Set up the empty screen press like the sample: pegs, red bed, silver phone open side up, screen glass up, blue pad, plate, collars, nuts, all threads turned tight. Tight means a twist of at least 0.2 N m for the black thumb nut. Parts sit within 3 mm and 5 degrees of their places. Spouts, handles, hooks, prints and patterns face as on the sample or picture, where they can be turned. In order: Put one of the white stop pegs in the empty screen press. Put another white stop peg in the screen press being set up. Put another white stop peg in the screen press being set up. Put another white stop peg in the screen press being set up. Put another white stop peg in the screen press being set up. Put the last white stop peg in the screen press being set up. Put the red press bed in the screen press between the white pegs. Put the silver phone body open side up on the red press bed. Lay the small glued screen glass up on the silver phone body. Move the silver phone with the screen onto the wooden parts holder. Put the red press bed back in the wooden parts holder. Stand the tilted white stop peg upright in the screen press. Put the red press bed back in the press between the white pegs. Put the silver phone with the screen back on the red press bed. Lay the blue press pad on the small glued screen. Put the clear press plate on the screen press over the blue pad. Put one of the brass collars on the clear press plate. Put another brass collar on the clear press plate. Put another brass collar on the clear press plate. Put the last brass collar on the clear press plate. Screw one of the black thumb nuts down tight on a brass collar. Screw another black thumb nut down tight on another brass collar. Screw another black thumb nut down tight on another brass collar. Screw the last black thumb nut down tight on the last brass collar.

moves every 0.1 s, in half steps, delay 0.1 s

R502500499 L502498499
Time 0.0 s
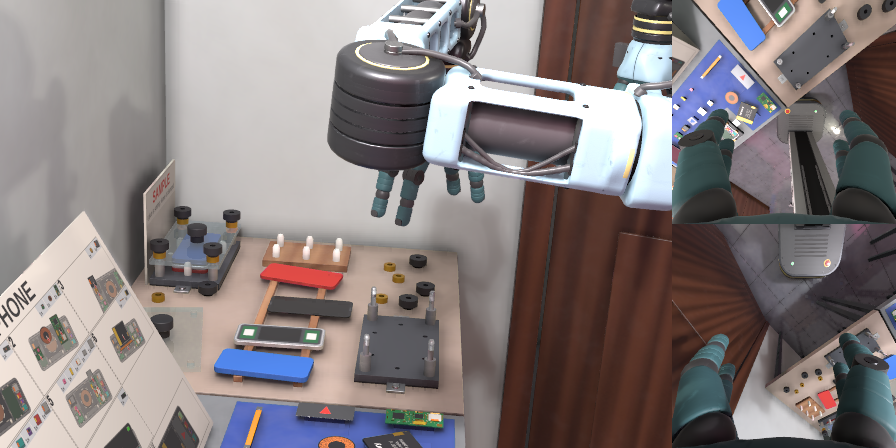C519 R602586592500600500428500431112t519434631i519566631m481566631r481434631e677523607 L529594546500600500572500569112t519566631i519434631m481434631r481566631e510549472

B500500502
B502498509
R501498497 L501500497 B504496518
B505494527
B507493535
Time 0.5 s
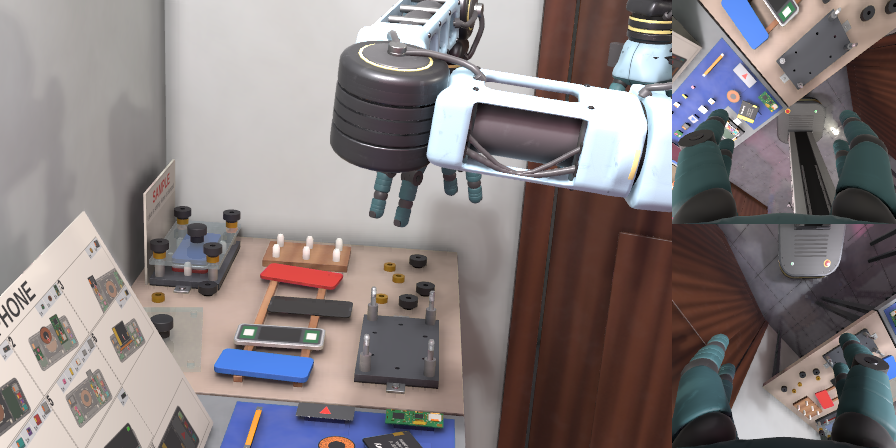C519 R600586592500600500430500429112t519434631i519566631m481566631r481434631e674523609 L528593544500600500570500571112t519566631i519434631m481434631r481566631e511549470

B509492543
B510490551
B512489558
B513488564
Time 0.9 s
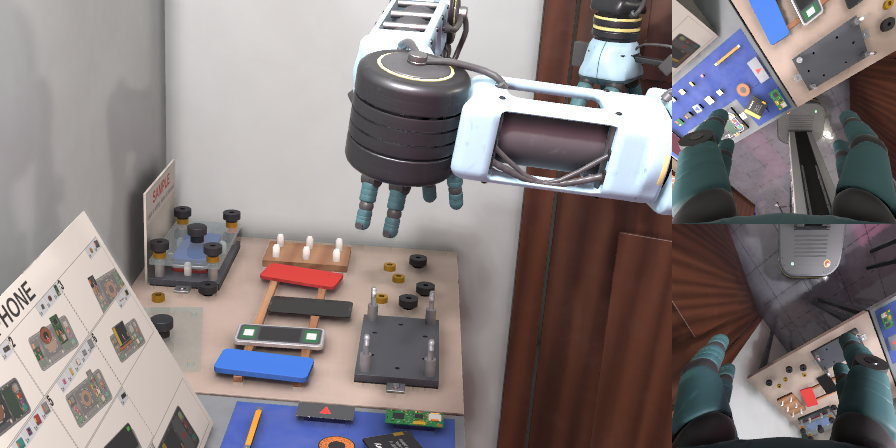C519 R585586592500600500441500419112t519434631i519566631m481566631r481434631e653523621 L521594534500600500559500581112t519566631i519434631m481434631r481566631e516549457

B514487568
B515486573
B516485577
B517485580
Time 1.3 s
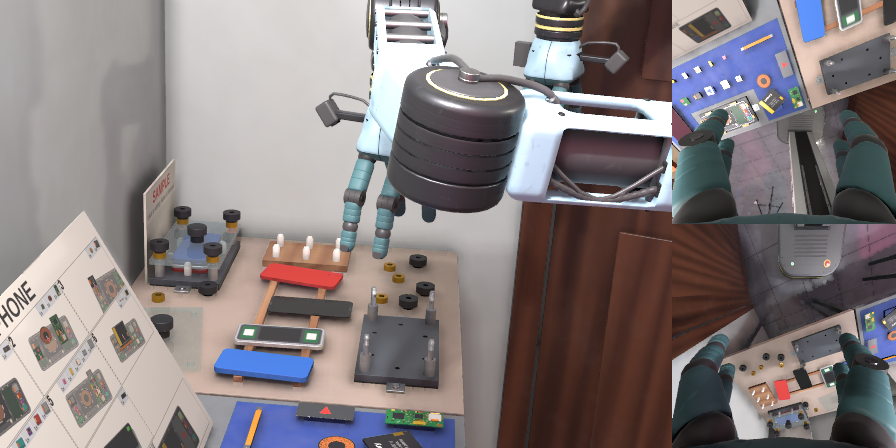C519 R568586589500600500457500410112t519434631i519566631m481566631r481434631e632523629 L515594520500600500543500590112t519566631i519434631m481434631r481566631e524549445

B517485581
B517485582
B517484582
B517485580
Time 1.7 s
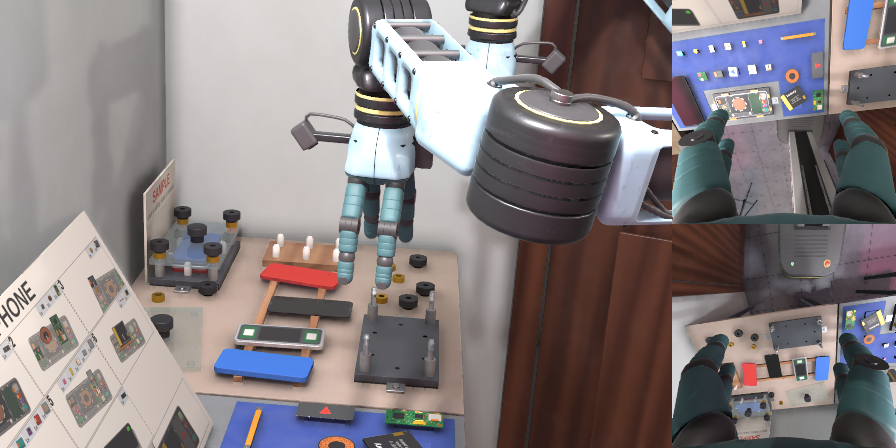C519 R546586580500600500480500402112t519434631i519566631m481566631r481434631e599523635 L511594501500600500520500598112t519566631i519434631m481434631r481566631e538549430

B516485578
B515486575
B514487571
B513488565
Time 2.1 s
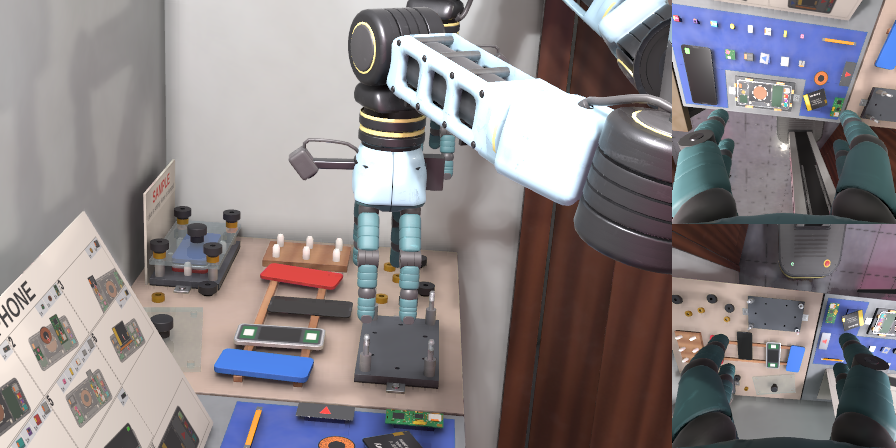C519 R527586567500600500504500400112t519434631i519566631m481566631r481434631e566523632 L513594482500600500496500600112t519566631i519434631m481434631r481566631e555549419

B512488559
B511489553
B510491545
B508493537
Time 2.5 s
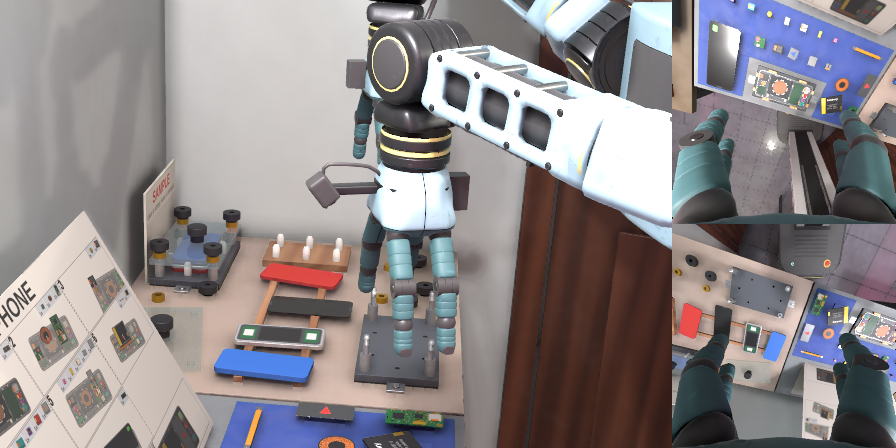C519 R514586552500600500524500403112t519434631i519566631m481566631r481434631e537523623 L517594466500600500476500597112t519566631i519434631m481434631r481566631e573549412

B506494529
B504496521
B502498512
hold
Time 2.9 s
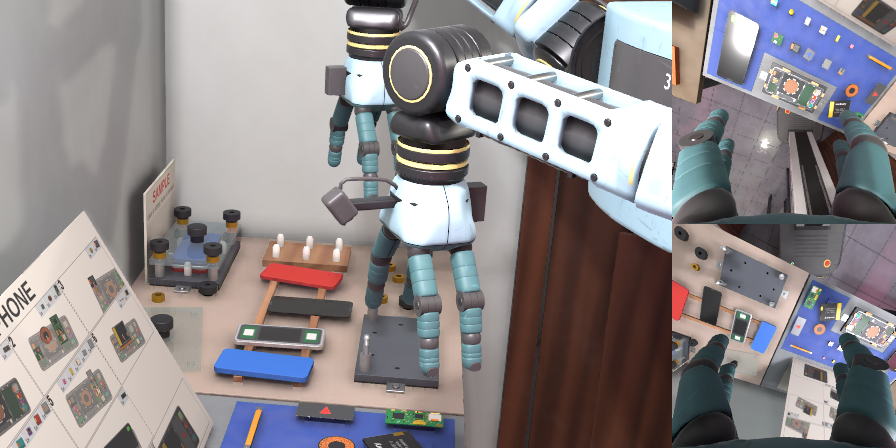C519 R510586546500600500531500405112t519434631i519566631m481566631r481434631e529523620 L519594460500600500469500595112t519566631i519434631m481434631r481566631e578549411

hold
hold
hold
hold
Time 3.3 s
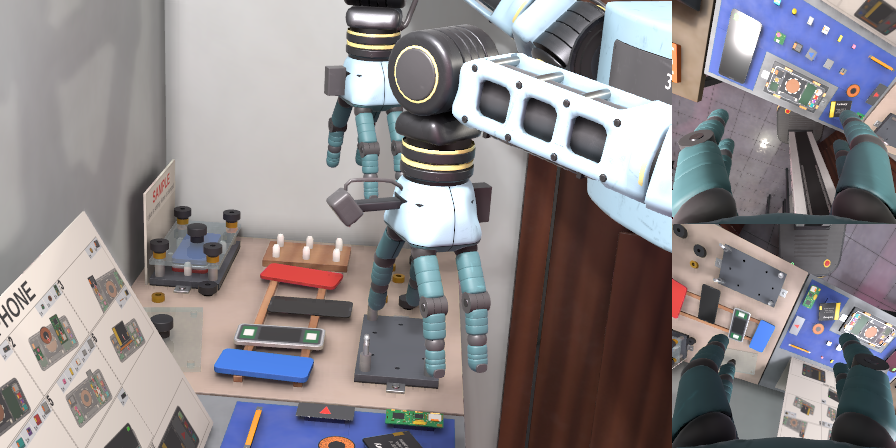C519 R510586546500600500532500405112t519434631i519566631m481566631r481434631e528523619 L520594460500600500468500595112t519566631i519434631m481434631r481566631e578549411

R502492501e498494499 L502492501e499494502
R502478501e498480499 L502478501e499480502
R503460499e498462499 L503460499e499462502
R503442499e499448497 L503442499e499448502
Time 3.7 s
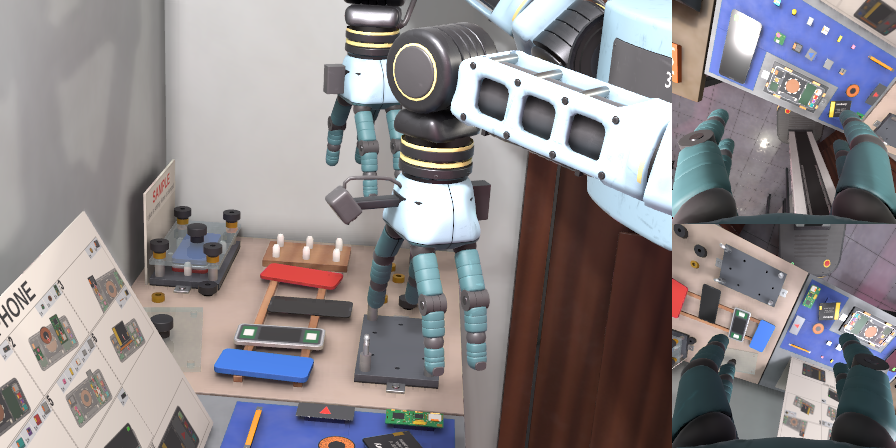C519 R510585546500600500532500405112t519434631i519566631m481566631r481434631e529522619 L520593460500600500468500595112t519566631i519434631m481434631r481566631e578548411

R504432500e501442498 L503432499e499442502
R502436501e501442498 L502436501e497442501
R502442501e498444499 L502440501e497444501
R502444501e498444499 L502444501e497444501
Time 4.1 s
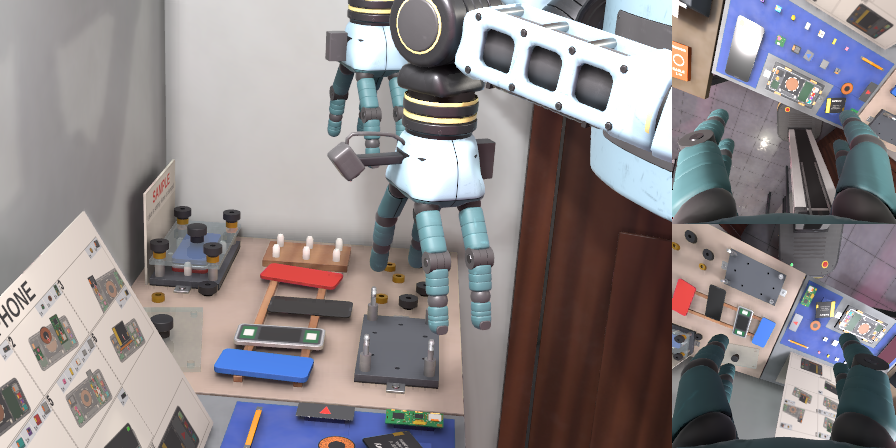C519 R510575545500600500532500405112t519434631i519566631m481566631r481434631e529514619 L520583459500600500468500595112t519566631i519434631m481434631r481566631e578539411

R502442501e498444499 L502442501e499444502
R502448501e498446499 L503448502e500446500
R502460501e497450498 L504460500e500454500
hold
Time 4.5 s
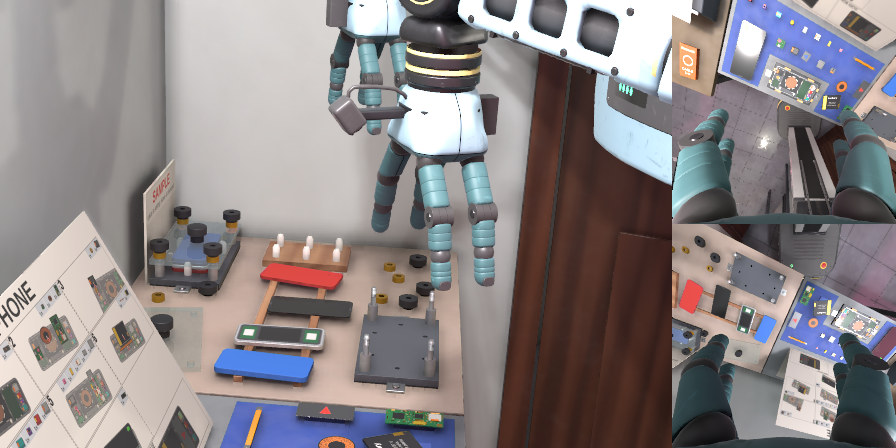C519 R510566546500600500532500405112t519434631i519566631m481566631r481434631e529505619 L520574460500600500468500595112t519566631i519434631m481434631r481566631e578530411

hold
hold
R503498499
L502498501
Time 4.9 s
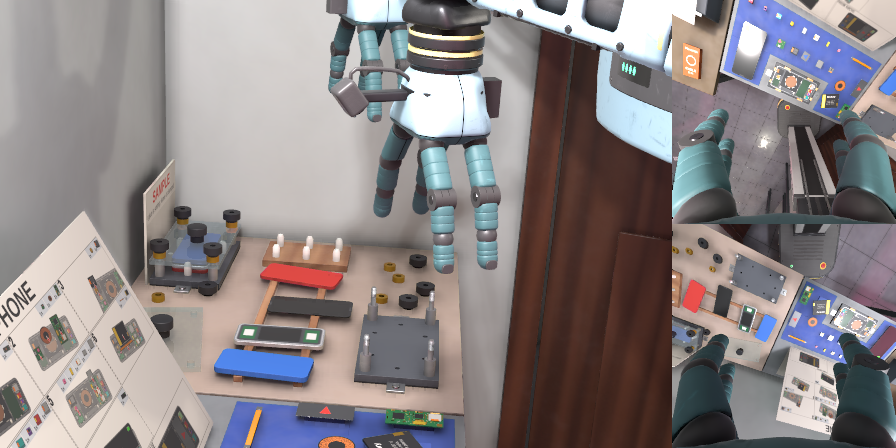C519 R510564546500600500532500405112t519434631i519566631m481566631r481434631e528501619 L520571460500600500468500595112t519566631i519434631m481434631r481566631e578527411

hold
hold
E489501
E467503
E437506
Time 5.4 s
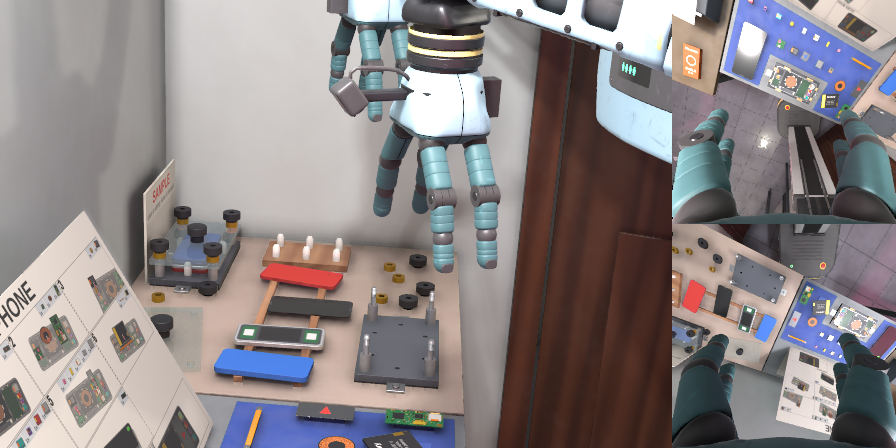C519 R510564545500600500532500405112t519434631i519566631m481566631r481434631e528501619 L520571460500600500468500595112t519566631i519434631m481434631r481566631e578527411

E405509
E378512
E357514
E346515
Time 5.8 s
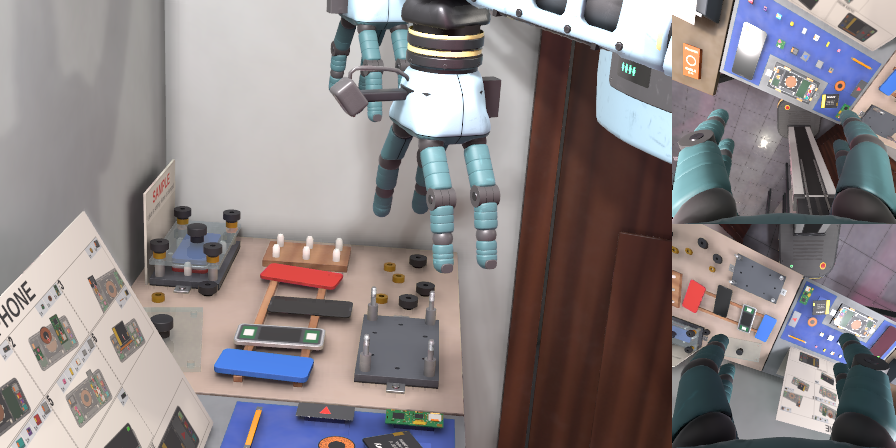C519 R510564545500600500532500405112t519434631i519566631m481566631r481434631e528501619 L520571460500600500468500595112t519566631i519434631m481434631r481566631e578527411

E344515
E351514
E367512
E392510
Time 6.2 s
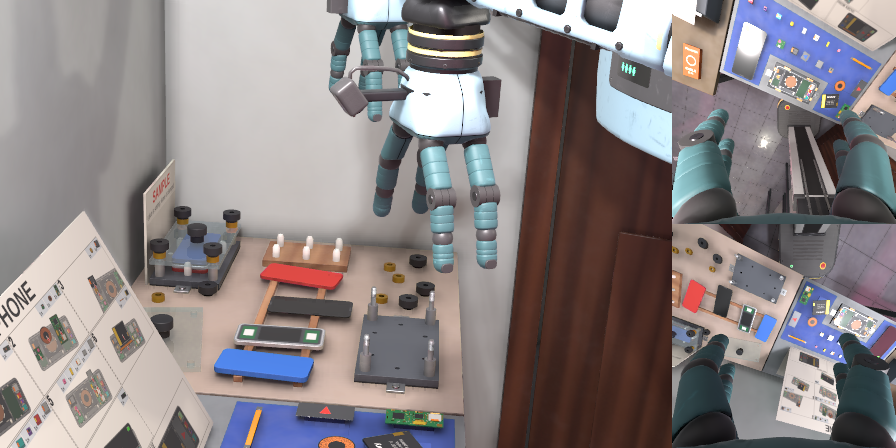C519 R510564546500600500532500405112t519434631i519566631m481566631r481434631e529501619 L520571460500600500468500595112t519566631i519434631m481434631r481566631e578527411

E424507
E457504
hold
hold
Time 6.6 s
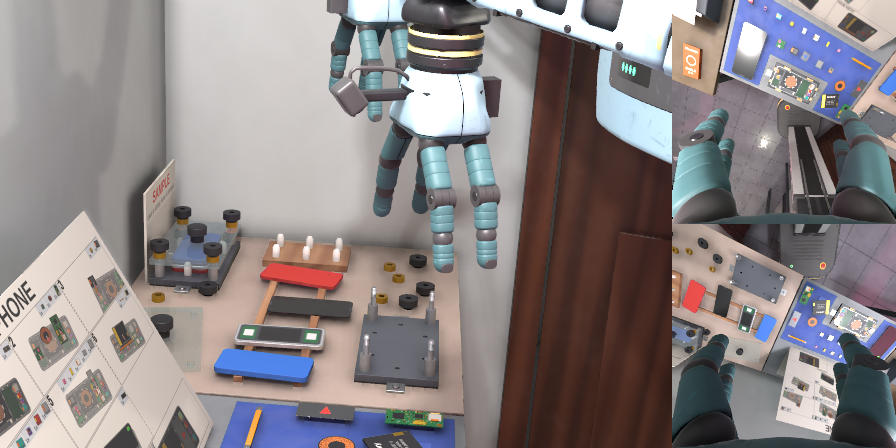C519 R510564546500600500532500405112t519434631i519566631m481566631r481434631e528501619 L520571460500600500468500595112t519566631i519434631m481434631r481566631e578527411

hold
hold
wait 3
R508502496495498496500
R520508485489496488500
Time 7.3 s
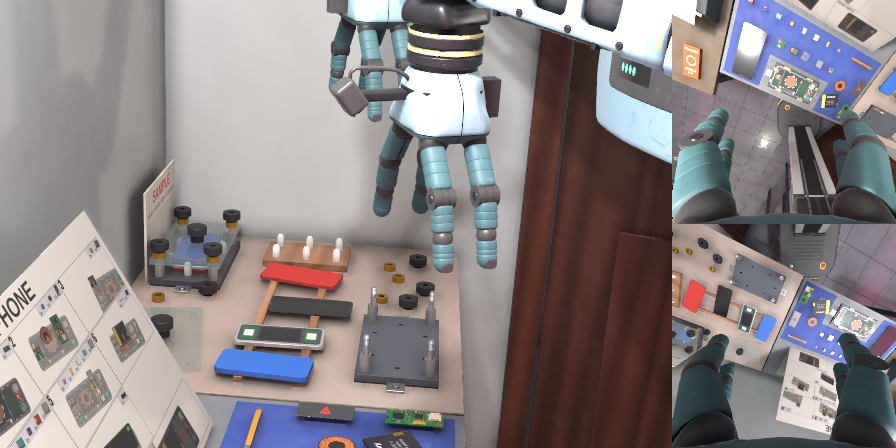C519 R510564545500600500532500405112t519434631i519566631m481566631r481434631e528501619 L520571460500600500468500595112t519566631i519434631m481434631r481566631e578527411

R538512469478492474500
R557514453465490461500
R569510438449490448500
R576498423433492440500
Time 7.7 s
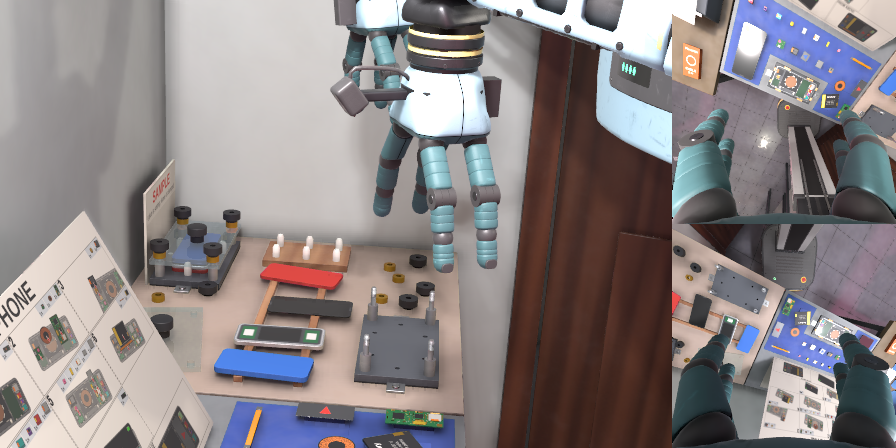C519 R516566540515598487534483408112t519434631i519566631m481566631r481434631e527504620 L520571460500600500468500595112t519566631i519434631m481434631r481566631e578527411

R572478412418500433500
R554456410405512430500
R520434416395530429500
R470422429393552432500
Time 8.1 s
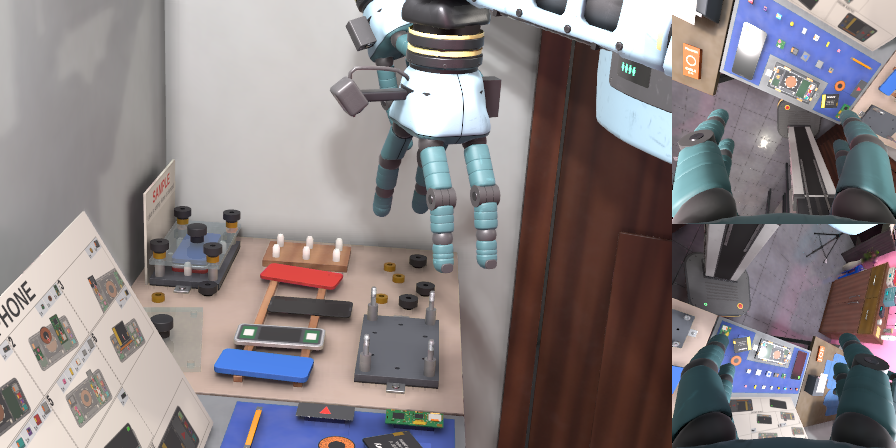C519 R528562525547571448519435427112t519434631i519566631m481566631r481434631e526515625 L520571460500600500468500595112t519566631i519434631m481434631r481566631e578527411

R412424456399576437500e544596560
R353448493414600444500e561588561 Le497502500
R305492542435620449500e576570562
R278552597464636452500e588546560
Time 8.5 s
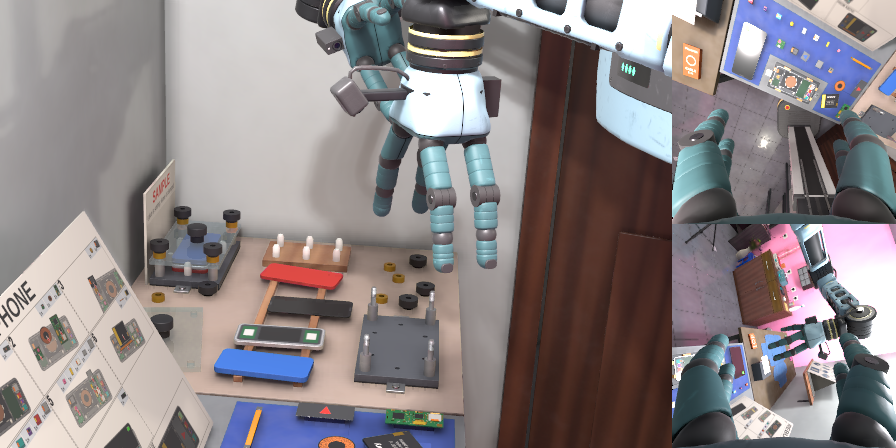C519 R514549517531515406470408475112t519434631i519566631m481566631r481434631e532530634 L520571460500600500468500595112t519566631i519434631m481434631r481566631e578527411

R279618652497642453500
R307674704528638450500
R361716745554626444500
R427734771573608436500
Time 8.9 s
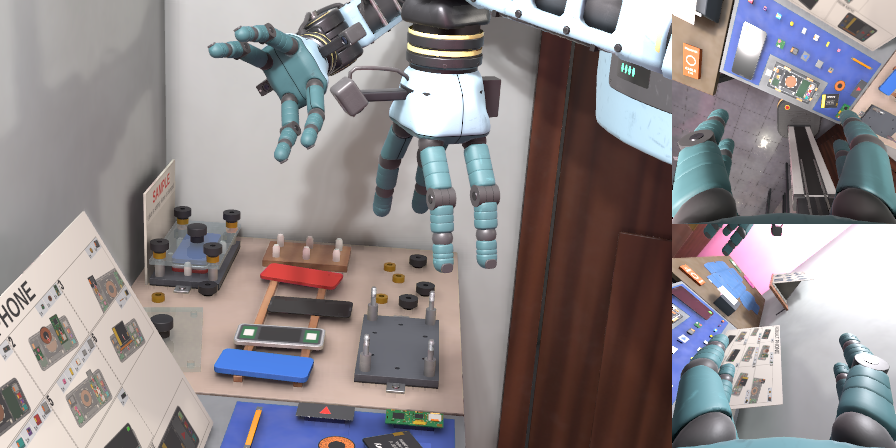C519 R475572545454519413440421514112t519434631i519566631m481566631r481434631e550535645 L520571460500600500468500595112t519566631i519434631m481434631r481566631e578527411

R496730782584590429500e566430521
R557714780590572422500e555418512
R611688768590552413500e538410501
R644640727578532414500e522416492
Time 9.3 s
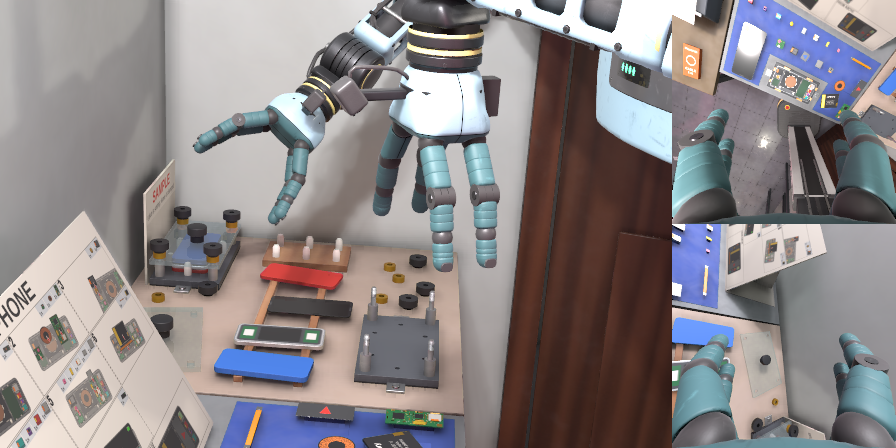C519 R477608590443570458419443515112t519434631i519566631m481566631r481434631e560524648 L520571460500600500468500595112t519566631i519434631m481434631r481566631e578527411

R656596688566520417500e507420485
R653560651554512422500e500430482
R639532617542508431500e491442480
R619512588531504440500e490452481
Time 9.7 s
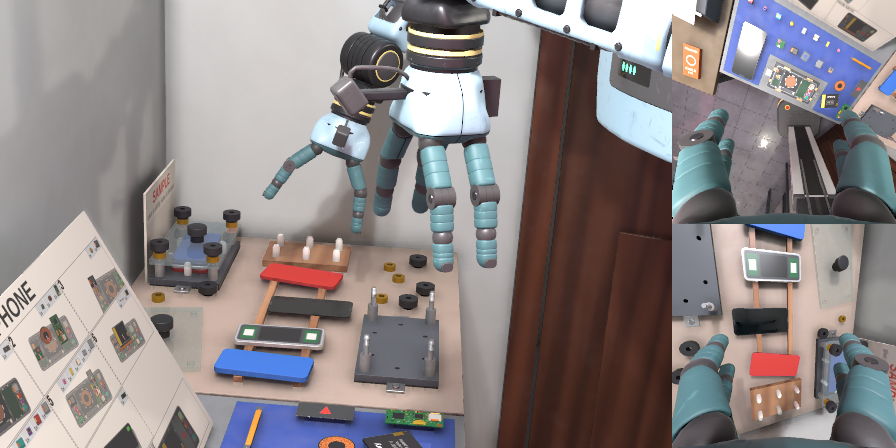C519 R499621616472595487404473510112t519434631i519566631m481566631r481434631e562514646 L520571460500600500468500595112t519566631i519434631m481434631r481566631e578527411

R594502562522502451500e487464484
R568496540515500466500e487478487
R542496521509500479500e491486492
hold
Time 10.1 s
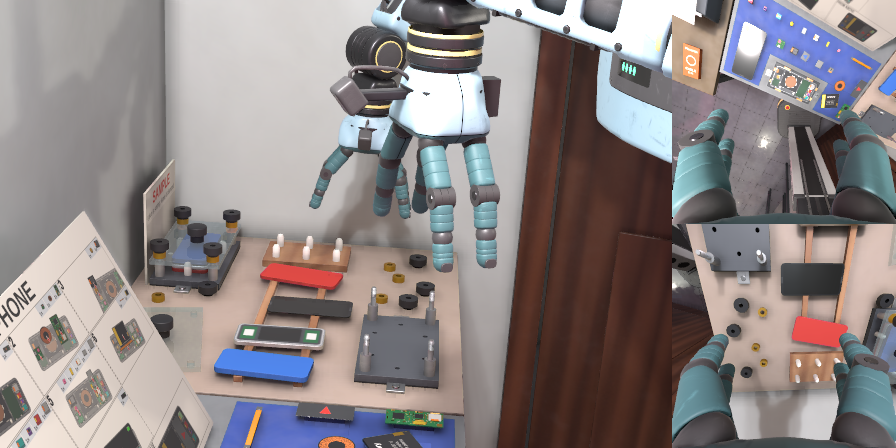C519 R514622627498600499400498509112t519434631i519566631m481566631r481434631e560506643 L520571460500600500468500595112t519566631i519434631m481434631r481566631e578527411

R510498503501500496500
R504498501
hold
hold
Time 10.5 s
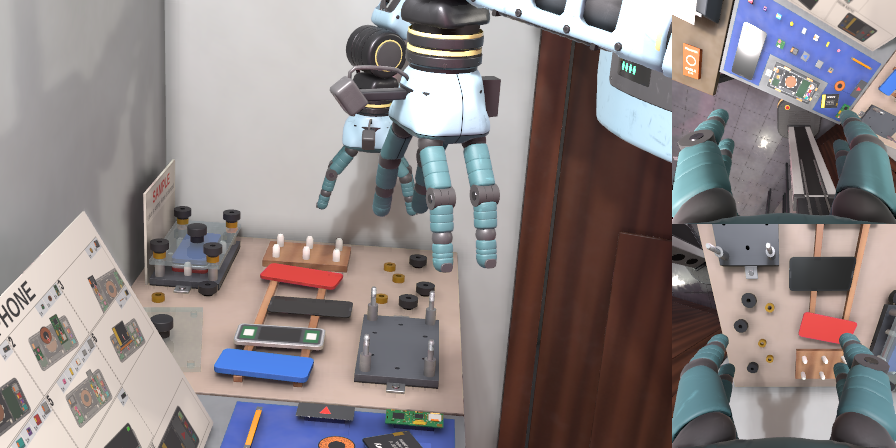C519 R515622627500600500400500509112t519434631i519566631m481566631r481434631e560506643 L520571460500600500468500595112t519566631i519434631m481434631r481566631e578527411

R502502504500506500500t500506500i500494500m500494500r500506500
R500508510500514500500t500512500i500488500m500488500r500512500
R498518524500530500500t500512500i500488500m500488500r500512500
R495528537500544500500t500511500i500489500m500489500r500511500
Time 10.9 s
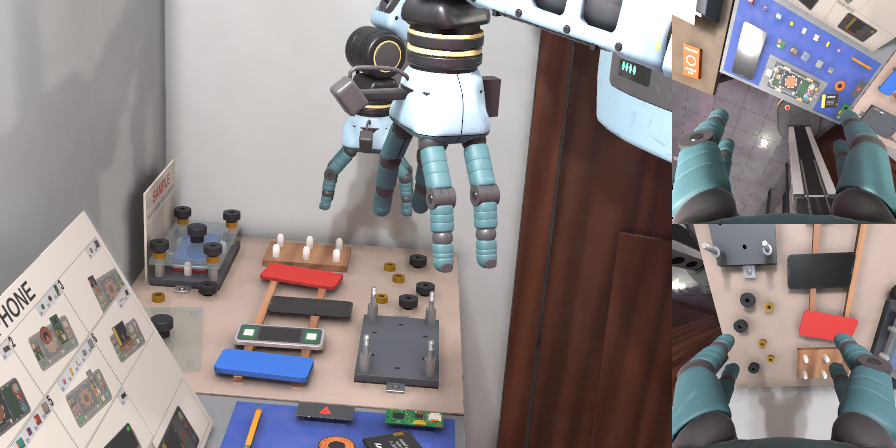C519 R515622628500600500401500514099t519443631i519558632m481558632r481442632e559506643 L520571460500600500468500595112t519566631i519434631m481434631r481566631e578527411

R491538549502556501500t500511500i500489500m500489500r500511500
R490544556502564501500t500511500i500489500m500489500r500511500
R490546562502568501500t500511500i500489500m500489500r500511500
R490546562502572501500t500511500i500489500m500489500r500511500
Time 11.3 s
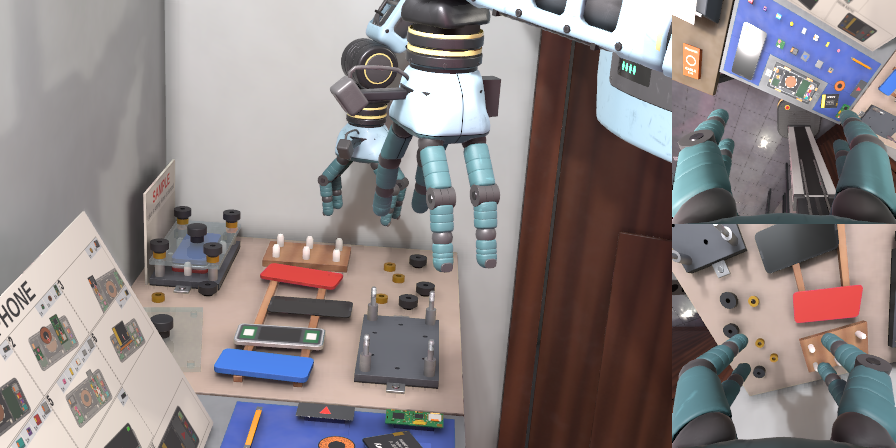C519 R513630638500600500412500548070t519458631i519544632m481544632r481456632e557512645 L520571460500600500468500595112t519566631i519434631m481434631r481566631e578527411

R490546562502572501500t500511500i500489500m500489500r500511500
R490546562502572501500t500512500i500489500m500489500r500511500
R491544558502566501500t500512500i500489500m500489500r500512500
R492540553500560500500t500508500i500488500m500488500r500512500
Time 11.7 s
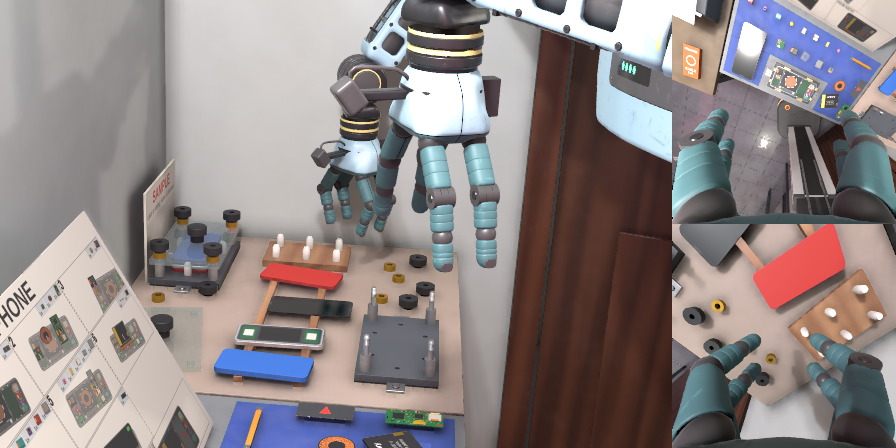C519 R511637646500600500434500576046t519470632i519533632m481533632r481467632e556518646 L520571460500600500468500595112t519566631i519434631m481434631r481566631e578527411

R494530542500548500500t500506499i500494499m500493499r500506499
R497520529502534501500i500494499m500494499r500506499
R500510516t500504499i500495499m500495499r500505499
Rt500509497i500486496m500486496r500514496
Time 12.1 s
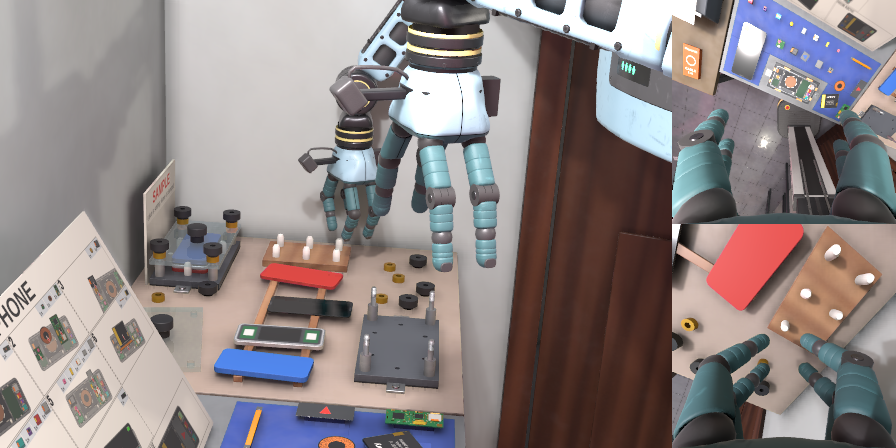C519 R510642653500600500456501590030t519478631i519524631m481524631r481476631e554524646 L520571460500600500468500595112t519566631i519434631m481434631r481566631e578527411

Rt500503500i500495499m500495499r500505499
Rt500508498i500487496m500487496r500513496
R501498498500500500500t500495502i500505502m500505502r500495502
hold
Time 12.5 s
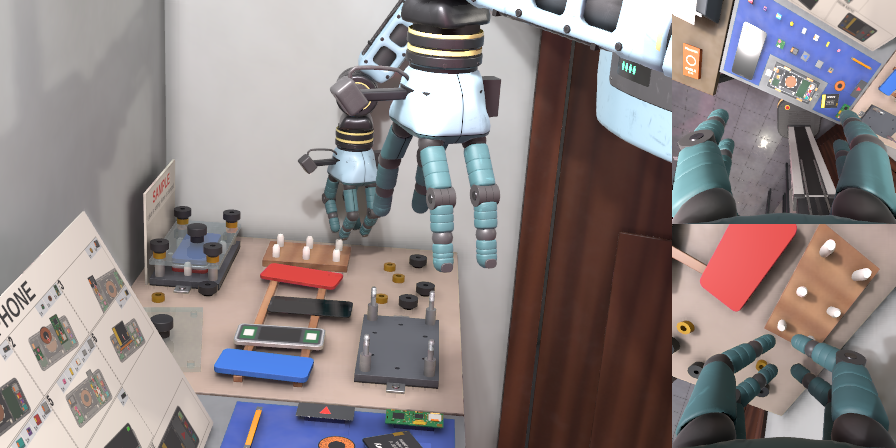C519 R510642654500600500458500591012t519485629i519513628m481513628r481487628e554525646 L520571460500600500468500595112t519566631i519434631m481434631r481566631e578527411

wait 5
R503498500
hold
R504496498
hold
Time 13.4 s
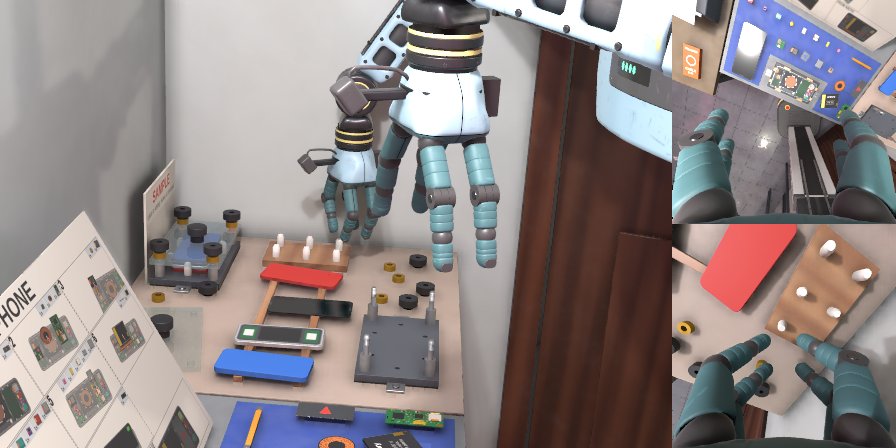C519 R510642654500600500458500591026t519479631i519521631m481521631r481479631e554525646 L520571460500600500468500595112t519566631i519434631m481434631r481566631e578527411

hold
R503498500
hold
hold
R503510497
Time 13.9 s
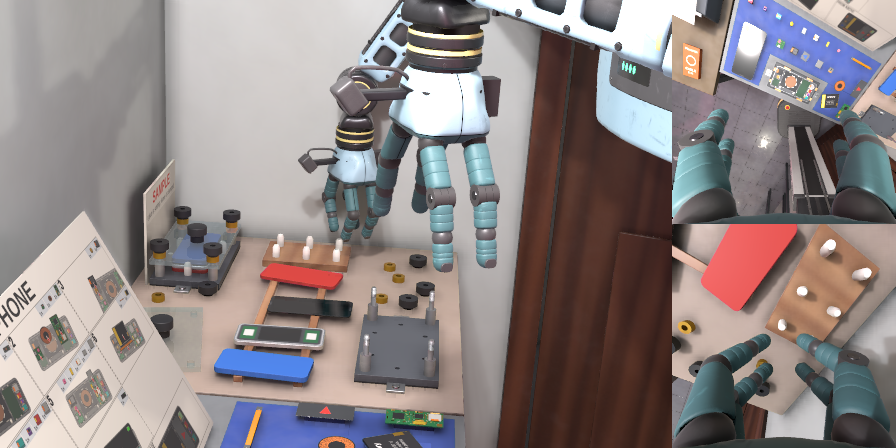C519 R510642654500600500458500591026t519479631i519521631m481521631r481479631e554524646 L520571460500600500468500595112t519566631i519434631m481434631r481566631e578527411

R503522497
R501536496500502500500
R501546496
R503544497
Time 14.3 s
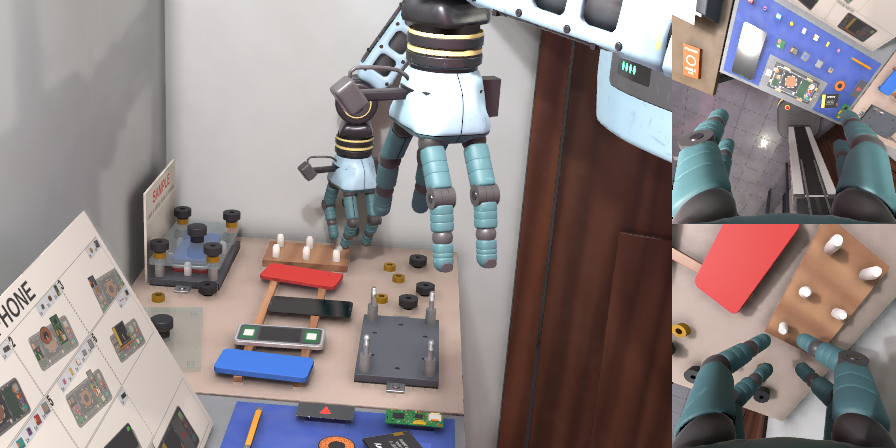C519 R510646653500600500459500591026t519479631i519521631m481521631r481479631e553527646 L520571460500600500468500595112t519566631i519434631m481434631r481566631e578527411

R503536497t500505500i500495500m500495500r500505500
R503524497
Rt500505500i500495500m500495500r500505500
Rt500505500i500495500m500495500r500505500
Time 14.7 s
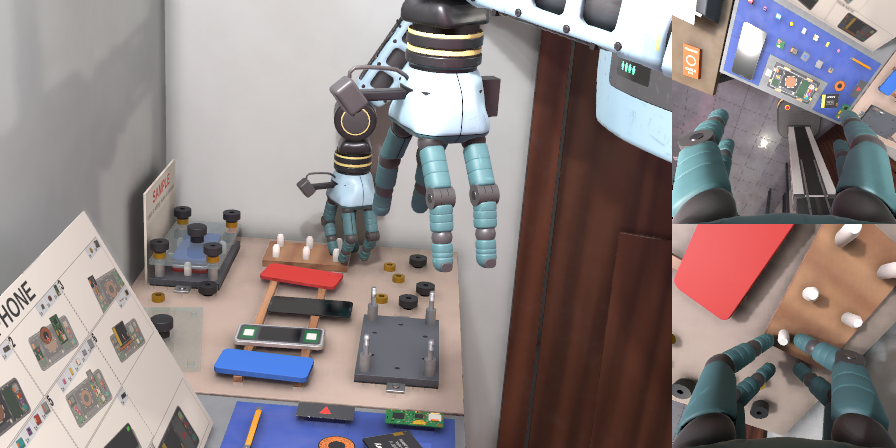C519 R510652653500600500459500591018t519483631i519517631m481517631r481483631e552533646 L520571460500600500468500595112t519566631i519434631m481434631r481566631e578527411

Rt500505500i500495500m500495500r500505500
Rt500505500i500495500m500495500r500505500
Rt500505500i500495500m500495500r500505500
Rt500505500i500499500m500495500r500505500
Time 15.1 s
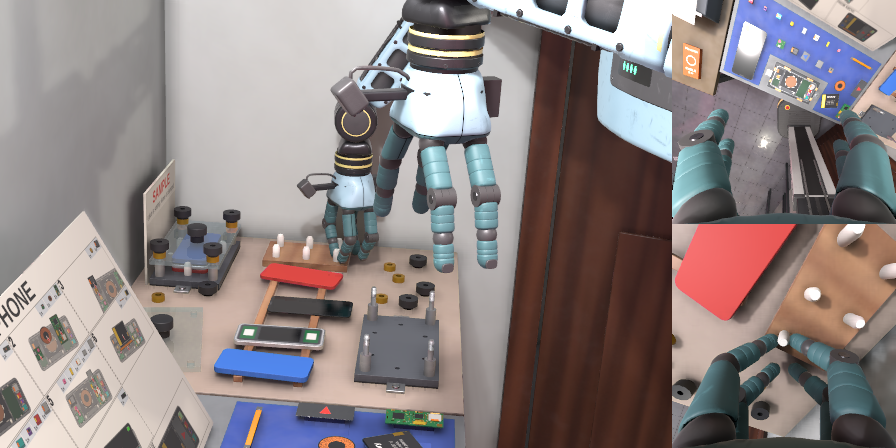C519 R510652653500600500459500591009t519487631i519513631m481512631r481488631e552533646 L520571460500600500468500595112t519566631i519434631m481434631r481566631e578527411

Rt500501500m500495500r500505500
Ri500500499m500495500r500505500
Rt500504498i500494498m500497498r500503498
Rt500509496i500487495m500490495r500510495
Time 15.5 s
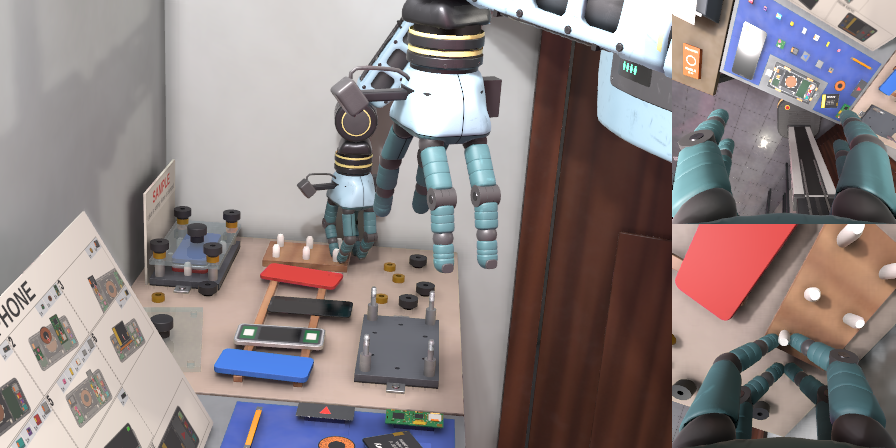C519 R510652653500600500459500591009t519488632i519513631m481507631r481493631e552533646 L520571460500600500468500595112t519566631i519434631m481434631r481566631e578527411

Rt500514494i500480491m500484491r500516491
Rt500514494i500480490m500483490r500517490
Rm500484491r500516491
R503494500
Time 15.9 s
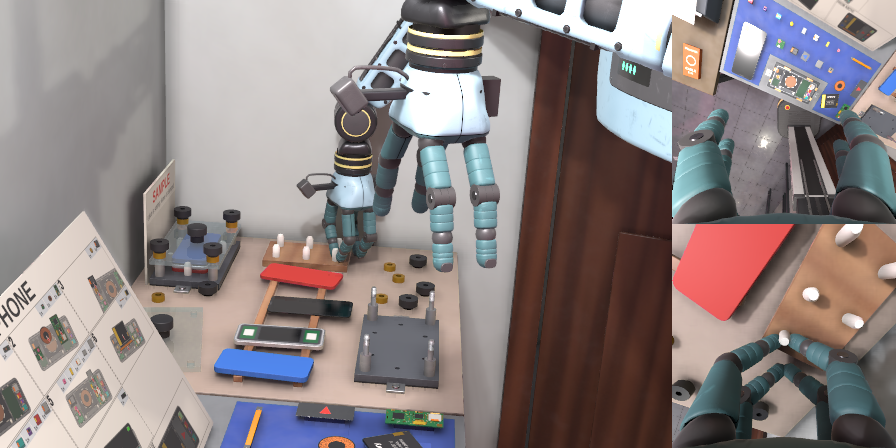C519 R510652653500600500459500591004t518491631i519511631m481505630r481495630e552533646 L520571460500600500468500595112t519566631i519434631m481434631r481566631e578527411

R503482500
R503458497t500510495i500483492m500487493r500513493
R505428491t500506498i500489496m500493497r500508497
R509416471500496500500t500505498i500490496m500494497r500506497
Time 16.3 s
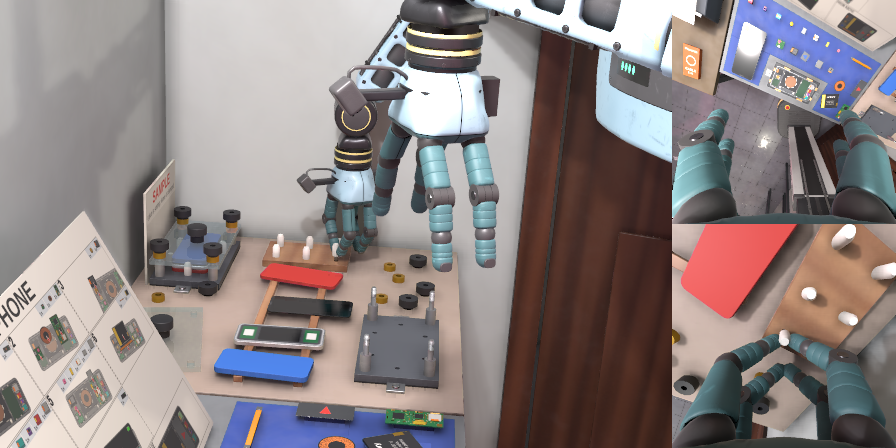C519 R510648653500600500459500591005t518491630i519511631m481506630r481495630e553531646 L520571460500600500468500595112t519566631i519434631m481434631r481566631e578527411

R514420439500492500500t500507497i500488495m500492496r500508496
R519442407500490500500t500508497i500486494m500490495r500510495
R524464385500488500500t500510496i500484493m500488494r500512494
R526482371500486500500t500511496i500482492m500486493r500514493
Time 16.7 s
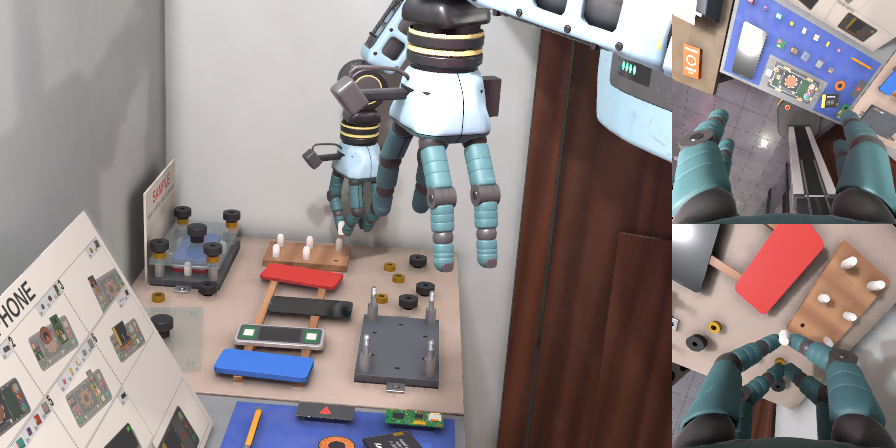C519 R512637643500600501455499589005t518490631i519512631m481506630r481494630e555519646 L520571460500600500468500595112t519566631i519434631m481434631r481566631e578527411

R529490364498484499500t500512495i500481491m500485492r500515492
R529494361498484499500i500480490m500484491r500516491
R529494361498484499500
R529494361499486502500t500508497i500485494m500489495r500510495
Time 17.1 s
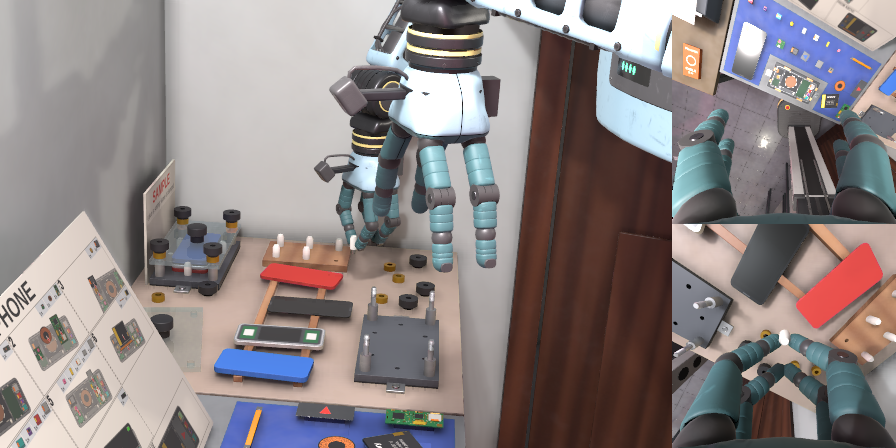C519 R516635621501600501448500585004t518491631i519511631m481506630r481495630e554517645 L520571460500600500468500595112t519566631i519434631m481434631r481566631e578527411

R529492361499486502500t500505498i500490496m500494497r500506497
R529492361499486502500
R528492362499484502500
R528494362499484502500m500494497
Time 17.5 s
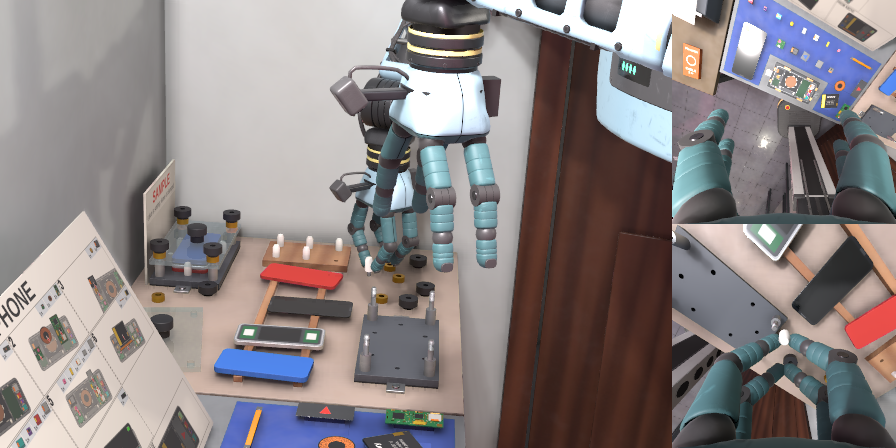C519 R521634596500600501440499580005t518490631i519512631m481506630r481494630e551530646 L520571460500600500468500595112t519566631i519434631m481434631r481566631e578527411

R528494362500486500500
R528500365500486500500
R527512369497486500500
R523536387497488500500
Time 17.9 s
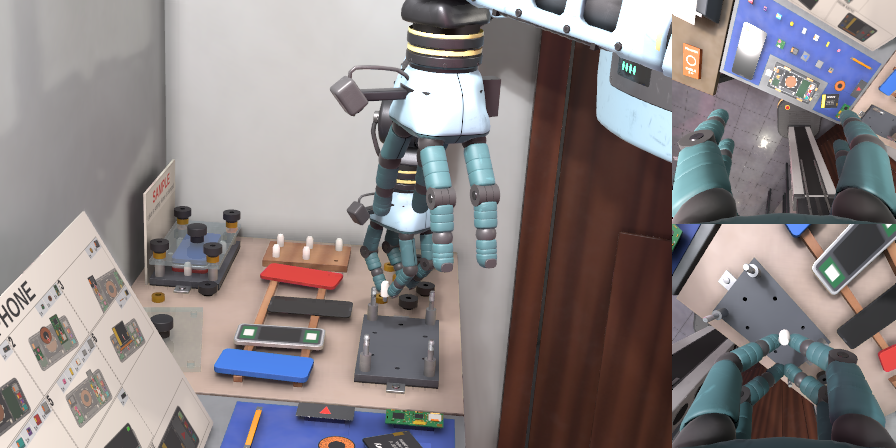C519 R525634577500600501434499575005t518490631i519512631m481506630r481494630e549546643 L520571460500600500468500595112t519566631i519434631m481434631r481566631e578527411

R519564414499490502500
R514574445t500507498i500489496m500493497r500507497
R509566471t500508497i500487495m500491496r500509496
R506544489t500509496i500485494m500489495r500511495
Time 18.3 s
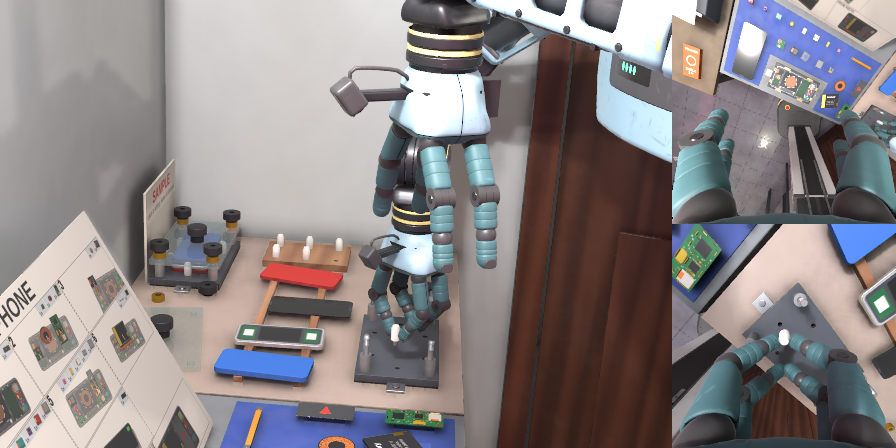C519 R527644563500600501430500572005t518490631i519512631m481506630r481494630e548566634 L520571460500600500468500595112t519566631i519434631m481434631r481566631e578527411

R504524498t500510495i500483492m500487493r500513493
Rt500509496i500485493m500489495r500511495
R503502500500500500500t500505498i500490496m500494497r500506497
hold
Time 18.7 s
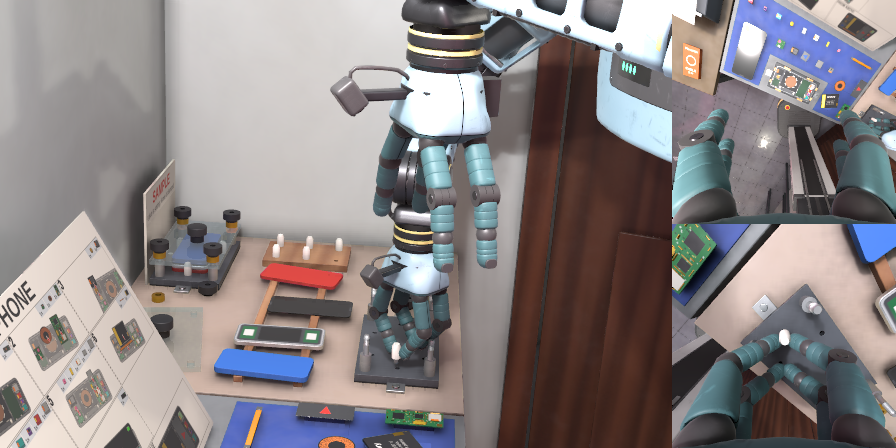C519 R528648563500600500430500572005t518491631i519512631m481506630r481495630e548569632 L520571460500600500468500595112t519566631i519434631m481434631r481566631e578527411

hold
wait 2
R504502501497500503500
R506504502495500506500
R506510502496500507500
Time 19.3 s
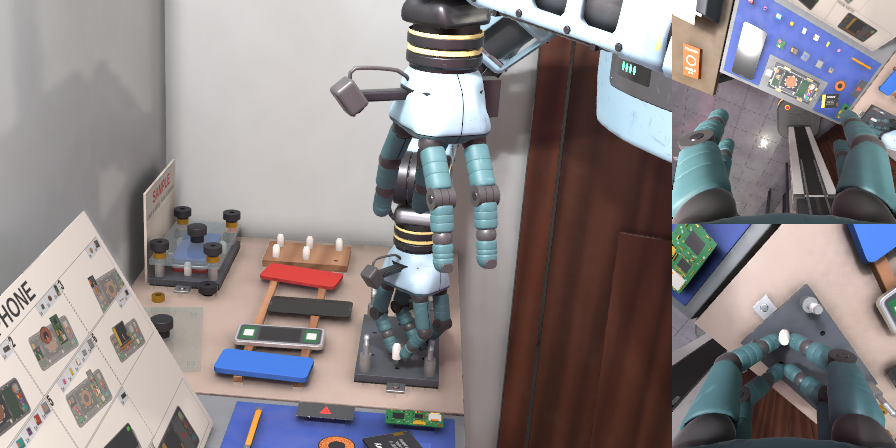C519 R528648563499600500430500572005t518490631i519512631m481506630r481494630e548570632 L520571460500600500468500595112t519566631i519434631m481434631r481566631e578527411

R506516502496500507500
R503520503
R502520501
hold
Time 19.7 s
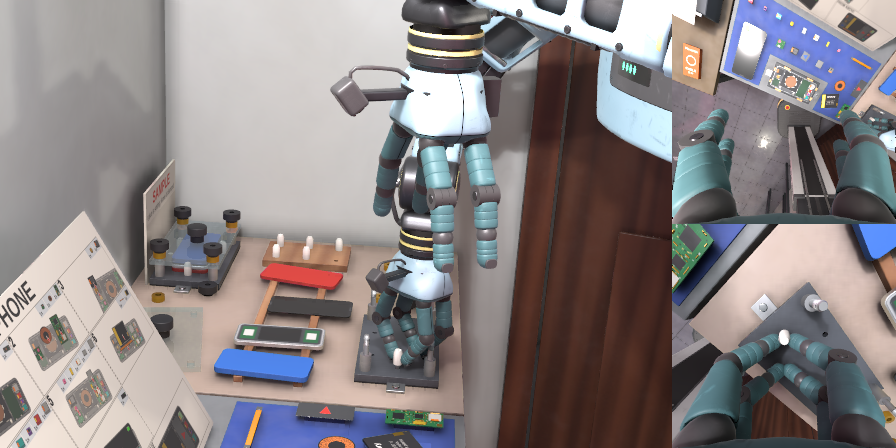C519 R528651563496600498430498572005t518490631i519512631m481506630r481494630e550569633 L520571460500600500468500595112t519566631i519434631m481434631r481566631e578527411

hold
R503502500
Rt500507498i500488495m500492497r500508497
Rt500508497i500486494m500490496r500510496
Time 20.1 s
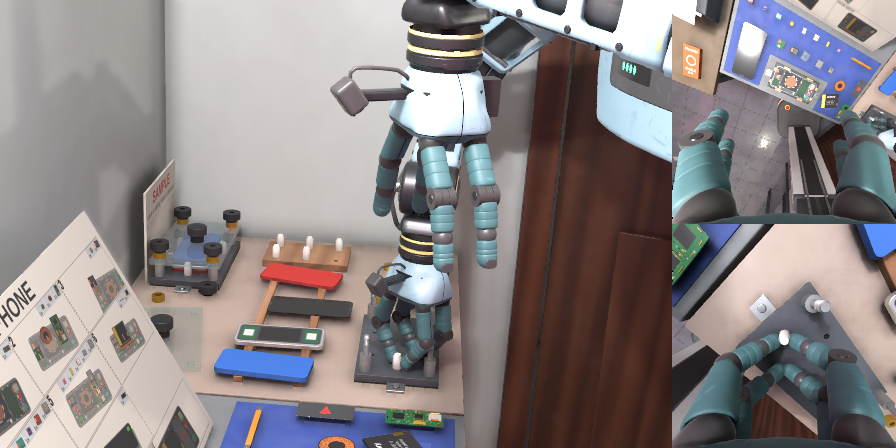C519 R528652563496600498430498572005t518490631i519512631m481506630r481494630e550570633 L520571460500600500468500595112t519566631i519434631m481434631r481566631e578527411

Rt500510496i500484493m500488495r500512495
Rt500511495i500482491m500486493r500513493
Rt500512495i500480491m500484492r500515492
Rt500512494i500479489m500484491r500516491
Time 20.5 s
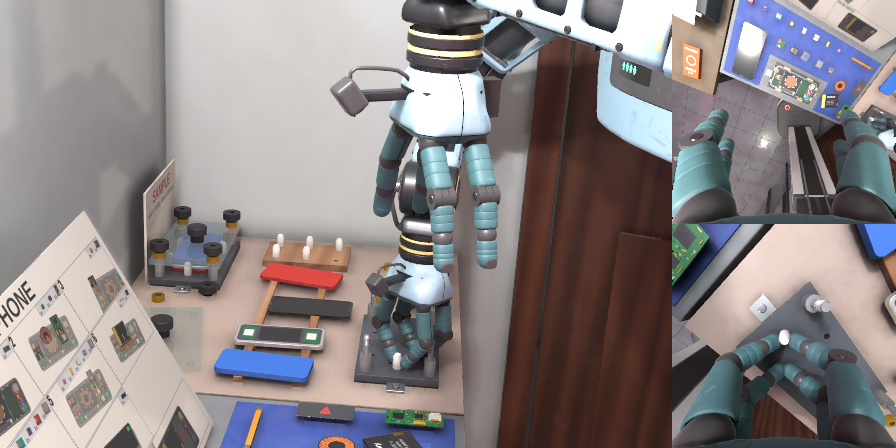C519 R528652563496600498430498572004t518491631i519511631m481506630r481495630e550570633 L520571460500600500468500595112t519566631i519434631m481434631r481566631e578527411

hold
Ri500480490
hold
Rt500506498i500489496m500492496r500508496
Rt500500501i500499500m500500501r500499500
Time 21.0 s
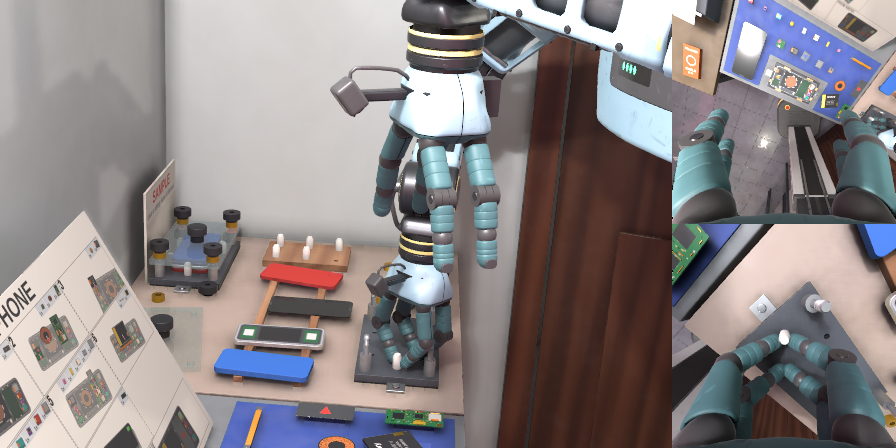C519 R528652563496600498430498572004t518491631i519511631m481506630r481495630e550570633 L520571460500600500468500595112t519566631i519434631m481434631r481566631e578527411

R503500500t500498500i500502500m500502500r500498500
Rt500496499i500504499m500504500r500496500
Rt500491499i500508499m500510500r500490500
Ri500508500m500511501r500488501
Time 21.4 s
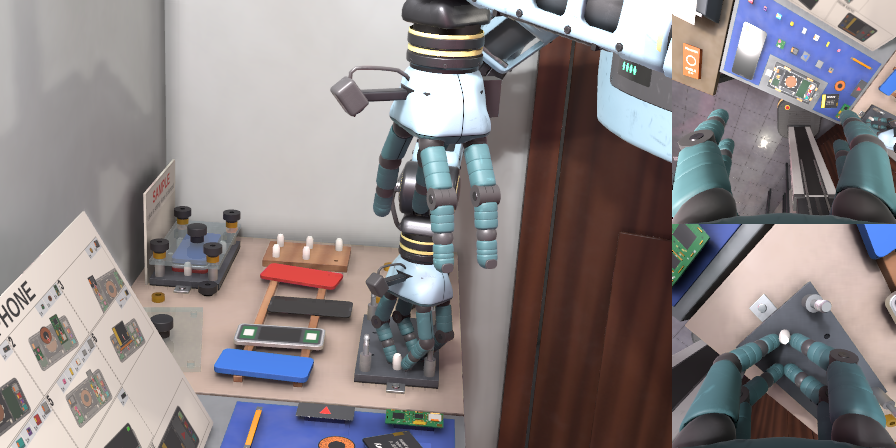C519 R528652563496600498430498572011t518487631i519514631m481508630r481492630e550570633 L520571460500600500468500595112t519566631i519434631m481434631r481566631e578527411

Rt500495500i500504500m500512501r500487501
Rm500510501r500489501
R500498500i500499500m500508501r500491502
R500488500m500506501r500493502
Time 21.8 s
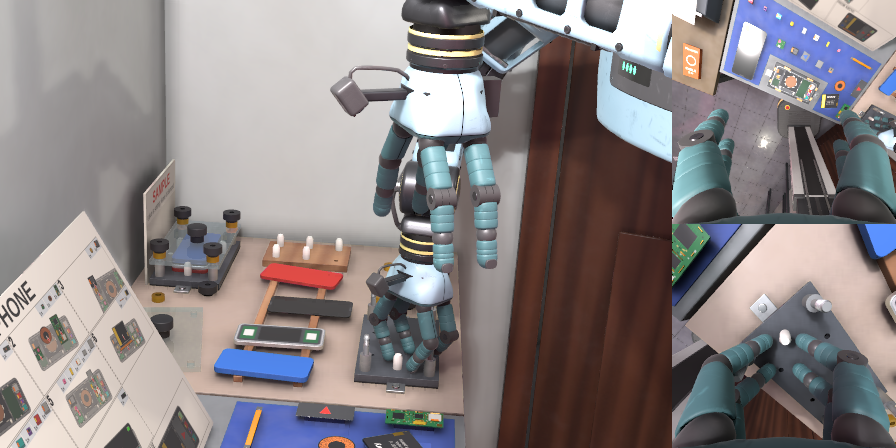C519 R528652563496600498430498572023t518481631i519520631m481519630r481482630e550570633 L520571460500600500468500595112t519566631i519434631m481434631r481566631e578527411

R502474501m500502500
R501448506m500498500r500499500
R496428515500502500500t500498501i500502500m500498500r500502500e485454524
R487428541503504497500m500498500e486430535
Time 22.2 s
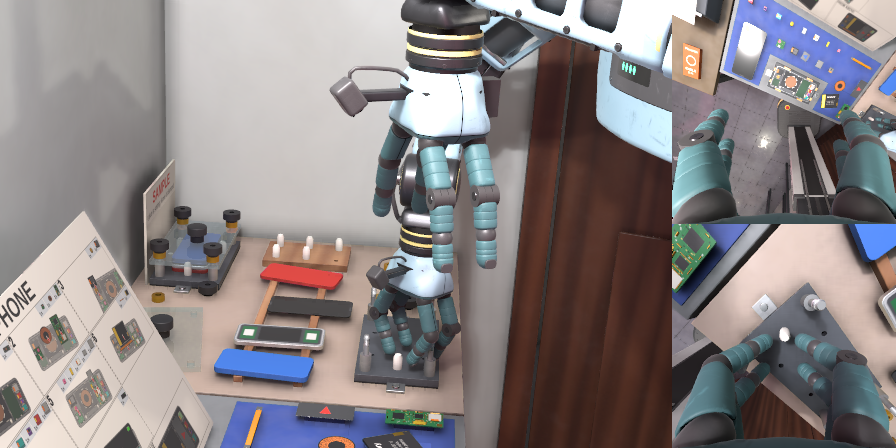C519 R528647563496600498430499572022t518481631i519519631m481522631r481476631e549566635 L520571460500600500468500595112t519566631i519434631m481434631r481566631e578527411

R477444569504508495500t500499500r500502500
R468466598504510493500r500502500
R462482616504512493500
R458492626504514493500
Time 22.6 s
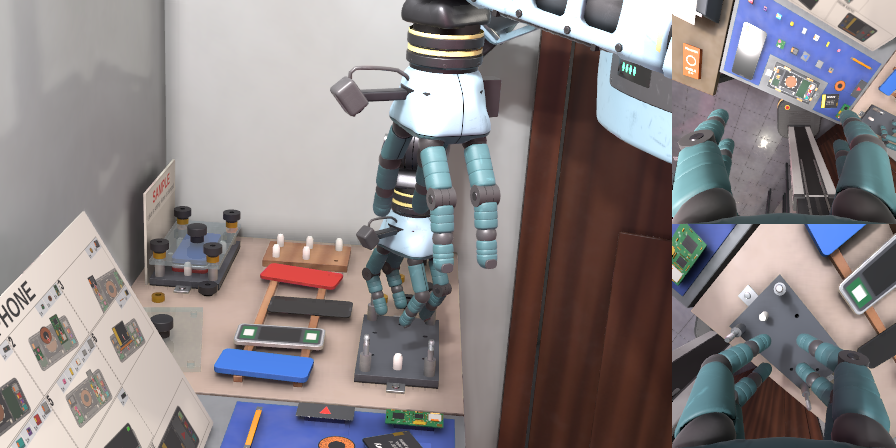C519 R525639572498600499433499574025t518479631i519521631m481521631r481478631e548555640 L520571460500600500468500595112t519566631i519434631m481434631r481566631e578527411

R459496629506514492500
R456498629506514492500
R456498629506514492500
R457498631505514494500
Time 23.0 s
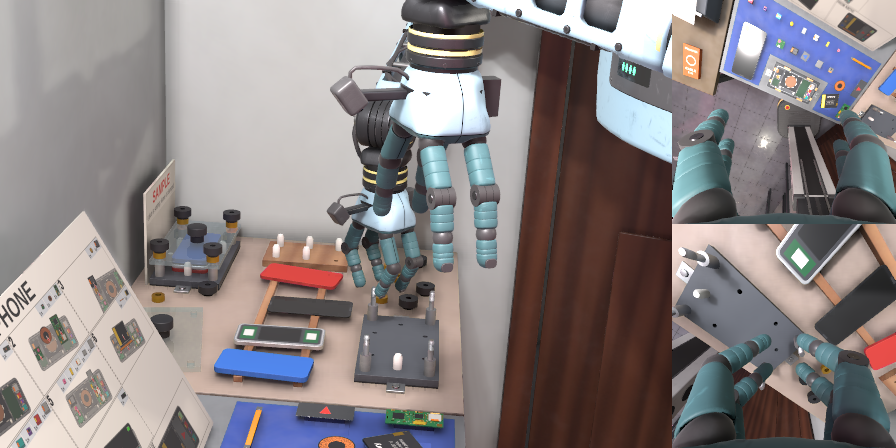C519 R518638593502600501438500579025t518479631i519521631m481521631r481479631e550538645 L520571460500600500468500595112t519566631i519434631m481434631r481566631e578527411

R457496631505514494500
R459496629505514494500
R457496628505514494500
R459498629506514492500
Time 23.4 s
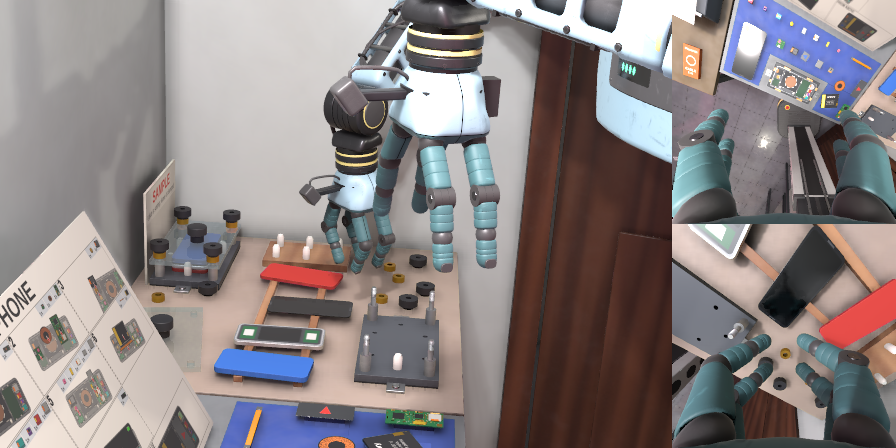C519 R510638617508600504446501584026t518479631i519521631m481521631r481479631e551529646 L520571460500600500468500595112t519566631i519434631m481434631r481566631e578527411

R459498629506514492500
R459498629506514492500
R458498626505514494500
R463498614507512495500
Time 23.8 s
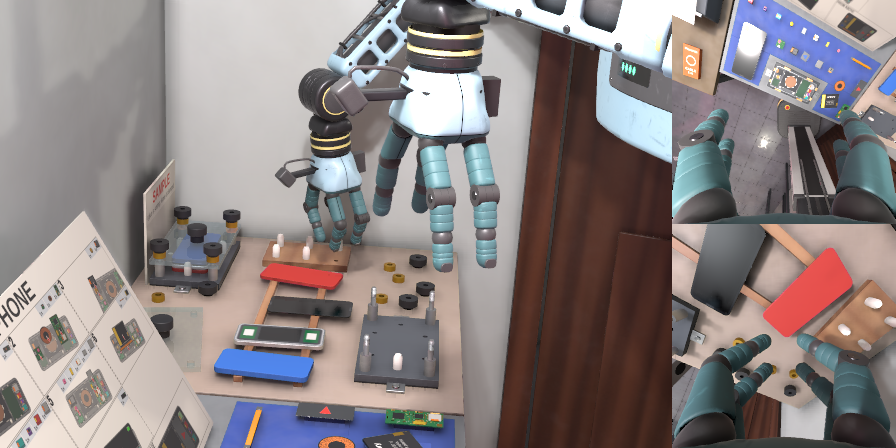C519 R504638635512599505452501588026t518479631i519521631m481521631r481479631e551530646 L520571460500600500468500595112t519566631i519434631m481434631r481566631e578527411

R470500597505510497500
R480508569505508497500
R490516541
R496516517
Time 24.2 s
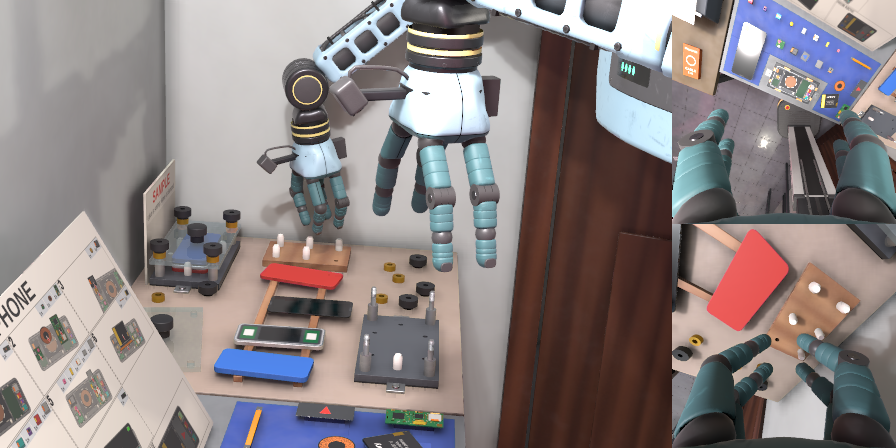C519 R498638652515599506457501591026t518479631i519521631m481521631r481479631e550536645 L520571460500600500468500595112t519566631i519434631m481434631r481566631e578527411

R501510506
hold
hold
hold
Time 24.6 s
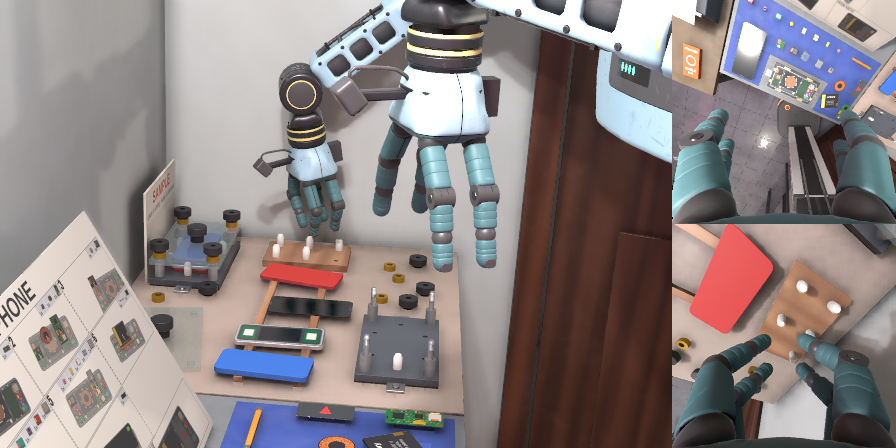C519 R497640655516598507458500591026t518479631i519521631m481521631r481479631e549539645 L520571460500600500468500595112t519566631i519434631m481434631r481566631e578527411

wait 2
R503508497
R502520494
R502534494
R502542494
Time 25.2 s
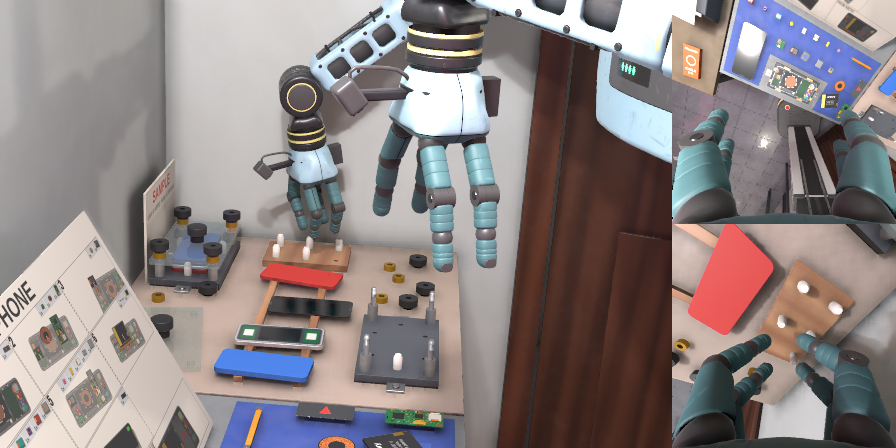C519 R497642654516598507458500591026t518479631i519521631m481521631r481479631e549541644 L520571460500600500468500595112t519566631i519434631m481434631r481566631e578527411

R502542494
R501534496t500504500i500495500m500495500r500506500
R501522498
Rt500504500i500495500m500495500r500506500
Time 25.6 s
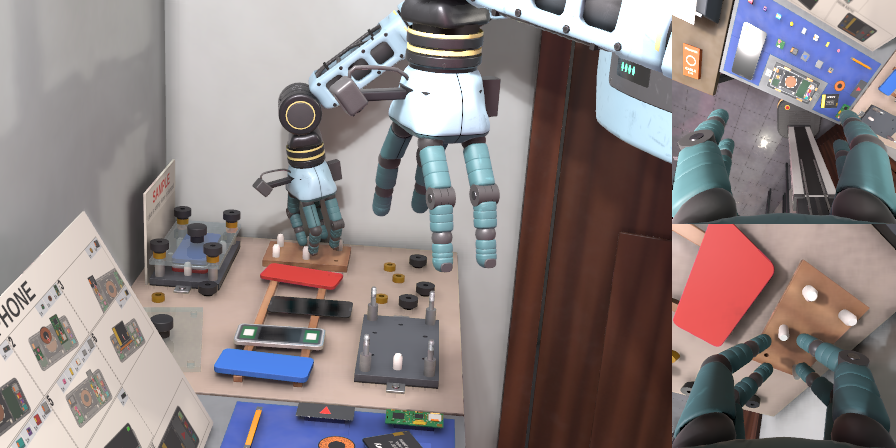C519 R497649654516598507458500591022t518481631i519519631m481519631r481482631e548548643 L520571460500600500468500595112t519566631i519434631m481434631r481566631e578527411

Rt500504500i500495500m500495500r500506500
Rt500504500i500495500m500495500r500506500
Rt500504500i500495500m500495500r500506500
Rt500504500i500495500m500495500r500506500
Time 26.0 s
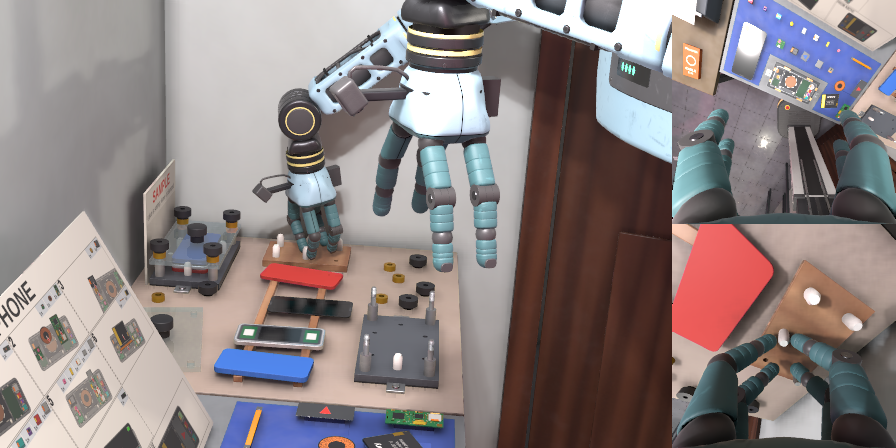C519 R497650654516598507458500591012t518486631i519514631m481514631r481488631e548548642 L520571460500600500468500595112t519566631i519434631m481434631r481566631e578527411

Rt500502500i500498500m500495500r500506500
Rt500499500i500500499m500495500
Rm500495500
Rt500503499i500496499m500497499r500504498
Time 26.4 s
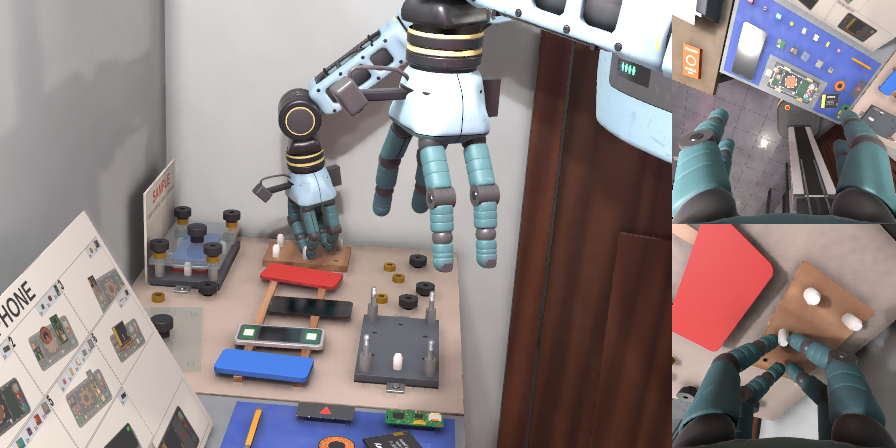C519 R497650654516598507458500591009t518487631i519513631m481509631r481494632e548548642 L520571460500600500468500595112t519566631i519434631m481434631r481566631e578527411

Rt500508497i500488496m500491495r500511494
Rt500513495i500482492m500484491r500518490
Rt500513494i500480490m500482490r500519489
hold
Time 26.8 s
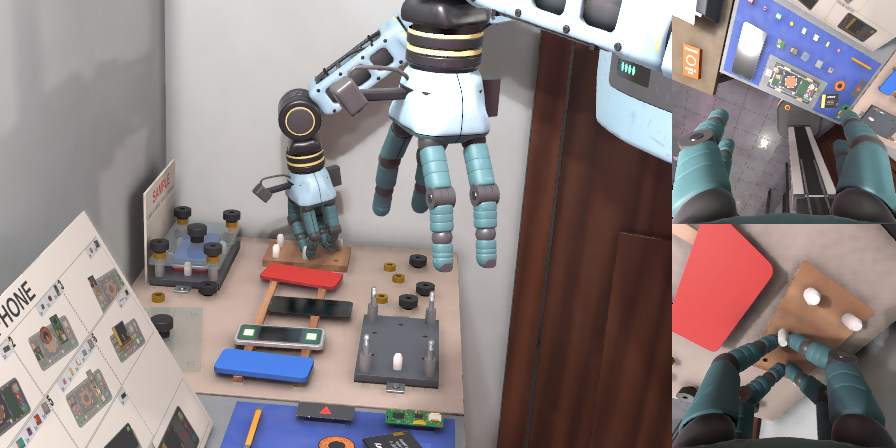C519 R497650654516598507458500591006t518489631i519511631m481507630r481496631e548548642 L520571460500600500468500595112t519566631i519434631m481434631r481566631e578527411

R501492498
R503482497t500511495
R505466494500498500500
R510452485500492500500
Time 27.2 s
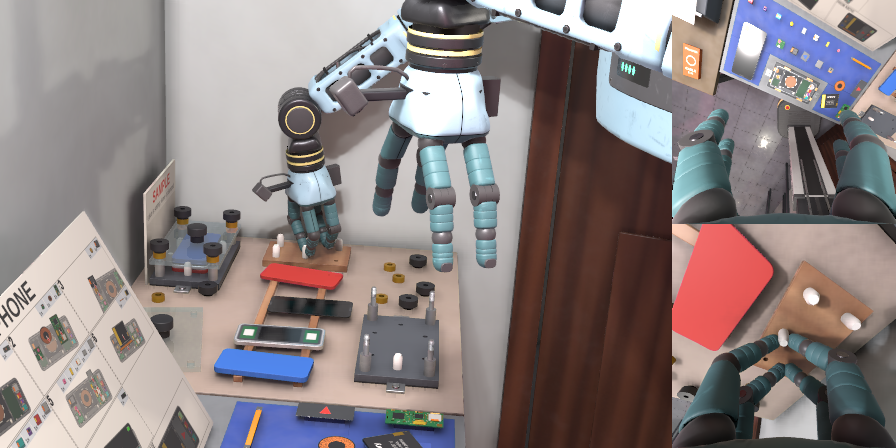C519 R497649654516598508458500591005t518489630i519511631m481507630r481496630e548547643 L520571460500600500468500595112t519566631i519434631m481434631r481566631e578527411

R519450467500482500500
R533462444500472500500
R544476425498462499500
R550484414498456499500
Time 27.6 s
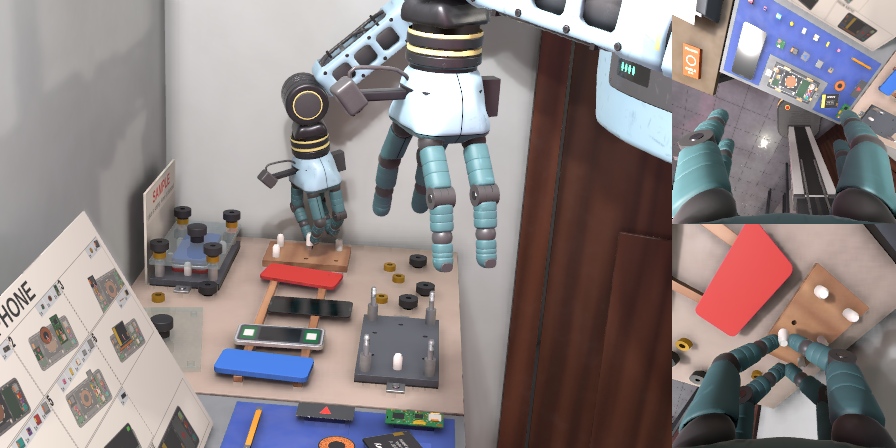C519 R499642650515598509451499587005t518489630i519511631m481507630r481496630e550538645 L520571460500600500468500595112t519566631i519434631m481434631r481566631e578527411

R551488410498454499500
R552490408498452499500
R553490407498452499500
R553490407498452499500
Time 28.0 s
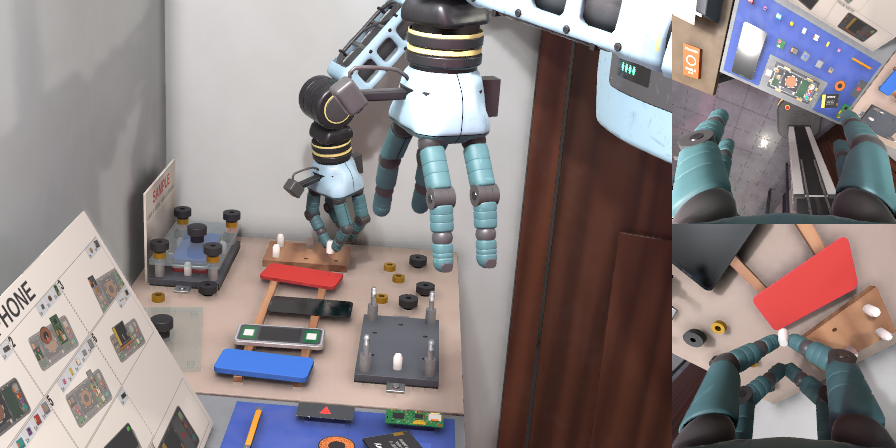C519 R508640634512598513428499570005t518489630i519511631m481507630r481496630e551530645 L520571460500600500468500595112t519566631i519434631m481434631r481566631e578527411

R552490408500452500500
R552490408500452500500
R551490407500452500500
R551490407498452499500
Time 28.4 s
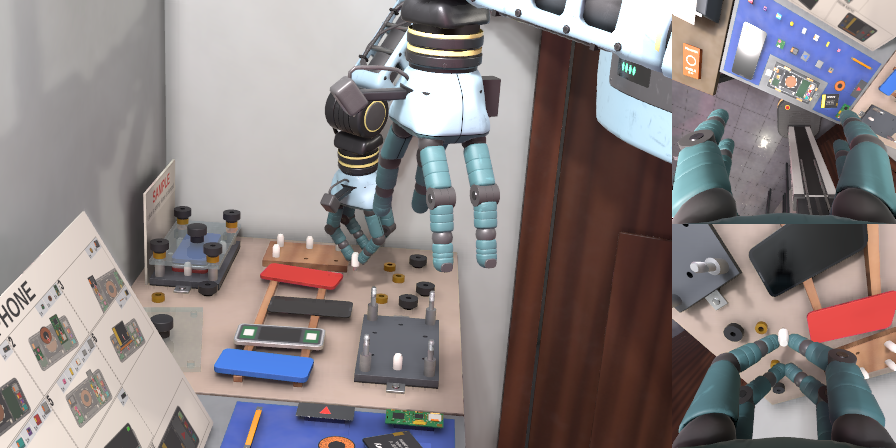C519 R515639621509598516414499551005t518489630i519511631m481507630r481496630e551529645 L520571460500600500468500595112t519566631i519434631m481434631r481566631e578527411

R552492408498454499500
R551494410498454499500
R546508419498458499500
R538530435499466502500
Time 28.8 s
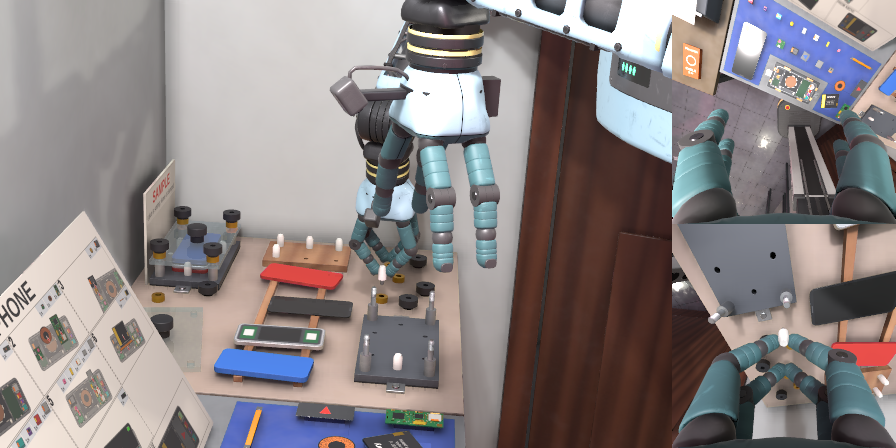C519 R523638606505598517403500526005t518489630i519511631m481507630r481496630e550533645 L520571460500600500468500595112t519566631i519434631m481434631r481566631e578527411

R527544455499476502500
R517546473
R510536488500494500500
hold
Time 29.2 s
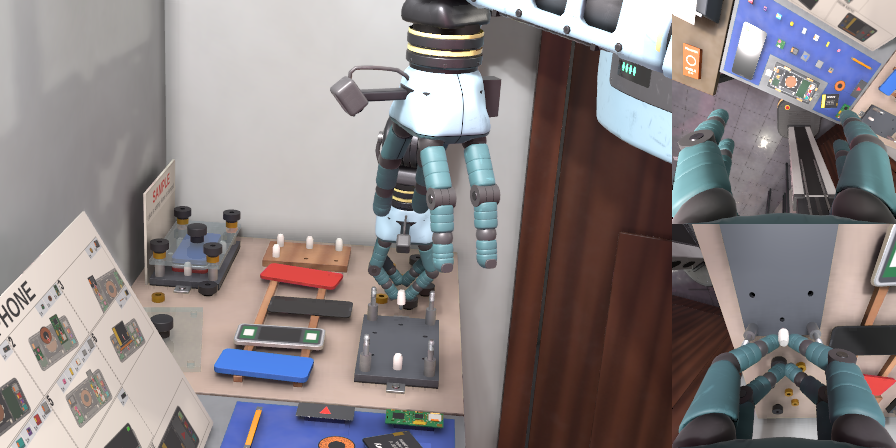C519 R528644597502598517400500510005t518489630i519511631m481507630r481496630e551545644 L520571460500600500468500595112t519566631i519434631m481434631r481566631e578527411

hold
hold
hold
hold
hold
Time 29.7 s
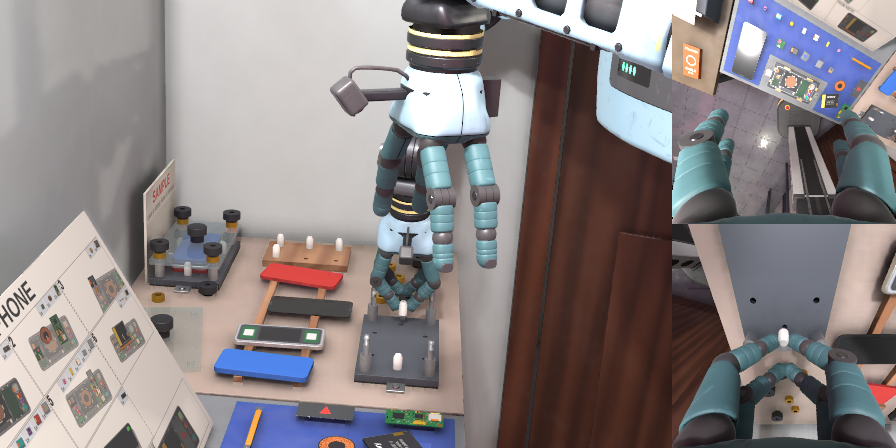C519 R528646597502598517400500509005t518489630i519511631m481507630r481496630e551546644 L520571460500600500468500595112t519566631i519434631m481434631r481566631e578527411

Rt500511496i500480490
hold
hold
R500502500503500503500
R499506502505500504500
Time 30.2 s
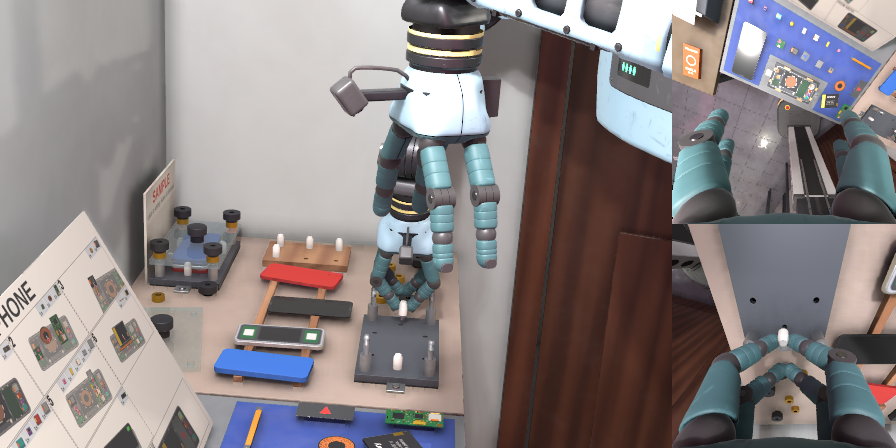C519 R528646597501598518400500509005t518489631i519510631m481507630r481496630e551547644 L520571460500600500468500595112t519566631i519434631m481434631r481566631e578527411

R499512502
R502516501503500503500
R502518501
R501518498
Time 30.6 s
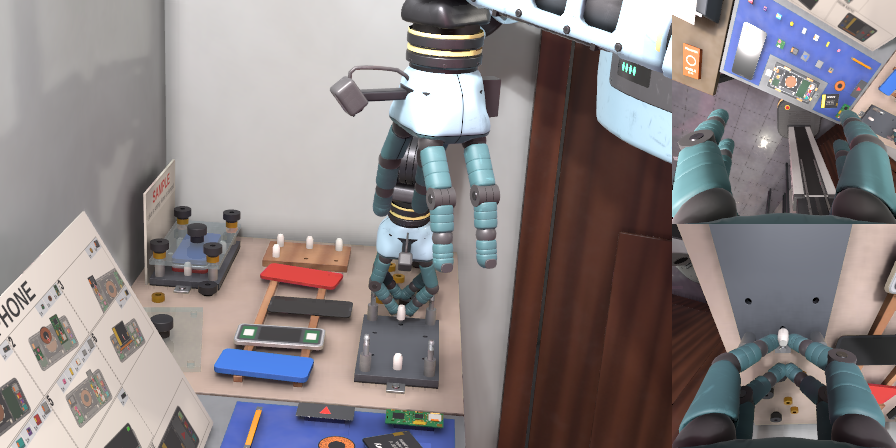C519 R528649597500598520400498509005t518489631i519510631m481507630r481496630e551549643 L520571460500600500468500595112t519566631i519434631m481434631r481566631e578527411

hold
hold
hold
hold
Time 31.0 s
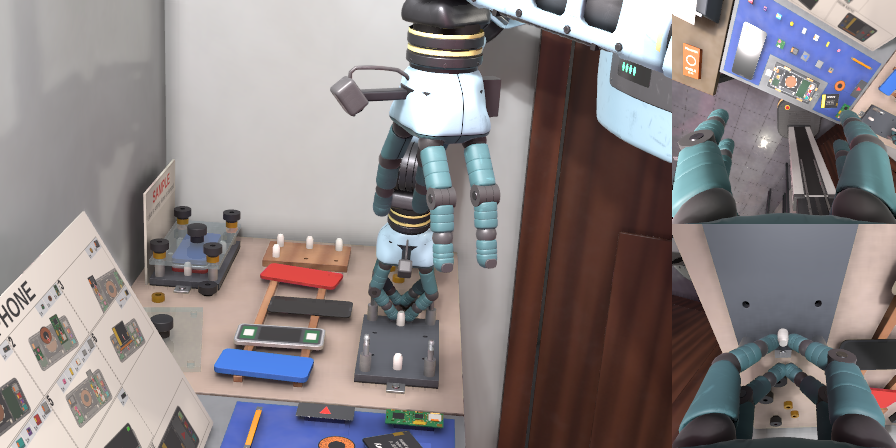C519 R528650597500598520400498509005t518489631i519510631m481507630r481496630e551551643 L520571460500600500468500595112t519566631i519434631m481434631r481566631e578527411

hold
hold
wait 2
Rt500509497i500485493m500487494r500514493
R502498501t500503499i500495498m500496498r500505498
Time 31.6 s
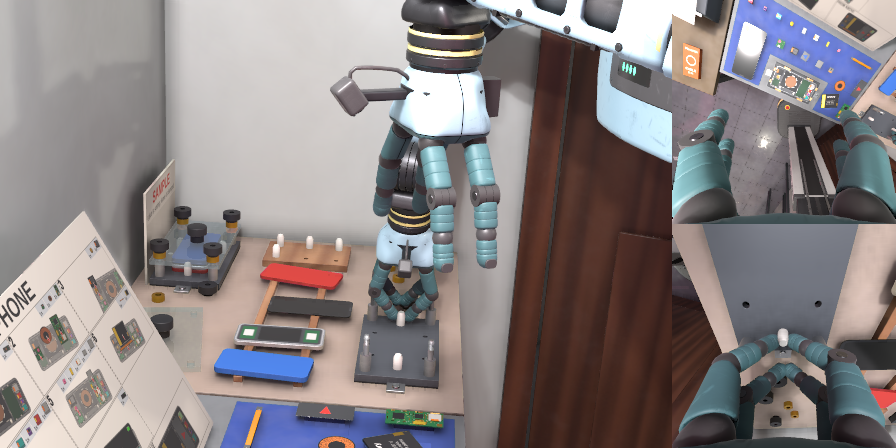C519 R528650597500598520400498509005t518489631i519510631m481507630r481496630e551551643 L520571460500600500468500595112t519566631i519434631m481434631r481566631e578527411

Rt500499500i500501500m500501500r500499500
Rt500497500i500503500m500503500r500497500
Rt500495500i500505500m500505500r500495500
Rt500492500i500509500m500509500r500488500
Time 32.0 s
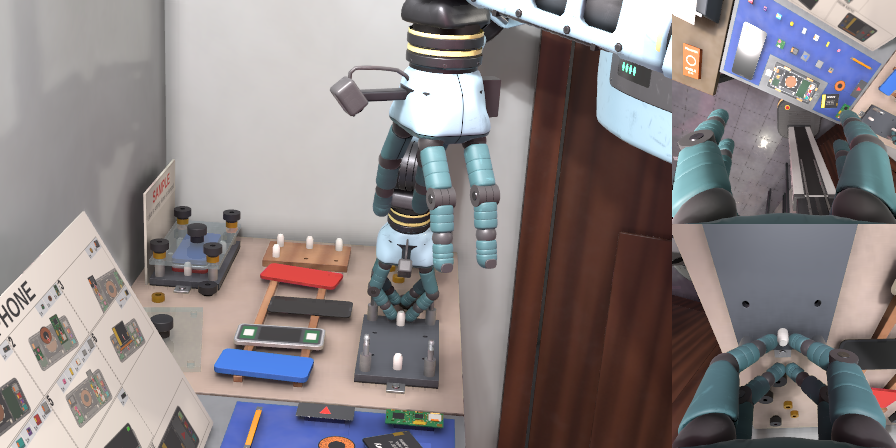C519 R527650597500598520400498509011t518486631i519513631m481509631r481493631e551551643 L520571460500600500468500595112t519566631i519434631m481434631r481566631e578527411

Rt500495500i500506500m500509500
Rt500498500i500503500r500491500
hold
R503490500
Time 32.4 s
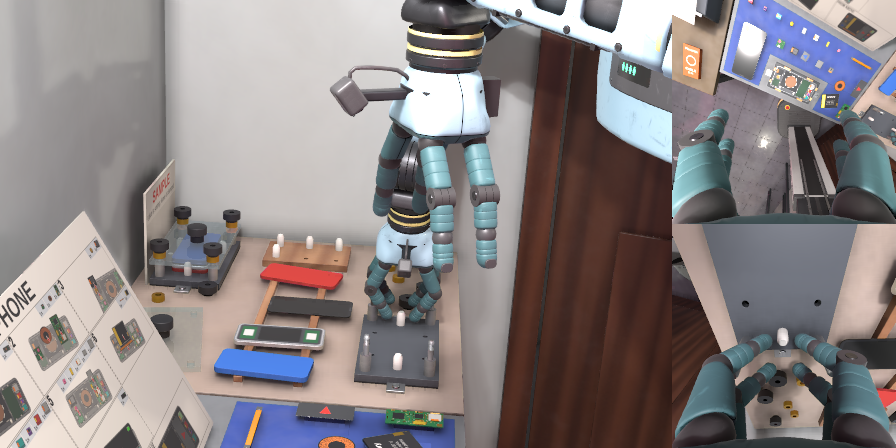C519 R527650597500598520400498509022t518480631i519519631m481518631r481482631e551551643 L520571460500600500468500595112t519566631i519434631m481434631r481566631e578527411

R503478500
R502456501
R498432506500504500500t500498500i500502500m500502500r500498500
R486426520499512502500
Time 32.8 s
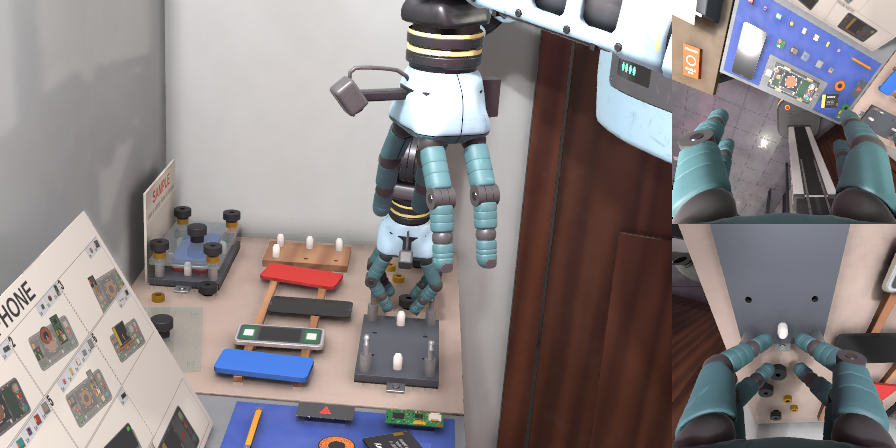C519 R527646597500598520400498509022t518481631i519519631m481519631r481481631e551548644 L520571460500600500468500595112t519566631i519434631m481434631r481566631e578527411

R473436540496522502500
R456460563495532503500
R446482578493540502500
R438496589492544504500
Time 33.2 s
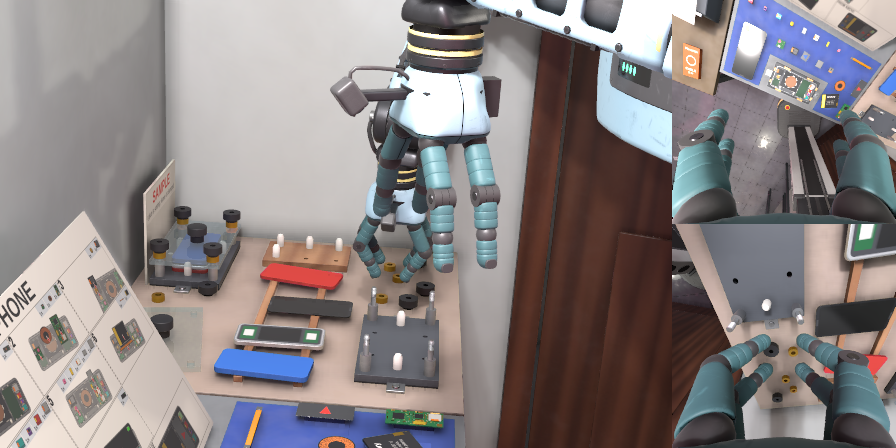C519 R523637604501598518402497522026t518479631i519521631m481520631r481479631e550534645 L520571460500600500468500595112t519566631i519434631m481434631r481566631e578527411

R434502593492546506500
R434504593492546506500
R435504594492548506500
R437506593492548506500
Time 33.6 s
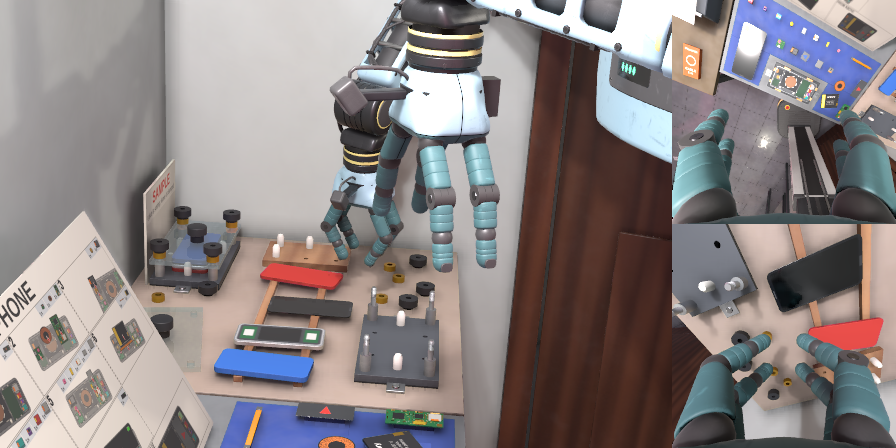C519 R512637619503599512411497546026t518479631i519521631m481521631r481479631e551527645 L520571460500600500468500595112t519566631i519434631m481434631r481566631e578527411

R437506593492546506500
R437506593493546505500
R435506592493546505500
R435506592493548505500
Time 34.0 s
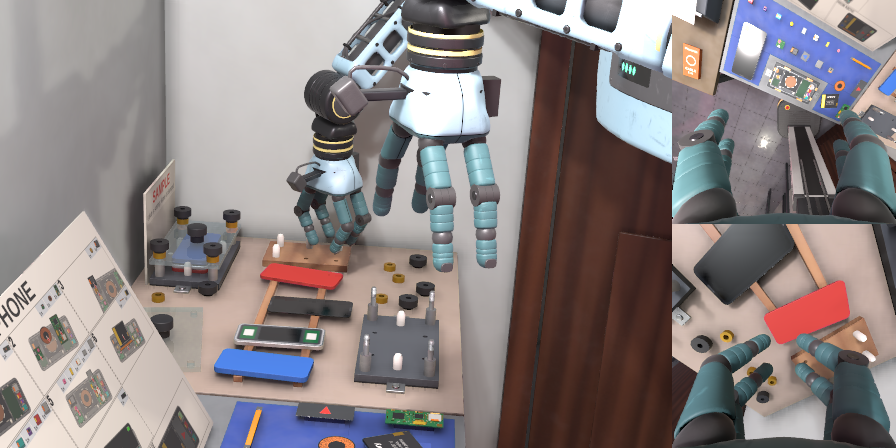C519 R501639634503600507427498568026t518479631i519521631m481521631r481479631e551528645 L520571460500600500468500595112t519566631i519434631m481434631r481566631e578527411

R437506593492548506500
R442506587495544506500
R445504579495540506500
R459506562496532505500
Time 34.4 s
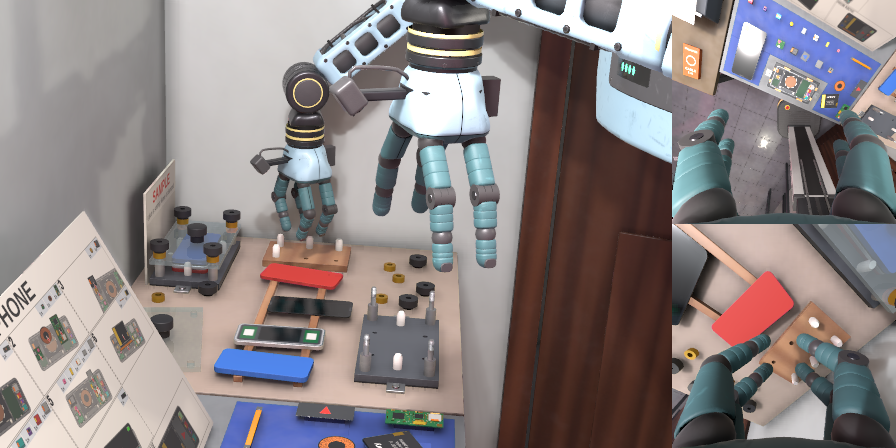C519 R490640649502600502447499585026t518479631i519521631m481521631r481479631e550536645 L520571460500600500468500595112t519566631i519434631m481434631r481566631e578527411

R473506542497522503500
R488506524
R495502509502506501500
hold
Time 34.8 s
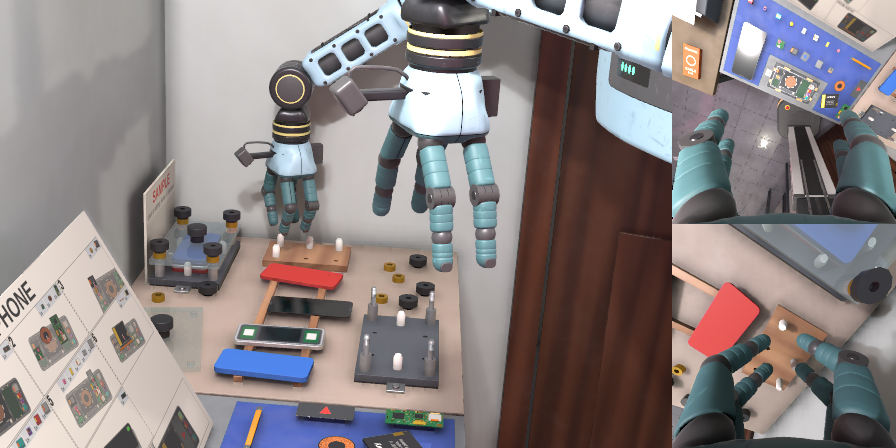C519 R485641656500600500458500591026t518479631i519521631m481521631r481479631e548544643 L520571460500600500468500595112t519566631i519434631m481434631r481566631e578527411

hold
hold
R503498500
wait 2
R503508497
R504520495
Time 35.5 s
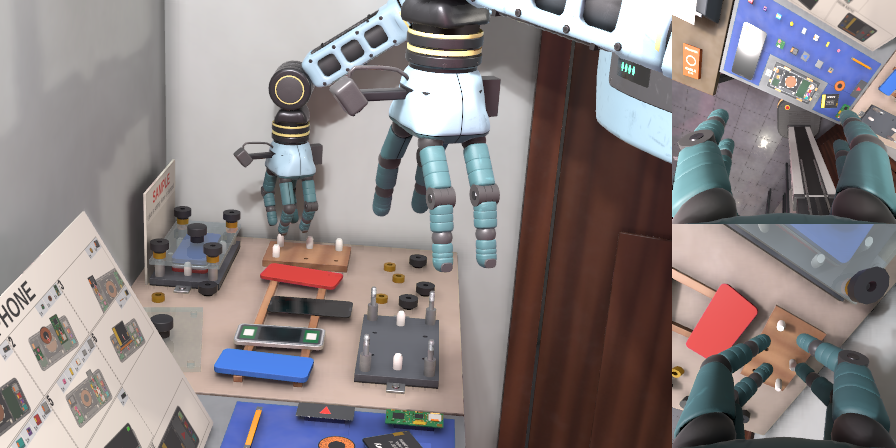C519 R485641656500600500459500591026t518479631i519521631m481521631r481479631e548544643 L520571460500600500468500595112t519566631i519434631m481434631r481566631e578527411

R502534494
R502542494
R502540494
R504534495t500505500i500495500m500496500r500505500
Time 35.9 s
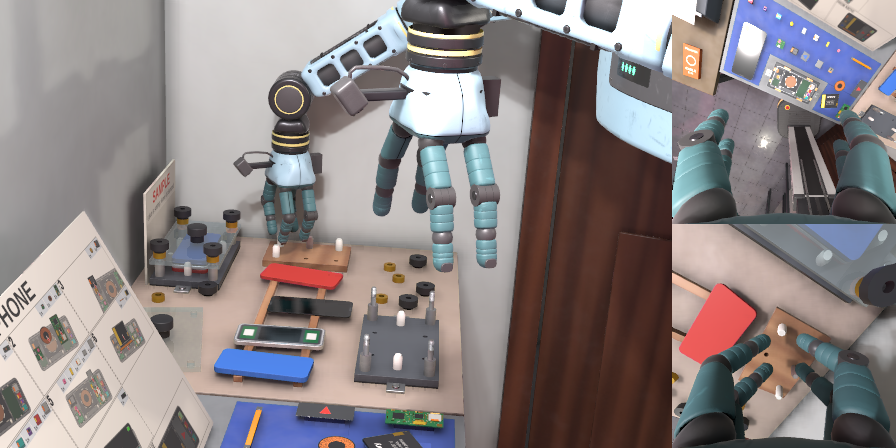C519 R485646656500600500459500591026t518479631i519521631m481521631r481479631e548548642 L520571460500600500468500595112t519566631i519434631m481434631r481566631e578527411

R503522497
R504512498t500505500i500495500m500496500r500505500
Rt500505500i500495500m500496500r500505500
R503500500t500505500i500495500m500496500r500505500
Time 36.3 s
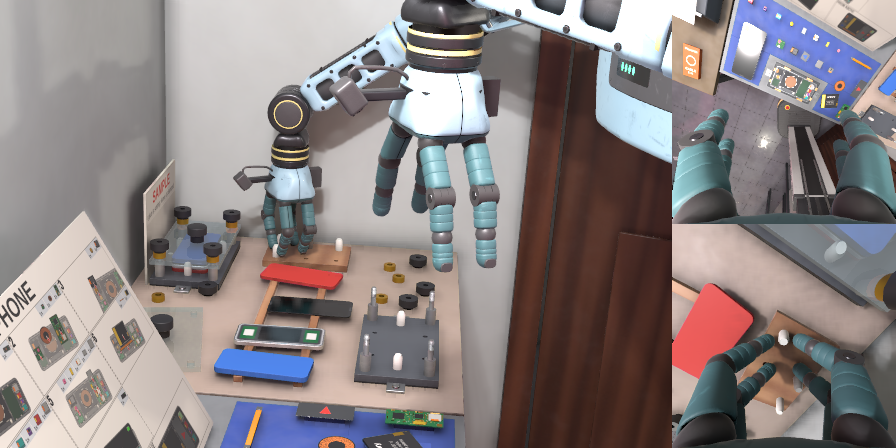C519 R485651655500600500459500591017t518483631i519517631m481517631r481484631e547552641 L520571460500600500468500595112t519566631i519434631m481434631r481566631e578527411

Rt500505500i500495500m500496500r500505500
Rt500505500i500495500m500496500r500505500
Rt501500500i500499500m500496500r500505500
Ri500500499m500496500r500505500
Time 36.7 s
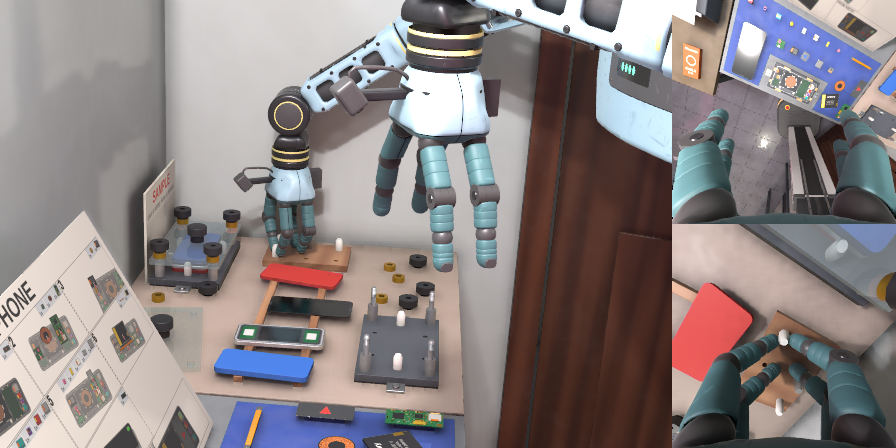C519 R485651655500600500459500591008t518488632i519513632m481512631r481490631e547552641 L520571460500600500468500595112t519566631i519434631m481434631r481566631e578527411

Ri500500499m500496500r500505500
Rm500496500r500504500
Rm500496500
Rt500501500m500497500r500501500
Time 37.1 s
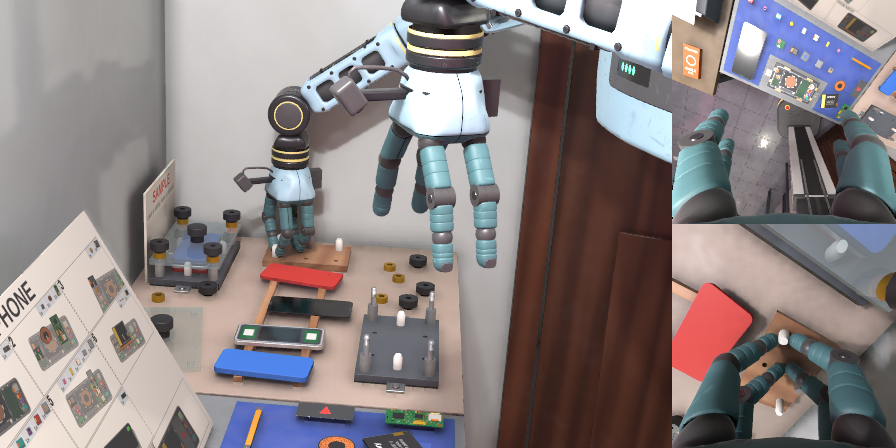C519 R485651655500600500459500591010t519487631i519513631m481509631r481494631e547552641 L520571460500600500468500595112t519566631i519434631m481434631r481566631e578527411

Rt500506498i500492497m500493497r500508496
Rt500510496i500486495m500488494r500514493
R501492498t500506498i500491497m500492496r500509496
R501480498t500506498i500491497m500492496r500509496
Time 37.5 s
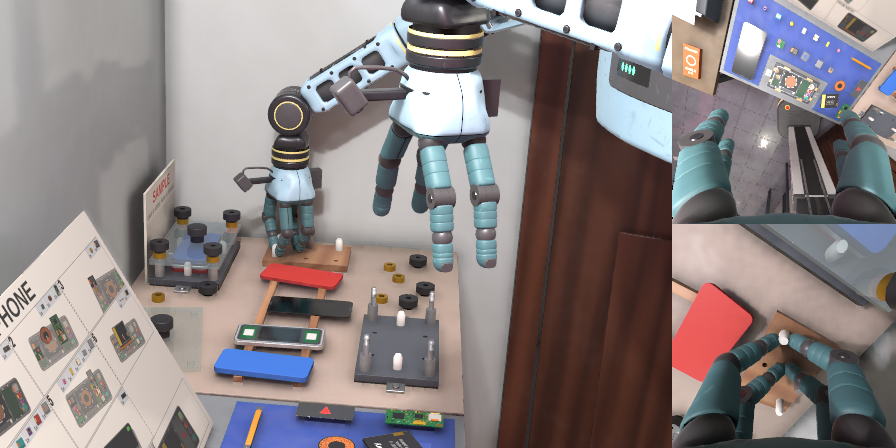C519 R485651655500600500459500591007t519489631i519512631m481507631r481495631e547552641 L520571460500600500468500595112t519566631i519434631m481434631r481566631e578527411

R504462495r500510496
R507444488i500490496m500491496r500510495
R515440469
R528452440t500507497i500488495m500489495r500511494
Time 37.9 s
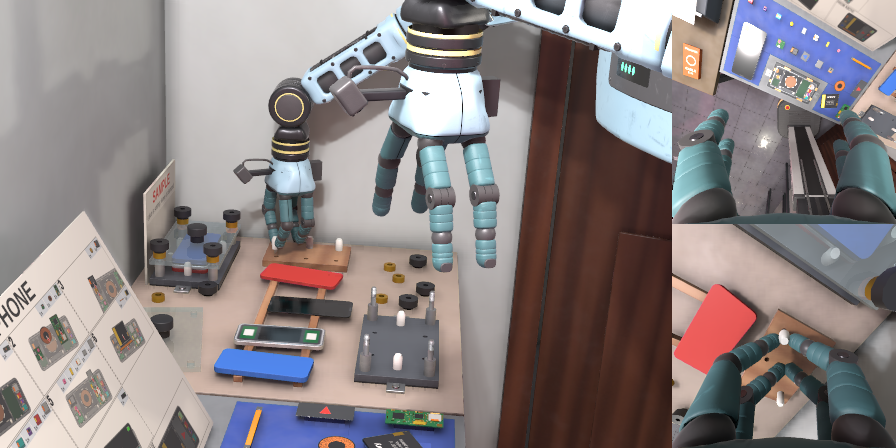C519 R486645654500600501459499591006t519489631i519512631m481507631r481496631e548545643 L520571460500600500468500595112t519566631i519434631m481434631r481566631e578527411

R540470411t500509496i500487494m500488494r500513493
R549484390t500510496i500485493m500486493r500515492
R555490380t500511495i500483492m500484491r500517491
R557492374497500500500t500512495i500481491m500482491r500518490
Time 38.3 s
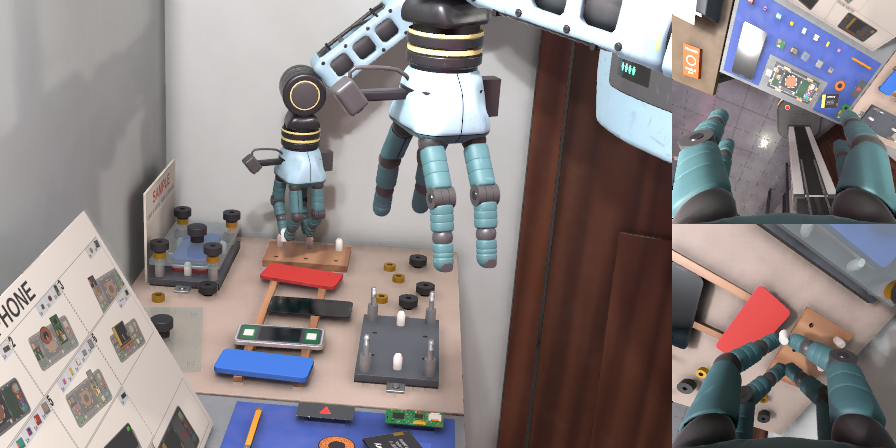C519 R490640643500600501458499591006t519490631i519512631m481507631r481496631e550536645 L520571460500600500468500595112t519566631i519434631m481434631r481566631e578527411

R559492372
R557492371m500482491
R556492372
R556492372
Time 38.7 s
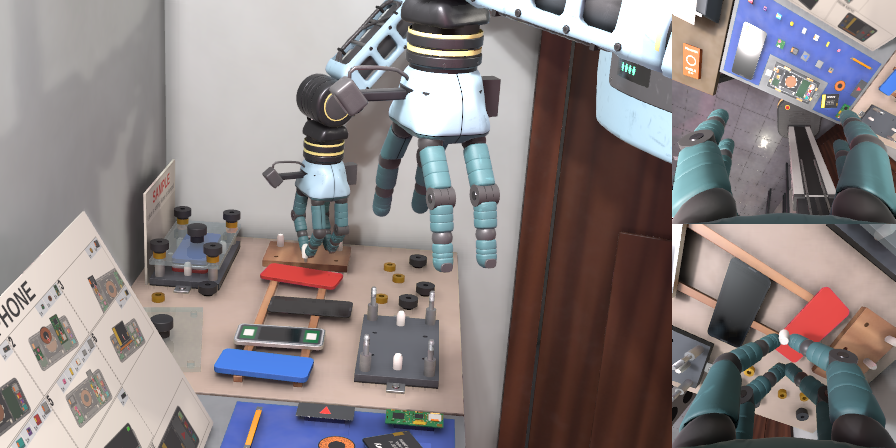C519 R500639621499600501458499591005t519490631i519511631m481507631r481496631e550532645 L520571460500600500468500595112t519566631i519434631m481434631r481566631e578527411

R556492372
R554490374
R554492374
R554492374
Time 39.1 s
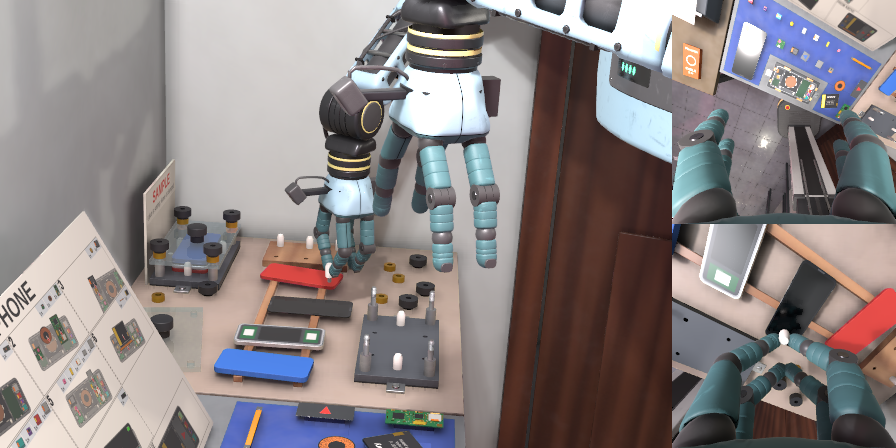C519 R508638603500600501458499591005t519490631i519511631m481507631r481496631e550535645 L520571460500600500468500595112t519566631i519434631m481434631r481566631e578527411

R553494375e488584480
R552498377
R546512390
R538536412
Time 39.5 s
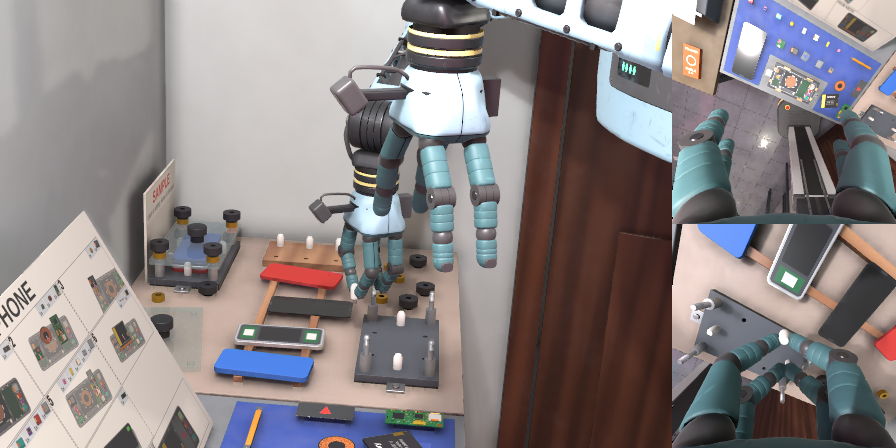C519 R516637582500600500459500591005t519490631i519511631m481507631r481496631e548548643 L520571460500600500468500595112t519566631i519434631m481434631r481566631e578527411

R525550441
R515552469
R509538486
hold
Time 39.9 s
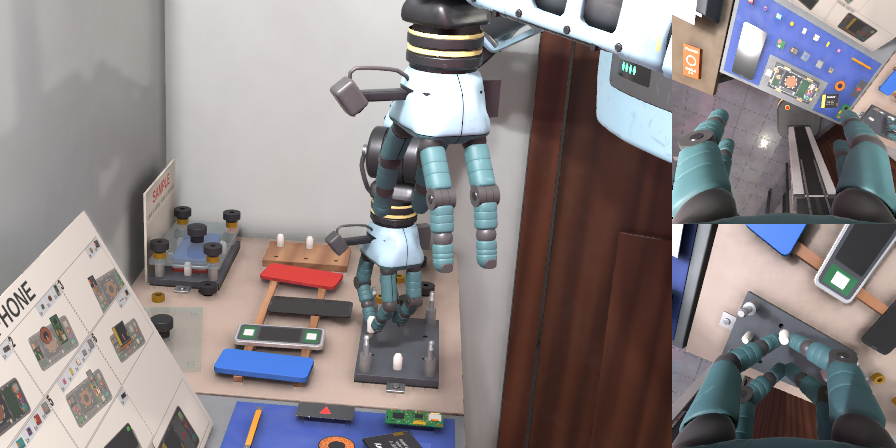C519 R521644571500600500458500591005t519490631i519511631m481507631r481496631e548562637 L520571460500600500468500595112t519566631i519434631m481434631r481566631e578527411

R503508500
hold
hold
hold
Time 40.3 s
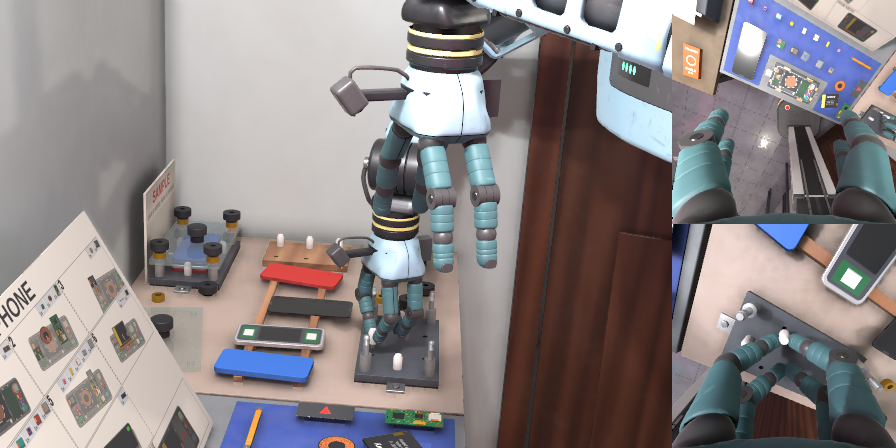C519 R521647570500600500458500591005t519490631i519511631m481507631r481496631e548563636 L520571460500600500468500595112t519566631i519434631m481434631r481566631e578527411

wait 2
R503502500500500503500
R503506500498500506500
R503514500
R503518500499500504500
R503520500
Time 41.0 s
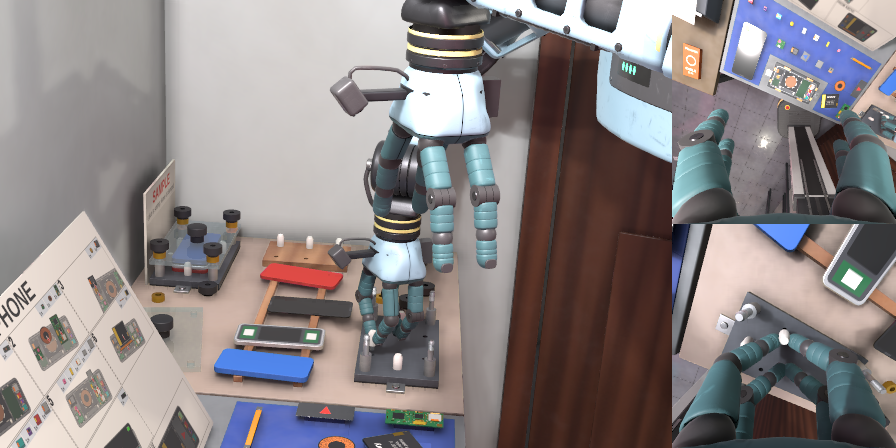C519 R521648570498600499458500591005t519490631i519511631m481507631r481496631e549563636 L520571460500600500468500595112t519566631i519434631m481434631r481566631e578527411

R503518500
R503514500
hold
hold
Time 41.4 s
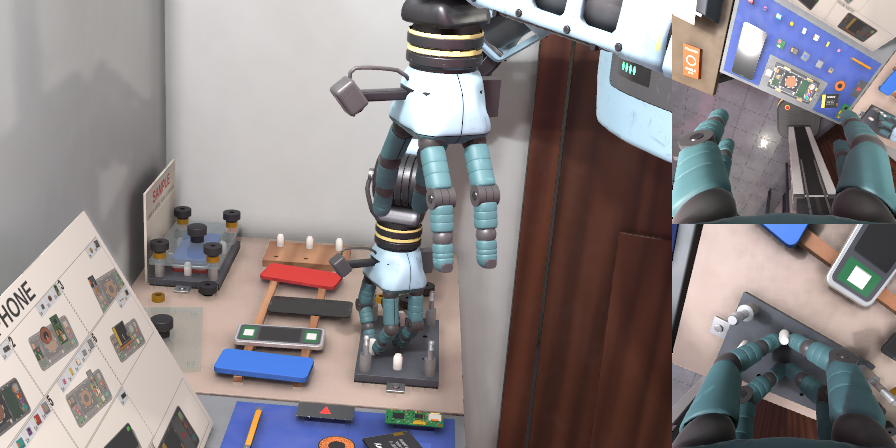C519 R521651570497600499459499591005t519490631i519511631m481507631r481496631e549565636 L520571460500600500468500595112t519566631i519434631m481434631r481566631e578527411

hold
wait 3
R500498500t500506498i500490496m500491496r500510496
Rt500499500i500499500m500501500r500500501
Rt500498500i500502500m500502500r500498500
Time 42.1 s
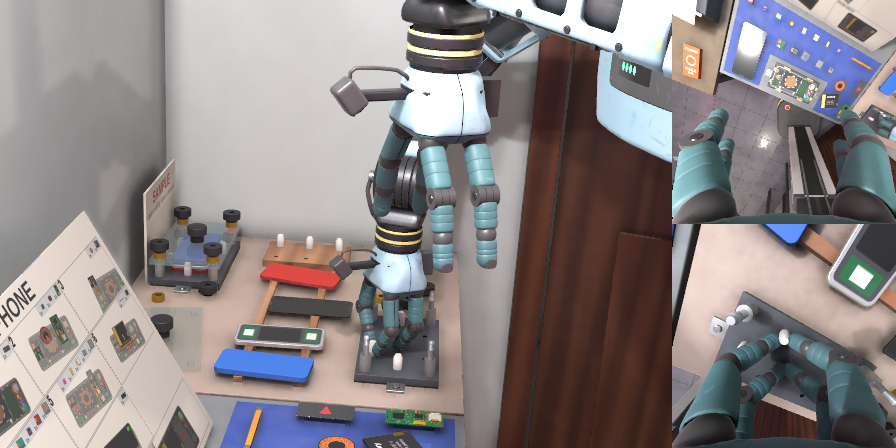C519 R521651570497600499459499591007t519489631i519512631m481507631r481495631e549565636 L520571460500600500468500595112t519566631i519434631m481434631r481566631e578527411

Rt500496500i500504500m500504500r500496500
Rt500492500i500509500m500510500r500487499
R503498500t500492500i500509500
Rt500496500i500503500
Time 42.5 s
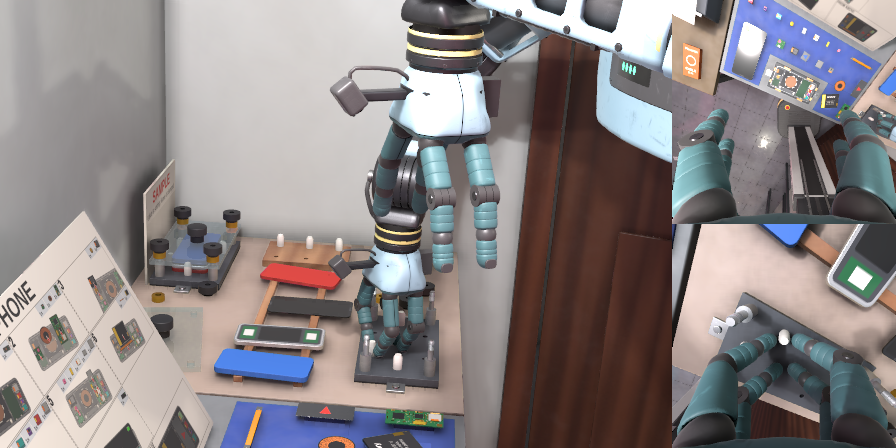C519 R521651570497600499459499591018t519483631i519518631m481514631r481488631e549565636 L520571460500600500468500595112t519566631i519434631m481434631r481566631e578527411

Rr500495500
R503492500
R503480500m500501500
R500460503
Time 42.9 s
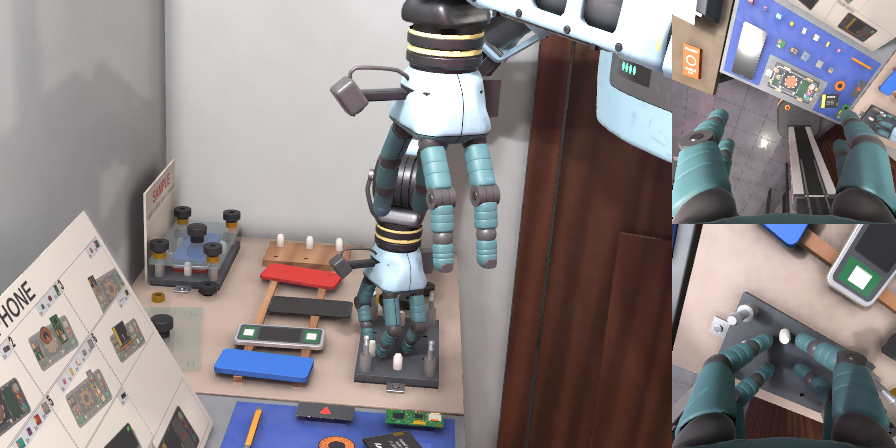C519 R521650570497600499458499591022t519481631i519519631m481519631r481481631e549565636 L520571460500600500468500595112t519566631i519434631m481434631r481566631e578527411

R500434510500498500500
R497424529501494498500t500498500i500502500m500502500r500498500
R495432560503488497500
R490454590504480495500
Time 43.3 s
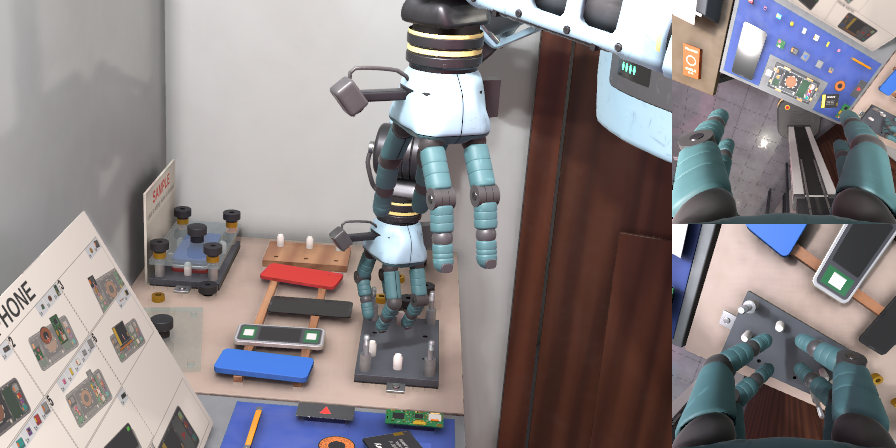C519 R521641573497600499457499590024t519480631i519520631m481520631r481480631e548559639 L520571460500600500468500595112t519566631i519434631m481434631r481566631e578527411

R487476616505476494500
R484490629506474492500
R484496637508472494500
R482496638507472495500
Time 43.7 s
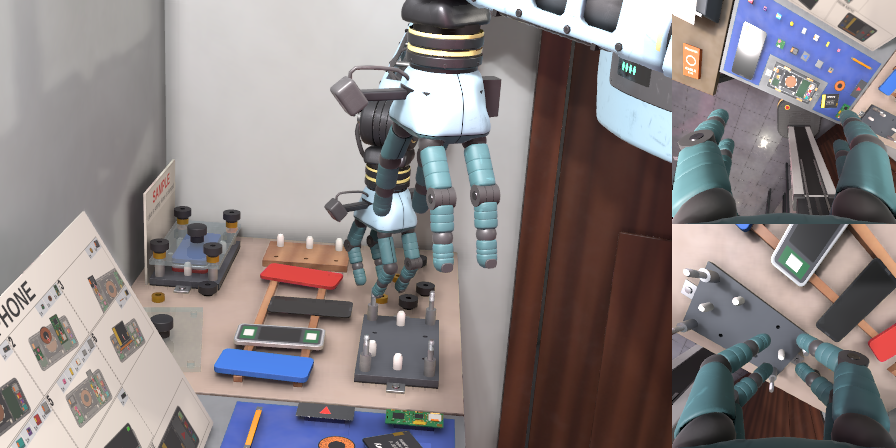C519 R519637591500600502445499584026t519479631i519521631m481521631r481479631e550541644 L520571460500600500468500595112t519566631i519434631m481434631r481566631e578527411

R484496639507472495500
R485498638507472495500
R485498638508472494500
R484498639508472494500
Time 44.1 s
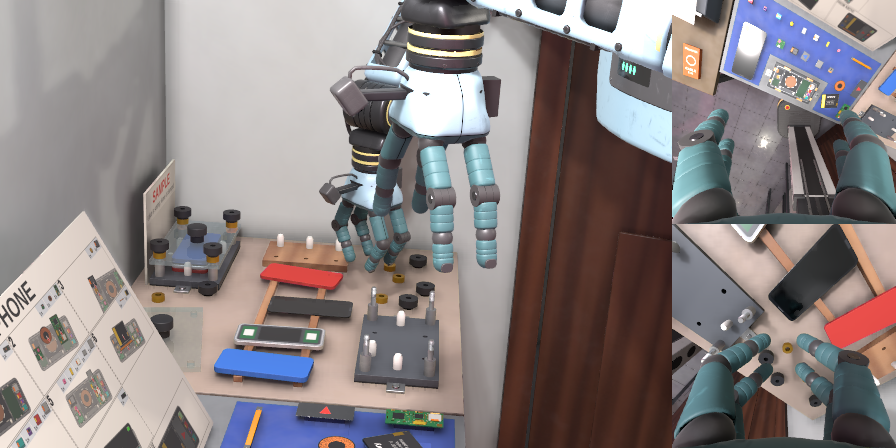C519 R516637614503600505433498574026t519479631i519521631m481521631r481479631e551526645 L520571460500600500468500595112t519566631i519434631m481434631r481566631e578527411

R484498639508470494500
R482496638507470495500
R483496637507470495500
R485496638508472494500
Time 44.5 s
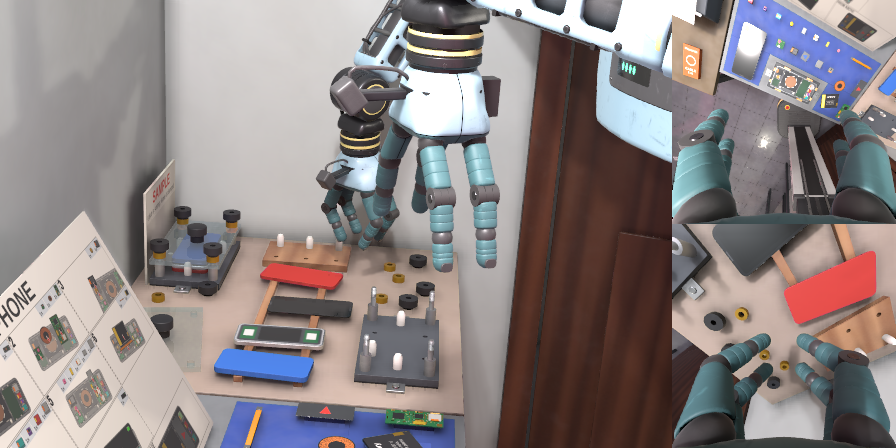C519 R513637637505599509422498562026t519479631i519521631m481521631r481479631e552520645 L520571460500600500468500595112t519566631i519434631m481434631r481566631e578527411

R485498638508472494500
R487500629508472494500
R487502614507474495500
R491508586504480495500
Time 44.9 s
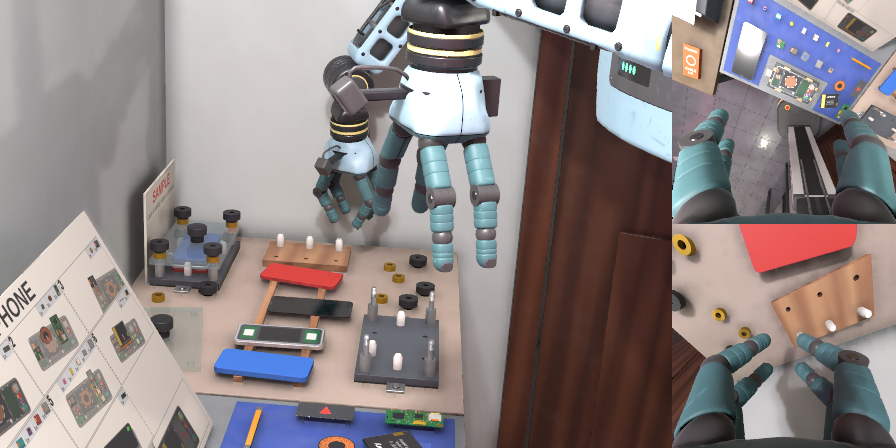C519 R510637659507599514413500549026t519479631i519521631m481521631r481479631e552521645 L520571460500600500468500595112t519566631i519434631m481434631r481566631e578527411

R495518553
R501520527503494500500
R502514510
hold
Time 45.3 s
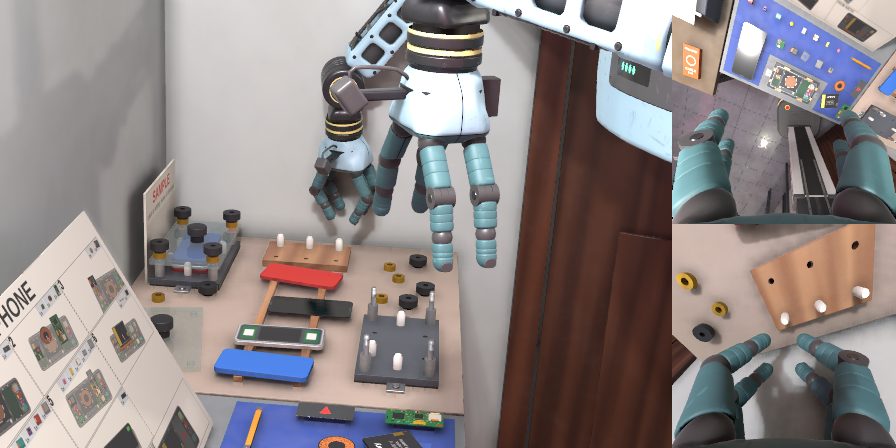C519 R509640668508599515410500543026t519479631i519521631m481521631r481479631e552527646 L520571460500600500468500595112t519566631i519434631m481434631r481566631e578527411

hold
hold
hold
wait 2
R501510496
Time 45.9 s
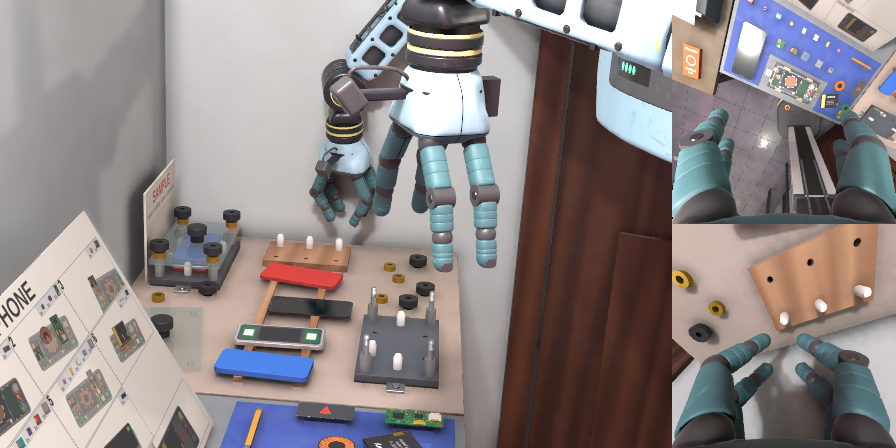C519 R509640668507598516410500543026t519479631i519521631m481521631r481479631e552527646 L520571460500600500468500595112t519566631i519434631m481434631r481566631e578527411

R499520494
R499536494
R498544493
R499542494
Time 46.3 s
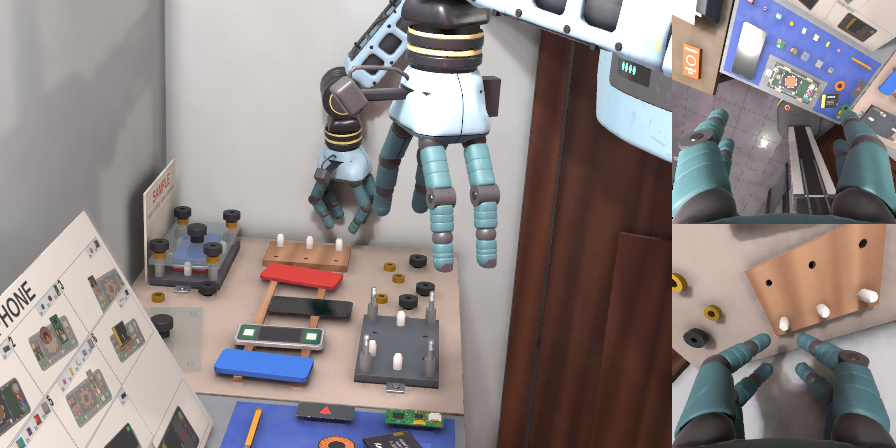C519 R509644667508598516410500543026t519479631i519521631m481521631r481479631e552530646 L520571460500600500468500595112t519566631i519434631m481434631r481566631e578527411

R500534497t500505500i500495500m500495500r500505500
R501522498
Rt500505500i500495500m500495500r500505500
Rt500505500i500495500m500494500r500505500
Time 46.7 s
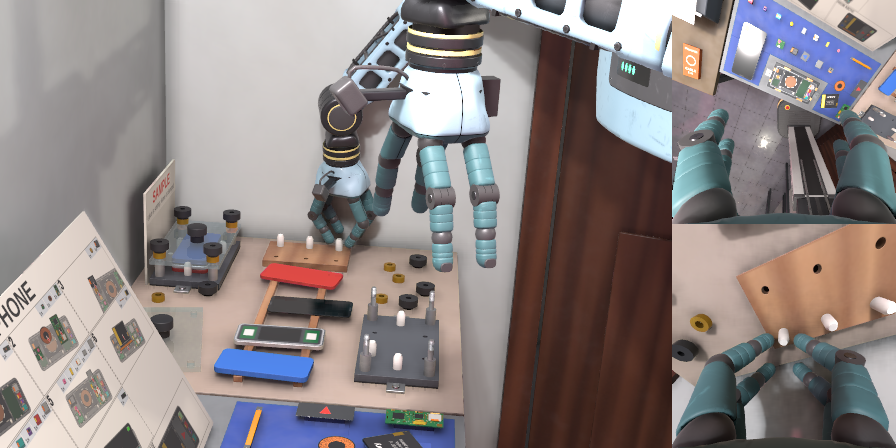C519 R508650667508598516410500543018t519483631i519517631m481517631r481483631e551536646 L520571460500600500468500595112t519566631i519434631m481434631r481566631e578527411

Rt500505500i500495500m500495500r500505500
Rt500505500i500495500m500495500r500505500
Rt500505500i500495500m500494500r500505500
Rt499500500i500500499m500495500r500505500
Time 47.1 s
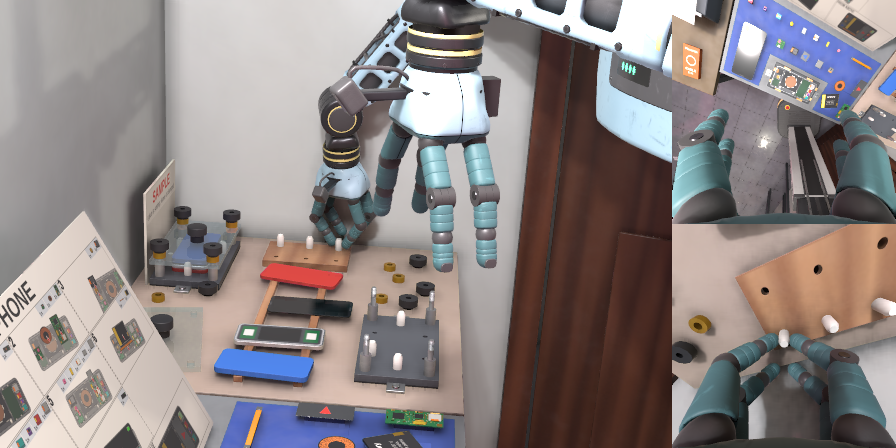C519 R508650667507598516410500543009t519488631i519513631m481511631r481488631e551537646 L520571460500600500468500595112t519566631i519434631m481434631r481566631e578527411

Rm500494500r500505500
R503500500m500495500r500505500
Rt500505498i500494498m500496498r500503498
Rt500510496i500487495m500490494r500510494
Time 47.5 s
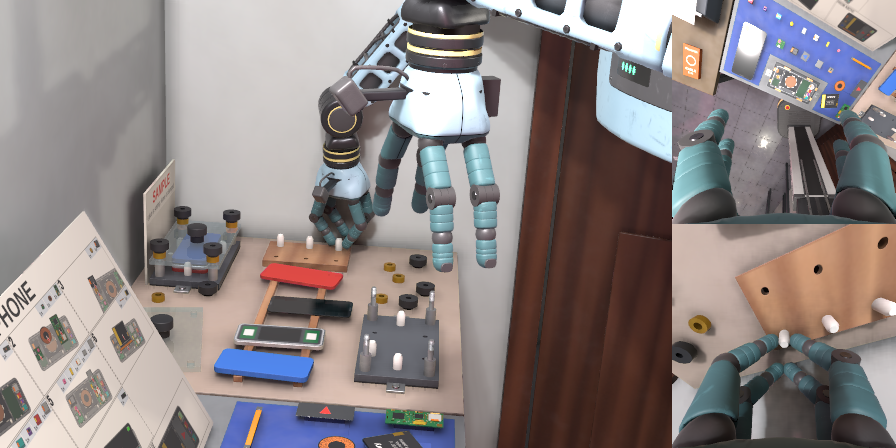C519 R508650667507598516410500543010t518487631i519514631m481506632r481493632e551537646 L520571460500600500468500595112t519566631i519434631m481434631r481566631e578527411

Rt500513494i500481492m500483490r500517490
Rt500513494i500480491m500483490
hold
R501490498
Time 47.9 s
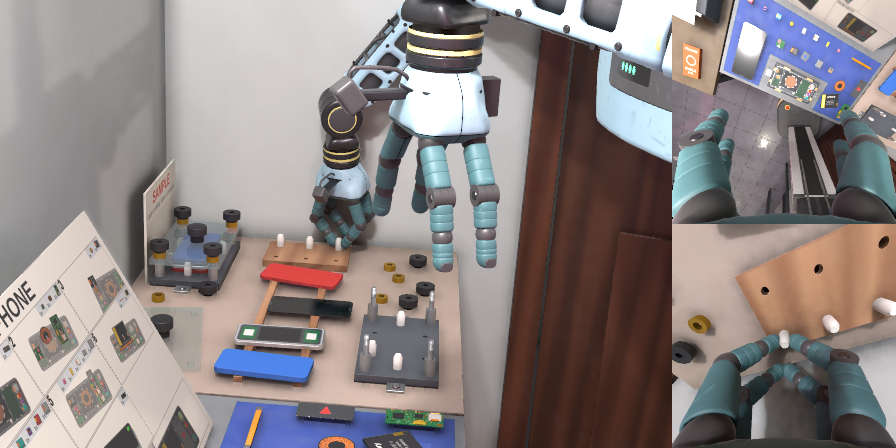C519 R508650667507598516410500543006t518490630i519512630m481505630r481494630e551537646 L520571460500600500468500595112t519566631i519434631m481434631r481566631e578527411

R501480498t500512495
R505464491
R509448479
R515448453
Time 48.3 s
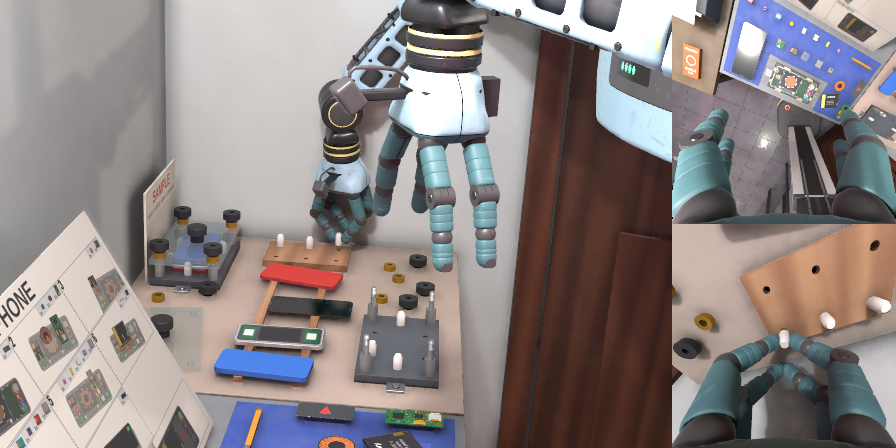C519 R508647666507598516410500543006t518490630i519512630m481505630r481494630e551534646 L520571460500600500468500595112t519566631i519434631m481434631r481566631e578527411

R525462422
R531480393
R538490376
R540494367498500499500
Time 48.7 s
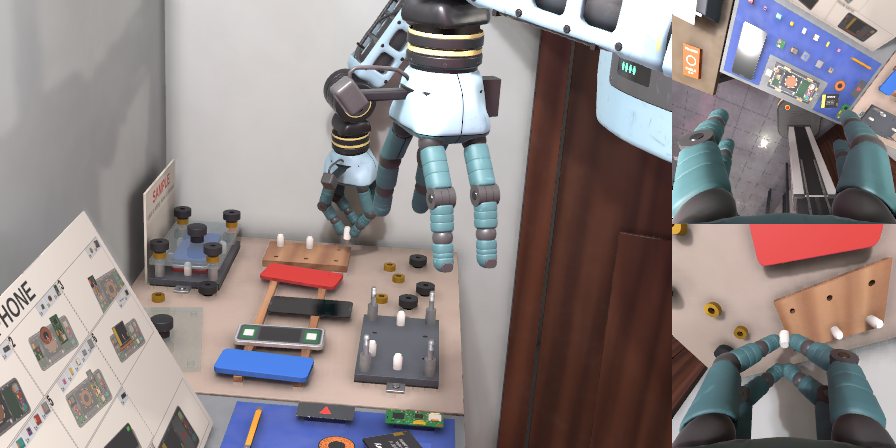C519 R512641654507598516410499543006t518490630i519512630m481505630r481494630e552525645 L520571460500600500468500595112t519566631i519434631m481434631r481566631e578527411

R541494362
R541494362
R541494362
R541494362
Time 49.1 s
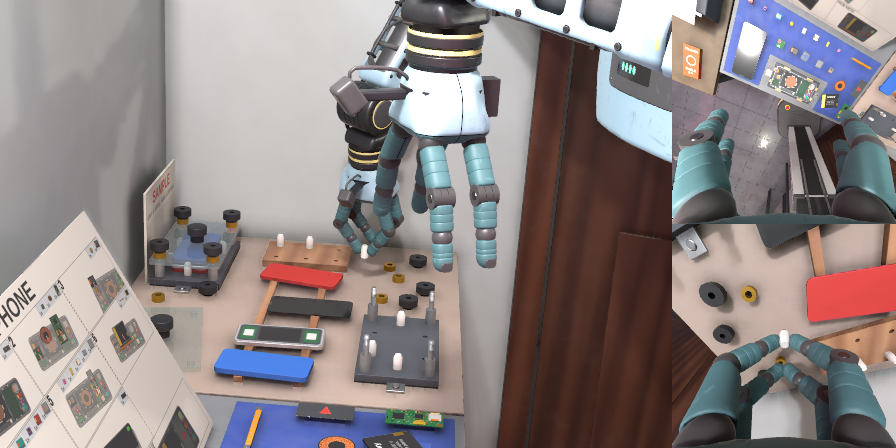C519 R518641632508598516410500543006t518490630i519512630m481505630r481494630e551523645 L520571460500600500468500595112t519566631i519434631m481434631r481566631e578527411

R539496364
R539496364
R541496365
R539494364
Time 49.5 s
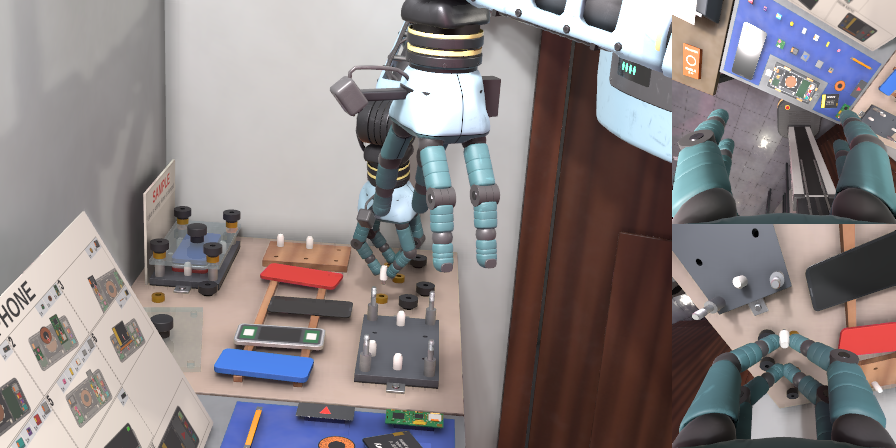C519 R525640607508598516410500543006t518490630i519512630m481505630r481494630e551533645 L520571460500600500468500595112t519566631i519434631m481434631r481566631e578527411

R541494365
R539494364
R541494365e487626459
R538504376
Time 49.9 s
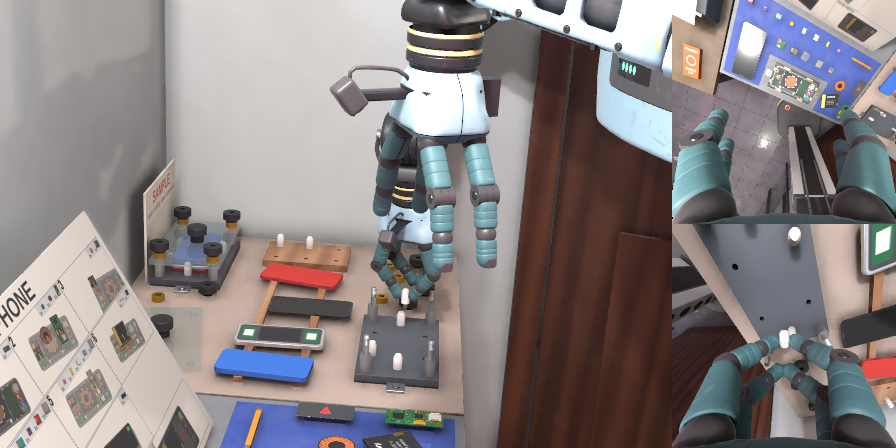C519 R531640588508598516410500543006t518490630i519512630m481505630r481494630e550547643 L520571460500600500468500595112t519566631i519434631m481434631r481566631e578527411

R530520395
R521534424
R514540455
R509534479
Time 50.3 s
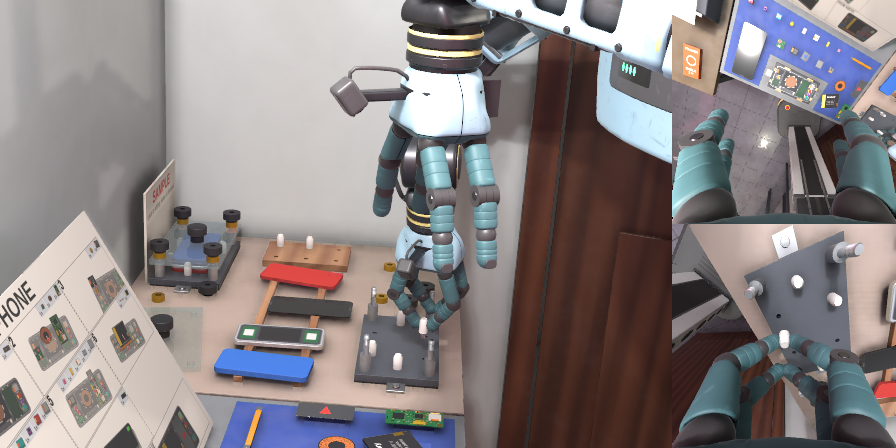C519 R535643572508598516410500543006t518490630i519512630m481505630r481494630e548566635 L520571460500600500468500595112t519566631i519434631m481434631r481566631e578527411

hold
hold
hold
hold
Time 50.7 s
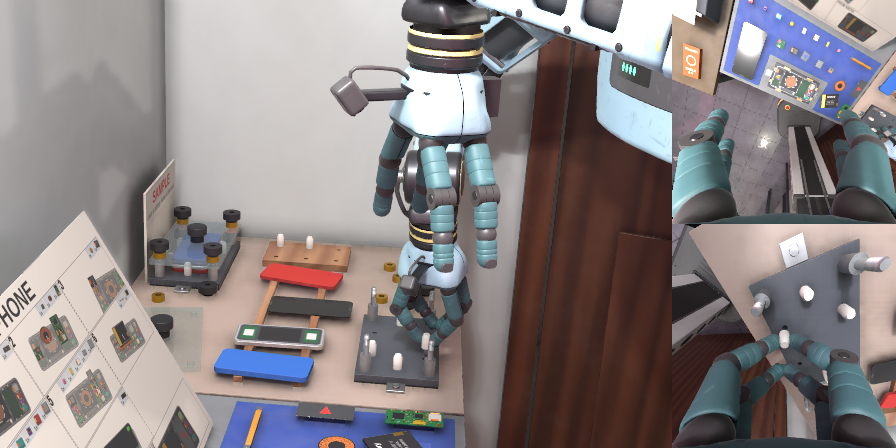C519 R536646570508598516410500543006t518490630i519512630m481505630r481494630e549570632 L520571460500600500468500595112t519566631i519434631m481434631r481566631e578527411

R502500501
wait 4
R502500501
hold
hold
R501504498503500500500
R501506498507500501500
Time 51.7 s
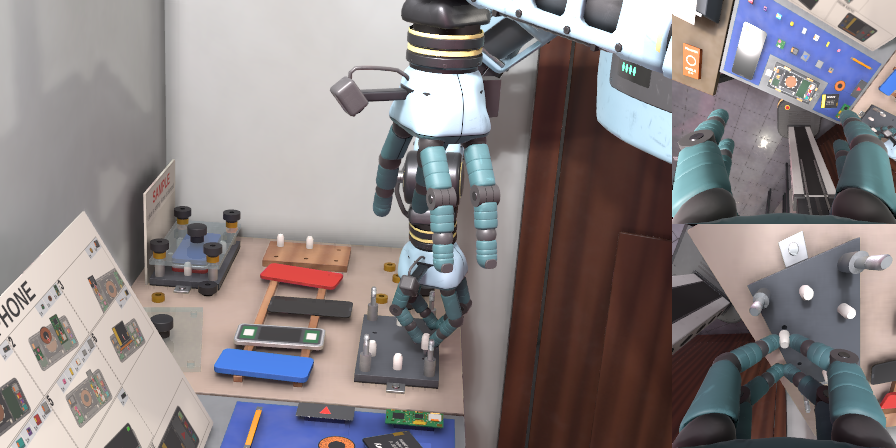C519 R536647571508598516410500543006t518490630i519512630m481505630r481494630e549570633 L520571460500600500468500595112t519566631i519434631m481434631r481566631e578527411

R501512498
R501516498
R501518498t500511495i500480490
R503518500
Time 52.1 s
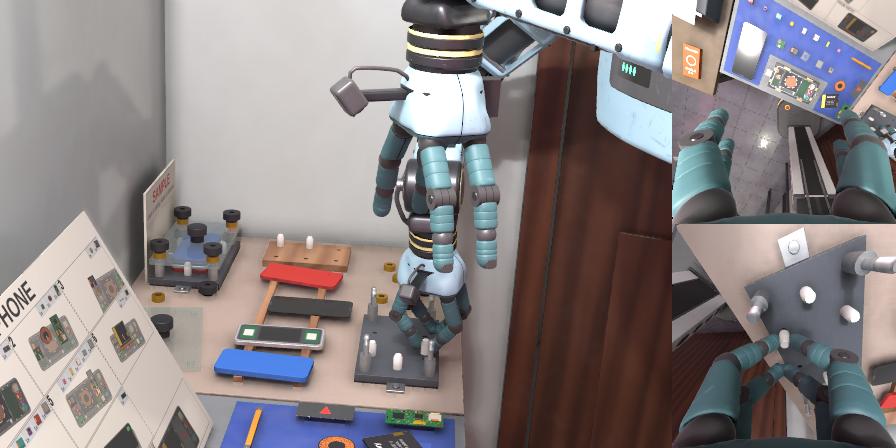C519 R536649570508598519410499543006t518490630i519512630m481505630r481494630e549572631 L520571460500600500468500595112t519566631i519434631m481434631r481566631e578527411

R502512501
hold
hold
hold
hold
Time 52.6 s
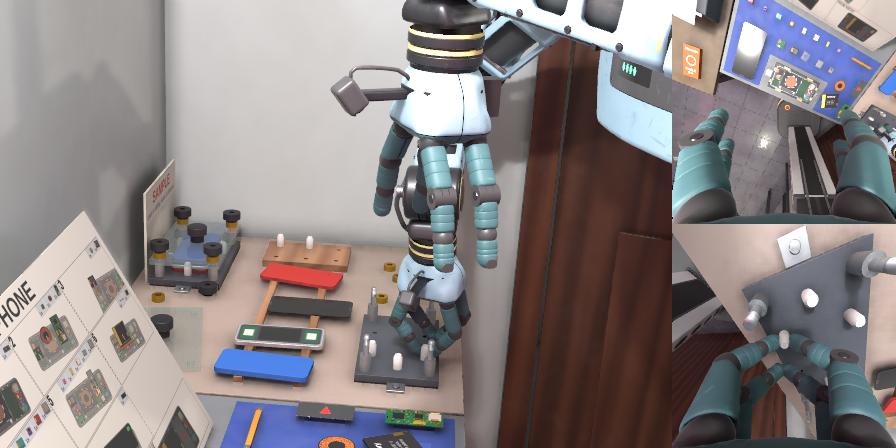C519 R535651570507598519410499543006t518489630i519512630m481505630r481494630e549573630 L520571460500600500468500595112t519566631i519434631m481434631r481566631e578527411

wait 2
R502500501t500506498i500490496m500492496r500508496
Rt500501500i500501500m500499500r500499500
Rt500498500i500502500m500502500r500498500
Rt500496500i500504500m500504500r500496500
Rt500492500i500507500m500511500r500491500
R503498500t500492500i500508500m500511500r500491500
R503498500t500496500i500503500
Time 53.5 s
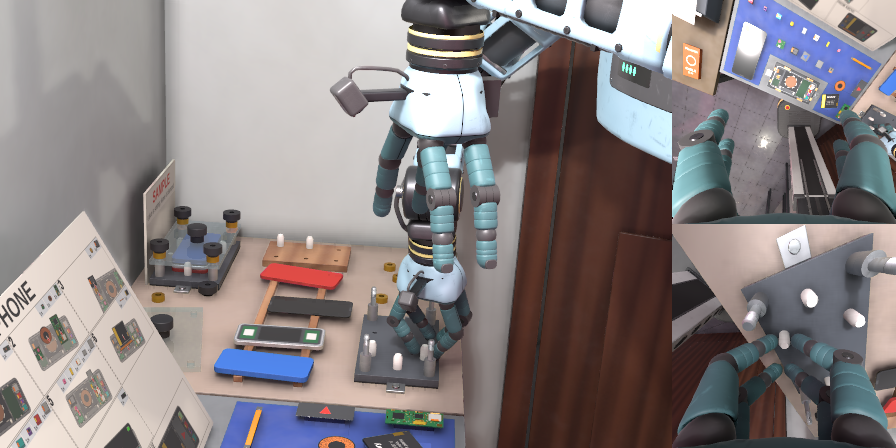C519 R535651570507598519410499543015t518485631i519516630m481509630r481489630e549573630 L520571460500600500468500595112t519566631i519434631m481434631r481566631e578527411

Rm500505500r500496500
R503492500r500497501
R502480501i500499501
R499460504
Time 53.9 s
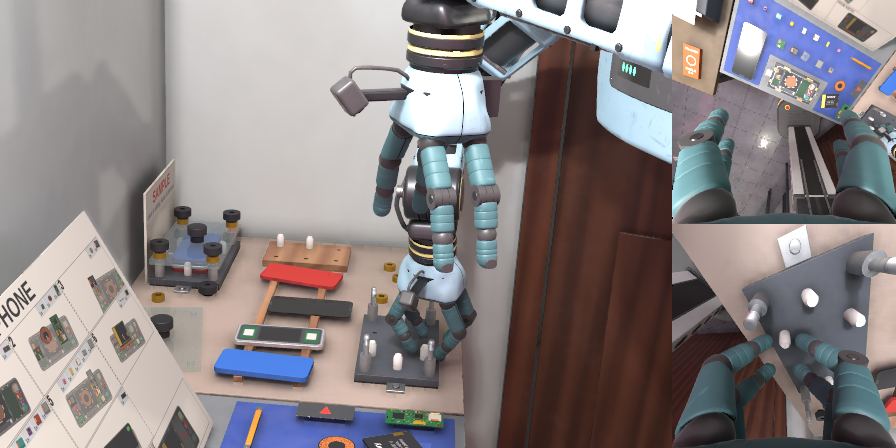C519 R536650570508598519410499543022t518481631i519519630m481518631r481482631e549572631 L520571460500600500468500595112t519566631i519434631m481434631r481566631e578527411

R495436509
R487428528499500502500t501498500i500502500m500503500r500498500
R476440558499500502500
R463462586496500502500
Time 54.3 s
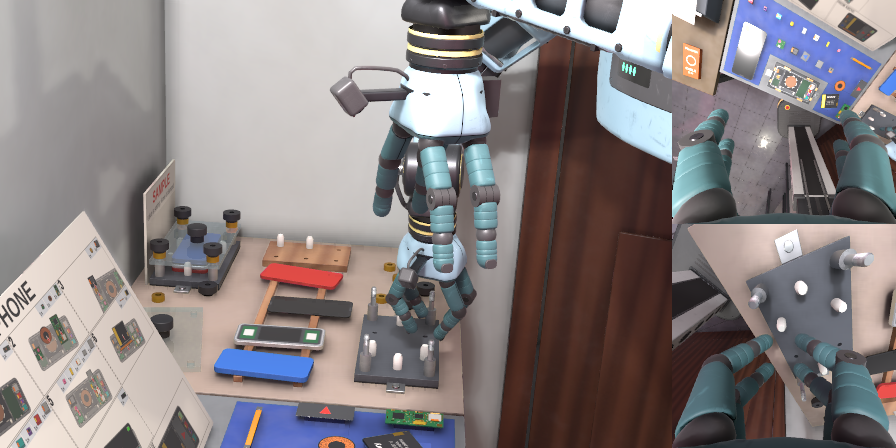C519 R534641573507598518410498543024t519480631i519520631m481520631r481480631e548565636 L520571460500600500468500595112t519566631i519434631m481434631r481566631e578527411

R451480607493500502500
R445492620493500502500
R441498625492500504500
R443500626493500505500
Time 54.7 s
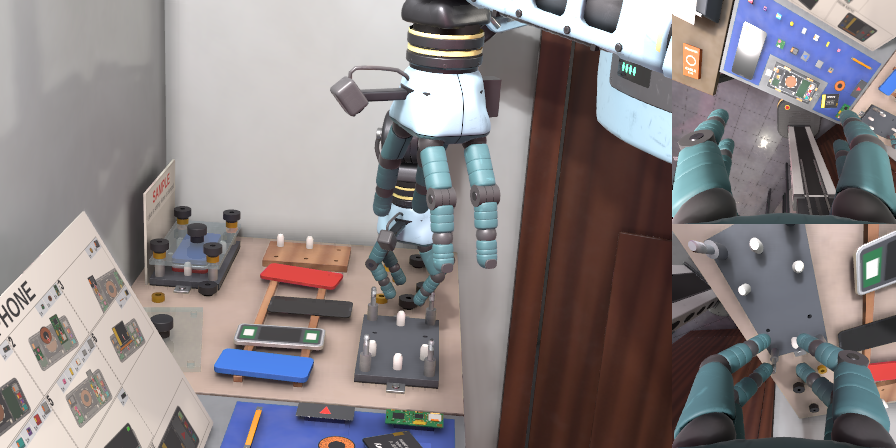C519 R526638590506599515410499543026t519479631i519521631m481521631r481479631e550544644 L520571460500600500468500595112t519566631i519434631m481434631r481566631e578527411

R440500627493500505500
R441498628493500505500
R440498627492500504500
R441500628493500505500
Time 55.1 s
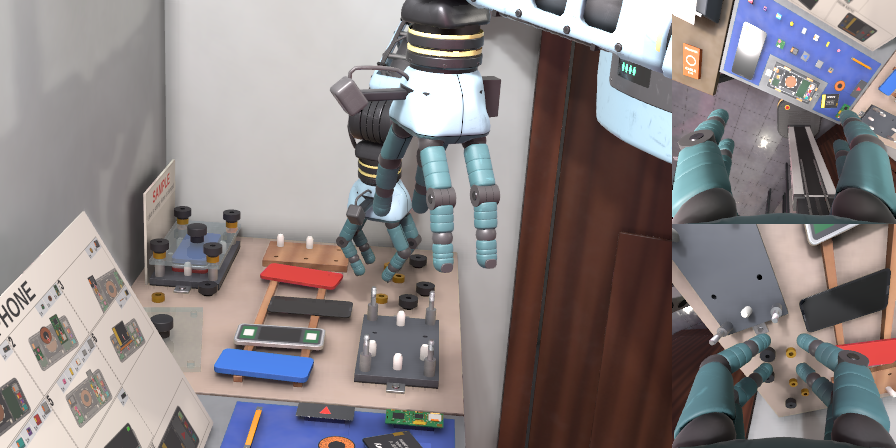C519 R518638608505599511410500543026t519479631i519521631m481521631r481479631e551531645 L520571460500600500468500595112t519566631i519434631m481434631r481566631e578527411

R441500628493500505500
R441500628493500505500
R441500628493500505500
R443500626493500505500
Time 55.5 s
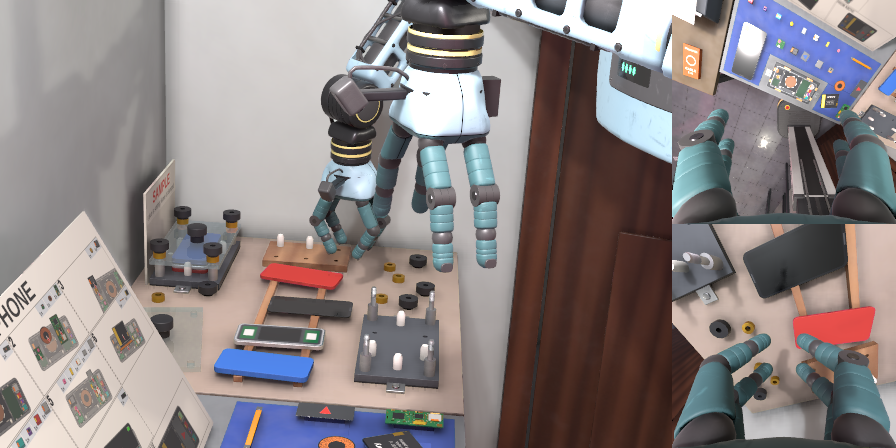C519 R508638628503600507410500543026t519479631i519521631m481521631r481479631e551525645 L520571460500600500468500595112t519566631i519434631m481434631r481566631e578527411

R443500626493498505500
R446500619493498505500
R452500608495498503500
R461504585
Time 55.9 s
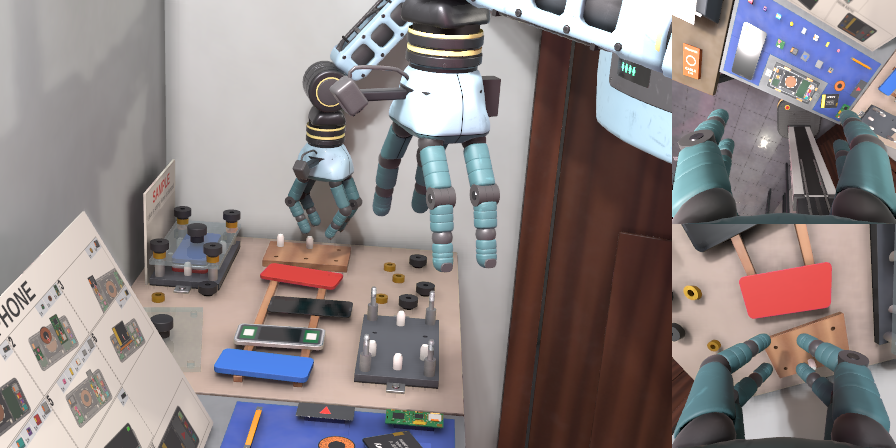C519 R498639649501600502410500543026t519479631i519521631m481521631r481479631e551529646 L520571460500600500468500595112t519566631i519434631m481434631r481566631e578527411

R476512555497500503500
R490516528
hold
hold
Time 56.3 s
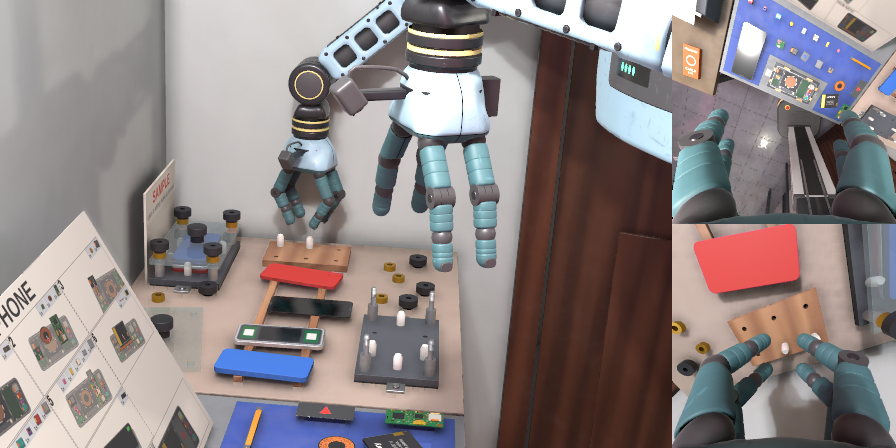C519 R493640660500600500410500543026t519479631i519521631m481521631r481479631e550536645 L520571460500600500468500595112t519566631i519434631m481434631r481566631e578527411

hold
hold
hold
R501500498
hold
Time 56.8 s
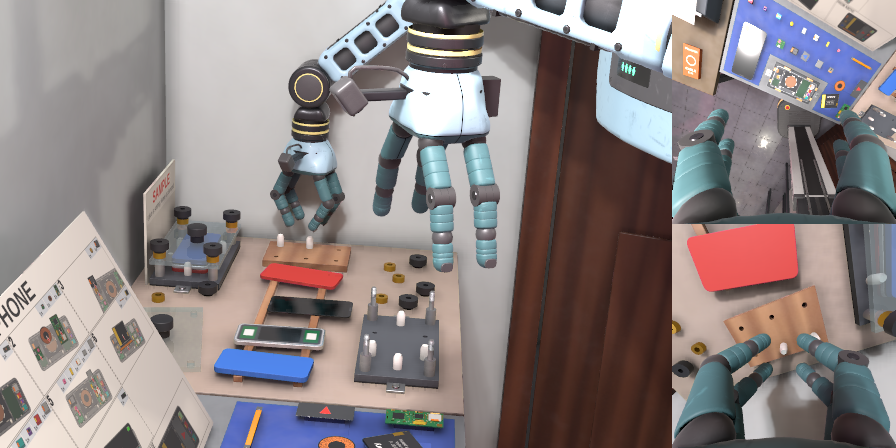C519 R492641661499600500410499543026t519479631i519521631m481521631r481479631e550537645 L520571460500600500468500595112t519566631i519434631m481434631r481566631e578527411

hold
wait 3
R504496498
hold
hold
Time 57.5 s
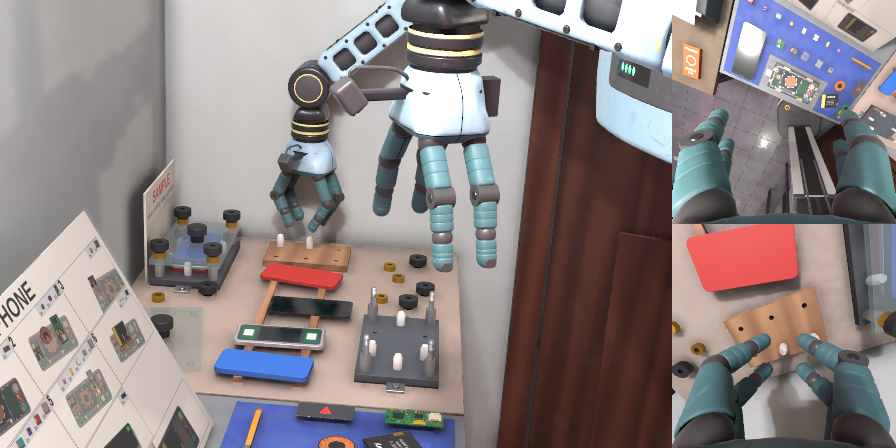C519 R492641661499600500410499543026t519479631i519521631m481521631r481479631e550537645 L520571460500600500468500595112t519566631i519434631m481434631r481566631e578527411

hold
R503508497
R502520494501500498500
R502534494
R502542494
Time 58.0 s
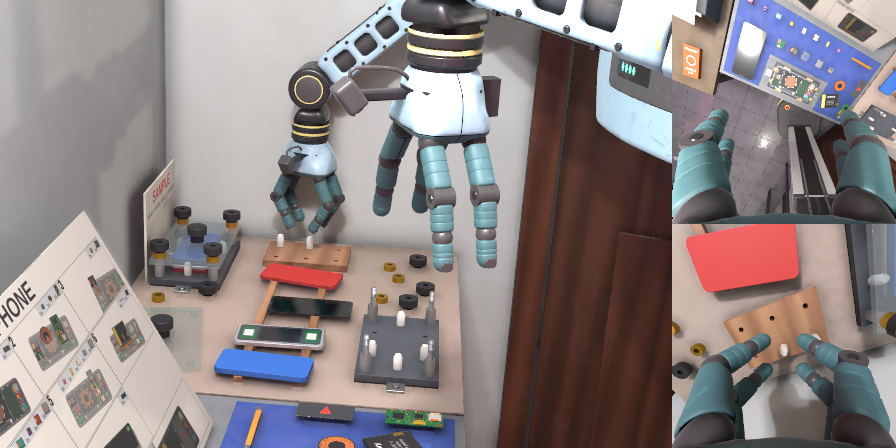C519 R493643660500600500410500543026t519479631i519521631m481521631r481479631e550540645 L520571460500600500468500595112t519566631i519434631m481434631r481566631e578527411

R502542494
R503534497t500504500i500495500m500496500r500505500
R501522498
Rt500504500i500495500r500505500
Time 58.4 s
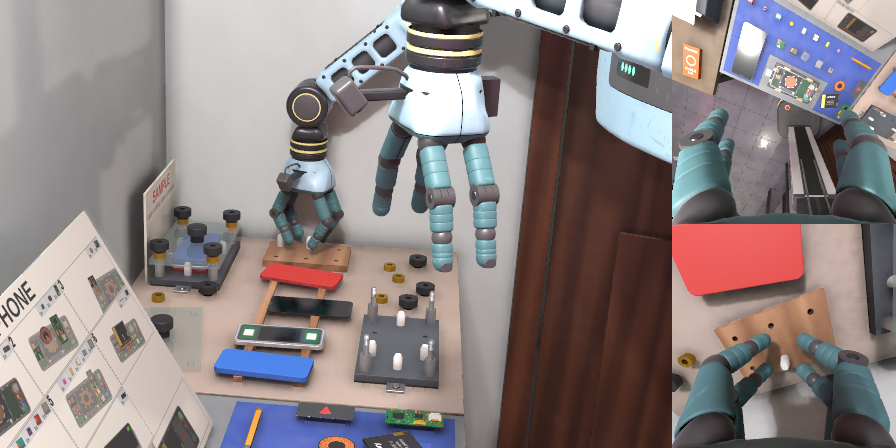C519 R492649660500600500410500543024t519480631i519520631m481521631r481480631e549545644 L520571460500600500468500595112t519566631i519434631m481434631r481566631e578527411

Rt500504500i500495500m500496500r500505500
Rt500504501i500495500m500496501r500505500
Rt500504501i500495500r500505500
Rt500505500i500495500m500496500r500505500
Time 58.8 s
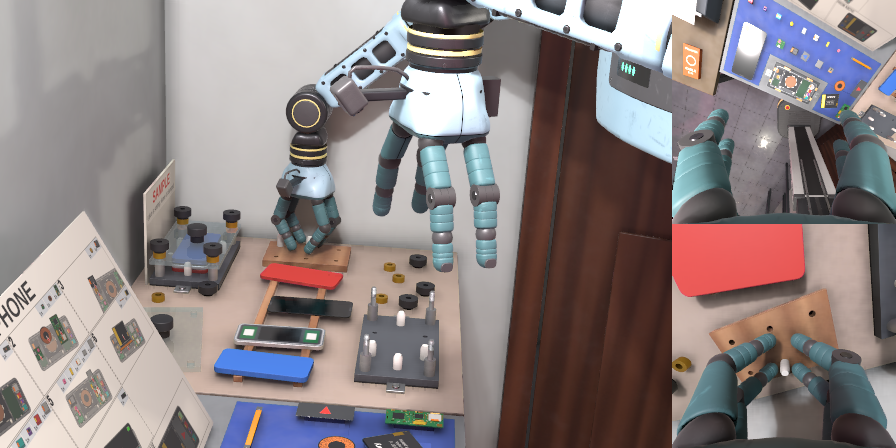C519 R492651660500600500410500543013t519485631i519514631m481516631r481486631e549546643 L520571460500600500468500595112t519566631i519434631m481434631r481566631e578527411

Rt500506500i500495500m500495500r500505500
R503498500t500506500i500495500m500499500r500501500
Rt500505500i500495500
Rt499502499i500497499m500495498r500505498
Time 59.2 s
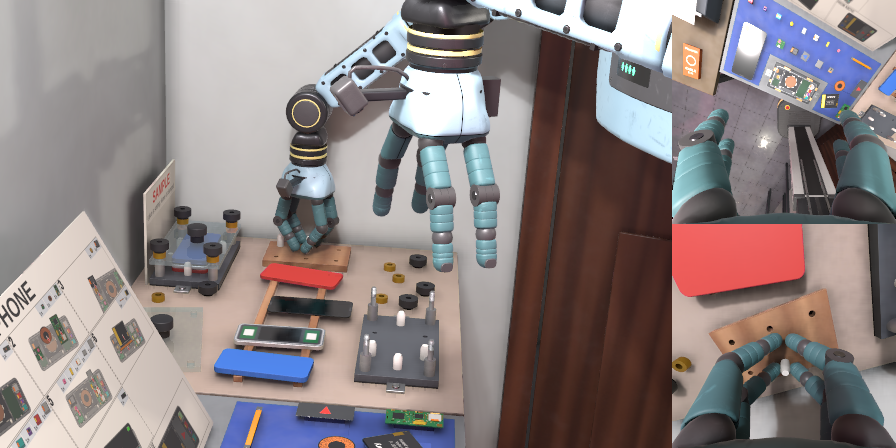C519 R492651660500600500410500543001t519492631i519508631m481514632r481489632e549546643 L520571460500600500468500595112t519566631i519434631m481434631r481566631e578527411

Rt499504497i500492496m500488495r500512495
Rt500509495i500486492m500482492r500518492
hold
Rt500501500i500497499m500493498r500507498
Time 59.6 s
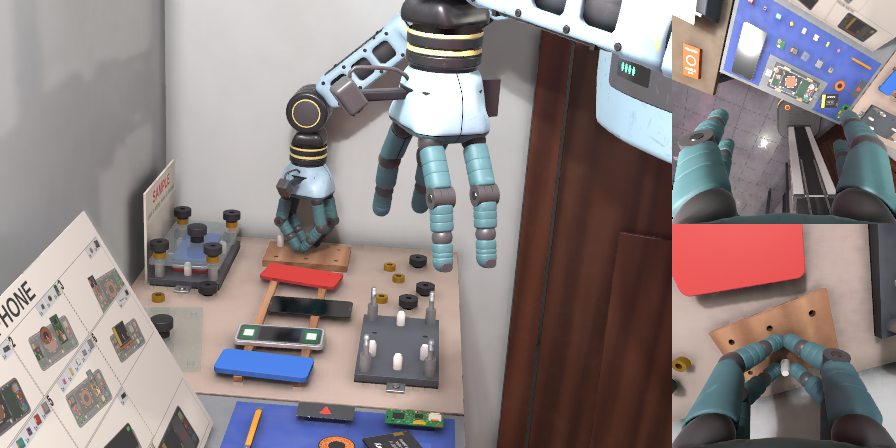C519 R492651660500600500410500543000t518494630i519505630m481513631r481490631e549546643 L520571460500600500468500595112t519566631i519434631m481434631r481566631e578527411

Rt500500499i500499499m500494498r500506498
R503490500i500499499
R504478498t500501499
R505458491
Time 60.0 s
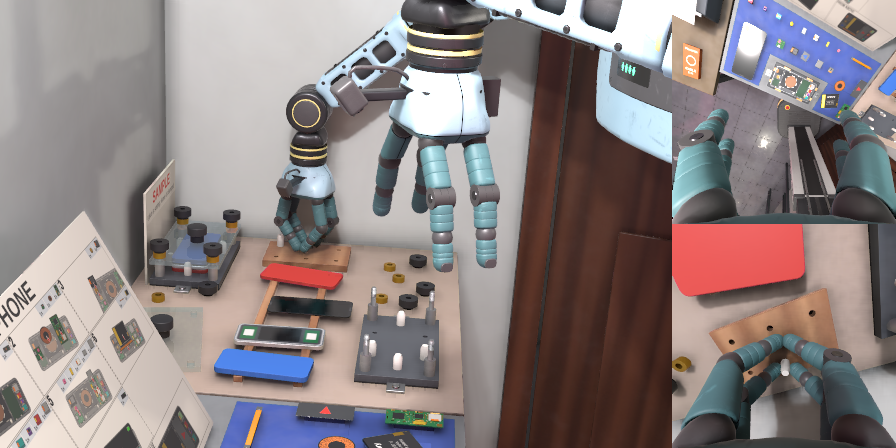C519 R492651660500600500410500543000t519493630i519506630m481513631r481490632e549546643 L520571460500600500468500595112t519566631i519434631m481434631r481566631e578527411

R508440481
R515440453
R525454422
R534468396t500502500i500497499
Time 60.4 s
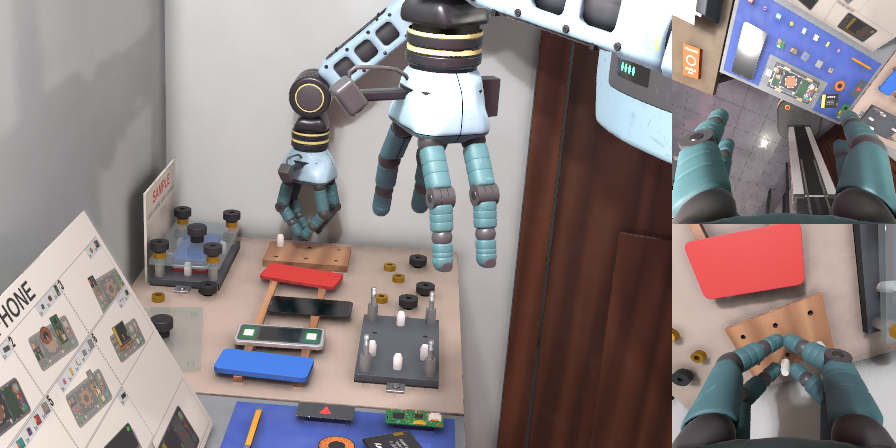C519 R493643657500600501410500543000t519493630i519506630m481513631r481490632e550538645 L520571460500600500468500595112t519566631i519434631m481434631r481566631e578527411

R541478378
R543480369
R544482365
R542482364
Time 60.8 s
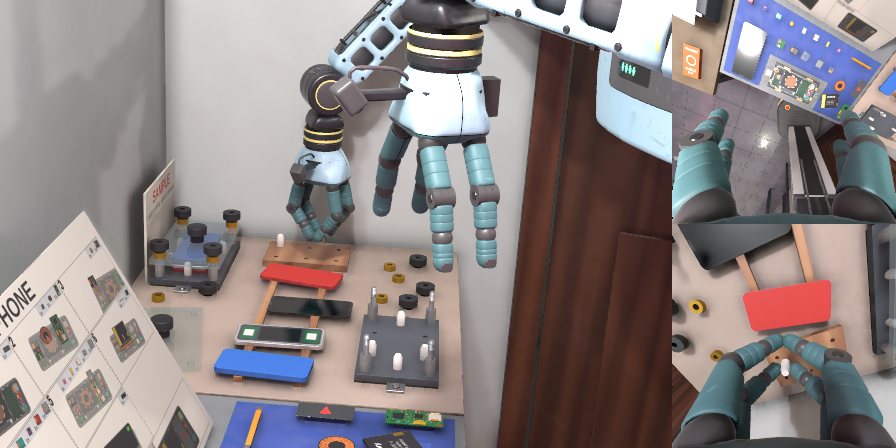C519 R499639640500600501410499543000t519493631i519506630m481513631r481490632e551528646 L520571460500600500468500595112t519566631i519434631m481434631r481566631e578527411

R542484364
R542484364
R541484365
R542482367
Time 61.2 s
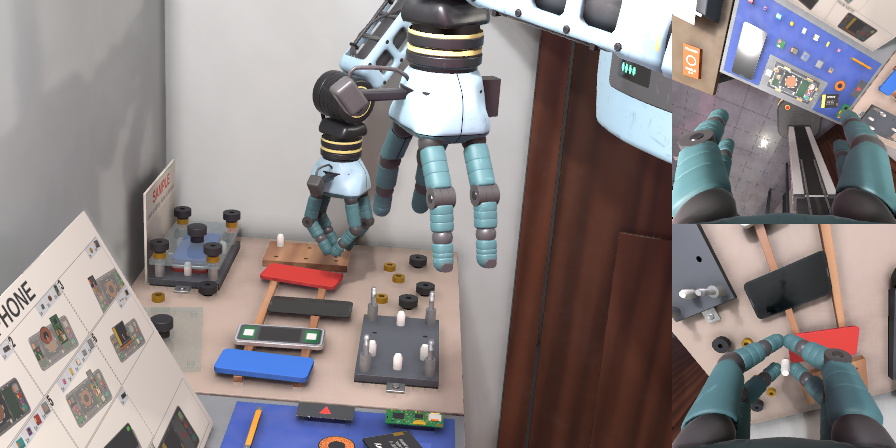C519 R505636618500600501410500543000t519493631i519506630m481513631r481490632e551527645 L520571460500600500468500595112t519566631i519434631m481434631r481566631e578527411

R542482367
R541492368
R540506372
R532534395
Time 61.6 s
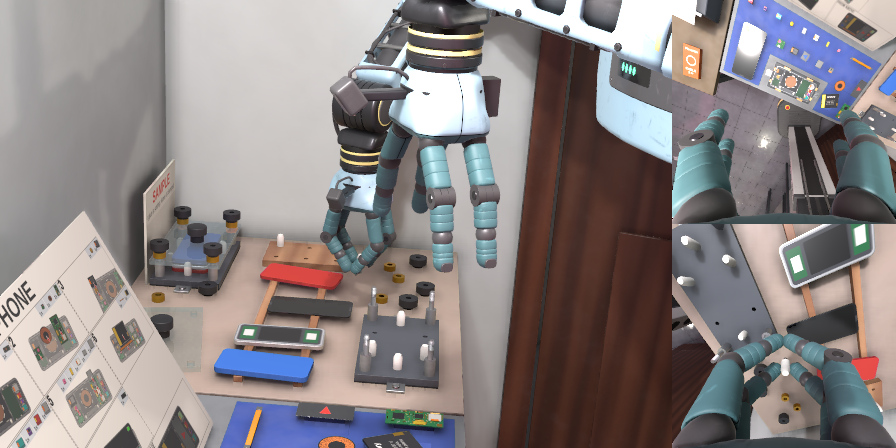C519 R512634596500600501410500543000t519493631i519506630m481513631r481490632e550535645 L520571460500600500468500595112t519566631i519434631m481434631r481566631e578527411

R524560424e490608471
R515568453
R509560476
R506540489
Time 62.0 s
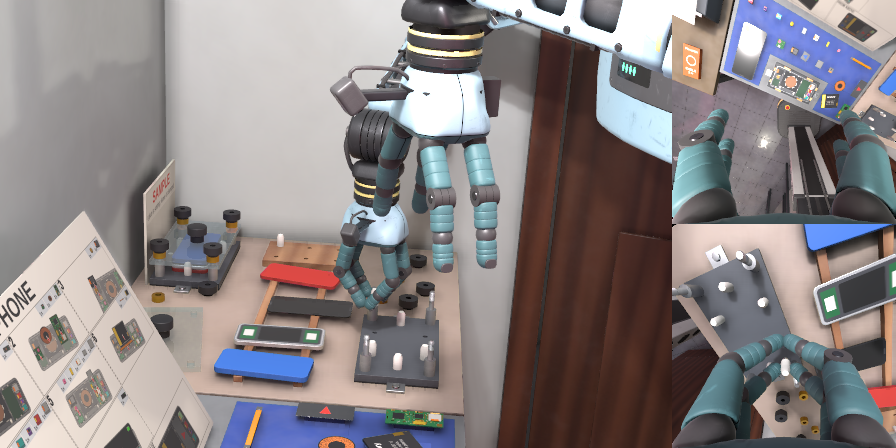C519 R516642582500600501410500543000t519493631i519506630m481513631r481490632e548552641 L520571460500600500468500595112t519566631i519434631m481434631r481566631e578527411

hold
hold
hold
hold
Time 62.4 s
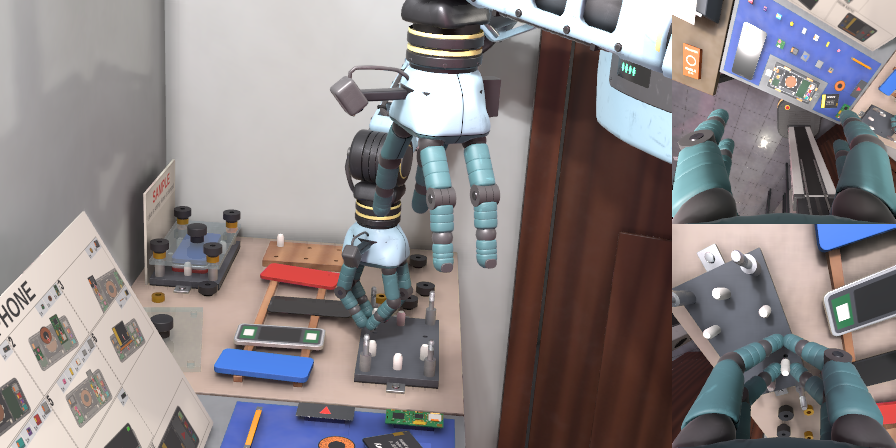C519 R516647581500600501410500543000t519493631i519506630m481513631r481490632e548556640 L520571460500600500468500595112t519566631i519434631m481434631r481566631e578527411

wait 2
R502502501
R500508503
R502514501
R502518501
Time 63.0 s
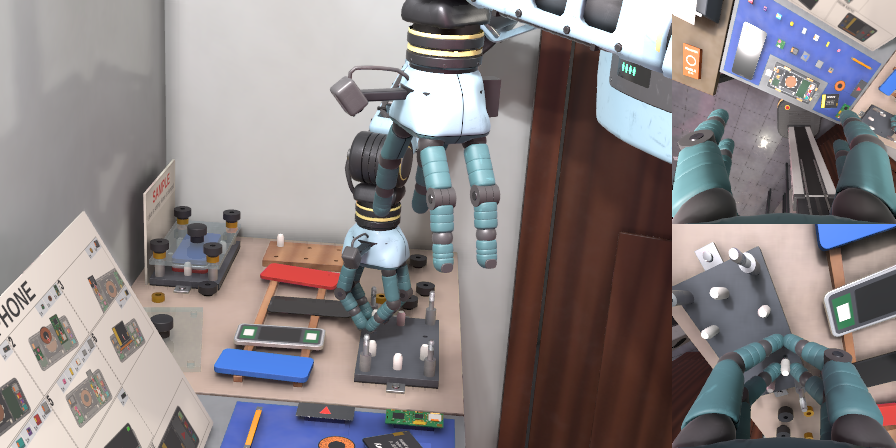C519 R516648581500600500410500543000t519493631i519506630m481513631r481490632e548556640 L520571460500600500468500595112t519566631i519434631m481434631r481566631e578527411

R502518501
R503516500
hold
hold
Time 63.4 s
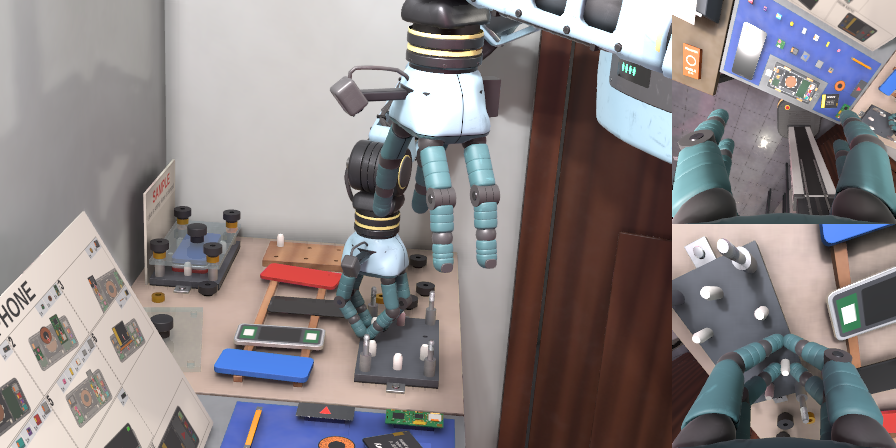C519 R516651581500600500410500543000t519493631i519506630m481513631r481490632e549558639 L520571460500600500468500595112t519566631i519434631m481434631r481566631e578527411

hold
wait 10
R500498500t500499499i500500499m500496498r500504498
Rt500494500i500506500m500501499r500497499
Rt500489501i500511501m500505500r500492500
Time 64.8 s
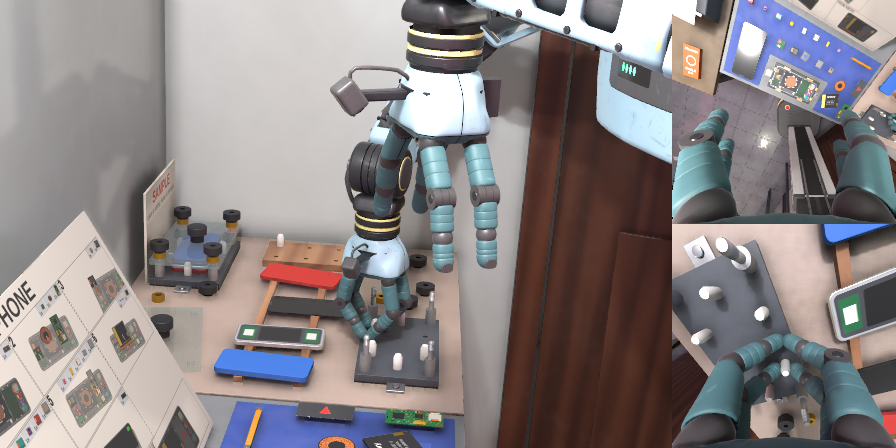C519 R516651581500600501410500543000t519493630i519507630m481514631r481490632e549559639 L520571460500600500468500595112t519566631i519434631m481434631r481566631e578527411

Rt500490501i500512501m500505500r500492500
Ri500508501
hold
hold
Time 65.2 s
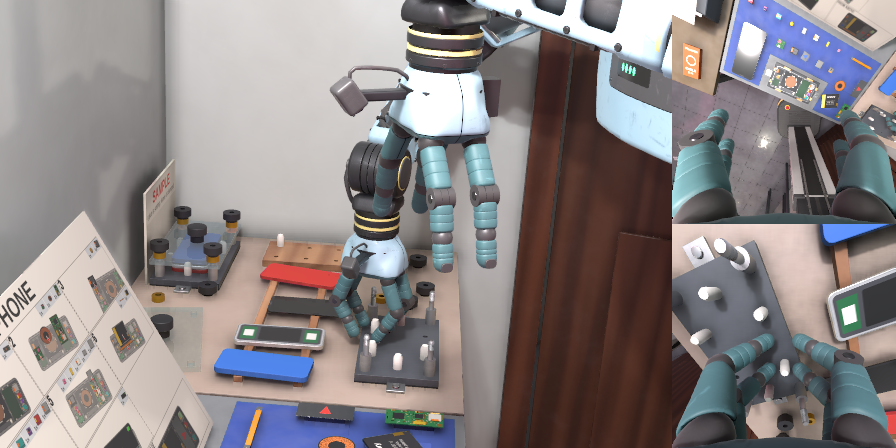C519 R516651581500600500410500543019t519482631i519518631m481518631r481482631e549559639 L520571460500600500468500595112t519566631i519434631m481434631r481566631e578527411

R503486500
R502470501
R499442507
R495422519501500498500t500498500i500502500m500502500r500498500
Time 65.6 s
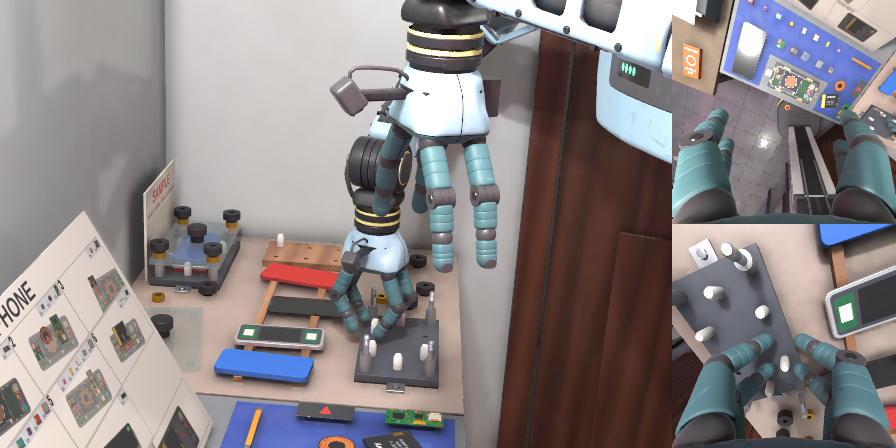C519 R516648581500600500410500543021t519481631i519519631m481519631r481481631e549557640 L520571460500600500468500595112t519566631i519434631m481434631r481566631e578527411

R485428550503500497500
R474448582505500497500i500502500
R464472610505500497500
R457488625505500497500
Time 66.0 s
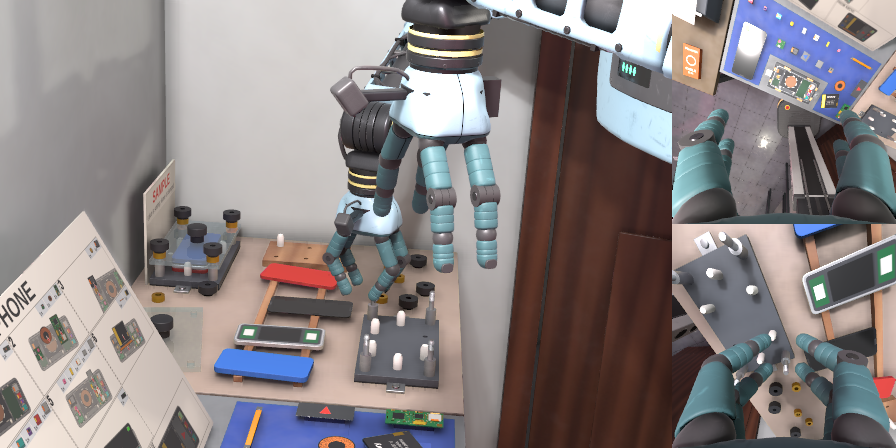C519 R513638590501600502410500543025t519479631i519520631m481521631r481479632e549546643 L520571460500600500468500595112t519566631i519434631m481434631r481566631e578527411

R452496634507500498500
R451498636507500498500
R452500637507500498500
R452500637507500498500
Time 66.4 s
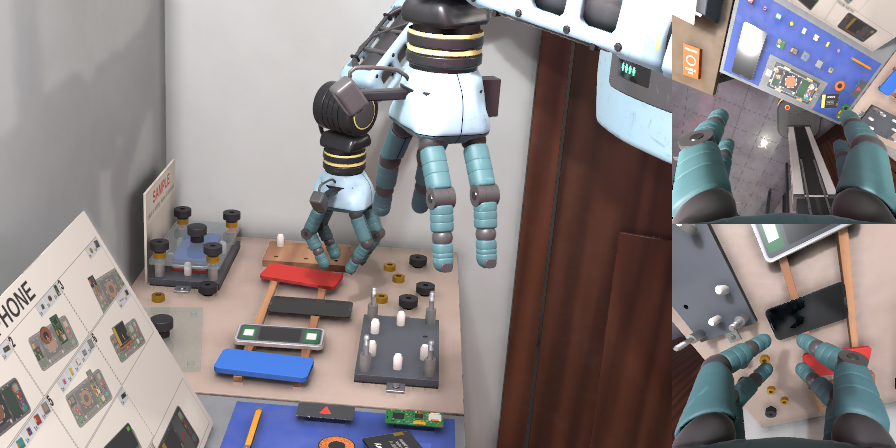C519 R505637611503600505410501543025t519479631i519521631m481521631r481479632e550535645 L520571460500600500468500595112t519566631i519434631m481434631r481566631e578527411

R452502637510500498500
R454502638510500498500
R455502637510500498500
R455502637
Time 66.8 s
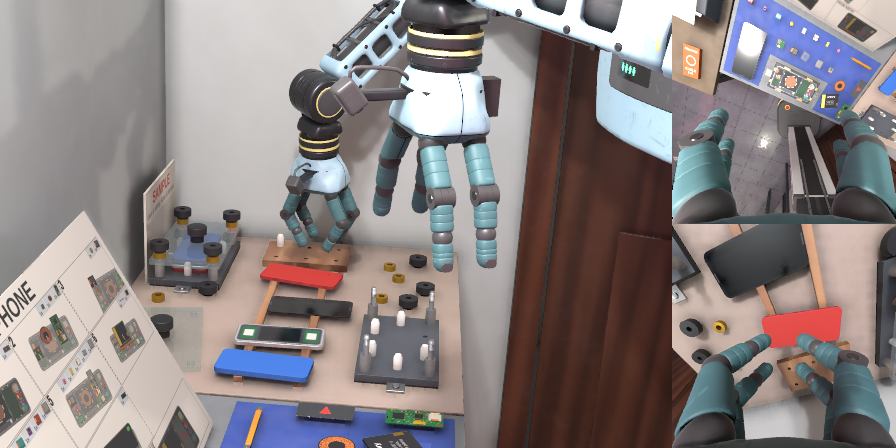C519 R497638634505599509410501543025t519479631i519521631m481521631r481479632e550533645 L520571460500600500468500595112t519566631i519434631m481434631r481566631e578527411

R454502635508500499500
R452500634508500499500
R456502627510500498500
R464502613
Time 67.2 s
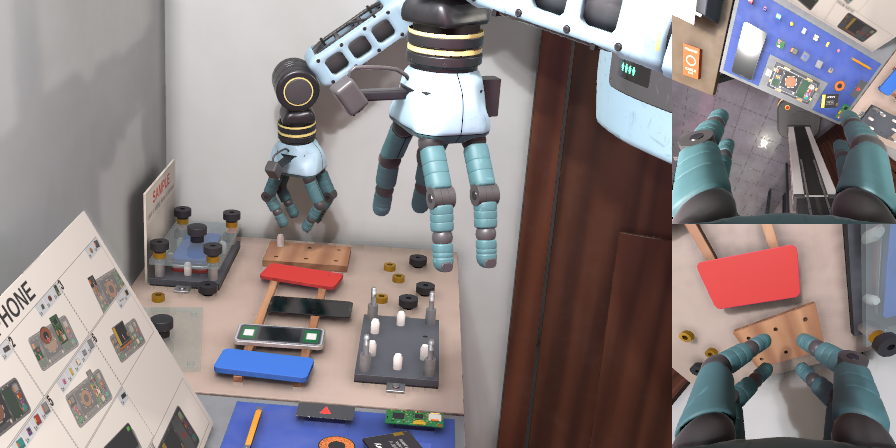C519 R489638656506599512410500543025t519479631i519521631m481521631r481479632e549539645 L520571460500600500468500595112t519566631i519434631m481434631r481566631e578527411

R475508583507500498500
R487510551
R495510525
hold
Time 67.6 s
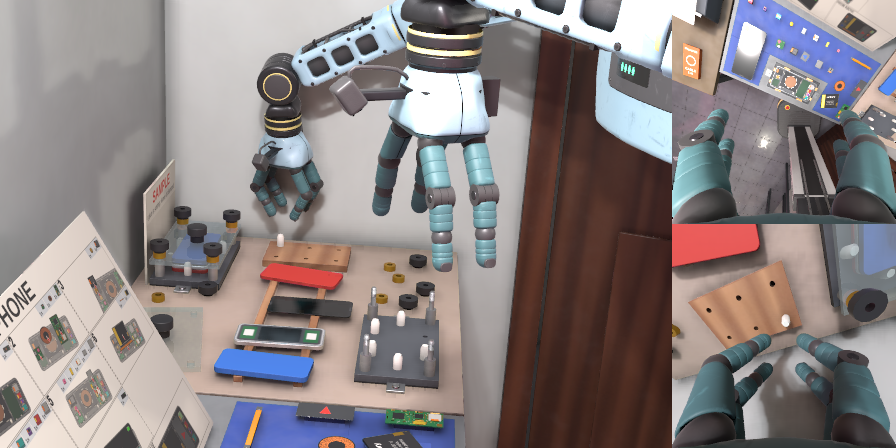C519 R484640670507599515410500543025t519479631i519521631m481521631r481479632e545550640 L520571460500600500468500595112t519566631i519434631m481434631r481566631e578527411

hold
hold
hold
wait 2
R501508496
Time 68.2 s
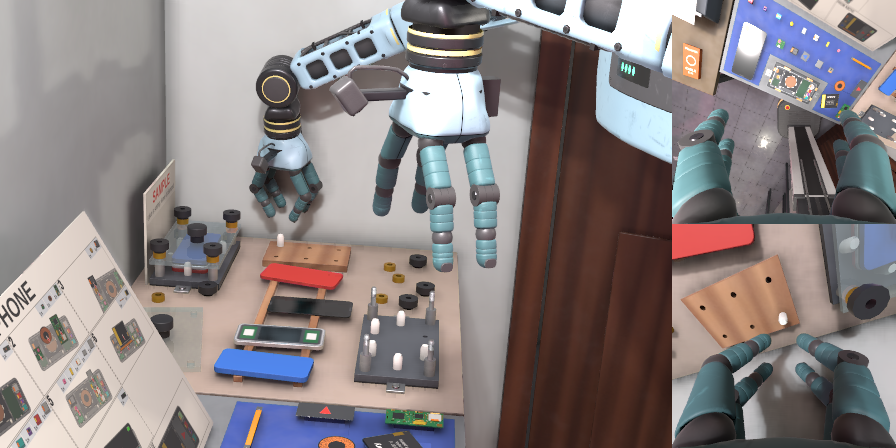C519 R484640670507598516410500543025t519479631i519521631m481521631r481479632e545551640 L520571460500600500468500595112t519566631i519434631m481434631r481566631e578527411

R502520494
R501534493
R500542490
R501542493
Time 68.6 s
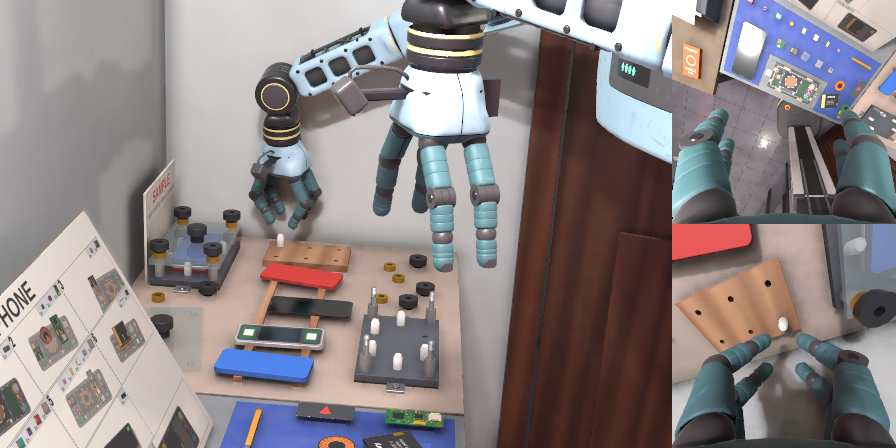C519 R484644670507599516410500543025t519479631i519521631m481521631r481479632e544553639 L520571460500600500468500595112t519566631i519434631m481434631r481566631e578527411

R501534496t500505500i500495500m500495500r500506500
R503522497
R504512498t500505500i500495500m500495500r500506500
Rt500505500i500495500m500495500r500506500
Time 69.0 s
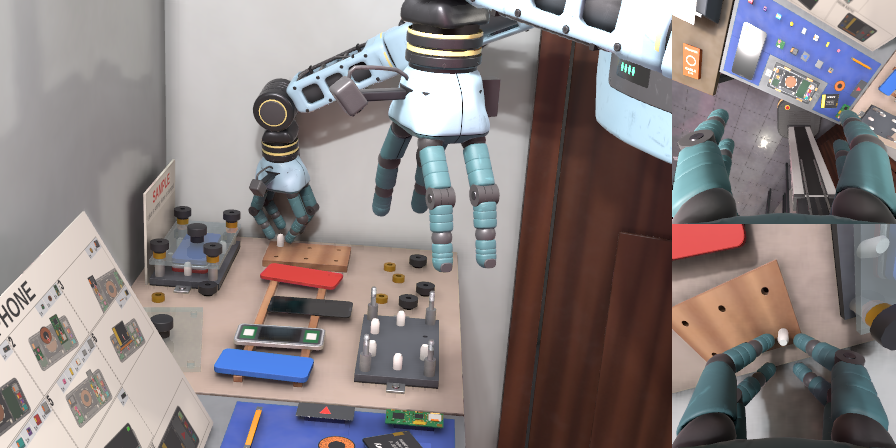C519 R484650669507598516410500543017t519483631i519517631m481517631r481484632e542558636 L520571460500600500468500595112t519566631i519434631m481434631r481566631e578527411

R503500500t500505500i500495500m500495500r500506500
Rt500505500i500495500m500495500r500506500
Rt500505500i500495500m500495500r500506500
Rt500500499i500500499m500495500r500506500
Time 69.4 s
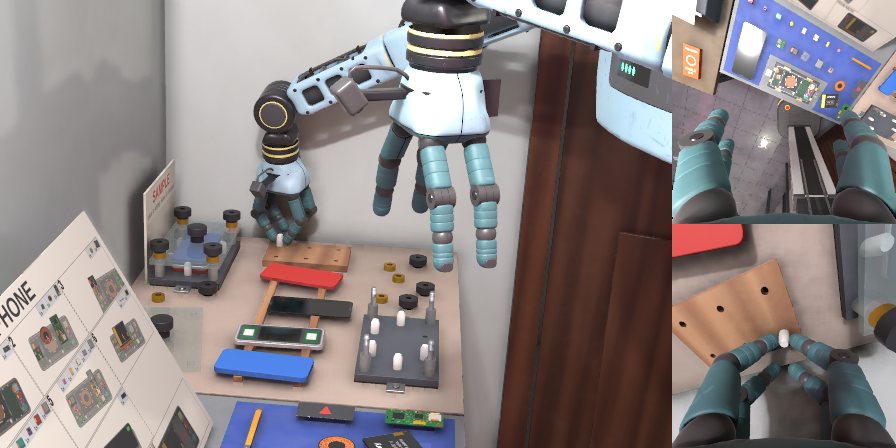C519 R484650669507598516410500543009t519488632i519513632m481512631r481490632e542559635 L520571460500600500468500595112t519566631i519434631m481434631r481566631e578527411

Rt500500499i500500499m500495499r500505499
Rm500495499
Rt500506498i500491497m500494497r500507496
Rt500511496i500484494m500487494r500514493
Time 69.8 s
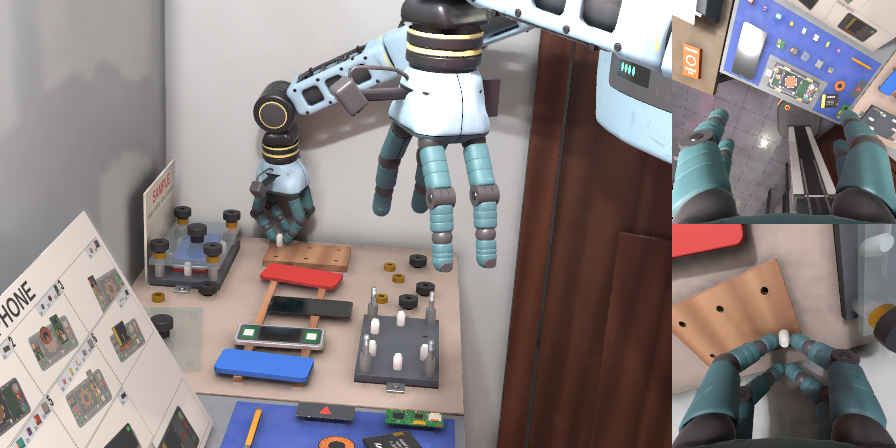C519 R484650669507598516410500543009t519488631i519513631m481507631r481494631e542559635 L520571460500600500468500595112t519566631i519434631m481434631r481566631e578527411

Rt500514494i500479490m500482490r500519489
Ri500480491
hold
R503490497
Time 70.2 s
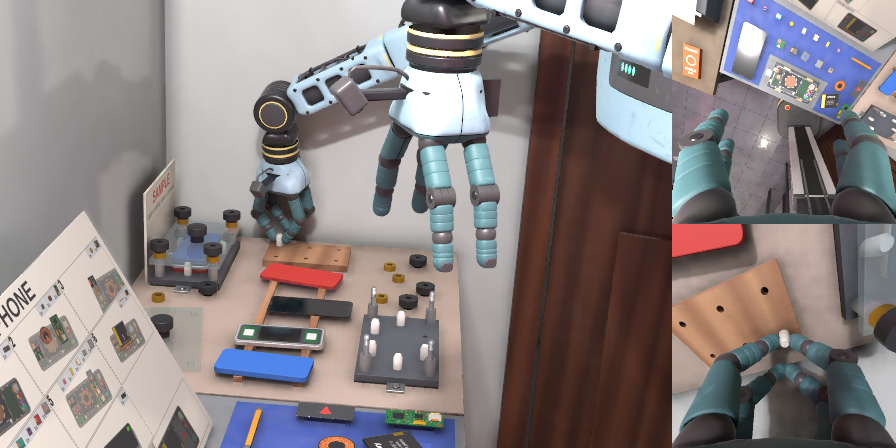C519 R484650669507598516410500543006t519490630i519512631m481507630r481496630e542559635 L520571460500600500468500595112t519566631i519434631m481434631r481566631e578527411

R503478497
R506462492500502500500
R515448481500506500500
R529448459500514500500
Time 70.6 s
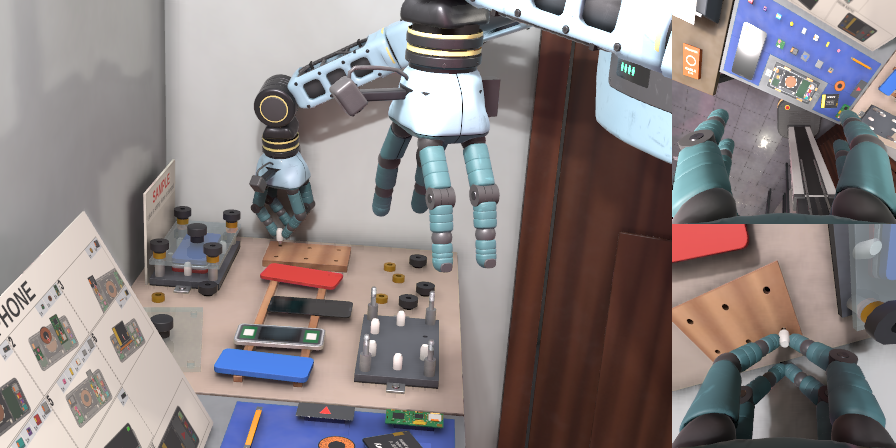C519 R484647669507598516410500543006t519490630i519512631m481506630r481496630e543557637 L520571460500600500468500595112t519566631i519434631m481434631r481566631e578527411

R548460428500524500500
R564476403500534500500
R578486386498540499500
R585490378498544499500
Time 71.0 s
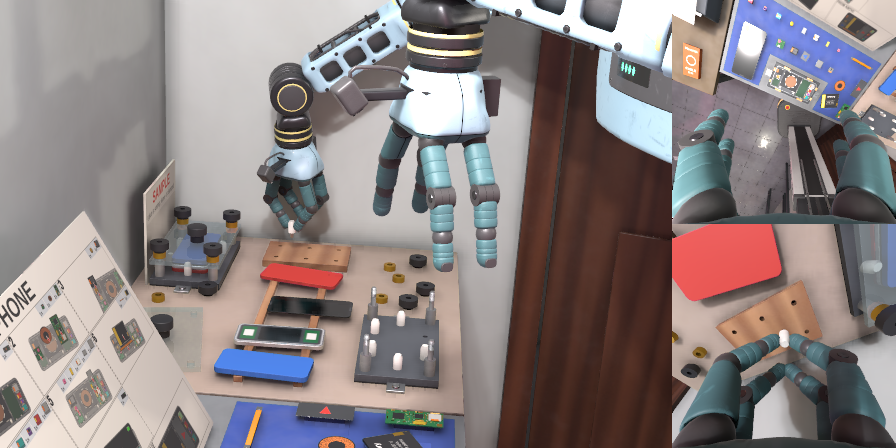C519 R492641655509598516418498557006t519490630i519512631m481506630r481496630e549541644 L520571460500600500468500595112t519566631i519434631m481434631r481566631e578527411

R586492377497544497500
R584492375497544497500
R586492377497544497500
R584492375498544499500
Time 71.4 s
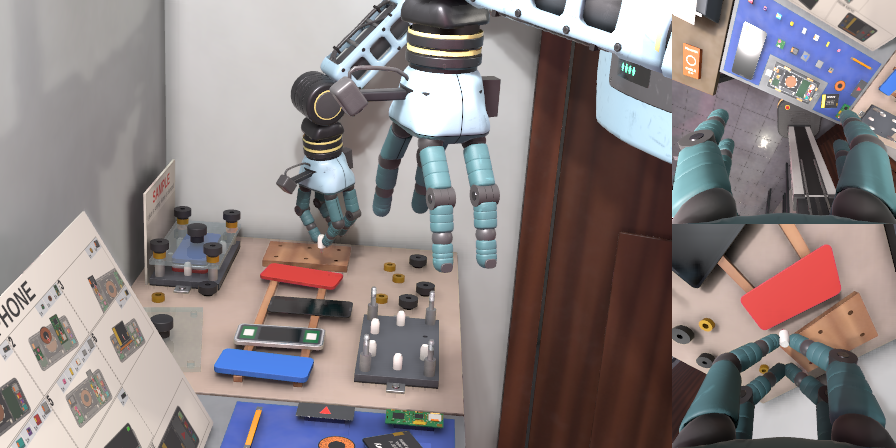C519 R504640638512598513432499573006t519490630i519512631m481506630r481496630e550533645 L520571460500600500468500595112t519566631i519434631m481434631r481566631e578527411

R584492375498544499500
R583490377498544499500
R583490377497544500500
R583490377497544500500
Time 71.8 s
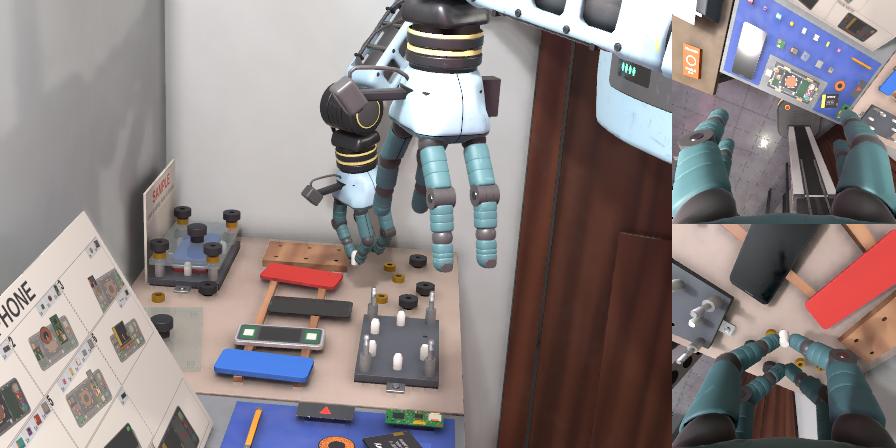C519 R518638616515598509454499589006t519490630i519512631m481507630r481496630e550528645 L520571460500600500468500595112t519566631i519434631m481434631r481566631e578527411

R582492376498544499500
R580492377498544499500
R579494379498544499500
R573508392499540502500
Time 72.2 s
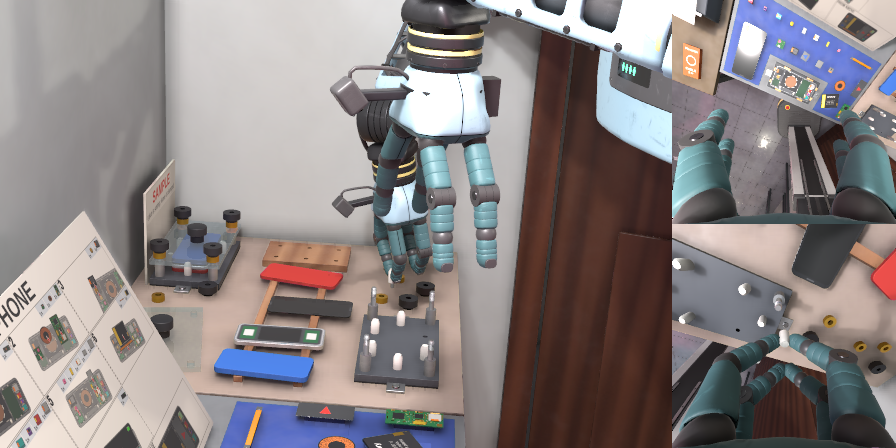C519 R531637596517598505477499597006t519490630i519512631m481507630r481496630e550534645 L520571460500600500468500595112t519566631i519434631m481434631r481566631e578527411

R558532413500532500500
R541546441500522500500
R524550465
R513540485e500542490
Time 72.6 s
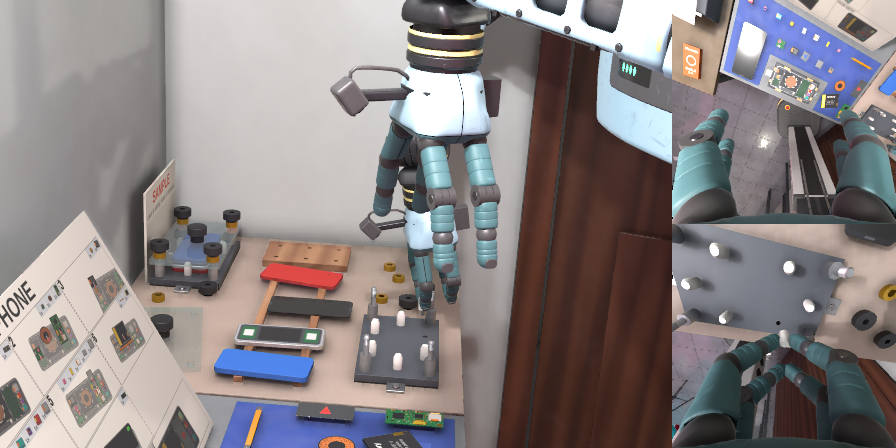C519 R539643584518598502491499600006t519490630i519512631m481507630r481496630e551548644 L520571460500600500468500595112t519566631i519434631m481434631r481566631e578527411

hold
hold
hold
hold
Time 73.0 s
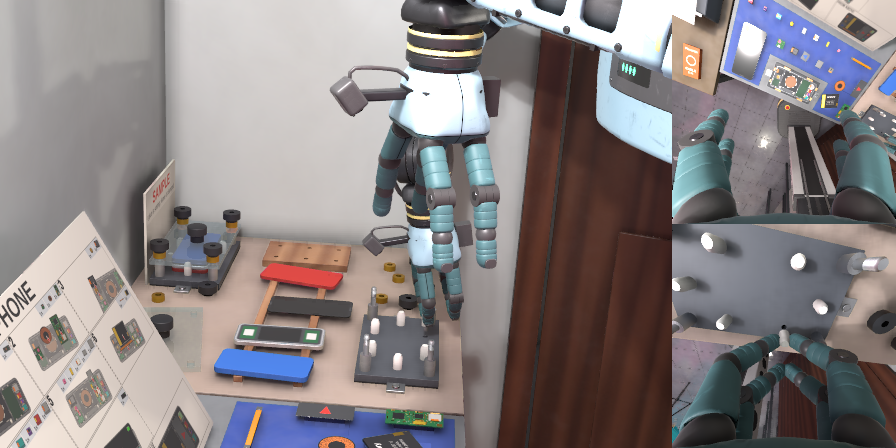C519 R539646584518598502492499600006t519490630i519512631m481507630r481496630e551550643 L520571460500600500468500595112t519566631i519434631m481434631r481566631e578527411

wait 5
R500500500
hold
hold
hold
hold
R504502498502500501500
R504506498506500502500
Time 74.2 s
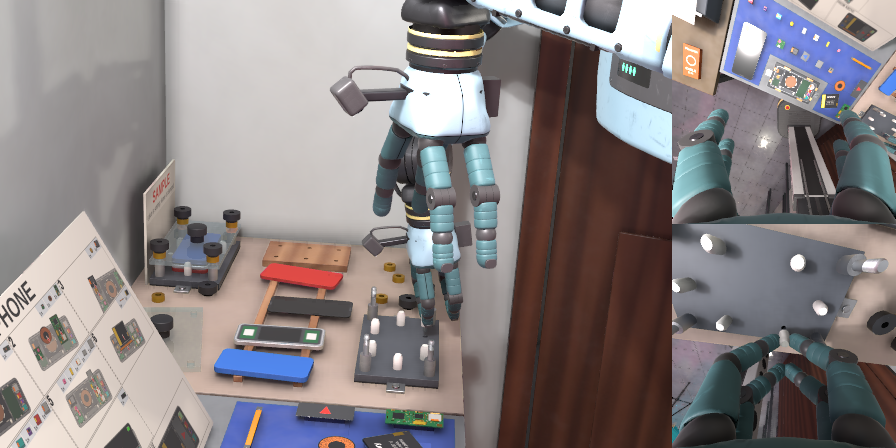C519 R539646584518598502492499600006t519490630i519512631m481507630r481496630e551550643 L520571460500600500468500595112t519566631i519434631m481434631r481566631e578527411

R504512498
R504518498
R503520500
R503518500502500501500
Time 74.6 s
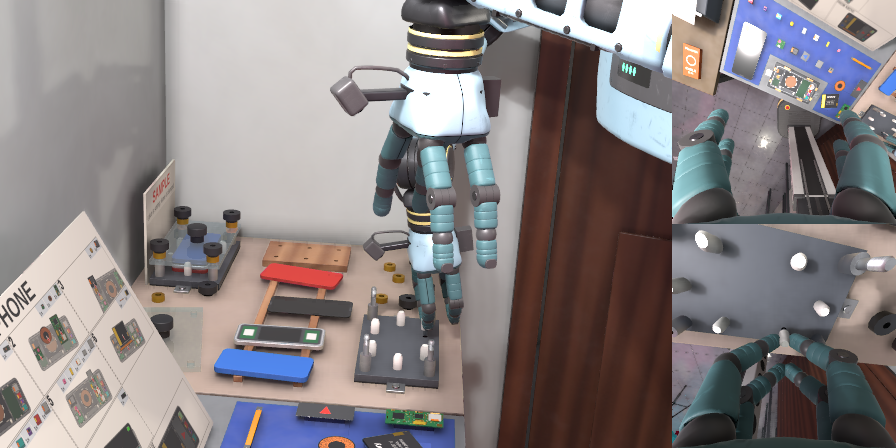C519 R540648584517598505492497600006t519490630i519512631m481507630r481496630e551553642 L520571460500600500468500595112t519566631i519434631m481434631r481566631e578527411

R503512500
hold
R503502500
hold
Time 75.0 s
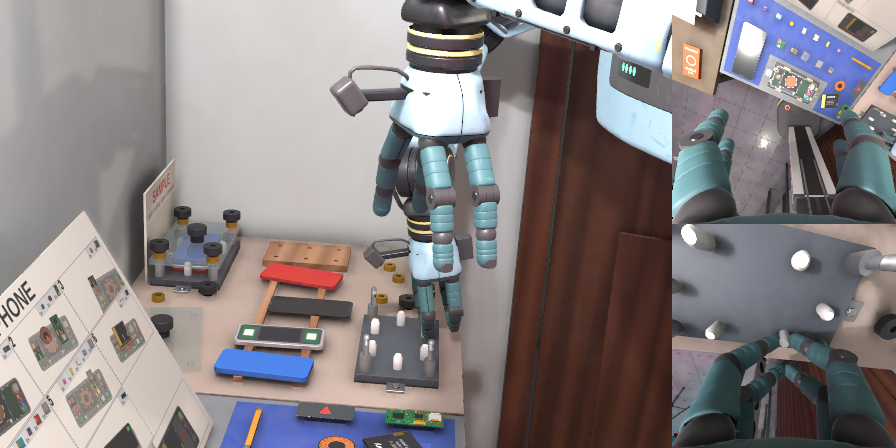C519 R540650584516599505492496600006t519490630i519512631m481507630r481496630e551555642 L520571460500600500468500595112t519566631i519434631m481434631r481566631e578527411

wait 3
Rt500506498i500489496m500491496r500509496
R503498500t500499500i500499500m500499500r500499500
Rt500498500i500502500m500502500r500498500
Rt500496500i500504500m500504500r500496500
Rt500492500i500508500m500510500r500489500
Rt500492500i500508500m500510500r500489500
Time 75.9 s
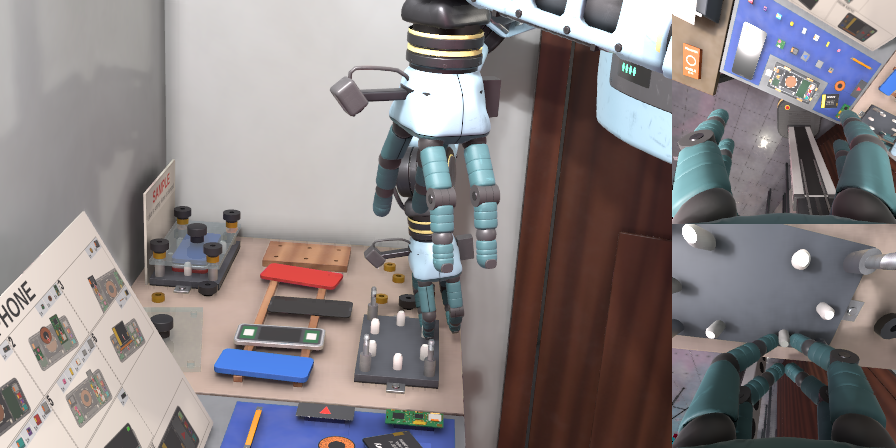C519 R540650584516599505492496600011t519487631i519514631m481509631r481493631e551555642 L520571460500600500468500595112t519566631i519434631m481434631r481566631e578527411

Rt500496500i500503500r500491500
Rr500495500
R500492500
R501482498
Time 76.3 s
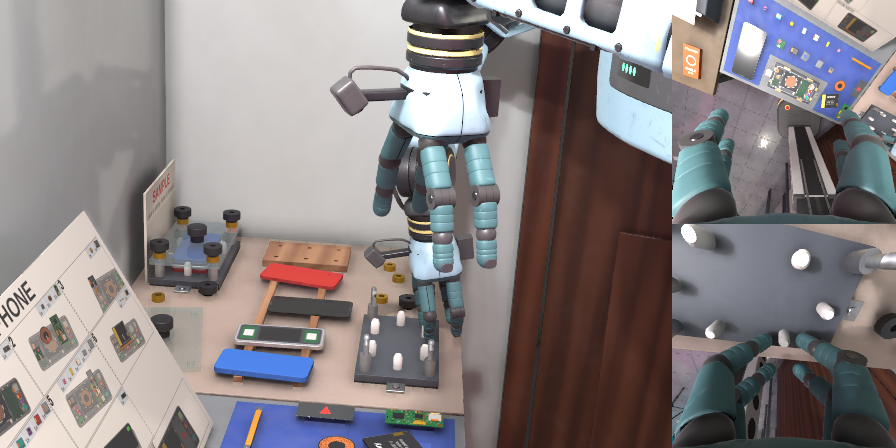C519 R540650584516599505492496600023t519480631i519520631m481518631r481482631e551555642 L520571460500600500468500595112t519566631i519434631m481434631r481566631e578527411

R499460502
R498434506500498500500
R487426515499490502500t500488500i500512500m500513500r500487500
R472434531496478502500t500476500i500524500m500525500r500475500
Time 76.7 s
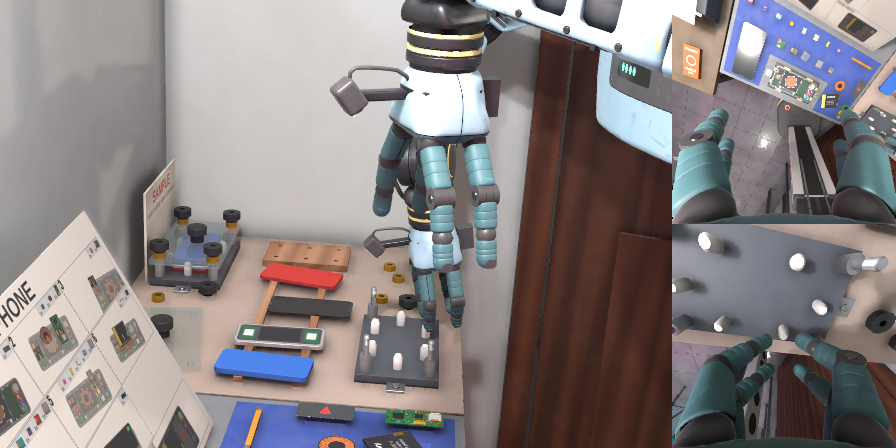C519 R539645584516599505492496600022t519481631i519519631m481519631r481481631e551551643 L520571460500600500468500595112t519566631i519434631m481434631r481566631e578527411

R455456548496466502500t500467500i500534500m500534500r500466500
R445478561495458503500t500467500i500537499m500536500r500463499
R437492567495454503500i500527499m500527499r500473499
R434498570495452506500t500487499m500516499
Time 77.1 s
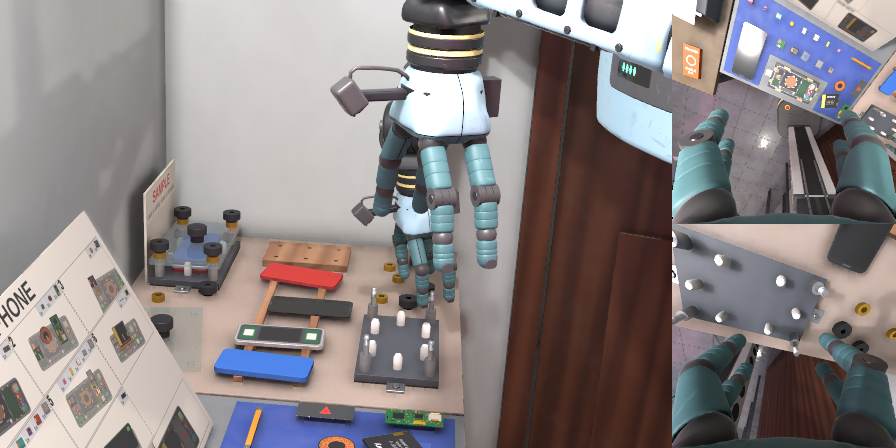C519 R533637590514599505476498597087t519447632i519550632m481550632r481449632e550538645 L520571460500600500468500595112t519566631i519434631m481434631r481566631e578527411

R434500570495452506500
R436500572495452506500
R436502572495450506500
R434502570495450506500
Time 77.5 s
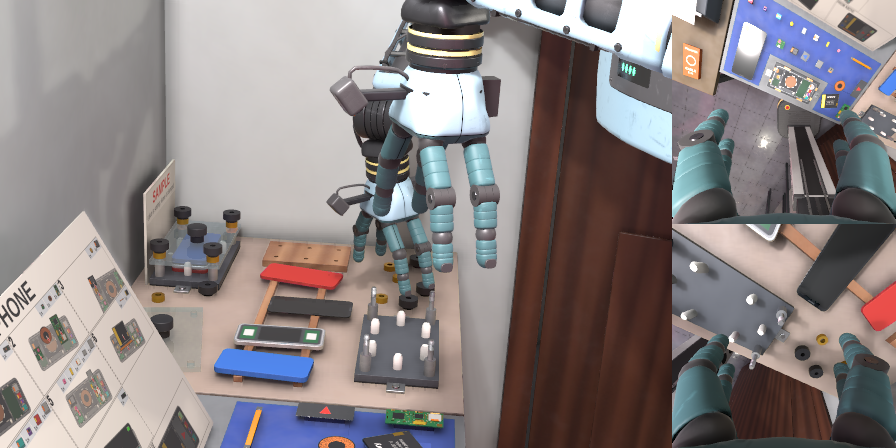C519 R522637602510599505451501587112t519434631i519566631m481566631r481434631e551532645 L520571460500600500468500595112t519566631i519434631m481434631r481566631e578527411

R434502570495450506500
R434500570495452506500
R434500570493452505500
R434502570493452505500
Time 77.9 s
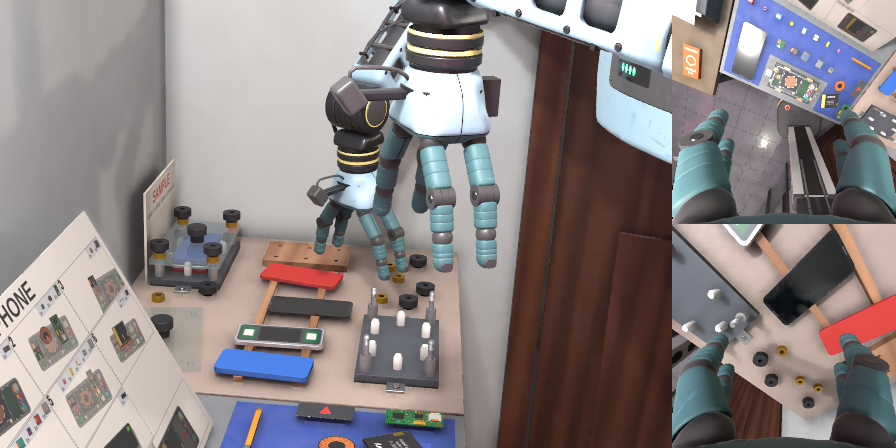C519 R511637613506600504429502571112t519434631i519566631m481566631r481434631e551529645 L520571460500600500468500595112t519566631i519434631m481434631r481566631e578527411

R436502572495450506500
R437502570495450506500
R440506567495454506500
R446516559496460505500
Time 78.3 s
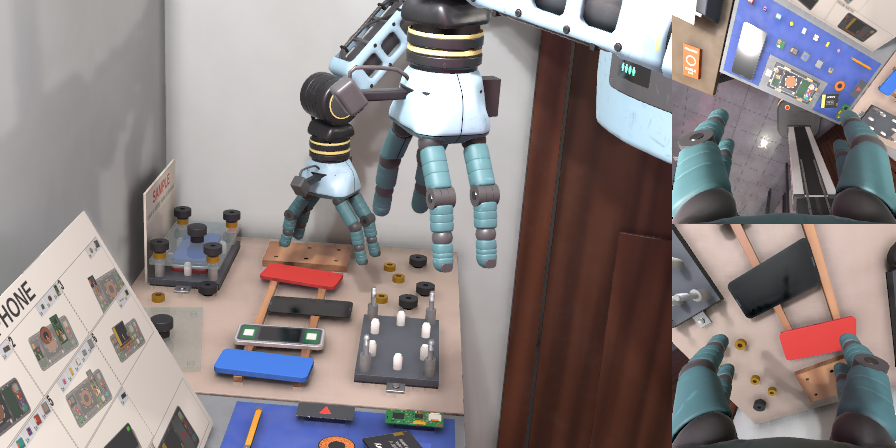C519 R500638625503600501413502549112t519434631i519566631m481566631r481434631e550531645 L520571460500600500468500595112t519566631i519434631m481434631r481566631e578527411

R459526544497468503500
R477532525
R491528511500490503500
R500518503
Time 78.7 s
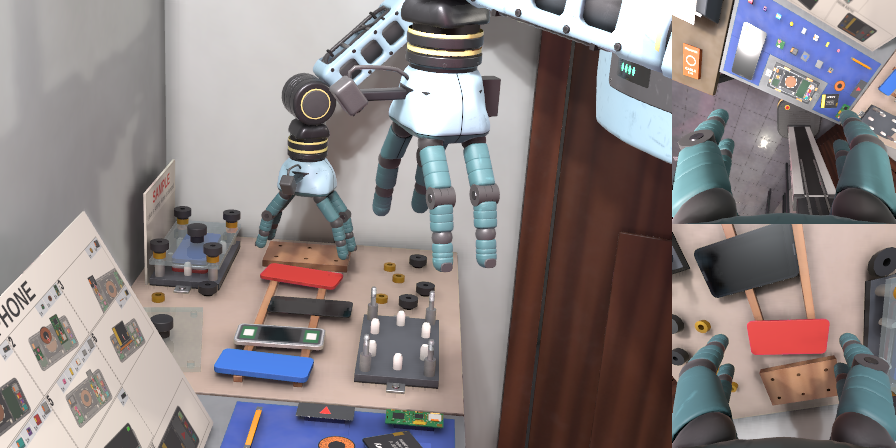C519 R492642633502600499405502531112t519434631i519566631m481566631r481434631e550538645 L520571460500600500468500595112t519566631i519434631m481434631r481566631e578527411

hold
hold
hold
hold
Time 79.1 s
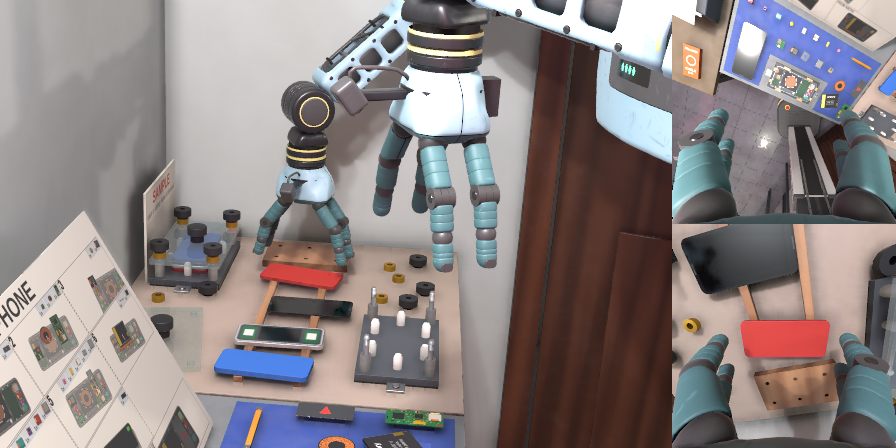C519 R492644634501600499405501530112t519434631i519566631m481566631r481434631e549539645 L520571460500600500468500595112t519566631i519434631m481434631r481566631e578527411

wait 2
Rt500498499i500502499m500501499r500499499
Rt500491496i500509496m500509496r500491496
Rt500481489i500519489m500519489r500481489
Rt500476485i500524485m500524485r500476485
Rt500481486i500521485m500520485r500479485
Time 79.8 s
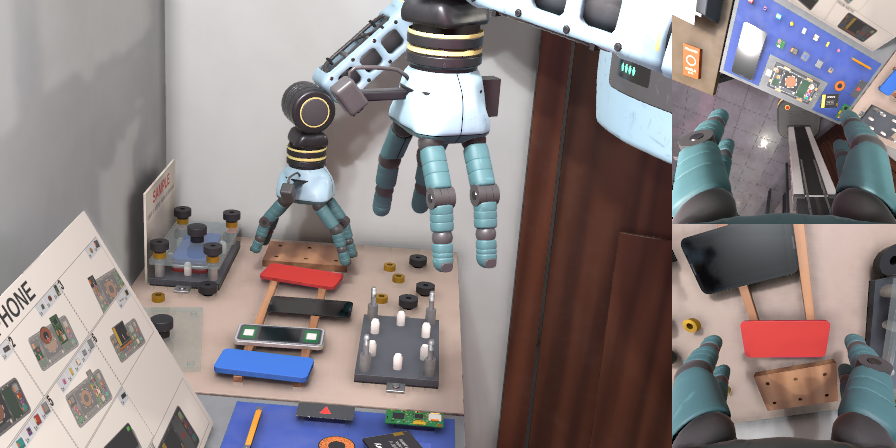C519 R492644634501600499405501530112t519425627i519574628m481574627r481426627e549539645 L520571460500600500468500595112t519566631i519434631m481434631r481566631e578527411

hold
Rr500494495
Ri500502498m500503498
hold
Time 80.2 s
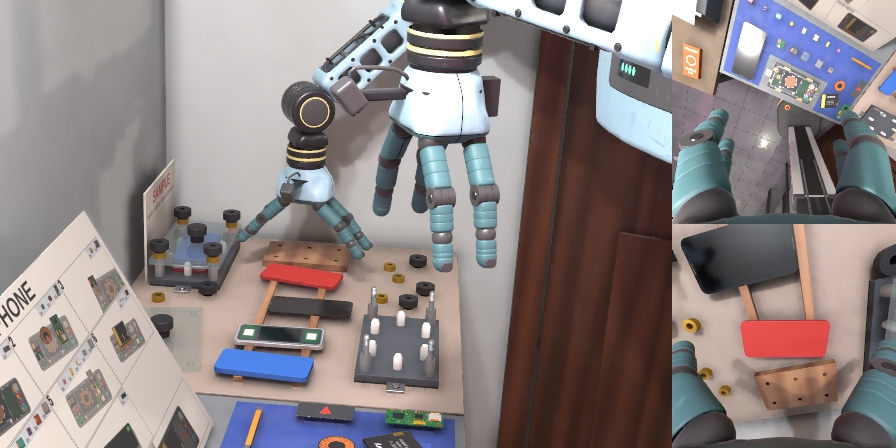C519 R492644634501600499405501530112t519409616i519594613m481591615r481406613e549539645 L520571460500600500468500595112t519566631i519434631m481434631r481566631e578527411

Rt500513508i500487508m500487508r500513508
R501500498m500487508
Rt500513508i500489507r500511507
Rt500509506i500488507m500490506r500511507
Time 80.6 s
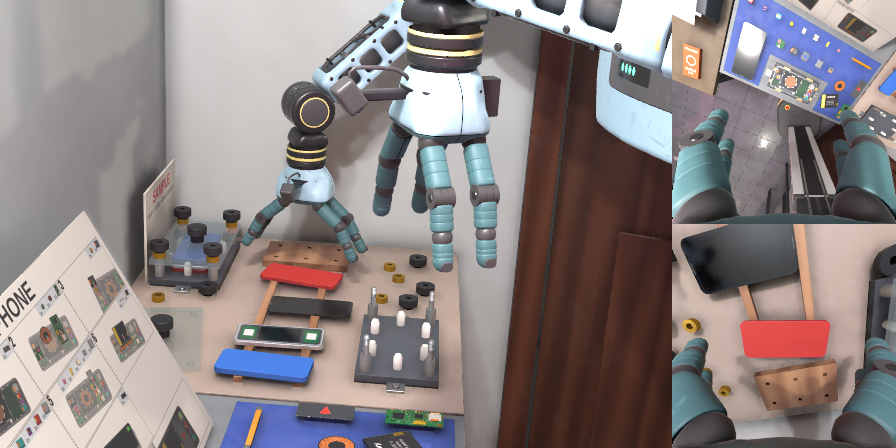C519 R492644634501600499405501530112t519420622i519584620m481583621r481416620e549540645 L520571460500600500468500595112t519566631i519434631m481434631r481566631e578527411

R503504500t500505503i500490506m500493504r500510506
R501514498t500503502i500496503m500494504r500508505
R501526498502500501500i500498501r500502501
R498538499t500504502i500496502m500496502r500505502
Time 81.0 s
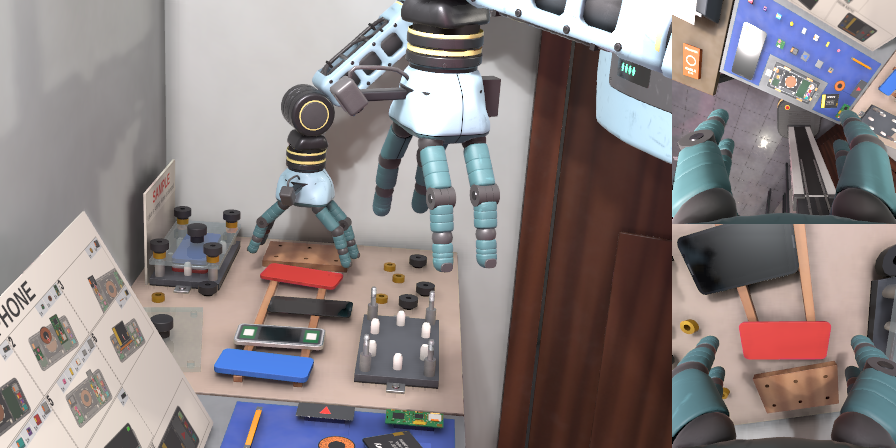C519 R492646633501600499405501530112t519426627i519576625m481576625r481425626e549541644 L520571460500600500468500595112t519566631i519434631m481434631r481566631e578527411

R500542497t500501500i500497502m500498502r500501501
R501540498t500502501i500496502m500496502r500504502
R503528500t500503502i500497502m500497502r500502502
R503516500t500500501i500501500m500499500r500499500
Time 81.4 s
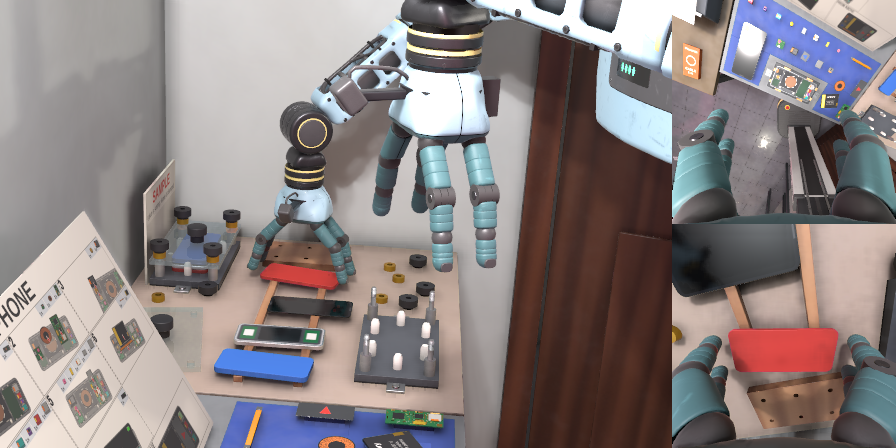C519 R491653633500600500405500530112t519429628i519572627m481573627r481428627e549547643 L520571460500600500468500595112t519566631i519434631m481434631r481566631e578527411

R503508500t500502501i500495503m500494503r500505503
Rt500504502i500496502m500497502
Rt500505502i500495503m500492503r500506503
Ri500496502m500497502r500505502
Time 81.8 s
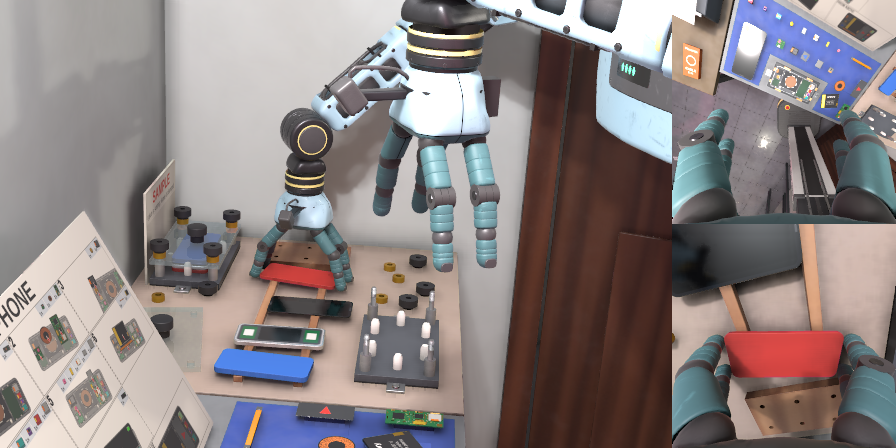C519 R492654633500600500405500530112t519432630i519569629m481569629r481432630e549549643 L520571460500600500468500595112t519566631i519434631m481434631r481566631e578527411

Rt500499500i500499501m500500501r500502501
Rt500503501i500493502m500495502r500507502
Rt500508503i500488504m500488504r500513504
Rt500509503i500486504m500486504r500515504
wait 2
R501486498
R503472497500498500500
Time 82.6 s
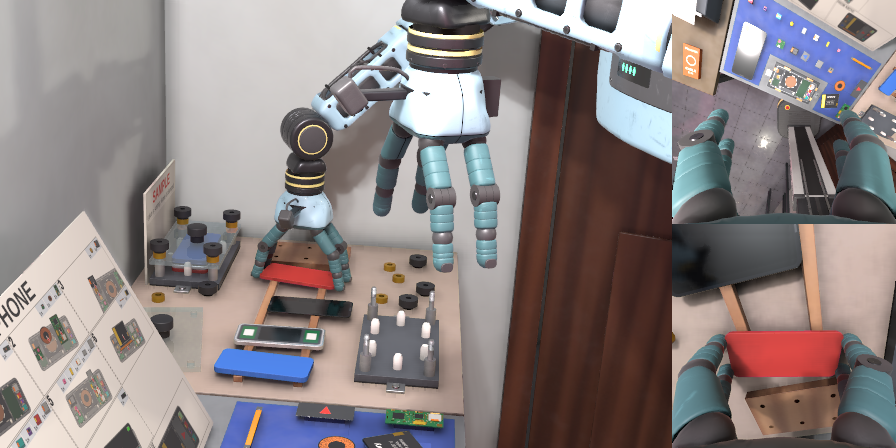C519 R492654633500600500405500530112t519434631i519567630m481567630r481434630e549549643 L520571460500600500468500595112t519566631i519434631m481434631r481566631e578527411

R506450492500494500500
R512436482500486500500
R525440463500468500500
R536454444500450500500
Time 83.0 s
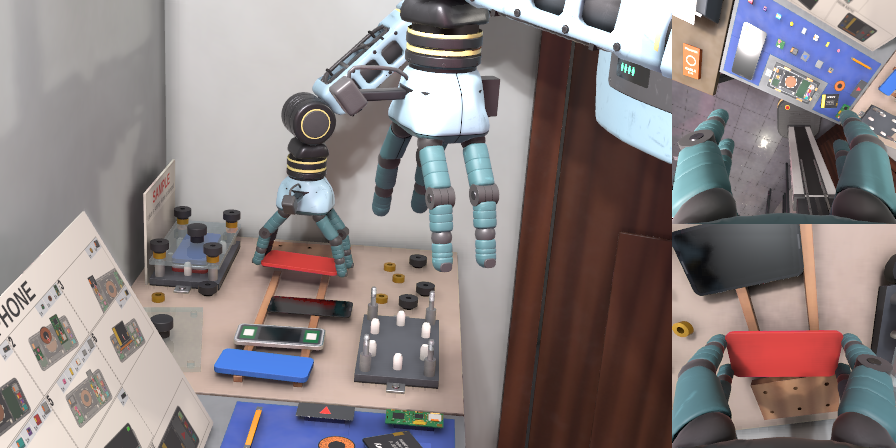C519 R492647632500600500403500525112t519434631i519567630m481567630r481434630e549543644 L520571460500600500468500595112t519566631i519434631m481434631r481566631e578527411

R546470429500438500500
R549478421500430500500
R550482417500428500500
R551484415500426500500
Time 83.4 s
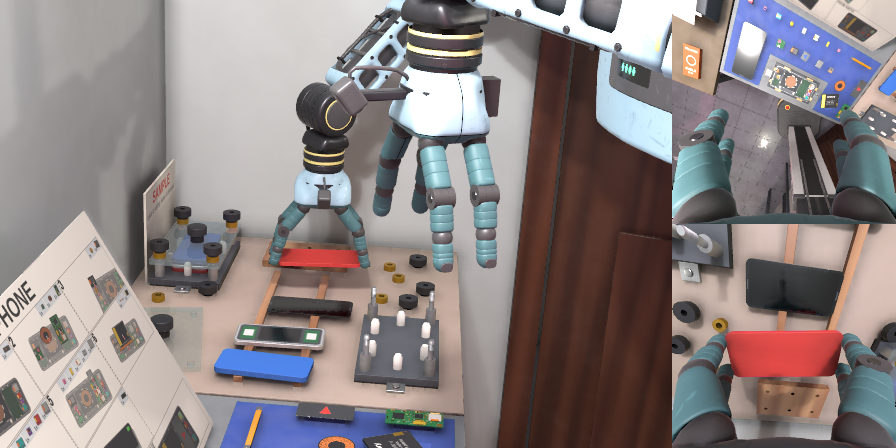C519 R499642621499600501400499491112t519434631i519567630m481567630r481434630e550535645 L520571460500600500468500595112t519566631i519434631m481434631r481566631e578527411

R551484415498426499500
R553484414498426499500
R553484414498424499500
R553484414500424500500
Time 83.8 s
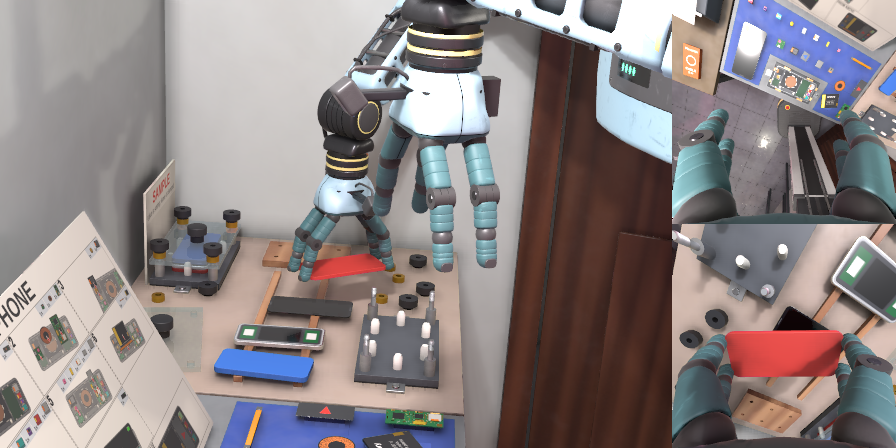C519 R507639607499600500413500451112t519434631i519567630m481567630r481434630e550533645 L520571460500600500468500595112t519566631i519434631m481434631r481566631e578527411

R553484417500426500500
R553484417500426500500
R553484417500426500500
R551484415498426499500
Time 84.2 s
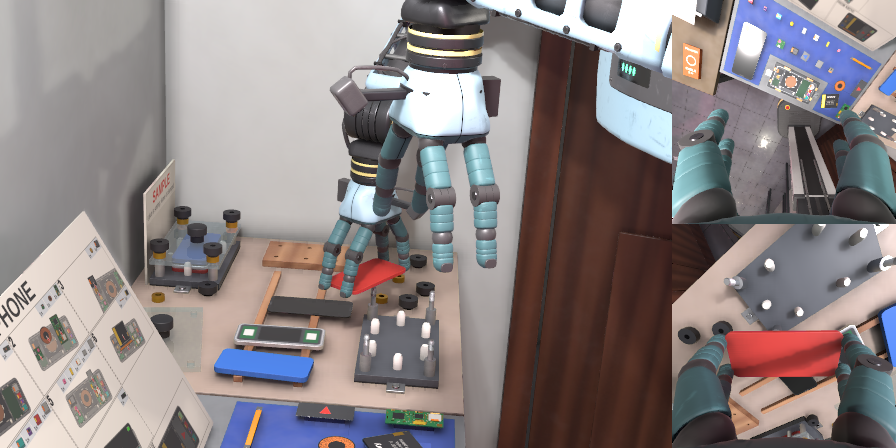C519 R516637592499600500445500416112t519434631i519567630m481567630r481434630e550538645 L520571460500600500468500595112t519566631i519434631m481434631r481566631e578527411

R550490417498428499500
R546504422500432500500
R538532438500446500500
R530556454500460500500
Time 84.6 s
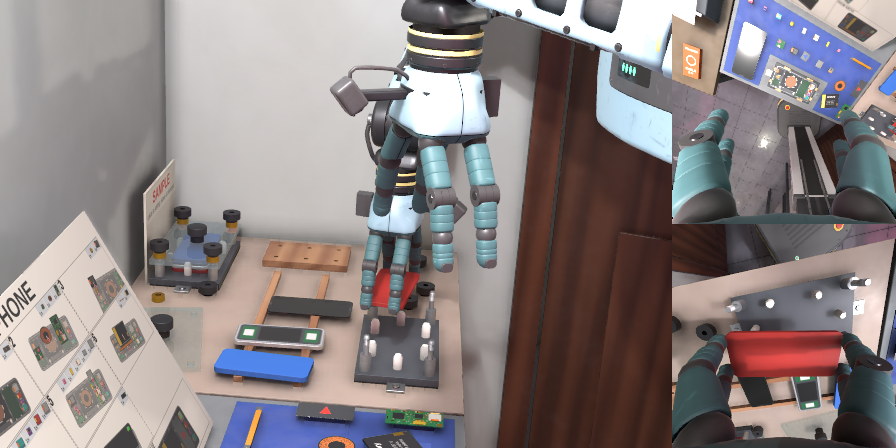C519 R523636580500600500477500403112t519434631i519567630m481567630r481434630e549545644 L520571460500600500468500595112t519566631i519434631m481434631r481566631e578527411

R519560474
R510552488
R505532494
hold
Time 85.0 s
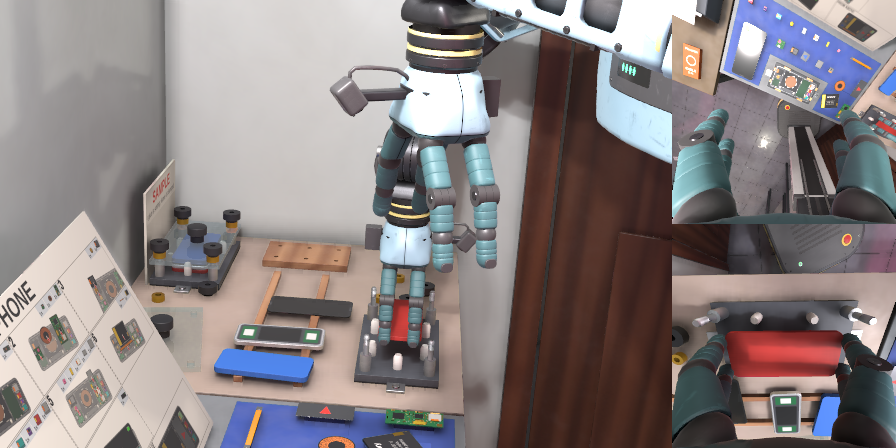C519 R526646576500600500490500400112t519434631i519567630m481567630r481434630e550557640 L520571460500600500468500595112t519566631i519434631m481434631r481566631e578527411

hold
R502500501
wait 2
Ri500488504m500489504r500515505
R503498500500498500500
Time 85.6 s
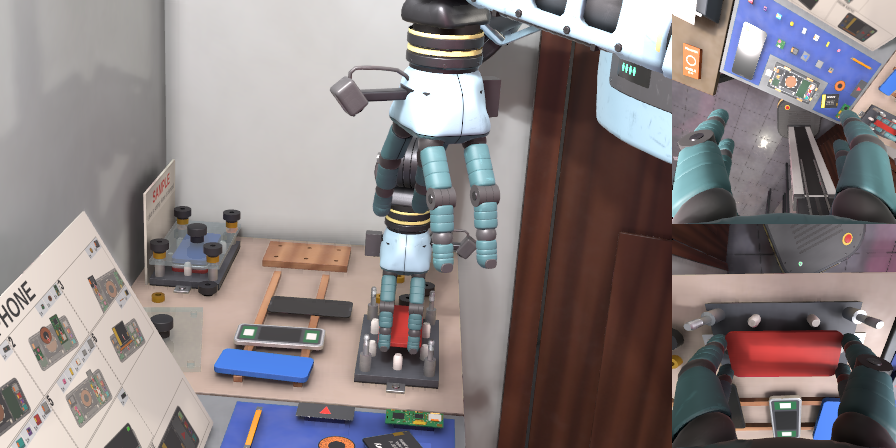C519 R526647576500600500490500400112t519434631i519567630m481567630r481434630e550558640 L520571460500600500468500595112t519566631i519434631m481434631r481566631e578527411

hold
hold
hold
R500506500
R500514500500502500500
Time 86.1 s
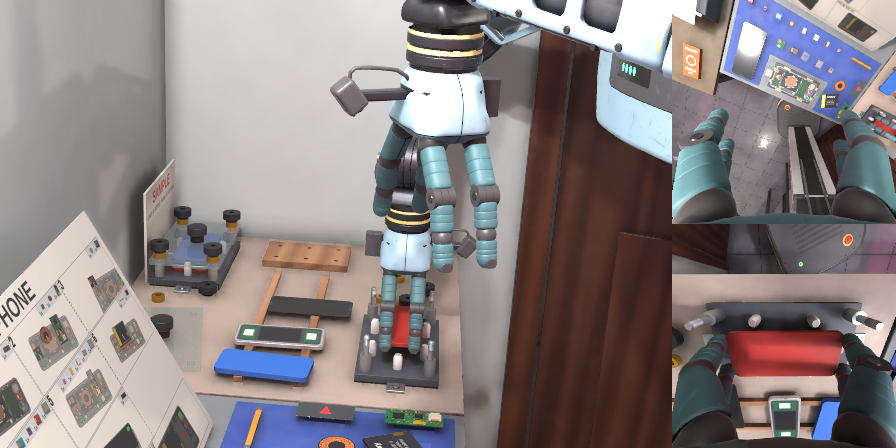C519 R526647576500600500491500400112t519434631i519567630m481568630r481434631e550558640 L520571460500600500468500595112t519566631i519434631m481434631r481566631e578527411

R502520501
R503524500
R503524500
R503522500
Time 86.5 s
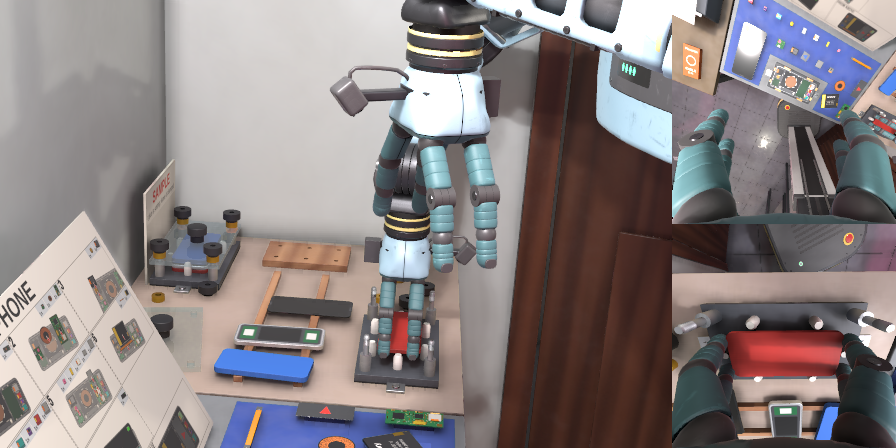C519 R526650576500600500490500400112t519434631i519567630m481568630r481434631e551560639 L520571460500600500468500595112t519566631i519434631m481434631r481566631e578527411

R503516500
Ri500486504r500513503
hold
hold
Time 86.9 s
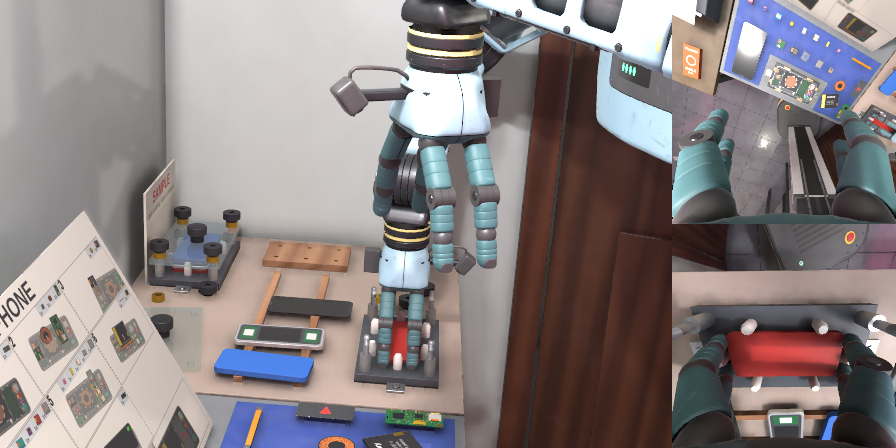C519 R526653576500600500490500400112t519434631i519567630m481567630r481434631e551562639 L520571460500600500468500595112t519566631i519434631m481434631r481566631e578527411

hold
hold
hold
R500498500t500504501i500493502m500494502r500507502
Rt500501500i500501500m500501500r500500501
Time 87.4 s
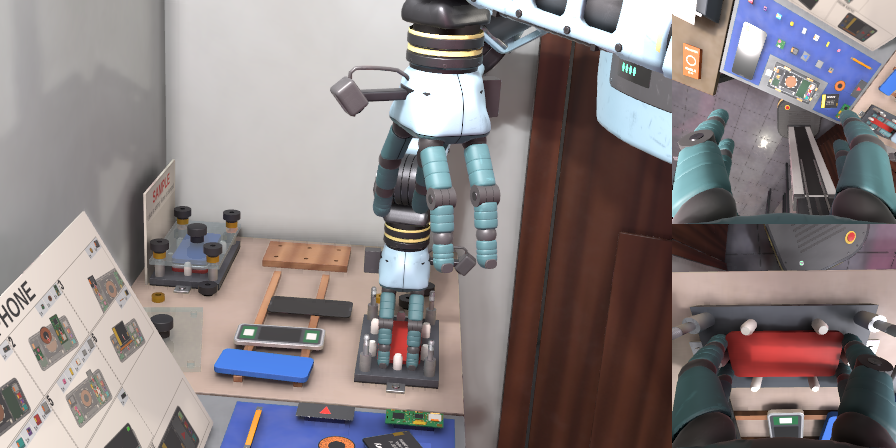C519 R526653576500600500490500400112t519434631i519567630m481567630r481434631e551562639 L520571460500600500468500595112t519566631i519434631m481434631r481566631e578527411

Rt500498500i500502500m500502499r500498500
Rt500496498i500504498m500504497r500496498
Rt500492496i500506496m500507495r500492495
Ri500505497m500505497
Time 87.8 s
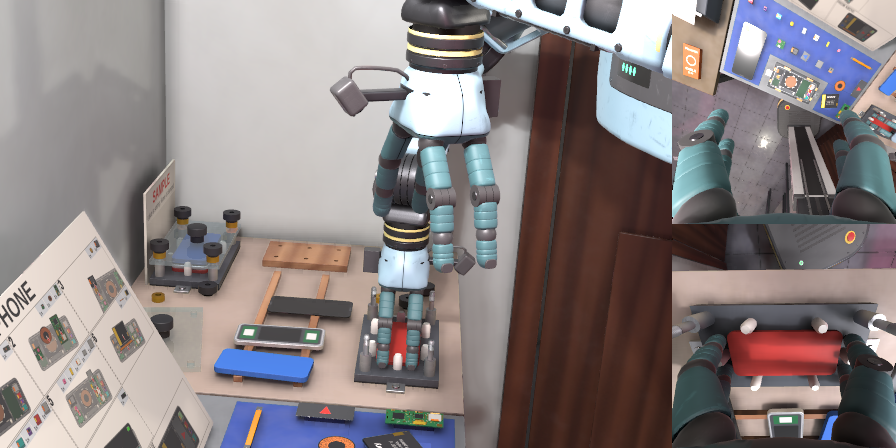C519 R525652576500600500490500400112t519431629i519571629m481571629r481431630e551562639 L520571460500600500468500595112t519566631i519434631m481434631r481566631e578527411

Rt500497498i500502498m500502499r500496498
hold
R503492500
R503480500r500501500
R503458500
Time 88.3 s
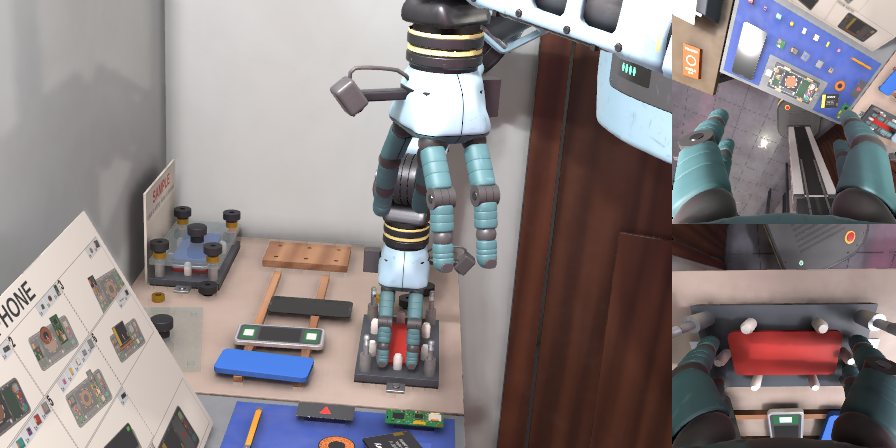C519 R526652576500600500490500400112t519427627i519573626m481574627r481426627e551561639 L520571460500600500468500595112t519566631i519434631m481434631r481566631e578527411

R500432500500502500500
R492422501500512500500t500501501i500499501m500497502r500503502
R477428502500526500500t500504502i500494503m500491504r500508504
R459450503500546500500t500501500i500499500m500497501r500501500
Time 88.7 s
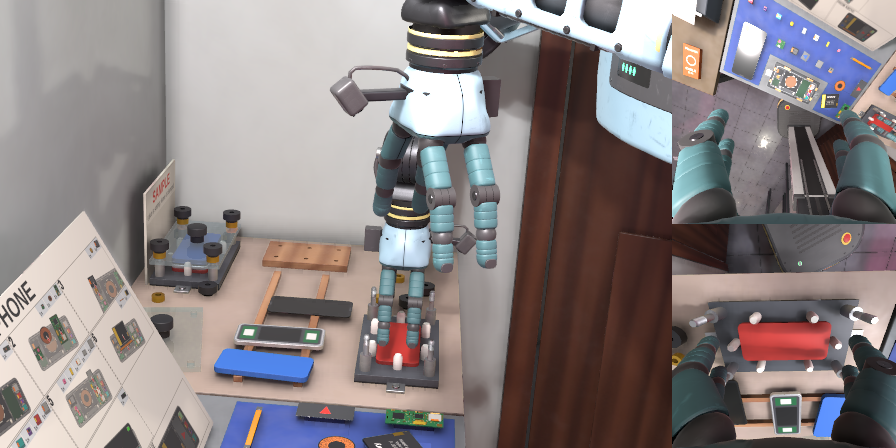C519 R525643576500600500488500401112t519427627i519573626m481573627r481427627e550556641 L520571460500600500468500595112t519566631i519434631m481434631r481566631e578527411

R442474504500564500500t500499500i500501500m500502499r500498499
R431492505500578500500e486518486
R425502506500584500500
R422506506500586500500
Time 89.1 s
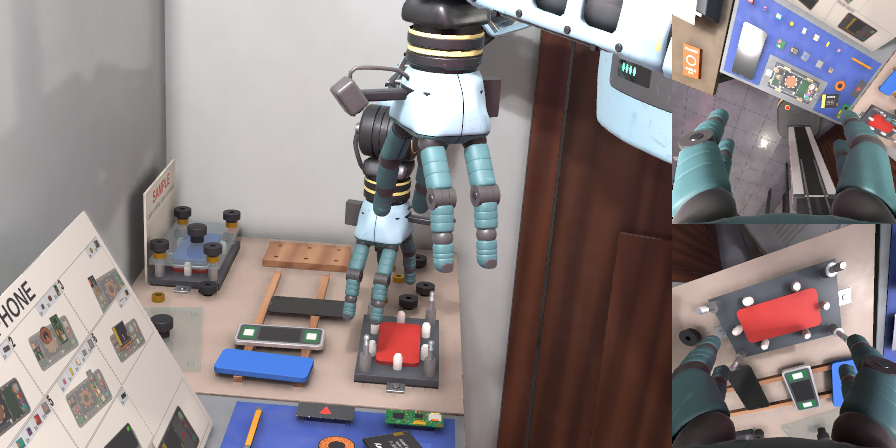C519 R517638577500600500458500409112t519427627i519573627m481571628r481428628e548554641 L520571460500600500468500595112t519566631i519434631m481434631r481566631e578527411

R422506506502586501500
R422506506502586501500
R424506507500586503500
R424506507500586503500
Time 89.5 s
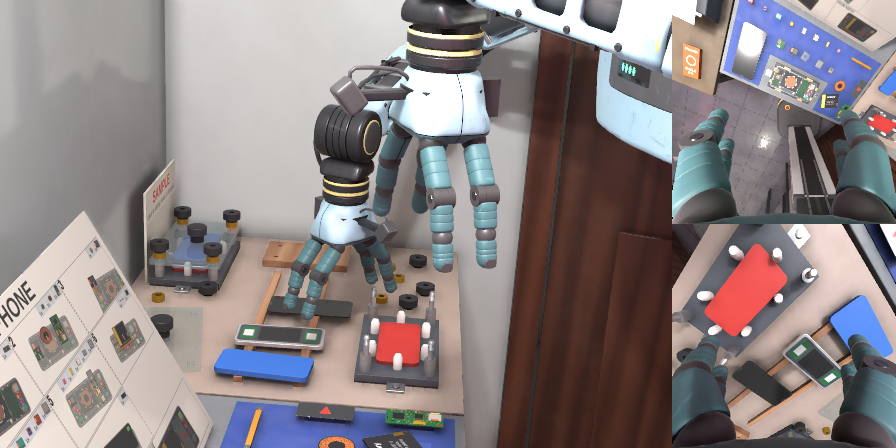C519 R504639578501600500421501439112t519427627i519573627m481573627r481428627e546560637 L520571460500600500468500595112t519566631i519434631m481434631r481566631e578527411

R424508507500586503500
R428508506500580500500
R439512504500570500500
R456516503502552501500
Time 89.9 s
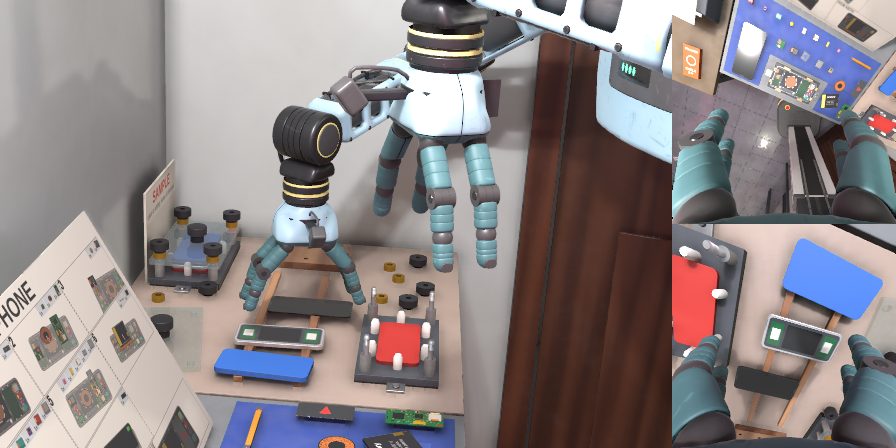C519 R491640579501600500401501483112t519427627i519573627m481573627r481428627e543567632 L520571460500600500468500595112t519566631i519434631m481434631r481566631e578527411

R475524502500532503500
R489524501
hold
hold
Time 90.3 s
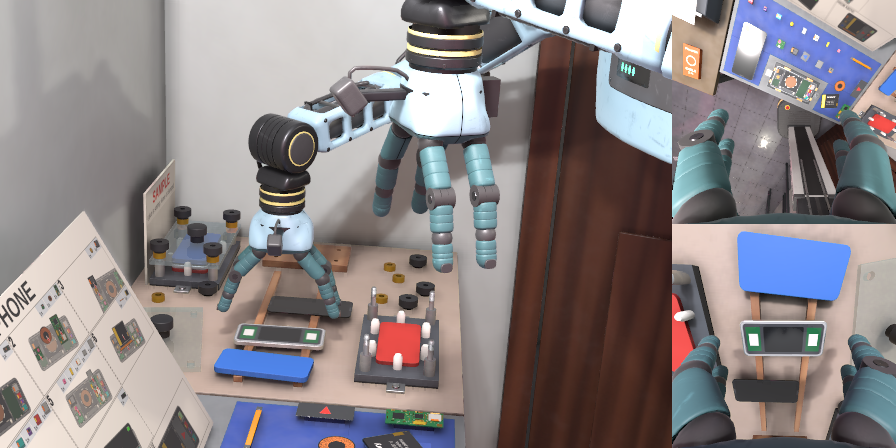C519 R485644579501600500400501507112t519427627i519573627m481573627r481428627e542571628 L520571460500600500468500595112t519566631i519434631m481434631r481566631e578527411

hold
hold
hold
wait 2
R503510500
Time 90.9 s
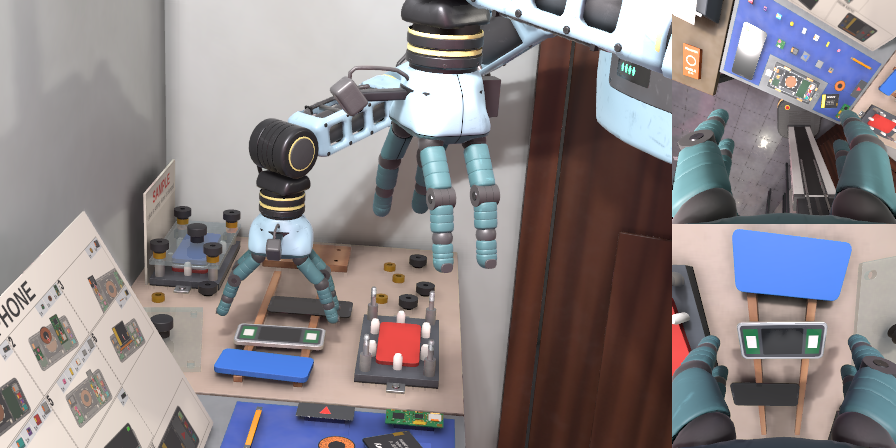C519 R485645579500600500400500507112t519427627i519573627m481573627r481428627e542571627 L520571460500600500468500595112t519566631i519434631m481434631r481566631e578527411

R503522500
R506536499
R506544499
R504544501
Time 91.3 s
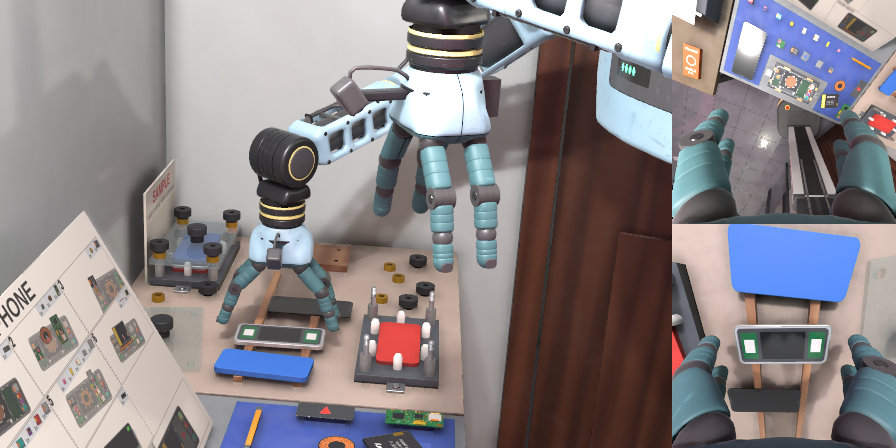C519 R485649579500600500400500507112t519427627i519573627m481573627r481428627e542572626 L520571460500600500468500595112t519566631i519434631m481434631r481566631e578527411

R503536500t500507504i500493504m500495503r500505503
R503524500i500489504r500510504
Rt500508503i500494503m500494503r500505503
Rt500503501i500501500m500494502r500504502
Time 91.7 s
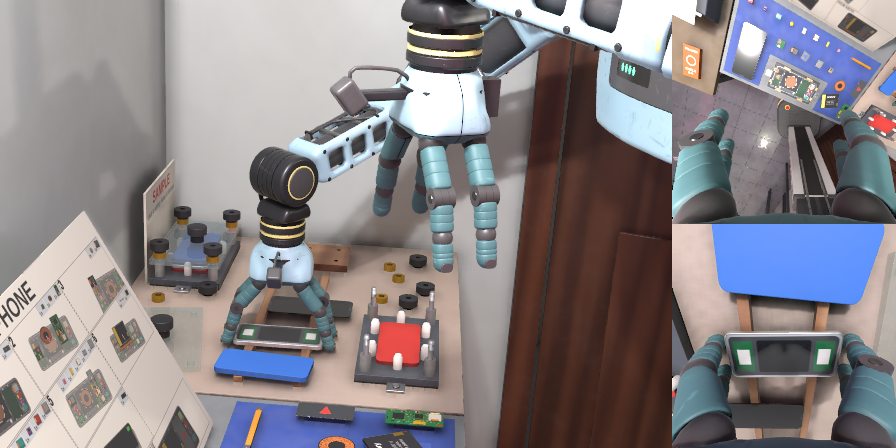C519 R485654579500600500400500507112t519432630i519568630m481569630r481432630e543575624 L520571460500600500468500595112t519566631i519434631m481434631r481566631e578527411

Rt500503501i500501500m500498501r500499500
Rt500506502i500492503m500492503r500505502
Rt500510503i500486504m500487504r500511503
Rt500511504i500484505m500483505r500514504
Rm500484505
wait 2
R502490501
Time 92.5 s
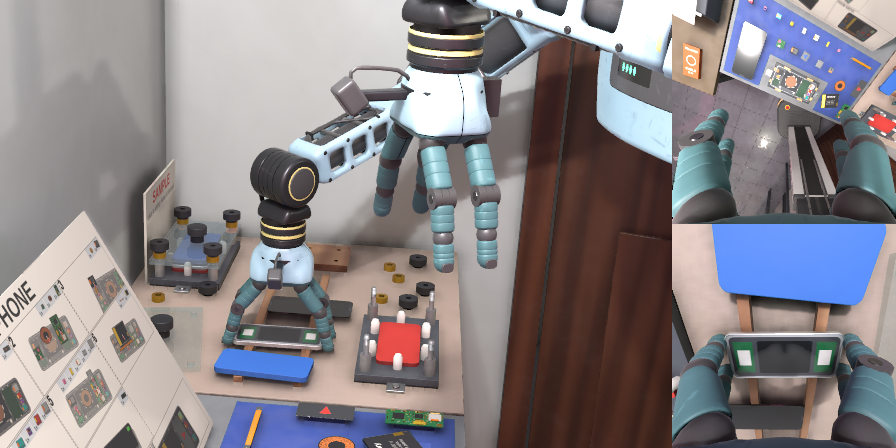C519 R486654579500600500400500507112t519434631i519568630m481567630r481434630e543575624 L520571460500600500468500595112t519566631i519434631m481434631r481566631e578527411

R503476500
R506450499500494500500
R515430497500486500500
R534432497500466500500
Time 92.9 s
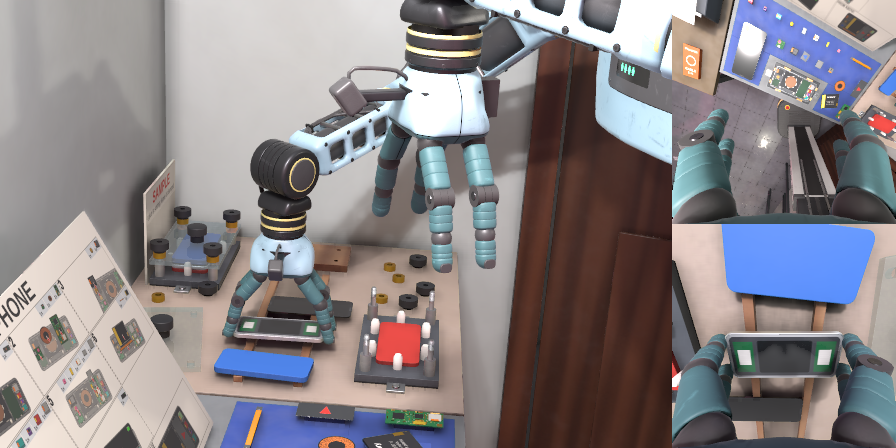C519 R486650579500600500400500505112t519434631i519567630m481567630r481434630e543574625 L520571460500600500468500595112t519566631i519434631m481434631r481566631e578527411

R552446496500446500500
R568462496500428500500
R575472494501418498500
R580476494501414498500
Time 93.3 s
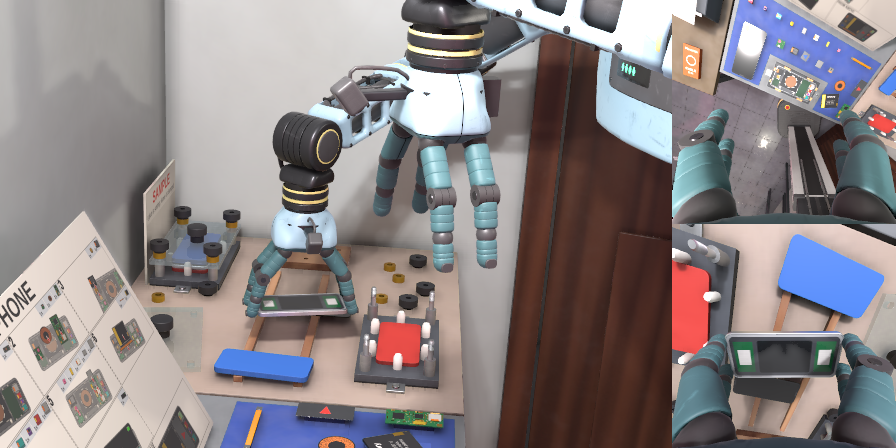C519 R494641579499600500403499475112t519434631i519567630m481567630r481434630e544567632 L520571460500600500468500595112t519566631i519434631m481434631r481566631e578527411

R582478492501412498500
R583478493501412498500
R583478493498412499500
R585478495500412497500
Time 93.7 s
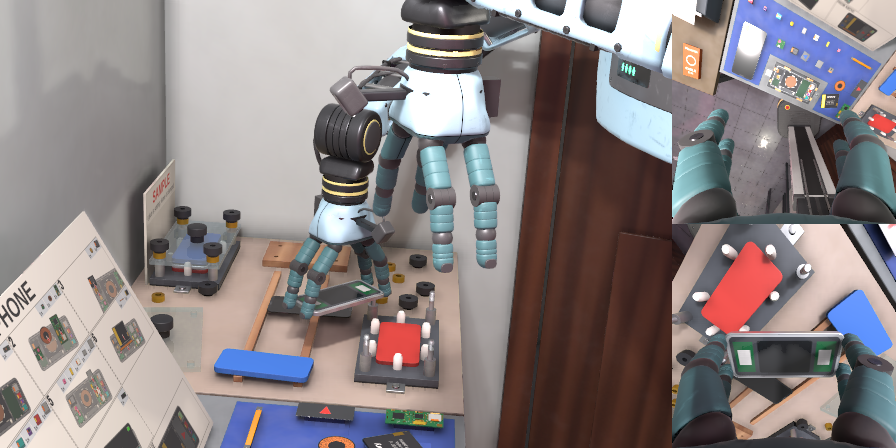C519 R506638578499600501426500433112t519434631i519567630m481567630r481434630e547560637 L520571460500600500468500595112t519566631i519434631m481434631r481566631e578527411

R583480493500412497500
R579490492501416498500
R570504493500422500500
R558534496500440500500
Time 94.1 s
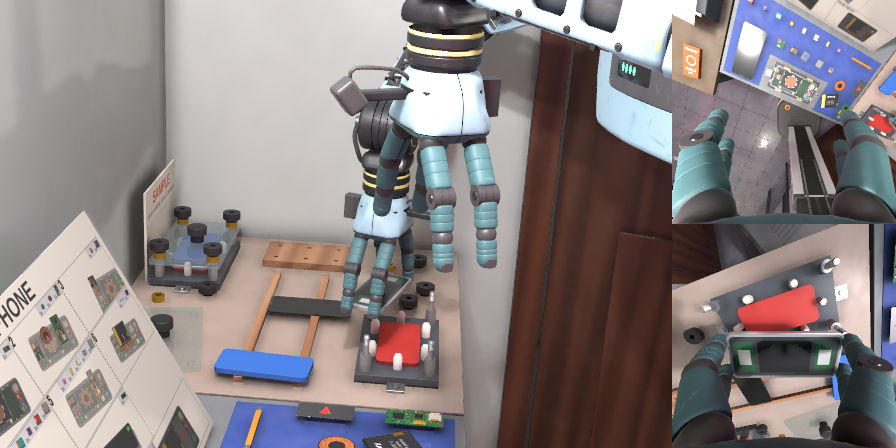C519 R519635577499600500466500406112t519434631i519567630m481567630r481434630e548553641 L520571460500600500468500595112t519566631i519434631m481434631r481566631e578527411

R541558497500458500500
R525564498500476497500
R514552499
R506532499
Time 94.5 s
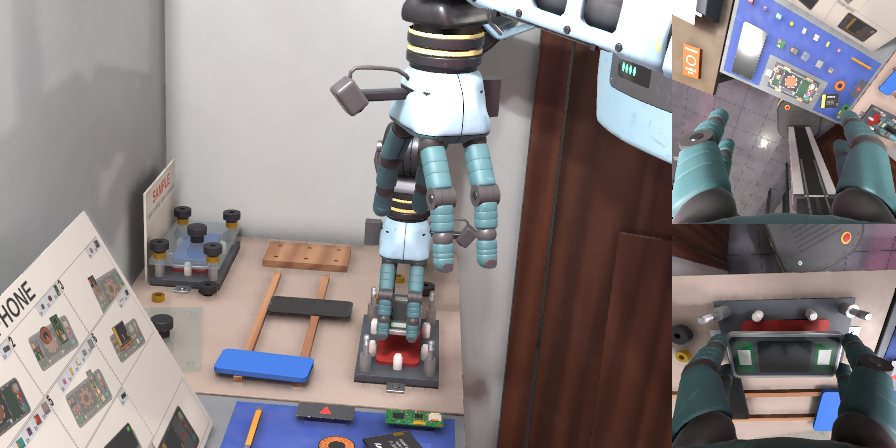C519 R525644576500600500490500401112t519434631i519567630m481567630r481434630e550555641 L520571460500600500468500595112t519566631i519434631m481434631r481566631e578527411

hold
hold
hold
hold
hold
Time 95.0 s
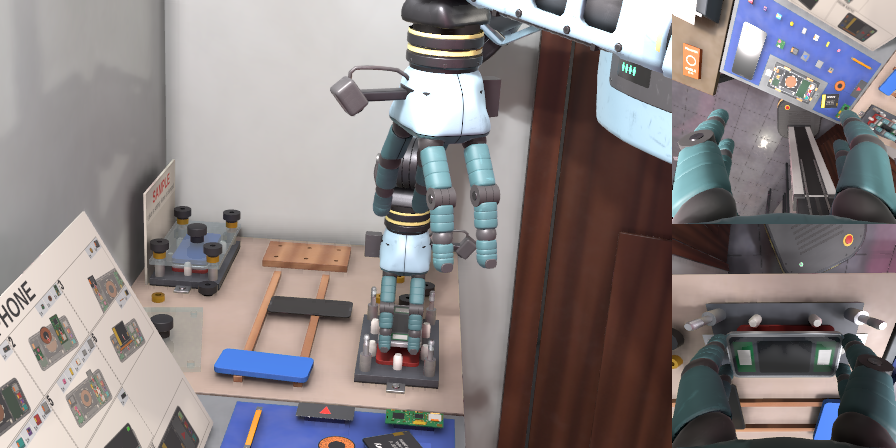C519 R526647576500600500490500400112t519434631i519567630m481567630r481434630e550558640 L520571460500600500468500595112t519566631i519434631m481434631r481566631e578527411

hold
R501504498
R503510497
R503516497
R501520498
R503520500
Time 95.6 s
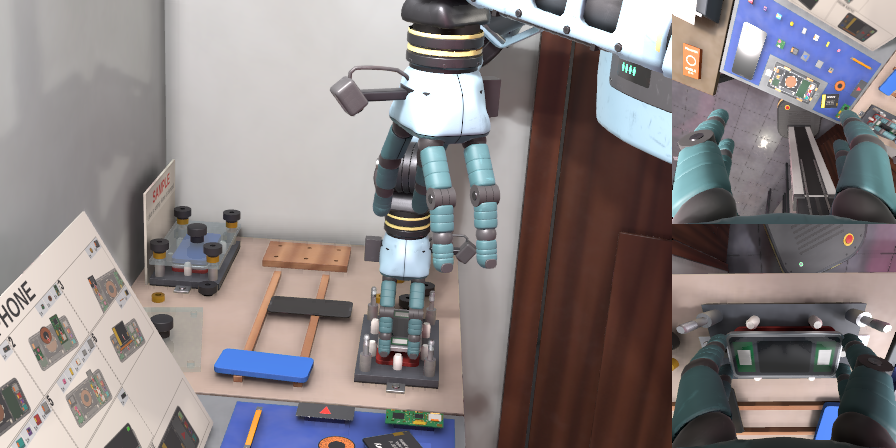C519 R526649576500600500490500400112t519434631i519567630m481567630r481434630e551560639 L520571460500600500468500595112t519566631i519434631m481434631r481566631e578527411

R503520500
hold
hold
hold
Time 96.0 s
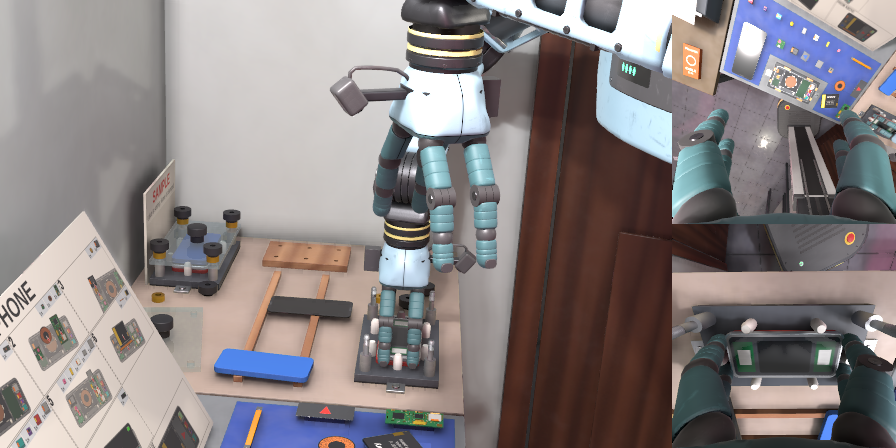C519 R526652576500600500490500400112t519434631i519567630m481567630r481434630e551561639 L520571460500600500468500595112t519566631i519434631m481434631r481566631e578527411

hold
hold
hold
hold
hold
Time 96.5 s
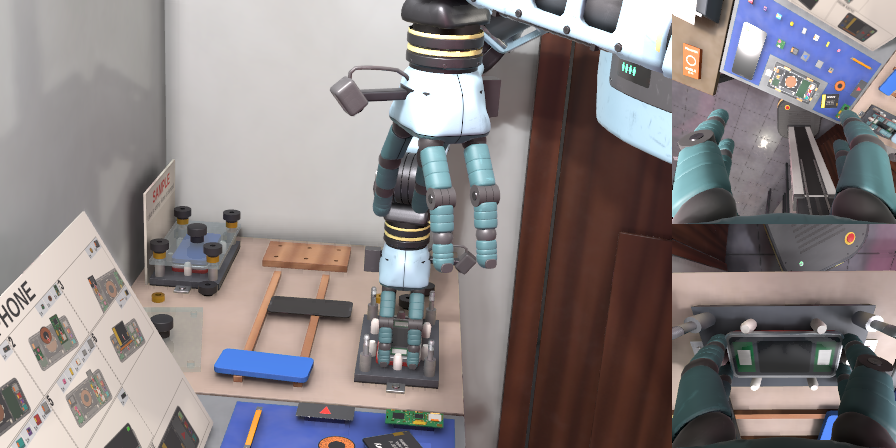C519 R526652576500600500490500400112t519434631i519567630m481567630r481434630e551561639 L520571460500600500468500595112t519566631i519434631m481434631r481566631e578527411

Rt500509503m500487504r500510503
Rt500504501i500494502m500494502r500505501
Rt500499500i500501500m500501500r500499500
Rt500498499i500503499m500503499r500498500
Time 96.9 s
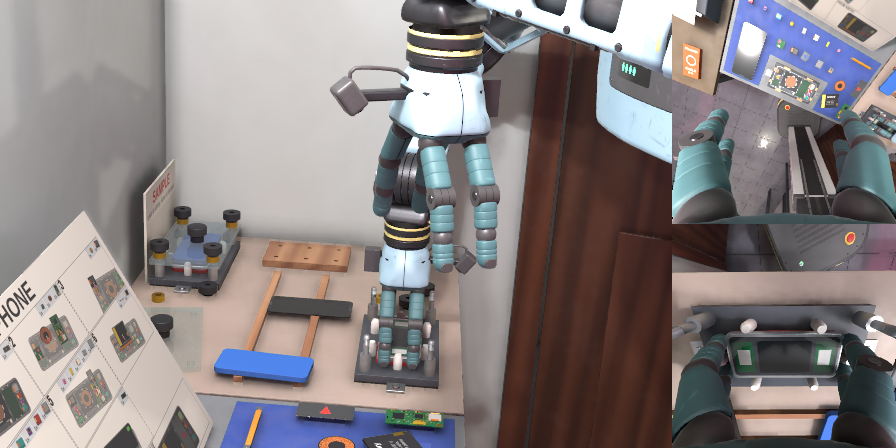C519 R526652576500600500490500400112t519433631i519568630m481568630r481433630e551561639 L520571460500600500468500595112t519566631i519434631m481434631r481566631e578527411

Rt500496497i500505497m500504497r500496498
Rt500494496i500506496m500506496r500493496
R500498500i500504498m500503498r500495497
Ri500501499
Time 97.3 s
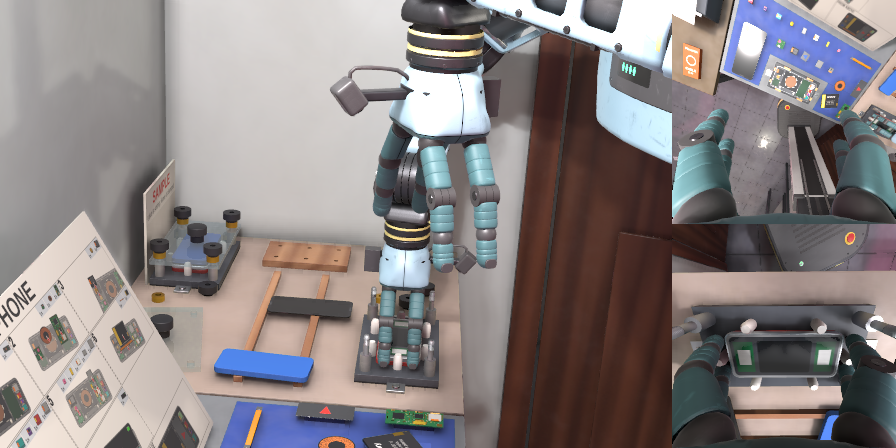C519 R526652576500600500490500400112t519428627i519573627m481573627r481428628e551561639 L520571460500600500468500595112t519566631i519434631m481434631r481566631e578527411

R502492501t500499500
R503482500
R502460501
R499434502
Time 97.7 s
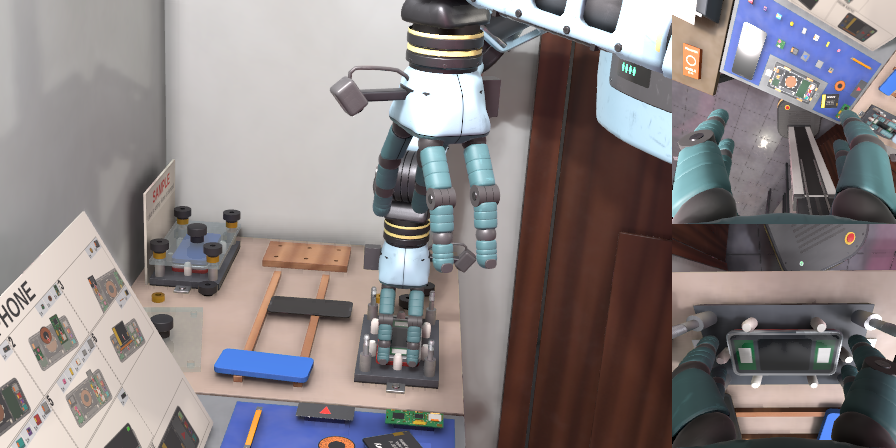C519 R526651576500600500490500400112t519426627i519573627m481573627r481426627e551561639 L520571460500600500468500595112t519566631i519434631m481434631r481566631e578527411

R490420510t500514504i500490504m500488504r500512504
R473426524t500515504
R449450543t500511503i500491504
R425480560t500513501i500488502m500487502r500512502
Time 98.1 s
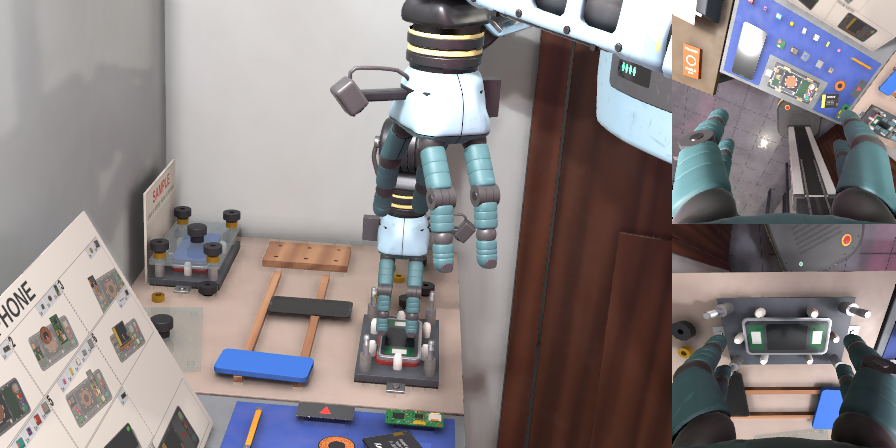C519 R524640577500600500490500400112t519436630i519567629m481566630r481434629e550553642 L520571460500600500468500595112t519566631i519434631m481434631r481566631e578527411

R409504573t500513501i500486501m500486501r500514501
R401516579500500503500t500512500i500488500m500488500r500513500
R399522582t500511500i500489500m500489500r500512500
R399524582t500504500i500489500m500489500r500511500
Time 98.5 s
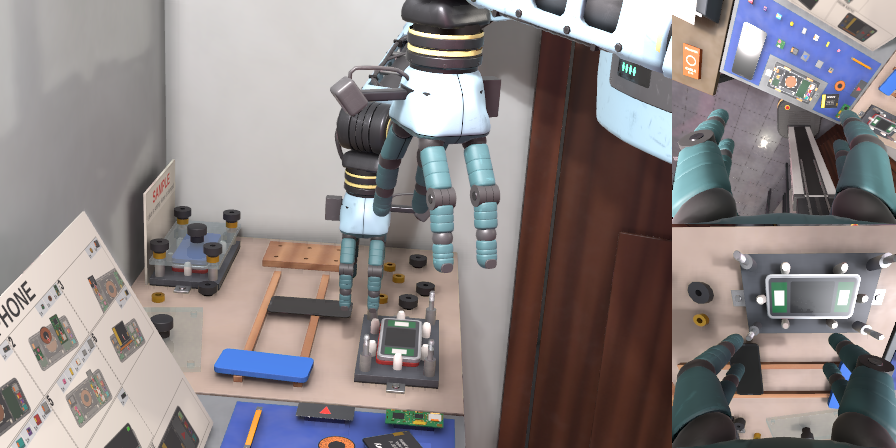C519 R511639588501600500490500400085t519451632i519553631m481552631r481448631e549547643 L520571460500600500468500595112t519566631i519434631m481434631r481566631e578527411

R404524579t500504500i500490500m500496500r500505500
R412522573t500503500i500496500m500496500r500505500
R428520560t500500499i500500499m500499500r500501500
R450518542t500503500i500495500m500493500r500507500
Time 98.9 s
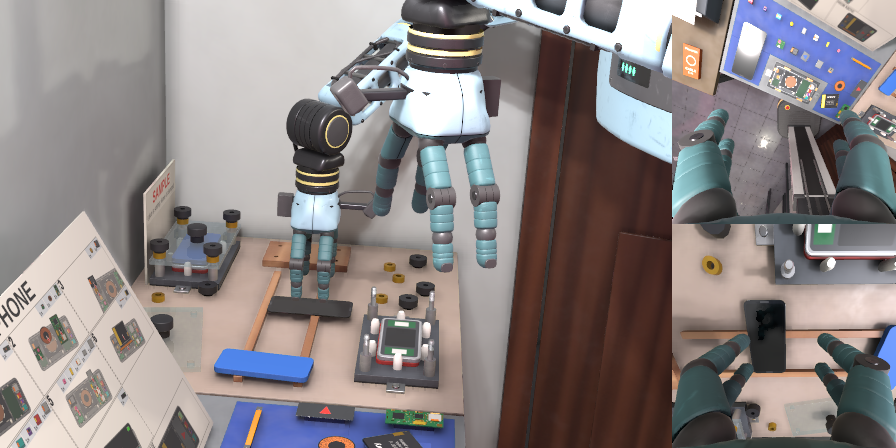C519 R494643601500600500491500400069t519457631i519543631m481544631r481456631e547550642 L520571460500600500468500595112t519566631i519434631m481434631r481566631e578527411

R473514524t500501500i500498500m500498500r500502500
Rt500504500i500494500m500496500r500505500
Rt500500499i500501500m500501500r500499500
Rt500499500i500501500
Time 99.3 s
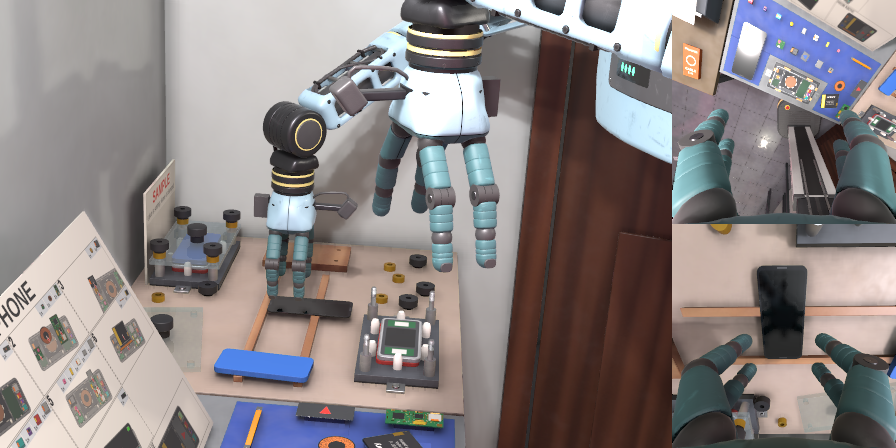C519 R487646606500600500491500400064t519460631i519540631m481540631r481460631e546554640 L520571460500600500468500595112t519566631i519434631m481434631r481566631e578527411

Rt500499500
hold
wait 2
R503510500
R503520500
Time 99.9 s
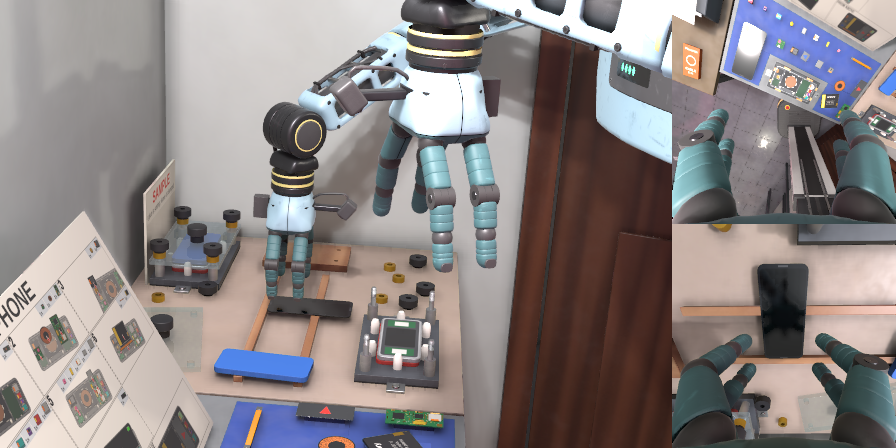C519 R487646607499600500490500400065t519459631i519541631m481541631r481460631e546554640 L520571460500600500468500595112t519566631i519434631m481434631r481566631e578527411

R502536501
R503544500
R502542501500500500500
R501534498
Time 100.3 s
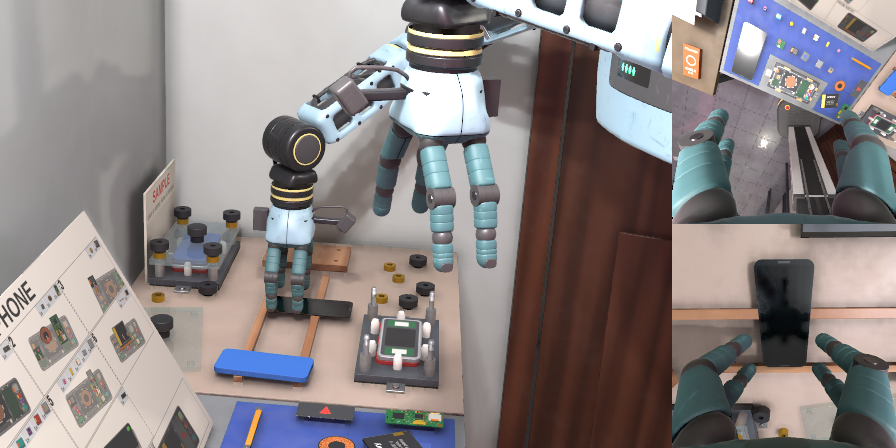C519 R487652607500600500490500400065t519459631i519541631m481541631r481460631e546557638 L520571460500600500468500595112t519566631i519434631m481434631r481566631e578527411

R501520498
R503510500t500506500i500494500m500495500r500506500
R503504500t500502500i500497500m500498500r500503500
R503504500t500507500i500489499m500489499r500511499
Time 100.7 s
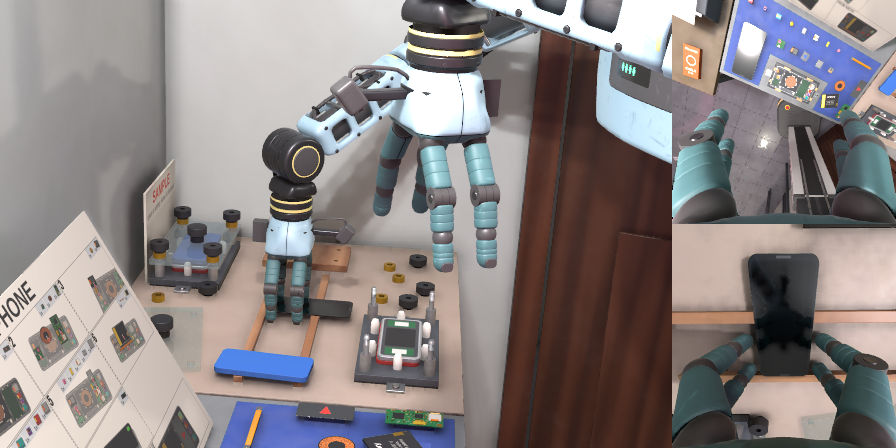C519 R487655607499600500491500400060t519462631i519539631m481539631r481462631e546560637 L520571460500600500468500595112t519566631i519434631m481434631r481566631e578527411

Rt500512498i500481497m500481497r500519497
Rt500515498i500478496m500478496r500522496
Rt500513498i500481496m500480496
hold
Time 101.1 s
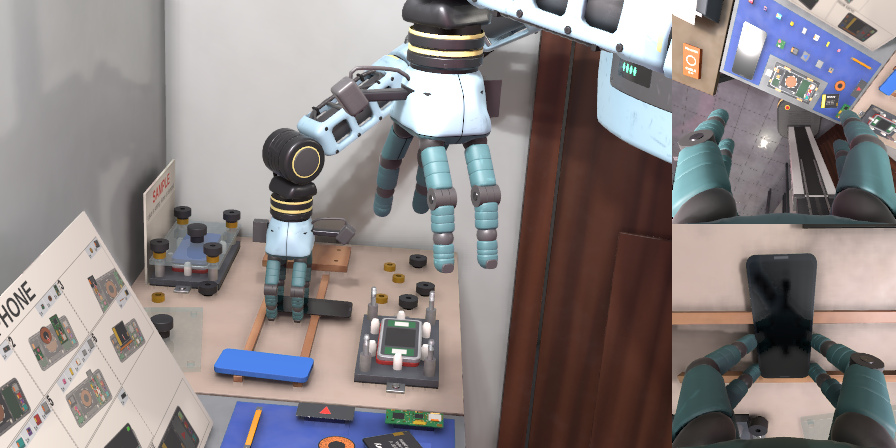C519 R487655607499600500491500400051t519466630i519533630m481533631r481467631e546560637 L520571460500600500468500595112t519566631i519434631m481434631r481566631e578527411

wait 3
R503490500
R503472500
R507440498500506500500
R514414493500514500500
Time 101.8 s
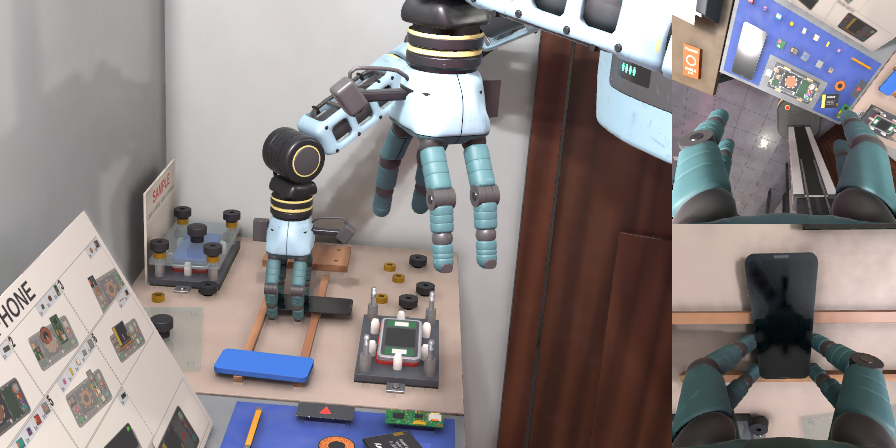C519 R487654607500600500490500400050t519467630i519533630m481533631r481467631e546559637 L520571460500600500468500595112t519566631i519434631m481434631r481566631e578527411

R532412483500532500500
R548426473500552500500
R563450464500570500500
R571472458498580499500
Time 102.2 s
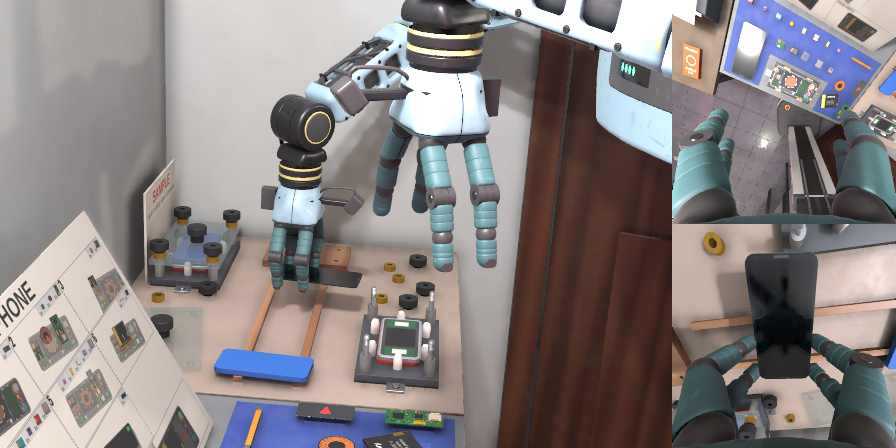C519 R492640604499600500471500404050t519467630i519533630m481533631r481467631e548547643 L520571460500600500468500595112t519566631i519434631m481434631r481566631e578527411

R577484454498586499500
R579488454498588499500
R581490455498588499500
R579490454498588499500
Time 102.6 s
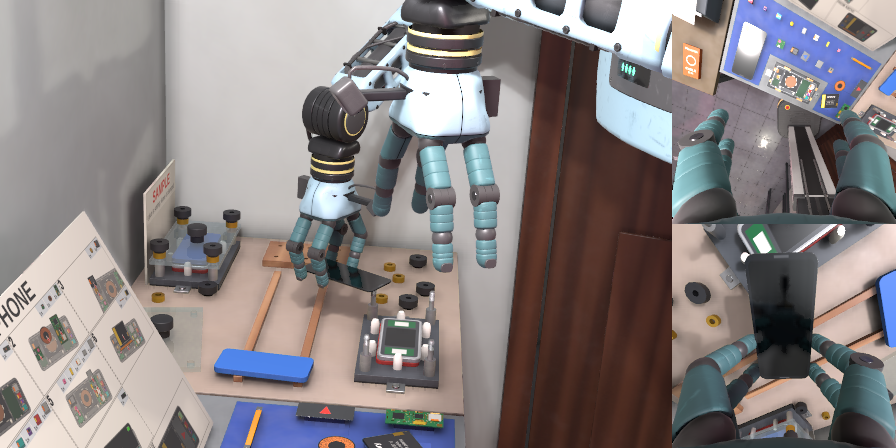C519 R502638598499600501435500424050t519467630i519533630m481533631r481467631e549542644 L520571460500600500468500595112t519566631i519434631m481434631r481566631e578527411

R579490454498588499500
R578490455500588500500
R577496457500588500500
R573508459500582500500
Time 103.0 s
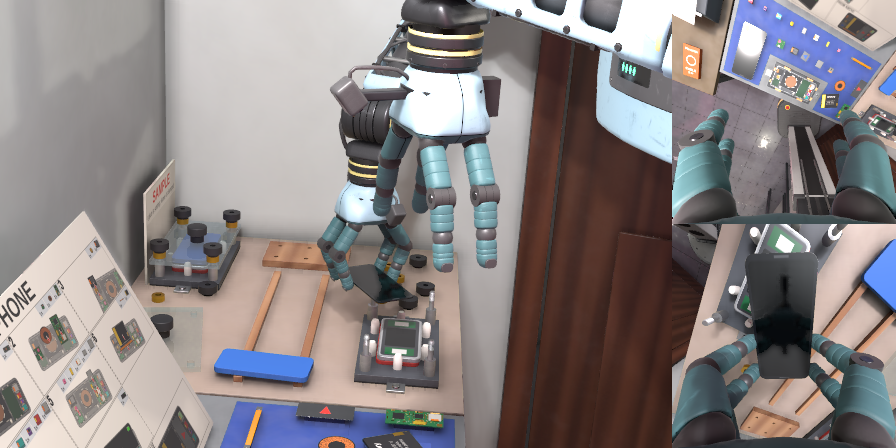C519 R516636590499600501405500469050t519467630i519533630m481533631r481467631e550540645 L520571460500600500468500595112t519566631i519434631m481434631r481566631e578527411

R559536466498568499500
R543560473498550499500
R527566483498530499500
R515556491e503546490
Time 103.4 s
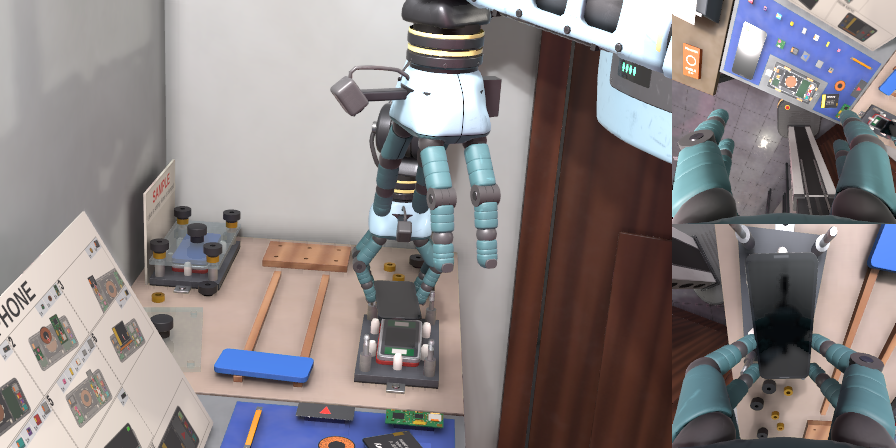C519 R525642584500600501400500505050t519467630i519533630m481533631r481467631e551548644 L520571460500600500468500595112t519566631i519434631m481434631r481566631e578527411

R507534498
hold
hold
hold
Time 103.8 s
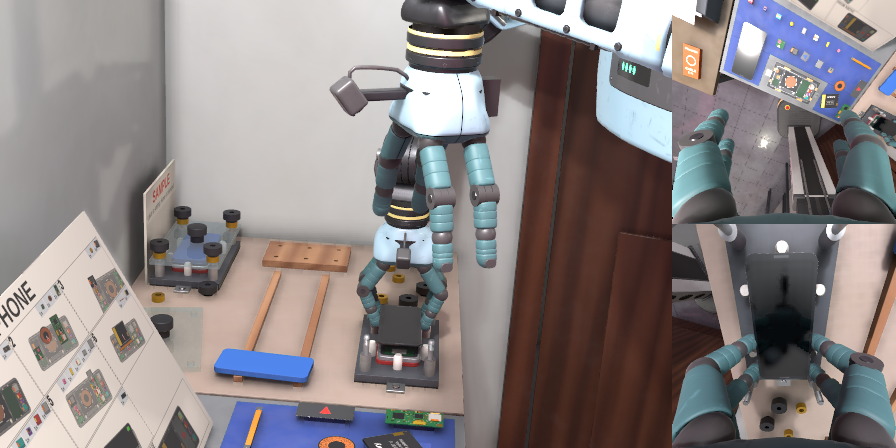C519 R526648584500600501400500509050t519467630i519533630m481533631r481467631e551551643 L520571460500600500468500595112t519566631i519434631m481434631r481566631e578527411

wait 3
R503502500500502500500
R504508501499504502500
R504514501
R503516500
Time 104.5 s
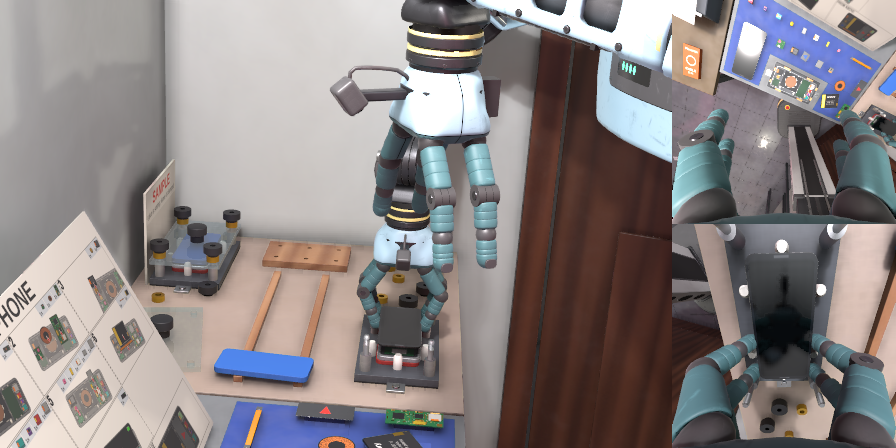C519 R526648584500600500401500510050t519467630i519533630m481533631r481467631e551551643 L520571460500600500468500595112t519566631i519434631m481434631r481566631e578527411

R503516500
R503516500
hold
hold
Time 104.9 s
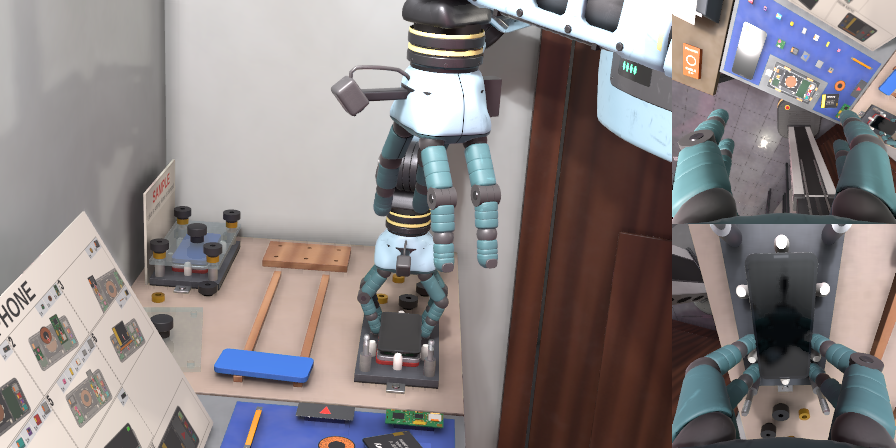C519 R527650584500600500401500511050t519467630i519533630m481533631r481467630e551553642 L520571460500600500468500595112t519566631i519434631m481434631r481566631e578527411

hold
hold
hold
hold
hold
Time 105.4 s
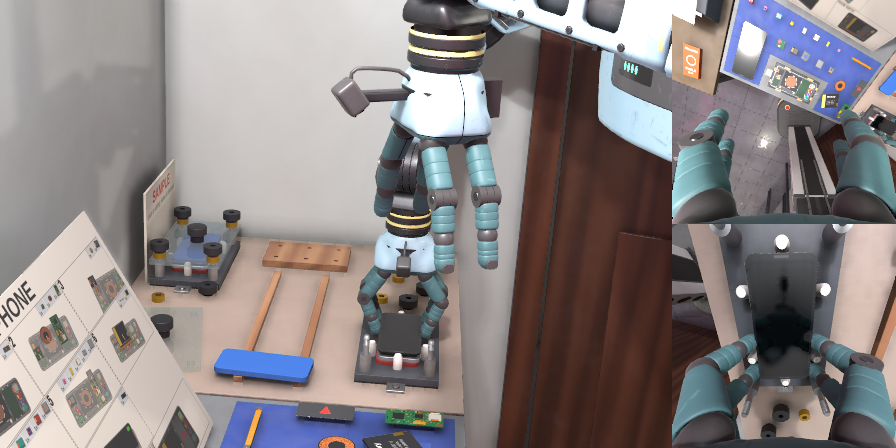C519 R527651584500600500401500511050t519467630i519533630m481533631r481467630e551553642 L520571460500600500468500595112t519566631i519434631m481434631r481566631e578527411

R502504501
R502496501
R502490501
R502484501
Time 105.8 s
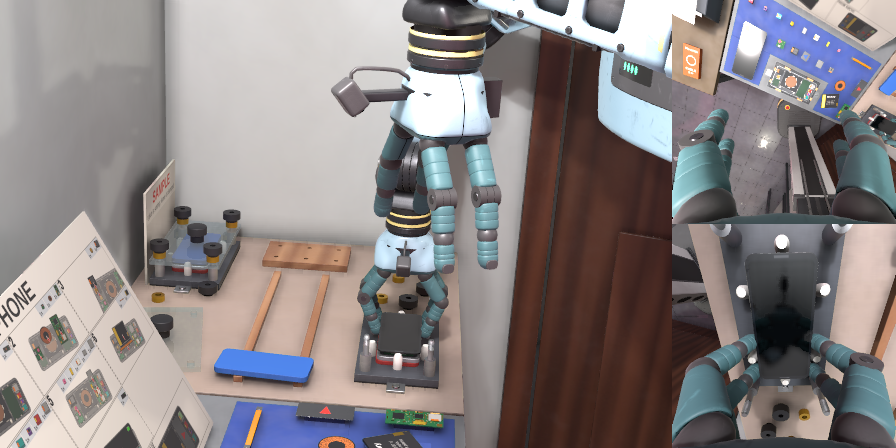C519 R527650584500600500401500511050t519467630i519533630m481533631r481467630e551553642 L520571460500600500468500595112t519566631i519434631m481434631r481566631e578527411

hold
R503490500
hold
R501496498
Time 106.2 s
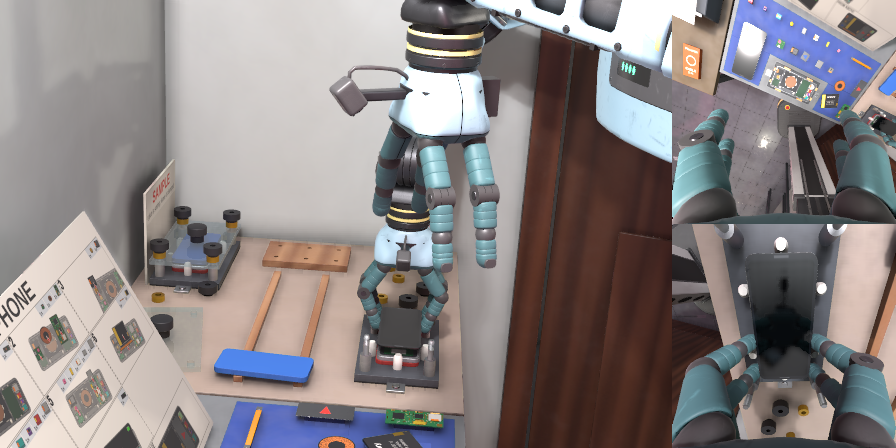C519 R527648584500600500401500511049t519467630i519533630m481533631r481468630e551551643 L520571460500600500468500595112t519566631i519434631m481434631r481566631e578527411

hold
hold
hold
R503506500
R503514500
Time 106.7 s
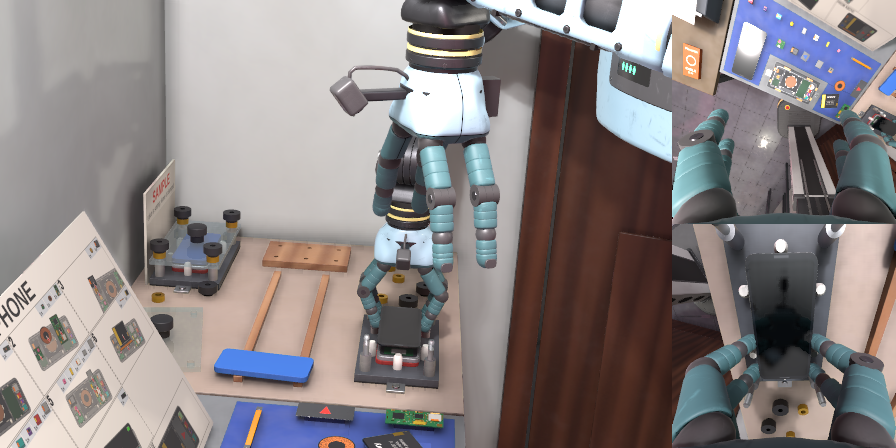C519 R526648584500600500401500511049t519467630i519533630m481533631r481468630e551551643 L520571460500600500468500595112t519566631i519434631m481434631r481566631e578527411

R501520498
R500522500
hold
R502512501
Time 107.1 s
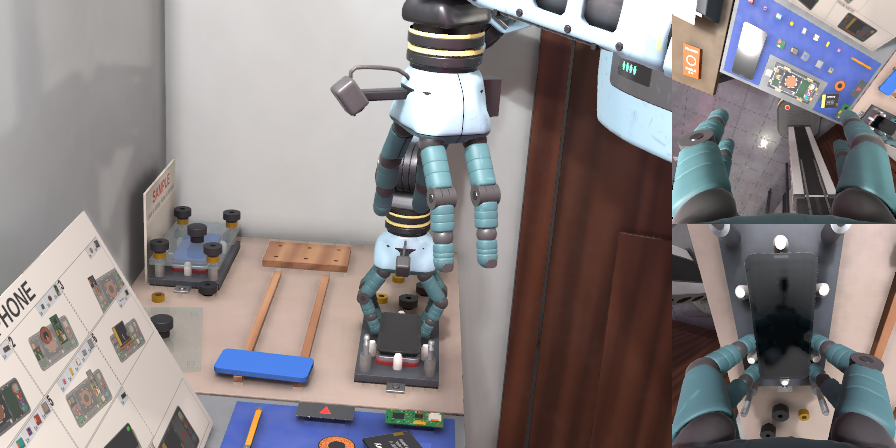C519 R526651584500600500401500511050t519467630i519533630m481533631r481467630e551553642 L520571460500600500468500595112t519566631i519434631m481434631r481566631e578527411

hold
hold
hold
hold
hold
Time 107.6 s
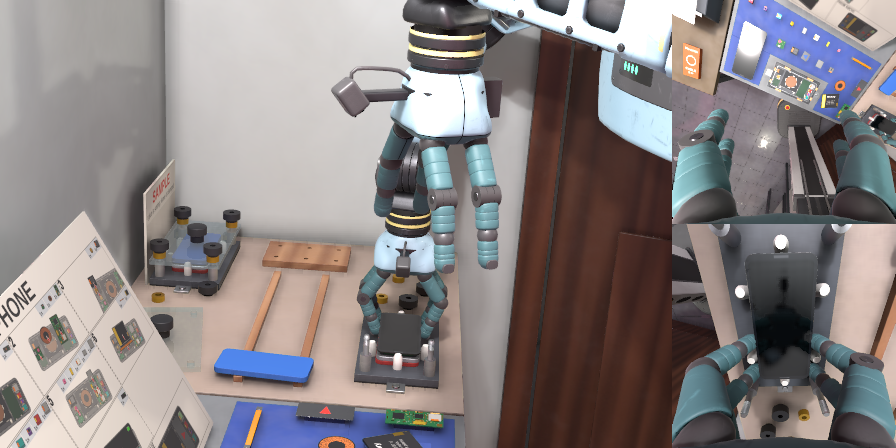C519 R526651584500600500401500511050t519467630i519533630m481533631r481467630e551553642 L520571460500600500468500595112t519566631i519434631m481434631r481566631e578527411

R502504501
R502496501
R502490501
R502484501
hold
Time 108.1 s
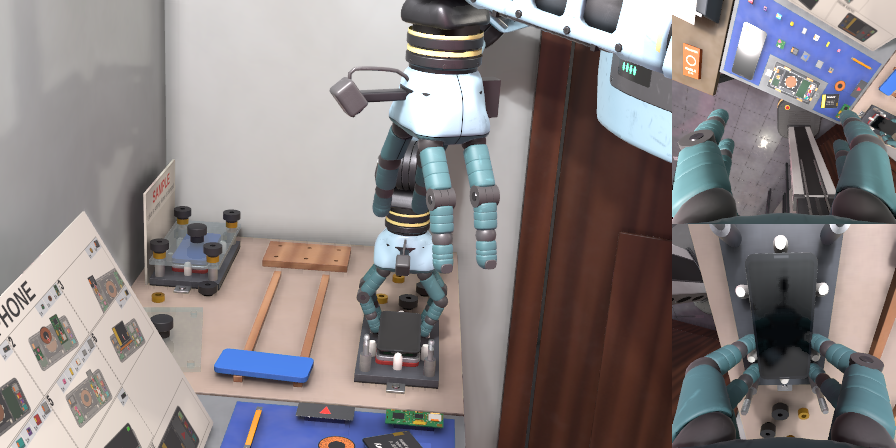C519 R526650584500600500401500511049t519467630i519533630m481533631r481468630e551552643 L520571460500600500468500595112t519566631i519434631m481434631r481566631e578527411

R503490500
hold
hold
hold
hold
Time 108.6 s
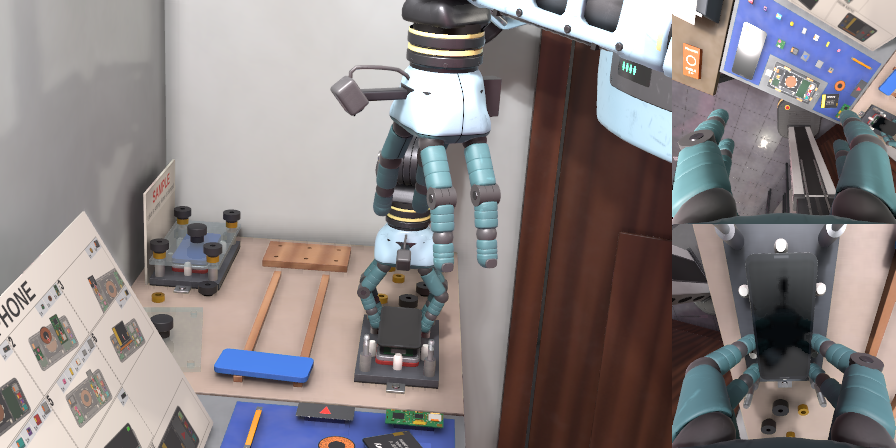C519 R526648584500600500401500511049t519467630i519533630m481533631r481468630e551551643 L520571460500600500468500595112t519566631i519434631m481434631r481566631e578527411

hold
R501506498
R503512497497500500500
R503518497
R503520500
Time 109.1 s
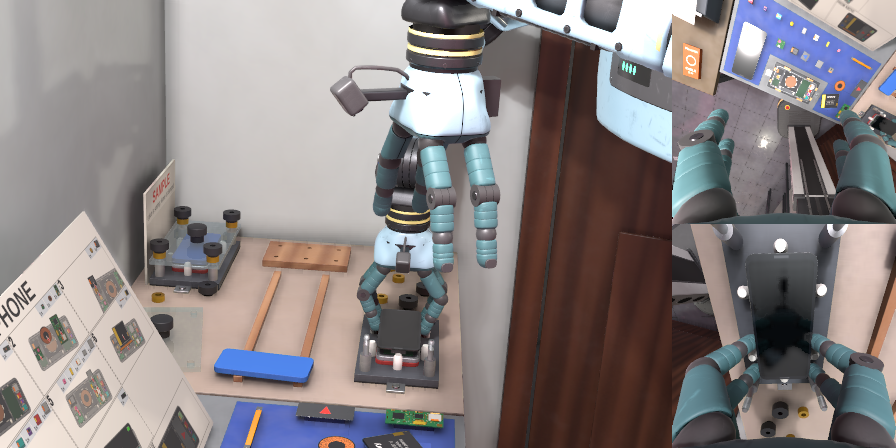C519 R526650584500600499401500511049t519467630i519533630m481533631r481468630e551552643 L520571460500600500468500595112t519566631i519434631m481434631r481566631e578527411

R503516500
hold
hold
hold
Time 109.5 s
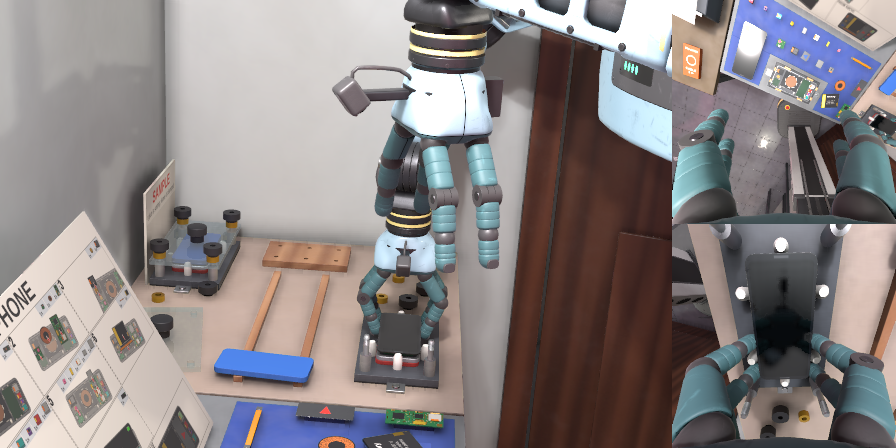C519 R526651584499600499401500511050t519467630i519533630m481533631r481468630e551553642 L520571459500600500468500595112t519566631i519434631m481434631r481566631e578527411

hold
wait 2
R502504501
R502496501
R502490501
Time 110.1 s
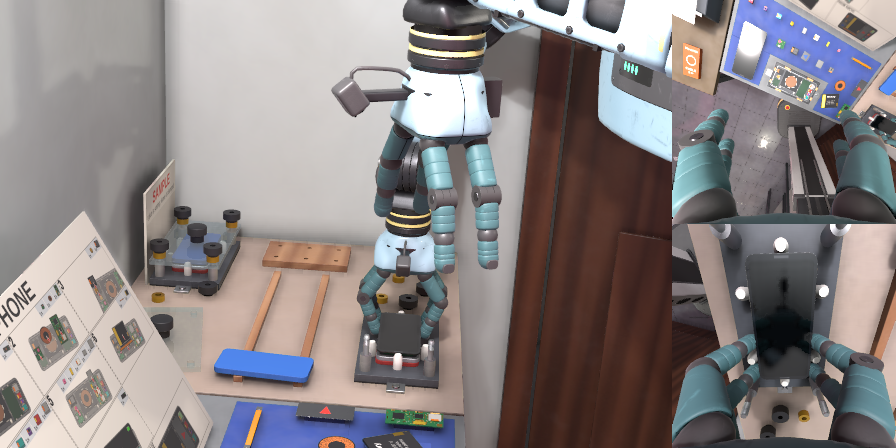C519 R526650584500600499401500511050t519467630i519533630m481533631r481468630e551553642 L520571460500600500468500595112t519566631i519434631m481434631r481566631e578527411

R503484500
R503486500
hold
hold
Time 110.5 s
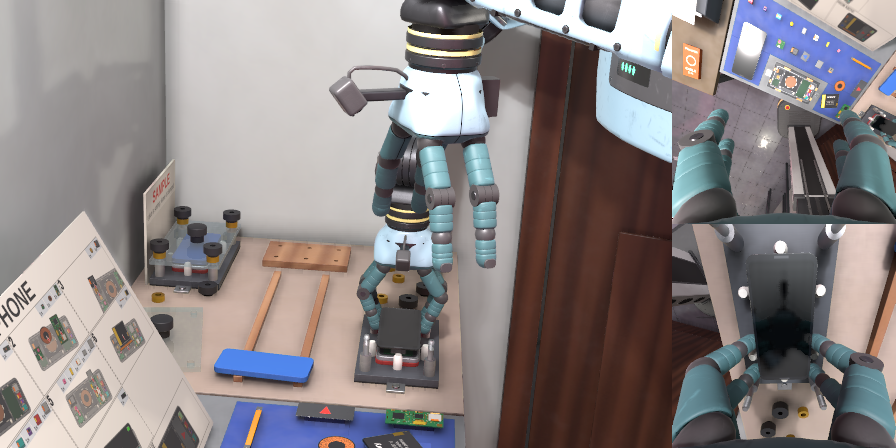C519 R526649584500600499401500511049t519467630i519533630m481532631r481468630e551551643 L520571460500600500468500595112t519566631i519434631m481434631r481566631e578527411

hold
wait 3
R503502500497500500500
R504506501496500499500
R504512501496500499500
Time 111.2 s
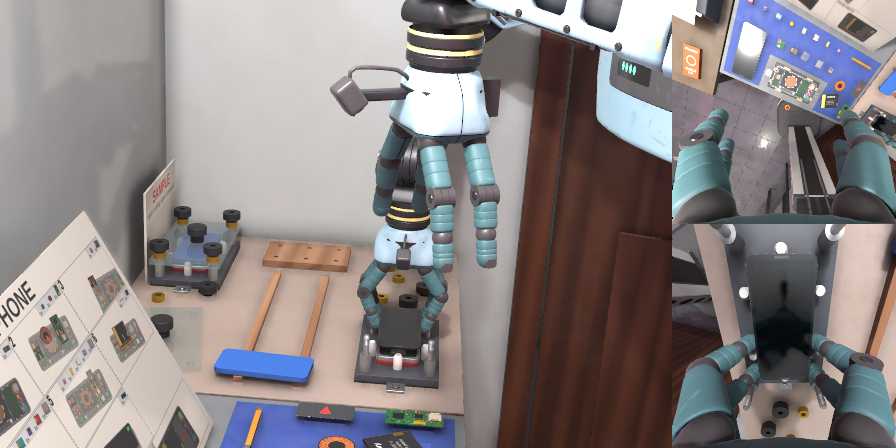C519 R526649584500600498401500511049t519467630i519533630m481532631r481468630e551551643 L520571460500600500468500595112t519566631i519434631m481434631r481566631e578527411

R504516501
R503518500
R504516501
R504516501
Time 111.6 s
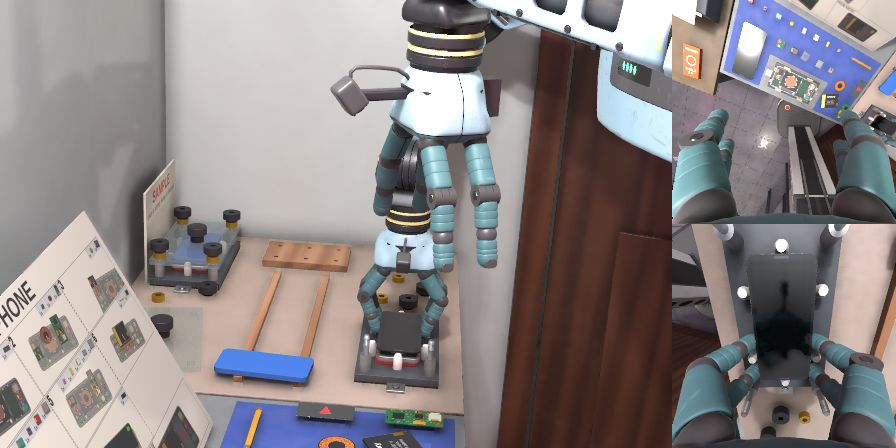C519 R527650584500600497401500511049t519467630i519533630m481532630r481468630e551551643 L520571460500600500468500595112t519566631i519434631m481434631r481566631e578527411

Rm500483498
hold
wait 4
R503506503
R503498503
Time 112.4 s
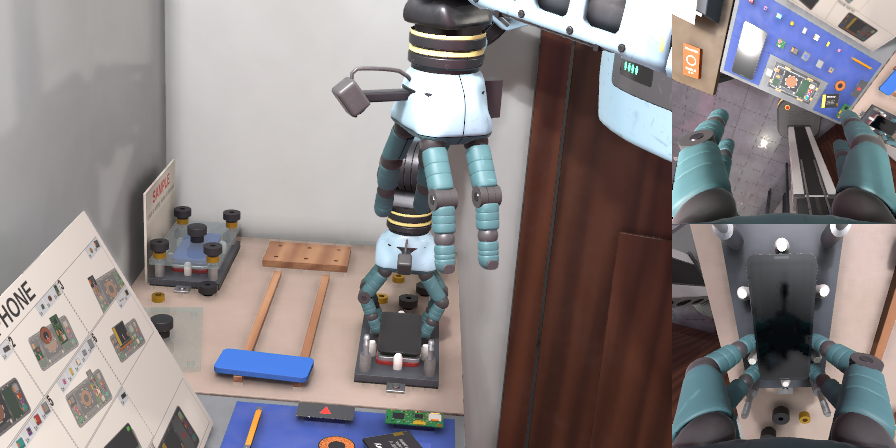C519 R527650584499600497401499511049t519467630i519533630m481532630r481468630e552552643 L520571459500600500468500595112t519566631i519434631m481434631r481566631e578527411

R502492501
R502486501
R502486501
R503490500
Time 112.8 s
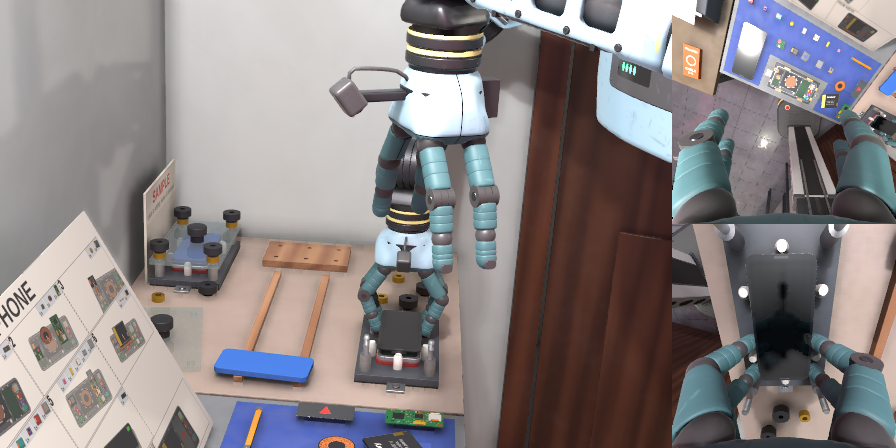C519 R527650584500600497401500511049t519467630i519533630m481532631r481468630e551551643 L520571460500600500468500595112t519566631i519434631m481434631r481566631e578527411

hold
hold
hold
hold
hold
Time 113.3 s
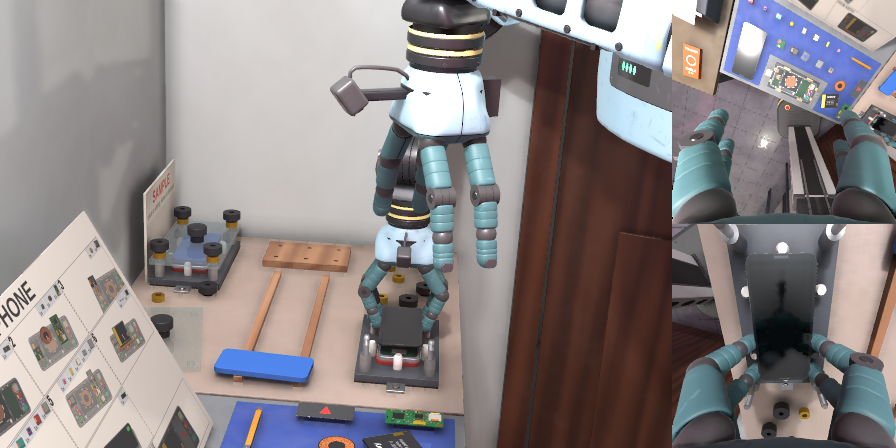C519 R527648584500600497401501511049t519467630i519532630m481532631r481468630e551549643 L520571460500600500468500595112t519566631i519434631m481434631r481566631e578527411

R502502501499500504500
R502504501499500507500
R503510503499500507500
R502514501499500507500
R502518501
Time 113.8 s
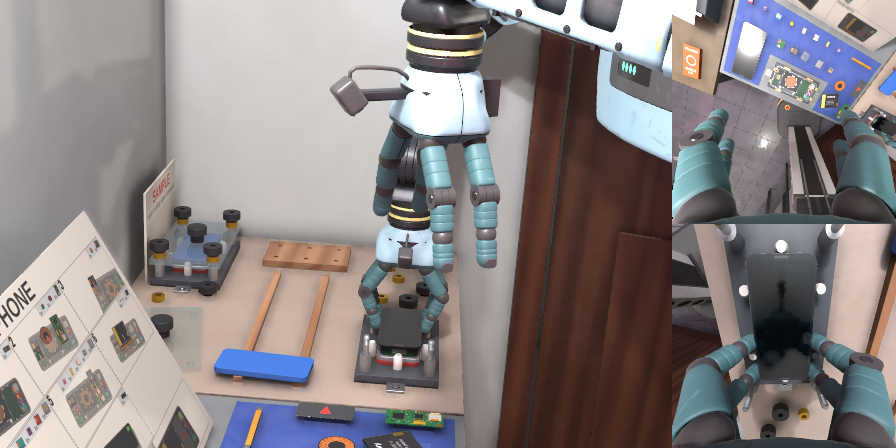C519 R527649584498600496401498511049t519467630i519532630m481532631r481468630e551549644 L520571460500600500468500595112t519566631i519434631m481434631r481566631e578527411

R502518501
R502518501
hold
hold
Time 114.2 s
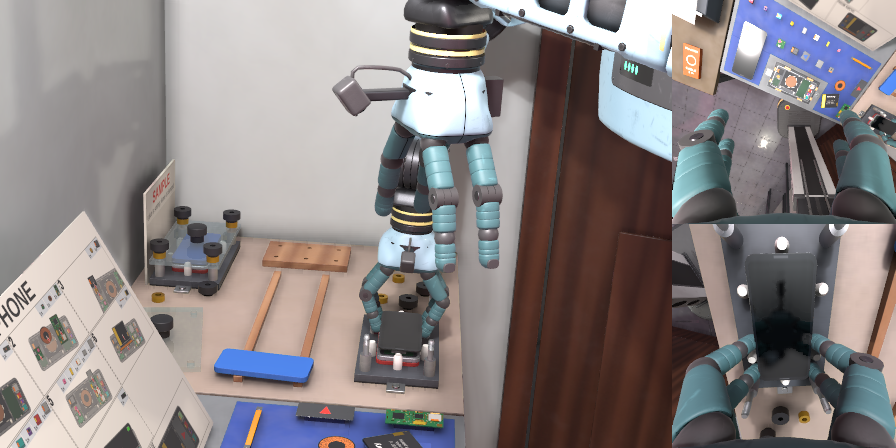C519 R527650584496600497401496511049t519467630i519532630m481533631r481468630e552550643 L520571459500600500468500595112t519566631i519434631m481434631r481566631e578527411

hold
hold
hold
hold
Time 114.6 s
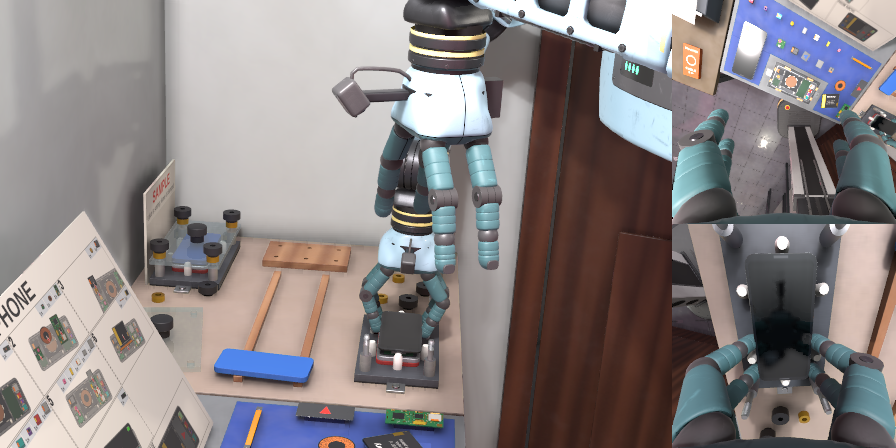C519 R527650584495600497401496511049t519467630i519532630m481533631r481468630e552551643 L520571459500600500468500595112t519566631i519434631m481434631r481566631e578527411

R500506503
R500500503
R500494503
R502488501
R502488501
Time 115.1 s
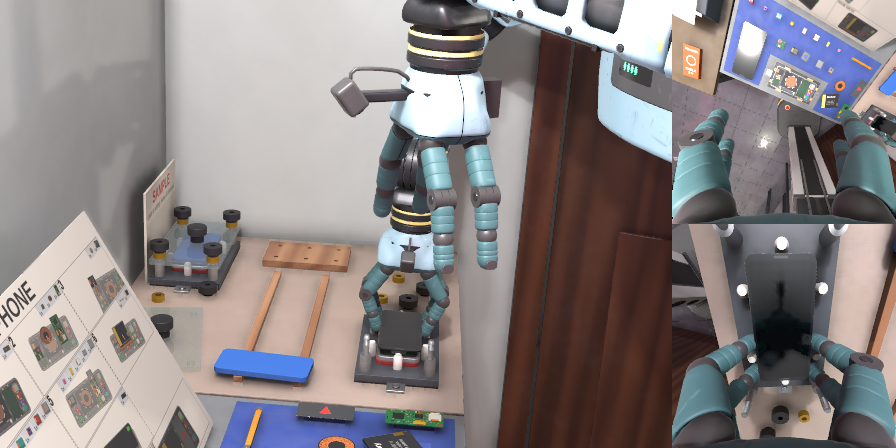C519 R527650584496600497401496511049t519467630i519532630m481532631r481468630e552550643 L520571460500600500468500595112t519566631i519434631m481434631r481566631e578527411

hold
hold
hold
Rt500507499i500490498m500490497r500509498
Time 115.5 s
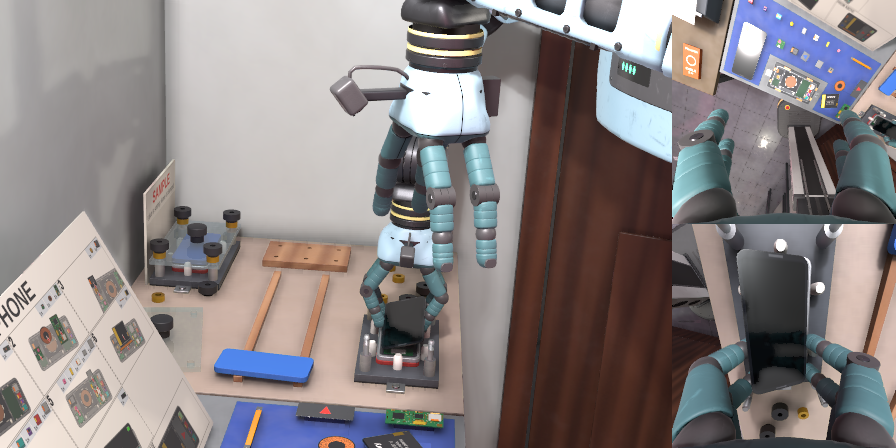C519 R527649584496600496401496511033t519474629i519523629m481522630r481478629e552548644 L520571460500600500468500595112t519566631i519434631m481434631r481566631e578527411

Rt500493502i500512503m500512502r500487503
Rm500514503
Ri500513503
hold
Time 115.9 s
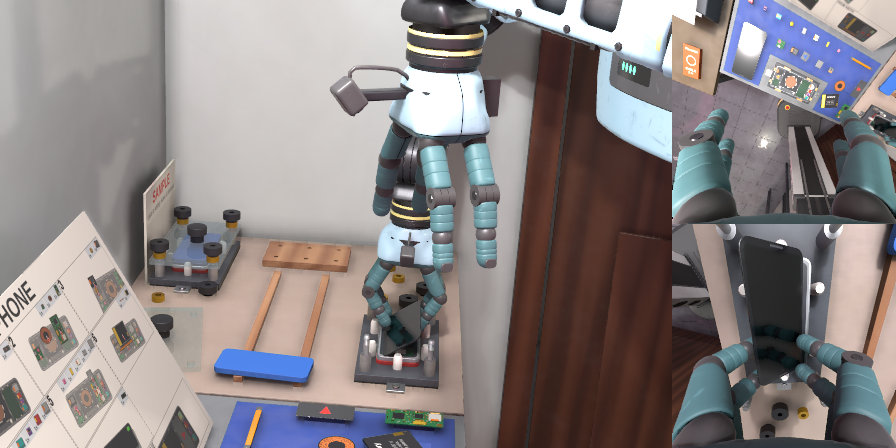C519 R527649584496600496401496511035t519473630i519524630m481524630r481476630e552548644 L520571460500600500468500595112t519566631i519434631m481434631r481566631e578527411

hold
hold
hold
hold
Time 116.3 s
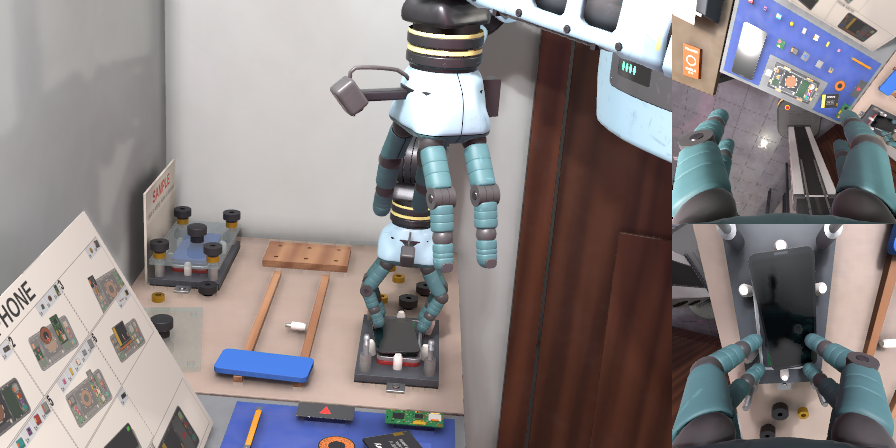C519 R527649584496600496401496511043t519470631i519530631m481530631r481470631e552548644 L520571460500600500468500595112t519566631i519434631m481434631r481566631e578527411

hold
hold
hold
hold
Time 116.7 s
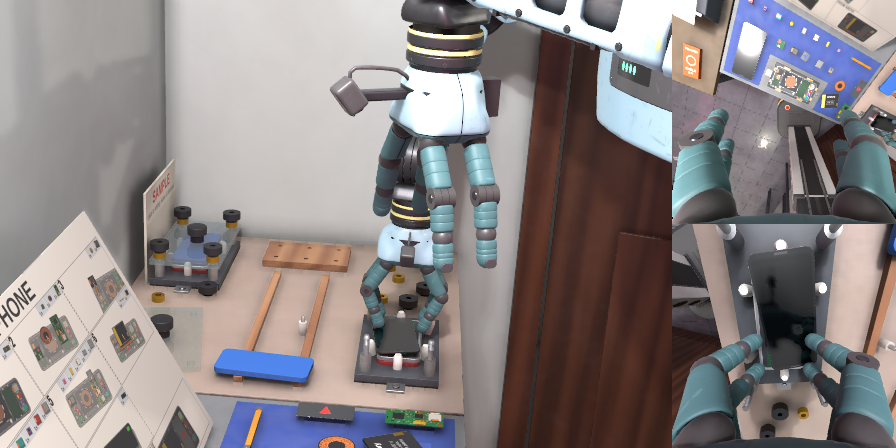C519 R527649584496600496401496511043t519470631i519530631m481530631r481470631e552548644 L520571460500600500468500595112t519566631i519434631m481434631r481566631e578527411

R500490500
R497480500501500496500
R492478501501500486500
R487484500502498473500
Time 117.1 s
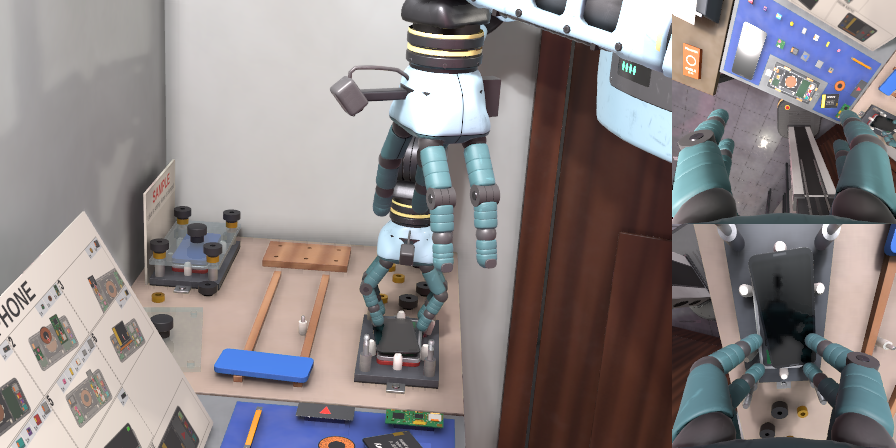C519 R526647584496600496401497511043t519470631i519530631m481530631r481470631e551547644 L520571460500600500468500595112t519566631i519434631m481434631r481566631e578527411

R483488496502498460500
R479492493501496454500
R478494492500498459500
R476498491500498469500
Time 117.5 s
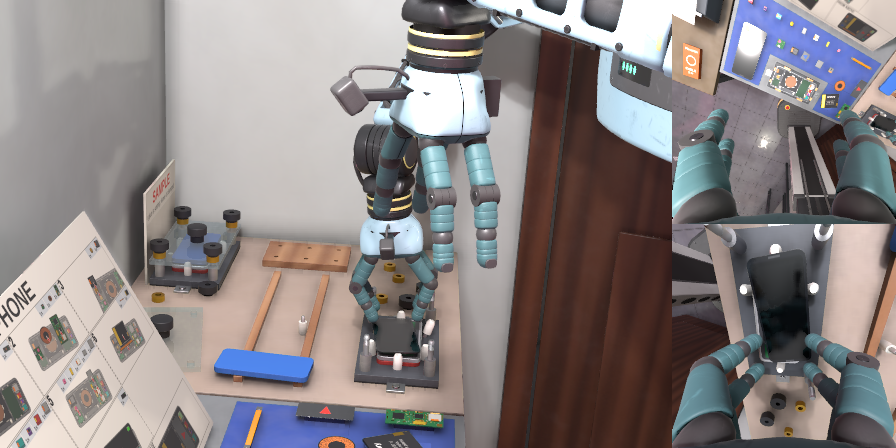C519 R524645584515599498402515510044t519470631i519530631m481530631r481470631e550552642 L520571460500600500468500595112t519566631i519434631m481434631r481566631e578527411

R479506491500498482500
R484514492
R491518495
R497520497
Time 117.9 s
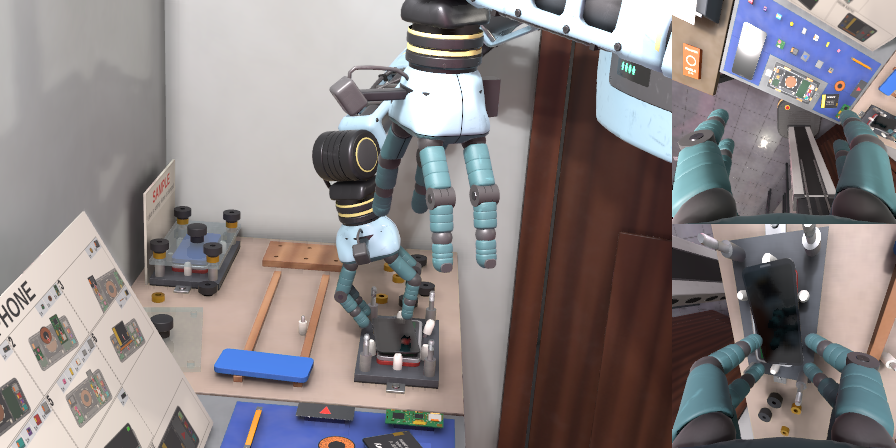C519 R520646583529596497405529509044t519470631i519530631m481530631r481470631e547559638 L520571460500600500468500595112t519566631i519434631m481434631r481566631e578527411

R500514500500500500500
hold
hold
R501500498
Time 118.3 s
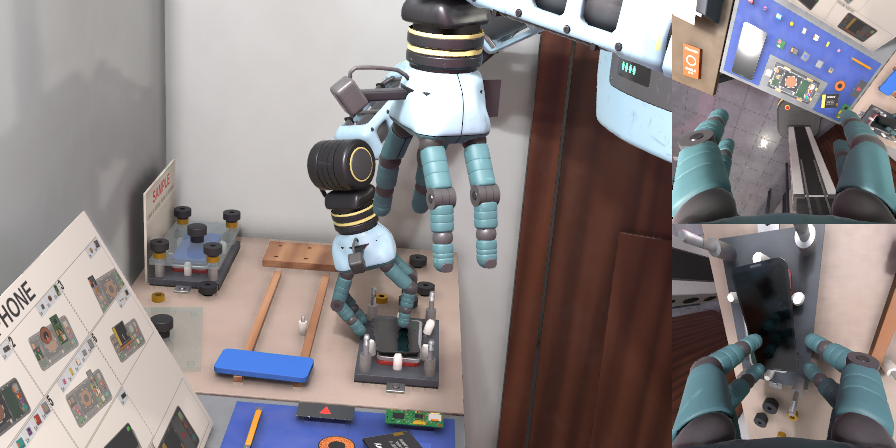C519 R520649583529596497405529509044t519470631i519530631m481530631r481470631e547561637 L520571460500600500468500595112t519566631i519434631m481434631r481566631e578527411

hold
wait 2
R507498501
R512498502
R514498501
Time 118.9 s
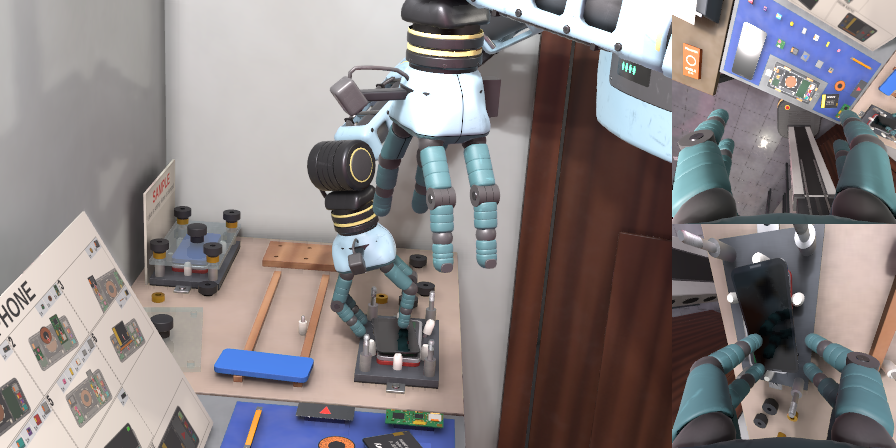C519 R520649583529596497405529509044t519470631i519530631m481530631r481470631e547561637 L520571460500600500468500595112t519566631i519434631m481434631r481566631e578527411

R513498503
R512500505
R513500506
R513500506
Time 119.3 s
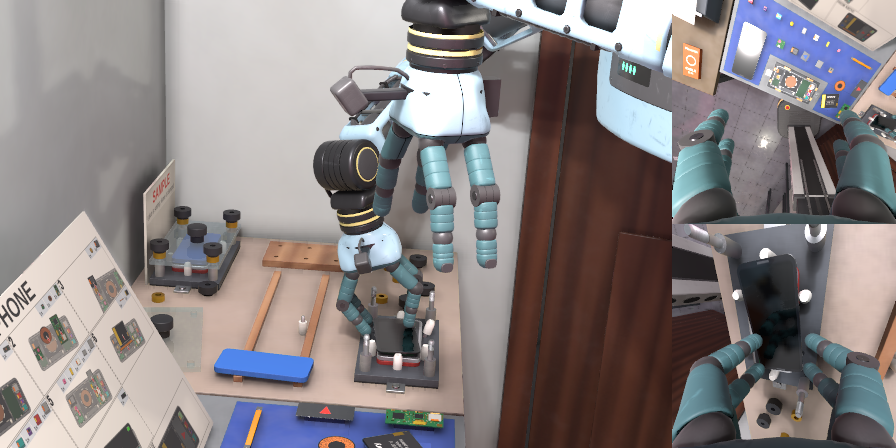C519 R522649583529596497405529509044t519470631i519530631m481530631r481470631e548560638 L520571460500600500468500595112t519566631i519434631m481434631r481566631e578527411

R513498506
R512498505
R510498503
R509498502
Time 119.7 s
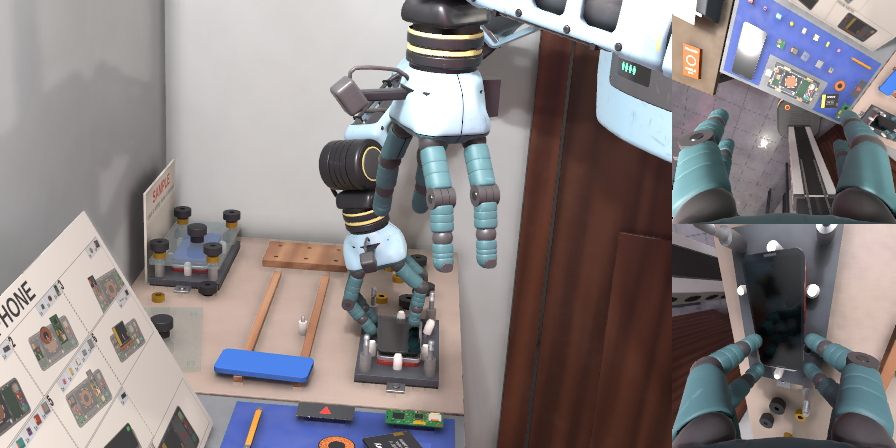C519 R524649584529596497405529509044t519470631i519530631m481530631r481470631e548559639 L520571460500600500468500595112t519566631i519434631m481434631r481566631e578527411

hold
hold
hold
hold
hold
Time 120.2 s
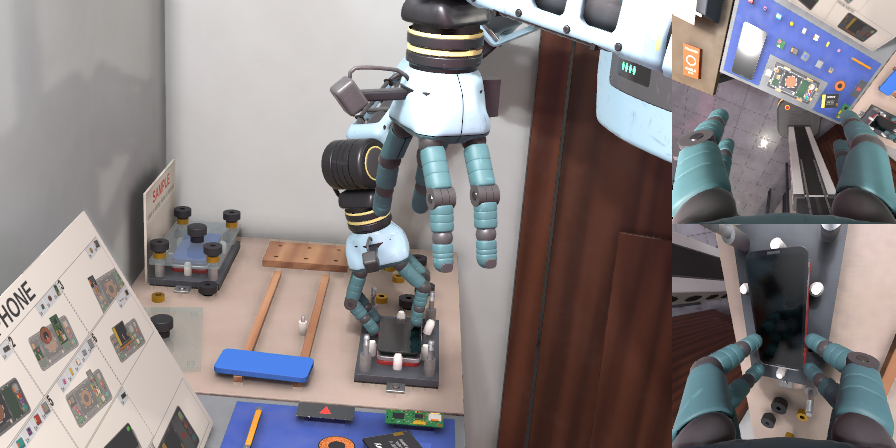C519 R524649585529596497405529509044t519470631i519530631m481530631r481470631e549558639 L520571460500600500468500595112t519566631i519434631m481434631r481566631e578527411

hold
R498496499
R496492499
R496482499
R498472499500498500500t500494500i500507500m500506500r500494500
R500462497499490502500t500482500i500518500m500518500r500482500
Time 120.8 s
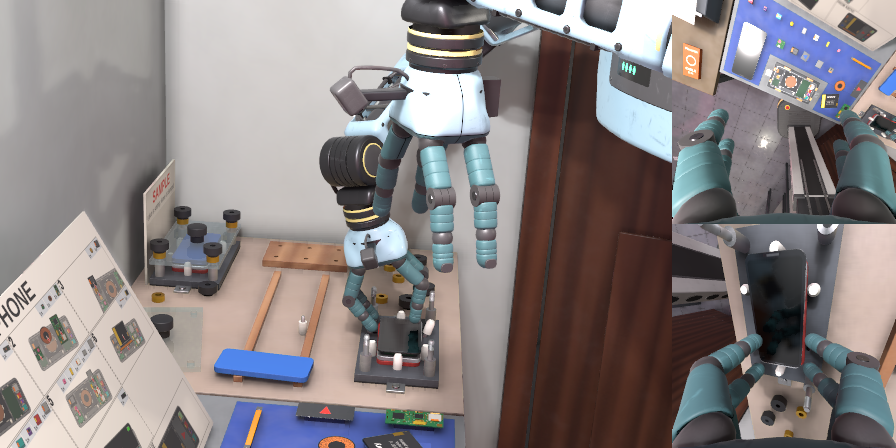C519 R523647584529596497405529509044t519470631i519530631m481530631r481470631e548558639 L520571460500600500468500595112t519566631i519434631m481434631r481566631e578527411

R502456494497476503500t500471500i500529500m500529500r500471500
R505466491494454508500t500467498i500536497m500536497r500464497
R507482485491432511500t500474495i500528495m500528495r500472495
R508494481489414514500m500517495r500483496
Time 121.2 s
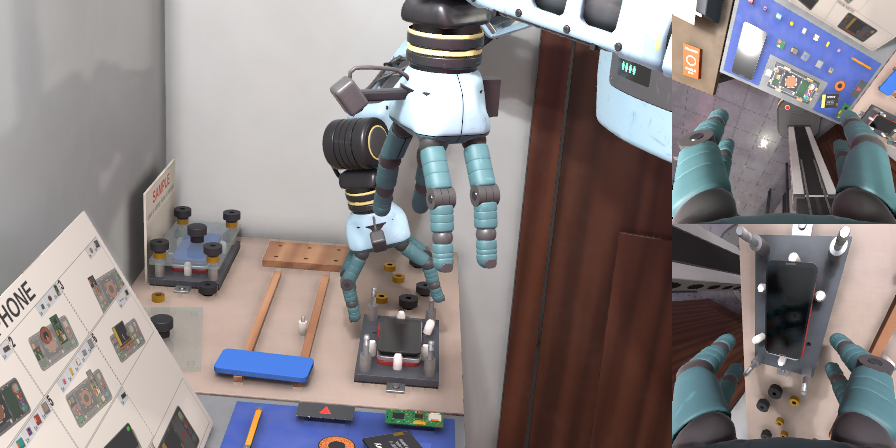C519 R523641583527596500404526493109t519437631i519562631m481561631r481438631e548554640 L520571460500600500468500595112t519566631i519434631m481434631r481566631e578527411

R509500476487400515500
R510502475485392519500i500503499r500497499
R510504475485390519500
R509504476485390519500
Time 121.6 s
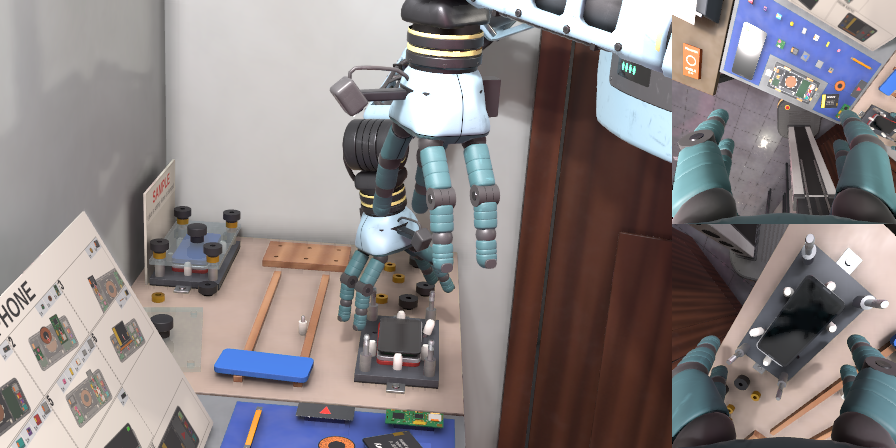C519 R524641580516599504421516441112t519427627i519573627m481572627r481427627e548556640 L520571460500600500468500595112t519566631i519434631m481434631r481566631e578527411

R511504478486392517500
R509502479487402515500
R508502484489416514500
R506502487491438511500
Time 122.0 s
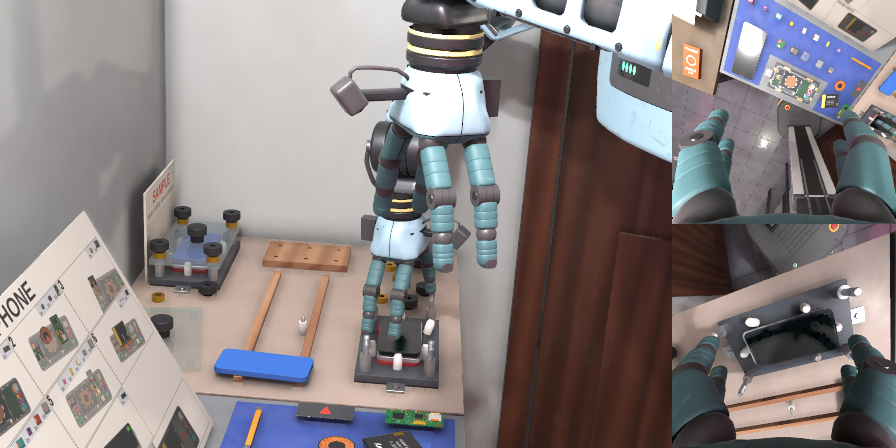C519 R525642576504600503466504406112t519427627i519573627m481573627r481427627e548556640 L520571460500600500468500595112t519566631i519434631m481434631r481566631e578527411

R505500491494458508500
R504500495496476505500
hold
hold
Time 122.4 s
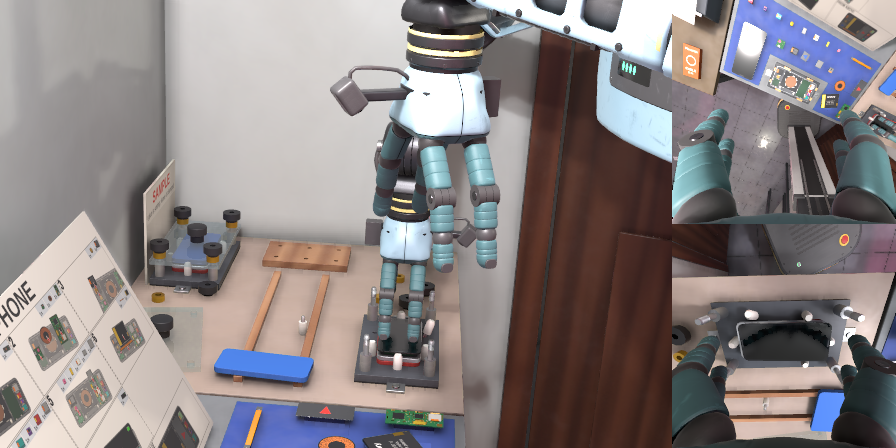C519 R526642575500600500490500401112t519427627i519573627m481573627r481427627e548554640 L520571460500600500468500595112t519566631i519434631m481434631r481566631e578527411

hold
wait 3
R502508501
R502516501
R503528500
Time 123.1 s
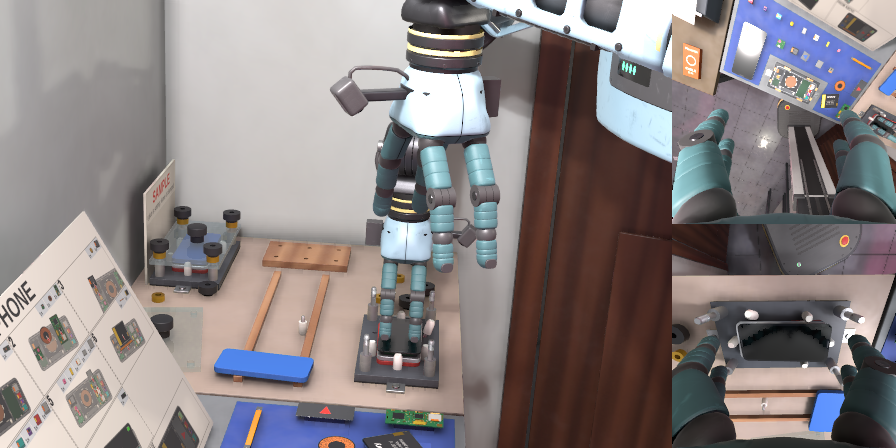C519 R526643575500600499491499400112t519427627i519573627m481573627r481427627e548554640 L520571460500600500468500595112t519566631i519434631m481434631r481566631e578527411

R500534500
R500534500
R502532501
R502522504
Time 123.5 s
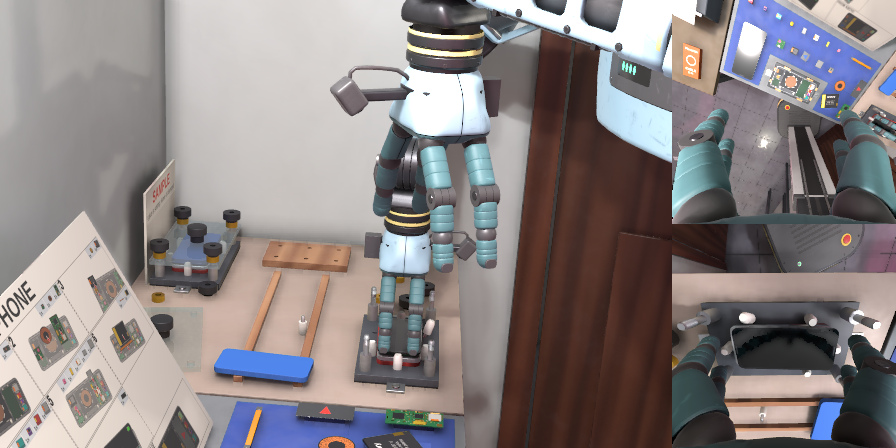C519 R525648575500600499491499400112t519427627i519573627m481573627r481427627e549558639 L520571460500600500468500595112t519566631i519434631m481434631r481566631e578527411

R503512505
R504504508
R504500508
R504500508
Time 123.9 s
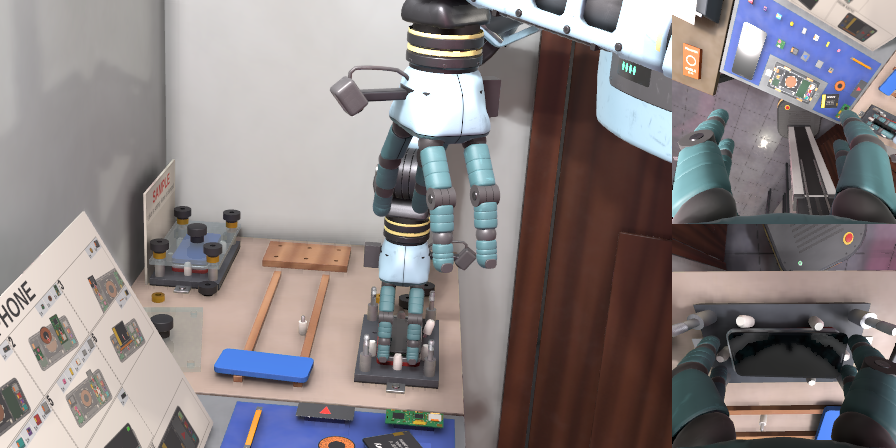C519 R526651576500600499491499400112t519427627i519573627m481573627r481427627e549559639 L520571460500600500468500595112t519566631i519434631m481434631r481566631e578527411

R502500507
hold
hold
hold
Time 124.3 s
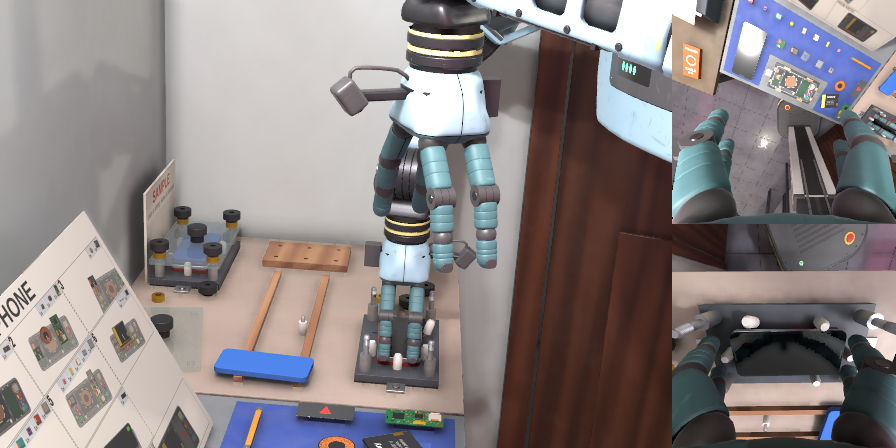C519 R526651577500600499491499400112t519427627i519573627m481573627r481427627e549558640 L520571460500600500468500595112t519566631i519434631m481434631r481566631e578527411

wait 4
R502498494502500501500
R502498491
R502502491
R502508494t500504503i500495503m500495503r500506503
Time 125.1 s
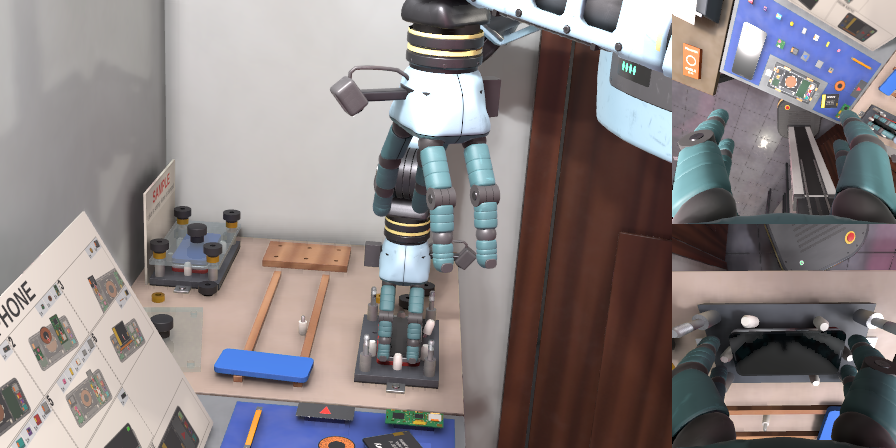C519 R526651576499600500491500400112t519427627i519573627m481573627r481427627e549559639 L520571460500600500468500595112t519566631i519434631m481434631r481566631e578527411

Rt500510504i500489504m500490504
R501506498t500510504r500506503
Rt500503502i500497502m500497502r500505502
Rt500505502i500494502m500495502r500501500
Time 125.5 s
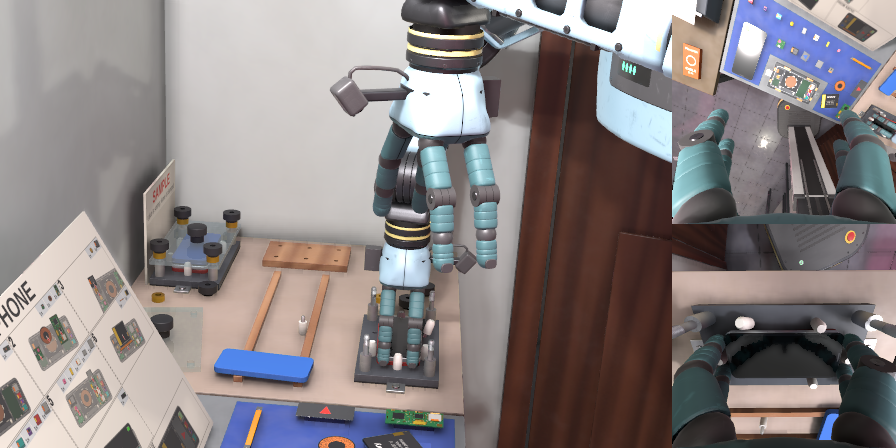C519 R526652576499600500491500400112t519433629i519567629m481567630r481432630e549560639 L520571460500600500468500595112t519566631i519434631m481434631r481566631e578527411

Rt500509503i500488504m500489504r500506502
Rt500513504i500482505m500483505r500511504
Rt500514504i500480505m500481505r500514505
hold
Ri500481505
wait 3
R503500500
hold
hold
R502498501
hold
R502496501
R503494500
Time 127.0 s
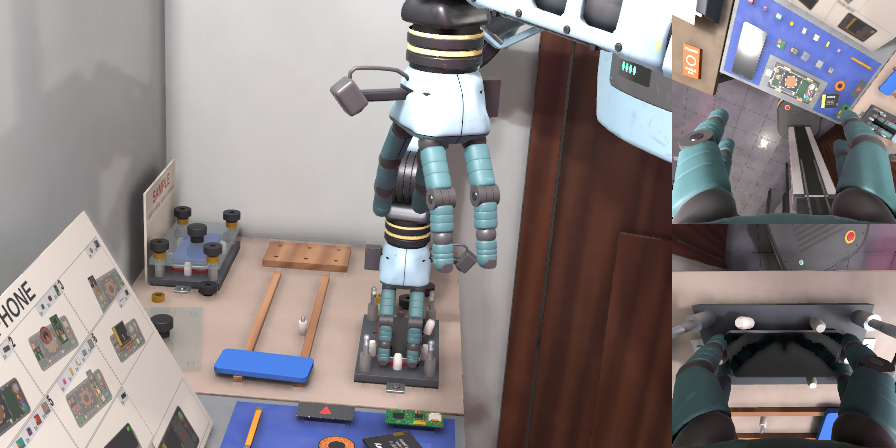C519 R526651576499600500491500400112t519434630i519566630m481566630r481433630e549559639 L520571460500600500468500595112t519566631i519434631m481434631r481566631e578527411

R503492500
R503490500
R501488498
R501488498
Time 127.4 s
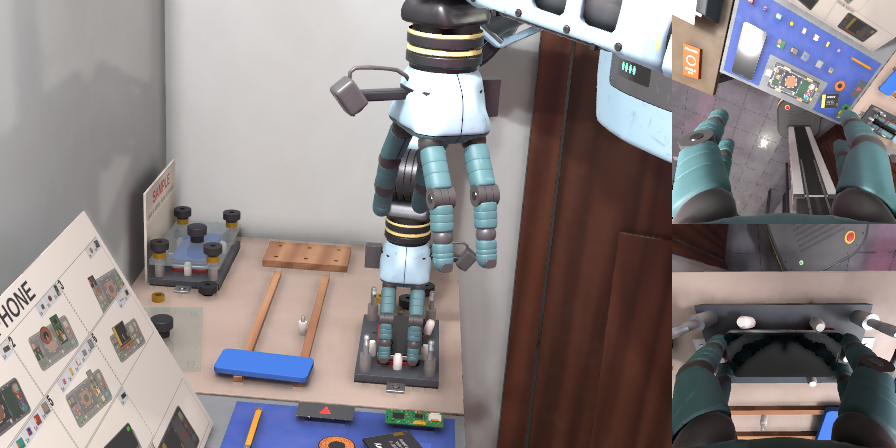C519 R526651576499600500491500400112t519434630i519566630m481566630r481433630e549559639 L520571460500600500468500595112t519566631i519434631m481434631r481566631e578527411

hold
R503494500501500498500
hold
hold
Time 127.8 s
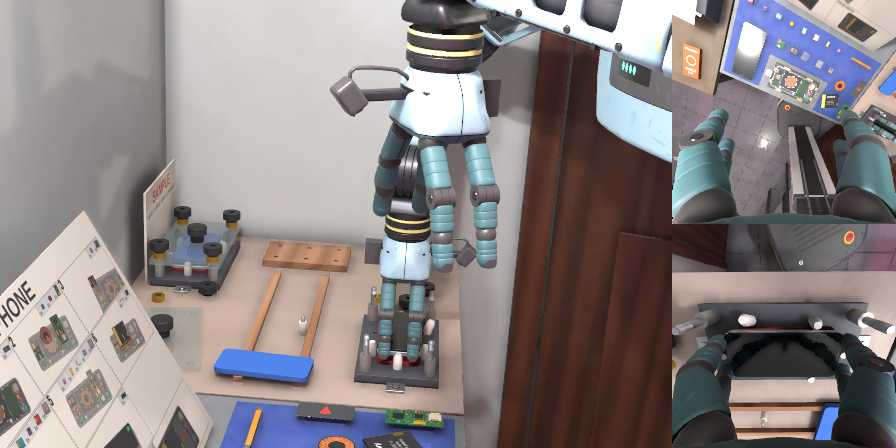C519 R526649576500600500491500400112t519434630i519566630m481566630r481433630e549558639 L520571460500600500468500595112t519566631i519434631m481434631r481566631e578527411

hold
hold
hold
R502484501
R502468501
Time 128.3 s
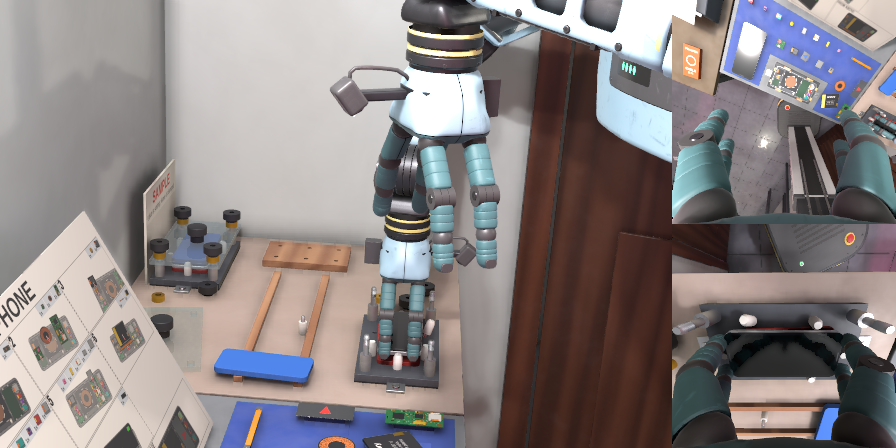C519 R526649576500600501491501400112t519434630i519566630m481566630r481433630e549558639 L520571460500600500468500595112t519566631i519434631m481434631r481566631e578527411

R496444507500506500500
R490432515500514500500
R478442536500532500500
R464464556500548500500
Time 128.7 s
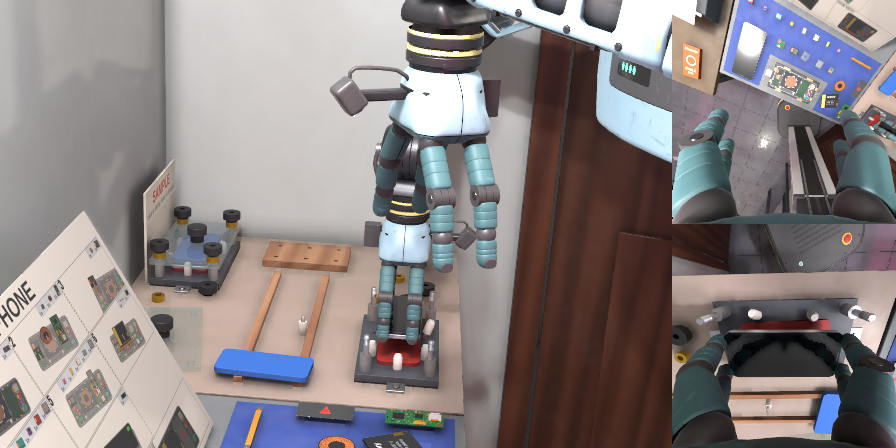C519 R525642577500600500488500401112t519434630i519566630m481566630r481433630e549553641 L520571460500600500468500595112t519566631i519434631m481434631r481566631e578527411

R454484571500560500500
R448498579500566500500
R447504583500568500500
R447506583502570501500
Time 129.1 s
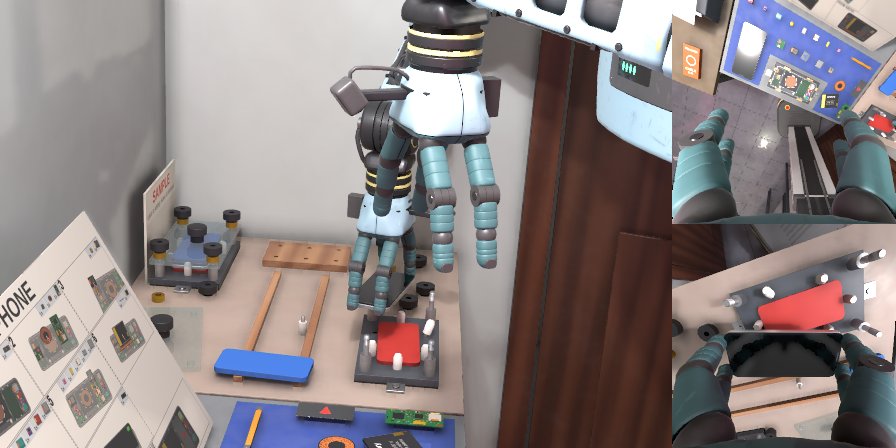C519 R518638587501600500459500409112t519434630i519566630m481566630r481433630e549543644 L520571460500600500468500595112t519566631i519434631m481434631r481566631e578527411

R447506583502570501500
R445506582502570501500
R444504584500570503500
R447504583500570503500
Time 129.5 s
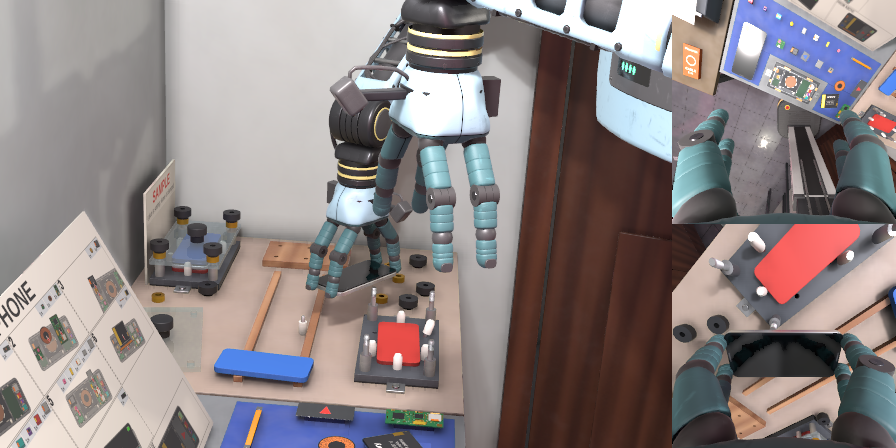C519 R508640602501600500424501435112t519434630i519566630m481566630r481433630e550537645 L520571460500600500468500595112t519566631i519434631m481434631r481566631e578527411

R447506583502570501500
R447506583502570501500
R447506583502570501500
R448508582502568501500
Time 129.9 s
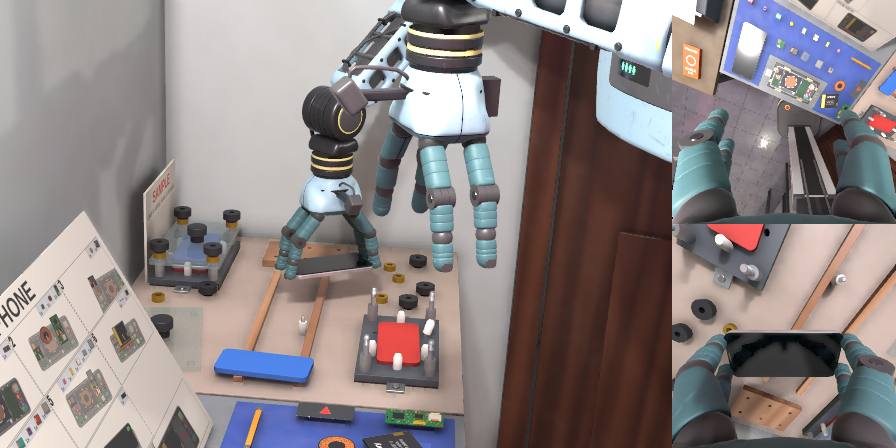C519 R500641614501600500406501465112t519434630i519566630m481566630r481433630e550536645 L520571460500600500468500595112t519566631i519434631m481434631r481566631e578527411

R454520571500562500500
R463534558500550500500
R477542538502534501500
R489542520
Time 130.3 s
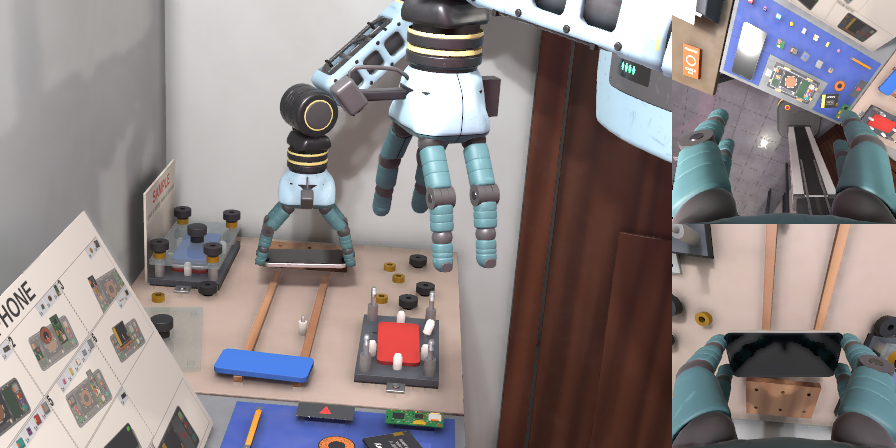C519 R492644626501600500400501501112t519434630i519566630m481566630r481433630e549541644 L520571460500600500468500595112t519566631i519434631m481434631r481566631e578527411

R498536506
R502528501
R503524500
R504520498
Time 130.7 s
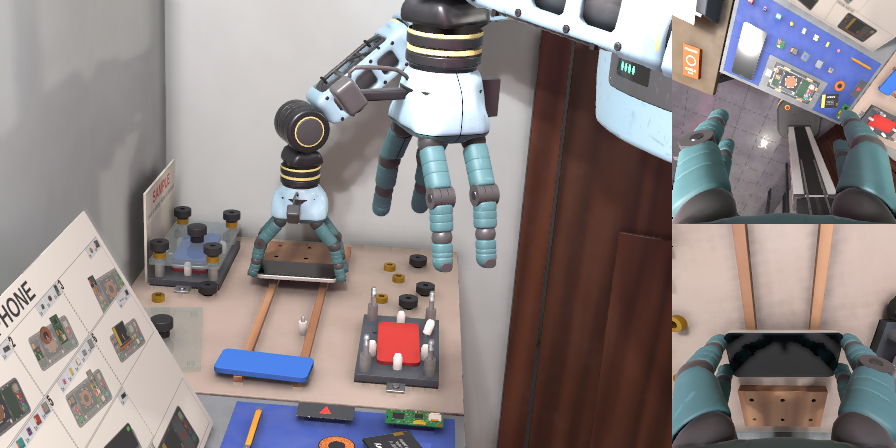C519 R490651629501600501400501508112t519434630i519566630m481566630r481433630e548547643 L520571460500600500468500595112t519566631i519434631m481434631r481566631e578527411

R503514500
hold
hold
hold
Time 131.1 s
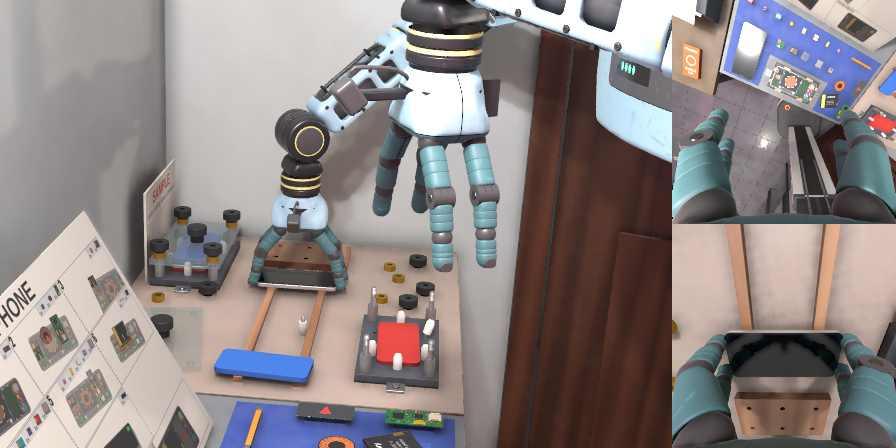C519 R490654629501600501400501508112t519434630i519566630m481566630r481433630e548550642 L520571460500600500468500595112t519566631i519434631m481434631r481566631e578527411

Rt500510503i500486504m500488504r500509503
R501496498t500503501i500495501m500496501r500503501
Rt500499500i500501500m500501500r500499499
Rt500497499i500503499m500503499r500497498
Rt500495498i500505498m500505498r500495497
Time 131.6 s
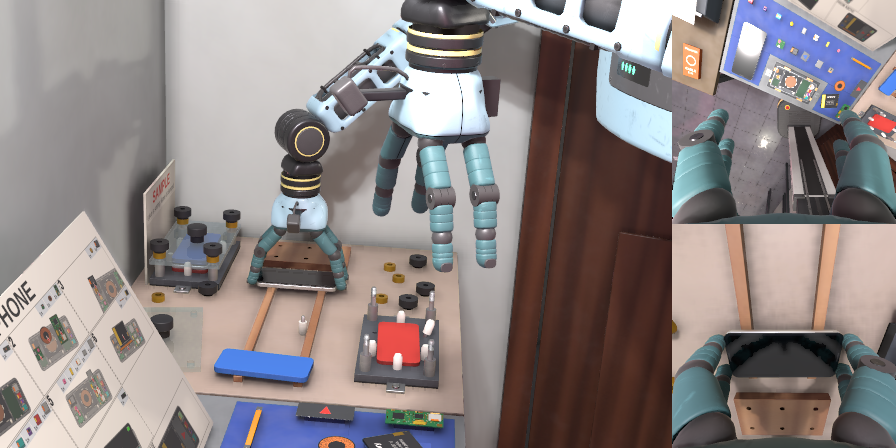C519 R490653629500600501400500508112t519432630i519568629m481568630r481431629e548550642 L520571460500600500468500595112t519566631i519434631m481434631r481566631e578527411

Rt500493496i500508496m500507496r500491495
Rt500495497i500505497m500505497r500496498
Rt500498499i500503499r500499500
R503492500
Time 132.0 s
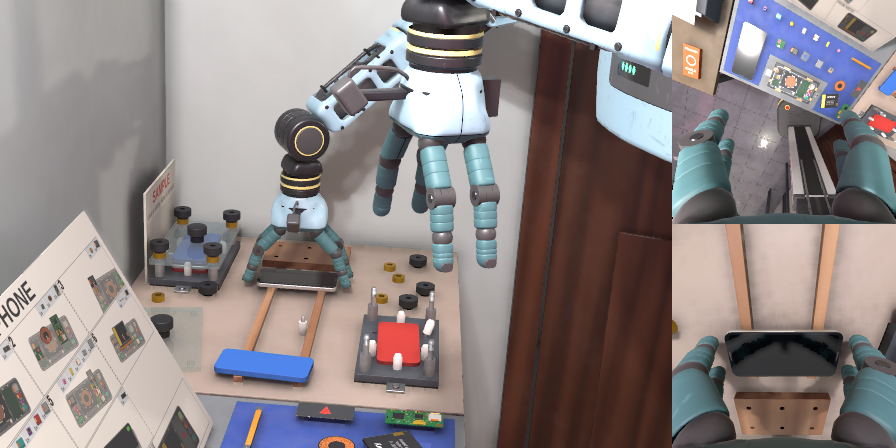C519 R490653629501600501400500508112t519426626i519574626m481574627r481425626e548550642 L520571460500600500468500595112t519566631i519434631m481434631r481566631e578527411

R504480498i500499500
R507458495t500501500i500499500
R509434489
R521426471t500513505i500489505m500488505r500514504
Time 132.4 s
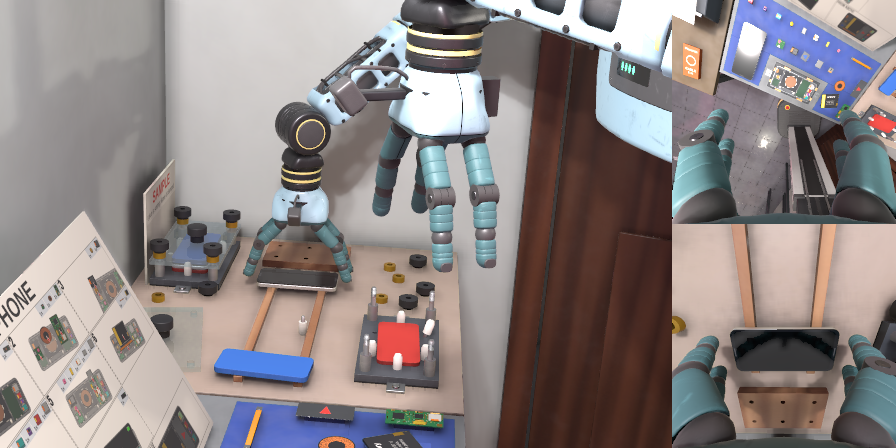C519 R491650629500600501400500508112t519426627i519573627m481574626r481426627e548547643 L520571460500600500468500595112t519566631i519434631m481434631r481566631e578527411

R539436444t500511505
R557458415498502499500t500509503i500490504
R569476397t500513501i500488501m500489501r500513501
R577488387t500512500i500487500m500487500r500513500
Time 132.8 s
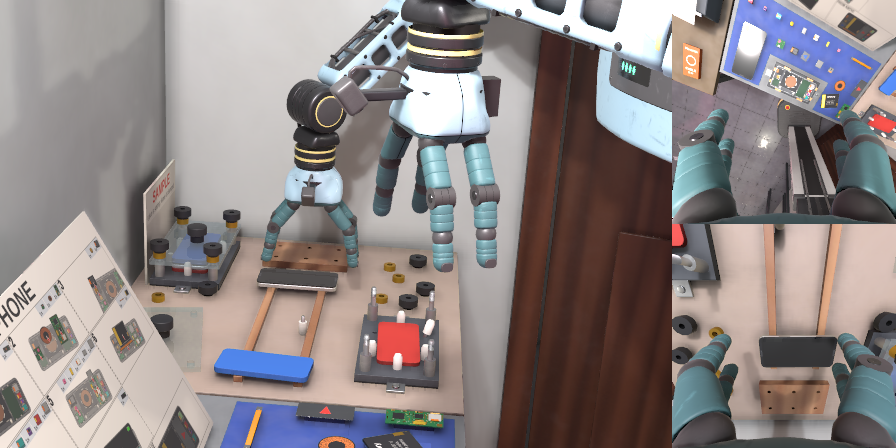C519 R496640620500600501400500509109t519438631i519563631m481563631r481439631e550537645 L520571460500600500468500595112t519566631i519434631m481434631r481566631e578527411

R580494384t500511500i500489500m500488500r500512500
R581496383t500511500i500489500m500488500r500512500
R581496383t500511500i500488500m500488500r500512500
R581496383t500510500i500489500m500488500r500505500
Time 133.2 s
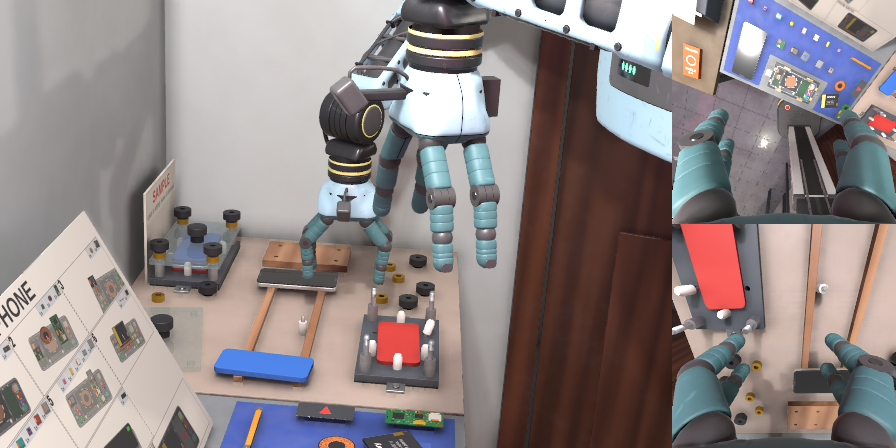C519 R509639601501600501400501509079t519454631i519549631m481549631r481454631e550537645 L520571460500600500468500595112t519566631i519434631m481434631r481566631e578527411

R579496381t500504500i500496500m500495500r500505500
R573504392499502502500t500503500i500496500m500495500r500504500
R562518409t500502500i500497500r500505500e493578476
R545532433t500506499i500491499m500491499r500509499
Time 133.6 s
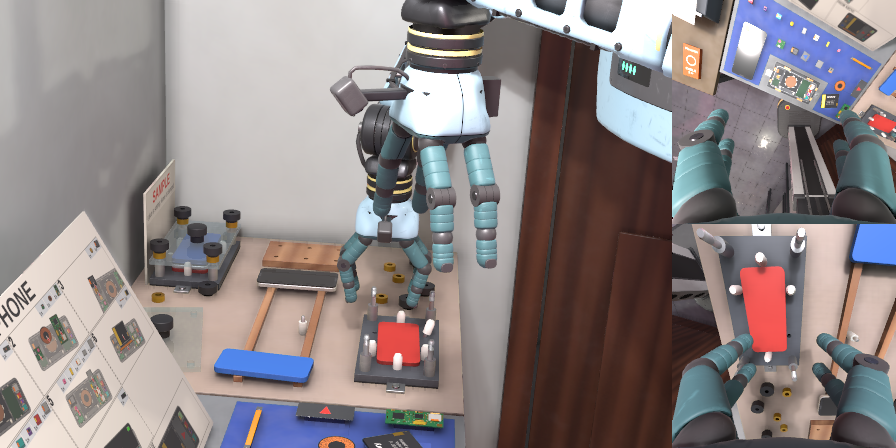C519 R522640581500600501400500510063t519461631i519541631m481539631r481461631e549549643 L520571460500600500468500595112t519566631i519434631m481434631r481566631e578527411

R529538459t500501500i500498500m500498500r500502500
R514532480t500499500m500501500r500499500
hold
Ri500501500m500502500
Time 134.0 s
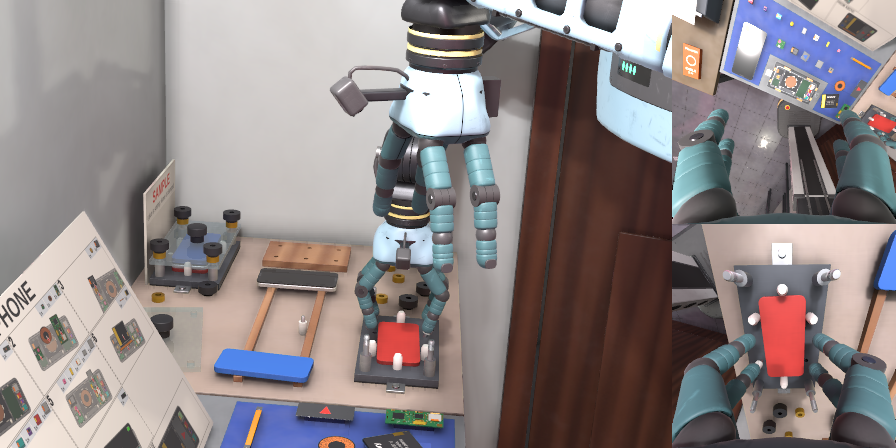C519 R525645576500600501400500510059t519463631i519538631m481537631r481464631e549556640 L520571460500600500468500595112t519566631i519434631m481434631r481566631e578527411

R503502500
Rr500499500
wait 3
Rt500498500i500501500m500502500r500498500
Rt500492502i500508502m500508502r500491502
Rt500483502i500518502m500516502r500486502
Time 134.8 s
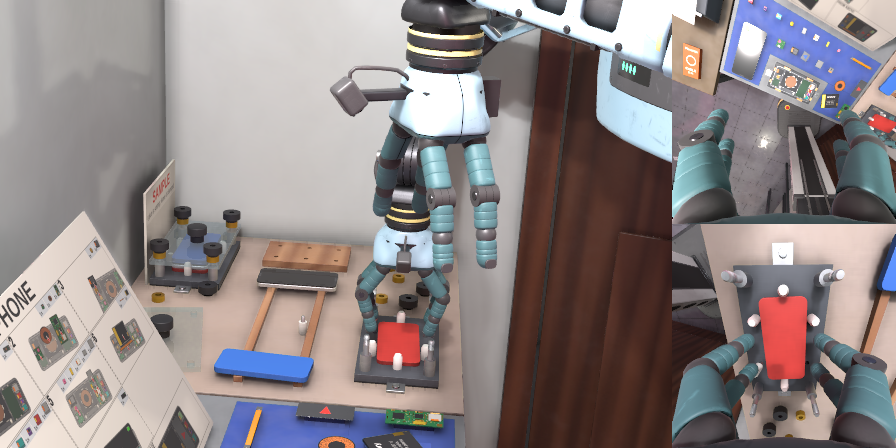C519 R526646576500600500400500510061t519462631i519538631m481538631r481462631e549556640 L520571460500600500468500595112t519566631i519434631m481434631r481566631e578527411

Rt500477500i500520501m500524500r500477501
Ri500520498m500517499r500483499
Rt500490499m500512499r500488499
Rt500495498m500507498r500492498
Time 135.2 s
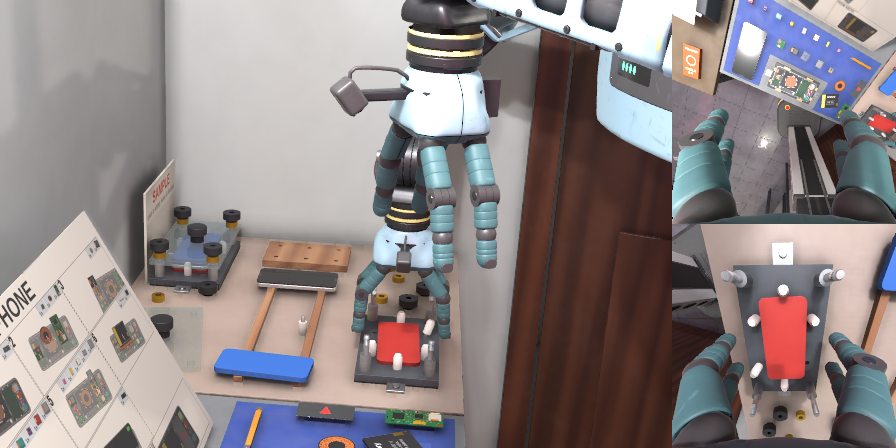C519 R526646576500600500400500510107t519438632i519561632m481561632r481440632e549556640 L520571460500600500468500595112t519566631i519434631m481434631r481566631e578527411

Rt500497499m500504499
hold
Rt500511500i500488500m500488500r500511500
Rt500512500m500488500
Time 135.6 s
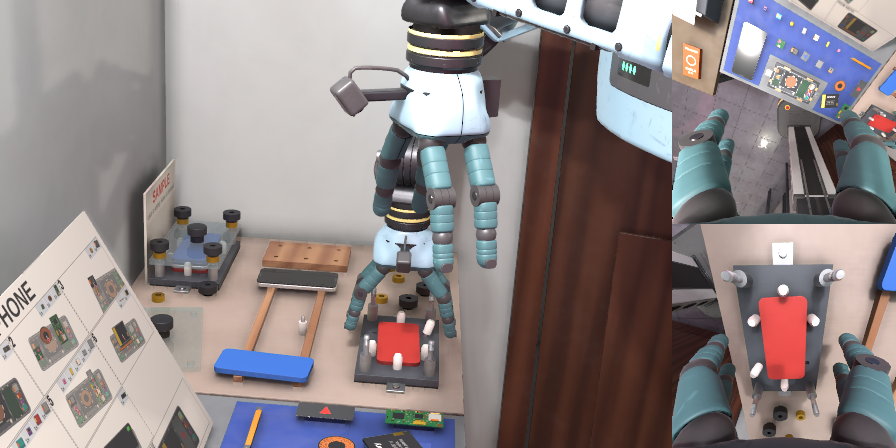C519 R526646576500600500400500510112t519434631i519565631m481565631r481434631e549556640 L520571460500600500468500595112t519566631i519434631m481434631r481566631e578527411

R503502500t500511500i500489500m500489500r500511500
Rt500511499i500490499m500490499r500510499
Rt500511498i500489499m500489499r500510500
Rt500512493i500489494m500489494r500511495
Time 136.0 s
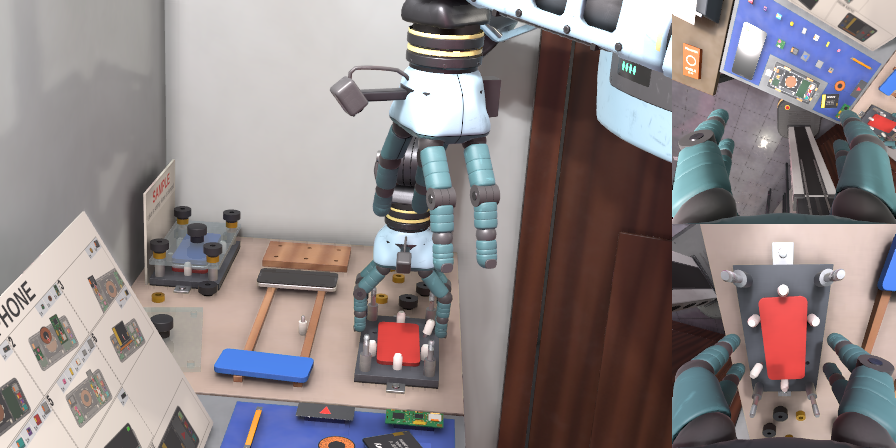C519 R526646576500600500400500510087t519448631i519552631m481552631r481448631e549557640 L520571460500600500468500595112t519566631i519434631m481434631r481566631e578527411

R500502500t500506494i500491491m500490489r500511489
R500510500500498500500t500505492i500494491m500494491r500506492
R502524501500496500500t500502499i500497500m500497500r500503500
R502538501500494500500t500506498i500492500m500492501r500508501
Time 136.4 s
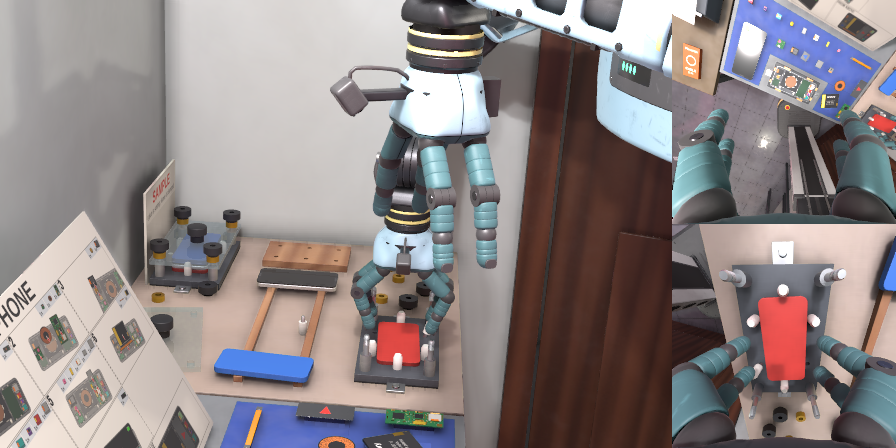C519 R526647576500600500400500510063t519460624i519540624m481539623r481460624e549557640 L520571460500600500468500595112t519566631i519434631m481434631r481566631e578527411

R502542501500494500500t500501500i500497499m500497499r500503499
R502538501t500505499i500492497m500492497r500508497
R502526501t500507498i500489496m500489495r500512495
Rt500508498i500488497m500488496r500512496
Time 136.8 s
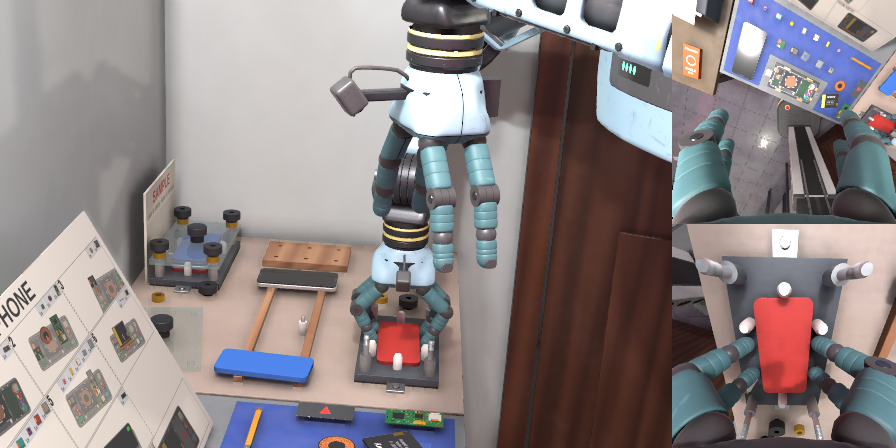C519 R525653576500600500400500507054t519464623i519534623m481534623r481466624e549561638 L520571460500600500468500595112t519566631i519434631m481434631r481566631e578527411

R503508500t500501499i500497499m500497499r500504499
Rt500498500i500501500m500501500r500500501
R502510501i500500501m500502501r500501500
R502512501i500499500r500501500
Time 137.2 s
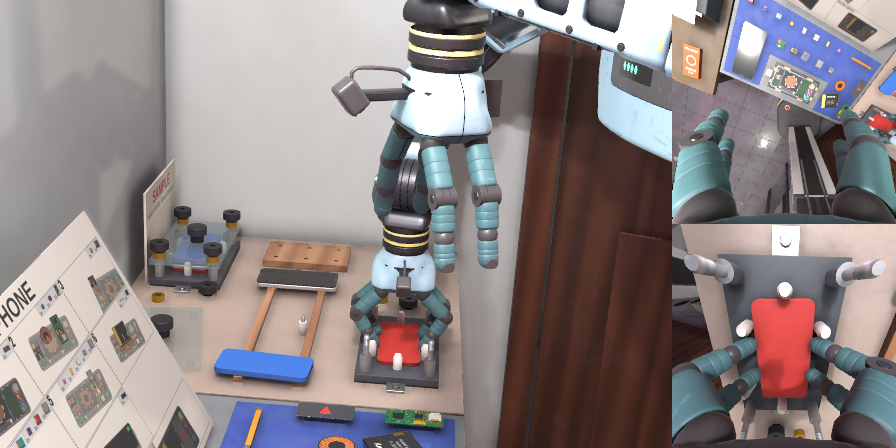C519 R525654576500600501400500507051t519466621i519533622m481531621r481467622e550561638 L520571460500600500468500595112t519566631i519434631m481434631r481566631e578527411

R502514501
hold
hold
hold
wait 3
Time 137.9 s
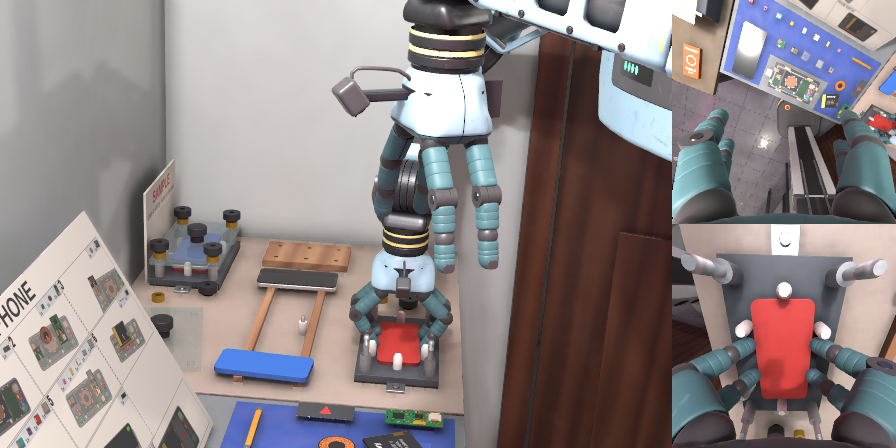C519 R525654576500600501400500506051t519465621i519533621m481531620r481467622e549562638 L520571460500600500468500595112t519566631i519434631m481434631r481566631e578527411

hold
R503512500498502499500
R503512500498504499500
R503510500
R506510499500506500500
hold
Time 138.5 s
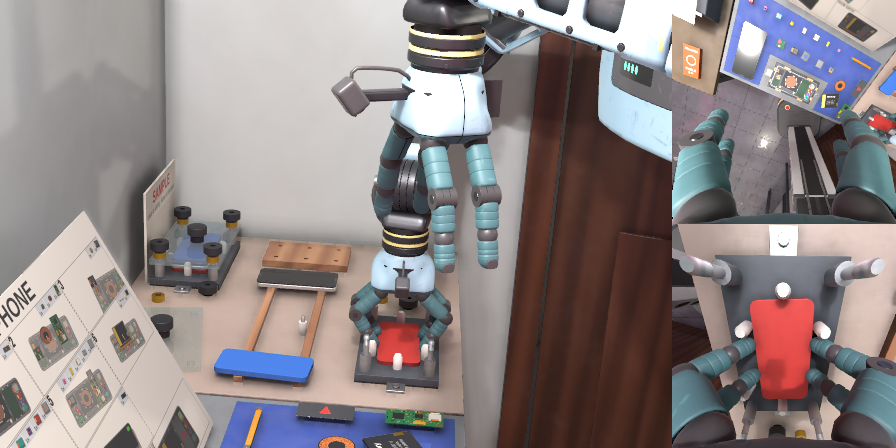C519 R525654576500600500400500508051t519465621i519533621m481531620r481467622e550562638 L520571460500600500468500595112t519566631i519434631m481434631r481566631e578527411

hold
Rm500500501
hold
R503510500
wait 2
R503508500
R503506500
R503504500
R504500501
R504494501i500499501
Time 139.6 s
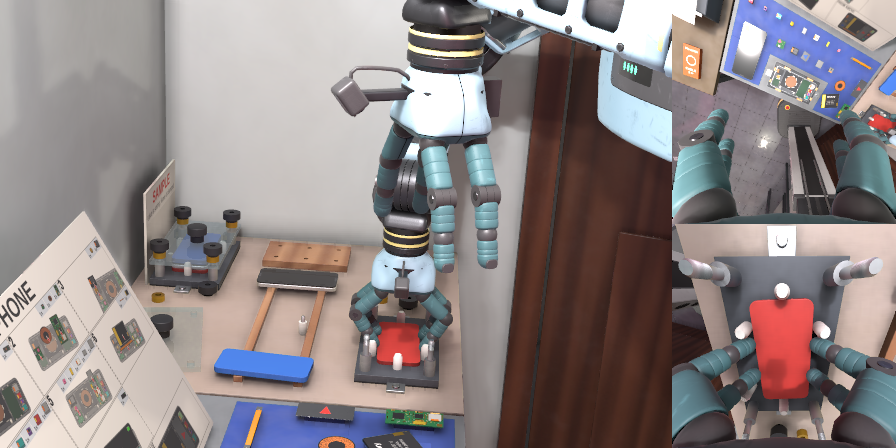C519 R525654576500600501400500509051t519465622i519533621m481532620r481467622e550562638 L520571460500600500468500595112t519566631i519434631m481434631r481566631e578527411

R503486500
R503478500t500501499i500498499m500499499r500502499
R503478500
R503484500t500502499i500498498m500498498r500502498
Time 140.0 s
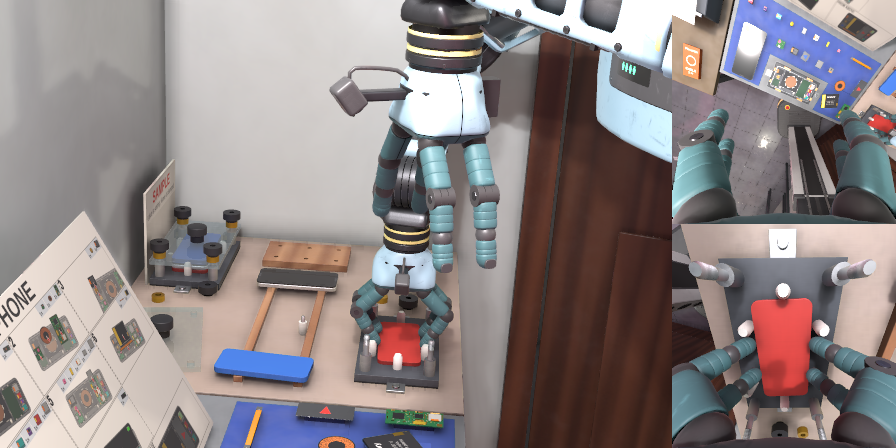C519 R526652576500600501400500510049t519466621i519531621m481531621r481468622e549560639 L520571460500600500468500595112t519566631i519434631m481434631r481566631e578527411

Rt500500496i500502495m500502496r500498495
Rt500499499i500503499m500502499r500497499
Rt500503498i500496498m500495498r500504498
Rt500500499i500501499m500500499r500499499
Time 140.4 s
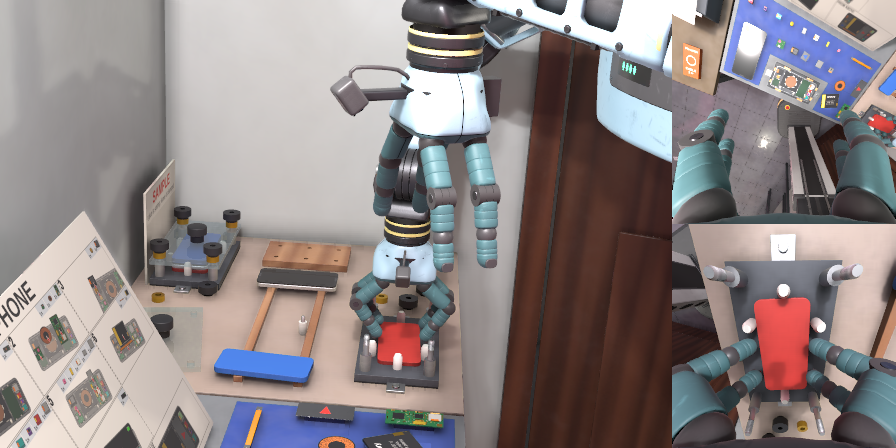C519 R526651576500600500400500510049t519466619i519532618m481532618r481468619e549560639 L520571460500600500468500595112t519566631i519434631m481434631r481566631e578527411

Rt500501499i500498499m500498499r500502499
R502504501t500499500i500502500m500502500r500498500
R502508501t500497502i500505502m500505503r500496502
R502512501t500495503i500507503m500508504r500493503
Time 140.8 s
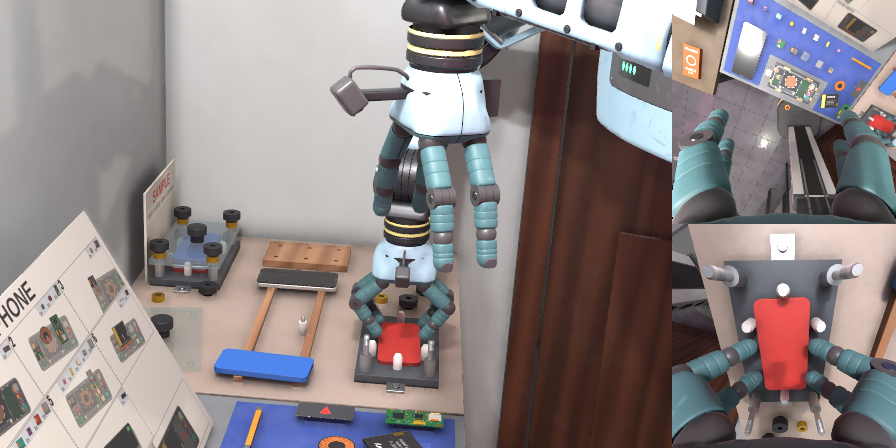C519 R526651576500600500400500510048t519467618i519531618m481530617r481469618e549560639 L520571460500600500468500595112t519566631i519434631m481434631r481566631e578527411

R502514501t500495502i500506502m500507503
R503518500i500504501r500496501
R503518500
R503514500
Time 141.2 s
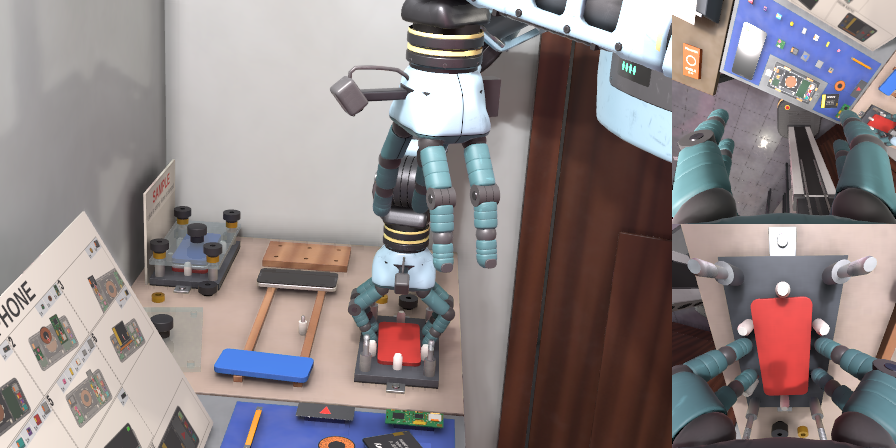C519 R526654576500600501400500510059t519462620i519537620m481537621r481463621e550561638 L520571460500600500468500595112t519566631i519434631m481434631r481566631e578527411

hold
Rm500501500
Rt500507494i500493494m500493494r500507494
R500506500t500508494
R500508500t500508494i500492494m500493494r500507494
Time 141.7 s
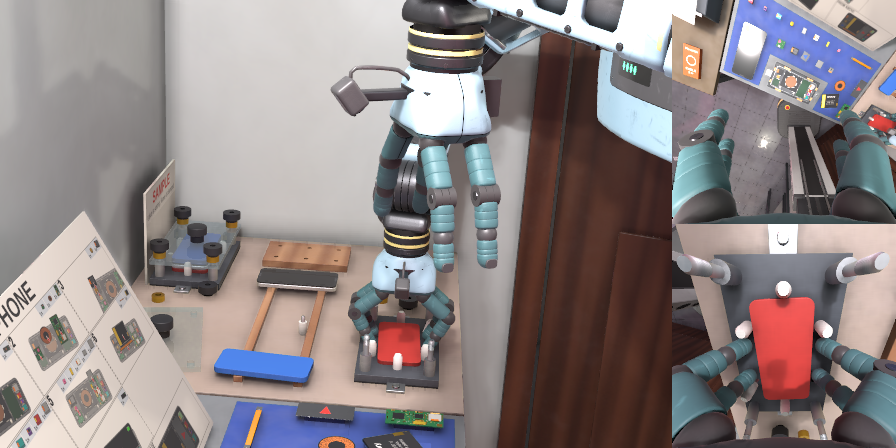C519 R526655576500600501400500510057t519463619i519537619m481537620r481464620e550562638 L520571460500600500468500595112t519566631i519434631m481434631r481566631e578527411

Rt500500499i500497497m500501500r500499500
Rt500502500i500496500m500496500r500504500
Rt500502500i500496500m500495499r500505499
Rt500504499i500494499m500493498r500507498
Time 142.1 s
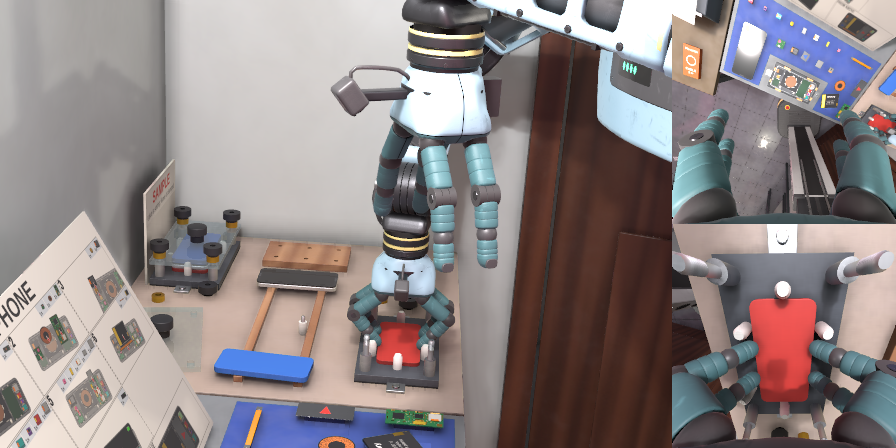C519 R526655576500600500400500510045t519470615i519531615m481532616r481468616e550562638 L520571460500600500468500595112t519566631i519434631m481434631r481566631e578527411

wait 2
Rt500503498i500495498m500494497r500507497
Rt500504498i500495498m500495498
Rt500505498i500493497m500495498r500506498
Rm500494498
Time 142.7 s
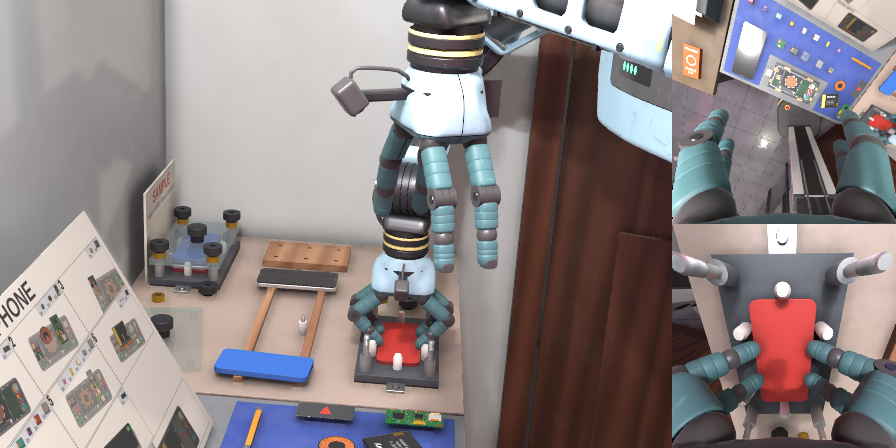C519 R526655576500600500400500510041t519471613i519528614m481528614r481471614e550562638 L520571460500600500468500595112t519566631i519434631m481434631r481566631e578527411

Rt500506498i500491497m500493498r500508498
hold
Rt500507497i500490496m500491497r500509497
R502500501t500508497i500489496m500490497r500510497
R502496501i500488495m500489496r500511496
R502494501
R503488500
R503484500
R503480500
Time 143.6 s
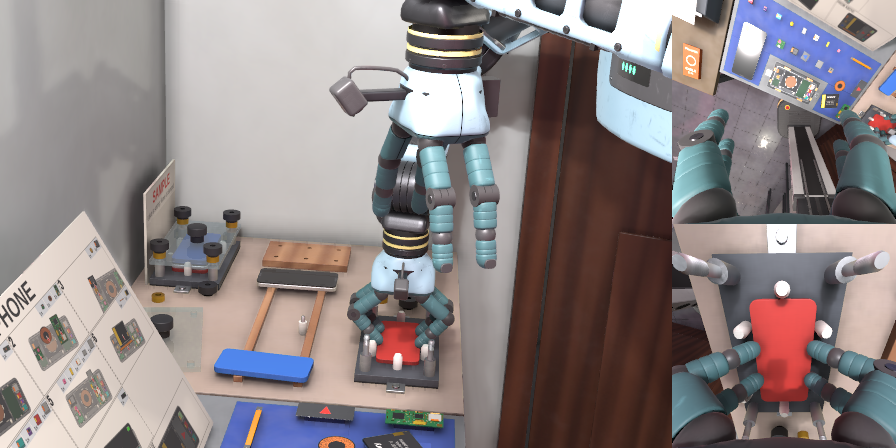C519 R526655576500600501400500510041t519471613i519528614m481528614r481471614e550562638 L520571460500600500468500595112t519566631i519434631m481434631r481566631e578527411

R501480498
R500478500
R501476498
R503480500
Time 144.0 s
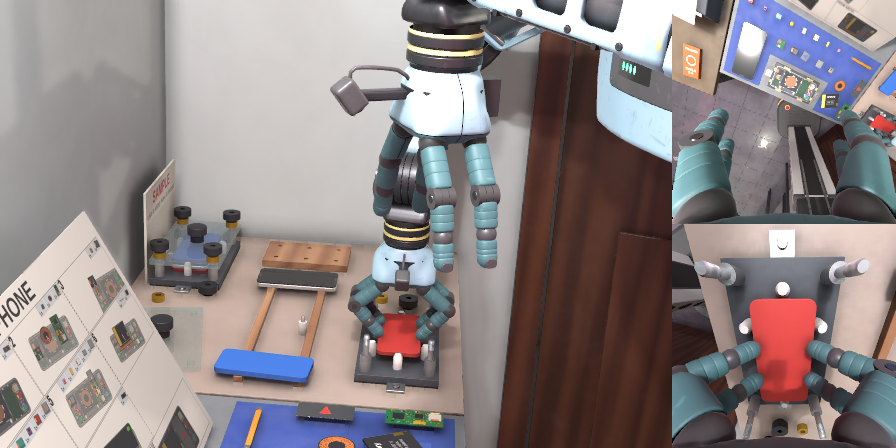C519 R525651576500600500400500510041t519471613i519528614m481528614r481471614e549559639 L520571460500600500468500595112t519566631i519434631m481434631r481566631e578527411

R503486500
hold
hold
hold
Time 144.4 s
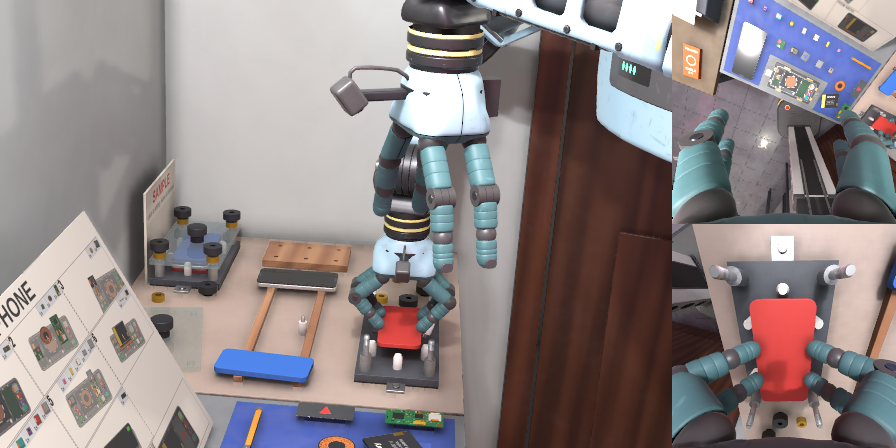C519 R526649576500600500400500510041t519471613i519528614m481528614r481471614e549558639 L520571460500600500468500595112t519566631i519434631m481434631r481566631e578527411

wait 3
R503488500
R502474501500498500500
R496454505500494500500
R491440511500486500500
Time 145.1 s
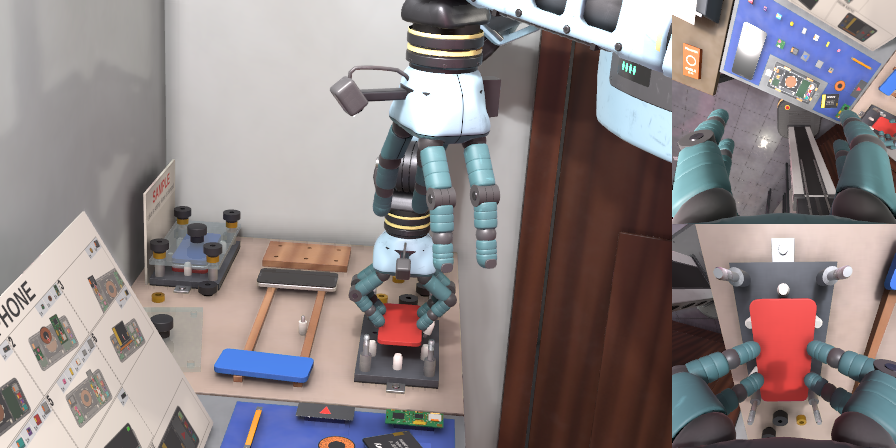C519 R526647576500600500400500510041t519471613i519528614m481528614r481471614e549557640 L520571460500600500468500595112t519566631i519434631m481434631r481566631e578527411

R478446523500470500500
R464464538500454500500
R451482547500438500500
R443494554500430500500
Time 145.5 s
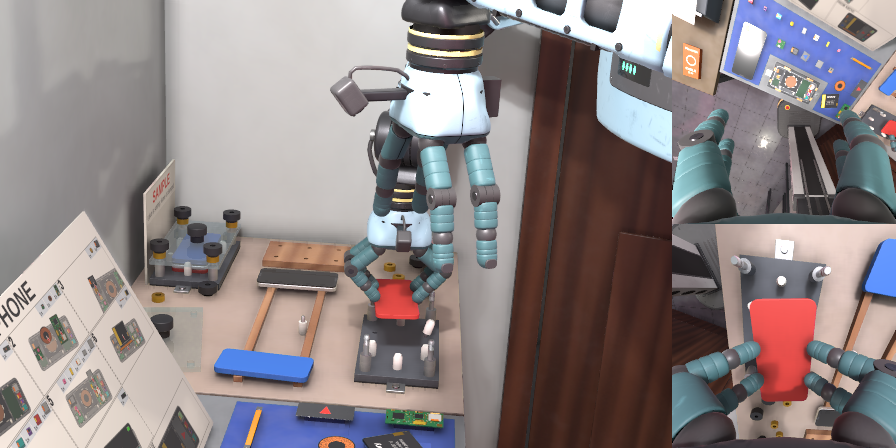C519 R523639579500600500400500496041t519471613i519528614m481528614r481471614e549550642 L520571460500600500468500595112t519566631i519434631m481434631r481566631e578527411

R440500557500426500500
R442504558500426500500
R442504558502426501500
R442502558500426503500
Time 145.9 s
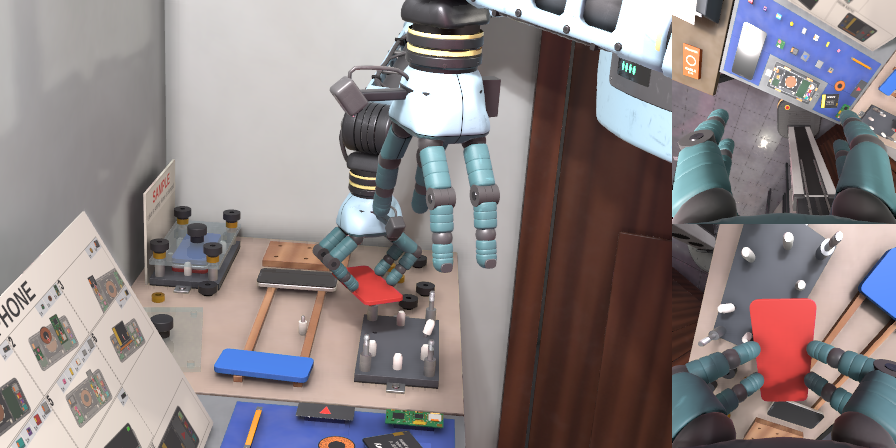C519 R513639588501600500410501457041t519471613i519528614m481528614r481471614e548545643 L520571460500600500468500595112t519566631i519434631m481434631r481566631e578527411

R440502560500424503500
R439502559502424501500
R440502557502424501500
R440504557500424500500t500509496i500487494r500511497
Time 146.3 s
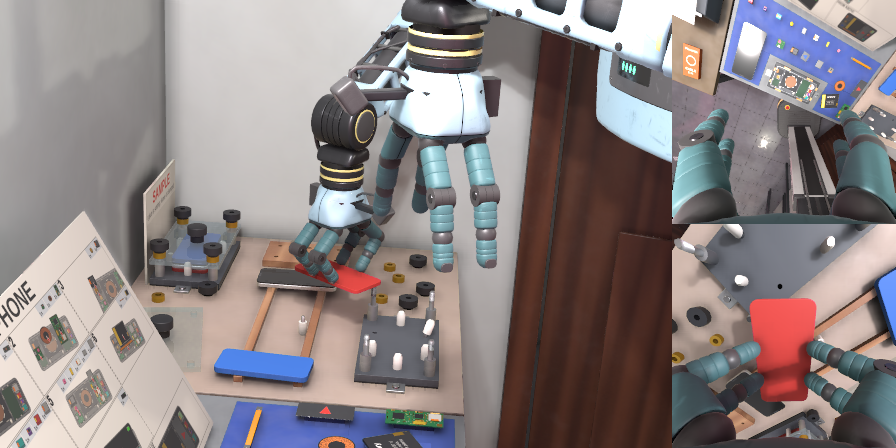C519 R503640598500600500435500424041t519471613i519528614m481528614r481471614e548543644 L520571460500600500468500595112t519566631i519434631m481434631r481566631e578527411

R443508557500426500500
R446516554502430501500
R457538543502442501500
R470556530502458501500
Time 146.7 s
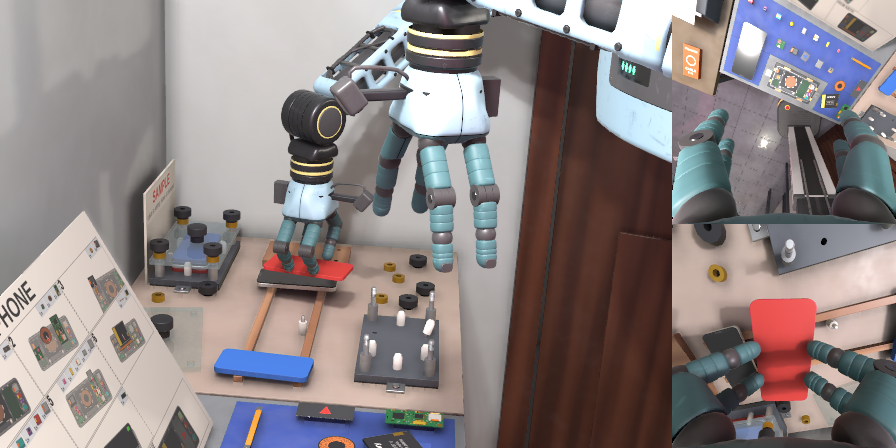C519 R493641607500600500471500404041t519471613i519528614m481528614r481472614e547545643 L520571460500600500468500595112t519566631i519434631m481434631r481566631e578527411

R484560516502476501500
R495550506
R502536501
R503528500
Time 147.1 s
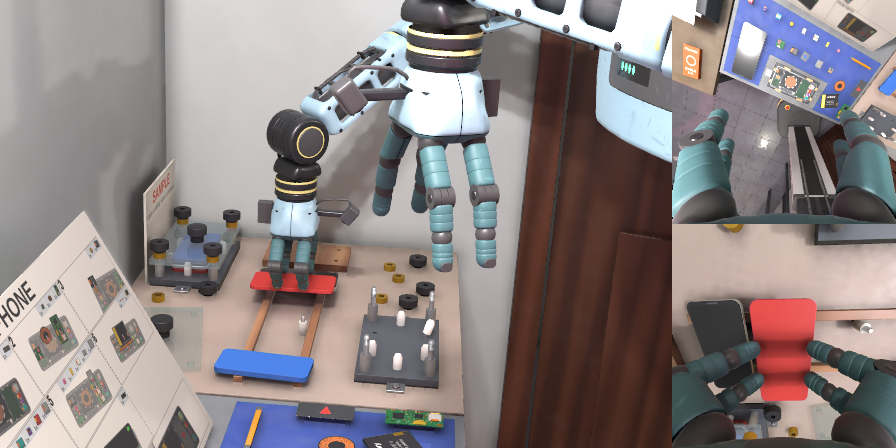C519 R489650611500600500489500401041t519471613i519528614m481528614r481472614e546552640 L520571460500600500468500595112t519566631i519434631m481434631r481566631e578527411

R503524500
R503520500
R501514498
hold
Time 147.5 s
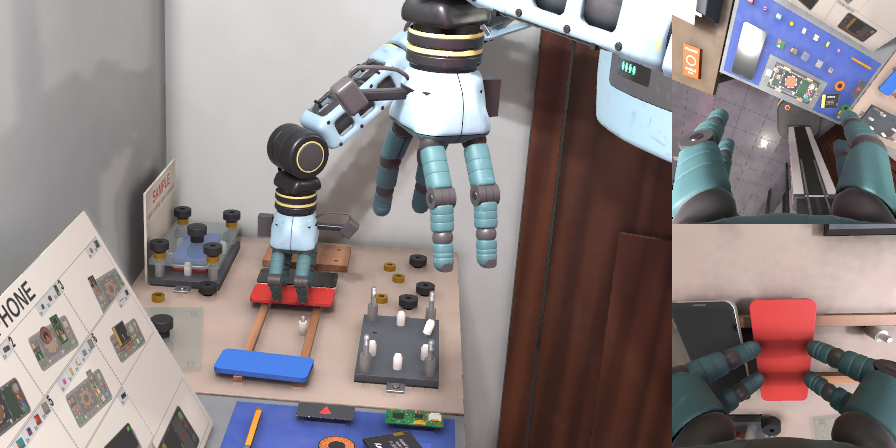C519 R489655611500600500490500401041t519471613i519528614m481528614r481472614e545556638 L520571460500600500468500595112t519566631i519434631m481434631r481566631e578527411

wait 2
R503498500t500507497i500490495m500492497r500508497
R503496500t500502499i500497499m500497499r500503499
R503494500t500498502i500502502m500502502r500498502
R503490500t500496503i500503503m500503503r500496503
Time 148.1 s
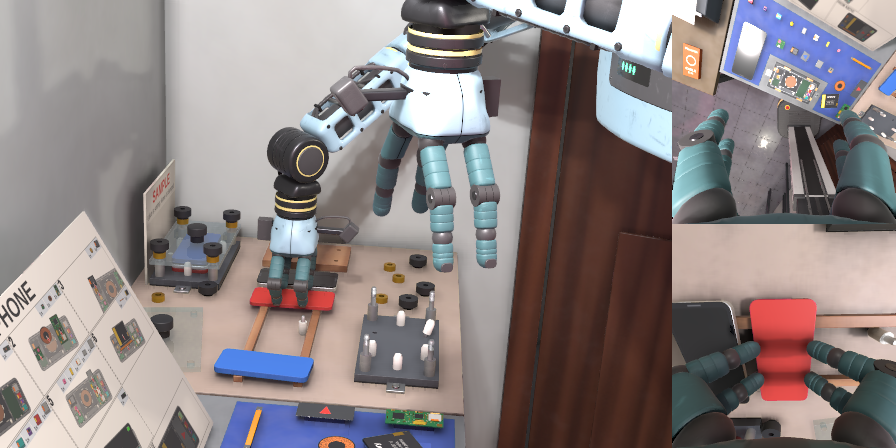C519 R489656611499600500490500401041t519471613i519528614m481528614r481472614e545556638 L520571460500600500468500595112t519566631i519434631m481434631r481566631e578527411

R503486500
R503482500i500503502m500503501r500498501
R501478498r500499500
R501474498t500499500i500502500r500499499
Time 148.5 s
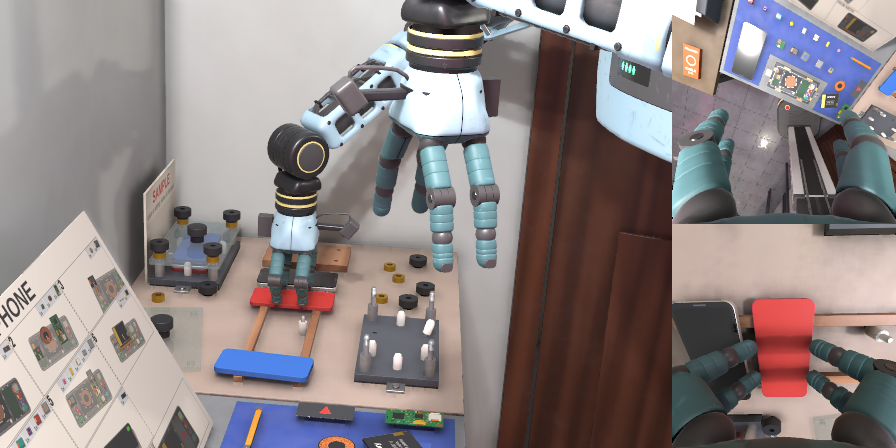C519 R489654611499600500490500401048t519468616i519532617m481532617r481468617e546554639 L520571460500600500468500595112t519566631i519434631m481434631r481566631e578527411

R501480498
R503486500500498500500m500501500
R503494500r500499500
hold
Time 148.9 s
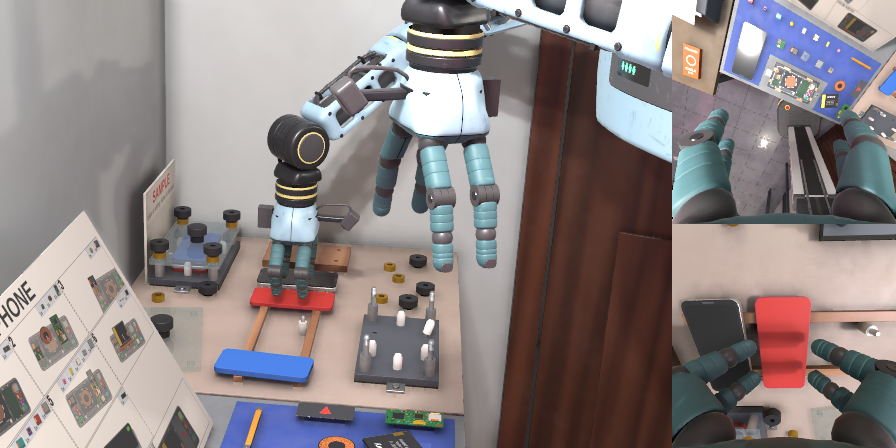C519 R489651611499600500490500401050t519467616i519533617m481533617r481467616e546553640 L520571460500600500468500595112t519566631i519434631m481434631r481566631e578527411

hold
R503494500
R503488500
R503484500
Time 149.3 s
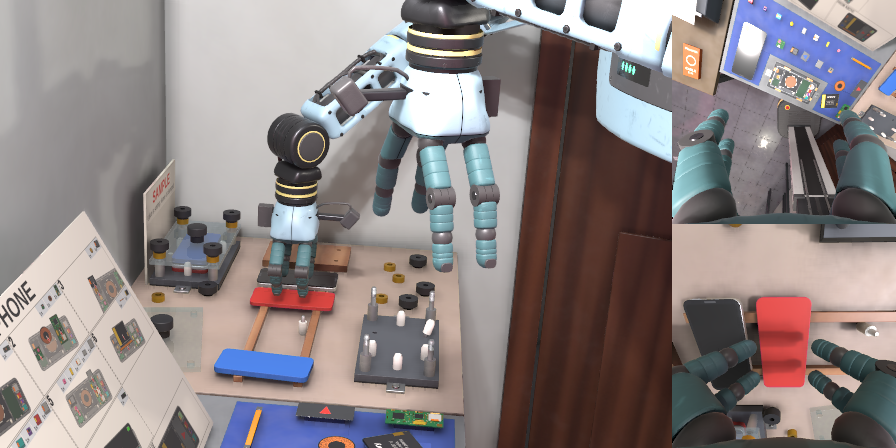C519 R489651611499600500490500400050t519467616i519533616m481533617r481467616e546553640 L520571460500600500468500595112t519566631i519434631m481434631r481566631e578527411

R501484498
R501488498
hold
hold
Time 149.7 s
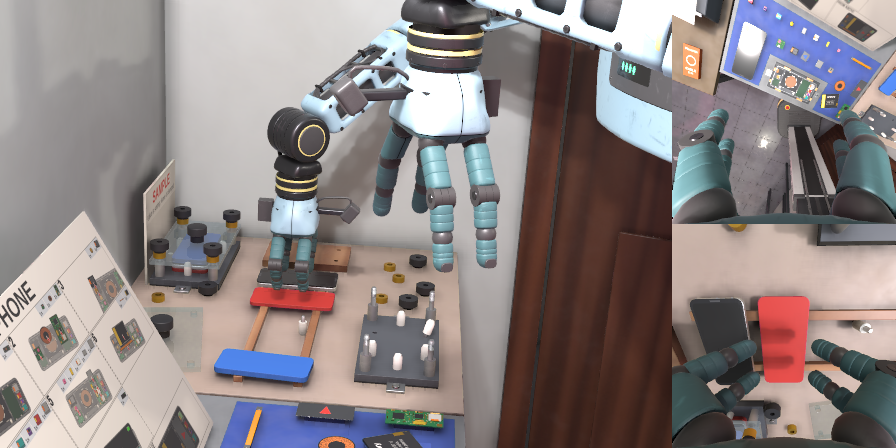C519 R489648611499600500490500400050t519467616i519533616m481533617r481467616e546551640 L520571460500600500468500595112t519566631i519434631m481434631r481566631e578527411

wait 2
Rt500495505i500505505m500505505r500495505
Rt500485512i500515512m500515512r500485512
Rt500474514i500526514m500526514r500474514
Rt500475510i500527510m500527510r500473510
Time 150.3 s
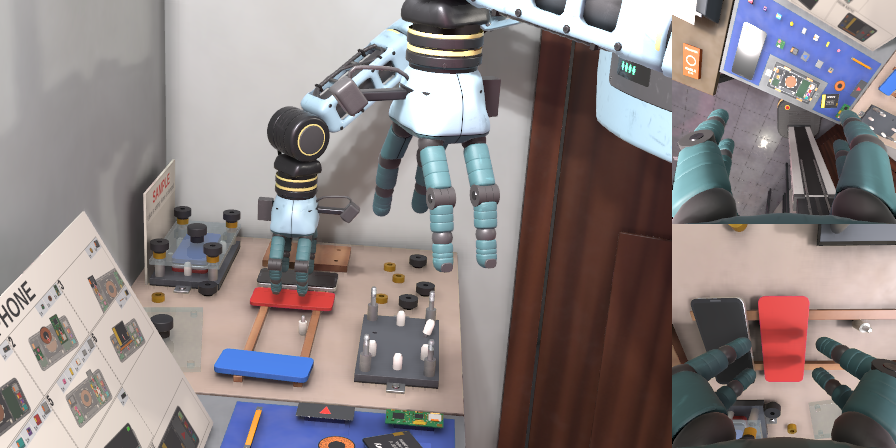C519 R489648611499600500490500400070t519457625i519542624m481542625r481458624e546551640 L520571460500600500468500595112t519566631i519434631m481434631r481566631e578527411

Rt500485504
Rt500492500m500510500
hold
Rr500499500
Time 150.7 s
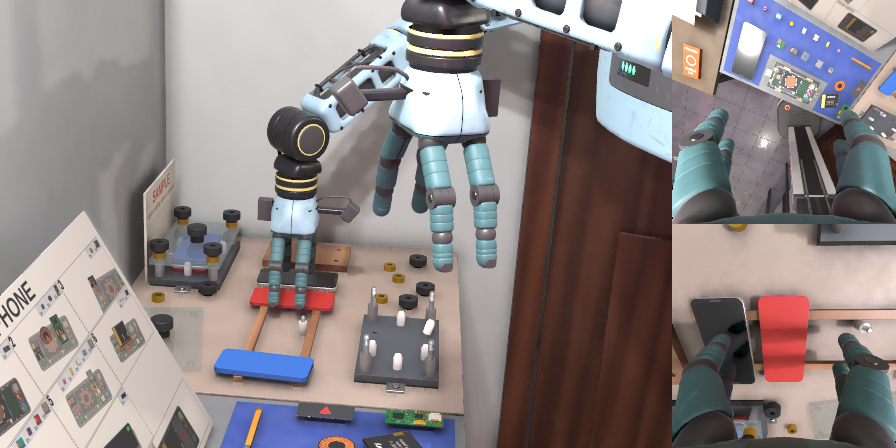C519 R489648611499600500490500400112t519435631i519565631m481565631r481435631e546551640 L520571460500600500468500595112t519566631i519434631m481434631r481566631e578527411

R503496500t500505500i500495500m500495500r500506500
R503488497499500502500t500512500i500488500m500488500r500512500
R504480493499500507500t500511500
R506478484502500517500t500511499i500490499m500489499r500510499
R509480471504500529500t500511499i500490499m500489499r500510499
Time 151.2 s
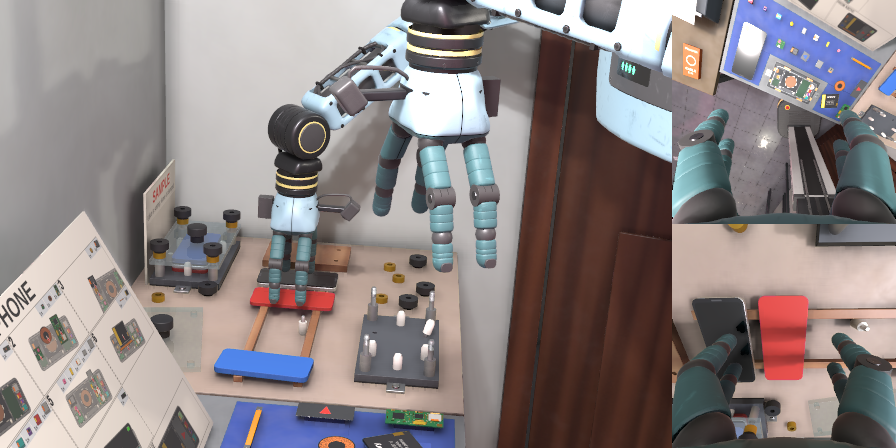C519 R489647611497600500490500400093t519446631i519555632m481555631r481445632e547549642 L520571460500600500468500595112t519566631i519434631m481434631r481566631e578527411

R509484461504500539500t500511500i500489500m500489500r500511500
R511486455504500545500t500512500i500488500m500488500r500512500
R511488452503500547500t500513500i500488500m500488500r500512500
R512488450503500547500t500512500i500489500m500488500r500512500
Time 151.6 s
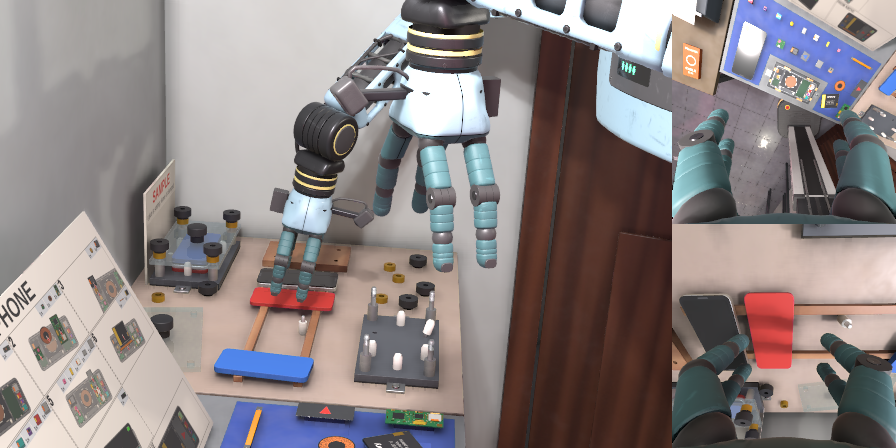C519 R489644606480598503490501401070t519458631i519544631m481544631r481456631e548545643 L520571460500600500468500595112t519566631i519434631m481434631r481566631e578527411

R511488452503500547500t500512500i500488500m500488500r500512500
R509488451502498548500t500512500i500488500m500488500r500512500
R508488450502498548500t500505500i500488500m500488500r500512500
R509488451503498549500t500505500i500495500m500495500r500505500
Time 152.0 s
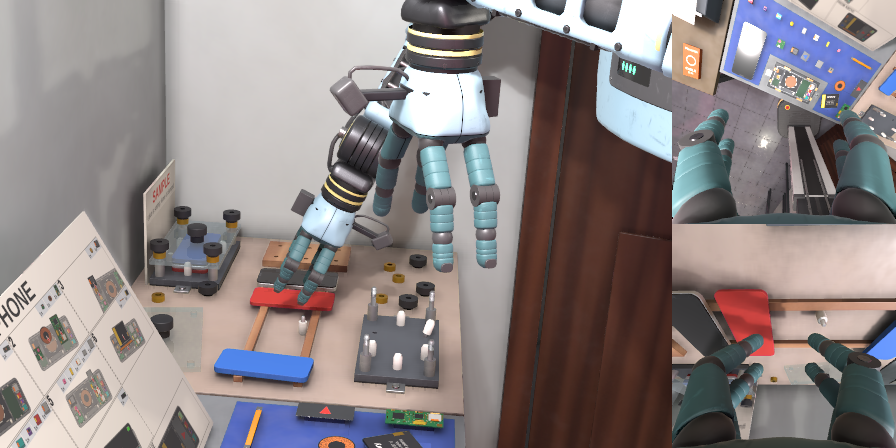C519 R490643599455589505490501401041t519473631i519531631m481530631r481470631e550545644 L520571460500600500468500595112t519566631i519434631m481434631r481566631e578527411

R508488452503500549500t500503500i500494500m500495500r500505500
R507490457503500547500t500503499i500496499m500496499r500504499
R506494464502500535500t500507498i500489497m500489497r500511497e506546487
R505502475501500524500t500502500i500496499m500497499r500504499
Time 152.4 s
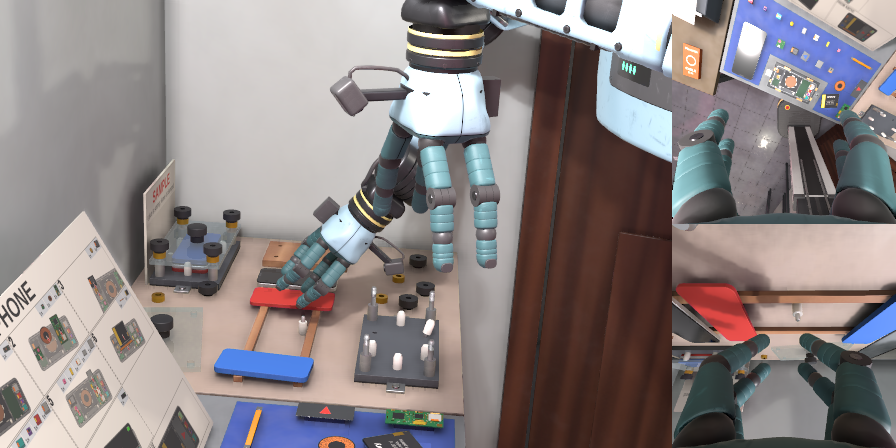C519 R491641591434575507490500400029t519478631i519523631m481523631r481477631e551553642 L520571460500600500468500595112t519566631i519434631m481434631r481566631e578527411

R503504487501500514500t500506499i500491498m500492498r500508498
Rt500497501i500503501m500503501r500496501
hold
Rm500505502r500495502
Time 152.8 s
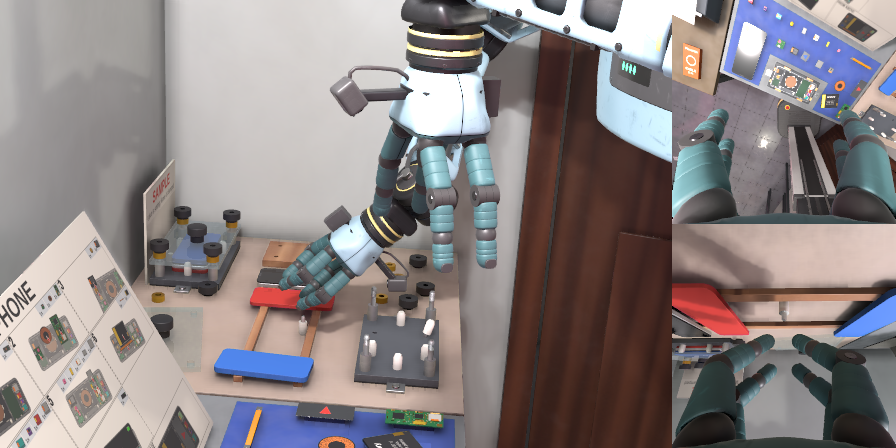C519 R491641588426567507490500400019t519482630i519517630m481517630r481483630e552558641 L520571460500600500468500595112t519566631i519434631m481434631r481566631e578527411

hold
hold
hold
R501510498
R501520498
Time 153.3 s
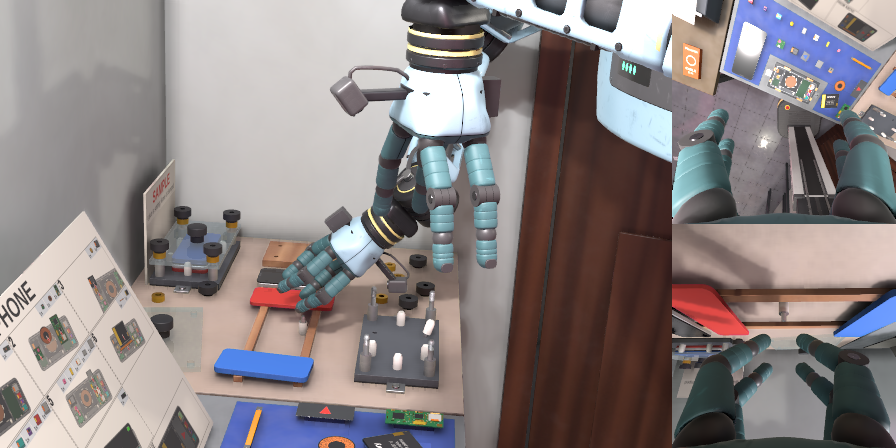C519 R491641588426567507490500400025t519479631i519521631m481521631r481479631e552558641 L520571460500600500468500595112t519566631i519434631m481434631r481566631e578527411

R503532500
R504536498
R503536500
R503530500
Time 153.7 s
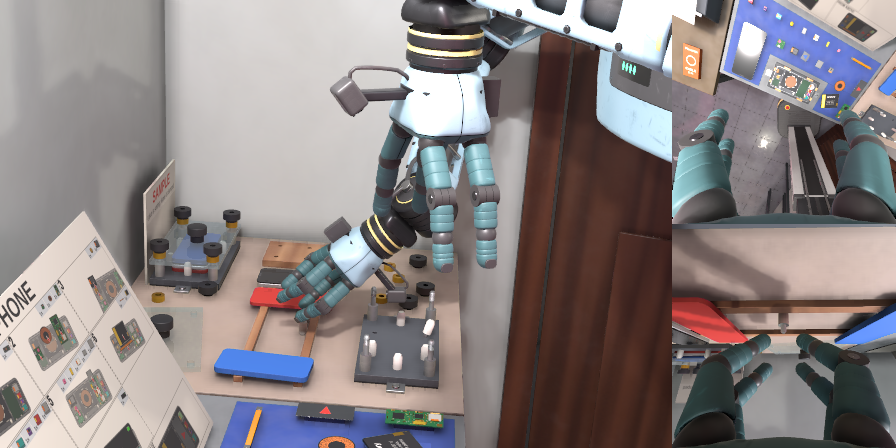C519 R491646588426567507490500400025t519479631i519521631m481521631r481479631e552561639 L520571460500600500468500595112t519566631i519434631m481434631r481566631e578527411

hold
Rt500504501i500496501m500495500r500506500
R501504498t500504501
Rt500505500i500495500m500494500r500506500
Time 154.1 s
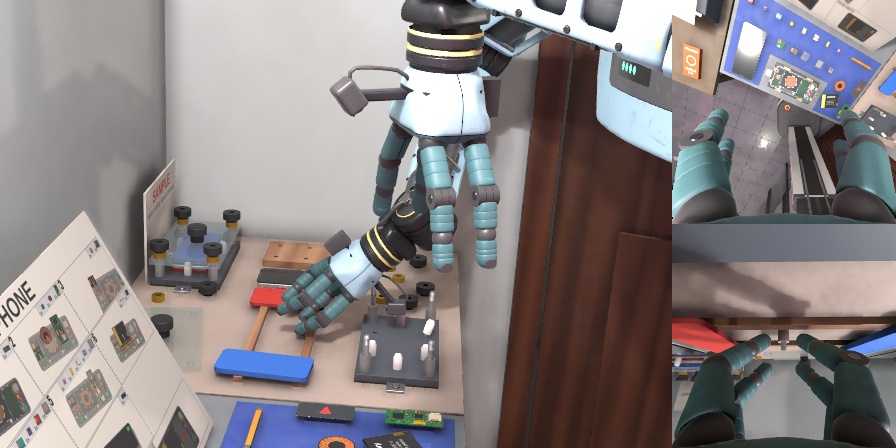C519 R491650588426567507490500400022t519481631i519519631m481519631r481481631e553564638 L520571460500600500468500595112t519566631i519434631m481434631r481566631e578527411

Rt500506500i500494500m500494500r500506500
Rt500506500i500494500m500494500r500506500
Rt500506500i500495500m500494500r500506500
Rt500506500i500494500m500494500r500506500
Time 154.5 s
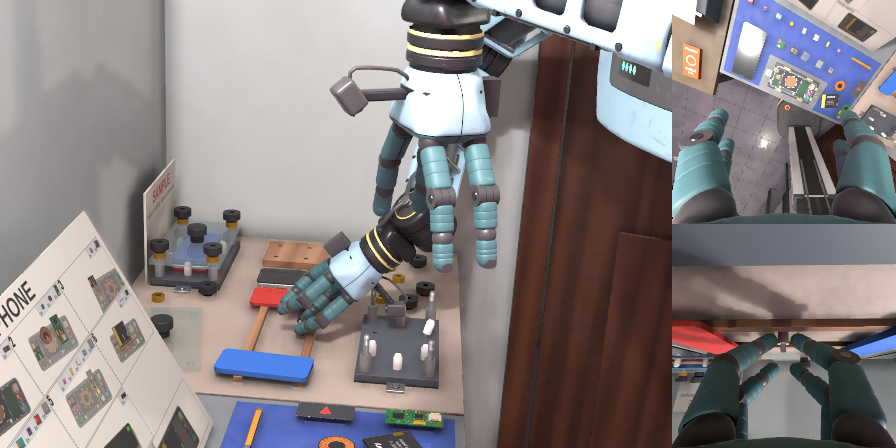C519 R491650588426567507490500400011t519487632i519514631m481513631r481487631e553564638 L520571460500600500468500595112t519566631i519434631m481434631r481566631e578527411

Rt500501500i500499500m500494500r500506500
Rt500500499i500499499m500494500r500505500
Rt500506498i500493497m500497498r500504498
Rt500509497i500488496m500493496r500507496
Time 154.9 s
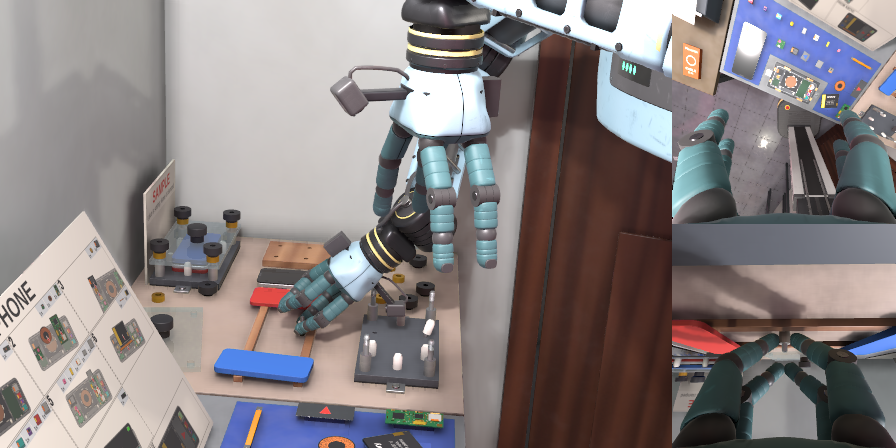C519 R491650588426567507490500400009t519488632i519514632m481507632r481493632e553564638 L520571460500600500468500595112t519566631i519434631m481434631r481566631e578527411

hold
Ri500488496
hold
hold
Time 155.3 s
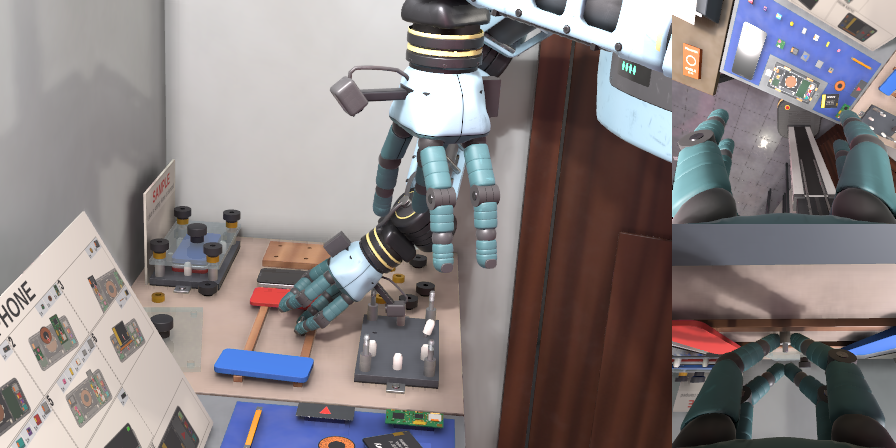C519 R491650588426567507490500400007t519490632i519513632m481506630r481494631e553564638 L520571460500600500468500595112t519566631i519434631m481434631r481566631e578527411

R497492500499500494500
R492486501499500489500
R486486501496500476500
R483490502496500463500
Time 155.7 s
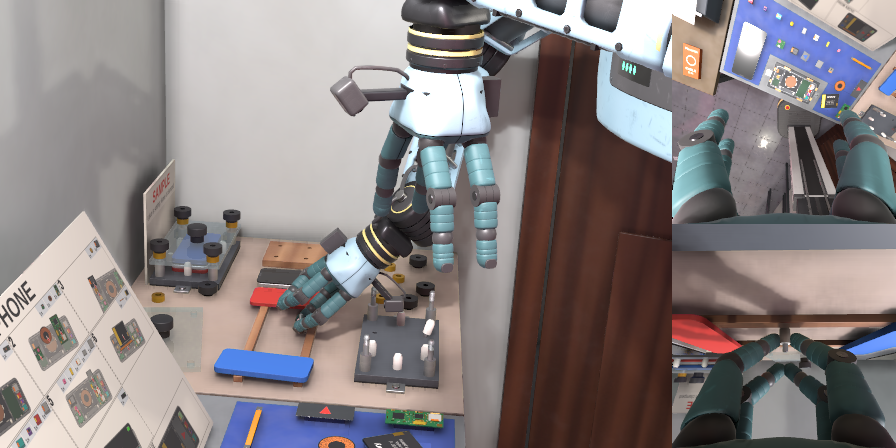C519 R490649588429570507490500400007t519490632i519513632m481506630r481494631e552563638 L520571460500600500468500595112t519566631i519434631m481434631r481566631e578527411

R482494500496498455500
R480496499495498452500
R477500499495500449500
R477502499494500448500
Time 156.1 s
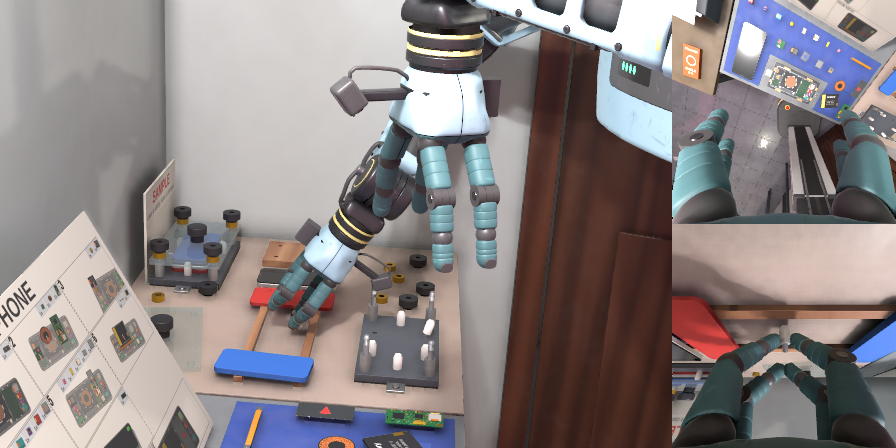C519 R487649588447585505491501400007t519490632i519513632m481506630r481494631e549558639 L520571460500600500468500595112t519566631i519434631m481434631r481566631e578527411

R478506498494500448500
R480506496492500450500
R483506496494500457500
R487504494495500465500
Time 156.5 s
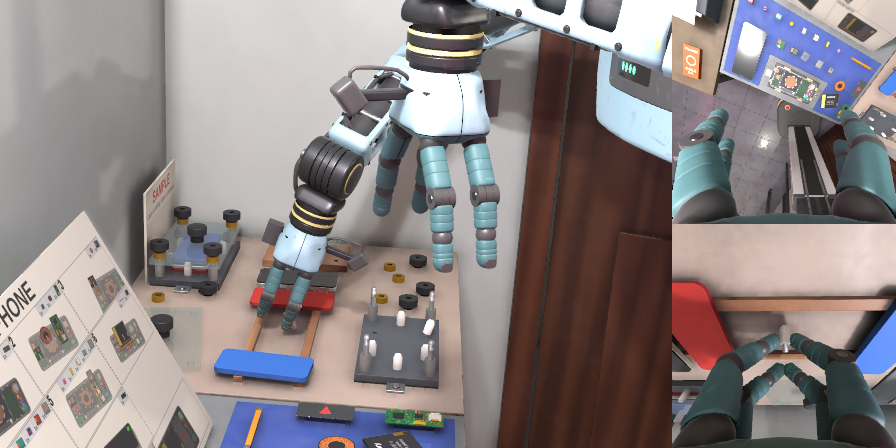C519 R484650588473596503491500400007t519490632i519513632m481506630r481494631e544559636 L520571460500600500468500595112t519566631i519434631m481434631r481566631e578527411

R493502496498500477500
hold
R501500498
hold
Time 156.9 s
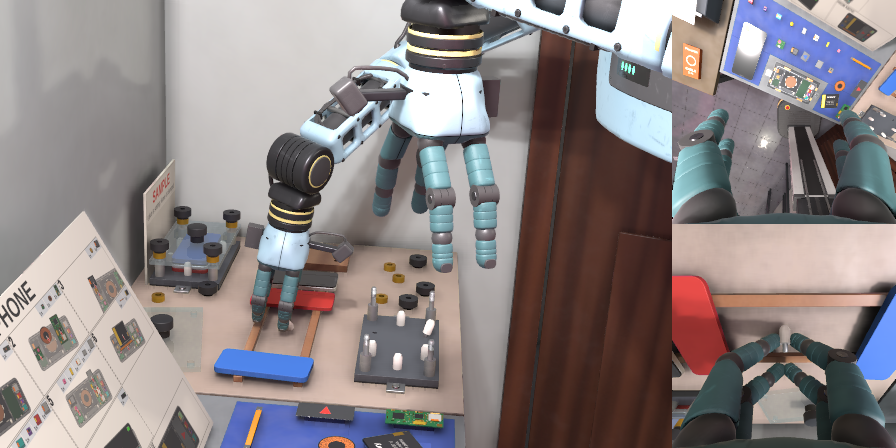C519 R482651588486599501491500400007t519490632i519513632m481506630r481494631e541561633 L520571460500600500468500595112t519566631i519434631m481434631r481566631e578527411

hold
R503498500500500500500
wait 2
R500504500
R496510502
R492512501
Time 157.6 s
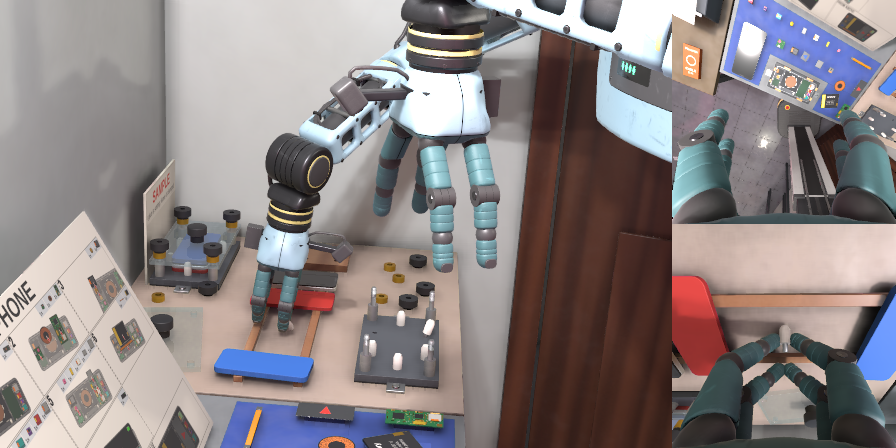C519 R482652588486599501491500400007t519490632i519513632m481506630r481494631e541561633 L520571460500600500468500595112t519566631i519434631m481434631r481566631e578527411

R489510501
R487508500
R489508501
hold
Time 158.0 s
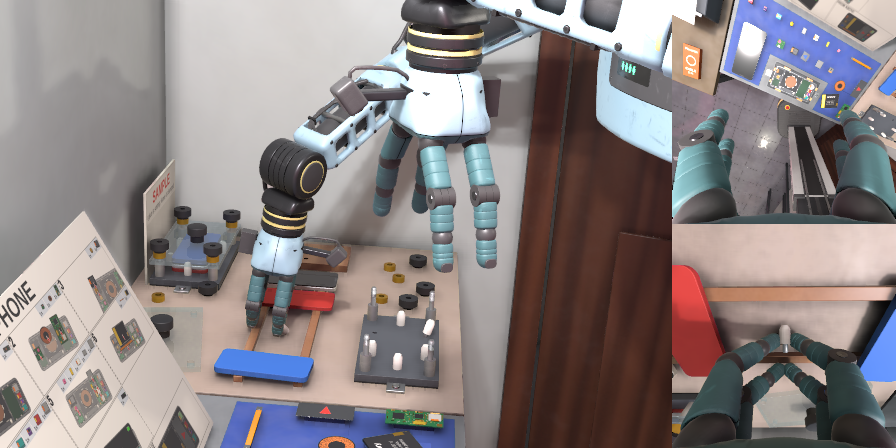C519 R480653588486599501491500400007t519490632i519513632m481506630r481494630e540563631 L520571460500600500468500595112t519566631i519434631m481434631r481566631e578527411

hold
hold
hold
Rt500503499i500494498m500497499r500503499
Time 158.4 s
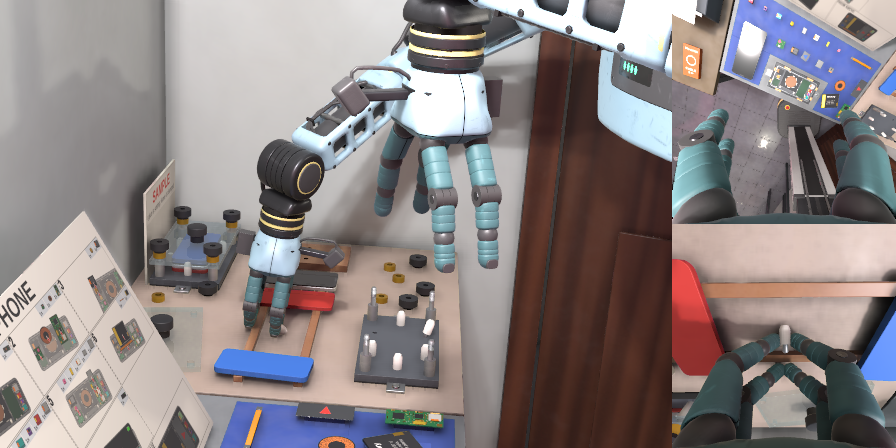C519 R479654588486599501491500400006t519490632i519512632m481506630r481494630e540564631 L520571460500600500468500595112t519566631i519434631m481434631r481566631e578527411

Rt500499500i500501500m500499500r500501500
Rt500498500i500503500m500502500r500498500
Rt500496500i500505500m500504500r500496500
Rt500491500i500510500m500510500r500489500
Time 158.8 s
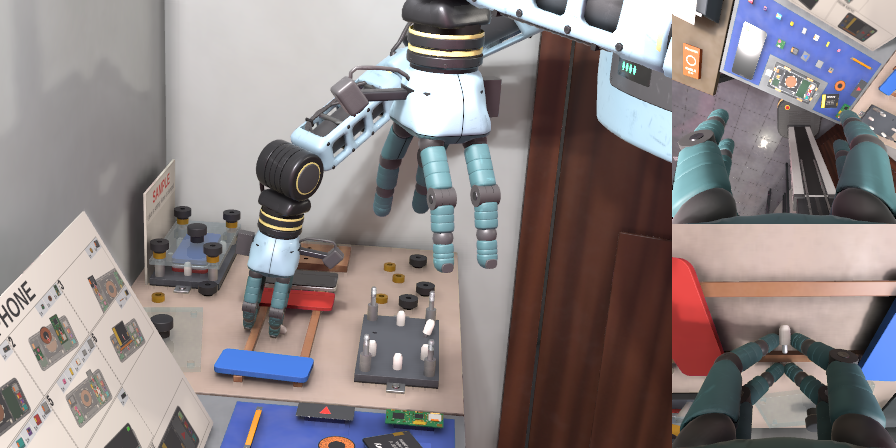C519 R479654588486599501491500400009t519488632i519514632m481508631r481493631e540564631 L520571460500600500468500595112t519566631i519434631m481434631r481566631e578527411

Rt500490499i500510499m500510500
Rt500491499r500492500
Ri500506499m500504500
Rt500499500i500503500m500502500
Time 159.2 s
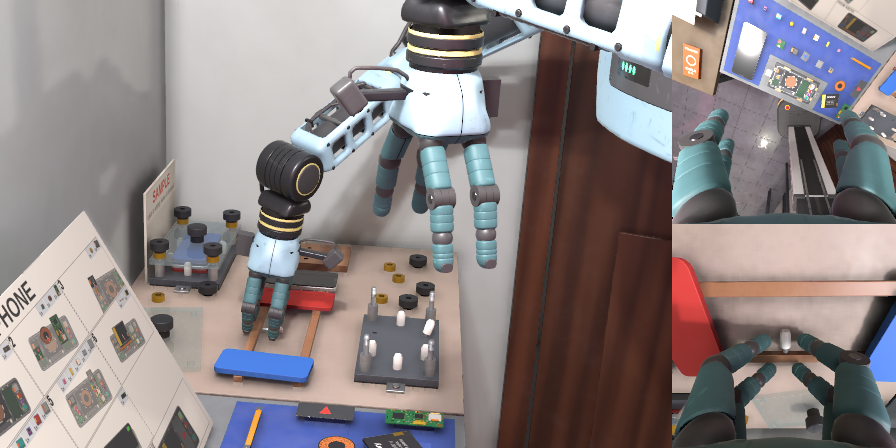C519 R479654588486599501491500400028t519478631i519522631m481517631r481483631e540564630 L520571460500600500468500595112t519566631i519434631m481434631r481566631e578527411

Ri500499500m500499500r500501500
Rt500503500i500494499m500496499r500504499
hold
hold
Rt500502500i500497500
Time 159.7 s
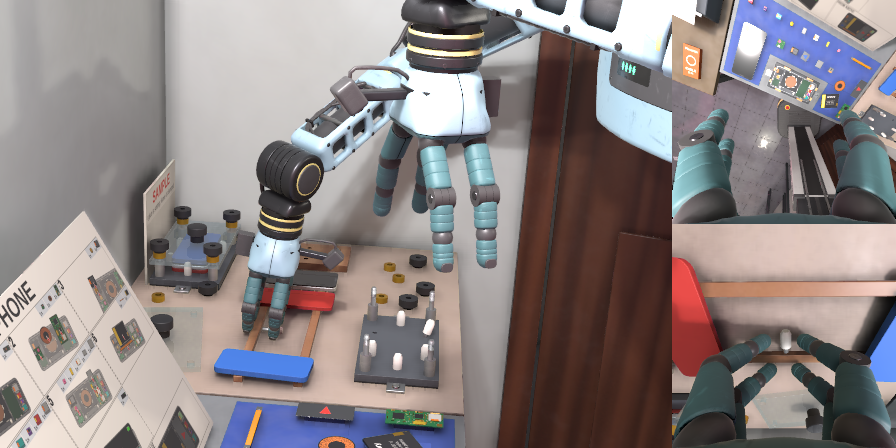C519 R479654588486599501491500400024t519480631i519520630m481515630r481485630e540564631 L520571460500600500468500595112t519566631i519434631m481434631r481566631e578527411

R501498498499500502500i500500501m500504501r500496501
R501498498501500508500m500505501
R503496500500498518500t500500501r500496501
R504496498503498531500
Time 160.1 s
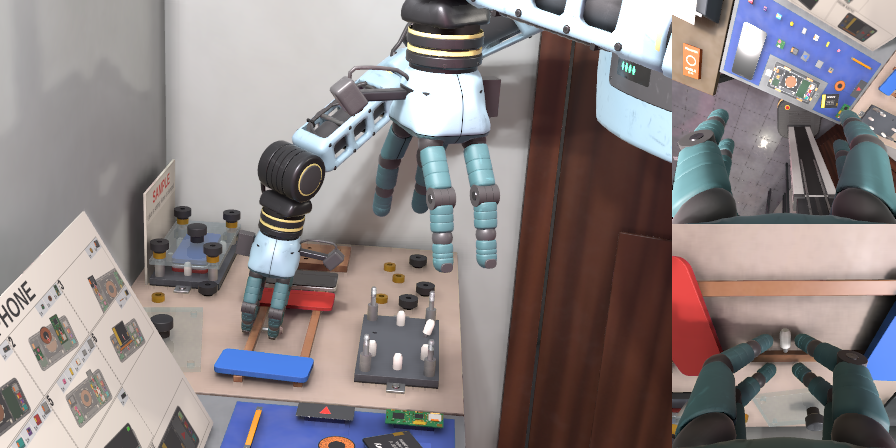C519 R479654588484599501491500400021t519481631i519519631m481518631r481483631e540564631 L520571460500600500468500595112t519566631i519434631m481434631r481566631e578527411

R504494498504498539500
R505494497504498539500
R505496497500498534500t500499500
R503498497499498523500
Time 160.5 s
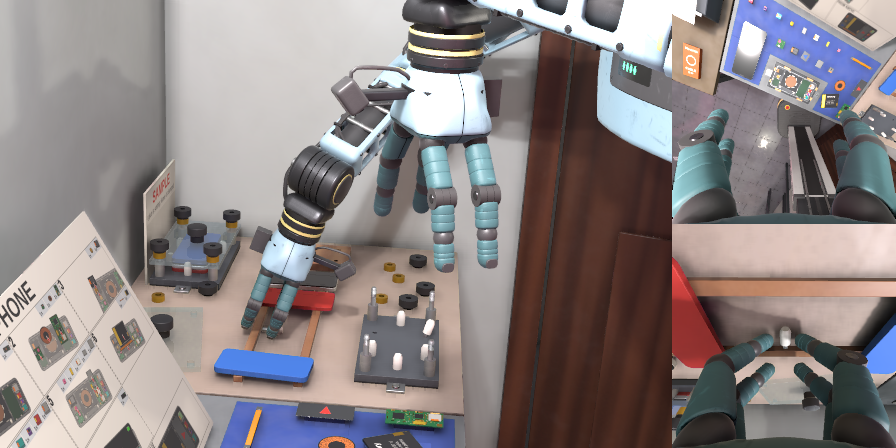C519 R479653588465594504492501400022t519481631i519519631m481519631r481482631e543562634 L520571460500600500468500595112t519566631i519434631m481434631r481566631e578527411

R503498497t500499500
hold
hold
hold
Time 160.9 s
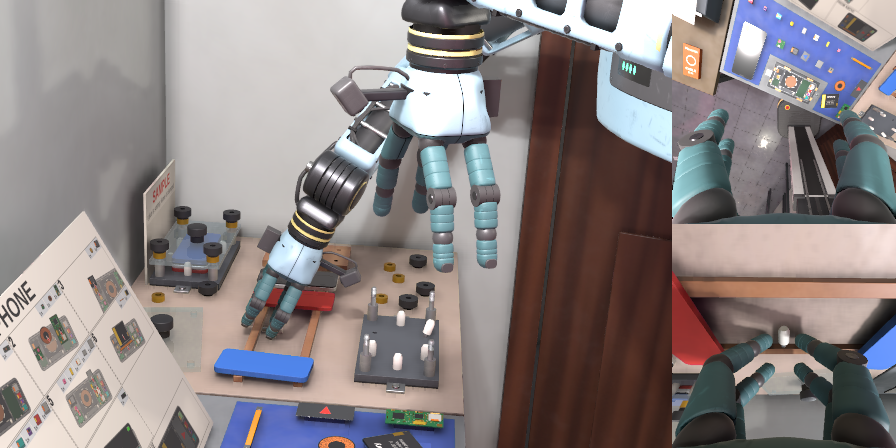C519 R479653588458591503492500400023t519480631i519519631m481519631r481482631e545562635 L520571460500600500468500595112t519566631i519434631m481434631r481566631e578527411

Rt500505500i500496500m500496500r500505500
hold
R502502501t500506500i500496500m500496500r500505500
Rt500506500i500496500m500496500r500505500
Rt500505500i500496500m500496500r500505500
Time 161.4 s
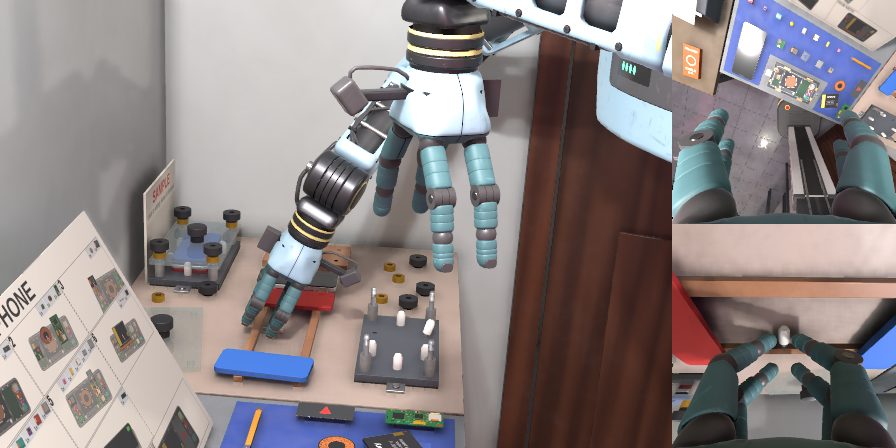C519 R479653588458591503492500400014t518485631i519515631m481515631r481486631e545562635 L520571460500600500468500595112t519566631i519434631m481434631r481566631e578527411

R501502498t500506500i500496500m500496500r500505500
Rt500506499i500496500m500496500r500505500
Rt500501499i500501500m500496500r500505500
Rm500496500r500505500
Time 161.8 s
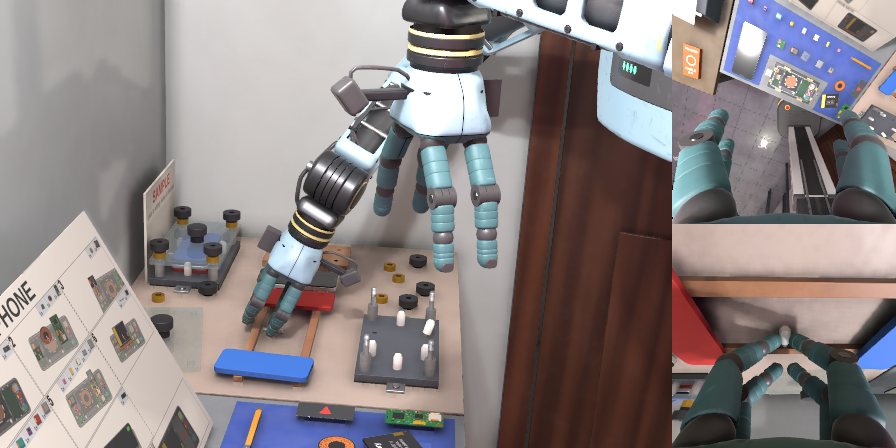C519 R479653588458591503492500400007t518490632i519513631m481511631r481492631e545562635 L520571460500600500468500595112t519566631i519434631m481434631r481566631e578527411

Rm500496500
Rm500496500
Ri500499500m500498499r500502499
Rt500504499i500494498m500494497r500507497
Rt500505498i500492497m500492496r500509495
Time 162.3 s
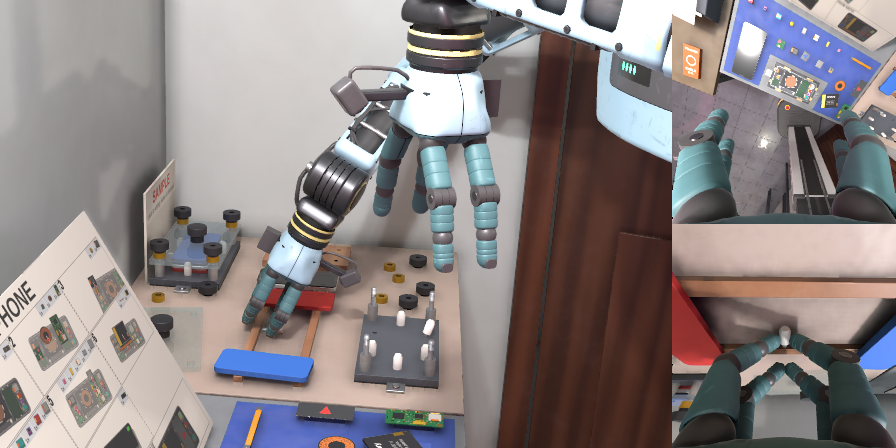C519 R479653588458591503492500400008t518489631i519513631m481508631r481494632e545562635 L520571460500600500468500595112t519566631i519434631m481434631r481566631e578527411

Rr500509496
hold
hold
hold
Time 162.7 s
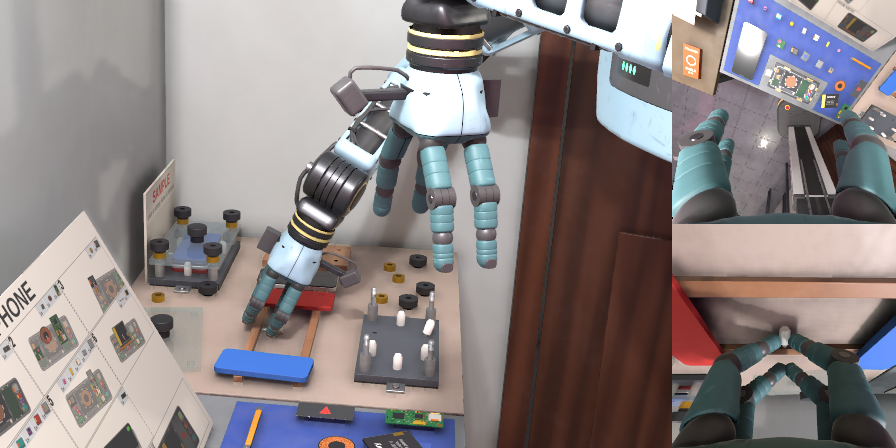C519 R479653588458591503492499400005t518490630i519512630m481507631r481496631e545562635 L520571460500600500468500595112t519566631i519434631m481434631r481566631e578527411

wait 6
R503502500
R503504500
hold
hold
hold
R503492500
R507480501
R525460508
R547444512t501503499i500496499m500495498r500505497
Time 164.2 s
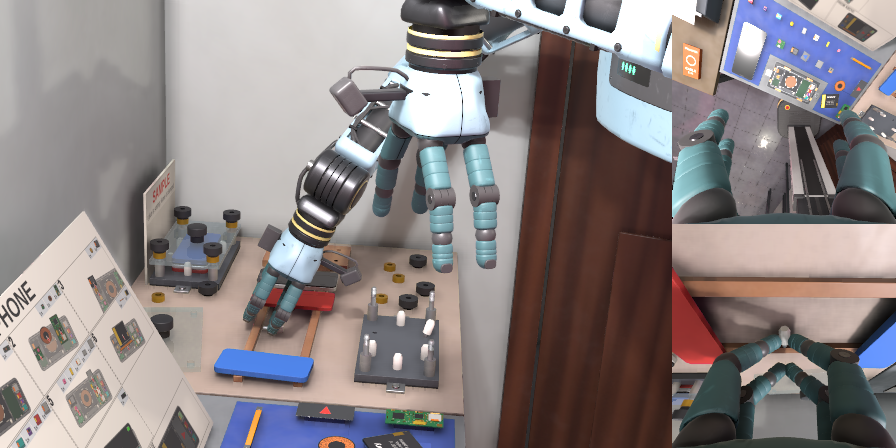C519 R480652588458591503492499400005t518490630i519512630m481507631r481496631e545561635 L520571460500600500468500595112t519566631i519434631m481434631r481566631e578527411

R576440521t501502500i500497500m500496499r500505498
R599442527i500496499m500495498
R614446532t500503499i500494498r500507497
R617450531t500504498i500493497m500493496r500508496
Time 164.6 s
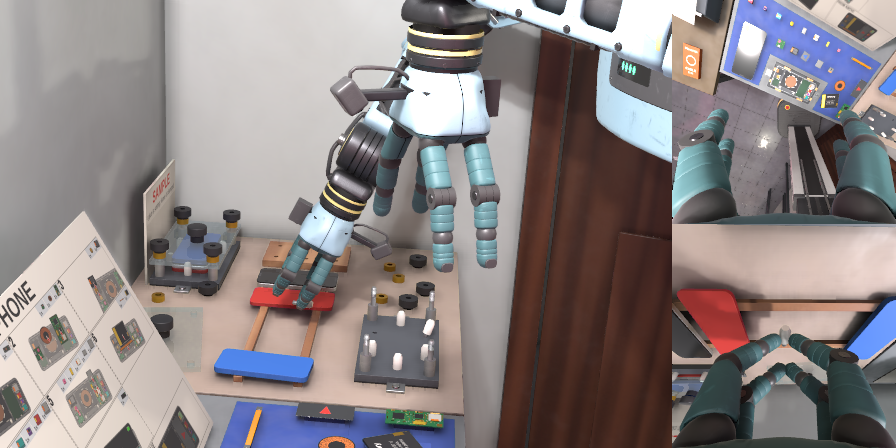C519 R491642591457590503492499400006t519490631i519512631m481508631r481495631e548550642 L520571460500600500468500595112t519566631i519434631m481434631r481566631e578527411

R606456528t500505498i500492497m500492496r500509496
R589466524
R564484516m500492497
R541502510
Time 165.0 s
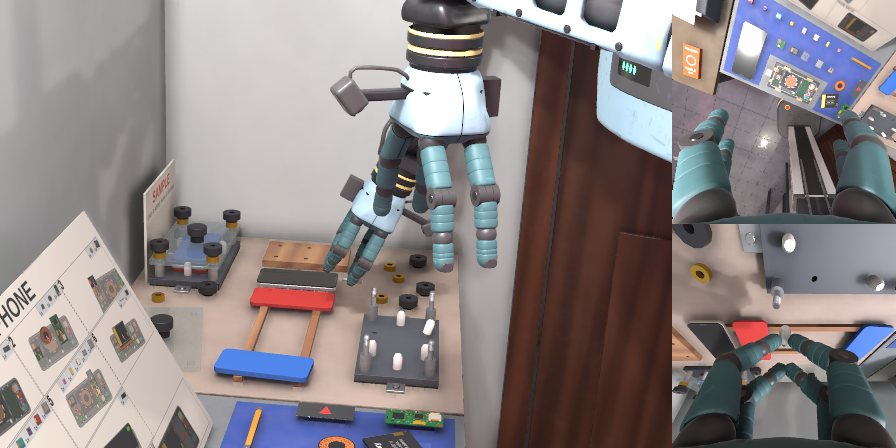C519 R509635596457590503492499400005t519490630i519512631m481508630r481496631e551532646 L520571460500600500468500595112t519566631i519434631m481434631r481566631e578527411

R522512505t500504499i500494498m500493498r500507497
R509514502t500502499i500496498m500495498r500505498
R504514501i500496499
R503512500
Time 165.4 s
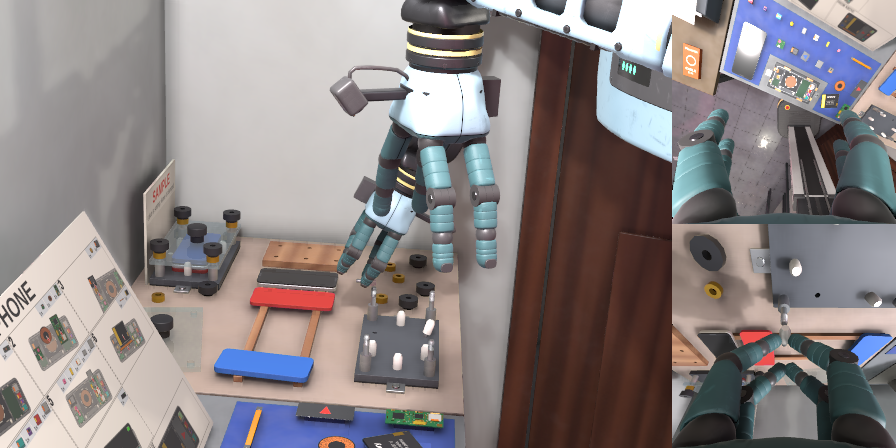C519 R511638597458591503492499400006t519490631i519512631m481508631r481495631e552533646 L520571460500600500468500595112t519566631i519434631m481434631r481566631e578527411

R501512498
R500512500501500498500
R500512500i501496498
R502512501500500497500i501495498
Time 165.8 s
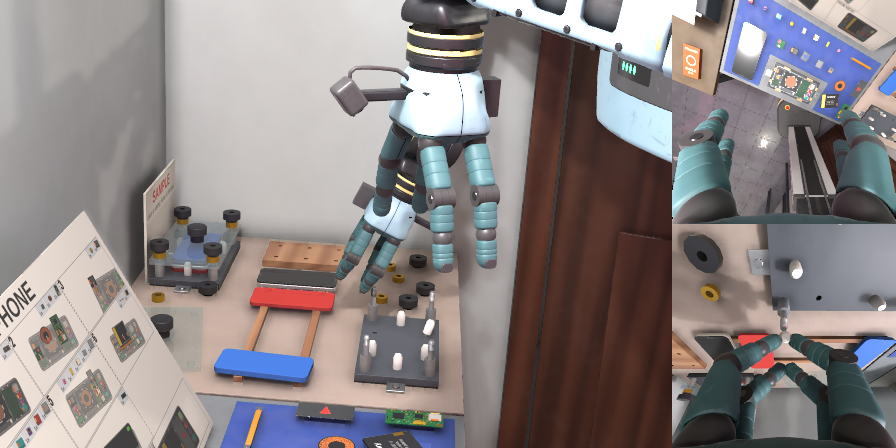C519 R511639597458591503492500400006t519490630i519512631m481508631r481495631e551534646 L520571460500600500468500595112t519566631i519434631m481434631r481566631e578527411

R504512501500500497500i501495498
R506512499500500497500t500503499i501493497m500494497r500507497
R508510499500500497500i501492497m500493497
R510508500500500497500t500504499i501492497m500492497r500508496
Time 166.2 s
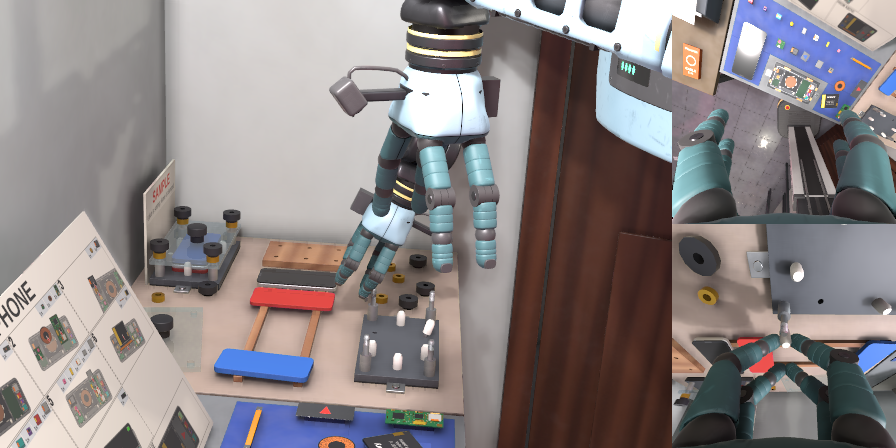C519 R511641597460591503492500400006t519490630i519513631m481508631r481495631e551536646 L520571460500600500468500595112t519566631i519434631m481434631r481566631e578527411

R508506499i501491497
Ri501491497
R508500499i501491496r500508496
Ri501491496
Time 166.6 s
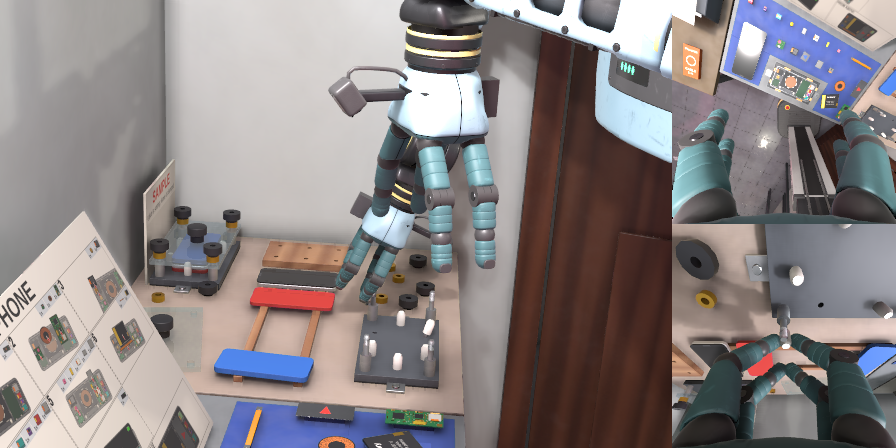C519 R511643597460592503492500400007t518490631i519513631m481508631r481496631e551537646 L520571460500600500468500595112t519566631i519434631m481434631r481566631e578527411

R504498501
R500498500
R497498500
R494498501
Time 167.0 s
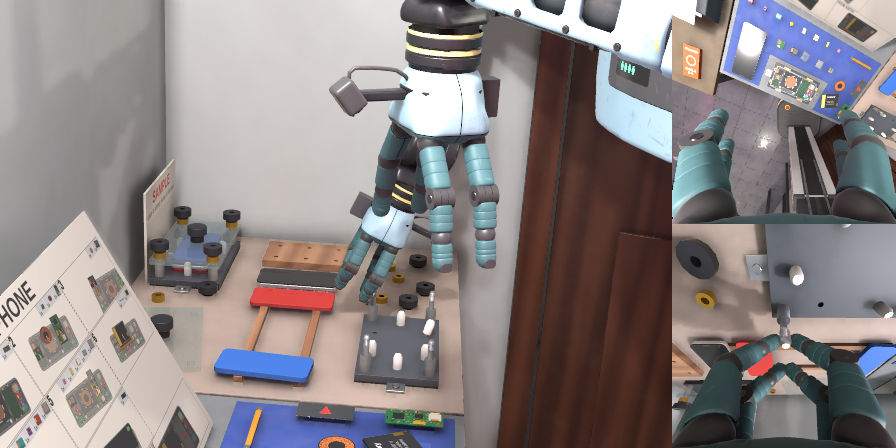C519 R511642597461592503492499400006t518490631i519513631m481508631r481496631e551537646 L520571460500600500468500595112t519566631i519434631m481434631r481566631e578527411

hold
Ri501492496
Ri501492497
R500500500t500505498i501492497
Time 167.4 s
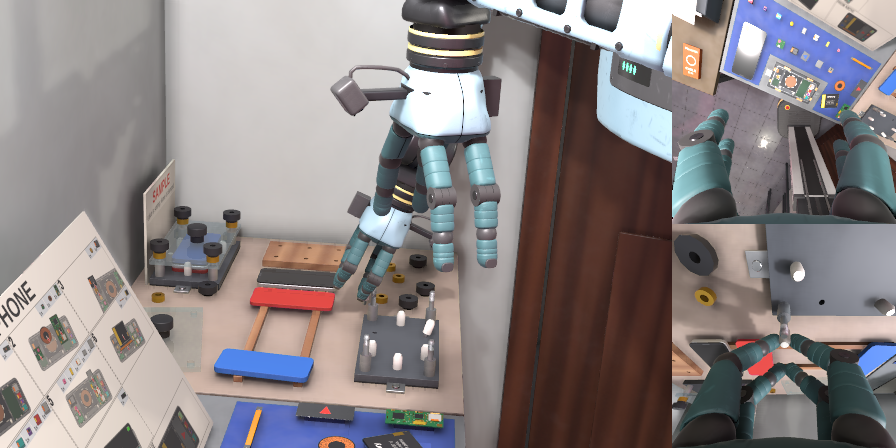C519 R510642597461592503492500400006t519490631i519512630m481508631r481496631e551537646 L520571460500600500468500595112t519566631i519434631m481434631r481566631e578527411

Ri501492497
Ri501492497
Ri502492497
Ri502492497
Ri502492497
Ri502492497
Ri502492497
Ri502492497
R503490500i502492497
R503478500i502492497
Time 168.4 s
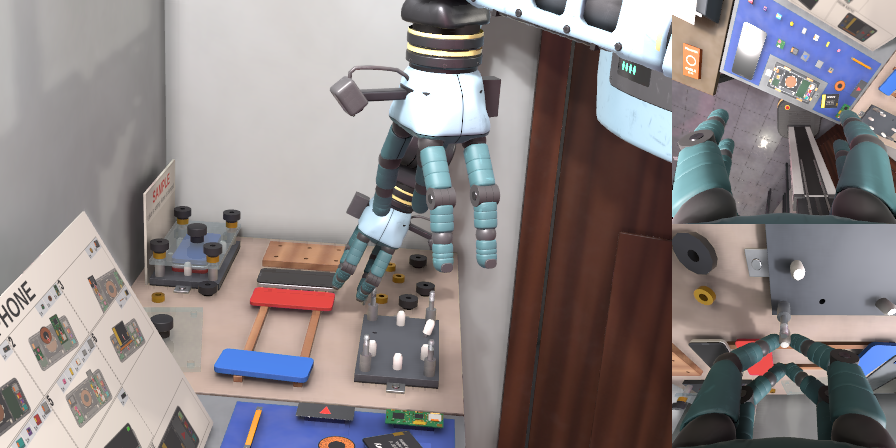C519 R510643597461592503492500400006t519490631i519512630m481508631r481496631e551538645 L520571460500600500468500595112t519566631i519434631m481434631r481566631e578527411

R503462497i502492497
R504446493500502497500i502492497
R507452482499508494500i502492497
R511480465499518489500i502492497
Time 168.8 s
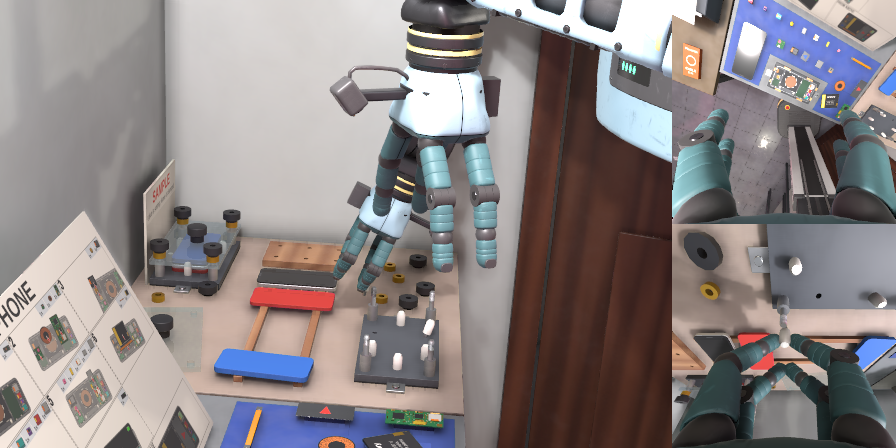C519 R510638597461592503492500400006t519490631i519512630m481508631r481496631e551533646 L520571460500600500468500595112t519566631i519434631m481434631r481566631e578527411

R517518451499524486500i502492497
R518552447498528483500i502492497
R514566455499524486500i502492497
R513562469i502492497
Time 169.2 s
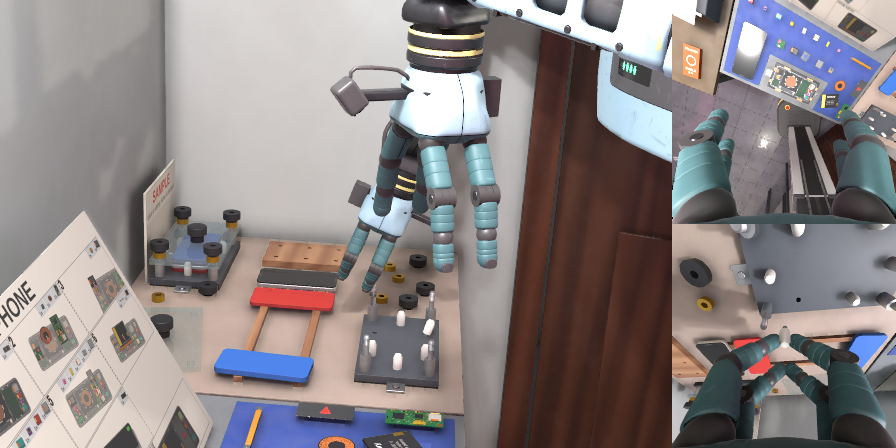C519 R512640590469595507479500402006t519490631i519512630m481508631r481496631e550545644 L520571460500600500468500595112t519566631i519434631m481434631r481566631e578527411

R508544484i502492497
Ri502492497
Ri502492497
Ri502492497
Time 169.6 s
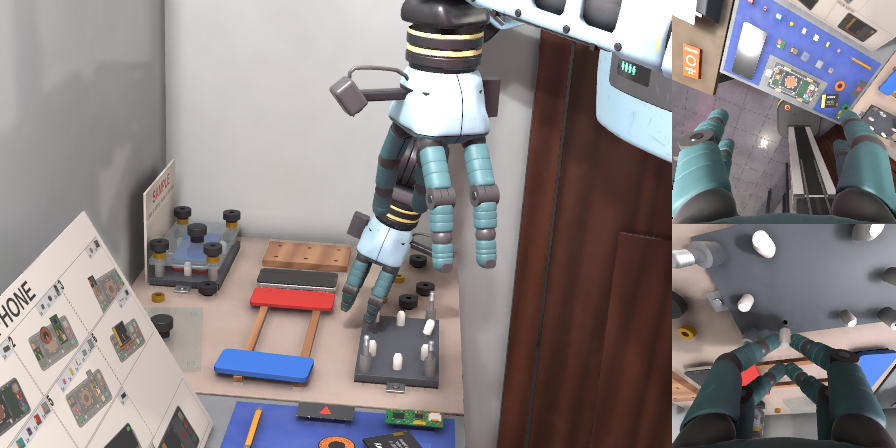C519 R513646587472596508474501403006t519490631i519512630m481508631r481496631e550551642 L520571460500600500468500595112t519566631i519434631m481434631r481566631e578527411

Ri502492497
Ri503492497
Ri503492497
Ri503492497
Ri503492497
Ri503492497
Ri503492497
Ri503492497
Ri503492497
R503502500503500503500i503492497
R503506500503500505500i503492497
R504510498505500507500i503492497
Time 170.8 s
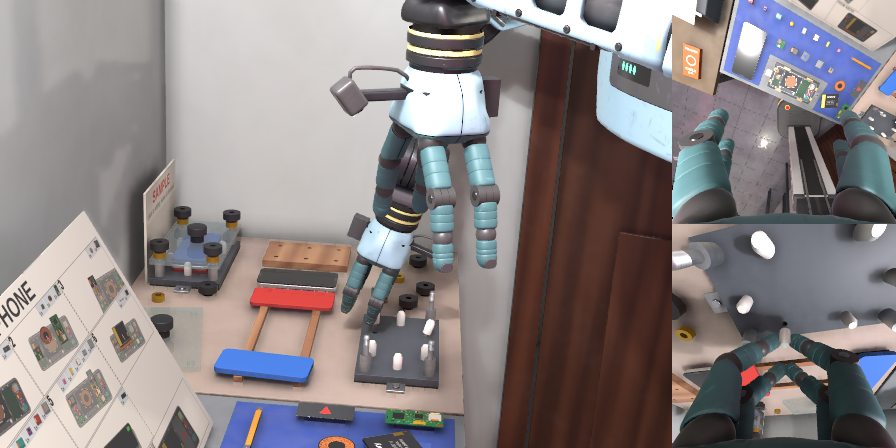C519 R513647587472596508474501403006t519490631i519512630m481508631r481496631e550552642 L520571460500600500468500595112t519566631i519434631m481434631r481566631e578527411

R504516498i503492497
R503518497503500503500i503492497
R503518500i503492497
Ri503492497
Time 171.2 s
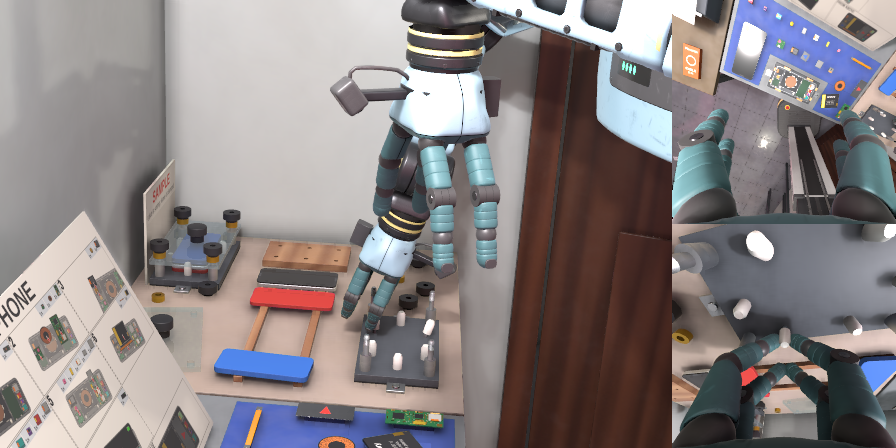C519 R513649587469595510474502403006t519490631i519512630m481508631r481496631e550555641 L520571460500600500468500595112t519566631i519434631m481434631r481566631e578527411

R503506500i503492497
Ri503493497
Ri503493497
Ri503493498
Ri503493498
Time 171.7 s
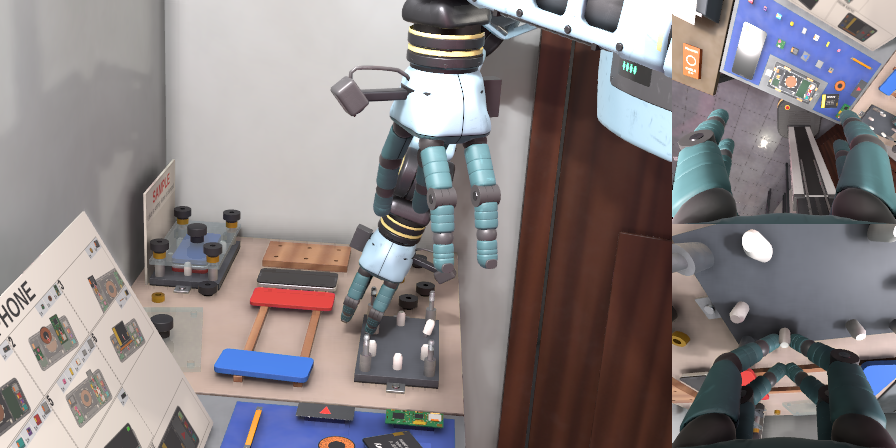C519 R513650587469595511474502403006t519490631i519512630m481508631r481496631e550556641 L520571460500600500468500595112t519566631i519434631m481434631r481566631e578527411

Ri503493498
Ri504493498
Ri504493498
Ri504493498
Rt499505498i504493498
Ri504493498
Rt500503499i502497499m500496498r500504498
R502502501t501500500i500501500m500501500r500501500
R502500501t501498500i500503500m500502500r500498500
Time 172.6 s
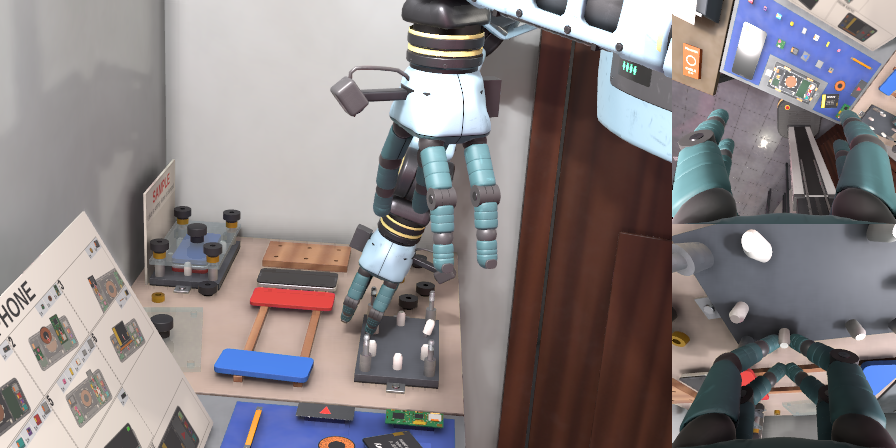C519 R513650586469595510474502403006t518490631i519512630m481508631r481496631e550556641 L520571460500600500468500595112t519566631i519434631m481434631r481566631e578527411

Rt500496500i500505500m500504500r500496500
Rt500492500i500508501m500508500r500488500
Rt500491500i500510501m500508500
Rt500492500i500510501r500491500
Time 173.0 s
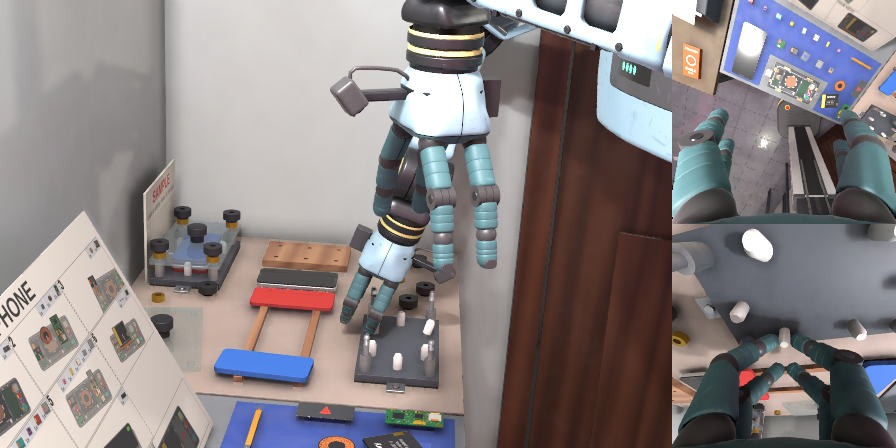C519 R513650587470595511474503403013t518486631i519515630m481512631r481491631e550556641 L520571460500600500468500595112t519566631i519434631m481434631r481566631e578527411

Rt500499500i500510501
R503498500
R503488500t500503500i500507501
R503476500t500499500i500508501m500503500r500497500
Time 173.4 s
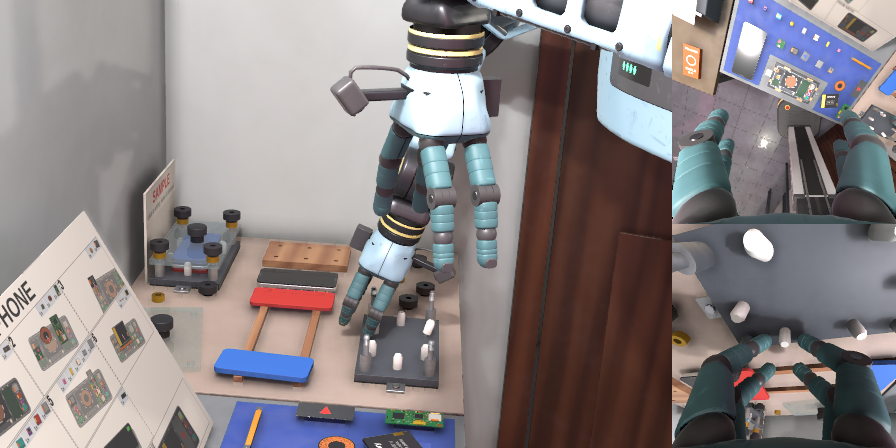C519 R513650587469595511474502403026t518480631i519523630m481518631r481482631e550556641 L520571460500600500468500595112t519566631i519434631m481434631r481566631e578527411

R508460499501490506500i500501501r500497500
R515452497501478511500i500495500
R529460496503456518500i500493500
R542472493502436525500m500501500
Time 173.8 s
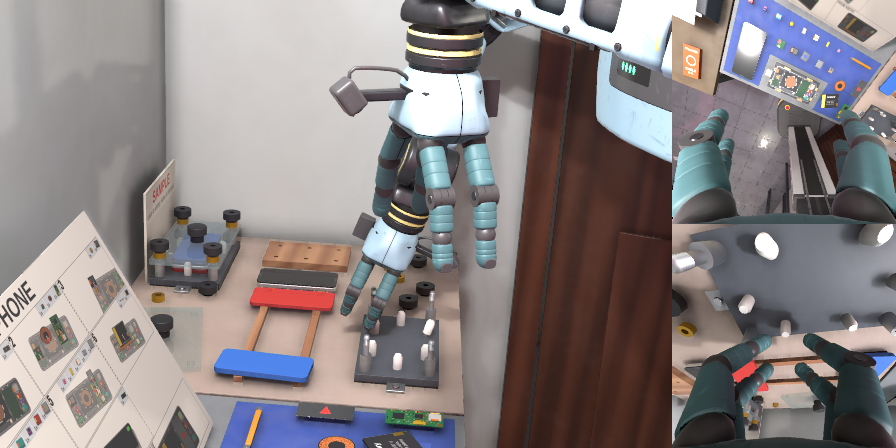C519 R514645587467594509479502402031t518480631i519527631m481520631r481480631e551551642 L520571460500600500468500595112t519566631i519434631m481434631r481566631e578527411

R552482491501420530500
R557486490502410533500
R560486490503406534500
R560486490502404535500
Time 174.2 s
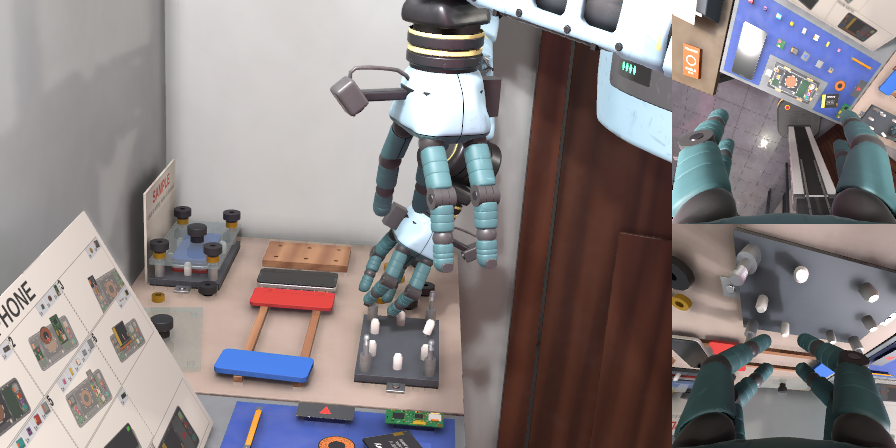C519 R521641585450586491524504403026t518479631i519522631m481521631r481479631e553541646 L520571460500600500468500595112t519566631i519434631m481434631r481566631e578527411

R560486490502404535500
R557488490502406535500
R554490490502414533500
R548490493503424528500
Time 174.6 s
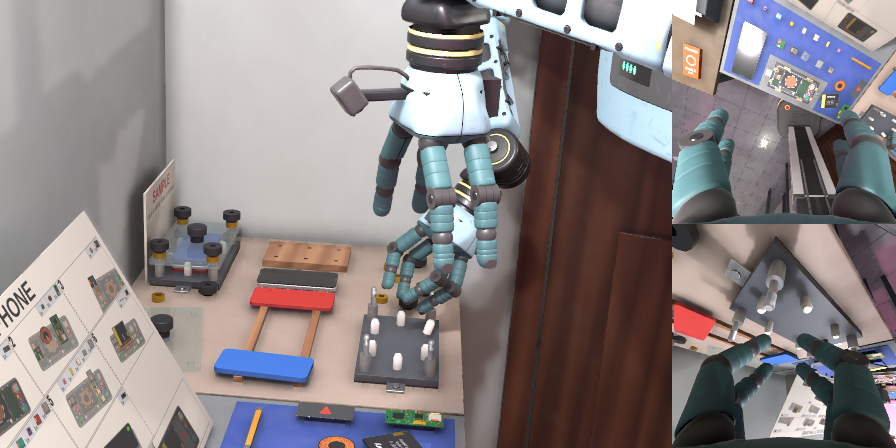C519 R529639583445577468564513424026t518479631i519521631m481521631r481479631e553535646 L520571460500600500468500595112t519566631i519434631m481434631r481566631e578527411

R536492494501442521500
R525494495501458514500
R517496496501476508500
hold
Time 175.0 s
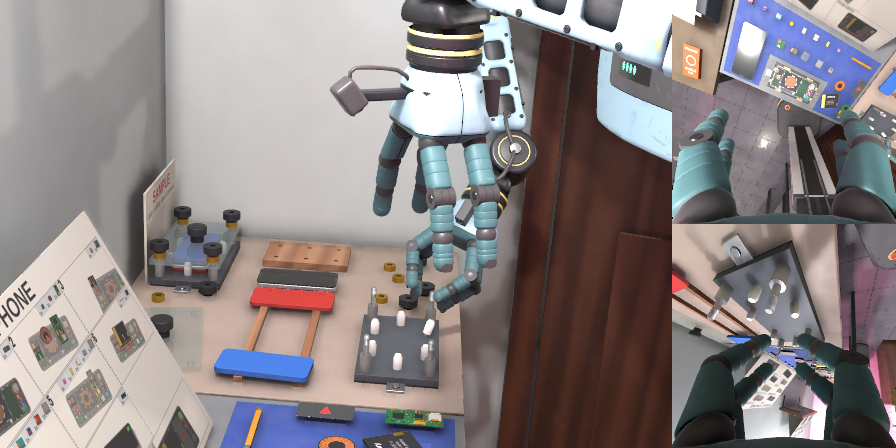C519 R536638582451571450584524451026t518479631i519521631m481521631r481479631e553533646 L520571460500600500468500595112t519566631i519434631m481434631r481566631e578527411

hold
hold
hold
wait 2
R501510498
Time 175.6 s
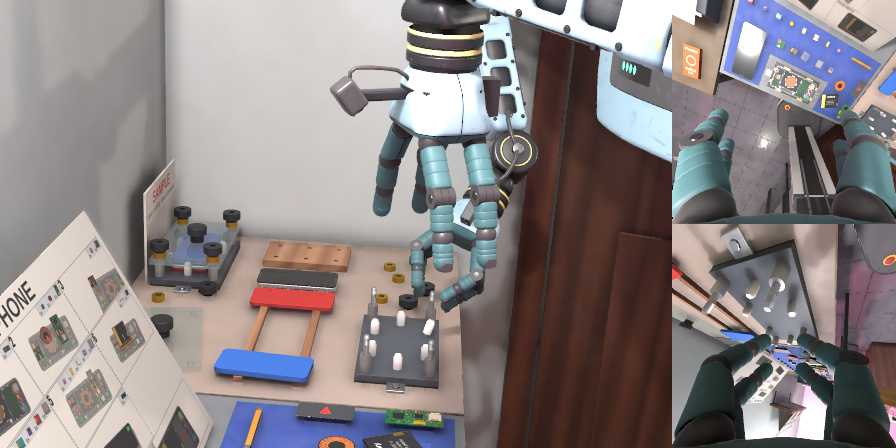C519 R536637581452570447586525456026t518479631i519521631m481521631r481479631e553532646 L520571460500600500468500595112t519566631i519434631m481434631r481566631e578527411

R500522497
R500536497
R500544497498500499500
R501542498
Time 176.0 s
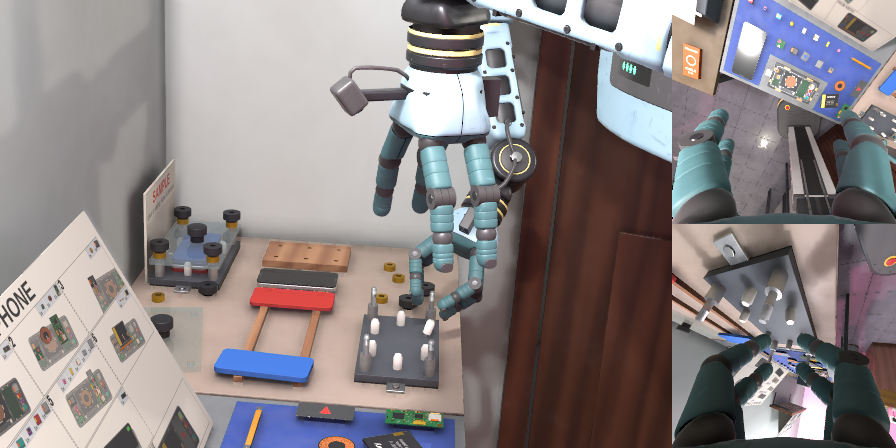C519 R536641581452570447586525456026t518479631i519521631m481521631r481479631e554535647 L520571460500600500468500595112t519566631i519434631m481434631r481566631e578527411

R501534498t500504500i500495500m500495500r500505500
R503522500
R503514500t500504500i500495500m500495500r500505500
Rt500504500i500495500m500495500r500505500
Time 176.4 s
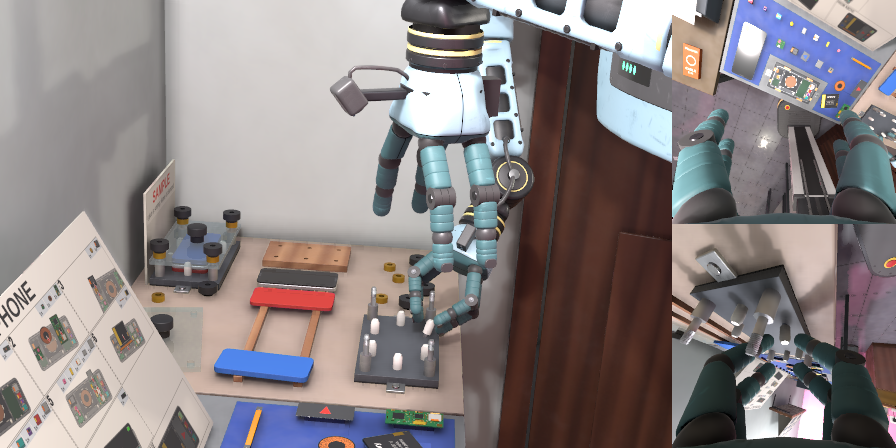C519 R536647581452570447586525455019t518483631i519518631m481517631r481483631e555541646 L520571460500600500468500595112t519566631i519434631m481434631r481566631e578527411

Rt500504500i500495500m500495500r500505500
Rt500504500i500495500m500495500r500505500
Rt500504500i500495500m500495500r500505500
Rt500504500i500495500m500495500r500505500
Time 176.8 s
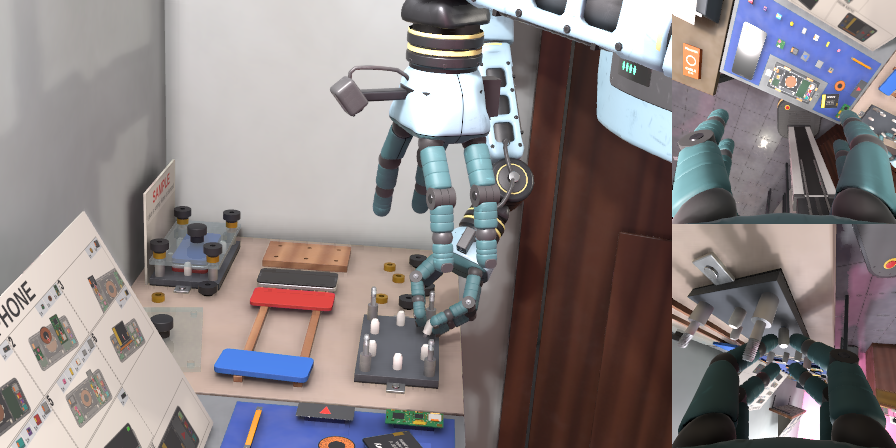C519 R536647581452570447586525455009t518487631i519513631m481512631r481488631e555542646 L520571460500600500468500595112t519566631i519434631m481434631r481566631e578527411

Rt500499500i500500499m500495500r500505500
Ri500500499m500495500r500505500
Rt500504498i500493497m500496498r500504498
Rt500510497i500485495m500490495r500510495
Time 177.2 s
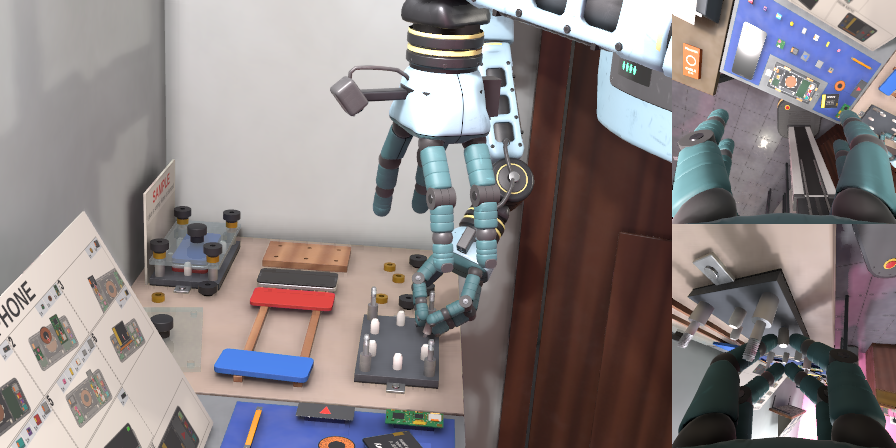C519 R536647581452570447586525455010t518487631i519513631m481507632r481493632e555542646 L520571460500600500468500595112t519566631i519434631m481434631r481566631e578527411

Rt500514495i500479491m500483490r500517490
Rt500513494i500479490m500483490r500517490
hold
R500492500
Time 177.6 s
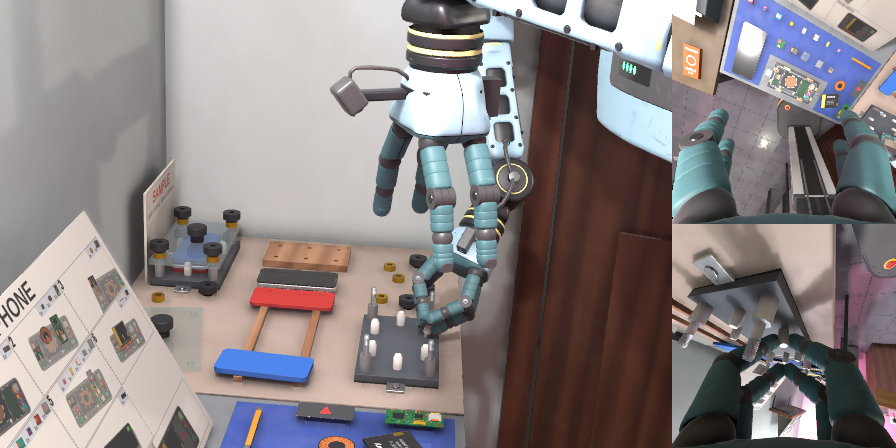C519 R536647581452570447586525455005t518489631i519511631m481506630r481495630e555542646 L520571460500600500468500595112t519566631i519434631m481434631r481566631e578527411

R500482500t500512495
R500470500503500497500
R498458499503500490500
R494460498507500479500
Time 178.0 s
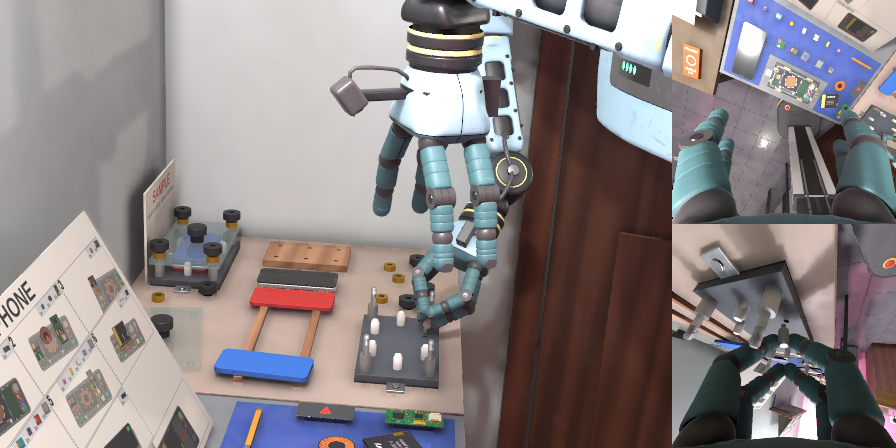C519 R536645581453571447586524456005t518489630i519511631m481506630r481495630e555540646 L520571460500600500468500595112t519566631i519434631m481434631r481566631e578527411

R491474495510500469500
R489492494512500460500
R489506494511500458500
R492512494509500464500
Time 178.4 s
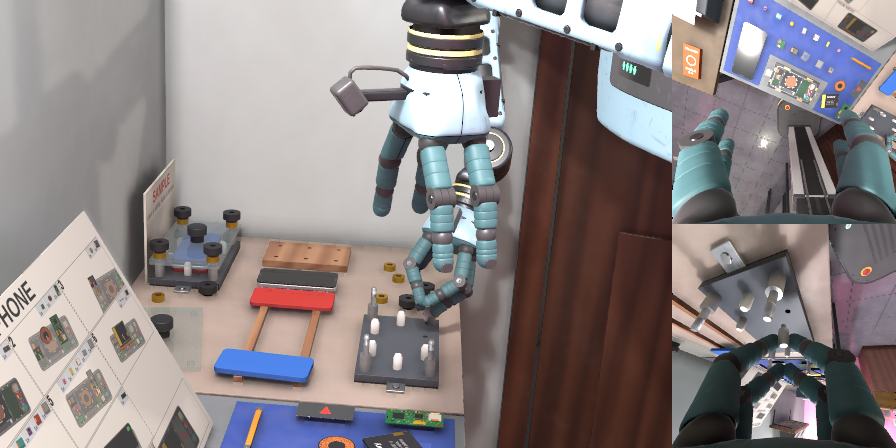C519 R534641581466581452589511456005t518489630i519511631m481506630r481495630e552531646 L520571460500600500468500595112t519566631i519434631m481434631r481566631e578527411

R495518493505500475500
R499520494501502486500
hold
hold
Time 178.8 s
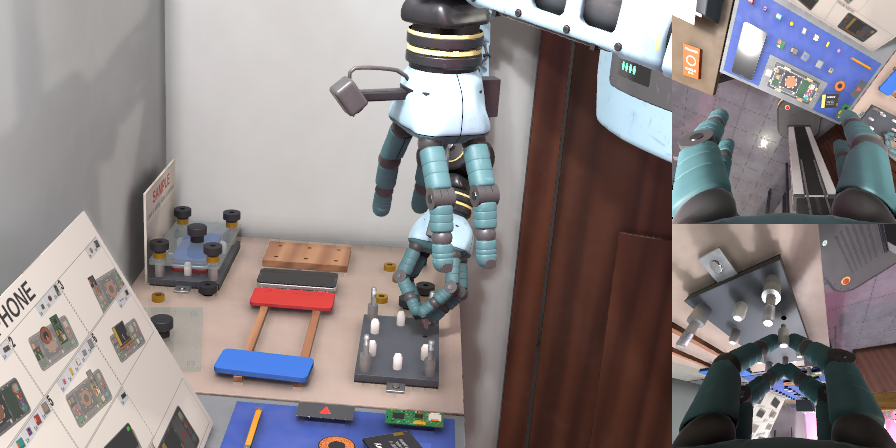C519 R534645580478586455590500456005t518489630i519511631m481506630r481495630e551532646 L520571460500600500468500595112t519566631i519434631m481434631r481566631e578527411

hold
hold
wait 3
R503504503
R503508503
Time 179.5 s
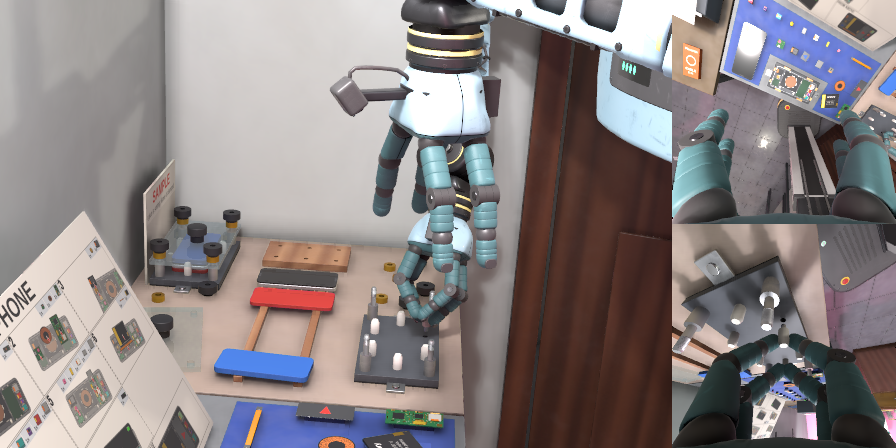C519 R534645580478586455590500456005t518489630i519511631m481506630r481495630e551533646 L520571460500600500468500595112t519566631i519434631m481434631r481566631e578527411

R503514503
R502516501
R502516501
R502516501
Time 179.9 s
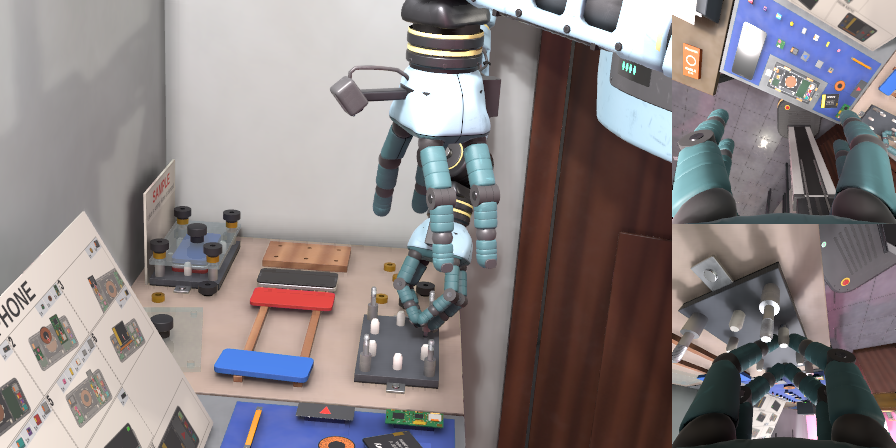C519 R534647580478586455590500456005t518489630i519511631m481506630r481495630e552535646 L520571460500600500468500595112t519566631i519434631m481434631r481566631e578527411

hold
hold
hold
hold
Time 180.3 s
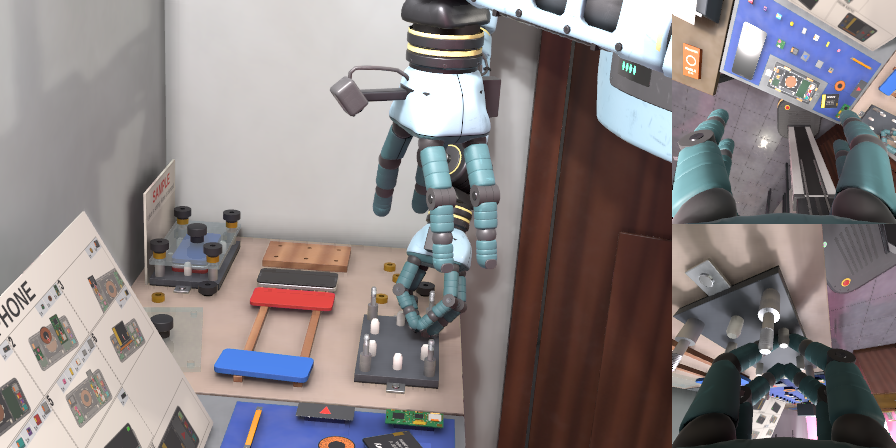C519 R534649580478586455590500456005t518489630i519511631m481506630r481495630e552537646 L520571460500600500468500595112t519566631i519434631m481434631r481566631e578527411

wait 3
Rt500506498i500489495m500492496r500508496
R502498501t501500500i500499500m500499500r500499500
Rt500498500i500502500m500502500r500498500
Rt500496500i500504500m500504500r500496500
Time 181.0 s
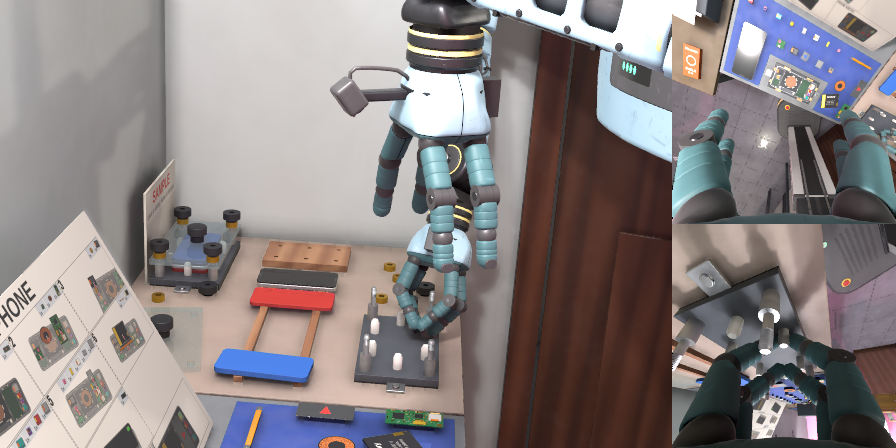C519 R534649580478586455590500456007t518488631i519511631m481506630r481494630e552537646 L520571460500600500468500595112t519566631i519434631m481434631r481566631e578527411

Rt500492500i500508499m500510500r500490500
Rt500492500m500510500r500490500
Rt500497500i500504500m500508501r500492501
hold
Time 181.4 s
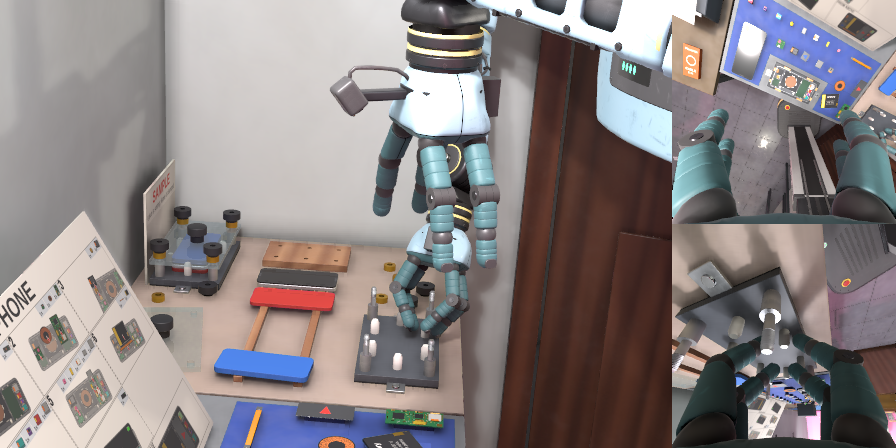C519 R533649581478586455590500456021t518481631i519518631m481514630r481486630e552537646 L520571460500600500468500595112t519566631i519434631m481434631r481566631e578527411

R503492500m500503500r500497500
R503480500m500502500
R502460501500502500500t500488500i500512500m500513500r500487500
R499440502501506498500t500476500i500524500m500524500r500476500
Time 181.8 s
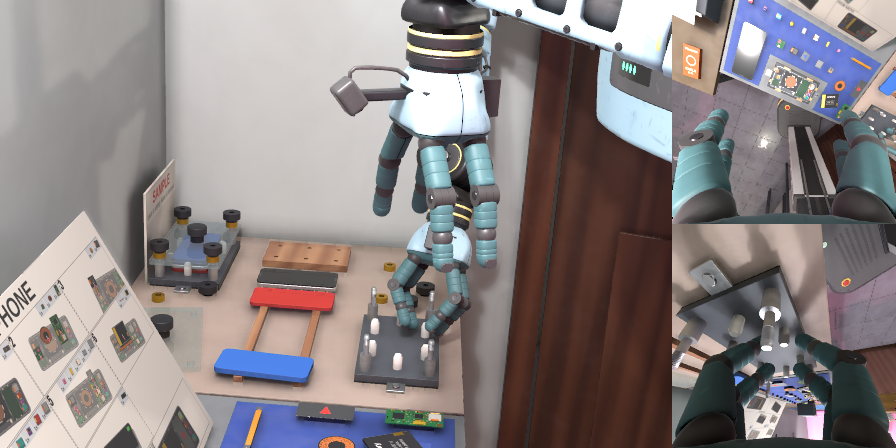C519 R533648581478586455590500456022t518481631i519519631m481519631r481481631e552536646 L520571460500600500468500595112t519566631i519434631m481434631r481566631e578527411

R492438506503520497500t500467500i500534500m500534500r500466500
R481454513504540493500t500464500i500537499m500537500r500463500
R467476522505566488500i500527499m500527499r500473499
R455492530506588484500m500516499r500484499
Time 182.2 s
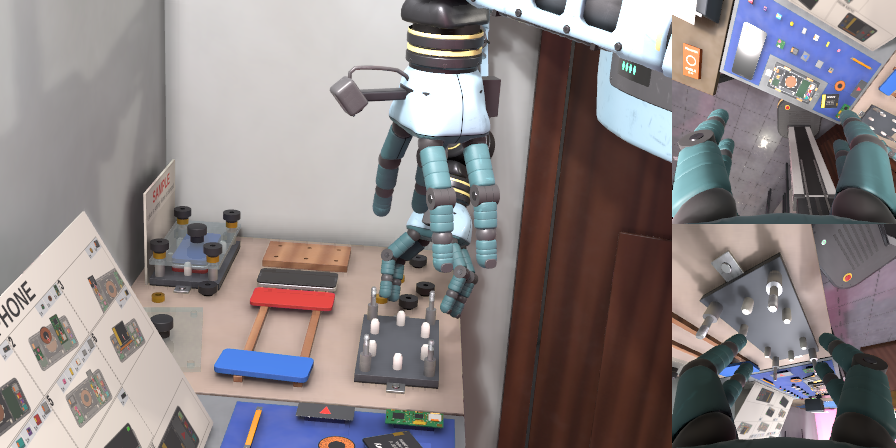C519 R532639582475587458585499447087t518447632i519550632m481550632r481450632e550526645 L520571460500600500468500595112t519566631i519434631m481434631r481566631e578527411

R445500538508604481500
R438504544511612480500t501492498
R435508545508616478500t501495498
R436508543505616478500t500499499
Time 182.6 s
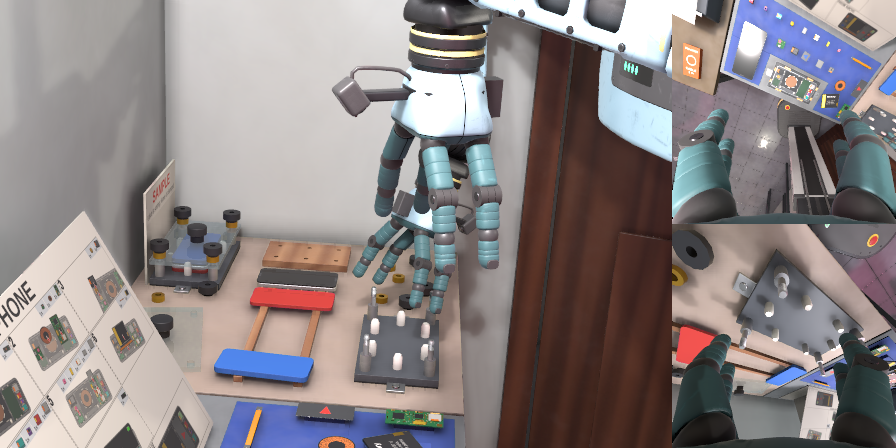C519 R523639587467592478546495411112t518435632i519566631m481566631r481434631e550527645 L520571459500600500468500595112t519566631i519434631m481434631r481566631e578527411

R437506542502616478500
R437504542499618479500
R437504542495618478500
R437504542491618480500
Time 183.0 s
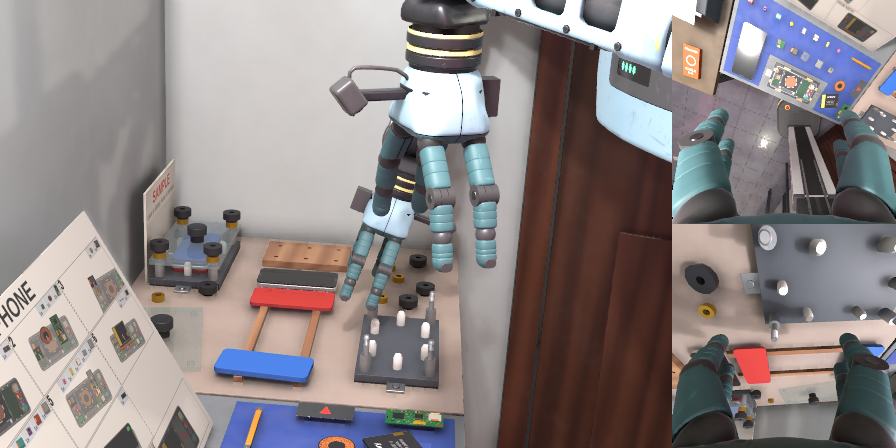C519 R512640595471596501481495402112t518434631i519566631m481566631r481434631e550534645 L520571460500600500468500595112t519566631i519434631m481434631r481566631e578527411

R436504543487616481500
R436504543483616483500
R436504543481614485500
R437504542480612486500
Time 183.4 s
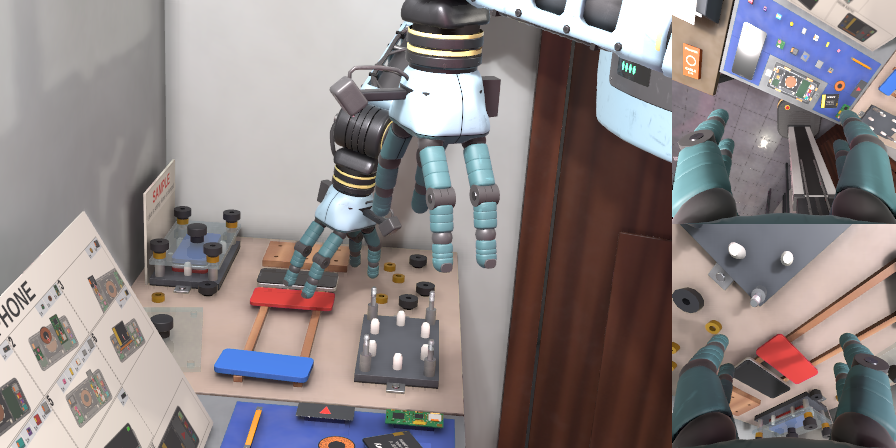C519 R502641603486599509424495435112t518434631i519566631m481566631r481434631e550542645 L520571460500600500468500595112t519566631i519434631m481434631r481566631e578527411

R443504538483602489500
R451504535485588490500e487532487
R463506526489568494500
R478510518494544495500
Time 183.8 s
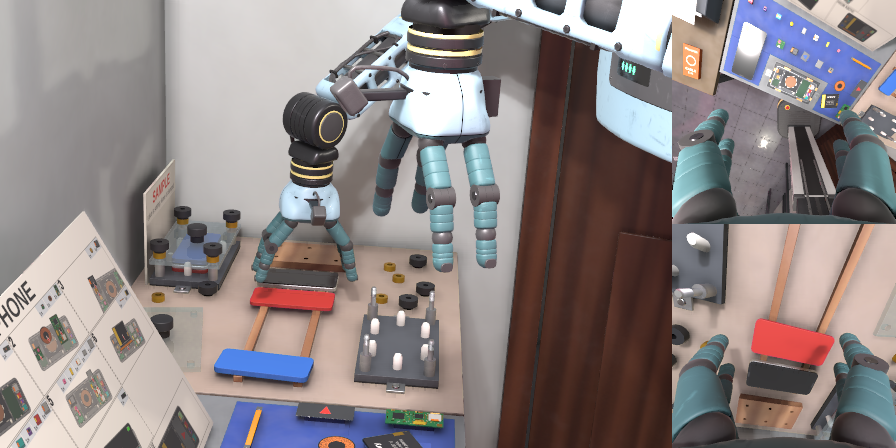C519 R492642609498600503401498489112t518434631i519566631m481566631r481434631e549548643 L520571460500600500468500595112t519566631i519434631m481434631r481566631e578527411

R490512510497524497500
R497508503
hold
hold
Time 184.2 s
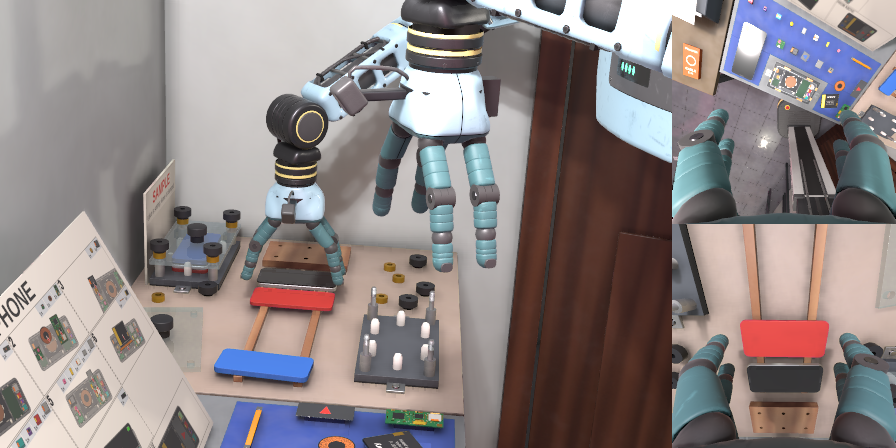C519 R489644611501600500400501509112t518434631i519566631m481566631r481434631e548551641 L520571460500600500468500595112t519566631i519434631m481434631r481566631e578527411

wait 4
Rt500498499i500502499m500502499r500499499
Rt500491496i500509496m500509496r500491496
Rt500481490i500519489m500519489r500481489
Rt500476485i500524484m500524484r500476484
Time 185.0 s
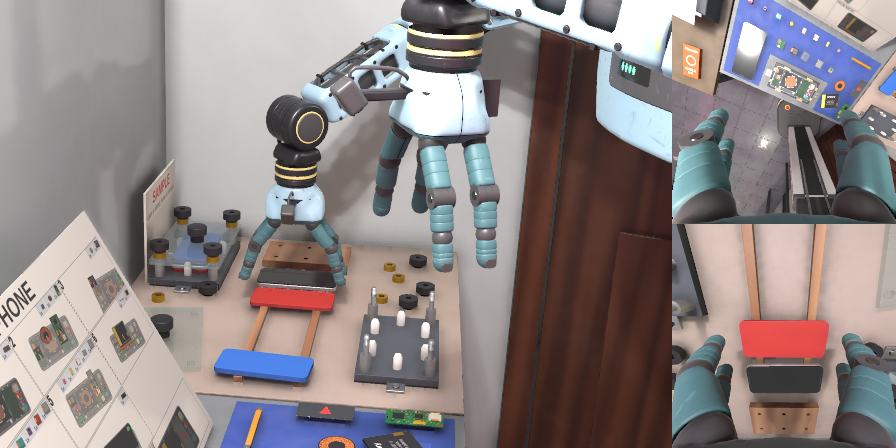C519 R489644611501600500400501509112t518428628i519571629m481571629r481429629e548551641 L520571460500600500468500595112t519566631i519434631m481434631r481566631e578527411

Rt500481486i500521485m500520485r500479485
Ri500513490r500487490
hold
hold
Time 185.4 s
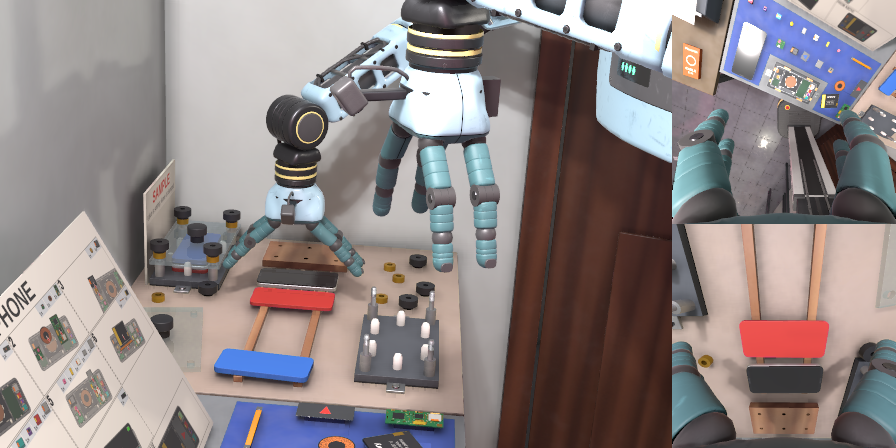C519 R489644611501600500400501509112t518406613i519594614m481592615r481406614e548551641 L520571460500600500468500595112t519566631i519434631m481434631r481566631e578527411

Rm500502498
Rt500513509i500487509m500487509r500513509
R501500498r500514509
Rt500513508m500487508
Rt500510506i500490506m500490506r500509505
R503504500t500508505i500491506m500492505r500509506
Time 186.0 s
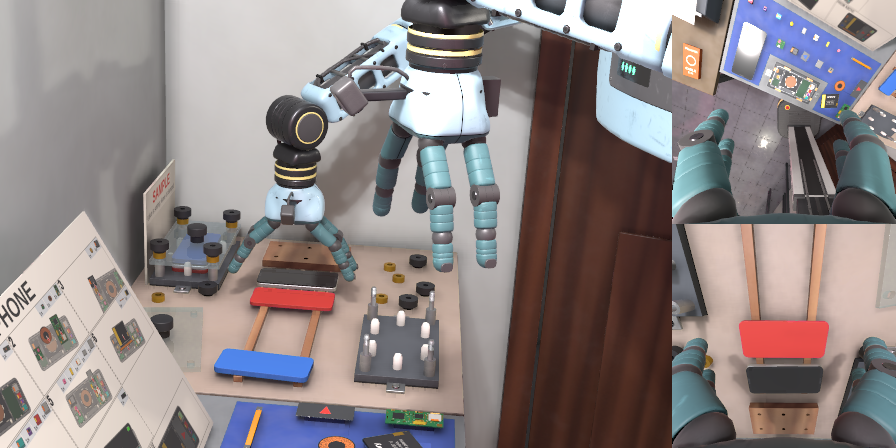C519 R489644611501600500400501509112t518419622i519583621m481581622r481418621e548551641 L520571460500600500468500595112t519566631i519434631m481434631r481566631e578527411

R503512500500502503500i500492505r500505503
R504526498t500501500i500495502m500497501
R504540498t500505502i500491504m500492503r500508503
R504544498t500501501i500498501m500499501r500503502
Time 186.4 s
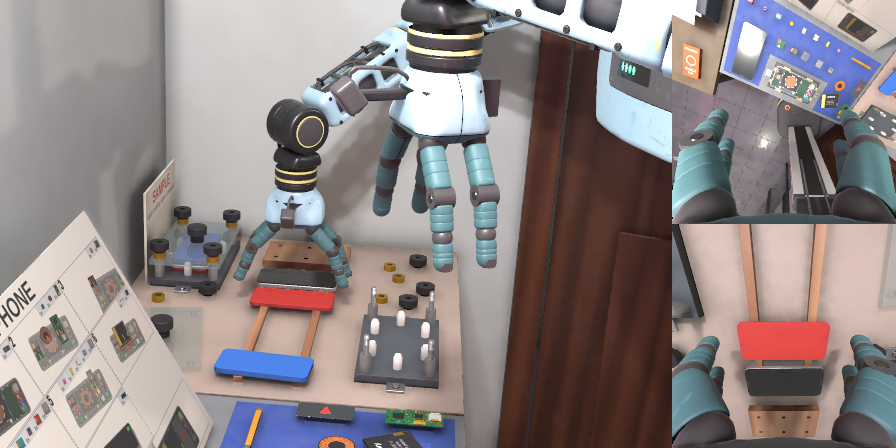C519 R489646611500600500400500509112t518426627i519574626m481574627r481424625e548552641 L520571460500600500468500595112t519566631i519434631m481434631r481566631e578527411

R503540500m500501500
R501528498t500508503i500492503m500492503r500508504
R501516498t500502501i500497501m500497501r500502501
R501508498502502501500t500505502i500492503m500492503r500506502
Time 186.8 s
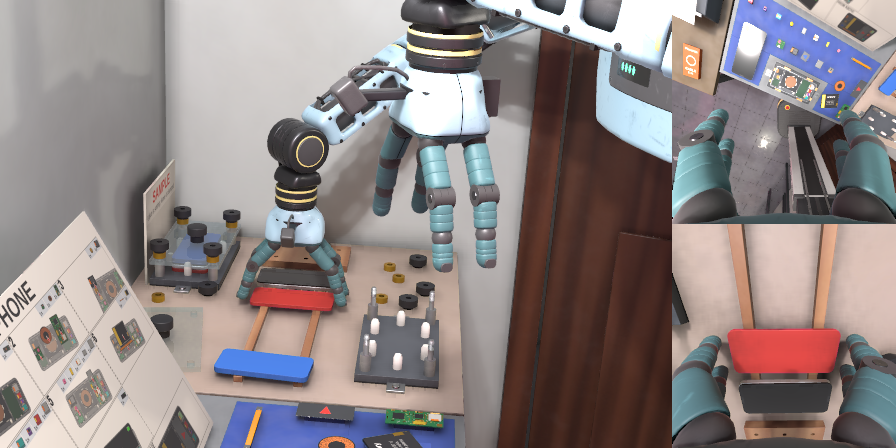C519 R489653611500600500400500510112t518429628i519570628m481571628r481429628e548557639 L520571460500600500468500595112t519566631i519434631m481434631r481566631e578527411

R503502500t500502502i500497502r500502502
Rt500497499r500499500
Rt500502501i500490503m500490503r500503502
Rt500506502i500484504m500485504r500510503
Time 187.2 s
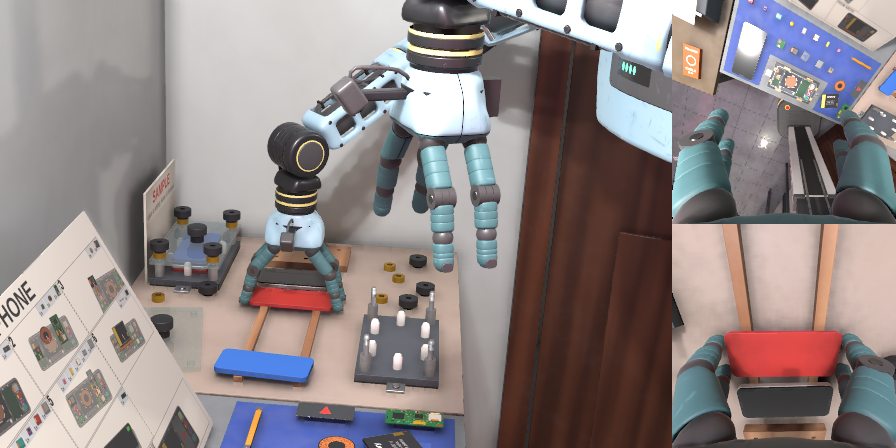C519 R489654611499600501401499510112t518431630i519567630m481566630r481431629e548558639 L520571460500600500468500595112t519566631i519434631m481434631r481566631e578527411

Rt500511504i500482504m500483504r500515505
Ri500484503r500516505
Ri500485503
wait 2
R503488500
R504474498500498500500
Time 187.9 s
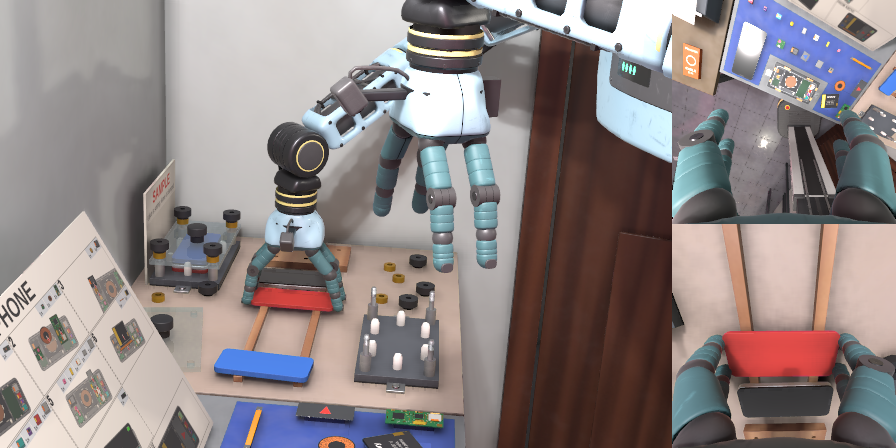C519 R489654611500600501401500510112t518431630i519564631m481563631r481431629e548558639 L520571460500600500468500595112t519566631i519434631m481434631r481566631e578527411

R507446495499494502500
R512426489499488502500
R525424476500472500500
R542438462500454500500
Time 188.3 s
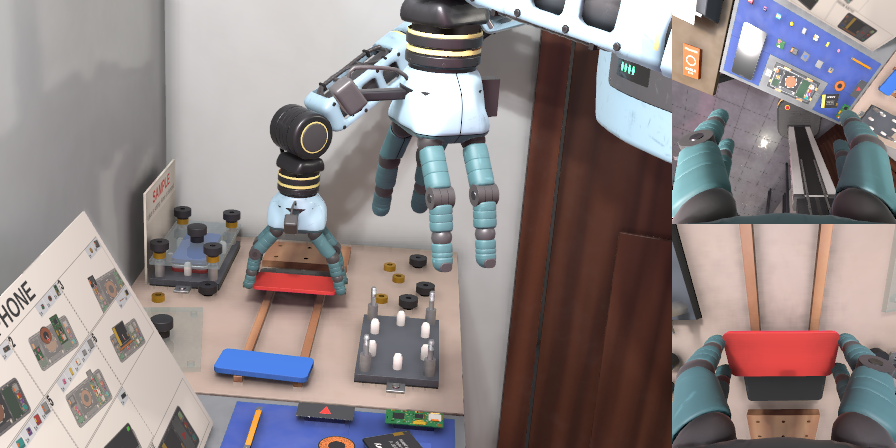C519 R490646610499600500400499506112t518431630i519564631m481563631r481431629e548552641 L520571460500600500468500595112t519566631i519434631m481434631r481566631e578527411

R553458451500438500500
R560472443500430500500
R562482440500426497500
R565484440500424497500
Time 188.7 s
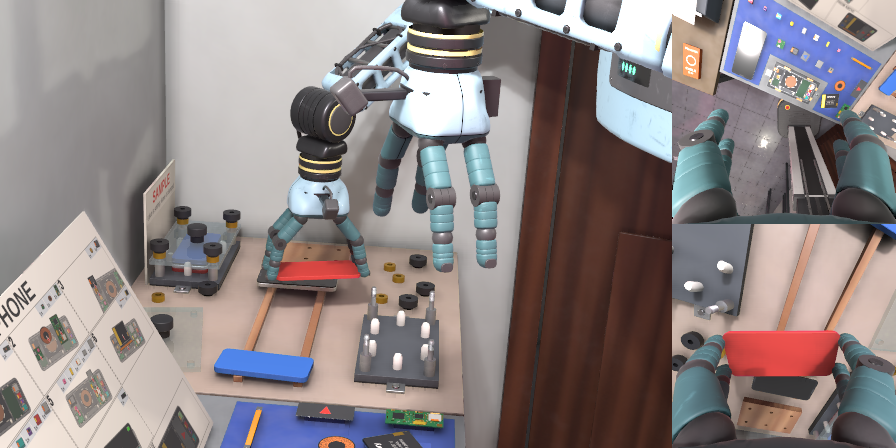C519 R499639601498600500405499468112t518431630i519564631m481563631r481431629e549543644 L520571460500600500468500595112t519566631i519434631m481434631r481566631e578527411

R566486438500422497500
R566486438500422500500
R566486438500422500500
R565486440500424500500
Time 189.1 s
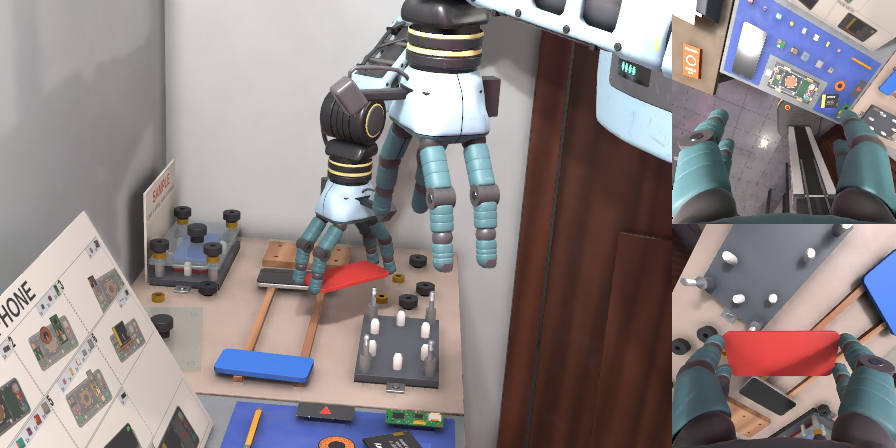C519 R508637593499600500424499435112t518431630i519564631m481563631r481431629e549542644 L520571460500600500468500595112t519566631i519434631m481434631r481566631e578527411

R564486438498424499500i500486503m500486503r500516505
R564488438498424499500
R562496440498426499500
R559508445500432500500
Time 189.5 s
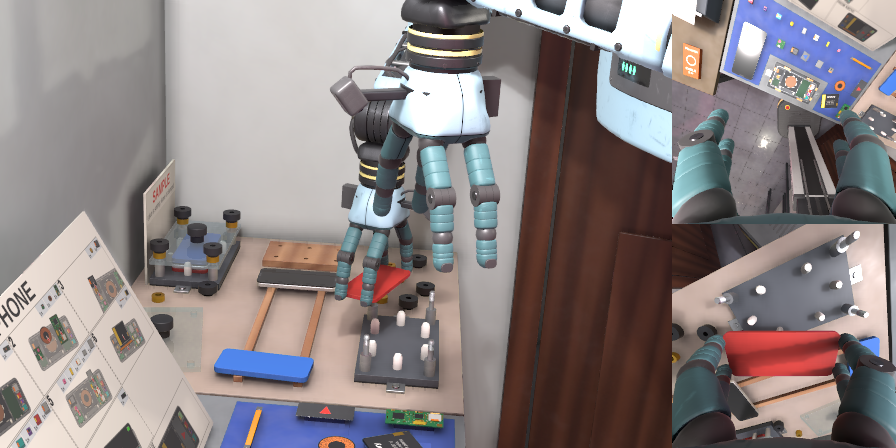C519 R518635583499600499459499409112t518432630i519564630m481564631r481432630e549544644 L520571460500600500468500595112t519566631i519434631m481434631r481566631e578527411

R547534456500446500500
R535558467500460500500
R521562481
R513552490
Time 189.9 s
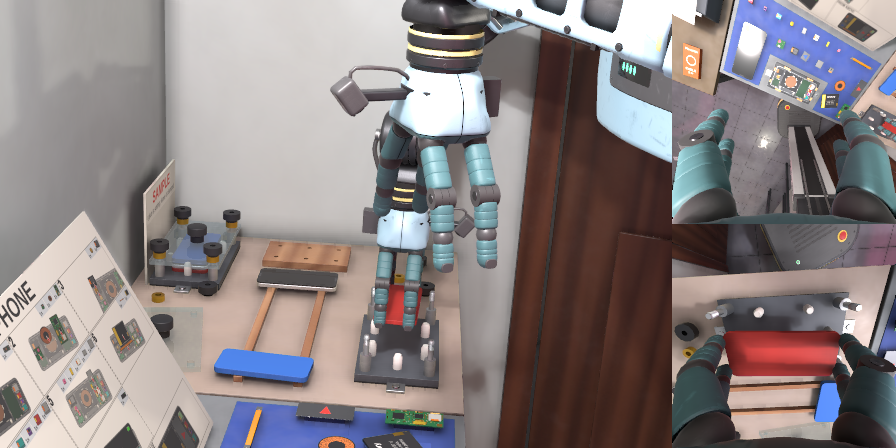C519 R525641576500600499488499401112t518432630i519564630m481564630r481432630e550553642 L520571460500600500468500595112t519566631i519434631m481434631r481566631e578527411

R505532497
R504516498500498500500
hold
R503500500500500500500
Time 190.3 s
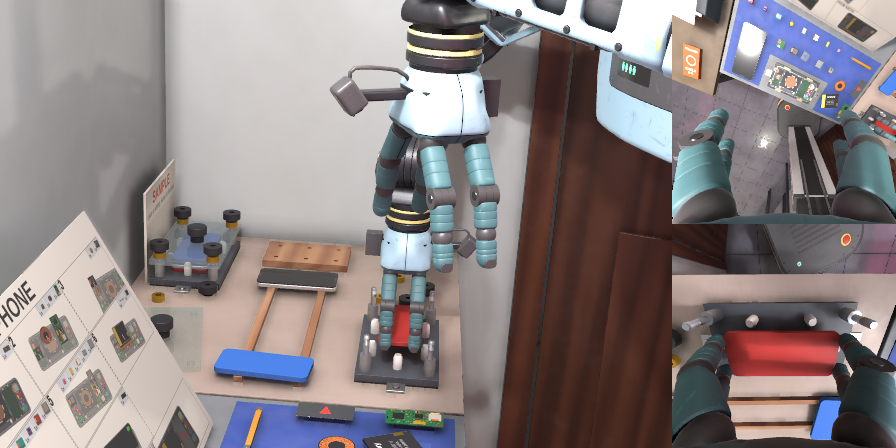C519 R526646575500600499491499400112t518432630i519564630m481564630r481432630e551558640 L520571460500600500468500595112t519566631i519434631m481434631r481566631e578527411

hold
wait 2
R499504502
R499508502502500501500
R499514502
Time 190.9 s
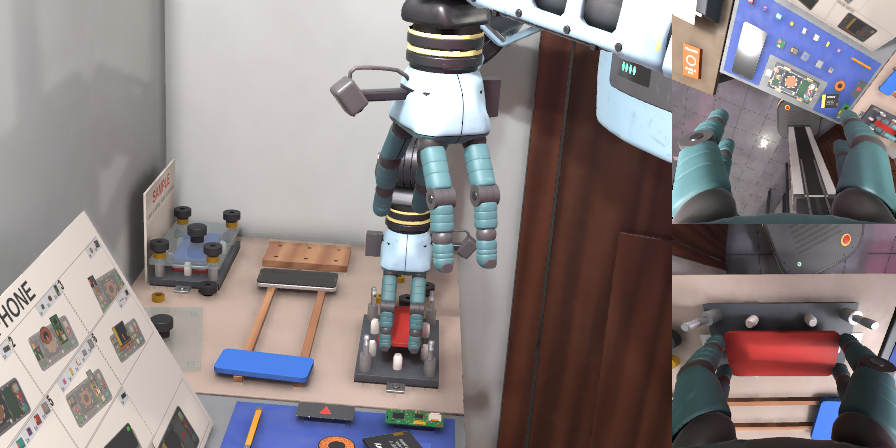C519 R526647575500600499491499400112t518432630i519564630m481564630r481432630e551558640 L520571460500600500468500595112t519566631i519434631m481434631r481566631e578527411

R502518501
R502522501
R503522500
R503520500
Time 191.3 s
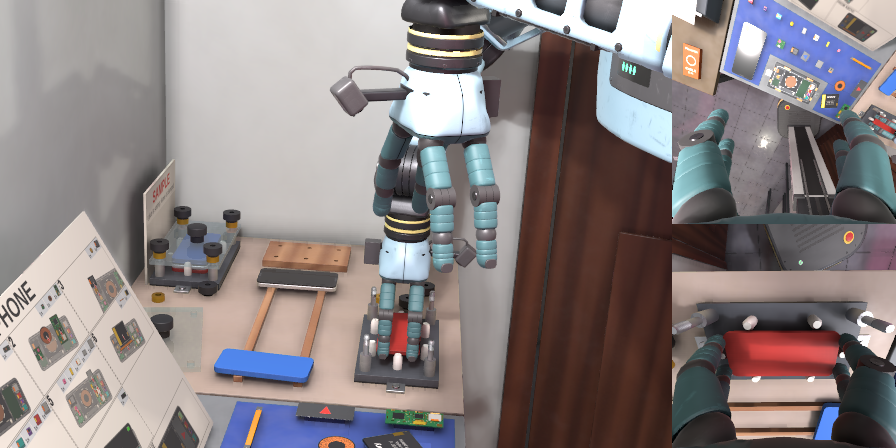C519 R525650576499600500490500400112t518432630i519564630m481564630r481432630e551560639 L520571460500600500468500595112t519566631i519434631m481434631r481566631e578527411

R503518500
hold
hold
hold
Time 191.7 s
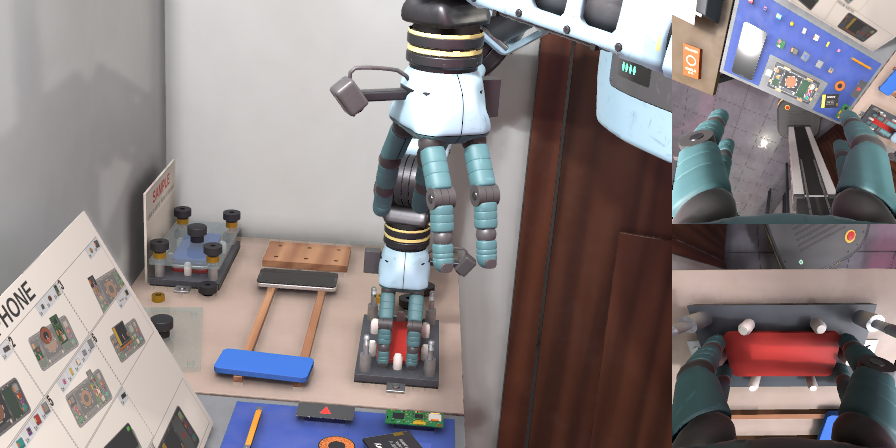C519 R525653576499600500491500400112t518432630i519564630m481564630r481432630e552562638 L520571460500600500468500595112t519566631i519434631m481434631r481566631e578527411

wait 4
Rt500505502i500493502m500493502r500508503
R501498498t500499500i500501500m500500501r500501500
Rt500498499i500502500m500502500r500498499
Rt500496498i500504500m500504500r500496498
Rt500494496i500509496m500510496r500493496
Rt500496498m500508496r500495497
Rt500499499i500505497m500505497r500499499
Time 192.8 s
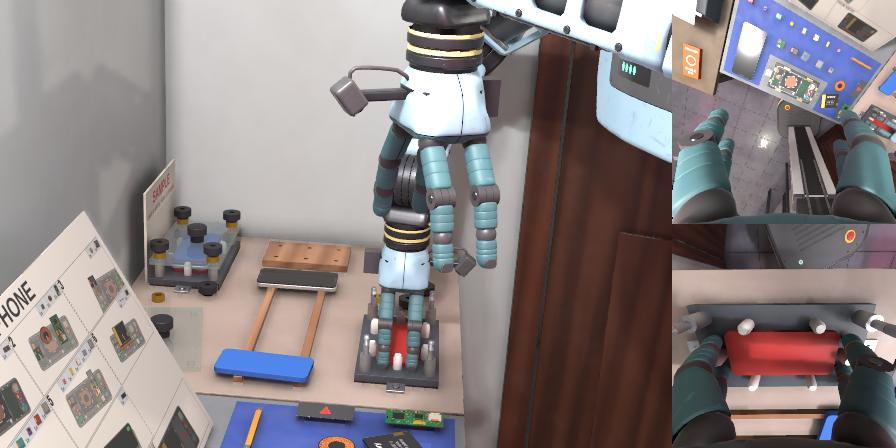C519 R525653575499600500491500400112t518426627i519571628m481571629r481427627e552562638 L520571460500600500468500595112t519566631i519434631m481434631r481566631e578527411

Ri500501499
R502492501
R502480501
R500464503500502500500i500499501m500499501
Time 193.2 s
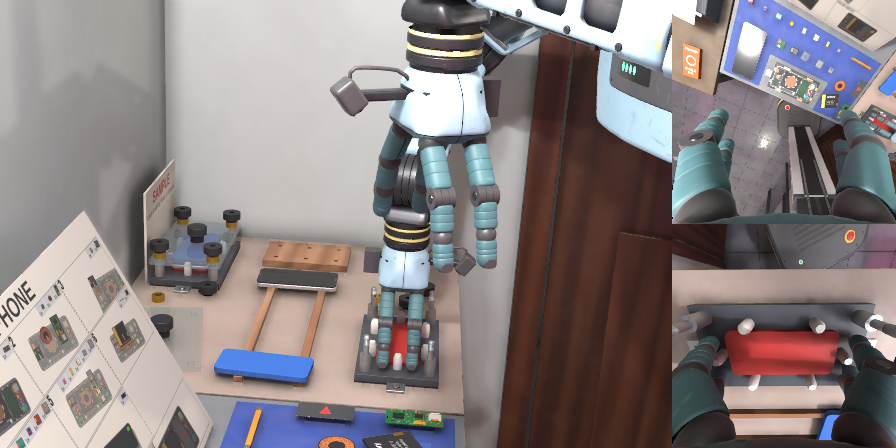C519 R525652575499600500491500400112t518426627i519574627m481574627r481426626e551562638 L520571460500600500468500595112t519566631i519434631m481434631r481566631e578527411

R496448507500506500500
R487448523500518500500t500501500m500499500
R474462544500534500500
R463482560500550500500
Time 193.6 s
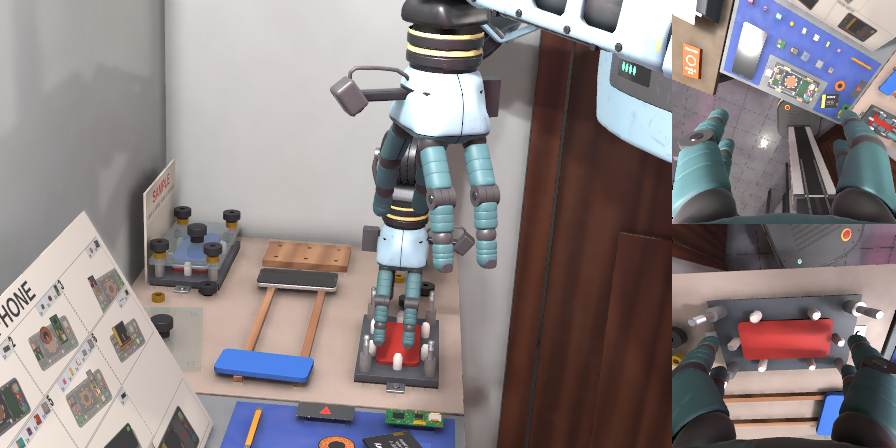C519 R524645577499600500485500401112t518427627i519573627m481573627r481427627e551557641 L520571460500600500468500595112t519566631i519434631m481434631r481566631e578527411

R454494571500560500500
R451500576500564500500
R448500579500566500500
R450500580500566500500
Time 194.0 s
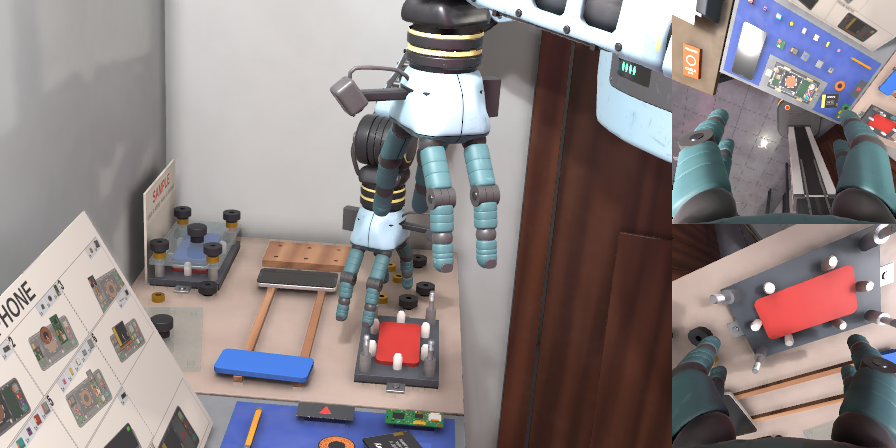C519 R517644589500600500454500411112t518428627i519573627m481573627r481427627e550548643 L520571460500600500468500595112t519566631i519434631m481434631r481566631e578527411

R450498580500568500500
R450500580502568501500
R450500580502568501500
R448500579502566501500
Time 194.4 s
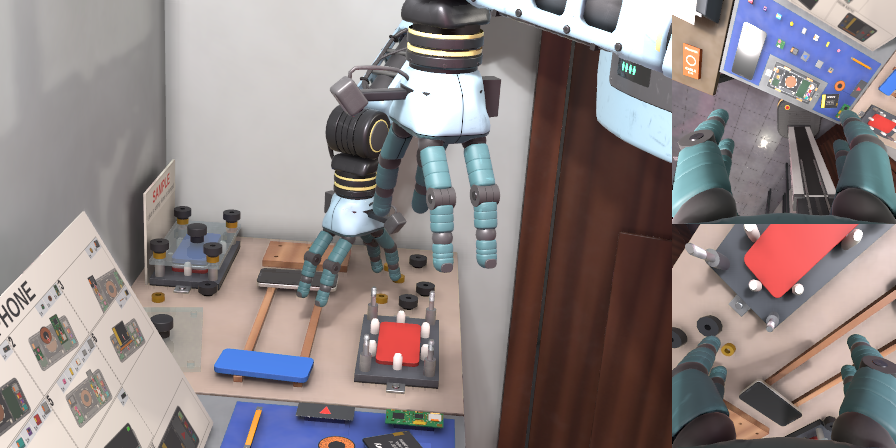C519 R508644602500600500424500435112t518428627i519573627m481573627r481427627e550541645 L520571460500600500468500595112t519566631i519434631m481434631r481566631e578527411

R448498579500566500500
R450500580500566500500
R450500580500566500500
R452500577502564501500
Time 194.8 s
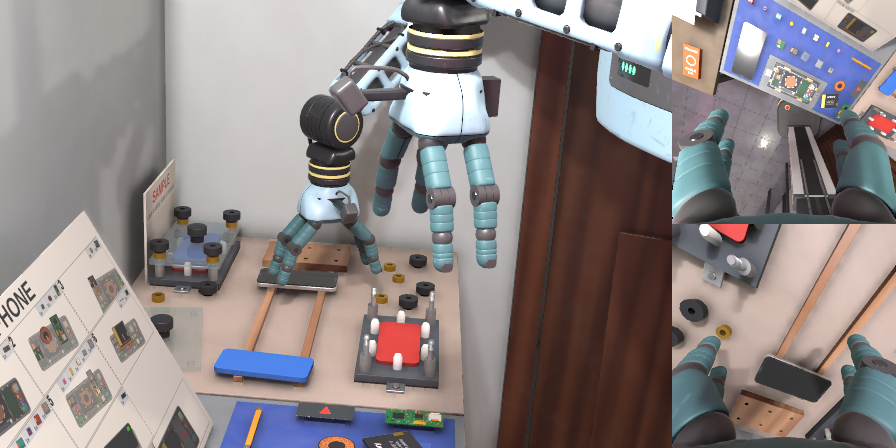C519 R499644615500600500405500468112t518428627i519573627m481573627r481427627e550539645 L520571460500600500468500595112t519566631i519434631m481434631r481566631e578527411

R453500573502562501500
R462498562502552501500
R472498547502540501500
R484498529502524501500
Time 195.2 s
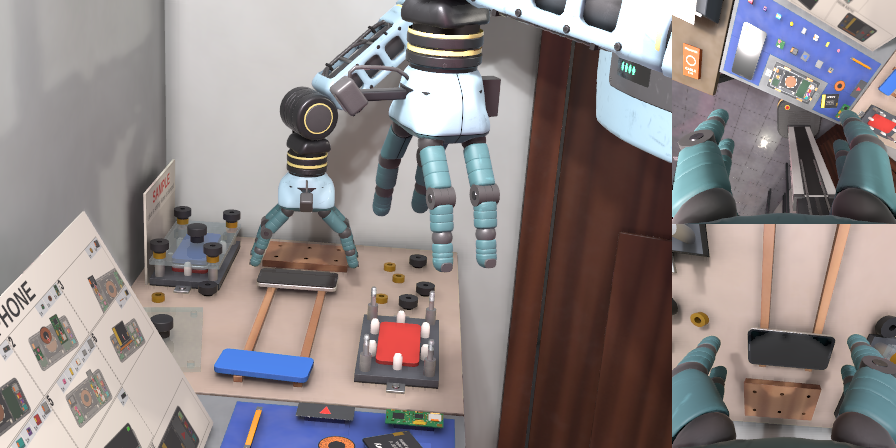C519 R491644627501600500400501503112t518428627i519573627m481573627r481427627e549542644 L520571460500600500468500595112t519566631i519434631m481434631r481566631e578527411

R493498515
hold
R502498501500502500500
hold
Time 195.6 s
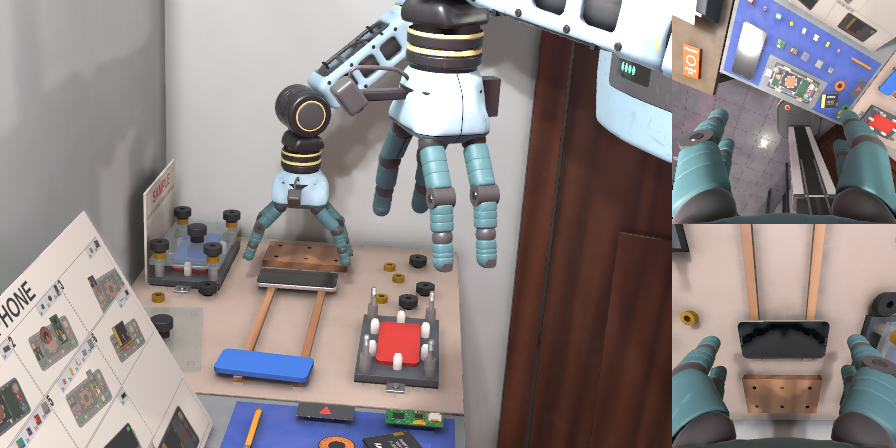C519 R490644629500600500400500508112t518428627i519573627m481573627r481427627e549543644 L520571460500600500468500595112t519566631i519434631m481434631r481566631e578527411

hold
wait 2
R503510497
R503522497
R503536497499500502500
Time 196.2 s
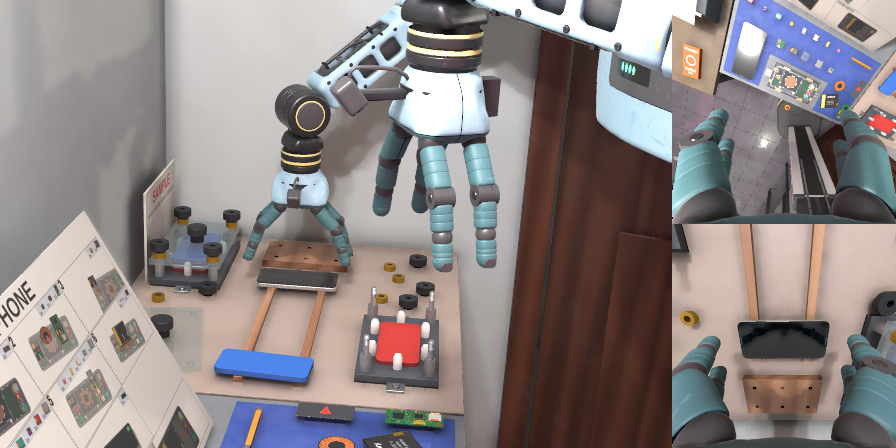C519 R490645629500600500400500508112t518428627i519573627m481573627r481427627e549543644 L520571460500600500468500595112t519566631i519434631m481434631r481566631e578527411

R503544500500500503500
R504542498
R504536498
hold
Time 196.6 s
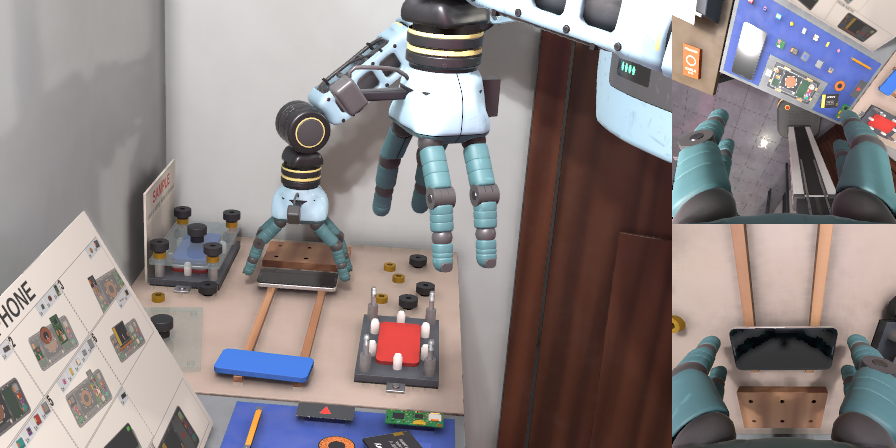C519 R490651629500600500400500508112t518428627i519573627m481573627r481427627e549549643 L520571460500600500468500595112t519566631i519434631m481434631r481566631e578527411

R503510500t500503502i500494503m500495503r500505503
Rt500509504m500490504r500511504
R503502500t500509504r500510504
Ri500495502m500497502r500502502
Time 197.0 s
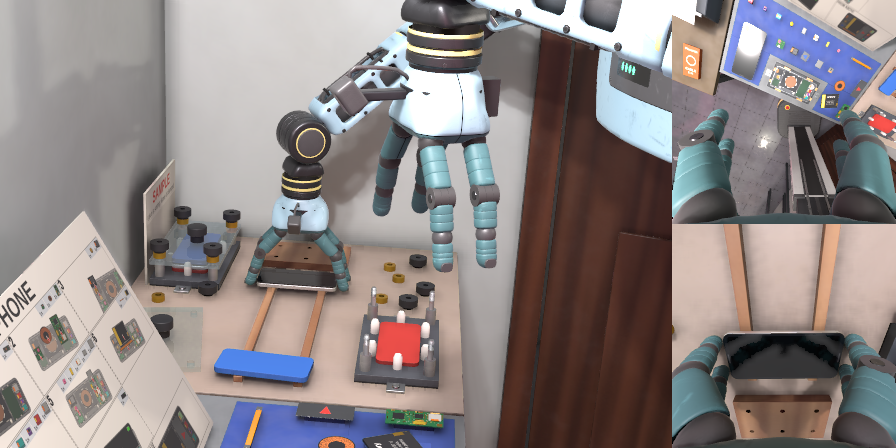C519 R490654629499600500400499508112t518432629i519569629m481568629r481432629e549552642 L520571460500600500468500595112t519566631i519434631m481434631r481566631e578527411

Rt500508503i500494503m500497502
Rt500511503i500488505m500490504r500506503
Rt500514504i500482506m500484505r500513504
hold
R501502498t500513503
Ri500483505r500510503
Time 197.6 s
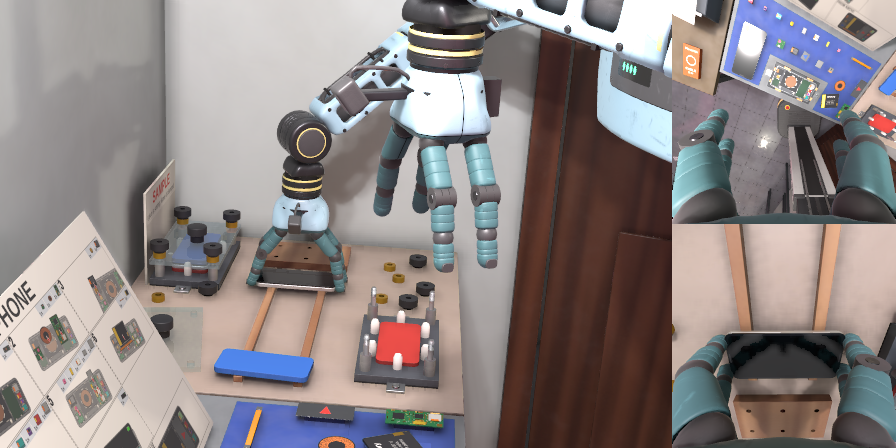C519 R490654629499600500400499508112t518435630i519568630m481568630r481434630e549552642 L520571460500600500468500595112t519566631i519434631m481434631r481566631e578527411

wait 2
R503490500
R504476498
R505452494500494500500
R510434485500488500500
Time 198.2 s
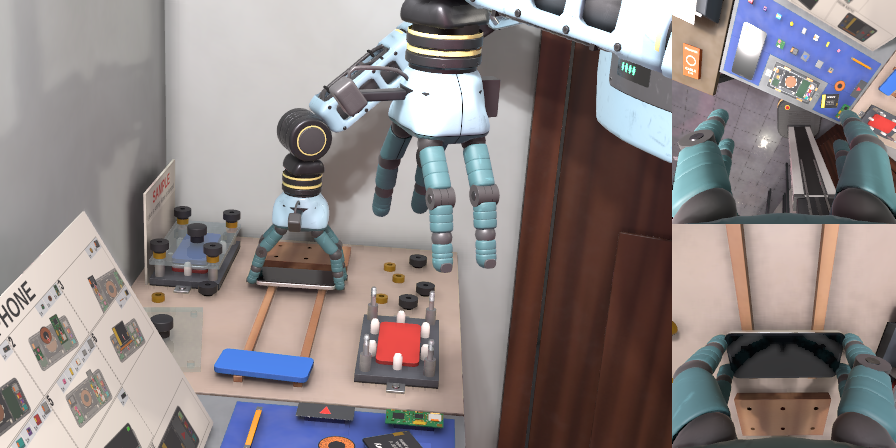C519 R490653629499600500400499508112t518435630i519568630m481568630r481434630e550551642 L520571460500600500468500595112t519566631i519434631m481434631r481566631e578527411

R525436466500472500500
R538450448500458500500
R547466433498444499500
R551476425498438499500
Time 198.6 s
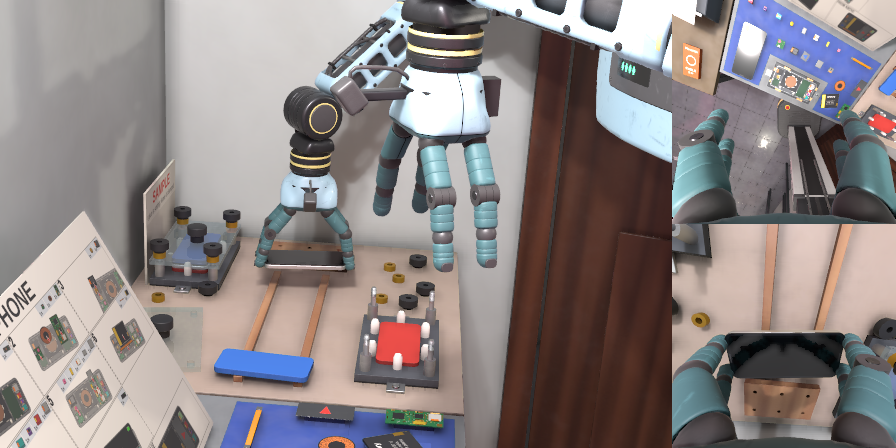C519 R494643623499600500400499492112t518435630i519568630m481568630r481434630e550540645 L520571460500600500468500595112t519566631i519434631m481434631r481566631e578527411

R555482424498436499500
R555482421500434500500
R555482421500434500500
R555482421500434500500
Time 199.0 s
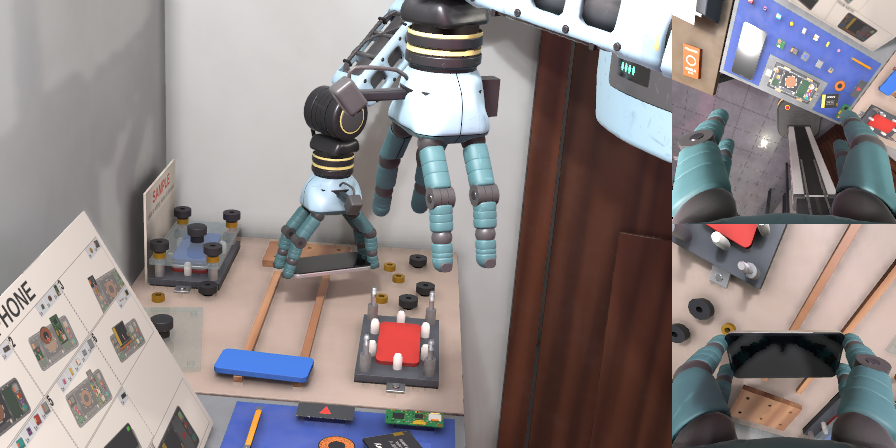C519 R502640611499600500410499457112t518435630i519568630m481568630r481434630e550535645 L520571460500600500468500595112t519566631i519434631m481434631r481566631e578527411

R555484421498434499500
R555484421498434499500
R555484421500434500500
R555482421500436500500
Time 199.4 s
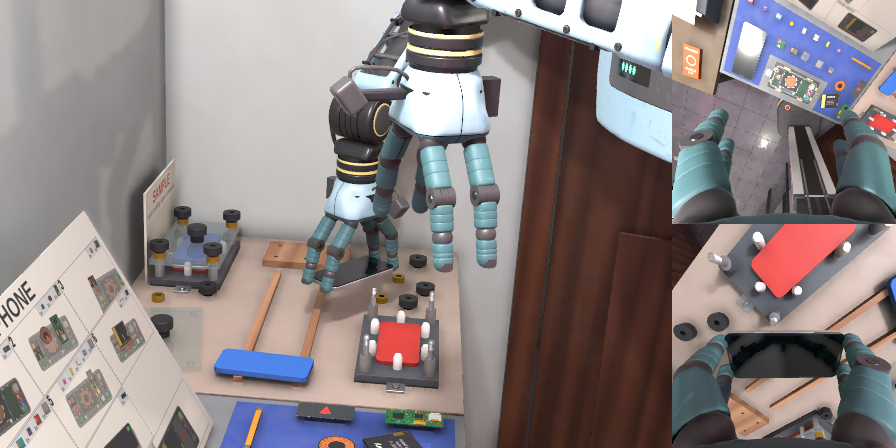C519 R511638598499600499432499427112t518435630i519568630m481568630r481434630e550535645 L520571460500600500468500595112t519566631i519434631m481434631r481566631e578527411

R554482422500436500500
R554484422500436500500
R552492424500436500500
R550504430500440500500m500484505r500509503
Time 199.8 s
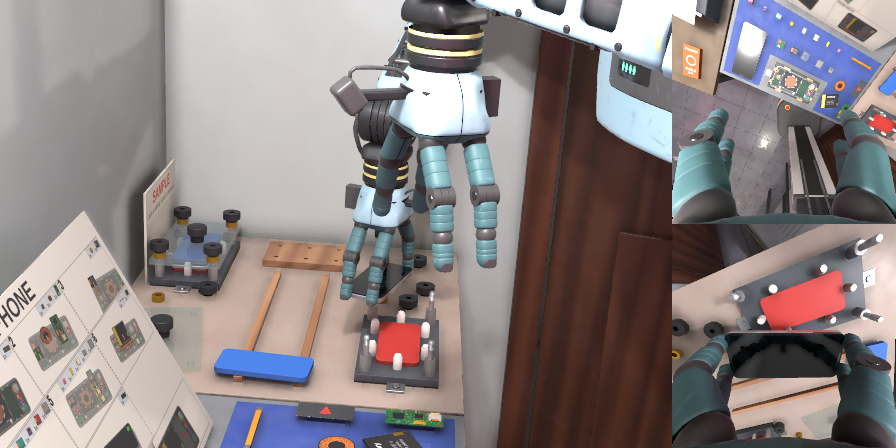C519 R519636586499600500462500407112t518435630i519568630m481568630r481434630e550541645 L520571460500600500468500595112t519566631i519434631m481434631r481566631e578527411

R540532442500452500500
R530554457498466499500
R519560474498480499500
R513550487
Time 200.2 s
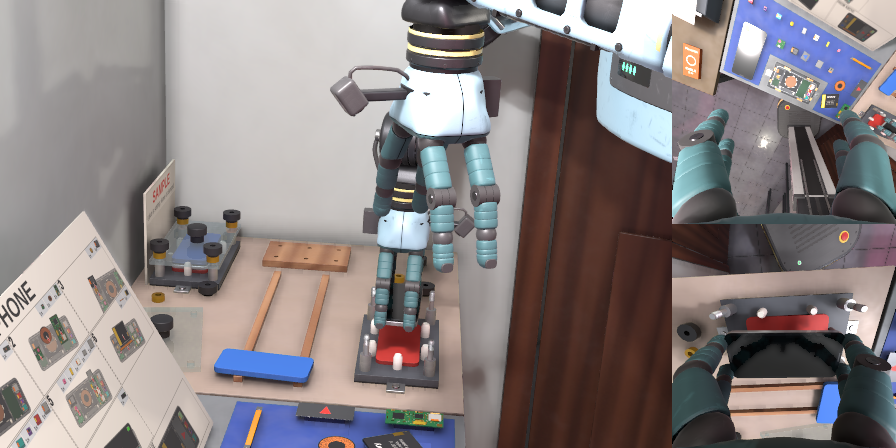C519 R525641577500600499488499401112t518435630i519568630m481567630r481434630e551553642 L520571460500600500468500595112t519566631i519434631m481434631r481566631e578527411

R507530495
hold
R503504500
hold
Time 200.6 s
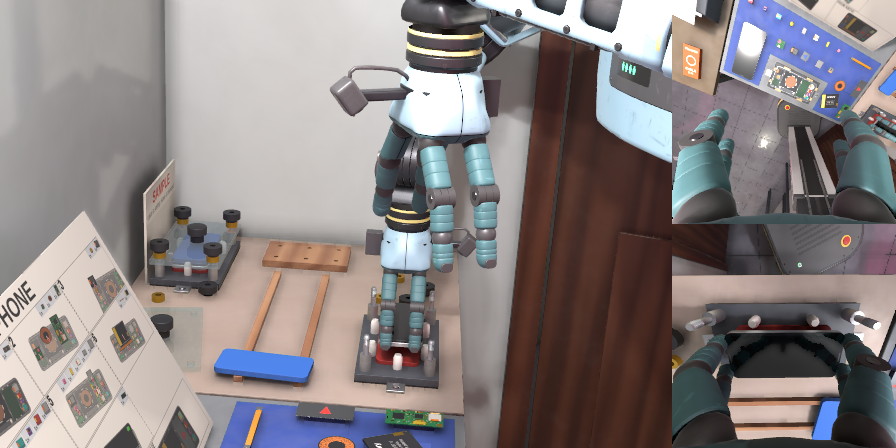C519 R526646576500600499491499400112t518435630i519568630m481567630r481434630e552558640 L520571460500600500468500595112t519566631i519434631m481434631r481566631e578527411

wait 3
R499504502502500504500
R499508502501498506500
R499516502
R500520500500500503500
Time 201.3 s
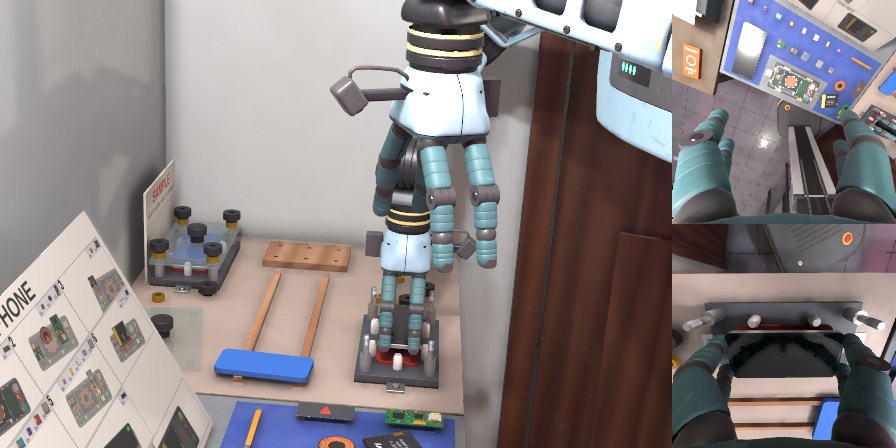C519 R526647576499600499491499400112t518435630i519568630m481567630r481434630e552559640 L520571460500600500468500595112t519566631i519434631m481434631r481566631e578527411

R502522501i500483505r500508503
R503520500
R503514500
hold
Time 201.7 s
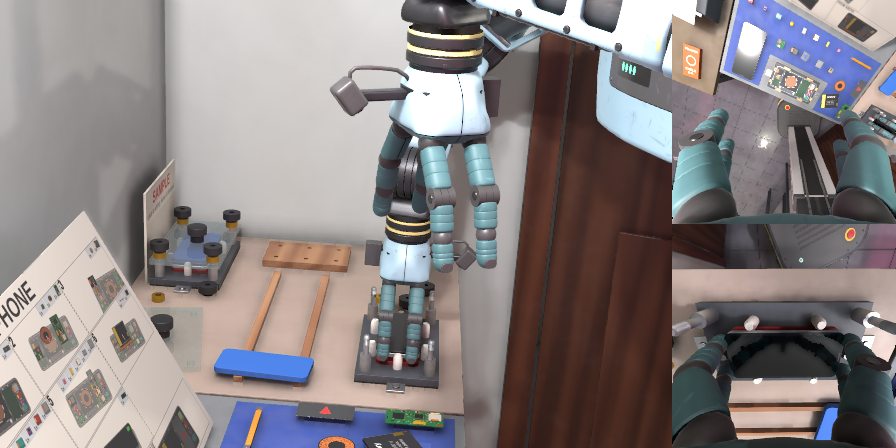C519 R525651576498600499491499400112t519435630i519568630m481567630r481433630e553561640 L520571460500600500468500595112t519566631i519434631m481434631r481566631e578527411

hold
hold
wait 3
Rt500507502i500491503m500492503r500504501
Rt500499500i500499500m500499500r500499500
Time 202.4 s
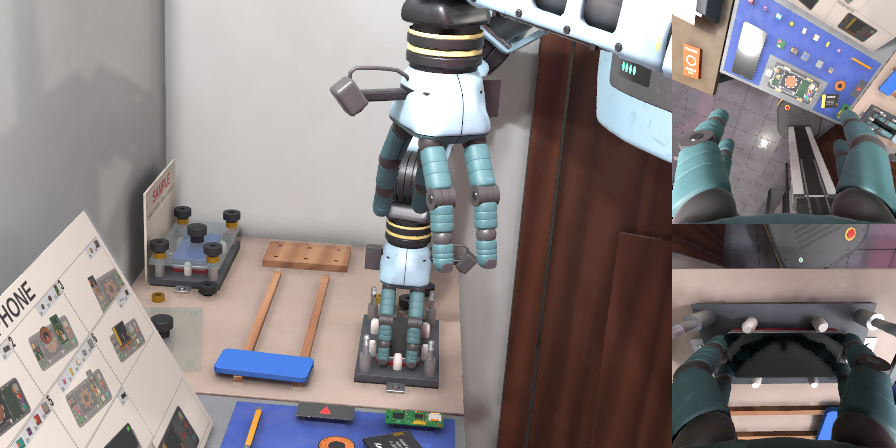C519 R525652576498600499491499400112t519435630i519568630m481567630r481433630e553562639 L520571460500600500468500595112t519566631i519434631m481434631r481566631e578527411

Rt500498500i500502499m500502499r500498499
Rt500496500i500504498m500504498r500496498
Rt500491496i500508495m500509495r500493496
Rm500508495r500494497
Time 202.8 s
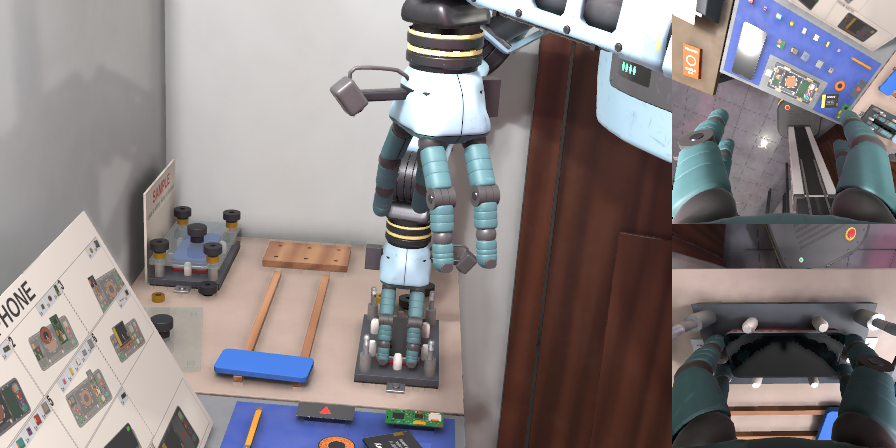C519 R525652576498600499491499400112t519431629i519571629m481570629r481430629e553562639 L520571460500600500468500595112t519566631i519434631m481434631r481566631e578527411

Rt500496497i500502498m500503498r500497498
Rt500501500i500499501m500498501
R503490500i500498501r500501500
R503478500m500498501
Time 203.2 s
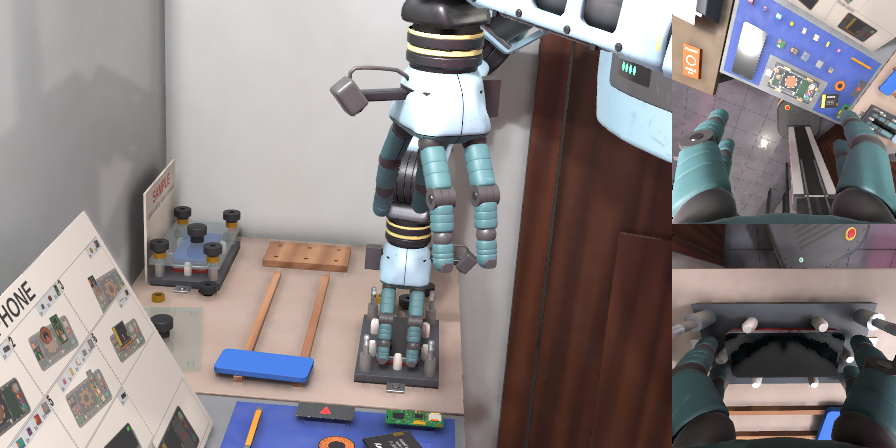C519 R525651576498600499491499400112t519426626i519574626m481574626r481426627e553562639 L520571460500600500468500595112t519566631i519434631m481434631r481566631e578527411

R500456500500498500500
R497432497500496500500
R485426493500484500500t500501500i500497501m500497501r500503501
R469440485500468500500t500504502i500491504m500492504r500508504
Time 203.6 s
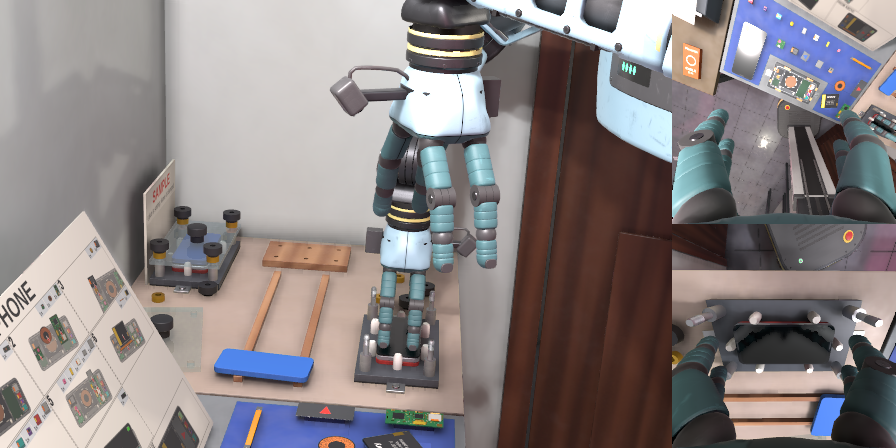C519 R525643576498600499493499400112t519427626i519573627m481573627r481427627e551556641 L520571460500600500468500595112t519566631i519434631m481434631r481566631e578527411

R449464477500448500500t500500501i500498501m500498501r500502501
R433482471500434500500t500503501i500495502m500495502r500505502
R424494466500426500500t500499499i500504498m500504498r500496498
R420498465502422501500
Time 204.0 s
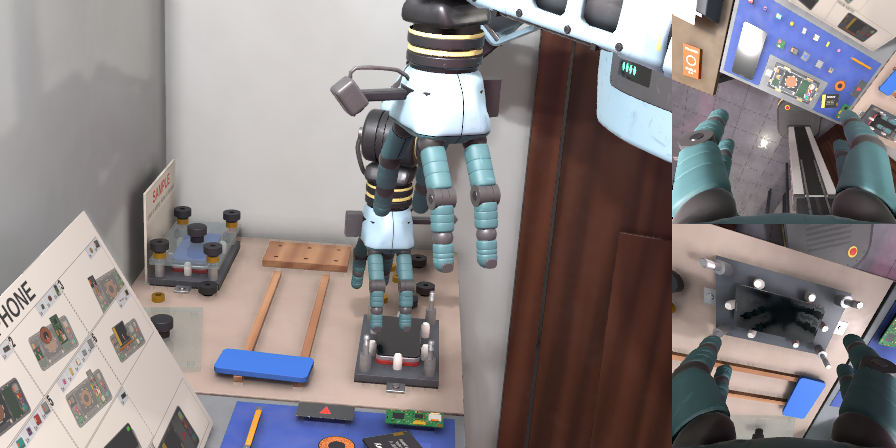C519 R517638572498600499521499402112t519429628i519568629m481568629r481432629e549558639 L520571460500600500468500595112t519566631i519434631m481434631r481566631e578527411

R421500464502420501500
R421500464502420501500t500499500
R421500464502420501500
R420500465502420501500i500501500m500501500r500499500
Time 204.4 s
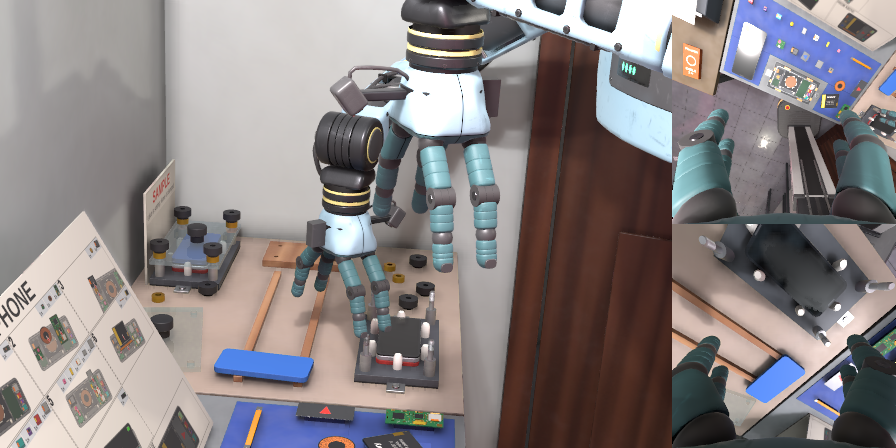C519 R502639566499600499565500424112t519427627i519572627m481572627r481428627e542567630 L520571460500600500468500595112t519566631i519434631m481434631r481566631e578527411

R418500464502420501500
R420500465500418500500
R424504466500424500500
R433512471500432503500
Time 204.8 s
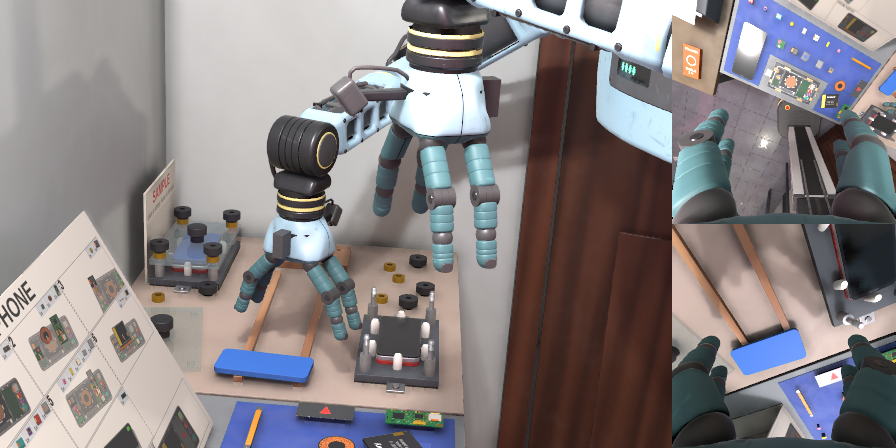C519 R490639561500600499589499455112t519427627i519573627m481573627r481427627e536570623 L520571460500600500468500595112t519566631i519434631m481434631r481566631e578527411

R451520478500448503500
R470528486500468503500
R487528494
hold
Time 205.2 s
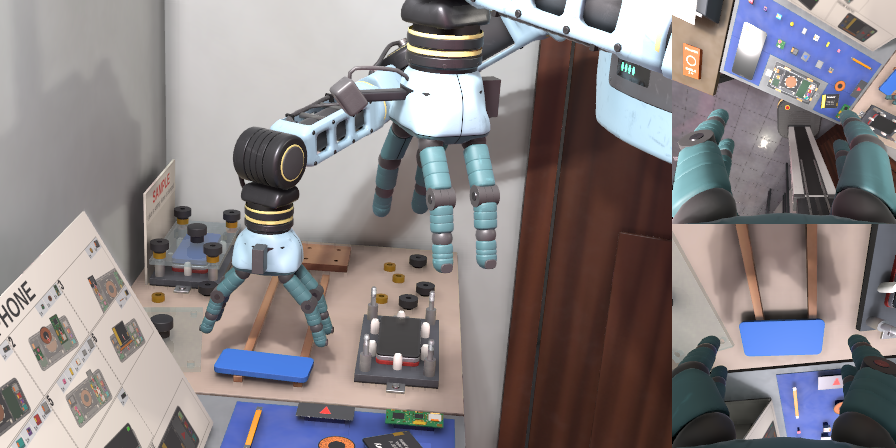C519 R482643558500600499598500482112t519427627i519573627m481573627r481427627e531571615 L520571460500600500468500595112t519566631i519434631m481434631r481566631e578527411

R500508500
hold
hold
hold
hold
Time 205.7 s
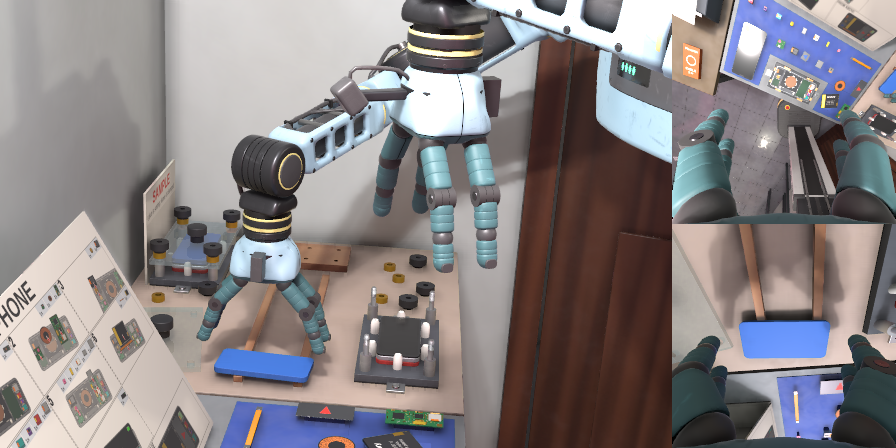C519 R481644557500600499598500482112t519427627i519573627m481573627r481427627e531572614 L520571460500600500468500595112t519566631i519434631m481434631r481566631e578527411

hold
R503510500
R504522501
R504536501501498498500
R504544501
R504544501
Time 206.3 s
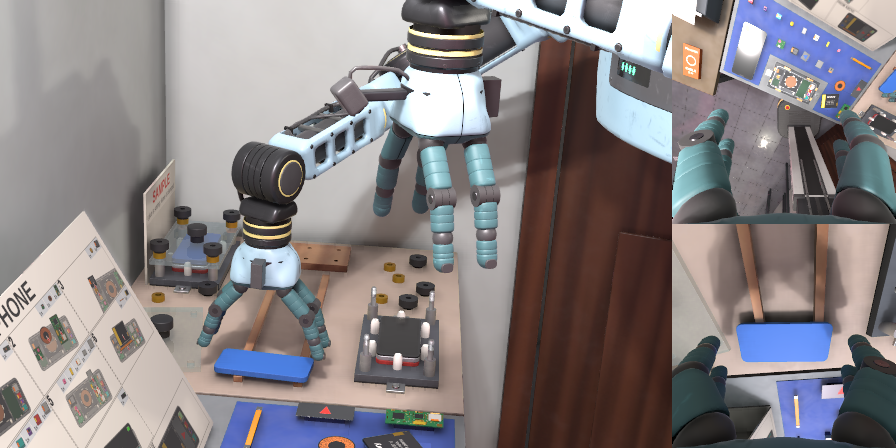C519 R481647557500600499598500483112t519427627i519573627m481573627r481427627e531573613 L520571460500600500468500595112t519566631i519434631m481434631r481566631e578527411

R503536500t500505503i500494503m500494503r500506503
R503524500t500510504i500489504
hold
Rt500498499i500498502m500496502r500505502
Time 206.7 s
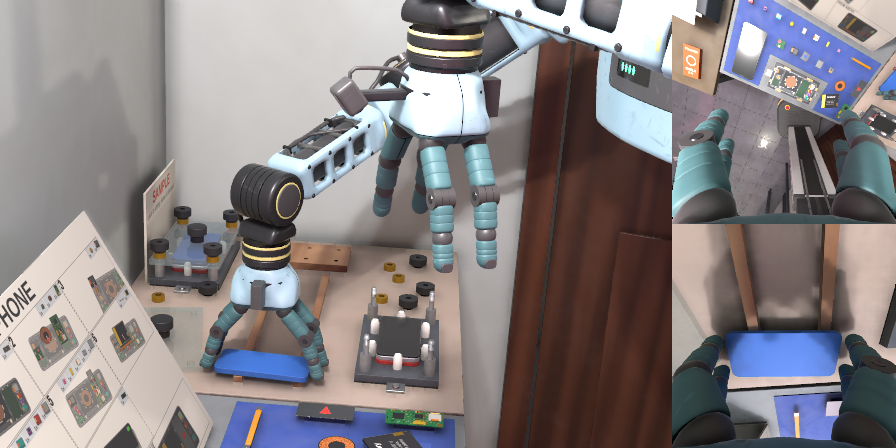C519 R482654558501600500599499483112t519432629i519569629m481570629r481430629e531575611 L520571460500600500468500595112t519566631i519434631m481434631r481566631e578527411

Rt500504502i500495502m500499500r500501500
Rt500509503i500489504m500495502r500505502
Rt500513504i500483504m500490503r500511503
Rt500514504i500480505m500486505r500515505
R502502501r500513504
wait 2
R502490501
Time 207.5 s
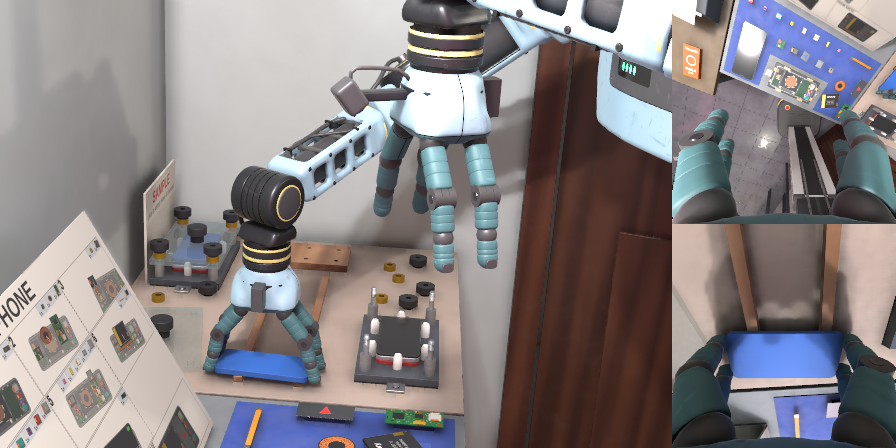C519 R482654557500600500599500483112t519434630i519567630m481567630r481433630e531575611 L520571460500600500468500595112t519566631i519434631m481434631r481566631e578527411

R503476503
R506448502502504501500
R510422503502510501500
R525414510500524500500
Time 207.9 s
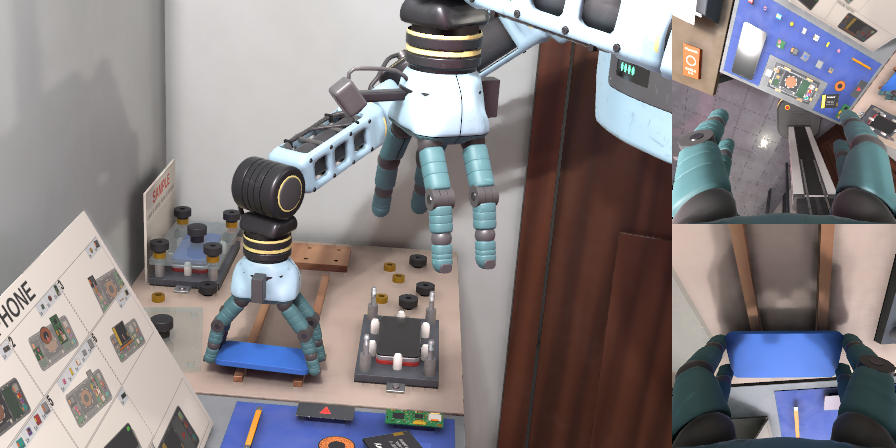C519 R482650558500600500598500482112t519434630i519567630m481567630r481434630e531574612 L520571460500600500468500595112t519566631i519434631m481434631r481566631e578527411

R543422517500538500500
R558446524500554500500
R568468527500564500500
R575484531498570499500
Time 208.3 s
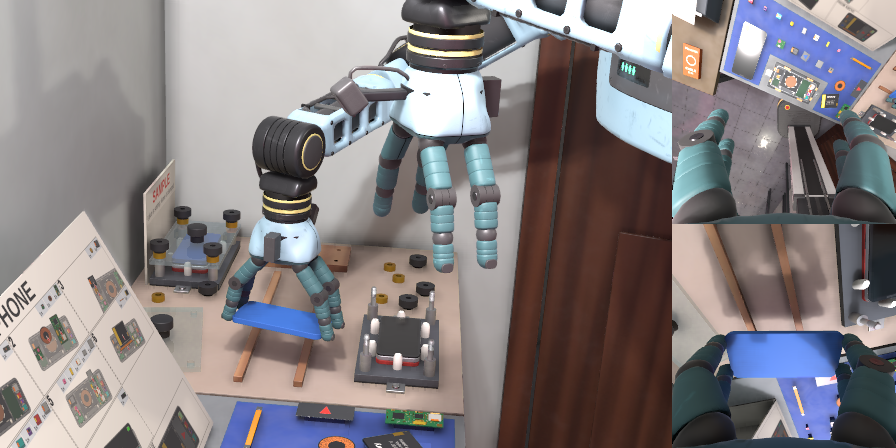C519 R488638560499600500592501461112t519434630i519567630m481567630r481434630e533570620 L520571460500600500468500595112t519566631i519434631m481434631r481566631e578527411

R578492531500572497500
R580494532500574497500
R580494532501574498500
R580496532501574498500
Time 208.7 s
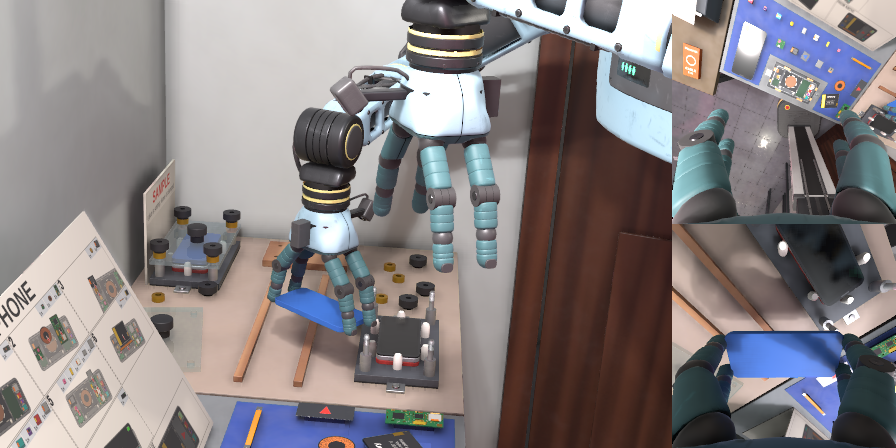C519 R502637566499600500565500424112t519434630i519567630m481567630r481434630e542566630 L520571460500600500468500595112t519566631i519434631m481434631r481566631e578527411

R578496531500574500500
R578496531498574499500
R578496531500574500500
R578500531500572497500
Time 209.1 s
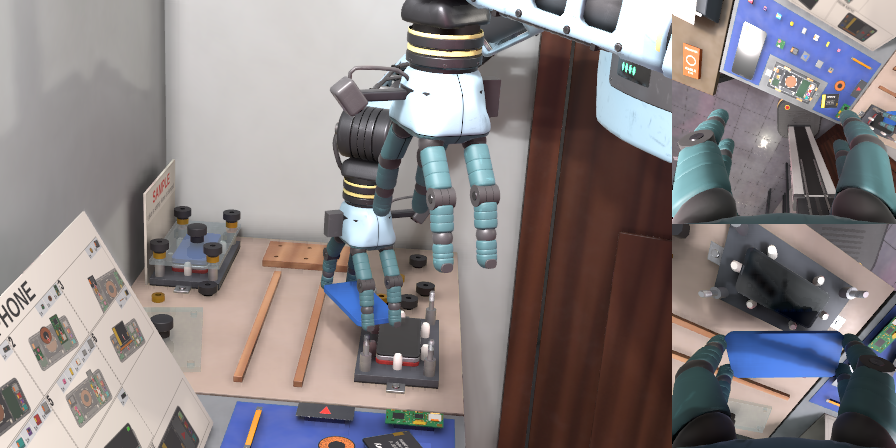C519 R513636570499600500534500406112t519434630i519567630m481567630r481434630e546562636 L520571460500600500468500595112t519566631i519434631m481434631r481566631e578527411

R572508528500568497500
R561530524500556497500
R546552517500540500500
R528556510500524500500
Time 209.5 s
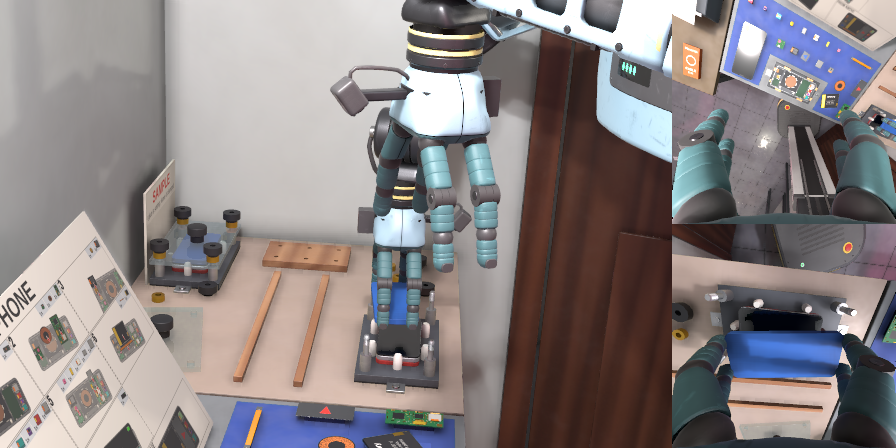C519 R524639575500600500498500400112t519434630i519567630m481567630r481434630e550556641 L520571460500600500468500595112t519566631i519434631m481434631r481566631e578527411

R515546504
R506528502
hold
hold
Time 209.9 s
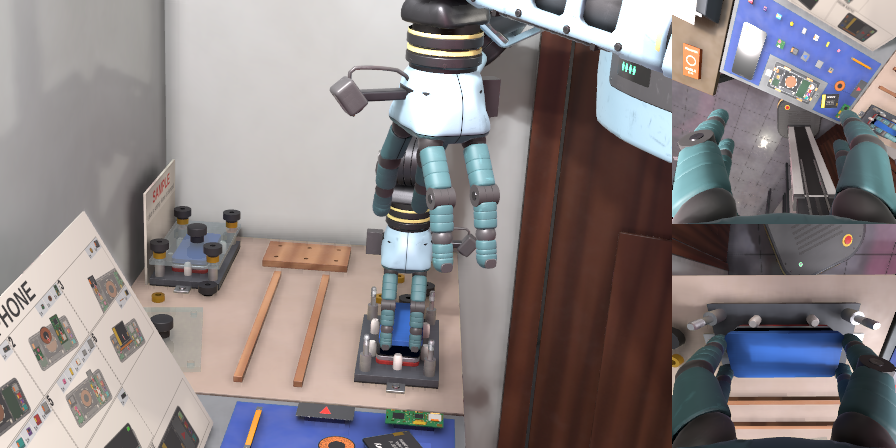C519 R526646576500600500491500400112t519434630i519567630m481567630r481434630e552559640 L520571460500600500468500595112t519566631i519434631m481434631r481566631e578527411

hold
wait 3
R500504500
R500510500500500503500i500480505m500488504
R500514500
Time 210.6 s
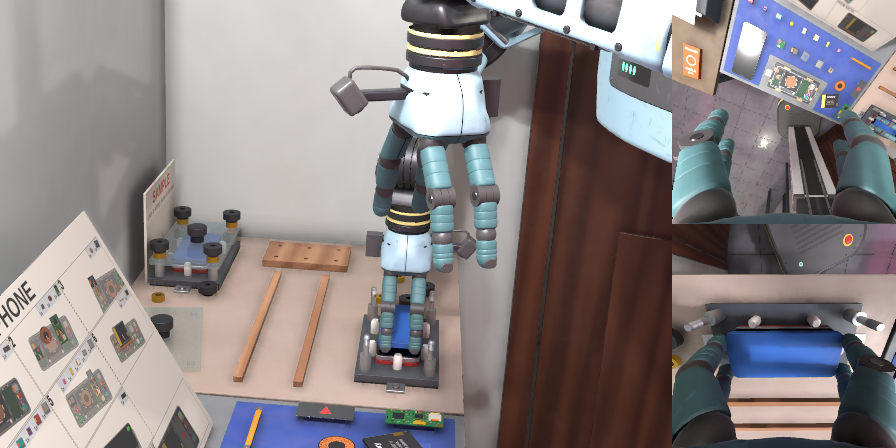C519 R526647576500600500491500400112t519434630i519567630m481567630r481434630e552560640 L520571460500600500468500595112t519566631i519434631m481434631r481566631e578527411

R500516500
hold
hold
hold
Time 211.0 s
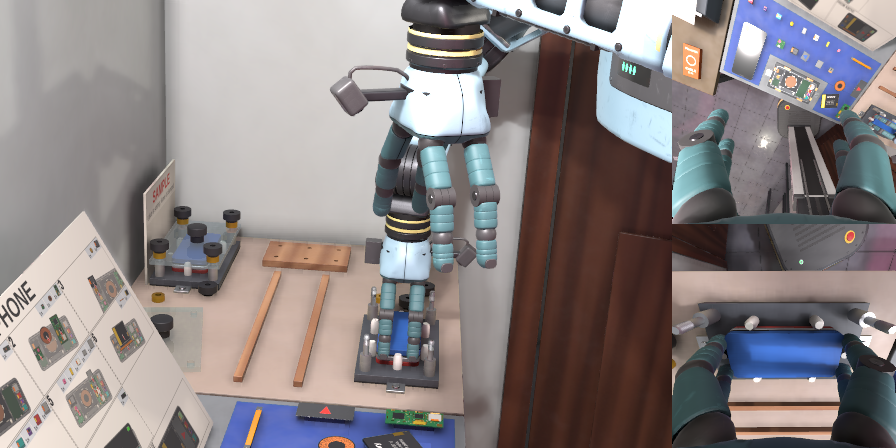C519 R525650576499600500491500400112t519434630i519567630m481567630r481434630e553561640 L520571460500600500468500595112t519566631i519434631m481434631r481566631e578527411

R503500500
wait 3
R503498500
R503496500
hold
R502494501500500503500
hold
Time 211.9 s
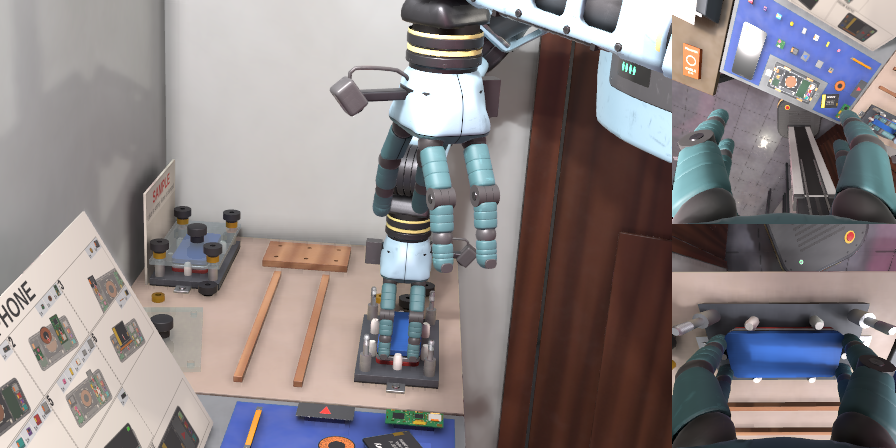C519 R526649576499600500491500400112t519434630i519567630m481567630r481434630e553561640 L520571460500600500468500595112t519566631i519434631m481434631r481566631e578527411

R502496501501500506500
R502500501501500506500
hold
R502502501
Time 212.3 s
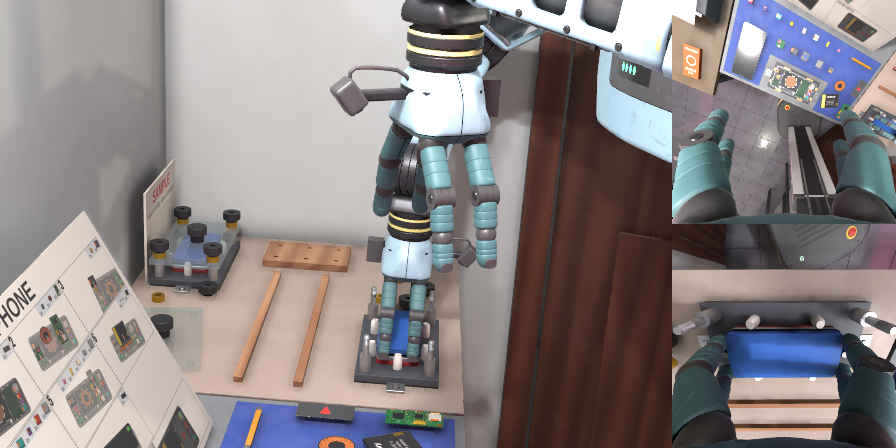C519 R526649576496600500491500400112t519434630i519567630m481567630r481434630e553560640 L520571460500600500468500595112t519566631i519434631m481434631r481566631e578527411

hold
hold
hold
Rt500507502i500490503m500494502r500506502
Rt500501500i500499500m500501500r500499500
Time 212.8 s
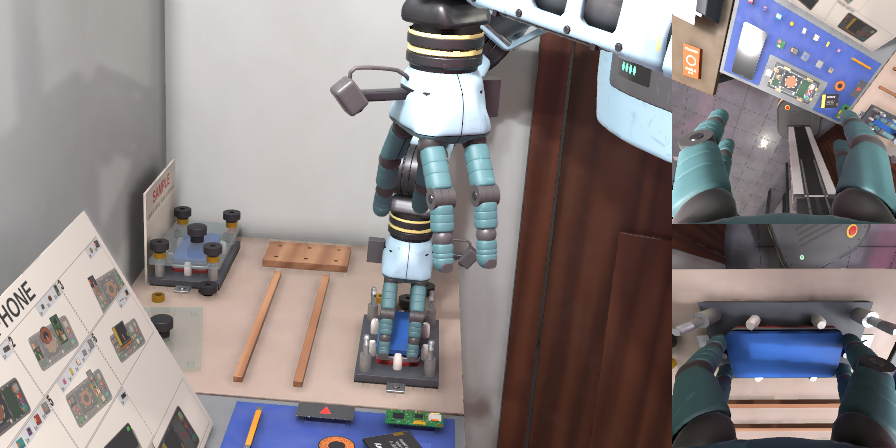C519 R525649576496600500491500400112t519434630i519567630m481567630r481434630e553560640 L520571460500600500468500595112t519566631i519434631m481434631r481566631e578527411

Rt500498500i500502500m500502499r500498500
Rt500496499i500504499m500504498r500496499
Rt500491496i500507496m500508494r500493496
Rt500493497i500505497m500506496r500495497
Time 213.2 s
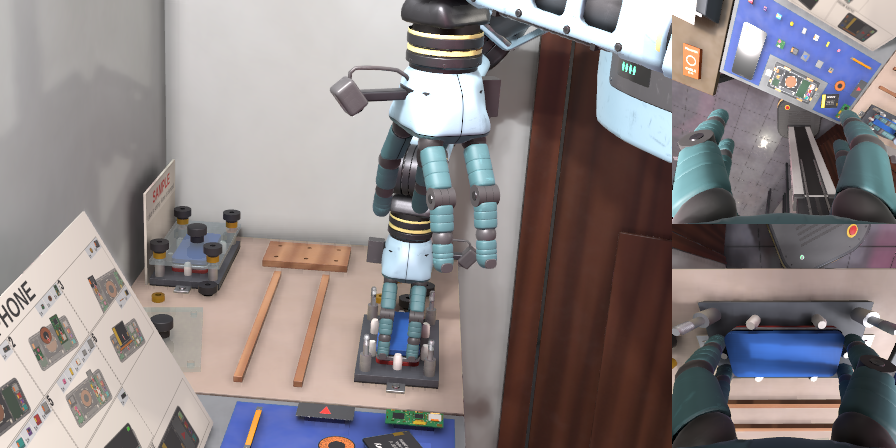C519 R525650576496600500491500400112t519431629i519571629m481571629r481430630e553560640 L520571460500600500468500595112t519566631i519434631m481434631r481566631e578527411

Rt500497498i500503498m500502499
Ri500501500m500499501
R501498498t500508504i500488505m500488505r500506503
R503500497t500511505m500488505r500507504
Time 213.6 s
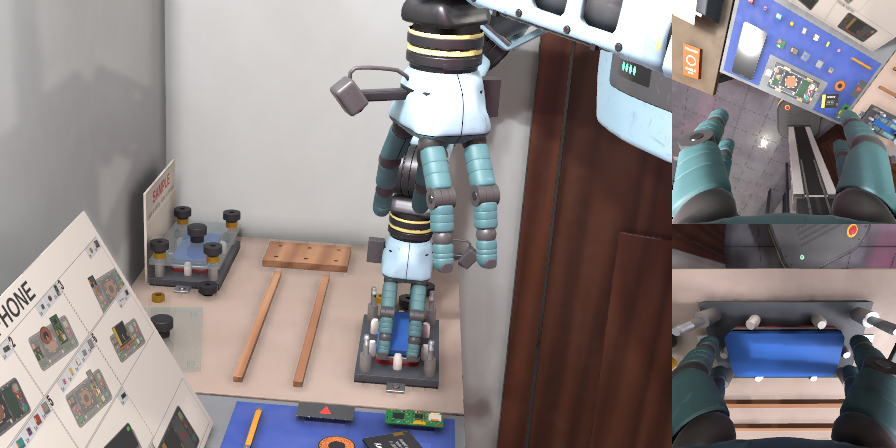C519 R525650576496600500491500400112t519426627i519574627m481574627r481426627e553560640 L520571460500600500468500595112t519566631i519434631m481434631r481566631e578527411

Rt500501500i500497501m500498501r500504501
Rt500502501i500495502m500495502r500508503
Rt500505502i500492503m500492503r500510503
hold
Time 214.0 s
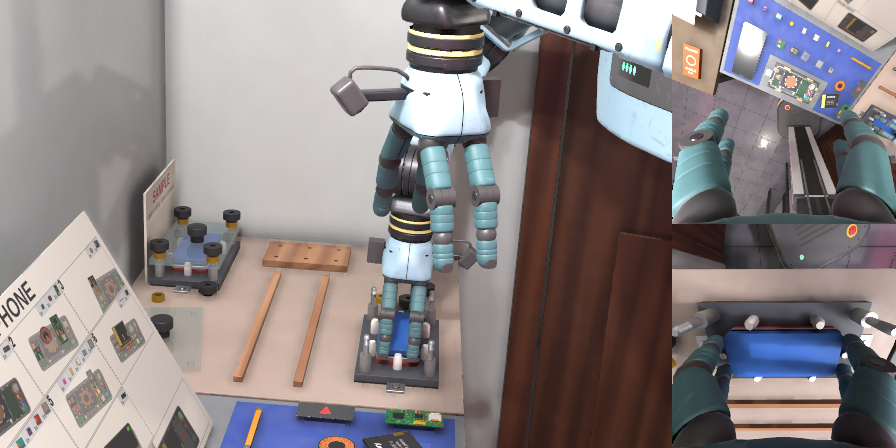C519 R525650576496600500491500400112t519431629i519567630m481567630r481432630e553561640 L520571460500600500468500595112t519566631i519434631m481434631r481566631e578527411

Rt500508503i500488504m500489504r500513505
hold
Rt500505502i500492503m500492503r500509503
R501500498t500501501i500497501m500497501r500503501
Rt500498499i500501500m500501500r500499499
Rt500496498i500503499m500503499r500497499
R502498501t500495497i500505498m500505498r500495498
Rt500494496i500507496m500507496r500492496
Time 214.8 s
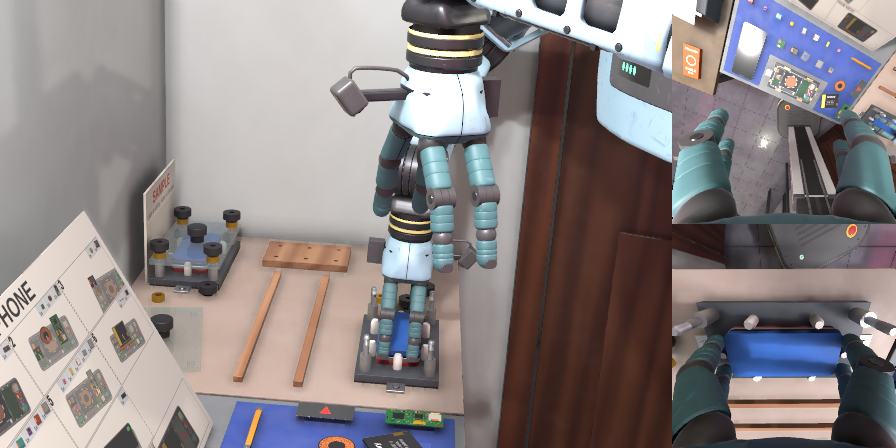C519 R525649576496600500491500400112t519430629i519568630m481568630r481431629e553561640 L520571460500600500468500595112t519566631i519434631m481434631r481566631e578527411

Rt500498499i500505497m500505497r500495497
Rr500498498
Rr500501500
R501492498
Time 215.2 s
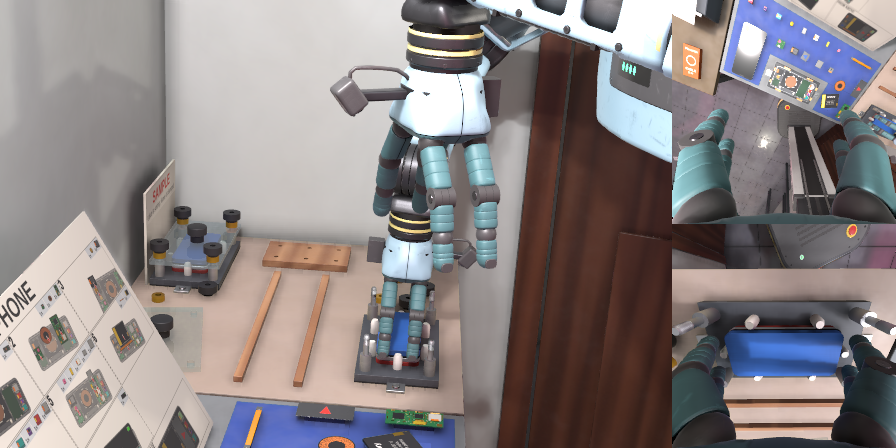C519 R525649576496600500491500400112t519426627i519574626m481574627r481425626e553561640 L520571460500600500468500595112t519566631i519434631m481434631r481566631e578527411

R501480498i500499500
R500458500
R496434502
R477430502500506503500t500513504i500490505m500488505r500512505
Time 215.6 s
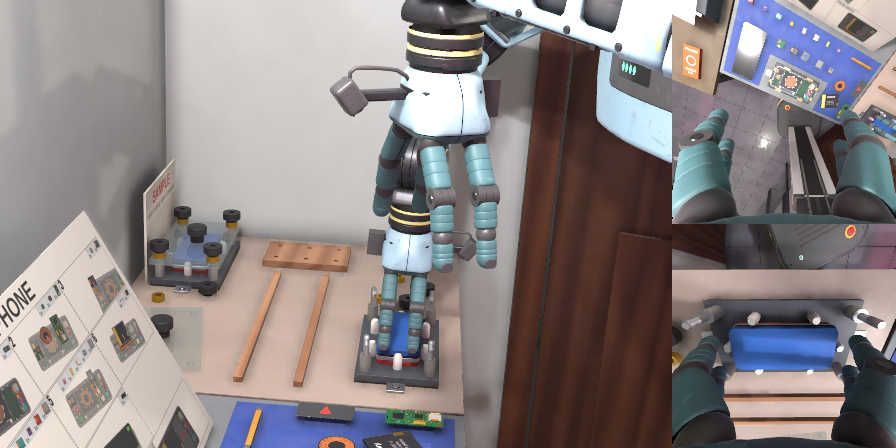C519 R525644576495600500491500400112t519427627i519573626m481574627r481426627e552557641 L520571460500600500468500595112t519566631i519434631m481434631r481566631e578527411

R449448502502514504500
R415470503503522505500i500491504m500489504
R387490503503528505500t500513500i500489501m500488501r500512501
R368498503504534508500t500513500i500487500m500488500r500513500e471554460
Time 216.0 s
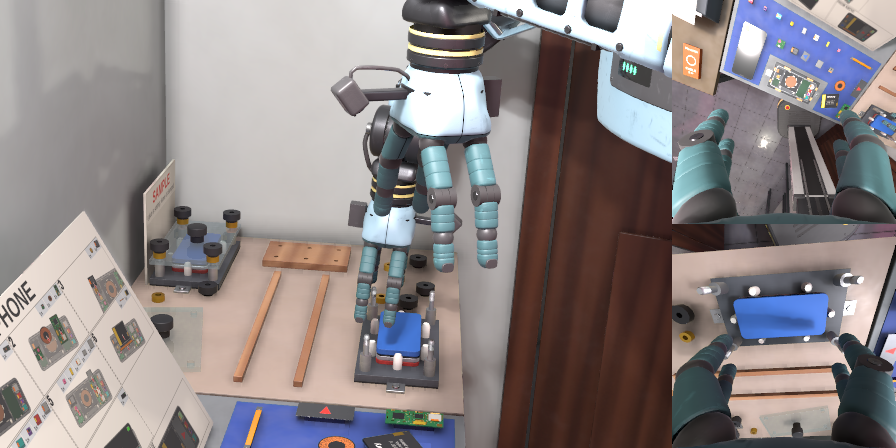C519 R516637577493600502483501401108t519439631i519564631m481563631r481437631e550555641 L520571460500600500468500595112t519566631i519434631m481434631r481566631e578527411

R361504502504536508500t500512500i500488500m500489500r500511500
R358504502504536508500t500513500i500488500m500489500r500511500
R357506504505536509500t500513500i500488500m500488500r500512500
R357504504504538511500t500512500i500488500m500489500r500512500
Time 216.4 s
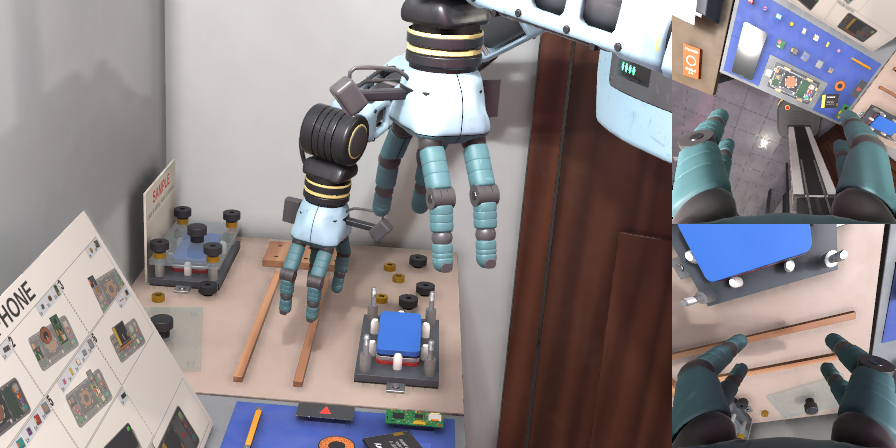C519 R493638577491599505464502407076t519457631i519549631m481549631r481451631e545564634 L520571460500600500468500595112t519566631i519434631m481434631r481566631e578527411

R357506504504538511500t500512500i500488500m500489500r500511500
R358506502504538511500t500512500i500488500m500489500r500512500
R358506502505536509500t500510500i500488500m500488500r500512500
R364504502505534509500t500505500i500488500m500488500r500512500
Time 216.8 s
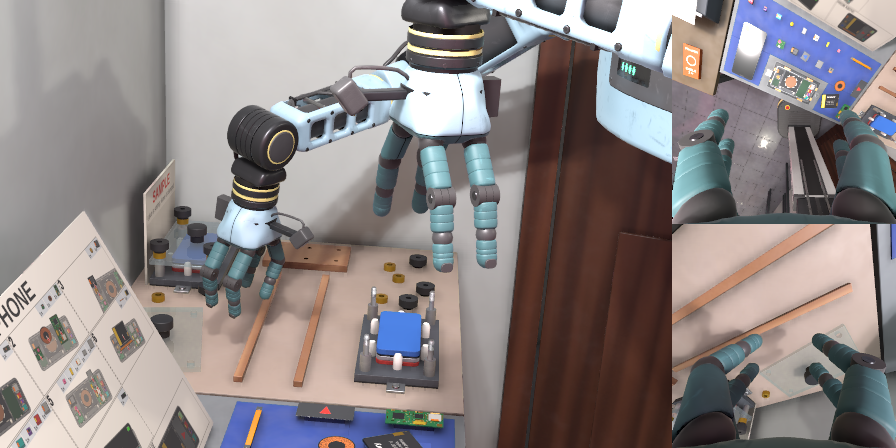C519 R469639578488599509445501417047t519472631i519535631m481536631r481465631e537572622 L520571460500600500468500595112t519566631i519434631m481434631r481566631e578527411

R374504502505532509500i500497500m500497500r500503500
R397504503505526509500t500506498i500493498m500493498r500507498
R428504503504518508500t500501500i500498500m500498500r500502500
R457502501502512507500t500503500i500493499m500492499r500507499
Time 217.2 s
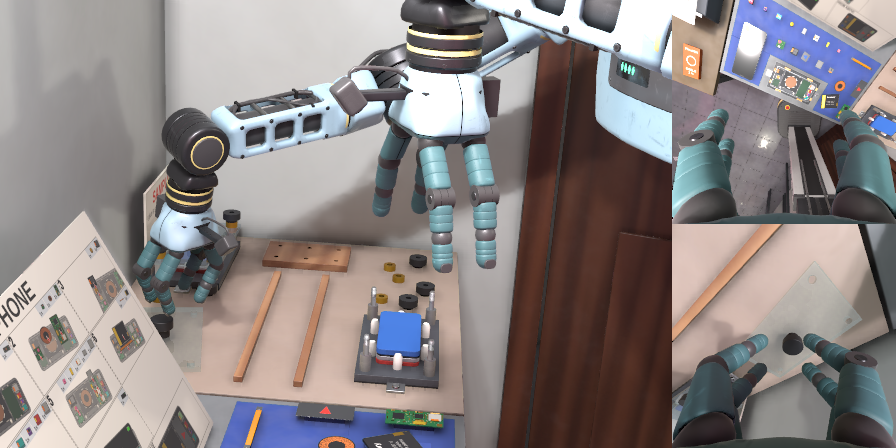C519 R449640578487598514431501427033t519478630i519527631m481527631r481474631e526573605 L520571460500600500468500595112t519566631i519434631m481434631r481566631e578527411

Rt500498501i500498501m500498501r500502501
Rt500502499i500496499m500496499r500504499
Rt500498500i500500501m500501500r500499500
R502500501
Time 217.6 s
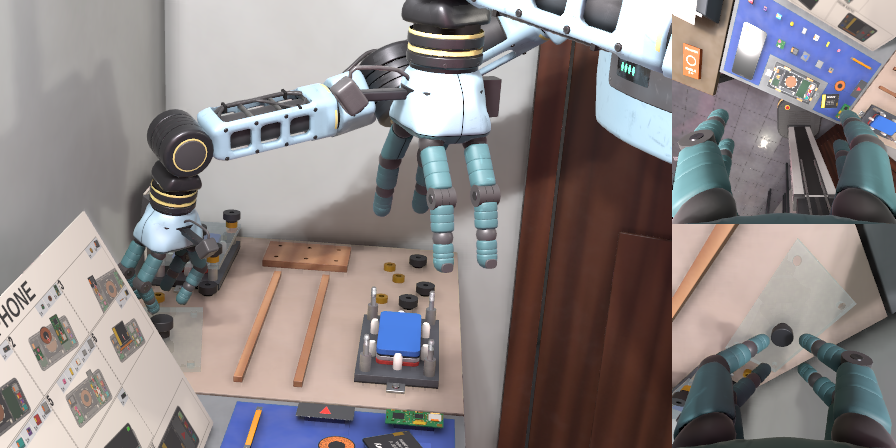C519 R445641579486598515429500430029t519478630i519523630m481523631r481477631e523572600 L520571460500600500468500595112t519566631i519434631m481434631r481566631e578527411

hold
Ri500501500
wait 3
R504508501
R504520501
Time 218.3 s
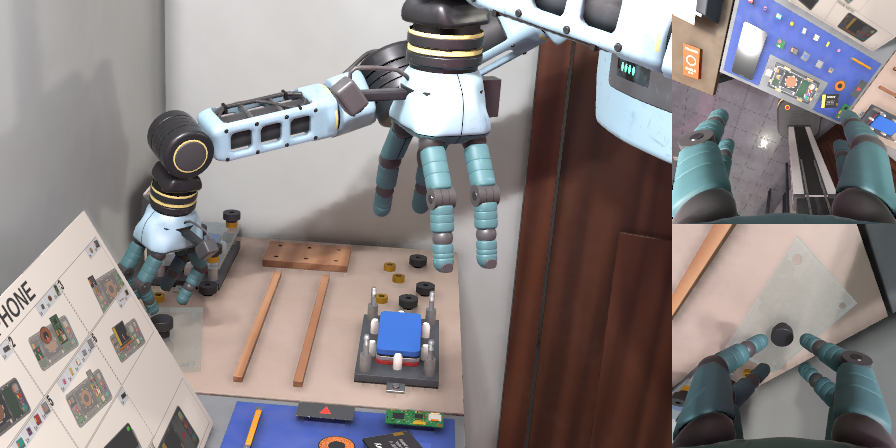C519 R445641579485598515429500430032t519476631i519524631m481524631r481476631e523572600 L520571460500600500468500595112t519566631i519434631m481434631r481566631e578527411

R506534502
R506542502
R506542502
R504534501t500504500i500495500m500496500r500504500
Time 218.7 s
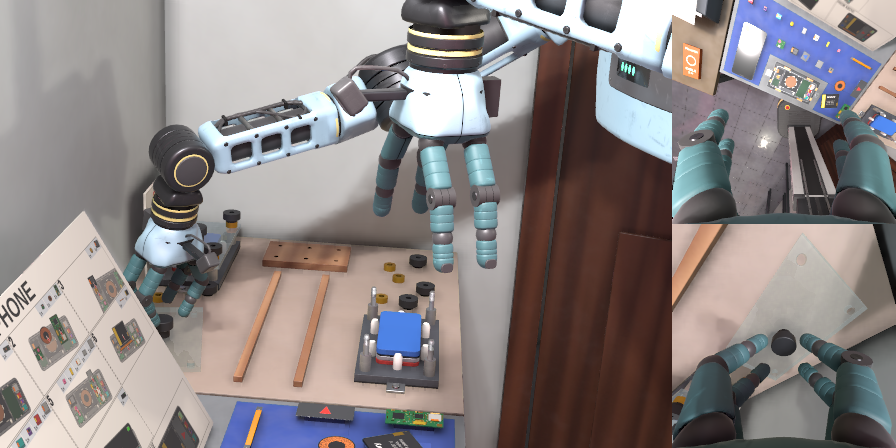C519 R446647579485598515429500430032t519476631i519524631m481524631r481476631e523573598 L520571460500600500468500595112t519566631i519434631m481434631r481566631e578527411

R503522500
Rt500504500i500495500m500496500r500504500
R503504500t500504500i500495500m500496500r500504500
Rt500504500i500495500m500496500r500504500
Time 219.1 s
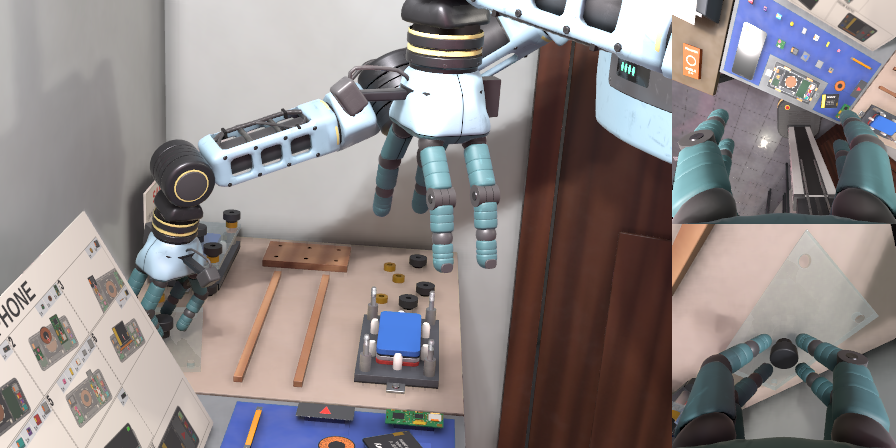C519 R446651579485598515429500430022t519481631i519519631m481520631r481480631e523574596 L520571460500600500468500595112t519566631i519434631m481434631r481566631e578527411

Rt500504500i500495500m500496500r500504500
Rt500504500i500495500m500496500r500504500
Rt500504500i500495500m500496500r500504500
Rt500504501i500499500m500496501r500504501
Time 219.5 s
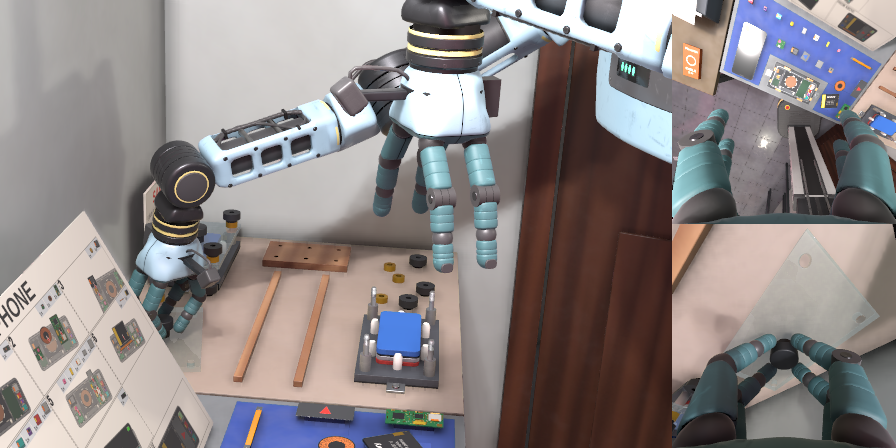C519 R446651579485598515429500430012t519486631i519514631m481515631r481485631e523574596 L520571460500600500468500595112t519566631i519434631m481434631r481566631e578527411

Rt500504500m500496500r500504500
Rt500499500m500495500r500504500
Rm500495500r500505500
Rm500499500r500505500
Rt500505498i500494498m500495498r500504498
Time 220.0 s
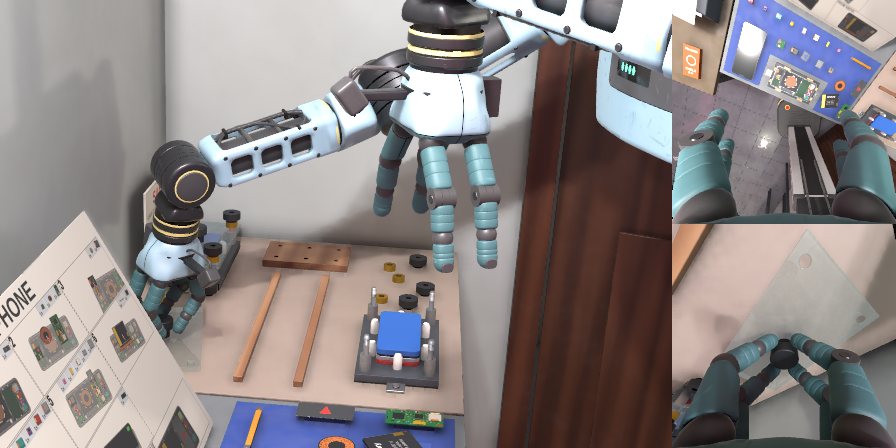C519 R446651579485598515429500430013t519486631i519515632m481512632r481489631e523574596 L520571460500600500468500595112t519566631i519434631m481434631r481566631e578527411

R503498500t500511496i500484493m500486493r500513493
R503492500t500513495i500481492m500483491r500516491
R503478500i500483492
R516464500t500510496i500484493m500486493r500514493
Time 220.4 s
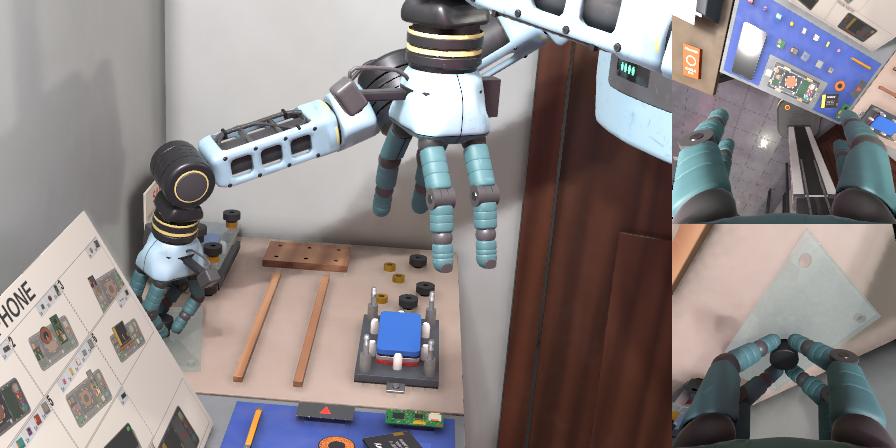C519 R446650579485598515429500430005t519490630i519511630m481508630r481492630e523574596 L520571460500600500468500595112t519566631i519434631m481434631r481566631e578527411

R538452498500502500500
R569450497500504500500
R601456497500506500500t499510495i500482491m500484492r500516492
R625464496501508498500t499512495i500480490m500482491r500518491e559502592
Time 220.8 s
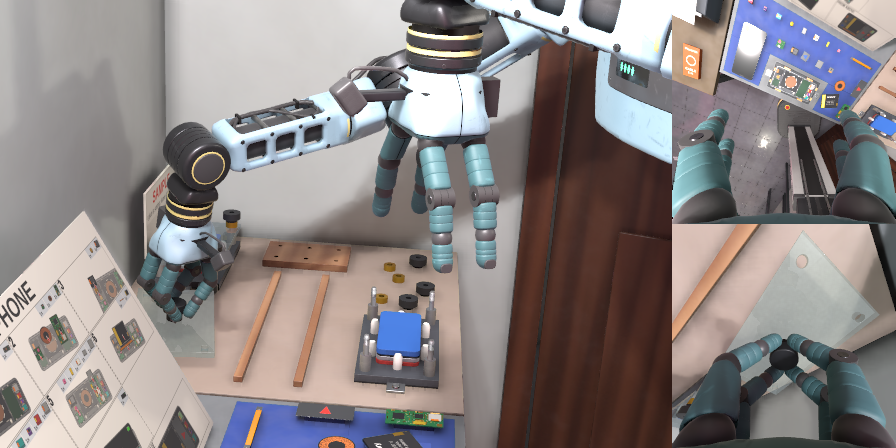C519 R452644579485598515428500431004t519490630i519511630m481508630r481492630e526574603 L520571460500600500468500595112t519566631i519434631m481434631r481566631e578527411

R636468495501510498500t499513494i500478488m500480489r500520489
R642470495501510498500
R643472493500510497500
R643472493500510497500
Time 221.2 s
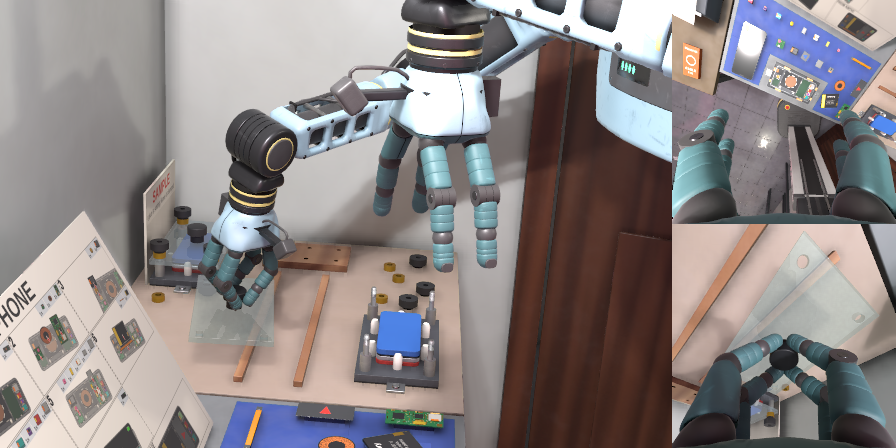C519 R473639578485598516424499434003t519491629i519511630m481507629r481493630e536574618 L520571460500600500468500595112t519566631i519434631m481434631r481566631e578527411

R643472493500510497500
R642472495500510497500
R643472493500510497500
R642472495501510498500
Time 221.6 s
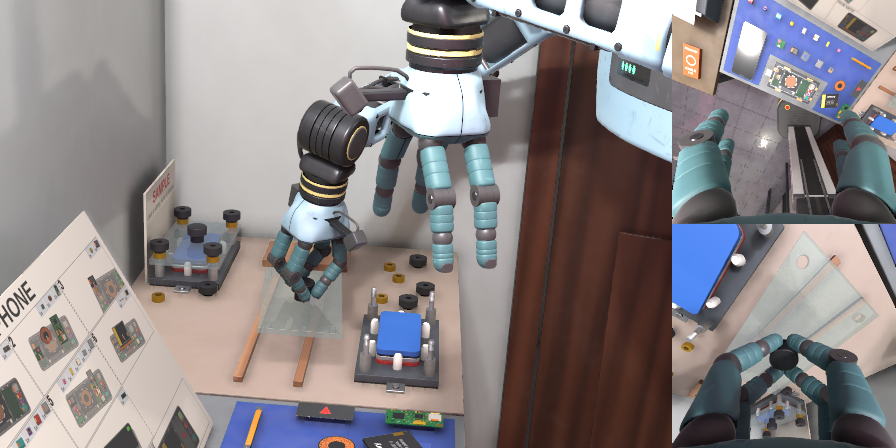C519 R496634577486598517421500438003t519491629i519511630m481507629r481493630e545571629 L520571460500600500468500595112t519566631i519434631m481434631r481566631e578527411

R640474493501510498500
R632480494501508498500
R613488495500508497500
R586502496
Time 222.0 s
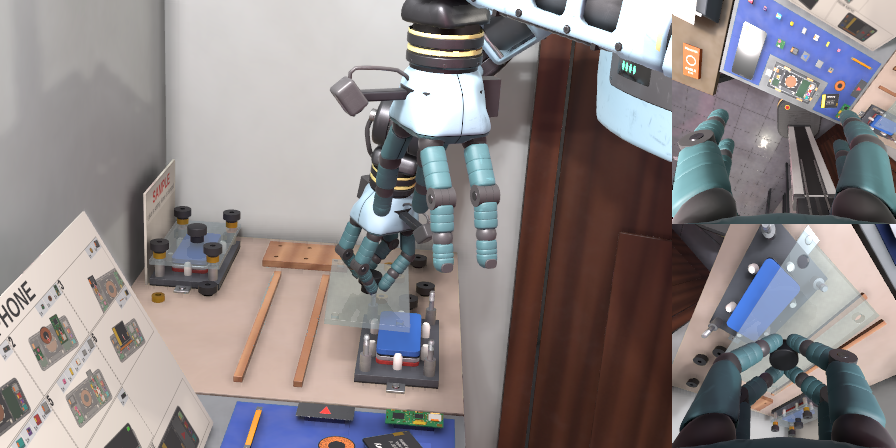C519 R517631576487598518418500442003t519491629i519511630m481507629r481493630e551566636 L520571460500600500468500595112t519566631i519434631m481434631r481566631e578527411

R554518498
R528522500500502500500
R513516500
hold
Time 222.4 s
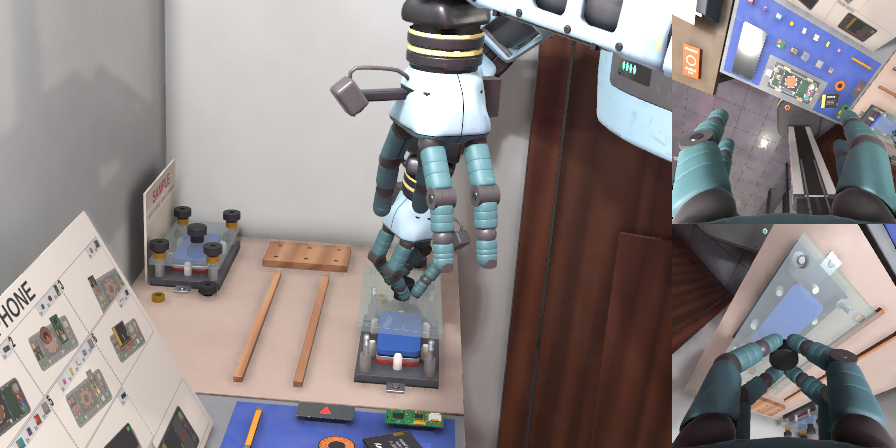C519 R526633576488598518417500444003t519491629i519511630m481507629r481493630e554565638 L520571460500600500468500595112t519566631i519434631m481434631r481566631e578527411

hold
hold
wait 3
R503504497500502500500
R503510497502502501500
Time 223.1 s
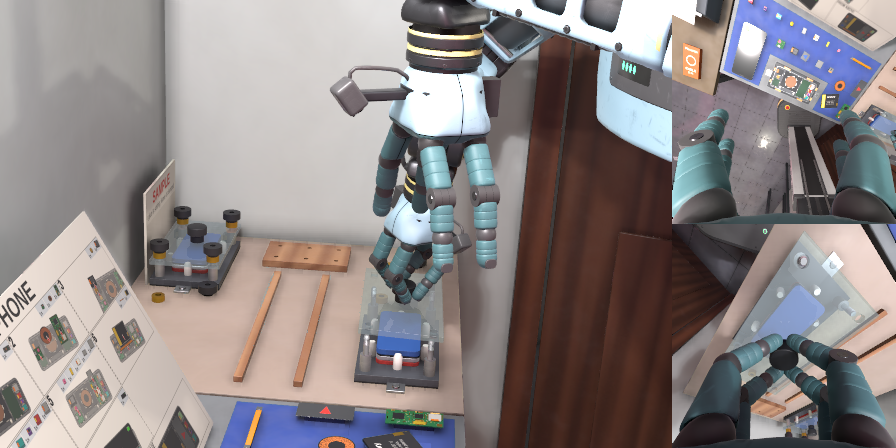C519 R526634576488598518417500444003t519491629i519511630m481507629r481493630e555566638 L520571460500600500468500595112t519566631i519434631m481434631r481566631e578527411

R503514497
R501516498502502501500
R503512500
hold
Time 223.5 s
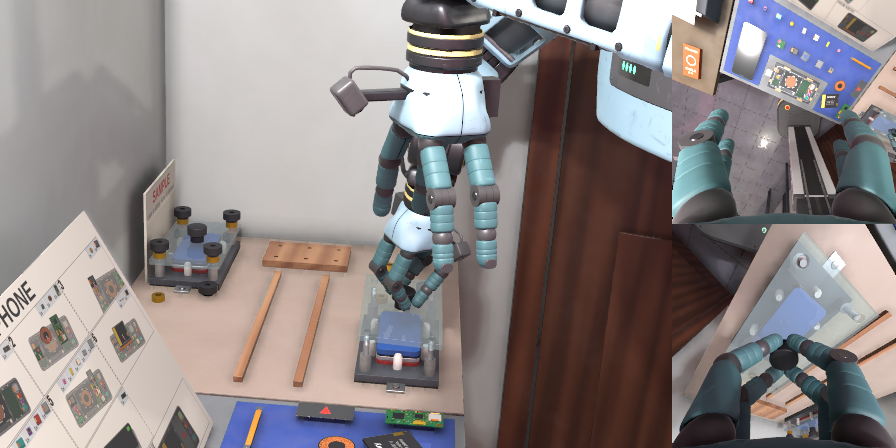C519 R526636575488597519416500445003t519491629i519511630m481507629r481493630e555567637 L520571460500600500468500595112t519566631i519434631m481434631r481566631e578527411

hold
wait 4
R501502498
R501508498
R503516500
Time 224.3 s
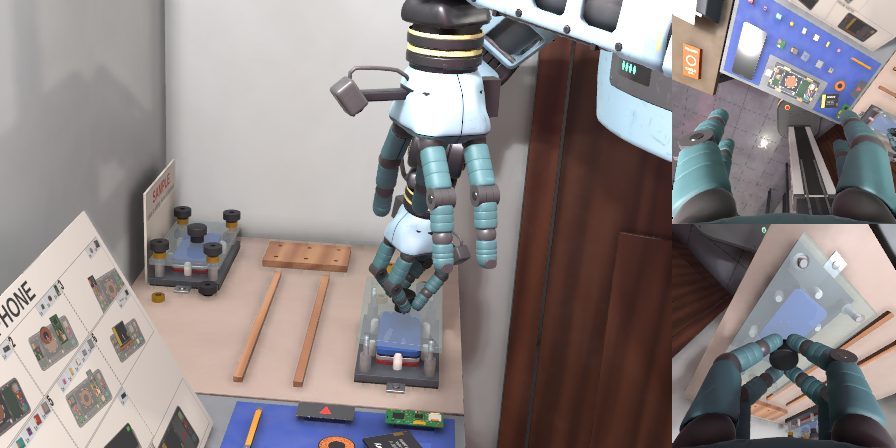C519 R526637575488597519416500446003t519491629i519511630m481507629r481493630e555568636 L520571460500600500468500595112t519566631i519434631m481434631r481566631e578527411

R503522500
R503524500
R503522500
hold
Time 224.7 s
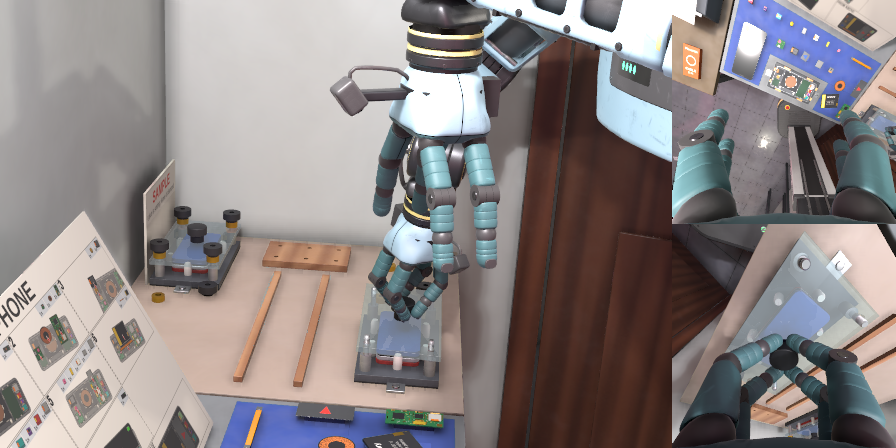C519 R526640575488597519416500446003t519491629i519510630m481507629r481493629e556570636 L520571460500600500468500595112t519566631i519434631m481434631r481566631e578527411

hold
hold
hold
R501500498
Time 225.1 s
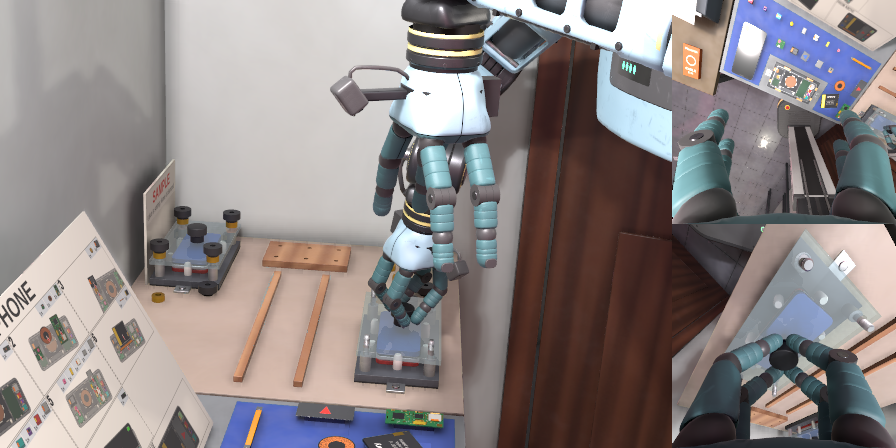C519 R526642575488598519416500446002t519491629i519510630m481507629r481492630e556570636 L520571460500600500468500595112t519566631i519434631m481434631r481566631e578527411

hold
Rt499510495i500482491m500483491r500517491
Rt499501499i500494497m500496497r500505497
Rt499490501i500507501m500510501r500491501
Rt499487501i500512501m500515501r500486501
R503498500t499487502i500513501m500516502r500485501
Rt500492501i500510501m500512501r500488501
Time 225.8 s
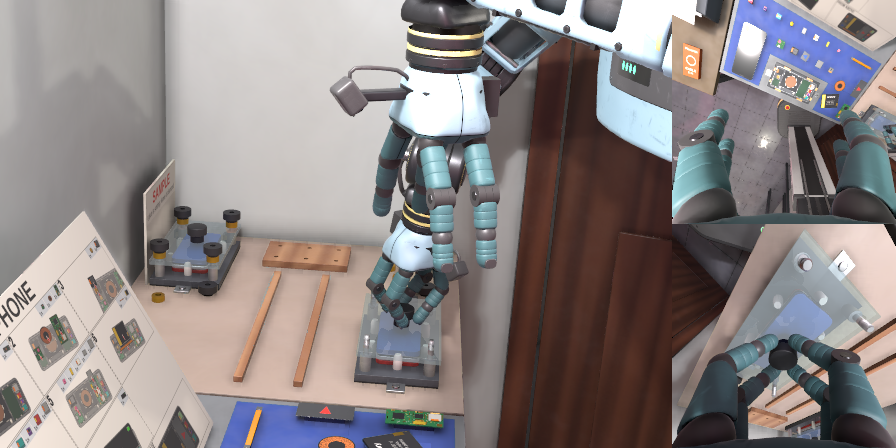C519 R526642575488598519416500446015t519484630i519515630m481514630r481486630e556570635 L520571460500600500468500595112t519566631i519434631m481434631r481566631e578527411

Rt500498500i500504500m500504500r500496500
hold
R502496501t500501500i500499500m500499500r500501500
R500486500r500501500
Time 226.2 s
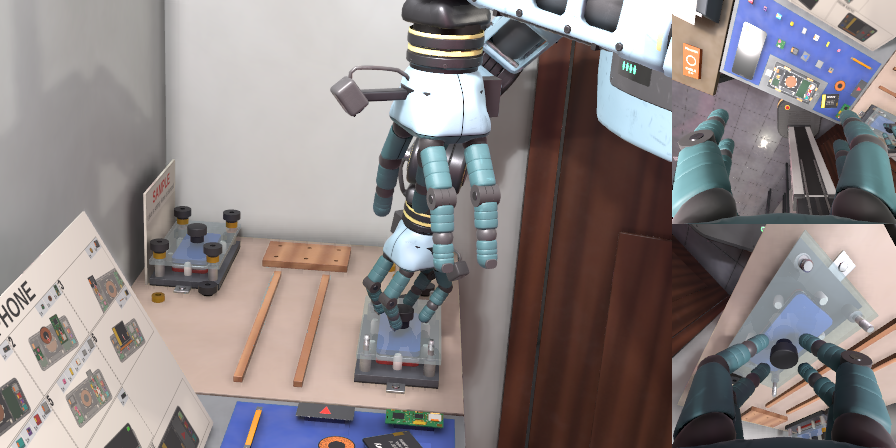C519 R526642575488597519416500446030t518477631i519523631m481524631r481476631e556570635 L520571460500600500468500595112t519566631i519434631m481434631r481566631e578527411

R500472500
R492454504500496500500
R478446508500492503500
R448460519499484504500
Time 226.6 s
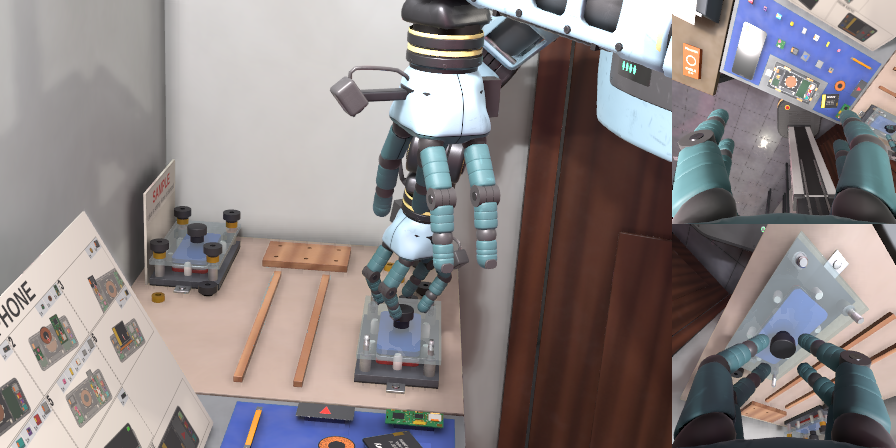C519 R525637576487597519417500445029t518477631i519522631m481523631r481477631e555569636 L520571460500600500468500595112t519566631i519434631m481434631r481566631e578527411

R419482529498474509500
R392500540498466512500
R377510546497462513500
R370512548497460513500
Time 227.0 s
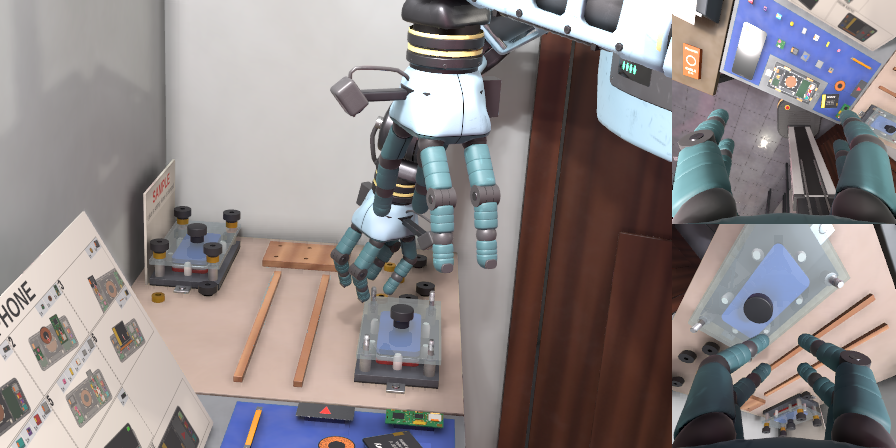C519 R512634580481597516426496433029t518477631i519522631m481523631r481477631e552562639 L520571460500600500468500595112t519566631i519434631m481434631r481566631e578527411

R367514551497458513500
R367514551499458514500
R364512552497458516500
R366512550497458516500
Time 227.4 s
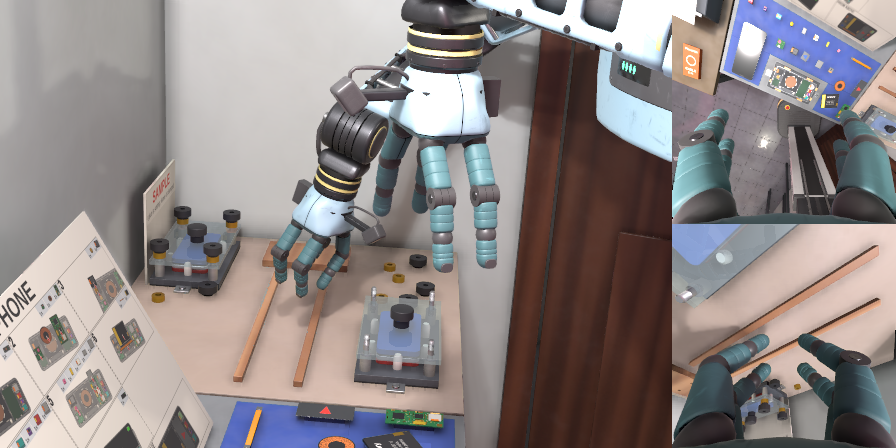C519 R490637588472596509443491418029t518477631i519522631m481523631r481477631e550557640 L520571460500600500468500595112t519566631i519434631m481434631r481566631e578527411

R366514550497458516500
R366514550497458516500
R366514550497458516500
R364514552497458516500
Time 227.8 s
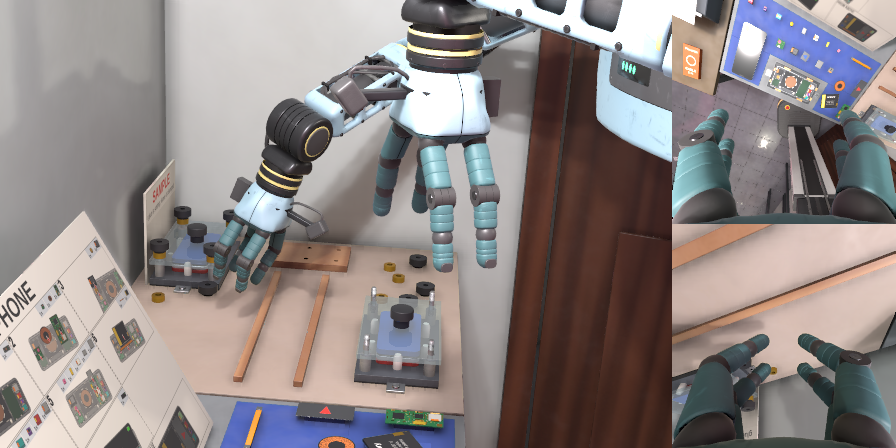C519 R467639596464593499465486408029t518477631i519522631m481523631r481477631e547560637 L520571460500600500468500595112t519566631i519434631m481434631r481566631e578527411

R367514551497458516500
R375514548497460513500
R389512541498464512500
R416510530500472510500
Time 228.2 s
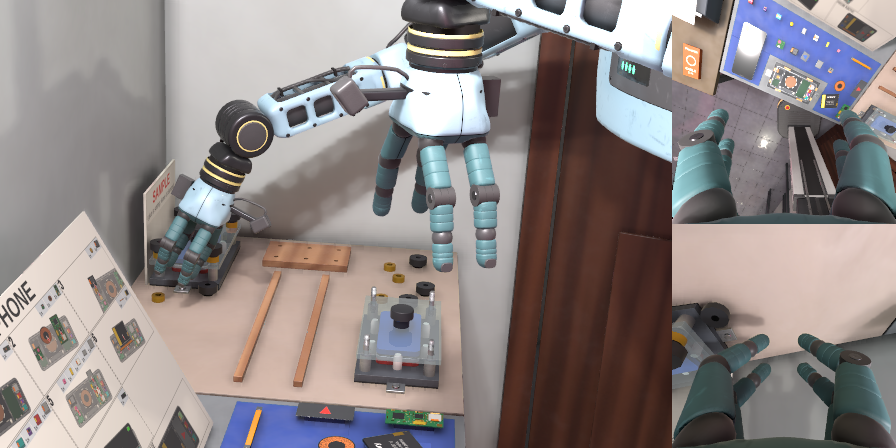C519 R446642604459591488488482402029t518477631i519522631m481523631r481477631e540566629 L520571460500600500468500595112t519566631i519434631m481434631r481566631e578527411

R445508517501482508500
R471504507501490506500
hold
hold
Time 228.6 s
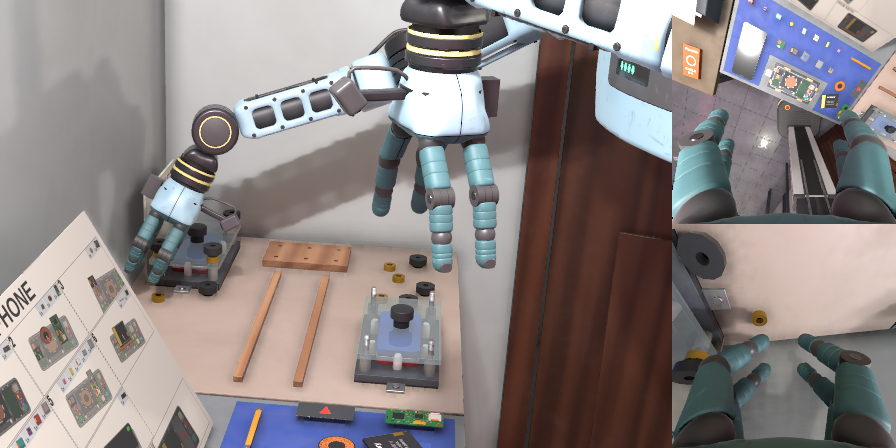C519 R436643607457589483499481402029t518477631i519522631m481523631r481477631e532568620 L520571460500600500468500595112t519566631i519434631m481434631r481566631e578527411

hold
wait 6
R504496498
hold
hold
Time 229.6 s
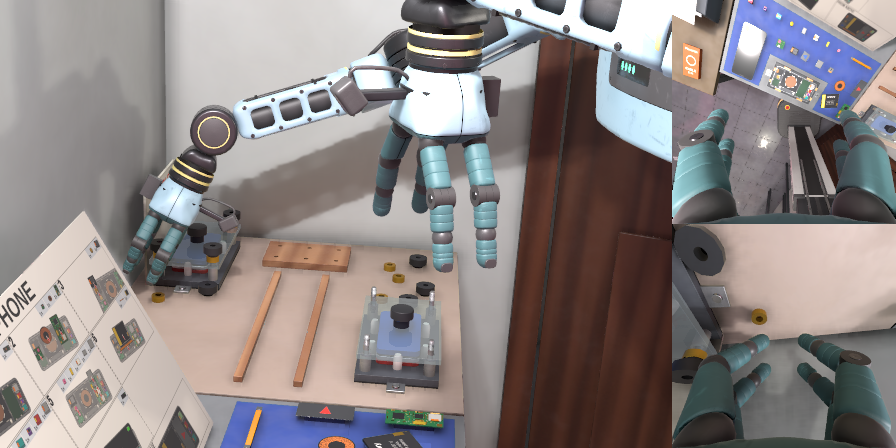C519 R436643607457589483499481402029t518477631i519522631m481523631r481477631e532569619 L520571460500600500468500595112t519566631i519434631m481434631r481566631e578527411

hold
R503508500
R503518500
R503528500
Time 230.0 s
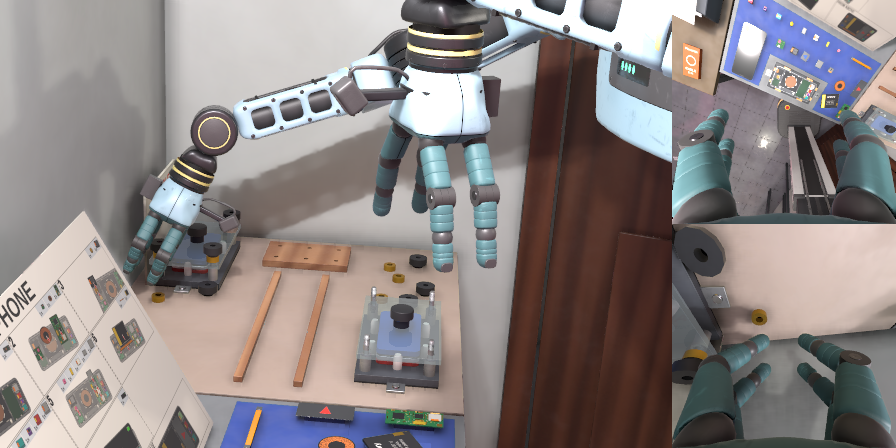C519 R436644607457589483499481402029t518477631i519522631m481523631r481477631e532569619 L520571460500600500468500595112t519566631i519434631m481434631r481566631e578527411

R503532500
R504530498
R507524498500500503500
R515514494
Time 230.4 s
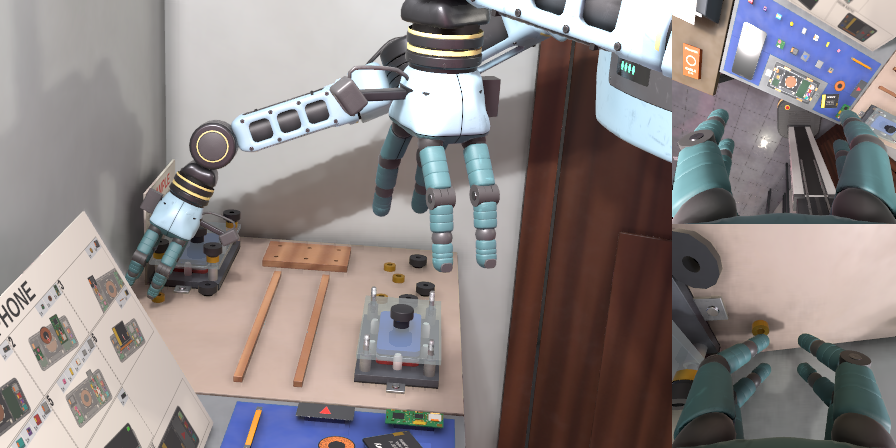C519 R436649607457589483499481402029t518477631i519522631m481523631r481477631e531570616 L520571460500600500468500595112t519566631i519434631m481434631r481566631e578527411

R524506493
R528502492
R530500489
R530500489
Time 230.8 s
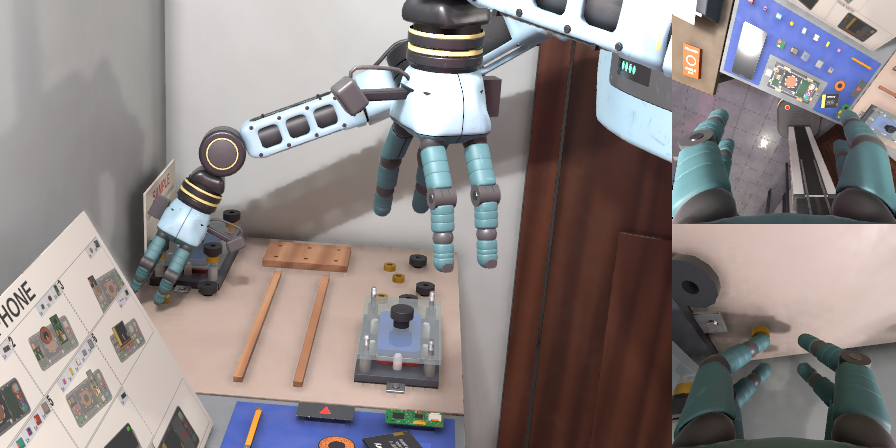C519 R439650606456588483500481402028t518478631i519522631m481523631r481477631e533571618 L520571460500600500468500595112t519566631i519434631m481434631r481566631e578527411

R530500489
R530500489
R530500489t501499501
R530500489
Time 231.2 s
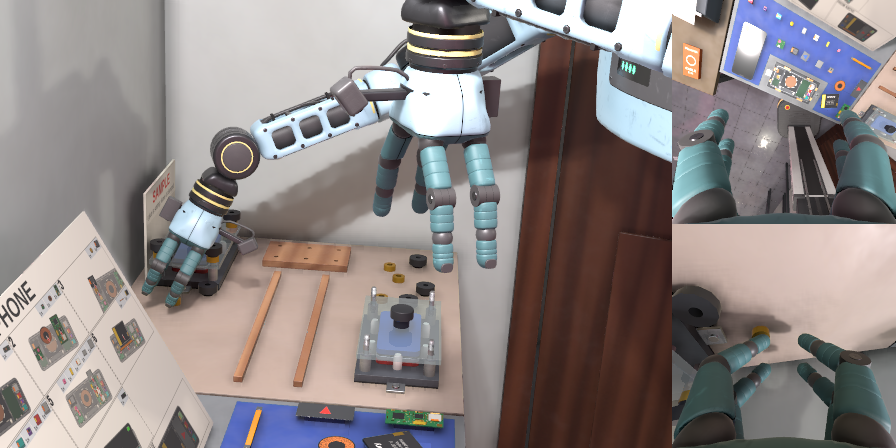C519 R443650604456588483500481402028t518478631i519522631m481523631r481477631e537571622 L520571460500600500468500595112t519566631i519434631m481434631r481566631e578527411

R530500489
R530502489
R530502489t501498500
R530502489
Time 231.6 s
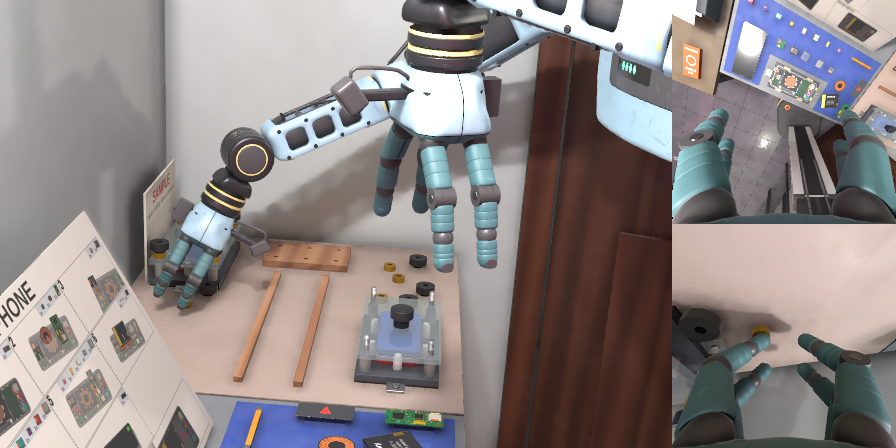C519 R447650603456588483500481402028t519478631i519522631m481523631r481477631e540570626 L520571460500600500468500595112t519566631i519434631m481434631r481566631e578527411

R530502489t500498500
R530502489
R530502489
R530500489t500498501
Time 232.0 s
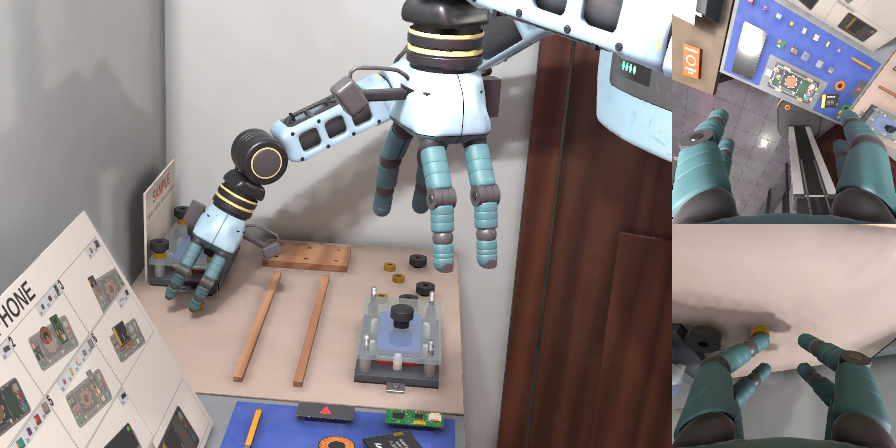C519 R452650601456588484500481402028t519478631i519522631m481523631r481477631e543569629 L520571460500600500468500595112t519566631i519434631m481434631r481566631e578527411

R530500489
R526496490
R520488491
R512468495
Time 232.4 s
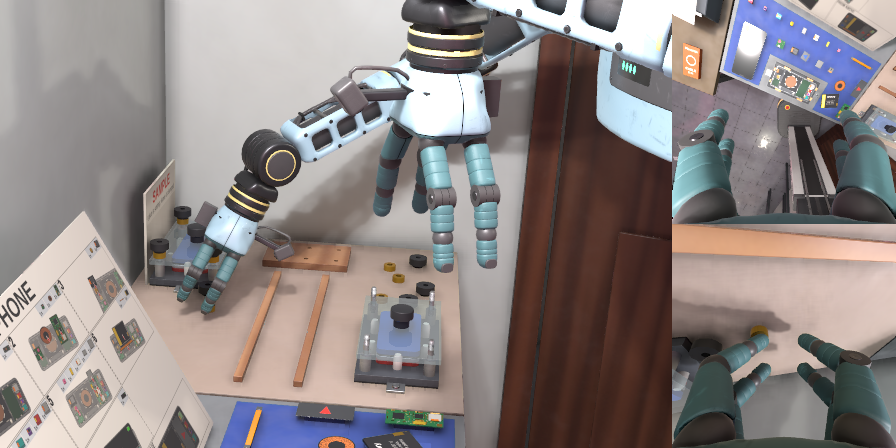C519 R456650599456588483500481402030t518476632i519522631m481523631r481477631e545568631 L520571460500600500468500595112t519566631i519434631m481434631r481566631e578527411

R507452498t500501500
R504446498
R504454498t500501499
R503468500
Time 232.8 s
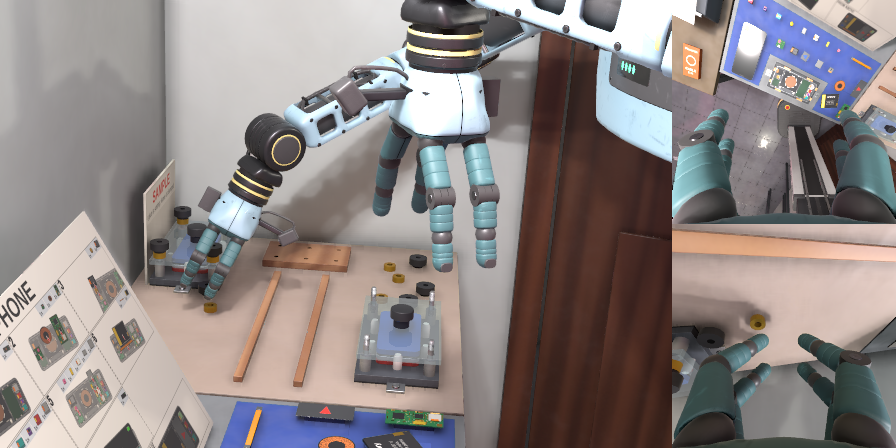C519 R457643599456588483499481402029t519477632i519522631m481523631r481477631e546564635 L520571460500600500468500595112t519566631i519434631m481434631r481566631e578527411

hold
hold
hold
hold
hold
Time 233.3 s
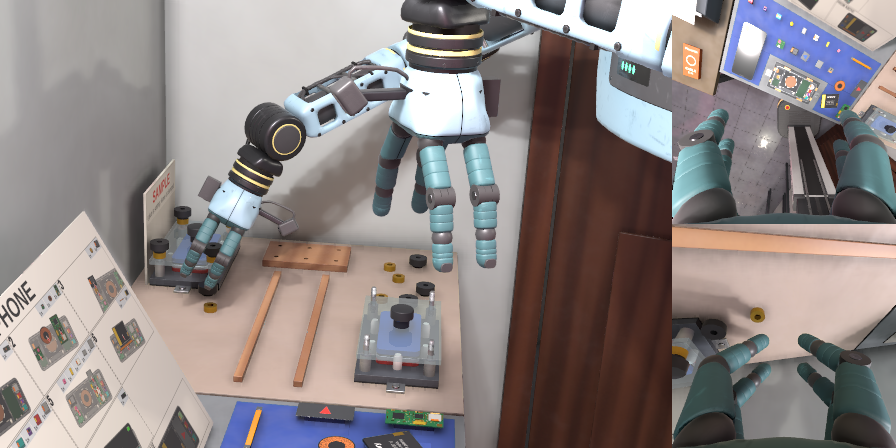C519 R457641599456588483500481402029t519477631i519522631m481523631r481477631e546561636 L520571460500600500468500595112t519566631i519434631m481434631r481566631e578527411

hold
Rt500498501i500502501m500502501r500498501
Rt500488503i500513503m500512503r500488503
Rt500473503i500528503m500528503r500472503
Rt500464500i500537500m500537500r500463500
Rt500471497i500532497m500532497r500468497
Rt500482497
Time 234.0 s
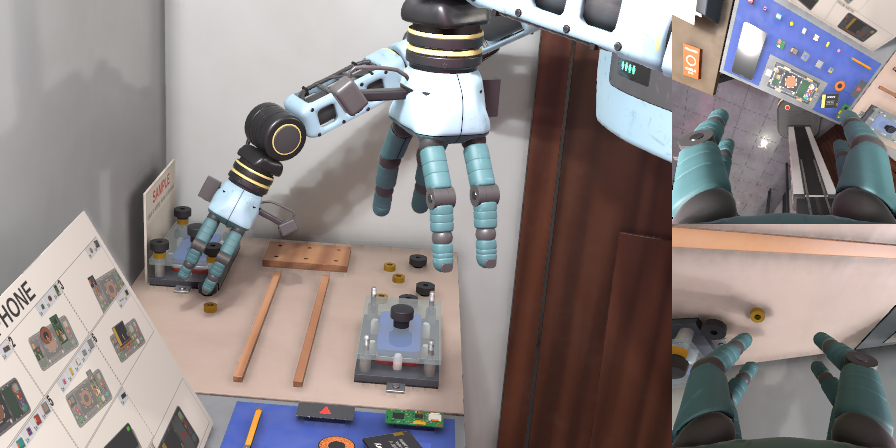C519 R457641599456588483500481402077t519452634i519546635m481546635r481454635e546561636 L520571460500600500468500595112t519566631i519434631m481434631r481566631e578527411

hold
Ri500504499m500504499r500496499
hold
R503498500501496498500t500512500i500488500m500488500r500512500
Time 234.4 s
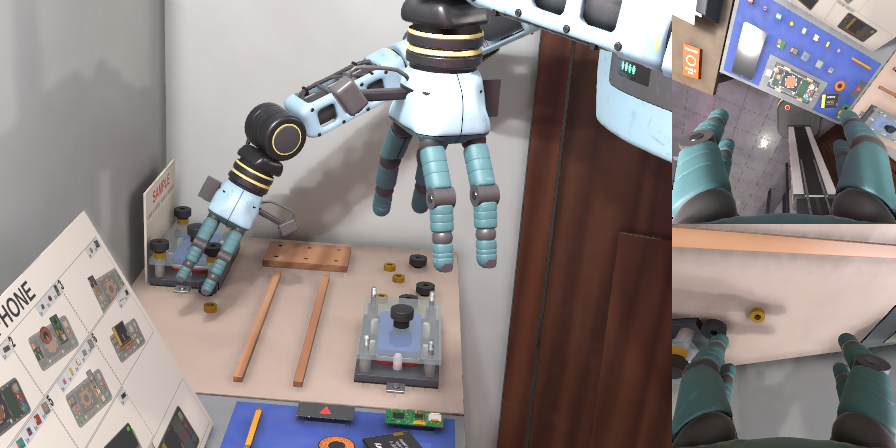C519 R457641599456588483500481402112t519434631i519565631m481566631r481434631e546561636 L520571460500600500468500595112t519566631i519434631m481434631r481566631e578527411

R503500500505488497500i500488500r500512500
R502504501511474493500t500510500i500489500m500489500r500511500
R502510501517454488500t500510499i500490499m500490499r500510499
R500514503524434483500t500510499i500489498m500489498r500511499
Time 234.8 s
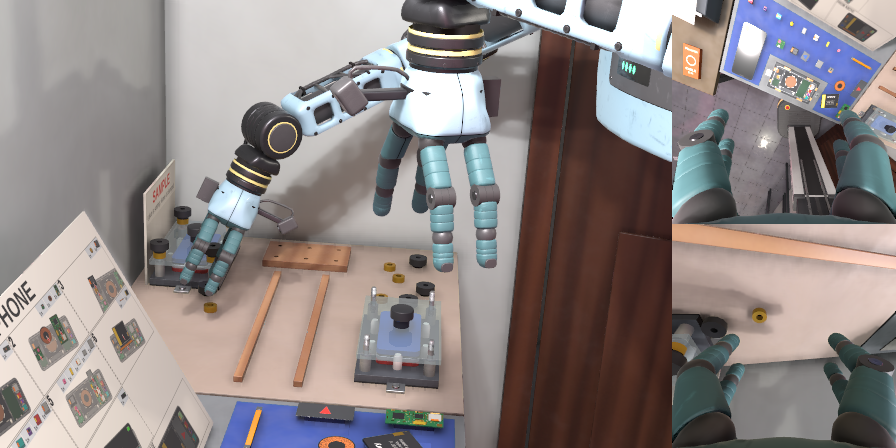C519 R457642599461591482511486402088t519448632i519552631m481552631r481448631e544562635 L520571460500600500468500595112t519566631i519434631m481434631r481566631e578527411

R499518502531416479500t500510495i500489494m500489494r500511494
R499522502536402475500t500513487i500487487m500487487r500513488
R500522500537396474500t500516483i500484483m500484483r500517483
R500522500537398474500t500514485i500486485m500486485r500514485
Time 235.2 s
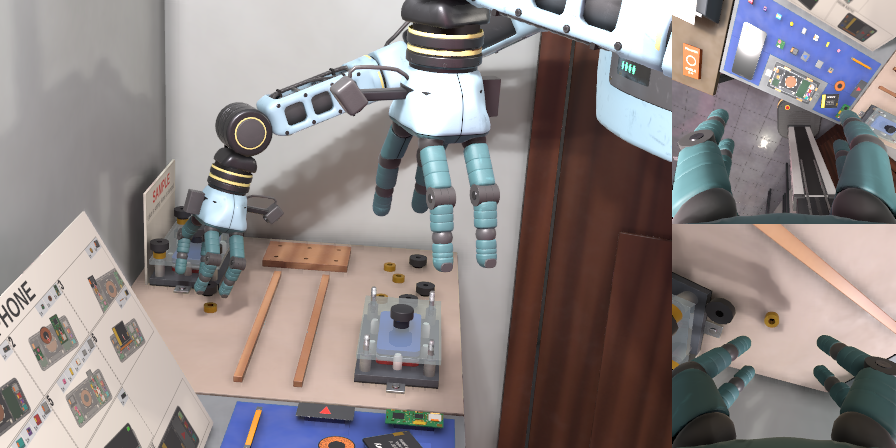C519 R457645600479597484550497414060t519462623i519538623m481538623r481461624e539565630 L520571460500600500468500595112t519566631i519434631m481434631r481566631e578527411

R500518500533408475500t500509490i500490489m500490489r500510489
R501514498528426482500t500508495i500491494m500491494r500508493
R503508500521446487500t500501500i500499499m500499499r500501499
R503504500514466493500t500502499i500496498m500496498r500504498
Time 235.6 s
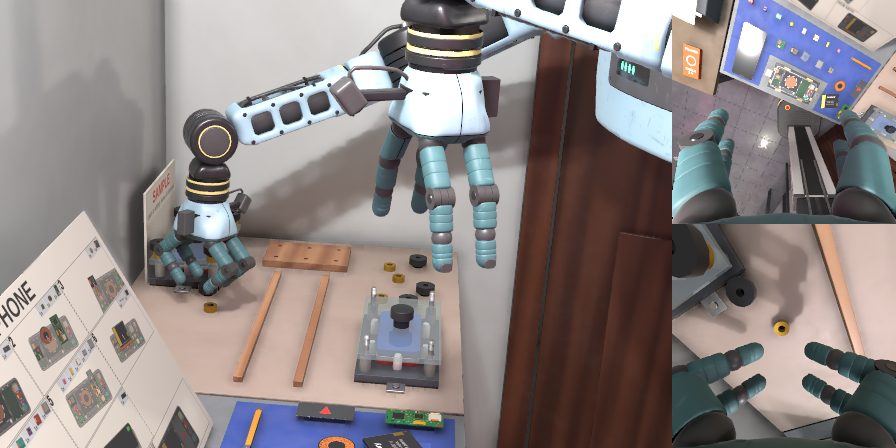C519 R457649600498600497587500451032t519476610i519524610m481524610r481475611e529567617 L520571460500600500468500595112t519566631i519434631m481434631r481566631e578527411

R503502500t500501499i500498499m500498499r500502499
Rt500501498r500502498
R503500500501498498500t500501499i500499499m500499499r500502499
Rt500503498i500496497m500496497r500505497
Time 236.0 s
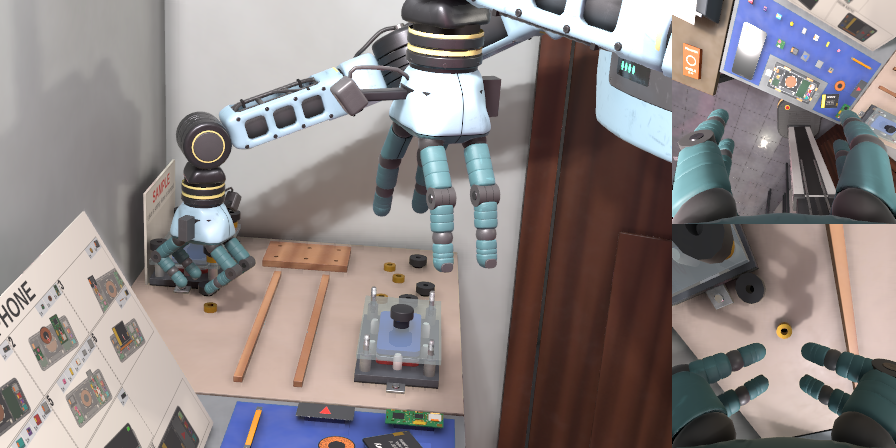C519 R457649600500600500590500457030t519477609i519523610m481523610r481477609e528567616 L520571460500600500468500595112t519566631i519434631m481434631r481566631e578527411

R503498500t500501500i500499500m500499500r500501500
Rt500502499i500496498m500496498r500503498
Rt500500501i500500501m500500501r500499501
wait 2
R503508500
R503522500i500501500
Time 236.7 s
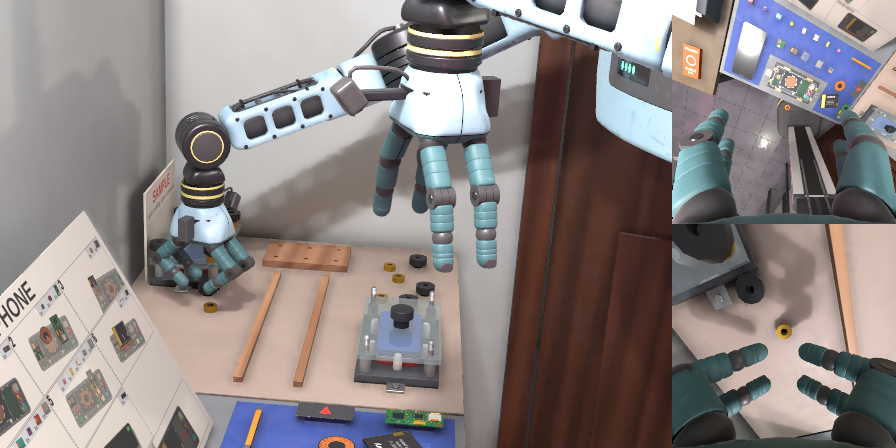C519 R457649601500600500591500458026t519478609i519520609m481520609r481479609e528567615 L520571460500600500468500595112t519566631i519434631m481434631r481566631e578527411

R504536498502502501500
R504544498
R504542498
R503534500
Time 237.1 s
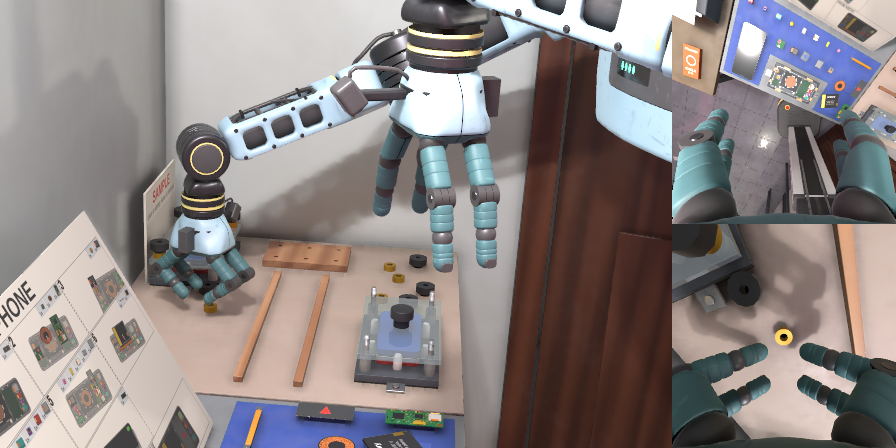C519 R457654600500600500590500457027t519478609i519521609m481521609r481479609e527569612 L520571460500600500468500595112t519566631i519434631m481434631r481566631e578527411

R503520500
R503510500t500505500i500495500m500495500r500505500
hold
R503500500t500505500i500495500m500495500r500505500
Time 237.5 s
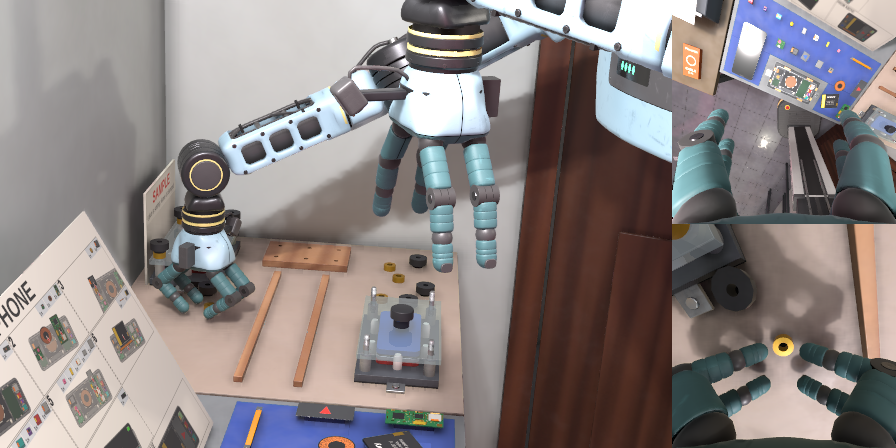C519 R457659600500600500590500457025t519479609i519521609m481520609r481480609e526571609 L520571460500600500468500595112t519566631i519434631m481434631r481566631e578527411

R503500500t500505500i500495500m500495500r500505500
Rt500505500i500495500m500495500r500505500
Rt500505500i500495500m500495500r500505500
Rt500500499i500501500m500495500r500505500
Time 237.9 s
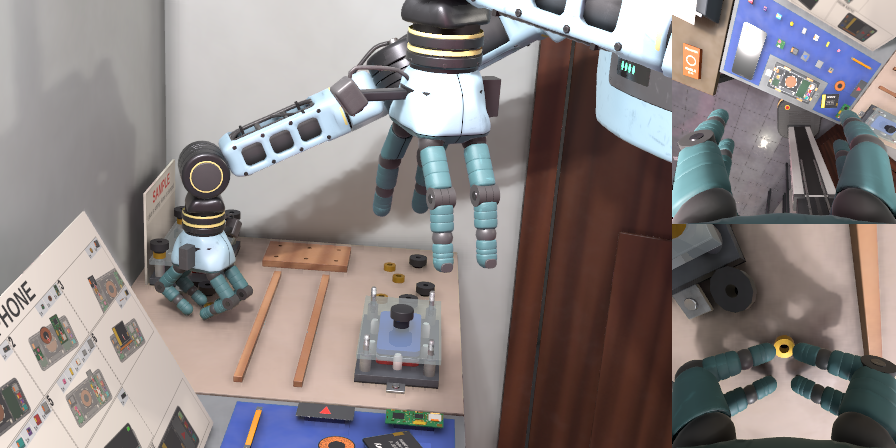C519 R457659601500600500590500457012t519486609i519515609m481514609r481486609e526571609 L520571460500600500468500595112t519566631i519434631m481434631r481566631e578527411

Rt500499499i500501500m500495500r500505500
Rm500495500r500505500
R501498498499500502500m500495500r500505500
Rt500501500i500499499m500499499r500501499
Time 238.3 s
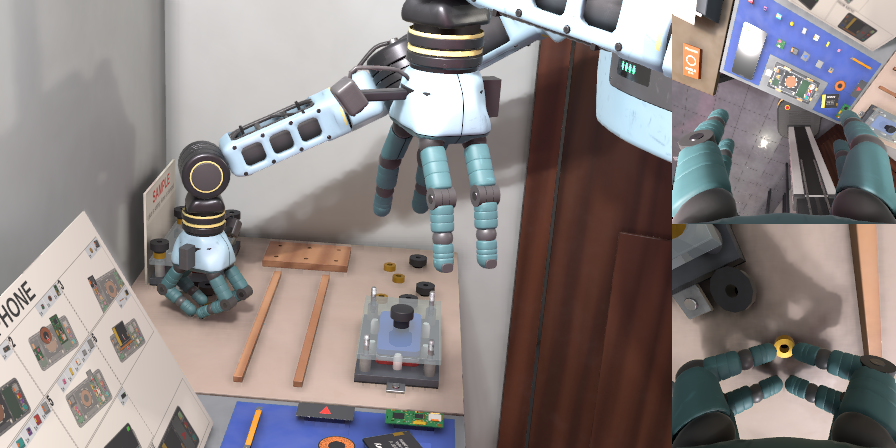C519 R457659601500600500590500457013t519486609i519515609m481508609r481492609e526571609 L520571460500600500468500595112t519566631i519434631m481434631r481566631e578527411

R503498500t500503498i500495497m500498497r500503497
Rt500503499m500498497
Ri500496498m500497498
Ri500497499r500503498
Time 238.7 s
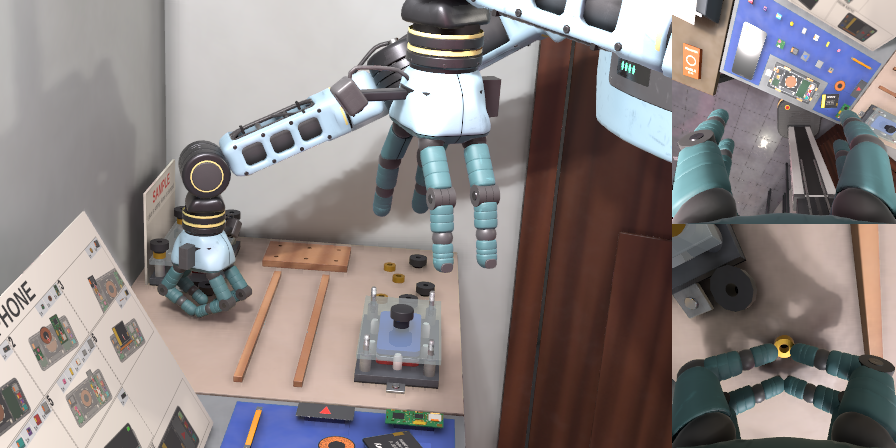C519 R457659600499600500590501457008t519488608i519512607m481506608r481493608e527571609 L520571460500600500468500595112t519566631i519434631m481434631r481566631e578527411

R503492500t500502499i500496499m500496498
R504480498t500503499i500496498r500504498
R515466489i500495497m500495497r500505497
R533456473t500504498i500494497
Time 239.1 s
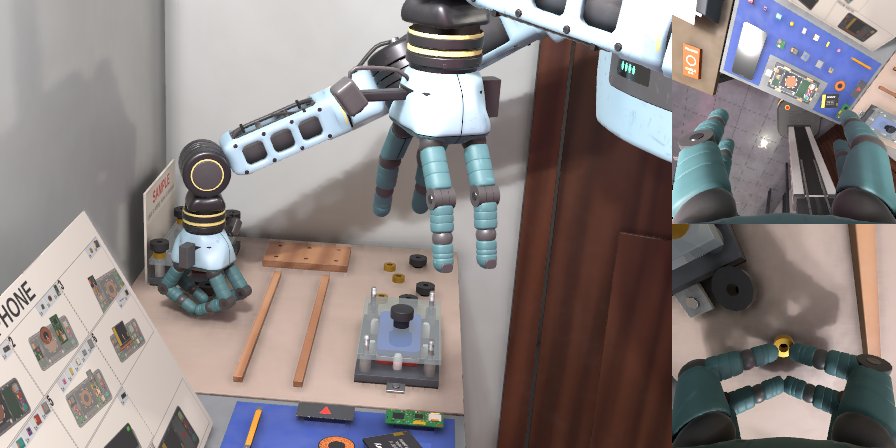C519 R457658600499600500590501457008t519488608i519512608m481506608r481494608e527570610 L520571460500600500468500595112t519566631i519434631m481434631r481566631e578527411

R561454451t500505497i500493496m500494496r500506496e532482565
R583458431r500507496
R600462416i500492495m500493496
R608468410
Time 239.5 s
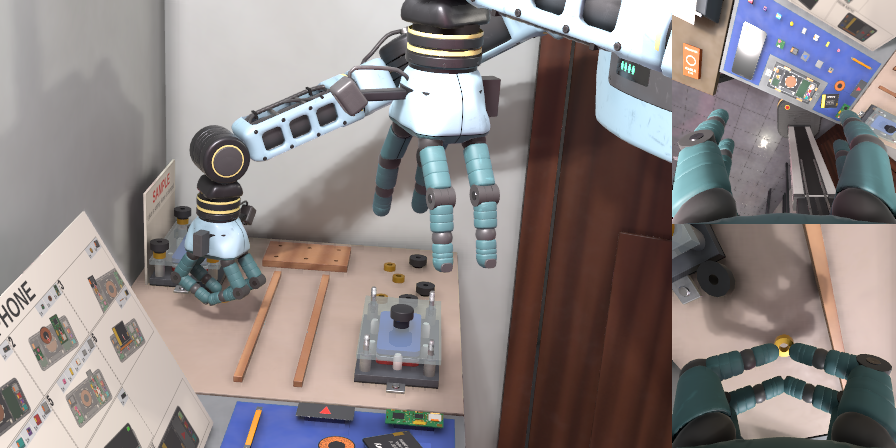C519 R464651594498600500590502457008t519488608i519512609m481505608r481494608e532568620 L520571460500600500468500595112t519566631i519434631m481434631r481566631e578527411

R609468408
R610470407
R610470407
R610470407
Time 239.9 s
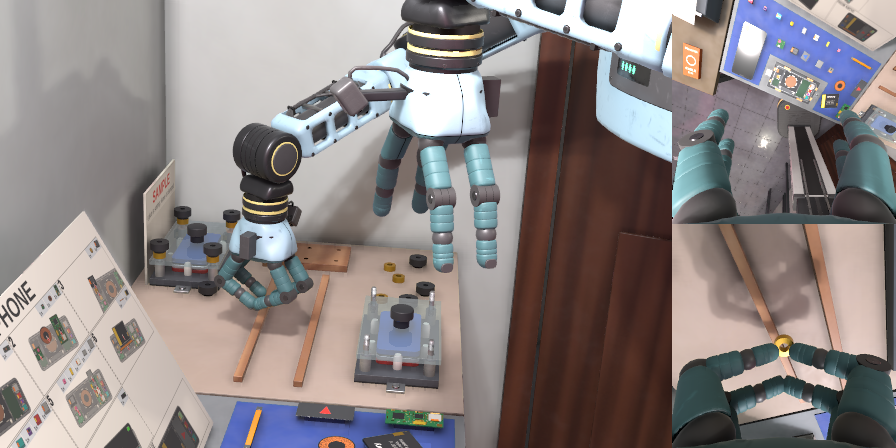C519 R483646578498600500590502457008t519488608i519512609m481505608r481494608e538566627 L520571460500600500468500595112t519566631i519434631m481434631r481566631e578527411

R609470408
R609470408
R602472413
R592478423
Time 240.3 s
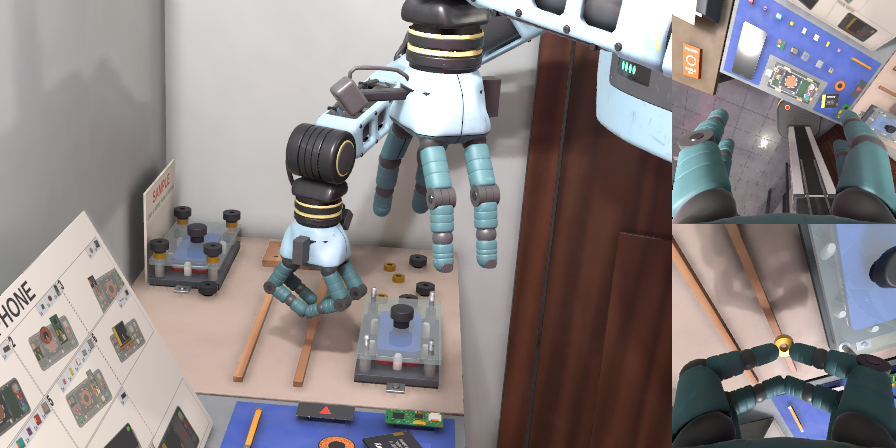C519 R500641563499600500590501457008t519488608i519512609m481505608r481494608e539568627 L520571460500600500468500595112t519566631i519434631m481434631r481566631e578527411

R570492441
R545508462
R525516479
R512514492
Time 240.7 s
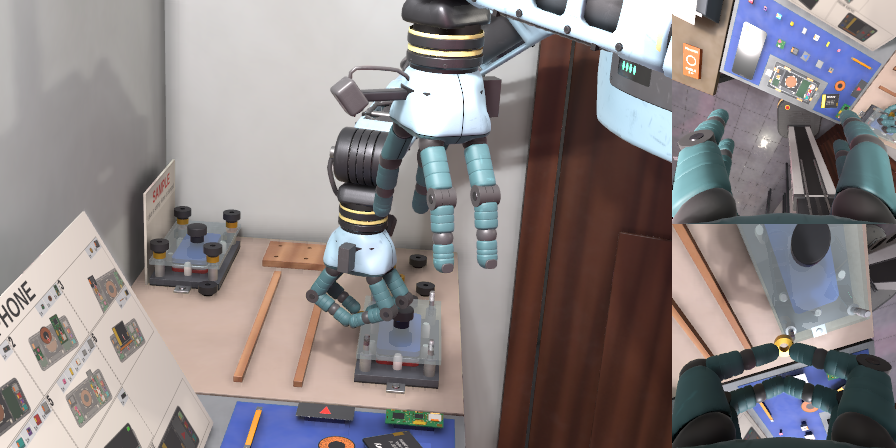C519 R511640554499600500590501457008t519488608i519512609m481505608r481494608e539572624 L520571460500600500468500595112t519566631i519434631m481434631r481566631e578527411

hold
hold
hold
hold
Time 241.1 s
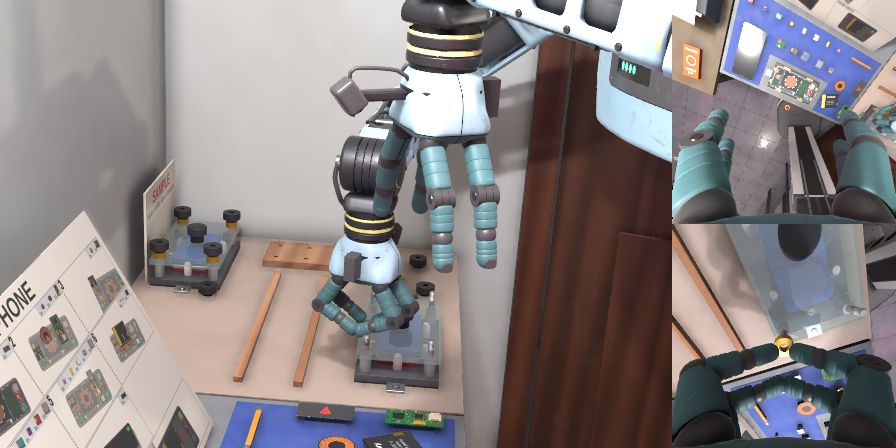C519 R512642553499600500590501457008t519488608i519512609m481505608r481494608e539572623 L520571460500600500468500595112t519566631i519434631m481434631r481566631e578527411

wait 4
R499500502
hold
Ri500491494r500507495
hold
hold
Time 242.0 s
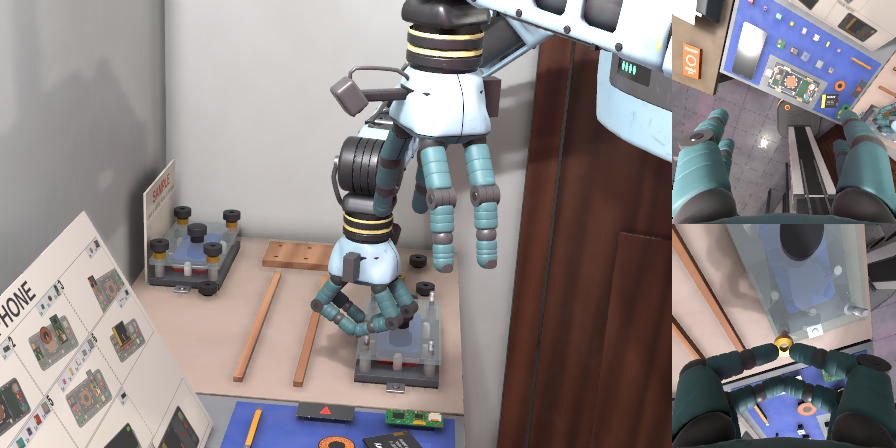C519 R511642553499600500590500457008t519488608i519512609m481505608r481494608e539572623 L520571460500600500468500595112t519566631i519434631m481434631r481566631e578527411

R502504501500500497500
R500510500502500494500
R500516500
R500516500
R502512501
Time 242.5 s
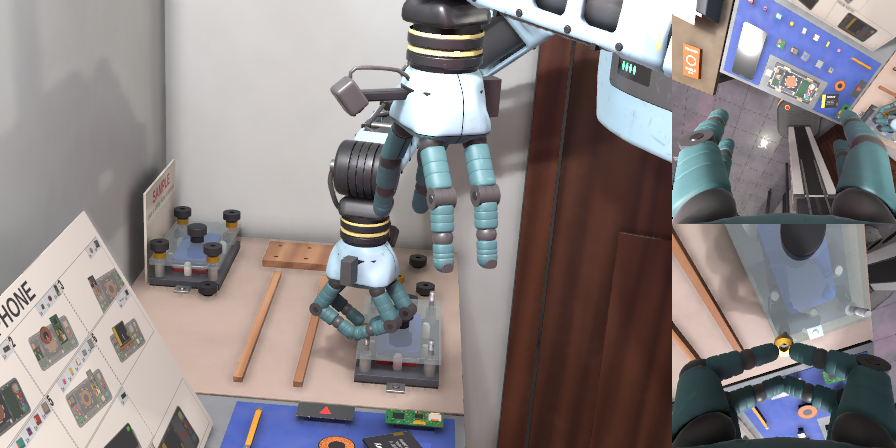C519 R511643554502600501590499457008t519488608i519512609m481505608r481494608e539573622 L520571460500600500468500595112t519566631i519434631m481434631r481566631e578527411

R502508501
hold
hold
hold
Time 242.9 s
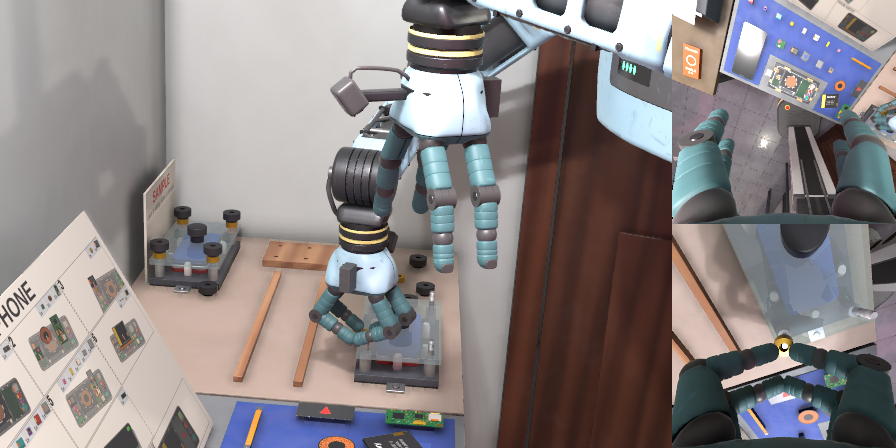C519 R511645553502600501590498457008t519488609i519512609m481505608r481494608e539574622 L520571460500600500468500595112t519566631i519434631m481434631r481566631e578527411

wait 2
R502504501
R502510501
R502518501
R502520501
R502516501
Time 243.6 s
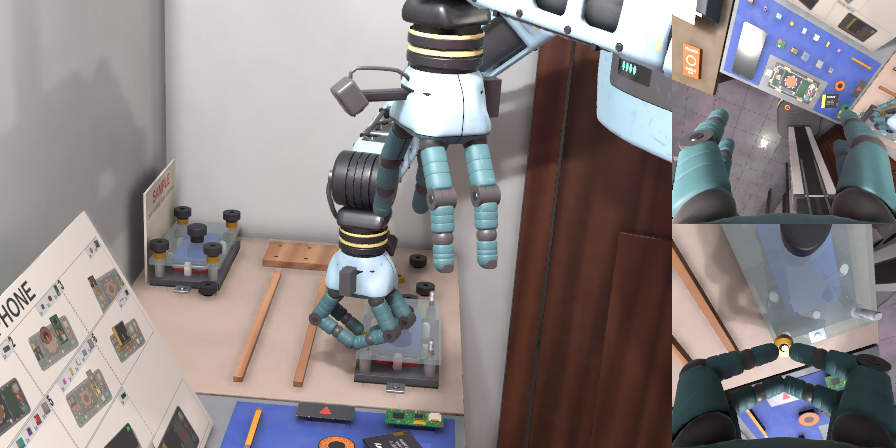C519 R511647554502600501590499457008t519488609i519512609m481505608r481494608e539574622 L520571460500600500468500595112t519566631i519434631m481434631r481566631e578527411

hold
hold
hold
Rt500503498i500493495m500495496r500505496
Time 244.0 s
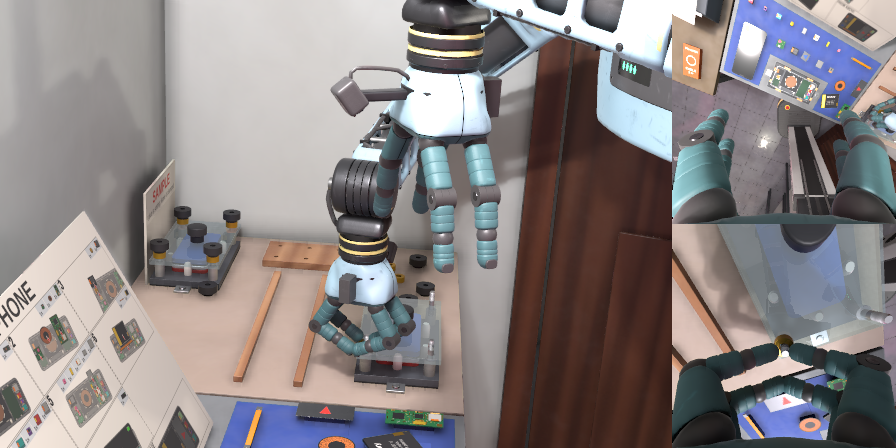C519 R511648554502600501590499457008t519488609i519512609m481505608r481494608e540575621 L520571460500600500468500595112t519566631i519434631m481434631r481566631e578527411

R500498500t500501500i500498499m500498499r500502499
Rt500499500i500501500m500501500r500499500
Rt500497500i500504500m500503500r500497500
Rt500494500i500506500m500505500r500495500
Rt500494500i500509500m500512500r500489500
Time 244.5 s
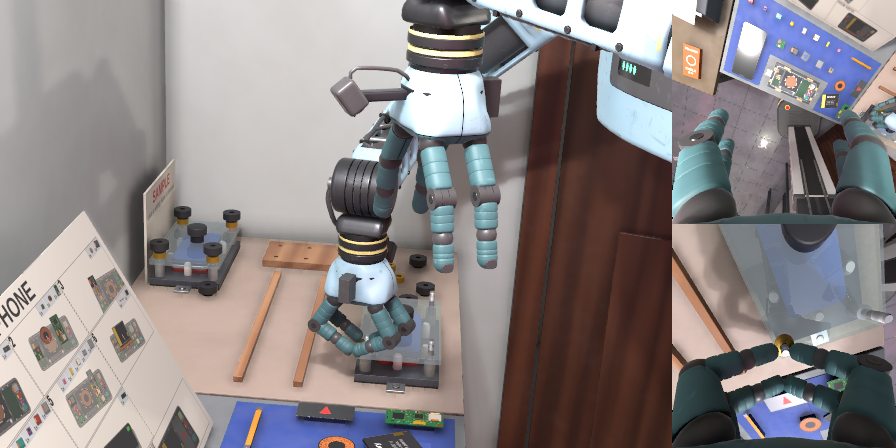C519 R511648554502600501590499457010t519487609i519513609m481507609r481492609e540575621 L520571460500600500468500595112t519566631i519434631m481434631r481566631e578527411

Ri500504500r500490500
hold
Rm500504500r500496500
R503490500
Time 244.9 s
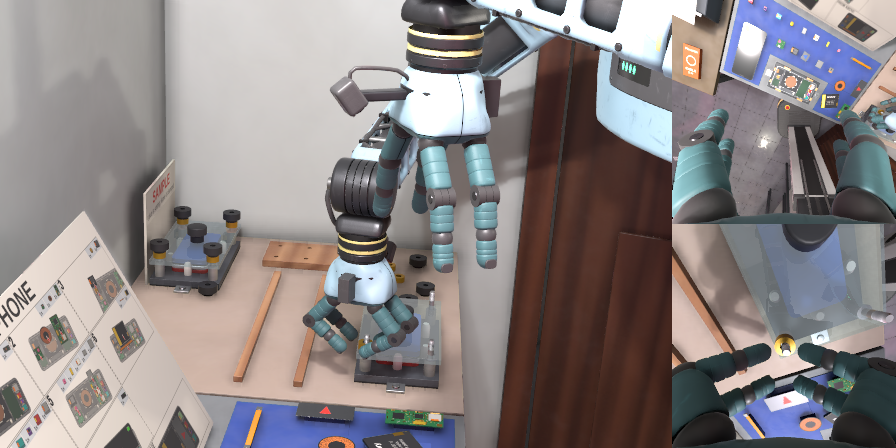C519 R511648553502600501590499457022t519481609i519520609m481518609r481482609e540575621 L520571460500600500468500595112t519566631i519434631m481434631r481566631e578527411

R502476501t500497500i500502500m500503500r500497500
R503456505500502500500
R503440513500506500500
R503446534500518500500
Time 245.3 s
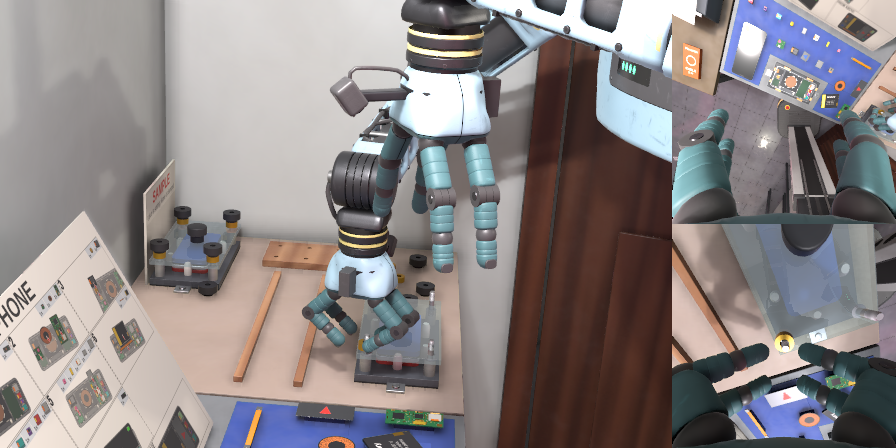C519 R511644554502600501590499456026t519479609i519521609m481521609r481479609e539572623 L520571460500600500468500595112t519566631i519434631m481434631r481566631e578527411

R507468558500530500500
R509490580500542500500
R510504591500548500500
R510510599502552501500
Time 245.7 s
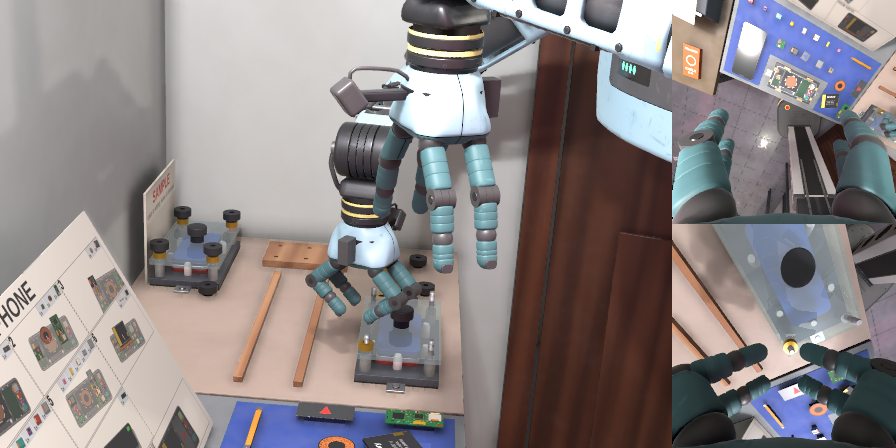C519 R512639563502600500581499442027t519478609i519521609m481521609r481479609e543565632 L520571460500600500468500595112t519566631i519434631m481434631r481566631e578527411

R510512599502552501500
R511512600502552501500
R511510600500554500500
R510510601500554500500
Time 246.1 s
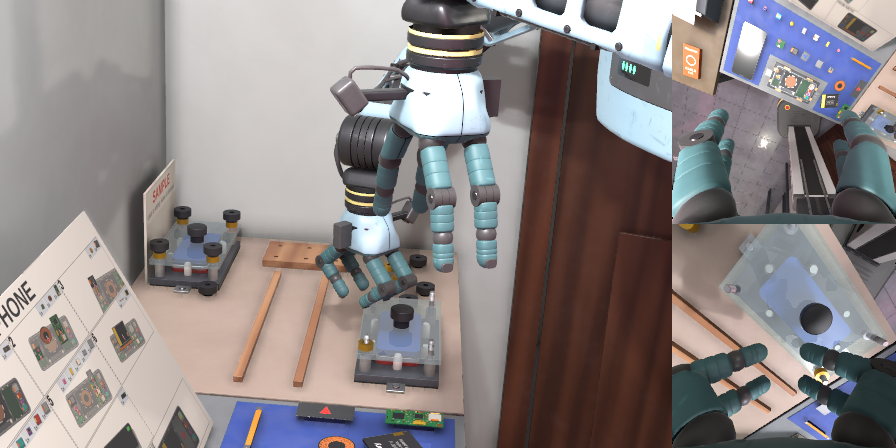C519 R513641577501600500564499423027t519478609i519521609m481521609r481479609e547556639 L520571460500600500468500595112t519566631i519434631m481434631r481566631e578527411

R510510601502554501500
R510510601502552501500
R511512600502552501500
R510510599500552503500
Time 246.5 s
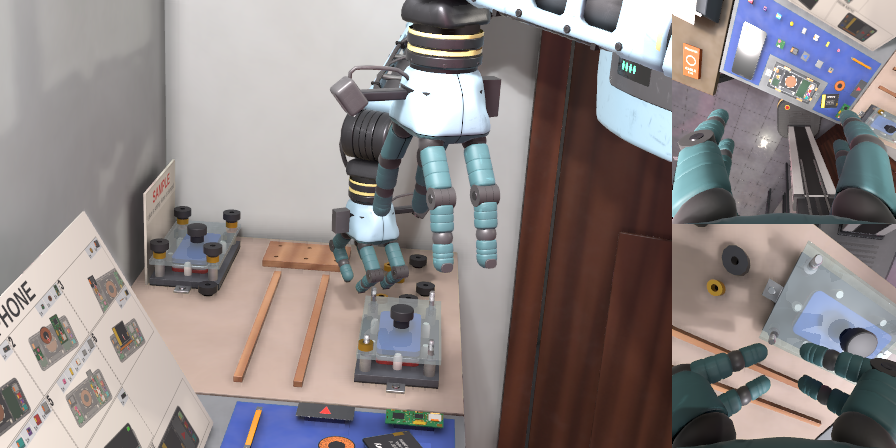C519 R515643596501600500534500406027t519478609i519521609m481521609r481479609e550540645 L520571460500600500468500595112t519566631i519434631m481434631r481566631e578527411

R510510599500554503500
R509512596502552501500
R509512590500548500500
R510518570500536500500
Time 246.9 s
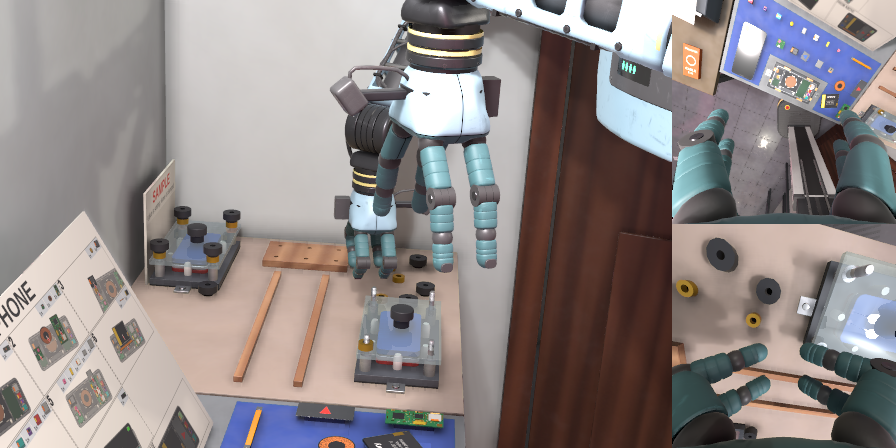C519 R516645610500600500508500400027t519478609i519521609m481521609r481479609e551532646 L520571460500600500468500595112t519566631i519434631m481434631r481566631e578527411

R507524545500524500500
R505522522
hold
R503504503502502501500
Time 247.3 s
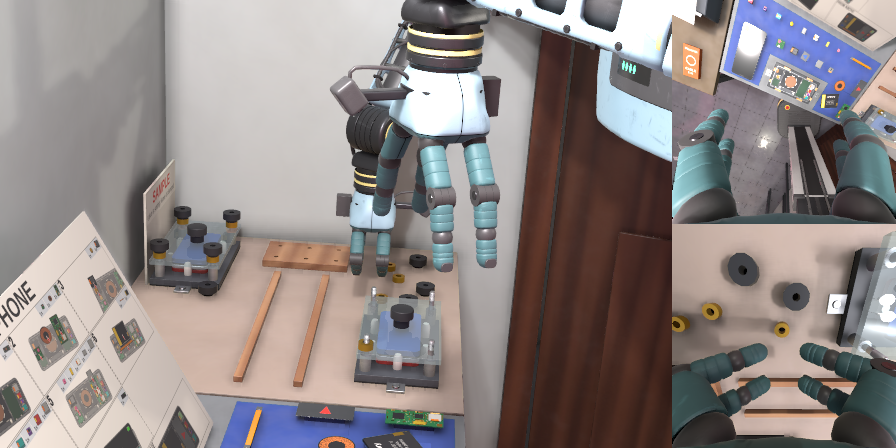C519 R517649619500600499492499400027t519478609i519521609m481521609r481479609e551530646 L520571460500600500468500595112t519566631i519434631m481434631r481566631e578527411

hold
hold
hold
hold
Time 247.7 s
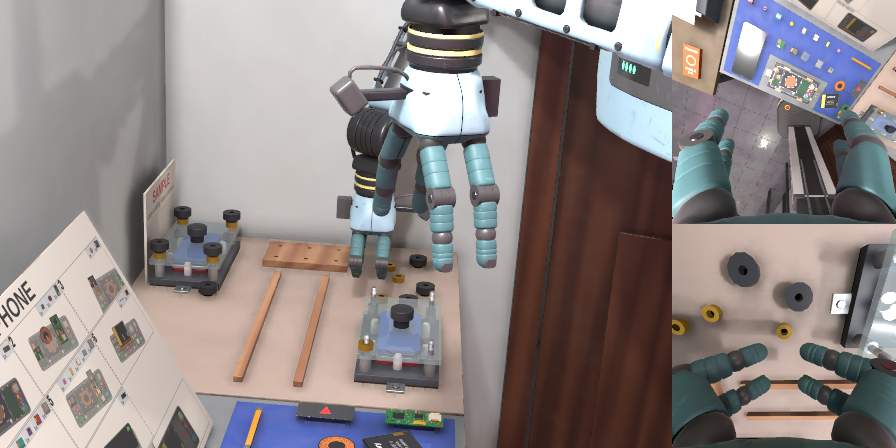C519 R517649619500600500491500400027t519478609i519521609m481521609r481479609e551531646 L520571460500600500468500595112t519566631i519434631m481434631r481566631e578527411

R501510498
R501522498
R501536498
R503544500
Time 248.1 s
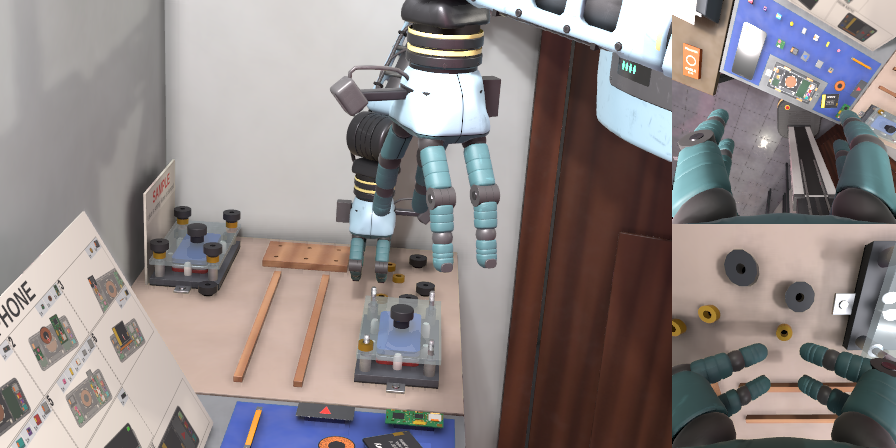C519 R517652619500600500491500400027t519478609i519521609m481521609r481479609e551532646 L520571460500600500468500595112t519566631i519434631m481434631r481566631e578527411

R503542500
R503534500
R503520497
Rt500505500i500495500m500495500r500505500
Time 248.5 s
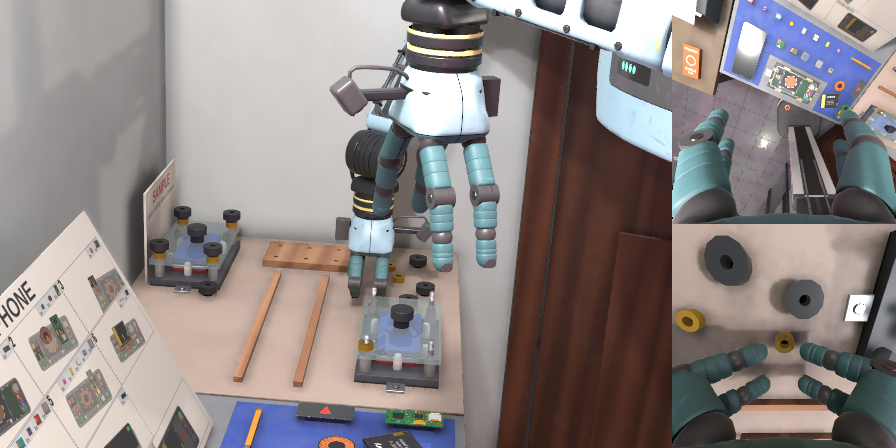C519 R517658619500600500491500400027t519478609i519521609m481521609r481479609e551540645 L520571460500600500468500595112t519566631i519434631m481434631r481566631e578527411

R501504498
Rt500505500i500495500m500495500r500505500
Rt500505500i500495500m500495500r500505500
Rt500505500i500495500m500495500r500505500
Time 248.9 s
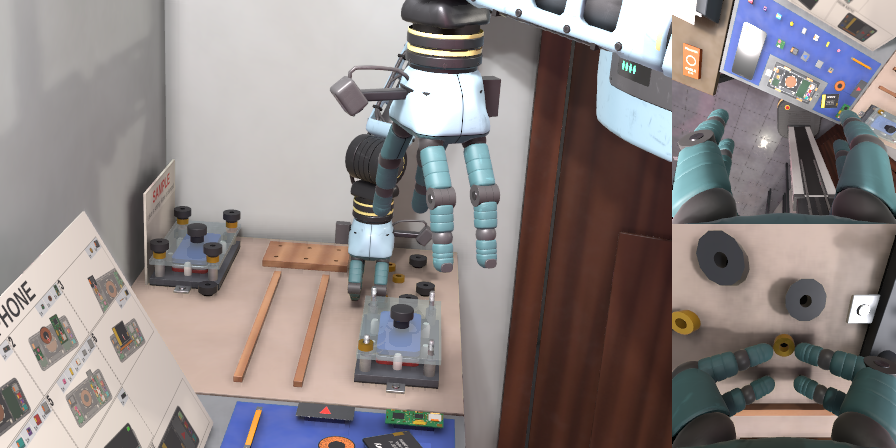C519 R517659619500600500491500400017t519484609i519517609m481517609r481484609e551541645 L520571460500600500468500595112t519566631i519434631m481434631r481566631e578527411

Rt500505500i500495500m500495500r500505500
Rt500499500i500501500m500495500r500505500
Ri500501500m500495500r500505500
Rm500495500r500505500
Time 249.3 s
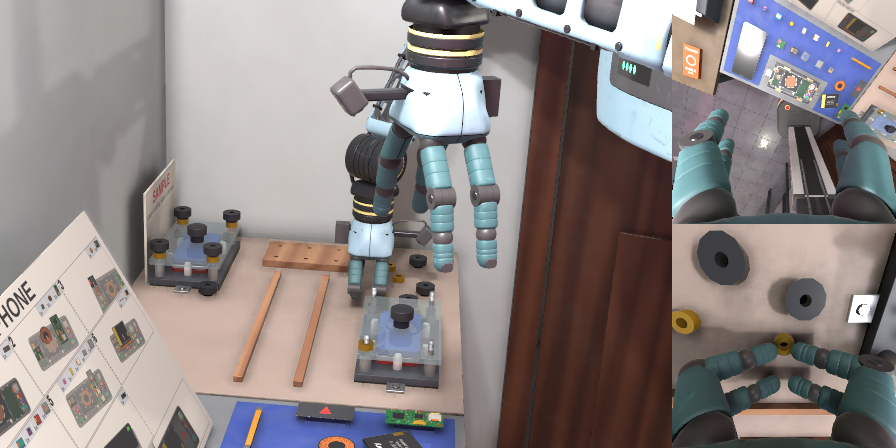C519 R517659619500600500491500400012t519486609i519515609m481510609r481490609e551541645 L520571460500600500468500595112t519566631i519434631m481434631r481566631e578527411

R503500500m500495500r500505500
Ri500499499m500500499r500500499
Rt500503499i500496498m500498498r500502498
Ri500495497m500497497r500503497
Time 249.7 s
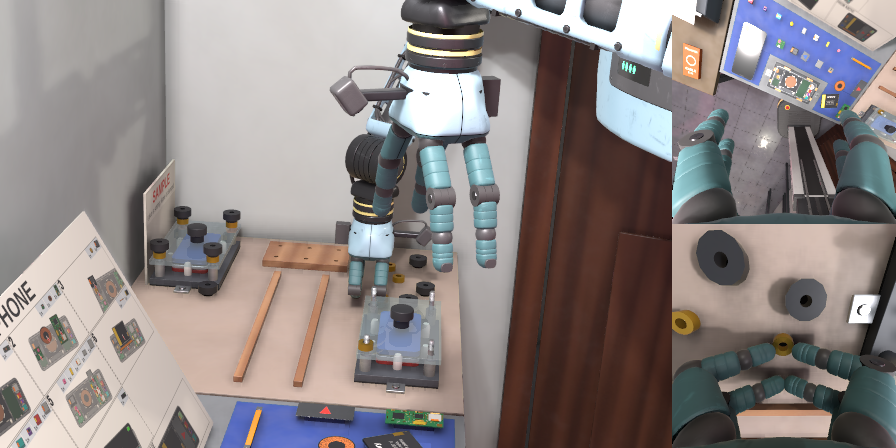C519 R517659619500600500491500400013t519485609i519514609m481507609r481493609e551541645 L520571460500600500468500595112t519566631i519434631m481434631r481566631e578527411

Ri500496498
hold
R501492498t500502499i500497499
R501480498
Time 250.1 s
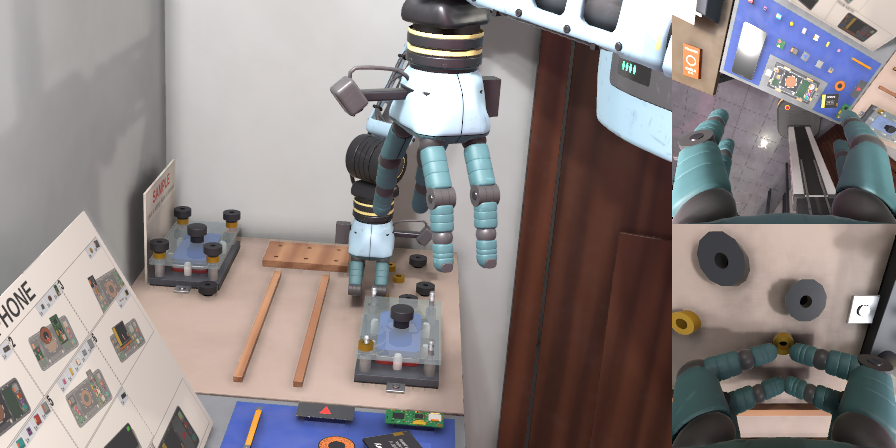C519 R517659619500600500491500400009t519487608i519512608m481506608r481494608e551541645 L520571460500600500468500595112t519566631i519434631m481434631r481566631e578527411

R504458493r500502499
R506432484500498500500
R511420458500496500500
R517428423500494500500r500503498
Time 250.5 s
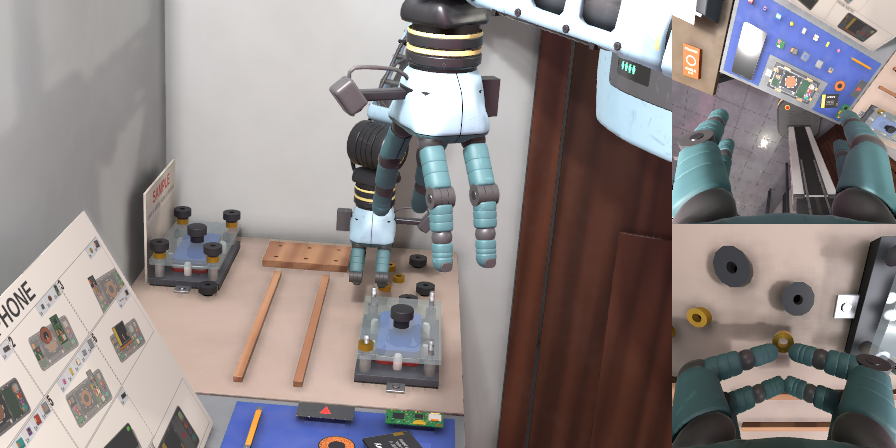C519 R517652618500600500491500400008t519487608i519512608m481506608r481494608e551535646 L520571460500600500468500595112t519566631i519434631m481434631r481566631e578527411

R522444391500492500500t500502499i500496498m500496498r500504498
R525458373500490500500t500503498r500504497
R528466365500490500500i500495497m500495497r500505497
R528470362500490500500m500496497r500504497
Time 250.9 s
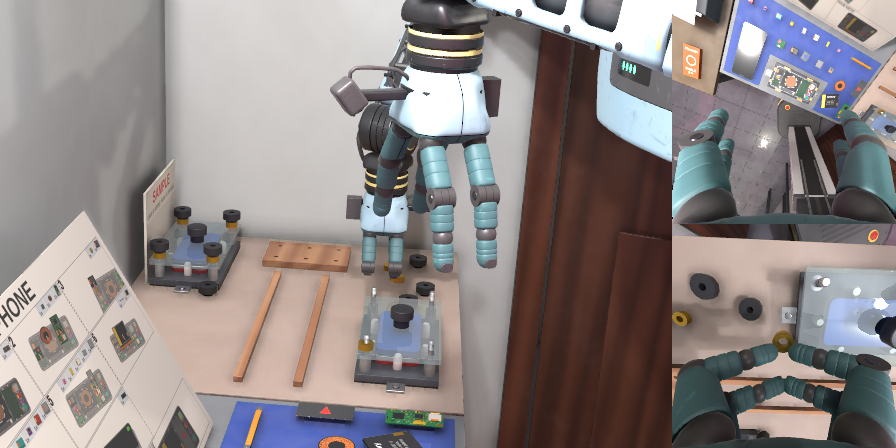C519 R521642598500600501496501400008t519487608i519512608m481506608r481494608e551535645 L520571460500600500468500595112t519566631i519434631m481434631r481566631e578527411

R529472361500490500500t500501500i500497499m500498499r500502499
R526472361500490500500
R526472361499490502500e482620456
R526472361499488502500t500502499i500497498
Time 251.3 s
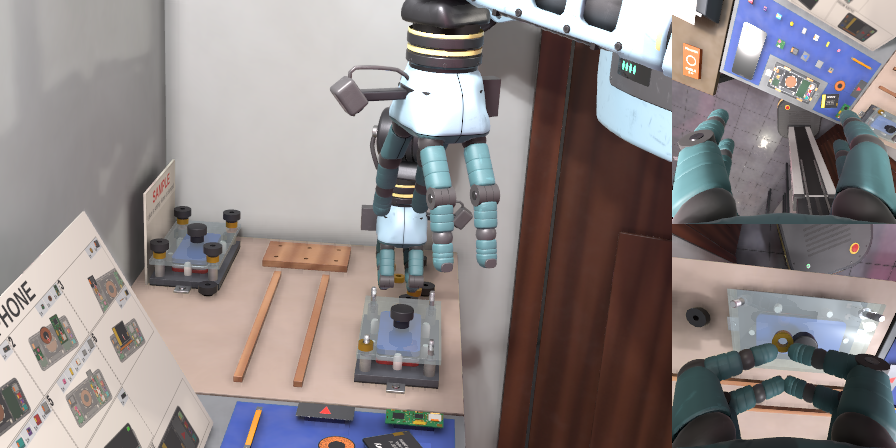C519 R525639579500600501501501400008t519487609i519511608m481506608r481494608e550548643 L520571460500600500468500595112t519566631i519434631m481434631r481566631e578527411

R526482374499490502500
R522502394500492500500
R517522423498494499500
R511534455
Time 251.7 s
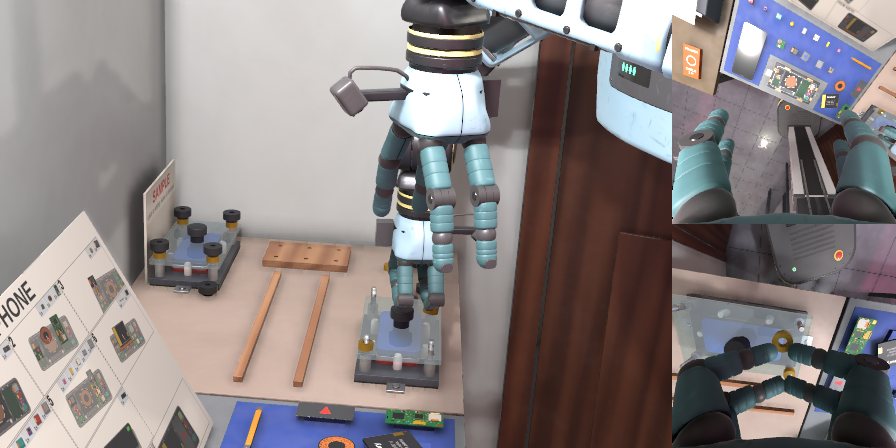C519 R528637559500600501507501400008t519487609i519511609m481506608r481494608e546567633 L520571460500600500468500595112t519566631i519434631m481434631r481566631e578527411

R507532479
Rt500503499m500496498r500504498
Rm500497498r500503498
hold
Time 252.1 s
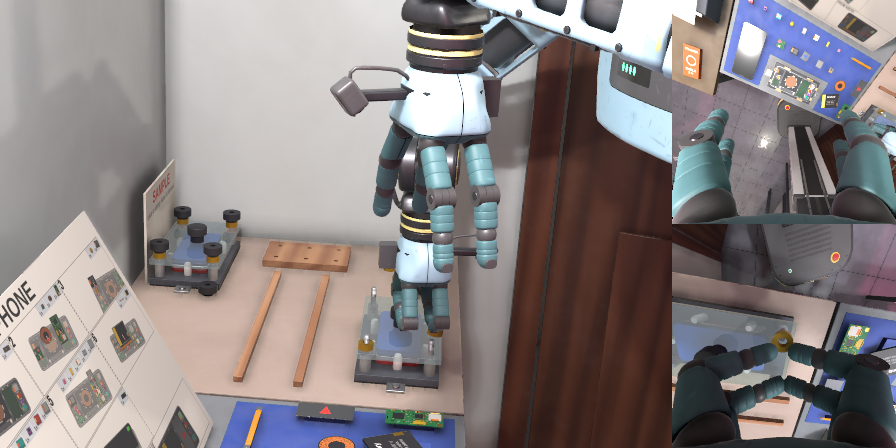C519 R529642555500600500508500400008t519487609i519511609m481506608r481494608e546573628 L520571460500600500468500595112t519566631i519434631m481434631r481566631e578527411

hold
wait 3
R500500500503500497500
R500500500504500493500
R498502499503500490500
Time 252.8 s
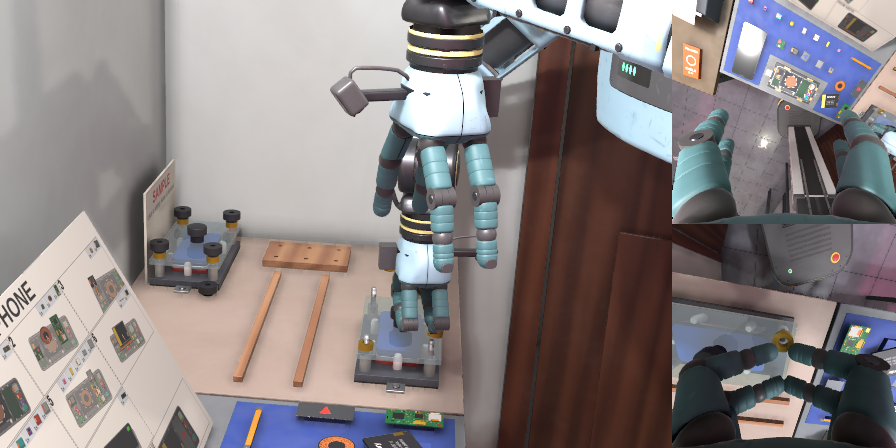C519 R529642555501600500508500400008t519488609i519511609m481506608r481494608e546573628 L520571460500600500468500595112t519566631i519434631m481434631r481566631e578527411

R497502500505500488500
R497504500506500487500
R499504502506500487500
R500506500505500488500
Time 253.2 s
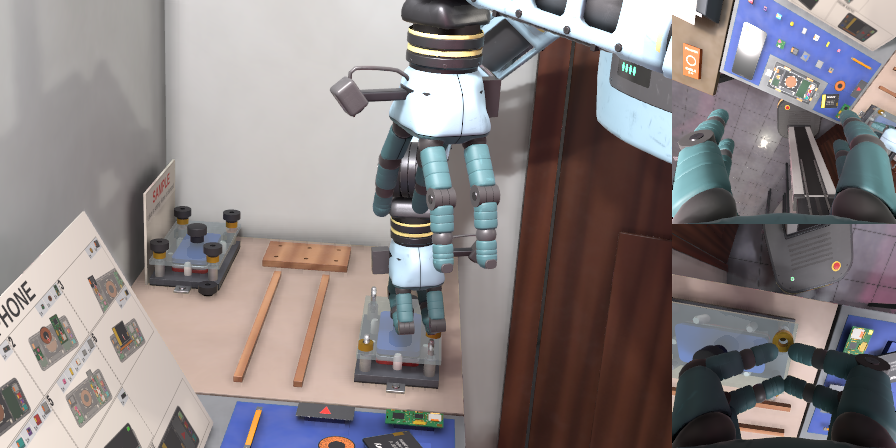C519 R528643555509600504508503400008t519488609i519511609m481506608r481494608e544575625 L520571460500600500468500595112t519566631i519434631m481434631r481566631e578527411

R500512500502500491500
R502516501
R502516501
R502512501
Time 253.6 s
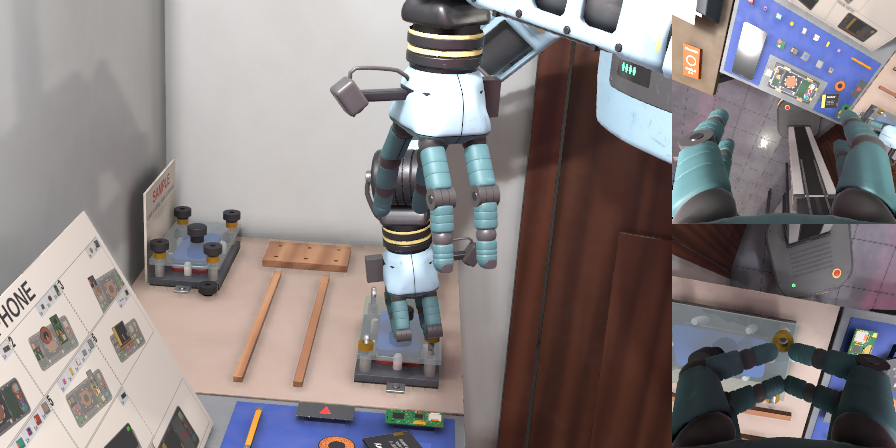C519 R528644555513599504508503400008t519488609i519511609m481506608r481494608e544576624 L520571460500600500468500595112t519566631i519434631m481434631r481566631e578527411

hold
hold
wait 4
R503504500
R503512500
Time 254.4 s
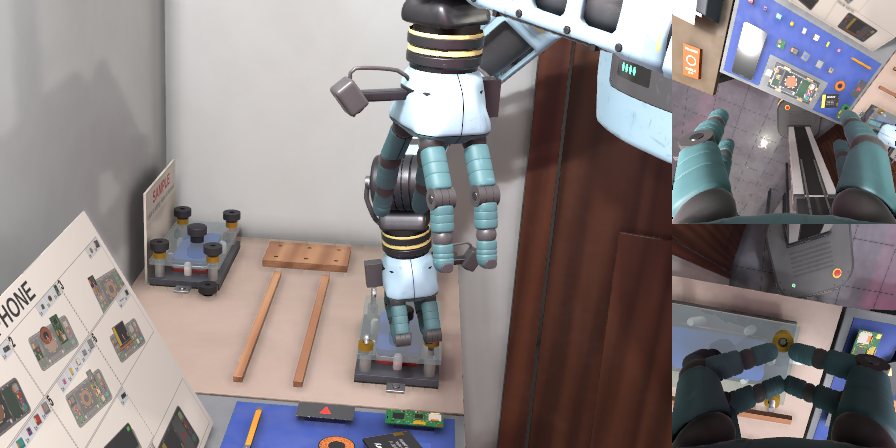C519 R528646555513599504508503400008t519488609i519511609m481506608r481494608e544576624 L520571460500600500468500595112t519566631i519434631m481434631r481566631e578527411

R503518500
R503520500
hold
R502508501
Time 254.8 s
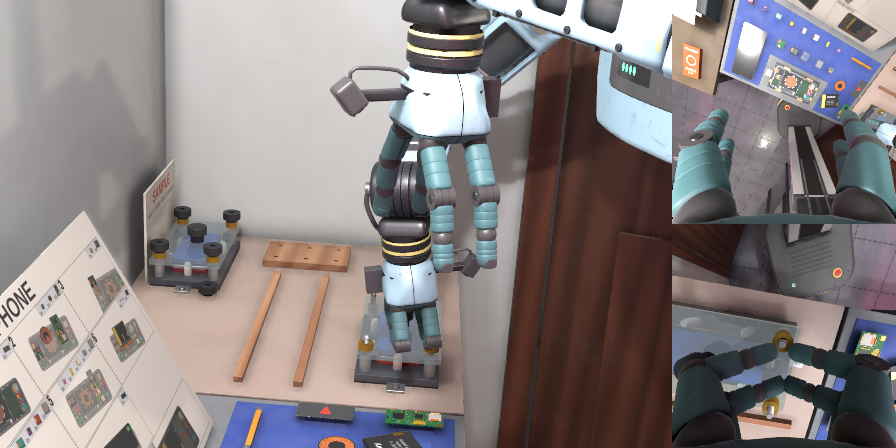C519 R528648555513599504508503400008t519488609i519511609m481506608r481494608e545577624 L520571460500600500468500595112t519566631i519434631m481434631r481566631e578527411

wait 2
Ri500496497m500496498r500504498
Rt500503498i500495496m500496497r500504497
Rt500502499i500497498m500498498r500502498
Rt500500501i500500501m500501500r500499500
R502498501t500498500i500502500m500502500r500498500
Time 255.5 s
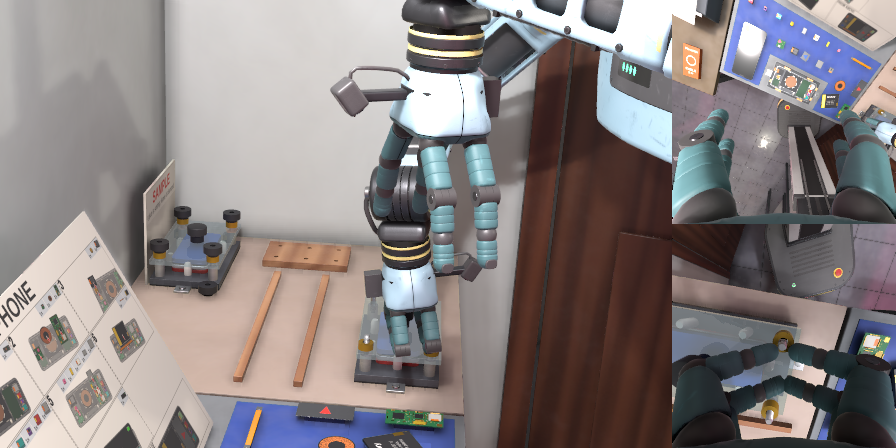C519 R528649555513599504508503400008t519488609i519512608m481506608r481494608e545577623 L520571460500600500468500595112t519566631i519434631m481434631r481566631e578527411

Rt500495500i500505500m500504500r500496500
Rt500491500i500509500m500511500r500489500
Rt500495500i500506500m500511500r500489500
hold
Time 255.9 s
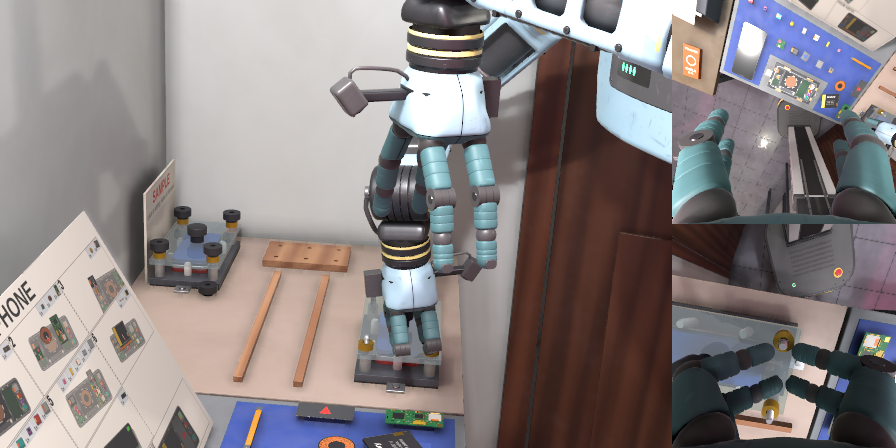C519 R528649555513599504508503400017t519483609i519516609m481511609r481489609e545577623 L520571460500600500468500595112t519566631i519434631m481434631r481566631e578527411

Rm500504500r500496500
R501498498
R501488498
R502474501
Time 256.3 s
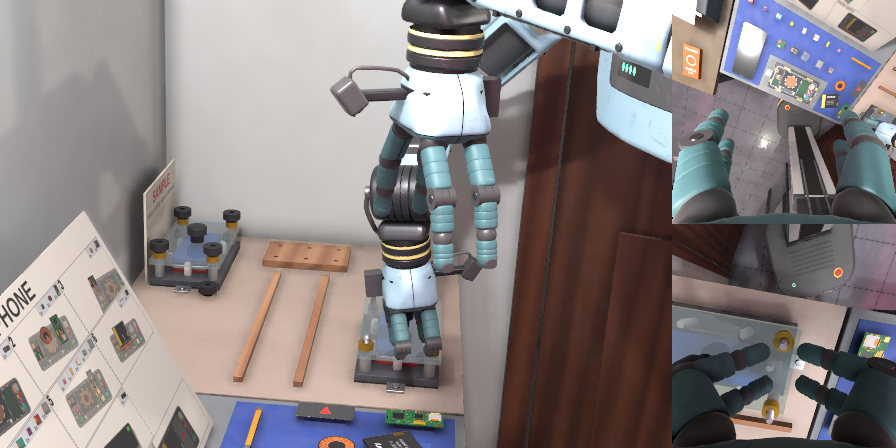C519 R528649555513599504508503400022t519481609i519519609m481519609r481481609e545577623 L520571460500600500468500595112t519566631i519434631m481434631r481566631e578527411

R501452506
R501438514t500498500i500502500m500502500r500498500
R501446537502502501500
R501466565500504503500
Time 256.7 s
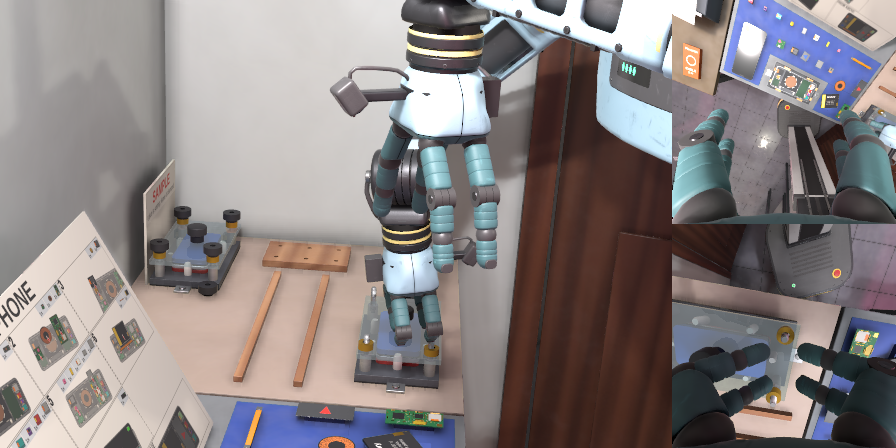C519 R528643556513599504508503400023t519480609i519520609m481519609r481481609e544575625 L520571460500600500468500595112t519566631i519434631m481434631r481566631e578527411

R498490597499506504500m500501500
R497504617499506504500
R497512630499508504500
R496514634499508507500
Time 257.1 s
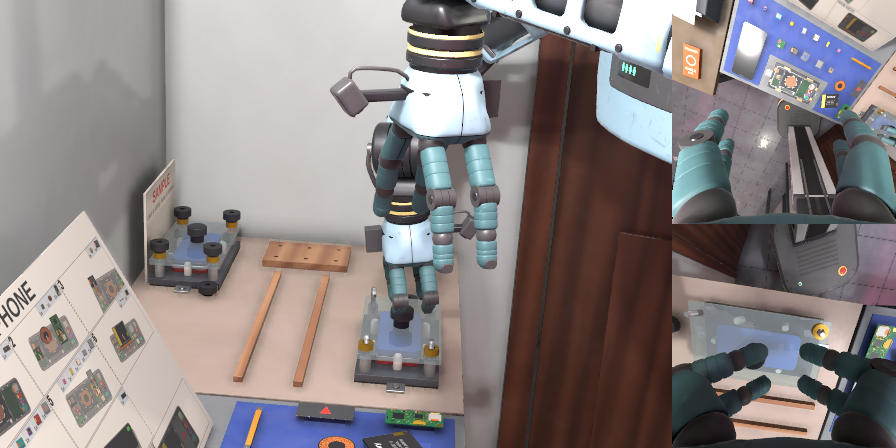C519 R528639569511599504505503400026t519479609i519521609m481521609r481479609e547563636 L520571460500600500468500595112t519566631i519434631m481434631r481566631e578527411

R495514636499508507500
R495514636499506507500
R496514637499508507500
R496512637499508507500
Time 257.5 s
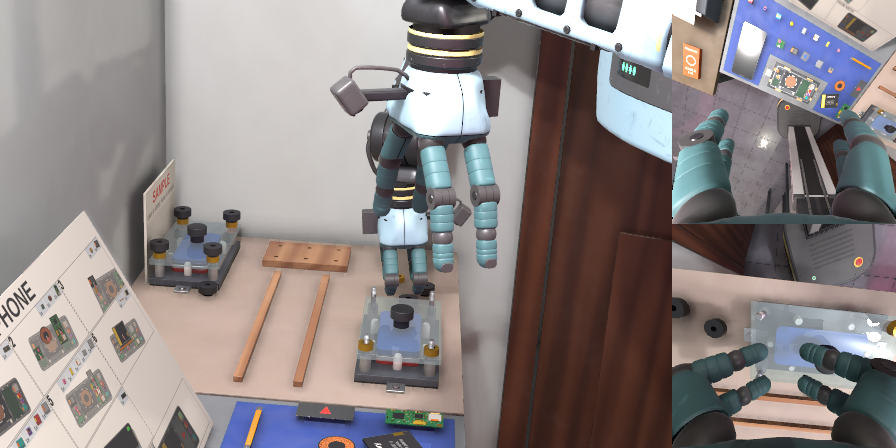C519 R527642591507600502501502400026t519479609i519521609m481521609r481479609e550542645 L520571460500600500468500595112t519566631i519434631m481434631r481566631e578527411

R496512637499508507500
R496512634499508507500
R496514634499508507500
R496514634499508507500
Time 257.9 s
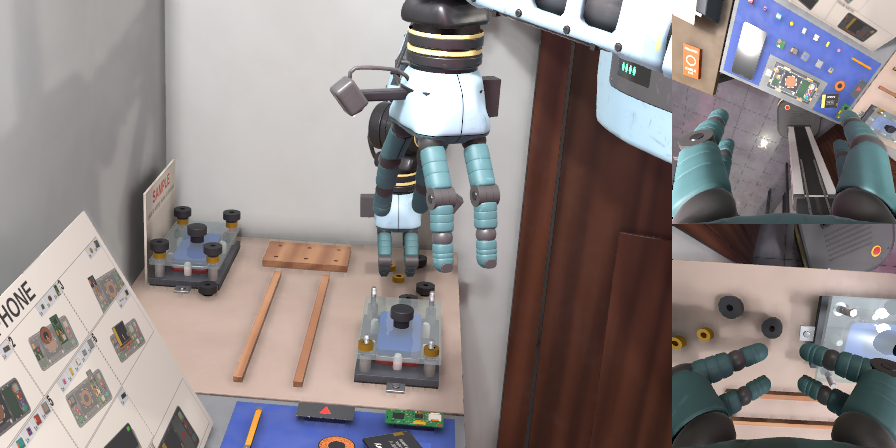C519 R526645613504600501496501400026t519479609i519521609m481521609r481479609e551526645 L520571460500600500468500595112t519566631i519434631m481434631r481566631e578527411

R495512626501506506500
R497512611501506506500
R496512580
R499514551
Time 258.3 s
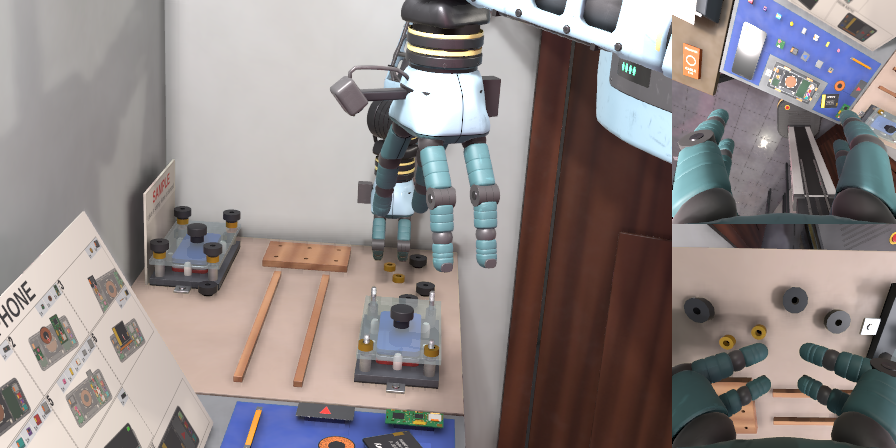C519 R525647633501600500492500400026t519479609i519521609m481521609r481479609e551521645 L520571460500600500468500595112t519566631i519434631m481434631r481566631e578527411

R501510524
R502506510
hold
hold
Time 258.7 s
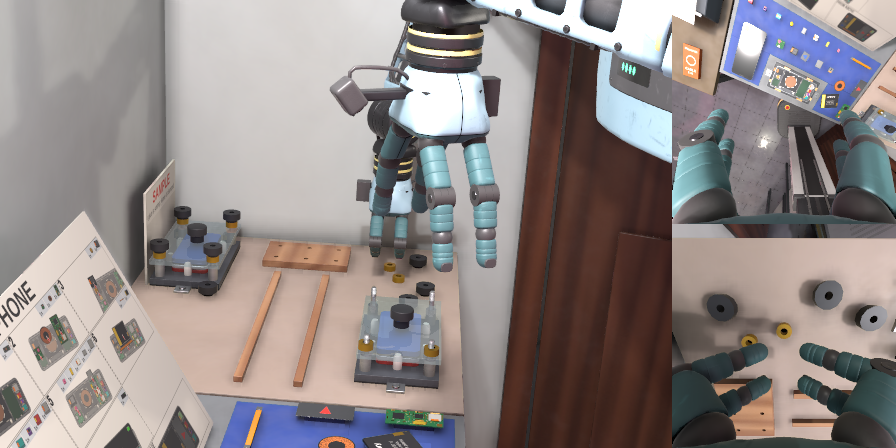C519 R525649640500600500491500400026t519479609i519521609m481521609r481479609e551522645 L520571460500600500468500595112t519566631i519434631m481434631r481566631e578527411

hold
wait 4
R503498497
hold
hold
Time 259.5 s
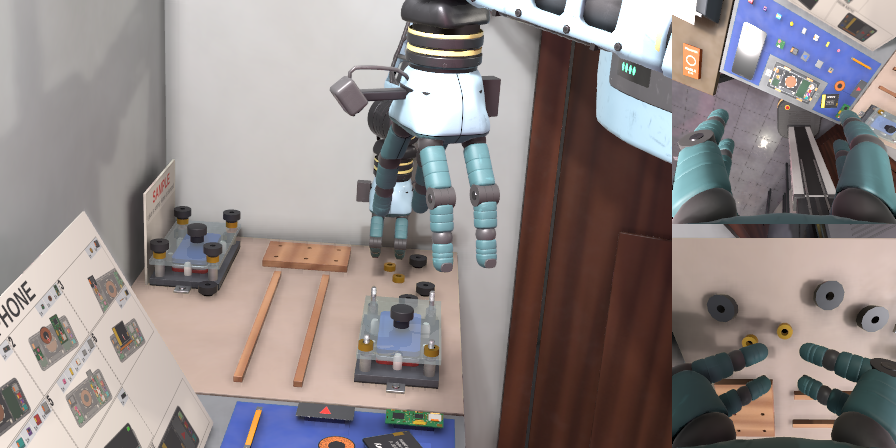C519 R525649640500600500491500400026t519479609i519521609m481521609r481479609e551522645 L520571460500600500468500595112t519566631i519434631m481434631r481566631e578527411

hold
R501508498499502502500
R501520498
R503536497
R503544497
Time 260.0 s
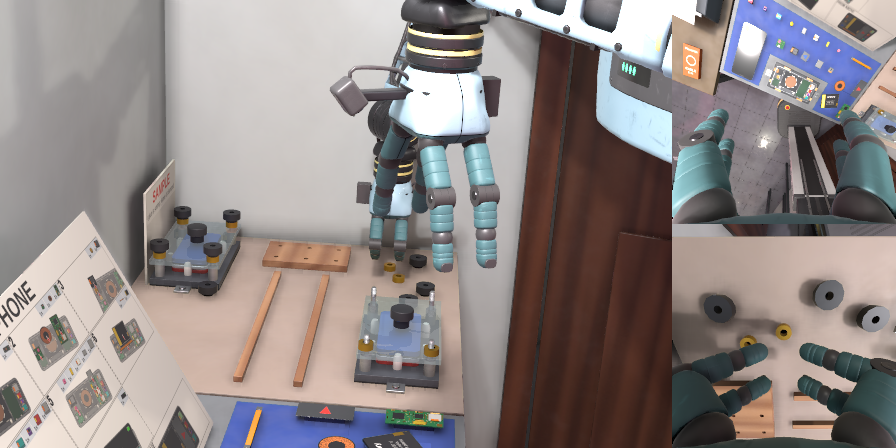C519 R525651639500600500491500400026t519479609i519521609m481521609r481479609e551524645 L520571460500600500468500595112t519566631i519434631m481434631r481566631e578527411

R501542498
R501534498
R501522498
Rt500505500i500495500m500495500r500505500
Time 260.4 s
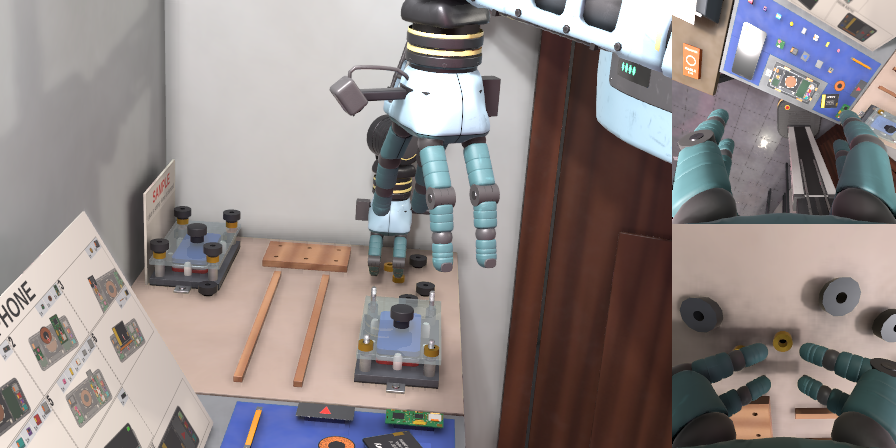C519 R525657639500600500491500400026t519479609i519521609m481521609r481479609e551531646 L520571460500600500468500595112t519566631i519434631m481434631r481566631e578527411

hold
R503502500t500505500i500495500m500495500r500505500
Rt500505500i500495500m500495500r500505500
Rt500505500i500495500m500495500r500505500
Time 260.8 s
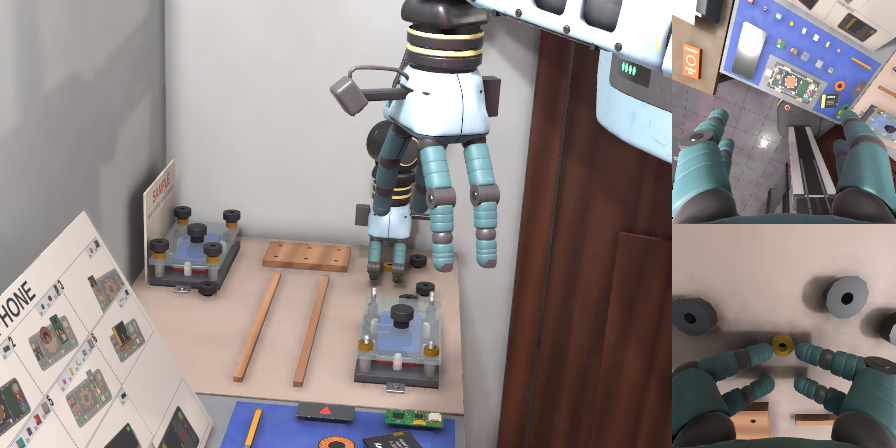C519 R525659639499600500491500400016t519484609i519516609m481516609r481484609e552533646 L520571460500600500468500595112t519566631i519434631m481434631r481566631e578527411

Rt500503500i500495500m500495500r500505500
R501498498t500499500i500501500m500495500r500505500
Rm500495500r500505500
Rm500495500r500505500
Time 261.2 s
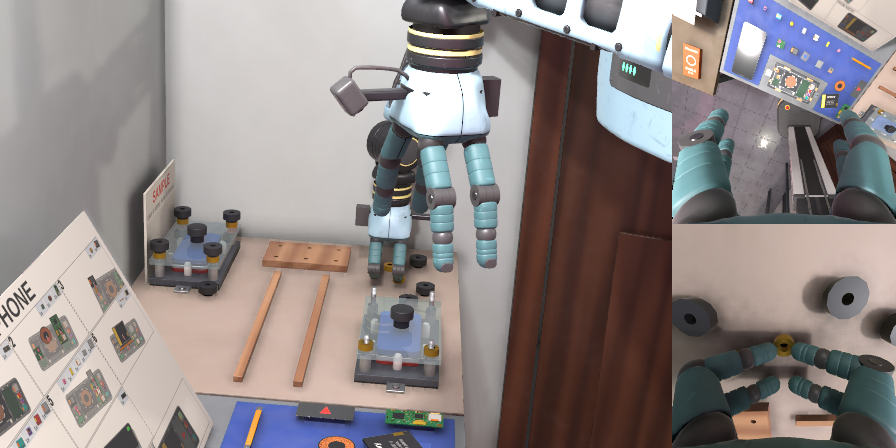C519 R525659639499600500491500400012t519486610i519514609m481511609r481489609e552533646 L520571460500600500468500595112t519566631i519434631m481434631r481566631e578527411

Rm500495500r500505500
Rt500501499i500499499m500500499r500500499
Rt500503498i500496498m500498498r500502498
hold
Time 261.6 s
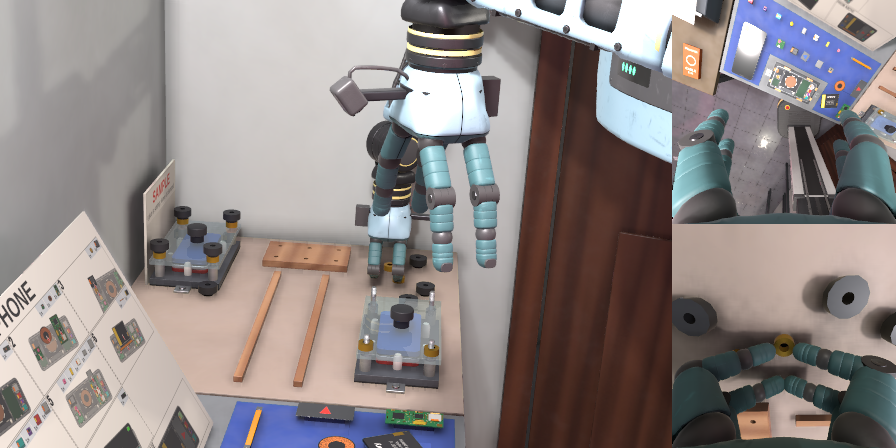C519 R524659639499600500491500400014t519485609i519515609m481507609r481493609e552533646 L520571460500600500468500595112t519566631i519434631m481434631r481566631e578527411

hold
R501488498i500497499
R502476494t500502500m500498499r500502499
R495458475
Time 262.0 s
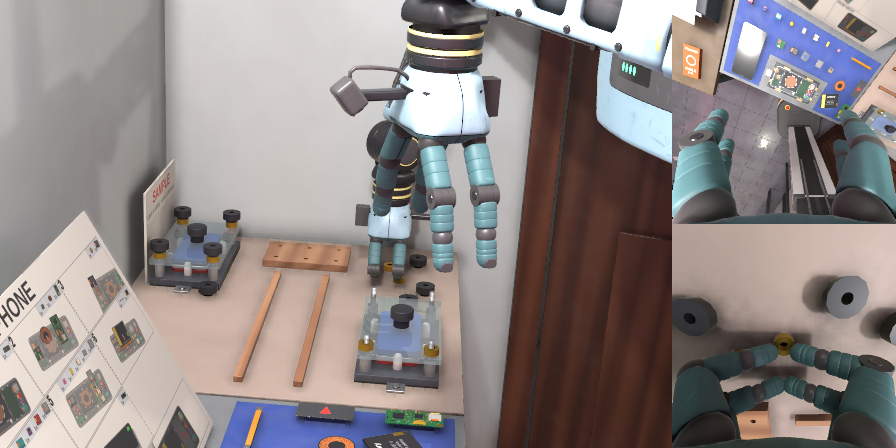C519 R524659639499600500491500400009t519487608i519513608m481507608r481493608e552532646 L520571460500600500468500595112t519566631i519434631m481434631r481566631e578527411

R488446451
R480444421t500502499i500498499m500496498r500504498
R474448396t500503501i500497502m500497501r500502501
R470452382t500503502r500502501
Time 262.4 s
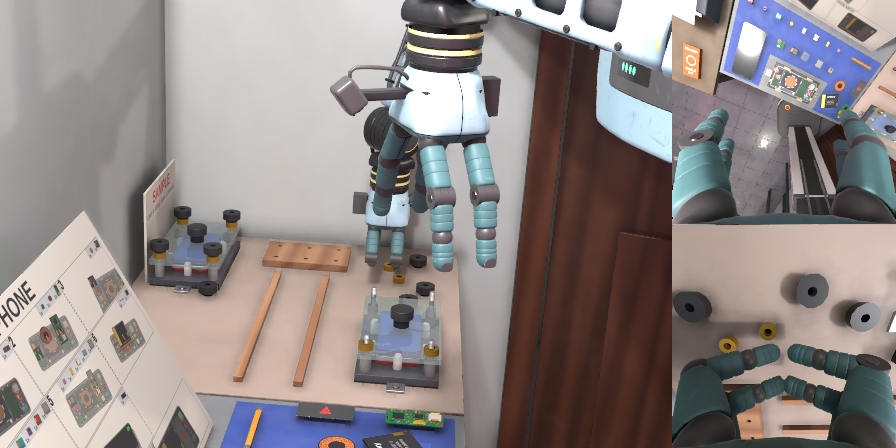C519 R523652633499600500490500400005t519490607i519511607m481506608r481494608e551526645 L520571460500600500468500595112t519566631i519434631m481434631r481566631e578527411

R468454378t500503501i500497502
R468454378t500504501i500496501
R473460395t500501500i500499500m500497498r500503498
R483474432t500502498i500496497m500494495r500506495
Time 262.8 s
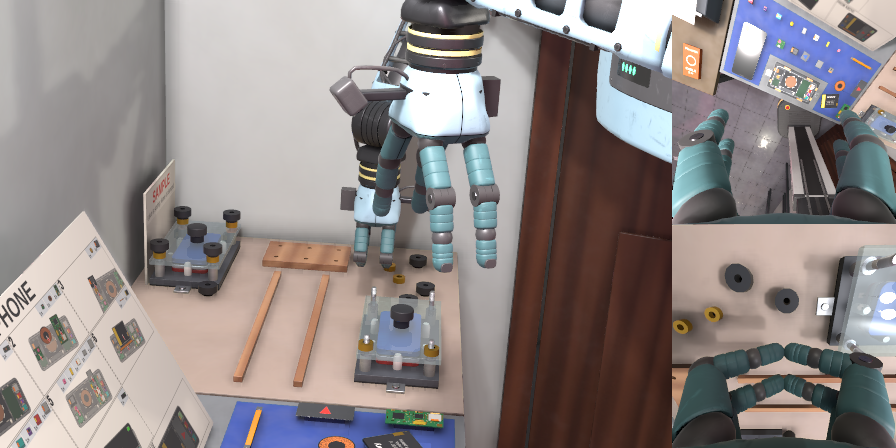C519 R517644614499600500490500400000t519493609i519507609m481506610r481493610e551528645 L520571460500600500468500595112t519566631i519434631m481434631r481566631e578527411

Rt500501498i500498498m500495497r500505497
hold
Rm500497498r500504498
hold
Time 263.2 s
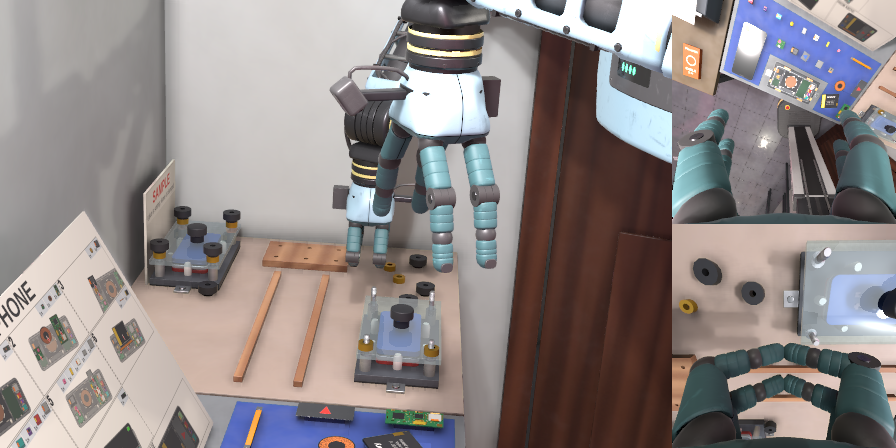C519 R515641605499600500490500400000t519494608i519507609m481506610r481494610e550531645 L520571460500600500468500595112t519566631i519434631m481434631r481566631e578527411

Rm500497497
Rr500503497
Rm500497497
hold
Rm500498498
R503500503t500501500r500502498
R505502512t500496500i500503500m500503499r500497499
R511504527t500489501i500510501m500512500r500488500
R518512554t500486500i500514500m500516500r500484500
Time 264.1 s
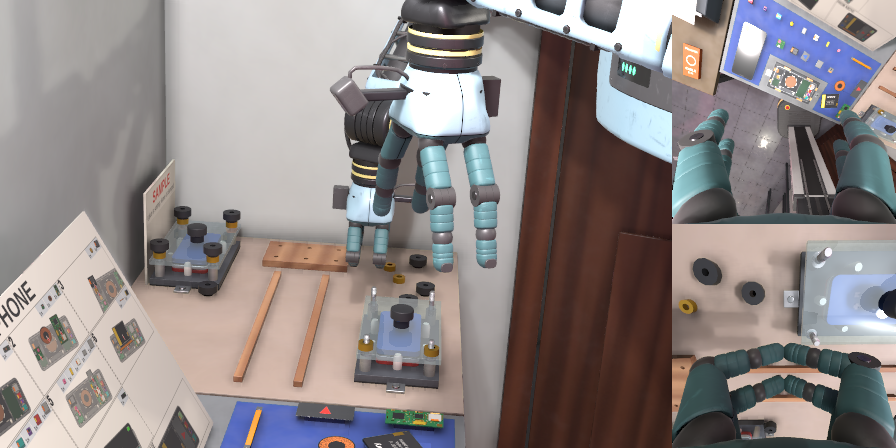C519 R515641606499600500490500400000t519492609i519508609m481508609r481492609e551530645 L520571460500600500468500595112t519566631i519434631m481434631r481566631e578527411

R526518581i500512500
R533524605
R537526619t500498500r500497500
R537526619i500501500m500501500
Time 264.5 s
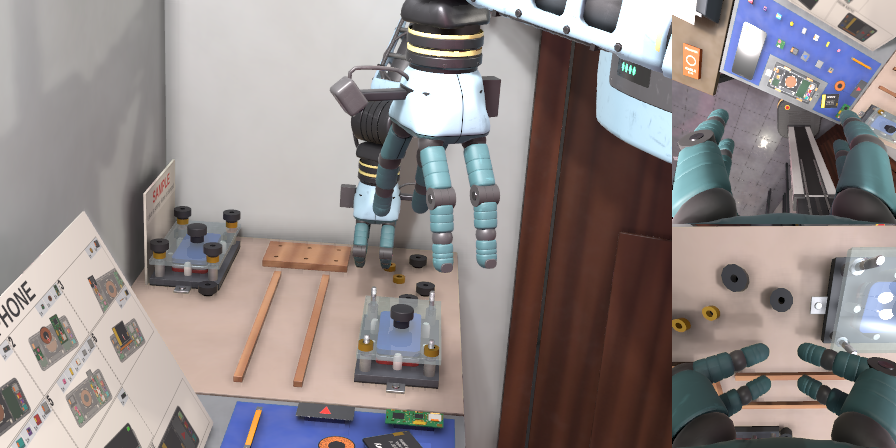C519 R518644617499600500491499400025t519479609i519520609m481522609r481478609e551525645 L520571460500600500468500595112t519566631i519434631m481434631r481566631e578527411

R532524609
R525518586m500499500
R519512559r500501500
R512506533
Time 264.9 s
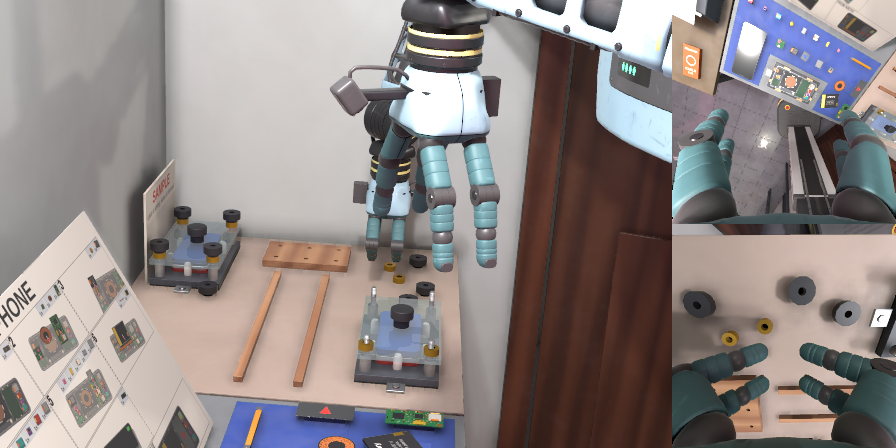C519 R523648635499600499491499400026t519479609i519521609m481522609r481478609e551522645 L520571460500600500468500595112t519566631i519434631m481434631r481566631e578527411

hold
hold
R503498500
hold
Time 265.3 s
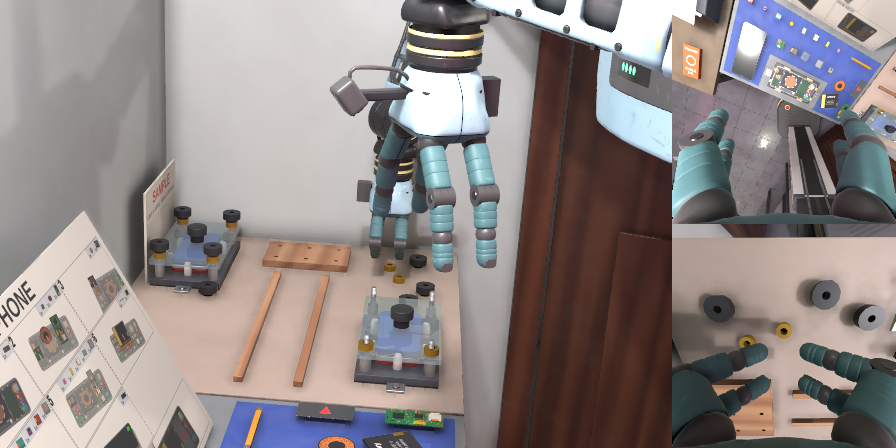C519 R525649639499600500490500400026t519479609i519521609m481522609r481479609e551522645 L520571460500600500468500595112t519566631i519434631m481434631r481566631e578527411

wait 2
R501510498
R504522498501500498500
R504536498
R503544500
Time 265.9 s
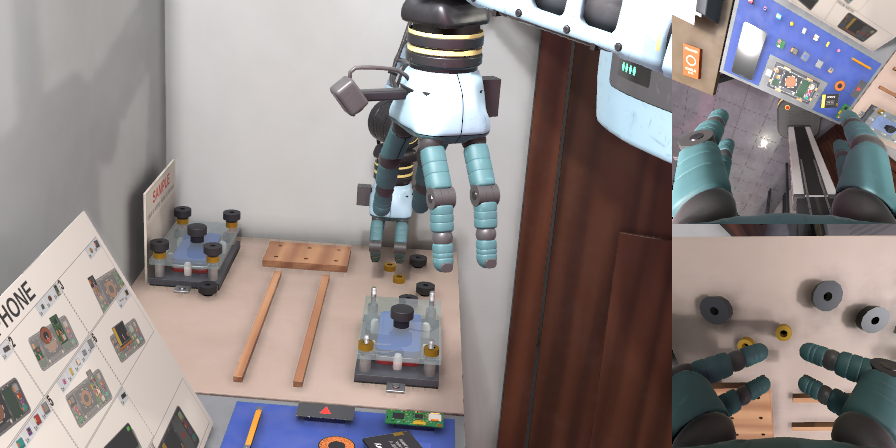C519 R525651639500600500491500400026t519479609i519521609m481522609r481479609e551524645 L520571460500600500468500595112t519566631i519434631m481434631r481566631e578527411

R501542498
R501534498
R501520498
R504510498t500505500i500495500m500495500r500505500
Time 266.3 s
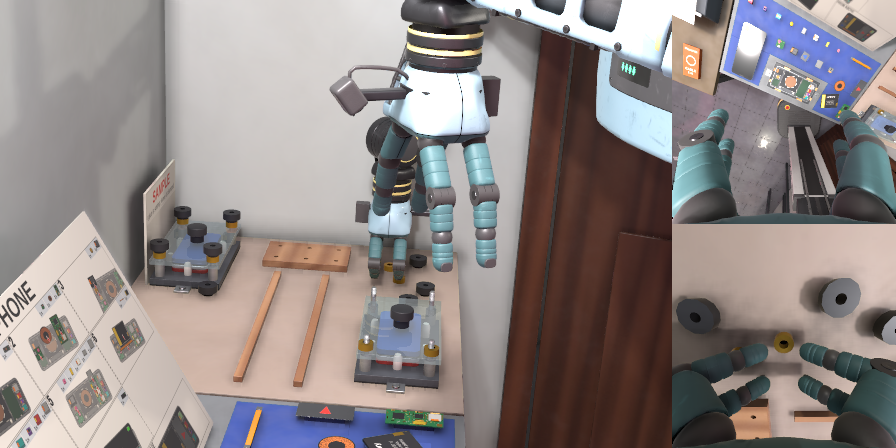C519 R525658639500600500490500400026t519479609i519521609m481522609r481479609e551531646 L520571460500600500468500595112t519566631i519434631m481434631r481566631e578527411

R503504500
Rt500505500i500495500m500495500r500505500
Rt500505500i500495500m500495500r500505500
Rt500505500i500495500m500495500r500505500
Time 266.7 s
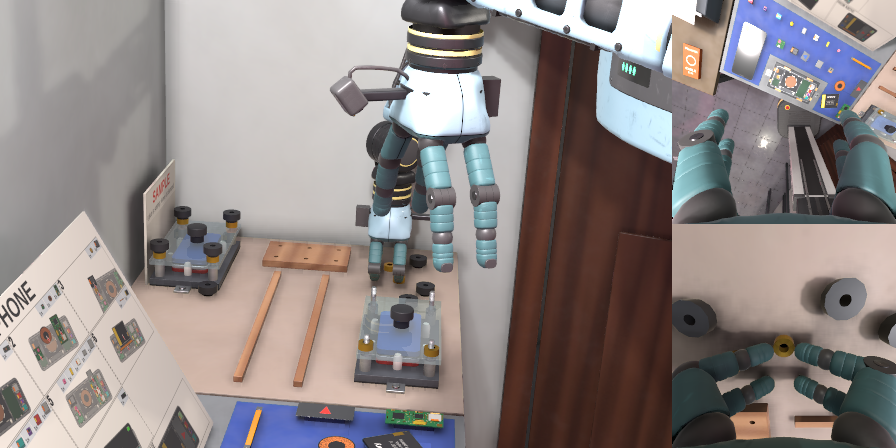C519 R525659639500600500491500400016t519484609i519516609m481517609r481483609e552533646 L520571460500600500468500595112t519566631i519434631m481434631r481566631e578527411

Rt500505500i500495500m500495500r500505500
Rt500499500i500501500m500495500r500505500
Ri500501500m500495500r500505500
Rm500495500r500505500
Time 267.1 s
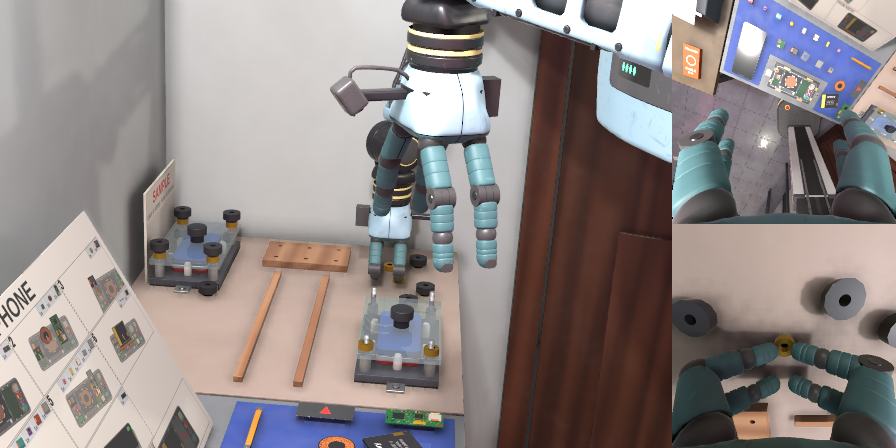C519 R525659639500600500491500400012t519486609i519514609m481510609r481490609e552533646 L520571460500600500468500595112t519566631i519434631m481434631r481566631e578527411

Rm500495500r500505500
Ri500499500m500499500r500500499
Rt500503499i500496498m500498498r500502498
Ri500495497m500498497r500502497
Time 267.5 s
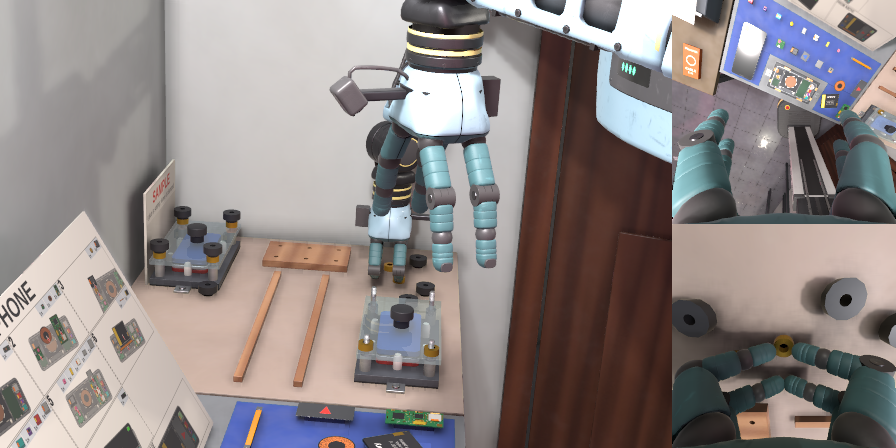C519 R525659639500600500490500400012t519486609i519514609m481507609r481492609e552533646 L520571460500600500468500595112t519566631i519434631m481434631r481566631e578527411

Rm500497497
Rt500502499r500503498
Rt500502499i500496498m500497498r500503498
R501498498t500503499m500496498r500504498
R501496498i500495498r500504498
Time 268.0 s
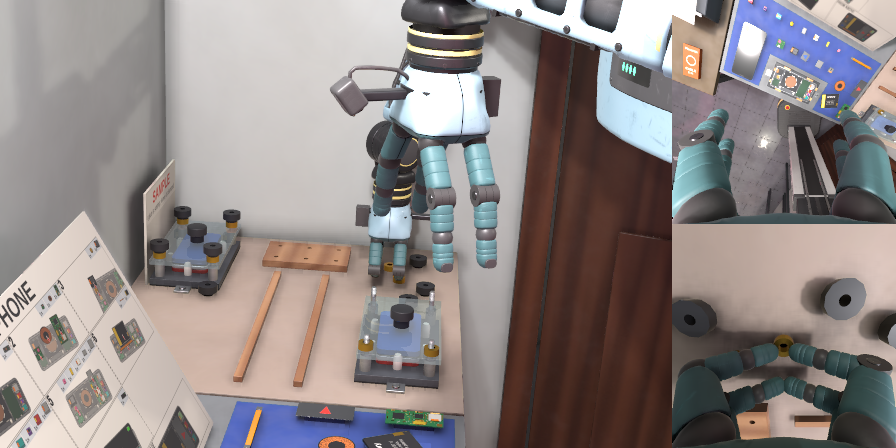C519 R525659639500600500490500400008t519488608i519512608m481506608r481494607e552533646 L520571460500600500468500595112t519566631i519434631m481434631r481566631e578527411

R501494498t500504498i500494497m500495497r500505497
R501488498i500493496m500494496
R501484498t500505497r500506496
R499472486
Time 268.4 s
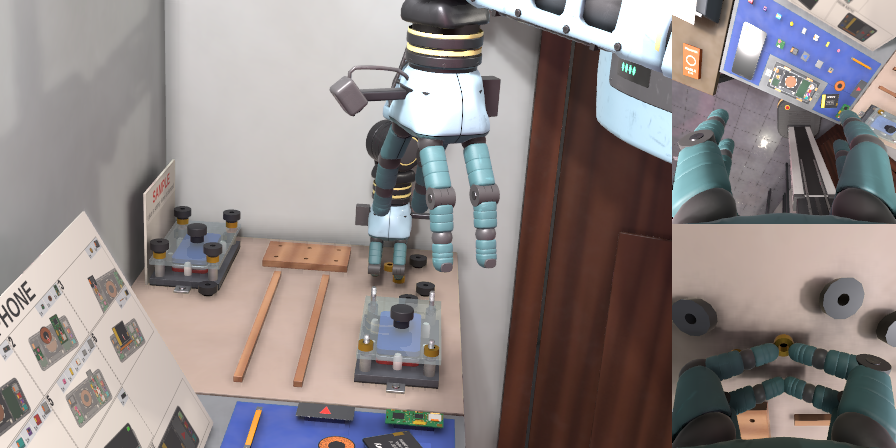C519 R525658639500600500491500400008t519488609i519512608m481506608r481494607e551531646 L520571460500600500468500595112t519566631i519434631m481434631r481566631e578527411

R492458465
R485448436i500492495m500494496r500506496
R477446408
R472448389
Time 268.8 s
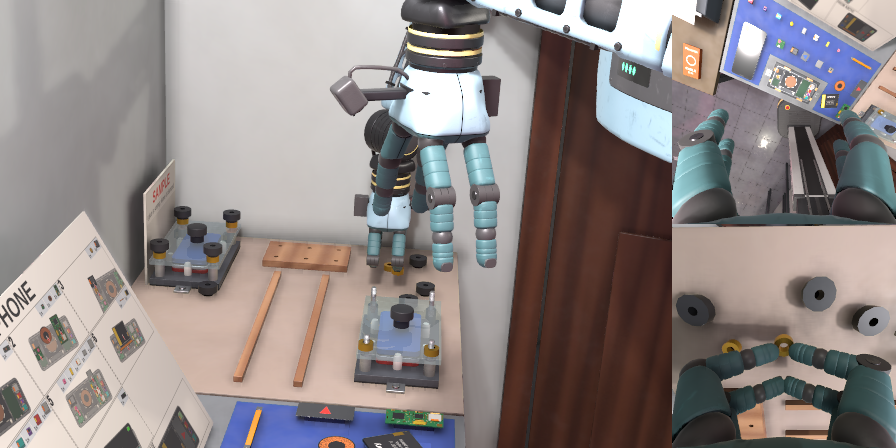C519 R523653634500600500491500400008t519488609i519512609m481506608r481494607e551527645 L520571460500600500468500595112t519566631i519434631m481434631r481566631e578527411

R470452379
R467454377
R468454378
R469458389
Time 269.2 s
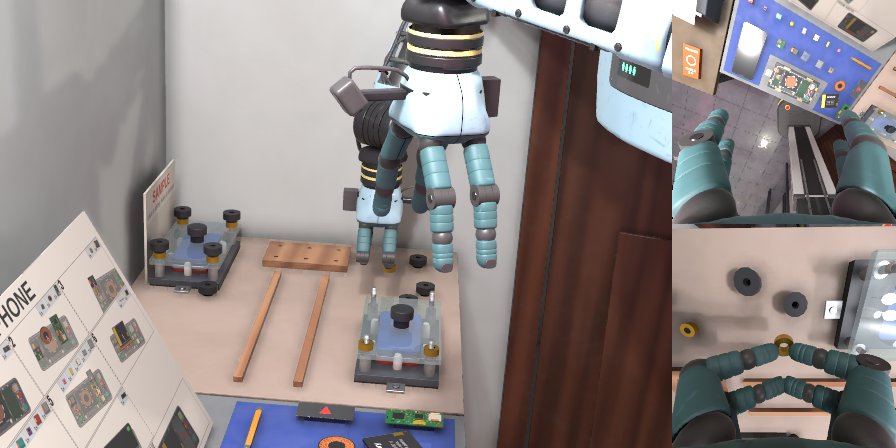C519 R518645616500600501490501400008t519488609i519512609m481506608r481494607e551527645 L520571460500600500468500595112t519566631i519434631m481434631r481566631e578527411

R473468403
R482484428
R490504453
R496514476
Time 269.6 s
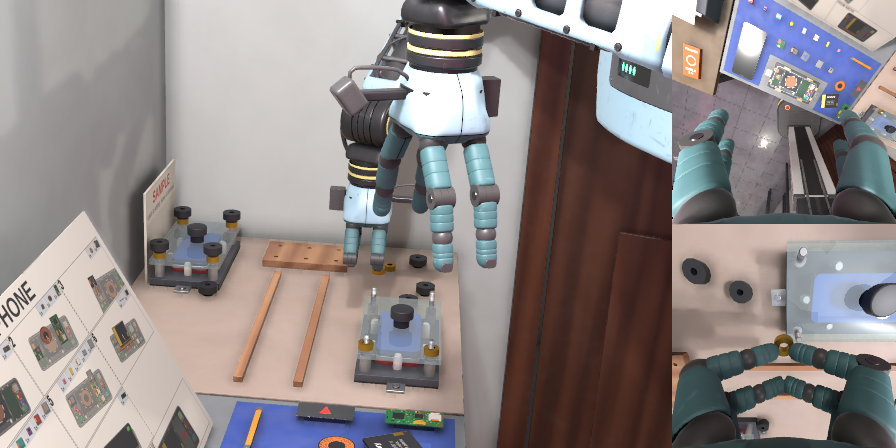C519 R514640599500600501491501400008t519488609i519512609m481506608r481494607e550535645 L520571460500600500468500595112t519566631i519434631m481434631r481566631e578527411

hold
R501506496
hold
hold
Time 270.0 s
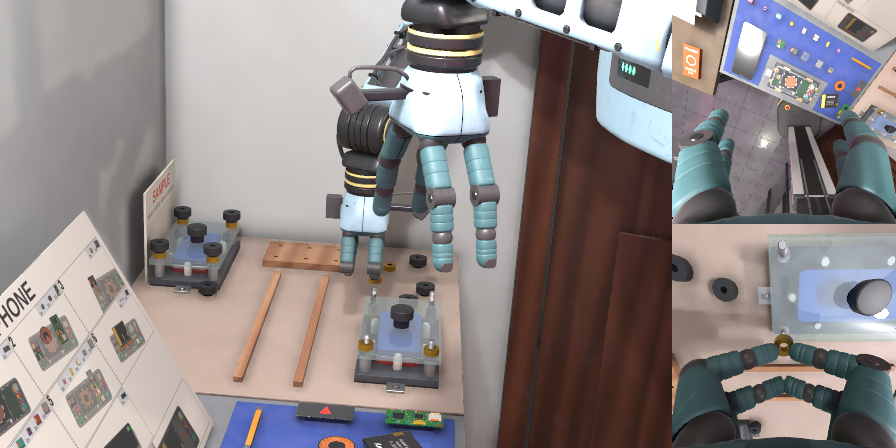C519 R513641597500600500490500400008t519488609i519512609m481506608r481494607e550540645 L520571460500600500468500595112t519566631i519434631m481434631r481566631e578527411

hold
hold
Ri500491493
hold
hold
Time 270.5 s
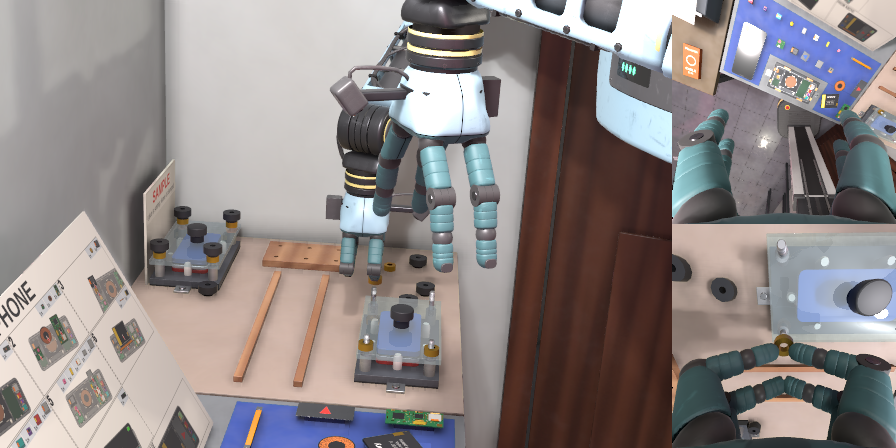C519 R513642596500600500491500400008t519488609i519512609m481506608r481494607e550540645 L520571460500600500468500595112t519566631i519434631m481434631r481566631e578527411

R502504501496500499500
R500508503493500499500
R500516503
R502518501
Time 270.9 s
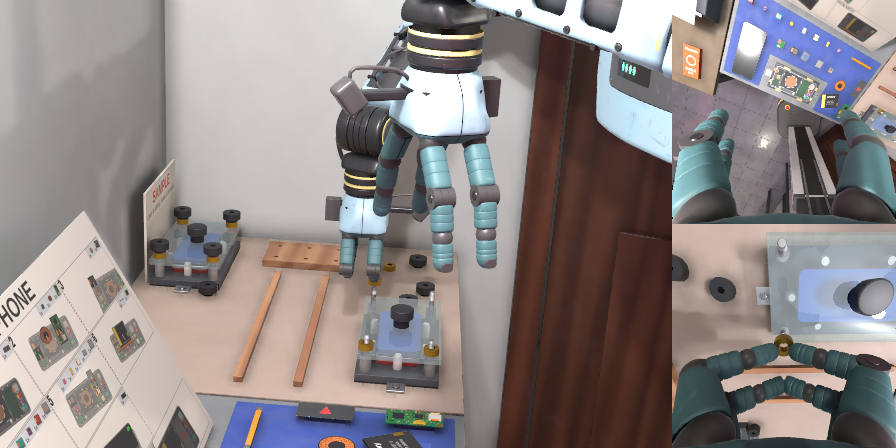C519 R513643597500600498491498400008t519488609i519512609m481506608r481494607e550540645 L520571460500600500468500595112t519566631i519434631m481434631r481566631e578527411

R503514500
hold
hold
hold
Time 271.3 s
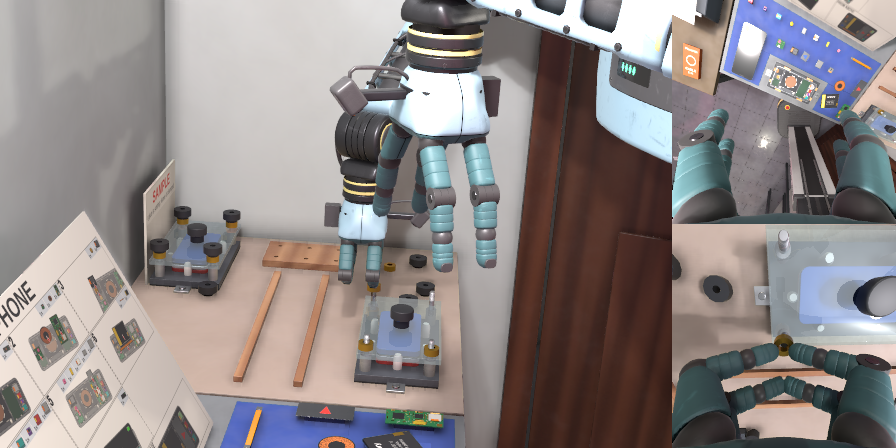C519 R513645597501600497491497400008t519488609i519512609m481506608r481494607e550542645 L520571460500600500468500595112t519566631i519434631m481434631r481566631e578527411

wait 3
R503506500
R503512500
R503518500
R503518500
R503514500
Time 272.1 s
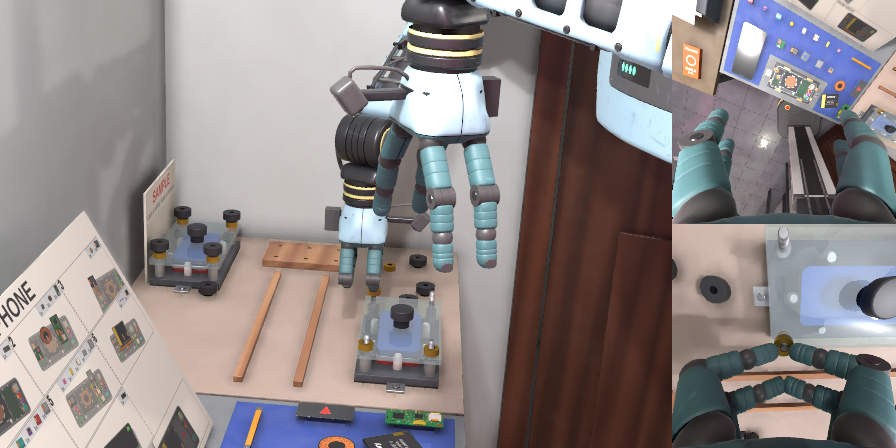C519 R513647597501600497490497400008t519488609i519512609m481506608r481494607e550543644 L520571460500600500468500595112t519566631i519434631m481434631r481566631e578527411

hold
hold
hold
hold
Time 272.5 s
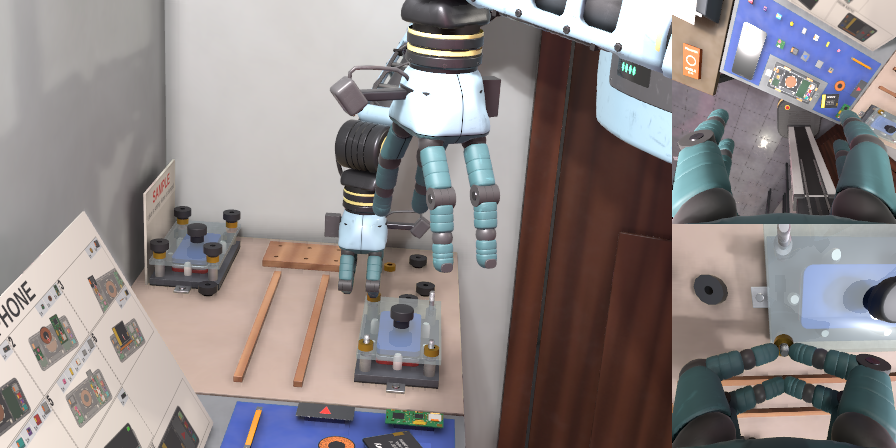C519 R513648597501600497491497400008t519488609i519512609m481506608r481494607e550545644 L520571460500600500468500595112t519566631i519434631m481434631r481566631e578527411

hold
hold
R502500501
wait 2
Rt500503498i500493495m500495497r500505497
R502498501t500501499i500498498m500498499r500502499
Rt500499500i500501500m500501500r500499500
Rt500496500i500503500m500503500r500497500
Rt500494500i500506500m500505499r500495499
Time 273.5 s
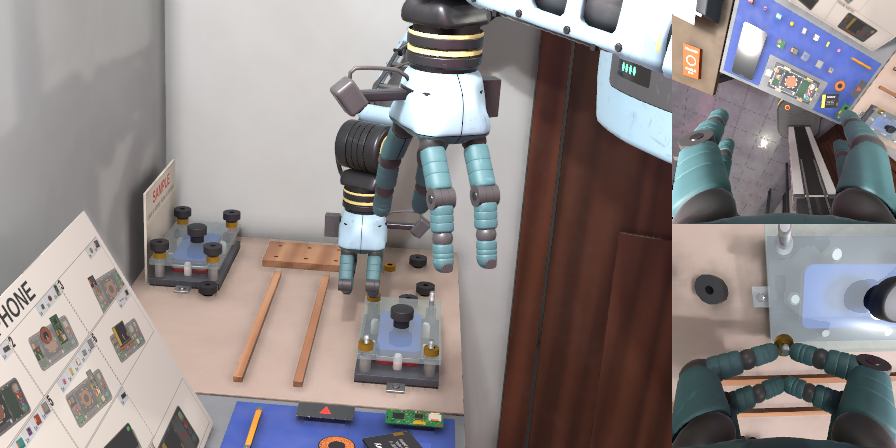C519 R513648597501600497490497400008t519488608i519512609m481506608r481494608e550545644 L520571460500600500468500595112t519566631i519434631m481434631r481566631e578527411

Rt500494500i500509500m500511500r500489500
Ri500505501m500510501r500490501
Ri500502500m500508501
Rr500496501
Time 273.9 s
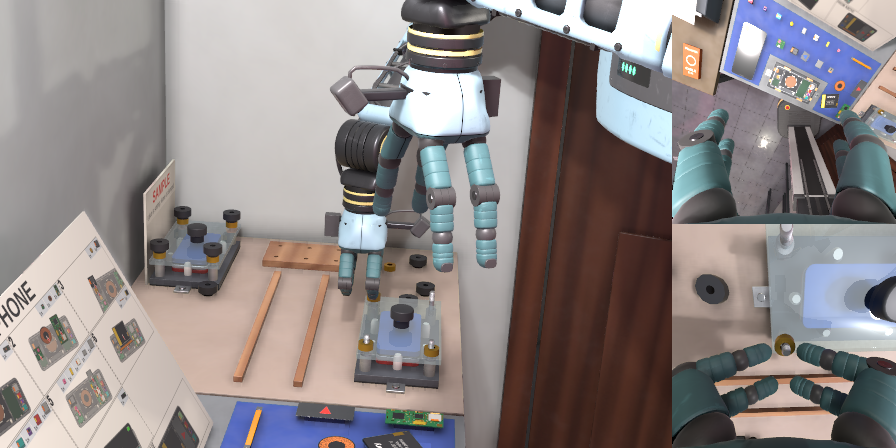C519 R513648597501600497491497400022t519481609i519520609m481515609r481485608e550545644 L520571460500600500468500595112t519566631i519434631m481434631r481566631e578527411

R501490498
R503480500t500498500i500502500m500503500r500497500
R503466505
R506456518r500498500
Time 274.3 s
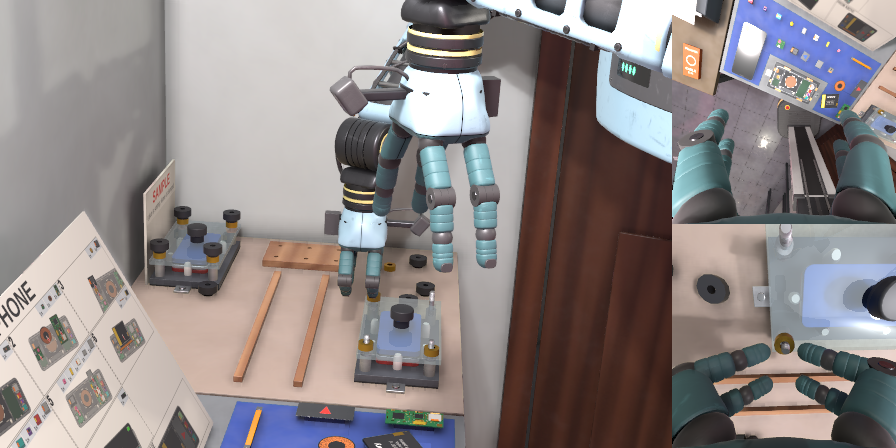C519 R513647597501600497491497400023t519481609i519520609m481519609r481481609e550544644 L520571460500600500468500595112t519566631i519434631m481434631r481566631e578527411

R510462544
R514482574
R520502599
R521512616502500501500
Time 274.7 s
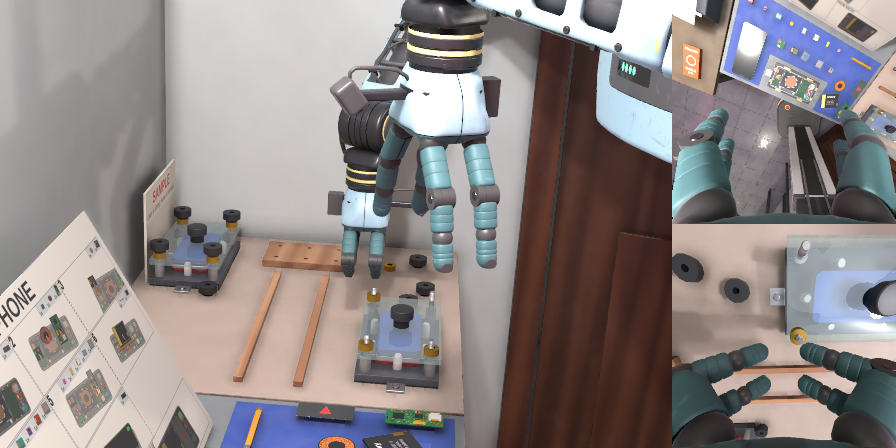C519 R514642603500600497491497400026t519479609i519521609m481521609r481479609e550533645 L520571460500600500468500595112t519566631i519434631m481434631r481566631e578527411

R522518624
R524518628504500501500
R523520630
R524520631
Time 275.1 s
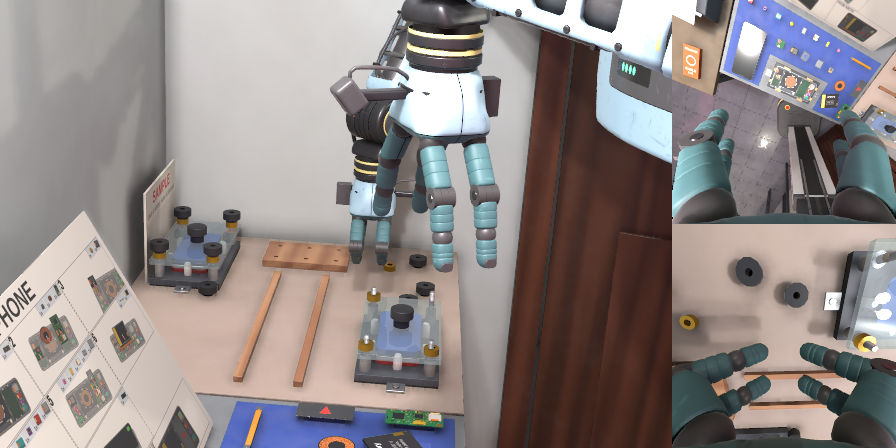C519 R517645622500600497491497400026t519479609i519522609m481521609r481479609e551524645 L520571460500600500468500595112t519566631i519434631m481434631r481566631e578527411

R522518624504500501500
R521516616
R516512594
R512508567
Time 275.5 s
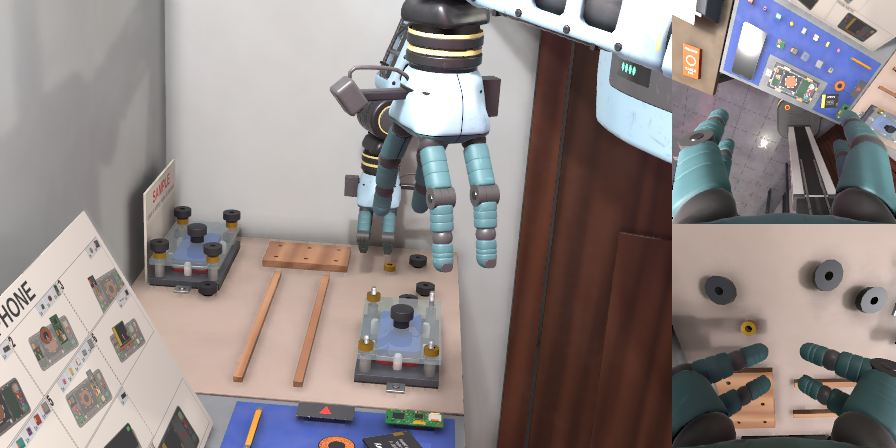C519 R520648642500600499490499400026t519479609i519522609m481521609r481479609e551523645 L520571460500600500468500595112t519566631i519434631m481434631r481566631e578527411

R508504540
hold
hold
hold
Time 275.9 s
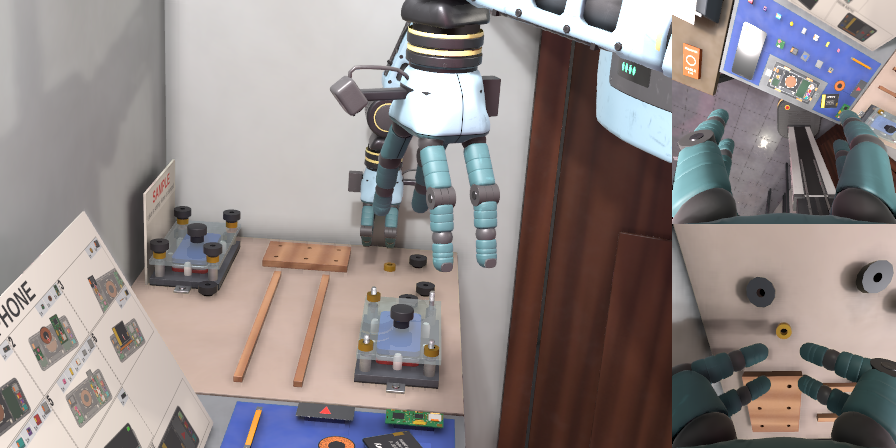C519 R522649651500600499491499400026t519479609i519522609m481521609r481479609e552524646 L520571460500600500468500595112t519566631i519434631m481434631r481566631e578527411

hold
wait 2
R504508498
R503520497
R504536495
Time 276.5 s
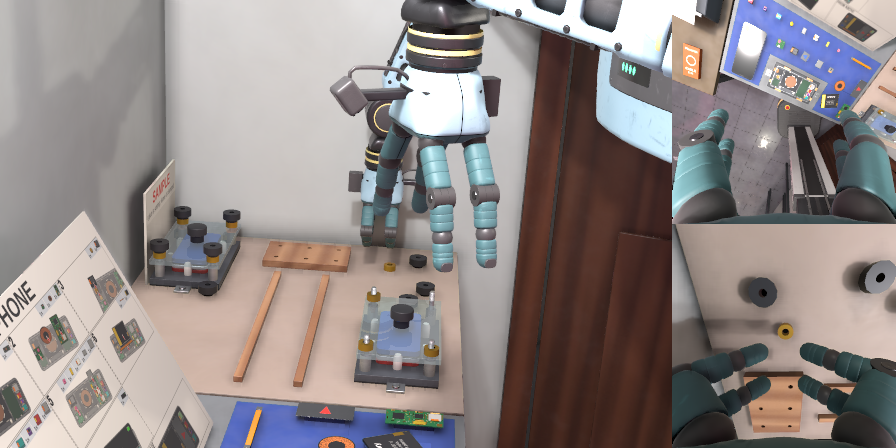C519 R522650652500600500491500400026t519479609i519522609m481521609r481479609e552524646 L520571460500600500468500595112t519566631i519434631m481434631r481566631e578527411

R503544497
R503542497
R501534498502500501500
R503520500
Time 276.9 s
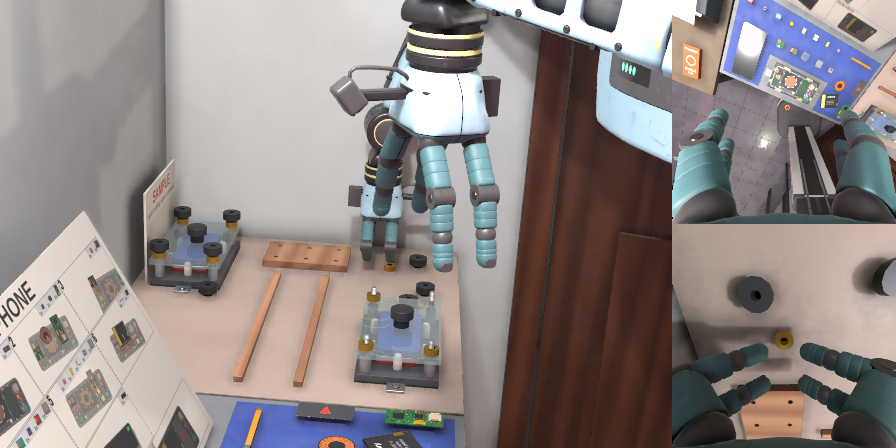C519 R522656651500600499491499400026t519479609i519522609m481521609r481479609e552531646 L520571460500600500468500595112t519566631i519434631m481434631r481566631e578527411

Rt500505500i500495500m500495500r500505500
R503504500
Ri500495500m500495500r500505500
Rt500505500i500495500m500495500r500505500
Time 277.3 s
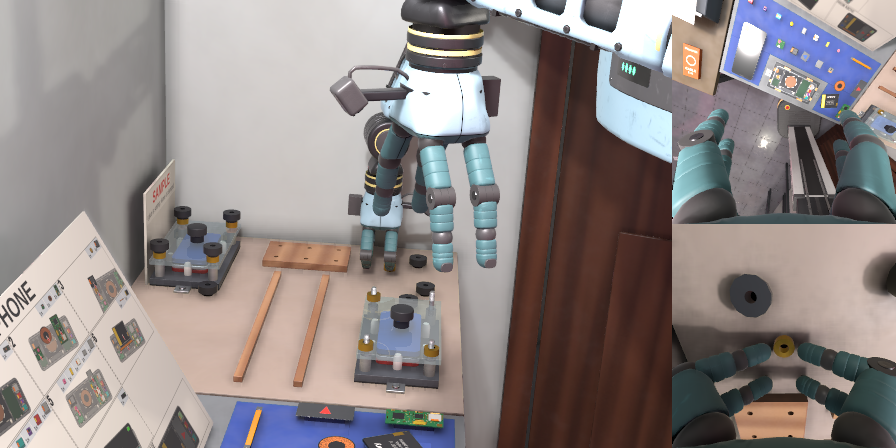C519 R522659651500600500491500400020t519483609i519518609m481518609r481482609e552533646 L520571460500600500468500595112t519566631i519434631m481434631r481566631e578527411

Ri500495500m500495500r500505500
Rt500505500i500495500m500495500r500505500
Rt500499500i500501500m500495500r500505500
Rm500495500r500505500
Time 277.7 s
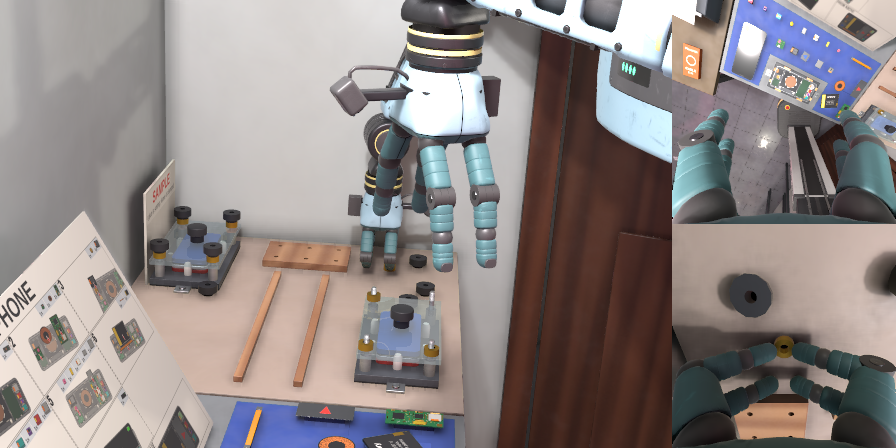C519 R522659651500600500491500400011t519487609i519514610m481513609r481487609e552534646 L520571460500600500468500595112t519566631i519434631m481434631r481566631e578527411

Ri500501499m500495500r500505500
Rm500495500r500505500
Rt500501500i500498499m500499499r500500499
Rt500503498i500495497m500497497r500502497
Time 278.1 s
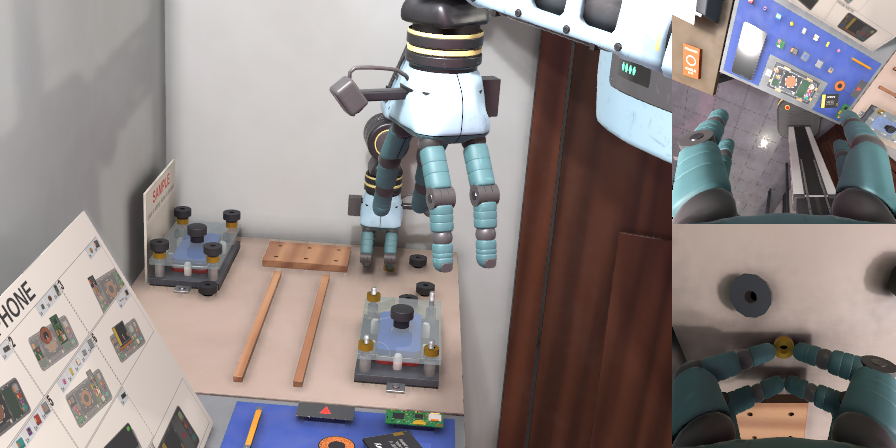C519 R522659651500600500491500400014t519485609i519515609m481507609r481493609e552534646 L520571460500600500468500595112t519566631i519434631m481434631r481566631e578527411

Rm500498497
Ri500496498m500497498r500503498
hold
Rt500502500i500497499m500497498r500503499
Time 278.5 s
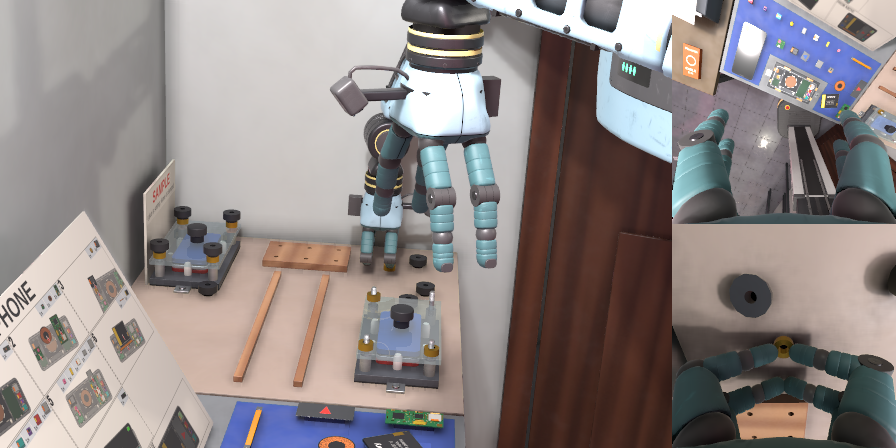C519 R522659651500600500491500400009t519487607i519512607m481506608r481493607e552534646 L520571460500600500468500595112t519566631i519434631m481434631r481566631e578527411

R501498498r500504498
R501496498t500503499i500496498m500496497
R501494498i500495497m500495497r500505497
R501488498t500504498i500494496m500494496r500506496
R503482497i500493496
R506472484m500494496
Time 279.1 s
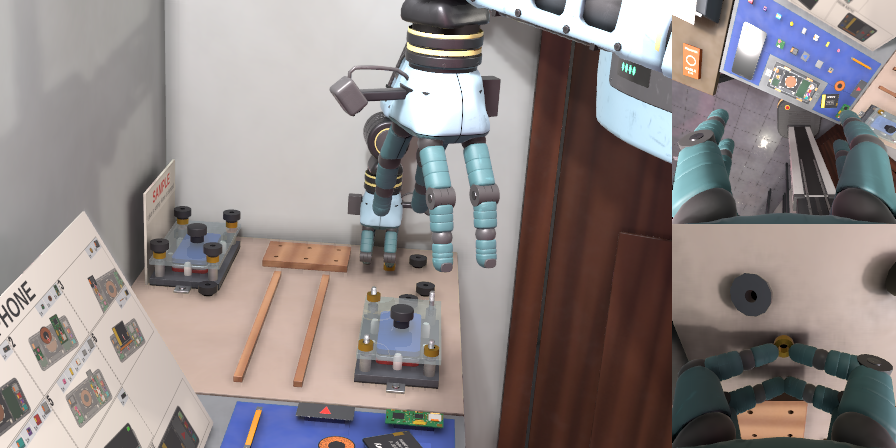C519 R522658651500600500491500400008t519488608i519512608m481506608r481494607e552532646 L520571460500600500468500595112t519566631i519434631m481434631r481566631e578527411

R511460462500502500500t500505497r500506496
R516454433500506500500
R522454404500510500500
R527458382500510500500
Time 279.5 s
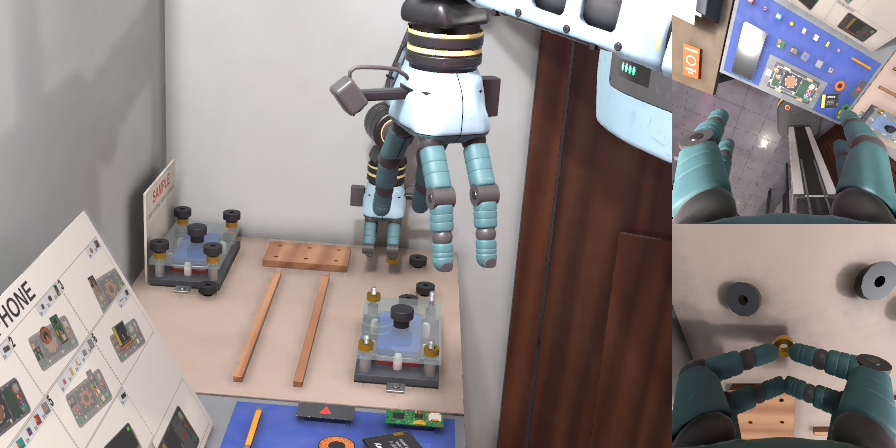C519 R523653646500600500489500401008t519488608i519512608m481506608r481494607e552527646 L520571460500600500468500595112t519566631i519434631m481434631r481566631e578527411

R529462371500512500500
R531464368499512502500
R530464366499512502500
R530464369499512502500
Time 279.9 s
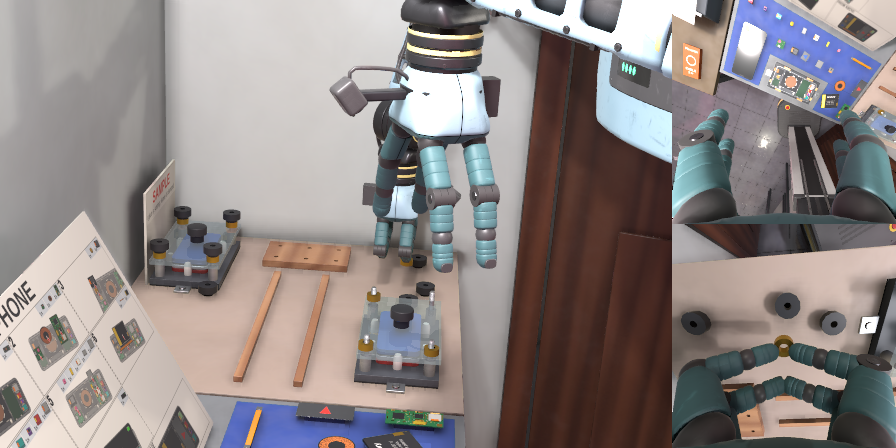C519 R527647627500600501484501401008t519488608i519512608m481506608r481494607e551521645 L520571460500600500468500595112t519566631i519434631m481434631r481566631e578527411

R529464371497512500500
R527468379497512500500
R522474394500510500500
R519490420500508500500
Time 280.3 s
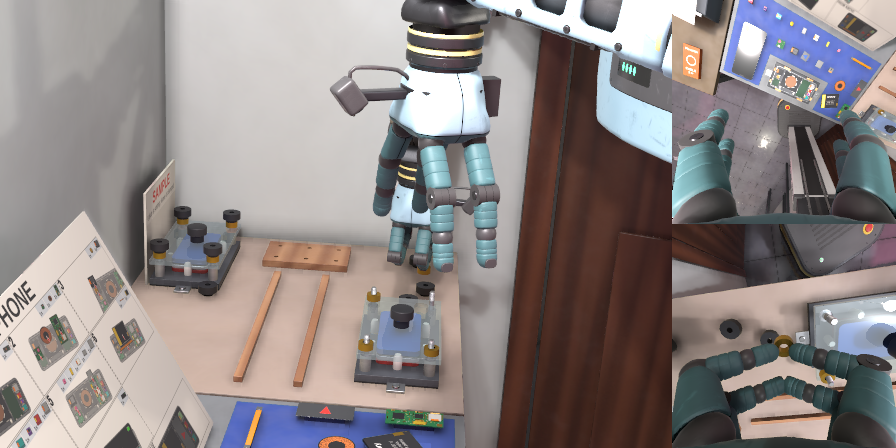C519 R532641606500600500477500403008t519488608i519512608m481506608r481494607e552524645 L520571460500600500468500595112t519566631i519434631m481434631r481566631e578527411

R512506450
R508516475
R505512488
hold
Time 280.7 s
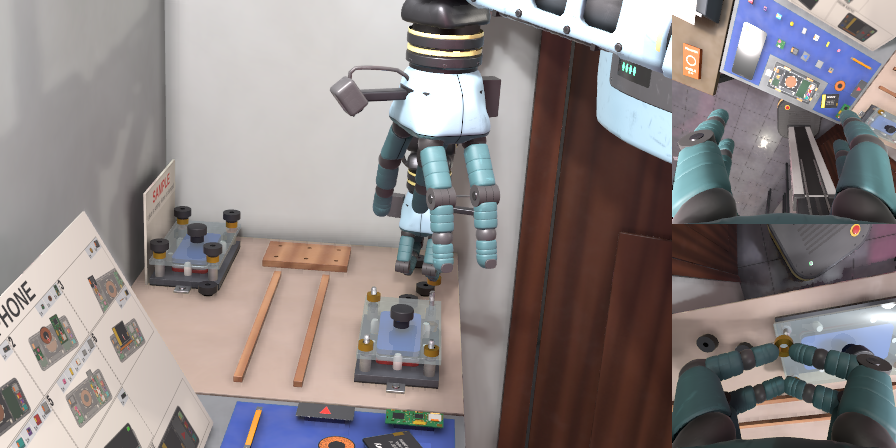C519 R534641596500600501474501404008t519488608i519512608m481506608r481494607e551531646 L520571460500600500468500595112t519566631i519434631m481434631r481566631e578527411

hold
hold
R503500500
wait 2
R500504500497500500500
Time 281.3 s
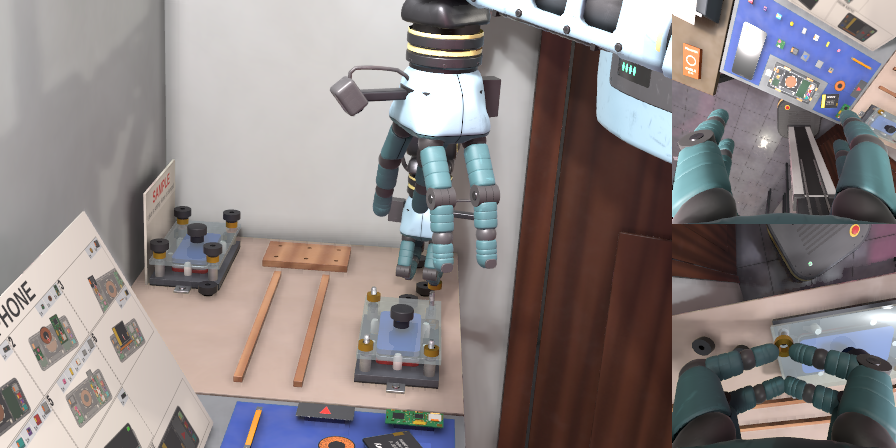C519 R534642595500600500474500404008t519488608i519512608m481506608r481494607e551532646 L520571460500600500468500595112t519566631i519434631m481434631r481566631e578527411

R499510502494500501500
R499516502
R500518500
hold
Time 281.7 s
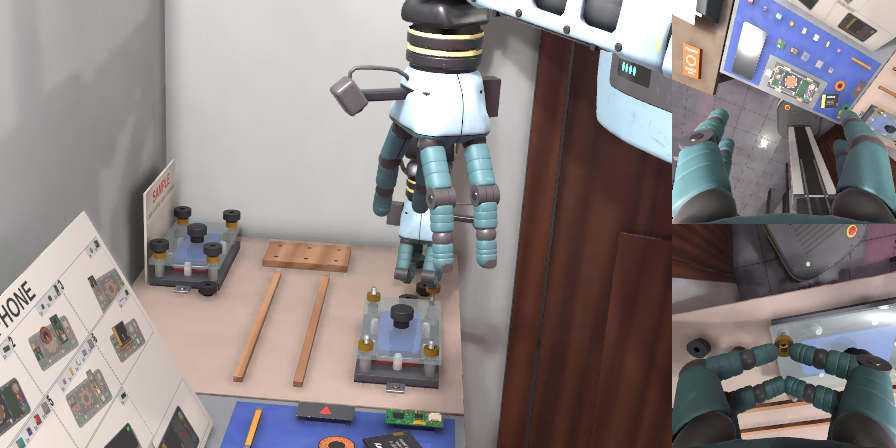C519 R533644595500600498474498404008t519488608i519512608m481506608r481494607e551533646 L520571460500600500468500595112t519566631i519434631m481434631r481566631e578527411

hold
R503502500
hold
hold
hold
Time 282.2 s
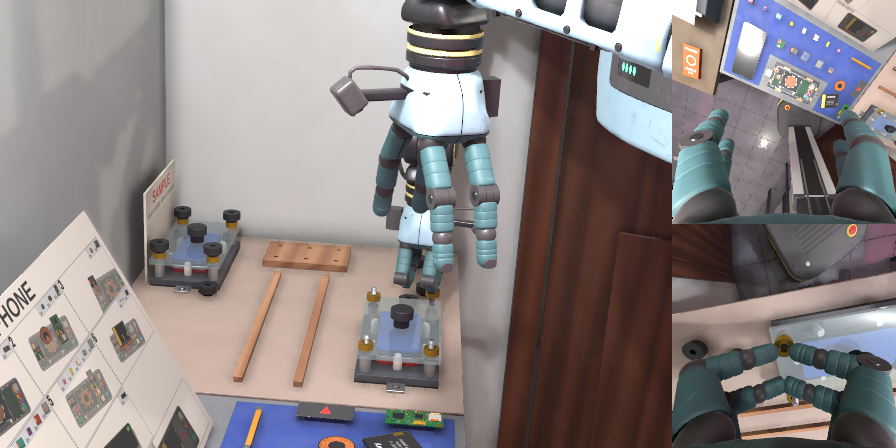C519 R533645595500600498474498404008t519488608i519512608m481506608r481494607e551534646 L520571460500600500468500595112t519566631i519434631m481434631r481566631e578527411

hold
R501504498
R501510498
R503518500
R503520500t500504498i500492494
R503516500
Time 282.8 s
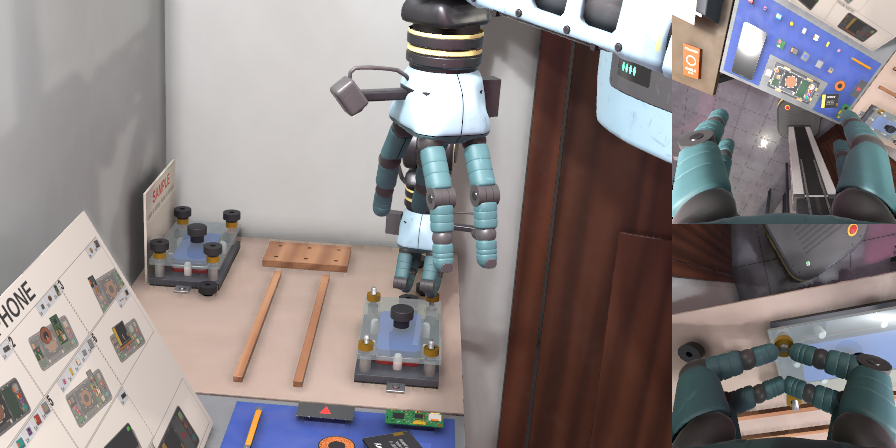C519 R533647595500600498474498404008t519488608i519512608m481506608r481494607e551536646 L520571460500600500468500595112t519566631i519434631m481434631r481566631e578527411

hold
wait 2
R502500501t500503498i500494496m500495497r500505497
Rt500501500i500498499m500498499r500502499
Rt500499500i500501500m500501500r500499500
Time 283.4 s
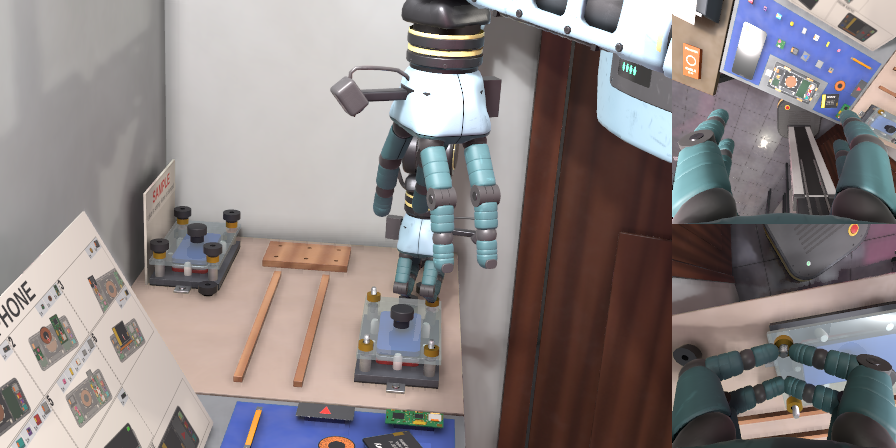C519 R533648595500600498474498404008t519488608i519512608m481506608r481494608e551538646 L520571460500600500468500595112t519566631i519434631m481434631r481566631e578527411

Rt500497500i500503500m500503500r500497500
Rt500494500i500506500m500505499r500495499
Rt500492500i500508500m500511500r500489500
Rt500496501i500505501r500490501
Rm500508501r500492501
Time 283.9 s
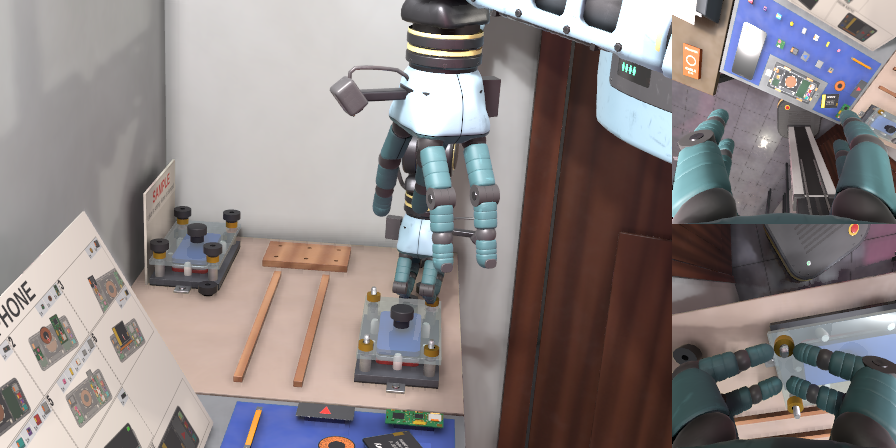C519 R533649596500600498474498404018t519482608i519517608m481511608r481489608e551538646 L520571460500600500468500595112t519566631i519434631m481434631r481566631e578527411

R501492498
R501482498
R501464498
R503444500
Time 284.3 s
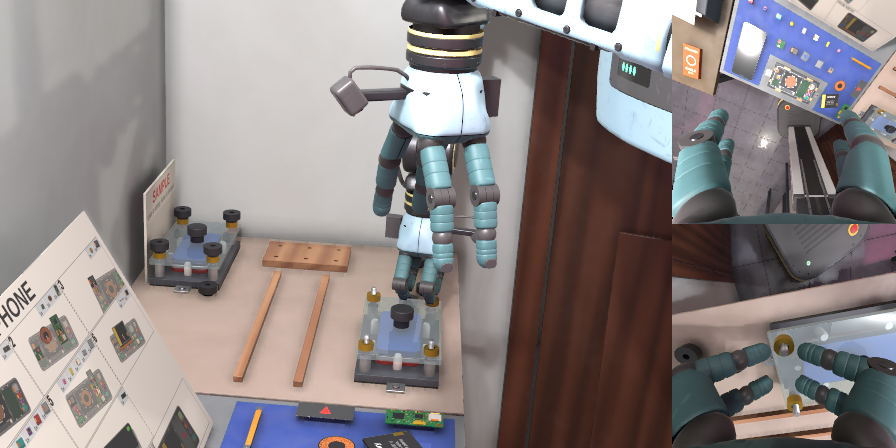C519 R533648595500600498474498404022t519481609i519519609m481519609r481481609e551537646 L520571460500600500468500595112t519566631i519434631m481434631r481566631e578527411

R503436500
R503442500
R501458498
hold
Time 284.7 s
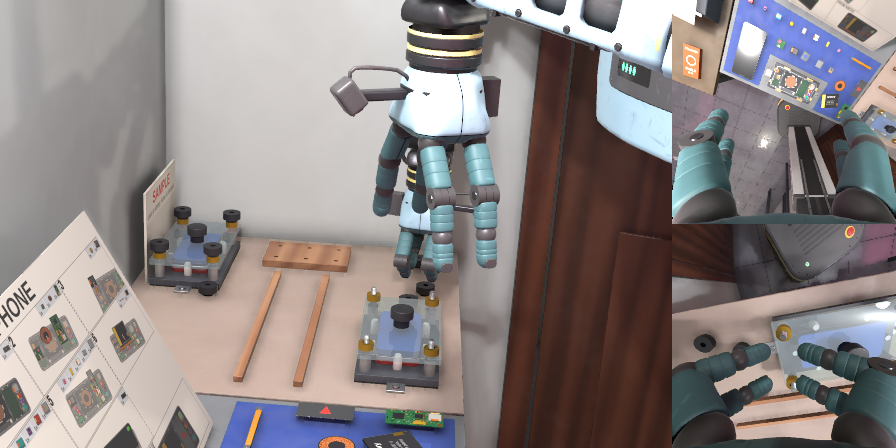C519 R533639596499600498474498404022t519481609i519519609m481519609r481481609e551528646 L520571460500600500468500595112t519566631i519434631m481434631r481566631e578527411

hold
hold
hold
Rr500499501
Rt500494507i500505507m500505507r500494507
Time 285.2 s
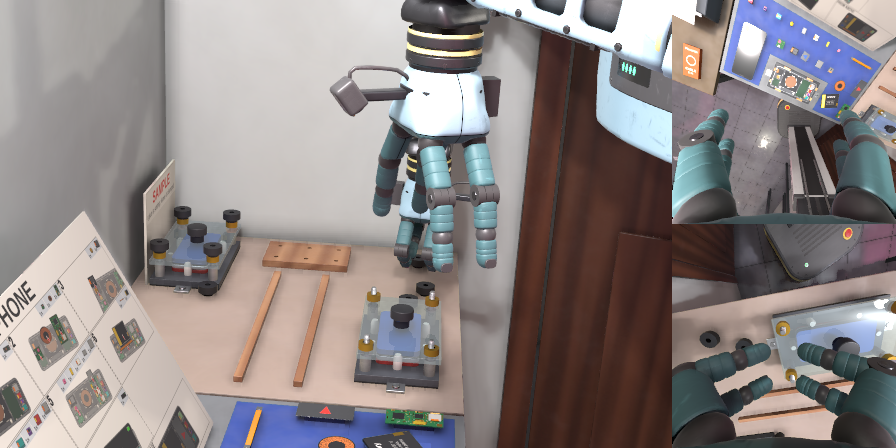C519 R533636595500600498474498404022t519481609i519519609m481519609r481481609e552525645 L520571460500600500468500595112t519566631i519434631m481434631r481566631e578527411

Rt500481518i500519519m500520519r500480519
Rt500466521i500536522m500536522r500464522
Rt500462513i500537515m500537515r500464515
Rt500475505i500530505m500530505r500471505
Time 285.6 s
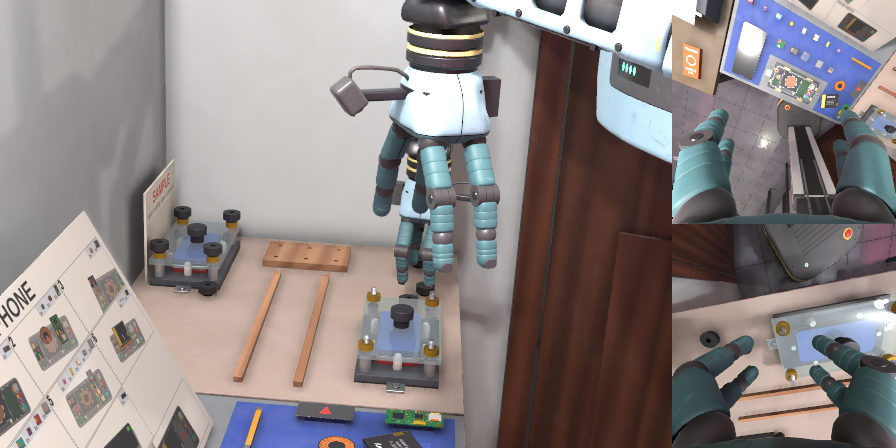C519 R533636595500600498474498404072t519455630i519543630m481543629r481456630e552525645 L520571460500600500468500595112t519566631i519434631m481434631r481566631e578527411

Rt500486500r500484500
hold
hold
R502490501499498502500t500505500i500494500m500493500r500506500
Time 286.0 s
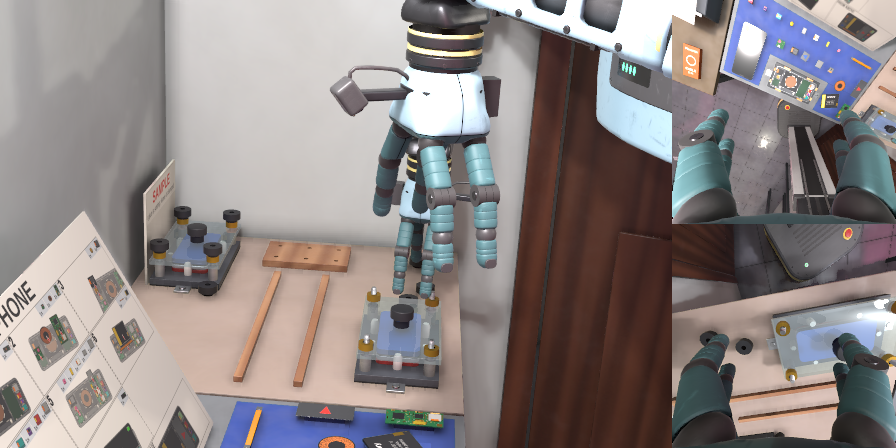C519 R533636595500600498474498404112t519434631i519566631m481566631r481434631e552525645 L520571460500600500468500595112t519566631i519434631m481434631r481566631e578527411

R502482504500494500500t500512500i500488500m500487500r500512500
R501484514500482500500t500511500i500489500m500488500r500511500
R501494524502468501500t500511500i500490500m500489500r500511500
R499506536502452501500t500511500i500489500m500488500r500511500
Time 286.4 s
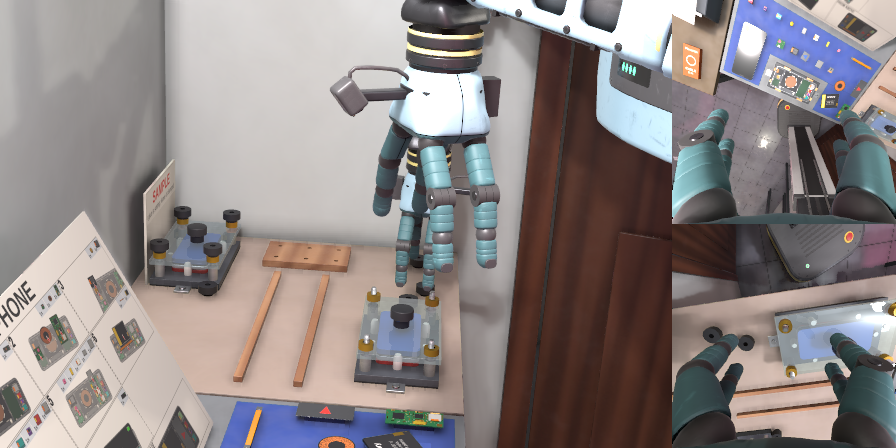C519 R533634597500600498479498402093t519446631i519555632m481554631r481445632e552522645 L520571460500600500468500595112t519566631i519434631m481434631r481566631e578527411

R497514544502442501500t500511500i500489500m500488500r500511500
R496516549502436501500t500511500i500490500m500489500r500510500
R496518549502434501500t500511500i500490500m500489500r500510500
R496516549503432500500t500511500i500490500m500488500r500511500
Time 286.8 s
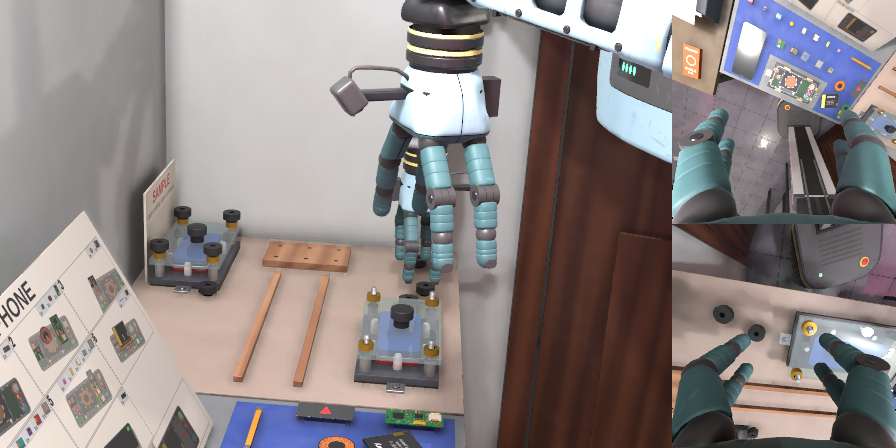C519 R532637605500600498516498401065t519461632i519542632m481540631r481458632e551518644 L520571460500600500468500595112t519566631i519434631m481434631r481566631e578527411

R496518549503432500500t500511500i500489500m500488500r500511500
R497522544503438500500t500512500i500489500m500488500r500511500
R499528538502448501500t500512499i500488499m500488499r500512499
R498532527502464501500t500506499i500487499m500494499r500512499
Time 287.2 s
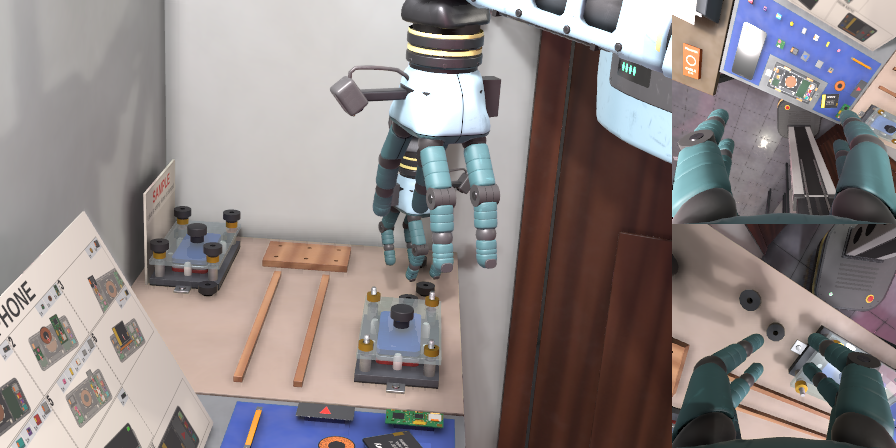C519 R532640612500600499549499413038t519475631i519530632m481526631r481471632e549518643 L520571460500600500468500595112t519566631i519434631m481434631r481566631e578527411

R500532516500480500500t500505500i500494500m500494500r500506500
R501522506t500502500i500495500r500505500
Rt500502499i500497499m500497499r500503499
Rt500506498i500490497m500491497r500510497
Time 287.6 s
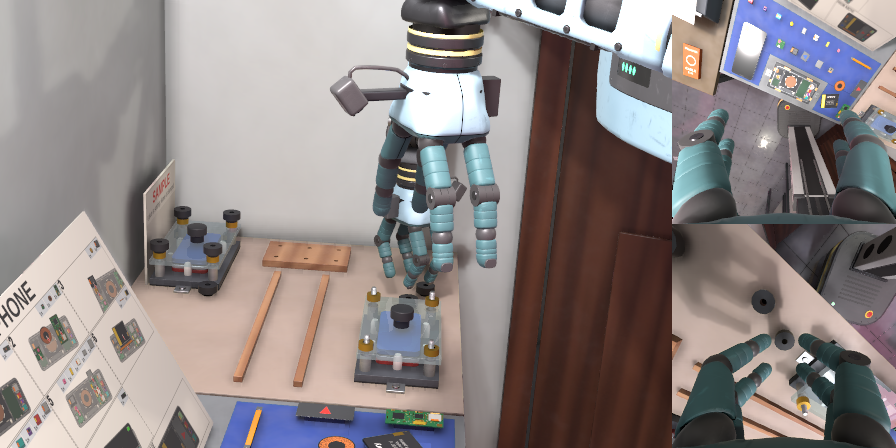C519 R531645614500600499557499418026t519480631i519522631m481521631r481479631e549521644 L520571460500600500468500595112t519566631i519434631m481434631r481566631e578527411

R504500498502500501500t500500501i500498500m500499500r500501500
Rt500499501m500501501
hold
hold
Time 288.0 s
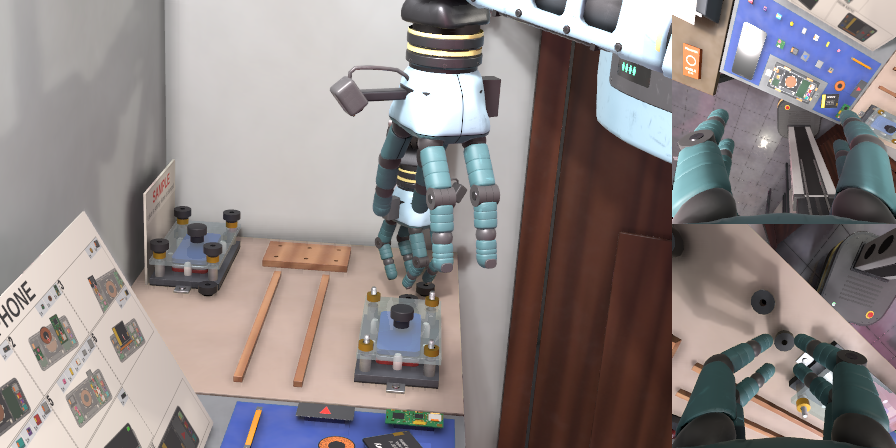C519 R531645614500600500557500418022t519481631i519519631m481519631r481481631e549521644 L520571460500600500468500595112t519566631i519434631m481434631r481566631e578527411

hold
R501510498
R501520498
R503536497
R504544498
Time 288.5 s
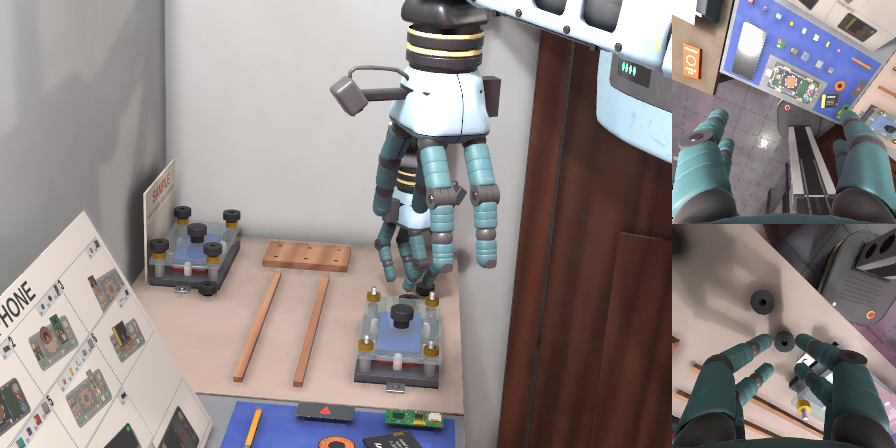C519 R531647614500600500557500418023t519480631i519519631m481520631r481480631e550525645 L520571460500600500468500595112t519566631i519434631m481434631r481566631e578527411

R504542498
R503534500t500505500i500495500m500495500r500505500
R501522498
R501512498t500505500i500495500m500495500r500505500
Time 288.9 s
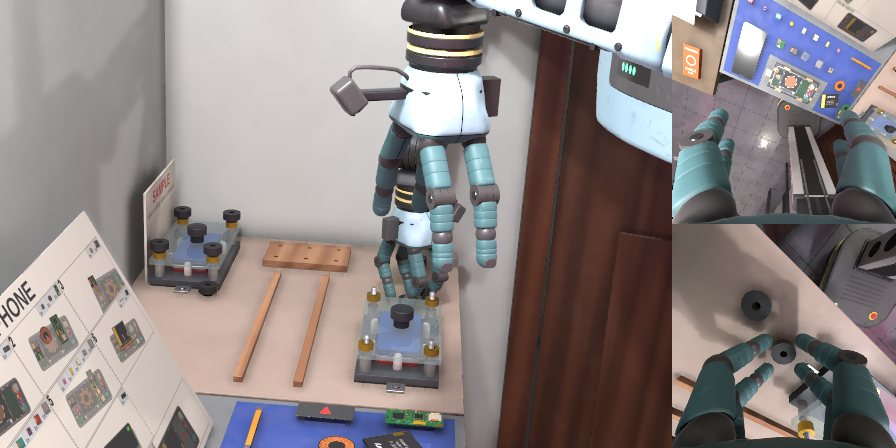C519 R531653614500600499557499418021t519481631i519519631m481519631r481481631e550531645 L520571460500600500468500595112t519566631i519434631m481434631r481566631e578527411

Rt500505500i500495500m500495500r500505500
Rt500505500i500495500m500495500r500505500
Rt500505500i500495500m500495500r500505500
Rt500505500i500495500m500495500r500505500
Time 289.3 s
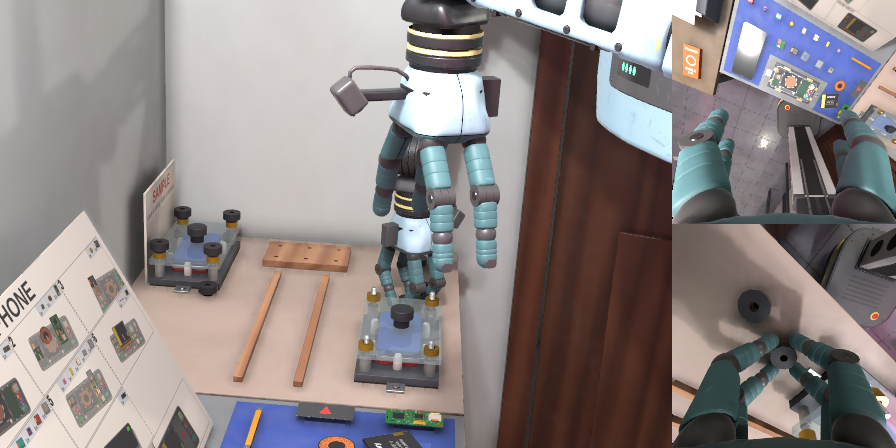C519 R531655614500600500557500418008t519488631i519512631m481513631r481487631e551533646 L520571460500600500468500595112t519566631i519434631m481434631r481566631e578527411

Ri500497500m500495500r500505500
Rt500502499i500497499m500498499r500502499
Rt500505497i500492496m500493496r500507496
hold
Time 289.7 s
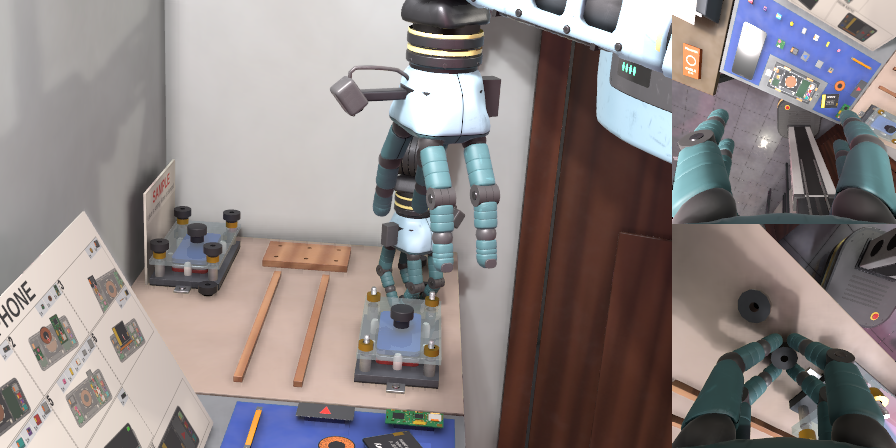C519 R531654614500600500557500418004t519491631i519511632m481510631r481490631e551533646 L520571460500600500468500595112t519566631i519434631m481434631r481566631e578527411

Rt500503499i500494498m500495498r500505498
Ri500495498
hold
hold
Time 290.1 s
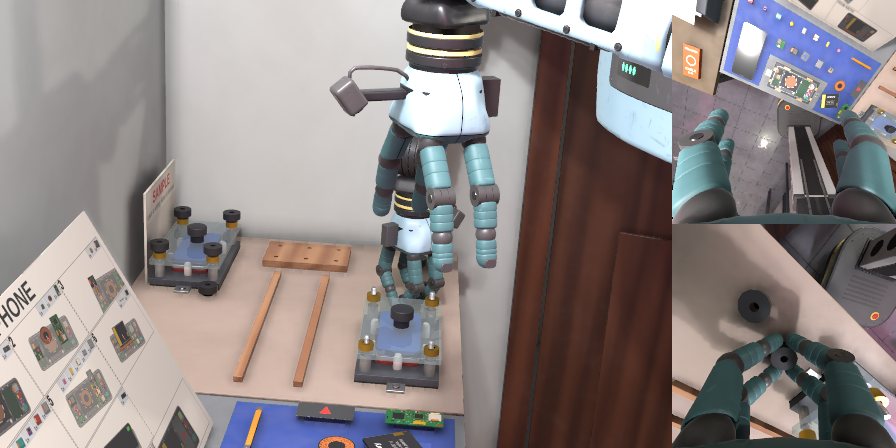C519 R531655614500600500557500418002t519491631i519510631m481509631r481490631e551533646 L520571460500600500468500595112t519566631i519434631m481434631r481566631e578527411

R503486500
R501472498500498500500
R499448492500492500500
R495434481500482500500
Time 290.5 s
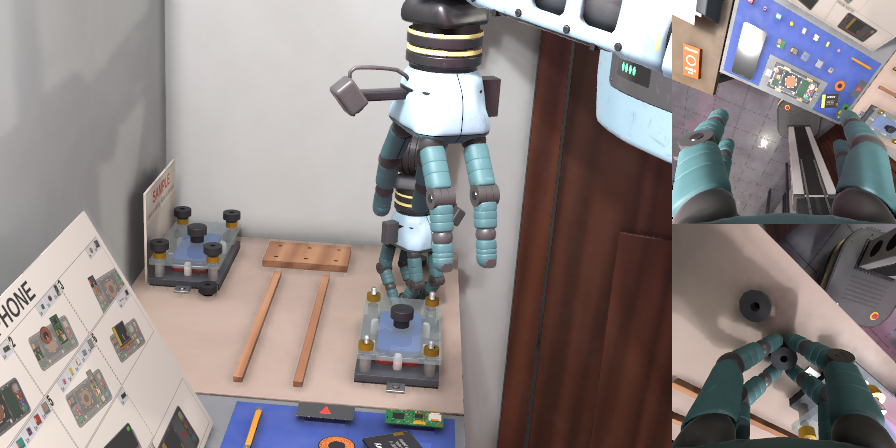C519 R531653614500600500557500418002t519491631i519510631m481509631r481490631e550531645 L520571460500600500468500595112t519566631i519434631m481434631r481566631e578527411

R490438458500464500500
R484452438500446500500t500504498i500494497r500506497
R480464421500432500500i500493497m500495498r500507497
R475470414500424500500r500506498
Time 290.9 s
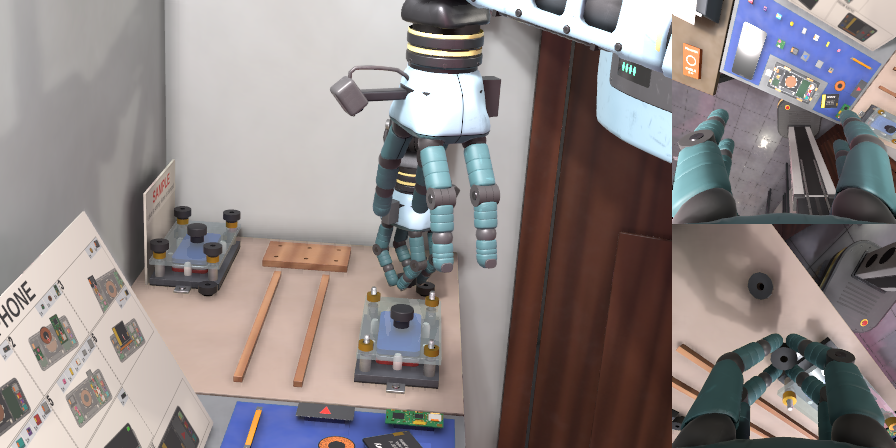C519 R530644608500600500570500428002t519491631i519510631m481509631r481490631e549524644 L520571460500600500468500595112t519566631i519434631m481434631r481566631e578527411

R474472412500420500500i500492497m500494498r500507498
R473474410499420502500t500504498m500493497r500507497
R474474409499418502500
R474474409499418502500i500492497
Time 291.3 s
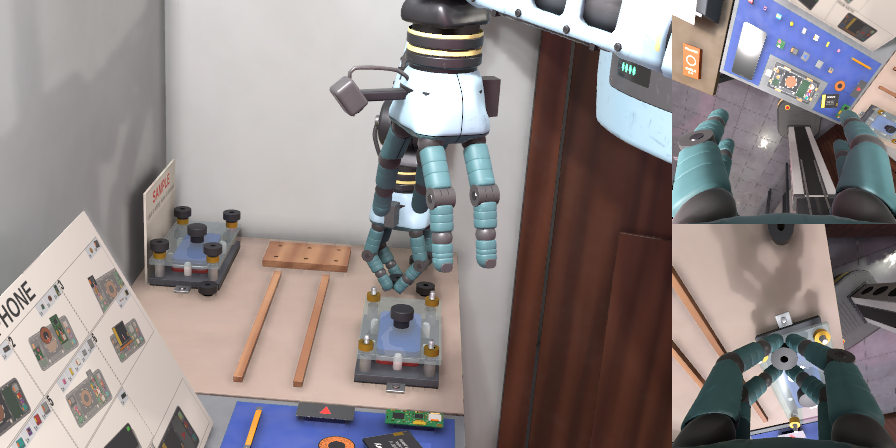C519 R525639594500600500593500464001t519492630i519509631m481509631r481491631e549532645 L520571460500600500468500595112t519566631i519434631m481434631r481566631e578527411

R474474409500418500500r500507497e504614483
R471474409500420500500
R471474409500420500500
R472474407499418502500
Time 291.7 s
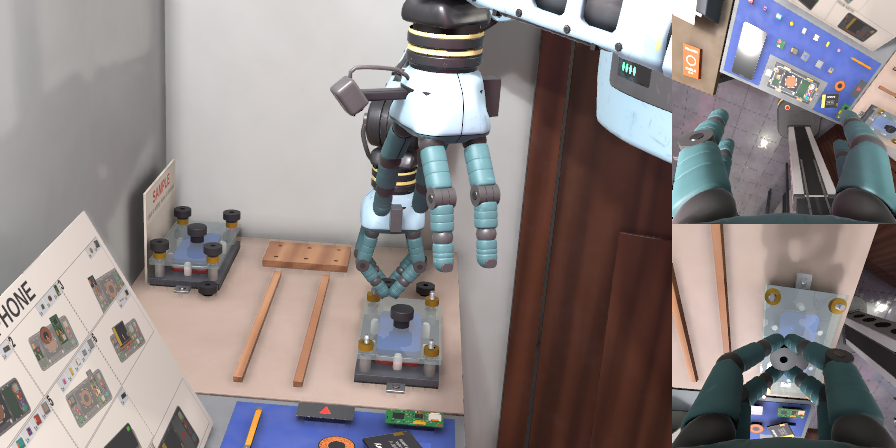C519 R521635580501600500600499509000t519493630i519508630m481507630r481492630e551550643 L520571460500600500468500595112t519566631i519434631m481434631r481566631e578527411

R474474409499420502500
R474478412499422502500
R478498425500434500500
R485522443500448500500
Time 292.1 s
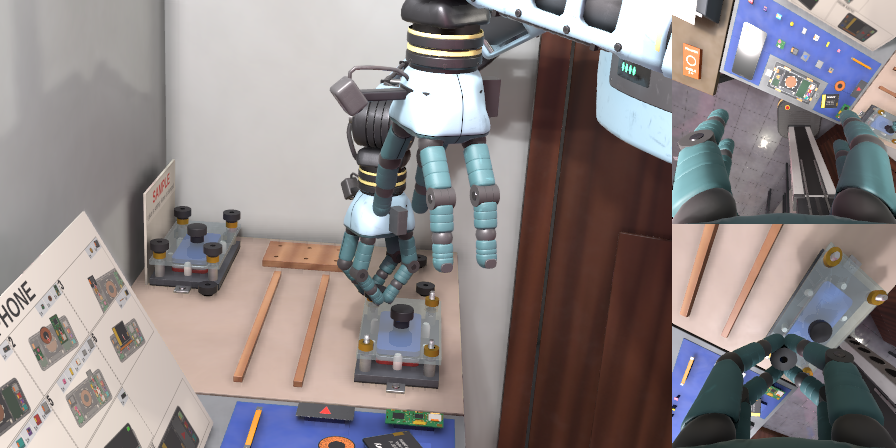C519 R515631564501600500583500556000t519493630i519508630m481507630r481492630e545567632 L520571460500600500468500595112t519566631i519434631m481434631r481566631e578527411

R492536465499468502500
R497540482
R501528493499494502500
hold
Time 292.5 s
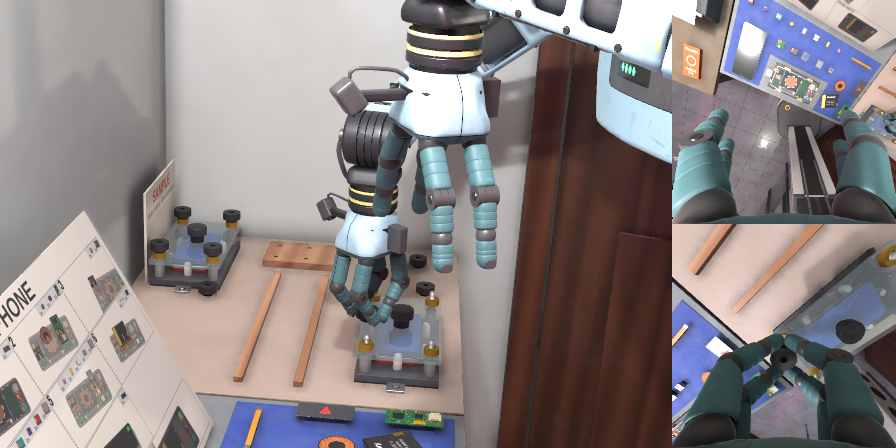C519 R513636558501600500571500570000t519493630i519508630m481507630r481492630e543572627 L520571460500600500468500595112t519566631i519434631m481434631r481566631e578527411

hold
Rt499502500i501494498m501497499r501504499
Ri501495498m501498499r501503499
Ri501495498r501503499
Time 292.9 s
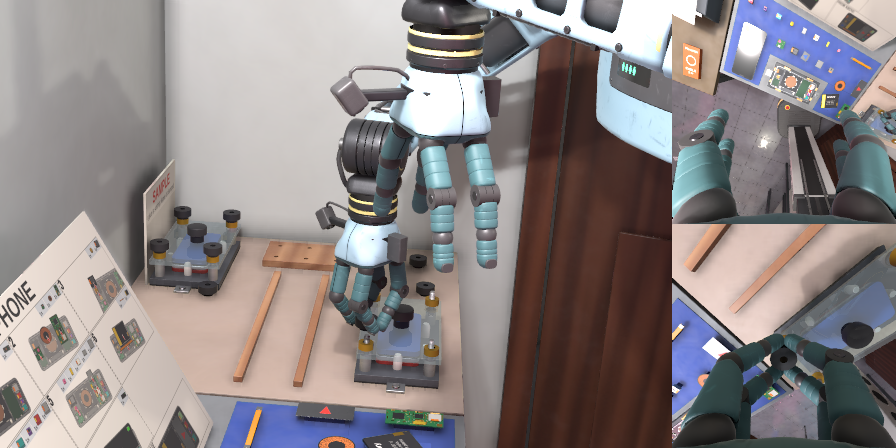C519 R513638557500600500571500571000t519493630i519508630m481507630r481492630e544572627 L520571460500600500468500595112t519566631i519434631m481434631r481566631e578527411

Ri501496498m501498499r501503499
Ri501496498m501498499r501503499
hold
hold
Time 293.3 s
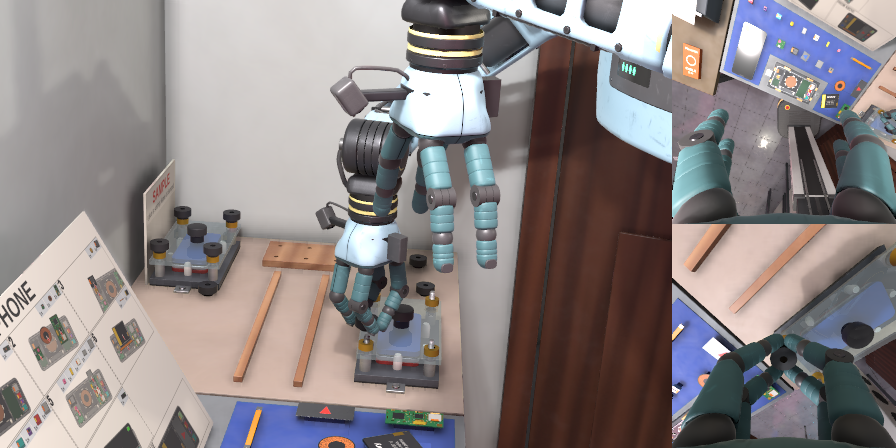C519 R513638557500600500571500570000t519493631i519508630m481507630r481492630e544572627 L520571460500600500468500595112t519566631i519434631m481434631r481566631e578527411

Re490492500
Re476474504
Re463460504
Re458450504
Re457448501
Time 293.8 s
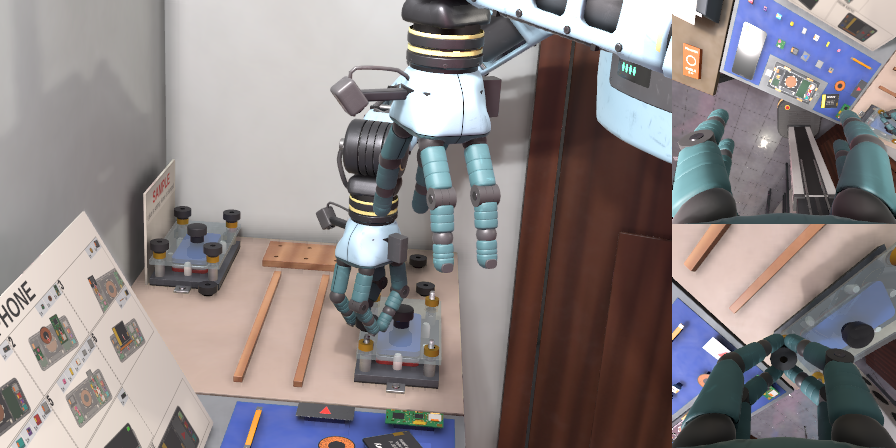C519 R513638557500600500571500571000t519493631i519508630m481507630r481492630e539567628 L520571460500600500468500595112t519566631i519434631m481434631r481566631e578527411

Ri501495498m501497499r501504498e459448500
Re461450497
hold
Ri501495498m501498499r501503499
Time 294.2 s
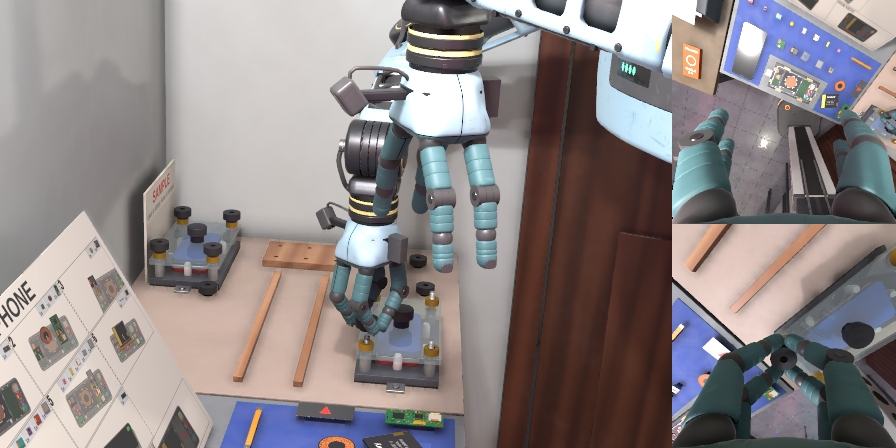C519 R513638557500600500571500571000t519493631i519508630m481507630r481492630e534561628 L520571460500600500468500595112t519566631i519434631m481434631r481566631e578527411

hold
hold
hold
R503502503502500501500
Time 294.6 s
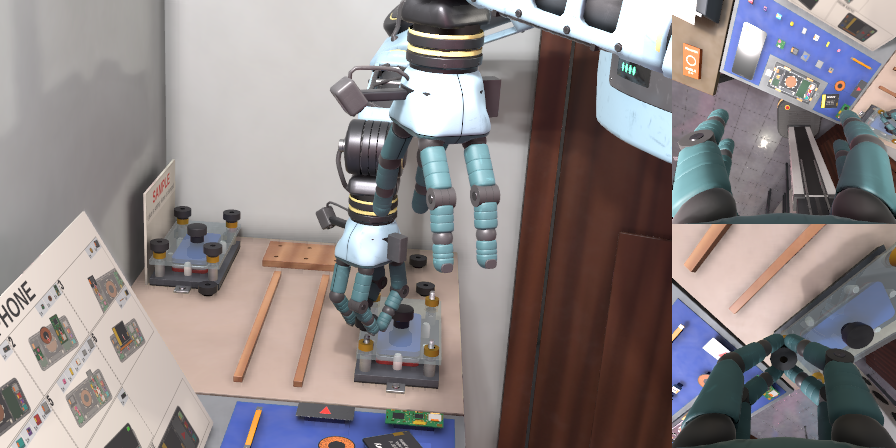C519 R513638558500600500571500570000t519493631i519508630m481507630r481492630e533559628 L520571460500600500468500595112t519566631i519434631m481434631r481566631e578527411

R505508504
R505512504
R503516503
R502516501
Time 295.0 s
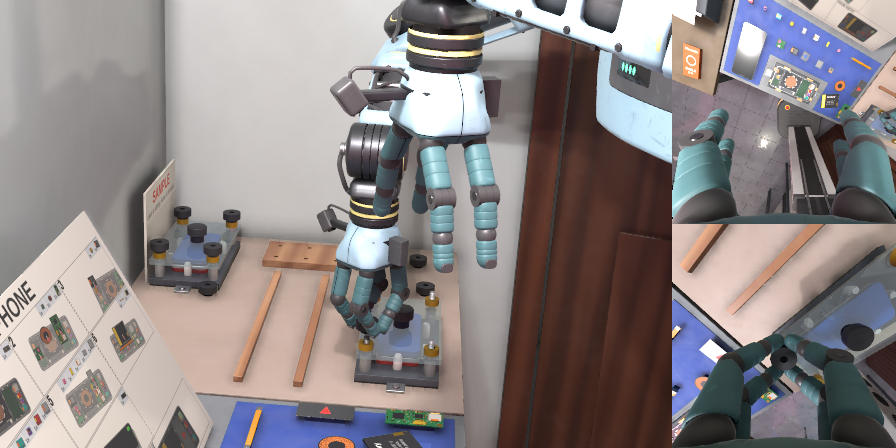C519 R514639558500600500571500570000t519493631i519508630m481507630r481492630e533559628 L520571460500600500468500595112t519566631i519434631m481434631r481566631e578527411

R503516500
hold
Ri501494498m501497500r501504499
Rt499503498i501494497m501496499r501505498
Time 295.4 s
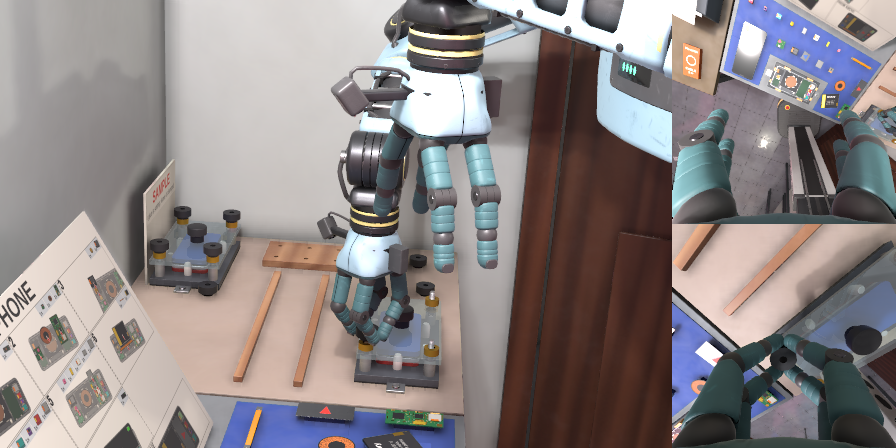C519 R514641558500600500571500570000t519493631i519507630m481507630r481492630e533560627 L520571460500600500468500595112t519566631i519434631m481434631r481566631e578527411

Rt499504498i501494497m501495498r501506497
Ri501494497m501495498r501507497
Ri501494498m501496499r501507498
Ri501495498m501496499r501506498
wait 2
R502500501500548500500t500507497i501490496m501491496r501511495
R503500503500596500500t500509496i501487494m501488494r501514493
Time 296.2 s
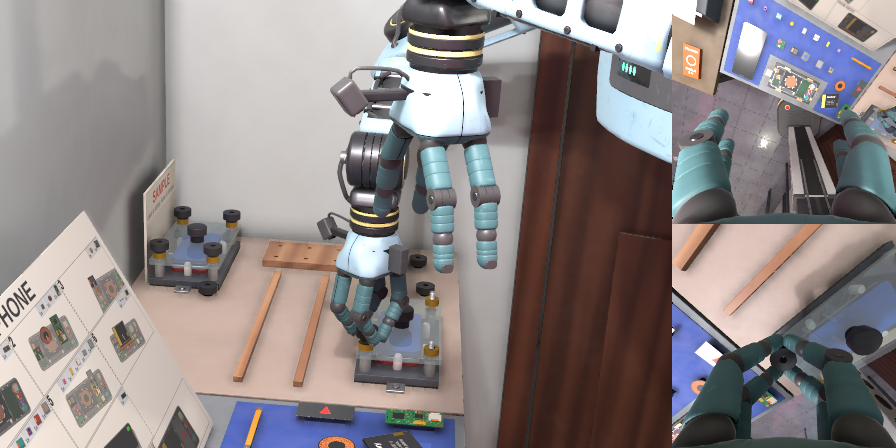C519 R514641558500600500571500570000t518493630i519507630m481507630r481492631e533560627 L520571460500600500468500595112t519566631i519434631m481434631r481566631e578527411

R503500503500634500500i501487494m501488494r501514493
R503500503500648500500t499509496m501488494r501514493
R503500503500654500500m501488495r501514493
R503500503500656500500
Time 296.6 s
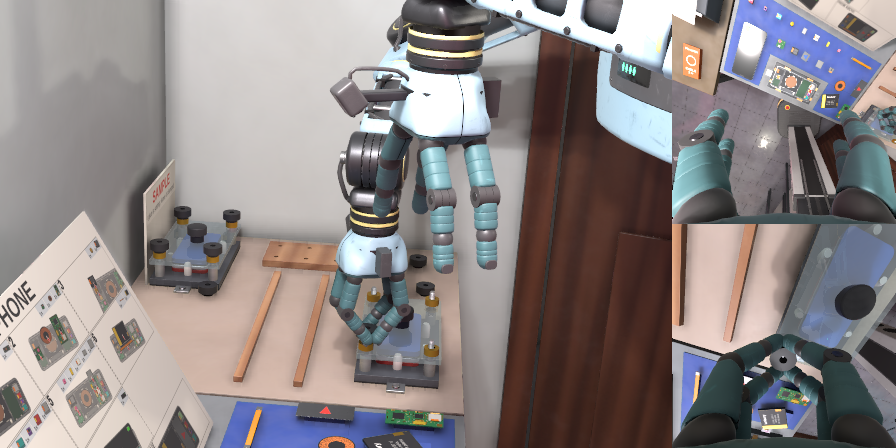C519 R514641558500600500599500517000t519493630i519505630m481506630r481493630e534562627 L520571459500600500468500595112t519566631i519434631m481434631r481566631e578527411

R504500501500656500500
R504500501500656500500e508514499
R504500501500656500500
R503500500500656500500
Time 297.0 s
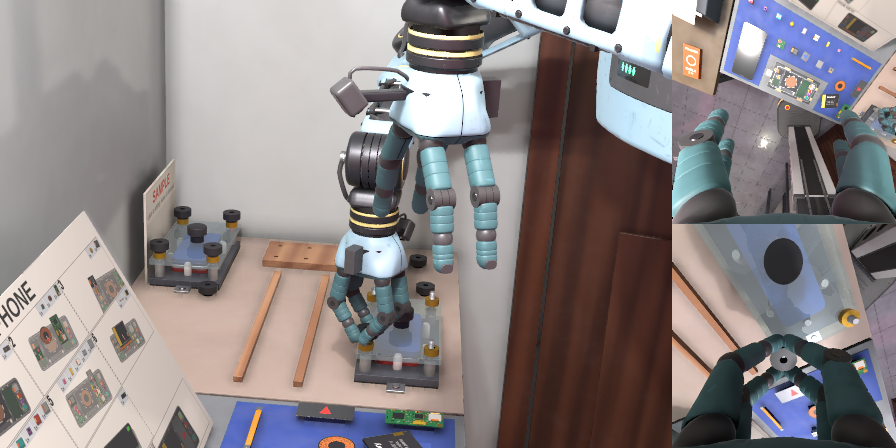C519 R514641558500600500577500436000t518493630i519505630m481506630r481493630e536564628 L520571460500600500468500595112t519566631i519434631m481434631r481566631e578527411

R503498500500656500500
R502498501500656500500
R503498503500656500500m501488493r501513493
R504500501500656500500
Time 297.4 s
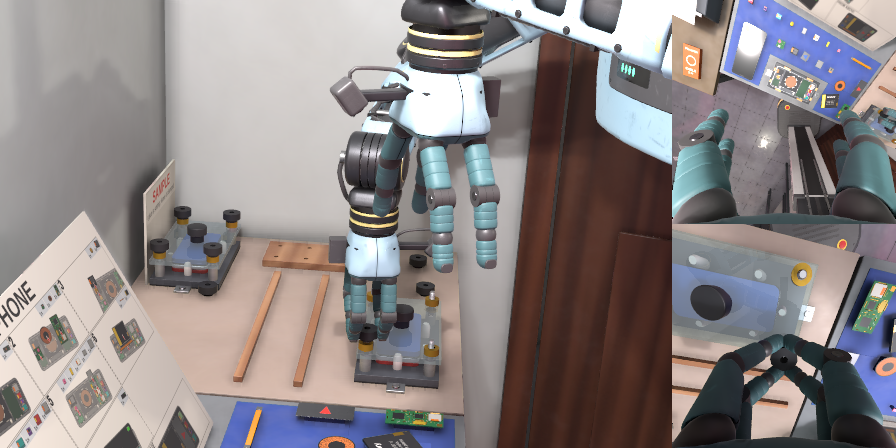C519 R514641558500600500500500400000t518494630i519506630m481506630r481494630e538567628 L520571460500600500468500595112t519566631i519434631m481434631r481566631e578527411

R503500500500656500500
R503498500500656500500
R503498500499656502500
R504498501499656502500e521520497
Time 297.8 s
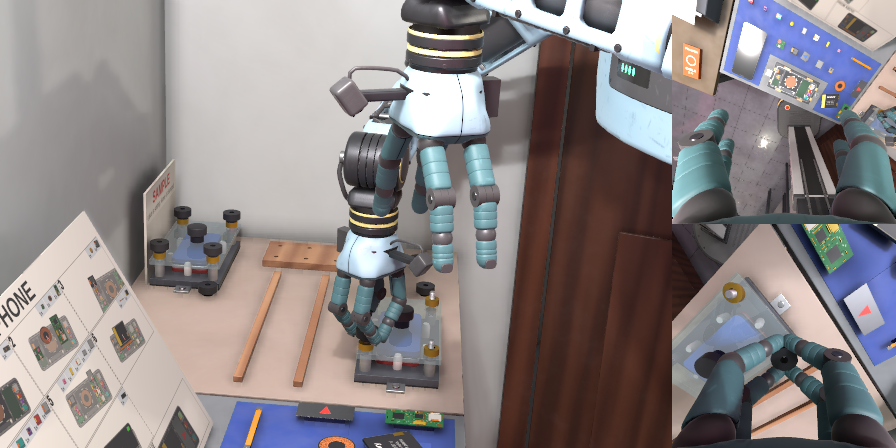C519 R514641558500600500417500444000t518494630i519506630m481507630r481494630e542572627 L520571460500600500468500595112t519566631i519434631m481434631r481566631e578527411

R504498501500656500500
R503498500500654500500
R502500501500654500500
R503500500500656500500t500506498i500490496m501490496r501509496
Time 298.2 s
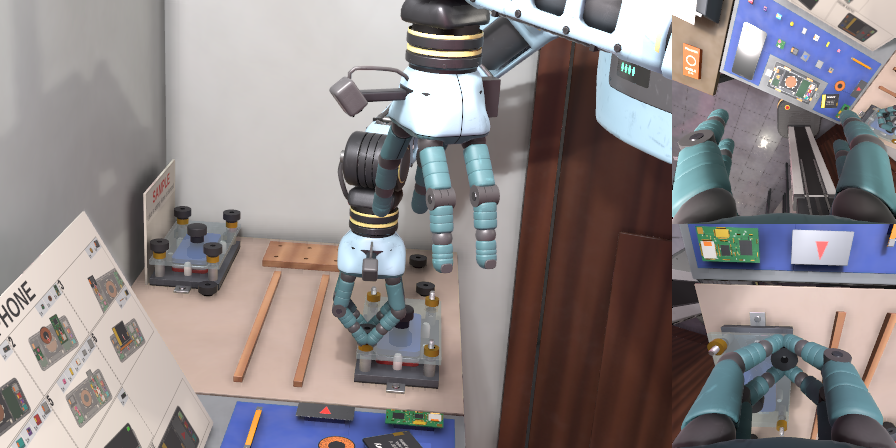C519 R514641558500600500401500517000t518494630i519506630m481507630r481494630e545574627 L520571460500600500468500595112t519566631i519434631m481434631r481566631e578527411

R503498503502656501500t500502499i500497499m500497499r500503499
R504498501502648501500t500499500i500501500m500501500r500499500
R503500503502608501500t500497500i500503500m500503500r500497500e523524488
Rt500495500i500505500m500505500r500495500
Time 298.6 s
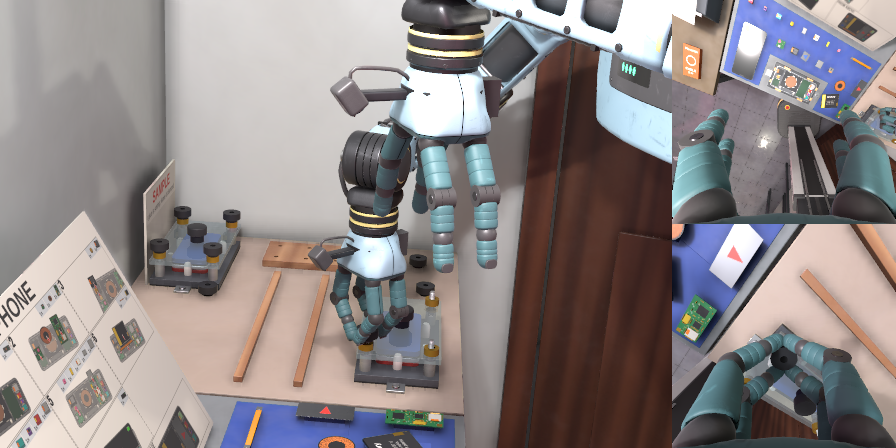C519 R514641558500600500456500590000t519492630i519507630m481508630r481493630e552581624 L520571460500600500468500595112t519566631i519434631m481434631r481566631e578527411

Rt500489500i500513500m500512500r500489500
Rt499487501i500515501m500511501r500487501
R503498500t499492501i500514501m500507501r500491501
Rt500498501i500505501m500502501r500497501
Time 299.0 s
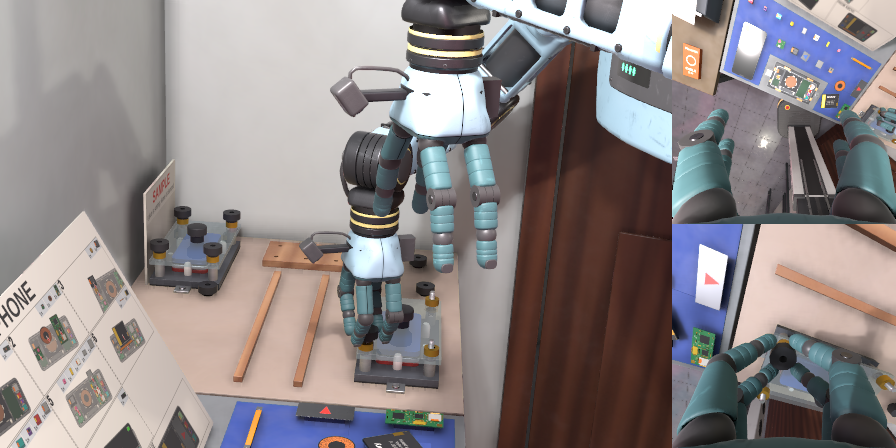C519 R514642558500600500473500596017t519483631i519516630m481517630r481484631e552581624 L520571460500600500468500595112t519566631i519434631m481434631r481566631e578527411

R501498498500474500500t500501500i500499500
R501498498500426500500r500501500
R501500498500382500500i500498500
R502500501500356500500
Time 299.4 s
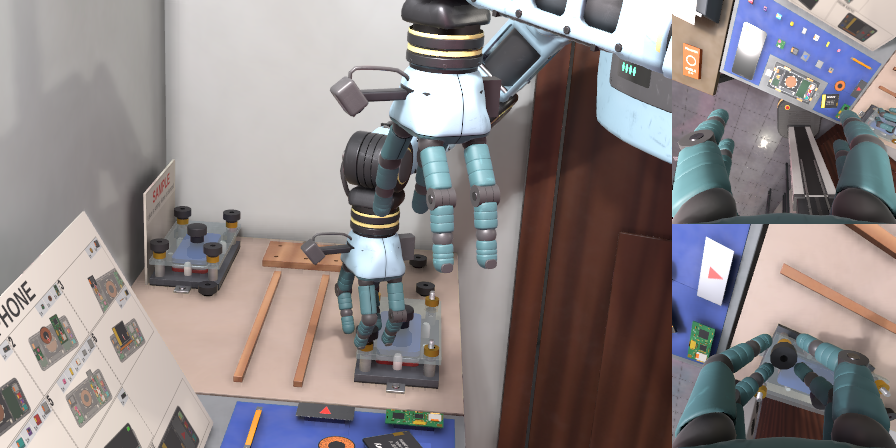C519 R514641558500600500460499592023t518481631i519520631m481519631r481481631e551580624 L520571460500600500468500595112t519566631i519434631m481434631r481566631e578527411

R502500501500346500500
R502498501498342499500
R502498501498340499500
R502498501500340500500
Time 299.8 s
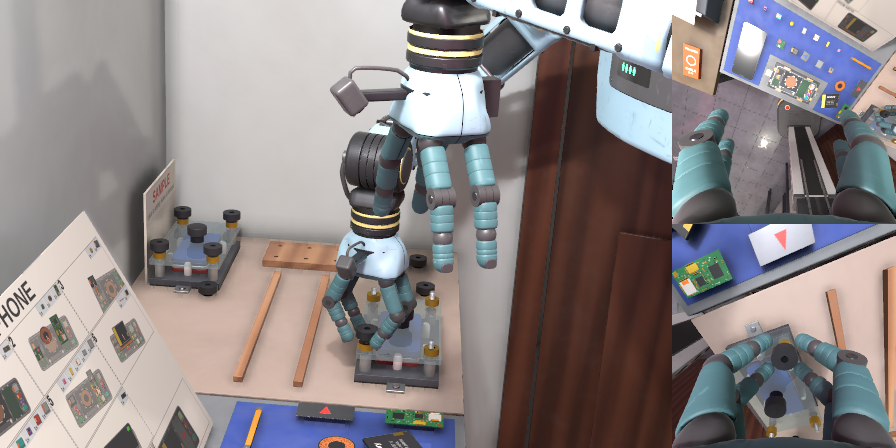C519 R514642558500600500405500532022t518481631i519519631m481519631r481481631e546575626 L520571460500600500468500595112t519566631i519434631m481434631r481566631e578527411

R502498501500340500500
R500498500500340500500
R500498500500342500500
R502500501500342500500
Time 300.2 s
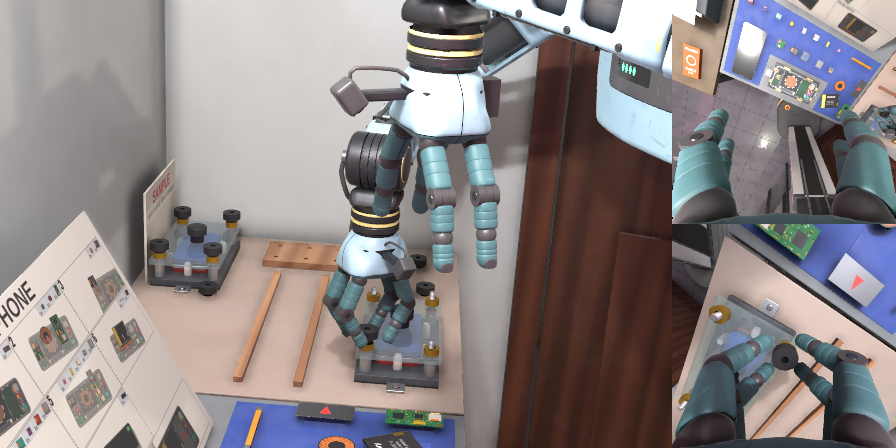C519 R514641558500600500416500446022t518481631i519519631m481519631r481481631e542571627 L520571460500600500468500595112t519566631i519434631m481434631r481566631e578527411

R503500500500342500500
R503500500501340498500
R503498500501340498500
R502498501500340500500
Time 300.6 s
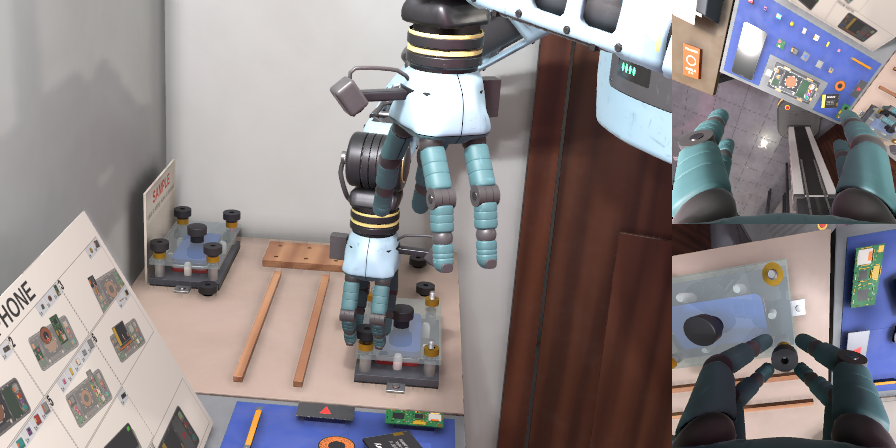C519 R514642558500600500489500401022t518481631i519519631m481519631r481481631e539568628 L520571460500600500468500595112t519566631i519434631m481434631r481566631e578527411

R503498500500340500500e478478498
R503500500500340500500
R503500500500340500500t500505500i500495500m500494500r500505500
R502500501500342500500
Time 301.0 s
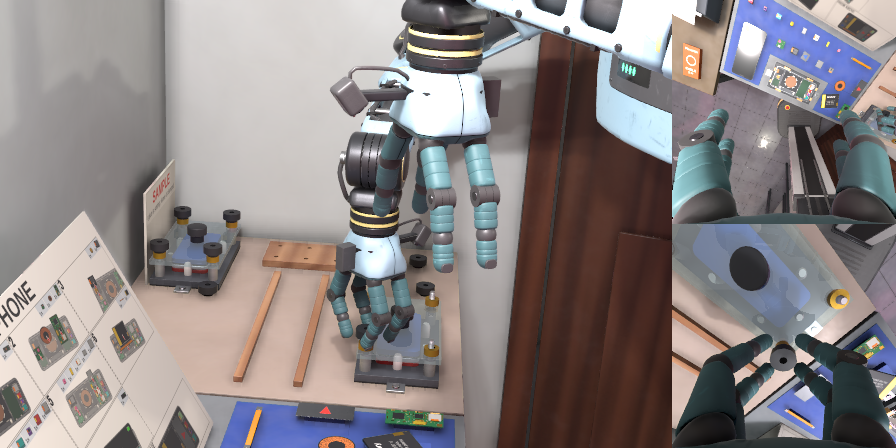C519 R514642558500600500571500429022t518481631i519519631m481519631r481481631e536564627 L520571460500600500468500595112t519566631i519434631m481434631r481566631e578527411

R502498501500342500500t500505500m500494500r500505500
R502498501500340500500t500505500i500495500m500494500r500505500
R501498498500394500500t500505500i500495500m500494500r500505500
R501498498500488500500t500505500m500494500r500501500
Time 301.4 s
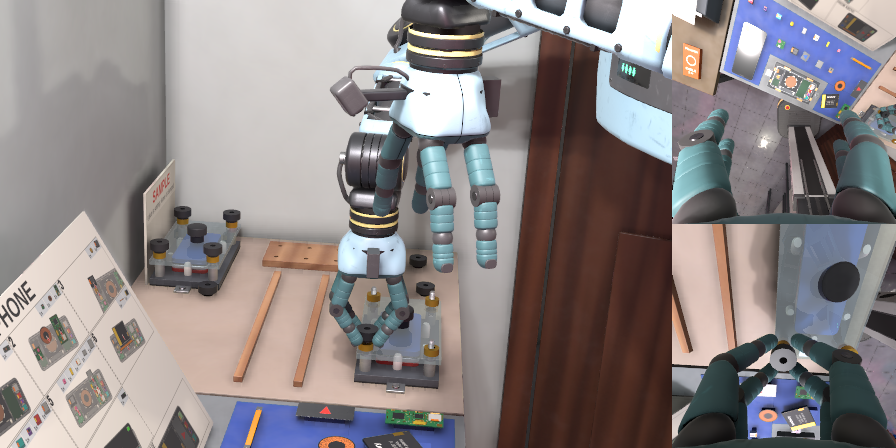C519 R514642558500600500599499510011t518487631i519514631m481512631r481486631e534562627 L520571460500600500468500595112t519566631i519434631m481434631r481566631e578527411

R503500500500576500500t500505500i500495500m500494500
R503500500500630500500t500505500i500495500
R503500500500652500500t500505500i500495500m500496499
R502500501500658500500i500495500
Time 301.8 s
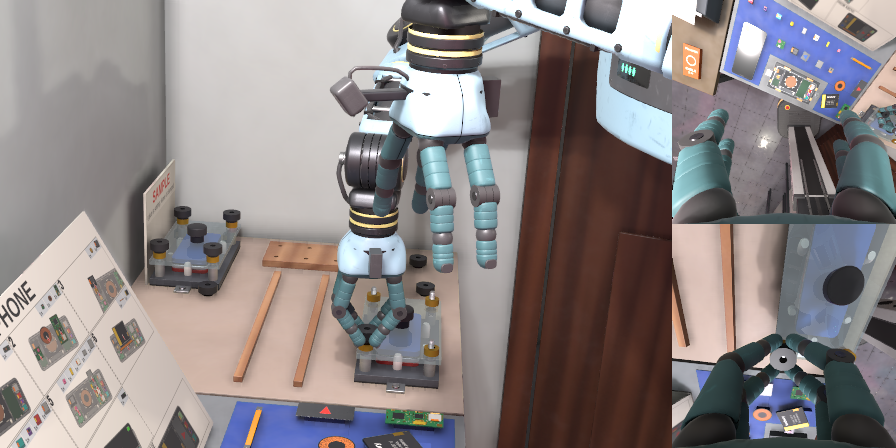C519 R514641558501600500600499495001t518491632i519509631m481507632r481487631e534562627 L520571460500600500468500595112t519566631i519434631m481434631r481566631e578527411

R502500501500658500500t500506497i500494497m500491496r500508497
R502500501500660500500t500510495i500488494m500485493r500515494
R502500501500660500500t500513493i500483491m500481490r500518492
R502498501500660500500i500485492e511514499
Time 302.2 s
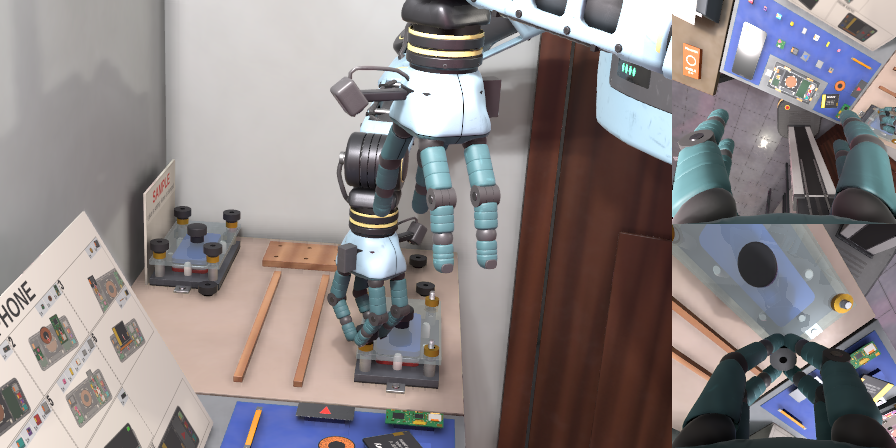C519 R514642558501600500560499420000t519494631i519506631m481505631r481491630e537565628 L520571460500600500468500595112t519566631i519434631m481434631r481566631e578527411

R503498503500660500500t500510495
R503498503500660500500r500513494
R503498503500660500500
R504498501500660500500t499508496
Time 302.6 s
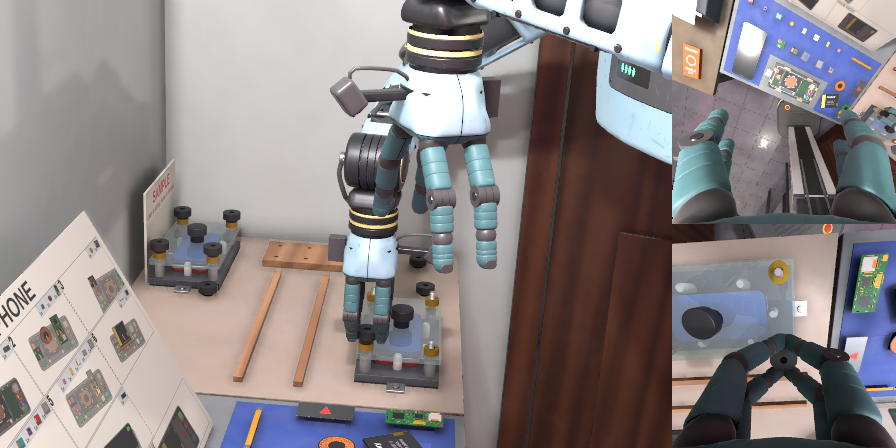C519 R514642558500600499475499403000t519498630i519504630m481504631r481494629e539568628 L520571460500600500468500595112t519566631i519434631m481434631r481566631e578527411

R504498501500660500500
R504498501500660500500
R504498501500660500500
R504498501500660500500
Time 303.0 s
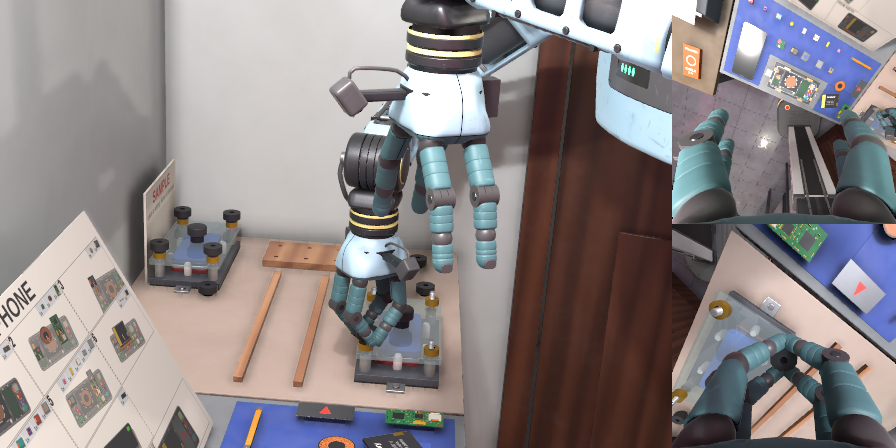C519 R514642558500600500405500470000t519498630i519504630m481504631r481494630e544573627 L520571460500600500468500595112t519566631i519434631m481434631r481566631e578527411

R504498501500660500500e525526492
R504498501500660500500
R504498501500660500500t499505497i500489494m500486493r500510495
R504498501500658500500t499497500i500499498m500497497r500501499
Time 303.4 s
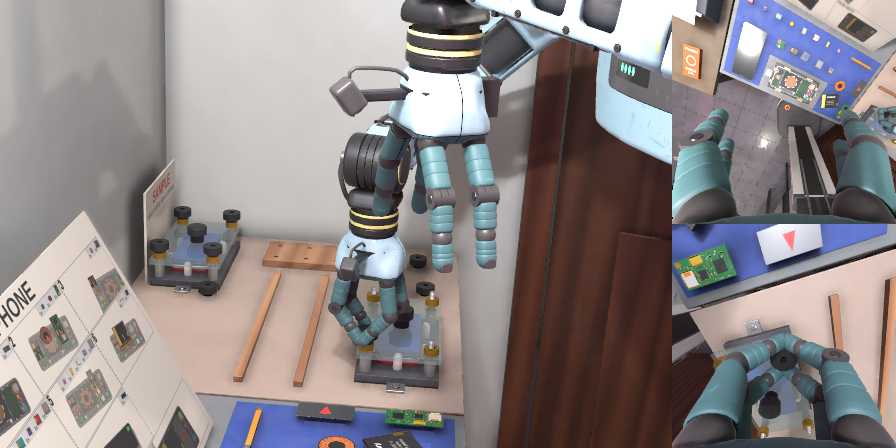C519 R514642558500600500411500546000t519498630i519504630m481504631r481494630e547576626 L520571460500600500468500595112t519566631i519434631m481434631r481566631e578527411

R504498501500632500500t499487501i500510501m500510500r500491501
R504498501500586500500t499485501i500514501m500514500r500488501
Rt499485501i500515501m500515500r500487501
Rt500492501i500513501m500510500
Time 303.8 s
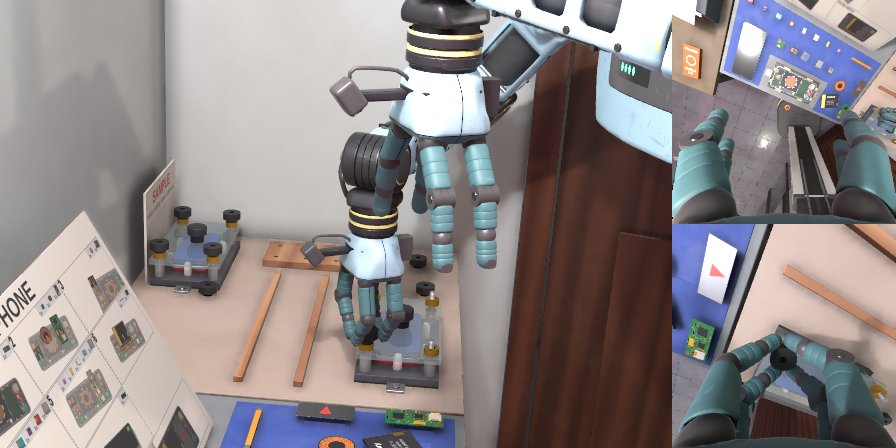C519 R514642558500600500467500594007t519487630i519510630m481511631r481488630e552581624 L520571460500600500468500595112t519566631i519434631m481434631r481566631e578527411

Rt500498500i500506500m500504500r500497500
Rt500501500i500501500
R501498498500492500500i500498500m500499500
R501498498500450500500
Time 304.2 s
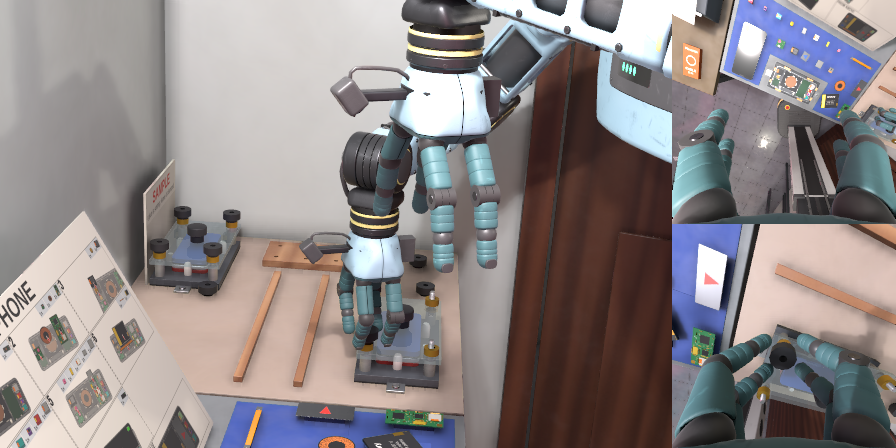C519 R514642558500600500473500596024t519480631i519521631m481520631r481480631e552581624 L520571460500600500468500595112t519566631i519434631m481434631r481566631e578527411

R503498500500402500500
R502500501499366502500
R502500501500348500500e462462515
R502500501500344500500
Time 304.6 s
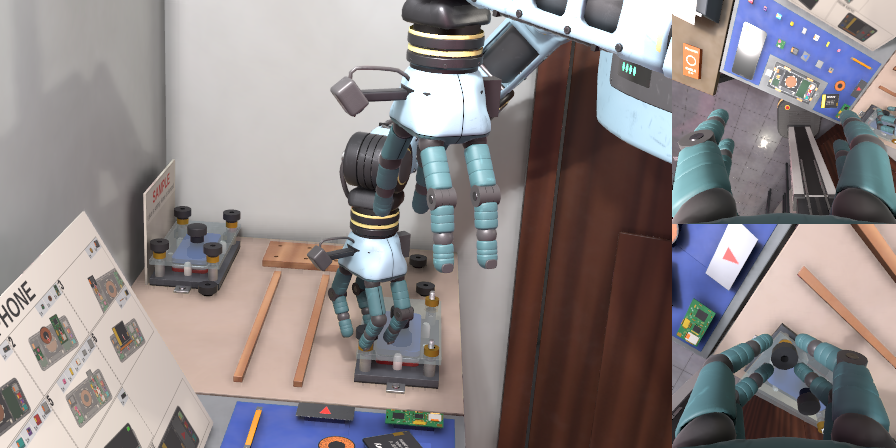C519 R514642558500600500436500577022t519481631i519519631m481519631r481480631e550579625 L520571460500600500468500595112t519566631i519434631m481434631r481566631e578527411

R502498501500342500500
R502498501500342500500
R503498500500340500500
R502498501500340500500
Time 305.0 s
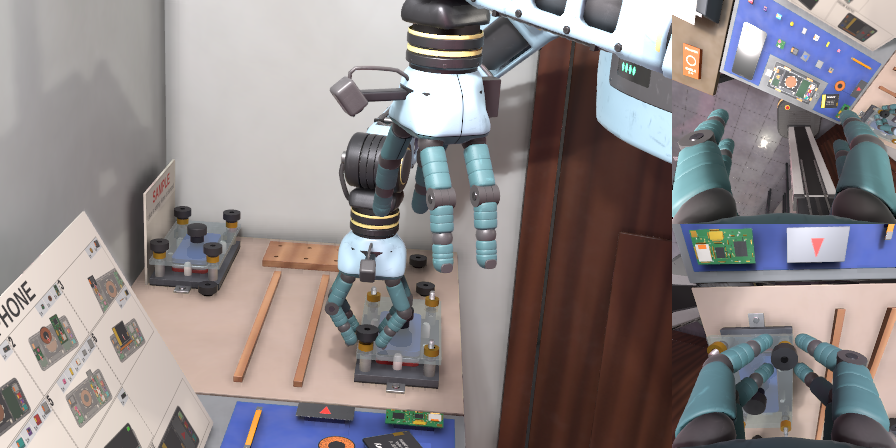C519 R514642558500600500400500500022t519481631i519519631m481519631r481480631e544573627 L520571460500600500468500595112t519566631i519434631m481434631r481566631e578527411

R503498500500340500500
R502498501501340498500
R500500500501340498500
R500500500501340498500
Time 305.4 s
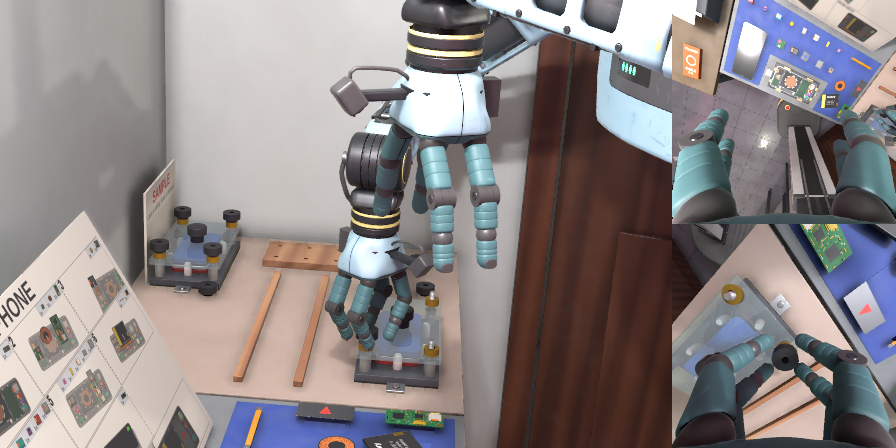C519 R514642558500600500438500422022t519481631i519519631m481519631r481480631e541569627 L520571460500600500468500595112t519566631i519434631m481434631r481566631e578527411

R503500500500342500500
R503498500500342500500
R503498500500340500500
R503498500500340500500
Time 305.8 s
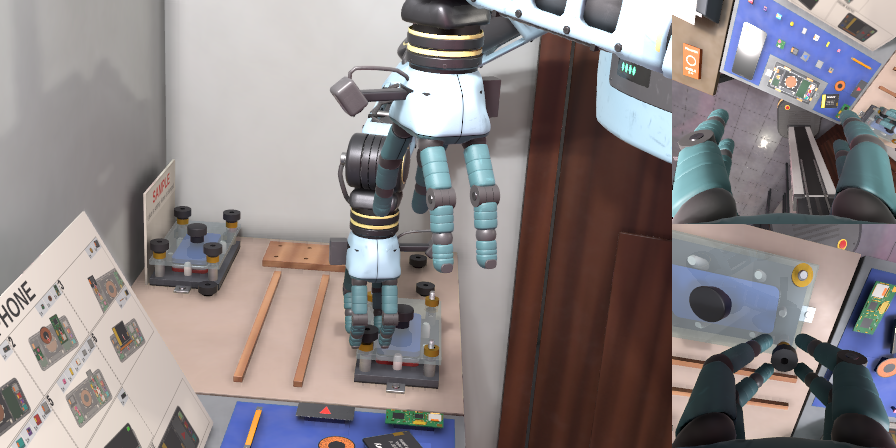C519 R514642558500600500522500402022t519481631i519519631m481519631r481480631e538566627 L520571460500600500468500595112t519566631i519434631m481434631r481566631e578527411

R502500501500340500500t500505500i500495500m500496500r500504500
R502500501500340500500
R502500501500340500500t500505500m500496500r500504500
R503498500500340500500t500505500i500495500m500496500r500504500
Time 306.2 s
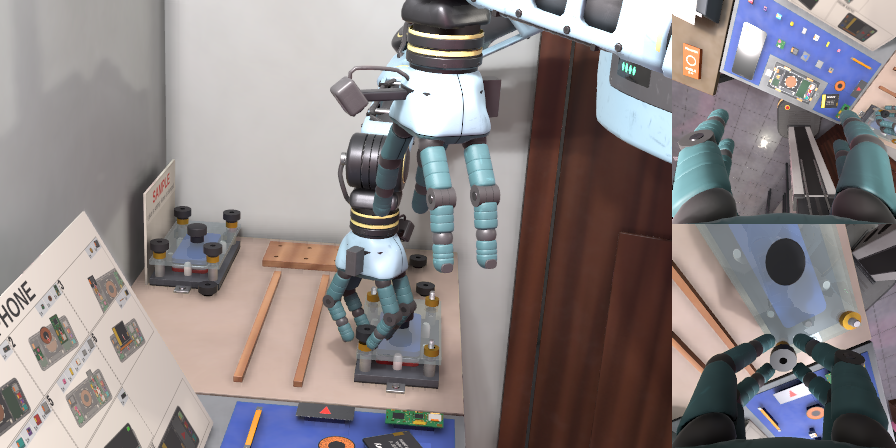C519 R514642558500600500590500456016t519484631i519516631m481517631r481483631e536563627 L520571460500600500468500595112t519566631i519434631m481434631r481566631e578527411

R503498500500358500500t500505500i500495500m500496500r500504500
R501498498500440500500t500505500m500496500r500504500
R501498498500536500500t500505500i500495500m500496500r500504500e497500497
R501498498500608500500t500499500i500495500m500496500r500504500
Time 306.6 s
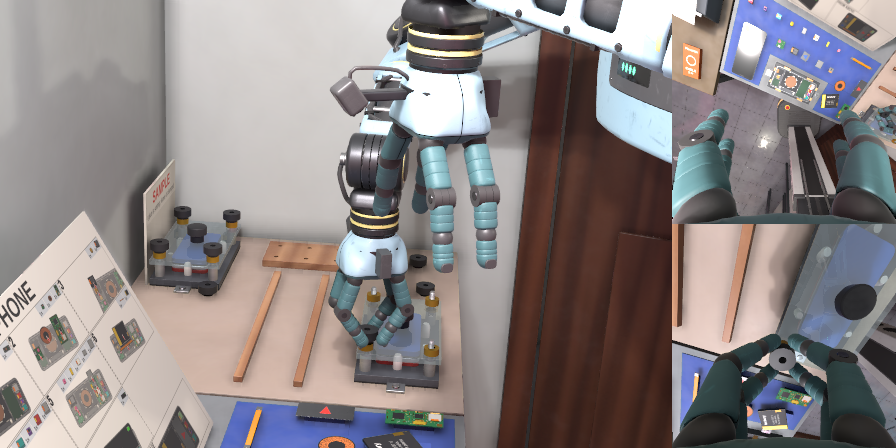C519 R514642558500600500596500529005t519490631i519511631m481512631r481487631e534562627 L520571460500600500468500595112t519566631i519434631m481434631r481566631e578527411

R503500500500644500500i500495500m500496500r500504500
R503500500500656500500i500495500m500495500r500499500
R502500501500658500500t500502499i500498499m500499499r500501499
R502500501500660500500t500507498i500493497m500494497r500508497
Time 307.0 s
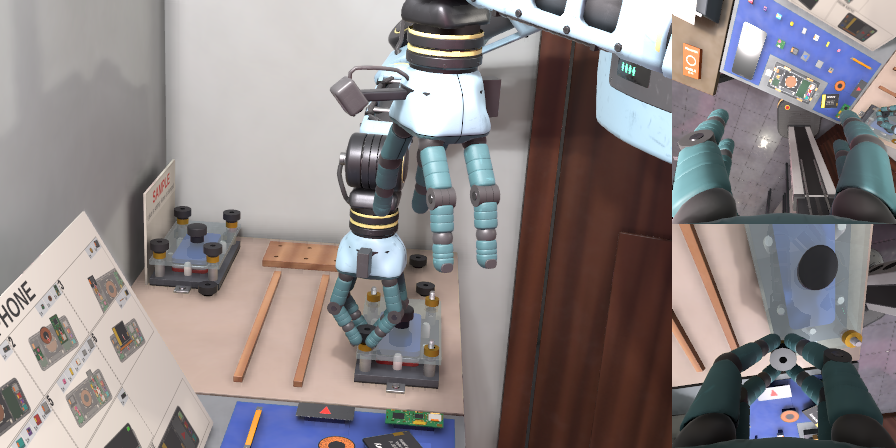C519 R514642558500600500588500453003t519489631i519508632m481509631r481488631e536564627 L520571460500600500468500595112t519566631i519434631m481434631r481566631e578527411

R502500501500660500500t500510496i500488494m500489494r500515494
R502500501500660500500t500511495i500484491m500485492r500517492
R502498501500660500500t500509496i500485492
R503498500500660500500m500486493r500513494
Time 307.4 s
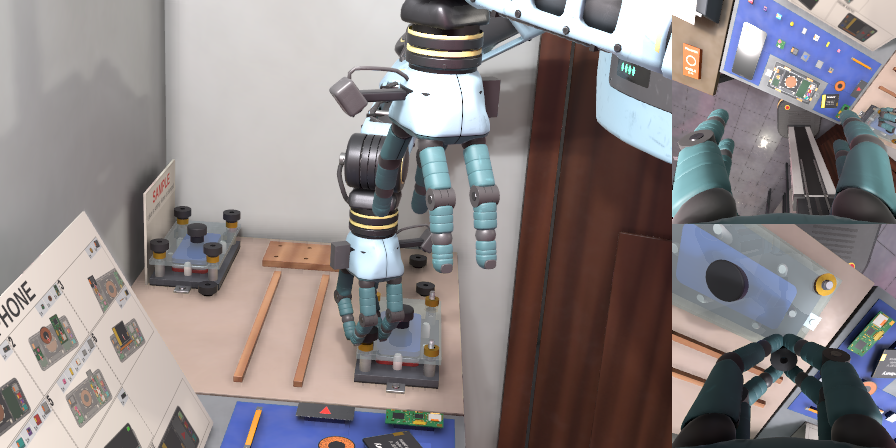C519 R514642558500600500530500405000t519493630i519505630m481507630r481493630e538566627 L520571460500600500468500595112t519566631i519434631m481434631r481566631e578527411

R504498501500660500500r500511495
R504498501500660500500e514516499
R504498501500660500500
R504498501500660500500
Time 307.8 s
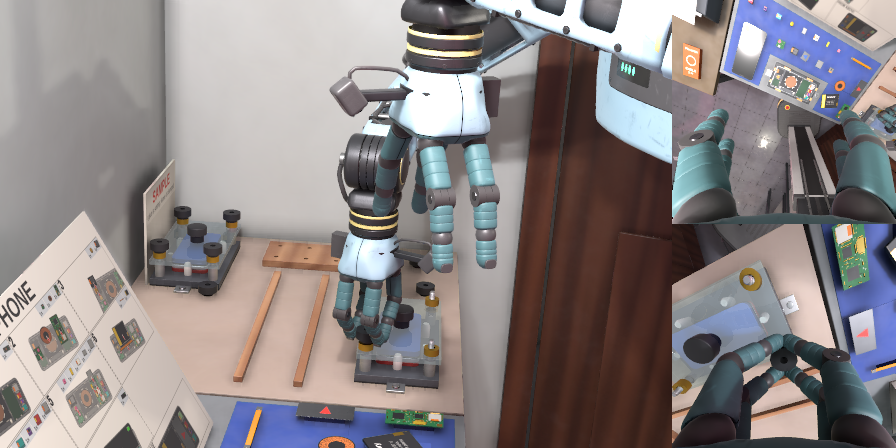C519 R514642558500600500444500417000t519493630i519505630m481507630r481494629e540569627 L520571460500600500468500595112t519566631i519434631m481434631r481566631e578527411

R504498501500658500500
R504498501500658500500
R504498501500660500500
R504498501500660500500
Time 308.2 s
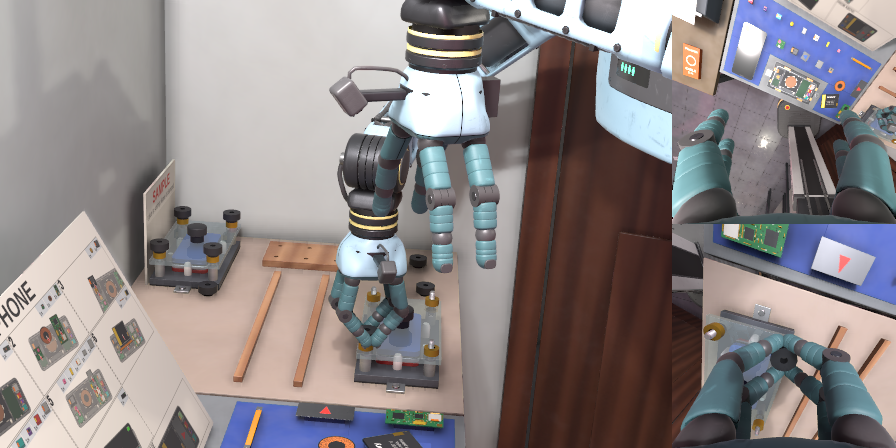C519 R514642558500600500400500491000t519493630i519505630m481507630r481494629e544573627 L520571460500600500468500595112t519566631i519434631m481434631r481566631e578527411

R504498501500660500500t500506497i500489494m500490495r500508496
R504498501500660500500t500502499i500496498m500497499r500503499
R504498501502652501500t500499500i500501500m500501500r500499500e531532484
R504498501502610501500t500497500i500503500m500503500r500497500
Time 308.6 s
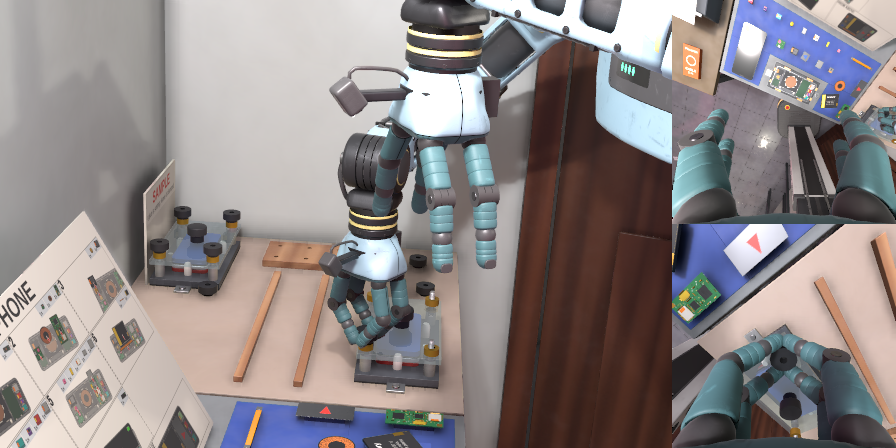C519 R514642558500600500439501579000t519493630i519506630m481507630r481493630e550579625 L520571460500600500468500595112t519566631i519434631m481434631r481566631e578527411

R504498501502562501500t500495500i500505500m500505500r500495500
Rt499489500i500513500m500511500r500489500
R503498500500508500500t499489501i500515500m500511501r500487501
Rt499494501i500514500m500507501r500492501
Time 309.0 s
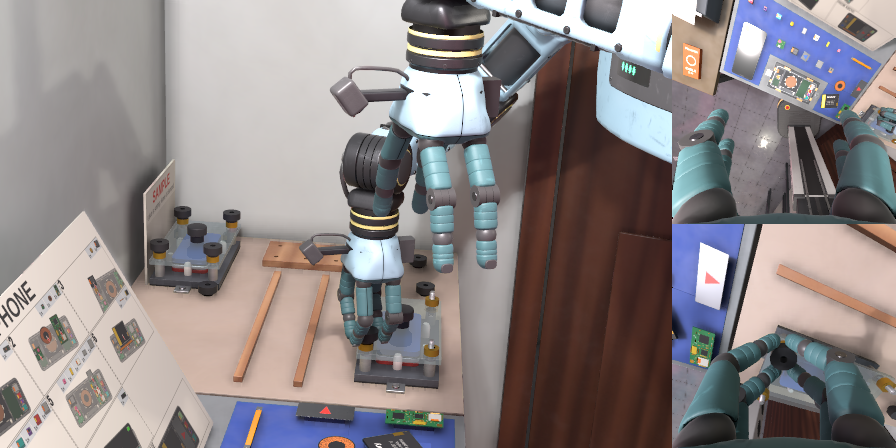C519 R514642558500600500472500596008t519487630i519511630m481512630r481488630e552581624 L520571460500600500468500595112t519566631i519434631m481434631r481566631e578527411

Ri500505501r500497501
R500500500500472500500i500499500
R500500500500426500500r500501500
R502500501500382500500i500497500
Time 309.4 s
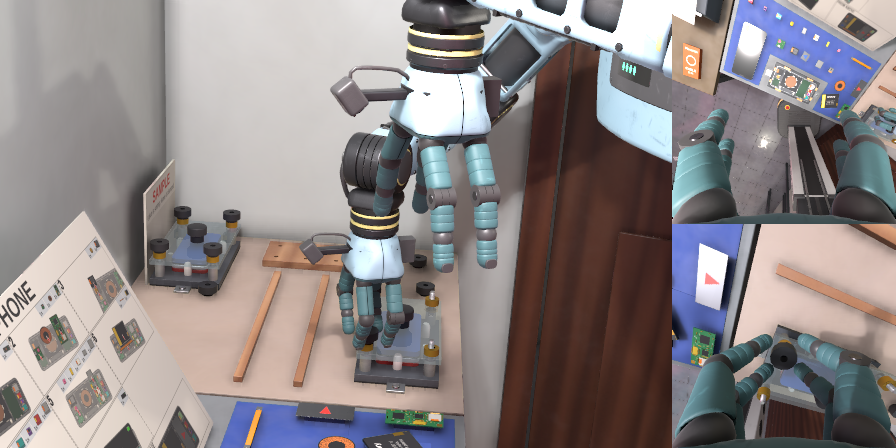C519 R514642558500600500470500595025t518481631i519522631m481519631r481480631e552581624 L520571460500600500468500595112t519566631i519434631m481434631r481566631e578527411

R503498500500356500500
R503498500500344500500
R502498501500342500500
R502498501500340500500
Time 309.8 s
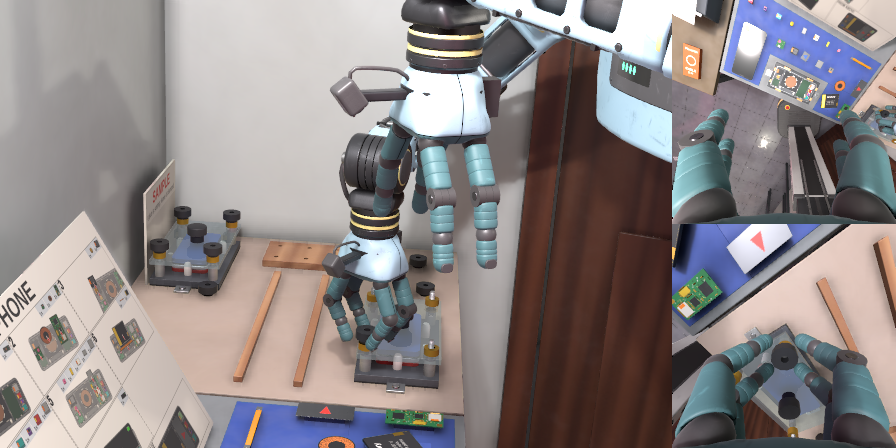C519 R514642558500600500415500552022t518481631i519519631m481519631r481481631e547576626 L520571460500600500468500595112t519566631i519434631m481434631r481566631e578527411

R502500501500342500500
R503500500498340499500
R503500500498340499500
R502498501500340500500
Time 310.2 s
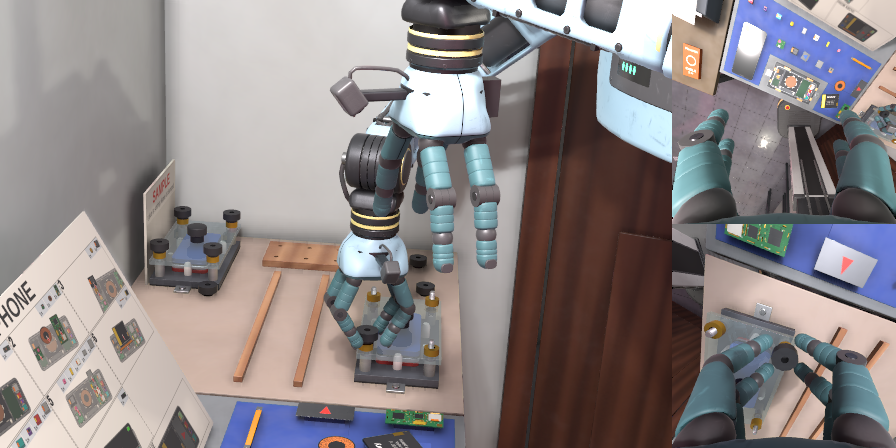C519 R514642558500600500406500467022t518481631i519519631m481519631r481481631e543572627 L520571460500600500468500595112t519566631i519434631m481434631r481566631e578527411

R502498501500342500500
R502498501500342500500
R501498498500340500500
R500498500500340500500
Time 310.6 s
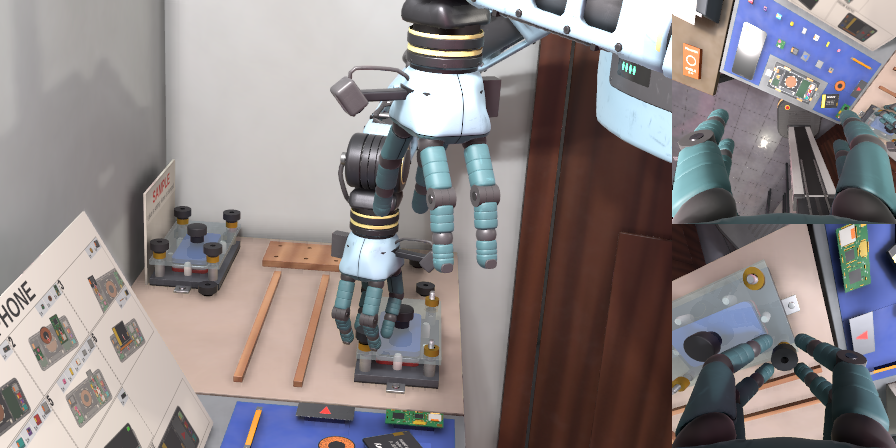C519 R514642558500600500467500406022t518481631i519519631m481519631r481481631e540568628 L520571460500600500468500595112t519566631i519434631m481434631r481566631e578527411

R500498500502340501500
R503500500500342500500
R503500500500340500500
R503500500500340500500t500505500i500495500m500495500r500505500e480480496
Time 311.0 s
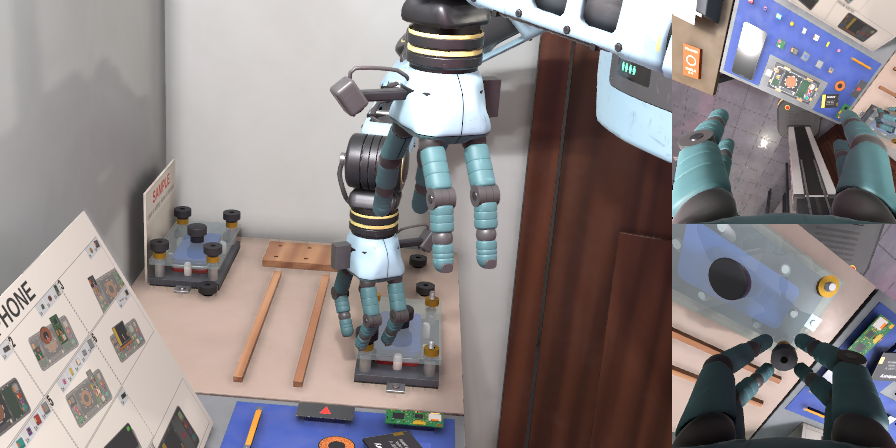C519 R514642558500600500553500415022t518481631i519519631m481519631r481481631e537565627 L520571460500600500468500595112t519566631i519434631m481434631r481566631e578527411

R502498501502340501500
R502498501502342501500t500505500m500495500
R502498501500342500500t500505500i500495500m500495500r500505500
R503498500500394500500t500505500i500495500m500495500
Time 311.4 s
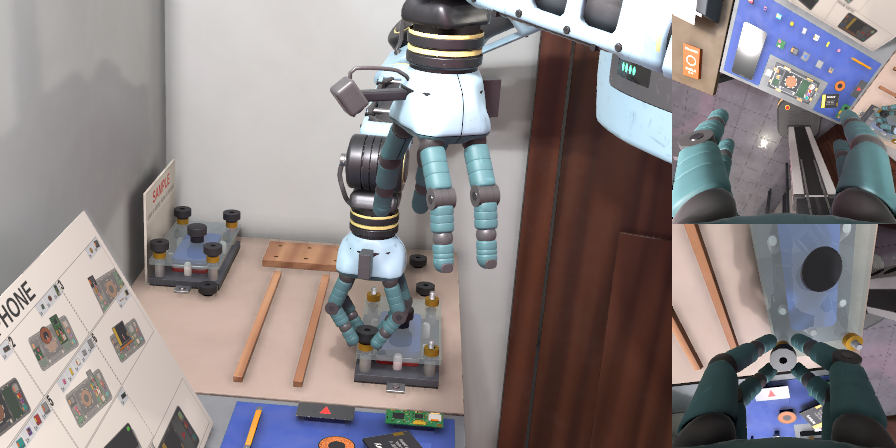C519 R514642558500600500599500488013t518486631i519515631m481515631r481485631e534562627 L520571460500600500468500595112t519566631i519434631m481434631r481566631e578527411

R503498500500488500500t500505500i500495500m500495500r500505500
R503498500500576500500t500505500i500495500m500495500r500505500
R503500500500630500500t500505500i500495500m500495500r500505500
R503500500500650500500t500505500i500495500m500495500r500505500
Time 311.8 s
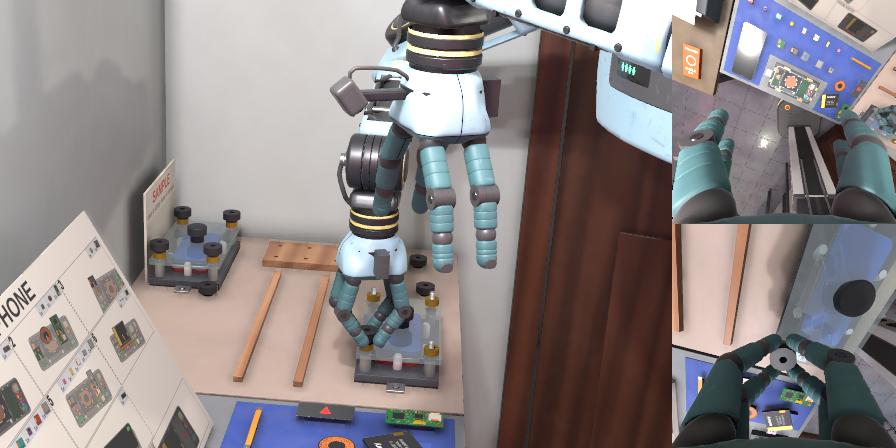C519 R514642558500600500599500515003t518490632i519509631m481510631r481490631e534561627 L520571460500600500468500595112t519566631i519434631m481434631r481566631e578527411

R503500500500658500500m500495500r500506500
R503500500500660500500t500507497i500493497m500492497r500508497
R502502501500660500500t500511494i500486493m500486493r500515493
R502502501500660500500t500514493i500482491m500482490r500518490
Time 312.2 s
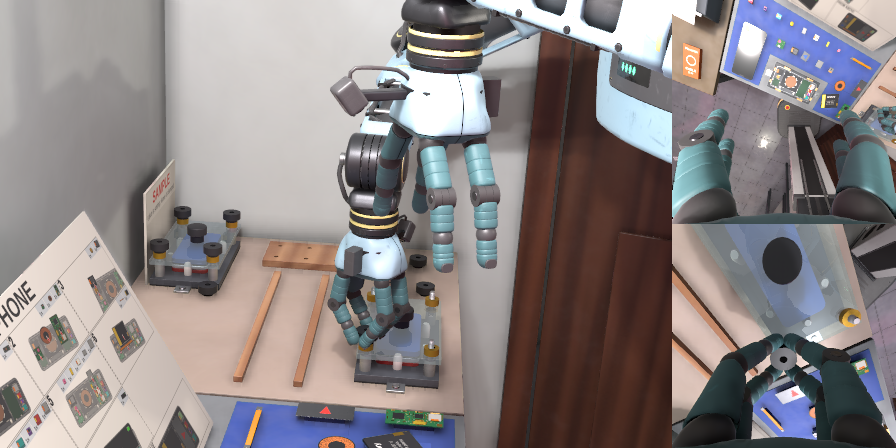C519 R514642558500600500576500435000t518492632i519507632m481507632r481492632e536564627 L520571460500600500468500595112t519566631i519434631m481434631r481566631e578527411

R503500500500660500500m500482491r500518491e511514499
R503498500500660500500
R503498500500660500500
R504498501500660500500
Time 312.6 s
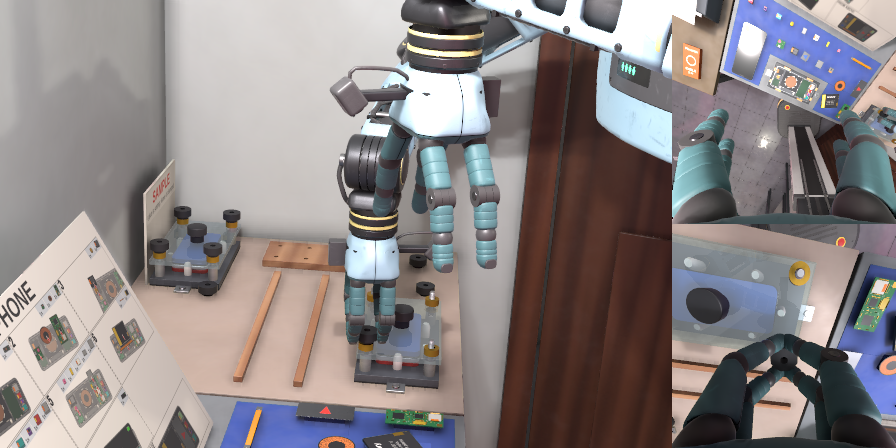C519 R514642558500600500497500400000t519496630i519504630m481505631r481495631e538567627 L520571460500600500468500595112t519566631i519434631m481434631r481566631e578527411

R504498501500660500500
R504498501500660500500
R503498500500660500500
R503498500500660500500
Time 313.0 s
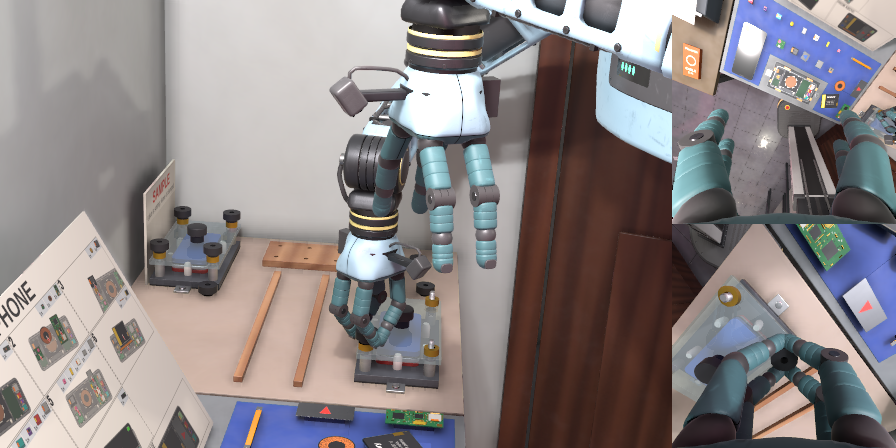C519 R514642558500600500420500440000t519497630i519504631m481505631r481495631e541570627 L520571460500600500468500595112t519566631i519434631m481434631r481566631e578527411

R503498500500660500500
R504498501500660500500
R503498503502660501500e525526492
R504498501502660501500t499508496i500487493m500486492r500512493
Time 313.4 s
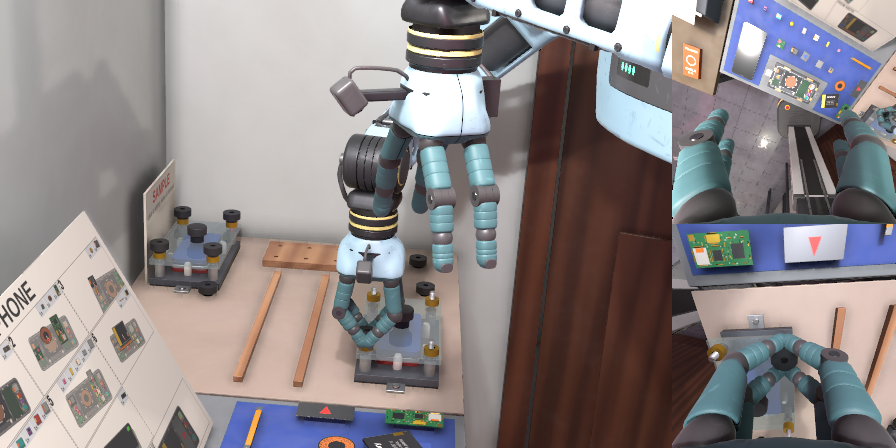C519 R514642558500600500403500525000t519497630i519504631m481505631r481495631e546575626 L520571460500600500468500595112t519566631i519434631m481434631r481566631e578527411

R503498503502658501500t499498499i500498497m500497497r500502497
R504498501499632502500t499488501i500510500m500509500r500490500
R504498501499586502500t500486501i500514501m500513501r500486501
R504498501t500486501i500516501m500514500r500486501
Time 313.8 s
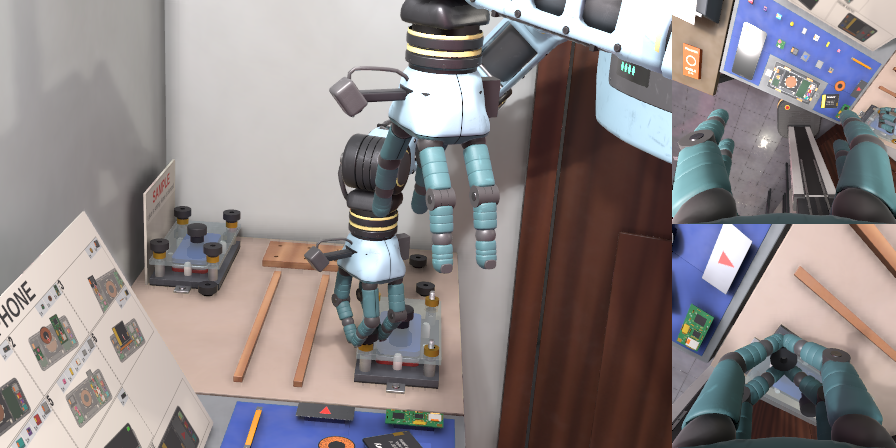C519 R514642558500600500456500590000t519493630i519506630m481507630r481493630e550579625 L520571460500600500468500595112t519566631i519434631m481434631r481566631e578527411

Ri500513501r500491501
Rt500498500i500505500m500504500r500497500
Ri500500501
R500500500500492500500i500498500m500499500
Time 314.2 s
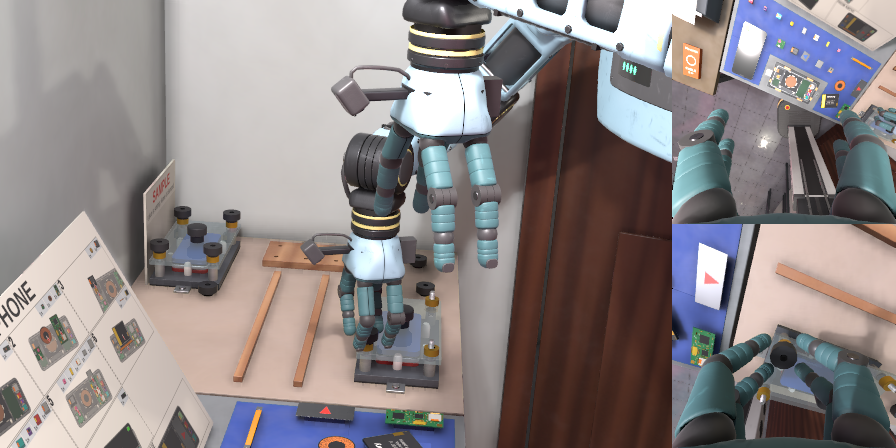C519 R514642558500600500473500596026t519479631i519521631m481520631r481480631e552581624 L520571460500600500468500595112t519566631i519434631m481434631r481566631e578527411

R500498500500450500500m500499500
R503498500500402500500
R503498500500366500500
R502500501500348500500
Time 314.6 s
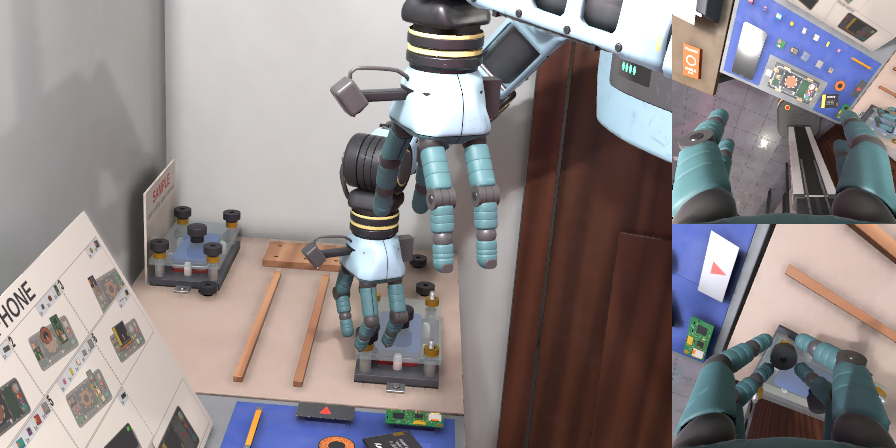C519 R514642558500600500452500588023t519481631i519520631m481519631r481480631e550579625 L520571460500600500468500595112t519566631i519434631m481434631r481566631e578527411

R500500500500344500500
R502500501500342500500
R502498501500342500500
R502498501500340500500
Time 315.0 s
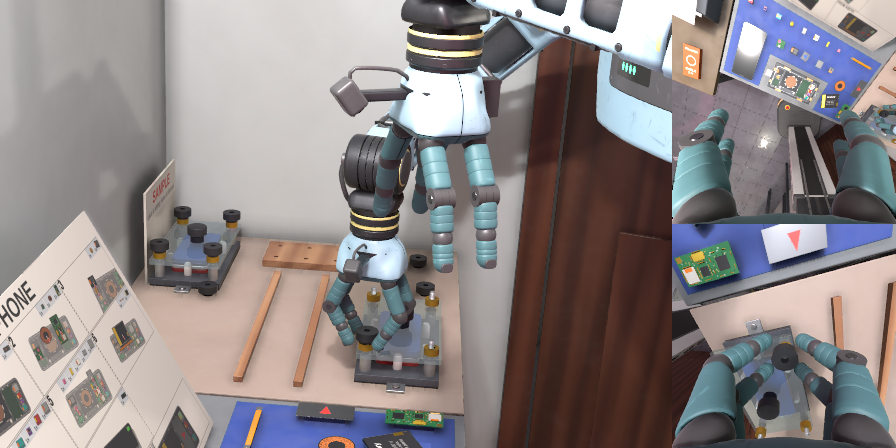C519 R514642558500600500402500522023t519481631i519520631m481519631r481480631e545574626 L520571460500600500468500595112t519566631i519434631m481434631r481566631e578527411

R502498501500340500500
R502498501500340500500
R503498500500340500500
R501500498500340500500e474476500
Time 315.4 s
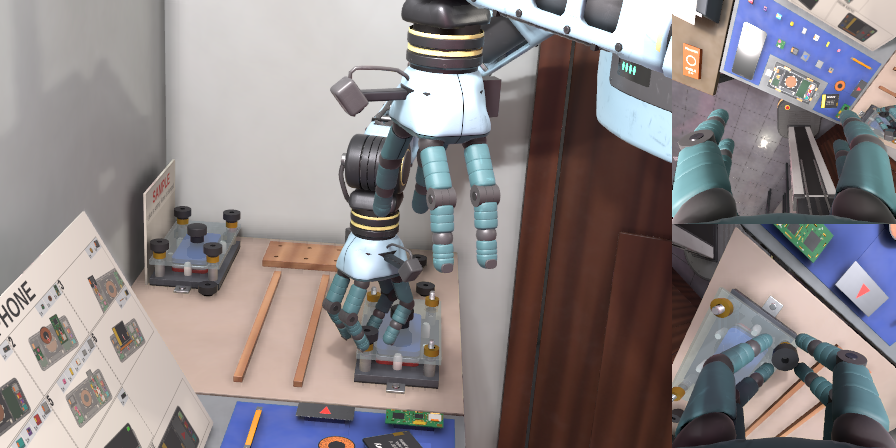C519 R514642558500600500422500437023t519481631i519520631m481519631r481480631e542570627 L520571460500600500468500595112t519566631i519434631m481434631r481566631e578527411

R501500498500340500500
R502500501500342500500
R502498501500342500500
R503498500500340500500
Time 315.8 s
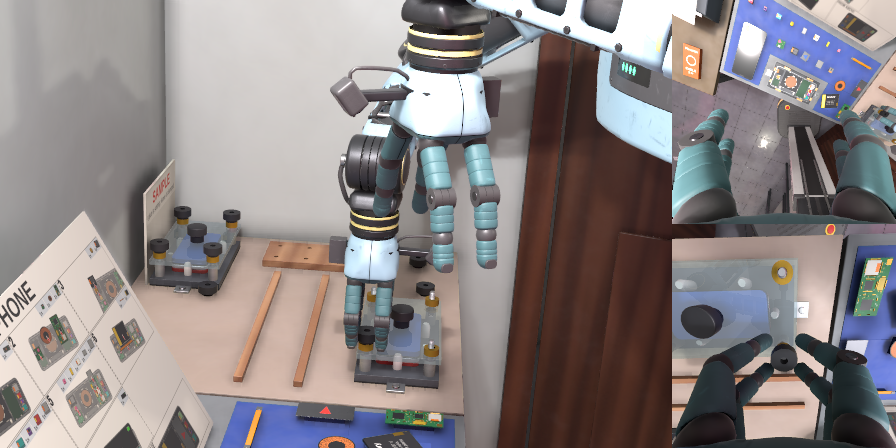C519 R514642558500600500500500400023t519481631i519520631m481519631r481480631e538566627 L520571460500600500468500595112t519566631i519434631m481434631r481566631e578527411

R503498500500340500500
R502498501502340501500t500505500i500495500m500495500r500505500
R502500501502340501500
R502498501502340501500t500506500i500495500m500495500r500505500
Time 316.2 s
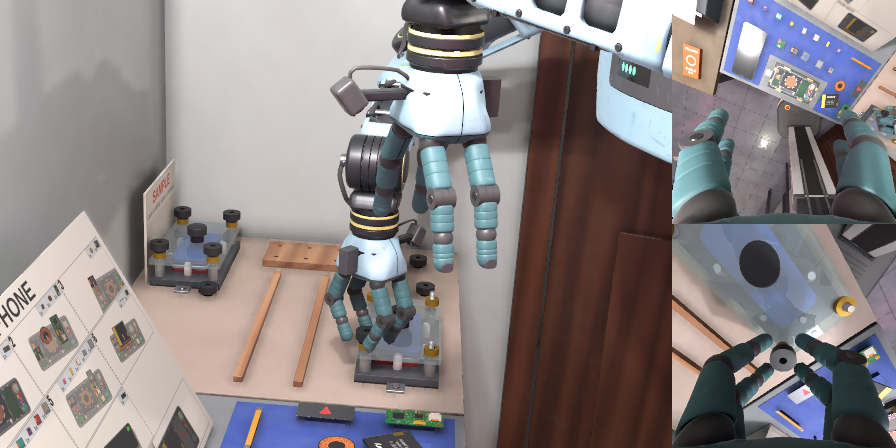C519 R514642558500600500578500437021t519482631i519519631m481518631r481481631e536564627 L520571460500600500468500595112t519566631i519434631m481434631r481566631e578527411

R501498498500340500500t500506500i500495500m500495500r500505500
R501498498500358500500t500505500i500495500m500495500r500505500
R503500500500440500500t500506500i500495500m500495500r500505500
R502500501500536500500t500506500i500495500m500495500r500505500
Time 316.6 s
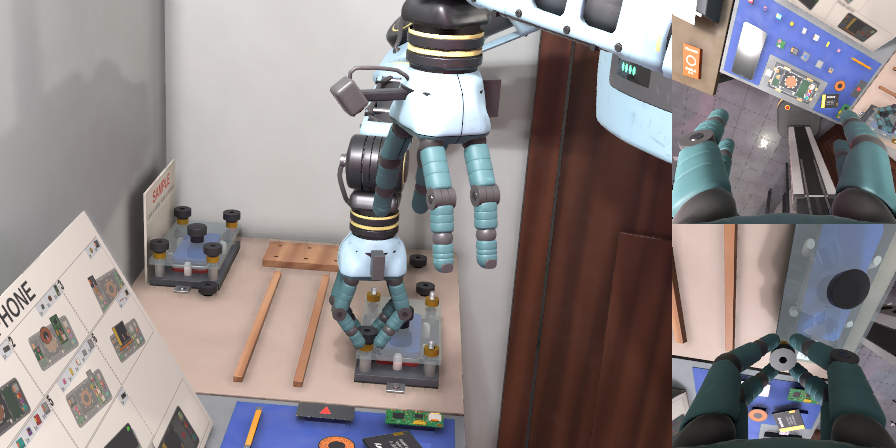C519 R514642558500600500598500520007t519489631i519513631m481512631r481487631e534561627 L520571460500600500468500595112t519566631i519434631m481434631r481566631e578527411

R502500501500610500500t500505500i500495500m500495500r500505500
R503500500500644500500i500495500m500495500r500505500
R503500500500654500500t500504498i500496498m500496498r500505498e508512499
R503500500500658500500t500509496i500489495m500489495r500511495
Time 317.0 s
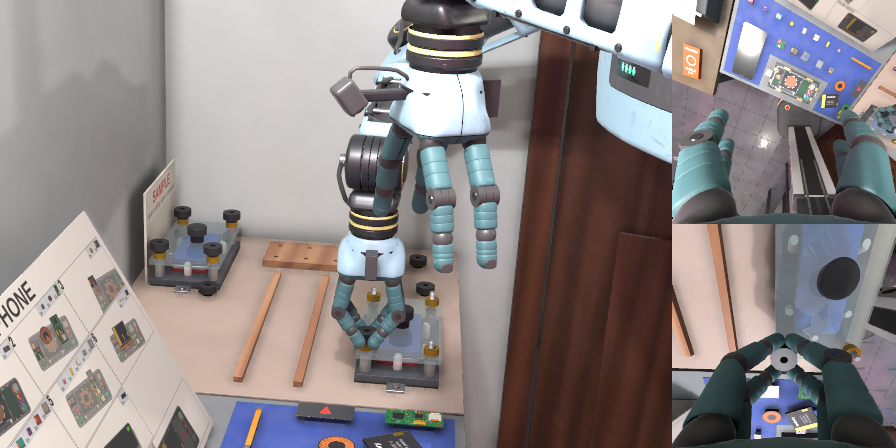C519 R514642558500600500596500474000t519493632i519508632m481508632r481491632e535563627 L520571460500600500468500595112t519566631i519434631m481434631r481566631e578527411

R503500500500660500500t500513494i500484492m500484492r500517492
R503498500500660500500t500513494i500483491m500483491r500517491
R503498500500660500500m500484492
R504498501500660500500
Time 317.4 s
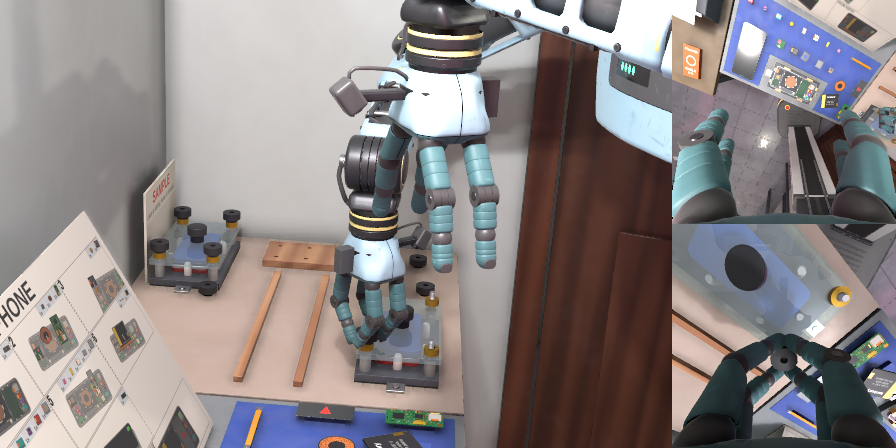C519 R514642558500600500540500409000t519495631i519507631m481505630r481495630e537566627 L520571460500600500468500595112t519566631i519434631m481434631r481566631e578527411

R504498501500660500500i500484492r500514493
R504498501500660500500
R504498501500660500500
R503498500499660502500t499510495e517518498
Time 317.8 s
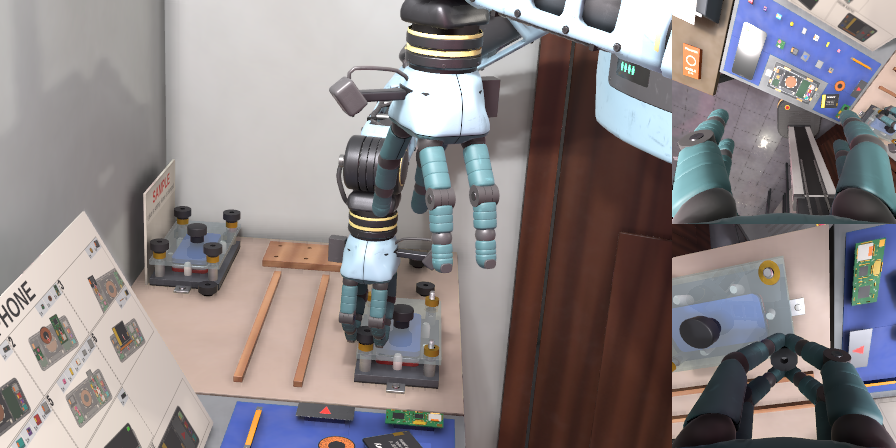C519 R514643558501600500464500407000t519497631i519506630m481505630r481496630e539568627 L520571460500600500468500595112t519566631i519434631m481434631r481566631e578527411

R503498500499660502500
R503498500500660500500
R503498500500660500500
R503496500500660500500
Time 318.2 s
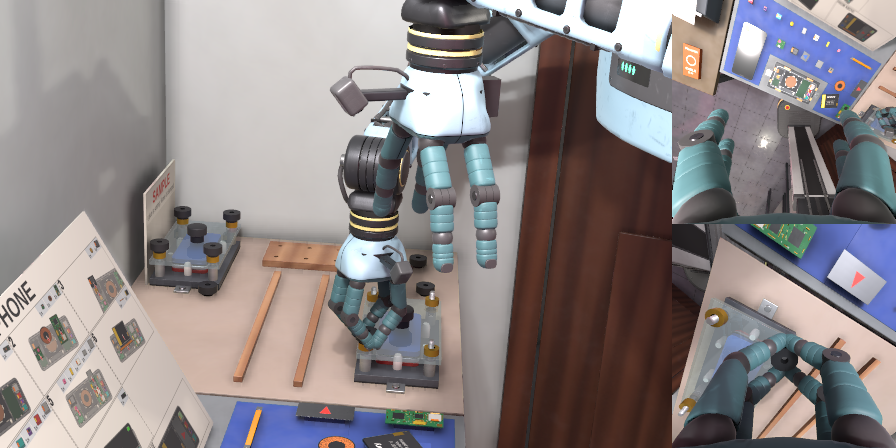C519 R514643558500600500405500470000t520497630i519505630m481505630r481496630e543571627 L520571460500600500468500595112t519566631i519434631m481434631r481566631e578527411

R503496500500660500500
R502496501500660500500
R502498501502660501500e527530489
R504498501502650501500
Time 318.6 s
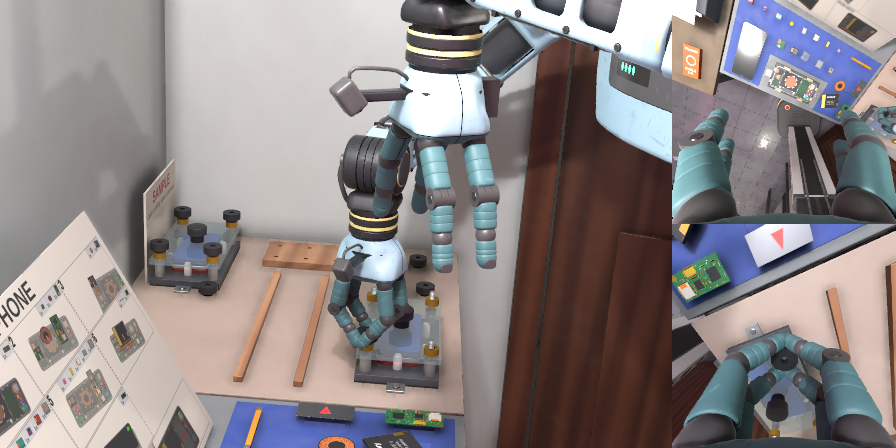C519 R514643558500600500417501555000t520497630i519505630m481505630r481496630e547576626 L520571460500600500468500595112t519566631i519434631m481434631r481566631e578527411

R503496503502610501500
hold
hold
hold
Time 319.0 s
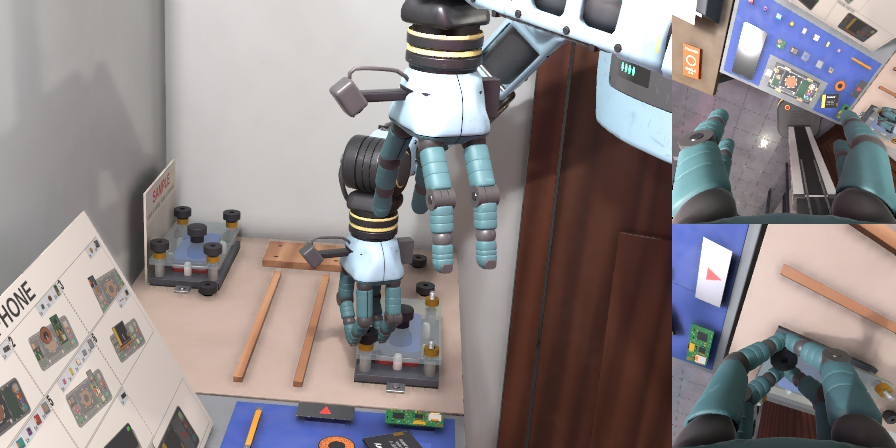C519 R514643558500600500469500595000t520497630i519505630m481505630r481496630e551580624 L520571460500600500468500595112t519566631i519434631m481434631r481566631e578527411

hold
R503496500500500500500
hold
hold
Rt499507496i500488494m500489494r500511494
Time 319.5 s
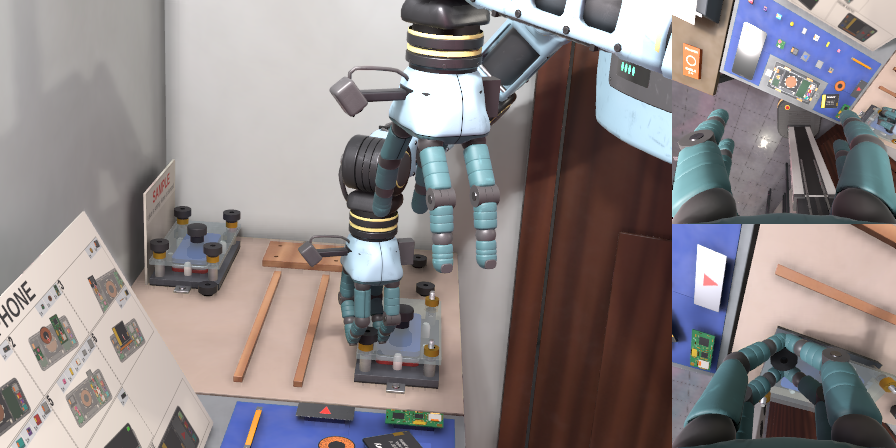C519 R514643558500600500473500596000t520497630i519505630m481505630r481496630e551580624 L520571460500600500468500595112t519566631i519434631m481434631r481566631e578527411

R504496501500492500500t499498499i500498498m500499498r500501498
R504496501500450500500t499488500i500510500m500510500r500490500
R503496500499402502500t499485501i500513501m500514501r500486501
R503496500499364502500t499485501i500514501m500515501r500486501
R502498501500348500500t499490501m500509501r500492501
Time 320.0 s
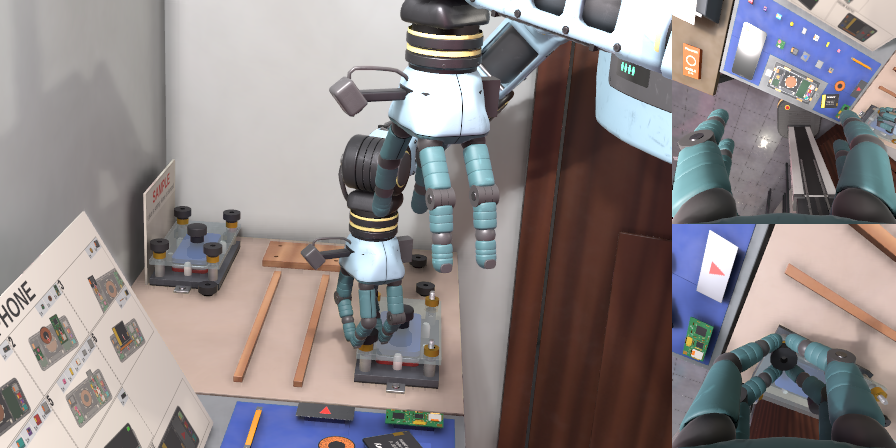C519 R514642558500600500453500588008t519488630i519512631m481511630r481488630e550579625 L520571460500600500468500595112t519566631i519434631m481434631r481566631e578527411

R502500501500344500500t500497500i500503500m500503500r500497500
R502500501500342500500t500501500
R502500501500340500500
R502498501500340500500
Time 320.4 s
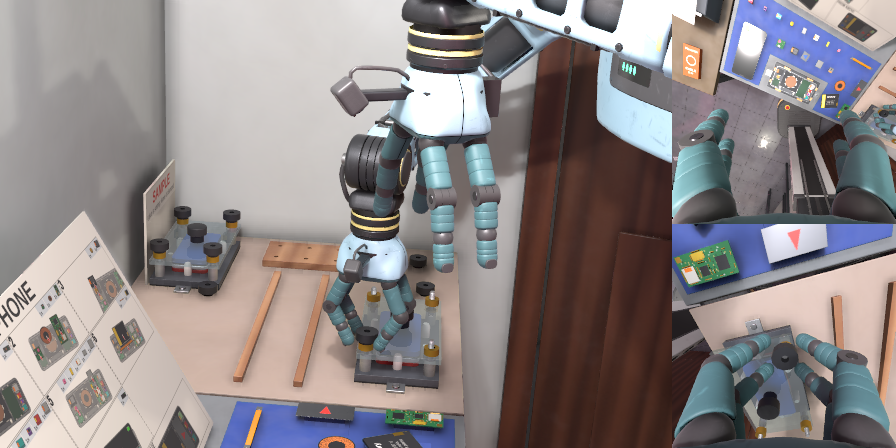C519 R514642558500600500402500522024t518479631i519520631m481520631r481481631e545574626 L520571460500600500468500595112t519566631i519434631m481434631r481566631e578527411

R502498501500340500500
R502498501500340500500
R501498498500342500500
R501498498500342500500
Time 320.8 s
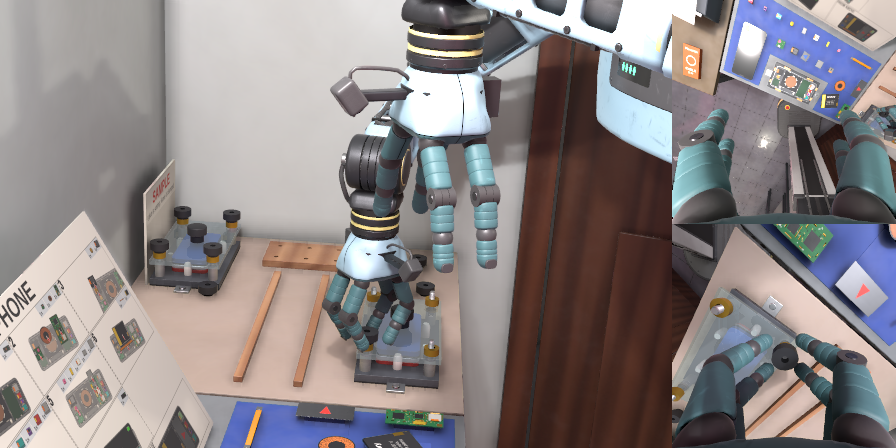C519 R514642558500600500422500437023t518481631i519520631m481520631r481481631e541570627 L520571460500600500468500595112t519566631i519434631m481434631r481566631e578527411

R501500498500342500500
R502500501500340500500t500505500i500495500m500496500r500505500
R502500501500340500500
R502498501500340500500t500505500i500495500m500496500r500505500e477478497
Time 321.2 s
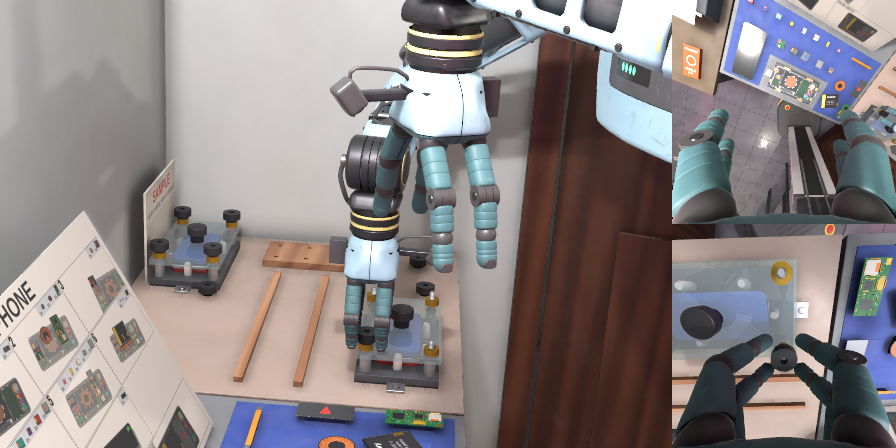C519 R514642558500600500500500400021t518482631i519519631m481519631r481481631e538567627 L520571460500600500468500595112t519566631i519434631m481434631r481566631e578527411

R503498500502340501500t500505500i500495500m500496500r500505500
R502498501502356501500t500505500i500495500m500496500r500505500
R502498501500440500500t500505500i500495500m500496500r500505500
R503498500500536500500t500505500i500495500m500496500r500501500
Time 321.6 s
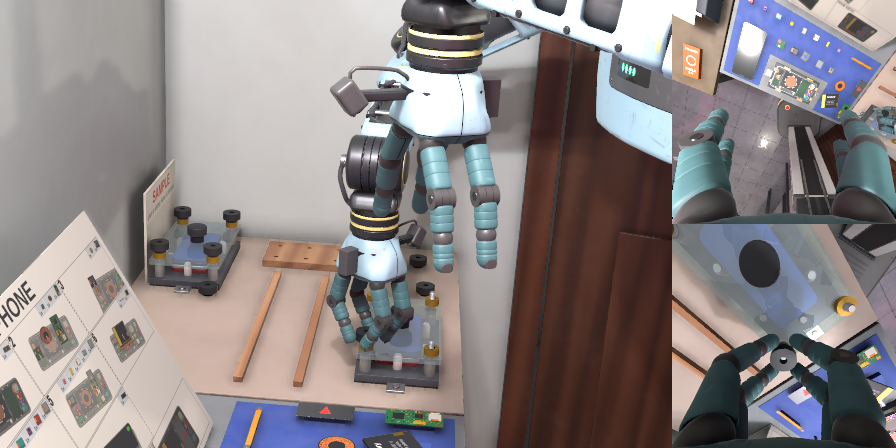C519 R514642558500600500577500436008t518488631i519513631m481514631r481487631e535564627 L520571460500600500468500595112t519566631i519434631m481434631r481566631e578527411

R503500500500610500500t500505500i500495500m500496501
R503500500500644500500t500503500i500494500m500496501
R503500500500654500500t500500499m500497500
R503500500500658500500t500505498i500494497m500494497r500508497
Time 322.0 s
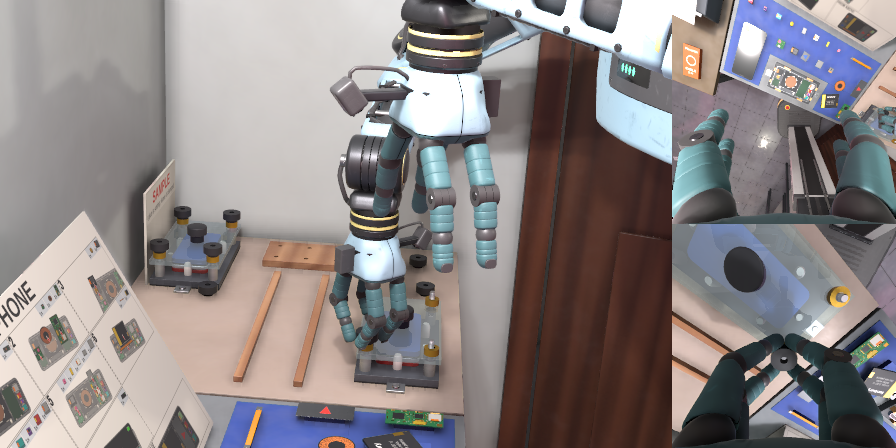C519 R514642558500600500550500413000t518493632i519508632m481510632r481488631e536565627 L520571460500600500468500595112t519566631i519434631m481434631r481566631e578527411

R502500501500660500500t500509496i500489494m500489494r500514494
R502500501500660500500t500513494i500486491m500484491r500518492
R502498501500660500500t500511495i500485492r500516493
R503498500500652500500t500511495e514516499
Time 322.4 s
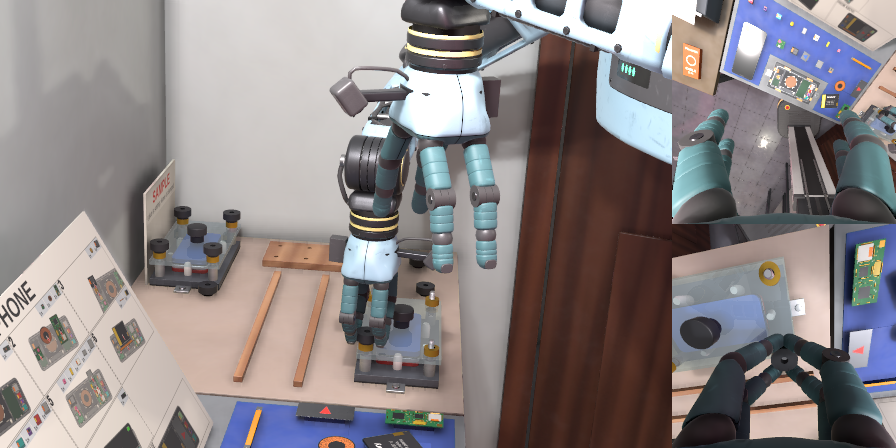C519 R514643558500600500464500407000t519494631i519506631m481509631r481491630e539568627 L520571460500600500468500595112t519566631i519434631m481434631r481566631e578527411

R503496500500610500500m500485493r500511495
R503496500499562502500t500507497i500490495m500489495r500505498
Rt500508496i500489495r500508496
Rt500509496i500488494m500487494r500510495
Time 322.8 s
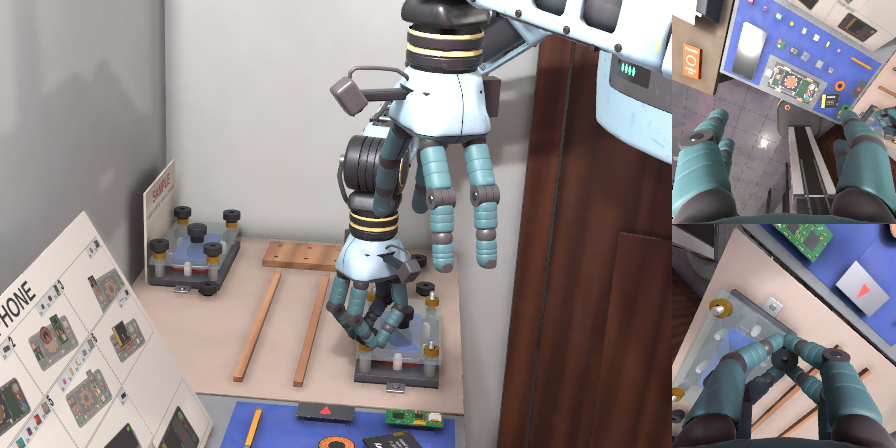C519 R514643558500600500414500449000t519494631i519506630m481509631r481494630e541570627 L520571460500600500468500595112t519566631i519434631m481434631r481566631e578527411

R502498501500504500500t499511495i500486493m500486493r500511494
Rm500485493r500512494
hold
hold
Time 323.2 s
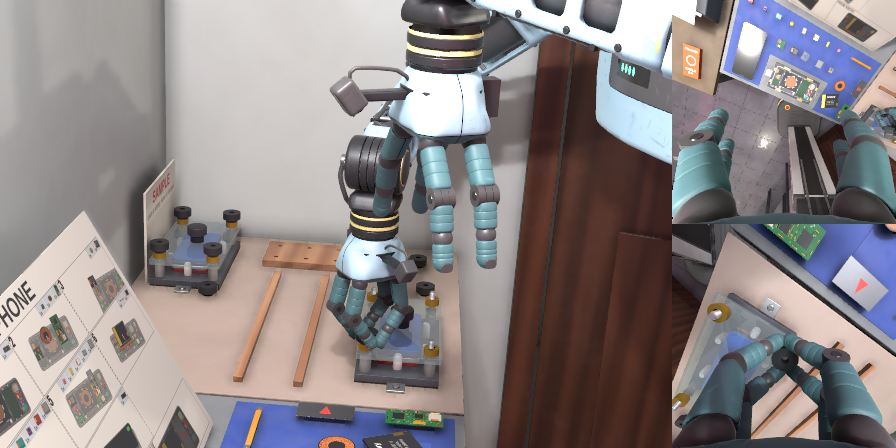C519 R514643558500600500412500452000t519494631i519506630m481509631r481494629e541570627 L520571460500600500468500595112t519566631i519434631m481434631r481566631e578527411

Rt500511495
hold
R502496501i500485492
hold
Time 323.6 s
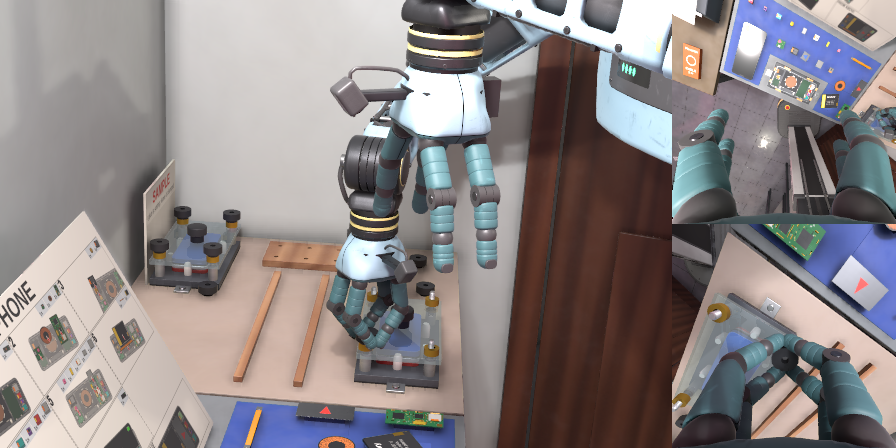C519 R514643558500600500412500453000t519494631i519506630m481509630r481495629e541570627 L520571460500600500468500595112t519566631i519434631m481434631r481566631e578527411

hold
R502496501500550500500
R502496501500600500500
R502496501500638500500
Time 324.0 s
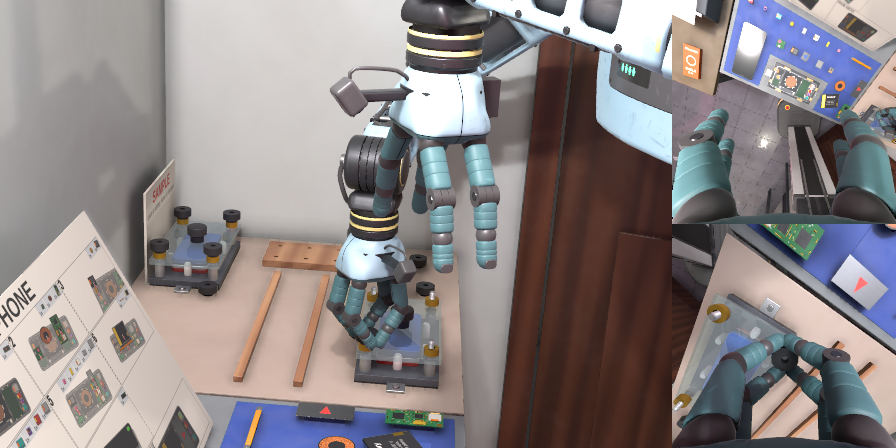C519 R514643558500600500410500457000t519494631i519505630m481509631r481495629e542570627 L520571460500600500468500595112t519566631i519434631m481434631r481566631e578527411

R502496501500654500500
R502496501500658500500
R502496501502652501500m500484493
R503496503502612501500
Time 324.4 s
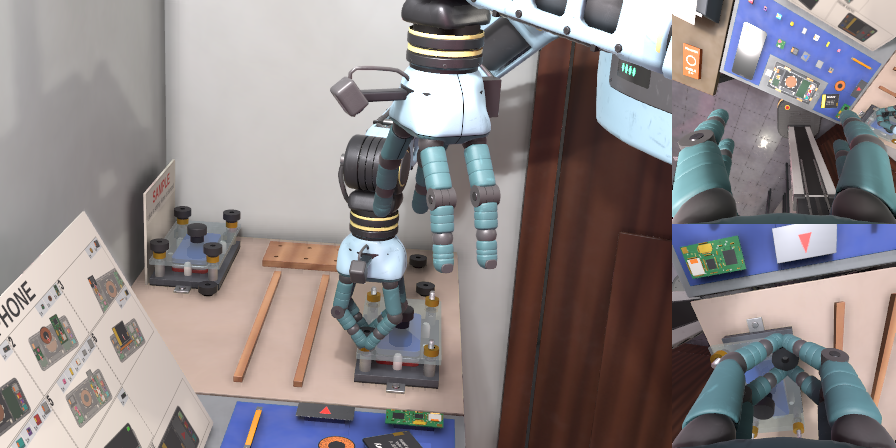C519 R514642558500600499406500535000t519494631i519504630m481509631r481497629e545574627 L520571460500600500468500595112t519566631i519434631m481434631r481566631e578527411

R503496503502564501500t499511495i500490495r500505497
Rm500485492r500505497
R503496503500510500500m500484492
Rt500514494r500506497
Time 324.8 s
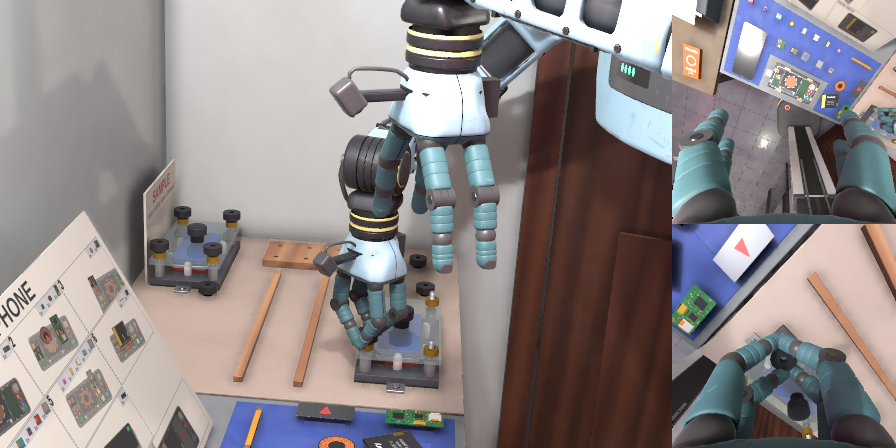C519 R514643558500600500433500574000t519492632i519500628m481509631r481500627e548577625 L520571459500600500468500595112t519566631i519434631m481434631r481566631e578527411

Rt500515493
R503496503500496500500t500507497i500496498m500491496r500503498
R503494503500484500500t500499500i500501500m500499500r500501500
R503494503500474500500t500498500i500502500m500502500r500498500
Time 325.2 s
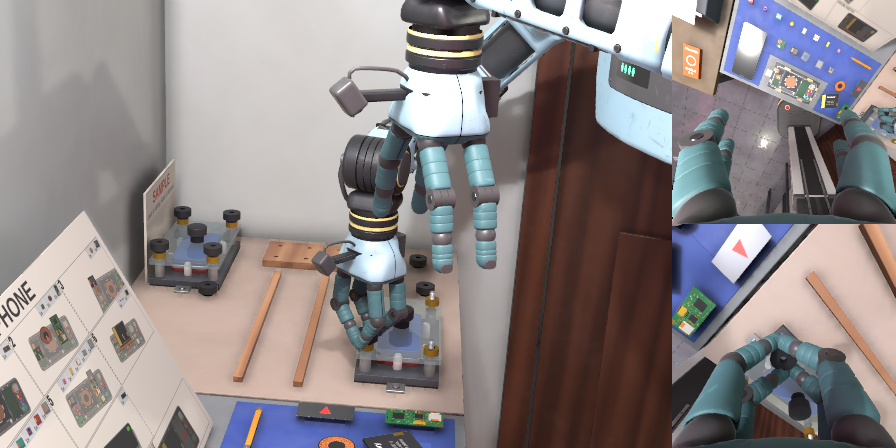C519 R514643558500600500433500574000t519491632i519500628m481510632r481500627e548577626 L520571460500600500468500595112t519566631i519434631m481434631r481566631e578527411

R503492503500466500500t500495500i500505500m500505500r500496500
R504490501500462500500t499488500i500513501m500511500r500488501
R504486501500462500500t499488499i500520502r500481502
R504484501500468500500t500493499i500523502r500478502
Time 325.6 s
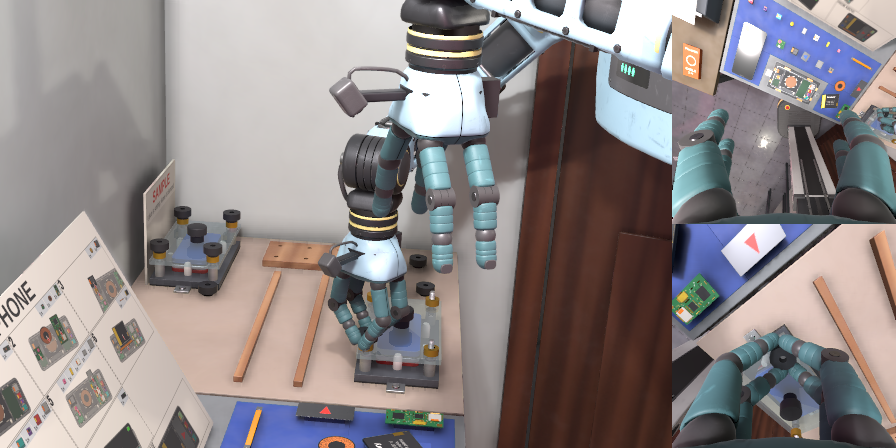C519 R514642558500600500421500561006t519484632i519506629m481516631r481494628e547576626 L520571460500600500468500595112t519566631i519434631m481434631r481566631e578527411

Rt500498499i500519501r500482502
R502496501500490500500i500506501r500496501
Rt500501500i500498501r500503501
Ri500495500
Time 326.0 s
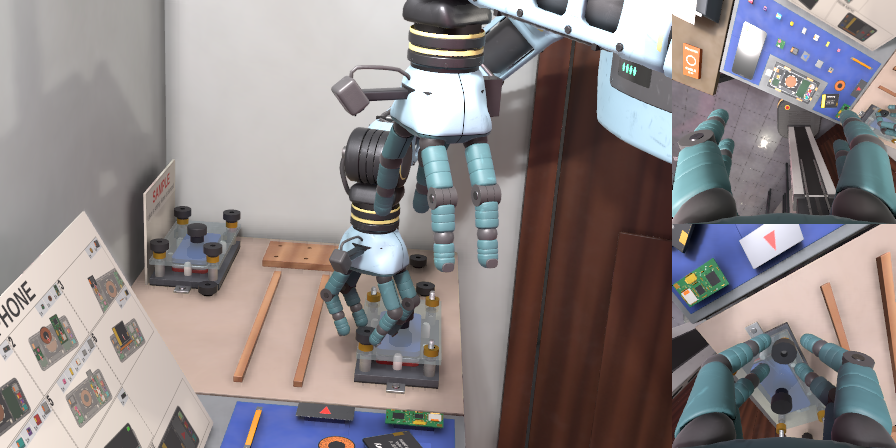C519 R514640558500600500414500552030t519479631i519525631m481520631r481475631e546575627 L520571460500600500468500595112t519566631i519434631m481434631r481566631e578527411

Ri500496500
hold
hold
R501500498
R503500497
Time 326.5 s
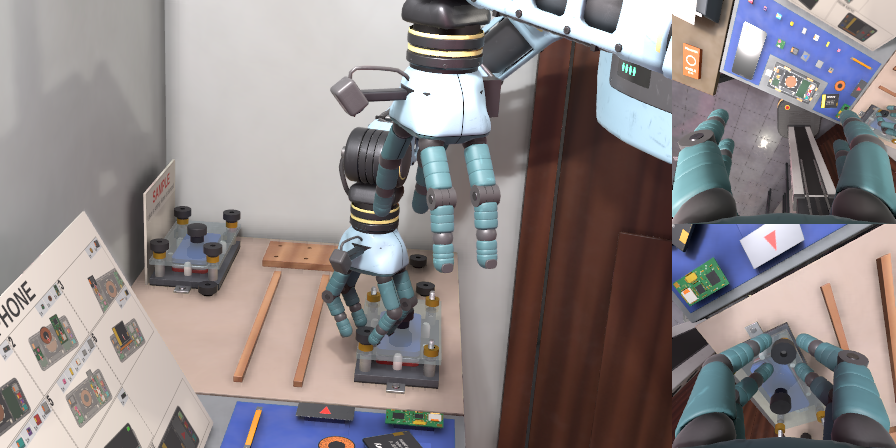C519 R514640558500600500414500551024t519480631i519520631m481520631r481480631e546575627 L520571460500600500468500595112t519566631i519434631m481434631r481566631e578527411

hold
R503500500
hold
hold
R502488501
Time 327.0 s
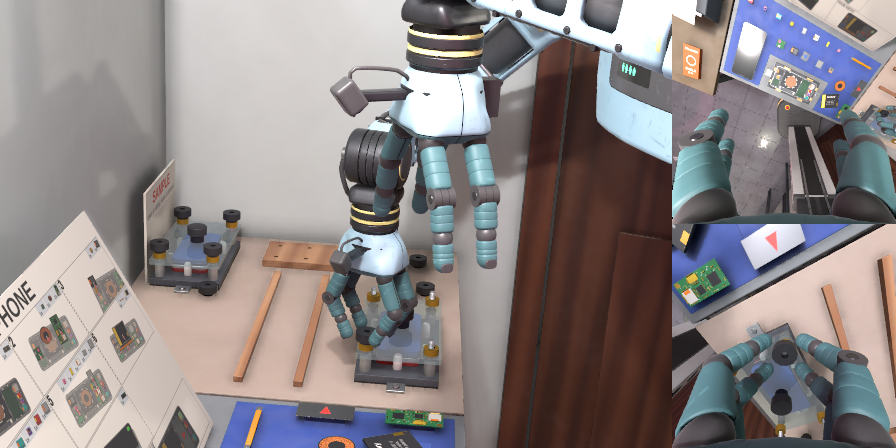C519 R514641558500600500414500551024t519480631i519520631m481520631r481480631e546575626 L520571460500600500468500595112t519566631i519434631m481434631r481566631e578527411

R499478504500498500500t500494500i500505500m500505500r500494500
R487470515499494502500i500506500m500506500
R472472531499488502500
R448484553499480502500
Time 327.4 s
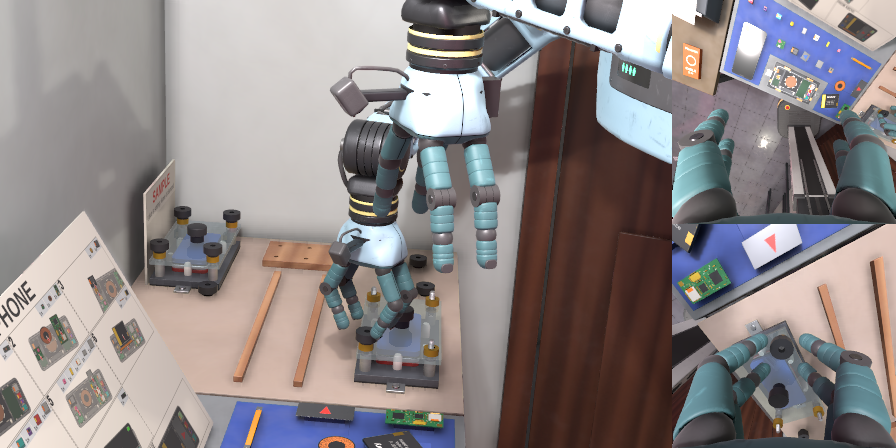C519 R513637559500600500413500549033t519475631i519524631m481524632r481476631e546574627 L520571460500600500468500595112t519566631i519434631m481434631r481566631e578527411

R433498572499472502500t500499500e490450531
R419506586499468504500
R414510592499466504500
R410512594498466506500
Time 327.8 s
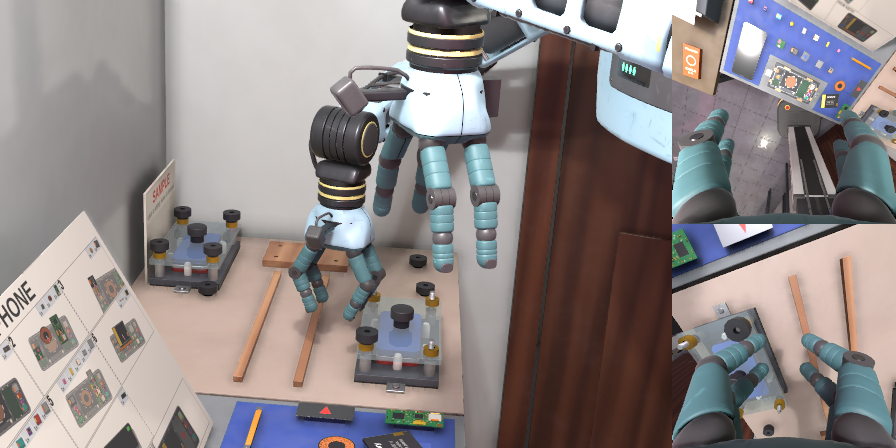C519 R500637572499600499406499534036t519474631i519526631m481526632r481474631e545565633 L520571460500600500468500595112t519566631i519434631m481434631r481566631e578527411

R411514595498464506500
R410514597498464506500
R410512597498464506500
R408512596499464504500
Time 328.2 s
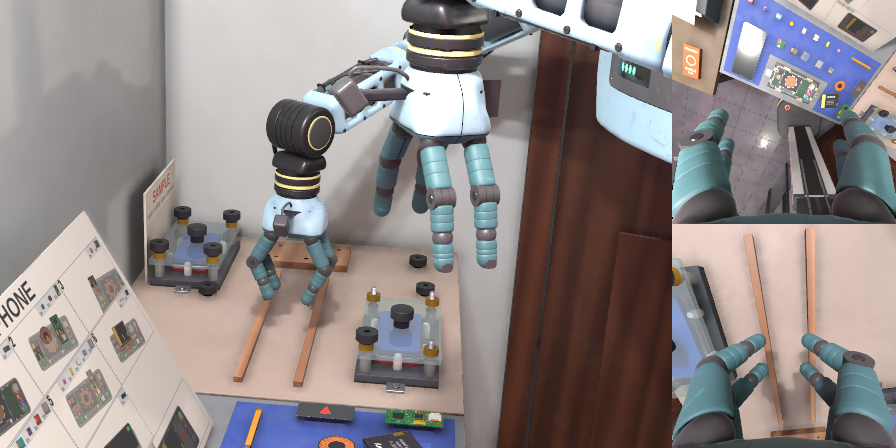C519 R487640586497600497401498517036t519474631i519526631m481526632r481474631e544561635 L520571460500600500468500595112t519566631i519434631m481434631r481566631e578527411

R411514595499464504500
R410514594501464506500
R413514594499464507500
R419512586501466506500
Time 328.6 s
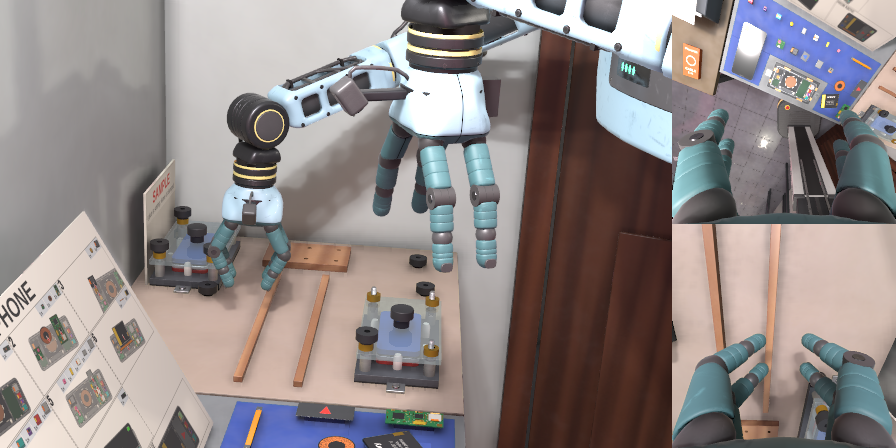C519 R471642601496600495400496497036t519474631i519526631m481526632r481474631e541562633 L520571460500600500468500595112t519566631i519434631m481434631r481566631e578527411

R429510577499470504500
R446508556500478503500
R464504538500484503500
R482502519
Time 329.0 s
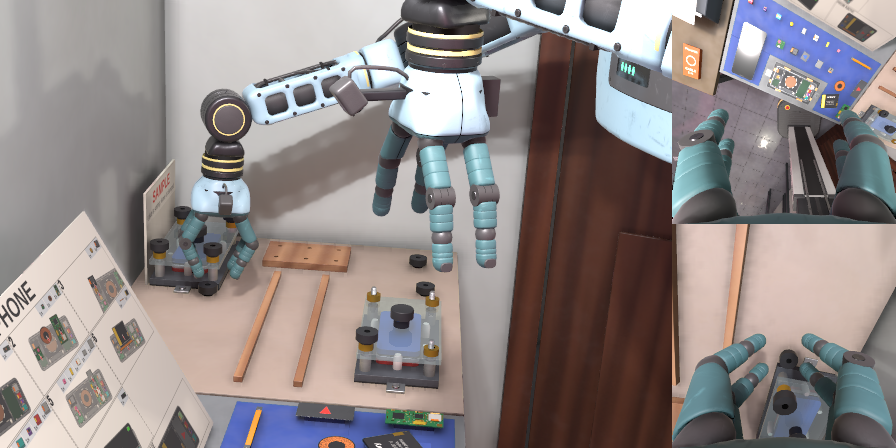C519 R460644614495600493402494481036t519474631i519526631m481526632r481474631e536565627 L520571460500600500468500595112t519566631i519434631m481434631r481566631e578527411

hold
hold
hold
hold
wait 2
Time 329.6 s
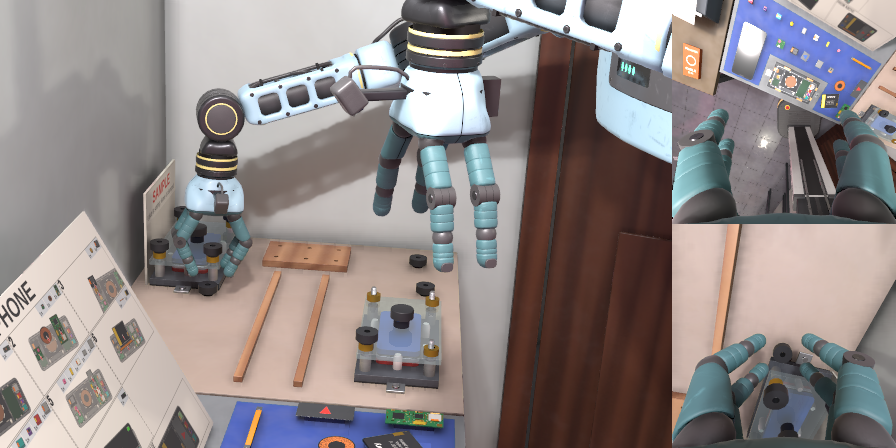C519 R458644615494600493403493478036t519474631i519526631m481526632r481474631e534565625 L520571460500600500468500595112t519566631i519434631m481434631r481566631e578527411

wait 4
R504506498
R504518498
R504534498
R501542498502500501500
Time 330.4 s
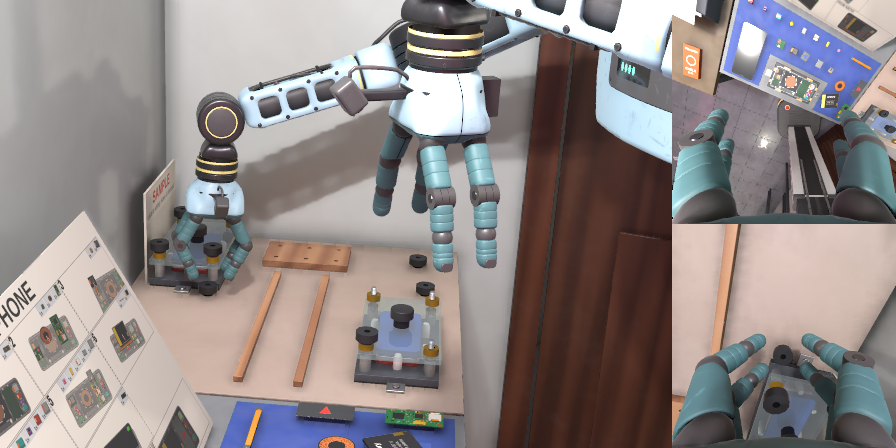C519 R458646615495600493403493478036t519474631i519526631m481526632r481474631e534566624 L520571460500600500468500595112t519566631i519434631m481434631r481566631e578527411

R501540498
R501534498t500505500i500495500m500494500r500506500
R504522498
Rt500505500i500495500m500494500
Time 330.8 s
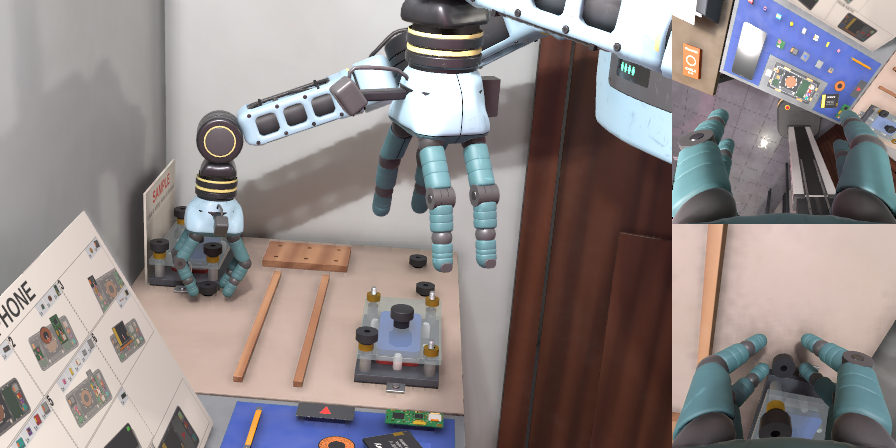C519 R458653615494600493403493478030t519477631i519523631m481522632r481478631e532569620 L520571460500600500468500595112t519566631i519434631m481434631r481566631e578527411

R503504500t500505500i500495500m500494500r500506500
R503500500t500505500i500495500m500497500r500506500
Rt500506500i500495500m500499500r500501500
Rt500506500i500495500m500499499r500500499
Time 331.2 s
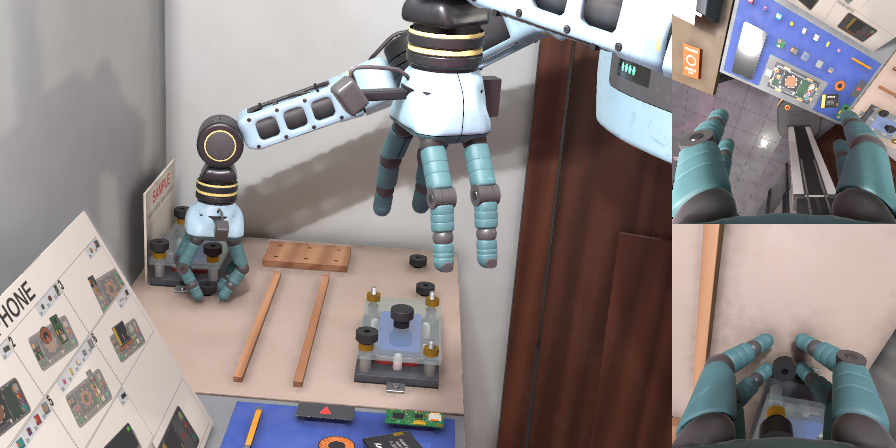C519 R458654615494600494403493478020t519482631i519518631m481520632r481480632e532569620 L520571460500600500468500595112t519566631i519434631m481434631r481566631e578527411

Rt500506500i500495500
Rt500506500i500495500
Rt500506500i500495500
Rt500506500i500495500
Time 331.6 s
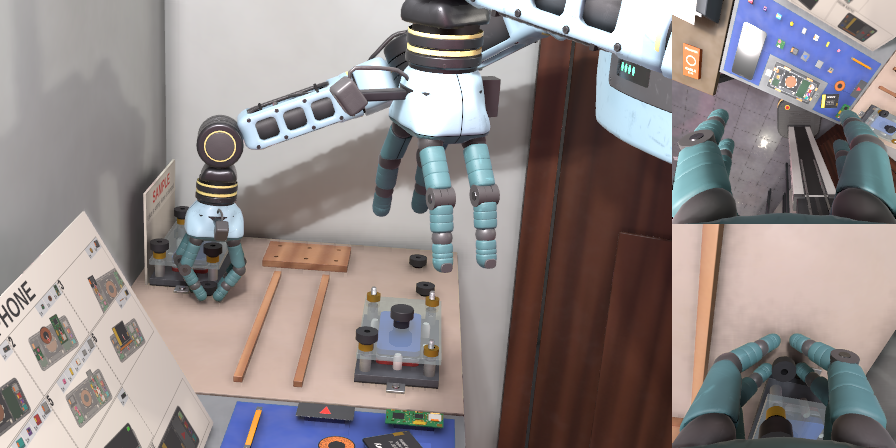C519 R458654615494600494403493478007t519490631i519513631m481520631r481479631e532569620 L520571460500600500468500595112t519566631i519434631m481434631r481566631e578527411

Rt500505500i500495500r500501500
Ri500495500r500501500
Ri500495500r500501500
Rt500503498i500496498m500495499r500505499
Rt500504497i500496497m500494498
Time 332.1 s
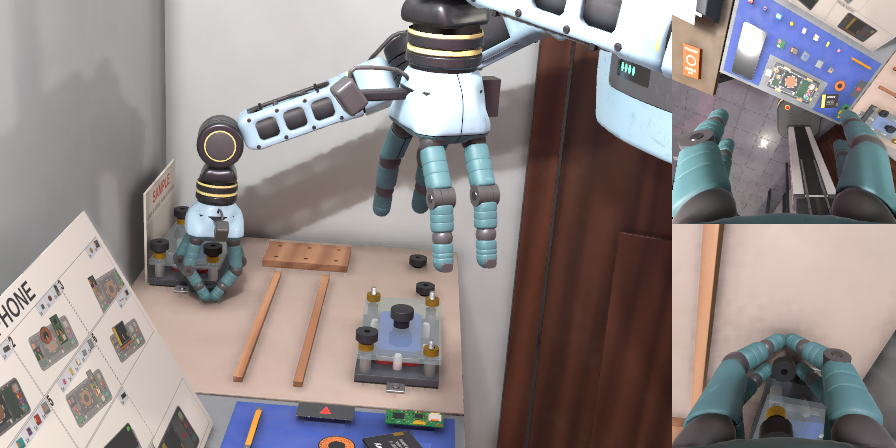C519 R458654615494600494403493478000t519494632i519508632m481520631r481479631e532569620 L520571460500600500468500595112t519566631i519434631m481434631r481566631e578527411

Rt500504498i500496497
R503496497
R504492493
R506484487
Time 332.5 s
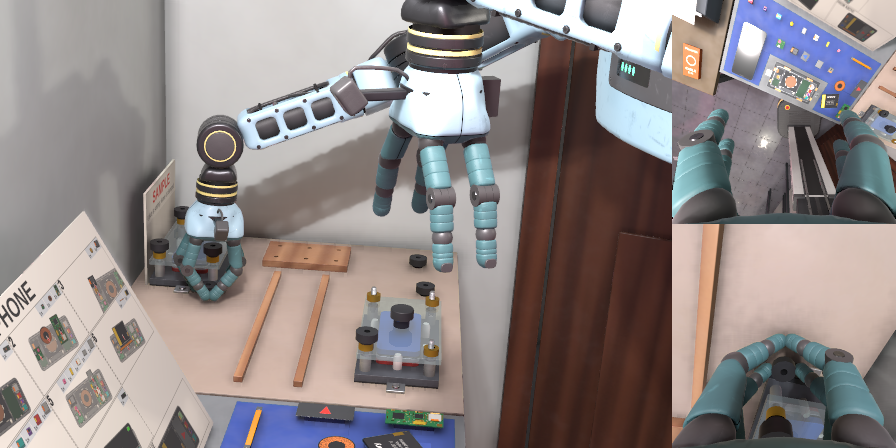C519 R458654615494600494403493478000t519495631i519508631m481519631r481480631e532569620 L520571460500600500468500595112t519566631i519434631m481434631r481566631e578527411

R508474481
R513464472
R519458464
R523460462500498500500
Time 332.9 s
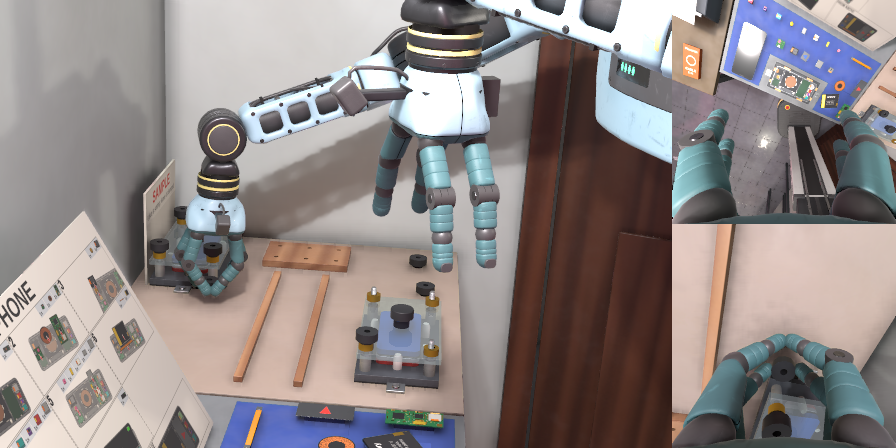C519 R459650611494600494403493478000t519496631i519508631m481519631r481480631e534568622 L520571460500600500468500595112t519566631i519434631m481434631r481566631e578527411

R523470469500490500500t500502499
R525480476498476499500
R530486476498456499500
R544488469498434499500i500496499
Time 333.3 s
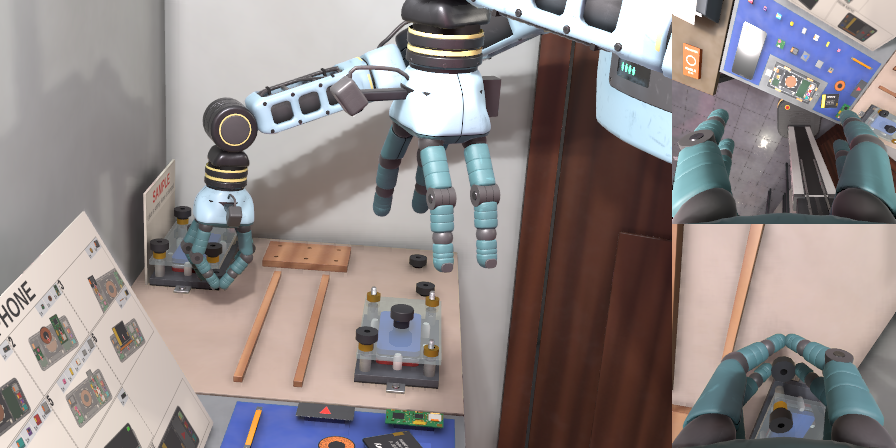C519 R463645607494600494405493471000t519495631i519508631m481519631r481480631e536566626 L520571460500600500468500595112t519566631i519434631m481434631r481566631e578527411

R559488460500410500500e516478528
R568484452500394500500
R576484449500384500500i500496498r500505498
R576484446498378499500
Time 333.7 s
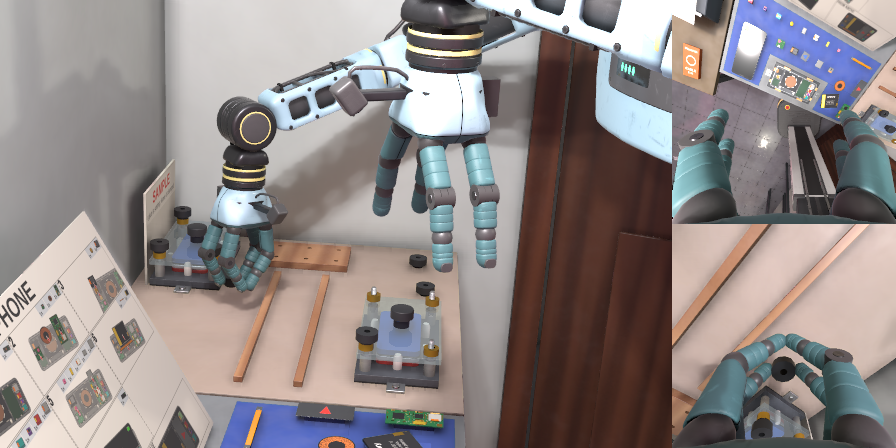C519 R471643600498600492430493429000t519495631i519508631m481519631r481480631e539563631 L520571460500600500468500595112t519566631i519434631m481434631r481566631e578527411

R577484444498376499500
R578484443500376497500i500497498
R580482444500376497500r500505499
R580482444501376498500
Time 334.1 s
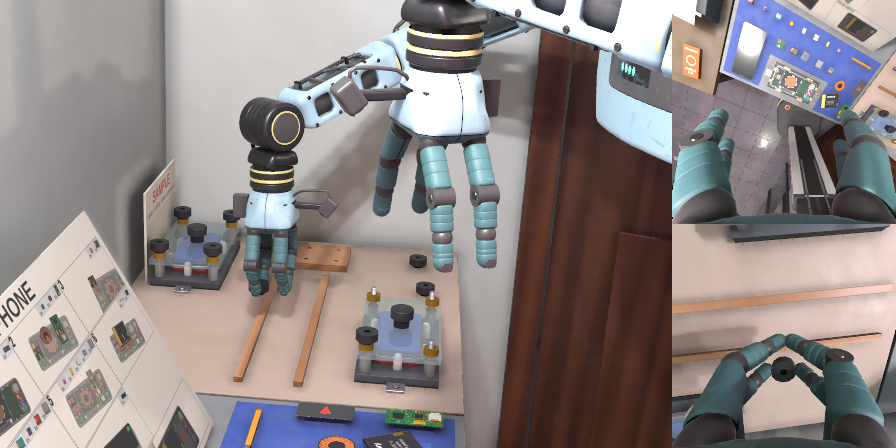C519 R484641591504600493491493401000t519495631i519508630m481519631r481480631e541559635 L520571460500600500468500595112t519566631i519434631m481434631r481566631e578527411

R580484444498374499500
R578484443498374499500
R577484444498376499500
R577482444500376500500
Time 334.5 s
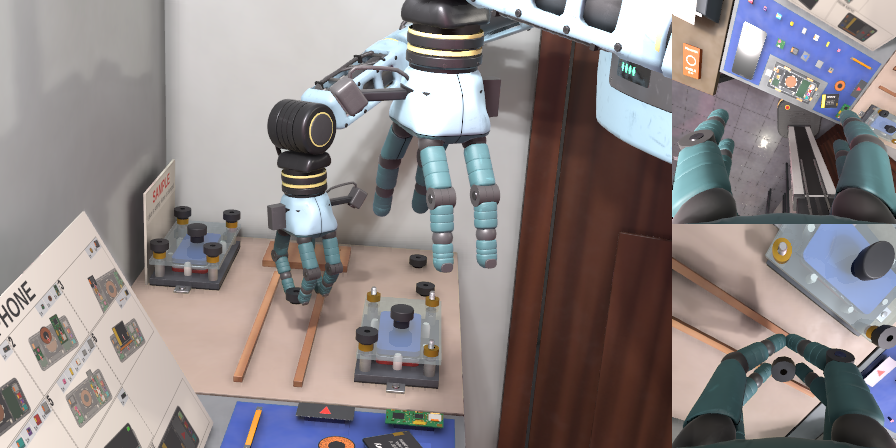C519 R496639582508600497557493418000t519495631i519509630m481519631r481479631e542558636 L520571460500600500468500595112t519566631i519434631m481434631r481566631e578527411

R577482444500378500500
R580484444501376498500
R580484444501376498500
R580484444501376498500
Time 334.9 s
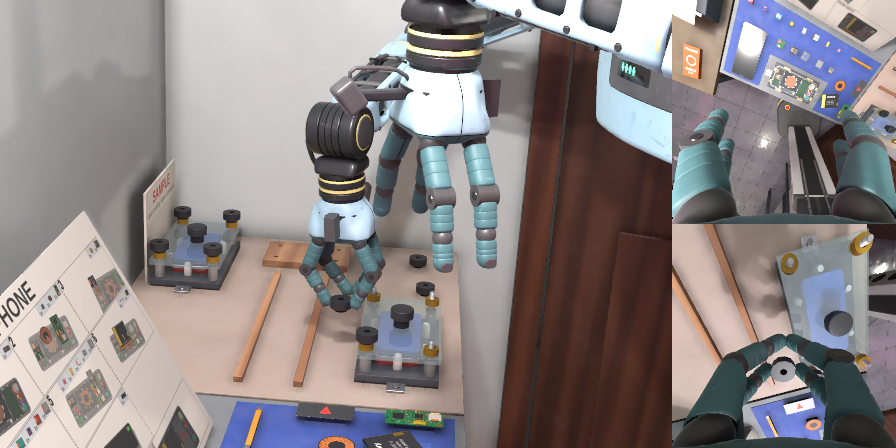C519 R509636574508600503596493474000t519495631i519509630m481519631r481479631e542558635 L520571460500600500468500595112t519566631i519434631m481434631r481566631e578527411

R577482444498378499500
R576484446498380499500
R574484447498384499500
R567490454500396500500
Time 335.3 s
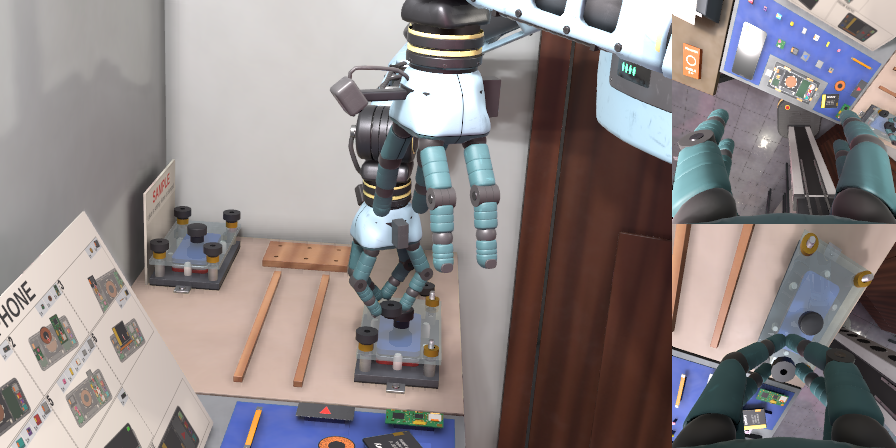C519 R522633564504600508587493549000t519495631i519509630m481519631r481479631e540562632 L520571460500600500468500595112t519566631i519434631m481434631r481566631e578527411

R557498462500414500500
R540510473500438500500
R524522483500462500500
R514526493
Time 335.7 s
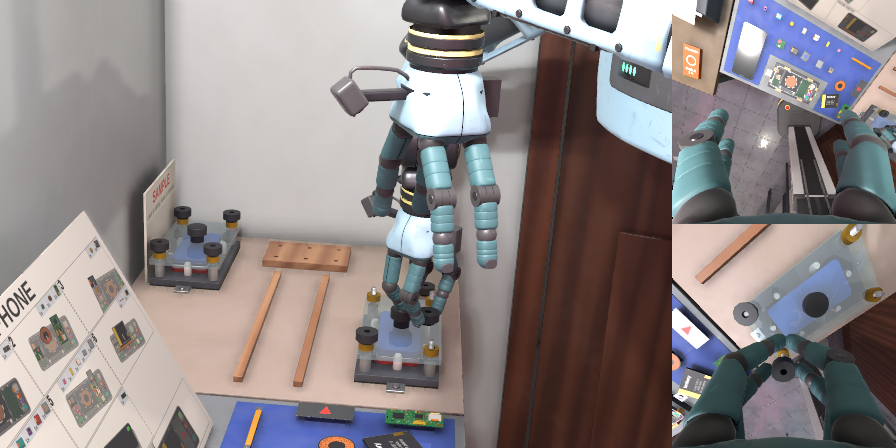C519 R529634559500600509562493578000t519495631i519509630m481519631r481479631e539565629 L520571460500600500468500595112t519566631i519434631m481434631r481566631e578527411

R507518498
hold
hold
hold
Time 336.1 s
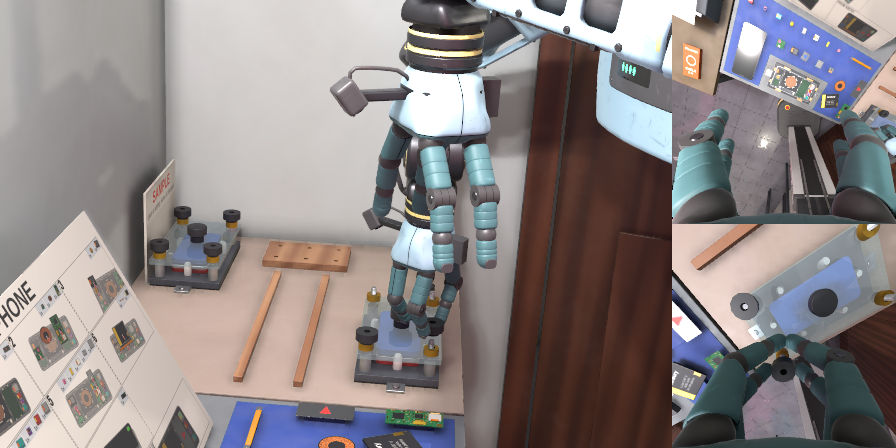C519 R530637558500600509558493581000t519495631i519509630m481519631r481479631e539567628 L520571460500600500468500595112t519566631i519434631m481434631r481566631e578527411

hold
hold
hold
hold
hold
R502500501
hold
hold
R502500501
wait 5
Re485488496
Re471472494
Re459460493
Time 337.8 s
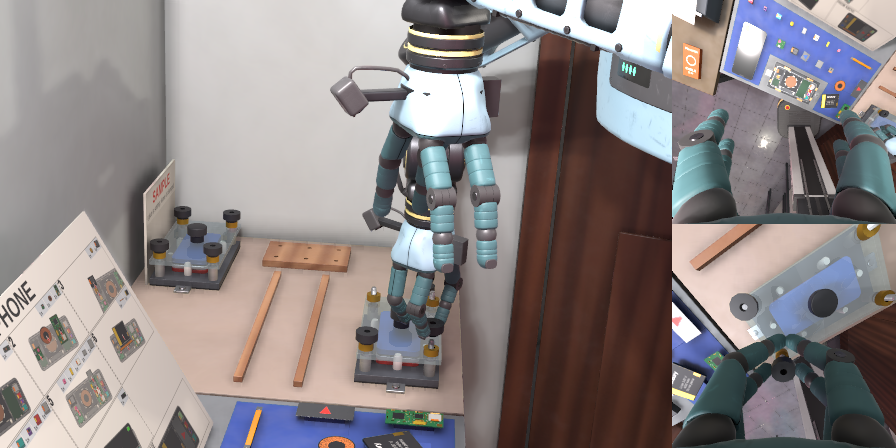C519 R530637558500600509558493581000t519495631i519509630m481519631r481479631e538567628 L520571460500600500468500595112t519566631i519434631m481434631r481566631e578527411

Re456454490
Re456452487
Re459452484
Re458450481
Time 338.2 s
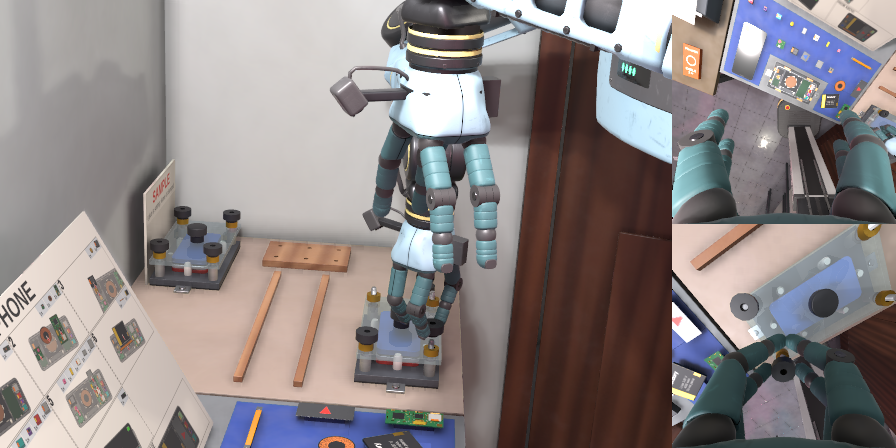C519 R530637558500600509558493581000t519495631i519509630m481519631r481479631e532560626 L520571460500600500468500595112t519566631i519434631m481434631r481566631e578527411

Re460450480
Re462452480
hold
hold
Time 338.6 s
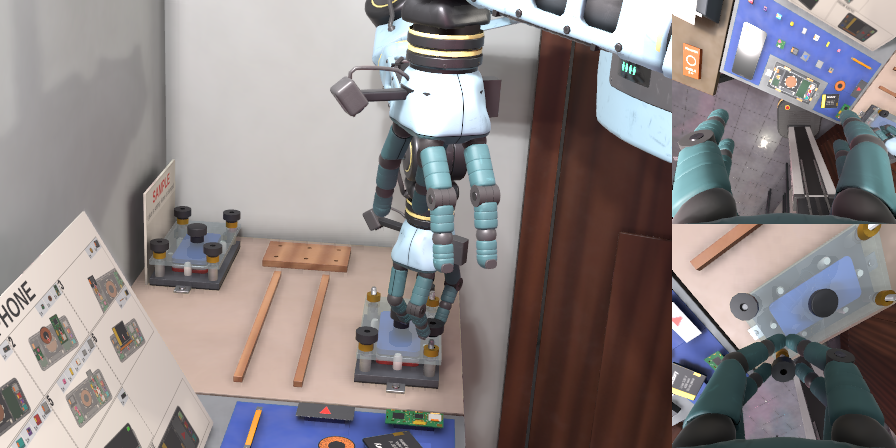C519 R530637558500600509558493581000t519495631i519509630m481519631r481479631e526552624 L520571460500600500468500595112t519566631i519434631m481434631r481566631e578527411

hold
hold
hold
hold
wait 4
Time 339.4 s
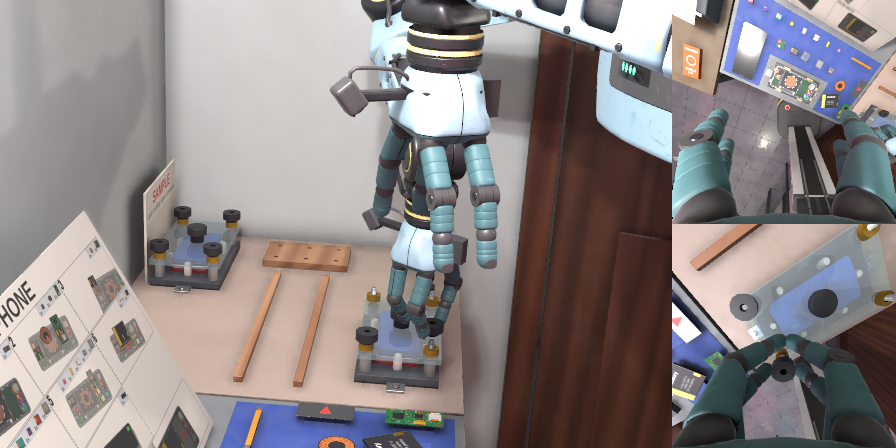C519 R530637558500600509558493581000t519495631i519509630m481519631r481479631e524550623 L520571460500600500468500595112t519566631i519434631m481434631r481566631e578527411

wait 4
R502504501
R502508501497500500500
R503514500
R503516500
R503516500
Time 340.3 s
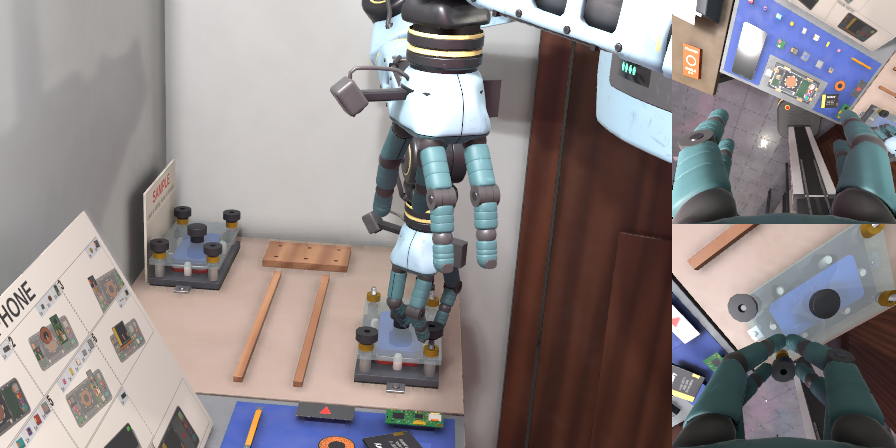C519 R530639558500600508558494581000t519495631i519509630m481519631r481479631e524551623 L520571460500600500468500595112t519566631i519434631m481434631r481566631e578527411

R503514500
R502510501
hold
Rm500495499
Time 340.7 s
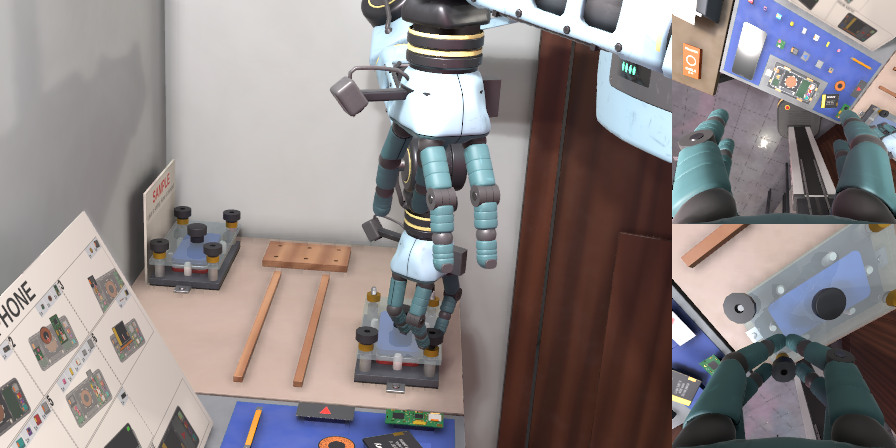C519 R530640558500600508558494581000t519495631i519509630m481519631r481480631e524551622 L520571460500600500468500595112t519566631i519434631m481434631r481566631e578527411

hold
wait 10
R506502505500546500500
R512502510500592500500
R518502512500630500500e518506520
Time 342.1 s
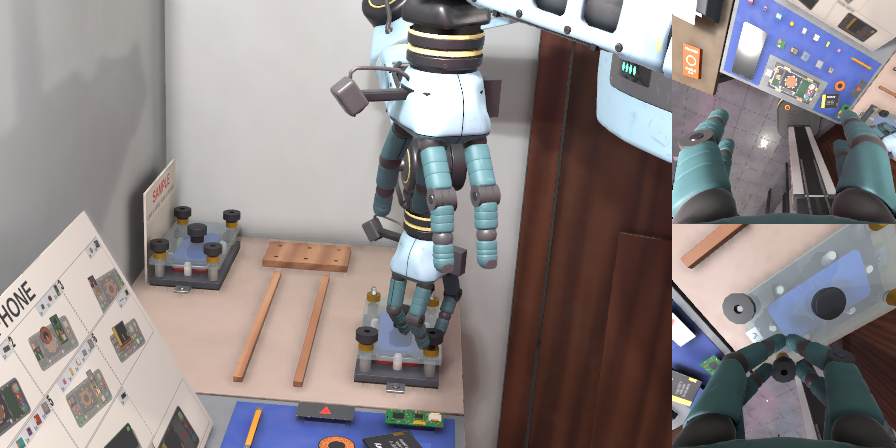C519 R530641559501600507562494578000t519495631i519509630m481520631r481480631e525552623 L520571460500600500468500595112t519566631i519434631m481434631r481566631e578527411

R524502512501644498500
R526502506501650498500
R527500502501650498500
R528502497501652498500
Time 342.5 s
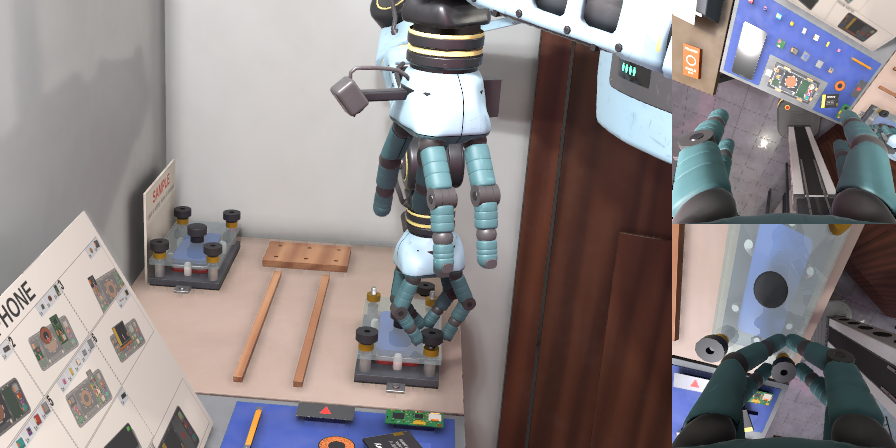C519 R534641560506600504600493505000t519495631i519509630m481519631r481480631e529553627 L520571460500600500468500595112t519566631i519434631m481434631r481566631e578527411

R526502493500652500500
R524502486500652500500
R521502484500652500500
R517500480501652498500e512516502
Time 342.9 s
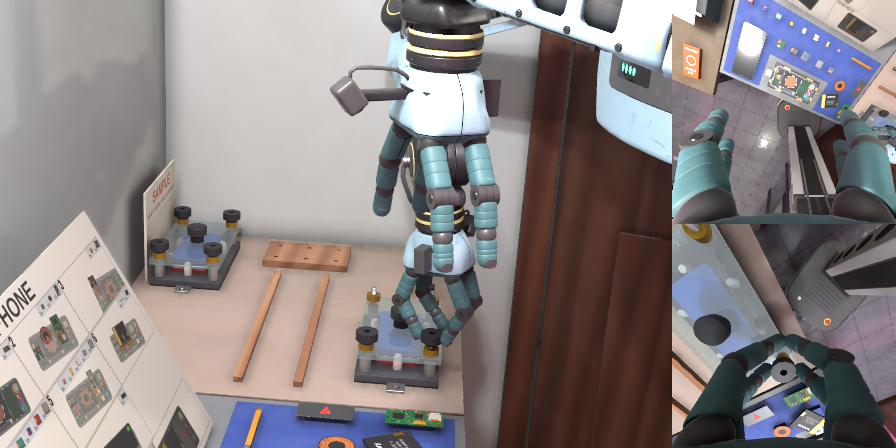C519 R537641559507600499577494437000t519495631i519509630m481519631r481480631e532555629 L520571460500600500468500595112t519566631i519434631m481434631r481566631e578527411

R512500476500650497500e508516499
R508502475498650499500e508520496
R503502474498650499500e509524495
R498502475500652500500e509530492
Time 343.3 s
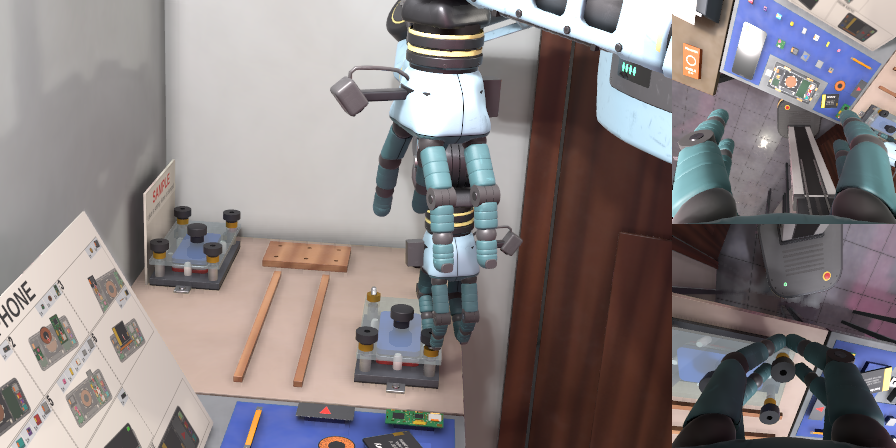C519 R539641556505600494505494400000t519495631i519509630m481519631r481479631e534557630 L520571460500600500468500595112t519566631i519434631m481434631r481566631e578527411

R493502476498652499500t500501499e509530489
R488502480499652502500e509530489
R486500483499652502500e509530489
R482500488499652502500t500502499i500497499e510530488
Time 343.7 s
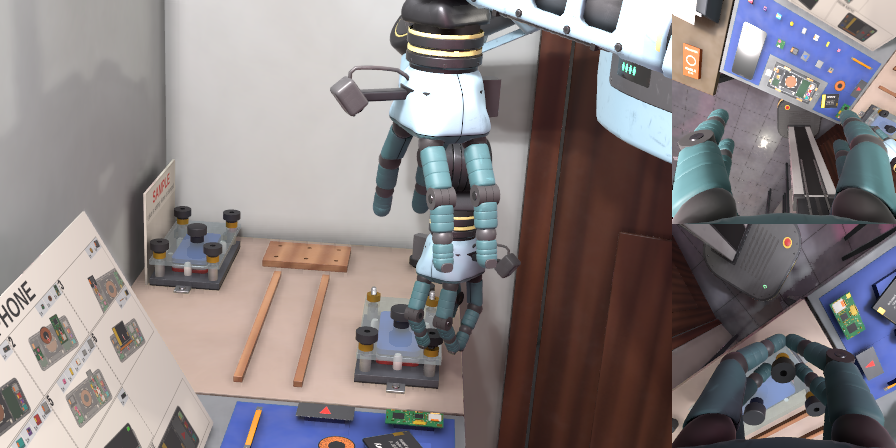C519 R537641552499600493429494430000t519495630i519508630m481519631r481479631e535562628 L520571460500600500468500595112t519566631i519434631m481434631r481566631e578527411

R481502492497652500500e510530488
R478502498497652500500
R477502502499652502500
R479500506500652500500
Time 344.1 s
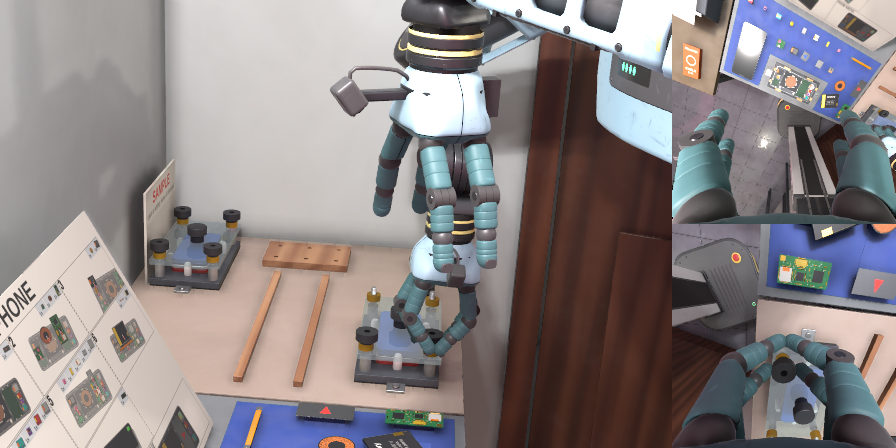C519 R534641551493600496400494507000t519495630i519508630m481519631r481480631e537566627 L520571460500600500468500595112t519566631i519434631m481434631r481566631e578527411

R481500510500644500500
R488502508499604502500
R493502505500560503500
hold
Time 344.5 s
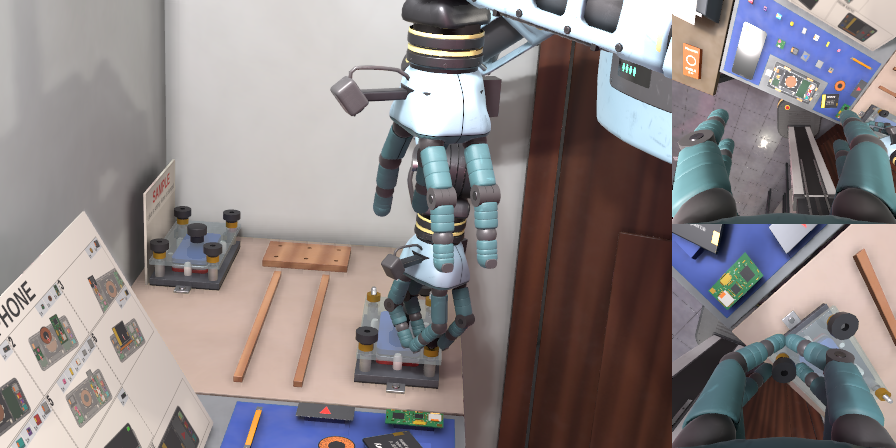C519 R530641552493600502437494577000t519495630i519508630m481520631r481480631e540571626 L520571460500600500468500595112t519566631i519434631m481434631r481566631e578527411

hold
hold
hold
Ri500496499
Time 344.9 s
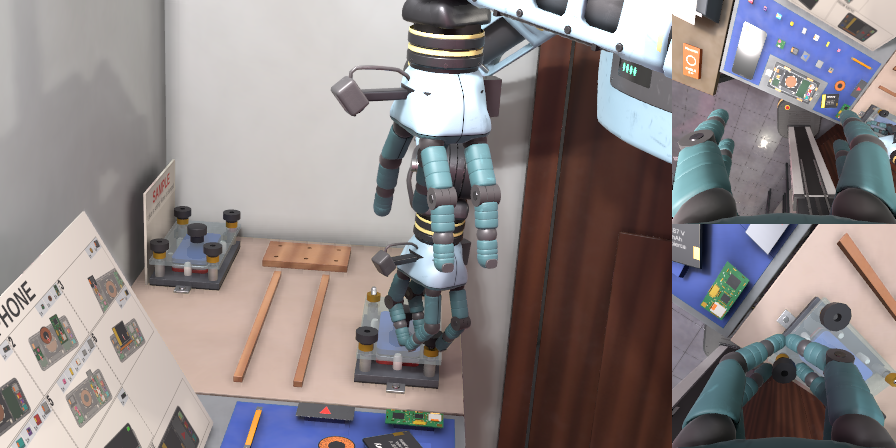C519 R530641553492600503442493581000t519495630i519508630m481520631r481480631e540571626 L520571460500600500468500595112t519566631i519434631m481434631r481566631e578527411

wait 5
R501500498t500501500i500498499m500495499r500504499
R501498498498492499500t500493501i500505500m500499499r500500499
R508500494498454499500t500483501i500514501m500504500r500496500e489488501
R513500490498408499500t500480500i500518500m500506500r500494500
R521502494501374498500i500514500m500506500r500494501
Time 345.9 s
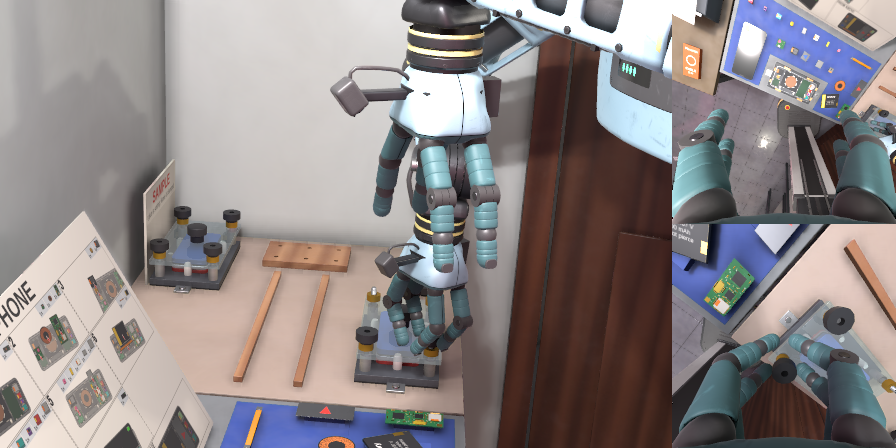C519 R531641552492600501426494567022t519481631i519519631m481523631r481477631e539570626 L520571460500600500468500595112t519566631i519434631m481434631r481566631e578527411

R523500501501358496500i500508500
R522500508502352494500i500503500m500502500r500498500
R520500514502350494500t500505500i500495500m500495500r500505500
R513502516504350495500t500505500i500495500m500495500e482468506
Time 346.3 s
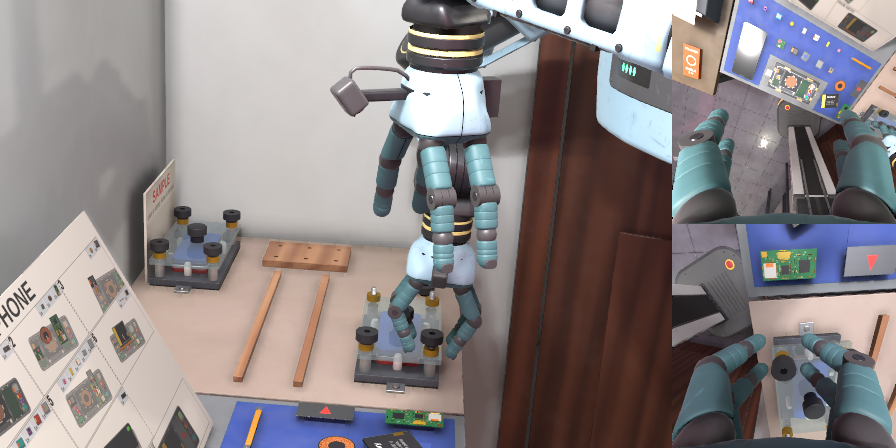C519 R534641552495600498400495504036t519474631i519526631m481526631r481474631e537567627 L520571460500600500468500595112t519566631i519434631m481434631r481566631e578527411

R507502516505350497500i500495500m500495500
R500502516507350498500t500501500i500499500m500499500r500501500
R497500513508350499500t500504499i500494498m500494498r500506498
R498500509506348499500t500502500i500498500m500497500r500502500
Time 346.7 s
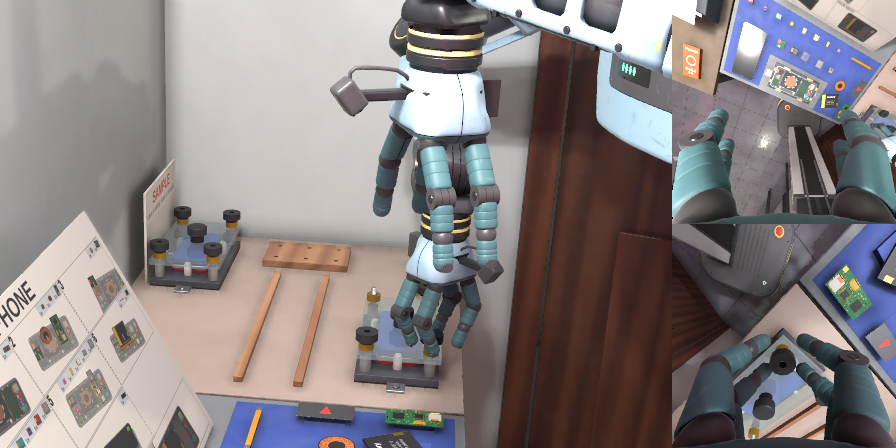C519 R535642555499600499439498421025t519479631i519520631m481521631r481479631e534561628 L520571460500600500468500595112t519566631i519434631m481434631r481566631e578527411

R499500504503348500500t500503500i500495499m500494499r500506499
R499500502503350500500t500499501i500502501m500502501r500499501e479482491
R500500500502350501500t500504499i500495499m500495499r500505499
R500500500502350501500t500500501i500502501m500502501r500498501
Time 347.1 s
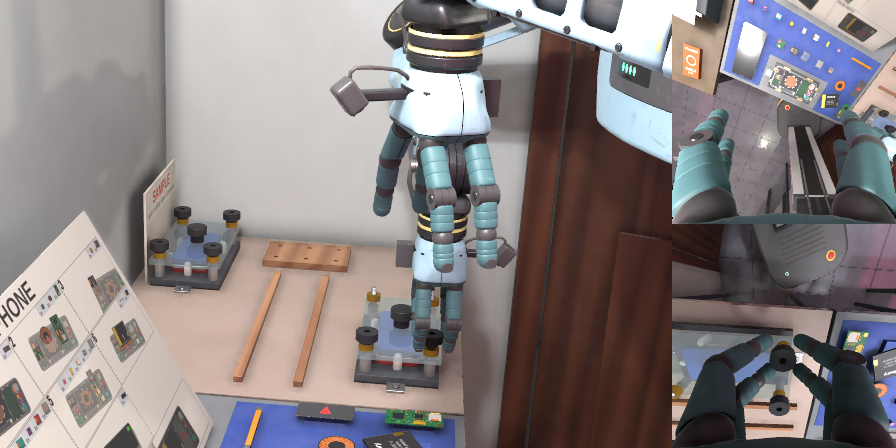C519 R534642555500600500508500400021t519481631i519518630m481518630r481482631e532560627 L520571460500600500468500595112t519566631i519434631m481434631r481566631e578527411

R500498500500348500500t500499500
R502498501500348500500
R502498501500350500500t500499500m500501500
R503500500500350500500e480482489
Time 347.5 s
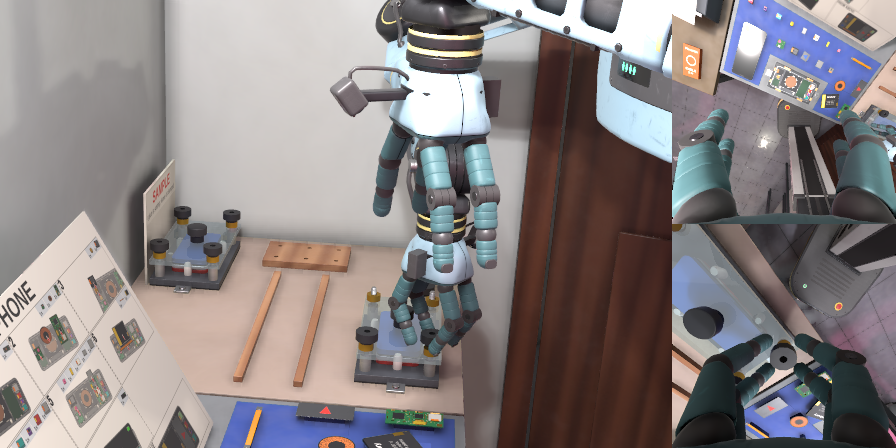C519 R534642555500600499586500449022t519481631i519519631m481519631r481481631e529556626 L520571460500600500468500595112t519566631i519434631m481434631r481566631e578527411

R503500500500350500500t500505500i500495500m500495500r500506500
R503500500502350501500
R503498500502350501500t500505500i500495500m500495500r500506500
R502498501500348500500t500505500i500495500m500495500r500506500
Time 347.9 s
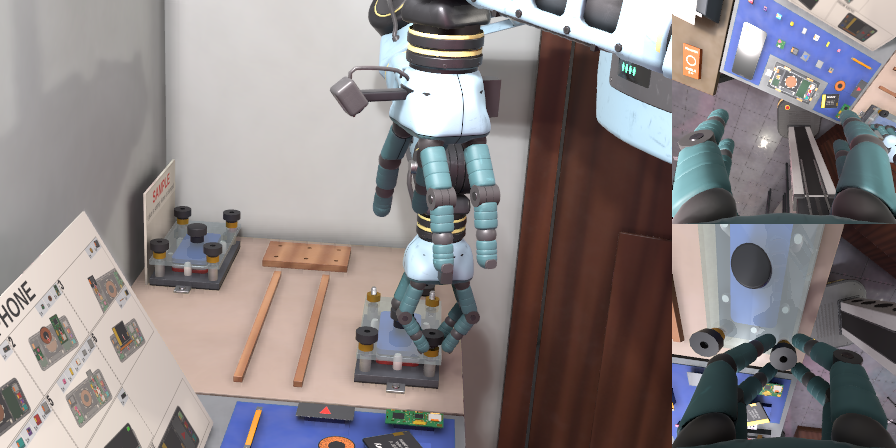C519 R534642555500600500595500530013t519485631i519515631m481515631r481486631e526554624 L520571460500600500468500595112t519566631i519434631m481434631r481566631e578527411

R502498501500364500500t500505500i500495500m500495500r500506500e482478488
R502500501500442500500t500505500i500495500m500495500r500506500
R501500498500534500500i500495500m500495500r500506500
R501500498500604500500t500499500i500499500m500495500
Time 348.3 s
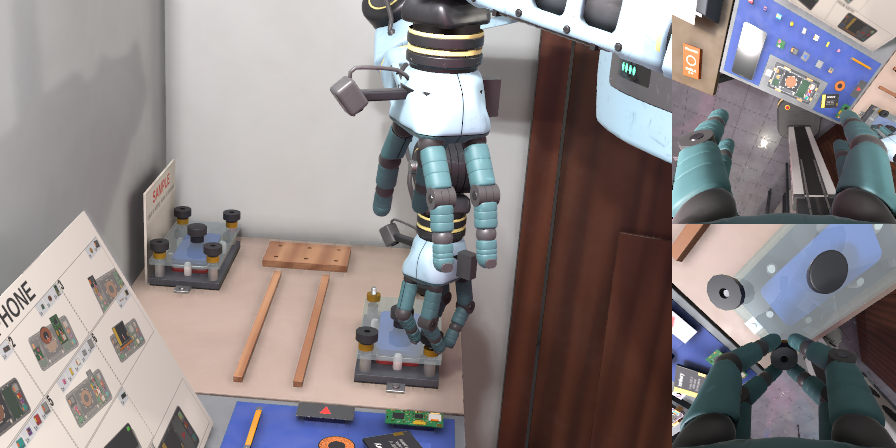C519 R534642555500600500570500571006t519490631i519512632m481510631r481491632e524551623 L520571460500600500468500595112t519566631i519434631m481434631r481566631e578527411

R503500500500636500500t500502499i500497499m500498499r500503499
R503500500500646500500t500507497i500491496m500493496r500507496
R502500501500650500500t500511495i500485493m500488493r500513493
R503500500500650500500t500513495i500483492m500485493r500516492e514516509
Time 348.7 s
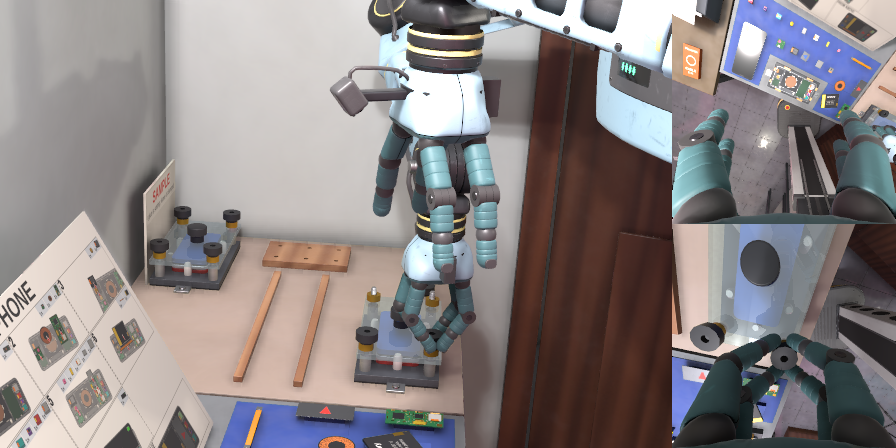C519 R534642555500600500600500507004t519490631i519510631m481508630r481493631e527554624 L520571460500600500468500595112t519566631i519434631m481434631r481566631e578527411

R503500500500650500500m500486493r500516491
R503498500500650500500t500510496r500515492
R503498500500652500500
R503498500500652500500
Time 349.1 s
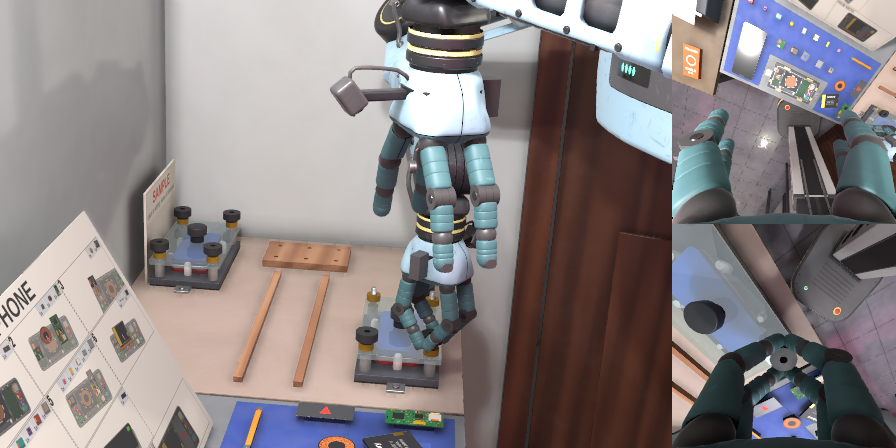C519 R534642555500600500571500430000t519494630i519507630m481506630r481495631e529557626 L520571460500600500468500595112t519566631i519434631m481434631r481566631e578527411

R503498500500652500500
R503498500500650500500e512512505
R503498500500650500500
R503498500500650500500
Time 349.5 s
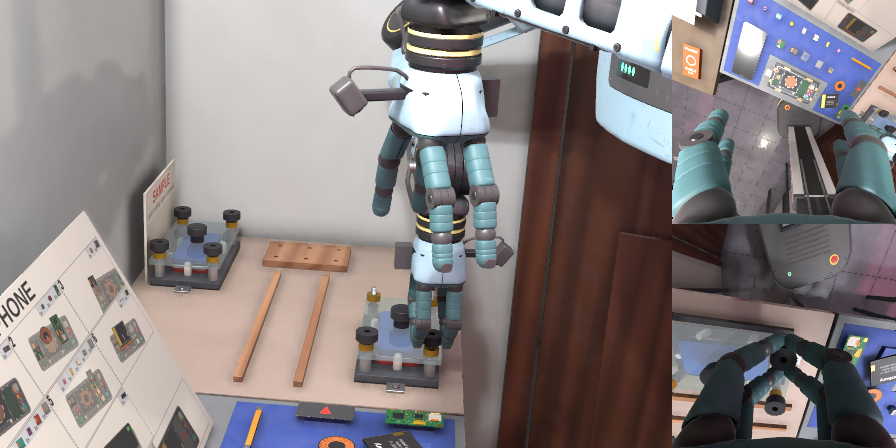C519 R534642556500600500495500400000t519494630i519507630m481506630r481495631e532560627 L520571460500600500468500595112t519566631i519434631m481434631r481566631e578527411

R504498498500652500500
R504498498500652500500
R504498498500652500500t499508496i500486493r500516492
R504498498500650500500e513514503
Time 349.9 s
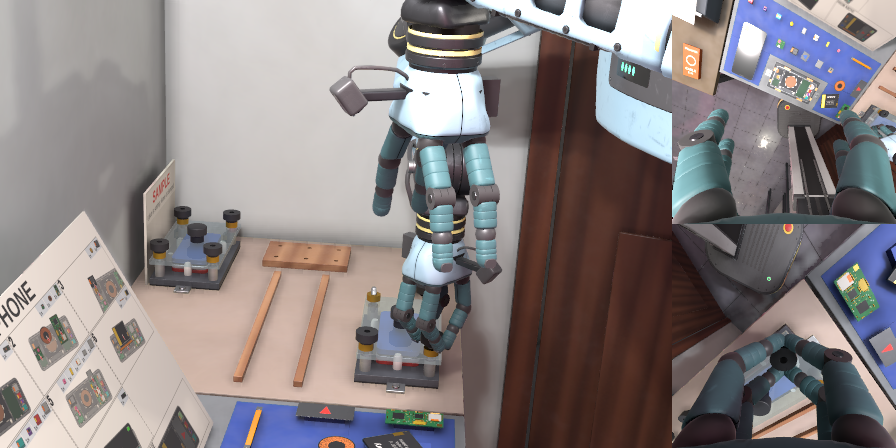C519 R534642556500600500422500438000t519494630i519507630m481506630r481495631e535562628 L520571460500600500468500595112t519566631i519434631m481434631r481566631e578527411

R504498498499650502500r500515492
R504498498499650502500t499503498i500492496m500493496r500509495
R503498497499644502500t499493501i500503500m500504500r500496499
R503498497500604500500t500487501i500511500m500512501r500487500
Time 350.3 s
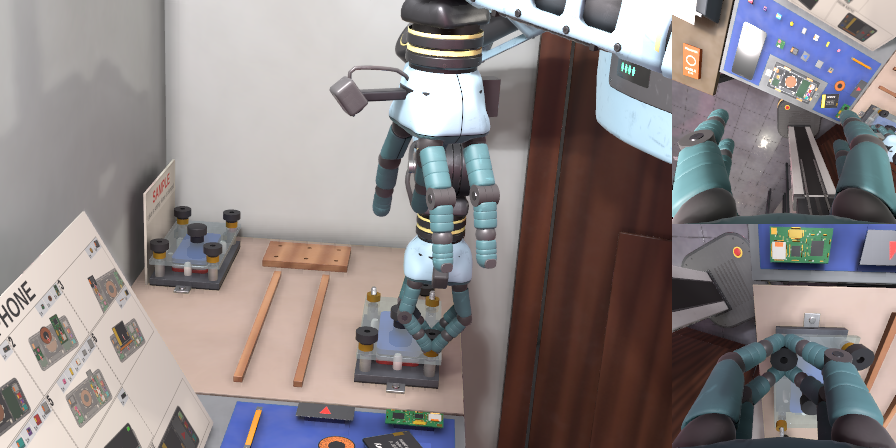C519 R534642556500600500401500517000t519494630i519507630m481507630r481495630e537565628 L520571460500600500468500595112t519566631i519434631m481434631r481566631e578527411

R503498497500558500500t500487502i500513501r500486501
Ri500513501m500511501r500486501
Ri500506501m500506501r500494501
R502500501500502500500t499500500i500501500m500502500r500499500
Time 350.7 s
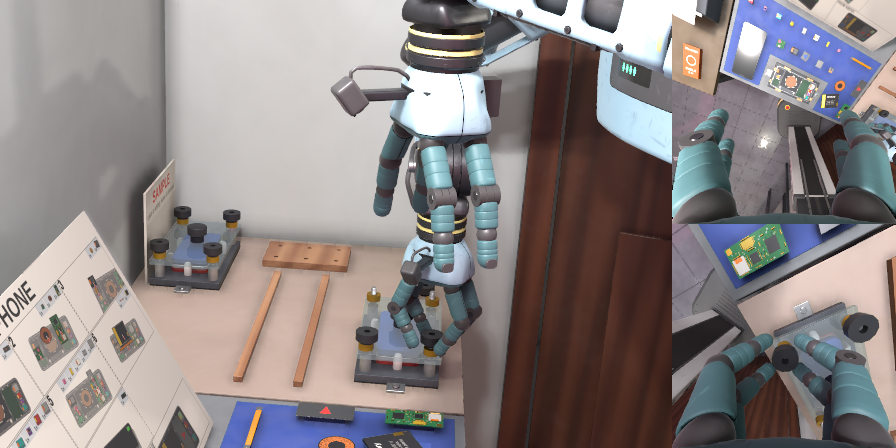C519 R534642555500600500413500550023t519481631i519519631m481518631r481481631e539566629 L520571460500600500468500595112t519566631i519434631m481434631r481566631e578527411

Rt500501499
hold
R502498501500474500500
R503498500500426500500e487488497
R503498500500382500500
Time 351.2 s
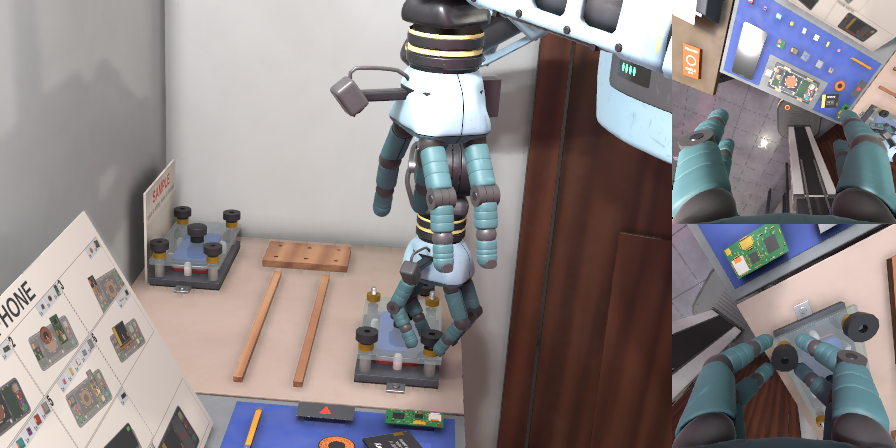C519 R534642555500600500412500548022t519481631i519520631m481519631r481481631e539566629 L520571460500600500468500595112t519566631i519434631m481434631r481566631e578527411

R503500500500356500500
R500500500500346500500
R500500500500342500500
R502500501500340500500e478480495
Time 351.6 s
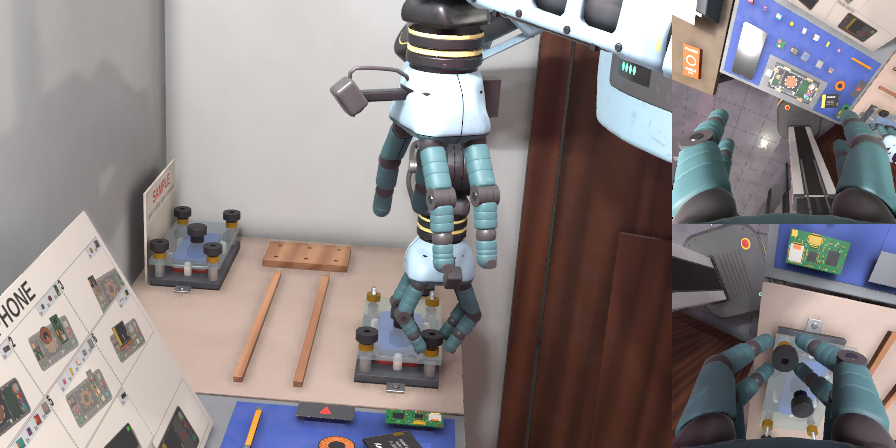C519 R534642555500600500402500479022t519481631i519519631m481519631r481481631e536564628 L520571460500600500468500595112t519566631i519434631m481434631r481566631e578527411

R503500500500340500500
R503498500500340500500
R502498501500340500500
R502498501500340500500
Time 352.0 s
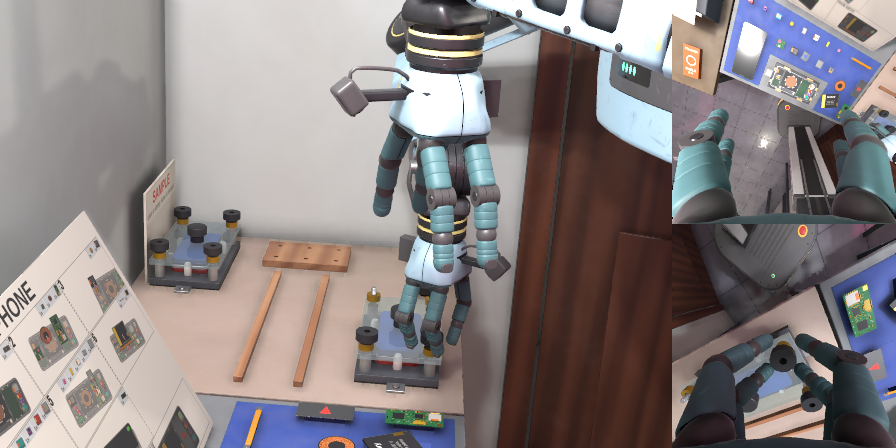C519 R534642555500600500455500410022t519481631i519519631m481519631r481481631e533561627 L520571460500600500468500595112t519566631i519434631m481434631r481566631e578527411

R502498501500340500500
R500498500500340500500e479480491
R501500498500342500500
R501500498500342500500
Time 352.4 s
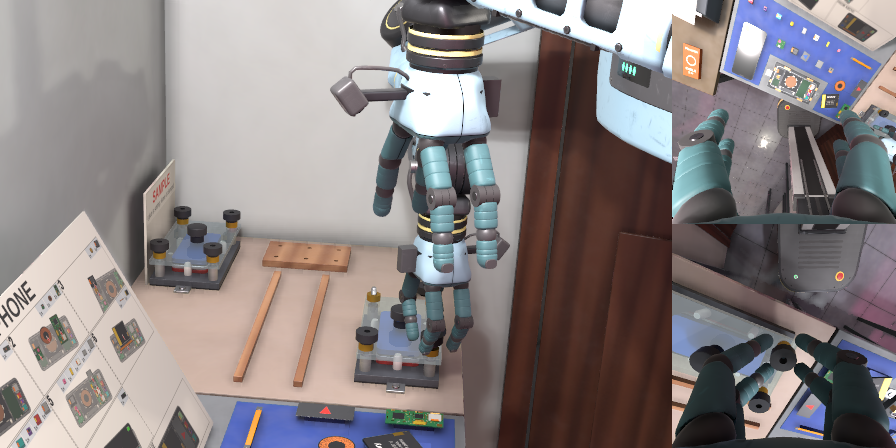C519 R534642555500600500542500409022t519481631i519519631m481519631r481481631e531558627 L520571460500600500468500595112t519566631i519434631m481434631r481566631e578527411

R503500500500340500500
R502498501500340500500
R502498501502340501500e479480488
R502498501502340501500t500504500i500495500m500496500r500505500
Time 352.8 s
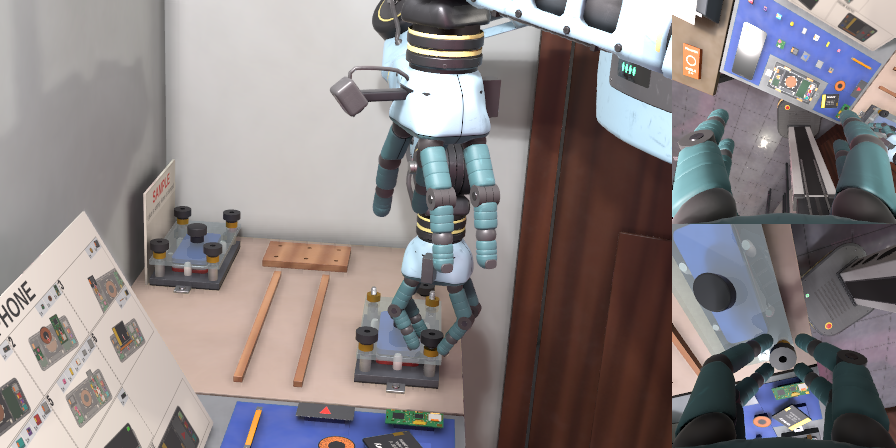C519 R534642555501600499597499476022t519481631i519519631m481519631r481481631e528555625 L520571460500600500468500595112t519566631i519434631m481434631r481566631e578527411

R503500500500340500500
R503500500500340500500i500495500m500496500r500505500
R503500500500342500500t500504500i500495500m500496500r500505500e479476485
Ri500495500m500496500r500505500
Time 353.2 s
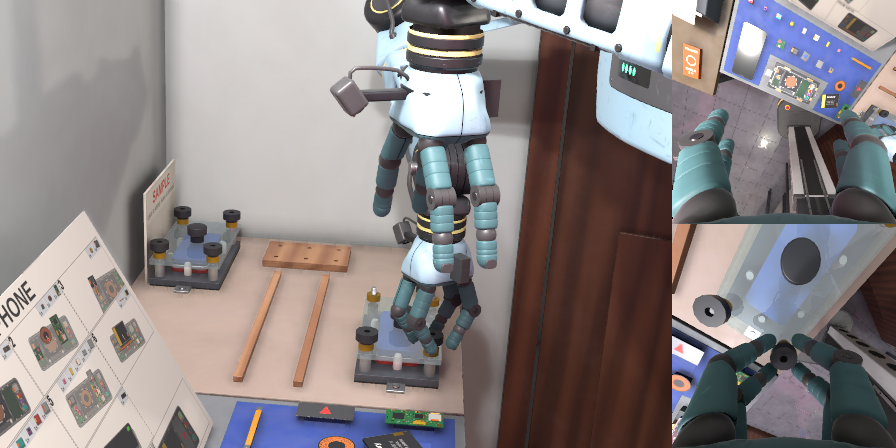C519 R534642555501600500572500569013t519485631i519515631m481515631r481486631e524551622 L520571460500600500468500595112t519566631i519434631m481434631r481566631e578527411

R500498500500490500500t500504500i500499500m500496500r500505500
R500498500500578500500t500504500m500496500r500505500
R502500501500630500500t500504500i500501499m500496500r500505500
R502500501500650500500t500504501i500501500m500496501r500505500
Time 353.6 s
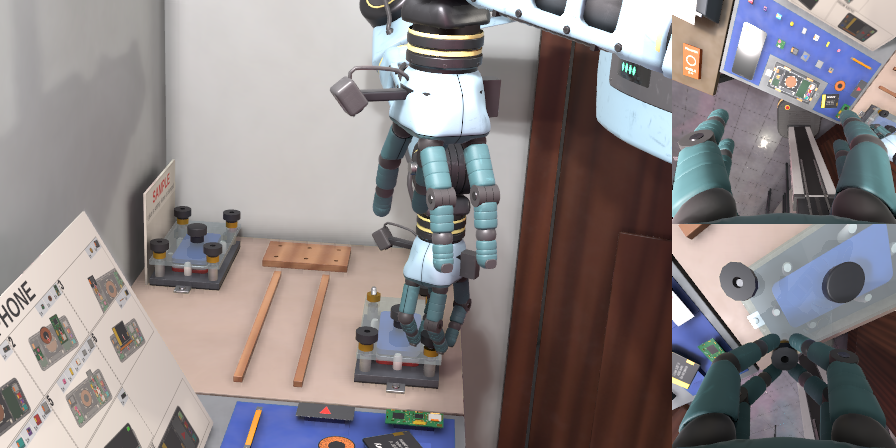C519 R534642555501600500561500579008t519489631i519513631m481511631r481491631e524551622 L520571460500600500468500595112t519566631i519434631m481434631r481566631e578527411

R504500501500658500500t500504500m500496500
R503500500500660500500t500499500m500495500e515518510
R503500500500660500500t500504498i500494498m500495497r500506497
R503500500500660500500t500508496i500488495m500490494r500512494
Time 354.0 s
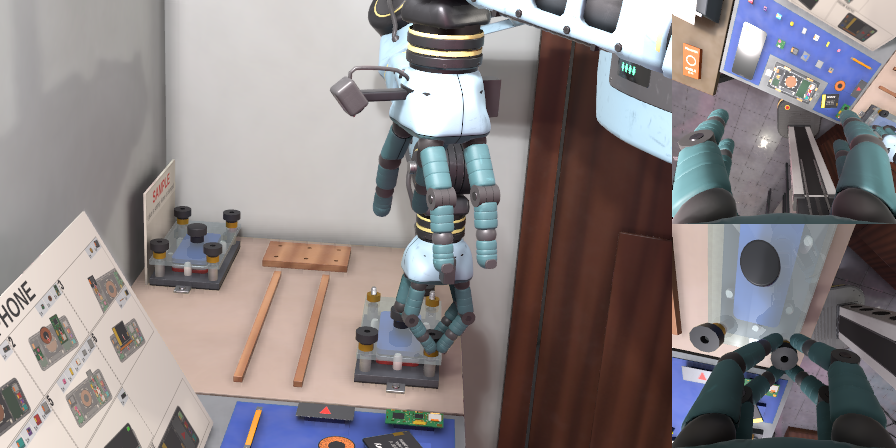C519 R534642555500600500600500506007t519491632i519514631m481508632r481493632e527554624 L520571460500600500468500595112t519566631i519434631m481434631r481566631e578527411

R503500500500660500500t500512495i500484493m500485492r500517491
R503500500500660500500t499511495
R504498498500660500500i500489495
R504498498500658500500i500489495e512514505
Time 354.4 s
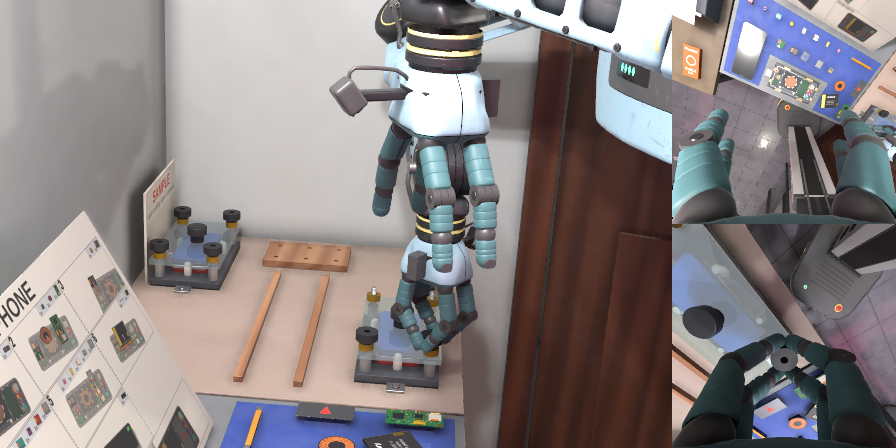C519 R534642556500600500567500426000t519494630i519508629m481507630r481495631e530558626 L520571460500600500468500595112t519566631i519434631m481434631r481566631e578527411

R504498498500658500500
R504498498500660500500m500485493
R503498497500660500500
R503498497500660500500t500509496
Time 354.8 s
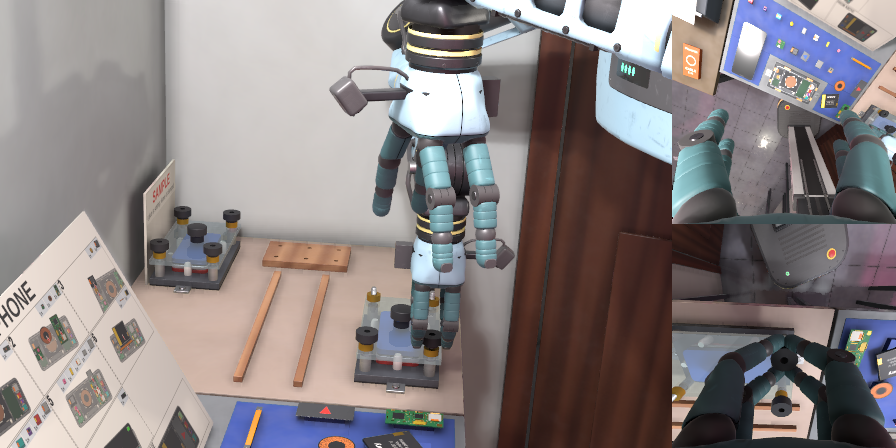C519 R534642556500600500485500401000t519494630i519507629m481507630r481495631e533560627 L520571460500600500468500595112t519566631i519434631m481434631r481566631e578527411

R503498497499660502500
R503498497499660502500e515514504
R503498497499660502500
R503498497500660500500
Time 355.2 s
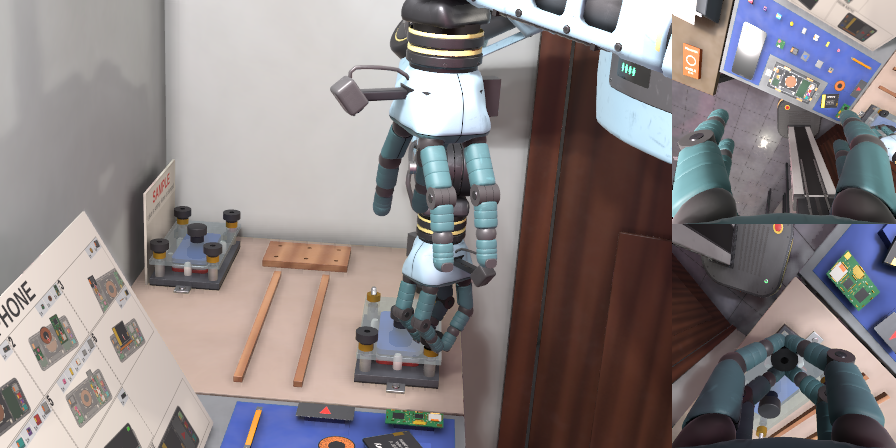C519 R534642556500600501413500450000t519495630i519507629m481506630r481495631e536563628 L520571460500600500468500595112t519566631i519434631m481434631r481566631e578527411

R501498498500660500500
R501498498500658500500t499507497i500491496m500488494r500513493
R501498498499658502500t499499499i500499499m500497497r500503497e519514502
R501498498499632502500t499490501i500508502m500508500r500490500
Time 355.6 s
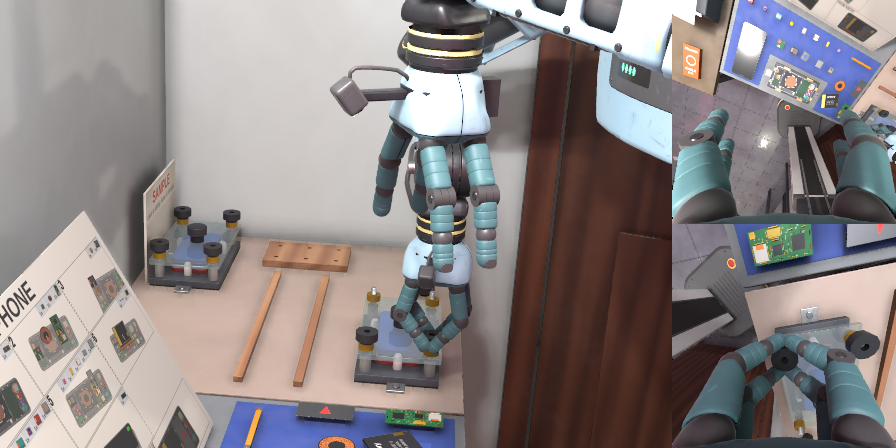C519 R534642556501600501407500537000t519495630i519507629m481507630r481495631e539566628 L520571460500600500468500595112t519566631i519434631m481434631r481566631e578527411

R501498498499586502500t500487501i500511502m500512501r500486501
Rt500487501i500512502m500513501r500485501
Rt500494500i500509501r500488500
Ri500503500m500503500r500496500
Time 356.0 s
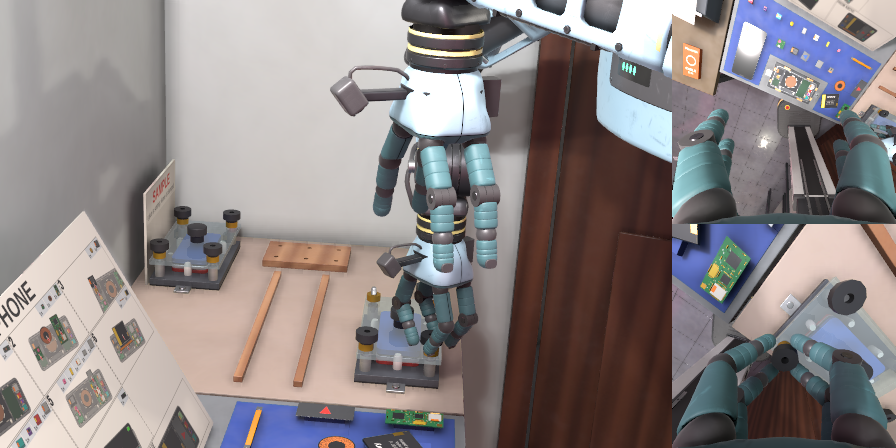C519 R534642555500600500442500582018t519482631i519516631m481516631r481484631e541567629 L520571460500600500468500595112t519566631i519434631m481434631r481566631e578527411

Rr500501500
R502500501500492500500m500499500r500502500
R502500501500450500500
R502500501502402501500
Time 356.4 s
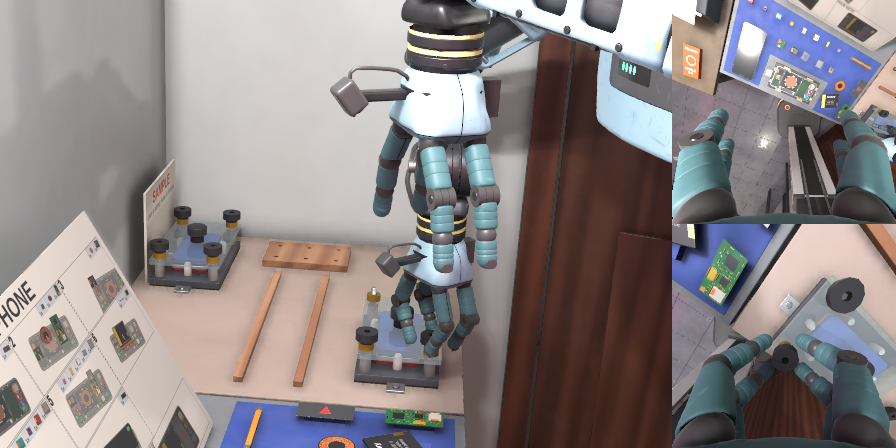C519 R534642555500600500441500581023t518481631i519520631m481520631r481481631e540567629 L520571460500600500468500595112t519566631i519434631m481434631r481566631e578527411

R503500500502366501500
R503498500500350500500
R503498500500344500500e477480494
R502498501500342500500
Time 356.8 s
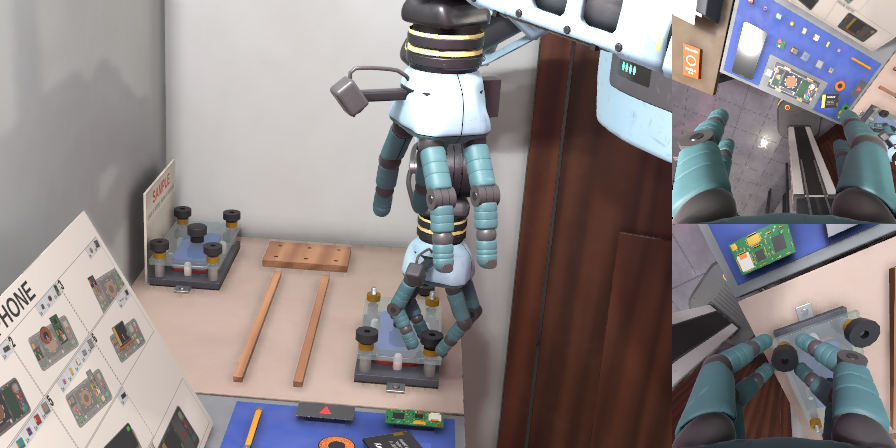C519 R534642555500600500406500533023t518481631i519520631m481519631r481481631e539566628 L520571460500600500468500595112t519566631i519434631m481434631r481566631e578527411

R502500501500340500500
R502500501500340500500
R503500500500340500500
R501498498500340500500
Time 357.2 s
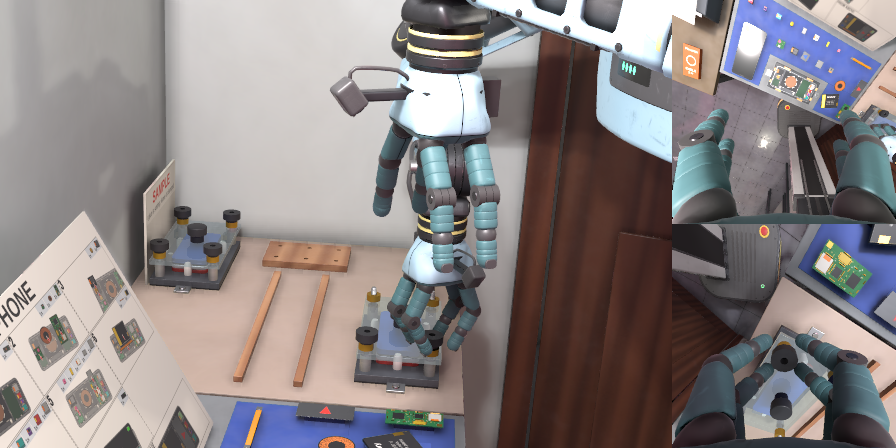C519 R534642555500600500415500448023t518481631i519520631m481519631r481481631e536563628 L520571460500600500468500595112t519566631i519434631m481434631r481566631e578527411

R500498500502340501500e476482491
R500498500502340501500
R502500501500342500500
R503500500501342498500
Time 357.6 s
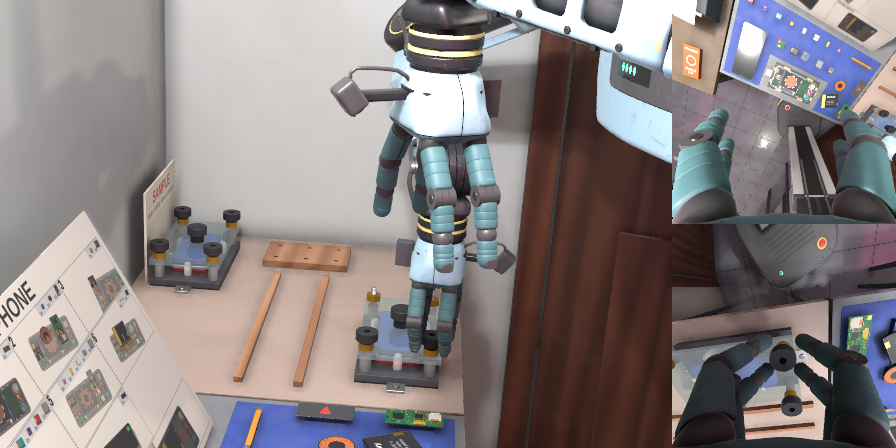C519 R534642555499600500488500401023t518481631i519520631m481519631r481481631e532560627 L520571460500600500468500595112t519566631i519434631m481434631r481566631e578527411

R503500500500342500500
R503498500500340500500
R502498501502340501500e479480488
R502498501502340501500
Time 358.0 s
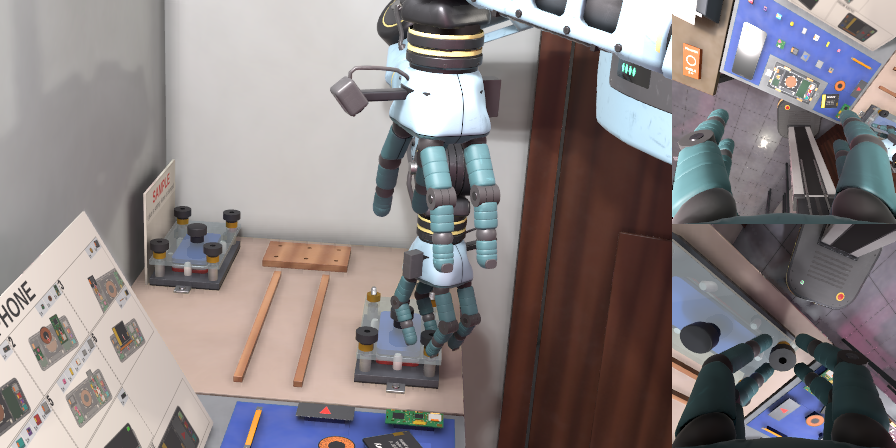C519 R534642555500600499569500428023t518481631i519520631m481519631r481481631e530558626 L520571460500600500468500595112t519566631i519434631m481434631r481566631e578527411

R502500501500340500500
R502500501500340500500t500504500i500495500m500495500r500505500
R501500498500340500500
R503498500500342500500t500504500m500495500r500505500e478478482
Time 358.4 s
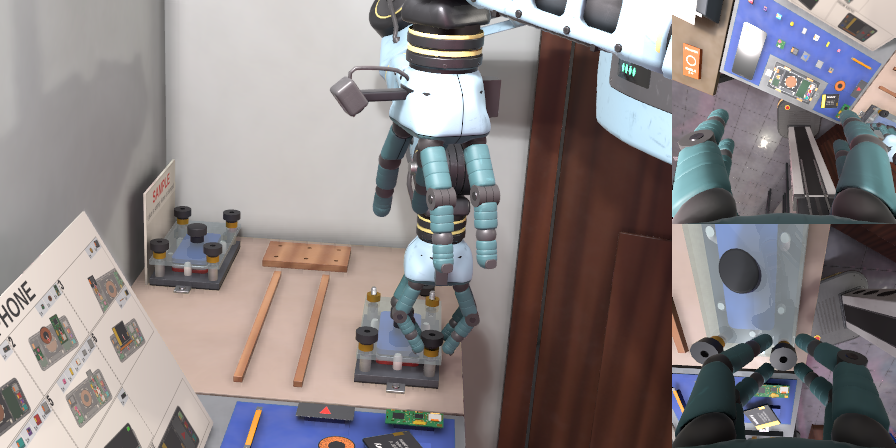C519 R534642555500600500600500509021t518481631i519519631m481518631r481482631e527554624 L520571460500600500468500595112t519566631i519434631m481434631r481566631e578527411

R503498500500342500500t500504500i500495500m500495500r500505500
R502498501500358500500t500504500m500495500r500505500
R500500500502440501500t500504500i500495500m500495500r500505500
R500500500500534500500t500499500i500495500m500495500r500505500
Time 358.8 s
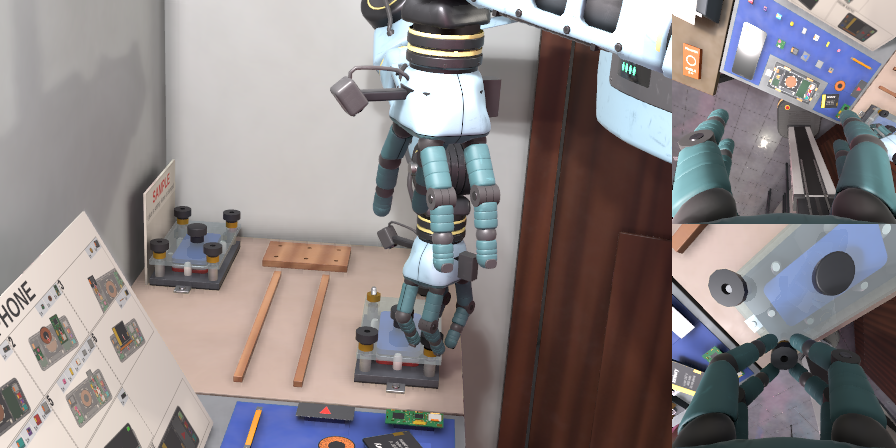C519 R534642555501600500557500582010t518487631i519513631m481512631r481488631e524551622 L520571460500600500468500595112t519566631i519434631m481434631r481566631e578527411

R503500500500608500500i500495500m500495500r500505500
R503500500500642500500i500501500m500495500r500505500
R503500500500656500500t500503500i500497499m500497499r500503499
R503500500500660500500t500507498i500491496m500491496r500508496e515518510
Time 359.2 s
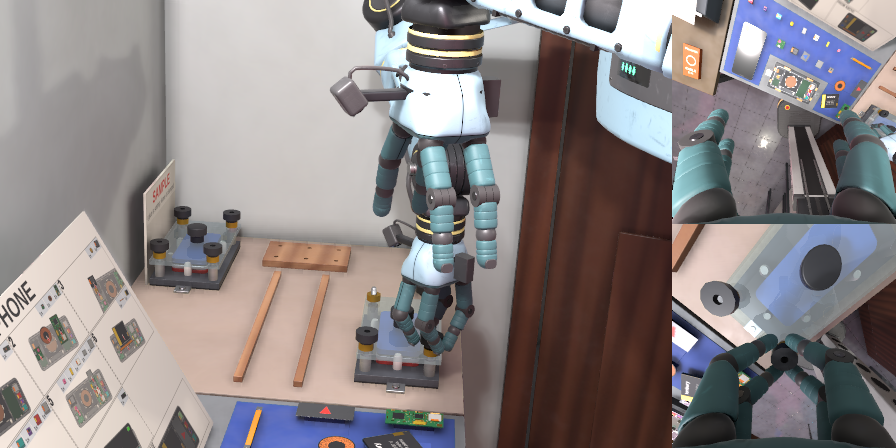C519 R534642555501600500582499558007t518486631i519509631m481508632r481493631e525553623 L520571460500600500468500595112t519566631i519434631m481434631r481566631e578527411

R503500500500660500500t500511496i500485493m500485492r500514492
R503498500500660500500t500510496i500485493m500484492r500515492
R501498498500660500500
R501498498502660501500
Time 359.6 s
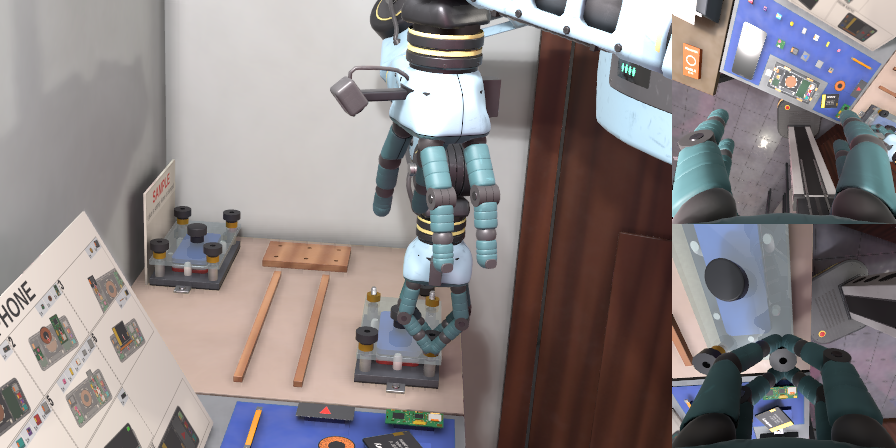C519 R534643555501600500596499473000t519492629i519505629m481504630r481495630e528556625 L520571460500600500468500595112t519566631i519434631m481434631r481566631e578527411

R500498500502660501500t500507497
R503496500500660500500
R502496501500660500500e515512507
R503498500500660500500
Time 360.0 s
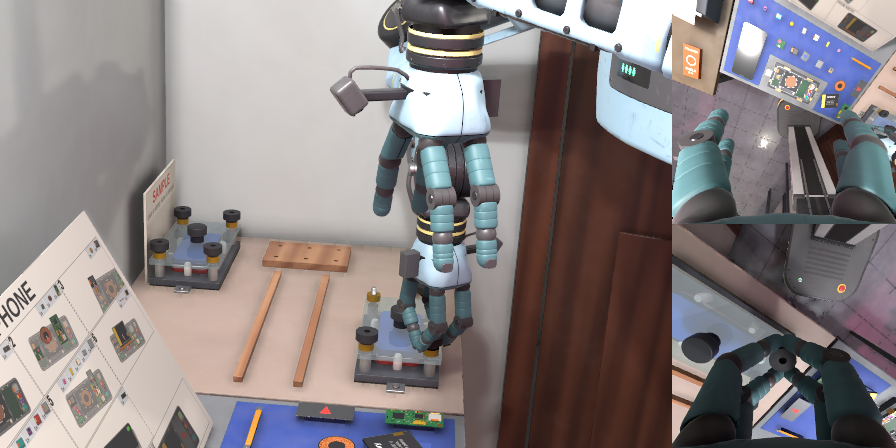C519 R534643555500600500539500408000t519493629i519504629m481504630r481496630e531559626 L520571460500600500468500595112t519566631i519434631m481434631r481566631e578527411

R503498500500658500500r500514493
R504496501500658500500
R504496501499660502500
R504496501499660502500i500488494e516514503
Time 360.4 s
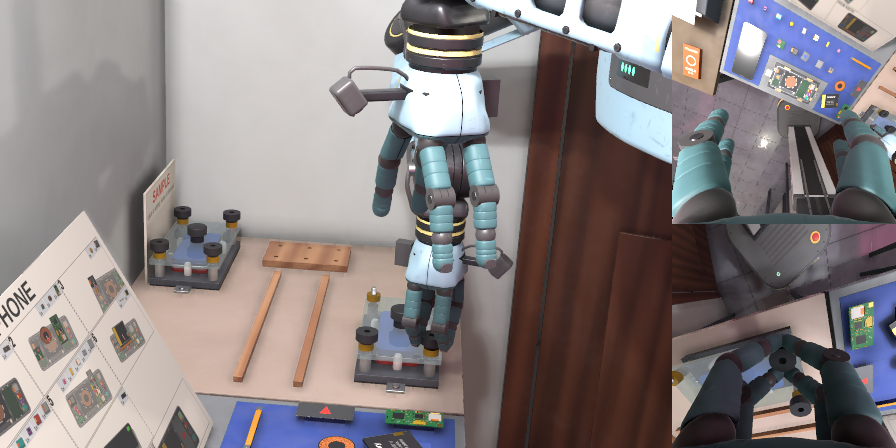C519 R534643555500600500453500412000t519493629i519504629m481504630r481496630e534562627 L520571460500600500468500595112t519566631i519434631m481434631r481566631e578527411

R506498499500660500500
R504498498500660500500
R504498498500660500500
R504498498500660500500r500513493
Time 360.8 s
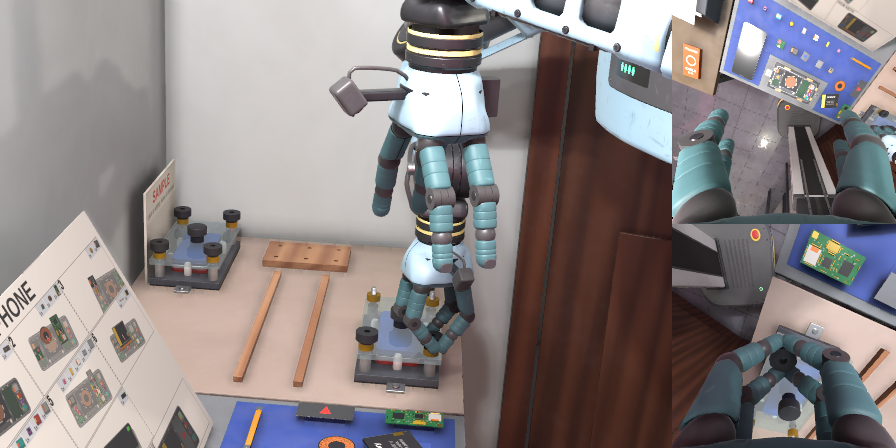C519 R534643556500600500402500482000t519493629i519504629m481504630r481496630e537564628 L520571460500600500468500595112t519566631i519434631m481434631r481566631e578527411

R504498498500660500500t500502499i500494497m500493496r500506496e516516503
R504498498499650502500t500494501i500506500m500505499r500494500
R504496498499610502500t499489502i500514502m500514501r500486502
Rt499488502i500515502m500515501r500485502
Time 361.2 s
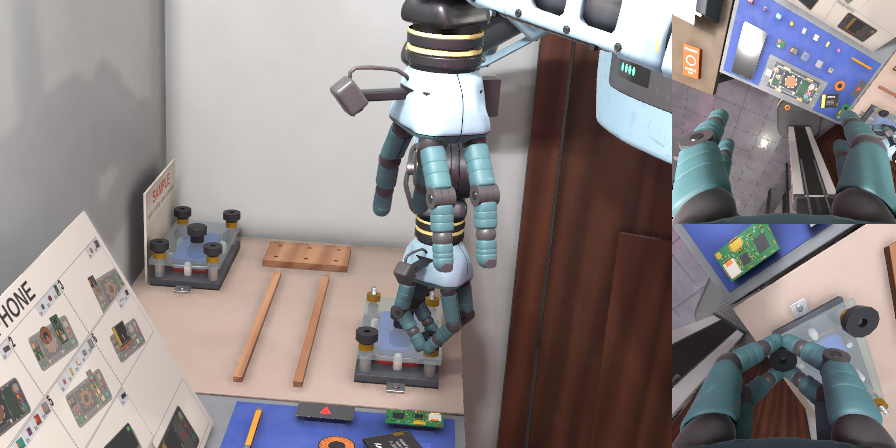C519 R534643556500600500424500565000t519492629i519505630m481506630r481495630e540567629 L520571460500600500468500595112t519566631i519434631m481434631r481566631e578527411

R501498498t500492501i500514501m500514501r500486501
R501500498500508500500t500497500i500506500m500506500r500494500
Ri500501500m500501500r500499500
R502500501
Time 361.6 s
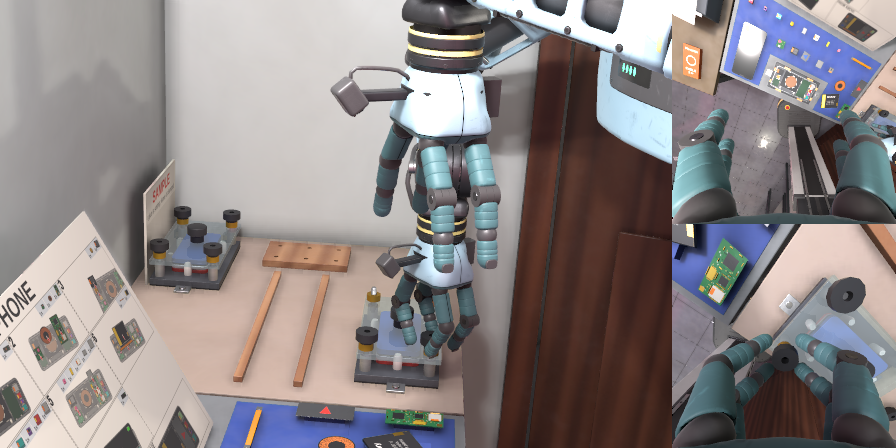C519 R534642555500600500444500583024t519480631i519520631m481520631r481480631e541568629 L520571460500600500468500595112t519566631i519434631m481434631r481566631e578527411

hold
R502498501500472500500
R503498500500426500500
R503498500500382500500
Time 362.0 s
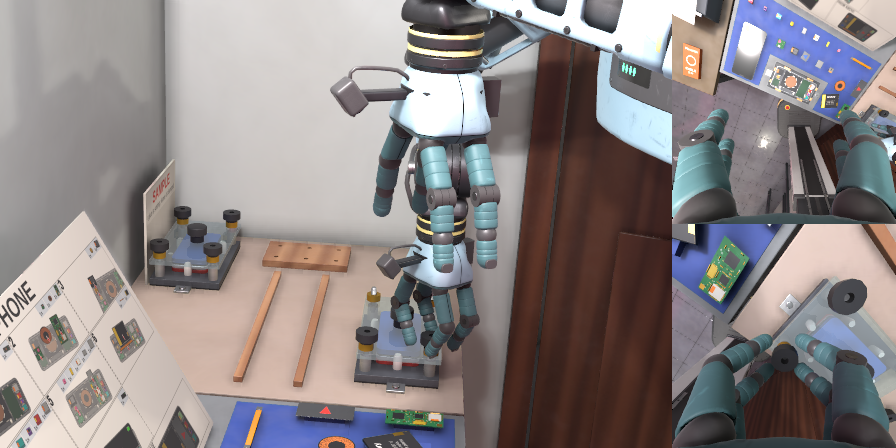C519 R534642555500600500438500578022t518481631i519519631m481519631r481481631e541568629 L520571460500600500468500595112t519566631i519434631m481434631r481566631e578527411

R503500500500356500500e478482495
R502500501500346500500
R502500501500342500500
R502498501500340500500
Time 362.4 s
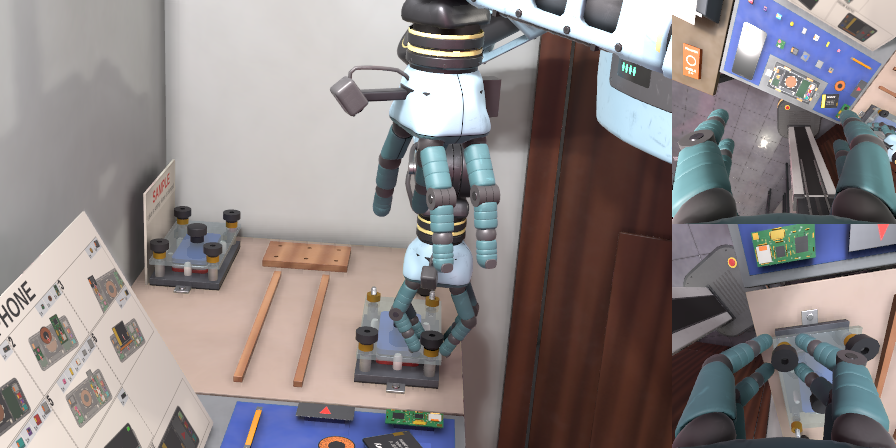C519 R534642555500600500401500512022t518481631i519519631m481519631r481481631e538565628 L520571460500600500468500595112t519566631i519434631m481434631r481566631e578527411

R503498500500340500500
R503498500500340500500
R503500500500340500500e478482492
R500500500500340500500
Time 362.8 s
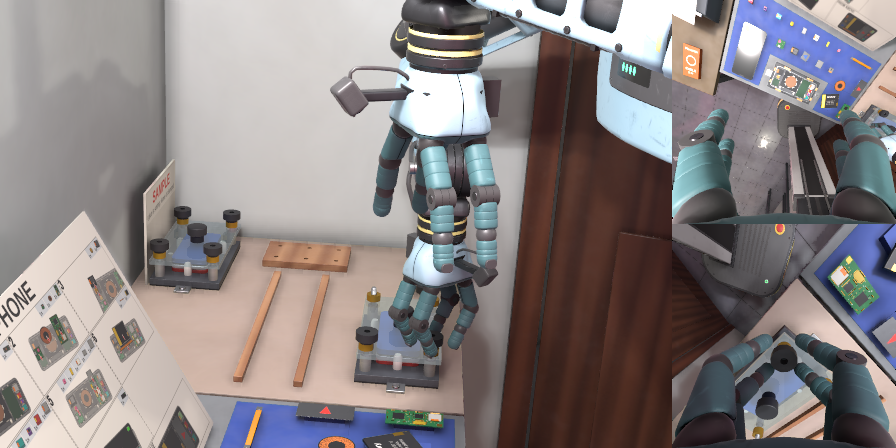C519 R534642555500600500429500430022t518481631i519519631m481519631r481481631e535563628 L520571460500600500468500595112t519566631i519434631m481434631r481566631e578527411

R500500500500340500500
R500498500500342500500
R502498501500342500500
R503498500500340500500e479480491
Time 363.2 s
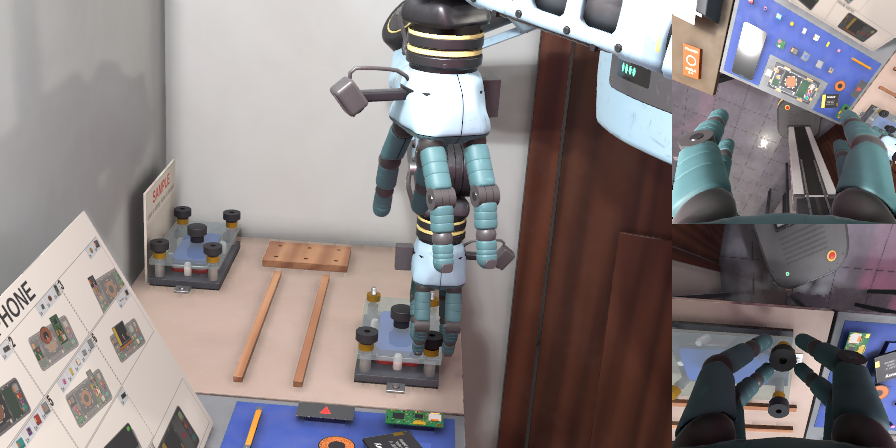C519 R534642555500600500521500402022t518481631i519519631m481519631r481481631e532559627 L520571460500600500468500595112t519566631i519434631m481434631r481566631e578527411

R503500500500340500500
R503500500502340501500
R502500501500340500500
R502498501500340500500
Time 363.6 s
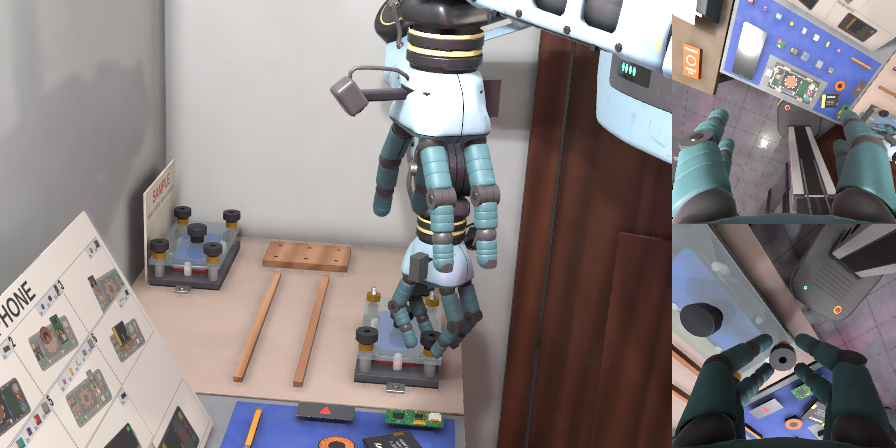C519 R534642555500600500584500445022t518481631i519519631m481519631r481481631e529557625 L520571460500600500468500595112t519566631i519434631m481434631r481566631e578527411

R502498501500342500500
R501498498500342500500t500504500i500495500m500496500r500505500e479480485
R501500498500340500500
R502500501500340500500t500504500i500495500m500496500r500506500
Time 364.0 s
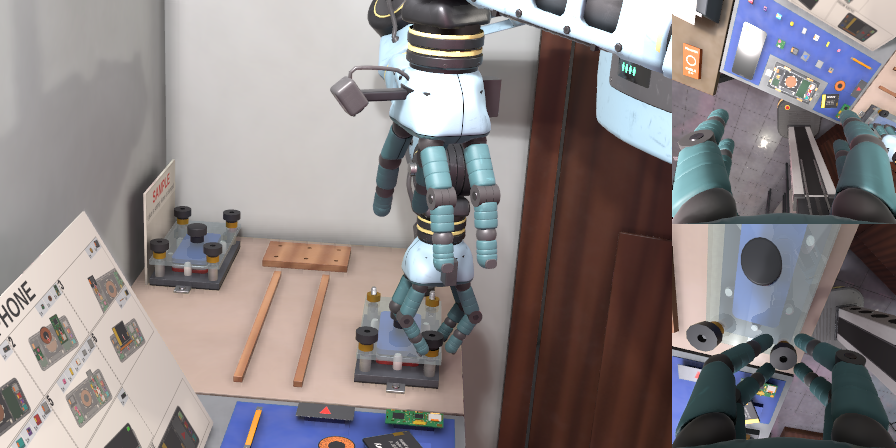C519 R534642555501600500595500531019t518483631i519517631m481518631r481483631e527554624 L520571460500600500468500595112t519566631i519434631m481434631r481566631e578527411

R502500501500340500500t500505500i500495500m500496500r500506500e475474480
R502498501499394502500i500495500m500496500r500506500
R502498501499488502500t500505500i500495500m500496500r500506500
R503498500500578500500t500505500i500495500m500496500r500506500
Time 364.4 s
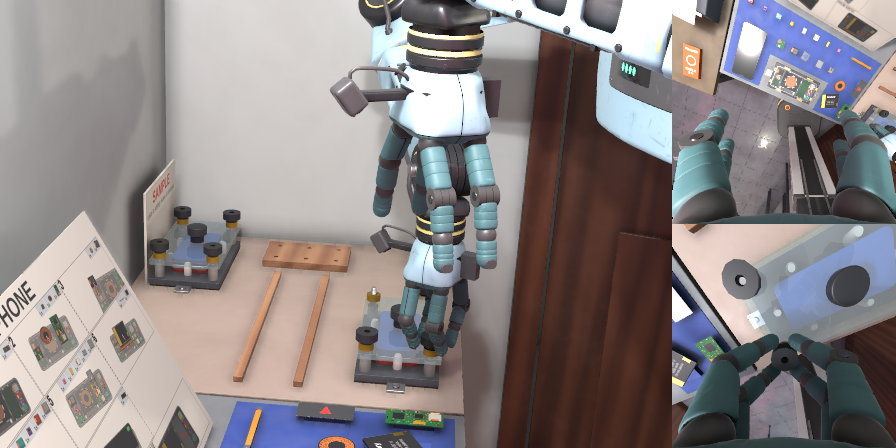C519 R534642555500600500548500588008t518488631i519512631m481513631r481490631e523551621 L520571460500600500468500595112t519566631i519434631m481434631r481566631e578527411

R503500500500630500500t500505500i500500499m500496500r500506500
R503500500500652500500t500499500m500495501r500502500
R504500501500658500500m500495500r500500499
R504500501500660500500t500499499m500494500
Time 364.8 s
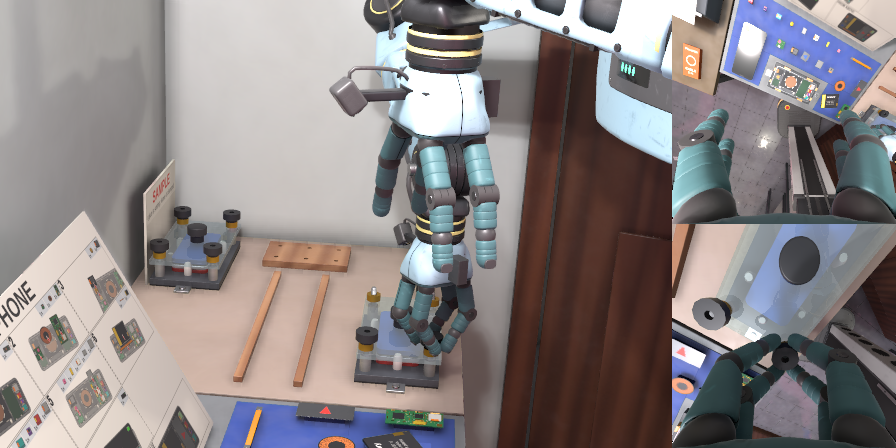C519 R534642555500600500596500528008t519488632i519512631m481509632r481493632e526554624 L520571460500600500468500595112t519566631i519434631m481434631r481566631e578527411

R504500501500660500500t500506498i500496499m500497498r500506498
R502500501500660500500t500511496i500491497m500491495r500513495e515516507
R502500501500660500500t500514494i500484493m500486491r500519491
R503500500500660500500t500511495
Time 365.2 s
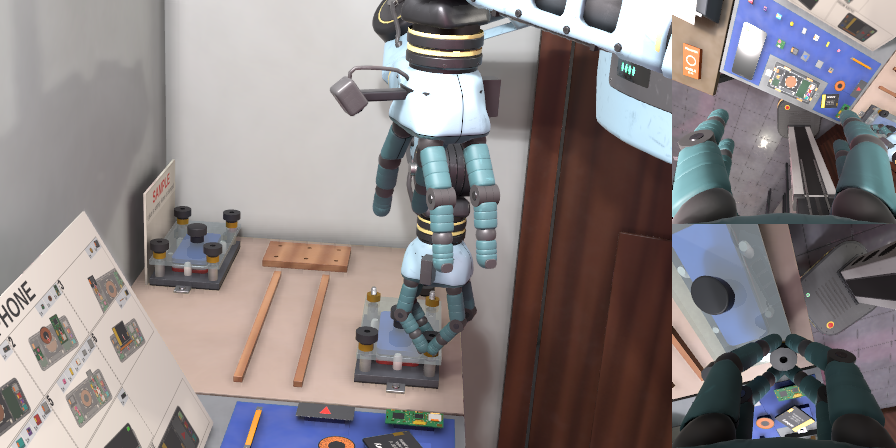C519 R534643555500600500588500452000t519492630i519508630m481507631r481495631e529556625 L520571460500600500468500595112t519566631i519434631m481434631r481566631e578527411

R503498500500660500500
R503498500500660500500m500486493
R503498500500660500500
R503498500500660500500e513514506
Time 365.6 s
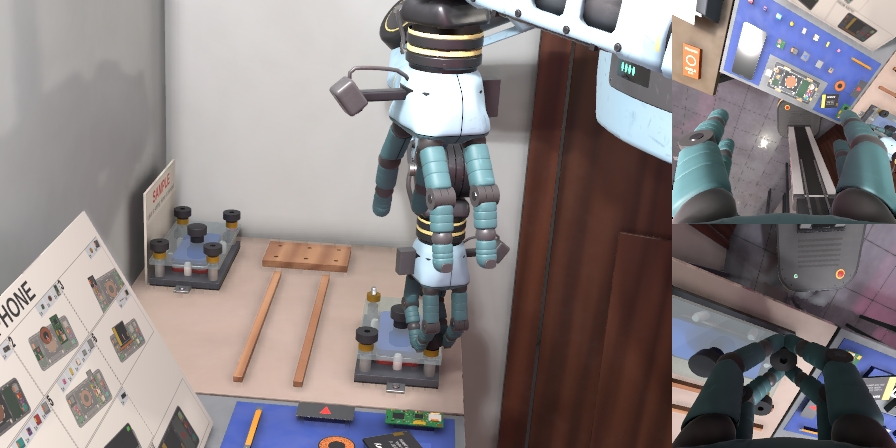C519 R534643556500600500518500402000t519494629i519506629m481507630r481496631e531559626 L520571460500600500468500595112t519566631i519434631m481434631r481566631e578527411

R503498500500660500500
R504498498500660500500
R504496498499660502500
R504496498499658502500
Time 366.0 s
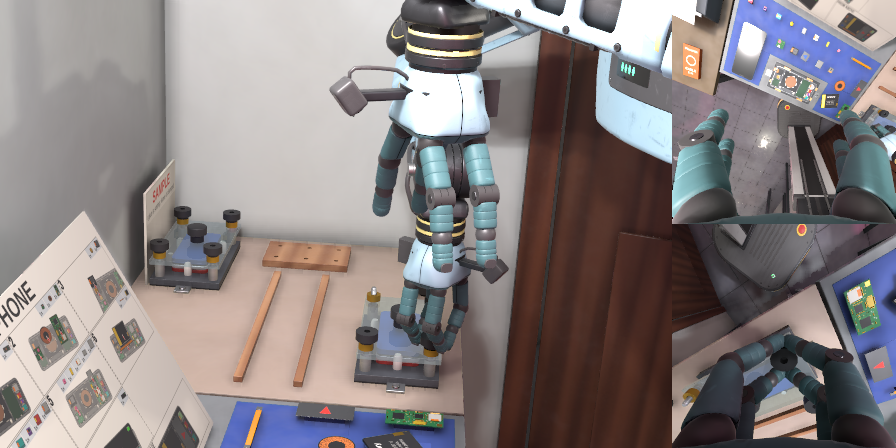C519 R534643556500600501434501425000t519495629i519506629m481505630r481498630e534562627 L520571460500600500468500595112t519566631i519434631m481434631r481566631e578527411

R504496498499658502500e515512504
R503496497499660502500
R503496497500660500500
R503496497500660500500
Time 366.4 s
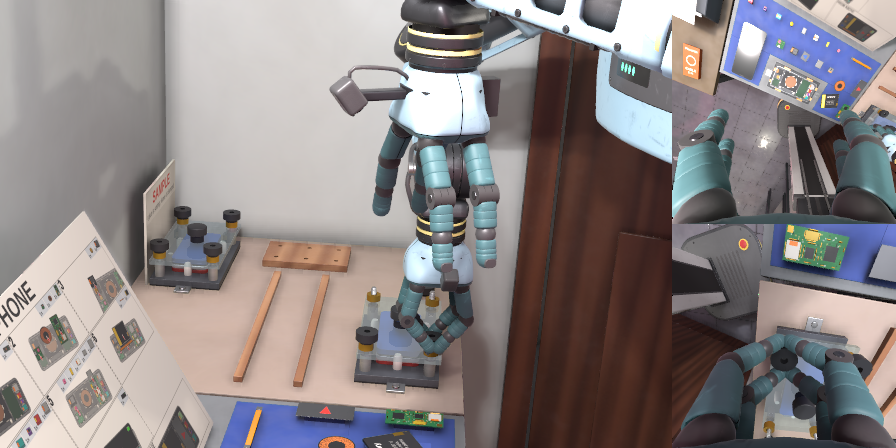C519 R534643556500600500400500504000t519495629i519506629m481505630r481498630e537564628 L520571460500600500468500595112t519566631i519434631m481434631r481566631e578527411

R503496497500660500500
R503496497499632502500
R501496498499586502500
hold
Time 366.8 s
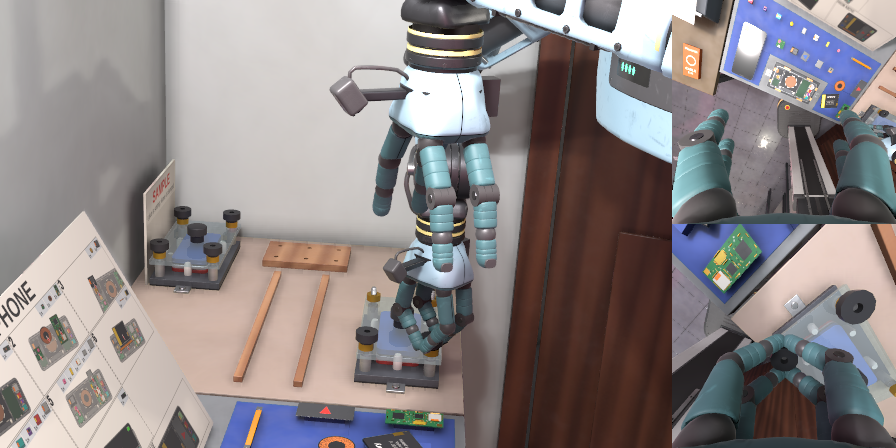C519 R534643556501600500435500576000t519495629i519506629m481505630r481498630e541567629 L520571460500600500468500595112t519566631i519434631m481434631r481566631e578527411

hold
hold
hold
Ri500490495
R501494498502492501500t499502499i500495497m500494496r500506496
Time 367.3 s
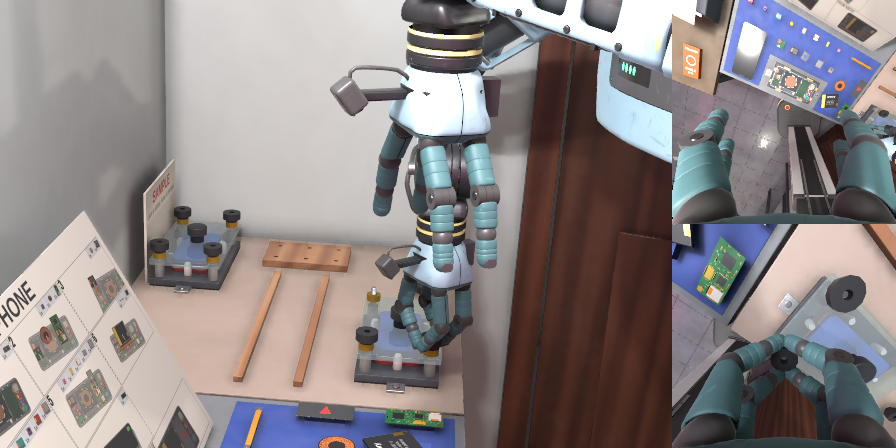C519 R534643556500600500444500583000t519495629i519506629m481505630r481498630e541568629 L520571460500600500468500595112t519566631i519434631m481434631r481566631e578527411

R501496498502450501500t499493501i500505500m500505500r500493499
R501496498500402500500t499487502i500512502m500513501r500484501e481486495
R501496498500366500500t500487502i500512502m500514502r500484501
R501498498500348500500t500490502i500511502m500514502r500485502
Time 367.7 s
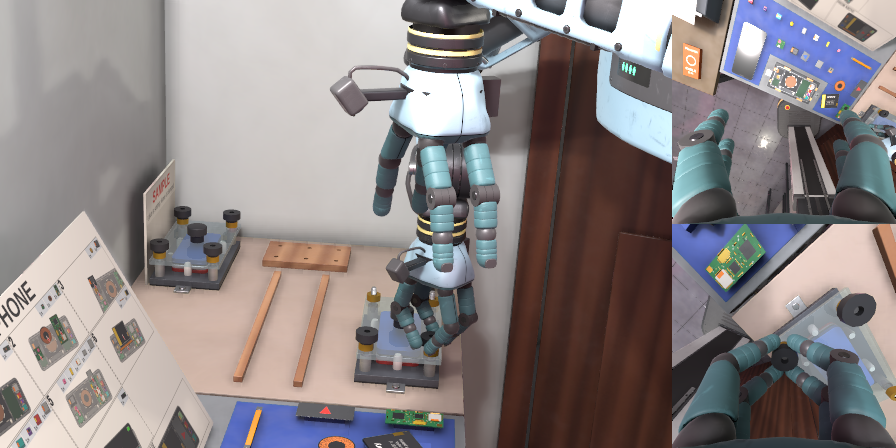C519 R534643555500600500421500562011t518486630i519513630m481511630r481489630e540567629 L520571460500600500468500595112t519566631i519434631m481434631r481566631e578527411

R502500501500342500500t500496500i500505500m500510501r500494500
R502500501500340500500t500499500i500501500m500503500r500499500
R502500501500340500500t500501500m500499500e477480494
R503500500500340500500m500497500
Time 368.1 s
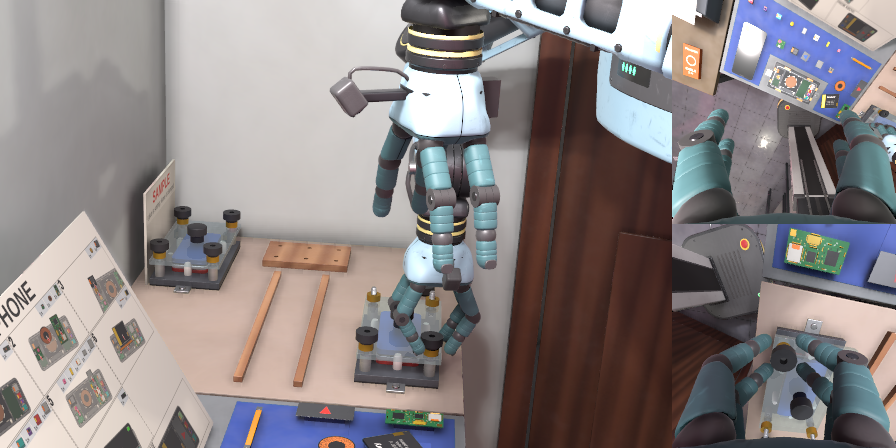C519 R534643555500600500402500478023t519480631i519520631m481522631r481480631e537565628 L520571460500600500468500595112t519566631i519434631m481434631r481566631e578527411

R503500500500340500500
R502498501502342501500
R502498501502342501500
R502498501500340500500
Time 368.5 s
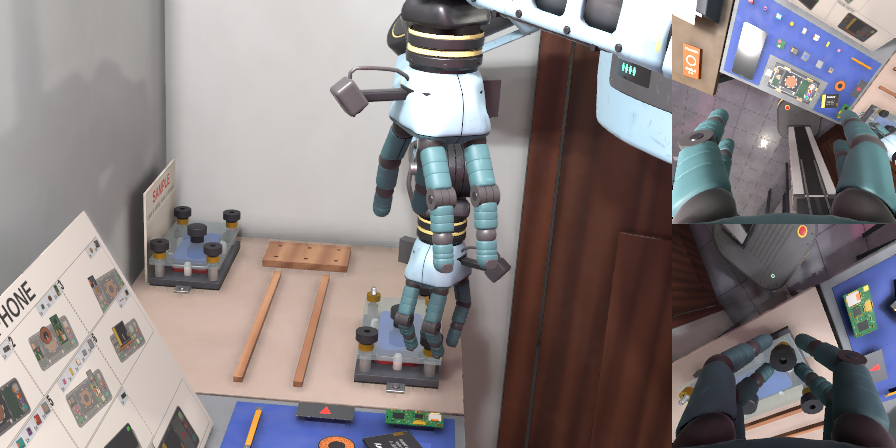C519 R534642555499600500466500406022t519481631i519519631m481519631r481481631e534561627 L520571460500600500468500595112t519566631i519434631m481434631r481566631e578527411

R503500500500340500500e479480491
R502500501500340500500
R501500498502340501500
R502498501502340501500t500506500i500495500m500495500r500505500
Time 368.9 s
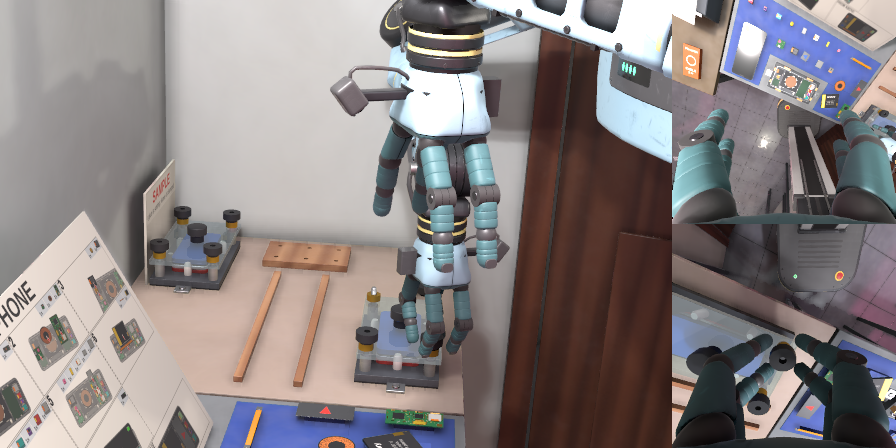C519 R534643555500600499542499409022t519481631i519519631m481519631r481481631e531559626 L520571460500600500468500595112t519566631i519434631m481434631r481566631e578527411

R503498500502340501500
R503498500500342500500t500506500i500495500m500495500r500505500
R503500500500342500500t500506500i500495500m500495500r500505500e479480488
R500500500500358500500t500506500i500495500m500495500r500505500
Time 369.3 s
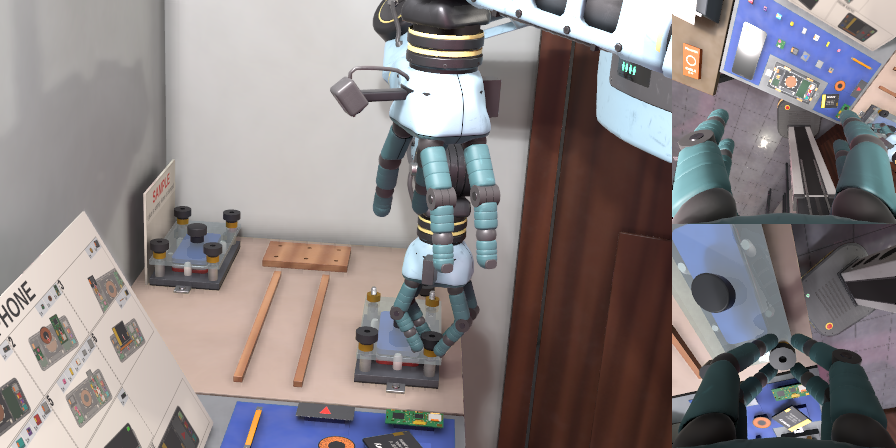C519 R534642555500600499597500476011t519487631i519514631m481514631r481486631e529556625 L520571460500600500468500595112t519566631i519434631m481434631r481566631e578527411

R500498500500440500500t500501500i500495500m500495500r500505500
R500498500500534500500t500498500i500495500m500495500r500505500
R501498498500608500500i500495500m500495500r500505500
R503500500500642500500i500495500m500495500r500505500
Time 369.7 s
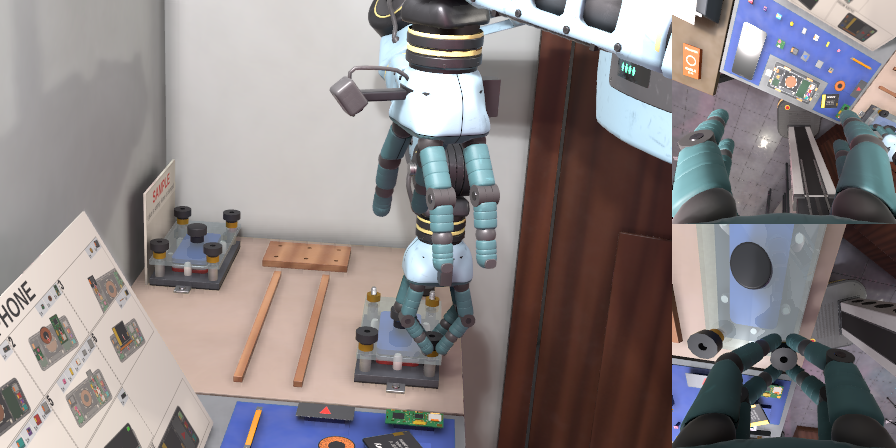C519 R534643556500600499600500502003t519489631i519509631m481509631r481491631e527554624 L520571460500600500468500595112t519566631i519434631m481434631r481566631e578527411

R503500500500656500500t500504499i500497499m500496499r500503499
R501500498500658500500t500508497i500491495m500491495r500509495e513516506
R501500498500660500500t500511495i500486492m500486492r500514492
R501498498500660500500t500510495i500485492m500485491r500516491
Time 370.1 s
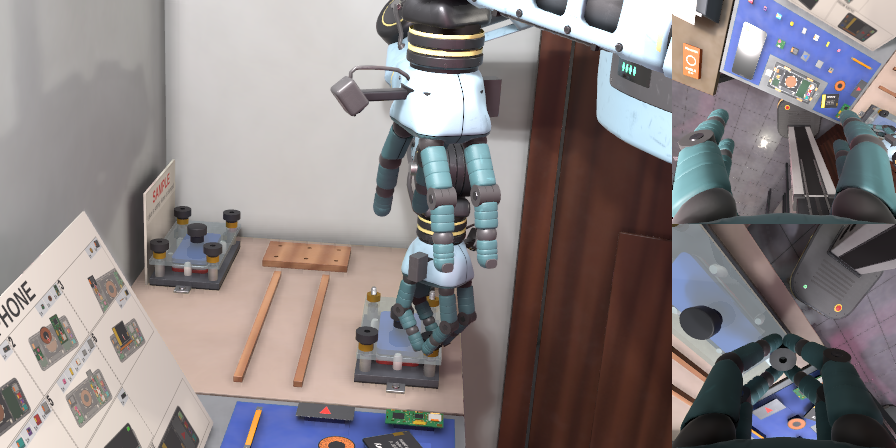C519 R534643555500600500567500426000t519492631i519506631m481506631r481493631e530557626 L520571460500600500468500595112t519566631i519434631m481434631r481566631e578527411

R503498500500660500500m500485492
R503498500500660500500
R503498500500660500500r500515493
R503496500500652500500e512512505
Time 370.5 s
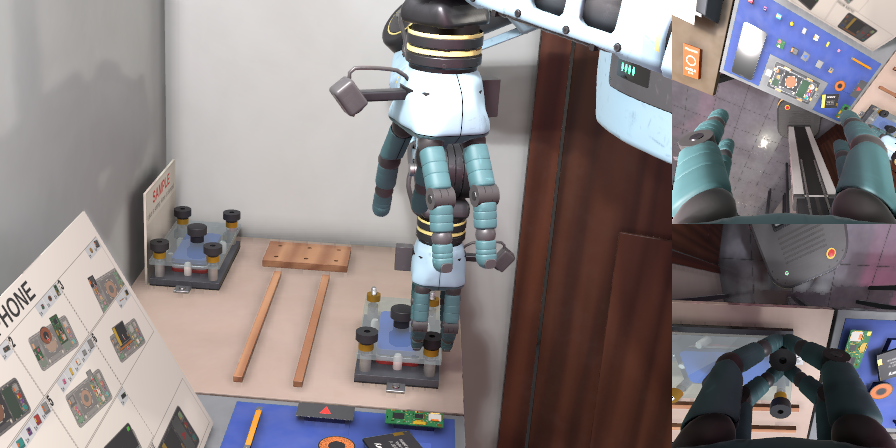C519 R534643555500600500484500401000t519493630i519505630m481506630r481494630e533560627 L520571460500600500468500595112t519566631i519434631m481434631r481566631e578527411

R503496500500610500500
R503496500500562500500
hold
hold
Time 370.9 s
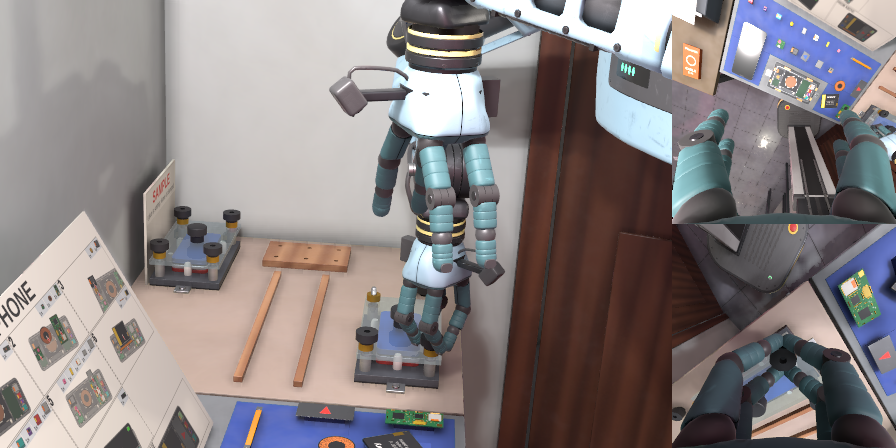C519 R534643555500600500433500426000t519493630i519505630m481506630r481494630e534562627 L520571460500600500468500595112t519566631i519434631m481434631r481566631e578527411

Rt499507497i500489494m500487493r500513493
Rt499508496i500487493m500485492r500514492
R503498500500526500500r500515492
R503498500500574500500
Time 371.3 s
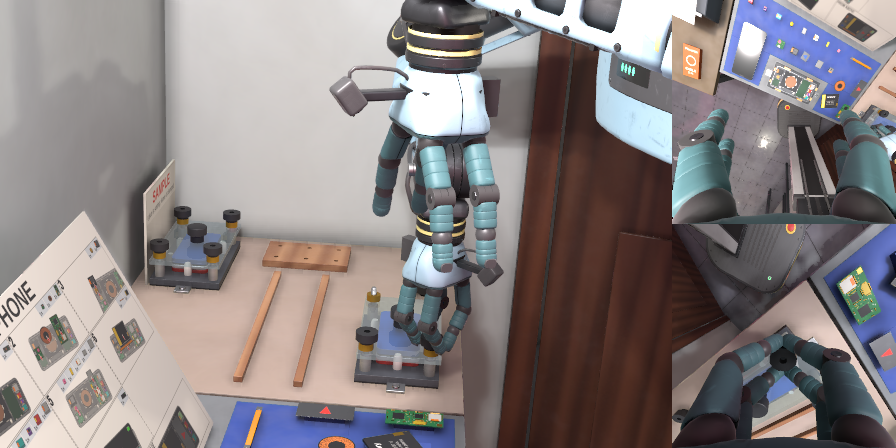C519 R534643555500600500431500428000t519493630i519505630m481506631r481494630e534562627 L520571460500600500468500595112t519566631i519434631m481434631r481566631e578527411

R503496500500618500500t500507498i500490495m500487494r500512494
R504496498499646502500t500505498i500492496m500490495r500510495
R504498498499628502500t500507498i500491496m500488494r500511494
R504498498499584502500t500508497i500490495m500485493r500513494
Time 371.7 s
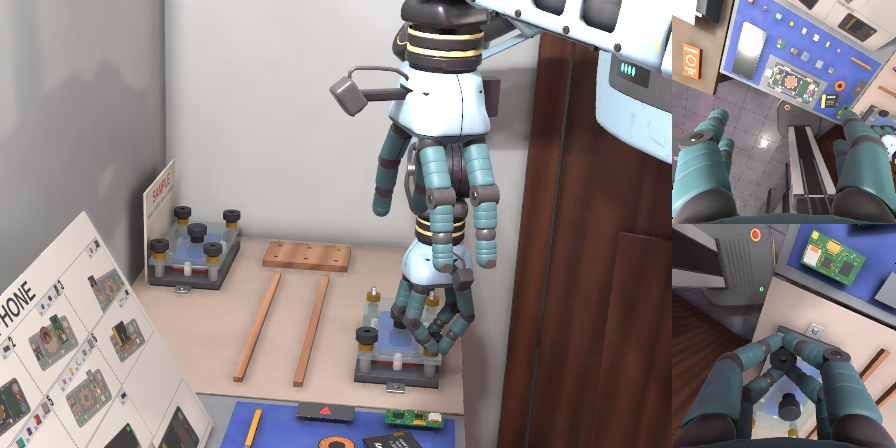C519 R534643556500600500402500481000t519492630i519505630m481507631r481495630e536564628 L520571460500600500468500595112t519566631i519434631m481434631r481566631e578527411

R504498498500542500500t500510496i500488494m500484492r500513493
hold
Ri500488493m500483491
hold
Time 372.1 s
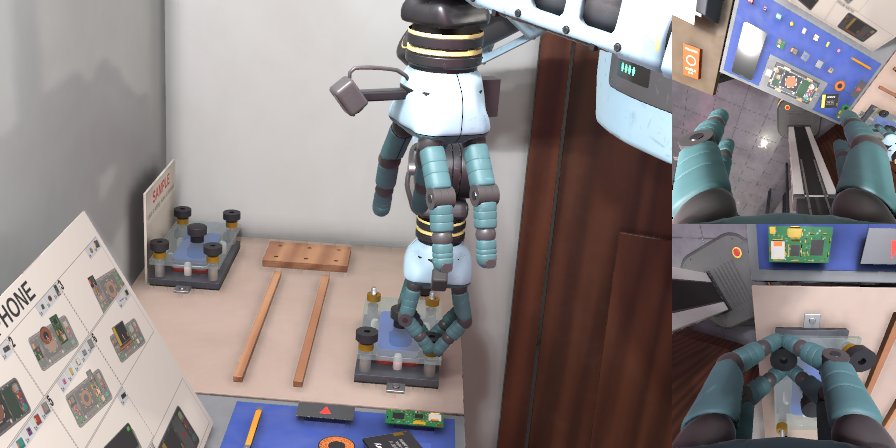C519 R534643556500600500400500508000t519492631i519504630m481508631r481496630e538565628 L520571460500600500468500595112t519566631i519434631m481434631r481566631e578527411

R504496498500508500500
R504496498500550500500i500488494e500500500
R504496498500598500500
R504496498500634500500
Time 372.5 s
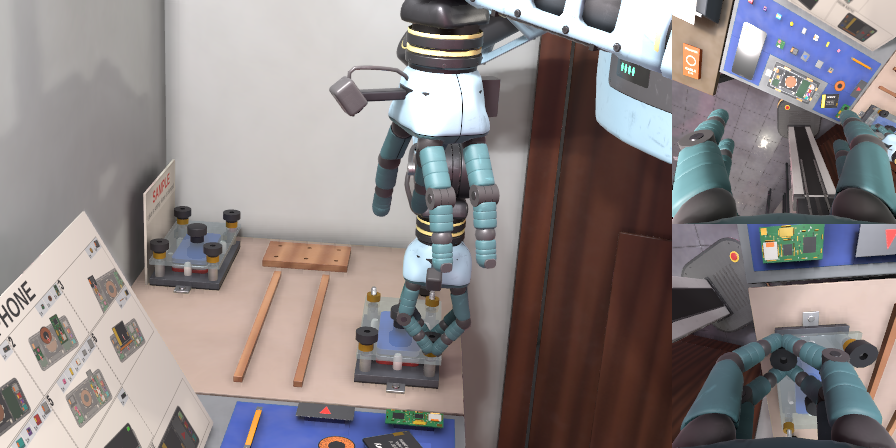C519 R534643556500600500402500521000t519492631i519504629m481508631r481497629e538566628 L520571460500600500468500595112t519566631i519434631m481434631r481566631e578527411

R504496498500644500500
R503496497500610500500m500482491
hold
R503496497
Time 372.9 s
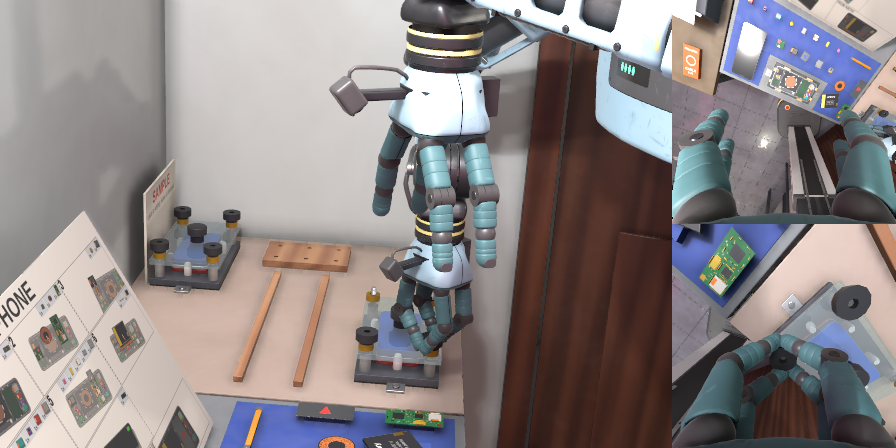C519 R534643556501600500438500578000t519492631i519502629m481509632r481500628e541567629 L520571460500600500468500595112t519566631i519434631m481434631r481566631e578527411

Rt499509496
Rm500480491
hold
Rt499507497i500494497m500482492r500506497
Rt500500499i500504500m500493496r500496501
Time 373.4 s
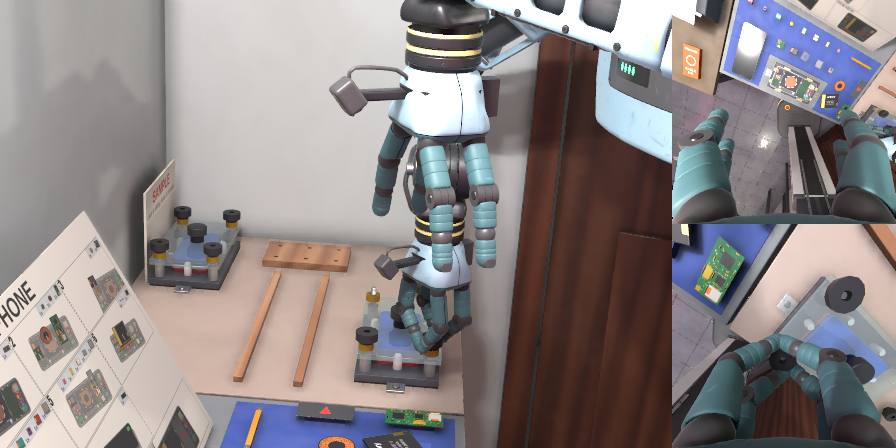C519 R534643556501600500444500583000t519493630i519500628m481510632r481501628e541568629 L520571460500600500468500595112t519566631i519434631m481434631r481566631e578527411

R504494495500474500500t500491500i500515502m500504498r500484503
R504494495500426500500t500488501i500519503m500508499r500480504
R504494495499382502500t499488501i500521503r500477504e478484495
R503496497499354502500i500520504m500505500r500476504
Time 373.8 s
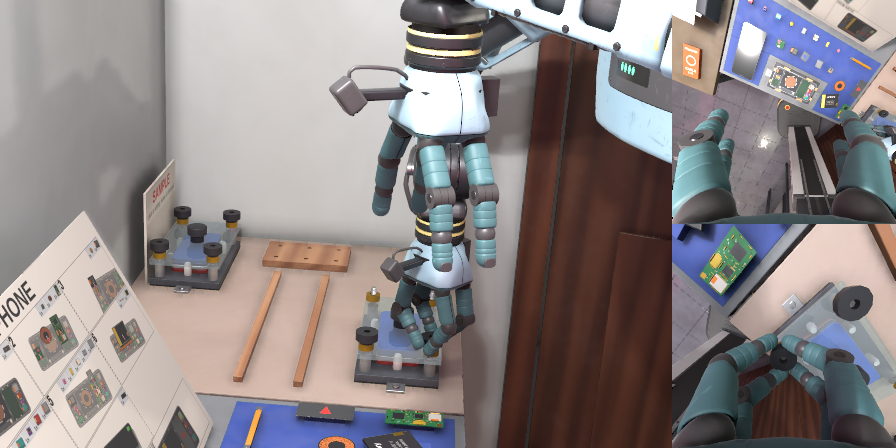C519 R534643556501600500427501569009t519484631i519509629m481515631r481492629e541568629 L520571460500600500468500595112t519566631i519434631m481434631r481566631e578527411

R502500501502344501500t500498500i500510501r500488501
R502500501500342500500i500501500r500499500
R502500501500342500500t500501500i500497500r500504500
R502500501500342500500
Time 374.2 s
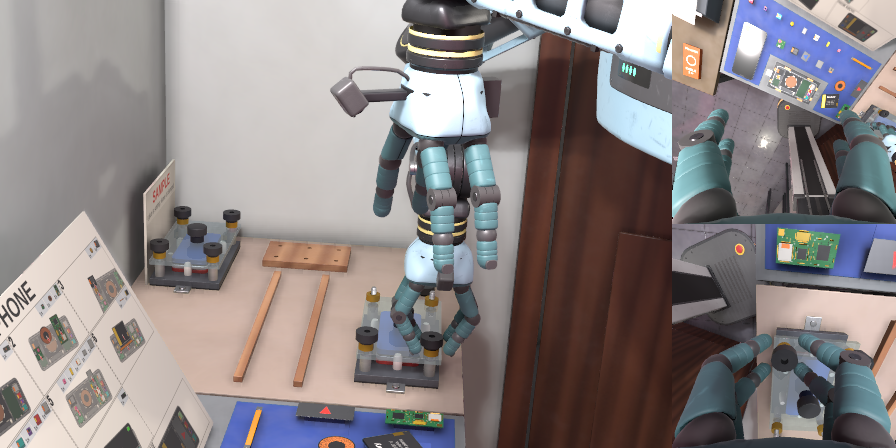C519 R534643555500600500401500489026t519480631i519522631m481519631r481477631e537565628 L520571460500600500468500595112t519566631i519434631m481434631r481566631e578527411

R502500501500340500500t500505500i500495500m500495500r500505500e478480492
R503498500500340500500i500495500r500505500
R502498501502340501500t500505500i500495500m500495500r500505500
R502498501500342500500t500505500i500495500m500494500r500505500
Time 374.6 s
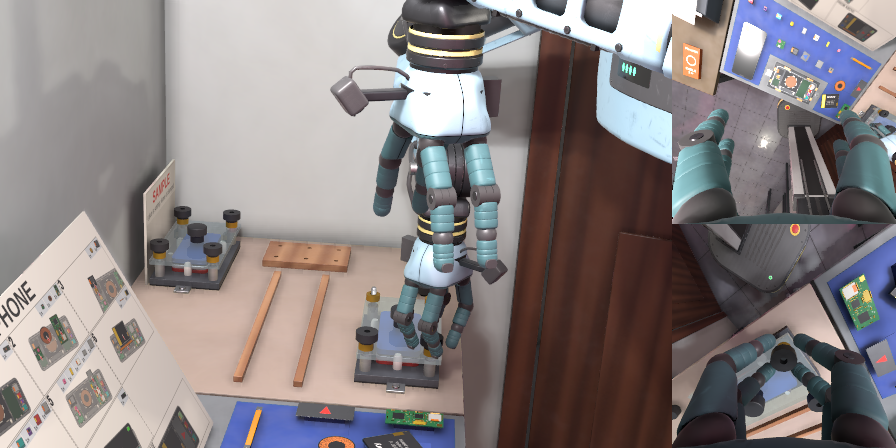C519 R534643555500600500456500410015t519485631i519516631m481515631r481484631e534561627 L520571460500600500468500595112t519566631i519434631m481434631r481566631e578527411

R500500500500394500500t500505500i500495500m500495500r500505500
R500500500500488500500t500505500i500495500m500495500r500505500
R503500500500576500500t500505500i500495500m500494500r500506500
R503498500500630500500t500505500i500495500m500494500r500506500e510512500
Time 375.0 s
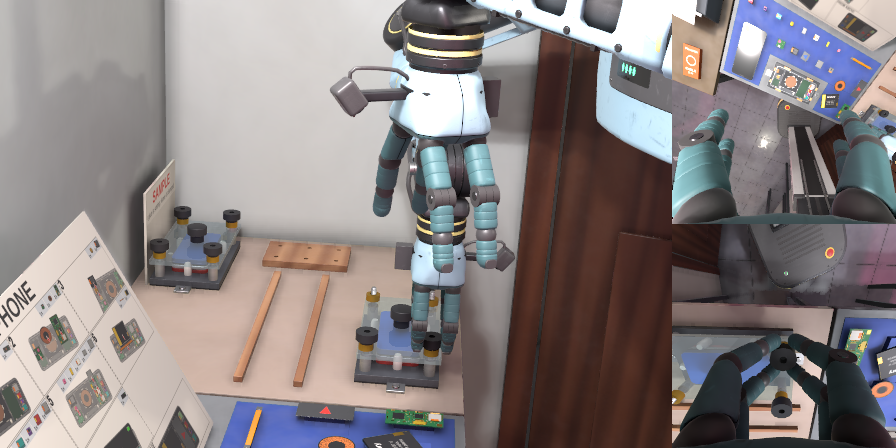C519 R534643555500600500489500401005t519490631i519511631m481510631r481489631e533560627 L520571460500600500468500595112t519566631i519434631m481434631r481566631e578527411

R503498500500626500500t500505500i500495500r500506500
R503498500500584500500t500502499m500497499r500502500
R504500498500542500500t500506497i500494497m500491496r500505497
Rt500509495i500490494m500485492r500510494
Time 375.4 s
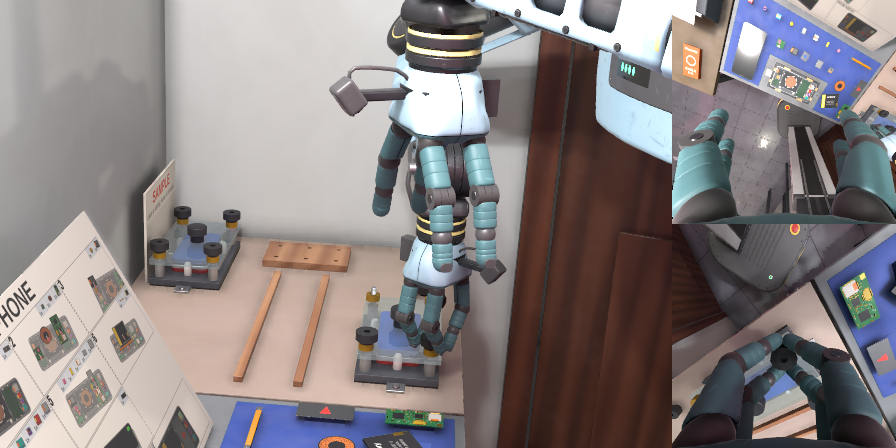C519 R534643556500600500434500425000t519491632i519506631m481509633r481495631e534562628 L520571460500600500468500595112t519566631i519434631m481434631r481566631e578527411

Rt500513494i500485492m500480490r500515492
hold
R504496498500508500500
R504496498500548500500
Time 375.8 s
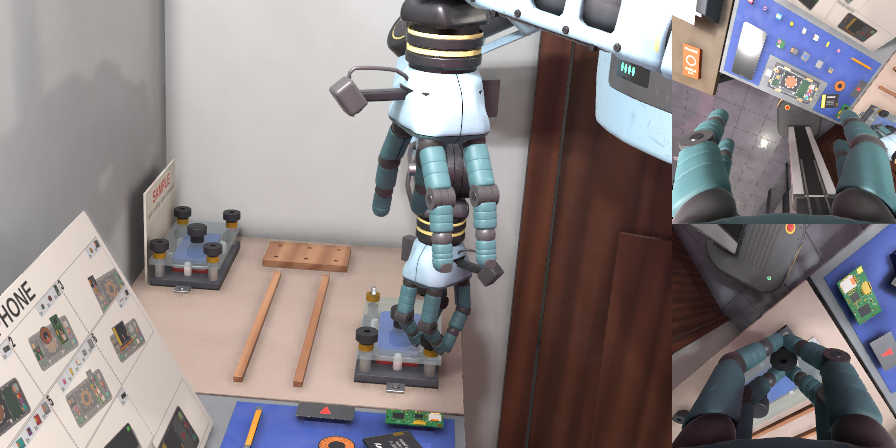C519 R534643556500600500431500428000t519494630i519505630m481507631r481496630e534562627 L520571460500600500468500595112t519566631i519434631m481434631r481566631e578527411

R504496498500596500500
R504498498500634500500
R504496498500652500500
R504496498499658502500i500491495r500508495e516514503
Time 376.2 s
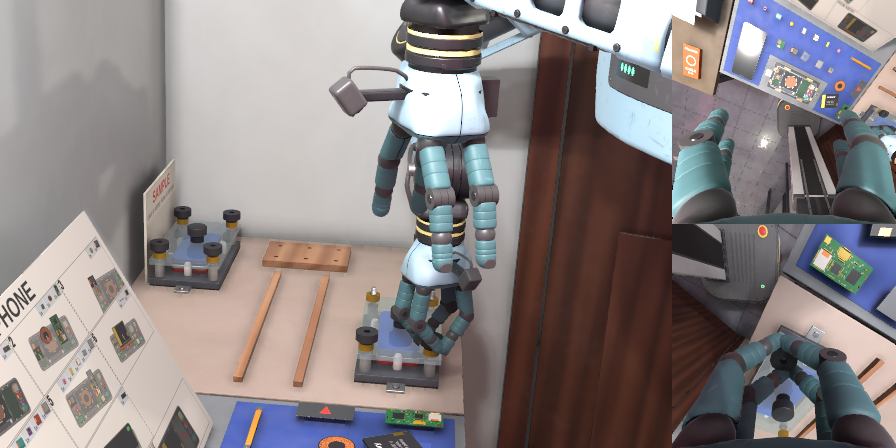C519 R534643556500600500404500470000t520493631i519500628m481508632r481502628e536564628 L520571460500600500468500595112t519566631i519434631m481434631r481566631e578527411

R503496497499654502500
R503496497502614501500
hold
R503494497500530500500
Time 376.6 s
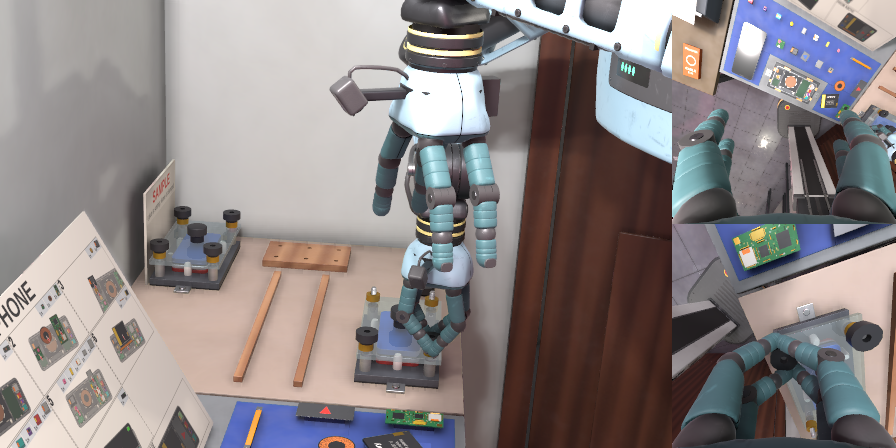C519 R534643556500600500410500543000t520491632i519498628m481512634r481504627e539566629 L520571460500600500468500595112t519566631i519434631m481434631r481566631e578527411

Rm500476488
hold
hold
R503494497502494501500t499511495i500496497m500479490r500502499
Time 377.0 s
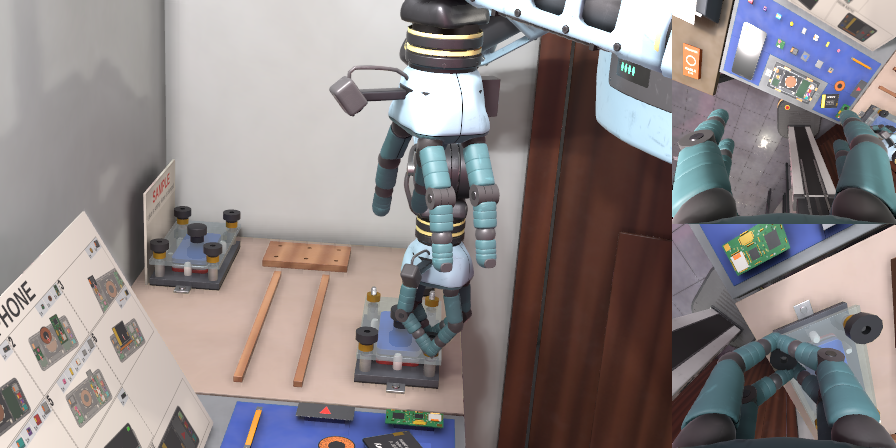C519 R534643556501600500412501548000t520491632i519498628m481512634r481504626e539566629 L520571460500600500468500595112t519566631i519434631m481434631r481566631e578527411

R503492497500482503500t499502497i500506500m500490494r500492502
R503492497500474503500t499492499i500517503m500503497r500480505
R503490497499470502500t499488500i500520503m500507498r500475506
R504488498500468500500t499487501i500523504r500472507
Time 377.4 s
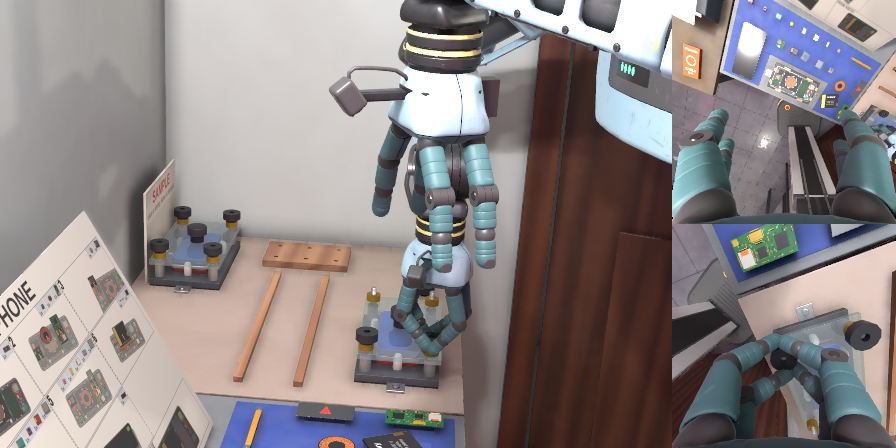C519 R534643556500600500407500538000t519488630i519502628m481514632r481503625e539566628 L520571460500600500468500595112t519566631i519434631m481434631r481566631e578527411

R503486497500468500500t500494501i500524504r500469507
R503488497500476500500i500523503r500468506
Rt500501500i500507501r500483502
Ri500497500r500501500
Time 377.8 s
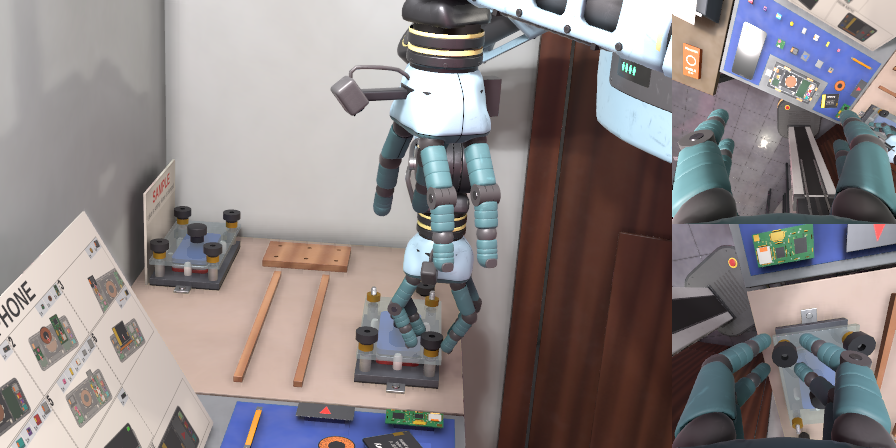C519 R534641555500600500403500522030t519479631i519526631m481519632r481473632e538565629 L520571460500600500468500595112t519566631i519434631m481434631r481566631e578527411

R502498501r500508500
Ri500495500
Rr500505500
R503492500
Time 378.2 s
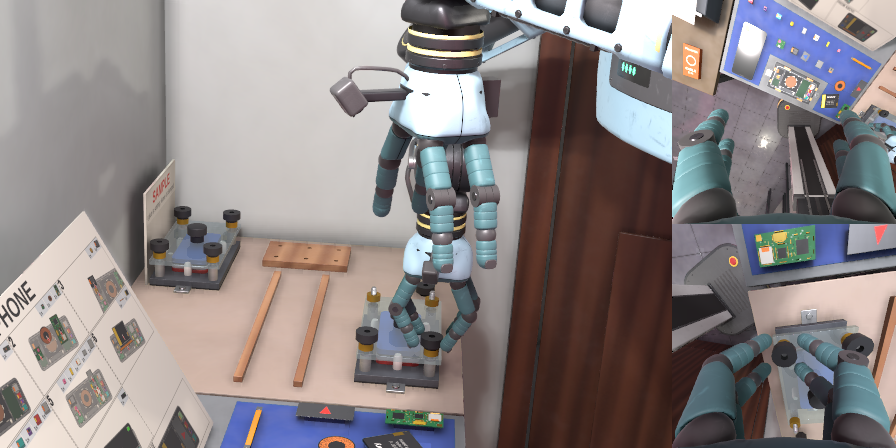C519 R534641555500600500402500521025t519480631i519521631m481520632r481478632e538565629 L520571460500600500468500595112t519566631i519434631m481434631r481566631e578527411

R503480500
R501466506500496500500
R499454514500488500500
R497458532500474500500
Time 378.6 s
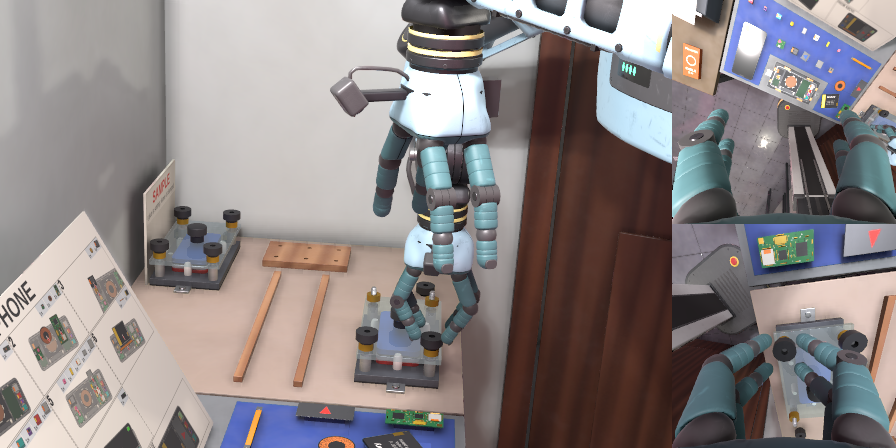C519 R534636556500600500402500519024t519480631i519520632m481520632r481480632e538563630 L520571460500600500468500595112t519566631i519434631m481434631r481566631e578527411

R495474553500454500500
R492494573500436500500
R490506588500422500500
R490510598500416500500
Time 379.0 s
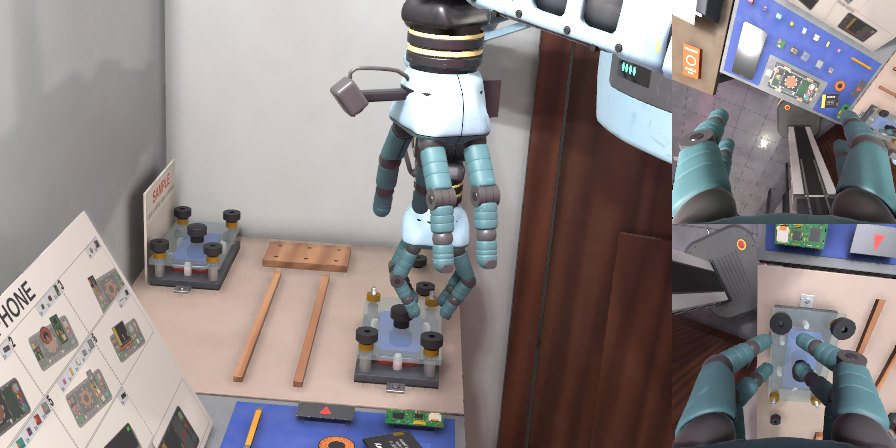C519 R533634564500600500400500494024t519480631i519520632m481520632r481480632e540556635 L520571460500600500468500595112t519566631i519434631m481434631r481566631e578527411

R490510600500412500500
R491510602502410501500
R497512601502410501500
R501512602502410501500
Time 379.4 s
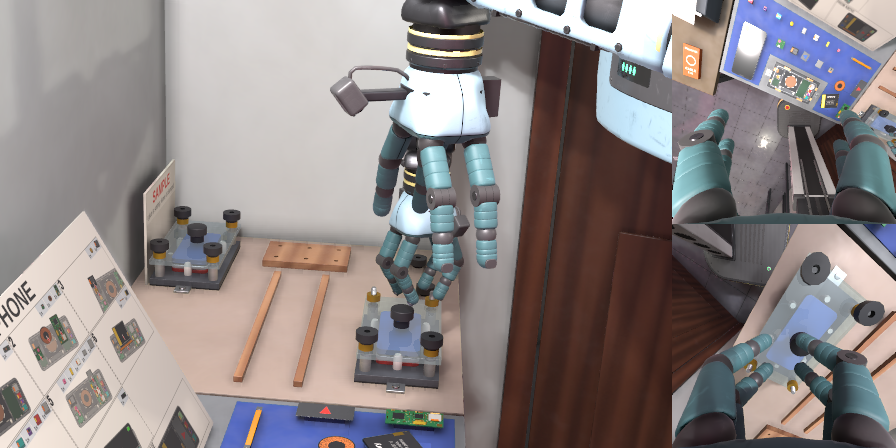C519 R531635580500600500415500448024t519480631i519520632m481520632r481480632e547543643 L520571460500600500468500595112t519566631i519434631m481434631r481566631e578527411

R506512600500410500500
R510512601500410500500
R514512600500410500500
R520510599502410501500
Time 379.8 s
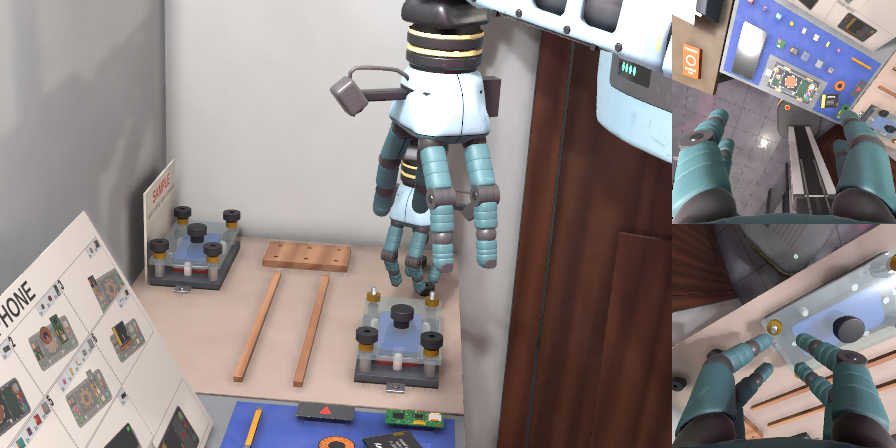C519 R532638597500600499451500413024t519480631i519520632m481520632r481480632e554531647 L520571460500600500468500595112t519566631i519434631m481434631r481566631e578527411

R522510599502408501500e529446503
R527510597502410501500e524454499
R528510598502410501500e518458497
R527512590500416500500e511464496
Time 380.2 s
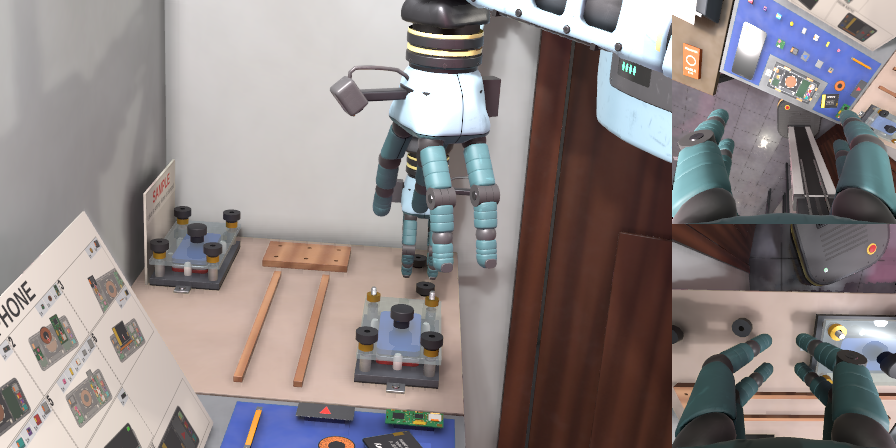C519 R535640615500600499505499400024t519480631i519520632m481520632r481480632e560520647 L520571460500600500468500595112t519566631i519434631m481434631r481566631e578527411

R525512580503426500500
R519516559503444500500
R512522536502466501500
R509524518500482500500
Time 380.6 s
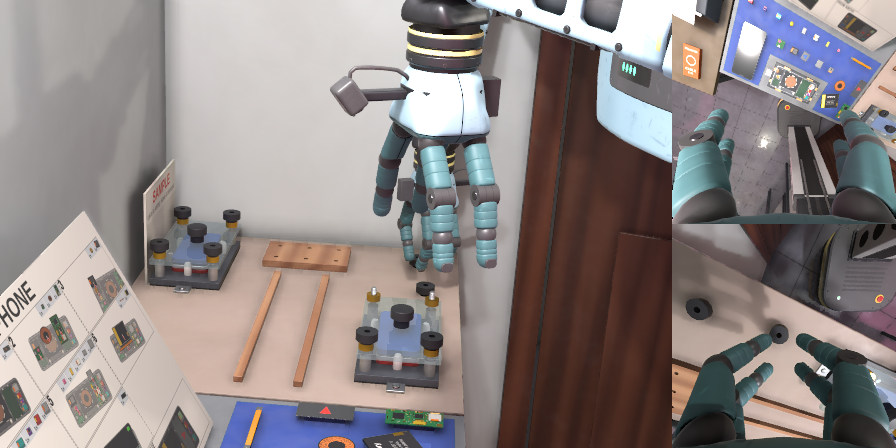C519 R539643626500600500539500408024t519480631i519520632m481520632r481480632e560517647 L520571460500600500468500595112t519566631i519434631m481434631r481566631e578527411

hold
hold
hold
hold
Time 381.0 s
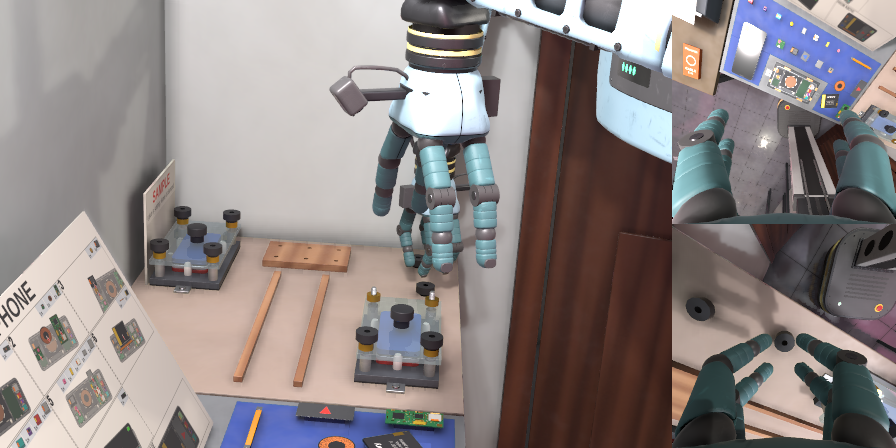C519 R539645627500600500542500409024t519480631i519520632m481520632r481480632e559519647 L520571460500600500468500595112t519566631i519434631m481434631r481566631e578527411

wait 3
R501510498
R500522497
R500536497
R500542497
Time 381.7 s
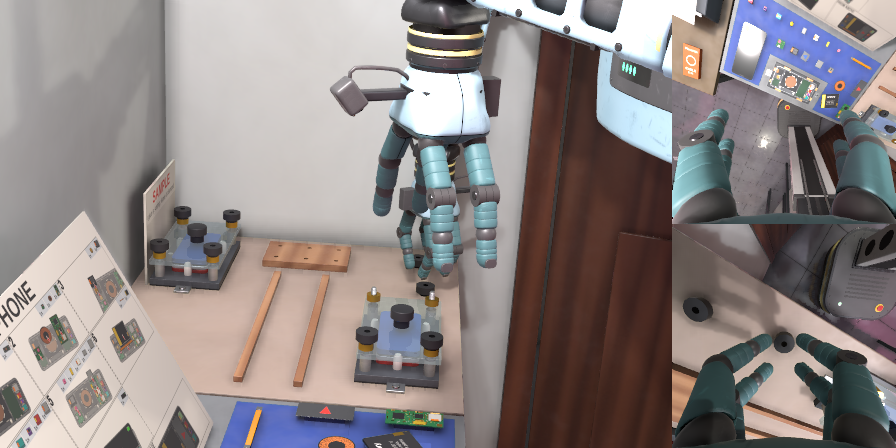C519 R539647627500600500542500409024t519480631i519520632m481520632r481480632e558522647 L520571460500600500468500595112t519566631i519434631m481434631r481566631e578527411

R501540498
R501534498t500505500i500494500m500494500r500506500
R501522498502502501500
Rt500505500i500494500m500494500r500506500
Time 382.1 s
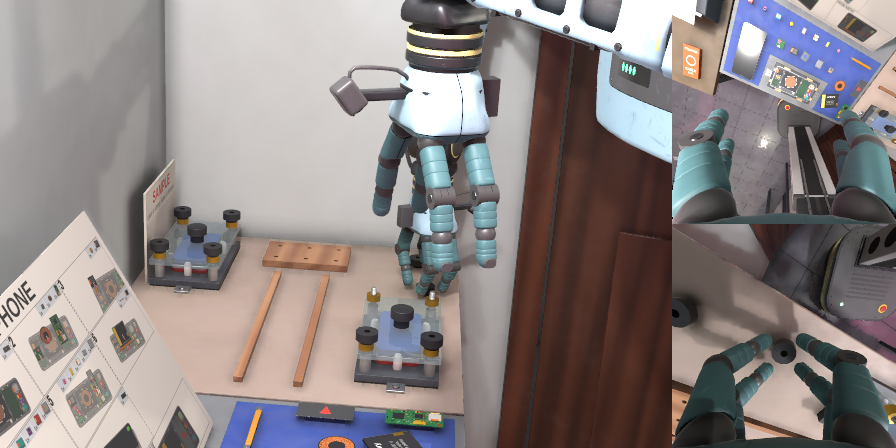C519 R539653627500600499542500409022t519481631i519519632m481519632r481481632e557527647 L520571460500600500468500595112t519566631i519434631m481434631r481566631e578527411

R501504498t500505500i500494500m500494500r500506500
Rt500505500i500494500m500494500r500506500
R503500500t500505500i500494500m500494500r500506500
Rt500505500i500494500m500494500r500506500
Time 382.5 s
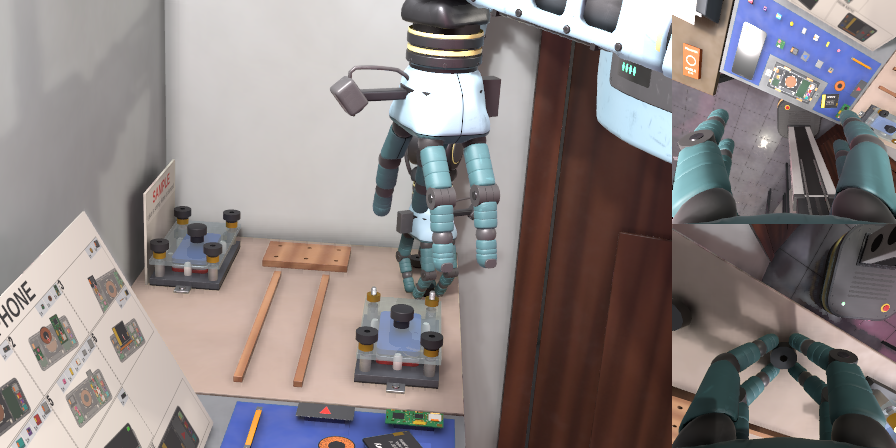C519 R539655626500600500541500409008t519488631i519512632m481511632r481488632e556528647 L520571460500600500468500595112t519566631i519434631m481434631r481566631e578527411

Rt500506499i500494499m500494499r500506499
Rt500502500i500497499m500497499r500503499
Rt500505498i500492496m500491496r500508496
Rt500506497i500489495m500489495r500511495
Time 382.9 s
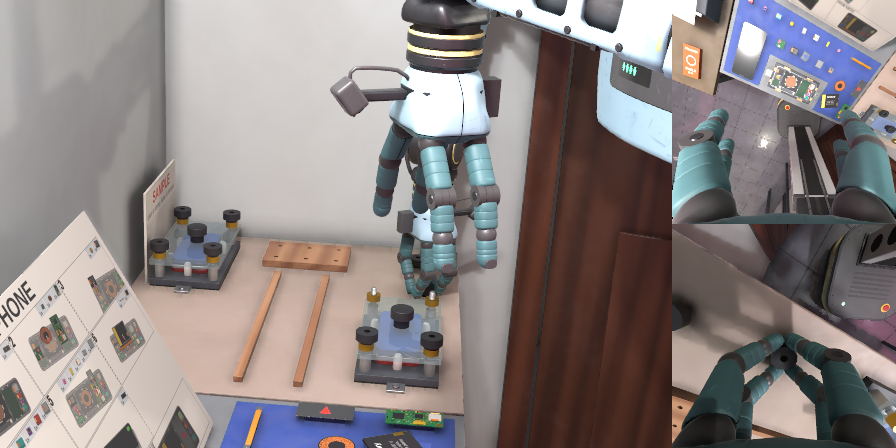C519 R539655626500600500541500409000t519492631i519508632m481508632r481492632e556528647 L520571460500600500468500595112t519566631i519434631m481434631r481566631e578527411

hold
hold
R501486498500498500500
R501474496500496500500
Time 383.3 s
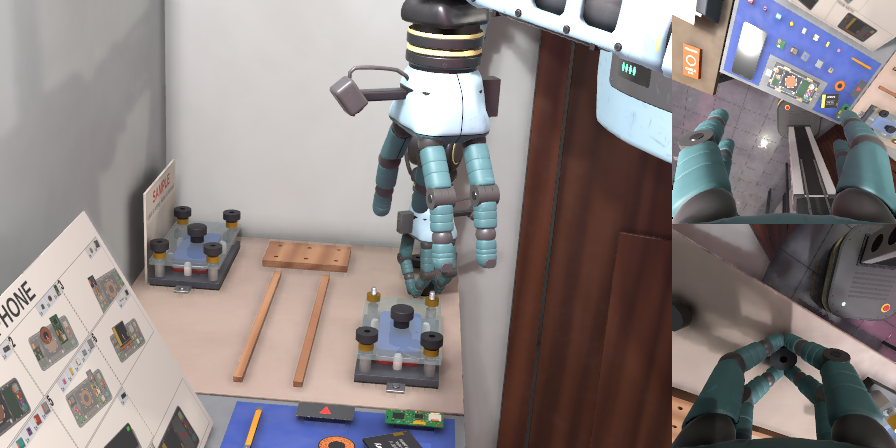C519 R539655626500600500541500409000t519494630i519506631m481506631r481494631e556528647 L520571460500600500468500595112t519566631i519434631m481434631r481566631e578527411

R496460489500484500500
R489456478500468500500
R477458465500442500500
R467464452500422500500
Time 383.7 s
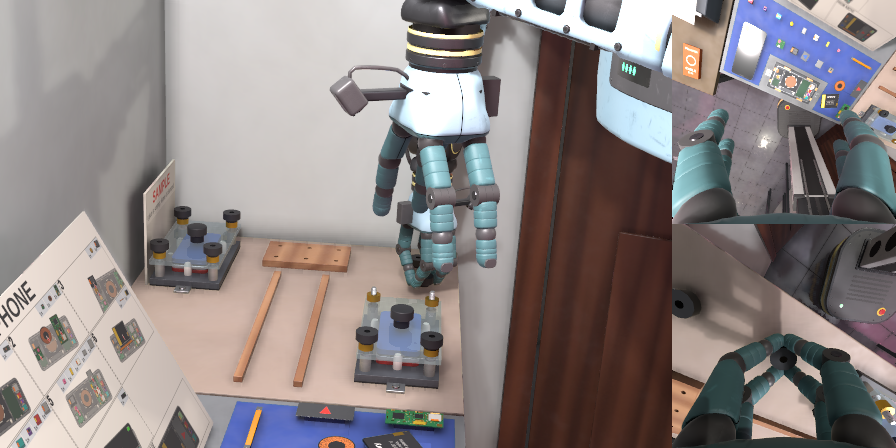C519 R538650625500600500548500412000t519494630i519506631m481505631r481494631e557524647 L520571460500600500468500595112t519566631i519434631m481434631r481566631e578527411

R462466443500408500500
R460468439500400500500
R458468437500396500500
R458468434500394500500
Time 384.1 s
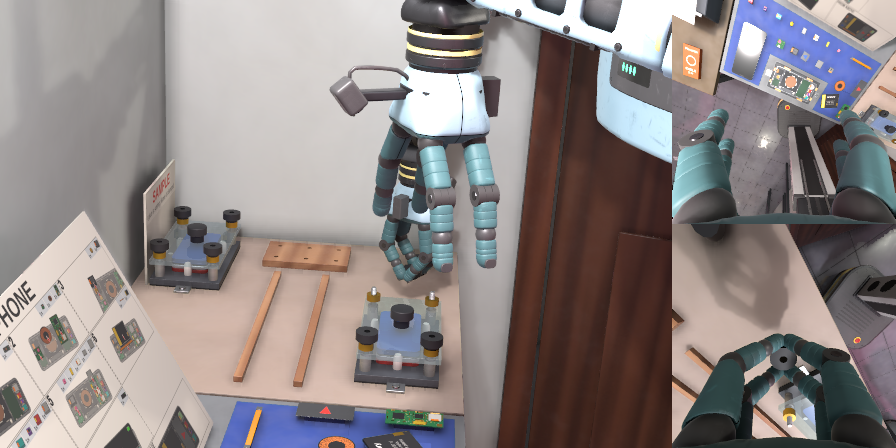C519 R532644617500600500583500444000t519494630i519506631m481505631r481494631e556523647 L520571460500600500468500595112t519566631i519434631m481434631r481566631e578527411

R457468436500394500500
R457468436499396502500
R458470437499398502500
R460470441499402502500
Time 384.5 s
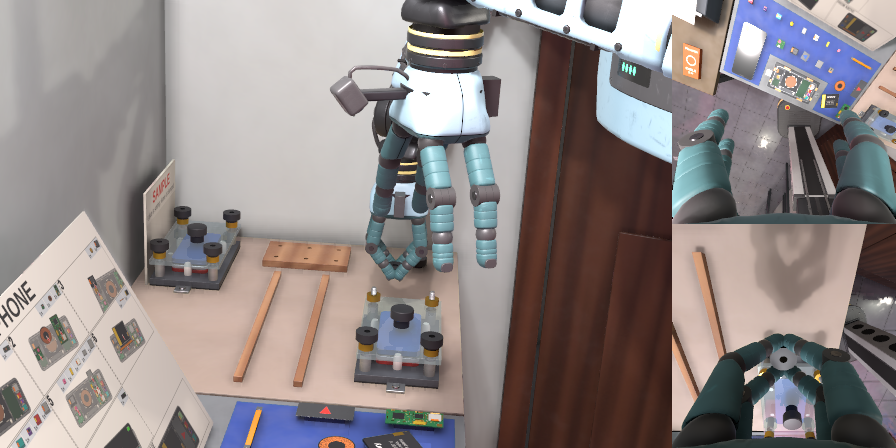C519 R523638606500600500600500506000t519494630i519506631m481505631r481494631e553527646 L520571460500600500468500595112t519566631i519434631m481434631r481566631e578527411

R467478449500416500500
R475486458500432500500
R484502472500456500500
R493516484499474502500
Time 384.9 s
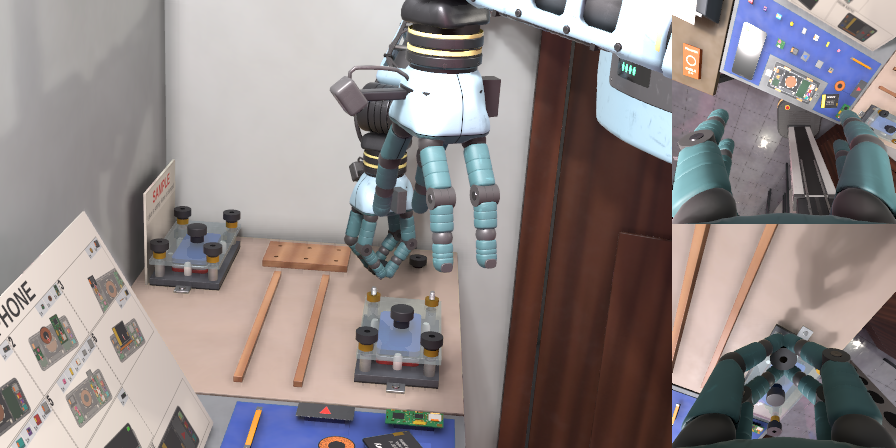C519 R518635598500600500588500547000t519494630i519506631m481505631r481494631e552531646 L520571460500600500468500595112t519566631i519434631m481434631r481566631e578527411

R498516493
hold
hold
hold
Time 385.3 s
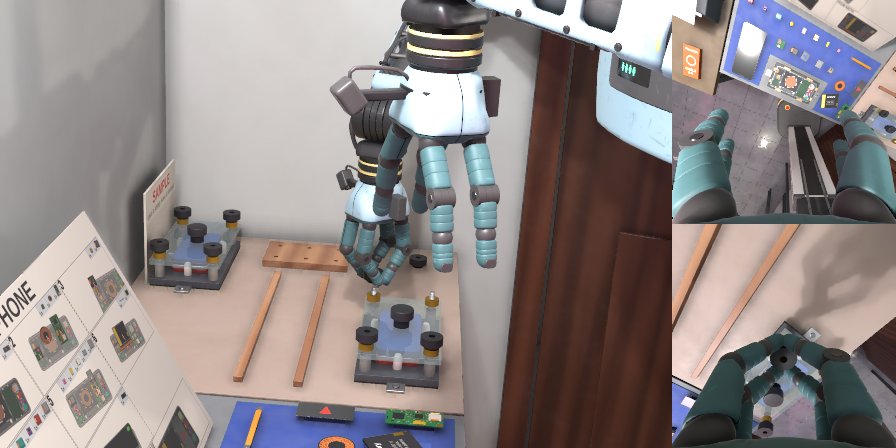C519 R517638596500600499582500557000t519494630i519506631m481505631r481494631e551534646 L520571460500600500468500595112t519566631i519434631m481434631r481566631e578527411

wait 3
R502504501
R503508503
R504512501
R504516501
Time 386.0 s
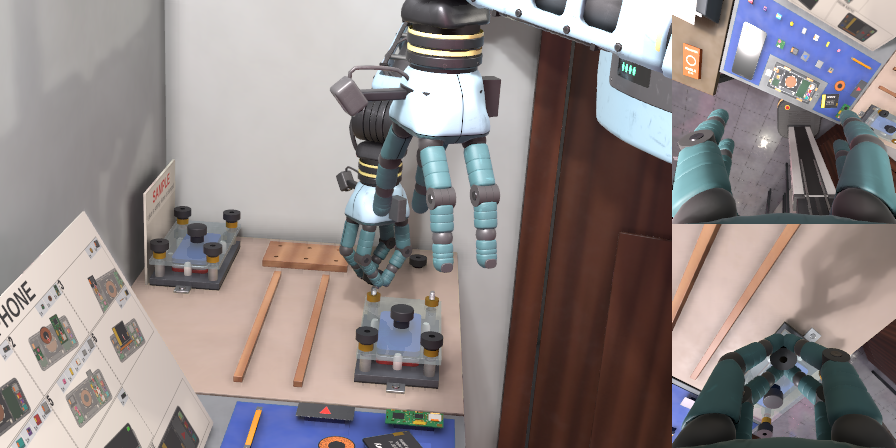C519 R517638596500600499582501557000t519494630i519506631m481505631r481494631e551535645 L520571460500600500468500595112t519566631i519434631m481434631r481566631e578527411

R503516500
R503516500
hold
hold
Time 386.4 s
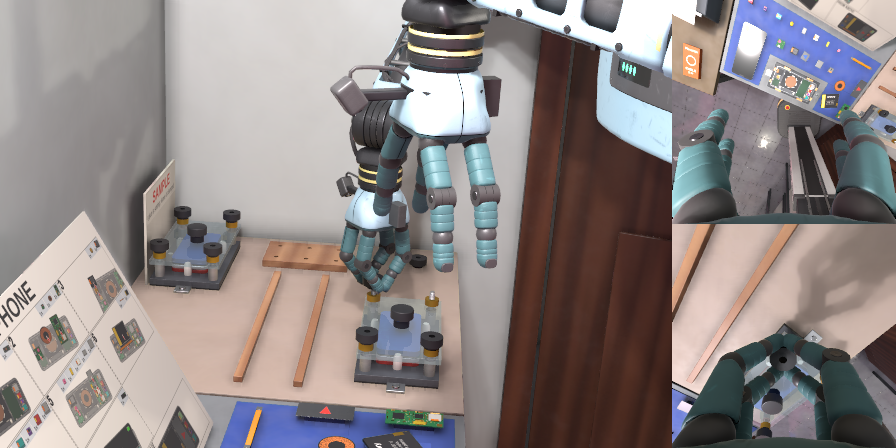C519 R517640596500600499582501557000t519494630i519505630m481504630r481495631e550536645 L520571460500600500468500595112t519566631i519434631m481434631r481566631e578527411

hold
hold
hold
hold
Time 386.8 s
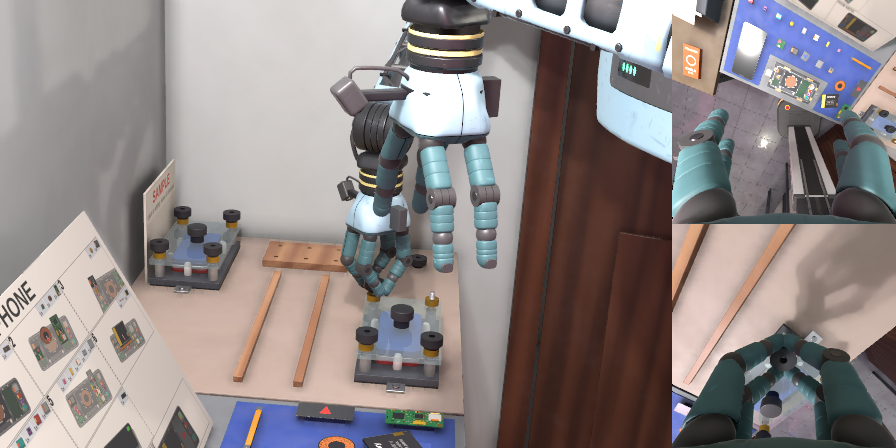C519 R518642596500600499582501557000t519495630i519505630m481504631r481495631e550537645 L520571460500600500468500595112t519566631i519434631m481434631r481566631e578527411

hold
R502500501500550500500t499505498i500491496m500490496r500510496
R502500501500598500500t499508496i500486493m500485492r500515492
R502500501501638498500i500485493
R502500501501652498500m500485492r500515492
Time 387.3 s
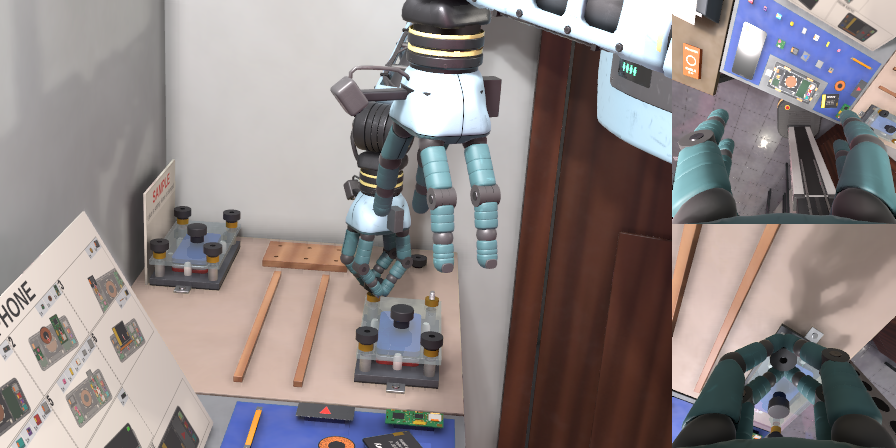C519 R518642596500600499592501538000t519495630i519504630m481504631r481496630e550537645 L520571460500600500468500595112t519566631i519434631m481434631r481566631e578527411

R503498500500658500500
R503498500500660500500
R500498500500660500500
R500498500500660500500
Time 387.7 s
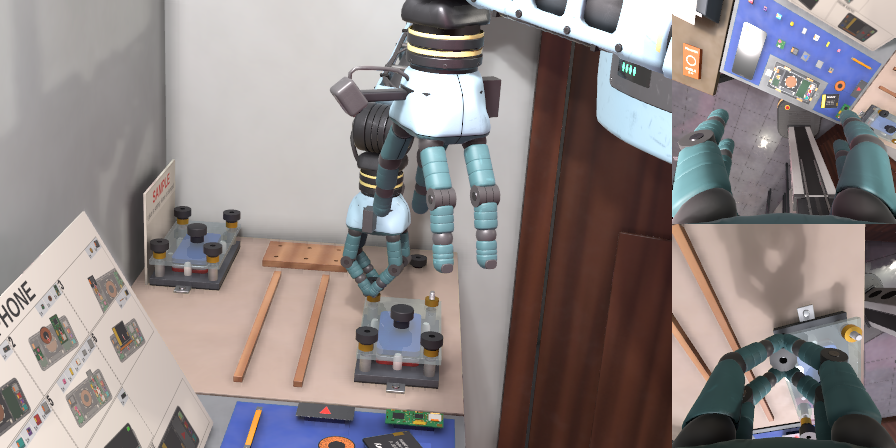C519 R518642596500600500589500455000t519495630i519503630m481504630r481496630e550537645 L520571460500600500468500595112t519566631i519434631m481434631r481566631e578527411

R500498500500660500500
R502498501500660500500
R502498501498660499500
R502498501499660502500
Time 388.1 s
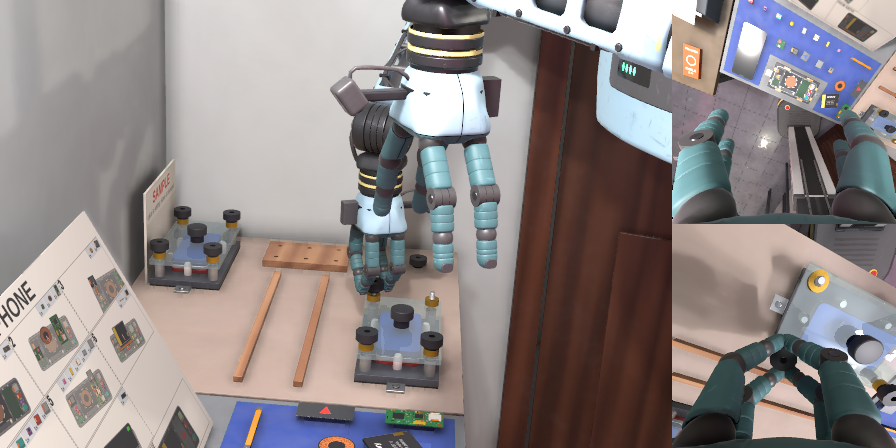C519 R517642596500600500521500402000t519495629i519504630m481504630r481496630e550538645 L520571460500600500468500595112t519566631i519434631m481434631r481566631e578527411

R503496500499660502500
R503496500500658500500
R503498500500658500500
R503498500500658500500
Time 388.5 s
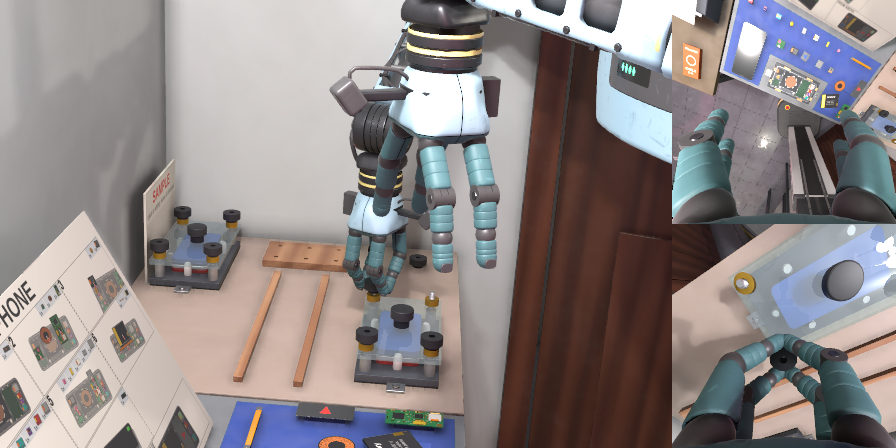C519 R517642596500600500437500422000t519495630i519504630m481504630r481496630e550537645 L520571460500600500468500595112t519566631i519434631m481434631r481566631e578527411

R503498500500660500500
R503498500500660500500
R503498500499660502500
R503498500499660502500
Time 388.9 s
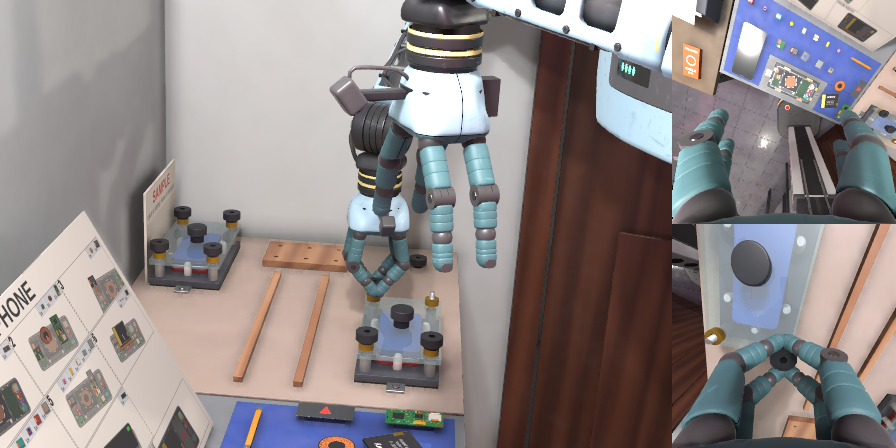C519 R517642596500600500401500511000t519495630i519503630m481504630r481496630e550538645 L520571460500600500468500595112t519566631i519434631m481434631r481566631e578527411

R503498500500658500500
R501498498500658500500i500487493r500514493
R503498497500658500500t499503498i500493495m500492495r500507495
R503498497500652500500t499493500i500506499m500505499r500495499
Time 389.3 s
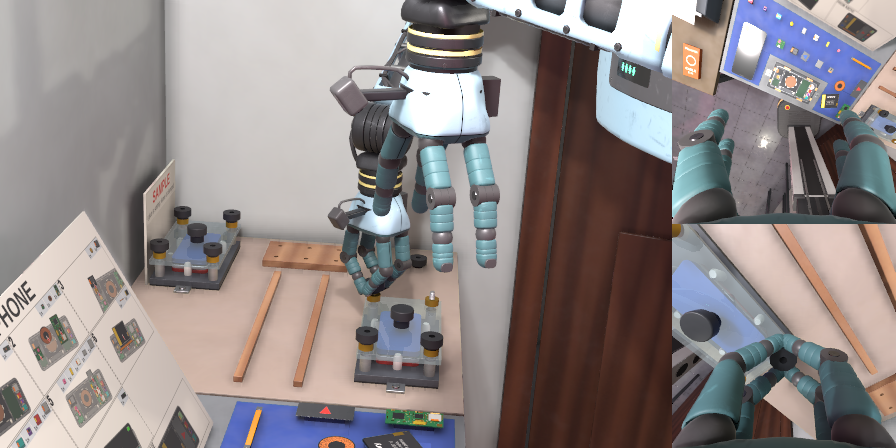C519 R517642596500600500437500577000t519495630i519503630m481504630r481496630e550537645 L520571460500600500468500595112t519566631i519434631m481434631r481566631e578527411

R503498497500610500500t499487502i500514501m500514501r500486501
R501496498500562500500t500487502i500515502m500515501r500485502
Rt500489502i500515502m500515501r500485502
R503498500t500496500i500507500m500507500r500493500
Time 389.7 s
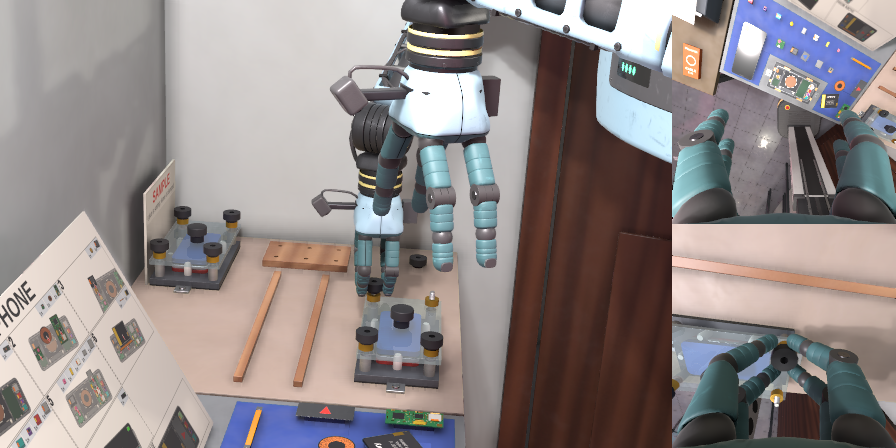C519 R517642596500600500499500600013t518484631i519513630m481514631r481486631e550538645 L520571460500600500468500595112t519566631i519434631m481434631r481566631e578527411

Ri500502500m500501500r500498500
Rt500501500i500499500r500501500
Rt500501500
R503498500500474500500r500501500
R503498500502426501500
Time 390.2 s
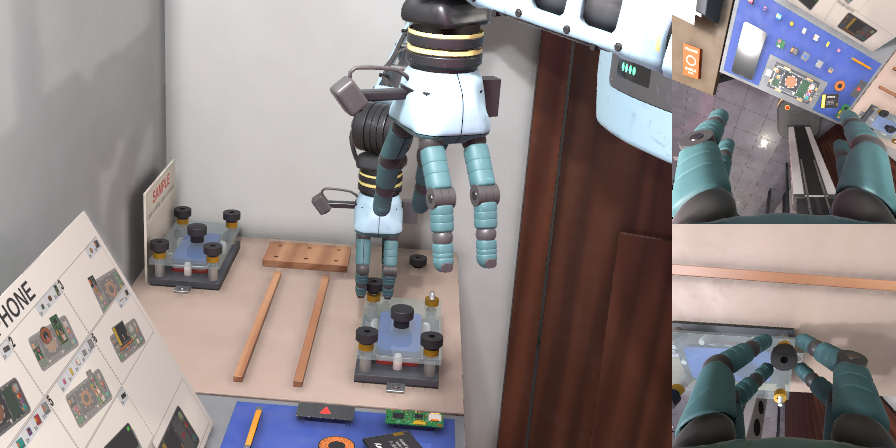C519 R517642596500600500502500600023t518480631i519520631m481520631r481480631e550537645 L520571460500600500468500595112t519566631i519434631m481434631r481566631e578527411

R501498498502382501500
R501500498500356500500
R503500500500346500500
R503500500500342500500
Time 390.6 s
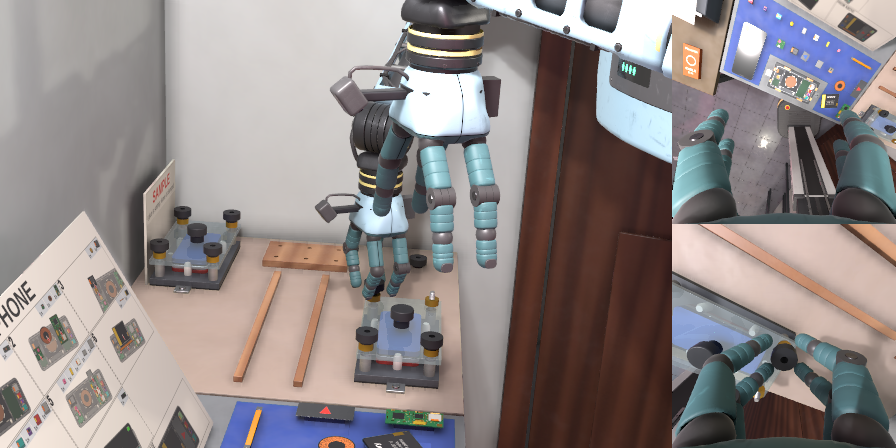C519 R517641596500600500452500588022t518481631i519519631m481519631r481480631e550538645 L520571460500600500468500595112t519566631i519434631m481434631r481566631e578527411

R503498500500340500500
R503498500500340500500
R503498500500340500500
R500498500500340500500
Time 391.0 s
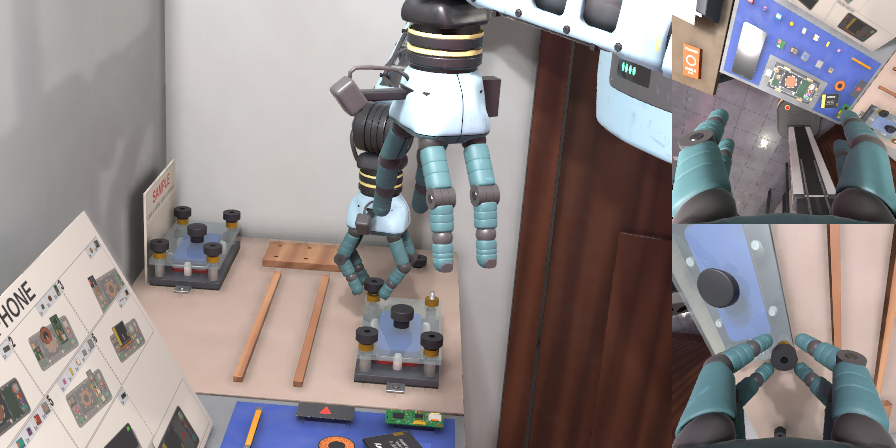C519 R517642596500600500402500518022t518481631i519519631m481519631r481481631e550537645 L520571460500600500468500595112t519566631i519434631m481434631r481566631e578527411

R500498500500340500500
R500498500500342500500
R503500500500342500500
R503500500500340500500
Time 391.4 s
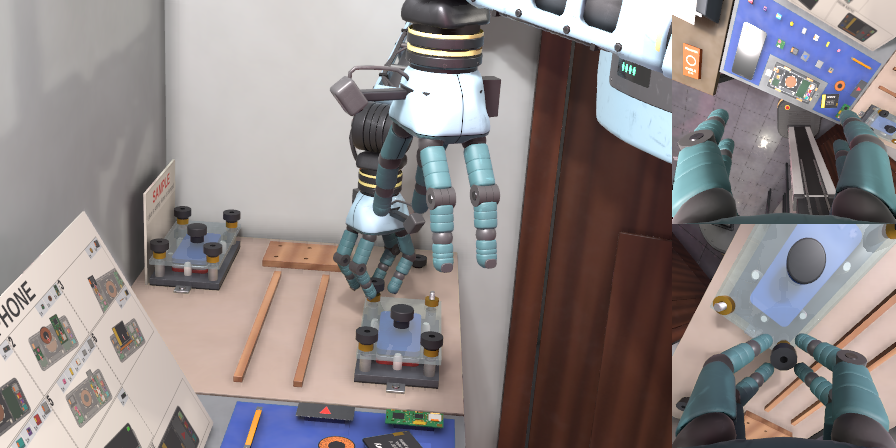C519 R517641596500600500424500435022t518481631i519519631m481519631r481481631e550537645 L520571460500600500468500595112t519566631i519434631m481434631r481566631e578527411

R503498500500340500500
R501498498500340500500
R501498498500340500500
R501500498500340500500
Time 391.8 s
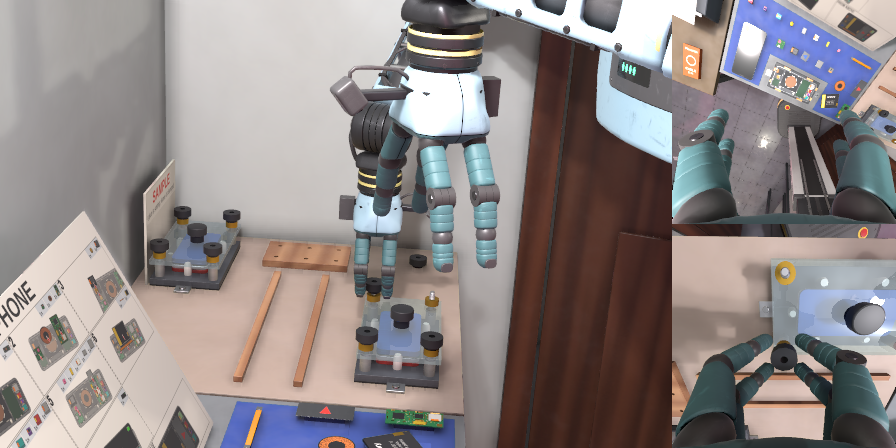C519 R517641596501600500503500400022t518481631i519519631m481519631r481481631e550537645 L520571460500600500468500595112t519566631i519434631m481434631r481566631e578527411

R503500500500340500500
R503498500499340502500
R503498500499340502500t500505500i500495500m500495500r500506500
R503498500500340503500
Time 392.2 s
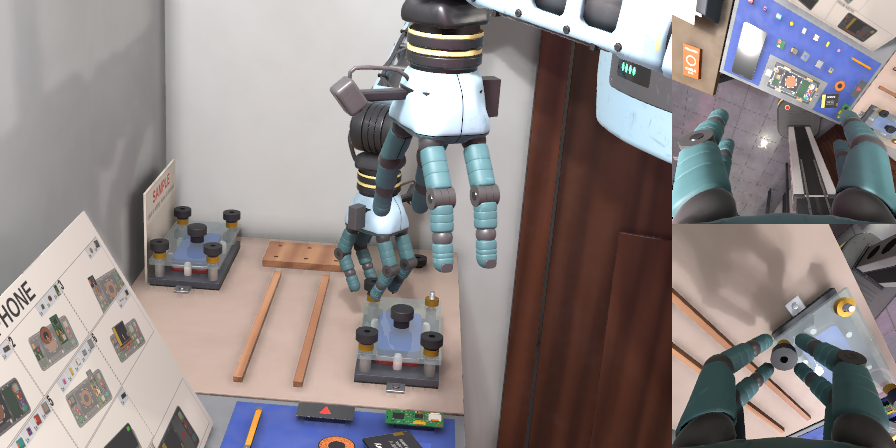C519 R517642596501600500586499449022t518481631i519519631m481519631r481481631e550537645 L520571460500600500468500595112t519566631i519434631m481434631r481566631e578527411

R503498500502342501500t500505500i500495500m500495500r500506500
R503498500502342501500t500505500i500495500m500495500r500506500
R501500498500394500500t500505500i500495500m500495500r500506500
R501500498500488500500t500505500i500495500m500495500r500506500
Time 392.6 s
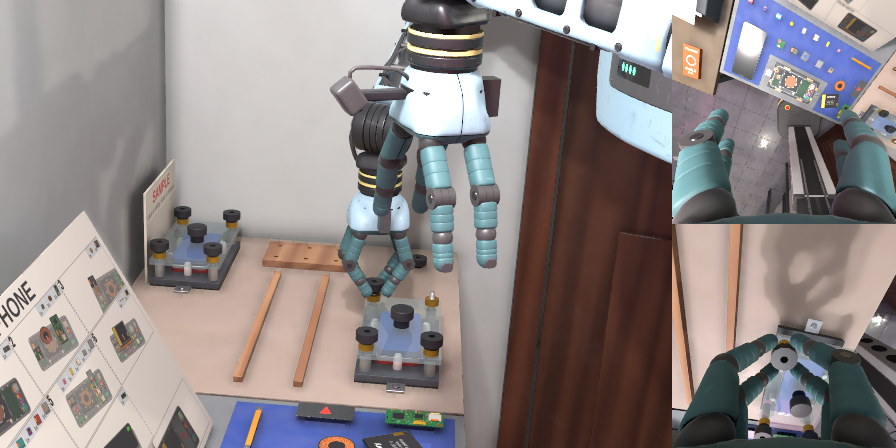C519 R517641596500600500597500524011t518487631i519514631m481514631r481487631e550538645 L520571460500600500468500595112t519566631i519434631m481434631r481566631e578527411

R503500500500576500500t500506500i500495500m500495500r500506500
R503498500500630500500t500501499i500498499m500498499r500502499
R503500500500652500500t500505497i500493496m500492496r500507496
R503500500500658500500t500509495i500487494m500486493r500513493
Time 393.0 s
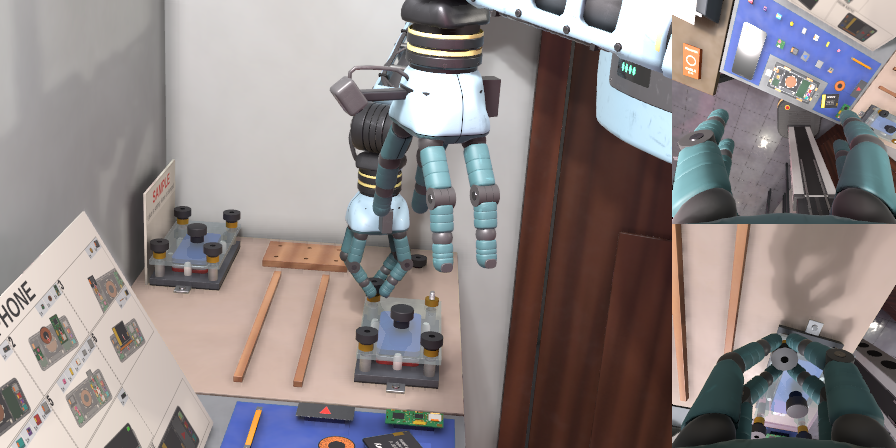C519 R517641596500600500600500510003t519490632i519510632m481511632r481491632e550538645 L520571460500600500468500595112t519566631i519434631m481434631r481566631e578527411

R503498500500660500500t500511495i500485493m500484492r500516492
R503498500500660500500
R501496498500660500500
R501496498500660500500
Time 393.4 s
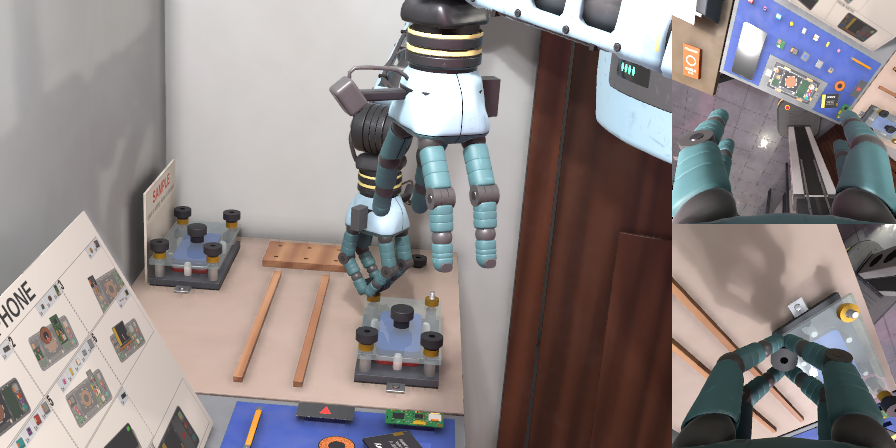C519 R517642596500600500570500429000t519494630i519506629m481507629r481495630e550538645 L520571460500600500468500595112t519566631i519434631m481434631r481566631e578527411

R501496498500660500500
R501498498500660500500
R501498498500660500500
R501496498500660500500
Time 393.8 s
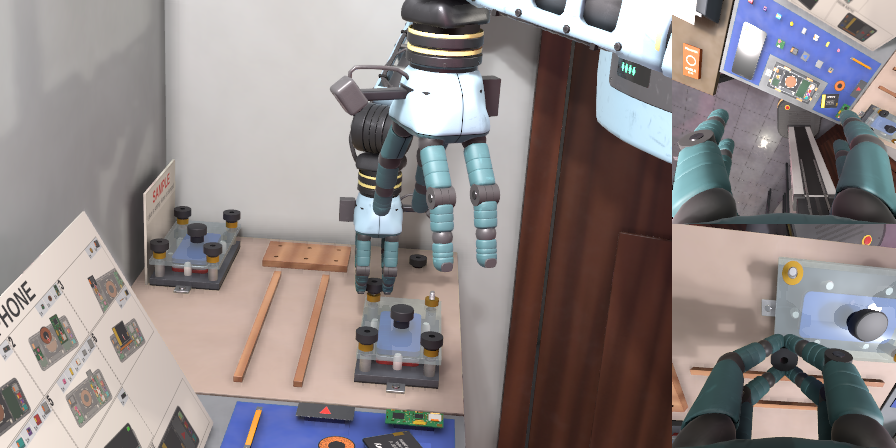C519 R517642596500600500478500403000t519494630i519506629m481507629r481495630e550538645 L520571460500600500468500595112t519566631i519434631m481434631r481566631e578527411

R501496498500658500500
R503496500500658500500
R503498500500660500500
R501498498500660500500
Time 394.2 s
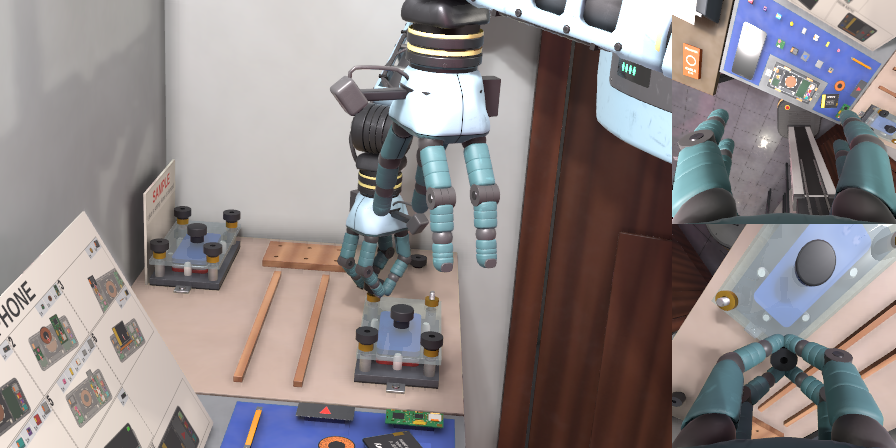C519 R517642596500600500416500446000t519494630i519506629m481507629r481495630e550538645 L520571460500600500468500595112t519566631i519434631m481434631r481566631e578527411

R501496498500660500500
R501496498502660501500
R501498498502660501500
R501498498502660501500
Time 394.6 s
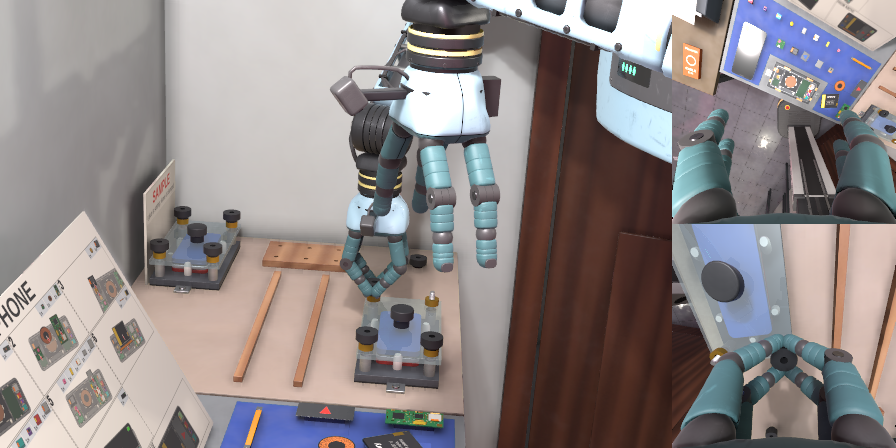C519 R517642596500600500409500542000t519494630i519506629m481507629r481495630e550538645 L520571460500600500468500595112t519566631i519434631m481434631r481566631e578527411

R501496498499660502500t500506497i500490495m500490495r500511494
R501496498499660502500t500499499i500499498m500498498r500501498
R501496498500634500500t500490501i500509501m500508501r500490501
R501498498500586500500t500488502i500513502m500512502r500487502
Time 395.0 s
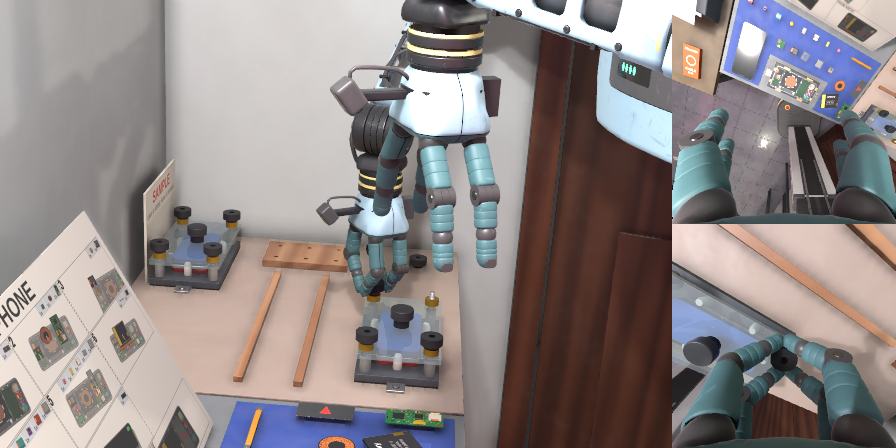C519 R517642596500600500476500597000t519492629i519507629m481508629r481494630e550538645 L520571460500600500468500595112t519566631i519434631m481434631r481566631e578527411

Rt500488502i500514502m500513502r500486502
R503498500t500495501i500509501m500510501r500489501
Ri500503500m500503500r500496500
Rr500500499
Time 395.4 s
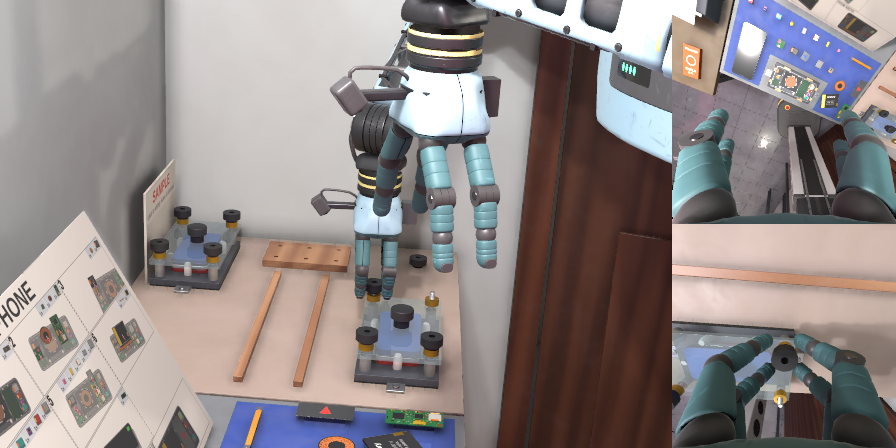C519 R517642596500600500502500600022t519481631i519519631m481519631r481481631e550538645 L520571460500600500468500595112t519566631i519434631m481434631r481566631e578527411

R503500500500492500500i500499500r500502500
R503500500500450500500m500499500
R503498500500402500500
R503498500500366500500
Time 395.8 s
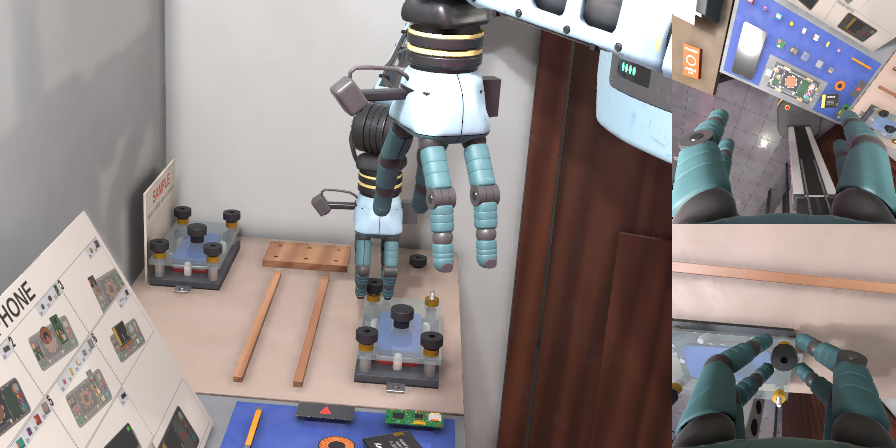C519 R517642596500600500495500600022t519481631i519519631m481520631r481481631e550538645 L520571460500600500468500595112t519566631i519434631m481434631r481566631e578527411

R503498500500350500500
R503498500500344500500
R503498500500340500500
R501498498500340500500
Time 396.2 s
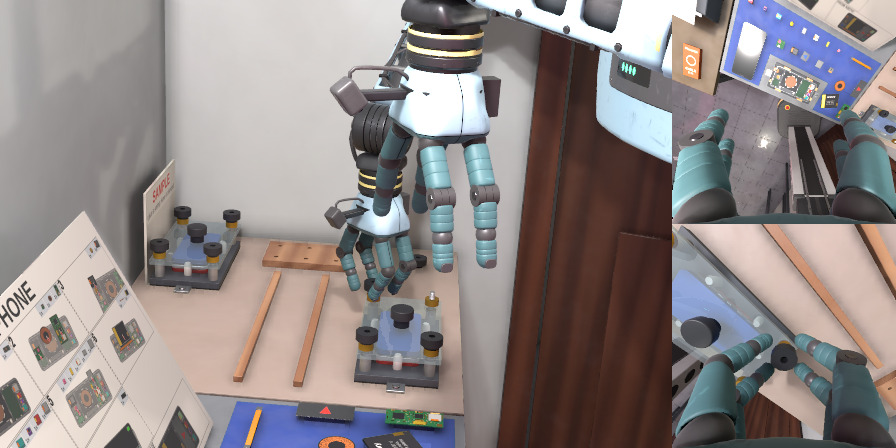C519 R517642596500600500419500559022t519481631i519519631m481519631r481481631e550538645 L520571460500600500468500595112t519566631i519434631m481434631r481566631e578527411

R501500498500340500500
R503500500500340500500
R503500500500340500500
R503498500500340500500
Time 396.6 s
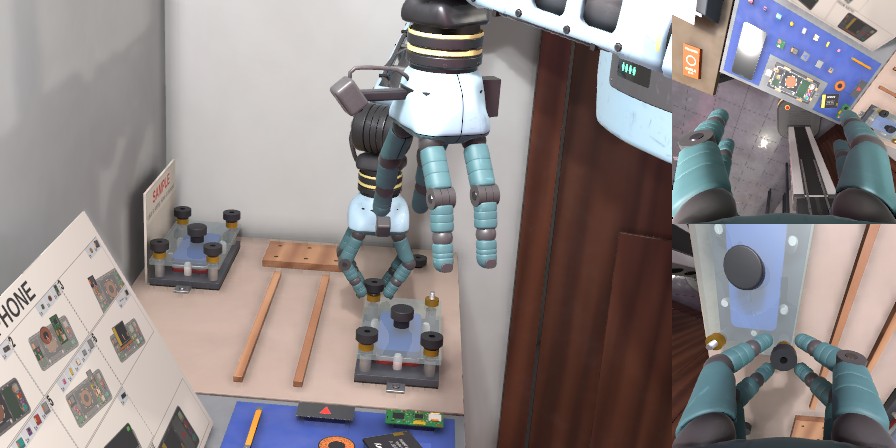C519 R517642596500600500403500474022t519481631i519519631m481519631r481481631e550538645 L520571460500600500468500595112t519566631i519434631m481434631r481566631e578527411

R503498500500340500500
R503498500500340500500
R501498498500342500500
R501498498500342500500
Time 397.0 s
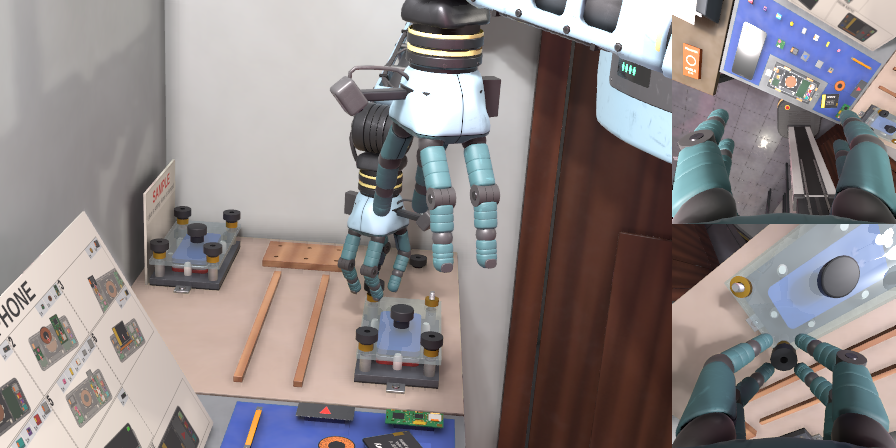C519 R517642596500600500450500413022t519481631i519519631m481519631r481481631e550538645 L520571460500600500468500595112t519566631i519434631m481434631r481566631e578527411

R500500500500340500500
R502500501500340500500
R503500500500340500500
R503498500500340500500
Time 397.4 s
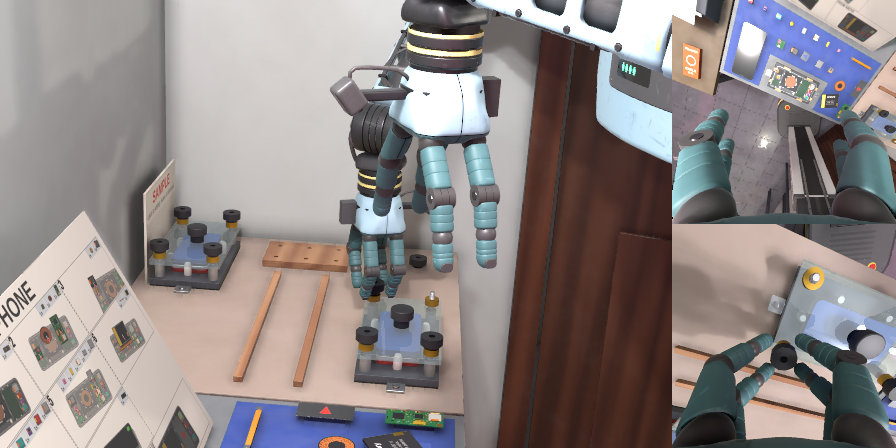C519 R517642596501600500536500407022t519481631i519519631m481519631r481481631e550538645 L520571460500600500468500595112t519566631i519434631m481434631r481566631e578527411

R503498500500340500500t500506500i500495500m500495500r500506500
R501498498500340500500
R501498498500340500500t500506500i500495500r500506500
R501498498499340502500t500506500i500495500m500495500r500506500
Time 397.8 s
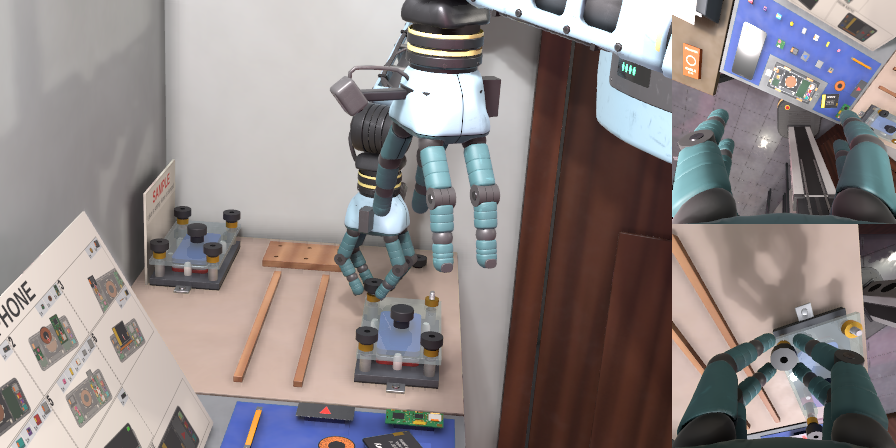C519 R517642596501600500595499470015t519485631i519516631m481516631r481485631e550538645 L520571460500600500468500595112t519566631i519434631m481434631r481566631e578527411

R503498500499358502500t500506500i500495500m500495500r500506500
R503500500500440500500t500506500i500495500m500495500r500506500
R503500500502536501500t500506500i500495500m500495500r500506500
R503500500500608500500t499503499i500499500m500499500r500502499
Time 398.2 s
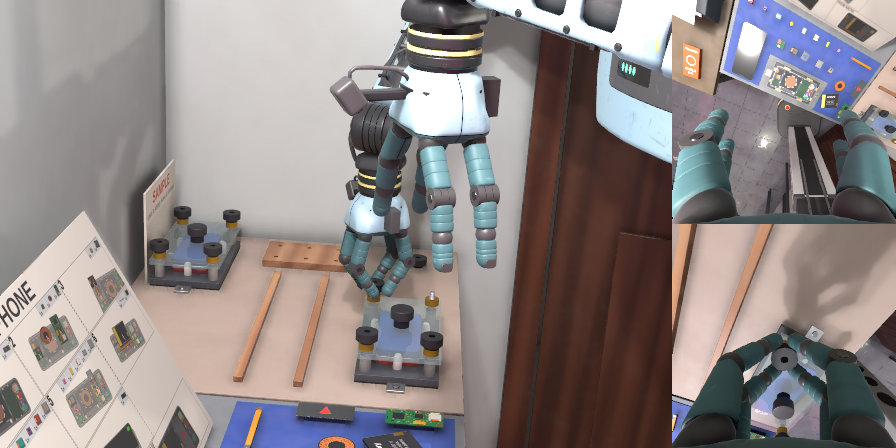C519 R517642596501600500591499541002t519492632i519511631m481511631r481491632e550538645 L520571460500600500468500595112t519566631i519434631m481434631r481566631e578527411

R503500500500642500500t499505497i500494497m500493497r500507496
R503500500500656500500t500508495i500489494m500488494r500512493
R503498500500658500500t500510494i500486492m500484492r500516491
R503498500500660500500t500510495i500486493
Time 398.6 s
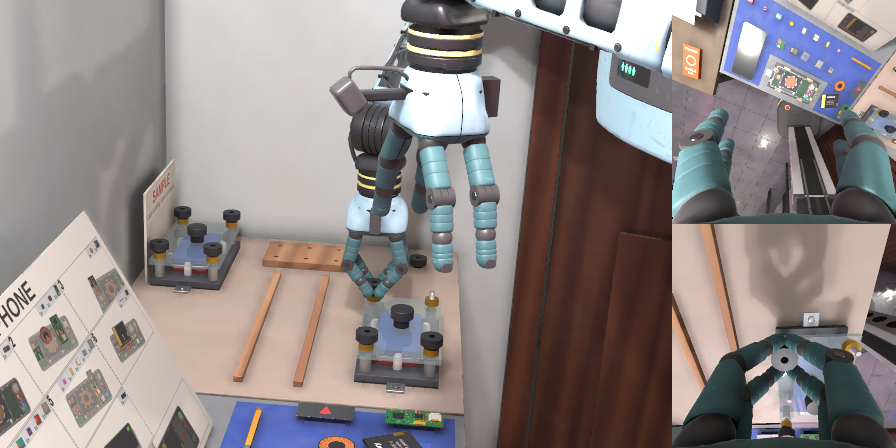C519 R517642596501600500597499477000t519494631i519508630m481508630r481494630e550538645 L520571460500600500468500595112t519566631i519434631m481434631r481566631e578527411

R503496500500660500500r500514493
R501496498500660500500
R501496498500660500500
R501496498500660500500
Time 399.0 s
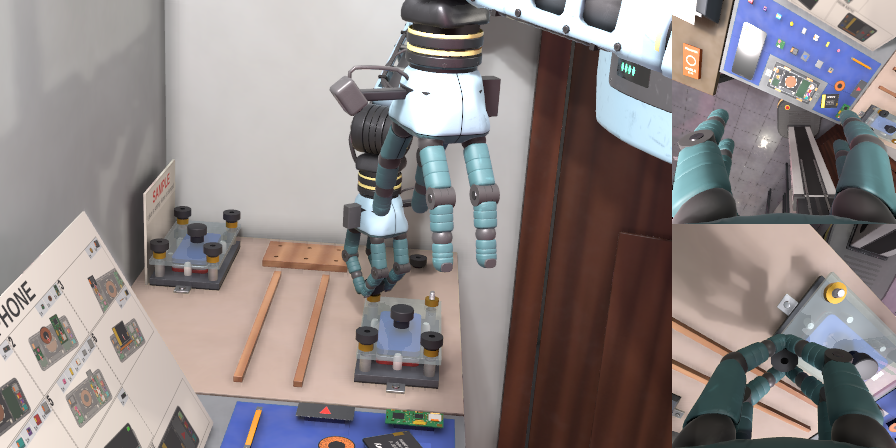C519 R517642596500600500544499410000t519497629i519505629m481507630r481495630e550538645 L520571460500600500468500595112t519566631i519434631m481434631r481566631e578527411

R501496498500660500500
R501496498500660500500
R501496498500660500500
R501496498500660500500
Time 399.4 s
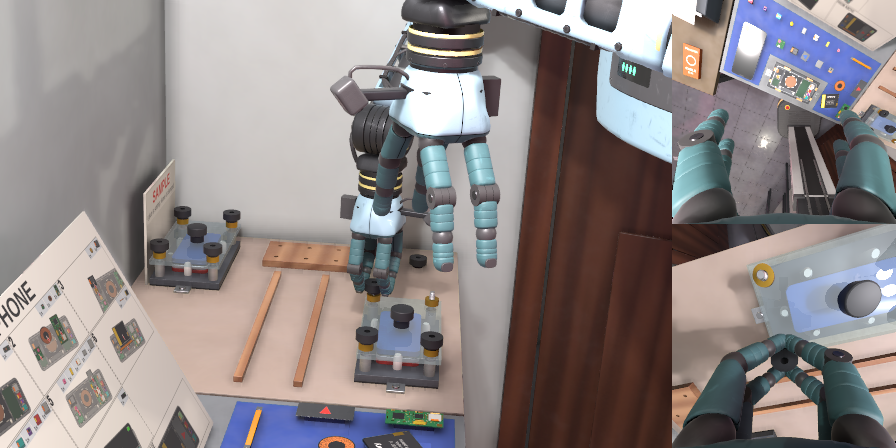C519 R517642596500600500447500415000t519497629i519505629m481507630r481495630e550538645 L520571460500600500468500595112t519566631i519434631m481434631r481566631e578527411

R501496498500660500500
R501496498500660500500
R501496498500660500500
R501496498500660500500
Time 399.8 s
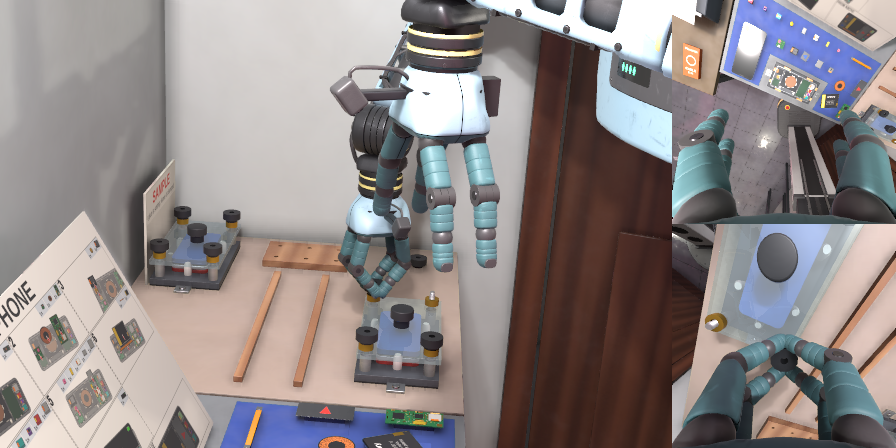C519 R517642596500600500403500477000t519497629i519505629m481507630r481495630e550538645 L520571460500600500468500595112t519566631i519434631m481434631r481566631e578527411

R501496498500660500500
R501496498499660502500
R503496500499660502500t499507497i500489495m500487494
R503496500502660501500t499502499i500495497m500493496r500508496
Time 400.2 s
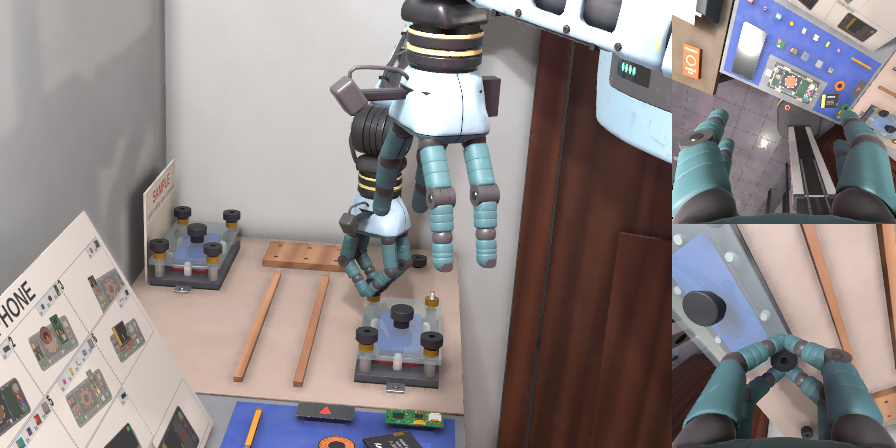C519 R517642596500600500428500570000t519497629i519505629m481507630r481495630e550538645 L520571460500600500468500595112t519566631i519434631m481434631r481566631e578527411

R501496498500652500500t499492501i500506501m500503500r500495500
R501496498500610500500t499485502i500513502m500511501r500487501
R503496500500562500500t500485501i500514502m500512501r500486501
R503498500t500488501i500513501m500512501r500486501
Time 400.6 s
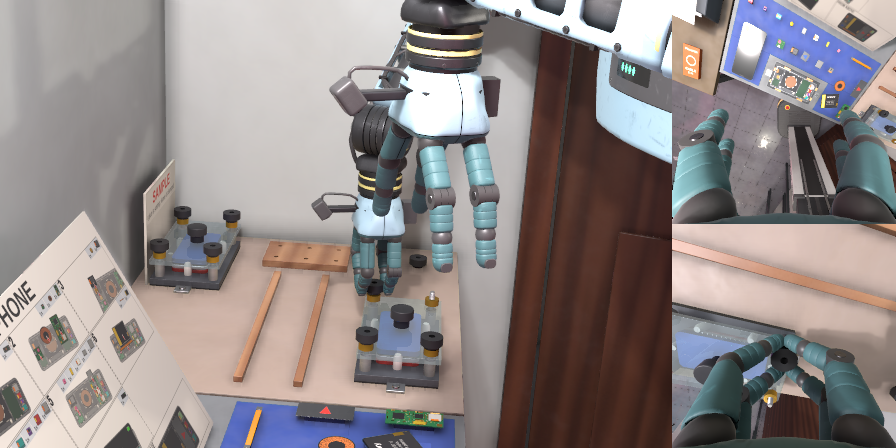C519 R517642596500600500492500600003t519490630i519509630m481510630r481491630e550538645 L520571460500600500468500595112t519566631i519434631m481434631r481566631e578527411

Rt500496500i500505500m500505500r500493500
Ri500501500m500501500r500498500
Rt500501500r500501500
R503498500500474500500
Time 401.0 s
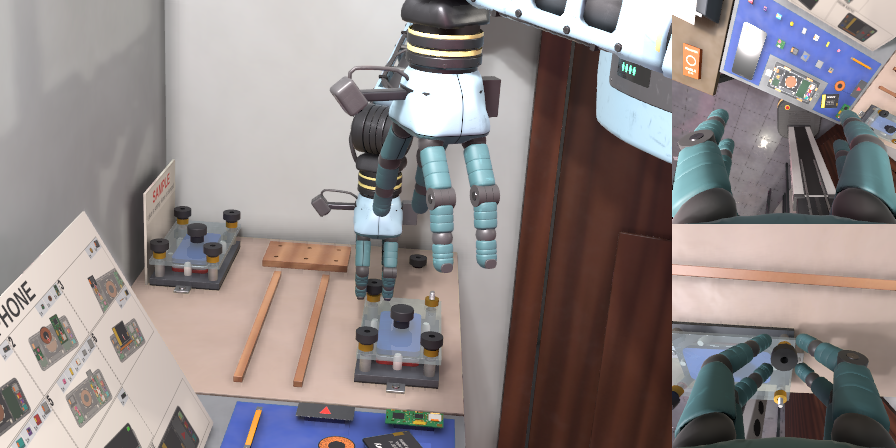C519 R517642596500600500503500600024t519480631i519520631m481520631r481479631e550538645 L520571460500600500468500595112t519566631i519434631m481434631r481566631e578527411

R503498500500426500500
R501498498500382500500
R501498498500356500500
R501498498499346502500
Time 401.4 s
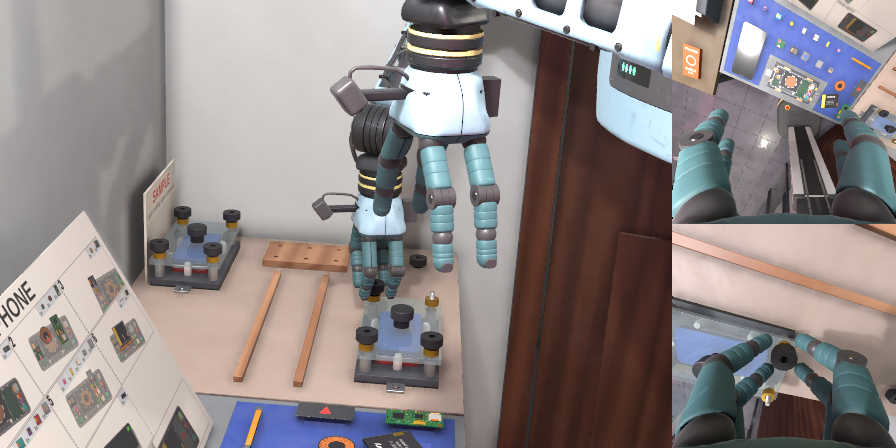C519 R517642596500600500471500596023t519481631i519519631m481520631r481481631e550538645 L520571460500600500468500595112t519566631i519434631m481434631r481566631e578527411

R503498500499342502500
R503500500500340500500
R503500500500340500500
R501500498500340500500
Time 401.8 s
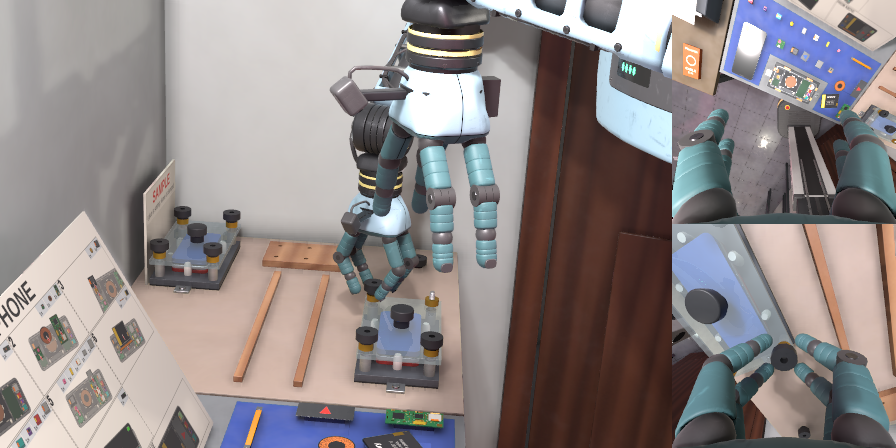C519 R517642596500600500408500540022t519481631i519519631m481519631r481481631e550538645 L520571460500600500468500595112t519566631i519434631m481434631r481566631e578527411

R502498501500340500500
R502498501500340500500
R503498500500340500500
R501498498500340500500
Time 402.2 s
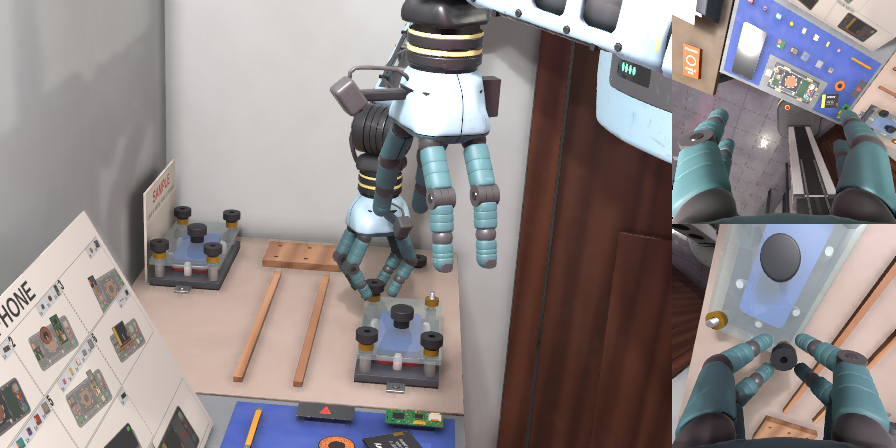C519 R517642596500600500412500453022t519481631i519519631m481519631r481481631e550538645 L520571460500600500468500595112t519566631i519434631m481434631r481566631e578527411

R501498498500340500500
R501498498500340500500
R503500500500340500500
R503500500500340500500
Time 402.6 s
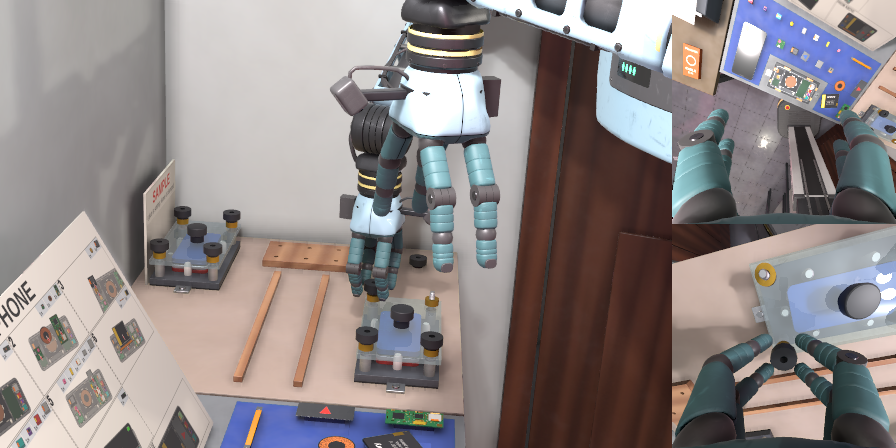C519 R517642596500600500481500402022t519481631i519519631m481519631r481481631e550538645 L520571460500600500468500595112t519566631i519434631m481434631r481566631e578527411

R503498500500340500500
R503498500500342500500
R501498498500342500500
R501498498500340500500t500505500i500495500m500496500r500504500
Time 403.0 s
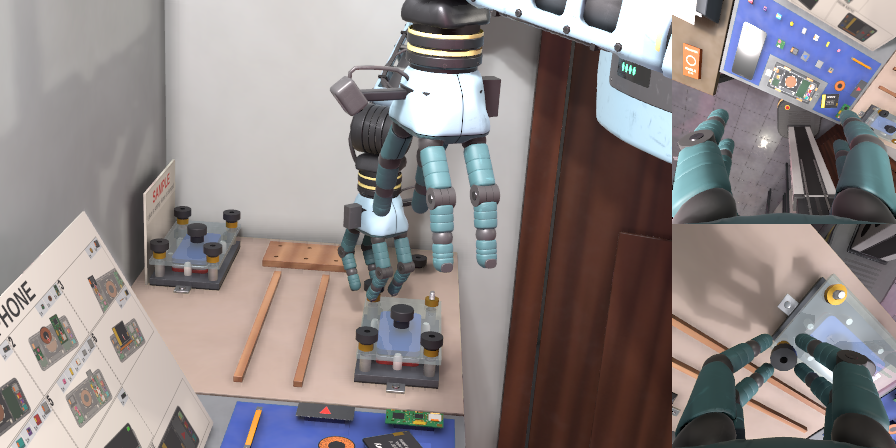C519 R517642596501600500565499424022t519481631i519519631m481519631r481481631e550538645 L520571460500600500468500595112t519566631i519434631m481434631r481566631e578527411

R501498498499340502500
R503498500499340502500t500505500i500495500r500504500
R503500500500340500500t500505500i500495500m500496500r500504500
R503500500502394501500t500505500i500495500m500496500r500504500
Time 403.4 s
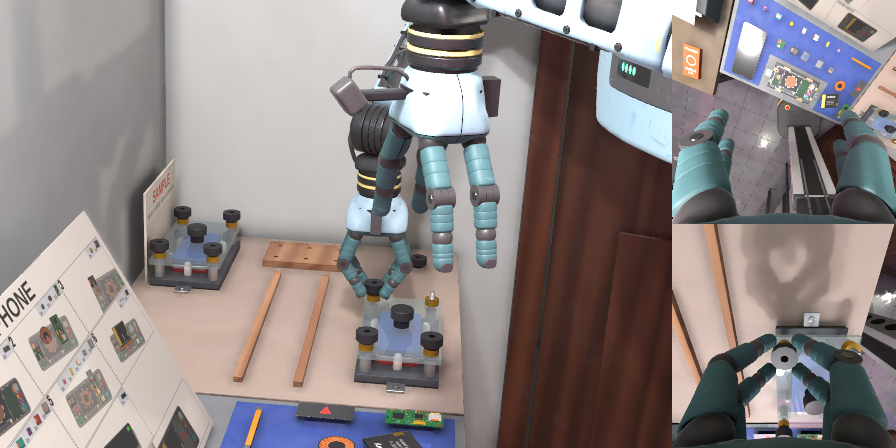C519 R517642596501600500600499502013t519485631i519515631m481516631r481484631e550538645 L520571460500600500468500595112t519566631i519434631m481434631r481566631e578527411

R502500501502488501500t500505500i500495500r500504500
R503498500500578500500t500505500i500495500m500496500r500504500
R503498500500630500500t500499500i500495500m500496500r500504500
R503498500500652500500t500499500i500499500m500499501r500504501
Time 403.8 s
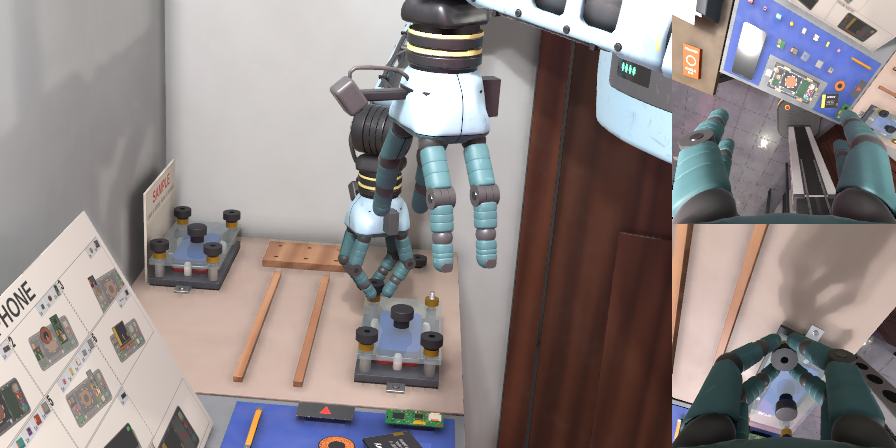C519 R517642596500600500596500529004t519490631i519510631m481513631r481488631e550538645 L520571460500600500468500595112t519566631i519434631m481434631r481566631e578527411

R503498500500656500500m500502500r500504500
R501500498500658500500i500502500r500505500
R501500498500660500500t500503498i500496498m500495498r500504498
R503500497500660500500t500507497i500490496m500488496r500509495
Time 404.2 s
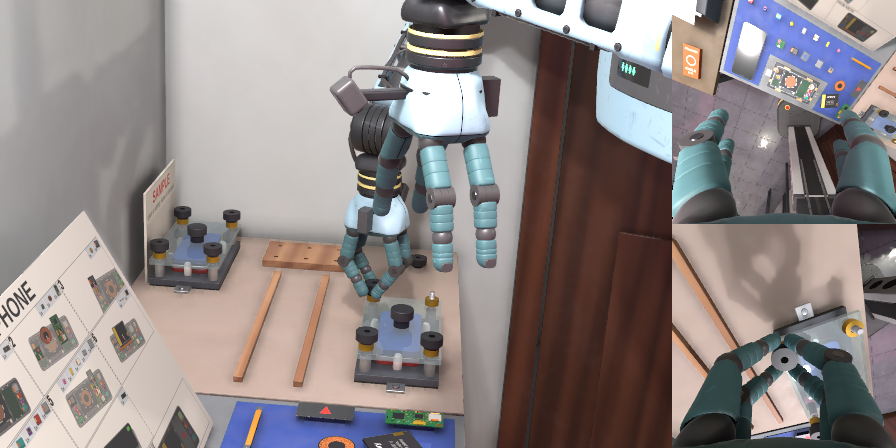C519 R517642596501600500585500447002t519489631i519508631m481513631r481492631e550538645 L520571460500600500468500595112t519566631i519434631m481434631r481566631e578527411

R504498498500660500500t500511495i500485493m500483493r500514492
R503498497500660500500i500485493r500514492
R501498498500660500500r500514493
R501498498500660500500
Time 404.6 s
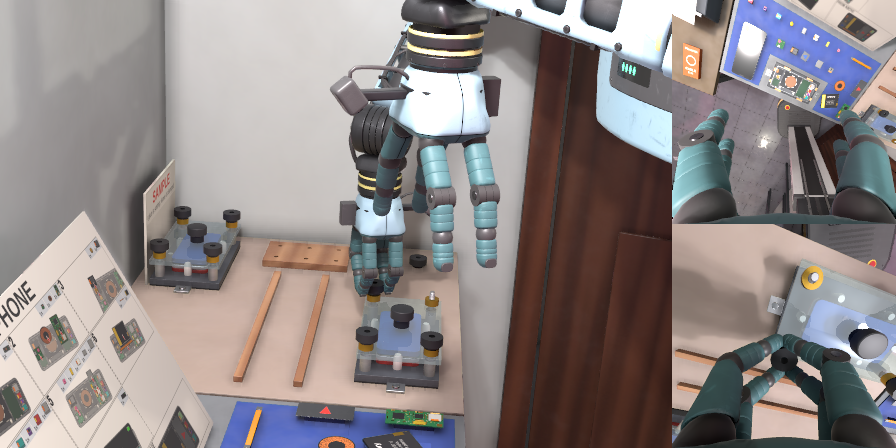C519 R517642596500600500512500401000t519493630i519505630m481507630r481494630e550538645 L520571460500600500468500595112t519566631i519434631m481434631r481566631e578527411

R503498500500660500500
R503498500500660500500
R501498498500660500500
R501498498500660500500
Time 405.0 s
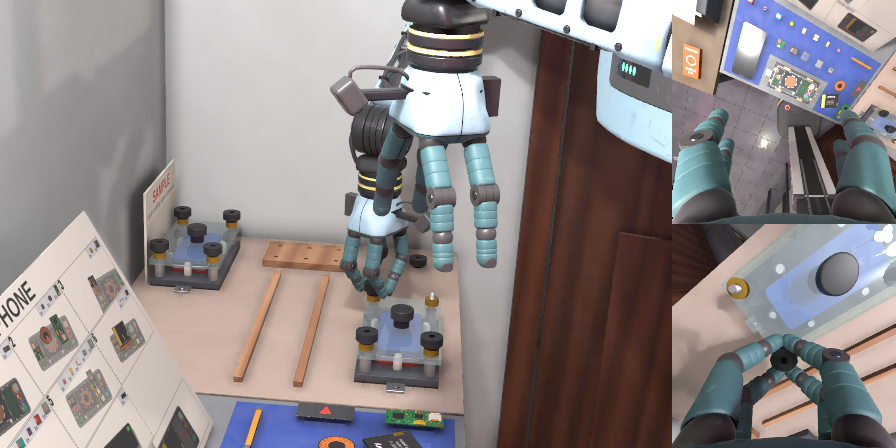C519 R517642596500600500422500437000t519493630i519505630m481507630r481495630e550538645 L520571460500600500468500595112t519566631i519434631m481434631r481566631e578527411

R501498498500660500500
R503498500502660501500
R503498500502660501500
R501498498500660500500
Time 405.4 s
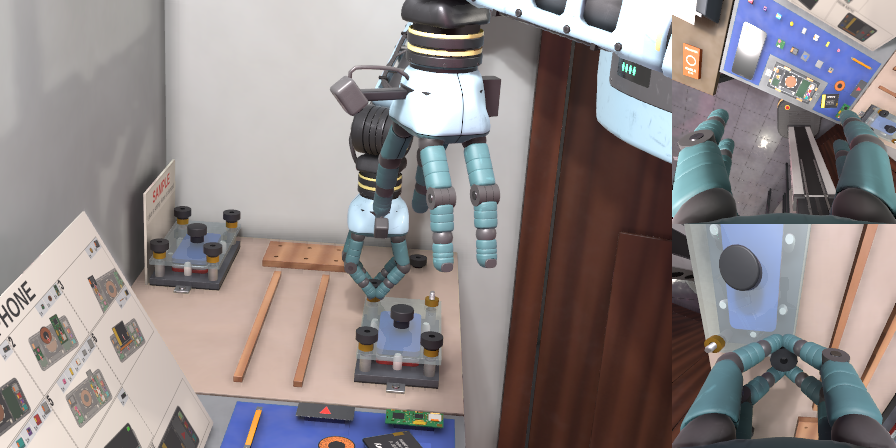C519 R517642596500600500402500521000t519493630i519505630m481507630r481495630e550538645 L520571460500600500468500595112t519566631i519434631m481434631r481566631e578527411

R501498498500660500500
R501498498500660500500t500504498i500493497m500494497r500507497
R501498498502660501500t500501500i500501500m500501500r500501500
R503498500502634501500t500498500i500502500m500502500r500498500
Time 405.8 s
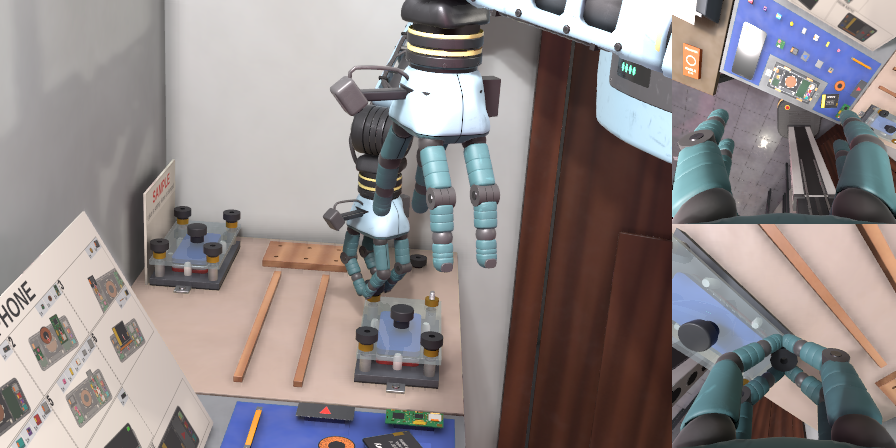C519 R517642596500600500455500589000t519492630i519505630m481508630r481494630e550539645 L520571460500600500468500595112t519566631i519434631m481434631r481566631e578527411

R503498500502586501500t500496500i500504500m500504500r500496500
Rt500490500i500512500m500509500r500489500
R503498500500514500500t500489501i500514500m500512501r500487500
Rt500493501i500514500m500509501r500486500
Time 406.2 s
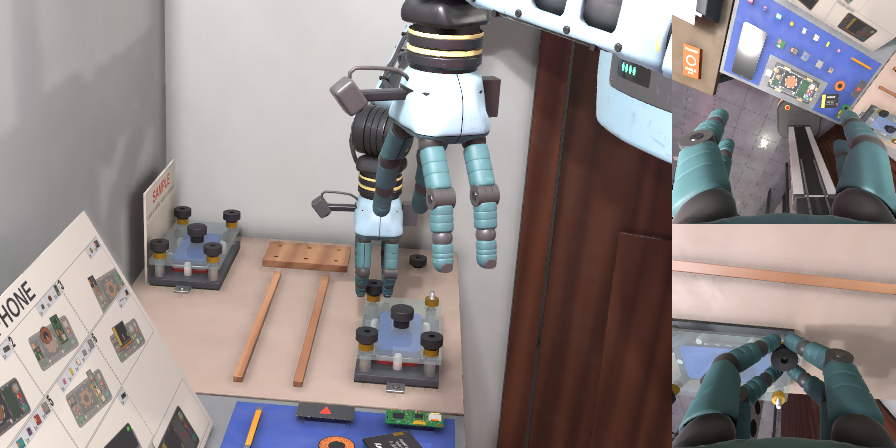C519 R517642596500600501501499600005t519488630i519509630m481512630r481490630e550539645 L520571460500600500468500595112t519566631i519434631m481434631r481566631e578527411

Ri500505501m500503501r500494501
R502498501500492500500r500499500
R500498500500450500500i500498500
R501498498500402500500r500502500
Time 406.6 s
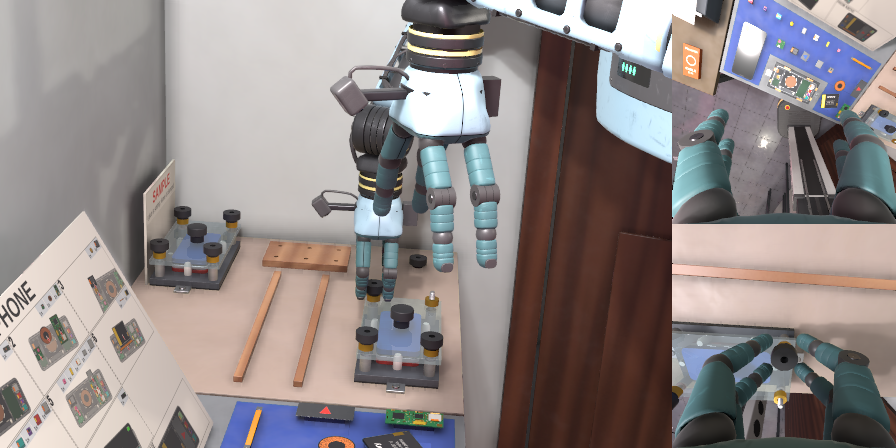C519 R517642596500600500502500600023t519481631i519521631m481519631r481479631e550538645 L520571460500600500468500595112t519566631i519434631m481434631r481566631e578527411

R501498498500366500500i500499500
R503500500500350500500
R503500500500344500500
R503500500500340500500
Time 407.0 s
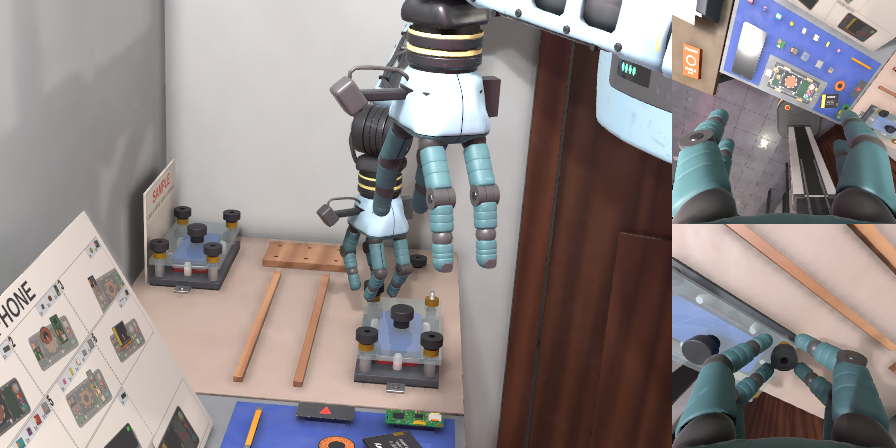C519 R517642596500600500443500582022t519481631i519519631m481519631r481481631e550538645 L520571460500600500468500595112t519566631i519434631m481434631r481566631e578527411

R503498500500340500500
R503498500500340500500
R501498498500340500500
R501498498500340500500
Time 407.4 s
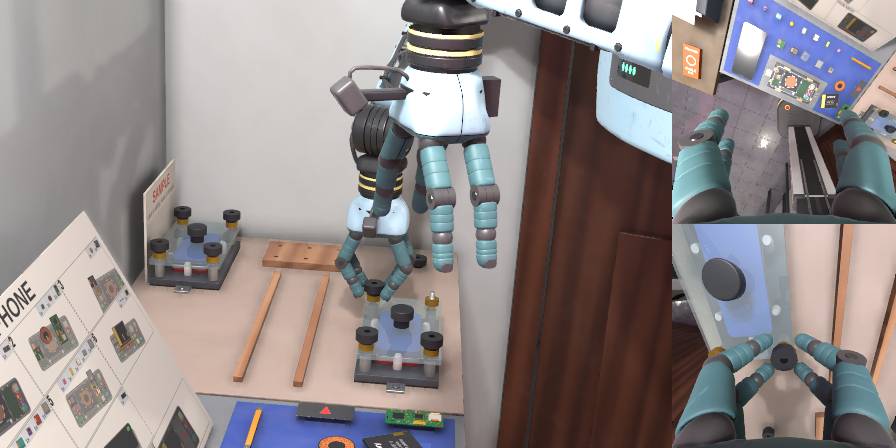C519 R517642596500600500400500507022t519481631i519519631m481519631r481481631e550538645 L520571460500600500468500595112t519566631i519434631m481434631r481566631e578527411

R501498498500340500500
R503498500500340500500
R503500500500340500500
R503500500500340500500
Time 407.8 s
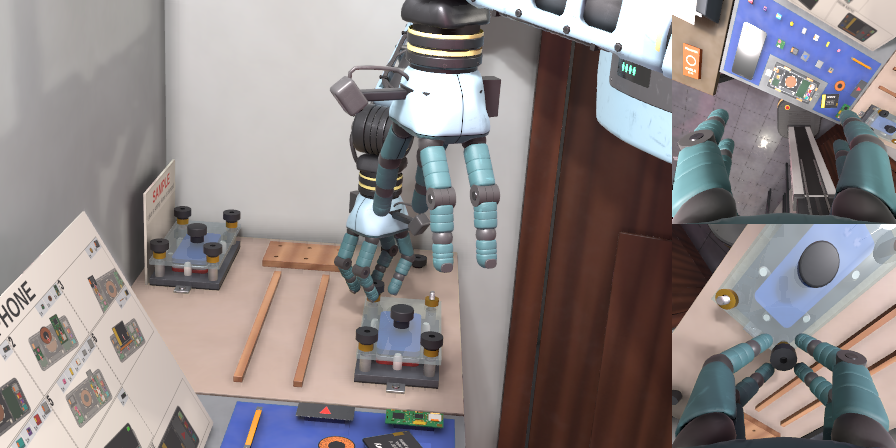C519 R517642596500600500432500427022t519481631i519519631m481519631r481481631e550538645 L520571460500600500468500595112t519566631i519434631m481434631r481566631e578527411

R501500498500342500500
R501498498500342500500
R501498498500340500500
R503498500500340500500
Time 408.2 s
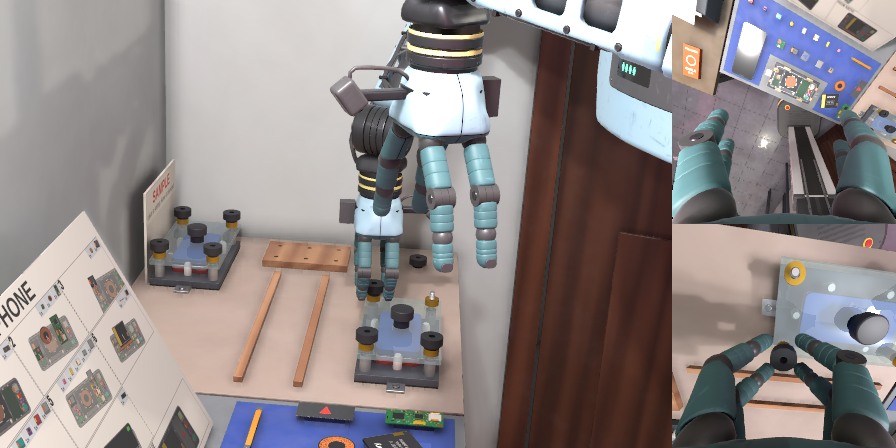C519 R517642596500600500514500401022t519481631i519519631m481519631r481481631e550538645 L520571460500600500468500595112t519566631i519434631m481434631r481566631e578527411

R503498500500340500500
R503498500502340501500t500505500i500495500m500495500r500504500
R502498501502340501500
R503500500500340500500t500505500i500495500m500495500r500504500
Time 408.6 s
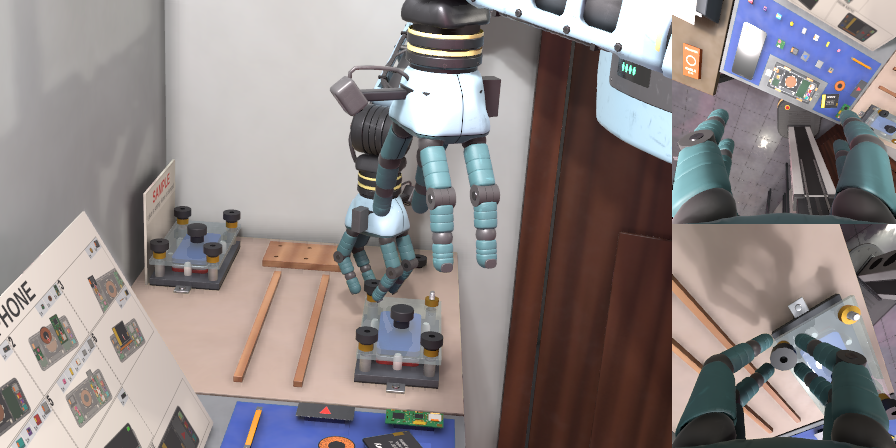C519 R517642596500600500591500459018t519483631i519517631m481517631r481483631e550538645 L520571460500600500468500595112t519566631i519434631m481434631r481566631e578527411

R503500500500340500500t500505500i500495500m500495500r500504500
R503500500500358500500t500505500i500495500m500495500r500504500
R503498500500440500500t500505500i500495500m500495500r500504500
R503498500500536500500t500505500i500495500m500495500r500504500
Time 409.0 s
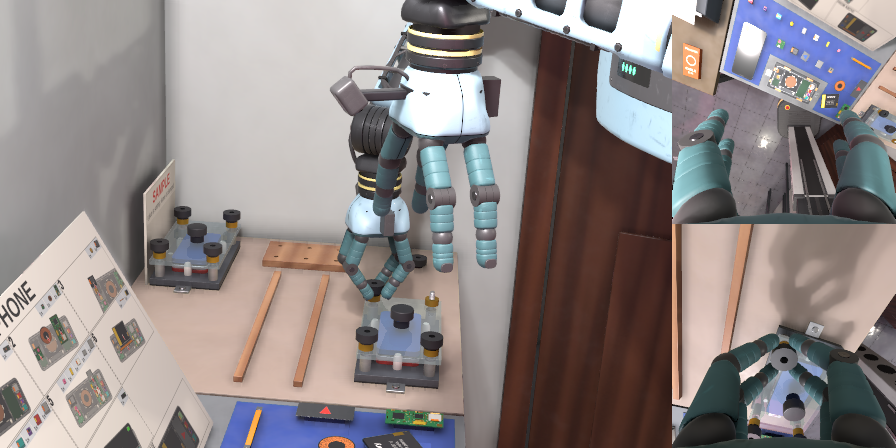C519 R517642596501600500594499534007t519489631i519512631m481512631r481487631e550538645 L520571460500600500468500595112t519566631i519434631m481434631r481566631e578527411

R501498498500608500500t500499500i500499500m500495500r500504500
R501498498500644500500m500499499r500505500
R501500498500654500500t500505498i500494497m500494497r500504498
R501500498502658501500t500510496i500488495m500488494r500508496
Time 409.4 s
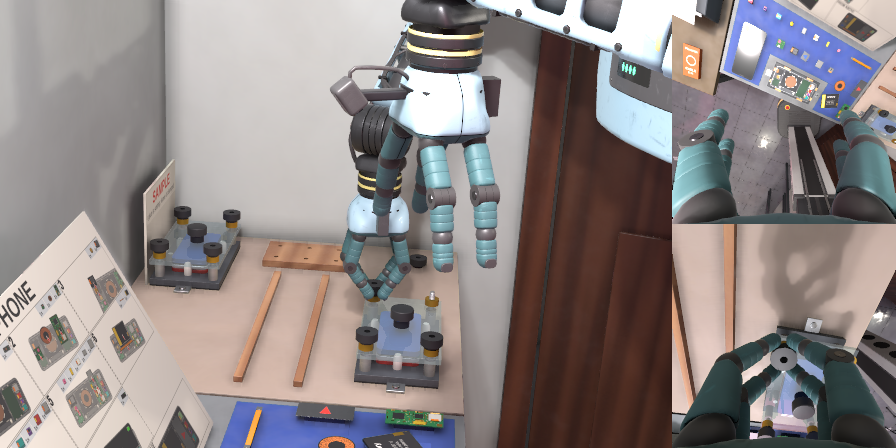C519 R517642596501600500599499488005t519489631i519510631m481510632r481491631e550538645 L520571460500600500468500595112t519566631i519434631m481434631r481566631e578527411

R503500500500660500500t500513494i500484492m500482491r500513493
R503498500500660500500t500510496i500485493r500513494
R502496501500660500500r500512494
R500496500500660500500
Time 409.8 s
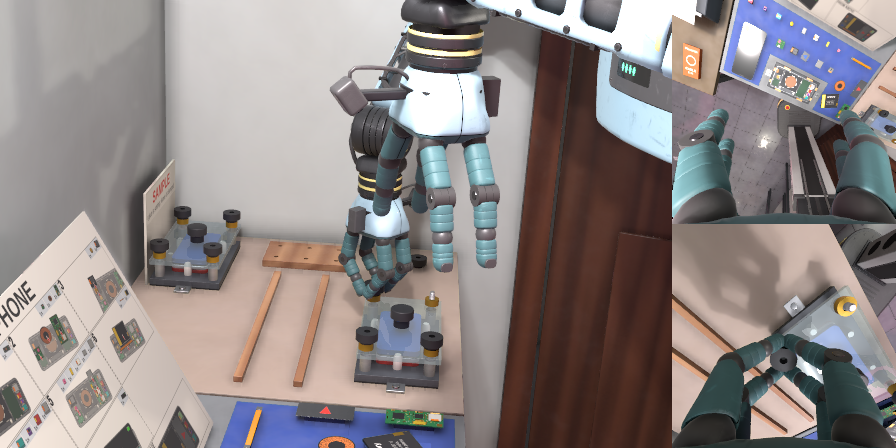C519 R517643596500600500562499422000t519494629i519506630m481506630r481493630e550539645 L520571460500600500468500595112t519566631i519434631m481434631r481566631e578527411

R503498500500660500500t499508496
R503498500500660500500r500512494
R503498500500660500500
R503496500500660500500
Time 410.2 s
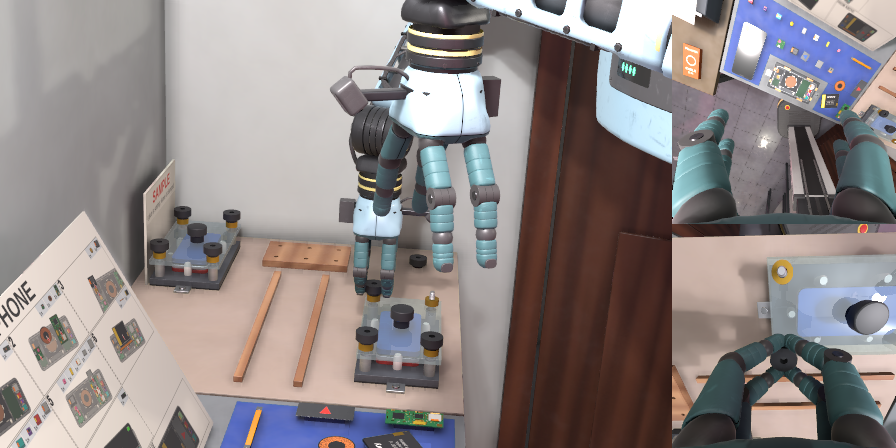C519 R517643596500600500478500402000t519495630i519506630m481506630r481493630e550538645 L520571460500600500468500595112t519566631i519434631m481434631r481566631e578527411

R503496500500660500500
R503496500500660500500
R503496500500660500500
R503496500500660500500
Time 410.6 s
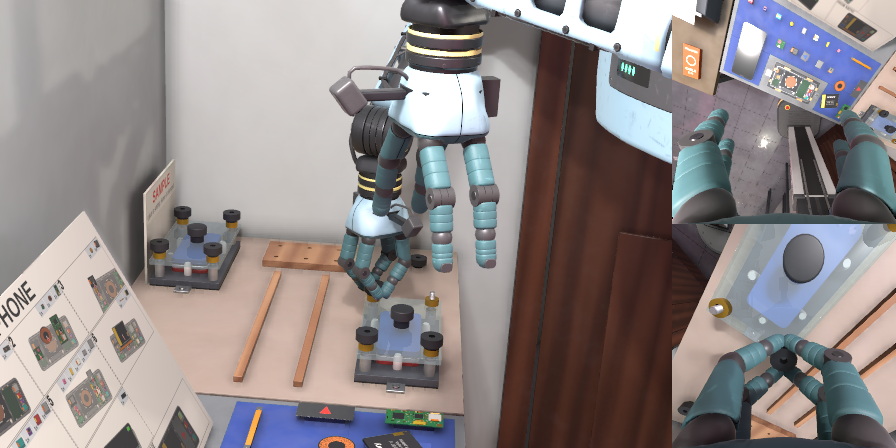C519 R517643596500600500406500466000t519494630i519506630m481506630r481493630e550538645 L520571460500600500468500595112t519566631i519434631m481434631r481566631e578527411

R503496500500660500500
R503496500500660500500
R503496500500660500500
R504496498502660501500
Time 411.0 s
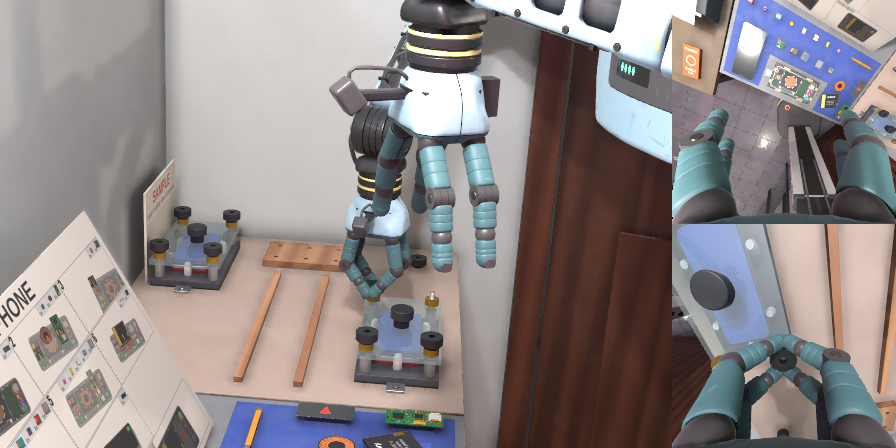C519 R517643596500600500409500542000t519495629i519505630m481506630r481493630e550538645 L520571460500600500468500595112t519566631i519434631m481434631r481566631e578527411

R504496498502660501500
R503496497500652500500
R501496498500610500500
R501496498500562500500
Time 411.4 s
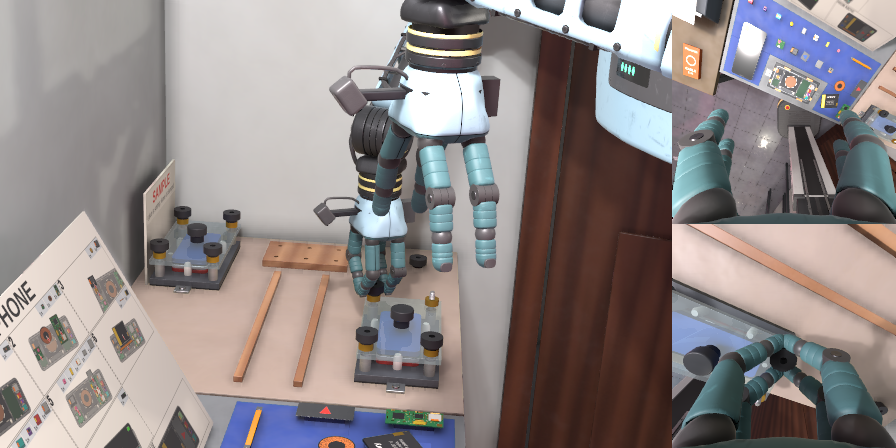C519 R517643596500600500476500597000t519495629i519505630m481506630r481493630e550539645 L520571460500600500468500595112t519566631i519434631m481434631r481566631e578527411

hold
hold
hold
Rt500504498i500492496m500491496r500507496
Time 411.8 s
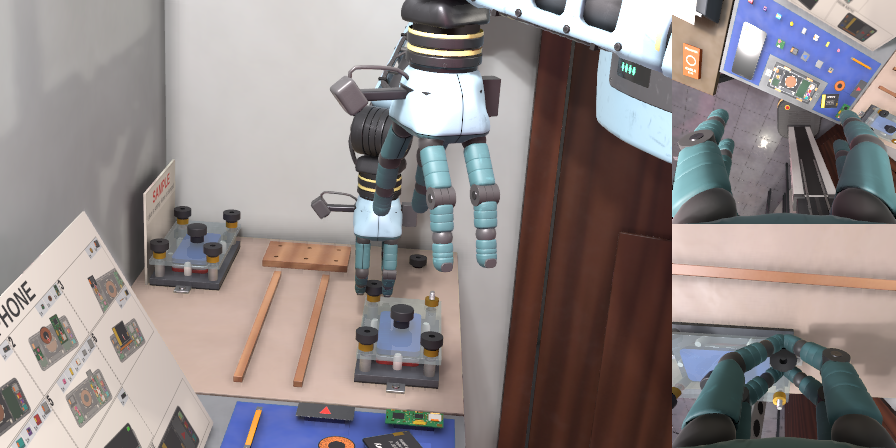C519 R517643596501600500503500600000t519495629i519505630m481506630r481493630e550539645 L520571460500600500468500595112t519566631i519434631m481434631r481566631e578527411

Rt500502499i500494497m500493497r500506497
R503494497t500496500i500502499m500501499r500499499
R503494497500474503500t499489502i500511501m500510501r500491501
R503496497499426502500t499487501i500513501m500513501r500488501
R503498500500382500500t499488501i500513501m500513501r500488501
R502500501500356500500t500494501i500508501m500511501r500494501
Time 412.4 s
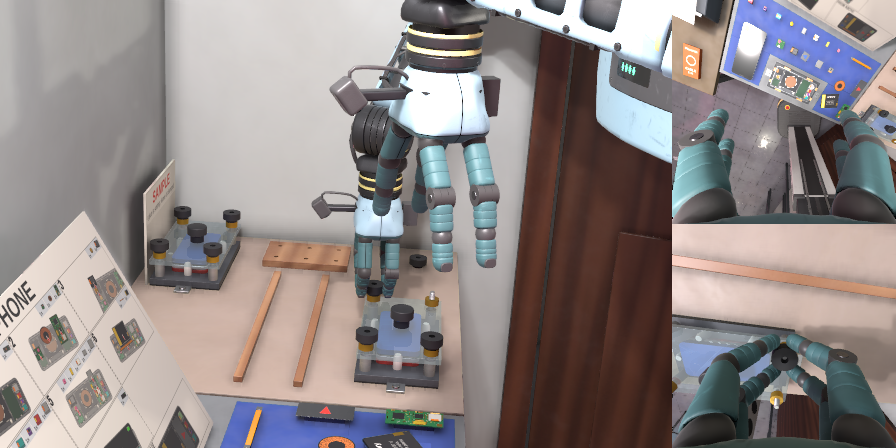C519 R517642596500600500489500599010t518486631i519513630m481512630r481487630e550538645 L520571460500600500468500595112t519566631i519434631m481434631r481566631e578527411

R502500501500346500500i500503500m500504500
R503498500500342500500t500501500m500500501
R503498500500340500500t500501500m500498500
R503498500500340500500
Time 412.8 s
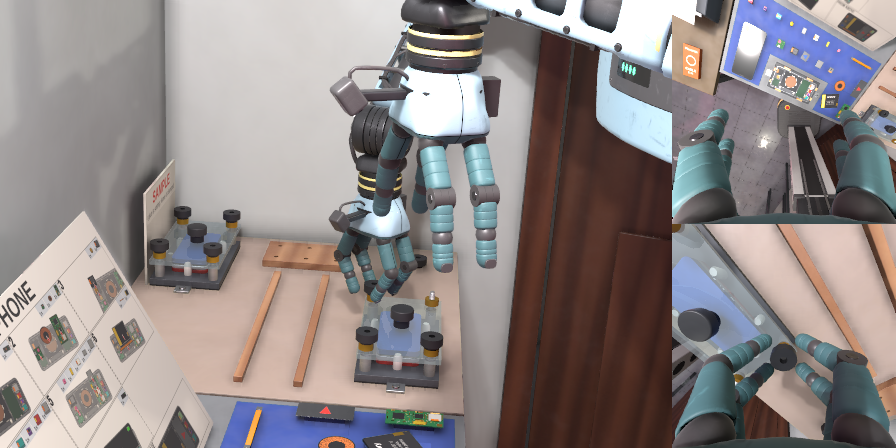C519 R517642596500600500419500559023t518480631i519519631m481521631r481481631e550538645 L520571460500600500468500595112t519566631i519434631m481434631r481566631e578527411

R503500500500340500500
R503500500500340500500
R503500500500340500500
R501498498500340500500
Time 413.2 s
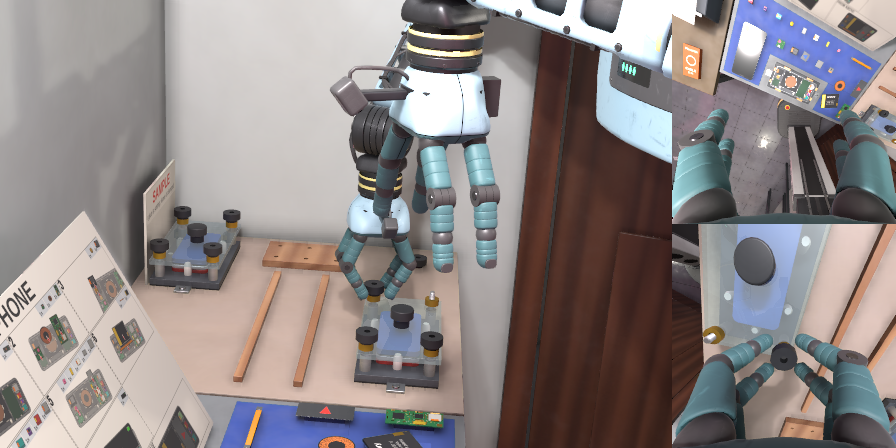C519 R517643596500600500407500463022t518481631i519519631m481519631r481481631e550538645 L520571460500600500468500595112t519566631i519434631m481434631r481566631e578527411

R501498498500340500500
R501498498500340500500
R503498500500340500500t500505500i500496500m500495500r500505500
R503498500500340500500
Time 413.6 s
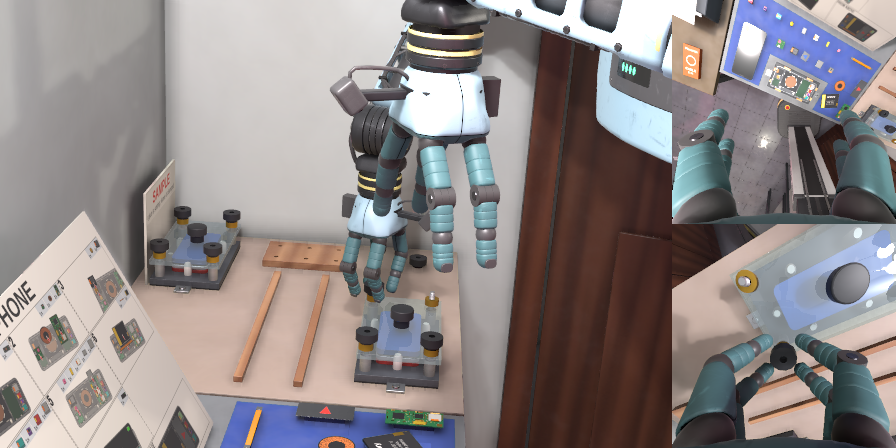C519 R517642596500600500460500408022t518481631i519519631m481519631r481481631e550538645 L520571460500600500468500595112t519566631i519434631m481434631r481566631e578527411

R503498500500340500500t500505500i500496500m500495500r500505500
R503500500500342500500t500505500i500496500m500495500r500505500
Rt500505500i500496500m500495500r500505500
R503500500500488500500t500506500i500496500m500495500r500505500
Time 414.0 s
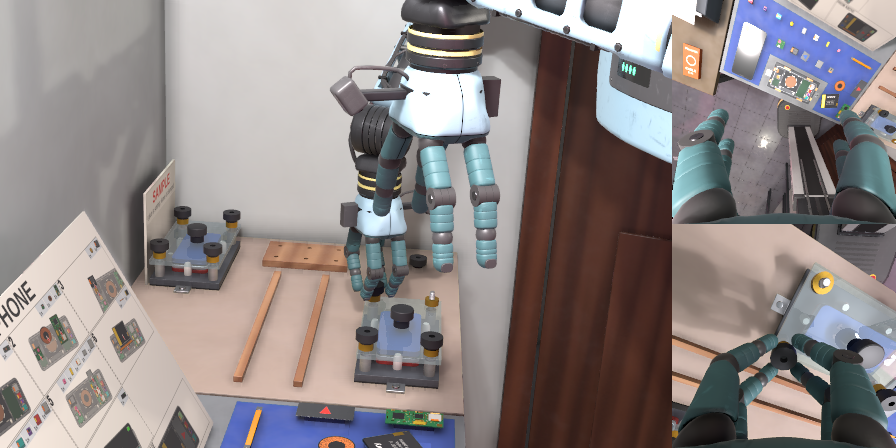C519 R517642596501600500546499411012t518487631i519515631m481514631r481486631e550538645 L520571460500600500468500595112t519566631i519434631m481434631r481566631e578527411

R503498500500576500500t500506500i500496500m500495500r500505500
R501498498500630500500t500506500i500496501m500495500r500505500
R501498498500652500500t500501499i500496500m500494500r500505500
R501498498500658500500i500495500r500505500
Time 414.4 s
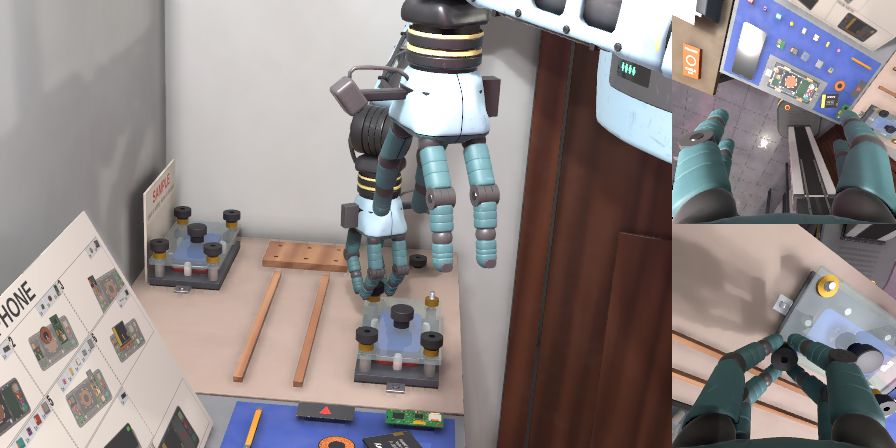C519 R517642596501600500532499405003t518492632i519511631m481509632r481491632e550538645 L520571460500600500468500595112t519566631i519434631m481434631r481566631e578527411

R501498498502660501500i500494499
R503498500500660500500t500507498i500494498m500493497r500507497
R503500500500660500500t500512496i500489495m500487493r500512493
R503500500500660500500t500515494i500485492m500482490r500517490
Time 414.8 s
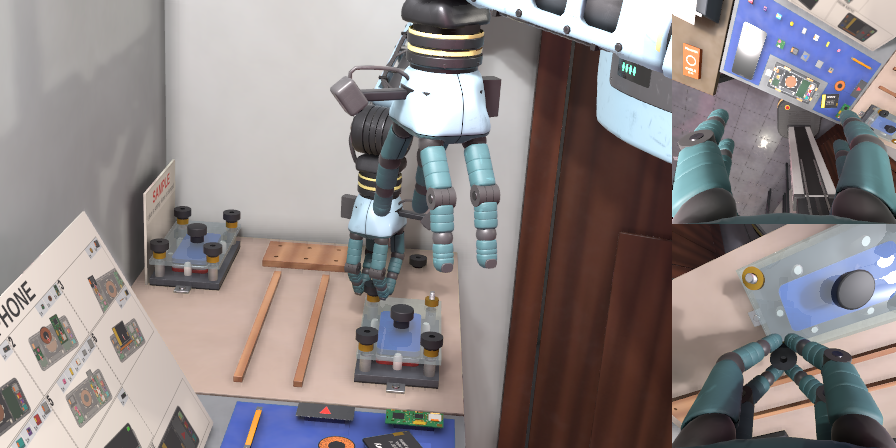C519 R517642596500600500447500415001t519491632i519508632m481508632r481493632e550538645 L520571460500600500468500595112t519566631i519434631m481434631r481566631e578527411

R501498498500634500500t500513494
R501498498500586500500m500482490
Rm500482491
hold
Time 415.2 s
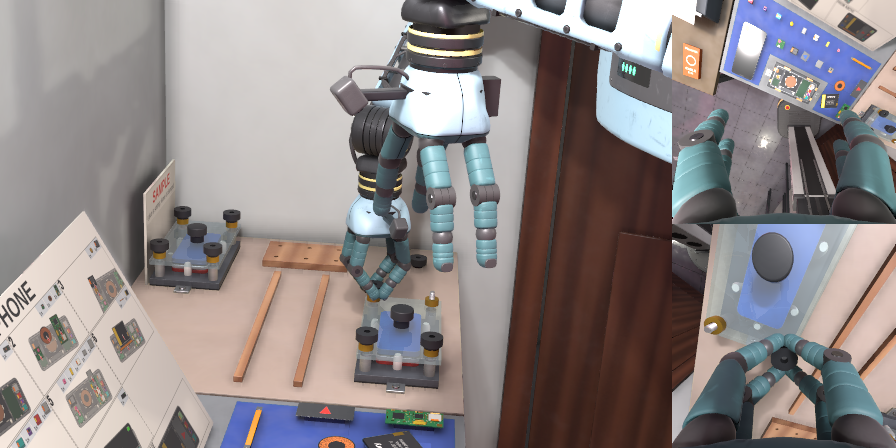C519 R517643596500600500403500477000t519494631i519506630m481507632r481495630e550539645 L520571460500600500468500595112t519566631i519434631m481434631r481566631e578527411

hold
hold
R501496498502552501500
R501496498502600501500
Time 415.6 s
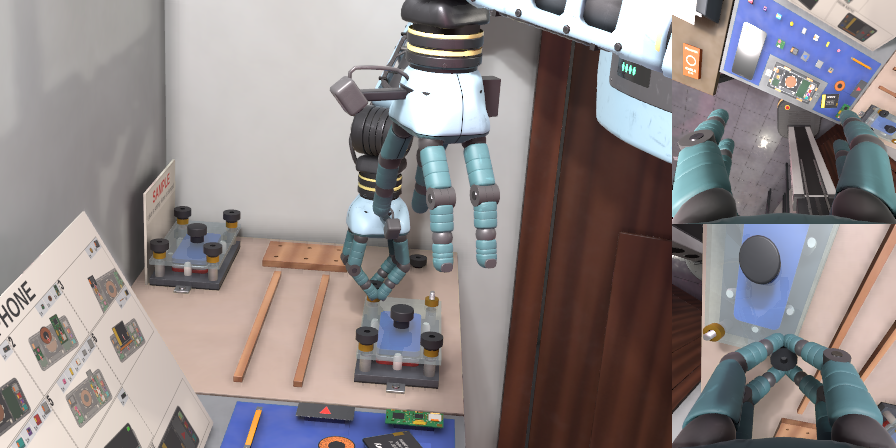C519 R517643596500600500402500480000t519494631i519506630m481507632r481495630e550538645 L520571460500600500468500595112t519566631i519434631m481434631r481566631e578527411

R501498498500640500500
R503496500500646500500i500487493
R504496498500610500500
hold
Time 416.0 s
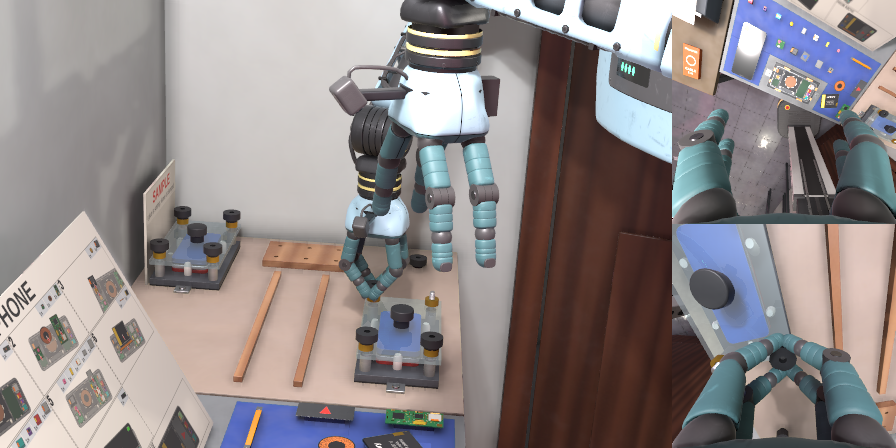C519 R517643596500600500409500541000t519494631i519504630m481508632r481497629e550538645 L520571460500600500468500595112t519566631i519434631m481434631r481566631e578527411

Ri500491495
Rr500510495
hold
Rm500481490
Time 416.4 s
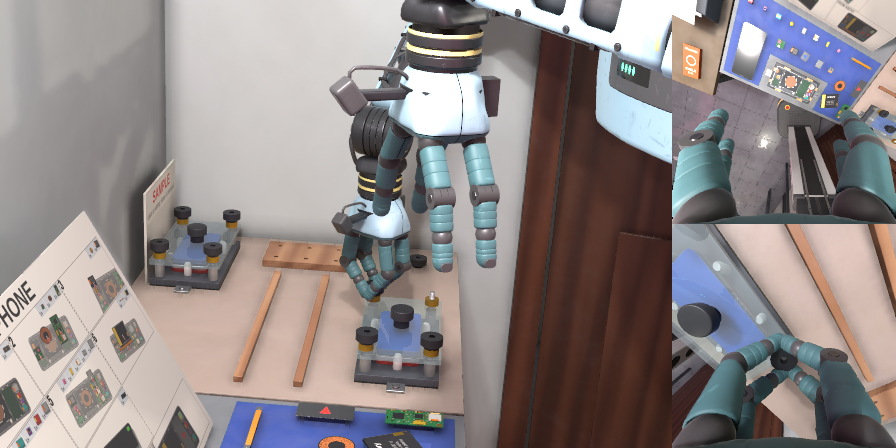C519 R517643596500600500423500564000t519495631i519501628m481508632r481500628e550539645 L520571460500600500468500595112t519566631i519434631m481434631r481566631e578527411

R501496498502528501500
R501496498502576501500
R501496498500594500500
R501496498499572502500
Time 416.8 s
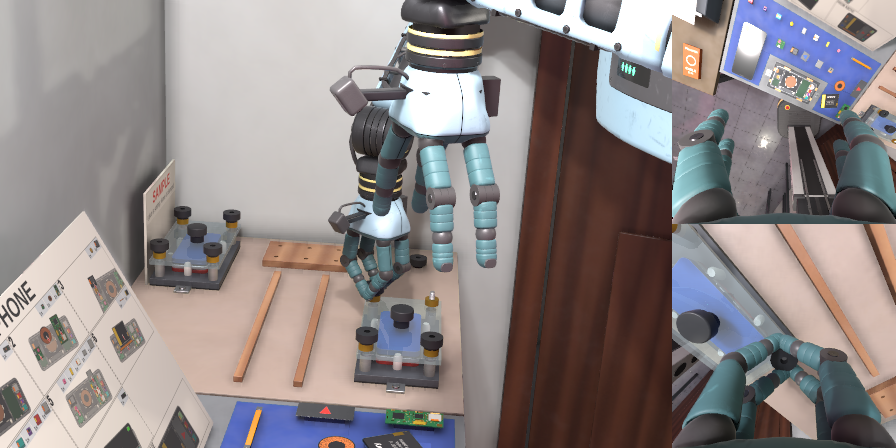C519 R517643596500600500433500574000t519494631i519500628m481509633r481501628e550539645 L520571460500600500468500595112t519566631i519434631m481434631r481566631e578527411

hold
hold
hold
hold
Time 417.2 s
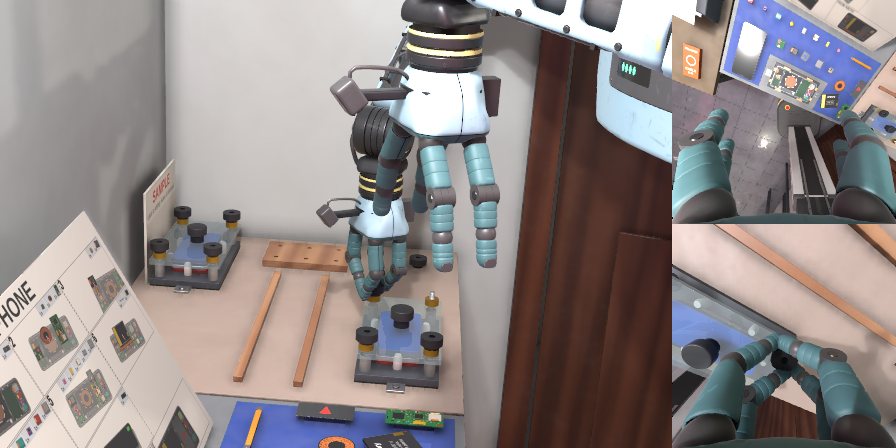C519 R517643596500600500457500590000t519492632i519500628m481511633r481502628e550539645 L520571460500600500468500595112t519566631i519434631m481434631r481566631e578527411

R501494498500492500500i500493496
R501494498500480500500t499509495i500499498m500485492r500501498
R500492500500472500500t499497498i500511502m500499496r500488502
R501490498502468501500t500488499i500519503m500509498r500480503
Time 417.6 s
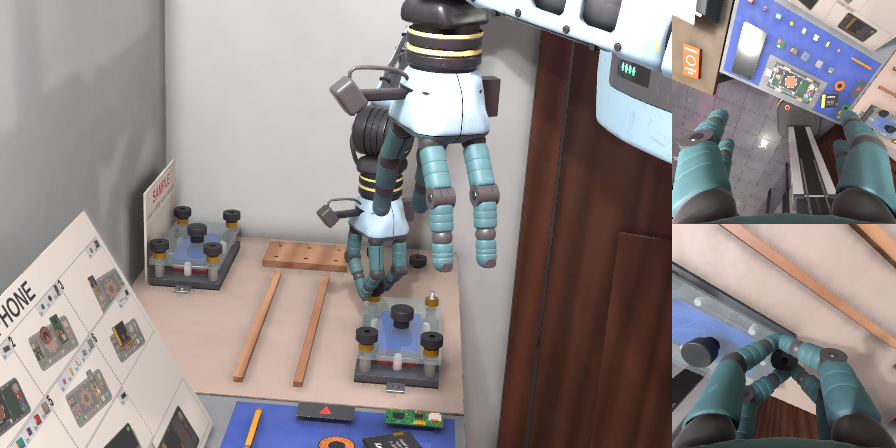C519 R517643596500600500453500588000t519493631i519500628m481510633r481501628e550539645 L520571460500600500468500595112t519566631i519434631m481434631r481566631e578527411

R501486498502466501500t500486501i500520504m500513500r500479504
R503484497500466500500t500488501i500521504m500512501r500478504
R504490498500474500500t500496500i500511501m500505500r500484501
R503494500i500502500r500495500
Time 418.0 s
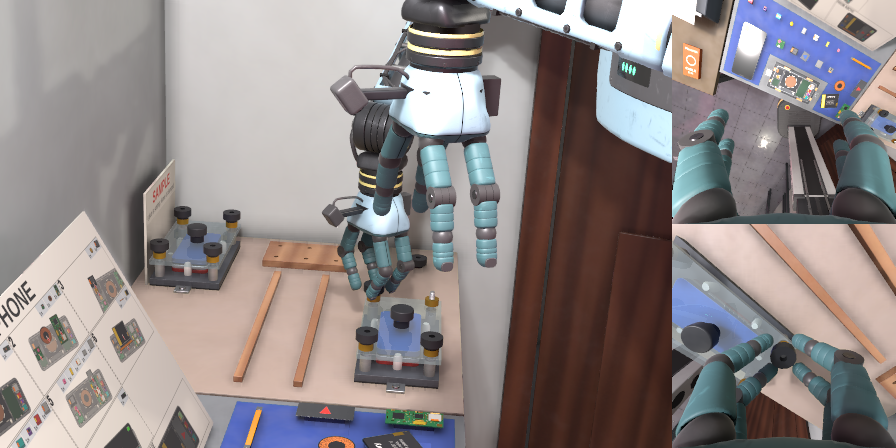C519 R517641596500600500436500577026t519479631i519521631m481520631r481480631e550537645 L520571460500600500468500595112t519566631i519434631m481434631r481566631e578527411

Rr500502500
Rt500501500i500497500
hold
Ri500499500r500502500
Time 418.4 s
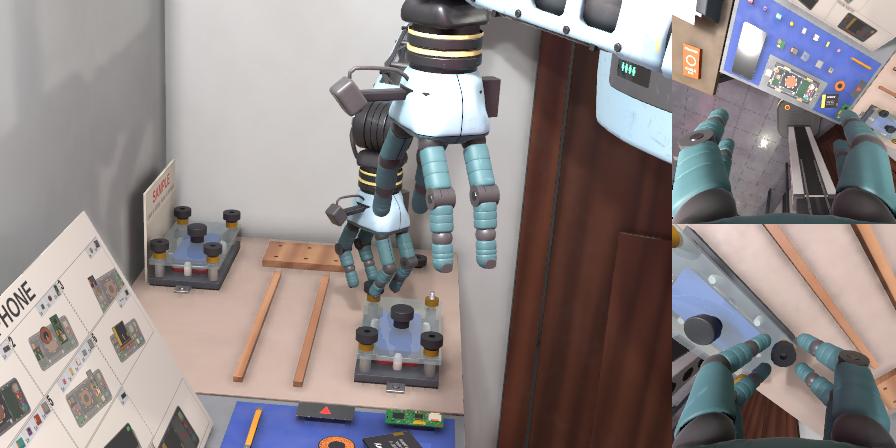C519 R517641596500600500433500574025t519479631i519521631m481520631r481478631e550536645 L520571460500600500468500595112t519566631i519434631m481434631r481566631e578527411

R503492500
R503480500
R505470507500496500500
R511464522501488498500
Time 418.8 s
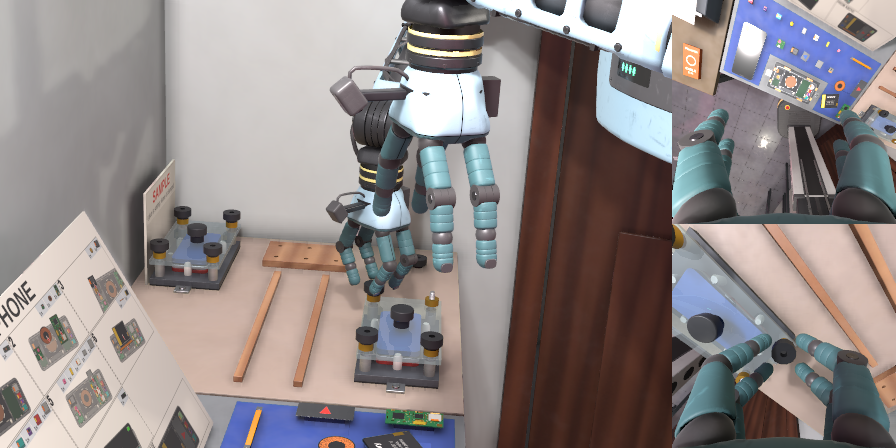C519 R517639596500600500433500574024t519480631i519520631m481520631r481480631e550535645 L520571460500600500468500595112t519566631i519434631m481434631r481566631e578527411

R518470544503478500500e504432498
R525486564503466500500
R530502579503458500500
R534512590504452498500
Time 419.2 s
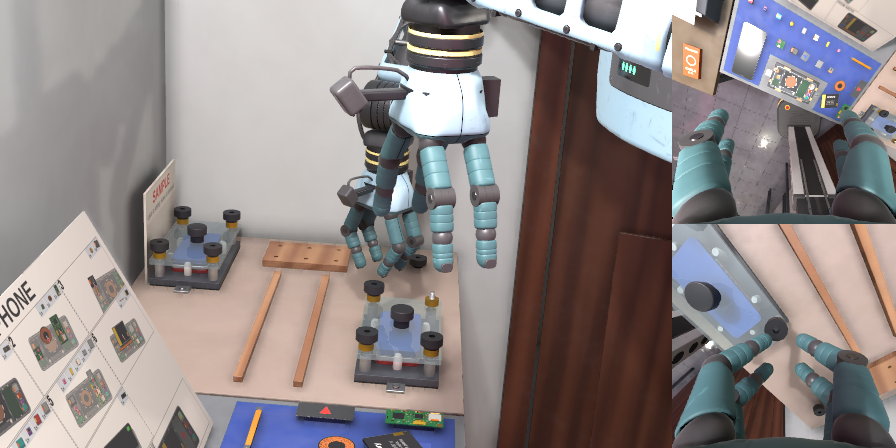C519 R520635603500600501424499564024t519480631i519520631m481520631r481480631e550525645 L520571460500600500468500595112t519566631i519434631m481434631r481566631e578527411

R535516593504450498500
R536516595504450498500
R535516593503450500500
R536516595503450500500
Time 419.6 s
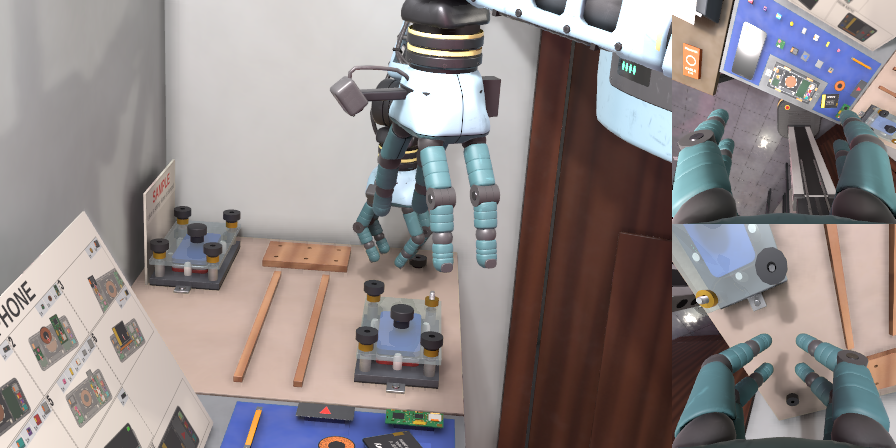C519 R525638619500600503409499541024t519480631i519520631m481520631r481480631e551516643 L520571460500600500468500595112t519566631i519434631m481434631r481566631e578527411

R536516595504450498500
R536514595504450498500
R536516595506450499500
R535516593506450499500
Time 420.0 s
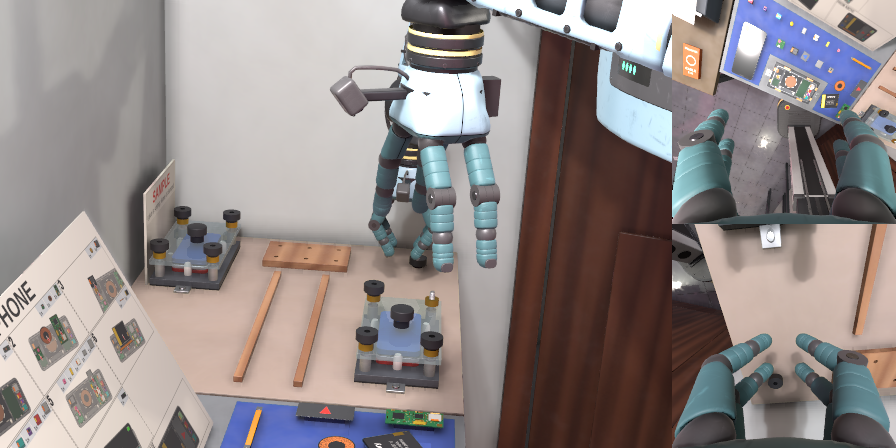C519 R531641634500600504401499514024t519480631i519520631m481520631r481480631e549512642 L520571460500600500468500595112t519566631i519434631m481434631r481566631e578527411

R534516590504450498500
R536514589504452498500
R530512577503458500500
R523508557503468500500
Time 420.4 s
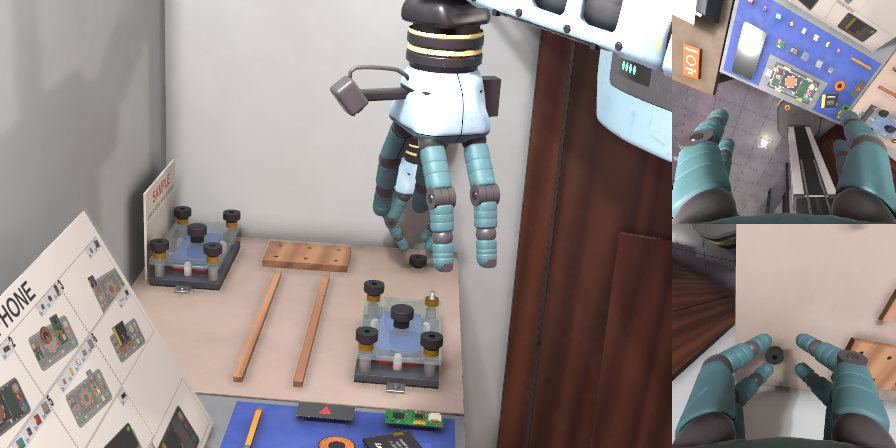C519 R536644649499600506401500486024t519480631i519520631m481520631r481480631e546513640 L520571460500600500468500595112t519566631i519434631m481434631r481566631e578527411

R516504537503480500500
hold
R505500507
hold
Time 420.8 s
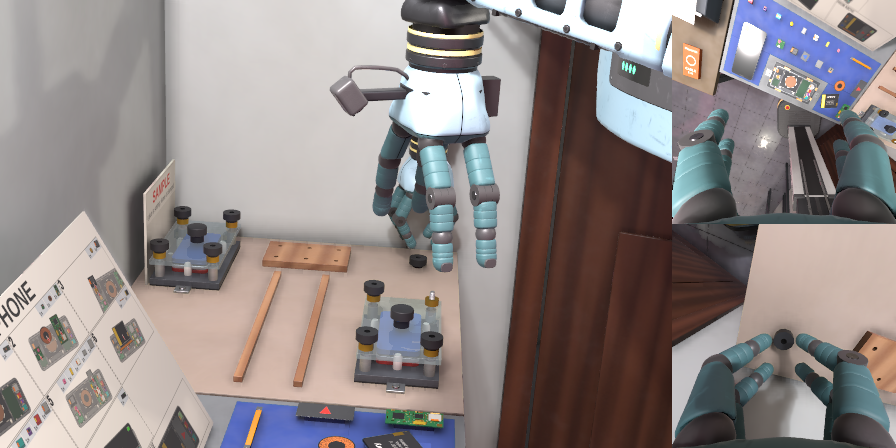C519 R538645655498600506403500475024t519480631i519520631m481520631r481480631e544514640 L520571460500600500468500595112t519566631i519434631m481434631r481566631e578527411

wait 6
R503498497
hold
hold
hold
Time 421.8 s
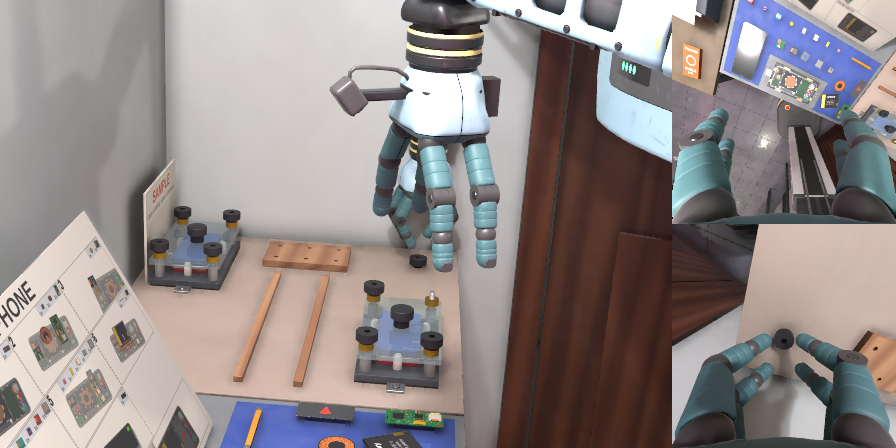C519 R538645655498600507403500475024t519480631i519520631m481520631r481480631e545514640 L520571460500600500468500595112t519566631i519434631m481434631r481566631e578527411

R504510498
R504520498
R503534500
R503542500
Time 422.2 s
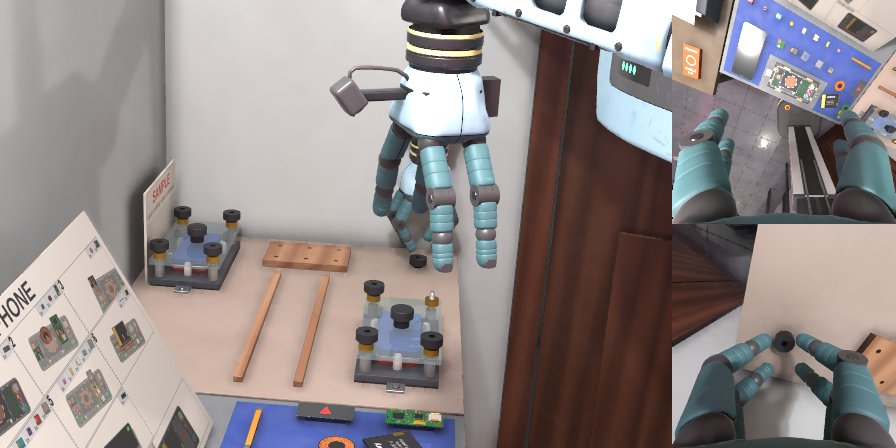C519 R538647655498600507403500475024t519480631i519520631m481520631r481480631e545516641 L520571460500600500468500595112t519566631i519434631m481434631r481566631e578527411

R503542500
R501534498t500505500i500495500m500495500r500506500
R501522498
R501512498t500505500i500495500r500506500
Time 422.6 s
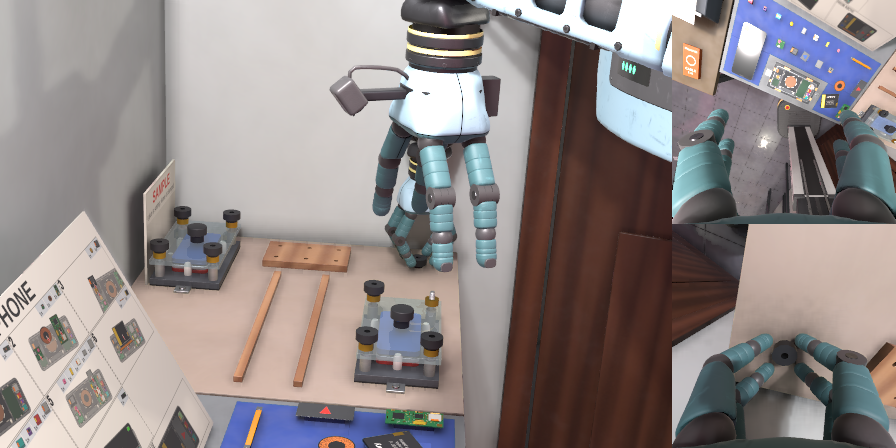C519 R538654655498600507403500475019t519482631i519518631m481518631r481482631e547522643 L520571460500600500468500595112t519566631i519434631m481434631r481566631e578527411

Rt500505500i500495500m500495500r500506500
Rt500505500i500495500m500495500r500506500
Rt500505500i500495500r500506500
Rt500505500i500495500m500495500r500506500
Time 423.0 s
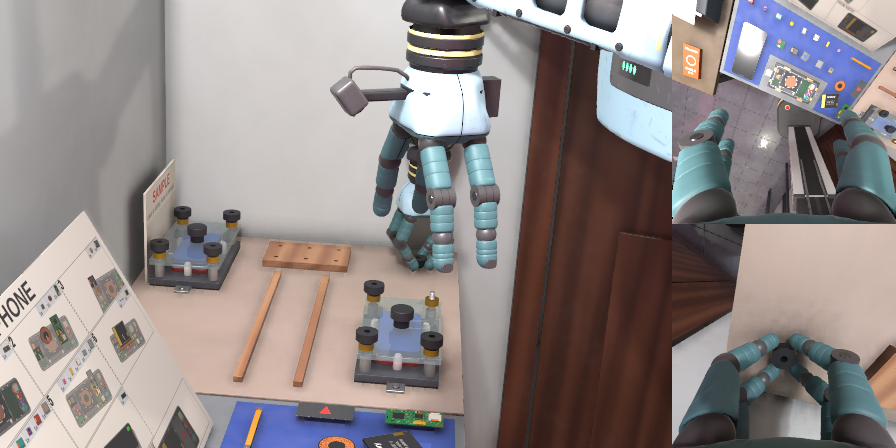C519 R538654655498600507403500475008t519488631i519513631m481513631r481489631e547524643 L520571460500600500468500595112t519566631i519434631m481434631r481566631e578527411

Rt500505500i500495500m500500501r500506500
Rt500505500i500495500m500501500r500501499
Rt500502499i500497499m500496499r500504498
Rt500504497i500493496m500490496r500509495
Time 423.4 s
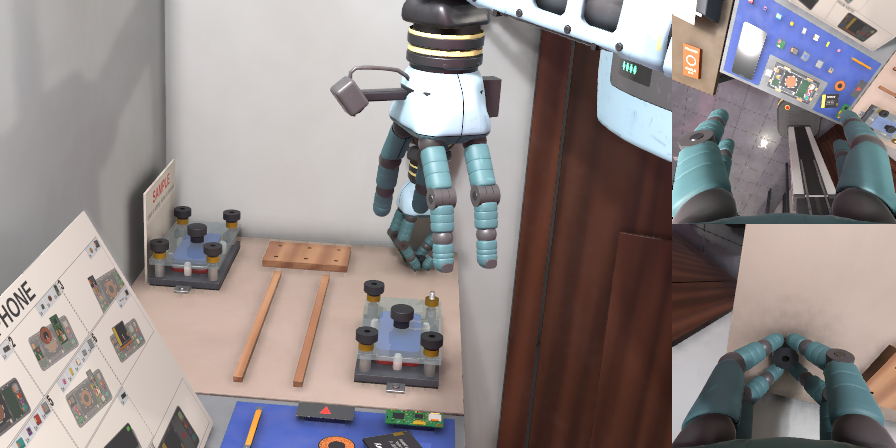C519 R538654655498600506403500475001t519493632i519510632m481513632r481492632e547524643 L520571460500600500468500595112t519566631i519434631m481434631r481566631e578527411

Ri500492496m500489496r500510496
Rt500504498
Ri500493498
hold
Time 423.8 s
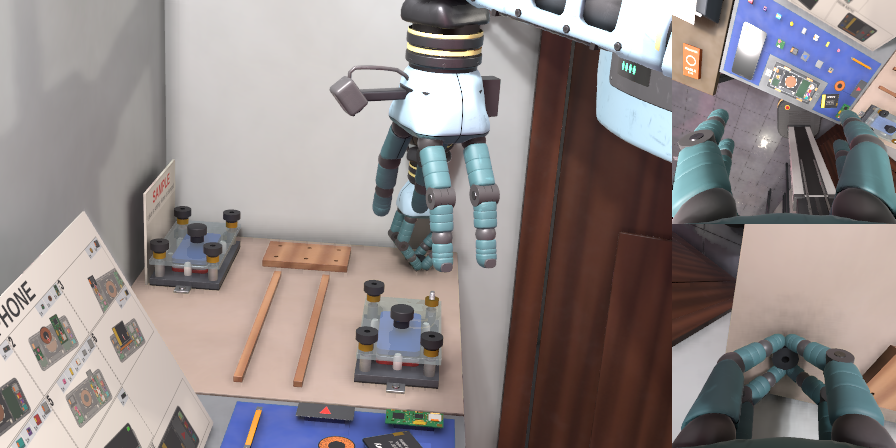C519 R538655655498600507403500475000t519494630i519508630m481509630r481495630e547524643 L520571460500600500468500595112t519566631i519434631m481434631r481566631e578527411

hold
R501488498
R503476497500496503500
R502464488500484503500
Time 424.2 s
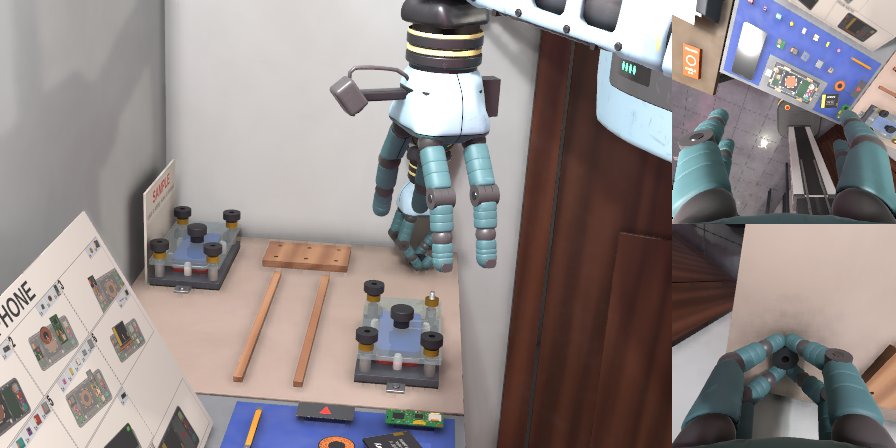C519 R538653655498600507403500474000t519494630i519507630m481509630r481495630e547523643 L520571460500600500468500595112t519566631i519434631m481434631r481566631e578527411

R503460477500468500500i500494497
R505464460500444500500
R505472447500422500500
R502478434500404500500
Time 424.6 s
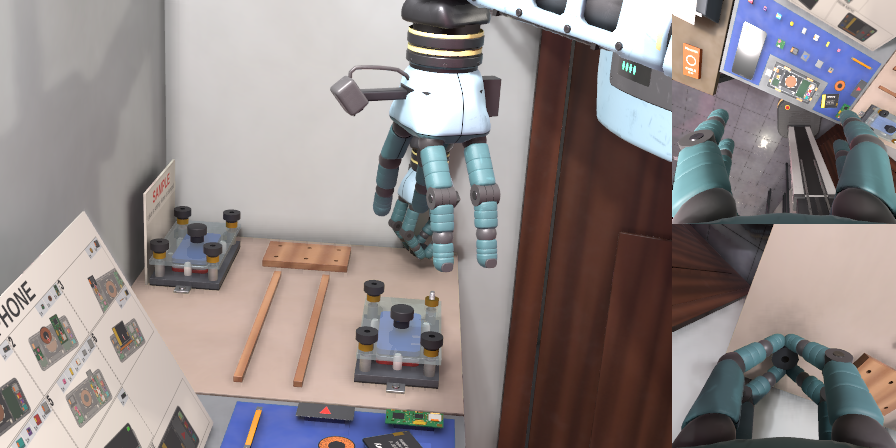C519 R538648651497600506410500455000t519494630i519507630m481509630r481495630e549518643 L520571460500600500468500595112t519566631i519434631m481434631r481566631e578527411

R502480429500394500500
R503480424500388500500
R502480422500386500500
R502480422500384500500
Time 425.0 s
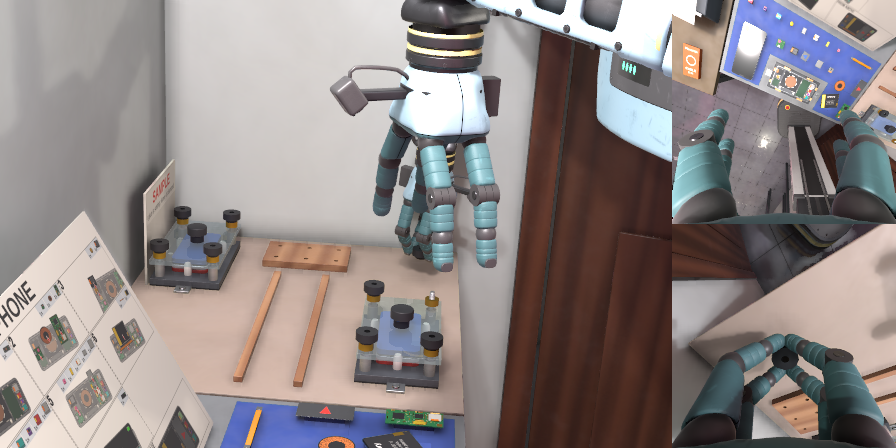C519 R538645638494600503458500409000t519494630i519507630m481509630r481495630e551514643 L520571460500600500468500595112t519566631i519434631m481434631r481566631e578527411

R502480422500384500500
R501480423499386502500
R501480423497386500500
R502480422498386499500
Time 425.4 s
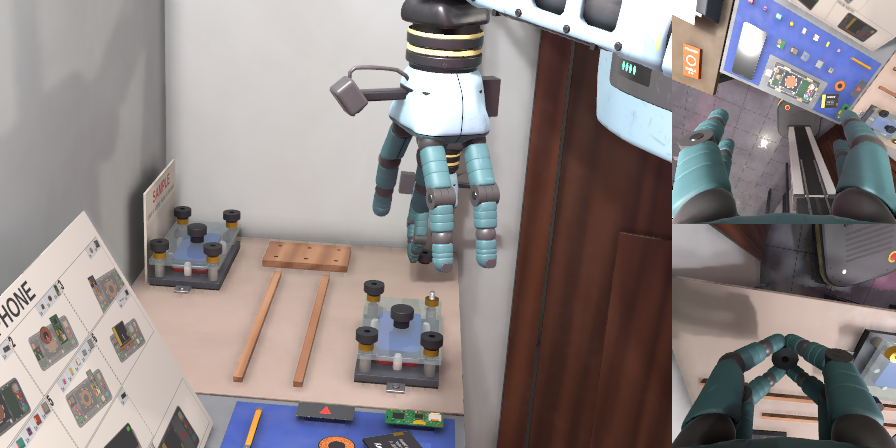C519 R538642627493600499514500401000t519494630i519507630m481509630r481495630e548512641 L520571460500600500468500595112t519566631i519434631m481434631r481566631e578527411

R502480422500384500500
R501480420500384500500
R501480420499384502500
R501480420498386499500
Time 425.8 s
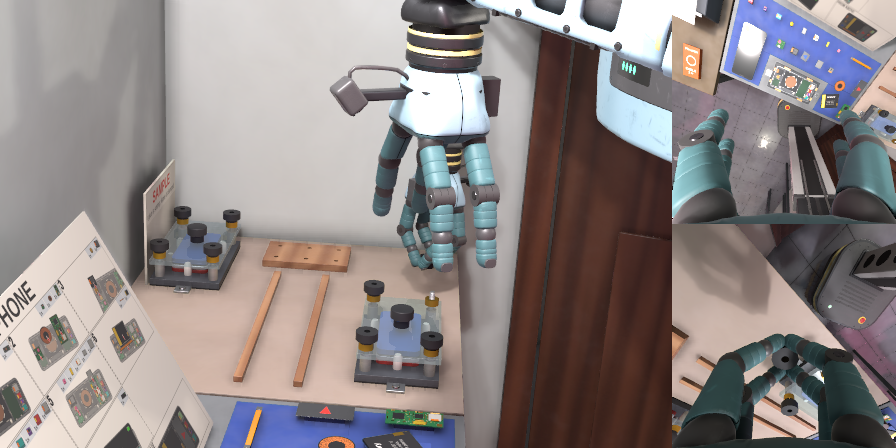C519 R538638613496600495576500436000t519494630i519507630m481509630r481495630e537509633 L520571460500600500468500595112t519566631i519434631m481434631r481566631e578527411

R502482422498386499500
R503482424498390499500
R502484429498398499500
R503490440497414500500
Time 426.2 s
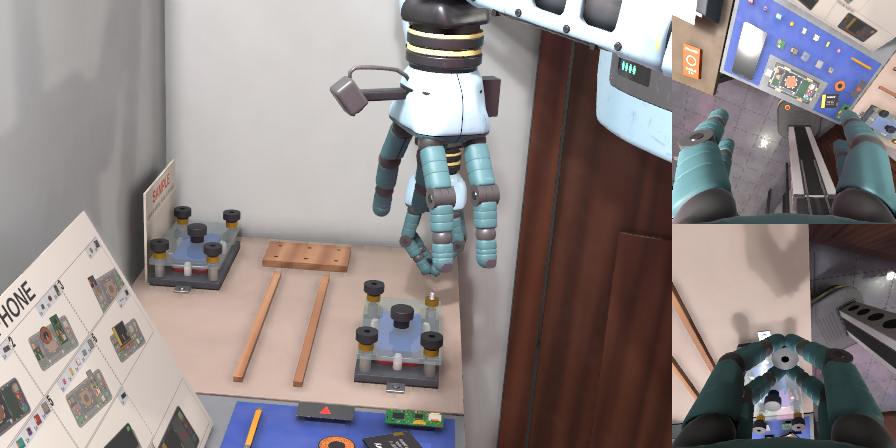C519 R537636602500600494599499486000t519494630i519507630m481509630r481495630e528507624 L520571460500600500468500595112t519566631i519434631m481434631r481566631e578527411

R503498453497432500500e465502448
R504510470499454502500e479516478
R504518483e487524494
R502516494500490500500e493522502
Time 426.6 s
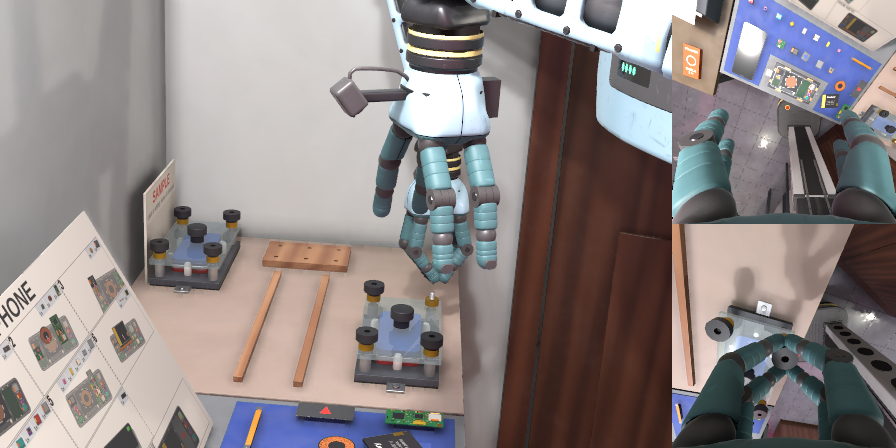C519 R538636595502600493597499523000t519494630i519507630m481509630r481495630e521507614 L520571460500600500468500595112t519566631i519434631m481434631r481566631e578527411

R501510498
hold
hold
hold
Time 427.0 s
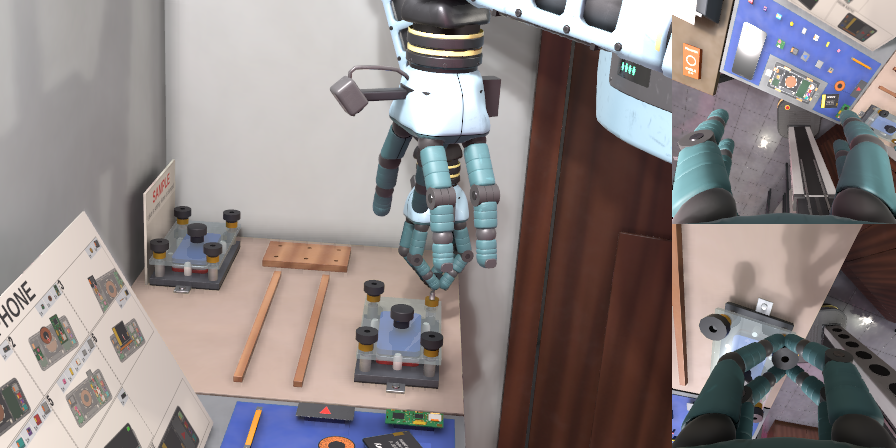C519 R538638594503600493597499525000t519494630i519507630m481509630r481495630e520510614 L520571460500600500468500595112t519566631i519434631m481434631r481566631e578527411

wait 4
R502500501
hold
hold
R502498501
hold
hold
hold
R501506498
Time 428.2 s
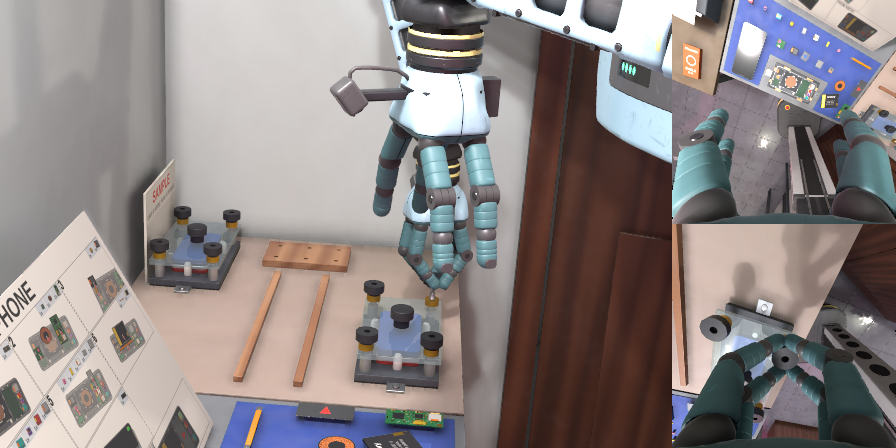C519 R537638595503600493597499525000t519494630i519507630m481509630r481495630e520510615 L520571460500600500468500595112t519566631i519434631m481434631r481566631e578527411

R500514500
R500520500e498524512
R500520500e501528514
R501514498
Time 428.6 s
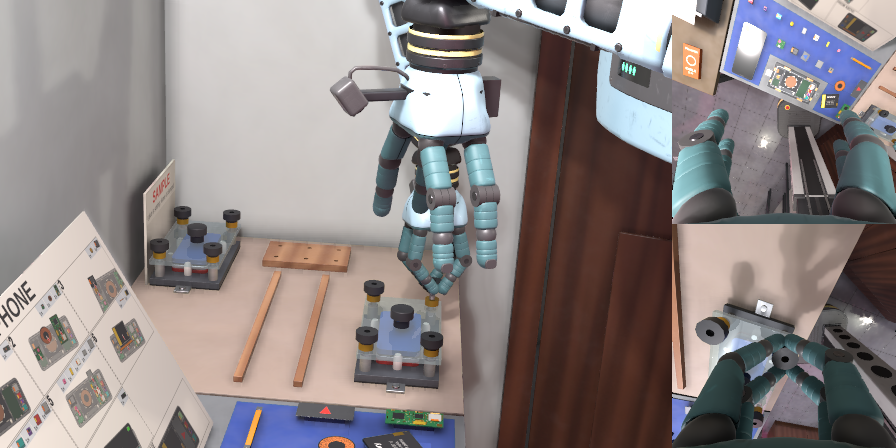C519 R537640595503600493597499525000t519494630i519507630m481509630r481495630e520512615 L520571460500600500468500595112t519566631i519434631m481434631r481566631e578527411

R503508500
hold
hold
hold
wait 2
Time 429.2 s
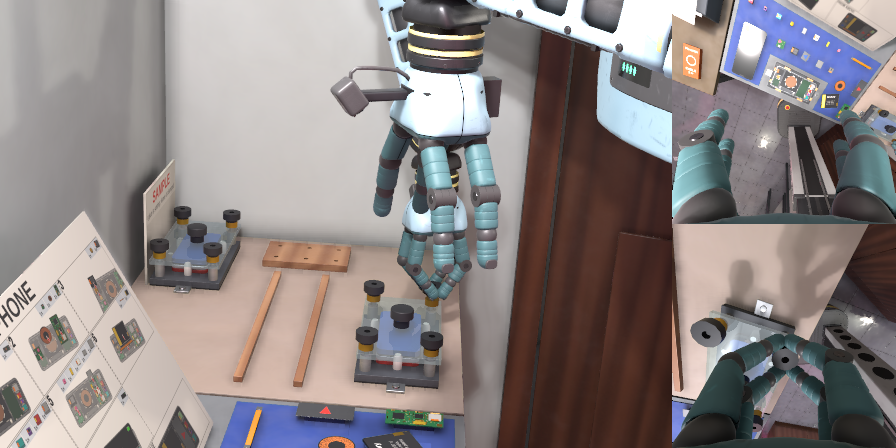C519 R537641594503600494597499525000t519494630i519507630m481509630r481495630e520514617 L520571460500600500468500595112t519566631i519434631m481434631r481566631e578527411

R502502501502544501500t499506498i500490496m500489495r500512495
R503502503503588503500t499508496i500487493m500485493r500515492
R503502503503624503500
R504500501503640500500t500507497i500488494
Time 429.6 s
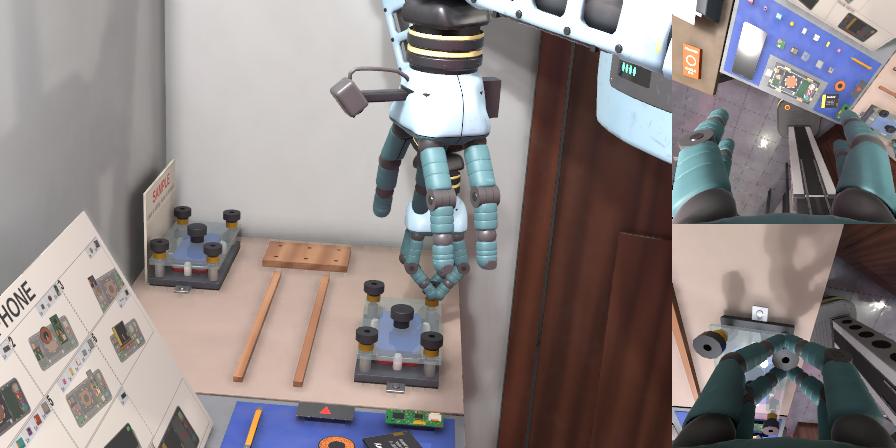C519 R537641594500600494600500498000t519496629i519505629m481507630r481498630e522515620 L520571459500600500468500595112t519566631i519434631m481434631r481566631e578527411

R504500501503644500500
R506500499503644497500
R504500498503644497500
R504500498501642496500
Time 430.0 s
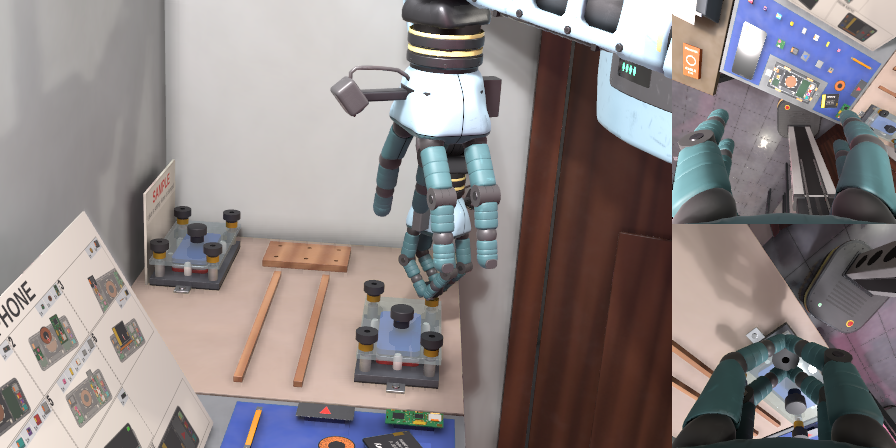C519 R537641595497600497568500426000t519497629i519505629m481507630r481498629e533520634 L520571460500600500468500595112t519566631i519434631m481434631r481566631e578527411

R504500498501642496500
R503500497501642496500
R503498497501644496500
R503498497500644497500
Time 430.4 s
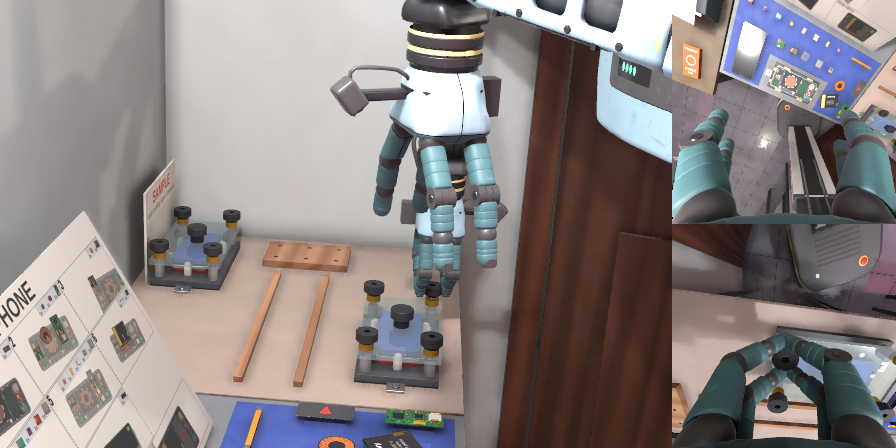C519 R538641595499600501484500401000t519496629i519505629m481507630r481498629e544527642 L520571460500600500468500595112t519566631i519434631m481434631r481566631e578527411

R500498497498644499500
R500500497498644499500
R501500498498644499500
R501500498500644500500
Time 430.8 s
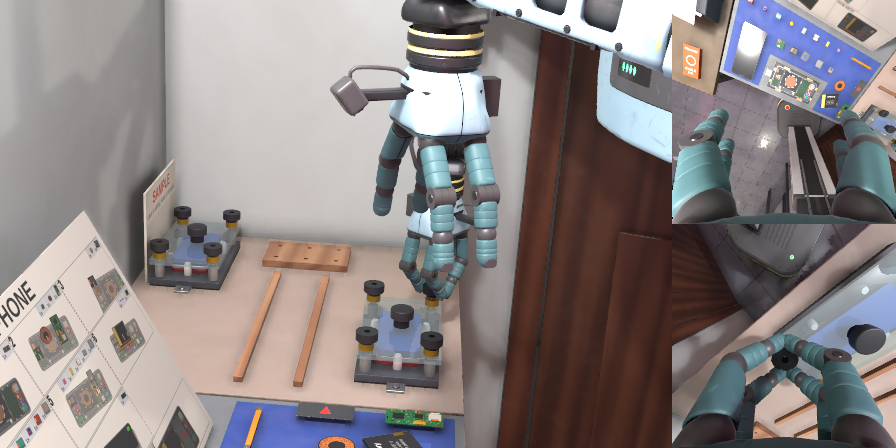C519 R538641594500600501423500436000t519496630i519505629m481506630r481498629e547529644 L520571460500600500468500595112t519566631i519434631m481434631r481566631e578527411

R500500500500644500500t499502498i500494497m500493496r500506496
R500498500500636500500t499492500i500505500m500504499r500493500
R500498500499600502500t500486502i500513502m500512502r500485502
Rt500486502i500515502m500513502r500484502
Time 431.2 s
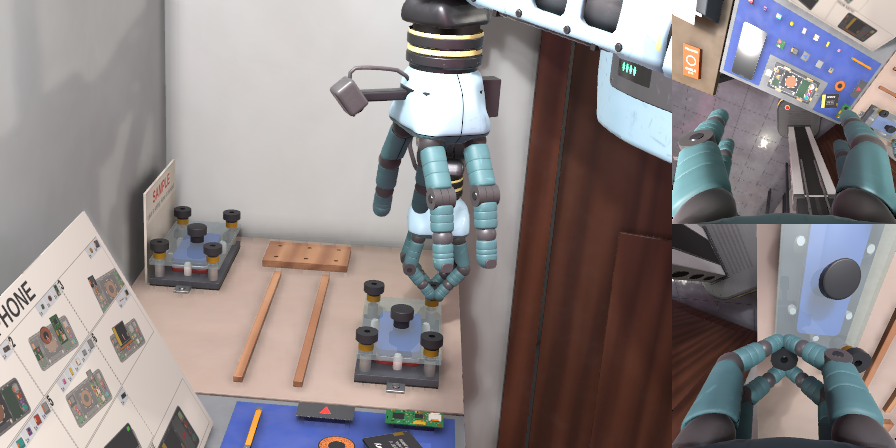C519 R538641594501600500400501508000t519492629i519506629m481508629r481494629e548530644 L520571460500600500468500595112t519566631i519434631m481434631r481566631e578527411

Rt500489501i500514502m500513502r500485502
R503500500t500496500i500507501m500505501r500492501
R503500500500502500500t499500500i500501500m500501500r500498500
Rt500501500r500501500
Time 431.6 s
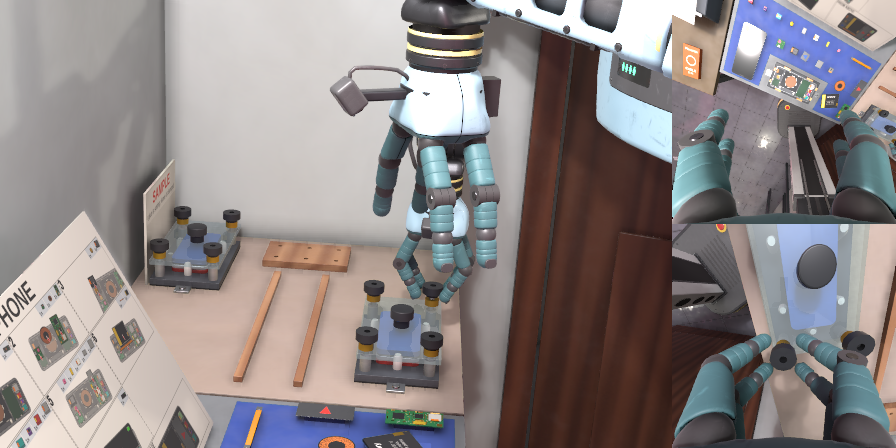C519 R538641594500600500403500524025t519479631i519520631m481520631r481479631e548530644 L520571460500600500468500595112t519566631i519434631m481434631r481566631e578527411

R503500500500474500500t500501500
R503498500500426500500
R503498500500382500500e491496495
R501498498500356500500
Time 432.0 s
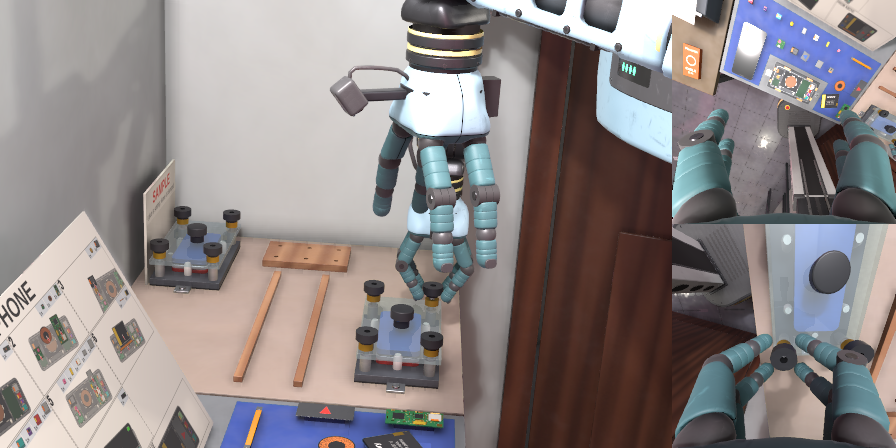C519 R538641594500600500400500503023t519481631i519519631m481519631r481480631e548530644 L520571460500600500468500595112t519566631i519434631m481434631r481566631e578527411

R503500500500344500500
R501500498500342500500
R503498500500340500500e480490489
R503498500500340500500
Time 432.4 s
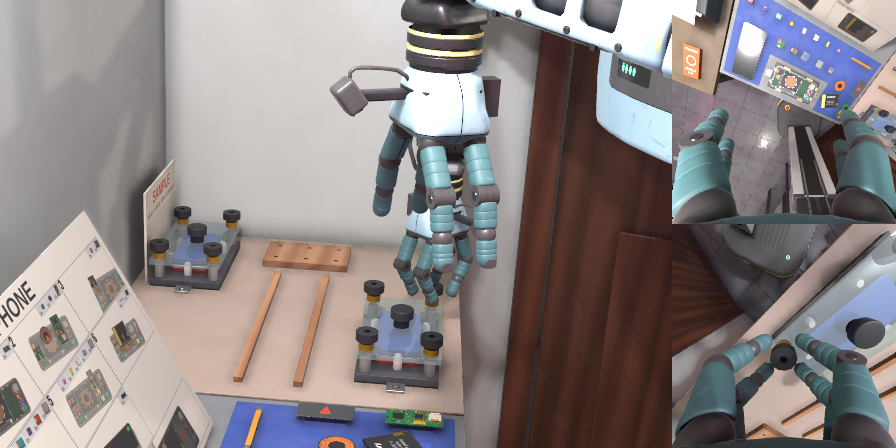C519 R538642594500600500432500426022t519481631i519519631m481519631r481481631e547529644 L520571460500600500468500595112t519566631i519434631m481434631r481566631e578527411

R503498500500340500500
R501500498500340500500
R503500500500340500500e453474469
R503500500500340500500
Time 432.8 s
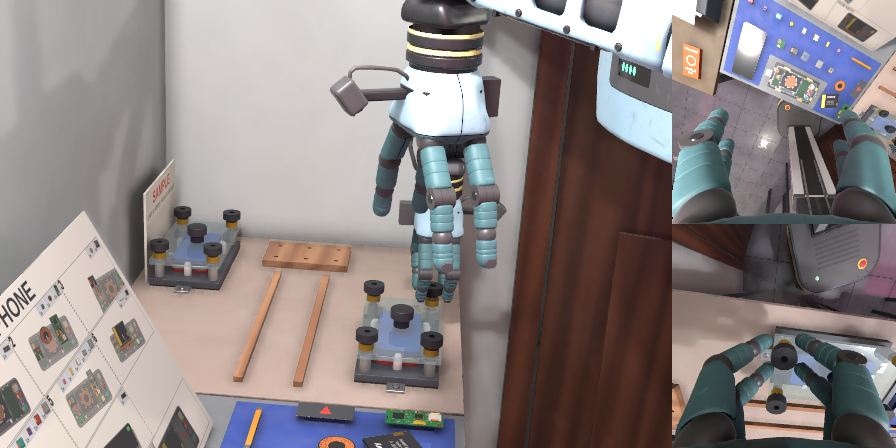C519 R537641595500600500526500404022t519481631i519519631m481519631r481481631e541525640 L520571460500600500468500595112t519566631i519434631m481434631r481566631e578527411

R503498500500342500500
R503498497500342500500
R503498497500342500500
R504500498500340500500
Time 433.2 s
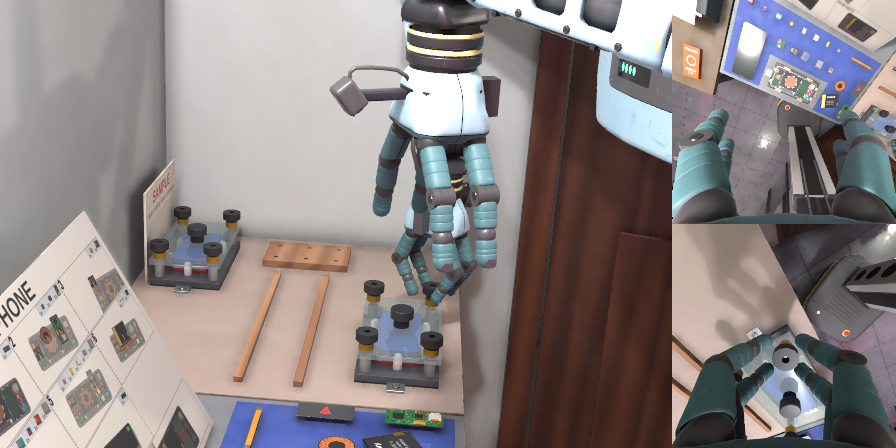C519 R537641595500600500587501450022t519481631i519519631m481519631r481481631e532521633 L520571460500600500468500595112t519566631i519434631m481434631r481566631e578527411

R504500498500340500500t500505500i500495500m500495500r500506500e436474417
R504500498500342500500e457484439
R504498498500342500500t500505500i500495500m500495500r500506500e475490461
R503498500500342500500t500505500i500495500m500495500r500506500e490494484
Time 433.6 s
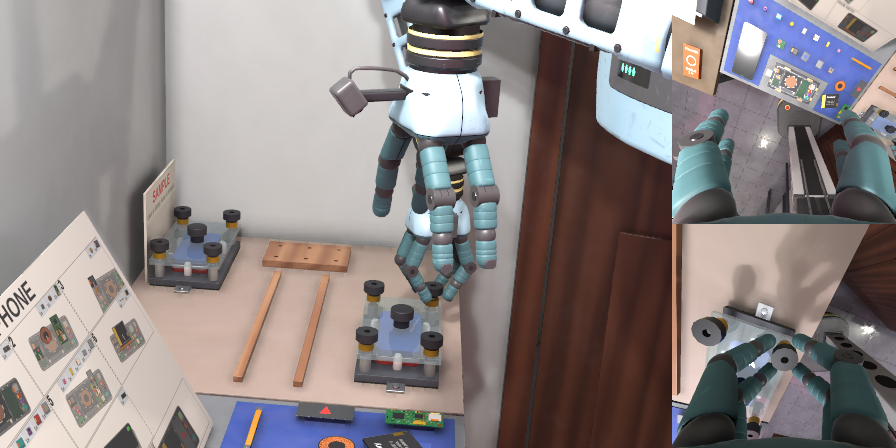C519 R538642594499600500593500537014t519485631i519516631m481516631r481485631e522517621 L520571460500600500468500595112t519566631i519434631m481434631r481566631e578527411

R502498501500394500500t500505500i500495500m500495500r500506500e512502517
R502500501500490500500t500505500i500495500m500495500r500506500
R502500501500578500500t500505500i500495500m500495500r500506500e559526580
R502500501500630500500t500501500i500495500m500500499r500501500
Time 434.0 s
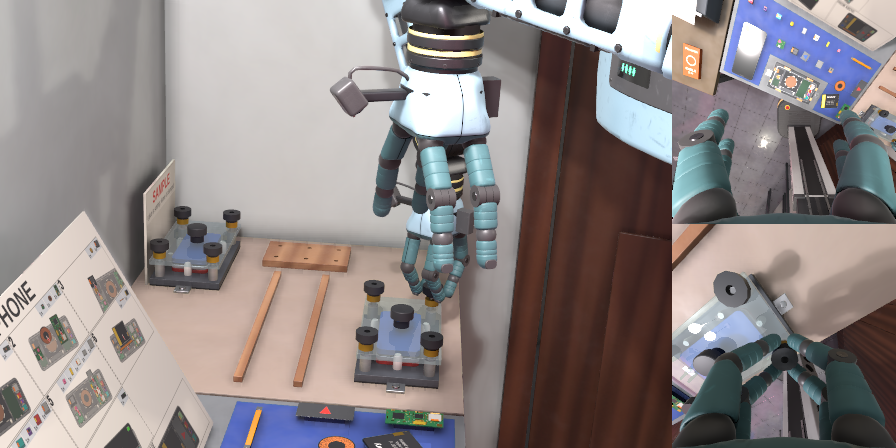C519 R538641594500600500568500574005t519490631i519511631m481512632r481491632e523517622 L520571460500600500468500595112t519566631i519434631m481434631r481566631e578527411

R502500501500650500500t500504498i500495498m500493497r500506497
R503500500500658500500t500507496i500490495m500487494r500512494
R503500500500658500500t500510495i500486492m500482492r500516491
R503500500500658500500t500509496i500486493m500484493r500515492
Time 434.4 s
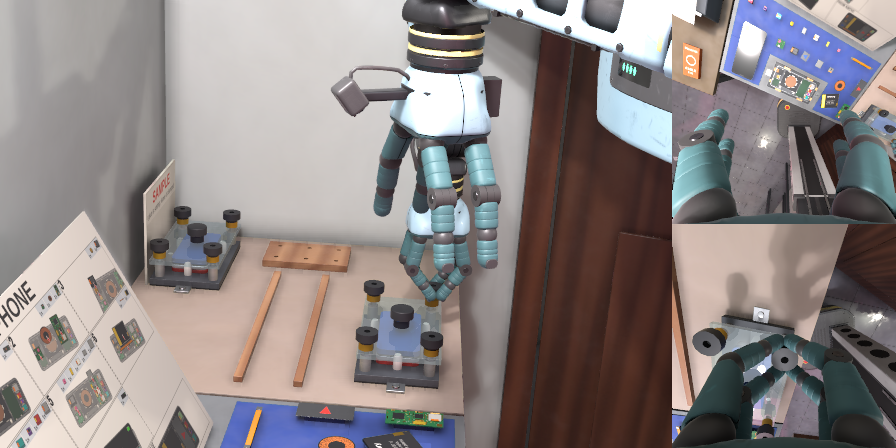C519 R538642594500600500600500500000t519493630i519507630m481508630r481495630e535522636 L520571460500600500468500595112t519566631i519434631m481434631r481566631e578527411

R503498500500658500500
R503498500500658500500
R503498500500660500500
R503498500500660500500
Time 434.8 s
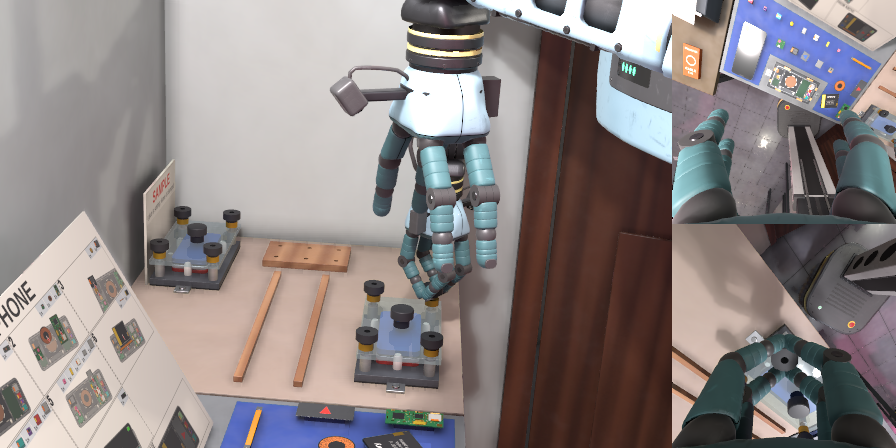C519 R538642594500600500563500422000t519496629i519505629m481506630r481496630e544528642 L520571460500600500468500595112t519566631i519434631m481434631r481566631e578527411

R501498498500660500500
R501498498500658500500
R501498498500658500500
R501498498500660500500
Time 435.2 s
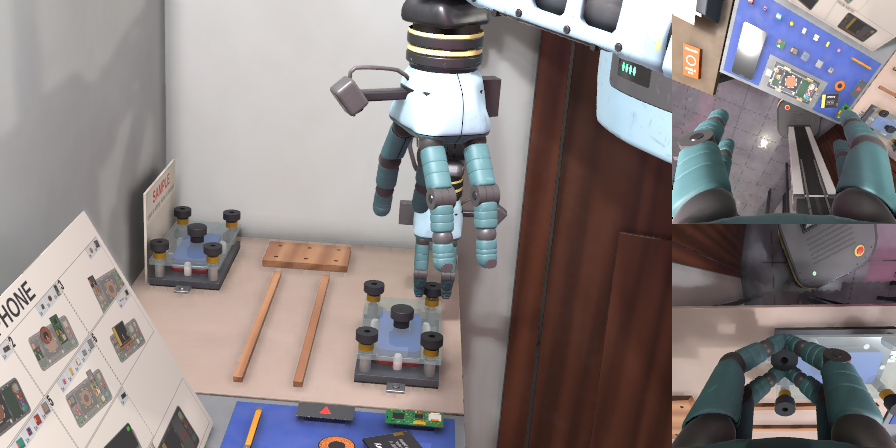C519 R538642594500600500479500402000t519496629i519505629m481505629r481496630e547530644 L520571460500600500468500595112t519566631i519434631m481434631r481566631e578527411

R501498498500660500500
R501498498502660501500
R503498500502660501500
R501498498500660500500
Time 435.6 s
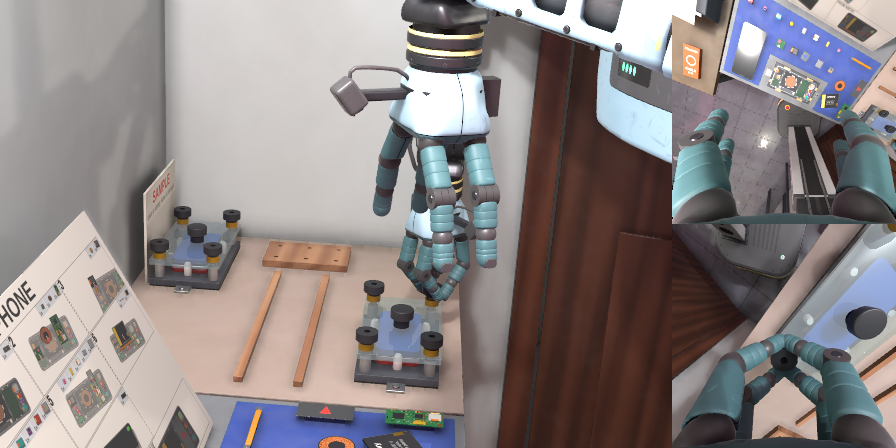C519 R538642594501600500411501455000t519496629i519505629m481505629r481496630e549531645 L520571460500600500468500595112t519566631i519434631m481434631r481566631e578527411

R500498500499660502500
R500498500500660500500
R502498501500658500500t499505498i500491495m500490495r500511494
R503498500500658500500t499497500i500500498m500499498r500501498
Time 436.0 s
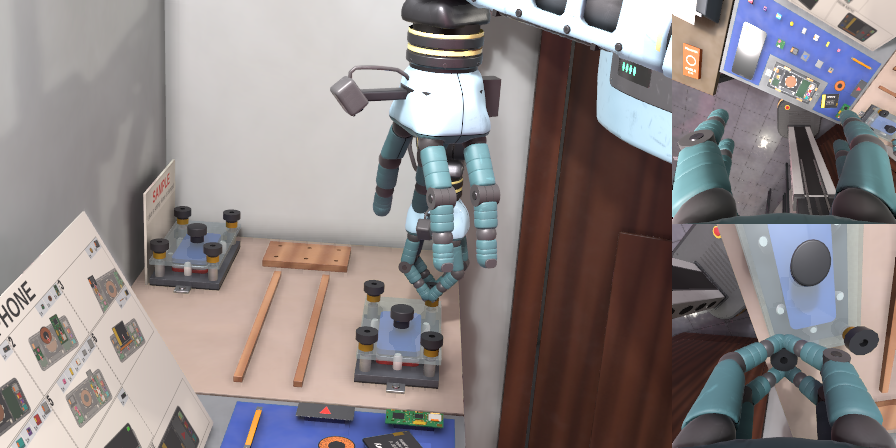C519 R538642594501600500409501542000t519496629i519504629m481505629r481496630e550531645 L520571460500600500468500595112t519566631i519434631m481434631r481566631e578527411

R503498500500632500500t500489502i500511501m500510501r500489501
R503498500500586500500t500486502i500514502m500513502r500486501
Rt500487502i500515502m500514502r500485501
Rr500490501
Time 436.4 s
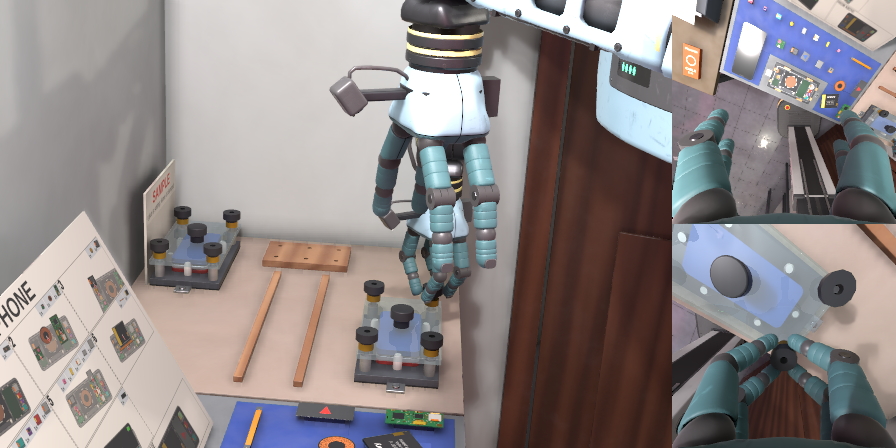C519 R538642594501600499455501589014t519484631i519514630m481514630r481486631e550531645 L520571460500600500468500595112t519566631i519434631m481434631r481566631e578527411

Rt500498500i500503500m500504500r500497500
Rt500501500m500500499
R501498498502492501500i500499500m500499500r500501500
R501498498502450501500
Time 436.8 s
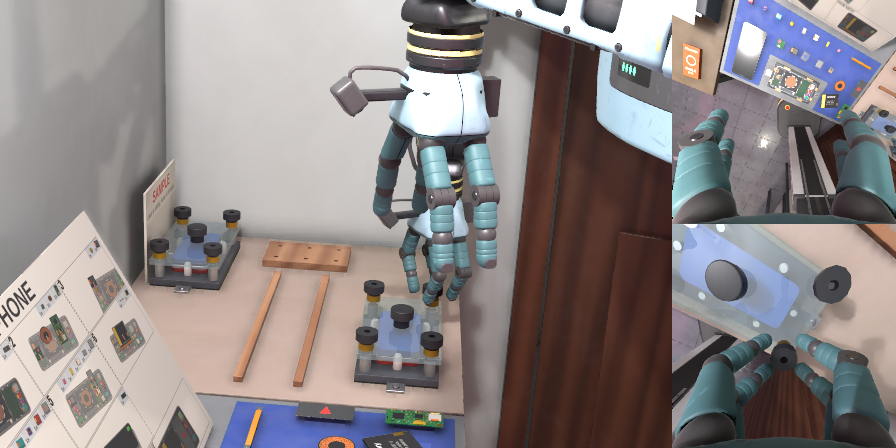C519 R538642594501600499458501591023t519481631i519520631m481520631r481480631e550531645 L520571460500600500468500595112t519566631i519434631m481434631r481566631e578527411

R501498498500402500500
R503500500500366500500
R502500501500350500500
R502500501500344500500
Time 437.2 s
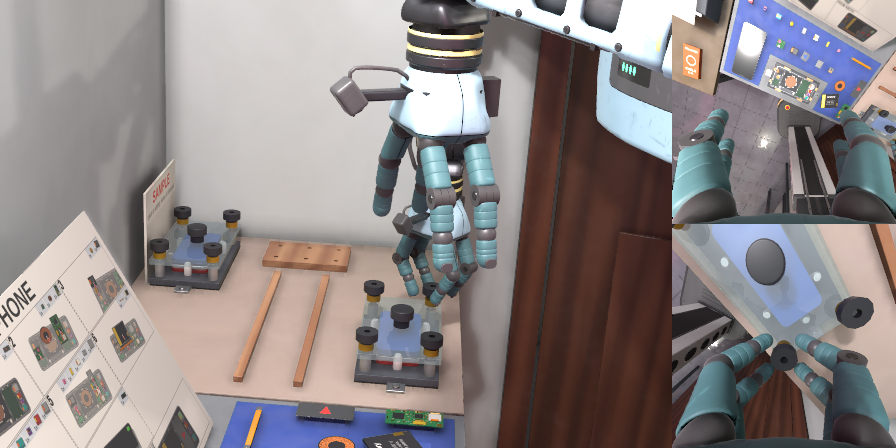C519 R538642594501600500418500558022t519481631i519519631m481519631r481481631e550531645 L520571460500600500468500595112t519566631i519434631m481434631r481566631e578527411

R502498501500342500500
R503498500500340500500
R501498498500340500500
R501500498500340500500e490498497
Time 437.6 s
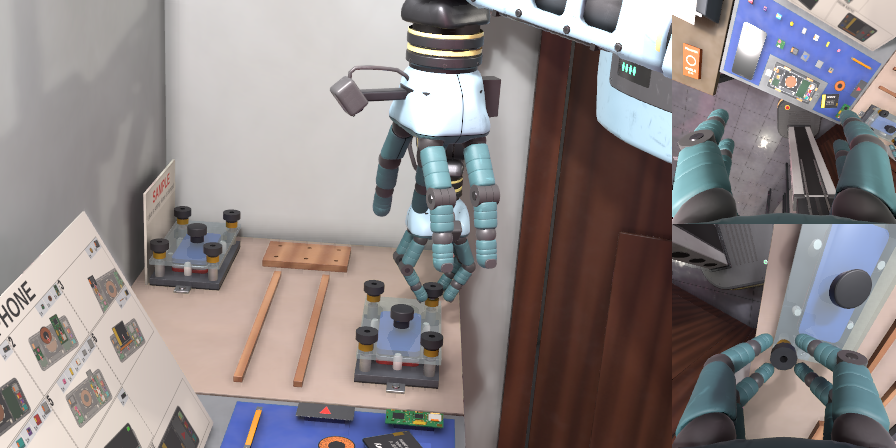C519 R538642594500600500404500473022t519481631i519519631m481519631r481481631e549531645 L520571460500600500468500595112t519566631i519434631m481434631r481566631e578527411

R503500500500340500500
R503500500500340500500
R503498500500340500500
R501498498500340500500
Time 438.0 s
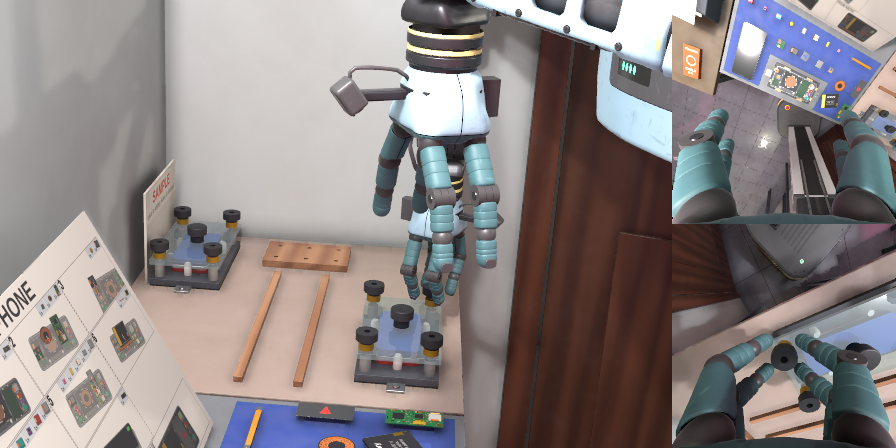C519 R538642594500600500461500408022t519481631i519519631m481519631r481481631e548530644 L520571460500600500468500595112t519566631i519434631m481434631r481566631e578527411

R503498500500340500500
R503498500500342500500
R503498500500342500500
R501498498500340500500e476484488
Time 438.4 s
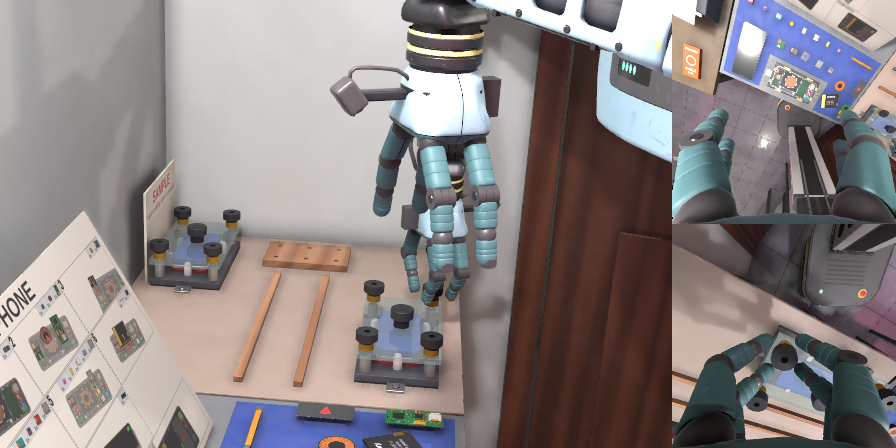C519 R538642594500600500547500412022t519481631i519519631m481519631r481481631e546529643 L520571460500600500468500595112t519566631i519434631m481434631r481566631e578527411

R503500500500340500500
R503500500500340500500
R503500500500340500500t500506500i500496500m500495500r500504500e445470463
R501498498499340502500
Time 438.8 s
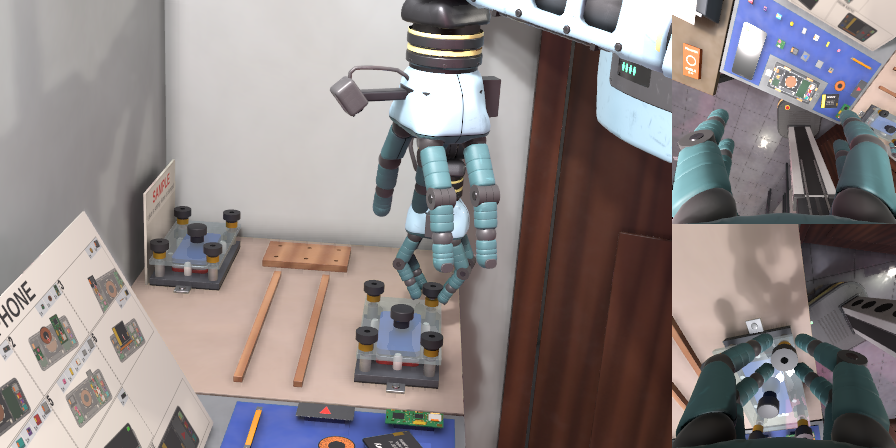C519 R538642595500600500600500492020t519482631i519519631m481519631r481481631e540525640 L520571460500600500468500595112t519566631i519434631m481434631r481566631e578527411

R501498498499340502500t500506500i500496500m500495500r500505500
R503498497500342500500t500506500i500496500m500495500r500505500
R504500498500358500500t500506500i500496500m500495500r500504500
R504500498500440500500t500506500i500496500m500501500r500505500
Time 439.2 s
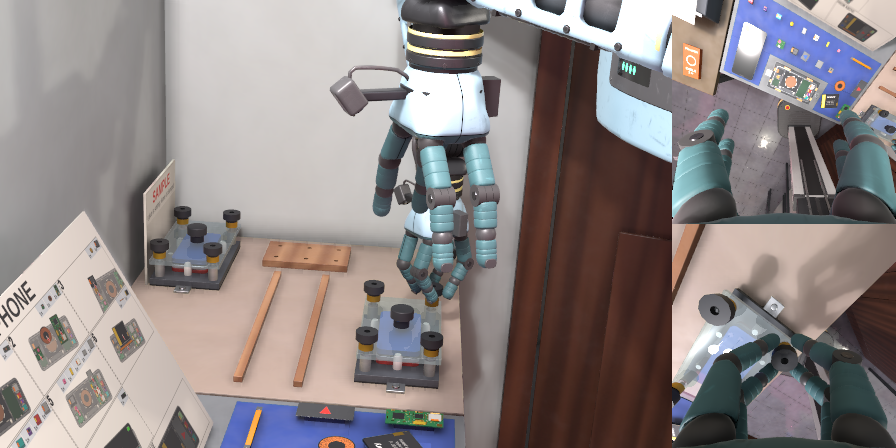C519 R537642594500600500569500572007t519490632i519514631m481512631r481487631e527519628 L520571460500600500468500595112t519566631i519434631m481434631r481566631e578527411

R503500500500536500500t500505499i500496500m500502500r500505500
R502500501500610500500i500496500
R503500503500644500500i500500501r500505500
R504500501500656500500t500501500i500501500m500499500r500501500
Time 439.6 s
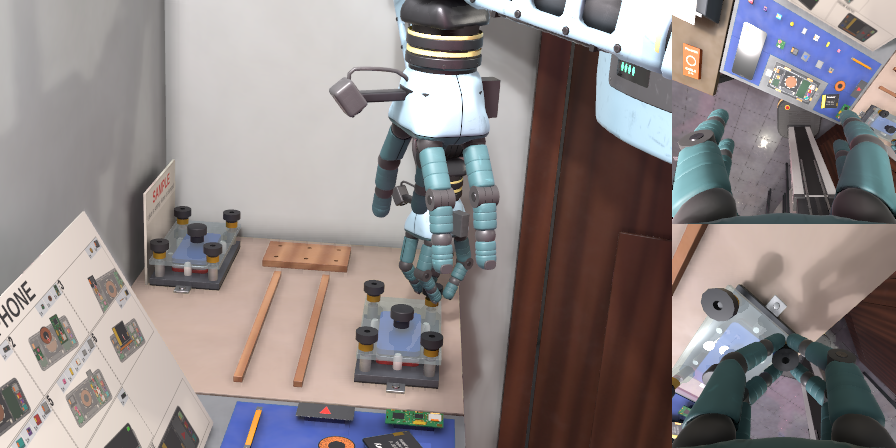C519 R537642594500600500590500543000t519494631i519510631m481515631r481492631e533521633 L520571460500600500468500595112t519566631i519434631m481434631r481566631e578527411

R503500500500658500500t500504498i500494497m500492497r500505497
R504500498500658500500t500508496i500487494m500486494r500511494
R504500498500658500500t500511495i500484493m500483493r500515493
R504498498500660500500m500487494
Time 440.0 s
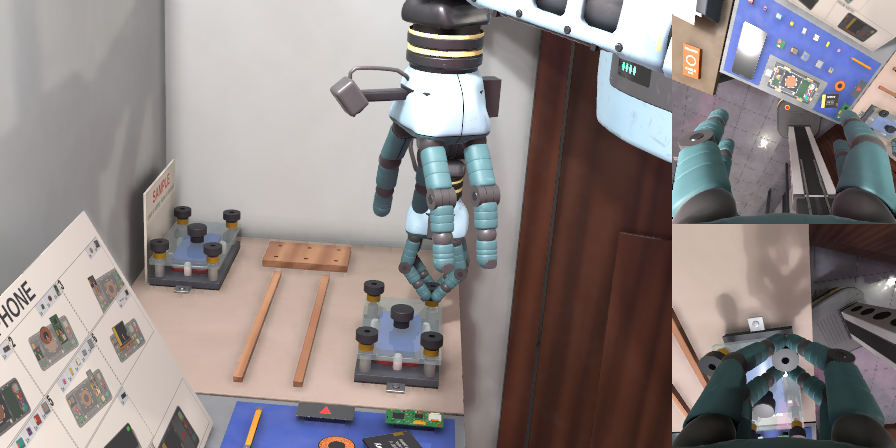C519 R537642594500600500595500467000t519496630i519508630m481509629r481495630e541526641 L520571460500600500468500595112t519566631i519434631m481434631r481566631e578527411

R504498498500660500500
R504498498499660502500
R504498498499658502500m500489495
R503498497499658502500i500485493r500511494
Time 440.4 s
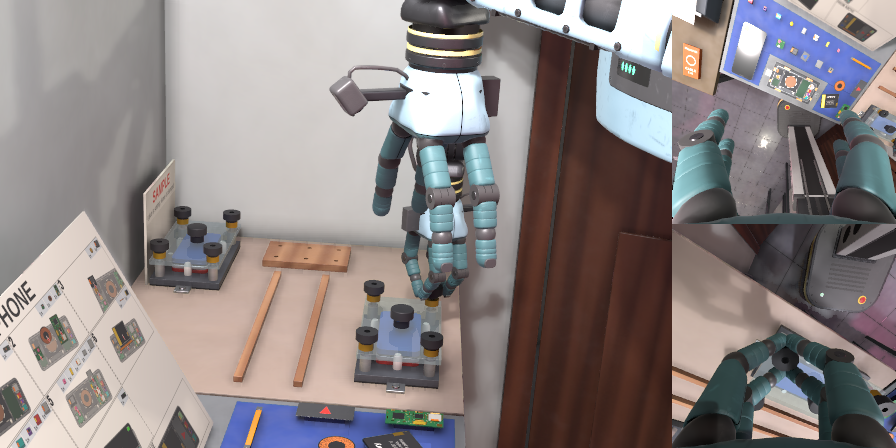C519 R538642595500600501534501406000t519496630i519508630m481507629r481497629e546529644 L520571460500600500468500595112t519566631i519434631m481434631r481566631e578527411

R503498497500660500500
R501498498500660500500t499510495
R501498498500660500500
R501498498500660500500
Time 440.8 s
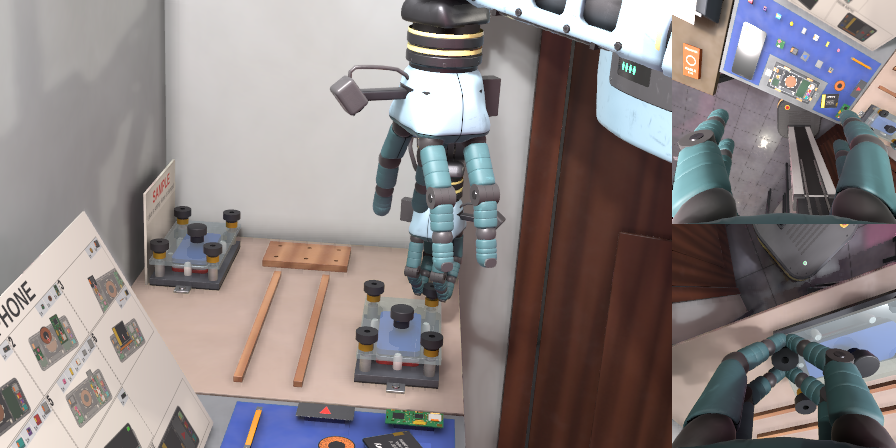C519 R538642595500600501439501421000t519496630i519508630m481506629r481497629e549531645 L520571460500600500468500595112t519566631i519434631m481434631r481566631e578527411

R501498498500660500500
R501498498500660500500
R500498500502660501500
R500498500502660501500
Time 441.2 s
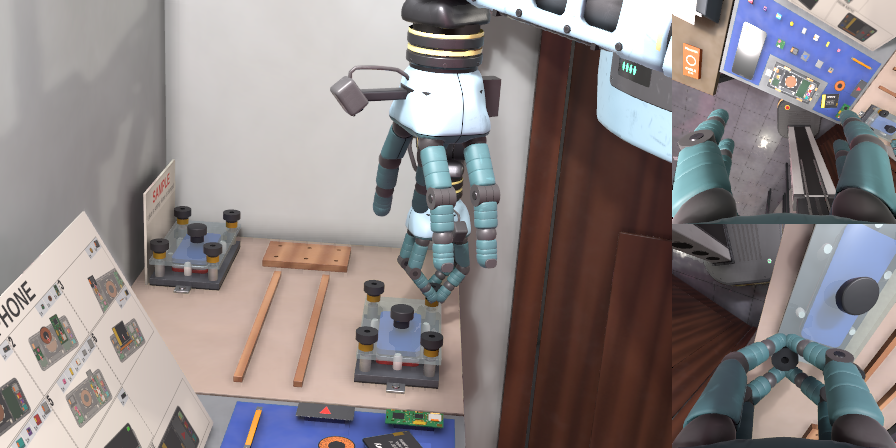C519 R538642594501600500400501498000t519496630i519508630m481506629r481497629e549531645 L520571460500600500468500595112t519566631i519434631m481434631r481566631e578527411

R500498500502658501500i500486493
R500498500502658501500t499504497i500492496m500495497r500505496
R500498500502650501500t499493500i500503499m500505501r500494500
R500498500500610500500t499486501i500510501m500512502r500486502
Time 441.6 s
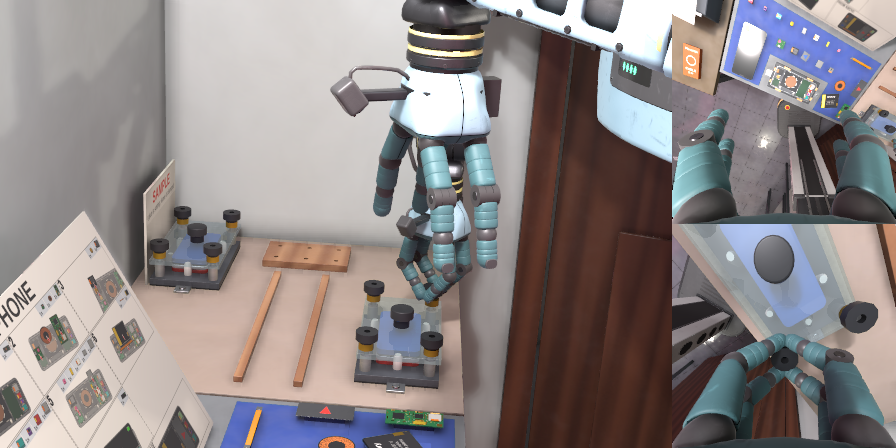C519 R538642594501600500427501569000t519495630i519508630m481507629r481495629e550531645 L520571460500600500468500595112t519566631i519434631m481434631r481566631e578527411

R502498501499562502500t500486501i500512501m500512502r500485502
R503498500499526502500t500488501i500512502m500511502r500486502
Rt500496500i500505501m500505501r500492501
Rm500501500r500498500
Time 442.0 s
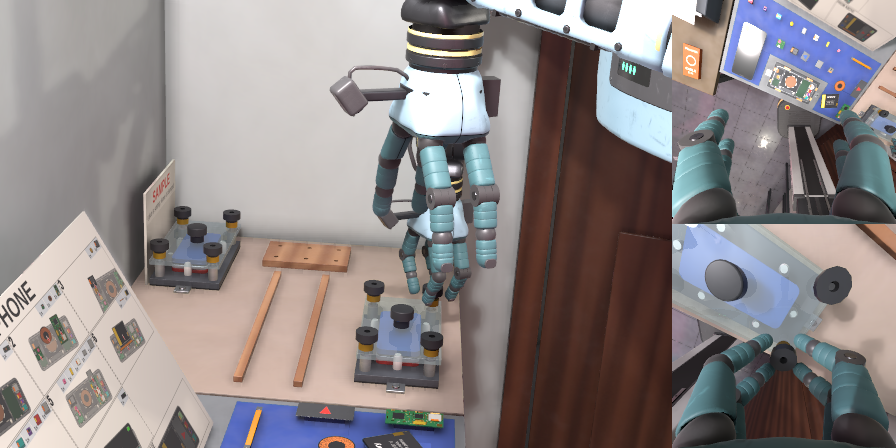C519 R538642594500600499458501591023t519480631i519519631m481519631r481481631e550531645 L520571460500600500468500595112t519566631i519434631m481434631r481566631e578527411

Rt500501500r500501500
Rt500501500
R501498498500474500500
R501498498500426500500
R501498498502382501500
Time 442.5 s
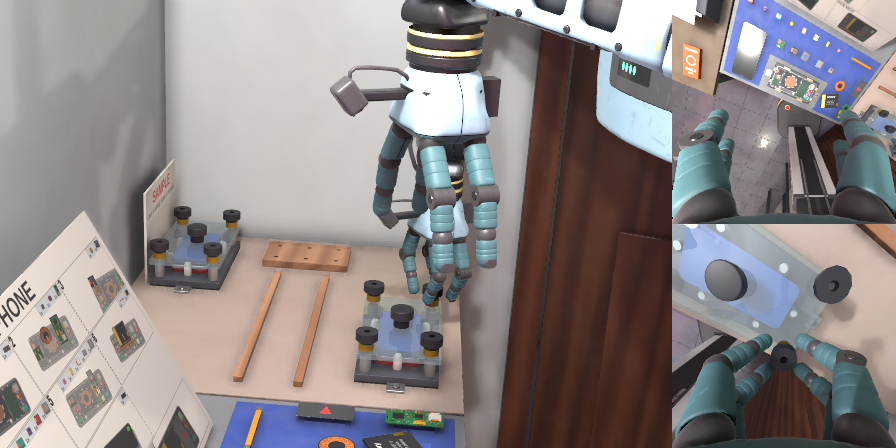C519 R538642594500600499456501590023t519481631i519520631m481519631r481480631e550531645 L520571460500600500468500595112t519566631i519434631m481434631r481566631e578527411

R503500500502354501500
R503500500500344500500
R503500500500342500500
R502498501500342500500
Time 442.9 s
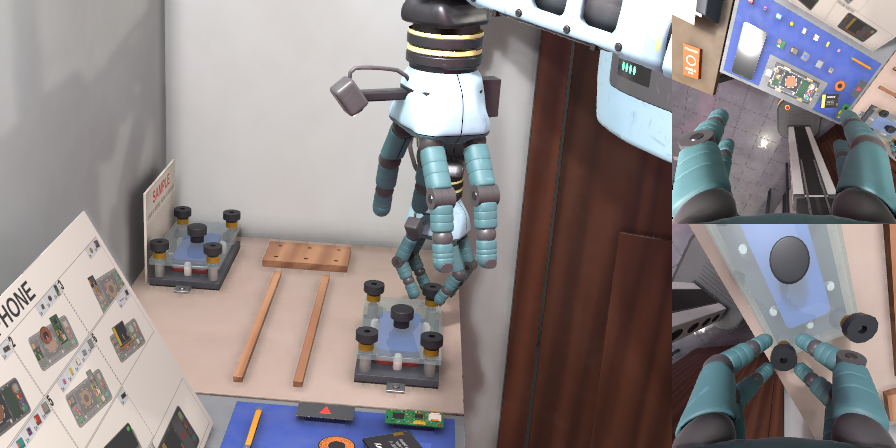C519 R538642594500600500408500538023t519481631i519520631m481519631r481481631e550531645 L520571460500600500468500595112t519566631i519434631m481434631r481566631e578527411

R502498501500340500500
R503498500500340500500
R501500498500340500500
R501500498500340500500e488498495
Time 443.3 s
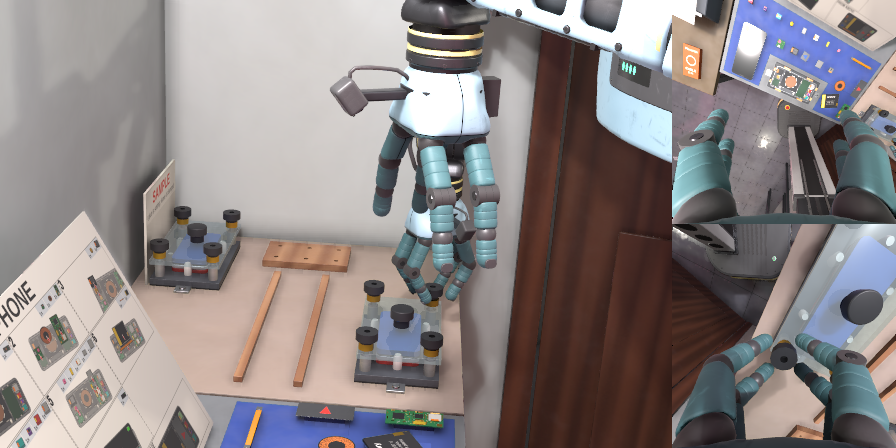C519 R538642594500600500412500452023t519481631i519520631m481519631r481481631e549531645 L520571460500600500468500595112t519566631i519434631m481434631r481566631e578527411

R503500500500340500500
R503498500500340500500
R503498500500342500500
R501498498500342500500
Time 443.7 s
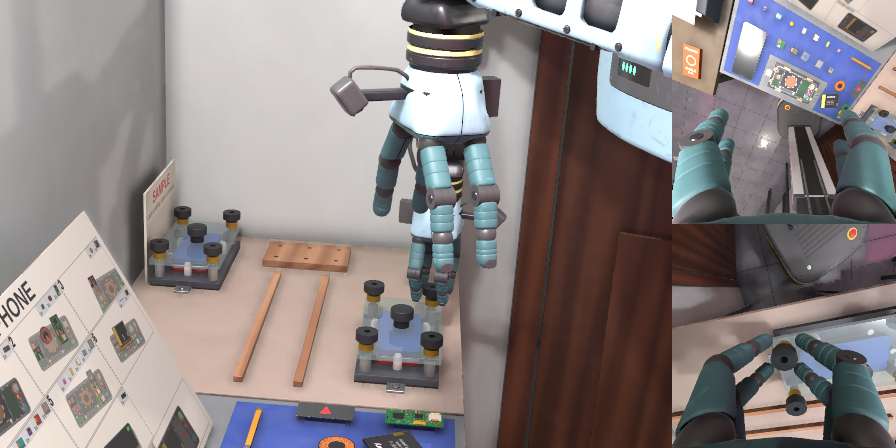C519 R538642594500600500482500402023t519481631i519520631m481519631r481481631e547530644 L520571460500600500468500595112t519566631i519434631m481434631r481566631e578527411

R501500498499342502500
R501500498499340502500
R503498500500340503500
R503498500502340501500
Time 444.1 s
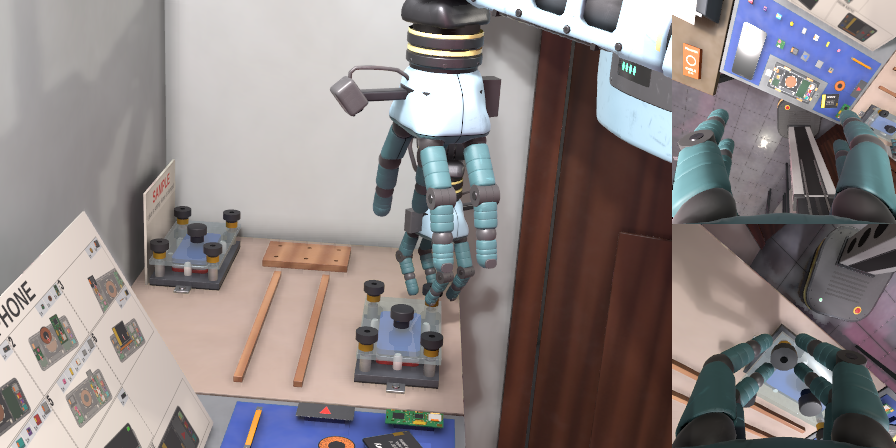C519 R538642594500600500565500424023t519481631i519520631m481519631r481481631e546529643 L520571460500600500468500595112t519566631i519434631m481434631r481566631e578527411

R503498500502340501500
R502500501500340500500t500505500i500494500m500495500r500506500e453472469
R503500500500340500500
R501500498500340500500t500505500i500494500r500506500
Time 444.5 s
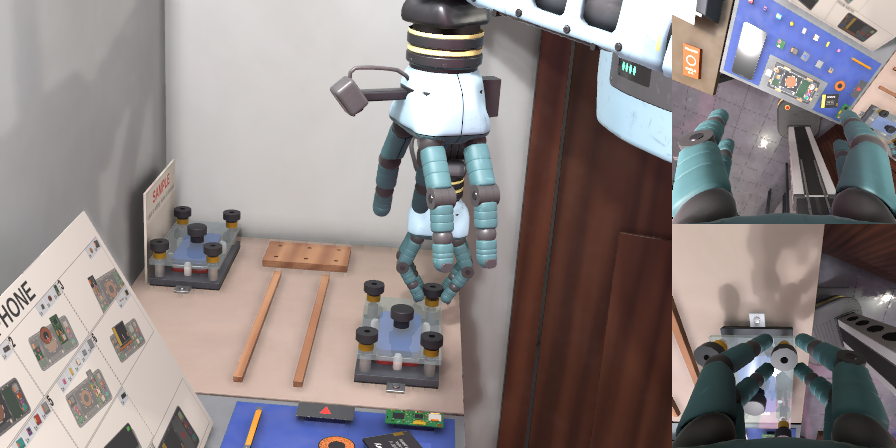C519 R538642595500600500600500504021t519482631i519519631m481518631r481482631e541526640 L520571460500600500468500595112t519566631i519434631m481434631r481566631e578527411

R503498497500342500500t500505500i500494500m500495500r500506500
Rt500505500i500494500m500495500r500506500
R504498498500490500500t500505500i500494500m500501500r500506500
R503500500500578500500t500506500i500494500m500502500r500506500
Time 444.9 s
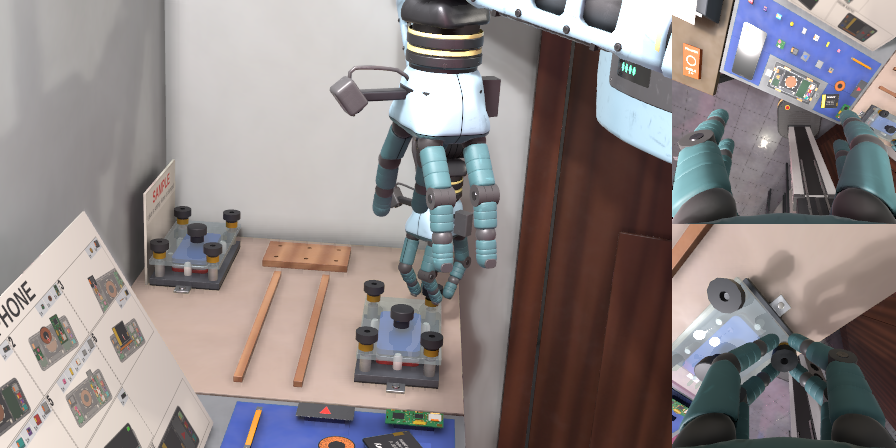C519 R537642594500600500564500577006t519489631i519511631m481513631r481489632e529520630 L520571460500600500468500595112t519566631i519434631m481434631r481566631e578527411

R503500503500632500500t500506500i500499499r500501499
R504500501500652500500t500502499i500495498m500494499r500505498
R503500500500658500500t500506497i500488495m500486496r500512495
R504500498500658500500t500510495i500482492m500481493r500518492
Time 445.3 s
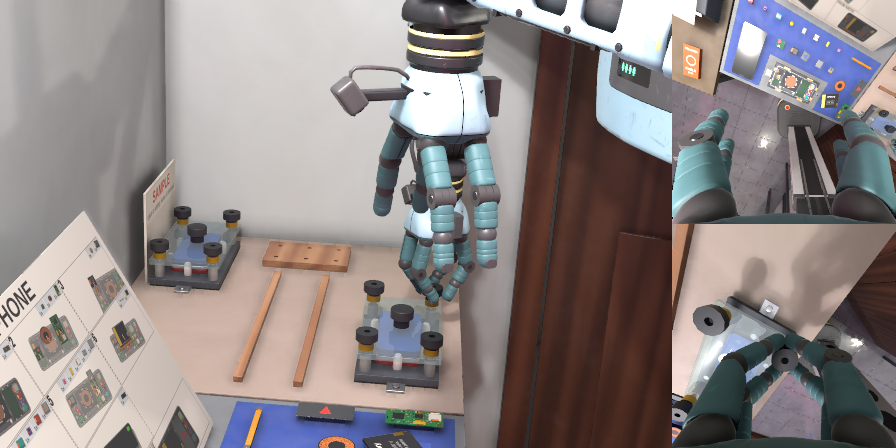C519 R537642595500600500595500533000t519494632i519508631m481514631r481492631e537524638 L520571460500600500468500595112t519566631i519434631m481434631r481566631e578527411

R503500500500658500500t500510495i500483492m500483493r500517492
R503498500500658500500t500510495r500515492
R503498500500658500500
R501498498500660500500
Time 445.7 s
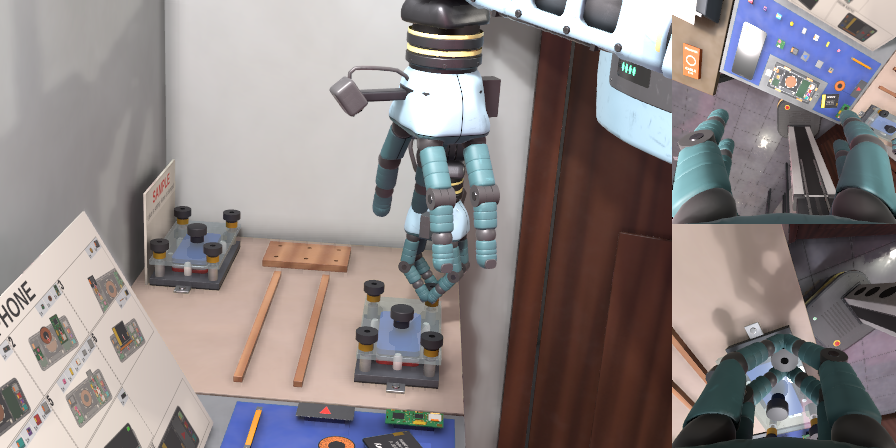C519 R538642594500600500585500447000t519496630i519503630m481507630r481497630e545529643 L520571460500600500468500595112t519566631i519434631m481434631r481566631e578527411

R501498498500660500500
R501498498500660500500
R501498498500660500500
R501498498500658500500
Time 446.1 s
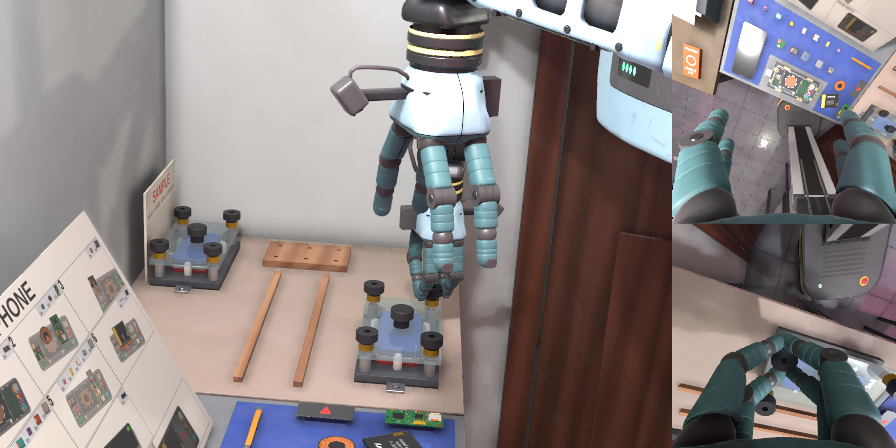C519 R538642594500600500512500401000t519496630i519503630m481507630r481497630e548530644 L520571460500600500468500595112t519566631i519434631m481434631r481566631e578527411

R501498498500658500500
R501498498500660500500
R500498500500660500500
R500498500500660500500
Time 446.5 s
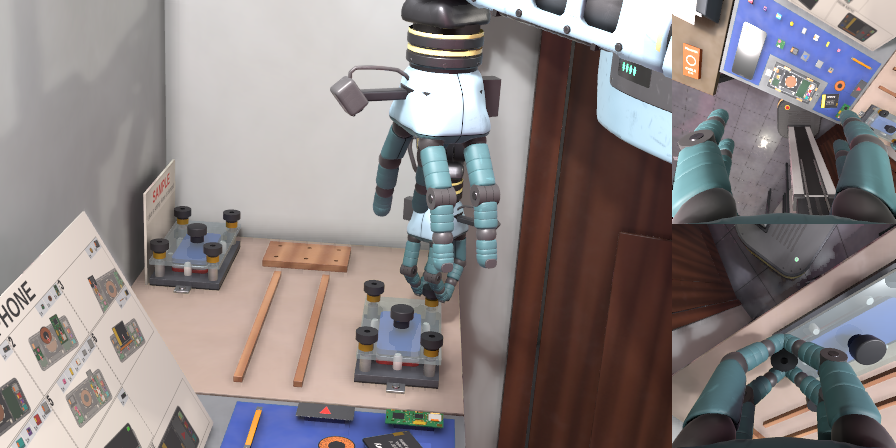C519 R538642594501600500430501428000t519496630i519503630m481506630r481497630e549531645 L520571460500600500468500595112t519566631i519434631m481434631r481566631e578527411

R500498500502660501500
R500498500502660501500
R500498500500660500500
R502498501499660502500t499506497i500489494m500489495r500512494
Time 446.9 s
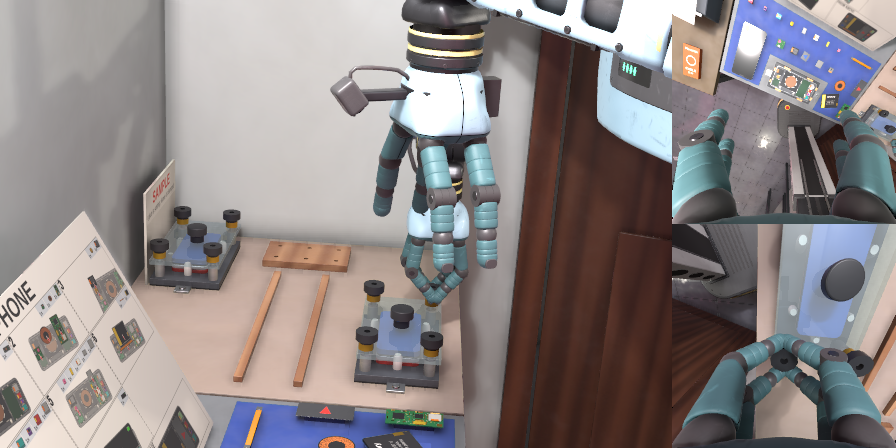C519 R538642594501600500400501510000t519496630i519503630m481506630r481497630e550532645 L520571460500600500468500595112t519566631i519434631m481434631r481566631e578527411

R502498501500660500500t499498499i500500498m500498498r500501497
R502498501500632500500t499488501i500512501m500509501r500489500
R503498500500584500500t500486501i500516501m500512501r500486501
Rt500486501i500517501m500513501r500485501
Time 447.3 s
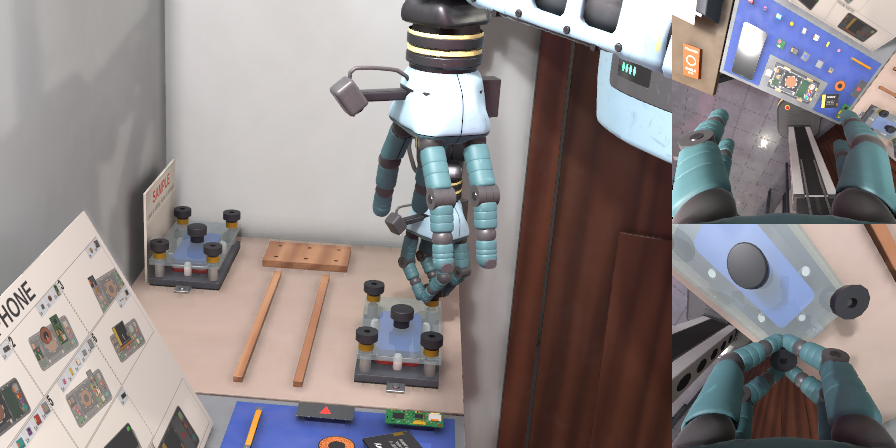C519 R538643594501600500443501582000t519492630i519505629m481508630r481493630e550532645 L520571460500600500468500595112t519566631i519434631m481434631r481566631e578527411

Rt500493501i500511501m500509501r500489501
Rt500498500i500504500m500503500r500496500
R501498498500502500500t500501500i500500501
Ri500499500r500502500
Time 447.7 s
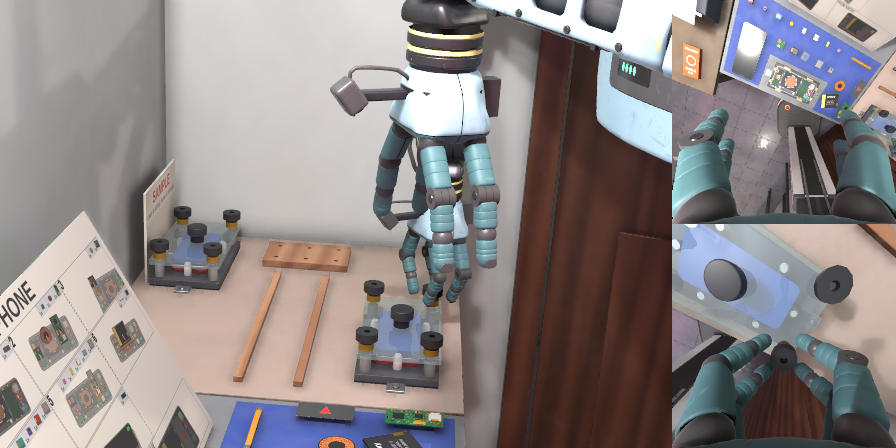C519 R538642594501600499458501591024t519480631i519520631m481520631r481479631e550531645 L520571460500600500468500595112t519566631i519434631m481434631r481566631e578527411

hold
R502500501502492501500r500501500
R502500501502450501500
R503500500500402500500
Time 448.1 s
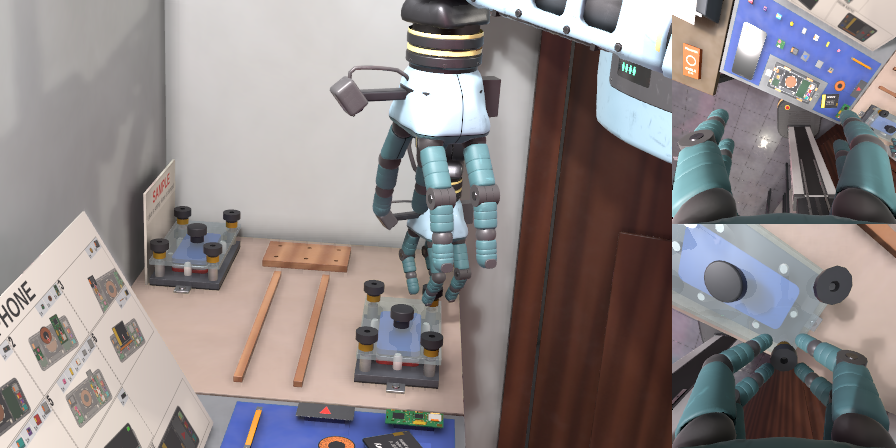C519 R538642594501600500458501591022t519481631i519519631m481519631r481481631e550531645 L520571460500600500468500595112t519566631i519434631m481434631r481566631e578527411

R503498500500366500500
R503498500500350500500
R503498500500344500500
R503500500500340500500
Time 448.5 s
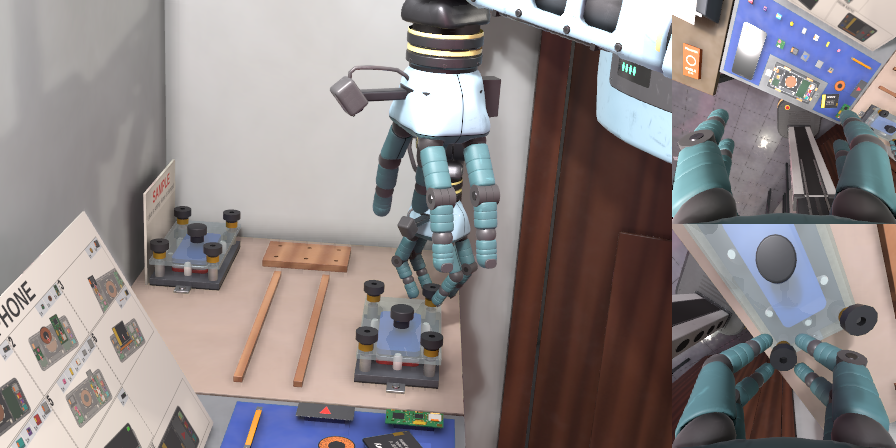C519 R538642594500600500413500549022t519481631i519519631m481519631r481481631e550531645 L520571460500600500468500595112t519566631i519434631m481434631r481566631e578527411

R503500500500340500500
R501500498500340500500
R501498498500340500500
R503498500500340500500
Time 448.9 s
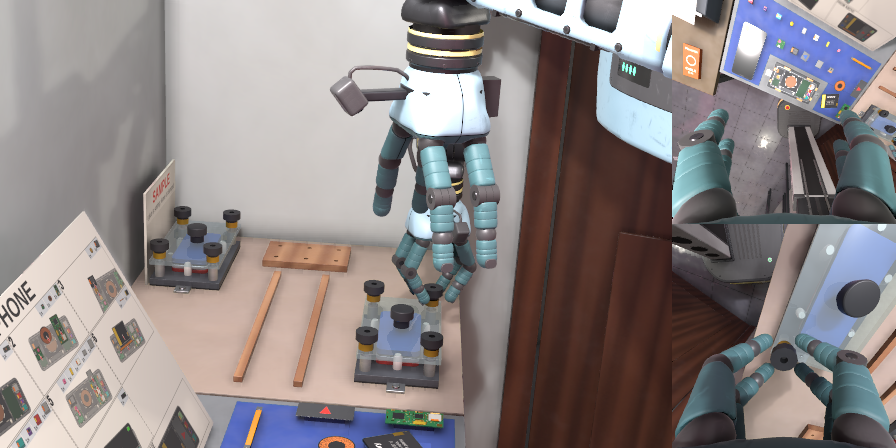C519 R538642594500600500407500463022t519481631i519519631m481519631r481481631e549531645 L520571460500600500468500595112t519566631i519434631m481434631r481566631e578527411

R503498500500340500500e488494495
R503500500500340500500
R503500500500340500500
R501500498500342500500
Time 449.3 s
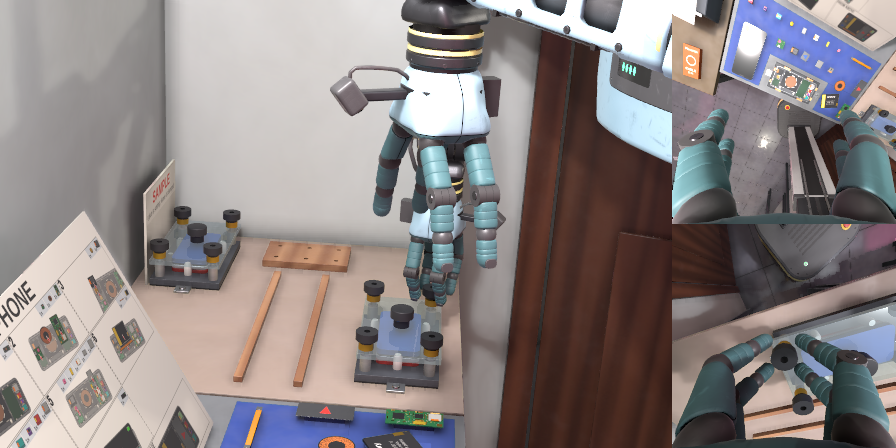C519 R538642594500600500471500404022t519481631i519519631m481519631r481481631e548531644 L520571460500600500468500595112t519566631i519434631m481434631r481566631e578527411

R503498500500342500500
R503498500500340500500
R503498500500340500500
R501498498500340500500
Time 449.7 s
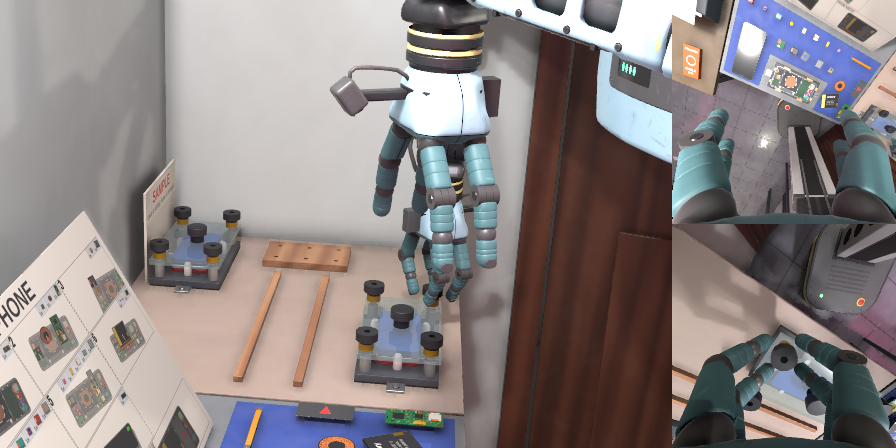C519 R538642594500600500565500424022t519481631i519519631m481519631r481481631e546529643 L520571460500600500468500595112t519566631i519434631m481434631r481566631e578527411

R502500501500340500500e475484487
R502500501499340502500t500505500i500495500m500496500r500505500
R503500500499340502500
R501498498499340502500t500505500m500496500r500505500
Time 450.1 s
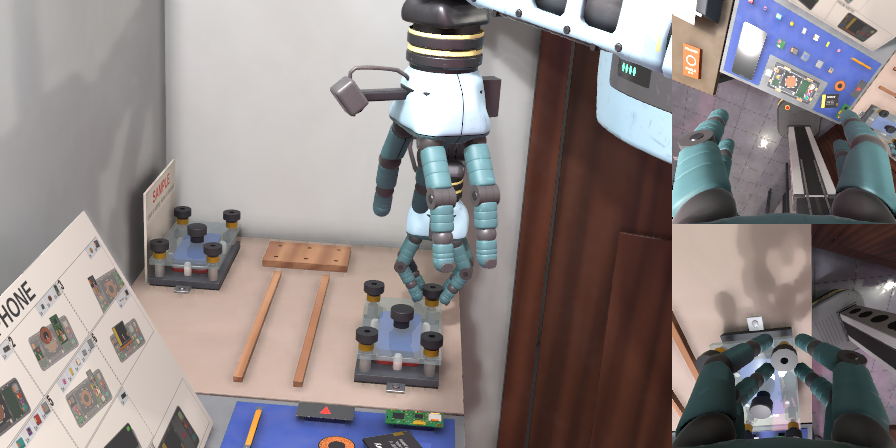C519 R538642595500600500600500492020t519482631i519519631m481519631r481482631e543527642 L520571460500600500468500595112t519566631i519434631m481434631r481566631e578527411

R501498498500342500500t500505500i500495500m500496500r500505500
R503498497500358500500t500505500i500495500m500496500r500505500
R503500497500440500500t500505500i500495500m500496500r500505500
R504500498500536500500t500505500i500495500m500496500r500503500
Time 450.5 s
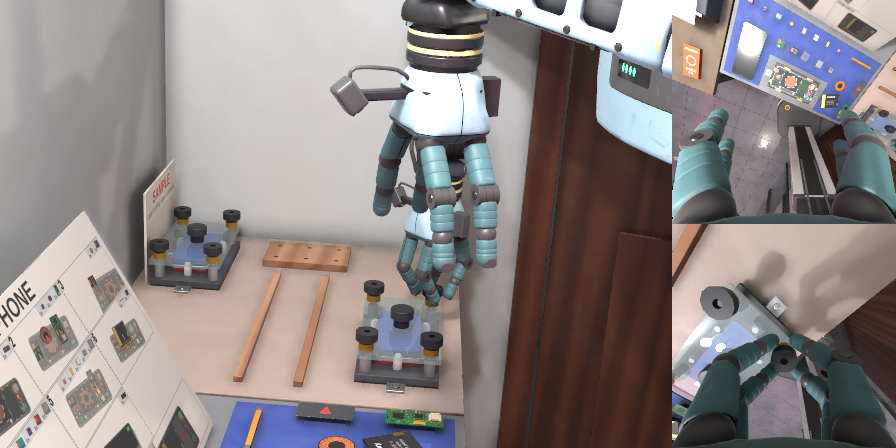C519 R537642595500600500570500572008t519489631i519512631m481514631r481488631e533522634 L520571460500600500468500595112t519566631i519434631m481434631r481566631e578527411

R504500501500610500500t500505500i500498500m500496500r500499500
R504498501500644500500t500501500m500499500r500502500
R504500501500654500500t500503498i500493497m500493497r500508497
R504500498500658500500t500507496i500488494m500488494r500514494
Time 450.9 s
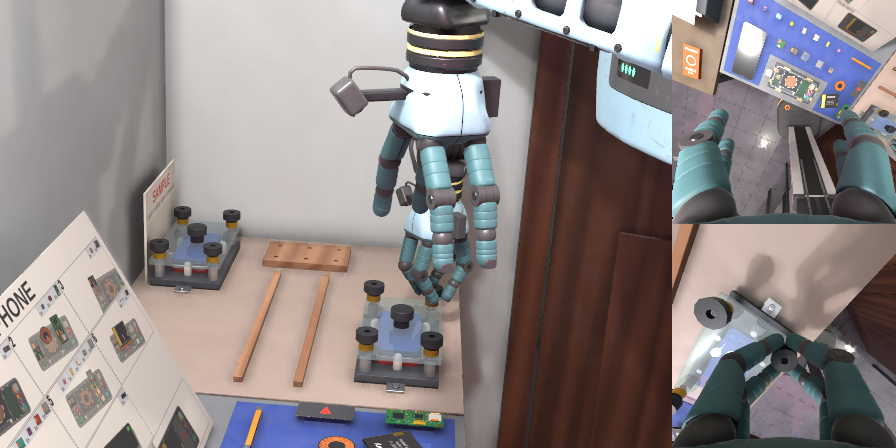C519 R537642595500600500590500543001t519493631i519510631m481512631r481489631e539525639 L520571460500600500468500595112t519566631i519434631m481434631r481566631e578527411

R503500497500658500500t500509495i500485493m500484493r500517492
R501498498500660500500m500485493
R503498500500660500500t500508496
R503498500500660500500
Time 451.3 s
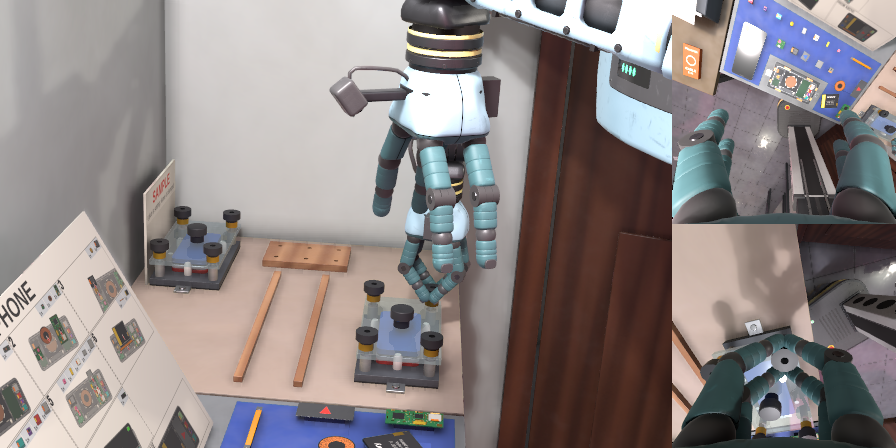C519 R538643594500600500585500447000t519494630i519506630m481507629r481494630e546529643 L520571460500600500468500595112t519566631i519434631m481434631r481566631e578527411

R501498498500660500500
R501498498500658500500
R501498498500658500500
R501498498500660500500
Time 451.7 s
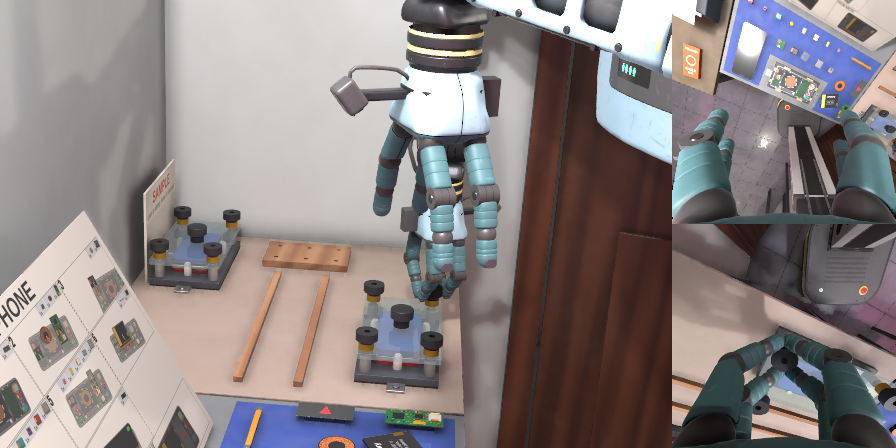C519 R538643594500600500523500403000t519494630i519506630m481507629r481494630e548531644 L520571460500600500468500595112t519566631i519434631m481434631r481566631e578527411

R501498498500660500500
R501498498500660500500
R501498498500660500500
R500496500500660500500
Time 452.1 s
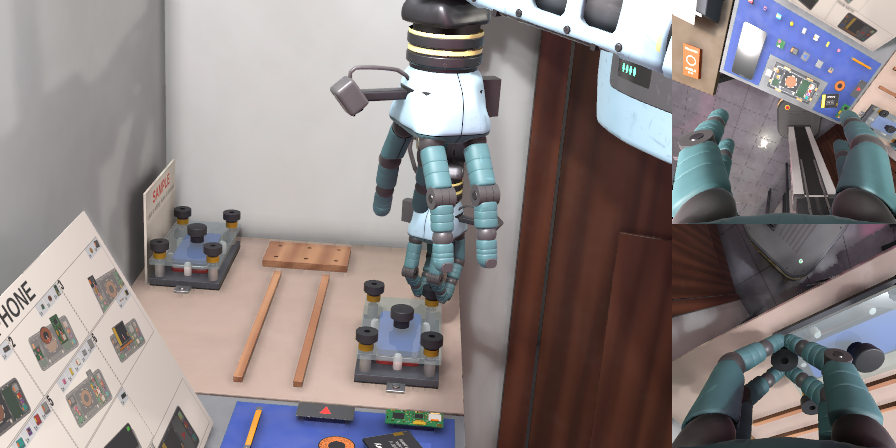C519 R538643594501600500430501428000t519494630i519506630m481507629r481494630e549532645 L520571460500600500468500595112t519566631i519434631m481434631r481566631e578527411

R500496500500660500500
R500498500502660501500
R500498500502660501500
R500496500502658501500m500489495
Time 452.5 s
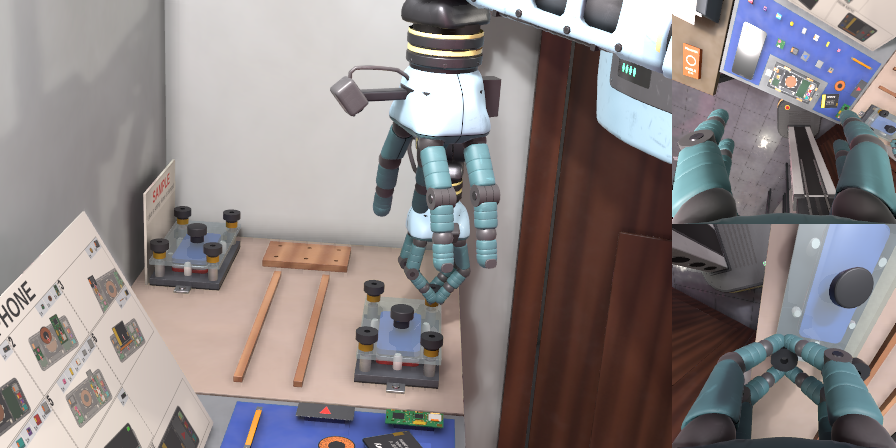C519 R538643594501600500400501498000t519494630i519506630m481507629r481494630e550532645 L520571460500600500468500595112t519566631i519434631m481434631r481566631e578527411

R502496501500658500500t500503498i500494496m500494497r500507496
R502496501500650500500t500494501i500505500m500504501r500496500
R502498501500610500500t500488501i500512501m500511502r500488501
R503496500502564501500t499488501i500514502m500512502r500487501
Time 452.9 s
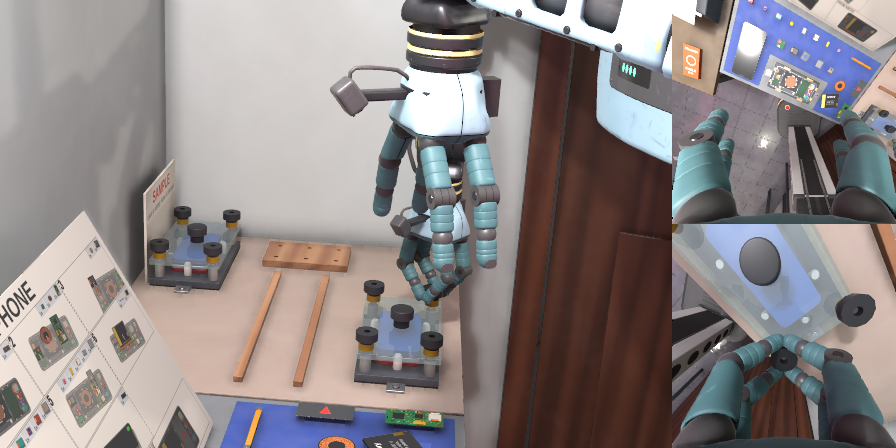C519 R538643594501600500442501582000t519491630i519507629m481509630r481492630e550532645 L520571460500600500468500595112t519566631i519434631m481434631r481566631e578527411

Ri500513502m500510501r500487501
R501498498500508500500i500505501m500505501r500494501
R501500498m500501500r500499500
hold
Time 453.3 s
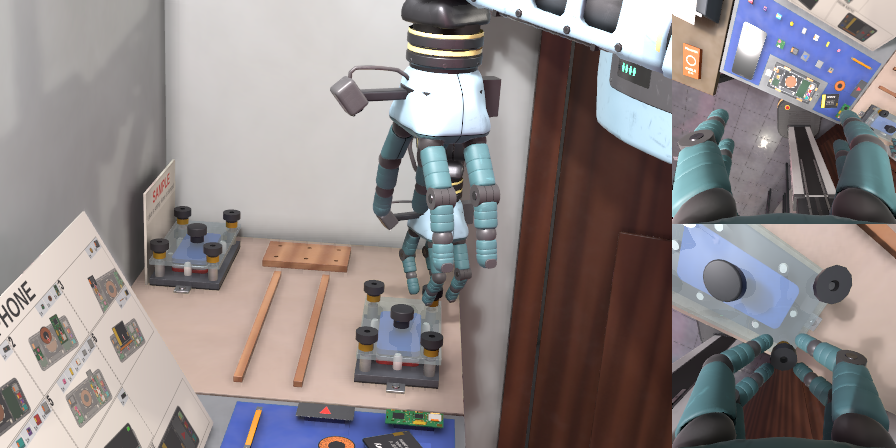C519 R538642594500600500458500591023t518481631i519520631m481519631r481480631e550532645 L520571460500600500468500595112t519566631i519434631m481434631r481566631e578527411

R503500500i500499500
R503500500500472500500
R503498500500426500500
R503498500500382500500
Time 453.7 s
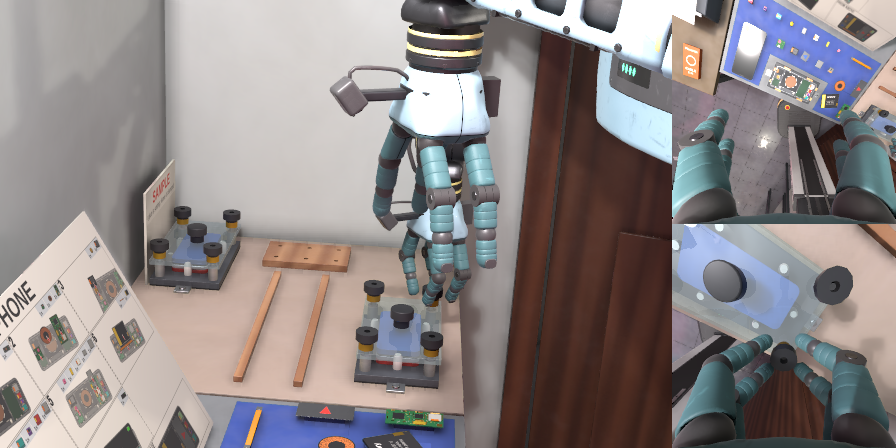C519 R538642594501600500456501590022t518481631i519519631m481519631r481480631e550532645 L520571460500600500468500595112t519566631i519434631m481434631r481566631e578527411

R503498500500356500500
R503500500499346502500
R503500500499342502500
R501500498500340500500
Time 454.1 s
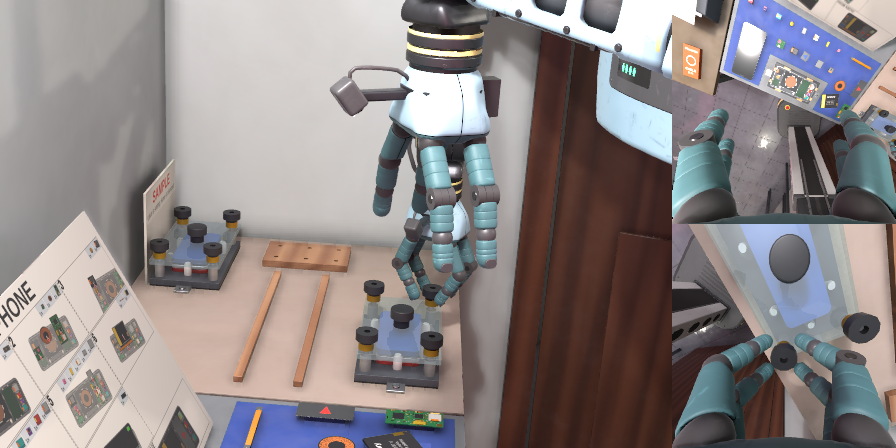C519 R538642594501600500408501539022t518481631i519519631m481519631r481480631e550532645 L520571460500600500468500595112t519566631i519434631m481434631r481566631e578527411

R501498498500340500500
R503498500500340500500
R502498501500340500500
R502500501500340500500
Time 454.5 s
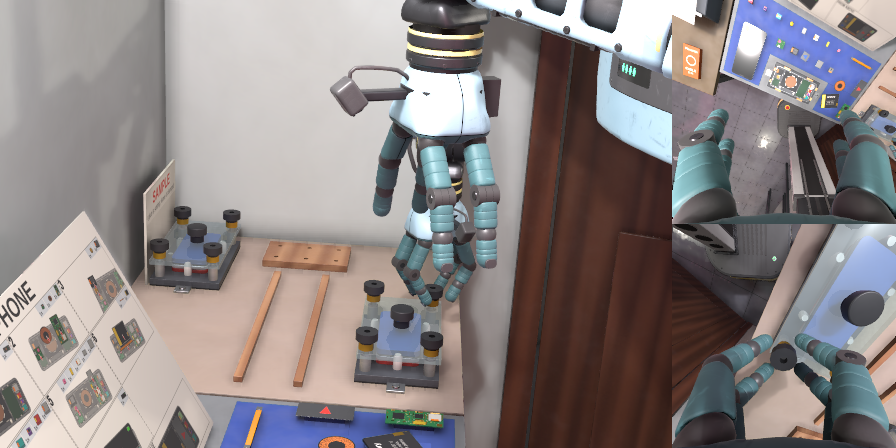C519 R538642594501600500412501452022t518481631i519519631m481519631r481481631e550532645 L520571460500600500468500595112t519566631i519434631m481434631r481566631e578527411

R503500500500340500500e490496497
R503500500500340500500
R503498500500340500500
R501498498500342500500
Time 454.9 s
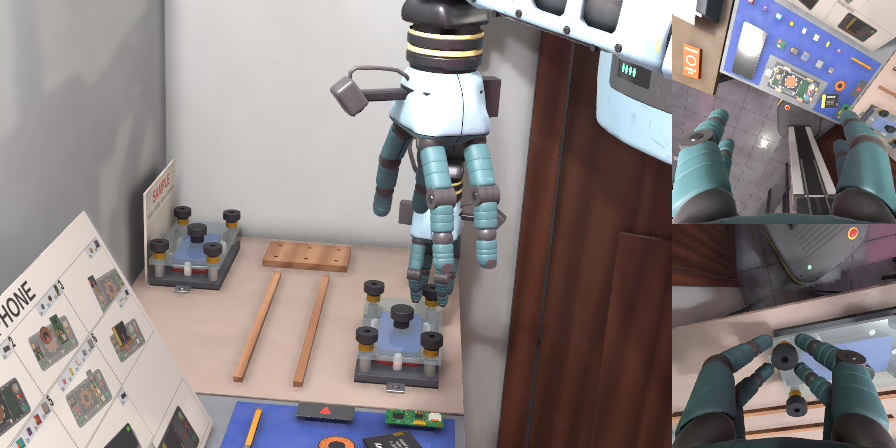C519 R538642594500600500482500402022t518481631i519519631m481519631r481481631e548531644 L520571460500600500468500595112t519566631i519434631m481434631r481566631e578527411

R501498498499342502500
R503498500500342500500
R503500500500340500500
R503500500500340500500
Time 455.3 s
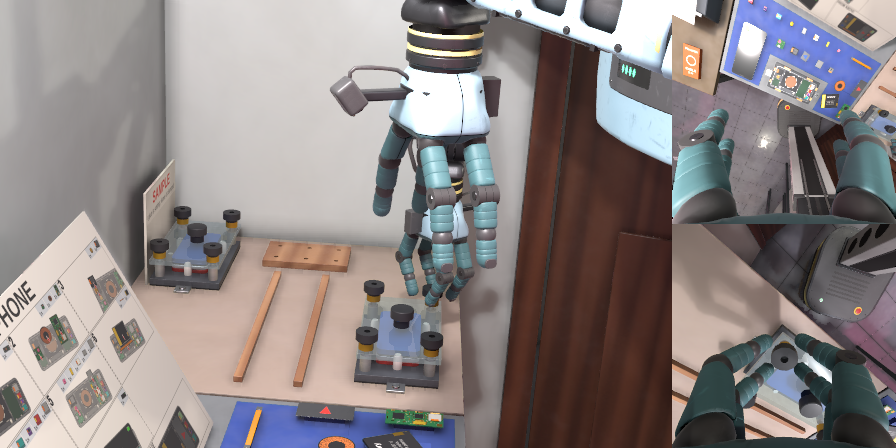C519 R538642594500600500565500424022t518481631i519519631m481519631r481481631e547530644 L520571460500600500468500595112t519566631i519434631m481434631r481566631e578527411

R501500498499340502500e476486488
R502498501499340502500t500504500i500495500m500495500r500505500
R503498500499340502500
R503498500502340501500t500504500i500495500m500495500r500505500
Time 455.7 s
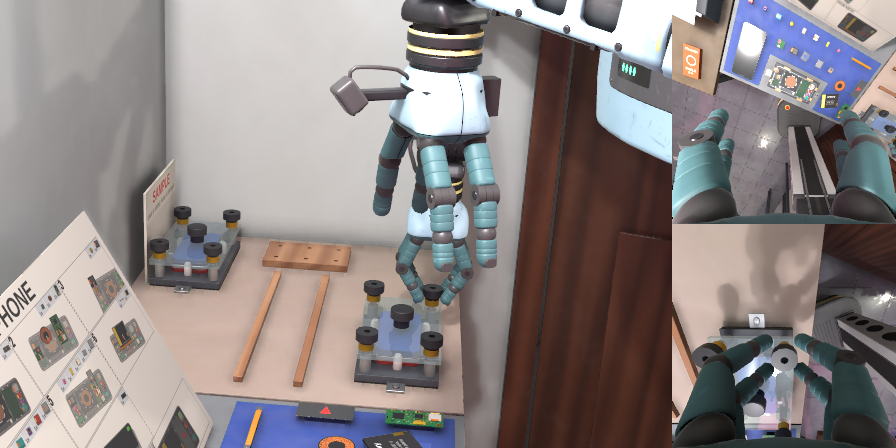C519 R538642594500600500600500503020t518481631i519518631m481518631r481481631e543528642 L520571460500600500468500595112t519566631i519434631m481434631r481566631e578527411

R503498497500340500500t500504500i500495500m500495500r500505500
R503500497500394500500t500504500i500495500m500495500r500505500
R503500497500490500500t500504500i500495500m500495500r500505500
R503500500500578500500t500504500i500495500m500501500r500505500
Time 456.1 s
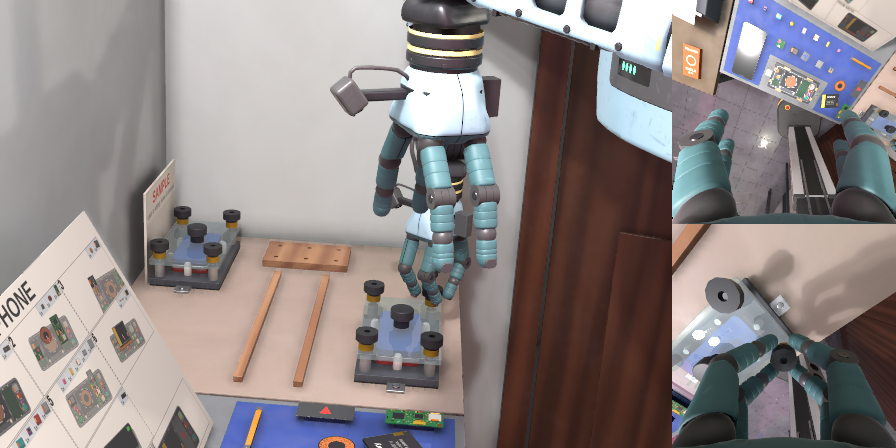C519 R538642594500600500562500579007t518488631i519511631m481512631r481488631e534523635 L520571460500600500468500595112t519566631i519434631m481434631r481566631e578527411

R503498500499630502500t500504500i500497500r500505500
R503498500499652502500t501500500i500498499m500496499r500501499
R503498500500658500500t500503498i500493496m500489496r500507496
R501500498500658500500t500507497i500488494m500484494r500512494
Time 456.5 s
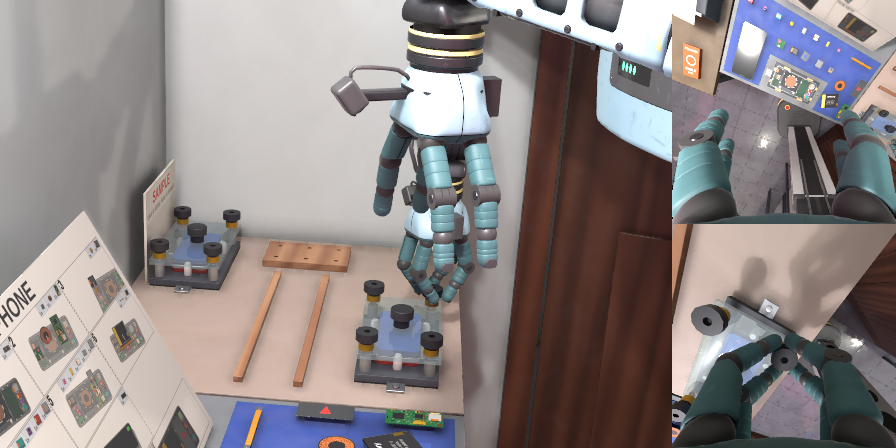C519 R538642594499600500598501522001t519490631i519508631m481512631r481491631e543528642 L520571460500600500468500595112t519566631i519434631m481434631r481566631e578527411

R501500498500658500500t500510495i500484492m500482491r500516492
R501498498500660500500t500508496m500485493
R503496500500660500500
R501496498500660500500r500512494
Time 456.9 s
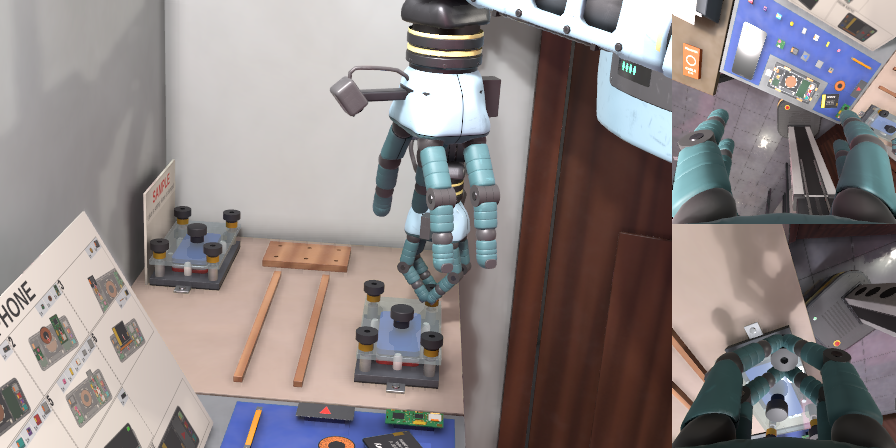C519 R538643594500600500585500447000t519494629i519504629m481506629r481495629e547530644 L520571460500600500468500595112t519566631i519434631m481434631r481566631e578527411

R500496500500660500500t500506498i500488494
R500496500500660500500
R502496501500658500500
R502496501500658500500m500487494
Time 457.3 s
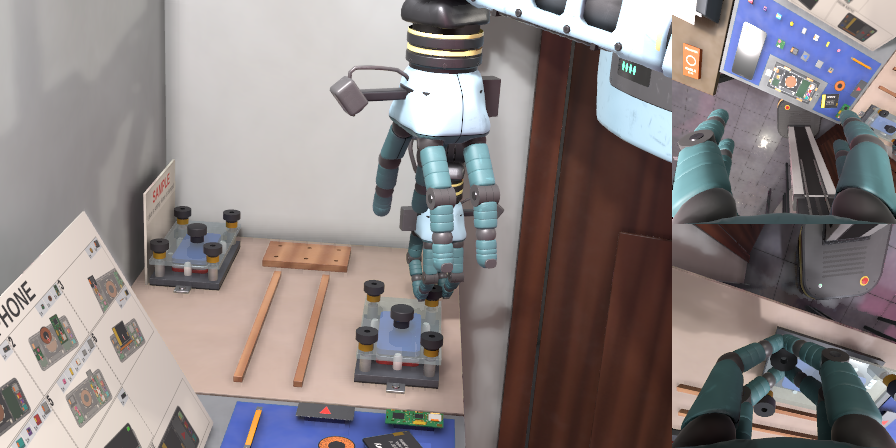C519 R538643594500600500512500401000t519494629i519503629m481506629r481495629e548531645 L520571460500600500468500595112t519566631i519434631m481434631r481566631e578527411

R502496501500660500500
R502496501500660500500r500513494
R502496501500660500500
R502496501500660500500m500487493
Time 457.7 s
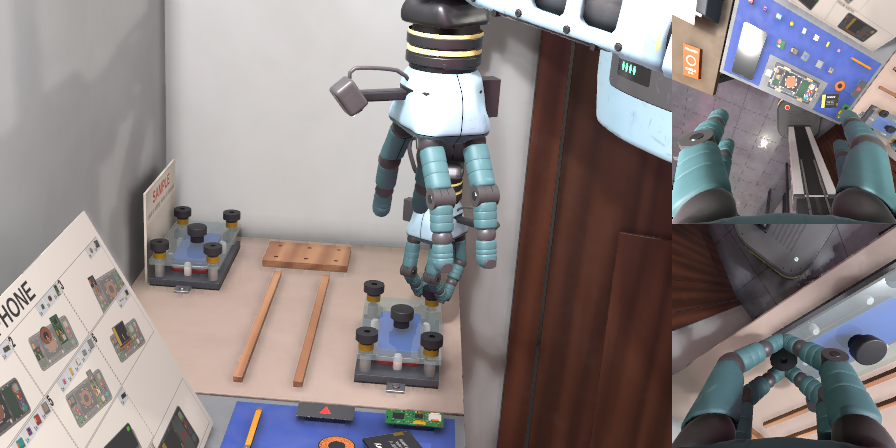C519 R538643594501600500430501428000t519495629i519503629m481505630r481495630e549532645 L520571460500600500468500595112t519566631i519434631m481434631r481566631e578527411

R502496501500660500500t500506497m500486493
R503496500502632501500i500488494r500513493
R503496500502586501500
R503496500
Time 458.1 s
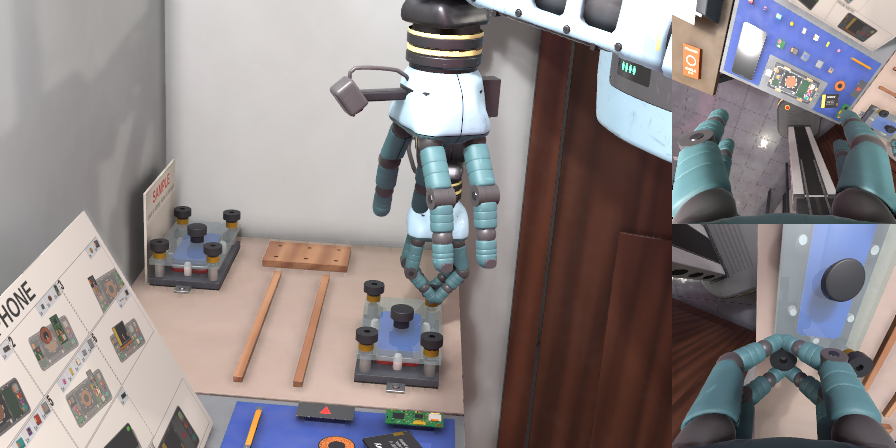C519 R538643594501600500400501506000t519494629i519502629m481506630r481496630e550532645 L520571460500600500468500595112t519566631i519434631m481434631r481566631e578527411

hold
hold
Rt499508497
R503496500500508500500
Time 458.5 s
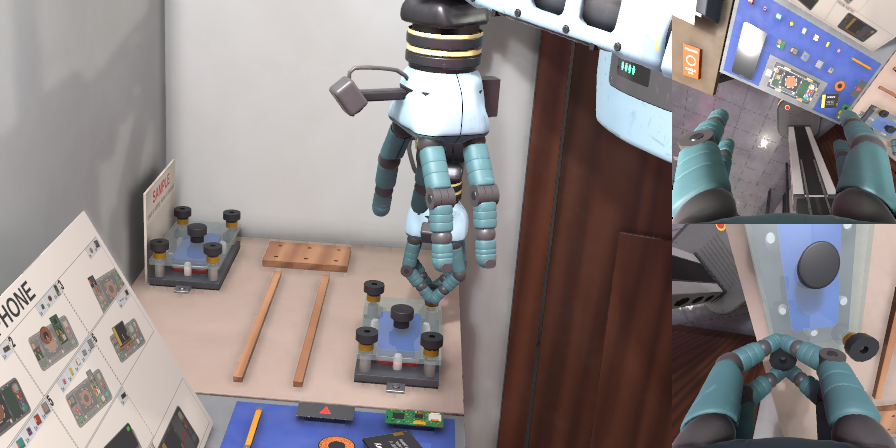C519 R537643594500600500403500524000t519493630i519501629m481506630r481497629e550532645 L520571460500600500468500595112t519566631i519434631m481434631r481566631e578527411

R503496500500550500500
R503496500500598500500
R503496500500636500500
R503496500500644500500
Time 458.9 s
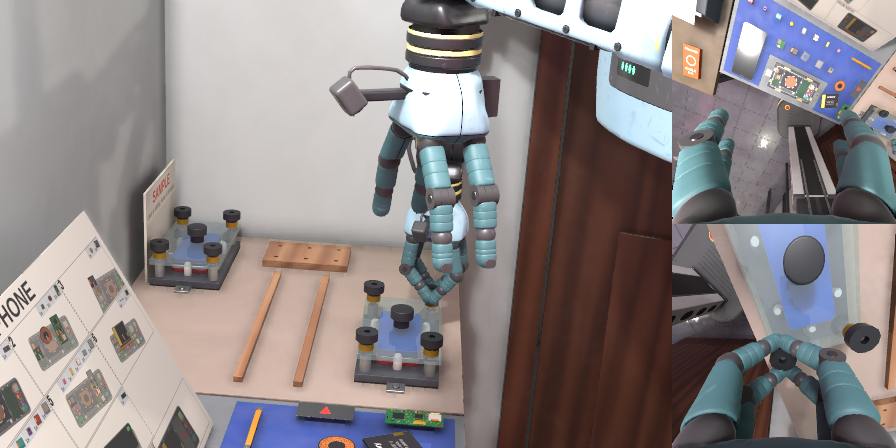C519 R538643594501600500410500544000t519492630i519500629m481507630r481498629e550532645 L520571460500600500468500595112t519566631i519434631m481434631r481566631e578527411

R503496500499610502500t499510495
Rm500483492
Rt500512495
R501496498500510500500
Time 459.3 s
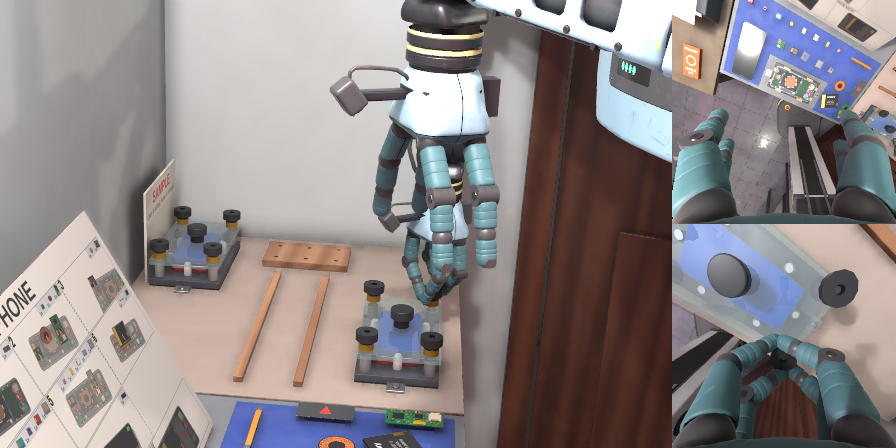C519 R538643594500600500454500589000t519489631i519499628m481509631r481500628e550532645 L520571460500600500468500595112t519566631i519434631m481434631r481566631e578527411

hold
Rr500509495
hold
R501496498500496500500t500511495i500494496m500484492r500506496
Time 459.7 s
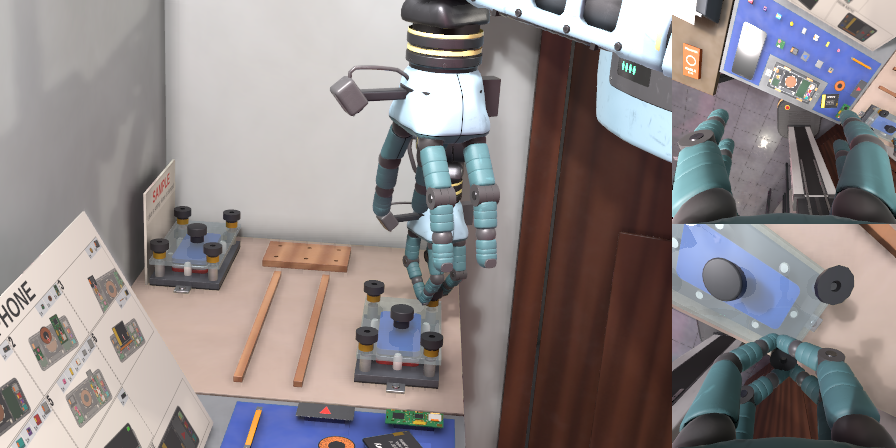C519 R538643594500600500457501590000t519489631i519499628m481510632r481500628e550532645 L520571460500600500468500595112t519566631i519434631m481434631r481566631e578527411

R501494498500486500500t500503498i500505500m500494496r500496500
R501494498500476500500t500494499i500516502m500506498r500485502
R503492500500470500500t499491500i500520503m500510500r500481503
R503488500500466500500i500523504m500509500r500478504
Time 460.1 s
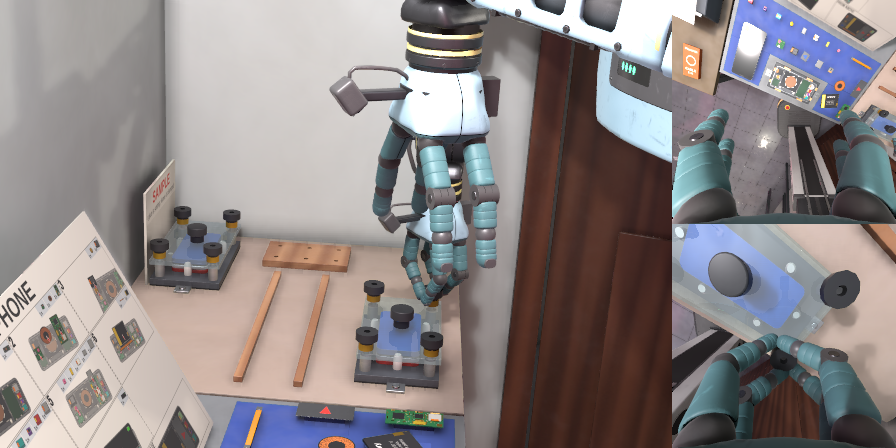C519 R538643594501600500448501586000t519486631i519501627m481513631r481498627e550532645 L520571460500600500468500595112t519566631i519434631m481434631r481566631e578527411

R503484500500466500500i500525504r500476504
R503484497499472502500i500523503r500477503
Ri500506501r500493501
R501496498500492500500i500497500r500502500
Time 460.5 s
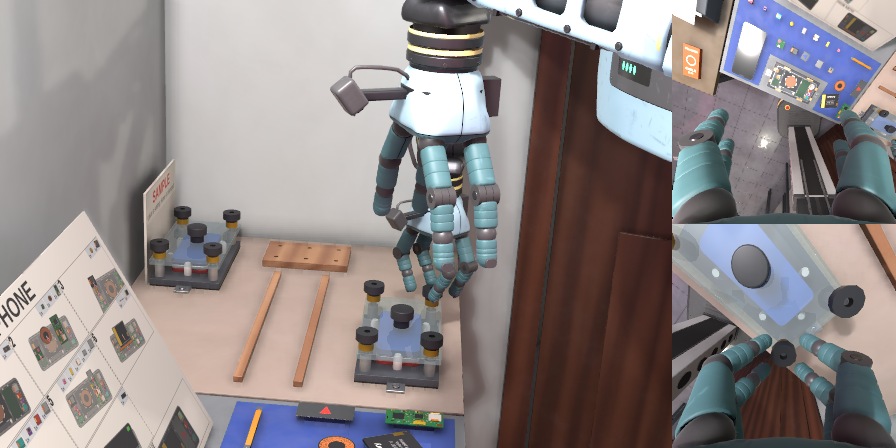C519 R538641594500600500434501575029t518480631i519526631m481520631r481474631e550530645 L520571460500600500468500595112t519566631i519434631m481434631r481566631e578527411

Ri500494500r500506500
hold
hold
R503488500
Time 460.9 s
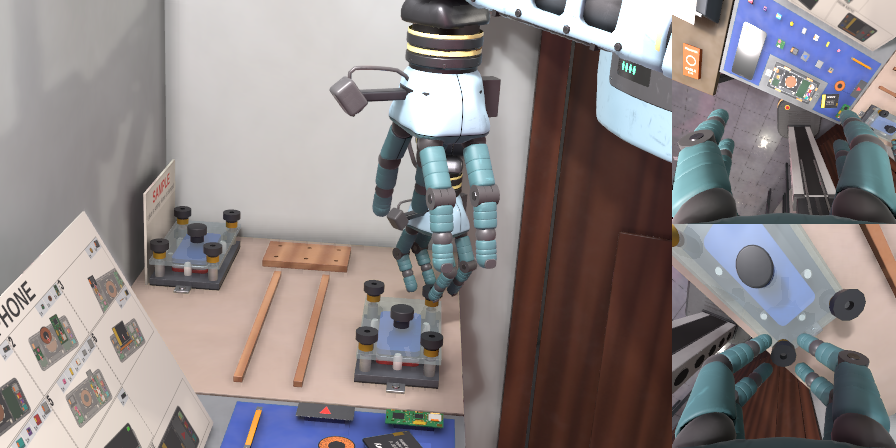C519 R537641594501600500432501574025t518480631i519521631m481520631r481479631e550530645 L520571460500600500468500595112t519566631i519434631m481434631r481566631e578527411

R502474501t500494500i500505500m500506500r500495500
R490458510502494501500t500482500i500517500m500518500r500482500
R472448518502486501500t500471500i500529500m500529500r500471500e486422483
R445452535500474500500t500474500i500527500m500527500r500473500e485418477
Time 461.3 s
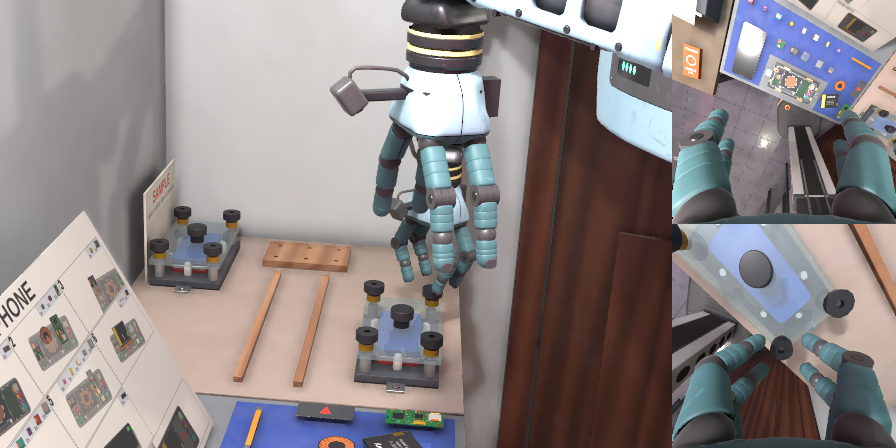C519 R537636595500600500431500573045t518469631i519530632m481530631r481470632e549526645 L520571460500600500468500595112t519566631i519434631m481434631r481566631e578527411

R422460550500464500500
R410468563500456500500i500509499r500491499
R411470567499452502500
R438470569499450502500
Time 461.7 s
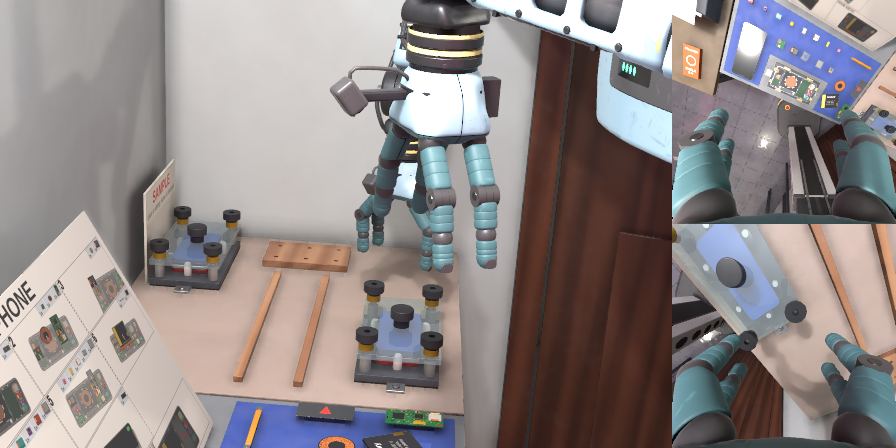C519 R524630603501600500418501558088t518448631i519552631m481552631r481448631e547513641 L520571460500600500468500595112t519566631i519434631m481434631r481566631e578527411

R474468567499448502500
R519468565502446501500
R554468560502446501500
R578472554502450501500
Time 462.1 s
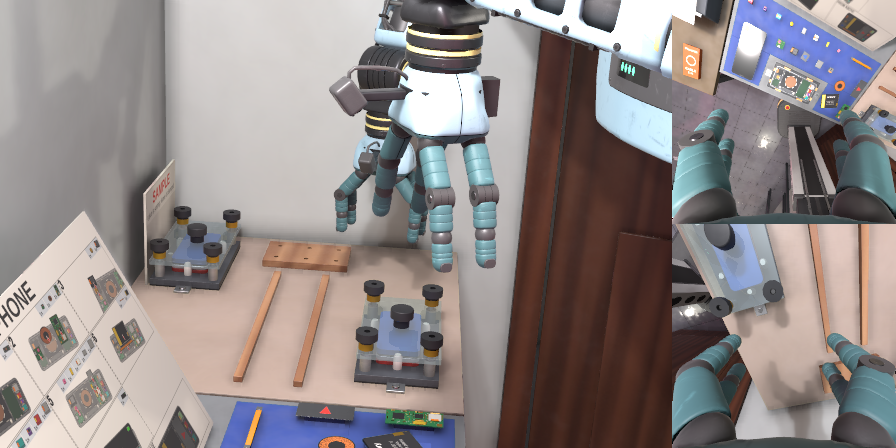C519 R521625614500600500405501531089t518447631i519553631m481552631r481447631e547503636 L520571460500600500468500595112t519566631i519434631m481434631r481566631e578527411

R584474546500456500500
R570480534500466500500
R552486522501476498500
R531492513
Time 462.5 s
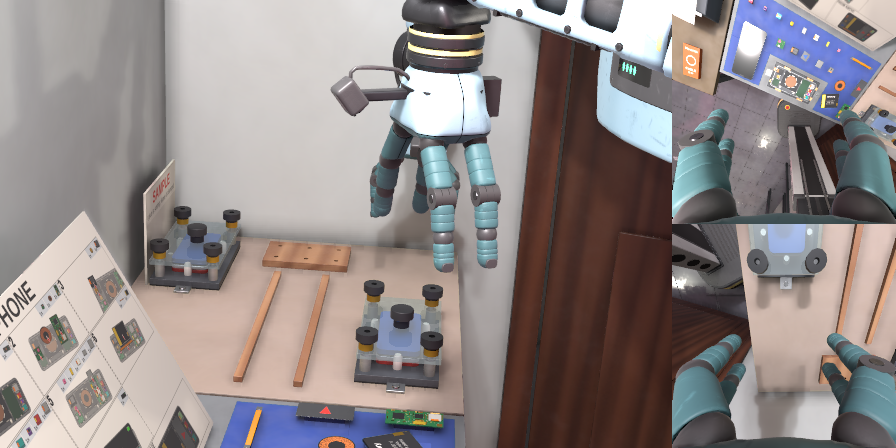C519 R532621622500600500400500508089t518447631i519553631m481552631r481447631e550493631 L520571460500600500468500595112t519566631i519434631m481434631r481566631e578527411

hold
hold
hold
R504500498
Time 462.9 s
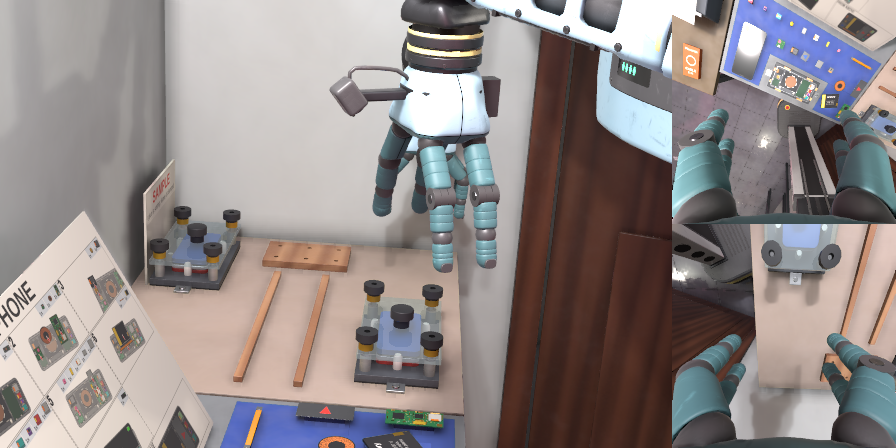C519 R535621623500600500400500504089t518447631i519553631m481552631r481447631e550491630 L520571460500600500468500595112t519566631i519434631m481434631r481566631e578527411

hold
hold
hold
hold
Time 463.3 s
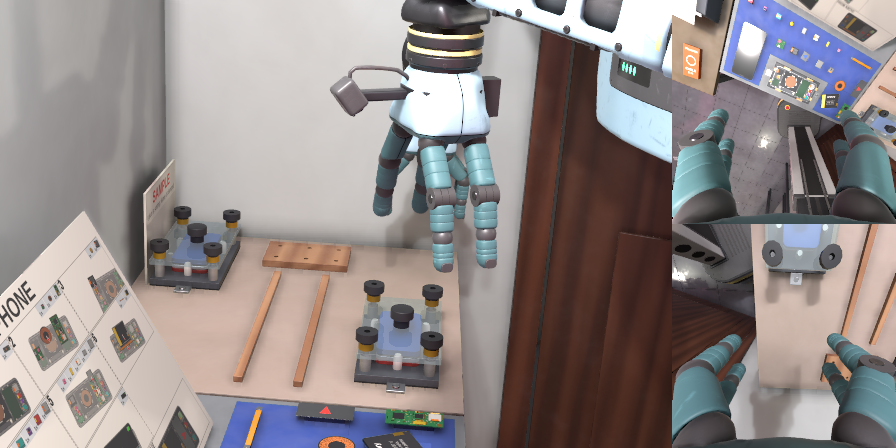C519 R535621623501600500400500504089t518447631i519553631m481552631r481447631e550491630 L520571460500600500468500595112t519566631i519434631m481434631r481566631e578527411

hold
hold
hold
hold
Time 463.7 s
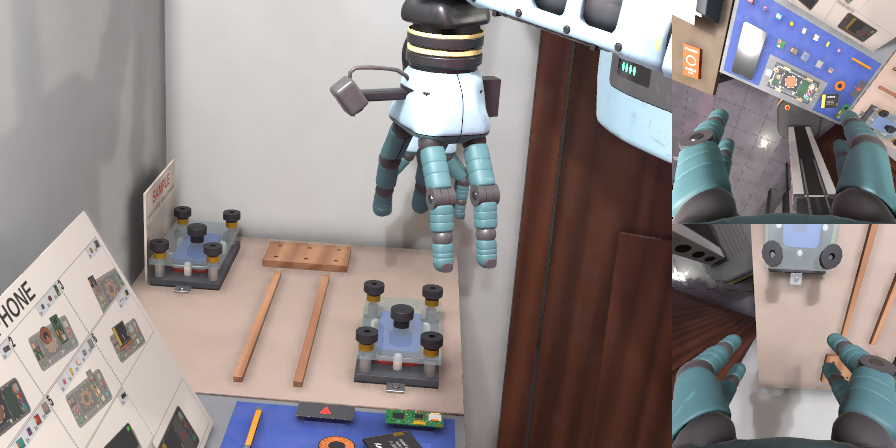C519 R535621623501600500400501504089t518447631i519553631m481552631r481447631e550491630 L520571460500600500468500595112t519566631i519434631m481434631r481566631e578527411

done
